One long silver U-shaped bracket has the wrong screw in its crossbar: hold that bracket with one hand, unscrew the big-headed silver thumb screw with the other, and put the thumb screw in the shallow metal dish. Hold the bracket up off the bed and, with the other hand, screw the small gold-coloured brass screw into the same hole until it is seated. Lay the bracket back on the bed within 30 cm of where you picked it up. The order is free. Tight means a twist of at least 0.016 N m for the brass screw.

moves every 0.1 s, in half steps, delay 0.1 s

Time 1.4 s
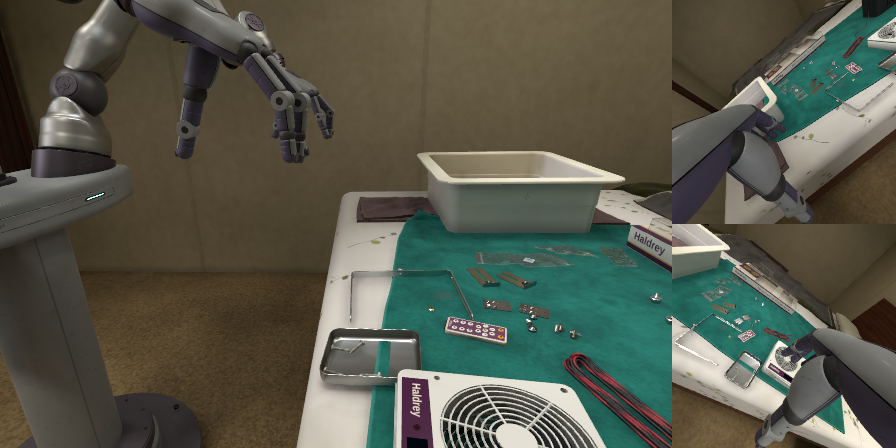C520 R474515351499600500599501484106t516488636i528615637m505616638r482616634 L479525480500600500401500516106t517512636i528385637m505384638r482384634

hold
Lm500501500
Lm500519500r501510502
Lm500542495r504541499
Lm500563476r506569479
Li500501500m500557461r505567459
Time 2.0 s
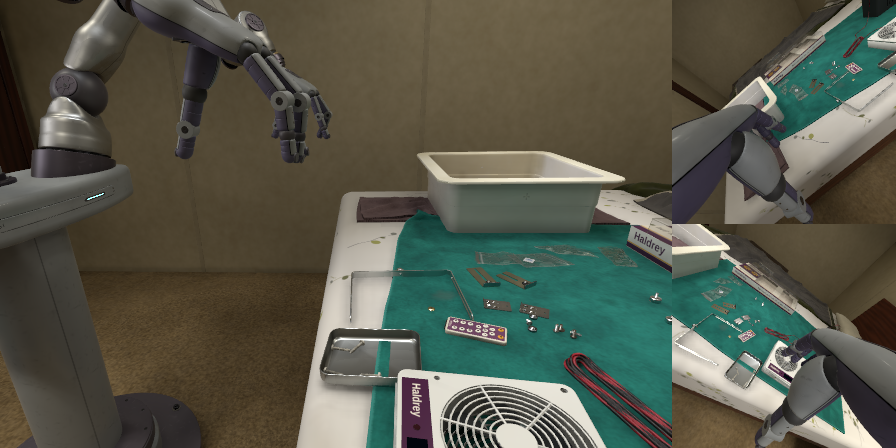C520 R474515351499600500599501484106t516488636i528615637m506616638r482616634 L479525480500600500401500516095t517512636i528385637m506417636r485413635

Lm500534468r503539464
hold
Lm500503495r500505490
Li500501500r500503492
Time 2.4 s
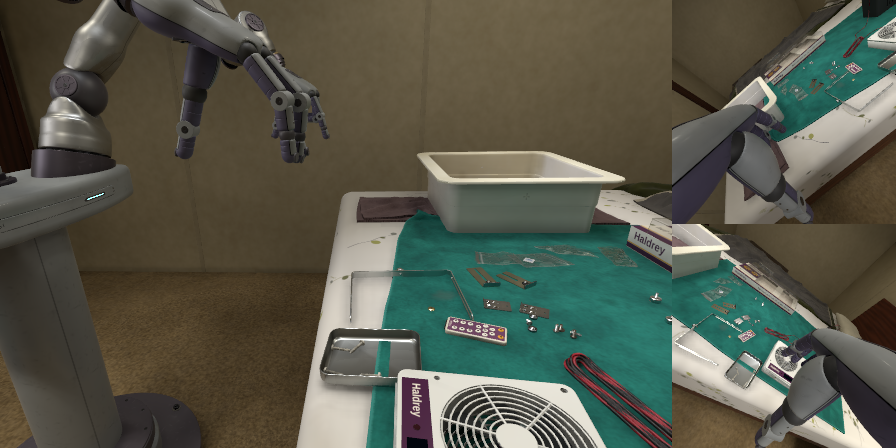C520 R474515351499600500599501484106t516488636i528615637m506616638r482616634 L479525480500600500401500516071t517512636i528386637m506463600r489467596

R503504505t500506501i499494501m500494500r501494500 L503500493498502501500t500494501i499509501
R507512515500498500500t500511501i499489501m500488500r501488500 L510498485494506501500t500489501i499514501
R516528530501496502500t500511501i499488500m500488500r501488500 L520496467487510506500t500487501i499514501r500500499
R524542546502494503500t500512500i499490500m500488500r501489500 L529496447482516509500t500488500i499512498
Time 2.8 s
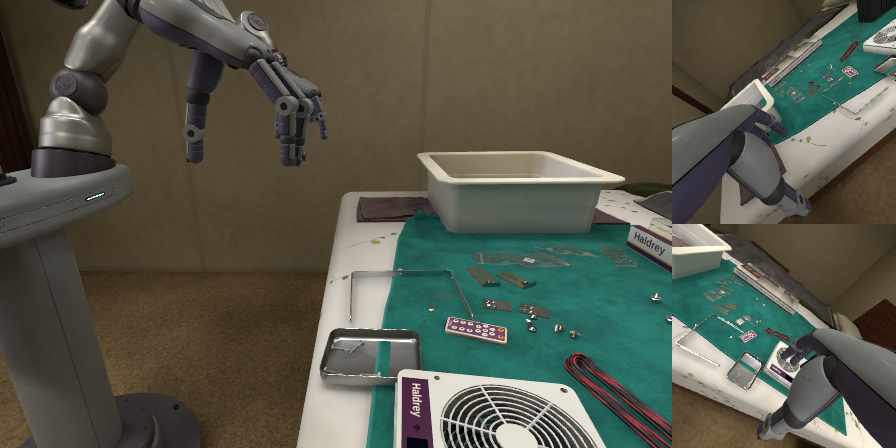C520 R475517353499600500599501485093t517496637i528606639m506607638r483607634 L480525477499600497402500519057t517504637i527398638m506463599r489469589

R533556562504492502500t500511500i499490500m500488500r501489500 L538494432475524508500t500490498i499511490
R539564575503490501500t500511500i499489500m500488500r501489500 L541494426470528509500t500490492i499511481
R542568580504490500500t500511500i499490500m500488500r501489500 L539492429471528506500t500488483i499511479
R543568582504492500500t500510500i499490500m500488500r501488500 L534492440472526501500t500488482i499510486
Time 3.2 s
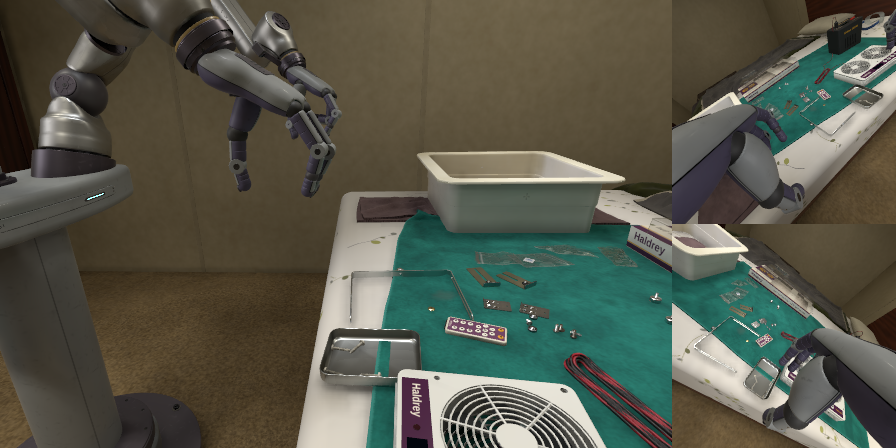C520 R482529367497600502600503491065t517510637i526592638m506592638r484593634 L487524462490597480407498536033t517488632i526414624m505463599r489469589

R542570580506492499500t500509500i499489500m500488500r501488500 L526492451474524495500t500490486i499511493
R543570582506492499500t500509500i499488500m500488500r501488500 L523496460474522488500t500491492i499508498
R542568577508494498500t500510500i499488500m500495500r501489500 L518496464473518483500t500496497
R542566577507494496500t500510500i499493500m500494500r501494500 L515498467475514478500t500496498
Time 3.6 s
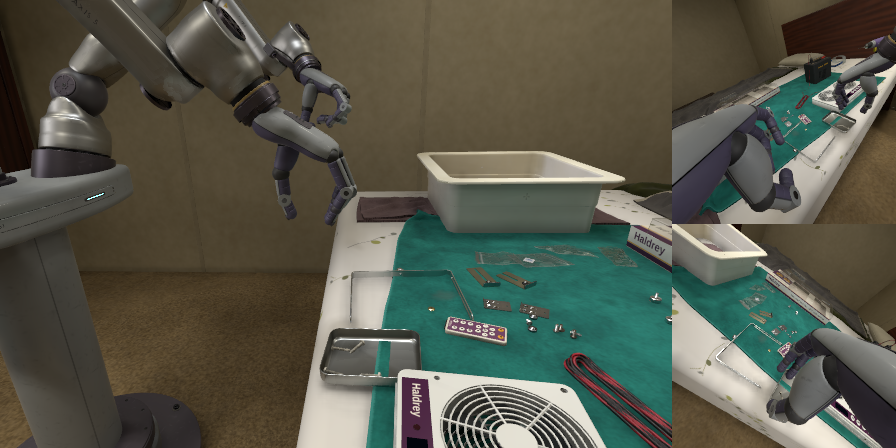C520 R491544385497600506600503497039t517522637i525578638m505576638r486577634 L492523451490592463415511551014t517475614i525426614m505463599r489469589

R543570579509494495500t500502499i500496499m500497499r500497500 L517498466476510472500t500498500i500502500r500500499
R542568577508494493500t501512496i499490497m500493498 L515500467481504469500t500494498i499506497m500502496r500501496
R537570569508494493500t500501500i500498500m500499500 L514498466486500466500t500499500i500501500m500500499r500500499
R532570556506496494500t501509498i500495499m500498499 L512500467491496466500t500499499i500498501m500500501r500500501
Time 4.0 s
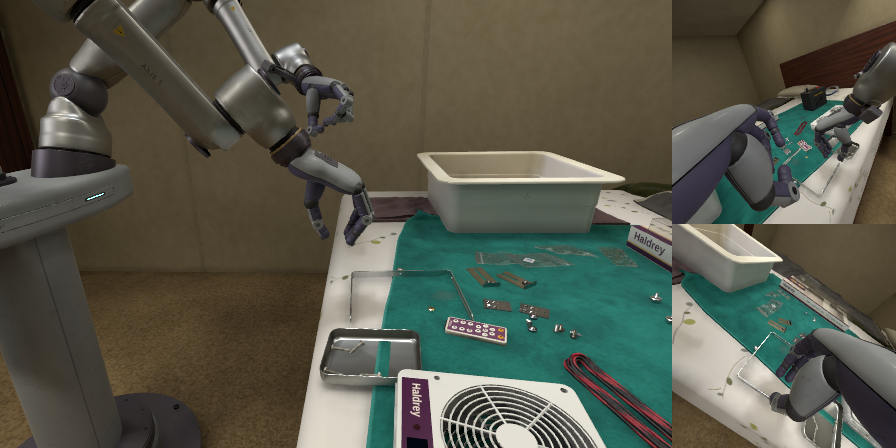C520 R499560402500599511600500501020t517533635i524568637m505571637r486573634 L496522443505586449423536553006t517470613i525430612m505464597r489470586

R523568538504498495500t501516496i499492498m500496499 L513500464496494463500t500501500m500499502
R515562524t500499500i500502500m500500501 L512498462504490460500
R510548508t499492503i501507502m500502502 L510500463509486462500
R505532501502500499500m500503501 L511500468511486465500
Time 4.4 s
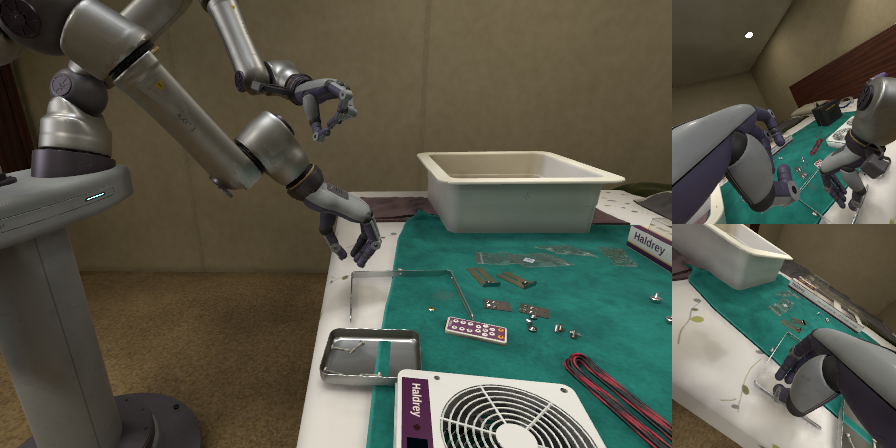C520 R503574410502599513600498503013t517539634i524566637m506569637r486573634 L500521435532580449434557549009t517471613i525427614m506464598r489470588

R503514498 L509500476512488474500
Ri500501500 L506500482510492482500
R502500499 L502500492506496491500
L501500497502498496500
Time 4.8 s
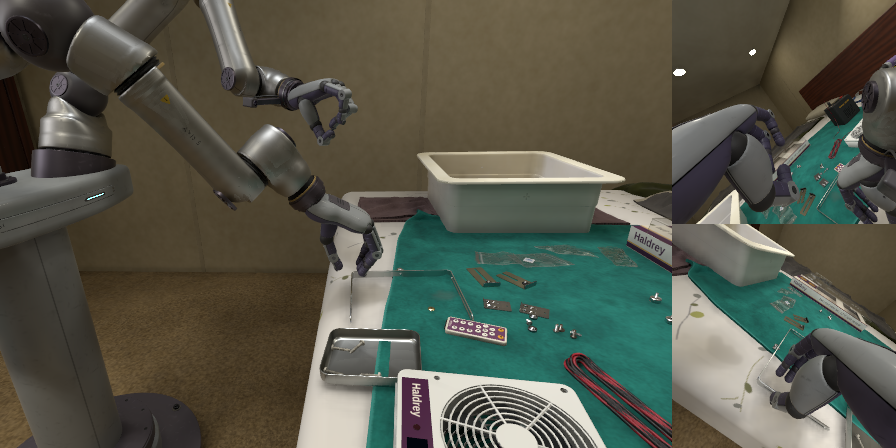C520 R504577410502599514600497503024t516531637i524572638m505572638r486573634 L502521430549577458441564549009t517471613i525427614m506464599r489470588

R500500500
hold
Rt500502500i500499500r500499500
R501506497r500496500
R502518496t501510497i500495498m500498499
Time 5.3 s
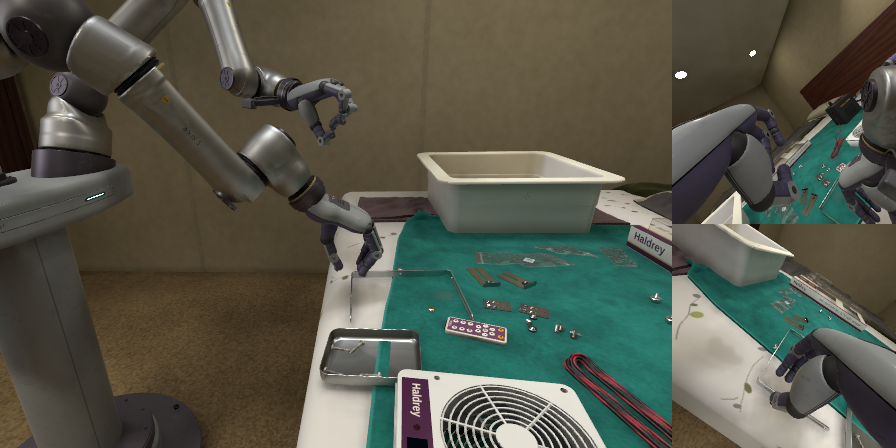C520 R504577410502599514600497503023t516532637i524572638m505572638r486572634 L502521430549576459441564549009t517471613i525427614m505464599r489470588

R501530495t500502500i500497500m500498500
R501536495500498500500t500506499i500497500
R502530496t501512496i499493498m500497499
R502520499t500497500i500501500m500499500
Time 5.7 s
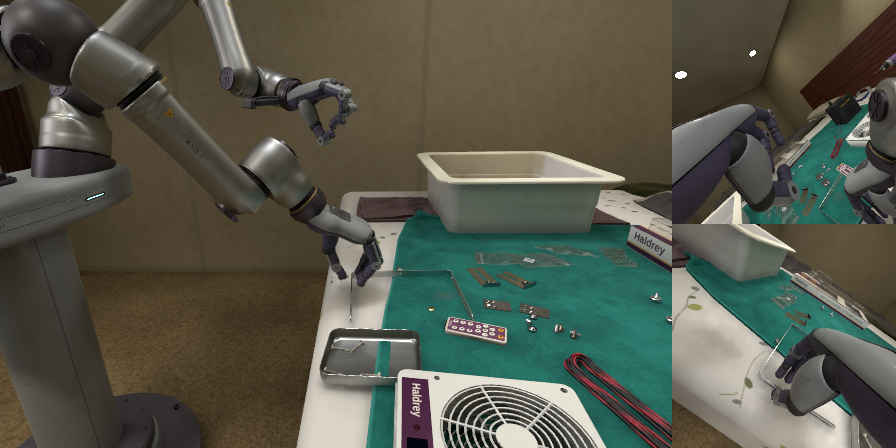C520 R504582409502599513600497503016t517537636i524568637m506570637r487569634 L502521430549577459441564549009t517471613i525427614m506464599r489470588

R500508500t499493502
R500504500i500504502m500500501
Ri500501501
Rt500499500
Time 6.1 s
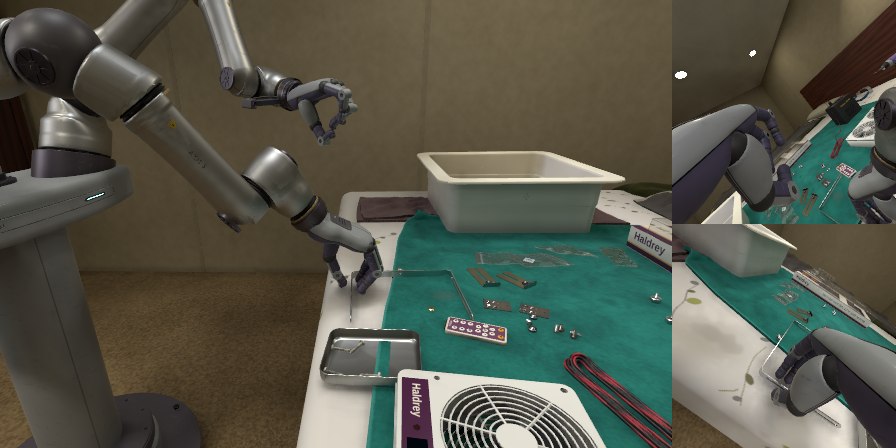C520 R504585408502599514600497504016t516535637i524568638m505569638r487569634 L502521430549577459441564549009t517471613i525427614m505464599r489470588

hold
R500502500
hold
R500504500
R500504500
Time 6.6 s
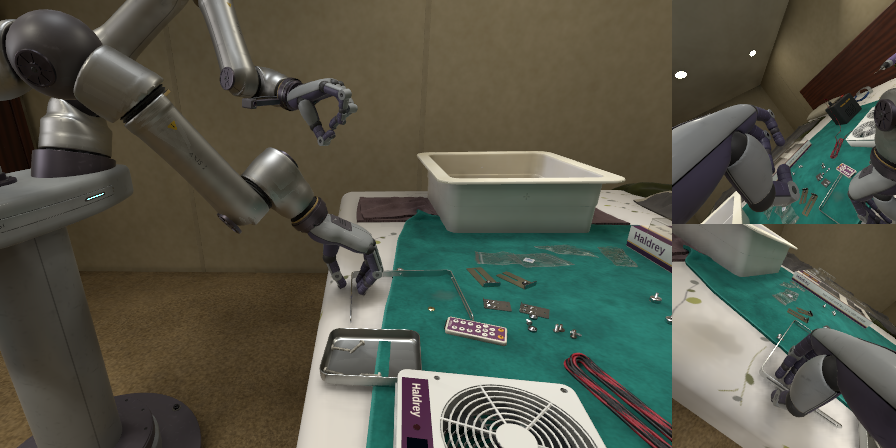C520 R504586408502599514600497504017t516535637i524568638m505568638r487569634 L502521430549577459441564549009t517471613i525427614m506464599r489470588

R500504500
hold
hold
R498504501
R498506501
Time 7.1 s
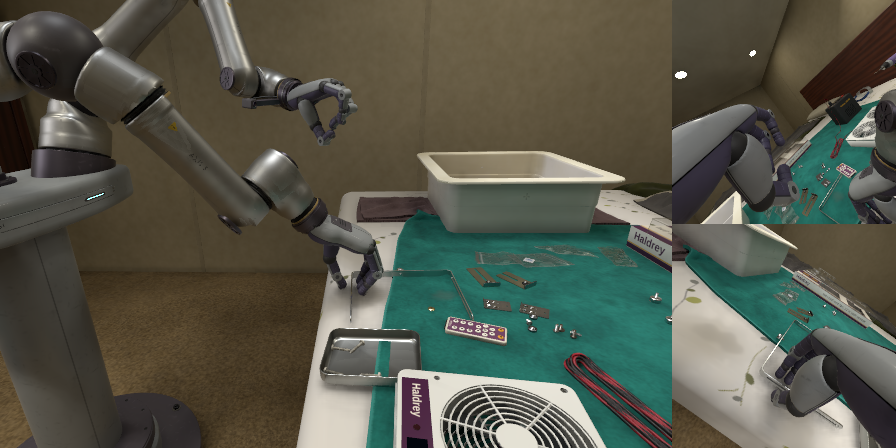C520 R504586409503599513600497504017t516535637i524568638m506568638r487569634 L502521430549577459441564549009t517471613i525427614m506464599r489470588

hold
R497508499m500501501
hold
hold
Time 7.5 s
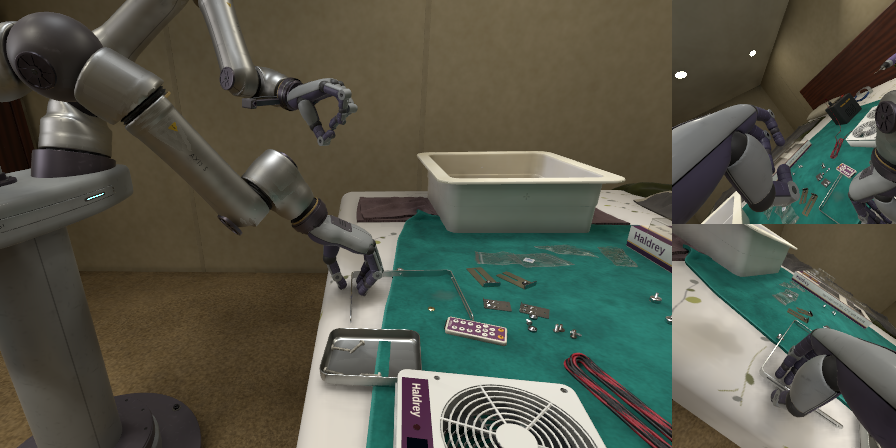C520 R504586409503599513600497504017t516535637i524568638m506568637r487569634 L502521430549577459441564549009t517471613i525427614m506464599r489470588

Rt500502500i500496500m500499501r500496500
Rt500505500i499494500m500496501r501494500
Ri499494499r501494500
R497510499t500504500i499494500m500495500r501494500
Rt500504500i500495500m500494500r501494500
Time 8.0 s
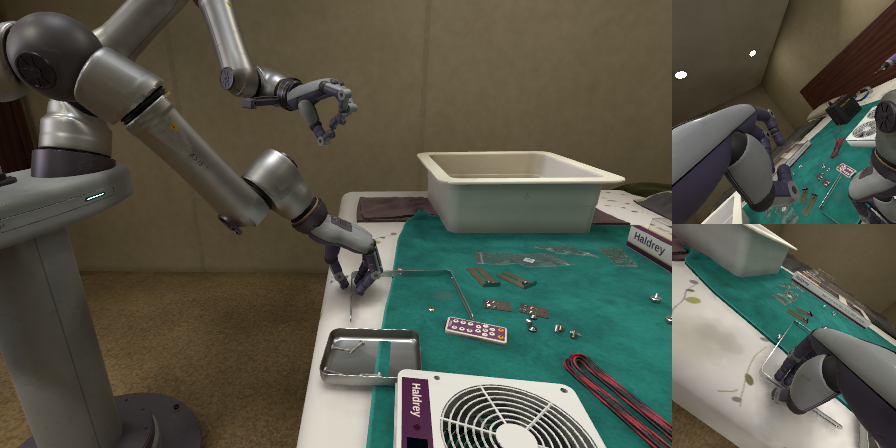C520 R505586408503599513600496504009t516538637i523563638m505566638r487563634 L502521430549577459441564549009t517471613i525427614m505464599r489470588

Rt500504500i500495500r500495500
Rt500504500m500495500
Rt500499500i500499500m500495500
Rt500505498i500496498m500499499r500497500
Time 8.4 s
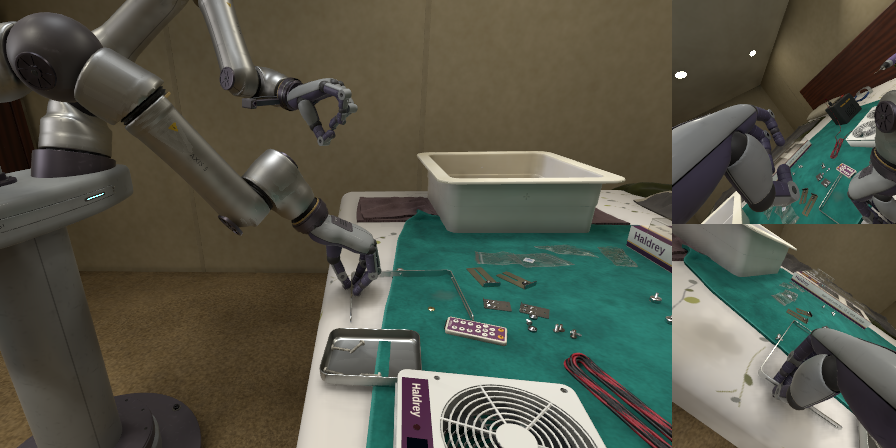C520 R505586408503599513600496504001t516542637i523558638m505560638r488557634 L502521430549577459441564549009t517471613i525427614m506464599r489470588

Rt502517494i499489496m500498499
Rt503528488i499483492m500496497
Rt504530486i498481491m500494497r500494497
Rt503528487i498480491
Rm500495498
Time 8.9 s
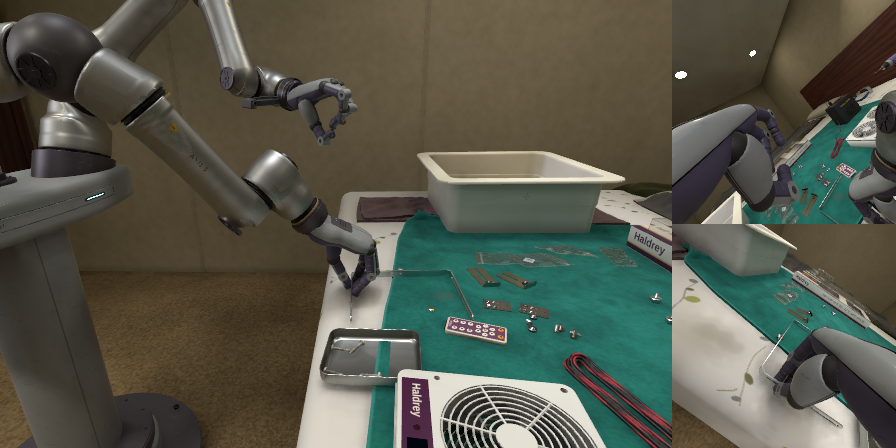C520 R505586408503599513600496504000t517545636i523557638m506557636r488555634 L502521430549577459441564549009t517471613i525427614m506464599r489470588

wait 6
Rm500497499
hold
hold
hold
R497506502
R496500505
R498490508500498500500
R498472513
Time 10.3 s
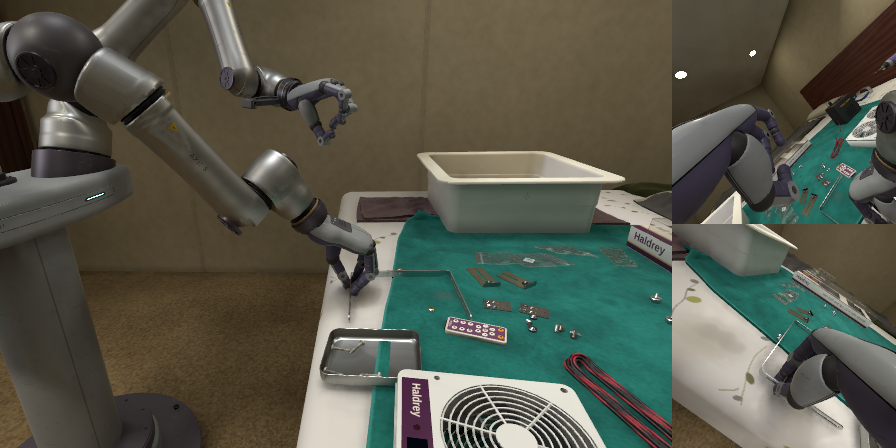C520 R504586409503599513600497504000t517545636i523557638m506557636r488555634 L502521430549577459441564549009t517471613i525427614m506464599r489470588

R499456514501496497500t501522491i499484493m500499500
R499444514501494497500t501519492i499485493m500500501r500496498
R497440511503494498500t501521492i499483493m500499500
R495442508508492502500t501523490i498480491m500498499
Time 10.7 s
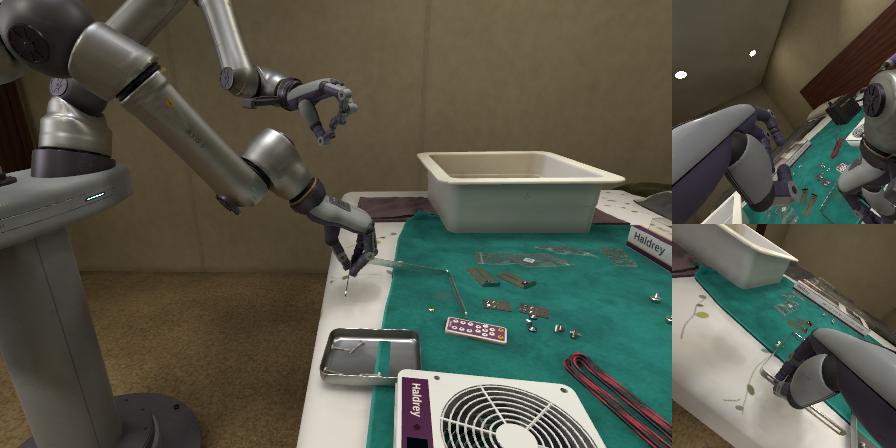C520 R504578411504599514600495507000t517545636i523558639m505557637r488553633 L502521430549577459441564549009t517471613i525427614m506464599r489470588

R495450499513492506500t501525488i498477489m500497497
R497458495519488507500t501526487i498475488m500496497
R498466492525486510500t501525488
R498468492530484510500m500497499
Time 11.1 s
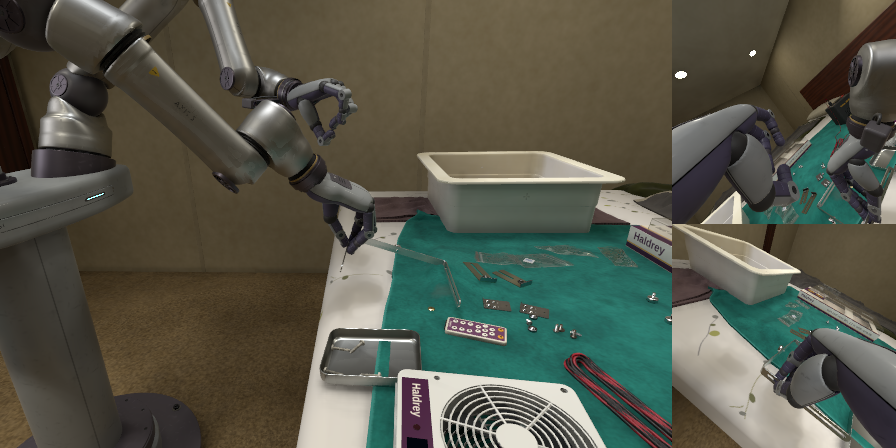C520 R503566412498597525599498514000t518547635i523560639m506557636r488552632 L502521430549577459441564549009t517471613i525427614m506464599r489470588

R499470491531482509500
R498472492533478504500
R496474493536476497500
R496476493538478493500t498524488i498475488m500500501
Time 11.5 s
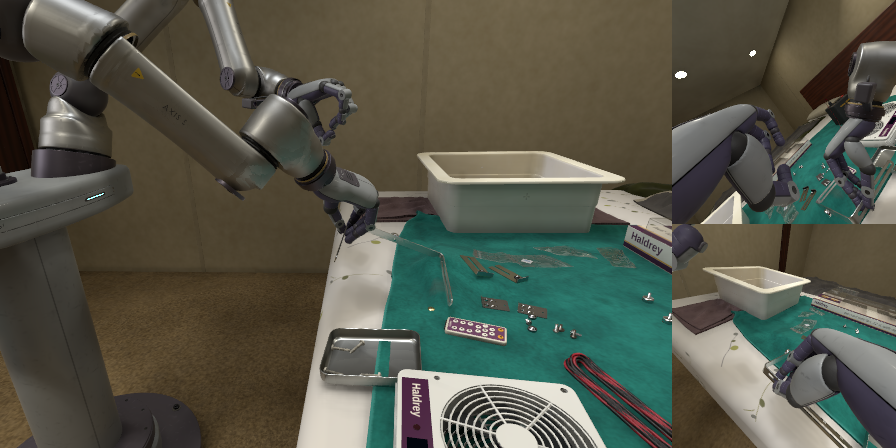C520 R502560411490590543597499525000t519547636i523561639m506555636r488550632 L502521430549577459441564549009t517471613i525427614m506464599r489470588

R495480491540478489500t496523489i498475489m500497498
R492484491540482485500
R489488490540486481500
R486494488540488478500t494521490
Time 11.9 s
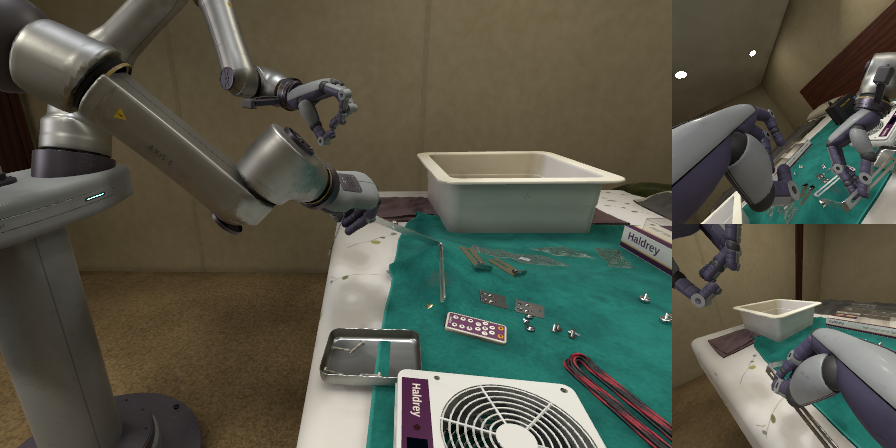C520 R501555410488575565592484536000t522548635i523564640m506553634r488550632 L502521430549577459441564549009t517471613i525427614m505464599r489470588

R483500484542492477500
R480504482541496475500
R478506483540500473500t490522490
R478506483540506473500
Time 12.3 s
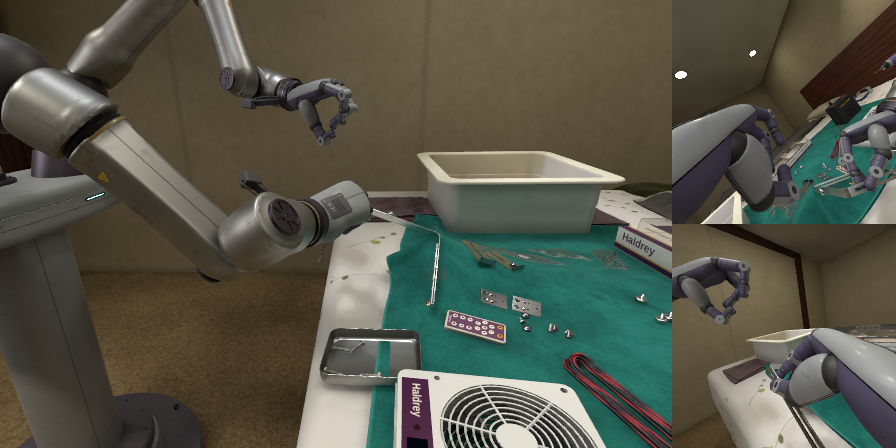C520 R498554407497552585584455530000t525547635i523564640m506552634r488550632 L502521430549577459441564549009t517471613i525427614m505464599r489470588

R479506485537510473500
R477508486534514472500t488522489
R477508486532518471500
R477506488530522472500
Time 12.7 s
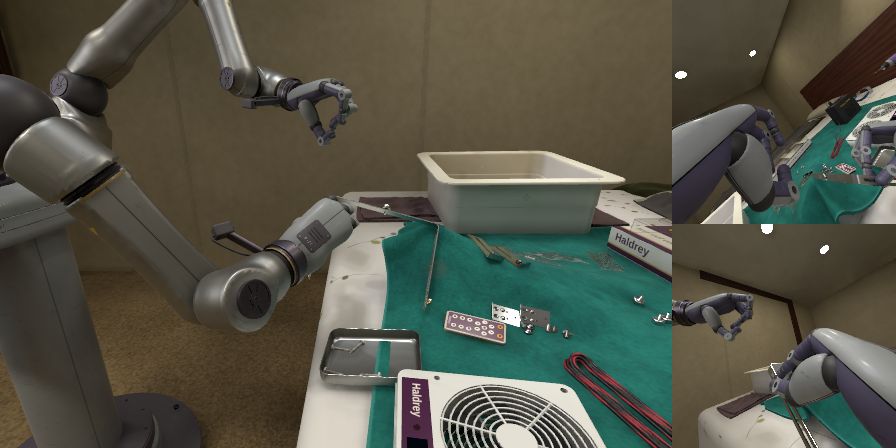C520 R495554404511530595577437511000t525547636i523564640m506552634r488550632 L502521430549577459441564549009t517471613i525427614m506464599r489470588

R478506490526524473500t486522489
R478506490521528473500
R478504490519530474500t484521490
R480504494517528478500
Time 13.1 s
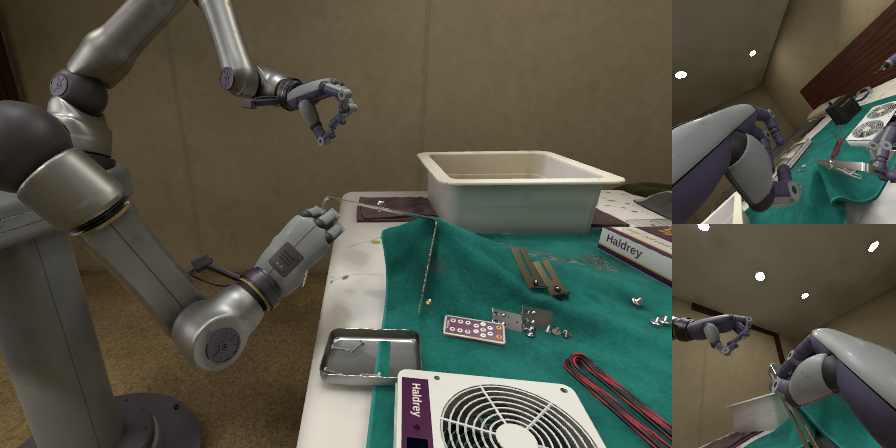C520 R492554400534508594563424484000t526547635i523564640m505552634r488550632 L502521430549577459441564549009t517471613i525427614m505464599r489470588

R482504494512526481500
R486504497508522486500
R490500499504514491500t495527487i498474489m500499500
hold
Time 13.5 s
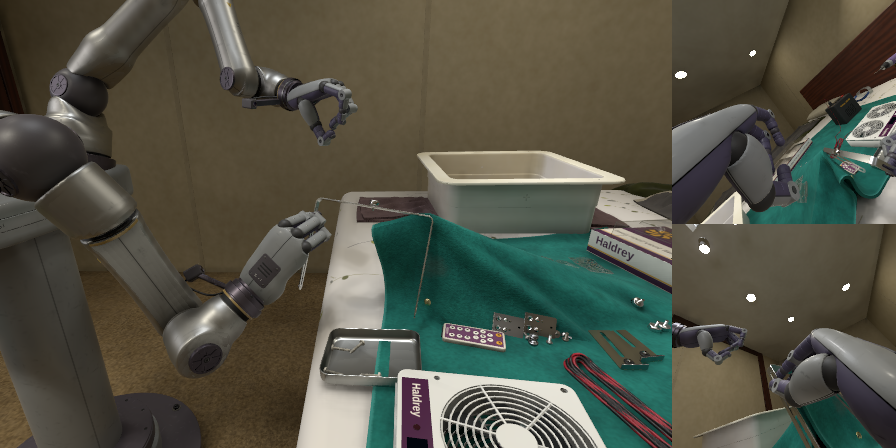C520 R489554398553494585548420465000t526547636i523564640m506552634r488550632 L502521430549577459441564549009t517471613i525427614m506464599r489470588

hold
hold
Rt489520490
hold
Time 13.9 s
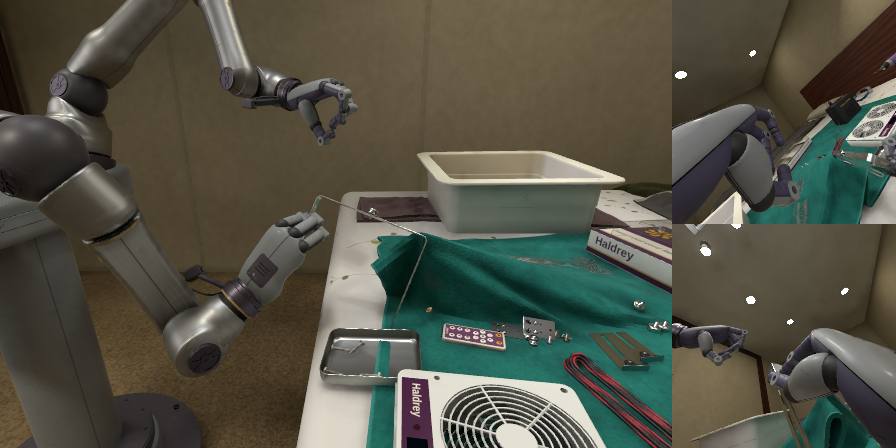C520 R488554398553494584547419464000t533553633i523556638m506551634r488550632 L502521430549577459441564549009t517471613i525427614m506464599r489470588

hold
hold
hold
hold
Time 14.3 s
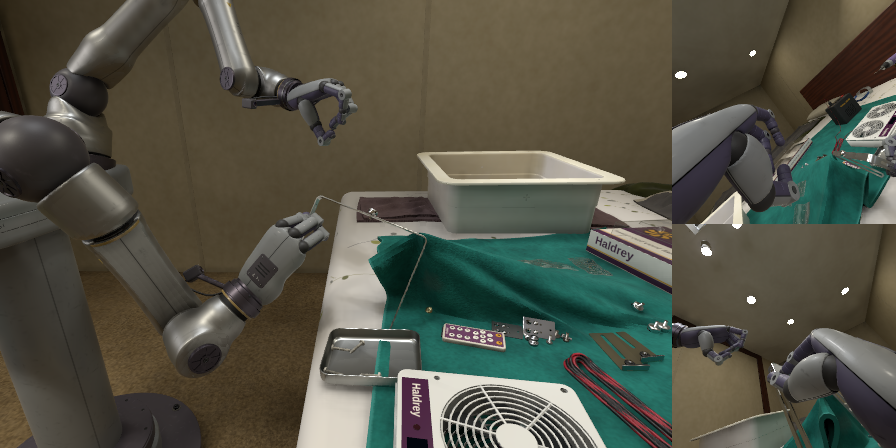C520 R488554398553494584547419465000t533554633i523556638m505551634r488550632 L502521430549577459441564549009t517471613i525427614m506464599r489470588

hold
hold
hold
hold
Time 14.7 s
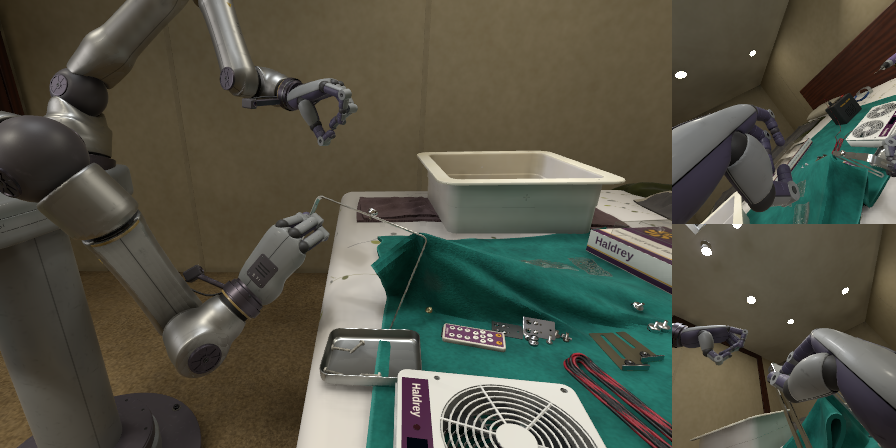C520 R488554398553494584547419465000t533554633i523556638m506551634r488550632 L502521430549577459441564549009t517471613i525427614m505464599r489470588

hold
hold
hold
hold
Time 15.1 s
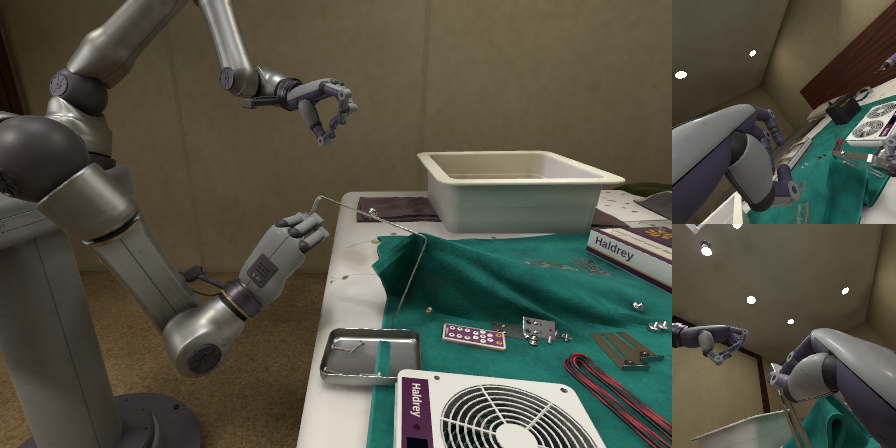C520 R488554398553494584547419465000t533554633i523556638m505551634r488550632 L502521430549577459441564549009t517471613i525427614m505464599r489470588

hold
hold
R501500502499500498500
R503502505495500499500
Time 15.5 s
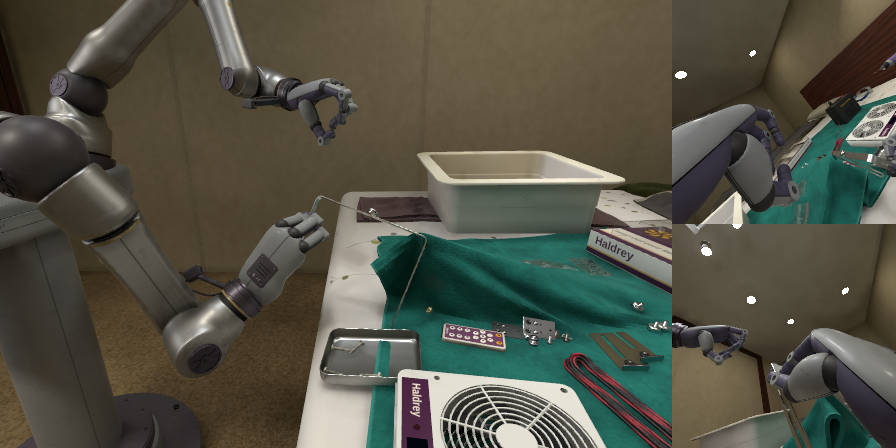C520 R488554398553494584547419465000t533554633i523556638m505551634r488550632 L502521430549577459441564549009t517471613i525427614m505464599r489470588

R506504510488498500500
R508506514484496500500
R510510517479494501500
R513512518476494503500
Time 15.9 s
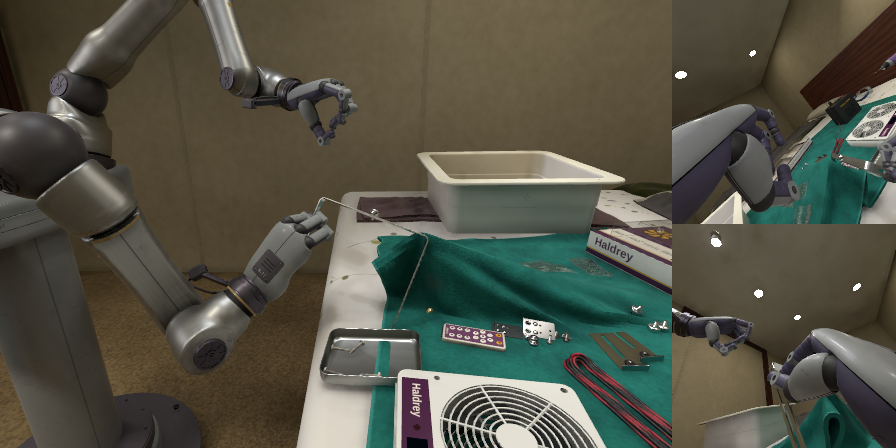C520 R490556401551502586548416474000t533554633i523555637m506551634r488550632 L502521430549577459441564549009t517471613i525427614m505464599r489470588

R513512518475494501500
R513514518475494501500
R513518518475494501500r500502500
R513518518475494501500
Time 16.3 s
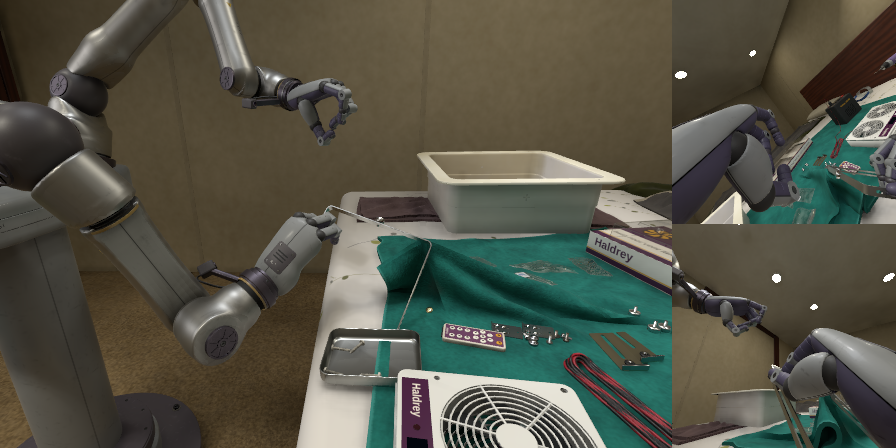C520 R492559405547517587550414490000t535558631i523553637m505551634r488550632 L502521430549577459441564549009t517471613i525427614m506464599r489470588

R512518516475494501500t486513494i499487494m500499500r500500501
R513518513477494500500r500501500
R513518513479496501500
R512516512480496503500
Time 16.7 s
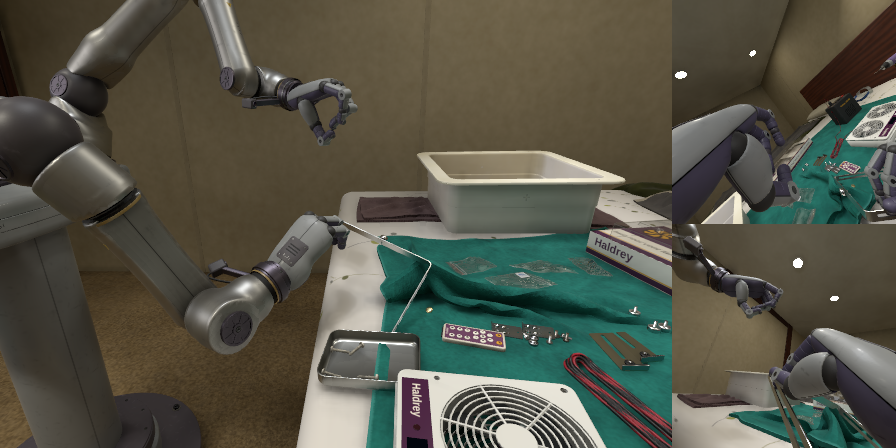C520 R495564409542535584550414511000t535560630i522550636m506550634r488552632 L502521430549577459441564549009t517471613i525427614m506464599r489470588

R509510506487498501500
R504506502491498501500
hold
R502500499
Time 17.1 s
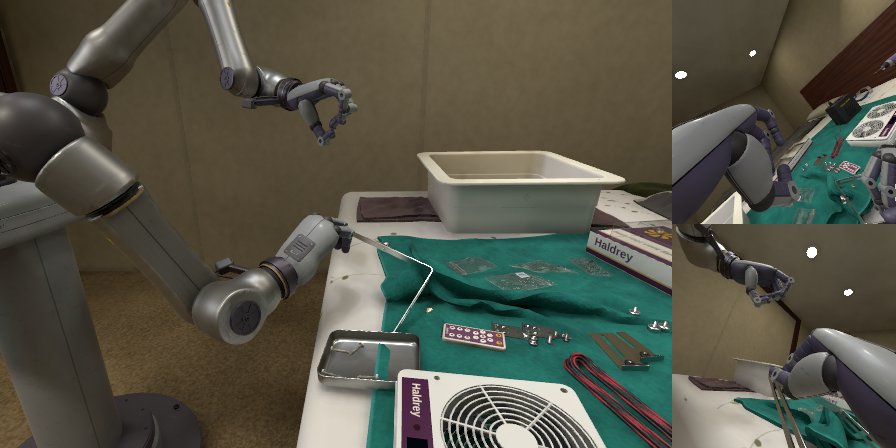C520 R496567411540543581551416520000t535560630i522550636m505550634r488553632 L502521430549577459441564549009t517471613i525427614m506464599r489470588

hold
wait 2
R499504498499500498500
R498506501496500498500
R499512505493502497500
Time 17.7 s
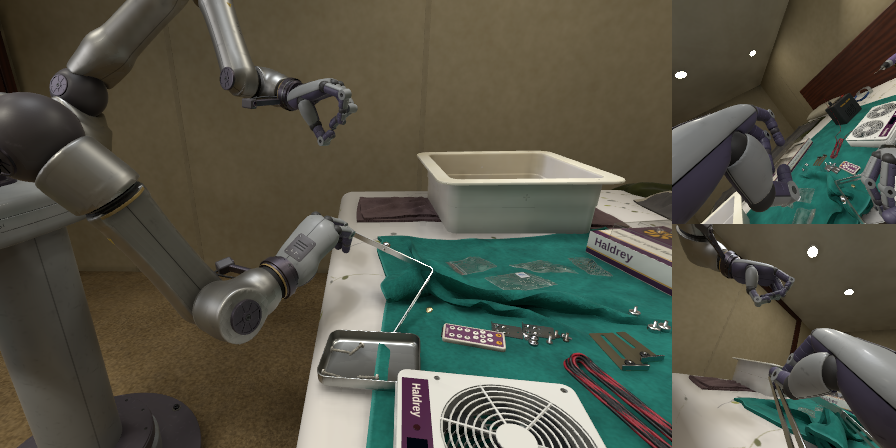C520 R496567411540543581550416520000t535560630i522550636m506550634r488553632 L502521430549577459441564549009t517471613i525427614m505464599r489470588

R500516507492502495500
R496520509491502494500
R496522509488502491500
R497524511486500492500
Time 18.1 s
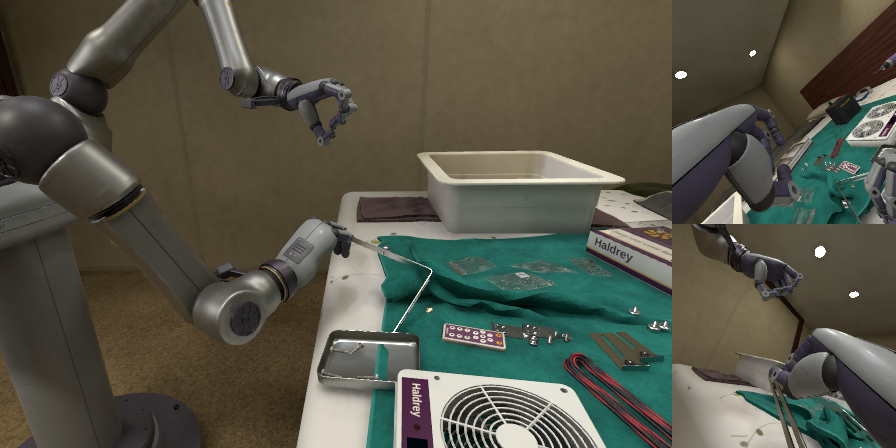C520 R496570412542546578548416524000t535560630i522550636m506550634r488553632 L502521430549577459441564549009t517471613i525427614m505464599r489470588

R497526511488500491500
R499528510488502491500
R498526508488504491500t485507497i499492496m500502501r500501501
R500524507486502492500t484500501i500497498m500504502r500502501
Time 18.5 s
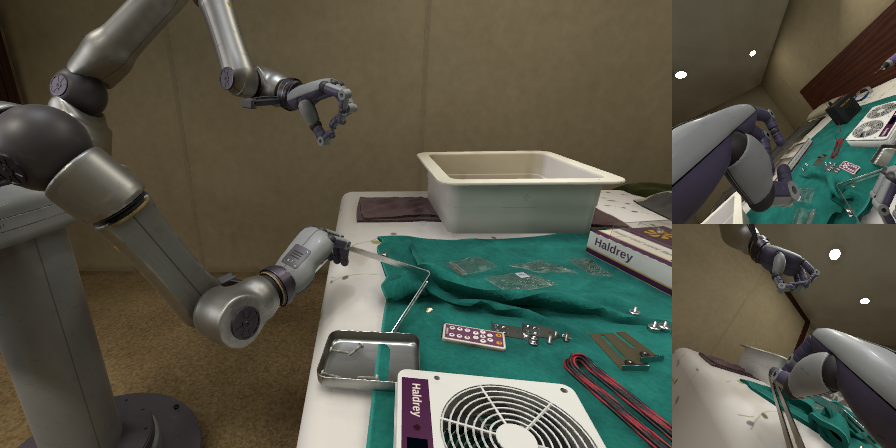C520 R496577414546551572542416533000t535560630i522550636m505550634r488553632 L502521430549577459441564549009t517471613i525427614m505464599r489470588

R500526507487502494500t483498502i500498499m500504502
R501524506489502493500
R500520504491502494500
R499514503492502495500
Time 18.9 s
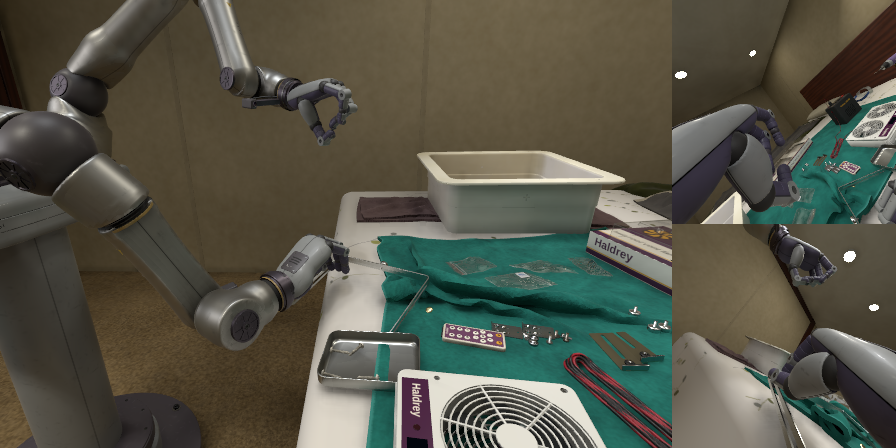C520 R496582415550555567539417539000t535558631i522550635m506554636r488554633 L502521430549577459441564549009t517471613i525427614m505464599r489470588

R499508503
R500504500497500499500
hold
hold
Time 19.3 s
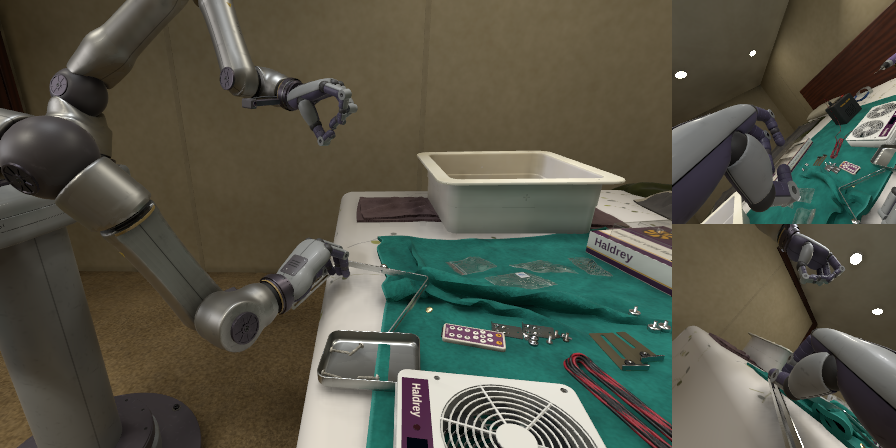C520 R496584416552556564537417543000t535558631i522550635m506554636r488554633 L502521430549577459441564549009t517471613i525427614m506464599r489470588

hold
R500500500498500501500
R500500500497500502500
R501500502491500505500
R501500502489502509500
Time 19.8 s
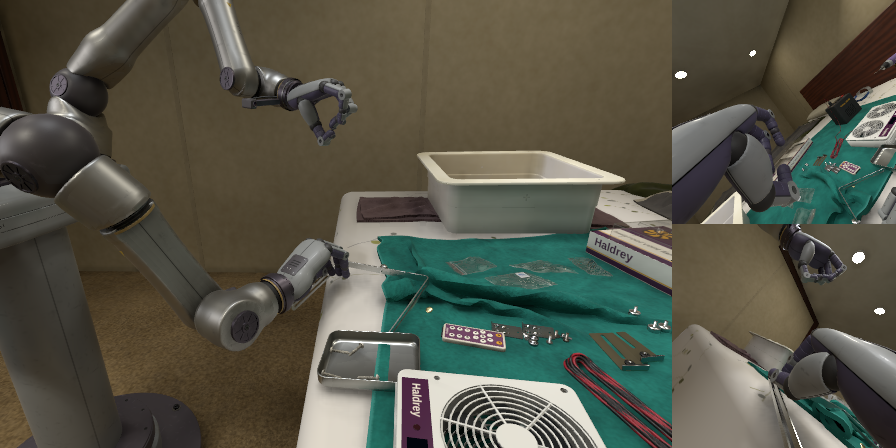C520 R496585416552558563537418544000t535558631i522550635m506554636r488554633 L502521430549577459441564549009t517471613i525427614m505464599r489470588

R501500502486502511500t484501500i500497499
R501502502484500512500t484502500
R502502503484500512500t484504499i500496498m500499499
R504502502484502512500i500495498
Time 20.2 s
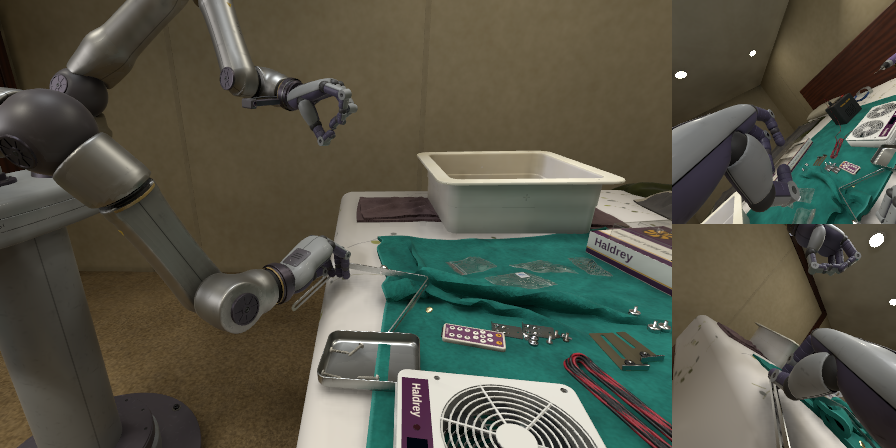C520 R496585416547567557543426552000t535558631i522550636m505554636r488554633 L502521430549577459441564549009t517471613i525427614m506464599r489470588

R504502502483502510500
R503502501485500509500
R500502500491500508500
R500500500495502503500
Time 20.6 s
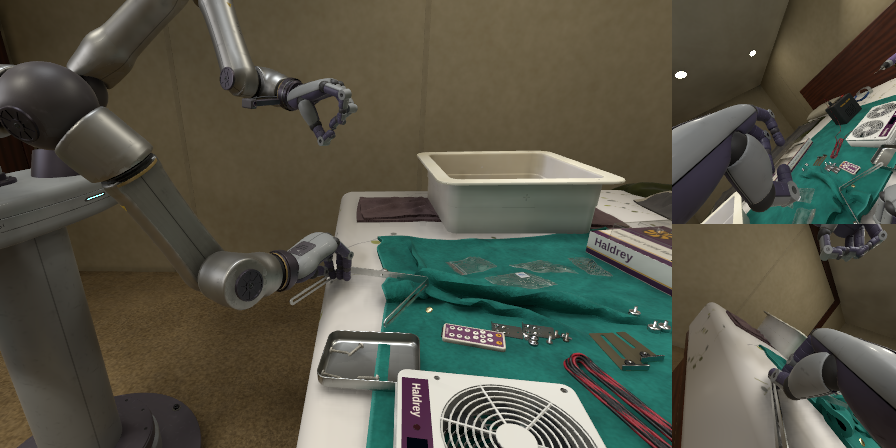C520 R496586416543576549548435559000t535558631i522550636m505553635r488554633 L502521430549577459441564549009t517471613i525427614m506464599r489470588

R499502503497500502500t484505498
Ri500495497
R500502500500500500500
hold
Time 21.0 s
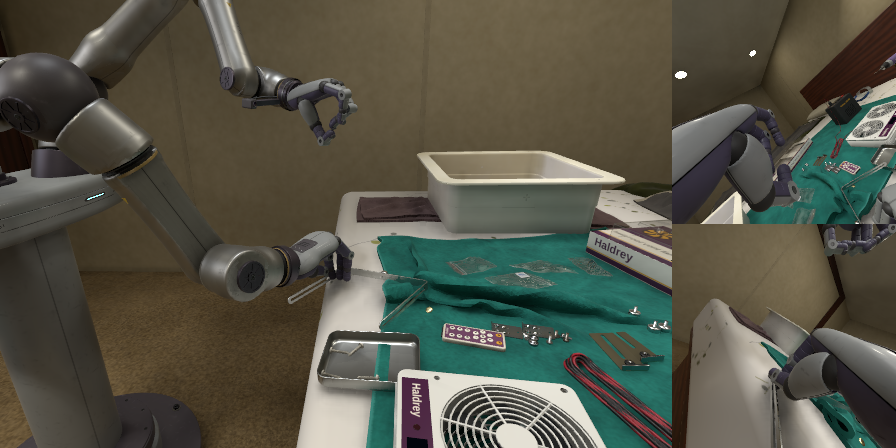C520 R496586416540579546550439561000t535559631i522549636m505553635r488554633 L502521430549577459441564549009t517471613i525427614m505464599r489470588

hold
hold
Rt503479506r500499500
hold
Rt503479506
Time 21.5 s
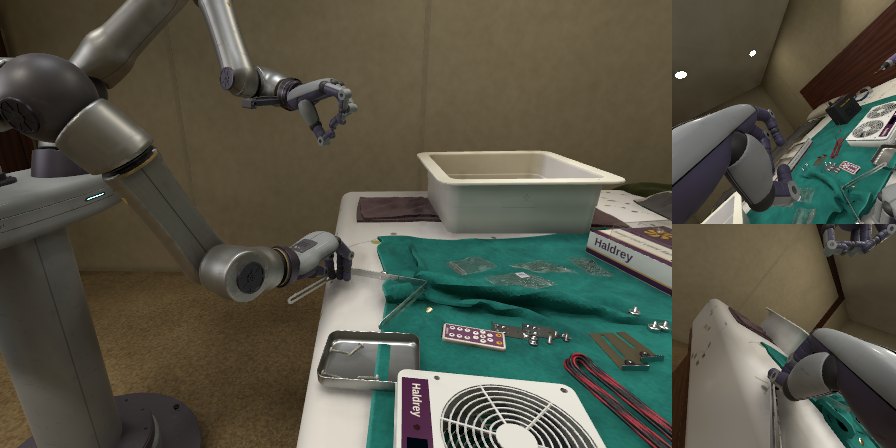C520 R496586416541579546550439561000t538554632i522547634m505553635r488554633 L502521430549577459441564549009t517471613i525427614m505464599r489470588

Rt501475505
Rt501473504
Rt501473503
Rt501472503
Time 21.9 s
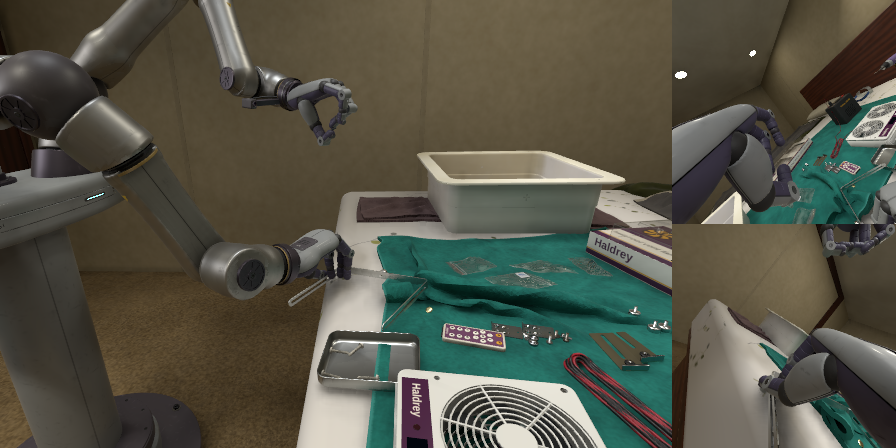C520 R497585416541579546550438561000t542542635i522545633m505553635r488554633 L502521430549577459441564549009t517471613i525427614m506464599r489470588

Rt502473503
Rt502476503
Rt502478503
Rt502480503
Rt502481503
R496514500
R496508500
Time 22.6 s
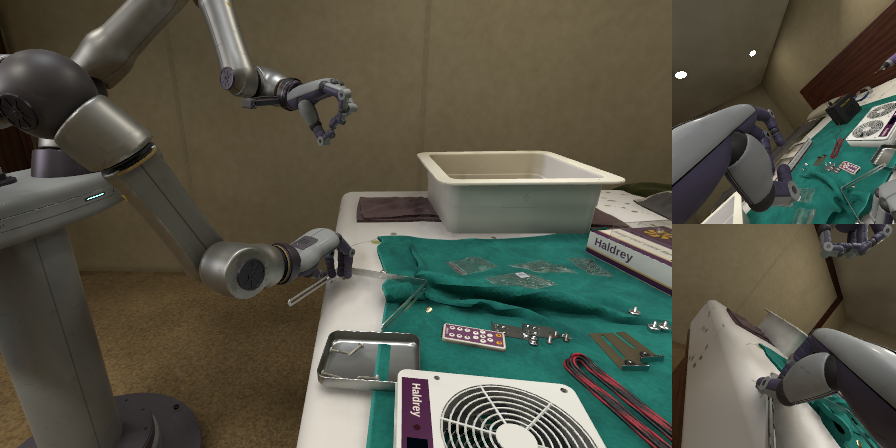C520 R497585416541578546550438560000t544538636i522545633m506553635r488554633 L502521430549576459441564549009t517471613i525427614m506464599r489470588

R498500501t502479502
R500490500
R500480500t502484500
R502478499t502497499
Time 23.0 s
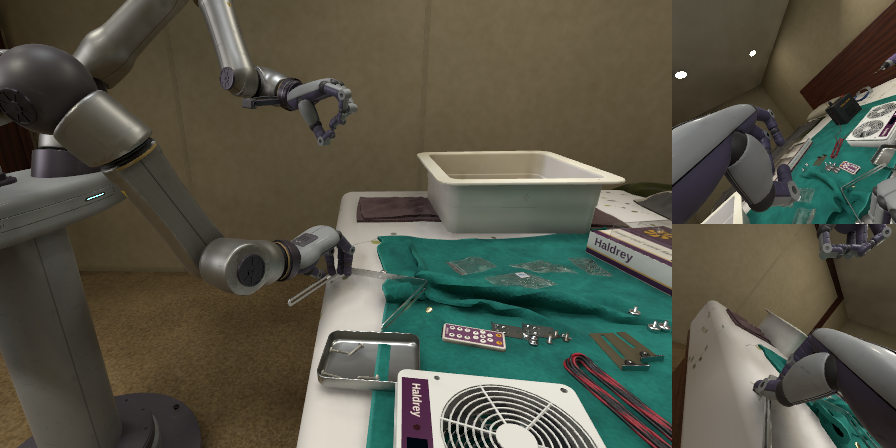C520 R497583416541579546551439561004t545529637i522545633m506553635r488554633 L502521430549577459441564549009t517471613i525427614m506464599r489470588

R502480499t504513497
R502490499t505515497
Rt504512498
hold
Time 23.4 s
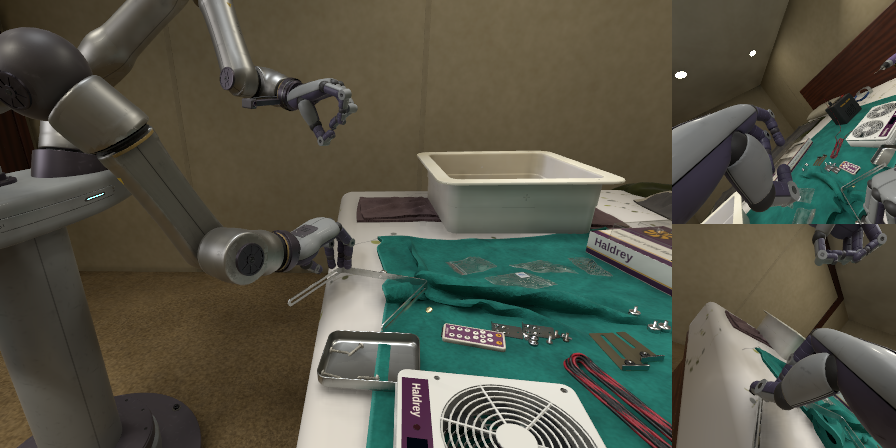C520 R497580416541579546550439561001t550532635i522545633m505553635r488554633 L502521430549577459441564549009t517471613i525427614m505464599r489470588

hold
R500500500501504502500t485501502i501513504m500510503r499509501
R498498501500510504500t466497503i502524506m500514503r499510500
R498496504499516505500t469493502i502520504m500513502r499513501
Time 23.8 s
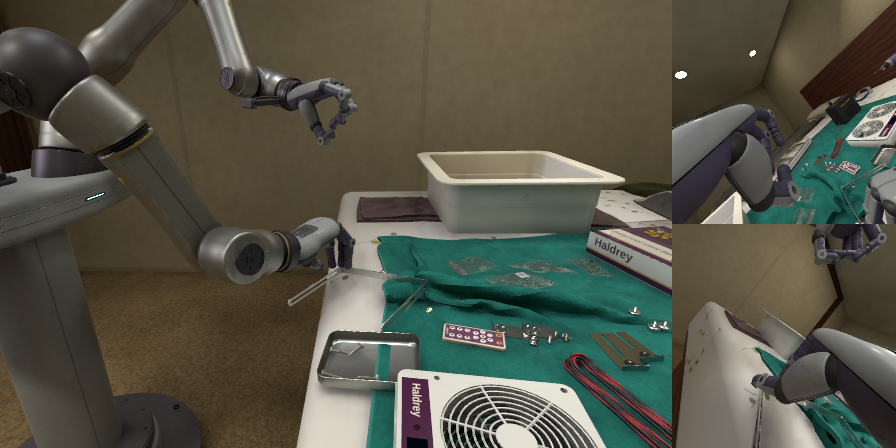C520 R497580416541579546551439561000t551538634i522545633m506554635r488554633 L502521430549577459441564549009t517471613i525427614m506464599r489470588

R498496504499524505500i501514501m500510500r499509500
R498498504498530508500r499508501
R497498507495532510500m500503500
R497496507492534510500r500503500
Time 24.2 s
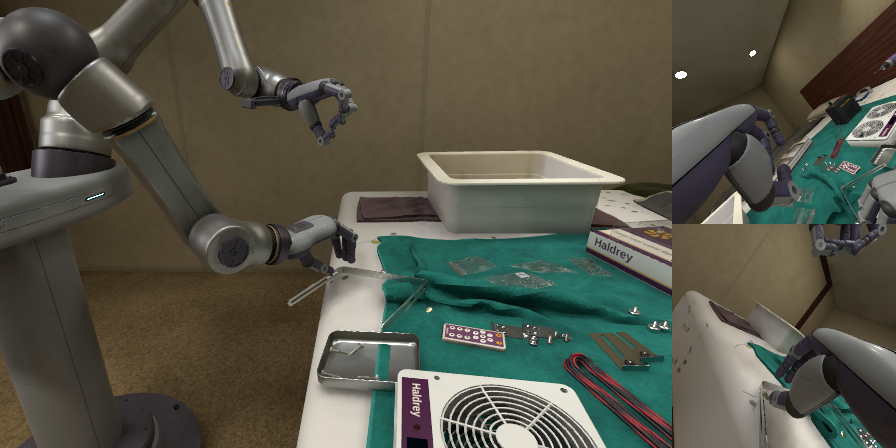C520 R497579416544581538564442551023t517531637i524570638m506571637r487570634 L502521430549577459441564549009t517471613i525427614m505464599r489470588

R496496505491534508500
R497496507490534506500
R497496507490536506500
R497498507491536508500
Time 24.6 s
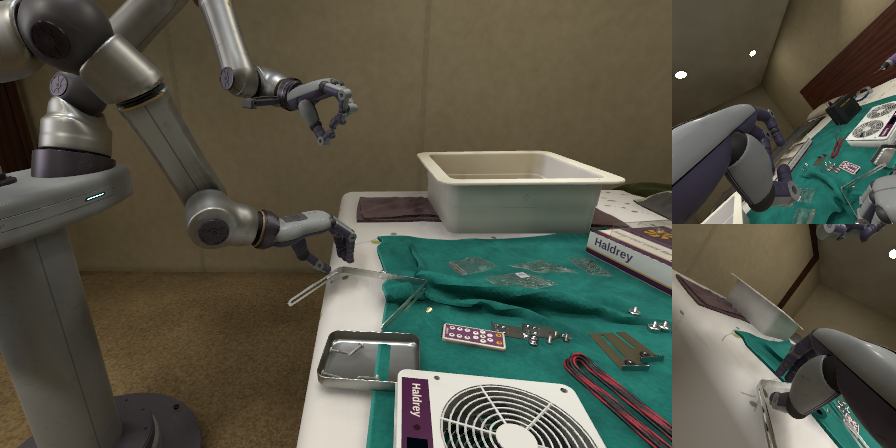C520 R496579416546586522578449536024t517531637i524571638m506572638r486573634 L502521430549577459441564549009t517471613i525427614m506464599r489470588

R499498505494536509500
R499498505495536508500
R499500505498538508500
R499500505502540511500
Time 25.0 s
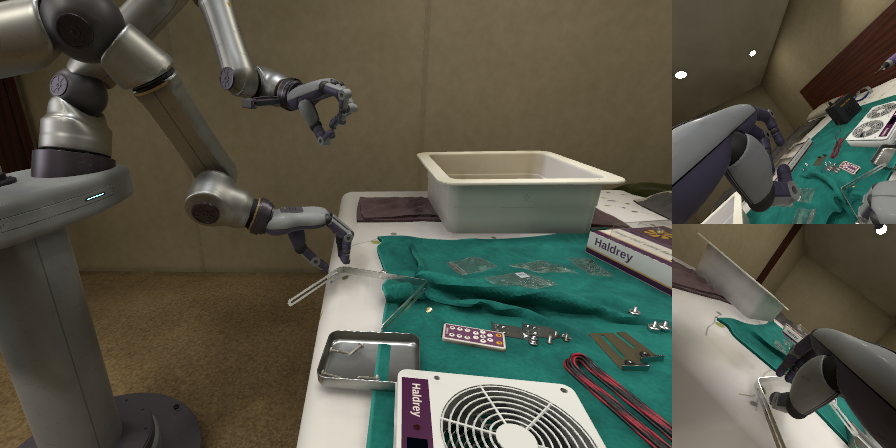C520 R495578417545589505588455516024t517531637i524571638m506572638r486573634 L502521430549577459441564549009t517471613i525427614m506464599r489470588

R498500504505540511500
R498502501510540513500
R498502501514542512500
R498500501516538514500
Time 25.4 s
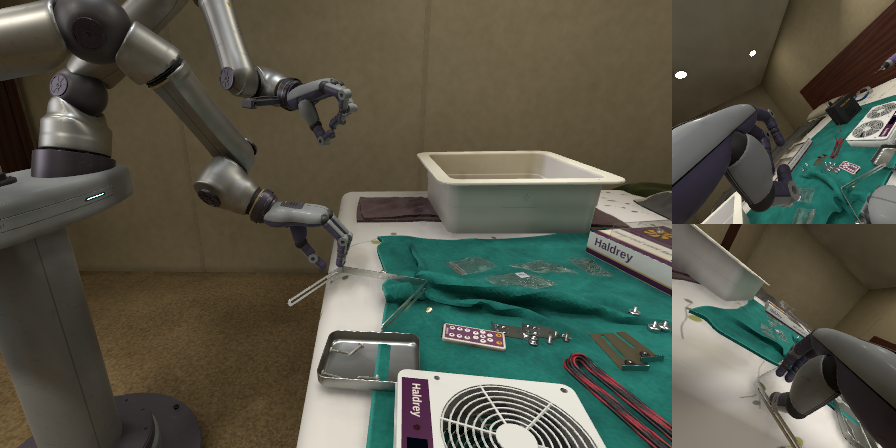C520 R494579417538593497592462487024t517531637i524571638m505572638r486573634 L502521430549577459441564549009t517471613i525427614m506464599r489470588

R498500501516532514500
R500500500513524511500
R500502500509516506500
hold
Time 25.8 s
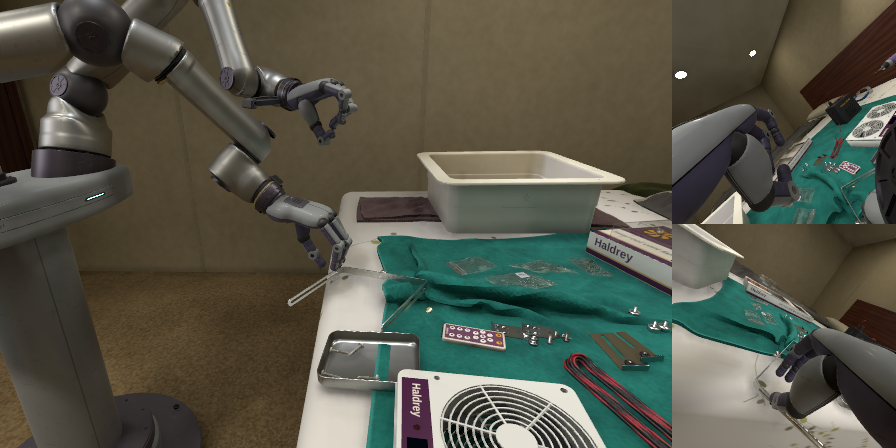C520 R494579418529596499588473462024t517531637i524571638m505572638r486573634 L502521430549577459441564549009t517471613i525427614m505464599r489470588

R499500498
hold
hold
R500510500500498500500t500504500i500497500m500498500r500497500
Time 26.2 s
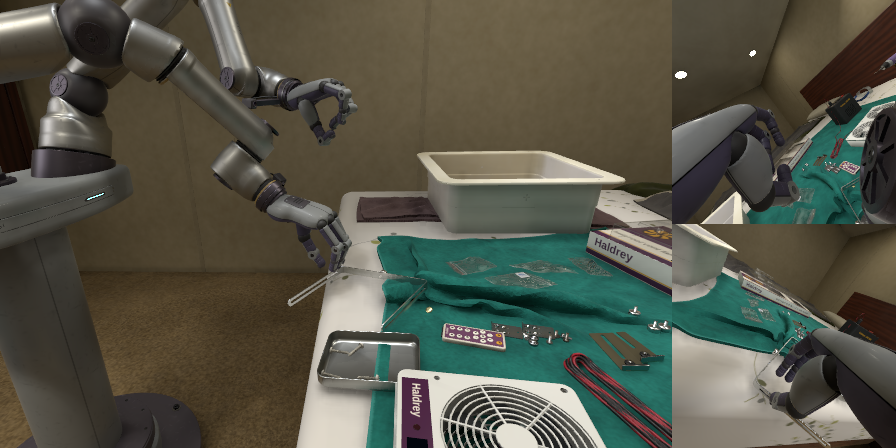C520 R494579417528596500587475458024t517531637i524571638m505572638r486573634 L502521430549577459441564549009t517471613i525427614m505464599r489470588

R500522500500496500500t500505499i500498500m500499500r500496500
R497530499499496498500t501514496i499493498m500496499
R497532499497496499500t500502500i500499500m500499500
R500526500497496499500t500507498i500495499m500498499
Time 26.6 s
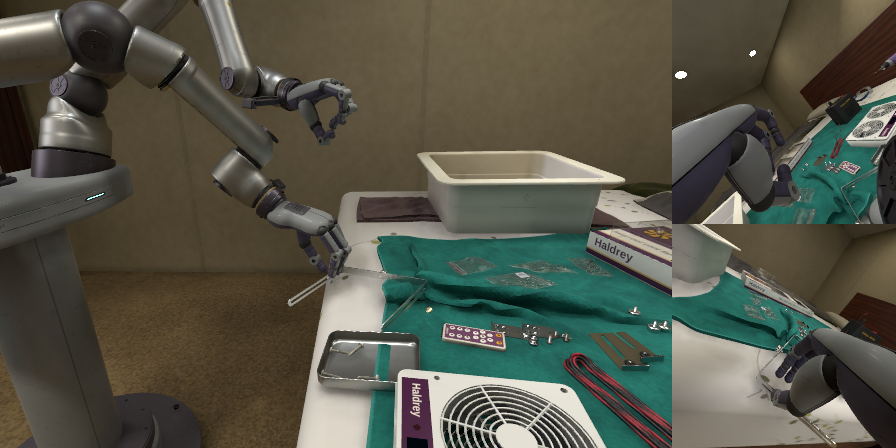C520 R494583417528596500588474460015t517538636i524568637m506570637r487569634 L502521430549577459441564549009t517471613i525427614m506464599r489470588

R502514499t499494502i500502501m500499501
R500506500
Rt499492502
Rt499492502
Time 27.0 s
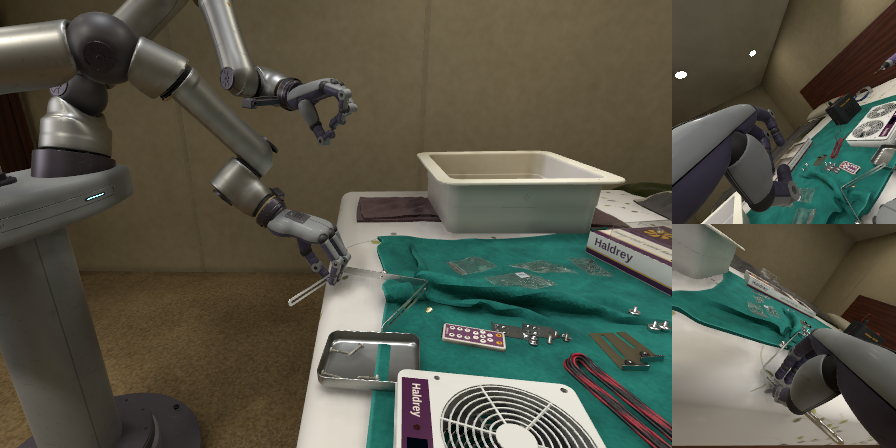C520 R494586417528596499589473462010t517540635i524566637m505568638r487569634 L502521430549577459441564549009t517471613i525427614m505464599r489470588

Rt499491502
R497506499501500502500t499496502i500497500m500497500r500497500
R497508499503500505500t500500501i500495500m500494500r500495500
R497508499503500510500t500501501i500495500
R499506498505500511500t499501501i500495500m500494500r500495500
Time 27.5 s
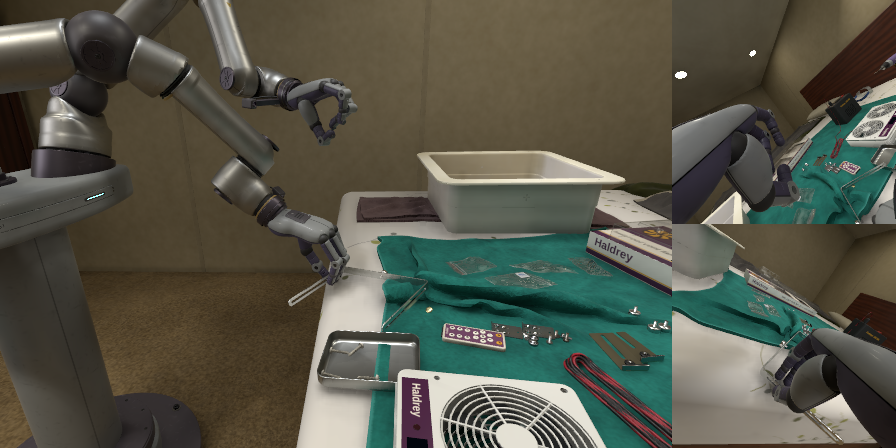C520 R494586417526596501589476462006t517541636i524564638m506564638r487565634 L502521430549577459441564549009t517471613i525427614m506464599r489470588

R502506499505500509500t499501501i500495500m500494500r500495500
R502506499504498507500t499496501i499495500m500494500r500495500
Rt500503499i500497499m500499499r501494500
R500508500500500500500t501515494i499491496m500497497
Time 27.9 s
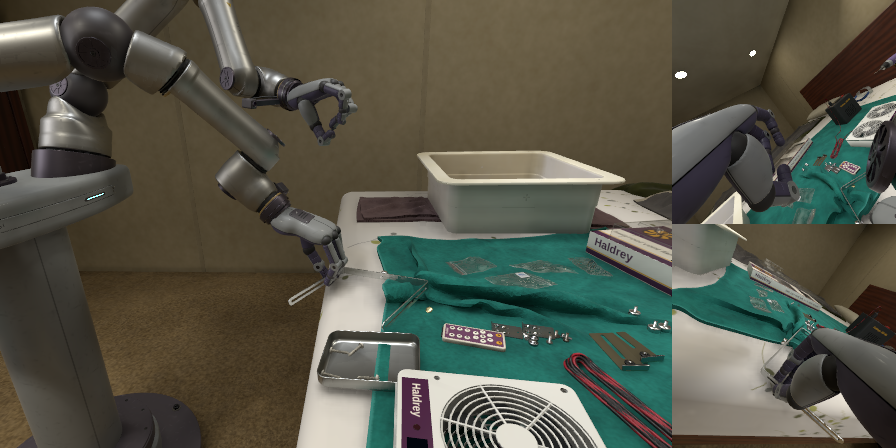C520 R494586417521598504591482462000t517542637i523560639m505557638r488559634 L502521430549577459441564549009t517471613i525427614m506464599r489470588

Rt502526489i499485493m500494496
Rt503527487i499483492m500493496
Ri499482492m500493496r500499500
Rt502525488
Rr500499500
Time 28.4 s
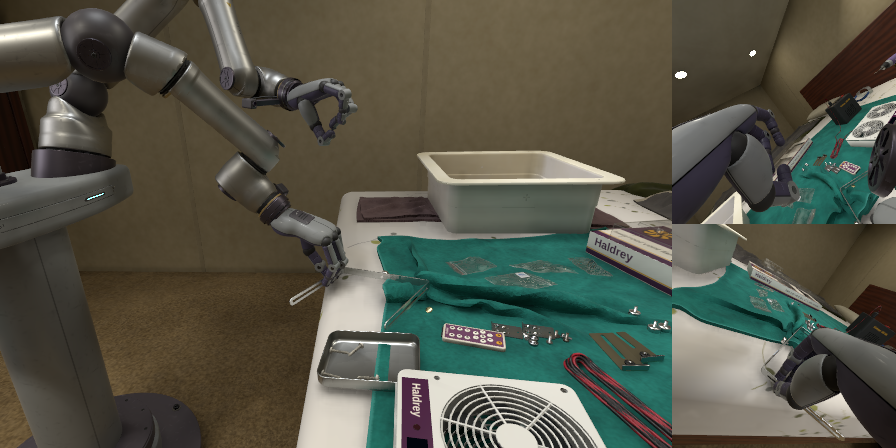C520 R494587417521598504590482461000t518546635i523560638m506557637r488555634 L502521430549577459441564549009t517471613i525427614m506464599r489470588

R499502498
hold
R500498500
R498494501
R500488500
R500482500499500503500
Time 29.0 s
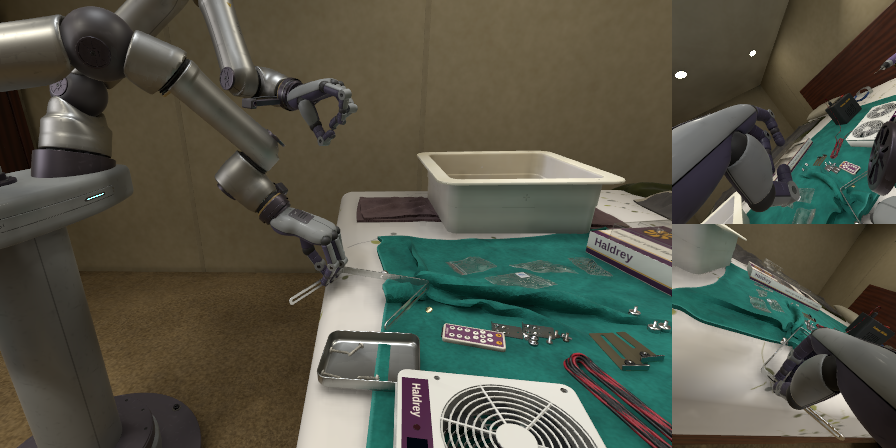C520 R493586417521598504590482461000t518546635i523560638m506557637r488554634 L502521430549577459441564549009t517471613i525427614m505464599r489470588

R501478502496500505500
R501474502493500504500
R501472502491502505500
R501472502491502508500
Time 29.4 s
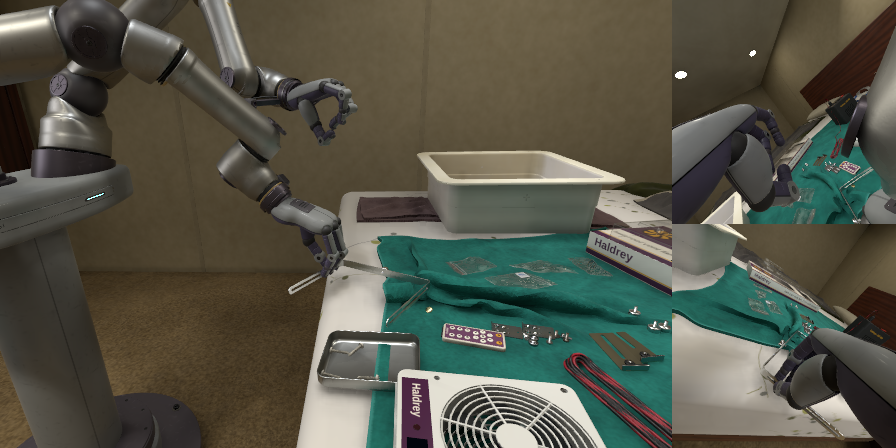C520 R493581417519598500591483461000t518546635i523560638m505557637r488555634 L502521430549577459441564549009t517471613i525427614m506464599r489470588

R501476502491502508500
R501478502492500507500
R501486502496500505500t500521491i499483493m500493497r500495498
R500490500497500502500t500523490i499482492
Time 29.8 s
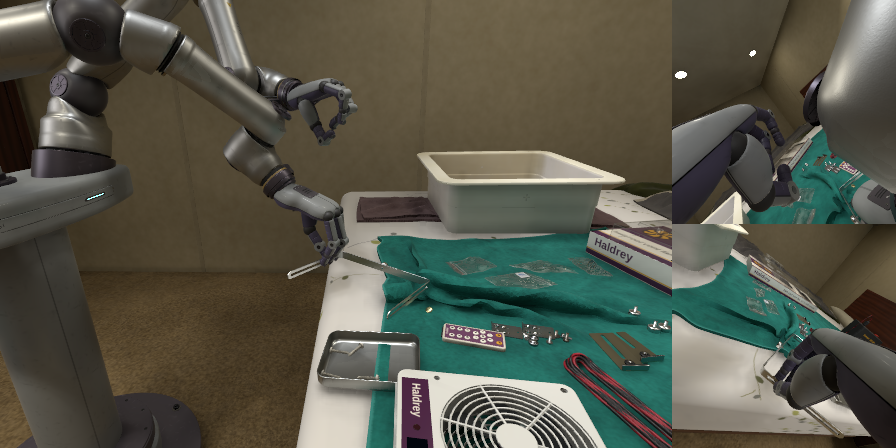C520 R493576417513599494591485462000t518547635i523560638m505557637r488555634 L502521430549577459441564549009t517471613i525427614m506464599r489470588

R500496500t499516493i499486494m500494497r500497498
Rt499516493m500495497r500498499
hold
hold
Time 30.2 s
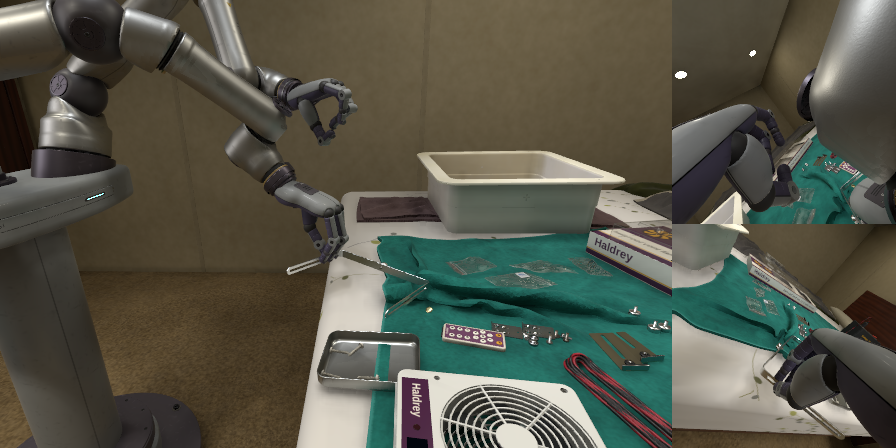C520 R493575417513599493591485462000t518546635i523560638m505557637r488554633 L502521430549577459441564549009t517471613i525427614m506464599r489470588

R499498498
R498498497497498499500
R498498492495494499500
R497496490495490499500
R494494487492490498500t500519492i499485493m500494497
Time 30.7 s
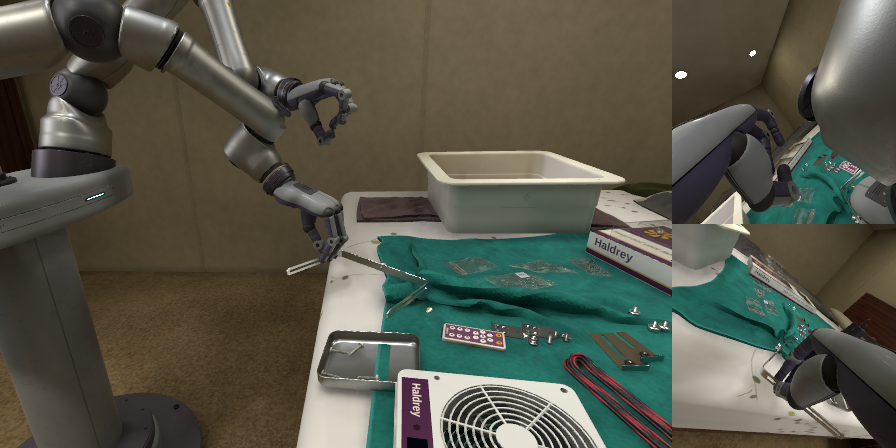C520 R493575417513599492592485463000t518546635i523560638m506557637r488554634 L502521430549577459441564549009t517471613i525427614m505464599r489470588

R492494484492488498500t500522490i499483492m500493496r500497498
R492494484492488498500t501525489i498481492m500492496
R494494483490488499500r500496498
R493496485489488497500r500497498
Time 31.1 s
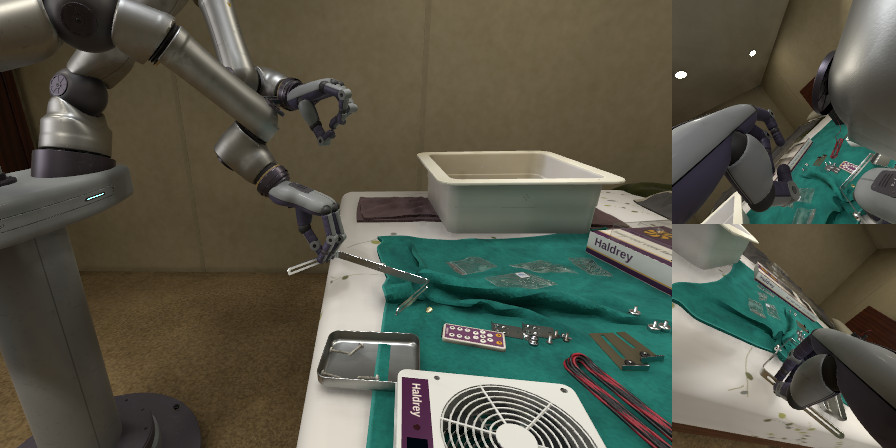C520 R492574413515598488594482472000t518546635i523560638m505557637r488554633 L502521430549577459441564549009t517471613i525427614m505464599r489470588

R492494484491488496500t500524489i498481491
R493494485492488498500
R495496489495490499500
R495498491495494499500
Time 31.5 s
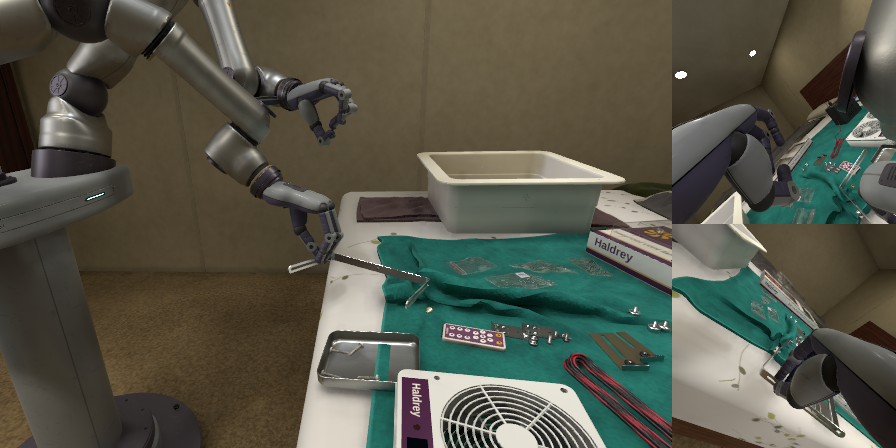C520 R491573409519597482596478483000t518547635i523560638m506557637r488554633 L502521430549577459441564549009t517471613i525427614m506464599r489470588

R497496495496496498500
hold
hold
hold
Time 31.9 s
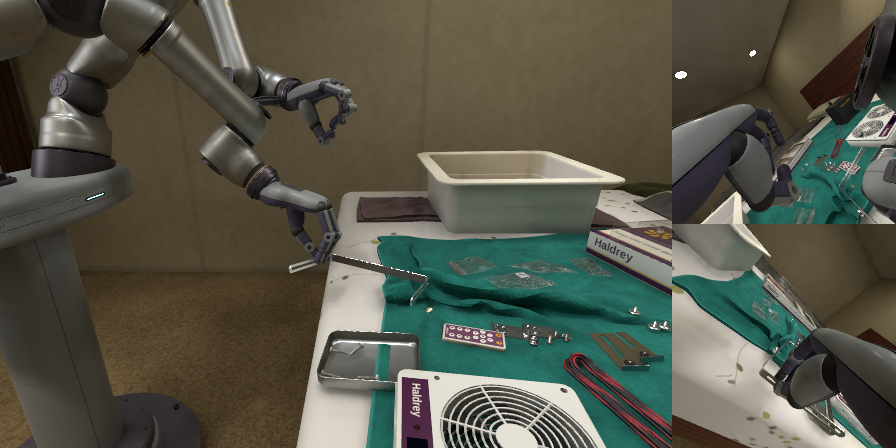C520 R490572408520596481596477487000t518547635i523560638m506557637r488554633 L502521430549577459441564549009t517471613i525427614m505464599r489470588

hold
hold
R500500496500498500500
R499500491499496503500
R499500487500494504500
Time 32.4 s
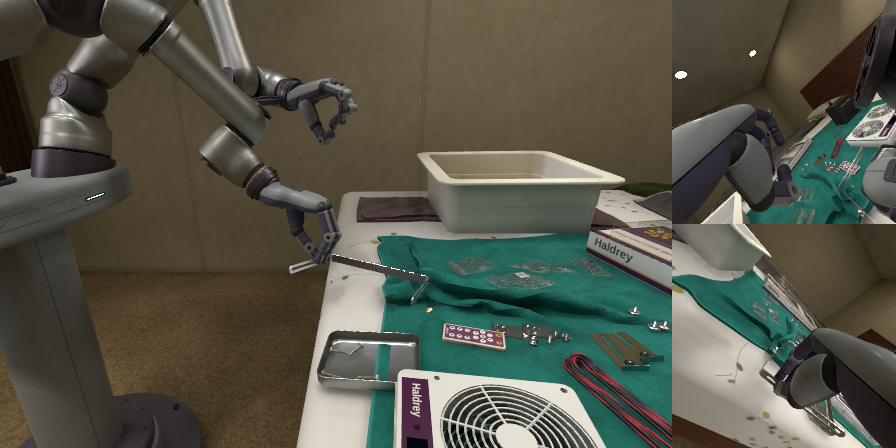C520 R490572407520596481597477488000t518547635i523560638m506557637r488554633 L502521430549577459441564549009t517471613i525427614m506464599r489470588

R499500482502490503500
R499500475503488505500
R498498473502488508500
R494498475501488506500
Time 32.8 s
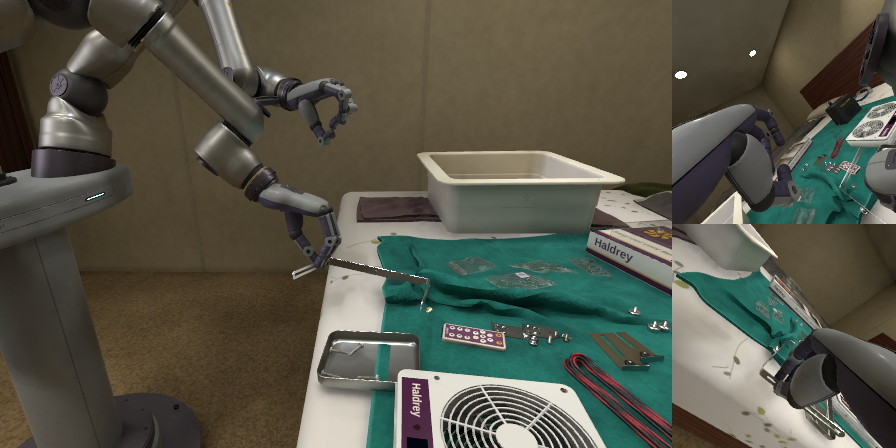C520 R490572403517597484598482495000t518547635i523560638m506557637r488554633 L502521430549577459441564549009t517471613i525427614m505464599r489470588

R491498482502490503500
R487500487502494503500
R484500493
R483498499500498500500
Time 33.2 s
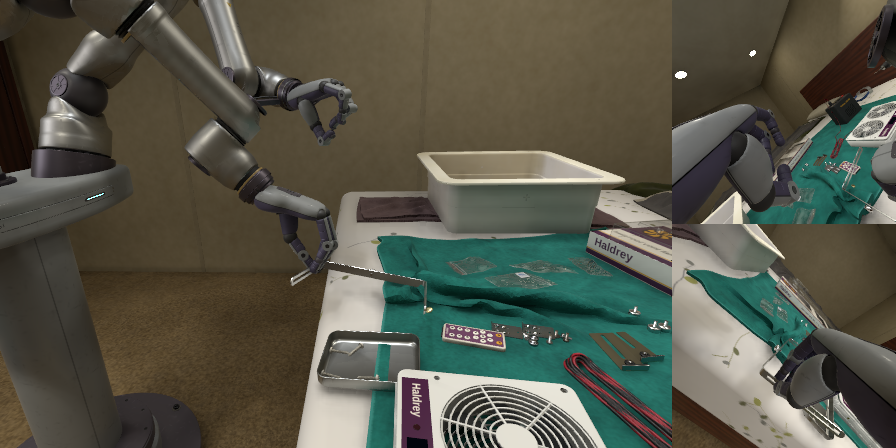C520 R487572400515598486599485501000t518547635i523560638m505557637r488554633 L502521430549577459441564549009t517471613i525427614m506464599r489470588

R482500501
R482500501t500523489m500491495r500497499
R480500503
R482500501
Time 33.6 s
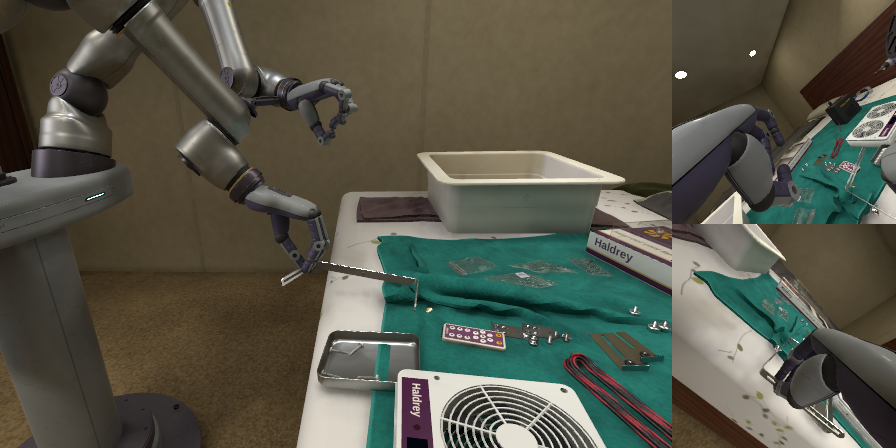C520 R483572400515598486599485502000t518547635i523560638m505557637r488554633 L502521430549577459441564549009t517471613i525427614m505464599r489470588

R486500499
R488500500
hold
R496500500
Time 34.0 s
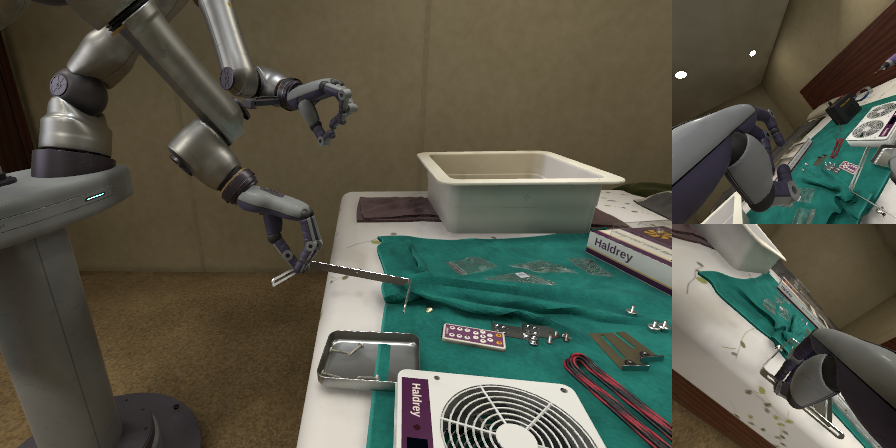C520 R481572400515598486599485501000t518547635i523561638m505557637r488554633 L502521430549577459441564549009t517471613i525427614m506464599r489470588

Rt499522490i498480491
hold
hold
hold
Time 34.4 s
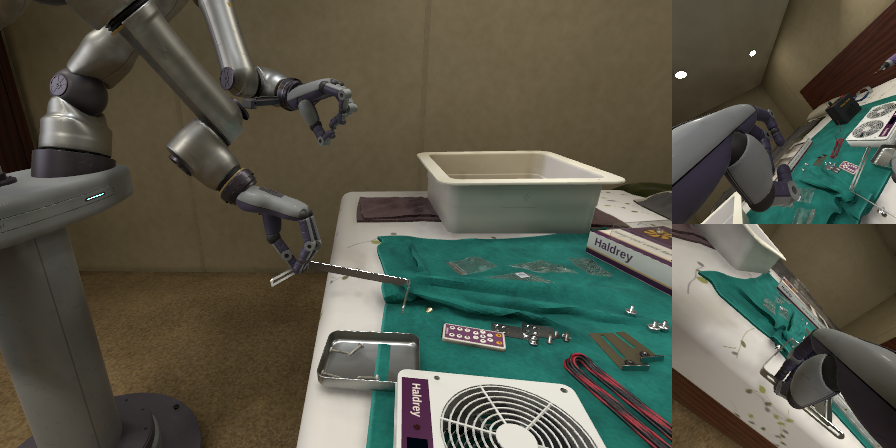C520 R480572400515598486599485501000t518547635i523561638m506557637r488554633 L502521430549577459441564549009t517471613i525427614m506464599r489470588

hold
Lt503499501i500497502m500500501
Lt525487504i502480512m500490517r500497507
Lt546468499i504452513m500450541r499477534
Lt549449485i507427493m500404533r494422545
Lt529440471i506440481m500384492r491391519
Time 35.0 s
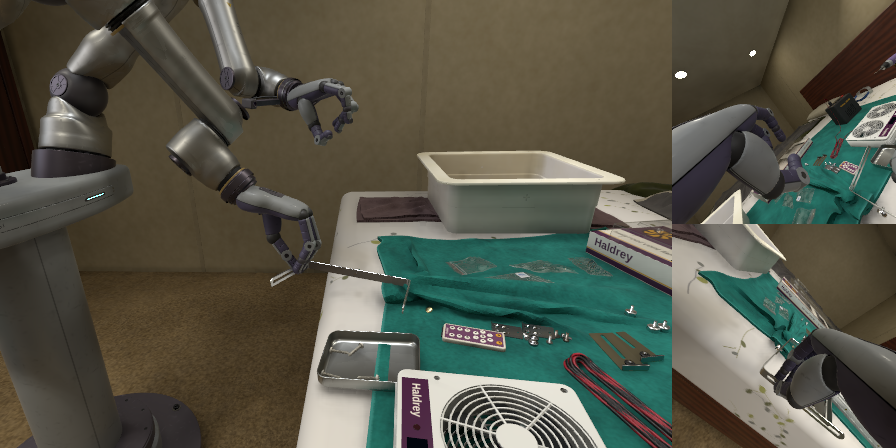C520 R480572400515598486599485501000t518547635i523561638m505557637r488554633 L502521430549577459441564549015t544458618i527404627m505448622r489464602

Lt496445468i503469483r491406488
Lt488467479i501488489
Lt489485491m500490489
Lt494495498m500496495r499490489
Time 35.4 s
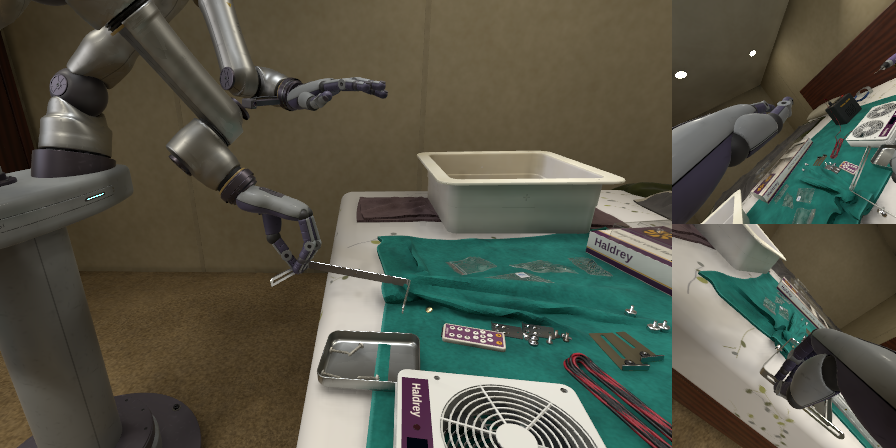C520 R480572400515598486599485501000t518547635i523561638m506557637r488554633 L502521430549577459441564549037t570394586i533345610m505336618r479354620

Lt496498500r499492491
R500500496498496501500
R500500488498492501500
R502502480500488500500
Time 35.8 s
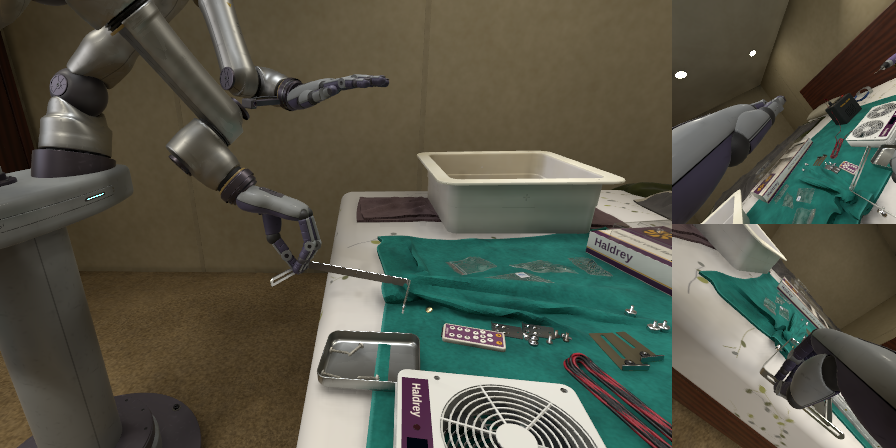C520 R480572400515598486599485502000t518547635i523561638m505557637r488554633 L502521430549577459441564549033t561386582i533342606m506330611r478341607

R503502475500486500500 L502504499503500501500
R502502468500482500500 L505514497505498501500
R503502466500480500500 L508530493510498505500
R503502463500480500500t499521490i498479490m500490494 L514548489517498508500
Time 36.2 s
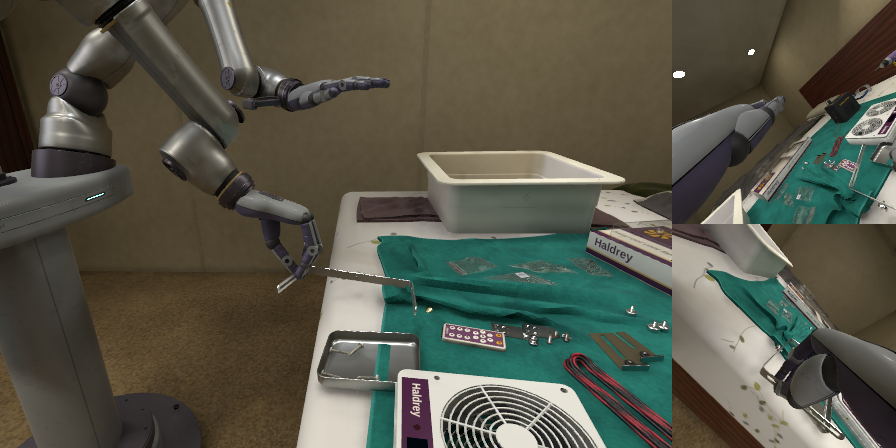C520 R481573394517598487598485513000t518547635i523560638m505557637r488554633 L503522430549578460441563550033t561386582i533342606m505330611r478340606

R503504466500480500500 L522566486522496510500
R503504466500480500500 L527580483528496511500
R504502467500480500500 L529586482529496513500
R503500470500482500500 L529586482525496515500
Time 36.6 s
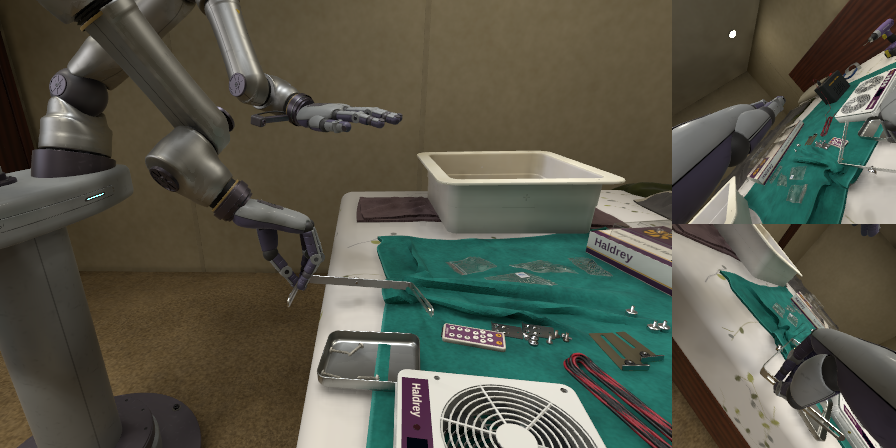C520 R482573388518598489595485526000t518546635i523560638m506556637r488554633 L506534428545585472436552556033t561386582i533342606m506330611r478340606

R503500477500486500500 L529590482521496515500
R502502485500490500500 L527588483518498515500
R502500492 L528588485516500514500
R500500496 L530590484512500516500
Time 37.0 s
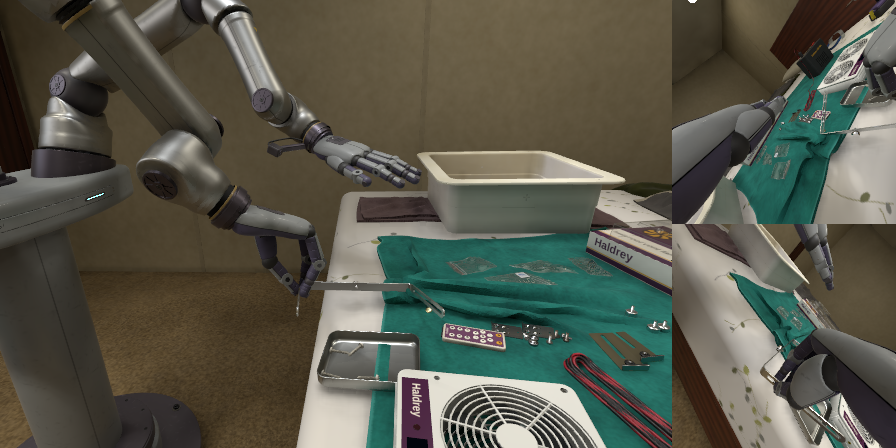C520 R483574382519598492592485537000t518546635i523560638m505556637r488553633 L512554425535593489430534563033t561386582i533342606m505330611r478340606

L528586488507498515500
L525578487505500511500
L520560490502500508500
L514540492499500505500
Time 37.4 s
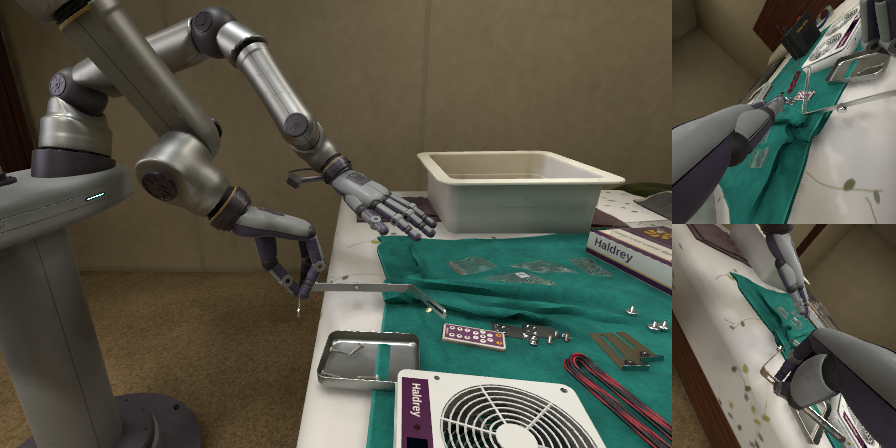C520 R483574381519598492591485538000t518546635i523560638m505556637r488553633 L518575422522597496427519565033t561386582i533342606m506330611r478340606

L508520498
L503508498
L500502500500500500500
hold
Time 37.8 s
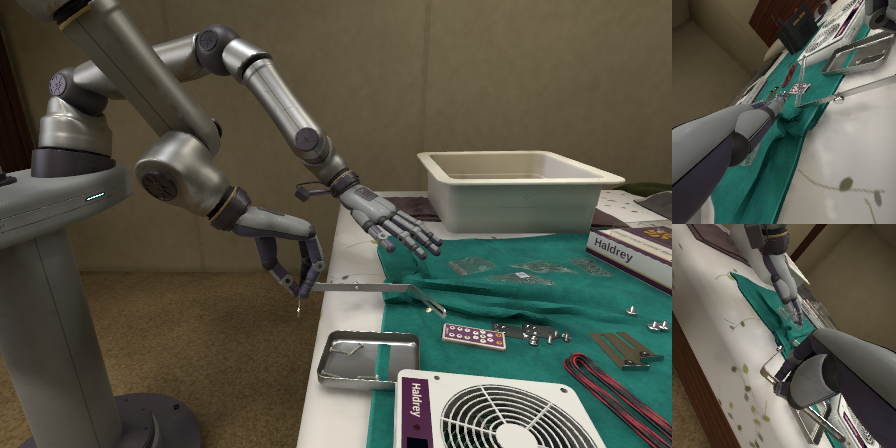C520 R483574381519598492591485538000t518546635i523560638m506556637r488553633 L520581421520598496426518565033t561386582i533342606m505330611r478340606

hold
L500508500498500501500
L499516498496498500500
L495526496492498502500
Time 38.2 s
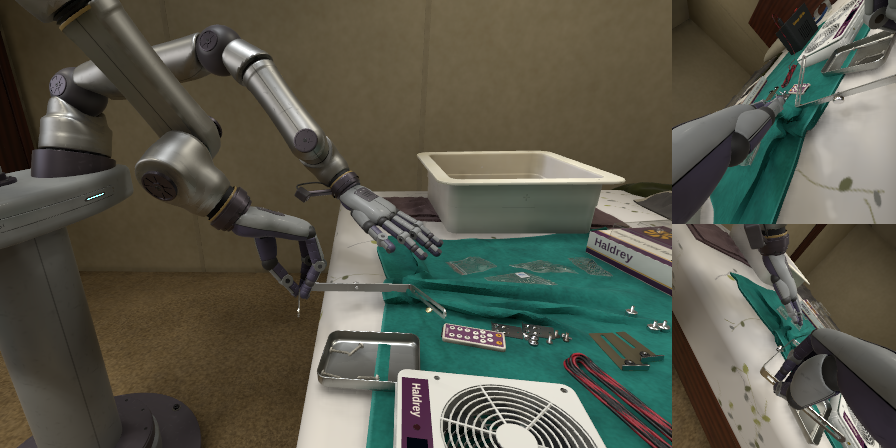C520 R483574381519598492591485538000t518546635i523560638m505556637r488553633 L520581421519598496426517565033t561386582i533342606m506330611r478340606

L494530494489498505500
L494534494489498505500
L495532496490498503500
L497528499
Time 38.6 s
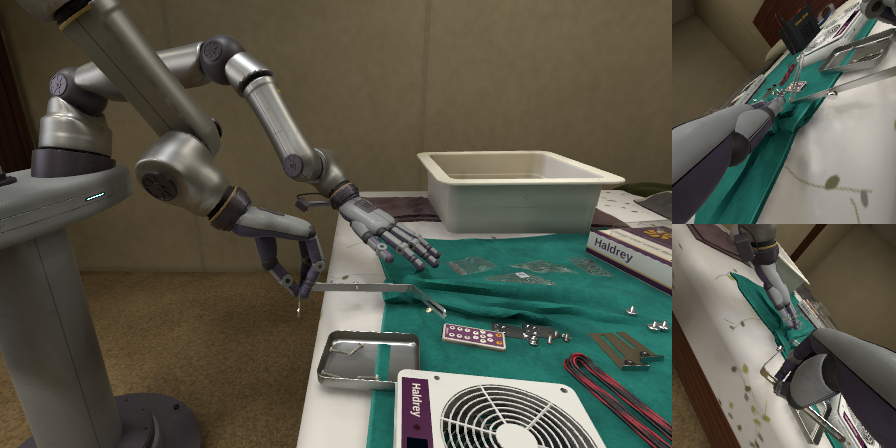C520 R483574381519598492591485538000t518546635i523560638m505556637r488553633 L519588420517598489424520562033t561386582i533342606m506330611r478340606

L498524501497500499500
L500522500
Rt498521490m500492495 L500520500
L499516498
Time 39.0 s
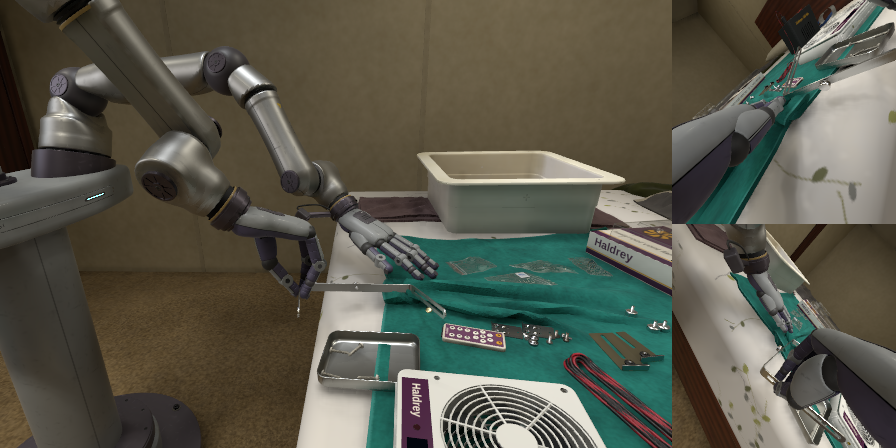C520 R483574381519598492591485538000t518546635i523560638m506556637r488553633 L518593419516598487424521561033t561386582i533342606m506330611r478340606

L500512500
hold
hold
hold
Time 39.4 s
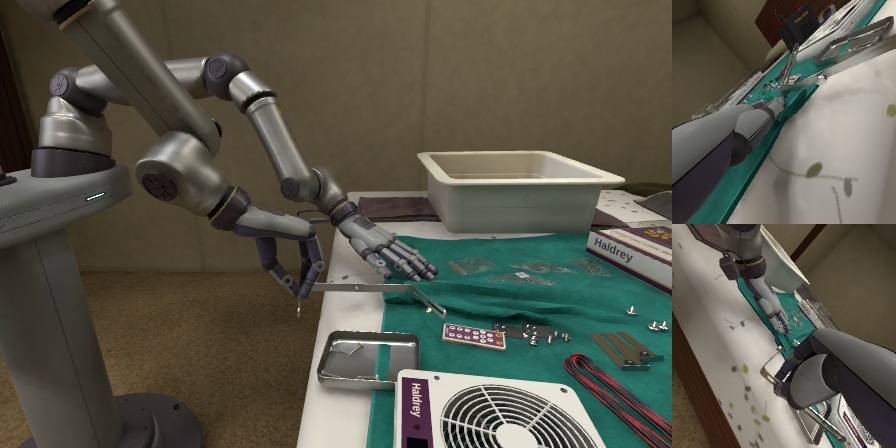C520 R483574381519598492591485538000t517546635i523560638m505556636r488553633 L518596419517598487424521561034t561386582i534341605m505330610r478340606

L500506500m500500501
L500508500
R497500499
R493498497 L500504500m500501501
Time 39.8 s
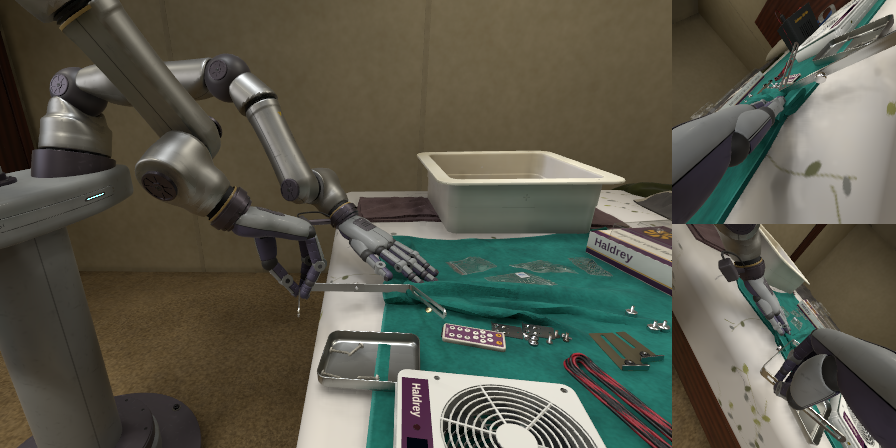C520 R483574381519598492591485538000t517546635i523560638m506556636r488553633 L518596419517598486424522561034t561386582i534341604m505329610r478340606

R489498497 Li500501502
R486498497t498521491i498478489r500499500
R486498497 Li500502503m500501501
R486496497 Li500502502
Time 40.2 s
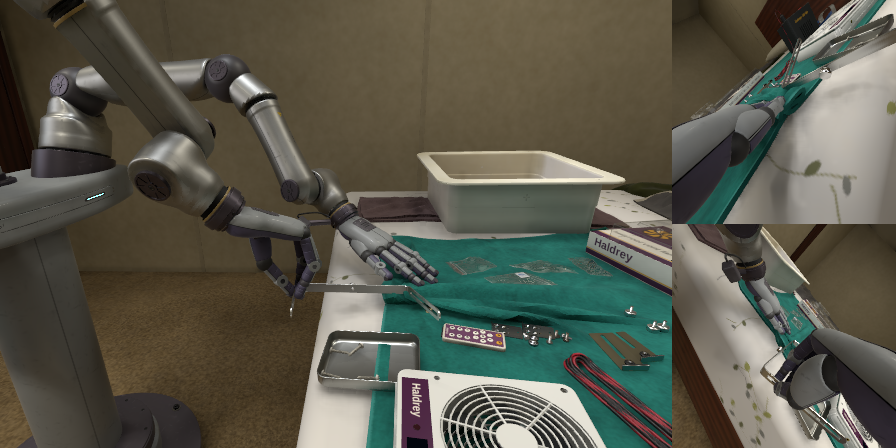C520 R481573381519598492591485538000t517546635i523560638m506556636r488553633 L518597419517598486424522561034t561386582i534340604m506330610r478340606

R484496496 Li500502503
R484498496 Lm500501501
R486498497
R489496497
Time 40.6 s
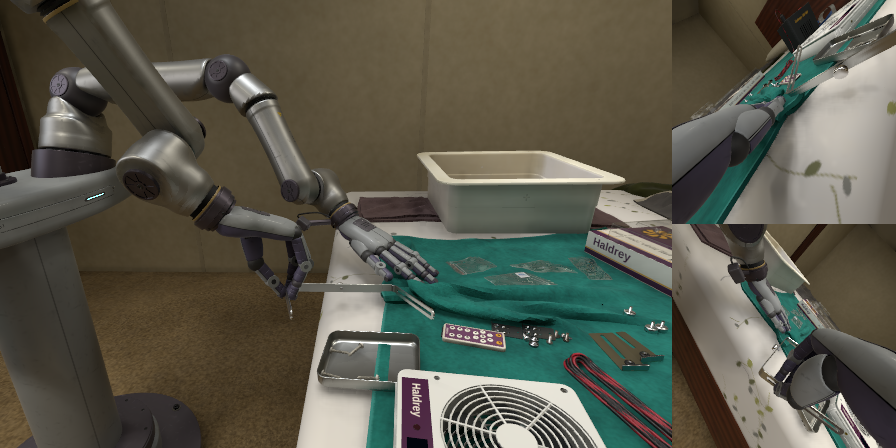C520 R478573380519598492591485538000t517545636i523559637m505557637r488555634 L519597419517598486424522561034t561386582i534341605m505330611r478340606

R491496496t499523490i498480490r500496498 Li500502501
R492498498 Li500502501
hold
hold
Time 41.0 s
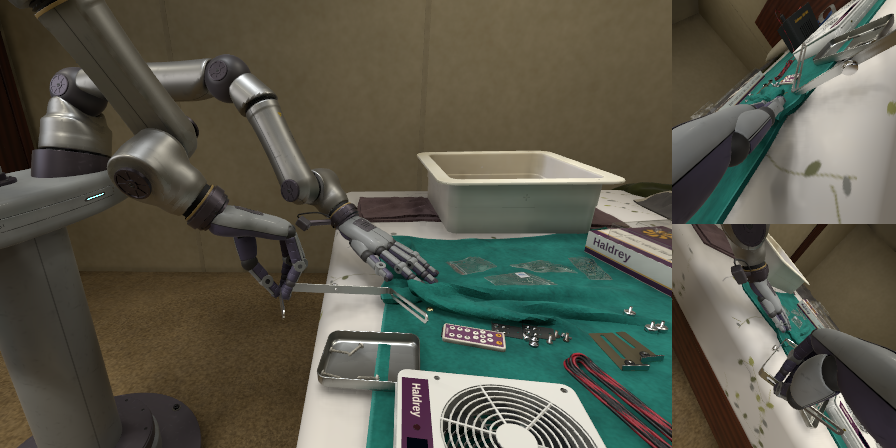C520 R475572379519598492591485538000t517545636i523559637m505557637r488554634 L519597419517598486424522561034t561386582i534341605m505330611r478340606

hold
hold
Li500503503
hold
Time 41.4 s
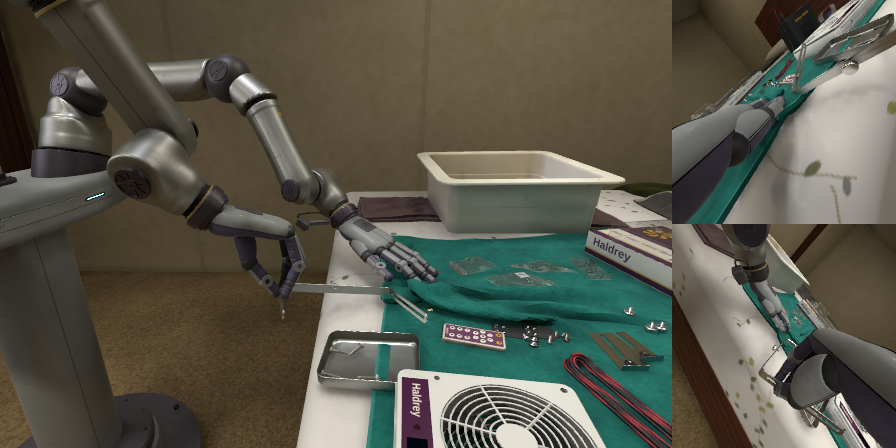C520 R475572379519598492591485538000t517545636i523559637m506557637r488554634 L519597419517598487424522561033t561386582i534341604m505330611r478340606

R497498499 Li500503504
R492498498 Li499503505m500501502
R487498498
R483496499 Li500502503
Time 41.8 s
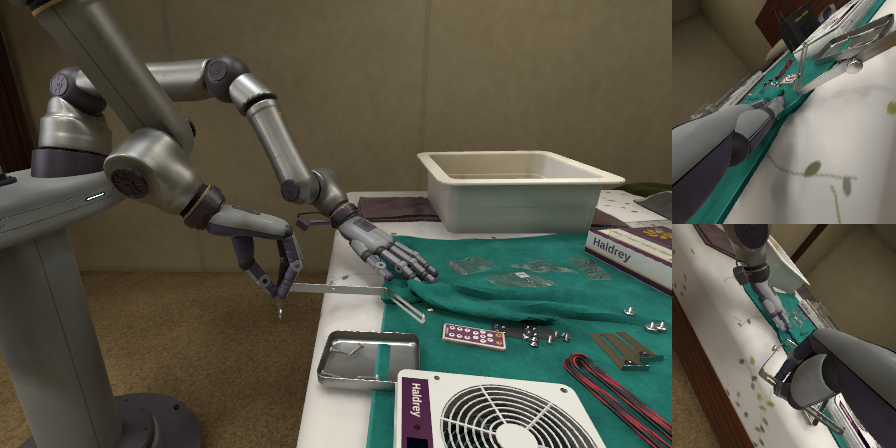C520 R474572379519598492591485538000t517545636i523559637m506557637r488554634 L519597419517598486424522561033t561386582i533342606m506330611r478340606

R481496500 Lm500501501
R483496499 Li500501502m500500499
R482496497 Lm500499499
R482496497 Li500502502
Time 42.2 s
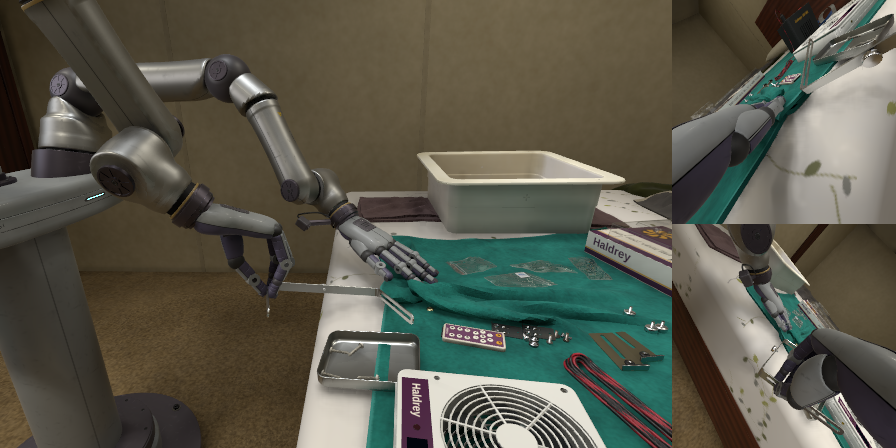C520 R470571379519598492591485538000t517545636i523559637m505557637r488554634 L518597419517598486424522561034t561386582i533341606m506330611r478340606

R481496500 Li500502502m500500499
R483496499 Li500502501m500500499
R486498499 Lm500501499
R489498497
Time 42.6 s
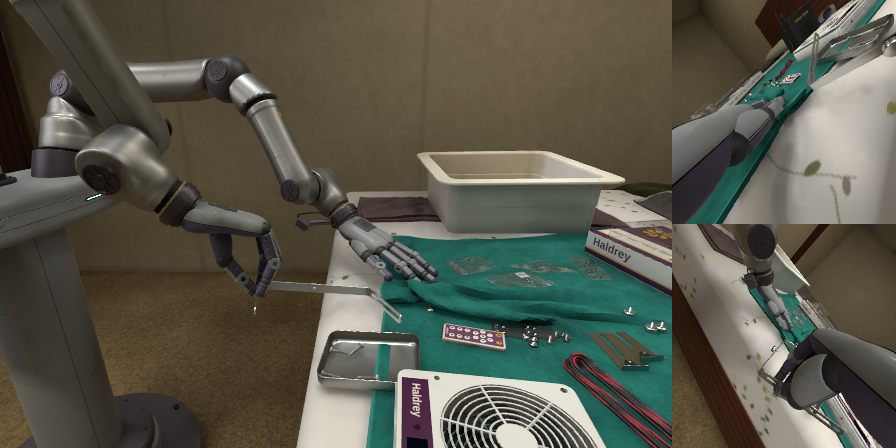C520 R466571378519598492591485538000t517545636i523559637m505557637r488554634 L518597419517598486424522561034t561386582i533341605m506329609r478340606

R493498500 Lm500503501
Li500502503m500503503
Li500502504m500504505
Rt500523490i498481491m500492496r500495498 Li500502503
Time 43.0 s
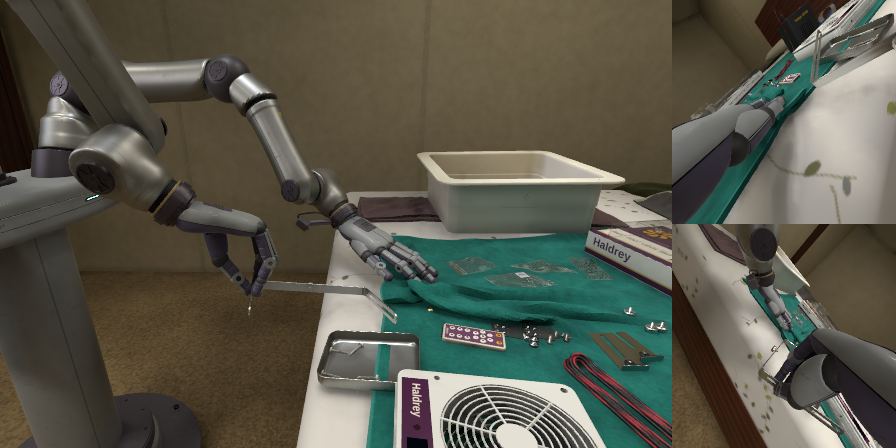C520 R465571378519598492591485538000t517545636i523559637m505557637r488554634 L518597419517598487424521561033t561386582i533341605m506331610r478340606

Lm500503504
Lm500503504
L498500501i500501500m500502503
L498496501m500501502
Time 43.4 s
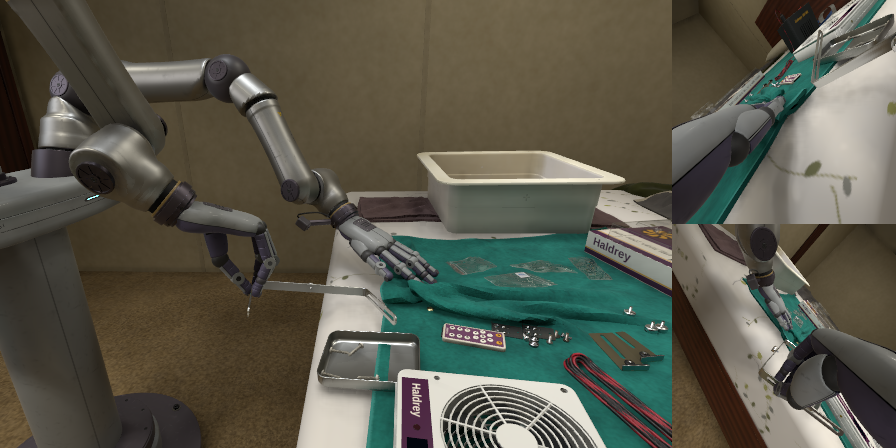C520 R465571378519598492591485538000t517545636i523559637m505556637r488554634 L519597419517598486424522561032t561386582i533342606m506332613r478340606

R500498500 L497490502i500500499m500500501
R500496500 L498482504m500499500
R501488502502500496500 L498474508i500502501m500499499
R503476505506502491500 L497468514m500499499
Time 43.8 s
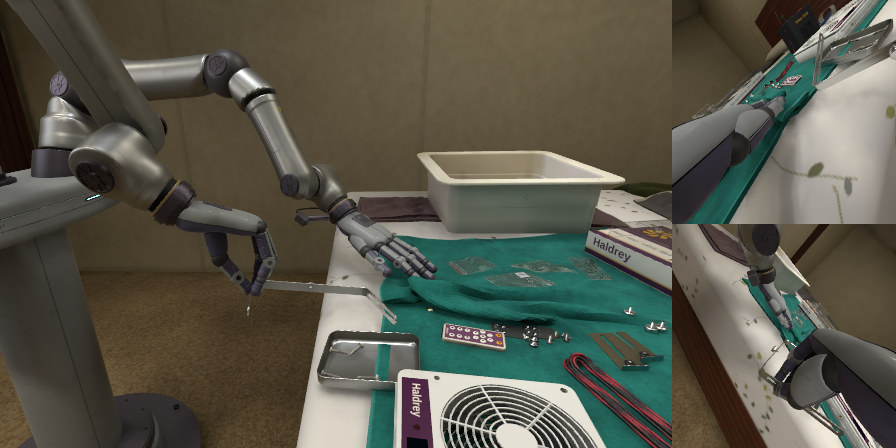C520 R465570378519598492591485538000t517545636i523559637m506556637r488554634 L518594420517598487424521561033t561386582i533341605m506331613r478340606

R504466507512506486500 L496468521i500500501m500499498
R507460508520510479500 L496472533m500498498
R510460508528512476500 L497478537i500499499m500500499
R514468512534512475500 L496482535
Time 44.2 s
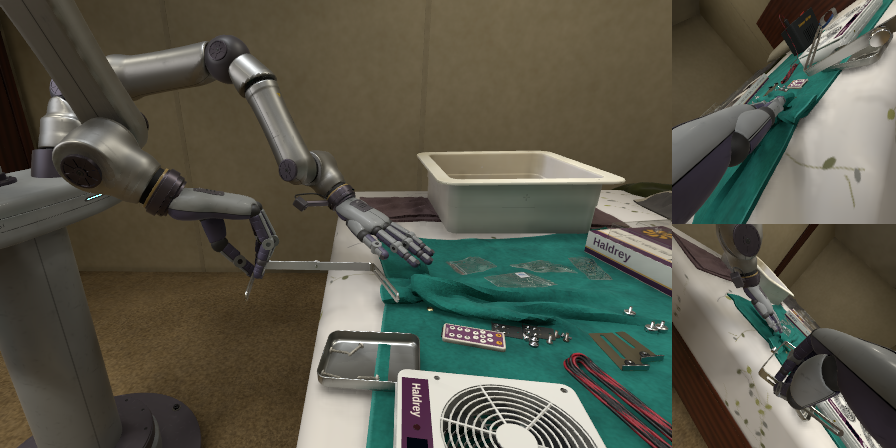C520 R466564380528596499591473532000t517545636i523559637m506556637r488554634 L517588424517598487424521562033t561386582i533342606m505330611r478340606

R518480515539512476500 L494486529
R519490516542510477500 L497492523
R522494517543508478500 L500496512
R524498516541506480500 L500498504
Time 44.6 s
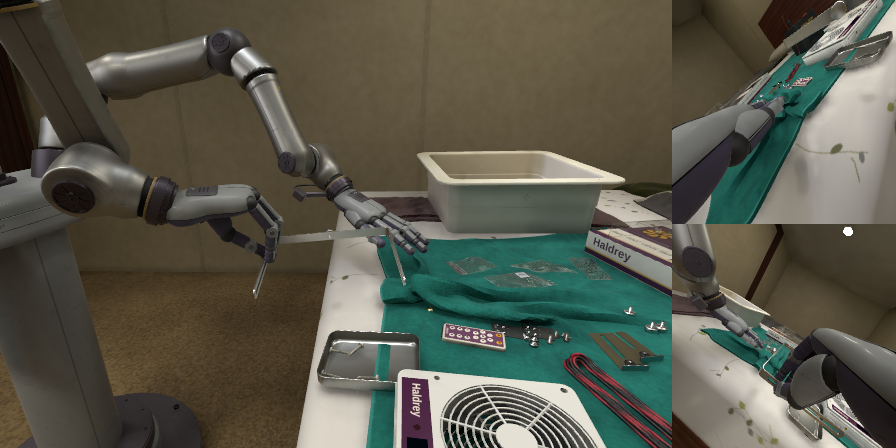C520 R471558384547585525586449511000t517545636i523559638m505556637r488554634 L516585431516598487424521561033t561386582i533341605m505330611r478340606

R524498516544506480500
R521498515544504480500
R521498515543502478500m500493496r500498498
R521500515543500478500
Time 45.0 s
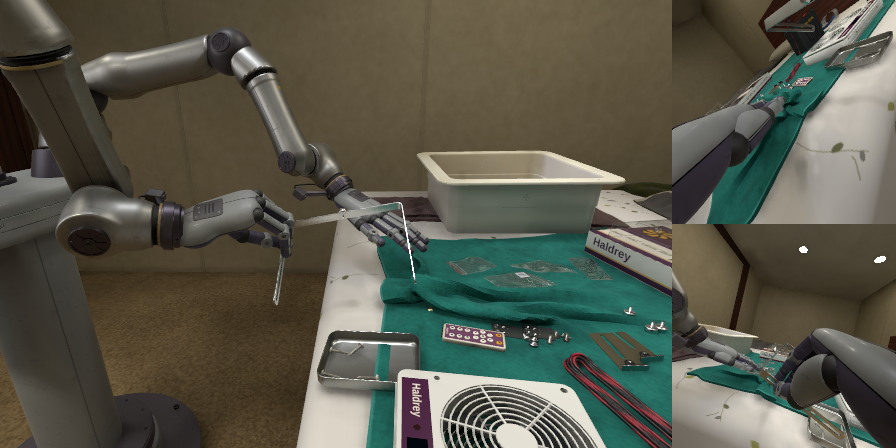C520 R477557389559566547578438490000t517545636i523559638m506556637r488553634 L516585432516598487424521561033t561386582i533341605m505330611r478340606

R521502515543498478500r500497498
R520502514540496478500
R520502514541494475500
R520502514540492473500
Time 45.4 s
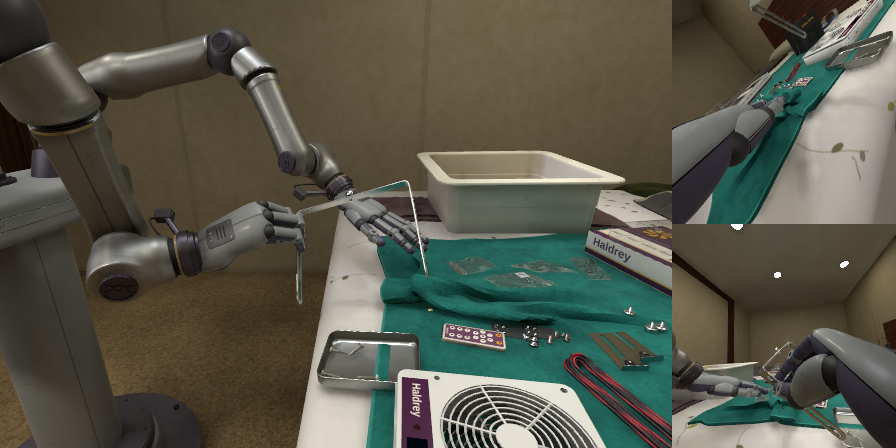C520 R482556393566537565568433470000t517545636i523559638m506556637r488553633 L516585432516598487424521561033t561386582i533341605m505330611r478340606

R519504516536492471500
R518504515533492466500
R517504513528492464500
R515504510522492468500
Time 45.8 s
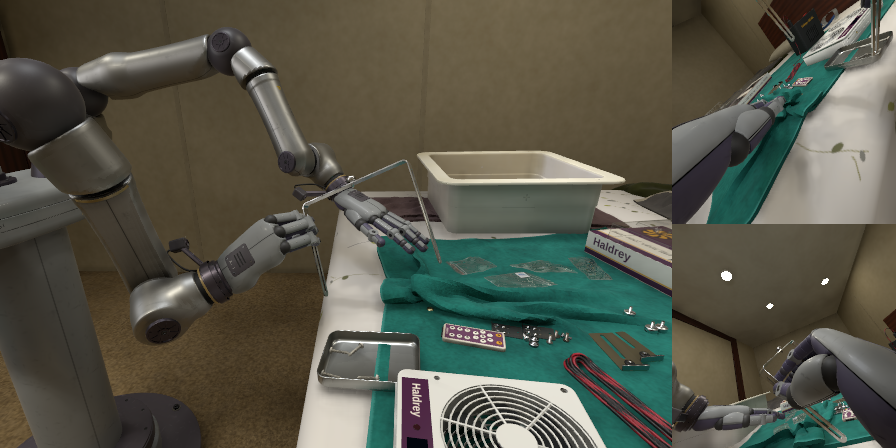C520 R486555397566503575554429456000t517545636i523559638m505556636r488552633 L516585432516598487424521561033t561386582i533341605m505330611r478340606

R510502508517494473500
R506500506510498482500
R505500504505500490500
R504500502501500495500
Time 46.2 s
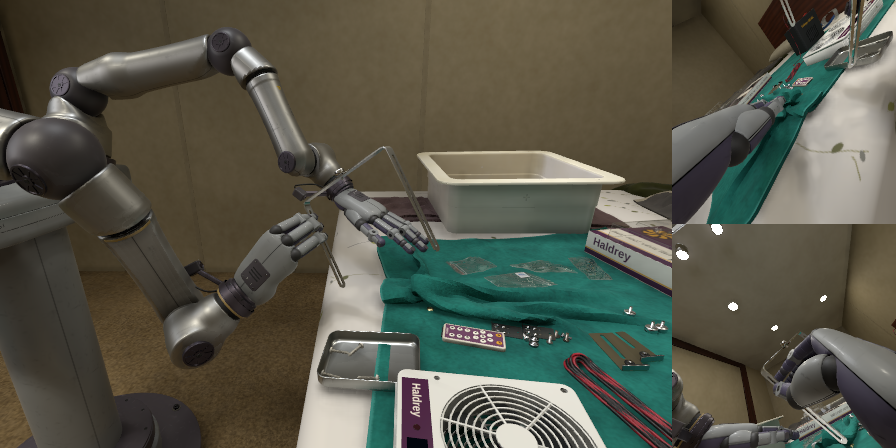C520 R488554398562484577544425450000t517545636i523559638m505556636r488552632 L516585432516598487424521561033t561386582i533341605m505330611r478340606

hold
hold
hold
L498500504500496500500
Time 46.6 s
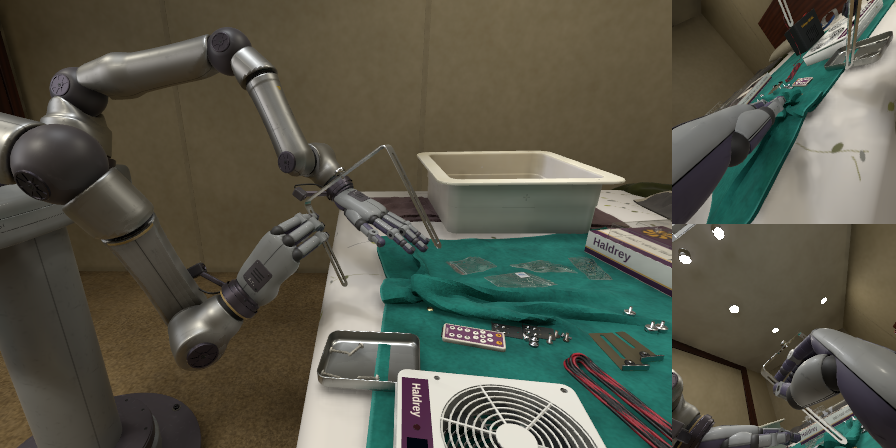C520 R488554399561483577542425449000t517545636i523559638m505556636r488552632 L516585432516598487424521561033t561386582i533341605m505330611r478340606

L492502510500488500500
L485504518501480502500
Rt500523490i498480490m500494497r500499500 L478506525501472502500
L472508531501464502500
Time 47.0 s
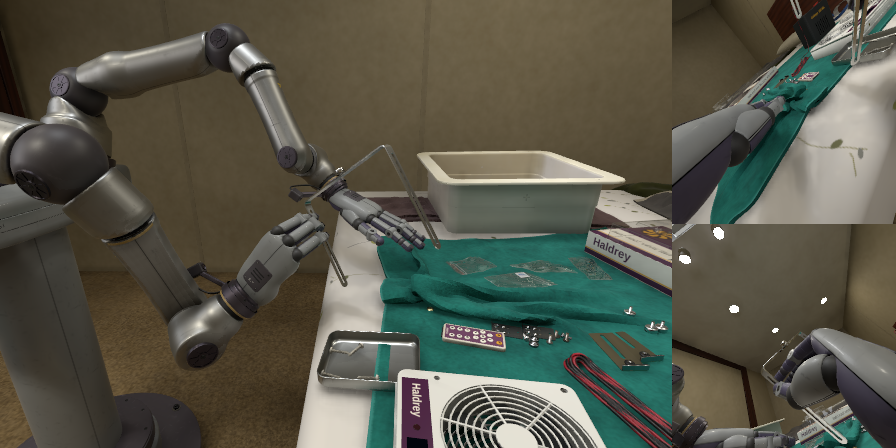C520 R488554399562483577543425449000t517545636i523559638m506556636r488552632 L514585435517598489417521552033t561386582i533341605m506330611r478340606

L468510536502458503500
L467510539503458505500
L469510538502462503500
L475516532502468503500
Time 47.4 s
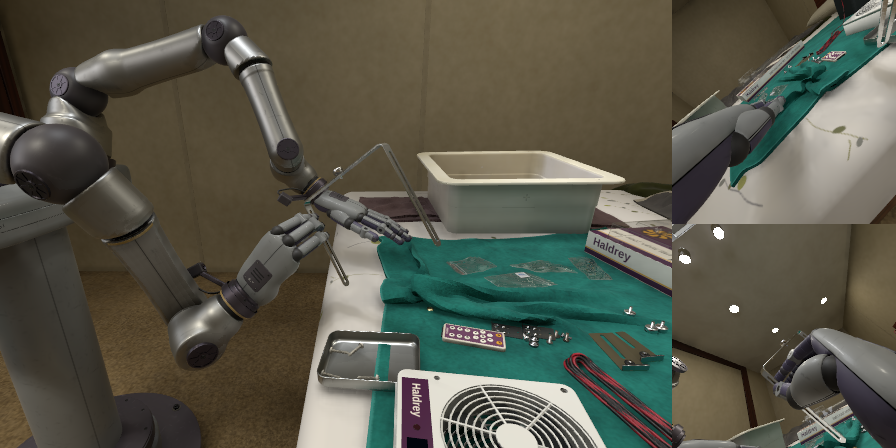C520 R488554399562483577543425449000t517545636i523559637m505556636r488552633 L507587442518598494405519526033t561386582i533341605m506330611r478340606

L482520528502474503500
L490526522501486502500
L497530518500494500500
L501528513
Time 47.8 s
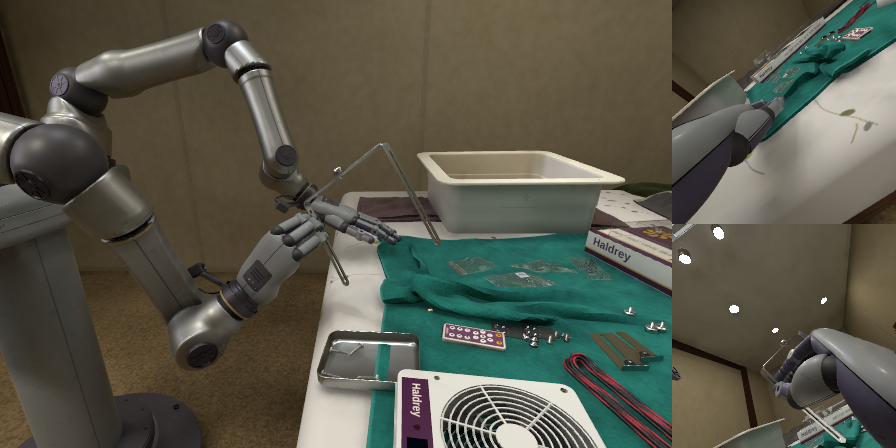C520 R488554399562483577543425449000t517545636i523559637m505556636r488552633 L504592448517598498402518511033t561386582i533341605m505330611r478340606

L502524511
L502516508
L503510505
hold
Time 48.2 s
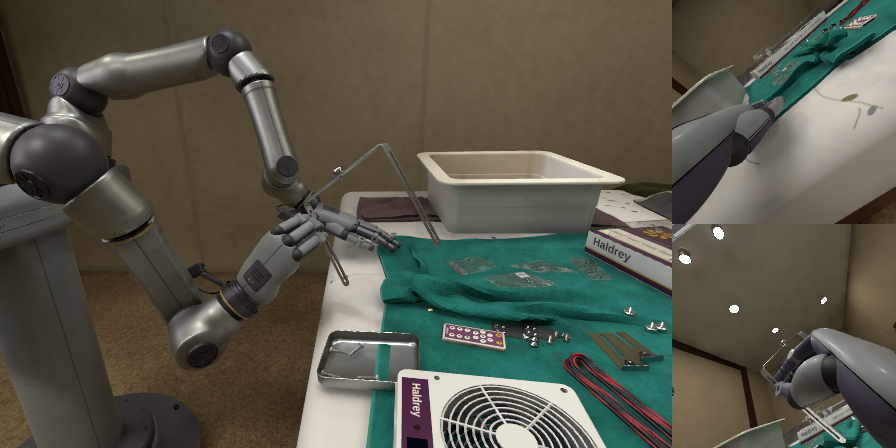C520 R488554399562483577543425449000t517545636i523559637m506556636r488552633 L504596450517598498402517510033t561386582i533341605m506330611r478340606

L500502500
hold
hold
L500504500
L500508500
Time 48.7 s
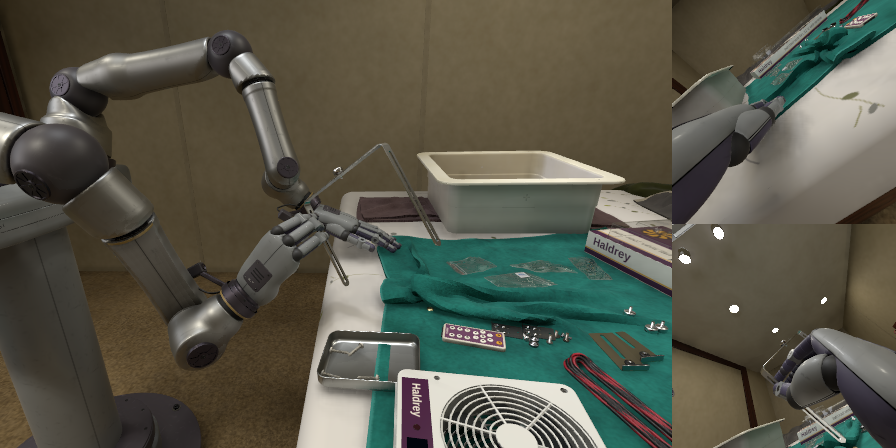C520 R488554399562483577543425449000t517545636i523559637m506556636r488552633 L504597450517598498402518510033t561386582i533341605m506330611r478340606

L502506503
L505502509501498502500
L510500517501496502500
L516500523500494500500m500501502
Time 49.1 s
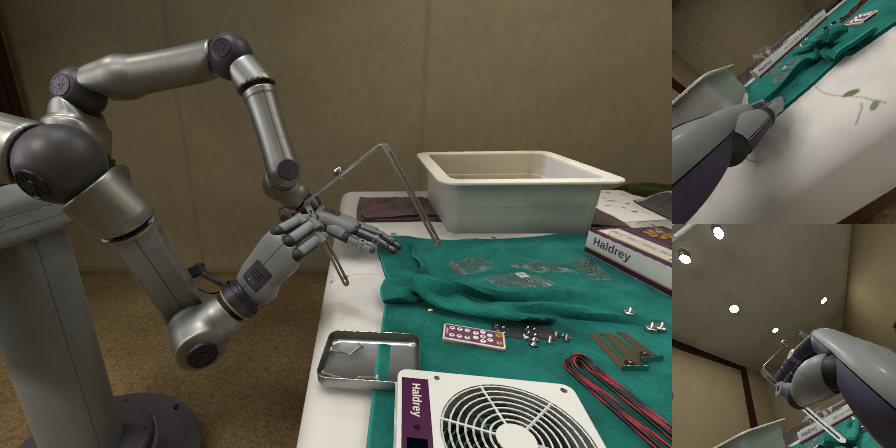C520 R488554399562483577543425449000t517545636i523559637m505556636r488552633 L505598451518598498402518510034t561386582i533341605m505330610r478340606

L520500530500494500500
L523502533500494500500
L524500535500492500500
L524500535501492502500
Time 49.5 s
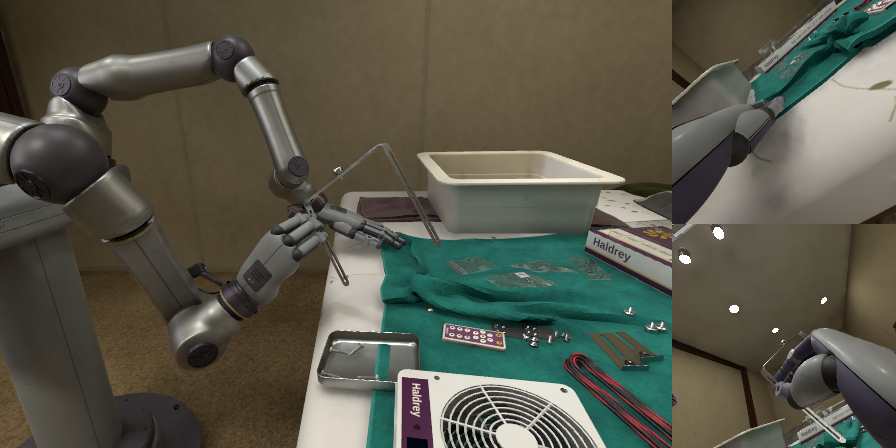C520 R488554399562483577543425449000t517545636i523559637m506556636r488552633 L508598456518598499402518507034t561386582i533341605m506329610r478340606

L524500535500494500500m500501502
L524500535498494501500
L524502535498492501500
L523500533500492500500m500501501
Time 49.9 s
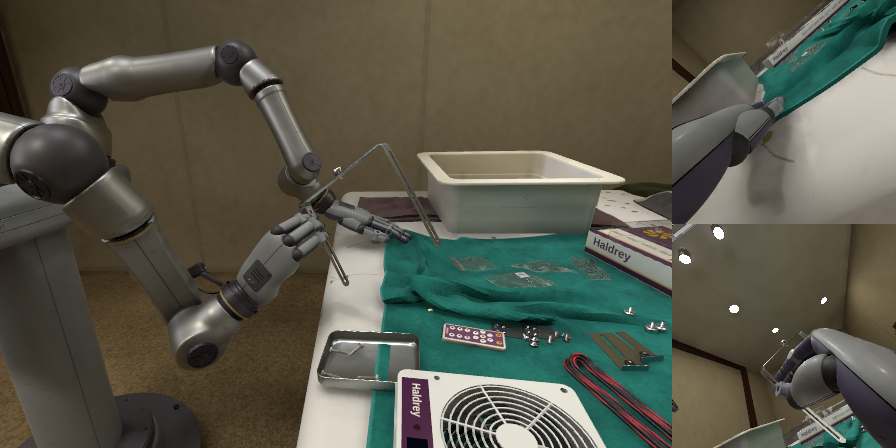C520 R488554399562483577543425449000t517545636i523559637m506556636r488552633 L514598464518598500402518501034t561386582i533341605m506329610r478340606

Rt501524489m500495497r500499500 L521502534501492502500m500500499
L523502533501492502500
L520500530500494500500
Rr500501500 L517500527498494501500m500501501
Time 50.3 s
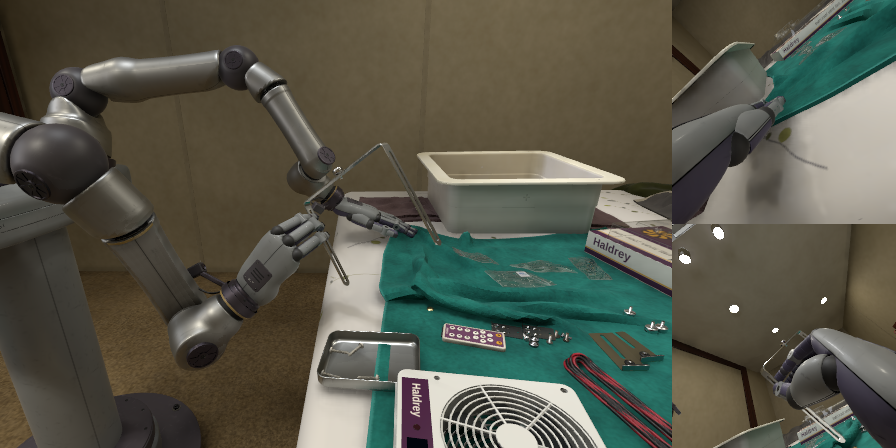C520 R488554399562483577543425449000t518545636i523559637m505556636r488552633 L519598472518598501402518496034t561386582i533341605m505329610r478340606

L512500521
L507502512500498500500m500502502
Rr500498499 Lm500502502
hold
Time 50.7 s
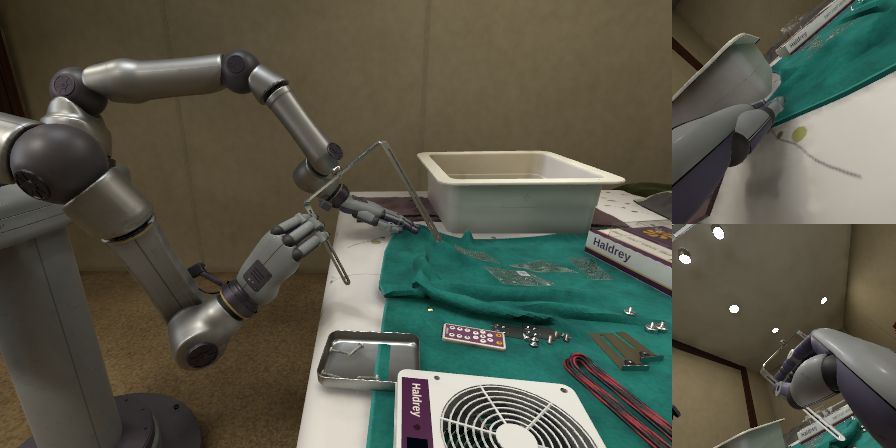C520 R488554399562483577543425449000t518545636i523559637m505556636r488553633 L522598476518598501402518494034t561386582i533341605m506329610r478340606

Lm500502502
hold
L500500500m500502502
L499494498
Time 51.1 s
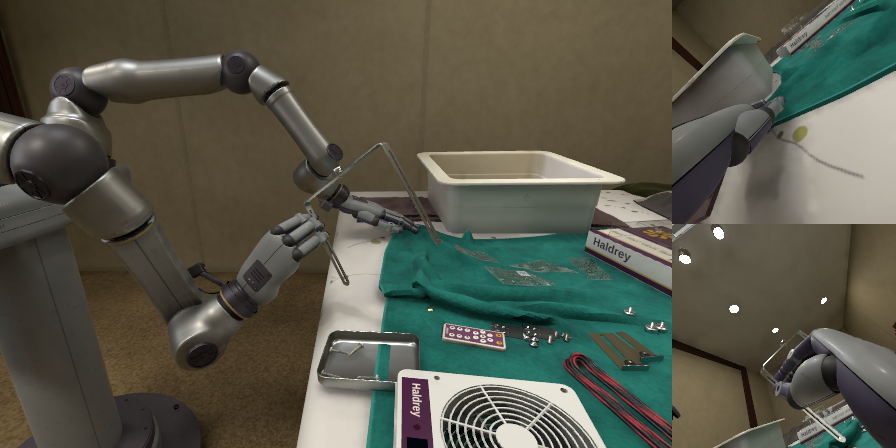C520 R488554399562483577543425449000t518545636i523559637m505556636r488552633 L522598476518598501402518494033t561386582i533341605m505330610r478340606

L498486497
L497472490
L497464480500504500500m500499500
L499468456500512500500m500499499
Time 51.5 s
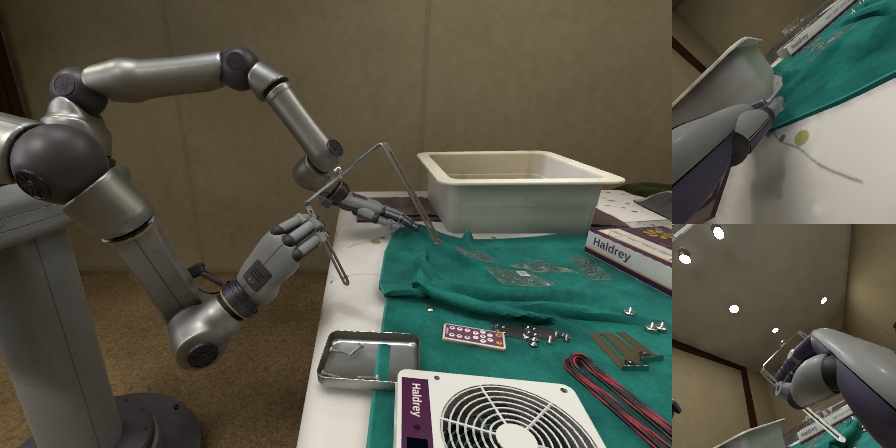C520 R488554399562483577543425449000t518545636i523559637m505556636r488552633 L522595475518598501402518493033t561386582i533341605m506332612r478340606

L500480434499520498500m500499499
L500490416499526498500
L503496405498530497500
L504498399500532496500
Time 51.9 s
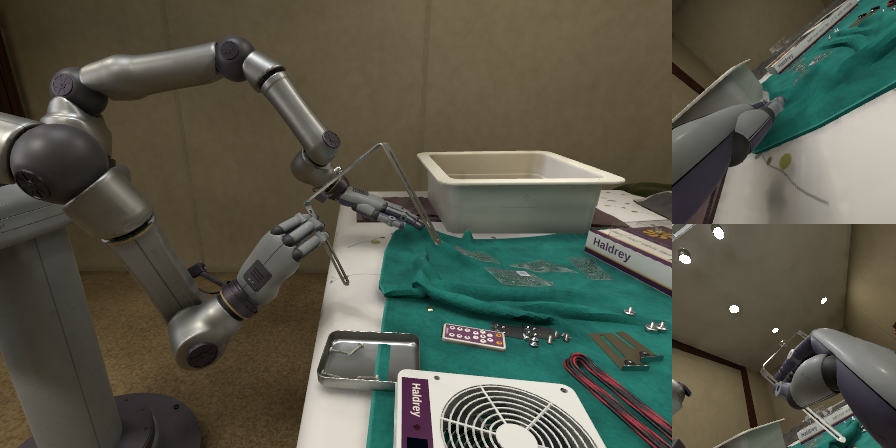C520 R488554399562483577543425449000t518545636i523559637m505556636r488552633 L522590462519598499402519507033t561386582i533341605m506330611r478340606

L503500397500532496500
L503504405500528496500
L502510419498524497500
L501522441499516498500
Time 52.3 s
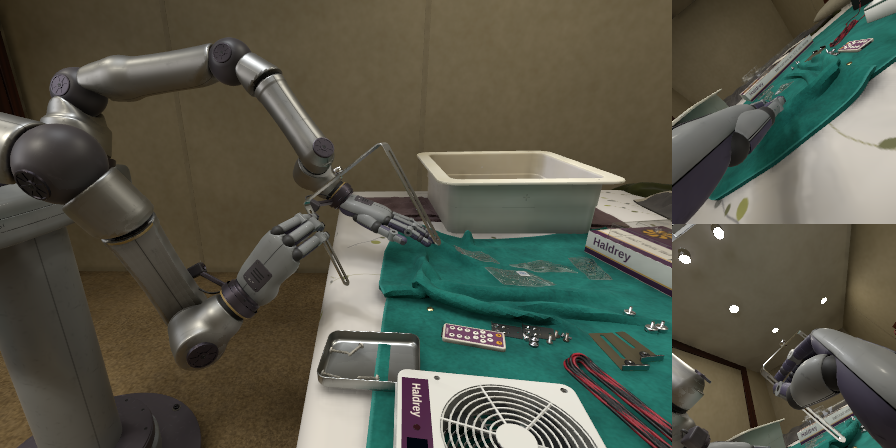C520 R488554399562483577543425449000t518545636i523559637m506556636r488552633 L523590441521598494407522529033t561386582i533341605m506330611r478340606

L500534462499508498500
L499536479499504498500
L500532488
Rt499524490m500495498r500498499 L500520496
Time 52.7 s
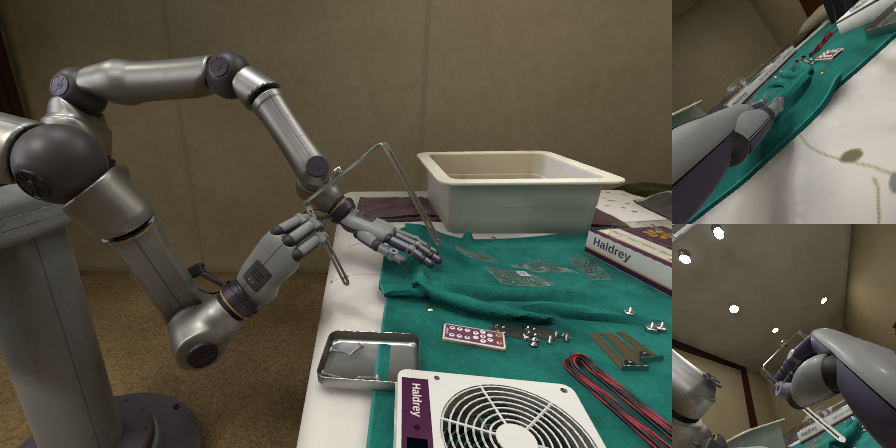C520 R488554399562483577543425449000t518545636i523559637m505556636r488552633 L522596431521597492410522536033t561386582i533341605m506330611r478340606

L499512498
L502504503500498500500
L505502511
L506502522500496500500
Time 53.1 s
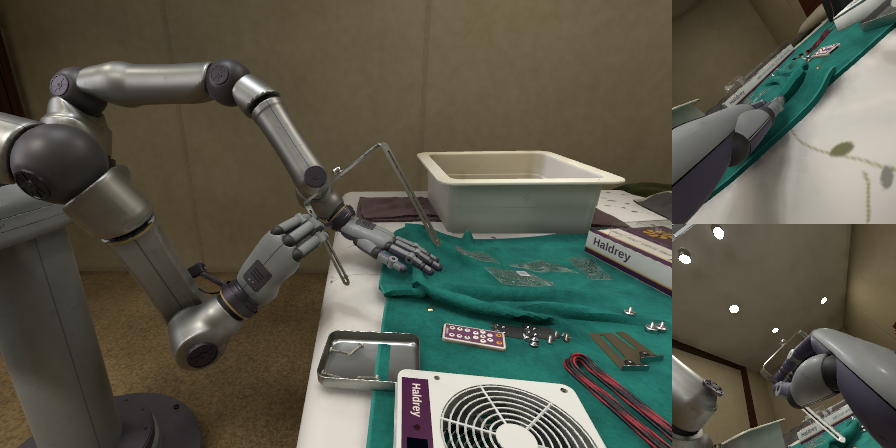C520 R488554399562483577543425449000t517545636i523559637m505556637r488552633 L523599431521597492410523536034t561386582i533341605m505330610r478340606

L509500530500494500500
L512500535500492500500
L514500538501490502500
L514500538499490503500
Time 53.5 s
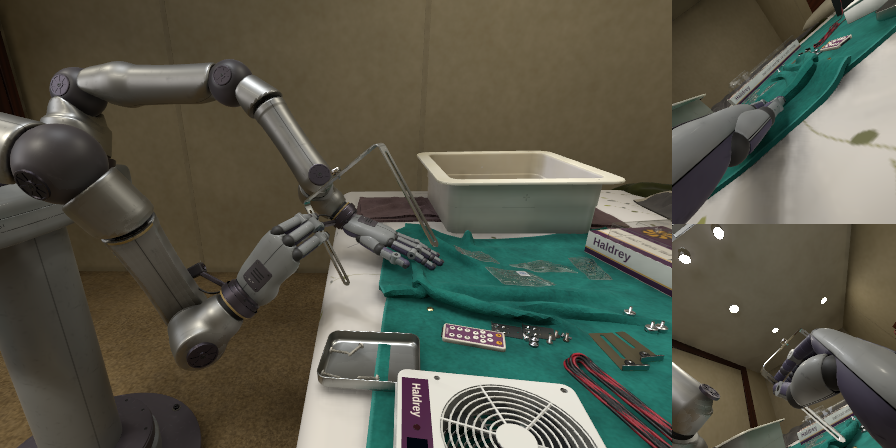C520 R488554399562483577543425449000t517545636i523559637m505556637r488552633 L524599435522597492409523533034t561386582i533341605m506329610r478340606

L513500541498490501500m500501502
L512502542500490500500
L512502539500490500500m500502502
L511500538500492500500m500501501
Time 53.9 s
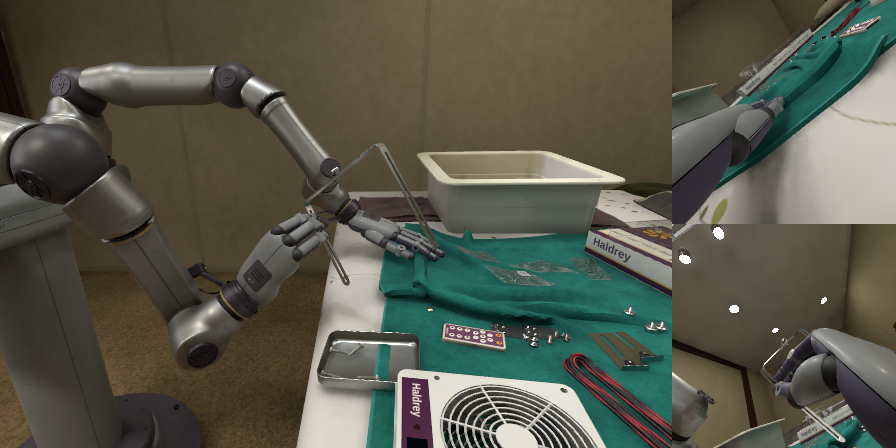C520 R488554399562483577543425449000t517545636i523559637m505556637r488552633 L527599444522597494406523527034t561386582i533341605m506329610r478340606

L508502533500492500500m500502502
L506502522501494502500
L505502516501496502500
Lr500500501
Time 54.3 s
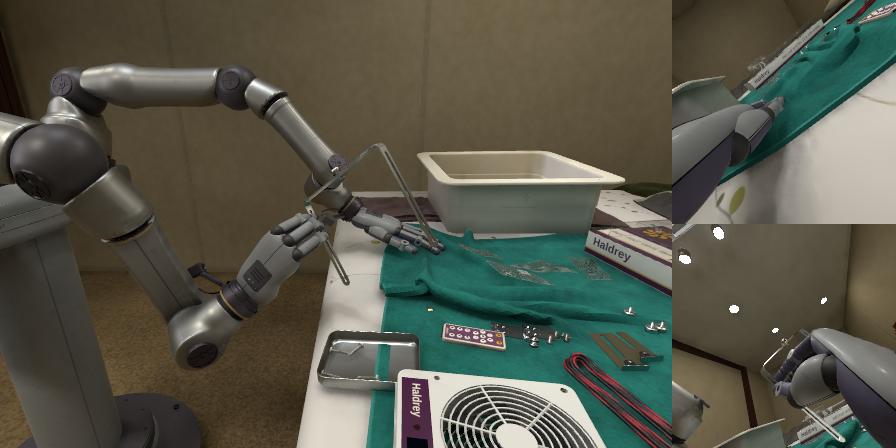C520 R488554399562483577543425449000t517545636i523559637m505556637r488552633 L530599451523597495405523521034t561386582i533341605m505330610r478339605

hold
hold
hold
Rt500525488i498481491 Lm500502502
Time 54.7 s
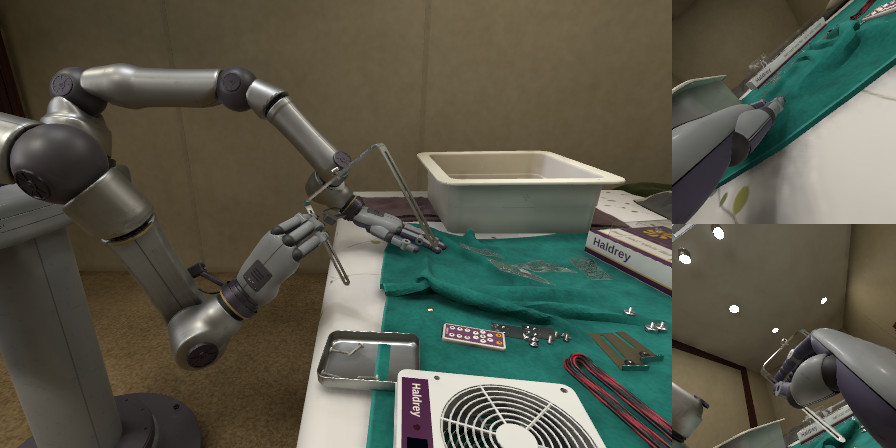C520 R488554399562483577543425449000t517545636i523559637m505556637r488552633 L531599452523597496405523521034t561386582i533341605m505330610r478339606

L494498501
L494492501
L492480498
L488470491m500500501
L476466480500504500500m500499499
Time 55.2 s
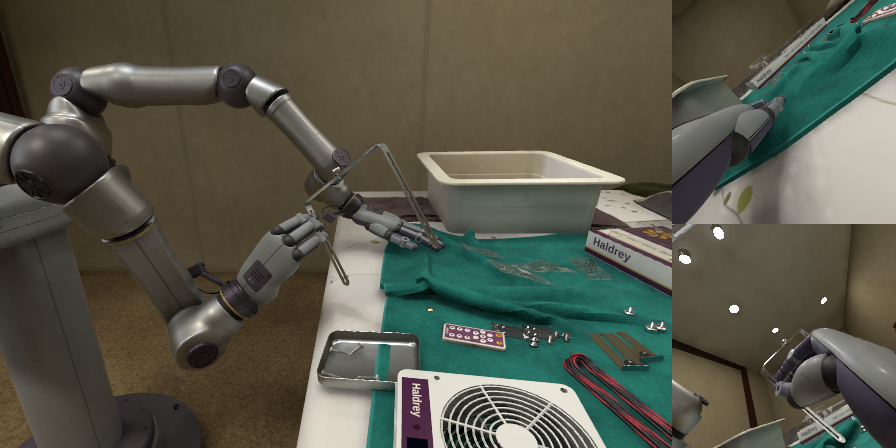C520 R488554399562483577543425449000t517545636i523559638m505556637r488552633 L530598452522597496405523520033t561386582i533341605m505331612r478339606

L458472462500508500500
L445482444500510500500m500499499
L434488435500512500500
L434496435500512500500
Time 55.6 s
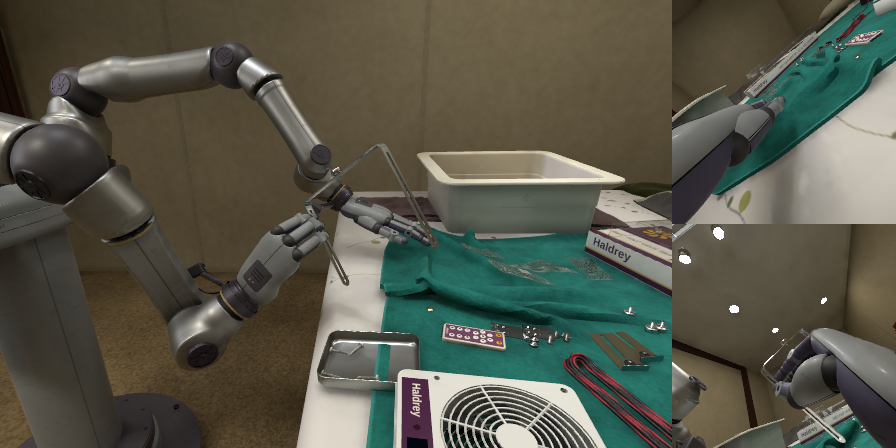C520 R488554399562483577543425449000t517545636i523559638m506556637r488552633 L522591444522597494406523525033t561386582i533341605m505330611r478339606

L441506442500512500500
L455518457501508502500m500499499
L472530473499504503500
L484536486
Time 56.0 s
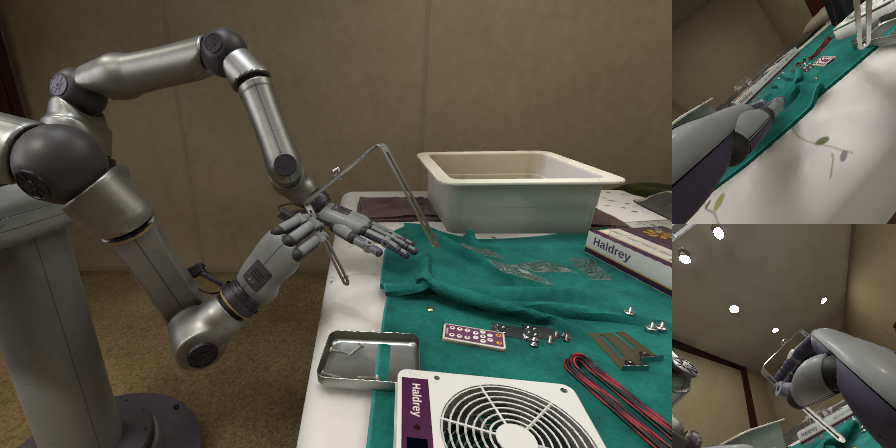C520 R488554399562483577543425449000t517545636i523559638m506556637r488552633 L509592432522597493408523532034t561386582i533341605m505330611r478339606

L492536495
L497528499
L500518500
L501508502
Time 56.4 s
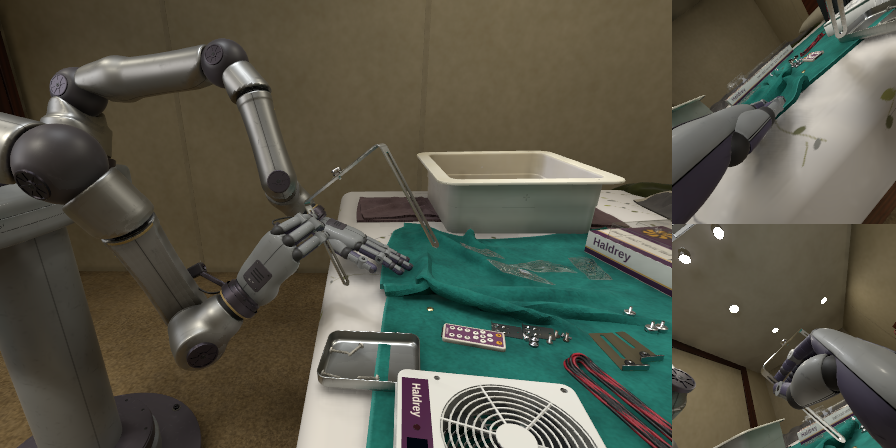C520 R488554399562483577543425449000t517545636i523559638m505556637r488552633 L507599430521597492408522533034t561386582i533341605m506329610r478339606

L503504505
L508504509
L512504516501500502500m500501501r500500499
L517502520m500502501r500500499
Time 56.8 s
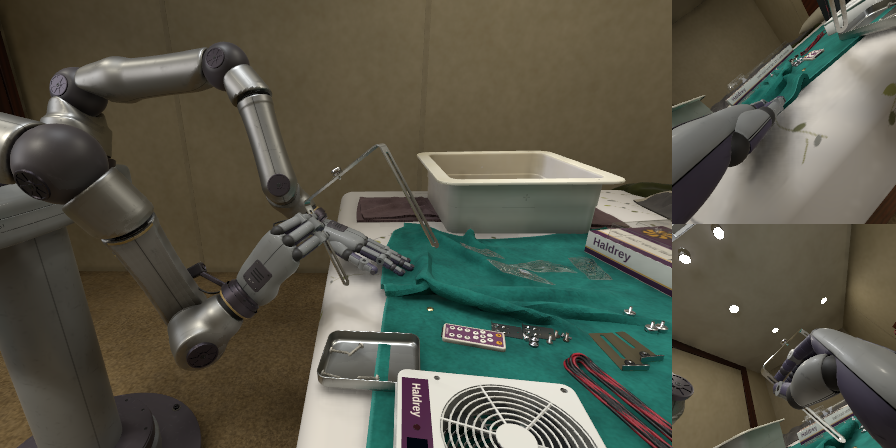C520 R488554398562483577543425449000t517545636i523559638m505556637r488552633 L508600431522597492409523533034t561386582i533341605m505328609r478339606

L522502524m500503503r500501499
L524502528i500501501m500504504r500500499
L524502528r500501500
L524502528m500504504
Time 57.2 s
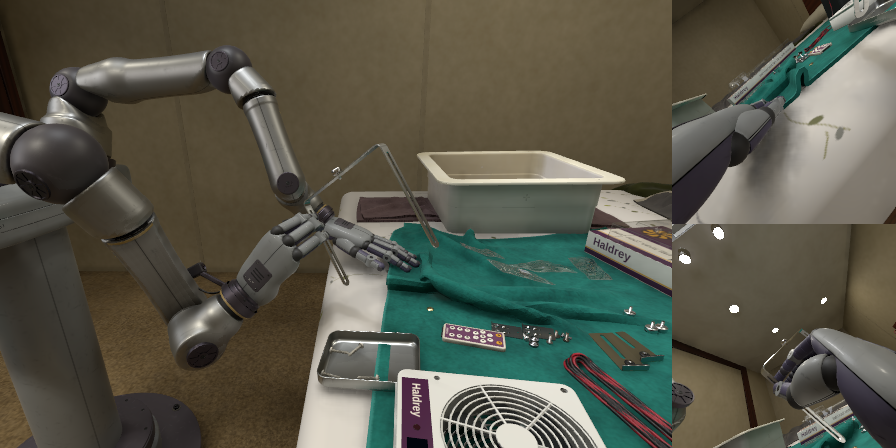C520 R488554399562483577543425449000t517545636i523559638m506556637r488552633 L512600435522597492409523534034t561386582i534341605m506329609r478339605

L524502528i500500501m500503504r500501502
L524502528m500504505r500501502
L523502526
L521504527r500500501
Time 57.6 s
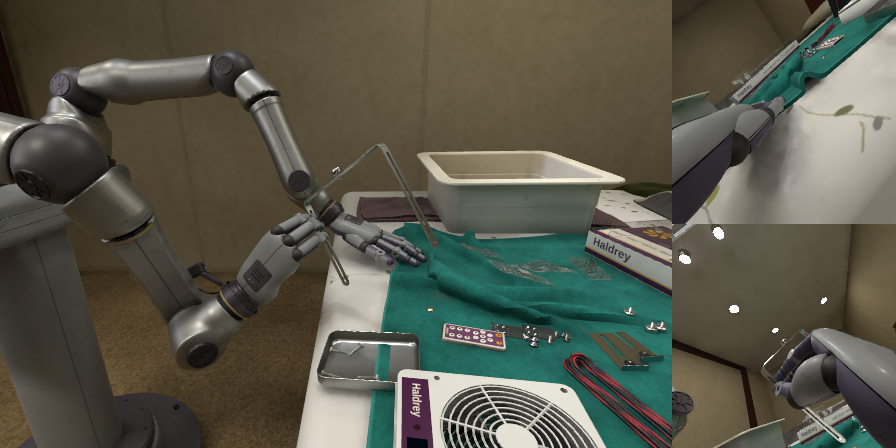C520 R488554399562483577543425449000t517545636i523559638m506556637r488552633 L517600440522597492409523534034t561386582i534341605m506330610r478340606

L520504525
L517504520
L512504516m500503505
L506504510
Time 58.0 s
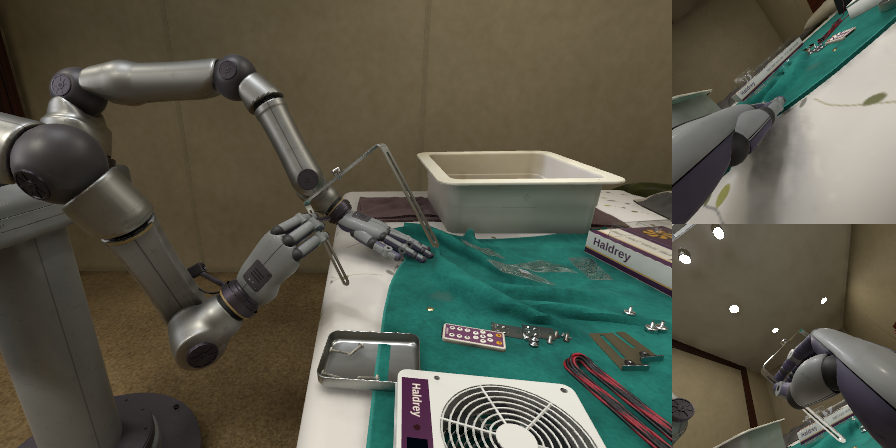C520 R488554399562483577543425449000t517545636i523559638m505556637r488552633 L522600445522597492409524534033t561386582i533341606m506330610r478340606

Lr500500499
Lm500503504r500500499
Lm500503504
hold
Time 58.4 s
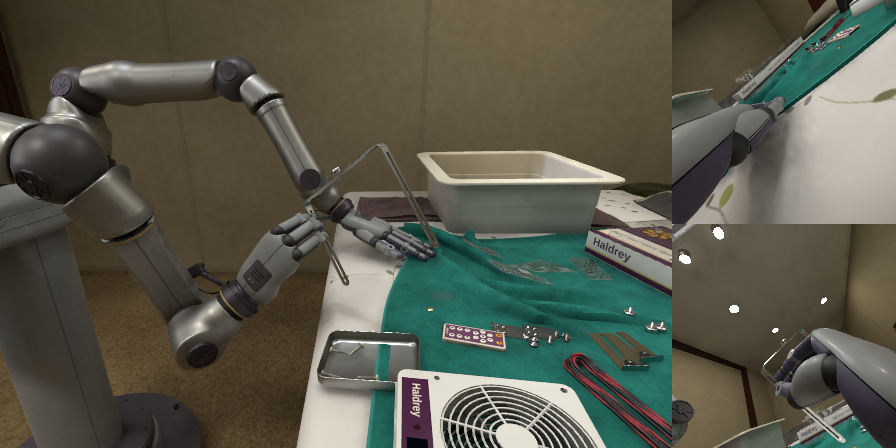C520 R488554399562483577543425449000t517545636i523559638m506556637r488552633 L523600446523597492409524534033t561386582i533341606m505330611r478339606

Lm500503503
L497496502m500503503
L495484503
L489462502m500503502
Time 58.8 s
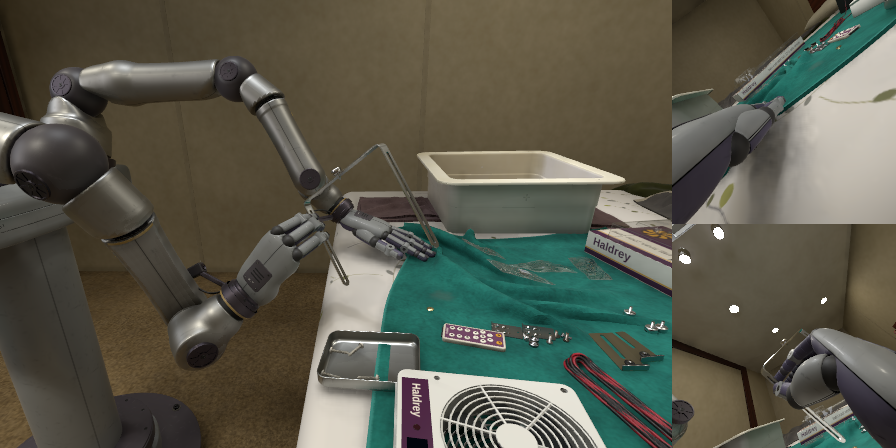C520 R488554399562483577543425449000t517545636i523559638m506556637r488552633 L523600446523597492409524534034t561386582i533341606m506330611r478340605

Rt499524489i498481491m500495497 L484442500
L479442501m500498498
L478450502
L483470499m500498498
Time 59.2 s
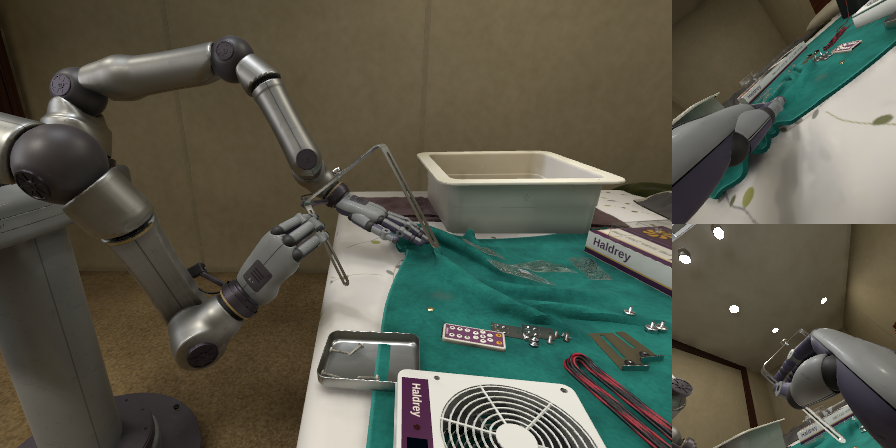C520 R488554399562483577543425449000t517545636i523559638m506556637r488552633 L520591447522597493408523533032t561386582i533341606m506333613r478340605

L495488499
Lm500499499
hold
L500500500
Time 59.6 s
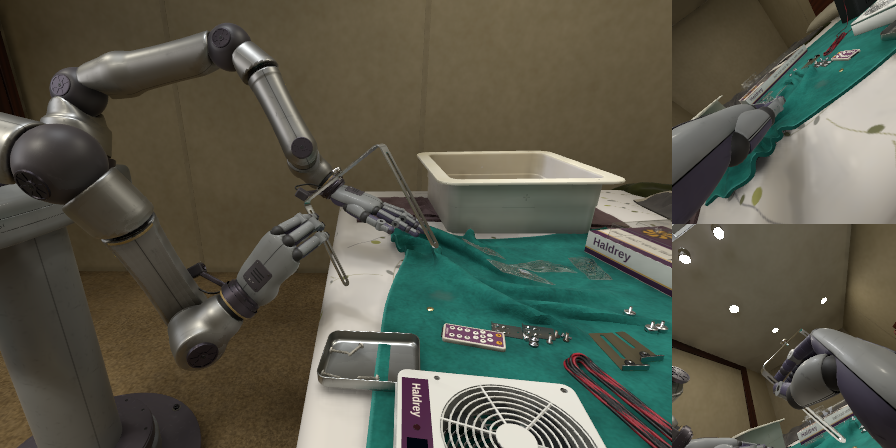C520 R488554399562483577543425449000t517545636i523559638m506556637r488552633 L518585447521597493408523533033t561386582i533341606m505330611r478340605

L498490497499502498500
R500500500498498501500 L494476494500504496500
R500500500497496499500 L487450487500508493500
R501500497495494499500 L480426479498512489500
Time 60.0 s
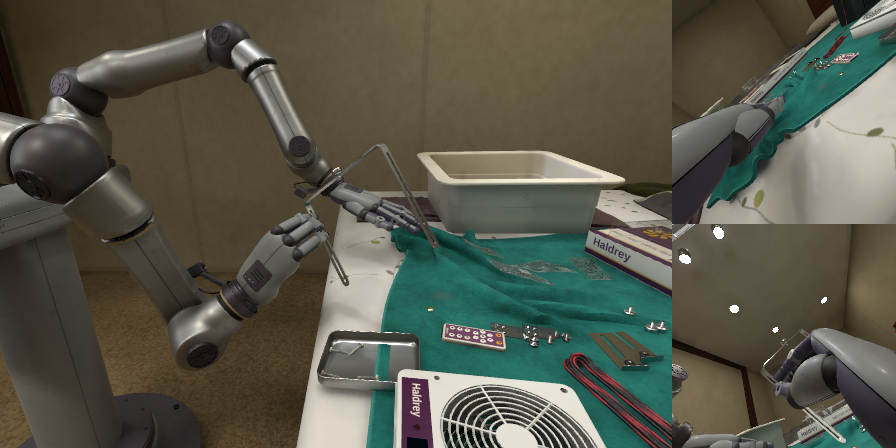C520 R488554399561484577543425450000t517545636i523559638m505556637r488552633 L517583446523597492409524534034t561386582i533341606m506330611r478340605

R501498497495494499500 L475406475495516484500
R502498499495494499500 L470394474493518481500
R502498499493492500500 L470388474490518480500
R501498497493492500500 L469388472489518481500
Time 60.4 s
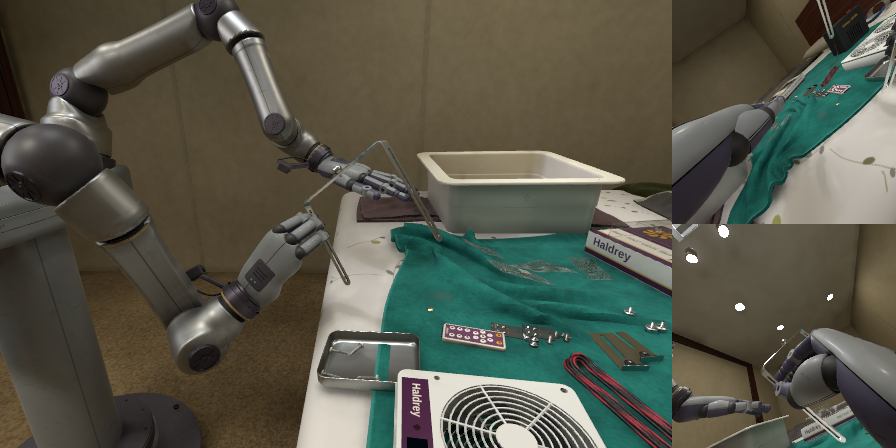C520 R488554399558486581545423455000t517545636i523559638m506556637r488552633 L512563441533594487417535543034t561386582i533341606m505330611r478340605

R501498497495492499500 L469388472486518481500
R502500499495492499500 L470390474483518480500
R502500499493492500500 L471394475481518481500
R500498500495494499500 L476408480482516483500
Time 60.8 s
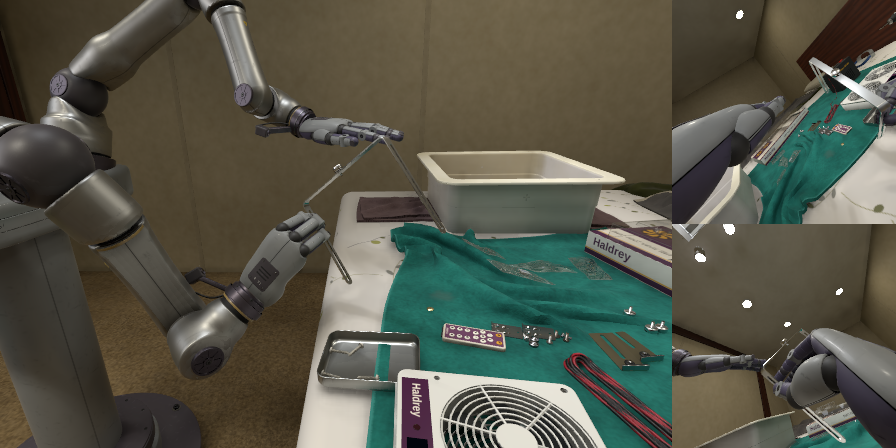C520 R488554398552489585547421461000t517545636i523559638m505556637r488552633 L506538434544585473430552549034t561386582i533341606m506330611r478340605

R500498500496494498500 L483430484486512488500
R502500499497496499500 L488452488490508492500
L494476494495504496500
hold
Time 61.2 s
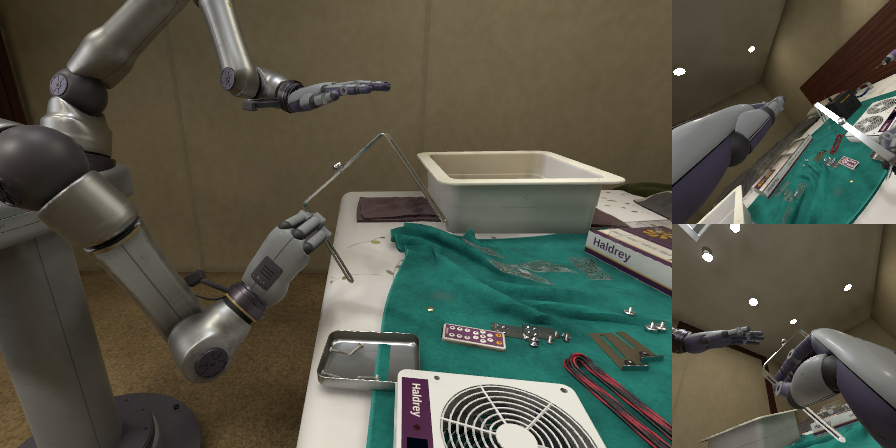C520 R489554398548492587548419466000t517545636i523559638m505556637r488552633 L502522430549577460440563549034t561386582i533341606m506330611r478340605

hold
hold
hold
L500500500t501501500i500499499
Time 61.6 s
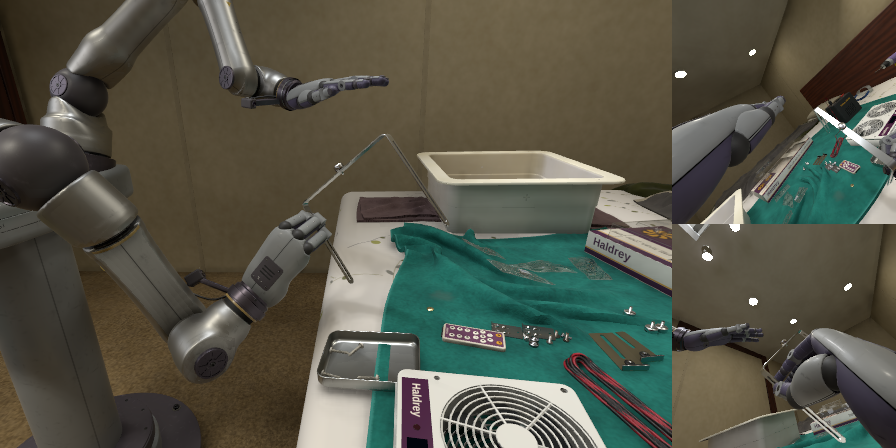C520 R489554398549492587548419466000t517545636i523559638m506556637r488552633 L502521430549577459441564549034t561386582i533341606m505330611r478340605

Lt515513507i499506507m500509510r500503504
Lt525542526i497521519m500557531r503532525
Lt510573544i496531525m500609515r509588525
Lt468593547i497530520m500610480r510613490
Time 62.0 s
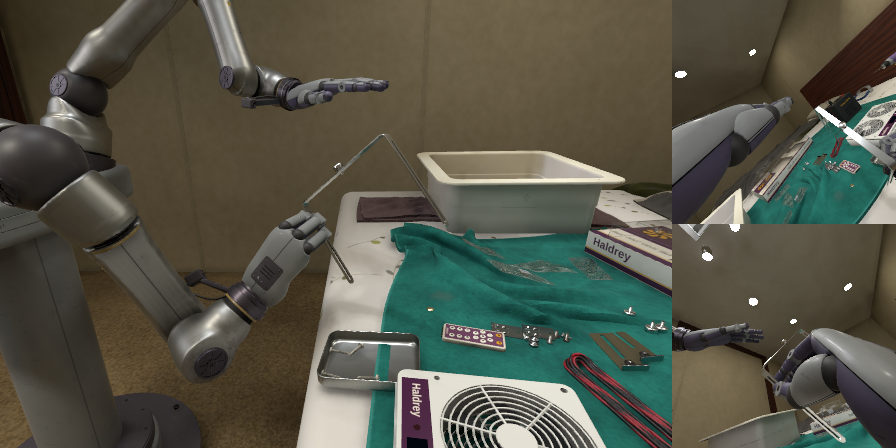C520 R489554398549492587548419466000t517545636i523559638m505556637r488552633 L502521430549577459441564549036t577401592i532349615m505348628r479349615

Lt436585528i498521512m500571459r507587463
Lt449551509i498514506
Lt470526497i499508503m500508487
Lt489510497m500503494r500505490
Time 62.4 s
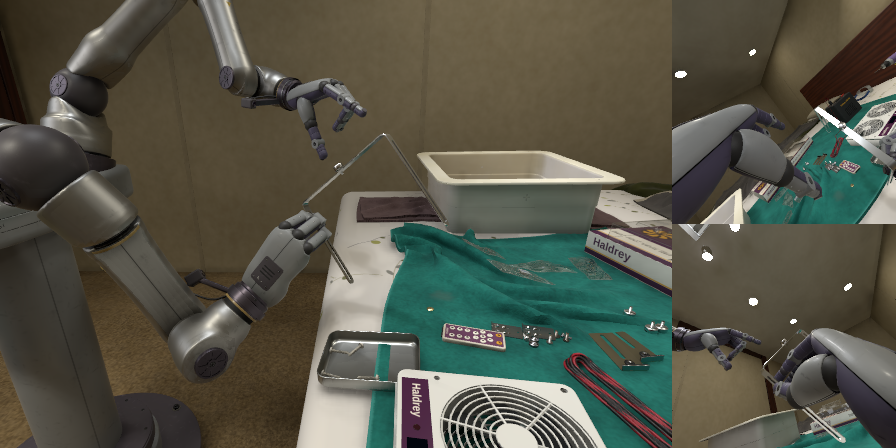C520 R489554398549492587548419466000t517545636i523559638m506556637r488552633 L502521430549577459441564549061t536497639i529380635m506459607r489462604

Lt494505499r500503492
Lt497501500r500502494
hold
Lt499496501i499507501r500500499
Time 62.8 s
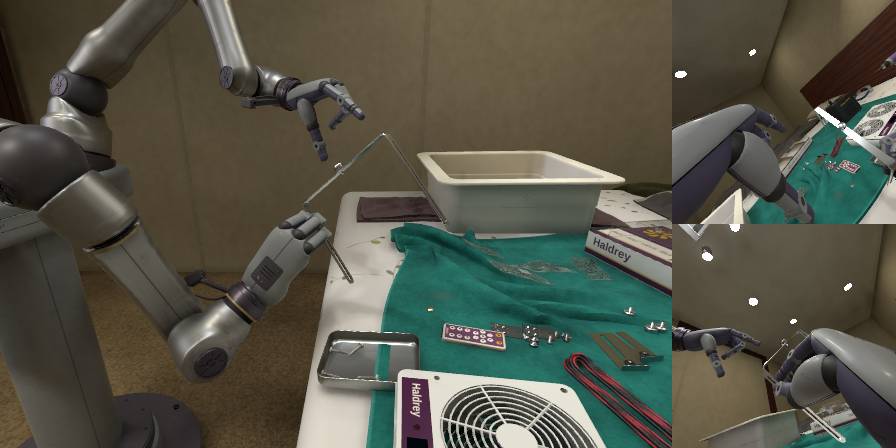C520 R489554398549492587548419466000t517545636i523559638m505556637r488552633 L502521430549577459441564549072t517513636i528386637m505464598r489469589

L500500496t500491501i499513501
L497500488t500489501i499514501
L496502479t500488500i499512500
L495504473499500498500t499489500i499511493
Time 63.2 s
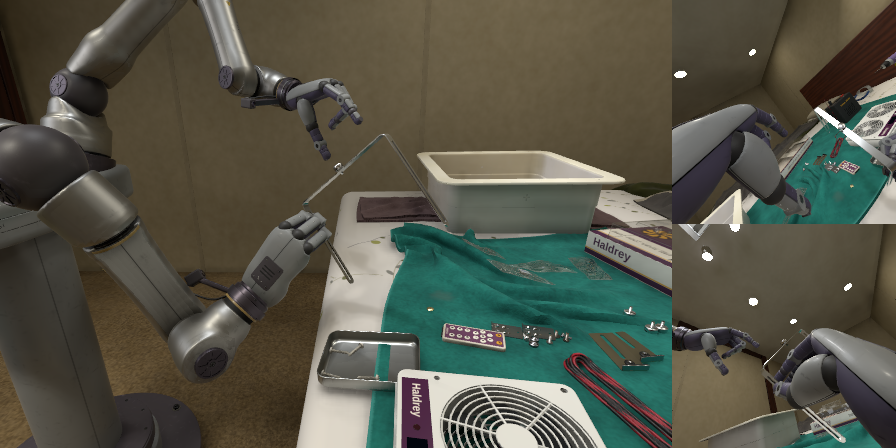C520 R489554398549492587548419466000t517545636i523559638m506556637r488552633 L502521429549577459441564549056t517504637i527398638m506464598r489469588

L495504465t500491496i500510486
L494504464t500490489i499512477
L493504462t500488481i499511483
L493504462500498500500t500489483i499511490
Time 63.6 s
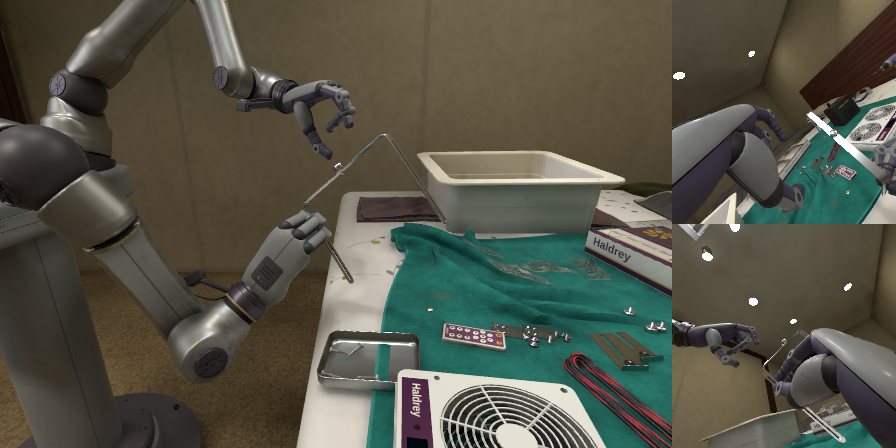C520 R489554398549492587548419466000t517545636i523559638m506556637r488552633 L501522422550576459441565549034t517489633i526413624m505464598r489469588

L493504462t500489488i499509497
L493504462t500491494
L493504462502500499500t500498499i500503499r500500499
L493504462t500500499i500501500r500500499
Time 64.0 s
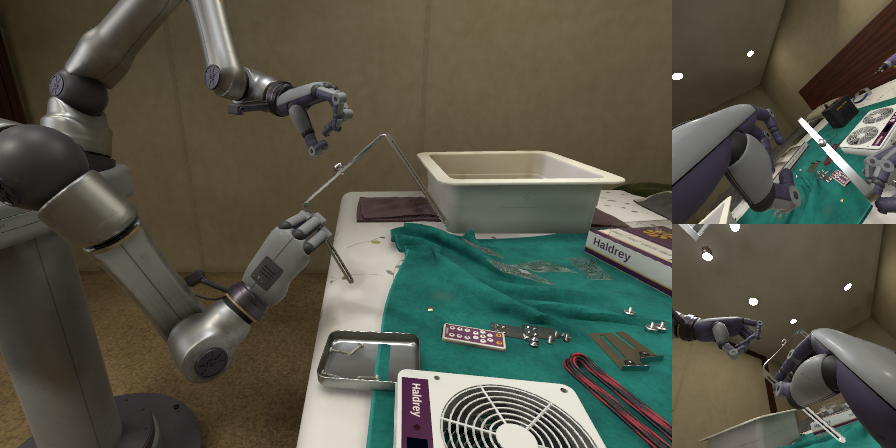C520 R489554398549492587548419466000t517545636i523559638m505556637r488552633 L499523414550576459441565548013t517475615i525426614m505464598r489469588

L493504462500498500500t500498499r500501500
L494504464t501493498i500505498m500501498r500501498
L494504464t500498499i500501500m500500501r500500501
L495506465502500499500i500499501m500500501
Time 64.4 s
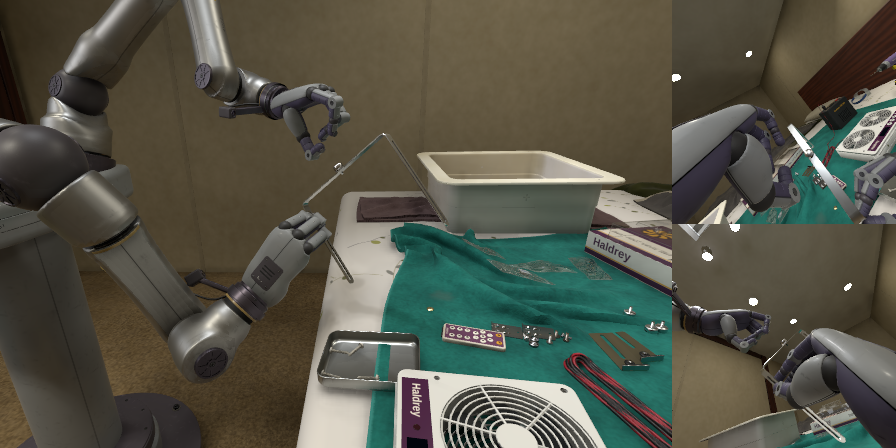C520 R489554398549492587548419466000t517545636i523559638m506556637r488552633 L498524406551576460440564548009t517472613i525428613m506464598r489470587

L498508471t499501500
L503512475
L507516481
L510518485
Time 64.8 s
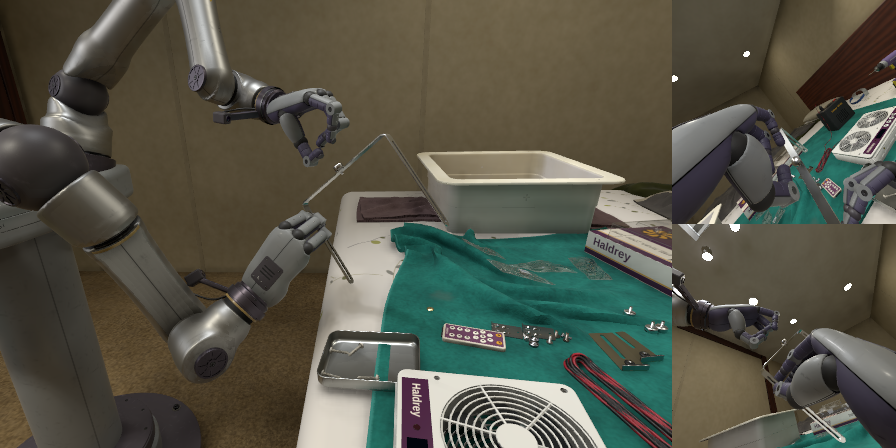C520 R489554398549492587548419466000t517545636i523559638m505556637r488552633 L498526399551577461441564548009t517471613i525427614m506464599r489469589

L511516491
L512514493
L509512495
hold
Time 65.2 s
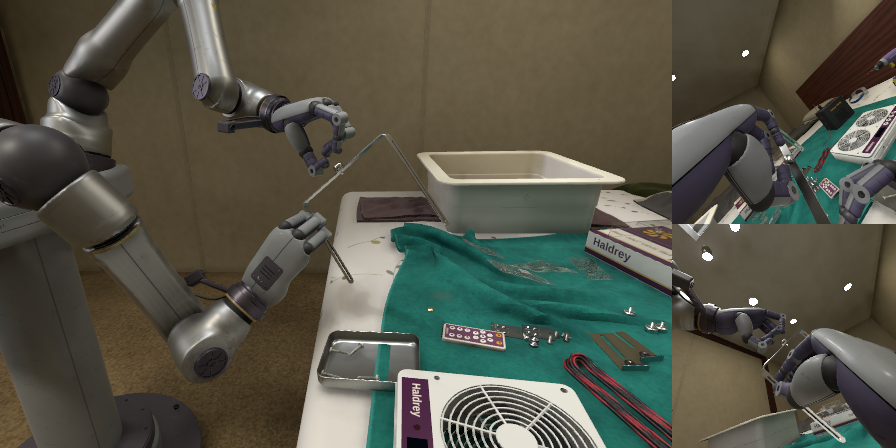C520 R489554398549492587548419466000t517545636i523559638m505556637r488552633 L500529397551577461441564549009t517471613i525427614m506464599r489469589

L502502499
hold
hold
hold
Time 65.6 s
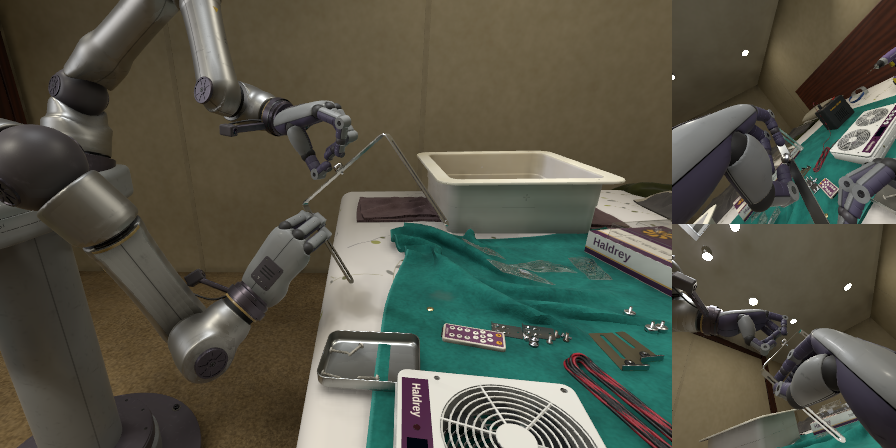C520 R489554398549492587548419466000t517545636i523559638m506556637r488552633 L501530396551576461441564548009t517471613i525427614m505464599r489469589

L503504498i500501500
L507510496t501497499i500503498m500500498r500500498
L509514495500502500500t500498500i500501500m500499500r500500499
L509512495500504500500t501498499i500502499m500500499r500500499
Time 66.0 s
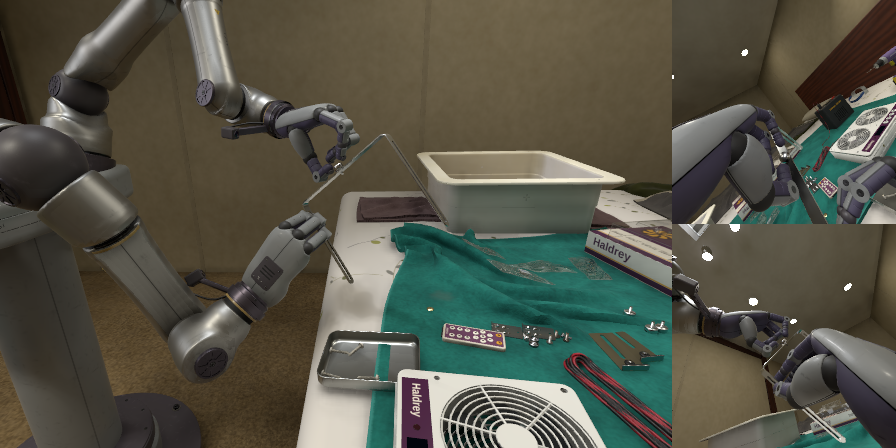C520 R489554398549492587548419466000t517545636i523559638m506556637r488552633 L502532395551577461441564549007t517469612i525429613m506464598r489469588

Lt500500501i500500501m500500501r500500501
L502502499
hold
hold
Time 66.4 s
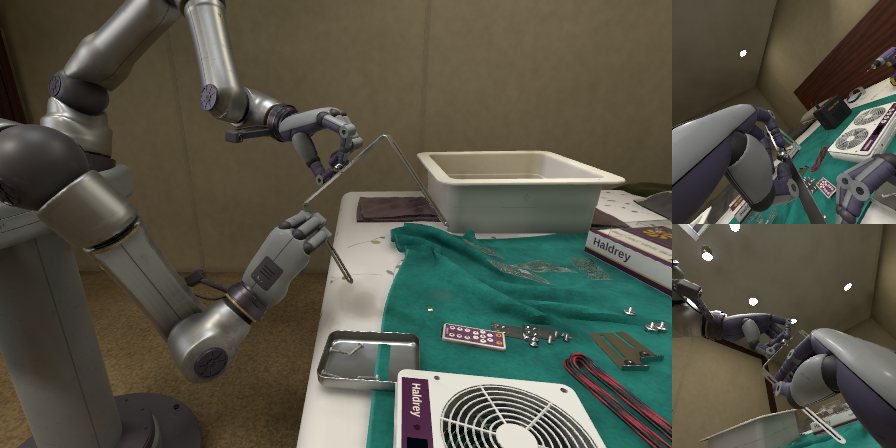C520 R489554398549492587548419466000t517545636i523559638m505556637r488552633 L503533395550577460442564550006t517469613i525429614m505464598r489469588

hold
L498498501
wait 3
Lt500495500i500505500
hold
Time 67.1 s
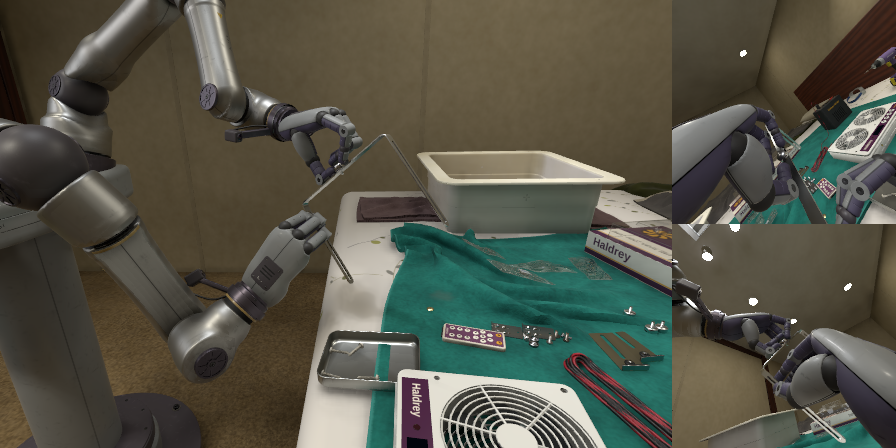C520 R489554398549492587548419466000t517545636i523559638m505556637r488552633 L502532395550577460442564550006t517469613i525429614m505464599r489469588

Li500505500
Li500505500
Lt500498500i500505500
Lt500502499i500501499
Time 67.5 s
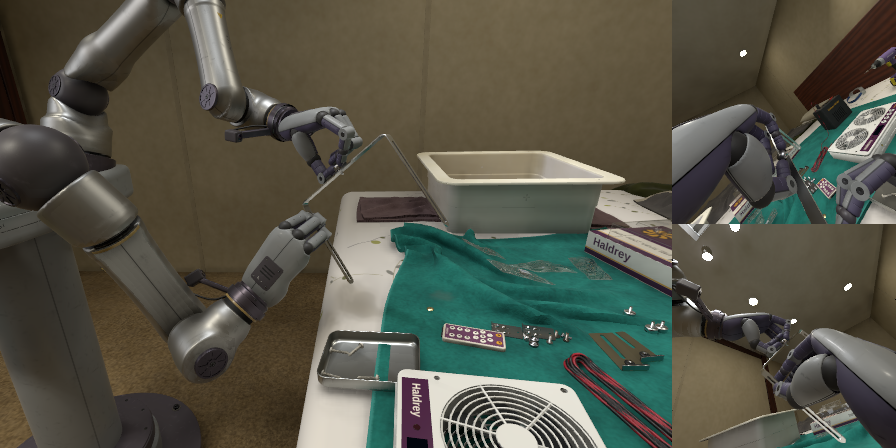C520 R489554398549492587548419466000t517545636i523559638m505556637r488552633 L502532395550577460442564550000t517464613i524435614m505464599r489469588

Lt500499498i500502498m500501498r500500498
Lt501496497i500505496m500502495r500502495
Ri499482492r500498499 Lt501494497i500506496m500502495
Lm500502495r500501495
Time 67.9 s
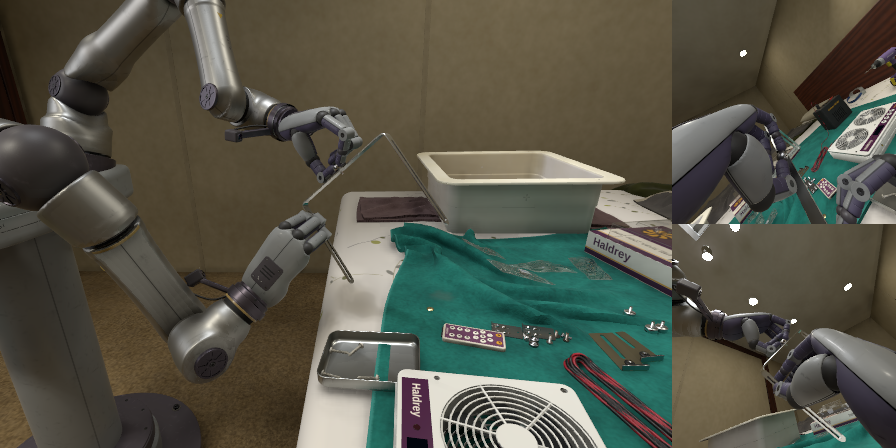C520 R489554398549492587548419466000t517545636i523559638m505556637r488552633 L502532395550577460442564550000t517464612i524437614m505465596r489470586

L501500502490486506500t500493497i499508496m500502495r500501495
L501500502475460520500m500502495r500501495
L498500501460436534500t501494497m500502495r500501495
L496500500449420540500m500501495r500501495
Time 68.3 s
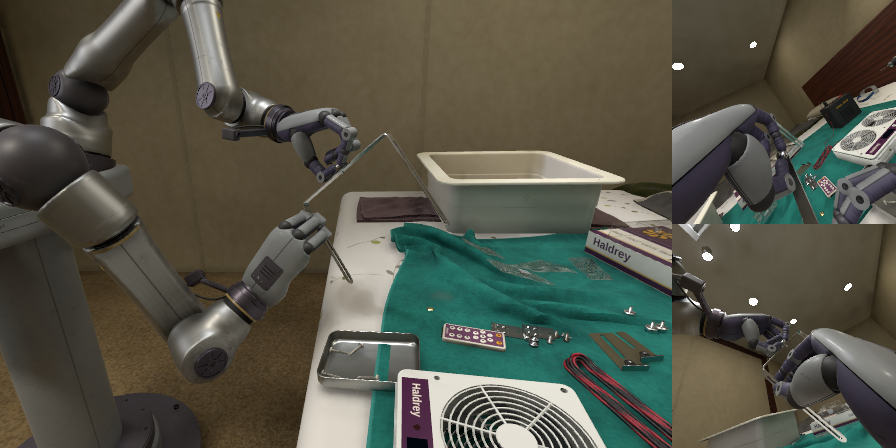C520 R489554398549492587548419466000t517545636i523559638m506556637r488552633 L503533395550576460432564536000t516463613i524437614m505467590r489472580

L496502500446416542500m500501495r500501495
L495502499444414543500m500501495r500500495
L495504499445416545500
L493504497445416545500m500500497r500499497
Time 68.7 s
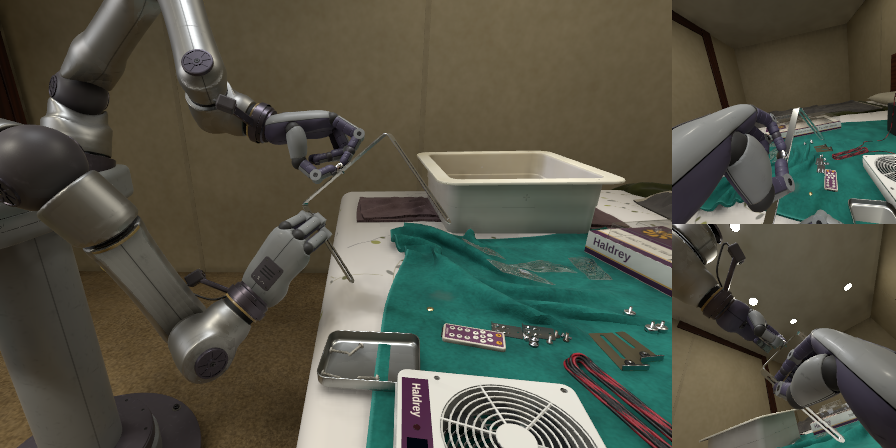C520 R489554398549492587548419466000t517545636i523559638m505556637r488552633 L502533396551576460414544474000t516462613i524437615m506469584r489473574

L493504497445416545500
R500498500 L492502495445416545500m500499498
L495502496444414546500
L494504494442416547500
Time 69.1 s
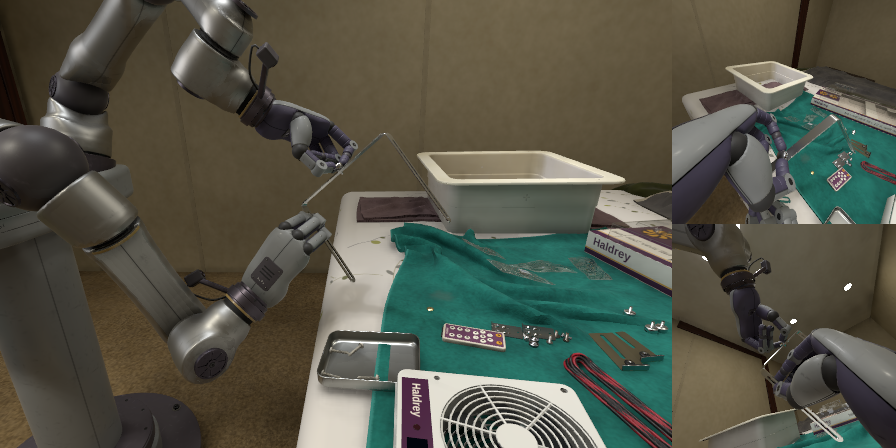C520 R488554398548492587548419466000t517545636i523559638m506556637r488552633 L501533395552576461451489414000t517462613i524437615m506469580r489472571

L496504493443418544500
L497502495451428539500
L498502497460442531500
L497502499478470518500
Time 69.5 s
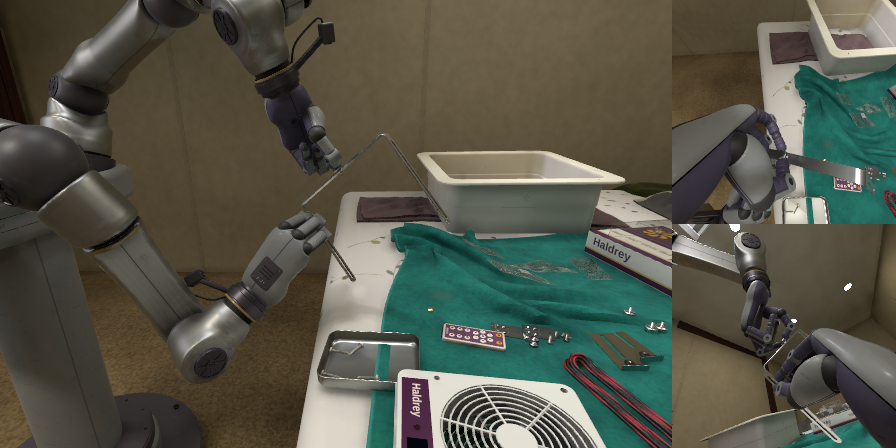C520 R488554398549492587548419466000t517545636i523559638m505556637r488552633 L501533394551576461515447416000t517463613i524437614m505468580r489472571

L498504501494492506500
hold
hold
Lt501496498i500505497m500500499
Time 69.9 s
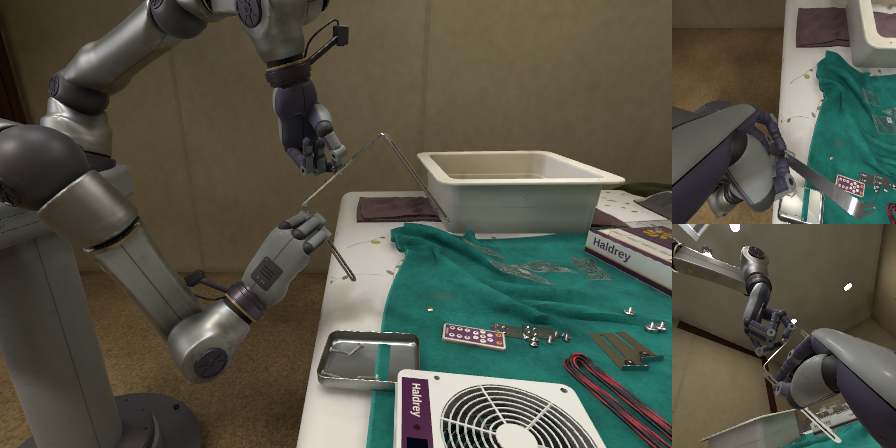C520 R488554398548492587548419466000t517545636i523559638m506556637r488552633 L501532394551576460530441425000t517463613i524437614m505468580r489472571

Lt500499500i500501500m500500499
Lt500501500i500499500m500500501
Lt500502500i500498499m500500501
Lt500502500i500498500
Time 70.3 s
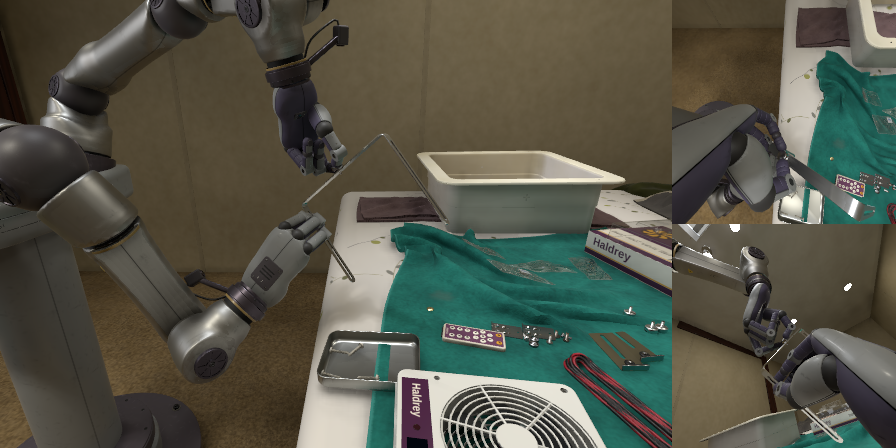C520 R488554398549492587548419466000t517545636i523559638m505556637r488552633 L500532394550577460530441425000t518464614i524436615m505468579r489472571

Lt500503500i500497500
Lt500507501i501493500m500499506r500500505
Lt500506501i501493500m500498510r500499510
Lt500503500m500497510r500499510
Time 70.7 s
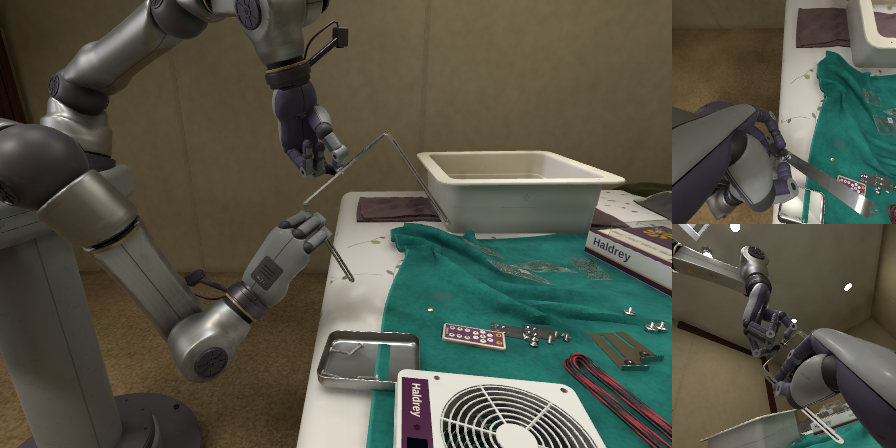C520 R489554398549492587548419466000t517545636i523559638m505556637r488552633 L500533394550577460530441425004t518469614i525430615m506468583r489472573

Lt499500499m500497510r500498510
L498496501506510494500m500498509r500498508
L494490506524534481500t500500499m500498506
L492486510540558469500m500499503r500499503
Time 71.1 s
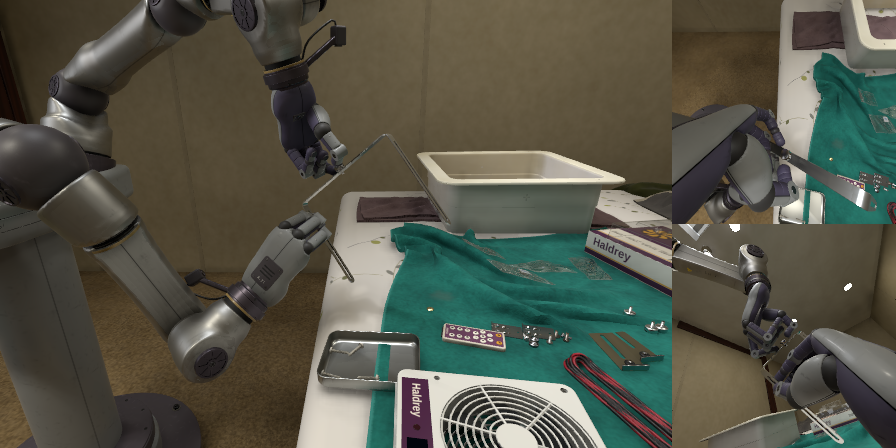C520 R489554398549492587548419466000t517545636i523559638m505556637r488552633 L500532394551576460523443421008t517471613i525427615m505465596r489470586

L495490508549574461500
L501496506556584457500m500500501
L503500505559588455500
L502498503559586455500
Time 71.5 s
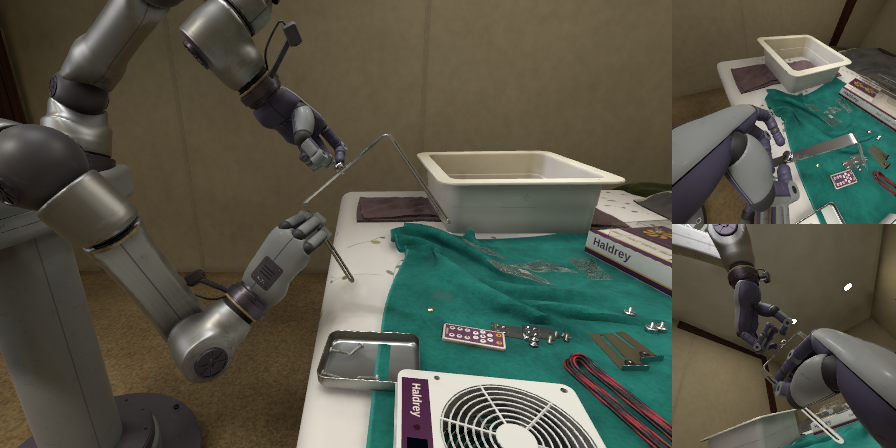C520 R489554398548492587548419466000t517545636i523559638m505556637r488552633 L500531396550577460461478410009t517471613i525427615m505464598r489469588

L503498501556584454500
L505498501556584454500
L505498501555582455500
L504498500555582455500
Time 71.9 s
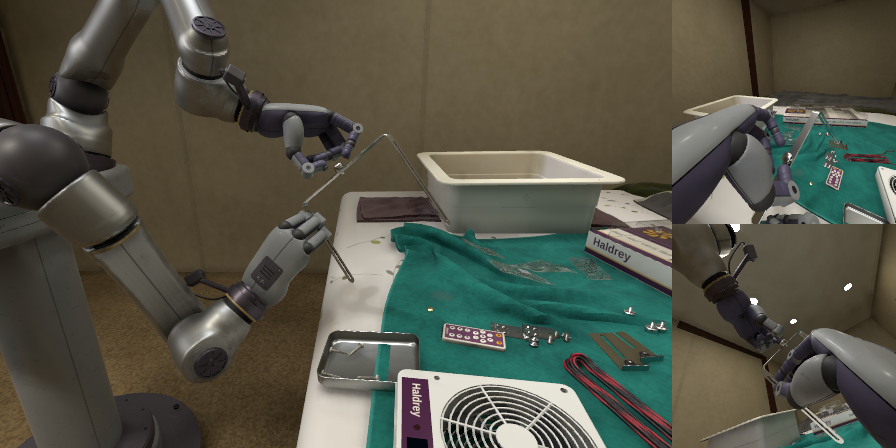C520 R488554398549492587548419466000t517545636i523559638m506556637r488552633 L500531397550577460417531454009t517471613i525427615m506464598r489469588

L505496497555584455500
L504496495553584456500
L502500496549578458500
L502502496540564466500
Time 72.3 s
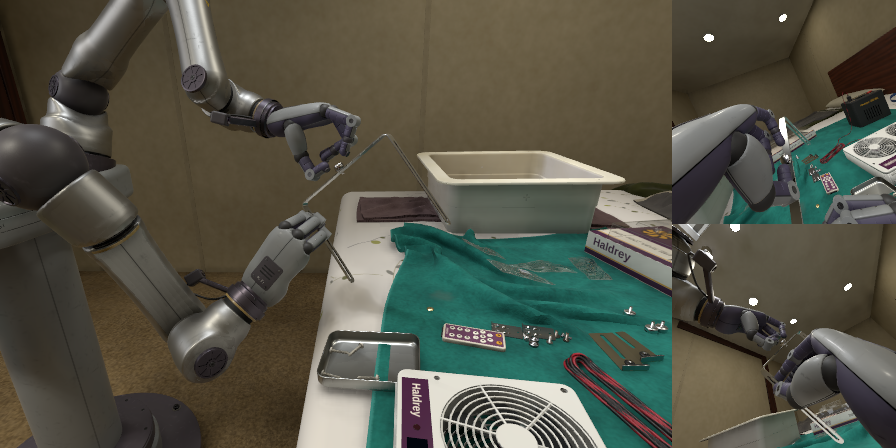C520 R488554398549492587548419466000t517545636i523559638m506556637r488552633 L501530396550577461426562526009t517471613i525427615m506464598r489469588

L503502498522536482500
hold
hold
L501500502499500498500
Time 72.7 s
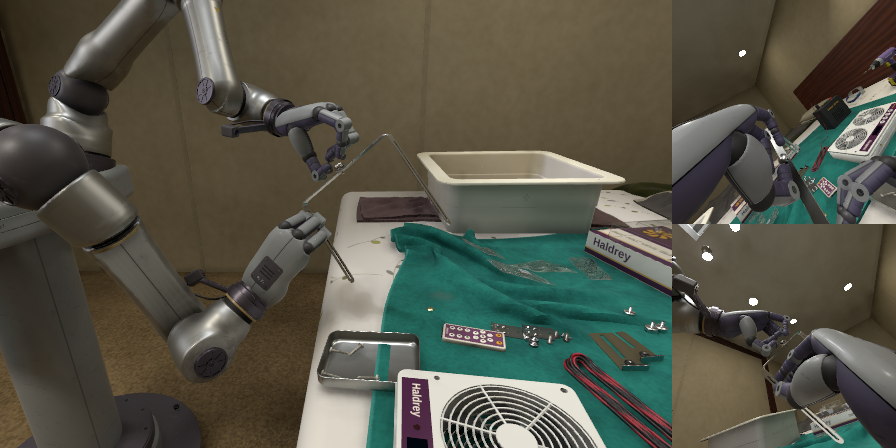C520 R488554398549492587548419466000t517545636i523559638m505556637r488552633 L501531396550577461441564550009t517471613i525427615m506464598r489469588

L501500502
L503502501500498500500t500499500i500501499
L509506499498494501500t500497499i500503498m500500499r500501499
L510512497499492503500t500499500i500501500m500499500r500500501
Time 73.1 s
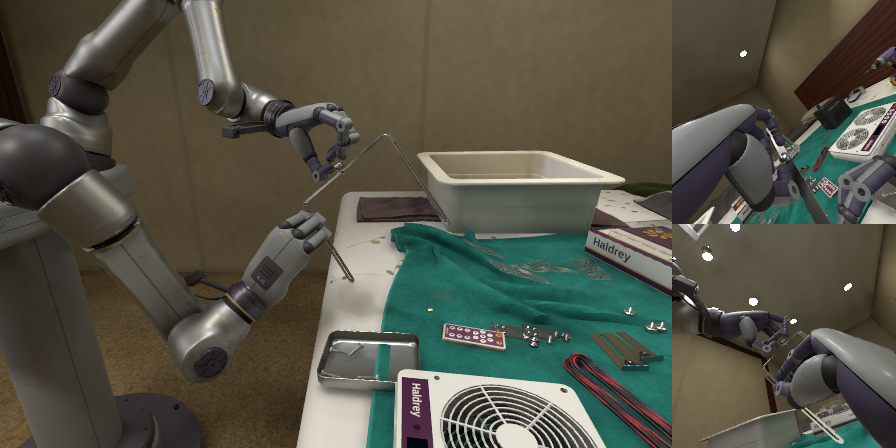C520 R488554398549492587548419466000t517545636i523559638m505556637r488552633 L502531396551577461441564549008t517470613i525427614m506464598r489469588

L508508498t500497499i500503499m500500499r500500499
Lt500494498i499505497m500502495r500501495
Lt500501500i500500501m500500501r500500501
R500500500 Lt500502501i500498502r500500502
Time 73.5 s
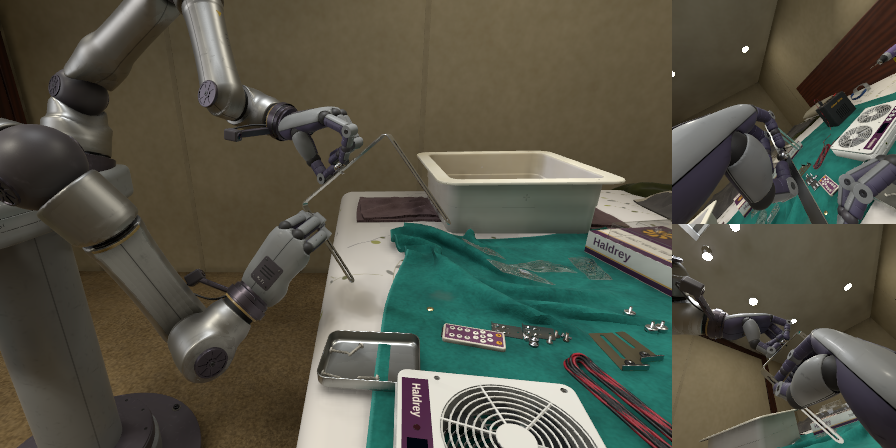C520 R488554398549492587548419466000t517545636i523559638m505556637r488552633 L503532395551577462439564548001t517466611i525432612m505465595r489470585

Lt500500501i500501502m500499503
Lt500496500i500505500
Lt500495500
Lt500496500i500505500
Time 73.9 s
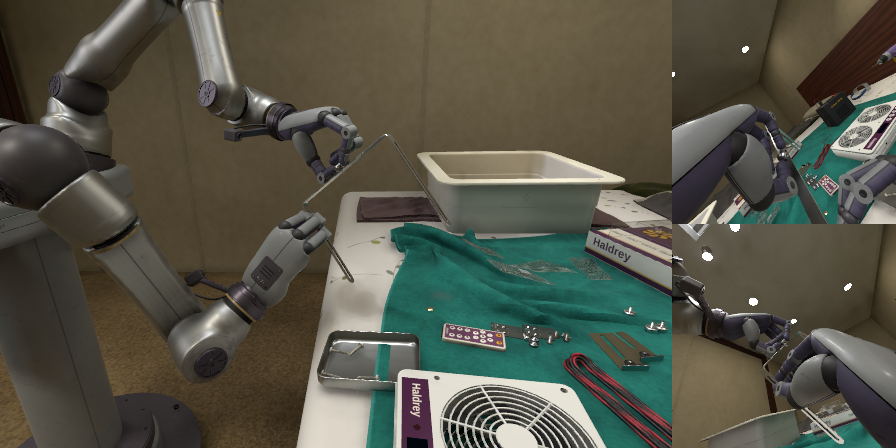C520 R488554398549492587548419466000t517545636i523559638m505556637r488552633 L503532395551577462439564548000t517465612i524434614m506464598r489470588

Lt500502500i500505500
Lt500502500i500500499
Rm500496498 Lt500499499i500501498m500501498r500500498
Lt501496498i500502498m500502495r500501495
L500502500497494502500i500504498m500502495
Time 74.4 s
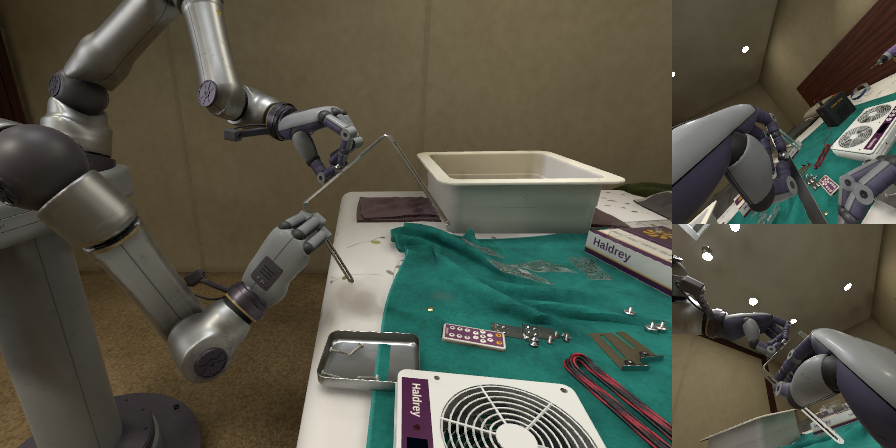C520 R488554398549492587548419466000t517545636i523559638m505556637r488552633 L503532395551577462439564548000t517466613i524436614m506464598r489470588

L498500501481470514500t500496499i499505498m500502495r500501495
L497500502463444527500m500502495r500501495
L497502502451426535500m500502495r500501495
L497504502445416540500m500502495r500501495
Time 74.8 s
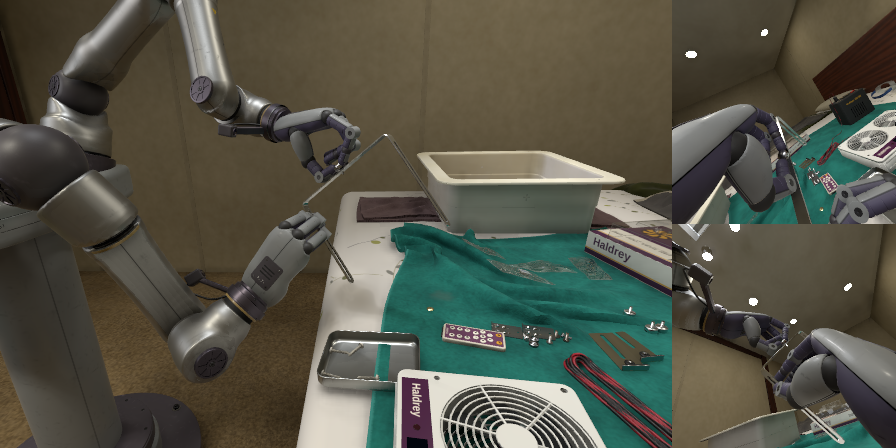C520 R488554398549492587548419466000t517545636i523559638m506556637r488552633 L503532396551577462429563531000t517463613i524437614m506466592r489471582

L496502500444412543500m500501495r500501495
L495502499443410544500t501497498i500506497m500501495r500501495
L493502497442412543500m500501495r500500495
L494502494440412544500
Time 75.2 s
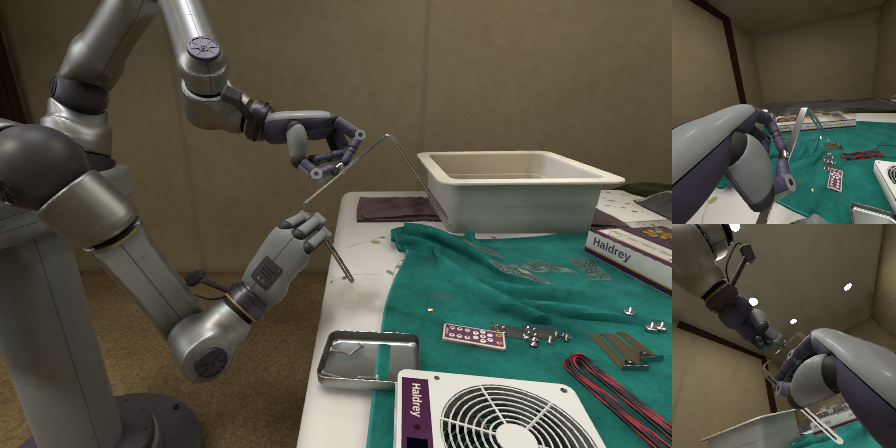C520 R489554398549492587548419466000t517545636i523559638m506556637r488552633 L502533396552577462419531451000t517463613i524436614m506468585r489472574

L494502494441412545500m500500497r500500498
L496502493441412545500
L497502495441414545500m500499498r500500499
L497500495440416544500
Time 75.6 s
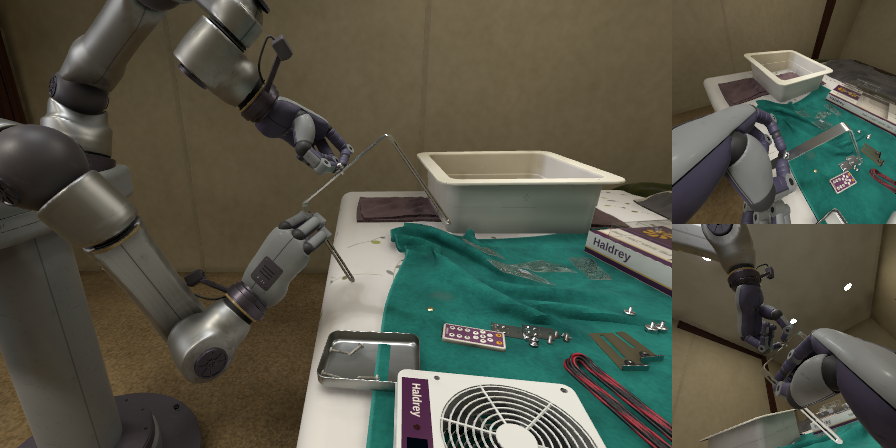C520 R488554398549492587548419466000t517545636i523559638m506556637r488552633 L501533395553577463466479408000t518463613i524436614m506469581r489472571

L500500496448424538500
L500500496459438532500
L499500498475464520500
hold
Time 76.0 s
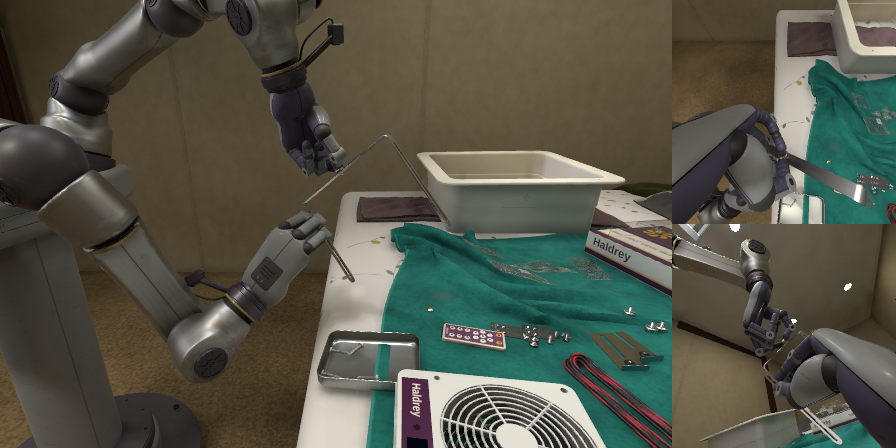C520 R488554398549492587548419466000t517545636i523559638m505556637r488552633 L501533394552577463528444422000t518463613i524437614m506468579r489472570

L500502500
hold
Lt500498499i500504498m500500499
Lt500499499i500501499m500500499
Lt500501500i500499500m500500501
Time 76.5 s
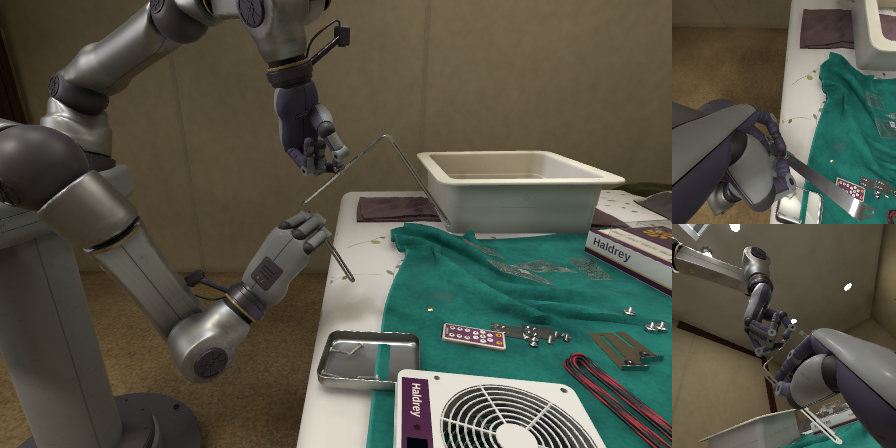C520 R488554398549492587548419466000t517545636i523559638m505556637r488552633 L501533394551577462533442426000t518463613i524437614m505468579r489472570

Lt500502500i500499500m500500501
Lt500503500i500498500
Lt500503500i500497500
Lt500506500i501493500m500500504r500500504
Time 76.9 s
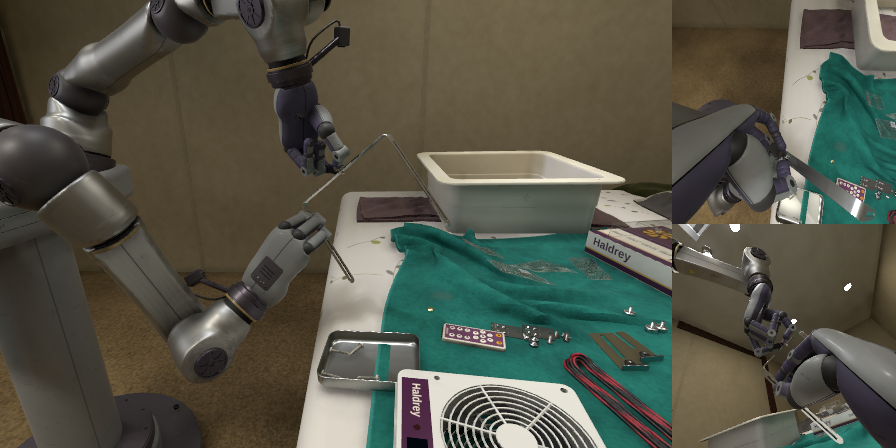C520 R489554398549492587548419466000t517545636i523559638m506556637r488552633 L501533394551577463533442426000t518465613i524435615m506468580r489472570

Li501493500m500498510r500499510
Lm500497510r500499510
Lm500497510r500498510
L498498501502506496500m500498509r500498508
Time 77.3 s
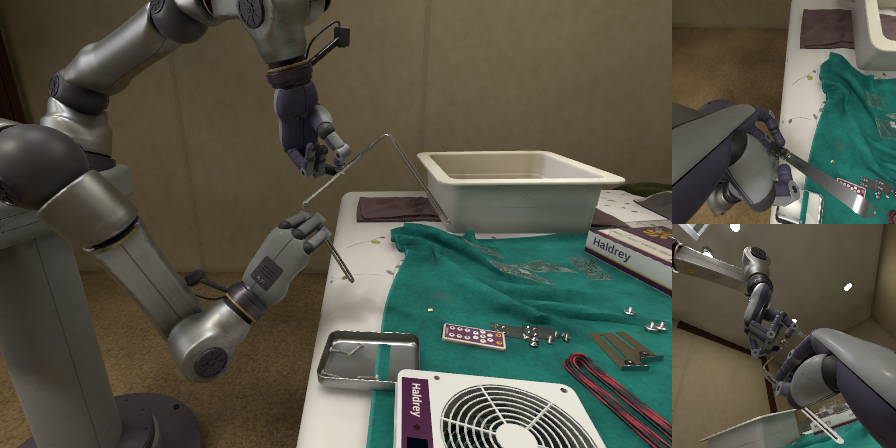C520 R489554398549492587548419466000t517545636i523559638m506556637r488552633 L501533394551577463533442426008t518471613i525427615m506467588r489472579

L495492508518528484500m500498507r500498506
L493486511537554473500
L494490509551574464500t499500499m500499502r500500502
L500496507557584458500r500500501
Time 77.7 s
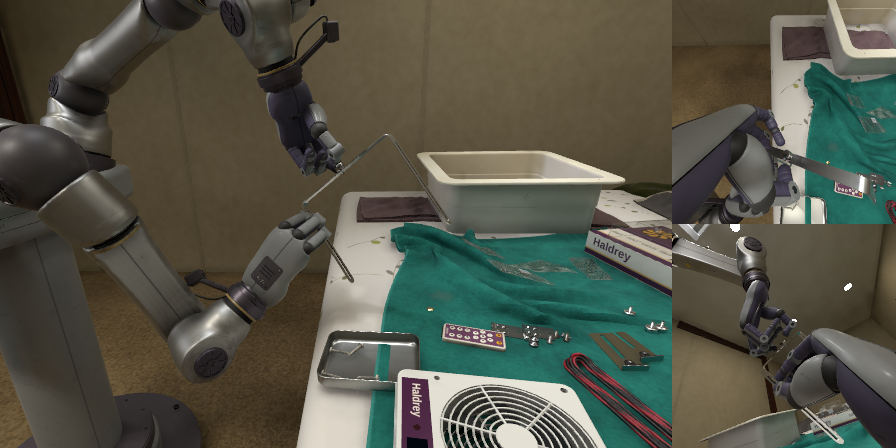C520 R488554398549492587548419466000t517545636i523559638m505556637r488552633 L500532395552577462518447417009t518471613i525427615m506464597r489469587

L503498505558588457500
L502498503560588456500
L504498502559586455500
L504496502559586455500
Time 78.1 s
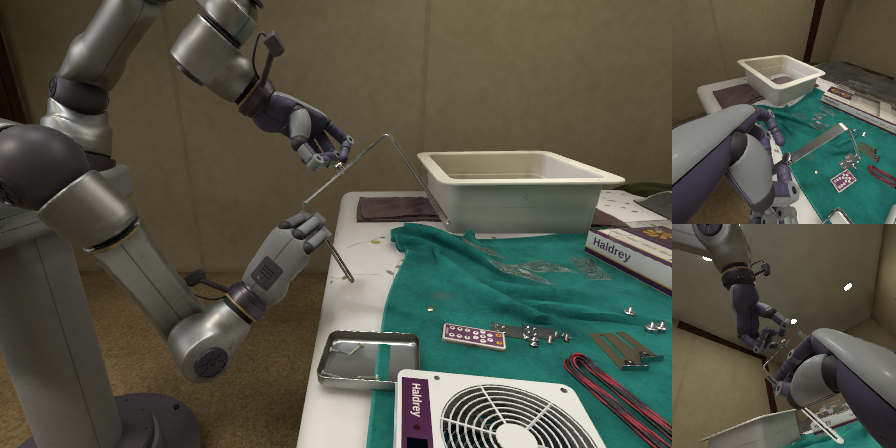C520 R488554398548492587548419466000t517545636i523559638m506556637r488552633 L500531397551577462452489413009t517471612i525427615m505464598r489469588

L504498500558586457500
L506496499557586456500
L506498499557586456500
L504498495554584458500
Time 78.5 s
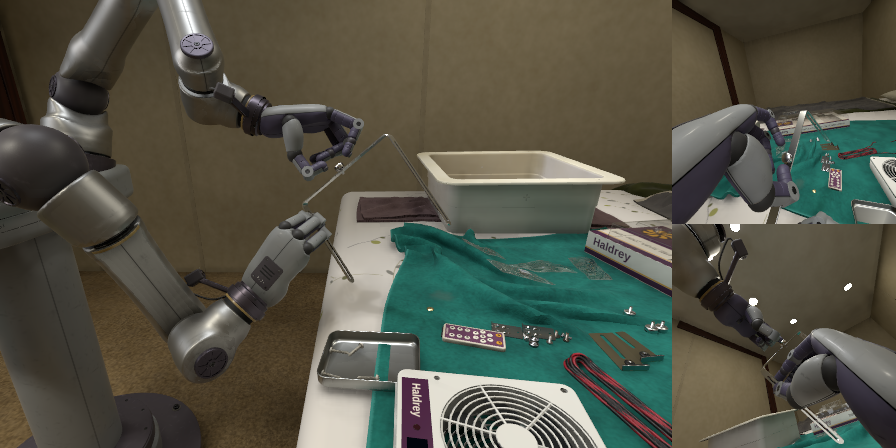C520 R488554398549492587548419466000t517545636i523559638m505556637r488552633 L501531397551577463414545476009t517471612i525427615m506464598r489469588

L504500495550578463500
Rr500499500 L503504498541564468500
L503502501524538481500
hold
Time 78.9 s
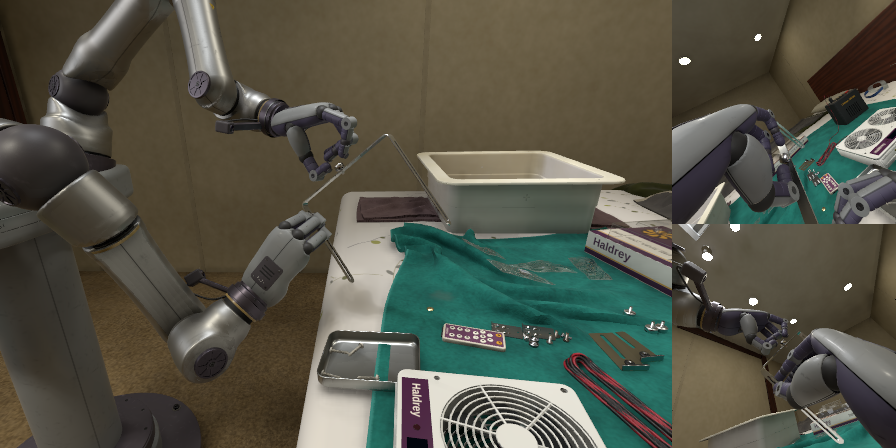C520 R488554398549492587548419466000t517545636i523559638m505556637r488552633 L501531396551578463431563537009t517471612i525427615m506464598r489469588

Rr500500499 L503498501499502498500
hold
hold
L505508497497498499500t501498500i500502499
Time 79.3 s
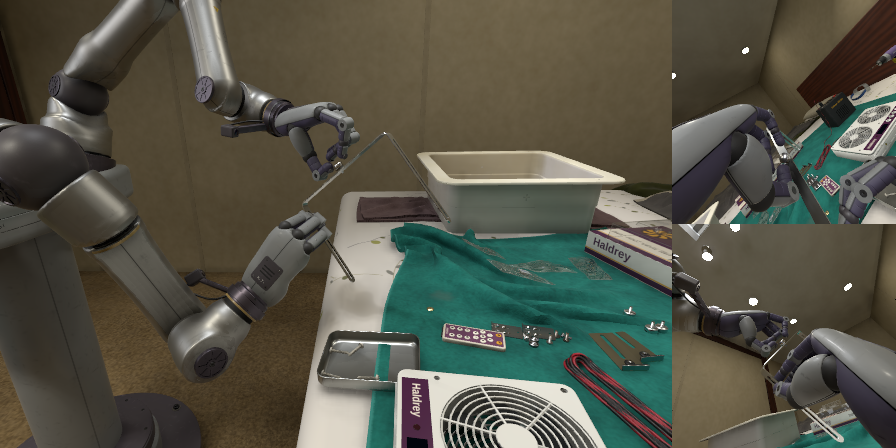C520 R489554398549492587548419466000t517545636i523559638m506556637r488553633 L502531396551577462440564548009t517471612i525427615m506464598r489469588

L510512497497496499500i500503498m500500499r500500499
L506508499i500502500m500500501r500500501
Lt500498500i500503499m500500499r500500499
L500502500t500494498i499506497m500502495r500501495
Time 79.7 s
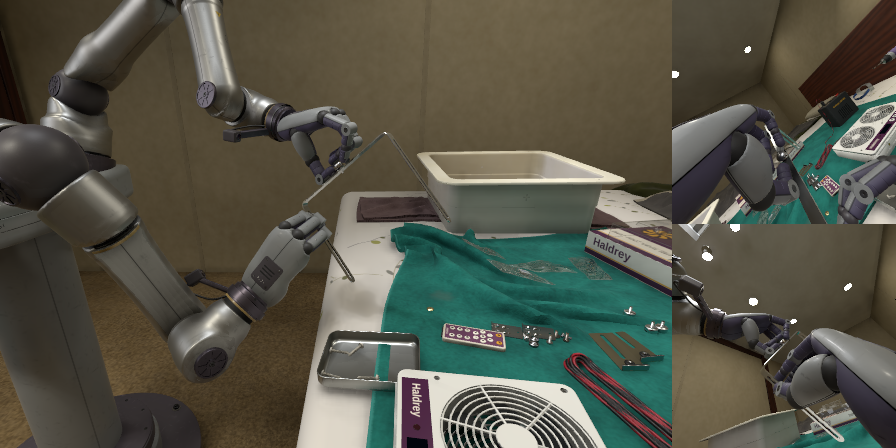C520 R488554398549492587548419466000t517545636i523559638m506556637r488553632 L503532396552576462439564546007t518469612i525429613m506464598r489469588

Lt500500501i500499500m500500501r500500501
Lt500502501m500499502r500500502
Lm500499503
Lt500496500i500504501
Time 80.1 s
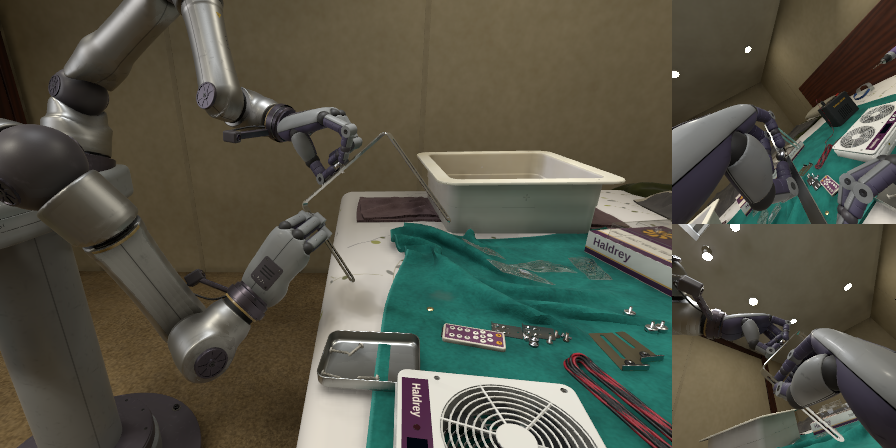C520 R488554398549492587548419466000t517545636i523559638m505556637r488553632 L503533396552576462439565546004t518468613i525430613m506464598r489470588

Li500504501
Li500504501
Lt500498500i500505500
Li500505500
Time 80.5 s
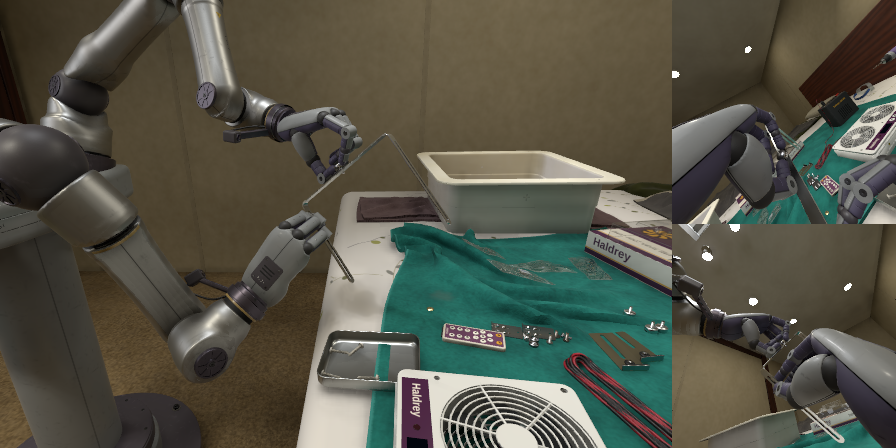C520 R488554398549492587548419466000t517545636i523559638m506556637r488553632 L503533396552576462439565546000t518464613i525433614m506464599r489470588

Lt500503500i500501500
R500500500499500498500 Lt500500499i500501499m500501498r500500498
L500500500i500501498m500502495r500501495
L500500500491486508500t500497499i500503498m500502495
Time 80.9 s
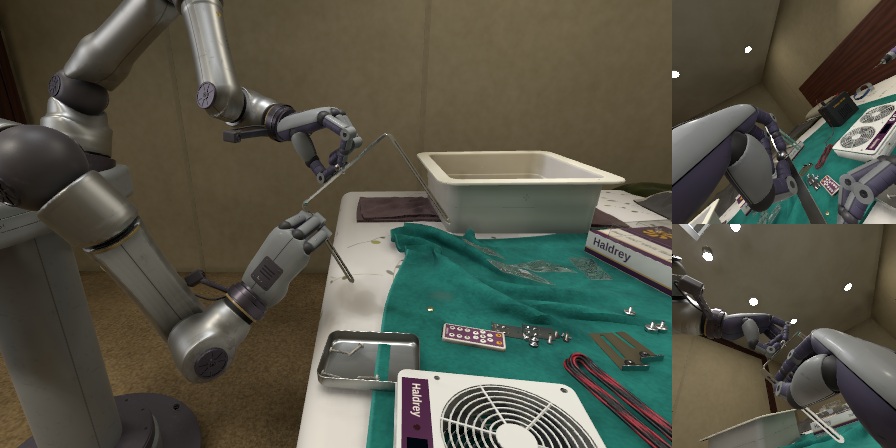C520 R488554398549492587548419466000t517545636i523559638m506556637r488553632 L503532396552576462439565546000t517465613i524436614m506464598r489470587

L498500501472460519500m500502495r500501495
L497500502456436531500m500502495r500501495
L498502504448420538500m500502495r500501495
L497502502443414542500m500501495r500501495
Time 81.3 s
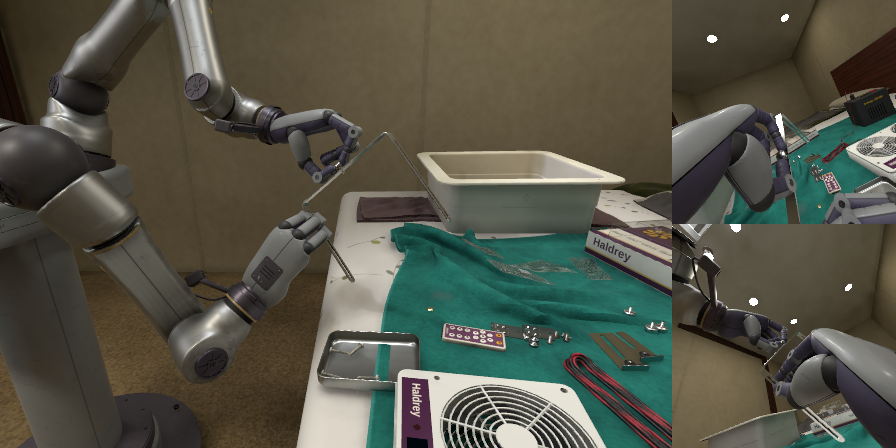C520 R489554398549492587548419466000t517545636i523559638m505556637r488553632 L503533396552576462422561515000t517464613i524436614m505467592r489471581

L495502499440412544500r500500496
L493502497440412544500m500500497
L492502495441412545500
L494504494441412545500
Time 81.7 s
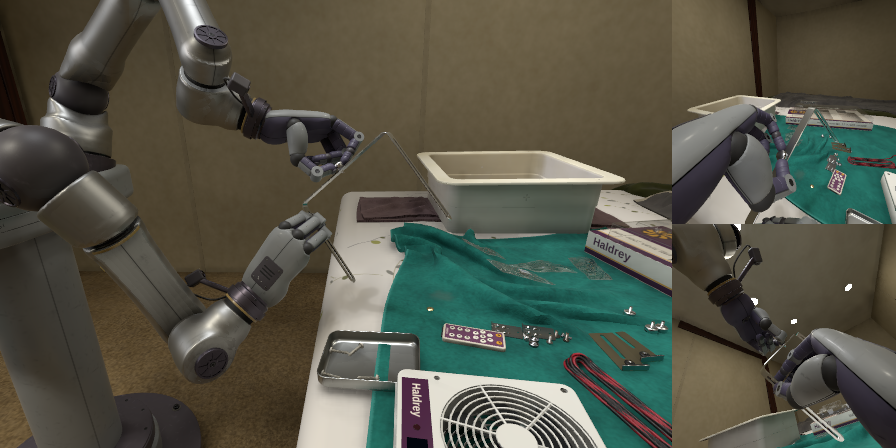C520 R488554398549492587548419466000t517545636i523559638m506556637r488553632 L502533396553576462427519435000t517463612i524436614m506468586r489471576

L497502495441414545500
L497502495441416545500
L497500495440416544500
L497500495443420542500
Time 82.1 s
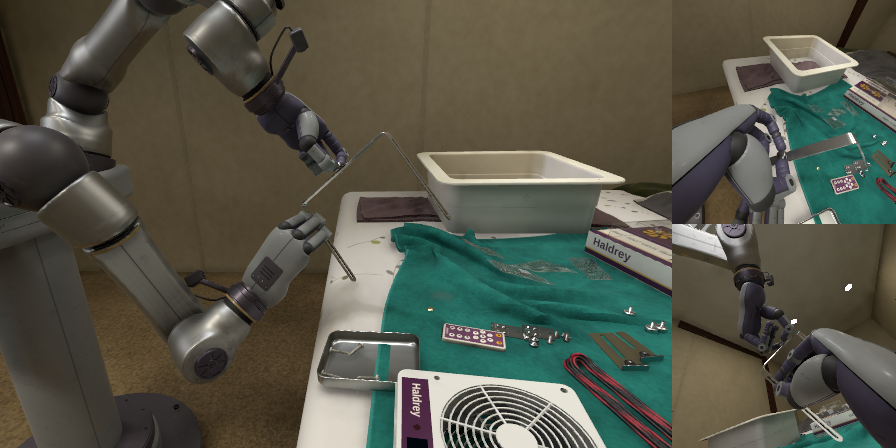C520 R488554398549492587548419466000t517545636i523559638m505556637r488553633 L501533395553576463475472407000t517463612i524436614m505468586r489471576

L500500496450428537500
L501500497464448526500
L500502500482476513500
hold
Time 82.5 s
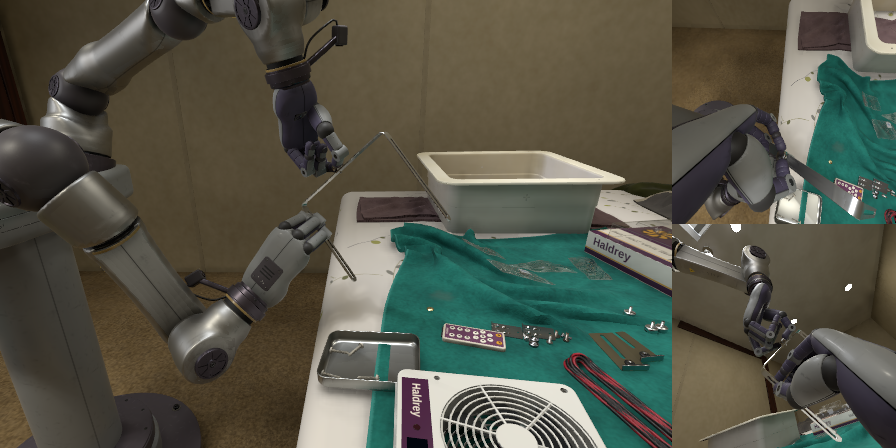C520 R488554398549492587548419466000t517545636i523559638m505556637r488553633 L501533394552576463532442425000t517463612i524436614m505468586r489471576

hold
hold
Li500501500
Rt501525488 Lt499500500i500499500
Lt500501500
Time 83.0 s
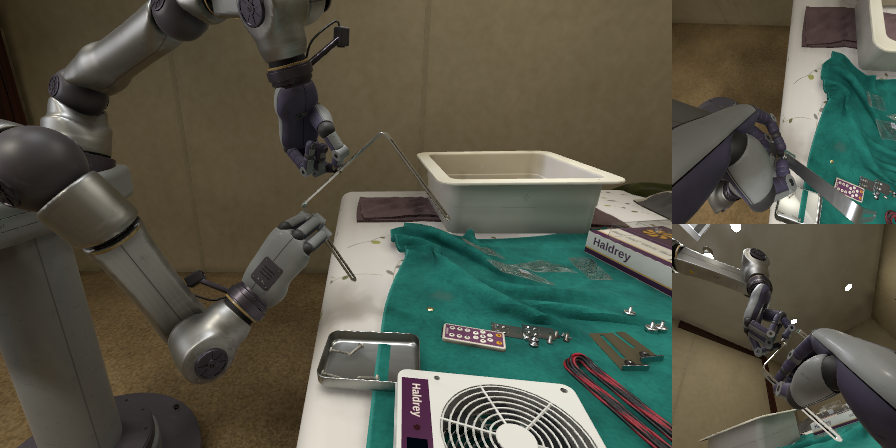C520 R488554398549492587548419466000t517545636i523559638m506556637r488553633 L501533394552577462534441427000t517463613i524436614m506468586r489471576

Lt500502500i500498500
Lt500503500i500498500
Lt500503501i500497500
Rt500524489i498481491m500495497 Lt500505500i501493500m500499505r500500505
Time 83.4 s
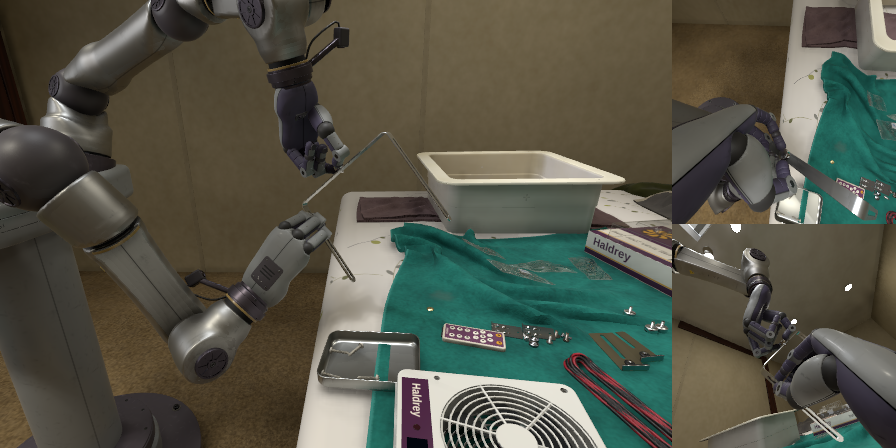C520 R489554398549492587548419466000t517546636i523559638m506556637r488553633 L501533394552577462534441427000t517465613i524434614m506468586r489471576

Lt500504500m500498509r500499509
Lm500497509r500498509
Lm500497507r500498507
L497496502509514492500m500498504r500499504
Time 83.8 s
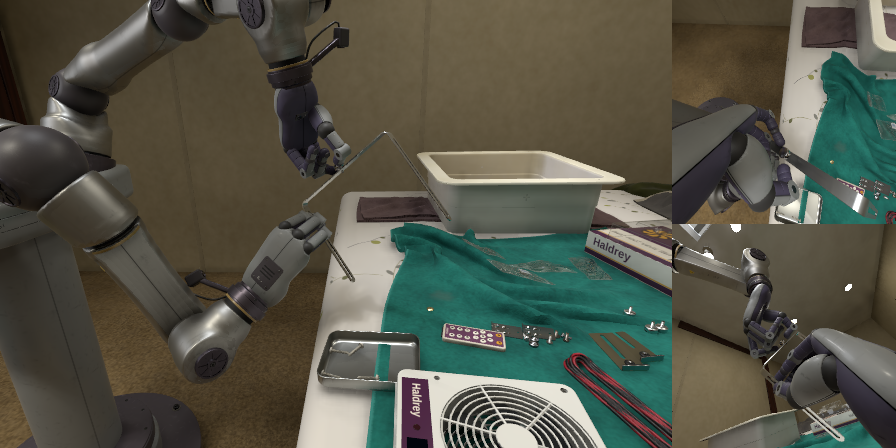C520 R489554398549492587548419466000t517546636i523559638m505556637r488553633 L501533394552577462534441427007t517470613i525427614m505466594r489470584

L494488509527540479500m500499503
L492486510544562469500r500500501
L496494509554576462500r500500501
L500498507558584457500
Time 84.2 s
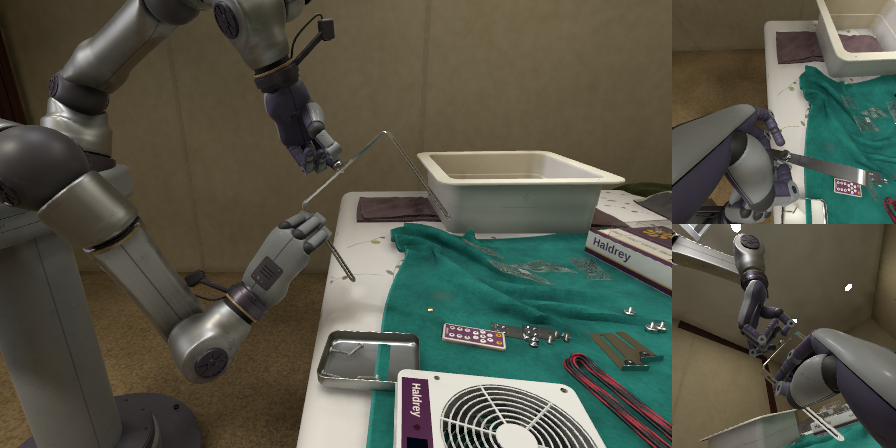C520 R489554398548492587548419466000t517546636i523559638m505556637r488553633 L500531396552576462505453412009t517471613i525427614m506464598r489469587

L503498505560586456500
L504498502560586456500
L504498502560586456500
L504498502560586456500
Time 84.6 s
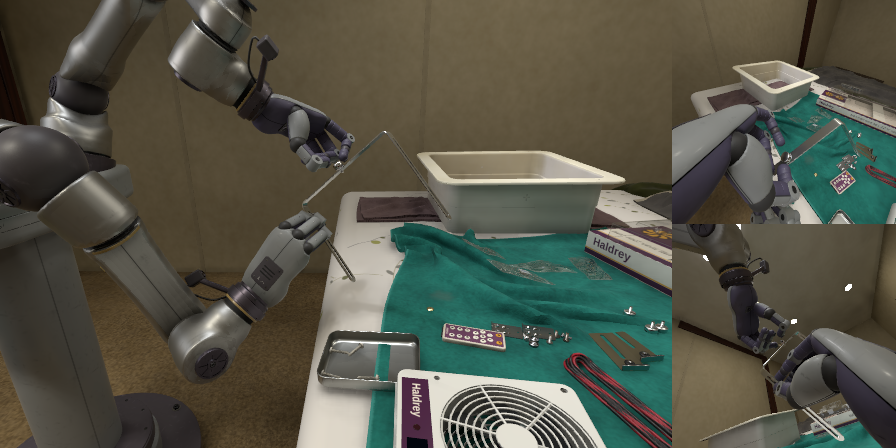C520 R489554398548492587548419466000t517546636i523559638m506556637r488553633 L500531397552577462448494415009t517471613i525427614m505464598r489469588

L504498500557586456500
L503498498557586456500
L505498497557584456500
L505498497554580458500
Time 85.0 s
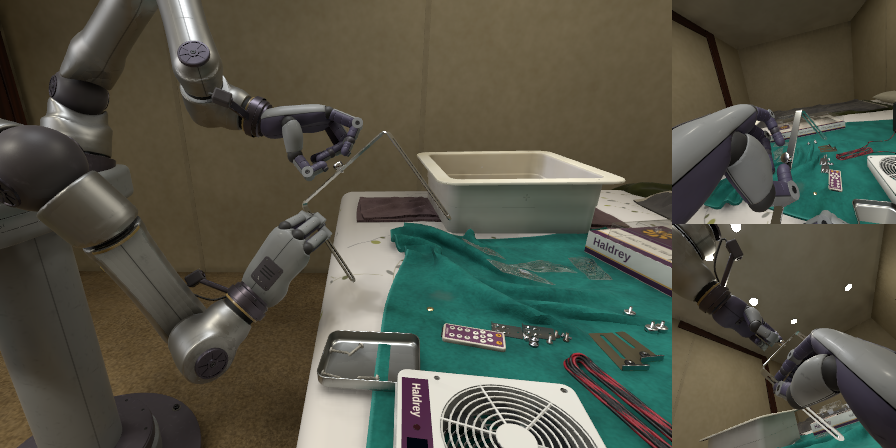C520 R488554398548492587548419466000t517546636i523559638m505556637r488553633 L501531398552577463415549482009t517471613i525427614m506464598r489469588

L505502497550574463500
L505502497534552475500
L504500500515524486500
L503500501
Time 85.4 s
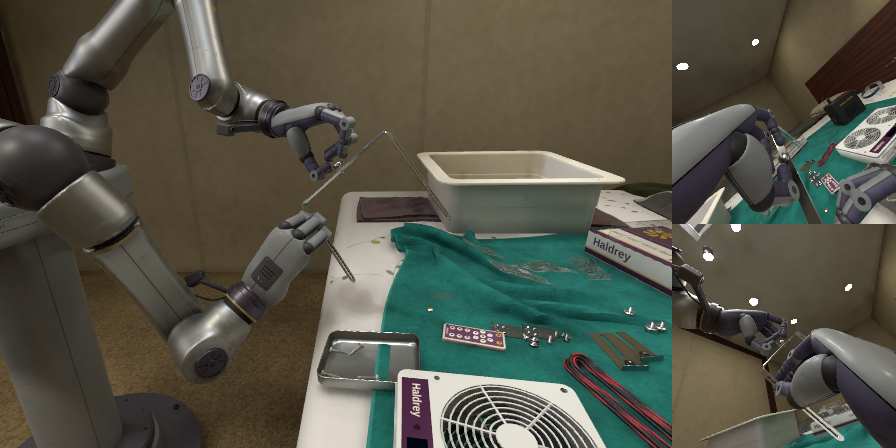C520 R488554398549492587548419466000t517546636i523559638m505556637r488553633 L501531397552577463434564540009t517471613i525427614m506464598r489469588

hold
L501500502498500501500
hold
Rr500500501
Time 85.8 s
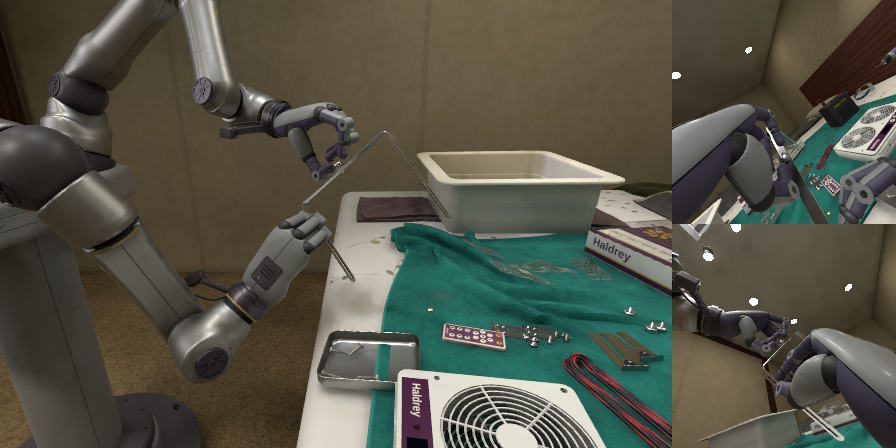C520 R489554398549492587548419466000t517546636i523559638m505556637r488553633 L502531397552576462439564546009t517471613i525427614m506464598r489469588

L502504499t500499500i500501500
L506510499496500500500t500496499i500504498m500501498r500501498
Rr500498499 L509510499t500499500i500501500m500500499r500500499
L504504500497500499500t501496499i500504499m500501497r500500497
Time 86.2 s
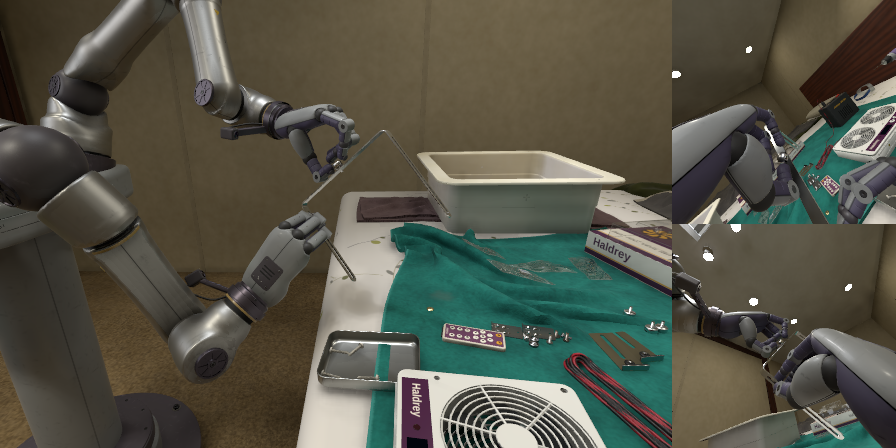C520 R488554398549492587548419466000t517546636i523559638m505557637r488554634 L502531397552576462439565545008t517470613i525428614m505464598r489469588

Lt500501500i500500501m500499501r500499501
Li500499501
hold
Lt500496500i500505500m500500501r500500501
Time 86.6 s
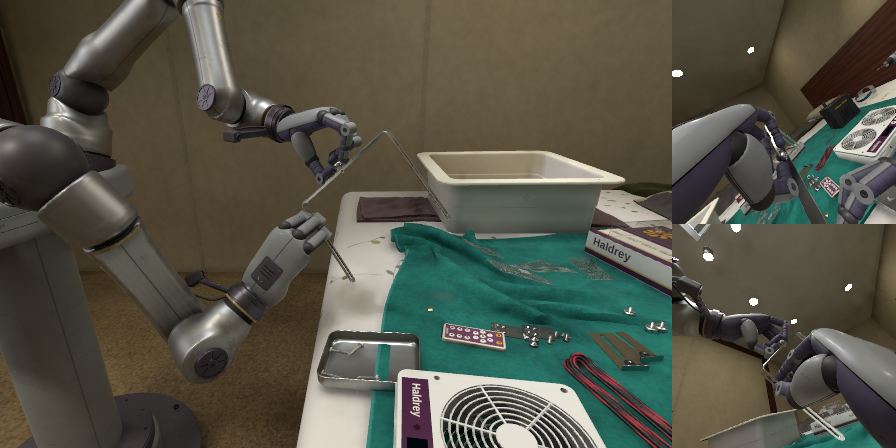C520 R488554398549492587548419466000t517546636i523559638m506556637r488553633 L503532397552575460439566544005t517468612i525430614m505464598r489469587

Li500505500
Lt500496500i500505500
Lt500498500i500505500
Lt500498500i500505500
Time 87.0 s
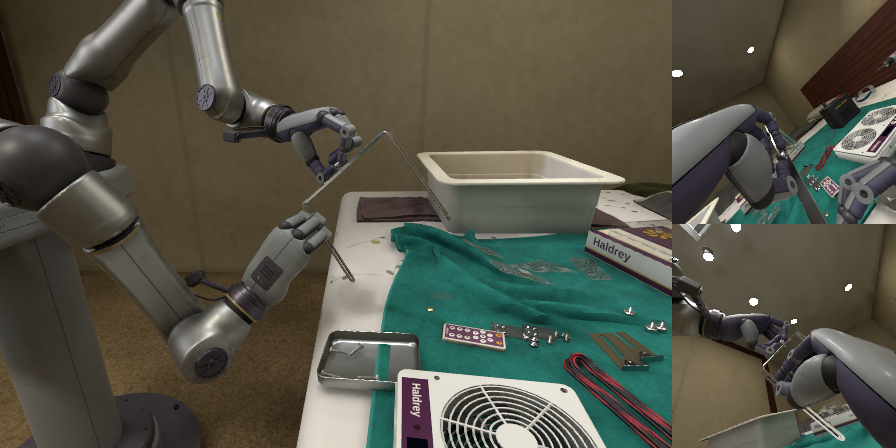C520 R488554398549492587548419466000t517546636i523559638m505556637r488553633 L503532397552575460439566544000t517465612i524434614m506463599r489469588

Lt500502500i500500499
Lt500500499i500501498m500501497r500501497
Lm500502495r500502495
L500500500490482506500t500498499i500502499m500502495r500502495
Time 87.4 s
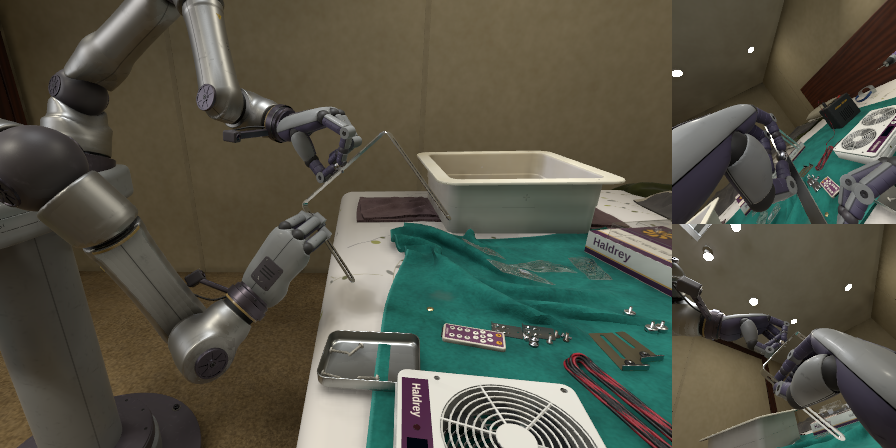C520 R488554398549492587548419466000t517546636i523559638m505556637r488553633 L503532397552575460439566544000t517465613i524436614m505464598r489469588

L499500503474454518500m500502495r500501495
L497502502458432530500i500502500m500502495r500501495
L497502502447418537500m500502495r500501495
Rt500523490r500498499 L495502499441414541500i500503499m500501495r500500496
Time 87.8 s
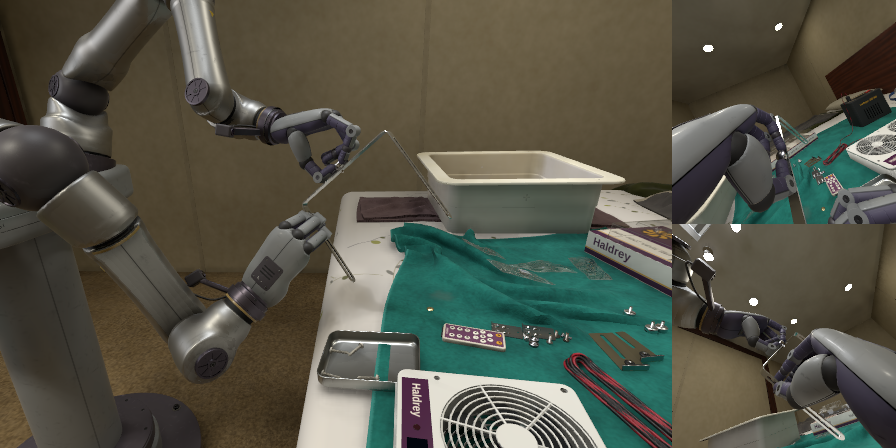C520 R489554398549492587548419466000t517546636i523559638m506556637r488553633 L503532397554575462422562512000t517464612i524437614m505466591r489471581

L493502500437412543500t501498500r500500497
L493504497438412545500m500500497r500500498
L492504495438414545500
L494502494439416542500
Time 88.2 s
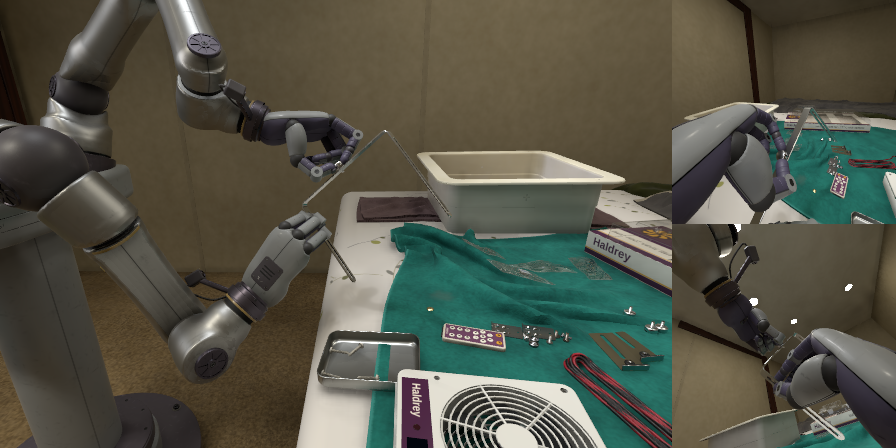C520 R488554398548492587548419466000t517545636i523559638m505556637r488553633 L502533397555575464425525439000t518463612i524436614m505467586r489472576

L494502494437414543500
L496502493438414545500
L497502495437416543500
L499502494441420541500
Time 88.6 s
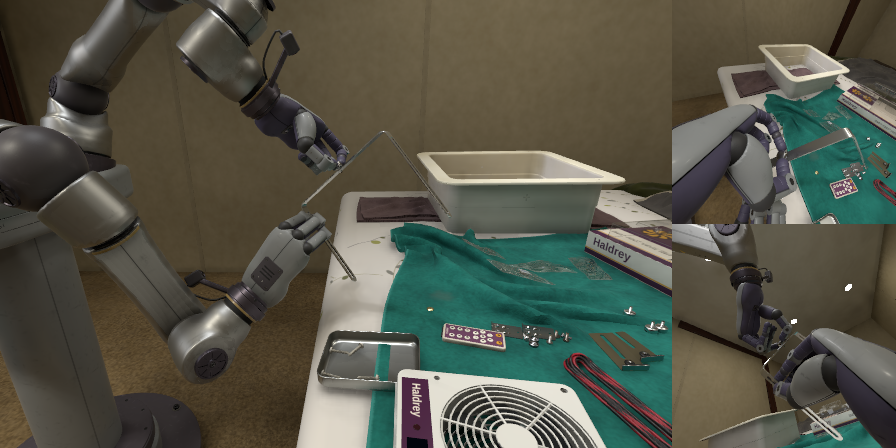C520 R488554398548492587548419466000t517545636i523559638m506556637r488553633 L501533396555575464478471407000t518463613i524436615m505467585r489472576

L500502496447428537500
L498502497462450526500
L500502500481476511500
hold
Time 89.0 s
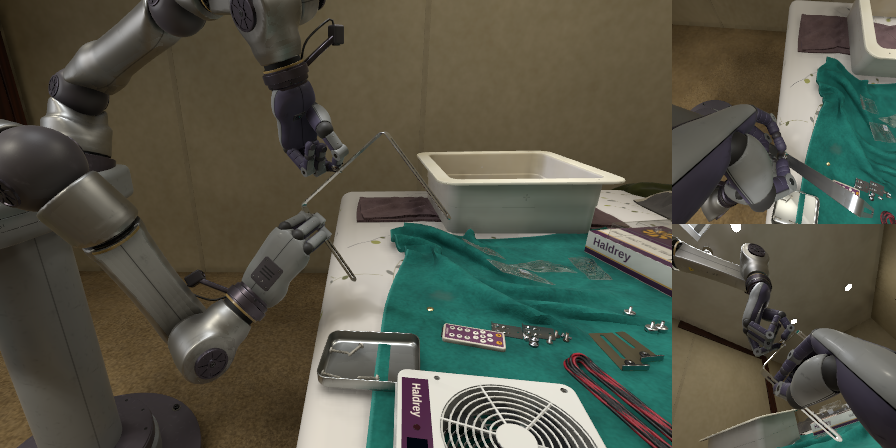C520 R488554398549492587548419466000t517545636i523559638m505556637r488553633 L501532395555575464534440428000t518463613i524436615m505467585r489472576

hold
L499502503
Lt499500500i500502499
Lt500499500i500500499
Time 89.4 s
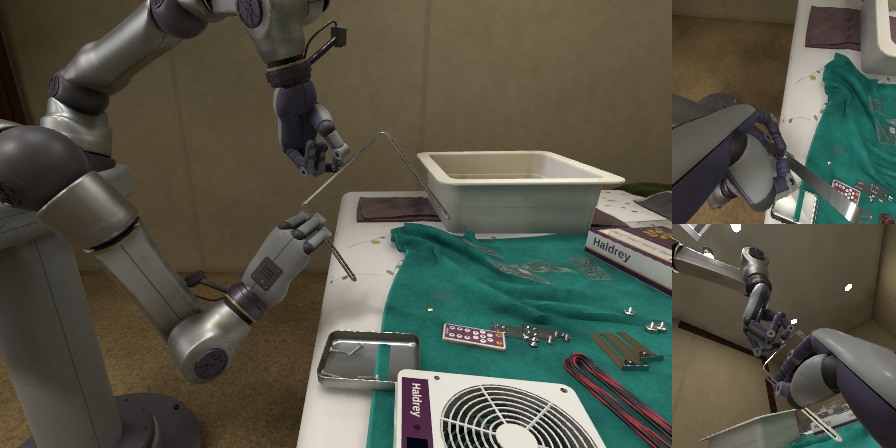C520 R488554398548492587548419466000t517545636i523559638m506556637r488553633 L501532395555575463537439430000t518463613i524436615m506467585r489472576

Lt500501500i500499500
Lt500502500i500498500
Lt500503501i500498500
Lt500503501i500497500
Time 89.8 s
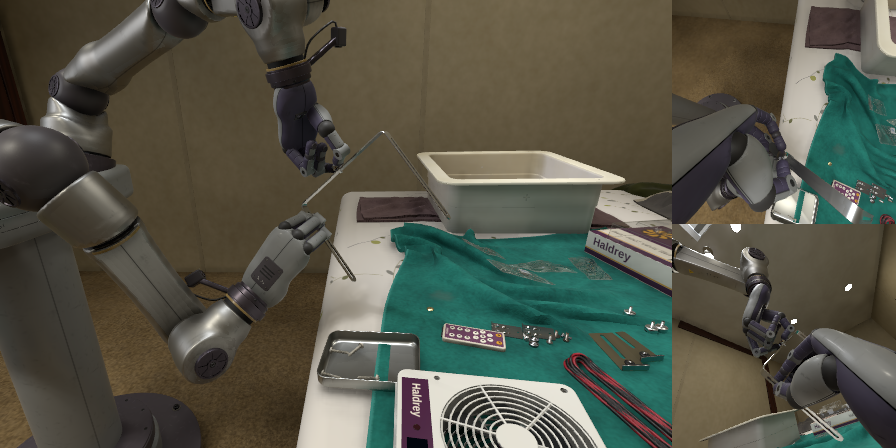C520 R488554398549492587548419466000t517545636i523559638m505556637r488553633 L501533395555575464537439429000t518465613i524434615m505467585r489472576

Lt500506500i501493500m500499505r500499505
Rt500524489m500496498 Lm500498509r500499508
Lm500497509r500498509
Lm500498507r500499507
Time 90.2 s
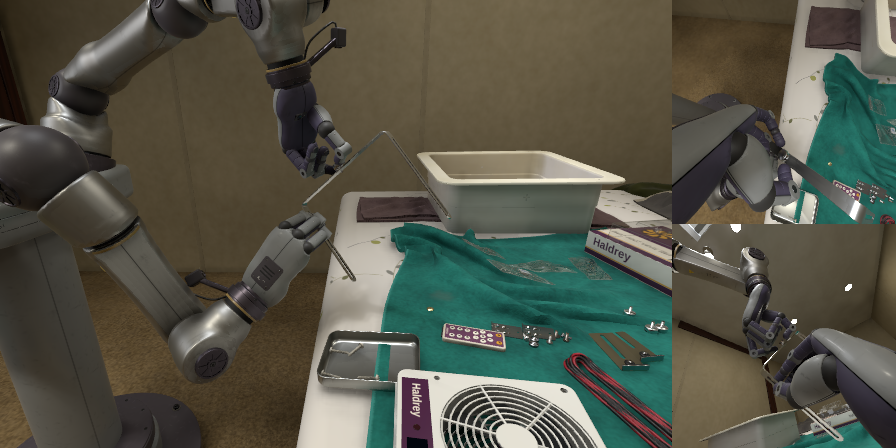C520 R489554398549492587548419466000t517545636i523559638m506556637r488553633 L501533395555575464537439429006t518470613i525428615m505467590r489471581

L497496502510514494500t499500500m500498505r500499504
L491488508529540482500
L490486511545562470500r500499501
L495492510554576462500m500500501
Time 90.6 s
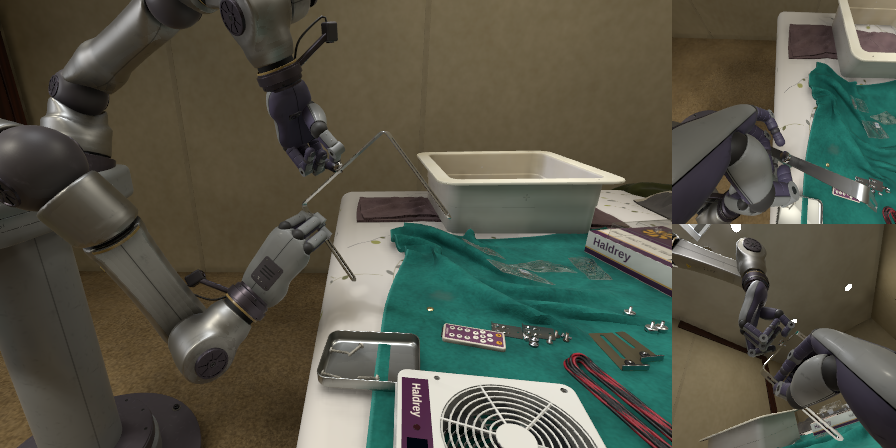C520 R488554398548492587548419466000t517545636i523559638m506556637r488553633 L500531396554576463516448416009t517471613i525427615m506464598r489470587

L500498507559582459500
L503500505563584457500
L504498502563586457500
L504498502563586457500
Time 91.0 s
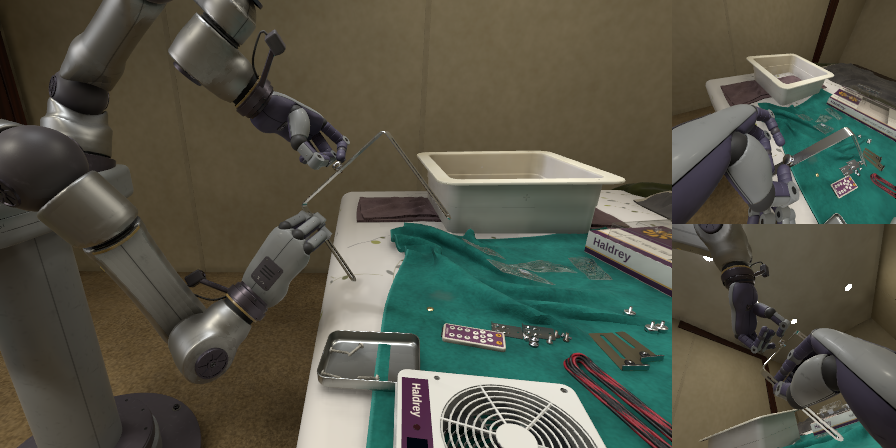C520 R489554398548492587548419466000t517545636i523559638m505556637r488553633 L500531398554575463451493413009t517471613i525427615m506464599r489469588

L504496502563586457500
L504498500563584457500
L504498500560584456500
L505500497560586456500
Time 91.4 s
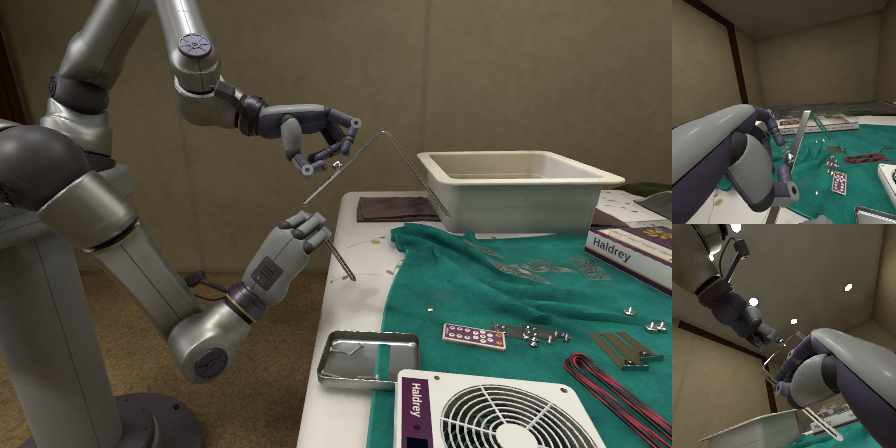C520 R488554398548492587548419466000t517545636i523559638m505556637r488553633 L500530398554576464416544468009t517471613i525427615m506464599r489469588

L504500495558580460500
L505500497551572464500
L503502498536552474500
L503502501
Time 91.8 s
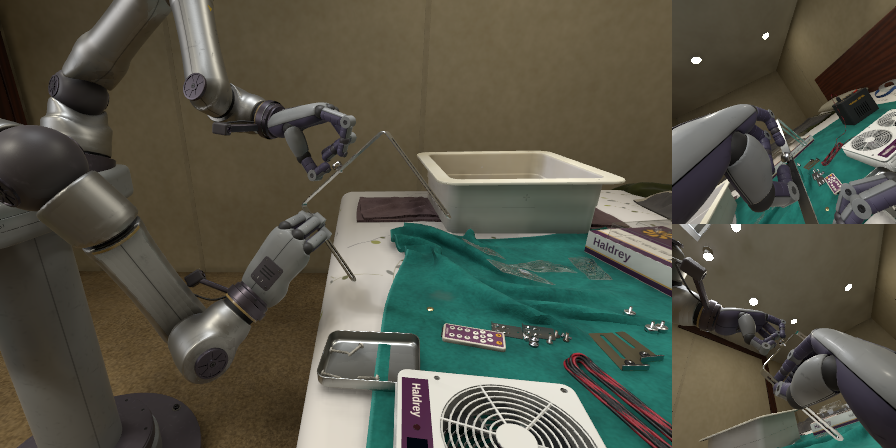C520 R489554398549492587548419466000t517545636i523559638m506556637r488553633 L501531398554576464433565536009t517471613i525427615m506464599r489469588

L503500501502506496500
hold
hold
L505506497500504500500t501498499i500502499
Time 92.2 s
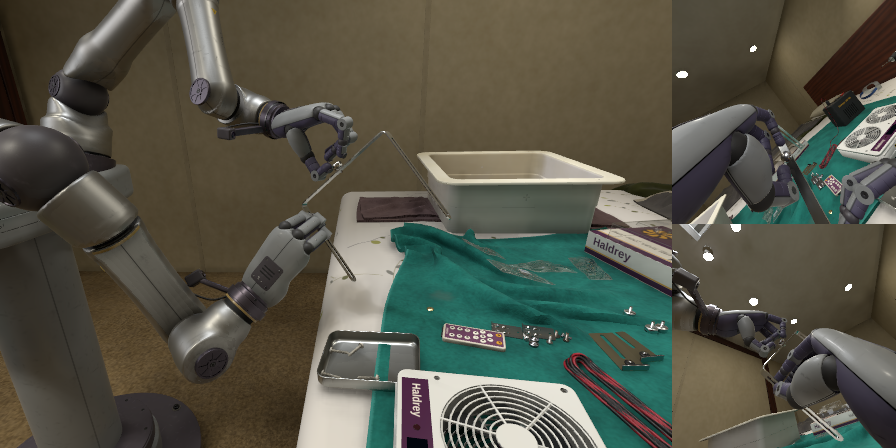C520 R489554398549492587548419466000t517545636i523559638m506556637r488553633 L501531398555575464438566543009t517471613i525427615m506464599r489469588

L508512493500506500500t501496499i500504498m500501497r500501498
L507510496498504501500t500498499i500502499m500500499r500501500
Lt500496499i500503499m500501497r500501497
Lt500501501i500499501m500499502r500499501
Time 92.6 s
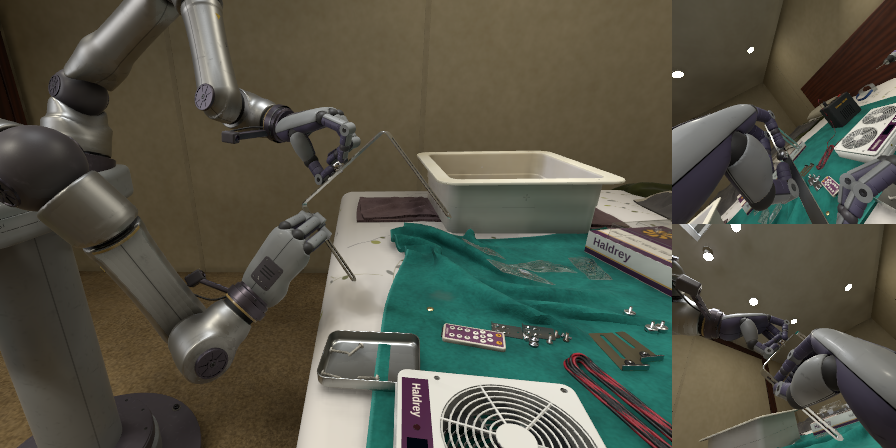C520 R488554398549492587548419466000t517545636i523559638m505556637r488553633 L502532397553575462439566544005t518468612i525430613m505464597r489470587

Lt500501501
Lt500499501i500502501
Lt500496500i500505500r500500501
Lt500495500
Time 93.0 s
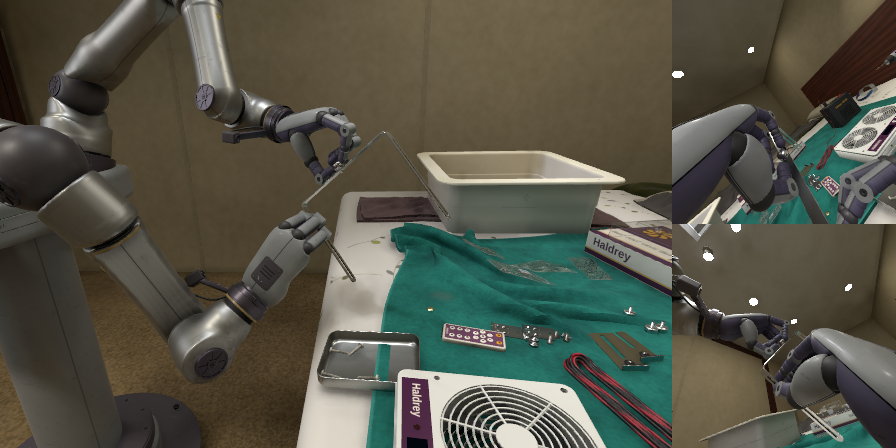C520 R488554398549492587548419466000t517545636i523559638m506556637r488553633 L503532397553575461439566544003t517467613i525431614m506463599r489469588

Li500505500
Lt500498500i500505500
Lt500502500i500500499
Lt500501498i500501498m500501498r500501498
Lt500500498m500502495r500502495
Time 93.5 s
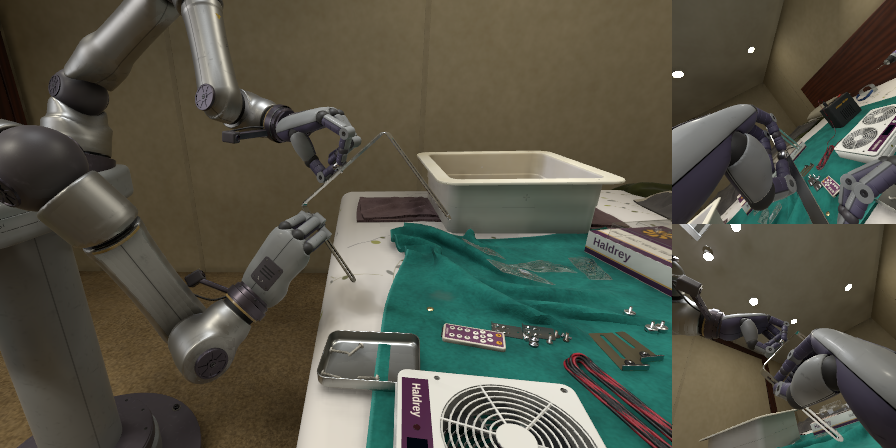C520 R488554398549492587548419466000t517545636i523559638m506556637r488553633 L503532397553575461439566544000t517464613i524436614m505463599r489469588

L499500498497496502500t500498499i500503499m500502495
L500500500482474513500m500502495r500501495
L498500501464448526500m500502495r500501495
L497502502451430535500m500502495r500501495
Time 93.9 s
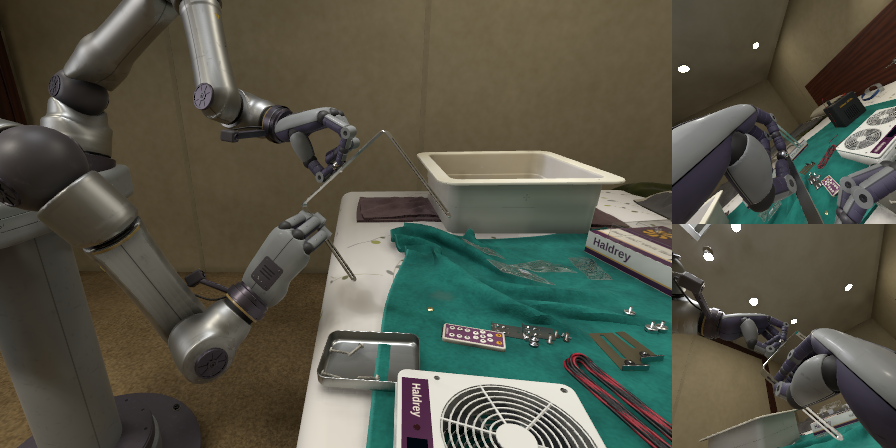C520 R488554398548492587548419466000t517545636i523559638m505556637r488553633 L503532397553575461433565535000t517464612i524437613m505466593r489471583

L497502502443418542500m500501495r500501495
L496502500440414544500m500501496r500500496
L493502497438412545500i500503499m500500497
L493502497441414545500
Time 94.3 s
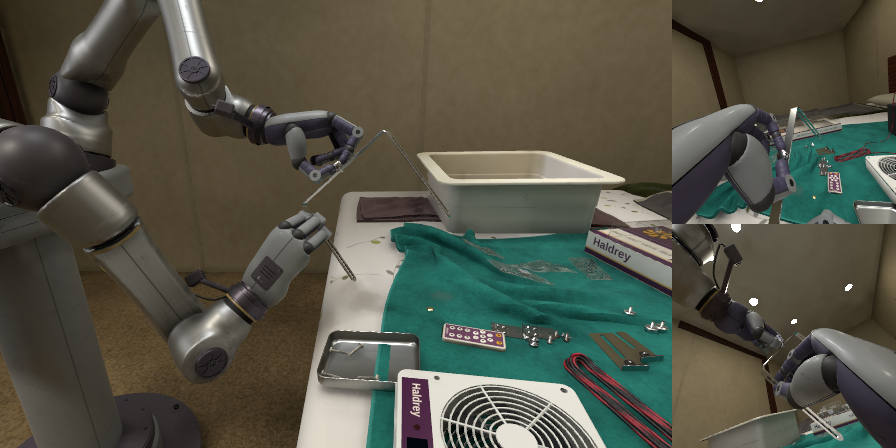C520 R489554398548492587548419466000t517545636i523559638m506556637r488553633 L502533397554575461416543467000t517464612i524437613m506467587r489472577

L494502494439414546500
L494500494439414546500
L497500495439416546500
L498500497439416546500
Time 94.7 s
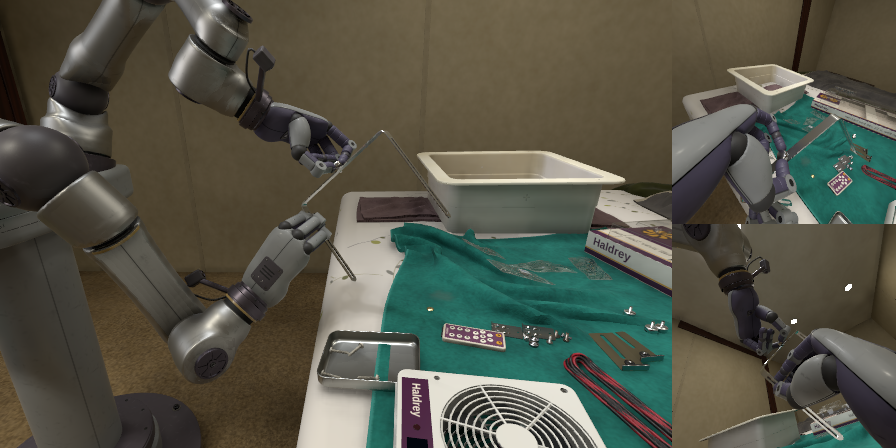C520 R488554398549492587548419466000t517545636i523559638m505556637r488553633 L501533396554575462451491413000t517464612i524437614m506467585r489472576

L499500494440418544500
L500498496445426540500
L501498497455438534500
L500498500475464520500
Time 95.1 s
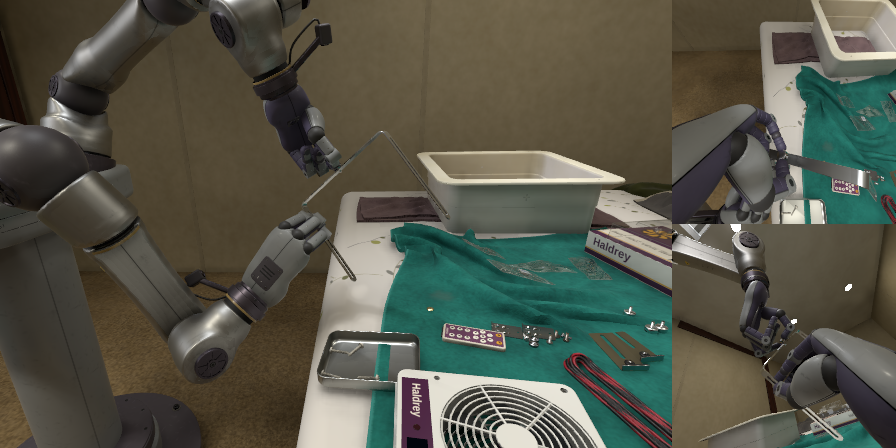C520 R488554398549492587548419466000t517545636i523559638m506556637r488553633 L501533395554575461516446418000t517464612i524437614m505467585r489472576

L500500500490486506500
hold
hold
hold
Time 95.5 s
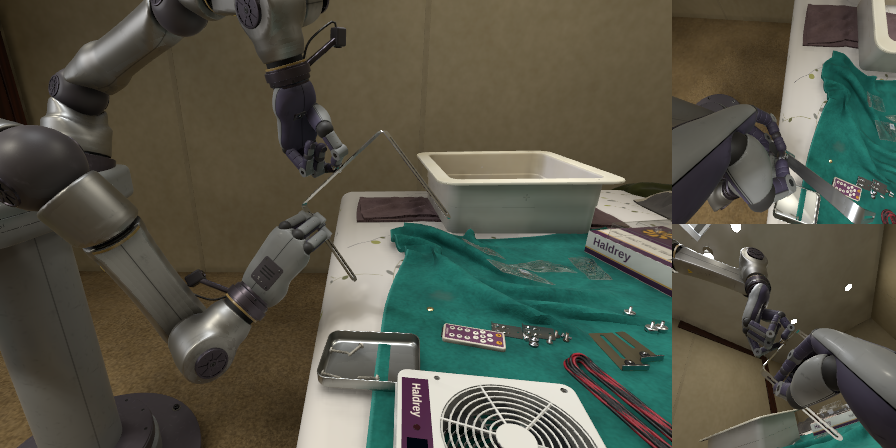C520 R488554398549492587548419466000t517545636i523559638m506556637r488553633 L501532395554575461535439429000t517464612i524437614m505467585r489472576

hold
Ri499482491m500496498r500497499 Li500501499
Li500500499
Lt500501500i500499500
Lt500502500i500498500
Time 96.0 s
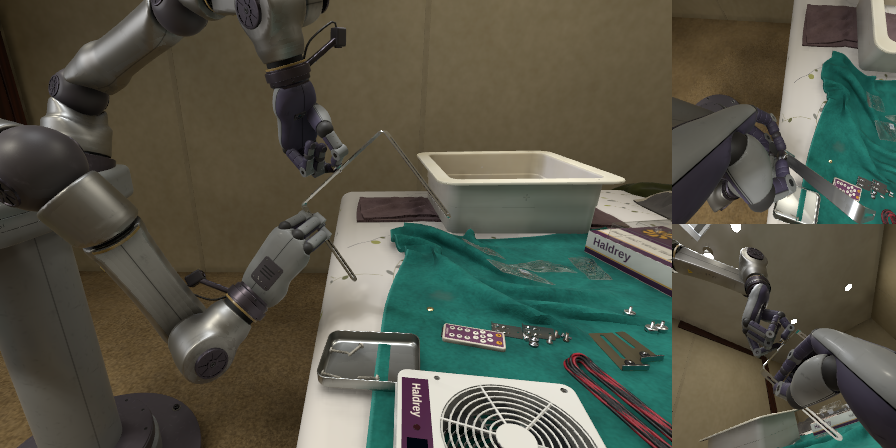C520 R488554398549492587548419466000t517545636i523559637m505556637r488553633 L501532395554575461534439429000t517464612i524436614m506467585r489472576

Lt500503500i500498500
Lt500504501i500497500
Lt500506502i501493500m500499505r500499505
Ri499482492r500499499 Lt500504500m500498509r500499508
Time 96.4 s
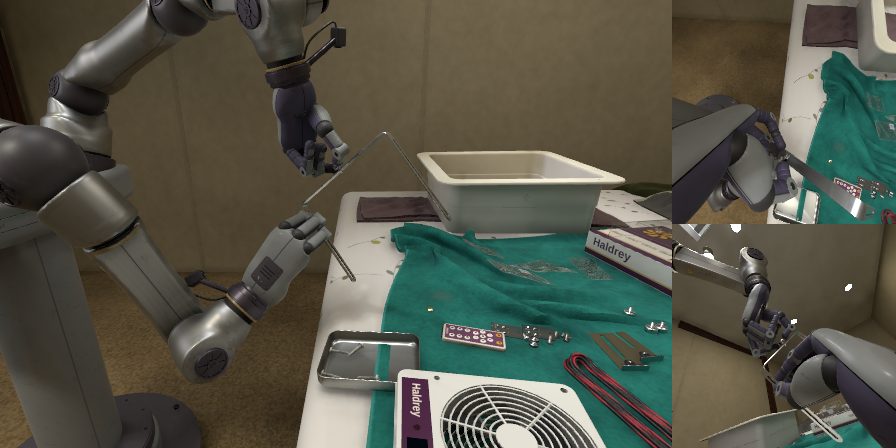C520 R488554398549492587548419466000t517545636i523559637m505556637r488552633 L501532395554575461534439429001t517468613i525433614m506467585r489472576

Lm500497509r500498509
Lm500498507r500499507
Rr500497499 L498496504510514494500m500498504r500499504
L492488510528540481500m500499503r500499502
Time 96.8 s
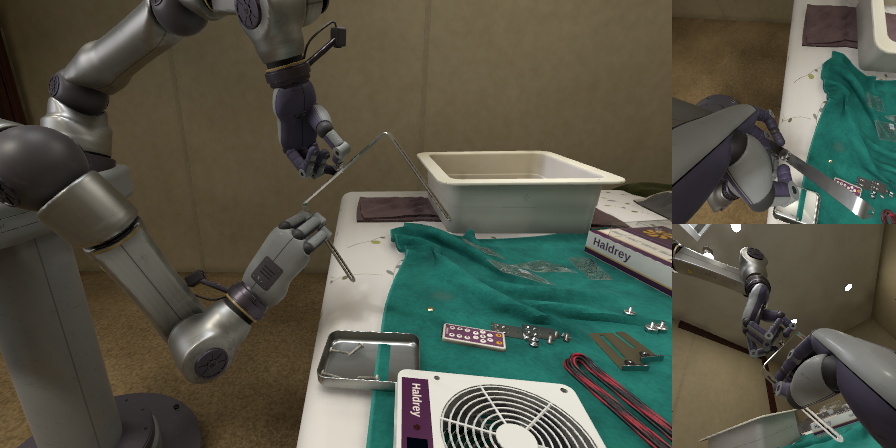C520 R489554398549492587548419466000t517545636i523559638m506556637r488553633 L501532395554575461534439429008t517471613i525428614m506465595r489470585

L490486511544562469500r500499501
L496494509553576461500r500500501
Rr500499499 L500498507560584456500
L501500506562584455500
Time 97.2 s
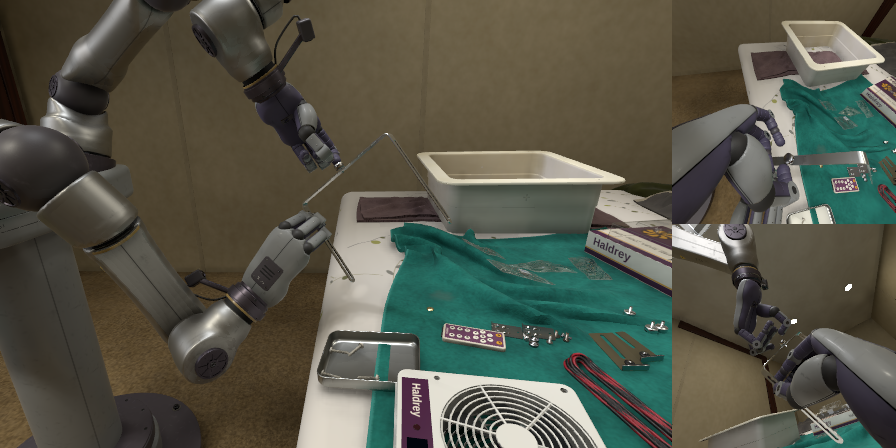C520 R489554398548492587548419466000t517545636i523560638m505556637r488552633 L499531397553575461480466408009t517471613i525427614m506464598r489469588

L504500502561586454500
Rr500497499 L505498501561586454500
L503496501562584455500
L504496500561584454500
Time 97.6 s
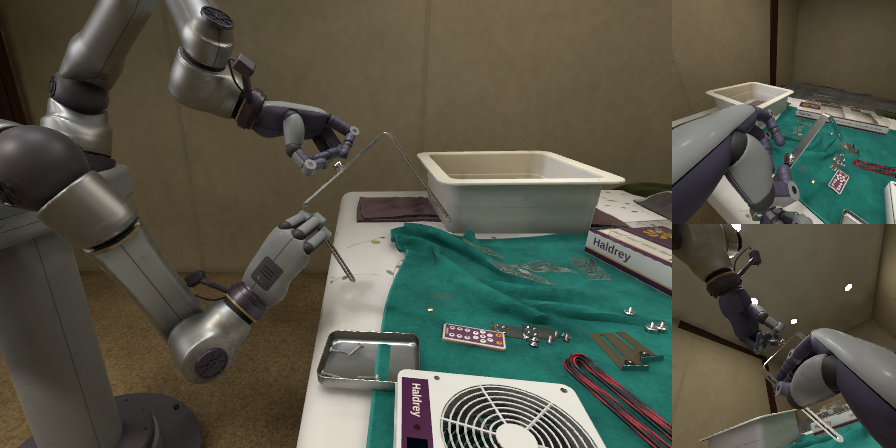C520 R488554398548492587548419466000t517545636i523559638m505556637r488552633 L500531398553576461425521438009t517471613i525427614m505464598r489470588

L504498500559584455500
Rr500499499 L503500498557584456500
L504500495556580457500
L506502494549572461500
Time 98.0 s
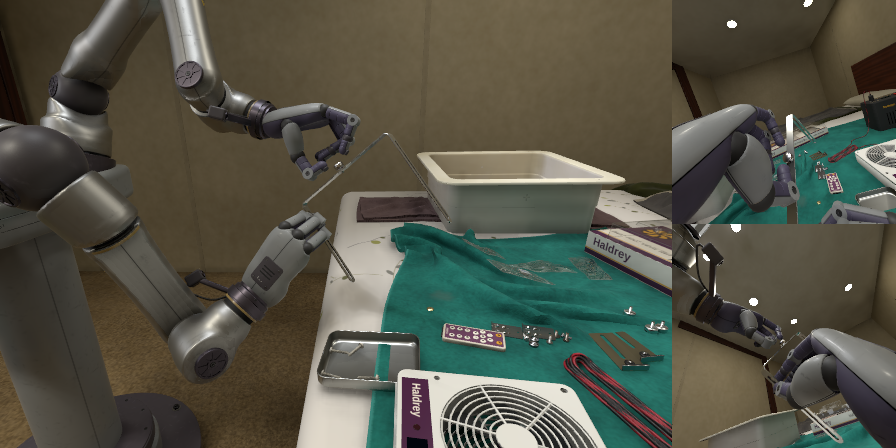C520 R488554398549492587548419466000t517545636i523559638m506556637r488552633 L501530398553576462421560509009t517471613i525427614m505464598r489470588

L505502497534552472500
L503502501518526487500
hold
hold
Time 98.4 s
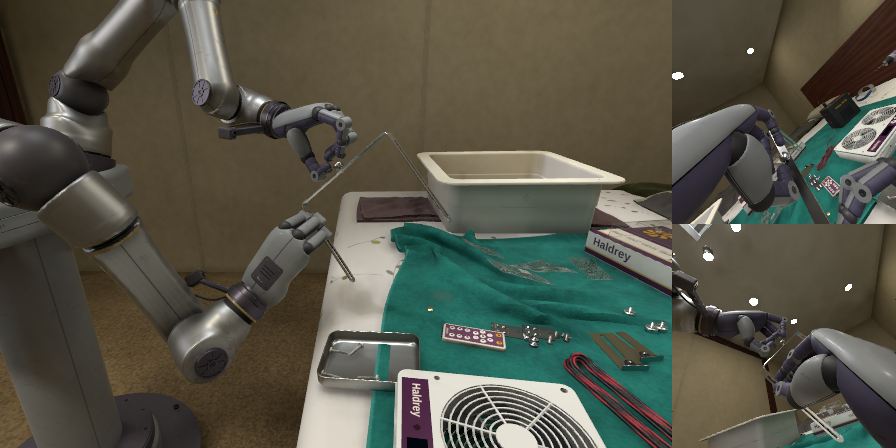C520 R488554398549492587548419466000t517545636i523559638m506556637r488553633 L501531397553576462439565545009t517471613i525427614m505464598r489470588

hold
hold
L504502500t500498500i500502500
L508506498i500502499m500500499r500500499
L509508495499500503500i500501500m500500501r500499500
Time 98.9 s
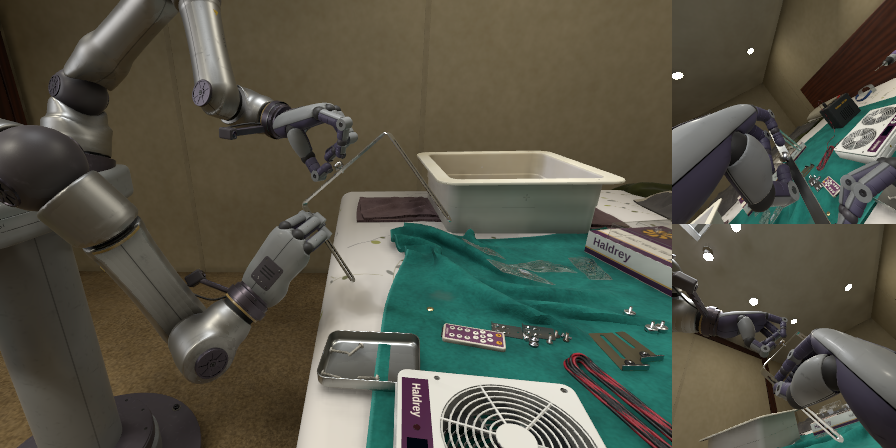C520 R488554398549492587548419466000t517545636i523559638m506556637r488553633 L501531397553576462439566545008t517471613i525428614m506464598r489470588

L507506496t501498499i500502499m500500499r500500499
Lt500499500i500500501m500500501r500500501
L502502499
Lt500501501
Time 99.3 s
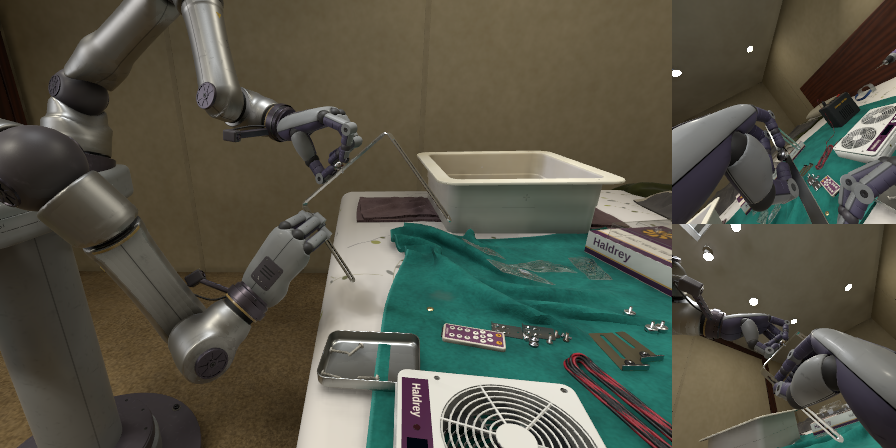C520 R488554398549492587548419466000t517545636i523559638m506556637r488553633 L503532396552576461438565545005t517468612i525430613m506464598r489469588

hold
Lt500498500i500503500
Lt500495500i500505500
Li500505500
Li500505500
Lt500498500i500505500
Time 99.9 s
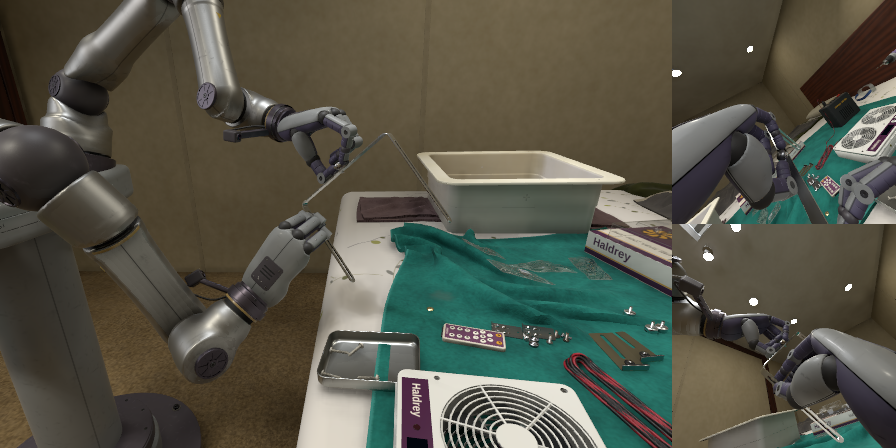C520 R489554398549492587548419466000t517545636i523560638m506556637r488553633 L503532396552576461438565545000t517465613i524434614m505464599r489469588

Lt500503500i500501500
Lt500501499i500501498m500501498r500500498
Lt500499499i500501498m500502495r500502495
L498500501497494502500i500503498m500502495
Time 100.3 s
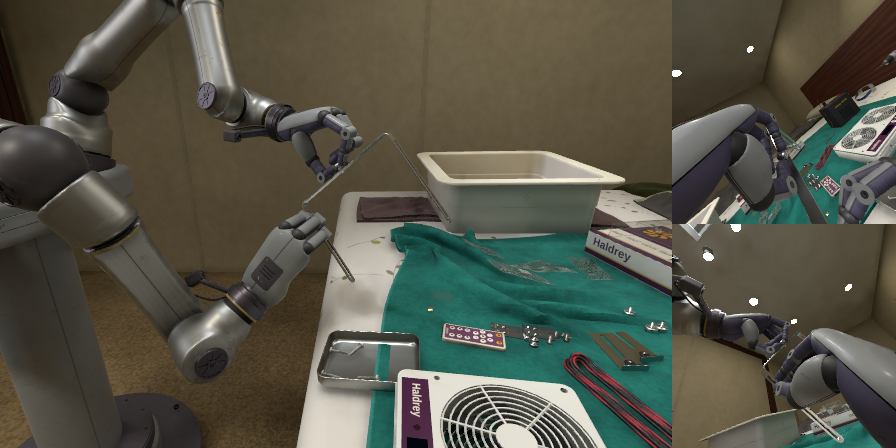C520 R488554398549492587548419466000t517545636i523559638m506556637r488553633 L503532396552576461438565545000t517466613i524436614m505464598r489469588

L498500501482472513500m500502495r500501495
L498502501464448526500t500498499i500503499m500502495r500501495
L497502502452428536500m500502495r500501495
L497502502444416543500m500501495r500501495
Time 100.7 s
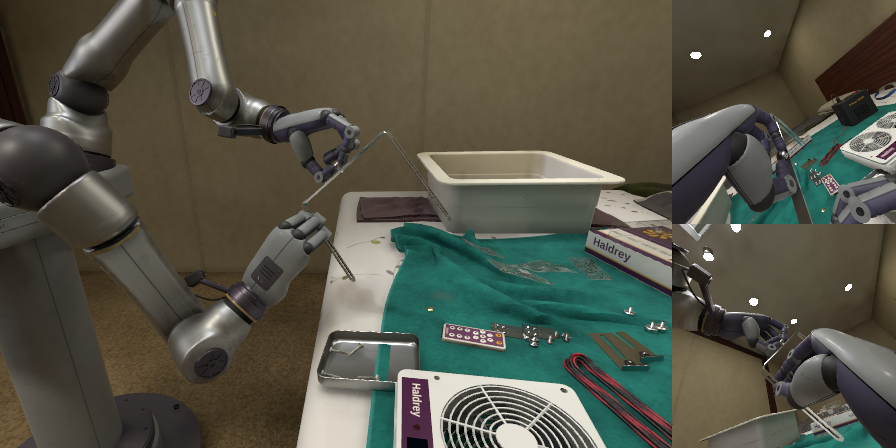C520 R488554398549492587548419466000t517545636i523559638m505556637r488553633 L503532397552576461426563523000t517464613i524437613m506467592r489471581

L496502500443412544500
L495504499442414543500
L493502497440412544500m500500498r500499498
L495502496439412546500
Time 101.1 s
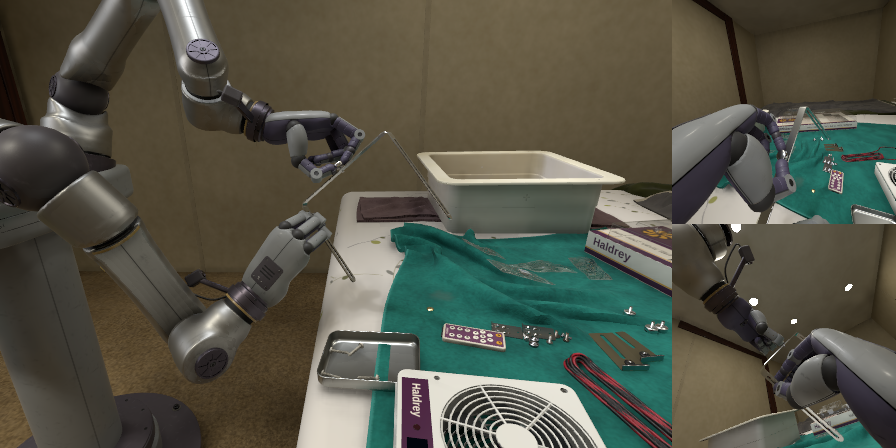C520 R488554398548492587548419466000t517545636i523559638m506556637r488553633 L502533397553576462419531450000t517463612i524437614m506468587r489472577

L494502494441414545500
L495502496441416545500
L497500495441416545500
L499500494441416545500
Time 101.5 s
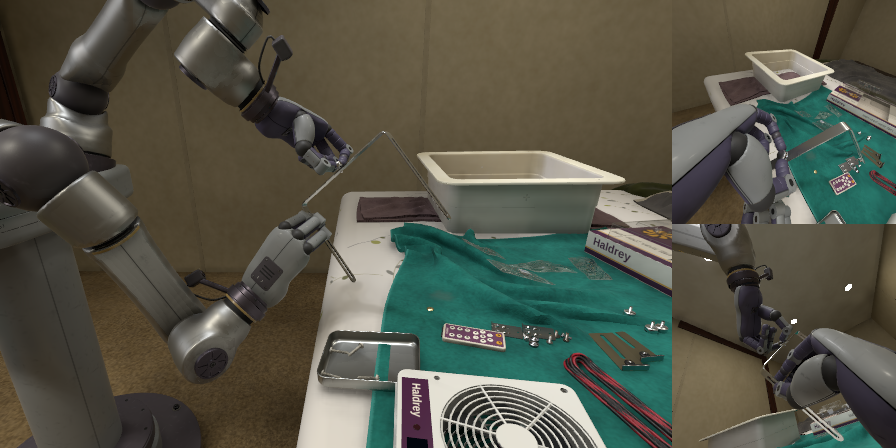C520 R488554398549492587548419466000t517545636i523559638m505556637r488553633 L501533396553576462467477408000t517463612i524437614m505468585r489471575

L499500494445422540500
L501500497454436533500
L499500498473462521500
L500500500
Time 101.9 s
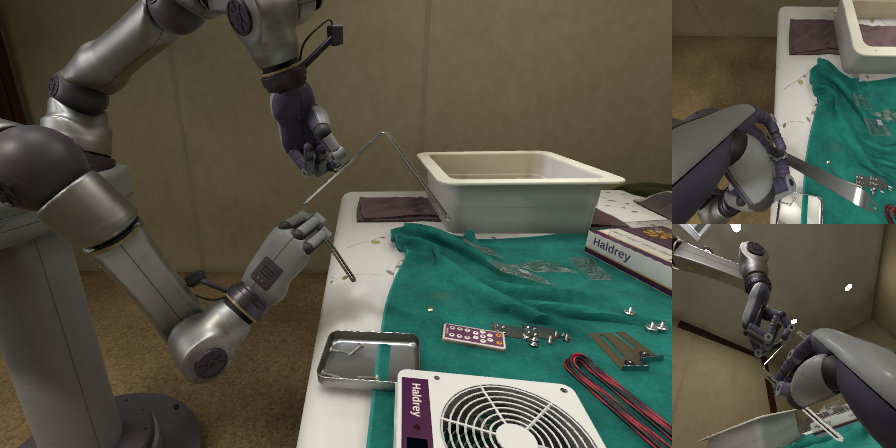C520 R488554398549492587548419466000t517545636i523559638m505556637r488553633 L501533395553576462524444421000t517463612i524437614m506468585r489471575

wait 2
Li500502499
Lt500499500i500501500
Lt500501500i500499500
Li500499500
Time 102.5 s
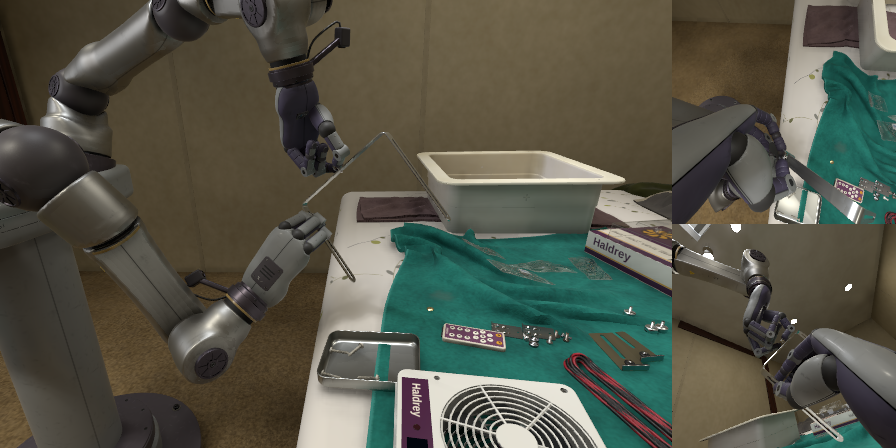C520 R488554398549492587548419466000t517545636i523559638m505556637r488553633 L501533395552576462536440428000t517464613i524436614m505468585r489471575

Lt500503501i500498499
Lt500503501i500497499
Lt500506501i501493500m500500502r500500502
Li501493501m500498507r500499507
Lt500503499m500497510r500499509
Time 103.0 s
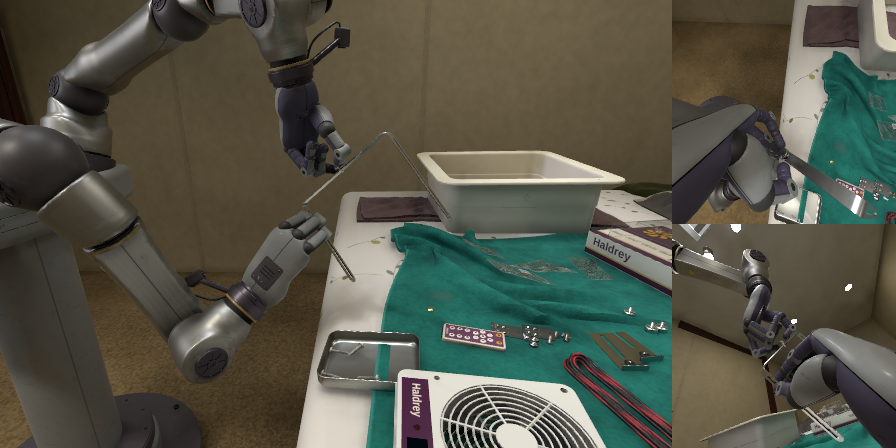C520 R489554398549492587548419466000t517545636i523559638m506556637r488553633 L501533395552576462535440428004t517469614i525430614m506468587r489471576

Li500498500m500497509r500499508
L498498501502504496500r500499506
L494492506518526487500m500499503r500499504
L490486511536552474500
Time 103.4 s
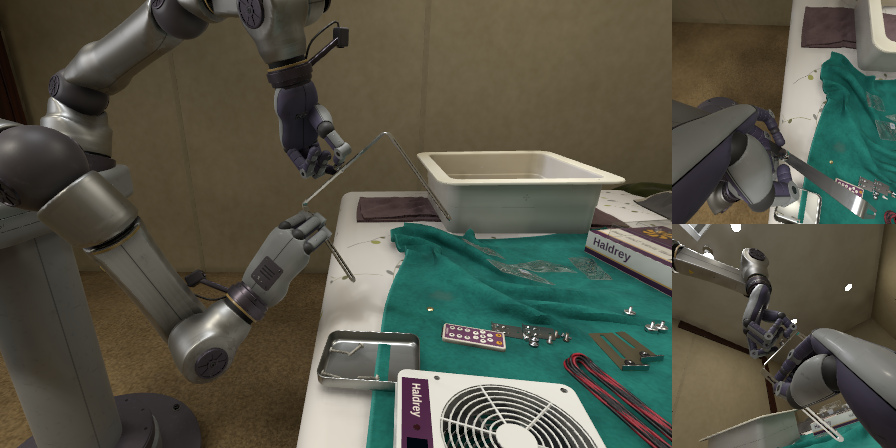C520 R489554398549492587548419466000t517545636i523559638m505556637r488553633 L501532395553576462532441426009t517471613i525427614m506464597r489470586

L493490511550572463500
L498496508557582458500
L500498504560584456500
L503498505560584456500
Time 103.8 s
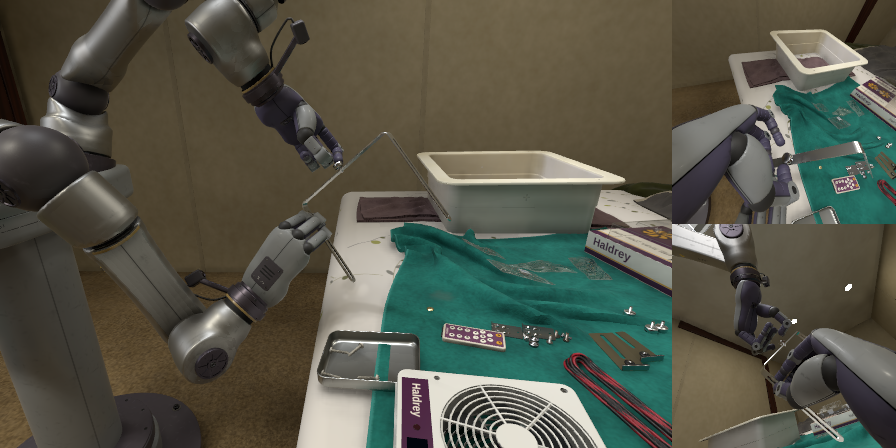C520 R489554398548492587548419466000t517545636i523559638m506556637r488553633 L500531397552576461472473408009t517471613i525427614m506464598r489469588

L505498504560586456500
L504498502560586456500
L503498501559586455500
L504498500559586455500
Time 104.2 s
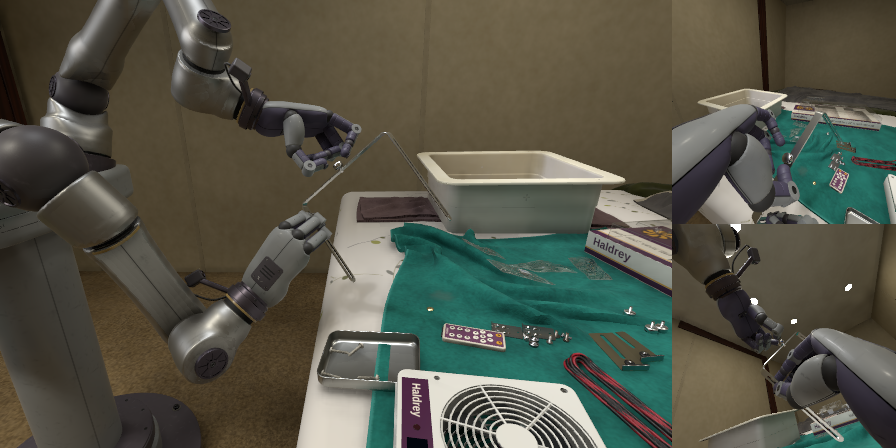C520 R488554398548492587548419466000t517545636i523559638m506556637r488553633 L500531398552577462421526445009t517471613i525427614m506464598r489469588

L506498499559586455500
L505498497557586456500
L504502495551578460500
L507504496543566467500
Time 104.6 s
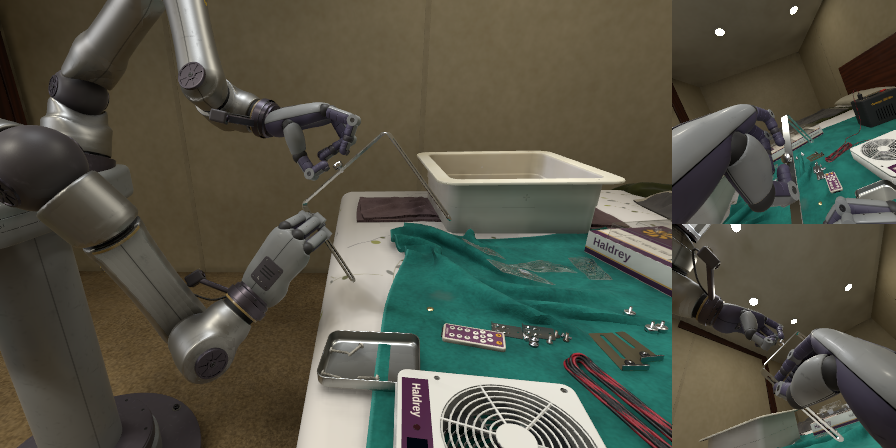C520 R488554398549492587548419466000t517545636i523559638m506556637r488553633 L501530398552577462423561518009t517471613i525427614m505464598r489469588

L505502497525538480500
L503500501506514491500
hold
hold
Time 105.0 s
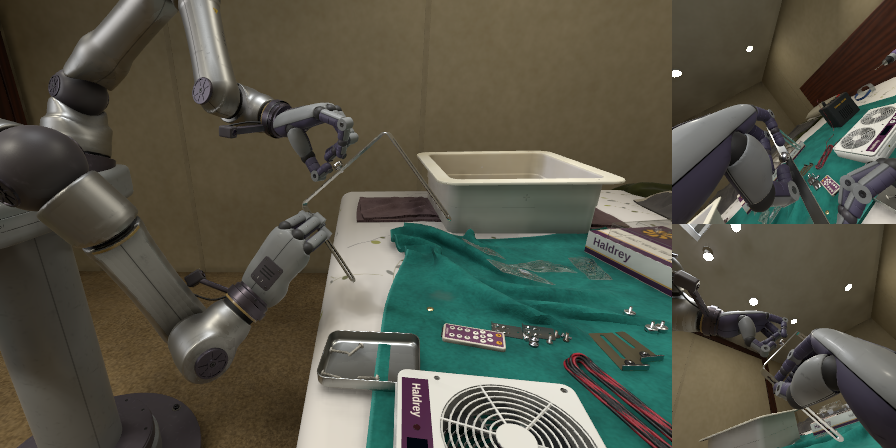C520 R489554398549492587548419466000t517545636i523559638m505556637r488553633 L501531397552576462438565545009t517471613i525427614m506464598r489469588

hold
hold
L503498501
hold
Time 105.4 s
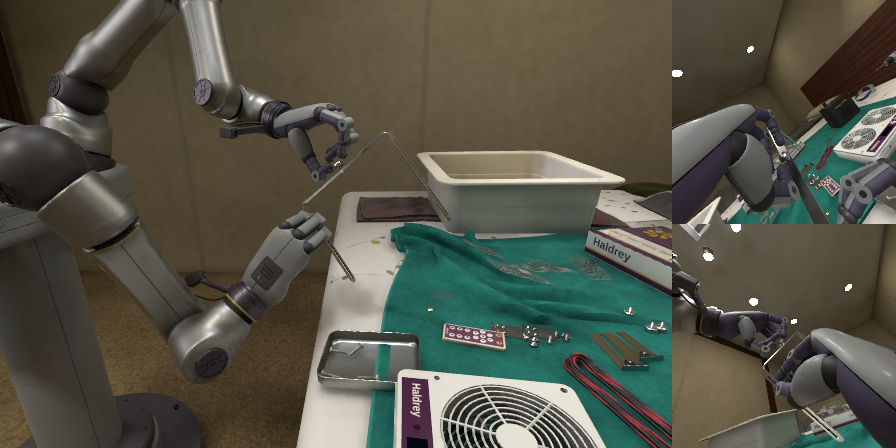C520 R489554398549492587548419466000t517545636i523559638m505556637r488553633 L502531397552576461438565544009t517471613i525427614m505464598r489469588

hold
hold
L505506497t500499500i500501500
L509512495t501496499i500504498m500501498r500501498
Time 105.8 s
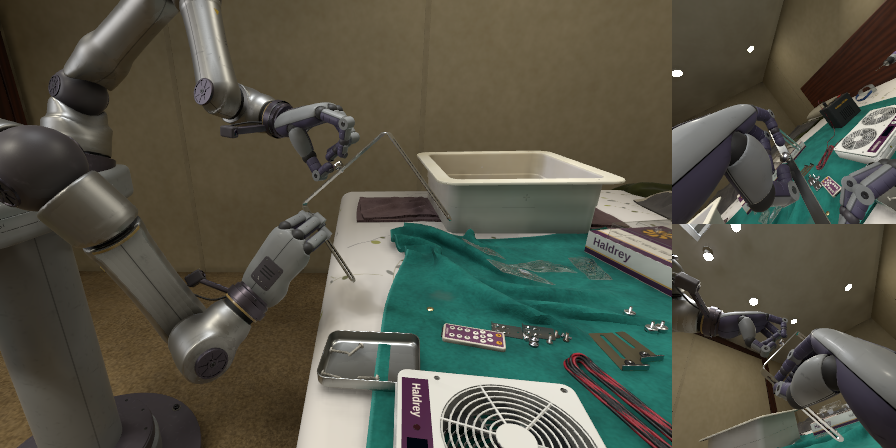C520 R488554398549492587548419466000t517545636i523559638m505556637r488553633 L502531397552576461438565544009t517471613i525427614m505464598r489469588

Lt500499500i500501499m500499500r500500501
L502502499t501495499i500504498m500501497r500501497
Lt500500501i500500501m500499501r500500501
Lt500497499i500503499m500501498r500500497
Lt499502501i500498502m500499502r500499502
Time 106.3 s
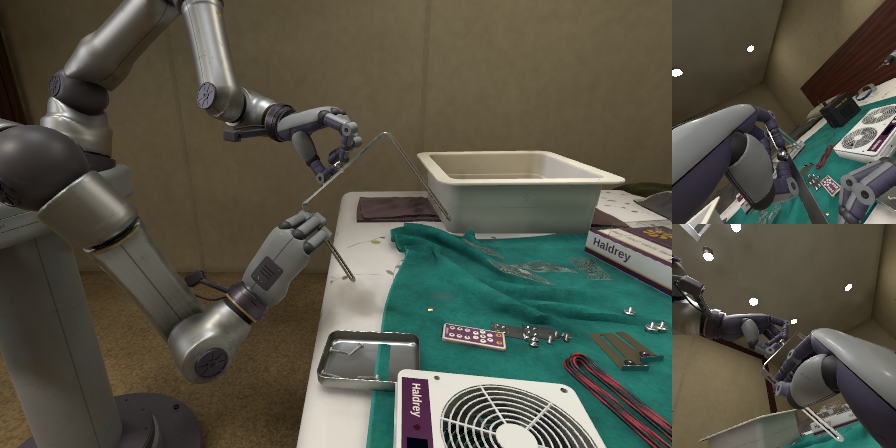C520 R488554398549492587548419466000t517545636i523559638m505556637r488553633 L503532396552576461438565544003t518467612i525431613m506464596r489470586

Li500498501
Lt500502501
L497500499m500500501
hold
L500500500
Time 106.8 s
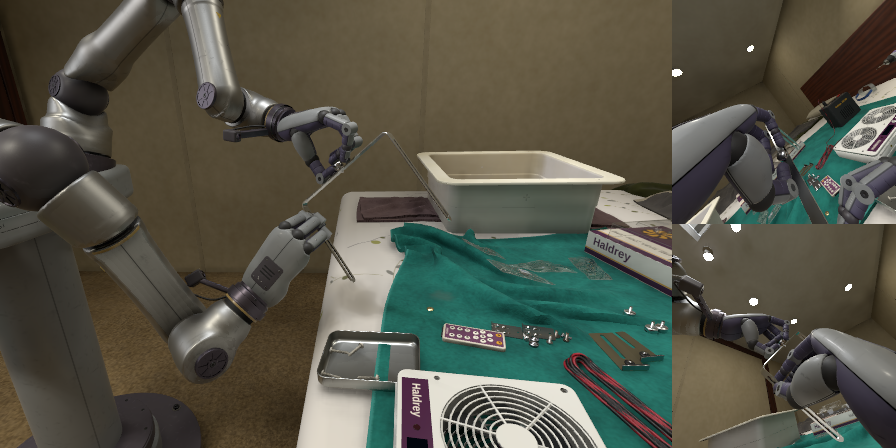C520 R489554398549492587548419466000t517545636i523559638m506556637r488553633 L503532396552576461438565544006t517468613i525429614m505464598r489469588

hold
hold
Lt500495500i500505500
hold
Li500505500
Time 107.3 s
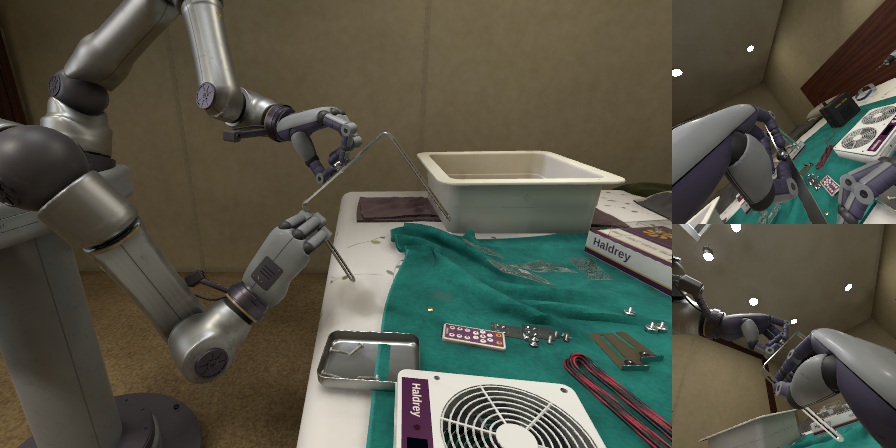C520 R488554398549492587548419466000t517545636i523559638m505556637r488553633 L503532396552576461438565544002t517466613i525432614m506464598r489469588

Lt500498500i500505500
Lt500503499i500505500
Lt500502499i500500499
Lt500499499i500500499m500501496r500501496
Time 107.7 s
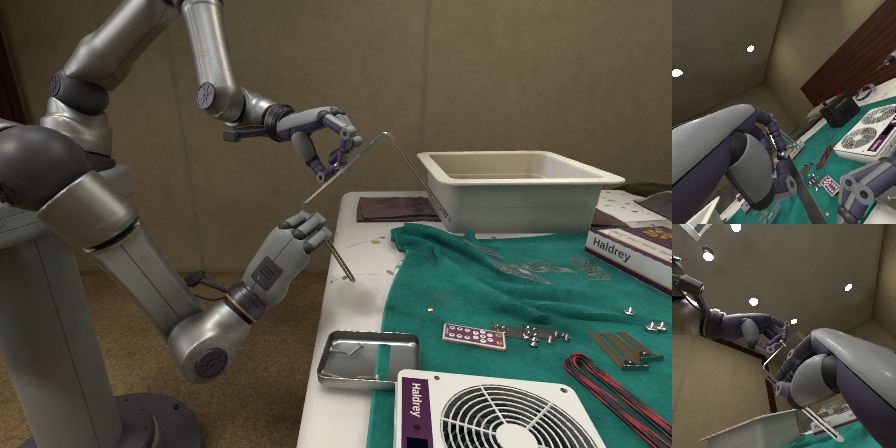C520 R488554398549492587548419466000t517545636i523559638m506556637r488553633 L503532396552576461438565544000t517466613i524437614m505464598r489469588

Li500500499m500502495r500502495
L498500501490486506500i500502499m500502495r500501495
L498500501472460519500t500498499i500503499m500502495r500501495
L498502501456436531500m500502495r500501495
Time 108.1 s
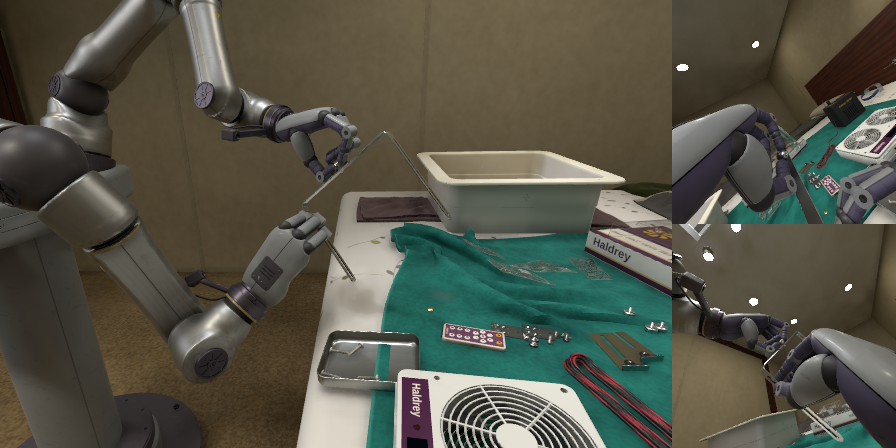C520 R488554398549492587548419466000t517545636i523559638m506556637r488553633 L503532397552576461432565535000t517464612i524436613m505466593r489471583

L499502503448422538500m500502495r500501495
L497502502444416543500i500503499m500501496r500500496
L495502499441412545500m500500497r500500497
L493502497441412545500m500500498
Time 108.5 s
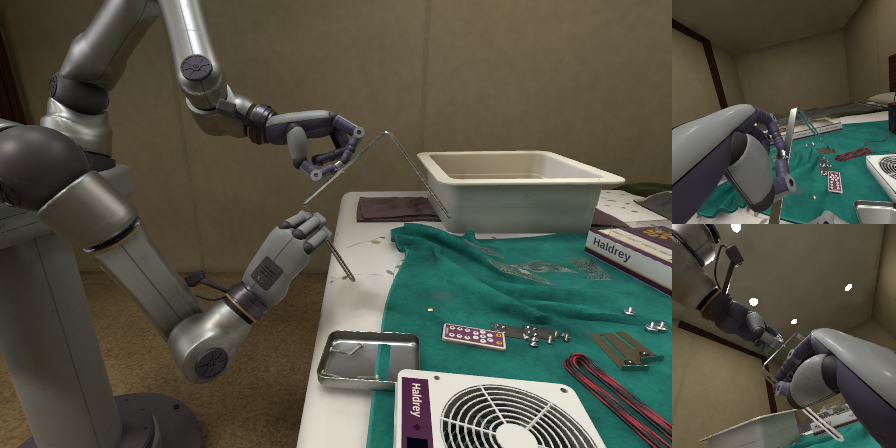C520 R489554398548492587548419466000t517545636i523559638m505556637r488553633 L503533397553576461415547477000t517463612i524437614m506468588r489471577

L492502495441414545500
L494502494441414545500
L496502493441416545500
L497502495439414546500
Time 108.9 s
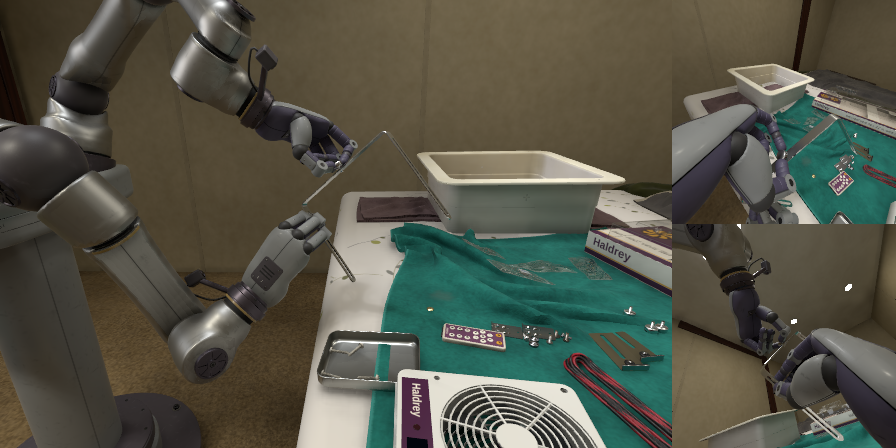C520 R488554398549492587548419466000t517545636i523559638m506556637r488553633 L501533396553576462452490413000t517463612i524437614m505468586r489472576

L497500495440416544500
L497500495443420542500
L498498497450430537500
L501500497463448527500
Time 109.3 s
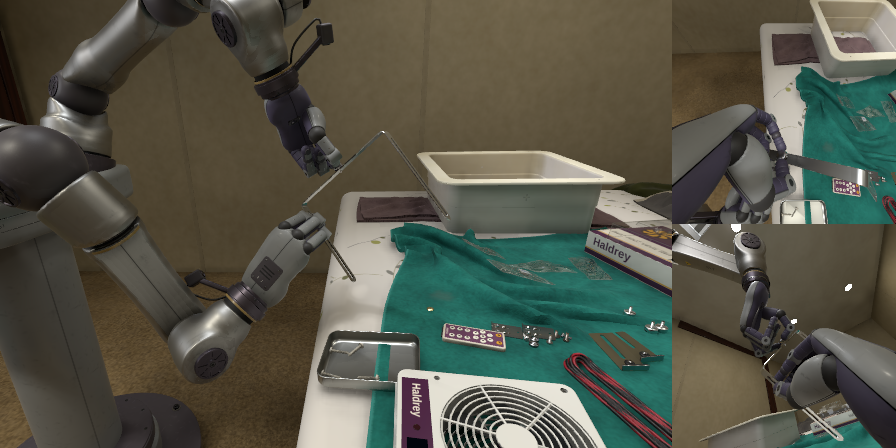C520 R488554398549492587548419466000t517545636i523559638m506556637r488553633 L501533395553576462517447417000t517463612i524437614m505468586r489472576

Rt500523490m500495498r500497498 L502500499481476514500
hold
L501500502500500500500
hold
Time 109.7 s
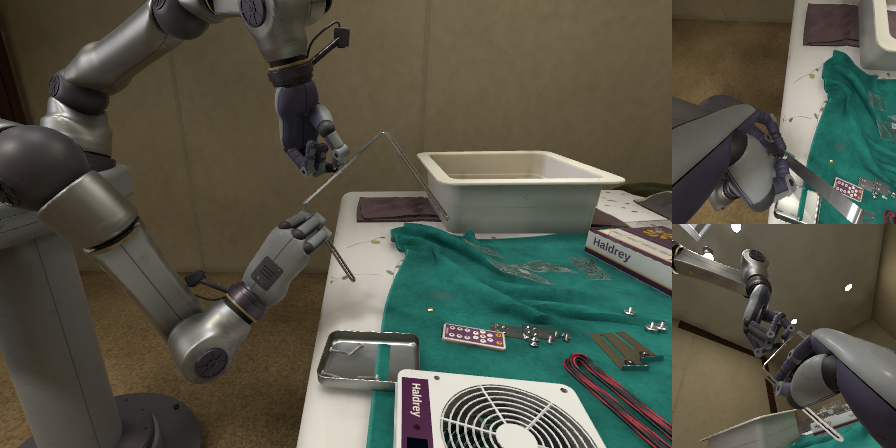C520 R488554398549492587548419466000t517545636i523559638m506556637r488552632 L501533395552576461535439429000t517463612i524437614m505468586r489472576

Rr500499499
Li500501499
Lt500500501i500499500
Lt500501500
Lt500502501i500499500
Lt500503500i500498500
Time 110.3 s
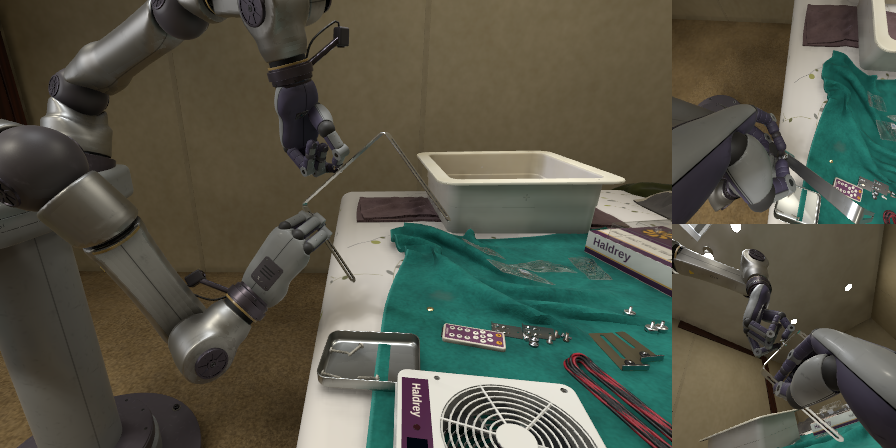C520 R488554398549492587548419466000t517545636i523559638m505556637r488553632 L501532395553576462535439429000t517464613i524436614m505468586r489472576

Lt500504501i500497500
Lt500506501i501492500m500499505r500499505
Lt500504500m500498509r500499508
Rm500495497r499500500 Lm500497509r500499509
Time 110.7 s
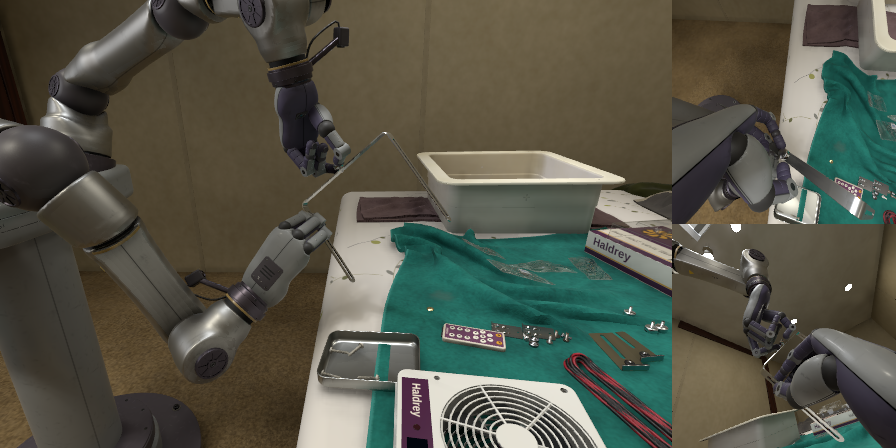C520 R488554398549492587548419466000t517545636i523559638m505556637r488553632 L501532395553576462535439429003t517469614i525431614m505468587r489471577

Li500499500m500497507r500499507
L496496505510514494500
L490488511528540481500r500499502
L490486511543562467500m500500501r500499501
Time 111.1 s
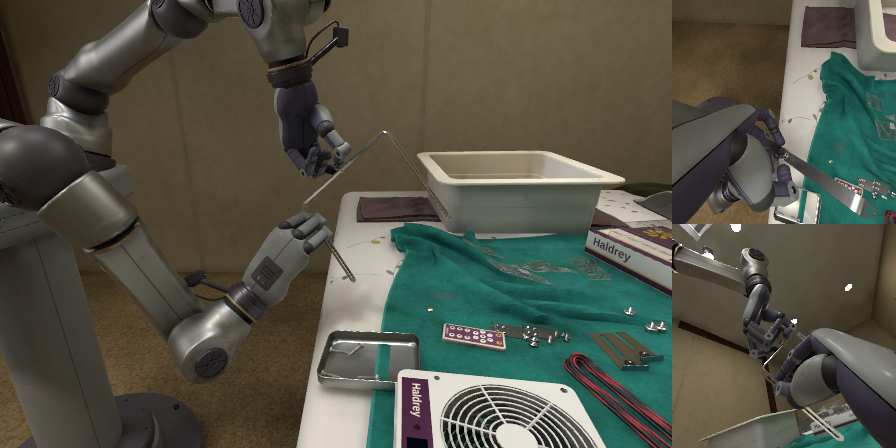C520 R489554398549492587548419466000t517545636i523559638m505556637r488553632 L501532395552576462531441425009t517471613i525427614m506464597r489470587

L496494509553576461500m500500501
L500500507558584457500
L503500505562586455500
L504498502560584456500
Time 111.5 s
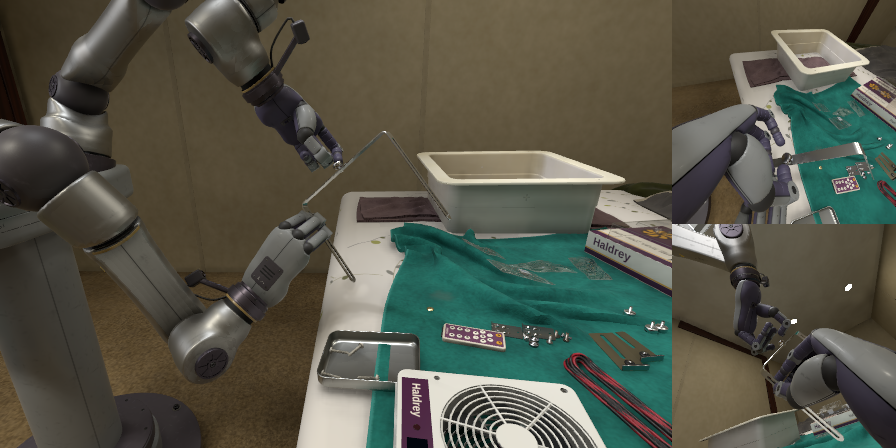C520 R489554398548492587548419466000t517545636i523559638m505556637r488553632 L500531397552576461472473408009t517471613i525427614m505464598r489469588

L504498502560584456500
L504496502559586455500
L504496500559586455500
L504498500557584456500
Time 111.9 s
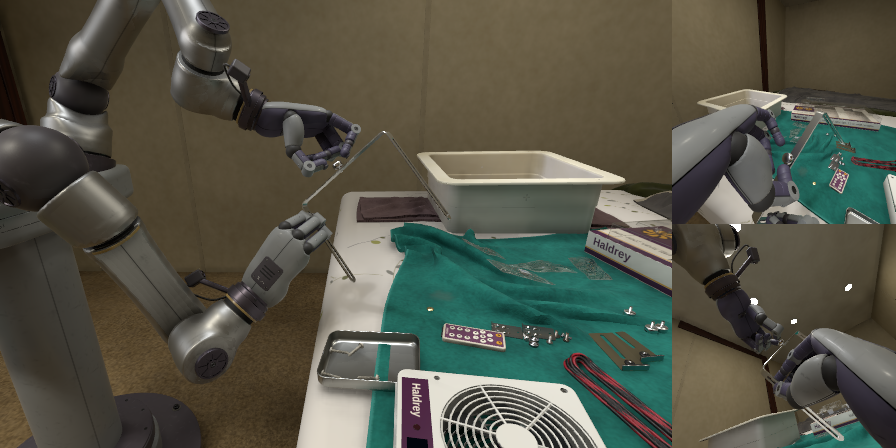C520 R488554398548492587548419466000t517545636i523559638m506556637r488553632 L500531398552576462425520437009t517471613i525427614m506464598r489469588

L506498499557584456500
L505500497554580458500
L506504494549572461500
L505504497534552472500
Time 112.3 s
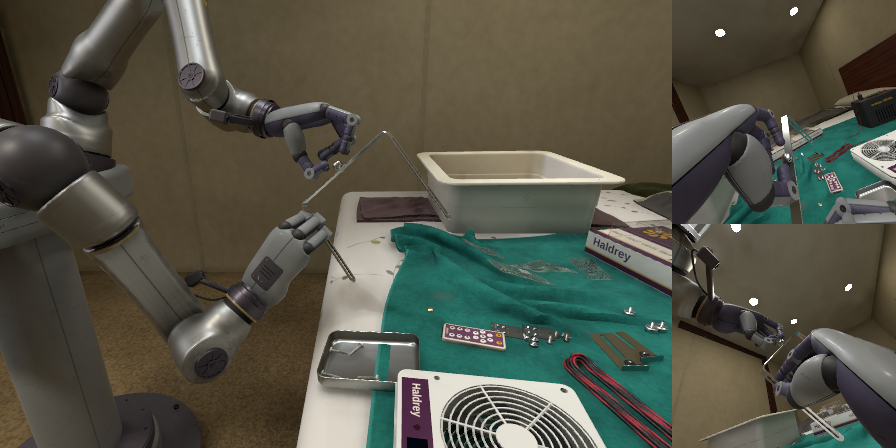C520 R488554398549492587548419466000t517545636i523559638m506556637r488553632 L501530398552577462423561518009t517471613i525427614m506464598r489469588

L503502501516524488500
L503500501502506496500
hold
hold
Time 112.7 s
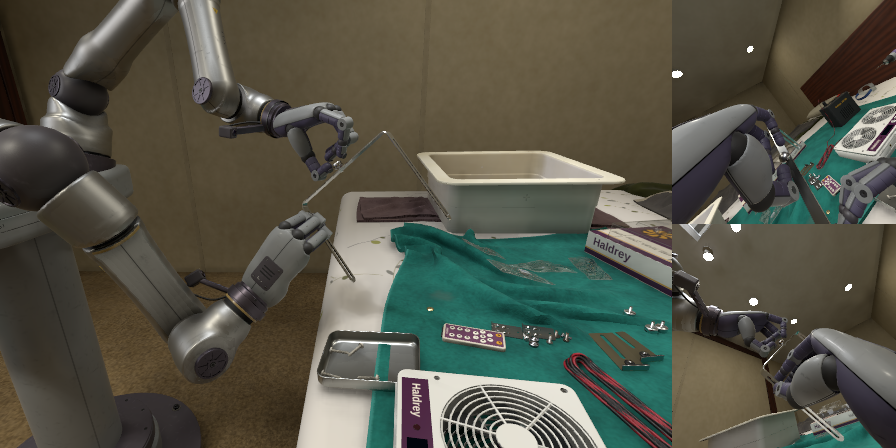C520 R488554398549492587548419466000t517545636i523559638m506556637r488553632 L501531397553576462438565545009t517471613i525427614m506464598r489469588

L505504497497500499500t500499499i500501499
L509510495t501496499i500504498m500501498r500501498
Lt500499500i500501500m500499500r500501500
Lt501496499i500504499m500501497r500501498
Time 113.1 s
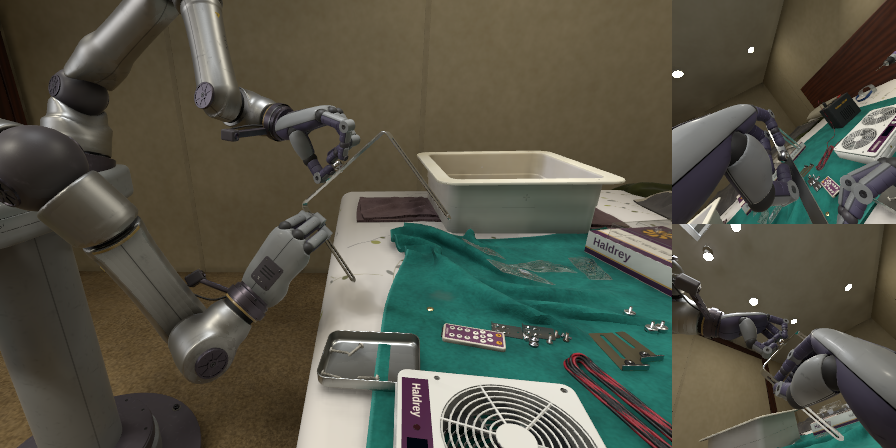C520 R489554398549492587548419466000t517545636i523559638m505556637r488553632 L502532397553576461439566544008t517470613i525428614m506464598r489469588

Lt500500501i500500501m500499501r500499501
hold
Lt500500501i500502501
Lt500496500i500504501m500500501r500500501
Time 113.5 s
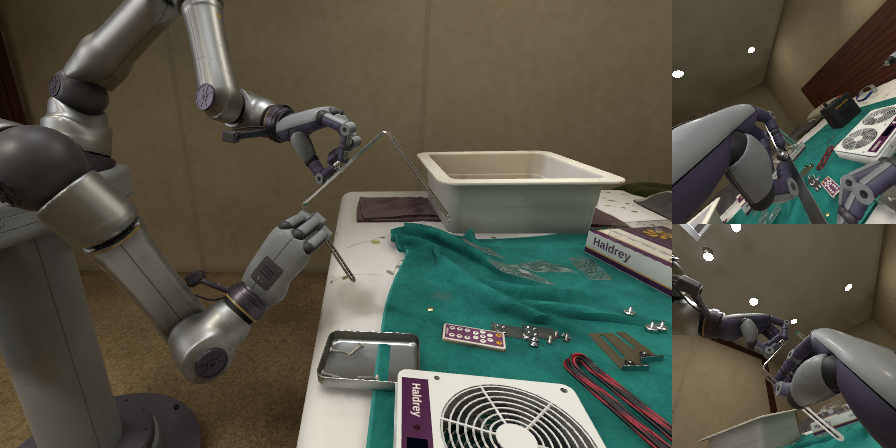C520 R488554398549492587548419466000t517545636i523559638m506556637r488553632 L503532397553575461439566544005t517468613i525430614m505464598r489469587

Lt500495499i500505500
Lt500496500i500505500
Lt500499500i500505500
Lt500502499i500501499
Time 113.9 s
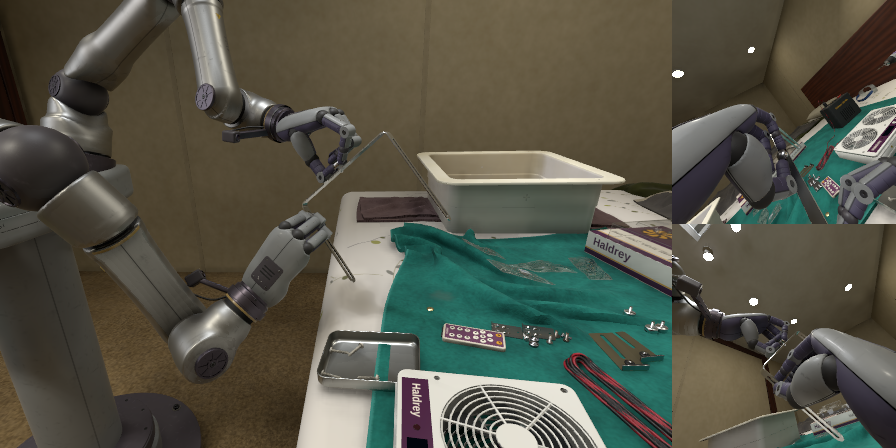C520 R489554398549492587548419466000t517545636i523559638m505556637r488553632 L503532397553575461439566544000t517464613i524435614m505464599r489469588

Rm500494497r500501500 Lt500500499i500502498m500501497r500501497
Lt500499499i500501498m500502495r500502495
L500502500497496502500t500497499i500502499m500502495r500502495
L500502500481474514500m500502495r500501495
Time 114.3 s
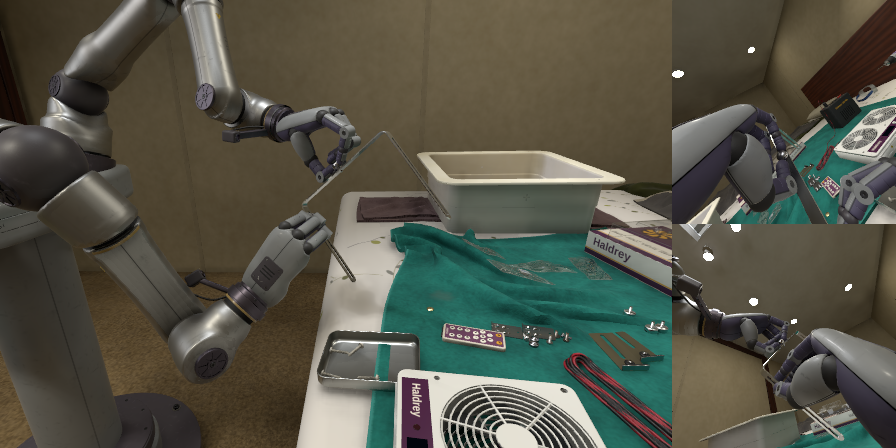C520 R488554398549492587548419466000t517545636i523559638m506556637r488554632 L503532397553575461439566544000t517465613i524436614m505465596r489470586

L498500501463450527500m500502495r500501495
L497500502452430536500i500503499m500502495r500501495
L497502502444418543500m500501495r500500496
L496502500443414544500
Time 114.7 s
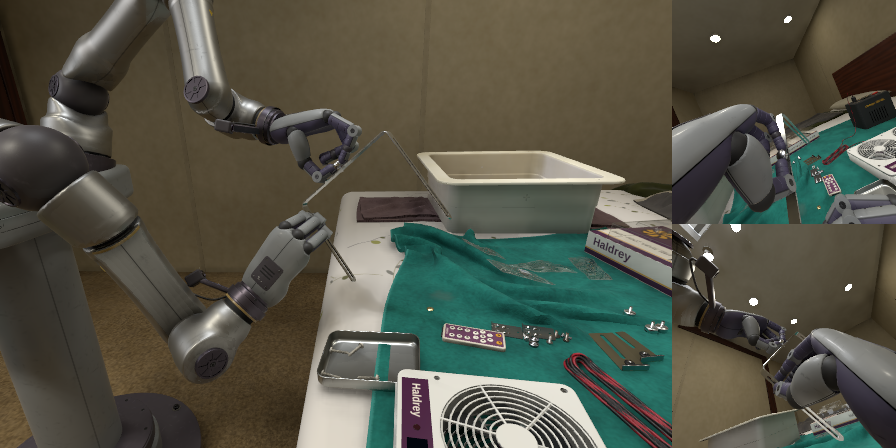C520 R489554398549492587548419466000t517545636i523559638m506556637r488554632 L502532397553575460419559504000t517463612i524436614m506467589r489472579

L495502499441414545500m500500497r500500497
L493502497439414546500
L493502497441416545500
L494502494442414547500
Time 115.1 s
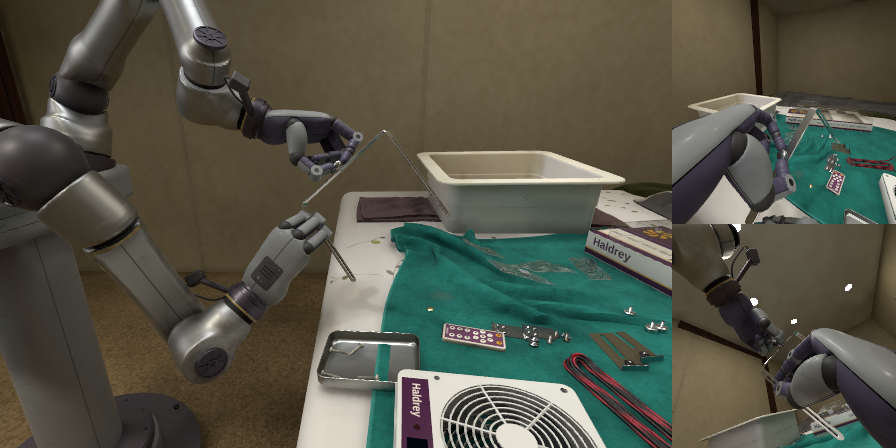C520 R488554398549492587548419466000t517545636i523559638m505556637r488554632 L502533397553575460423524442000t517463612i524437614m505467586r489472576

L496502493440414548500
L496500493438416547500
L497500495441418545500
L500500496446424542500
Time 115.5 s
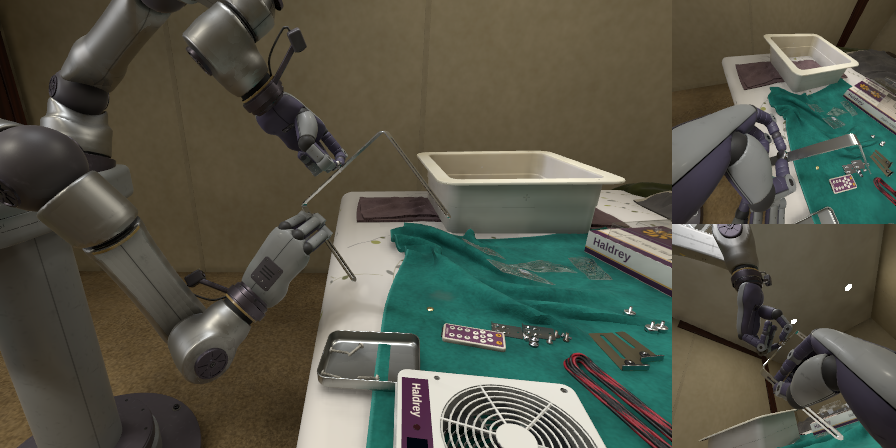C520 R488554398549492587548419466000t517545636i523559638m505556637r488554632 L501533396554575461483464408000t517463612i524437614m505468585r489472575

L501500495454438535500
L501498497472464519500
hold
L501500502498498501500
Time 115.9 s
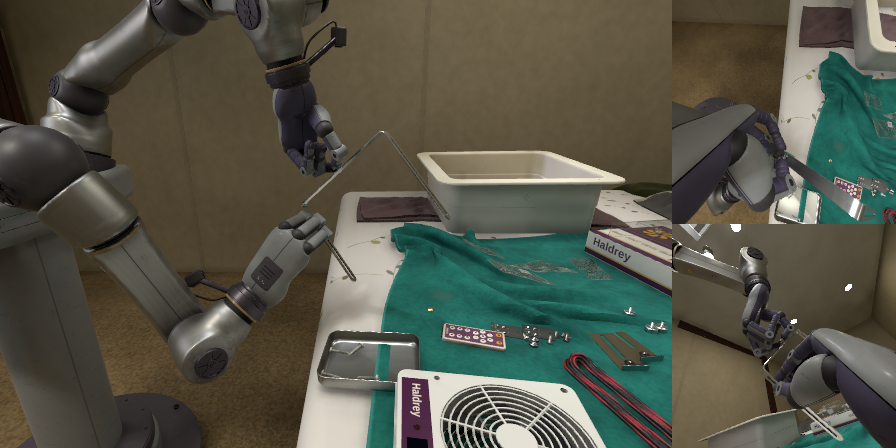C520 R489554398549492587548419466000t517545636i523559638m506556637r488554632 L501532395553575461532440427000t517463612i524437614m506468585r489472575

hold
hold
Li500502499
Li500501500
Lt500501500i500499500
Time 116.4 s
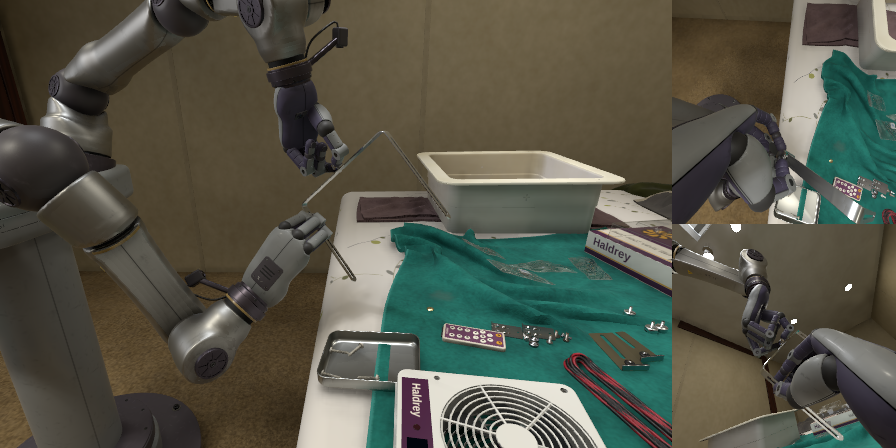C520 R489554398549492587548419466000t517545636i523559638m505556637r488554632 L501532395553575461535439429000t517463612i524437614m505468585r489472575

Lt500502500i500499500
Lt500503501i500498500
Lt500503501i500497500
Lt500505500i501493500m500500502r500500502
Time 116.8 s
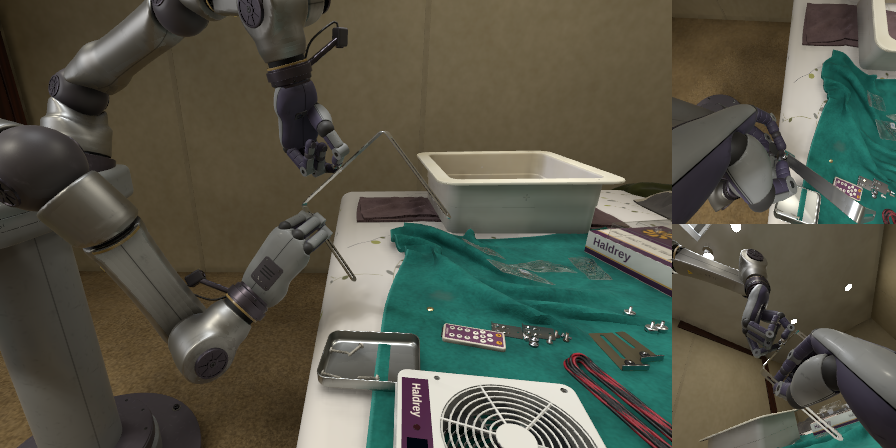C520 R489554398549492587548419466000t517545636i523559638m506556637r488554632 L501532395553575461535439429000t517466613i524435614m506468585r489472575

Li501493500m500498507r500499507
Lm500497510r500498509
Lt500501500m500497509r500498509
L498500501503504498500m500498506r500499506
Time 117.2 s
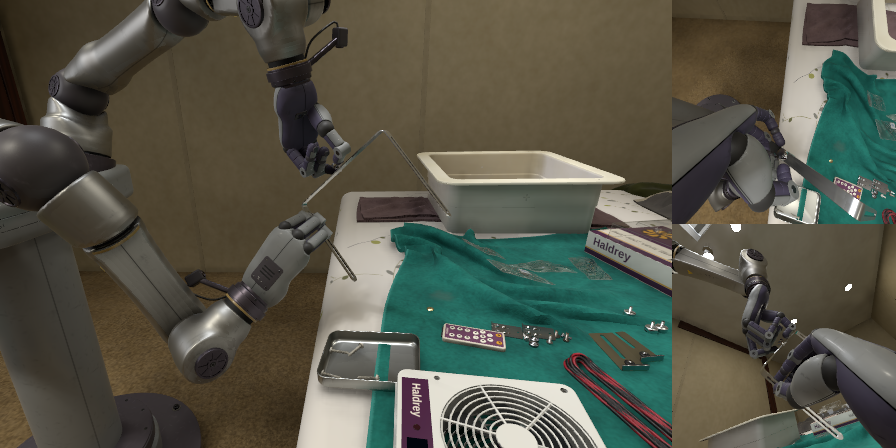C520 R489554398549492587548419466000t517545636i523559638m506556637r488554632 L501532395553575461535439429007t517470613i525427614m506466592r489471581

L494492506519526486500
L490484511537552473500m500499502
L491488512550572463500r500499501
L498498508557580458500
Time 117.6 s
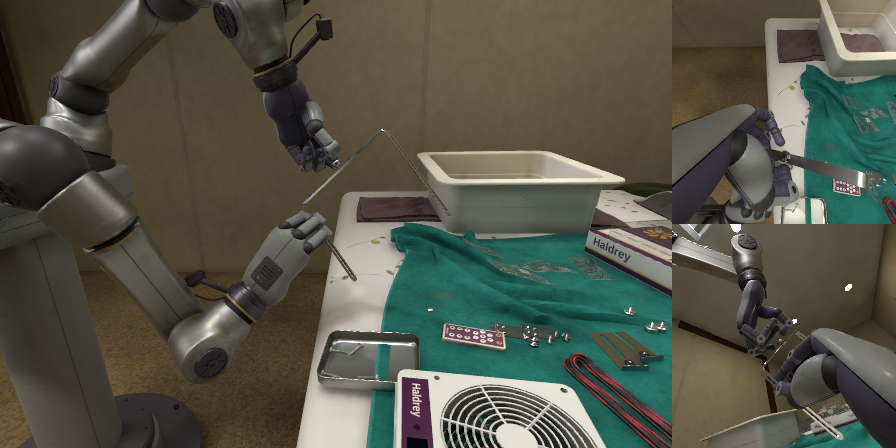C520 R489554398548492587548419466000t517545636i523559638m506556637r488554632 L499531397553575461506451413009t517470613i525427614m505464598r489470587

L500500504560584456500
L502498503559584455500
L505496504559584455500
L505498501561584454500
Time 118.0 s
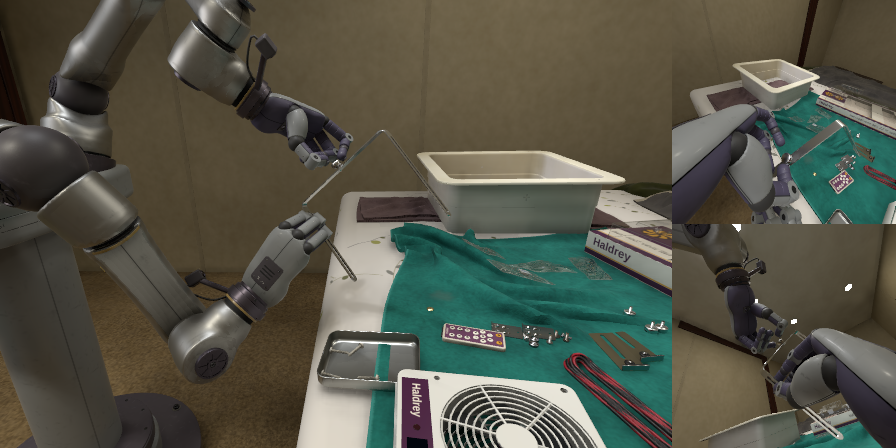C520 R488554398548492587548419466000t517545636i523559638m505556637r488554632 L499530398552575460441498419009t517470613i525427614m506463598r489469588

L505498501561586454500
L504498500559584455500
L504498500558584453500
L504498495556584454500
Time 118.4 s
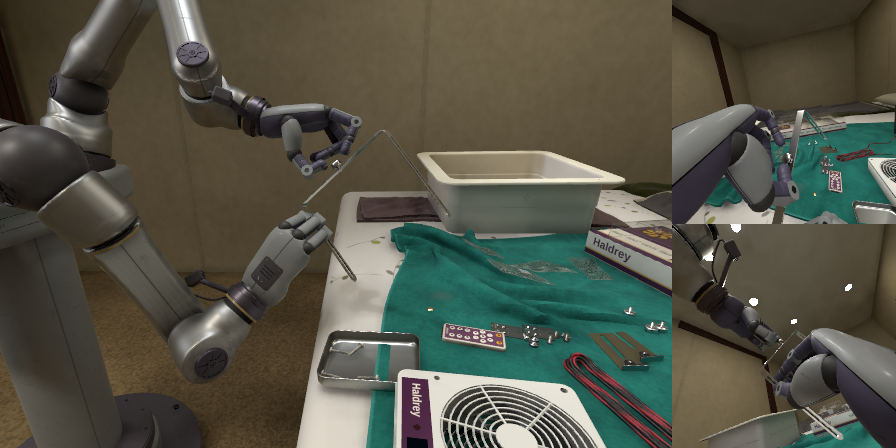C520 R488554398548492587548419466000t517545636i523559638m505556637r488554632 L500530398552576461415548480009t517470613i525427614m506463598r489469588

L506502494552576459500
L506504494542564465500
L503502498524538478500
L504500502509514492500
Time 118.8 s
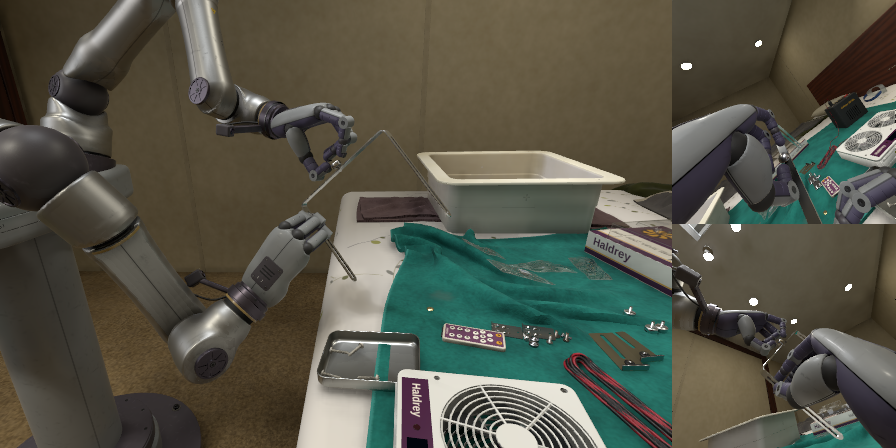C520 R488554398549492587548419466000t517545636i523559638m506556637r488554632 L501531397553575461437566542009t517470613i525427614m506463598r489469588

L503500501
hold
hold
L504506500497498499500t501498500i500503499m500501499r500501499
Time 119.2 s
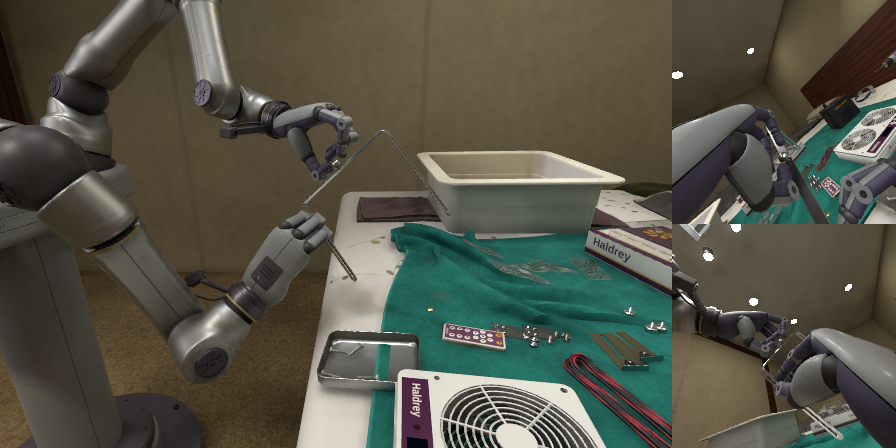C520 R489554398549492587548419466000t517545636i523559638m505556637r488554632 L501531397553575461439566545009t517470613i525427614m505463598r489469588

L506512499496498498500t500498500i500502500m500500501r500501500
Lt500497499i500503498m500501499r500500499
L502502499t500499500i500500501m500500501r500500501
Li500500501
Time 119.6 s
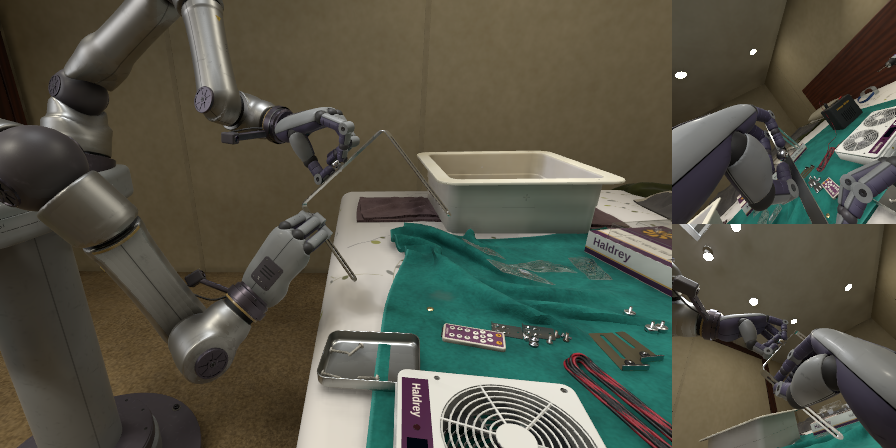C520 R488554398549492587548419466000t517545636i523559638m505556637r488554632 L502532397554574460439567543005t517469612i525429614m505464598r489470588

Lt500501501i500499501
Lt500498501i500503500
Lt500495500i500505500
Ri499483492m500493496r500499500 Li500505500
Li500505500
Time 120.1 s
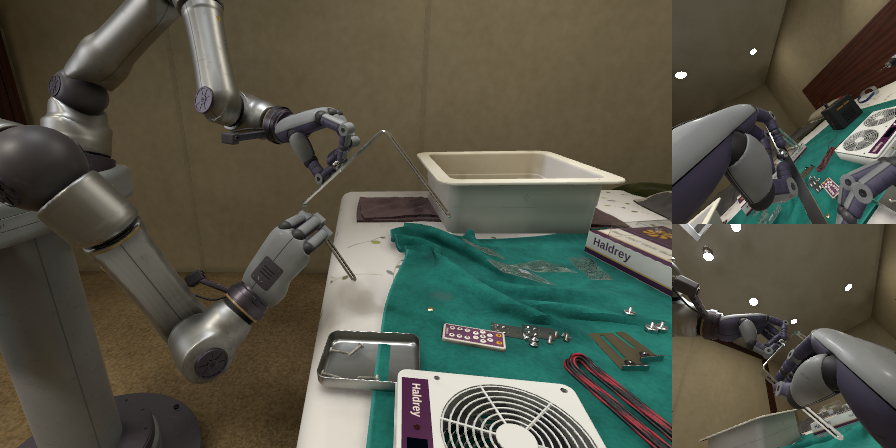C520 R488554398549492587548419466000t517545636i523559638m506556637r488554632 L502532397554574460439567543002t517466613i525432614m505464599r489470588

Li500505500
Lt500503500i500501499
Lt500501499i500502498m500501496r500500497
Lm500502495r500502495
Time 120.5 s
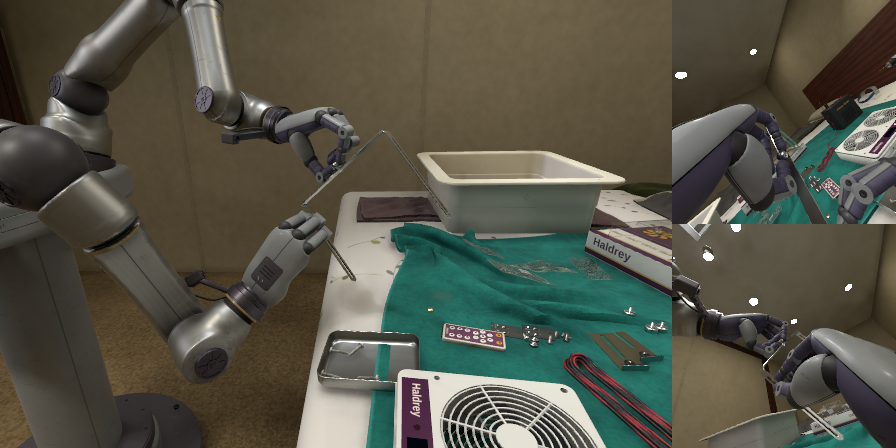C520 R488554398548492587548419466000t517545636i523559638m506556637r488554632 L502532397554574460439567543000t517465613i524436615m505464599r489470588

L500500500497496502500t500498499i500503498m500502495r500502495
Rr500498499 L498500501481474514500m500502495r500501495
L498502501463448527500m500502495r500501495
L498502501450430537500m500502495r500501495
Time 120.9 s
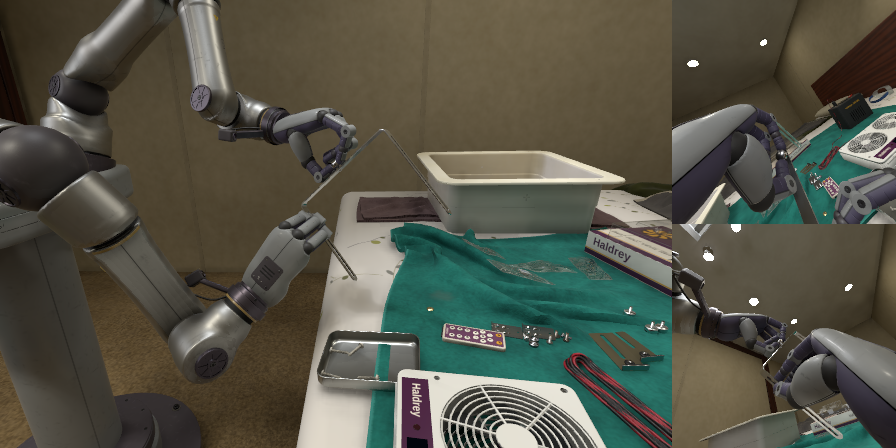C520 R488554398548492587548419466000t517545636i523559637m506556637r488554632 L502532397554574460430566528000t517464612i524437613m506467592r489471582

L497502502444420543500m500501496r500500496
L496502500441416545500t501499500m500500497r500500497
L495502499439412546500
L493502497439414546500
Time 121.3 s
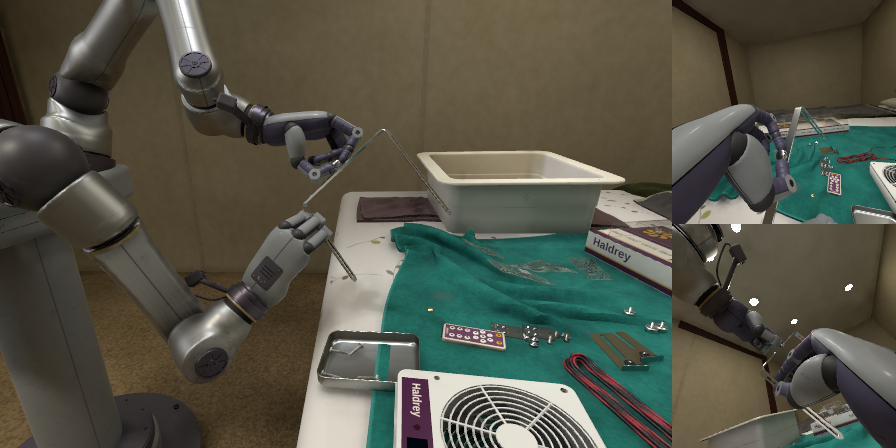C520 R488554398548492587548419466000t517545636i523559637m505556637r488554632 L502533397554574460416543466000t517464612i524437613m506468587r489472577

L492502495439416546500
L494502494439416546500t500499499i500503499m500500499r500499499
L496500493439416546500
L497500495439418546500
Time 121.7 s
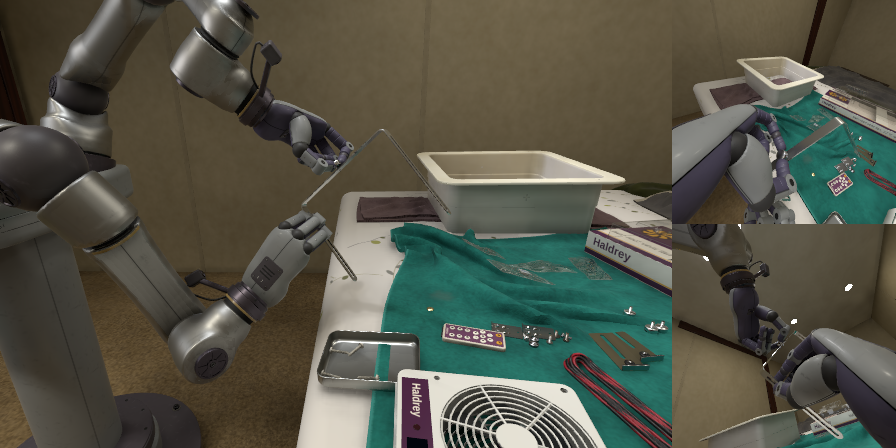C520 R488554398549492587548419466000t517545636i523559637m505556637r488554632 L501533396555574461459483410000t518464612i524437614m505468586r489472576

L497500495438420545500
L500500496445428540500
L501498497454438535500
L500498500471464522500
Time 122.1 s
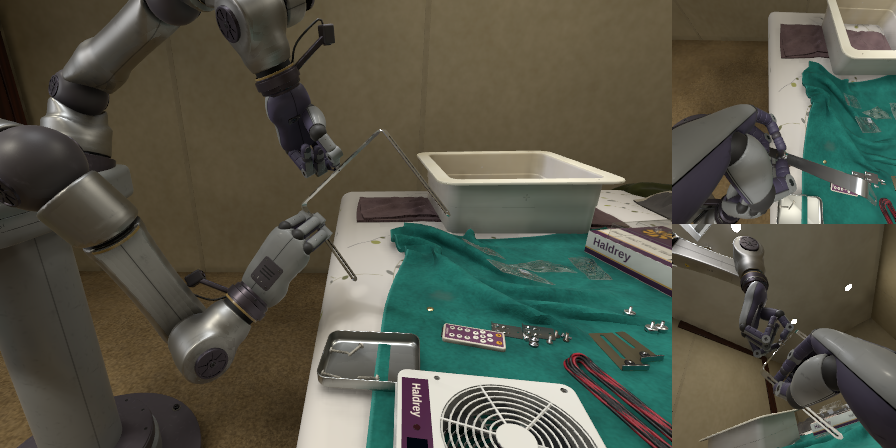C520 R488554398549492587548419466000t517545636i523559637m506556637r488553632 L500532395554574461522442422000t517464612i524437614m505468586r489471575

hold
L500500500498498501500
hold
hold
Li500502499
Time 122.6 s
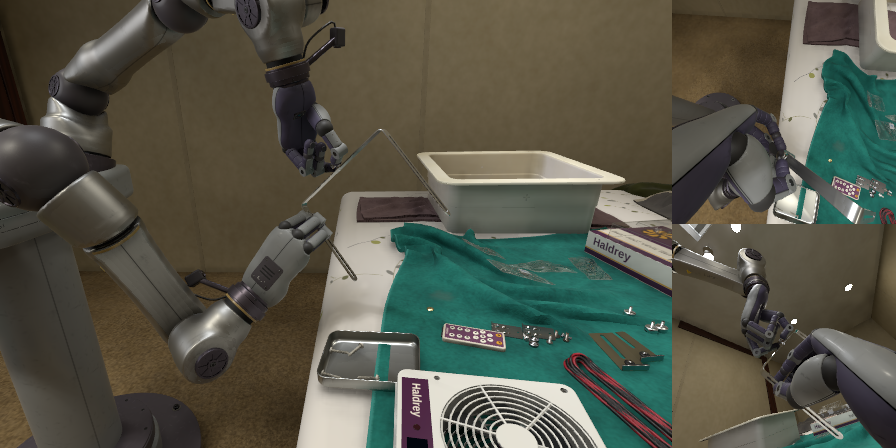C520 R489554398549492587548419466000t517545636i523559637m505556637r488553632 L500532395554574460534437430000t517464612i524437614m506468586r489471575

Li500501500
Lt500501500i500499500
Lt500502500
Lt500503501i500498499
Lt500503501i500497499
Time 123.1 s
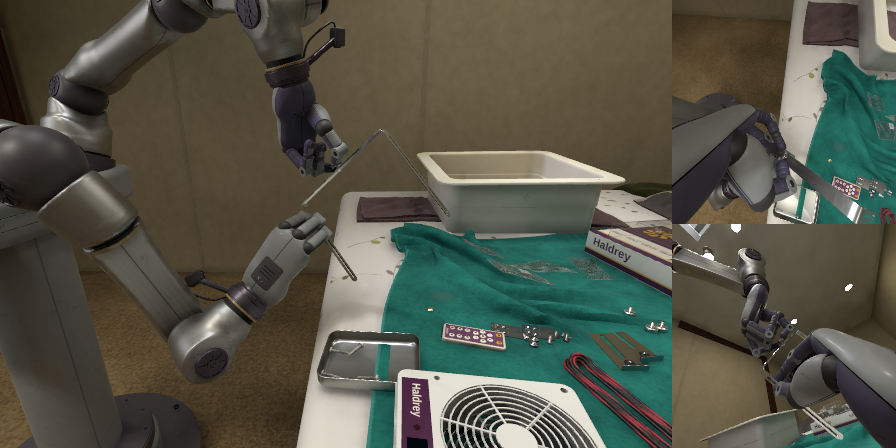C520 R488554398549492587548419466000t517545636i523559637m505556637r488553632 L500532395554574460534438430000t517465612i524435614m506468586r489471575

Lt500505500i501493500m500500502r500500502
Lt500505501i501492501m500498507r500499507
Lt500503500m500497509r500499509
Lm500497508r500499508
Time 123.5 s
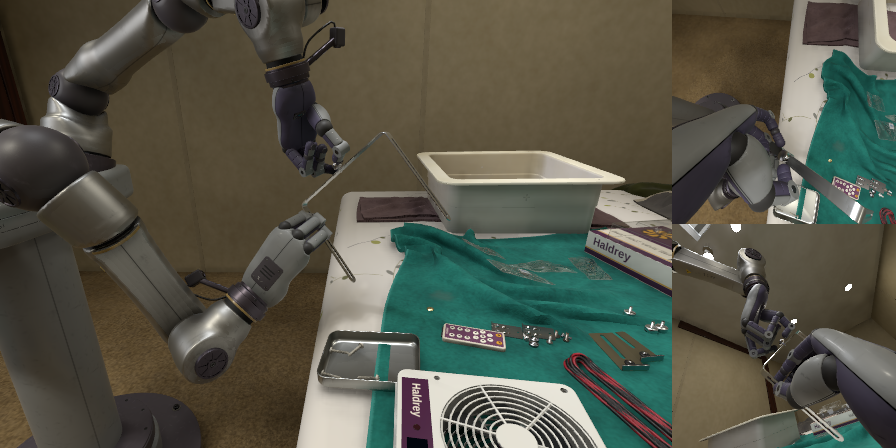C520 R489554398549492587548419466000t517545636i523559638m506556637r488553632 L500532395554574460534438430006t517470613i525429614m505467589r489471578

L498500501m500498506r500499506
L494492506
L487482510
L481472514
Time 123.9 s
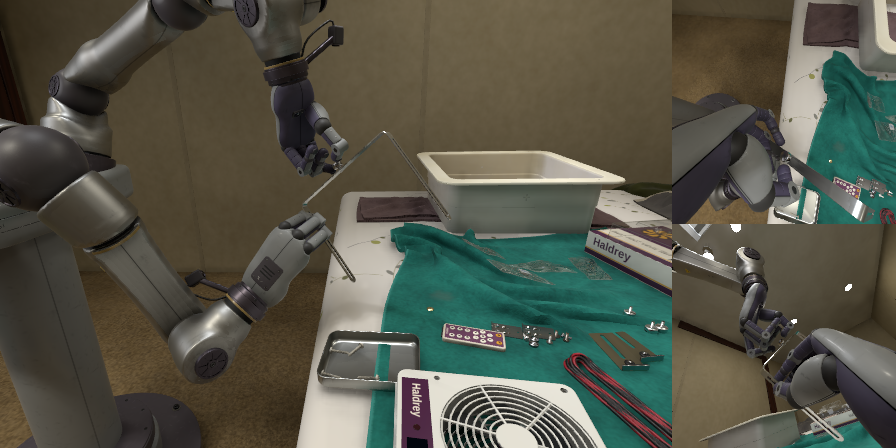C520 R488554398549492587548419466000t517545636i523559638m506556637r488553632 L500531396554574460534438430010t517471613i525426615m505464598r489470587

L477468516
L484478512
hold
Lm500500501
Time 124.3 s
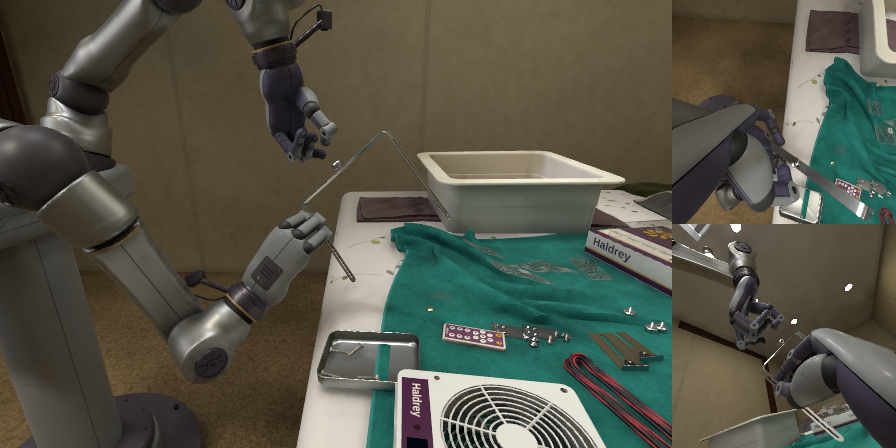C520 R489554398548492587548419466000t517545636i523559637m505556637r488553632 L496526399554574460534437430010t517471613i525426615m505464598r489470588

hold
hold
Lt501502505i500496508m500497505
Lt504512517i501483520m500488516
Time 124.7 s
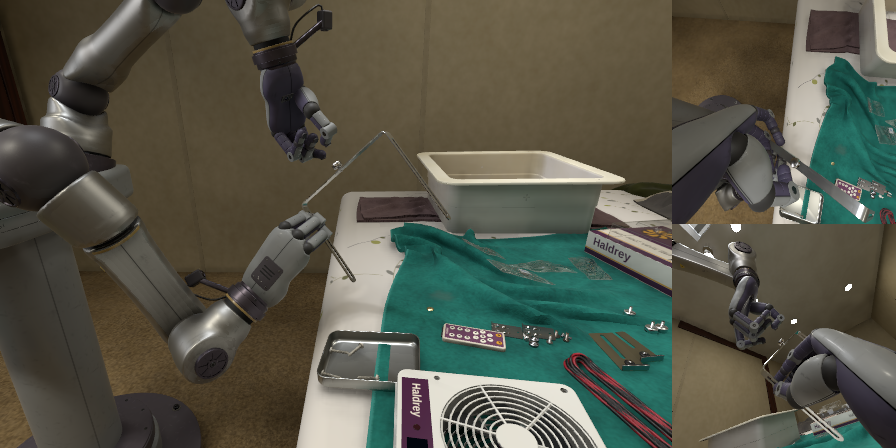C520 R488554398549492587548419466000t517545636i523559638m505556637r488553632 L496526399554574460534437430010t517471613i525426615m506464599r489470588

Lt500526522i502469521m500461533
Lt497534516i503467513m500431533
Lt497526506i502480504m500438520
Lt499514499m500463504
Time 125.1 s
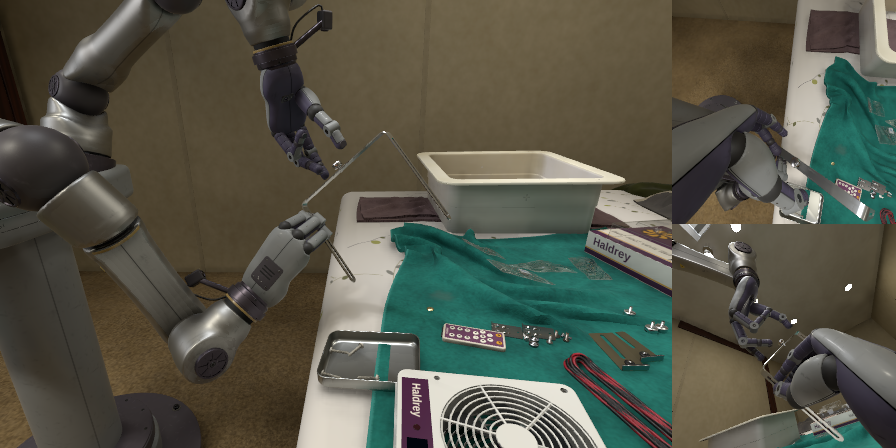C520 R488554398549492587548419466000t517545636i523559638m505556637r488553632 L496526399554574460534438430086t517503637i528391639m505409638r489470588

Lt500506499i500496499m500485499
hold
L501500502503504498500t500495501i500502500m500503500
L504496502519528486500t500489502i499509501m500510500
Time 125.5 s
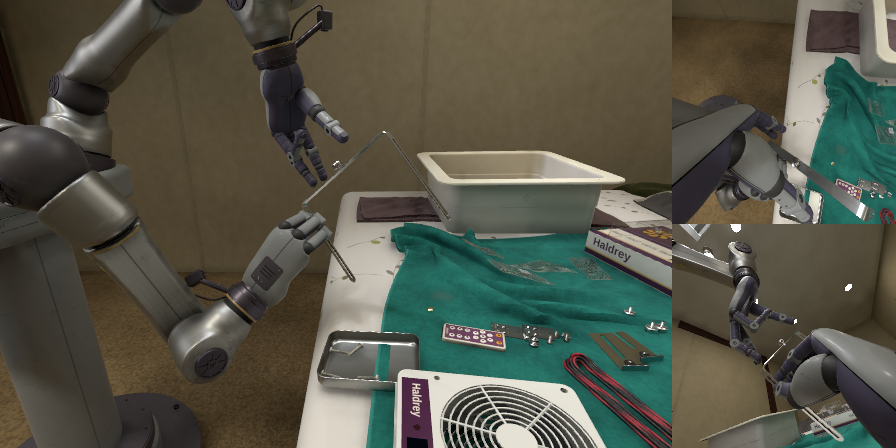C520 R489554398549492587548419466000t517545636i523559637m506556637r488553632 L496526399554574460534438430106t517512635i528386637m506385638r489470588

L508494502539552472500t500488501i499513500m500511500
L505496501552570462500i499511500m500511500
L503500501560582456500i499510500m500512500
L499500498562586453500i499511500m500512500
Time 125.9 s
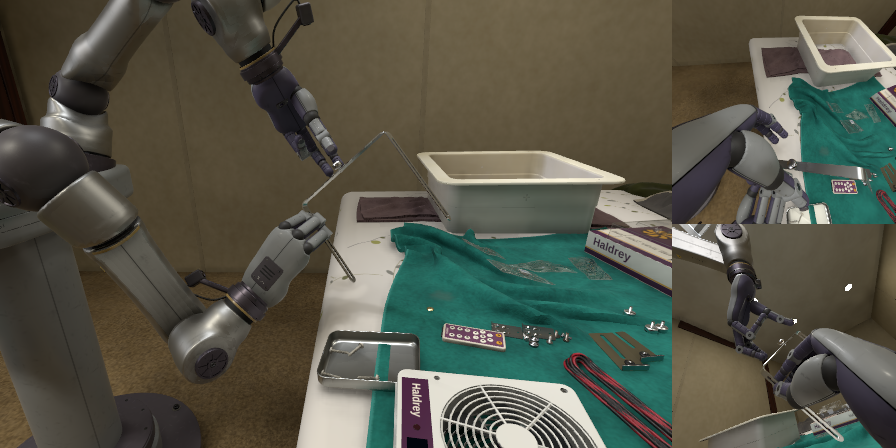C520 R488554398548492587548419466000t517545636i523559638m505556637r488553632 L497526399554574460488460409082t517498639i527400638m506399638r489470588

L499500498564586452500t500496499i499510500m500512500
L497500499564586452500t500491500i499510500m500512500
L497500499562586453500t500490500i499511500m500512500
L499500498564588452500t500491500i499512500m500513500
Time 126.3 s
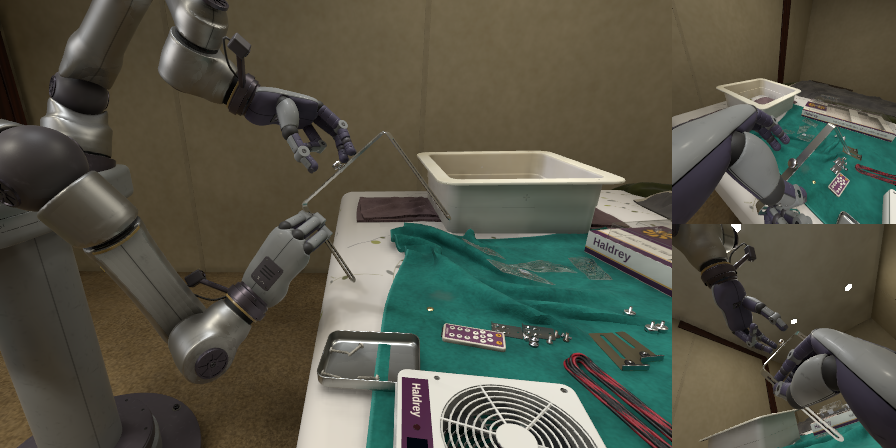C520 R488554398548492587548419466000t517545636i523559637m506556637r488553632 L497526399554574460428516432062t517492637i526413638m505415638r489470588

L499500498562586453500t500491500i499506500m500506500
L499502498562586453500t500490500i499506500m500504500
L499502498562586453500t500489500
L499502498561586454500t500499499i500503499m500502499
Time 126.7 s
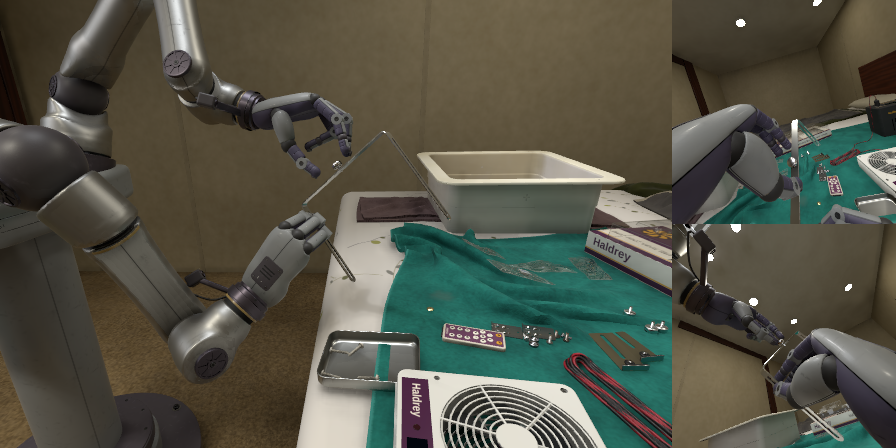C520 R488554398548492587548419466000t517545636i523559637m505556637r488553632 L497526399554575461418556494042t517482637i525422638m505424638r489470588

L498502501561588454500t500492498i500505498m500505498r500500498
L498502501559584455500t500497500i500500499m500501500r500500501
L499500503556580457500t500496500i500499500r500500501
L501500502552574462500i500499501m500499500r500500501
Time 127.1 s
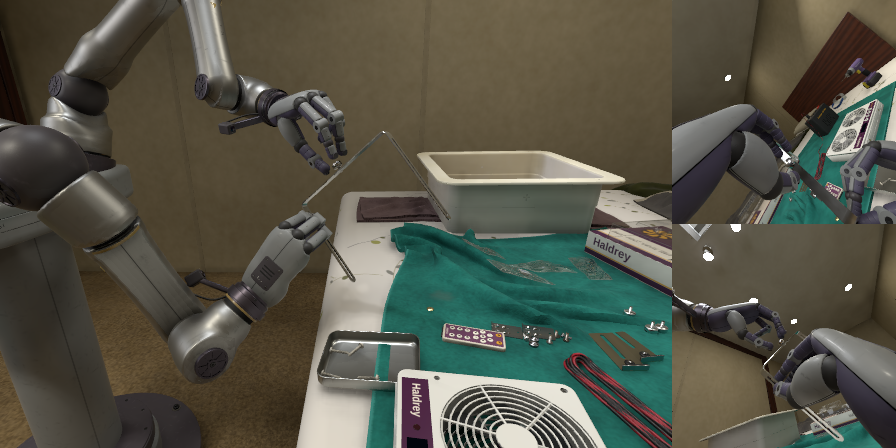C520 R488554398549492587548419466000t517545636i523559638m505556637r488553632 L496526399554574461467562571031t517474637i524427637m506427637r489470588

L502500503545566466500t500489497i500505499m500505498r500501497
L501500502543562467500t499499500i500499500m500499500r500499500
L502500503541556471500t499501501r500500501
L501500502539556472500i500497501
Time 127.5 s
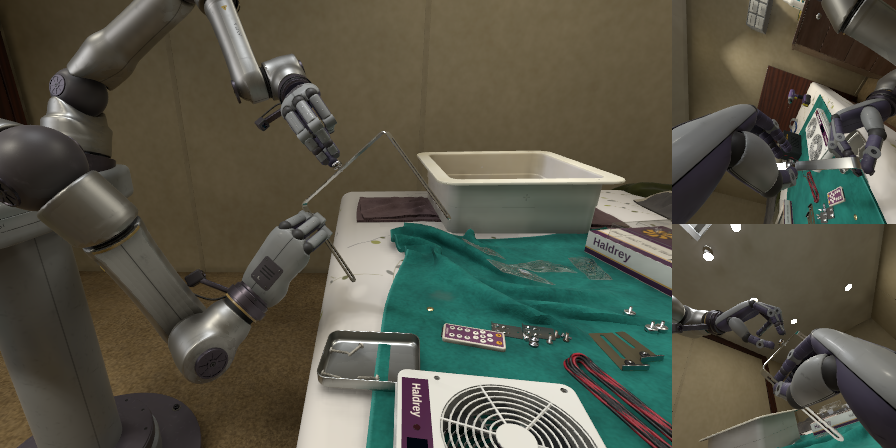C520 R488554398549492587548419466000t517545636i523559638m506556637r488553632 L496526399554574461521534592025t517469636i524427637m506428637r489469587

L501502502537554473500r500500501
L501502502537554473500
L501500502539554472500
L502504503535546476500
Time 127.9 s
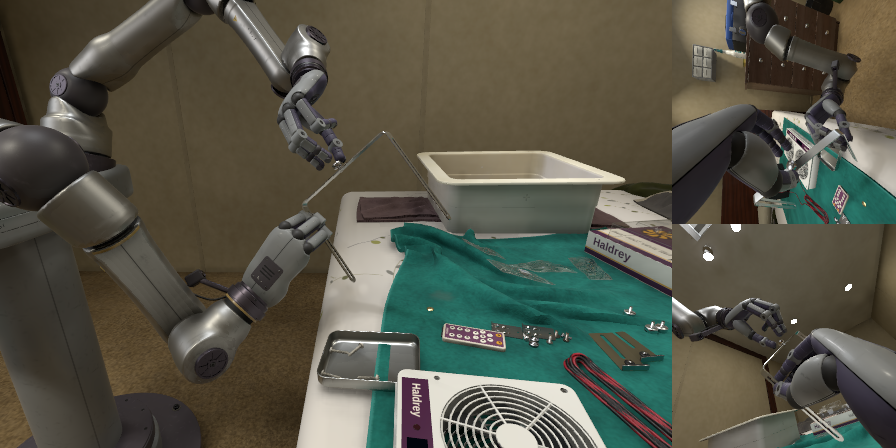C520 R489554398549492587548419466000t517545636i523559638m506556637r488553632 L497526399554574460556504583030t516472637i525425638m505426638r489469588

L502502503519526489500
L501502502505508497500
hold
L500500500500500500500
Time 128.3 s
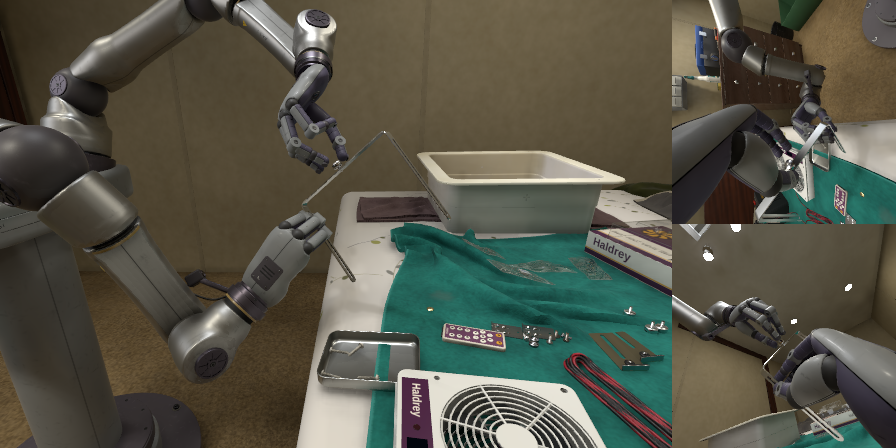C520 R488554398549492587548419466000t517545636i523559637m505556637r488553632 L497526400554574460571485568030t516472637i525425638m506426638r489469588

hold
hold
L507504496501498502500t501498500
L513508494504496502500t501493499i500503500m500502500r500500498
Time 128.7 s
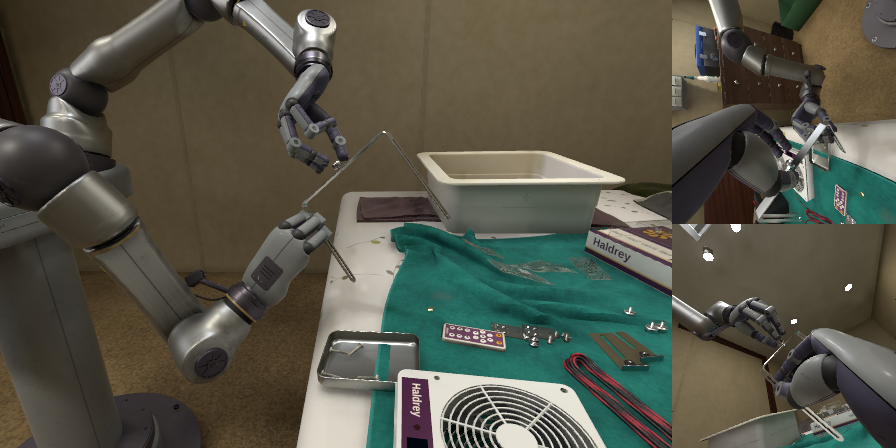C520 R488554398549492587548419466000t517545636i523559638m505556637r488553632 L497526400554574460571485568030t516472637i525425638m506426638r489469588

L510506494t500498500i500502500r500500499
Ri499484493m500494497 Lt500495499i500502499m500502499
L500500500t500502500i500500501m500501500r500500501
Li500499500
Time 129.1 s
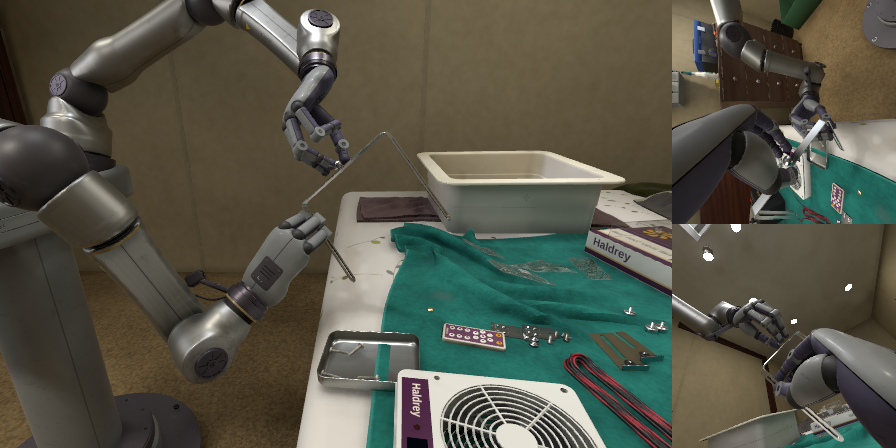C520 R488554398549492587548419466000t517545636i523559638m506556637r488553632 L499527399554575462570484569022t517467636i524428637m505428637r489469587

Lt500500501i500501500m500501500
Lt500497500i499506499m500504500
Lt500495500i500505500
Lt500495500i500504500m500504500
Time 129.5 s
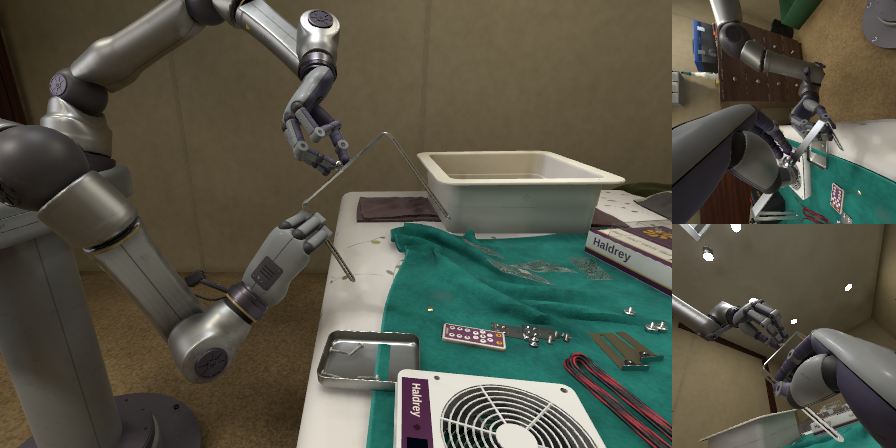C520 R489554398549492587548419466000t517545636i523559638m506556637r488553632 L499527399554575462570484569019t517467637i524431637m505430637r489469588

Lt500496500i500504500m500504500
Lt500496500i500504500m500504500
Lt500496500i500504500m500504500
Lt499500500i500504500m500504500
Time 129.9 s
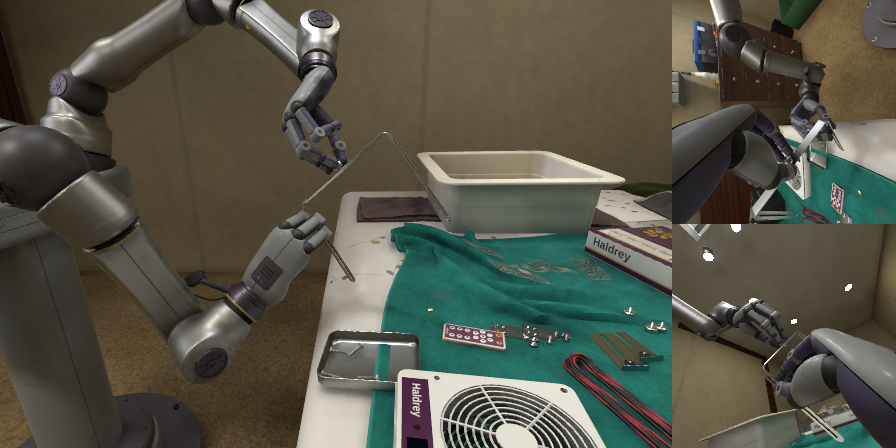C520 R489554398549492587548419466000t517545636i523559638m506556637r488553632 L499527399554575462570484569010t517462637i524435638m505435638r489469588

Lt500498499i500501500m500500499
Lt500494498i500501499m500501499r500501496
L500500500497496502500r500502495
L499498498483478510500i500502499m500502499r500501495
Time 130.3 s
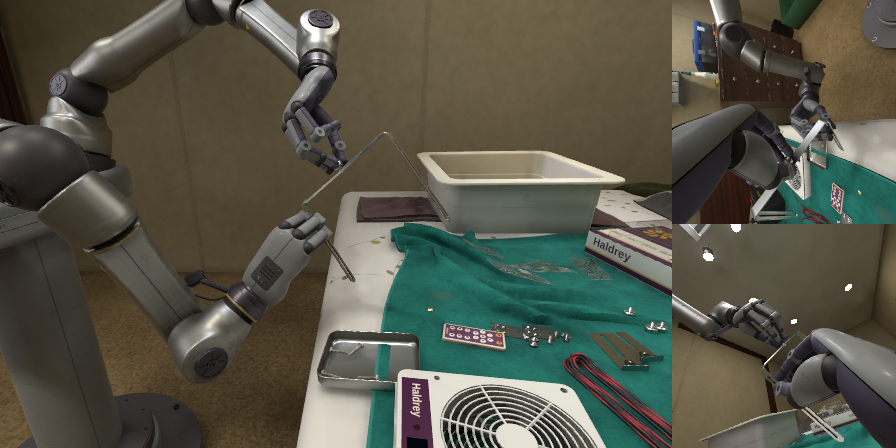C520 R489554398549492587548419466000t517545636i523559638m505556637r488553632 L499527399554575462570484569009t517461637i524436638m506435637r489470586

L499496498469458521500m500503499r500501495
L500498500462448526500r500501495
L500500500463448525500i500503499r500501495
L498500501465450524500
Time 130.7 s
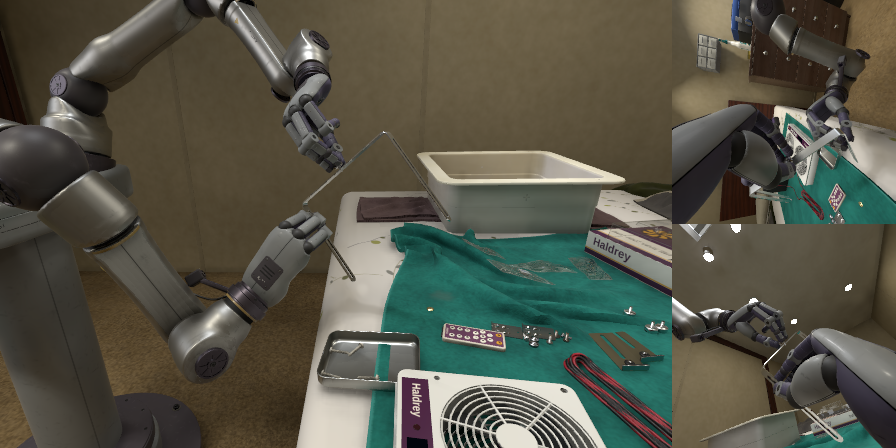C520 R489554398548492587548419466000t517545636i523560638m505556637r488553632 L498527399554575462546512588008t517461637i524436638m506436637r489472579

L500498500464450526500r500500497
L500498500463446527500
L500498500462444526500
L500498500458438528500
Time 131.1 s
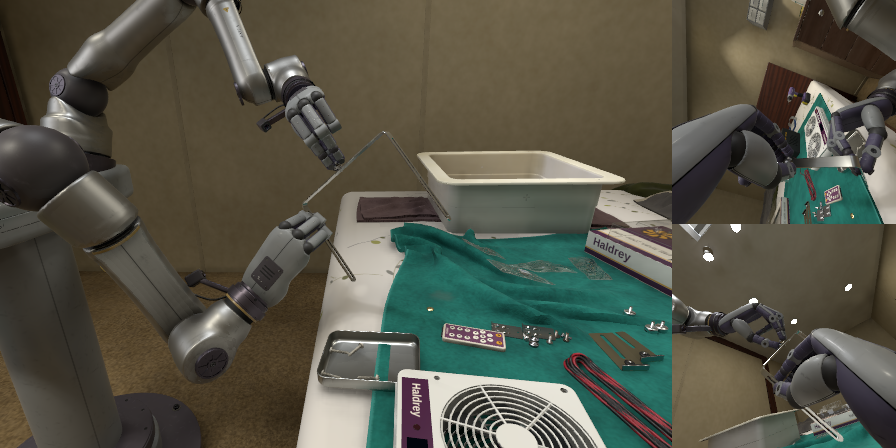C520 R488554398548492587548419466000t517545636i523559638m505556637r488553632 L498528399553575462506542591008t517461637i524436637m506436637r489472576

L502500499453432534500
L501498497447424537500
L502498499443418542500
L499498498442416543500
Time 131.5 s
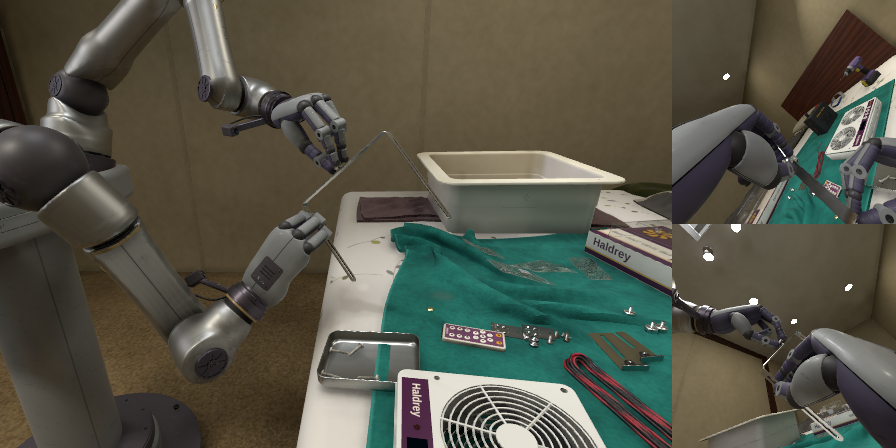C520 R488554398548492587548419466000t517545636i523559638m505556637r488553632 L498528399553575462451564559008t517461637i524436637m506436637r489472576

L501498497441414541500
L501498497441414541500
L501498497441414541500
L501498497441414541500
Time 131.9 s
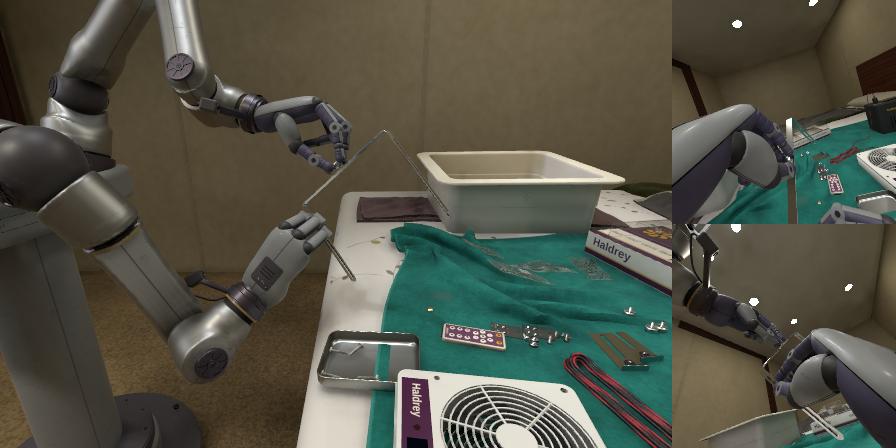C520 R488554398548492587548419466000t517545636i523559638m505556637r488553632 L498527399554575462416553486008t517461637i524436637m506436637r489472576

L501498495440414544500
L501500495438416545500
L501500497439416542500
L500500500440416544500
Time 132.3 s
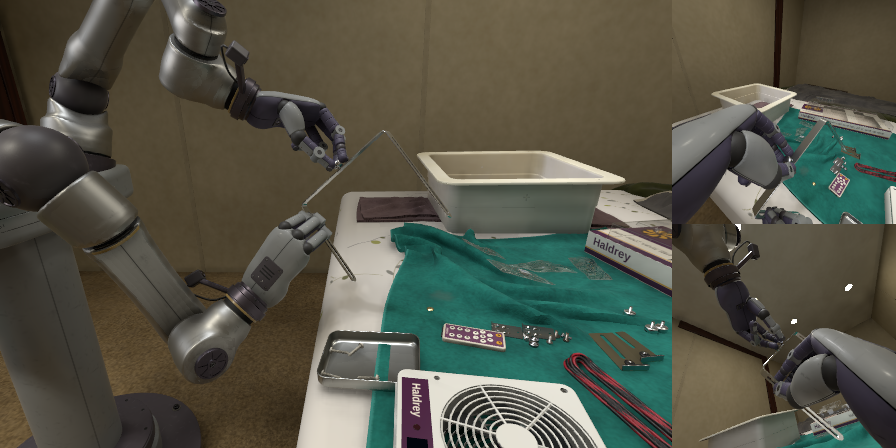C520 R488554398549492587548419466000t517545636i523559638m505556637r488553632 L498527398554575462437507423008t517461637i524436637m506436637r489472576

L499502498438416545500
L499502498440418544500
L500502500438416545500
L500502500440418544500
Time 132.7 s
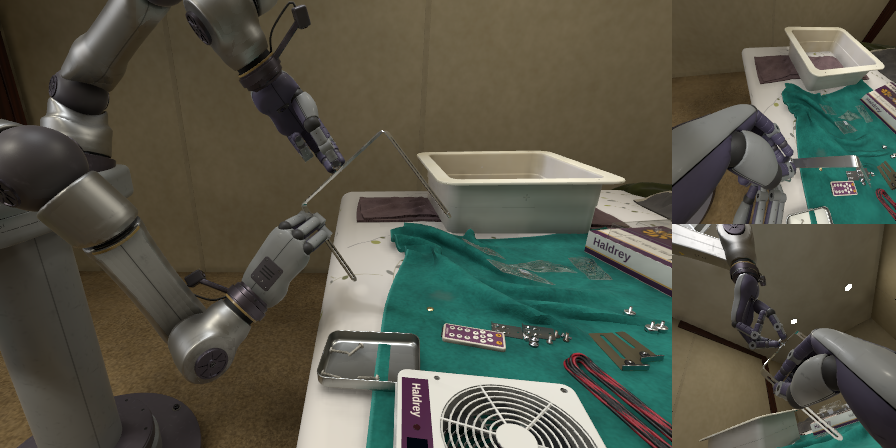C520 R488554398549492587548419466000t517545636i523559638m505556637r488553632 L498527398554575463499456410008t517461637i524436637m506436637r489472576

L500502500446426538500
L501502502456440531500
L499502503475466517500
hold
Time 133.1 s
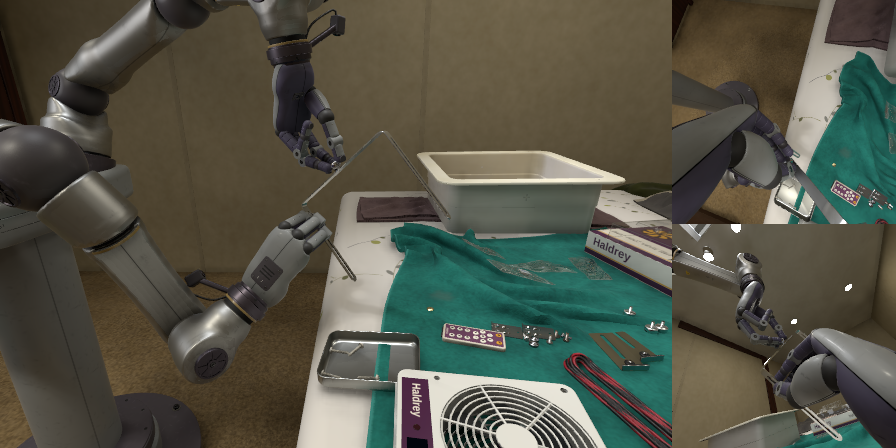C520 R488554398549492587548419466000t517545636i523559638m506556637r488553632 L499526398554575463549436441008t517461637i524436637m505436637r489472576

L498500501498500501500
hold
L500502500
Lt501497499i500502499m500501499
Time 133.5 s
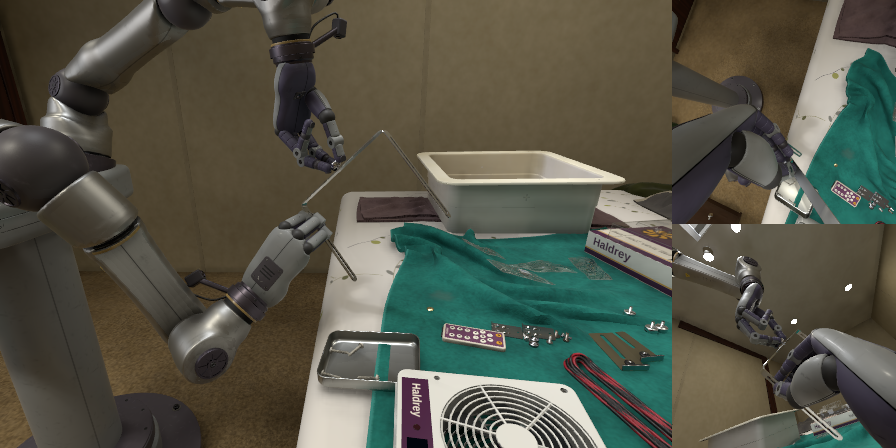C520 R488554398549492587548419466000t517545636i523559638m506556637r488553632 L498527398554575462553435446008t517461637i524436637m506436637r489472576

Lt500499500i500501500m500501500
Lt500501500i500499500m500499500
L500500500t500501500i500498500m500498500
Lt500501500i500497500m500497500
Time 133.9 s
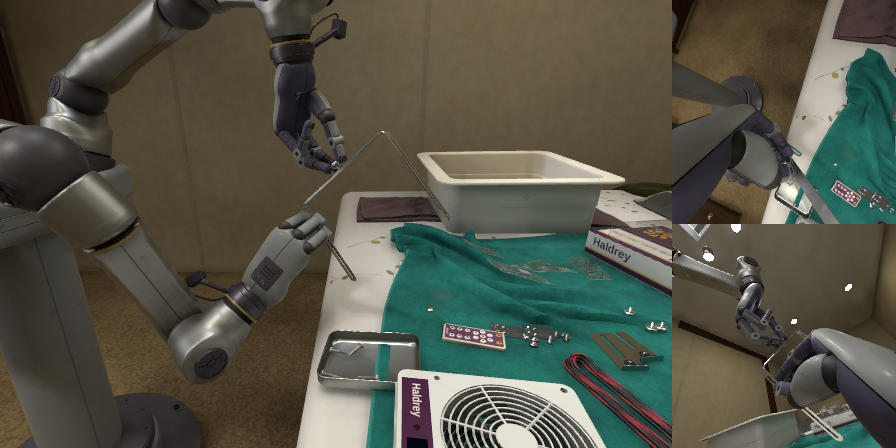C520 R488554398549492587548419466000t517545636i523559638m505556637r488553632 L498527398554575462553435446010t517462637i524436637m505436637r489472576

Lt500502500i500497500m500497500
Lt500506499i501494500m500494500r500500503
Lt500509499i501493500m500492500r500499507
Lt500507500i501494500r500498509
Lr500498508
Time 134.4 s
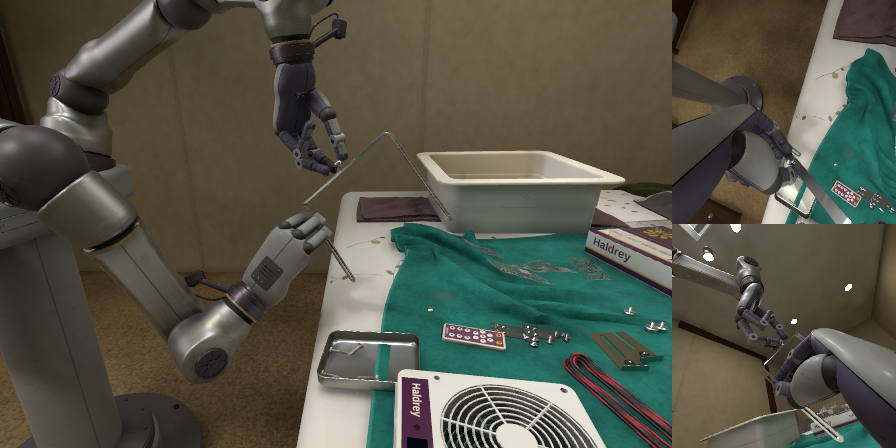C520 R489554398549492587548419466000t517545636i523559638m505556637r488553632 L498527398554575462553435446020t517467636i524430637m506430637r489472578

L500500500505506497500
L498498501521528485500r500499503
L496494500537552473500
L497494502551570464500
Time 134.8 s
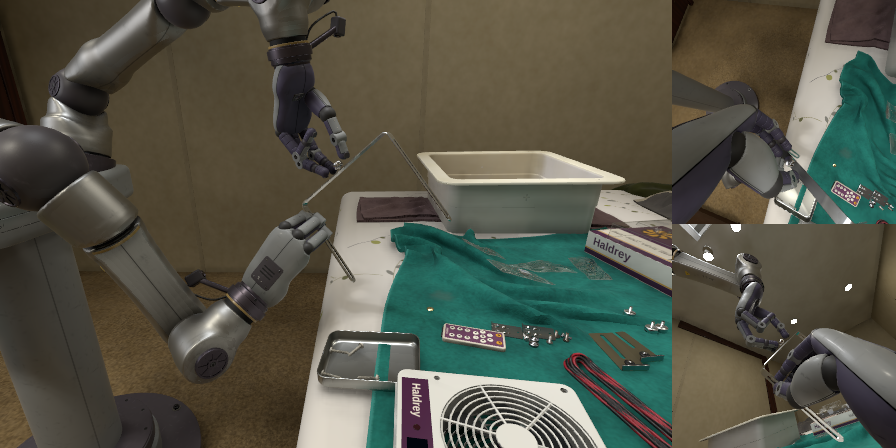C520 R489554398549492587548419466000t517545636i523559638m505556637r488553632 L499527398554575462549436441030t517472637i525426637m506425637r489470587

L497496502558580460500t500499500
L497498502561584458500
L498498501561584458500
L499500498562584455500
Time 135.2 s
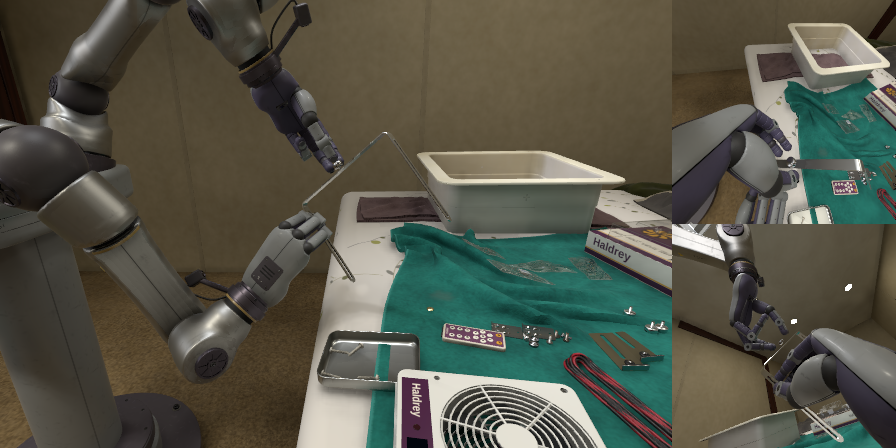C520 R489554398548492587548419466000t517545636i523559638m505556637r488553632 L498526398554575462484465408030t517472637i525426637m505425637r489469588

L498500501562584455500
L498500501560582456500
L498498501560584456500
L500500500560584456500
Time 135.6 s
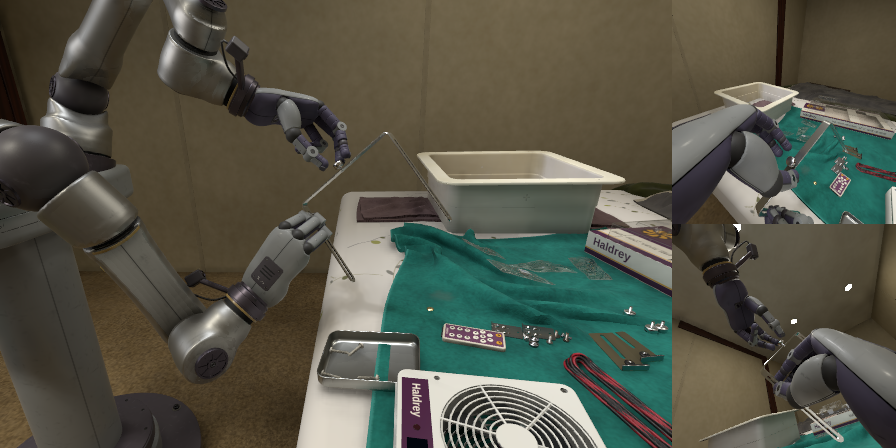C520 R488554398548492587548419466000t517545636i523559638m505556637r488553632 L497526399554575462428519434030t517472637i525426637m506425637r489469588

L500502500560582456500
L497502499560584456500
L497502499558584457500
L501500502558584457500
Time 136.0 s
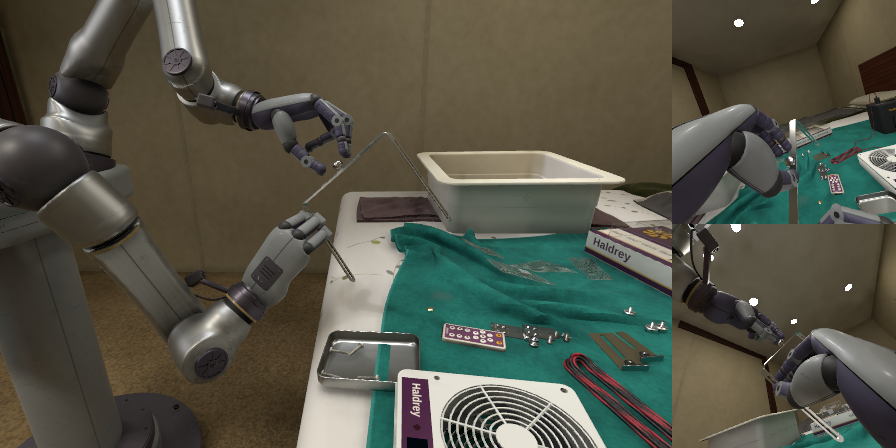C520 R488554398548492587548419466000t517545636i523559638m506556637r488553632 L497526399554576463417556495030t517472637i525426637m505425637r489469588

L502500503558584457500
L502500503557582458500
L501500502553578461500
L504498502549570465500
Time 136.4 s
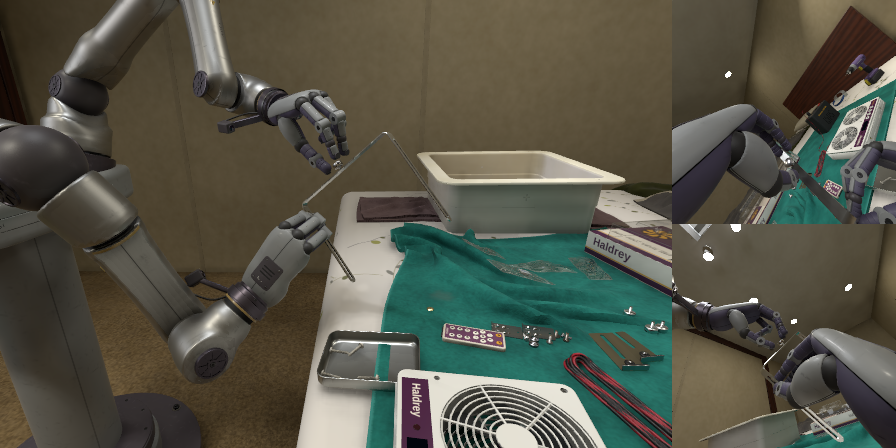C520 R488554398549492587548419466000t517545636i523559638m505556637r488553632 L497527399554576463463561570030t517471637i525426637m505425637r489469588

L505500504542562470500
L505500504537556473500
L505500504537554473500
Rm500493496r500498499 L504500502536550474500
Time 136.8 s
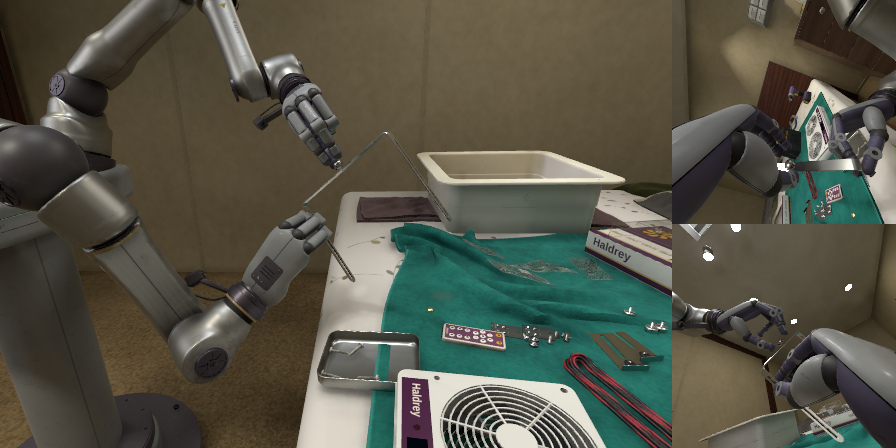C520 R489554398549492587548419466000t517545636i523559638m505556637r488553632 L497526399554575462516534592030t517471637i525426637m506425637r489469588

L504500502535550476500
L503500501535550476500
L504502502538554474500
L502504503533548477500
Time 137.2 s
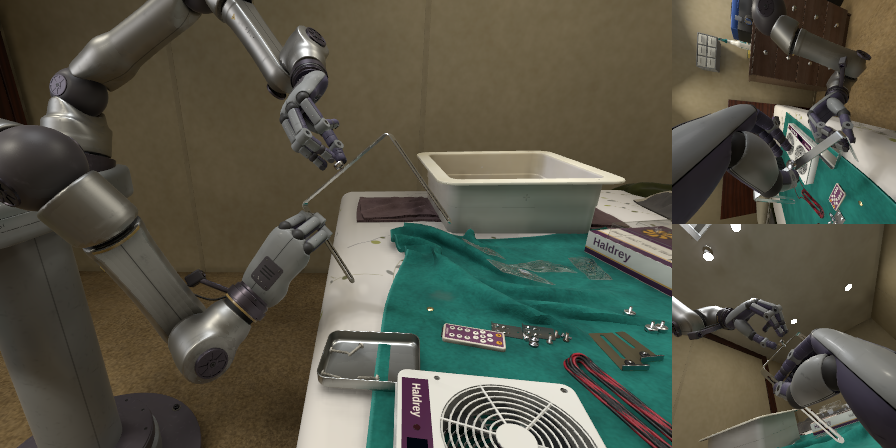C520 R489554398549492587548419466000t517545636i523559638m506556637r488553632 L498526399554575462554503584030t517471637i525426637m505425637r489469588

L503504505521528488500
hold
hold
L506504499499500503500t500499500i500499500
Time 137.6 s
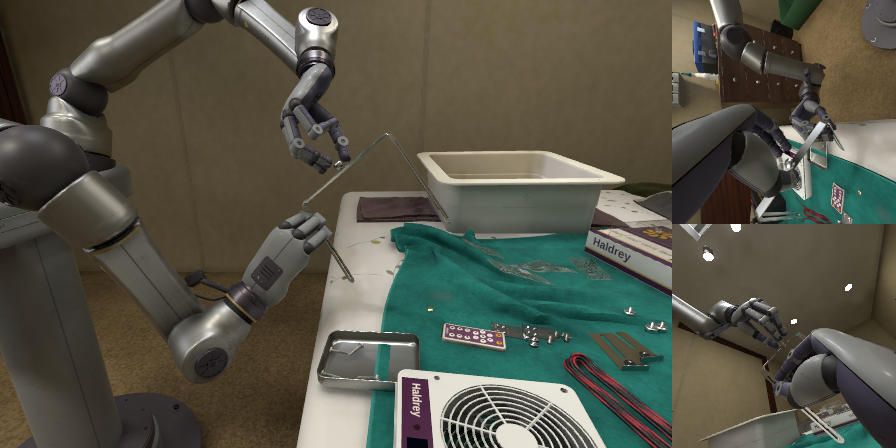C520 R488554398549492587548419466000t517545636i523559638m505556637r488553632 L498527399554575462571484569030t517471637i525426637m505425637r489469588

L510508497500500504500t500498500
L508506498t501489498i500504500m500505499r500501497
Lt499500500i500500501m500499500r500500501
Lt500492498i500504499m500504499r500501498
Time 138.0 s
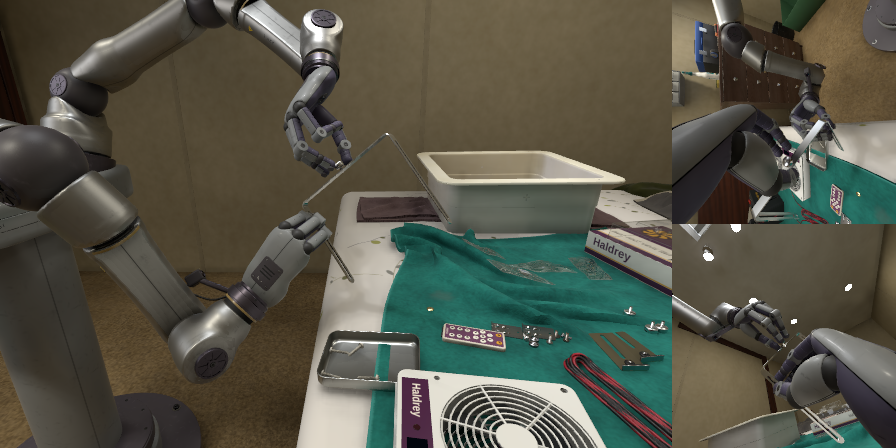C520 R488554398549492587548419466000t517545636i523559638m506556637r488553632 L499528399552576462571485569025t517468636i525426637m505426637r489469587

Lt499504501i500500501m500500501r500500502
Lt500501501i500502500
Lt500500501i500503500m500503501
Lt500497500i499506500m500505500
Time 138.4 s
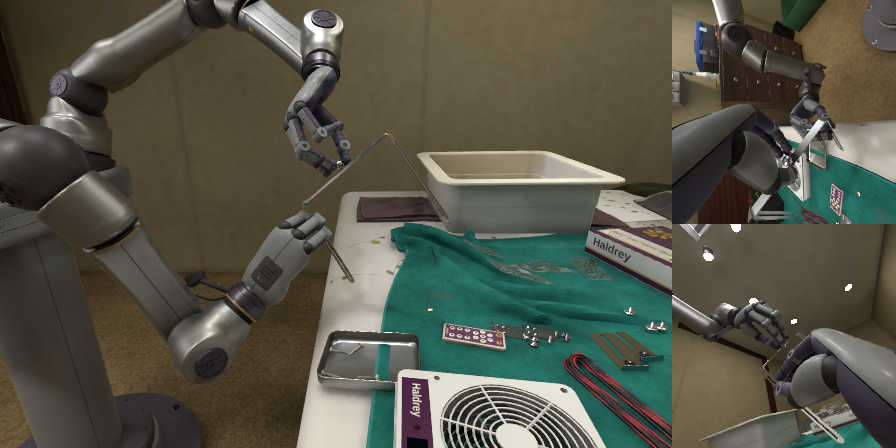C520 R488554398549492587548419466000t517545636i523559638m506556637r488553632 L499528399552576462571485569022t516467637i524428638m505428638r489470588

Lt500496500m500505500
Lt500496500i500505500m500505500
Li499505500m500505500
Lt500496500i499505500m500505500
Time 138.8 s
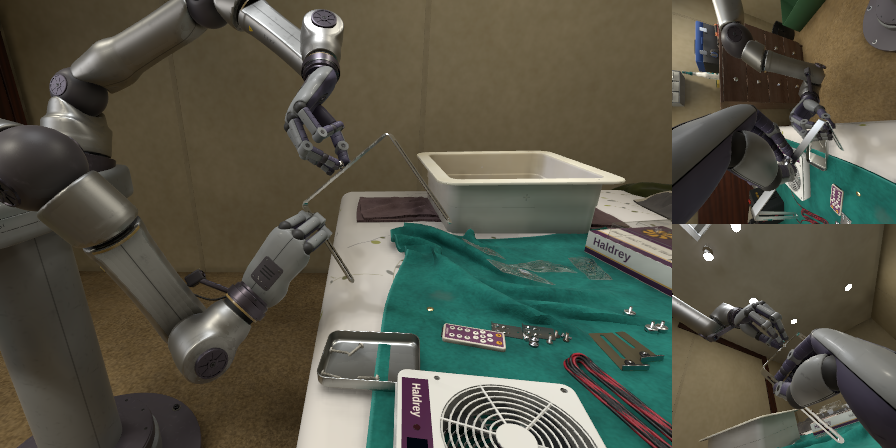C520 R488554398549492587548419466000t517545636i523559638m506556637r488553632 L499528399552576462571485569011t517462637i524435638m506435638r489470588

Lt500501500i500501500m500503500
Lt500496499i500502499m500501499r500500498
Lt500494498r500501495
L500500500498496504500i500503499m500502499
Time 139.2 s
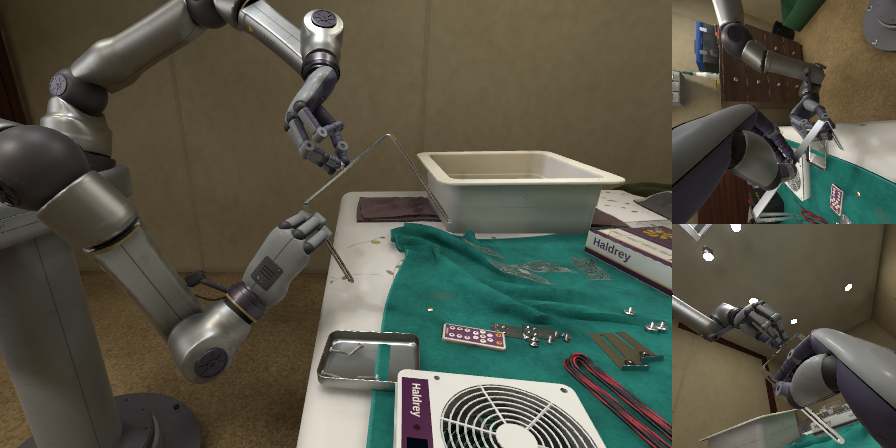C520 R488554398549492587548419466000t517545636i523560638m505556637r488552632 L499528399552576462571485569010t517463637i524437638m506436638r489470587

L499498498482476513500r500501495
L498498497467454523500m500503499r500501495
L500498500463444527500i500504499r500501495
L501500502464446526500t500495499r500501496
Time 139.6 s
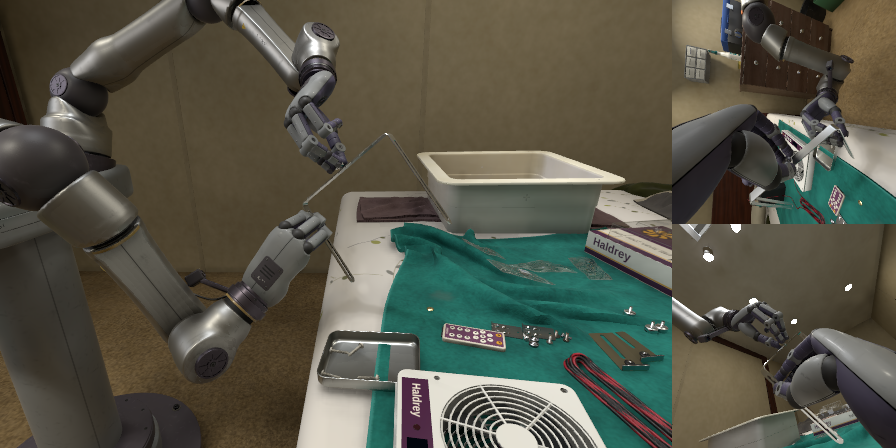C520 R489554398548492587548419466000t517545636i523560638m506556637r488552632 L499528398552577462554505584008t517461637i524436638m505436638r489471580

L499500503465448524500r500500496
L498500501465448524500
L500498500466446525500
L502498499464444526500
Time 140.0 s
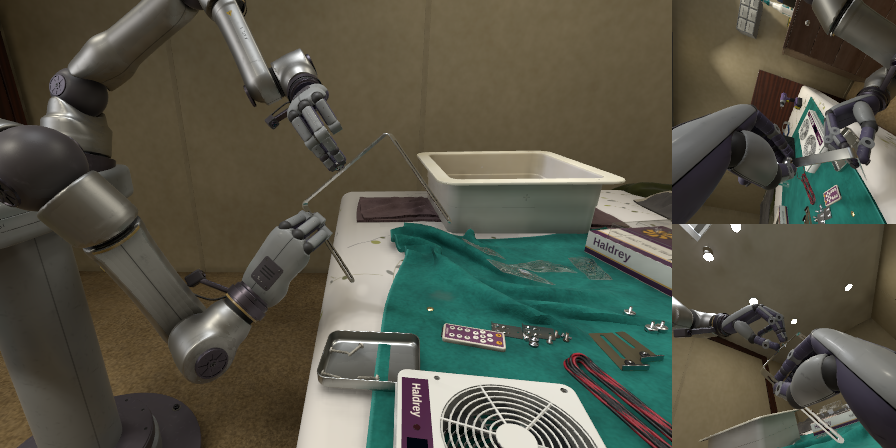C520 R488554398548492587548419466000t517545636i523560638m505556637r488553632 L499528399552577462515536592008t516462637i523437638m506437638r489471576

L501498497461442528500
L501498497456434531500
L501498497453426534500
L499498498448420538500
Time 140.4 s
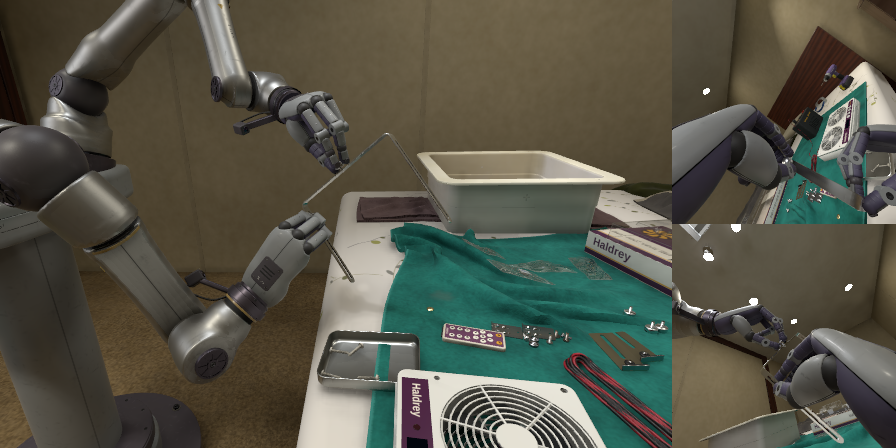C520 R488554398548492587548419466000t517545636i523559638m505556637r488553632 L498528399551577462472557577008t516462637i523437638m506437638r489471576

L501498497443414542500
L501498497443414542500t502494499m500503499r500500499
L502498496443412542500
L503498498443412542500
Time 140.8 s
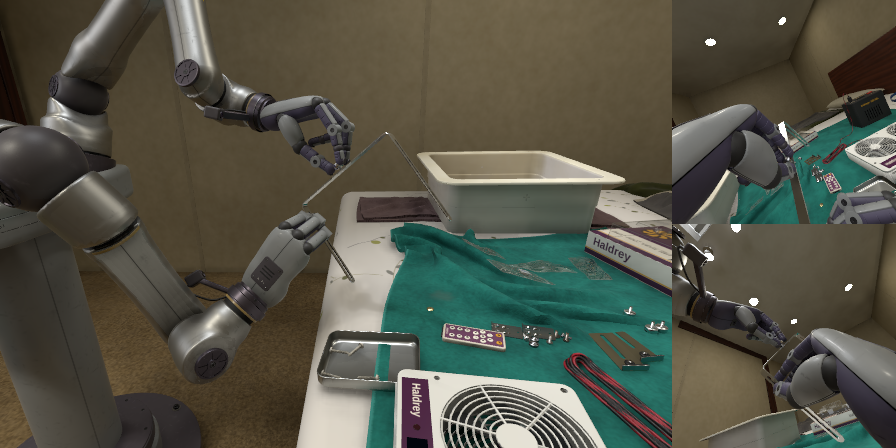C520 R488554398548492587548419466000t517545636i523559638m506556637r488553632 L498528399552577462419558509008t516461637i523437638m506436638r489471575

L501498497442410543500
L500498496440410544500
L501498495441414541500
L501500495442414543500
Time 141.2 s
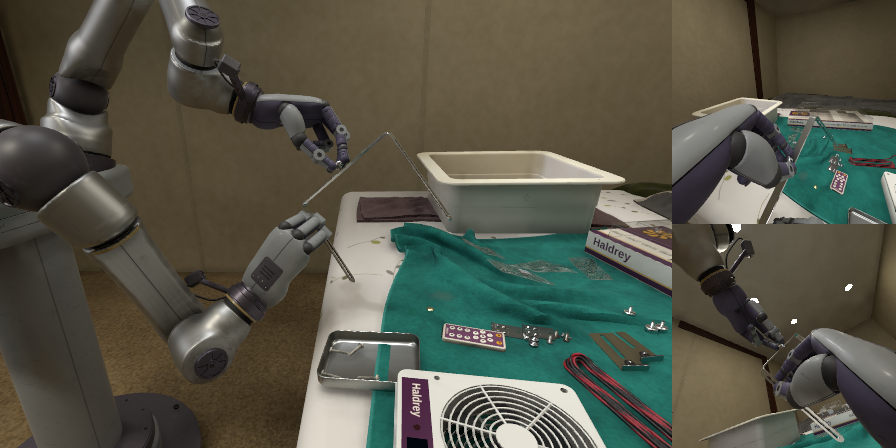C520 R488554398548492587548419466000t517545636i523559638m505556637r488553632 L499527398552577463426520436008t517461637i524436638m506436638r489471575

L501500497442414543500
L499500498442416543500
L500502500440416544500
L500502500440414544500
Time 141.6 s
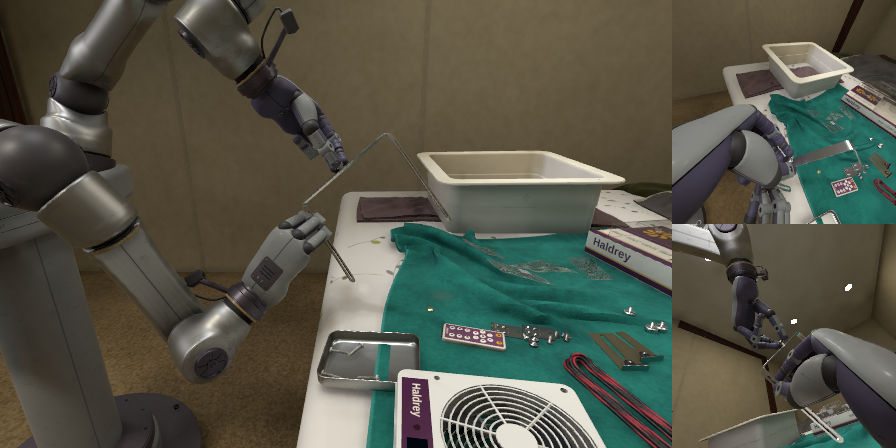C520 R488554398549492587548419466000t517545636i523559638m505556637r488553632 L499527398553576463481468407008t517461637i524436638m505437638r489471575

L500502500442416543500
L500502500448426538500
L501502502457436533500
L501500502474462518500
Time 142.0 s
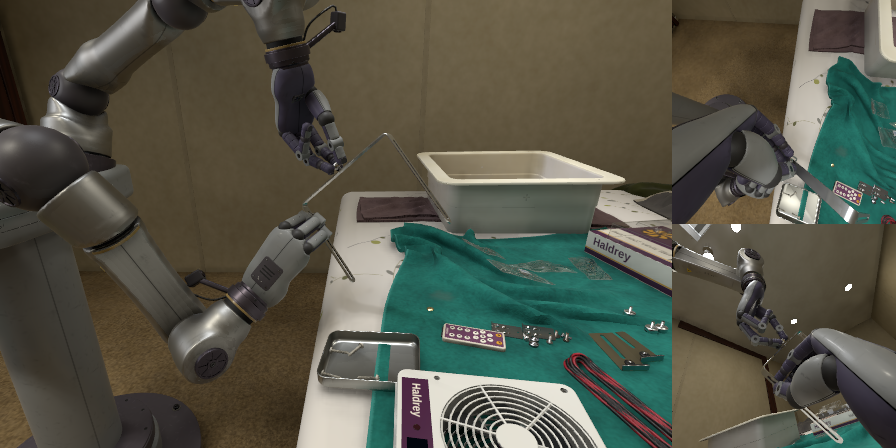C520 R488554398549492587548419466000t517545636i523559638m505556637r488553632 L499527398552577463545438436008t517461637i523437638m505437638r489471575

Rr500499500 L501502502490488506500
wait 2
L500500500t500496499i500503499m500502499
Lt500499500i500501500m500501500
Lt500501500i500499500m500499500
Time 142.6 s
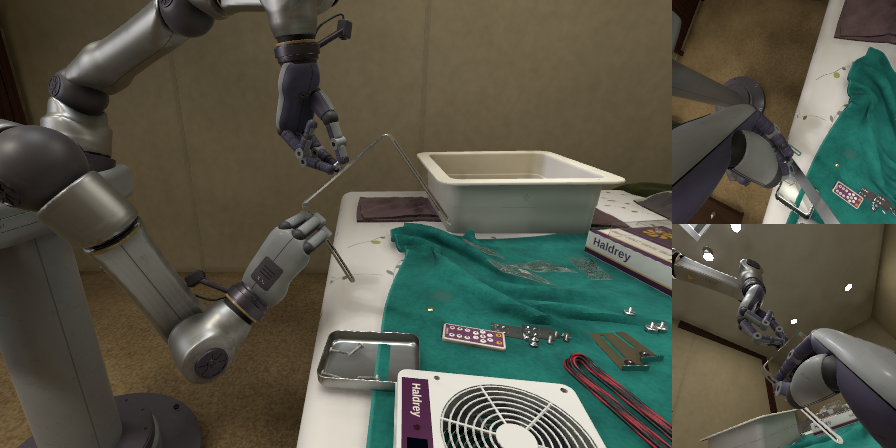C520 R488554398549492587548419466000t517545636i523560638m506556637r488553632 L499527398552577462555436446008t517461637i523437638m506437638r489471575

Lt500501500i500499500m500498500
Lt500502500i500498500m500498500
Lt500502500i500497500m500497500
Lt500505500i501494500m500495500r500500502
Lt500508500i501491500m500491500r500499507
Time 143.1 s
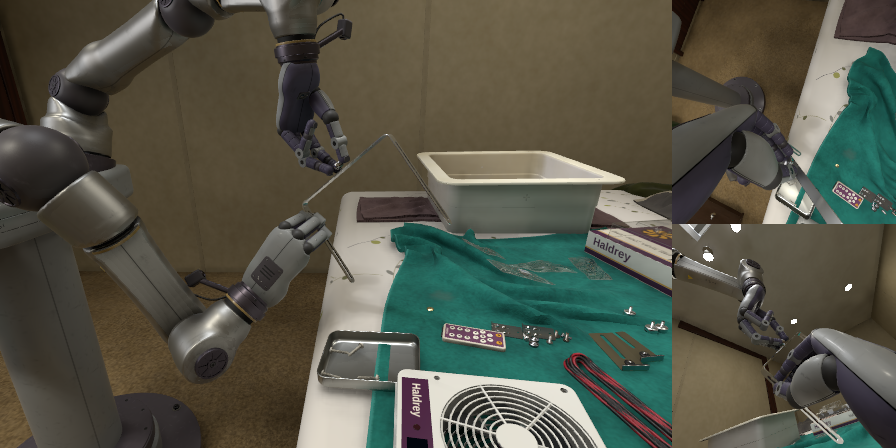C520 R488554398549492587548419466000t517545636i523560638m506556637r488553632 L499527398552577462555436446015t517464637i524433638m505433638r489471575

Lt500507499r500499509
Lr500499509
Lr500499506
hold
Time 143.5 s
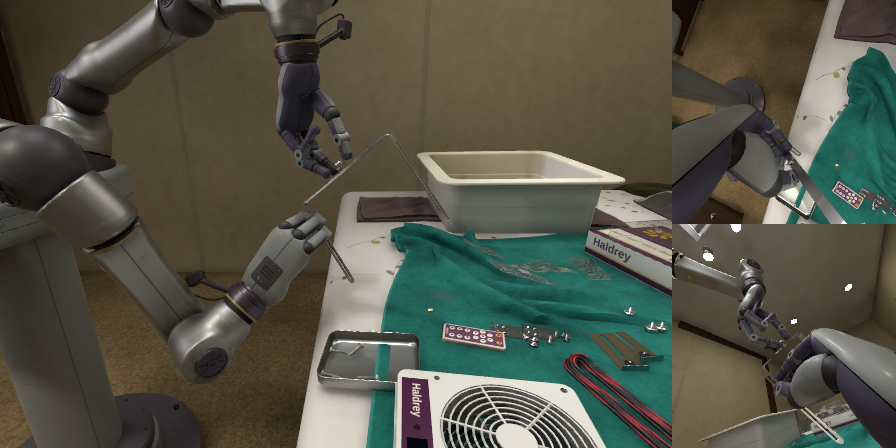C520 R488554398549492587548419466000t517545636i523560638m506556637r488553632 L499527398552577462555436446030t517472637i525425638m505425638r489470585

L500500500503504498500i500500499m500500499r500499502
L498498501518526487500
L497496502536552474500
L495494503549570465500
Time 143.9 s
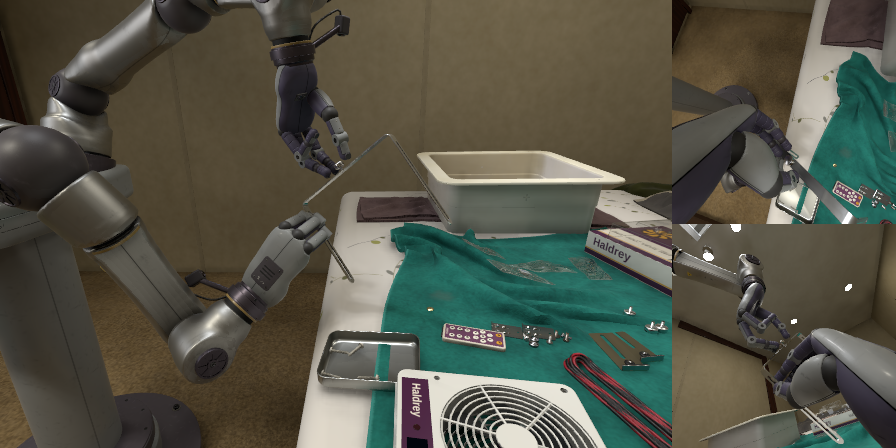C520 R488554398549492587548419466000t517545636i523560638m505556637r488553632 L499527398552576462542438434030t517472636i525425638m506425638r489469588

L497496502556580461500
L497498502558584457500
L498498501558586457500
L497498499558586457500
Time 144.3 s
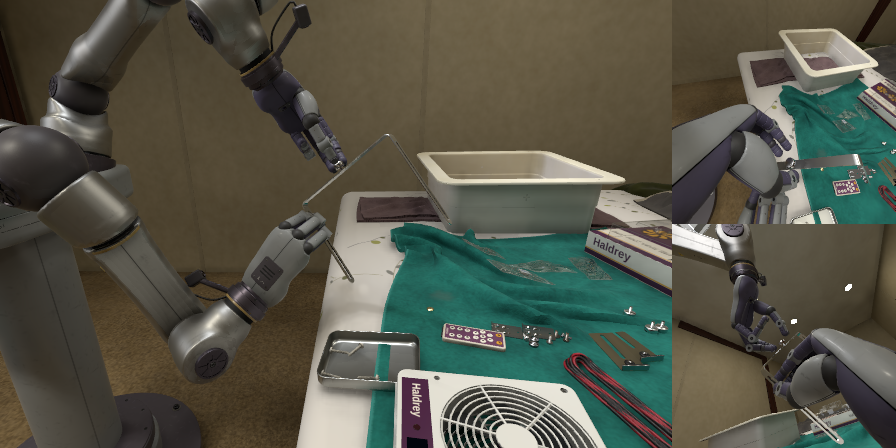C520 R488554398548492587548419466000t517545636i523560638m506556637r488553632 L498526398552577462478470407030t517472636i525425637m505425637r489469588

L498500501558584457500
L498500501558584457500
L500500500560586456500
L499502498560586456500
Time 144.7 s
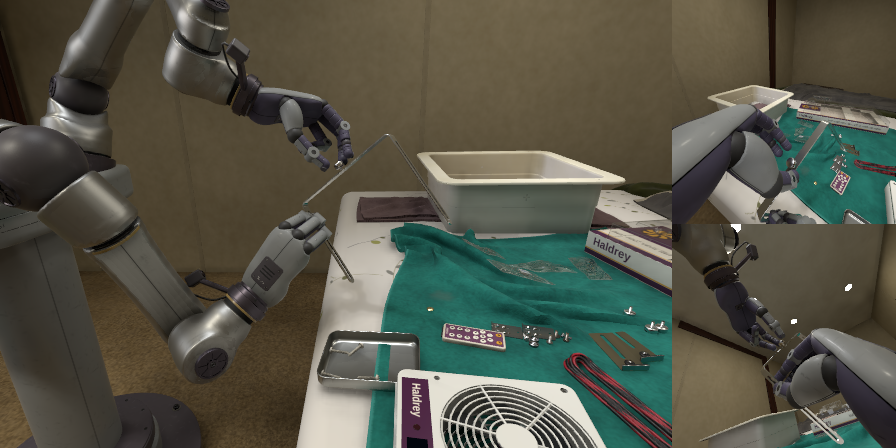C520 R488554398548492587548419466000t517545636i523560638m506556637r488553632 L498526399552577462428515432030t517472636i525425637m505425637r489469588

L498502501556584457500
L498500501556584457500
L498502501558586457500
L500500500557586458500
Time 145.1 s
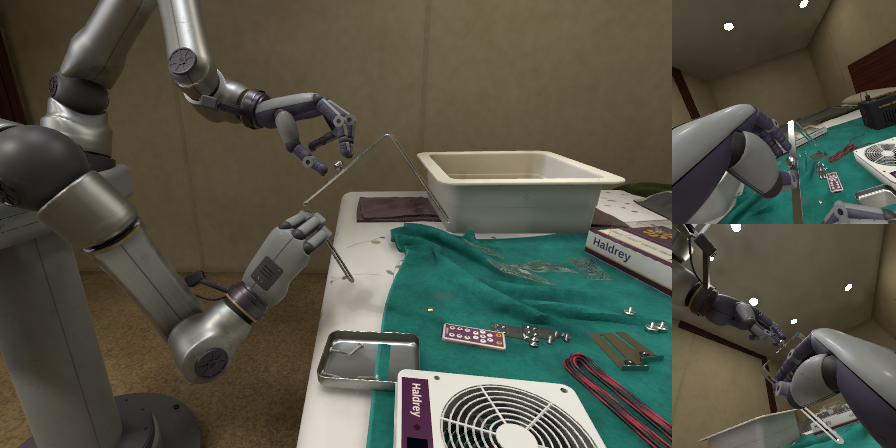C520 R488554398548492587548419466000t517545636i523560638m506556637r488553632 L498527399552577463420559512030t517472636i525425637m505425637r489469588

L501502502555586460500
L501500502552582459500
L501500502549576461500
L505498504545570466500
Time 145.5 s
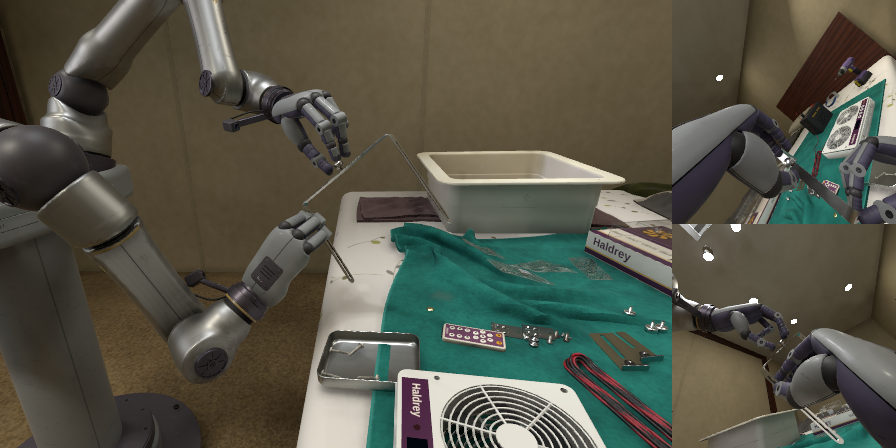C520 R488554398549492587548419466000t517545636i523560638m505556637r488553632 L497527398552577463460560569030t517472636i525425637m505425637r489469588

L505500504541562471500
L503500505537558473500
L504500502536556474500
L504500502534552475500
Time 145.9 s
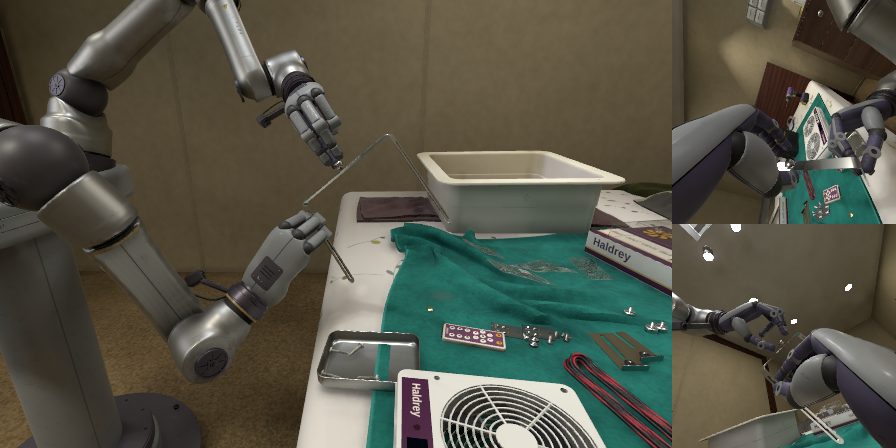C520 R488554398549492587548419466000t517545636i523560638m505556637r488553632 L498527399552577463512537592030t517472636i525425637m506425637r489469588

L504500502534550475500
L504500502534552475500
L504502502536554474500
L505504504535552476500
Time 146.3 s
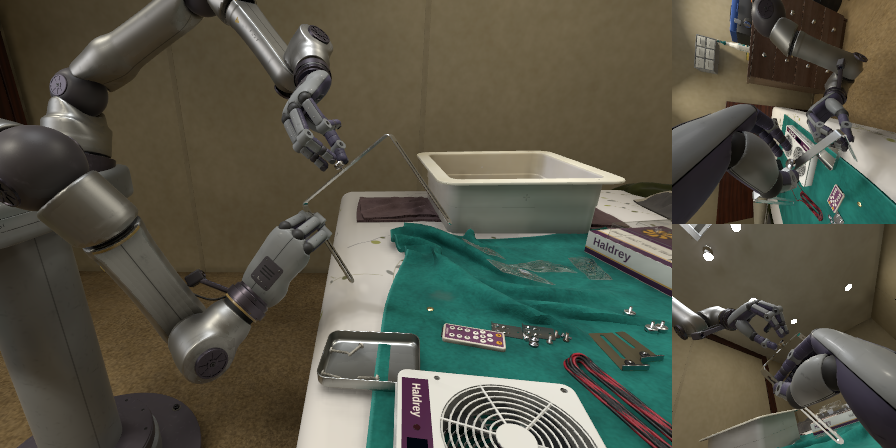C520 R489554398549492587548419466000t517545636i523560638m506556637r488553632 L498526399553576462556502583030t517472636i525425637m505425637r489469588

L503504505524534485500
L502502503
L502498499502502499500
L502500499
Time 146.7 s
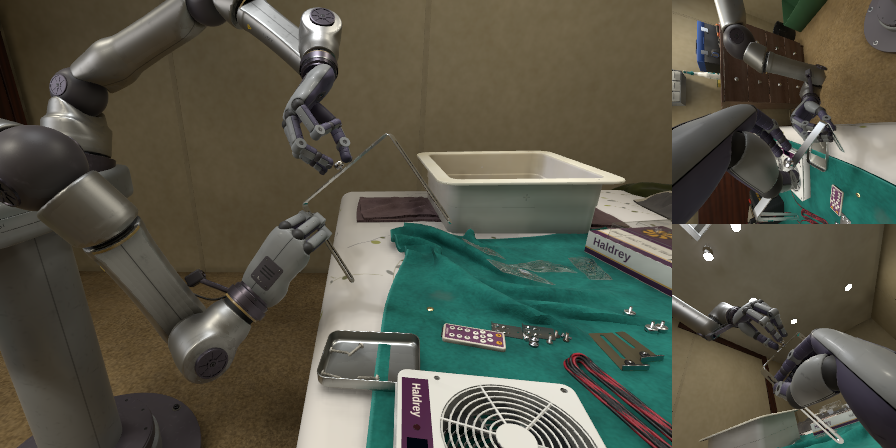C520 R489554398549492587548419466000t517545636i523560638m506556637r488553632 L499527399552577463571486569030t517472636i525425637m506425637r489469588

hold
Lt500498500i500501500m500502500
L503504498501498502500t500497500m500501500
L505506497t501487497i500506499m500506498r500501496
L504504495t500499500i500499500m500501500r500500501
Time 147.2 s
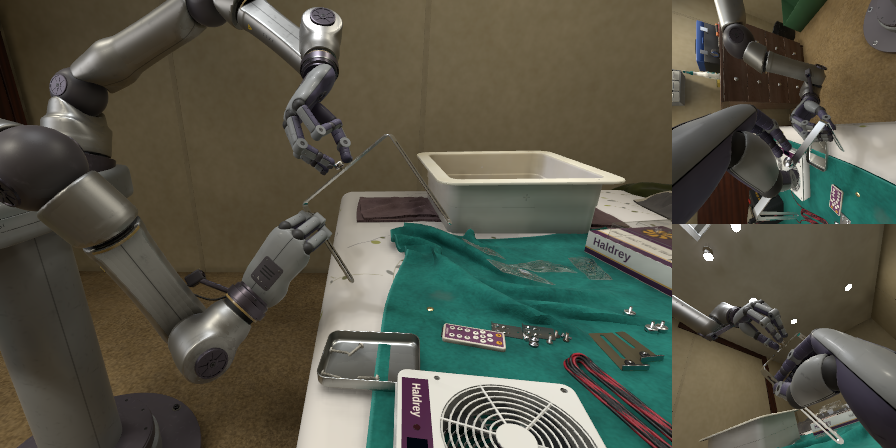C520 R488554398549492587548419466000t517545636i523560638m505556637r488553632 L499527399552577463571486569028t517471636i525426637m505426637r489469588

Lt500492498i500504499m500505499r500501498
L500500500t499506502i500499501m500498502r500500502
Lt500498500i500502500m500501500r500500499
Lt500503502i500499501m500501501r500499502
Lt500497500i500504500m500504500
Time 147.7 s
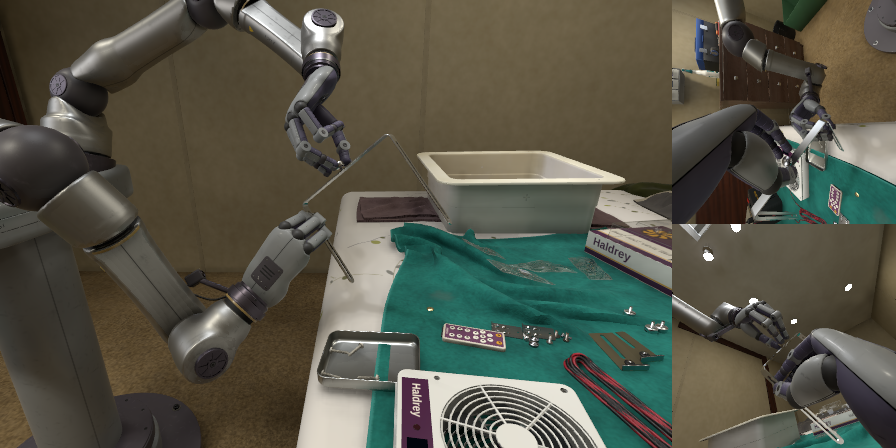C520 R488554398549492587548419466000t517545636i523560638m506556637r488553632 L500528399552577463570486570020t517465636i524429637m506430637r489470587

Lm500504500
Lt500496500i500505500m500505500
Lt500497500i500504500m500504500
Lt500497500i500504500m500504500
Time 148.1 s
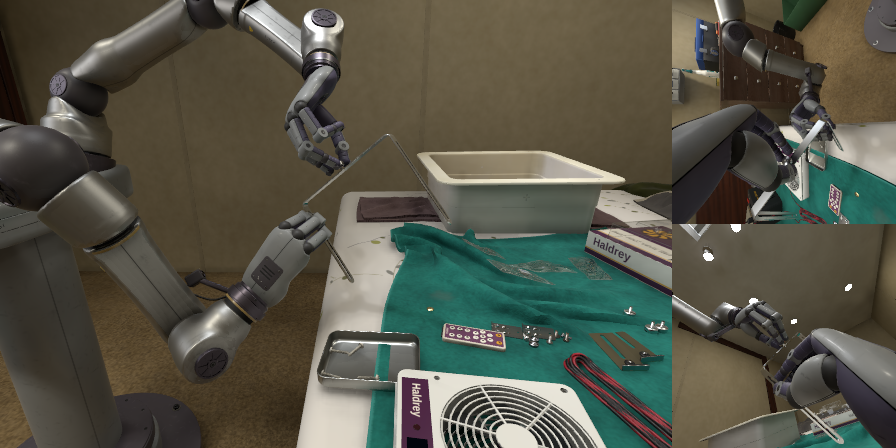C520 R488554398549492587548419466000t517545636i523560638m505556637r488553632 L500528399552577463570486570012t517463637i524433638m505435638r489469588

Lt500501500i500504500m500499500
Li500504500m500499500
Lt500499500i500499500m500501500
Lt500494499i500500499m500504499r500501497
L500500500497496502500m500503499r500502495
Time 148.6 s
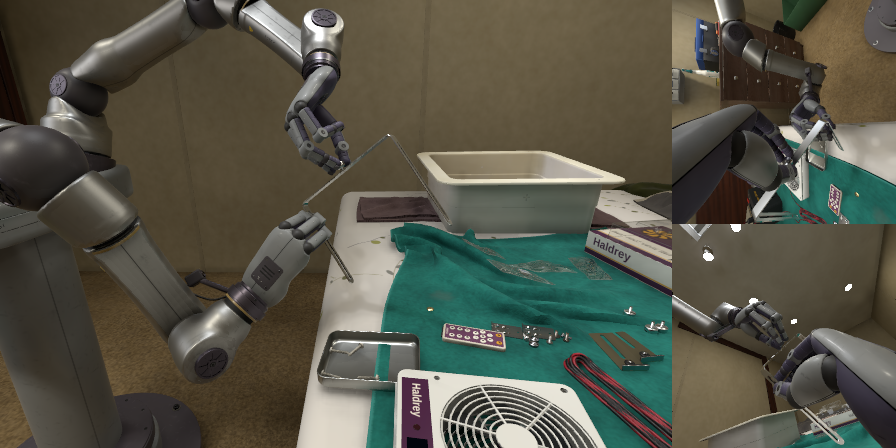C520 R489554398549492587548419466000t518545636i523560638m505556637r488552632 L500528399552577463570486570011t517463637i524436638m506436638r489469588

L499498498482476513500t500496499i500502500r500502495
L498498497469454521500i500502500r500501495
Rt499523490i499483492m500494497r500498499 L500498500463446525500r500501496
L501500502465448524500r500500496
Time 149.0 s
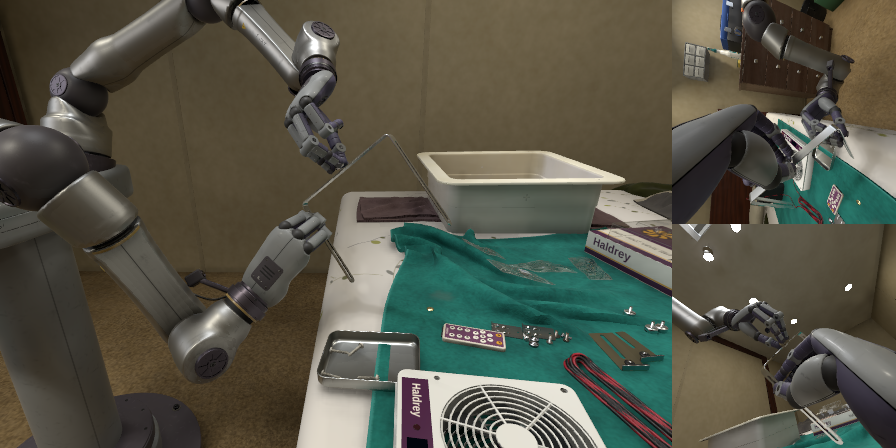C520 R489554398548492587548419466000t517545636i523560638m506556637r488552632 L499527398552577463553505584009t517462637i524436638m505436638r489471582

L501500502467450523500t500496499m500503499r500500497
L500500500468448524500i500503499r500500497
L500500500466446525500t500495499r500500497
L499500498463446525500
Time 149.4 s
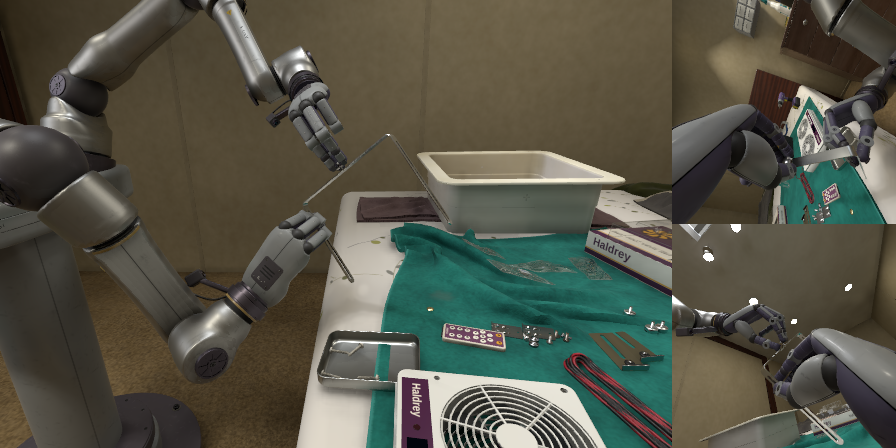C520 R489554398548492587548419466000t517545636i523560638m505556637r488552632 L499528399551577463521531593009t517462637i524436638m505437638r489471578

L500498500463444525500
L502498499459436529500
L501498497453426534500
L501500497447420537500
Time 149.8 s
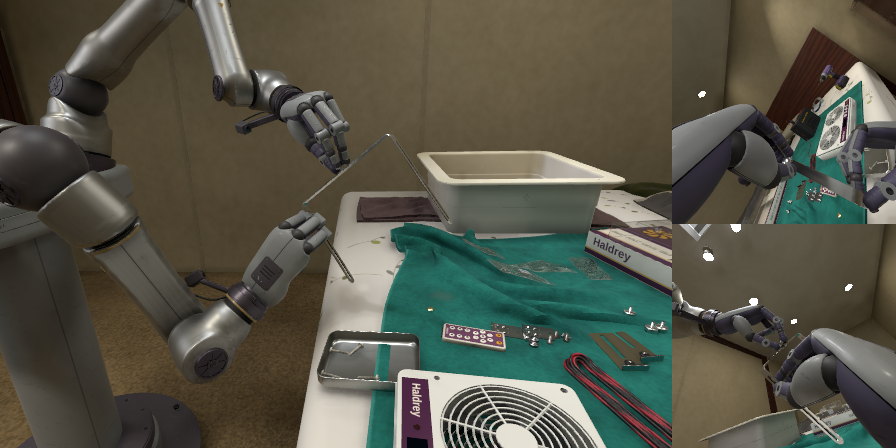C520 R488554398548492587548419466000t517545636i523560638m505556637r488552632 L499528399551577463467558574008t516462637i524436638m505437638r489471576

L499500498447416539500
L501498497443412542500
L501498497443410542500
L502498496442412540500
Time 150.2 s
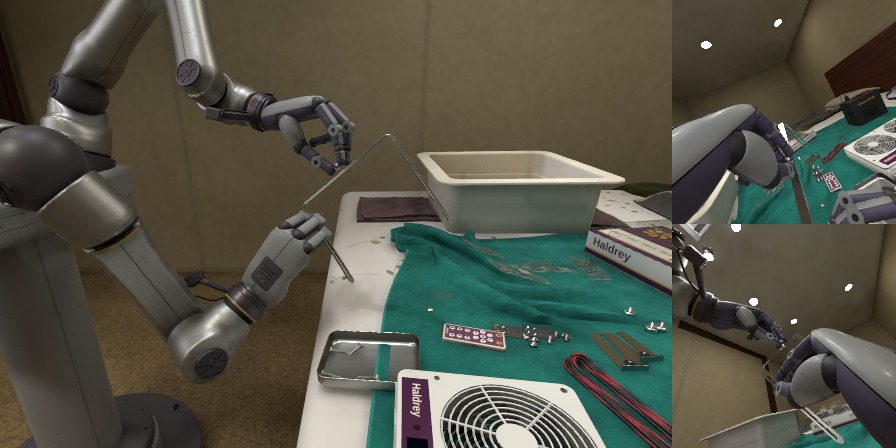C520 R488554398548492587548419466000t517545636i523559638m505556637r488552632 L499528399551577463423561521008t516461637i524436638m506437638r489471576

L500498496441410541500
L501498497443412542500
L502498496442412543500
L501500495442412543500
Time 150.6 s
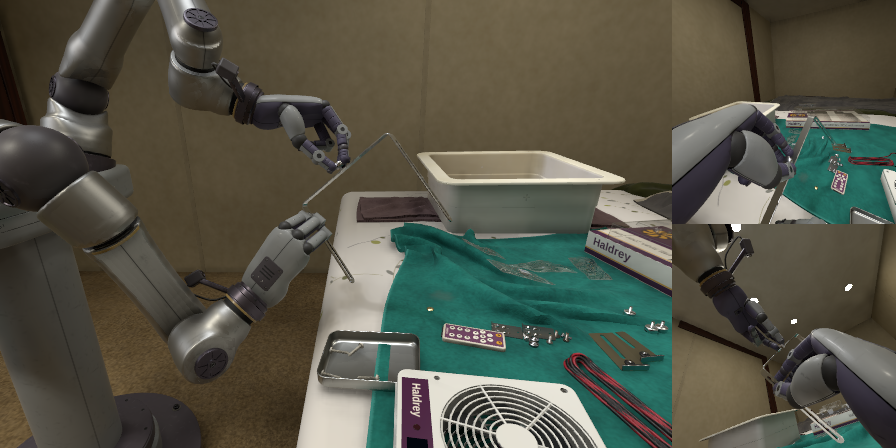C520 R488554398548492587548419466000t517545636i523559638m506556637r488552632 L499527398552577464420529447008t516461637i524436638m506437638r489471576

L500500496442414543500
L499500498442414543500
L500500500442414543500
L500502500441414541500
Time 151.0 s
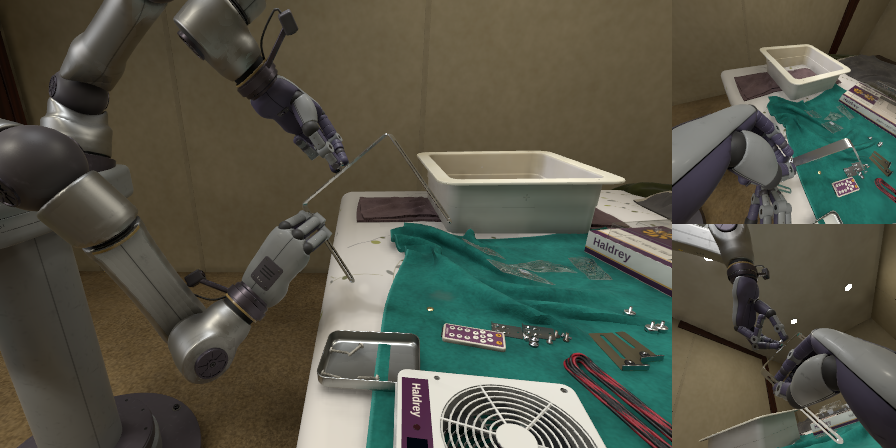C520 R488554398549492587548419466000t517545636i523559638m506556637r488552632 L499527398552577464479471407008t517461637i524436638m505437638r489471576

L501502502441414541500
L501502502447420539500
L501502502453430534500
L501500502469456521500
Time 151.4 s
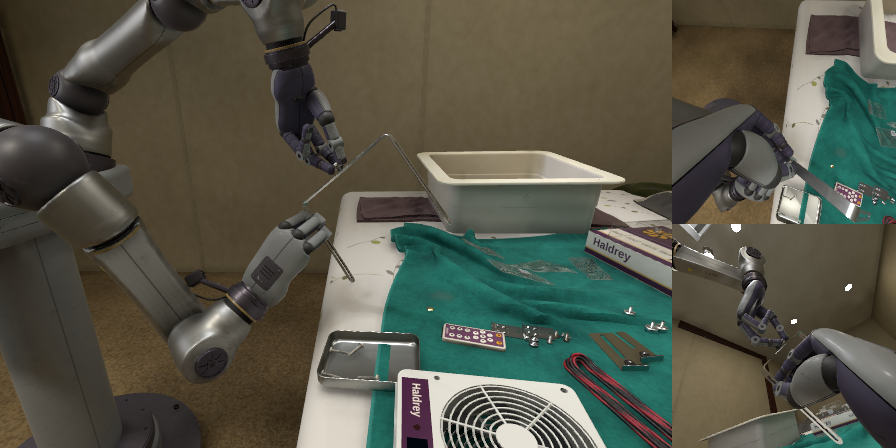C520 R488554398549492587548419466000t517545636i523559638m505556637r488552632 L499527397552577464544440433008t516461637i524436638m505437638r489471576

hold
Lt501496499i500502499m500502499r500500499
L500502500500500500500t501497499r500500501
hold
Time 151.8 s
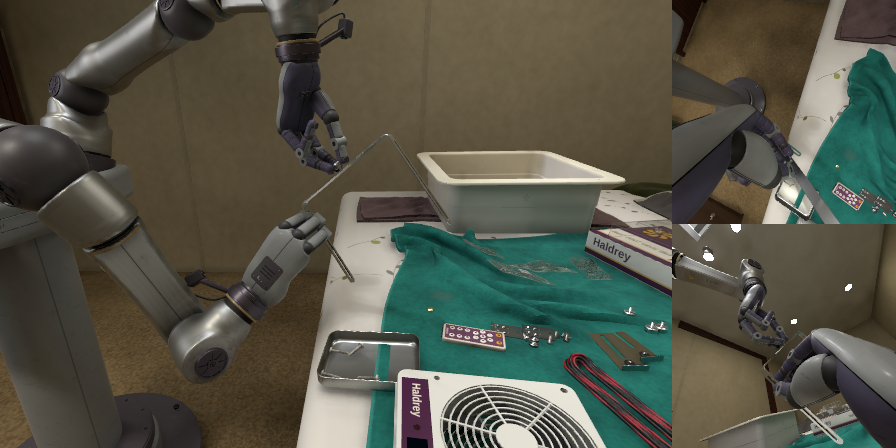C520 R489554398549492587548419466000t517545636i523559638m505556637r488552632 L499527398552577463555437446008t517461637i524436638m506437638r489471576

Lt500499500i500501500m500501500r500500501
Lt499500500i500499500m500499500r500500499
Lt500501500r500500499
Lt500501500i500498500m500498500
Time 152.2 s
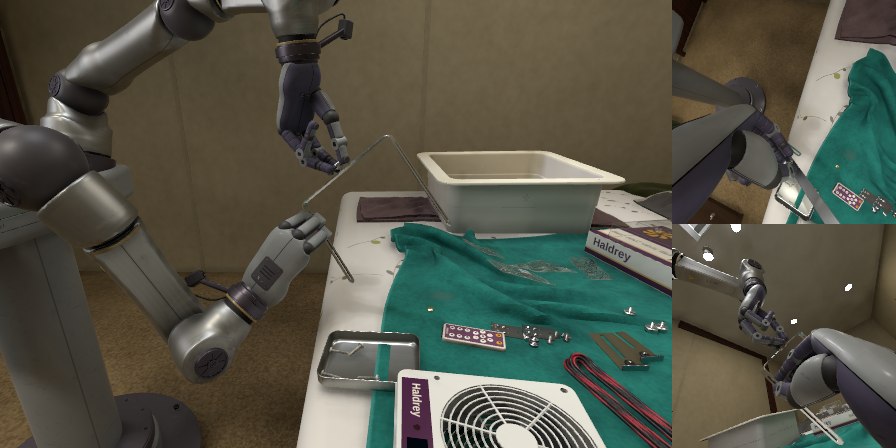C520 R488554398549492587548419466000t517545636i523559638m505556637r488552632 L500527398552577463556437446010t516463637i524435638m506436638r489471576

Lt500502500i500497500m500497500
Lt500504500i500495500m500495500r500500501
Lt500508500i501492500m500491500r500499506
Lr500499509
Lr500499508
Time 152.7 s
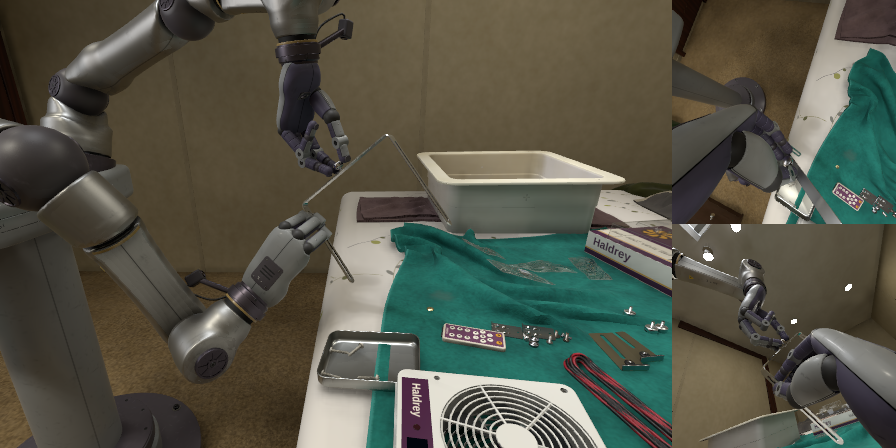C520 R488554398549492587548419466000t517545636i523559638m506556637r488552632 L499527398552577463556437446021t516467637i524429638m505430638r489471578

Lr500499506
Li500499500
hold
L498498501514520489500
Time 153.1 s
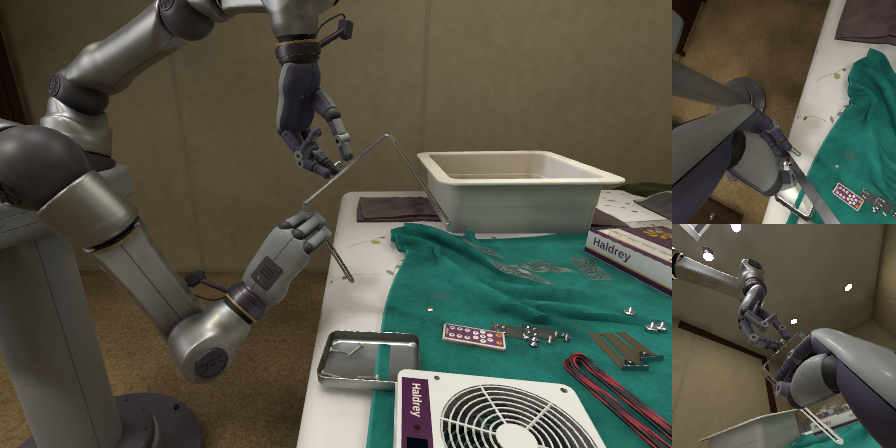C520 R489554398549492587548419466000t517545636i523559638m505556637r488552632 L499527398552577463555437446029t516471637i525426638m505425638r489470587

L498496504533548477500r500500501
L497494502546570467500
L497496502554580462500
L496496500559586459500
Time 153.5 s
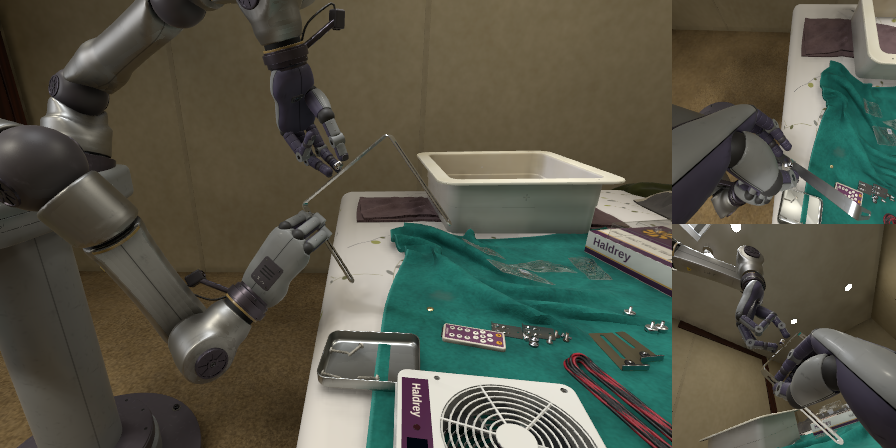C520 R489554398549492587548419466000t517545636i523559638m506556637r488552632 L499527398552577463534442426030t516471637i525425638m505425638r489470588

L498498501558586457500
L498498501558586457500
L497500499560586456500
L497500499558586457500
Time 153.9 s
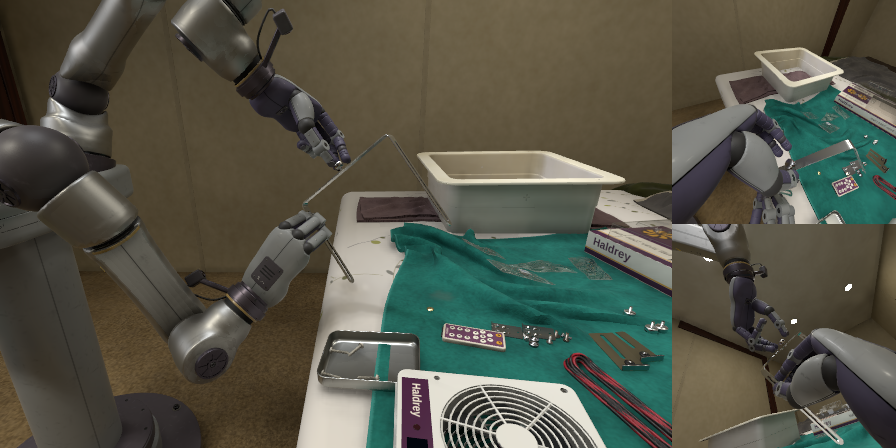C520 R488554398548492587548419466000t517545636i523559638m506556637r488552632 L499526398552577463457486411030t516472637i525425638m506425638r489470588

L498500501559586459500
L498500501559584459500
L500502500557584458500
L500500500557586458500
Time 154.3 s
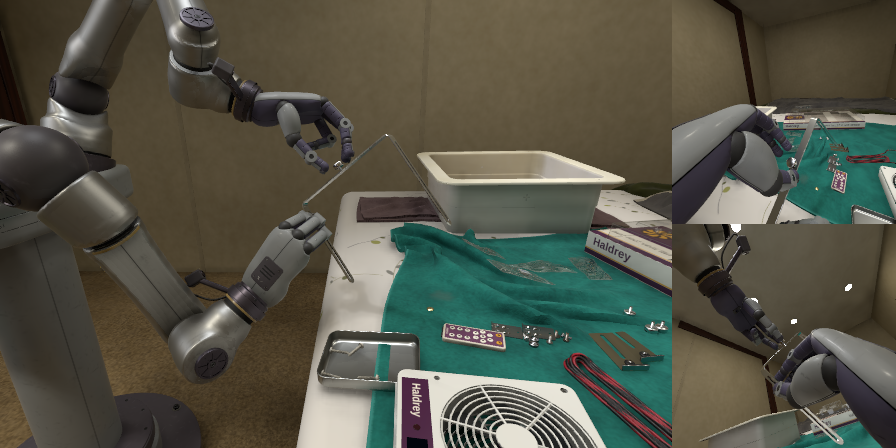C520 R488554398548492587548419466000t517545636i523559638m505556637r488552632 L498526399552578464418532452030t516472637i525425638m506425638r489470588

L499500498557588458500
L499500498555586460500
L501500502555586460500
L502500503553584461500
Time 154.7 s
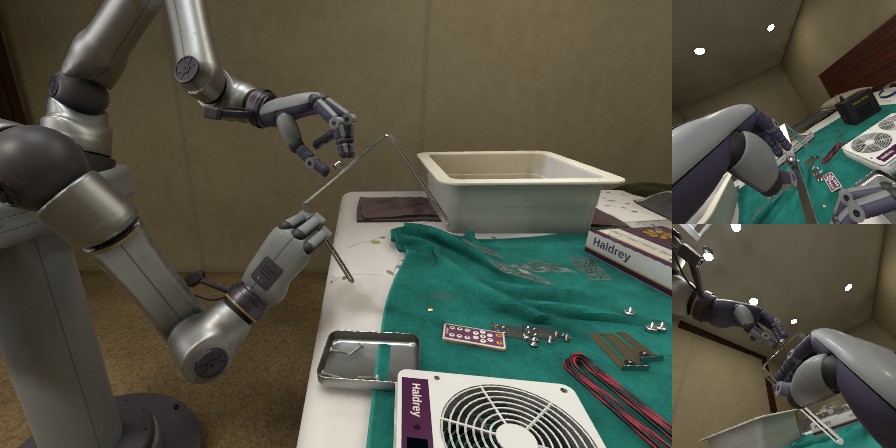C520 R488554398549492587548419466000t517545636i523559638m505556637r488552632 L498527398551578464430562535030t516472637i525425638m505425638r489470588

L502500503550578463500
L504498502545572466500
L504498502540564469500
L504500502536556474500
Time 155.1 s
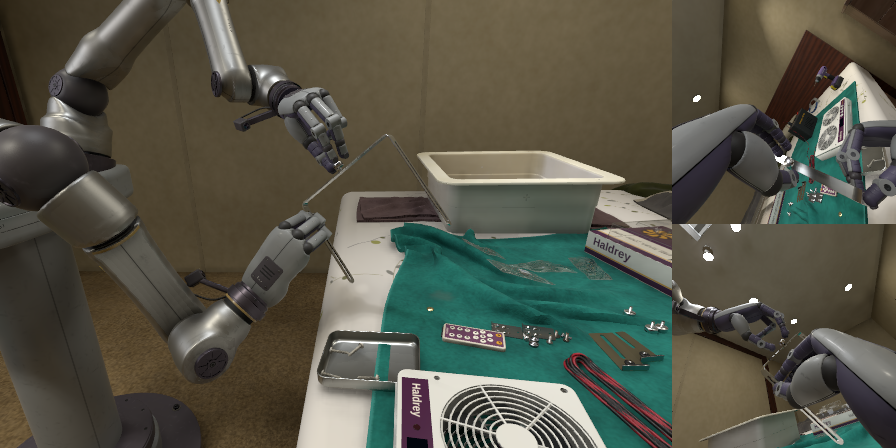C520 R488554398549492587548419466000t517545636i523559638m506556637r488552632 L498527399552578464484550585030t516472637i525425638m506425638r489470588

L504498502534554475500
L504500502534552475500
L505500501532550476500
L505500501530550477500
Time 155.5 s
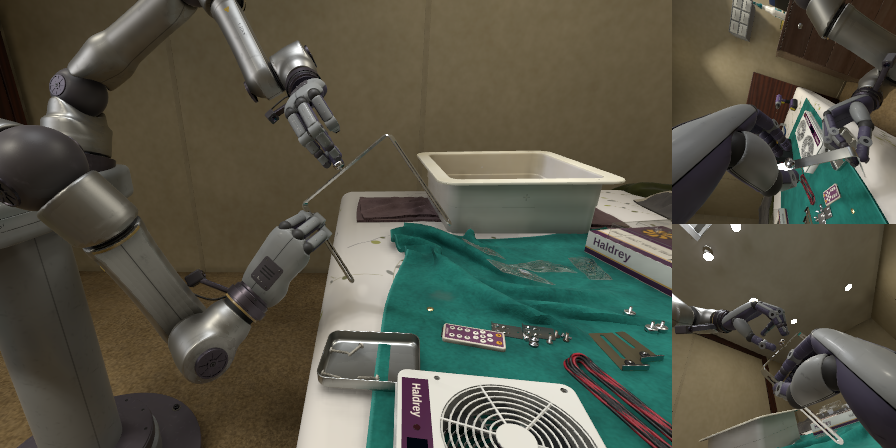C520 R489554398549492587548419466000t517545636i523559638m505556637r488552632 L498527399552577464524528593030t516472637i525425638m506425638r489470588

L504500502533552477500
L504502502537556475500
L503504505530542480500
L503502505515520491500
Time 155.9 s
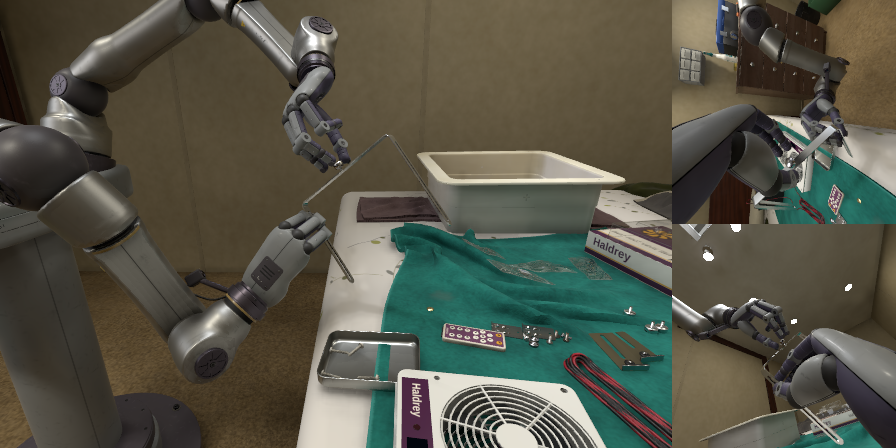C520 R488554398549492587548419466000t517545636i523559638m505556637r488552632 L499526399552577463564493576030t516472637i525425638m506425638r489470588

hold
hold
L501500497t500498500m500501500
L501504495t500497499
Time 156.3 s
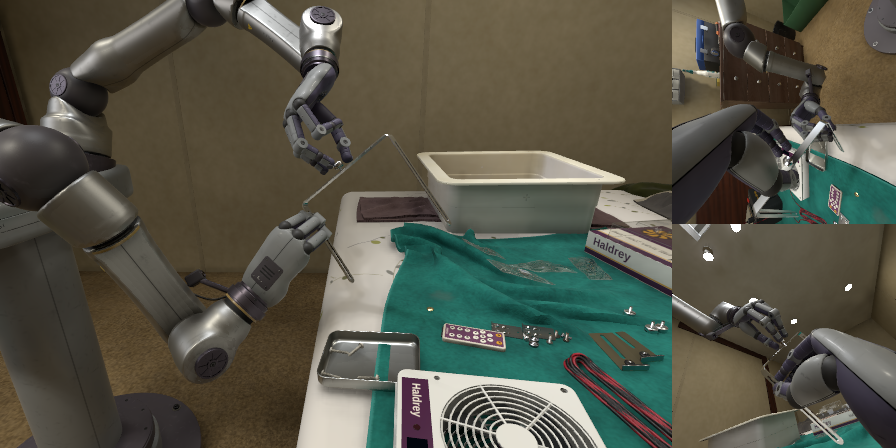C520 R489554398549492587548419466000t517545636i523559638m505556637r488552632 L499527399552577464570486570030t516472637i525425638m505425638r489470588

L503508493502502499500t501492499i500503500m500504499r500500498
L504506495t500498500i500499500m500501500r500499500
Lt500496499i500502500m500503499r500500499
Lt499504500i500501500m500499500r500500501
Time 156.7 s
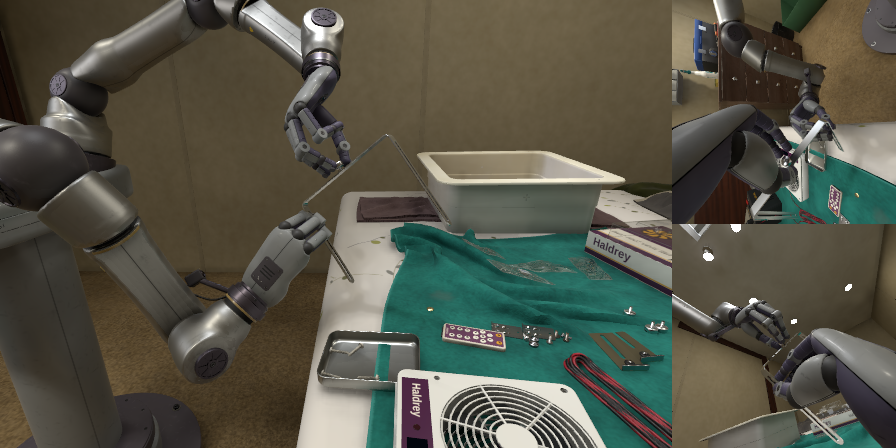C520 R489554398549492587548419466000t517545636i523559638m506556637r488552632 L499528398552578464571485569022t517466636i524426638m506428638r489470587

hold
Lt500500501i500502500m500502500
Lt500497500i500504500m500504500
Lt500496500i500504500m500504500
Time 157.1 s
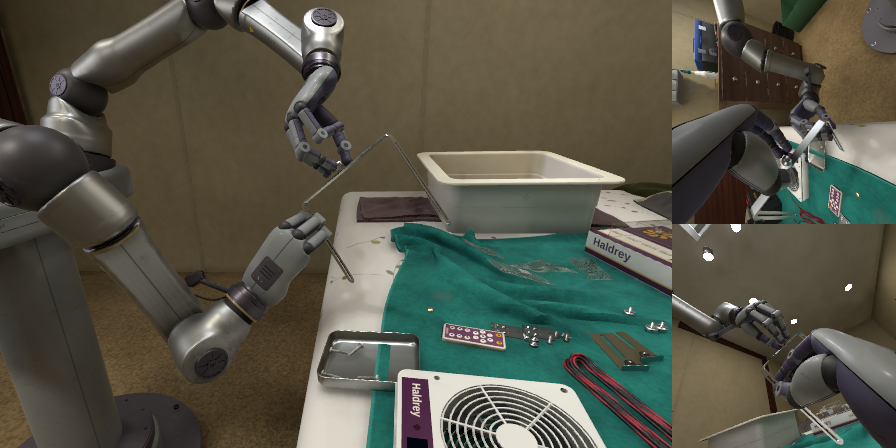C520 R488554398549492587548419466000t517545636i523559638m505556637r488552632 L500528398552577464571485569023t516468637i524428638m506429637r489470588

Lt500495500i500504500m500504500
Li500504500m500504500
Lt500496500i500504500m500504500
Lt500496500i500504500m500504500
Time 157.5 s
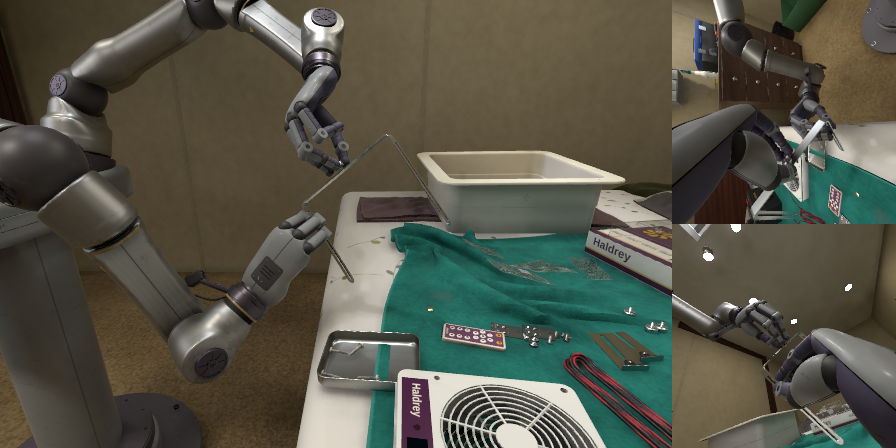C520 R488554398549492587548419466000t517545636i523559638m506556637r488552632 L500528398552577464571485569013t517463637i524433638m506434637r489470588

Lt500501500i500504500m500502500
Lt500501500i500505500m500499500
Lt500495498i500501499m500501499r500500499
L500498500497496502500t500492498m500502499r500501496
L499498498482476513500t500494498r500502495
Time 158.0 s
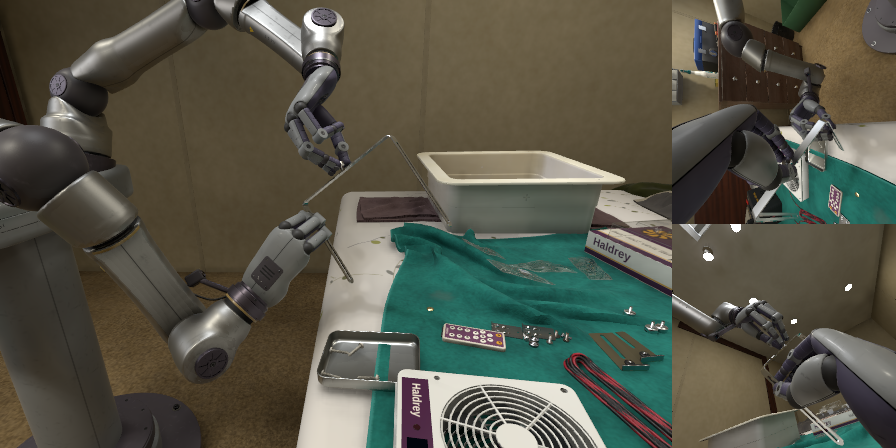C520 R489554398549492587548419466000t517545636i523559638m506556637r488552632 L500528398552577464571485569010t517463637i523437638m506435638r489470588

L498498497467452523500t500496499r500501495
L500498500463444525500i500503499r500501496
L499498503466446525500r500500496
L499500503467450523500t500496499m500503499r500500496
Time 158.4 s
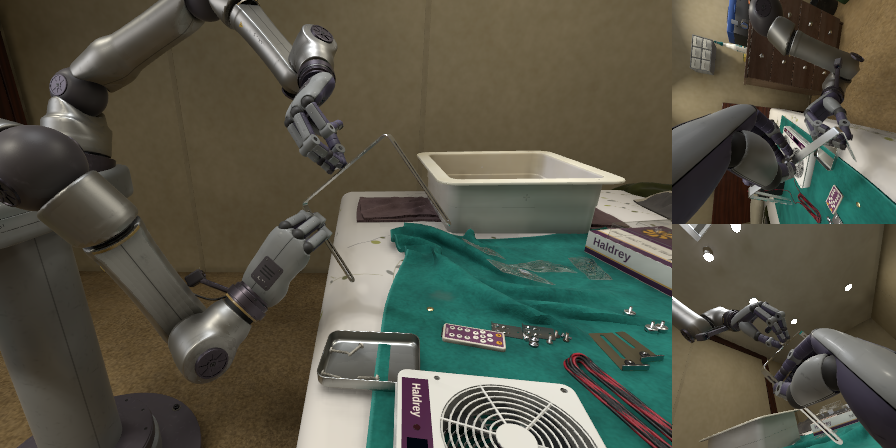C520 R489554398548492587548419466000t517545636i523560638m506556637r488552632 L499528398552577463549509587009t517461636i524435638m506436638r489471582

L500500500467448523500t500495499r500500496
L500500500467448523500r500500497
L499498498466446525500m500502499r500500498
L502498499464444526500
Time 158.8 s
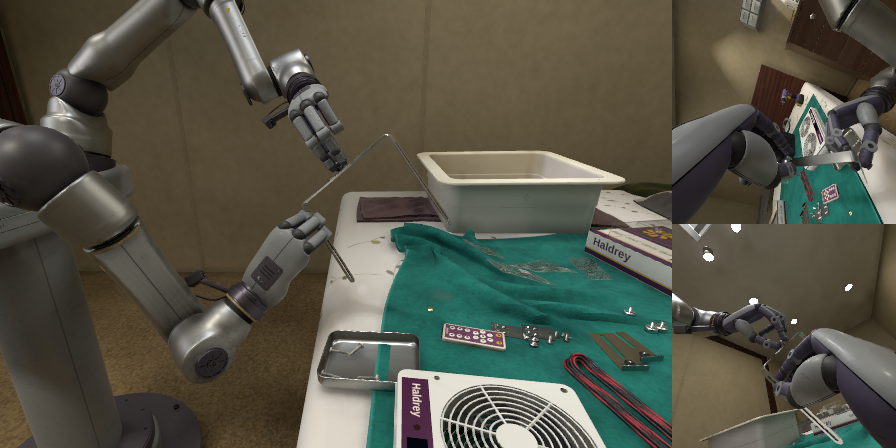C520 R488554398548492587548419466000t517545636i523559638m506556637r488552632 L499528398551578463510537592009t517461637i524436637m505436638r489471577

Rt500524489i499484493 L502498499458438528500
L500498500453430531500
L500498500451422535500
L501498497447416539500
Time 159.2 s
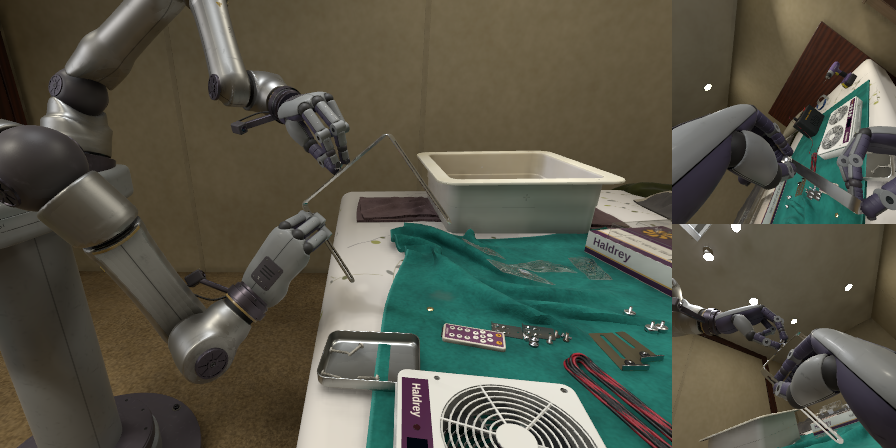C520 R488554398548492587548419466000t517545636i523560638m505556637r488552632 L498528398551577463462559571009t516461637i524436637m506436638r489471576

L502498496445414540500
L503498498444412539500
L501498497442410540500
L501496497442410540500
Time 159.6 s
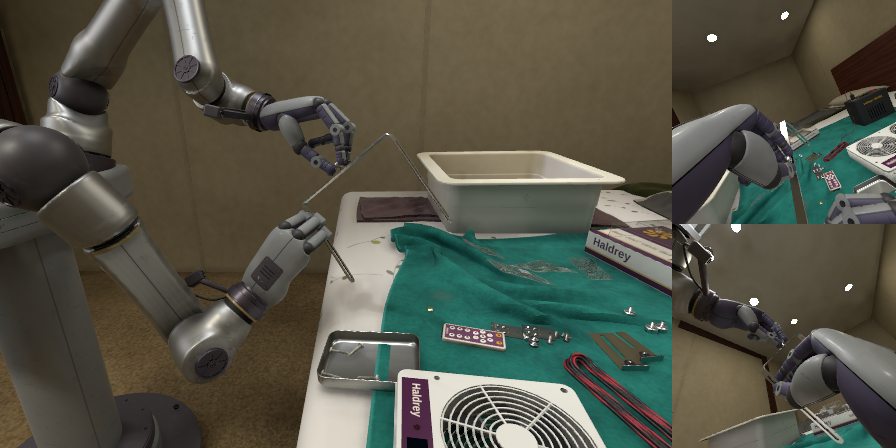C520 R488554398548492587548419466000t517545636i523560638m505556637r488552632 L499528398551578464418557506008t516461637i524436637m505436638r489471576

L502498496441410541500
L502498496441412541500
L500498496443414542500
L501498497442414543500
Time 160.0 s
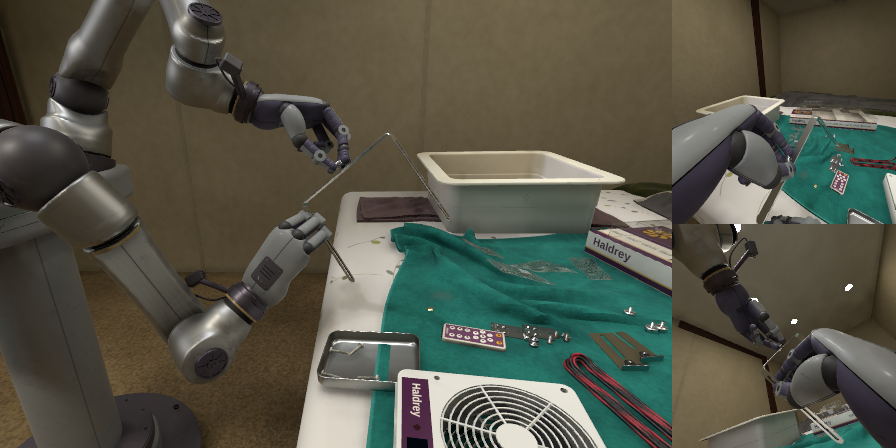C520 R488554398548492587548419466000t517545636i523560638m505556637r488552632 L499528398552577464423524441008t516461637i524436637m506436638r489471576

L502500499442414543500
L500500500442414543500
L500502500442412543500
L501502502442414540500
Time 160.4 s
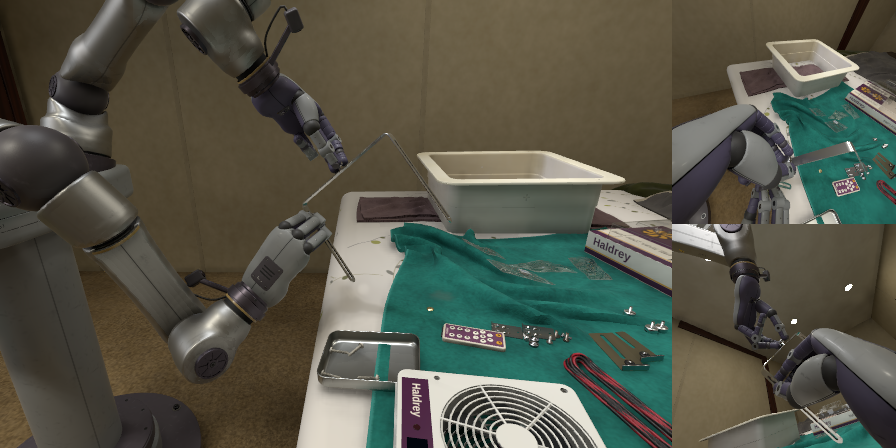C520 R488554398549492587548419466000t517545636i523560638m506556637r488552632 L499527397552577464484467407008t516461637i524436637m506436638r489471576

L501502502446422538500
L501502502451430535500
L501500502470454523500
L501500502487480510500
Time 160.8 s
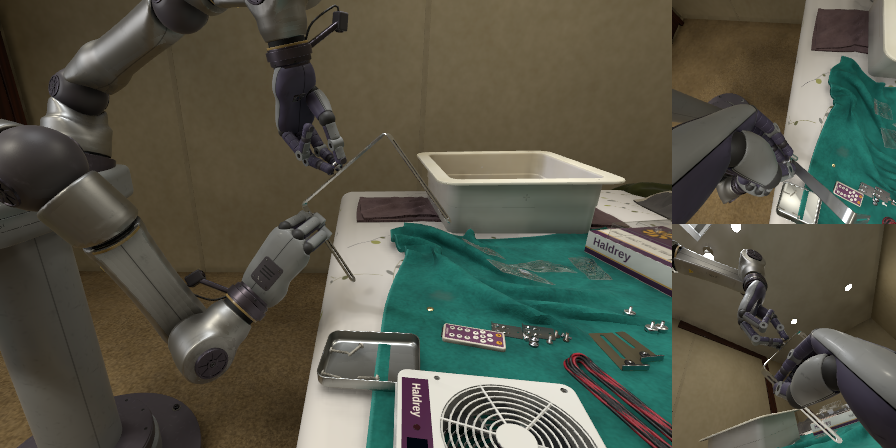C520 R488554398549492587548419466000t517545636i523560638m506556637r488552632 L499527397552577463541440432008t516461637i524436637m506436638r489471576

hold
L501502502
hold
hold
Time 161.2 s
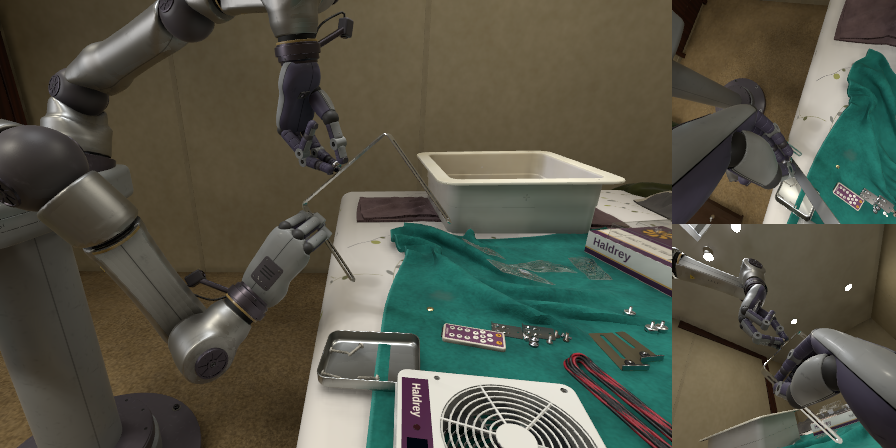C520 R488554398549492587548419466000t517545636i523560638m506556637r488552632 L499527397552578464555437445008t516461637i524436637m505436638r489471576

Lt501497499i500502500m500502499r500500499
Lt500499500i500501500m500501500r500500499
Lt500501500i500499500m500499500r500500501
Lt500501500i500498500m500498500r500500501
Lt500502500i500497500m500497500
Lt500502500i500497500m500497500
Lt500507500i501493500m500493500r500500503
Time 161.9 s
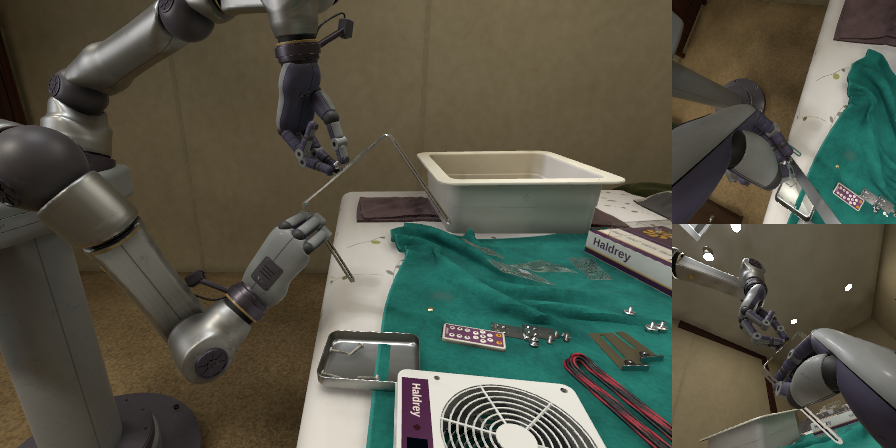C520 R488554398549492587548419466000t518545636i523560638m506556637r488552632 L499527397552578464555437445013t516463637i524434638m506434638r489471576

Lt500508500i501493500m500493500r500499507
Lr500499508
Lr500499507
Lm500499500r500499505
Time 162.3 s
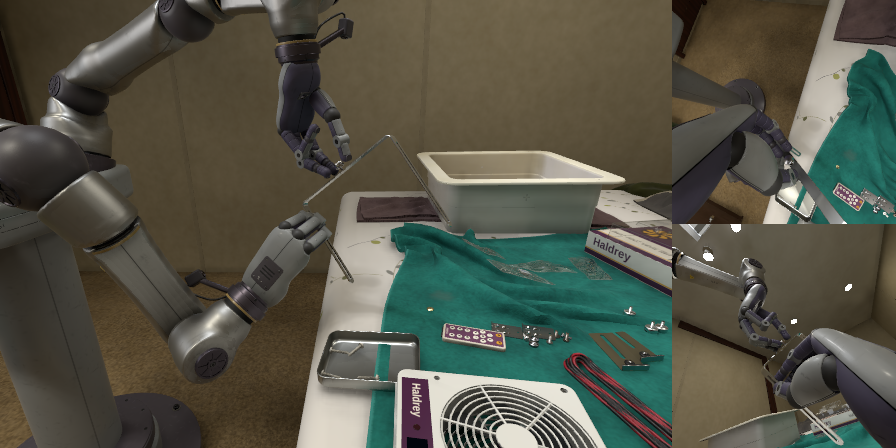C520 R489554398549492587548419466000t518545636i523560638m506556637r488552632 L499527397552578464555438445028t516471637i525426638m505426638r489470583

hold
L500498500505508497500
L498496501521532485500
L495496503537556473500
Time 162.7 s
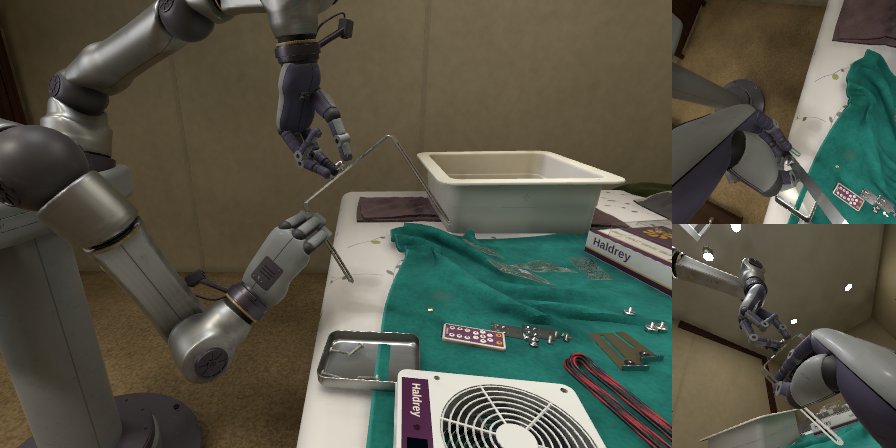C520 R489554398549492587548419466000t518545636i523560638m505556637r488552632 L500527397551578464553438442029t516471637i525425638m506426638r489470588

L495496503551574464500
L497496502558584460500
L497496499558586460500
L497498499557586458500
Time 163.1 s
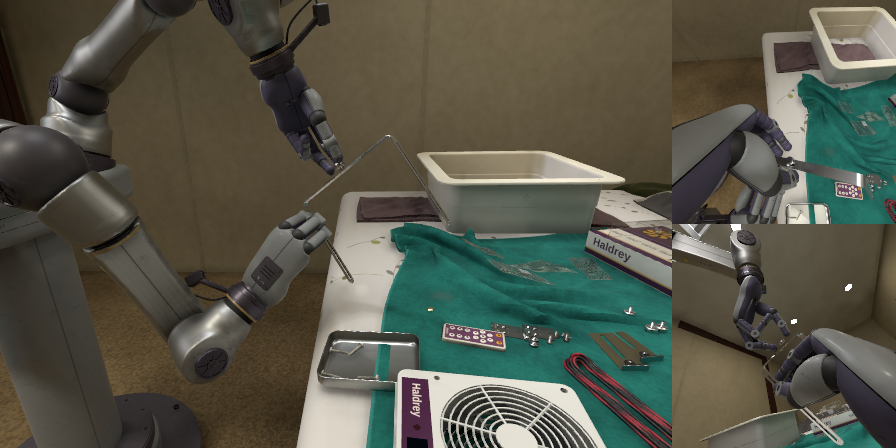C520 R489554398548492587548419466000t518545636i523560638m506556637r488552632 L499526398552578464500458409029t516471637i525425638m505425638r489469588

L497500499558586457500
L498500501559586459500
L498500501559586459500
L498500501558588457500
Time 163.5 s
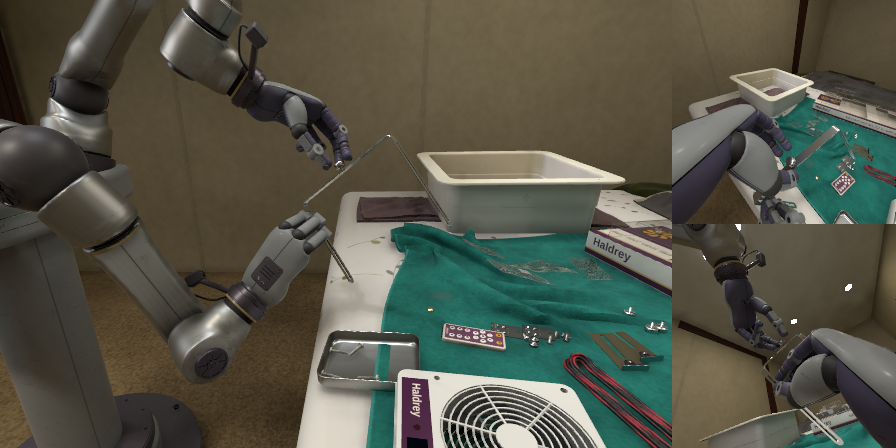C520 R488554398548492587548419466000t518545636i523560638m506556637r488552632 L498526398551578464437506423029t516471637i525425638m506425638r489469588

L500500500557586458500
L500502500557586458500
L497502499557588458500
L497502499555586460500
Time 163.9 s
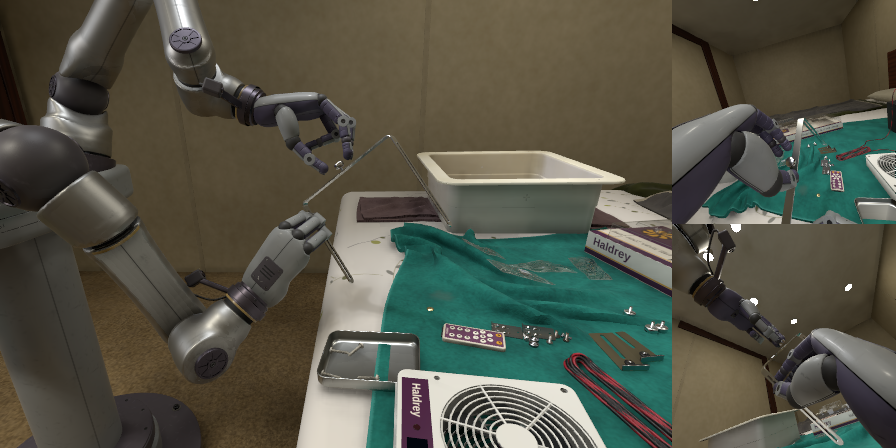C520 R488554398548492587548419466000t518545636i523560638m505556637r488552632 L498526398551578464415551488029t516471637i525425638m505425638r489469588

L500500500555586460500
L501500502555584460500
L502498503552580462500
L503500501546576465500
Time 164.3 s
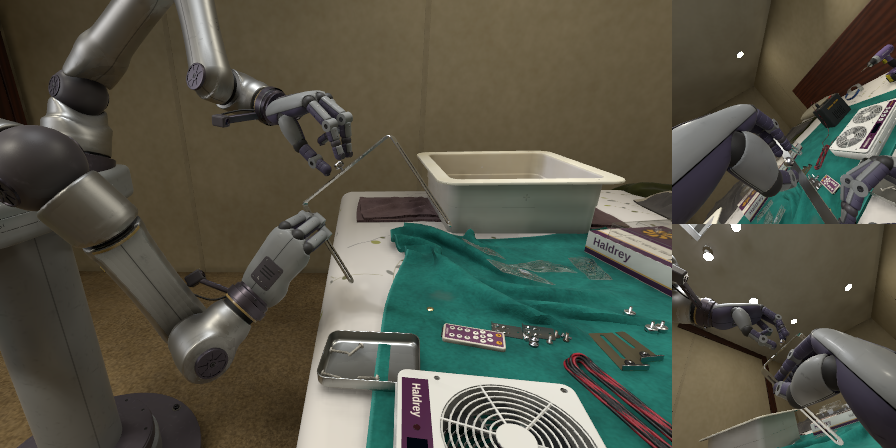C520 R488554398549492587548419466000t518545636i523560638m506556637r488552632 L498527398552578464449561560029t516471637i525425638m505425638r489469588

L504500502542566470500
L504500502536558474500
L505498504534554475500
L504500502534552475500
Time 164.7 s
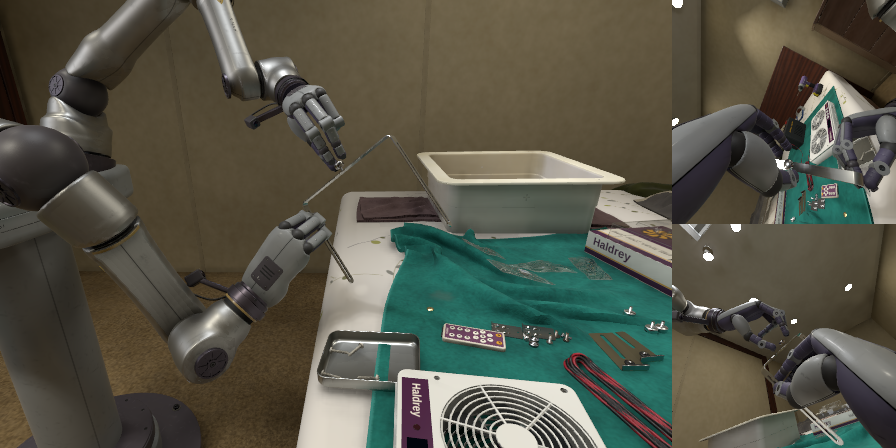C520 R488554398549492587548419466000t518545636i523560638m506556637r488552632 L498527398552578464495545589029t516471637i525425638m506425638r489469588

L503500501532550476500
L504500502531550479500
L504500502533552477500
L504502502537556475500
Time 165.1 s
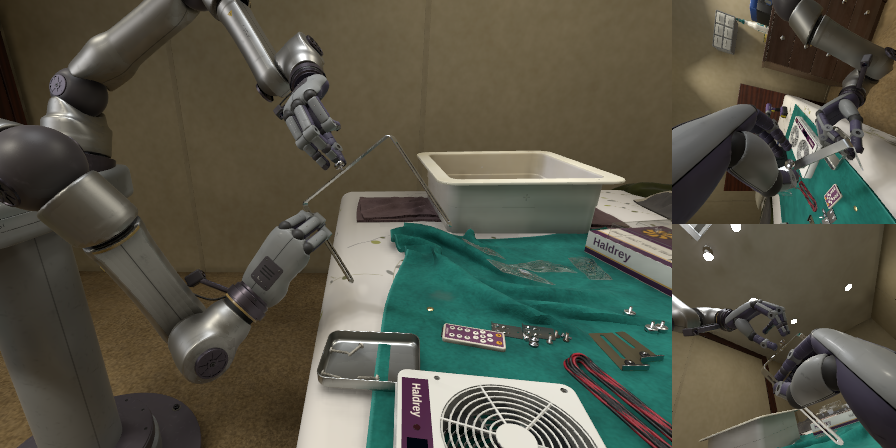C520 R489554398549492587548419466000t518545636i523560638m506556637r488552632 L498526398552577464541515590029t516471637i525425638m506425638r489469588

L504502502537556475500
L503504505527538483500
hold
hold
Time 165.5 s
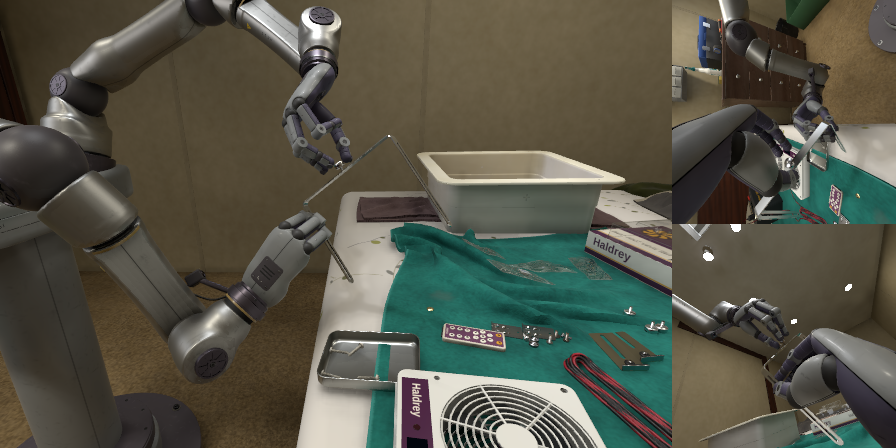C520 R488554398549492587548419466000t518545636i523560638m505556637r488552632 L499527399552578464570485570029t516471637i525425638m506425638r489469588

hold
hold
L503504498t500498500i500502500m500502500
L508506498499498503500t501495499
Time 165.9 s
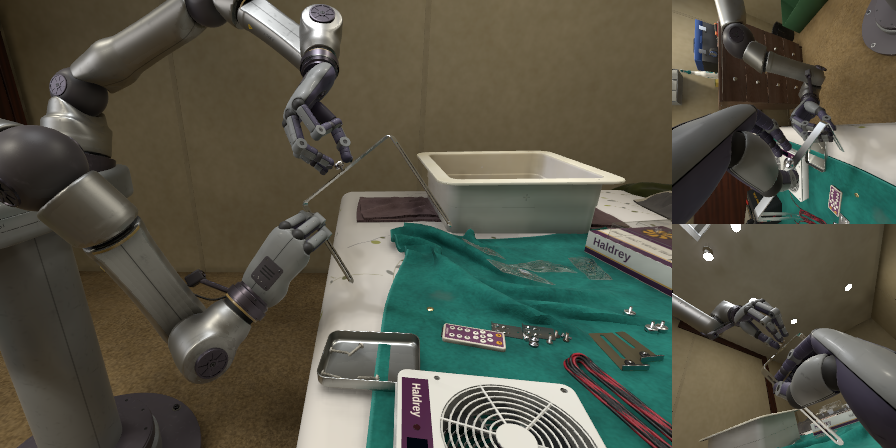C520 R488554398549492587548419466000t518545636i523560638m505556637r488552632 L499527399552578464571485569029t516471637i525426638m505426638r489469588

L508506498t500499500
hold
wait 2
Lt500495500i500504500m500505500
hold
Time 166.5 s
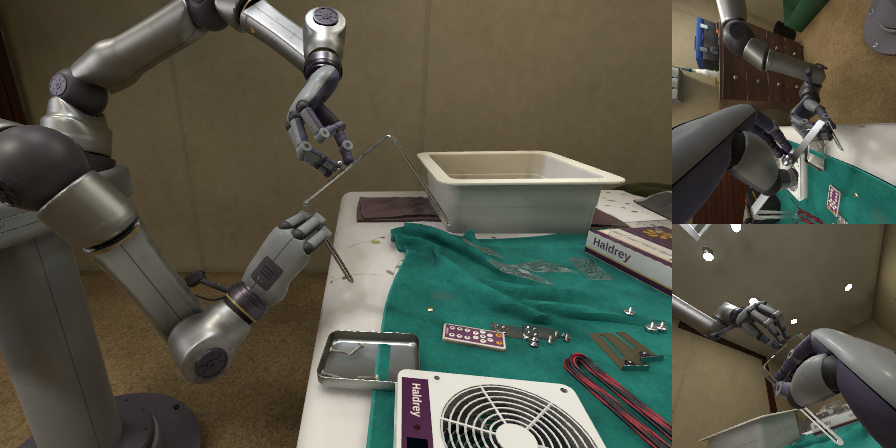C520 R488554398549492587548419466000t518545636i523560638m506556637r488552632 L500528398551578464570486570026t516470637i524427638m505427638r489469588

Lt500495500i500505500m500505500
Lt500495500i500505500m500505500
Lt500496500i500505500m500505500
Lt500495500i500505500m500505500
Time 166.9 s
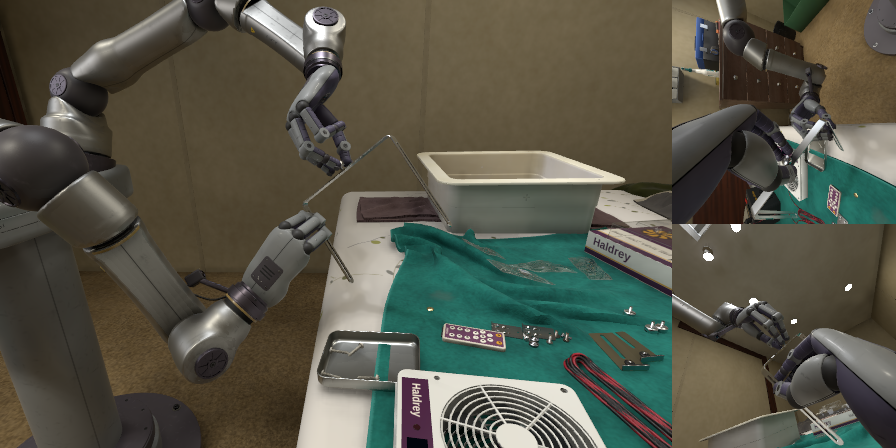C520 R488554398549492587548419466000t518545636i523560638m506556637r488552632 L500528398551578464570486570015t516464637i524432638m505433638r489469588

Lt500500499i500505500m500505500
Lt500497499i500501500m500501499
Lt501493498i500501499m500501498r500501496
Lr500502495
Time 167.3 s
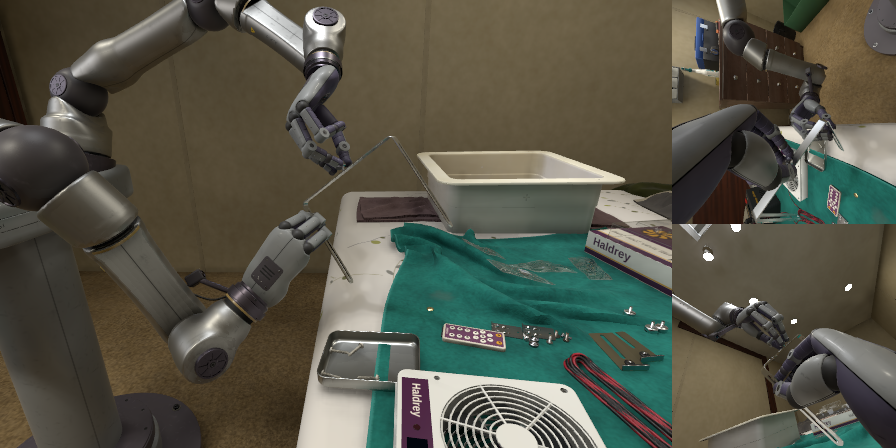C520 R489554398549492587548419466000t518546636i523560638m505556637r488552632 L500528398551578464570486570010t516463637i523437638m506438638r489469588

L499498498490486506500i500503499m500503499r500501495
L498498497474462518500t500494499r500501495
L497498499465446524500r500501495
L499498503465446524500r500501495
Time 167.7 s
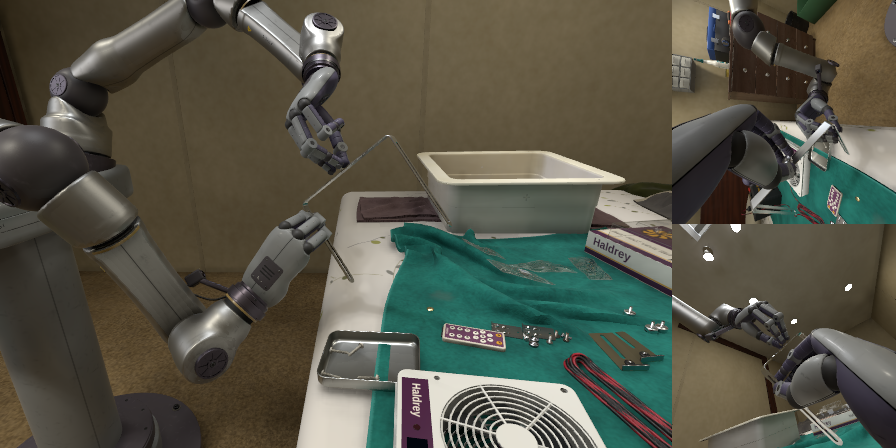C520 R488554398549492587548419466000t518546636i523560638m505556637r488552632 L500528398551578464565493575008t517461637i524436638m506437638r489471582

L499500503467448523500
L501500502469450521500
L500500500469450521500r500500498
L500500500467448523500
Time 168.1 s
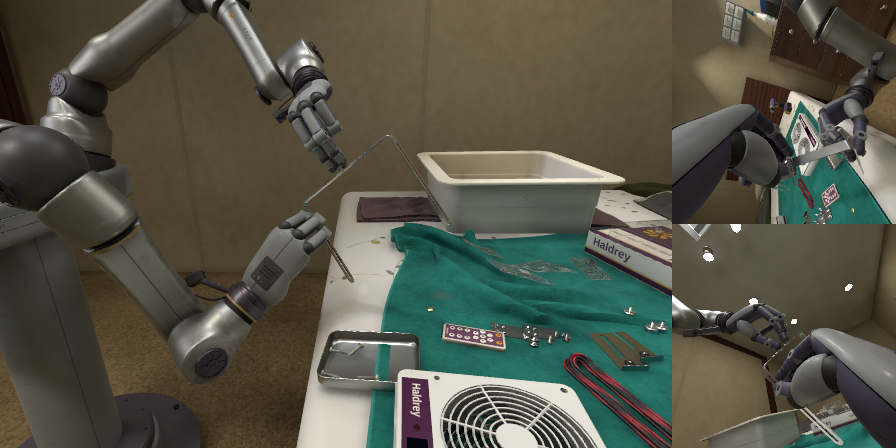C520 R489554398548492587548419466000t518546636i523560638m506556637r488552632 L499528398551578464530523592008t517461637i524436638m506437638r489472577

L499498498465446524500
L499498498464442526500
L501498497458432530500
L502500499454426533500
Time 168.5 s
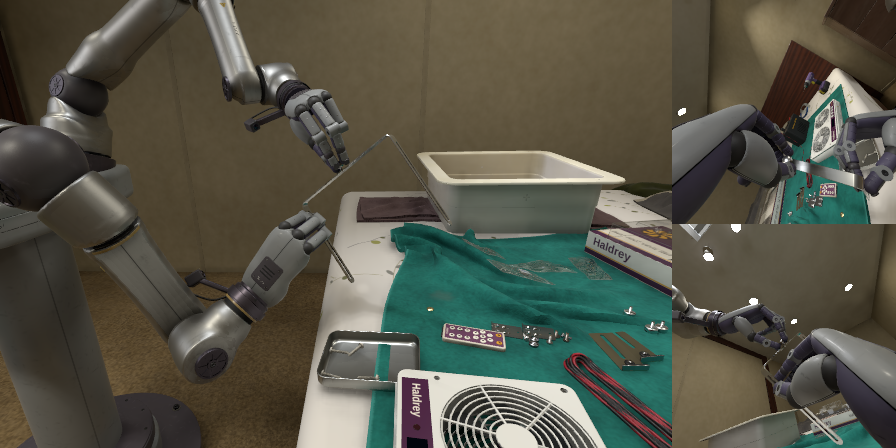C520 R488554398548492587548419466000t518546636i523560638m506556637r488552632 L499528398551578464488548587008t516461637i524436638m506437638r489472575

L500500500449418536500
L499498498446414538500
L500498496444412539500
L502498496444412539500
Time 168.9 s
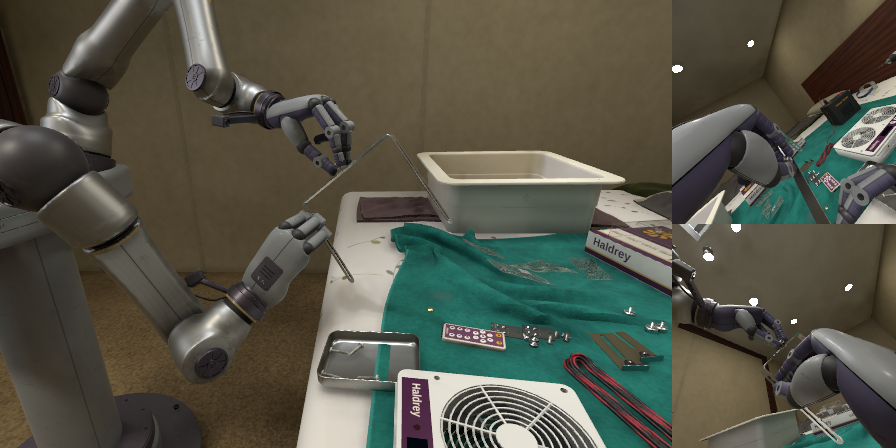C520 R488554398548492587548419466000t518546636i523560638m505556637r488552632 L499528398551578464429562534008t516461637i524436638m505437638r489472575

L502498499444410539500
Rt499523490m500493496r500499500 L501498497442410540500
L501498495442412540500
L501498495443412542500
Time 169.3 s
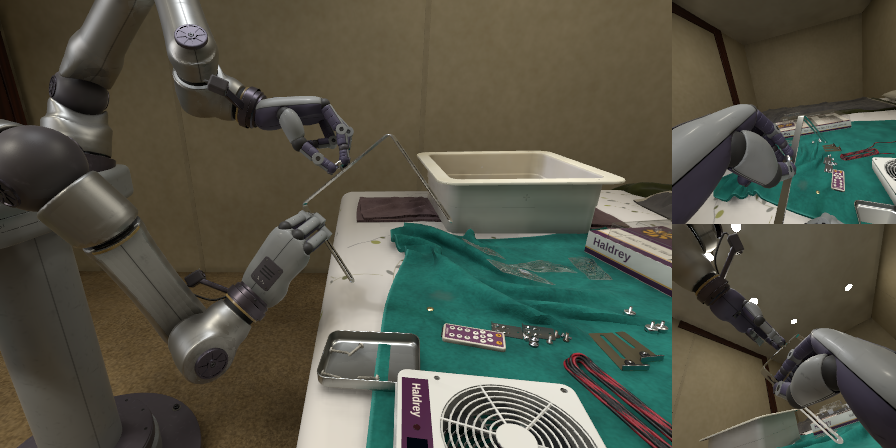C520 R488554398548492587548419466000t518545636i523560638m505556637r488552632 L499528398552578464417536459008t516461637i524436638m505437638r489472575

L501498497443412542500
L500500500442412543500
L500500500441414541500
L502500499441412541500
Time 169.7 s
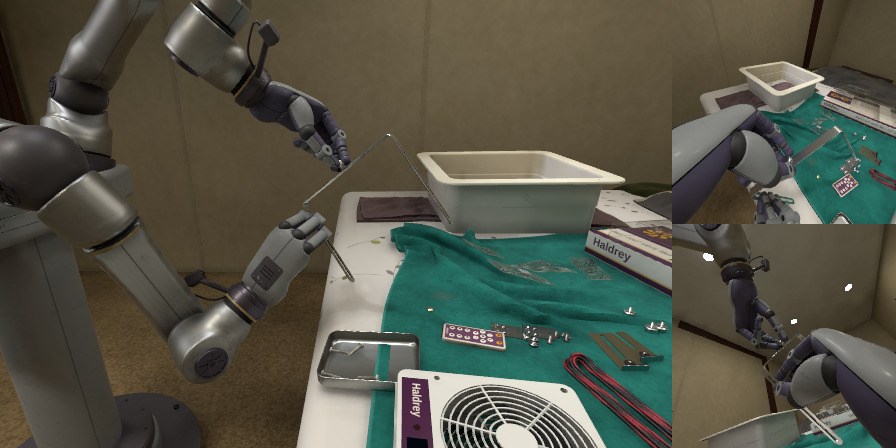C520 R488554398549492587548419466000t517545636i523560638m506556637r488552632 L499527398552578465459487410008t516461637i524436638m506437638r489472575

Rt499523489r500498499 L502500499442412543500
L501502502443416542500
L502502503449422536500
L502502503459436529500
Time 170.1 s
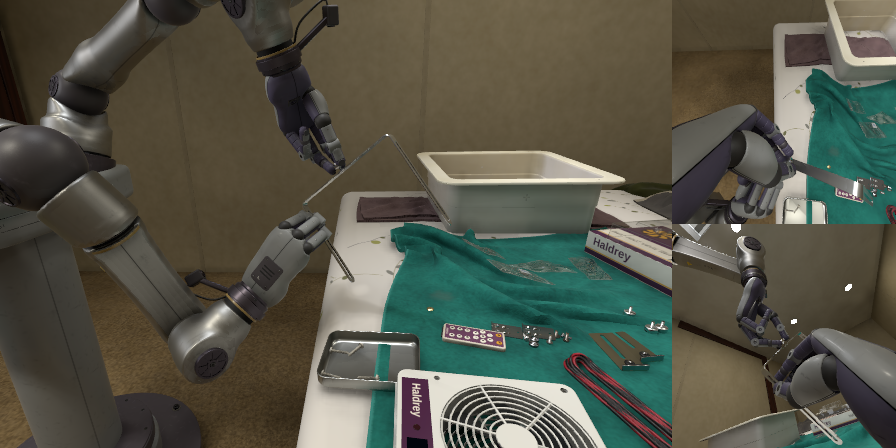C520 R488554398549492587548419466000t517545636i523560638m506556637r488552632 L499527397551578464528446421008t516461637i524436638m506437638r489472575

L501500502475464517500
hold
hold
hold
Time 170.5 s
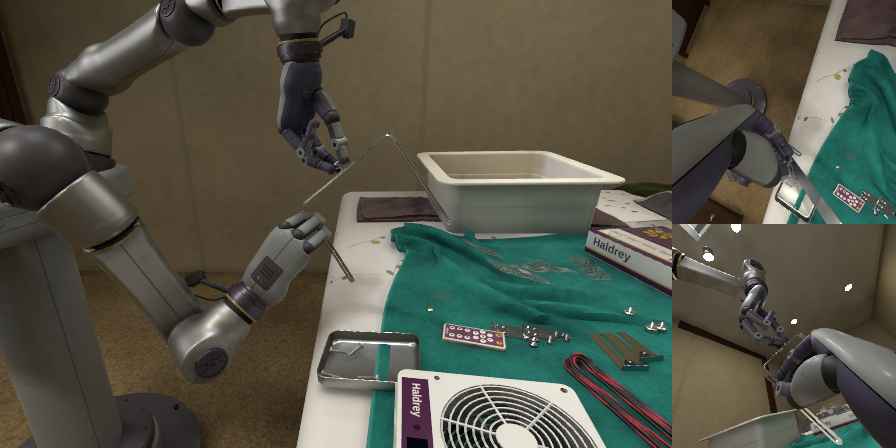C520 R488554398549492587548419466000t518546636i523560638m505556637r488552632 L500527397551578464556438445008t516461637i524436638m506437638r489472575

Lt500498499i500502499m500501499
Lt500501500i500499500m500499500
hold
Lt500501500i500498500m500498500
Lt500502500i500498500m500498500
Lt500503500i500497500m500497500
Lt500508500i501492500m500492500r500499506
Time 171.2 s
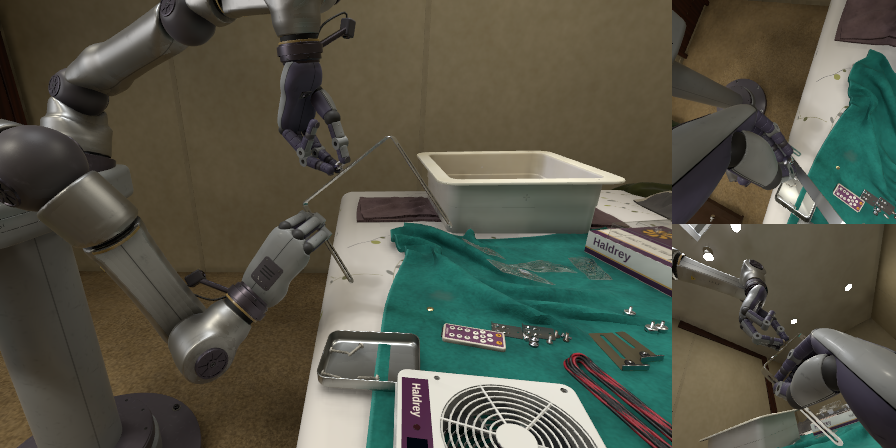C520 R488554398549492587548419466000t518546636i523560638m505556637r488552632 L500527398551578464556438445013t516463637i524433638m505434638r489472575

Lt500508500m500491500r500499509
Lm500494500r500498509
Lr500498506
Lr500499504
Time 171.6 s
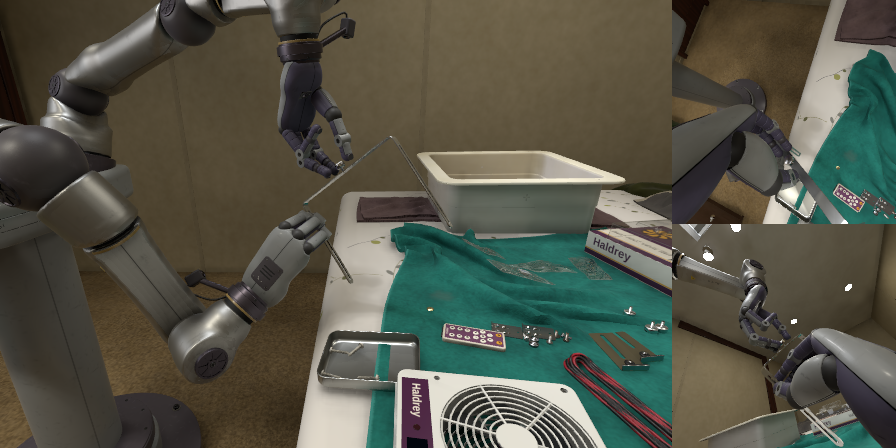C520 R488554398549492587548419466000t518545636i523560638m505556637r488552632 L500527398551578464556438445029t516471637i525426638m506425638r489470585

hold
Lr500500502
hold
L498500501512516493500
L497496502528542481500
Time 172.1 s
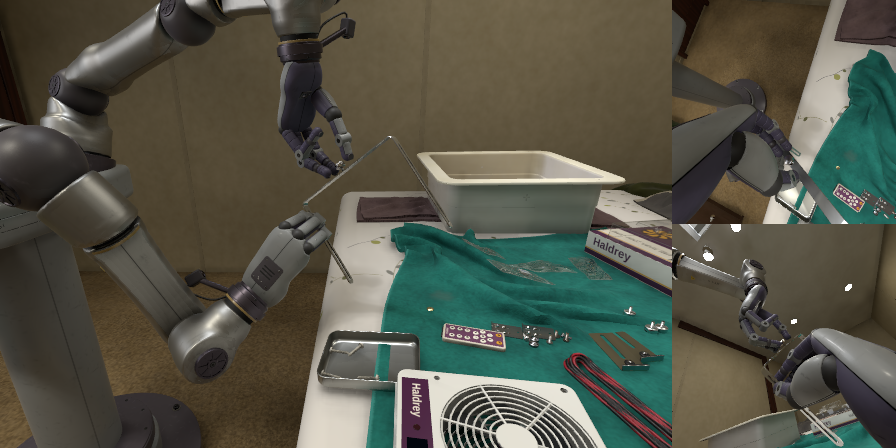C520 R489554398549492587548419466000t518545636i523560638m505556637r488552632 L500527398551578464556438445030t516472637i525425638m506425638r489470588

L496494500542566470500
L497494502553580463500
L496496500558586460500
L497498502557586458500
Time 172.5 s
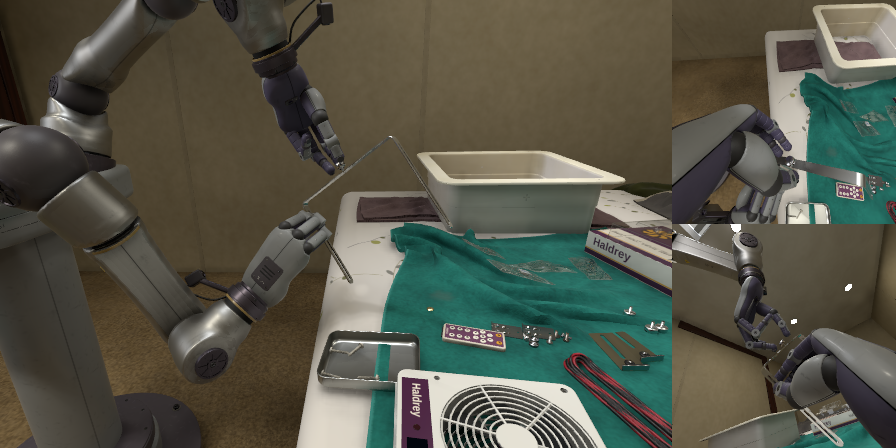C520 R489554398548492587548419466000t518546636i523560638m506556637r488552632 L499526398551578464512452413030t516472637i525425638m506425638r489470588

L498500501557586458500
L498500501558586460500
L498500501558586460500
L500500500558586457500
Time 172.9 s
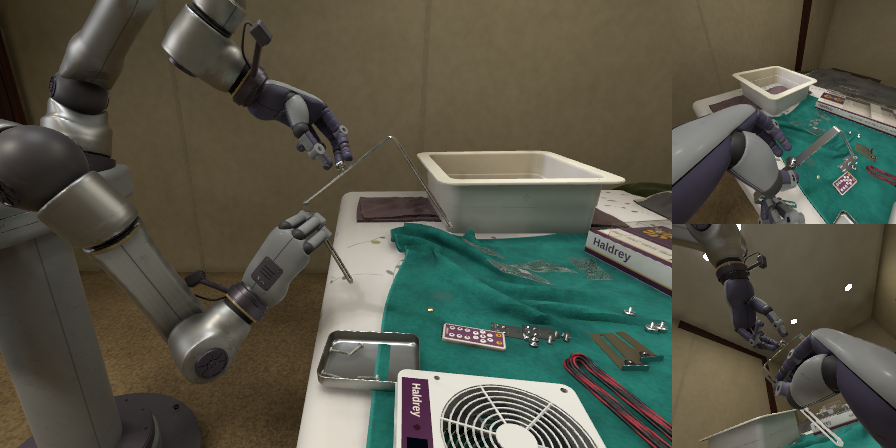C520 R488554398548492587548419466000t518545636i523560638m505556637r488552632 L498526398551578464438504421030t516472637i525425638m505425638r489470588

L500500500557586458500
L499502498558588460500
L500500500555588460500
L499502498555588460500
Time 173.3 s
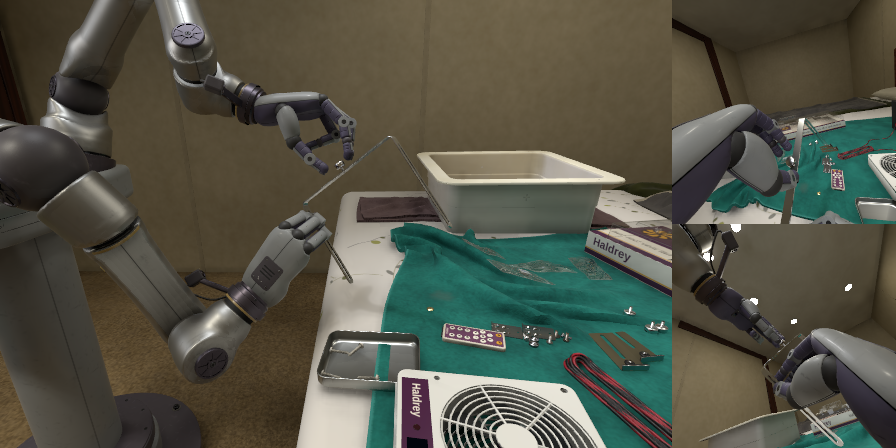C520 R488554398548492587548419466000t518545636i523560638m505556637r488552632 L498526398551579465414545475030t516472637i525425638m506425638r489470588

L498500501555586460500
L501500502555588460500
L504500502553584461500
L504500502550580463500
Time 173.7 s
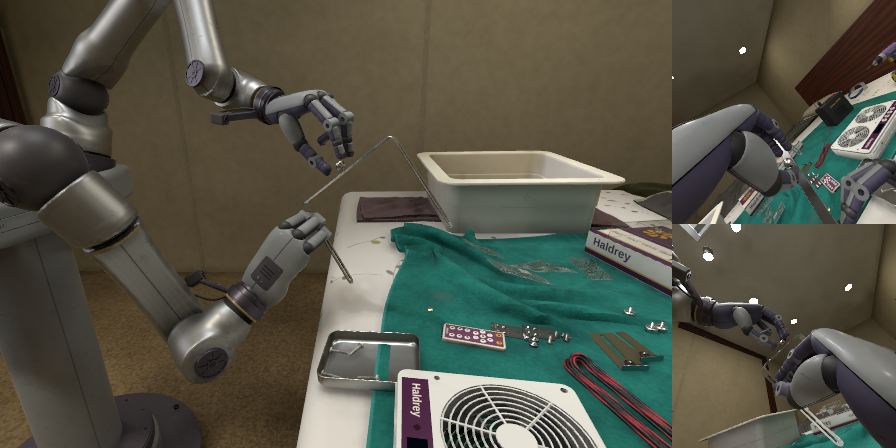C520 R488554398549492587548419466000t518545636i523560638m506556637r488552632 L498526398551579465439562550030t516472637i525425638m506425638r489470588

L503498501543572467500
L505500504539564472500
L504500502534556475500
L505498504532554476500
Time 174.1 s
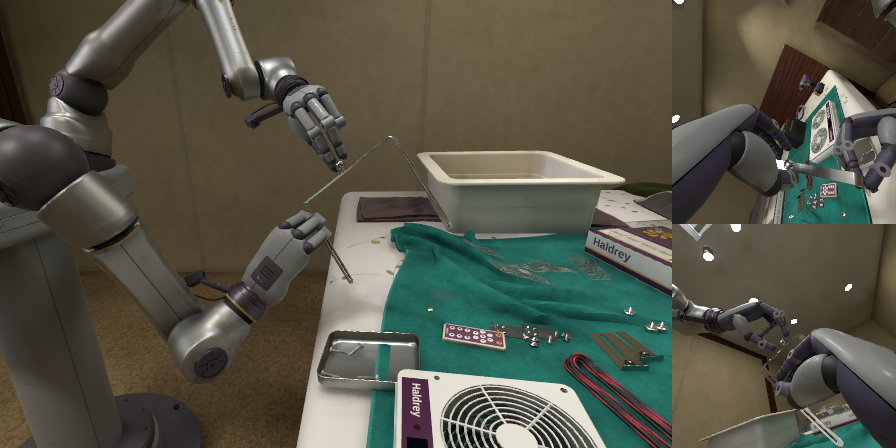C520 R489554398549492587548419466000t518546636i523560638m506556637r488552632 L498527398551578465498542591030t516472637i525425638m506425638r489470588

L504498502532552476500
L504500502531550479500
L504502502530548480500
Rt498522490i499483492m500494496r500498499 L504502502531550479500
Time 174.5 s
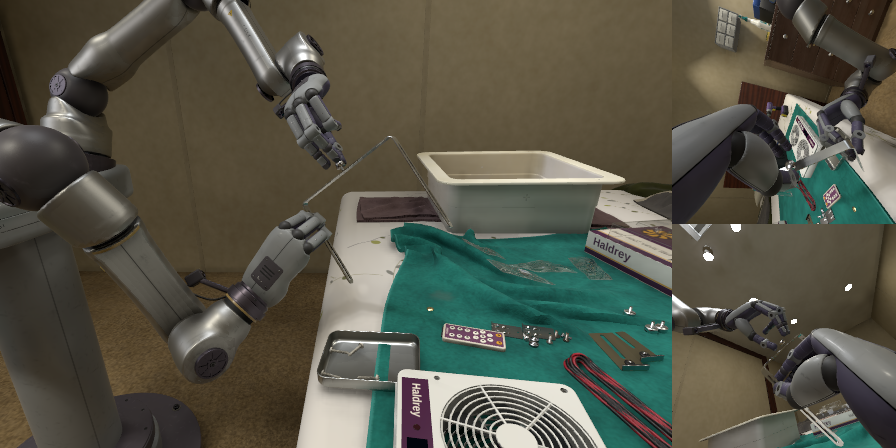C520 R488554398549492587548419466000t518545636i523560638m505556637r488552632 L498526398551578464534520592030t516472637i525425638m506425638r489470588

L503502501536556474500
L505502504535552476500
L503502505522530486500
L501502502
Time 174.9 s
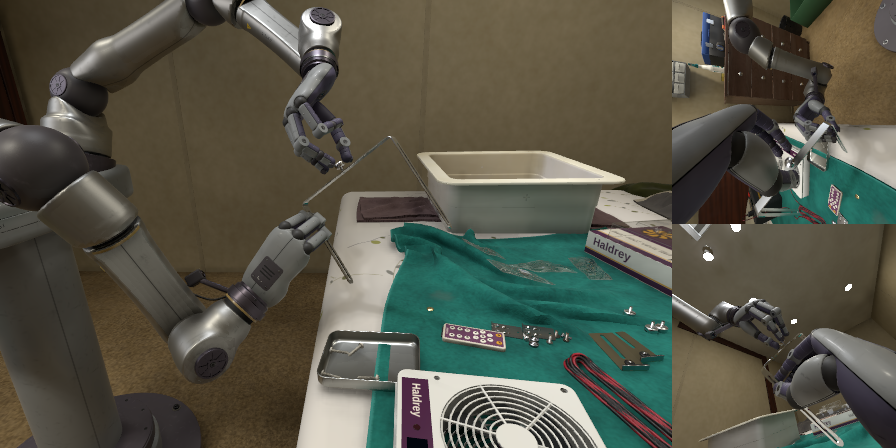C520 R489554398549492587548419466000t517545636i523560638m505556636r488551632 L499526399552578464569487571030t516472637i525425638m506425638r489470588

L500500500500502500500
hold
hold
L505504497501500502500t501497499i500502499m500501499
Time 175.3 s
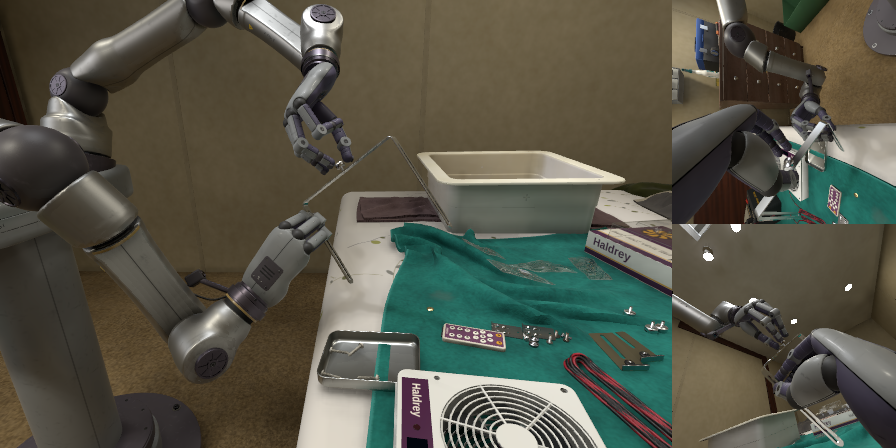C520 R489554398549492587548419466000t517545636i523560638m506556636r488551632 L499527399551578464570485569030t516472637i525425638m506425638r489470588

L509508495t500498500i500502500m500502500
hold
hold
hold
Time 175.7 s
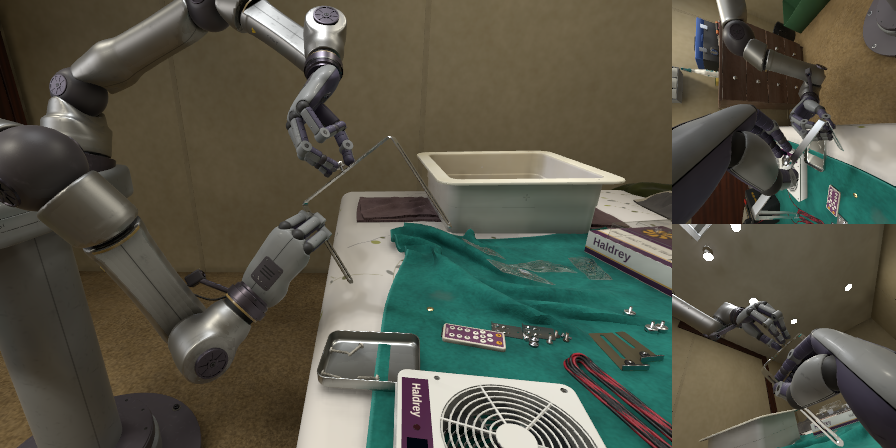C520 R488554398549492587548419466000t517545636i523560638m505556636r488551632 L500528399551579465571486569026t516470637i524427638m506427638r489470588

hold
Lt500494500i499506500m500506500
hold
Lt500494500i499506500m500506500
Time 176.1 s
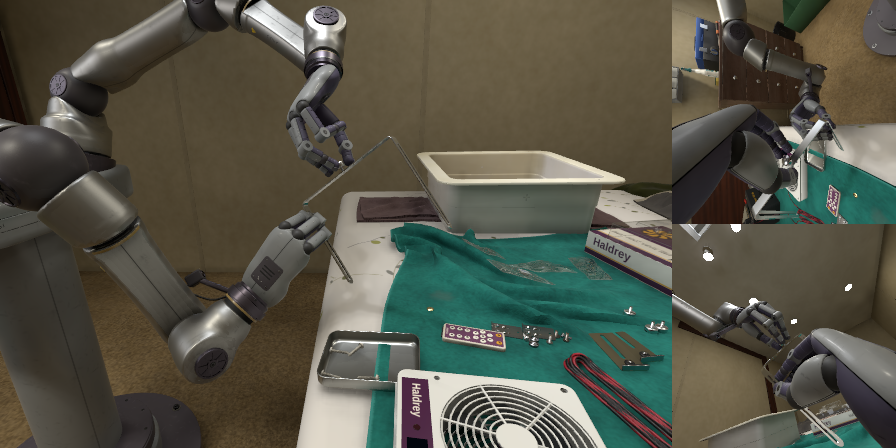C520 R488554398549492587548419466000t517545636i523560638m505556636r488551632 L500528399551579465571486569023t516469637i524429638m505429638r489470588

Lt500494500i499506500m500506500
Lt500494500i499506500m500506500
Lt500494500i499507500m500506500
Lt500496499i500503499m500502499
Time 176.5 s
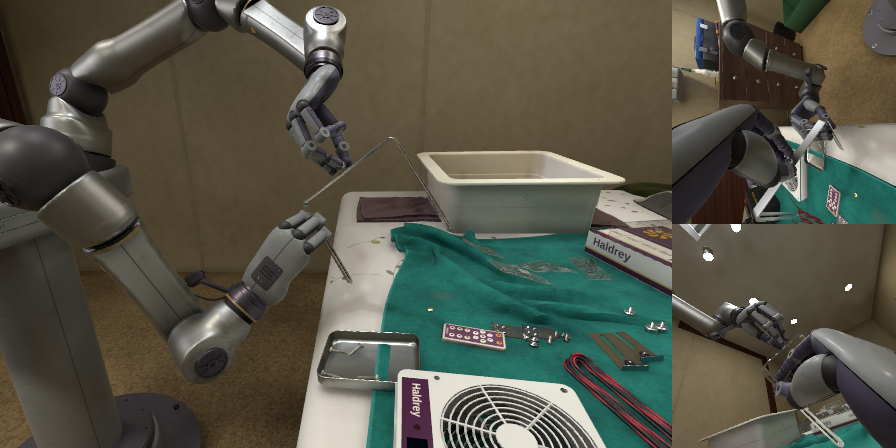C520 R489554398549492587548419466000t517545636i523560638m506556636r488551632 L500528399551579465571486569009t516462638i523436639m505437639r489470588

Lt501492497i500504498m500502498r500501496
L499500498491486508500i500503498r500502495
L498498497474462518500r500501495
L499498498463448525500t500494498r500501495
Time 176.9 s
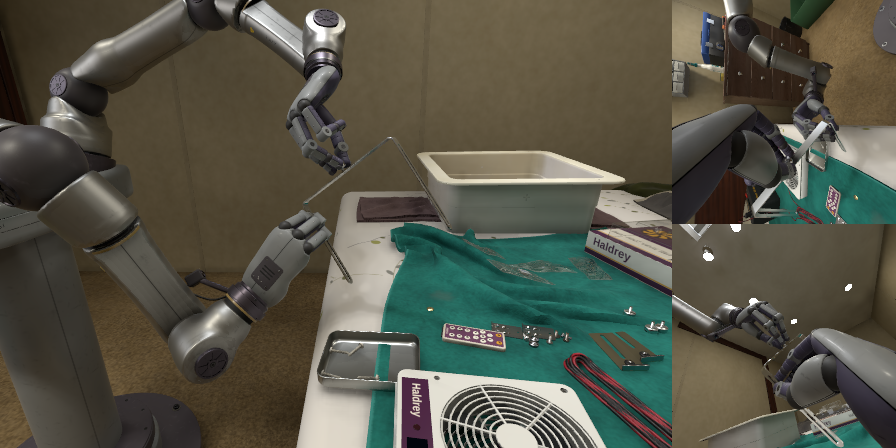C520 R489554398549492587548419466000t517545636i523560638m506556636r488551632 L500528398550579464565493575008t517461637i524436639m505437638r489471584

L499500503465446524500i500505498r500501495
L499500503469448521500
L498498501469450521500r500500496
L500500500470450523500
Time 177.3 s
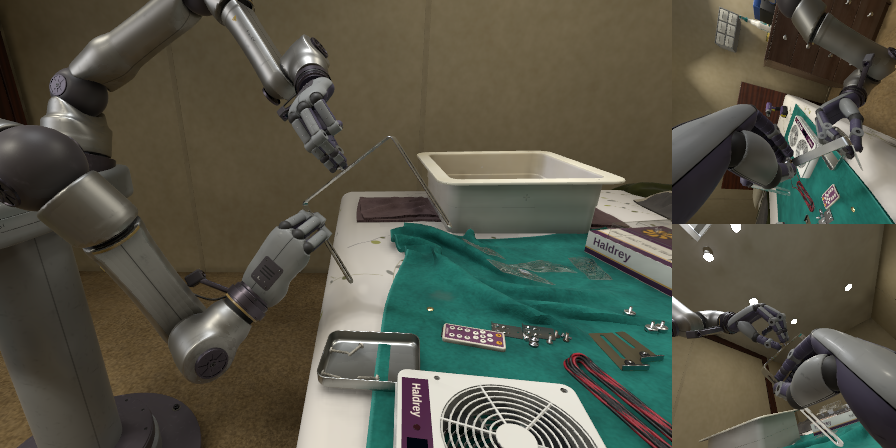C520 R489554398548492587548419466000t517545636i523560638m505556636r488551632 L500528398550579464535520592008t516462637i523437638m506437638r489472579

L500500500470448523500
Rm500495497r500497498 L499500498467446523500
L502498499465442524500
L502498499461436528500
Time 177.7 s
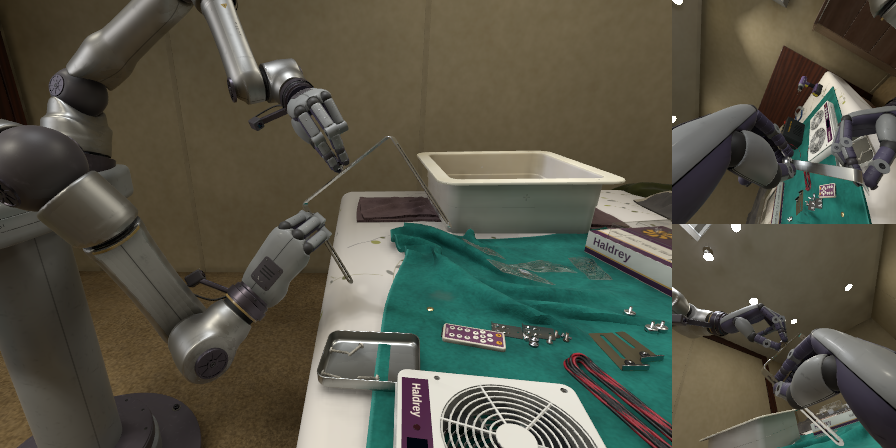C520 R488554398548492587548419466000t517545636i523560637m506556636r488551632 L499528398550579464489547587008t516462637i523437638m505437638r489472577

L499498498456430531500
Rr500498499 L499498498453422534500
L501498497447414537500
L501500497445412540500
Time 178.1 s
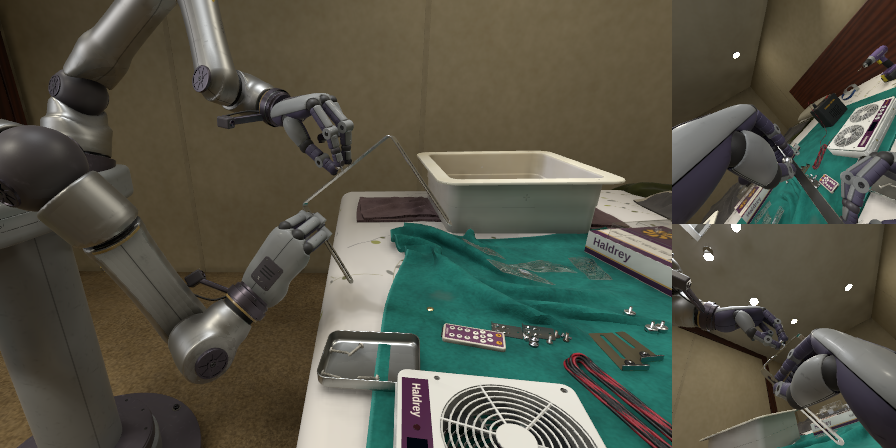C520 R488554398548492587548419466000t517545636i523560637m506556636r488551631 L499528398550579464437562548008t516461637i523437638m506437638r489472576

L503498498443410542500
L502498499444408539500
L501498497444408539500t502494498i500504499r500500499
L500498496445410540500
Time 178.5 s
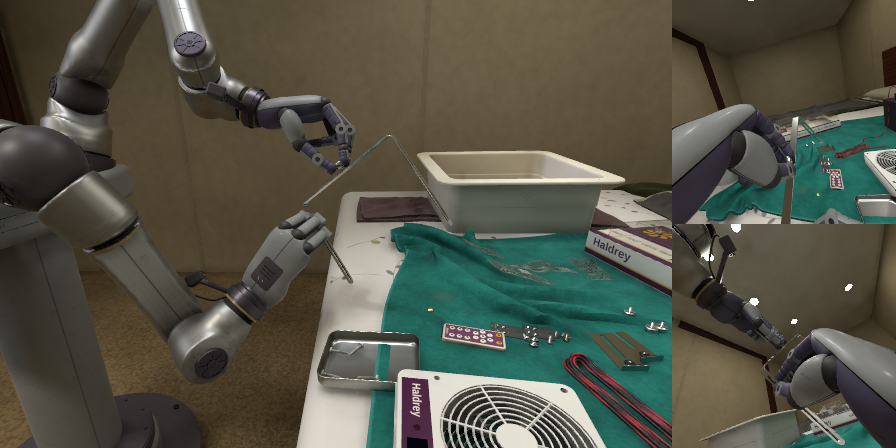C520 R488554398548492587548419466000t517545636i523559637m506556636r488551632 L499528398550579464414547481008t516461637i523437638m506437638r489472576

L501498497443410542500
L498498497443412542500
L499498498443412542500
L499498498442412543500
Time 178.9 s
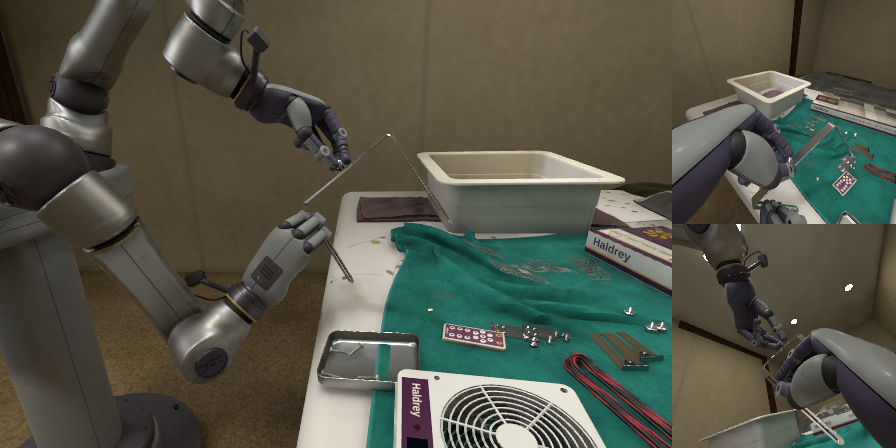C520 R488554398549492587548419466000t517545636i523559637m505556636r488552632 L499527398551579465448496415008t517461637i524436638m506437638r489472576

L500498500441410541500
L499498503444412539500
L499498503445414540500
L501498502447422537500
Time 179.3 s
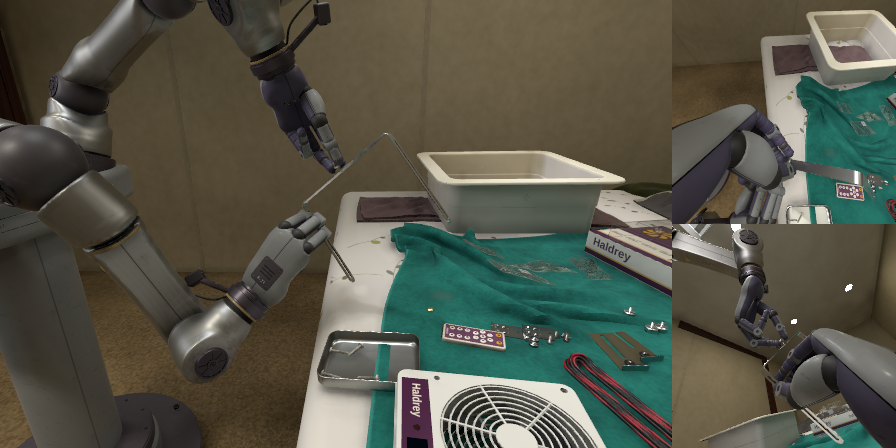C520 R489554398549492587548419466000t517545636i523559637m506556636r488552632 L499526397551579465508455411008t517461637i524436638m505437638r489472576

L502498503456432531500
L502498503472458519500
L502498503490484506500
hold
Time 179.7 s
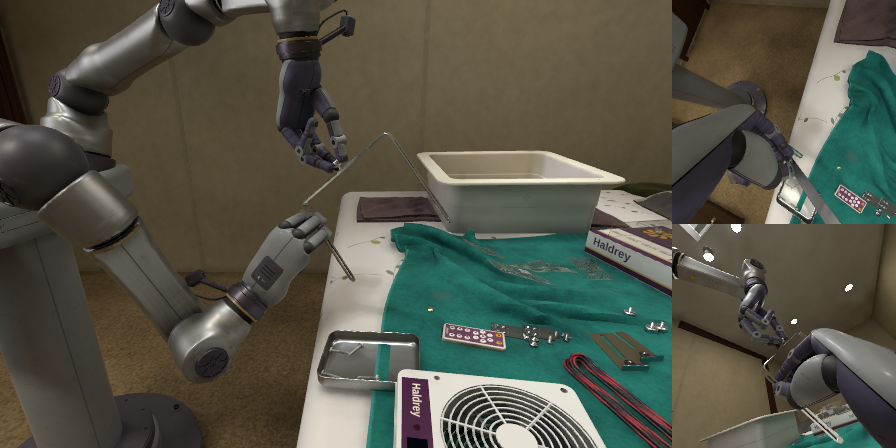C520 R489554398549492587548419466000t517545636i523560637m506556636r488552632 L499526398550579464557439445008t517461636i524436638m505436638r489472576

hold
Lt500496499
L500498500t500499500i500502500m500501500
Lt500501500i500499500m500499500
Lt500501500i500499500m500499500
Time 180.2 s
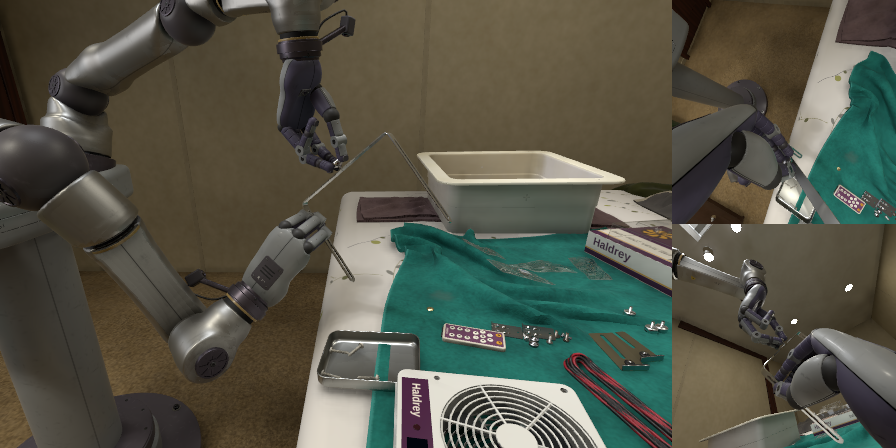C520 R489554398548492587548419466000t517545636i523560637m505556636r488552632 L499526398550579465557439445009t517461637i524435639m506436639r489472576

Lt500502500i500499500m500498500
Lt500503500i500498500
Lt500506500i501493499m500494499r500500503
Lt500509500i501491499m500491499r500499508
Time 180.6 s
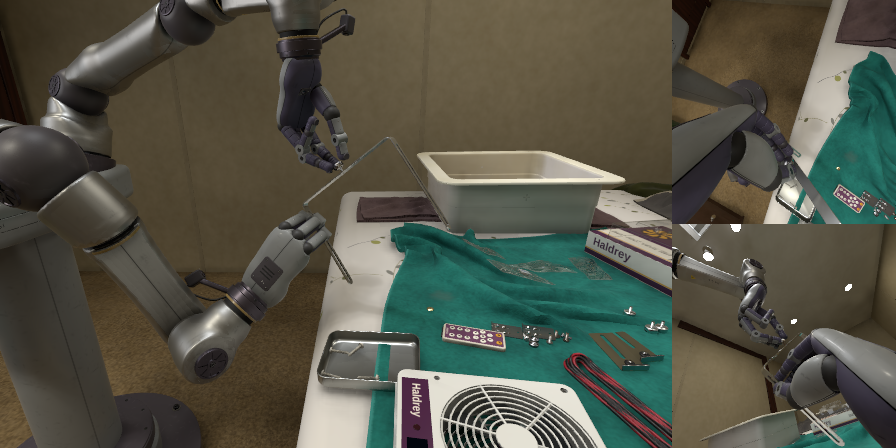C520 R488554398549492587548419466000t517545636i523560637m506556636r488551631 L499526398551579465557439445014t516464637i524433639m505433639r489472576

Rt499523490m500496499 Lt500507500r500498509
Lm500497500r500498508
hold
Lr500499503
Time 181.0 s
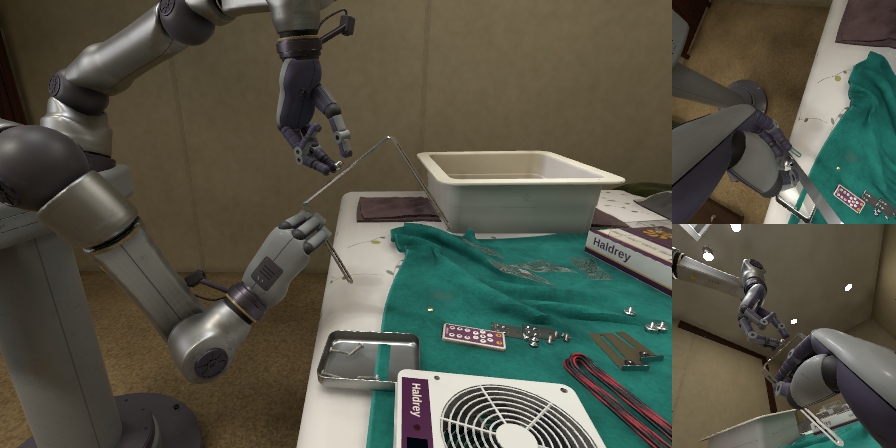C520 R488554398549492587548419466000t517545636i523560637m505556637r488551631 L499526398551579465557439445030t516471637i525425638m505425638r489470586

L500500500502504499500
L500500500515524491500r500500501
L498500501533550477500
L497500499546572467500
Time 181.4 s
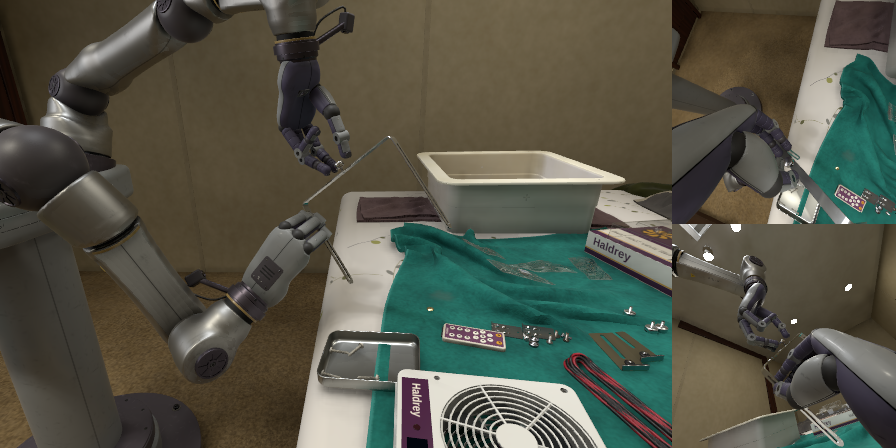C520 R489554398549492587548419466000t517545636i523560637m505556637r488551631 L499526398550579464551440438030t516472637i525425638m505425638r489469588

L498500501553584461500
Rm500495497 L498500501555586460500
L497498499558586460500
L497498499558588460500
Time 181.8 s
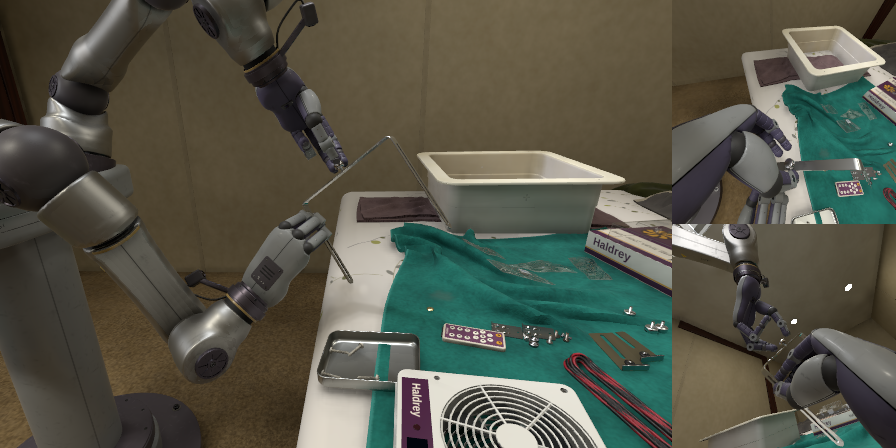C520 R489554398548492587548419466000t517545636i523560637m506555637r488551631 L499526398550579464481469407030t516472637i525425638m505425638r489469588

L498500501558590460500
L499500503557588458500
L498500501557586458500
L497500499557588458500
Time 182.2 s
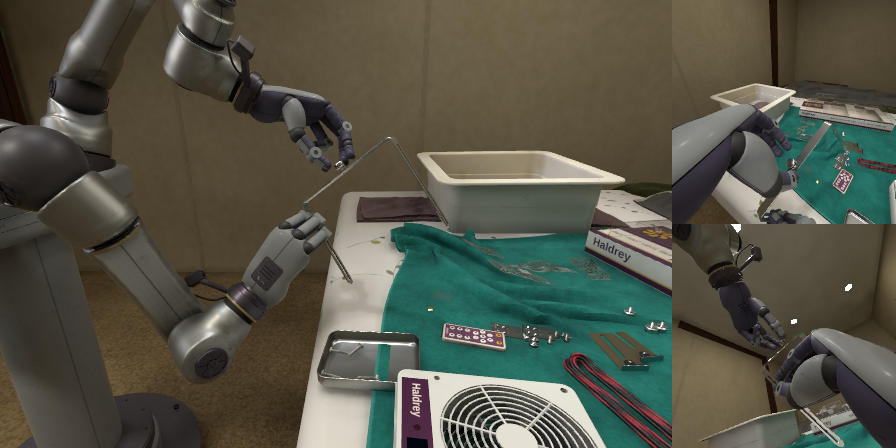C520 R488554398548492587548419466000t517545636i523560637m505555637r488551631 L499526398550579465424520438030t516472637i525425638m506426638r489469588

L499502498555588460500
L499500498555586460500
L497502499555588460500
L498500501555590460500
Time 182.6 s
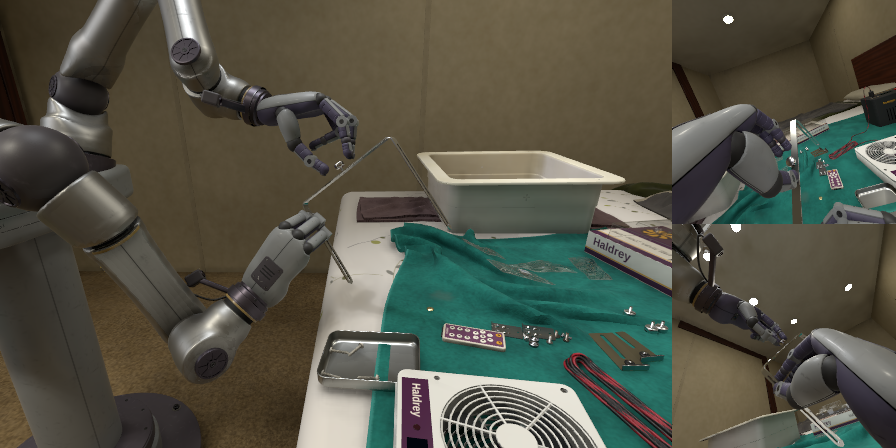C520 R488554398549492587548419466000t517545636i523560637m506555637r488551631 L498526398550579465418557510030t516472637i525425638m506426638r489469588

L501500502553586461500
L502500503550582463500
L502500503547576466500
L504498502541568471500
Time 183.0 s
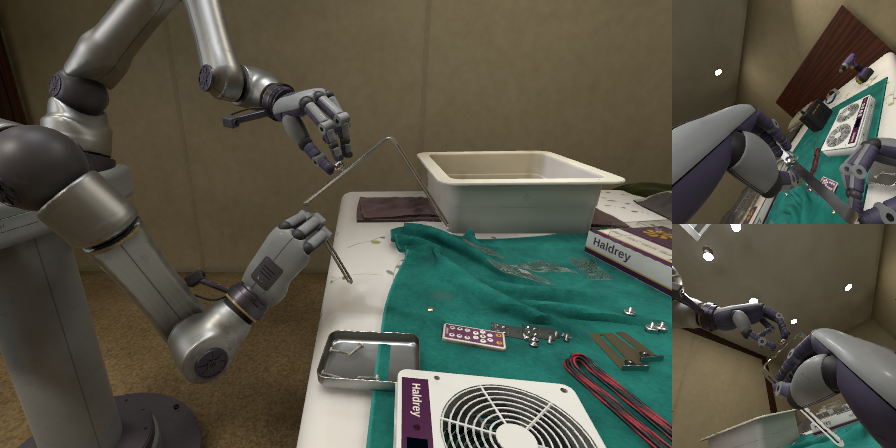C520 R488554398549492587548419466000t517545636i523560637m505555637r488551631 L498527398550579465462556574030t516472637i525425638m506426638r489469588

L504500502537562473500
L504500502534554475500
L504500502530552477500
L504500502529552478500
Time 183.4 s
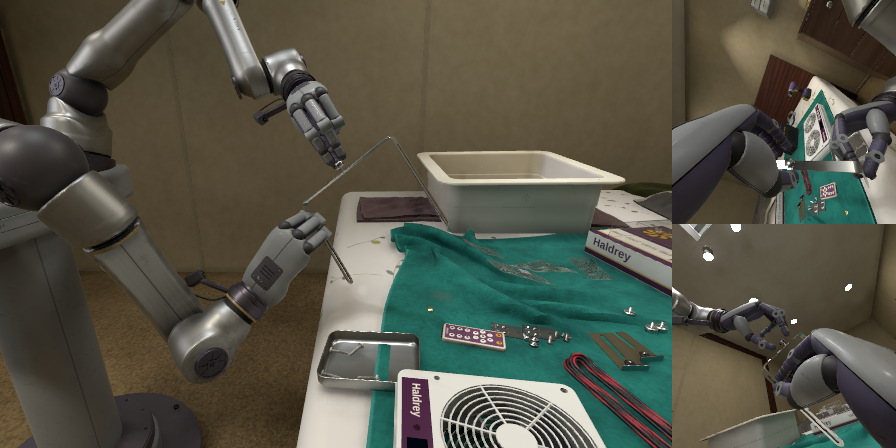C520 R488554398549492587548419466000t517545636i523560637m506555637r488551631 L498526398550579465505538593030t516472637i525425638m506426638r489469588

L502502503529550478500
L503500501530548480500
L504500502533552477500
L504502502537560473500
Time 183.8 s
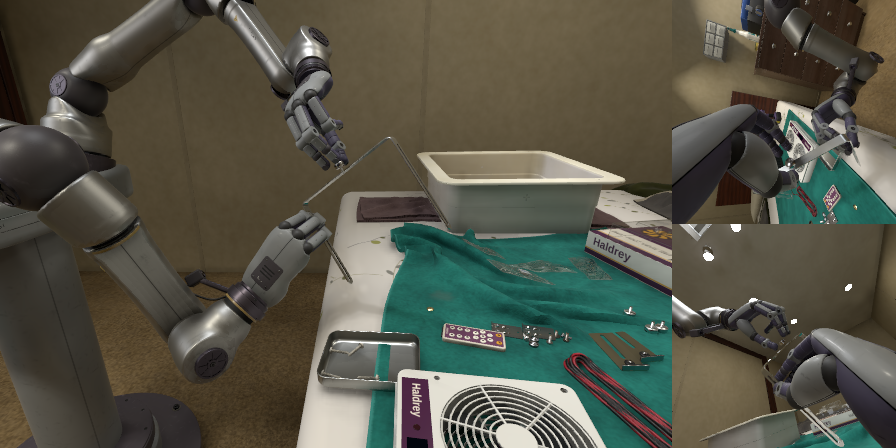C520 R489554398549492587548419466000t517545636i523560637m505555637r488551631 L499526398550579464548509587030t516472637i525425638m505426638r489469588

L503504505533552477500
L502504503519526489500
L501500502
hold
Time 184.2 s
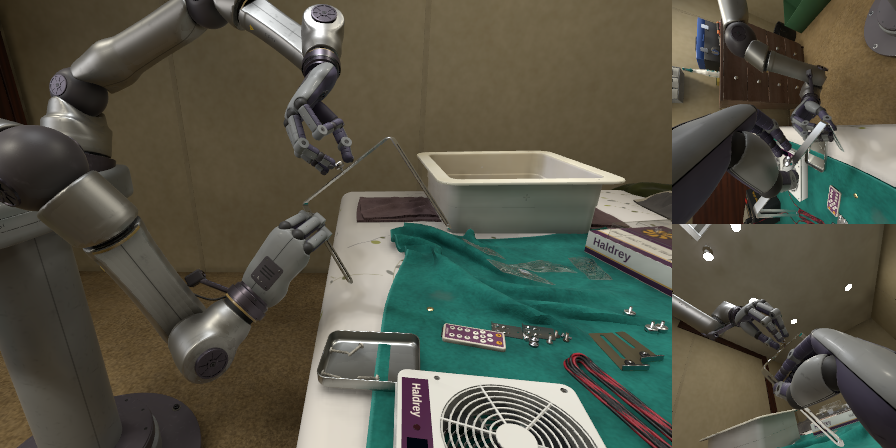C520 R489554398549492587548419466000t517545636i523560637m506555637r488551631 L499527399551579465571486569030t516472637i525425638m505426638r489469588

hold
hold
L504504495501502502500t500498500i500502500m500502500
L505508492503504501500t501497500
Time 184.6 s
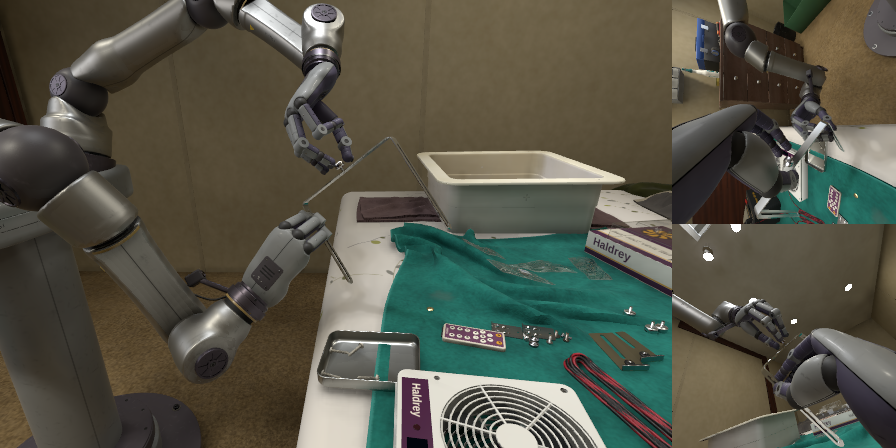C520 R489554398549492587548419466000t517545636i523560637m506555637r488551631 L499527399551579465571486569030t516472637i525425638m505426638r489469588

L503506493t501490498i500505499m500505498r500501496
Lt500498500i500501500m500502500r500500499
Lt500502500m500499500r500500501
hold
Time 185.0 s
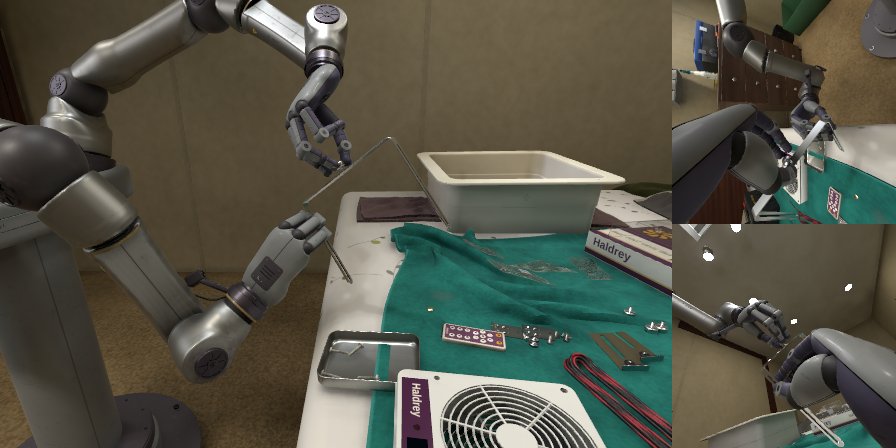C520 R488554398549492587548419466000t517545636i523560637m506555637r488551631 L500528398550579465572485568020t517465636i524429637m506430637r489470586

Lt500500501i500502500m500502500
Rr500499499 Lt500497500i500505500m500504500
Lt500496500m500504500
Lt500496500i500505500m500504500
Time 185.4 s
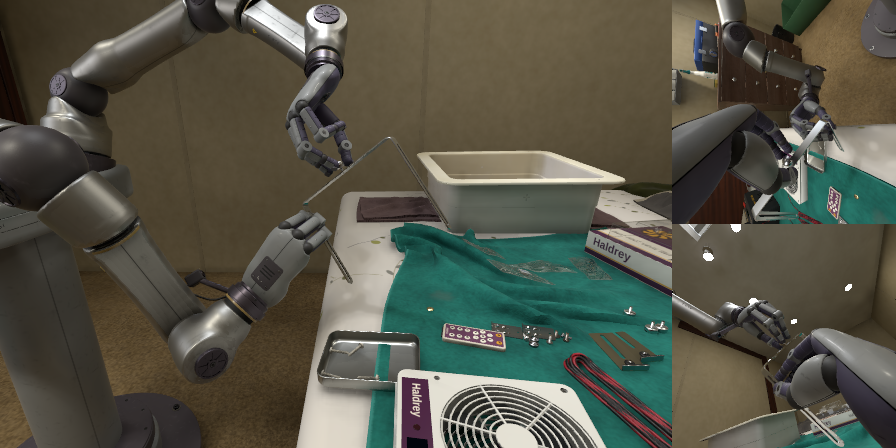C520 R488554398549492587548419466000t517545636i523560637m506555637r488551631 L500528398550579465572485568020t517467637i524431638m506431637r489470588

Lt500497500i500505500m500504500
Lt500497500i500505500m500504500
Lt500496500i500505500m500504500
Lt500501500i500500499m500504500
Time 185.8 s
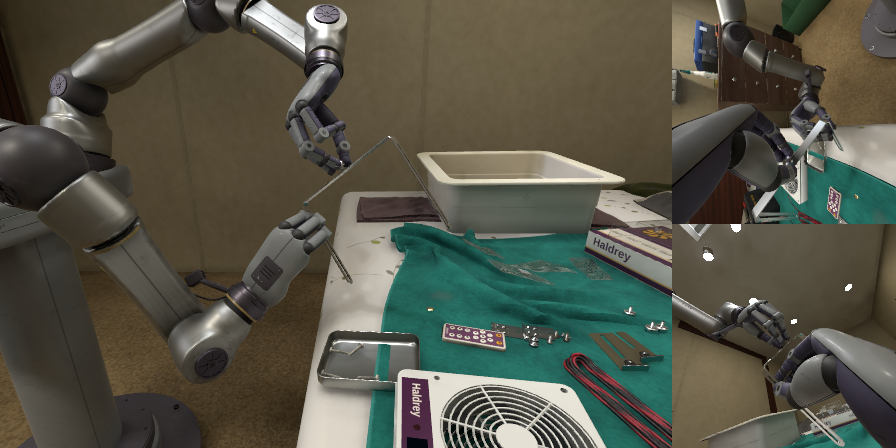C520 R488554398549492587548419466000t517545636i523560637m505556637r488551631 L500528398550579465572485568011t517464637i524436638m505436637r489470588

Li500500499m500504500
Rt499524489r499500500 Lm500505500
Lt500496499i500501500m500500499
Lt500493499i500502500r500501496
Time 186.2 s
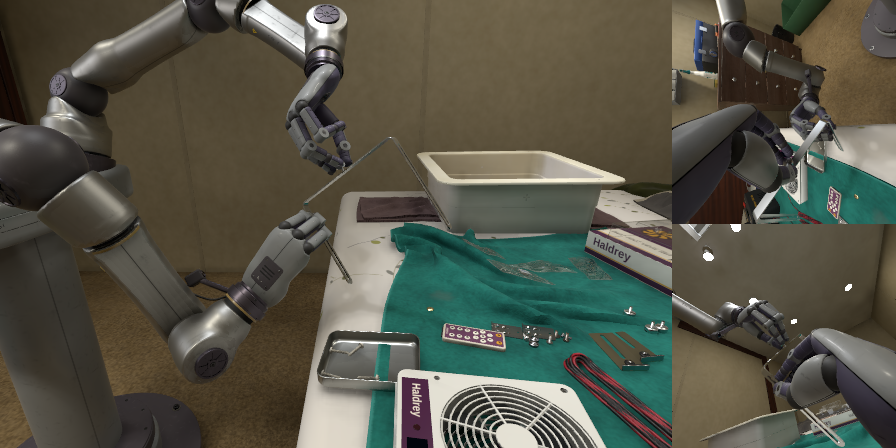C520 R489554398549492587548419466000t517545636i523560637m506555637r488552631 L500528398550579465572485568011t517465637i524436637m506440638r489470588

L500500500498496501500t500494499r500501495
L499498498481472511500t500496499m500501499r500501495
L498498497467448523500t500498499m500502499r500501496
L498500501464442526500i500503499r500500496
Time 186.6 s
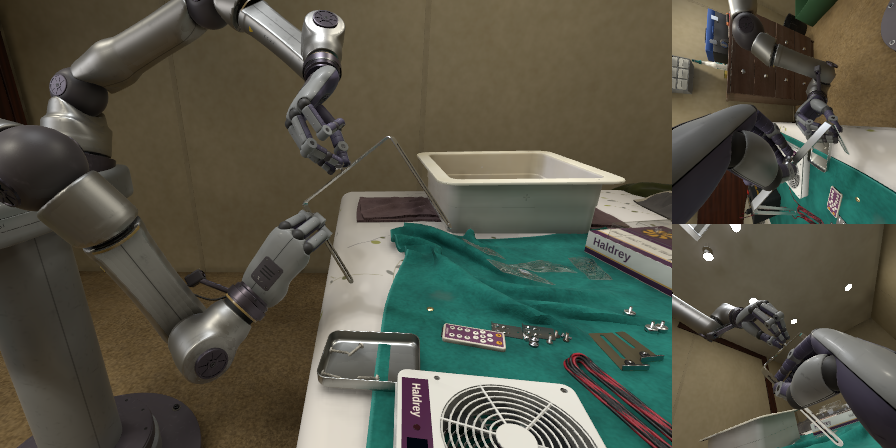C520 R489554398549492587548419466000t517545636i523560638m506556637r488552631 L500527397550579464562496578009t517462637i524436638m506438637r489471583

L499500503467448522500t500497499m500502500r500500496
L501500502469450521500t500496499r500500497
L500500500469450521500t500495499r500500497
L500500500469450521500
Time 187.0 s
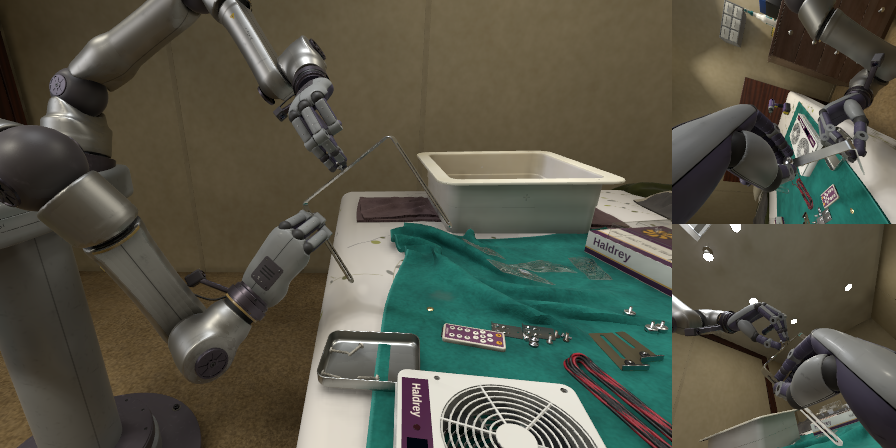C520 R489554398548492587548419466000t517545636i523560638m505556637r488552631 L499527398550579464526526593009t517463636i524437638m505439637r489471578

L500500500469450521500r500500498
L500500500470448523500
L499500498464440526500
L500498496459432529500
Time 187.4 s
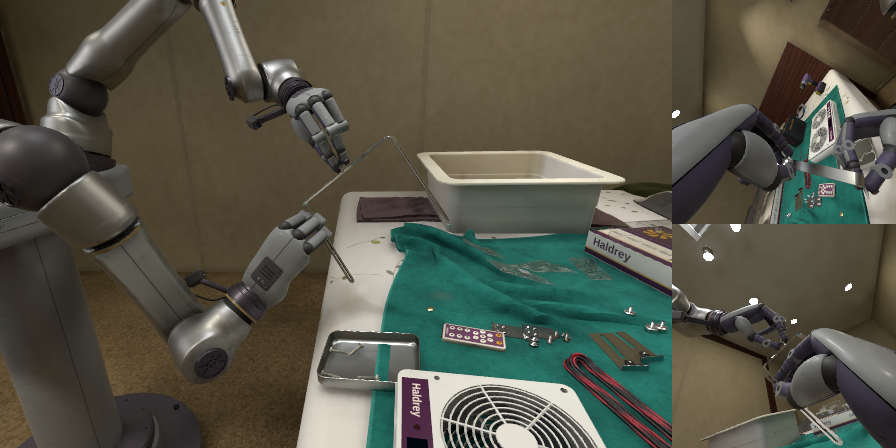C520 R488554398548492587548419466000t517545636i523560637m505556637r488552631 L499528398549579464484549586009t516462636i524436638m505438638r489471576

L501500497454426533500
L502500499451418535500
L501500497447412537500
L501498497446410538500
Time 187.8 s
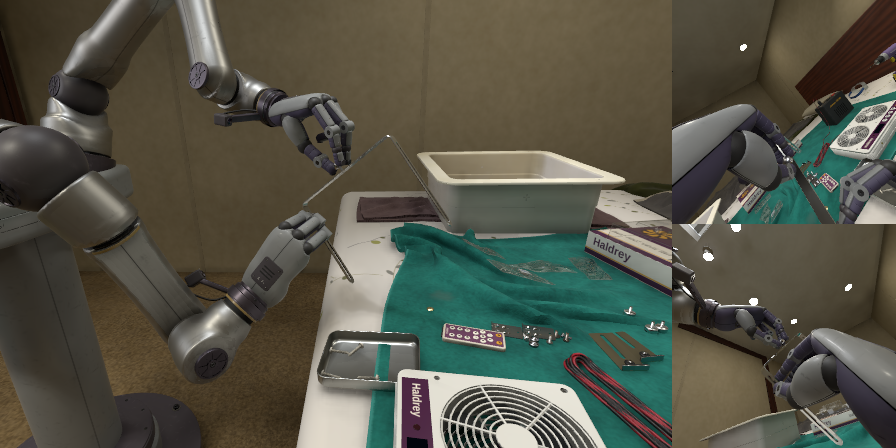C520 R488554398548492587548419466000t517545636i523560637m506556637r488552631 L499528398550579464432561540008t516462636i524436638m506438638r489471576

L502498499444410539500t502497499i500504499
L501498497444408539500
L501498497445408540500
L501498497445412540500
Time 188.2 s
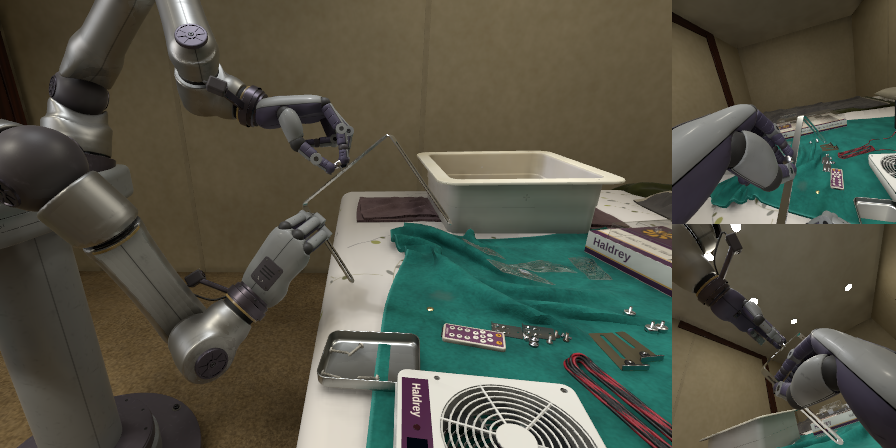C520 R488554398548492587548419466000t517545636i523560637m505556637r488552632 L499527398550579465414543473009t517462636i524436638m506438638r489471576

L500498496444412539500
L499498498442410540500
L500498500443412542500
L500496500443412542500
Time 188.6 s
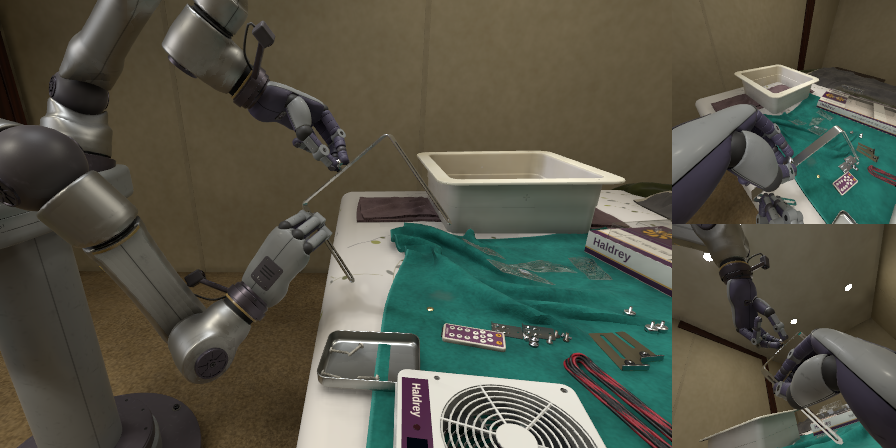C520 R489554398549492587548419466000t517545636i523560637m505556637r488552632 L499527397551579465455490411009t517463636i523437638m506439638r489471576

L500496500444412539500
L501498502444412539500
L502500503446416538500
L502500503453426534500
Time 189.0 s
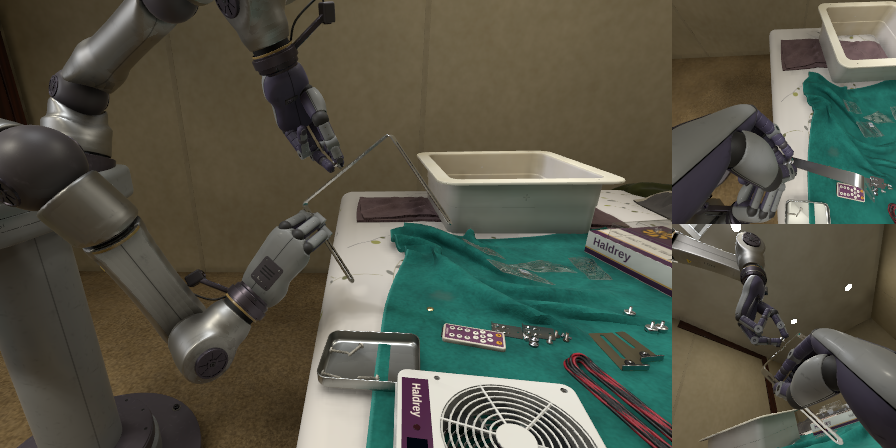C520 R489554398549492587548419466000t517545636i523560637m505556637r488552632 L499526397551579465524449418009t517463636i523437638m506439638r489471576

L502498503463442527500
L502500503482472513500
hold
Lt500497499i500502499
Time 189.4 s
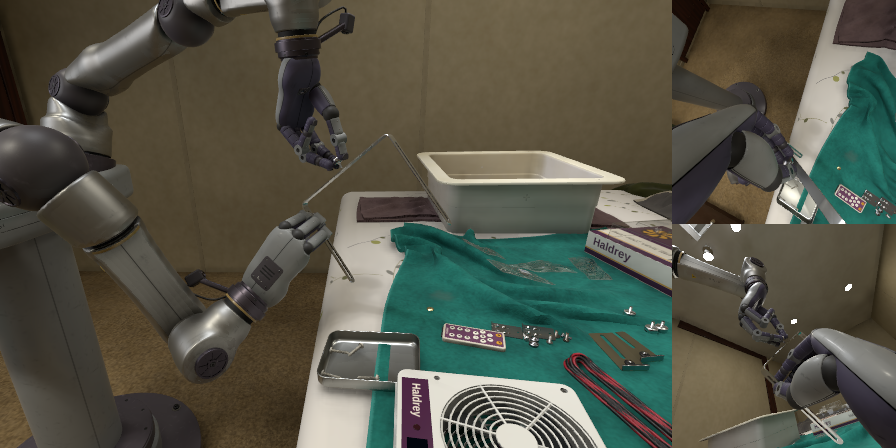C520 R488554398549492587548419466000t517545636i523560637m506556637r488552632 L499526397550579465555439443009t517463636i523437638m506439638r489471576

L499500503500500500500r500500501
hold
Lt500497500r500500502
hold
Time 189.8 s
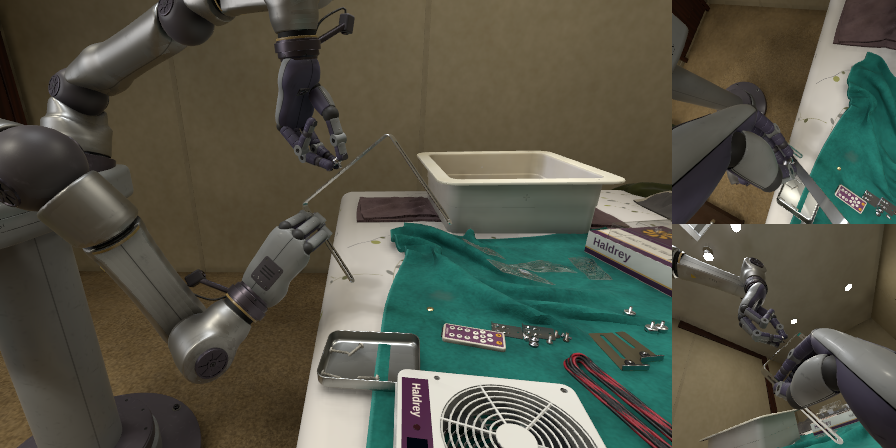C520 R489554398549492587548419466000t517545636i523560637m505556637r488553632 L499526397550579465555439443009t517463636i524437638m506439638r489471577

L500498500
L498498501
L497496502
hold
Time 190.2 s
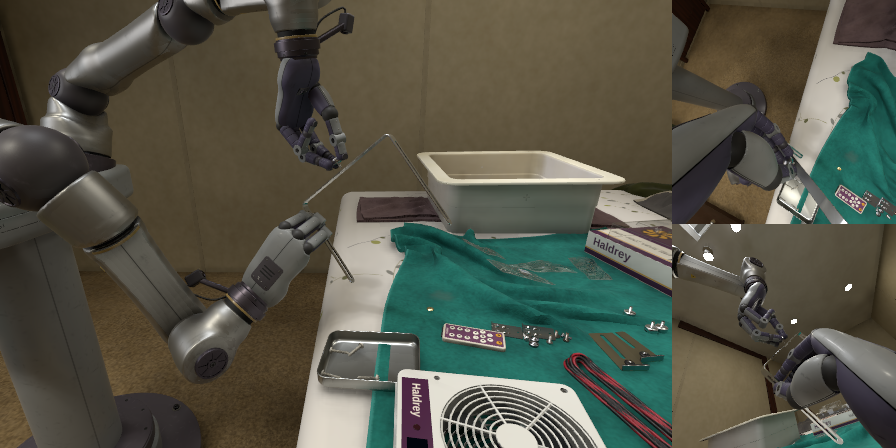C520 R488554398549492587548419466000t517545636i523560637m506556637r488552632 L499526398550579465555440443009t517463637i524437638m505439638r489471578

hold
hold
L498496504
L494490506
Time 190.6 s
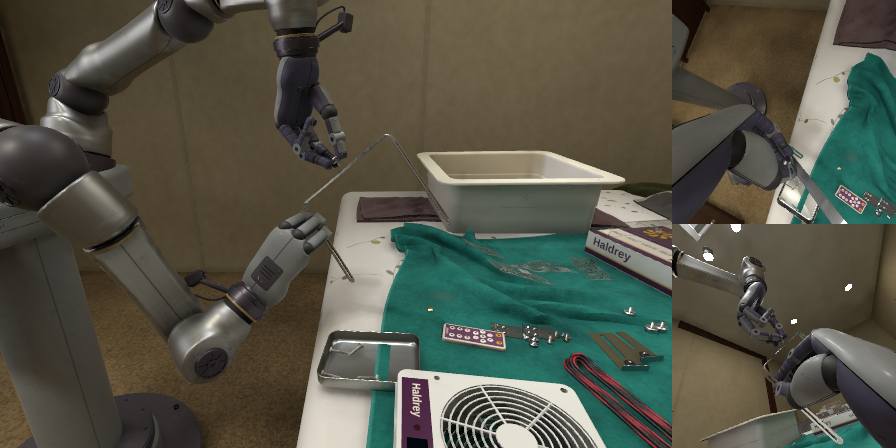C520 R489554398549492587548419466000t517545636i523560637m506556637r488552632 L498525398550579465555440443009t517463637i524437638m505439638r489471578

R499498498 L491484508502500499500
R498500497 L486482508505504497500
R494500487 L485484509511510491500
R492500475 L488494507518516484500
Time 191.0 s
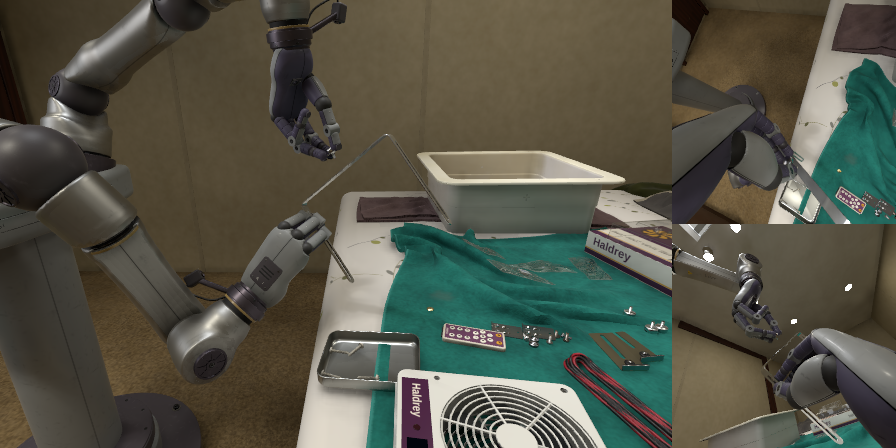C520 R488554398549492587548419466000t517545636i523560637m505556637r488553632 L497522399551579466554440441009t517463637i524437638m506439638r489471578

R485498460 L492506502528524476500
R479496447 L496514500534532472500
R475498431 L499518498537538473500
R471498422 L502522499539540472500t500496499
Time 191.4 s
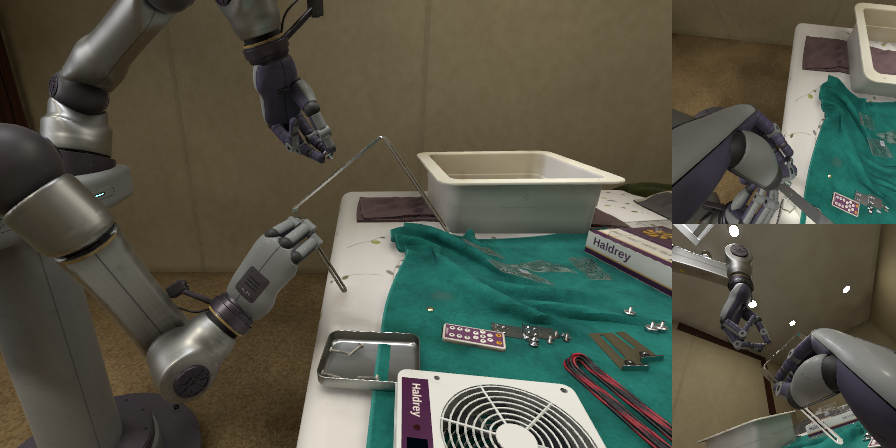C520 R485554388549492587548419466000t517545636i523560637m506556637r488553632 L495523400559576471528448420009t517463637i524437638m506439638r489471578

R469496414 L502524499537544473500i500503499r500500499
R465496411 L501524502536548474500r500500498
R465498411i499483493m500494497 L502522503533548477500
R465498409 L502522499533552477500
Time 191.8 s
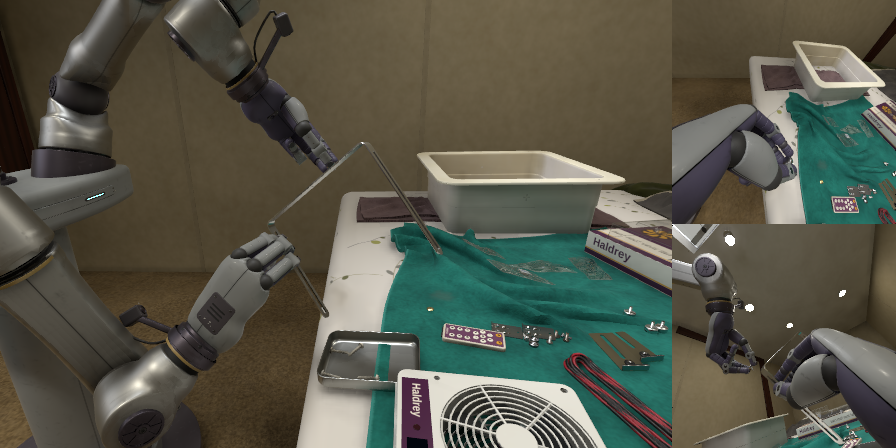C520 R478553369549492587548419466000t517545636i523560637m505556637r488553632 L496528401563571470489470405009t517463637i524437637m505439638r489471577

R467498410 L505520497531554479500
R465496409 L506520494531558481500
R467496410 L506518491527558483500
R468498412 L508516486524558485500
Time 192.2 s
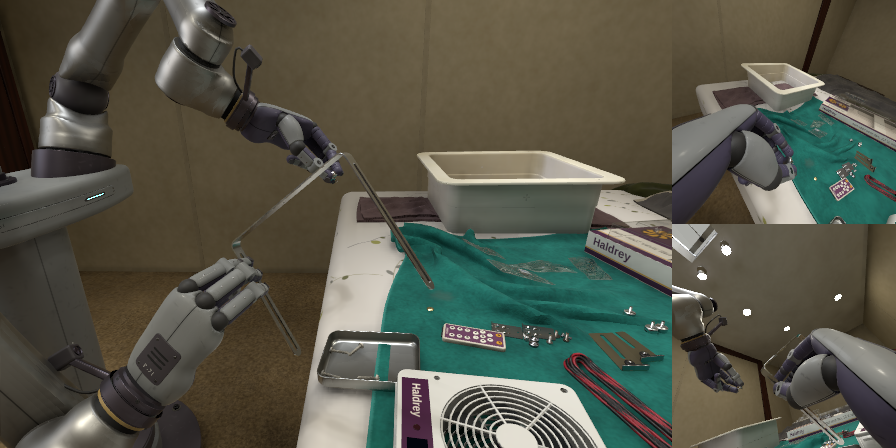C520 R470553350549492587548419466000t517545636i523560638m505556637r488552632 L496533399559570460447496415009t517463637i524437637m505439638r489471576

R467498410 L508516483522558486500
R467496410500500500500 L508514483523558488500
R469496418 L510512482522558489500
R472498428 L511514479520560490500
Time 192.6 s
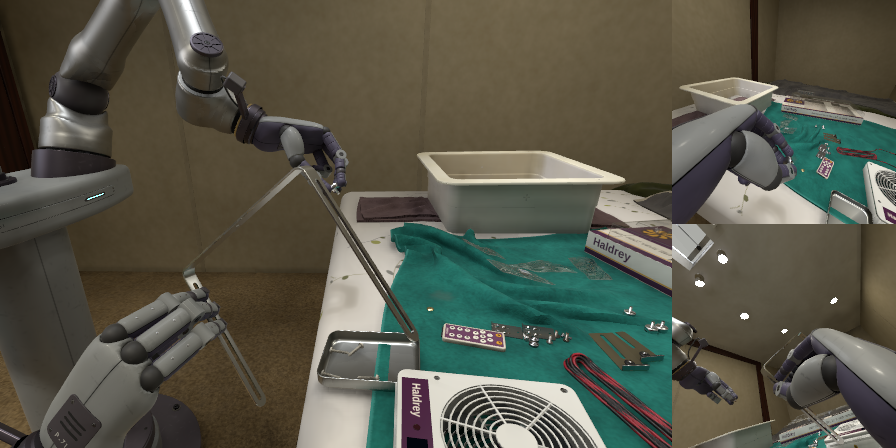C520 R463552330549492587548419466000t517545636i523560638m506556637r488552632 L497536395545574449417514447009t517463637i524437637m506439638r489471576

R477500439500500500500 L510516478522560489500
R483498452 L510514478523560488500
R488498470 L510514475523562488500
R491500482 L512516474525560487500
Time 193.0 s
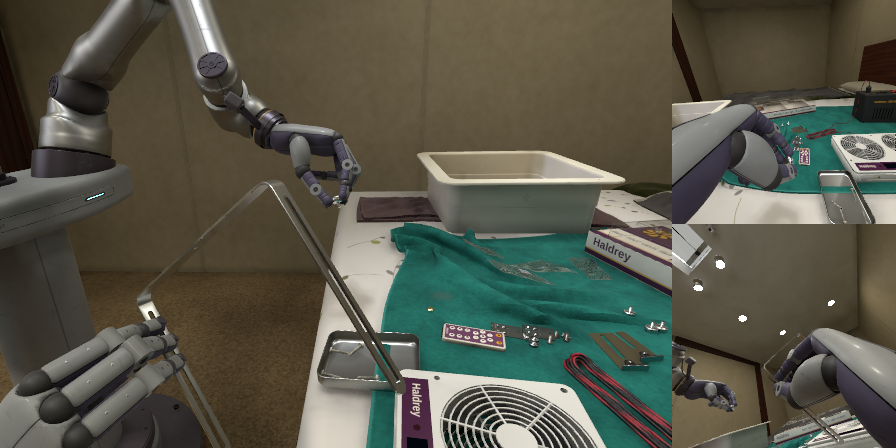C520 R459552319548492587548419466000t517545636i523560638m506556637r488552632 L498540391529579446404525486009t517463637i524437637m506439638r489471576

L512518469527556491500
R499500498 L512520462526550496500
L517526455523540503500
L518532449521530511500
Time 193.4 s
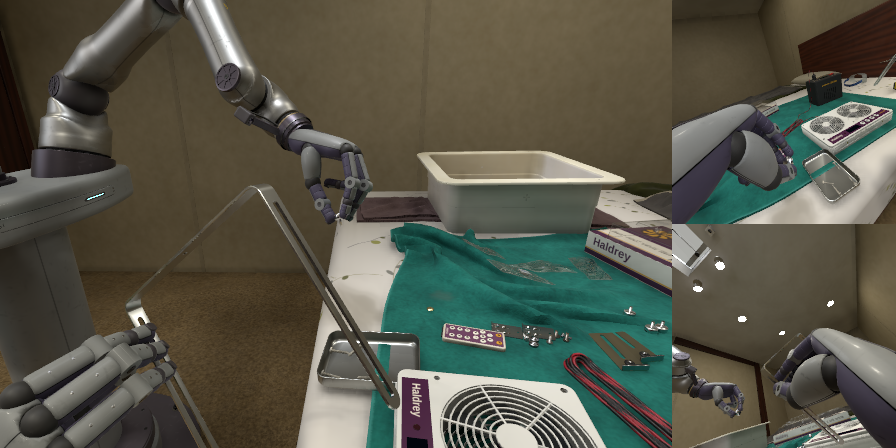C520 R458552316548492587548419466000t517545636i523560638m506556637r488552632 L500545383509589455411527536009t517463637i524437637m505439638r489471576

L516534446517522516500
L516534446515514517500
L513534452514506515500
L511530460512502509500
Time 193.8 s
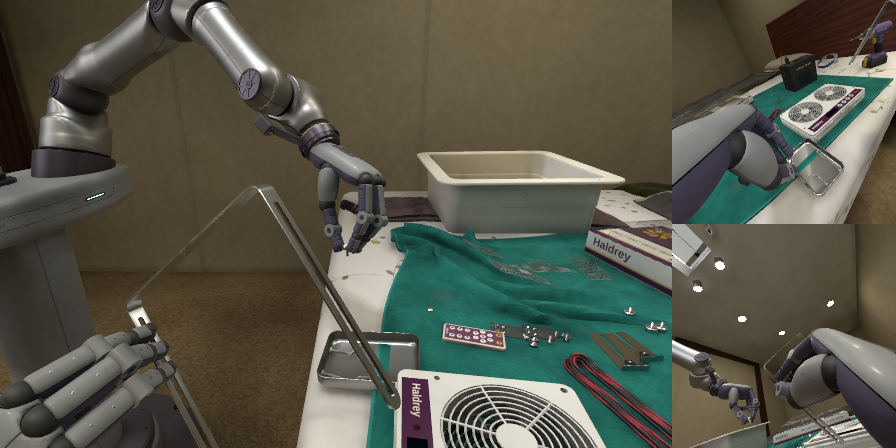C520 R458552317549492587548419466000t517545636i523560638m506556637r488552632 L503553372493594468415511552009t517463637i524437637m505439638r489471576

L509526464514498503500
L508524467515494498500
L507526470516492495500
L506526468514490492500
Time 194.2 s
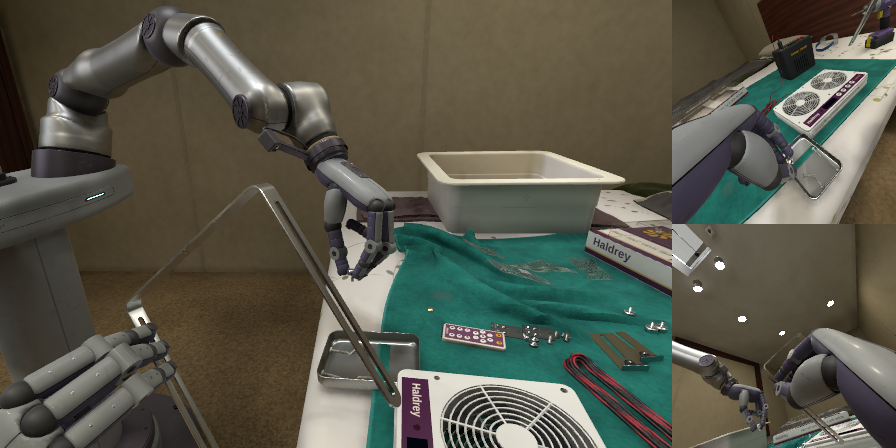C520 R458552317548492587548419466000t517545636i523560638m505556637r488552632 L505559366491597478414503551009t517463637i524437637m505439638r489471576

L506526468511490491500
L507526470510490489500
L507526470509488488500
L506526471506490487500
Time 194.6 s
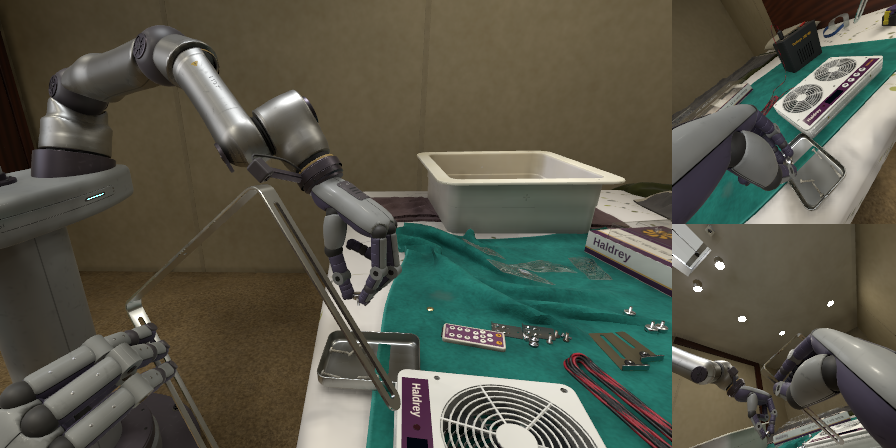C520 R458552317548492587548419466000t517545636i523560638m505556637r488552632 L506564361498599486411504545009t517463637i524437637m505439638r489471576

Rt499523490m500494496r499500500 L506532475502492487500t501496498r500500499
L505538481501494490500
L504540488501496495500
L503536493500498496500t501497500
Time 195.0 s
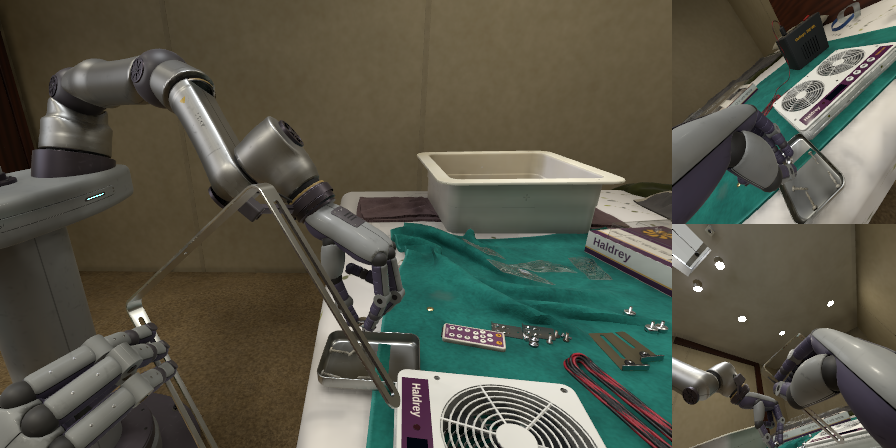C520 R458552317548492587548419466000t517546636i523560638m505556637r488553632 L507572355507599490409511539009t517463636i524437637m505439638r489471575

L502530499m500500499r500500501
L502520499r500500502
L501508497i500502499
Lr500500502
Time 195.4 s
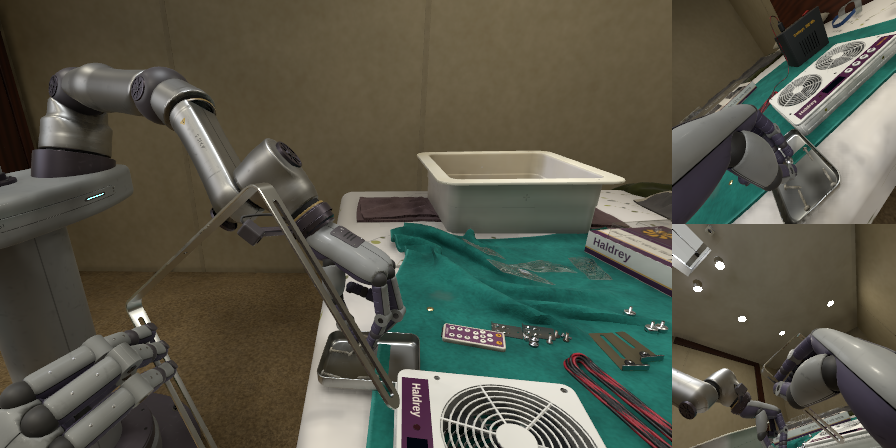C520 R458552317548492587548419466000t517546636i523560638m506556636r488553632 L508578355509599490409512539009t517463637i524437637m506438637r489471577

hold
hold
L500510500
L500520500
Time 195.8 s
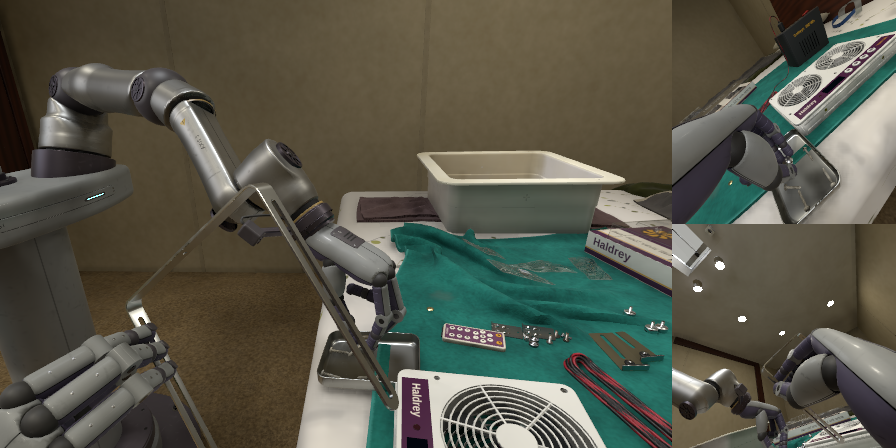C520 R458552317548492587548419466000t517546636i523560638m505556636r488553632 L508577355509599489409512539009t517463637i524436637m506438637r489471578

L500530500
L500530500
L500524500
L500514500
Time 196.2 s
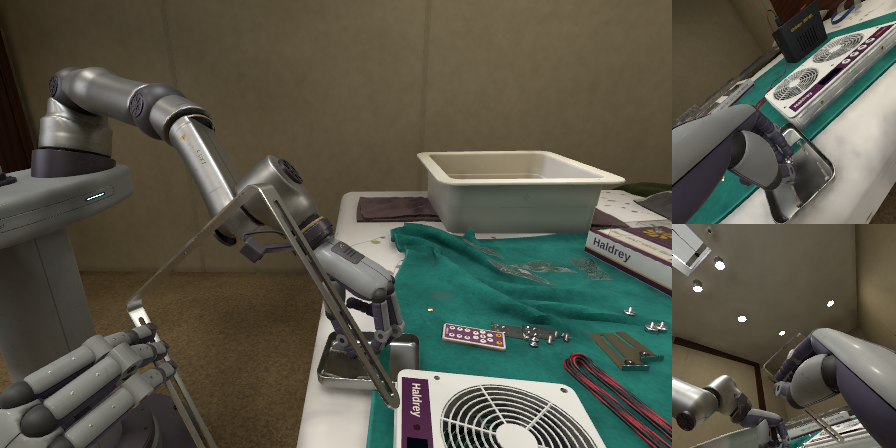C520 R458552317548492587548419466000t517546636i523560638m505556636r488553632 L507583355509599489409512539009t517463637i524436637m506438637r489471578

L500508500
hold
hold
L500502500i500502500m500500501
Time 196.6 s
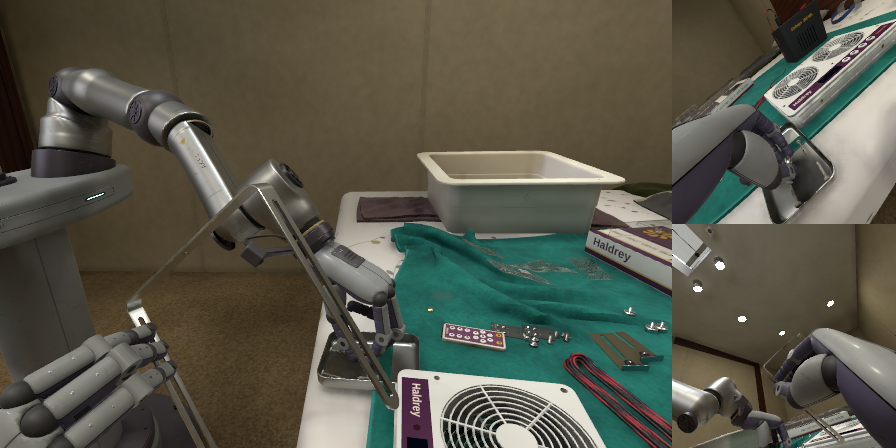C520 R458552317548492587548419466000t517546636i523560638m505556636r488553632 L508584355509599489409512539009t518463637i524437637m506438637r489471578

L500498500t500499500i500501500m500500501
Lt500501500i500499500m500499500
Lt500502500m500499499
Lt500502500i500498500m500498499
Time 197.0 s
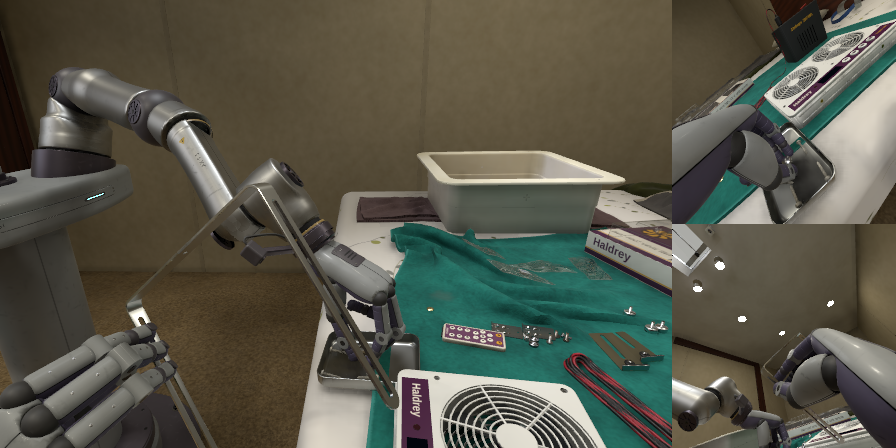C520 R458552317548492587548419466000t517546636i523560638m505556636r488553632 L508584355509599489409512539011t517464637i524436637m506437637r489471578

Lt500503500i500497500m500497500
L500494500t500504500i500496500m500496500
L500488500
L500476500t500501500i500498500m500496500r500500504
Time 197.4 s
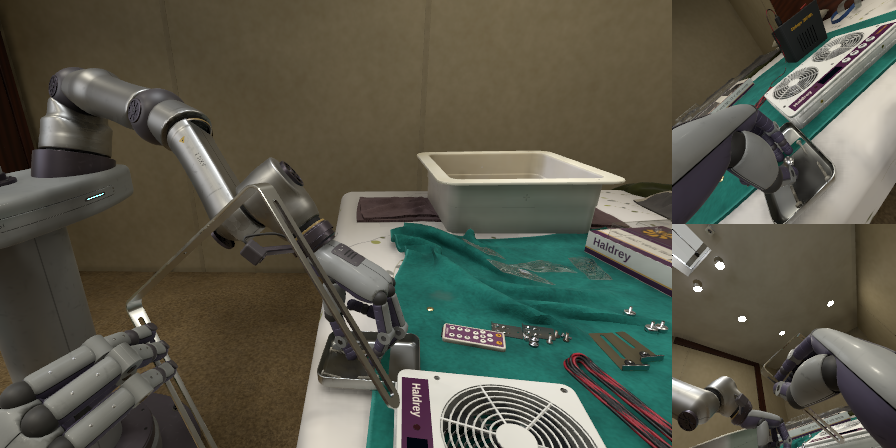C520 R458552317548492587548419466000t517546636i523560638m505556636r488553632 L508583355509599489409512539018t517468637i524432637m506434637r489471578

L499466503i500498500m500497501r500499507
L503458510m500497501r500499507
L508454516t499500500r500499505
L508458521r500499503
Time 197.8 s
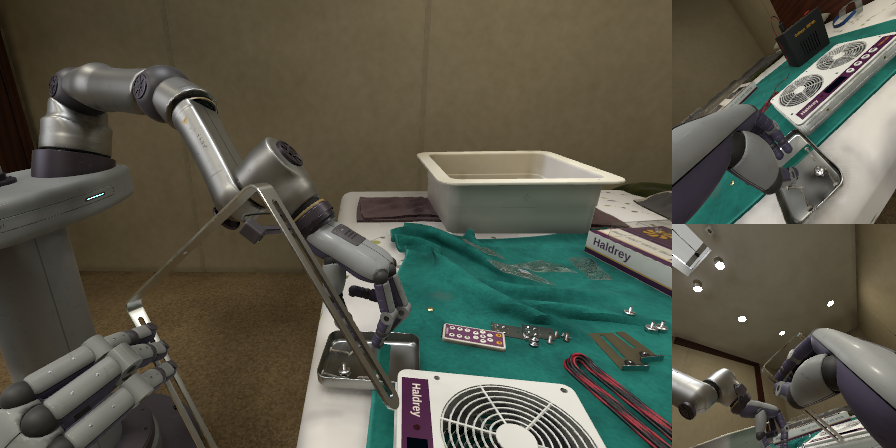C520 R458552317548492587548419466000t517546636i523560638m505556636r488553632 L508576356509599489409513538022t517468637i524430637m505430638r489470585

L509466523r500499502
L509476518
L506484513r500500501
hold
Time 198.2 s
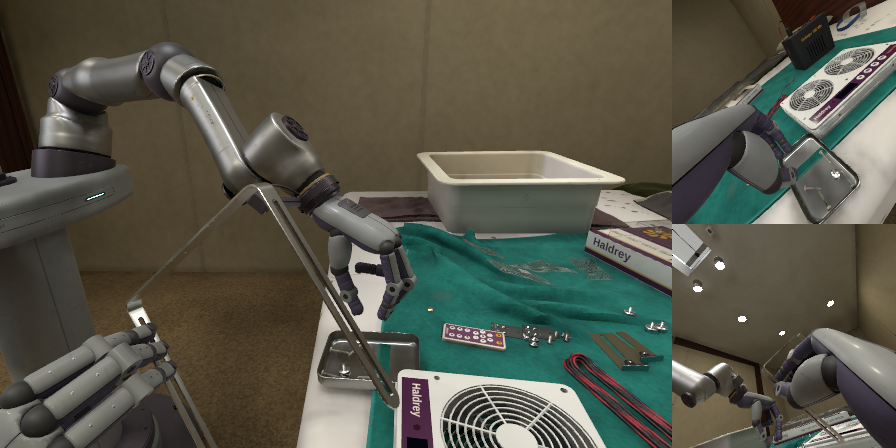C520 R458552317548492587548419466000t517546636i523560638m506556636r488553632 L510569360509599489409513539022t516468637i524430637m506430638r489469588

L501498502
hold
L500500500
Li500499501
Lt500504501i501493502m500503498
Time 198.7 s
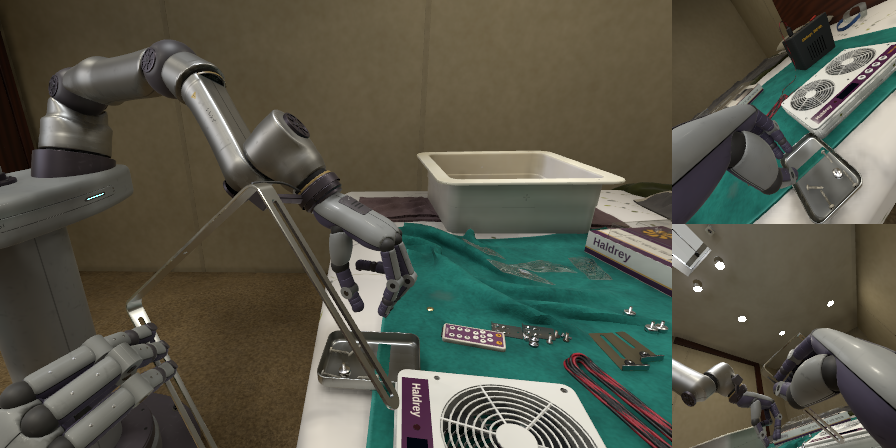C520 R458552317548492587548419466000t517546636i523560638m505556636r488553632 L510568361509599489409512539022t516468637i524430637m505430638r489469588

Lt500518502i502479503m500514490
Lt500533501i503470502m500524480
Ri499482492m500495498 Lt500537498i503466498m500526469
Lt500526496i502477496m500519473
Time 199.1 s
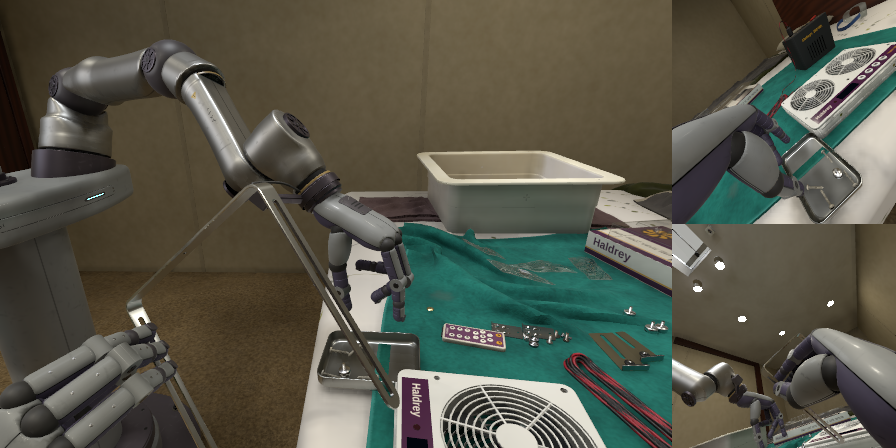C520 R458552317548492587548419466000t517546636i523560638m506556636r488553632 L510568361509599489409512539043t516486639i526409641m506444627r489469588

Lm500508485
Lm500503492
hold
Lm500501498
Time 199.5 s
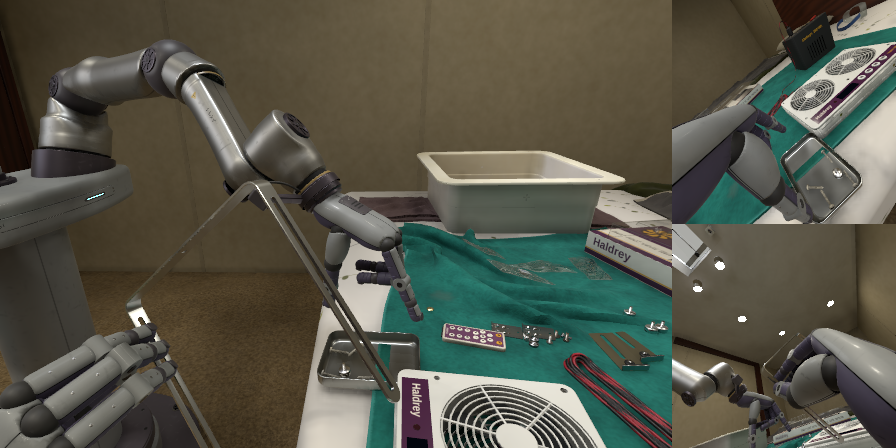C520 R458552317548492587548419466000t517546636i523560638m506556637r488553632 L510568361509599489409512539071t516512635i528386638m506463600r489469588

L501500502500498500500t500491502i499504501
L503500505498496501500t500485502i499510501
L507502508496494500500t501485501i499513500
L513502513494492501500t500490500i499510500
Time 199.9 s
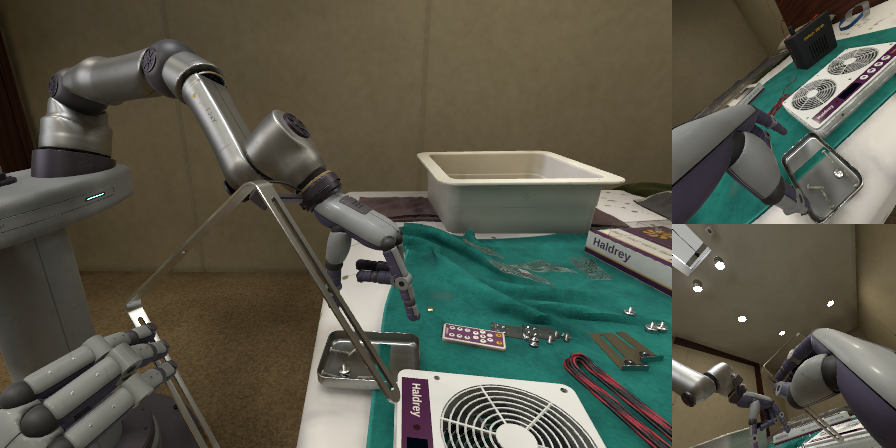C520 R458552317548492587548419466000t517546636i523560638m505556637r488553632 L511568361509599489408512537060t516504637i528391639m506463599r489469588

L517504520491488501500t500491499i499510499
L520504525489486502500t500488500i499511500
L520506525488484503500t500488500i499511500
L522506524487482501500t500489500i499512500
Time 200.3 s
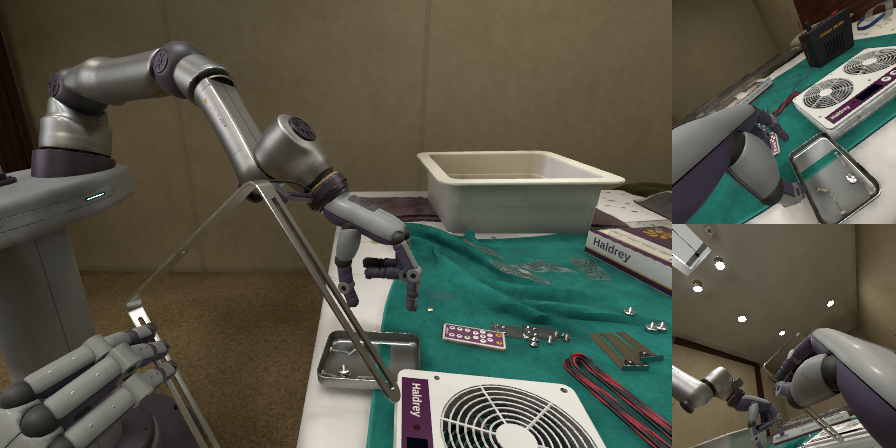C520 R458552317548492587548419466000t517546636i523560638m506556637r488553632 L515569365509598483405514527035t517487637i526408638m505463599r489469588

L523506526488482500500t500491500i499512500
L523504526489484502500t500492500i499512500
L523504526488484503500t500492500i499512500
L523506526487484501500t500492500i499506500
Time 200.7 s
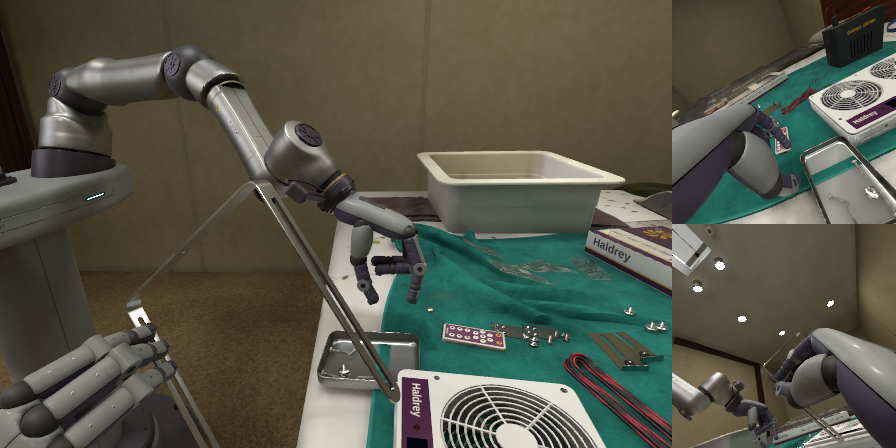C520 R458552317548492587548419466000t517546636i523560638m505556637r488553632 L519570370511596475402515513016t516476637i525423638m505463599r489469588

L522506524488484500500t500496500i500504500
L520508525489484502500t500500499i500503499
L521510527489486502500t500494498i499509498m500501498r500500498
L522510524491488501500t500498500i500501500m500501500r500500501
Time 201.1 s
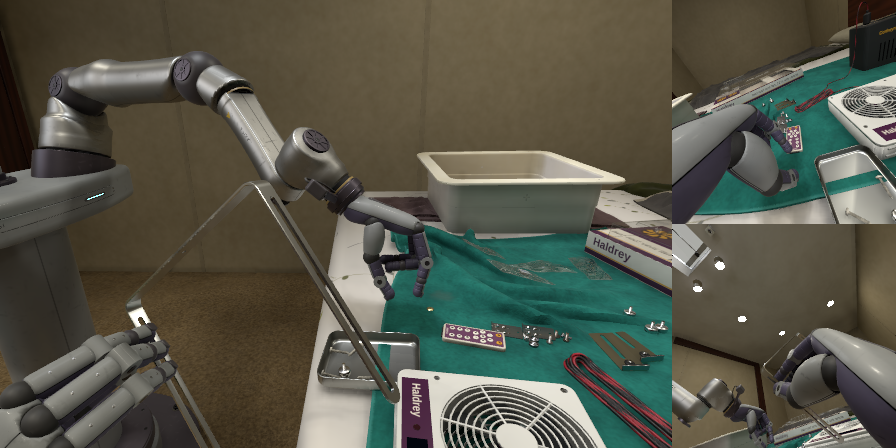C520 R458552317548492587548419466000t517546636i523560638m505556637r488553632 L524572376514594468401514500007t517471637i524430638m505463599r489469588

L522512524491486501500i500497501m500500501r500500501
L521512523491486501500m500499501r500500501
L521510523491486501500
L520510525491488501500
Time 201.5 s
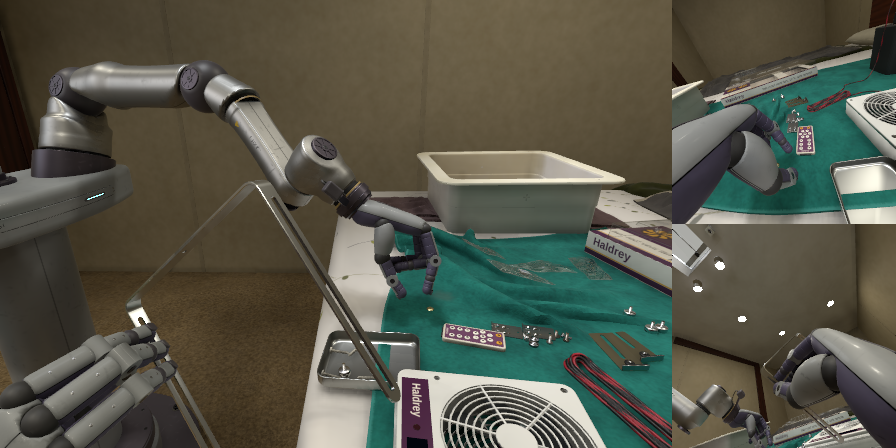C520 R458552317548492587548419466000t517546636i523560638m505556637r488553632 L529574381517592464402513489006t516469637i524429638m506463599r489469588

L519512524491488501500
L521512523491488501500
Rt499522490m500494497 L520512521491488501500
L517512520493488500500
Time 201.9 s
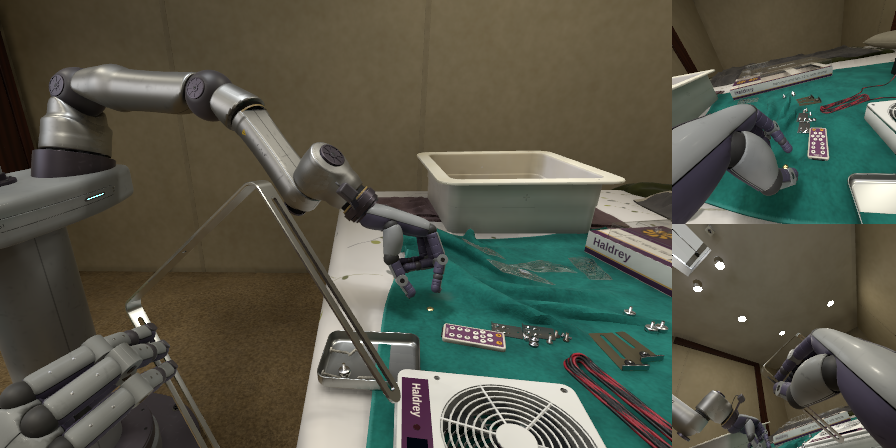C520 R458552316548492587548419466000t517546636i523560638m506556637r488553632 L533576385519589460403512481006t516469637i524429638m506463599r489469588

L511516514493492500500
L508516509496496500500
L506514506
L503510501500498500500
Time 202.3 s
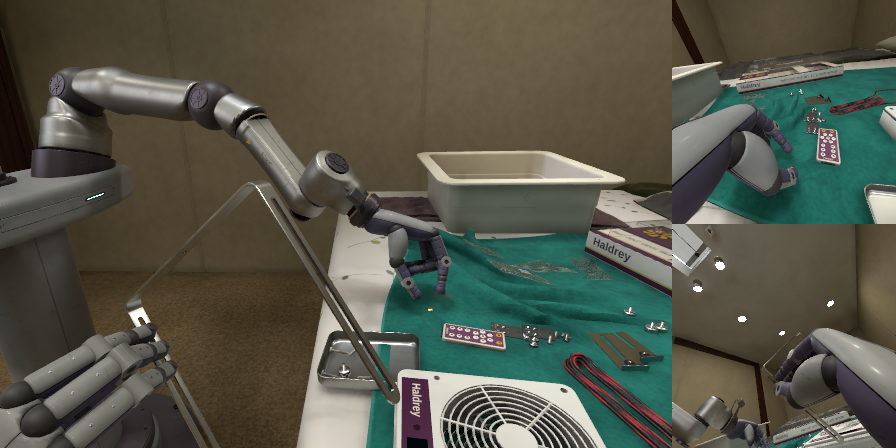C520 R458552317548492587548419466000t517546636i523560638m505556637r488553632 L536579388521587456404510474006t516469637i524429638m505463599r489469588

hold
L499502498
hold
hold
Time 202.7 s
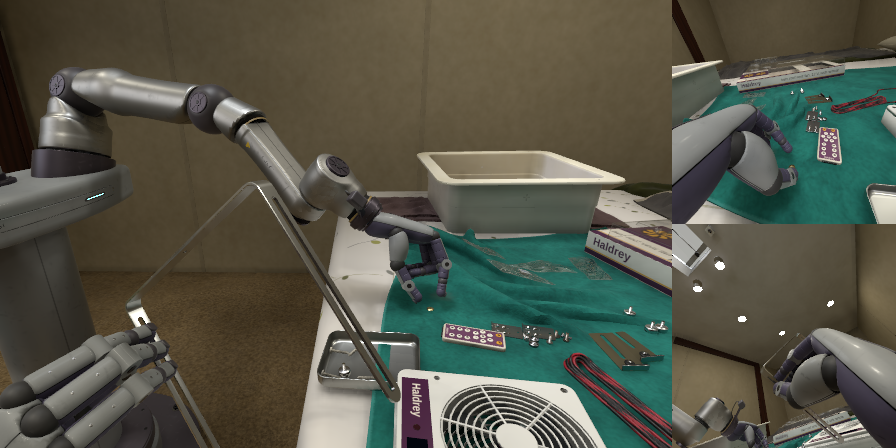C520 R458552317548492587548419466000t517546636i523560638m505556637r488553632 L536580388522587456404510473006t516469637i524429638m505463599r489469588

hold
L500500500497498499500
L500502500494494501500
L501504502489488505500
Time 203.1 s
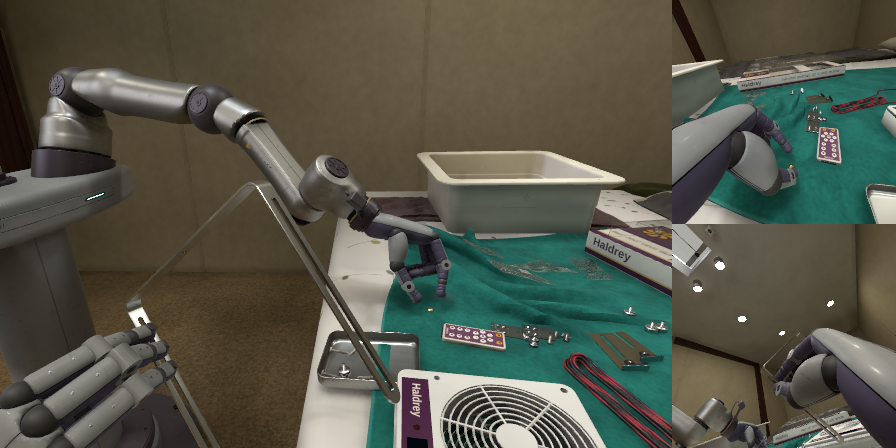C520 R458552317548492587548419466000t517546636i523560638m506556637r488553632 L536581388522587456405510472006t516469637i524429638m506463599r489469588

L502504499485486507500
L501506502484484508500
L500506500482482509500
L501506502482482509500
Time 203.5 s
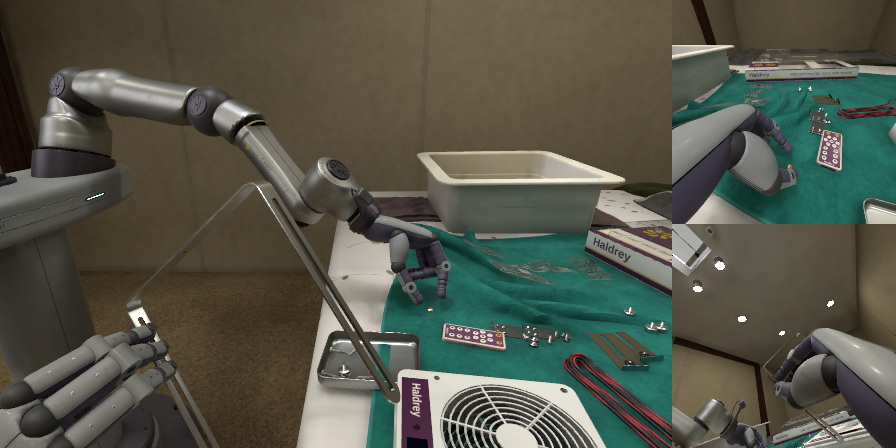C520 R458552317548492587548419466000t517546636i523560638m506556637r488553632 L536581389523582448408501461006t516469637i524429638m505463599r489469588

L500506500484482508500
L501508502485484507500
L500510500487486506500
L501512502490492503500
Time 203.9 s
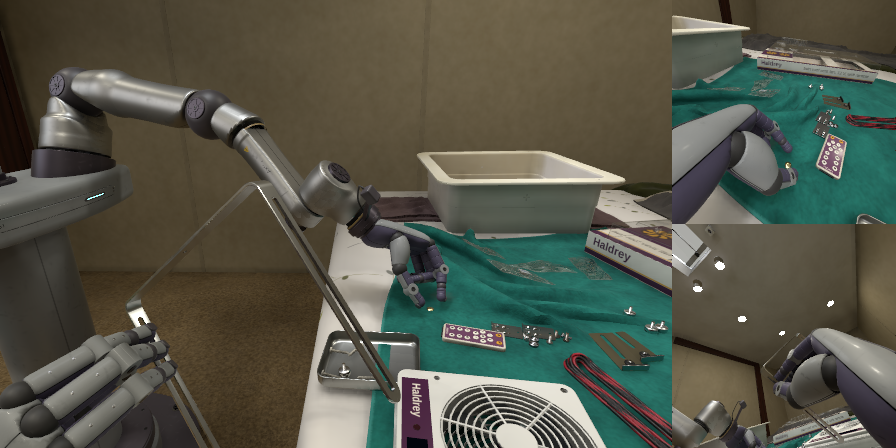C520 R458552317548492587548419466000t517546636i523560638m506556637r488553632 L536583388525578442413492451006t516469637i524429638m505463599r489469588

L500514500
L500512500
L500508500
L500504500
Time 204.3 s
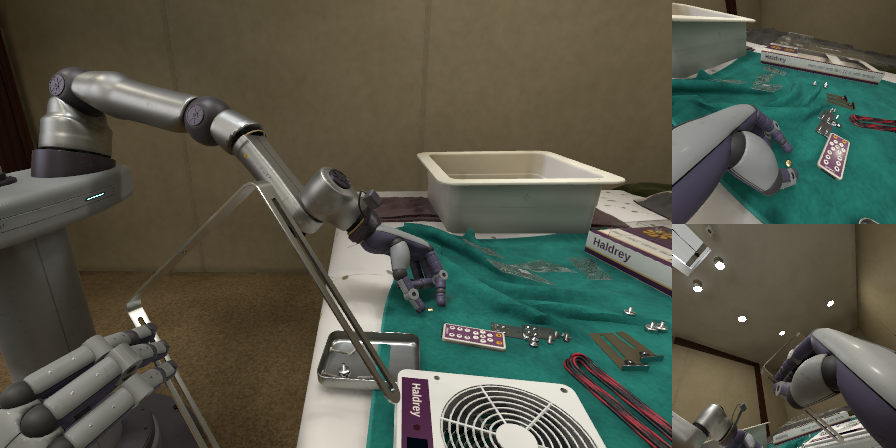C520 R458552317548492587548419466000t517546636i523560638m506556637r488553632 L536585388526575440415488448006t516469637i524429638m506463599r489469588

L500502500500498500500
hold
hold
L500504500
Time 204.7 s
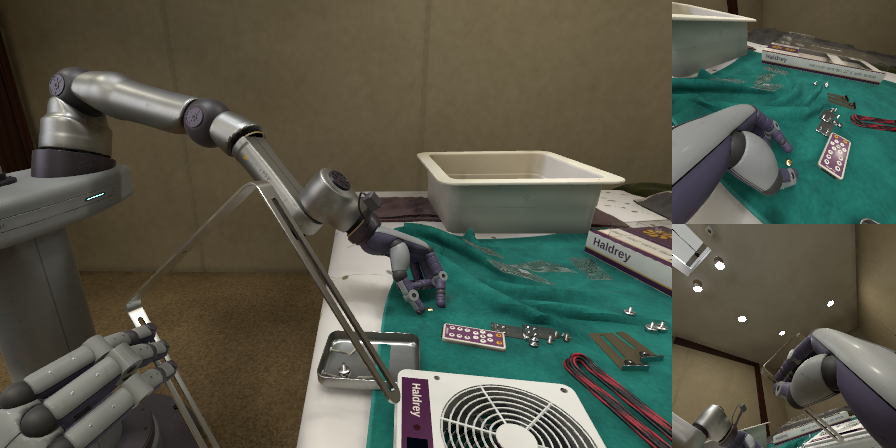C520 R458552317548492587548419466000t517546636i523560638m506556637r488553632 L536586388527575440416488448006t516469637i524429638m506463599r489469588

L500508500
L500508500
L500506500
hold
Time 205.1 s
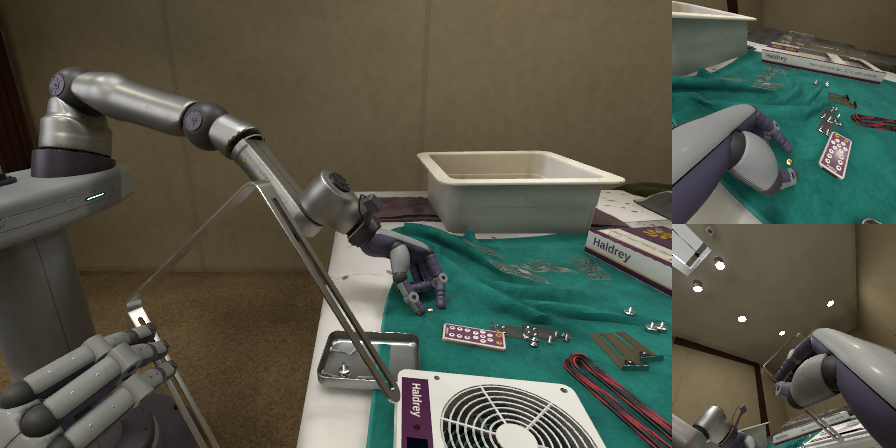C520 R458552317548492587548419466000t517546636i523560638m506556637r488553632 L537587388527575440416488448006t517469637i524429638m505463599r489469588

hold
hold
L498502501
L498500501i500499500
hold
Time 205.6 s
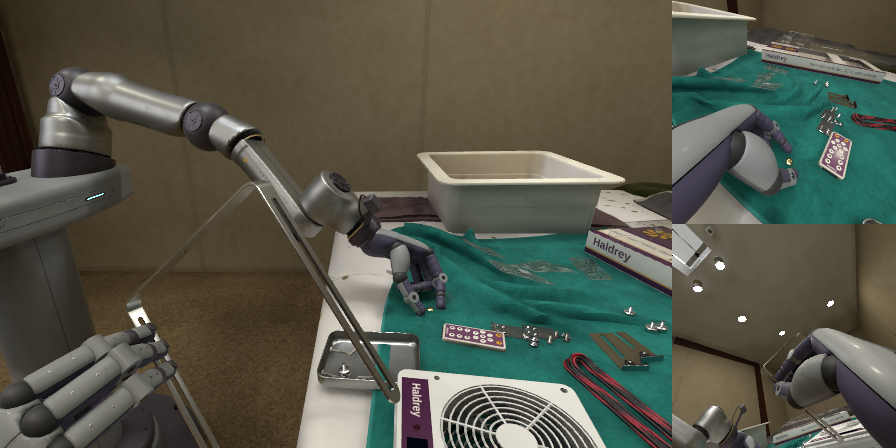C520 R458552317548492587548419466000t517546636i523560638m506556637r488553632 L537587388527575440416488448006t517469637i524429638m505463599r489469588

L500502500t499500500
hold
hold
Lt499497500i500502500
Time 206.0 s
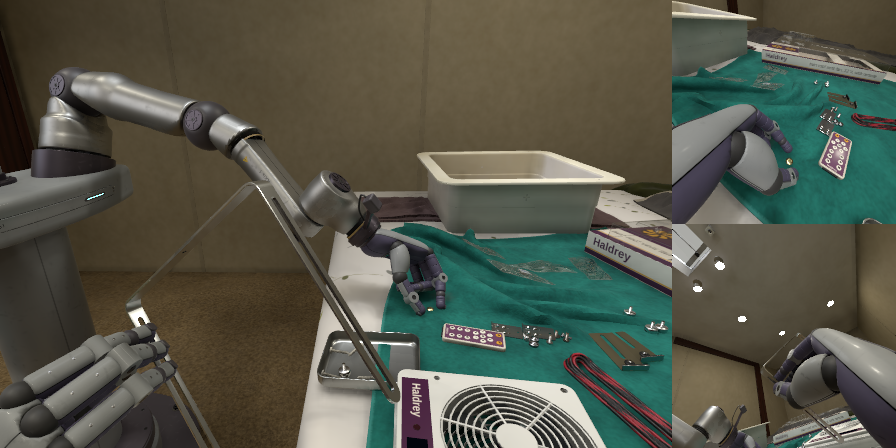C520 R458552317548492587548419466000t517546636i523560638m506556637r488553632 L536587388527575440416488448006t517469637i524429638m505463599r489469588

Lt500495500i500505500
hold
Lt500494500i500505500
Lt499493500i499506500
Lt499493499i499506500
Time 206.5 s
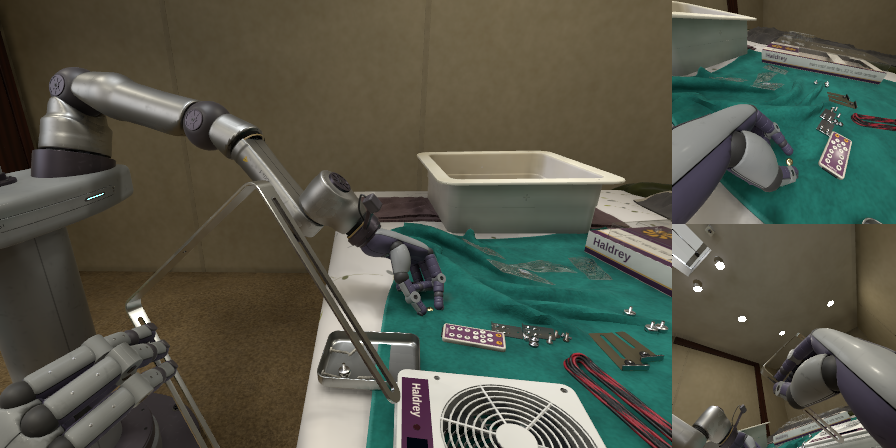C520 R458552317548492587548419466000t517546636i523560638m505556637r488553632 L536587388527575440416488448001t517466638i524434638m506463599r489469588

Li499506500
Lt499497499i499507500
Li500507499
Lt499494499m500501499r500500499
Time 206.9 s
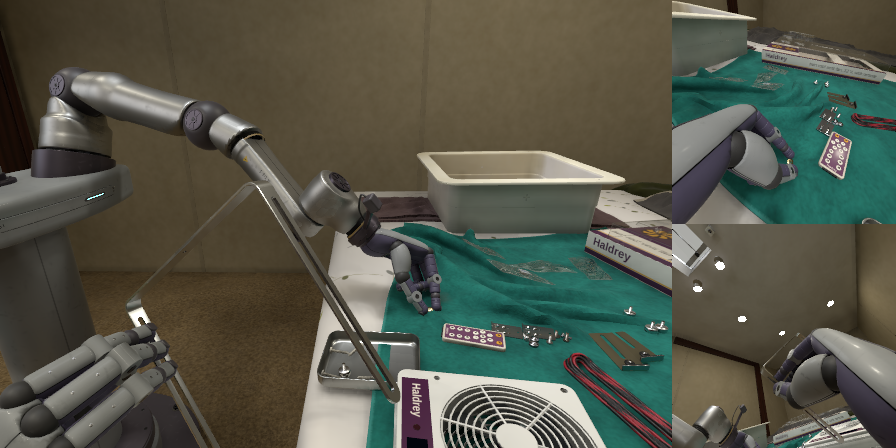C520 R458552317548492587548419466000t517546636i523560638m505556637r488553632 L536586388527575440416488448000t518464638i523440639m506463599r489469588

Lt499491498i499506497m500502496r500501496
Lm500502495r500502495
Li500504498m500502495r500501495
Lm500502495r500501496
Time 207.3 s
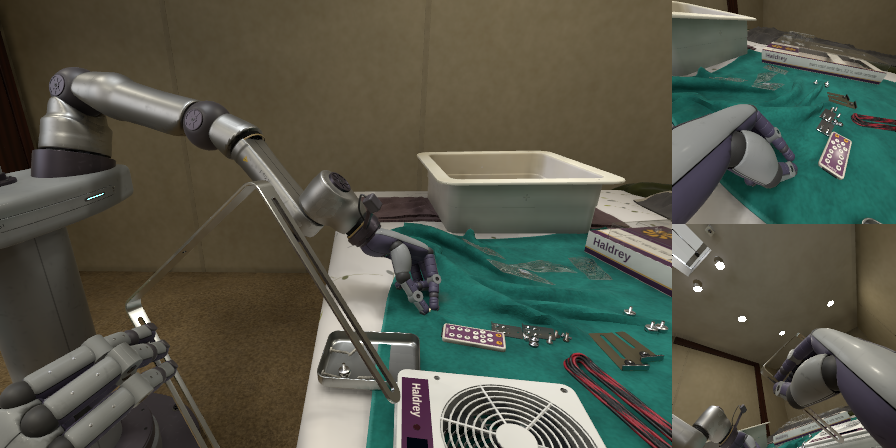C520 R458552317548492587548419466000t517546636i523560638m506556637r488553632 L536586388527575440416488448000t518461637i523444638m505464596r489471584

Lm500502495r500500496
Lm500502495r500500497
Lr500500498
Lm500501497
Lr500500499
hold
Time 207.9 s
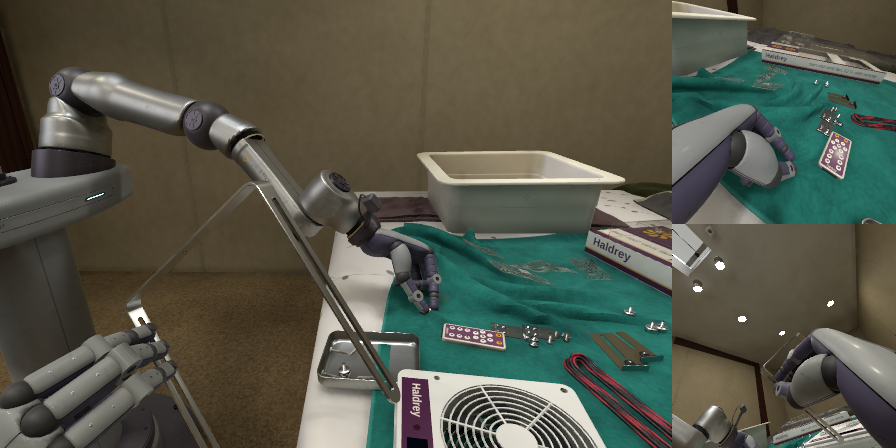C520 R458552317548492587548419466000t517546636i523560638m505556637r488553632 L536586388527575440416488448000t518461637i523444638m505466591r489471579

hold
Rm500493496
hold
hold
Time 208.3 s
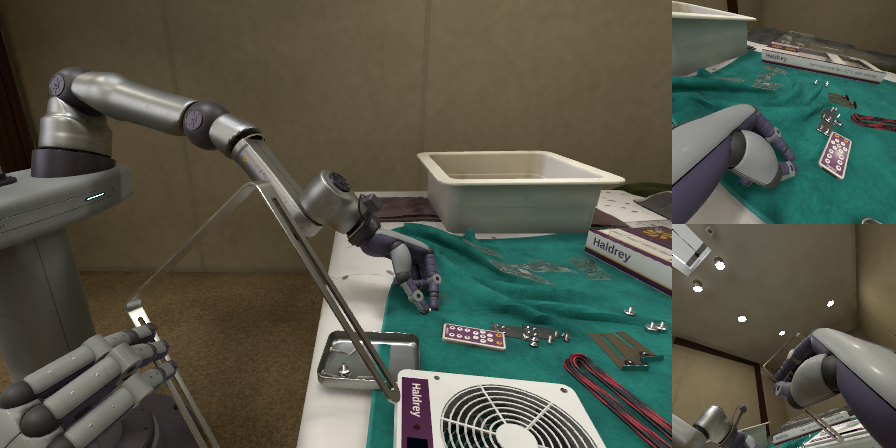C520 R458552317548492587548419466000t517546636i523560638m506556637r488553632 L536586388527575440416488448000t518461637i523444638m505467590r489471579

hold
hold
hold
hold
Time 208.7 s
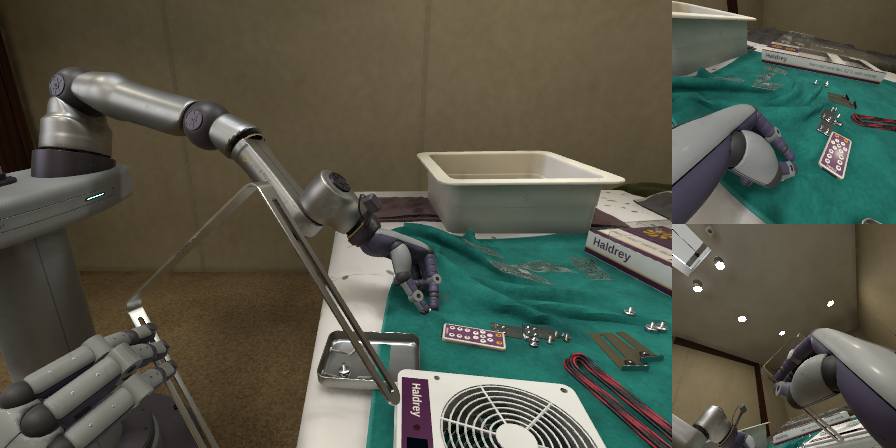C520 R458552317548492587548419466000t517546636i523560638m505556637r488553632 L536586388527575440416488448000t518461637i523444638m506467590r489471579

hold
hold
hold
hold
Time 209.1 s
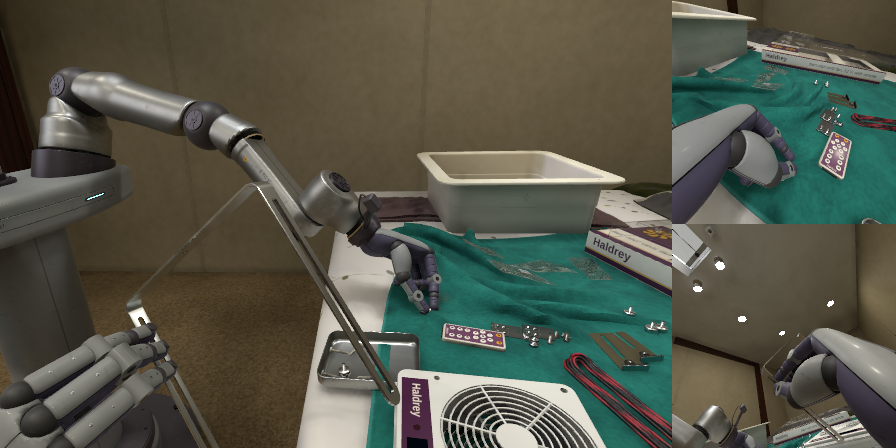C520 R458552317548492587548419466000t517546636i523560638m506556637r488553632 L536586388527575440416488448000t518461637i523444638m506467589r489471579

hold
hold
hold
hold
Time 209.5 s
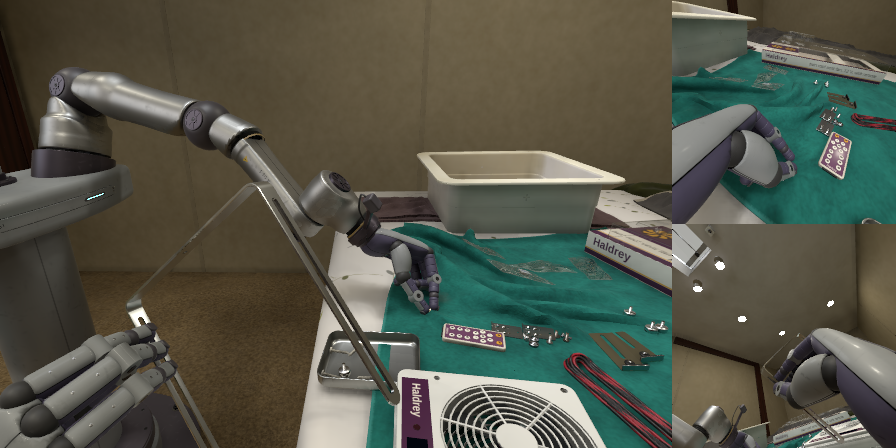C520 R458552317548492587548419466000t517546636i523560638m506556637r488553632 L536586388527575440416488448000t518461637i523444638m506467589r489471579

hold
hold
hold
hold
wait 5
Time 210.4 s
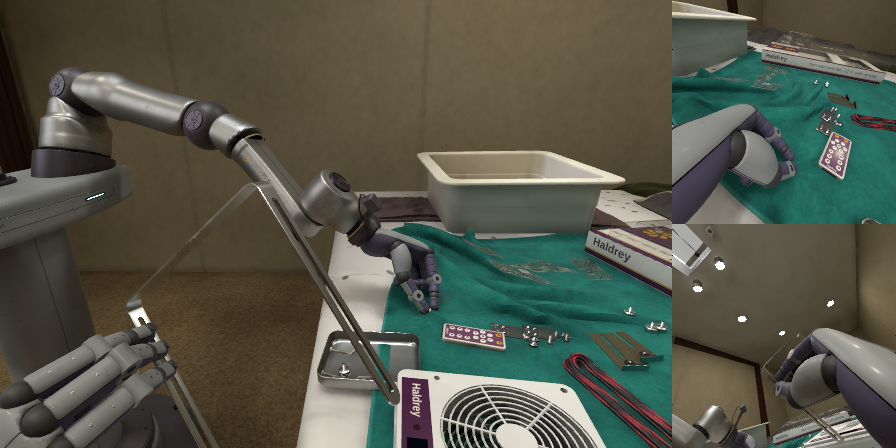C520 R458552317548492587548419466000t517546636i523560638m506556637r488553632 L536586388527575440416488448000t518461637i523444638m506467589r489471579

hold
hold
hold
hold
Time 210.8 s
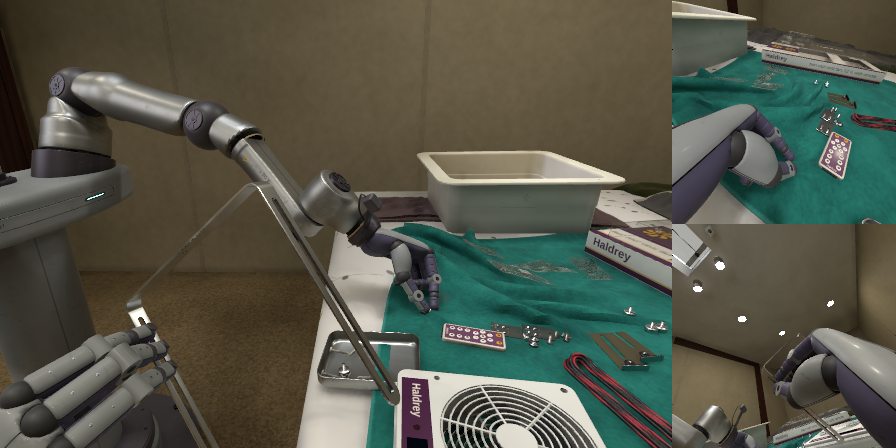C520 R458552317548492587548419466000t517546636i523560638m506556637r488553632 L536586388527575440416488448000t518460637i523444638m506467589r489471579

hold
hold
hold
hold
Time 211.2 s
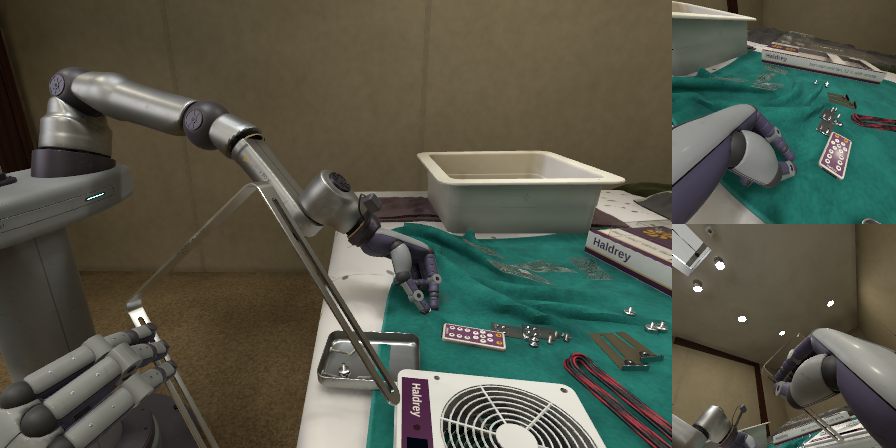C520 R458552317548492587548419466000t517546636i523560638m505556637r488553632 L536586388527575440416488448000t518460637i523444638m506467589r489471579

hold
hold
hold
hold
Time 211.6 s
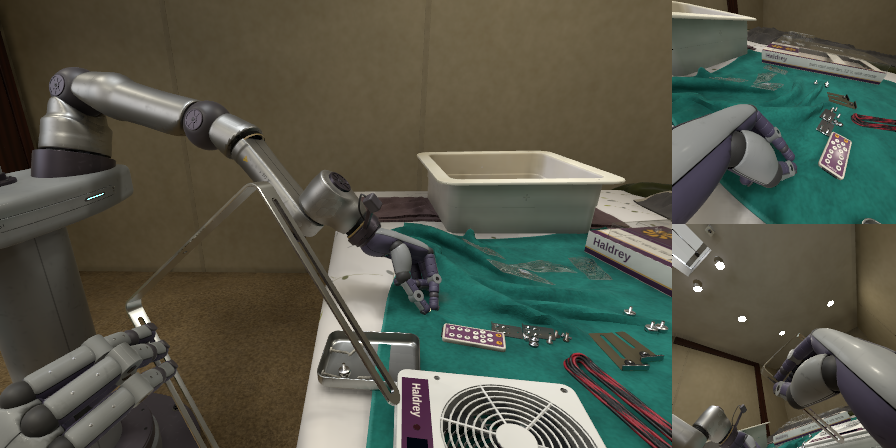C520 R458552317548492587548419466000t517546636i523560638m505556637r488553632 L537586388527575440416488448000t518460637i523444638m505467589r489471579

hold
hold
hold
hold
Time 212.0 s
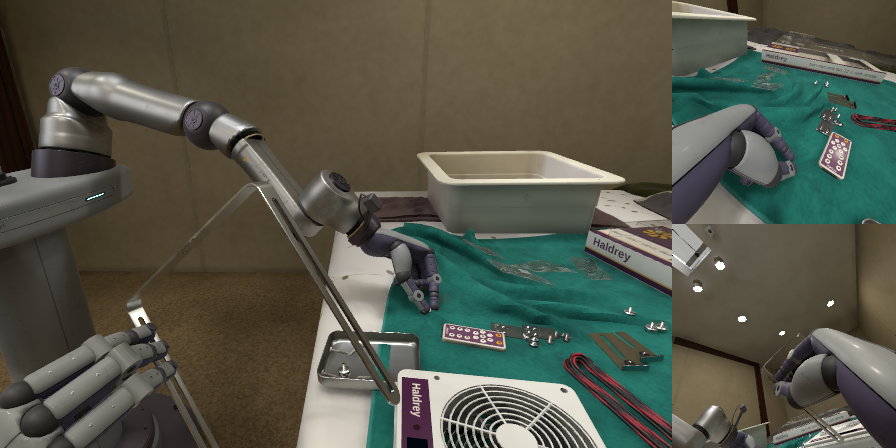C520 R458552317548492587548419466000t517546636i523560638m505556637r488553632 L537586388527575440416488448000t518460637i523444638m505467589r489471579

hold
L500500500
L500496500
L498492501
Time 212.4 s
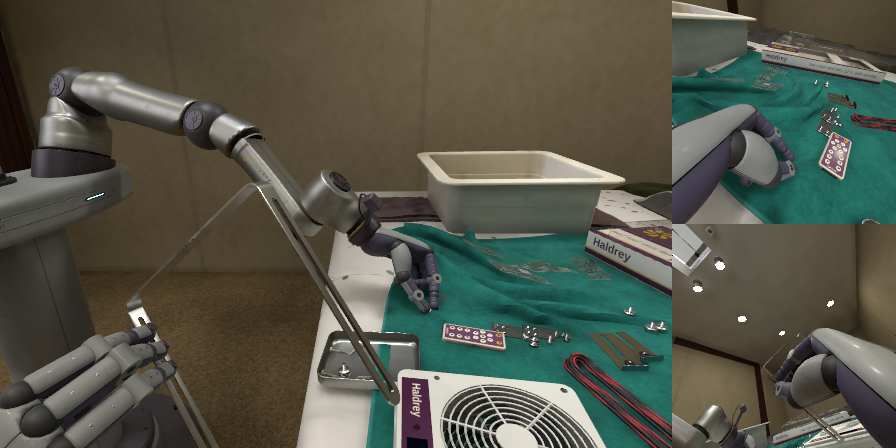C520 R458552317548492587548419466000t517546636i523560638m505556637r488553632 L537586388527575440416488448000t518460637i523444637m505467589r489471579

L500488500
L500484500
L499482498
L500484500
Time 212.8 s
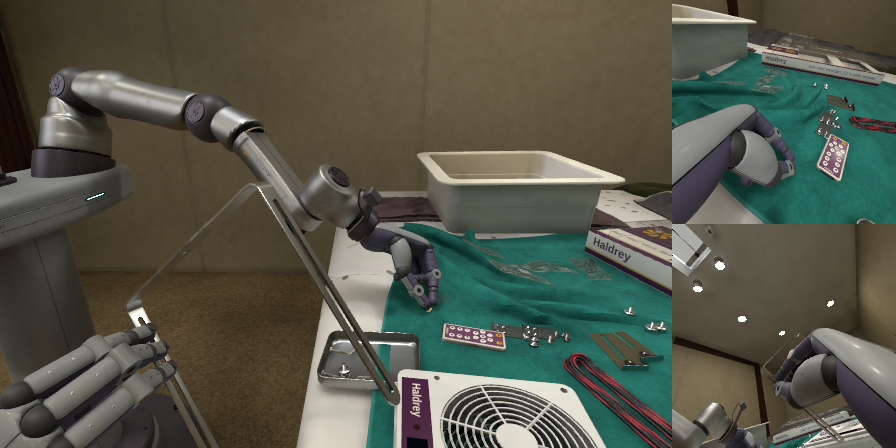C520 R458552317548492587548419466000t517546636i523560638m506556637r488553632 L536583388527575440416489447000t518458637i523445637m506467589r489471579

L500488500
hold
hold
hold
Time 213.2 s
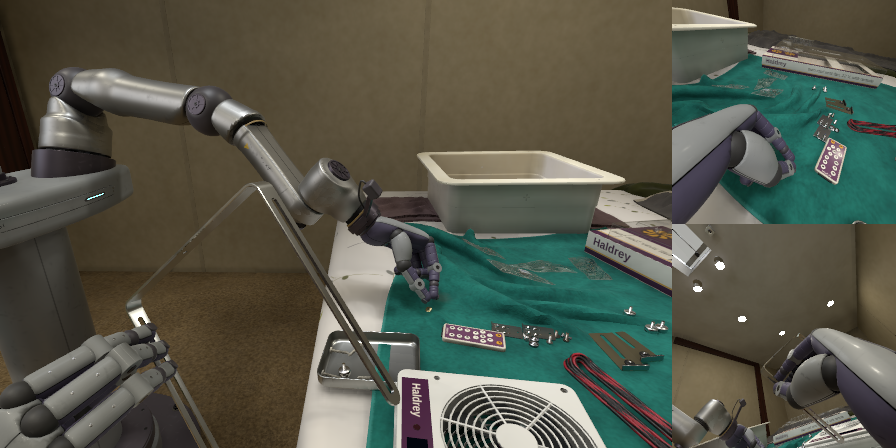C520 R458552317548492587548419466000t517546636i523560638m505556637r488553632 L536581388527575440416489448000t518458637i523445637m505467589r489471579

L500500500503504501500
L497500499507508500500
L496500500513512499500
L494502501518514499500
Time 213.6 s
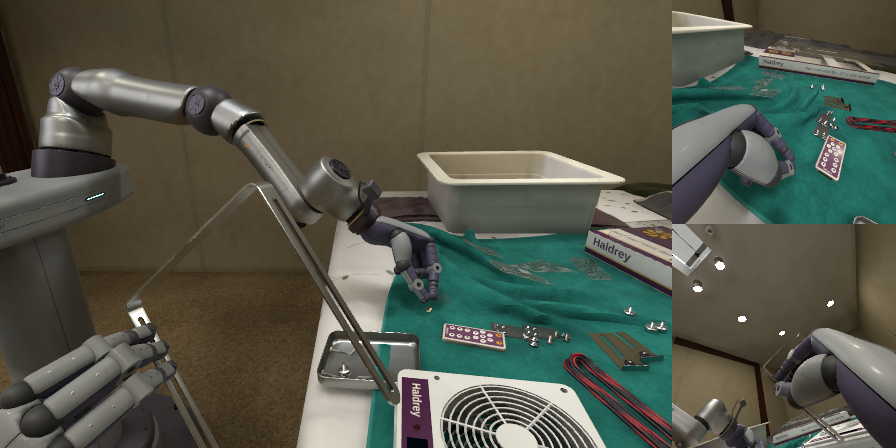C520 R458552317548492587548419466000t517546636i523560638m505556637r488553632 L536581388524578442414490451000t518458637i523445637m505467589r489471579

L493502500518518499500
L491502501521520499500
L491502501521518499500
L493502500521518499500
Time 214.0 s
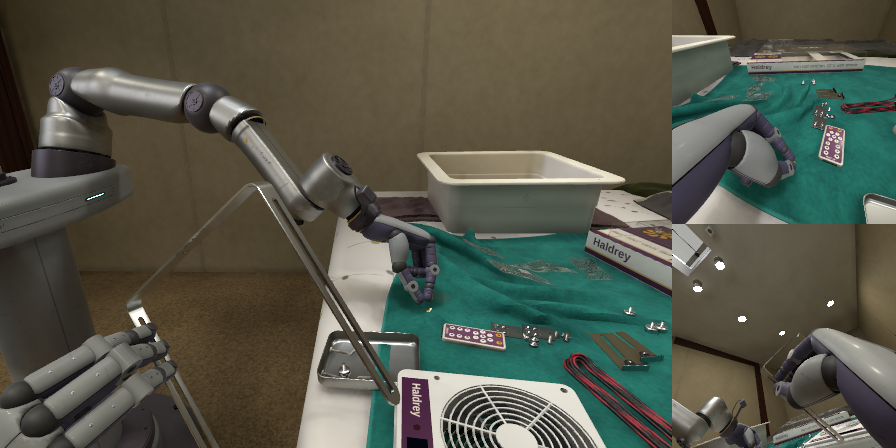C520 R458552317548492587548419466000t517546636i523560638m506556637r488553632 L534582389518585451408497462000t518458637i523445637m505467589r489471579

L494502501522520498500
L491504501522520498500
L491502501521518499500
L493502500519516500500
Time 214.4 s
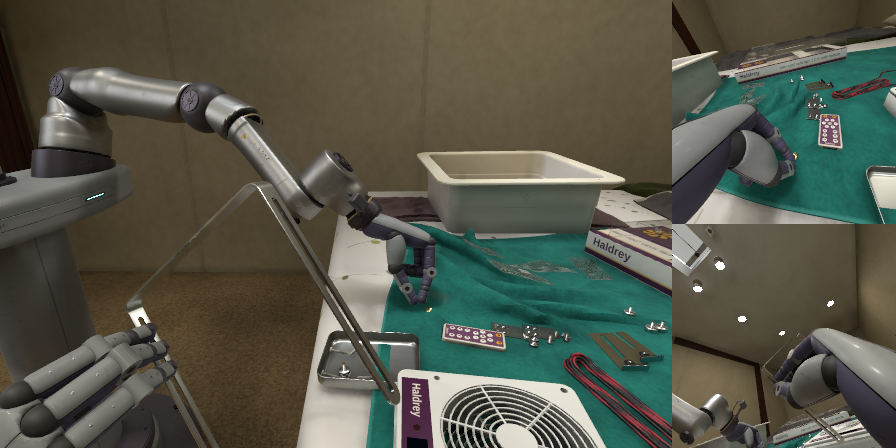C520 R458552317548492587548419466000t517546636i523560638m506556637r488553632 L532583390513591462404503474000t518458637i523445637m505467589r489471579

L495502499513512499500
L496502500509508499500
L499500503504504500500
hold
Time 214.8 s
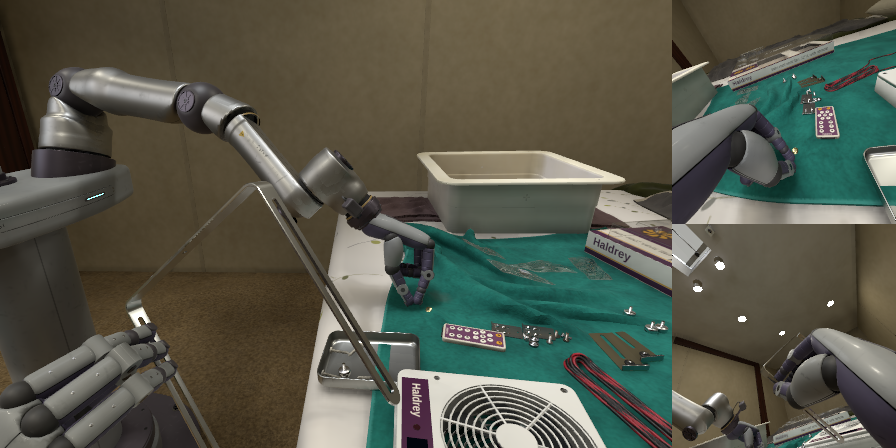C520 R458552317548492587548419466000t517546636i523560638m505556637r488553632 L531584390510595470402505483000t518458637i523445637m506467589r489471579

L500500500
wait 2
L500504500
L500508500
L500512500
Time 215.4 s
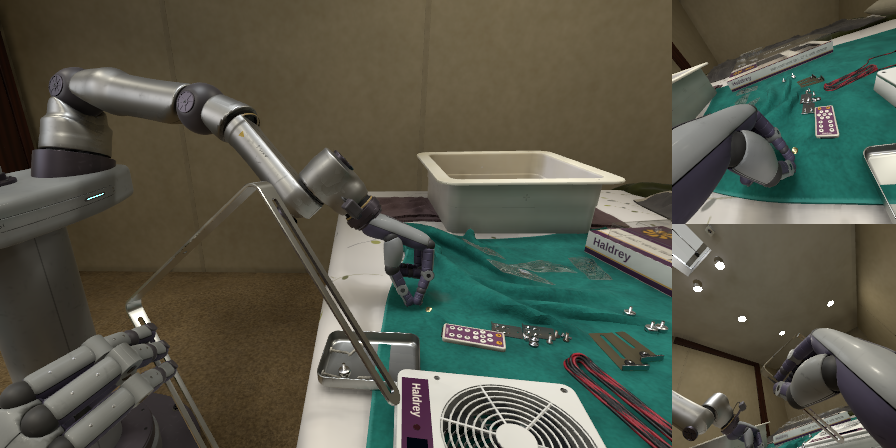C520 R458552317548492587548419466000t517546636i523560638m506556637r488553632 L531584390510595471401505484000t518458637i523445637m506467589r489471579

L498512501
L497510502
L492508502
L488508503
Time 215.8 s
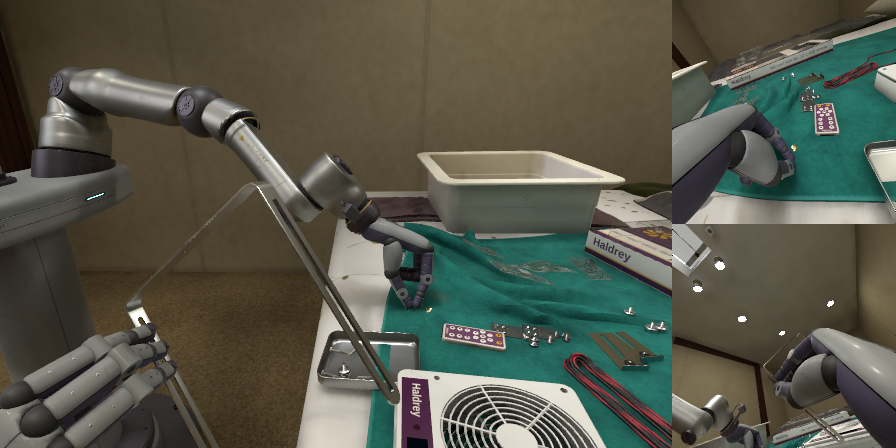C520 R458552317548492587548419466000t517546636i523560638m505556637r488553632 L531586390510595471401506484000t518457636i523445637m506467589r489471579

L486506504
L483506503
L486506504
L488506503
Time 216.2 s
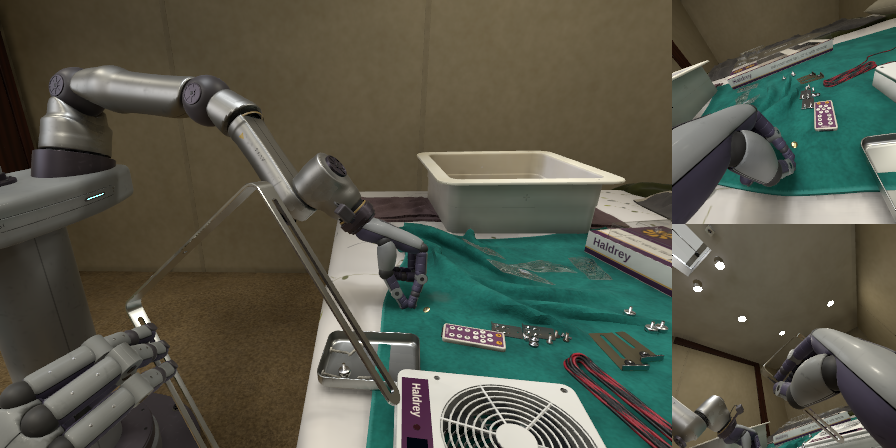C520 R458552317548492587548419466000t517546636i523560638m505556637r488553632 L528586391510595471401506484000t519456636i523444637m505467589r489471579

L489506502
hold
hold
hold
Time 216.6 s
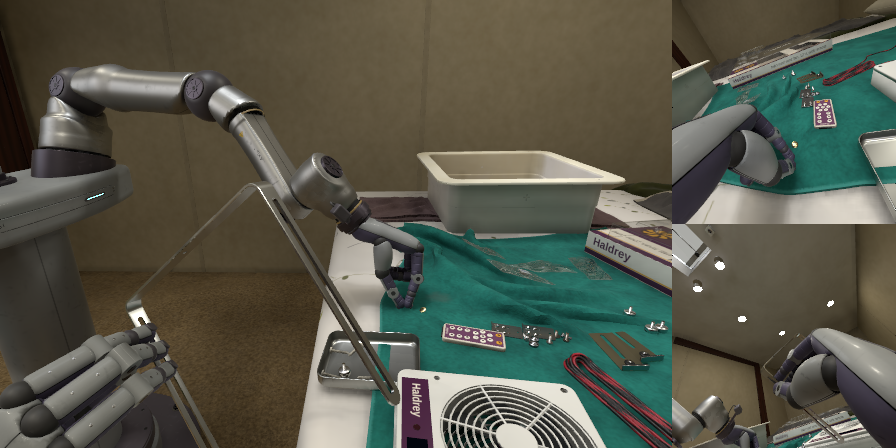C520 R458552317548492587548419466000t517546636i523560638m505556637r488553632 L527586391510595471401506484000t519456636i523444637m506467589r489471579

hold
hold
L498504501
L498502501
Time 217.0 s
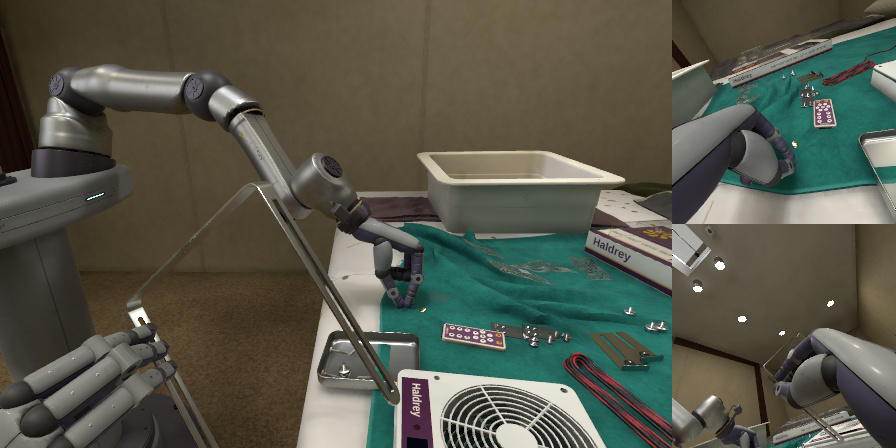C520 R458552317548492587548419466000t517546636i523560638m506556637r488553632 L527586391510595471401506484000t519456636i523444637m506467589r489471579

L500500500
L500498500
L499494503
L499488505
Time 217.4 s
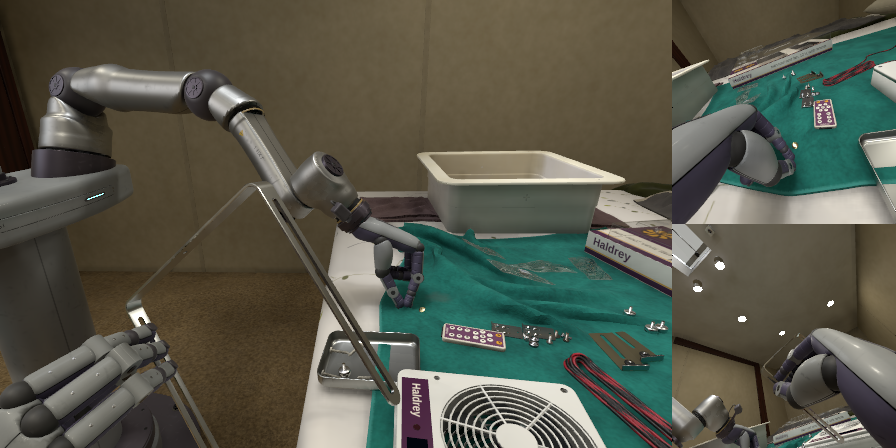C520 R458552317548492587548419466000t517546636i523560638m505556637r488553632 L527585391510595471401505484000t518457636i523444637m506467589r489471579

L499480514
L500474523
L501476525
L500482519
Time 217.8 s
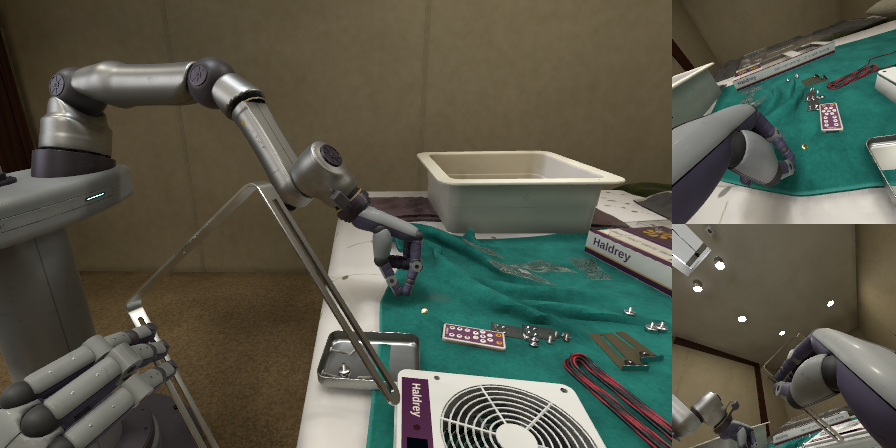C520 R458552317548492587548419466000t517546636i523560638m505556637r488553632 L527581395510595471401506484000t518458636i523445637m505467589r489471579

L500490512
hold
hold
L503506493
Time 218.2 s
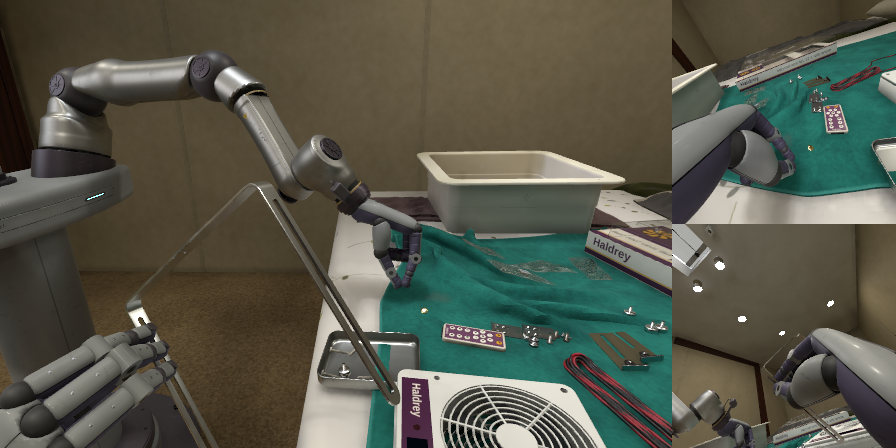C520 R458552317548492587548419466000t517546636i523560638m505556637r488553632 L527579397510595471401506484000t518458636i523445637m505467589r489471579

L507510481
L512516469
L514520466
L510522470
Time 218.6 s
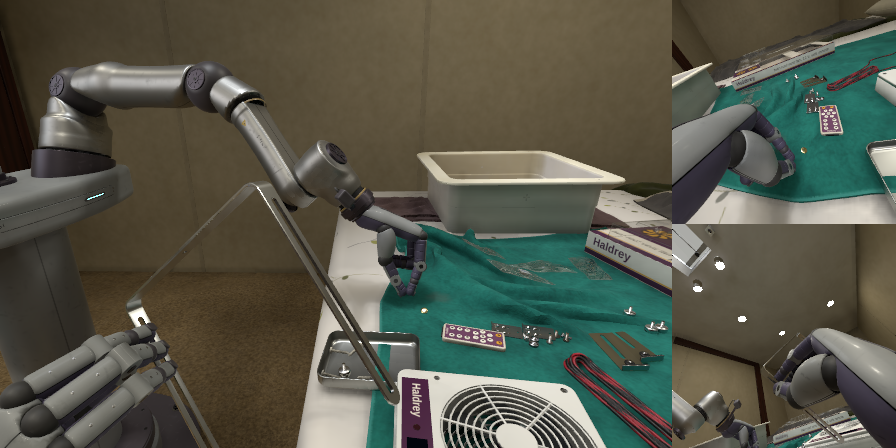C520 R458552317548492587548419466000t517546636i523560638m505556637r488553632 L528581393510595471401505484000t518458636i523445637m506467589r489471579

L506520482
L502516492
L497512499
L492506502
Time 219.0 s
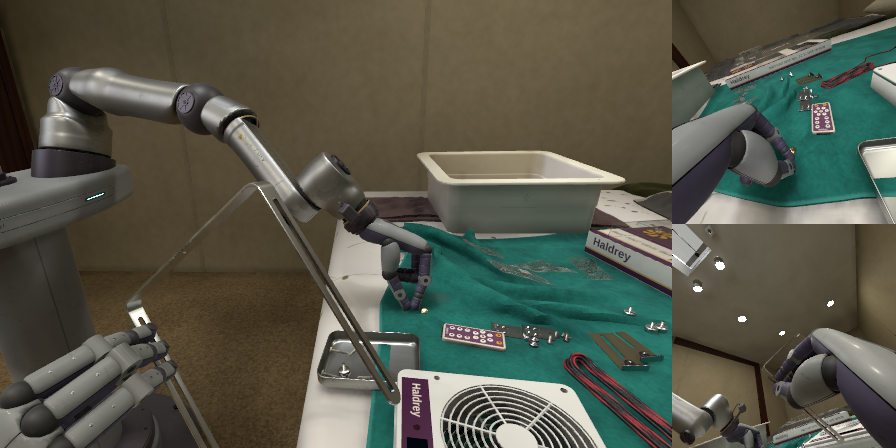C520 R458552317548492587548419466000t517546636i523560638m505556637r488553632 L530586389510595471401505484000t518458636i523445637m506467589r489471579

L487506506
L484506505
Ri499481491m500494497 L483504506
L483506506
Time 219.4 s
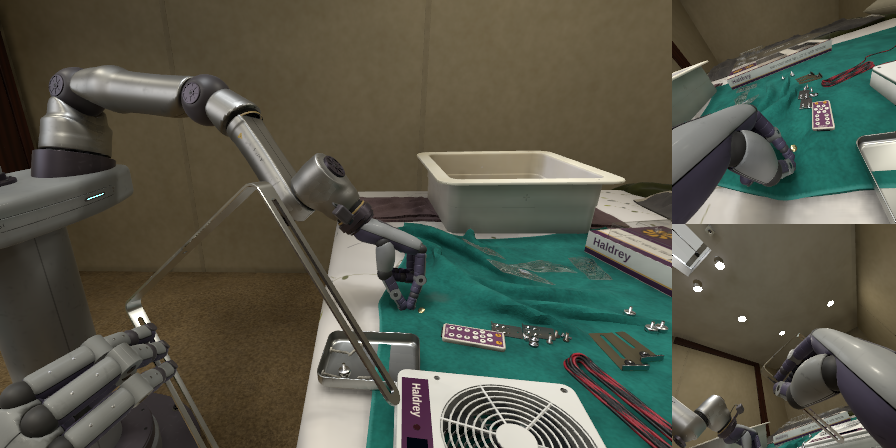C520 R458552316548492587548419466000t517545636i523560638m506556637r488553632 L527586390510595471401506484000t518456636i523444637m505467589r489471579

L484506508
L483506506
L481504507
L481504507
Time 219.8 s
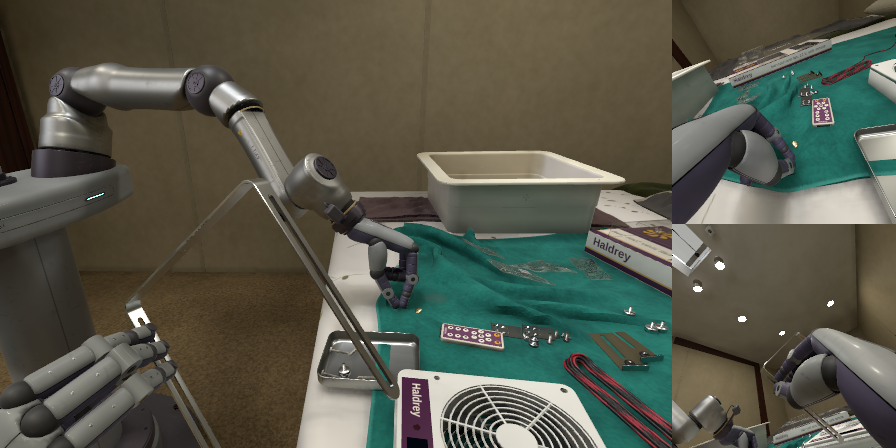C520 R458552317548492587548419466000t517545636i523559638m505556637r488553632 L524586391511595471401506484000t519456636i523444638m505467589r489471579

L483504506
L486506504
L489506505
hold
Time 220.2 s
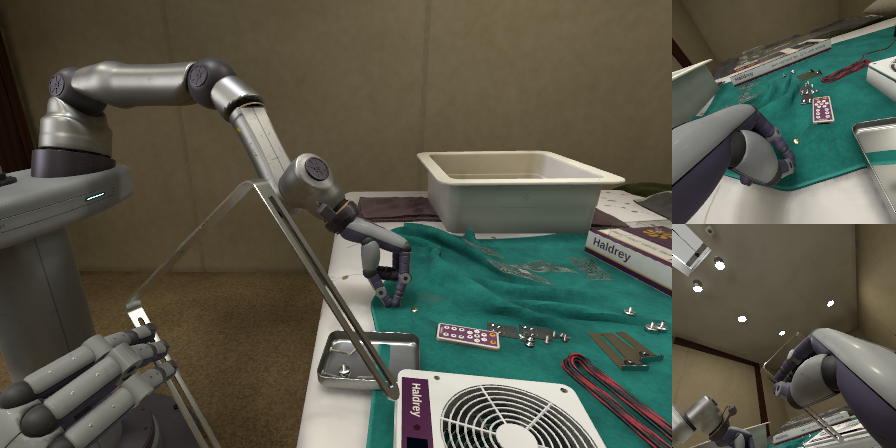C520 R458552317548492587548419466000t517545636i523559638m506556637r488553632 L522586392511595471401506484000t519455636i523444638m506467589r489471579

hold
hold
L492504502
L488504503
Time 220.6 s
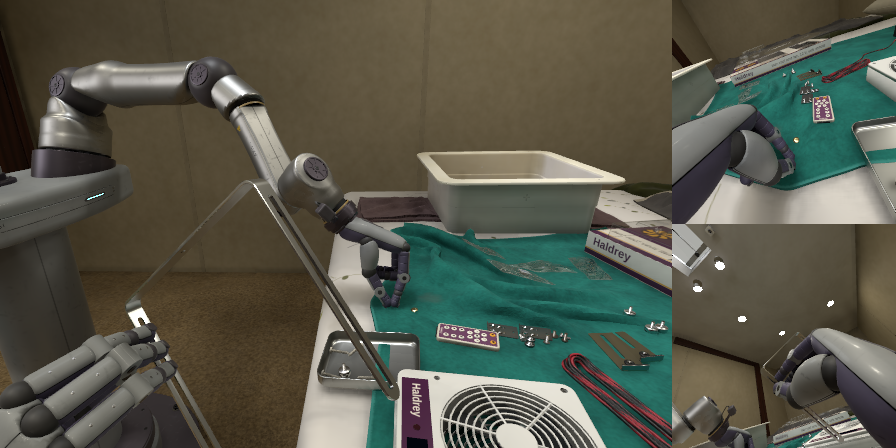C520 R458552317548492587548419466000t517545636i523559638m505556637r488553632 L521586392511595471401506484000t519455636i523444638m506467589r489471579

L484506505
L483506506
L481506507
L481506507
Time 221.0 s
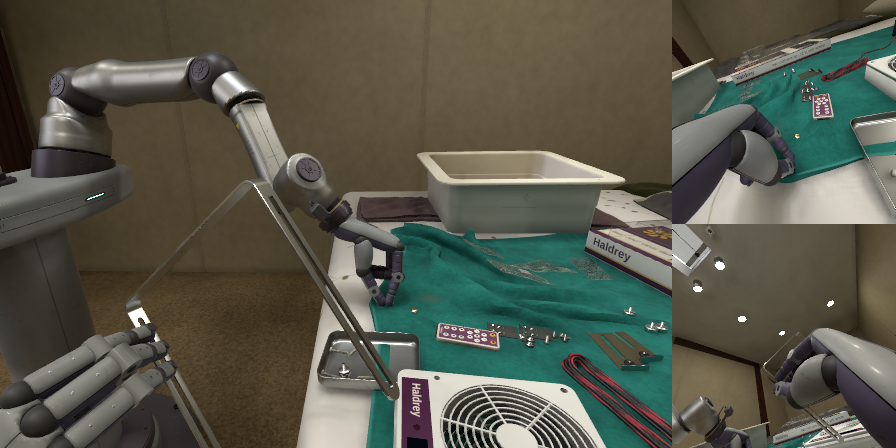C520 R458552317548492587548419466000t517545636i523559638m505556637r488553632 L519586393511595471401506484000t519455636i523443638m506467589r489471579

L481504507
L481504507
L483506506
L489504505
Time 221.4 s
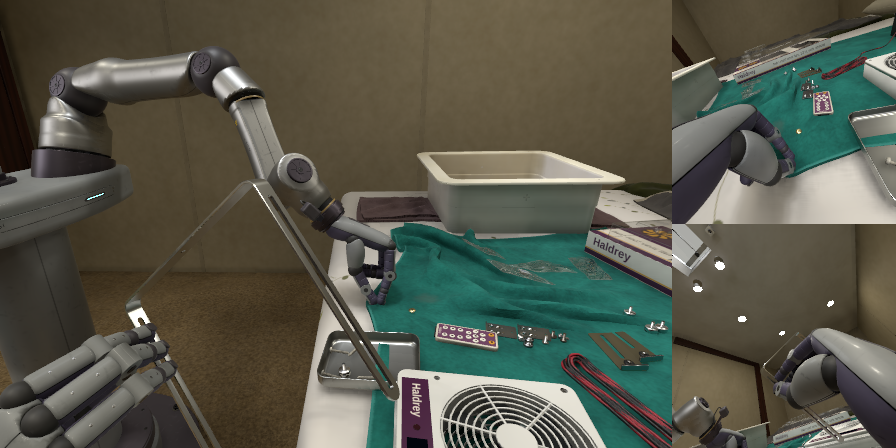C520 R458552317548492587548419466000t517545636i523559638m506556637r488553632 L515586394511595471401506484000t519456636i523443638m505467589r489471579

L492502502
L497498502
L500490500
L503482501501500502500
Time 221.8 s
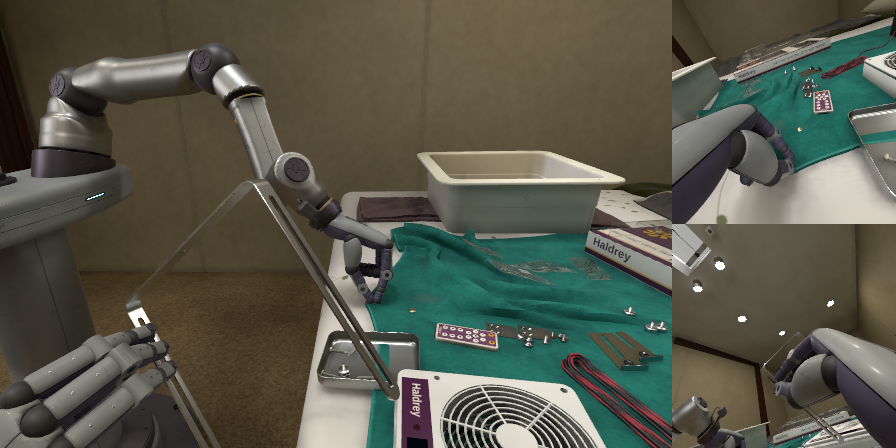C520 R458552317548492587548419466000t517545636i523559638m506556637r488553632 L515585395510595471401506484000t518457636i523444637m505467589r489471579

L508474509
L512470516
L513470518
L511478514
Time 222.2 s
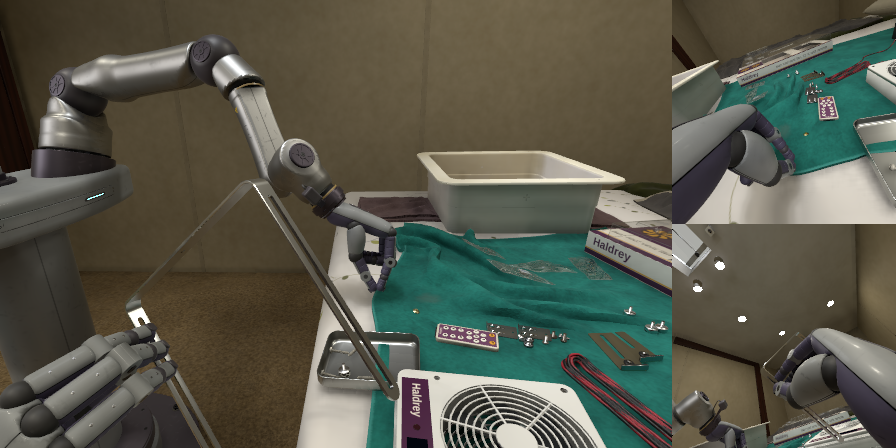C520 R458552317548492587548419466000t517545636i523559638m505556637r488553632 L516580396510595471401505484000t518457636i523444637m506467589r489471579

L506488510
hold
L500498500
hold
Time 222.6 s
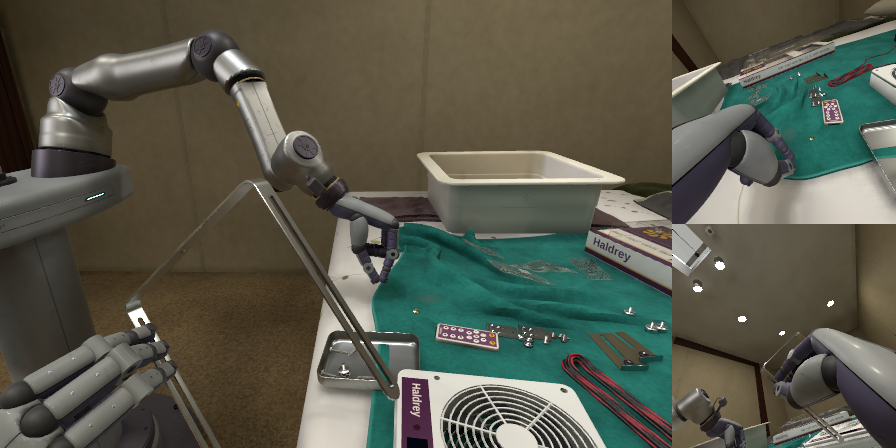C520 R458552317548492587548419466000t517545636i523559638m505556637r488553632 L517578398510595471401505484000t518457636i523444637m505467589r489471579

L501500497
L507506489
L514510477
L522516463
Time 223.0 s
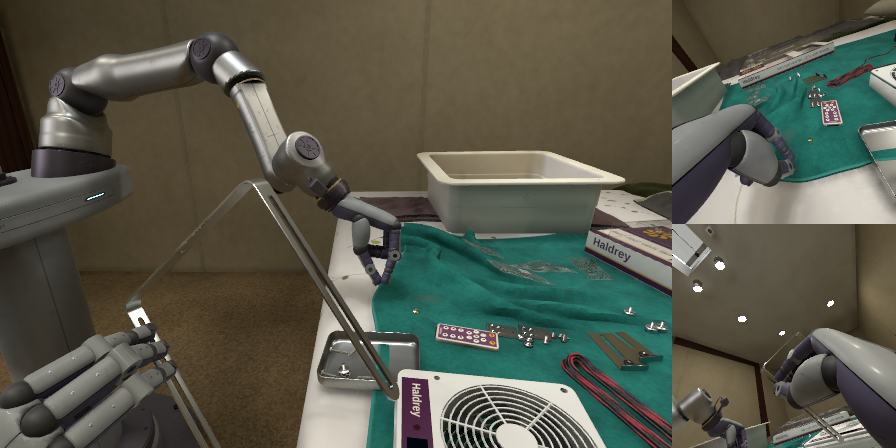C520 R458552317548492587548419466000t517545636i523559638m506556637r488553632 L519578397510595471401505484000t518457636i523444637m505467589r489471579

L527518453
L528520450
L527520456501500497500
L518520468
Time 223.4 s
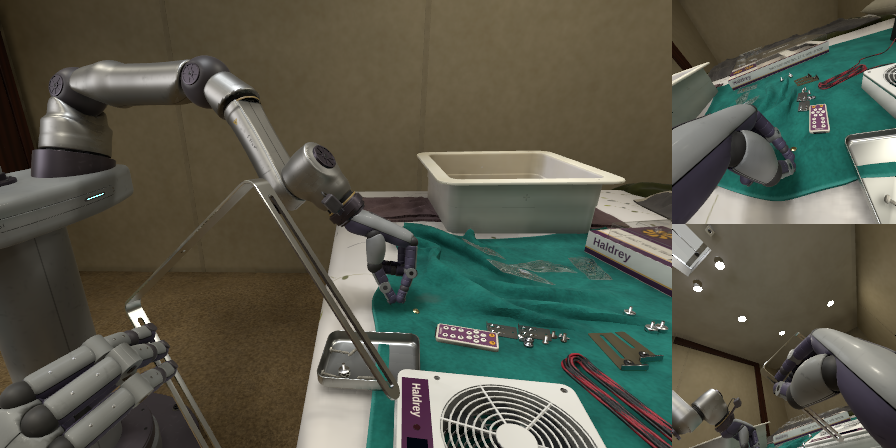C520 R458552317549492587548419466000t517545636i523559638m505556637r488553632 L524582387509595471401504484000t518457636i523444637m505467589r489471579

L509520480
L504516491
L498512497
L492508495
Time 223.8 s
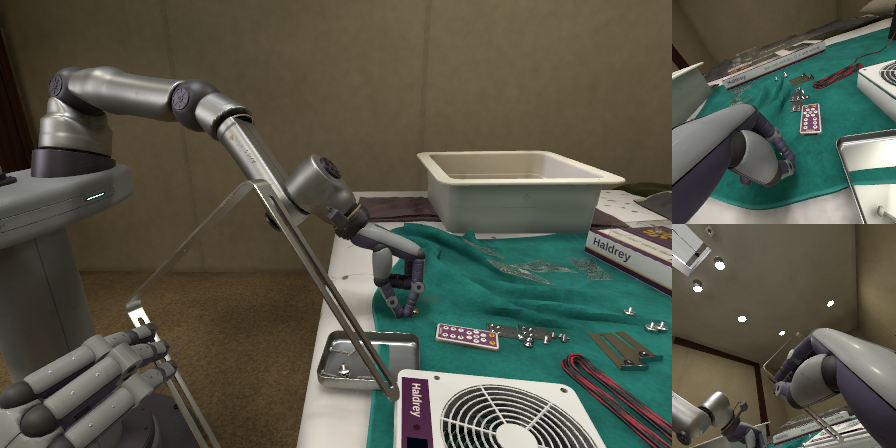C520 R458552317548492587548419466000t517545636i523559638m506556637r488553632 L526586384510595471401505484000t517457636i523444637m506467589r489471579

L487508494
L483506492
L481506493
L483506492
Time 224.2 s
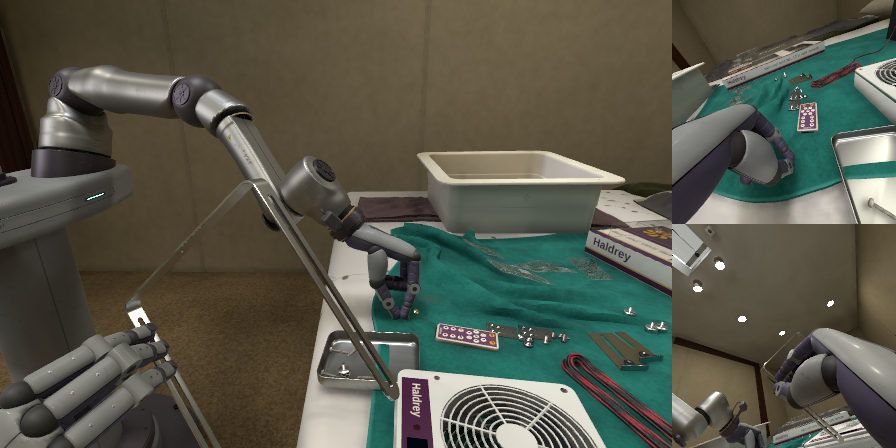C520 R458552317548492587548419466000t517545636i523559638m506556637r488553632 L523586382510595471401506484000t518455636i523444638m506467589r489471579

L483506492
L481506493
L481506493
L483506492
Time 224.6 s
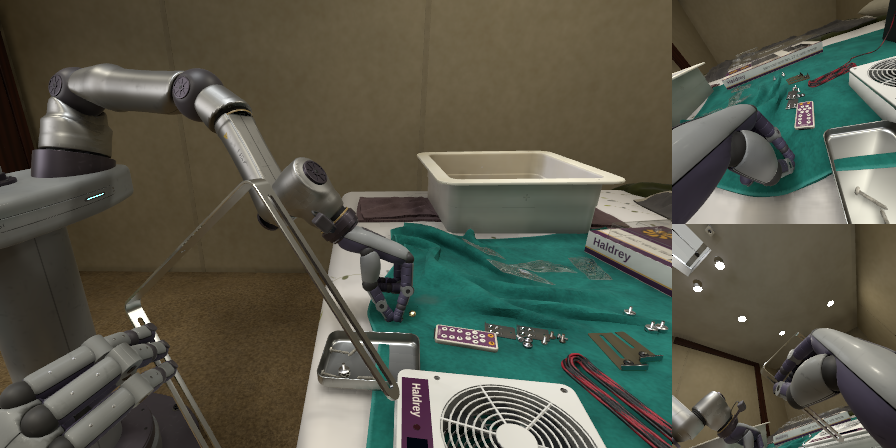C520 R458552317548492587548419466000t517545636i523559638m506556637r488553632 L521586381511595471401506484000t518455635i523443638m505467589r489471579

L481506493
L484506493
L487506494
L490506495
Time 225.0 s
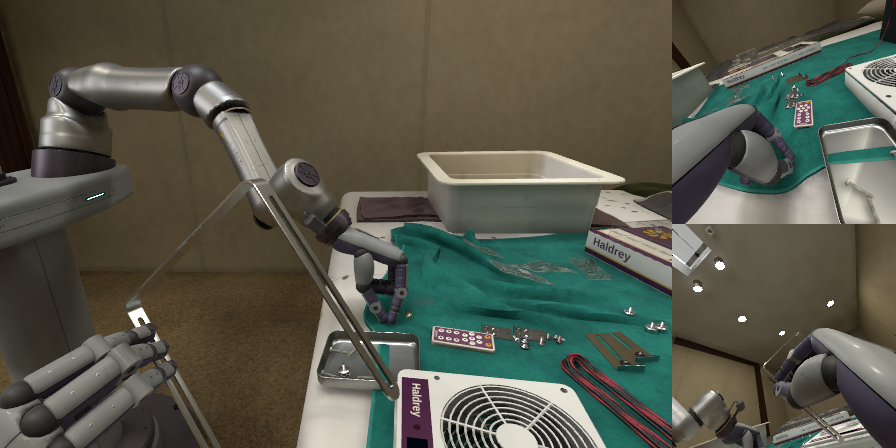C520 R458552317548492587548419466000t517545636i523559638m506556637r488553632 L518586380511595471402506484000t518454635i523443638m506467589r489471579

hold
hold
hold
hold
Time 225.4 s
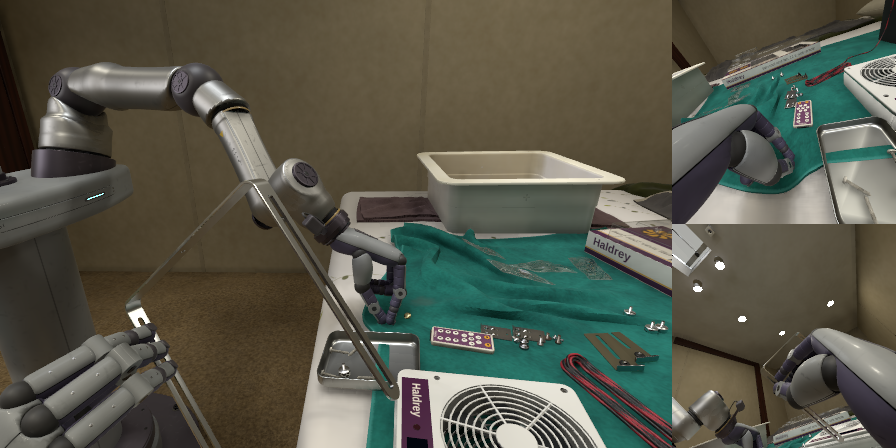C520 R458552317548492587548419466000t517545636i523559638m506556637r488553632 L518586380511595471402506484000t518454635i523443638m505467589r489471579

hold
hold
hold
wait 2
L497504499
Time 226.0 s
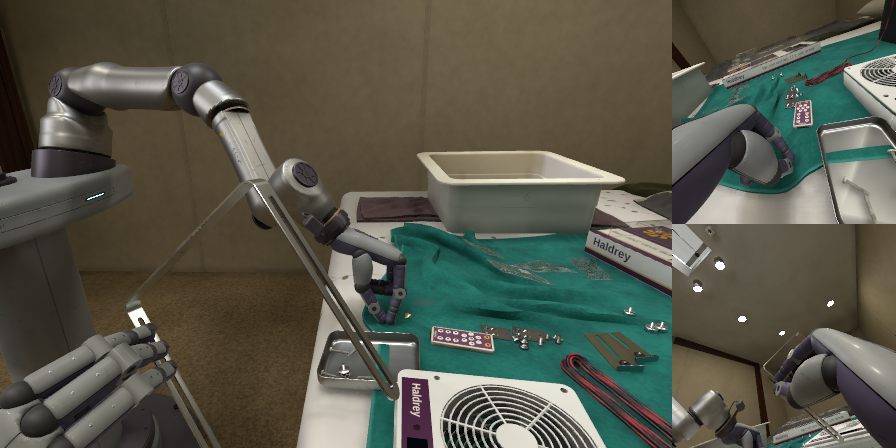C520 R458552317548492587548419466000t517545636i523559638m505556637r488553632 L518586380511595471401506484000t518454635i523443638m505467589r489471579

L500502500
L498500501
L497498499
L497494499
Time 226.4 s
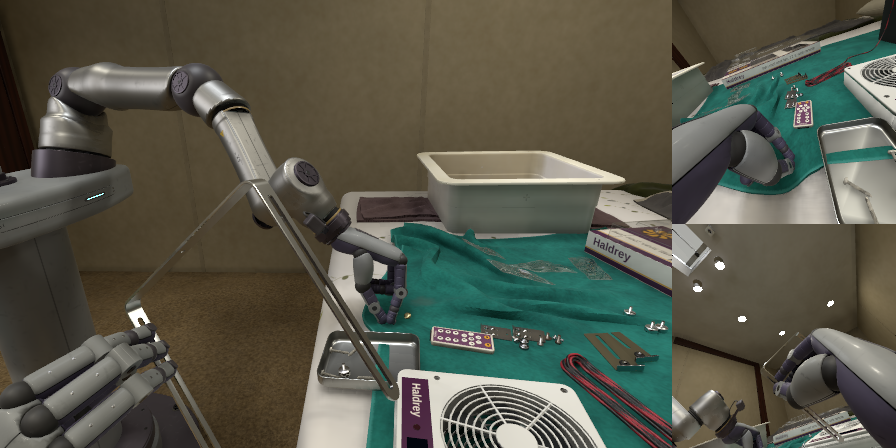C520 R458552317548492587548419466000t517545636i523559638m505556637r488553632 L518586380510595471401506484000t518455636i523443638m505467589r489471579

L500490500
L501482502
L501474506
L506472517
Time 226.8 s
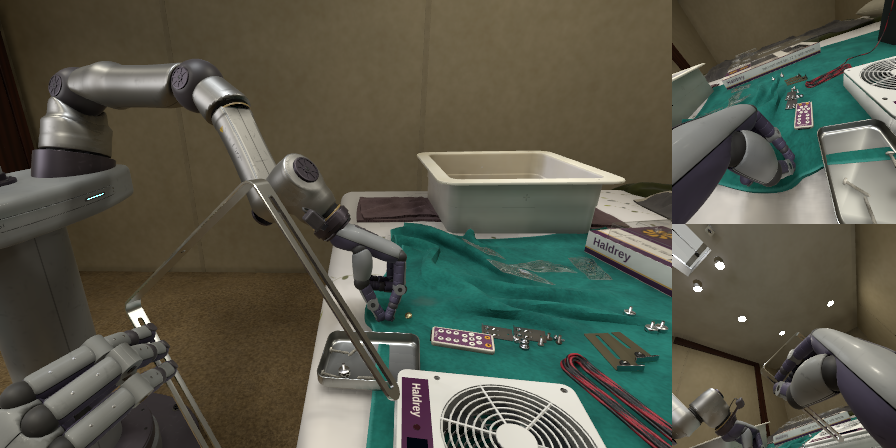C520 R458552317548492587548419466000t517545636i523559638m506556637r488553632 L518583380510595471401506484000t518457636i523444637m506467589r489471579

L509472530
L512474539
L514476543
L512484535
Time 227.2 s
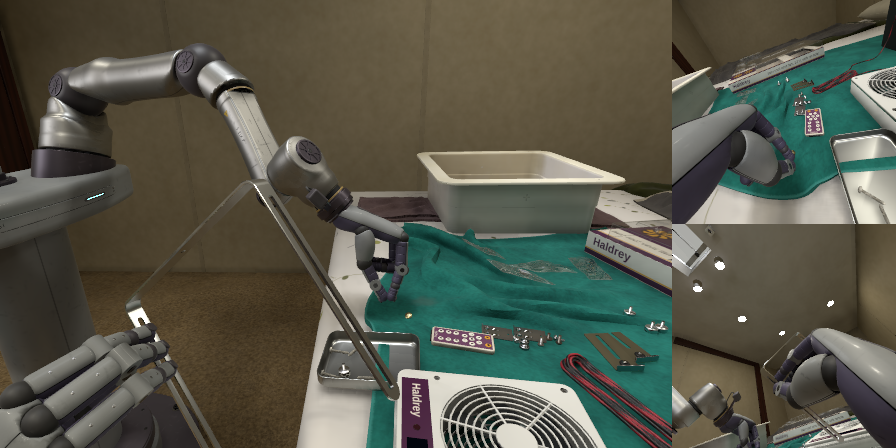C520 R458552317548492587548419466000t517545636i523559638m506556637r488553632 L519577385510595471401506484000t518457636i523444637m506467589r489471579

L508490521
L503496510
hold
hold
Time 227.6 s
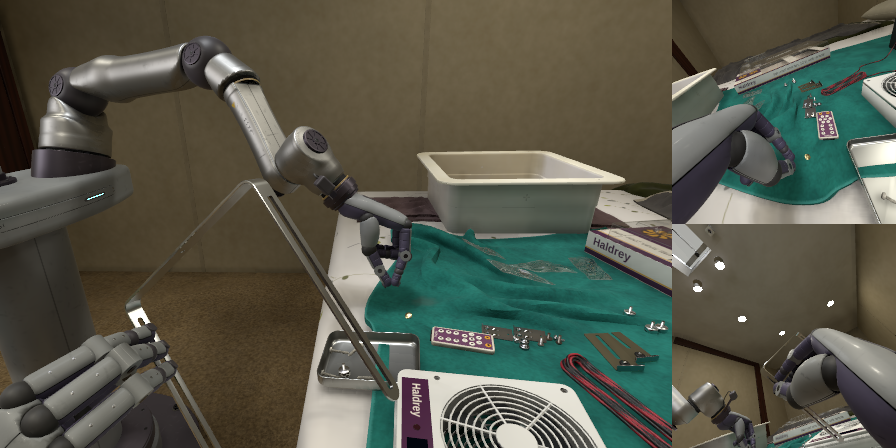C520 R458552317548492587548419466000t517545636i523559638m506556637r488553632 L521575390510595471401506484000t518457636i523444637m506467589r489471579

hold
Lt499500500i500500501
Lt498511503i501485504m500500501r500500501
Lt499525504i503467505m500499504r500500503
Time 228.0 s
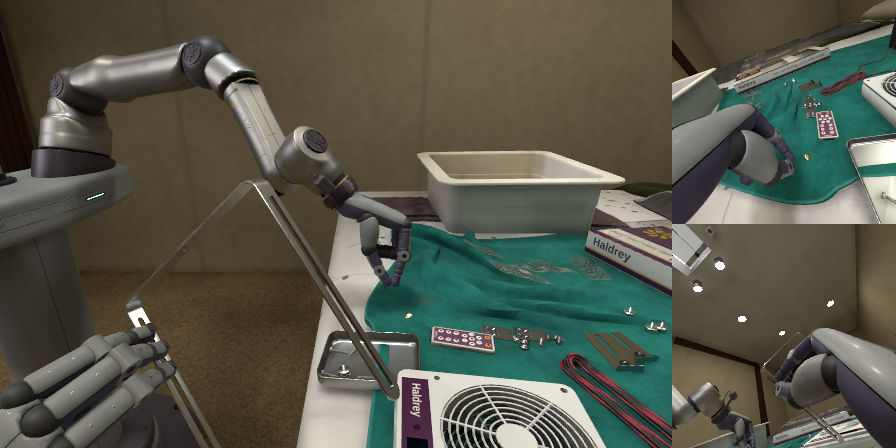C520 R458552317548492587548419466000t517545636i523559638m506556637r488553632 L521575391510595471401506484000t517458637i523443638m506467589r489471579

Lt498544501i504453500m500498508r500499506
Lt499536499i504458496m500497508r500498508
Lt501529495
Lt501515496r500499504
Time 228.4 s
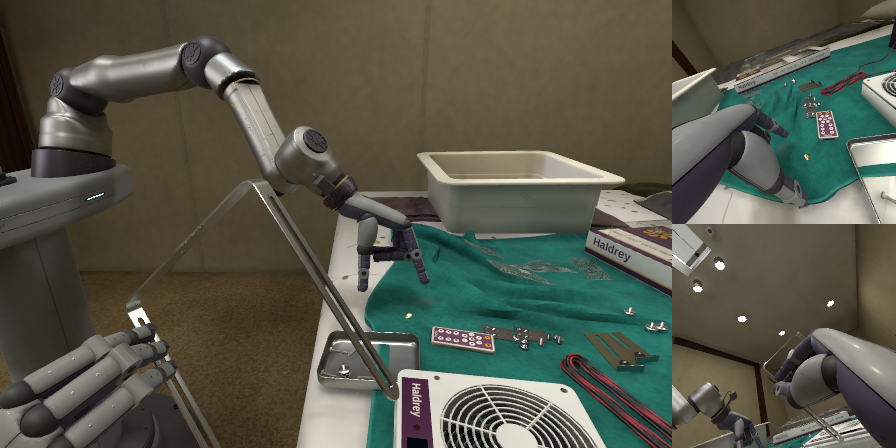C520 R458552317548492587548419466000t517545636i523559638m505556637r488553632 L521575390510595471401506484056t516501639i528392639m506464597r489470586

hold
Lm500500501
Lt500495501i500501500
L500498500502504499500t500488501i499507500
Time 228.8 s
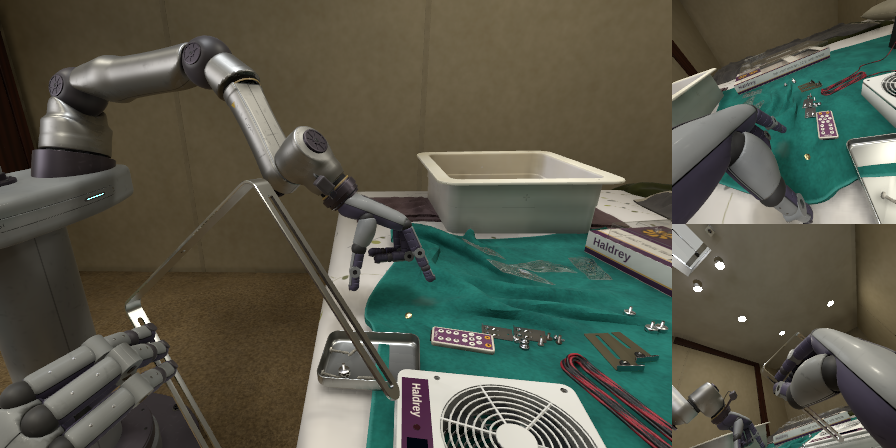C520 R458552317548492587548419466000t517545636i523559638m506556637r488553632 L521575390510595471401506484070t517512635i528386638m506464598r489469588

L502498499503506498500t500484501i499512500
L502496496509512495500t500487500i499513500
L503496493515520493500t500490496i499513498
L504494491518526491500t500489488i499513488
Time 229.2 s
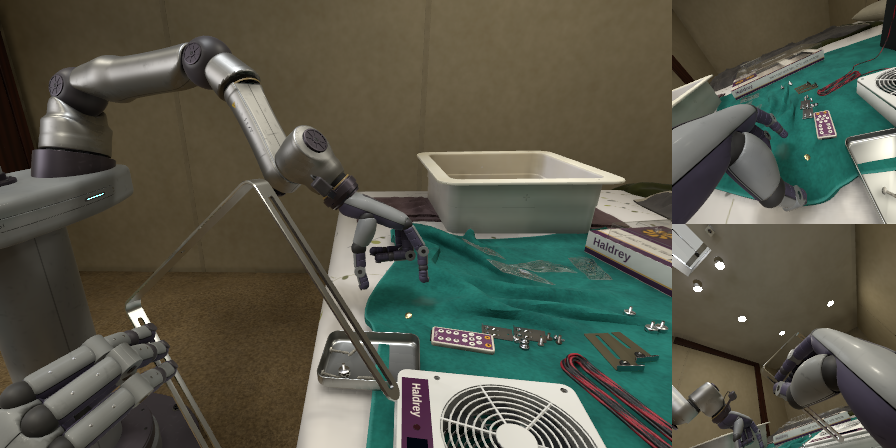C520 R458552317548492587548419466000t517545636i523559638m506556637r488553632 L522574390511596475401509492046t517494637i527400638m505464599r489469588

L504492491519528489500t500487481i499514479
L503492489521530488500t500490484i499512480
L503494489522530489500t500491489i500511488
L503496489522530489500t500491494i499510496
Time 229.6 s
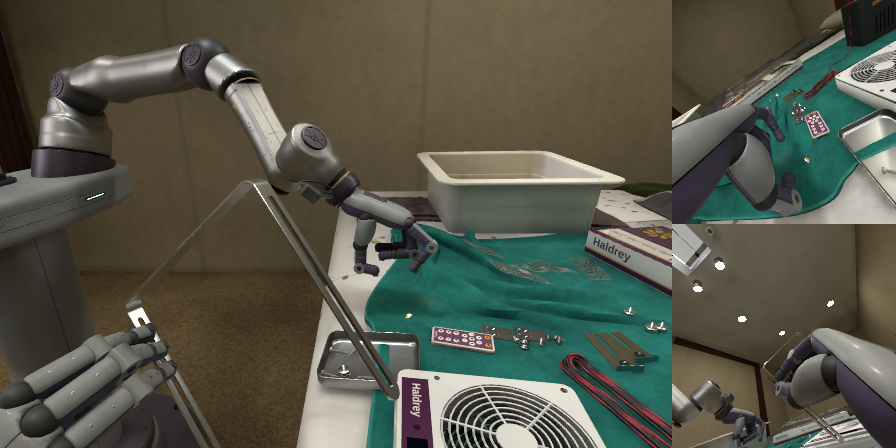C520 R458552317548492587548419466000t517545636i523559638m505556637r488553632 L522573388514598487402516515021t517479618i526418617m506464599r489469588

L505496490522530486500t500490497
L505500490522530486500t500496498i500506499
L505504490522530486500t500498499i500505499
L506506491522528486500i500503500
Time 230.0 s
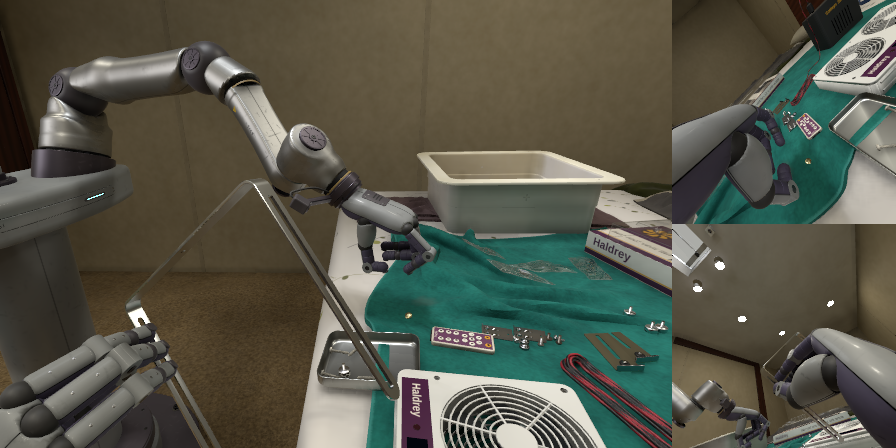C520 R458552317548492587548419466000t517545636i523559638m505556637r488553632 L523572387521598499409520536008t517470613i525427614m505464599r489469588

L508508493523528488500t500502500i500501500
L506506491523528488500t500497499i499504498m500501497r500501497
L506506491524528485500t500499500i500501500m500499500r500500499
L505508492524528485500t500496499i500503499m500500498r500501498
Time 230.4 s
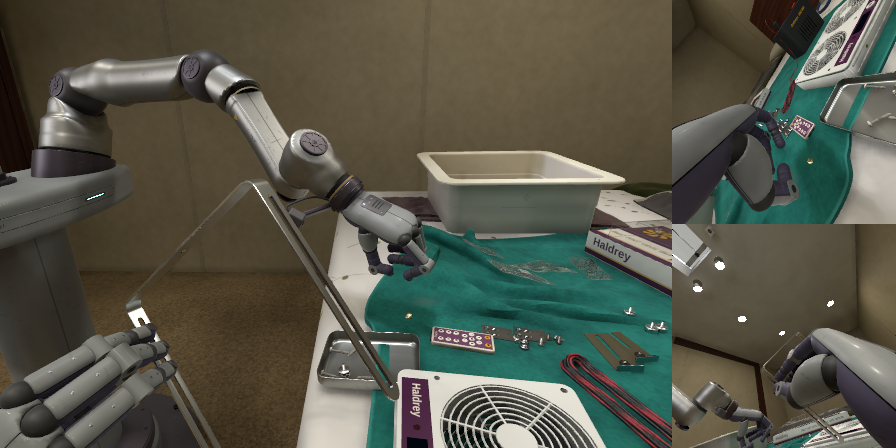C520 R458552317548492587548419466000t517545636i523559638m506556637r488553632 L525574385533594512423519561004t517469612i525432613m505464597r489470587

L505508492522528486500t500500501i500498501m500500501r500500502
L506508491522526486500m500500501
L506510491522524486500
L505514492519520489500
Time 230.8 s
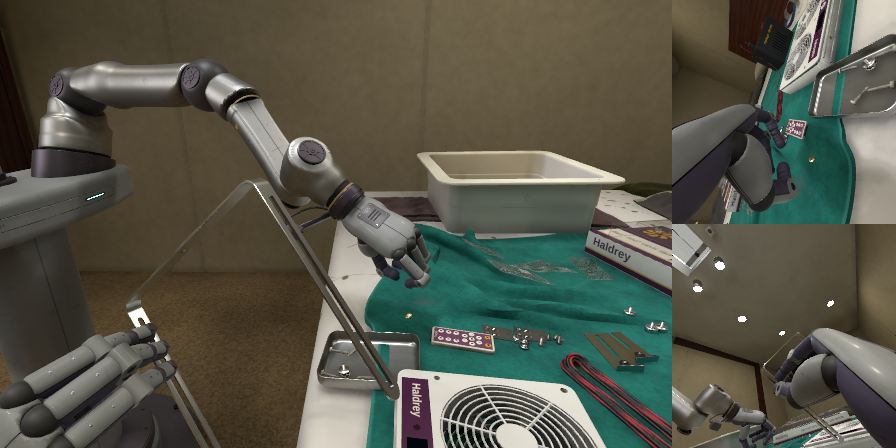C520 R458552317548492587548419466000t517545636i523559638m505556637r488553632 L527575384544588519437515576004t517468613i525431614m505464598r489470588

L507518496514516492500
L508524498509510495500
L508526498
L505526497
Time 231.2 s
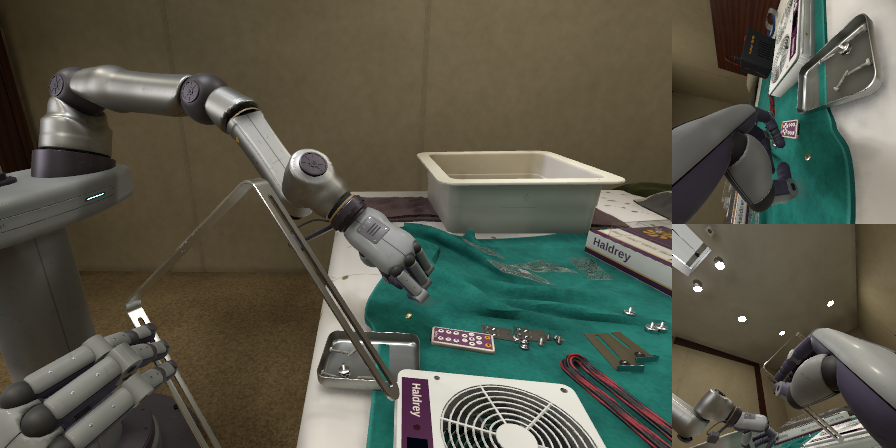C520 R458552317548492587548419466000t517545636i523559638m505556637r488553632 L529579383552582523448509585004t517468613i525430614m506464598r489470589

L505522497
L504516500
L503510498
L502506499
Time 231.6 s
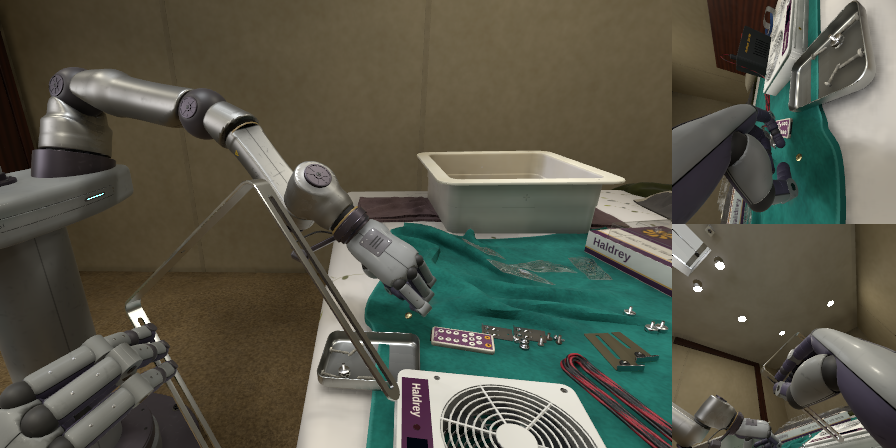C520 R458552317548492587548419466000t517545636i523559638m506556637r488553632 L530583383552582523448509585004t517468613i525430614m505464598r489470589

hold
hold
hold
L500504500
L500510500
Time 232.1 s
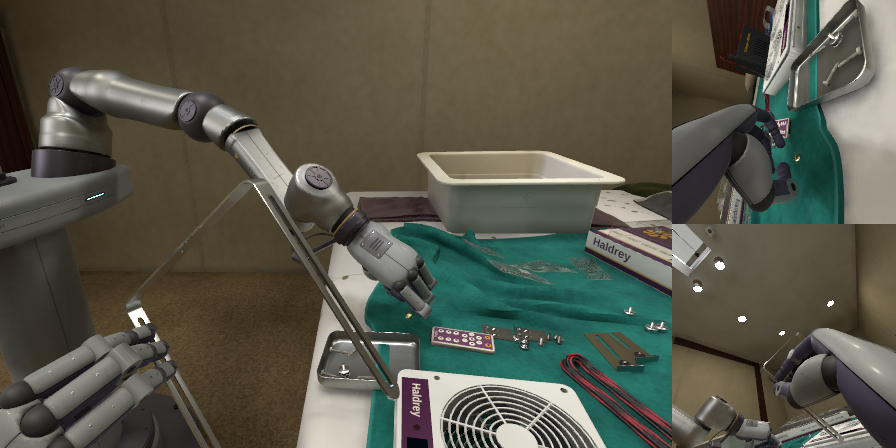C520 R458552317548492587548419466000t517545636i523559638m505556637r488553632 L530584383552582523448509585004t517468613i525430614m505464598r489470589

L500518500
L502522499
L502518499
L500514500
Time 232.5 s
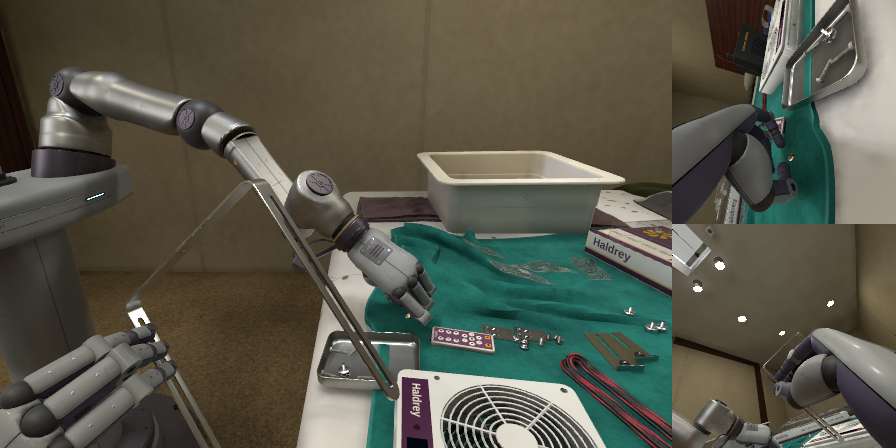C520 R458552317548492587548419466000t517545636i523559638m505556637r488553632 L530587383552583523448509585004t517468613i525430614m506464598r489470589

L500508500
L500508500
hold
hold
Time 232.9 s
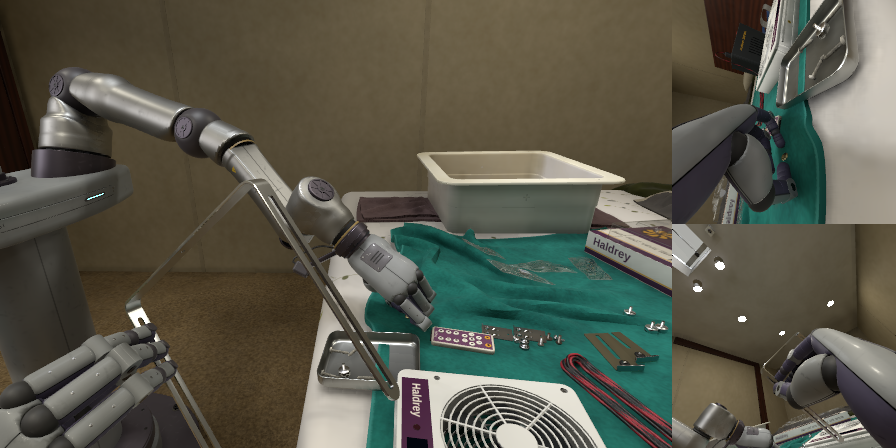C520 R458552317548492587548419466000t517545636i523559638m505556637r488553632 L530590383552583523448509585005t517468613i525430614m505464598r489470589

Lt500500499
hold
hold
Lt500499500
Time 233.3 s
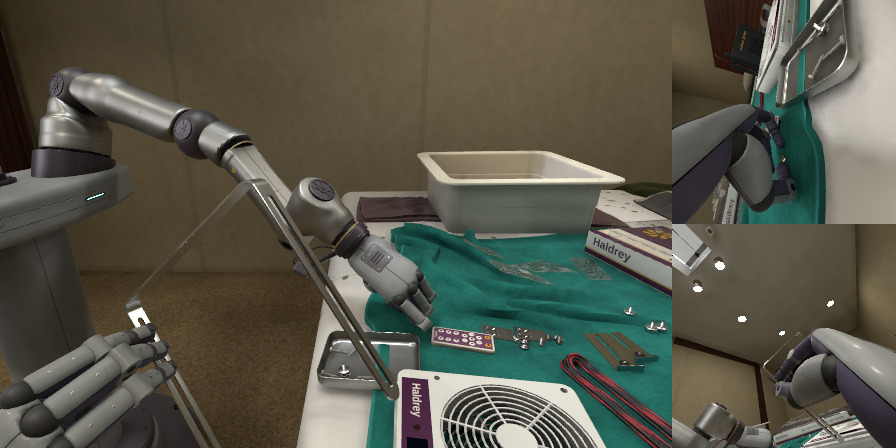C520 R458552317548492587548419466000t517545636i523559638m505556637r488553632 L530590383552583523448509585005t517468612i525430614m505464598r489470589

hold
L500500500
L500496500i500499501
L503496501
L504498502
L504504502
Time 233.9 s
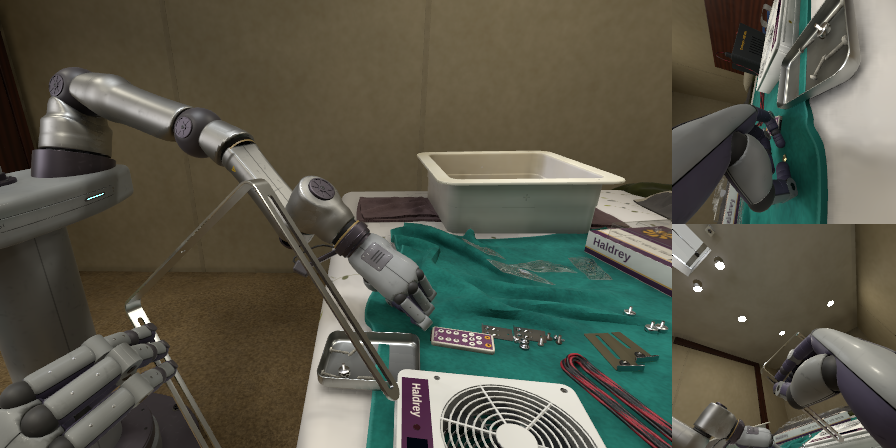C520 R458552317548492587548419466000t517545636i523559638m505556637r488553632 L530589383552582523448509585004t517467613i525430615m506464598r489470589

L503506501
L499506498t500501500i500501499
L496504498
L493502497
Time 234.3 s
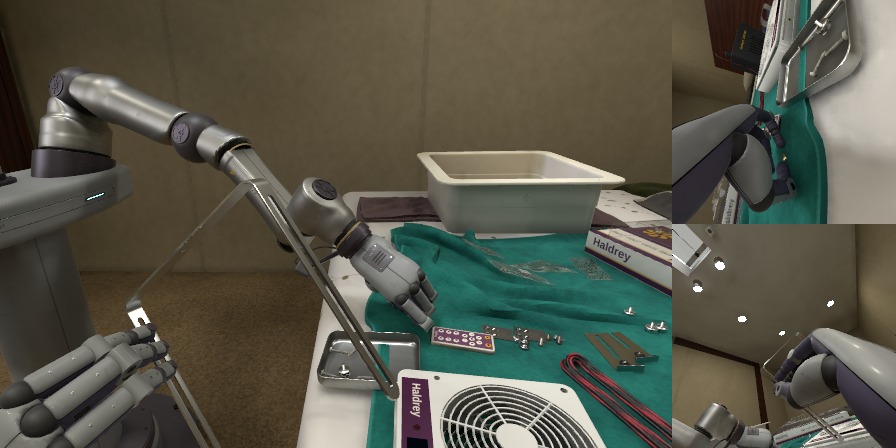C520 R458552317548492587548419466000t517545636i523559638m505556637r488553632 L531590383552583523448509585004t517467612i525430614m506464598r489470589

L492502495
Lt501500501
hold
Li500500501
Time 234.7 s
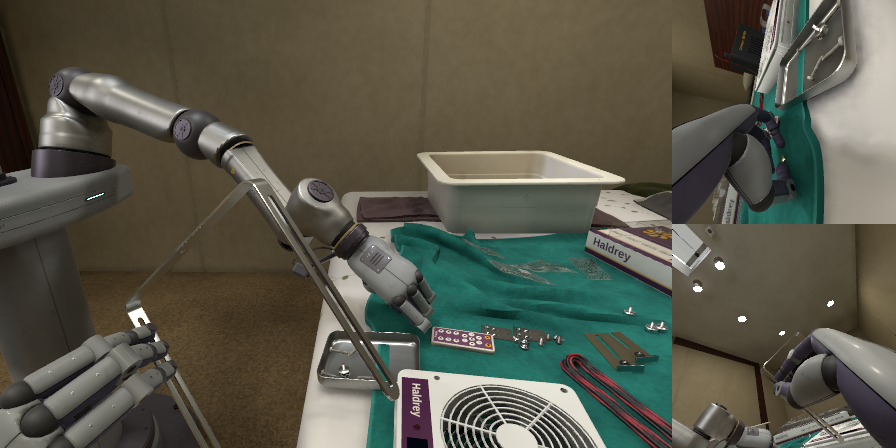C520 R458552317548492587548419466000t517545636i523559638m505556637r488553632 L530590383552582523447509585005t517468612i525430614m505464598r489470589

hold
Li500499501
L501500502
L502498503i500499500
L503500505
L502504503
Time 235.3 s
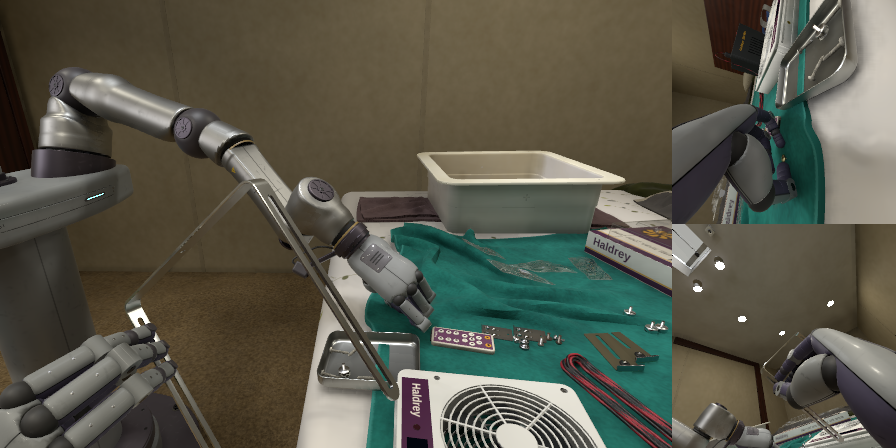C520 R458552316548492587548419466000t517545636i523559638m506556637r488553632 L530590383552583523448509585005t517468613i525430614m505464598r489470589

Lt501500499
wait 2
Lt500496500i500504500
L503502501i500505500
Lt500496500
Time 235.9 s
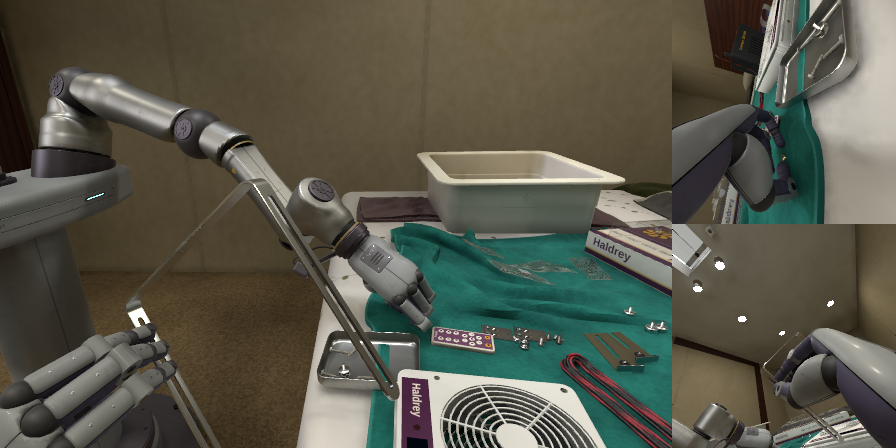C520 R458552317548492587548419466000t517545636i523559638m506556637r488553632 L530590383552583523448509585004t518467612i525430614m505464598r489470589

Lt500497500i500505500
Li500505500
Lt500498500i500505500
Lt500497500i500505500
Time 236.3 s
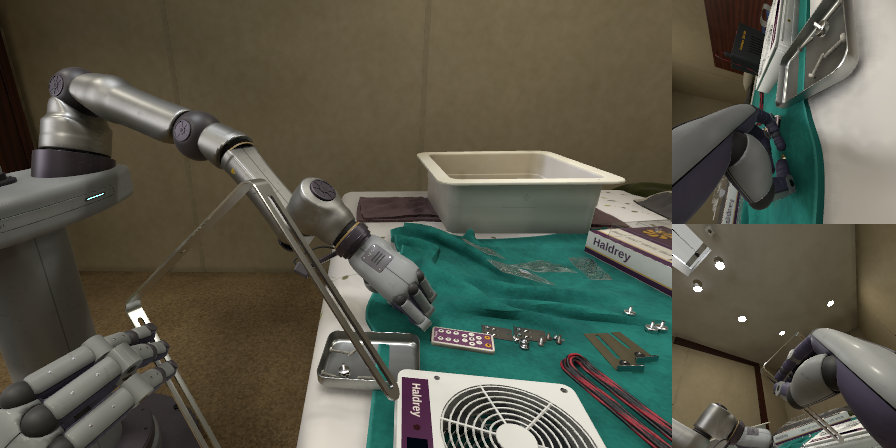C520 R458552317548492587548419466000t517545636i523559638m506556637r488553632 L530590383552583523448509585000t517463613i524436614m506464598r489470589

Lt500497500i499505500
Lt500497500i500501500
Lt500500499i500502499r500500499
Lt501499499i500503498m500501497r500501496
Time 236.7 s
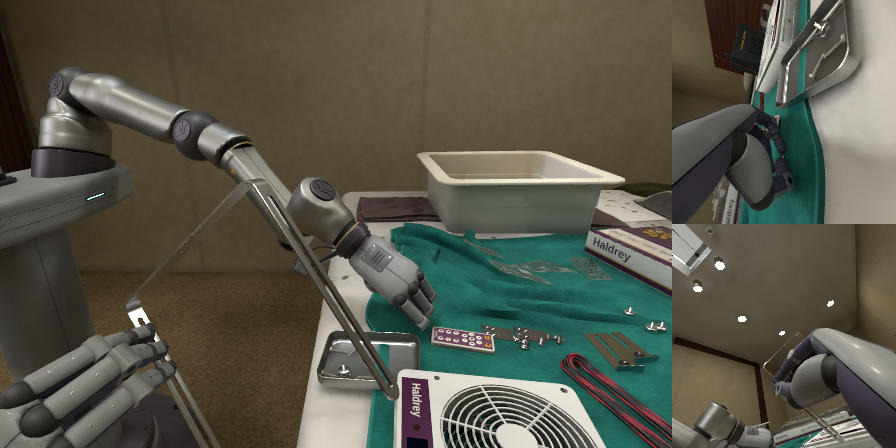C520 R458552317548492587548419466000t517545636i523559638m506556637r488553632 L530590383552582523448509585000t517460613i524439615m506464598r489470589

Lm500502495r500501495
Lm500502495r500501495
Li500503499m500502495r500501495
Lm500501495r500501496
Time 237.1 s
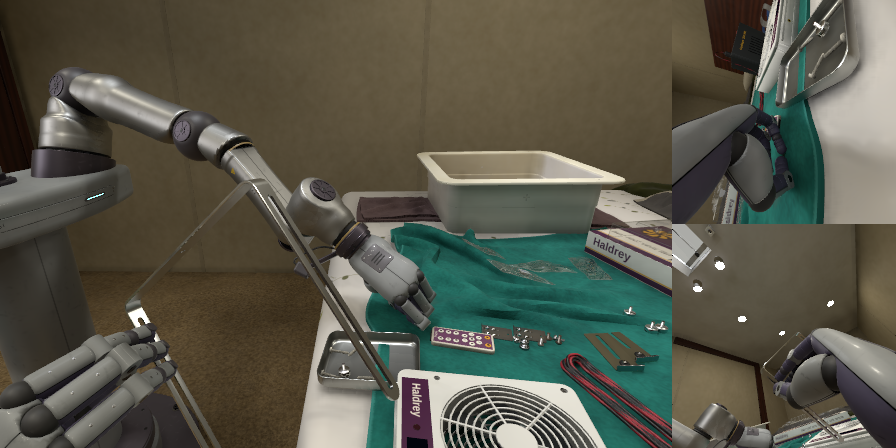C520 R458552317548492587548419466000t517545636i523559638m505556637r488553632 L530590383552583523448509585000t518460612i524441614m505465594r489471584

Lr500500497
Lt500499500r500500498
hold
hold
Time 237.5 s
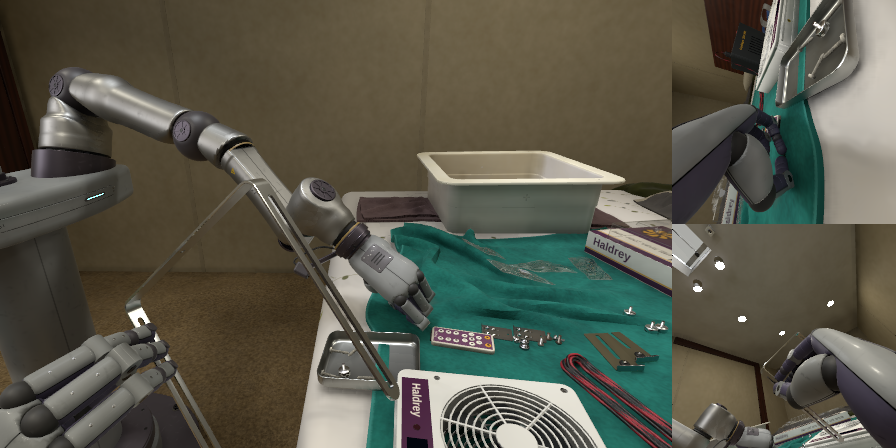C520 R458552317548492587548419466000t517545636i523559638m506556637r488553632 L530590383552583523448509585000t518459612i524441614m505466589r489471579

L501498502
L501494502
L501490502i500502499
L500486500t500499500i500502500
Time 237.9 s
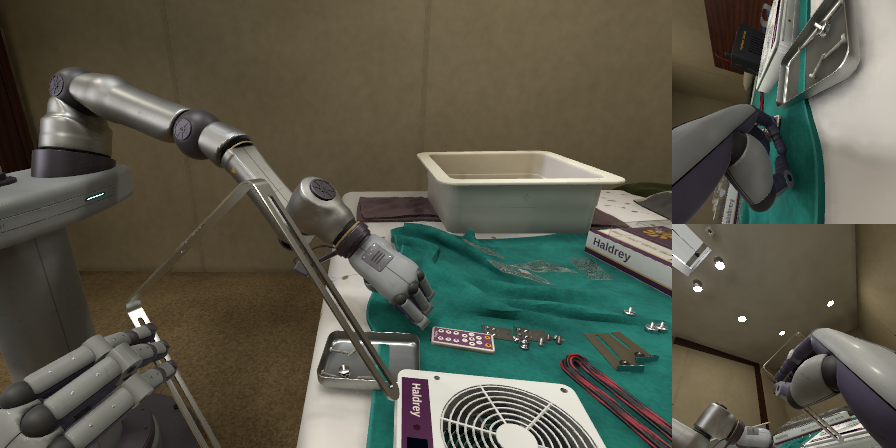C520 R458552317548492587548419466000t517545636i523559638m505556637r488553632 L530589383551583523447509585000t518459612i524442613m506466589r489471579

L500484500
L500482500i500501500
L500480500t500498500i500501500
Ri499482492m500493496 L499482498
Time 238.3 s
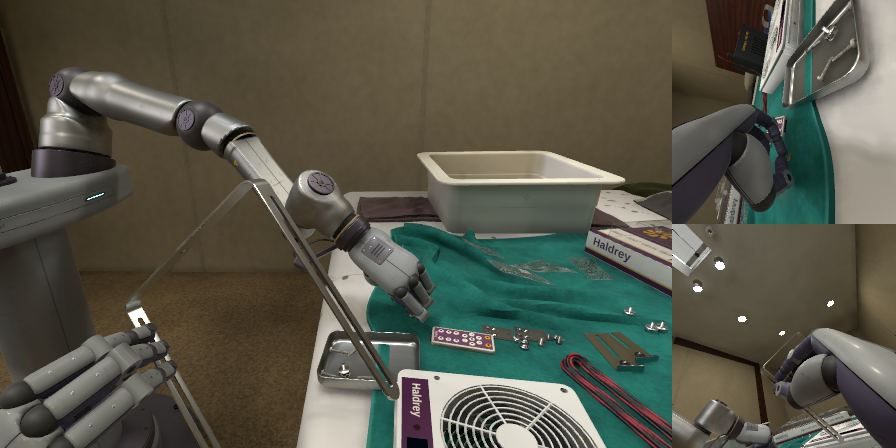C520 R458552317548492587548419466000t517545636i523559638m506556637r488553632 L531586383552582523448509585000t518458612i524444613m505466589r489471579

L500490500
Lt500499499i500502499
Lt500499499
hold
hold
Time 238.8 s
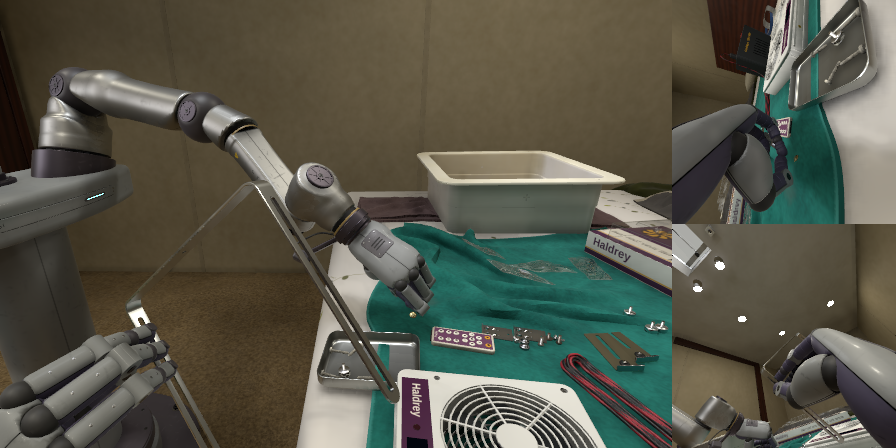C520 R458552317548492587548419466000t517545636i523560638m505556637r488553632 L530584383552582523448509585000t517457612i523445614m505466589r489471579

L498502504501500502500
L494504509500500504500t500501500i500497500m500500502r500500502
L491504512501500509500t500506502i501490501m500499506r500499506
L488506514502500511500t499507500i501487501m500497509r500498509
L486508516502500511500t500508501i501489500
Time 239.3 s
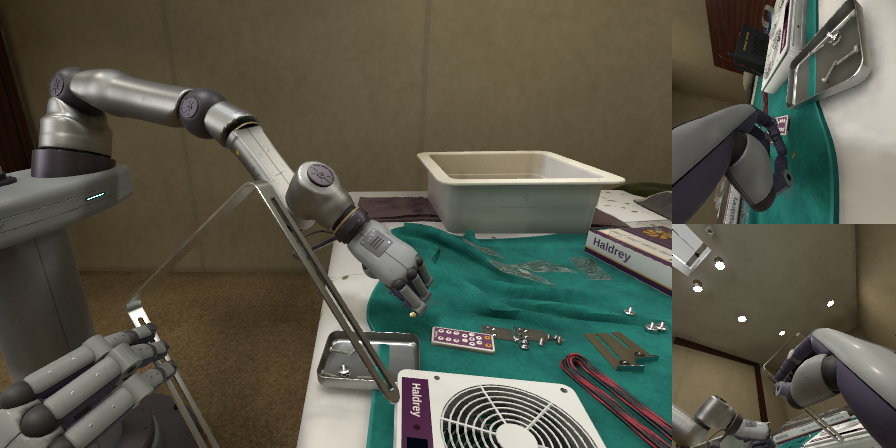C520 R458552317548492587548419466000t517545636i523560638m506556637r488553632 L529585385549584523447507585000t517459613i524441614m505466592r489471581

L489506516501500509500t500506501
L488508514501500509500t500503500i500498500
L489510513501500509500
L494512509501500506500
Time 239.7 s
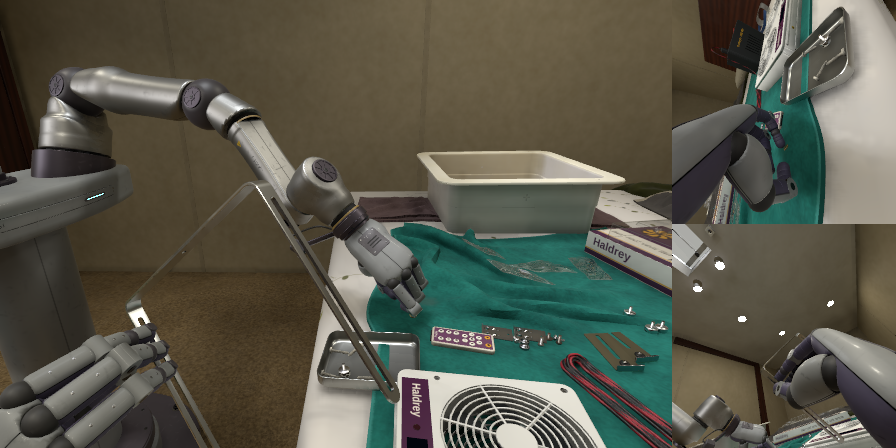C520 R458552317548492587548419466000t517545636i523560638m506556637r488553632 L527586388544587524447503585004t517467614i525430614m505464598r489469588

L496516505
L498516501
L498514501
L494510501
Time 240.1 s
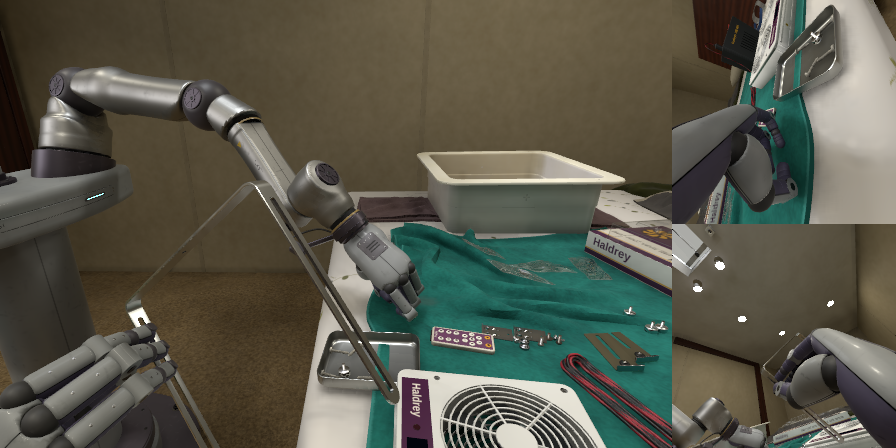C520 R458552317548492587548419466000t517545636i523560638m505556637r488553632 L525590389540588524447501585004t517467613i525430614m505463598r489469588

L486508504
L480506503
L478506502
L478506502
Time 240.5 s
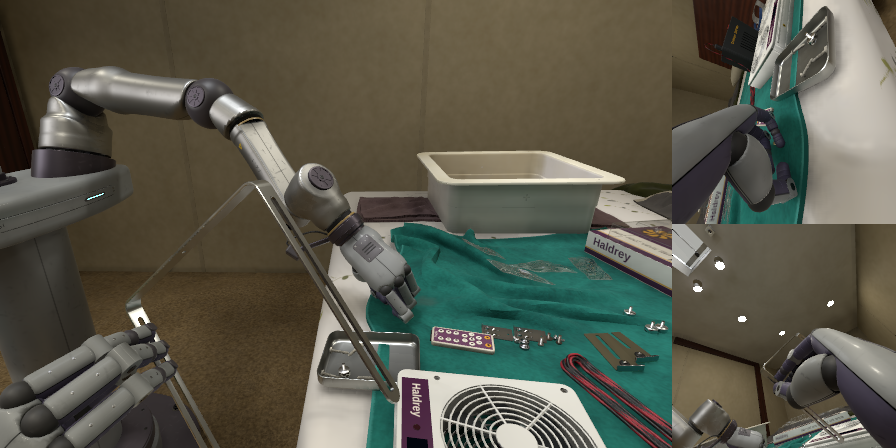C520 R458552317548492587548419466000t517545636i523560638m506556637r488553632 L523590390541588524447501585004t517467613i525430614m505463598r489469588

L477506505
L476508503
L475508501
L475508501i500503499
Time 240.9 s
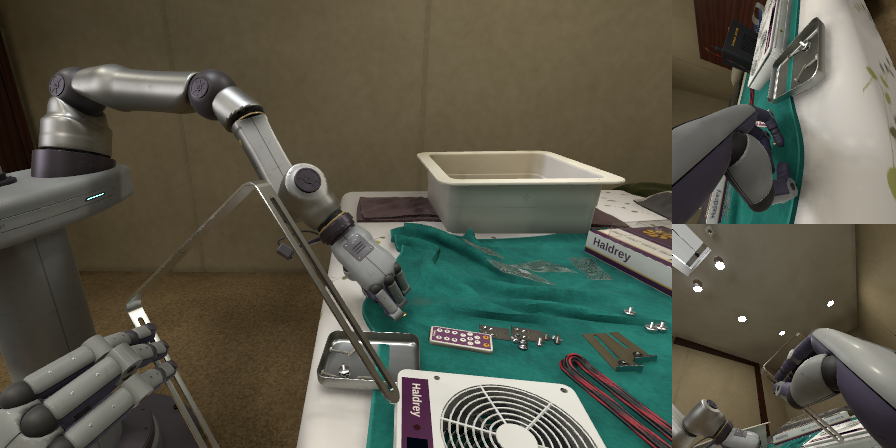C520 R458552317548492587548419466000t517545636i523560638m506556637r488553632 L520590390541588524447502584005t517467613i525428615m505463598r489469588

L474508504
L474508504i499504499
L476508503i499505498
L478510502
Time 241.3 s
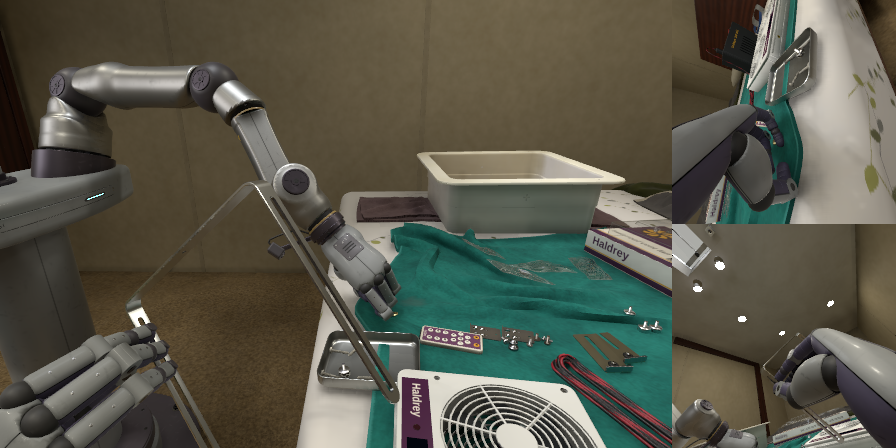C520 R458552317548492587548419466000t517545636i523560638m505556637r488553632 L516590391541588524446502584006t517468613i525428615m506463598r489469588

L479510501
L484510500502502503500i499506497
hold
hold
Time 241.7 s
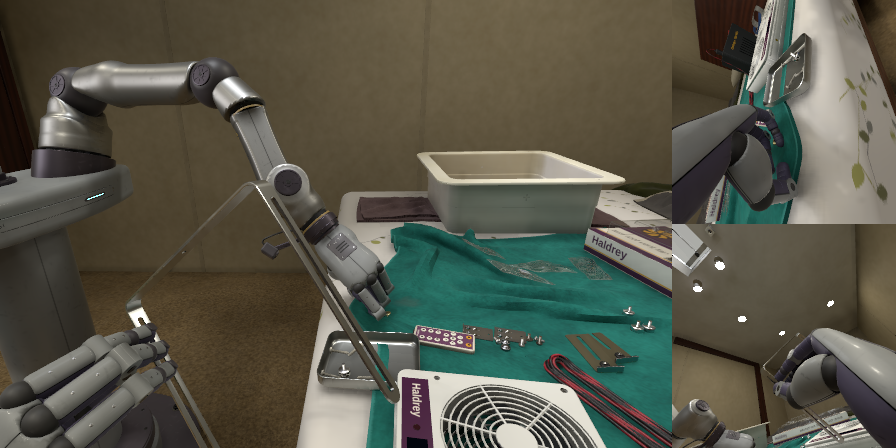C520 R458552317548492587548419466000t517545636i523560638m506556637r488553632 L513590391541588524446502584005t517468613i525428615m505463598r489469588

Li499506497
hold
hold
hold
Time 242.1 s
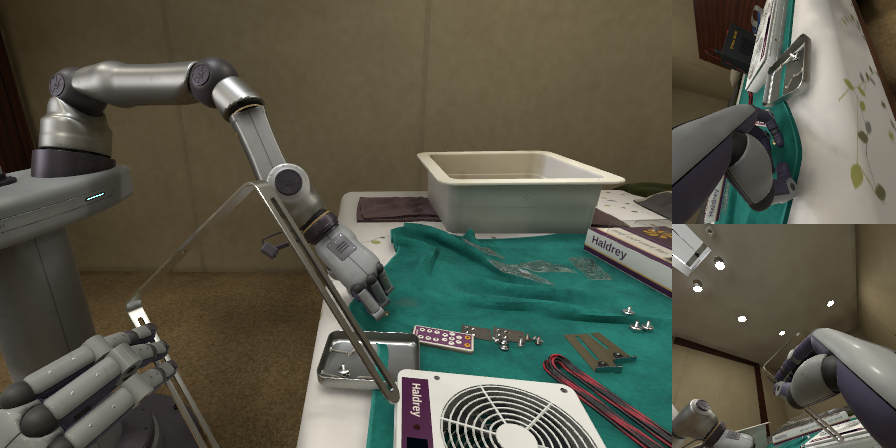C520 R458552317548492587548419466000t517545636i523560638m505556637r488553632 L513590391540588524446501584005t517467613i525429614m505463598r489469588

Li499506497
hold
hold
hold
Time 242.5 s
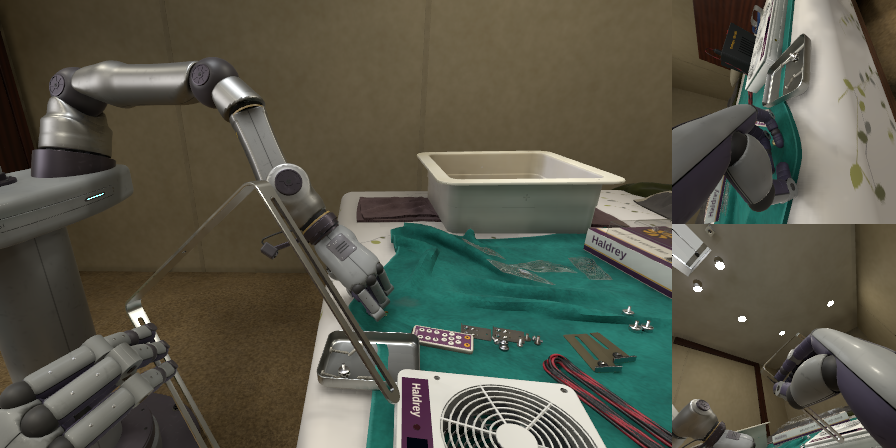C520 R458552317548492587548419466000t517545636i523560638m506556637r488553632 L513590391540588525446501584004t517467613i525430614m505463598r489469588

Li500502500
hold
Lt501501500i500500501
hold
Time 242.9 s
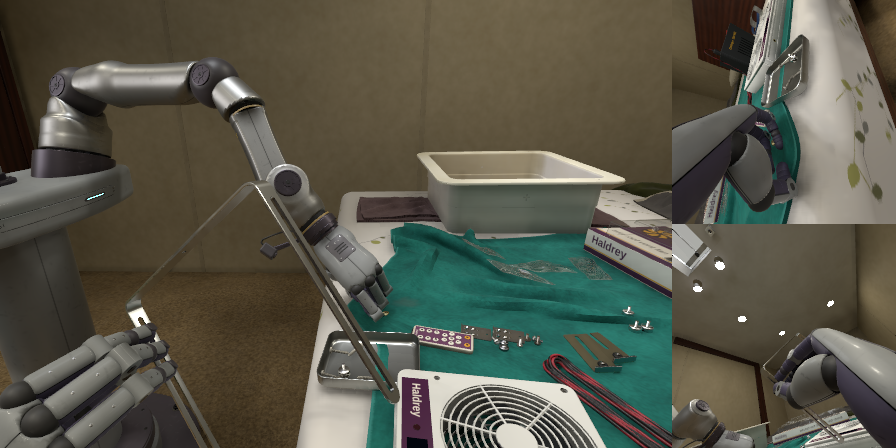C520 R458552317548492587548419466000t517545636i523560638m506556637r488553632 L513590391540588525447501585002t517467613i525434612m505463598r489469588

Li500499501
hold
Li500498501
Li500498502
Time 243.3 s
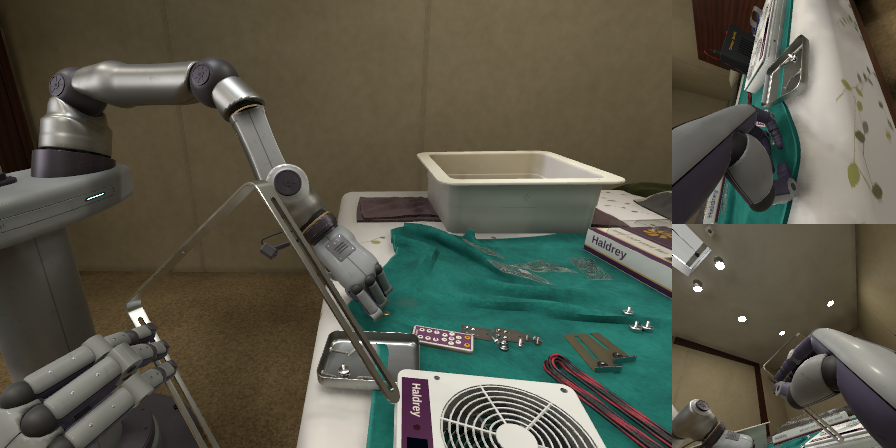C520 R458552317548492587548419466000t517545636i523560638m505556637r488553632 L513590391540588524447501585003t518468613i525433613m505463598r489469588

Li500498502
Li500497502
Li500497502
hold
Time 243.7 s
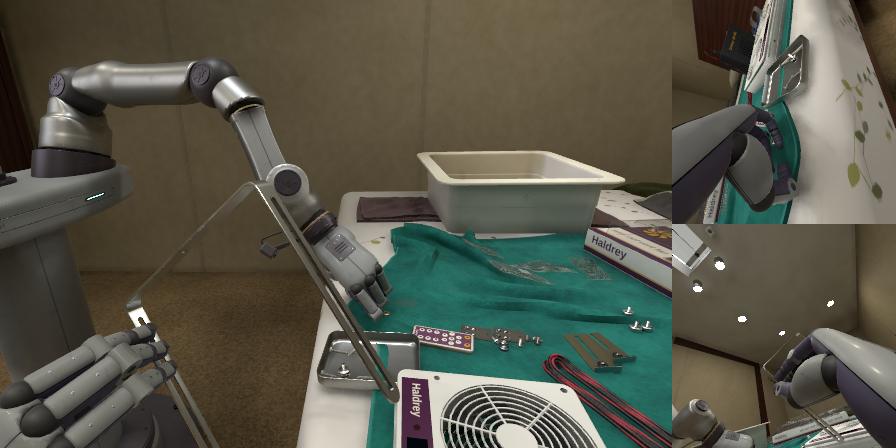C520 R458552317548492587548419466000t517545636i523560638m505556637r488553632 L513590391540588524447501585004t518468613i525432613m506463598r489469588

L497506499i500497502
L500502500i500497503
L504500500i500497503
L506498499i500497502
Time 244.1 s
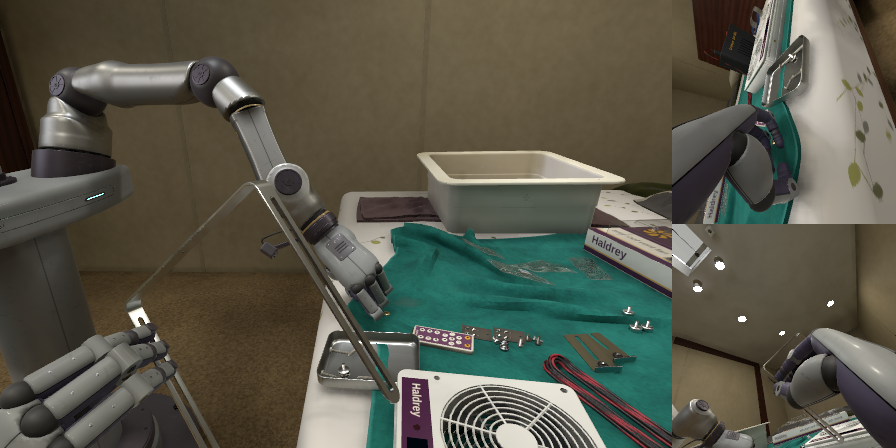C520 R458552317548492587548419466000t517545636i523560638m505556637r488553632 L513590391540588524447501585005t518468613i525430614m505463598r489469588

L506498499500500500500
L504496500i500498501
L503492501
L502486499498498501500
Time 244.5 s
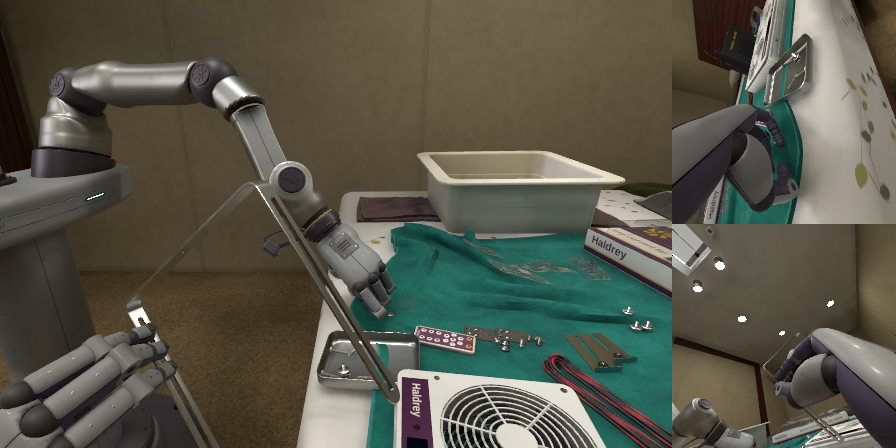C520 R458552317548492587548419466000t517545636i523560638m505556637r488553632 L514589391540588524447501585006t518468613i525428616m506463598r489469588

L502482499497494502500i500501499
L505484497493488504500i500502499
L506486494488482507500i500502499
L506488494484478512500
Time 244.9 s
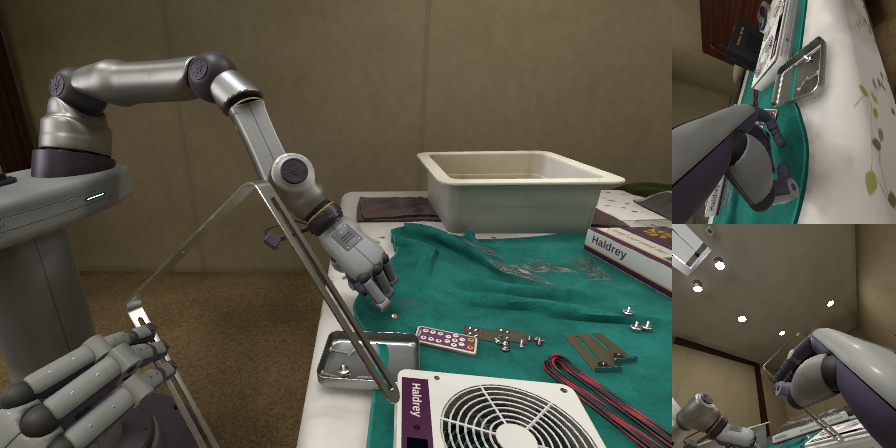C520 R458552317548492587548419466000t517545636i523560638m506556637r488553632 L515586391536590523441503581006t518468613i525429615m505463598r489469588

L508488493484474512500
L508488493483472510500
L506490494481472511500
L509490495481474511500
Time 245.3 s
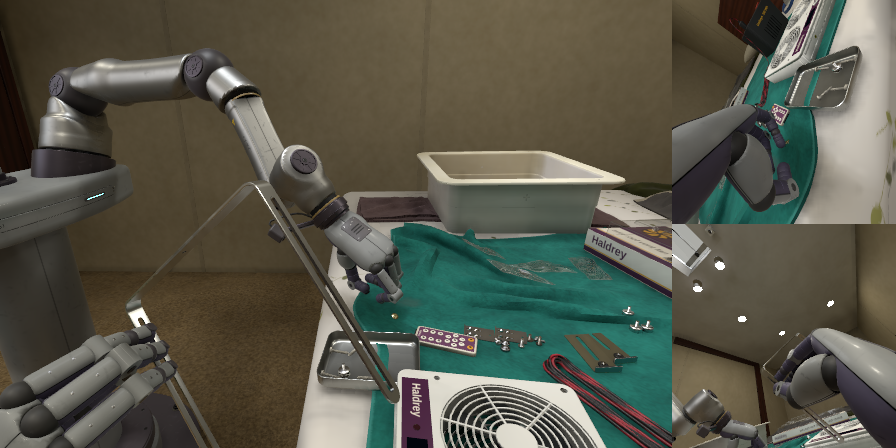C520 R458552317548492587548419466000t517545636i523560638m506556637r488553632 L515584389524596517426507567005t518468613i525430615m506463598r489469588

L508492493484474512500
L507492496484474512500
L507492496485476509500
L505494497488482507500
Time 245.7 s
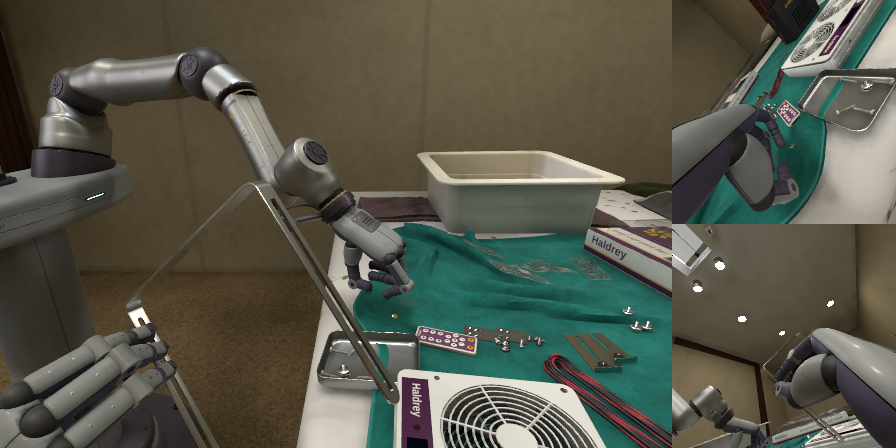C520 R458552317548492587548419466000t517545636i523560638m505556637r488553632 L517582388513599507414507551005t518468613i525430615m505463598r489469588

L502496496491488505500
hold
hold
hold
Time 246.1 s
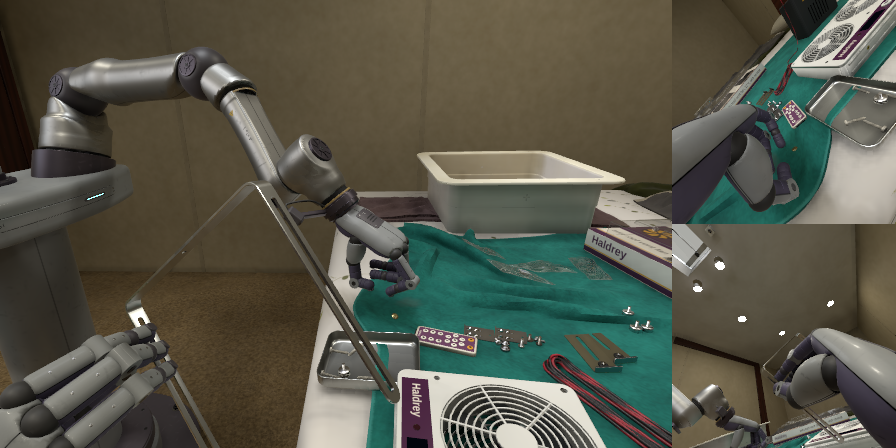C520 R458552317548492587548419466000t517545636i523560638m506556637r488553632 L517581387509600503410507544005t518468613i525430615m506463598r489469588

L503504498
L507508496
L513514490499498498500
L519516486498496497500
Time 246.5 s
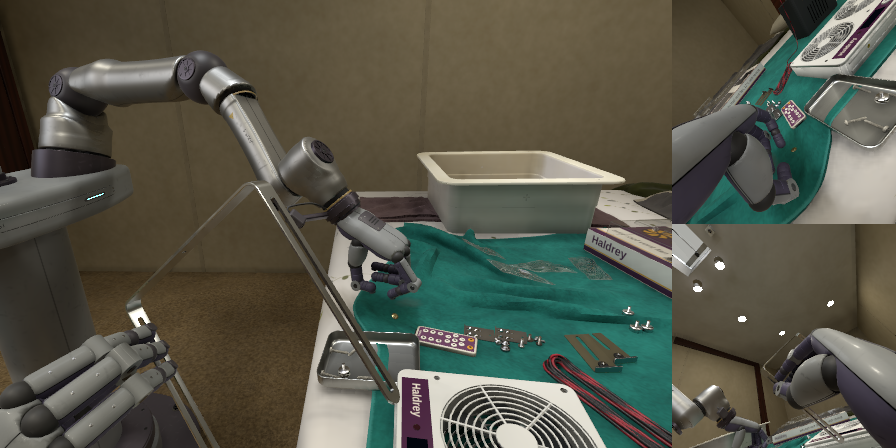C520 R458552317548492587548419466000t517545636i523560638m505556637r488553632 L518582387509600503410507544005t518468613i525430615m506463598r489469588

L519520486
L521520488500498496500
L514520492
L509520495
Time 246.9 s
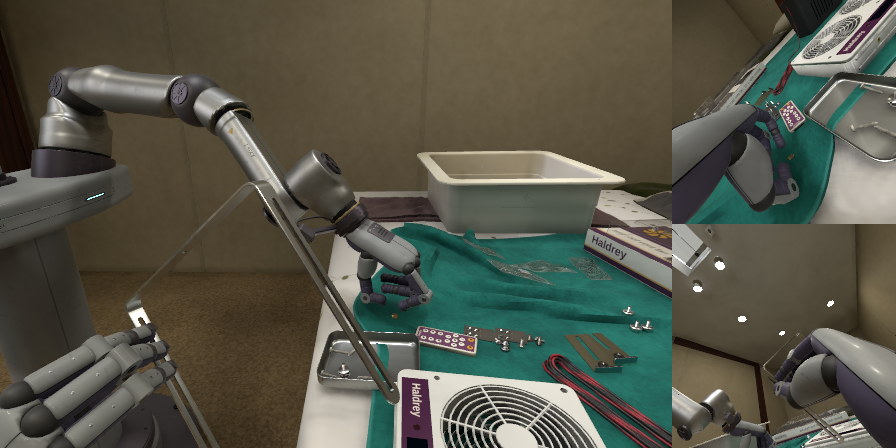C520 R458552317548492587548419466000t517545636i523560638m506556637r488553632 L522586384511599502410509542005t518468613i525430615m506463598r489469588

L505516497
L501514497
L500510500
L500508500
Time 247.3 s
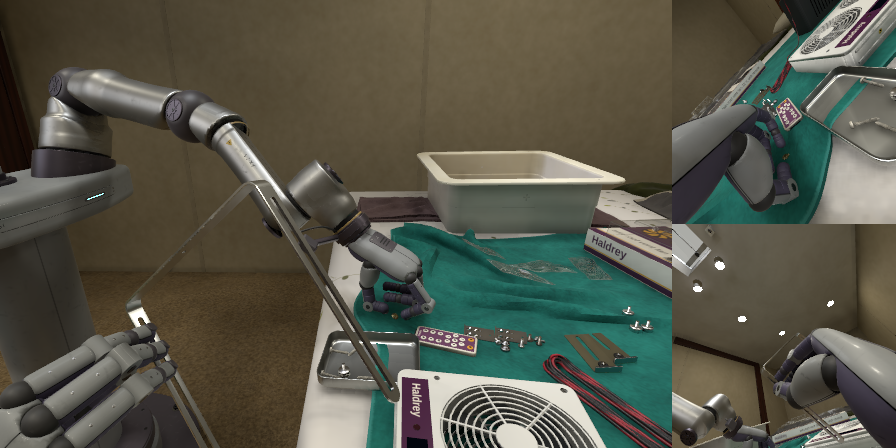C520 R458552317548492587548419466000t517545636i523560638m505556637r488553632 L523590383512599502410510542005t518468613i525430615m506463598r489469588

Lt499499500
hold
hold
hold
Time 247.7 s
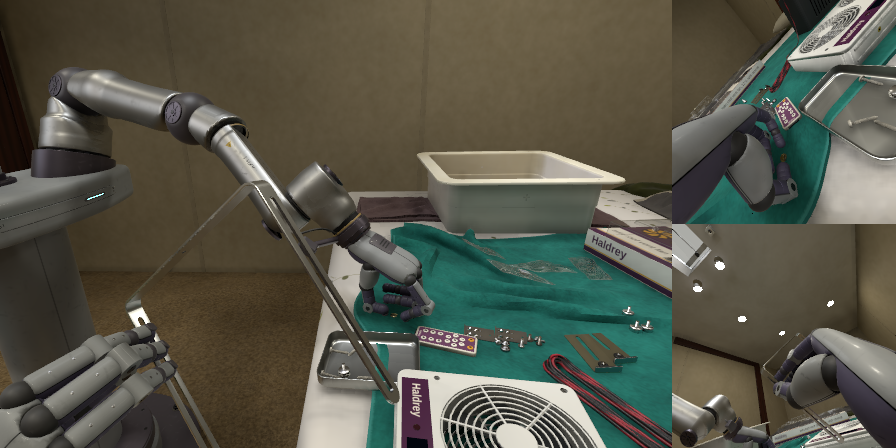C520 R458552317548492587548419466000t517545636i523560638m506556637r488553632 L522591383512599502410510542005t517468613i525430615m506463598r489469588

hold
hold
hold
hold
L500502500
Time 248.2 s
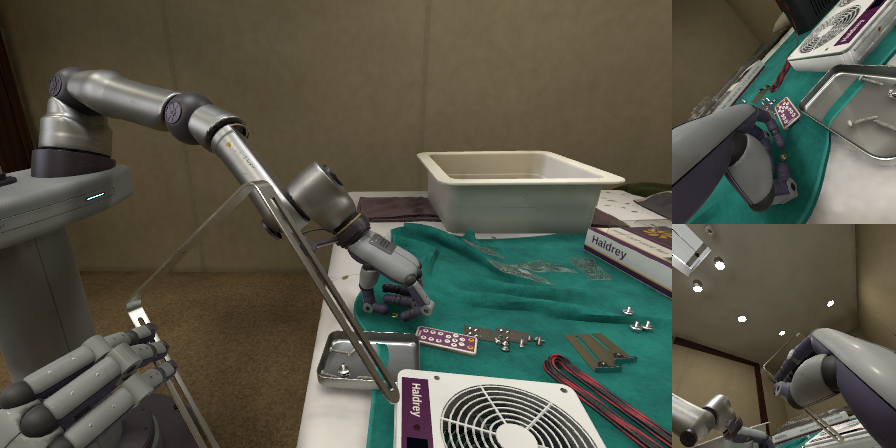C520 R458552317548492587548419466000t517545636i523560638m506556637r488553632 L522591383512599502410510542005t517468613i525430615m505463598r489469588

L498500501
hold
hold
hold
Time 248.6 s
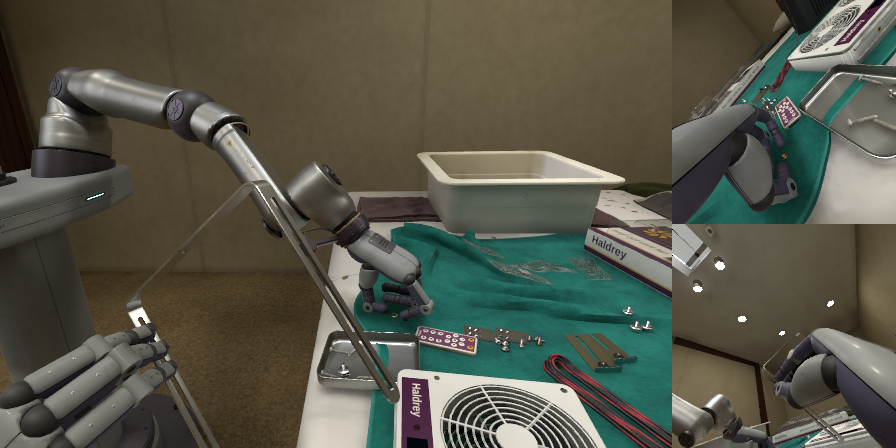C520 R458552317548492587548419466000t517545636i523560638m505556637r488553632 L522591383512599503410509542004t517467613i525430615m506463598r489469588

hold
Lt500496500i499505499
hold
Lt500496500i499505500
Li500505500
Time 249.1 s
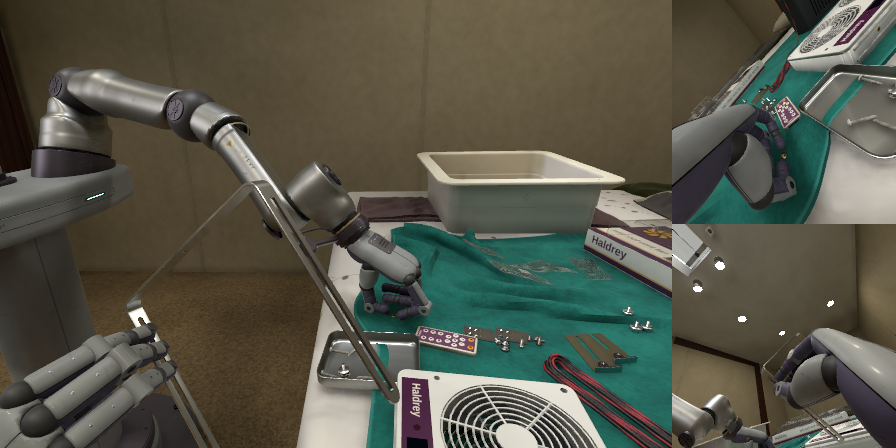C520 R458552317548492587548419466000t517545636i523560638m506556637r488553632 L522591383512599502410510542000t517465613i524434614m505463598r489469588

Lt501498500i500505500
Lt501497500i500505500
Lt500497500i500502500
Lt500496500i500499500
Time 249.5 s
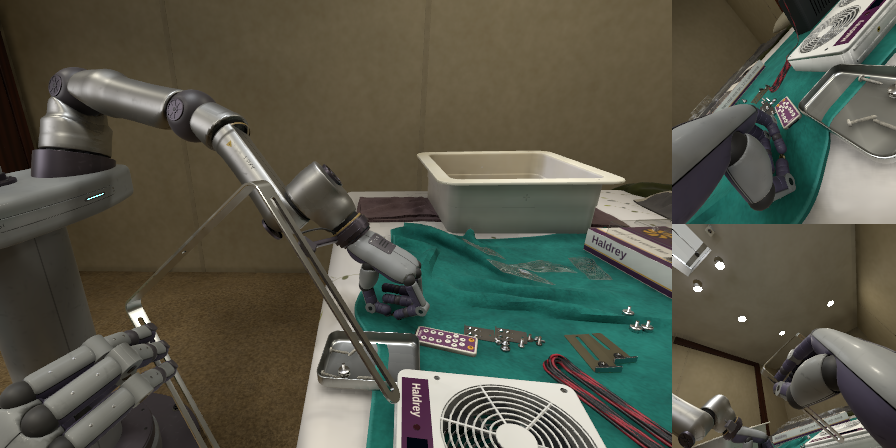C520 R458552317548492587548419466000t517545636i523560638m505556637r488553632 L522591383512599502410510542000t517462613i524440614m505463598r489469588

Lt500500499i500501499
Lt500500498i500503499m500502496r500501496
Lm500502495r500502495
Lm500502495r500501495
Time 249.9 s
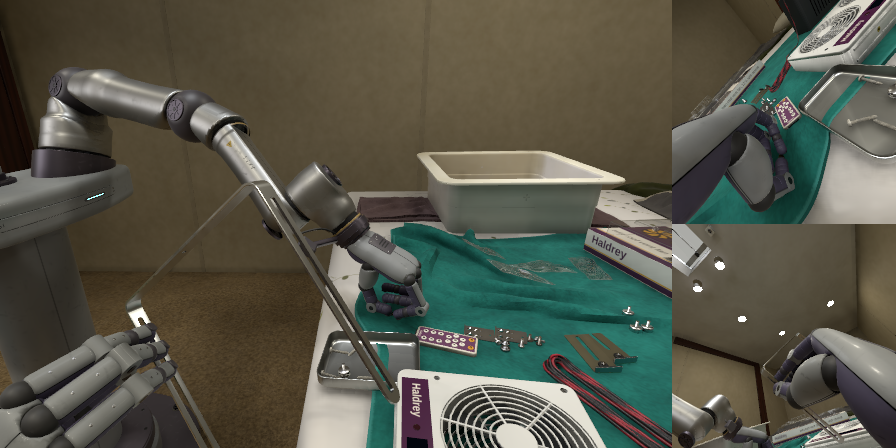C520 R458552317548492587548419466000t517545636i523560638m506556637r488553632 L522591383512599502410510542000t517461613i524441613m505465596r489470586

L500498500t501498499m500502495r500501495
L500494500m500501496
L500492500m500501497r500500497
L500490500t500499500i500502500m500500498
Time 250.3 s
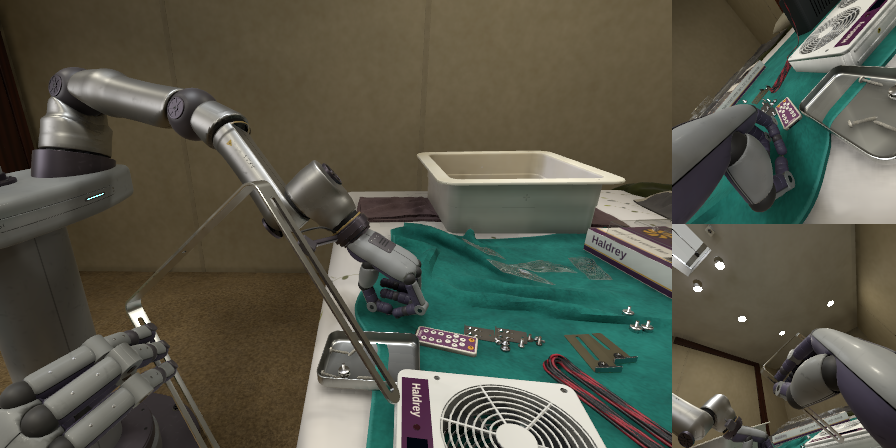C520 R458552317548492587548419466000t517545636i523560638m505556637r488553632 L522590383512599502410510542000t518460612i524443613m506467590r489471580

L500488500
L500484500t500496501i500503500m500497509r500498509
L500488500i500501501
Lt500496501
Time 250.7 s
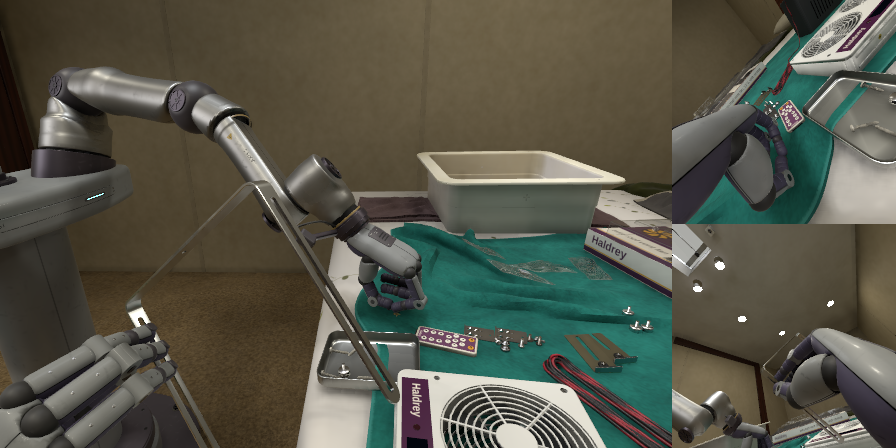C520 R458552317548492587548419466000t517545636i523560638m506556637r488553632 L522588383512599502410510542000t518458612i523444613m505466591r489471581

Lt500496500
hold
Lt500501499i500502499
Lt500500498i500503498m500501498r500501497
Lt500502499i500501498r500501498
Lt500505501i501493499m500500499r500500499
Lt499509501i501487500m500499502r500500502
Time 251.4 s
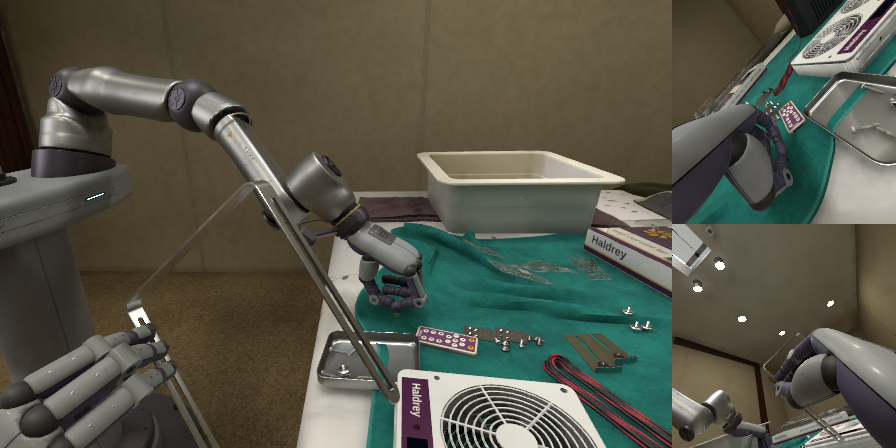C520 R458552317548492587548419466000t517545636i523560638m505556637r488553632 L522587383512599502410510542000t517457613i523445614m505464597r489470586

Lt500508501i501487501
Lt501506501
Lt500503499i500497500
hold
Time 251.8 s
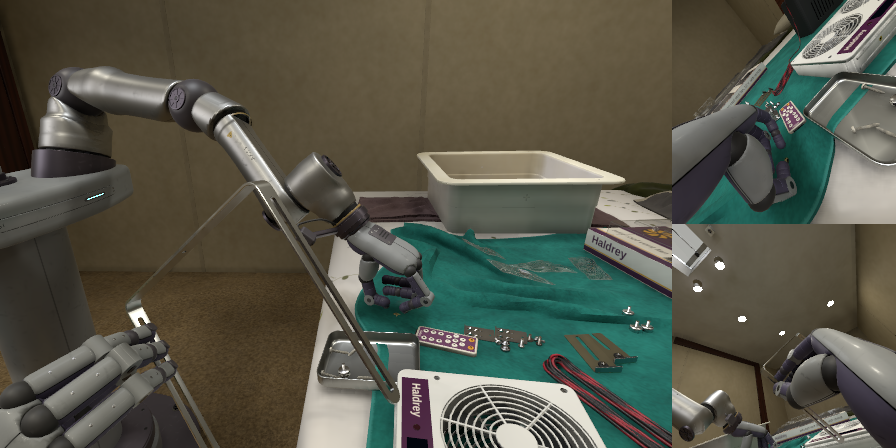C520 R458552317548492587548419466000t517545636i523560638m506556637r488553632 L522587383512599502410510542003t517466614i525431615m506464598r489470588

hold
L500500500498498501500
L500500500497494502500
L501500502493488504500
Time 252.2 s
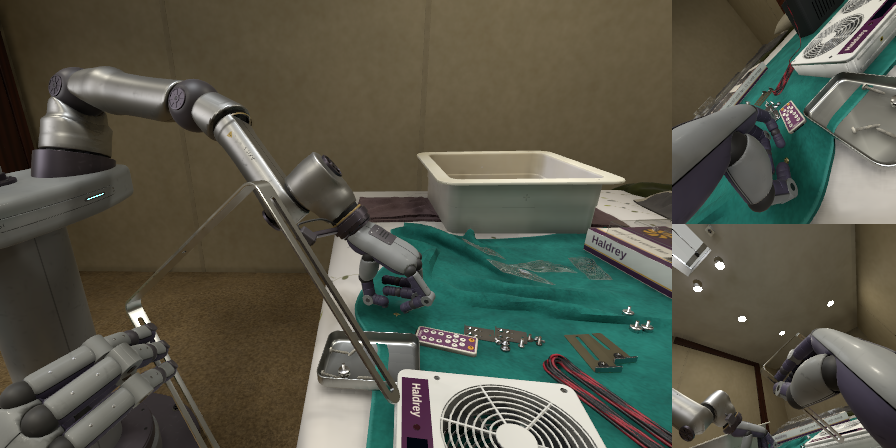C520 R458552317548492587548419466000t517545636i523560638m505556637r488553632 L522587383512599502409510541004t517468613i525430614m506464599r489470588

L499502503489482505500
L499502503487478506500
L499502503486478508500
L499502503486478508500
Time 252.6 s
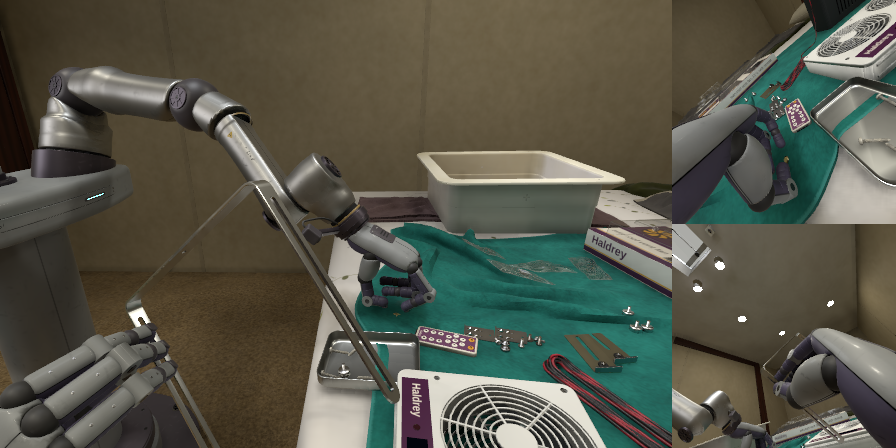C520 R458552317548492587548419466000t517545636i523560638m505556637r488553632 L522587383508600496405509529004t517468613i525430614m506464599r489470588

Rm500494497r500499499 L499502503485478507500
L499502503489482505500
L499502503493488504500
L498502501497494502500
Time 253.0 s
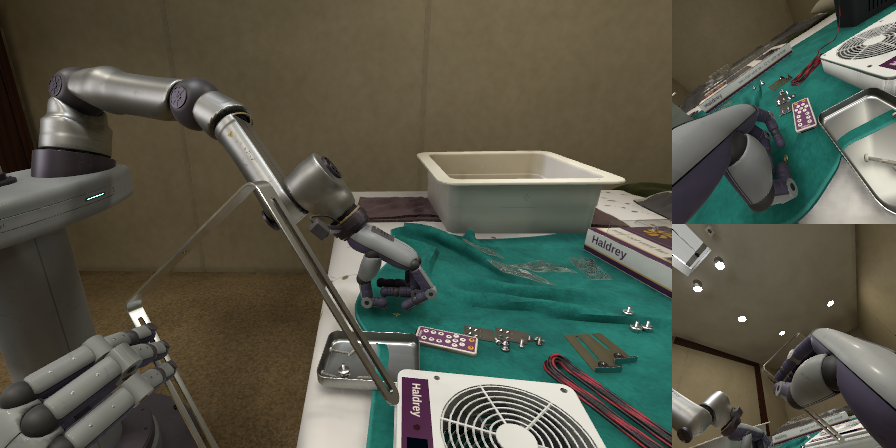C520 R458552317548492587548419466000t517545636i523560638m505556637r488553631 L522588383505599487401507513004t517468613i525430614m505464599r489470588

hold
hold
L510504501
L512510500
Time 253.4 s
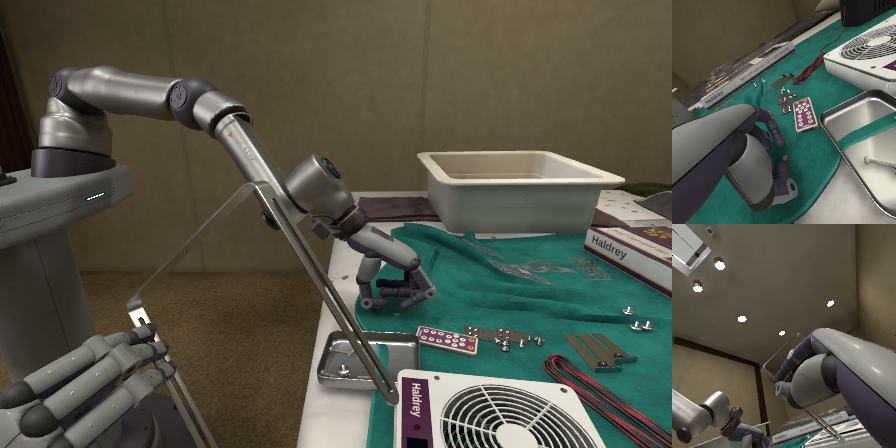C520 R458552317548492587548419466000t517545636i523560638m506556637r488553631 L522588384504599485401506510004t517468613i525430614m505464599r489470588

L505514497
L502512499
L500510500
Rr499500500 L503506501
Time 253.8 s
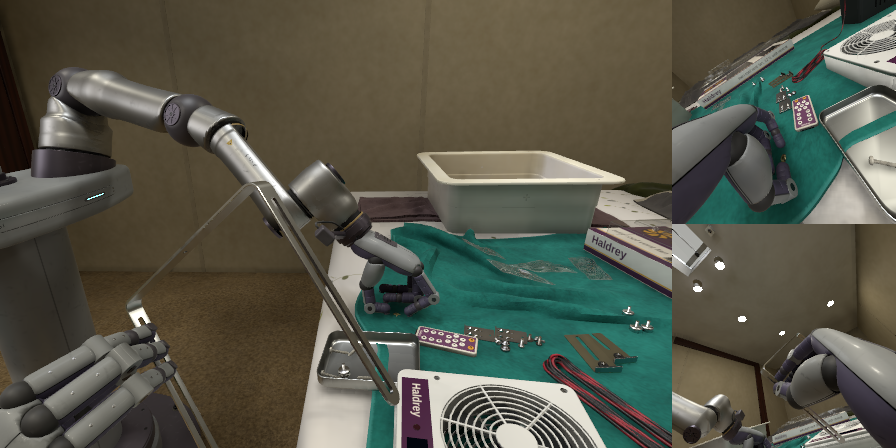C520 R458552317548492587548419466000t517545636i523560638m505556637r488553631 L523590383504599485401506510004t517468613i525430614m506464599r489470588

L500506500
L500502500
Lt501500500
hold
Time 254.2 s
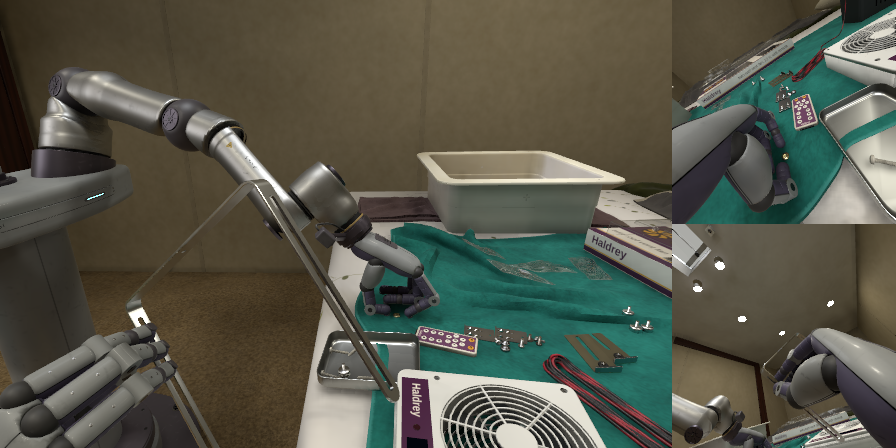C520 R458552317548492587548419466000t517545636i523560638m506556637r488553631 L523591383504599485401506510004t517468613i525430614m505464599r489470588

hold
hold
hold
hold
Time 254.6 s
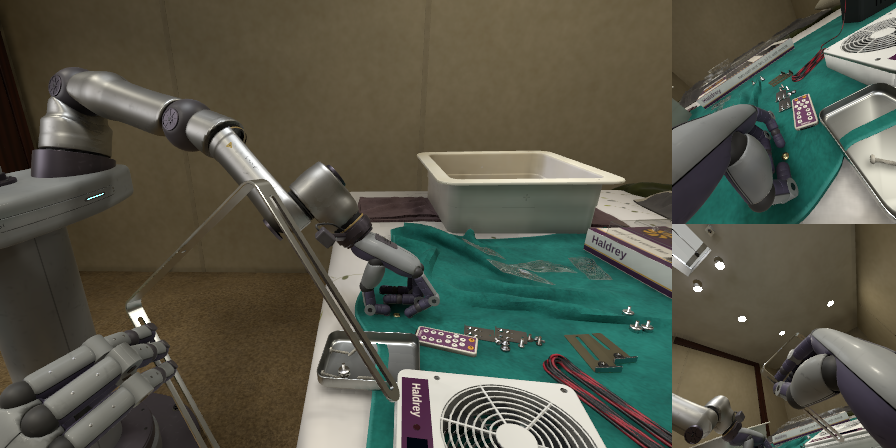C520 R458552317548492587548419466000t517545636i523560638m506556637r488553631 L523591384504599485401506510004t517468613i525430614m506464599r489470588

hold
L501502497
L500502496
hold
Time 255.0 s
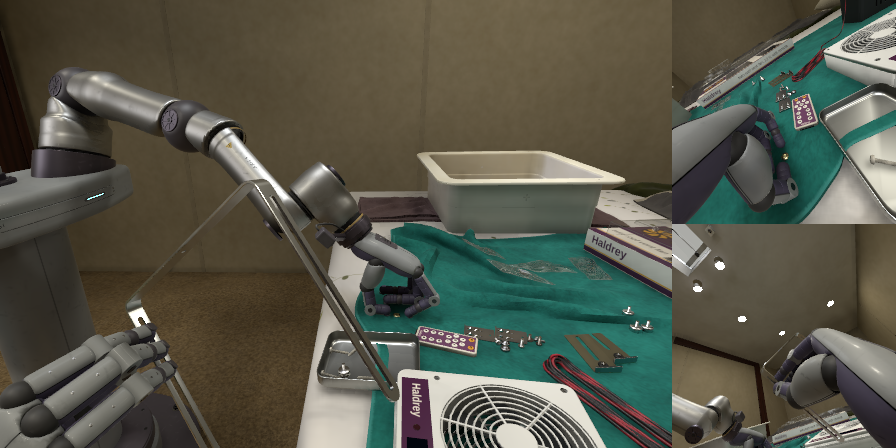C520 R458552317548492587548419466000t517545636i523560638m506556637r488553631 L523591383504599485401506510004t517468613i525430614m505464599r489470588

L499502498
hold
hold
Lt500495500i499505500
hold
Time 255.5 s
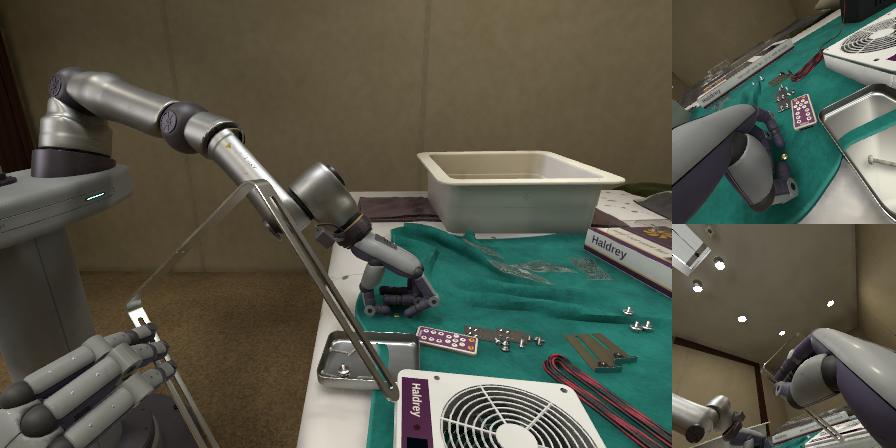C520 R458552317548492587548419466000t517545636i523560638m505556637r488553631 L523591383504599485401505510004t517468613i525430614m506464599r489470588

Li499505500
Li499505500
Li499505500
Lt500497500i499505500
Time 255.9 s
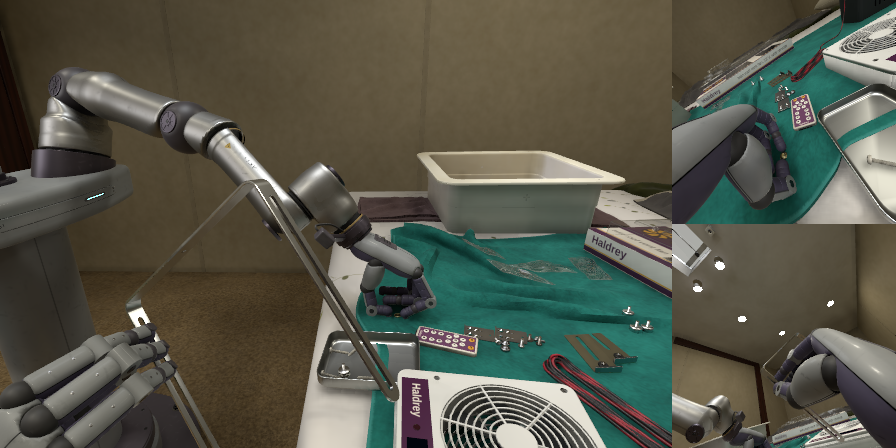C520 R458552317548492587548419466000t517545636i523560638m505556637r488553631 L523591383504599485401505510000t517464613i524436614m505464599r489470588

Lt500496500i499505500
Lt500500499i500501499
Lt501497498i500503498m500501497r500500497
Lm500502495r500502495
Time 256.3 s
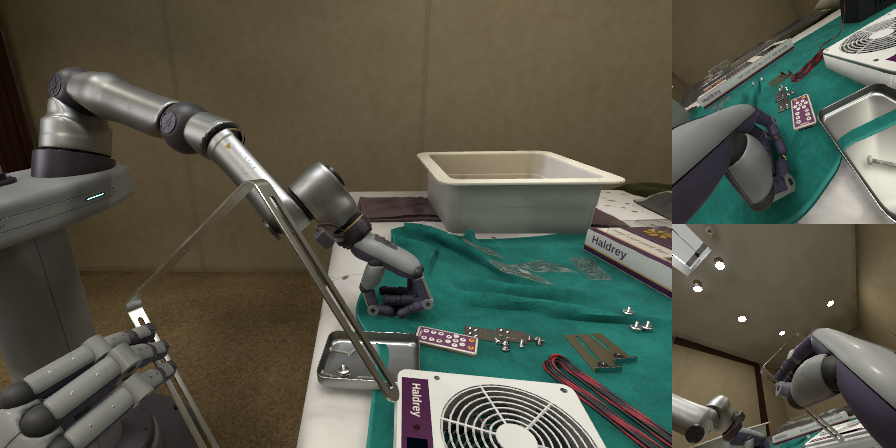C520 R458552317548492587548419466000t517545636i523560638m506556637r488553631 L523591383504599485401506510000t517462614i524441615m506464599r489470588

Lm500502495r500501495
Lm500502495r500501495
Lt500498498i500503499m500502495r500501495
Lt500499500i500501500m500502495r500501496
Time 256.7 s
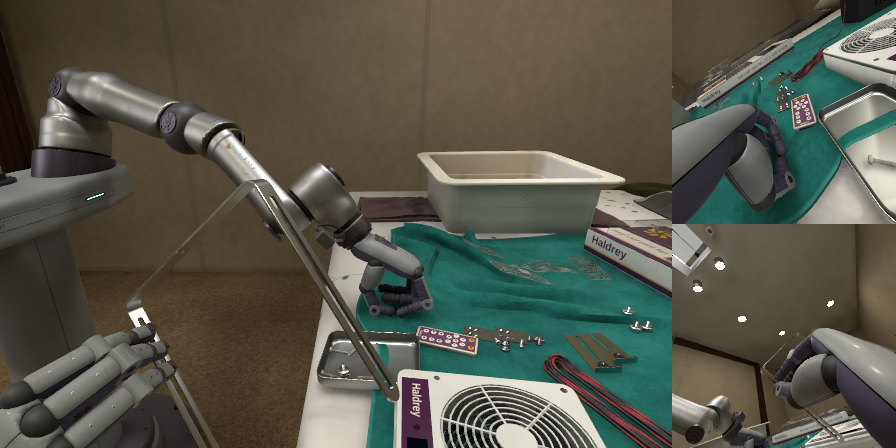C520 R458552317548492587548419466000t517545636i523560638m506556637r488553631 L523591383504599485401506510000t518460613i524443613m505466593r489471583

Lm500500497r500500497
Lt500499500i500501500
hold
Lr500500501
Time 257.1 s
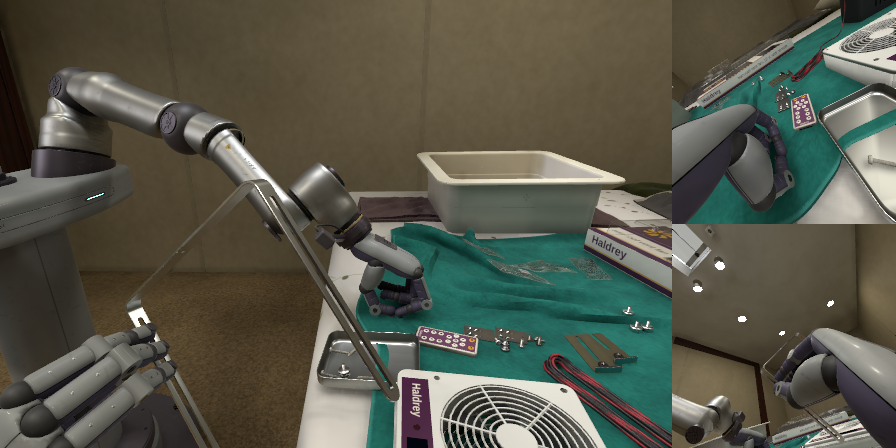C520 R458552317548492587548419466000t517545636i523560638m505556637r488553631 L523591383504599485401506510000t518459612i524444613m506467588r489472578

hold
L500498500t499502501i500497501m500500503r500499503
Rm500493496r500501500 L503492501t500506501i501490501m500498507r500499507
L504484502t500508502i501486501m500497509r500498509
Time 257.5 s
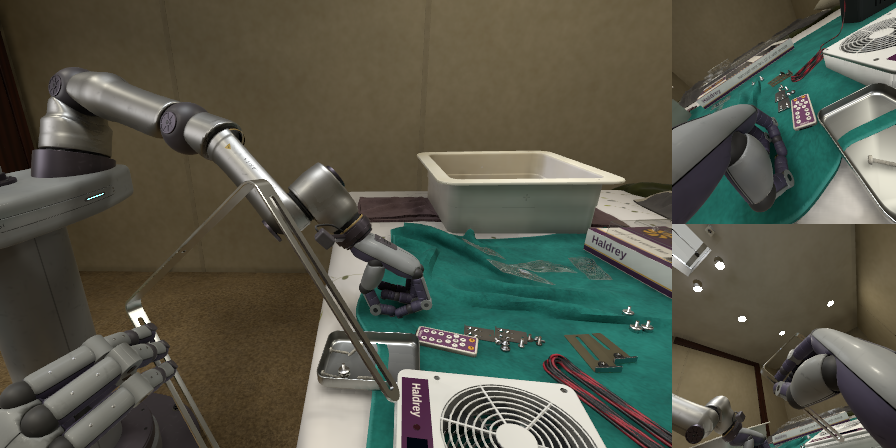C520 R458552317548492587548419466000t517545636i523560638m506556637r488553631 L523591383504599485401506510000t518459612i524444613m505467589r489471579

Rt497521490i498481491 L500478504t500507500m500497507
L498484504t500504500
hold
hold
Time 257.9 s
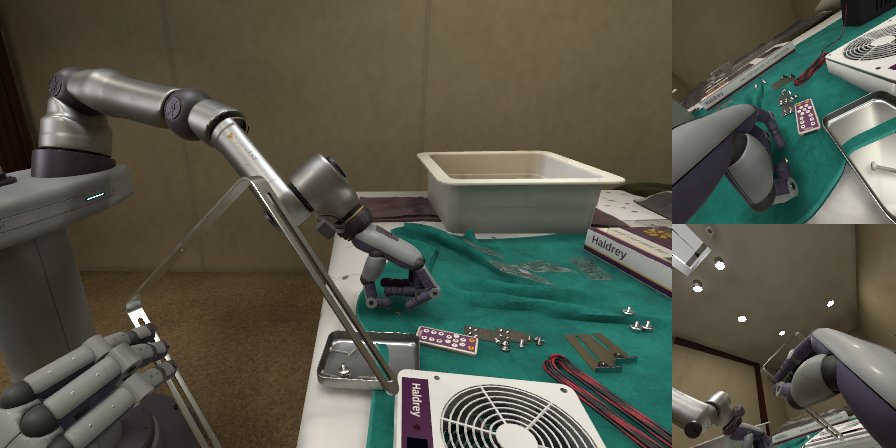C520 R458552317548492587548419466000t517545636i523559638m505556637r488554632 L523587384504599486401506510004t517468613i525431614m506463598r489469588

hold
L490500503505506504500
L482498509511510507500
L472498512519514512500
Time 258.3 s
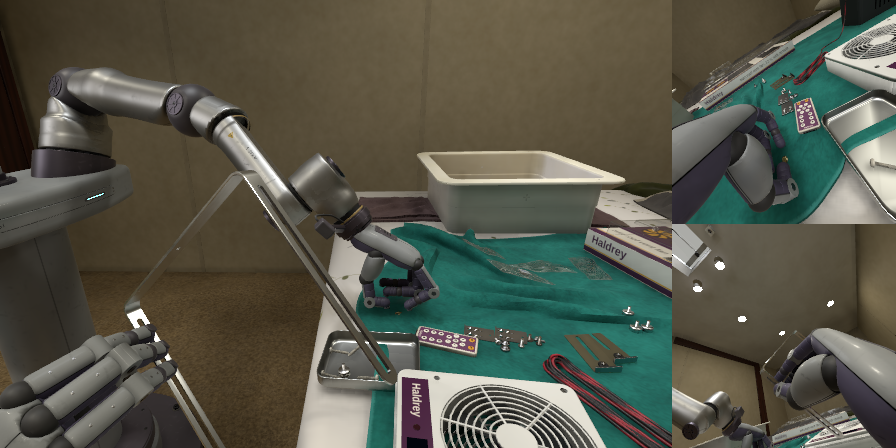C520 R458552317548492587548419466000t516545636i523559637m506556637r488555632 L522588384503599487401504512005t517468613i525430614m506463598r489469588

L465500516521518515500
L471510510517514513500
L484518508511508507500
L489522502
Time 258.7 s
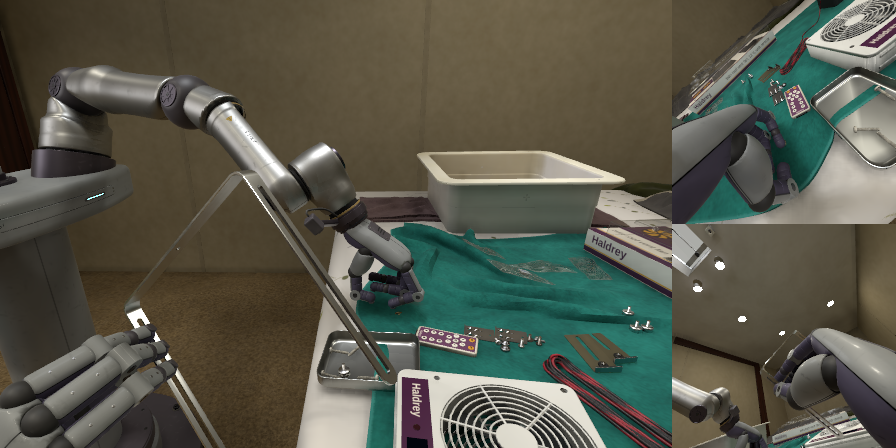C520 R458552317548492587548419466000t516545636i523559637m506556637r488555632 L517588387494600498403495522005t517468613i525430614m505463598r489469588

L497514502
hold
hold
hold
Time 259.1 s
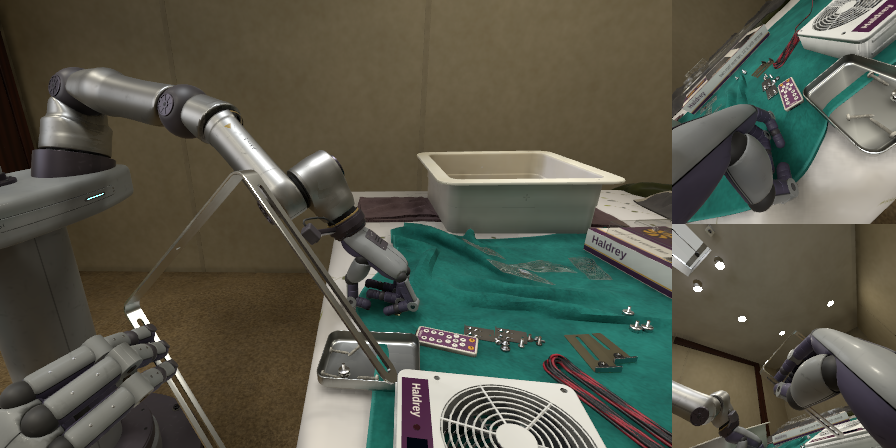C520 R458552317548492587548419466000t516545636i523559637m505556637r488555632 L515591388492600502403492524005t517468613i525430614m505463598r489469588

hold
Rt499522490 L500504500
L501504502
L495504508i500499501
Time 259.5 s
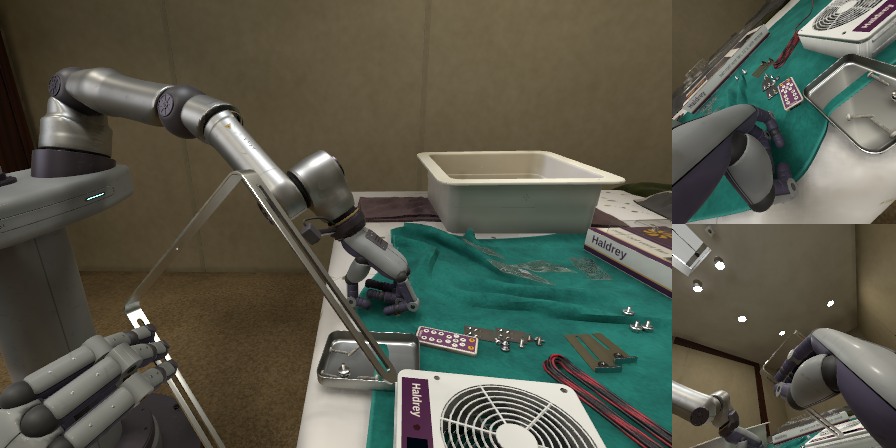C520 R458552317548492587548419466000t516545636i523559637m506556637r488555632 L515591388492600502403492524005t517468613i525431614m506463598r489469588

L482504513
L474504516
L472504512
L472504512i500500501
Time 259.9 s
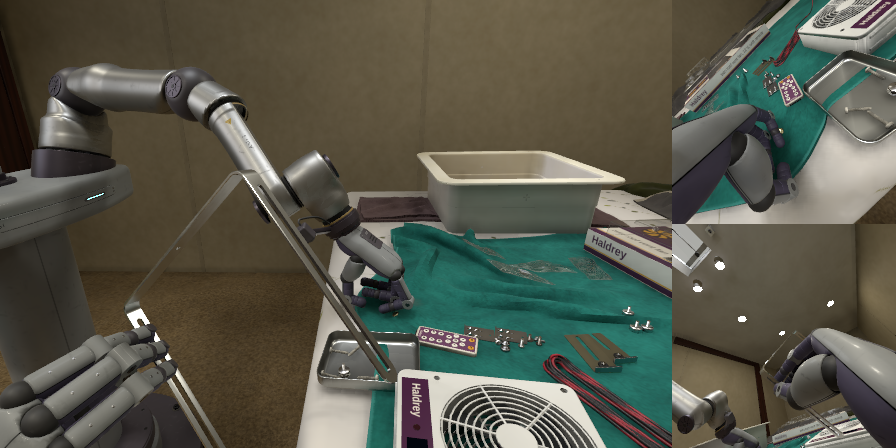C520 R458552317548492587548419466000t516545636i523559637m506556637r488555632 L513591390493600502403492524005t517468613i525430614m506463598r489469588

L473506514499500503500
L473506514i500501501
L473506514i500502501
hold
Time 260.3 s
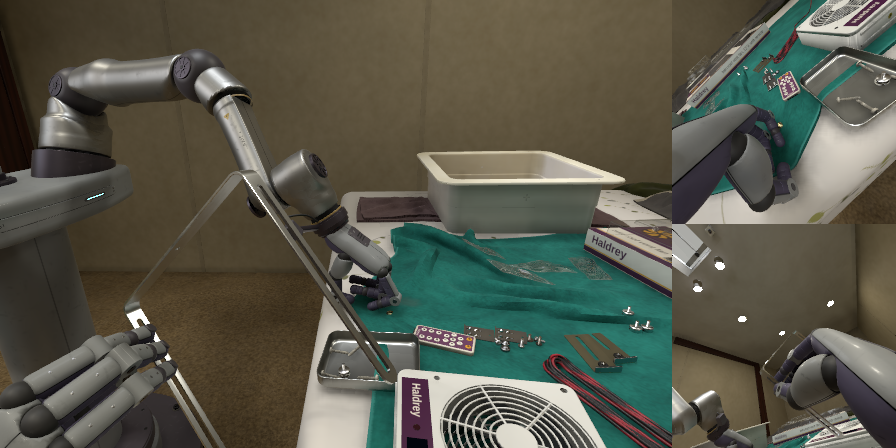C520 R458552317548492587548419466000t516545636i523559637m506556637r488555632 L508591392492600502403492523006t517468613i525428614m506463598r489469588

L490506503i500503500
L494500501
L496490500
Rt500522491 L505482497500502500500i500503499
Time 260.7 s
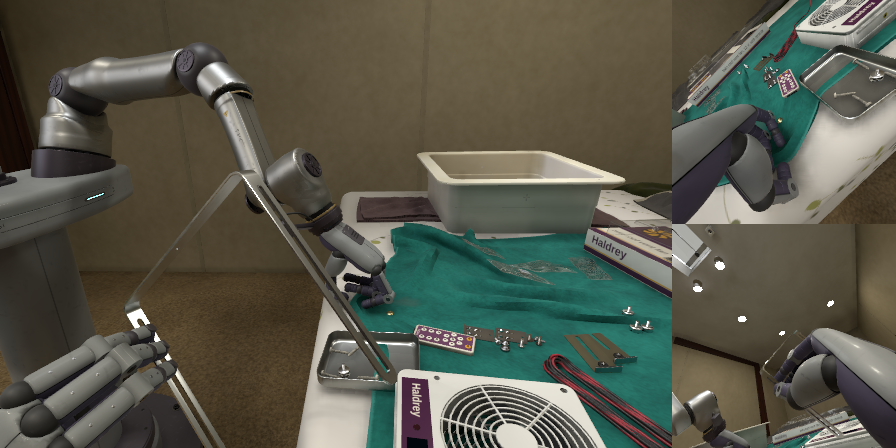C520 R458552317548492587548419466000t516545636i523559637m506556637r488555632 L506591393492600502403492523006t517468613i525429615m506463598r489469588

L516478492499502498500i500503499
L533484485499500494500i500500499
L544494480499500491500
L550500479499500491500i500498500
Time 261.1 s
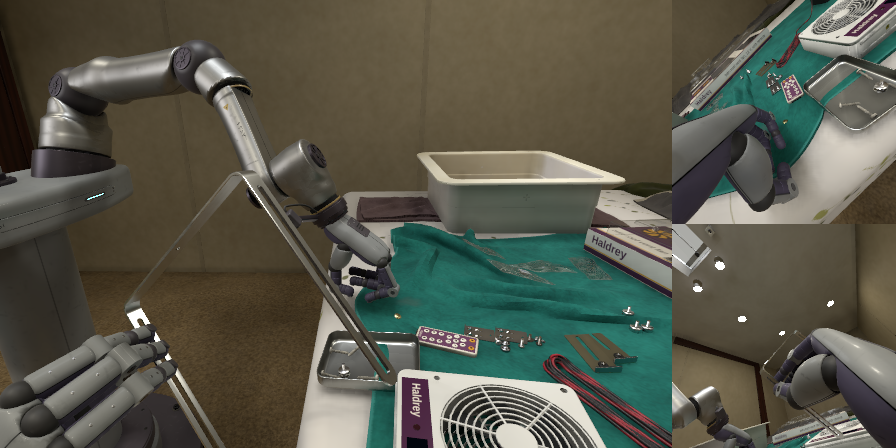C520 R458552317548492587548419466000t517545636i523559637m505556637r488555632 L509587392494600501403494524004t517468613i525432614m505463598r489469588

L549500480498500492500i500499500
L535502484498500492500
L522504489
hold
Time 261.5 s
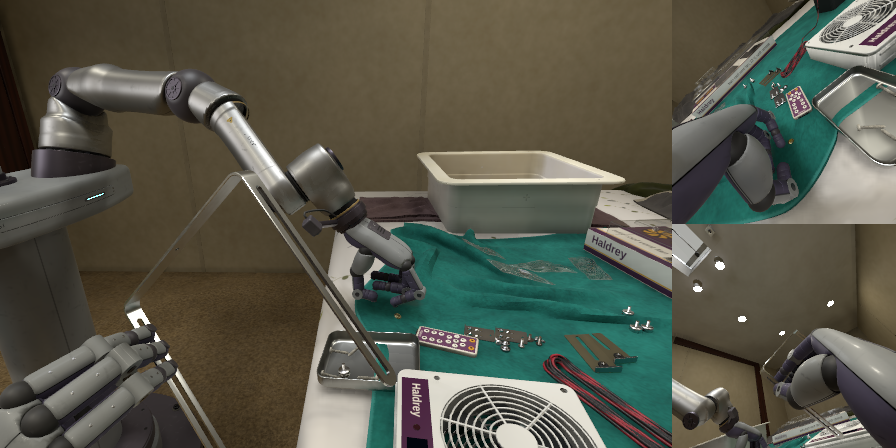C520 R458552317549492587548419466000t517545636i523559637m506556637r488555632 L518587388498600500403498524005t517468613i525430614m505463598r489469588

hold
hold
hold
L506500494500504496500t500497500i500503500
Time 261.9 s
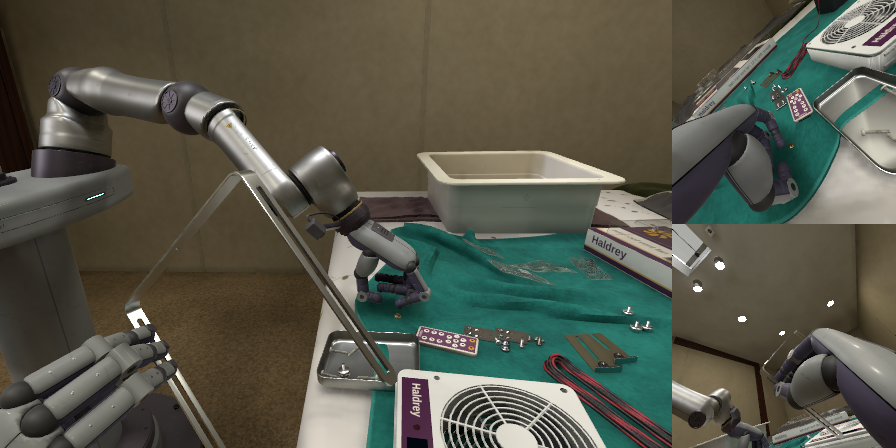C520 R458552317548492587548419466000t517545636i523559637m506556637r488555632 L520588387500600500403500524005t517468613i525430614m505463598r489469588

L512500488498508489500t500498499i500502499m500501500
Rt500523490i499483492 L514504484499512487500t500493498i499506497m500502497r500501497
L515508482497512488500t500498500i500501500m500500501r500500501
L509514488498508492500t501496499i500504498m500500498r500500498
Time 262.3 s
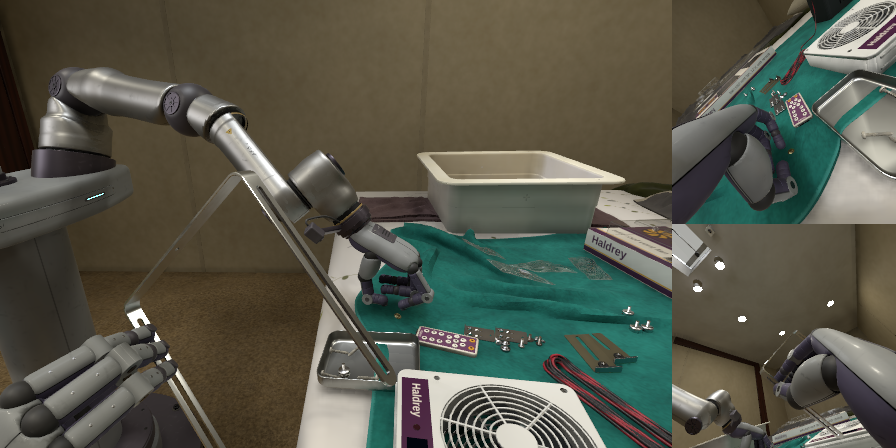C520 R458552317548492587548419466000t517545636i523559637m506556637r488555632 L522588385506600499405506529000t517465612i525433613m505464597r489470587

L505514497t500502501i500499502m500499502r500499502
L503512501t500500499i500502500m500499500r500499500
L502508499t499501501i500498502m500500502r500500502
L502504499i500499501m500500501r500500501
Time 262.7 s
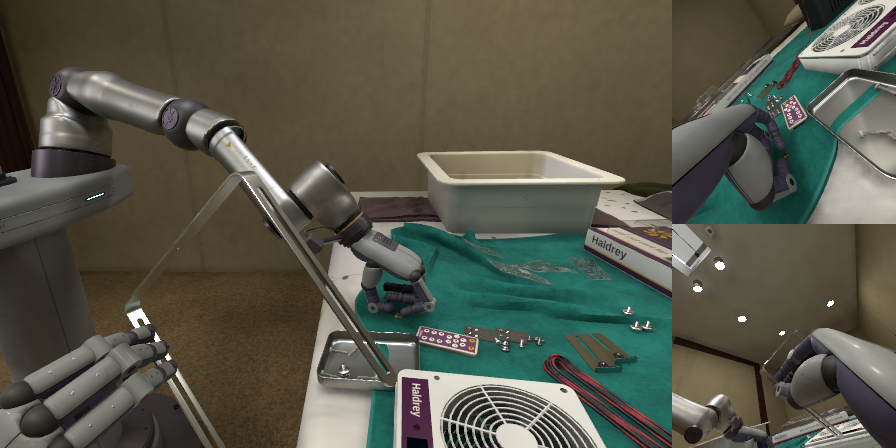C520 R458552317548492587548419466000t517545636i523559637m506556637r488555632 L523591383509600498406510533000t518463612i524435613m505464598r489469588

L500502500500500500500
Lt500501500
Lt500501500
hold
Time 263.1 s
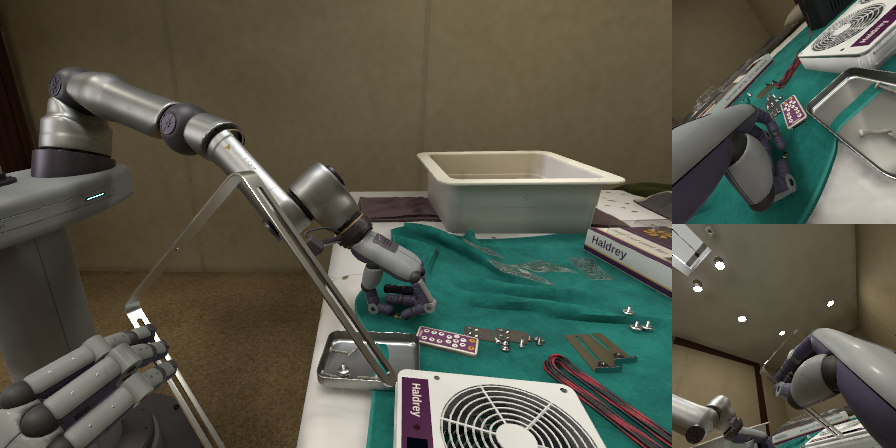C520 R458552317548492587548419466000t517545636i523559637m505556637r488555632 L524591383510600498406510533000t517463613i524434614m506464599r489469588

Lt500501501
hold
hold
hold
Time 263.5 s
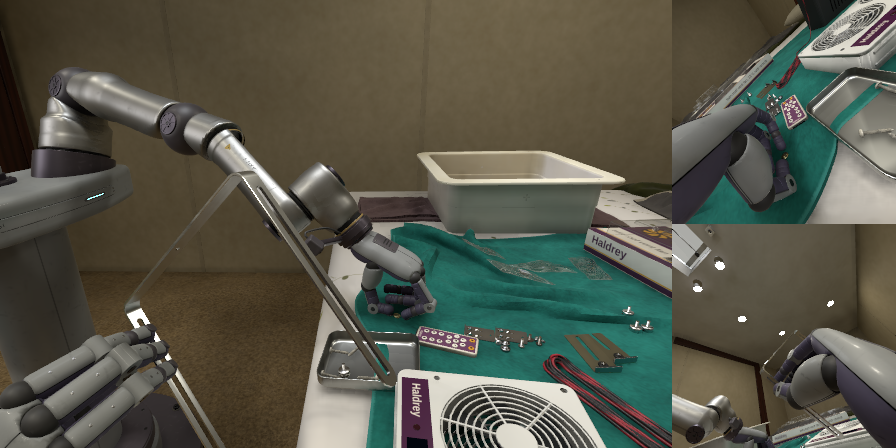C520 R458552317548492587548419466000t517545636i523559637m505556637r488555632 L524591383510600498406510533000t517464613i524434614m505464599r489469588

hold
hold
Lt499501500
hold
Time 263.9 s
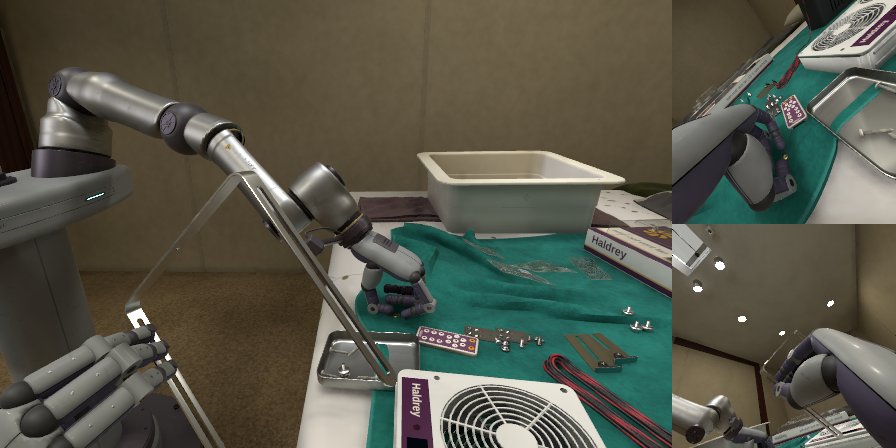C520 R458552317548492587548419466000t517545636i523559637m506556637r488555632 L524591383509600498406510533000t517464613i524434614m505464599r489469588

Rt501523490
L502504499501500497500
L502506499
L500504500
Lt500499501
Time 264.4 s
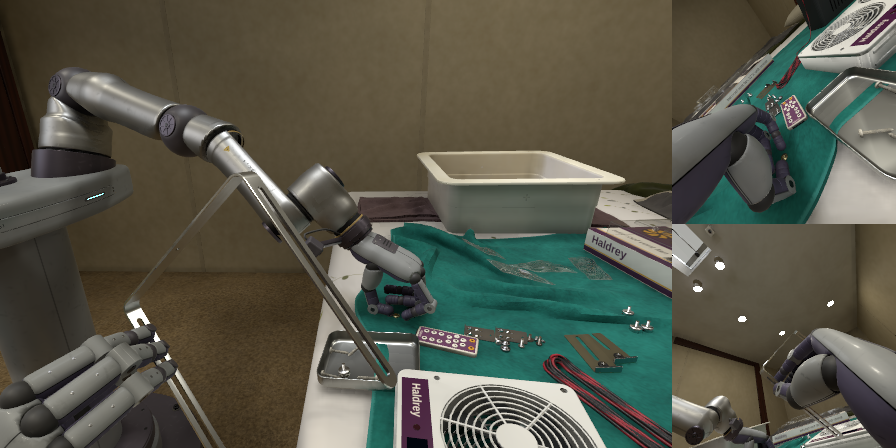C520 R458552317548492587548419466000t517545636i523559637m505556637r488555632 L524591383510599498406510533000t517465613i524434614m505464599r489469588

hold
Lt501499500
Lt501498500
Lt501497498i500503498m500500498r500501499
Lt501491496i499508495m500502495r500501495
Lt502486493i499512492m500502495r500502495
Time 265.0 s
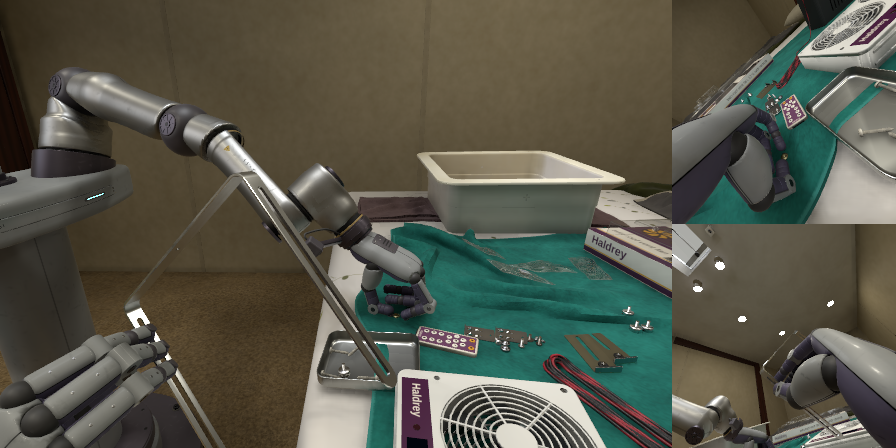C520 R458552317548492587548419466000t517545636i523559637m505556637r488555632 L524591383510599498406510533000t517463612i524436613m505464598r489470588

Li499510494m500502495r500501495
Lt501493498i499506497m500502495r500501495
Lt501497500i499505497m500502495r500501495
Lt501500502i500504498m500502495r500501495
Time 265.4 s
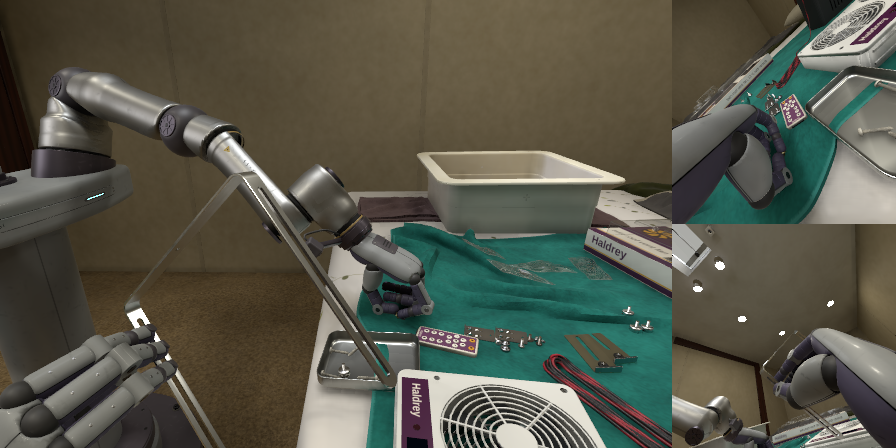C520 R458552317548492587548419466000t517545636i523559637m505556637r488555632 L524591383510599498406510533000t517455608i524440613m505467591r489471581

Lt501501503i500503499m500501495r500501495
Li500502499m500501495r500501495
Lt501501503i500501500m500501496r500500496
Lt500501501m500500499r500499499
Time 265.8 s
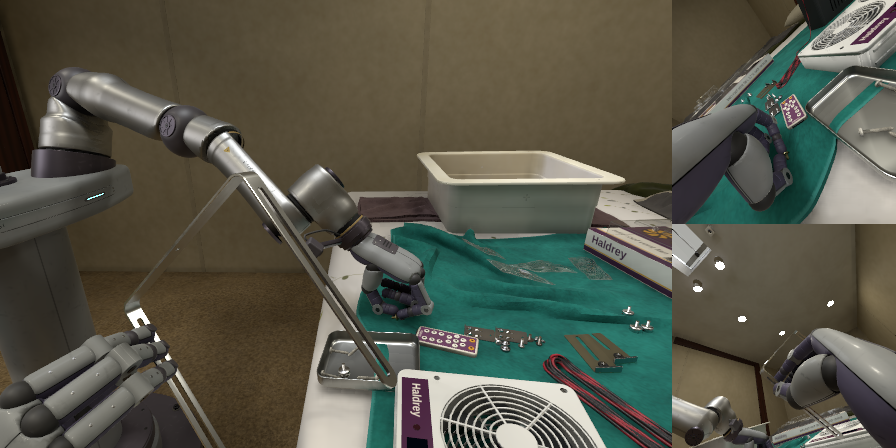C520 R458552317548492587548419466000t517545636i523559637m505556637r488555632 L524591383510599498406510533000t517456611i524441613m505468584r489473574

Lt500501501m500499503r500499503
L500498500m500498506r500499506
L500496500t500501501m500498506r500499507
L500494500m500498506r500499506
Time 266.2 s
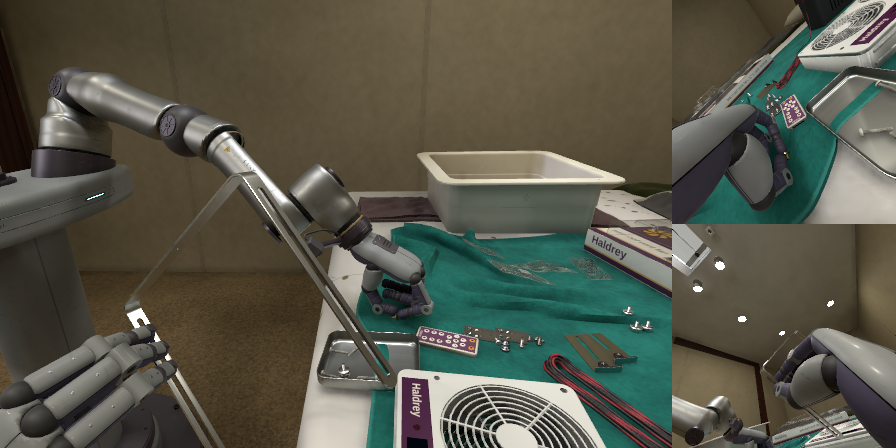C520 R458552317548492587548419466000t517545636i523559637m506556637r488555632 L524591383510599498406510533000t517457612i524441613m506468587r489471577

L498494501m500499505r500499504
L498492501m500499504r500500503
L498494501t500502500i500498501m500498506r500499506
Lt500503500i500496501
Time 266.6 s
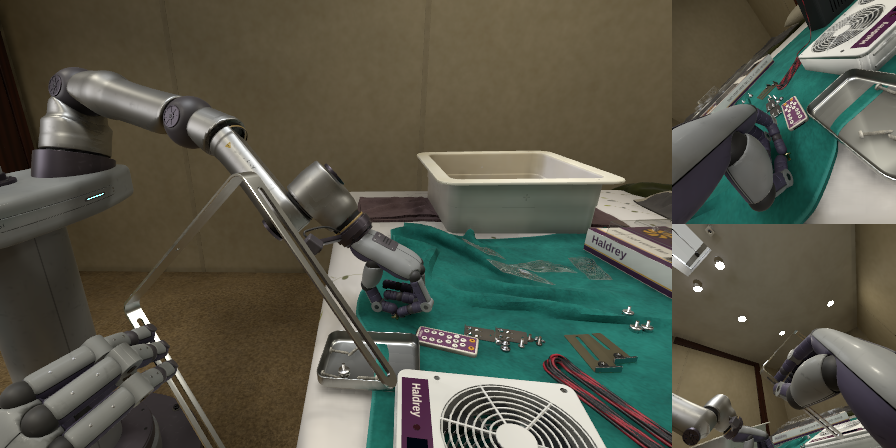C520 R458552317548492587548419466000t517545636i523559637m506556637r488555632 L524590383511599498406510533000t517457613i524441613m505465594r489471584

L500498500
hold
hold
L499494498t500505500i500496500
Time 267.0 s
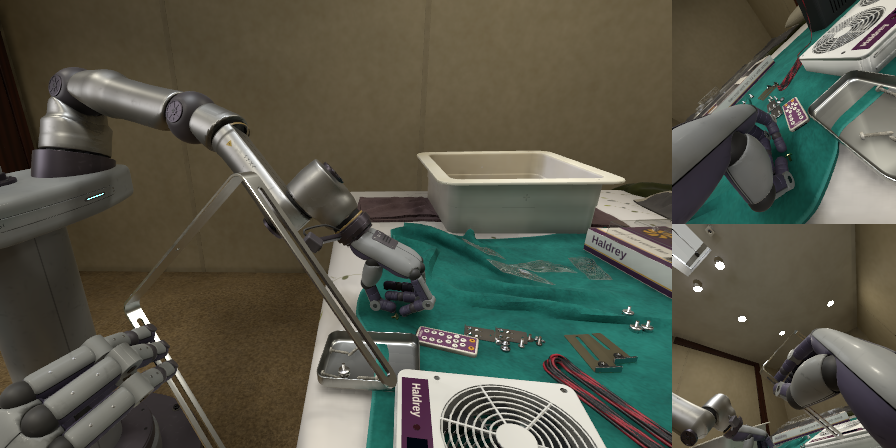C520 R458552317548492587548419466000t517545636i523559637m506556637r488555632 L524589383511599498406511533000t517460612i524437614m506464598r489470588

L497488499498500501500t500508500i501493500
L488486496498496504500
L480490494498492508500
L470494490499492510500
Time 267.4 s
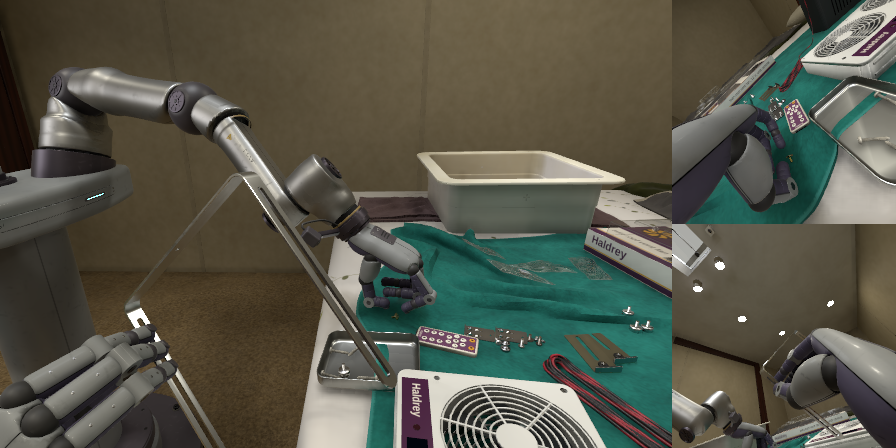C520 R458552317548492587548419466000t517545636i523559637m505556637r488555632 L522587383509600497405509531004t517468612i525431614m506464598r489470588

L470500493496490509500
L478508495497492507500
L488514496499496505500
L492518498
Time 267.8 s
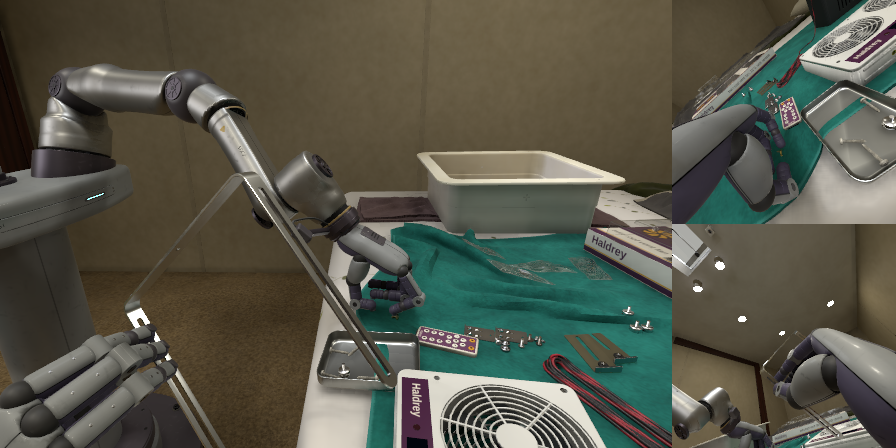C520 R458552317548492587548419466000t517545636i523559637m506556637r488555632 L517588381504600496403504525004t517468612i525430614m505464598r489470588

L497514499
L505508501
L508502502
L509500504
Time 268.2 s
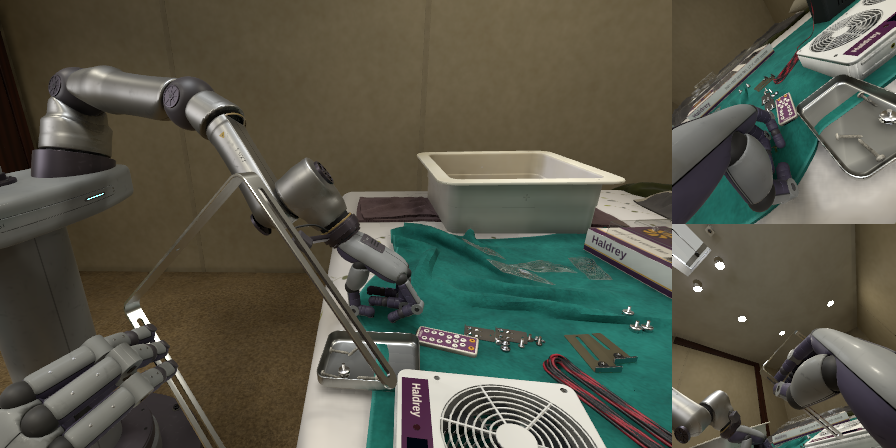C520 R458552317548492587548419466000t517545636i523559637m505556637r488555632 L517590381502600496403503524004t517468612i525430614m505464598r489470588

L511500503
L509500504
L508500505
L509500506
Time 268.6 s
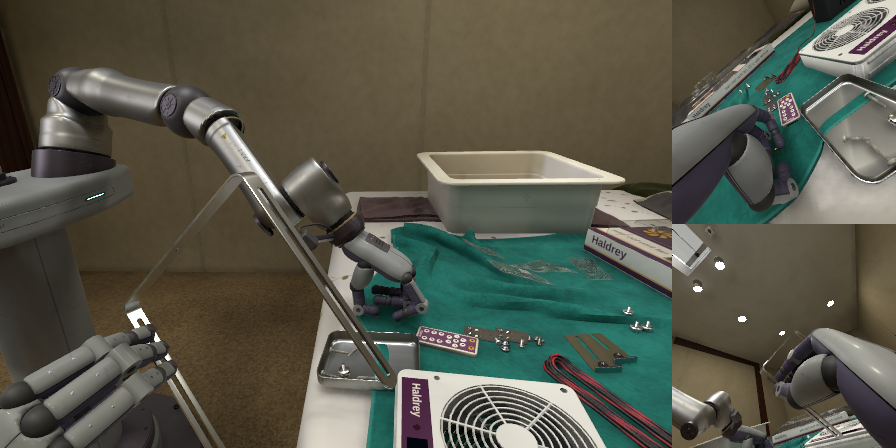C520 R458552317548492587548419466000t517545636i523559637m505556637r488555632 L518590381502600495403503525004t517468612i525430614m506464598r489470588

L507500508
L505500509
L505500509
L502500508
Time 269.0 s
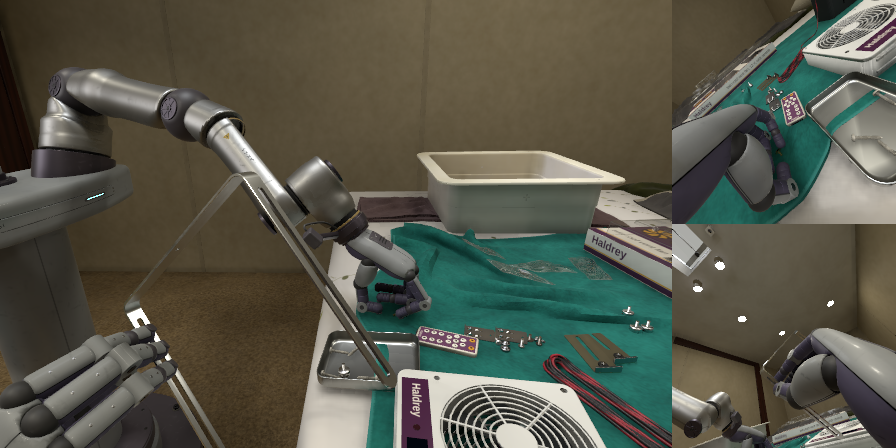C520 R458552317548492587548419466000t517545636i523559637m505556637r488555632 L520590383502600496403503524004t517468612i525430614m505464598r489470588

L501500509
L501500509
L500500507
L499500505
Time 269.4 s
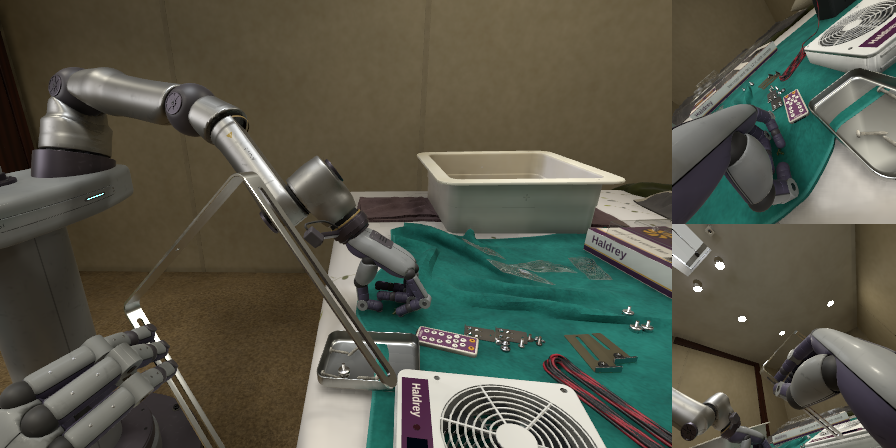C520 R458552317548492587548419466000t517545636i523559637m506556637r488555632 L520590385502600496403503525004t517468612i525430614m506464598r489470588

L499500503
L503498498
L506498494
hold
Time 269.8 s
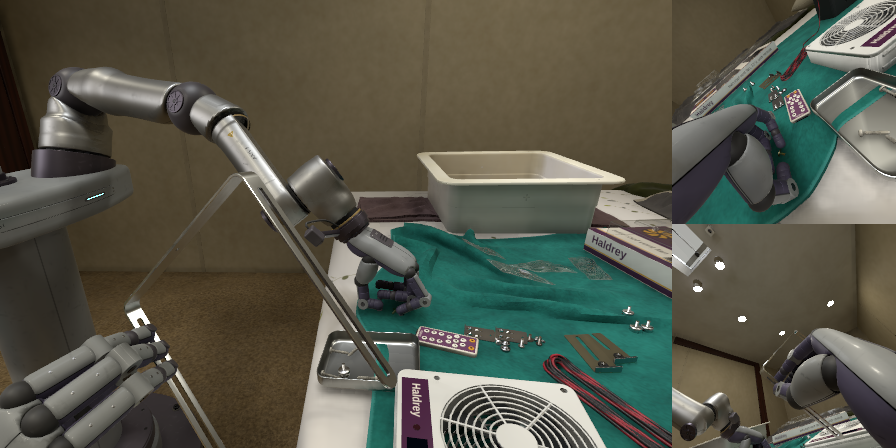C520 R458552317548492587548419466000t517545636i523559637m506556637r488555632 L521590385502600496403503524004t517468612i525430614m505464598r489470588

hold
hold
hold
hold
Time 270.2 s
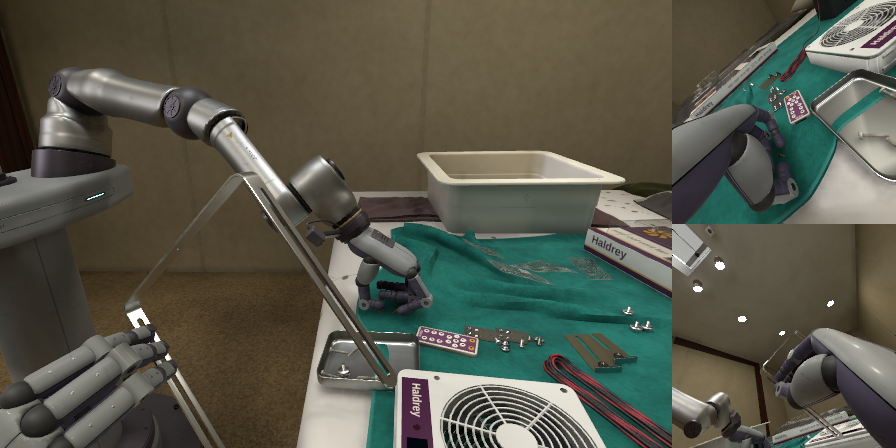C520 R458552317548492587548419466000t517545636i523559637m505556637r488555632 L521590385502600496403503525004t517468612i525430614m505464598r489470588

hold
hold
L499500503
L496502505
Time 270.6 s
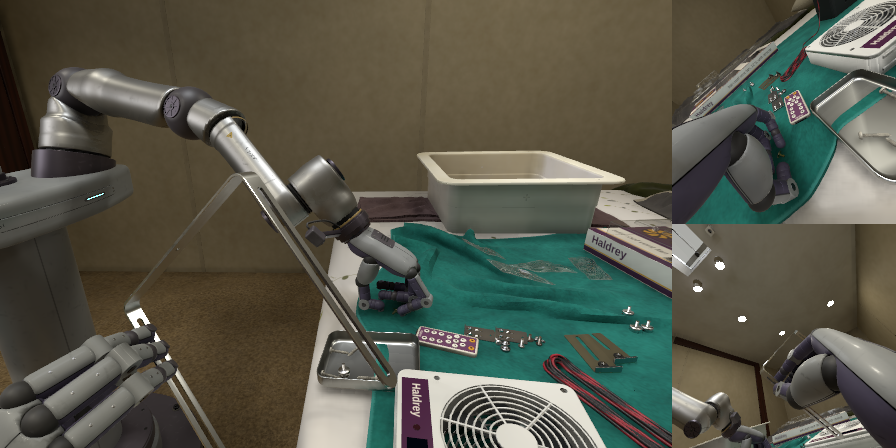C520 R458552317548492587548419466000t517545636i523559637m506556637r488555632 L521590385502600496403503525004t517468612i525430614m505464598r489470588

L495502508
L497502507
L498500508
L498498508
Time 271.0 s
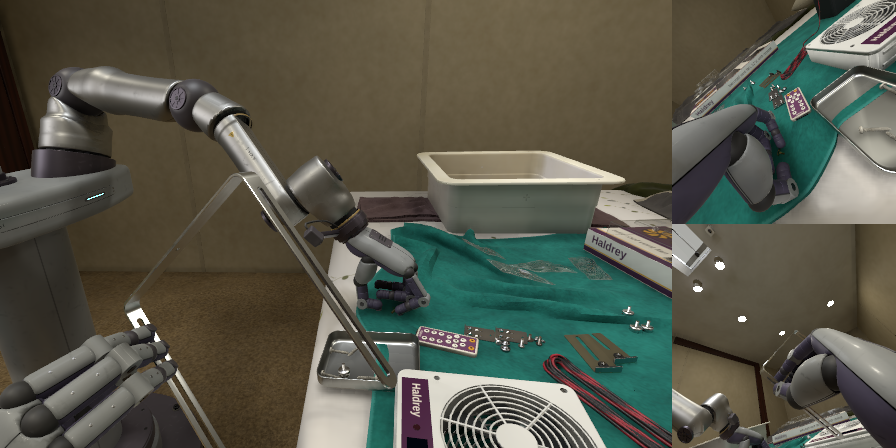C520 R458552317548492587548419466000t517545636i523559637m505556637r488555632 L520590386502600496403503524004t517468612i525430614m506464598r489470588

L498500508
Rt502524489i499484492 L495502508
L495500508
L496500505
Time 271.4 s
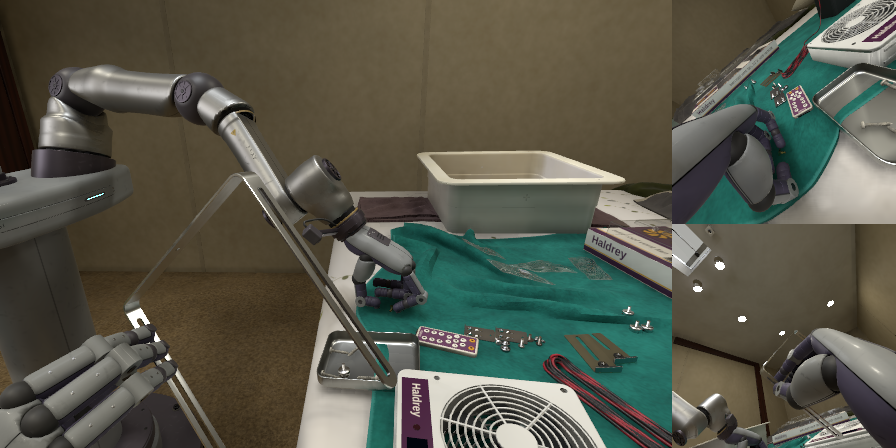C520 R458552317548492587548419466000t517545636i523559637m506556637r488555632 L520590388503600496403504524004t517468612i525430614m505464598r489470588

L497500502
hold
Rt500523490 L505498497
L508498493
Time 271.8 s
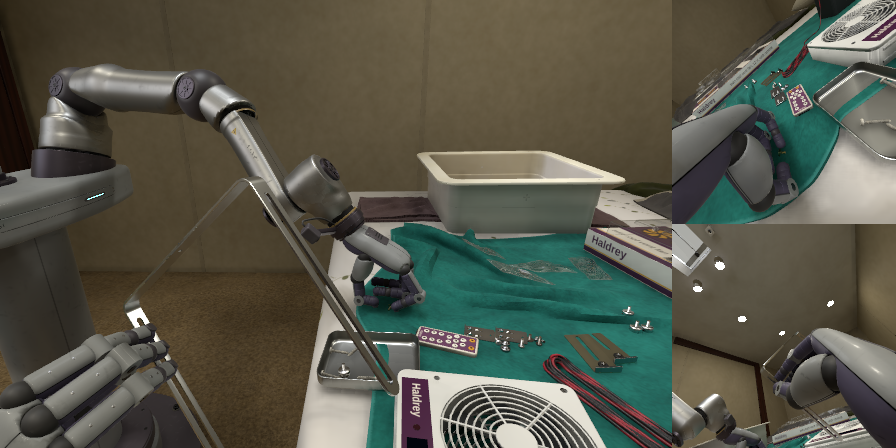C520 R458552317548492587548419466000t518545636i523559637m505556637r488555632 L519590389503600496403504524004t517468612i525430614m505464598r489470588

L506498494
hold
hold
hold
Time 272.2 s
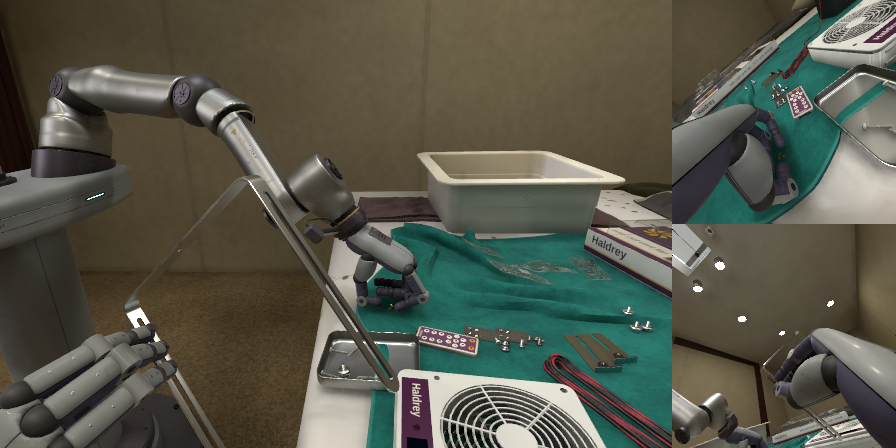C520 R458552317548492587548419466000t518545636i523559637m505556637r488555632 L520590388502600496403503524004t517468612i525430614m506464598r489470588

L500500500
hold
hold
L499500503
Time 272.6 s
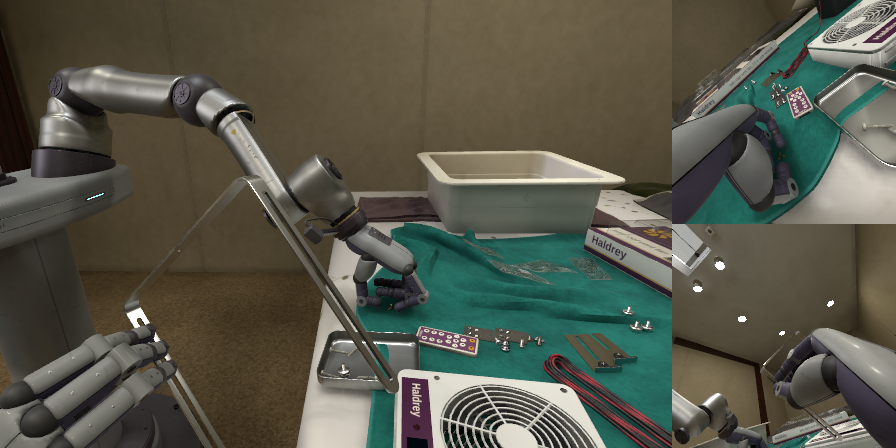C520 R458552317548492587548419466000t518545636i523559637m506556637r488555632 L520590388502600496403503525004t517468612i525430614m506464598r489470588

L497502507
L496502509
L495502510
L495500510
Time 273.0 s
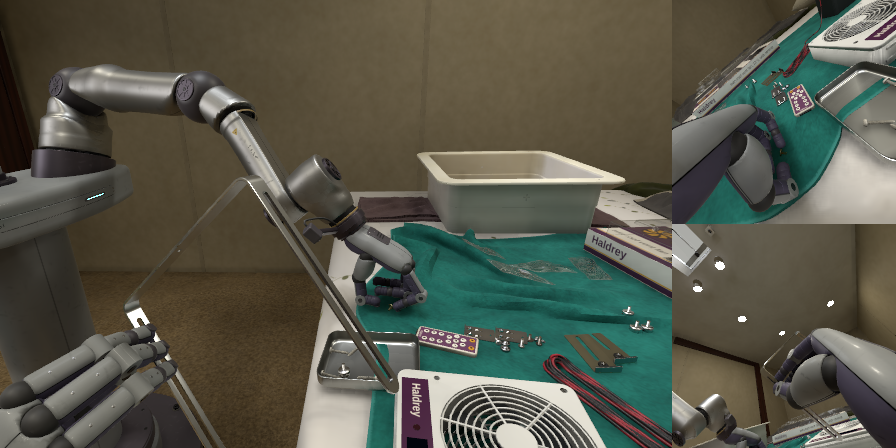C520 R458552317548492587548419466000t518545636i523559637m505556637r488555632 L519590389503600496403504524004t517468612i525430614m506464598r489470588

L497500511
hold
hold
L502498496
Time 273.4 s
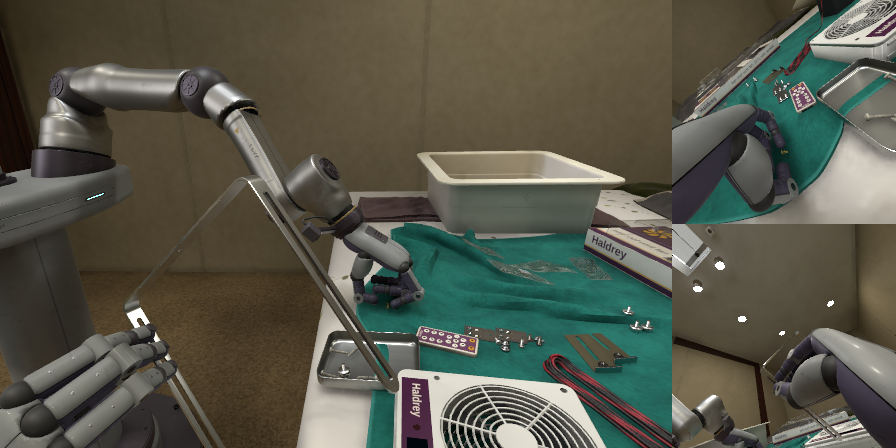C520 R458552317548492587548419466000t518545636i523559637m506556637r488555632 L519590391503600496403504524004t517468612i525430614m505464598r489470588

L508498493
hold
L502500499
hold
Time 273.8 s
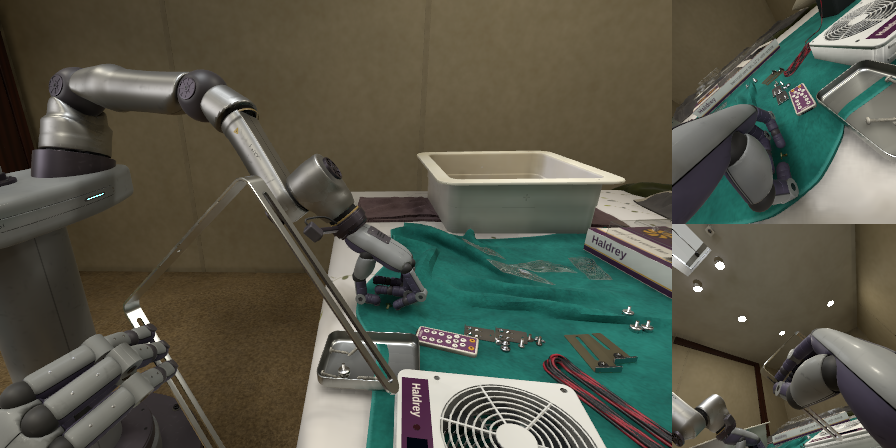C520 R458552317548492587548419466000t518545636i523559637m506556637r488555632 L520590390502600496403503525004t517468612i525430614m506464598r489470588

hold
hold
L503500501497498502500
L504500502493498504500
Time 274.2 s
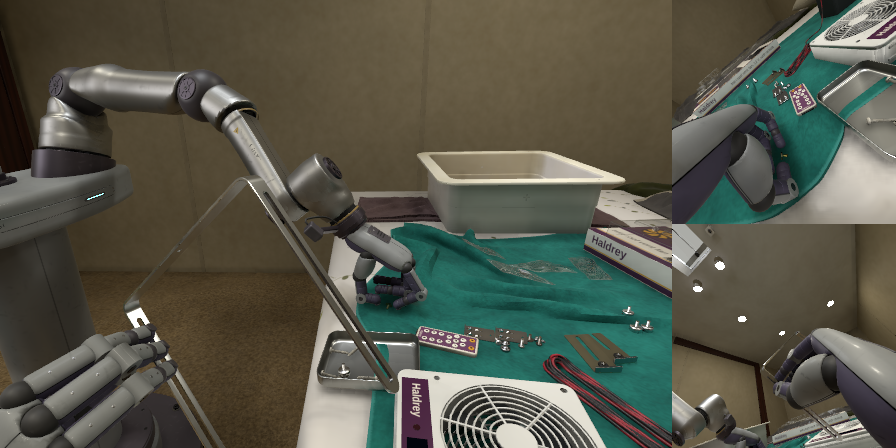C520 R458552317548492587548419466000t518545636i523559637m505556637r488555632 L520590390502600495403503524004t517468612i525430614m505464598r489470588

L504500502489500505500
L504500502485498507500
L501502502485498509500
L500500500484498508500
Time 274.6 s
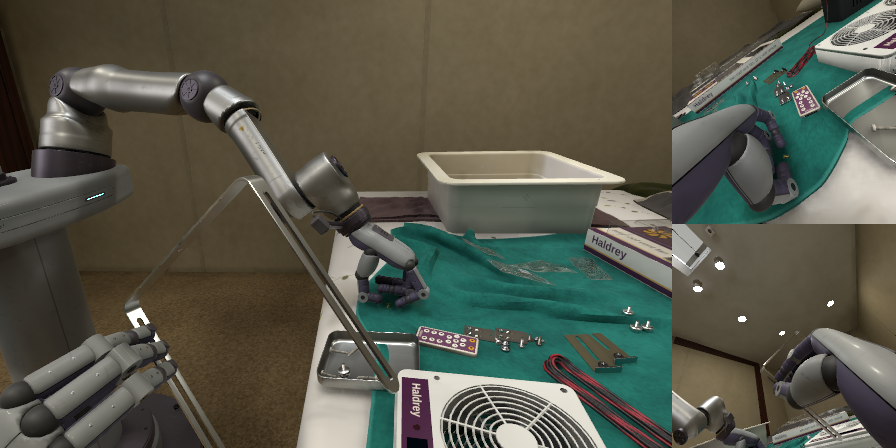C520 R458552317548492587548419466000t518545636i523559637m506556637r488555632 L521590390498599486403501523004t517468612i525430614m505464598r489470588

L503500501484498508500
L504500502485498507500
L502500503488498507500
L501500502486498508500
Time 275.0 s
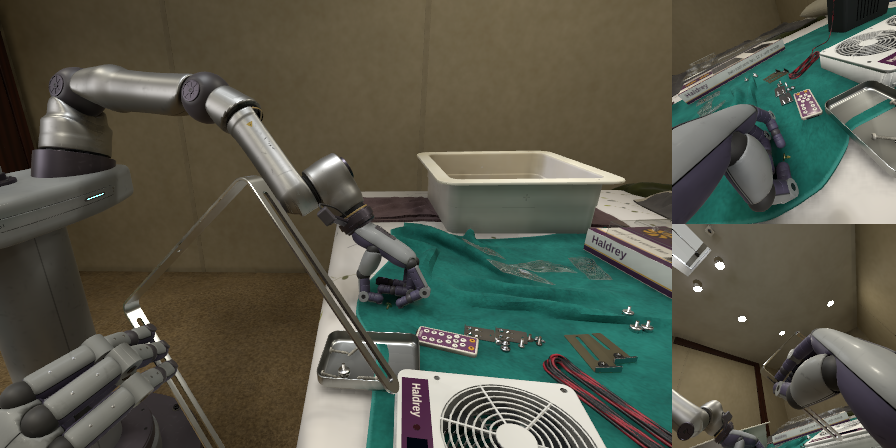C520 R458552317548492587548419466000t518545636i523559637m506556637r488555632 L520590390493597475402499521004t517468612i525430614m506464598r489470588

L502500499486500508500
L501500497491500508500
L501500497494502506500
L500500496
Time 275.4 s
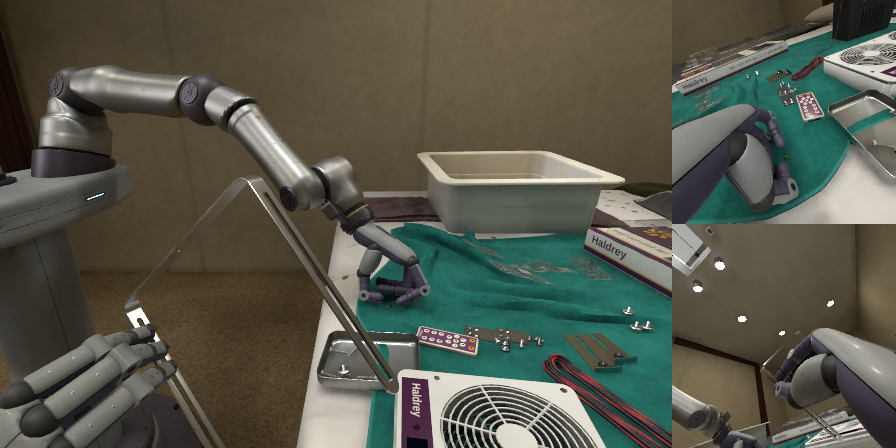C520 R458552317548492587548419466000t518545636i523559637m505556637r488555632 L520590390491594467402497519004t517468612i525430614m505464598r489470588

hold
hold
L500504500
L496506498
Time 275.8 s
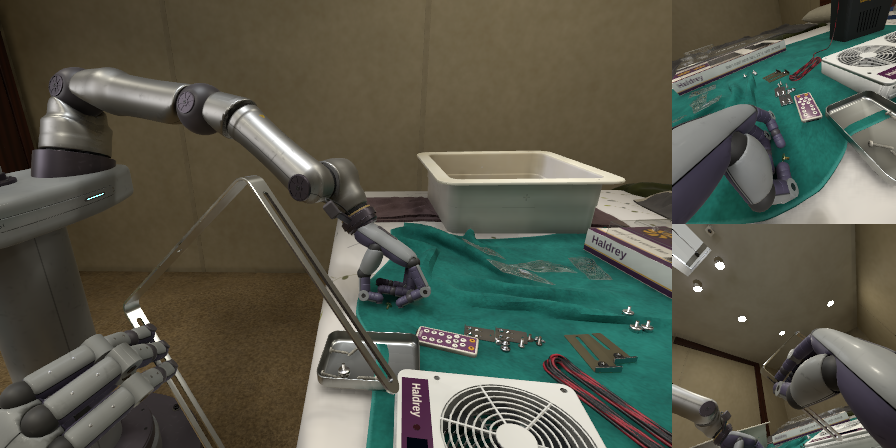C520 R458552317548492587548419466000t518545636i523559637m505556637r488555632 L520590389489593466402496521004t517468612i525430614m506464598r489470588

L496508498
L498504497
hold
Rt499523490i499484493m500492495
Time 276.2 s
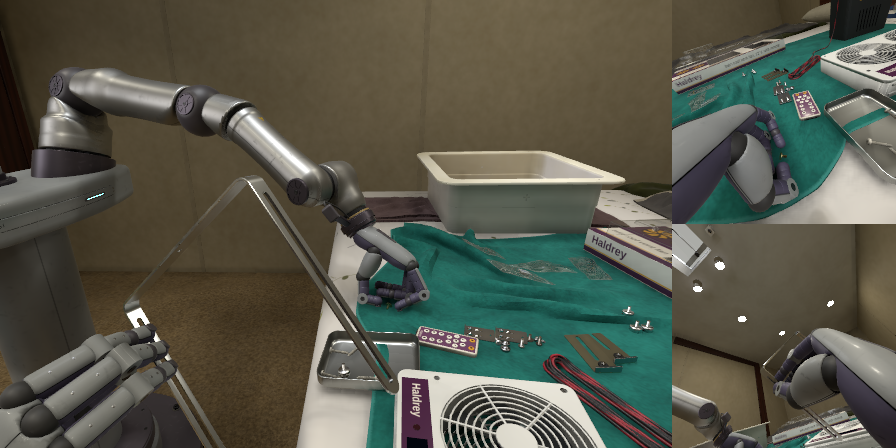C520 R458552317548492587548419466000t518545636i523559637m506556637r488555632 L520591388489593466402496521004t517468612i525430614m506464598r489470588

hold
hold
Lt500495501i500505500
hold
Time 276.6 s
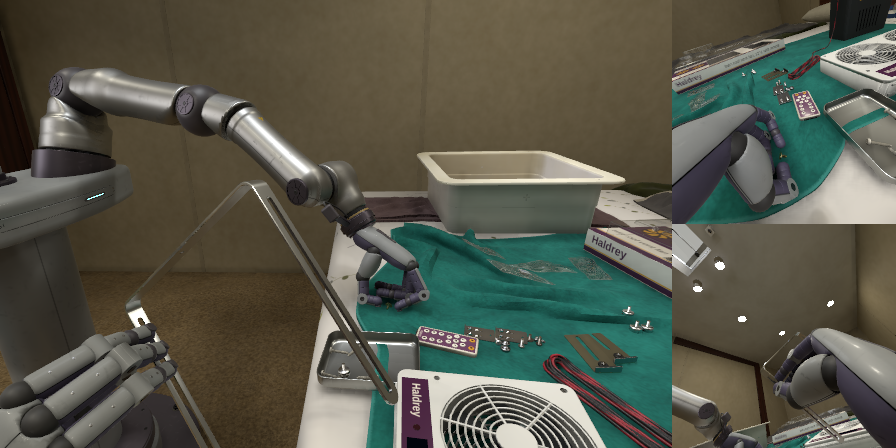C520 R458552317548492587548419466000t518545636i523559637m505556636r488555632 L519591388489593466402496521004t517468612i525431614m506464598r489470588

Lt500496500i500505500
Li500505500
Lt500498500i500505500
Lt500498500i500505500
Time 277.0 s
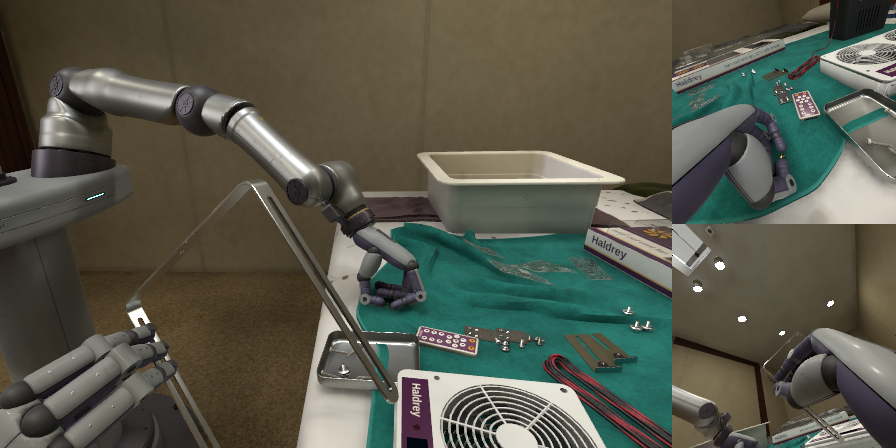C520 R458552317548492587548419466000t518545636i523559637m506556636r488555632 L519591388489593466402496521000t517463613i524437614m506464598r489470588

Lt500496500i500505500
Lt500499499i500502499
Lt500498499i500502499m500501496r500501496
Lt500498499m500502495r500502495
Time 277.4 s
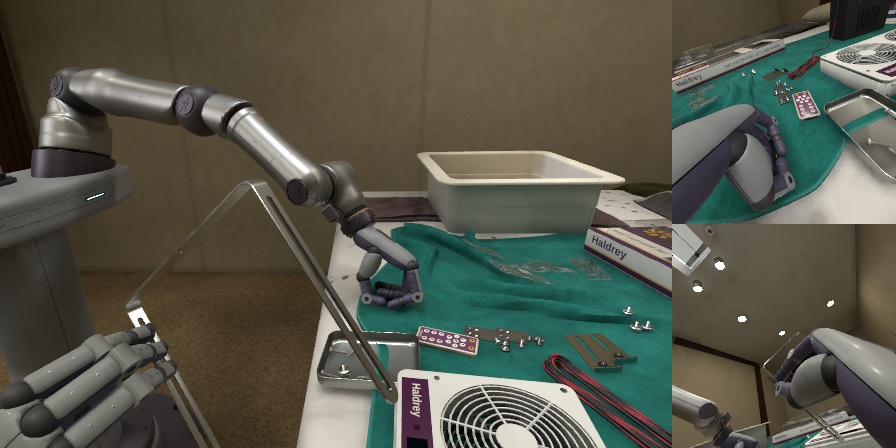C520 R458552317548492587548419466000t518545636i523559637m506556636r488555632 L519591388489593466402496521000t517461613i524442614m505464598r489470588

Lt500496500i500504500m500499501r500500501
Lt500495500i500504500
Li500504499
Lt500496500i500503499r500499501
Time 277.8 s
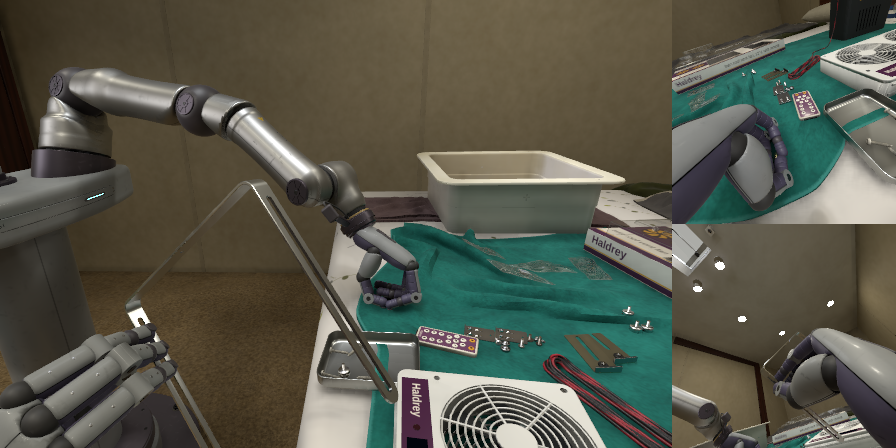C520 R458552317548492587548419466000t518545636i523559637m505556636r488555632 L519591388489593466402496521000t517457613i523445614m506463598r489470587

hold
hold
Lt501496499
hold
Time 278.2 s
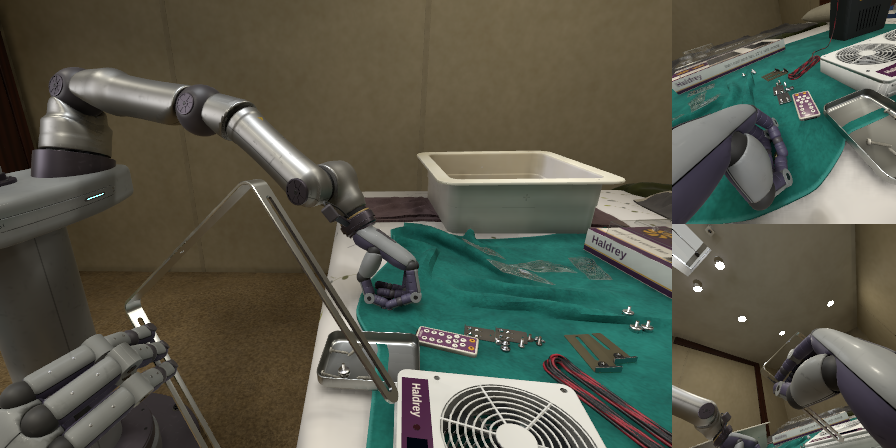C520 R458552317548492587548419466000t518545636i523559637m505556636r488555632 L519591388489593466402496521000t517457614i523446615m505463598r489469588

L500498500t500499499i500501499
L500496500t501499498i500503498m500501498r500501498
L500492500m500502495r500501495
L500490500m500502495r500502495
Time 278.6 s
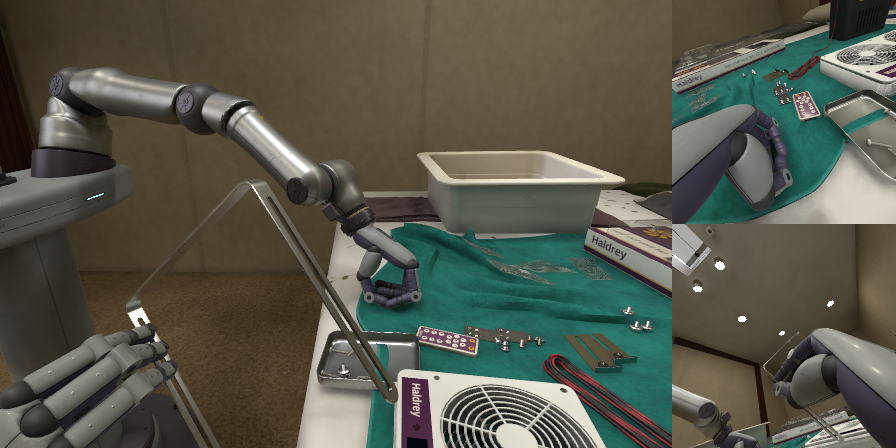C520 R458552317548492587548419466000t518545636i523559637m505556636r488555632 L520591388489593466402496521000t517457614i523446615m505463598r489469588

L500492500m500502495r500501495
Li500502498m500502496r500501496
Lm500501496r500500496
Li500501499
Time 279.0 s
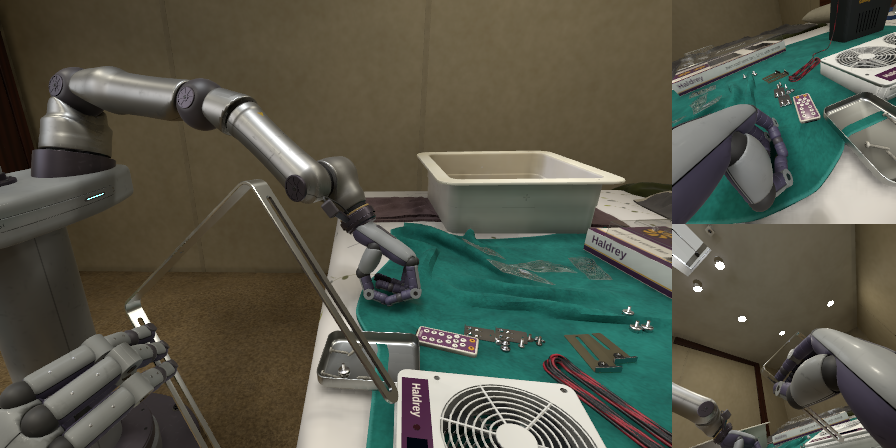C520 R458552317548492587548419466000t518545636i523559637m506556636r488555632 L520589388489593466402496521000t517457613i523446614m506467590r489471580

Li500500499m500500499r500500499
L500498500t500502501i500496500m500500502r500500502
Lt500507501i501488500m500498507r500499507
Rm500493496 L501498502506500499500t500509500i502485500m500497509r500498509
L502498503511500495500t500508500
L503494505515500493500t500506501
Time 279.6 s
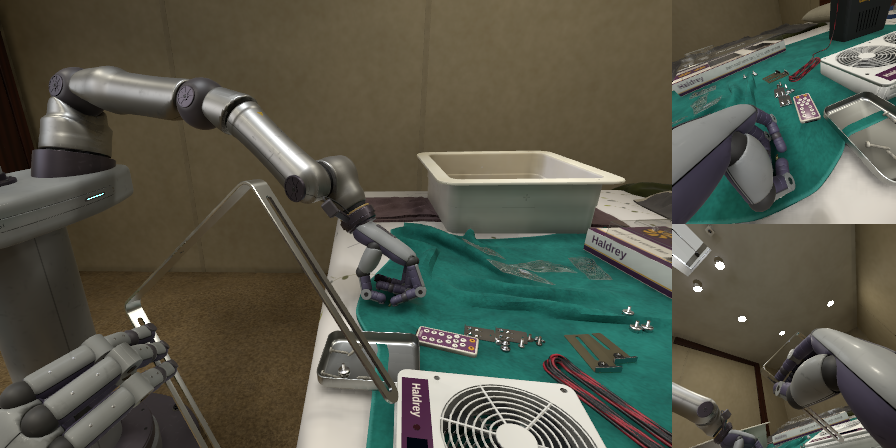C520 R458552317548492587548419466000t518545636i523559637m505556636r488555632 L520589389489594467402496521000t517462614i524438614m506465594r489471584

L500496500512502493500t500503500i500498500
L495498496512504493500
L495498499514502492500
L497500502515502491500
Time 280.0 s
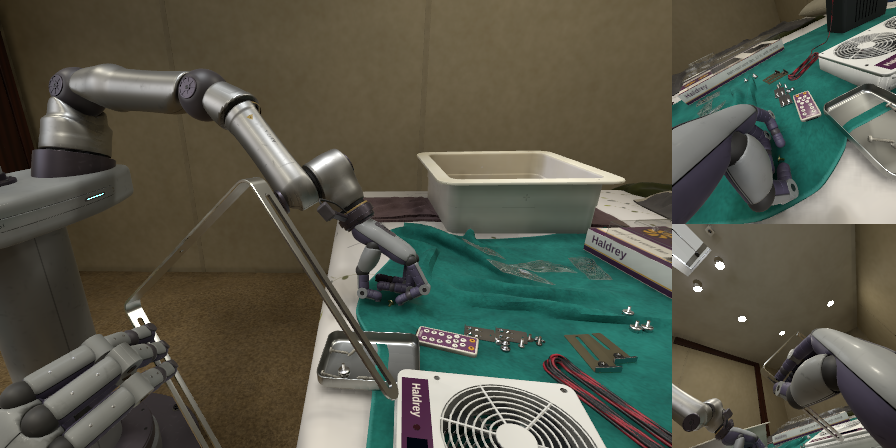C520 R458552317548492587548419466000t517545636i523560637m506556637r488555632 L520589389492597476402498522006t517468614i525429614m505464598r489469588

L499502503515502491500
L500502500514502492500
L500502500512502493500
L501502502510500494500
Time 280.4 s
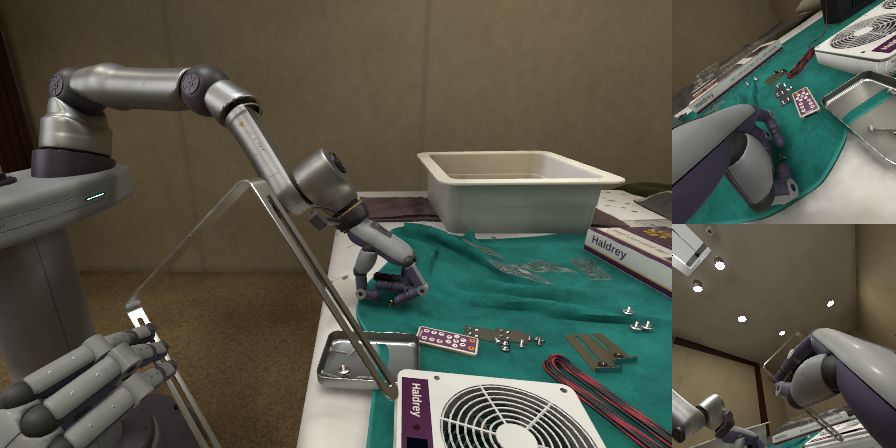C520 R458552317548492587548419466000t517545636i523560637m506556637r488555632 L520589390499599489403502523006t517469613i525429614m505464598r489469588

L501502502509500495500
hold
L500500500502500499500
hold
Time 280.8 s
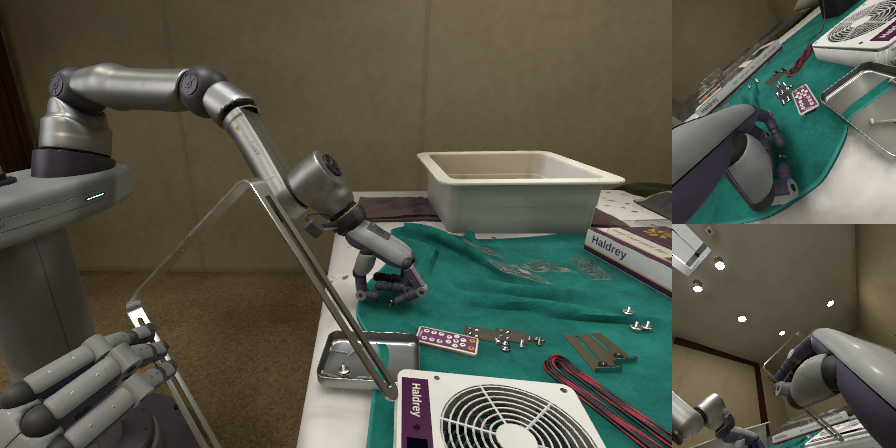C520 R458552317548492587548419466000t517545636i523560637m505556637r488555632 L520589391503600495403504524006t517469613i525429614m506464598r489469588

hold
L503502501
L504504500
L503506501
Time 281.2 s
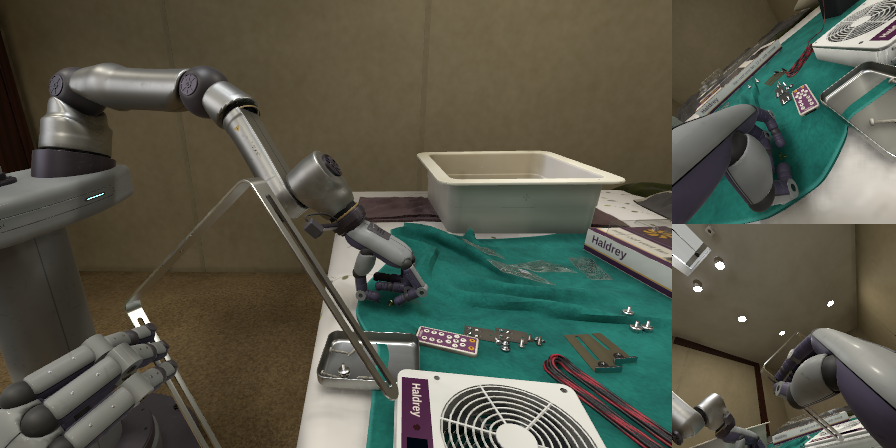C520 R458552317548492587548419466000t517545636i523560637m505556637r488555632 L520589391503600495403504524006t517469613i525429614m506464598r489469588

L501506502
L499506505
L500502507
L499500510
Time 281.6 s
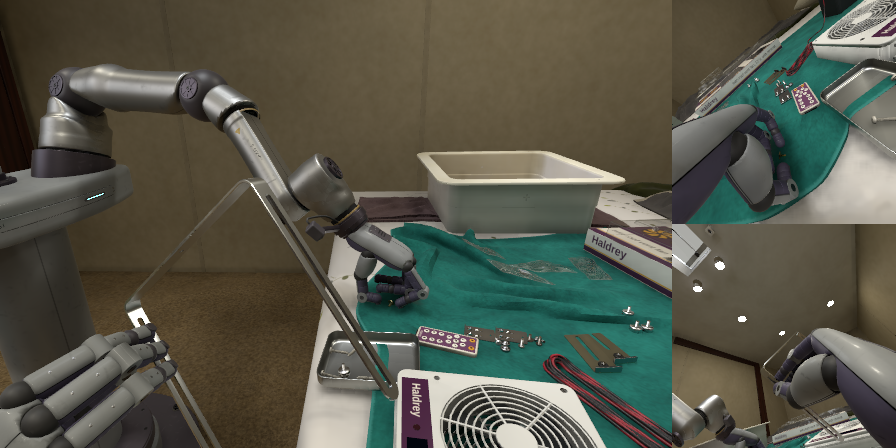C520 R458552317548492587548419466000t517545636i523560637m505556637r488555632 L520590391503600495403504524006t517469613i525429614m506464598r489469588

L498500508
L498500508
L498500508
L496498509
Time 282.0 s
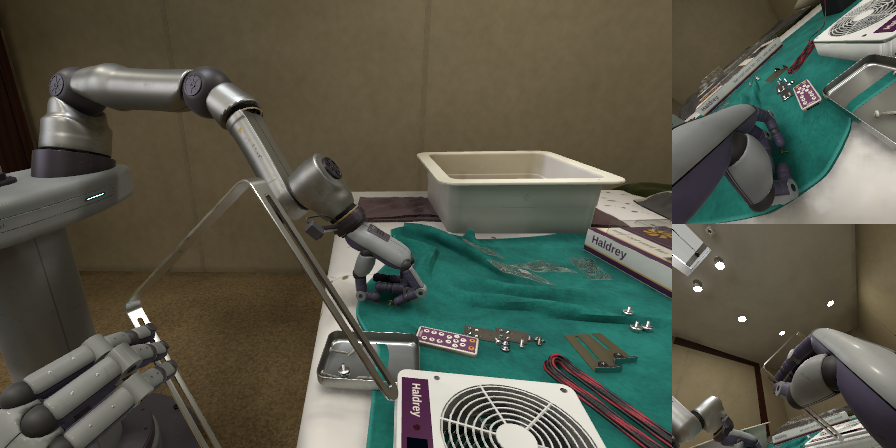C520 R458552317548492587548419466000t517545636i523560637m505556637r488555632 L520590393503600495403504524006t517469613i525429614m505464598r489469588

L494500509
L492500507501500502500
L491500505
L491498505
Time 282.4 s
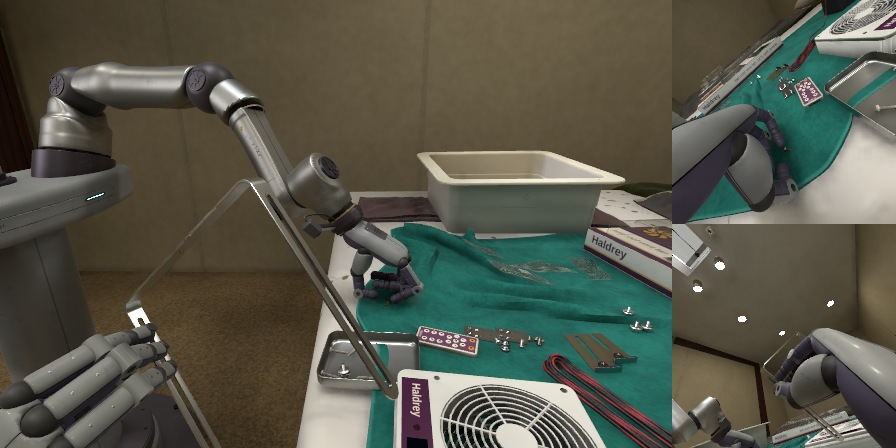C520 R458552317548492587548419466000t517545636i523560637m505556637r488555632 L519590395503600496403504524006t517469613i525429614m505464598r489469588

L491500505
L491502501
L490502499
hold
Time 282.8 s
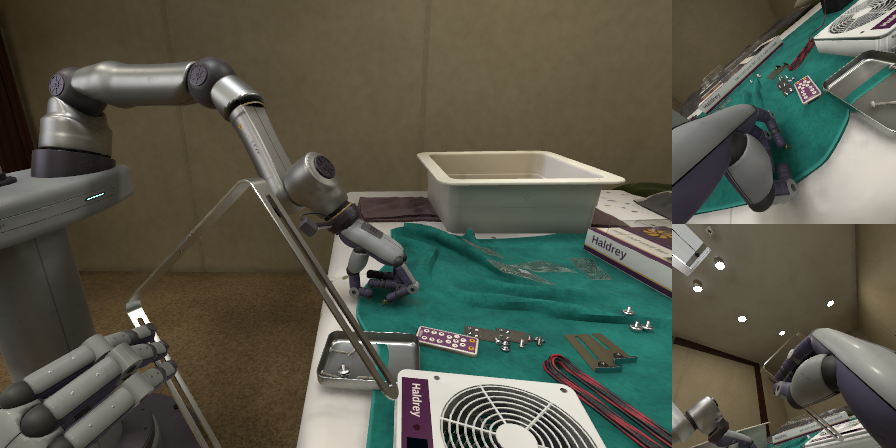C520 R458552317548492587548419466000t517545636i523560637m506556637r488555632 L517590396502600496403503524006t517469613i525429614m506464598r489469588

L498498501
L502498503
L508496505
hold
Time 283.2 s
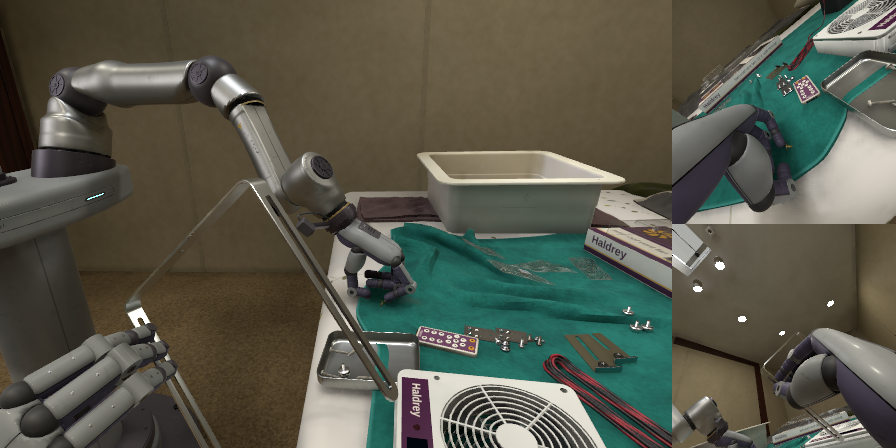C520 R458552317548492587548419466000t517545636i523560637m505556637r488555632 L517590396502600496403503524006t517469613i525429614m505464598r489469588

L501500502
hold
hold
L505498492
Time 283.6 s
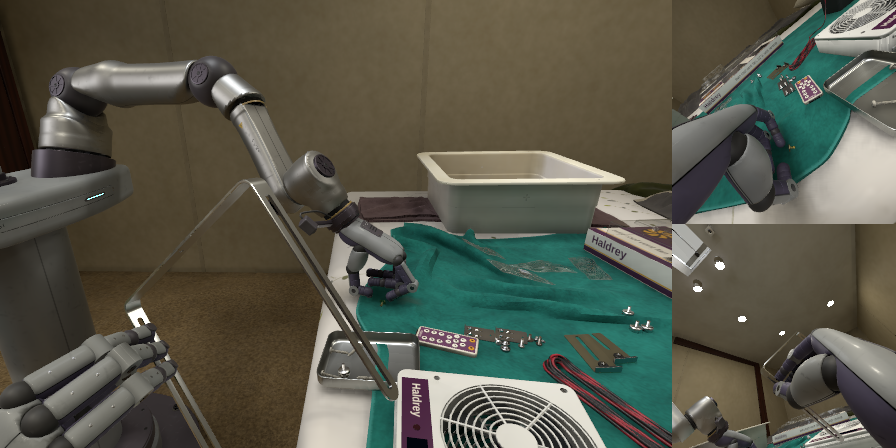C520 R458552317548492587548419466000t517545636i523560637m505556637r488555632 L517590396502600496403503524006t517469613i525429614m505464598r489469588

L508498486
L501500478
L495502477
L490504480
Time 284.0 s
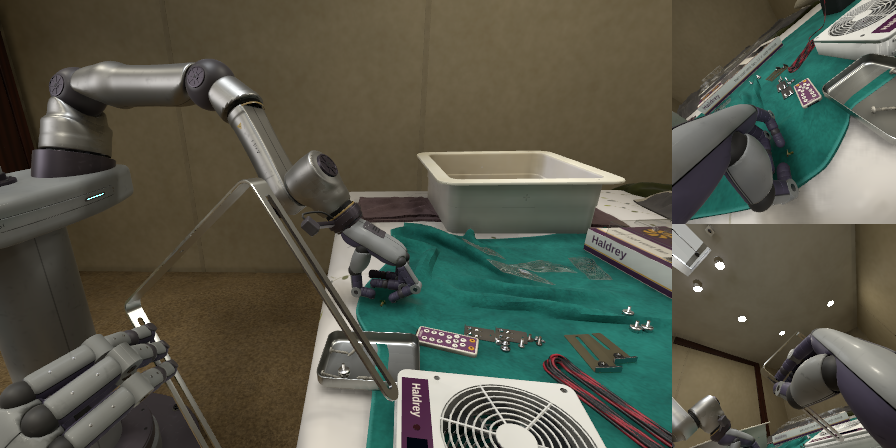C520 R458552317548492587548419466000t517545636i523560637m505556637r488555632 L518590394502600496403503524006t517469613i525429614m505464598r489469588

L486504485
L490502495
L496502505
L501500509
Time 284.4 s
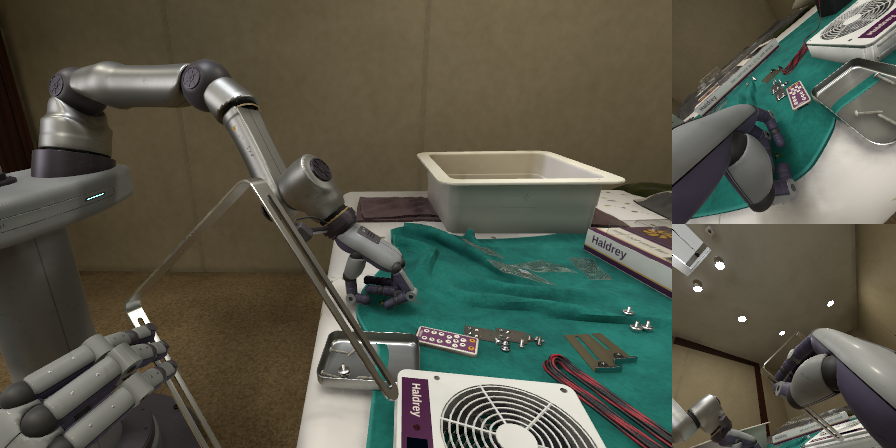C520 R458552317548492587548419466000t517545636i523560637m506556637r488555632 L516590391502600496403503524006t517469613i525429614m505464598r489469588

L501500509
L500500507
L498502508
L497500507
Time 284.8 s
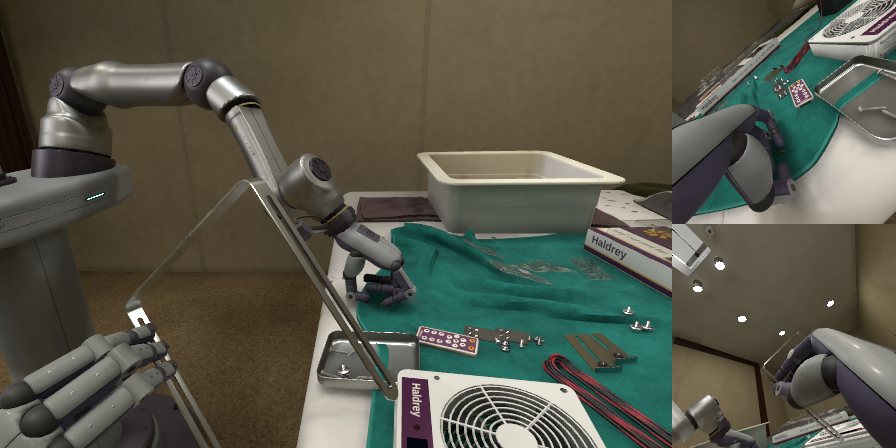C520 R458552317548492587548419466000t517545636i523560637m506556637r488555632 L516590392502600496403503524006t517469613i525429614m506464598r489469588

L497500507
L497500507
L495500508
Rt498523489 L496500505
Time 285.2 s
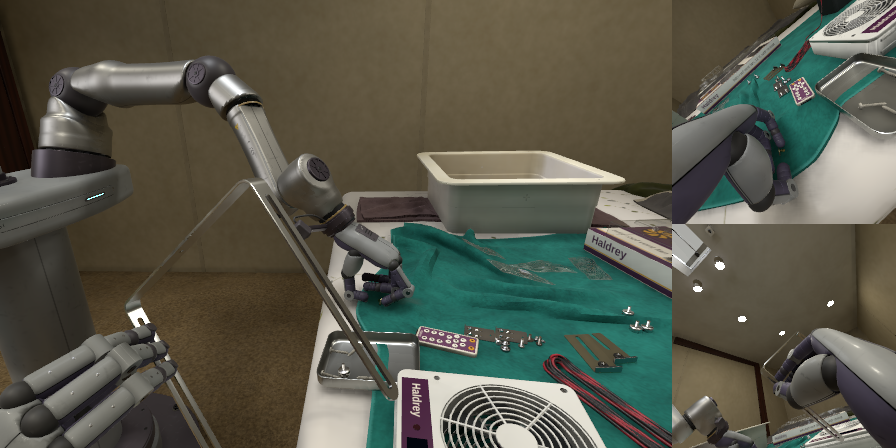C520 R458552317548492587548419466000t517545636i523560637m506556637r488555632 L515591394502600496403503524006t517469613i525429614m505464598r489469588

L495500503
hold
hold
L505500497
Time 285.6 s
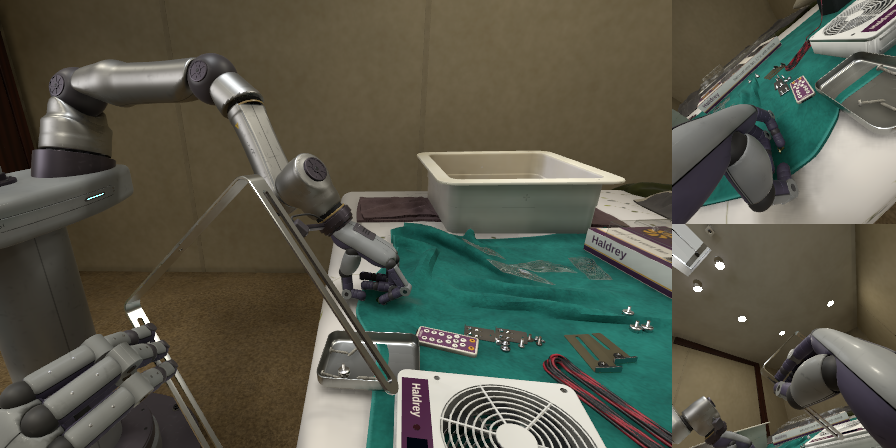C520 R458552317548492587548419466000t517546636i523560637m506556637r488555632 L514590395503600496403503524006t517469613i525429614m505464598r489469588

L508498493
hold
L502498499
hold
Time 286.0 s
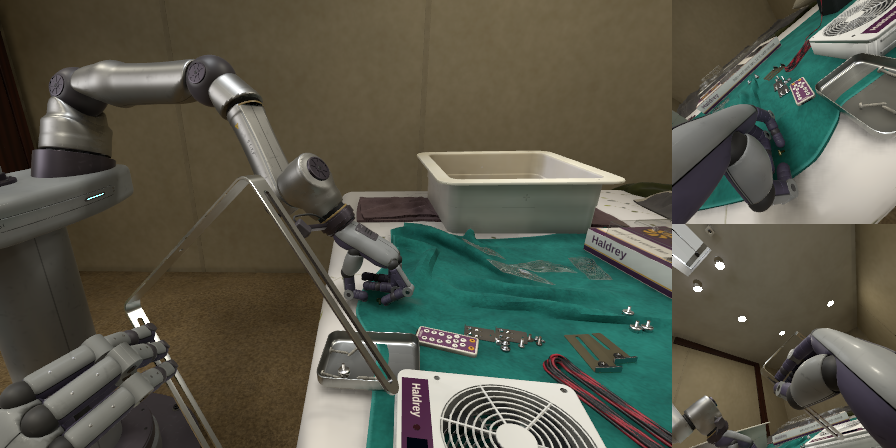C520 R458552317548492587548419466000t517546636i523560637m505556637r488555632 L515590394502600496403503524006t517469613i525429614m505464598r489469588

hold
L508500502
L515500502
L517500501
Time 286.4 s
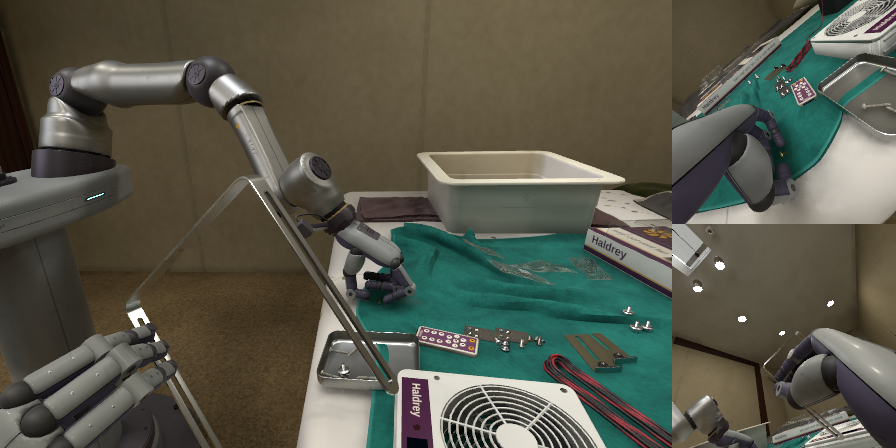C520 R458552317548492587548419466000t517546636i523560637m505556637r488555632 L516590394502600496403503524006t517469613i525429614m506464598r489469588

L514500501
L511502498
L509502495
L510500494
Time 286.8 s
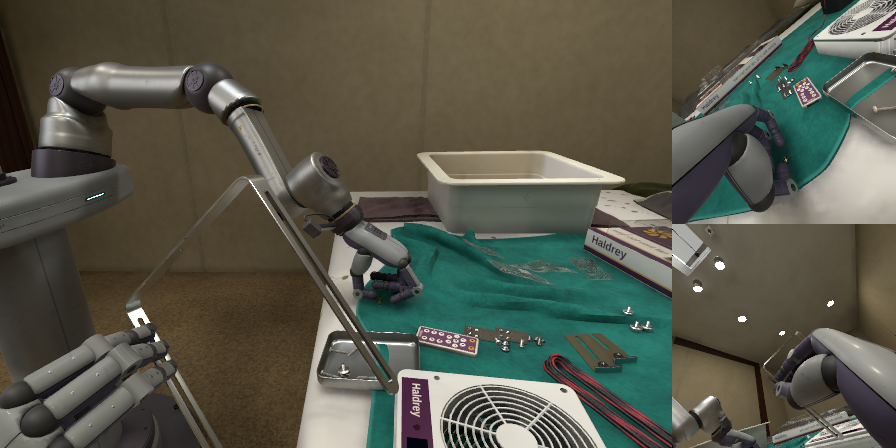C520 R458552317548492587548419466000t517546636i523560637m505556637r488555632 L519590394502600496403503524006t517469613i525429614m506464598r489469588

L510500497
L512500497
L512498497
hold
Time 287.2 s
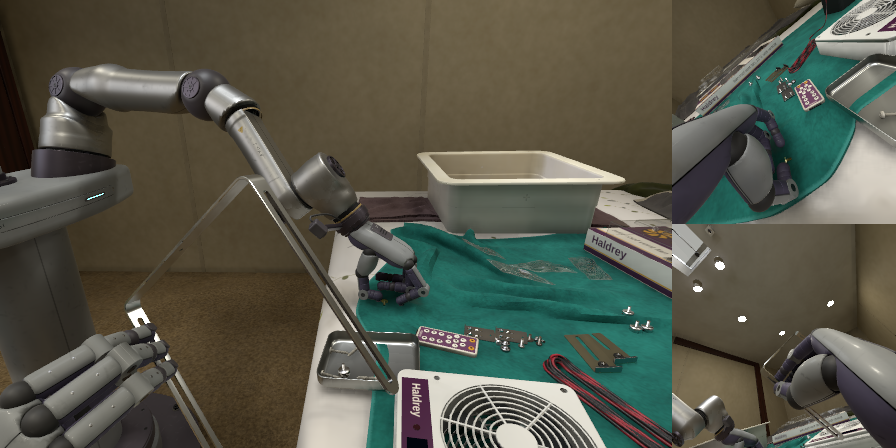C520 R458552317548492587548419466000t517546636i523560637m505556637r488555632 L521590393502600496403503524006t517469613i525429614m506464598r489469588

hold
L491500505
L480498510
L484498508
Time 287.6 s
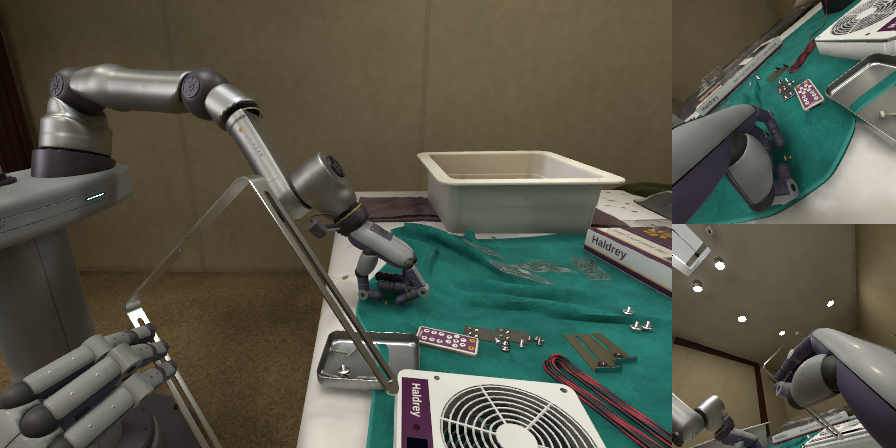C520 R458552317548492587548419466000t517546636i523560637m505556637r488555632 L521590394502600496403503524006t517469613i525429614m505464598r489469588

hold
hold
hold
L500500496
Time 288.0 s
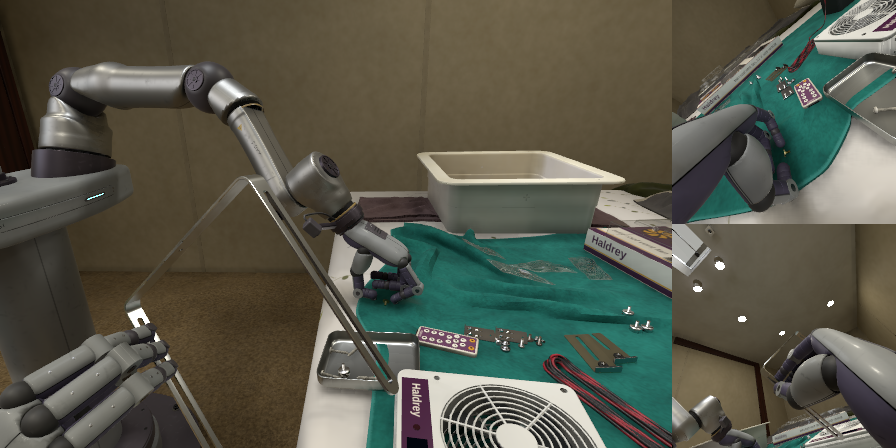C520 R458552317548492587548419466000t517546636i523560637m505556637r488555632 L519590394502600496403503524006t517469613i525429614m506464598r489469588

L499500491
L495502489
L491504489
Rt500523490 L492502495
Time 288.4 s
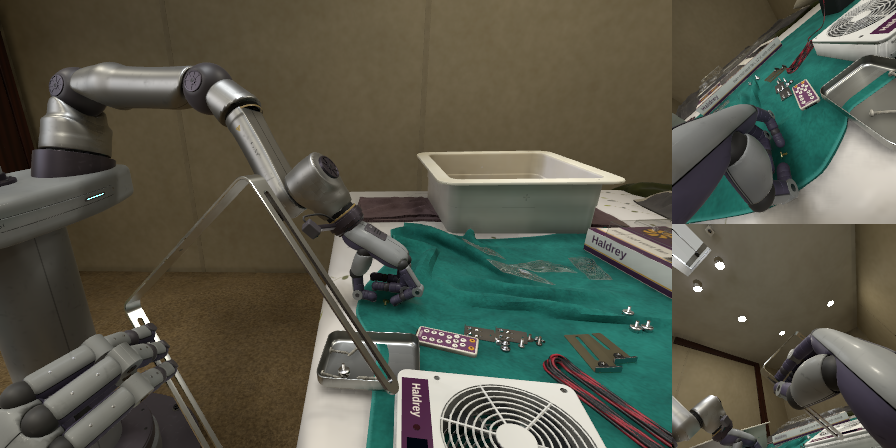C520 R458552317548492587548419466000t517546636i523560637m506556637r488555632 L519590393502600496403503524006t517469613i525429614m506464598r489469588

L496502505
L498500508
L498500508
L497500507
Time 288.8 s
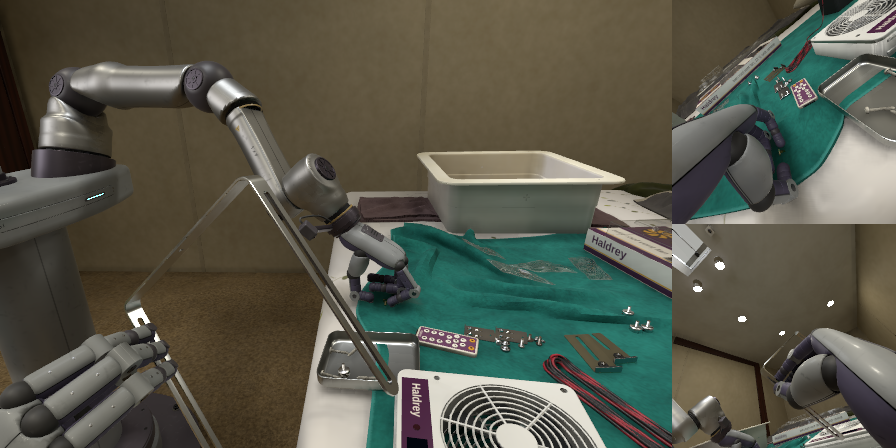C520 R458552317548492587548419466000t517546636i523560637m506556637r488555632 L517590393502600496403503524006t517469613i525429614m505464598r489469588

L495500508
L494500506
L494500506
L493500504
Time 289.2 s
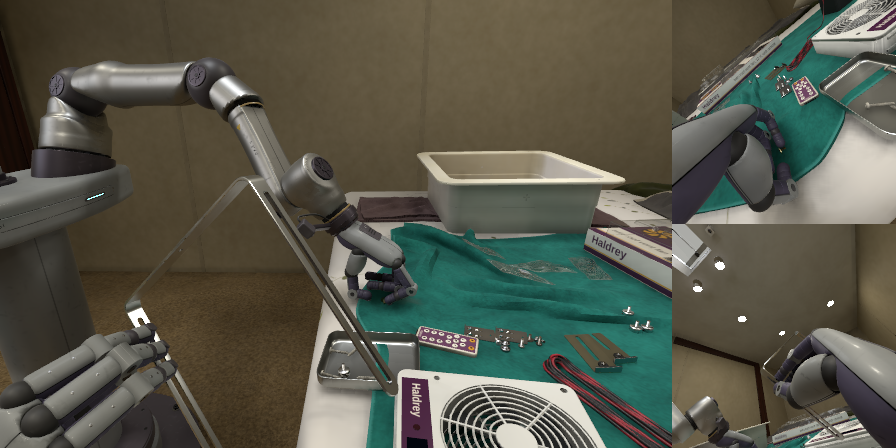C520 R458552317548492587548419466000t517546636i523560637m505556637r488555632 L516591394502600496403503524006t517469613i525429614m505464598r489469588

L493500504
L492500502
L492500502
L492500502
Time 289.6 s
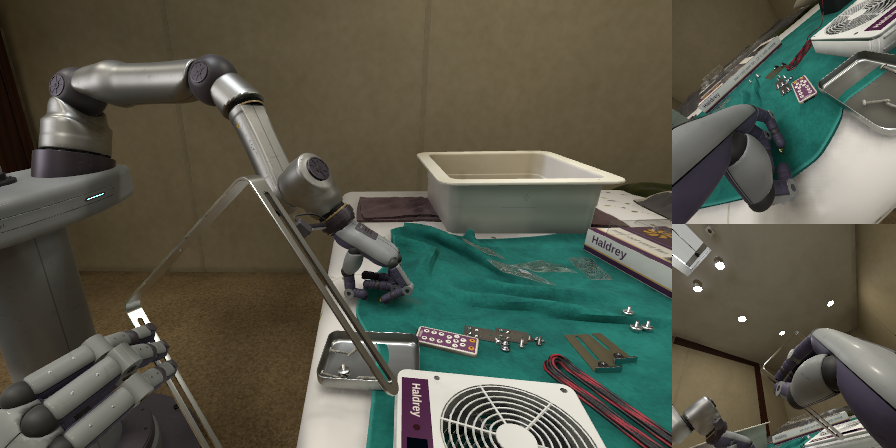C520 R458552317548492587548419466000t517546636i523560637m506556637r488555632 L515590395503600496403503524006t517469613i525429614m506464598r489469588

L492500502
L491500501
L493500500
L496500500
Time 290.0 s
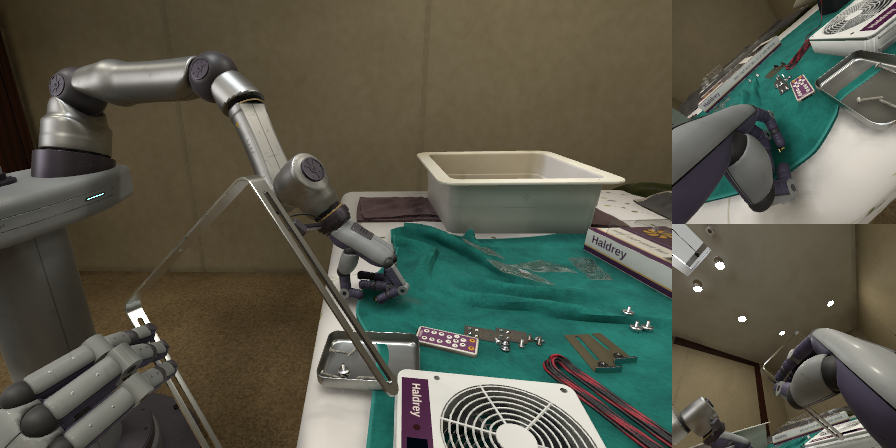C520 R458552317548492587548419466000t517546636i523560637m505556637r488555632 L513590395503600496403503524006t517469613i525429614m505464598r489469588

L500500500
L505500501
L507498500
L507498500
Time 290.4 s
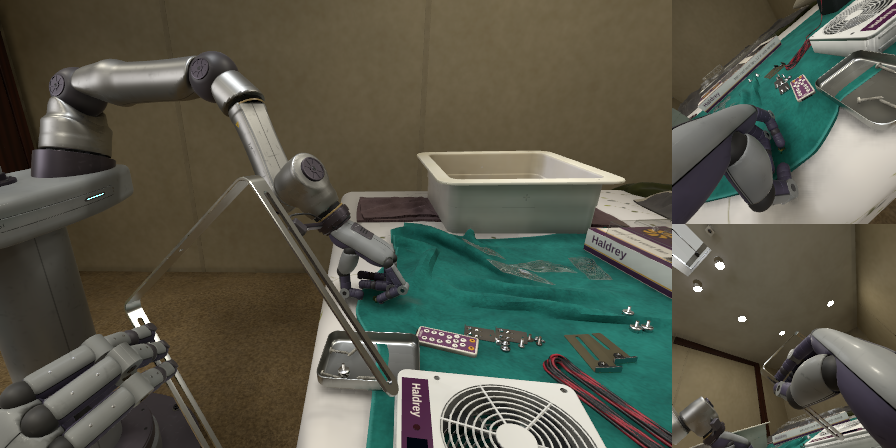C520 R458552317548492587548419466000t517546636i523560637m506556637r488555632 L513590396502600496403503524006t517469613i525429614m506464598r489469588

hold
L500500500
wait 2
L498502501
L497502502
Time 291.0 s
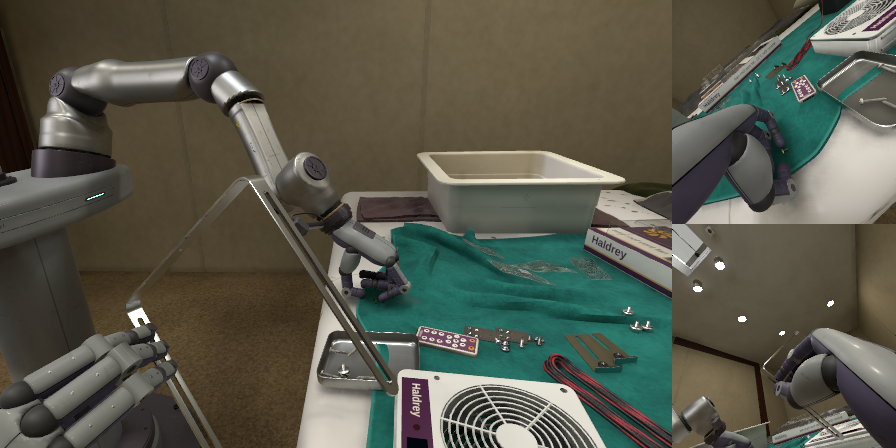C520 R458552317548492587548419466000t517546636i523560637m506556637r488555632 L514590395502600496403503524006t517469613i525429614m505464598r489469588

L493502504
L489500505
L486500504
L486500504
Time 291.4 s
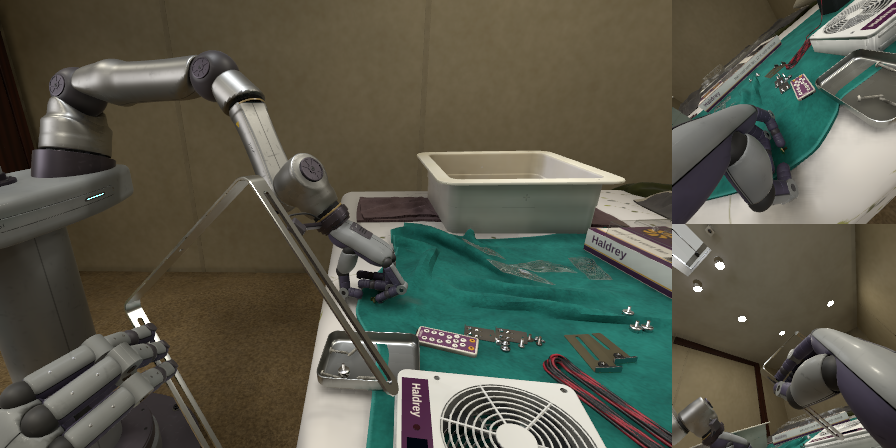C520 R458552317548492587548419466000t517546636i523560637m506556637r488555632 L513590396503600496403504524006t517469613i525429614m506464598r489469588

L486502504
L486500504
L486500504
L488500503
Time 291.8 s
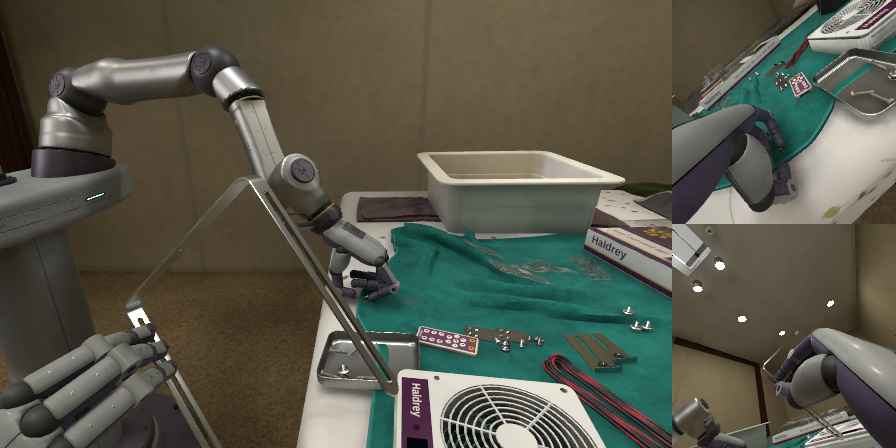C520 R458552317548492587548419466000t517546636i523560637m505556637r488555632 L509591397503600496403504524006t517469613i525429614m506464598r489469588

L488502503
L488500503
L486500504
L488500503
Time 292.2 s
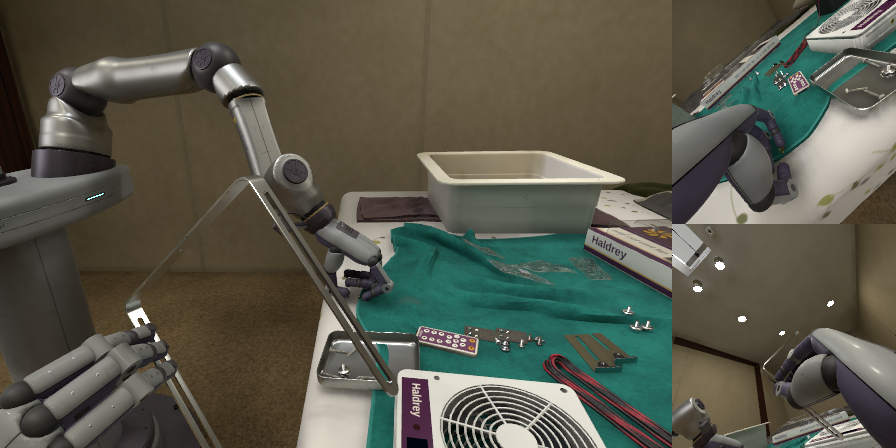C520 R458552317548492587548419466000t517546636i523560637m505556637r488555632 L507591398503600496403504524006t517469613i525429614m506464598r489469588

L492500502
hold
L503496498
L506492494
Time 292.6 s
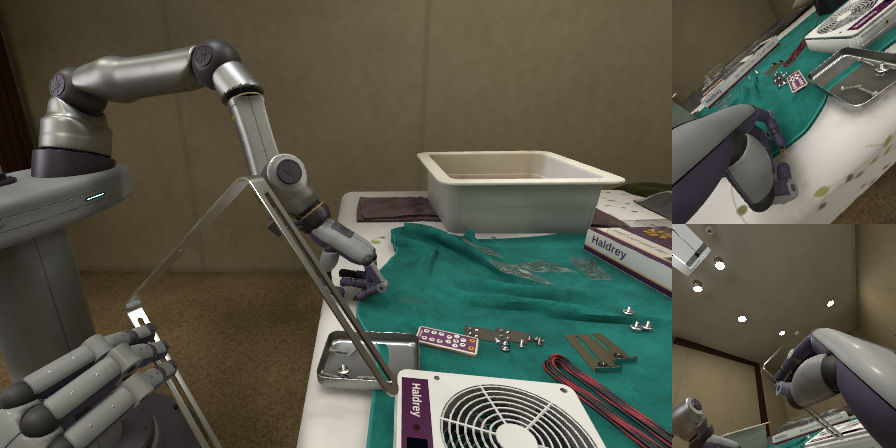C520 R458552317548492587548419466000t517546636i523560637m506556637r488555632 L505591398503600496403504524006t517469613i525429614m506464598r489469588

L504494495
hold
hold
hold
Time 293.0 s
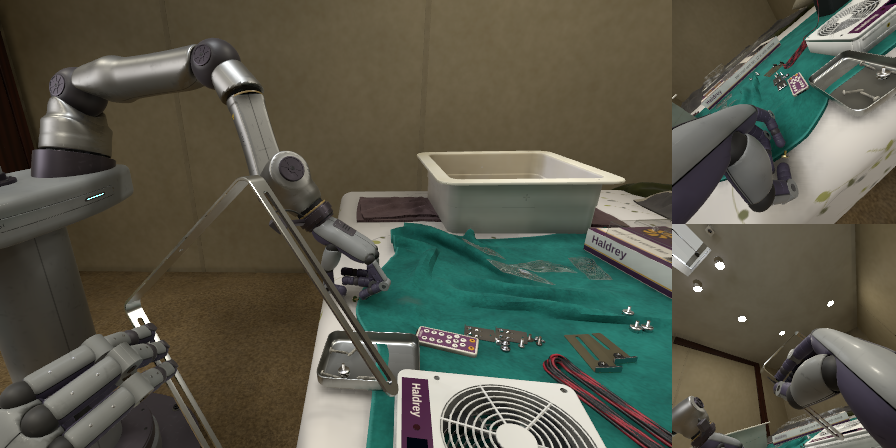C520 R458552317548492587548419466000t517546636i523560637m505556637r488555632 L506589397503600496403504524006t517469613i525429614m505464598r489469588

L504500507
L508500514
L512500521
L512502523
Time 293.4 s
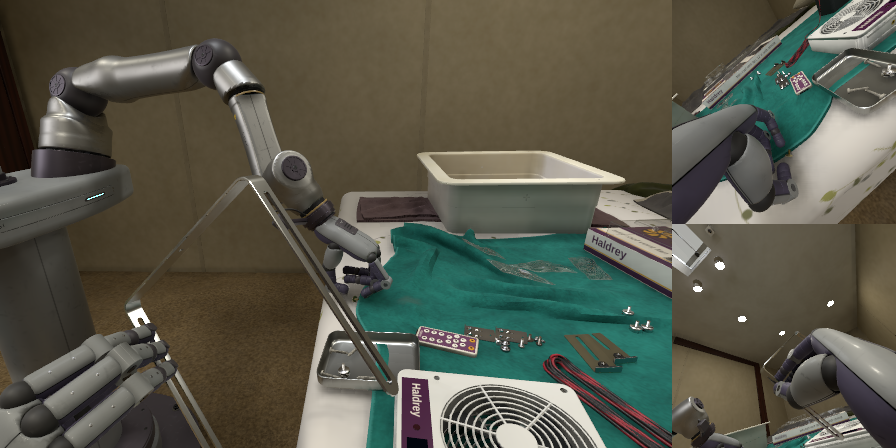C520 R458552317548492587548419466000t517546636i523560637m506556637r488555632 L507589399503600496403504524006t517469613i525429614m506464598r489469588

L510508517
L507512508
L505510501
L509504499
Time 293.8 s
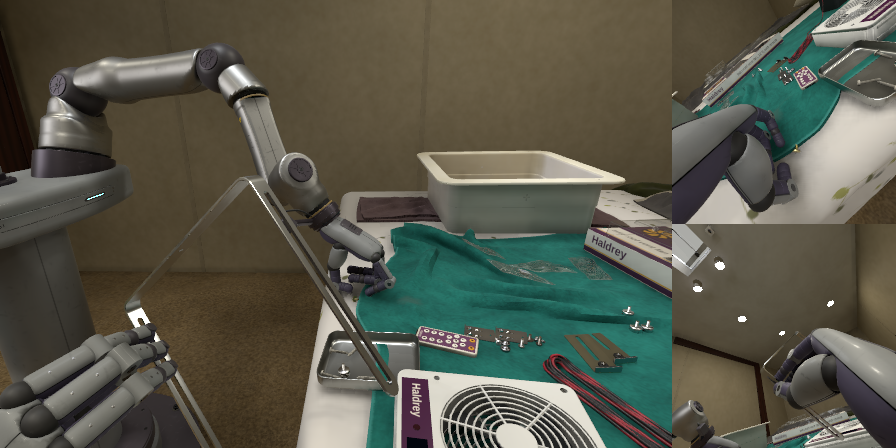C520 R458552317548492587548419466000t517546636i523560637m506556637r488555632 L509591402502600496403503524006t517469613i525429614m506464598r489469588

L511502495
L513502494
L514500496
L512500497
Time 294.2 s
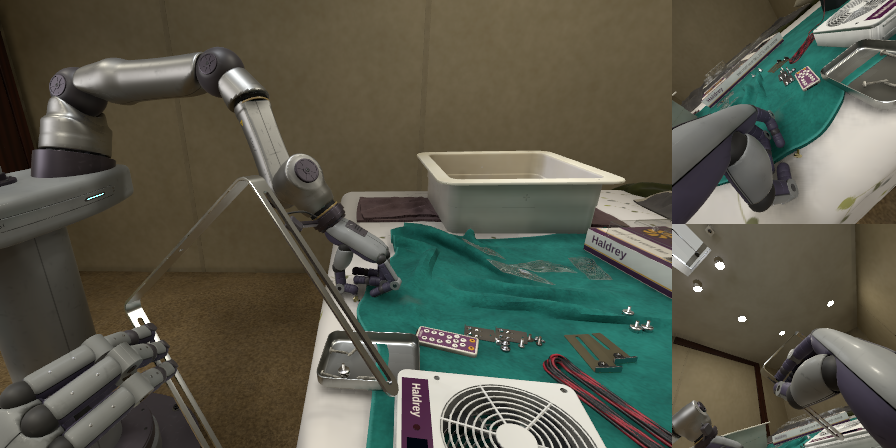C520 R458552317548492587548419466000t517546636i523560637m506556637r488555632 L511592402502600496403503524005t517469613i525430613m505464598r489469588

L511500498
L508502498
Li500498501
hold
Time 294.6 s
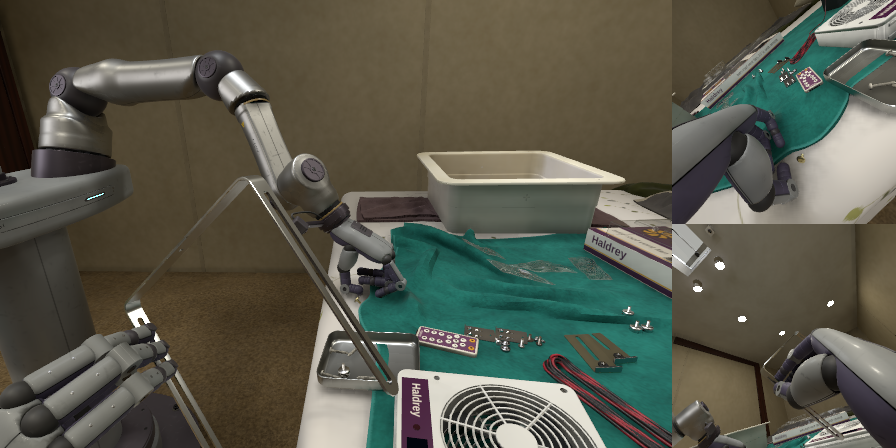C520 R458552317548492587548419466000t517546636i523560637m505556637r488555632 L514592401503600496403503524005t517469613i525430613m506464598r489469588

L500500500i500498502
hold
L500500500t500499500i500499501
L500496500i500500501
L498488501
L496476500i500501500
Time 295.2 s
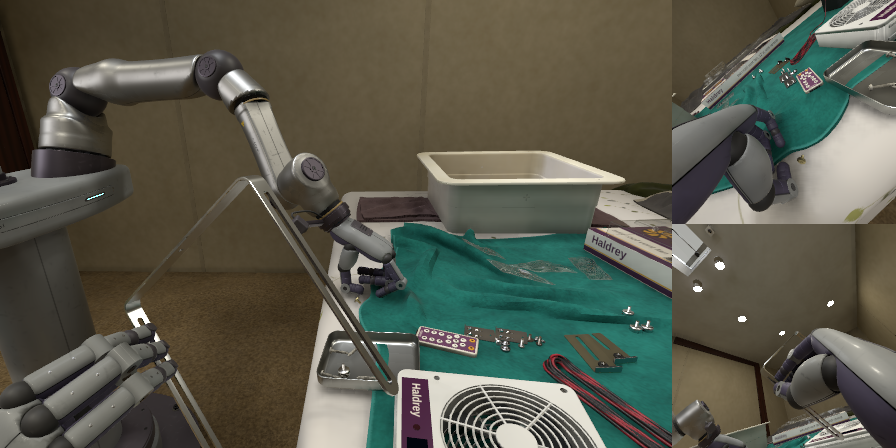C520 R458552317548492587548419466000t517546636i523560637m505556637r488555632 L513591401503600496403503524005t517468613i525429615m505464598r489469588

L494464501498502501500
L490454503492504507500
L489448509486506511500
L486448511478510518500
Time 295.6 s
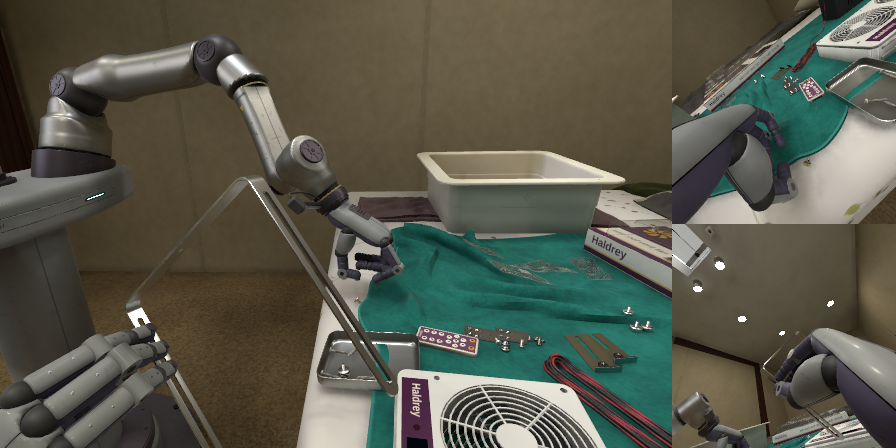C520 R458552317548492587548419466000t517546636i523560637m505556637r488555632 L512582401500600492403502526004t517468613i525430614m506464598r489469588

L486452511471514522500
L486460508472516519500
L489470509477514516500
L490474506478514514500
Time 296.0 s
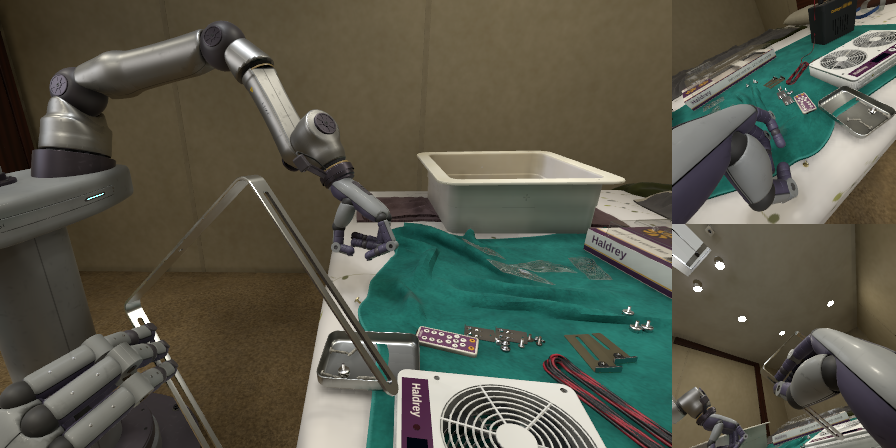C520 R458552316548492587548419466000t517546636i523560637m505556637r488555632 L508573403484595474407494536004t517468613i525430614m506464598r489469588

L490474506479520508500
L490472506481530500500
L489472505488540488500
L489478502498548478500
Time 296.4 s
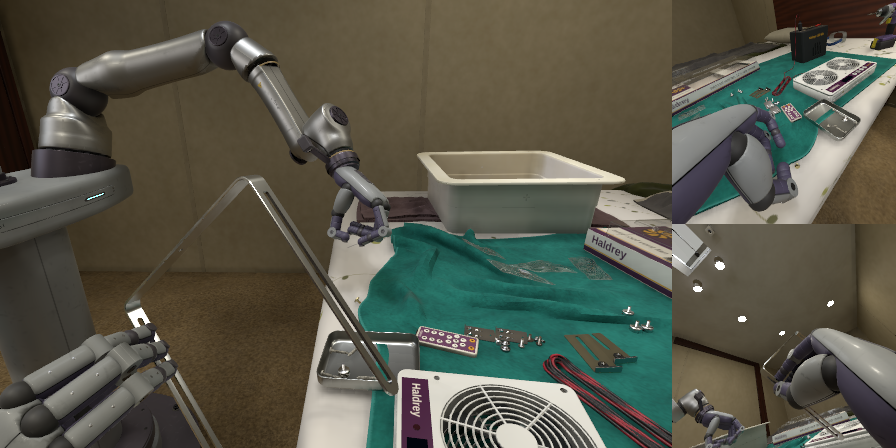C520 R458552317548492587548419466000t517546636i523560637m506556637r488555632 L506567404476591465415498553004t517468613i525430614m506464598r489469588

L490484499503552470500
L490486499504552465500
L490486499503552463500
L490488499502552461500
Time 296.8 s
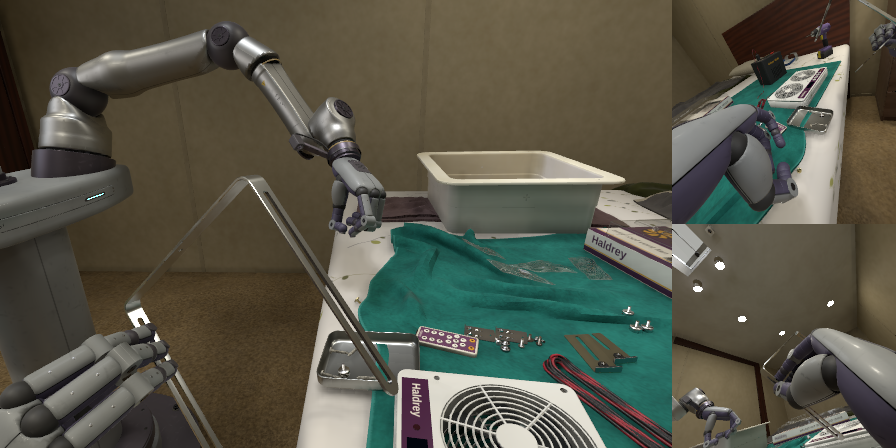C520 R458552317548492587548419466000t517546636i523560637m505556637r488555632 L504563404487596475443513581004t517468613i525430614m506464598r489469588

L491492501501552460500
L493494500501550460500
L495500499501548460500
L495506499498548459500
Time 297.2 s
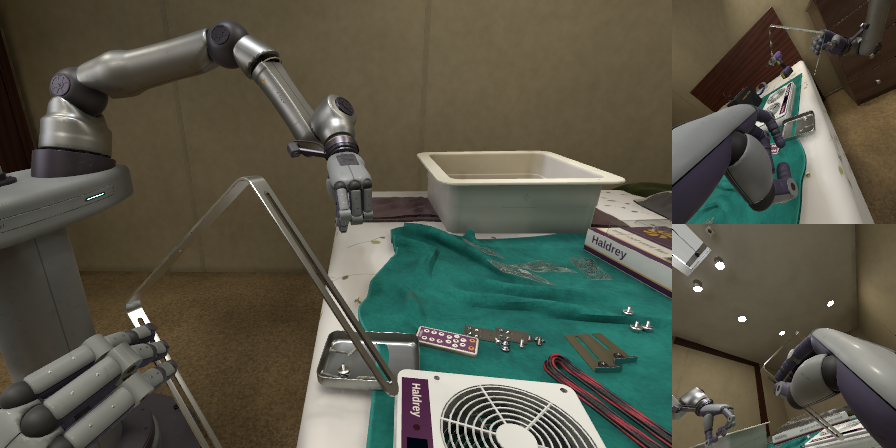C520 R458552317548492587548419466000t517546636i523560637m505556637r488555632 L503561404507597478483523596004t517468613i525430614m506464598r489469588

L495510496496548458500
L498512497496544458500
L498514497495544456500
Rt501523490i499483493 L498516497493544458500
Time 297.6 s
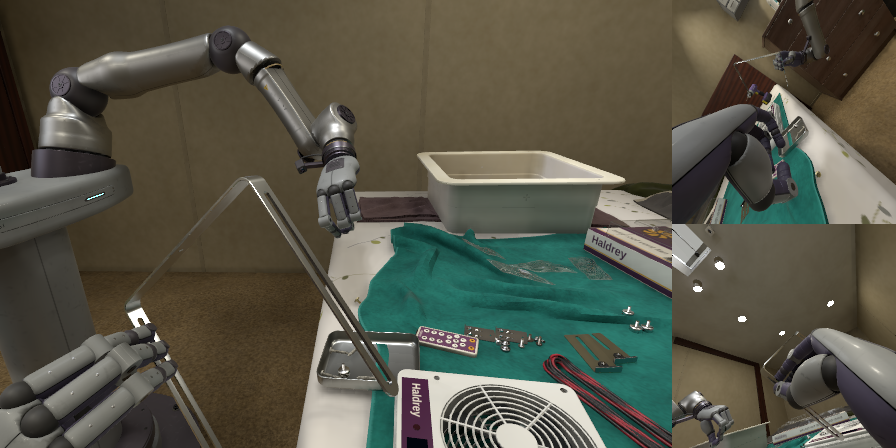C520 R458552317548492587548419466000t517546636i523560637m506556637r488555632 L503563403526592471519524595004t517468613i525430614m505464598r489469588

L498516497491540459500
L499516498490538457500
L501518497489534460500
L503522493492528467500
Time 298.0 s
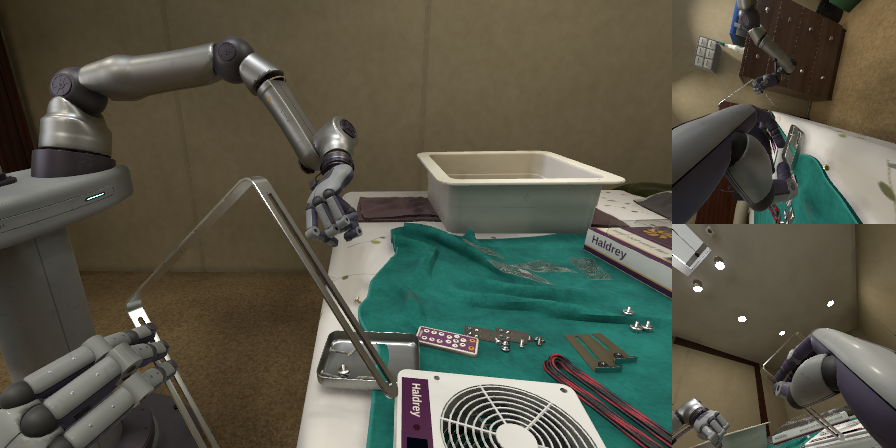C520 R458552317548492587548419466000t518546636i523560638m505556637r488555632 L503566402542579455554518582004t517468613i525430614m505464598r489469588

L505526492495520477500
L506532494496510486500
L506536494499504494500
L508536490
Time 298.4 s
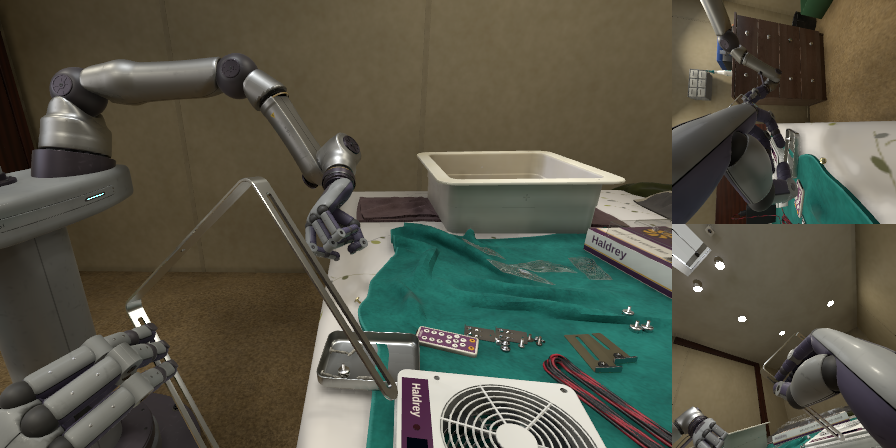C520 R458552317548492587548419466000t518546636i523560638m505556637r488555632 L505572400548568444569510572004t517468613i525430614m505464598r489469588

L508536490500500500500
L508538490
L506536491
L506532491
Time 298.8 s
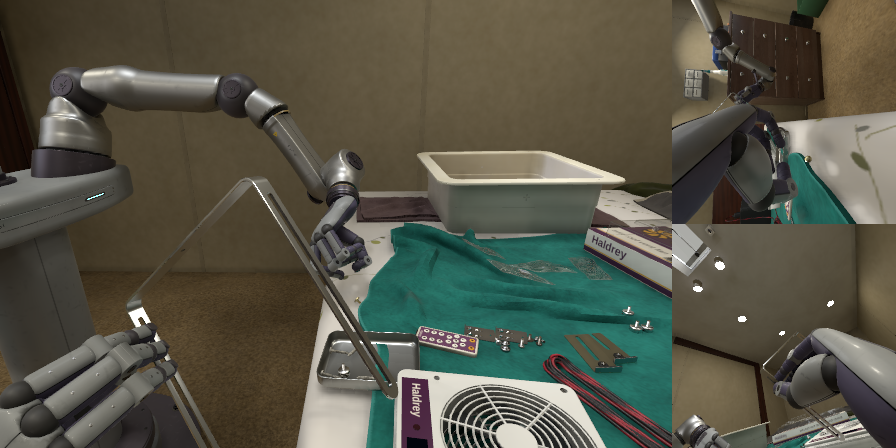C520 R458552317548492587548419466000t518546636i523560638m505556637r488555632 L506580397548568444569509571004t517468613i525430614m505464598r489469588

L506524494
L503516498
L502508499
L502504499
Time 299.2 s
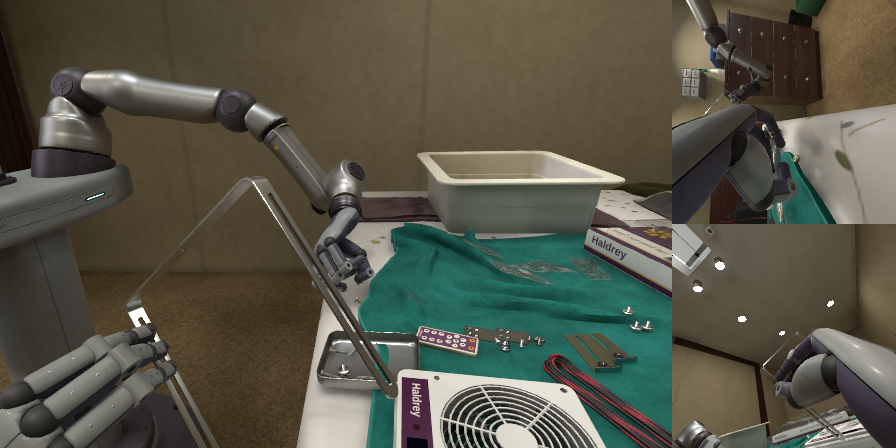C520 R458552317548492587548419466000t518546636i523560638m505556637r488555632 L507584396548568444569509571004t517468613i525430614m506464598r489469588

hold
hold
L508500505500492500500
L515498510502482499500
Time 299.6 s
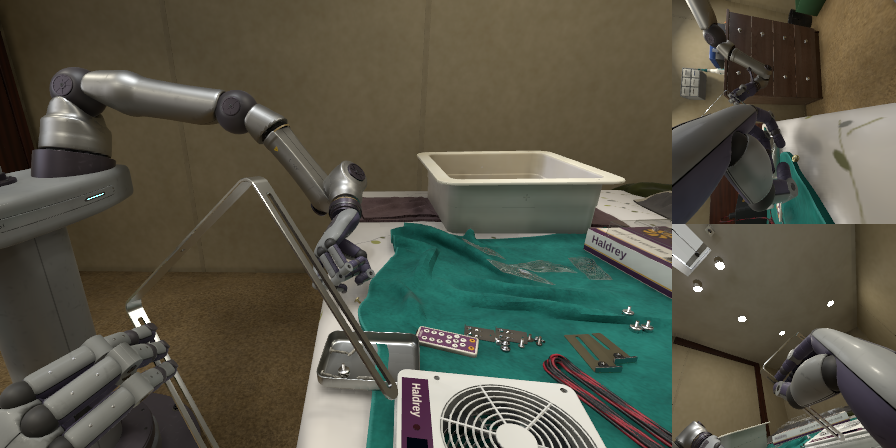C520 R458552317548492587548419466000t518546636i523560638m506556637r488555632 L508585396549568445569509572004t517468613i525430614m506464598r489469588

L522496513502472499500
L527498517502464499500
L530498519503462498500
L530498519505462497500
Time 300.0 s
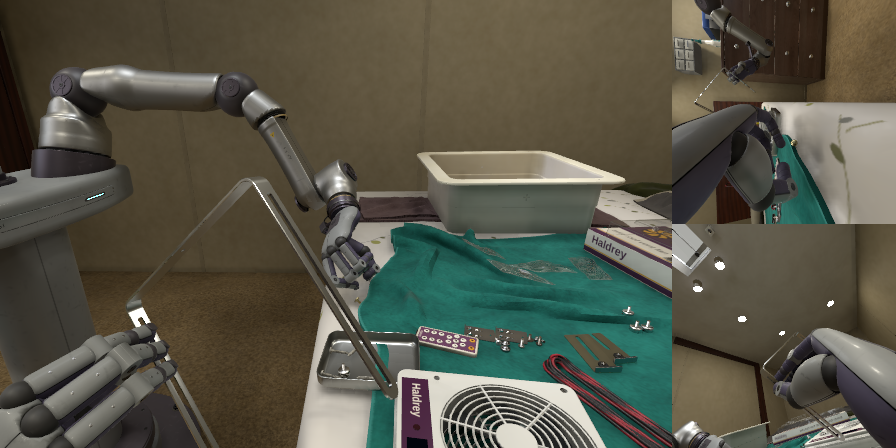C520 R458552317548492587548419466000t518546636i523560638m505556637r488555632 L513584400560568458551508586004t517468613i525430614m505464598r489469588

L527502517503466498500
L522508513503474498500
L516514507502486499500
L511516503
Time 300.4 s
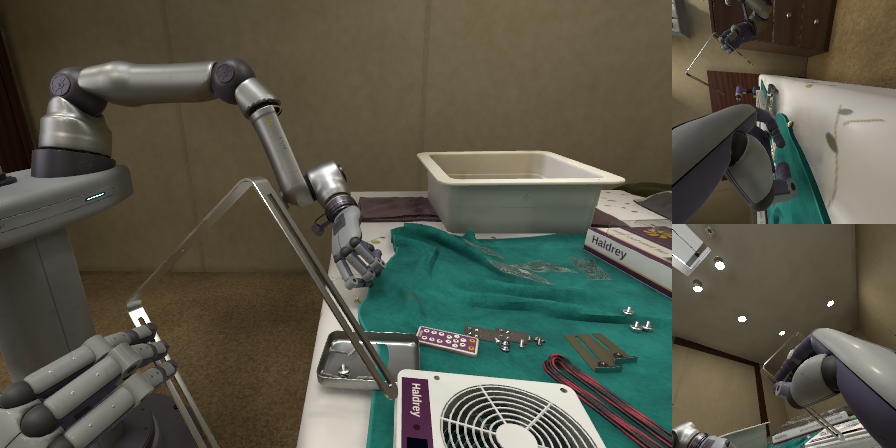C520 R458552317548492587548419466000t518546636i523560638m506556637r488555632 L519585404568568473532506595004t517468613i525430614m505464598r489469588

L508516502
Ri499483492m500494497 L504512500
L505506497
L511502495
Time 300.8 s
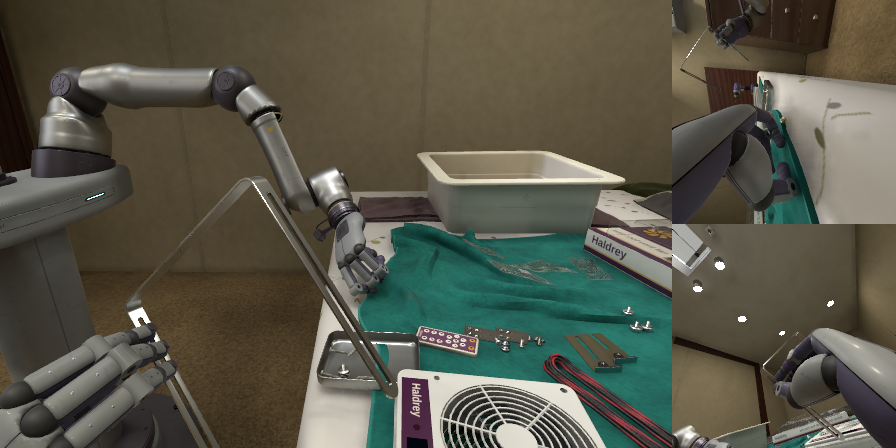C520 R458552317548492587548419466000t518546636i523559638m505556637r488555632 L520588404569568473531506595004t517468613i525430614m506464598r489469588

L514502496
L515500498
L514500496
L514500496
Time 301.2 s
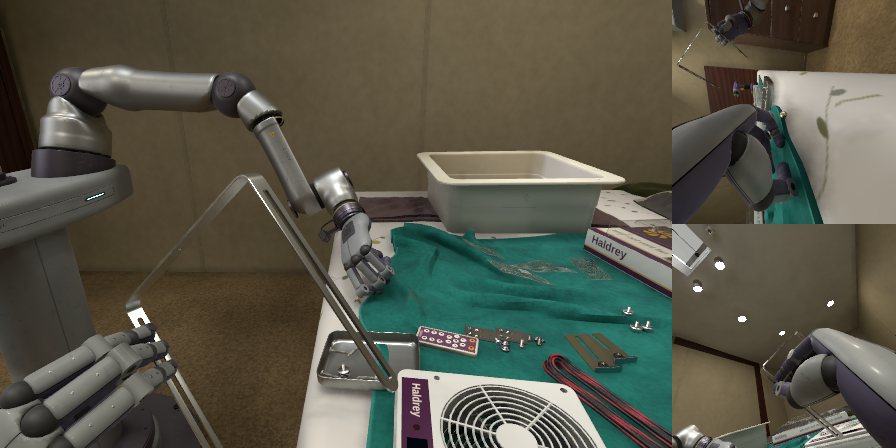C520 R458552317548492587548419466000t517546636i523559638m506556637r488555632 L523589404569568474531505595004t517468613i525430614m506464598r489469588

L516500495
L517500497
L514502496
L512500497
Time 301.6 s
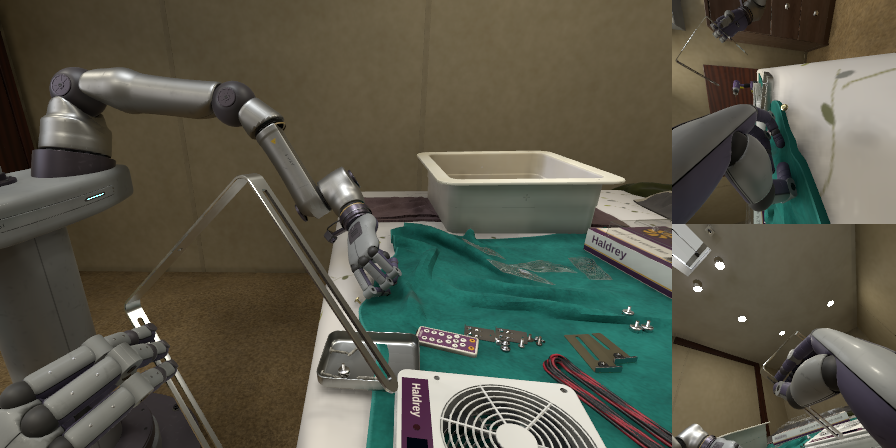C520 R458552317548492587548419466000t517546636i523559638m506556637r488555632 L526589403569568474531505595004t517468613i525430614m506464598r489469588

L508500498
hold
hold
hold
L500496500
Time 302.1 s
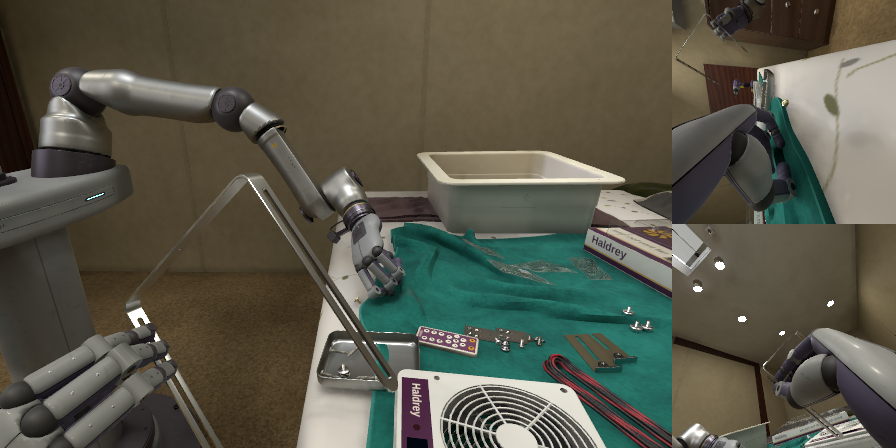C520 R458552317548492587548419466000t517546636i523559638m505556637r488555632 L528589402569568474531506595004t517468613i525430614m505464598r489469588

L500492500
L500484500
L497482499501502502500
L486486497501506502500
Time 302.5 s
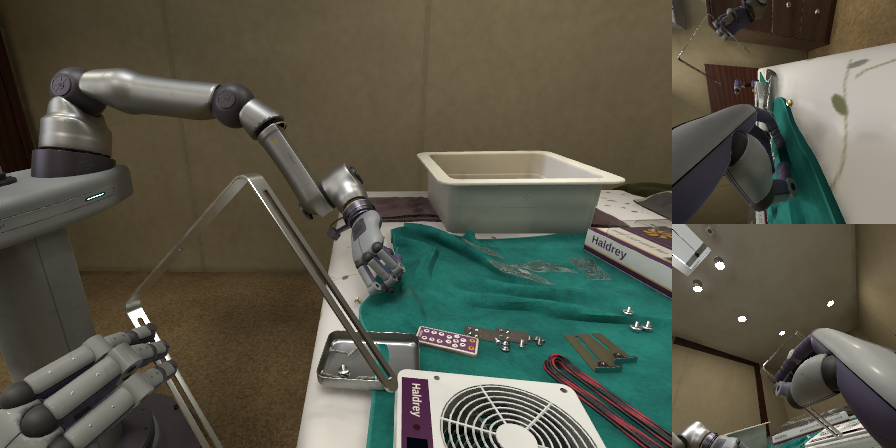C520 R458552317548492587548419466000t517546636i523559638m505556637r488555632 L528586402569568473531506595004t517468613i525430614m506464598r489469588

L475490494501514502500
L466494490499520503500
L462498491499522503500
L460498489499522503500
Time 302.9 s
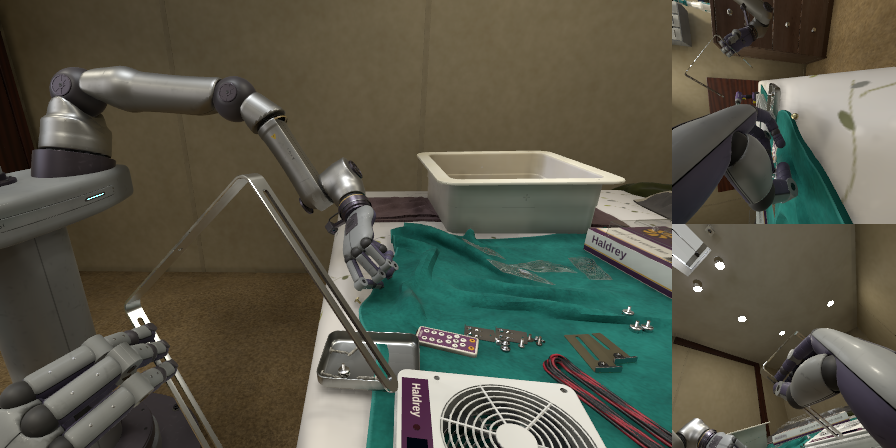C520 R458552317548492587548419466000t517546636i523559638m505556637r488555632 L523584401565569468540506592004t517468613i525430614m505464598r489469588

L458498488499524503500
L458498488499524503500
L460500489499524503500
L466502490499520503500
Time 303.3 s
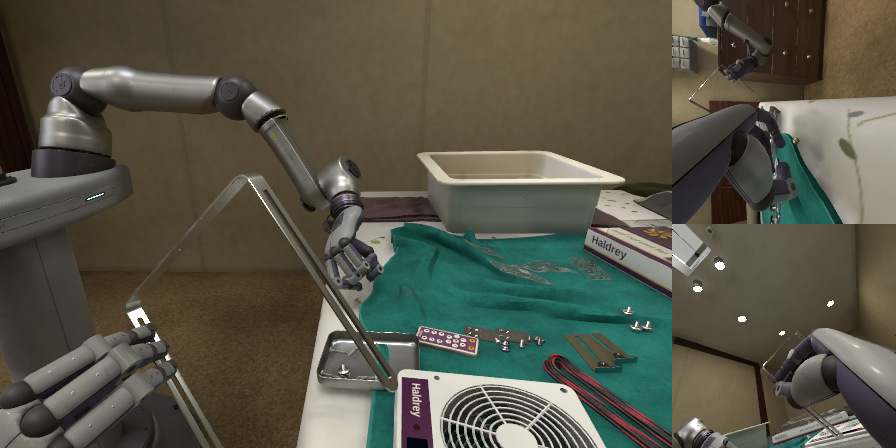C520 R458552317548492587548419466000t517546636i523559638m506556637r488555632 L513584397557569456556507582004t517468613i525430614m506464598r489469588

L474506492499516503500
L486508497
L495510499
hold
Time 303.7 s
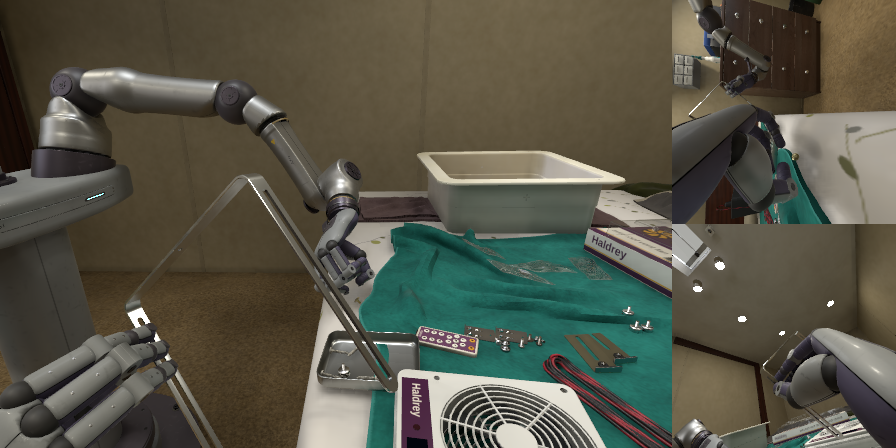C520 R458552317548492587548419466000t517546636i523559638m505556637r488555632 L508585396551570450564508577004t517468613i525430614m505464598r489469588

L500502500
L501500502500502500500
hold
hold
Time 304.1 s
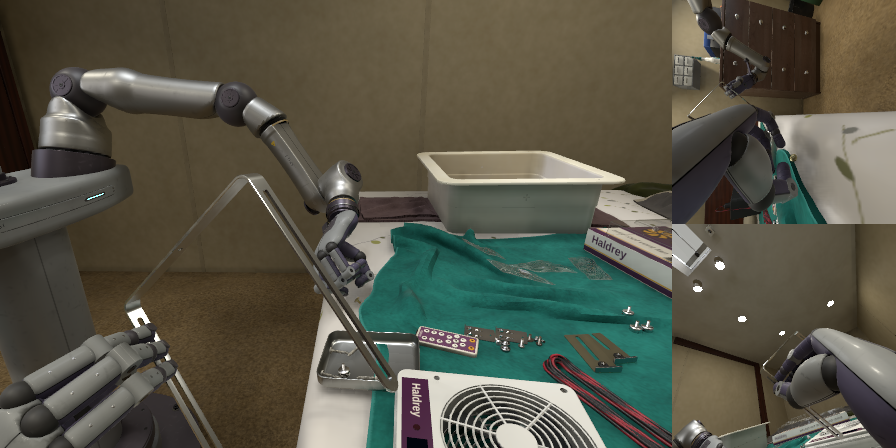C520 R458552317548492587548419466000t517546636i523559638m506556637r488555632 L508586396551570450564508576004t517468613i525430614m505464598r489469588

L501502497
L502506496
L503510493499502498500
L506512494
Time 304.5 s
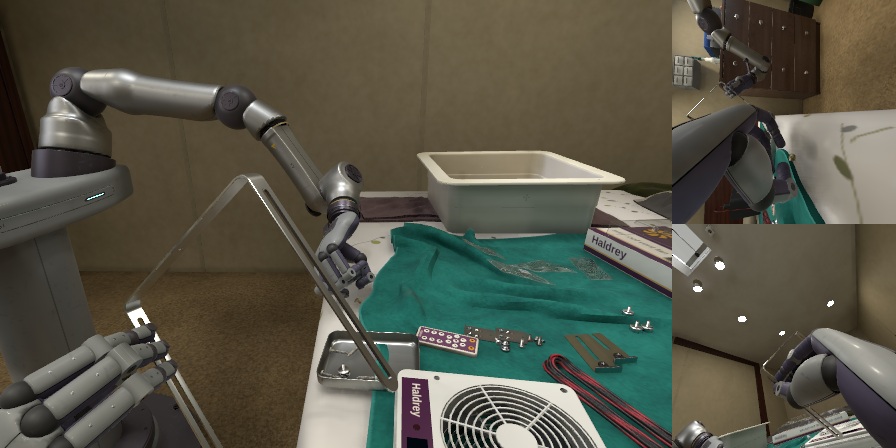C520 R458552317548492587548419466000t517546636i523559638m506556637r488555632 L508587395551570450565508576004t517468613i525430614m505464598r489469588

L504512495499502498500
L502508499
L502506499
L502504499
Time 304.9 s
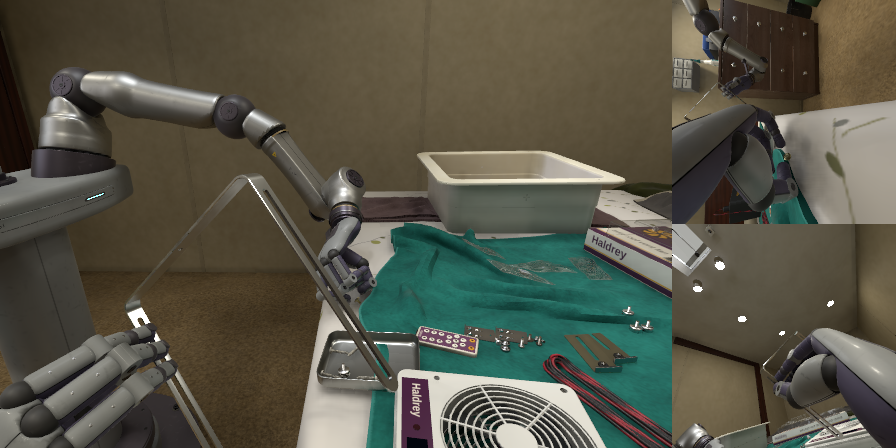C520 R458552317548492587548419466000t517546636i523559638m506556637r488555632 L509589395551569449566508575004t517468613i525430614m505464598r489469588

hold
hold
L500502500
L500504500
hold
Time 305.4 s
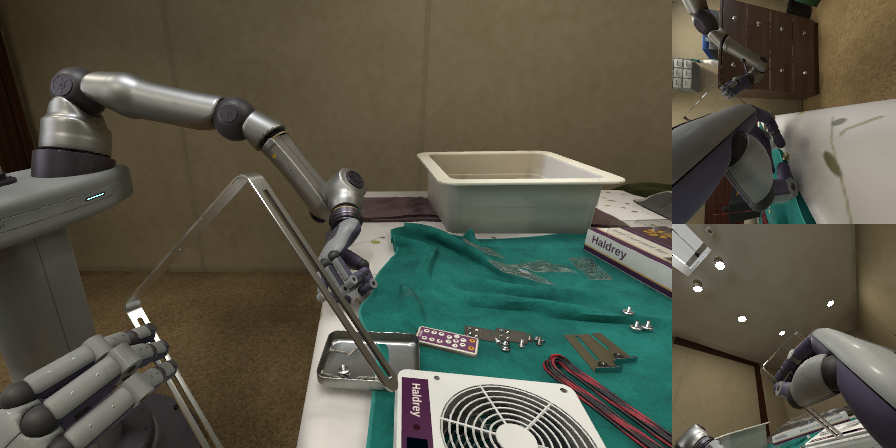C520 R458552317548492587548419466000t517546636i523559638m506556637r488555632 L509589394551569449566508575004t517468613i525430614m505464598r489469588

hold
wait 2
L502500499t500500499
hold
hold
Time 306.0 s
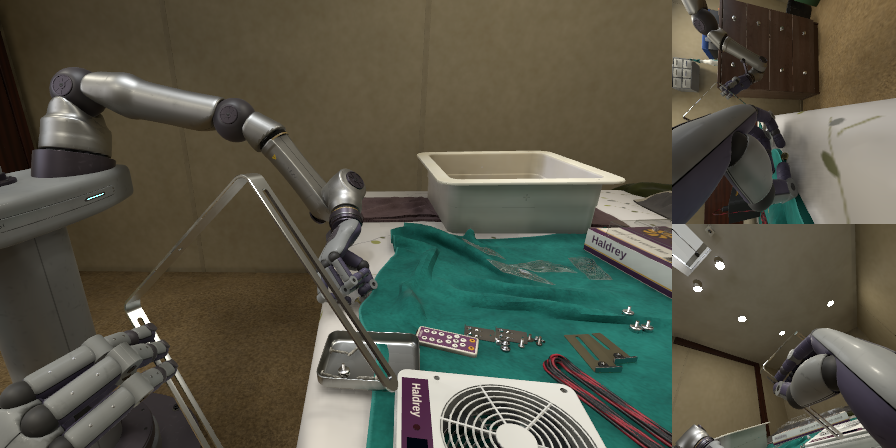C520 R458552317548492587548419466000t517546636i523559638m505556637r488555632 L509590394551569449566508575004t517468613i525430614m506464598r489469588

hold
Lt500496500i499505500
hold
Li499505500
Lt500497500i499505500
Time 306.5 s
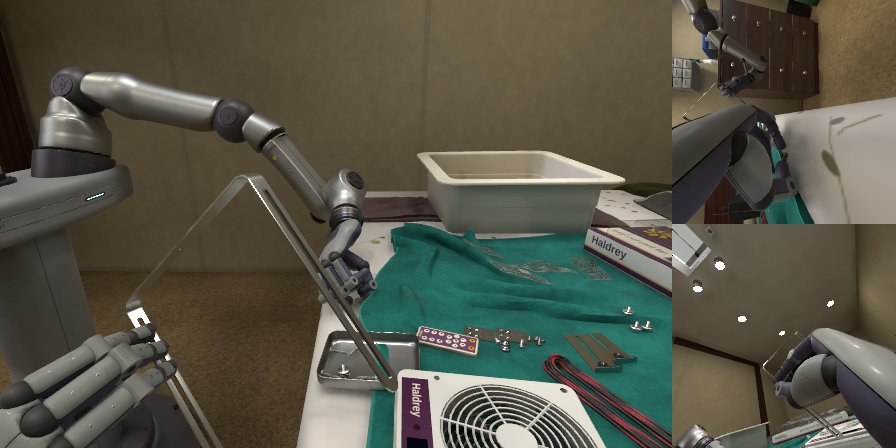C520 R458552317548492587548419466000t517546636i523559638m505556637r488555632 L509590394551569449566508575000t517465612i524434614m506464598r489469588

Li499505500
Lt500498500i499505500
Lt500497500i499505500
Lt500496500i499505499
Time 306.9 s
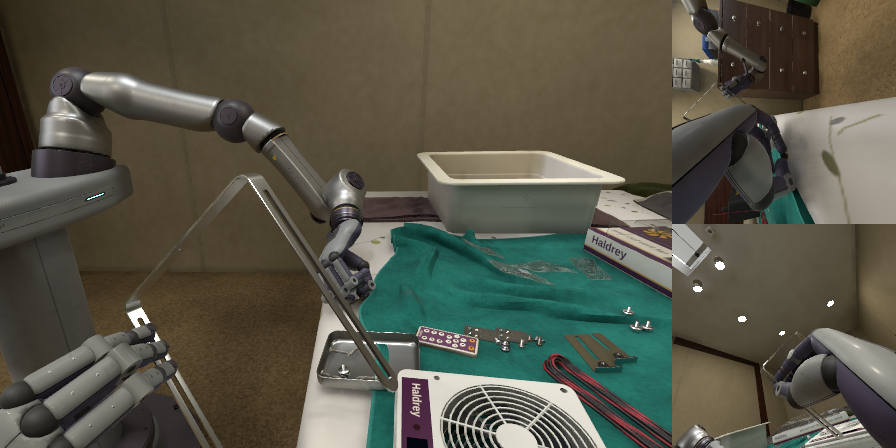C520 R458552317548492587548419466000t517546636i523559638m505556637r488555632 L509590394551569449566508575000t517462613i524439614m505464598r489469588

Lt501499499i500501498m500501499r500500499
L500502500i500502497m500502495r500501495
hold
Lm500502495r500501495
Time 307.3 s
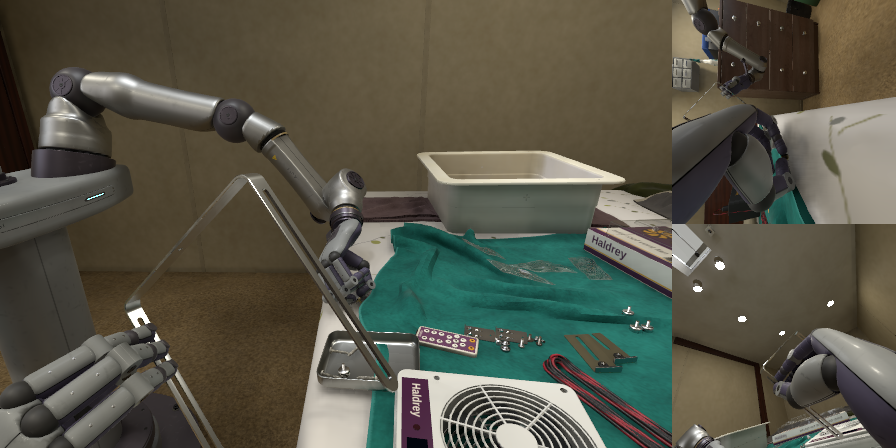C520 R458552317548492587548419466000t517546636i523559638m506556637r488555632 L509590394551569449566508575000t517461613i524441615m505465597r489469586

Li500502499m500501495r500501495
hold
hold
Rt499523490m500493496
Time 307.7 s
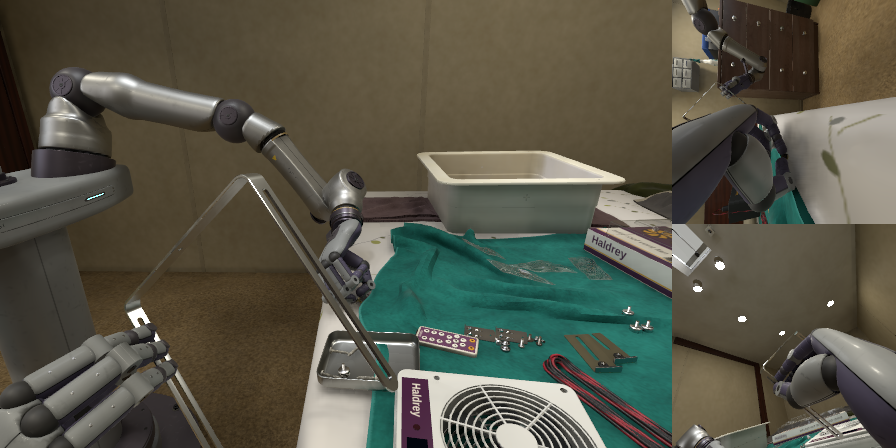C520 R458552317548492587548419466000t517546636i523559638m506556637r488555632 L509590394551569449566508575000t517461613i524440614m505466590r489471580

hold
hold
L500500500
L498498501
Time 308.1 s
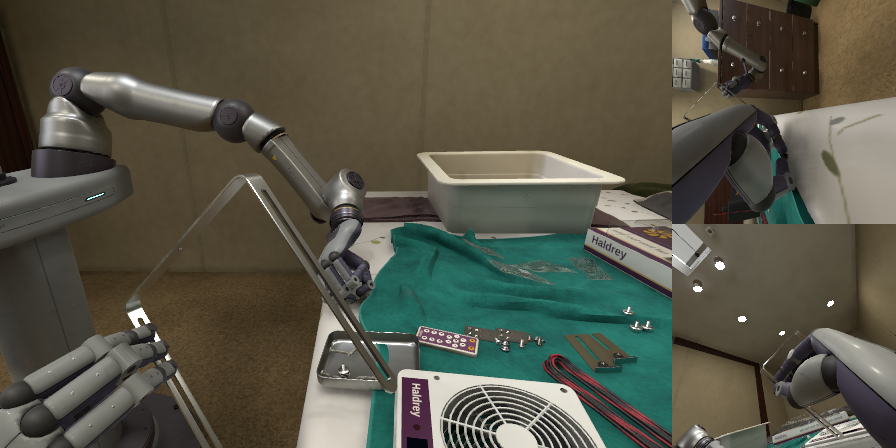C520 R458552317548492587548419466000t517545636i523559638m505556637r488555632 L509590394551569449566508575000t517461613i524440615m505466590r489471579

L498496501
L500494500
L500492500
L498490501
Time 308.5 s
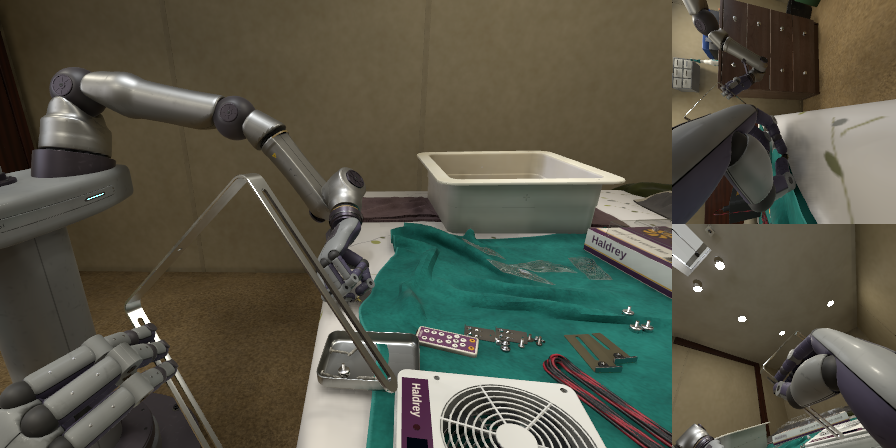C520 R458552317548492587548419466000t517545636i523559638m505556637r488555632 L509589394551569449566508575000t518461613i524440615m505466590r489471579

L497488502
L498486504
L498488504
L499488503
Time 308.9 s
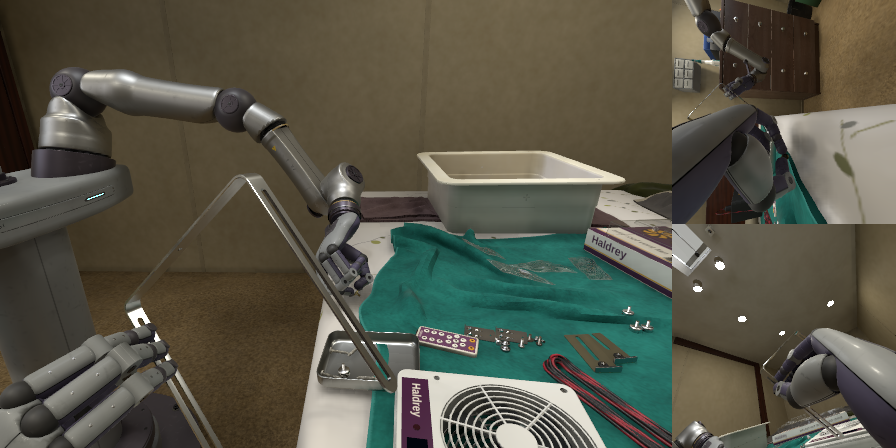C520 R458552317548492587548419466000t517545636i523559638m506556637r488555632 L508586395551569449566508575000t518461613i524440615m506466590r489471579

L500492500
hold
hold
hold
L498494501498498501500
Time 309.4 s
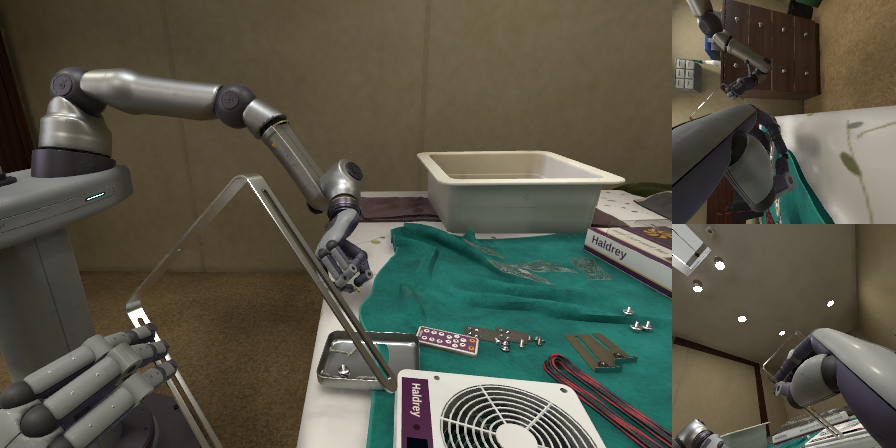C520 R458552317548492587548419466000t517545636i523559638m505556637r488555632 L508585395551569449566508575000t518461613i524440615m505466590r489471579

L498486504496498505500
L499478505493492511500
L497472507486486520500
L496468505479476527500
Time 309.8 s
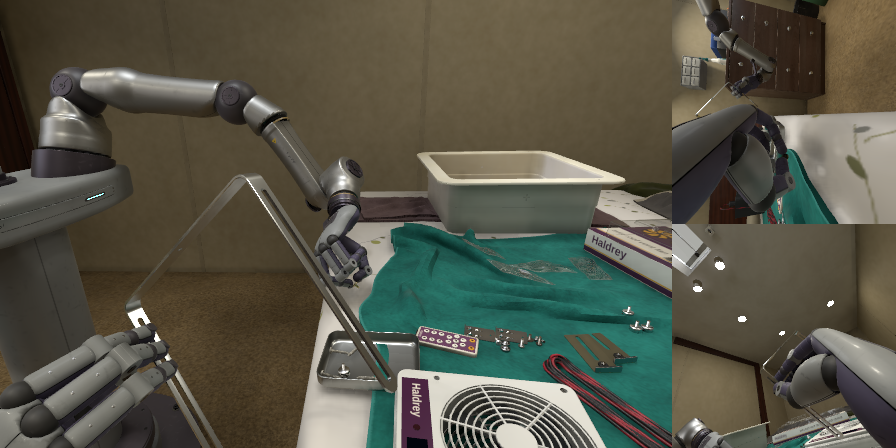C520 R458552317548492587548419466000t517545636i523559638m505556637r488555632 L508582396549570448563513577000t518461613i524440615m506466590r489471579

L497468507474468534500t499500500i500503498m500501499r500500499
L495468508472466538500
L498468508469464542500
L497470507471462541500
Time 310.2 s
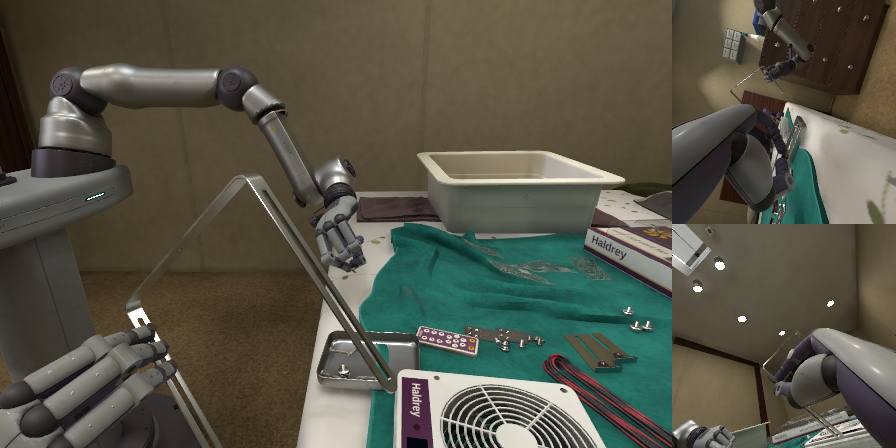C520 R458552317548492587548419466000t517545636i523559638m506556637r488555632 L507575397544571445539540583000t517462613i524441615m506467589r489471579

L496470505475462539500
L497470507476460538500
L497468507476458538500
L494466506478456537500
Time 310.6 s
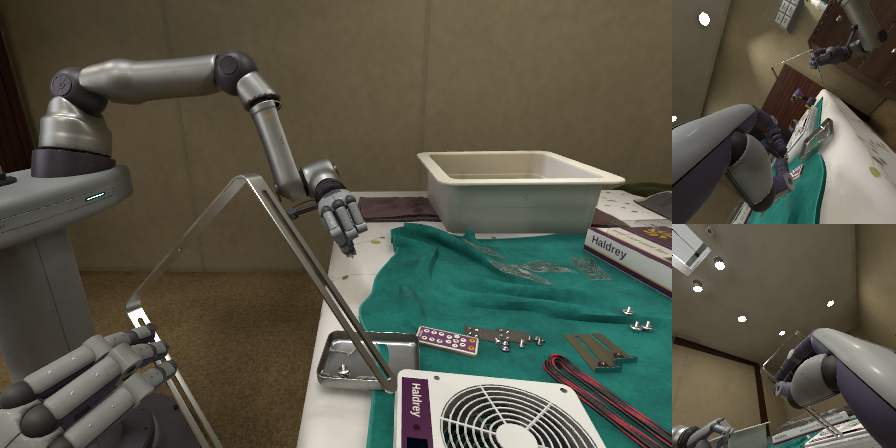C520 R458552317548492587548419466000t517545636i523559638m506556637r488555632 L506569398538572442499563578000t517462613i524441614m505467589r489471579

L495464508479456534500
L494464506482454532500
L493462504483454529500
R501500506 L493462504483454527500
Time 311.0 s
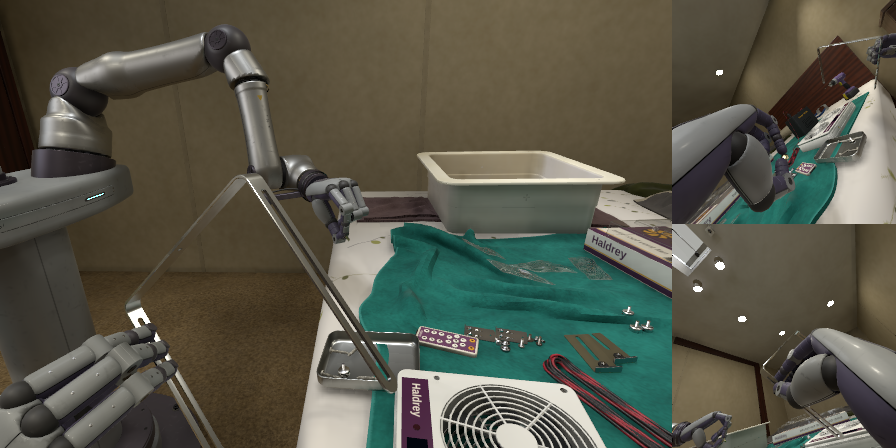C520 R458552317548492587548419466000t517545636i523559638m506556637r488555632 L504561400538573443458569559000t517462613i524441614m506467589r489471579

R505500511 L493464504486454523500
R509500523 L492462502486452520500
R515500536 L492462502487452517500
R521500553 L492462502485450514500
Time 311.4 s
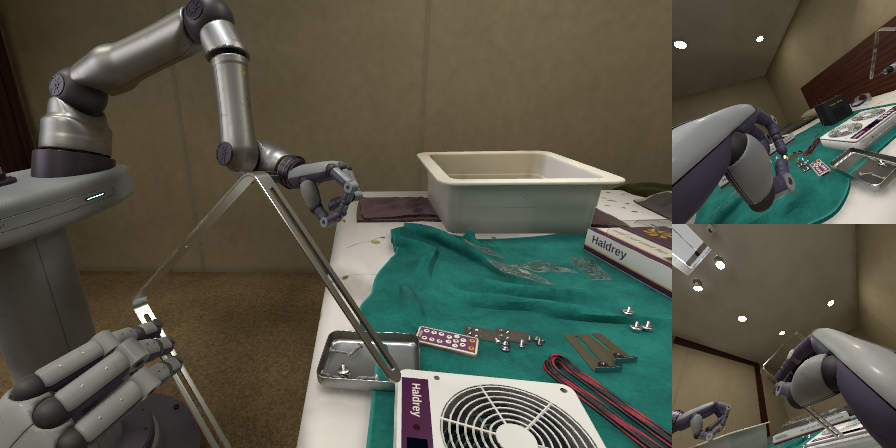C520 R459552319549492587548419466000t517545636i523559638m506556637r488555632 L503553401544573448430564532000t517462613i524441614m505467589r489471579

R524502563 L489464502484450512500
R528502572 L489462502481450511500
R530502580 L491462501480448510500
R532502583 L493464500477446509500
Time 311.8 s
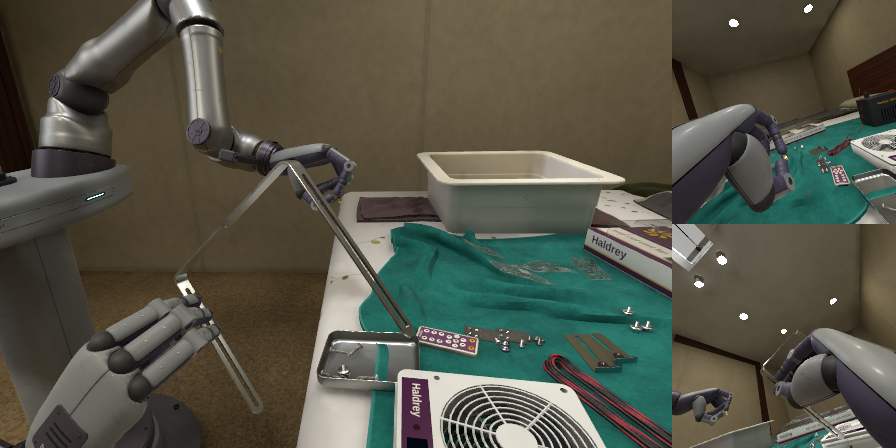C520 R464552332549492587548419466000t517545636i523559638m506556637r488555632 L501545402554572457419558495000t517462613i524441614m505467589r489471579

R532502583 L493464500474444507500
R532502583 L493464500469444507500
R532502583 L493468500467446508500
R532502583 L492468498466448509500
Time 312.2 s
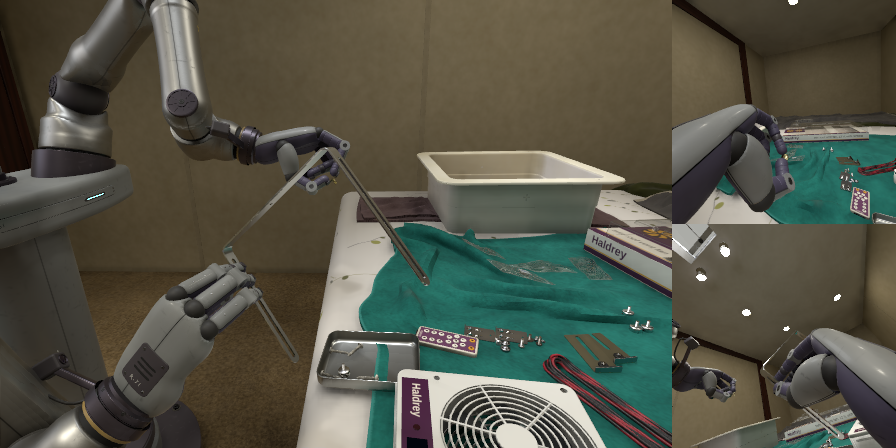C520 R471553351548492587548419466000t517545636i523559638m506556637r488555632 L499537404566568467427548452000t517462613i524441614m505467589r489471579

R530502580 L491472496467452508500
R518502550 L496482498480470505500
R505500516
R500500500
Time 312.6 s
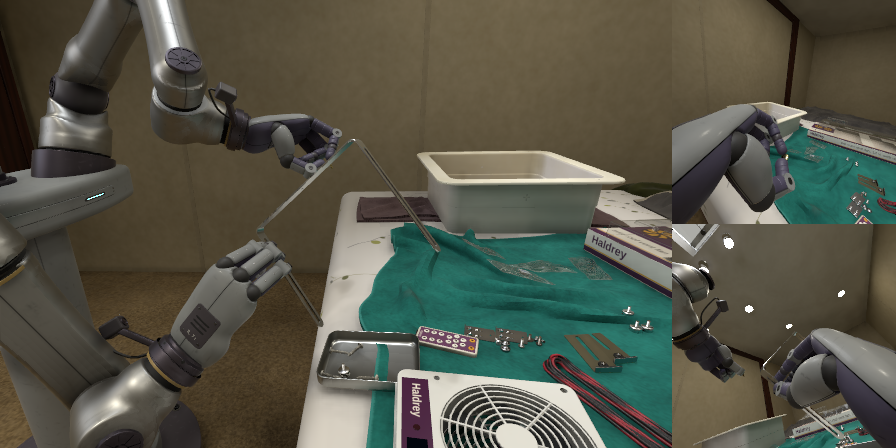C520 R476553366548492587548419466000t517545636i523559638m505556637r488555632 L498531403571565475445531422000t517462613i524441614m505467589r489471579

L500500500500500500500
R503500505 L500498500497496502500
R514500534 L496488498483480506500
R524500567 L493478497467464508500
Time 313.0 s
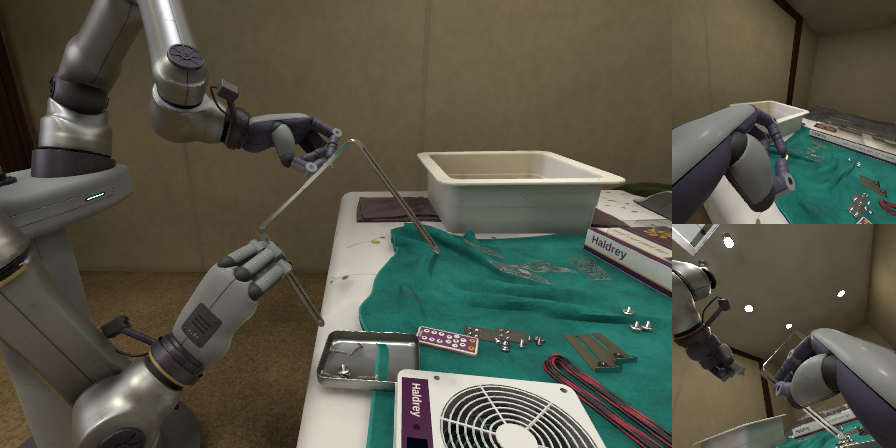C520 R477553367548492587548419466000t517545636i523559638m505556637r488555632 L498531403571566476446529421000t517462613i524441614m506467589r489471579

R530502585 L490474495460456511500
R532502583 L491476494461456512500
R532502579 L493476492460460515500
R527502570 L496482493462464514500
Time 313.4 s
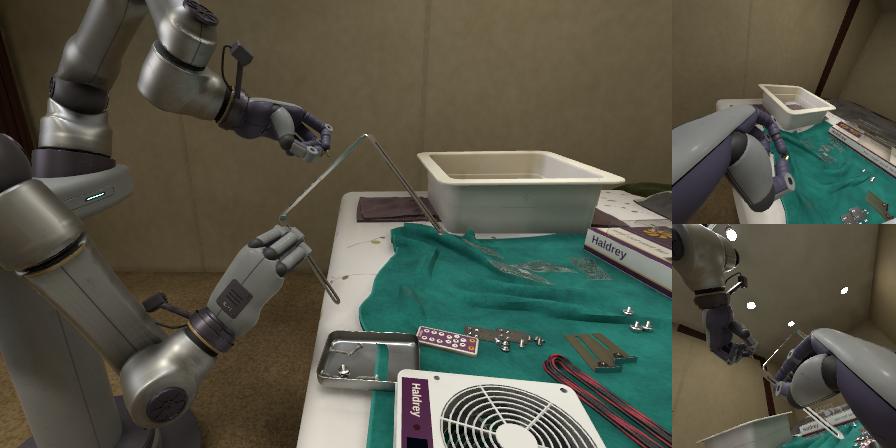C520 R483554383548492587548419466000t517545636i523559638m506556637r488555632 L496526403573565480472502404000t517462613i524441614m505467589r489471579

R522502559 L502492492470472512500
R519500547 L508504490477480509500
R513500532 L513514490487488506500
R507500519 L513520490495496503500
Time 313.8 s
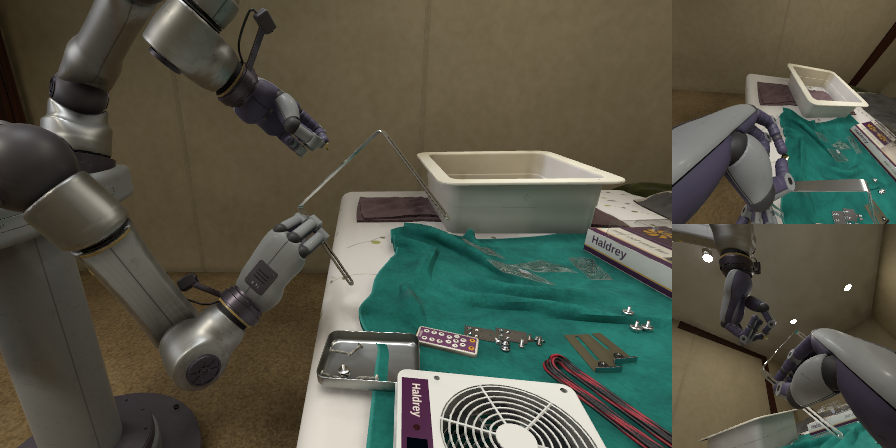C520 R488554396548492587548419466000t517545636i523559638m506556637r488555632 L496524401572567481494478403000t517462613i524441614m506467589r489471579

L511516491498500501500
L509512495
hold
R500500500
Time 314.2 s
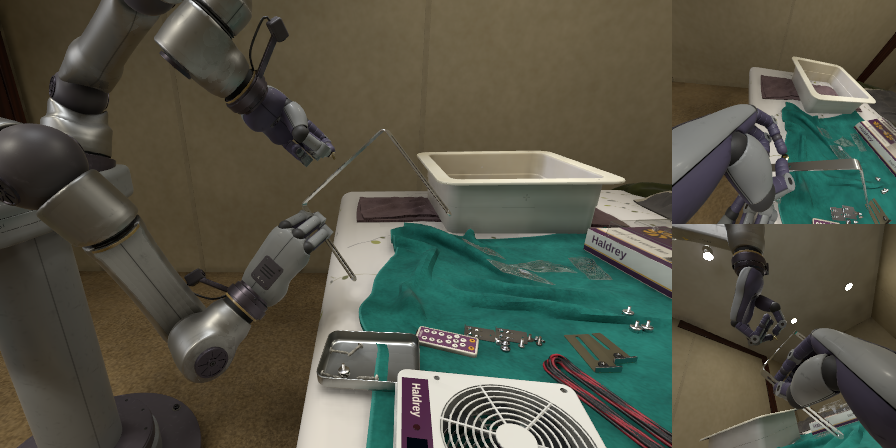C520 R488554398548492587548419466000t517545636i523559638m506556637r488555632 L499528399572567481497475403000t517462613i524441614m505467589r489471579

hold
hold
L502504499497500495500
L502508496494500490500
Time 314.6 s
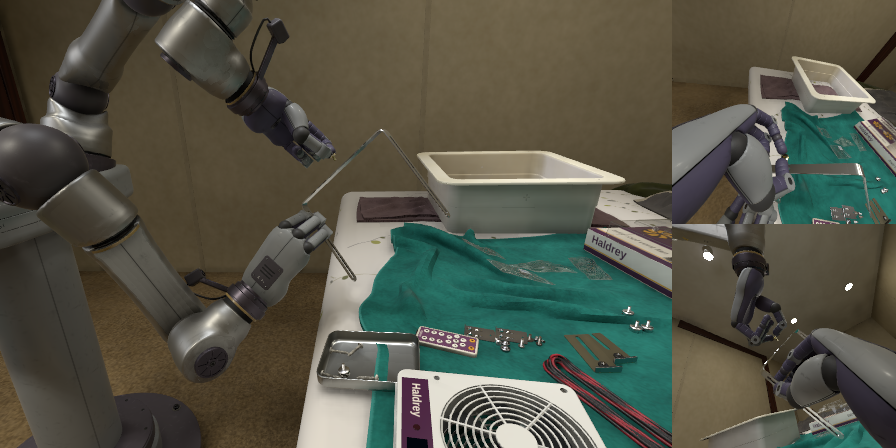C520 R489554398548492587548419466000t517545636i523559638m506556637r488555632 L499528399572567480497475403000t517462613i524441614m506467589r489471579

L502510496495500489500
L502508496495500489500
L502508496494500490500
L503508498494500490500
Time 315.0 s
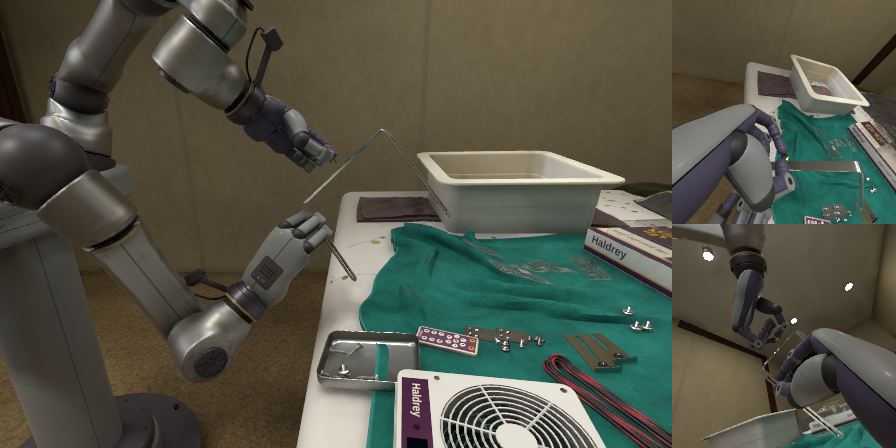C520 R488554398548492587548419466000t517545636i523559638m505556637r488555632 L500529398577560478495472404000t517462613i524441614m505467589r489471579

L502506499
hold
hold
hold
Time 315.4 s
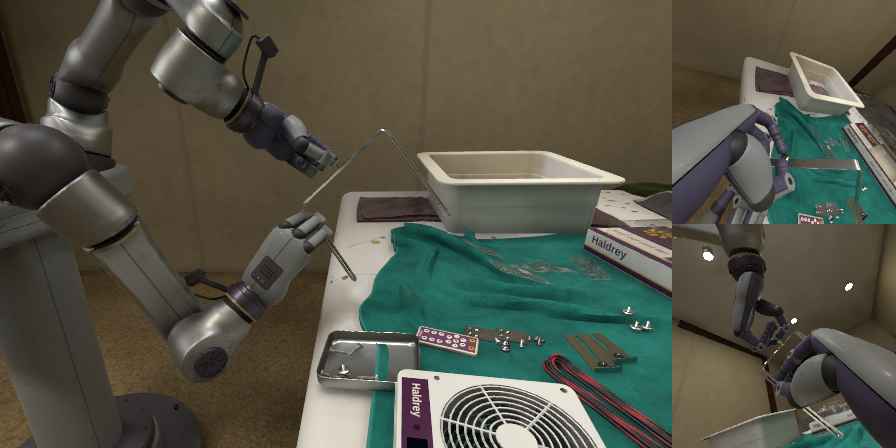C520 R488554398548492587548419466000t517545636i523559638m505556637r488555632 L500530398579556476493470405000t517462613i524441614m506467589r489471579

L503500501496506500500t500499499i500501499
L503500501491510501500
Rt500524489 L501500502489512502500
L500500500490512503500t500498499i500503499
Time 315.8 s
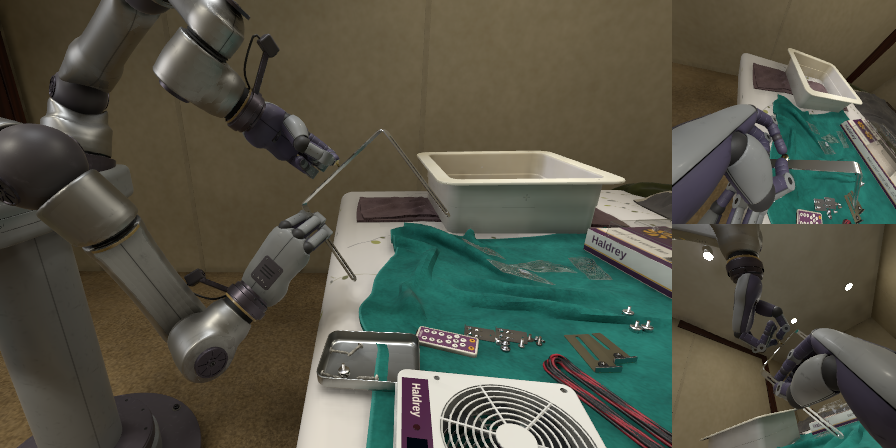C520 R488554398548492587548419466000t517545636i523559638m506556637r488555632 L501530398579556473491467406000t517462613i524441614m505467589r489471579

L501500502490512503500
L501500502490512503500t500499499
L500500500494508501500
L500500500t501499500i500503499
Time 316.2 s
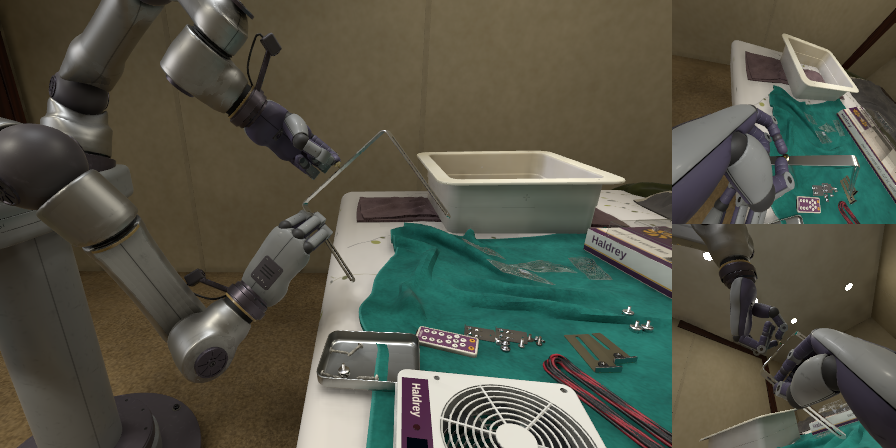C520 R488554398548492587548419466000t517545636i523559638m506556637r488555632 L500530397574555461482460410000t517460612i524442615m506467589r489471579

Li500502499
Lt500496501i500501501m500496510r500498510
Lt500500501i501493501r500498509
Lt499507500i501488500r500499507
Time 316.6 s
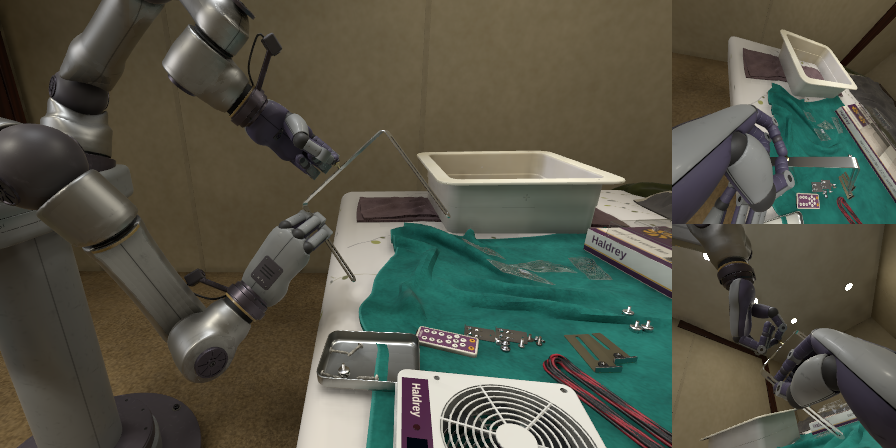C520 R488554398548492587548419466000t517545636i523559638m505556637r488555632 L500530397574554459481459411000t518459613i523445614m505466591r489471581

Lt500510500i501486500
Lt500509501r500500501
hold
Lt500502500
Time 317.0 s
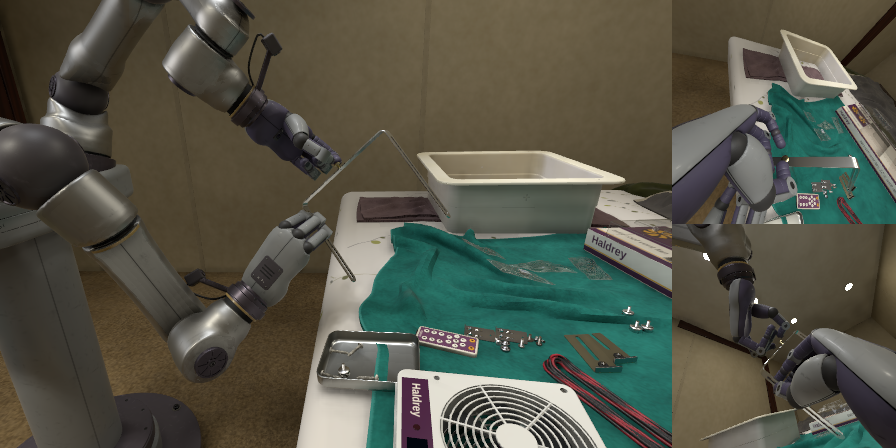C520 R488554398548492587548419466000t517545636i523559638m506556637r488555632 L500530397574554459481459411004t517467613i525430614m505463598r489470588

L498498501
L495494503
L493492504497498502500
L497494502487486517500
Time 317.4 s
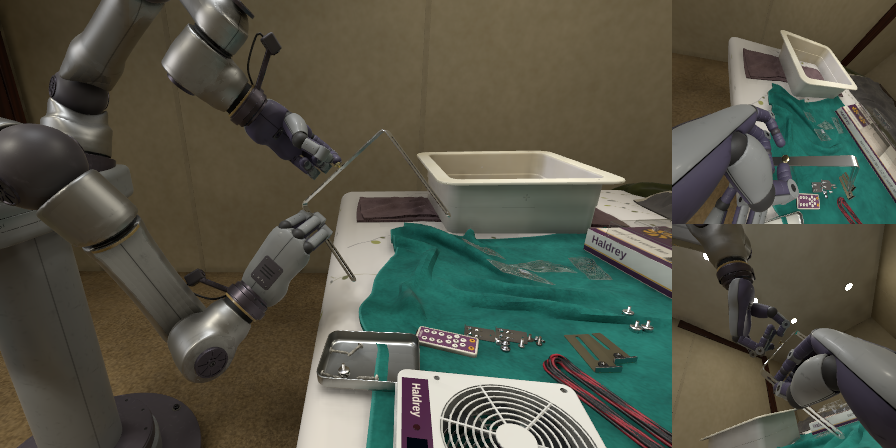C520 R488554398548492587548419466000t517545636i523559638m506556637r488555632 L500530397574554459481459411006t517469613i525429614m505463598r489469588

L502496499475474532500
L503498498467470539500
L504500495467468541500
L504500495467468541500
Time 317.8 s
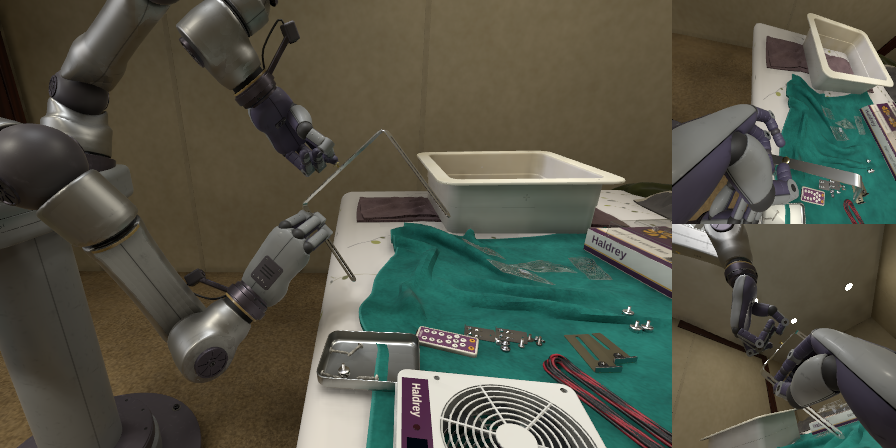C520 R488554398548492587548419466000t517545636i523559638m506556637r488555632 L500529398569562462504444417006t517469613i525429614m505463598r489469588

L504500495467470541500
L503500498466470540500
L504500500469472538500
L504500500481482523500
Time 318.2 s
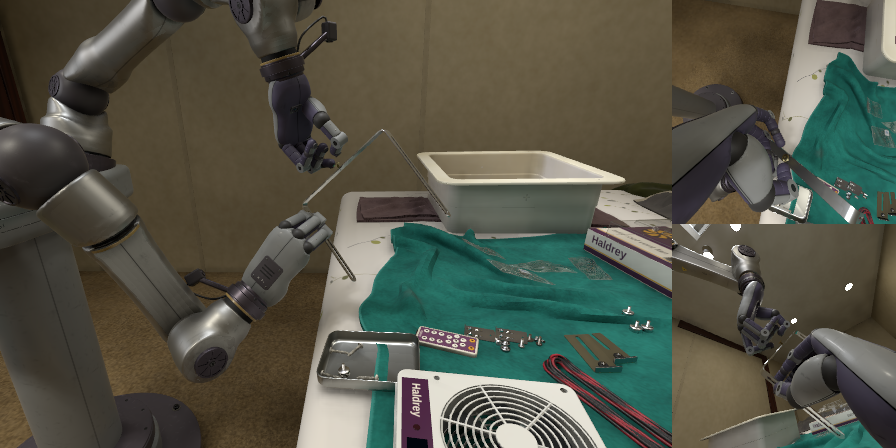C520 R488554398548492587548419466000t517545636i523559638m506556637r488555632 L500529397558571461541433438006t517469613i525429614m505463598r489469588

L502500499
L499500498498500501500
hold
hold
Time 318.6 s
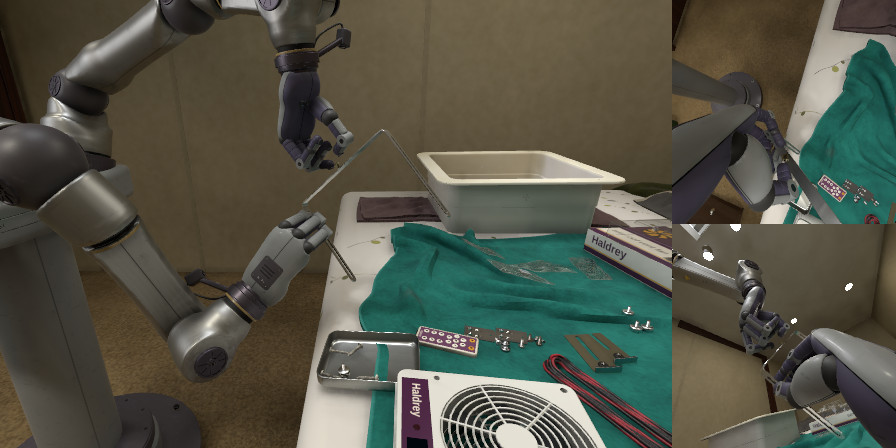C520 R488554398548492587548419466000t517545636i523559638m506556637r488555632 L500530397554574459553433448006t517469613i525429614m506463598r489469588

L503504498502500499500t500499500i500501500
L504508495503502498500
hold
L502502499
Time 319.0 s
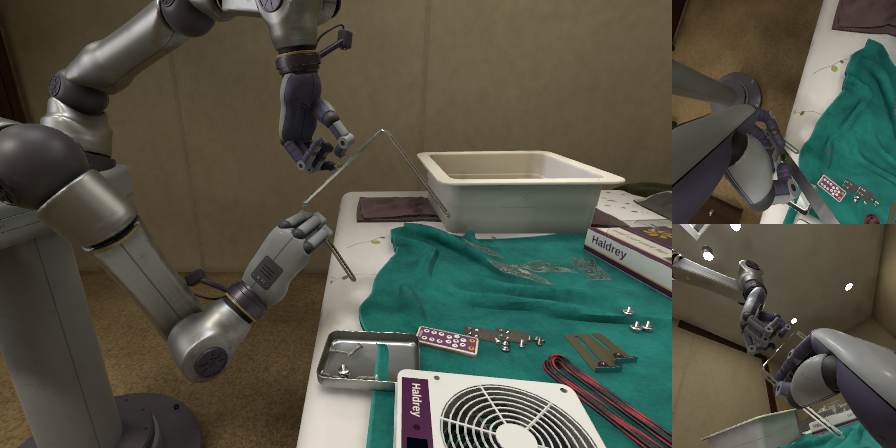C520 R489554398548492587548419466000t517545636i523559638m505556637r488555632 L501530396554574459552433447006t517469613i525429614m506463598r489469588

hold
hold
Lt500498500i500503500
Lt500496500i500505500
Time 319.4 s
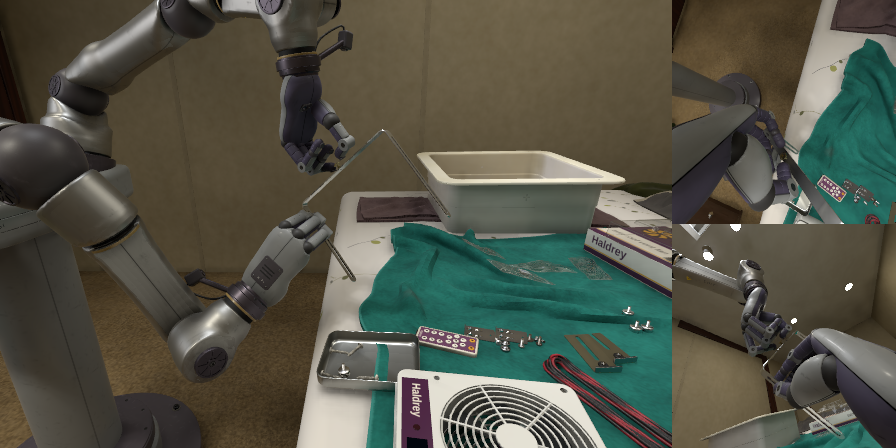C520 R488554398548492587548419466000t517545636i523559638m505556637r488555632 L501531396554574459552433446005t517468613i525430614m506463598r489469588

Lt500496500i500505500
Lt500497500i500505500
Lt500498500i500505500
Lt500498500i500505500
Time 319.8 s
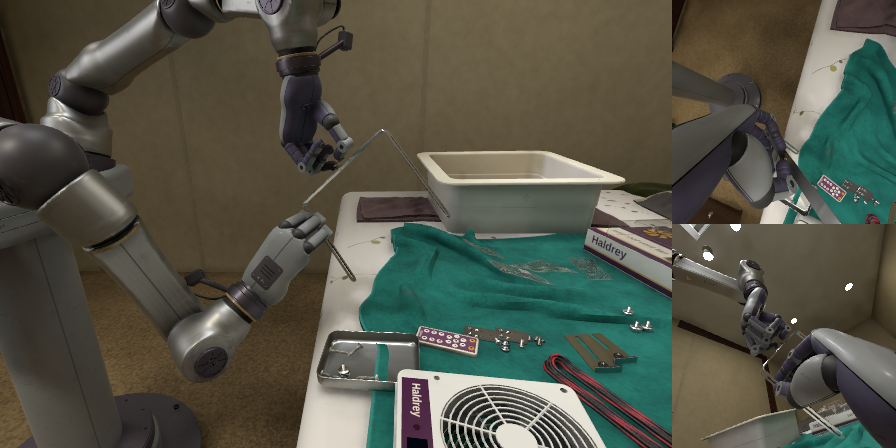C520 R488554398548492587548419466000t517545636i523559638m505556637r488555632 L501531396554574459552433446000t517464613i524436614m506463598r489469588

Lt500497500i500505500
Lt500497500i500505500
Li500501500
Lt500499498i500502498m500501498r500500498
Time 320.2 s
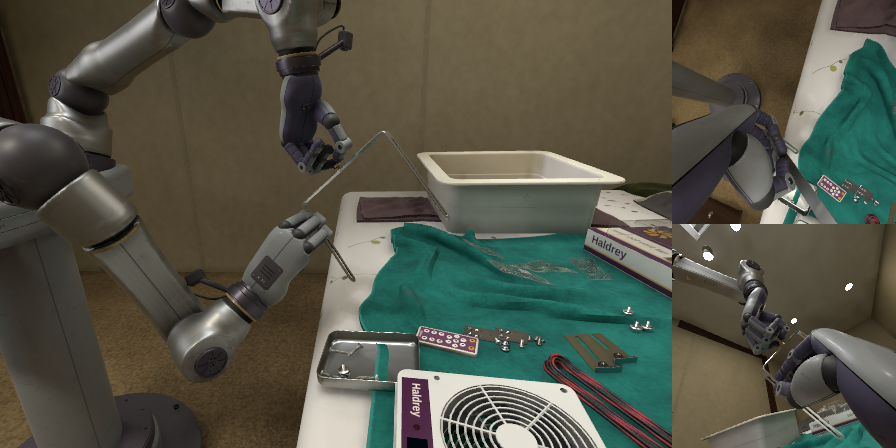C520 R488554398548492587548419466000t517545636i523559638m506556637r488555632 L501531396554574459552433446000t517462614i524441615m506463598r489469588

L500500500502504496500m500502495r500501495
L500502500518526484500t501498498i500504498m500502495
L498502501537550473500m500502495r500501495
L497502499552568462500m500502495r500501495
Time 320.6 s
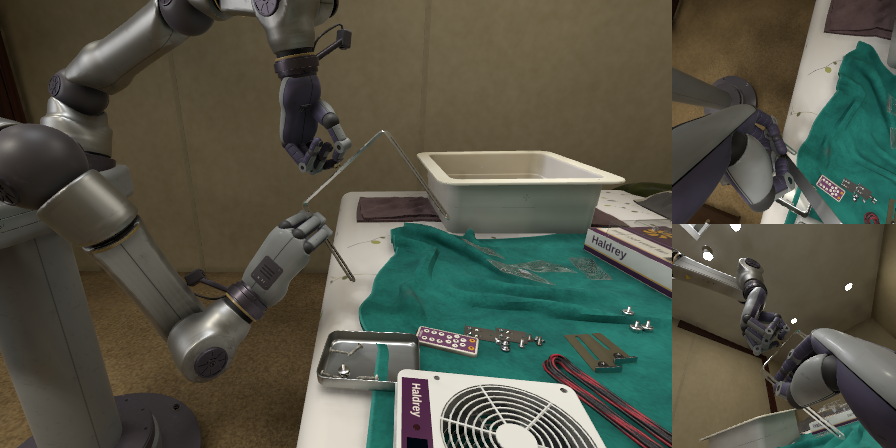C520 R488554399548492587548419466000t517545636i523559638m506556637r488555632 L501531396554573459544434439000t517461613i524441614m506465594r489470584

L499502503558578457500
L499502503562582455500
L500502504562582453500
L500502504562582453500
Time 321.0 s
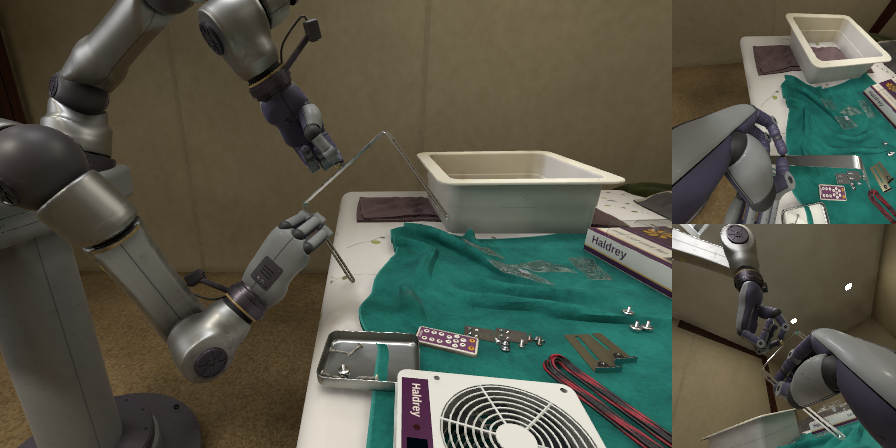C520 R488554398548492587548419466000t517545636i523559638m505556637r488555632 L501531397554574459492456411000t518461613i524441615m505467590r489471579

L500502504564582454500
L502502503564584454500
L501502502561582454500
L501500502561582454500
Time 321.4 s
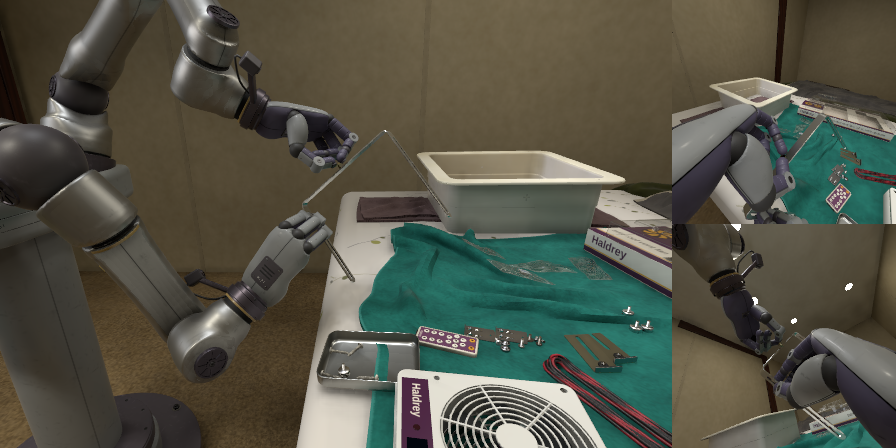C520 R488554398548492587548419466000t517545636i523559638m505556637r488555632 L501531398554574460433510427000t518461613i524441615m505467589r489471579

L502498499559582455500
L501500497559584455500
L500500496561584454500
R500500500502500499500 L501498497560584452500
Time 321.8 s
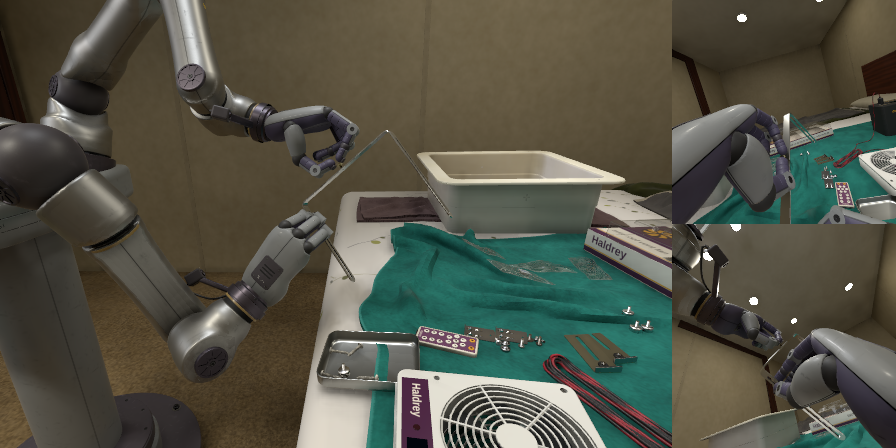C520 R489554398548492587548419466000t517545636i523559638m505556637r488555632 L502531398554574460419559501000t518461613i524441615m505467589r489471579

L501496497558584453500
L501496497557582456500
L502496496556580457500
L502496499551572460500
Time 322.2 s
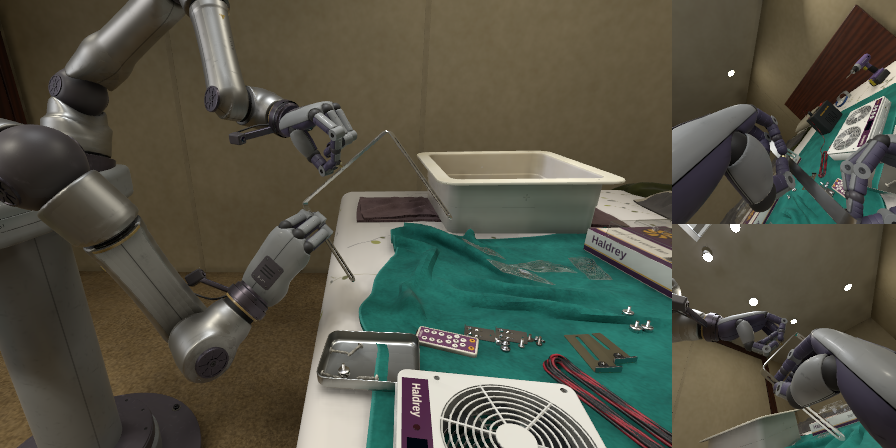C520 R489554398548492587548419466000t517546636i523560638m505556637r488555632 L502531397554574460463563568000t518461613i524441615m506467589r489471579

L500496500544566464500
L501496497541562468500
L502498499540558469500
L500498500538554470500
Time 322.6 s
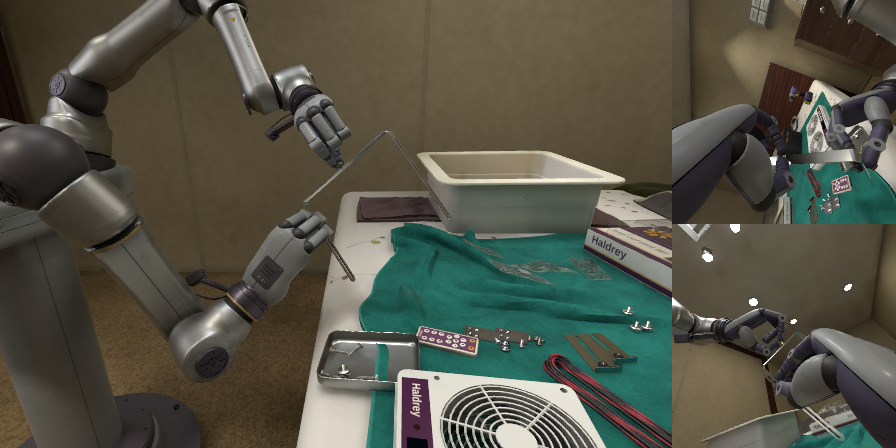C520 R489554398548491587548419465000t517546636i523560638m505557637r488555632 L502530396554574460519536591000t518461613i524441615m506467589r489471579

L500498500538554470500
L499498498540556469500
L500500500541556471500
L502502503530538480500
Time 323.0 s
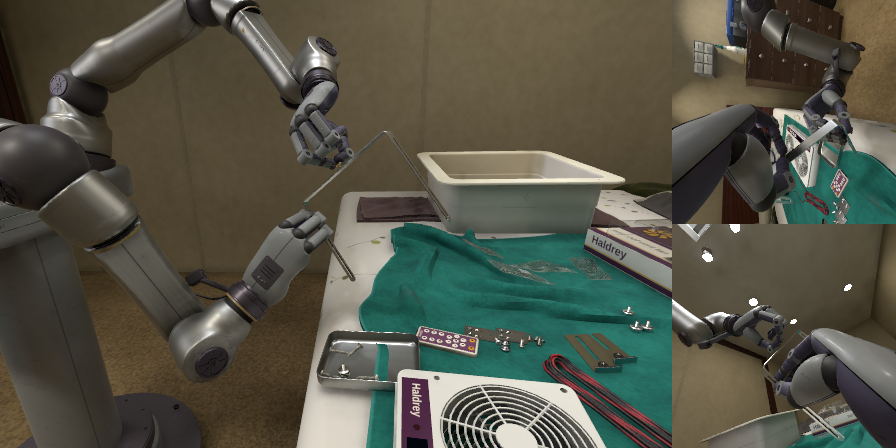C520 R489554398548491587548419465000t517546636i523560638m506557637r488555632 L501530396555573459559501580000t518461613i524441615m505467589r489471579

L502500503514516492500
L501498502
hold
Lt499498499m500500499r500500499
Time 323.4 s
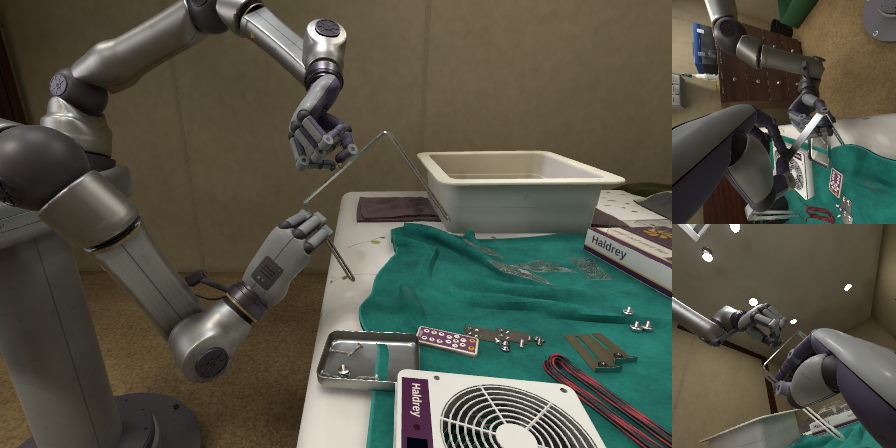C520 R489554398548491587548419465000t517546636i523560638m506557637r488555632 L502530396554574459572485568000t518461613i524441615m505467589r489471579

Lt499500499i500501498m500499501r500500501
Lt499504500i500494499m500498505r500499505
Lt499506499i501489499m500497509r500498509
Lt500507500i501489499m500498508
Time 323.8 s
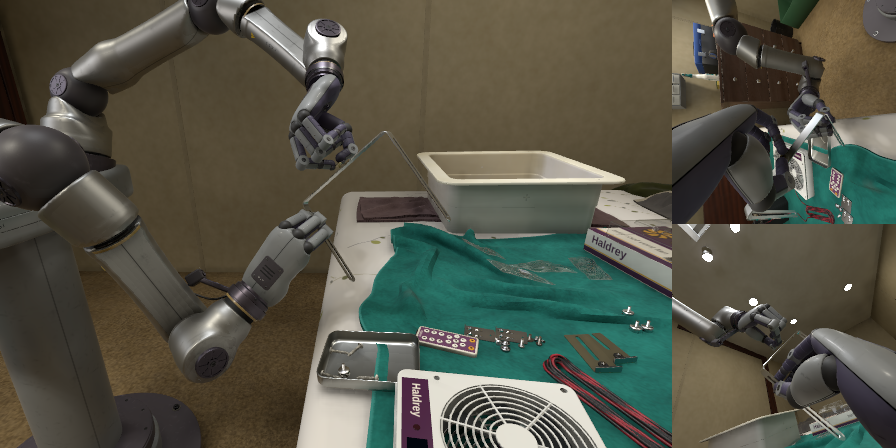C520 R489554398548491587548419465000t517546636i523560638m505557637r488555632 L502530396554574459572485568000t517462613i524440615m505466591r489471581

hold
Li500498500
hold
L500502500498498501500
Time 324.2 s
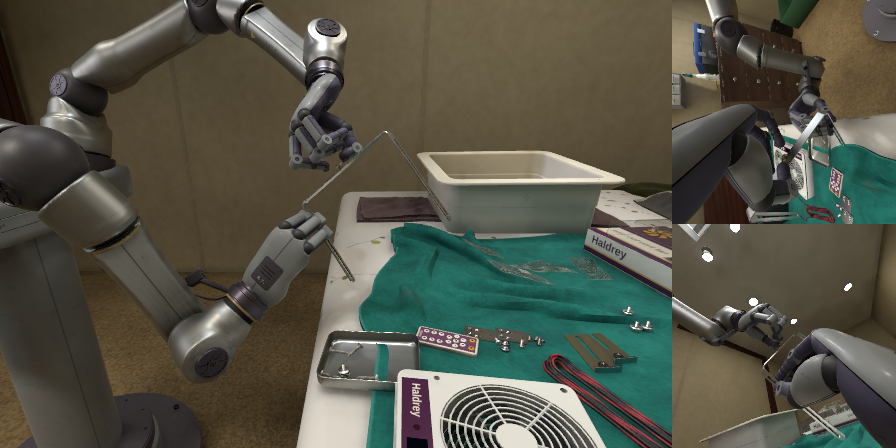C520 R488554398548492587548419466000t517546636i523560638m505557637r488555632 L502530396554574459572485568005t517468613i525429614m505464599r489469588

L499500498486480511500
L500496500468458524500
L501496502459446529500
L502500503461446528500
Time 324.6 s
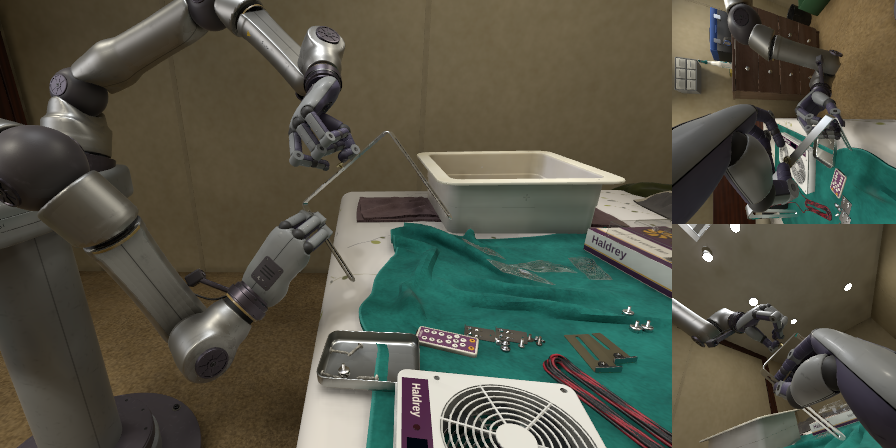C520 R488554398548492587548419466000t517546636i523560638m506557637r488555632 L502530396554574459561500579005t517469613i525429614m505464599r489469588

L502502503461446528500
L502502503460444531500
L502502503459442532500
L502500503458440530500
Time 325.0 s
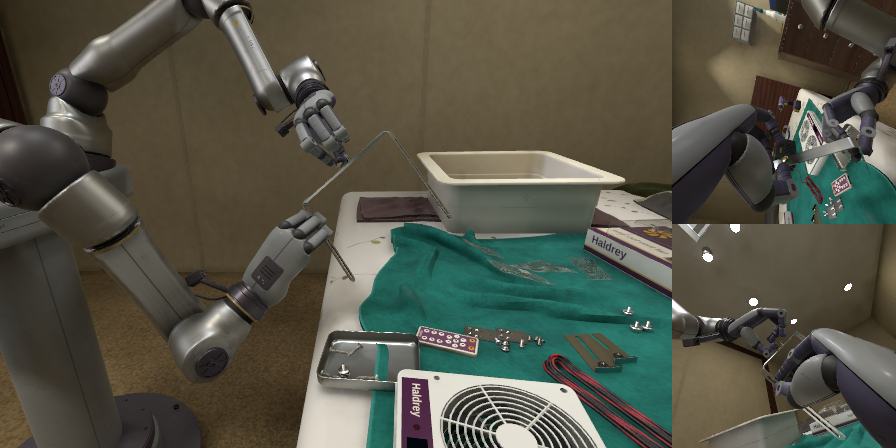C520 R489554398548492587548419466000t517546636i523560638m506557637r488555632 L502530396554574459527531591005t517469613i525429614m506464599r489469588

L502500503455434534500
L499500503448428538500
L499502503443422542500
L499502503444418543500
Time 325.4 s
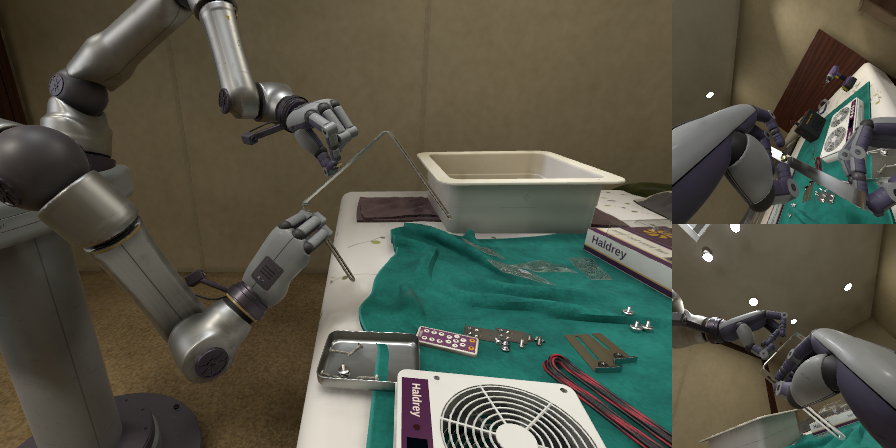C520 R489554398548491587548419466000t517546636i523560638m506557637r488555632 L502530397553574459467563570005t517469613i525429614m505464599r489469588

L500502500443416544500
L499500498440416544500
L499500498440416544500
L499500498441414545500
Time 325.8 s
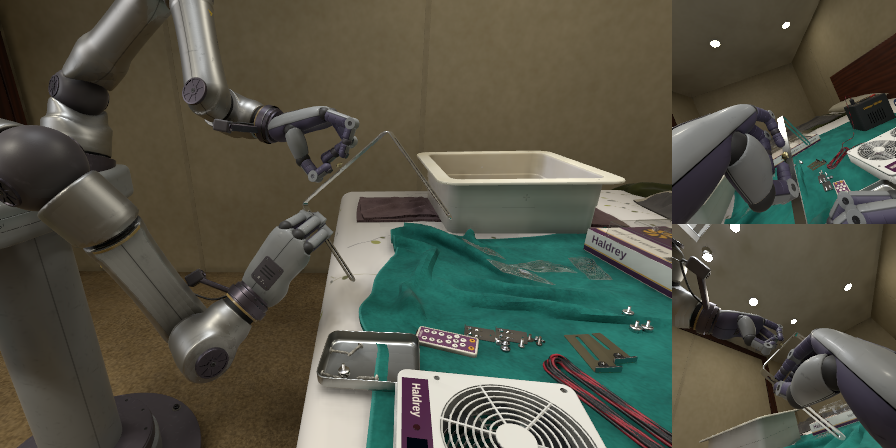C520 R489554398548491587548419466000t517546636i523560638m506557637r488555632 L501531398554574459421561506005t517469613i525429614m506464599r489469588

L500500496439416546500
L498500492438418545500
L498498492439416546500
L498498492440416548500
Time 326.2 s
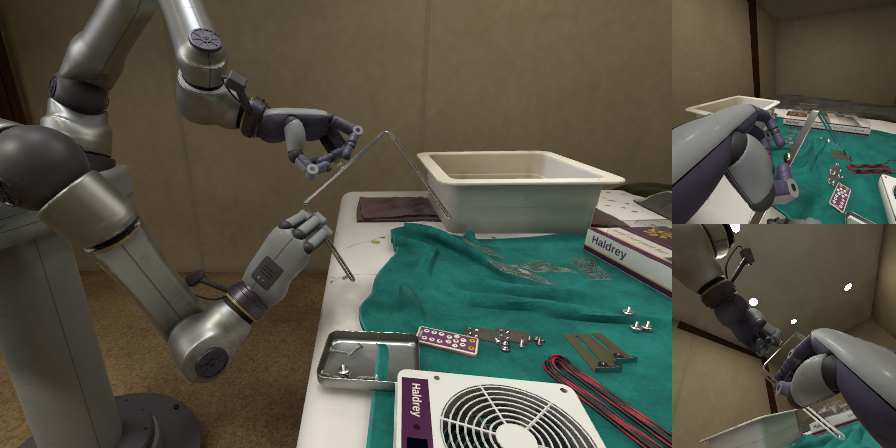C520 R489554398548492587548419466000t517546636i523560638m506557637r488555632 L501532398554573459426520436005t517469613i525429614m505464599r489469588

L499498494439418546500
L499498494439418546500
L501498495439418546500
L501500497439418546500
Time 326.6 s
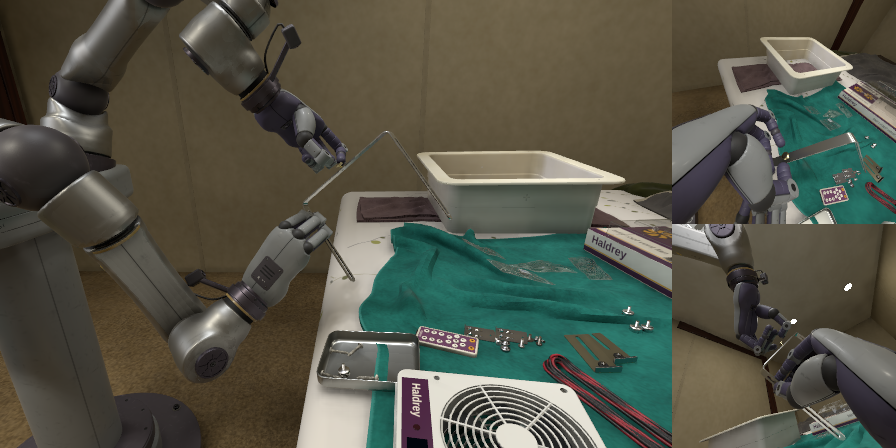C520 R489554398548492587548419466000t517546636i523560638m505557637r488555632 L501531397555573460472471409005t517469613i525429614m506464599r489469588

L502498499442424543500
L502498499448432538500
L503500501464454526500
L503500501486480511500
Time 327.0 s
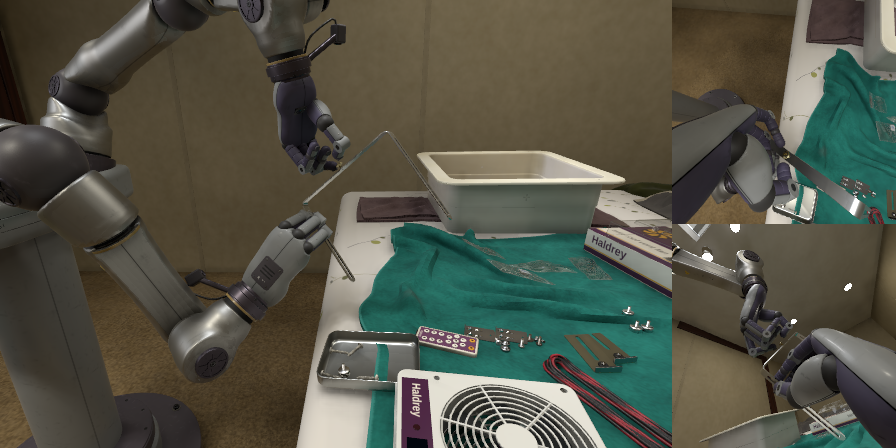C520 R489554398548492587548419466000t517546636i523560638m506557637r488555632 L501531396554574460543434438005t517469613i525429614m505464599r489469588

hold
hold
hold
hold
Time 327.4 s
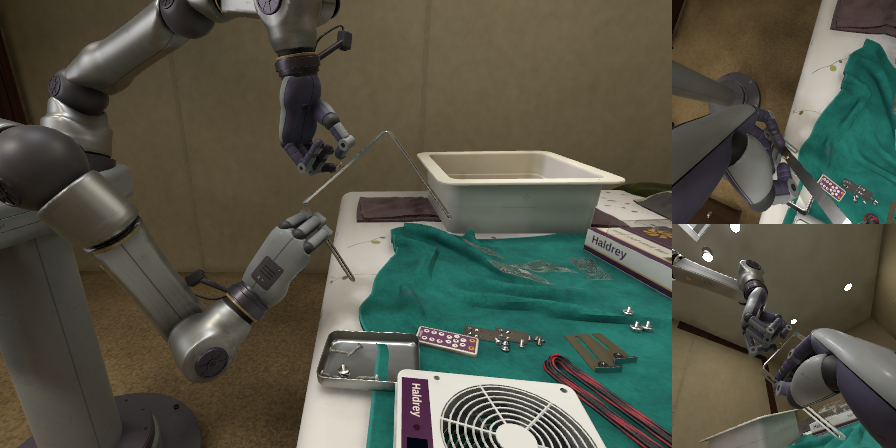C520 R489554398548492587548419466000t517546636i523560638m506557637r488555632 L501531396554574460551433446005t517469613i525429614m505464599r489469588

Rt500522490i499482492m500494497 L503502505498500504500
L506502506494498506500
L505502504496498505500
hold
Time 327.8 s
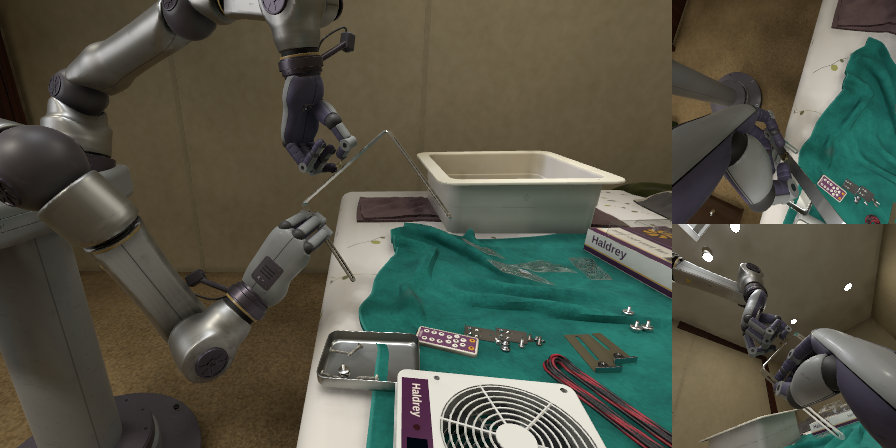C520 R489554398548492587548419466000t517546636i523560638m505557637r488555632 L501531396553574459553433448005t517469613i525429614m506464599r489469588

hold
Lt500497500i500503500
Lt500495500i500505500
Li500505500
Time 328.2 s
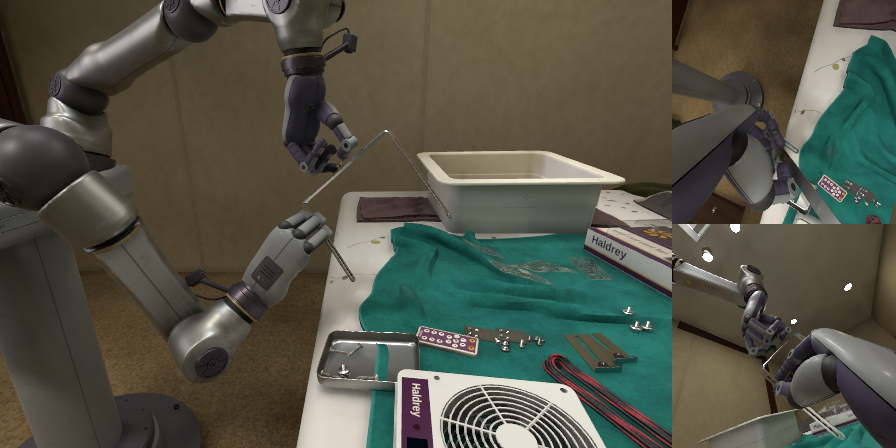C520 R489554398548492587548419466000t517546636i523560638m506557637r488555632 L502531396552574458554433448004t517468613i525430614m506464599r489469588

Li500505500
Lt500498500i500505500
Li500505500
Lt500498500i500505500
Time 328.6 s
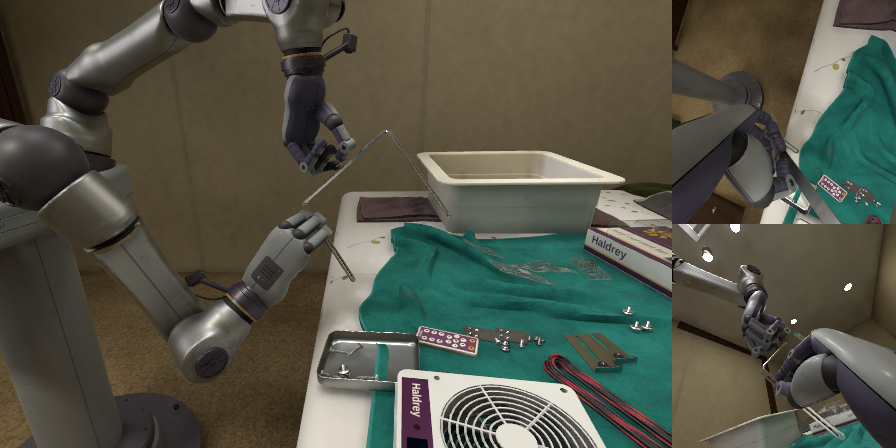C520 R489554398548492587548419466000t517546636i523560638m506557637r488555632 L502531396552574458554433448000t517463613i524437614m505464599r489469588

Lt500497500i500505500
Li500505500
Lt500499499i500501499m500500499r500500499
L500500500503504498500t500499498m500501496r500501496
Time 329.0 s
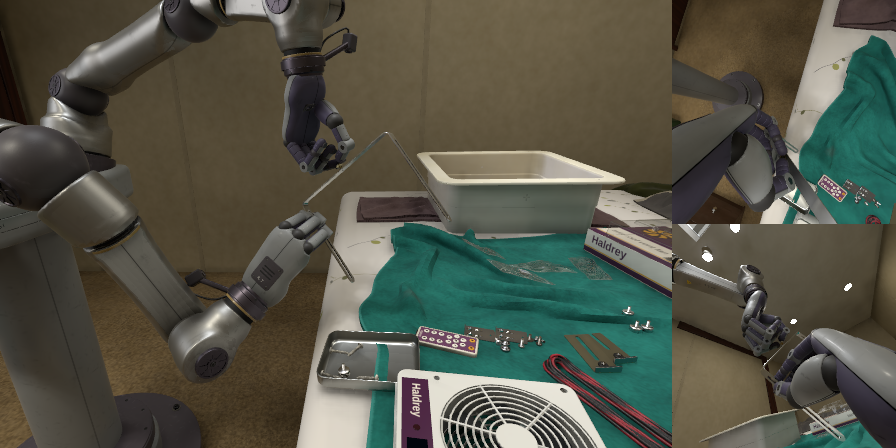C520 R489554398548492587548419466000t517546636i523560638m505557637r488555632 L502531396552574458554433448000t517462614i524442615m506464599r489469588

L500500500517526485500m500502495r500502495
L500502500534552472500m500502495r500501495
L499502503549568461500m500502495r500501495
L499502503556578454500
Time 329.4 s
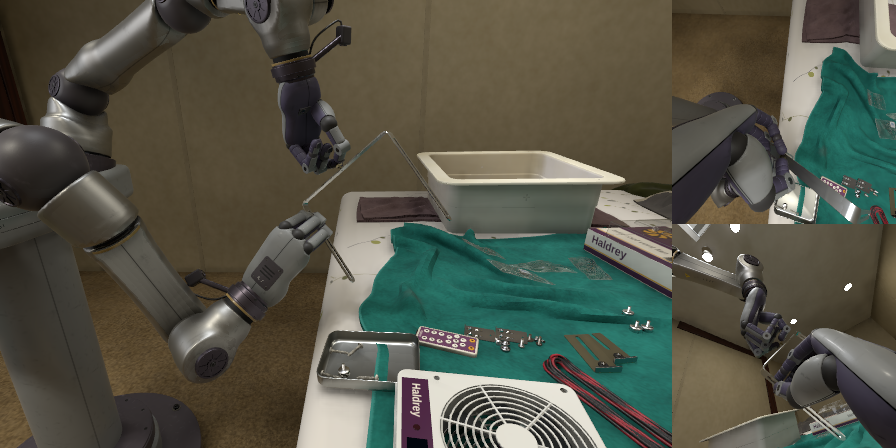C520 R489554398548492587548419466000t517546636i523560638m506557637r488555632 L502531397552574458528439426000t517462613i524441614m506466593r489471582

L499500503558582453500m500500497
L500502504560582452500
L501502506560582452500
L501502506560582452500
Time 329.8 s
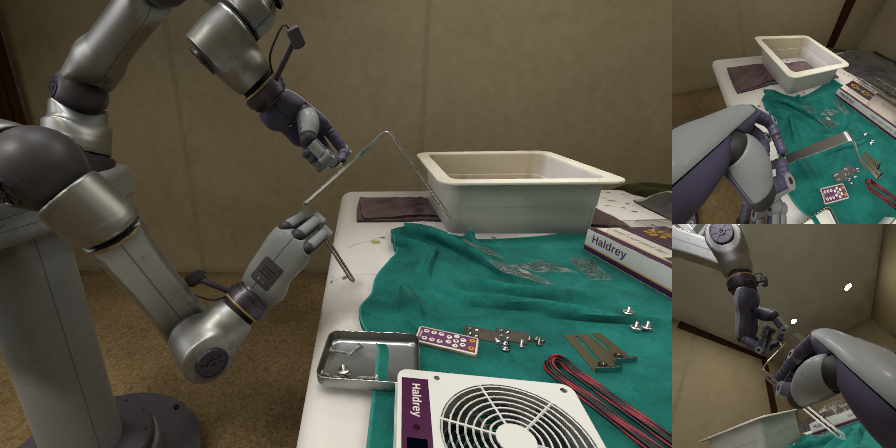C520 R488554398548492587548419466000t517546636i523560638m506557637r488555632 L502531397552574458468471410000t517462613i524441614m505466589r489471580

L502500503558580453500
L501500502557580456500
L502500499556580454500
L502500499555578455500
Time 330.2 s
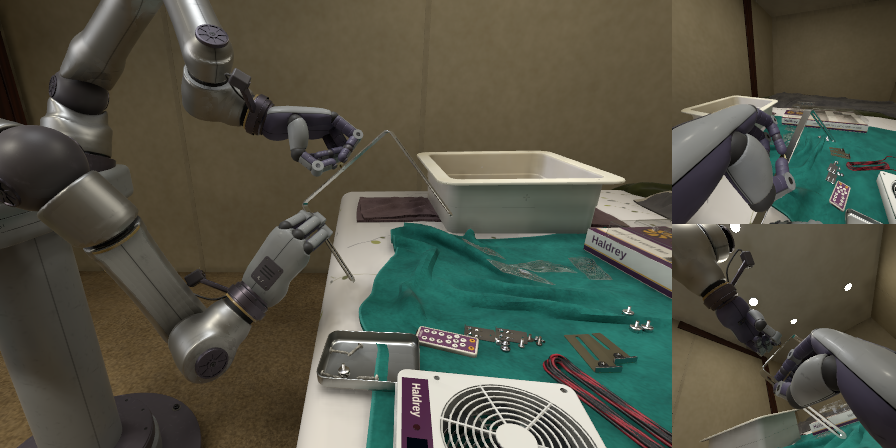C520 R488554398548492587548419466000t517546636i523560638m506557637r488555632 L502531399552575458420525446000t517462613i524441614m506466589r489471580

L501500497556580454500
L502498499557584451500m500500499r500500499
L501498497555584452500
L501498497555584452500
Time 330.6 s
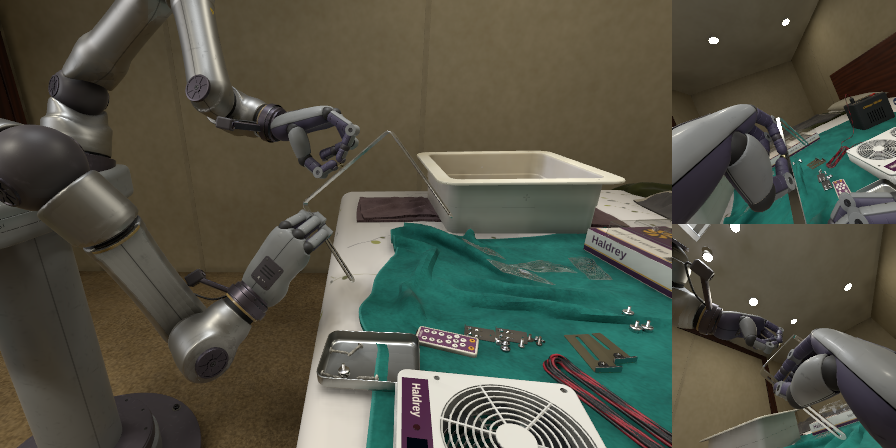C520 R489554398548492587548419466000t517546636i523560638m506557637r488555632 L502531398552575459427564525000t517462613i524441614m506466589r489471579

L501498497556582454500
L502496499553580456500
L503496498548574459500
L503496501543566462500
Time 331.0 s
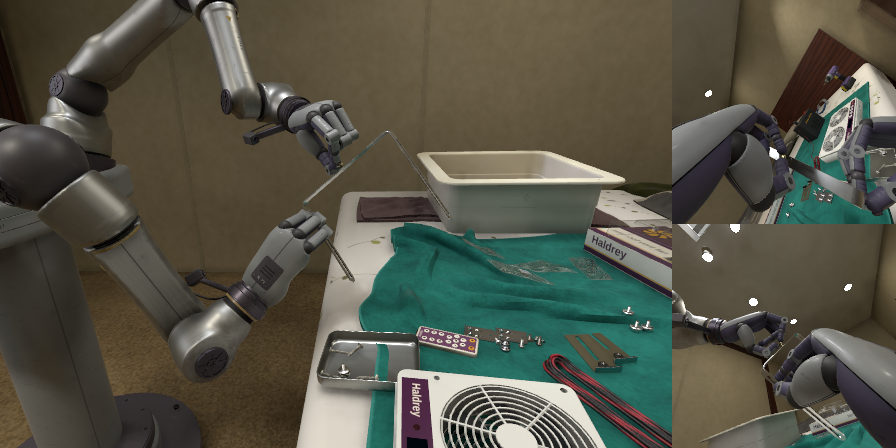C520 R489554398548492587548419465000t517546636i523560638m506557637r488555632 L502531397552575459481557580000t517462613i524441614m506466588r489471579

L502496499540562466500
L502496499539558467500
L502498499539558467500
L500498500538556470500
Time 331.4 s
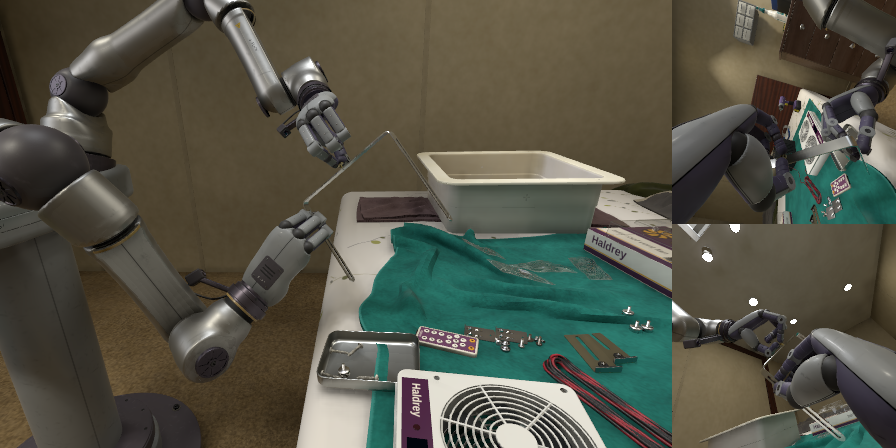C520 R489554398548491587548419465000t517546636i523560638m506557637r488555632 L502531397552574458527532591000t517462613i524441614m505466588r489471579

L500500500540558469500
L499500503541558468500
L500502504530542477500
L502502503514518492500
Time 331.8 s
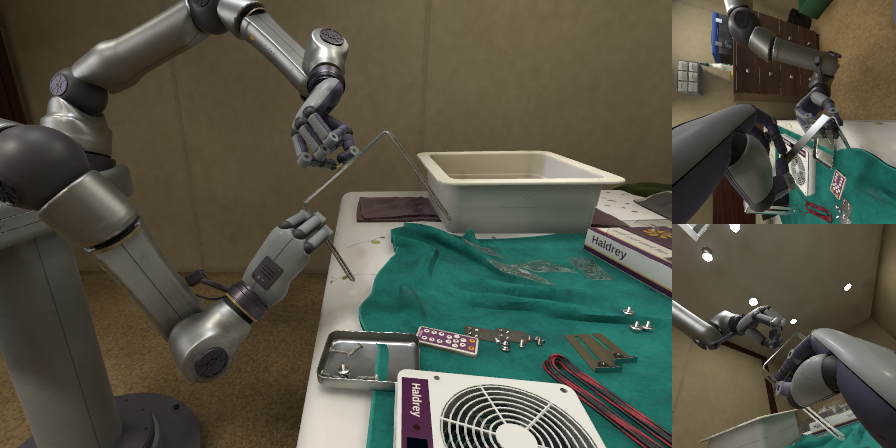C520 R489554398548492587548419465000t517546636i523560638m506557637r488555632 L502530396553574458566496575000t517462613i524440614m505466588r489471579

hold
L501500502500500500500
hold
hold
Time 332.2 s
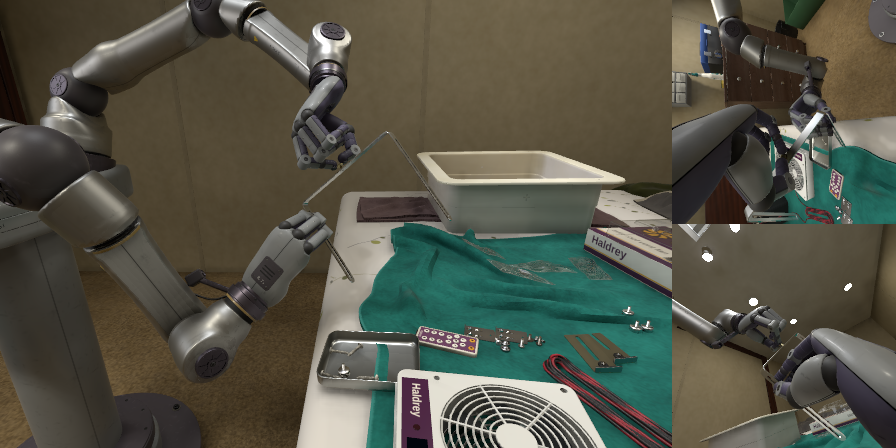C520 R489554398548492587548419466000t517546636i523560638m506557637r488555632 L502531397552574458572488569000t517462613i524440614m505466588r489471579

hold
Li500501500
Lt500501500i500499500
hold
Lt500502500i500498500
Lt500503500i500497500
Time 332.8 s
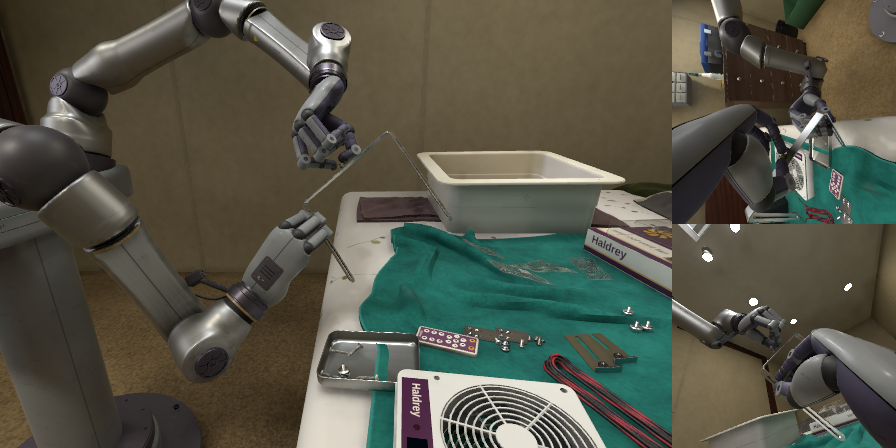C520 R489554398548492587548419466000t517546636i523560638m505557637r488555632 L502531397552574458572489569000t517462613i524440614m506466588r489471579

Lt500505501i500494500m500500501r500500501
Lt500507502i501491500m500499505r500499505
Lt500504500m500498507r500499507
Lt500501499m500498507r500499506
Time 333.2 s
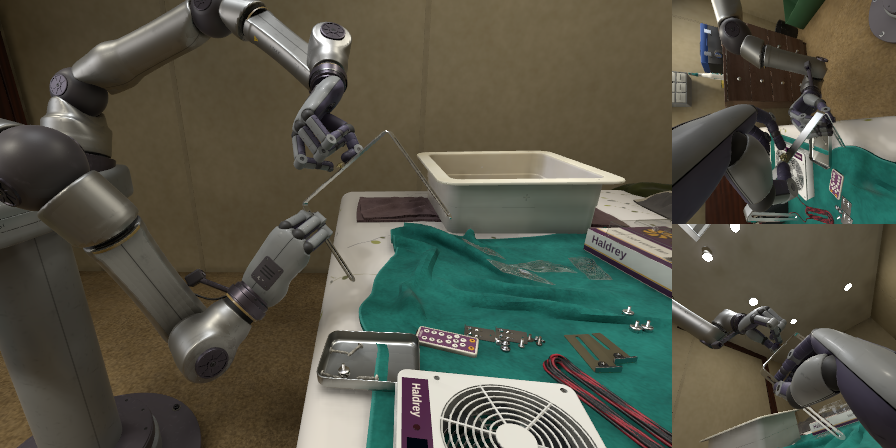C520 R489554398548492587548419466000t517546636i523560638m505557637r488555632 L502531397552574458572489569004t517469614i525432615m506466592r489471582

L500500500498498501500m500498505r500499504
L501498497484480512500m500499503r500499503
L502496499469456526500
L503498501460444531500m500500501
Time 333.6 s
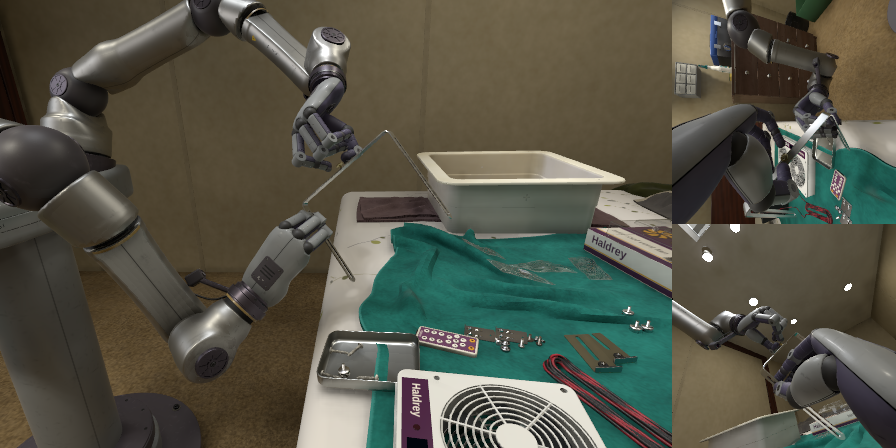C520 R489554398548492587548419466000t517546636i523560638m505557637r488555632 L502530396552574457564499577006t517469613i525429615m505464598r489469587

L502500503460442531500
L500500504460444531500
L500500504460444531500
L502502503461440533500
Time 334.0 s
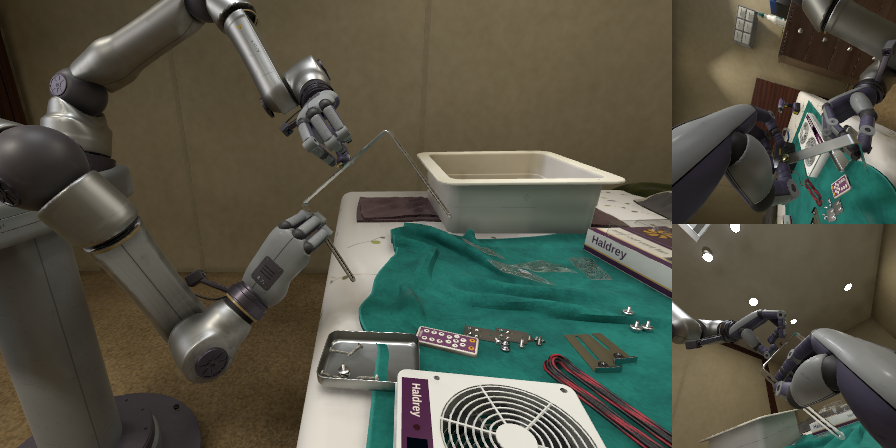C520 R489554398548492587548419466000t517546636i523560638m505557637r488555632 L503530397551574457524536590006t517469613i525429615m506464598r489469588

L502502503460438534500
L502500503455432537500
L499500503451426539500
L498502501448422541500
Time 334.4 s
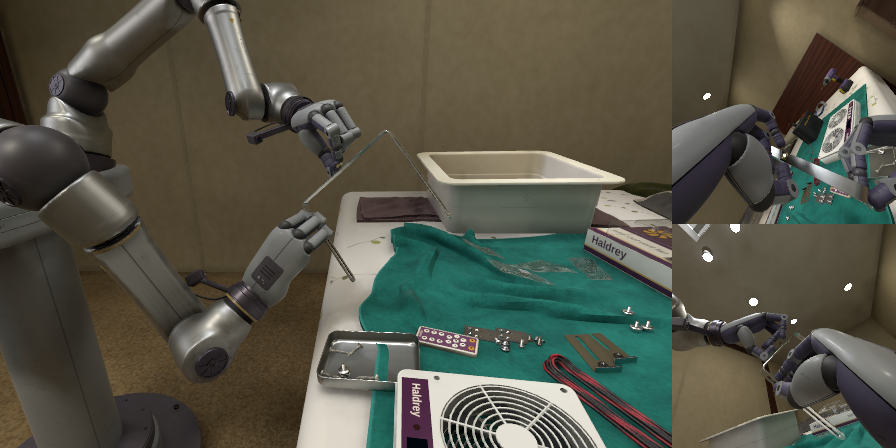C520 R489554398548492587548419466000t517546636i523560638m506557637r488555632 L503531398551575457477560577006t517469613i525429615m506464598r489469588

L499502503445418545500
L498502501444416546500
L500500500442414547500
L499500498444416546500
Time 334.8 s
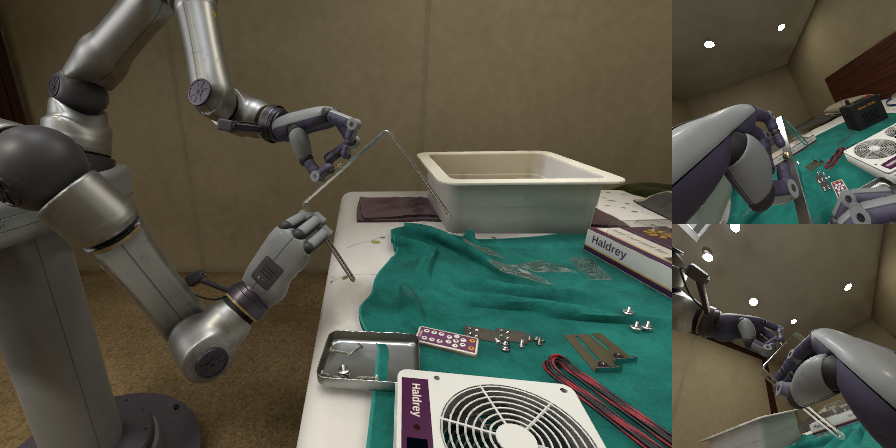C520 R489554398548491587548419466000t517546636i523560638m505557637r488555632 L502532399552574458421560510006t517469613i525429615m505464598r489469588

L498500497445418545500
L497498495445420545500
L497498495445420545500
L499498494444418546500
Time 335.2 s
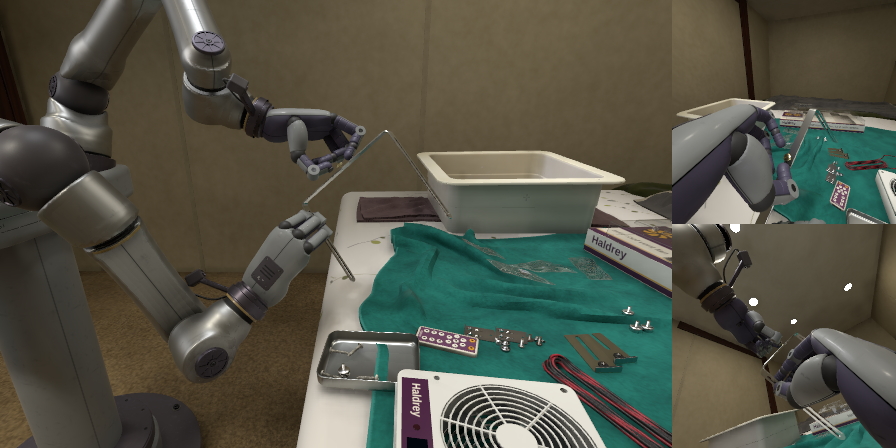C520 R489554398548492587548419466000t517546636i523560638m506557637r488555632 L502532399552574458422521441006t517469613i525429615m505464598r489469588

L498498492442418547500
L499498491442418547500
L500498493440416548500
L501498495440418548500
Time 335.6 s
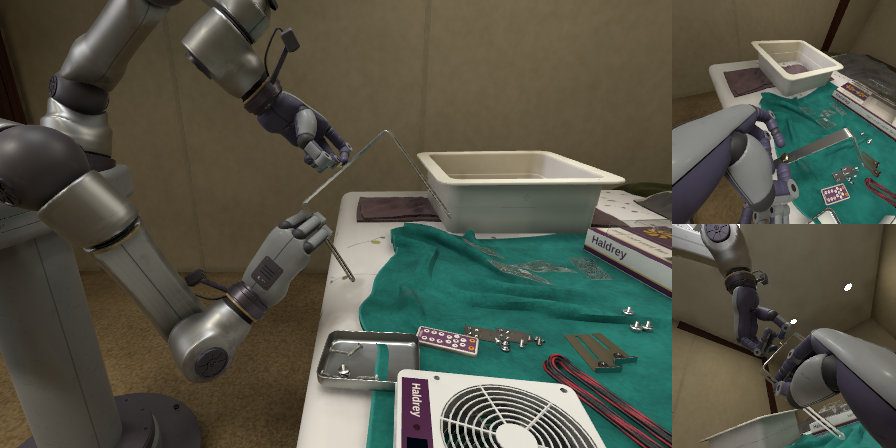C520 R489554398548492587548419466000t517546636i523560638m505557637r488555632 L501532397553574459473468409006t517469613i525429615m506464598r489469588

L501498497440418548500
L502498499445424545500
L503498498451432539500
L504498500467454527500
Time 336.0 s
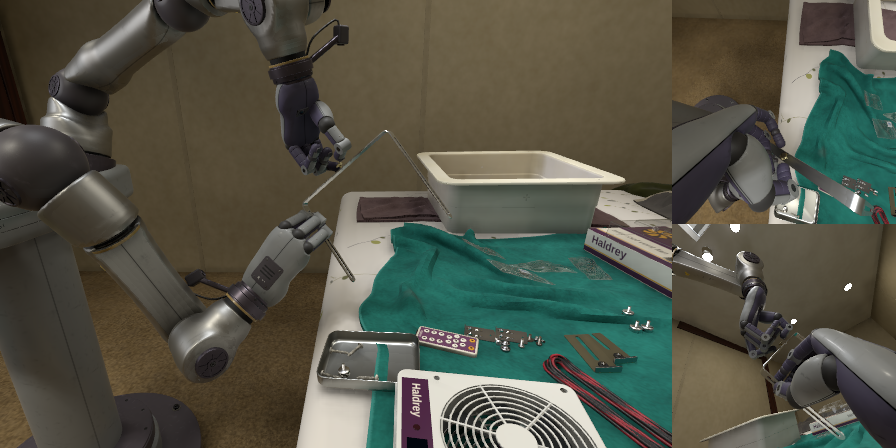C520 R489554398548492587548419466000t517546636i523560638m506557637r488555632 L501531396552574458539436434006t517469613i525429615m506464598r489469588

L503500501484480512500
L501500502
hold
hold
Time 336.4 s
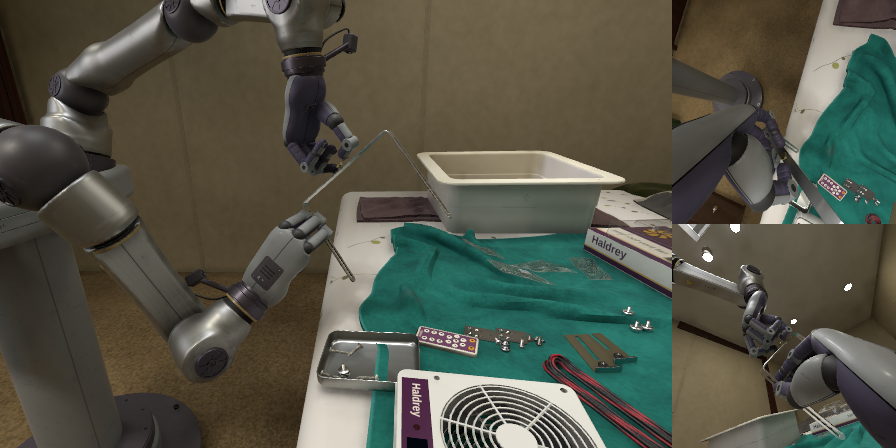C520 R489554398548492587548419466000t517546636i523560638m505557637r488555632 L502531396552574458553433449006t517469613i525429615m505464598r489469588

hold
L499500503500498500500
L499500503500496500500
hold
L500500500
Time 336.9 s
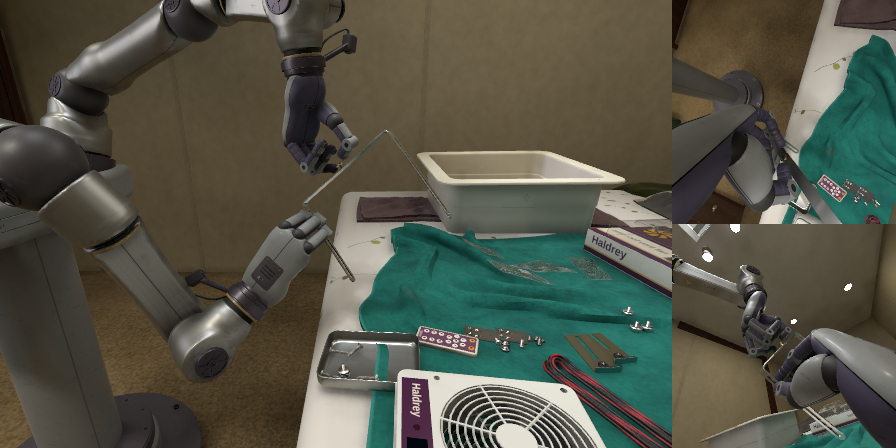C520 R489554398548492587548419466000t517546636i523560638m506557637r488555632 L502531397553574458554433449006t517469613i525429615m505464598r489469588

hold
hold
Lt500497500i500503500
Lt500495500i500505500
Li500505500
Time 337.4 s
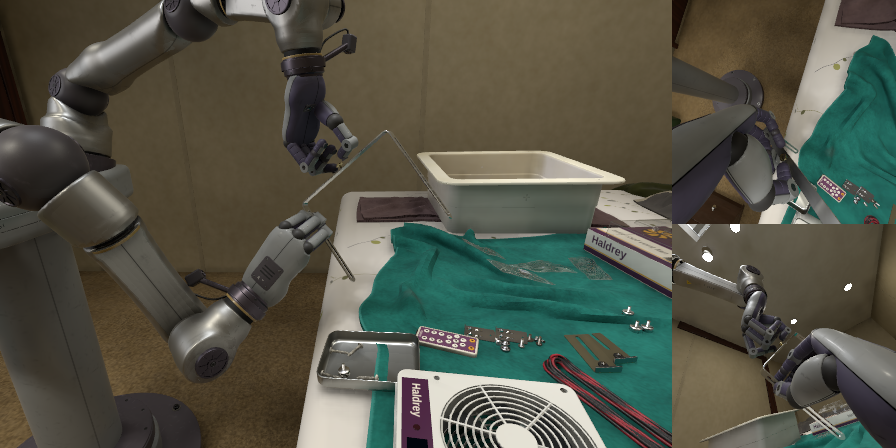C520 R489554398548492587548419466000t517546636i523560638m505557637r488555632 L502531397553574459554433449004t517467613i525431615m505464598r489469588

Ri499481491m500493496 Lt500497500i500505500
Lt500498500i500505500
Lt500498500i500505500
Lt500497500i500505500
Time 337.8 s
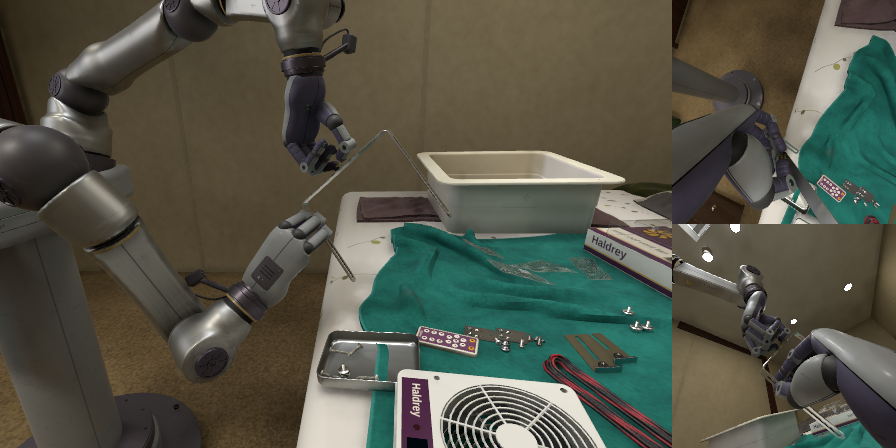C520 R489554398548492587548419466000t517546636i523560638m506557637r488555632 L502531397553574459554433449000t517463613i524438615m506464598r489469588

Lt500497500i500505500
Lt500499500
Lt500499498i500501498m500501498r500501498
L500500500503504498500m500502495r500501495
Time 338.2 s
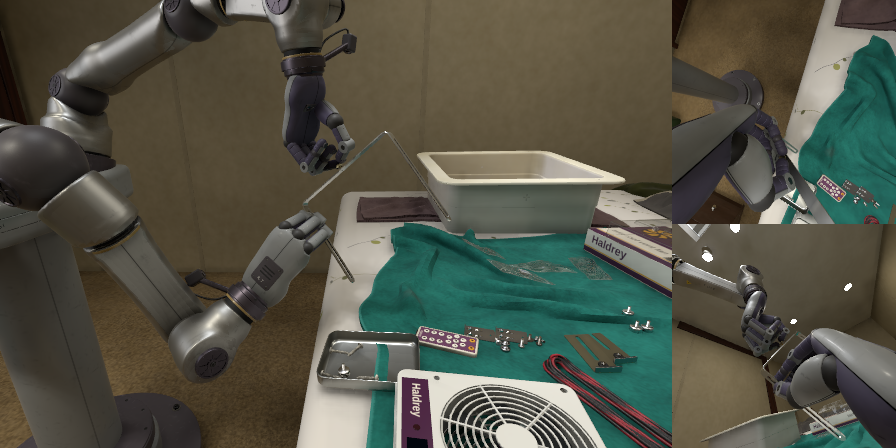C520 R489554398548492587548419466000t517546636i523560638m505556637r488555632 L502531397553574459554433449000t517462614i524442615m505464598r489469588

L500500500519526486500t500497498i500503498m500502495r500502495
L500502500536550471500m500502495r500501495
L498502501549570461500m500501496r500501496
L499502503557578456500
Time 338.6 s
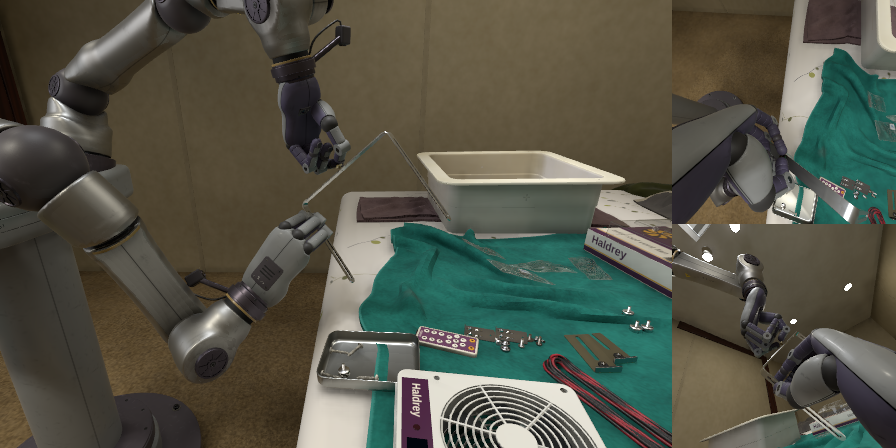C520 R488554398548492587548419466000t517546636i523559638m506556637r488555632 L502531397553574459536436432000t517461613i524442614m505466593r489471583

L499502503561582454500m500500497r500500498
L499504505561582454500
L499502505561582454500
L500502504561582454500
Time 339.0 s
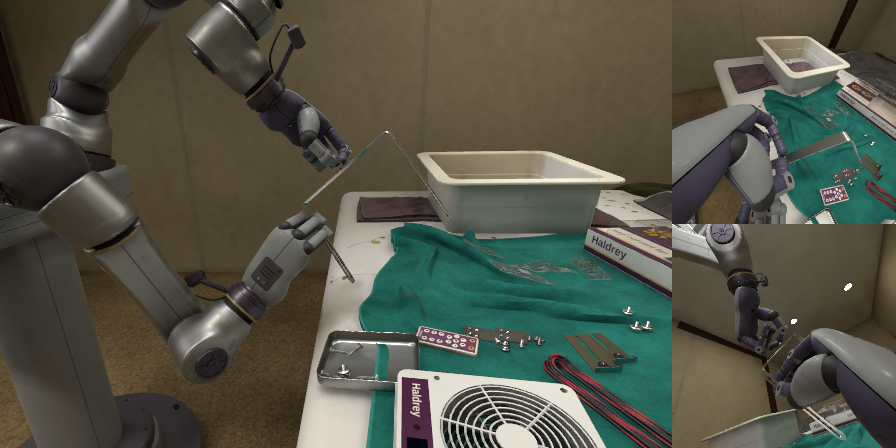C520 R488554398548492587548419466000t517545636i523559637m505556636r488555632 L502531398553574459469471409000t517460613i524442615m506466589r489471579

L502502503561584454500
L502502503562584453500
L501500502560584452500
L502500499560584452500
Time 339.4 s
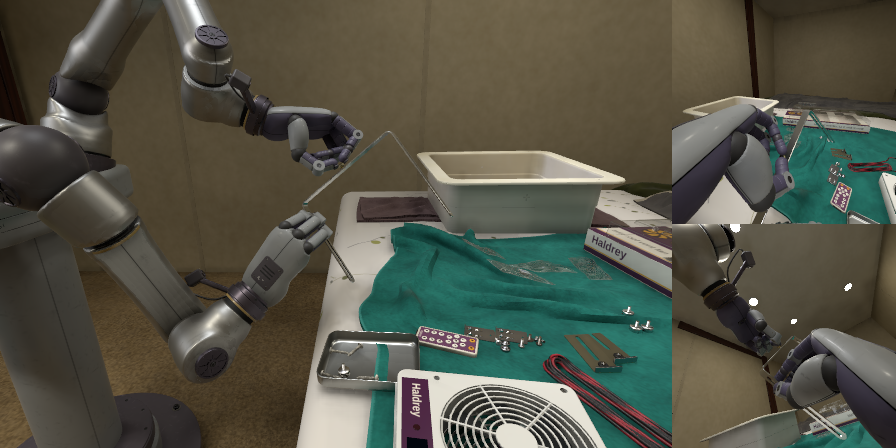C520 R488554398548492587548419466000t517545636i523559637m505556636r488555632 L502531399553575459421526445000t517460613i524441615m505466589r489471579

L501500497558584453500
L501498497558584453500
L501498497558584453500
L501496497558584453500
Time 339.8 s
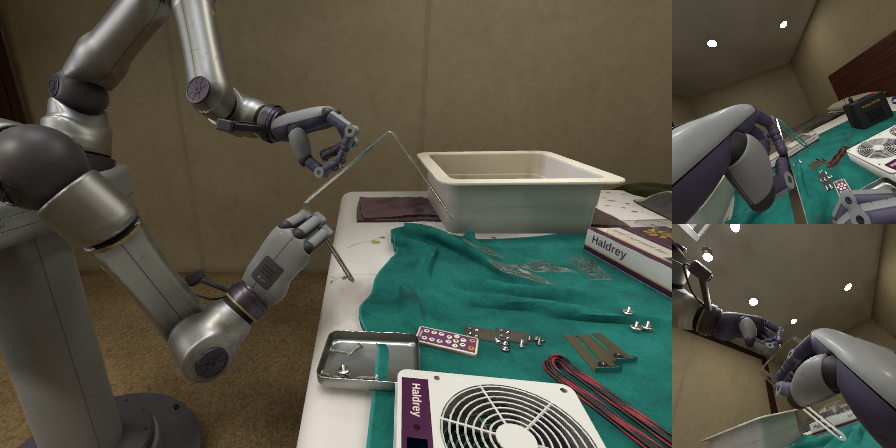C520 R489554398548492587548419466000t517546636i523560638m506556636r488555632 L503531398553575460429565527000t517460613i524442615m505466589r489471579

L501496497555582455500
L501494497553580456500
L502496499549572461500
L502496499544566464500
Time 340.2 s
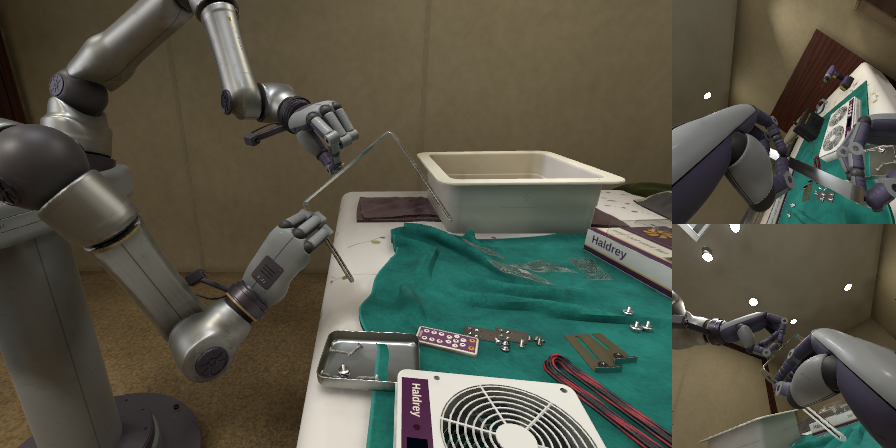C520 R489554398548491587548419465000t517546636i523560638m506556637r488555632 L502531397553575459483556581000t517461614i524442615m506466589r489471579

L502494499540562466500
L502496499539558467500
L502496499538556470500
L500496500538554470500
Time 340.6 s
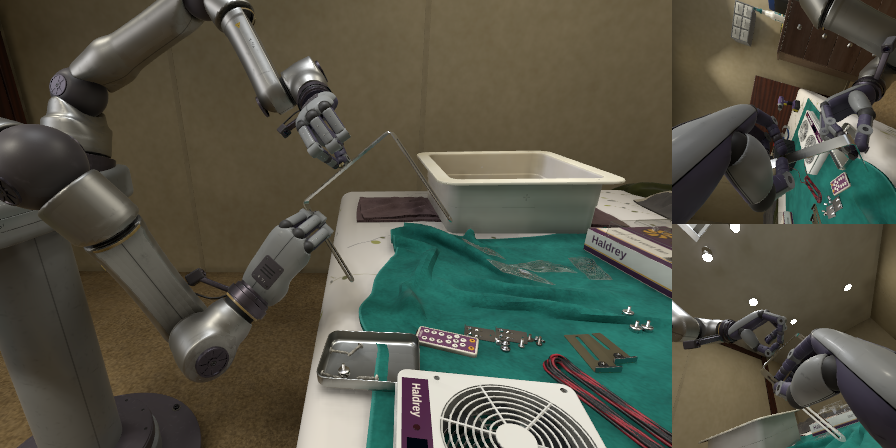C520 R489554398548491587548419465000t518546636i523560638m506556637r488555632 L502531397553574459533527591000t517461614i524442615m505466589r489471579

L499498503540556469500
L499500503540556469500
L502502503530538480500
L502500503
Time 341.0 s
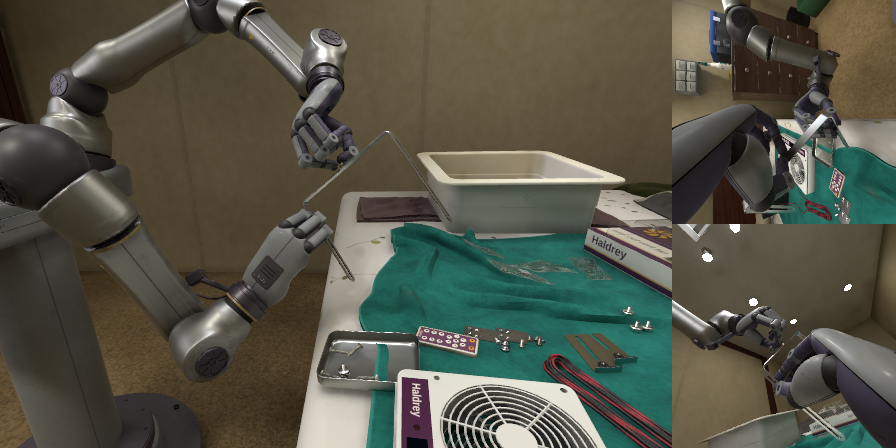C520 R489554398548491587548419465000t518546636i523560638m506557637r488555632 L502531396554574459568491573000t517460613i524442615m505466589r489471579

L502498503502504499500
L501498502
hold
Li500503498r500500499
Lt500501500i500501499m500500502r500500501
Lt500504499i501494499m500499506r500499505
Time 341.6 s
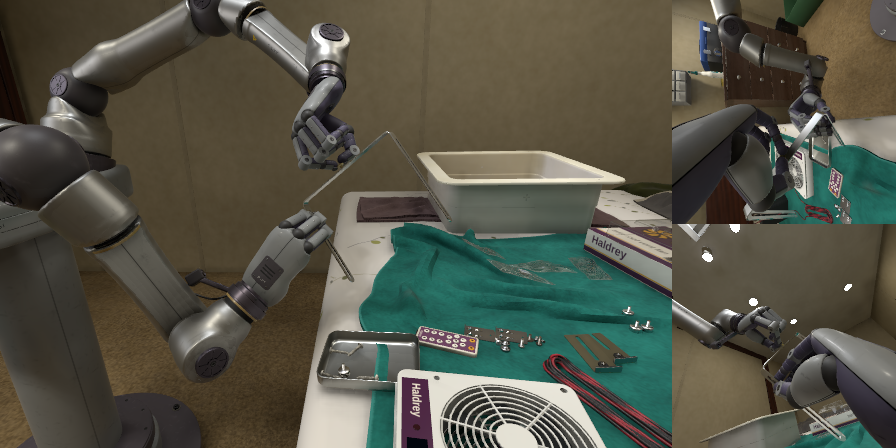C520 R489554398548491587548419465000t518546636i523560638m505557637r488555632 L502531397553574459571488570000t517460613i524441615m506466589r489471579

Lt500507500i501489499m500497509r500498509
Lt500507501i501489499
Li501492500
Lt500502500i500497500
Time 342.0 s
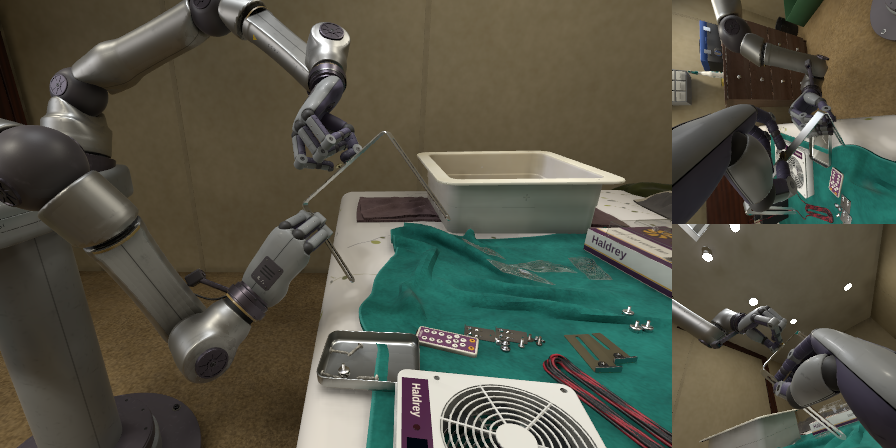C520 R488554398548492587548419466000t517546636i523560638m505557637r488555632 L503530397553574459571488570000t517466613i525433614m505465596r489470586

Lm500500501
L500502500499498503500i500501500
L500500500486480511500
L502496499468458524500
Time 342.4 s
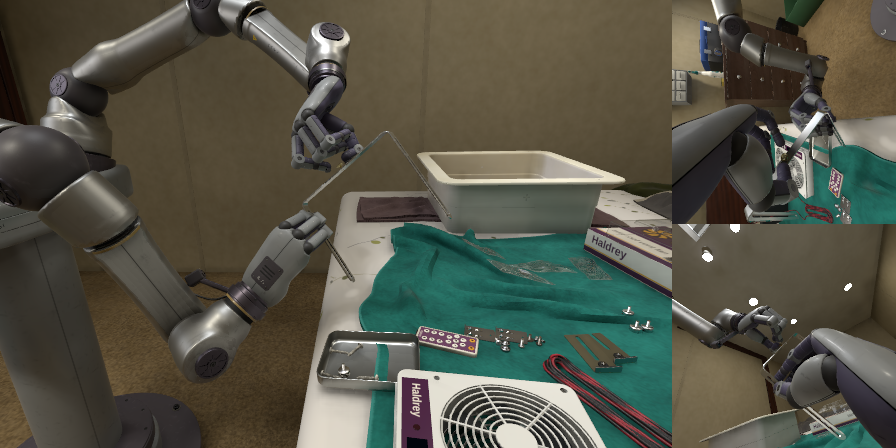C520 R488554398548492587548419466000t517546636i523560638m505557637r488555632 L502531397553574459570489570006t517469613i525428614m505464599r489469588

L501496502460446531500
L502500503462444530500
L502502503464446529500
L502502503462446530500
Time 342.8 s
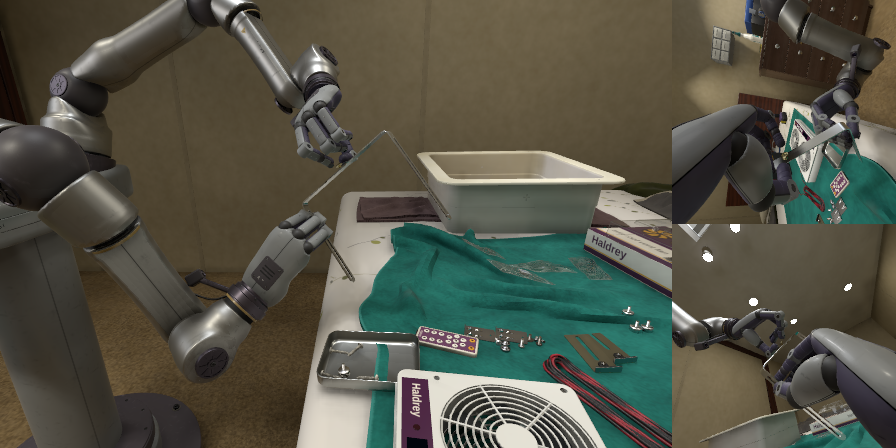C520 R489554398548492587548419466000t517546636i523560638m506557637r488555632 L503530397552574458540522589006t517469613i525429614m505464599r489469588

L501502502460442531500
L499500503459440532500
L499500503455434534500
L502500503452428536500
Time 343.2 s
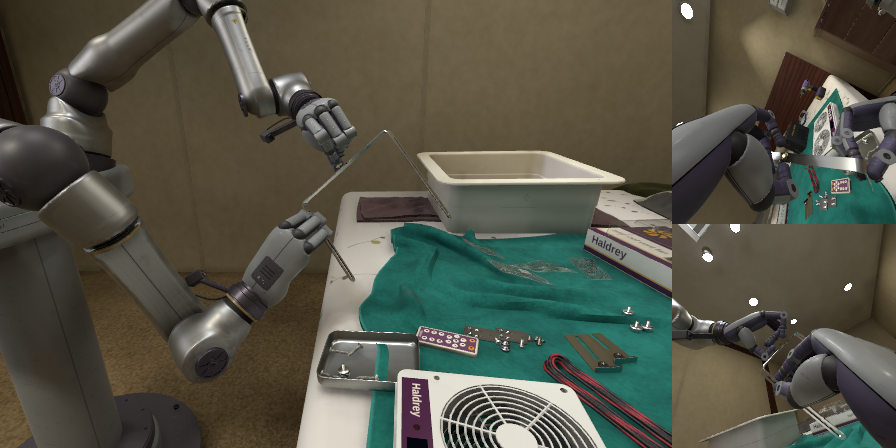C520 R489554398548492587548419466000t517546636i523560638m505557637r488555632 L503531397552575458499549587006t517469613i525429614m506464599r489469588

L499502503448422541500
L499502503444418543500
L498502501443418544500
L500500500441416545500
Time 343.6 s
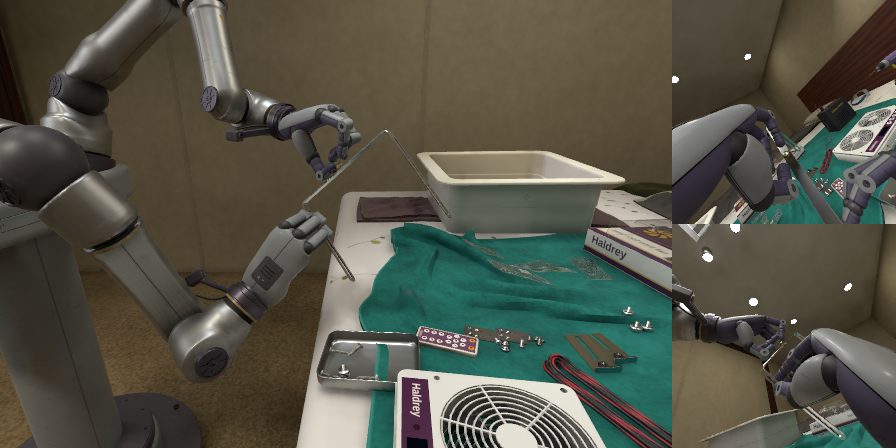C520 R489554398548491587548419466000t517546636i523560638m505557637r488555632 L502531399552574458437567540006t517469613i525429614m505464599r489469588

L499500498441414545500
L498500497442414547500
L497500495442416547500
L499500494441416545500
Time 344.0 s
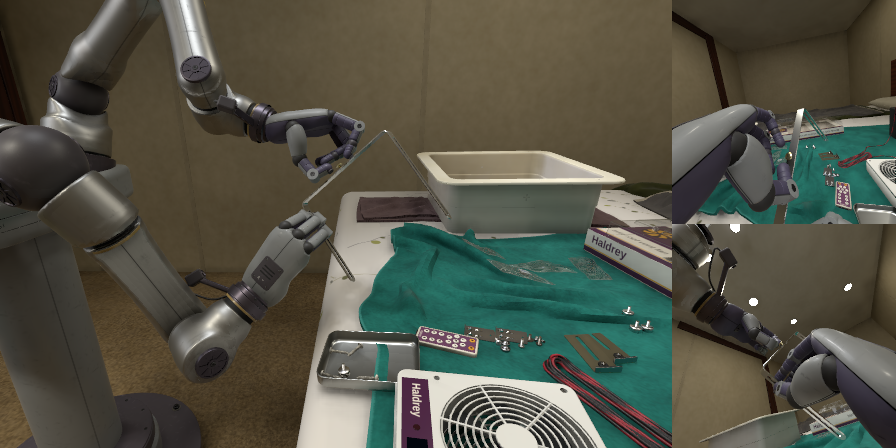C520 R489554398548491587548419466000t517546636i523560638m505557637r488555632 L502532399553574459416541465006t517469613i525429614m506464599r489469588

L498498492441416545500
L498498492440418548500
L499498491440418548500
L500496493440418548500
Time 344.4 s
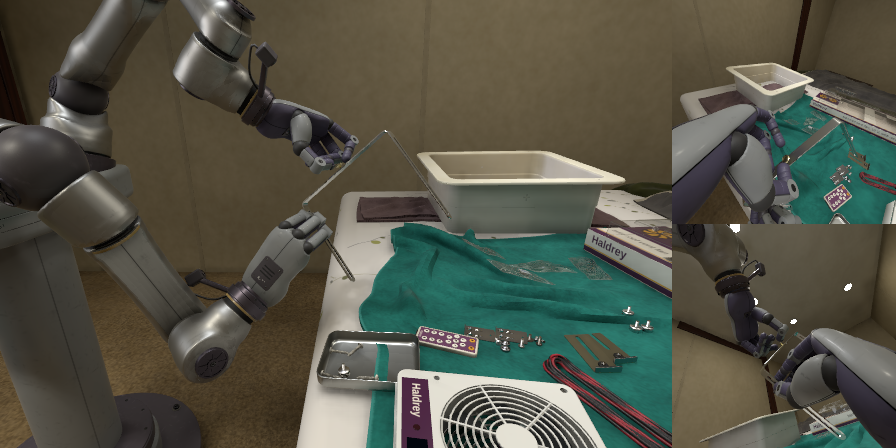C520 R488554398548492587548419466000t517546636i523560638m506557637r488555632 L501532398554574459444496417006t517469613i525429614m506464599r489469588

L501496495439416546500
L502498496439418546500
L503500498443424544500
L503498501449430540500
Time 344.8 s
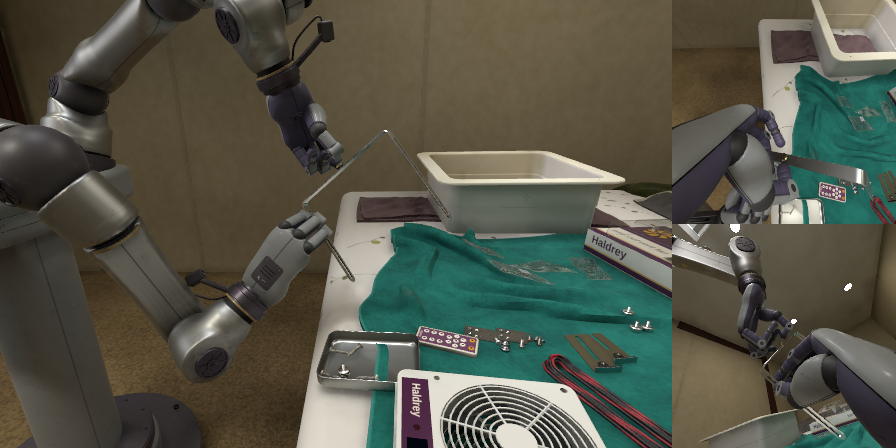C520 R489554398548492587548419466000t517546636i523560638m506557637r488555632 L501531397554574459509447416006t517469613i525429614m506464599r489469588

L503498501466452528500
L503500501486480511500
hold
hold
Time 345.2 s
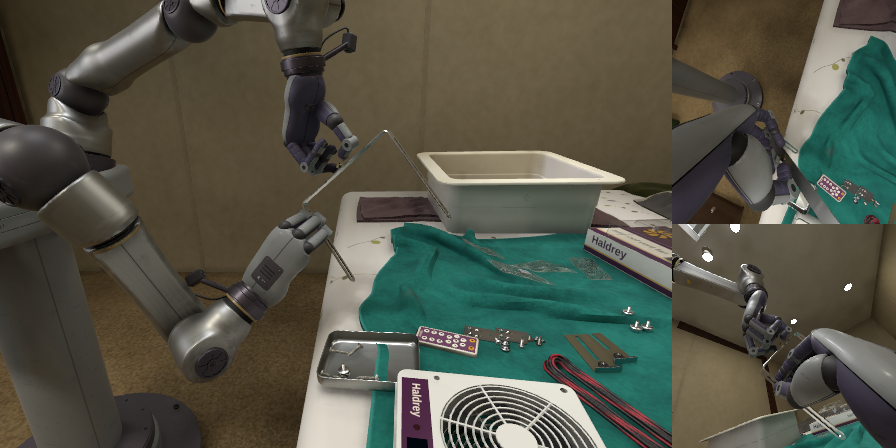C520 R489554398548492587548419466000t517546636i523560638m505557637r488555632 L502531396553574459554433449006t517469613i525429614m505464599r489469588

hold
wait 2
L497500499502502499500
hold
hold
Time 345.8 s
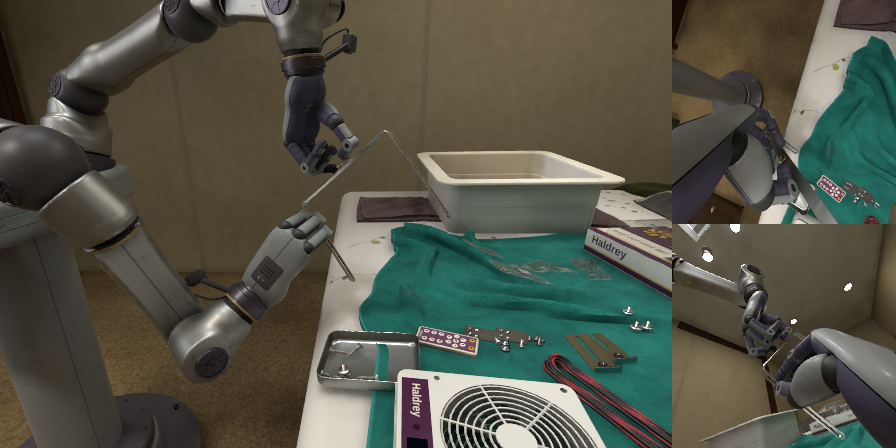C520 R489554398548492587548419466000t517546636i523560638m506557637r488555632 L502531396553574459554433449006t517469613i525429614m505464599r489469588

hold
Lt500495500i500505500
hold
Li500505500
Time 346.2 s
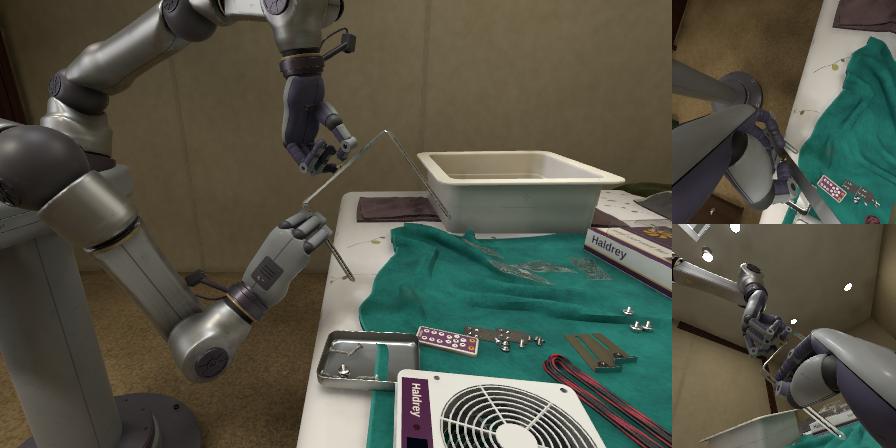C520 R489554398548492587548419466000t517546636i523560638m506557637r488555632 L501531396553574459553433448002t517466613i525432614m505464599r489469588

Li500505500
Lt500499500i500505500
Lt500498500i500505500
Lt500497500i500505500
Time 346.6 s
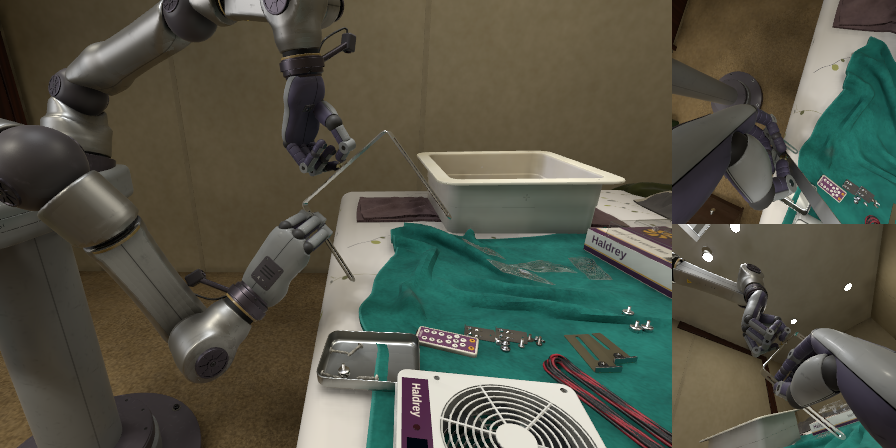C520 R489554398548492587548419466000t517546636i523560638m506557637r488555632 L502531396553574459553433448000t517464613i524437614m505464599r489469588

Lt500496500i500505500
Lt500498500i500503500
Lt500499498i500501498m500501498r500501498
L500500500509514492500m500502495r500501495
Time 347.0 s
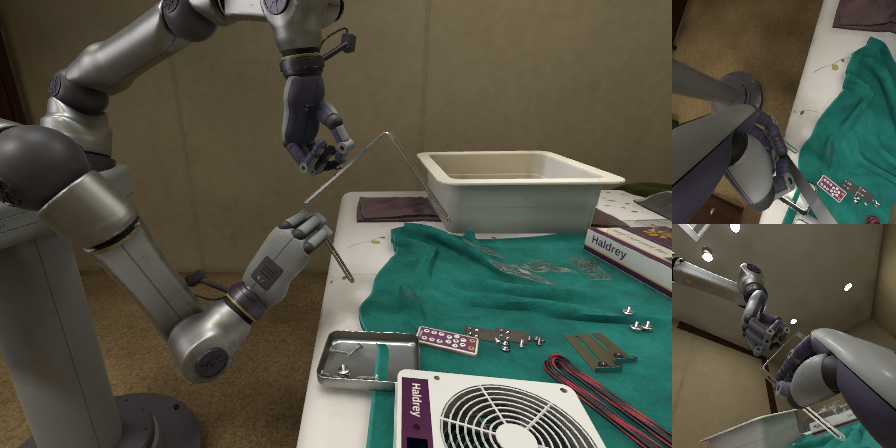C520 R489554398548492587548419466000t517546636i523560638m505556637r488555632 L502531396553574459553433448000t517462614i524442615m506464599r489469588

L500502500527540479500t501497498i500503498m500502495r500501495
L500500500543560467500m500502495r500501495
L498500501554574458500t500497499m500501495r500501496
L499502503559580455500
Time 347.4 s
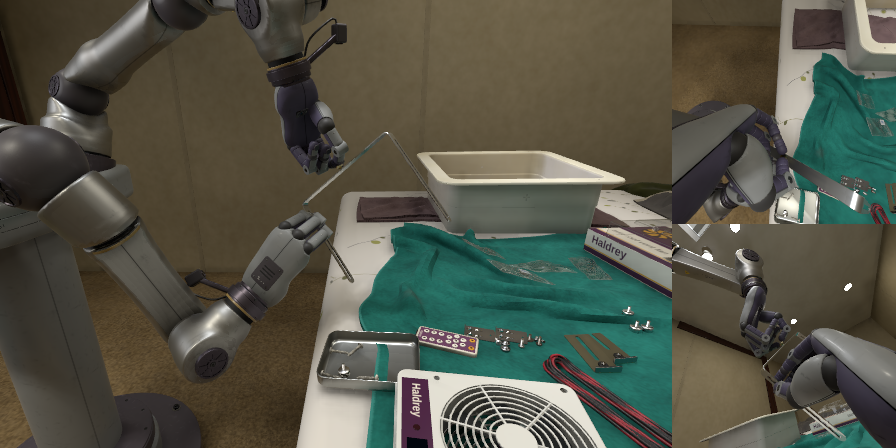C520 R488554398548492587548419466000t517546636i523560638m505556637r488555632 L502531396553574459520442421000t518461614i524441615m506466592r489471582

L500502504561584454500
L500502504561582454500
L500502504560582452500
L500502504560582452500
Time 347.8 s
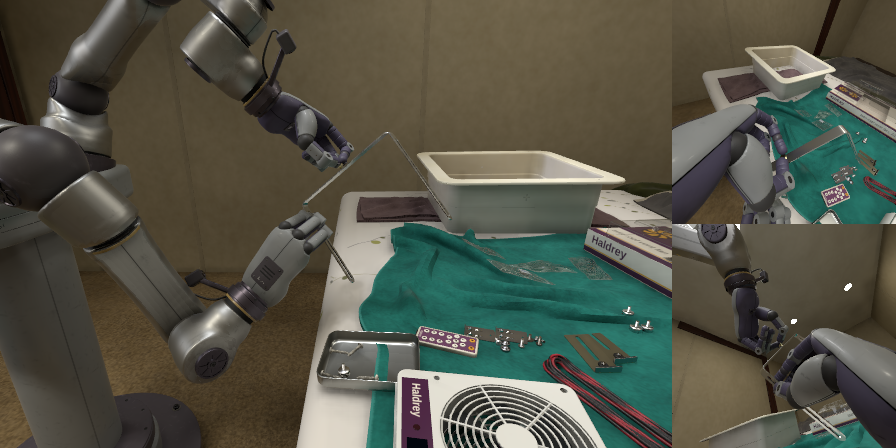C520 R488554398548492587548419466000t517546636i523560638m506556636r488555632 L502531397553574459452486413000t517461614i524441615m506466590r489471580

L502500503561582454500
L502500499561582454500
L503500501558582453500
L502500499558584453500
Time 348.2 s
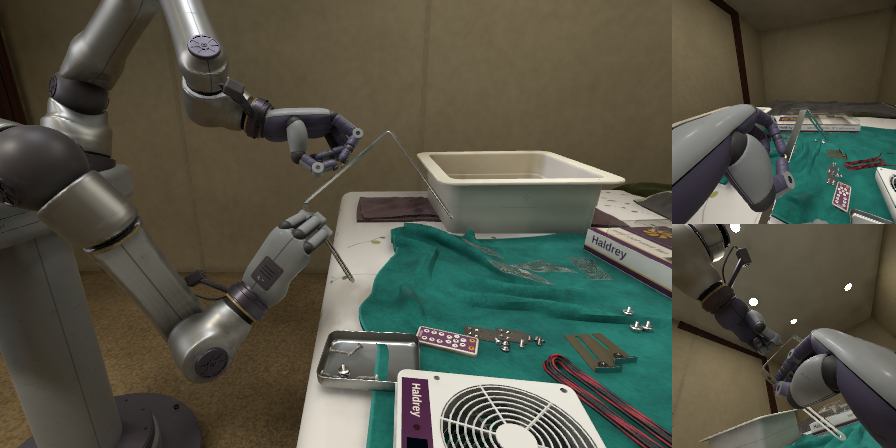C520 R488554398548492587548419466000t517546636i523560638m506556637r488555632 L502532398553575460416539463000t517461614i524441615m506466590r489471580

L499498498558584453500
L498498497558584453500
L501498497558584453500
L502498496556584454500
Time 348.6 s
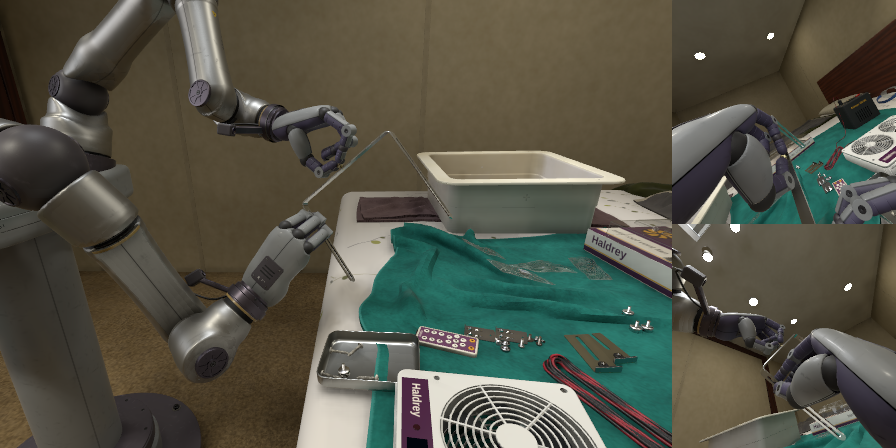C520 R489554398548492587548419466000t517546636i523560638m505556637r488555632 L502531398553575460435566537000t517461614i524441615m505466590r489471580

L502496496555580455500
L502496499551574460500
L502496499547570462500
L502496499542564465500
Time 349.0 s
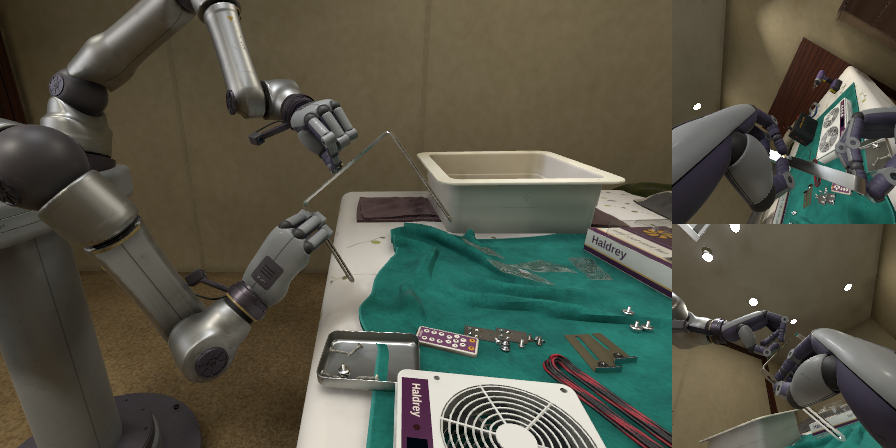C520 R489554398548491587548419465000t517546636i523560638m505556637r488555632 L502531397553575460491552585000t517461614i524441615m505466590r489471580

L502498499540558469500
Rt499521490m500494497 L500498500540556469500
L500498500536554471500
L500498500536556471500
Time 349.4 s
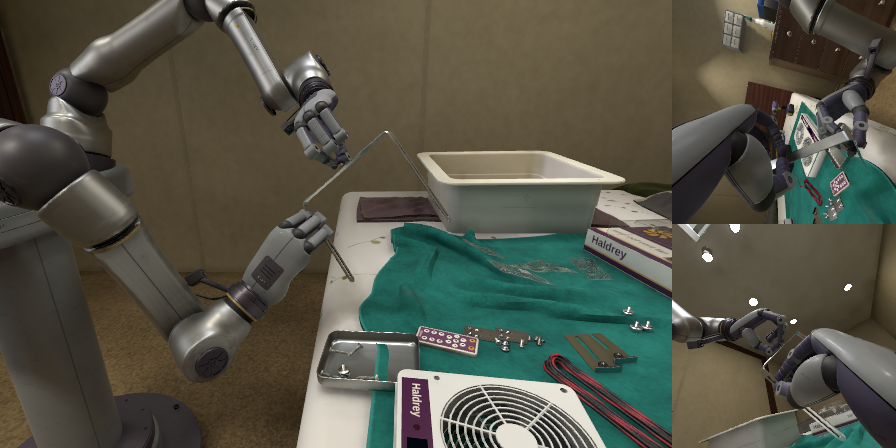C520 R489554398548491587548419465000t517546636i523560638m506557637r488555632 L502531396553574459539521590000t518461614i524441615m506466590r489471580

L500500500540558469500
L502502503536548474500
L503502505521528485500
hold
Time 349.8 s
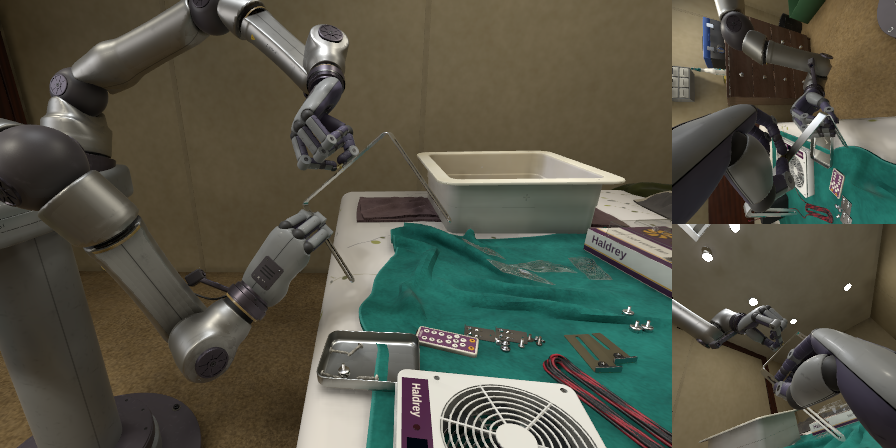C520 R489554398548491587548419465000t517546635i523560638m506556637r488555632 L502531396553574459570488570000t517461614i524441615m505466590r489471580

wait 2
Lt500499499i500502499m500500499r500500499
Lt500500499i500501500m500500499r500500499
Lt500501500i500499500m500500501r500500501
Lt500502501i500498500m500500501r500500501
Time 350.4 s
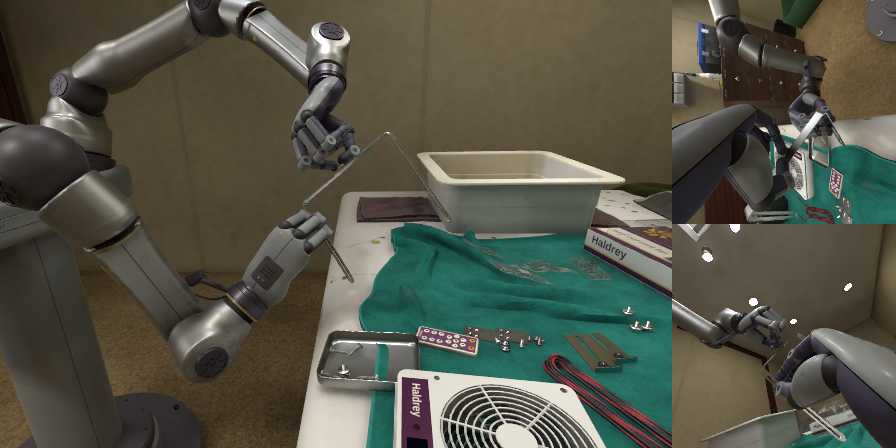C520 R489554398548492587548419465000t517546635i523560638m506556637r488555632 L502531396553574459572487569000t517461614i524441615m505466589r489471579

Lt500503500i500497499
Lt500503500i500497500
Lt500506501i501491500m500499503r500500502
Lt500507501i501491500m500498505r500499505
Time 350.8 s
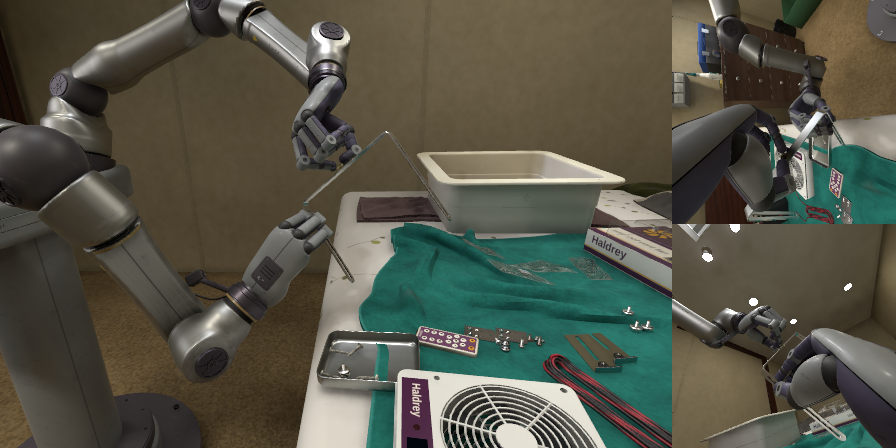C520 R489554398548492587548419466000t517546635i523560638m506556637r488555632 L502531396553574458571487569000t517463614i524438615m505466590r489471580

Lt500504500m500498506r500499506
Lt500501498i500498499m500499505r500499505
Lr500499503
Lm500499502r500499502
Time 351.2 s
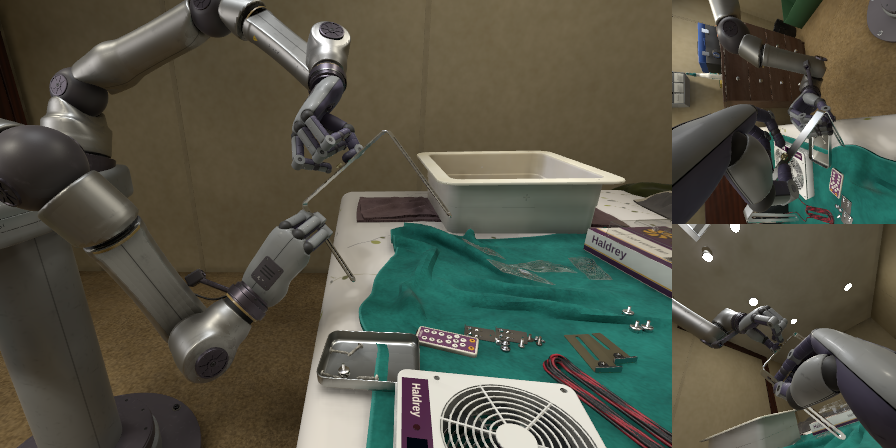C520 R489554398548492587548419466000t517546635i523559637m506556637r488555632 L502531396553574458571487569006t518470614i525429615m506464595r489470585

L499500498494490506500
L499496498478468518500
L503496501463450527500
L502498503459444529500
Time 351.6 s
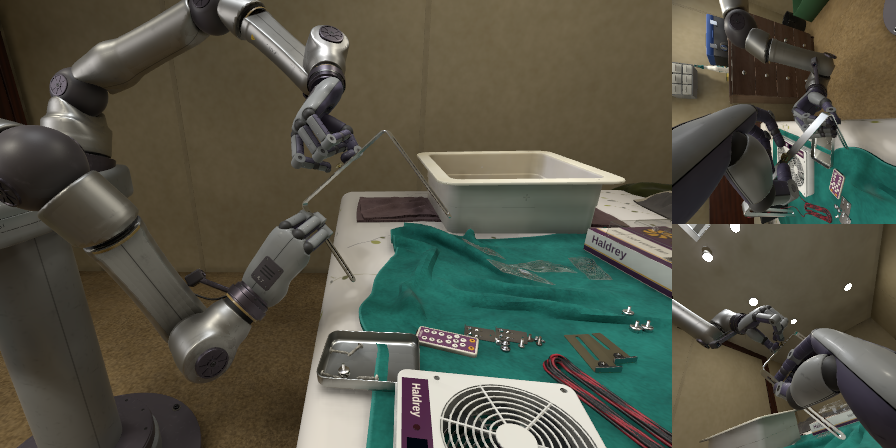C520 R489554398548492587548419466000t517545635i523559637m506556637r488555632 L502530396553574459564497576006t517469613i525429614m505463598r489469588

L502500503462446530500
L500500504462446530500
L502502503460442531500
L501502502460440531500
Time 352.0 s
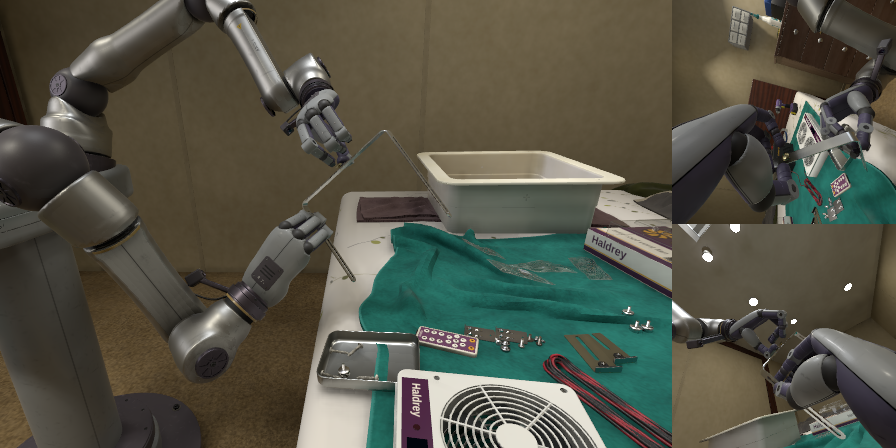C520 R489554398548492587548419466000t517545635i523559637m505556637r488555632 L503530397552574458526533591007t517469613i525429614m505463598r489469588

L502500503457438533500
L500500504454432535500
L500502504449424540500
L499502503446420542500
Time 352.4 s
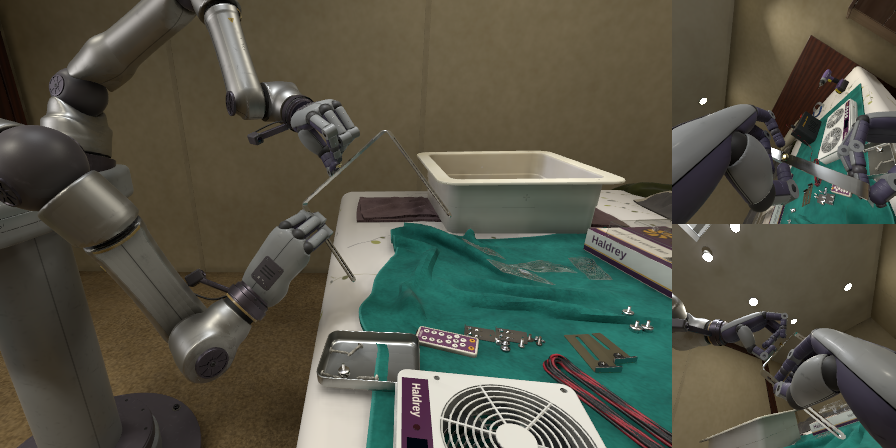C520 R489554398548492587548419466000t517545635i523559637m506556637r488555632 L502531398552574458473561574007t517469613i525429614m505463598r489469588

L498502501443418544500
L497502499443418544500
L500500500441416545500
L499500498443416544500
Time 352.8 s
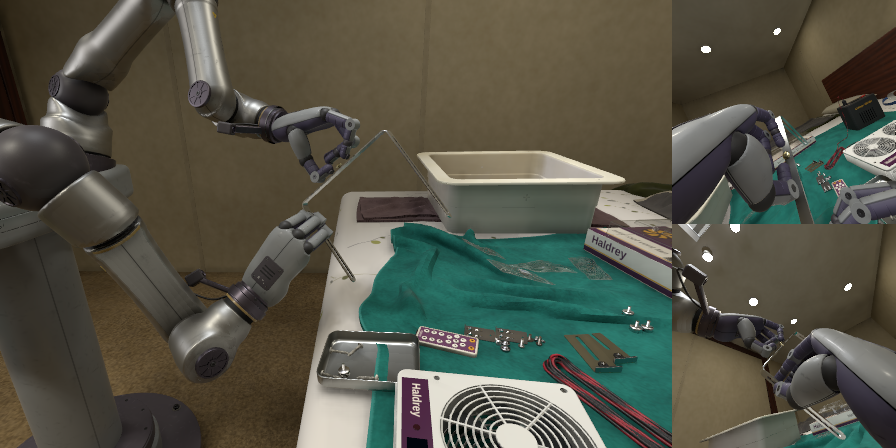C520 R489554398548491587548419466000t517545635i523559637m505556637r488555632 L502532399552574458423562514007t517469613i525429614m505463598r489469588

L498498497442414547500
L497500495440414548500
L498498492439416546500
L498498489441418545500
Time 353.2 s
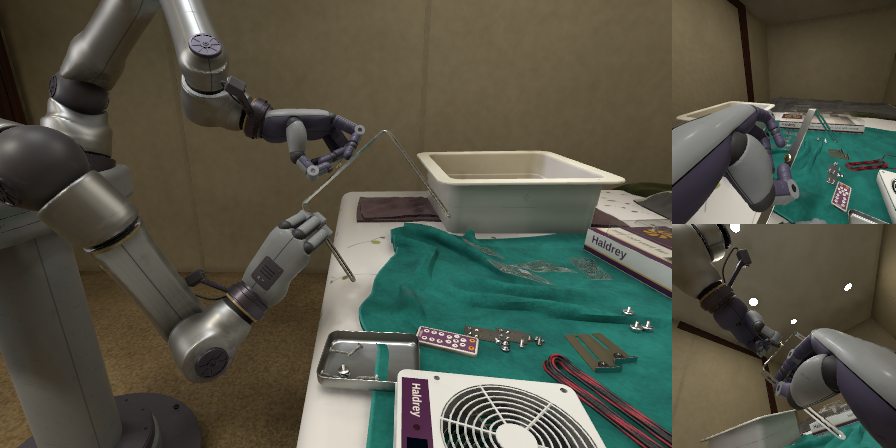C520 R489554398548492587548419466000t517545635i523559637m505556637r488555632 L502532399553574459422524442007t517469613i525429614m506463598r489469588

L499496491440416548500
L500498493440416548500
L500496493439418546500
L502498496439418546500
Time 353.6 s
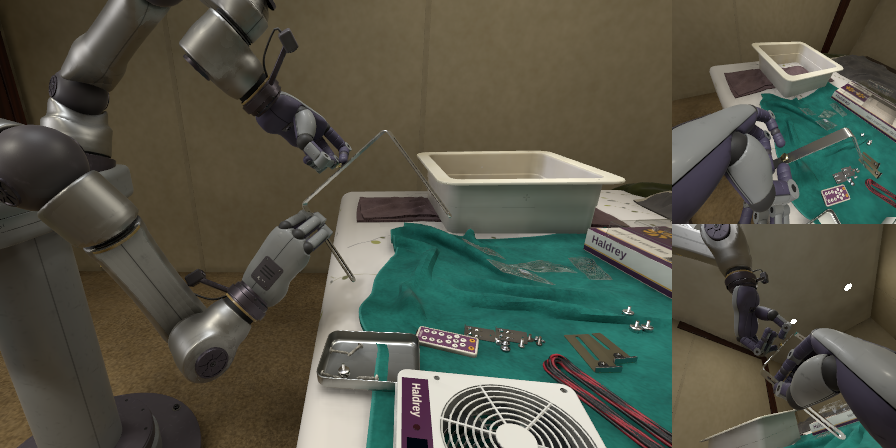C520 R489554398548492587548419466000t517545635i523559637m506556637r488555632 L501532397554574459465476410007t517469613i525429614m505463598r489469588

L503496498441420545500
L503498498446428542500
L504498500455440534500
L503498501475466520500
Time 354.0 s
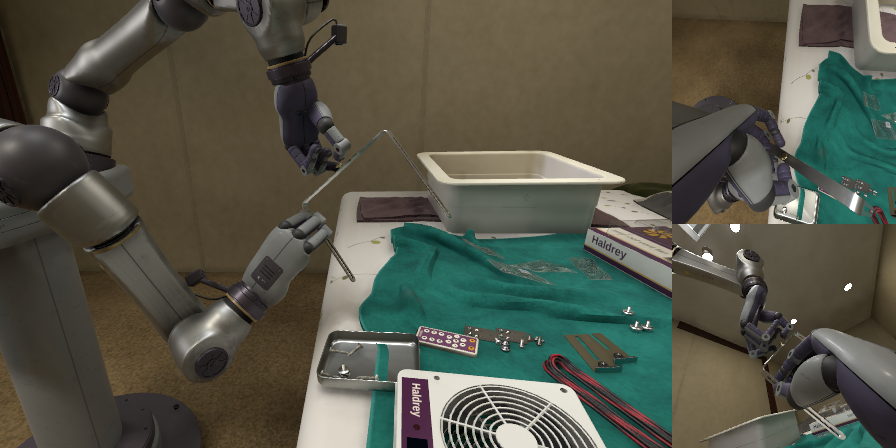C520 R489554398548492587548419466000t517545635i523559637m505556637r488555632 L501531396553574459538436433007t517469613i525429614m505463598r489469588

hold
L501500502
hold
hold
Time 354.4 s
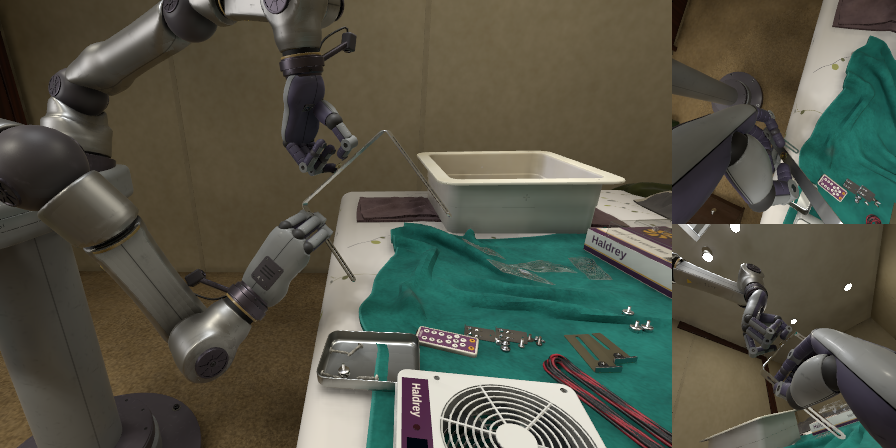C520 R489554398548492587548419466000t517545635i523559637m505556637r488555632 L501531396553574459553433448007t517469613i525429614m505463598r489469588

Lt500499500
Lt500495500i500505500
hold
Lt500496500i500505500
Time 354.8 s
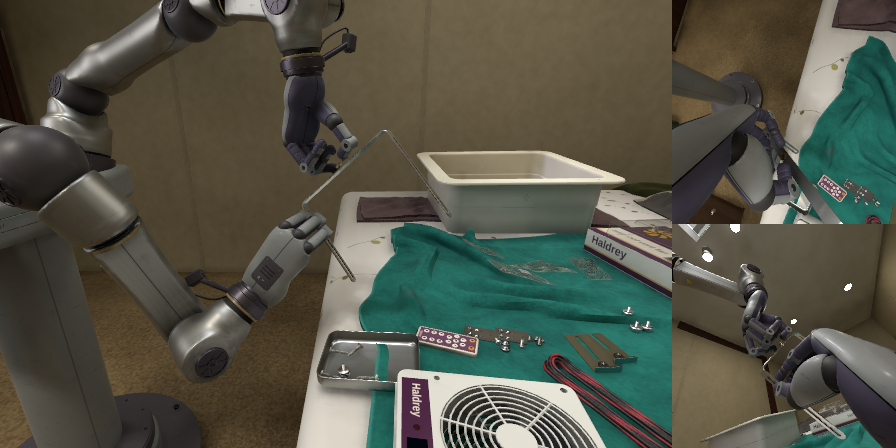C520 R489554398548492587548419466000t517545635i523559637m505556637r488555632 L502531396553574459553433448004t517468613i525430614m505463598r489469588

Li500505500
Lt500498500i500505500
Lt500498500i500505500
Lt500497500i500505500
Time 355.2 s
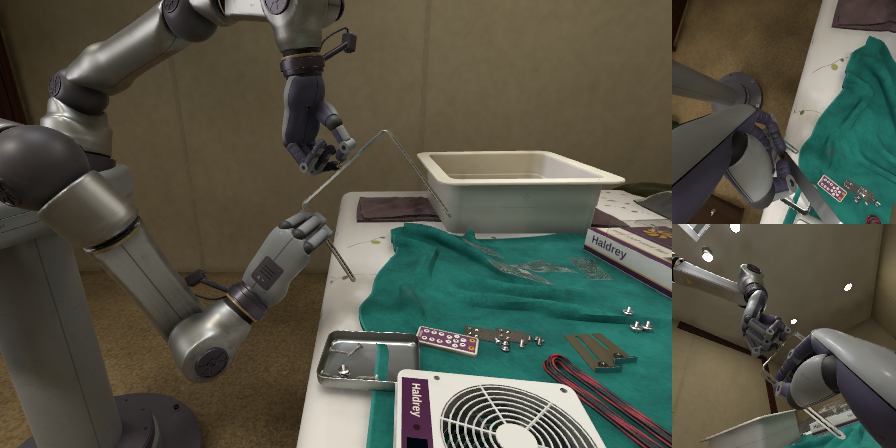C520 R489554398548492587548419466000t517545635i523559637m505556637r488555632 L502531396553574459553433447000t517463613i524437614m506463598r489469588

Lt500496500i500505500
Lt500496500i500504500
Lt500499498i500501498m500501499r500500499
Lm500502496r500501496
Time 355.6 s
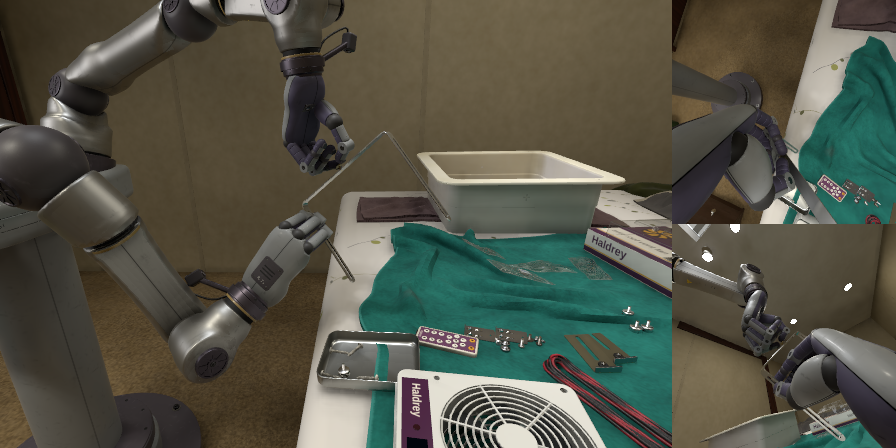C520 R489554398548492587548419466000t517545636i523559637m505556637r488555632 L502531396553574459553433448000t517461614i524442615m505463598r489469588

Li500501498m500502495r500502495
L500500500511514491500t501498499i500503499m500502495r500501495
L499502503528540476500t500498499m500501495r500501495
L498502501543562462500
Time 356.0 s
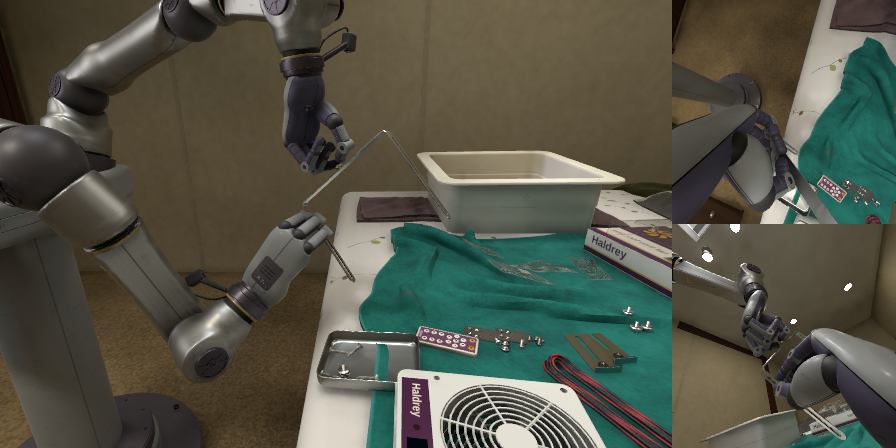C520 R489554398548492587548419465000t517545636i523559637m506556637r488555632 L502531396553574459552433446000t517461613i524441614m505465594r489471584

L499502503553574456500
L499500503561580454500
L499500505562582453500m500501499r500500499
L499502503561582454500
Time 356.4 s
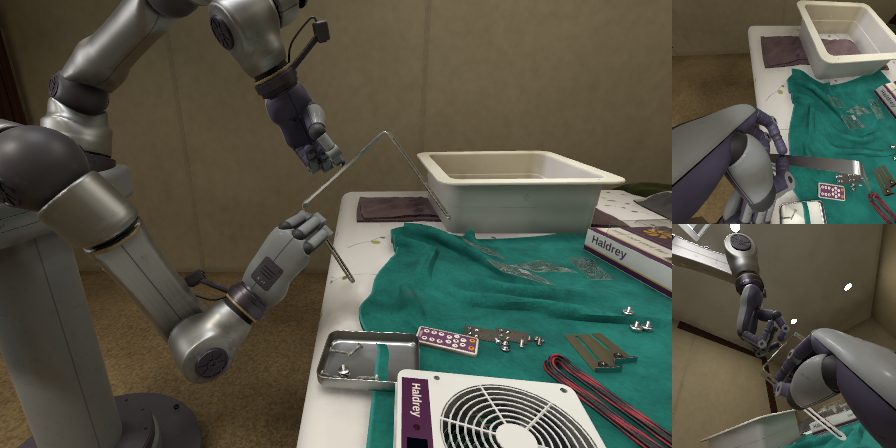C520 R488554398548492587548419466000t517545636i523559637m505556636r488555632 L502531397554573458492456411000t518461613i524441615m506466590r489471580

L500502504561582454500
L502502503560580452500
L501500502560582452500
L502500499561582454500
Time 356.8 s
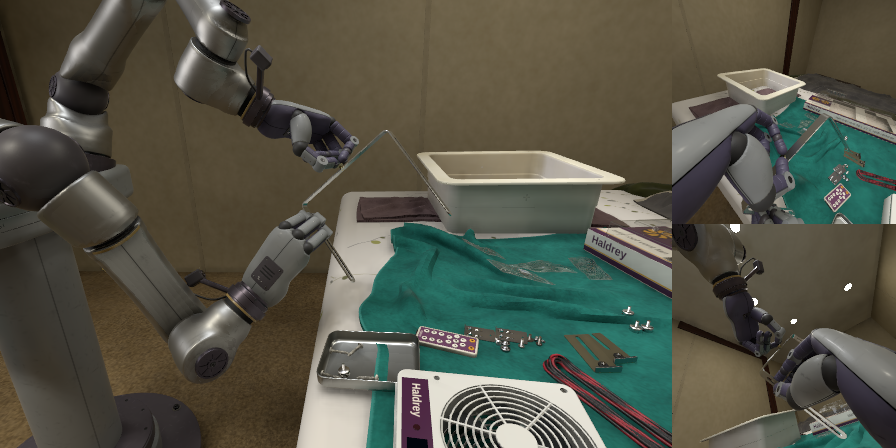C520 R488554398548492587548419466000t517545636i523559637m506556637r488555632 L502531398553574459438501422000t517461613i524441615m505467589r489471579

L503498501560580452500
L502498499560584452500
L500498496558584453500
L501498497558584453500
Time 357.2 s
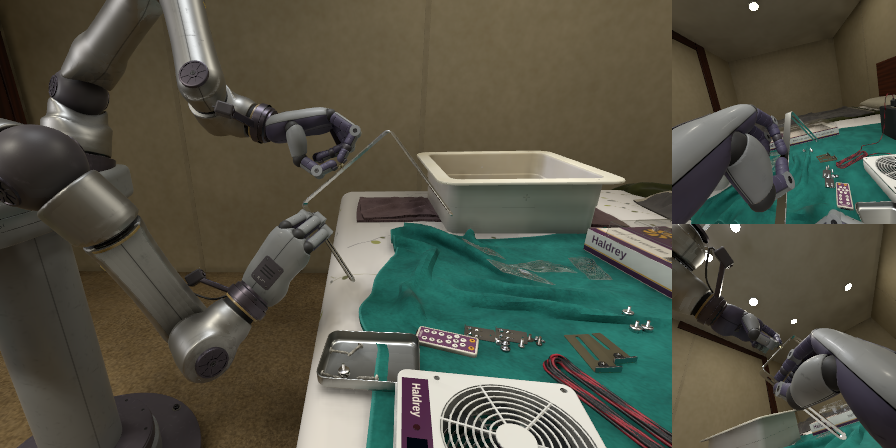C520 R489554398548492587548419466000t517545635i523559637m505556637r488555632 L502531399554574459416551482000t517461613i524441615m506467589r489471579

L501496497558584453500
L501496497558582453500
L502494496556580454500
L503494498551576457500
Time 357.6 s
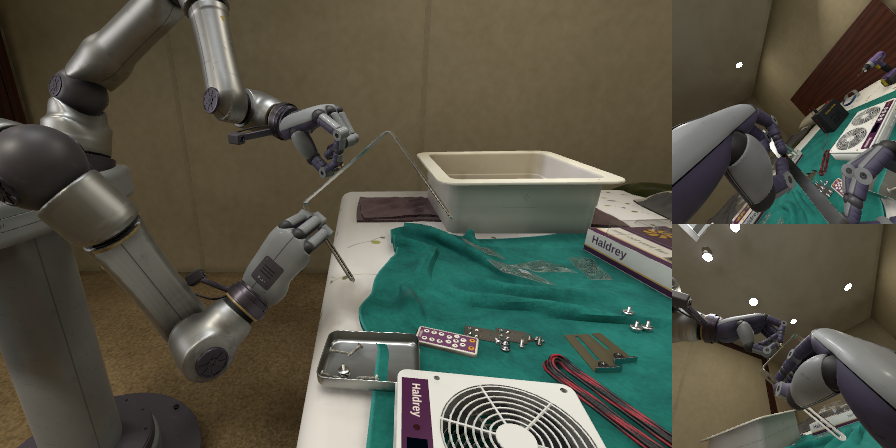C520 R489554398548492587548419466000t517545635i523559637m505556637r488555632 L502531398553574459457565562000t517461613i524441615m506467589r489471579

L503494501545568463500
L502494499542562465500
L502494499539558467500
L502496499540556469500
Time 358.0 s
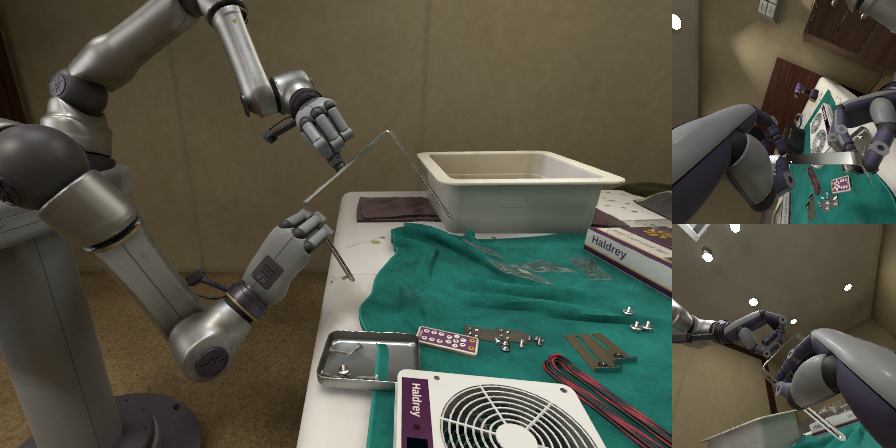C520 R489554398548491587548419465000t517546635i523560637m505556637r488555632 L502531397553574459507545589000t518461613i524441615m505467589r489471579

L500496500538554470500
L500498500540556469500
L501498502541558468500
L502500503534546475500
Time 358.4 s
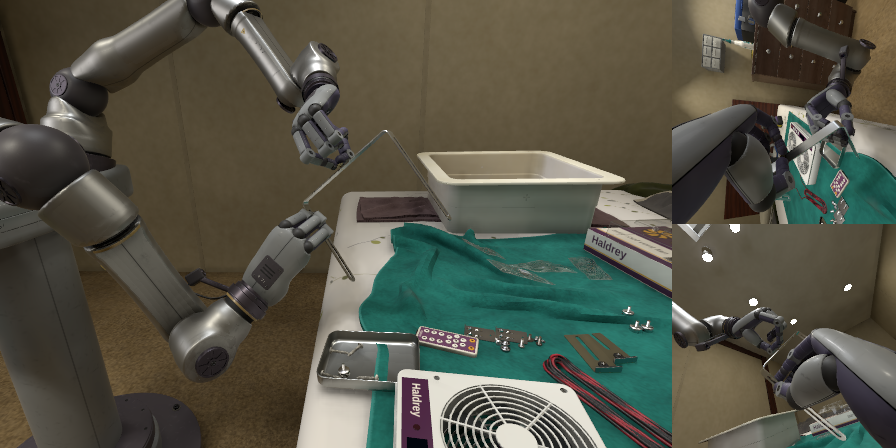C520 R489554398549491587548419465000t517546635i523560637m505556637r488555632 L502530396554573458555507583000t518461613i524441615m505467589r489471579

L502500503517522490500
hold
L501498502500500500500
hold
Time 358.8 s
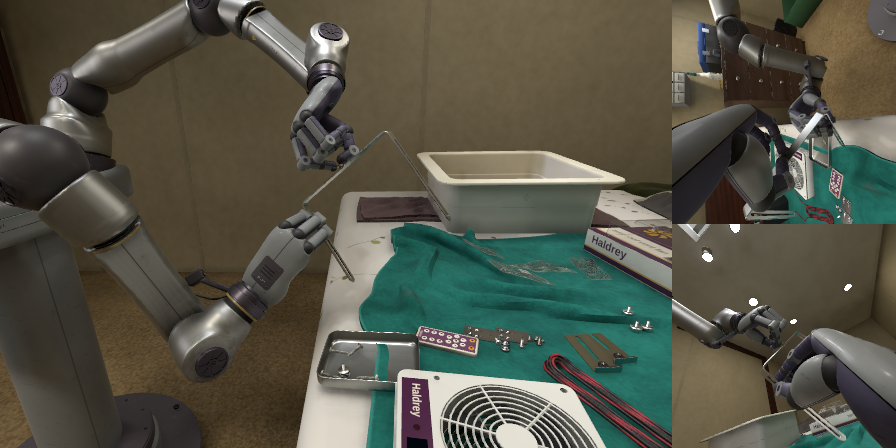C520 R489554398548491587548419465000t517546635i523560637m506556637r488555632 L502531396553574458571488569000t517460613i524441615m506467589r489471579

hold
Lt500499500i500502499
Lt499500500i500501500
Lt500501500i500499500
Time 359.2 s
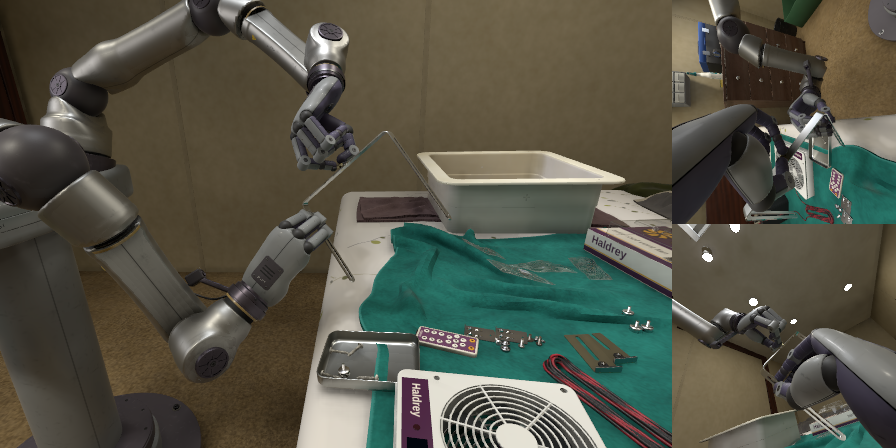C520 R489554398548491587548419465000t517546635i523560637m505556637r488555632 L502531397553574458571488569000t517460613i524441615m506467589r489471579

Lt500502500i500498500
Lt500503500i500497499
Lt500504500i500497499
Rt499521491m500493496 Lt500508500i501490499m500499504r500499504
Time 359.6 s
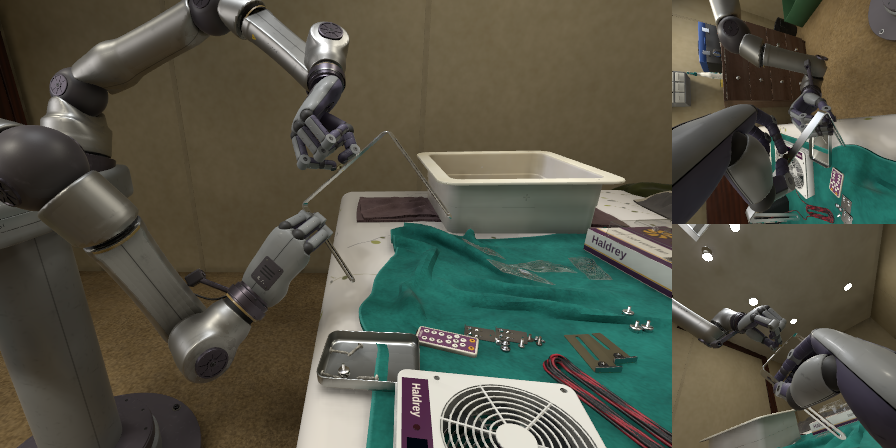C520 R488554399548492587548419466000t517545635i523559637m505556637r488555632 L502530397554574458571488569000t517462613i524439615m505467589r489471579

Lm500498506r500499506
Lt500503500m500497507r500499507
Lm500498505r500499505
L502500499491488508500m500499503r500499503
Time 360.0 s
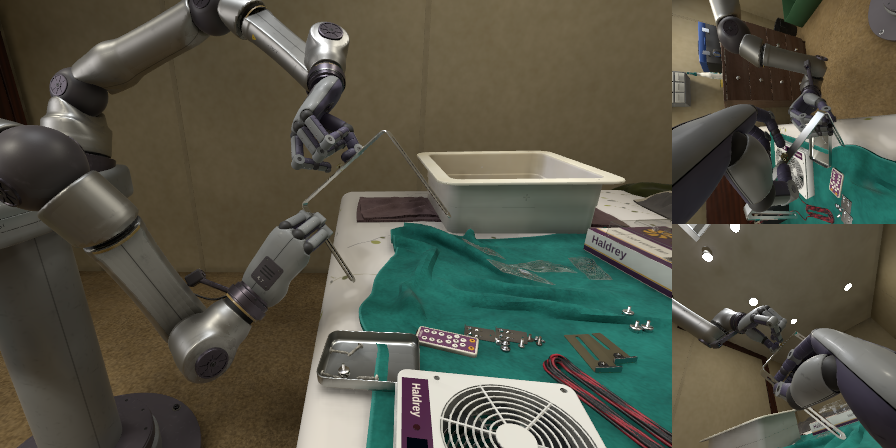C520 R488554398548492587548419466000t517545636i523559637m505556636r488555632 L502530397553574458571488569006t517470613i525430614m506466594r489470584

L502498499473464521500
L503496501461448528500m500499501r500500501
L501498502460444531500r500500501
L500502504462446530500
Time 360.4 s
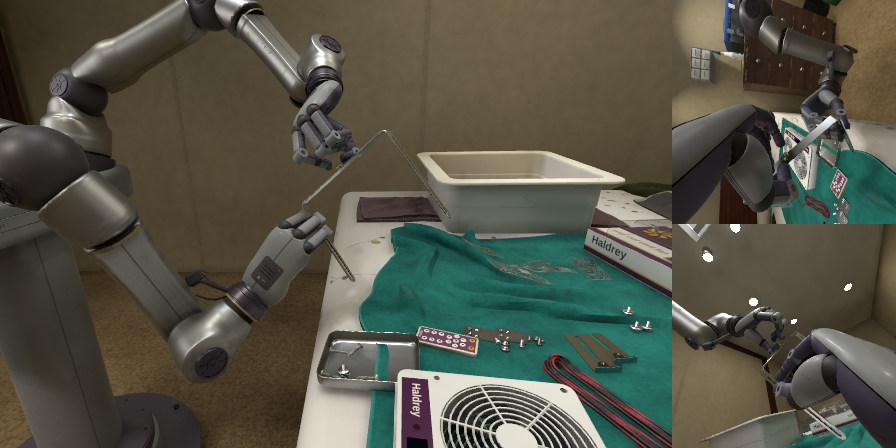C520 R489554398548492587548419466000t517545636i523559637m506556636r488555632 L502530396553573458554509584006t517469613i525429614m506464598r489469588

L500502504462444530500
L502502503459442532500
L501500502459440532500
L502500503455436534500
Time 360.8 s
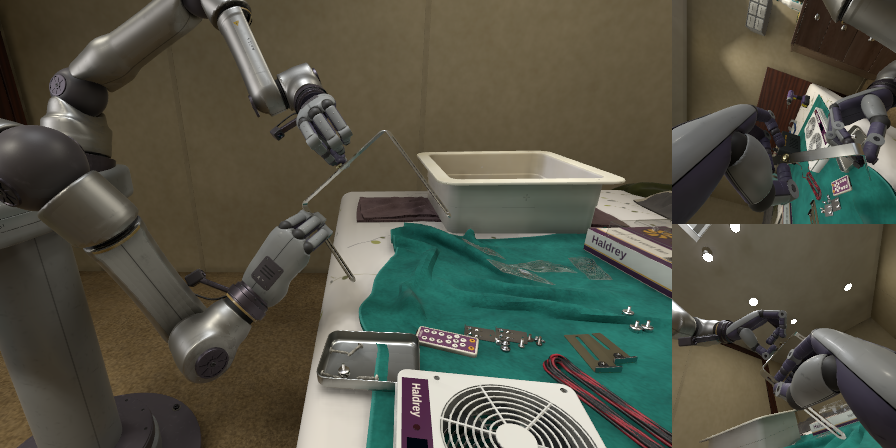C520 R489554398548491587548419466000t517545636i523559637m506556636r488555632 L502530397553574458517539590007t517469613i525429614m506463598r489470588

L500500504449428540500
L500504504446422542500
L499502503443418544500
L498504501442416547500
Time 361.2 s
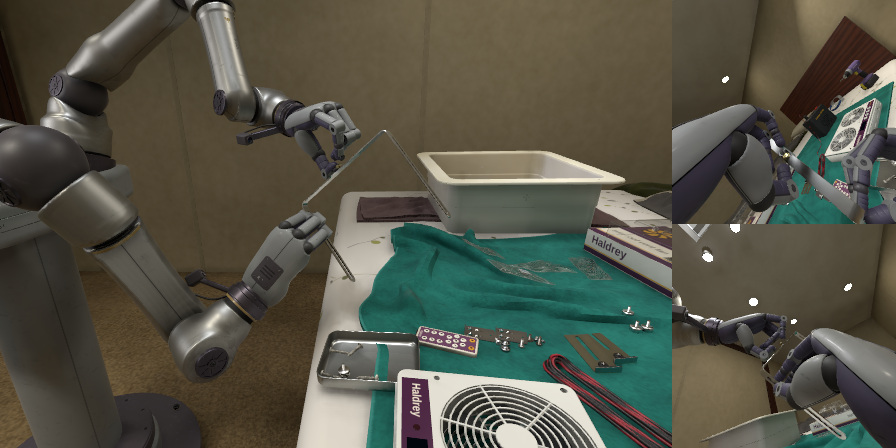C520 R489554398548492587548419466000t517545636i523559637m505556636r488555632 L502531398553574458454567559007t517469613i525429614m506463598r489470588

L498500501441416545500
L499500498441414545500
L499500498442414547500
L497500495440416548500
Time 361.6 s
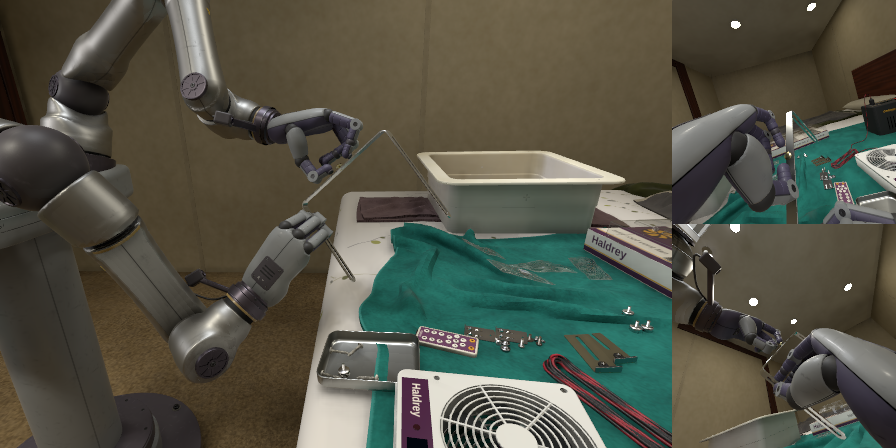C520 R489554398548491587548419466000t517545636i523559637m505556636r488555632 L502532399554573458417554488007t517469613i525429614m505463598r489470588

L496500493439416546500
L498498492441418545500
L499498491439418546500
L500498493439418546500
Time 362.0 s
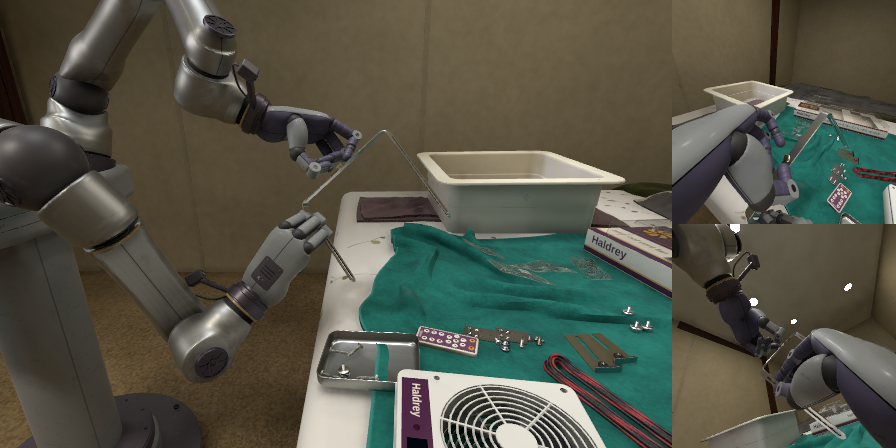C520 R489554398548492587548419466000t517545636i523559637m505556636r488555632 L501532398554573459435506425007t517469613i525429614m505463598r489470588

L500496493439418549500
L501496495440420548500
L502498496438418547500
L503498498443422544500
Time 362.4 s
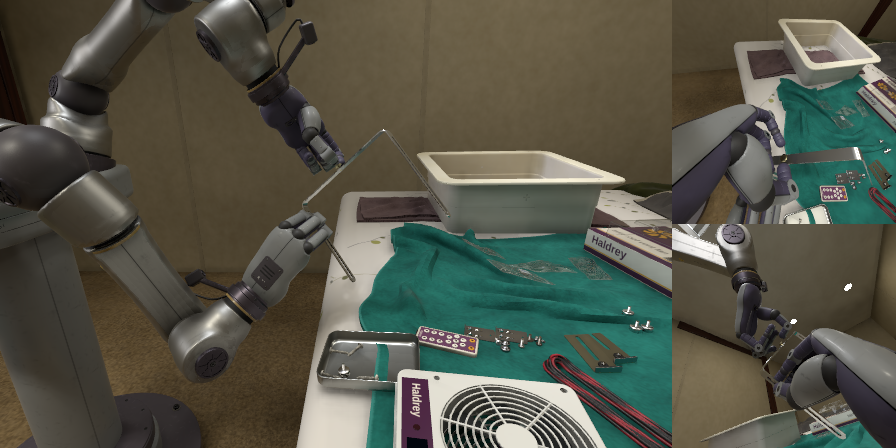C520 R489554398548492587548419466000t517545636i523559637m505556636r488555632 L501532397554574459496454411007t517469613i525429614m505463598r489470588

L504498500448430538500
L504498500459446529500
L504498502479474515500
L503500501
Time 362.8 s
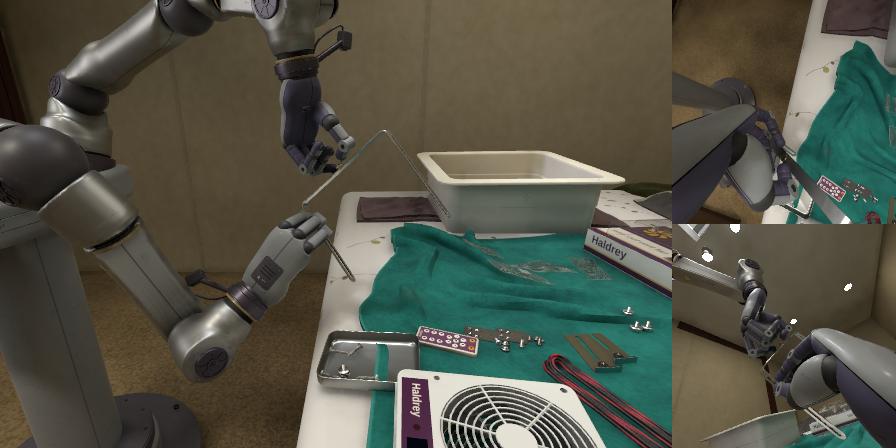C520 R489554398548492587548419466000t517545636i523559637m505556636r488555632 L501531396554574459547433442007t517469613i525429614m506463598r489470588

hold
hold
hold
Lt500497500i500503500
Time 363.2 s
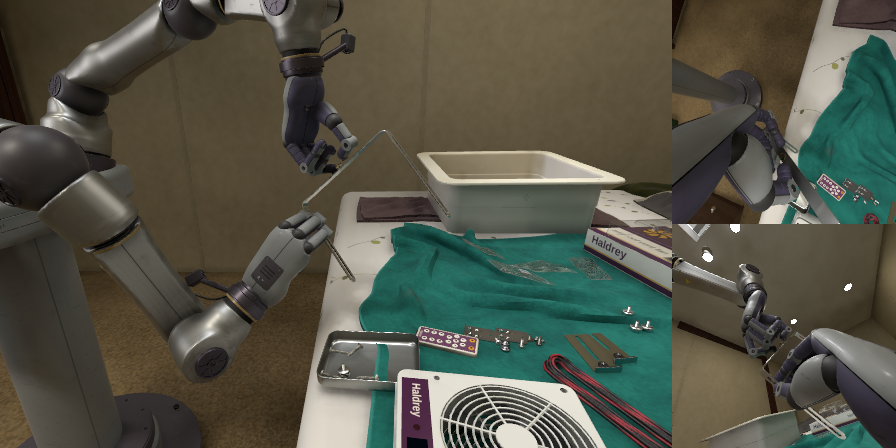C520 R489554398548492587548419466000t517545636i523559637m505556636r488555632 L502531396553573458553432449007t517469613i525429614m505463598r489470588

Lt500495500i500505500
Li500505500
Li500505500
Lt500498500i500505500
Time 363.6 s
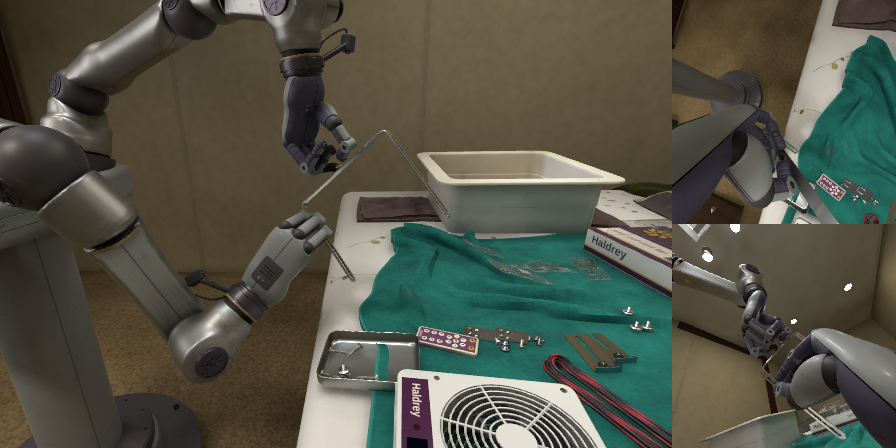C520 R489554398548492587548419466000t517545636i523559637m505556636r488555632 L502531396553573458553432449000t517465613i524434614m505463598r489470588

Li500505500
Lt500497500i500505500
Lt500497500i500505500
Lt500496500i500505500
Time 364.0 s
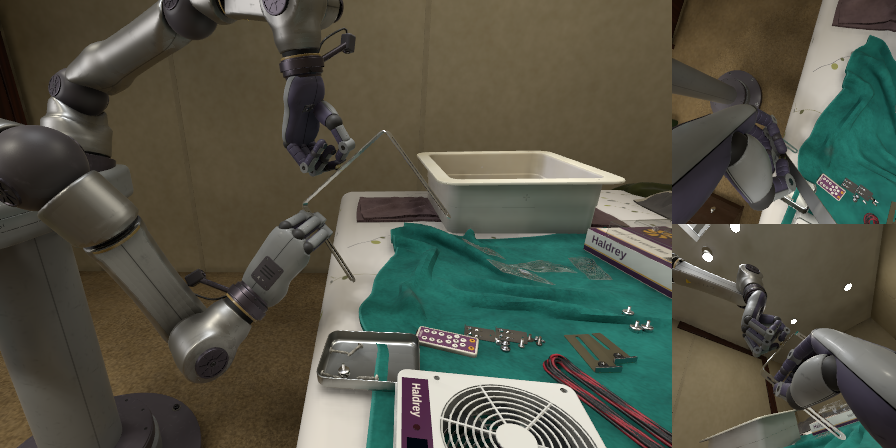C520 R489554398548492587548419466000t517545636i523559637m506556636r488555632 L502531396553573458553432449000t517462613i524440614m506463598r489470588

Lt500496499
Lt500499498i500502498m500501499r500500499
Lm500502495r500501496
L500502500502502499500r500502495
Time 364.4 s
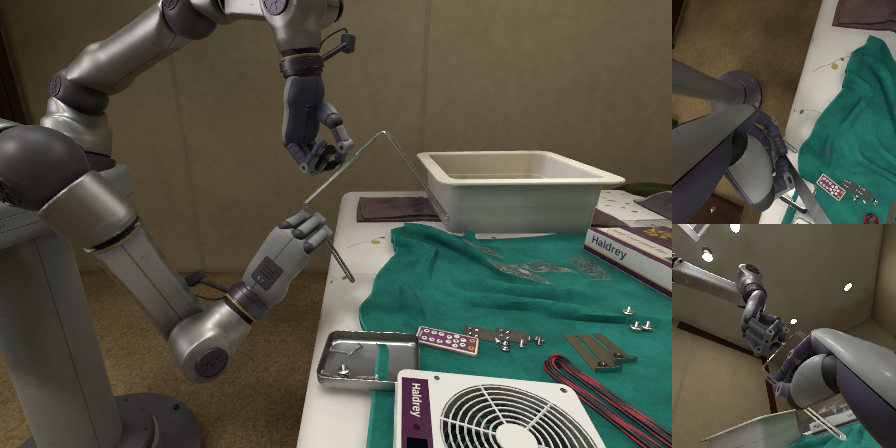C520 R489554398548491587548419465000t517545636i523559637m506556636r488555632 L502531396553573458553432449000t517461613i524442615m506464598r489470588

L498502501518524487500t501497499i500503499m500502495r500501495
L498502501534550472500m500502495r500501496
Rt500523490m500494497 L497502499549568461500r500500496
L498502501557576456500
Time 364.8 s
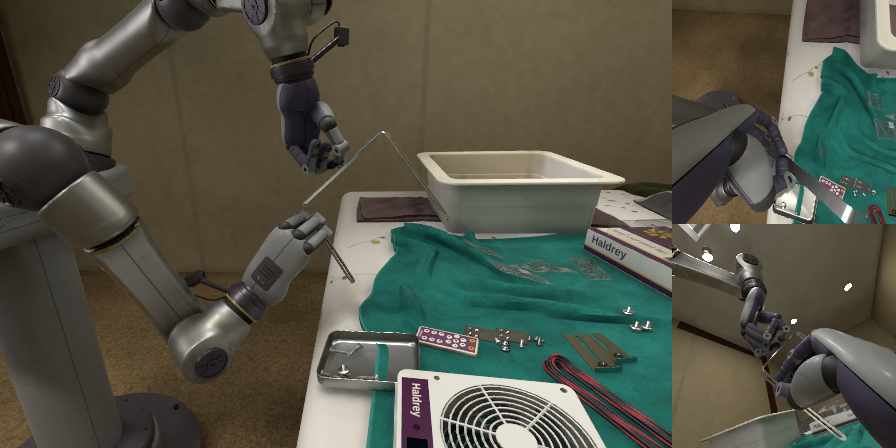C520 R488554398548492587548419466000t517544636i523558637m505555636r488555632 L502531397553573457528437428000t517460614i524442615m506466591r489471581

L498502501561582454500
L500504504562582453500
L500504504561582451500
L500504504560582452500
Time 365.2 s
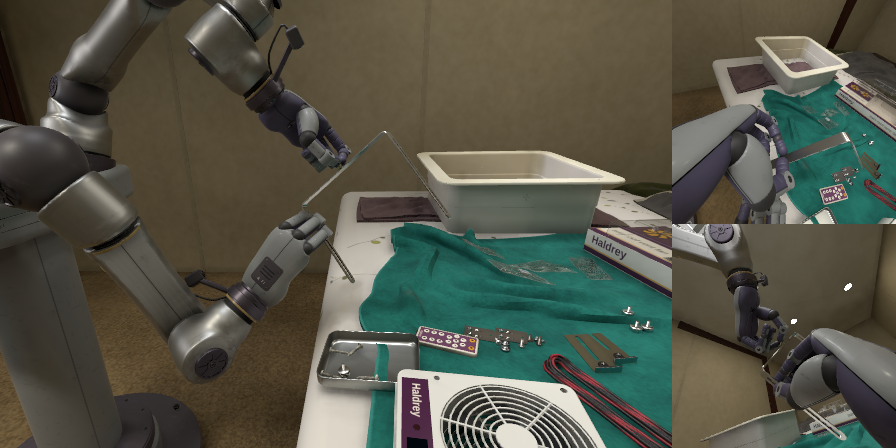C520 R488554398548492587548419466000t517544636i523558637m505555636r488555632 L502531397553574458468471410000t517460614i524442615m505467589r489471579

L500502504561582454500
L501502502561582454500
L500500500560582452500
L502500499558582453500
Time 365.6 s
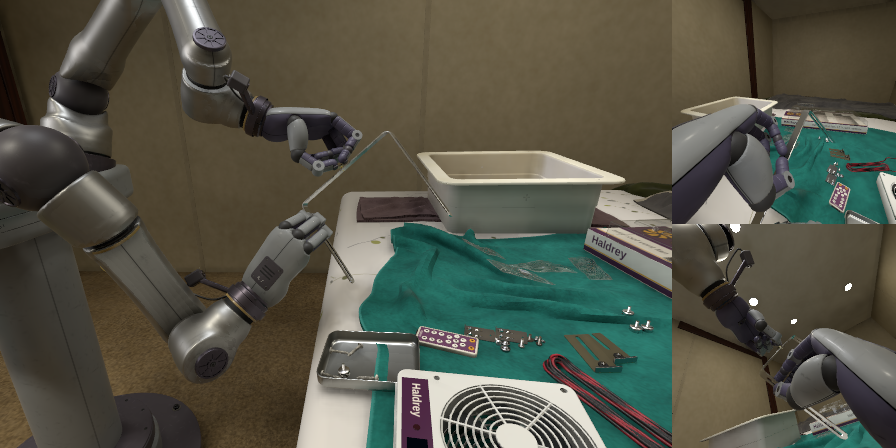C520 R488554398548492587548419466000t517545636i523559637m506556636r488555632 L502532398553574459418532453000t517460614i524442615m505467589r489471579

L501500497559584450500
L501500497559584450500
L500498496558582453500
L501496497558582453500
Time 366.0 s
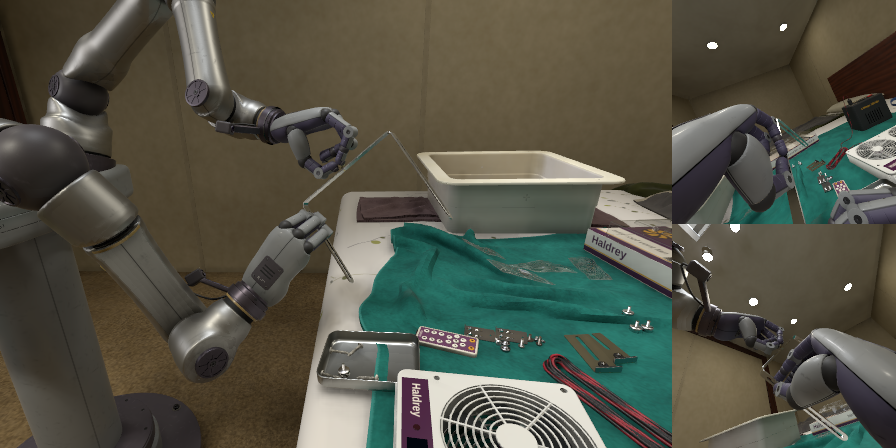C520 R489554398548492587548419466000t517545636i523559637m505556636r488555632 L502532398553574459429566527000t517460614i524442615m505467589r489471579

L501494497556582454500
L502494499553580456500
L503494498548572459500
L502494499544566461500
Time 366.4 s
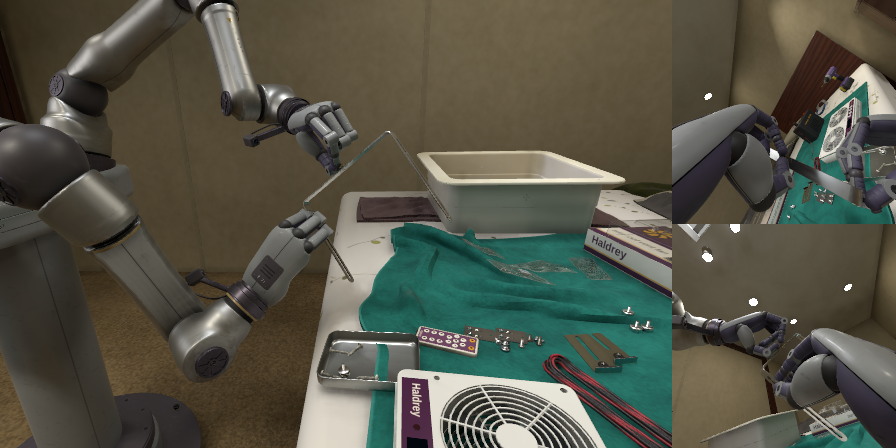C520 R489554398548491587548419465000t517546636i523560638m505556637r488555632 L502531397553574459484557581000t518460614i524442616m505467589r489471579

L502494499542562465500
L503494501540560466500
L502496499539556467500
L500496500540556469500
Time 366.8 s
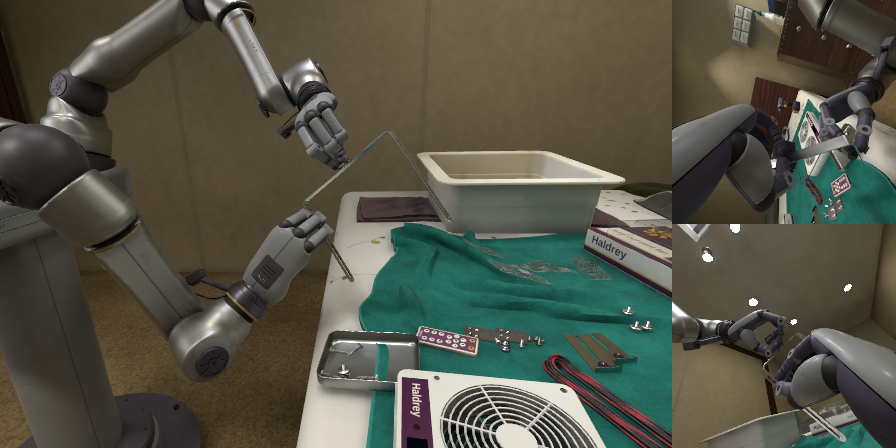C520 R489553398549491587548419465000t517546635i523560638m505556637r488555632 L502531396553573458535526590000t518460614i524442616m505467589r489471579

L500496500540556469500
L502500503540556469500
L502500503529538478500
L502500503514514492500
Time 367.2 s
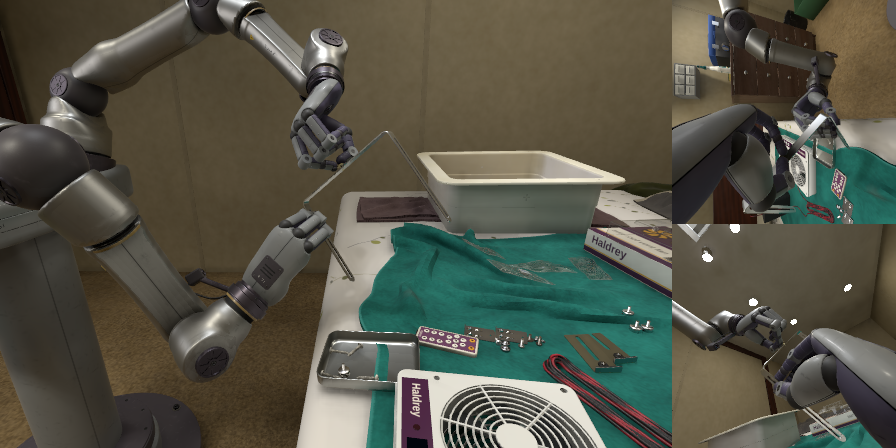C520 R489554398549491587548419465000t517546636i523560638m506556637r488555632 L502531396553573457570490571000t518460614i524442616m505467589r489471579

hold
hold
Li500504497m500500499r500500499
Lt500500499i500501498m500499501r500500501
Lt500504500i501494498m500498505r500499505
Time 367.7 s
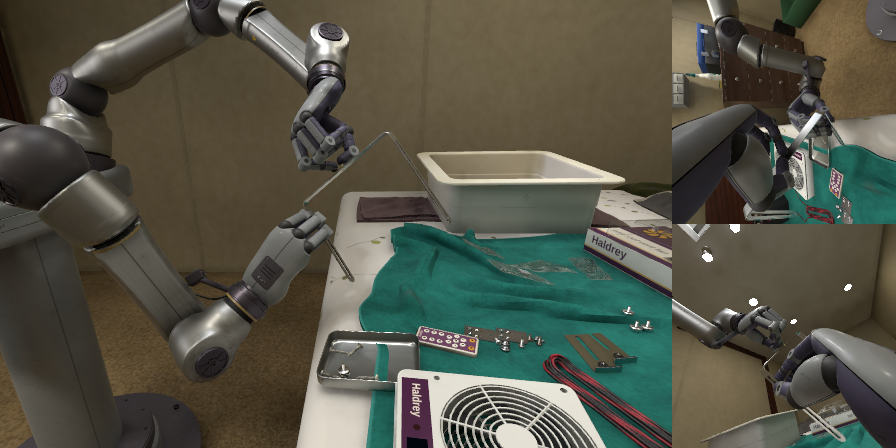C520 R489554398548491587548419465000t517546636i523560638m505556637r488555632 L502531396553574458572487569000t518460614i524442616m506467589r489471579

Lt499506498i501489499m500497509r500499508
Lt500508500i501489499r500499507
Lt500506501i501493500r500499504
Lt500503501
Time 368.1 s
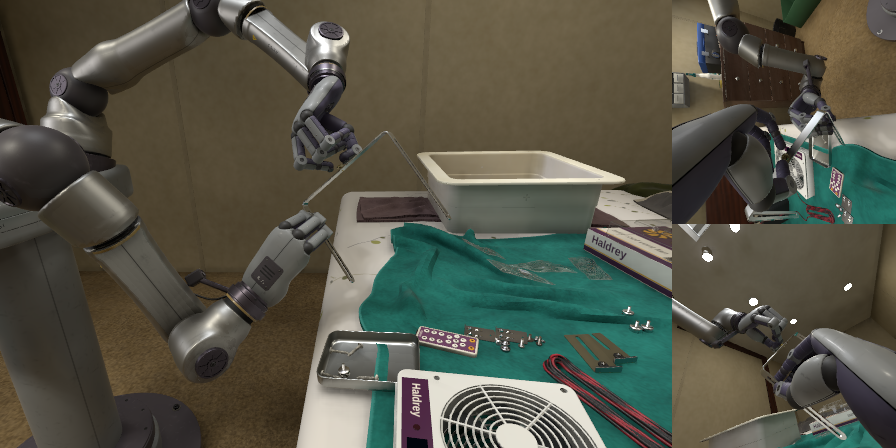C520 R488554399548492587548419466000t517546636i523560638m505556637r488555632 L502531396554573458571487569002t517466612i525432614m505464597r489470586

Lt500501500
L500500500498500501500
L499498498484482512500
L500498500468458524500
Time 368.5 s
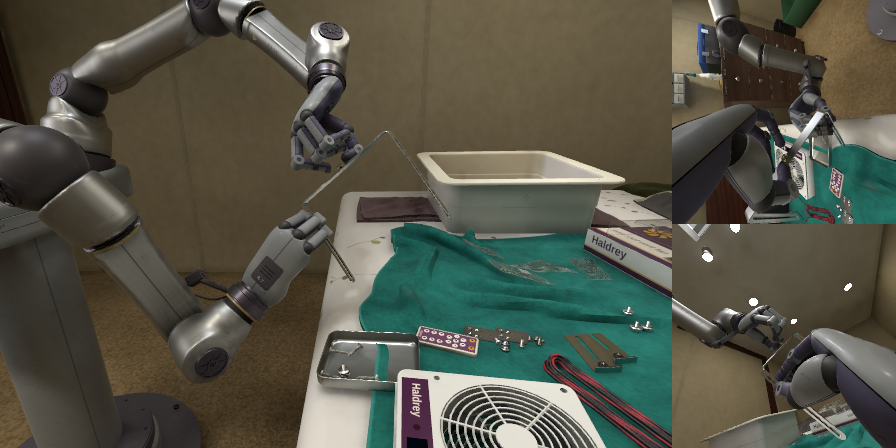C520 R488554398548492587548419466000t517546636i523560637m506556637r488555632 L502531396553573458571487569006t517469613i525429614m506464598r489469588

L501498502460446531500
L502500503460444531500
L502500503460444531500
L502502503460444531500
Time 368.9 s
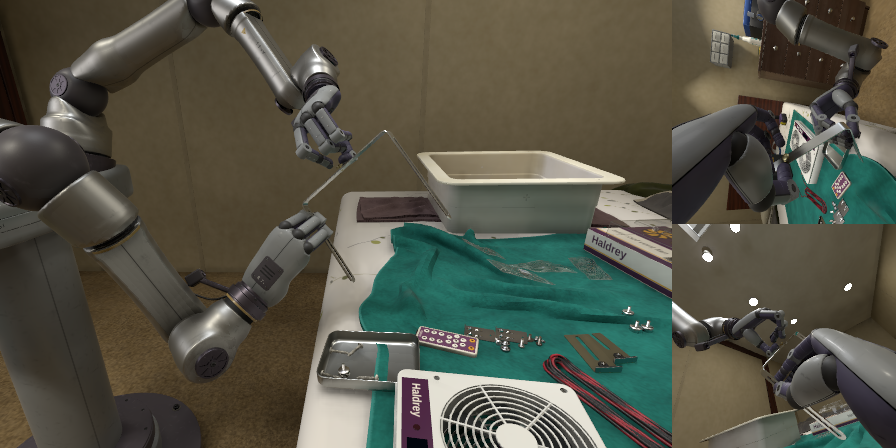C520 R489554398548492587548419466000t517546636i523560637m505556637r488555632 L502530396553573457542521588006t517469613i525429614m505464598r489469588

L502502503460442534500
L502502503460440534500
L499500503455434534500
L499500503449426540500
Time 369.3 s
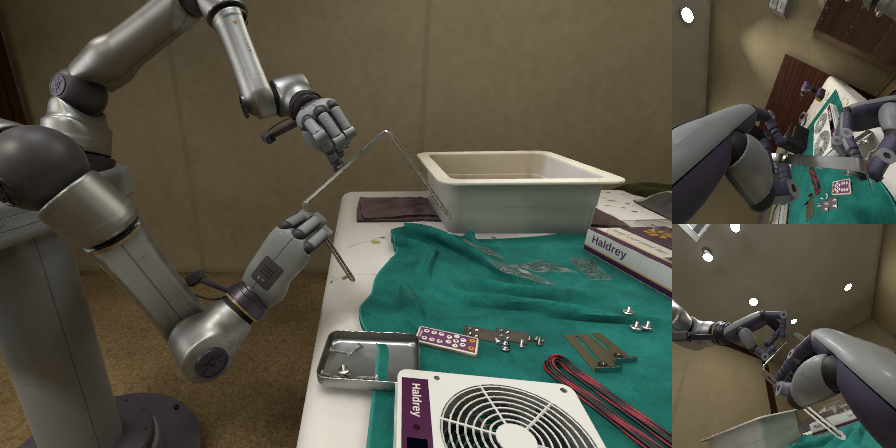C520 R489554398548492587548419466000t517546636i523560637m505556637r488555632 L503531397552574457495553585006t517469613i525429614m506464598r489469588

L499502503445422545500
L499504503444418546500
L498502501443418544500
L499500498443416544500
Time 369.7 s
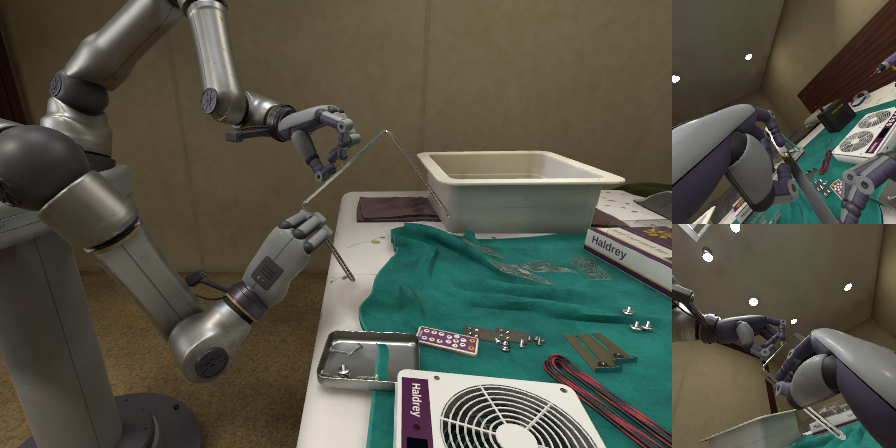C520 R489554398548491587548419466000t517546636i523560637m505556637r488555632 L502531398552574457443567547006t517469613i525429614m505464598r489469588

L499500498442414547500
L498500497440416548500
L497500495441416545500
L498498492440416548500
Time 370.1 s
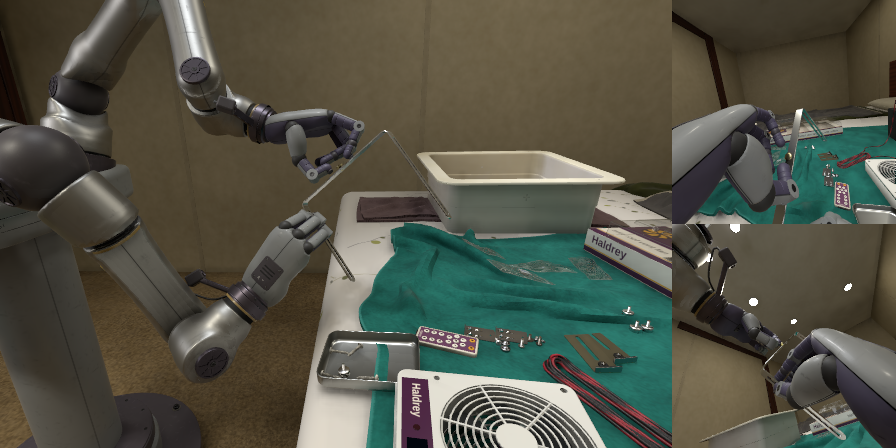C520 R489554398548491587548419466000t517546636i523560637m506556637r488555632 L502532399553574458416541466006t517469613i525429614m505464598r489469588

L498498492440418548500
L499496491440418548500
L499496491442420547500
L500496493438418547500
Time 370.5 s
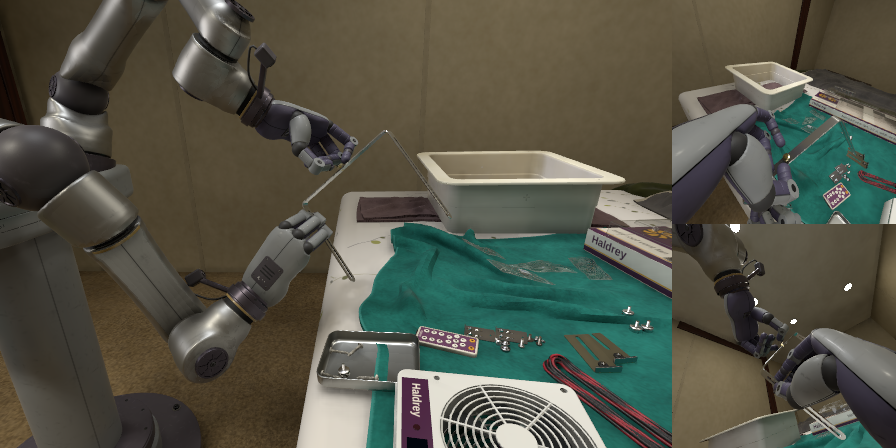C520 R489554398548492587548419466000t517546636i523560637m506556637r488555632 L501532398554573458443495418006t517469613i525429614m506464598r489469588

L501498495439418546500
L502498496440418548500
L503498498443424544500
L504498500450434537500
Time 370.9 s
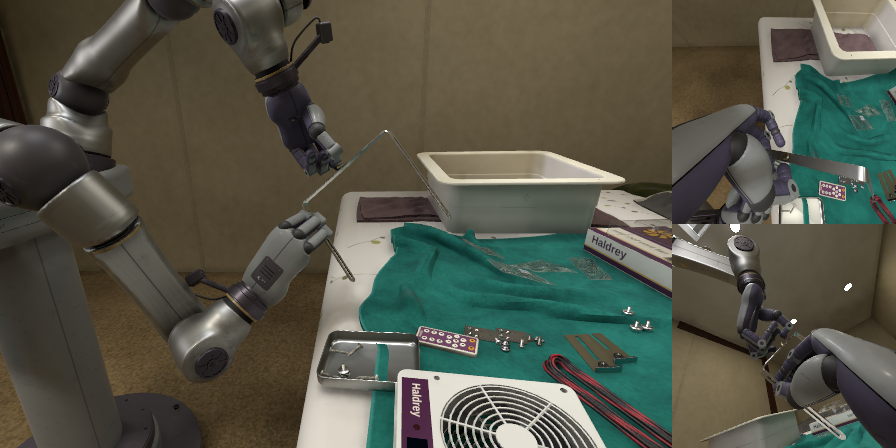C520 R489554398548492587548419466000t517546636i523560637m506556637r488555632 L501532396554574459518442420006t517469613i525429614m506464598r489469588

L504498500467456527500
hold
L503500501497496502500
Rt499521491m500493496 L501500502
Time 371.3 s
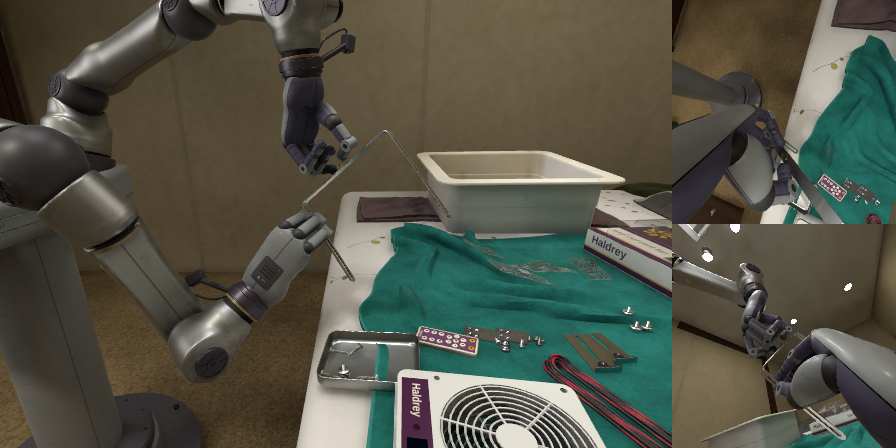C520 R489554398548492587548419466000t517546636i523560637m505556637r488555632 L501531396553574458552433448006t517469613i525429614m505464598r489469588

hold
Lt500498500i500501500
Lt500495500i500505500
hold
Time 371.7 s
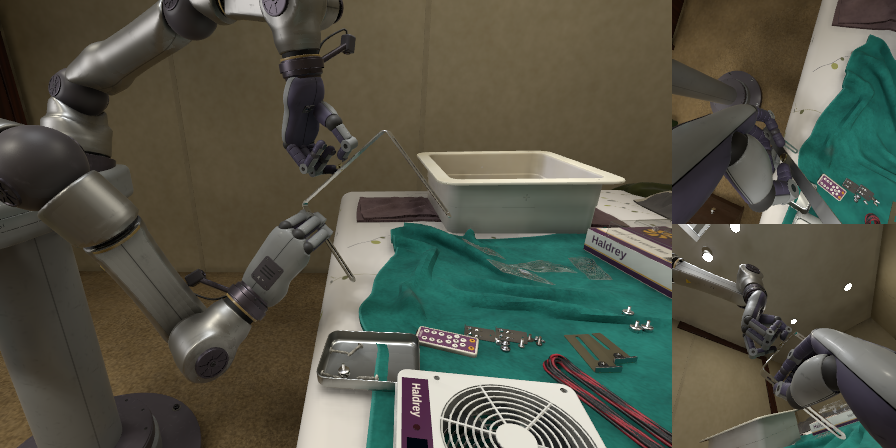C520 R489554398548492587548419466000t517545636i523559637m505556637r488555632 L501531396553574458552433448006t517469613i525429614m506464598r489469588

Li500505500
Lt500498500i500505500
Li500505500
Lt500498500i500505500
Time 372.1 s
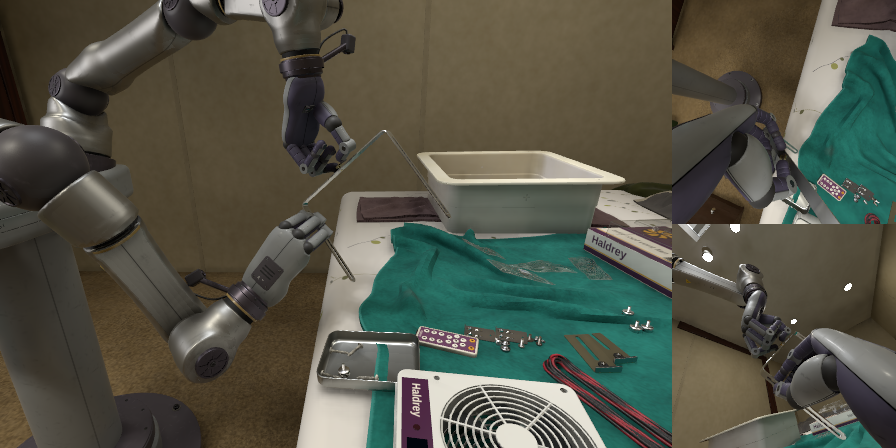C520 R489554398548492587548419466000t517545636i523559637m506556637r488555632 L502531396553574458552432448000t517464613i524435614m505464598r489469588

Lt500497500i500505500
Lt500496500i500505500
Lt500498500i500503500
L500500500500502500500t500499498i500502498m500501498r500501498
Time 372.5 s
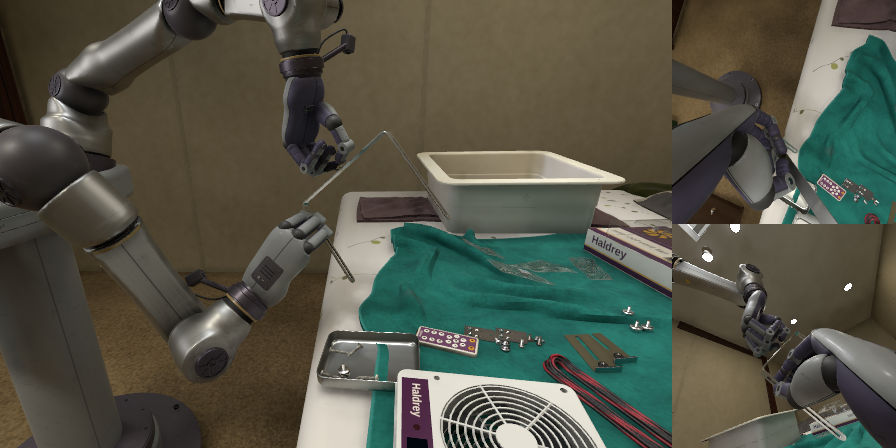C520 R489554398548492587548419466000t517545636i523559637m506556636r488555632 L502531396553574458552432448000t517462614i524441615m506464598r489469588

L500502500513518490500m500502495r500501495
L501502502530542477500m500502495r500502495
L500500500546564465500m500502495r500501495
L501500502556576457500m500501496r500501496
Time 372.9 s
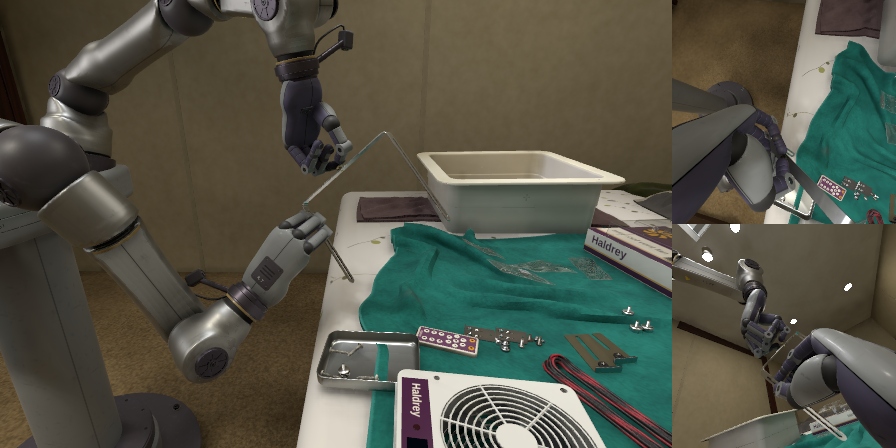C520 R488554398548492587548419466000t517545636i523559637m505556636r488555632 L502532396553574458538435434000t517462613i524441614m506465594r489471584

L499500503558580453500
L500502504560582452500
L500502504561584451500
L500502504561582451500m500500498r500500499
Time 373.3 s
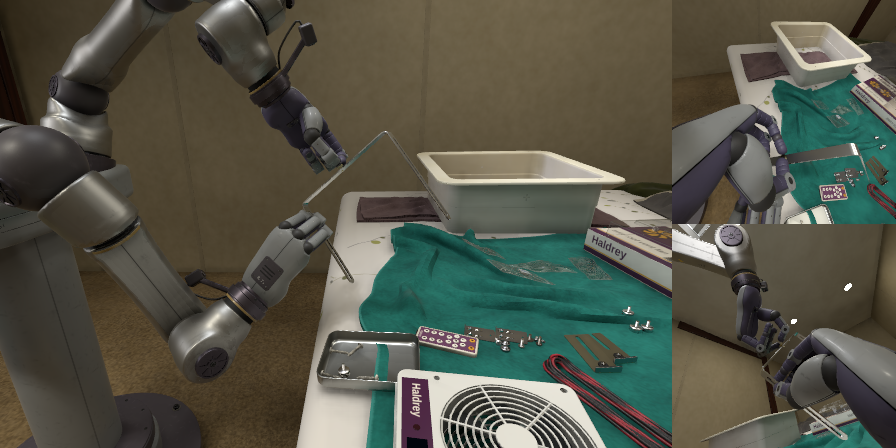C520 R488554398548492587548419466000t517545636i523559637m505556636r488555632 L502532397553574458473468409000t518462613i524441614m506466590r489472580

L502500503558580453500
L502500503559580455500
L503500501558580453500
L502498499558582453500
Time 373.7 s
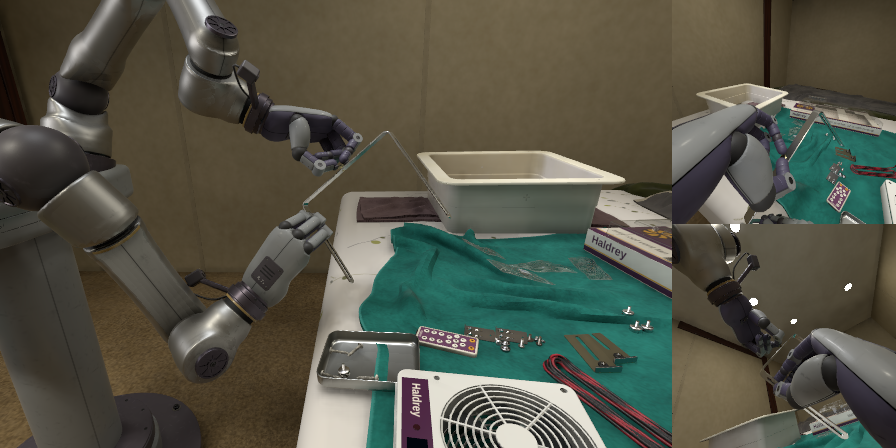C520 R488554398548492587548419466000t517545636i523559637m506556636r488555632 L502532398552574459422522441000t518462613i524441614m505466588r489472579

L501498497556582454500
L501498497557582451500
L501498497557584451500
L501498497556584454500
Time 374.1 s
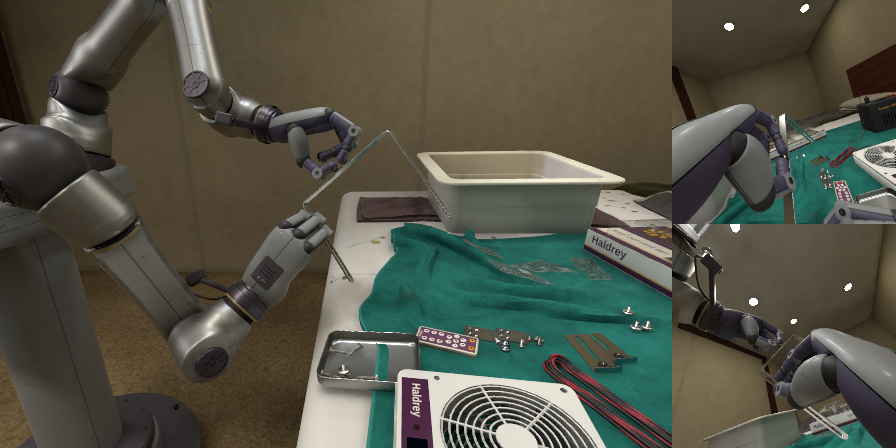C520 R489554398548492587548419466000t517545636i523559637m505556636r488555632 L503532398553574459422562512000t518462613i524441614m506466588r489472579

L502498499556582454500
L501496497553578456500
L502496499549574458500
L502496499546568460500
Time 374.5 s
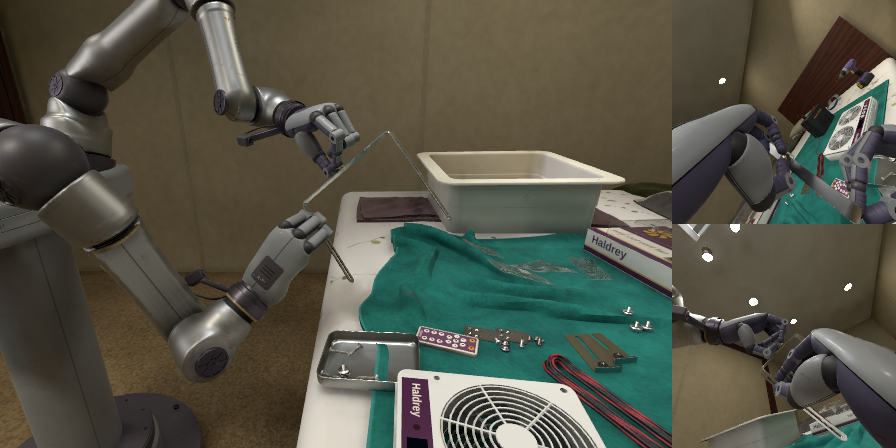C520 R489554398548492587548419466000t517545636i523559637m506556636r488555632 L502531397553574459471561573000t518462613i524441614m505466588r489472579

L502496499542562465500
L502498499541560468500
L500500500540558469500t500498499i500502499r500500499
L497502499540558469500
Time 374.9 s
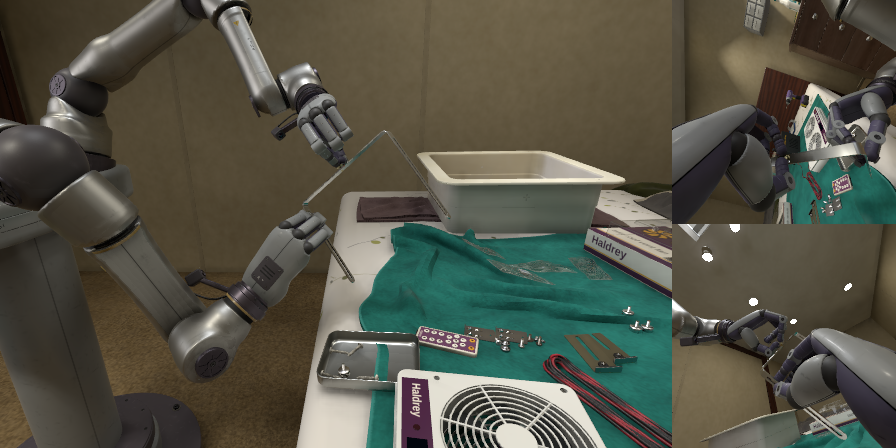C520 R489554399548492587548419466000t517545636i523559637m506556636r488555632 L503530396553574458524534591000t517461612i524442613m505466588r489472579

L497502499540556469500i500501500
L499504503541558468500t500499500i500501500
L500506504532546476500i500501500
Rt500523490 L500504504517522490500t500499500i500501500
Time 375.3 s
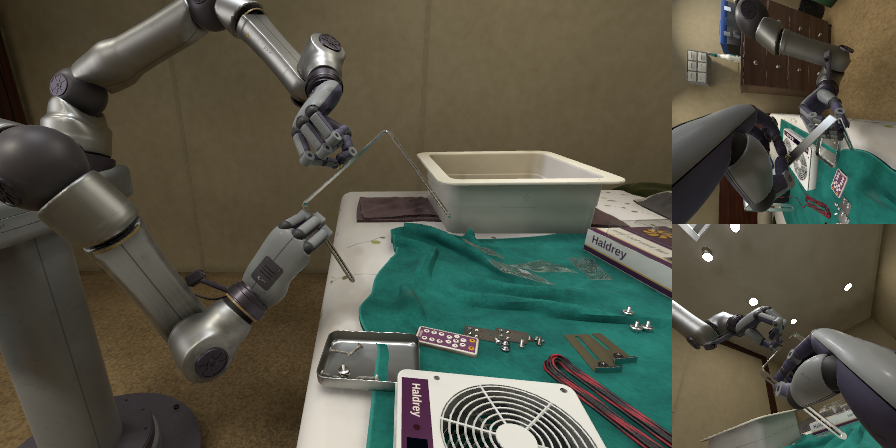C520 R488554398548492587548419466000t517545636i523559637m505556636r488555632 L502530396554573458560501580000t518459612i524444613m505466588r489472578

Li500501500
Lt500499500
Li500502500
Lt500501500i500500499m500500501r500500501
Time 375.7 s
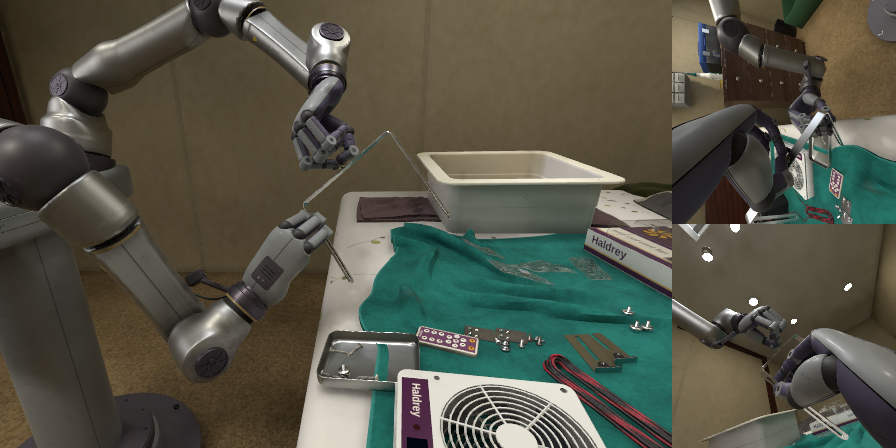C520 R489554398548492587548419466000t517545636i523559637m505556636r488555632 L502531396553574458571488569000t517458612i523444613m505466588r489472578

Lt500504501i501494500m500499505r500499505
Lt499506500i501487501m500498508r500498508
Lt500509502i501486501m500497509r500498508
Lt500507502
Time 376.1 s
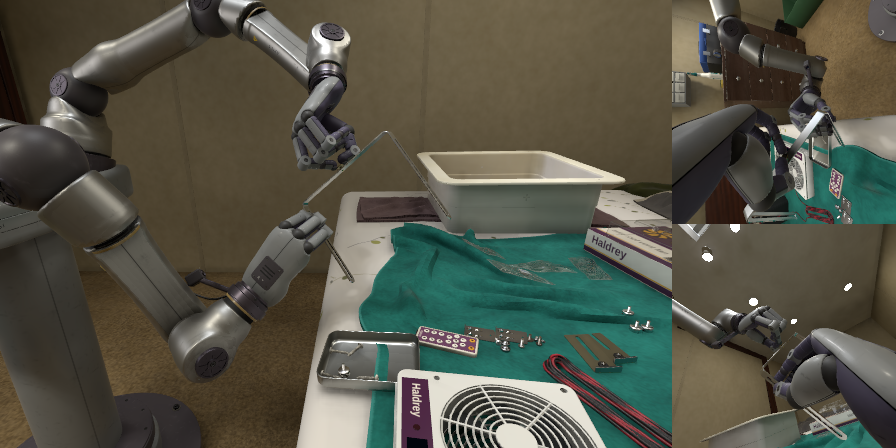C520 R489554398548492587548419466000t517545636i523559637m505556636r488555632 L502531396553574458571488569000t517462612i524438614m506465593r489471583

Lt500504501
Lt500501499
hold
hold
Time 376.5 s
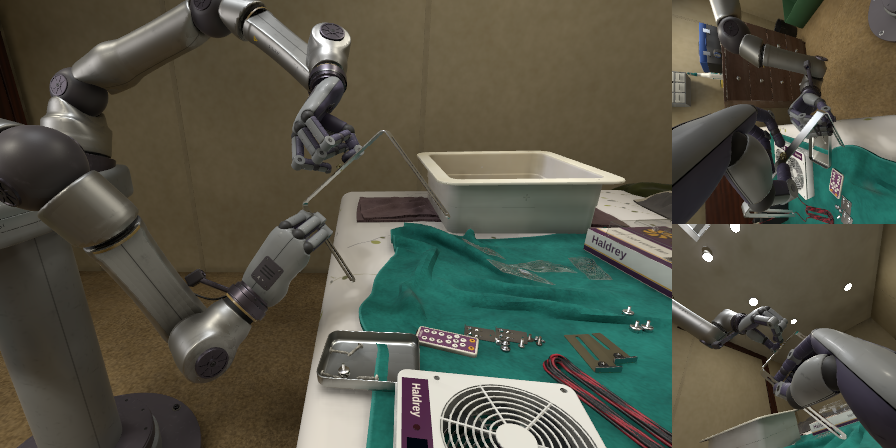C520 R489554398548492587548419466000t517545636i523559637m506556636r488555632 L502531396553574458571488569006t517469614i525429614m506463599r489469588

L498498501
L497496502
L497494502
L497494502
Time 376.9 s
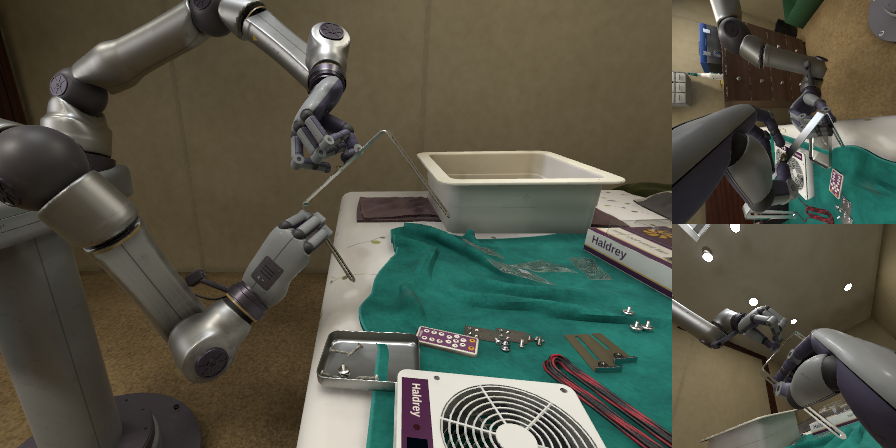C520 R489554398548492587548419466000t517545636i523559637m506556636r488555632 L502530397553574458571488569006t517469613i525429614m506463599r489469588

hold
hold
hold
hold
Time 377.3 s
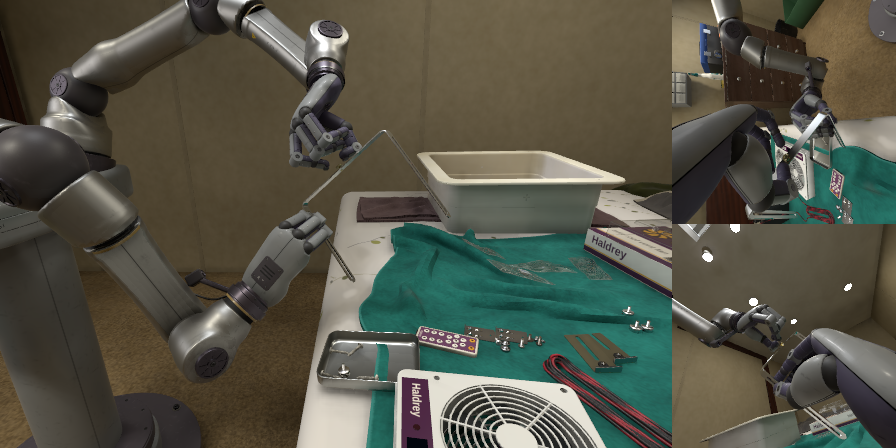C520 R489554398548492587548419466000t517545636i523559637m506556636r488555632 L502530397553574458571488569006t517469613i525429614m506463599r489469588

L500500500497496502500
L502500499482476513500
L502498499466456525500
L503500501460446531500
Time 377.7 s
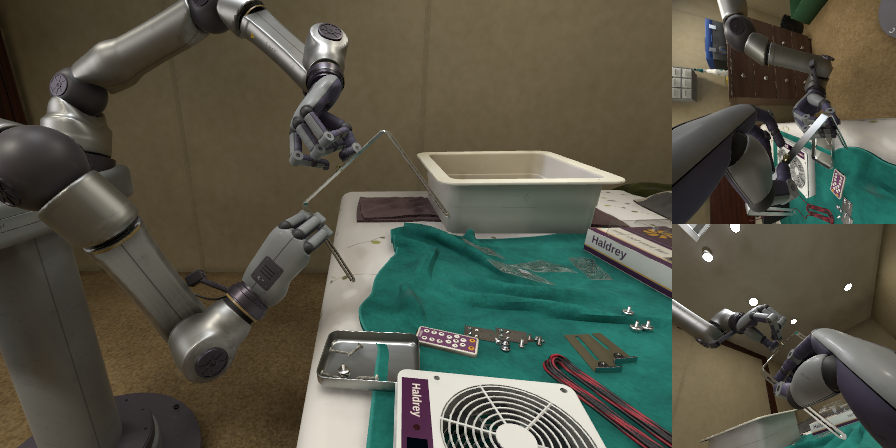C520 R489554398548492587548419466000t517545636i523559637m505556636r488555632 L502530397553574458566495575006t517469613i525429614m505463599r489469588

L504502502460444531500
L502502503462444530500
L502502503460442531500
L501502502459440532500
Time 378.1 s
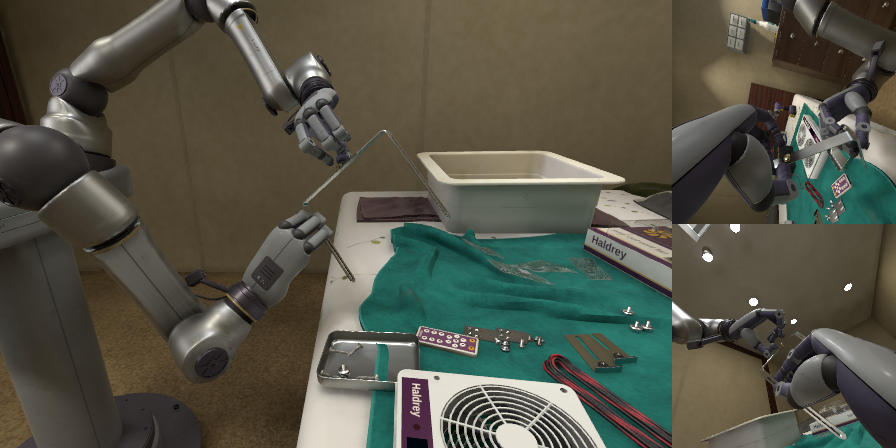C520 R489554398548492587548419466000t517545636i523559637m505556636r488555632 L502530397552574457535527590006t517469613i525429614m506463599r489469588

L502500503459440532500
L500500504455432537500
L499502503448426541500
L498502501444420543500
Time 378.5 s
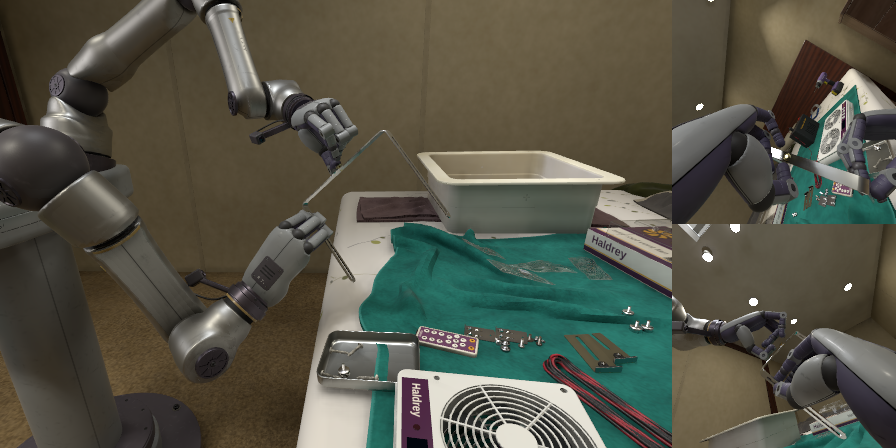C520 R489554398548492587548419466000t517545636i523559637m506556636r488555632 L502530398553574458477560576006t517469613i525429614m506463599r489469588

L499502503444418546500
L498502501442416547500
L500500500443416544500
L498500497444416546500
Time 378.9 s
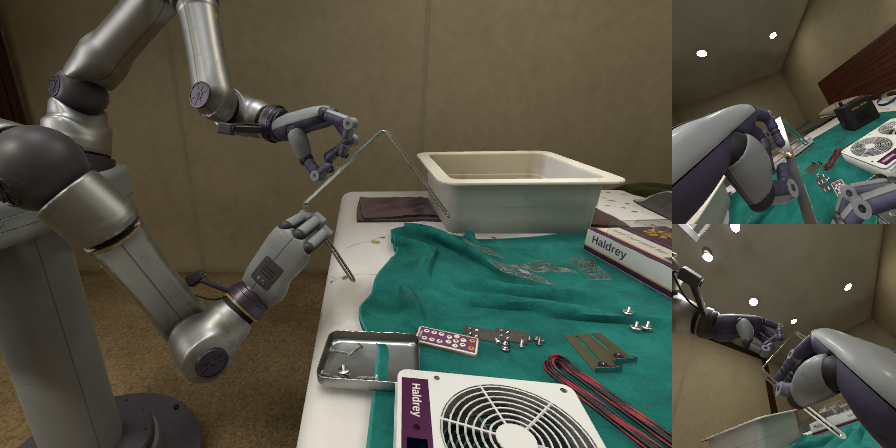C520 R489554398548491587548419466000t517545636i523559637m505556636r488555632 L502531399552574458425563517006t517469613i525429614m506463599r489469588

L498500497442418547500
L499498494439416546500
L499500494442416547500
L498498492442418547500
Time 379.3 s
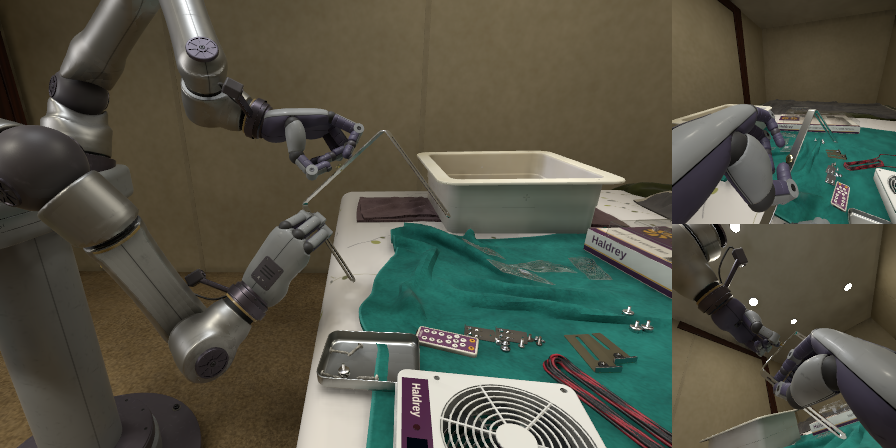C520 R489554398548492587548419466000t517545636i523559637m505556636r488555632 L501532399553573458421526445006t517469613i525429614m505463599r489469588

L499496491440418548500
L499496491440418548500
L500498493440418548500
L504498495439418546500
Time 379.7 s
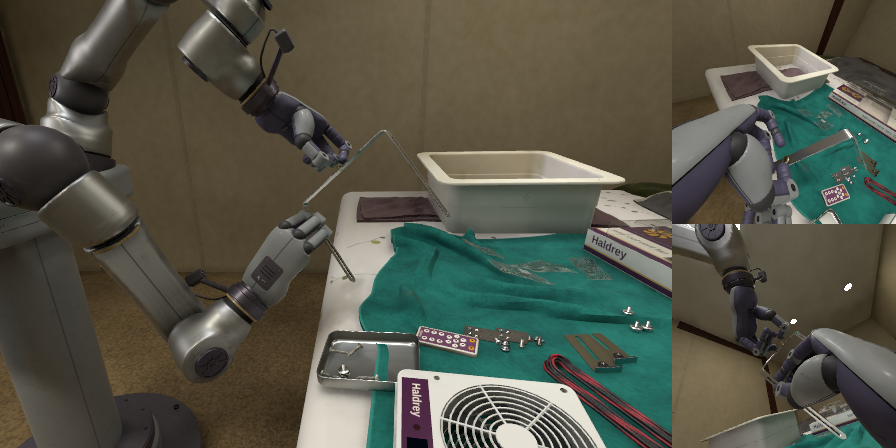C520 R489554398548492587548419466000t517545636i523559637m506556636r488555632 L501531398553574459461478410006t517469613i525429614m505463599r489469588

L504500495439418546500
Ri499483492m500494497 L505500497446426542500
L504498500454438535500
L504498500470460523500
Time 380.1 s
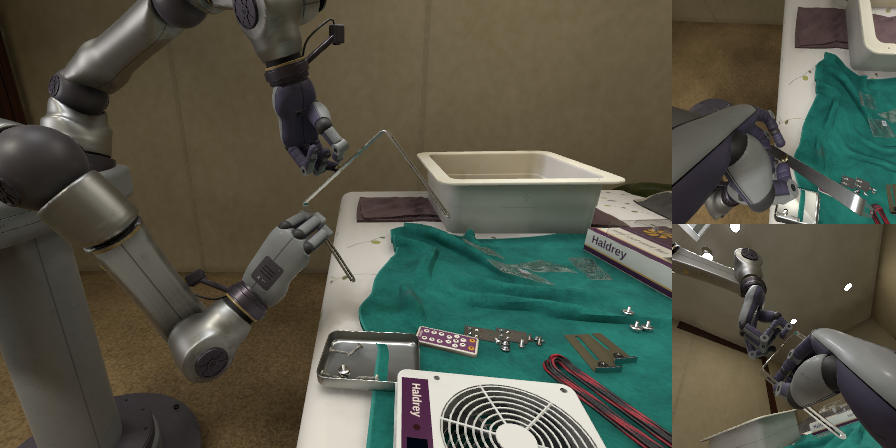C520 R489554398548492587548419466000t517545636i523559637m506556636r488555632 L501531396553574459529438427006t517469613i525429614m506463599r489469588

hold
hold
hold
hold
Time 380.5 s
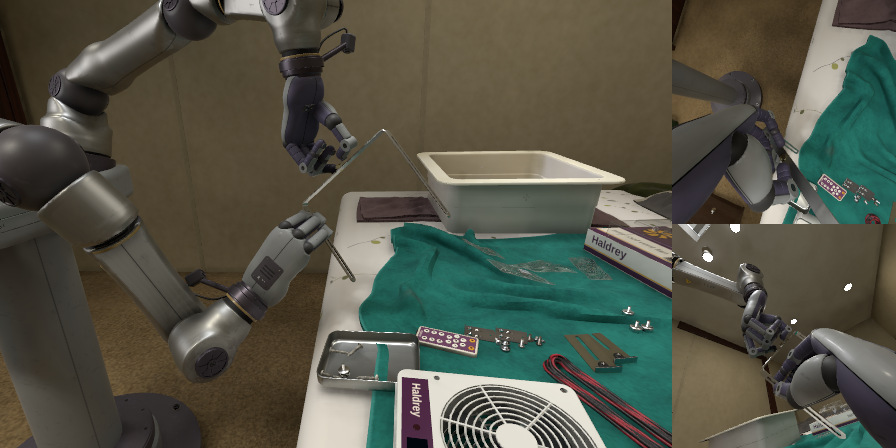C520 R489554398548492587548419466000t517545636i523559637m505556637r488555632 L501531396553574458553433448006t517469613i525429614m506463599r489469588

hold
L500502500t500499500i500501500
L500504500499502498500
hold
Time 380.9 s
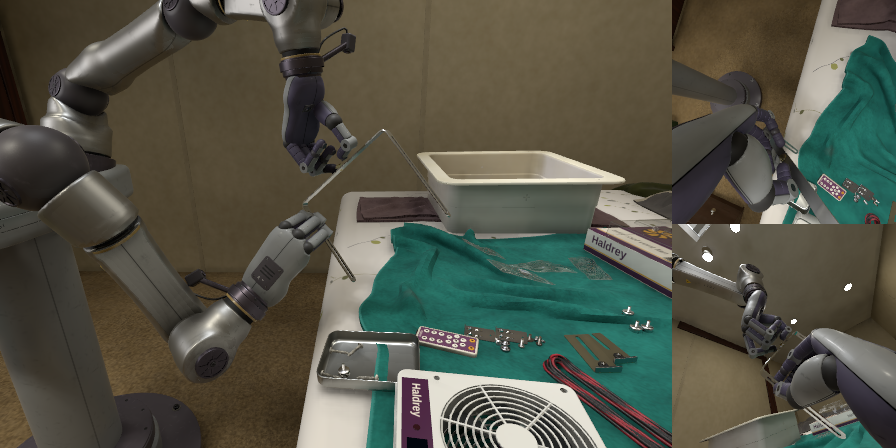C520 R489554398548492587548419466000t517545636i523559637m505556637r488555632 L502531396553574458552433448006t517468613i525429614m505463599r489469588

L500500500
hold
hold
Lt500496500i499505500
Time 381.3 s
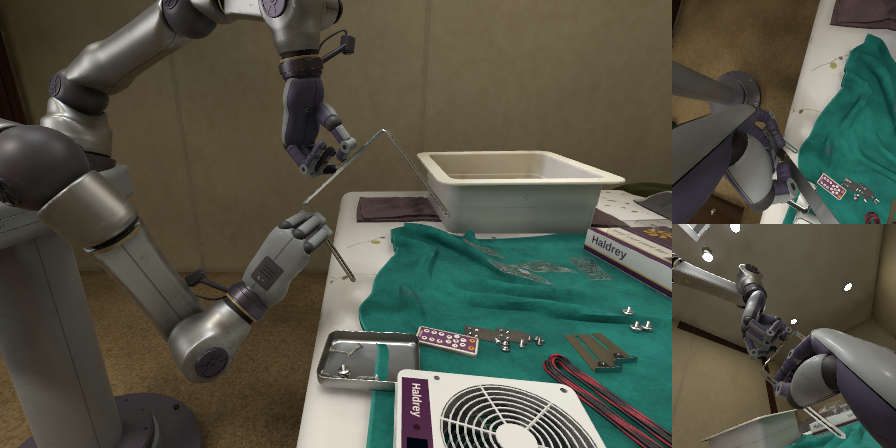C520 R489554398548492587548419466000t517545636i523559637m505556637r488555632 L501532396553573457551432448005t517468613i525430614m505463599r489469588

hold
Li499505500
Lt500498500i499505500
Lt500498500i500505500
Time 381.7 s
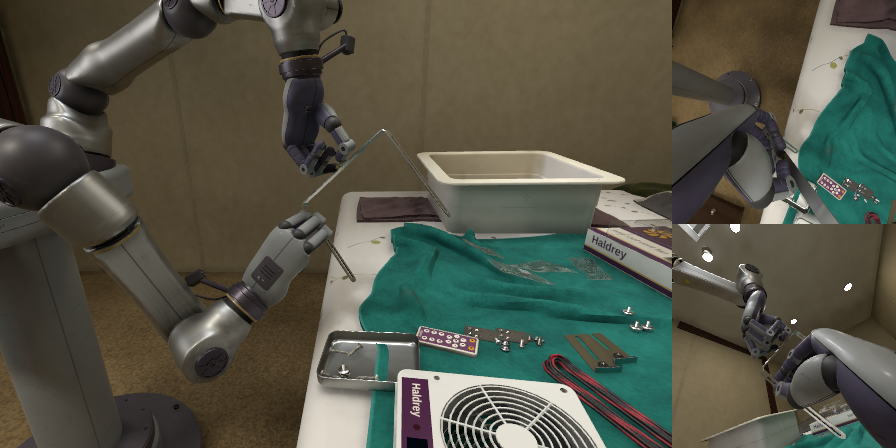C520 R489554398548492587548419466000t517545636i523559637m505556637r488555632 L501532396553573457551432448000t517464613i524434614m505463599r489469588

Lt500498500i500505500
Lt500497500i499505500
Lt500501500i500501500
Lt500499499i500501499m500501498r500501498
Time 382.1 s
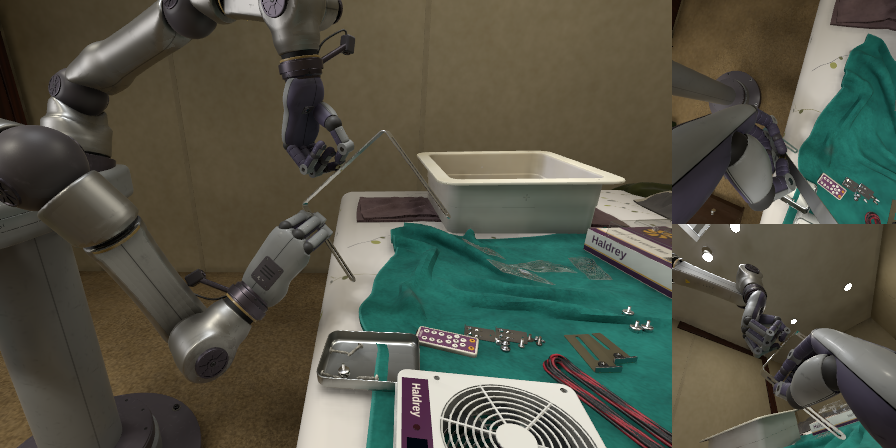C520 R489554398548492587548419466000t517545636i523559637m505556637r488555632 L501532396553573457551432448000t517462613i524441614m506463599r489469588

Lt501499498m500502495r500501495
L500500500511514491500t501497499i500502499m500502495r500501495
L500500500529538478500t500498499m500502495r500501495
L498500501545558466500m500502495r500501496
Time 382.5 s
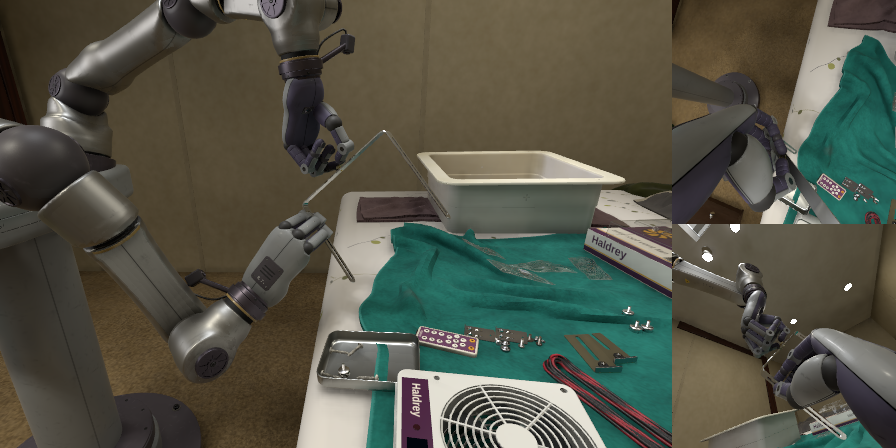C520 R489554398548492587548419466000t517545636i523559637m505556637r488555632 L502532396553573457550432446000t517462613i524441614m505465595r489470584

L498502501554572458500m500501496
L499500503558580453500r500500498
L500500504561582451500
L500502504561582451500
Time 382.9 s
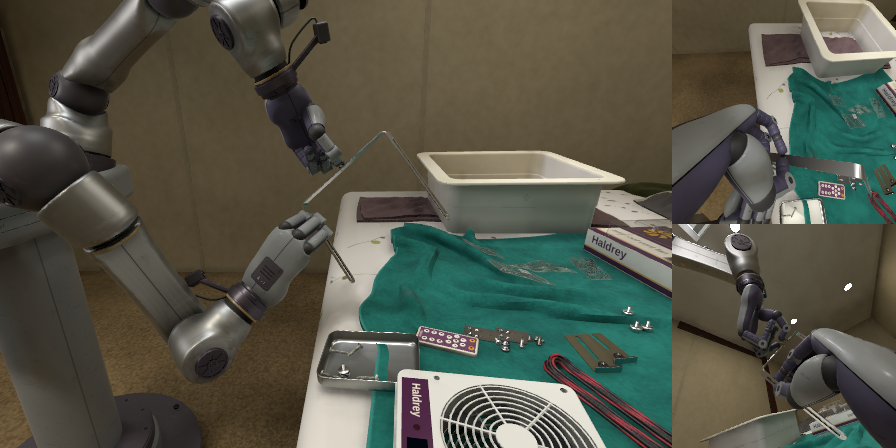C520 R488554398548492587548419466000t517545636i523559637m505556637r488555632 L502532397553573457492454411000t518461613i524441614m505467590r489471580

L500502504560580452500
L500500504561582451500
L501500502560582452500
L502500499556576454500
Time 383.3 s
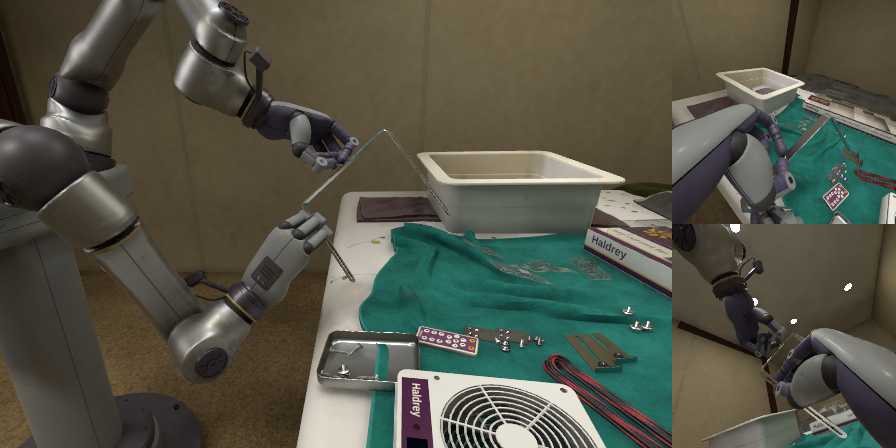C520 R488554398548492587548419466000t517545636i523559637m506556637r488555632 L502532398553573458432508427000t518461613i524441614m506467590r489471579

L502500499551568460500
L499500498536550471500
L500500500517524485500
hold
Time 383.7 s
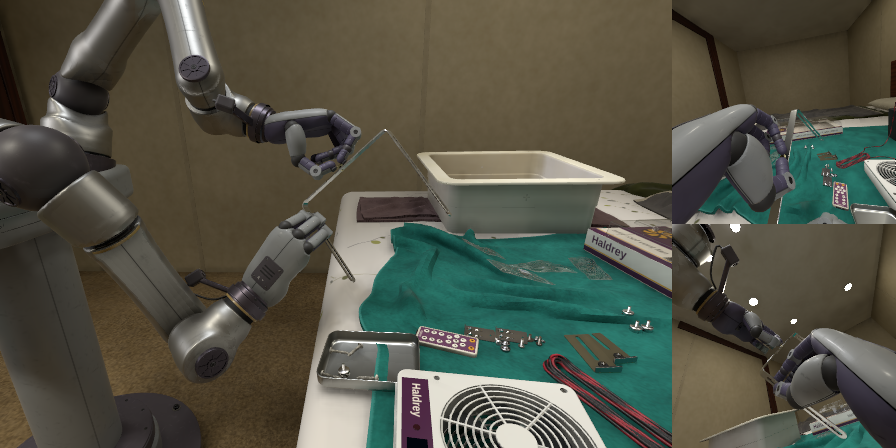C520 R488554398548492587548419466000t517545636i523559637m505556637r488555632 L502532398553574458415548477000t517461613i524441614m505467590r489471579

L500502500
hold
Li500501499
Lt500503500i500496500m500499504r500500504
Lt500506500i501490500m500498508r500499508
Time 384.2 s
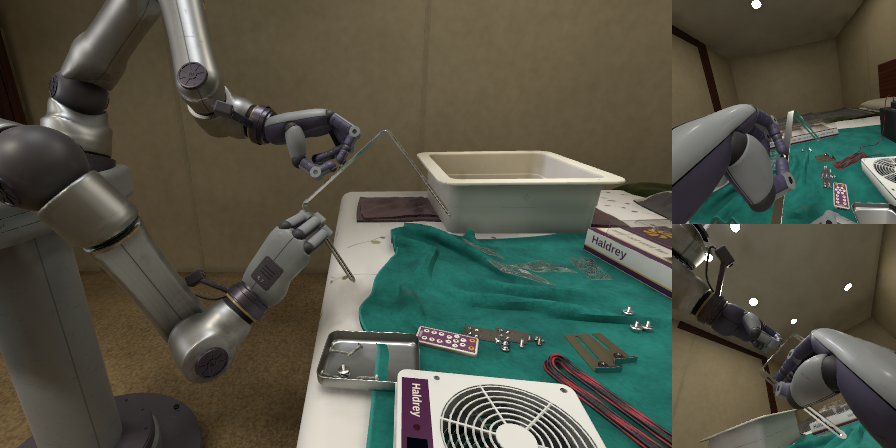C520 R488554398548492587548419466000t517545636i523559637m506556637r488555632 L502532398553573458416550480000t517461613i524441614m506467590r489471579

Lt500507500i501489500m500497508r500498508
Lt500505500
hold
hold
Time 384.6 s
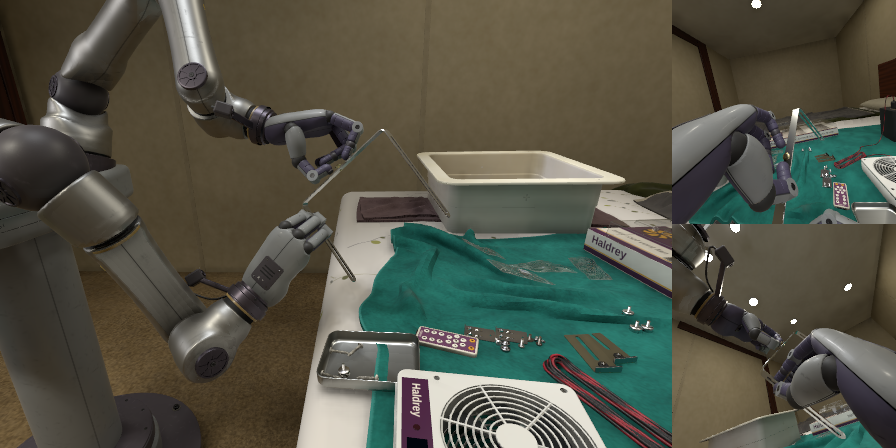C520 R489554398548492587548419466000t517545636i523559637m506556637r488555632 L502532398553573458416550480005t517468613i525430614m506464598r489469587

hold
L498498501489486509500
L497496502471462522500
L497498502457440533500
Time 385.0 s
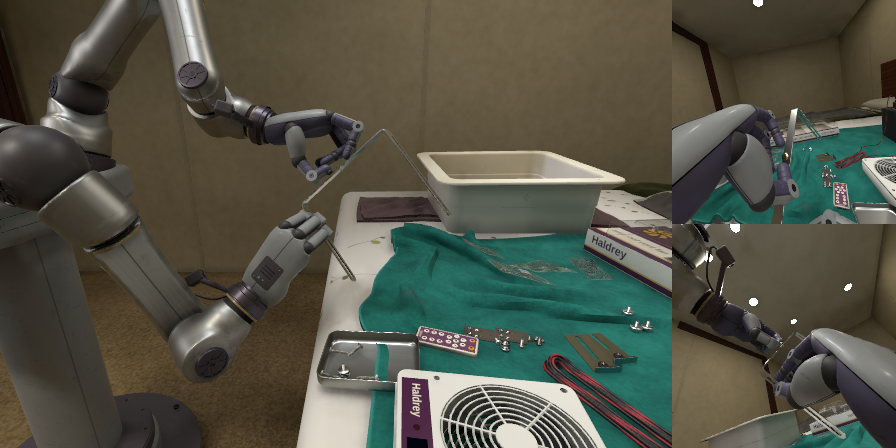C520 R489554398548492587548419466000t517545636i523559637m505556637r488555632 L502532398553573458416549479006t517469613i525429614m506463598r489469588

L498502501449426543500
L497502495442420547500
L496500493440420548500
L497500495440420548500
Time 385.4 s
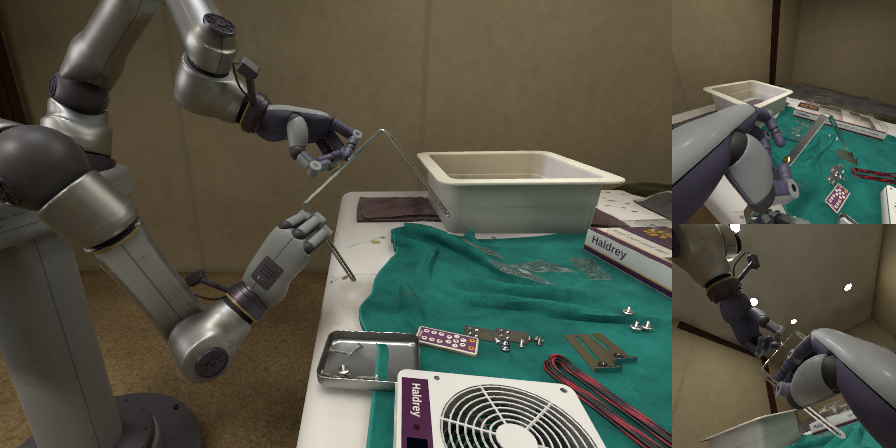C520 R489554398548492587548419466000t517545636i523559637m506556637r488555632 L501532398554573458435505424006t517469613i525429614m506463598r489469588

L499500494441420550500
L500500496440420551500
L500500500439420549500
L501500502444424546500
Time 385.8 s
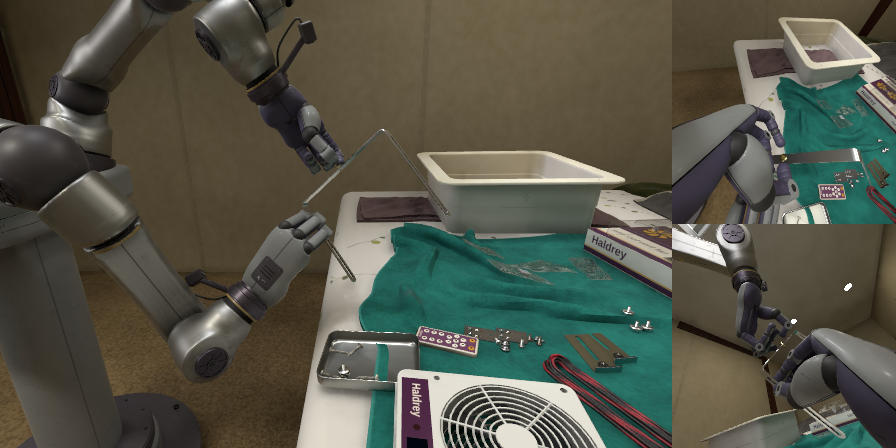C520 R489554398548492587548419466000t517545636i523559637m506556637r488555632 L501531396554573458495453412006t517469613i525429614m505463598r489469588

L503502501449434540500
L503502501464452529500
L502500503483478515500
hold
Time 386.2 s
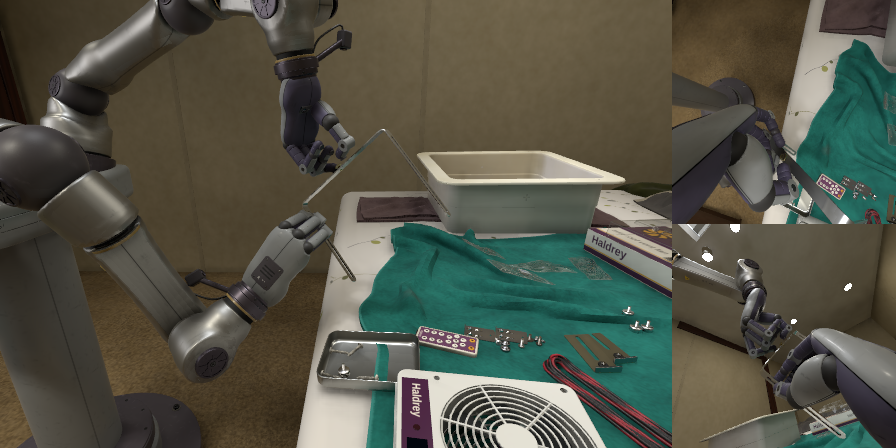C520 R489554398548492587548419466000t517545636i523559637m506556637r488555632 L501531396554573458548432445006t517469613i525429614m506463598r489469588

L499502503498500501500
hold
hold
L500504500502500499500t500498499i500501499
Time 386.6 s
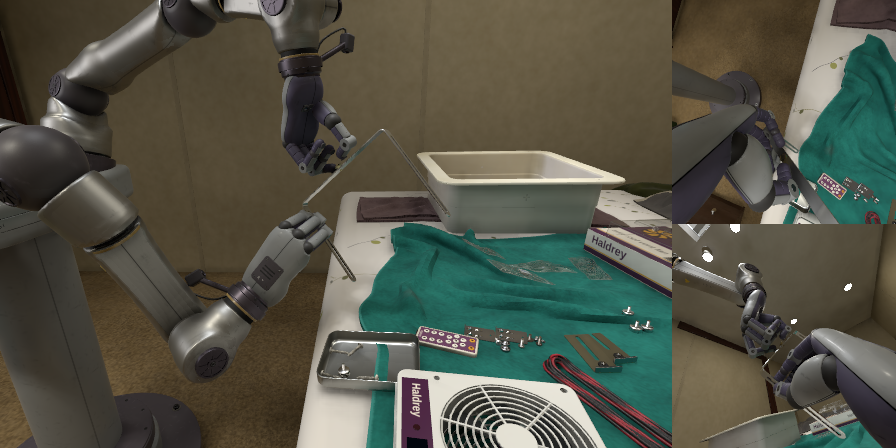C520 R489554398548492587548419466000t517545636i523559637m505556637r488555632 L501531396553573457551432448006t517469613i525429614m505463598r489469588

L502506499t500496499i500503499m500501497r500501497
Lt500499500i500501500m500501500r500501500
Lm500500501r500500501
hold
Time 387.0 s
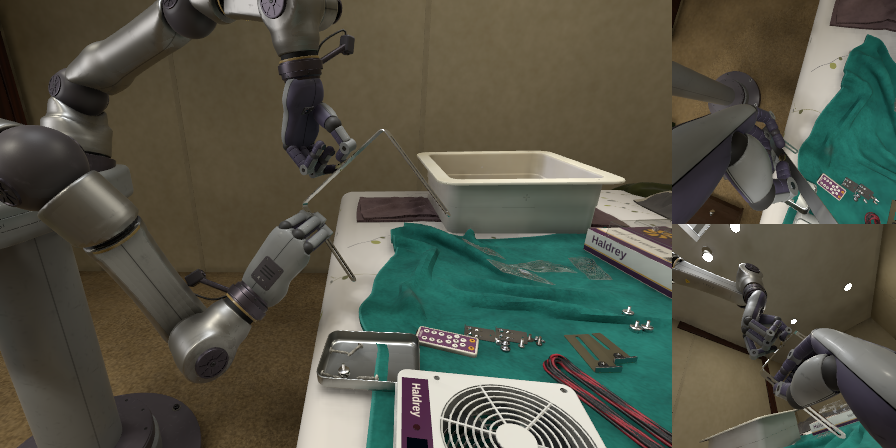C520 R489554398548492587548419466000t517545636i523559637m505556637r488555632 L501532396554573458551432447002t517467612i525431613m505464597r489470586

hold
Lt500496500i500505500
Lt500495500
Li500505500
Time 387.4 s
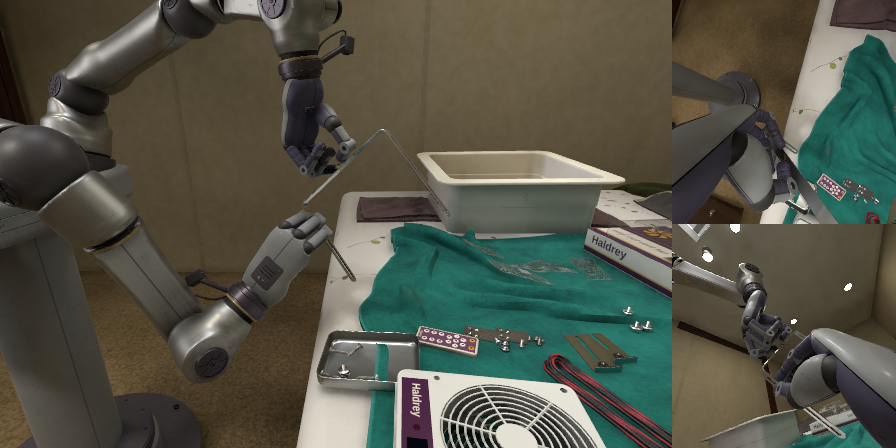C520 R489554398548492587548419466000t517545636i523559637m505556637r488555632 L501532396554573458551432447001t517466613i525433614m506464598r489469588

Li500505500
Lt500498500i500505500
Lt500498500i500505500
Lt500499500i500505500
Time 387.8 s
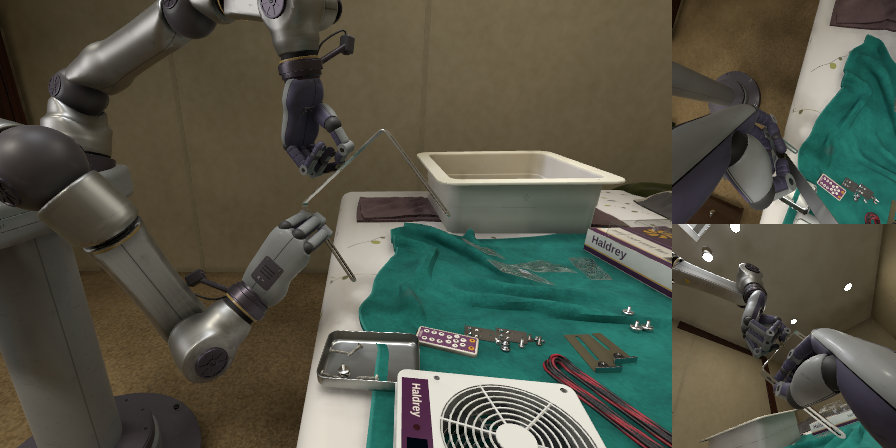C520 R489554398548492587548419466000t517545636i523559637m505556637r488555632 L501532396554573458551432447000t517462613i524439614m506464598r489469588

Lt500500499i500500499
Lt500499498i500500499m500501497r500501497
Rt500524489i499484493 Lm500502495r500502495
L500500500509514492500t500497499i500501500m500502495r500501495
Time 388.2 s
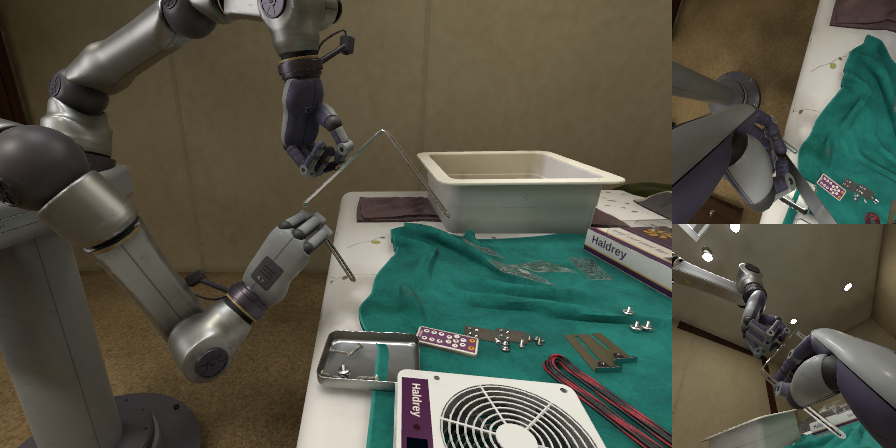C520 R489554398548492587548419466000t517545636i523559637m506556637r488555632 L501532396554573458551432447000t517462613i524441613m506464598r489470587

L500500500529538478500m500502495r500501495
L497500499544560464500m500501496r500500496
L498500501554574458500i500502500m500501496r500500497
L499500503559578455500r500500498
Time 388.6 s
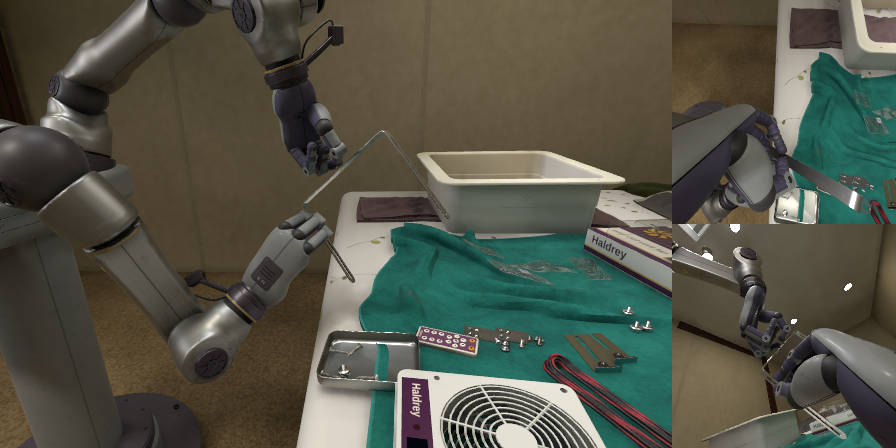C520 R488554398548492587548419466000t517545636i523559637m505556637r488555632 L501532396554573457525438425000t517461613i524441614m505466591r489471581

L499502503561580451500
L500502504560580452500
L501502506561582451500
L502500503561582451500
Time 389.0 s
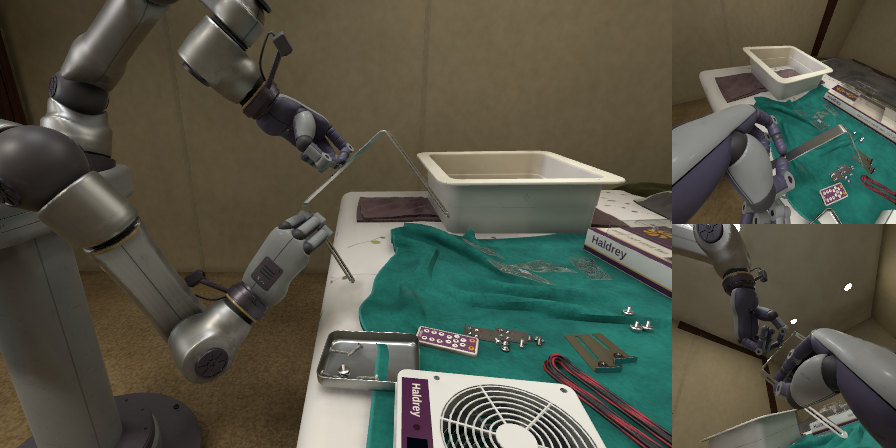C520 R488554398548492587548419466000t517545636i523559637m506556637r488555632 L501532397553573458458480412000t517461613i524441614m505467589r489471579

L501500502561582451500
L502500499555576455500
L502500499549568461500
L499500498536550471500
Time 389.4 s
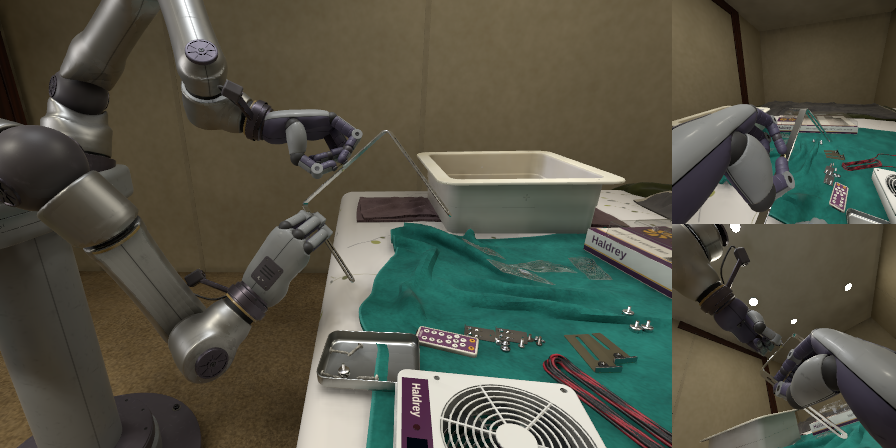C520 R488554398548492587548419466000t517545636i523559638m505556637r488555632 L502532398553573458416538461000t517460613i524440615m505467589r489471579

L499500498517524485500
L500500500504506495500
hold
hold
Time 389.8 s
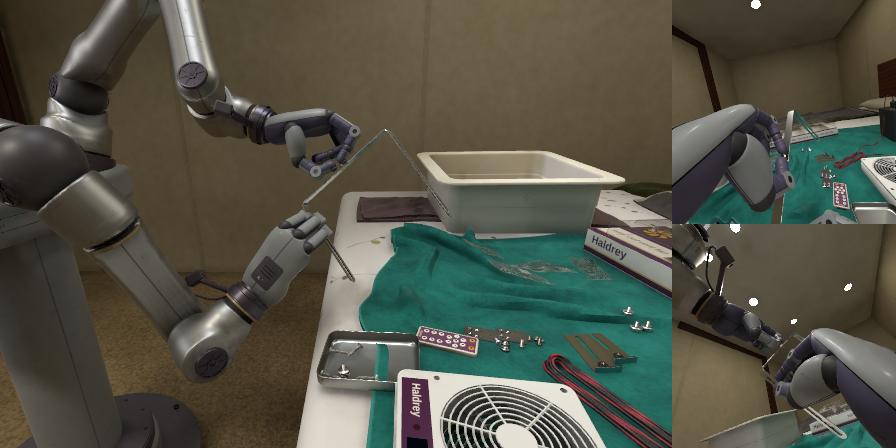C520 R489554398548492587548419466000t517545636i523559638m506556637r488555632 L502532398553573458416550481000t517460613i524440615m506467589r489471579

Lt500500499i500501499
Lt500499500i500500499
Lt500501500i500499500
Lt500502501i500498500
Lt500503500i500497500
Lt500504500i500497500
Lt500508500i501491500m500499504r500500504
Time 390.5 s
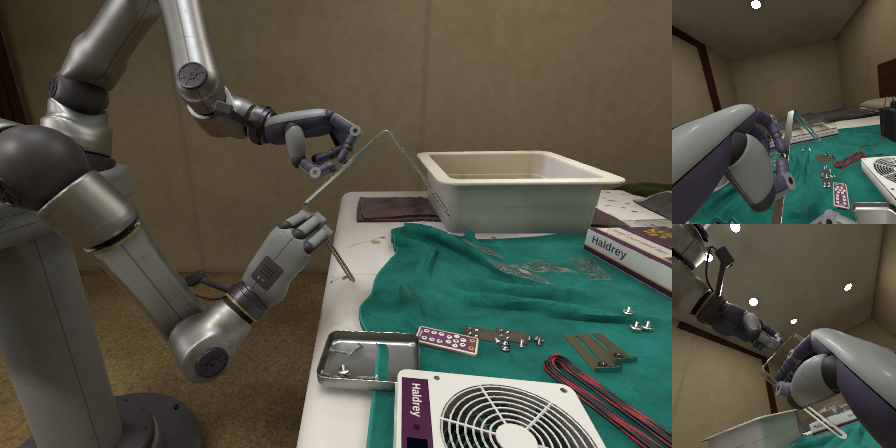C520 R489554398548492587548419466000t517546636i523559638m505556637r488555632 L502532398553573458416550481000t517462613i524438614m506467589r489471579

Lt500506500m500498507r500499506
Lt500503500m500498507r500499507
Lm500498505r500499505
L498500501490486506500r500499503
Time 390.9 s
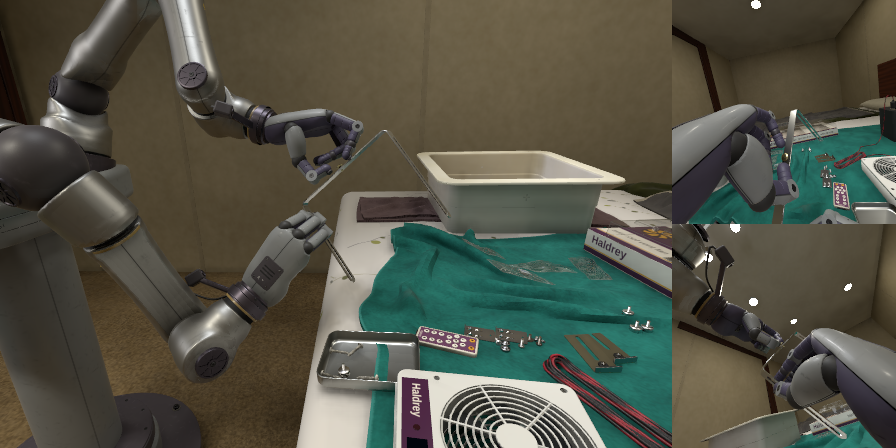C520 R489554398548492587548419466000t517546636i523559638m506556637r488555632 L502532398553573458416550481005t517469613i525430615m506465595r489470585

L497498502471462522500m500499502
L497498502456440536500
L497498499446426542500r500500501
L495502496442420547500
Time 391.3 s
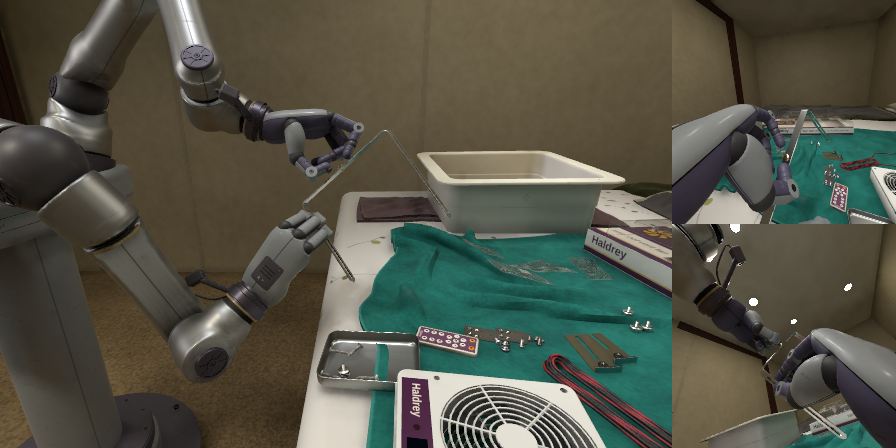C520 R489554398548492587548419466000t517546636i523559638m505556637r488555632 L502531398554573458419532451006t517469613i525429615m505464598r489470588

L497502495443420549500
L499500494441420550500
L499500494440422548500
L498498497439420549500
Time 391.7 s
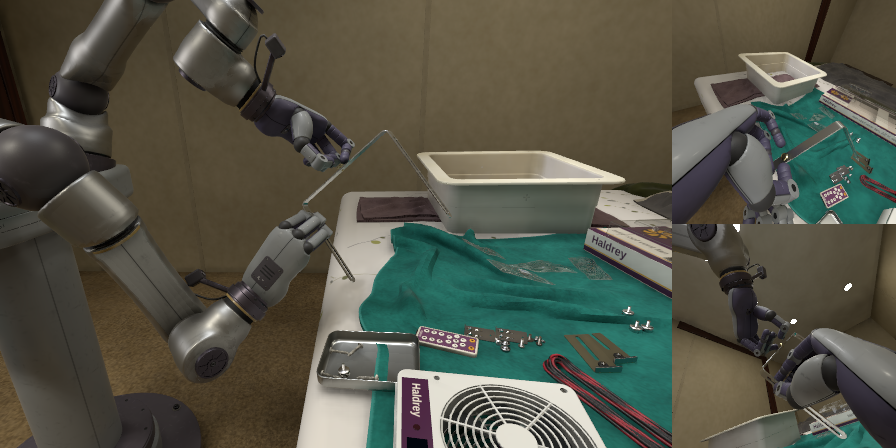C520 R489554398548492587548419466000t517546636i523559638m506556637r488555632 L501531397554573458454485413006t517469613i525429615m506464598r489470588

L499500498439420549500
L500502500444424546500
L503502501449432543500
L503502501462452530500
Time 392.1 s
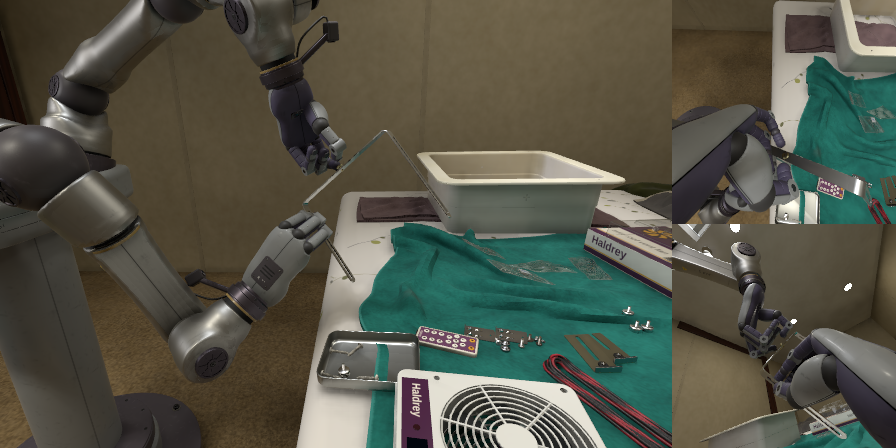C520 R489554398548492587548419466000t517546636i523559638m505556637r488555632 L501531396554573458528437427006t517469613i525429615m506464598r489470588

L502502503483478515500
hold
L499502503500500500500
hold
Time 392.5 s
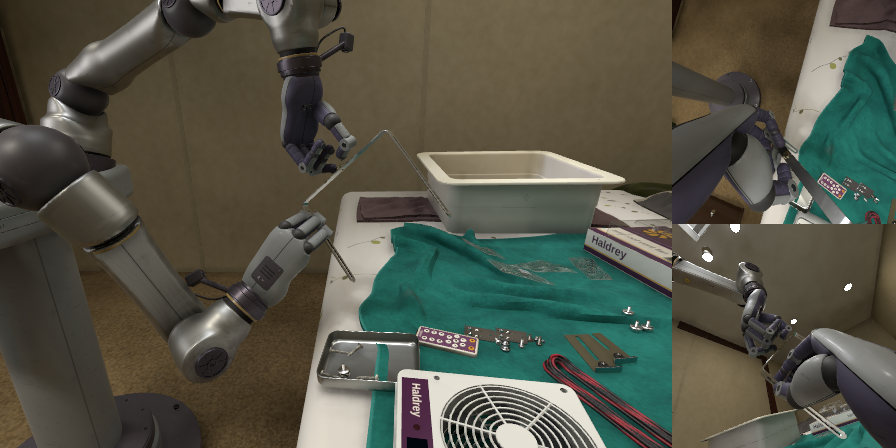C520 R489554398548492587548419466000t517546636i523559638m506556637r488555632 L501531396553573458551432447006t517469613i525429615m506464598r489470588

hold
L504502502498498501500t500499500i500501500
L508504505496498505500
hold
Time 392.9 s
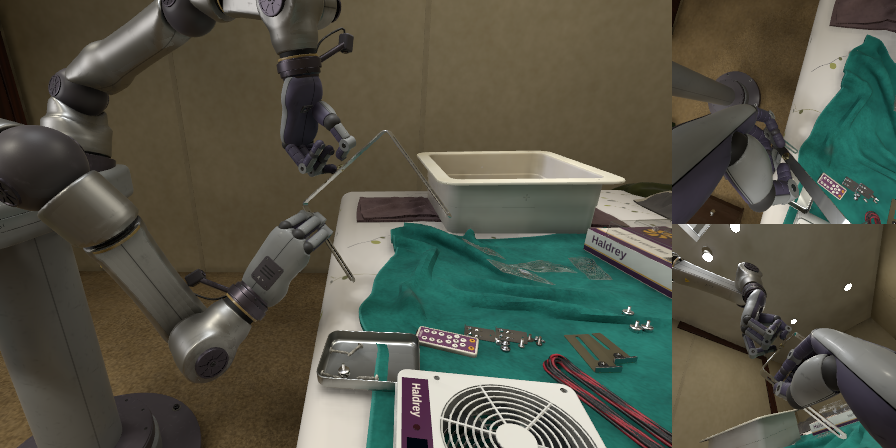C520 R489554398548492587548419466000t517546636i523559638m505556637r488555632 L501531396554573457551432448006t517469613i525429614m505464598r489470588

hold
hold
hold
L501500497
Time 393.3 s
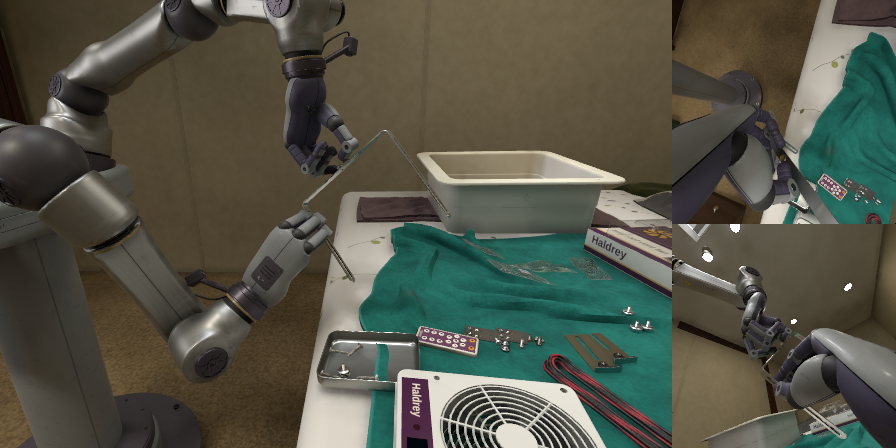C520 R489554398548492587548419466000t517546636i523559638m505556637r488555632 L502532397552573457553432449005t518468613i525430614m505464598r489470588

hold
hold
L499500498
hold
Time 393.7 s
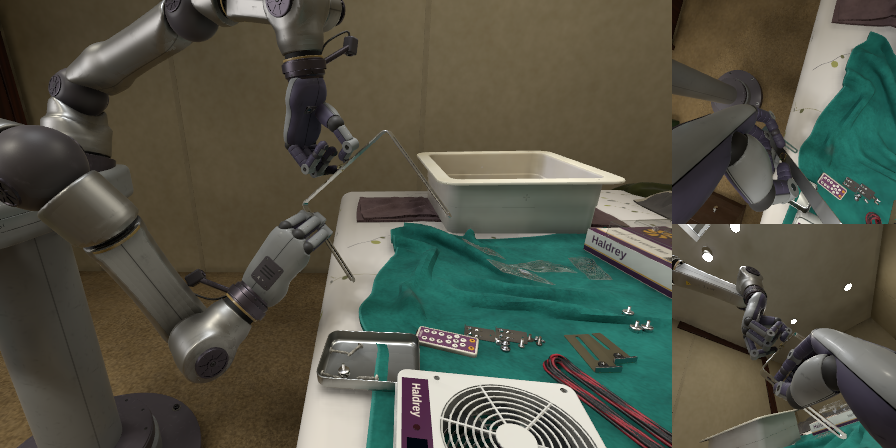C520 R489554398548492587548419466000t517546636i523559638m505556637r488555632 L502532396552573457553432449005t518468613i525430614m506464598r489470588

hold
Lt500498500i500503500
Lt500495500i500505500
Li500505500
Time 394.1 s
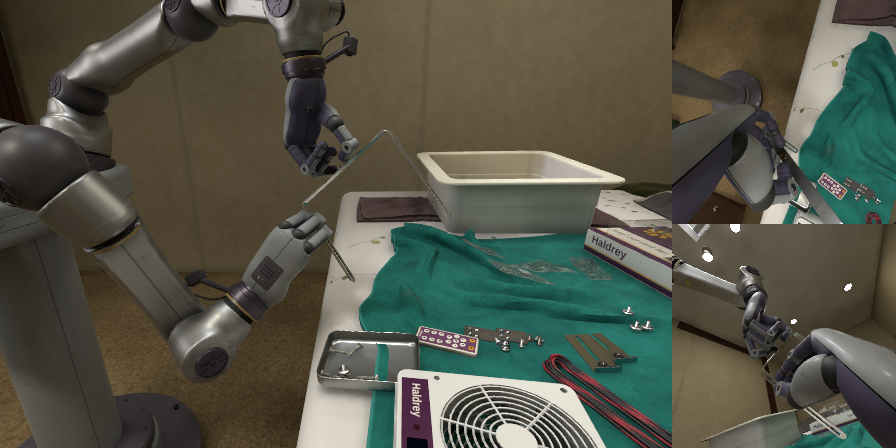C520 R489554398548492587548419466000t517546636i523559638m506556637r488555632 L502532396552573457553432449004t518468613i525431614m505464598r489470588

Li500505500
Lt500498500i500505500
Lt500498500i500505500
Lt500497500i500505500
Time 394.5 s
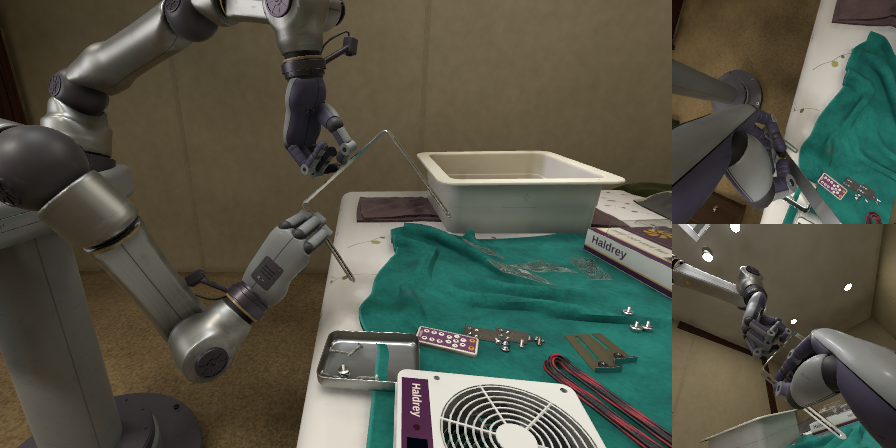C520 R489554398548492587548419466000t517546636i523559638m506556637r488555632 L502532396552573457553432449000t518463613i524438614m505464598r489470588

Lt500496500
Lt500499498i500501498m500500499r500500499
Lm500502496r500501496
L500502500505504497500m500502495r500502495
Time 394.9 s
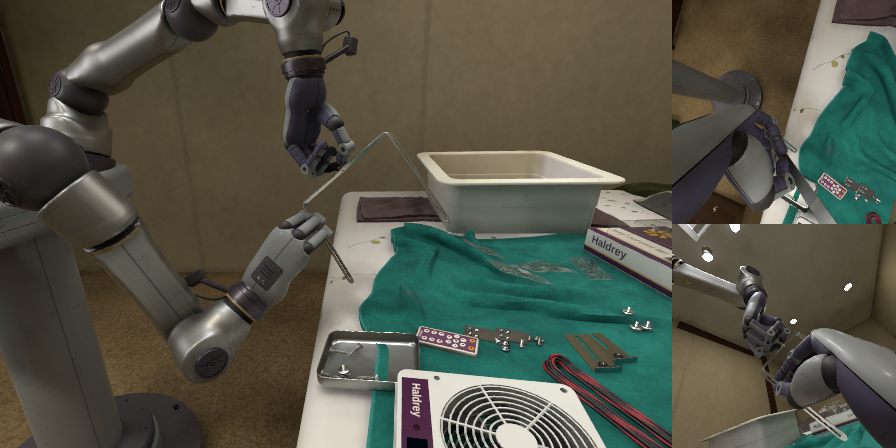C520 R488554398548492587548419466000t517546636i523560638m506556637r488555632 L502532396552573457553432449000t517462614i524441614m506464598r489470588

L501502502518524484500t500498499i500503500m500502495r500501495
L498500501535550469500m500501495r500501496
L499500503549568461500m500501496r500500496
L499500503556578454500r500500497
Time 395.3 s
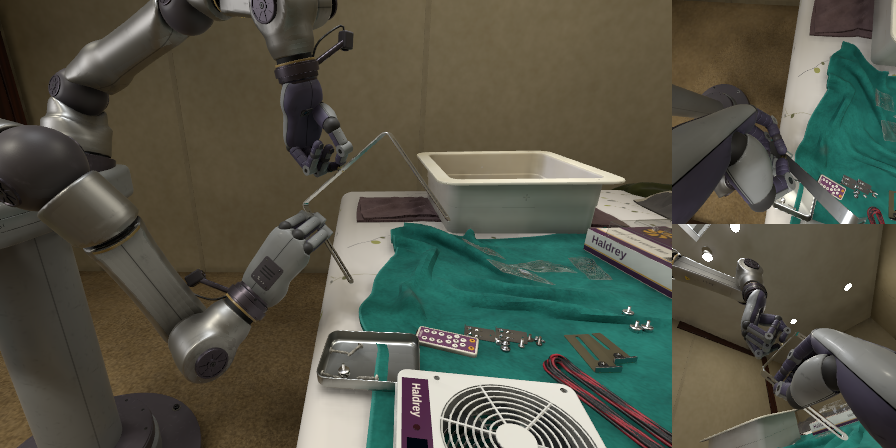C520 R488554398548492587548419466000t517545636i523559638m505556637r488555632 L502532396553573457534435432000t518462613i524441614m505466592r489471582

L499502503560582452500
L499500503560580452500
L500502504561582451500
L501502506560582449500
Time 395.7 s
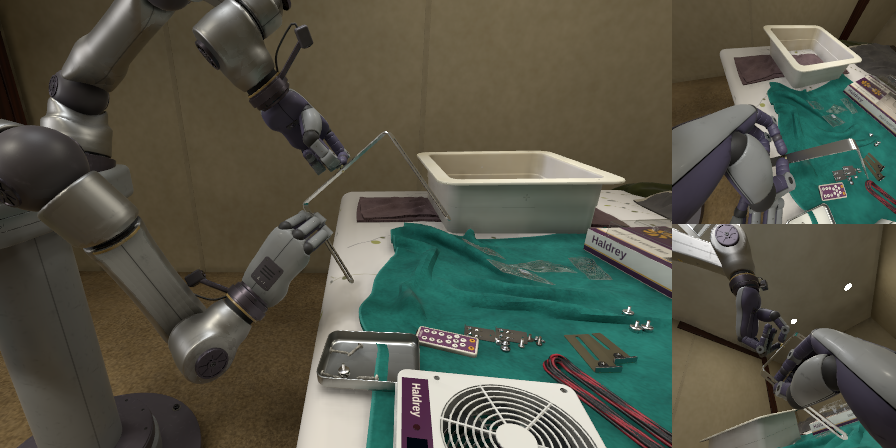C520 R488554398548492587548419466000t517545636i523559638m506556637r488555632 L502532397552573457467470410000t518461614i524441615m506467590r489471579

L500500504557580451500
L501500502556578454500
L502500499553572456500
L501500497544562461500
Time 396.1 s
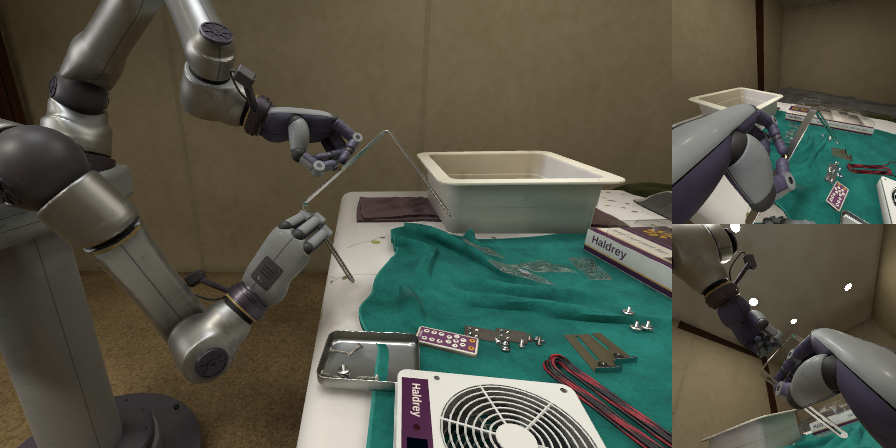C520 R488554398548492587548419466000t517545636i523559638m506556637r488555632 L502532398552573457423519439000t518461614i524441615m506467590r489471579

L499500498528540476500
hold
L500502500
hold
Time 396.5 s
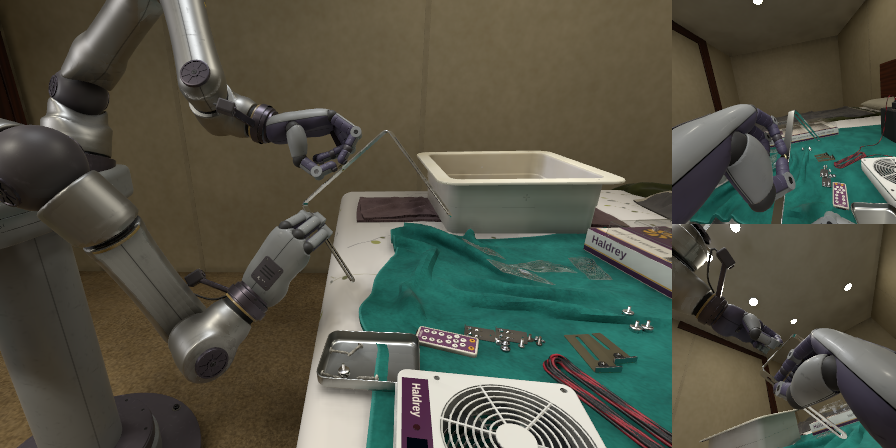C520 R488554398548492587548419466000t517546636i523559638m506556637r488555632 L502532398552573457415549479000t518461614i524441615m505467590r489471579

Lm500500499r500500499
Lt500501500i500500499m500500501r500500501
Lt500504499i501493499m500498506r500499506
Lt500505498i501489499m500497509r500498509
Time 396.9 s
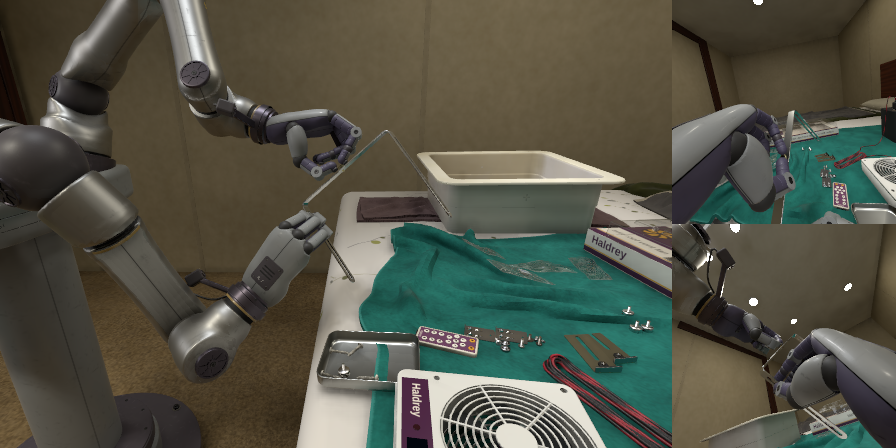C520 R488554398548492587548419466000t517546636i523559638m505556637r488555632 L502532398553573457415549479000t518462613i524441614m505467590r489471580

Lt500506500i501489500
Li501494500
Li500498500
hold
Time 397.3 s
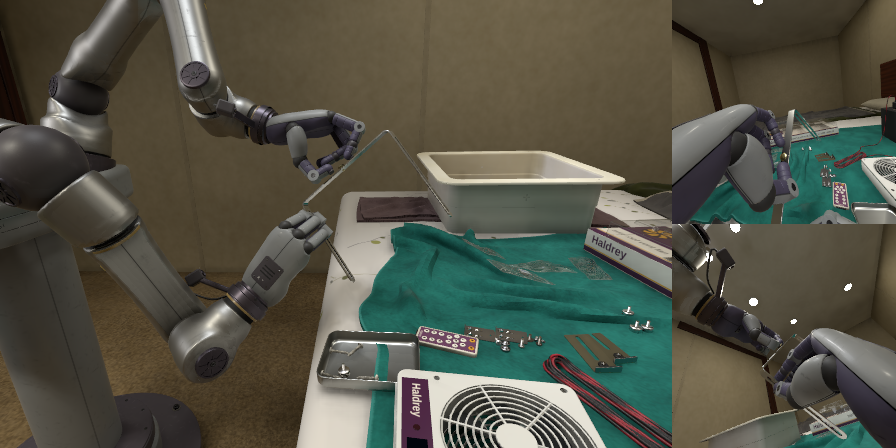C520 R489554398548492587548419466000t517546636i523560638m506556637r488555632 L502532398553573457415549479006t518468613i525429614m506464598r489469588

L500500500498498501500
L498498501484476512500
L497496502466452528500
L496498500453434538500
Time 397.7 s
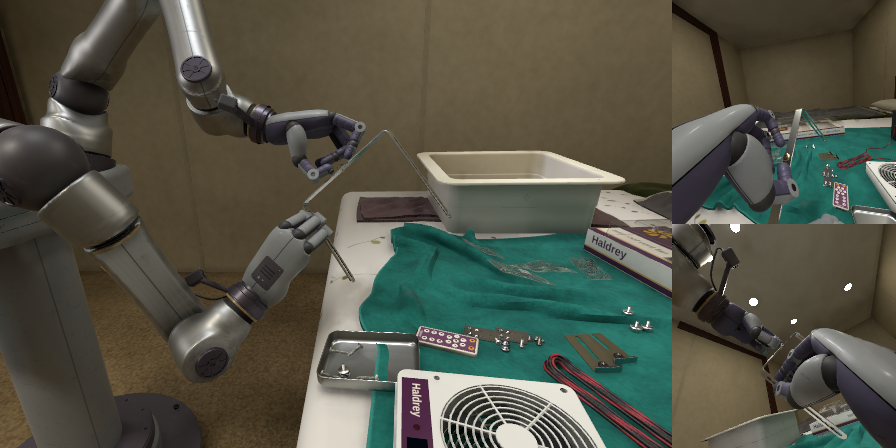C520 R489554398548492587548419466000t517546636i523560638m505556637r488555632 L502532399553573457415545471006t518469613i525429614m506464598r489469588

L497500499447426544500
L496500493445422548500
L496500493443422549500
L498500492440420551500
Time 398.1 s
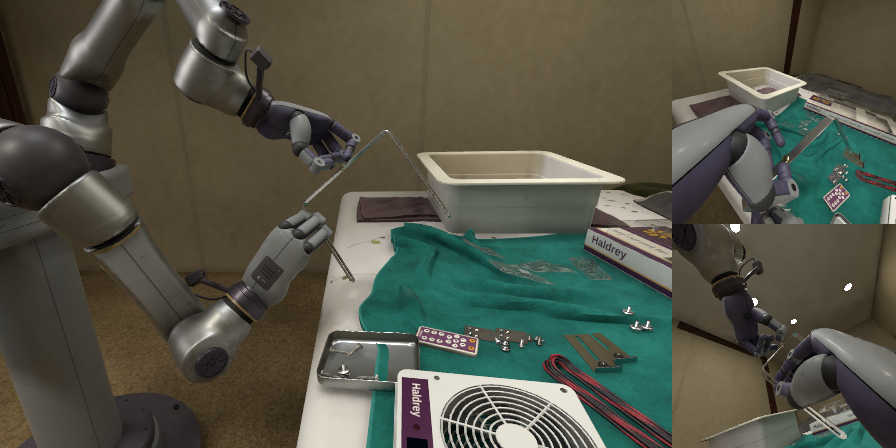C520 R489554398548492587548419466000t517546636i523560638m506556637r488555632 L502532398554573458445492417006t518469613i525429614m505464598r489469588

L499498494440420548500
L501498497440418548500
L499502498441420550500
L502502499445428545500
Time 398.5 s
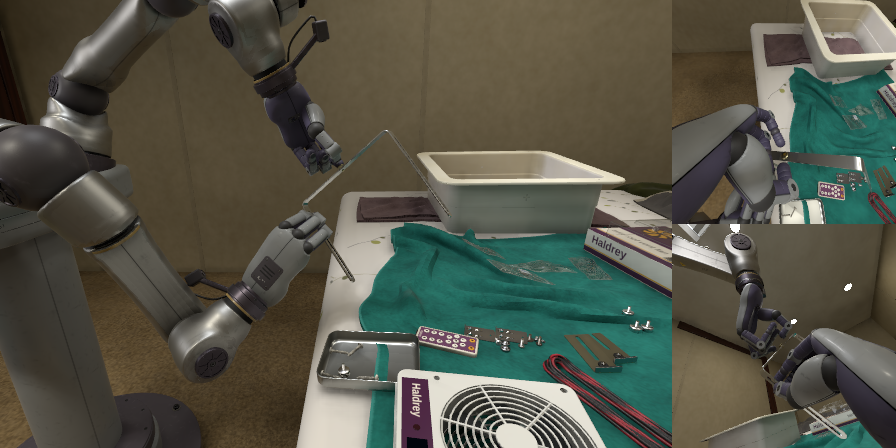C520 R488554398548492587548419466000t517546636i523560638m505556637r488555632 L501531397554573458502449414006t518469613i525429614m506464598r489469588

L503500501451436539500
L503500501469460526500
L502500503487484510500
hold
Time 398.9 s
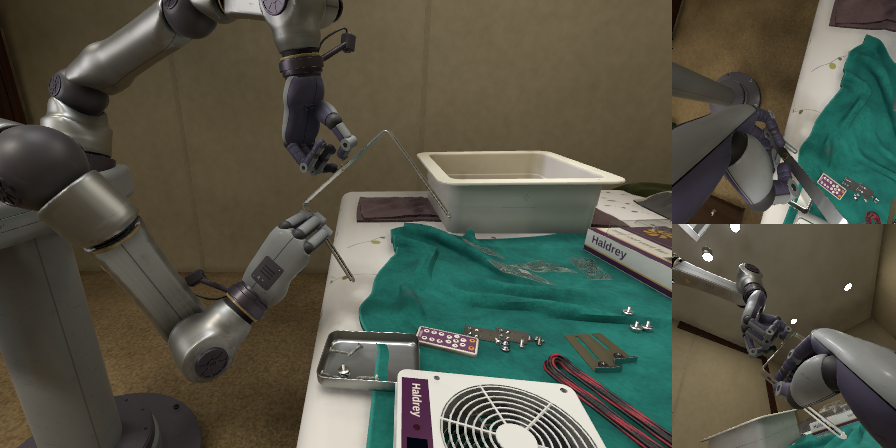C520 R489554398548492587548419466000t517546636i523560638m505556637r488555632 L501531396553573457552432448006t518469613i525429614m505464598r489469588

hold
L500502500
hold
hold
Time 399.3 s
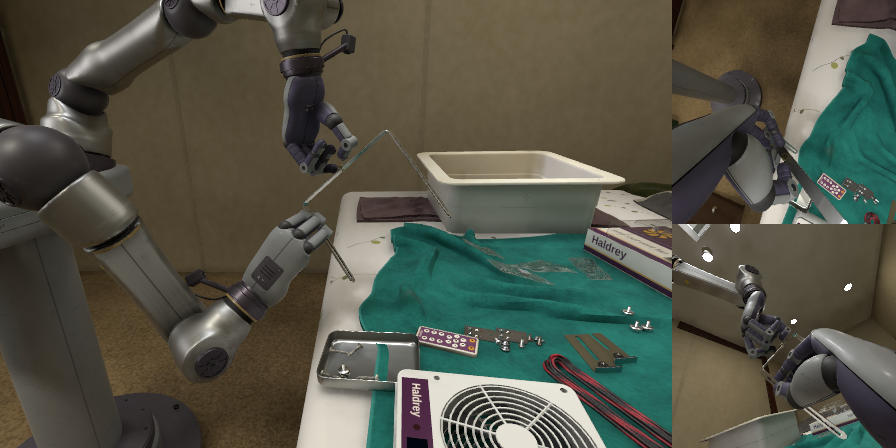C520 R489554398548492587548419466000t517546636i523560638m506556637r488555632 L502531397553573457552432449006t518469613i525429614m505464598r489469588

L500502500
hold
hold
hold
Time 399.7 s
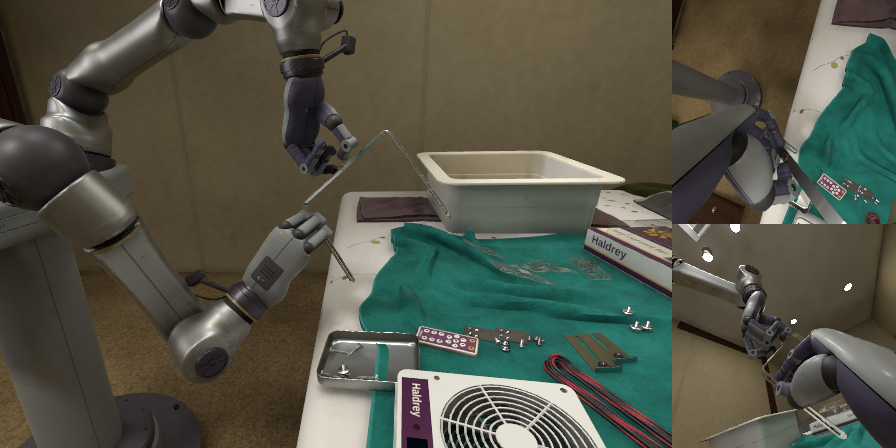C520 R489554398548492587548419466000t517546636i523560638m505556637r488555632 L502531397553573457552432449006t518469613i525429614m506464598r489469588

L503502501499500503500t500499500i500501500
L504504500498498504500t500497499i500503499m500501498r500501498
Rt500523490m500493496 Lt500499500i500501500m500500501r500501500
Lr500500501
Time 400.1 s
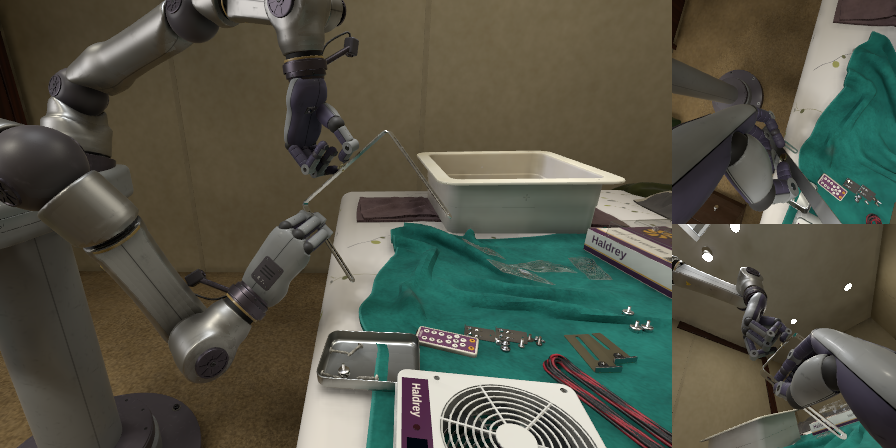C520 R489554398548492587548419466000t517546636i523560638m505556637r488555632 L502532396552574457554432449004t518468613i525430614m506464598r489469588

Lm500499501
hold
hold
hold
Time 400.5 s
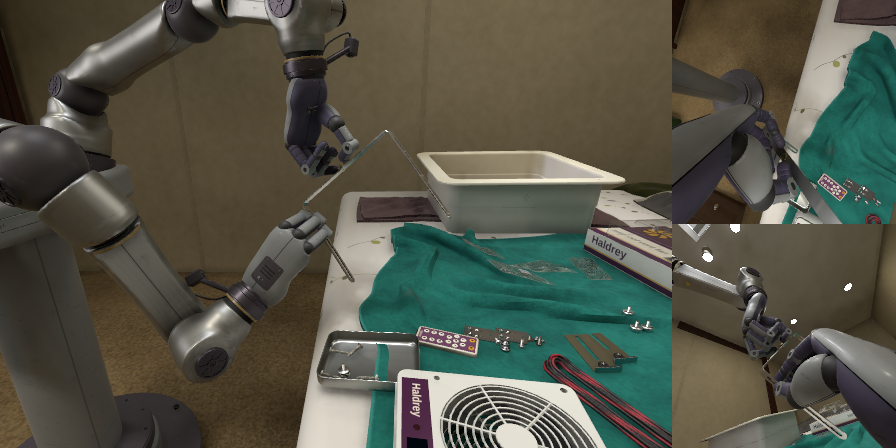C520 R489554398548492587548419466000t517546636i523560638m506556637r488555632 L502532396552574457554432450004t518467613i525430614m506463598r489469588

hold
L503498501
hold
L500500500
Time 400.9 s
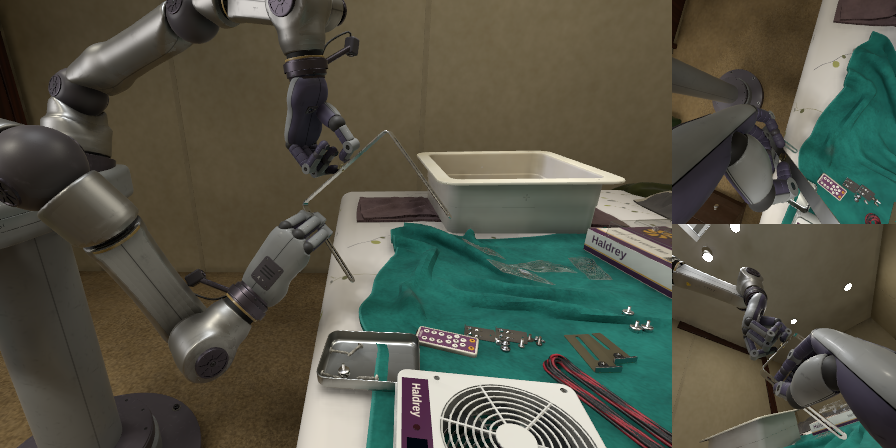C520 R489554398548492587548419466000t517546636i523560638m505556637r488555632 L502532397552574457554432450004t517467613i525430614m505463598r489469588

hold
hold
Lt500495500i500505500
hold
Li500505500
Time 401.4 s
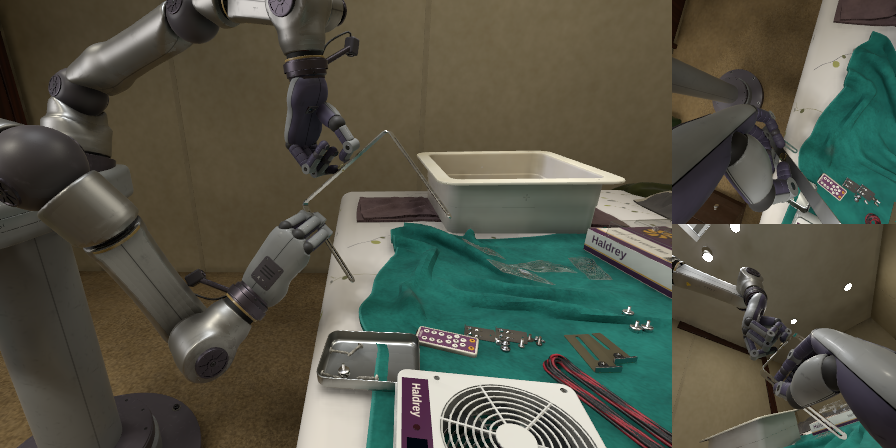C520 R489554398548492587548419466000t517546636i523560638m505556637r488555632 L502532397552574457554432450002t518466613i525431614m506463598r489469588

Li500505500
Lt500499500i500505500
Lt500498500i500505500
Lt500497500i500505500
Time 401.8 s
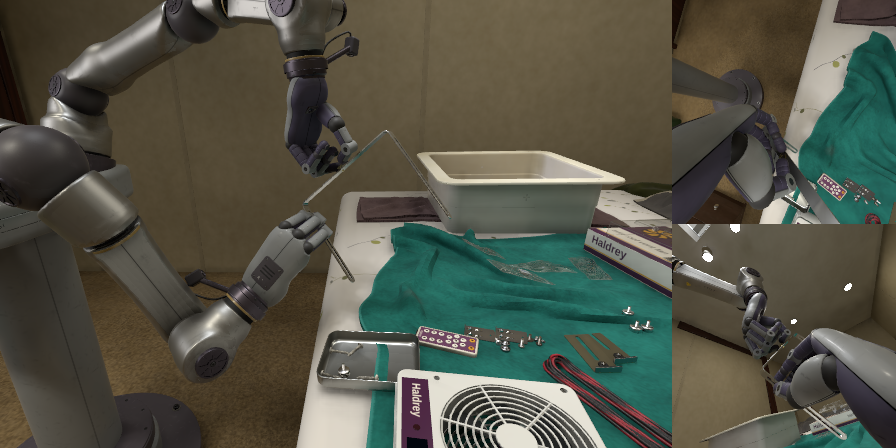C520 R489554398548492587548419466000t517546636i523560638m506556637r488555632 L502532397552574457554432450000t518462613i524438614m506463598r489469588

Lt500499500i500505500
Lt500499498i500501499m500501499r500500499
Lm500502495r500501496
L500500500509514492500r500502495
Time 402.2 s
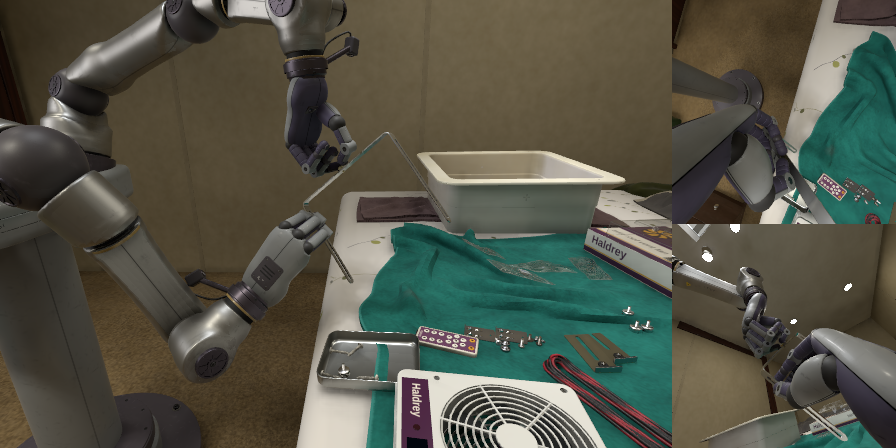C520 R489554398548492587548419465000t517546636i523560638m505556637r488555632 L502532397552574457554432450000t517462614i524442615m505464598r489469588

L498502501528538476500m500502495r500501495
L498502501544560464500m500502495r500501495
L498500501553574456500
L499500503558580453500
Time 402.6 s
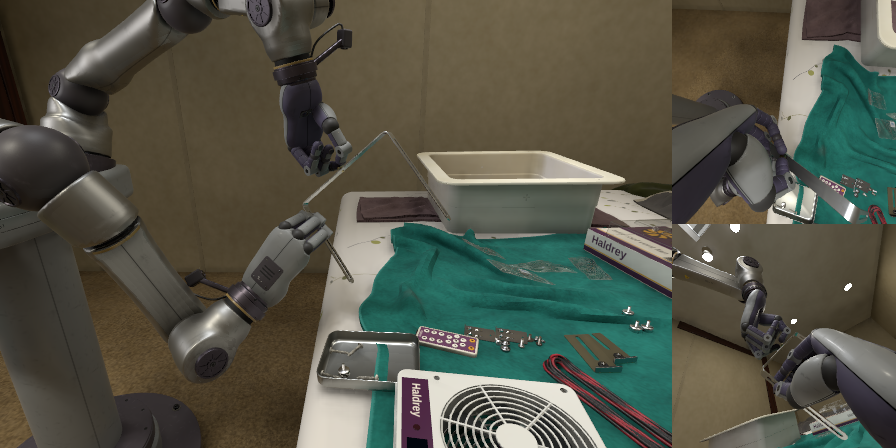C520 R488554398548492587548419466000t517545636i523559638m506556637r488555632 L502532397552573457528437427000t518461613i524441614m506466592r489471582

L498500504560582452500m500500499r500500498
L499502505560582452500
L501502506560582449500
L503502505559580450500
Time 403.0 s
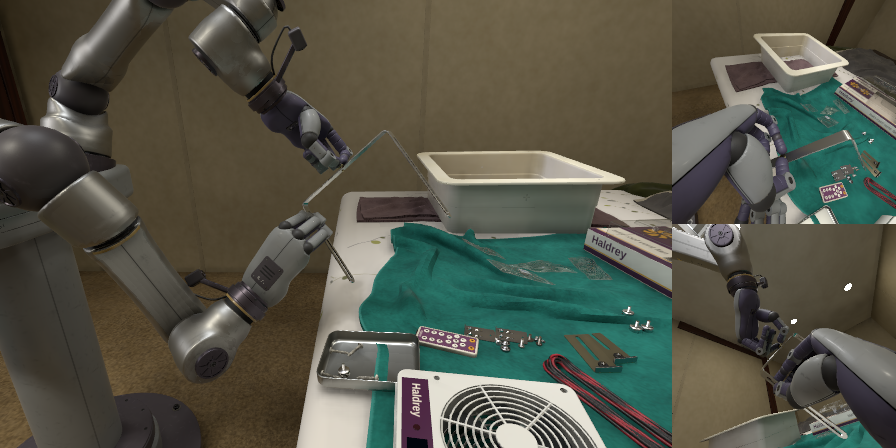C520 R488554398548492587548419466000t517545636i523559638m506556637r488555632 L502532398552574457460476412000t518461613i524441614m505467589r489471579

L501500502558580453500
L501500502555576455500
L500500500549570458500
L499500498535550469500
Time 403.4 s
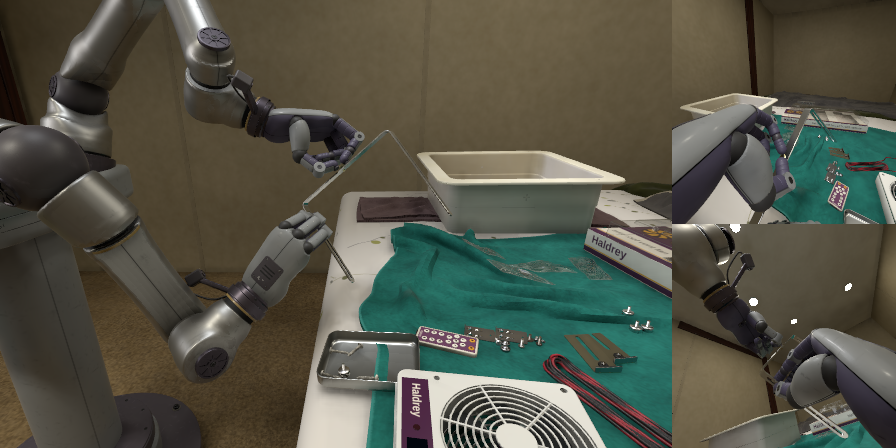C520 R488554398548492587548419466000t517545636i523559638m506556637r488555632 L503532399552574457418530452000t518461613i524441614m505467589r489471579

L499500498517526482500
hold
hold
L500502500500500500500
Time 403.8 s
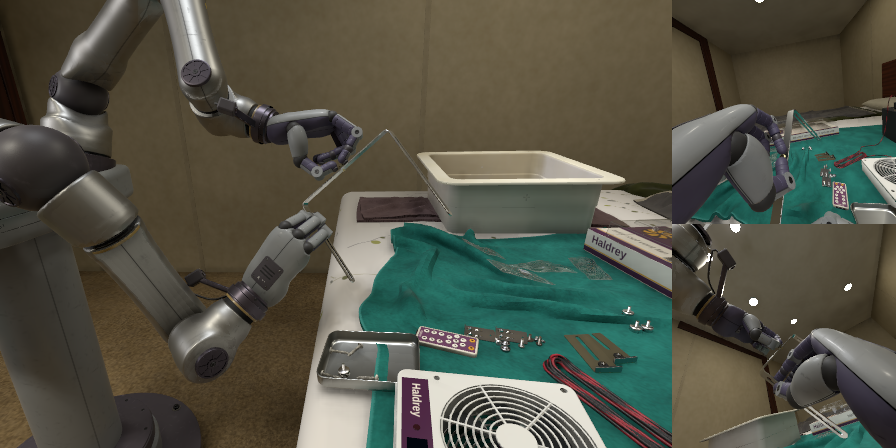C520 R489554398548492587548419466000t517545636i523559638m506556637r488555632 L502532398552574457415548478000t518461613i524441614m505467589r489471579

hold
Lt500500501i500501500
Lt500501500i500499500
Lt500502500i500498500
Lt500503500i500497500
Lt500503500i500497500
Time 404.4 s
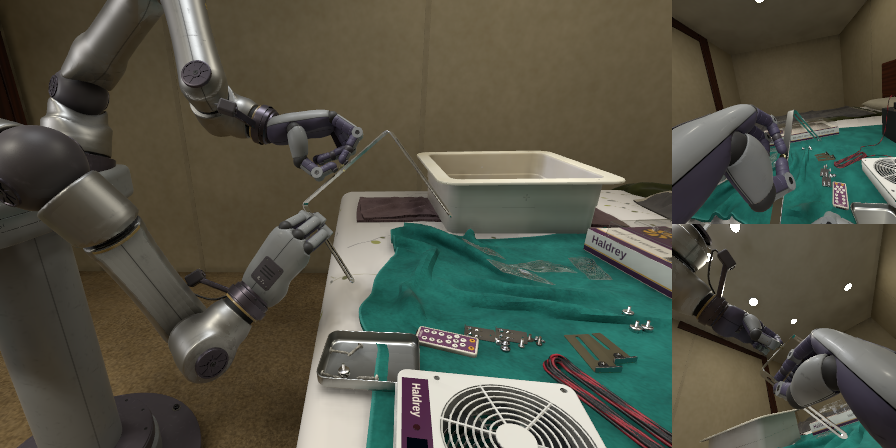C520 R488554398548492587548419466000t517545636i523559638m505556637r488555632 L502532398552574457415548478000t518462613i524440614m505467589r489471579

Lt500507501i501490500m500499503r500500503
Lm500498506r500499506
Lt500503500m500498507r500499507
Lm500498505r500499506
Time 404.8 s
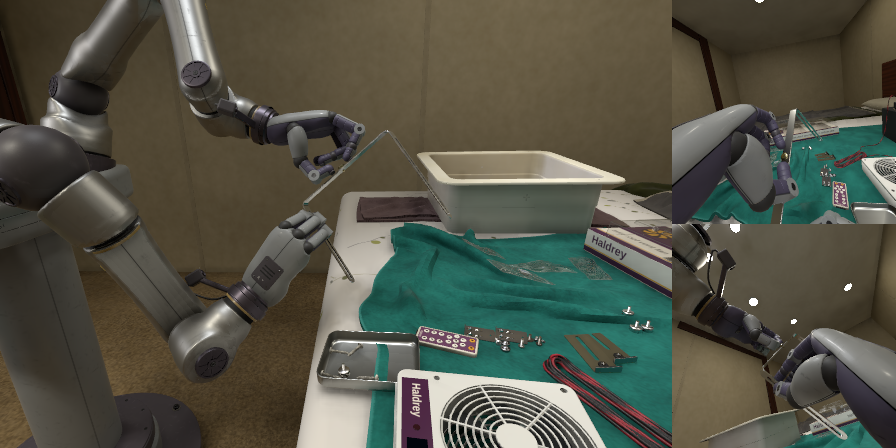C520 R489554398548492587548419466000t517545636i523559638m506556637r488555632 L502532398552574457415548478004t518469613i525431614m505466592r489471582

L499498503492488507500m500499503
L498496504475464520500m500499502r500499502
L497496502460442534500
L497500499451430542500
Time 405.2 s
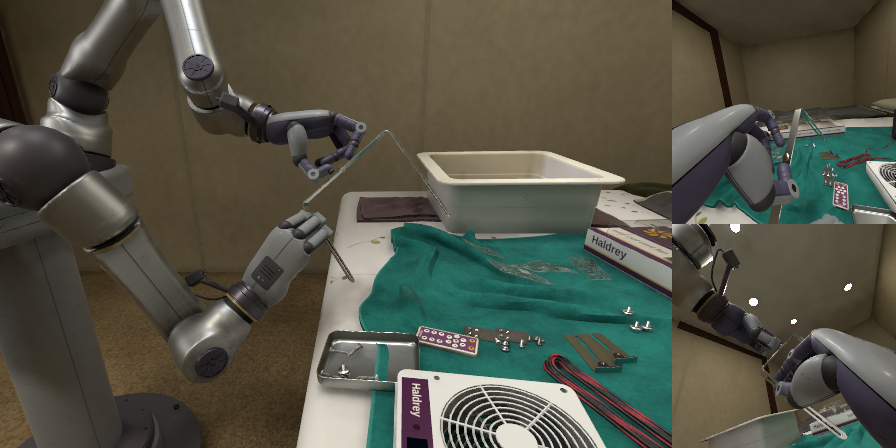C520 R489554398548492587548419466000t517545636i523559638m505556637r488555632 L502532399553573457416540464006t518469613i525429614m506464598r489470588

L495500496445424545500
L496500493441420550500
L496500493441418550500
L499500494441420550500
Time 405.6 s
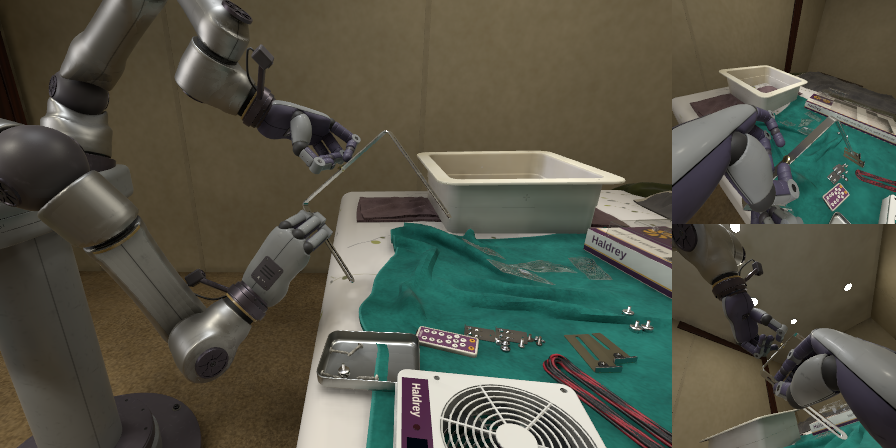C520 R488554398548492587548419466000t517545636i523559638m506556637r488555632 L502532398553573457446491417007t518469613i525429614m506464598r489469588

L500500496440420551500
L502500499440420551500
L500500500443422549500
L500502500451430542500
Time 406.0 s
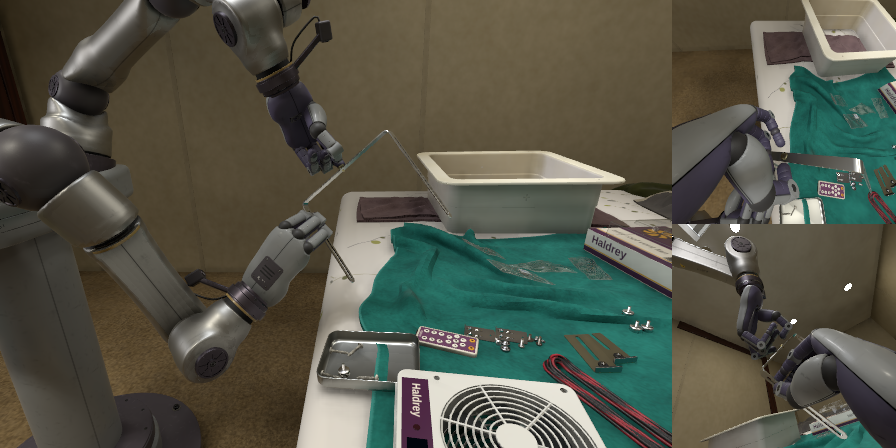C520 R489554398548492587548419466000t517545636i523559638m506556637r488555632 L502531397553573457503448415007t518469613i525429614m506464598r489469588

L503502501460446534500
L503502501478472518500
L501502502494492506500
L498500501
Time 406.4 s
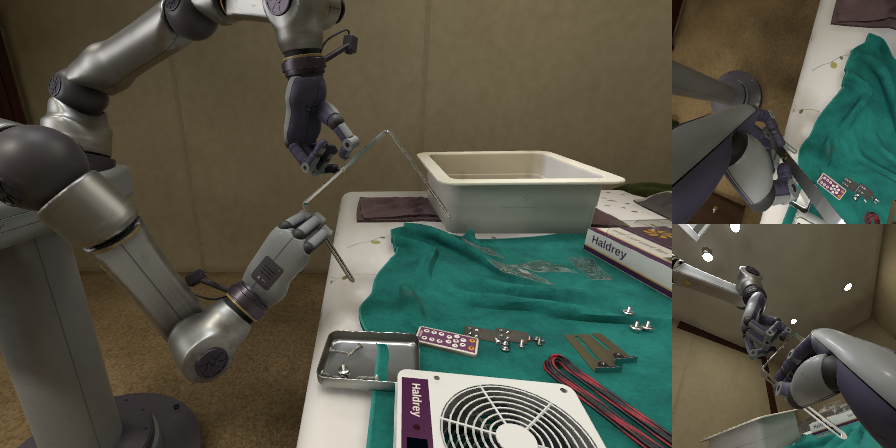C520 R489554398548492587548419466000t517545636i523559638m505556637r488555632 L502531397553573457553432449007t518469613i525429614m505464598r489469588

hold
hold
hold
L501502502
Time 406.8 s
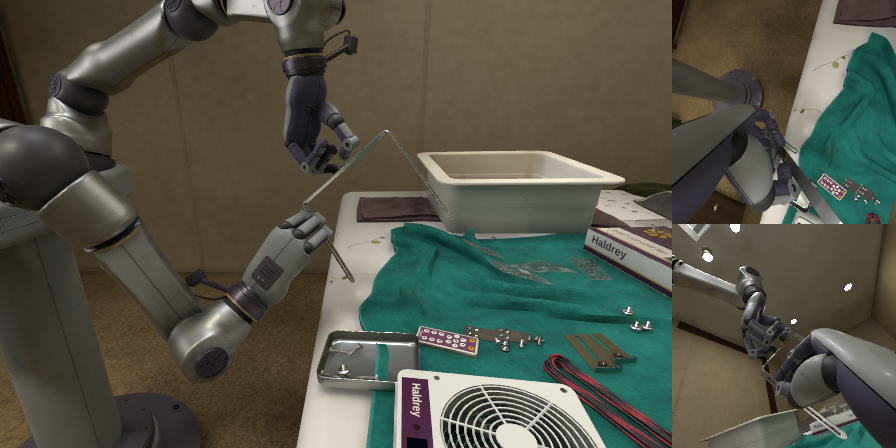C520 R489554398548492587548419466000t517545636i523559638m506556637r488555632 L502531397552574457554432449007t518469613i525429614m506464598r489469588

hold
hold
hold
L499504498498500501500t500499500i500501500
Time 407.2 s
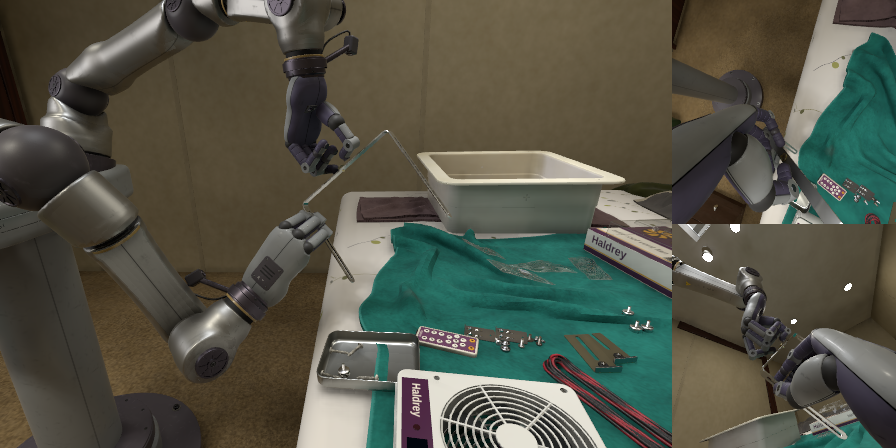C520 R489554398548492587548419466000t517545636i523559638m505556637r488555632 L502531397552574457553432449007t518469613i525429614m506464598r489469588

L501506497t500497499i500503499m500501498r500500498
Lt500499499i500501499m500500501r500500499
Lt500497499i500503499m500501498r500501498
Lt500500501i500500501m500499501r500500501
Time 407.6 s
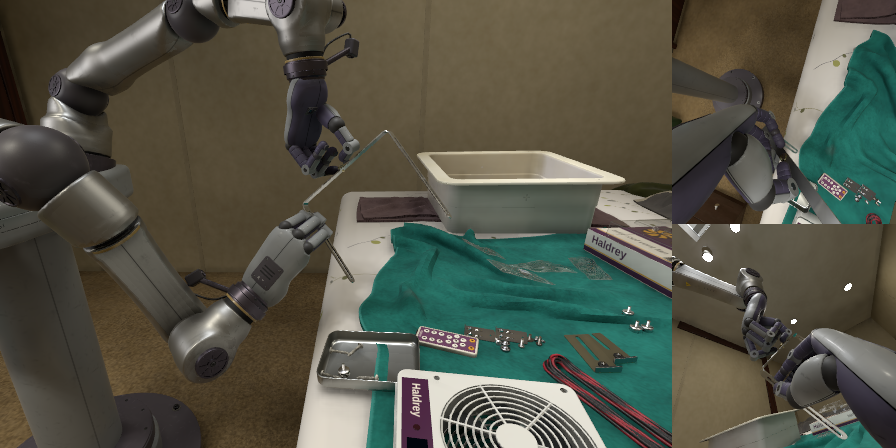C520 R489554398548492587548419466000t517545636i523559638m505556637r488555632 L502532397552573456554432450003t518467612i525431613m505464598r489469587

Li500499501
Lt500499501i500502501
Lt500495500i500505500
hold
Li500505500
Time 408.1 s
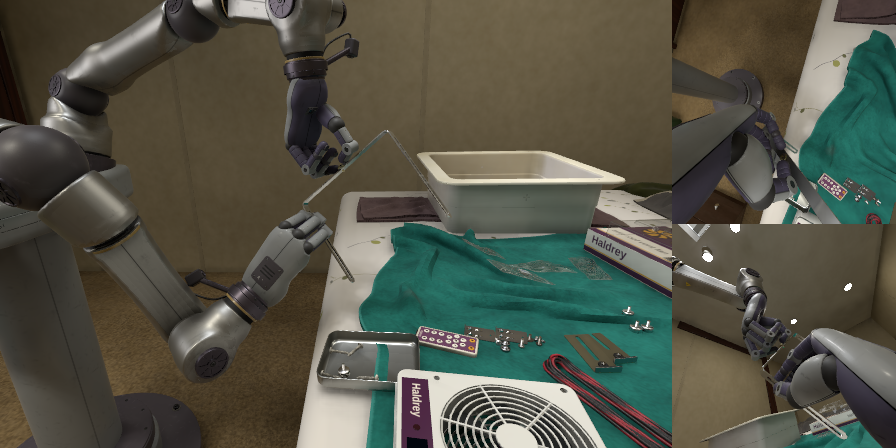C520 R489554398548492587548419466000t517545636i523559638m505556637r488555632 L502532397552573456554432450000t518464613i524434614m505463598r489469588

Li500505500
Lt500498500i500505500
Li500505500
Lt500500499i500501499m500501499r500500499
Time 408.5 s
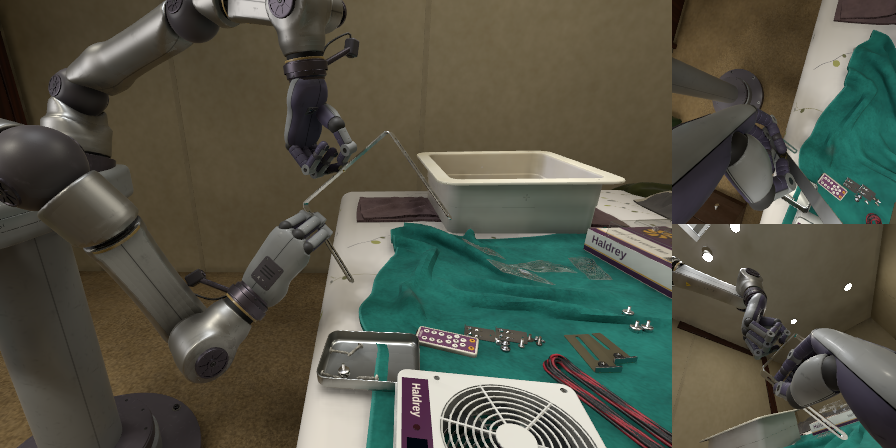C520 R489554398548492587548419466000t517545636i523560638m505556637r488555632 L502532397552573456554432450000t518462613i524439614m506463598r489469588

L500500500503504498500t500500498m500502495r500501496
L501500502518526484500t500496498i500502499r500502495
L501500502536550471500m500502495r500501495
L498500501548568459500t500497499m500502495r500501496
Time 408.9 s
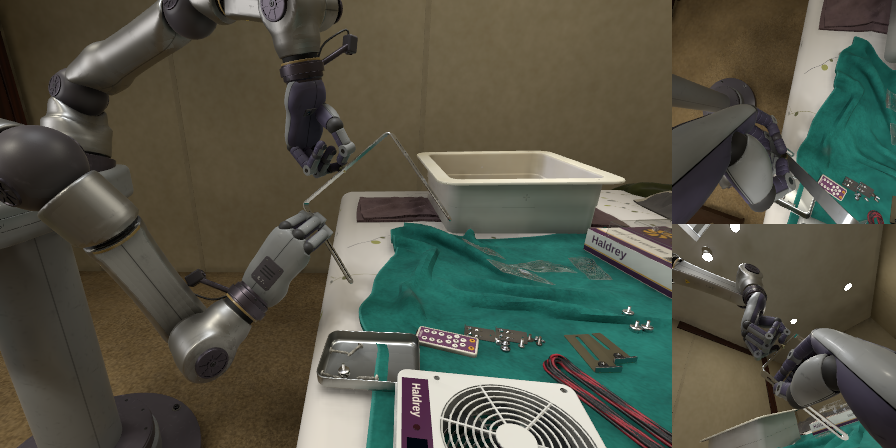C520 R489554398548492587548419466000t517545636i523560638m506556637r488555632 L502532397552573456546433442000t518462613i524440614m506465594r489470584

L498502501554576453500r500500496
L499500503557580451500
L500500504560582452500m500500499
L500500504560584449500
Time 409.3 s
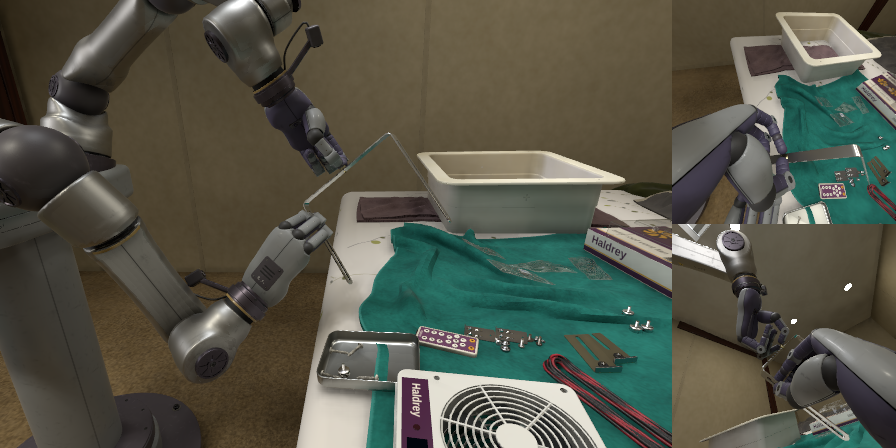C520 R488554398548492587548419466000t517545636i523560638m505556637r488555632 L502532398552573456476463410000t518461614i524440615m505467590r489471579

L500500504559580450500
L502500503557580451500
L503500501557578451500
L502498499551570457500
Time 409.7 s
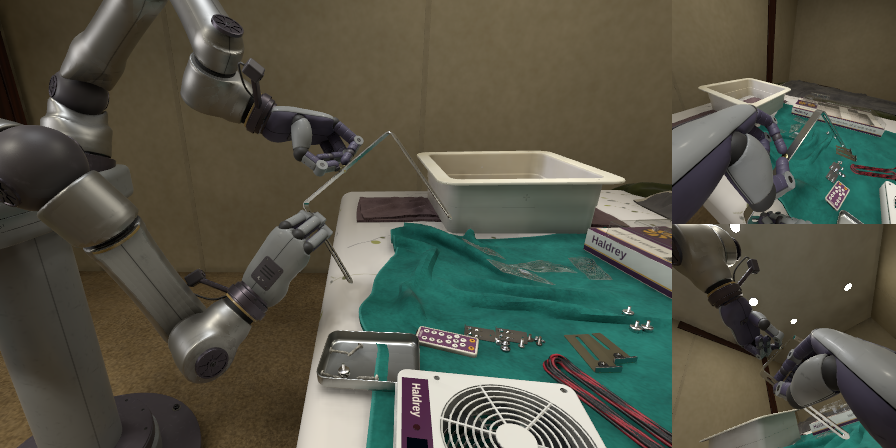C520 R489554398548492587548419466000t517545636i523560638m505556637r488555632 L503533399552574456423517438000t518461614i524440615m505467589r489471579

L499498498543562462500
L500500500528540476500
hold
L499502498501502497500
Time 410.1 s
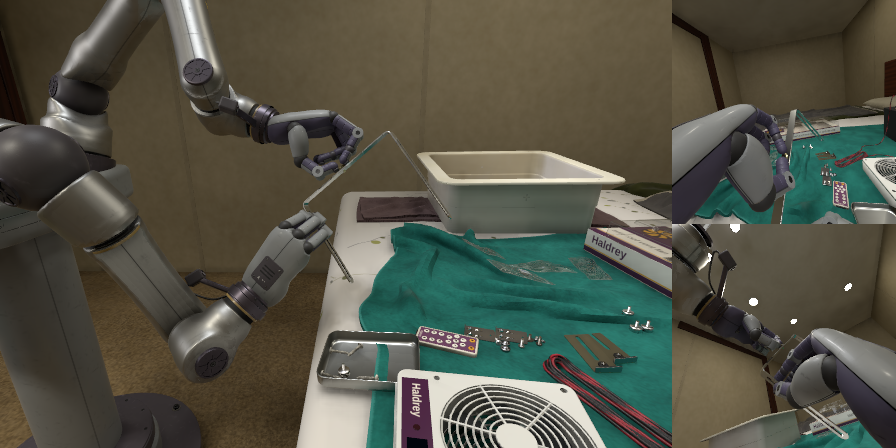C520 R488554398548492587548419466000t517546636i523560638m505556637r488555632 L503532399552574457415547478000t518461614i524440615m506467589r489471579

hold
hold
hold
Lt500500499i500501499
Lt500501500i500499500
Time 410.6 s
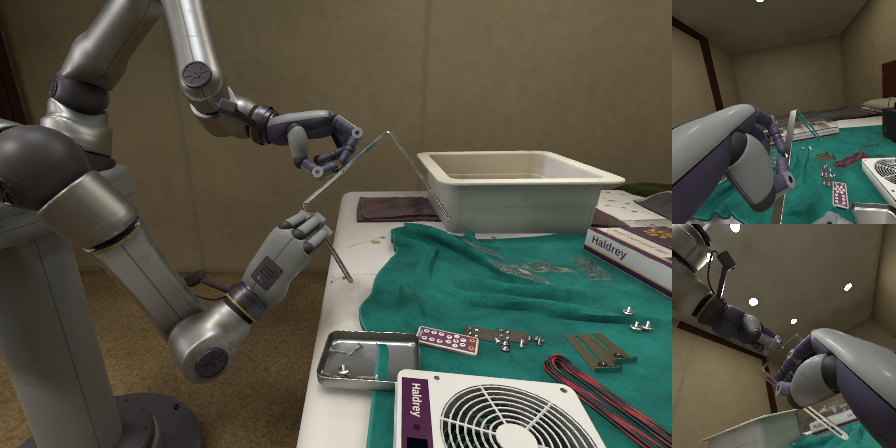C520 R488554398548492587548419466000t517545636i523560638m506556637r488555632 L503532398552573457415548478000t518461614i524440615m506467589r489471579

hold
Lt500502500i500498500
Lt500503500i500497500
Lt500505501i501494500m500500501r500500501
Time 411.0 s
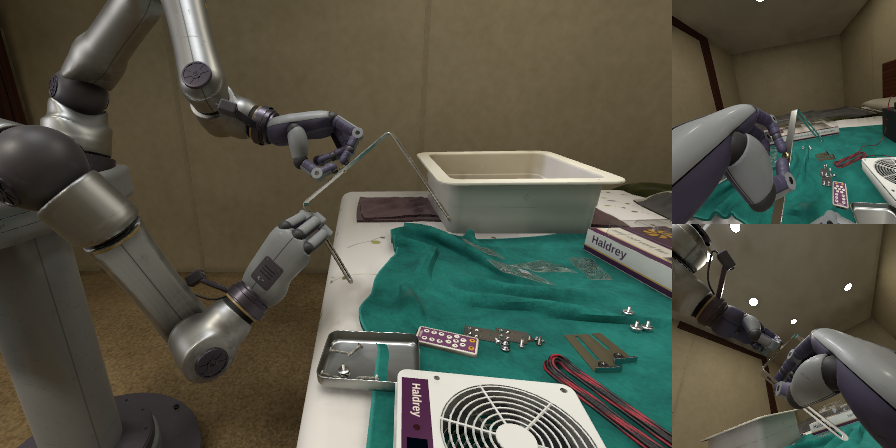C520 R489554398548492587548419466000t517546636i523560638m506556637r488555632 L502533398552573457415547478000t518462613i524438615m506467589r489471579

Lt500507501i501491500m500499505r500499505
Lm500498507r500499507
Lt499502499m500498506r500499506
L500498500498498501500m500498504r500499504
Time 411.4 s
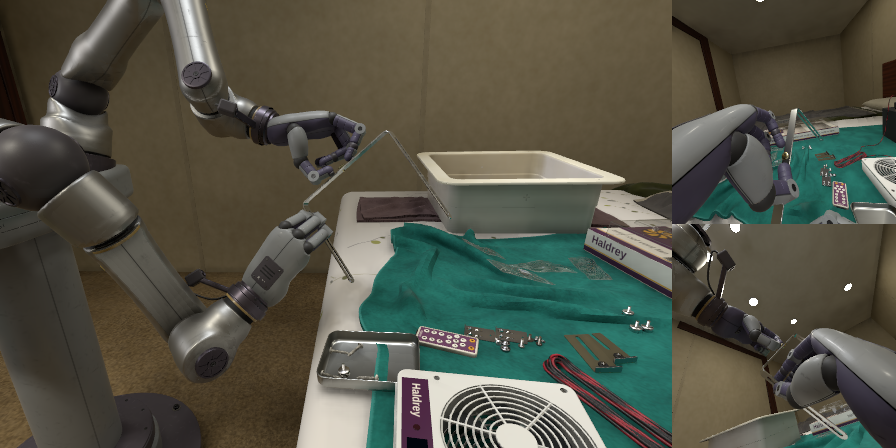C520 R489554398548492587548419466000t517546636i523560638m506556637r488555632 L502533398552573457415547478006t518469614i525429615m505465595r489470585

L499498503485478514500i500500499
L498496504467452530500m500499502
L496496500454434540500r500500501
L495500499447424544500
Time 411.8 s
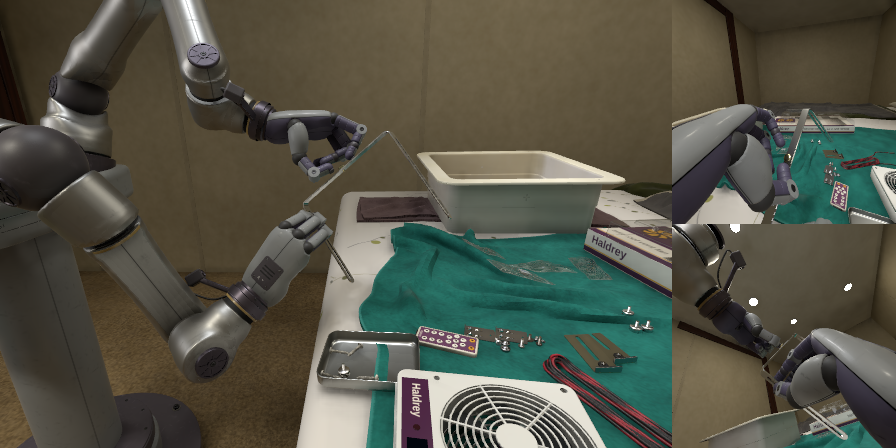C520 R489554398548492587548419466000t517546636i523560638m506556637r488555632 L502532399552574457416535458006t517469613i525429614m505464598r489469587

L495502496445422548500
L496500493443420549500
L499498494443420549500
L499500494441420550500
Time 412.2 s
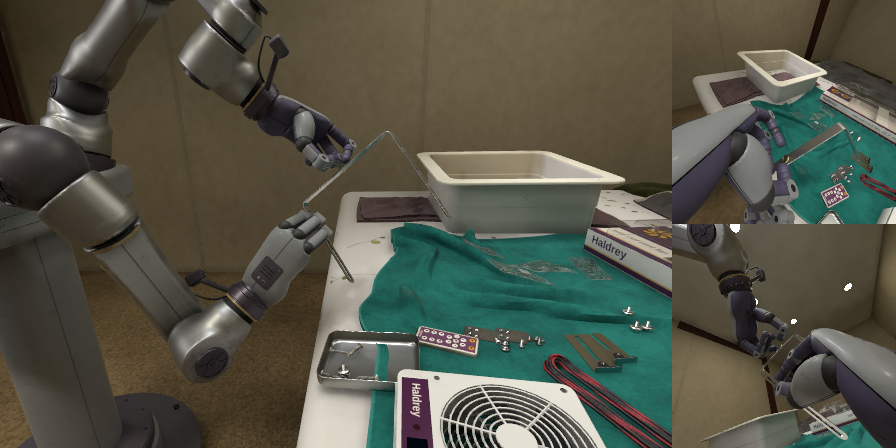C520 R489554398548492587548419466000t517546636i523560638m505556637r488555632 L502532398553573457453483413006t517469613i525429614m506464599r489469588

L500500496440420551500
L502502499441420550500
L503502501446426547500
L503502501452436541500
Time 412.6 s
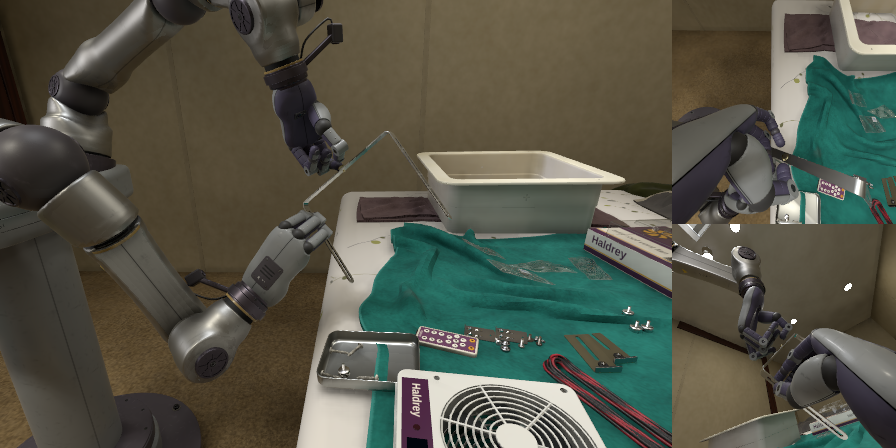C520 R489554398548492587548419466000t517546636i523560638m506556637r488555632 L502531397553573457528437428006t517469613i525429614m505464599r489469588

L501500502469460526500
L500502504488484512500
hold
L501502502500500500500
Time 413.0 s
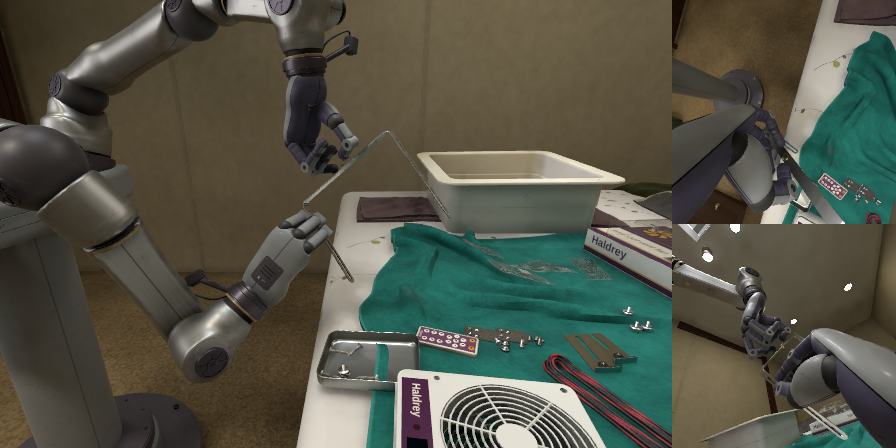C520 R489554398548492587548419466000t517546636i523560638m506556637r488555632 L502531397552573456554432450006t517469613i525429614m506464599r489469588

hold
Lt500499500i500501500
L503502501t501498499i500502499m500500499r500500499
L504506500499500503500t500499500i500501500m500500501r500500501
L503506498m500500501r500500501
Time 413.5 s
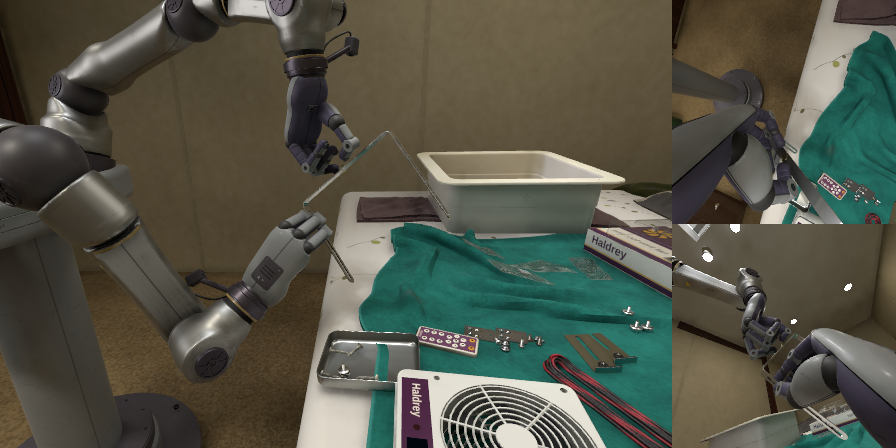C520 R489554398548492587548419466000t517546636i523560638m505556637r488555632 L502532397552574456554432450004t517468613i525430613m505464598r489469588

hold
hold
Lm500500499
hold
hold
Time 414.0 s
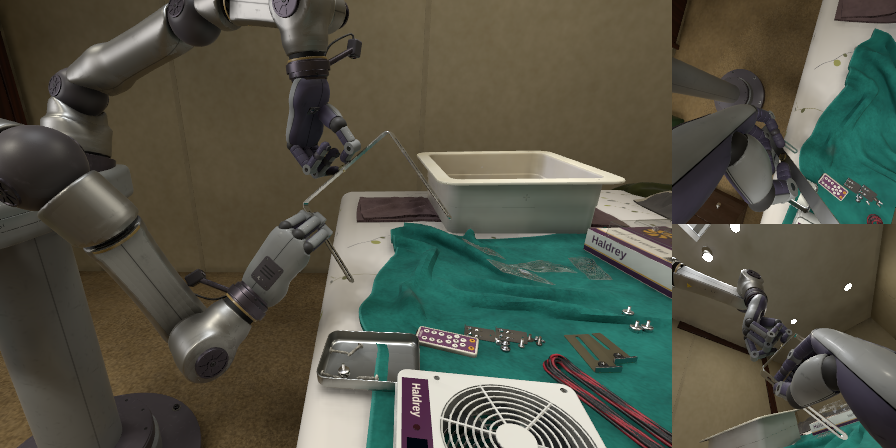C520 R489554398548492587548419466000t517546636i523560638m505556637r488555632 L503532397551574456555433450004t517468613i525430614m506464598r489469589

hold
L502498499
hold
hold
hold
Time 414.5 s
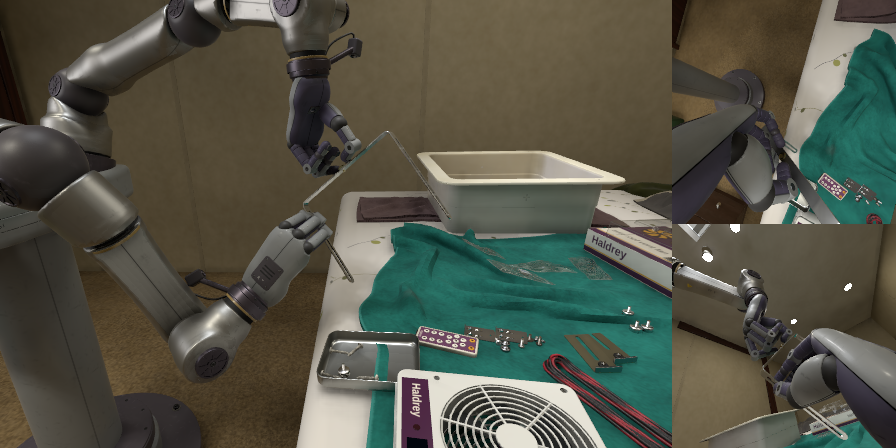C520 R489554398548492587548419466000t517546636i523560638m506556637r488555632 L503532396551574456555433450004t517468613i525430614m506464598r489469589

Ri499482492m500494497 Lt500495500i499504500
hold
Li499505500
Li499505500
Lt500499500i499505500
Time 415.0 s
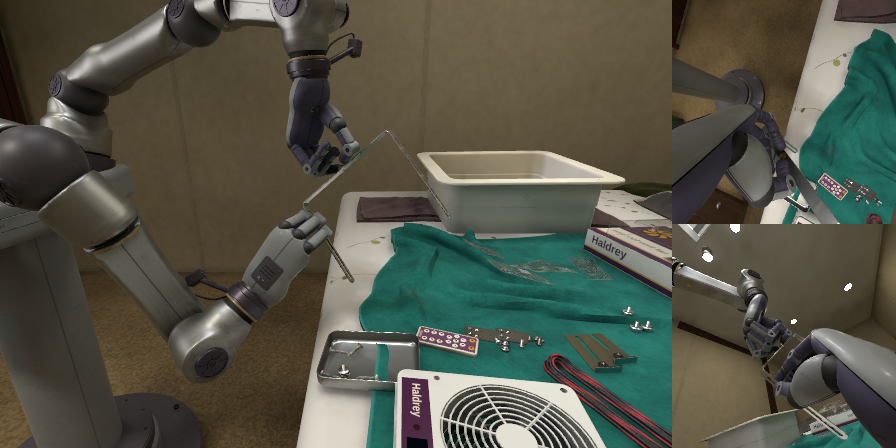C520 R489554398548492587548419466000t517546636i523560638m505556637r488555632 L503532396551574456555433450000t517463613i524435614m505464598r489469589

Lt500498500i499505500
Lt500497500i499505500
Lt500496500i499505500
Lt500500499i500500499r500500499
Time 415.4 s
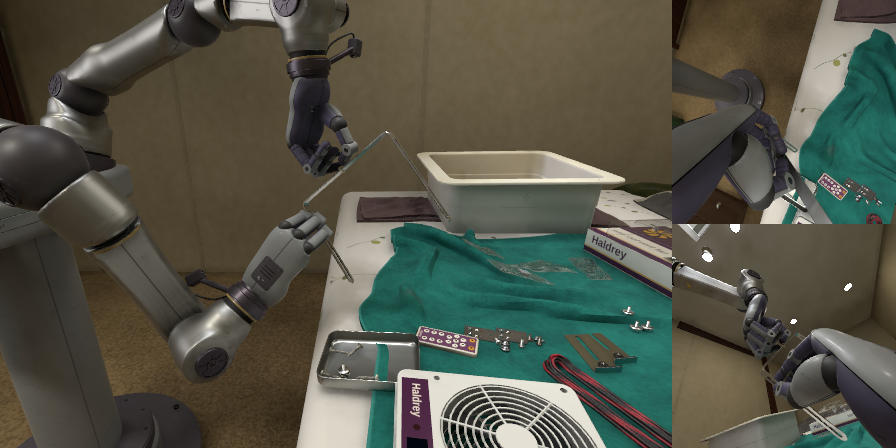C520 R489554398548492587548419466000t517546636i523560638m506556637r488555632 L503532396551574456555433450000t517461613i524441614m505464598r489469589

Lt501500498i500500499m500501497r500501496
L498502501508510493500m500502495r500502495
L498502501523534479500t500498499i500502500m500502495r500501495
L498500501539558467500m500502495r500501495
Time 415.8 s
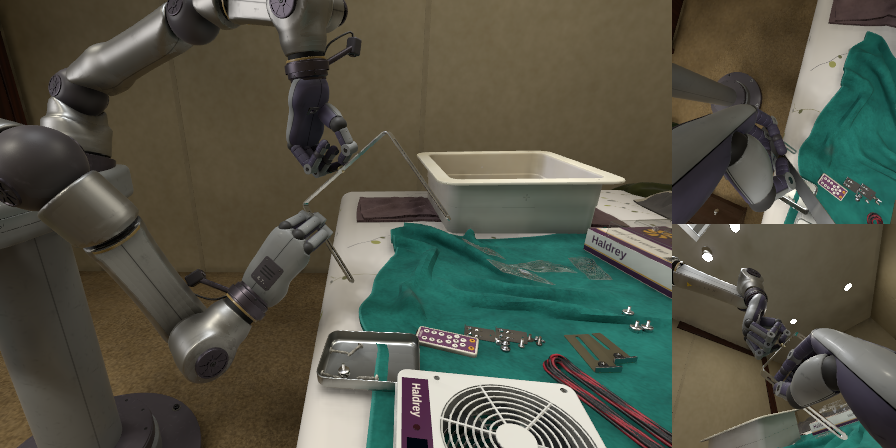C520 R489554398548492587548419466000t517545636i523559638m505556637r488555632 L503532397551574456552433447000t518461613i524442613m505465596r489470585

L498500501551572457500m500501495
L497502502557580451500r500500497
L498502504559584450500r500500498
L499504505560584449500
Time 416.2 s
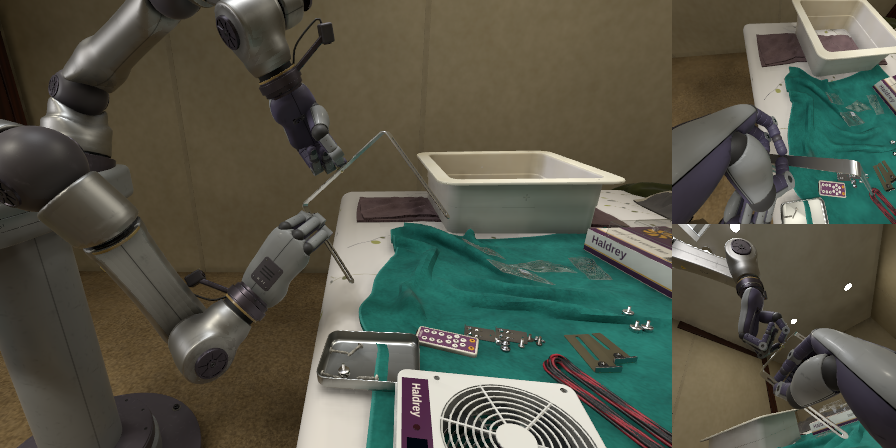C520 R488554398548492587548419466000t517545636i523559637m506556637r488555632 L503532397551574456489455412000t518460613i524443613m505466589r489471580

L500504504559582450500
L500504504557580451500
L502504503557580451500
L500502500554578453500
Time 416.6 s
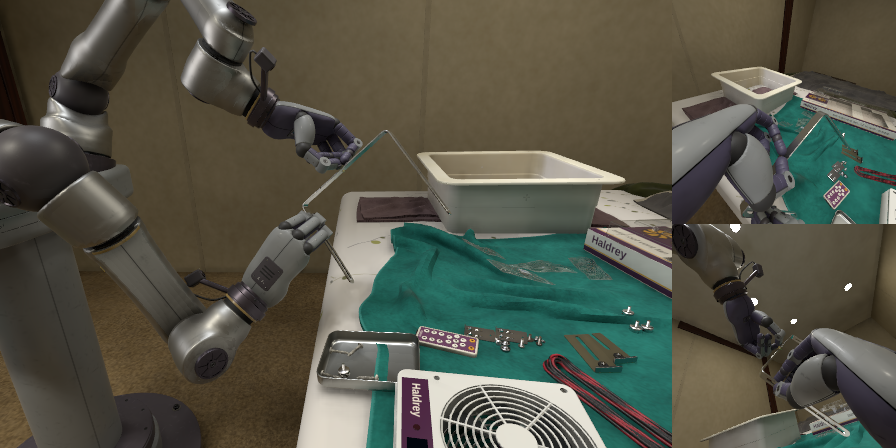C520 R488554398548492587548419466000t517545636i523559637m506556637r488555632 L503532399551574456429507430000t518460613i524443613m505466589r489471579

L501500497548570456500
L501502497539558464500
L499502498519532481500t500498499i500501500
L499500498505510492500
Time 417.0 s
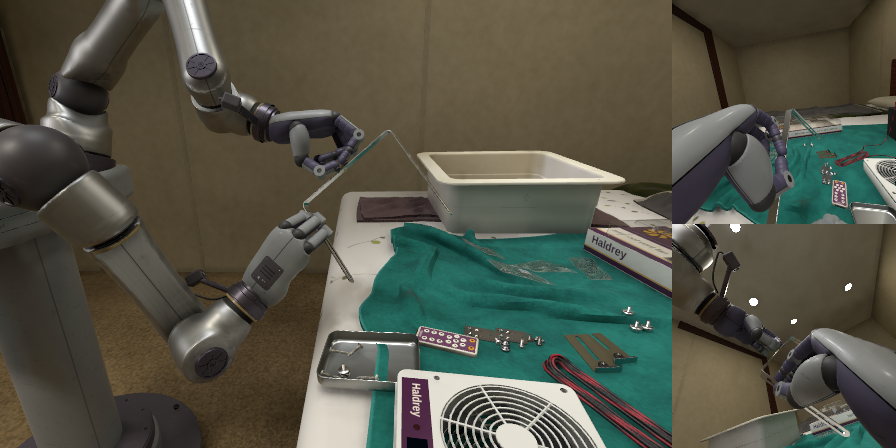C520 R489554398548492587548419466000t517545636i523559638m505556637r488555632 L503532399551574457414545477000t517459612i524443613m505466589r489471579

Li500501500
L500502500
hold
Lt500503501i500496501m500500503r500500503
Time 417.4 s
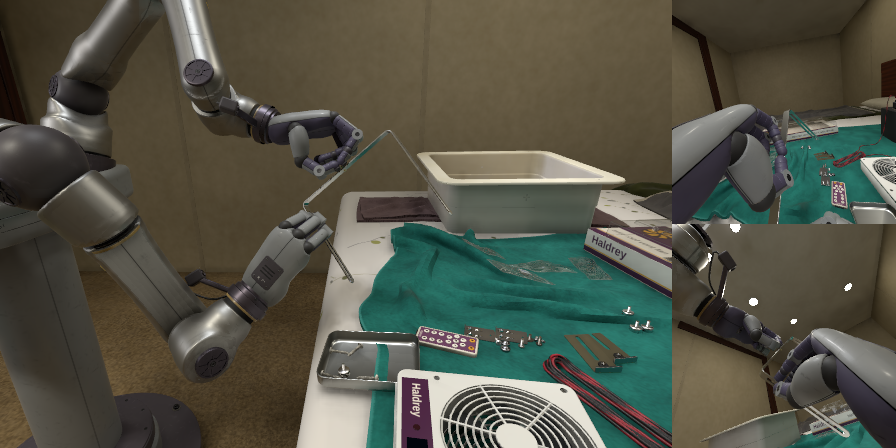C520 R489554398548492587548419466000t517545636i523559638m506556637r488555632 L503532398551574456414547478000t517458612i524444613m506466589r489471579

Lt500508501i501489501m500498507r500499507
Lt500508500i501486501m500497509r500498508
Lt500507500i501489500r500498506
Li500495500
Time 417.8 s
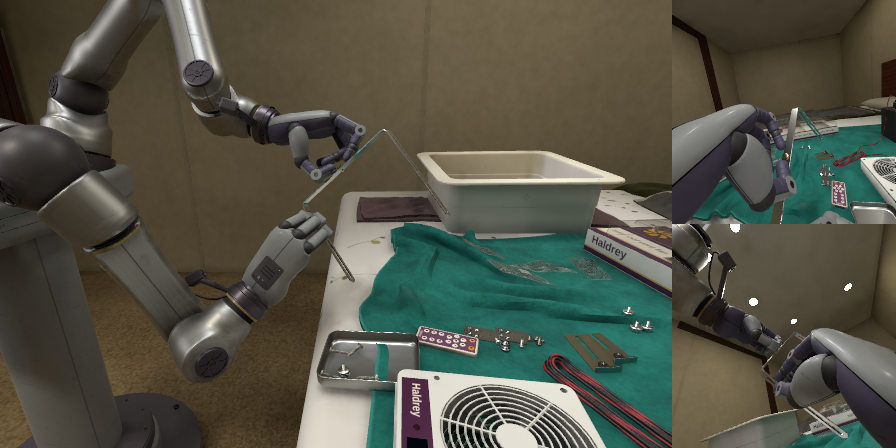C520 R489554398548492587548419466000t517545636i523559638m505556637r488555632 L503533398551574456414547478002t517466613i525432614m506464597r489470586

hold
hold
L501498502
L499496503
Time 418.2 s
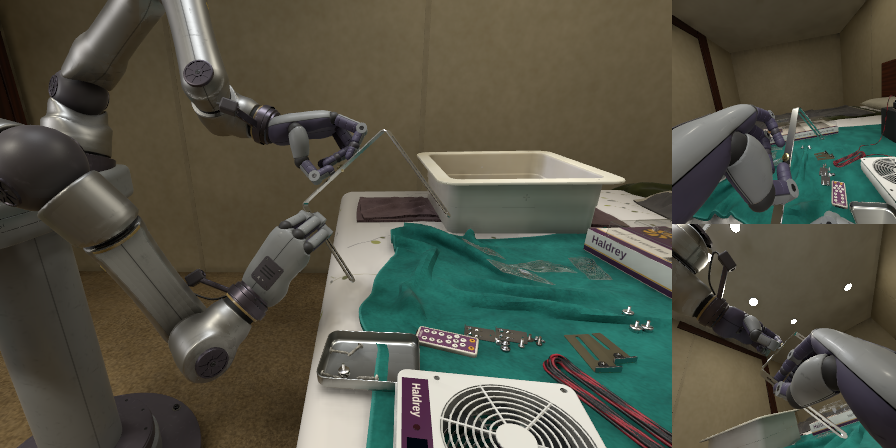C520 R489554398548492587548419466000t517545636i523559638m506556637r488555632 L503533398551574456414547478006t517469613i525429614m506463598r489469588

L497494502
L495494503
L496494505
L498496504
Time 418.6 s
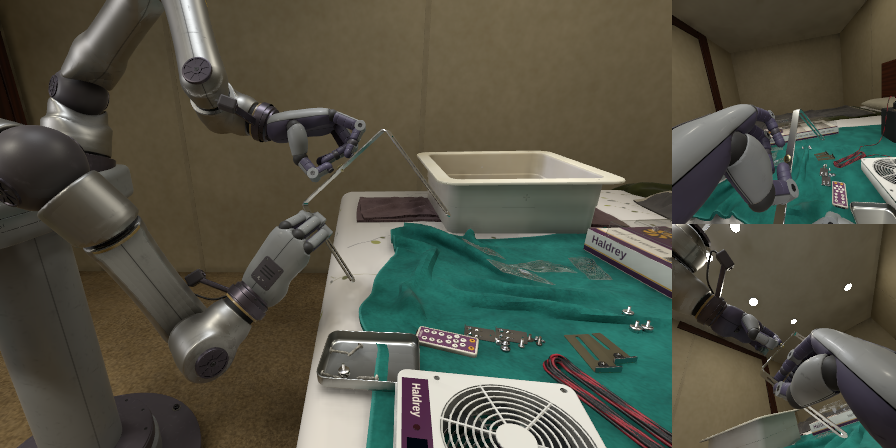C520 R489554398548492587548419466000t517545636i523559638m505556637r488555632 L502532399551574456414547478006t517469613i525429614m505463598r489469588

hold
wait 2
L499500498497496502500
L498502497482478513500
L496502493466456525500
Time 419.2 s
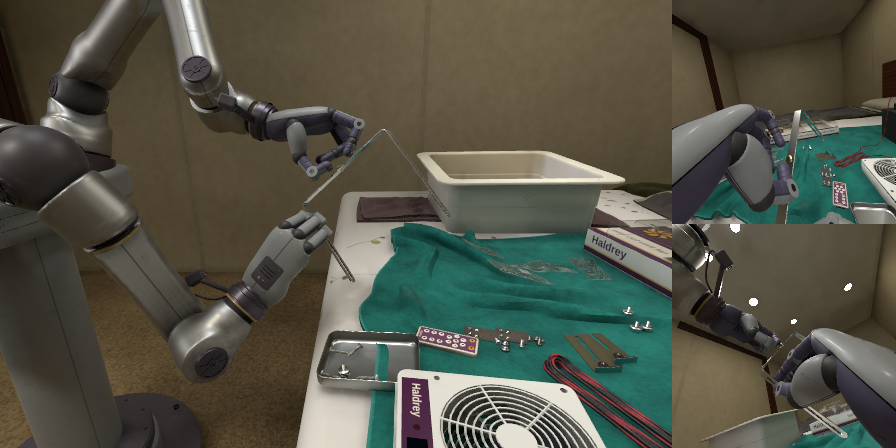C520 R489554398548492587548419466000t517545636i523559638m505556637r488555632 L502531399551574456414546477006t517469613i525429614m506463598r489469588

L497502495455436537500
L498504497448426546500
L498502497445424548500
L497500495443424549500
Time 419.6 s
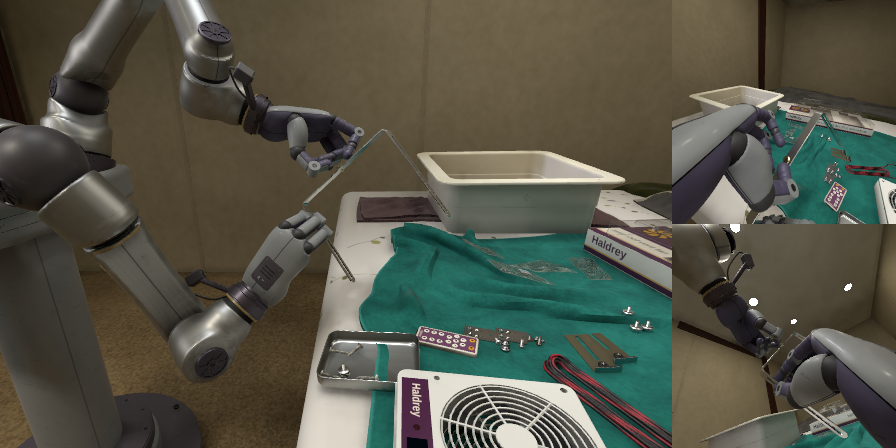C520 R489554398548492587548419466000t517545636i523559638m505556637r488555632 L502531398553572455428511432006t517469613i525429614m505463598r489469588

L497500495444424550500
L498500497442422551500
L498502497442424551500
L500502500444424550500
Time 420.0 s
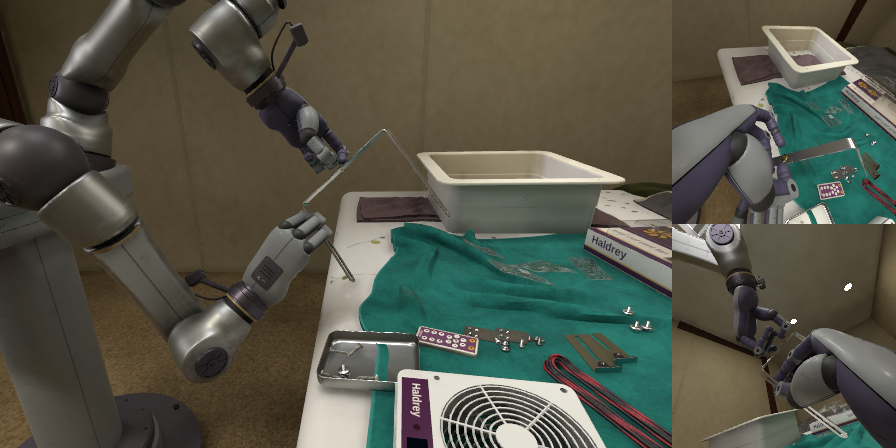C520 R489554398548492587548419466000t517545636i523559638m505556637r488555632 L501531397553572455482458411006t517469613i525429614m506463598r489469588

L503502501450432545500
L503502501456442539500
L501502502474466523500
L499502503492488510500
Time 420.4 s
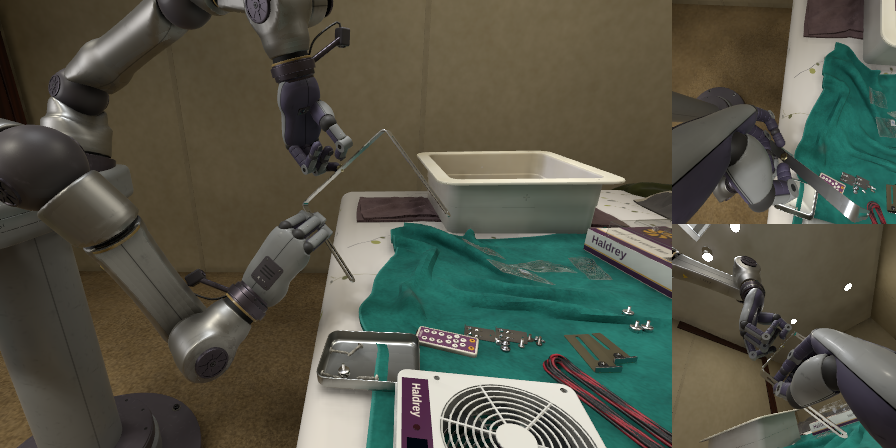C520 R489554398548492587548419466000t517545636i523559638m506556637r488555632 L502531396553572455541432439006t517469613i525429614m505463598r489469588

L498502501499498503500
hold
hold
L503504501t500498499i500502499m500501499r500501499
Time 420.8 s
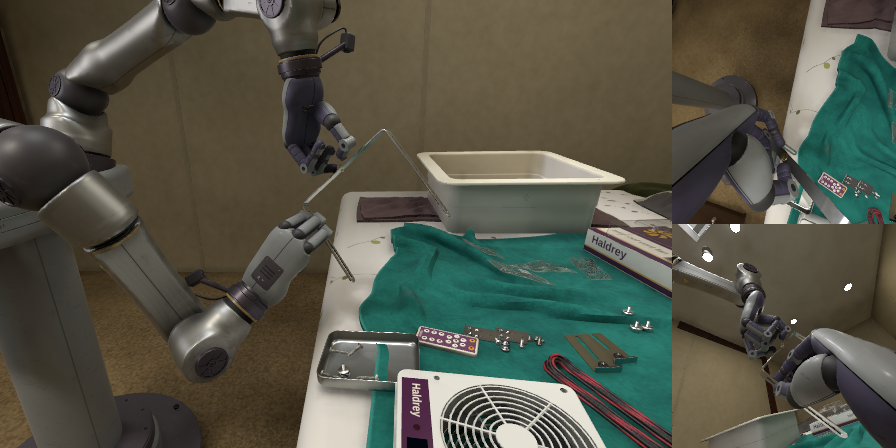C520 R489554398548492587548419466000t517545636i523559638m506556637r488555632 L501531397552573455547432444006t517469613i525429614m506463598r489469588

L504506500t500499500i500501500m500501500r500501500
Lm500500501r500500501
Lm500499501r500499501
hold
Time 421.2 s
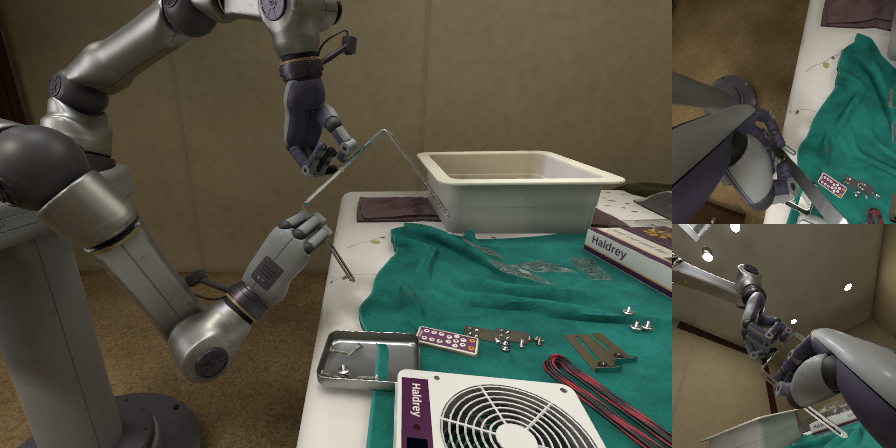C520 R489554398548492587548419466000t517545636i523559638m506556637r488555632 L502532397552573455547432444004t517468613i525430614m506464598r489470588

hold
Lt500495500i500505500
hold
Li500505500
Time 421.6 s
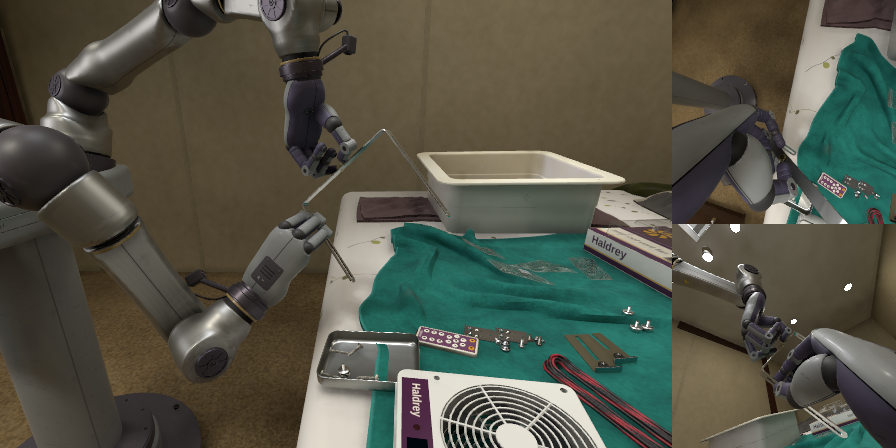C520 R489554398548492587548419466000t517545636i523559638m505556637r488555632 L502532397552573455547432444003t517467613i525431614m506463599r489469589

Li500505500
Lt500499500i500505500
Lt500498500i500505500
Lt500497500i500505500
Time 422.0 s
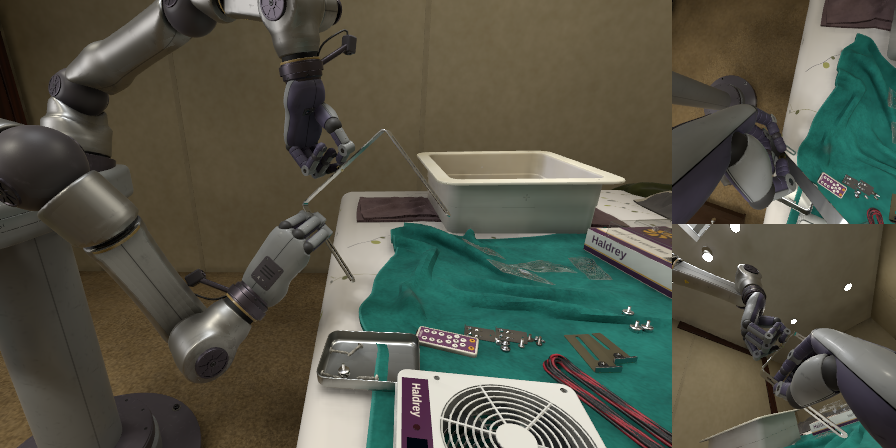C520 R489554398548492587548419466000t517545636i523559638m506556637r488555632 L502532397552573455547432444000t517462613i524438614m506463599r489469589

Lt500501500i500501500
Lt500499498i500501499m500501497r500501497
Lm500502495r500502495
L499500498509512492500t500497499i500502499m500502495r500502495
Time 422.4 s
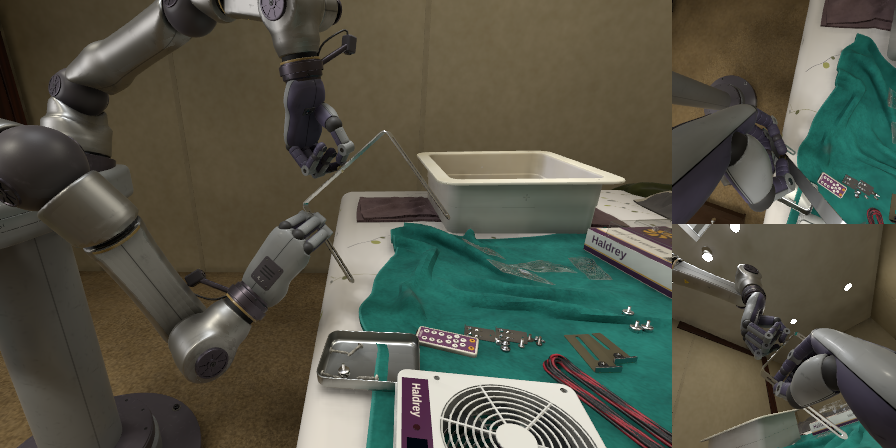C520 R488554398548492587548419466000t517545636i523559638m505556637r488555632 L502532397552573455547432444000t517462613i524441614m506463599r489469589

L497500499526536477500m500502495r500501495
L497500499541558463500m500502495r500501496
L499500503552570454500m500501496r500500496
L499500503557574451500
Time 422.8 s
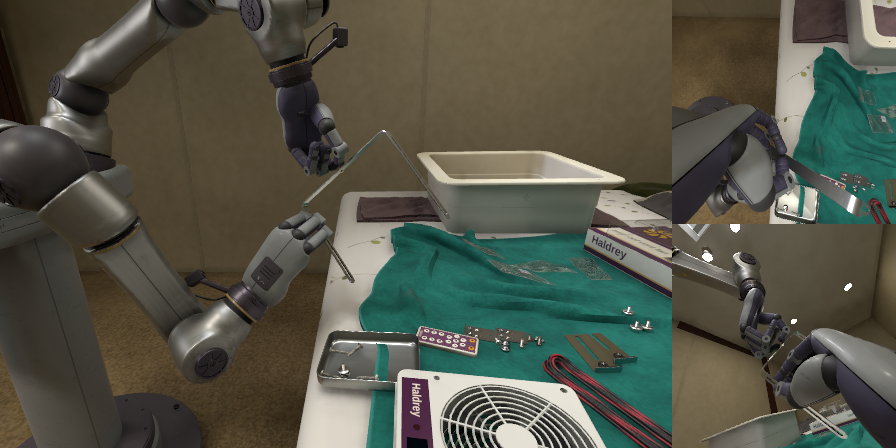C520 R488554398548492587548419466000t517545636i523559638m506556637r488555632 L502532396552572455520438424000t517461614i524441614m505466591r489471581

L499502503559578450500
L500502504559578450500
L500502504559578450500
L500500504559578450500
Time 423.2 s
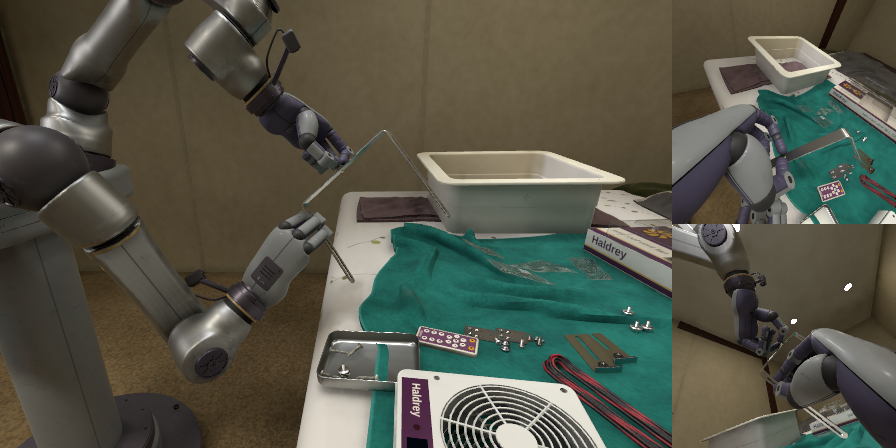C520 R488554398548492587548419466000t517545636i523559638m506556637r488555632 L502532397553572455455478413000t517460613i524441614m506466589r489471579

L502500503557578451500
L502500499554574453500
L501500497548566459500
L499500498533546470500
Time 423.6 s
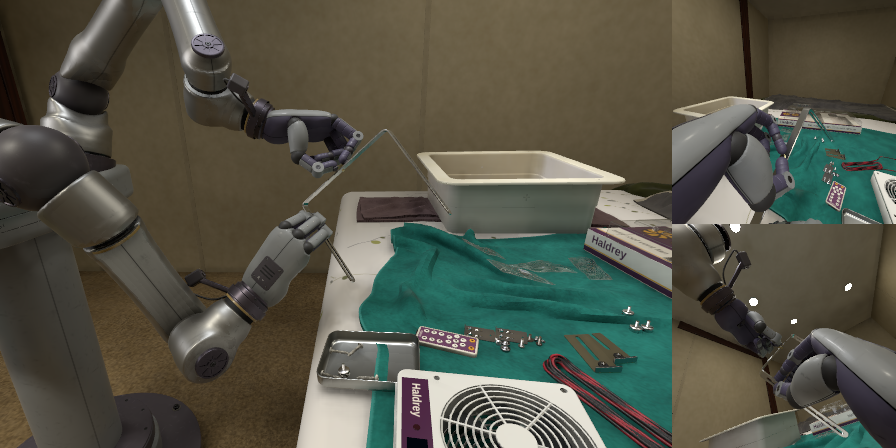C520 R489554398548492587548419466000t517545636i523559638m505556637r488555632 L502532398552573455417532455000t517460613i524441614m505466589r489471579

L500500500516522483500
hold
hold
Lt500499499m500500499
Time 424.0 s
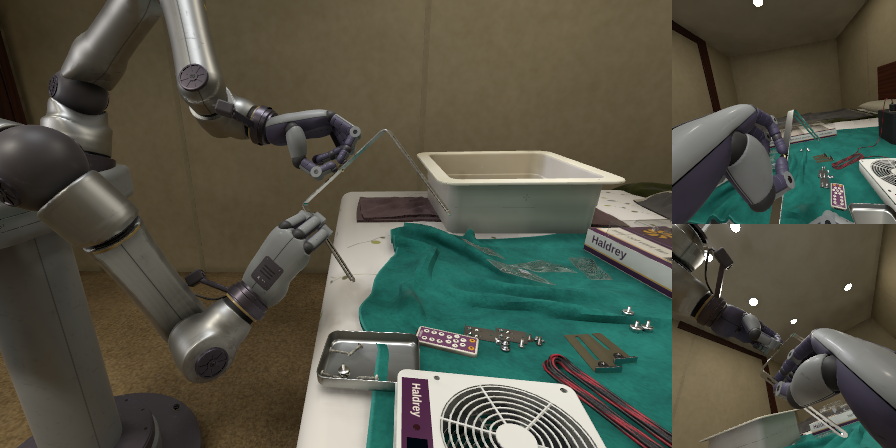C520 R489554398548492587548419466000t517545636i523559638m505556637r488555632 L502532398553572455415549480000t517460613i524441614m506466589r489471579

Lt500501499i500499499m500500502r500500502
Lt500505500i501493499m500498506r500499506
Lt500507500i501489500m500497509r500498508
Lt500507500r500499507
hold
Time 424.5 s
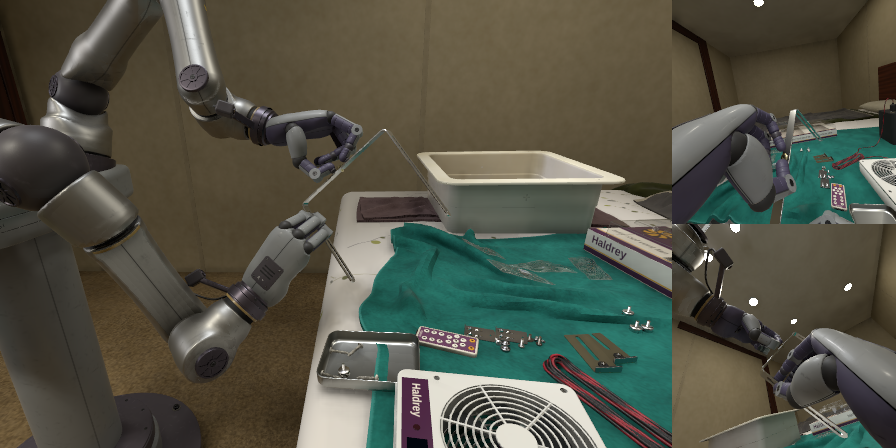C520 R489554398548492587548419466000t517545636i523559638m506556637r488555632 L502532398553572455415549479000t517465613i524434614m506465595r489470585

Li500498500
hold
L500500500497496502500
L497498502483476515500
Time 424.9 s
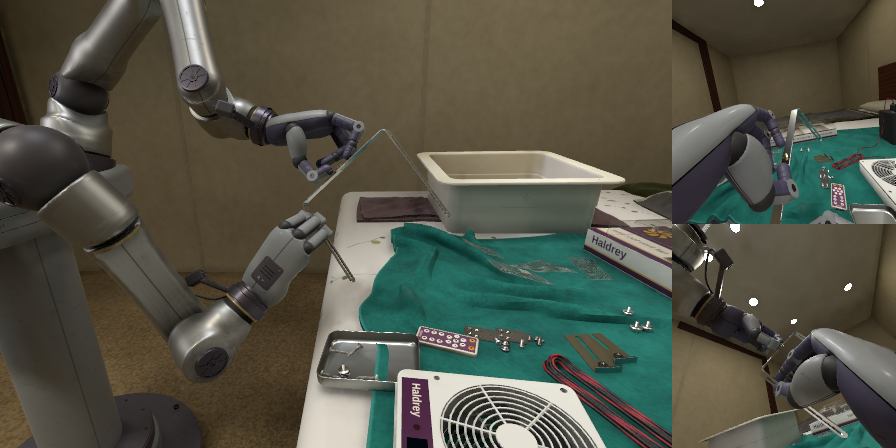C520 R489554398548492587548419466000t517545636i523559638m506556637r488555632 L502532398553572455415549479006t517469613i525429614m506464598r489470588

L495496503467452530500
L497496502454436540500
L497500499446426547500
L495500496443422549500
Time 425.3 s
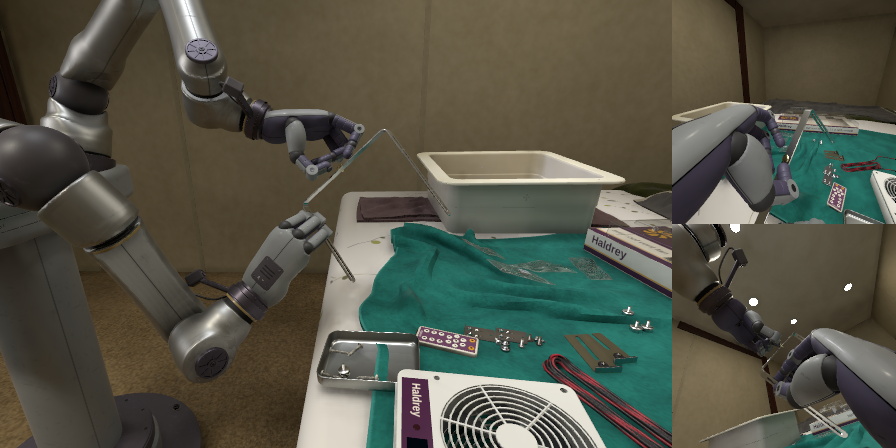C520 R489554398548492587548419466000t517545636i523559638m505556637r488555632 L502532398553572456418531452006t517469613i525429614m506464598r489470588

L497500495444422550500
L500500496442424551500
L500500496441424550500
L499502498443424549500
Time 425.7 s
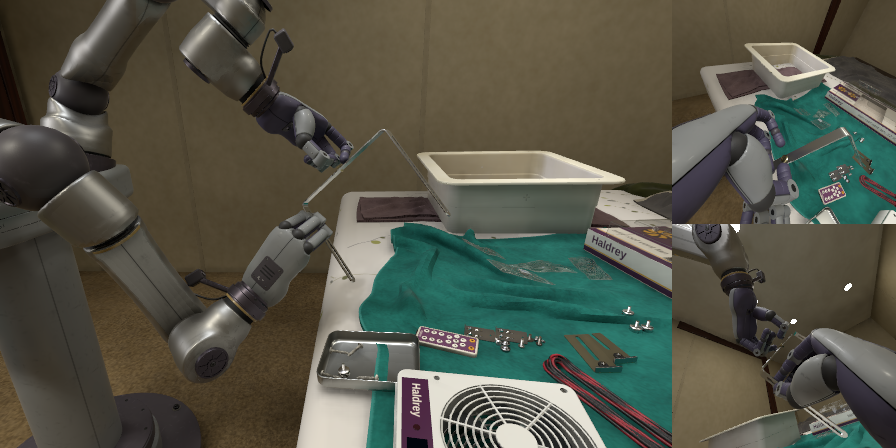C520 R488554398548492587548419466000t517545636i523559638m505556637r488555632 L501531397553572456467470411006t517469613i525429614m506464598r489470588

L500502500445426548500
L502502499450432545500
L503502501457442538500
L501502502474466523500
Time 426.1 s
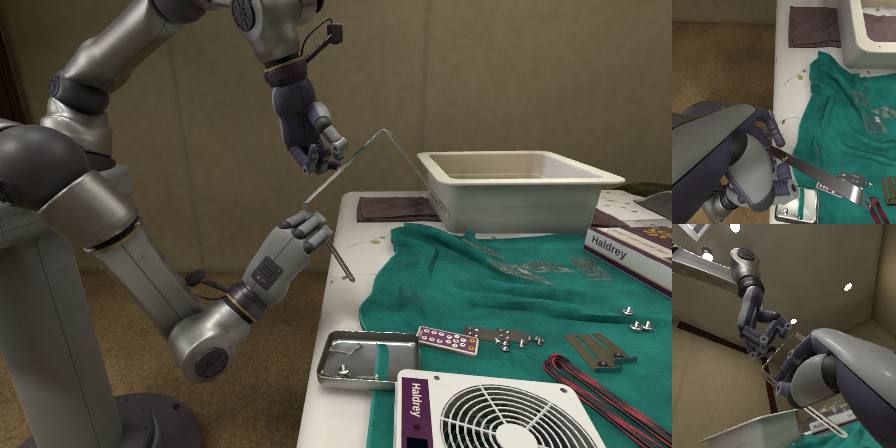C520 R489554398548492587548419466000t517545636i523559638m505556637r488555632 L501531397553572456530435430006t517469613i525429614m506464598r489470588

hold
hold
hold
hold
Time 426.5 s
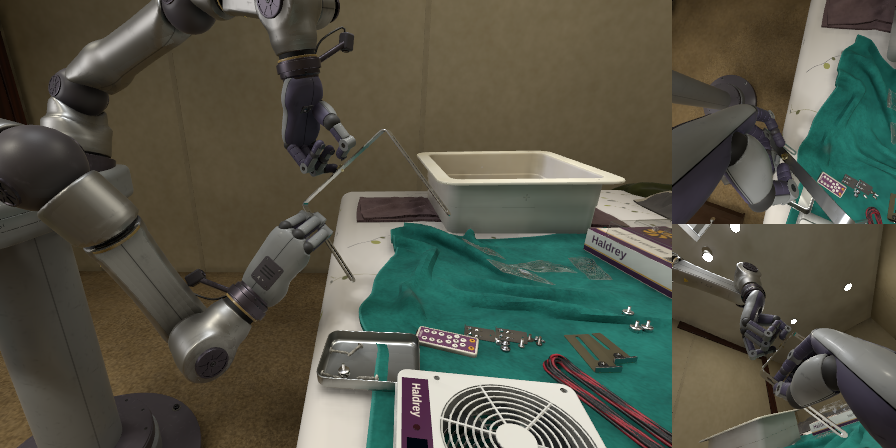C520 R489554398548492587548419466000t517545636i523559638m506556637r488555632 L501531397553572456547431444006t517469613i525429614m505464598r489470588

hold
L502504499t500499500i500501500r500500499
L503506498t500497499i500503499m500501498r500500497
L502506499t500499500i500501500m500500501r500499500
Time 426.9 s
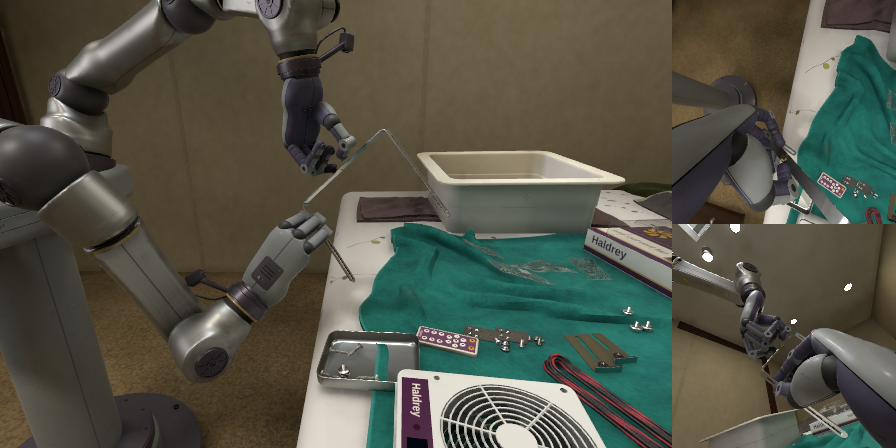C520 R489554398548492587548419466000t517545636i523559638m505556637r488555632 L502531397553572456546432444006t517469613i525429614m505464598r489470588

Lm500500501
hold
hold
Lt500495500i500505500
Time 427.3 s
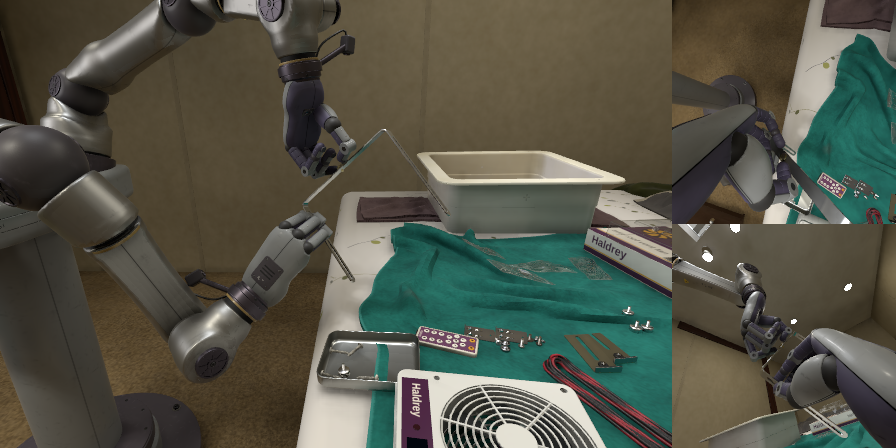C520 R489554398548492587548419466000t517545636i523559638m506556637r488555632 L502532396553572456546432444004t517468613i525430614m505464599r489469588

hold
Li500505500
Lt500498500i500505500
Li500505500
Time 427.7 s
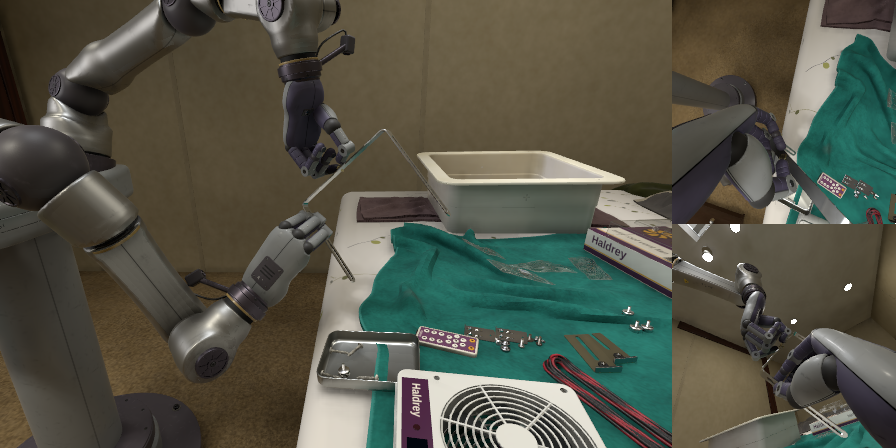C520 R489554398548492587548419466000t517545636i523559638m505556637r488555632 L502532396553572456546432444000t517464613i524435614m506464599r489469588

Lt500498500i500505500
Lt500497500i500505500
Lt500500499i500500499
Lt500499498i500500499m500501497r500501497
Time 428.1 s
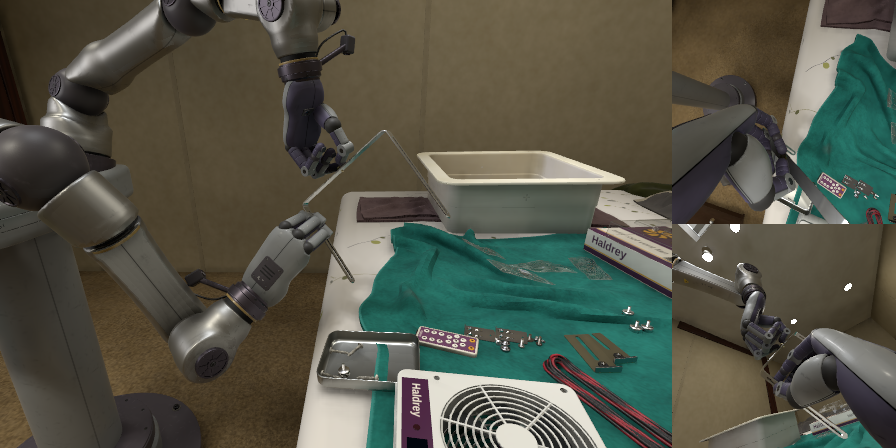C520 R489554398548492587548419466000t517545636i523559638m506556637r488555632 L502532396553572456546432444000t517462613i524440614m505464599r489469588

Lm500502495r500502495
L500500500509514492500t501498499i500502500m500502495
L500500500526538477500m500502495r500501495
L497500499541558463500t500498499m500501496r500501496
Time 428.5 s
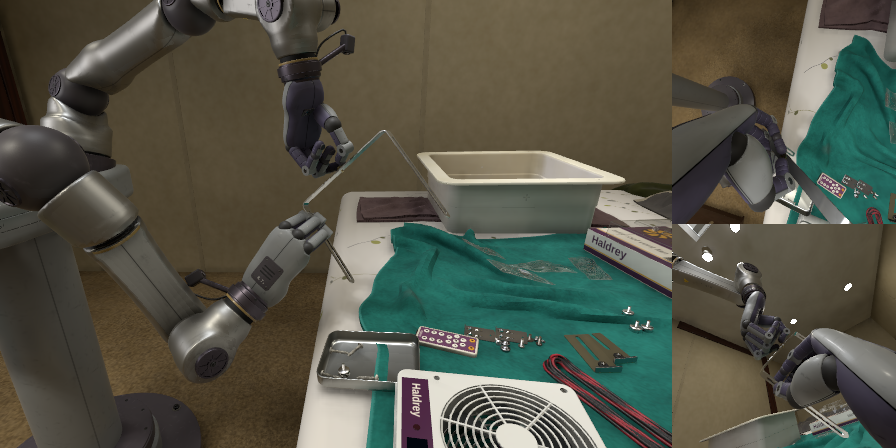C520 R489554398548492587548419466000t517545636i523559638m506556637r488555632 L502532397553572455543432440000t517462613i524441614m505466594r489471584

L498500501551570457500m500501496r500500496
L499498503557576451500
L500500504557576451500
L499500503559578450500
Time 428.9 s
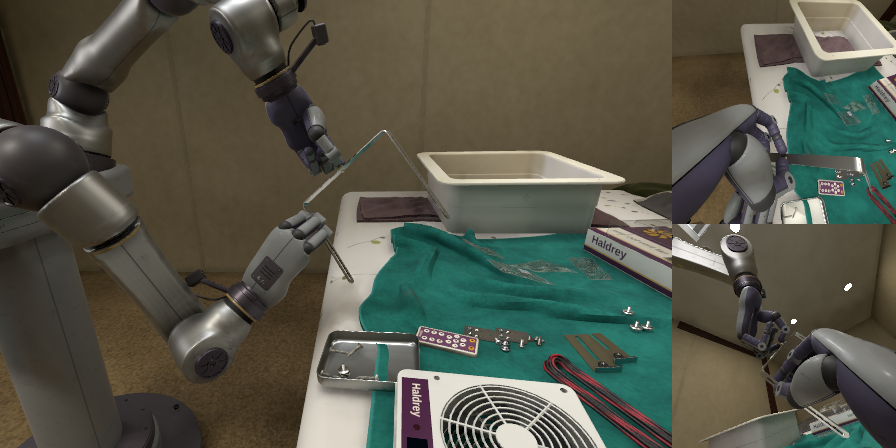C520 R489554398548492587548419466000t517545636i523559638m506556637r488555632 L502532397552572455487455412000t518461613i524440614m505467589r489471579

L502500503559578450500
L501500502557578451500
L501500502559578450500
L502498499554574453500
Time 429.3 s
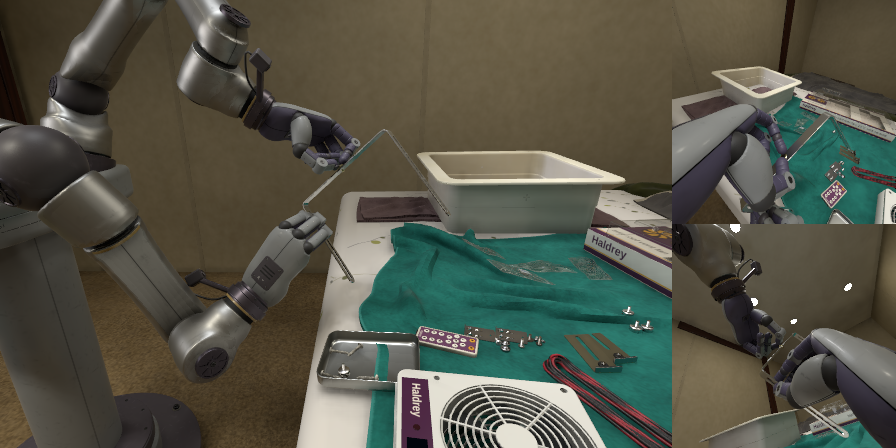C520 R489554398548492587548419466000t517545636i523559638m506556637r488555632 L502532398552573455435500424000t517461613i524440615m506467589r489471579

L501498497545566459500
L499498498532548469500
L499500498516522483500
hold
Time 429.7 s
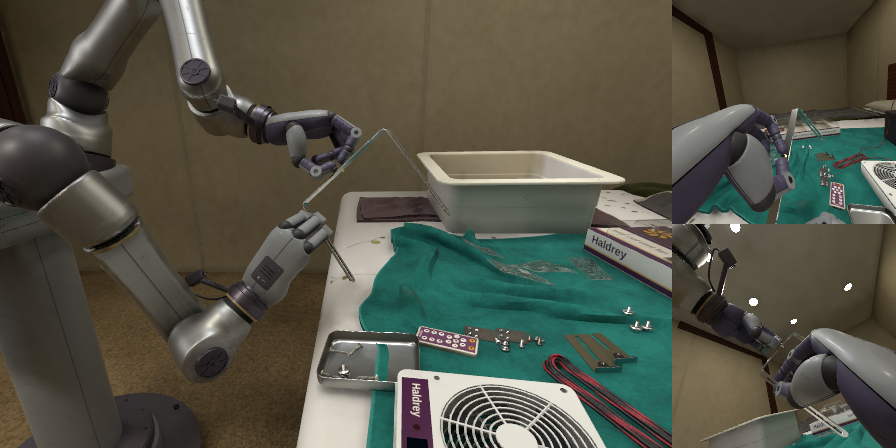C520 R489554398548492587548419466000t517545636i523559638m505556637r488555632 L502532398552573455415547477000t518461613i524440615m505467589r489471579

L500502500500500500500
hold
hold
Lt500499499i500501499
L500500500t500500499i500500501
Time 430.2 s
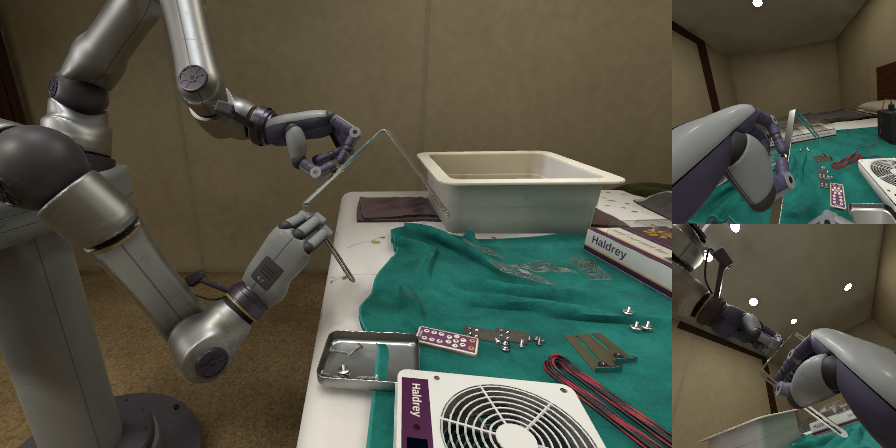C520 R489554398548492587548419466000t517545636i523559638m505556637r488555632 L502532398553572455415549480000t518461613i524440615m505467589r489471579

Lt500501500i500499500
Lt500502501i500498500
Lt500503501i500497500
Lt500504500i500497500
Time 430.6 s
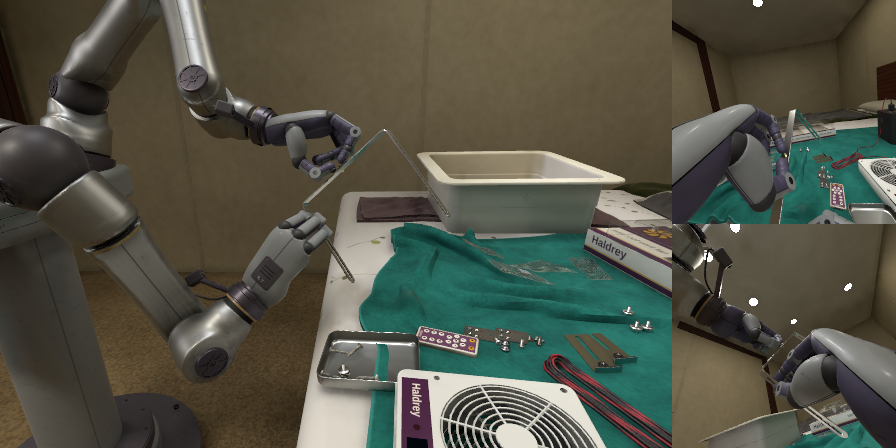C520 R489554398548492587548419466000t517545636i523559638m506556637r488555632 L502532398552572455415549480000t518462613i524439615m505467589r489471579

Lt500508500i501491500m500499504r500500504
Lt500505499i501492499m500498506r500499506
Lm500497507r500499507
Lm500498505r500499505
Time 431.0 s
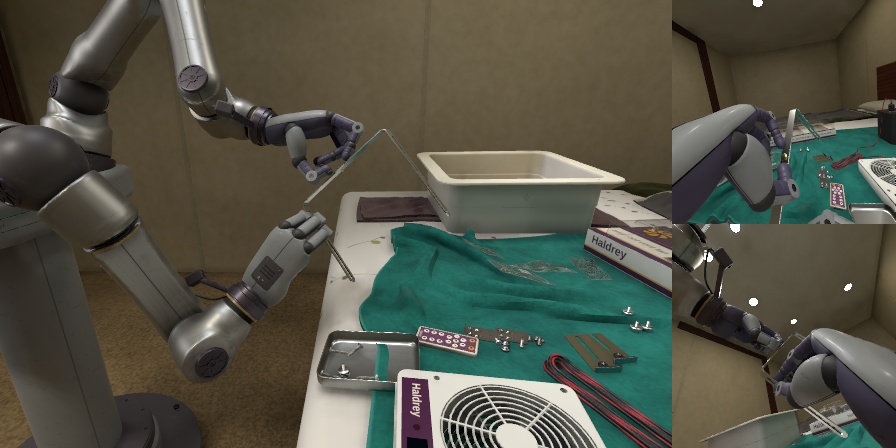C520 R489554398548492587548419466000t517545636i523559638m505556637r488555632 L502532398553572455415549480005t518469613i525430614m506466594r489470583

L499498503491486508500m500499503
L498496504474464523500m500499502r500500502
L497496502458442535500r500500501
Rt501524489i499484493 L497498502449430543500
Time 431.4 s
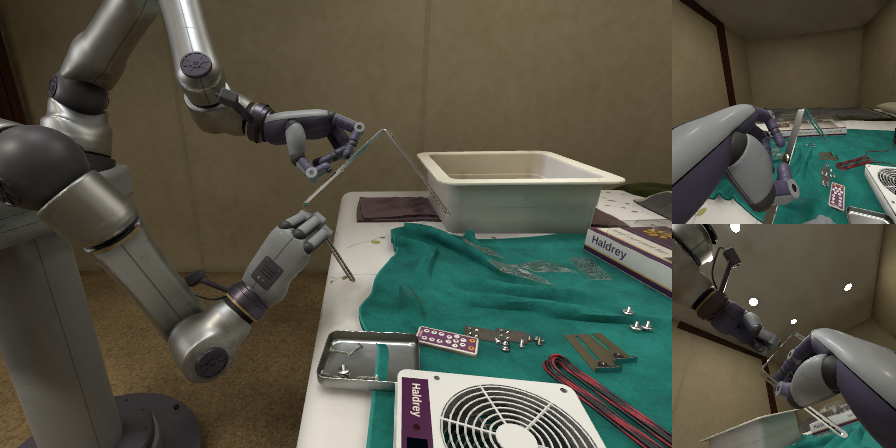C520 R489554398548492587548419466000t517545636i523559638m506556637r488555632 L502532398553572455415540465006t518469613i525429614m506464598r489470587

L496500498445424548500
L497500495444424550500
L497502495444424550500
L498500497444424550500
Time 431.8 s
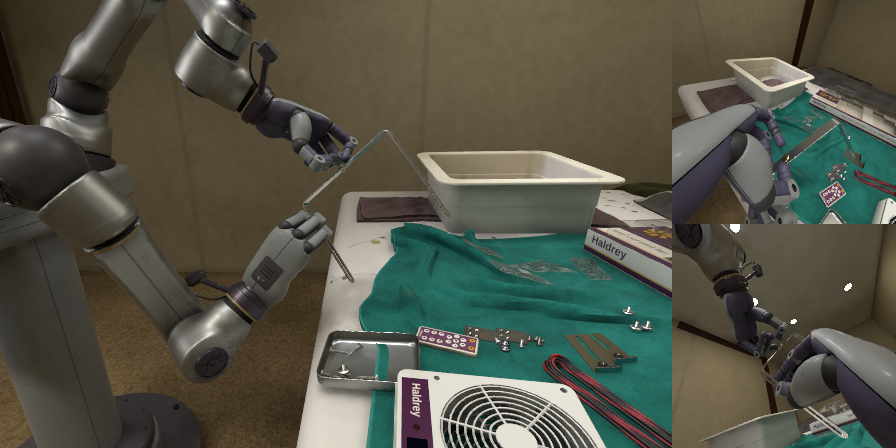C520 R489554398548492587548419466000t517546636i523559638m506556637r488555632 L501531398554572455450484415006t518469613i525429614m505463598r489470588

L498500497442422551500
L501500497442424551500
L502502499445428548500
L503502501451434542500
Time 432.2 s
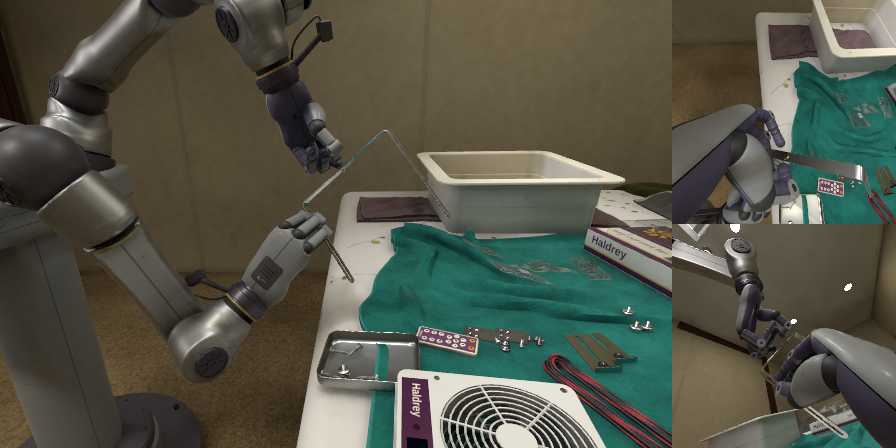C520 R489554398548492587548419466000t517546636i523559638m506556637r488555632 L501531397553572455516440422006t518469613i525429614m505463598r489470588

L501502502467454530500
L502502503483478515500
hold
hold
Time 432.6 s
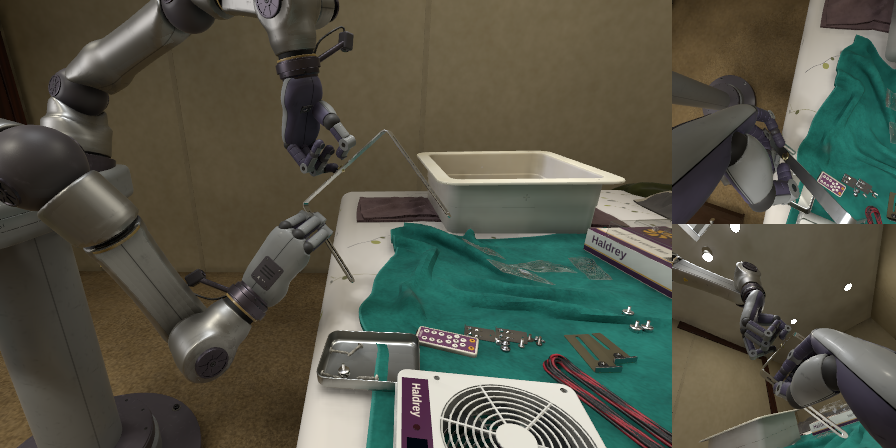C520 R489554398548492587548419466000t517546636i523559638m505556637r488555632 L501531396553572455546431444006t518469613i525429614m506463598r489470588

hold
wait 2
L498502501
hold
hold
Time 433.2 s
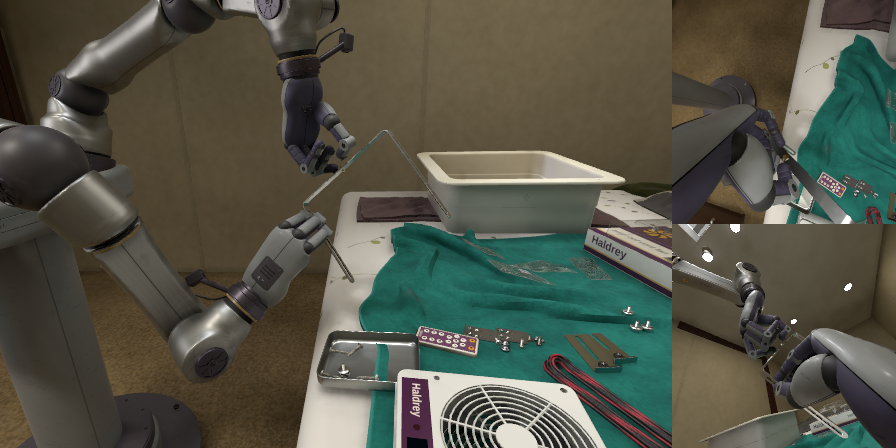C520 R489554398548492587548419466000t517546636i523559638m505556637r488555632 L501531397553572455546431444006t518469613i525429614m506463598r489470588

hold
L504504500499500503500t500499500i500501500
L508506498498500504500t500497499i500503498m500501498r500500498
Lt500499500i500501500m500501500r500499500
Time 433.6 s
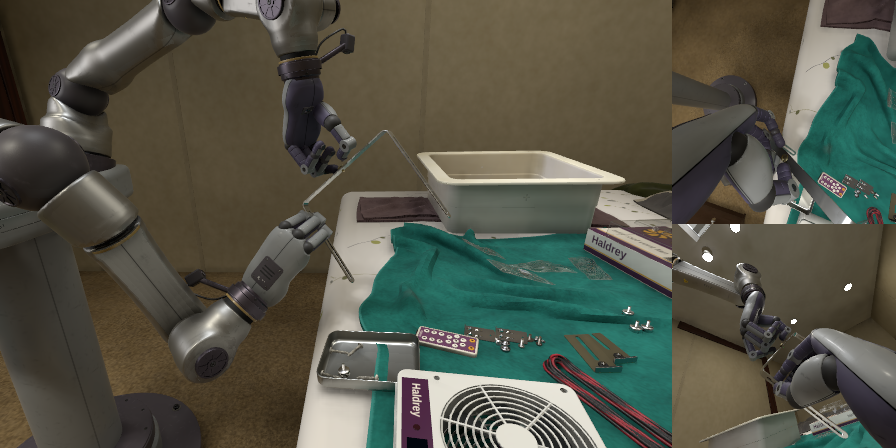C520 R489554398548492587548419466000t517546636i523559638m505556637r488555632 L502532397552573455547432444006t518469612i525430614m505463598r489470588

Lm500500501
hold
Lr500500501
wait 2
L502500499
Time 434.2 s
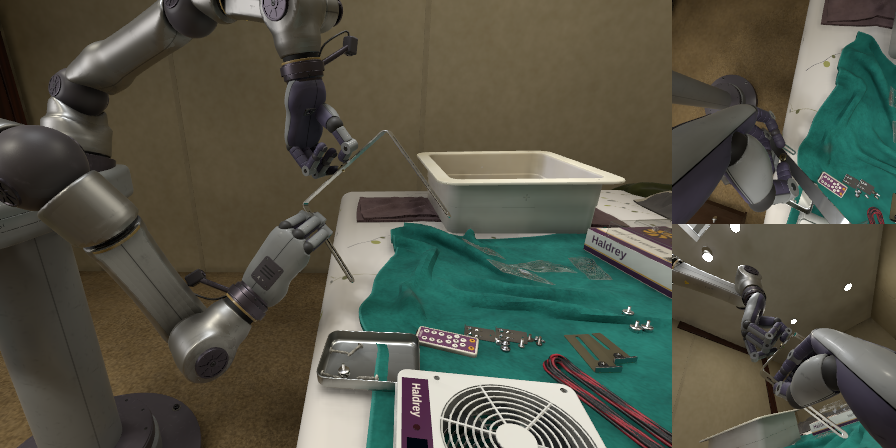C520 R489554398548492587548419466000t517546636i523559638m505556637r488555632 L502532396552572454547431444004t518468613i525430614m505464599r489469588

hold
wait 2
Lt500495500i500505500
hold
Li500505500
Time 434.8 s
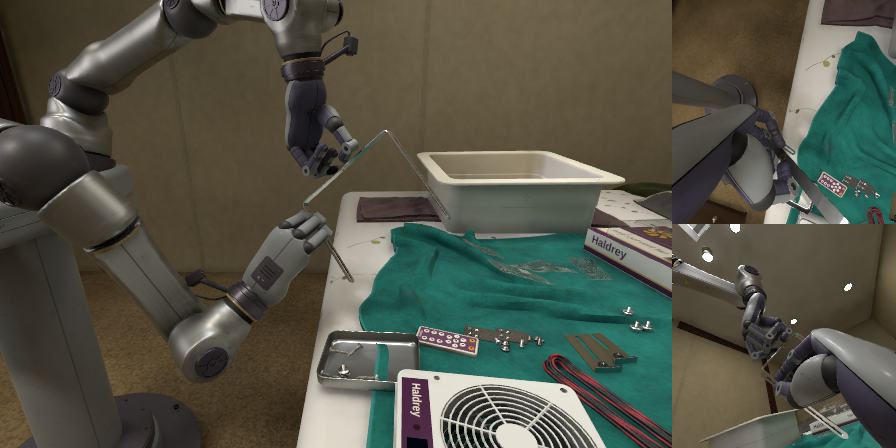C520 R489554398548492587548419466000t517546636i523559638m505556637r488555632 L502532396552572454547432444004t518468613i525431614m506464599r489469588

Li500505500
Lt500498500i500505500
Li500505500
Lt500497500i500505500
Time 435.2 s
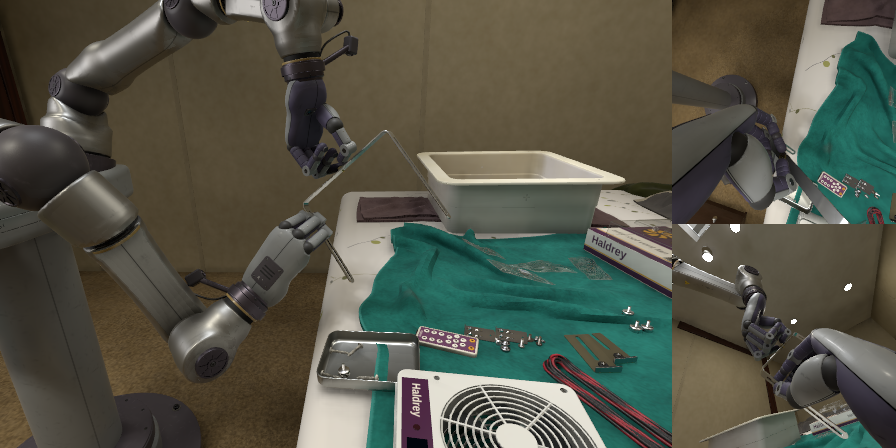C520 R489554398548492587548419466000t517546636i523559638m505556637r488555632 L502532396552572454547432444000t518462613i524439614m505464599r489469588

Lt499500500i500500499
Lt500499499i500500499m500501497r500501497
Lm500502495r500502495
L500500500509512492500t500498499i500502500m500502495r500502495
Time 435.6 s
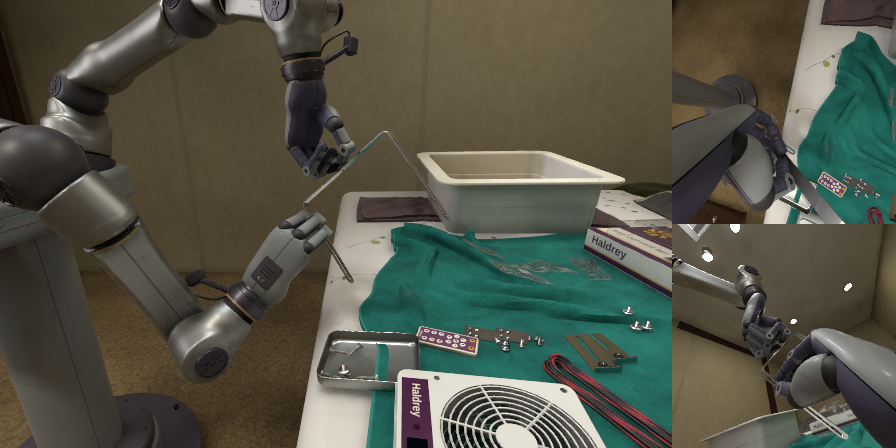C520 R489554398548492587548419466000t518546636i523560638m505556637r488555632 L502532396552572454547431444000t517462613i524441613m506464599r489469588

L498500501526536477500m500502495r500501495
L497500502542558465500m500501495r500501496
L498500504553570456500r500500496
L499502503557578451500
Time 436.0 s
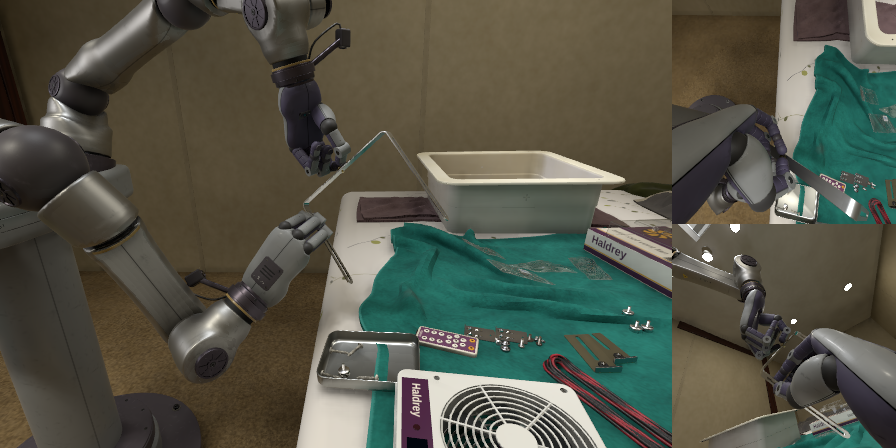C520 R488554398548492587548419466000t517546636i523559638m505556637r488555632 L502532397551573454522437425000t518461613i524441614m505466591r489471581

L499502503558580449500
L499502505558578449500
L500500504557578451500
L502500503557578451500
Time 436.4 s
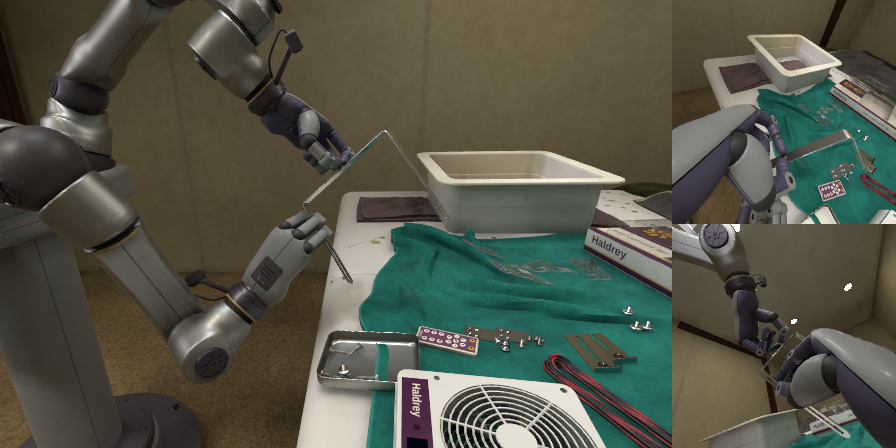C520 R488554398548492587548419466000t517546636i523559638m505556637r488555632 L502532397552573455463471412000t518461614i524441614m506466589r489471579

L501500502554576451500
L500498500551572453500
L502498499547566458500
Rt500523490i499483492 L501500497535550469500t500499499i500502499m500500499
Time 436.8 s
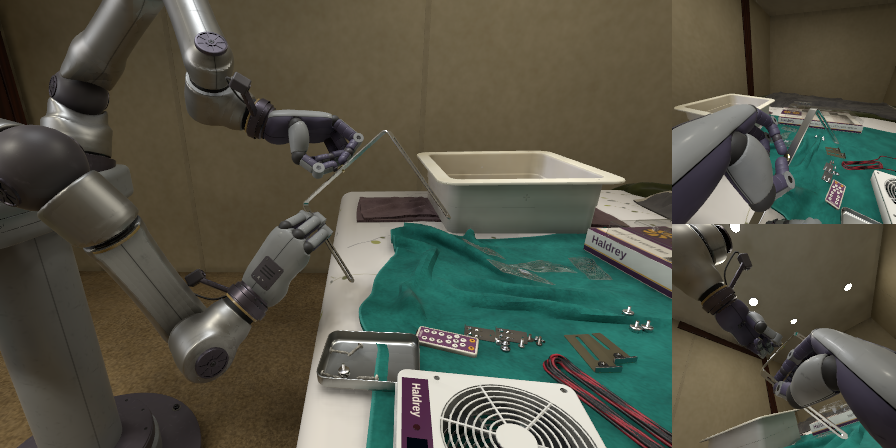C520 R489554398548492587548419466000t518546636i523560638m506556637r488555632 L502532398551573455417530454000t517460612i524442614m506466589r489471579

L499500498516526483500t500499500
Lt500499500
Lt500499500i500501500
L501502502500498500500t500499500
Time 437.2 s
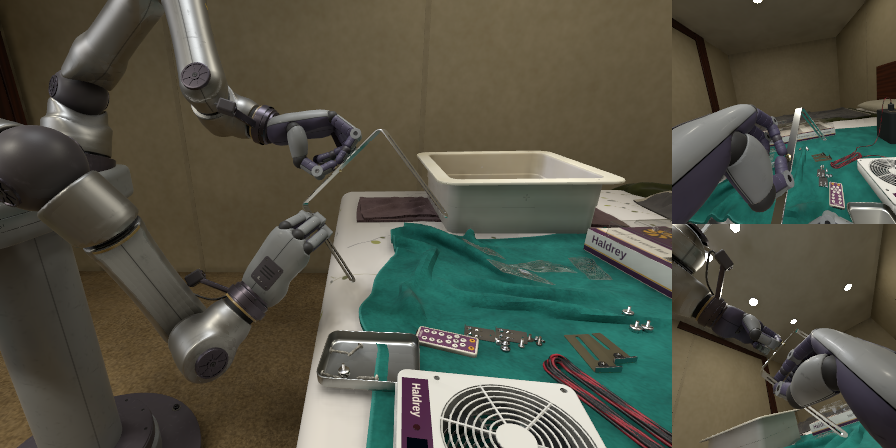C520 R488554398548491587548419466000t517545636i523559638m505556637r488555632 L502532398551573454414548480000t517459612i524444613m505466589r489471579

hold
Lt500499500
Lm500500501
Lt500504501i500495500m500499504r500500504
Lt500507500i501488501m500498508r500499508
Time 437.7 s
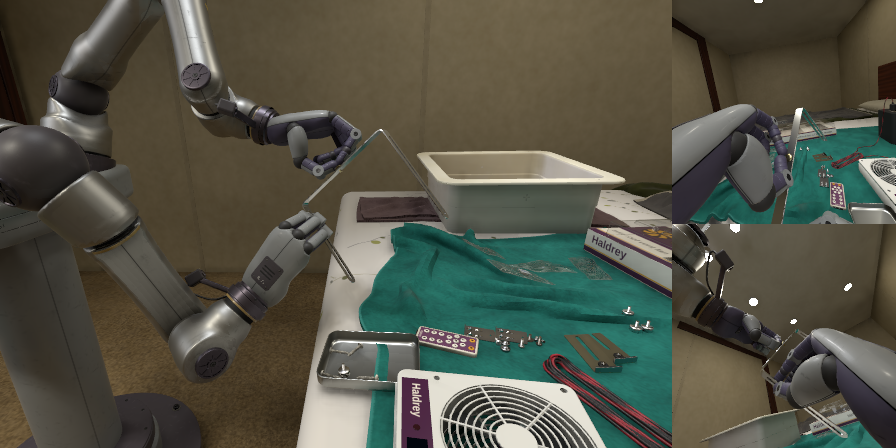C520 R488554398548491587548419466000t517545636i523559638m505556637r488555632 L502532398552573455415548479000t517458612i524444614m506466589r489471579

Lt500509502i501486501m500498508r500498509
Lt500507500m500498506
Lt500504501r500499502
Lt500502500
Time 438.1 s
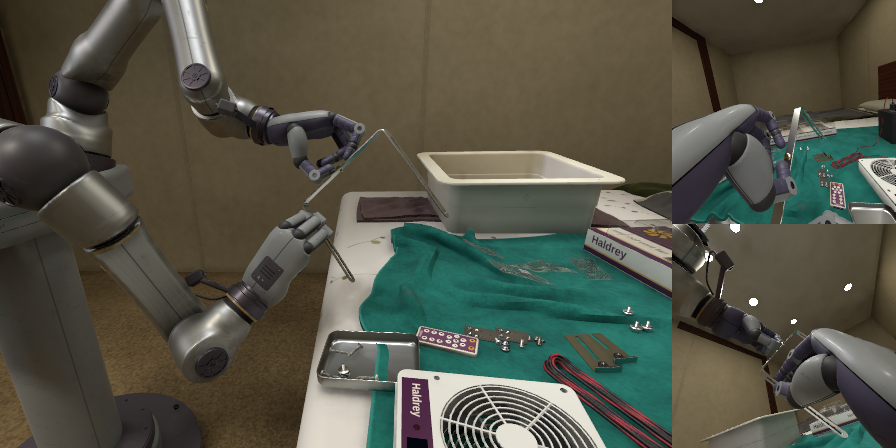C520 R489554398548492587548419466000t517545636i523559638m506556637r488555632 L502532398552573455415548479003t517467613i525430614m506464598r489469588

hold
L500498500
L498498501
L497496502
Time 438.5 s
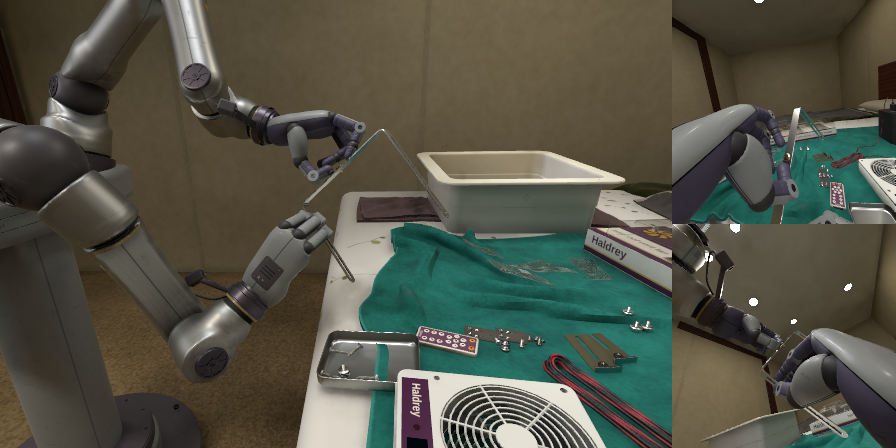C520 R489554398548492587548419466000t517545636i523559638m505556637r488555632 L502532398552573455415548479006t517469613i525429615m506463599r489469588

L495494503
L497494502
hold
hold
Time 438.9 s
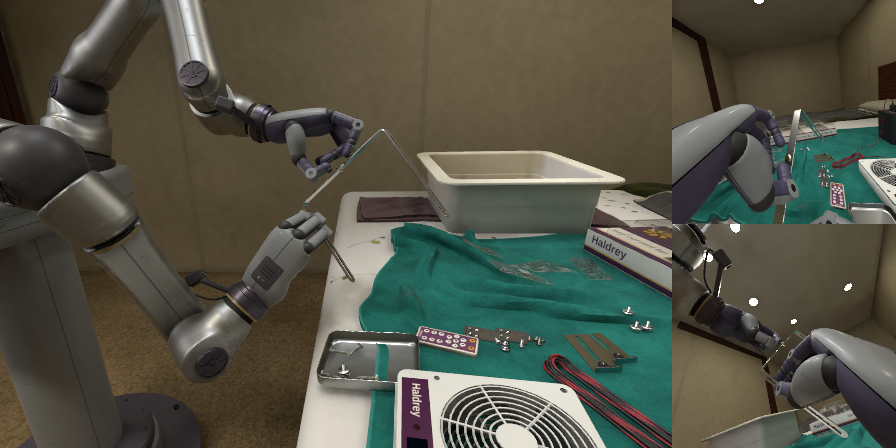C520 R489554398548492587548419466000t517545636i523559638m505556637r488555632 L502531398552573455415548479006t517469613i525429615m506463599r489469588

hold
L500500500498496501500
L499500498485480514500
L497500495469458526500
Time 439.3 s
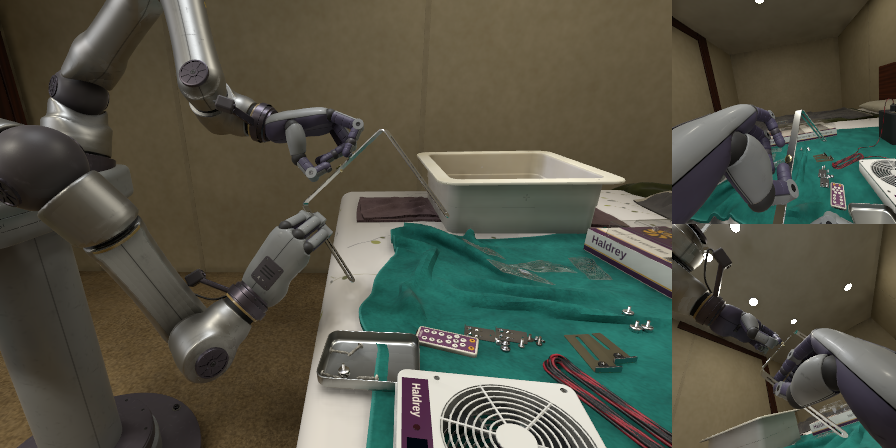C520 R489554398548492587548419466000t517545636i523559638m505556637r488555632 L502531399552573455415547478006t517469613i525429615m505463599r489469588

L497500495456440536500
L496502498452432544500
L496502498447426548500
L495502496444424550500
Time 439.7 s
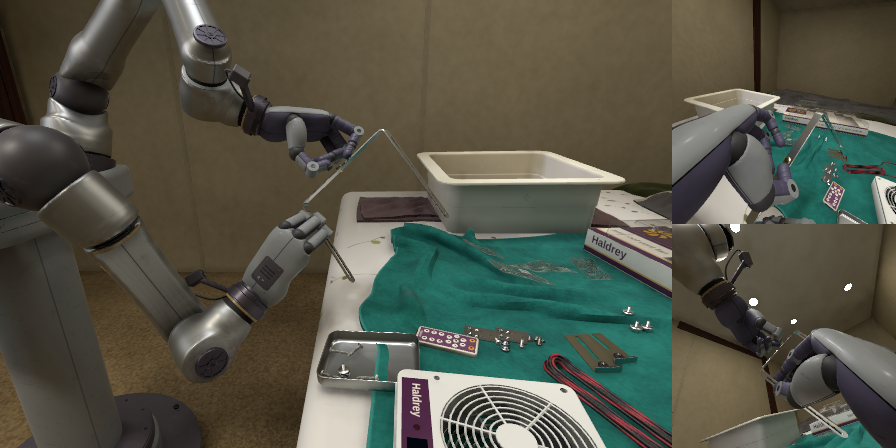C520 R489554398548492587548419466000t517545636i523559638m505556637r488555632 L501531398553572455425514435006t517469613i525429615m506463599r489469588

L497500495444424550500
L498498497444424550500
L499502498445424552500
L501504497442424551500
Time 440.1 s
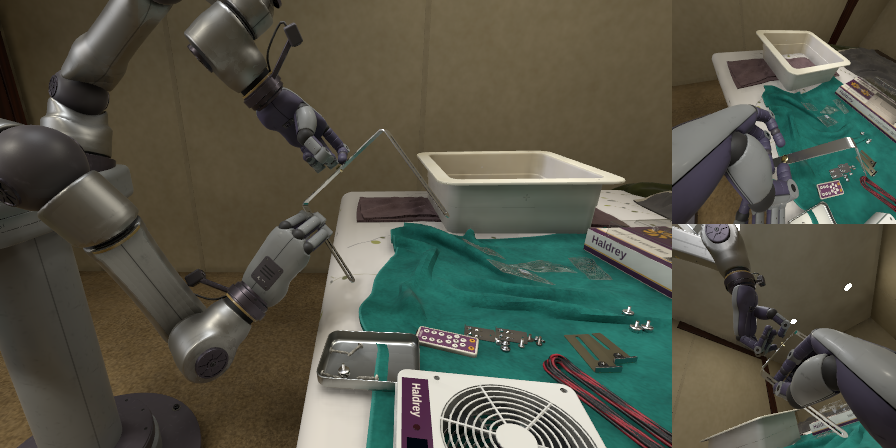C520 R489554398548492587548419466000t517545636i523559638m506556637r488555632 L501531397553572455469467411006t517469613i525429615m506463599r489469588

L502502499448432546500
L503502501457440540500
L503504501473464526500
hold
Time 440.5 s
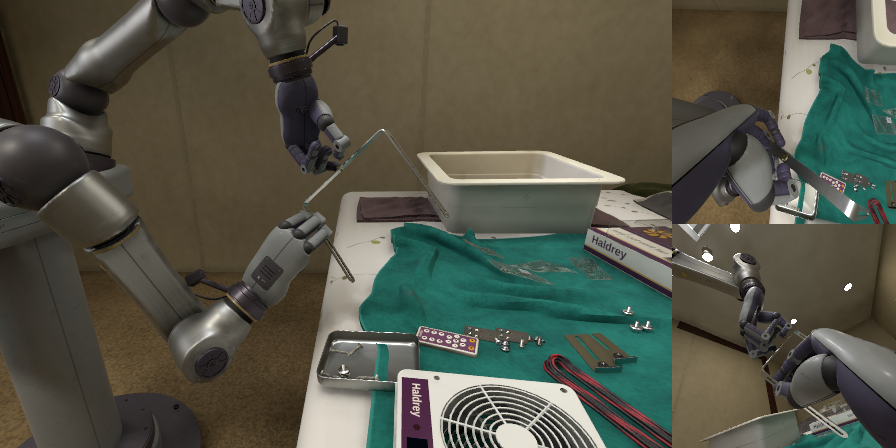C520 R489554398548492587548419466000t517545636i523559638m506556637r488555632 L501531396552572455532434432006t517469613i525429615m506463599r489469588

hold
L499500503500500500500
hold
L500504500t500499500i500501500
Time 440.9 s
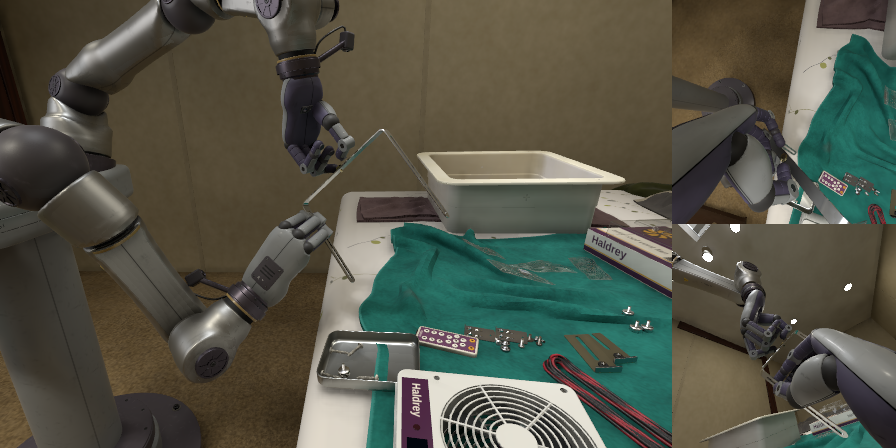C520 R489554398548492587548419466000t517545636i523559638m506556637r488555632 L501531396552572454544432442006t517469613i525429615m505463599r489469588

L499510498
L499510498502500499500
hold
hold
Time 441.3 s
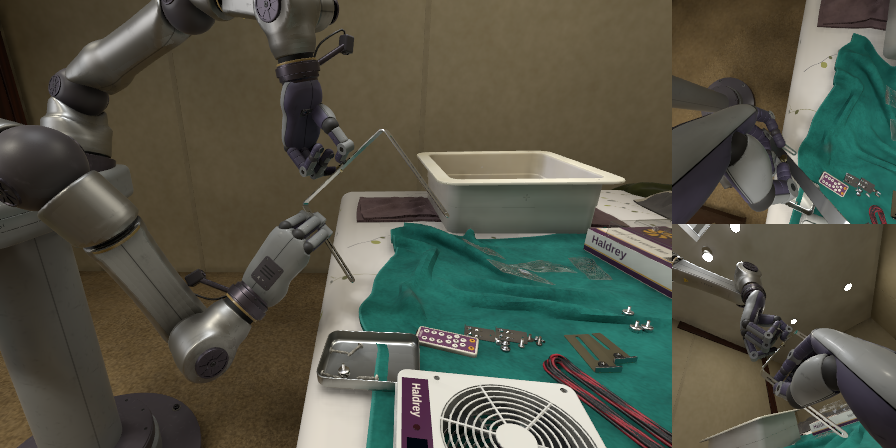C520 R489554398548492587548419466000t517545636i523559638m506556637r488555632 L501532396552572455544432442005t517468613i525430614m505463599r489469588

hold
Lt500496500i500505500
hold
Lt500496500i499505500
Li500505500
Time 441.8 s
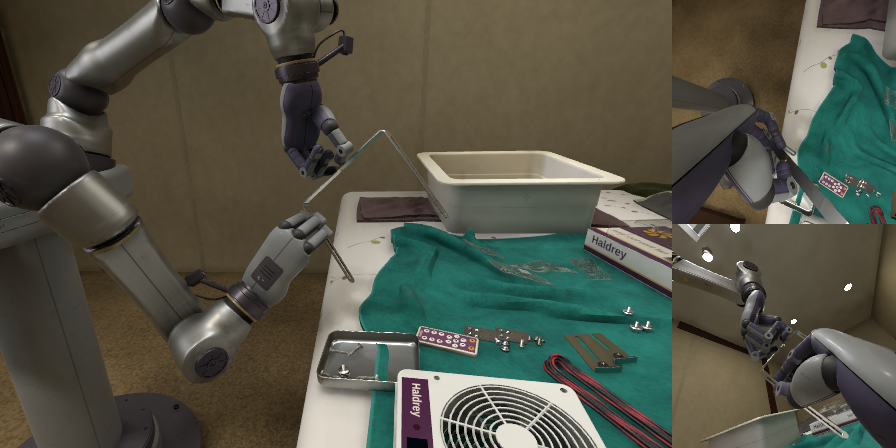C520 R489554398548492587548419466000t517545636i523559638m505556637r488555632 L501532396552572455544432441000t517465613i524433614m505463599r489469588

Lt500498500i500505500
Lt500503500i500505500
Li500505500
Li500505500
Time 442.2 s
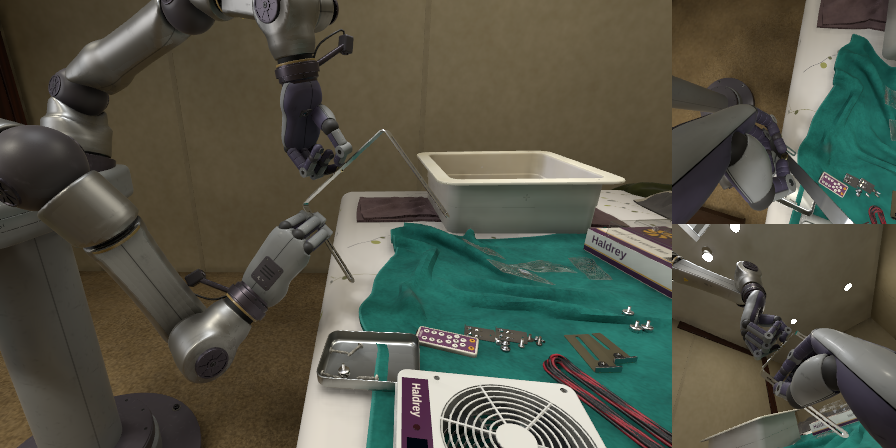C520 R489554398548492587548419466000t517545636i523559638m505556637r488555632 L501532396552572455544432441000t517463613i524439614m506463599r489469588

Lt500498499i500501499m500501499r500500499
Lt500496499i500500499m500502495r500501496
Lt500496499i500500499r500502495
Lm500502495r500501495
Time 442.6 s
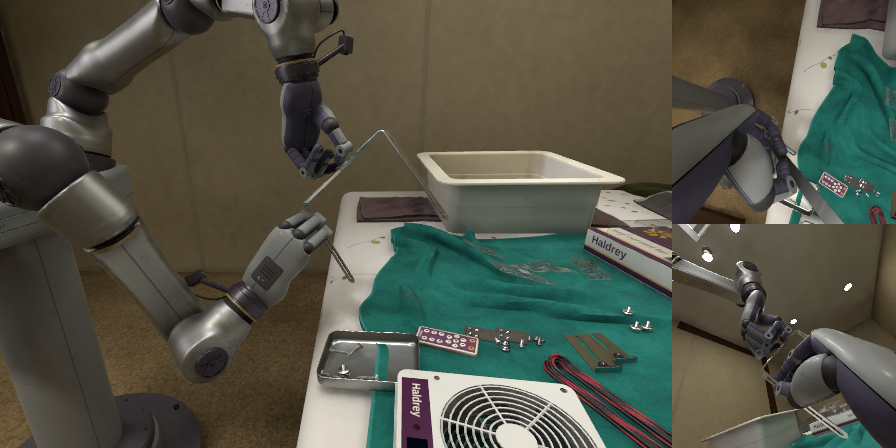C520 R489554398548492587548419466000t517545636i523559638m505556637r488555632 L501532396552572455544432441000t517465613i524443614m506464598r489469587

L500502500509510495500m500501495r500501495
L498502501525534480500m500501496
L498502501540556466500m500501497r500501497
L498502501548568456500
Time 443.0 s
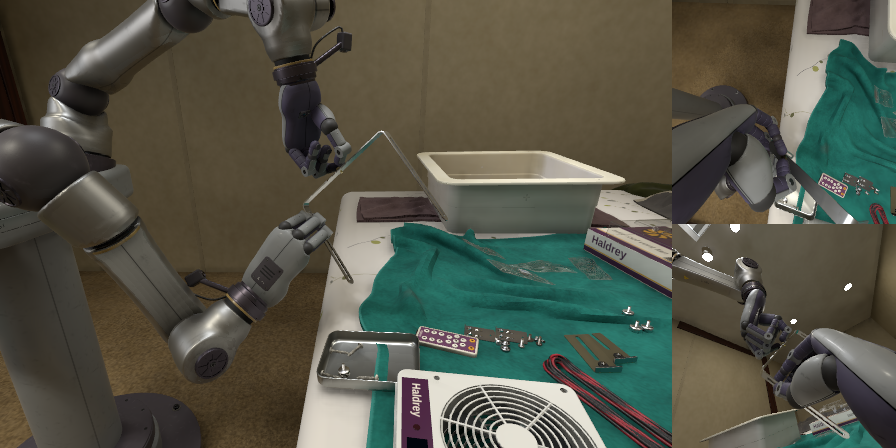C520 R488554398548492587548419466000t517545636i523559637m505556637r488555632 L501532396552573455538433436000t518463613i524442614m505466591r489471581

L499502503554574453500
L499500503557578451500
L502498503556578450500
L504498502556578450500
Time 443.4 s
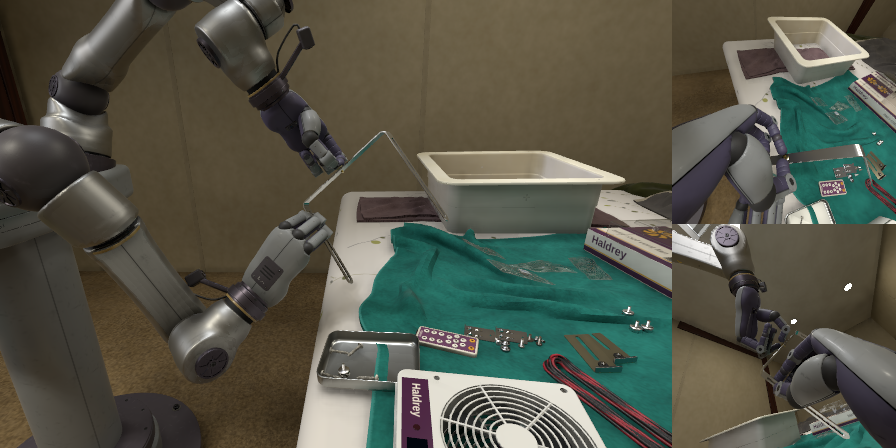C520 R489554398548491587548419466000t517545636i523559637m506556637r488555632 L501533397552573455471466411000t518463613i524442614m506467589r489472579

L503496501559578450500
L503496498557576451500t500498499i500502499m500500499
L503494498553574452500
Rt499524489i499484493 L501496497547568458500t500499500
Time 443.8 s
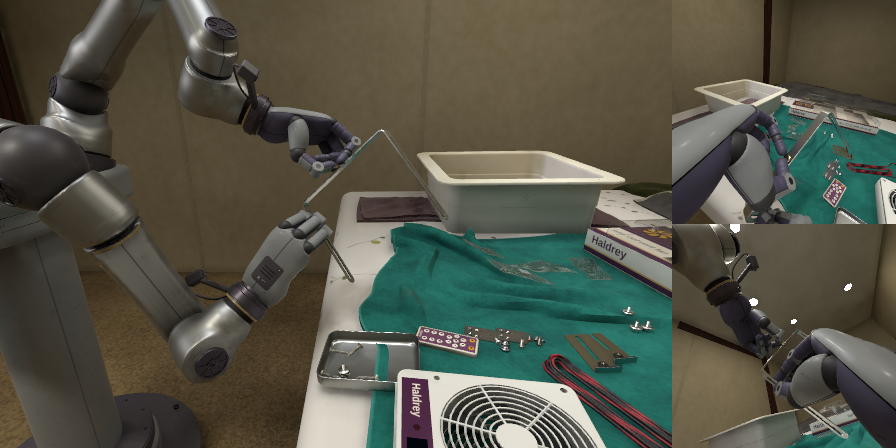C520 R489554398548491587548419466000t517545636i523559637m506556637r488555632 L502532397552573456422519440000t517461612i524443613m505467589r489472579

L500498496534550468500t500499500i500501500
L498500497516524483500
L499500498
Lt500499500i500501500
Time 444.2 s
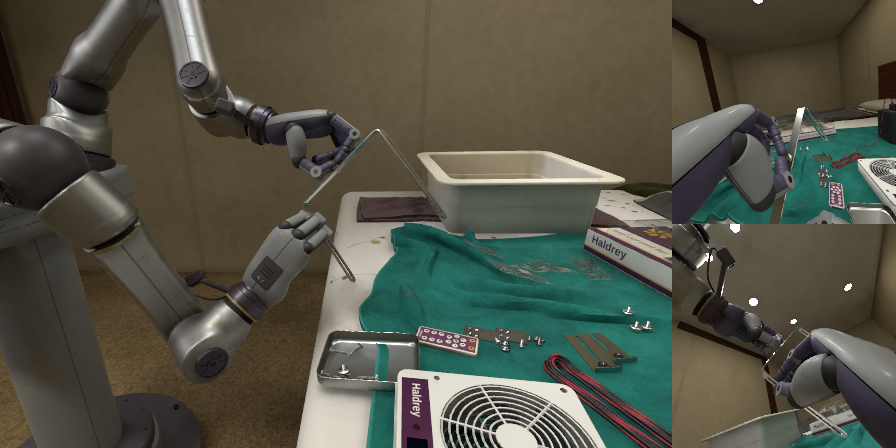C520 R488554398548491587548419466000t517545636i523559637m506556637r488555632 L502532397552573455415548480000t517460612i523444613m506467588r489472579

hold
hold
Li500502499
Lt500502501i500498500m500499502r500499502
Lt500506501i501491501m500498507r500499506
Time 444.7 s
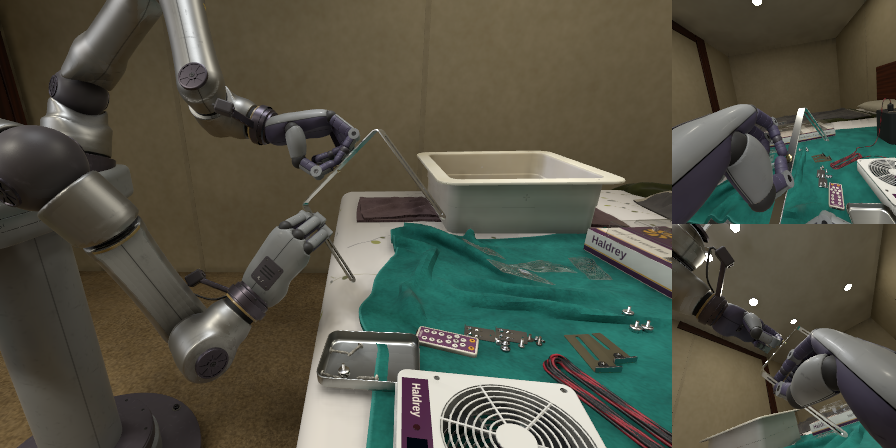C520 R488554398548491587548419465000t517545636i523559638m506556637r488555632 L502532397552573455415549480000t517459612i523445613m506467588r489472579

Lt500508500i501485501m500497509r500498509
Lt500507501m500498507
Li501493500
hold
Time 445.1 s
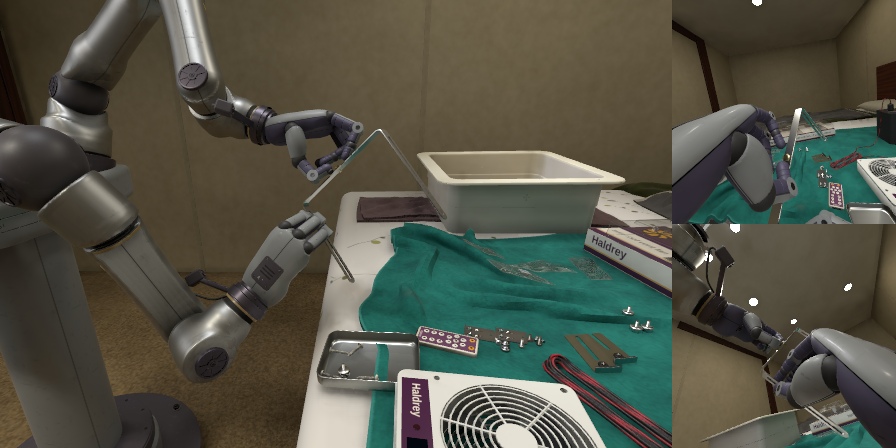C520 R489554398548491587548419466000t517545636i523559638m506556637r488555632 L502532397552573455415549480004t517468613i525430614m505464597r489470588

Lt500501500
hold
L498498501
L498498504
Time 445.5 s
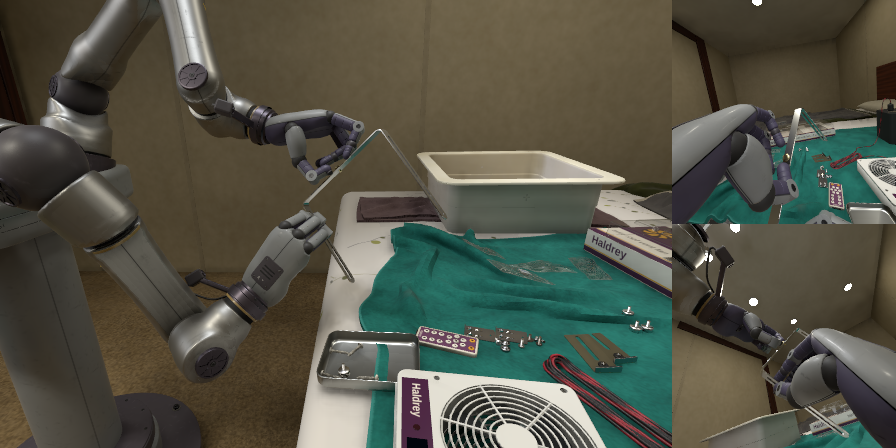C520 R489554398548492587548419466000t517545636i523559638m506556637r488555632 L502532397552573455415549480006t517469613i525429614m505464598r489470588

L498496504
L498494504
hold
hold
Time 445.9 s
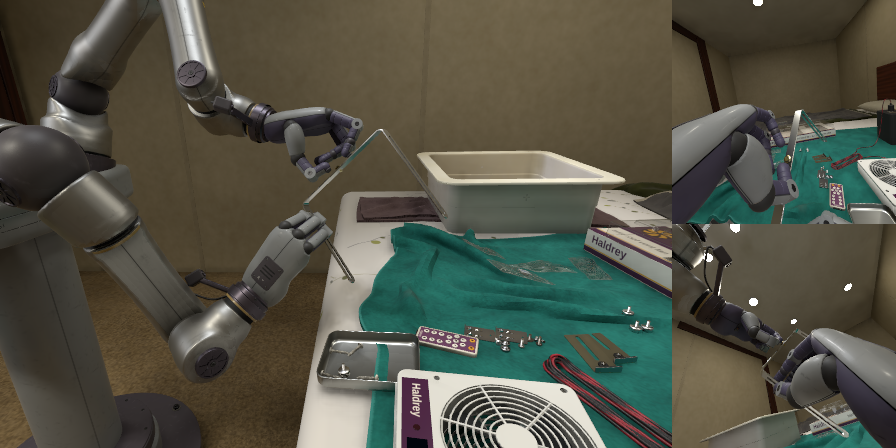C520 R489554398548492587548419466000t517545636i523559638m505556637r488555632 L501531398552573455415549480006t517469613i525429614m505464598r489470588

hold
hold
L500500500497496502500
L499500498483480515500
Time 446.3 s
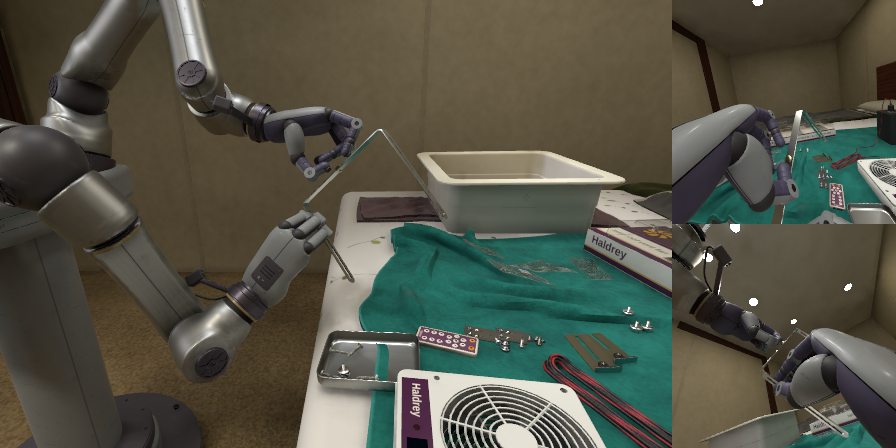C520 R489554398548492587548419466000t517545636i523559638m506556637r488555632 L501531398552573455415549480006t517469613i525429614m506464598r489470588

L498502497468460529500
L496502498456440539500
L496504500449428547500
L495504499446426549500
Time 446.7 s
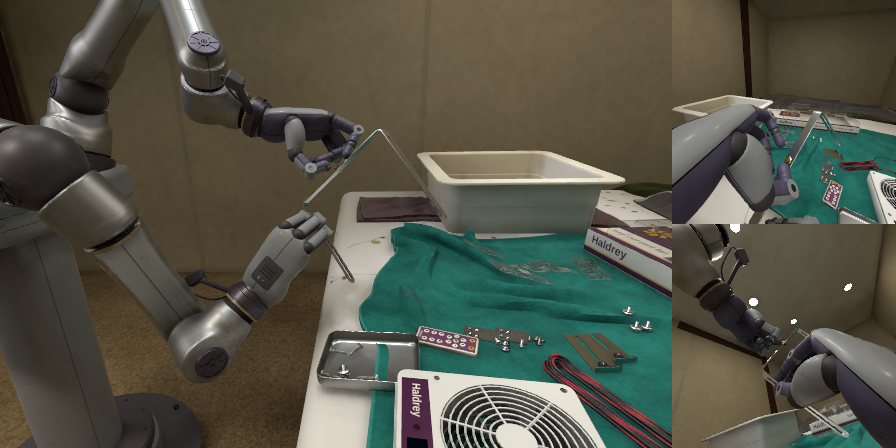C520 R489554398548492587548419466000t517545636i523559638m505556637r488555632 L501531397552572454421519441006t517469613i525429614m505464598r489470588

L495504496447426551500
L497502495445424552500
L498500497445424552500
L499500498447424551500
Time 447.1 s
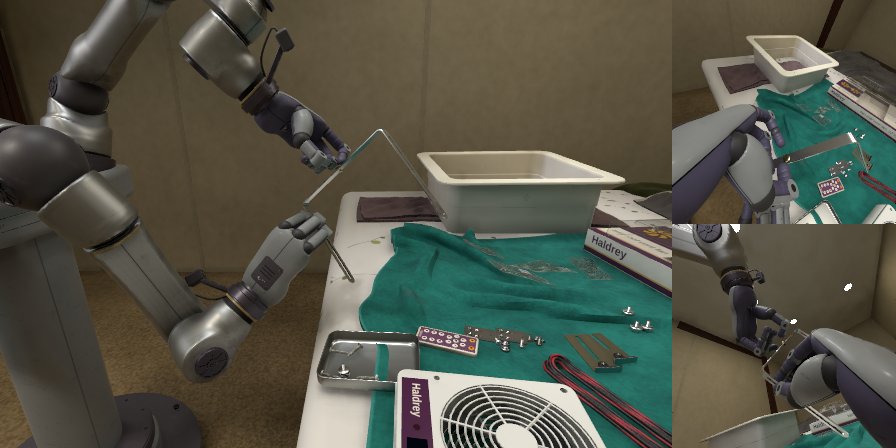C520 R488554398548492587548419466000t517545636i523559638m506556637r488555632 L500531396552572454461472412006t517469613i525429614m506464598r489470588

Rt501524489 L499502498447426551500
L501502497451432546500
L502502499458444539500
L503502501474468523500
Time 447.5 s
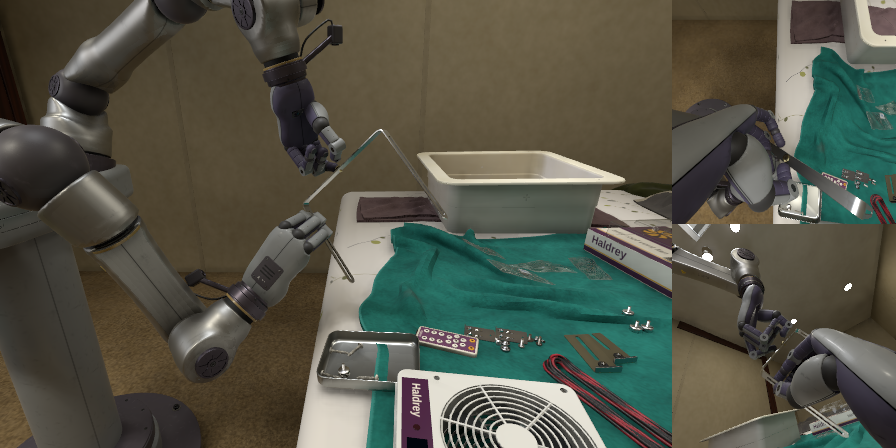C520 R489554398548492587548419466000t517545636i523559638m505556637r488555632 L500531395551572454531434431006t517469613i525429614m506464598r489470588

L502502503491488508500
hold
hold
hold
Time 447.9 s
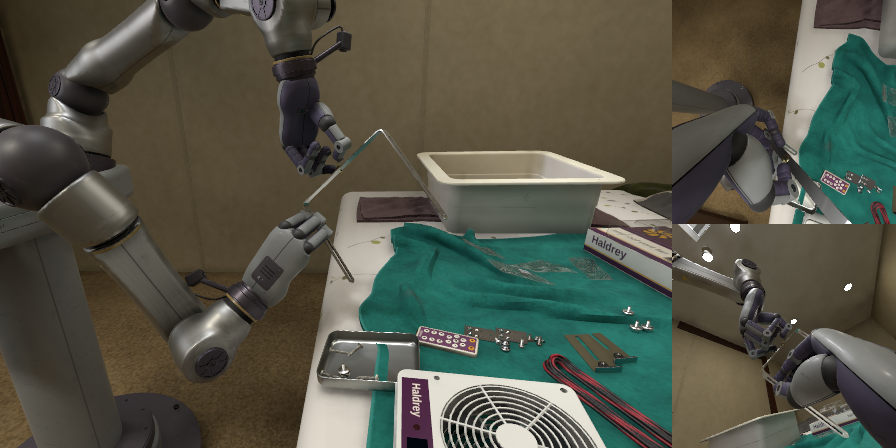C520 R489554398548492587548419466000t517546636i523559638m506556637r488555632 L500531395551572454542432440006t517469613i525429614m505464598r489470588

hold
hold
L499502503
hold
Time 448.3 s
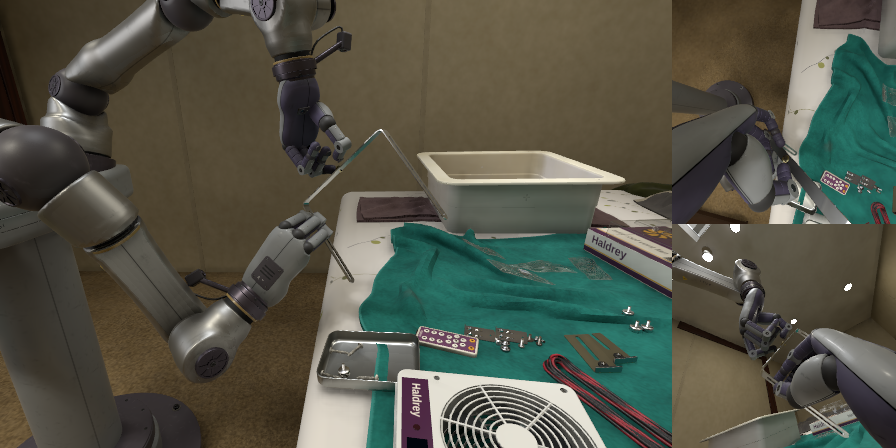C520 R489554398548492587548419466000t517546636i523559638m505556637r488555632 L500532396551572454541432440006t517469613i525429614m506464598r489470588

hold
hold
L502504496t500499500i500501500
L505506492503498501500
hold
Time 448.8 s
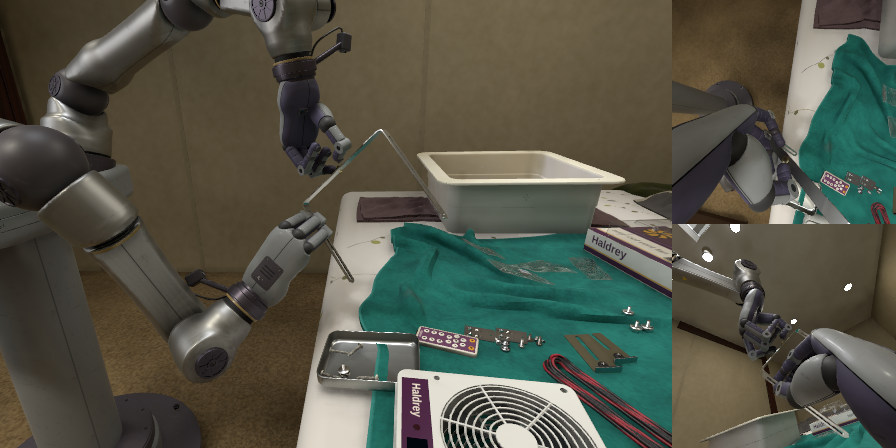C520 R489554398548492587548419466000t517546636i523559638m506556637r488555632 L500532396551572454541432440006t517469613i525429614m506464598r489470588

hold
hold
hold
hold
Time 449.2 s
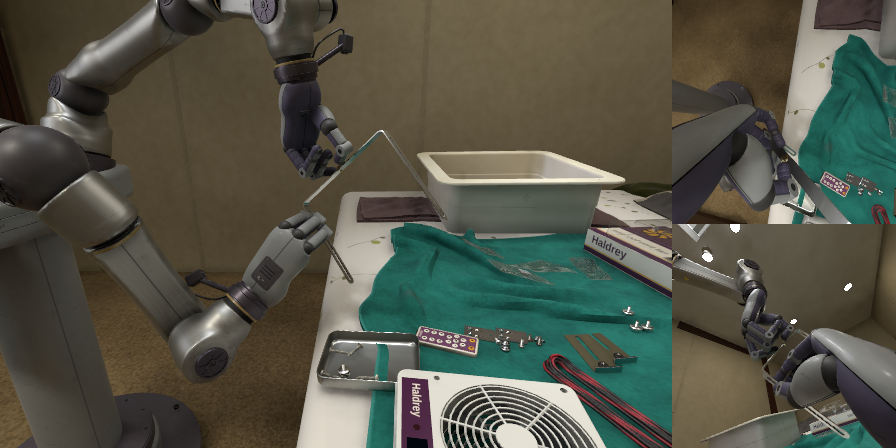C520 R489554398548492587548419466000t517546636i523559638m506556637r488555632 L501533395551573455542433439005t517468613i525430614m506464598r489470588

hold
L502500499
hold
hold
hold
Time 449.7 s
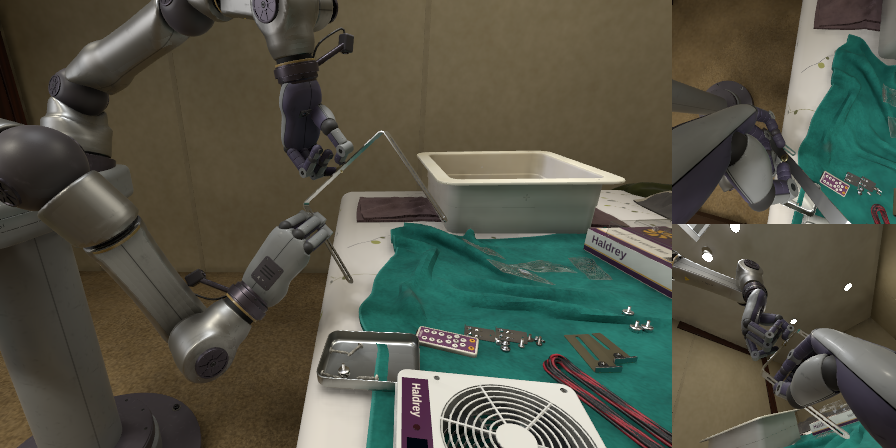C520 R489554398548492587548419466000t517546636i523559638m505556637r488555632 L501532395551573455542433439005t517468613i525430614m506464598r489470588

Lt500496500i500505500
hold
Lt500496500i500505500
Li500505500
Lt500498500i500505500
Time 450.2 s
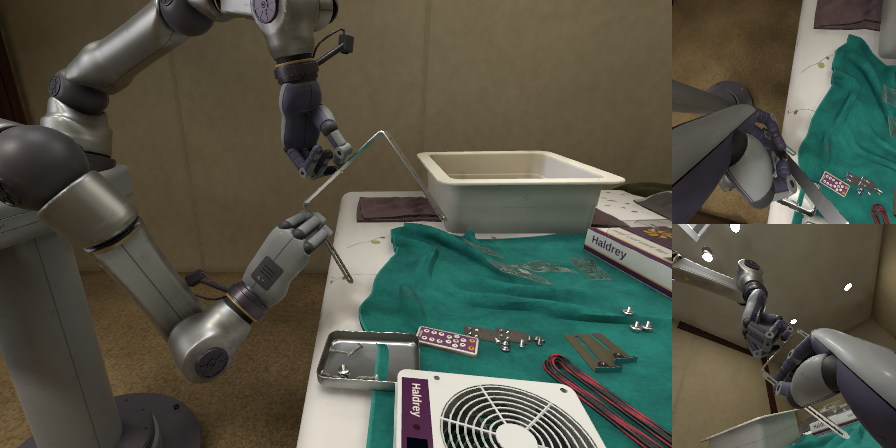C520 R489554398548492587548419466000t517546636i523559638m505556637r488555632 L501533395551573455542433439000t517464613i524435614m506464598r489470588

Lt500503500i500505500
Li500505500
Li500505500
Lt500497499i500501499
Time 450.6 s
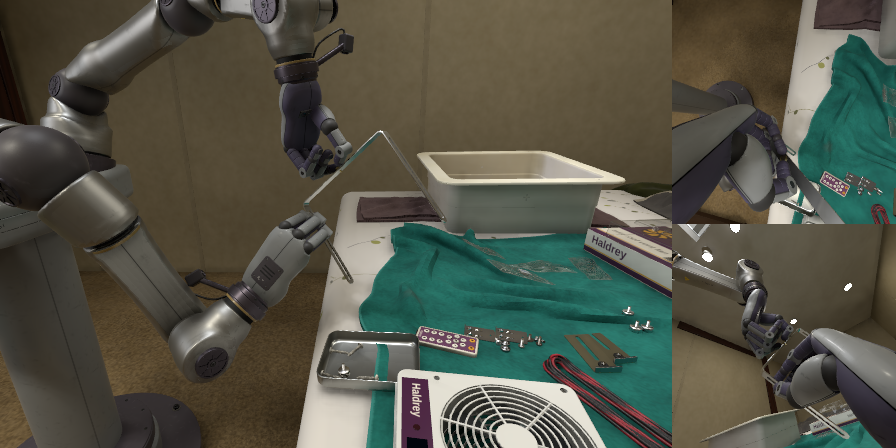C520 R489554398548491587548419465000t517546636i523559638m506556637r488555632 L501533395551573455542433439000t517466613i524442614m506464598r489470588

Lt500494498i500501498m500501496r500501496
Lt500495498m500502495r500502495
Lm500502495r500501495
Li500503498m500502495r500501495
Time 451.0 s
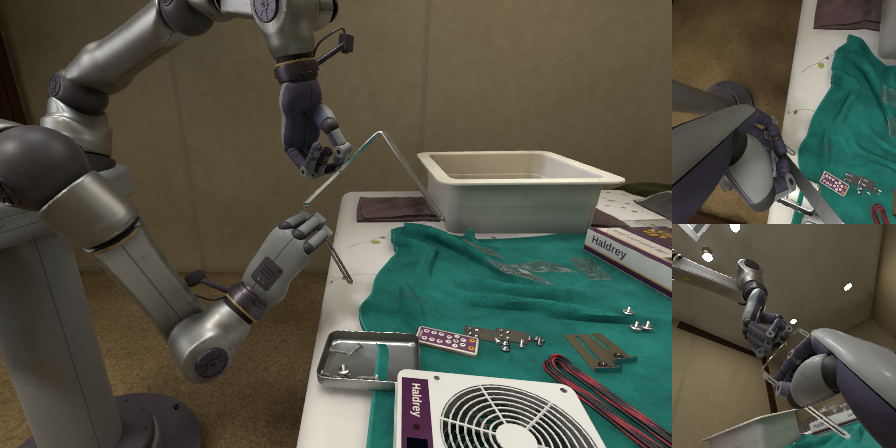C520 R488554399548492587548419466000t517545636i523559638m506556637r488555632 L501532395551573455542433439000t518463613i524442613m506465595r489471585

Lm500502495r500501495
Lm500502495r500501495
Li500502498m500501495r500501495
Li500502499m500501495r500501495
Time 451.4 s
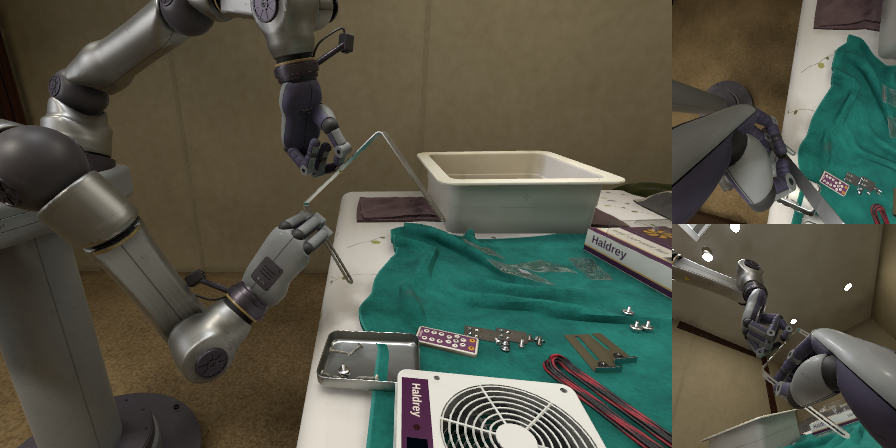C520 R488554398548492587548419466000t517545636i523559638m505556637r488555632 L501532395551573455542433439000t518463613i524442613m505468588r489472578

Lm500501495r500500495
Lm500501495r500500496
hold
Lm500499497r500500498
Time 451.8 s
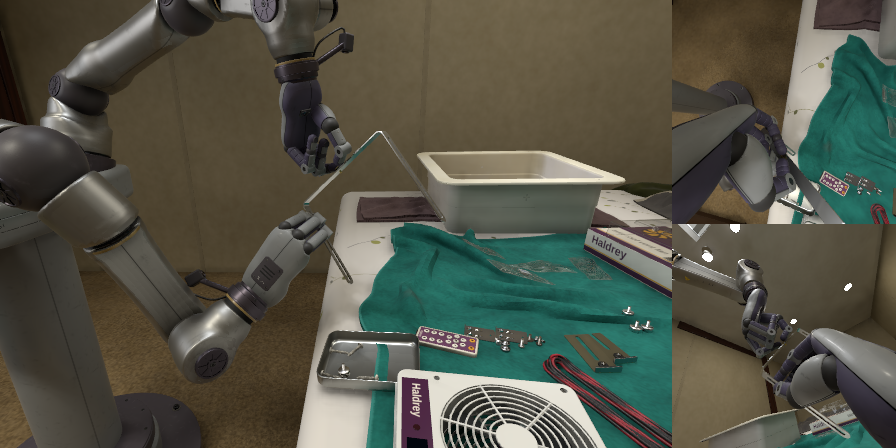C520 R488554398548492587548419466000t517545636i523559638m505556637r488555632 L501532395551573455542433439000t518463613i524442613m506469581r489472572

L500502500506510494500
L498502501517526485500
L497502502526538477500
L499502503530542472500
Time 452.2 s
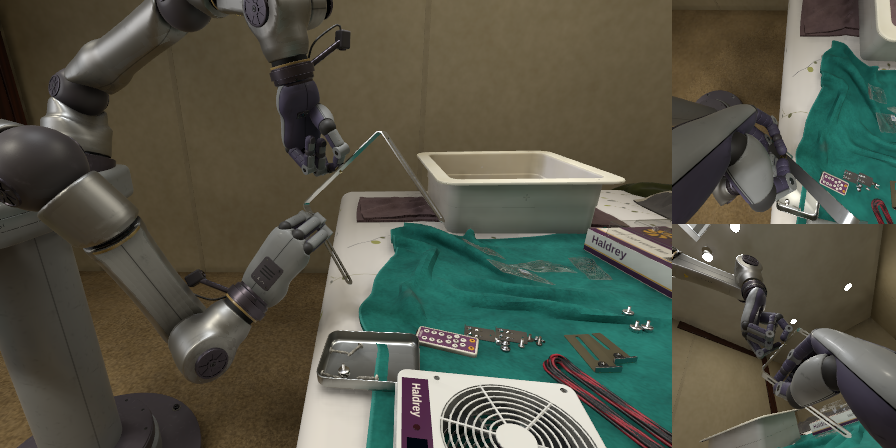C520 R488554398548492587548419466000t517545636i523559638m505556637r488555632 L501532395551573454529435429000t518463613i524442613m506468579r489472571

L498502501524534478500
L497502499513518490500
L500502500
hold
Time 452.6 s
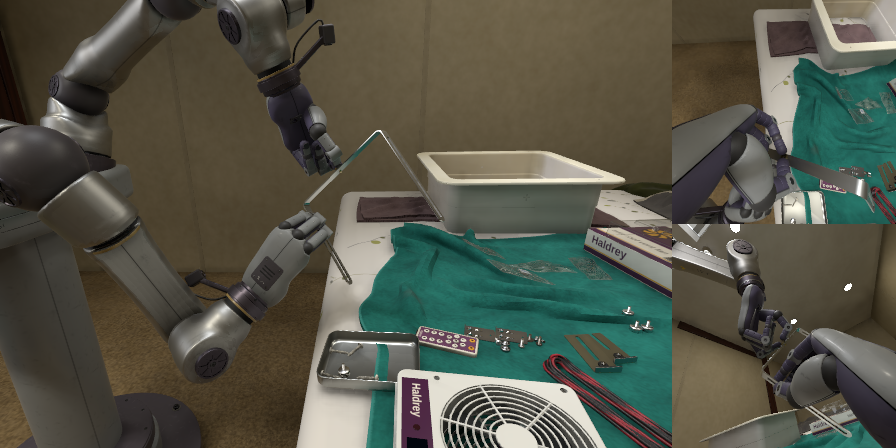C520 R488554398548492587548419466000t517545636i523559638m506556637r488555632 L501532395551573454506444418000t518463613i524441614m506468579r489472570

Lm500500502r500499501
L498502501506508494500
L498502501515520486500m500500503r500499502
L500502500521530480500
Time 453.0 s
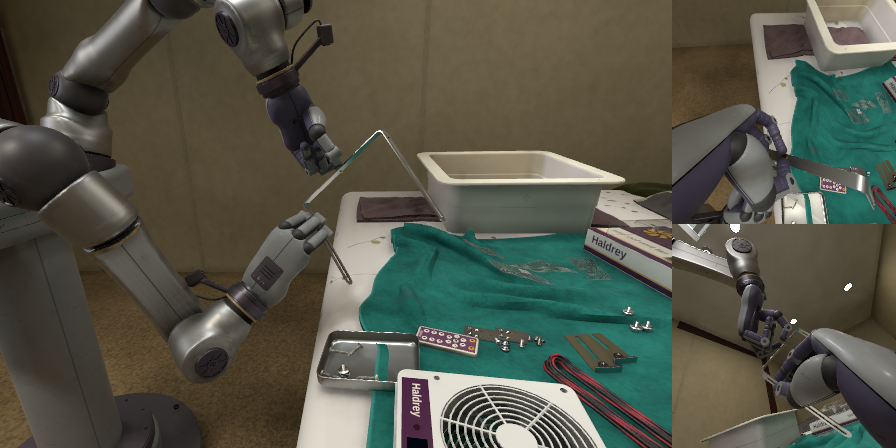C520 R488554398548492587548419466000t517545636i523559638m506556637r488555632 L501532395551573454501446416000t519463613i524441614m506468581r489472571

L501502502524534478500
L501500502520526483500
L499500498509514492500
Li500503498m500500498r500500499
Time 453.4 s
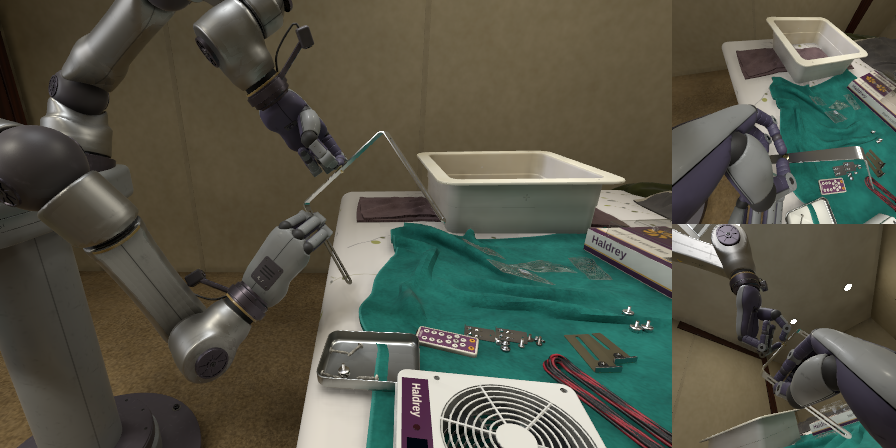C520 R488554398548491587548419466000t517545636i523559638m506556637r488555632 L501533396551573455478460411000t518462613i524441614m505468582r489471572

hold
hold
Lm500500498r500501498
hold
L501502502
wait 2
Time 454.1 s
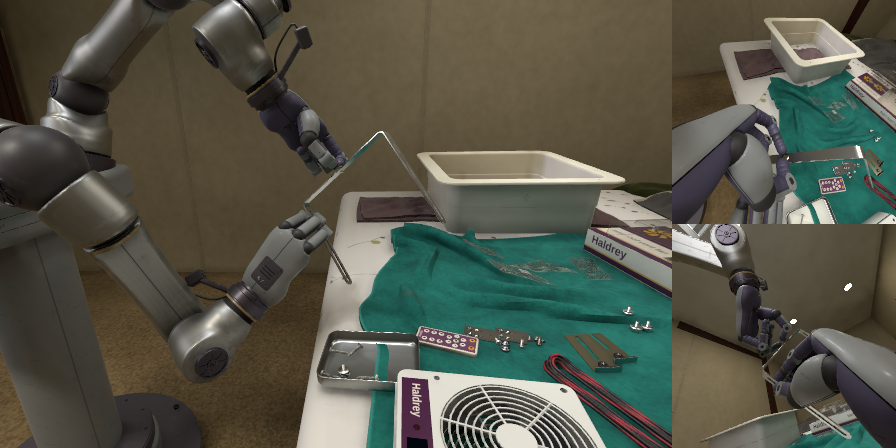C520 R488554398548492587548419465000t517545636i523559638m505556637r488555632 L501533396551573454477461411000t518462613i524441614m506468579r489472570

hold
L498500501510514489500
L500500500519528481500
L500500500524534478500
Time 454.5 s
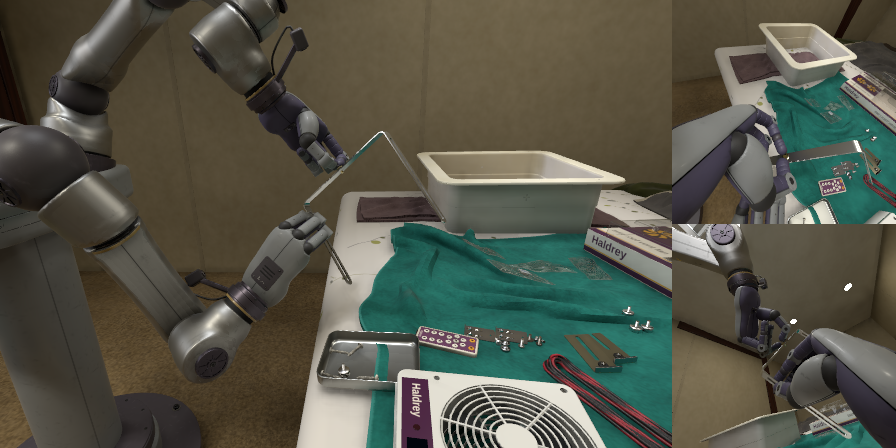C520 R488554398548492587548419466000t517545636i523559638m506556637r488555632 L501533396551573454469466411000t518462613i524441614m506468579r489472570

L501500502523532479500
L500498500513518487500
hold
L500500500502500499500
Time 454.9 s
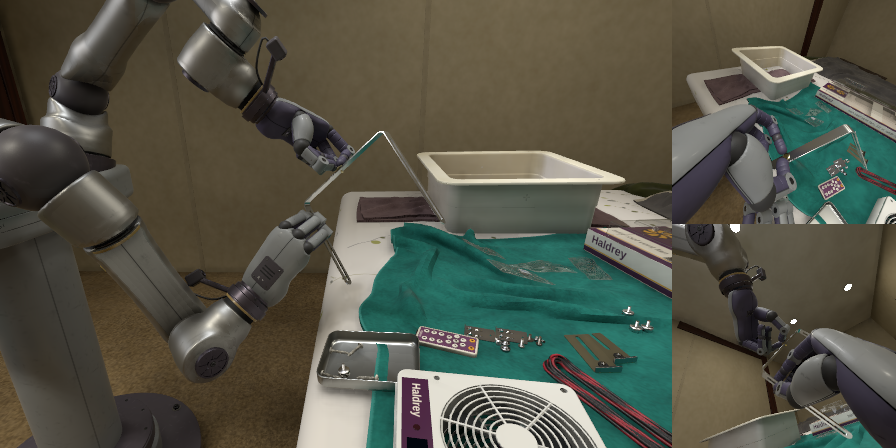C520 R489554398548491587548419465000t517546636i523560638m506556637r488555632 L501533396551573454450482415000t518462613i524441614m506468579r489472570

hold
Lt500499499i500503498
Li500501499
Lt500501500i500499500
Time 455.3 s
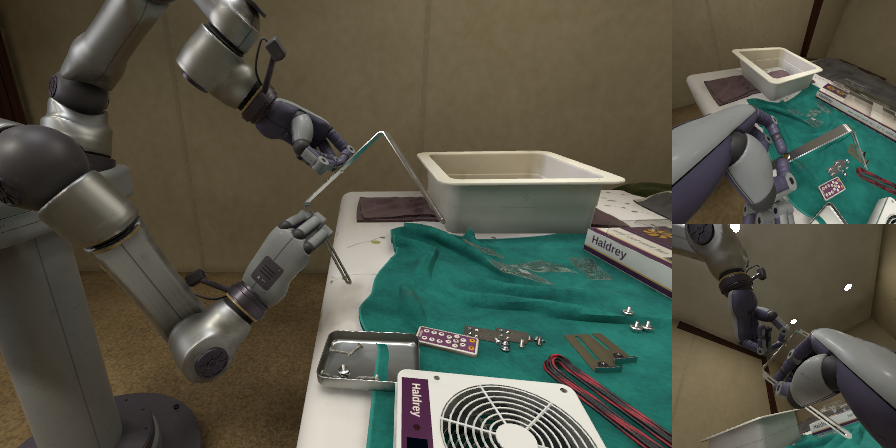C520 R489554398548491587548419465000t517546636i523560638m505556637r488555632 L501533396551573455450483415000t518462613i524441614m506468579r489472570

Lt500502500i500498500
Lt500503501i500498500
Lt500503500i500497500
Lt500505500i501493500m500500503r500500503
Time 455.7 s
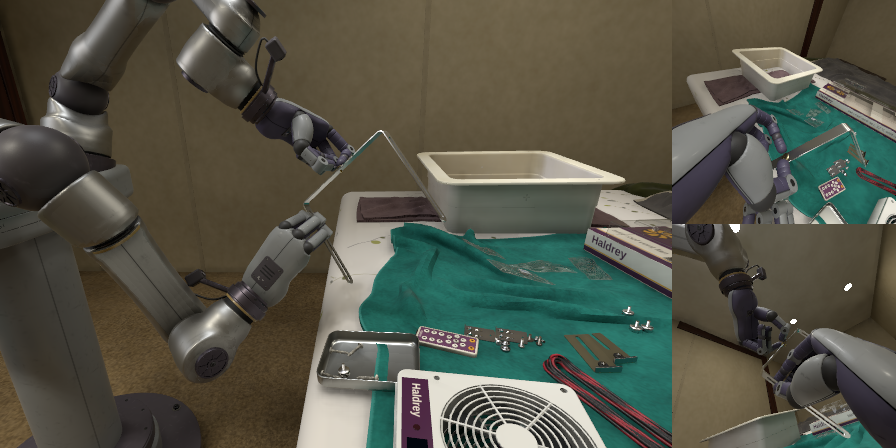C520 R489554398548492587548419465000t517546636i523559638m505556637r488555632 L501533396551573455450483415000t518465613i524439614m505468579r489472570

Li501492500m500498510r500499510
Lt499501500m500498513r500499512
Lm500497512r500498510
Lm500497509r500498508
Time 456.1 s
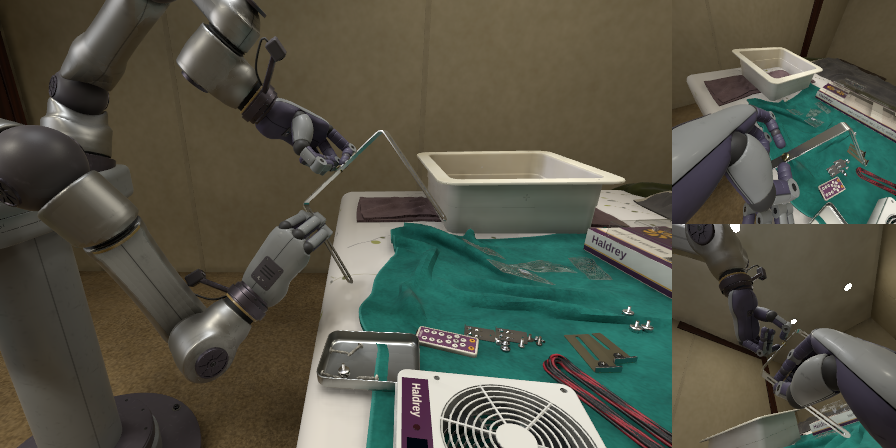C520 R489554398548492587548419466000t517546636i523559638m506556637r488555632 L501533396551573455450483415003t518469613i525431614m506466590r489471581

Lm500498506
Lr500499504
hold
hold
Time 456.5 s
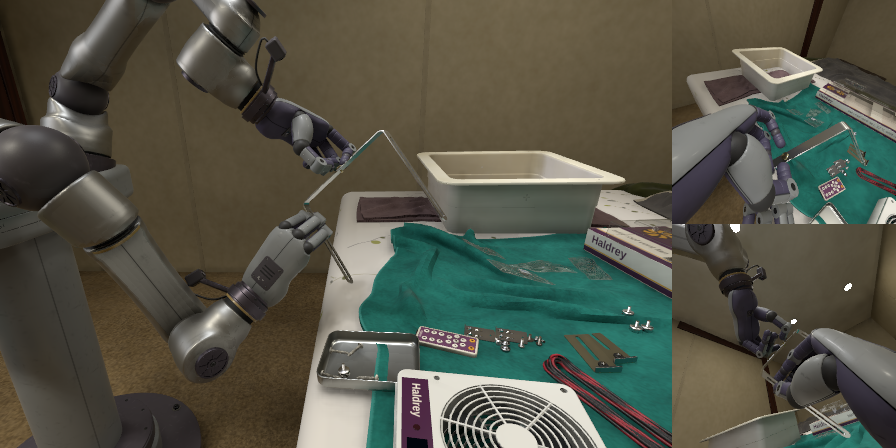C520 R489554398548492587548419466000t517546636i523559638m506556637r488555632 L501533396551573455450483415004t517468613i525431614m506464598r489470587

L502500499498502501500
L504498500
hold
hold
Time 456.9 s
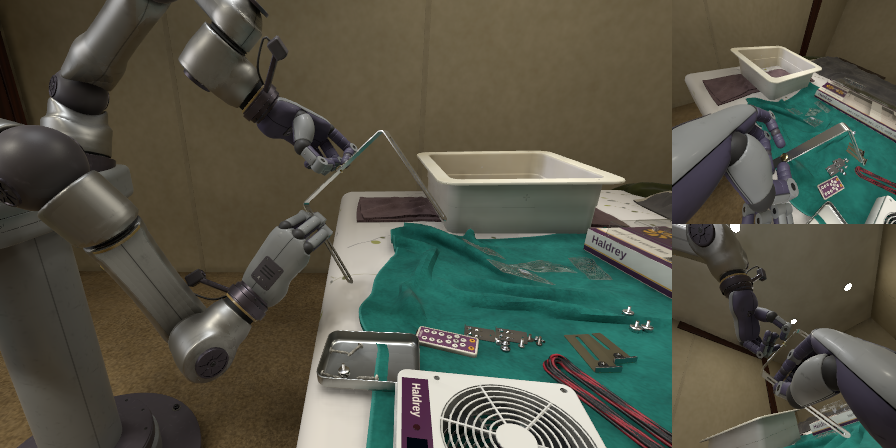C520 R489554398548492587548419466000t517546636i523559638m505556637r488555632 L501533396551573454449482416004t517468613i525431614m506464598r489469588

hold
Lt500495500i500505500
hold
Li500505500
Li500505500
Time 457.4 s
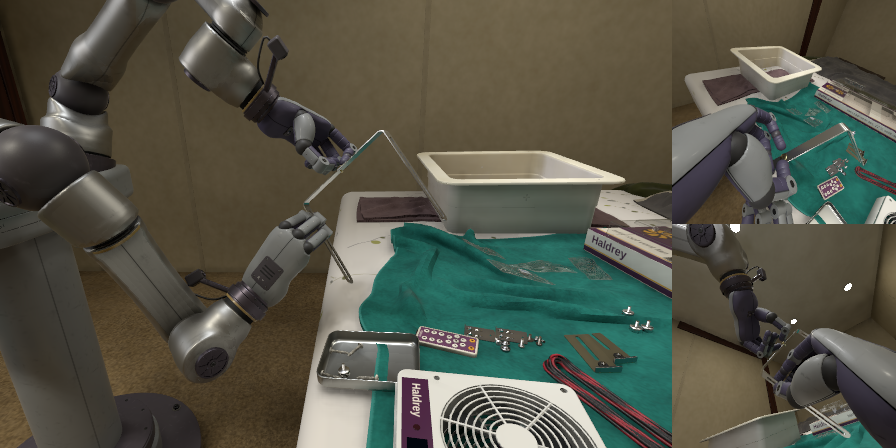C520 R489554398548492587548419466000t517546636i523559638m506556637r488555632 L501532396551573454449482416000t517464613i524435614m506464598r489469588

Lt500498499i500505500
Lt500498499i500505500
Lt500497500i500505500
Lt500500499i500501499r500500499
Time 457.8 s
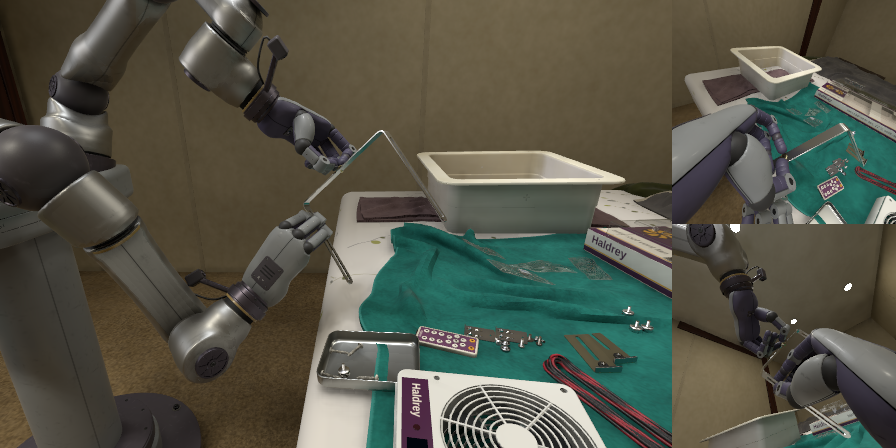C520 R489554398548492587548419466000t517546636i523559638m506556637r488555632 L501532396551573454449482416000t517462613i524440614m505464598r489469588

Lt500498498i500501498m500501497r500501496
Lt500497497i500502497m500502495r500502495
Lt500495498i499504498m500502495r500501495
Li499505497m500502495r500501495
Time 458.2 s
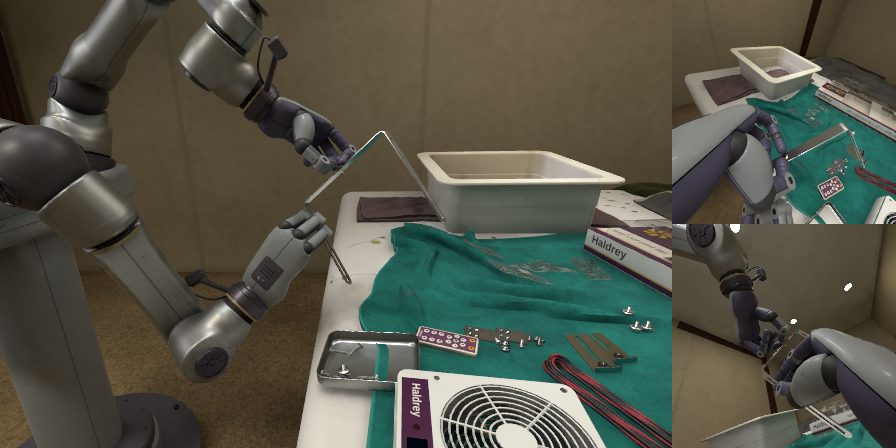C520 R489554398548492587548419466000t517546636i523560638m505556637r488555632 L501532396551573454449482416000t518461612i524440614m506466594r489471584

L500500500508510493500i499506497m500502495r500501495
L501500502521530480500m500502495r500501495
L501500502532546471500t500496497m500501495r500501495
L501498502535550469500m500501495r500501495
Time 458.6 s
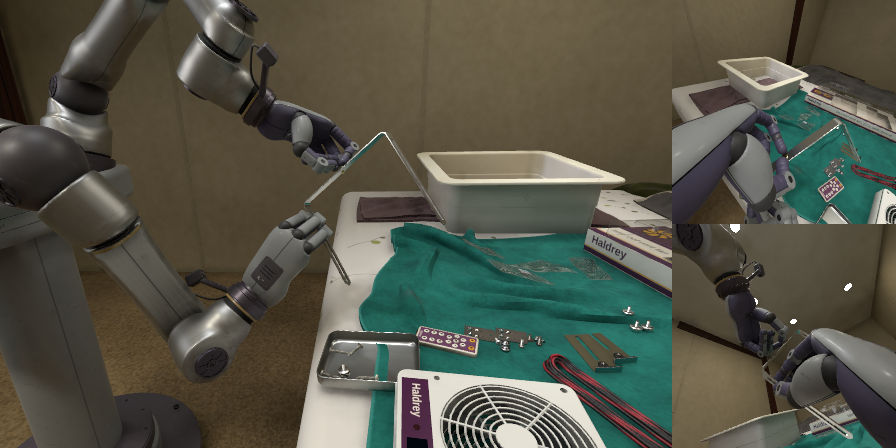C520 R489554398548492587548419466000t517546636i523560638m506556637r488555632 L502533396551573454436495423000t518461613i524440615m505468588r489472578

L503498501536552467500m500501495r500500495
L502498499536552467500m500501495r500500496
L501498497527540474500t499495497i499506496m500500496r500500497
L501498497512518486500i500503499
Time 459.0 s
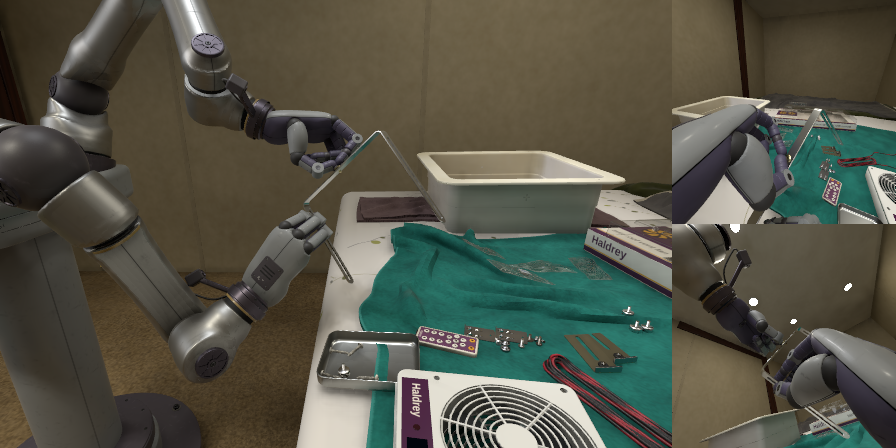C520 R489554398548492587548419466000t517546636i523559638m506556637r488555632 L502532396550573454417526451000t518458611i524444612m505469582r489472572

Lt500497500m500499498
L500502500500500500500i500503499m500499498
Lt501497499i500504498
L500500500
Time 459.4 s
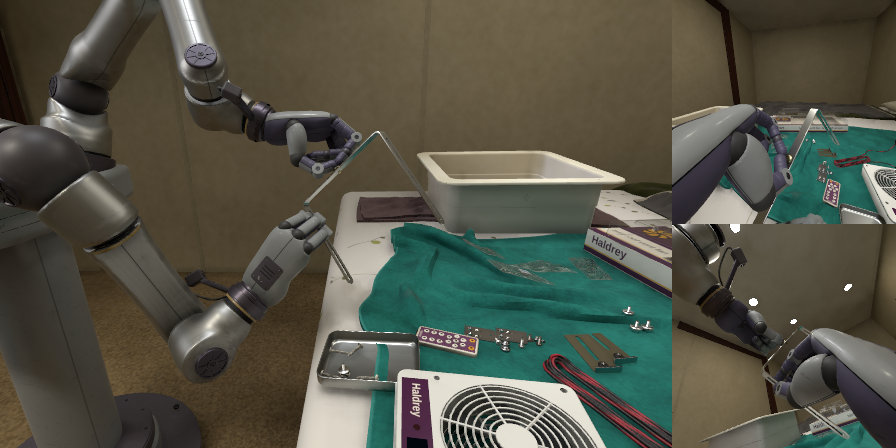C520 R488554398548491587548419465000t517546636i523559638m505556637r488555632 L502532396550573454415533460000t517456611i523445613m506468579r489472571

Lt501498499i500502498m500500502r500500501
Lt500503501i500495500m500499509r500499508
Lt499507500i501488501m500498510r500497512
Lt499510502i501486501m500497514r500497512
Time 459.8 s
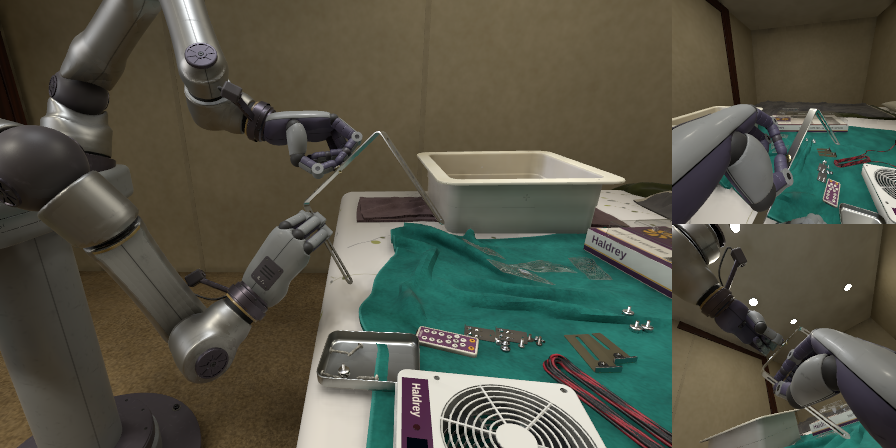C520 R489554398548491587548419465000t517546636i523560638m506556637r488555632 L502532396550573454415533460000t517458612i524442613m505468584r489472576

Lt500508502m500497512r500498509
Lt500505501r500499506
hold
hold
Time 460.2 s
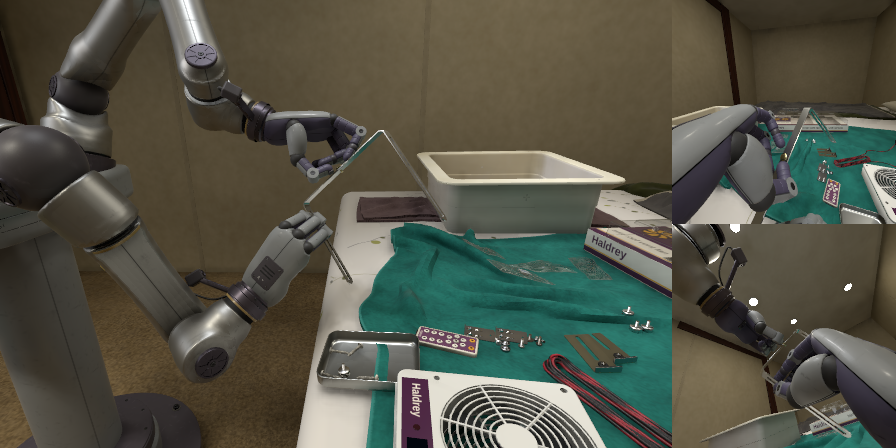C520 R489554398548492587548419466000t517546636i523560638m505556637r488555632 L502532396550573454415533460004t517467613i525430614m505464598r489469587

hold
hold
L499500503487482510500
L499500503468452529500
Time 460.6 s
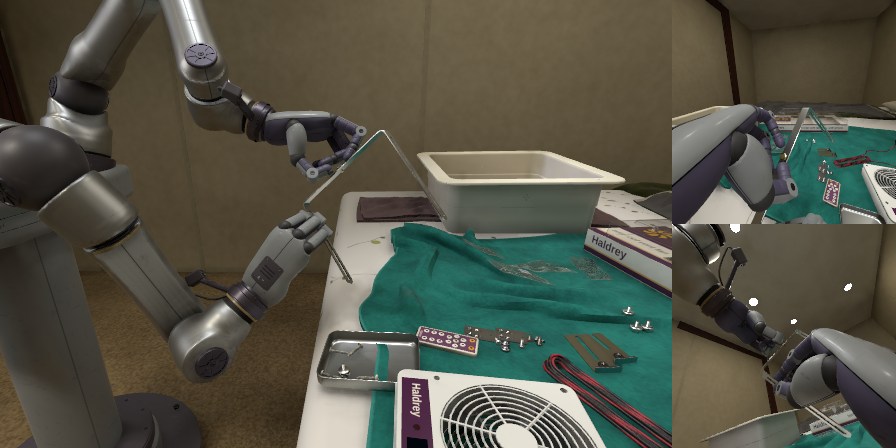C520 R489554398548492587548419466000t517546636i523560638m505556637r488555632 L502532396550573454415532458004t517468613i525430614m505464598r489469588

L497500499453432542500
L497502495449428547500
L499502494458442539500
L500500496479470522500
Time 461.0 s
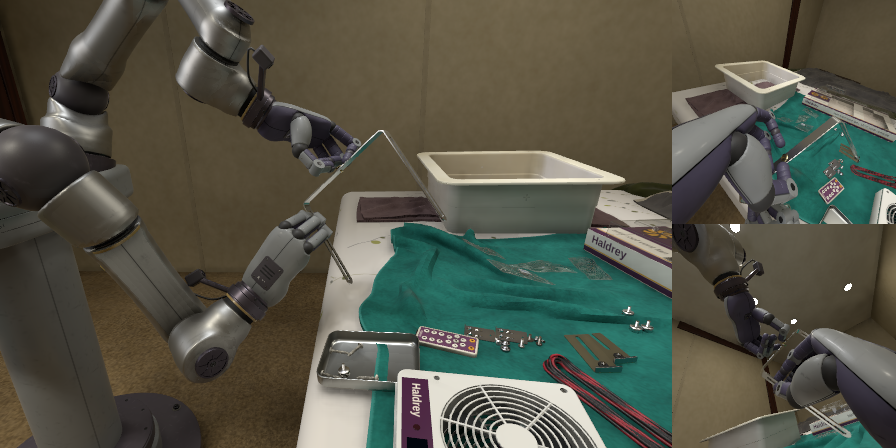C520 R489554398548492587548419466000t517546636i523560638m506556637r488555632 L502532396552572454438495422004t517468613i525430614m506464598r489469588

hold
hold
hold
hold
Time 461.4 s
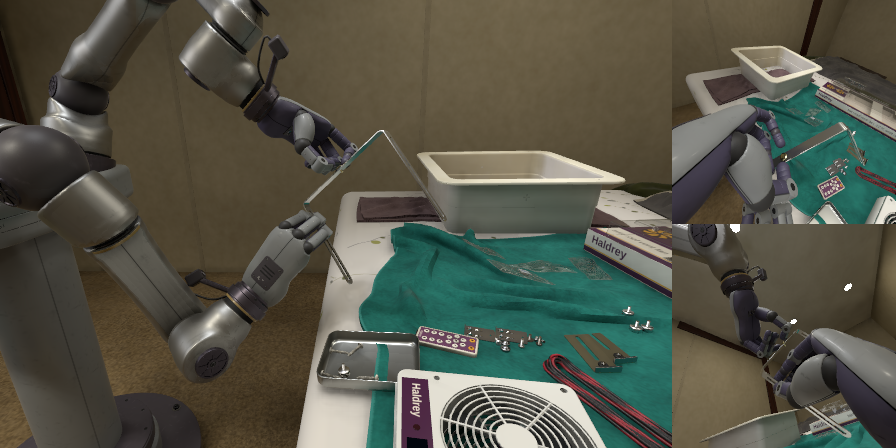C520 R489554398548492587548419466000t517546636i523560638m506556637r488555632 L501532396551573454450482415004t517468613i525430614m505464598r489469588

L501500502498502501500
hold
L499500503498500501500
hold
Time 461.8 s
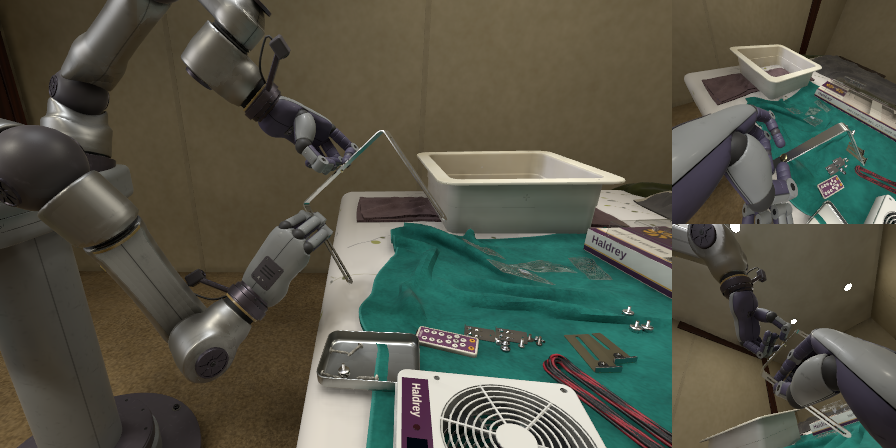C520 R489554398548492587548419466000t517546636i523560638m506556637r488555632 L502532396550573453449481416004t517468613i525430614m505464598r489469588

L500500500
hold
hold
hold
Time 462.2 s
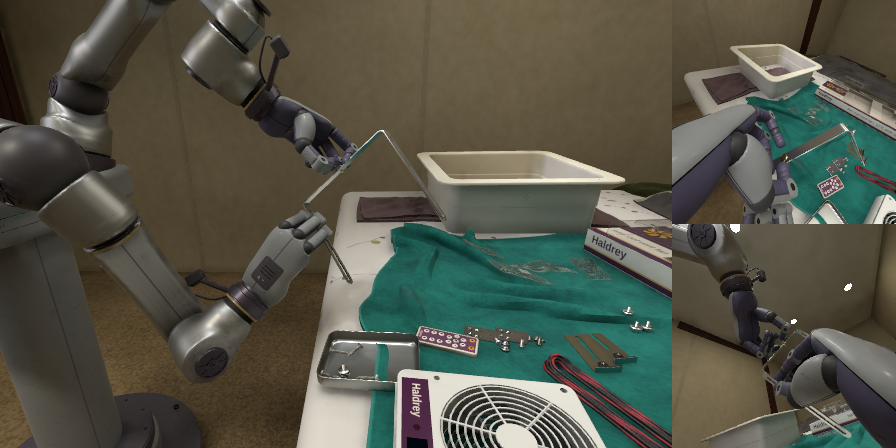C520 R489554398548492587548419466000t517546636i523560638m506556637r488555632 L501532396550573453449480416004t517468613i525430614m505464598r489469588

Lt500495500i499504501
hold
Li499505500
Li499505500
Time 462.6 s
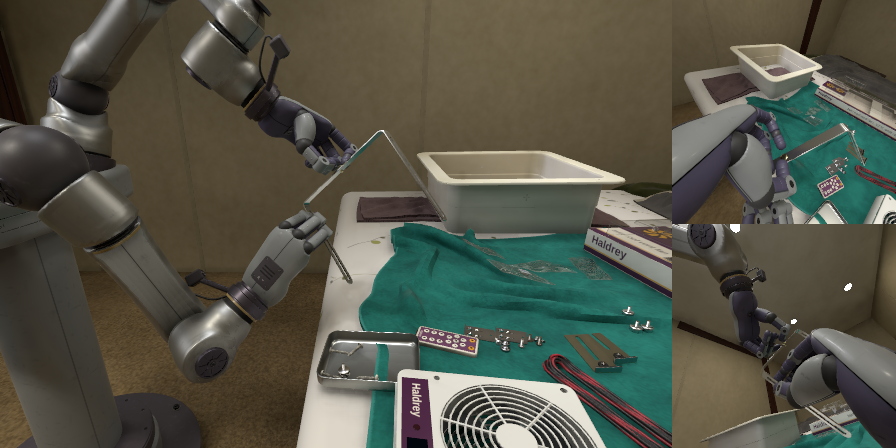C520 R489554398548492587548419466000t517546636i523560638m505556637r488555632 L501532396550573453449480416000t517464613i525433615m506464598r489469588

Lt500499500i499505500
Lt500498500i499505500
Lt500497500i499505500
Lt500500499i500501499
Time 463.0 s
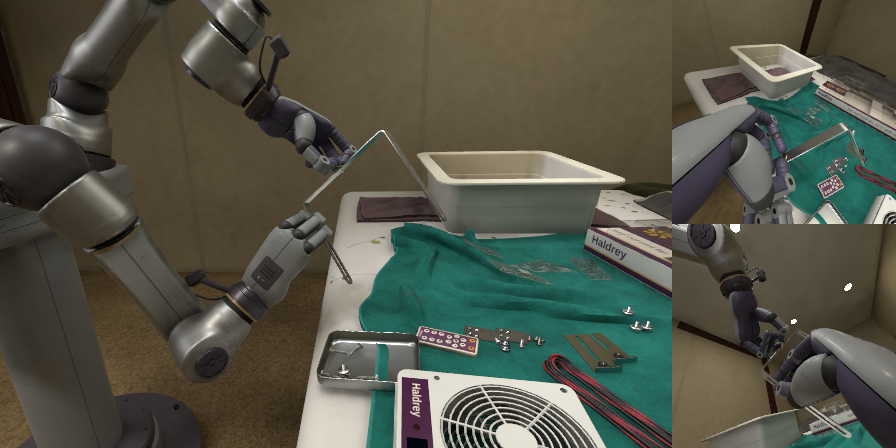C520 R489554398548492587548419466000t517546636i523560638m505556637r488555632 L501532396550573453449480416000t517462613i524440615m506464598r489469588

Lt501499498i500501498m500500498r500501498
Lm500502496r500502495
Lt501498499i500502499m500502495
Lt500498500m500502495r500501495
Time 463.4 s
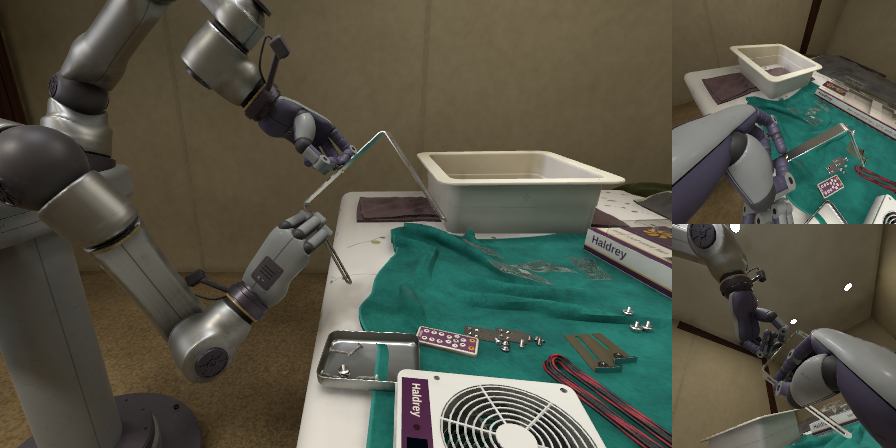C520 R489554398548492587548419466000t517546636i523560638m505556637r488555632 L501532396550573453449480416000t517462612i524440614m505465596r489470586

Lm500501496r500501496
Lm500501496r500500496
hold
hold
L501500502515522486500
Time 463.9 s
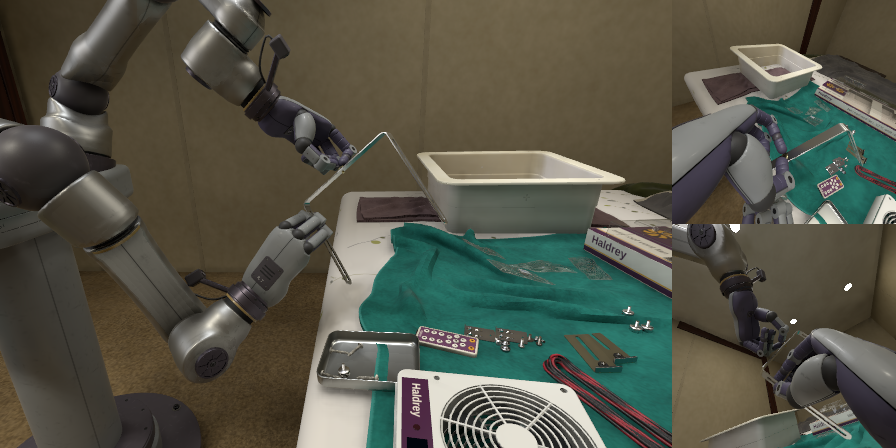C520 R489554398548492587548419466000t517546636i523560638m506556637r488555632 L501532396550573453449480416000t518461613i524440614m506467589r489471579

L502500503528542473500
L501500502534550468500
L503498501535552465500
L502498499535550465500
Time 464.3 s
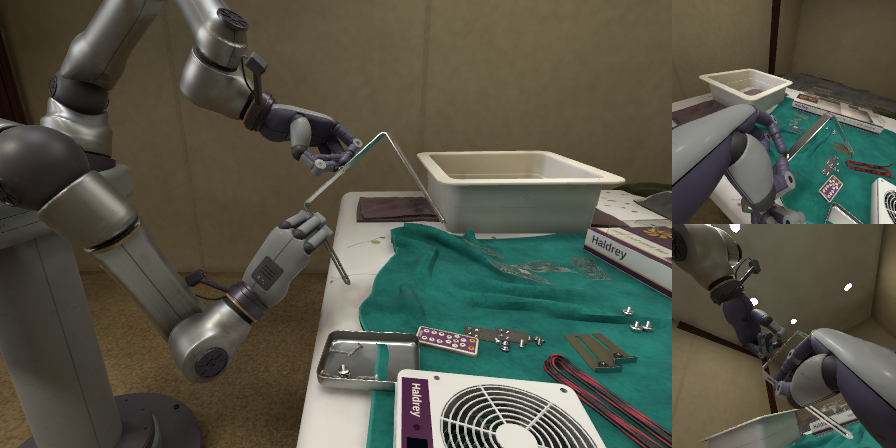C520 R489554398548492587548419466000t517546636i523560638m505556637r488555632 L502533397549573453429503430000t518461613i524440614m506467589r489471579

L502498499531546470500
L501500497518530480500
L502500499506512491500
hold
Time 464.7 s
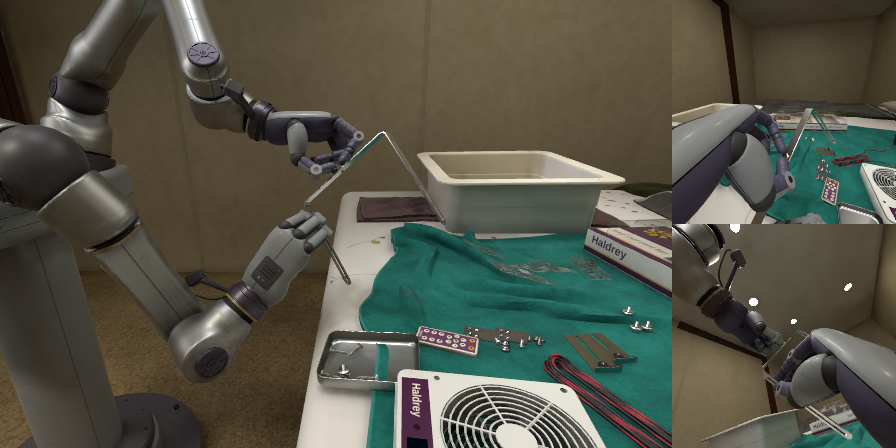C520 R489554398548492587548419466000t517546636i523560638m505556637r488555632 L502532396549573452414532460000t518461614i524440614m505467589r489471579

hold
Rt500523489i499483492m500493496 L500500500500498500500i500502499
Lt500500499i500501500
Lt500501500i500499500
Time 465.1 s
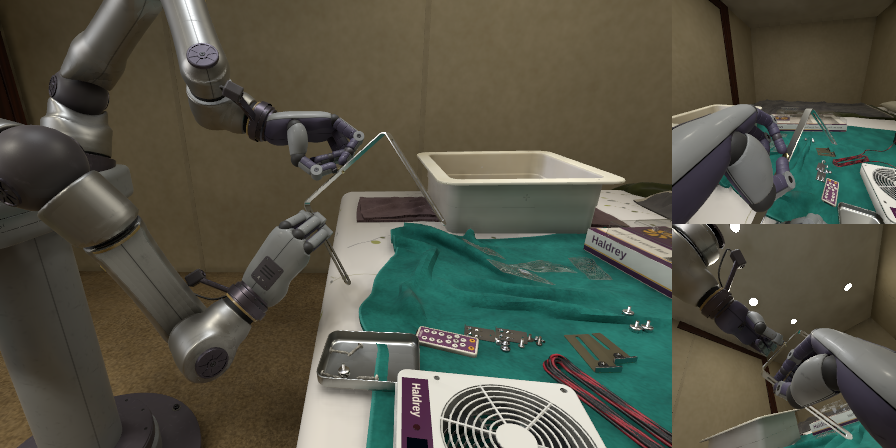C520 R489554398548491587548419465000t517546636i523560638m506556637r488555632 L502532396549573453414532460000t518461613i524440614m505467589r489471579

Lt500502500i500498500
Lt500502500i500497500
Lt500503500i500497500
Lt500505501i501494500m500500502r500500502
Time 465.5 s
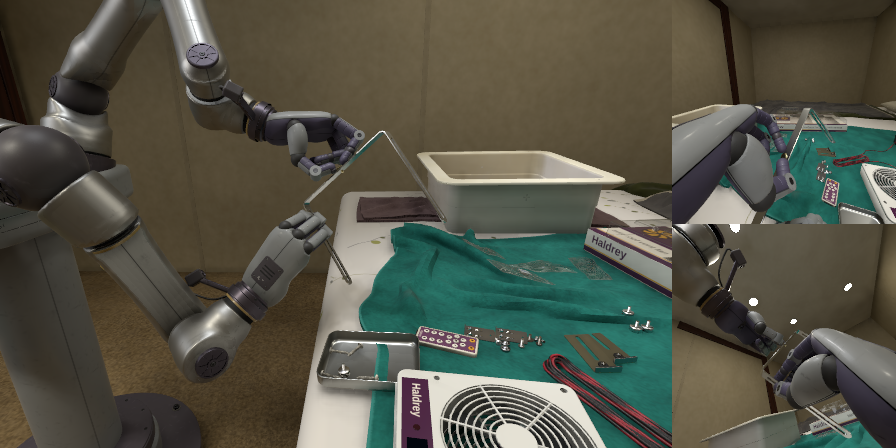C520 R489554398548491587548419465000t517546636i523560638m506556637r488555632 L502532396550573453414532460000t518462613i524438614m505467589r489471579

Lt500505500i501493500m500498505r500499505
Lm500498507r500499507
Lt499501499m500498506r500499506
Lm500498504r500499504
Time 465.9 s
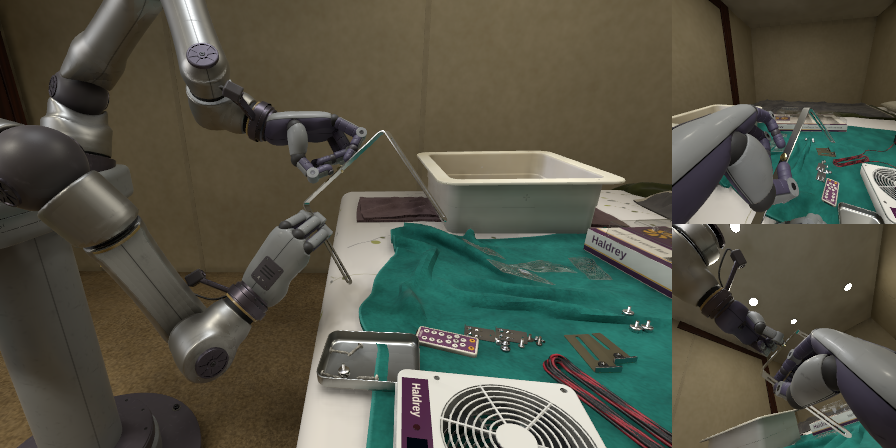C520 R489554398548492587548419466000t517546636i523560638m506556637r488555632 L502532396550573453414532460004t518468613i525430615m506465595r489470585

hold
L500500500497496502500m500499502
L499500503481470519500r500500501
L498500504462442537500
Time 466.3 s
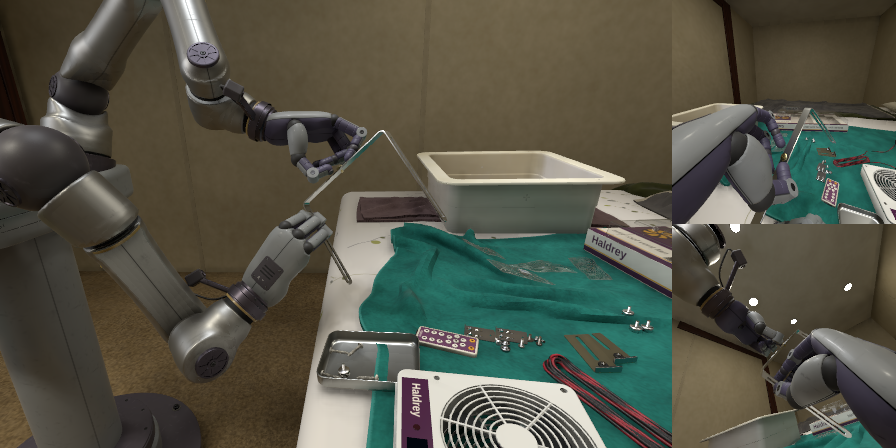C520 R489554398548492587548419466000t517546636i523560638m505556637r488555632 L502532396550573452415531459004t517468613i525430615m506464598r489469587

L496500498451428546500
L497502495450430549500
L499500494467454534500
L501498497487484513500
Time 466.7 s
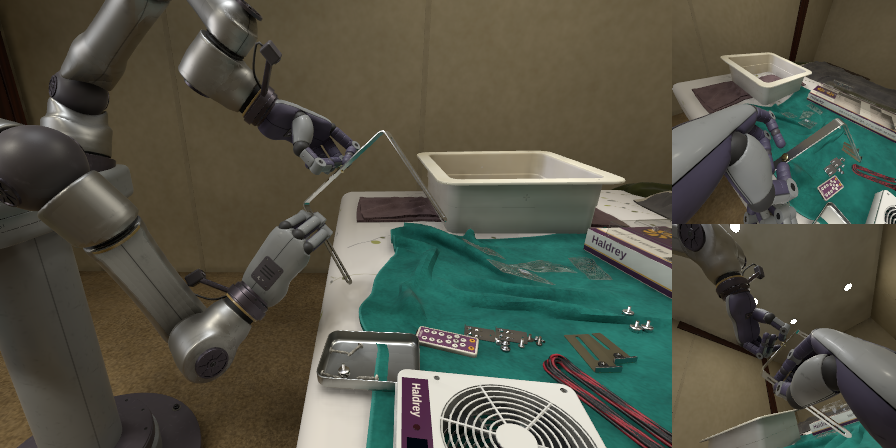C520 R489554398548492587548419466000t517546636i523560638m505556637r488555632 L502532396550572453446483417005t517468613i525430615m505464599r489469588

L499500498
hold
hold
L501500502
hold
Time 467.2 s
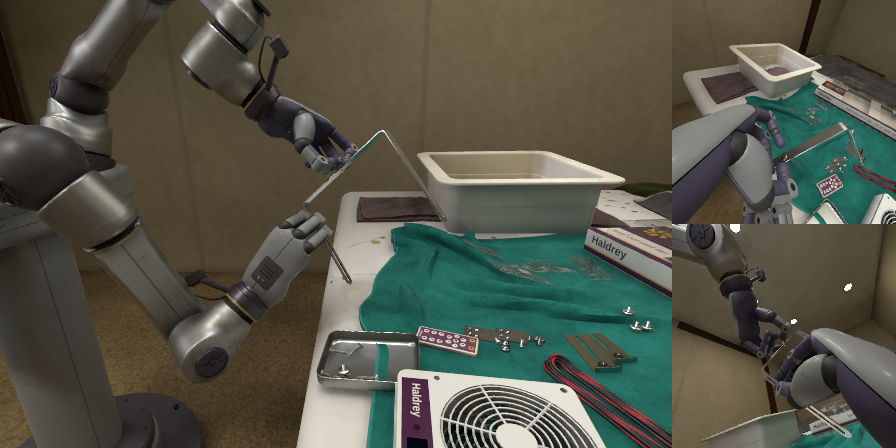C520 R489554398548492587548419466000t517546636i523560638m506556637r488555632 L501532396550572452449480416005t517468613i525430615m506464599r489469588

L501500502
hold
hold
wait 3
L498500501494490506500
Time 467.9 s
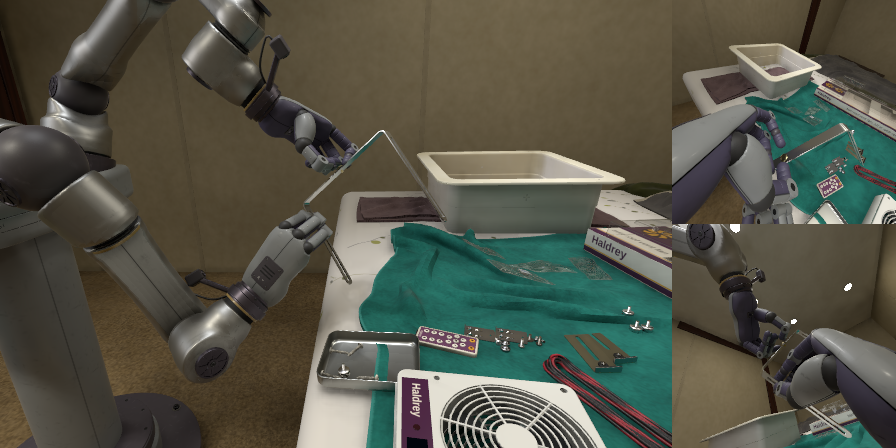C520 R489554398548492587548419466000t517546636i523560638m505556637r488555632 L502532396550572452449480416005t517468613i525430615m505464599r489469588

L496498500483472518500
L497498499471458529500
L497500499464448536500
L499500498458442539500
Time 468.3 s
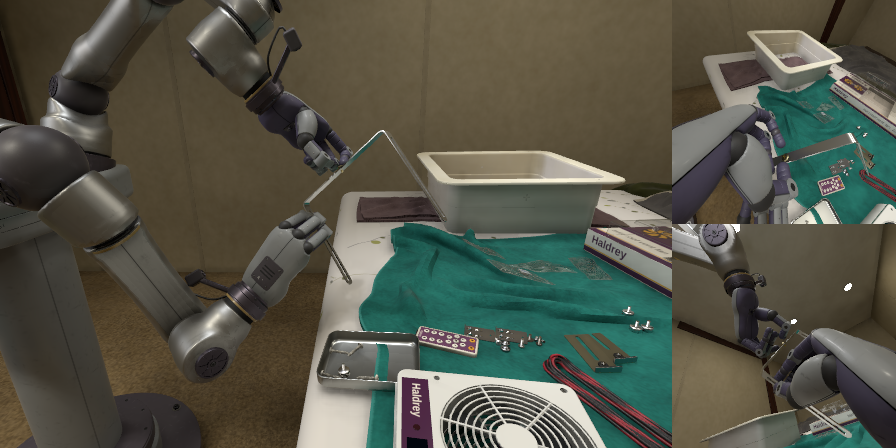C520 R488554398548492587548419466000t517546636i523560638m505556637r488555632 L501532396550573453468465412005t517468613i525430615m505464599r489469588

L498500497458440539500
L499502498460442538500
L501502497464448536500
L502502499473462526500
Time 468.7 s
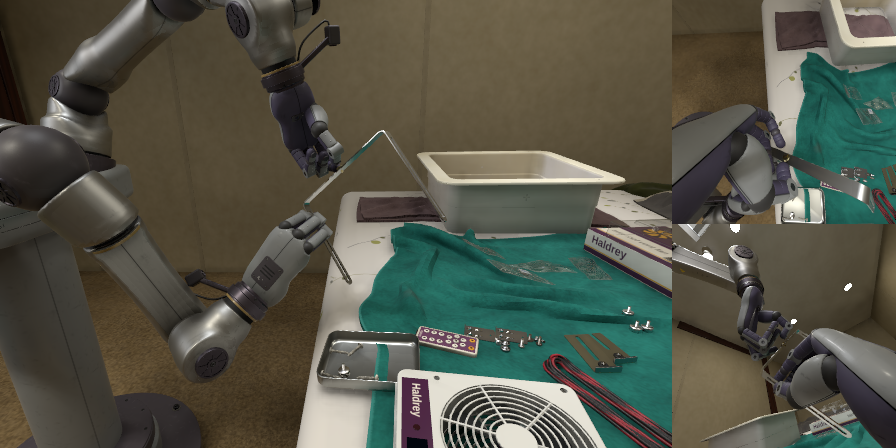C520 R489554398548492587548419466000t517546636i523560638m505556637r488555632 L501532396550573453520438424005t517468613i525430615m505464599r489469588

L502500499487482513500
L500500500
hold
hold
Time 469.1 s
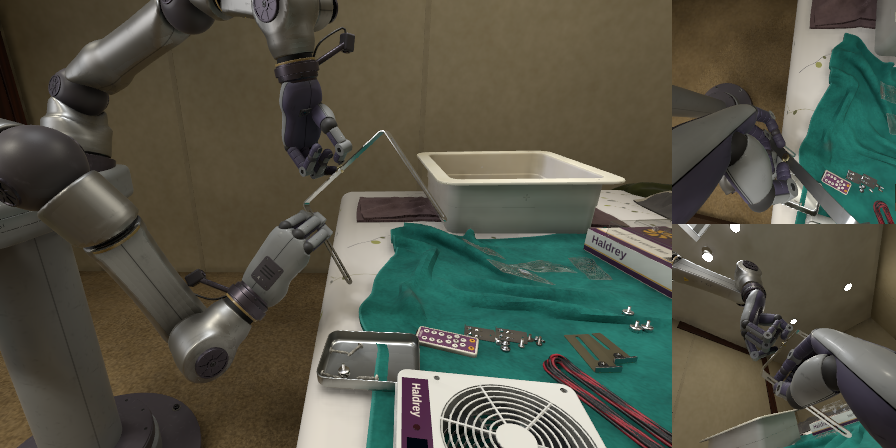C520 R489554398548492587548419466000t517546636i523559638m505556637r488555632 L501532395549573453540433438005t517468613i525430615m505464599r489469588

L502502499500500500500
L504504500498498501500
hold
hold
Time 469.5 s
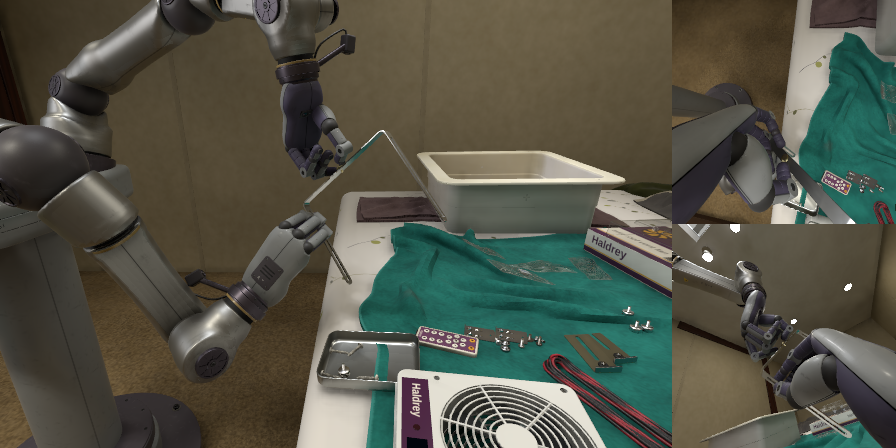C520 R489554398548492587548419466000t517546636i523560638m505556637r488555632 L501533395549573453540433438005t517468613i525430615m505464599r489469588

hold
hold
Lt500497500i500503500
Rt499522490 Lt500495500i499505500
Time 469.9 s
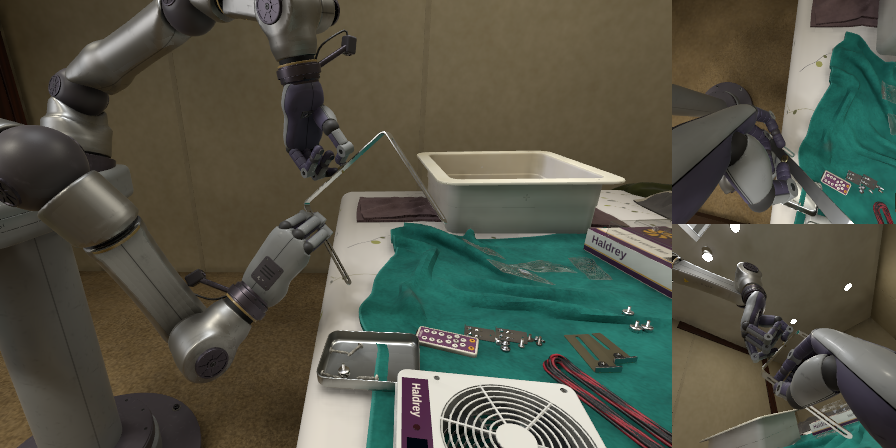C520 R489554398548492587548419466000t517546636i523560638m505556637r488555632 L501533396549573453541432439004t517468613i525430614m505464599r489469588

Li499505500
Lt500501500i499505500
Lt500503500i499505500
Li499505500
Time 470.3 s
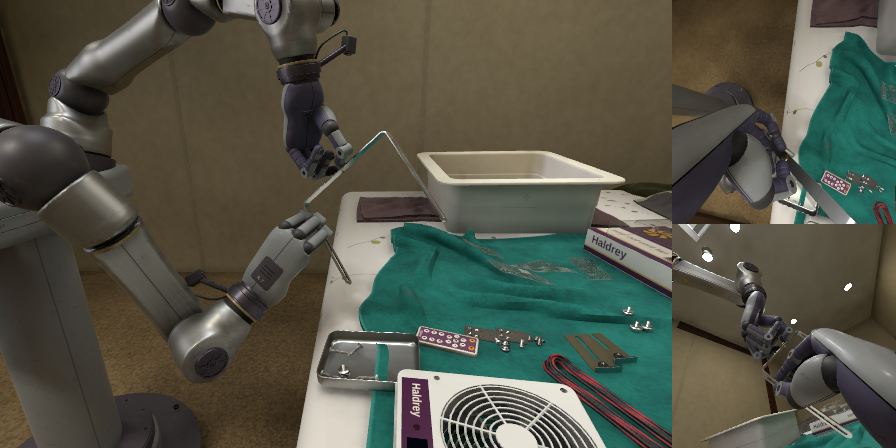C520 R489554398548492587548419466000t517546636i523560638m506556637r488555632 L501533396549573453541432438000t517465613i524437614m506464599r489469588

Li499505500
Li499505500
Lt500497499i500501499m500500499r500500499
Lt501495499i500502498m500502495r500501495
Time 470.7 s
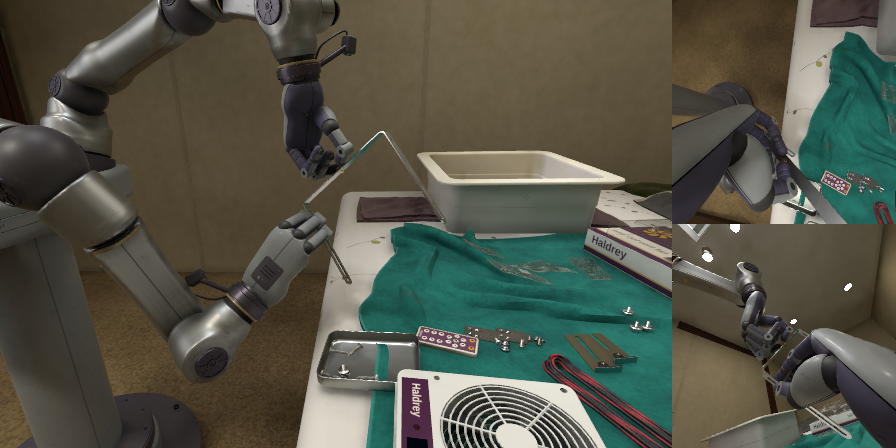C520 R489554398548491587548419466000t517546636i523560638m506556637r488555632 L501533396549573453541432438000t517467613i524443614m505464599r489469588

hold
Lt500497499i500503499m500502495r500501495
L500502500503504498500i500502499m500502495r500501495
L500502500517526482500m500502495r500501495
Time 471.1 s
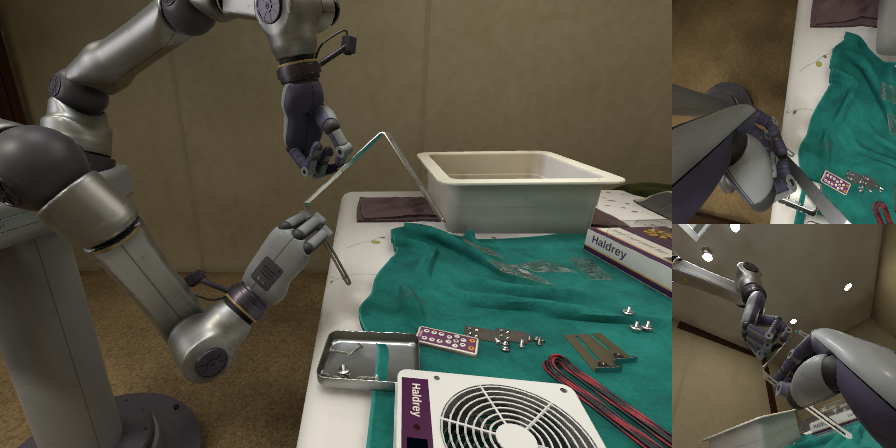C520 R488554398548492587548419466000t517545636i523559637m505556637r488555632 L501533396549573453540432438000t518464614i524443614m505466593r489471582

L500500500534550468500m500502495r500501495
L499498503546568456500m500501495r500501495
L502500503553576449500t499498498m500501495r500501495
L501498502556582445500
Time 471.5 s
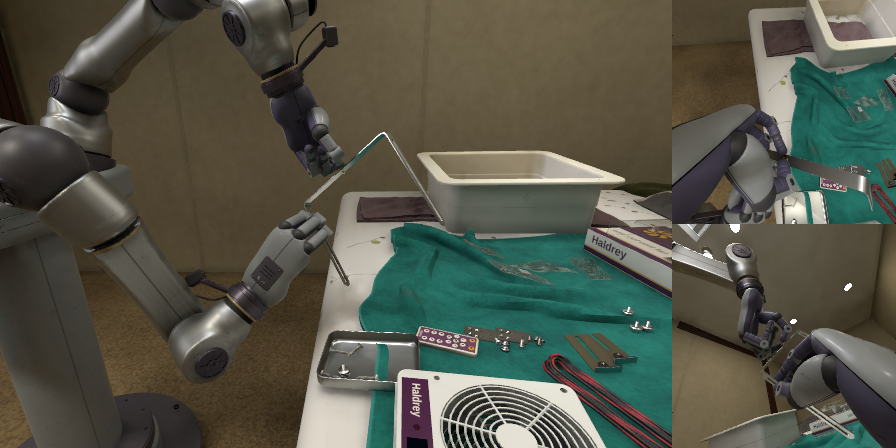C520 R489554398548492587548419466000t517545636i523559637m506556636r488555632 L502533396549573452495448415000t518464614i524442614m505468586r489472576

L501498502557580447500m500500497r500499497
L501496502555578448500
L503498501551574450500
L502496499548570452500
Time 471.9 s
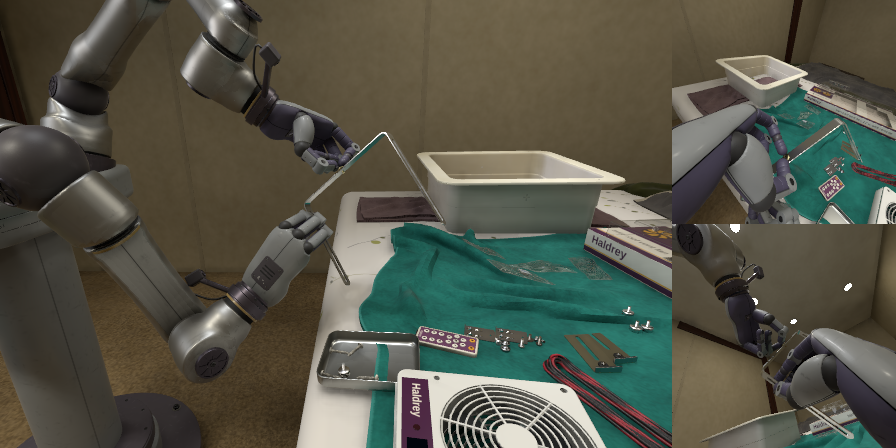C520 R489554398548491587548419465000t517545636i523559637m506556636r488555632 L502533397549573453439490421000t518463613i524442614m506468583r489471572

L502496499542562458500t500497499i500504498m500500499
L500498496527542472500i500503499
L499500498512518488500
Lt500498500i500502500
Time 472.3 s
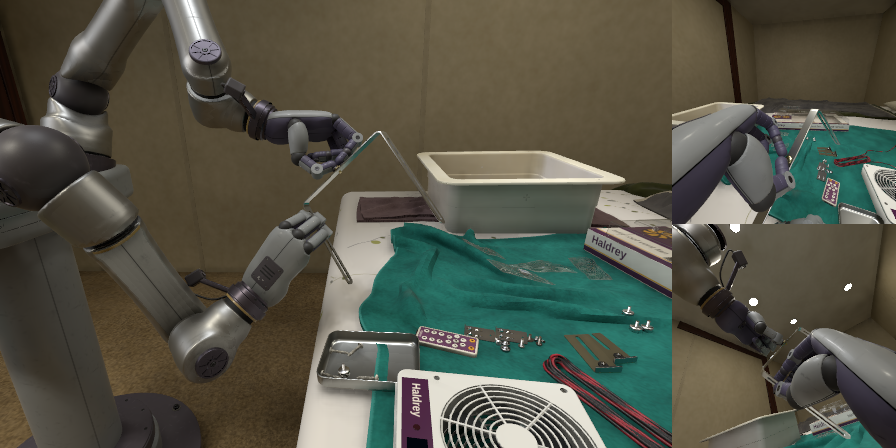C520 R489554398548491587548419466000t517545636i523559637m505556637r488555632 L502532397549573453414530458000t518460612i523446613m505468582r489471572

Li500502499
L500502500t500498499i500502499
Lt500501501i500499500m500499503r500500503
Lt500506501i501490501m500498510r500499509
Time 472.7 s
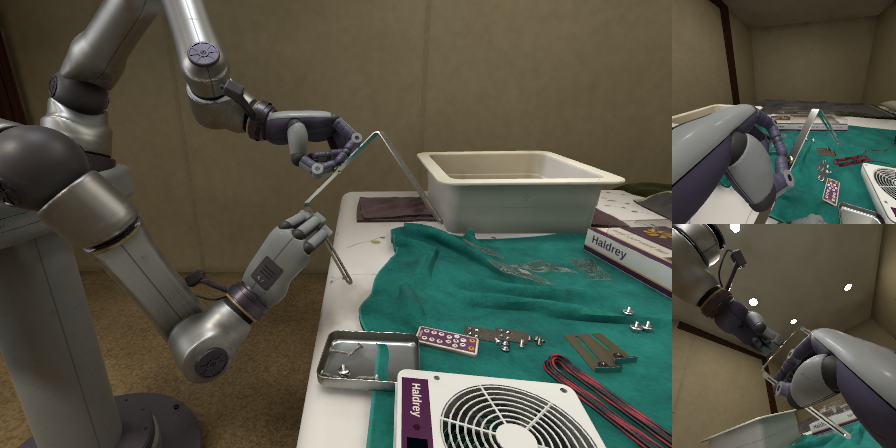C520 R488554398548491587548419465000t517545636i523559637m505556637r488555632 L502532397549573453414532460000t518459612i523446613m505468582r489471572

Lt499509500i501484501m500498514r500499513
Lt500508501i502485501m500497513r500498512
Lt500506501m500497507
Lt500503500m500498503
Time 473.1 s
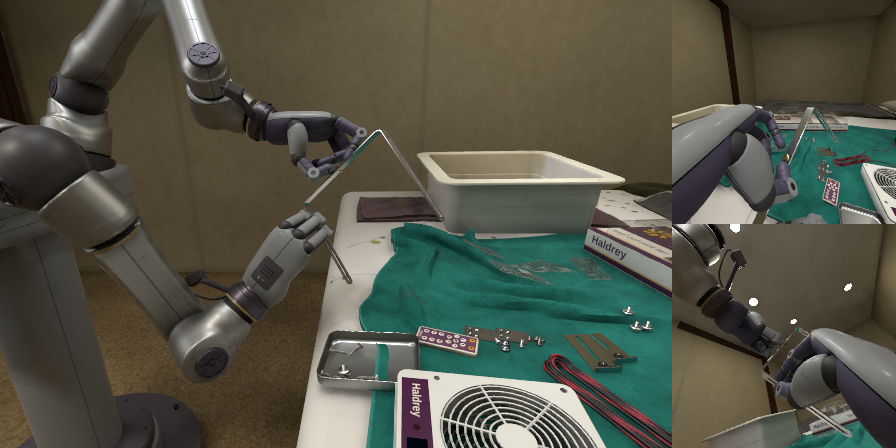C520 R489554398548491587548419466000t517545636i523559637m505556637r488555632 L502532397549573453414532460004t517468613i525430614m505465597r489470586

hold
Lr500500501
L497494502
L492488507
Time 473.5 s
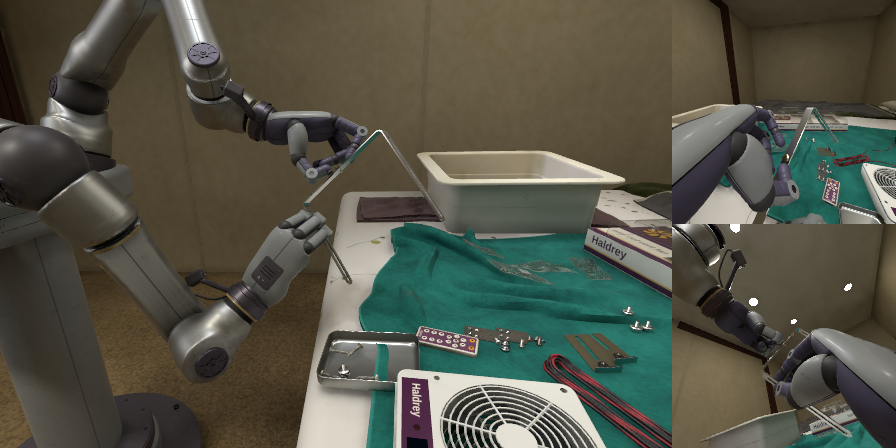C520 R489554398548492587548419466000t517545636i523559637m505556637r488555632 L502532397549573453414532460007t517470613i525428614m506464598r489469588

L488482512
L487480513
L491486508
hold
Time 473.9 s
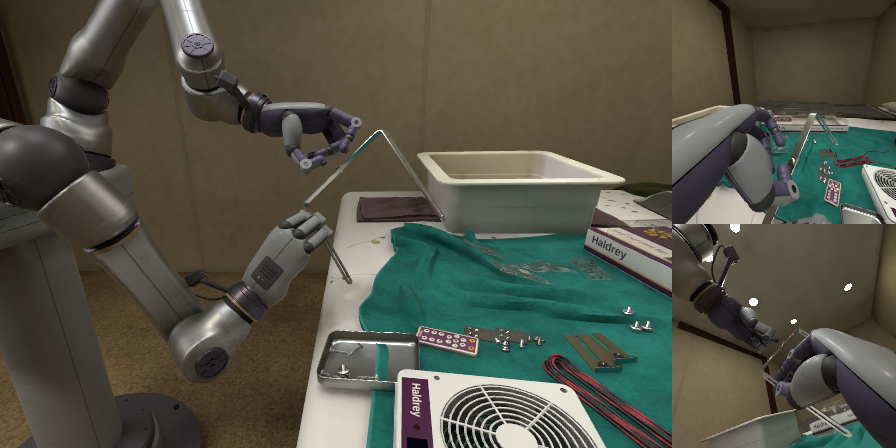C520 R489554398548491587548419466000t517545636i523559637m506556637r488555632 L500529399549573453414532460007t517470613i525428614m506464598r489469588

hold
L499498505
L501494513500498500500
L505486523502496499500
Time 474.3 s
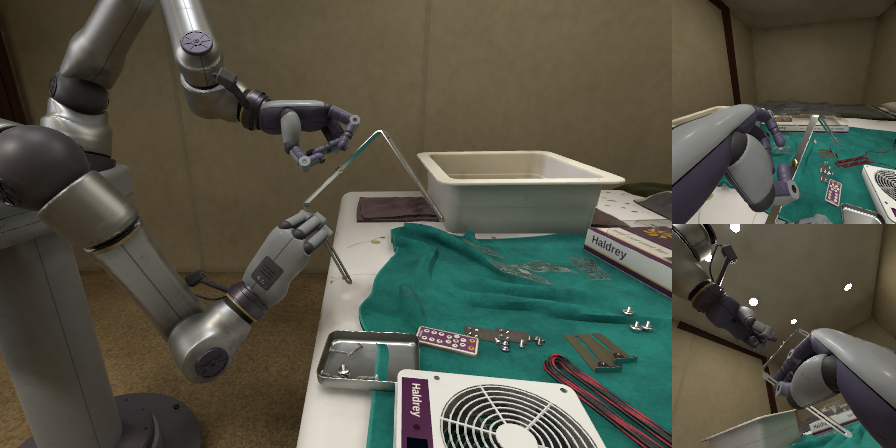C520 R489554398548492587548419466000t517545636i523559637m506556637r488555632 L499528399549573453414532460007t517470613i525428614m506464598r489469588

L508482528505496497500
L512480530512496493500
L514480531522496489500
L516482526531496486500
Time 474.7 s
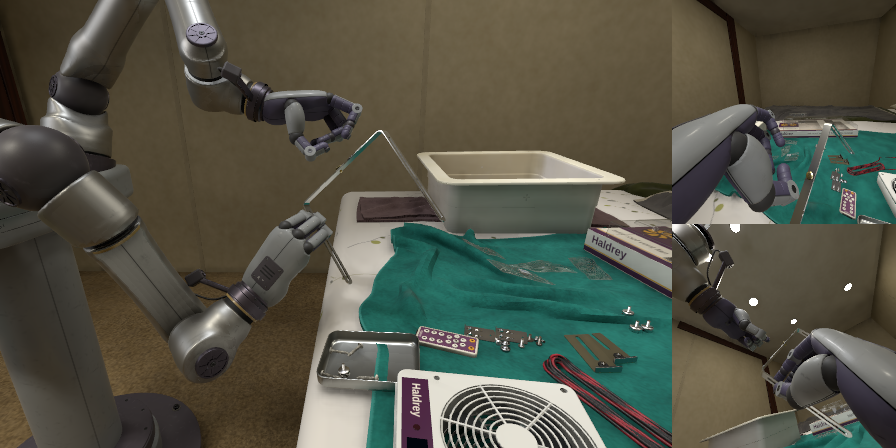C520 R489554398548492587548419466000t517545636i523559637m506556637r488555632 L501524406554574459417538459007t517470613i525428614m505464598r489469588

L517482520541496482500
L516486514545496482500
L513488513548494483500
L513488513548490483500
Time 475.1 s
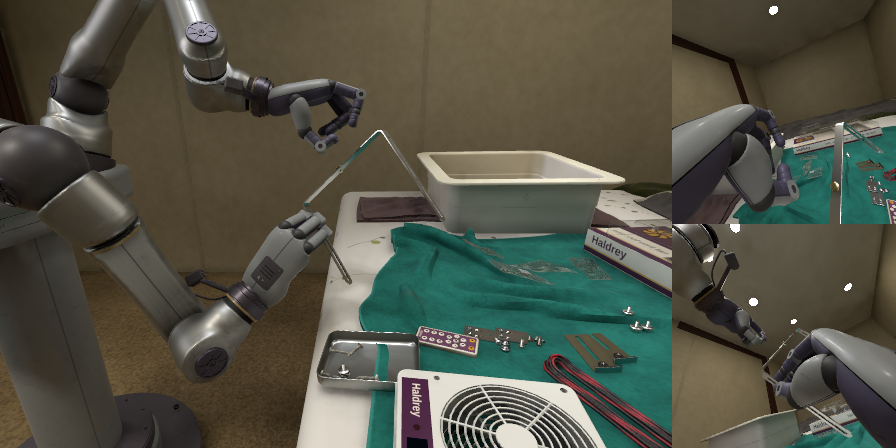C520 R489554398548492587548419466000t517545636i523559637m506556637r488555632 L505521411562576480423556470007t517470613i525428614m506464598r489469588

L514490512547488485500
L517490508547486485500
L519492505546484486500
L523494500544480487500
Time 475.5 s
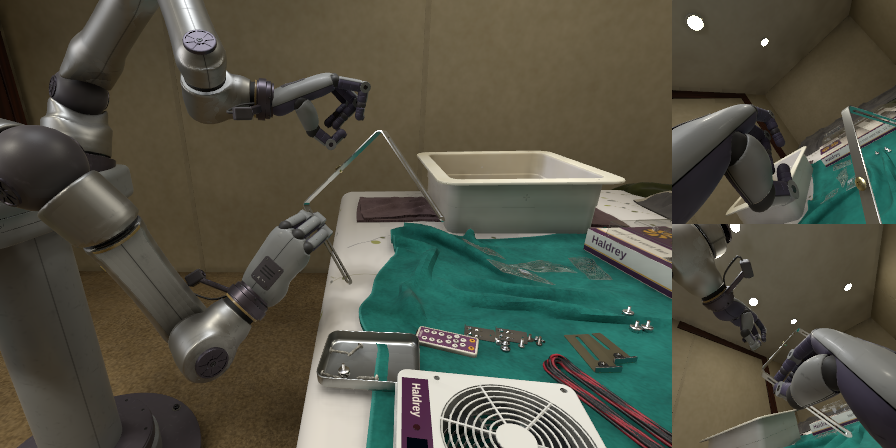C520 R489554398548492587548419466000t517545636i523559637m506556637r488555632 L509518415572568516433573489007t517470613i525428614m505464598r489469588

L524496497541476487500
L524498493534474486500
L524500490528472485500
L521500492521474488500
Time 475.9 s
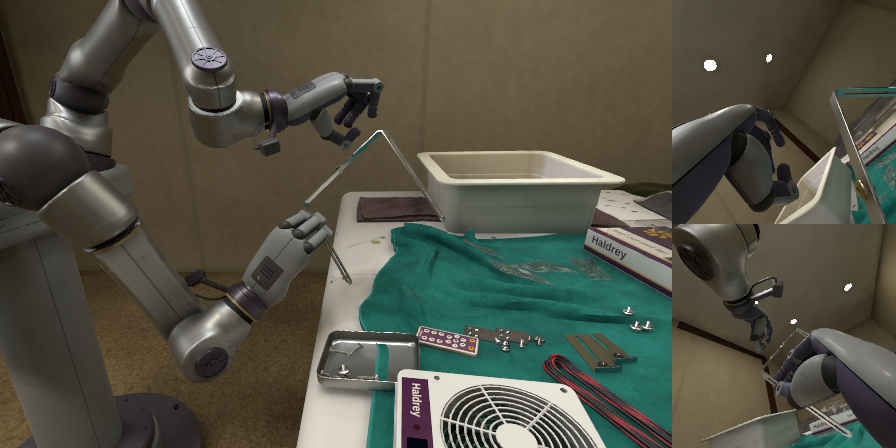C520 R489554398548492587548419466000t517545636i523559637m506556637r488555632 L514517416571552546441581500007t517470613i525428614m505464598r489469588

L516500492514478489500
L511498495508486493500
L506500499504492495500
hold
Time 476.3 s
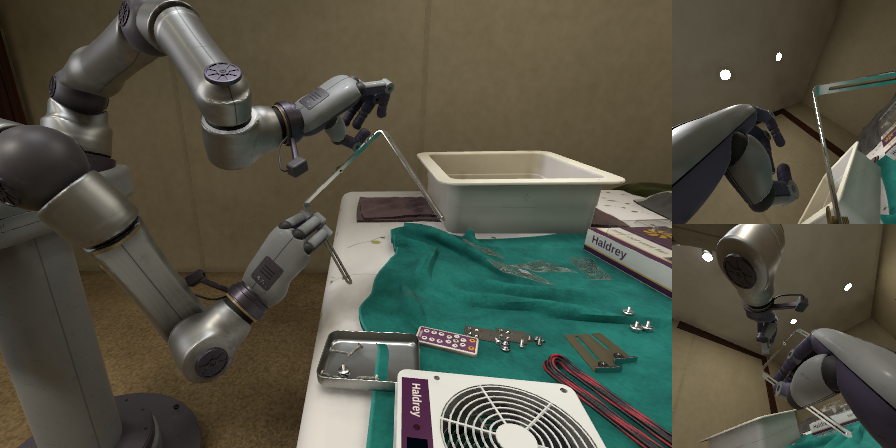C520 R489554398548492587548419466000t517545636i523559637m506556637r488555632 L517516415567543561446584499007t517470613i525428614m505464598r489469588

hold
hold
hold
hold
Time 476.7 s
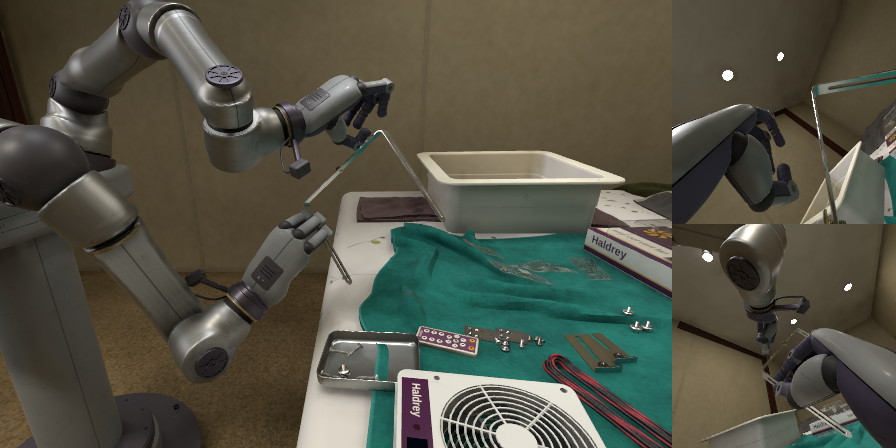C520 R489554398548492587548419466000t517545636i523559637m505556637r488555632 L517516415567542562447585499007t517470613i525428614m505464598r489469588

hold
L501498497
hold
hold
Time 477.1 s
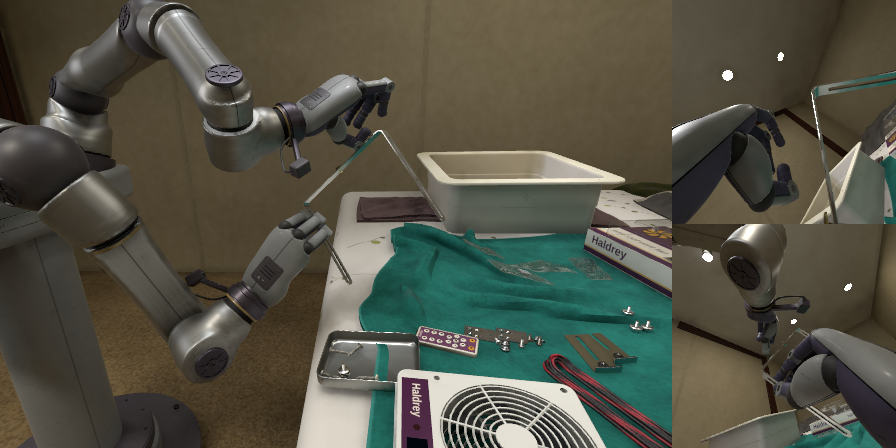C520 R489554398548492587548419466000t517545636i523559637m506556637r488555632 L518516415567542562447585499007t517470613i525428614m506464598r489469588

hold
L499498503494498501500t500499500i500501499
L498492504485496502500t501496499i500504498m500501497r500501497
L495486508472494501500t500499500i500501500m500500499r500500499
L492482510462492502500t500496499i500503499m500501497r500501497
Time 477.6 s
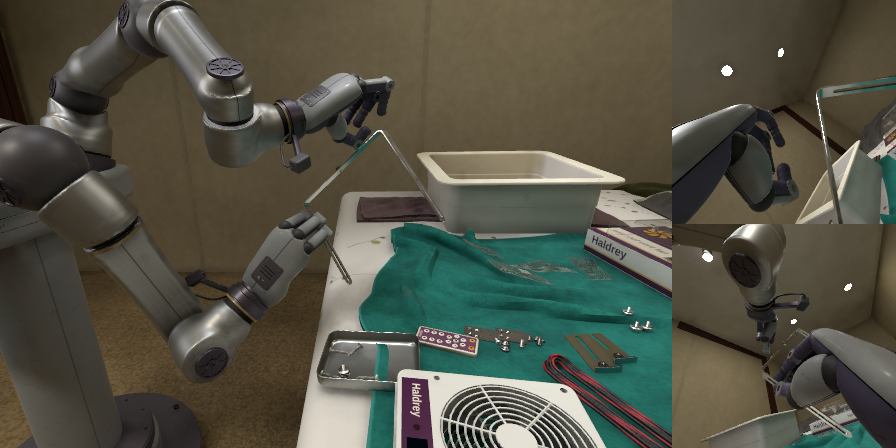C520 R489554398548492587548419466000t517545636i523559637m505556637r488555632 L517515415565545560447584494005t517469612i525430613m506464598r489470588

L487484510451490504500t500501501i500499501m500499502r500500502
L485486507442488505500
L484492500439486504500r500499502
L482498494440484506500
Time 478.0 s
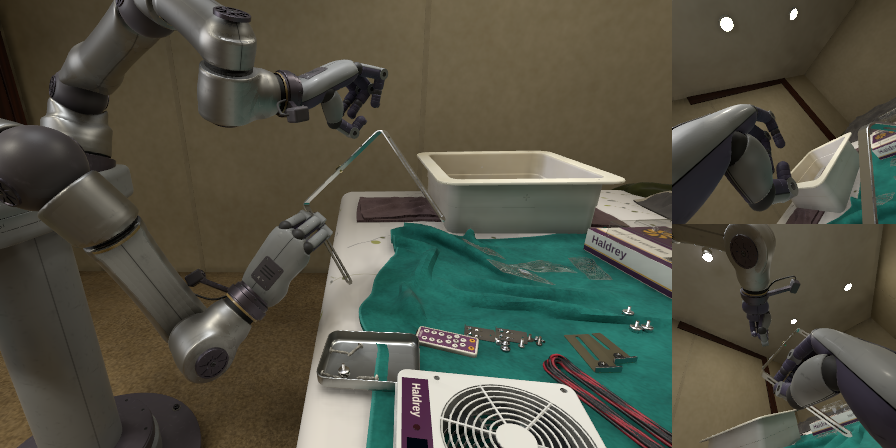C520 R489554398548491587548419466000t517545636i523559637m505556637r488555632 L515513417561565545447576462004t517468613i525430614m505464598r489470588

L483504492440482506500
L483508492440482506500
L482510490443480507500
L480510491442478509500
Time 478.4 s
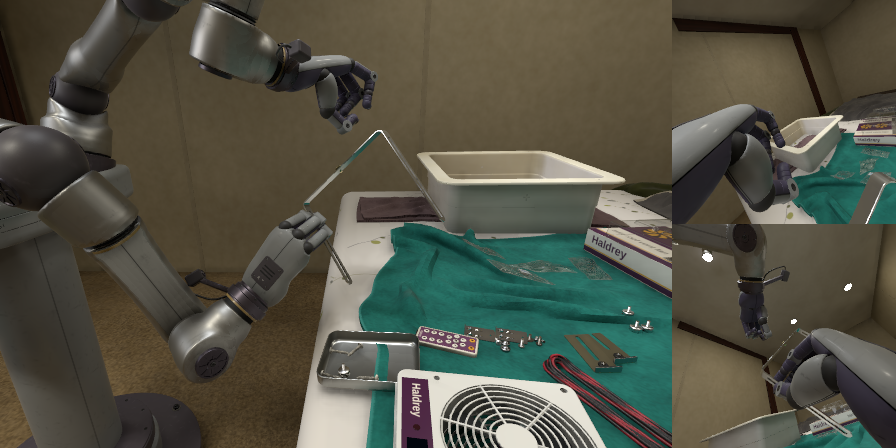C520 R489554398548491587548419466000t517545636i523559637m506556637r488555632 L511514414554582519452549427005t517468613i525430614m506463599r489469588

L481510488444476508500
L482510490446474507500
L481512488445472510500
L479512489446470512500
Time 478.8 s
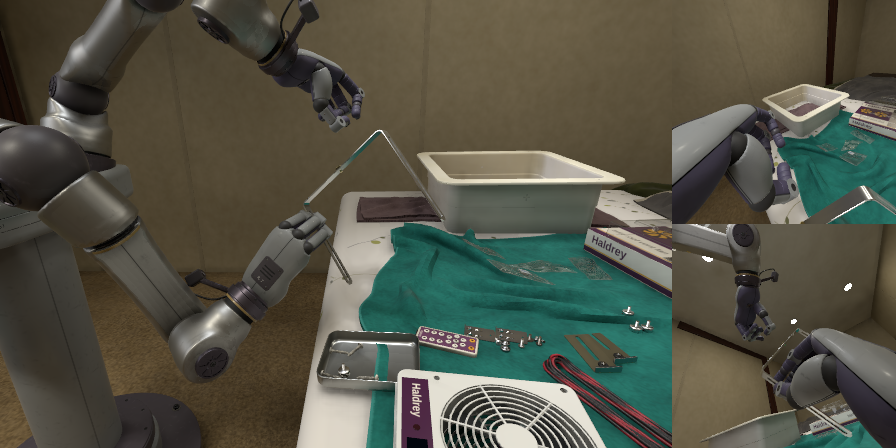C520 R489554398548491587548419466000t517545636i523559637m505556637r488555632 L506517410549587492466511406005t517468613i525430614m505463599r489469588

L479512489449470512500
L479512489450468514500
L480512486451466516500
L481512488454464516500
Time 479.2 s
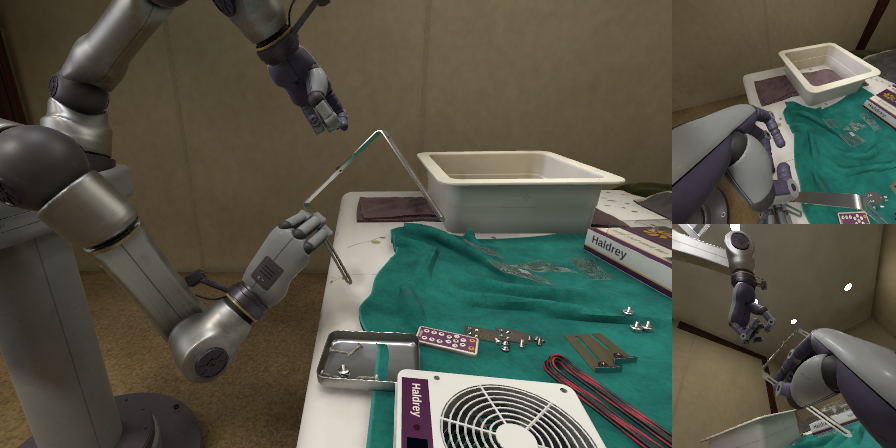C520 R489554398548492587548419466000t517545636i523559637m506556637r488555632 L502519407547584472487475404005t517468613i525430614m505463599r489469588

L480514486456462520500
L481516484459462520500
L488522479464468517500
L495528477471474513500
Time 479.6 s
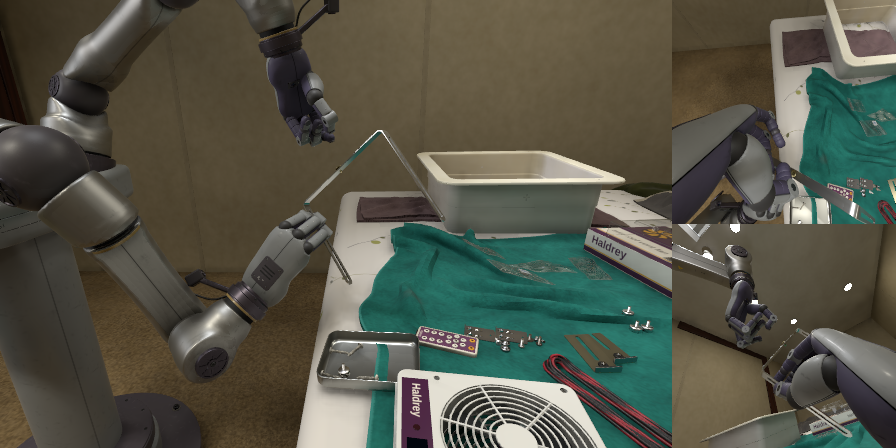C520 R489554398548492587548419466000t517545636i523559637m505556637r488555632 L498522403547577456521442421005t517468613i525430614m505463599r489469588

L504534476482482509500
L513532478491492505500
L514528480497498502500
L512520486
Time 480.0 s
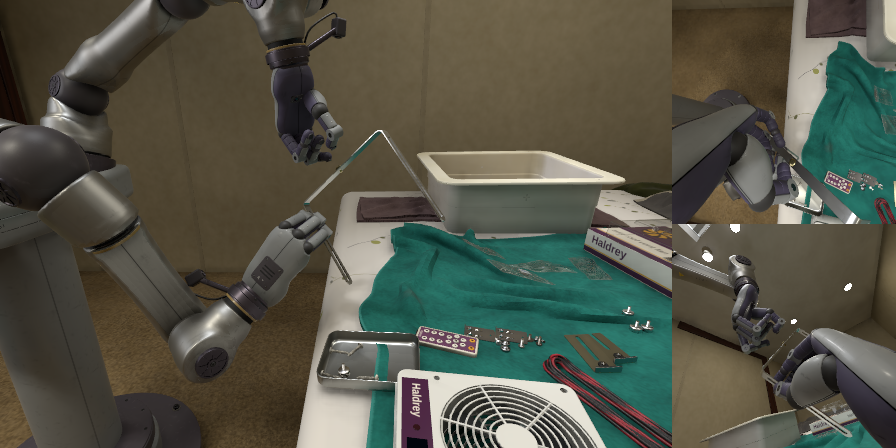C520 R489554398548492587548419466000t517545636i523559637m506556637r488555632 L498527398548573452536433435005t517468613i525430614m506463599r489469588

L506512491
L505508497
hold
hold
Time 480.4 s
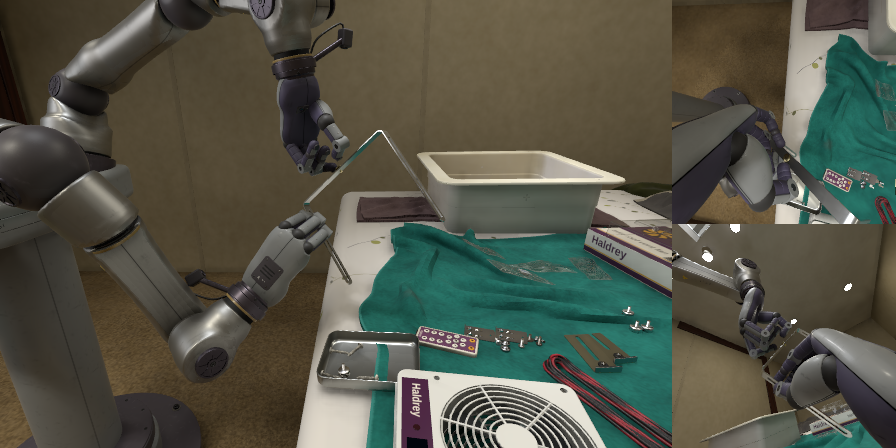C520 R489554398548492587548419466000t517545636i523559637m506556637r488555632 L500531395548573451536433435005t517468613i525430614m506463599r489469588

hold
L503504498497500499500t500499500
L505506497496500500500
L504506500
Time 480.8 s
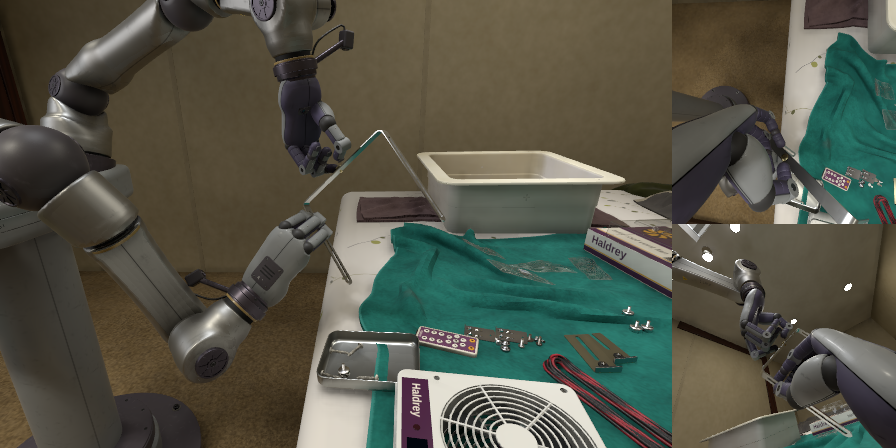C520 R489554398548492587548419466000t517545636i523559637m505556637r488555632 L501532395548572451536432436005t518468613i525430614m505463599r489469588

L502502499498500501500
hold
hold
Lt500498500i500503500
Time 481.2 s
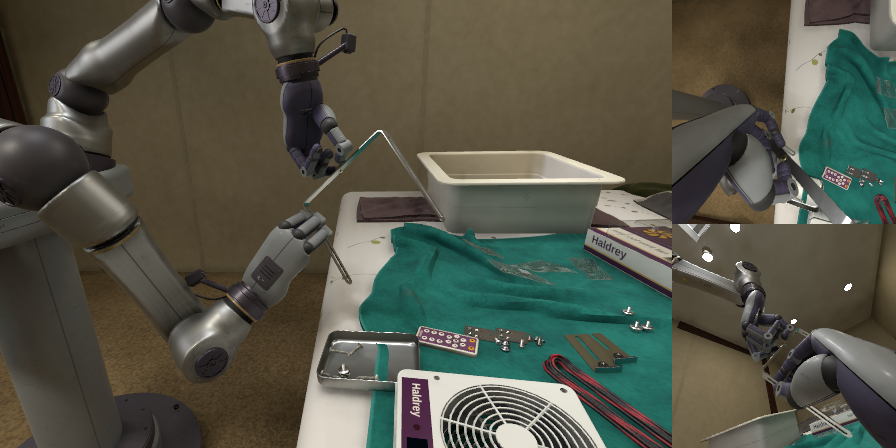C520 R489554398548492587548419466000t517545636i523559637m505556637r488555632 L501532395548572450537432437005t518468613i525430614m506463599r489469588

Lt500495500i500505500
hold
Li500505500
Li500505500
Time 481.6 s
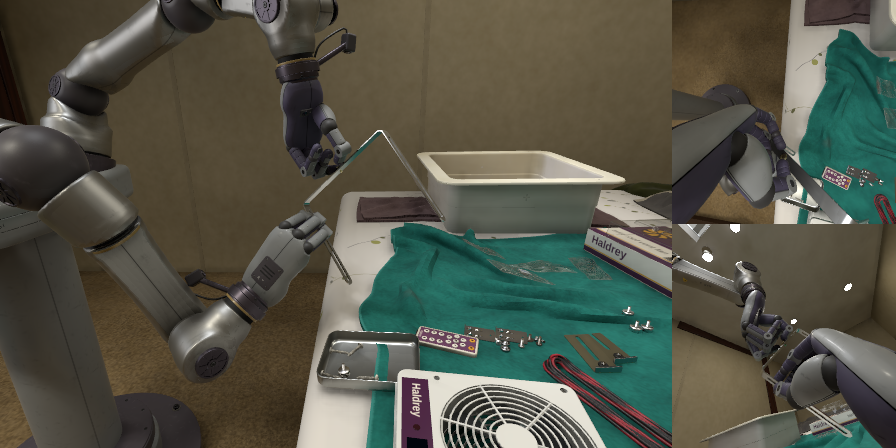C520 R489554398548492587548419466000t517545636i523559637m506556637r488555632 L501532395548572450537432437000t518463613i524434614m506463599r489469588

Rt500523490 Lt500499500i500505500
Lt500498500i500505500
Lt500496500i500505500
Lt500500499i500500499
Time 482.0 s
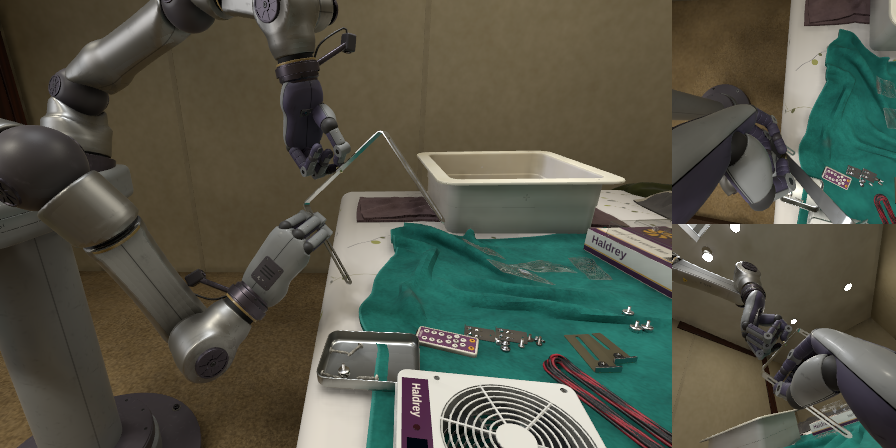C520 R489554398548492587548419466000t517545636i523559637m506556637r488555632 L501532395548572450537432437000t517462614i524441614m506463599r489469588

Lt500499498i500500499m500502496r500501496
L500500500502504496500m500502495r500502495
L500500500513518487500t500497499i500502500m500502495r500501495
L500500500525534475500m500502495r500501495
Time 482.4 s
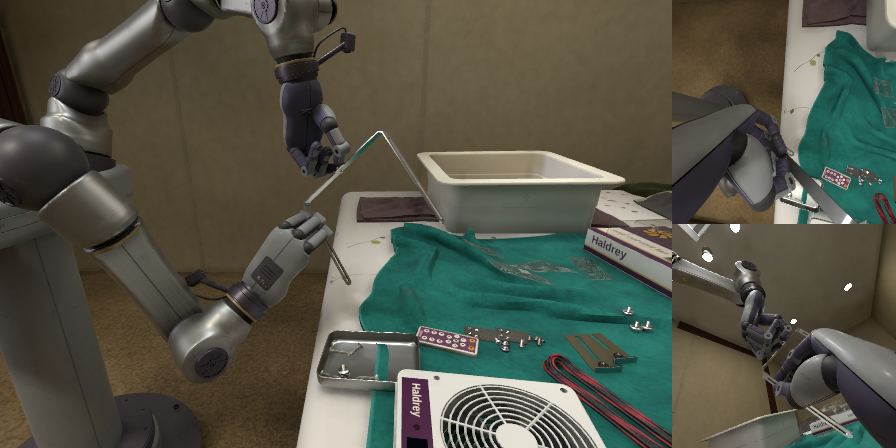C520 R489554398548492587548419466000t517545636i523559637m506556637r488555632 L501532395548572450533432435000t518462613i524440614m505465595r489471584

L500500500531542470500m500501495
L499498503530544468500i500503498r500500497
L501500502531544470500r500500498
L501500502527540472500
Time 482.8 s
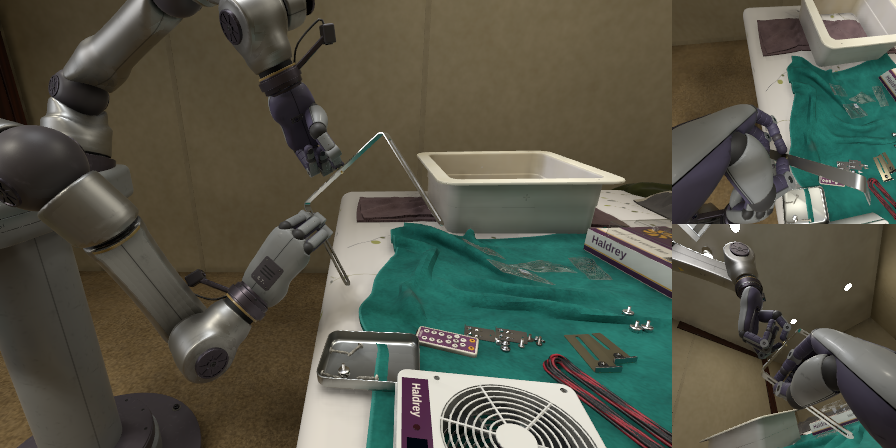C520 R489554398548492587548419466000t517545636i523559637m506556636r488555632 L501532395548572450495445417000t518461614i524440615m506466589r489471580

L500500500517526482500
hold
L500500500
hold
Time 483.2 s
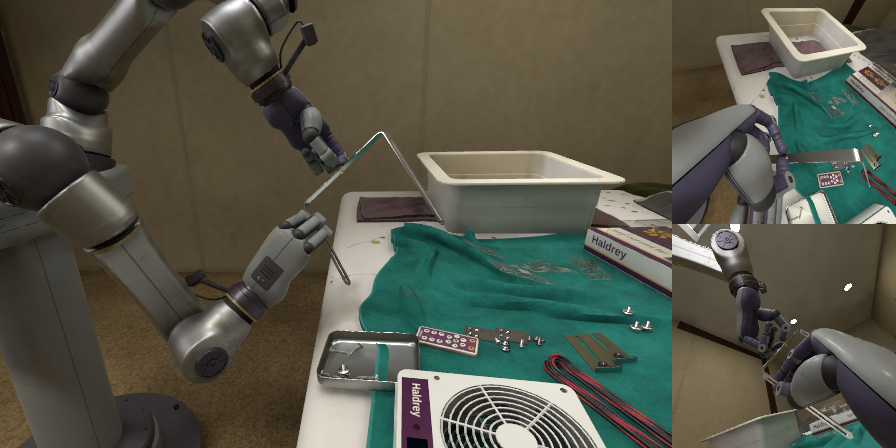C520 R489554398548491587548419465000t517545636i523559637m505556636r488555632 L501532395548572450477456413000t518461614i524440615m506466589r489471579

L500500500502502499500
L501500502513518487500
L501500502524536474500
L500500500528544469500
L501500502528544469500
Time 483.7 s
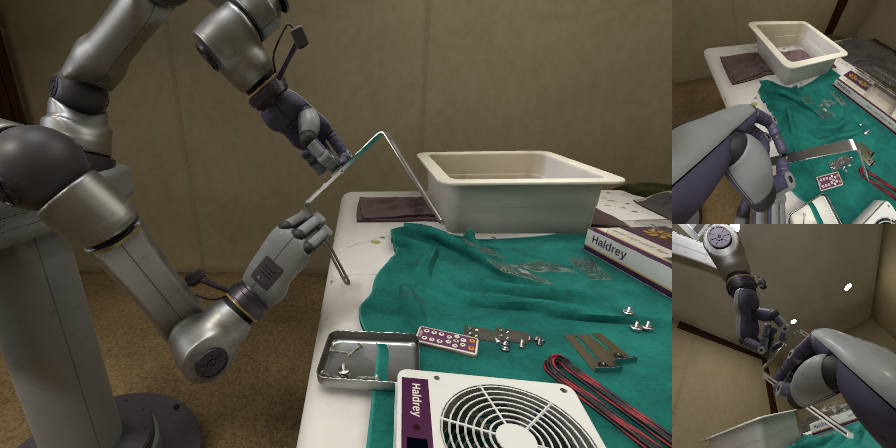C520 R489554398548492587548419466000t517545636i523559637m506556636r488555632 L501532395548572450461467414000t518461614i524440615m506466589r489471579

L501498502530542468500
L501498502529540471500
L502500499517526482500
hold
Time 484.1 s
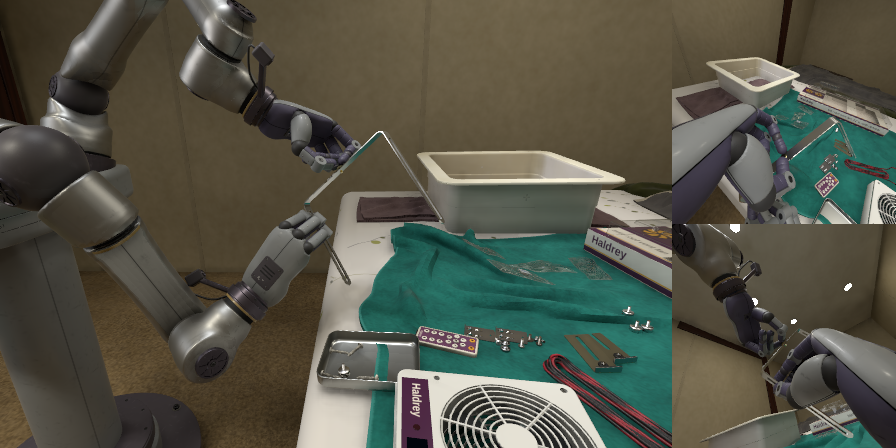C520 R489554398548491587548419466000t517545636i523559637m506556637r488555632 L501532395548572450431496428000t518461614i524440615m505466589r489471579

L500500500501500497500
hold
hold
hold
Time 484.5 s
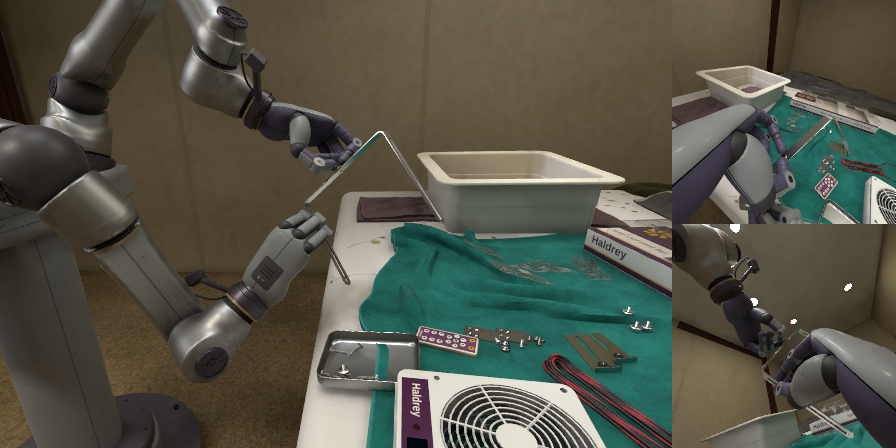C520 R489554398548492587548419466000t517545636i523559637m505556636r488555632 L501532395548572450428500431000t518461614i524440615m506466589r489471579

hold
hold
L499502503
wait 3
L501500502515520486500
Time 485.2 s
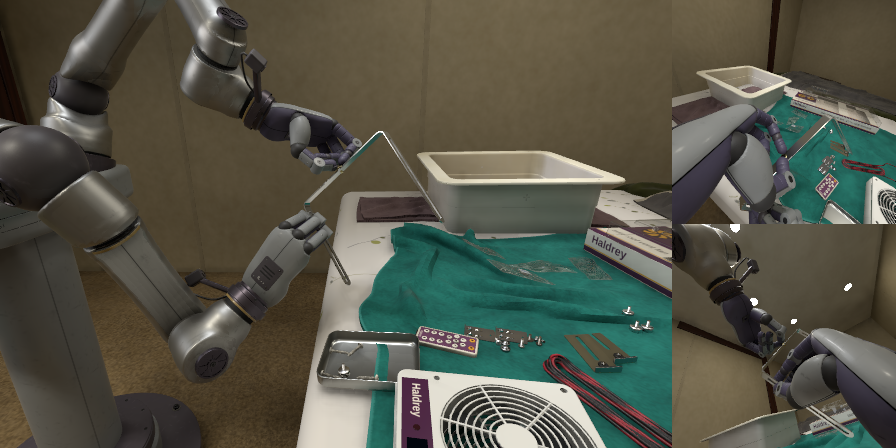C520 R488554398548492587548419466000t517545636i523559637m505556636r488555632 L501532396548572450428500431000t518461614i524440615m505466589r489471579

L504500502528540473500
L503498501531546467500
L502498499530546468500
L499498498530546468500
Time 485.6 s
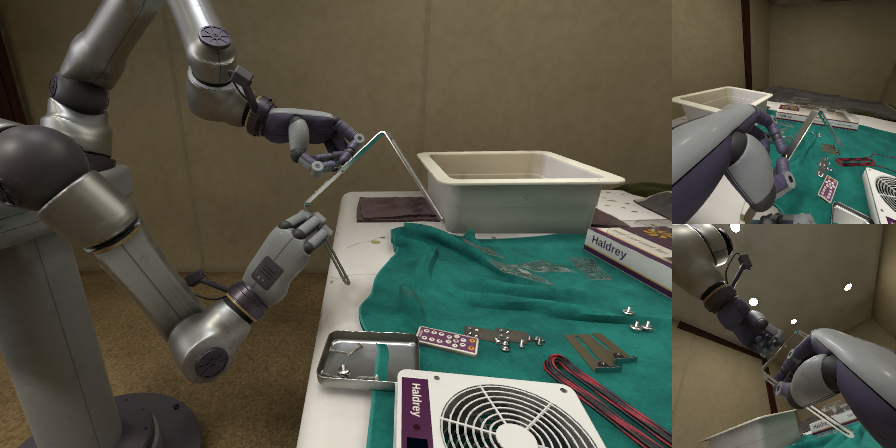C520 R489554398548492587548419466000t517545636i523559637m505556636r488555632 L502532396548572451416522451000t518461614i524440615m505466589r489471579

L500498500528544469500
L501498497518528480500
hold
hold
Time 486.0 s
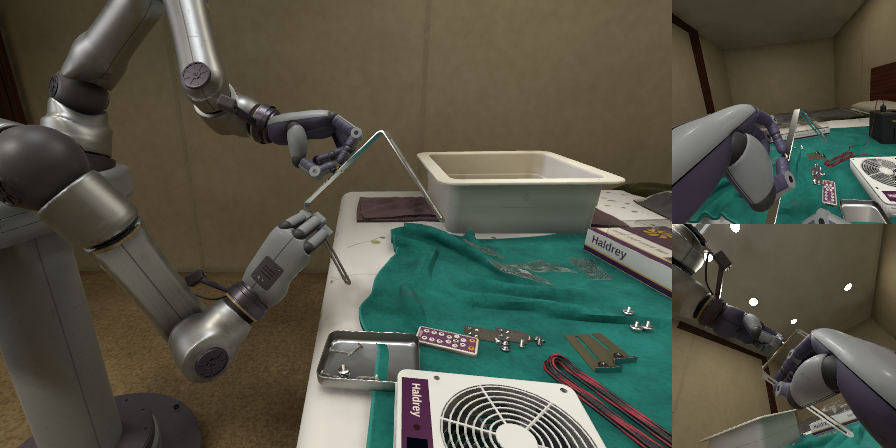C520 R489554398548492587548419466000t517545636i523559637m505556637r488555632 L502532396548572451413546483000t518461614i524440615m506466589r489471579

L500500500
hold
L500500500
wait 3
Lt499500499i500502499
Lt499500500i500500499
Lt500501500i500499500
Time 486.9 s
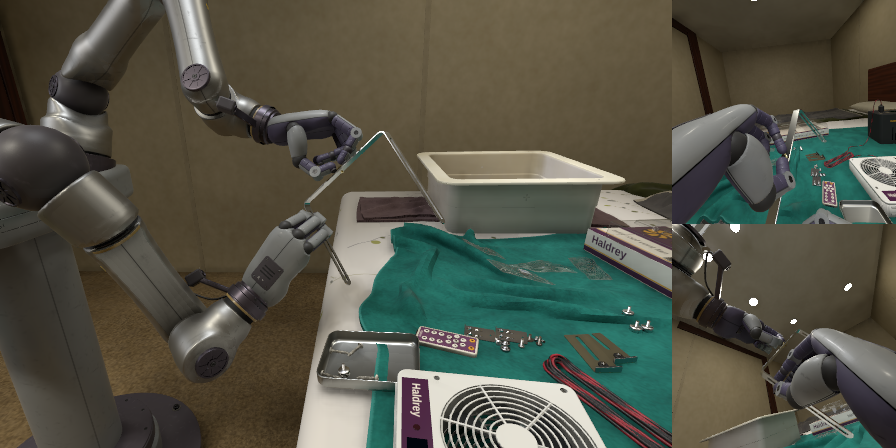C520 R489554398548492587548419466000t517545636i523559637m505556637r488555632 L502532396548572451413546483000t518461614i524440615m506466589r489471579

L499500498t500502500i500498500
Lt500503500i500497500
Lt500504500i500494500m500500502r500500502
Lt500507501i501491500m500499505r500499505
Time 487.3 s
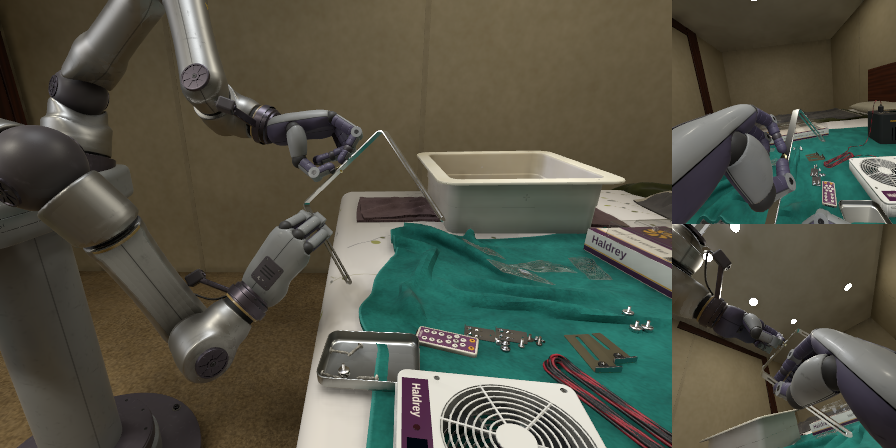C520 R489554398548492587548419466000t517545636i523559637m505556637r488555632 L502532396548572451413546483000t518463614i524438615m506466589r489471579

Lt500504501i501493500m500498507r500499507
Lt499502499m500498506r500499506
Lt500500499r500499504
L499498503491488508500t500500499m500499502
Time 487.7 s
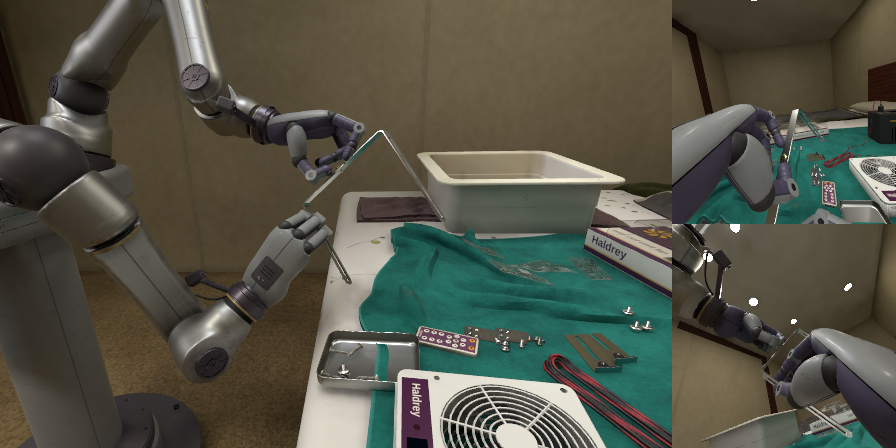C520 R489554398548492587548419466000t517545636i523559637m506556637r488555632 L502532396548572451413546483005t517468614i525429615m505465596r489470586

L498496504477466523500
L498496504465446538500m500500501r500500501
L497498502459436544500m500500501
L496500498455430549500
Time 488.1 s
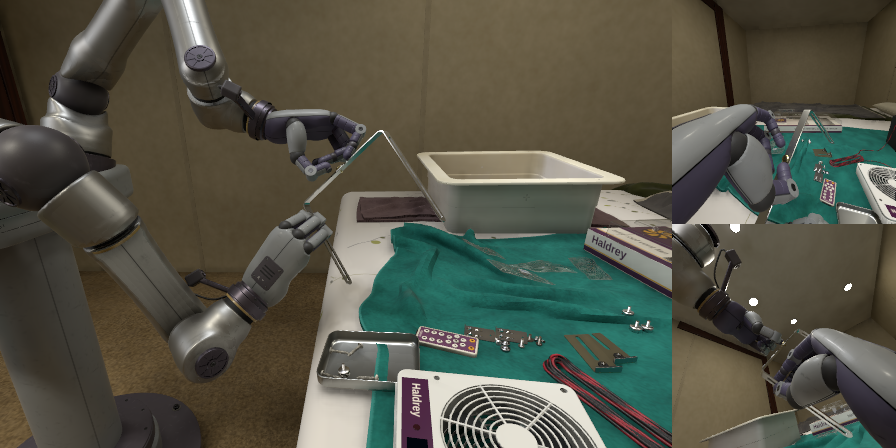C520 R489554398548491587548419466000t517545636i523559637m506556637r488555632 L501532397549572450414528457005t517468613i525429615m506464598r489469588

L495502496453430550500
L497502495451430551500
L498502497450428552500
L498502497451428553500
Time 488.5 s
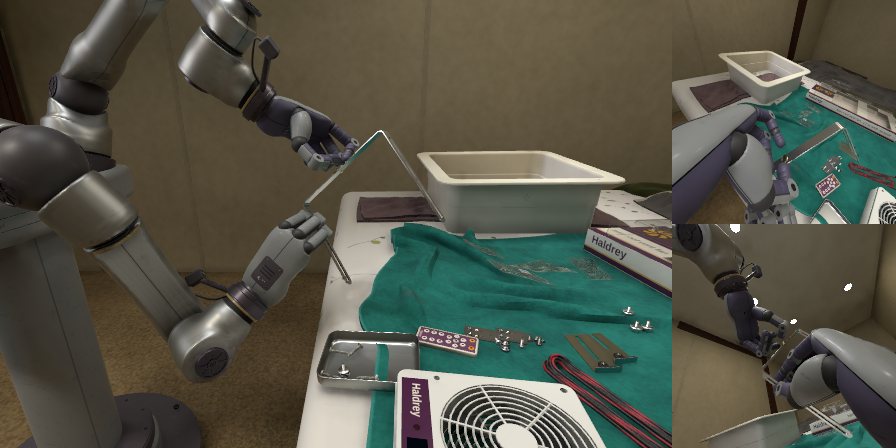C520 R488554398548492587548419466000t517545636i523559637m506556637r488555632 L501531396549572451441486420005t517468613i525429615m506464598r489470588

L499502498451428553500
L499502498451430551500
L499502498455436546500
L500502500466452537500
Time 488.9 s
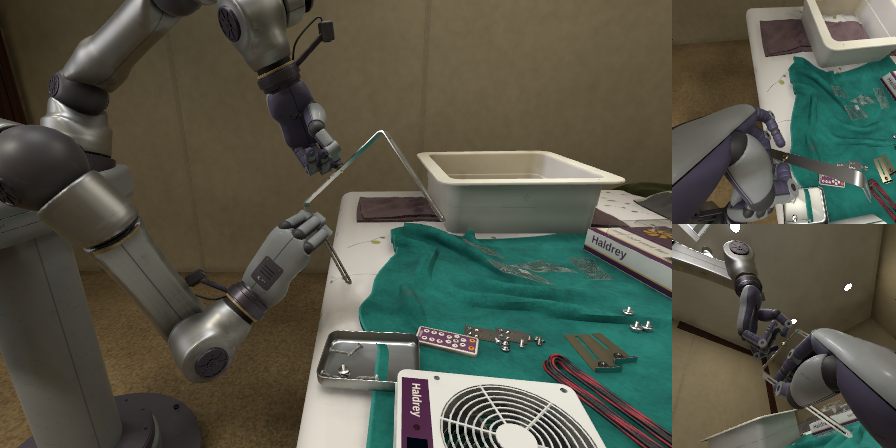C520 R489554398548492587548419466000t517545636i523559637m505556637r488555632 L501531395549572451502443418005t517468613i525429615m505464598r489470588

L501504502482474520500
hold
hold
hold
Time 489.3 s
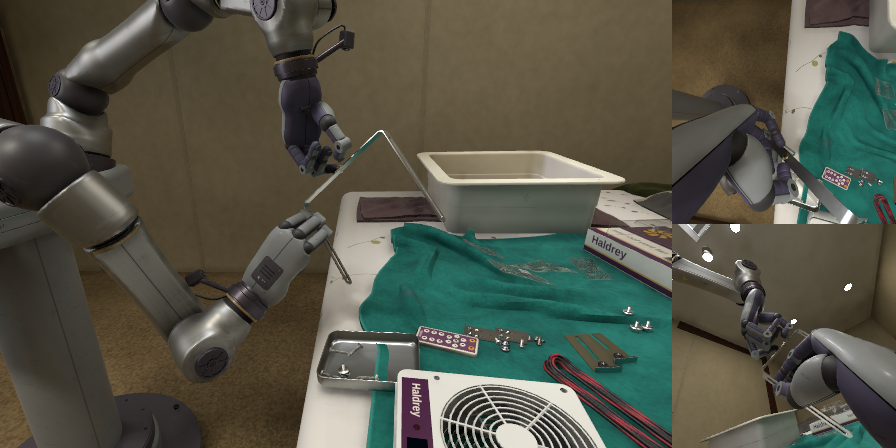C520 R489554398548492587548419466000t517545636i523559637m505556637r488555632 L501531395548572450537432437005t517468613i525429615m505464598r489470588

hold
hold
hold
hold
L503504501498500501500t500499500i500501500
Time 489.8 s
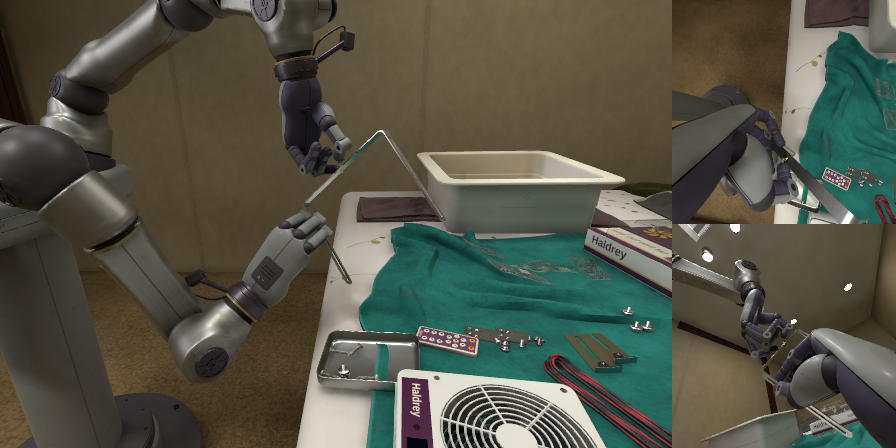C520 R489554398548492587548419466000t517545636i523559637m505556637r488555632 L501531395548572450536432437005t517468613i525429615m506464598r489470588

L504506500
L503504501498500501500
hold
hold
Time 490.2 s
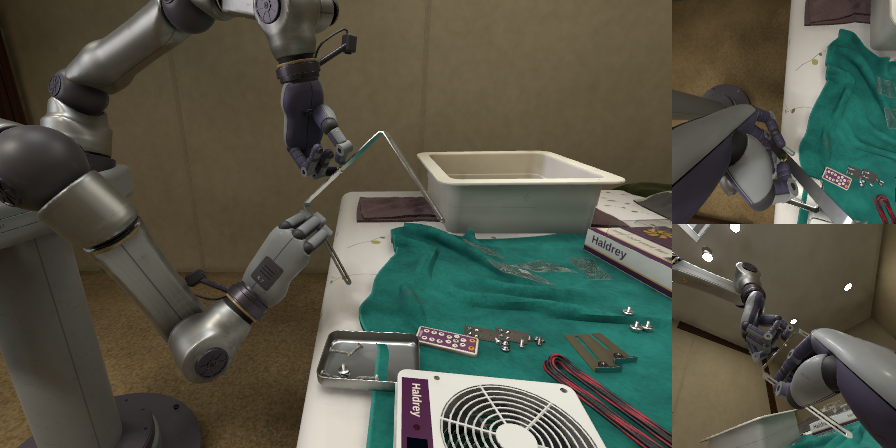C520 R489554398548492587548419466000t517545636i523559637m505556637r488555632 L501532395548572450537431437004t517468613i525430614m505464598r489470588

hold
hold
hold
L502498499
hold
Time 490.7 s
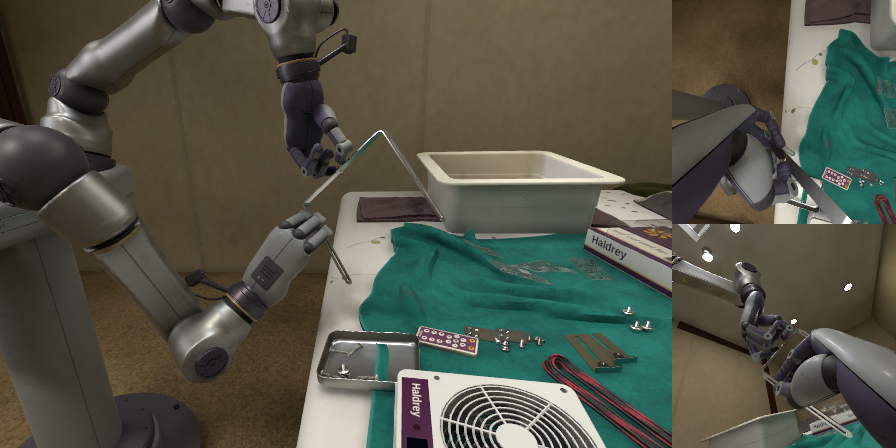C520 R489554398548492587548419466000t517545636i523559637m506556637r488555632 L501532395548572450537431437004t517467613i525430614m505464598r489470588

hold
hold
Lt500496500i500505500
hold
Li500505500
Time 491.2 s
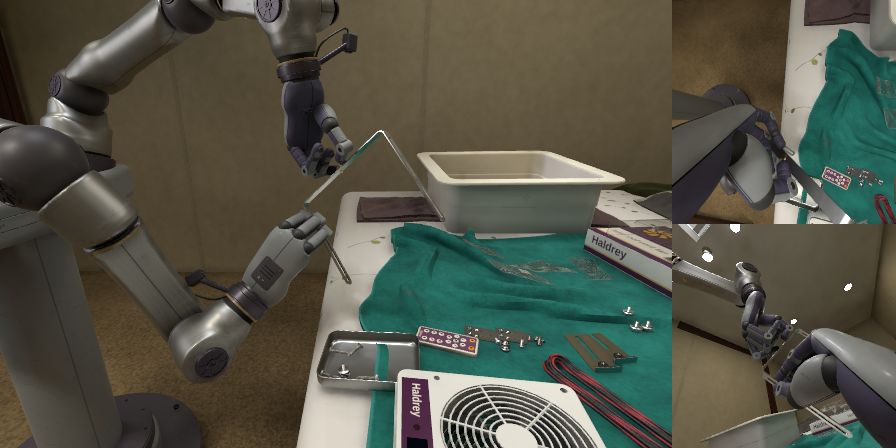C520 R489554398548492587548419466000t517545636i523559637m506556637r488555632 L501532395548572450537431437001t517466613i525433615m505464598r489470588

Lt500498500i500505500
Lt500498500i500505500
Lt500498500i500505500
Lt500497500i500505500
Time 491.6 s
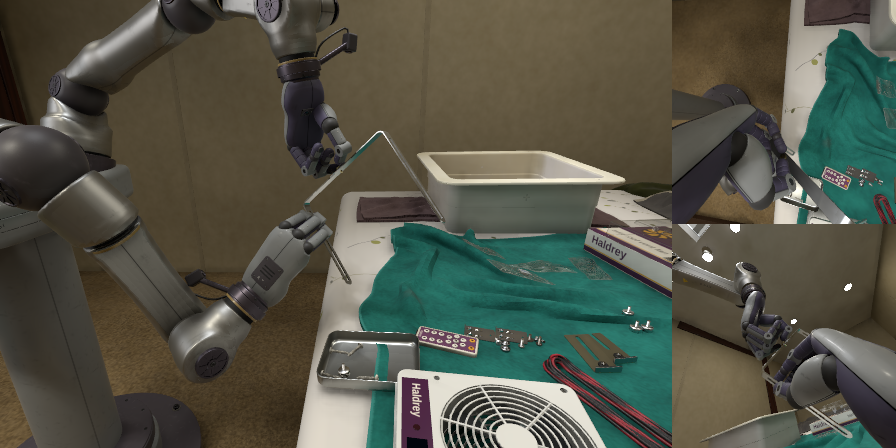C520 R489554398548492587548419466000t517545636i523559637m505556637r488555632 L501532395548572450537431437000t517462613i524439614m505464598r489470588

Lt500500499i500501499
Rt501524489m500494497 Lt500499498i500501498m500501498r500500498
Lm500502495r500501495
L500500500509512492500t500498499i500502499m500502495
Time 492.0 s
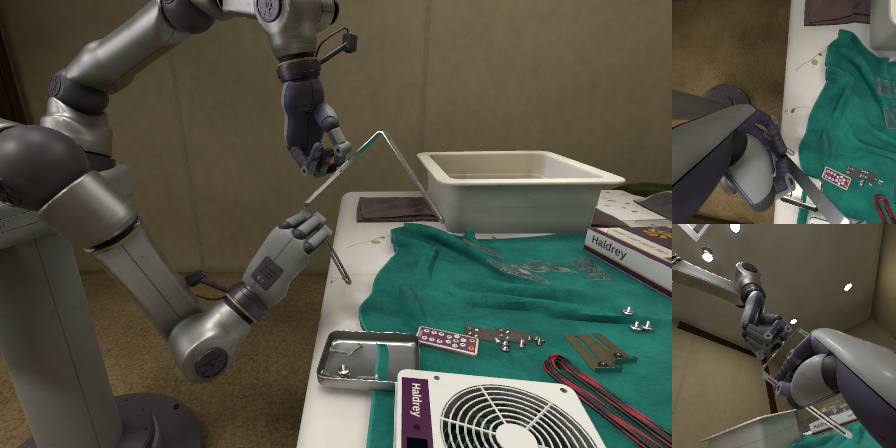C520 R489554398548491587548419465000t517545636i523559637m506556637r488555632 L501532395548572450537431437000t517462613i524441614m505464598r489469588

L498502501523534477500m500502495r500501495
L498502501535556462500m500501496r500501495
L499502503544568452500m500501496
L500500504549572449500
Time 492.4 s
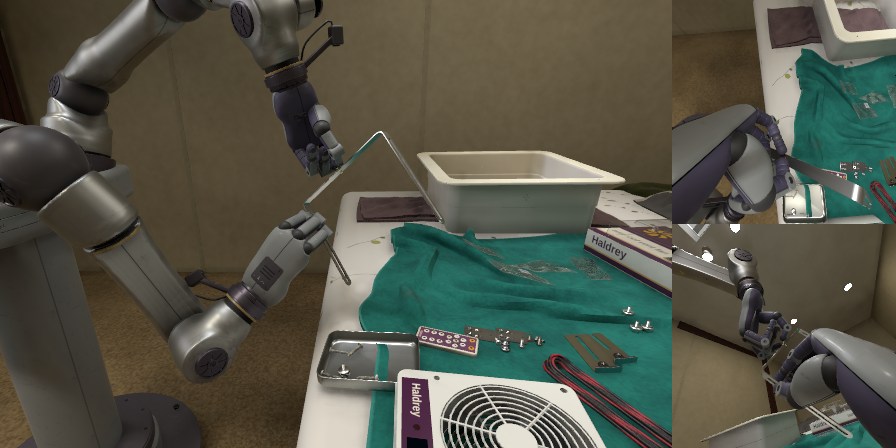C520 R488554398548492587548419466000t517545636i523559637m505556637r488555632 L501532395547572449502441419000t518461613i524441614m506467591r489471580

L499500503549574447500
L501500502549572447500
L501500502550572448500
L504498502549570449500
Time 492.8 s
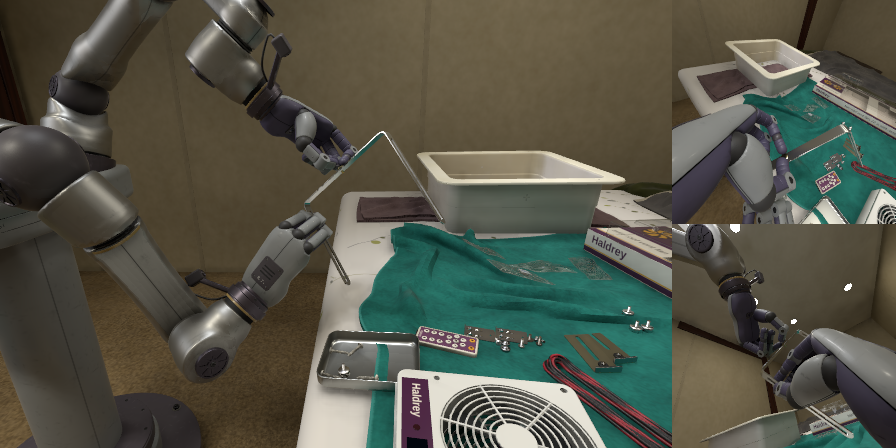C520 R489554398548491587548419466000t517545636i523559637m505556637r488555632 L502532396547572450440484421000t518461613i524440614m506467589r489471579

L503498501545568451500
L502498499544568452500
L501498497538560456500
L501498497533550461500t500499500i500502500m500500499r500500499
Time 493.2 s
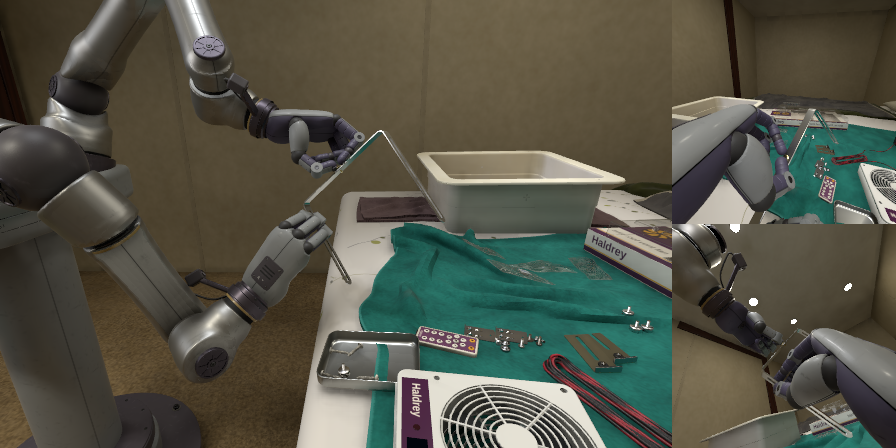C520 R489554398548492587548419466000t517546636i523559637m505556637r488555632 L502532396547573450414526457000t517460612i524442613m506467589r489471579

L498500497518528480500
L500502500505510492500t500499500
Lt500499500i500502499
Lt500499500
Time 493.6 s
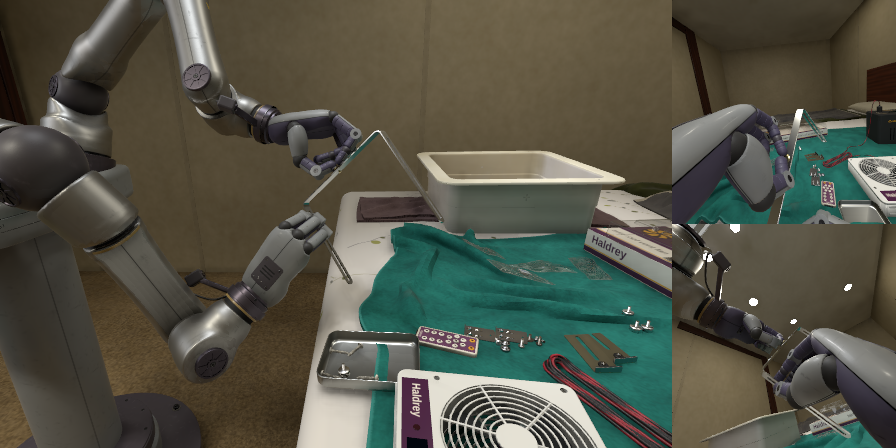C520 R488554398548491587548419465000t517545636i523559637m506556637r488555632 L502532396548572449413546483000t517459612i524443614m505467588r489471578

Li500501499
Lt500503502i500496500m500499503r500500503
Lt500507501i501489501m500498508r500499507
Lt500509501i501487501m500497509r500498509
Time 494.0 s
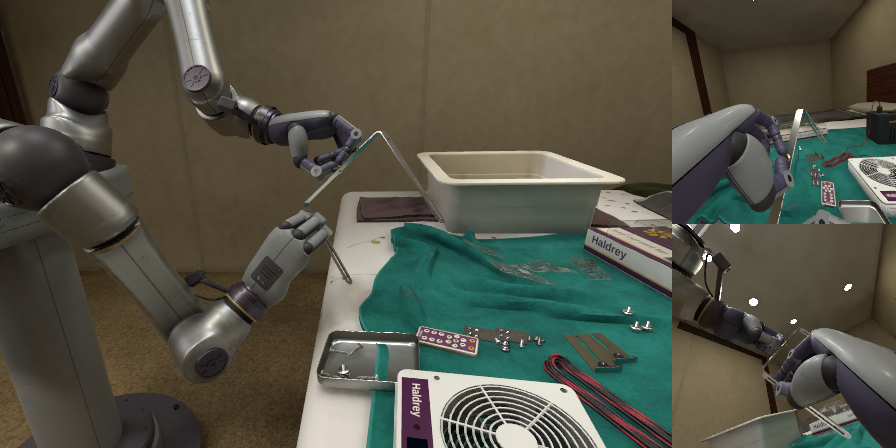C520 R488554398548491587548419465000t517545636i523559637m506556637r488555632 L502532396548572449413546483000t517460613i524441614m506467590r489471580

L500498500t500507501i501490500m500497507
Lt500504500
hold
hold
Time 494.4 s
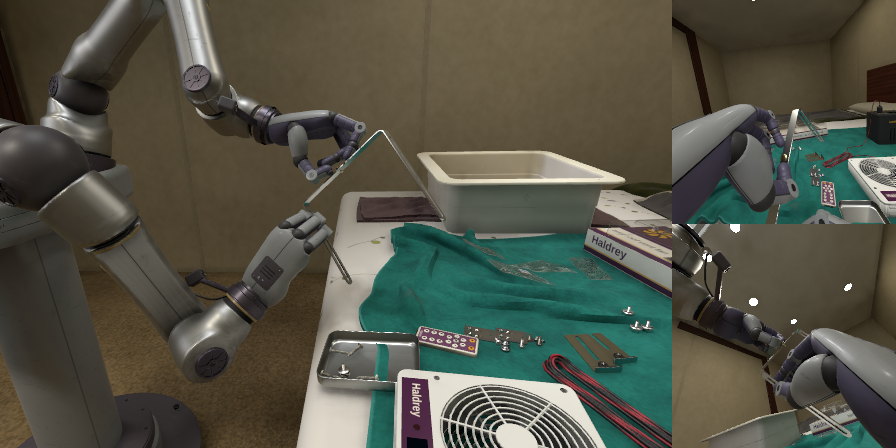C520 R489554398548491587548419466000t517546636i523559637m505556637r488555632 L502532396548572449413546483006t517469613i525429614m505463599r489469588

hold
L498498501
hold
L498496504
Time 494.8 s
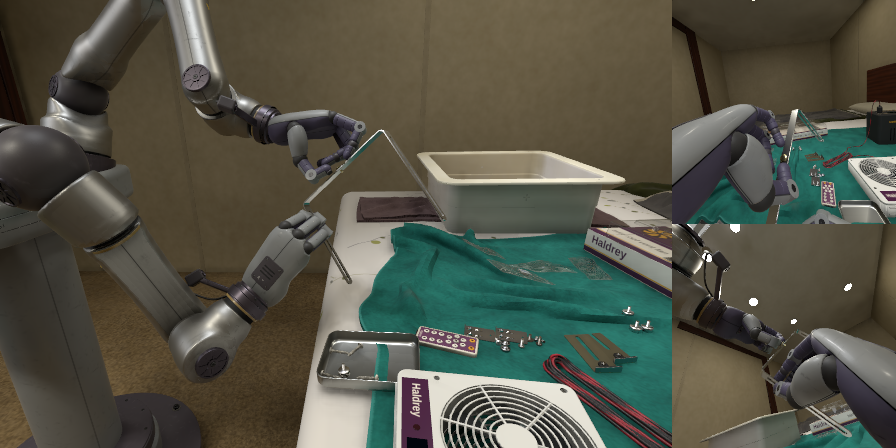C520 R489554398548492587548419466000t517546636i523559637m506556637r488555632 L502532396548572449413546483007t517469613i525429614m505463599r489469588

L498496504
L499496503
hold
hold
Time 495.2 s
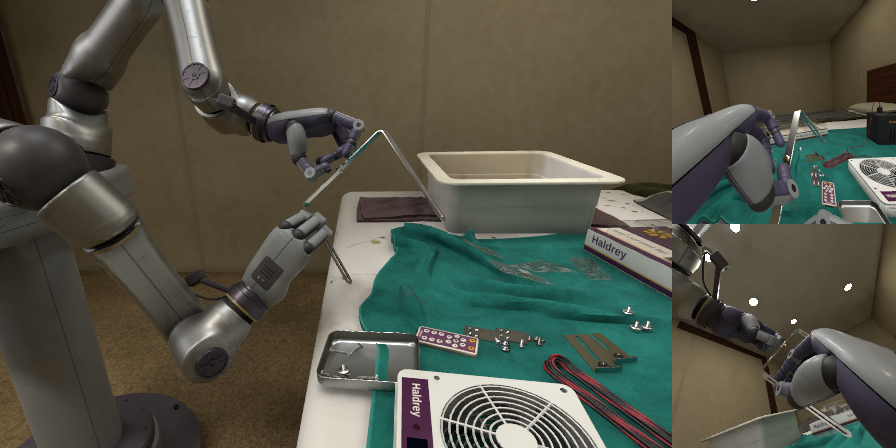C520 R489554398548492587548419466000t517546636i523559637m506556637r488555632 L501531397548572449413546483007t517469613i525429614m505463599r489469588

Lt500499500i500501500
hold
hold
L500502500489482513500
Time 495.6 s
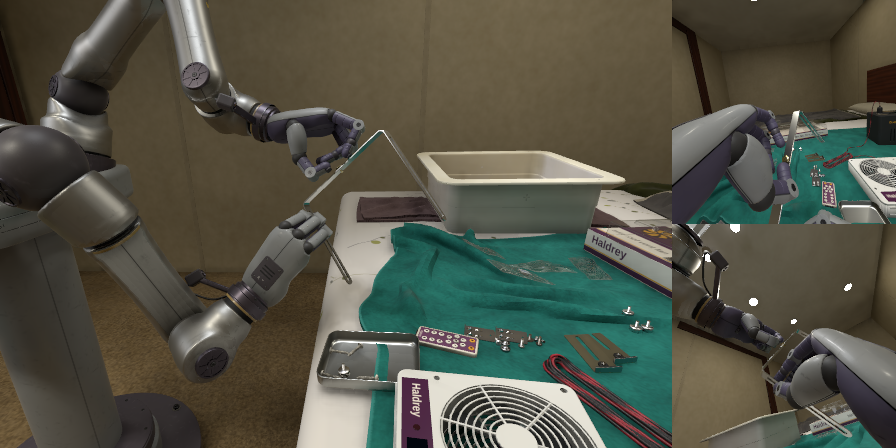C520 R489554398548492587548419466000t517546636i523559637m505556637r488555632 L501531397548572449413546483005t517468613i525430614m506463599r489469588

L500502500475458529500
L499502498463444539500
L497502499459436544500
L497502499456432548500
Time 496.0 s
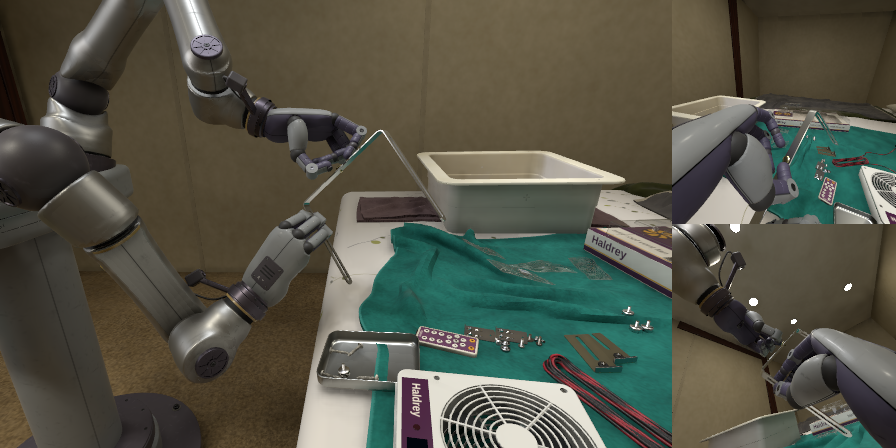C520 R489554398548492587548419466000t517546636i523559637m505556637r488555632 L502531397548572450417520448005t517468613i525430614m505463599r489469588

L496502498453432550500
L498502497452430552500
L498502497452428552500
L496502498451426553500
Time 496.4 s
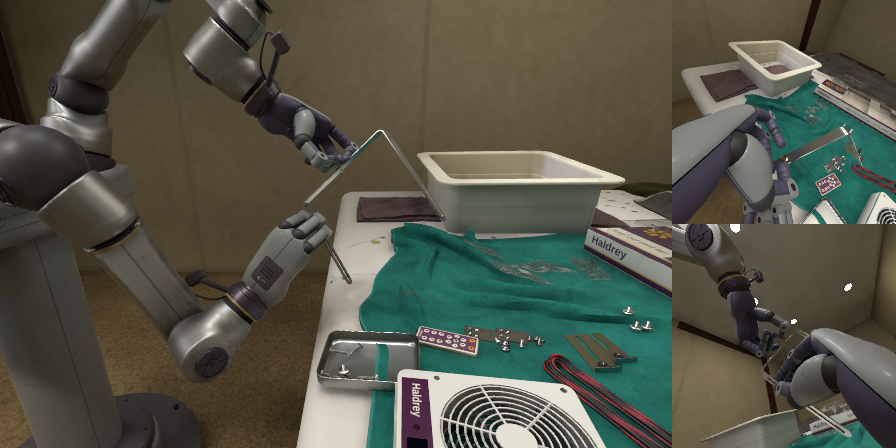C520 R489554398548492587548419466000t517546636i523559637m505556637r488555632 L501531396549572450456471415005t517468613i525430614m506463599r489469588

L497502499451428553500
L499502498451432551500
L502502499457438545500
L500502500468452536500
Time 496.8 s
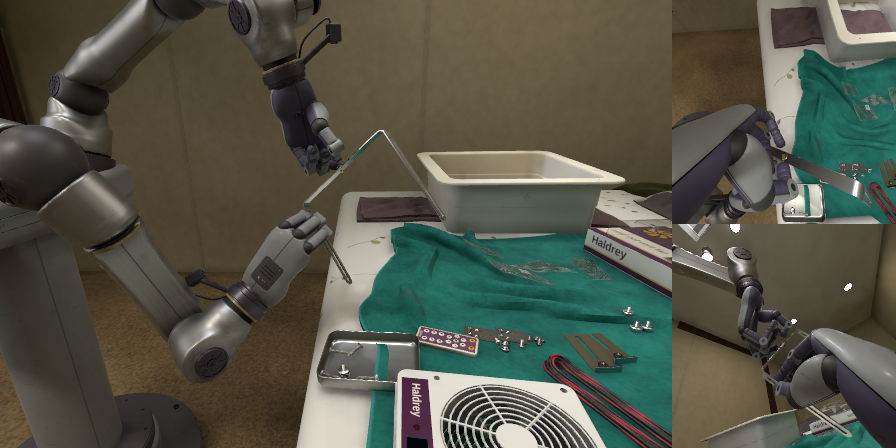C520 R489554398548492587548419466000t517546636i523559637m506556637r488555632 L501531395549572450518436426005t517468613i525430614m505463599r489469588

L499504503484476519500
L499502503
hold
hold
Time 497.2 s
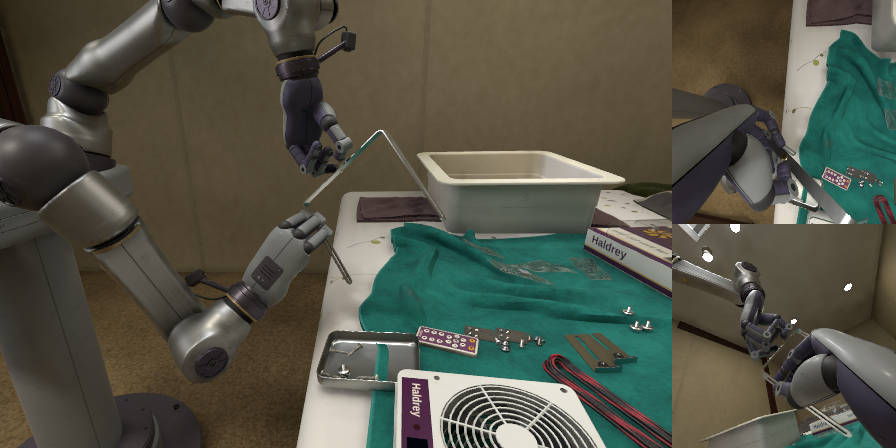C520 R489554398548492587548419466000t517546636i523559637m505556637r488555632 L501531395548572450538431438005t517468613i525430614m506463599r489469588

hold
hold
hold
L501502502
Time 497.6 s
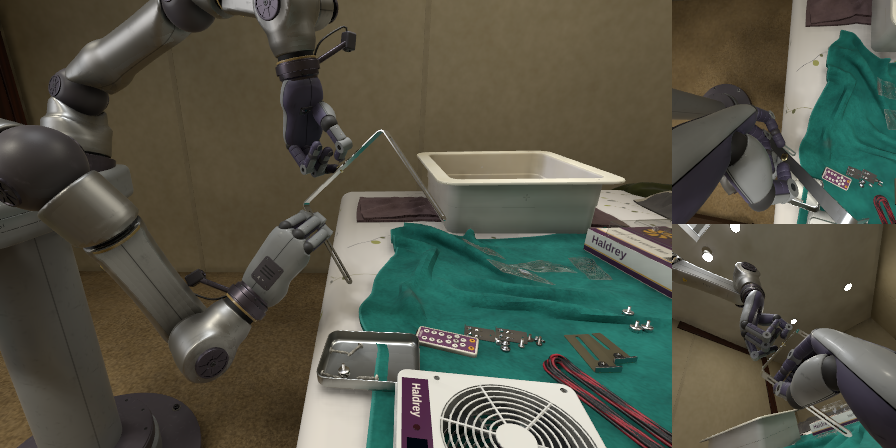C520 R489554398548492587548419466000t517546636i523559637m506556637r488555632 L501531395548572450538432438005t517468613i525430614m506463599r489469588

hold
hold
hold
L501502497
L501504497500498500500
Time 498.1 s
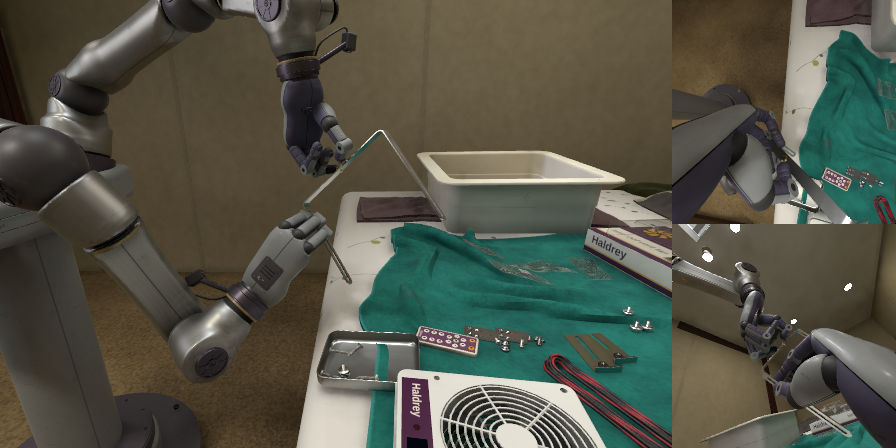C520 R489554398548492587548419466000t517546636i523559637m506556637r488555632 L501532396548572450538432437005t517468613i525430614m506463599r489469588

L501502497
hold
hold
Rt500523489i499484493m500493496
hold
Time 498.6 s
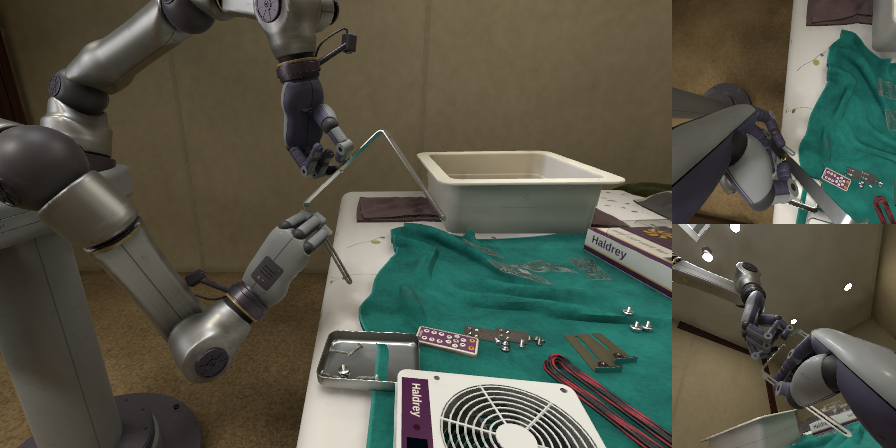C520 R489554398548492587548419466000t517546636i523559637m506556637r488555632 L501532395548572450538432438005t517468613i525430614m505463599r489469588

hold
hold
hold
hold
Lt500496500i500505500
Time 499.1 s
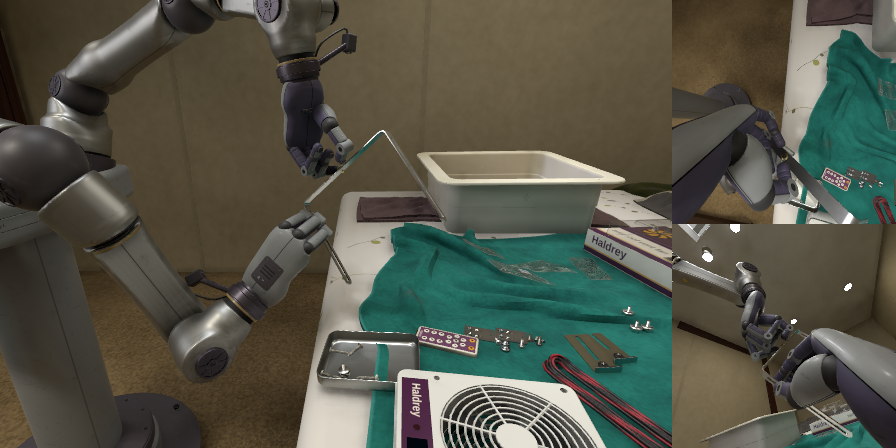C520 R489554398548492587548419466000t517546635i523560638m506556637r488555632 L501532395548572450538432438005t517468613i525430614m505463599r489469588

hold
Lt500496500i500505500
Li500505500
Lt500498500i500505500
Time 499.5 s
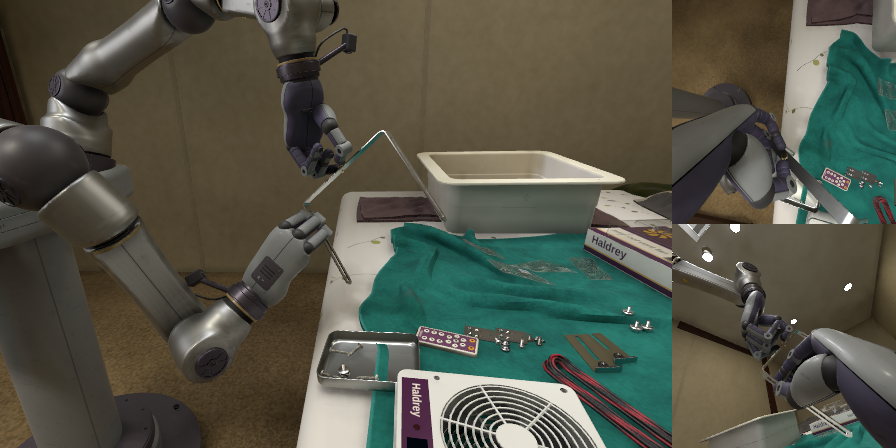C520 R489554398548492587548419466000t517546635i523560638m506556637r488555632 L501532395548572450538432438000t517464613i524435614m506463599r489469588

Lt500498500i500505500
Lt500497500i500505500
Lt500496500i500505500
Lt500499498i500500499m500501499
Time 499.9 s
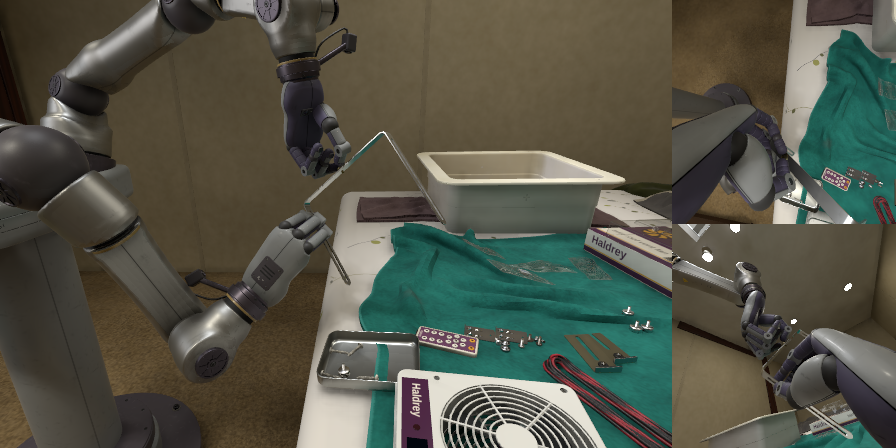C520 R489554398548492587548419466000t517546635i523560638m506556637r488555632 L501532395548572450538432438000t517462614i524441614m506463599r489469588

Lt500497497i500502497m500502496r500501496
L500500500505508492500t501496496i500503496m500502495r500502495
L500500500516524483500t501495497i500505497m500502495r500501495
L500500500523536477500m500502495r500501495
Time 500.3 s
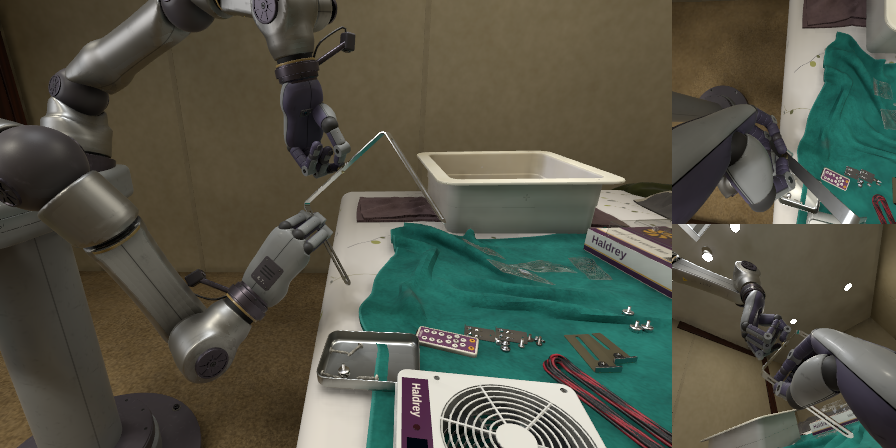C520 R488554398548492587548419466000t517546635i523560638m506556637r488555632 L501532395549572450532432434000t518461613i524440614m505465594r489471584

L501500502526538473500t499496497m500502495r500501495
L499500503520530479500m500502495r500501495
L500500500510514489500m500501495r500501495
L500500500m500501495r500501495
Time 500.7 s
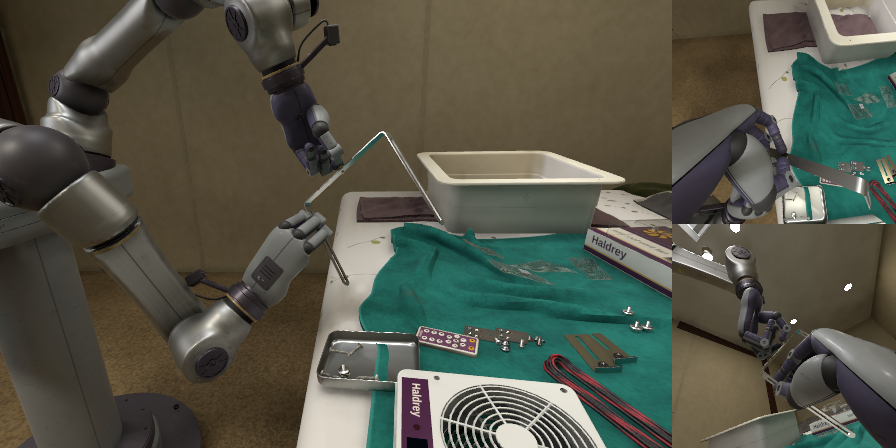C520 R489554398548492587548419466000t517546635i523560638m506556637r488555632 L501532395548572450504441420000t519461613i524440614m505468588r489472578

Lm500501495r500500495
Lm500501495r500500496
L500500500506508494500
L501502502517526482500m500500497r500500498
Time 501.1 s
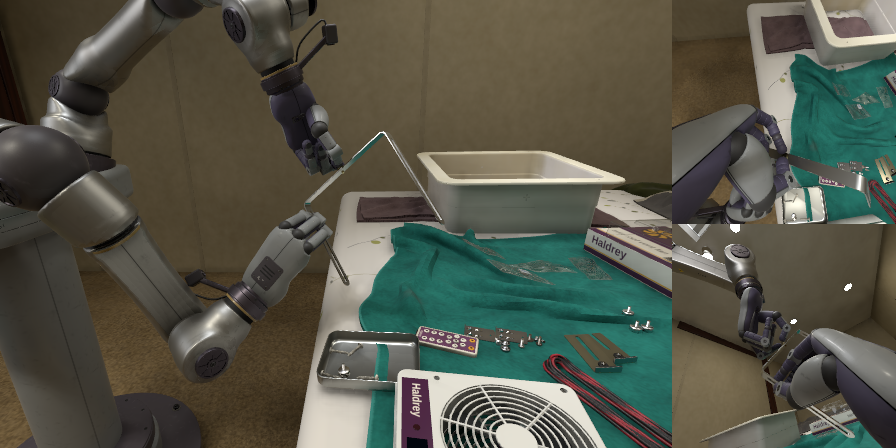C520 R489554398548492587548419466000t517546635i523560638m505556637r488555632 L501532395549572450503441419000t518461613i524440615m505469582r489472572

L501500502527538474500
L499500503529542471500
L500498500520532476500t500498499i500503499m500499498
L500500500510514489500t500498500i500502500
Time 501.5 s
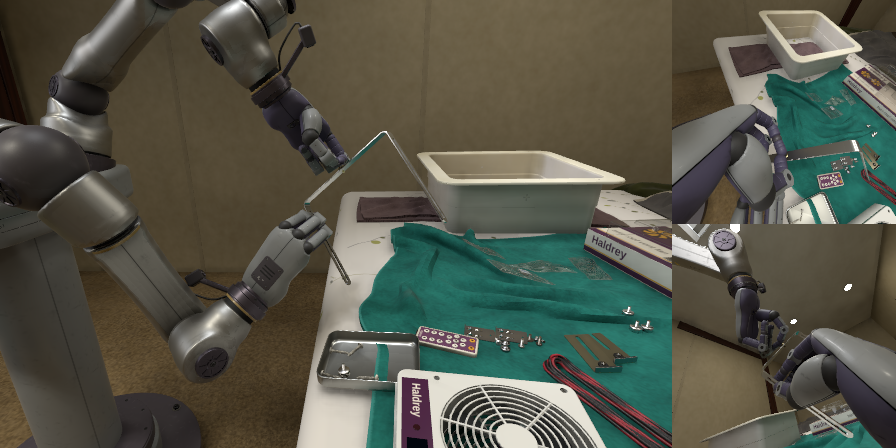C520 R489554398548491587548419466000t517546635i523560638m505556637r488555632 L501532396548572450471459414000t517458611i524445612m505469580r489472570

Li500502500
L500500500t501497499i500503499
hold
Lt500499500i500501499m500500502r500500501
Rt499522490 Lt500504501i501494501m500499509r500499508
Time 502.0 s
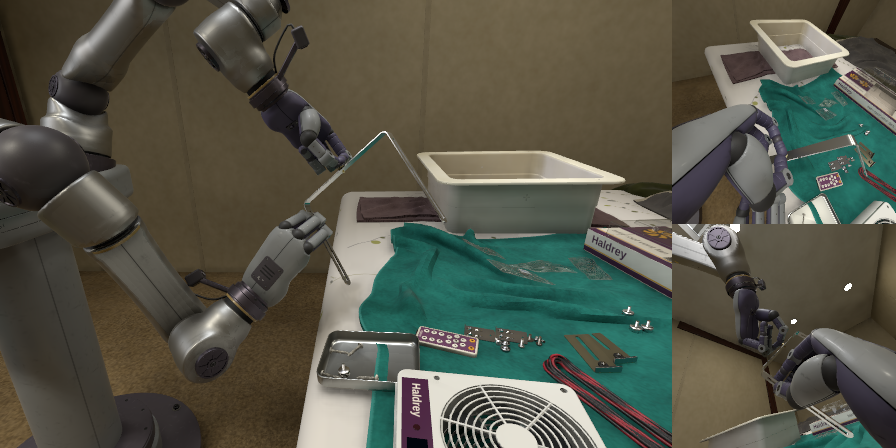C520 R489554398548492587548419466000t517546635i523560638m506556637r488555632 L501532396548572450467462414000t518457611i523446613m506468578r489472570

Lt499508500i501487501m500497517r500498515
Lt499510500i501484501m500496513r500497515
Lt500508501i501489501m500497510
Lt500505501m500498505r500499504
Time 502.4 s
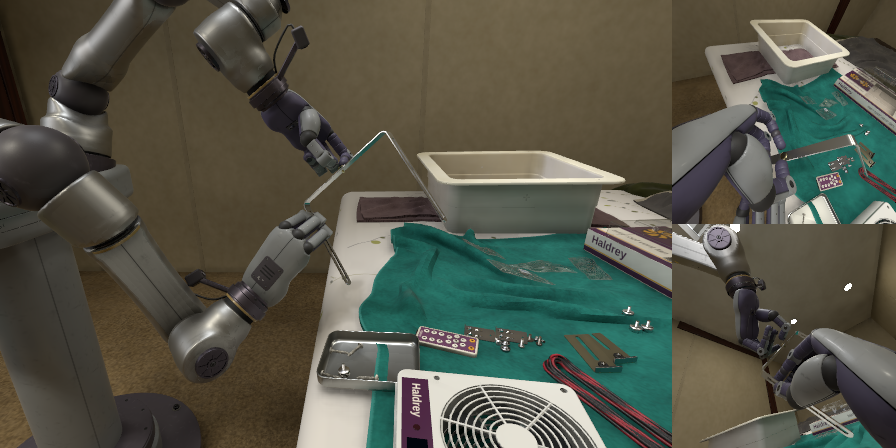C520 R489554398548492587548419466000t517546635i523560638m506556637r488555632 L501532396548572450467462414002t517466612i525431614m506465594r489470586

hold
Lt500501500
L498498501m500500501
L496494505
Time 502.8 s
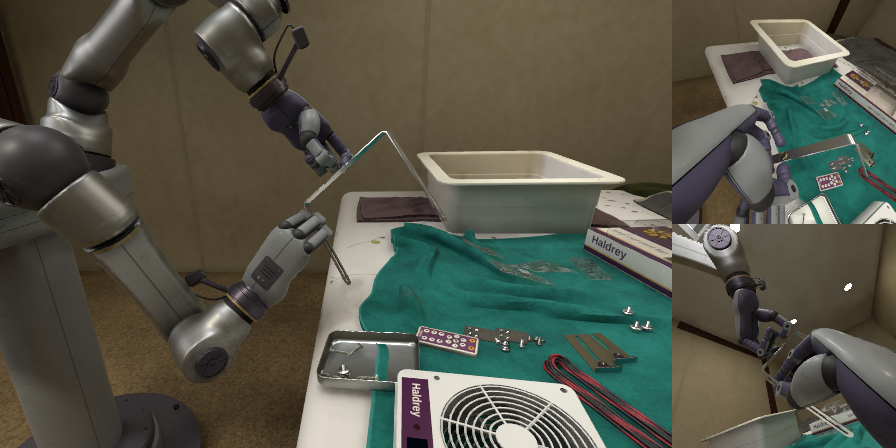C520 R489554398548492587548419466000t517546635i523560638m505556637r488555632 L501532396548572450467462414007t517469613i525428614m505464598r489469588

L492490507
L492488510
L494490506
L498496504
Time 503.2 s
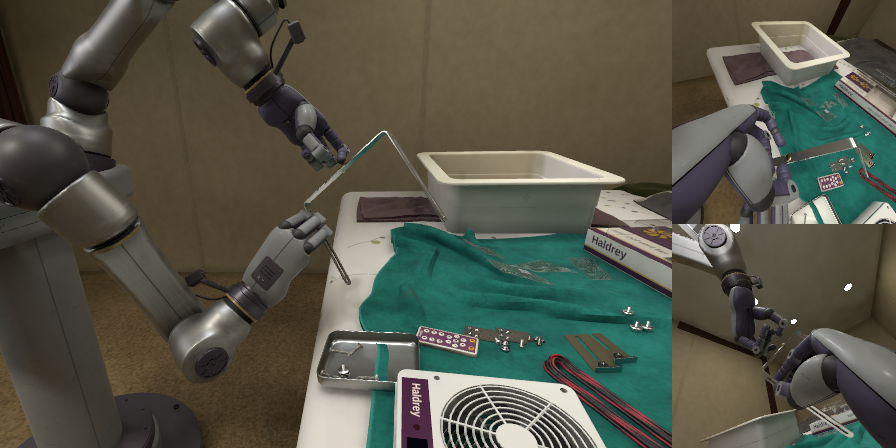C520 R489554398548492587548419466000t517546635i523560638m506556637r488555632 L500530397549572450467462414007t517469613i525428614m506464599r489469588

hold
hold
hold
L499496505502502499500
L497492511506504499500
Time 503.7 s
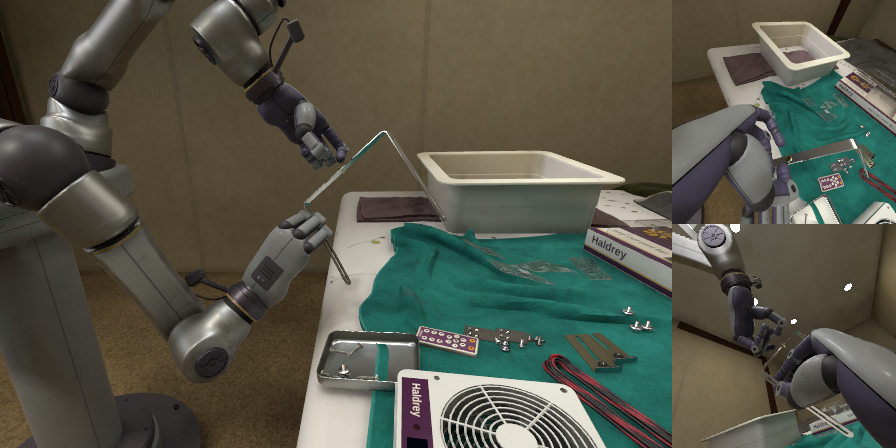C520 R489554398548492587548419466000t517546635i523560638m506556637r488555632 L500530398548572450467462414007t517469613i525428614m505464599r489469588

L500486519517508497500
L502482522527514495500
L506482525540520492500
L510482524549524489500
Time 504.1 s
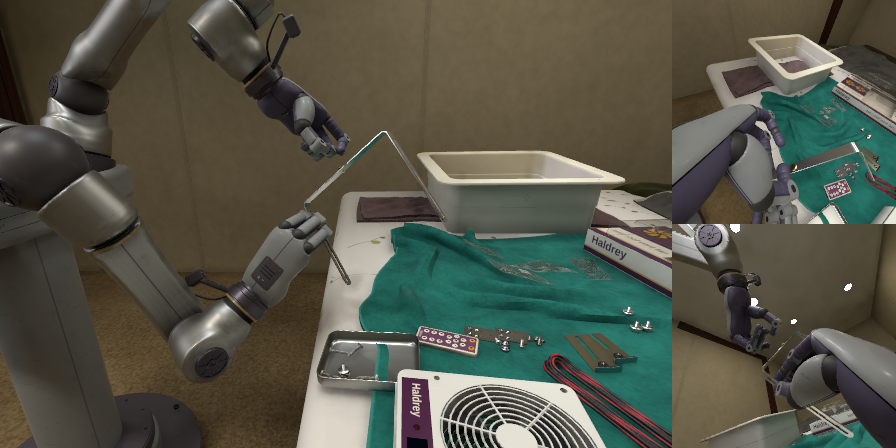C520 R489554398548492587548419466000t517546635i523560638m506556637r488555632 L500528401547575454462471412007t517469613i525428614m505464599r489469588

L514484522554526488500
L517484520557524489500
L519486519559522490500
L519486519562520490500
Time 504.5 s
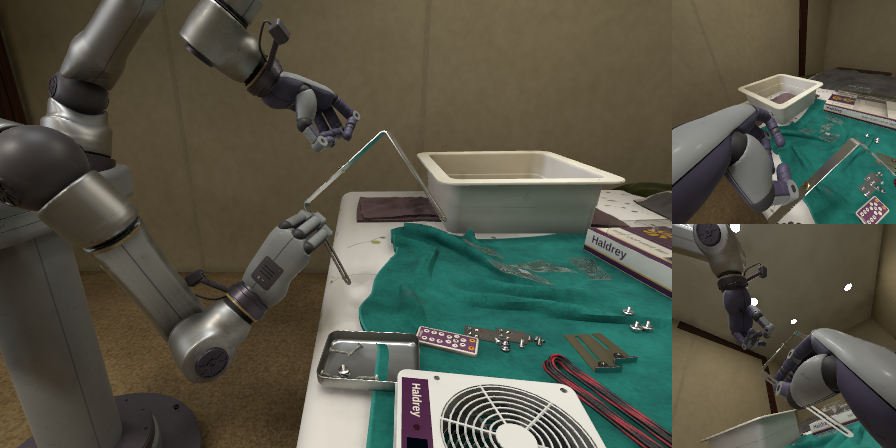C520 R489554398548492587548419466000t517546635i523560638m505556637r488555632 L502524407547585475445506417007t517469613i525428614m506464599r489469588

L519488519562518490500
L519488519564516489500
L520490518564512489500
L523490514565508488500
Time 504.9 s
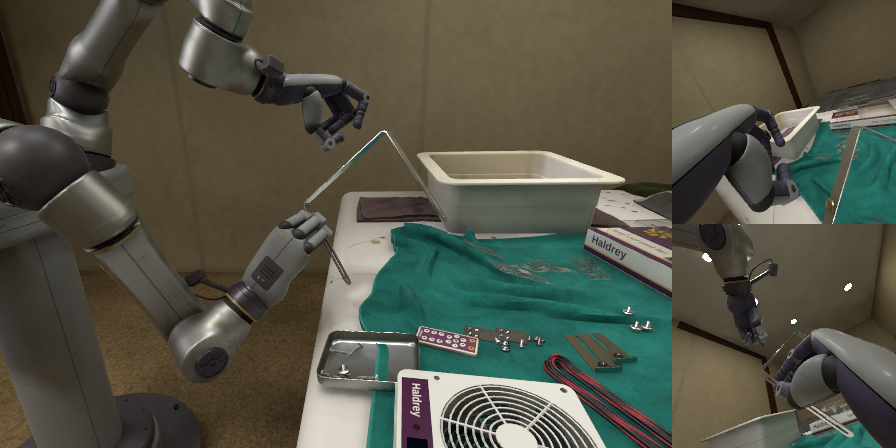C520 R489554398548492587548419466000t517546635i523560638m506556637r488555632 L507521413552584512435549442007t517469613i525428614m505464599r489469588

L527492509564504487500
L529494506559500485500
L530496503552496482500
L528498499545494482500
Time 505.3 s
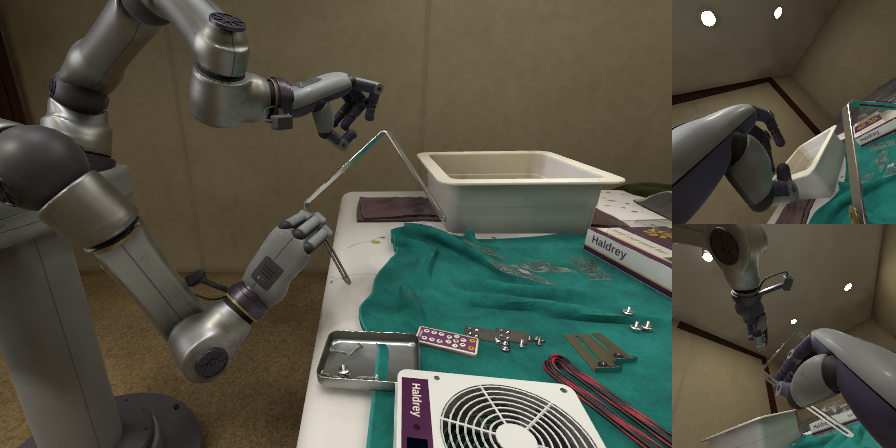C520 R489554398548492587548419466000t517546635i523560638m505556637r488555632 L512518417559568543438572470007t517469613i525428614m506464599r489469588

L522500498531494486500
L516500500520496490500
L507500500509498495500
hold
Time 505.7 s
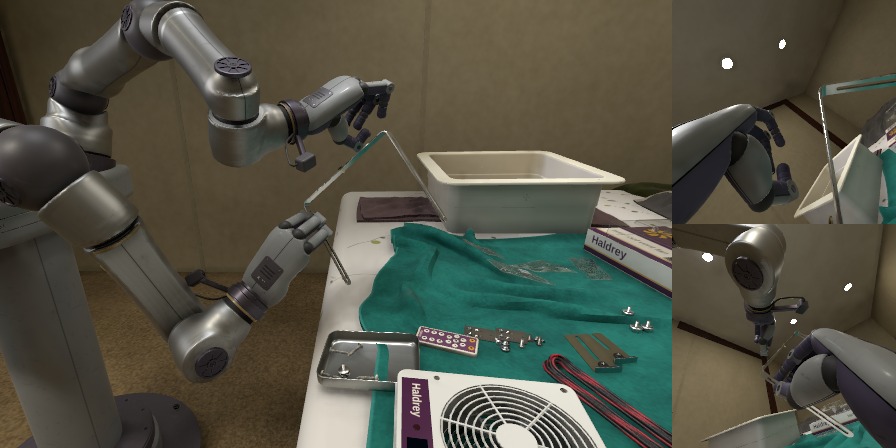C520 R489554398548492587548419466000t517546635i523560638m506556637r488555632 L518517418563545563447585492007t517469613i525428614m506464599r489469588

hold
L496494505
L492486510
L484476517
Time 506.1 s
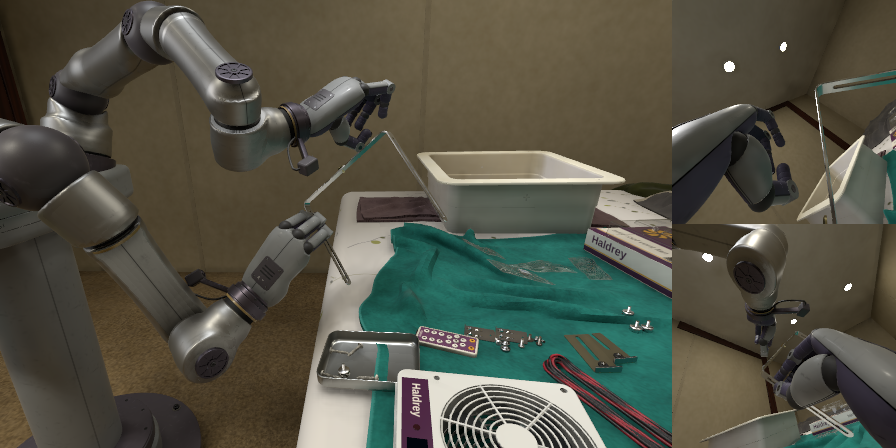C520 R489554398548492587548419466000t517546635i523560638m505556637r488555632 L518516418563544564448585493007t517469613i525428614m505464599r489469588

L477466523
Rt499522491i499483492 L471458534
L472458543
L475462559
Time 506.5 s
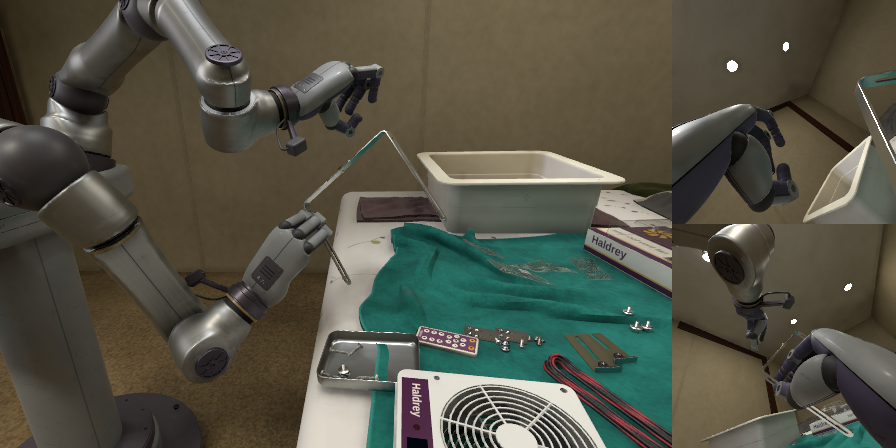C520 R489554398548491587548419466000t517546635i523560638m505556637r488555632 L514511422564544563448585493007t517469613i525428614m506464599r489469588

L482474574
L490486591
L496494605
L499498613
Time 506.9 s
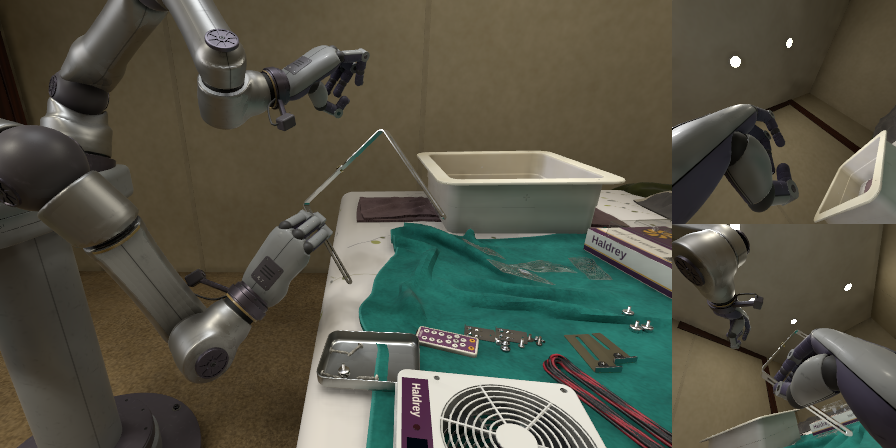C520 R488554398548491587548419466000t517545636i523559637m505556637r488555632 L509503439564544563448585493007t517469613i525428614m506464599r489469588

L500500615
L499500618
L499500613
L498500604
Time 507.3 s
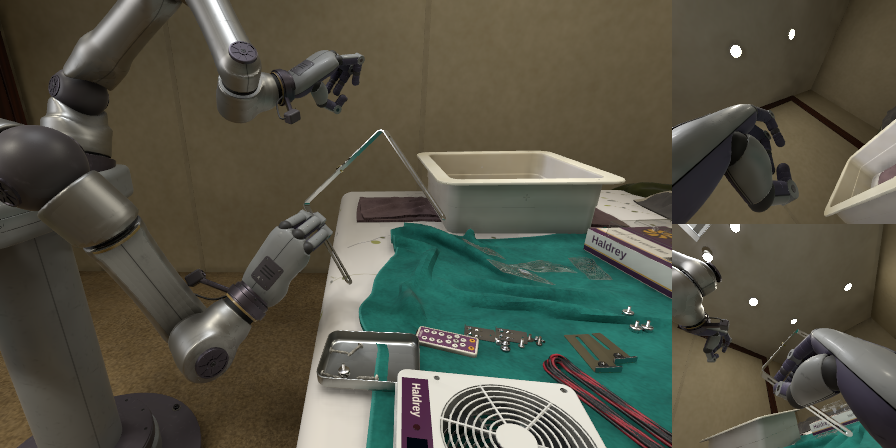C520 R489554398548492587548419466000t517545636i523559637m505556637r488555632 L509503461563544563448585493007t517469613i525428614m505464599r489469588

L499500590
L499500564
L501500539
L500500519
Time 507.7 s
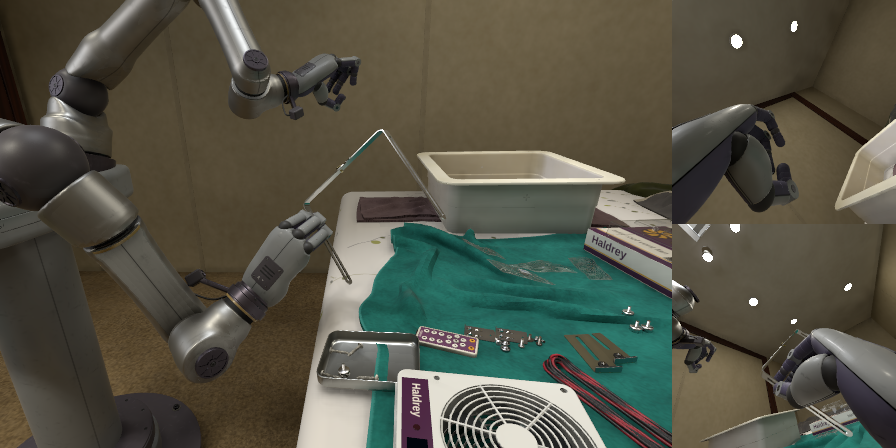C520 R489554398548492587548419466000t517545636i523559637m505556637r488555632 L508503483563544563448585492007t517469613i525428614m506464599r489469588

hold
L499500498
hold
hold
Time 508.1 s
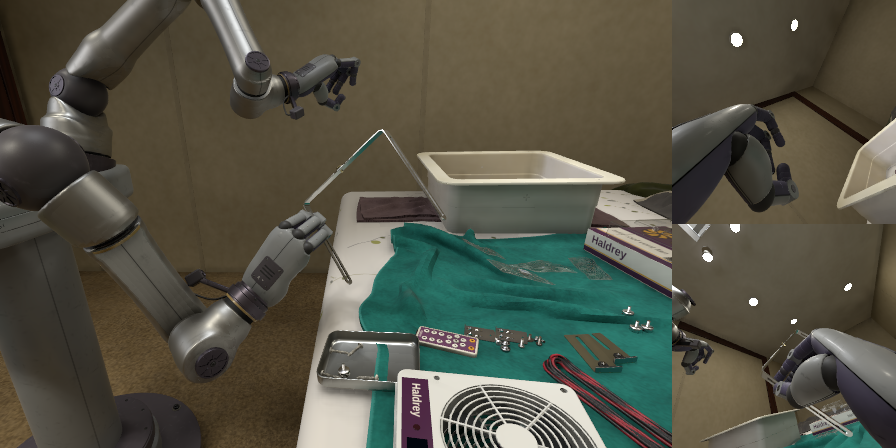C520 R489554398548492587548419466000t517545636i523559637m506556637r488555632 L508503486563544564448585492007t517469613i525428614m505464599r489469588

hold
R501498502498502501500 L500500507
R502498503496502505500 L499500517
R505496509490504511500 L498500532
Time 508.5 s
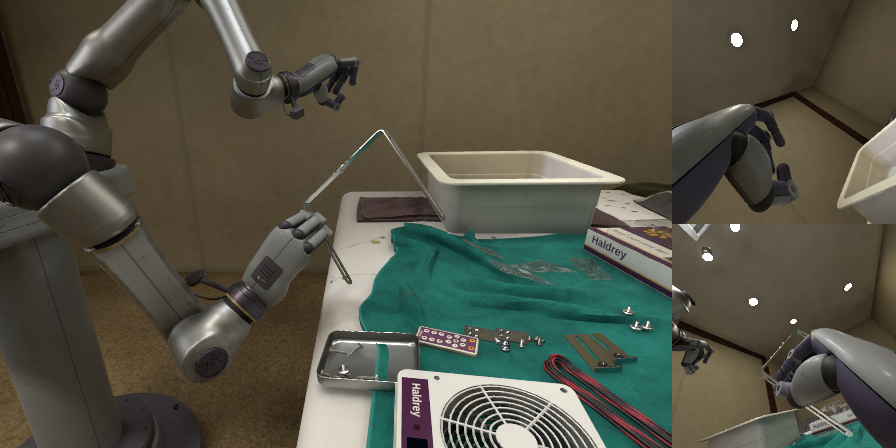C520 R489554399549492587548419466000t517545636i523559637m505556637r488555632 L508503486563544564448585492007t517469613i525428614m506464599r489469588

R507494512484506517500 L495500543
R510490520481508523500 L493500558
R512490523477510528500 L493500565
R514490527475510532500 L494500567
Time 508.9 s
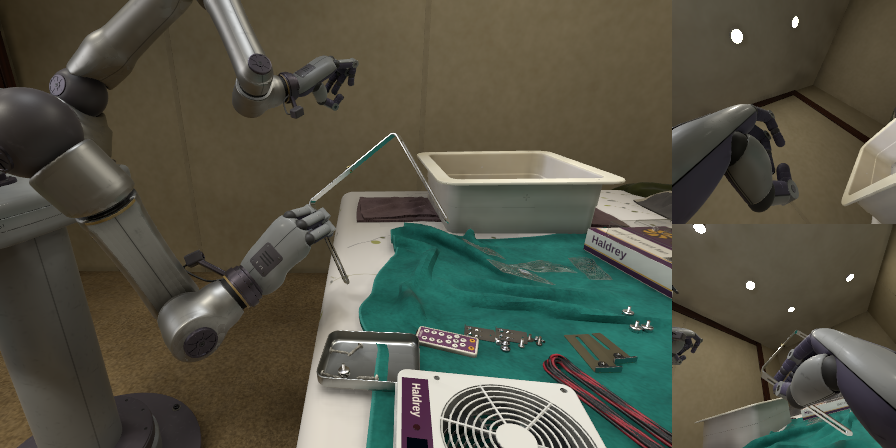C520 R490554400552504585555422470000t517545636i523559637m505556637r488555632 L507503493563544564448585493007t517469613i525428614m506464599r489469588

R516488526474512534500 L493498565
R514488527471512534500 L493500558
R515490528471512534500 L493500551
R518490529472512536500 L497502537
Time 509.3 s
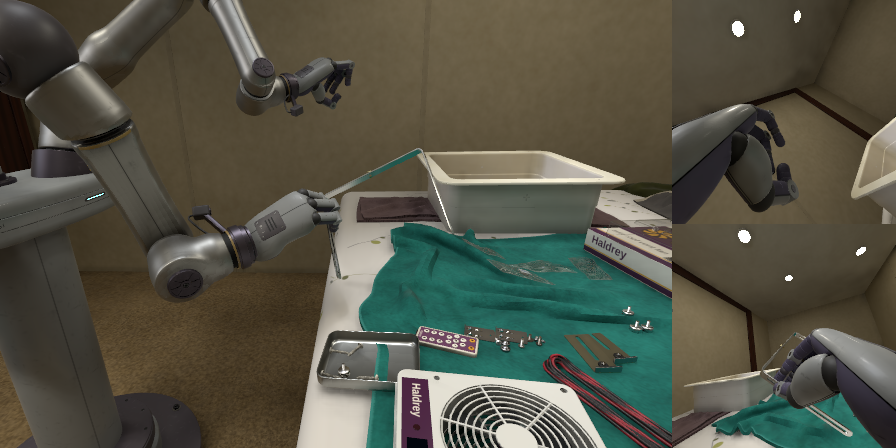C520 R493553406555532577570432478000t517545636i523559637m505556637r488555632 L506503508563544564448585492007t517469613i525428614m506464599r489469588

R518492529472512536500 L499500522
R519498528471512534500 L499500510
R521506531471512534500
R523514533473512533500 L500500500
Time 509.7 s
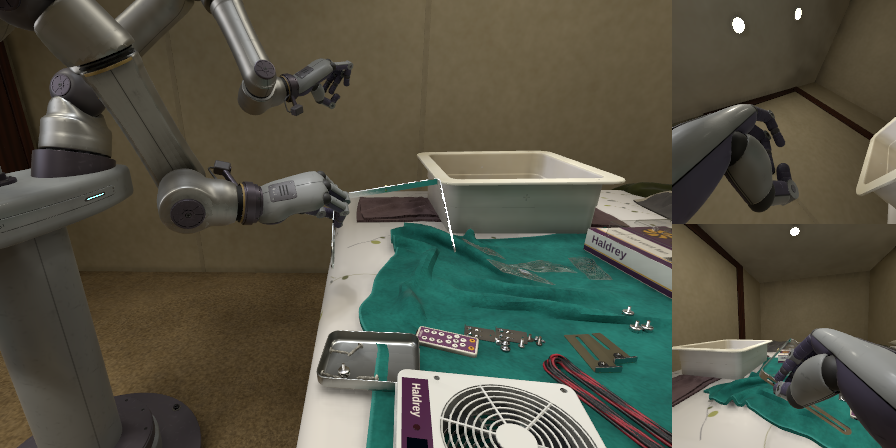C520 R497553412547564561586451484000t517545636i523560637m506556637r488555632 L505503515563544564448585492007t517469613i525428614m506464599r489469588

R523520533475512532500
R520524530477512528500
R516524526480510524500
R511522519484508519500
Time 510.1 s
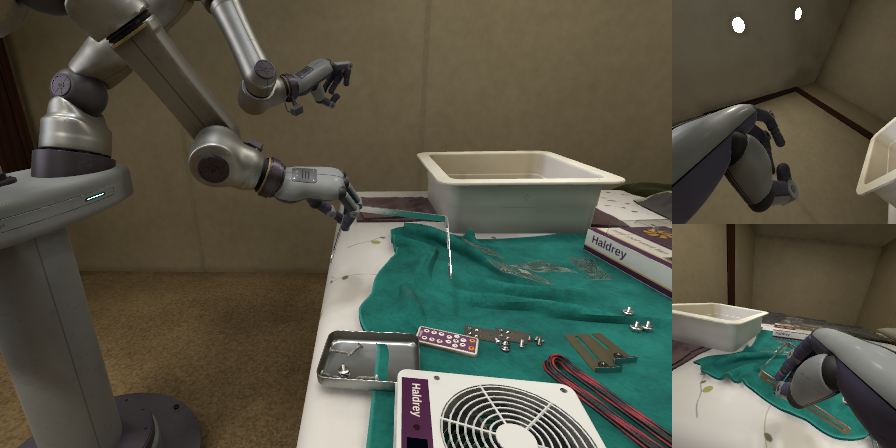C520 R501557418536581546593468484000t517546636i523560638m505557637r488555632 L505503515563544564448585492007t517469613i525428614m506464599r489469588

R509516518488504514500
R506514513490504511500
R505510511494502509500
R505510509494502509500i499484493r500497499
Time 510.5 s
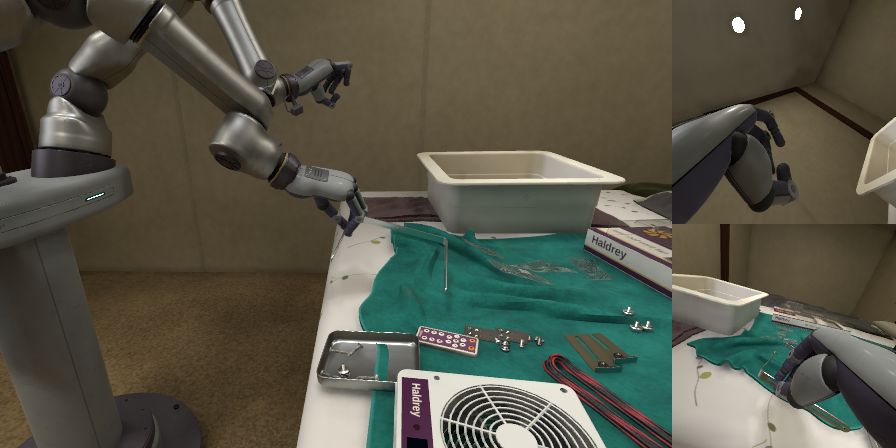C520 R503562422526590535596479482000t517546636i523560638m506557637r488556632 L505503515563544564448585492007t517469613i525428614m505464599r489469588

R509510511494502509500
R512514512492504510500
R511518514489504513500
R510528517489504513500
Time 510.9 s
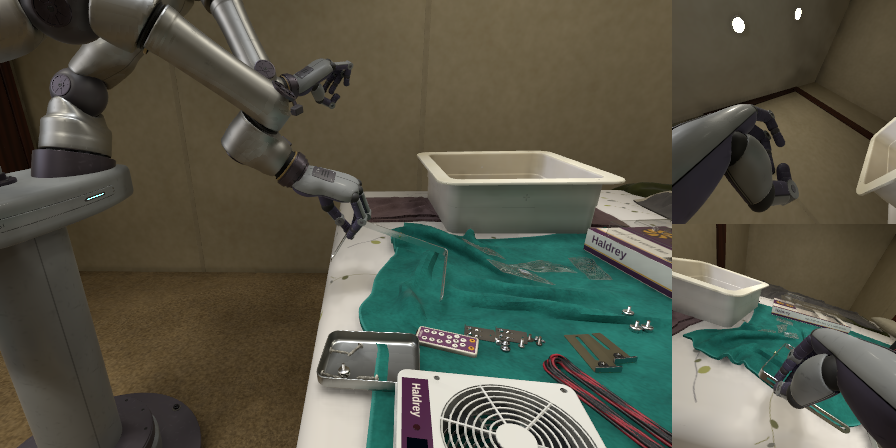C520 R504564424521593529597484481000t517546636i523560638m506557637r488555632 L505503515563544564448585492007t517469613i525428614m505464599r489469588

R510534517489502513500
R508536516493502511500
R506530510495502508500
R503520505
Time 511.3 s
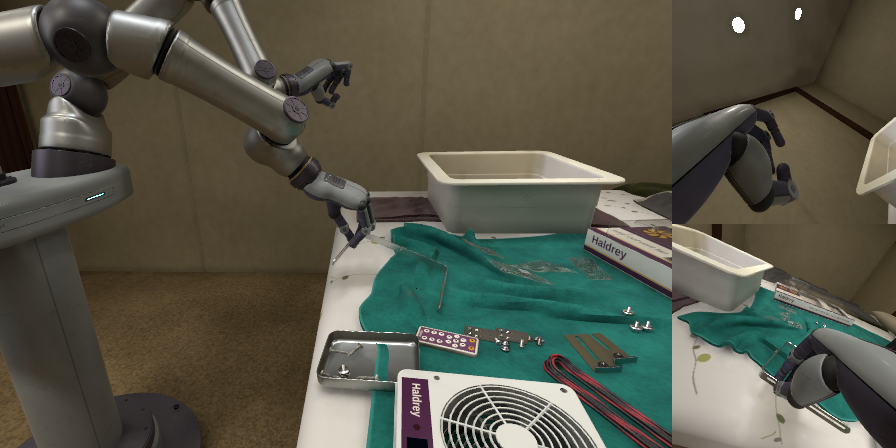C520 R506571427512597522598493479000t517546636i523560638m505557637r488555632 L505503515563544564448585492007t517469613i525428614m506464599r489469588

R501510502
R500504500
R500502500
hold
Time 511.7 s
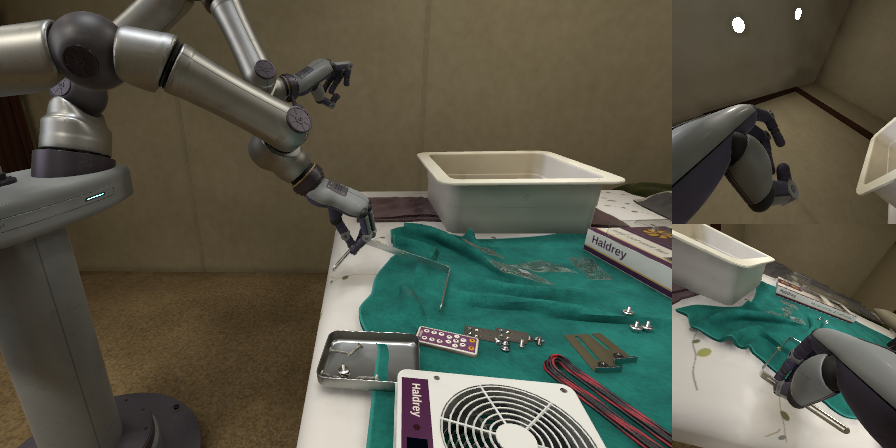C520 R506574428511597521598494479000t517546636i523560638m506557637r488555632 L505503515563544564448585492007t517469613i525428614m506464599r489469588

hold
Rr500497498
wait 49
Rt500521490r500496498
hold
hold
hold
hold
hold
hold
hold
hold
hold
hold
hold
hold
Rt500520491m500492495
hold
hold
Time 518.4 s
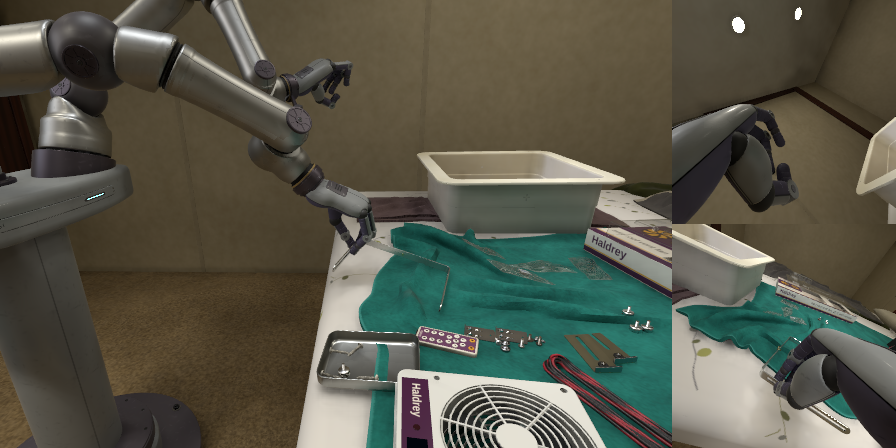C520 R506574428511597521598494479000t517546635i523560638m505557637r488555632 L505503515563544564448585492007t517469613i525428614m505464599r489469588

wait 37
Rt500520492r500496497
hold
hold
hold
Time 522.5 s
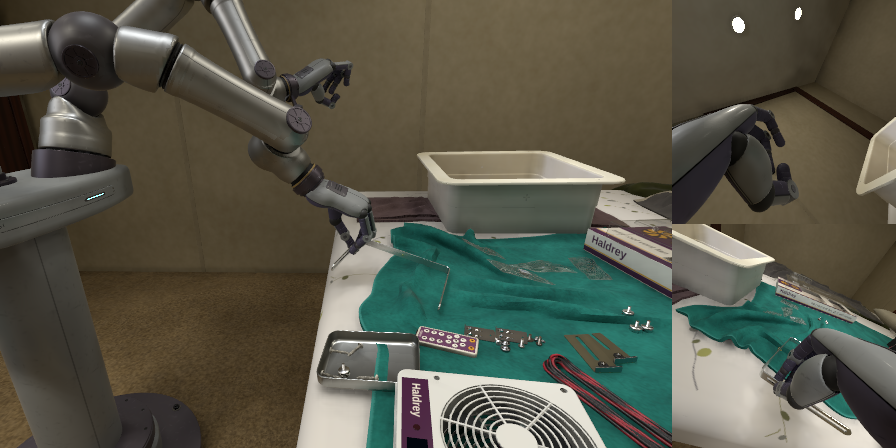C520 R506574428511597521598494479000t517545636i523560638m506556637r488554631 L505503515563544564448585492007t517469613i525428614m506464599r489469588

Rt500521491m500493496r500498499
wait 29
Rt500522491m500493497r500499499
hold
hold
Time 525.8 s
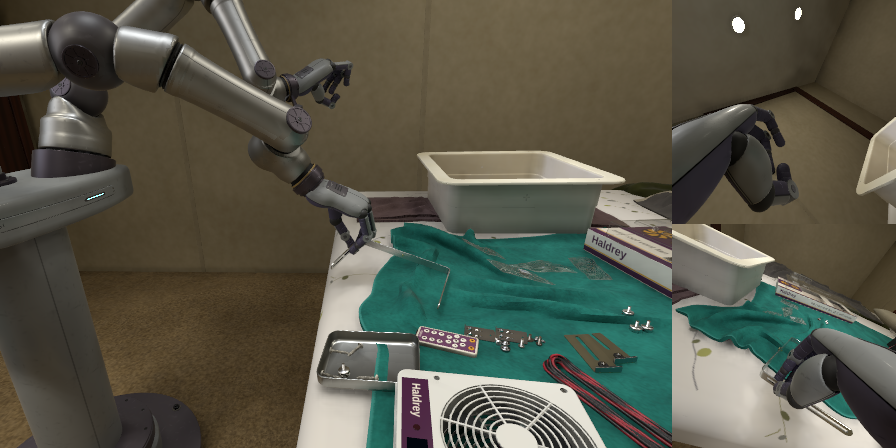C520 R506574428511597521598494479000t517546636i523560638m506556637r488554630 L505503515563544564448585492007t517469613i525428614m506464599r489469588

hold
hold
hold
hold
hold
hold
hold
hold
hold
hold
hold
hold
hold
hold
Rm500492495r500499500
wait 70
Rt499521490r500498499
hold
hold
hold
hold
hold
hold
hold
hold
hold
hold
hold
hold
Rt499520491m500491494
hold
hold
hold
hold
hold
hold
hold
hold
hold
hold
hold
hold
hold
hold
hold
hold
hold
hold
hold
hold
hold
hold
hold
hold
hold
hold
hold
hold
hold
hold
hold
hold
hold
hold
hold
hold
Rm500492495r500498499
hold
hold
hold
hold
hold
hold
hold
hold
hold
hold
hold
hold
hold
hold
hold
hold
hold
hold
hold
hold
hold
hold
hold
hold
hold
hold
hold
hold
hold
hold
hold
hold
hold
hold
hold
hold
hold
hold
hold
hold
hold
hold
Ri499483493m500492496
hold
hold
hold
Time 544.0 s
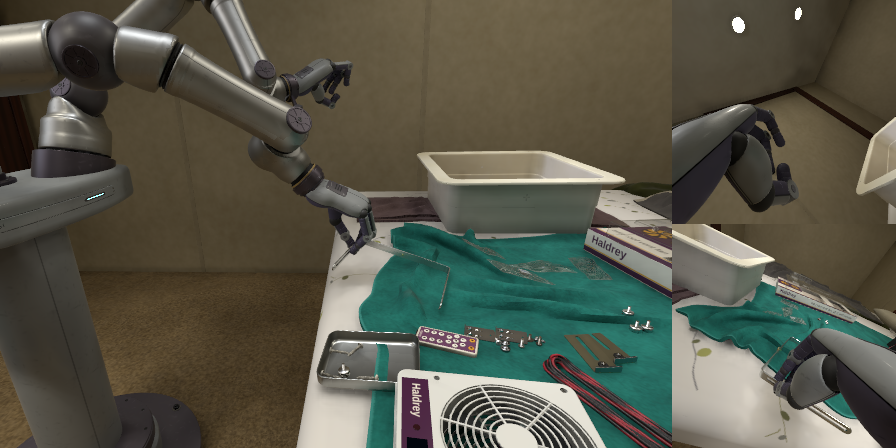C520 R506574428511597521598494479000t517546636i523559638m506557637r488555631 L505503515563544564448585492007t517469613i525428614m505464599r489469588

hold
hold
hold
hold
hold
hold
hold
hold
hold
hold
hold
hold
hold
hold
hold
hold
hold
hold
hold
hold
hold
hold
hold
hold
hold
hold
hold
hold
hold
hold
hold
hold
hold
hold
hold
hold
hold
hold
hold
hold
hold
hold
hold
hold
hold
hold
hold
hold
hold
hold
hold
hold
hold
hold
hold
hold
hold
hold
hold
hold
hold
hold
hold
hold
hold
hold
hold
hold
Ri499482492
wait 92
Rt500521491i499481491m500493496r500499500
hold
hold
hold
hold
hold
hold
Rr500497499
hold
hold
hold
hold
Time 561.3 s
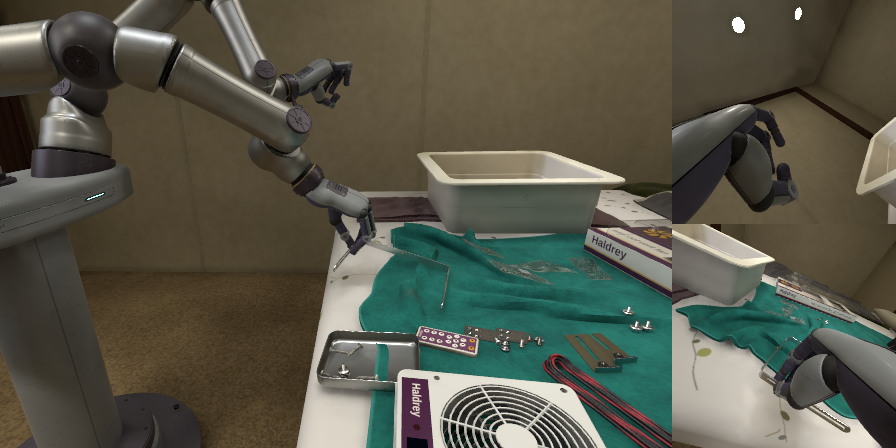C520 R506574428511597521598494479000t517545636i523559637m505556637r488554632 L505503515563544564448585492007t517469613i525428614m506464599r489469588

hold
hold
hold
hold
hold
hold
hold
hold
hold
hold
hold
hold
hold
hold
hold
Ri499482491r500496498
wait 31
Ri499483492m500493497r500496497
hold
hold
hold
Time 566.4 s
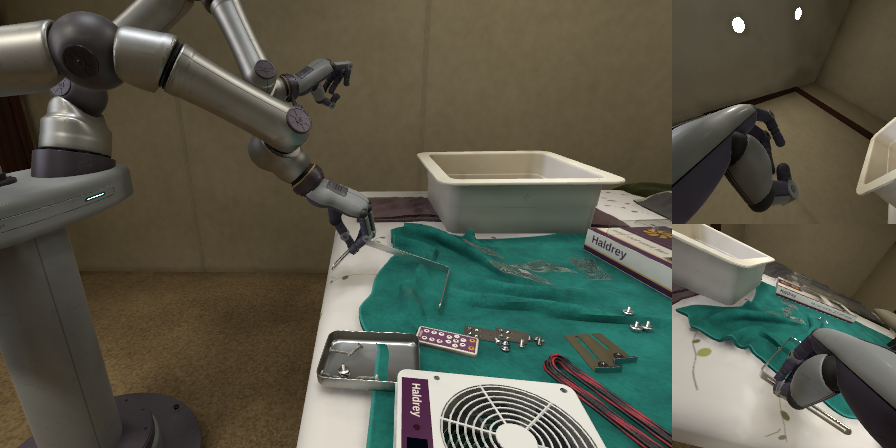C520 R506574428511597521598494479000t517545636i523559637m505556637r488554631 L505503515563544564448585492007t517469613i525428614m505464599r489469588

Rr500498499
hold
hold
hold
hold
hold
hold
hold
hold
hold
hold
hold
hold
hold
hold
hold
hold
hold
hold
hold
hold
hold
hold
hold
Rm500493495r500498499
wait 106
Rt500522491m500494497r500499500
hold
hold
hold
hold
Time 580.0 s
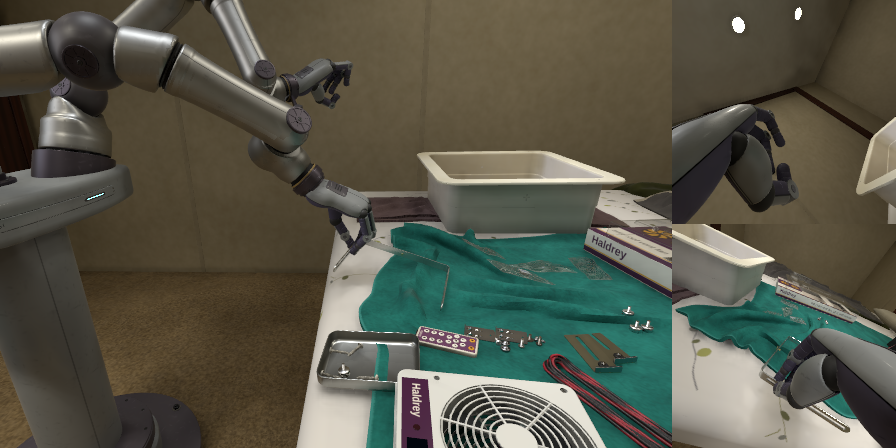C520 R506574428511597521598494479000t517545636i523559637m506557637r488555632 L505503515563544564448585492007t517469613i525428614m505464599r489469588

hold
Rt500522490m500493496r500497498
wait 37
Ri499484493r500498499
hold
hold
hold
hold
hold
hold
hold
hold
hold
hold
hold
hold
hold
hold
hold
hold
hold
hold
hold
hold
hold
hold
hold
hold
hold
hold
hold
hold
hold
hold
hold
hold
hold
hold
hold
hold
Rt499521491m500492495r500497498
hold
hold
hold
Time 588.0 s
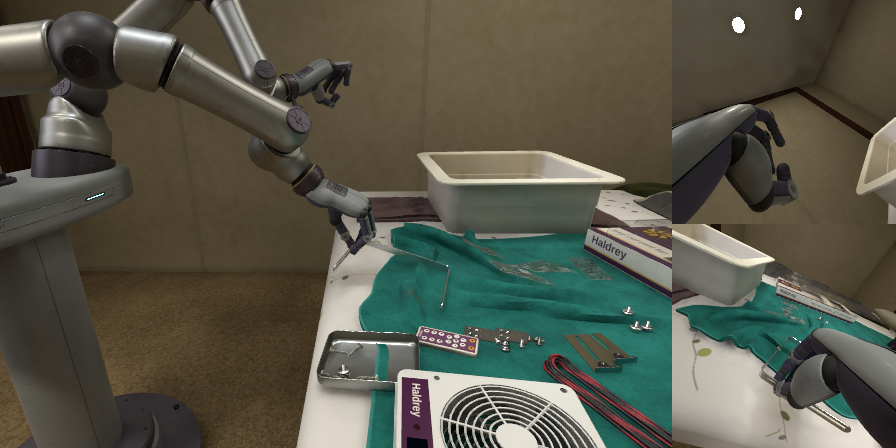C520 R506574428511597521598494479000t517546636i523559638m505557637r488555631 L505503515563544564448585492007t517469613i525428614m506464599r489469588

hold
hold
hold
hold
hold
hold
hold
Rm500492496r500499499
hold
hold
hold
hold
hold
hold
hold
hold
hold
hold
hold
hold
hold
Rr500499500
hold
hold
hold
hold
hold
hold
hold
hold
hold
hold
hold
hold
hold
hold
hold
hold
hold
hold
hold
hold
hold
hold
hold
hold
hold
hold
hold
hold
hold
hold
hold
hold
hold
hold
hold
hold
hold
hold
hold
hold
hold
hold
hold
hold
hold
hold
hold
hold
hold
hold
Rt500521491m500491495
hold
hold
hold
hold
hold
hold
hold
hold
hold
hold
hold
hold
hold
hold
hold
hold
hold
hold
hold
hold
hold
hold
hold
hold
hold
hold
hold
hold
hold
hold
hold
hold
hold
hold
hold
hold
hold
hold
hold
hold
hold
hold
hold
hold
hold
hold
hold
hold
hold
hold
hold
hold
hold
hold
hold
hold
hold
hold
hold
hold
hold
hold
Ri499483492m500491494r500500501
hold
hold
Rt498521491
hold
hold
hold
hold
hold
hold
hold
hold
hold
hold
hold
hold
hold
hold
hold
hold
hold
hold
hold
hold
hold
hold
Rt500522490m500491495
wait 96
Rt501521491i499482492
hold
hold
hold
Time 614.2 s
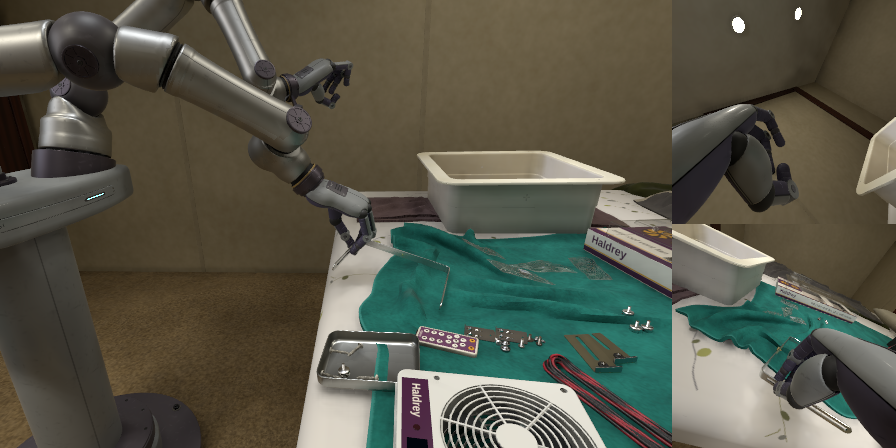C520 R506574428511597521598494479000t518546636i523559638m505556637r488556632 L505503515563544564448585492007t517469613i525428614m505464599r489469588

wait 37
Rt499521491m500492496
hold
hold
Rm500491495r500498499
hold
hold
hold
hold
hold
hold
hold
hold
hold
hold
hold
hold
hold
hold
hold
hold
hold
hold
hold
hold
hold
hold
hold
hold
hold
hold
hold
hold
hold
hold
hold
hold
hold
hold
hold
Rt500521491i499483492r500497499
hold
hold
hold
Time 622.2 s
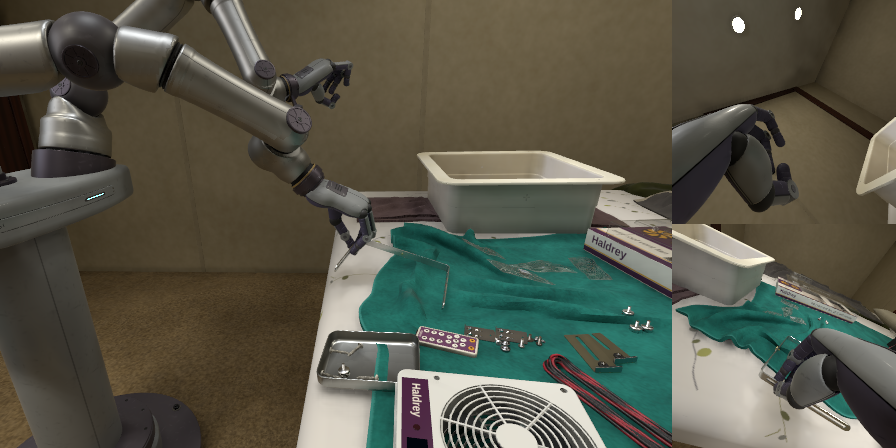C520 R506574428511597521598494479000t517546636i523559637m505557637r488555632 L505503515563544564448585492007t517469613i525428614m505464599r489469588

hold
hold
hold
hold
hold
hold
hold
hold
hold
hold
Rr500496498
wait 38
Rt501521491i499484493
hold
hold
hold
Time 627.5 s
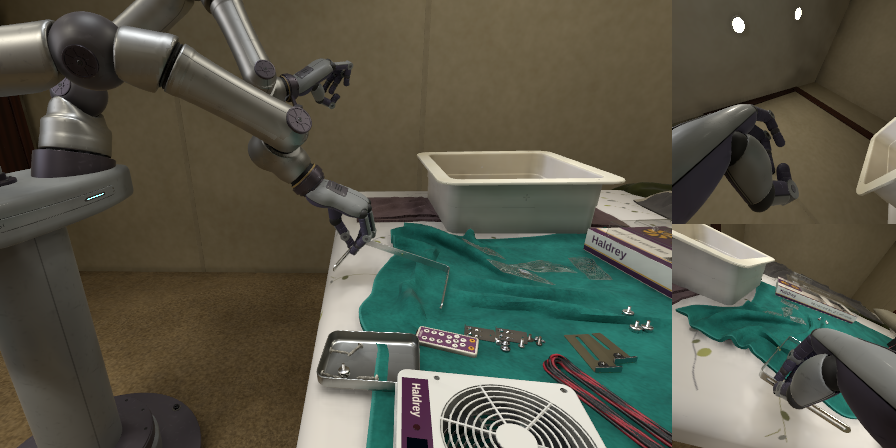C520 R506574428511597521598494479000t517545636i523559637m505556637r488554631 L505503515563544564448585492007t517469613i525428614m506464599r489469588

hold
hold
hold
hold
hold
hold
hold
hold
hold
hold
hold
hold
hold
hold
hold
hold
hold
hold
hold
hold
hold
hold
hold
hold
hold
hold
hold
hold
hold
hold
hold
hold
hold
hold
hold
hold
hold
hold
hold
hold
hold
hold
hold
Rt500521491r500496498
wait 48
Rt499521491i499485493r500495497
hold
hold
hold
hold
hold
hold
hold
R500500500498502501500
hold
R501500502500500500500
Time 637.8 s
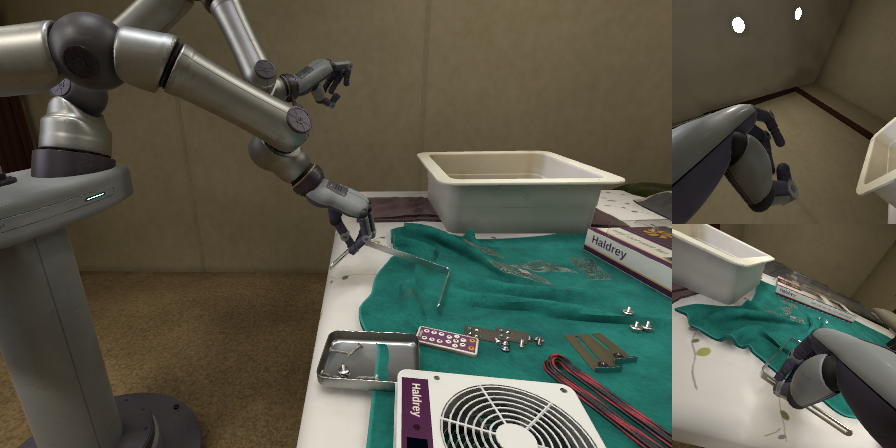C520 R506574428510597520597494479000t517545636i523559637m505556637r488553631 L505503515563544564448585492007t517469613i525428614m506464599r489469588

Rr500497498
hold
hold
hold
hold
Rr500498499
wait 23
Rt500522491i499484493r500499499
hold
hold
hold
hold
hold
hold
Rr500499500
hold
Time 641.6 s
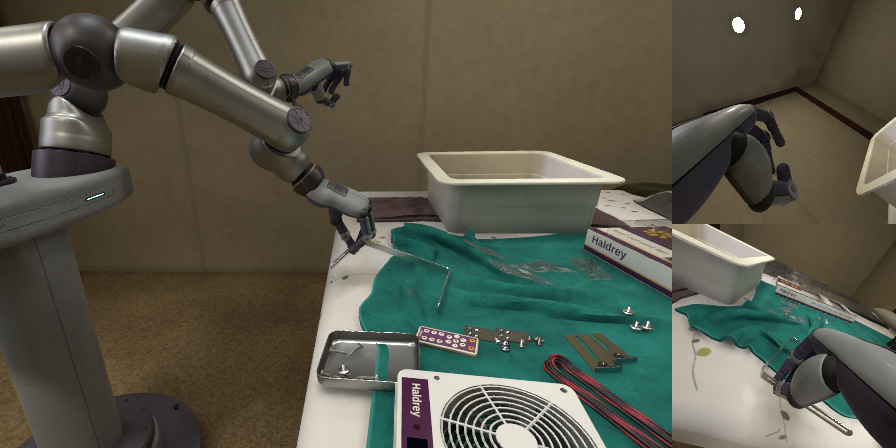C520 R506574428510597520598494479000t518545636i523560638m505556637r488554631 L505503515563544564448585492007t517469613i525428614m505464599r489469588

hold
hold
hold
hold
hold
hold
hold
hold
hold
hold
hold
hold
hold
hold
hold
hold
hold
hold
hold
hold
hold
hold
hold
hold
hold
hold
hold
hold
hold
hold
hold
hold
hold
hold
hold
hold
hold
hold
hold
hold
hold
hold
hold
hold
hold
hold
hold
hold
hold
Rt499522490m500491494r500499500
hold
hold
hold
hold
hold
hold
hold
hold
hold
hold
hold
hold
hold
hold
hold
hold
Rm500491495r500498499
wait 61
Rm500492496r500497498
hold
hold
hold
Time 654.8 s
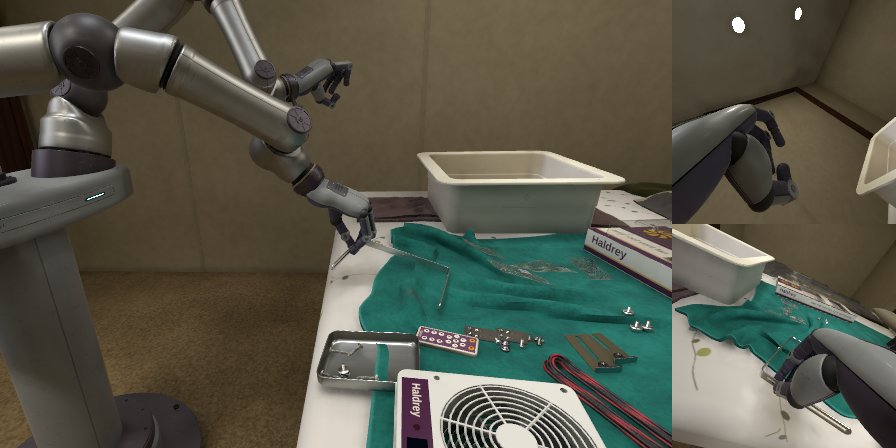C520 R506574428510597520598494479000t517546636i523560638m505557637r488555632 L505503515563544564448585492007t517469613i525428614m506464599r489469588

Rr500498499
hold
hold
hold
hold
hold
hold
hold
hold
hold
hold
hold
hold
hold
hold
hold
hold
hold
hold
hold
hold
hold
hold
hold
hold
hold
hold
Rm500491495r500499500
hold
hold
hold
hold
hold
hold
hold
hold
hold
hold
hold
hold
hold
hold
Rr500498499
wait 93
Rt499521491m500491494r500497498
hold
hold
hold
hold
hold
hold
hold
Rm500491495r500499499
hold
hold
hold
hold
hold
hold
hold
hold
hold
hold
hold
hold
hold
hold
hold
hold
hold
hold
hold
Rt499522490r500499500
hold
hold
hold
hold
hold
hold
hold
hold
hold
hold
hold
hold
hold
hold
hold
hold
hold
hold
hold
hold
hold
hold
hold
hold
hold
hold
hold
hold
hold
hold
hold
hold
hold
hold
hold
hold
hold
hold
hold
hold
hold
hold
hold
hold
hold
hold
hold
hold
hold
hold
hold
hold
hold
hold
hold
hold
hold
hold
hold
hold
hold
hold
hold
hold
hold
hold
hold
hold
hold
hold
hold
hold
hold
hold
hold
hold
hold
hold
Rm500492495
hold
hold
hold
hold
hold
hold
hold
hold
hold
hold
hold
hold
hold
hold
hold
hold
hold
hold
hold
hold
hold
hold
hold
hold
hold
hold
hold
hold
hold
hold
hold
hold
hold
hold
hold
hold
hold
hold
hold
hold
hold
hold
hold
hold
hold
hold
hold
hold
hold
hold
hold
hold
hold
Ri499483492m500492496
hold
hold
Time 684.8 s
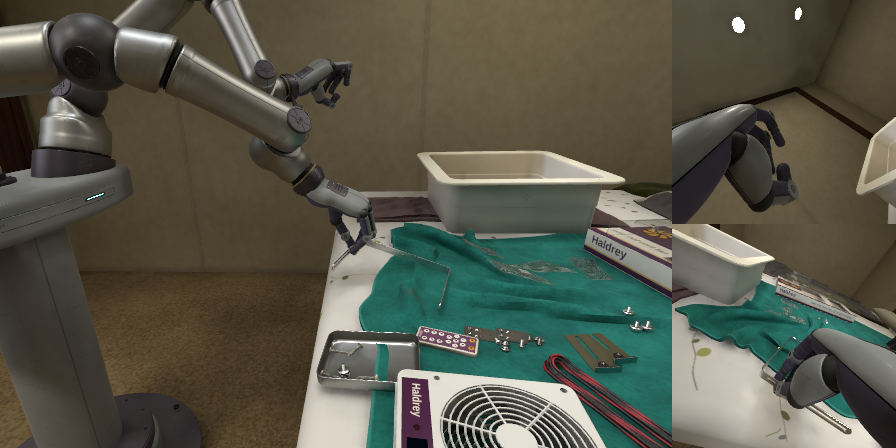C520 R506574428510597520598494479000t517546636i523560638m506557637r488555631 L505503515563544564448585492007t517469613i525428614m505464599r489469588

hold
hold
hold
hold
hold
hold
hold
hold
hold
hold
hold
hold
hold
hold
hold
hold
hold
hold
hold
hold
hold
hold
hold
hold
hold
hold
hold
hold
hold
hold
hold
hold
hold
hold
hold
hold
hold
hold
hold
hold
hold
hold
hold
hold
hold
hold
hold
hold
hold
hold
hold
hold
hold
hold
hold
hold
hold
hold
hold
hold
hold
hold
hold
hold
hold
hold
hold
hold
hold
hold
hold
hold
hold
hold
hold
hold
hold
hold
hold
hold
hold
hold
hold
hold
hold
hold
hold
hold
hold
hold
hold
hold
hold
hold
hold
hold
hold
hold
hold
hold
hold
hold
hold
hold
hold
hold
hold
Rt500521491i499484493m500491495r500498499
hold
hold
hold
hold
hold
hold
hold
hold
hold
hold
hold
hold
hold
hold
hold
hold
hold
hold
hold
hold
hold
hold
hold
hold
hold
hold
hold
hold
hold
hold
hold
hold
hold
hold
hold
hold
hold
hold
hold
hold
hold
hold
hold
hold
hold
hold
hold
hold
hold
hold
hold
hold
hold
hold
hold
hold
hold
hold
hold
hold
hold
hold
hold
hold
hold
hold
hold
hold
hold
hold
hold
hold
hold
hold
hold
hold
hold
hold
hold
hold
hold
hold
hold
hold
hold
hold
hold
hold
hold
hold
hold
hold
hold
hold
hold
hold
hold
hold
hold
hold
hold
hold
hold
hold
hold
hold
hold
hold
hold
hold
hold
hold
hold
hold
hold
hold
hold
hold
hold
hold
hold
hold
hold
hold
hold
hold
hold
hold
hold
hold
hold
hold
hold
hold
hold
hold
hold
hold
Rm500490494r500497498
hold
hold
hold
hold
hold
Rr500499499
hold
hold
hold
hold
hold
hold
hold
hold
hold
hold
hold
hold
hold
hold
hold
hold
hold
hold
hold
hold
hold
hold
Rr500499500
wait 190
Rt500522490r499500500
hold
hold
hold
hold
hold
hold
hold
hold
hold
hold
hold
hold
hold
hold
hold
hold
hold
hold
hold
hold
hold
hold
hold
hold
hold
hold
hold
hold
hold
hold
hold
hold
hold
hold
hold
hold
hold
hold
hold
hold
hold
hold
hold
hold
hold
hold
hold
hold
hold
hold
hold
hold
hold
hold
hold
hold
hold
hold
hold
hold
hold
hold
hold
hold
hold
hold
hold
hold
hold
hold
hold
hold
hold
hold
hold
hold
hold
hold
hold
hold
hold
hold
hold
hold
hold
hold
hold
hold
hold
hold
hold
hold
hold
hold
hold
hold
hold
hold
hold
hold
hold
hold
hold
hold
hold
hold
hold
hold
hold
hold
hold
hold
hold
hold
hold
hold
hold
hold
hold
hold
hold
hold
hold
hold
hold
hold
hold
Rt499521490r500499499
hold
hold
hold
hold
hold
hold
hold
hold
hold
hold
hold
hold
hold
hold
hold
hold
Rt499521491r499500500
hold
hold
hold
Rt497521491i499483493r500501501
hold
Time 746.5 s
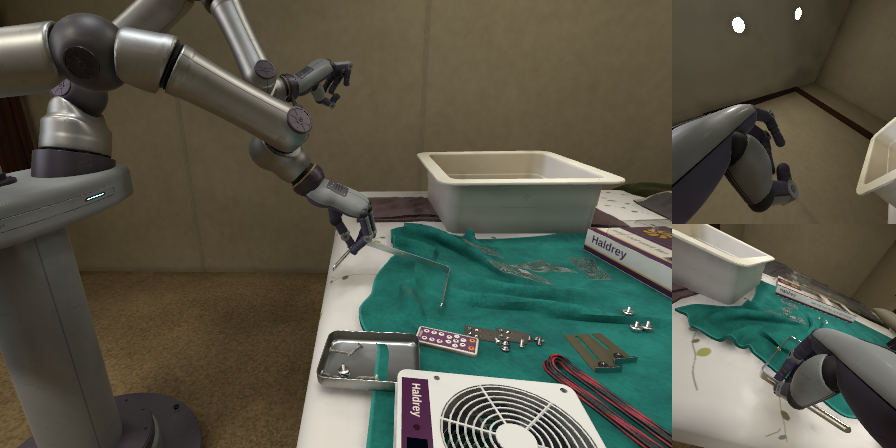C520 R506574428510597520598494479000t517546636i523560638m506557637r488556631 L505503515563544564448585492007t517469613i525428614m505464599r489469588

hold
hold
Ri499485493r500498499
hold
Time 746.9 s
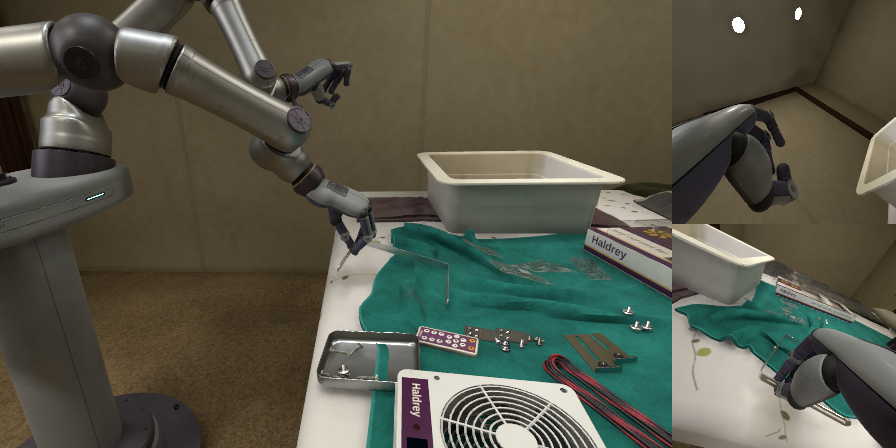C520 R506574428510597520598494479000t516545636i523559637m506557637r488557632 L505503515563544564448585492007t517469613i525428614m505464599r489469588

hold
hold
hold
hold
hold
hold
Rt500522490
hold
hold
hold
hold
hold
hold
hold
hold
hold
hold
hold
hold
hold
hold
Rt501522490
hold
hold
hold
hold
hold
hold
hold
hold
hold
hold
hold
hold
Rt502522491r500498499
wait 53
Rt503522491i499486494r500497499
hold
hold
hold
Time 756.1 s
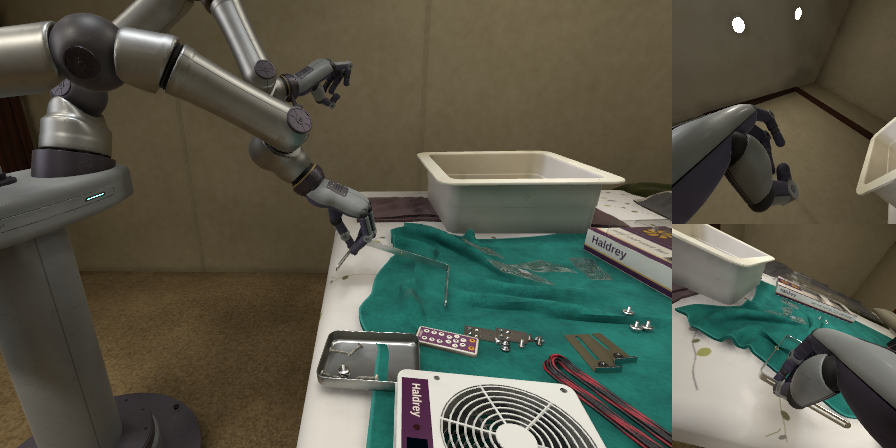C520 R506574428510597520598494479000t518545636i523559638m505557637r488556632 L505503515563544564448585492007t517469613i525428614m506464599r489469588

hold
hold
hold
hold
hold
hold
hold
hold
hold
hold
hold
Rt501522490i499485493m500491495
hold
hold
hold
hold
hold
hold
hold
hold
hold
hold
hold
hold
hold
hold
Rt500521491
hold
hold
hold
hold
hold
hold
hold
hold
hold
hold
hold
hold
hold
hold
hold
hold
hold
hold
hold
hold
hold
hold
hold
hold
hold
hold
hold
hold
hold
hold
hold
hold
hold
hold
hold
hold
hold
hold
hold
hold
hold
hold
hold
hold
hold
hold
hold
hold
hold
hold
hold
Rt499521491r500498499
hold
hold
hold
hold
hold
hold
hold
hold
hold
hold
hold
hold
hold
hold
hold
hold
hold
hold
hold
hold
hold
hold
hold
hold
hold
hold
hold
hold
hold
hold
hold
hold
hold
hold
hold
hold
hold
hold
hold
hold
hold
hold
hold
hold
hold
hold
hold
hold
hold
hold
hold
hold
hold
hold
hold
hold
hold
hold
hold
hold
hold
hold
Rt501521491
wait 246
Rr500497498
hold
hold
hold
hold
hold
hold
hold
hold
hold
hold
hold
hold
Rr500498499
hold
hold
hold
hold
hold
hold
hold
hold
hold
hold
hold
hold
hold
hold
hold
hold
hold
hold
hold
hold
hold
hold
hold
Rt500522490r500499499
hold
hold
hold
hold
hold
hold
Rr500499500
hold
hold
hold
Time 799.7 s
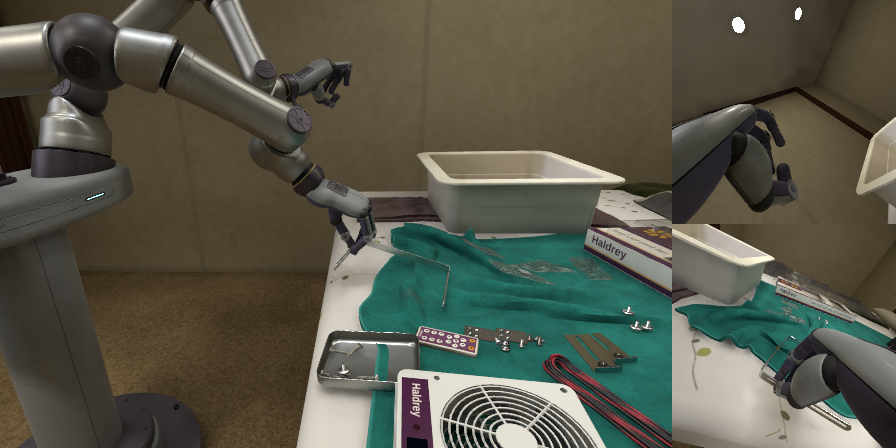C520 R506574428510597520598494479000t518546636i523559638m505557637r488556631 L505503515563544564448585492007t517469613i525428614m505464599r489469588

hold
hold
hold
hold
hold
hold
hold
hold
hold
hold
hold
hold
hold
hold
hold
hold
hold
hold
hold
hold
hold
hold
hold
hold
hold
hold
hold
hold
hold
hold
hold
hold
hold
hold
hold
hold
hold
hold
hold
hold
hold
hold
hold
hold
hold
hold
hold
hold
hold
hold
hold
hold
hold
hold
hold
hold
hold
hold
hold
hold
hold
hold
Ri499484493m500490494
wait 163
Rt501521491m500489493
hold
hold
hold
hold
hold
hold
hold
hold
hold
hold
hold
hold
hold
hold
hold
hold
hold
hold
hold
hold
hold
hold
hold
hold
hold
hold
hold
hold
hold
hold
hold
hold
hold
R498508501501500497500
R498520501
R496534500501502495500
R496540500500504493500
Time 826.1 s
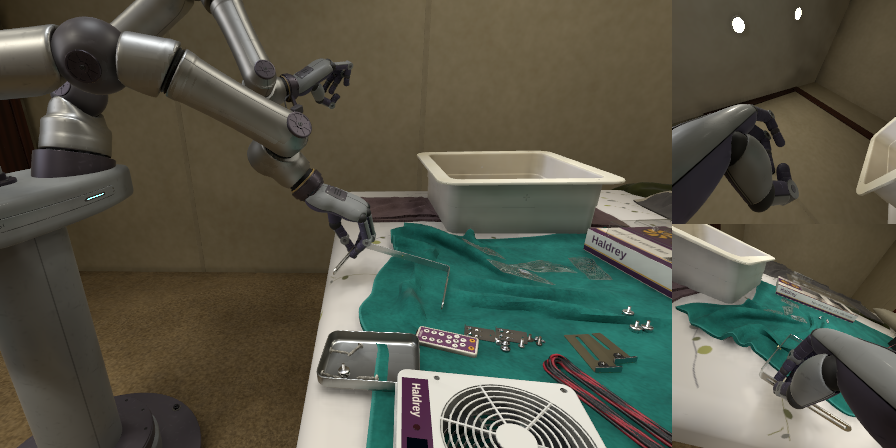C520 R506577428512597521597493478000t518546636i523559638m505557637r488556631 L505503515563544564448585492007t517469613i525428614m505464599r489469588

R495538503500502493500
R498528501500502496500t500519492i499486494m500491495r499500500
R498520501t499514494i499489495m500493496r500502501
R500512500
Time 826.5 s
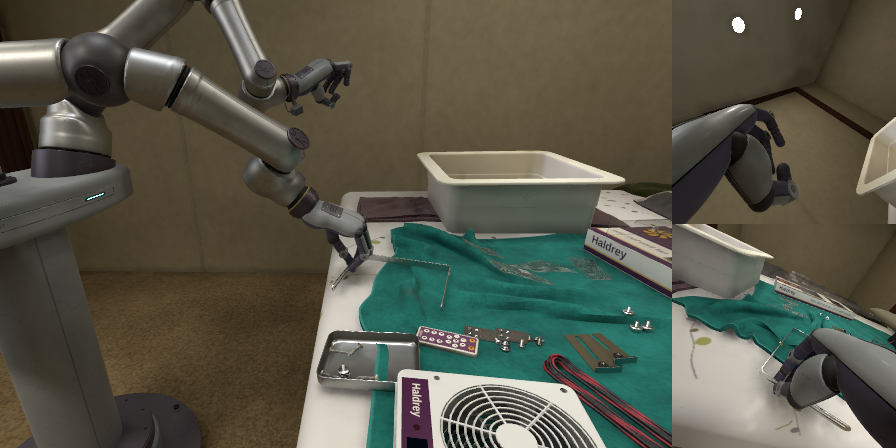C520 R505585429516596521597489477000t517545636i523559637m506557637r488556631 L505503515563544564448585492007t517469613i525428614m505464599r489469588

R500504500t498515494i499490496
hold
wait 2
Rt499508497i500495498m500497498
Rt501500500i500500499m500499500
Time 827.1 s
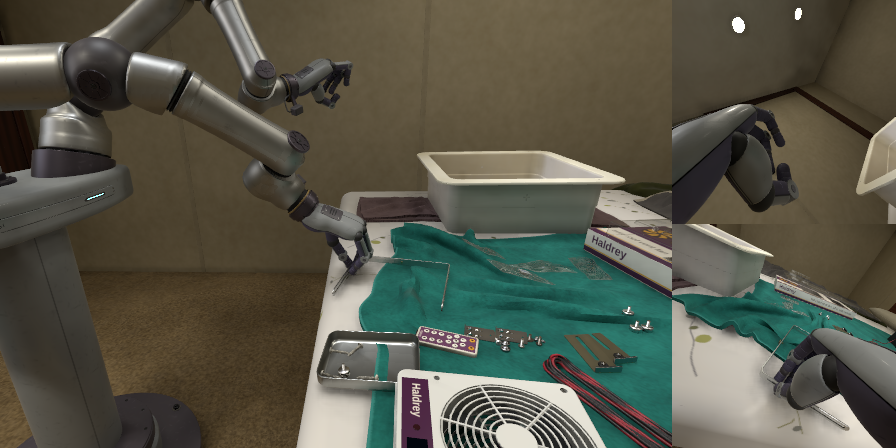C520 R505586429516596521597489477000t516545636i523559637m505557637r488558632 L505503515563544564448585492007t517469613i525428614m506464599r489469588

Rt500499500i500501500m500501500r500501500
Rt500498500i500501500m500501500r500502500
Ri500502500m500502499r500503500
Rt499498500i500503500m500503500r500503500
Rt500491500i501509500m500510500r499509501
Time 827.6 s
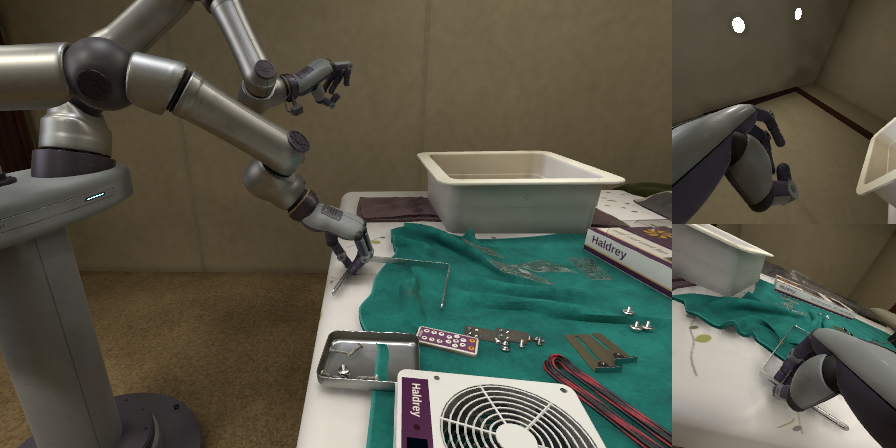C520 R505586429516596521597489477001t517542636i523561637m506559637r487560632 L505503515563544564448585492007t517469613i525428614m505464599r489469588

Rt500489501i501510501m500512501r499510501
Rr499510501
Rm500505500
Rm500502500
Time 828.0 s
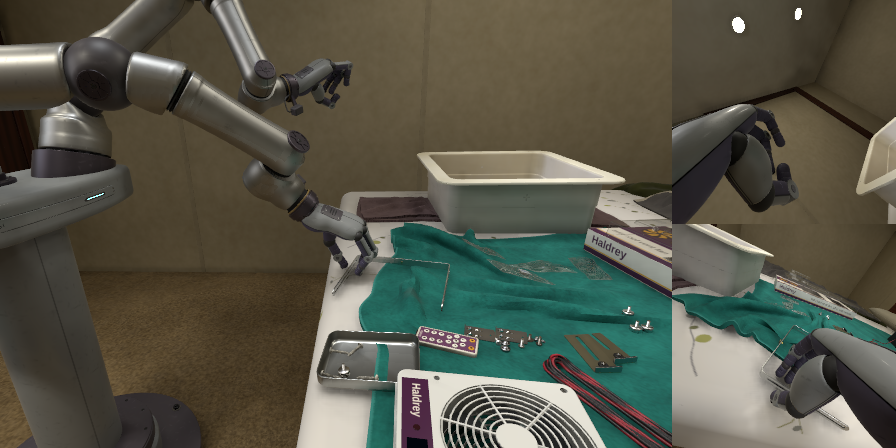C520 R505586429516596521597489477022t517533637i524571638m506571638r486570633 L505503515563544564448585492007t517469613i525428614m505464599r489469588

R500502500t500498500
Rt500498500
Rt500498500
R500498500t500498500
R500492500
R500478500
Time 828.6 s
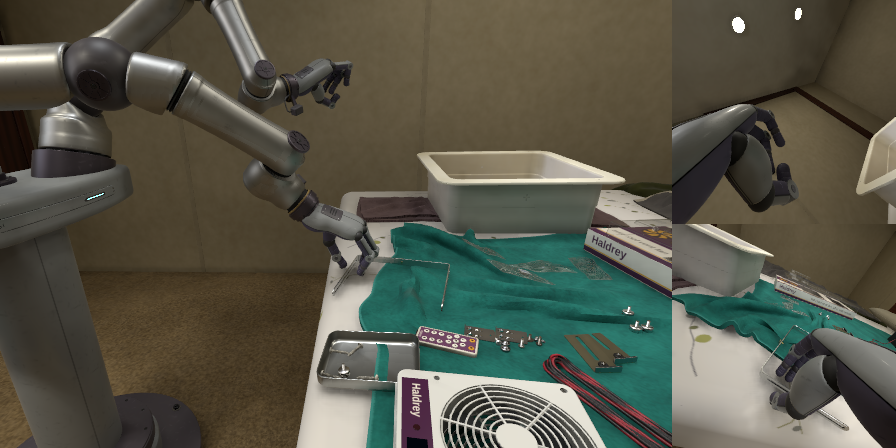C520 R505586429516596521597489477025t517531637i524572638m506573638r486573634 L505503515563544564448585492007t517469613i525428614m505464599r489469588

R500464500
R494452501t500501500
R482444501
R472436503
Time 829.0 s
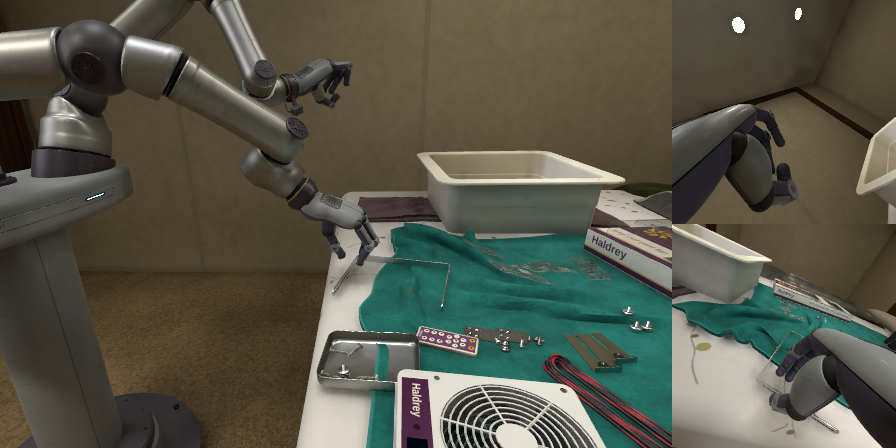C520 R505579429516596521597489476026t517530637i524572638m506573638r486573634 L505503515563544564448585492007t517469613i525428614m505464599r489469588

R458434504
R449436505
R447440504
R456454505
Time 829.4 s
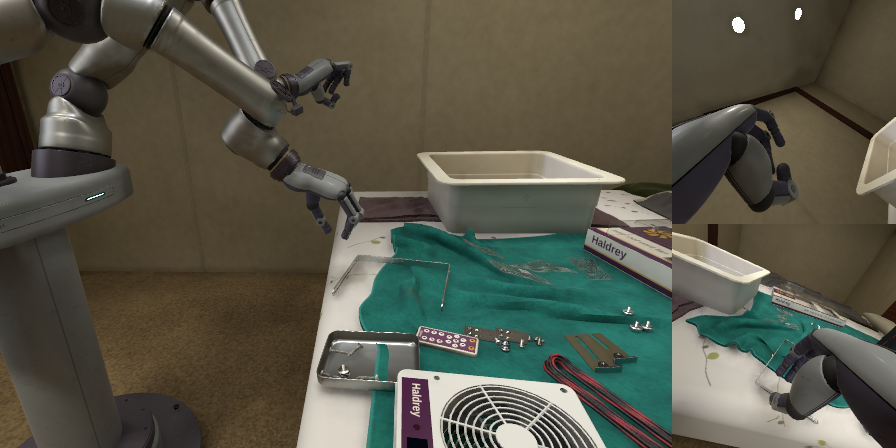C520 R498566429517596521597489477025t517530637i524572638m505573638r486573634 L505503515563544564448585492007t517469613i525428614m505464599r489469588

R472470503
R484484500
R493494500
hold
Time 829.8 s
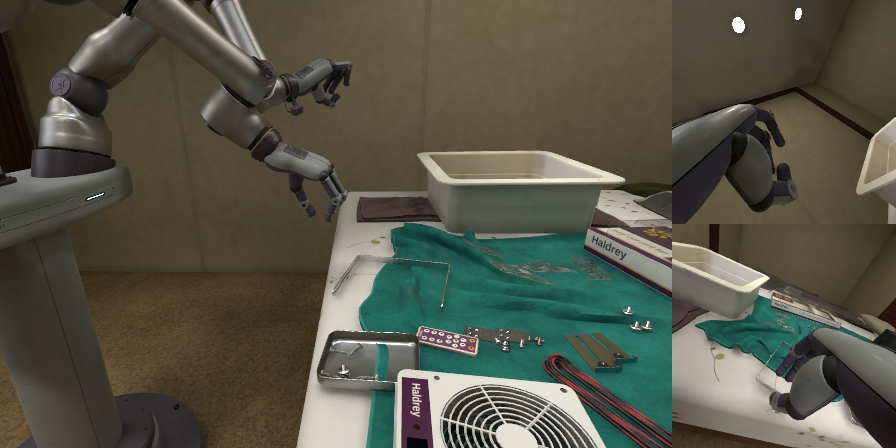C520 R490557430517596521597489477025t517530637i524572638m506573638r486573634 L505503515563544564448585492007t517469613i525428614m505464599r489469588

hold
hold
hold
hold
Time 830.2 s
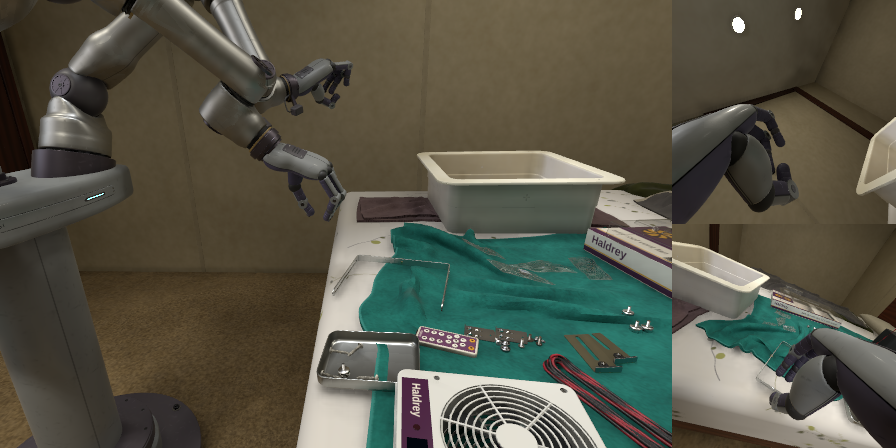C520 R490557430516596521597489477025t517530637i524572638m505573638r486573634 L505503515563544564448585492007t517469613i525428614m505464599r489469588

hold
hold
hold
hold
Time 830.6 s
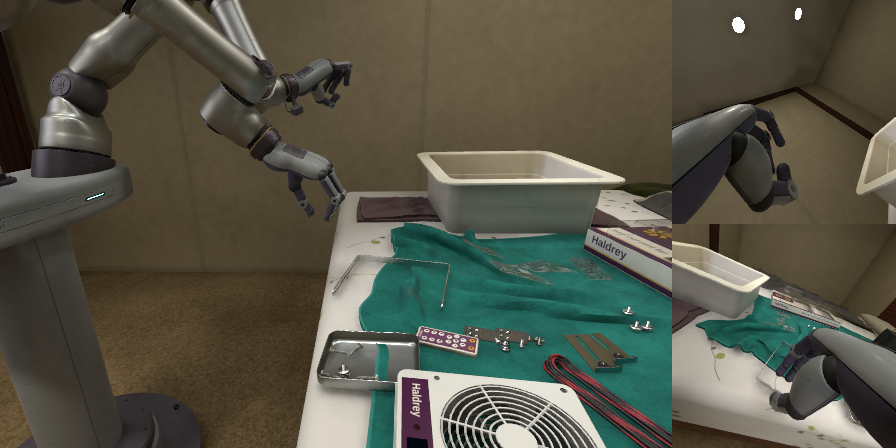C520 R490557430516596521597489477025t517530637i524572638m505573638r486573634 L505503515563544564448585492007t517469613i525428614m506464599r489469588

hold
hold
hold
hold
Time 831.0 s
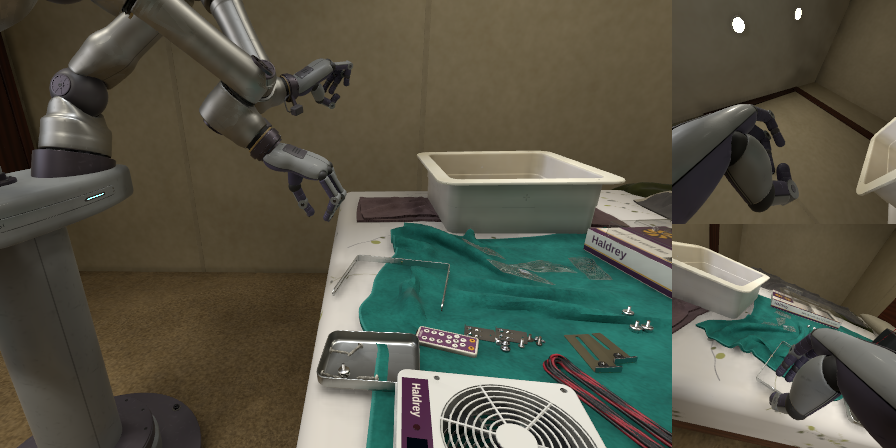C520 R490557430516596521597489477025t517530637i524572638m506573638r486573634 L505503515563544564448585492007t517469613i525428614m506464599r489469588

done
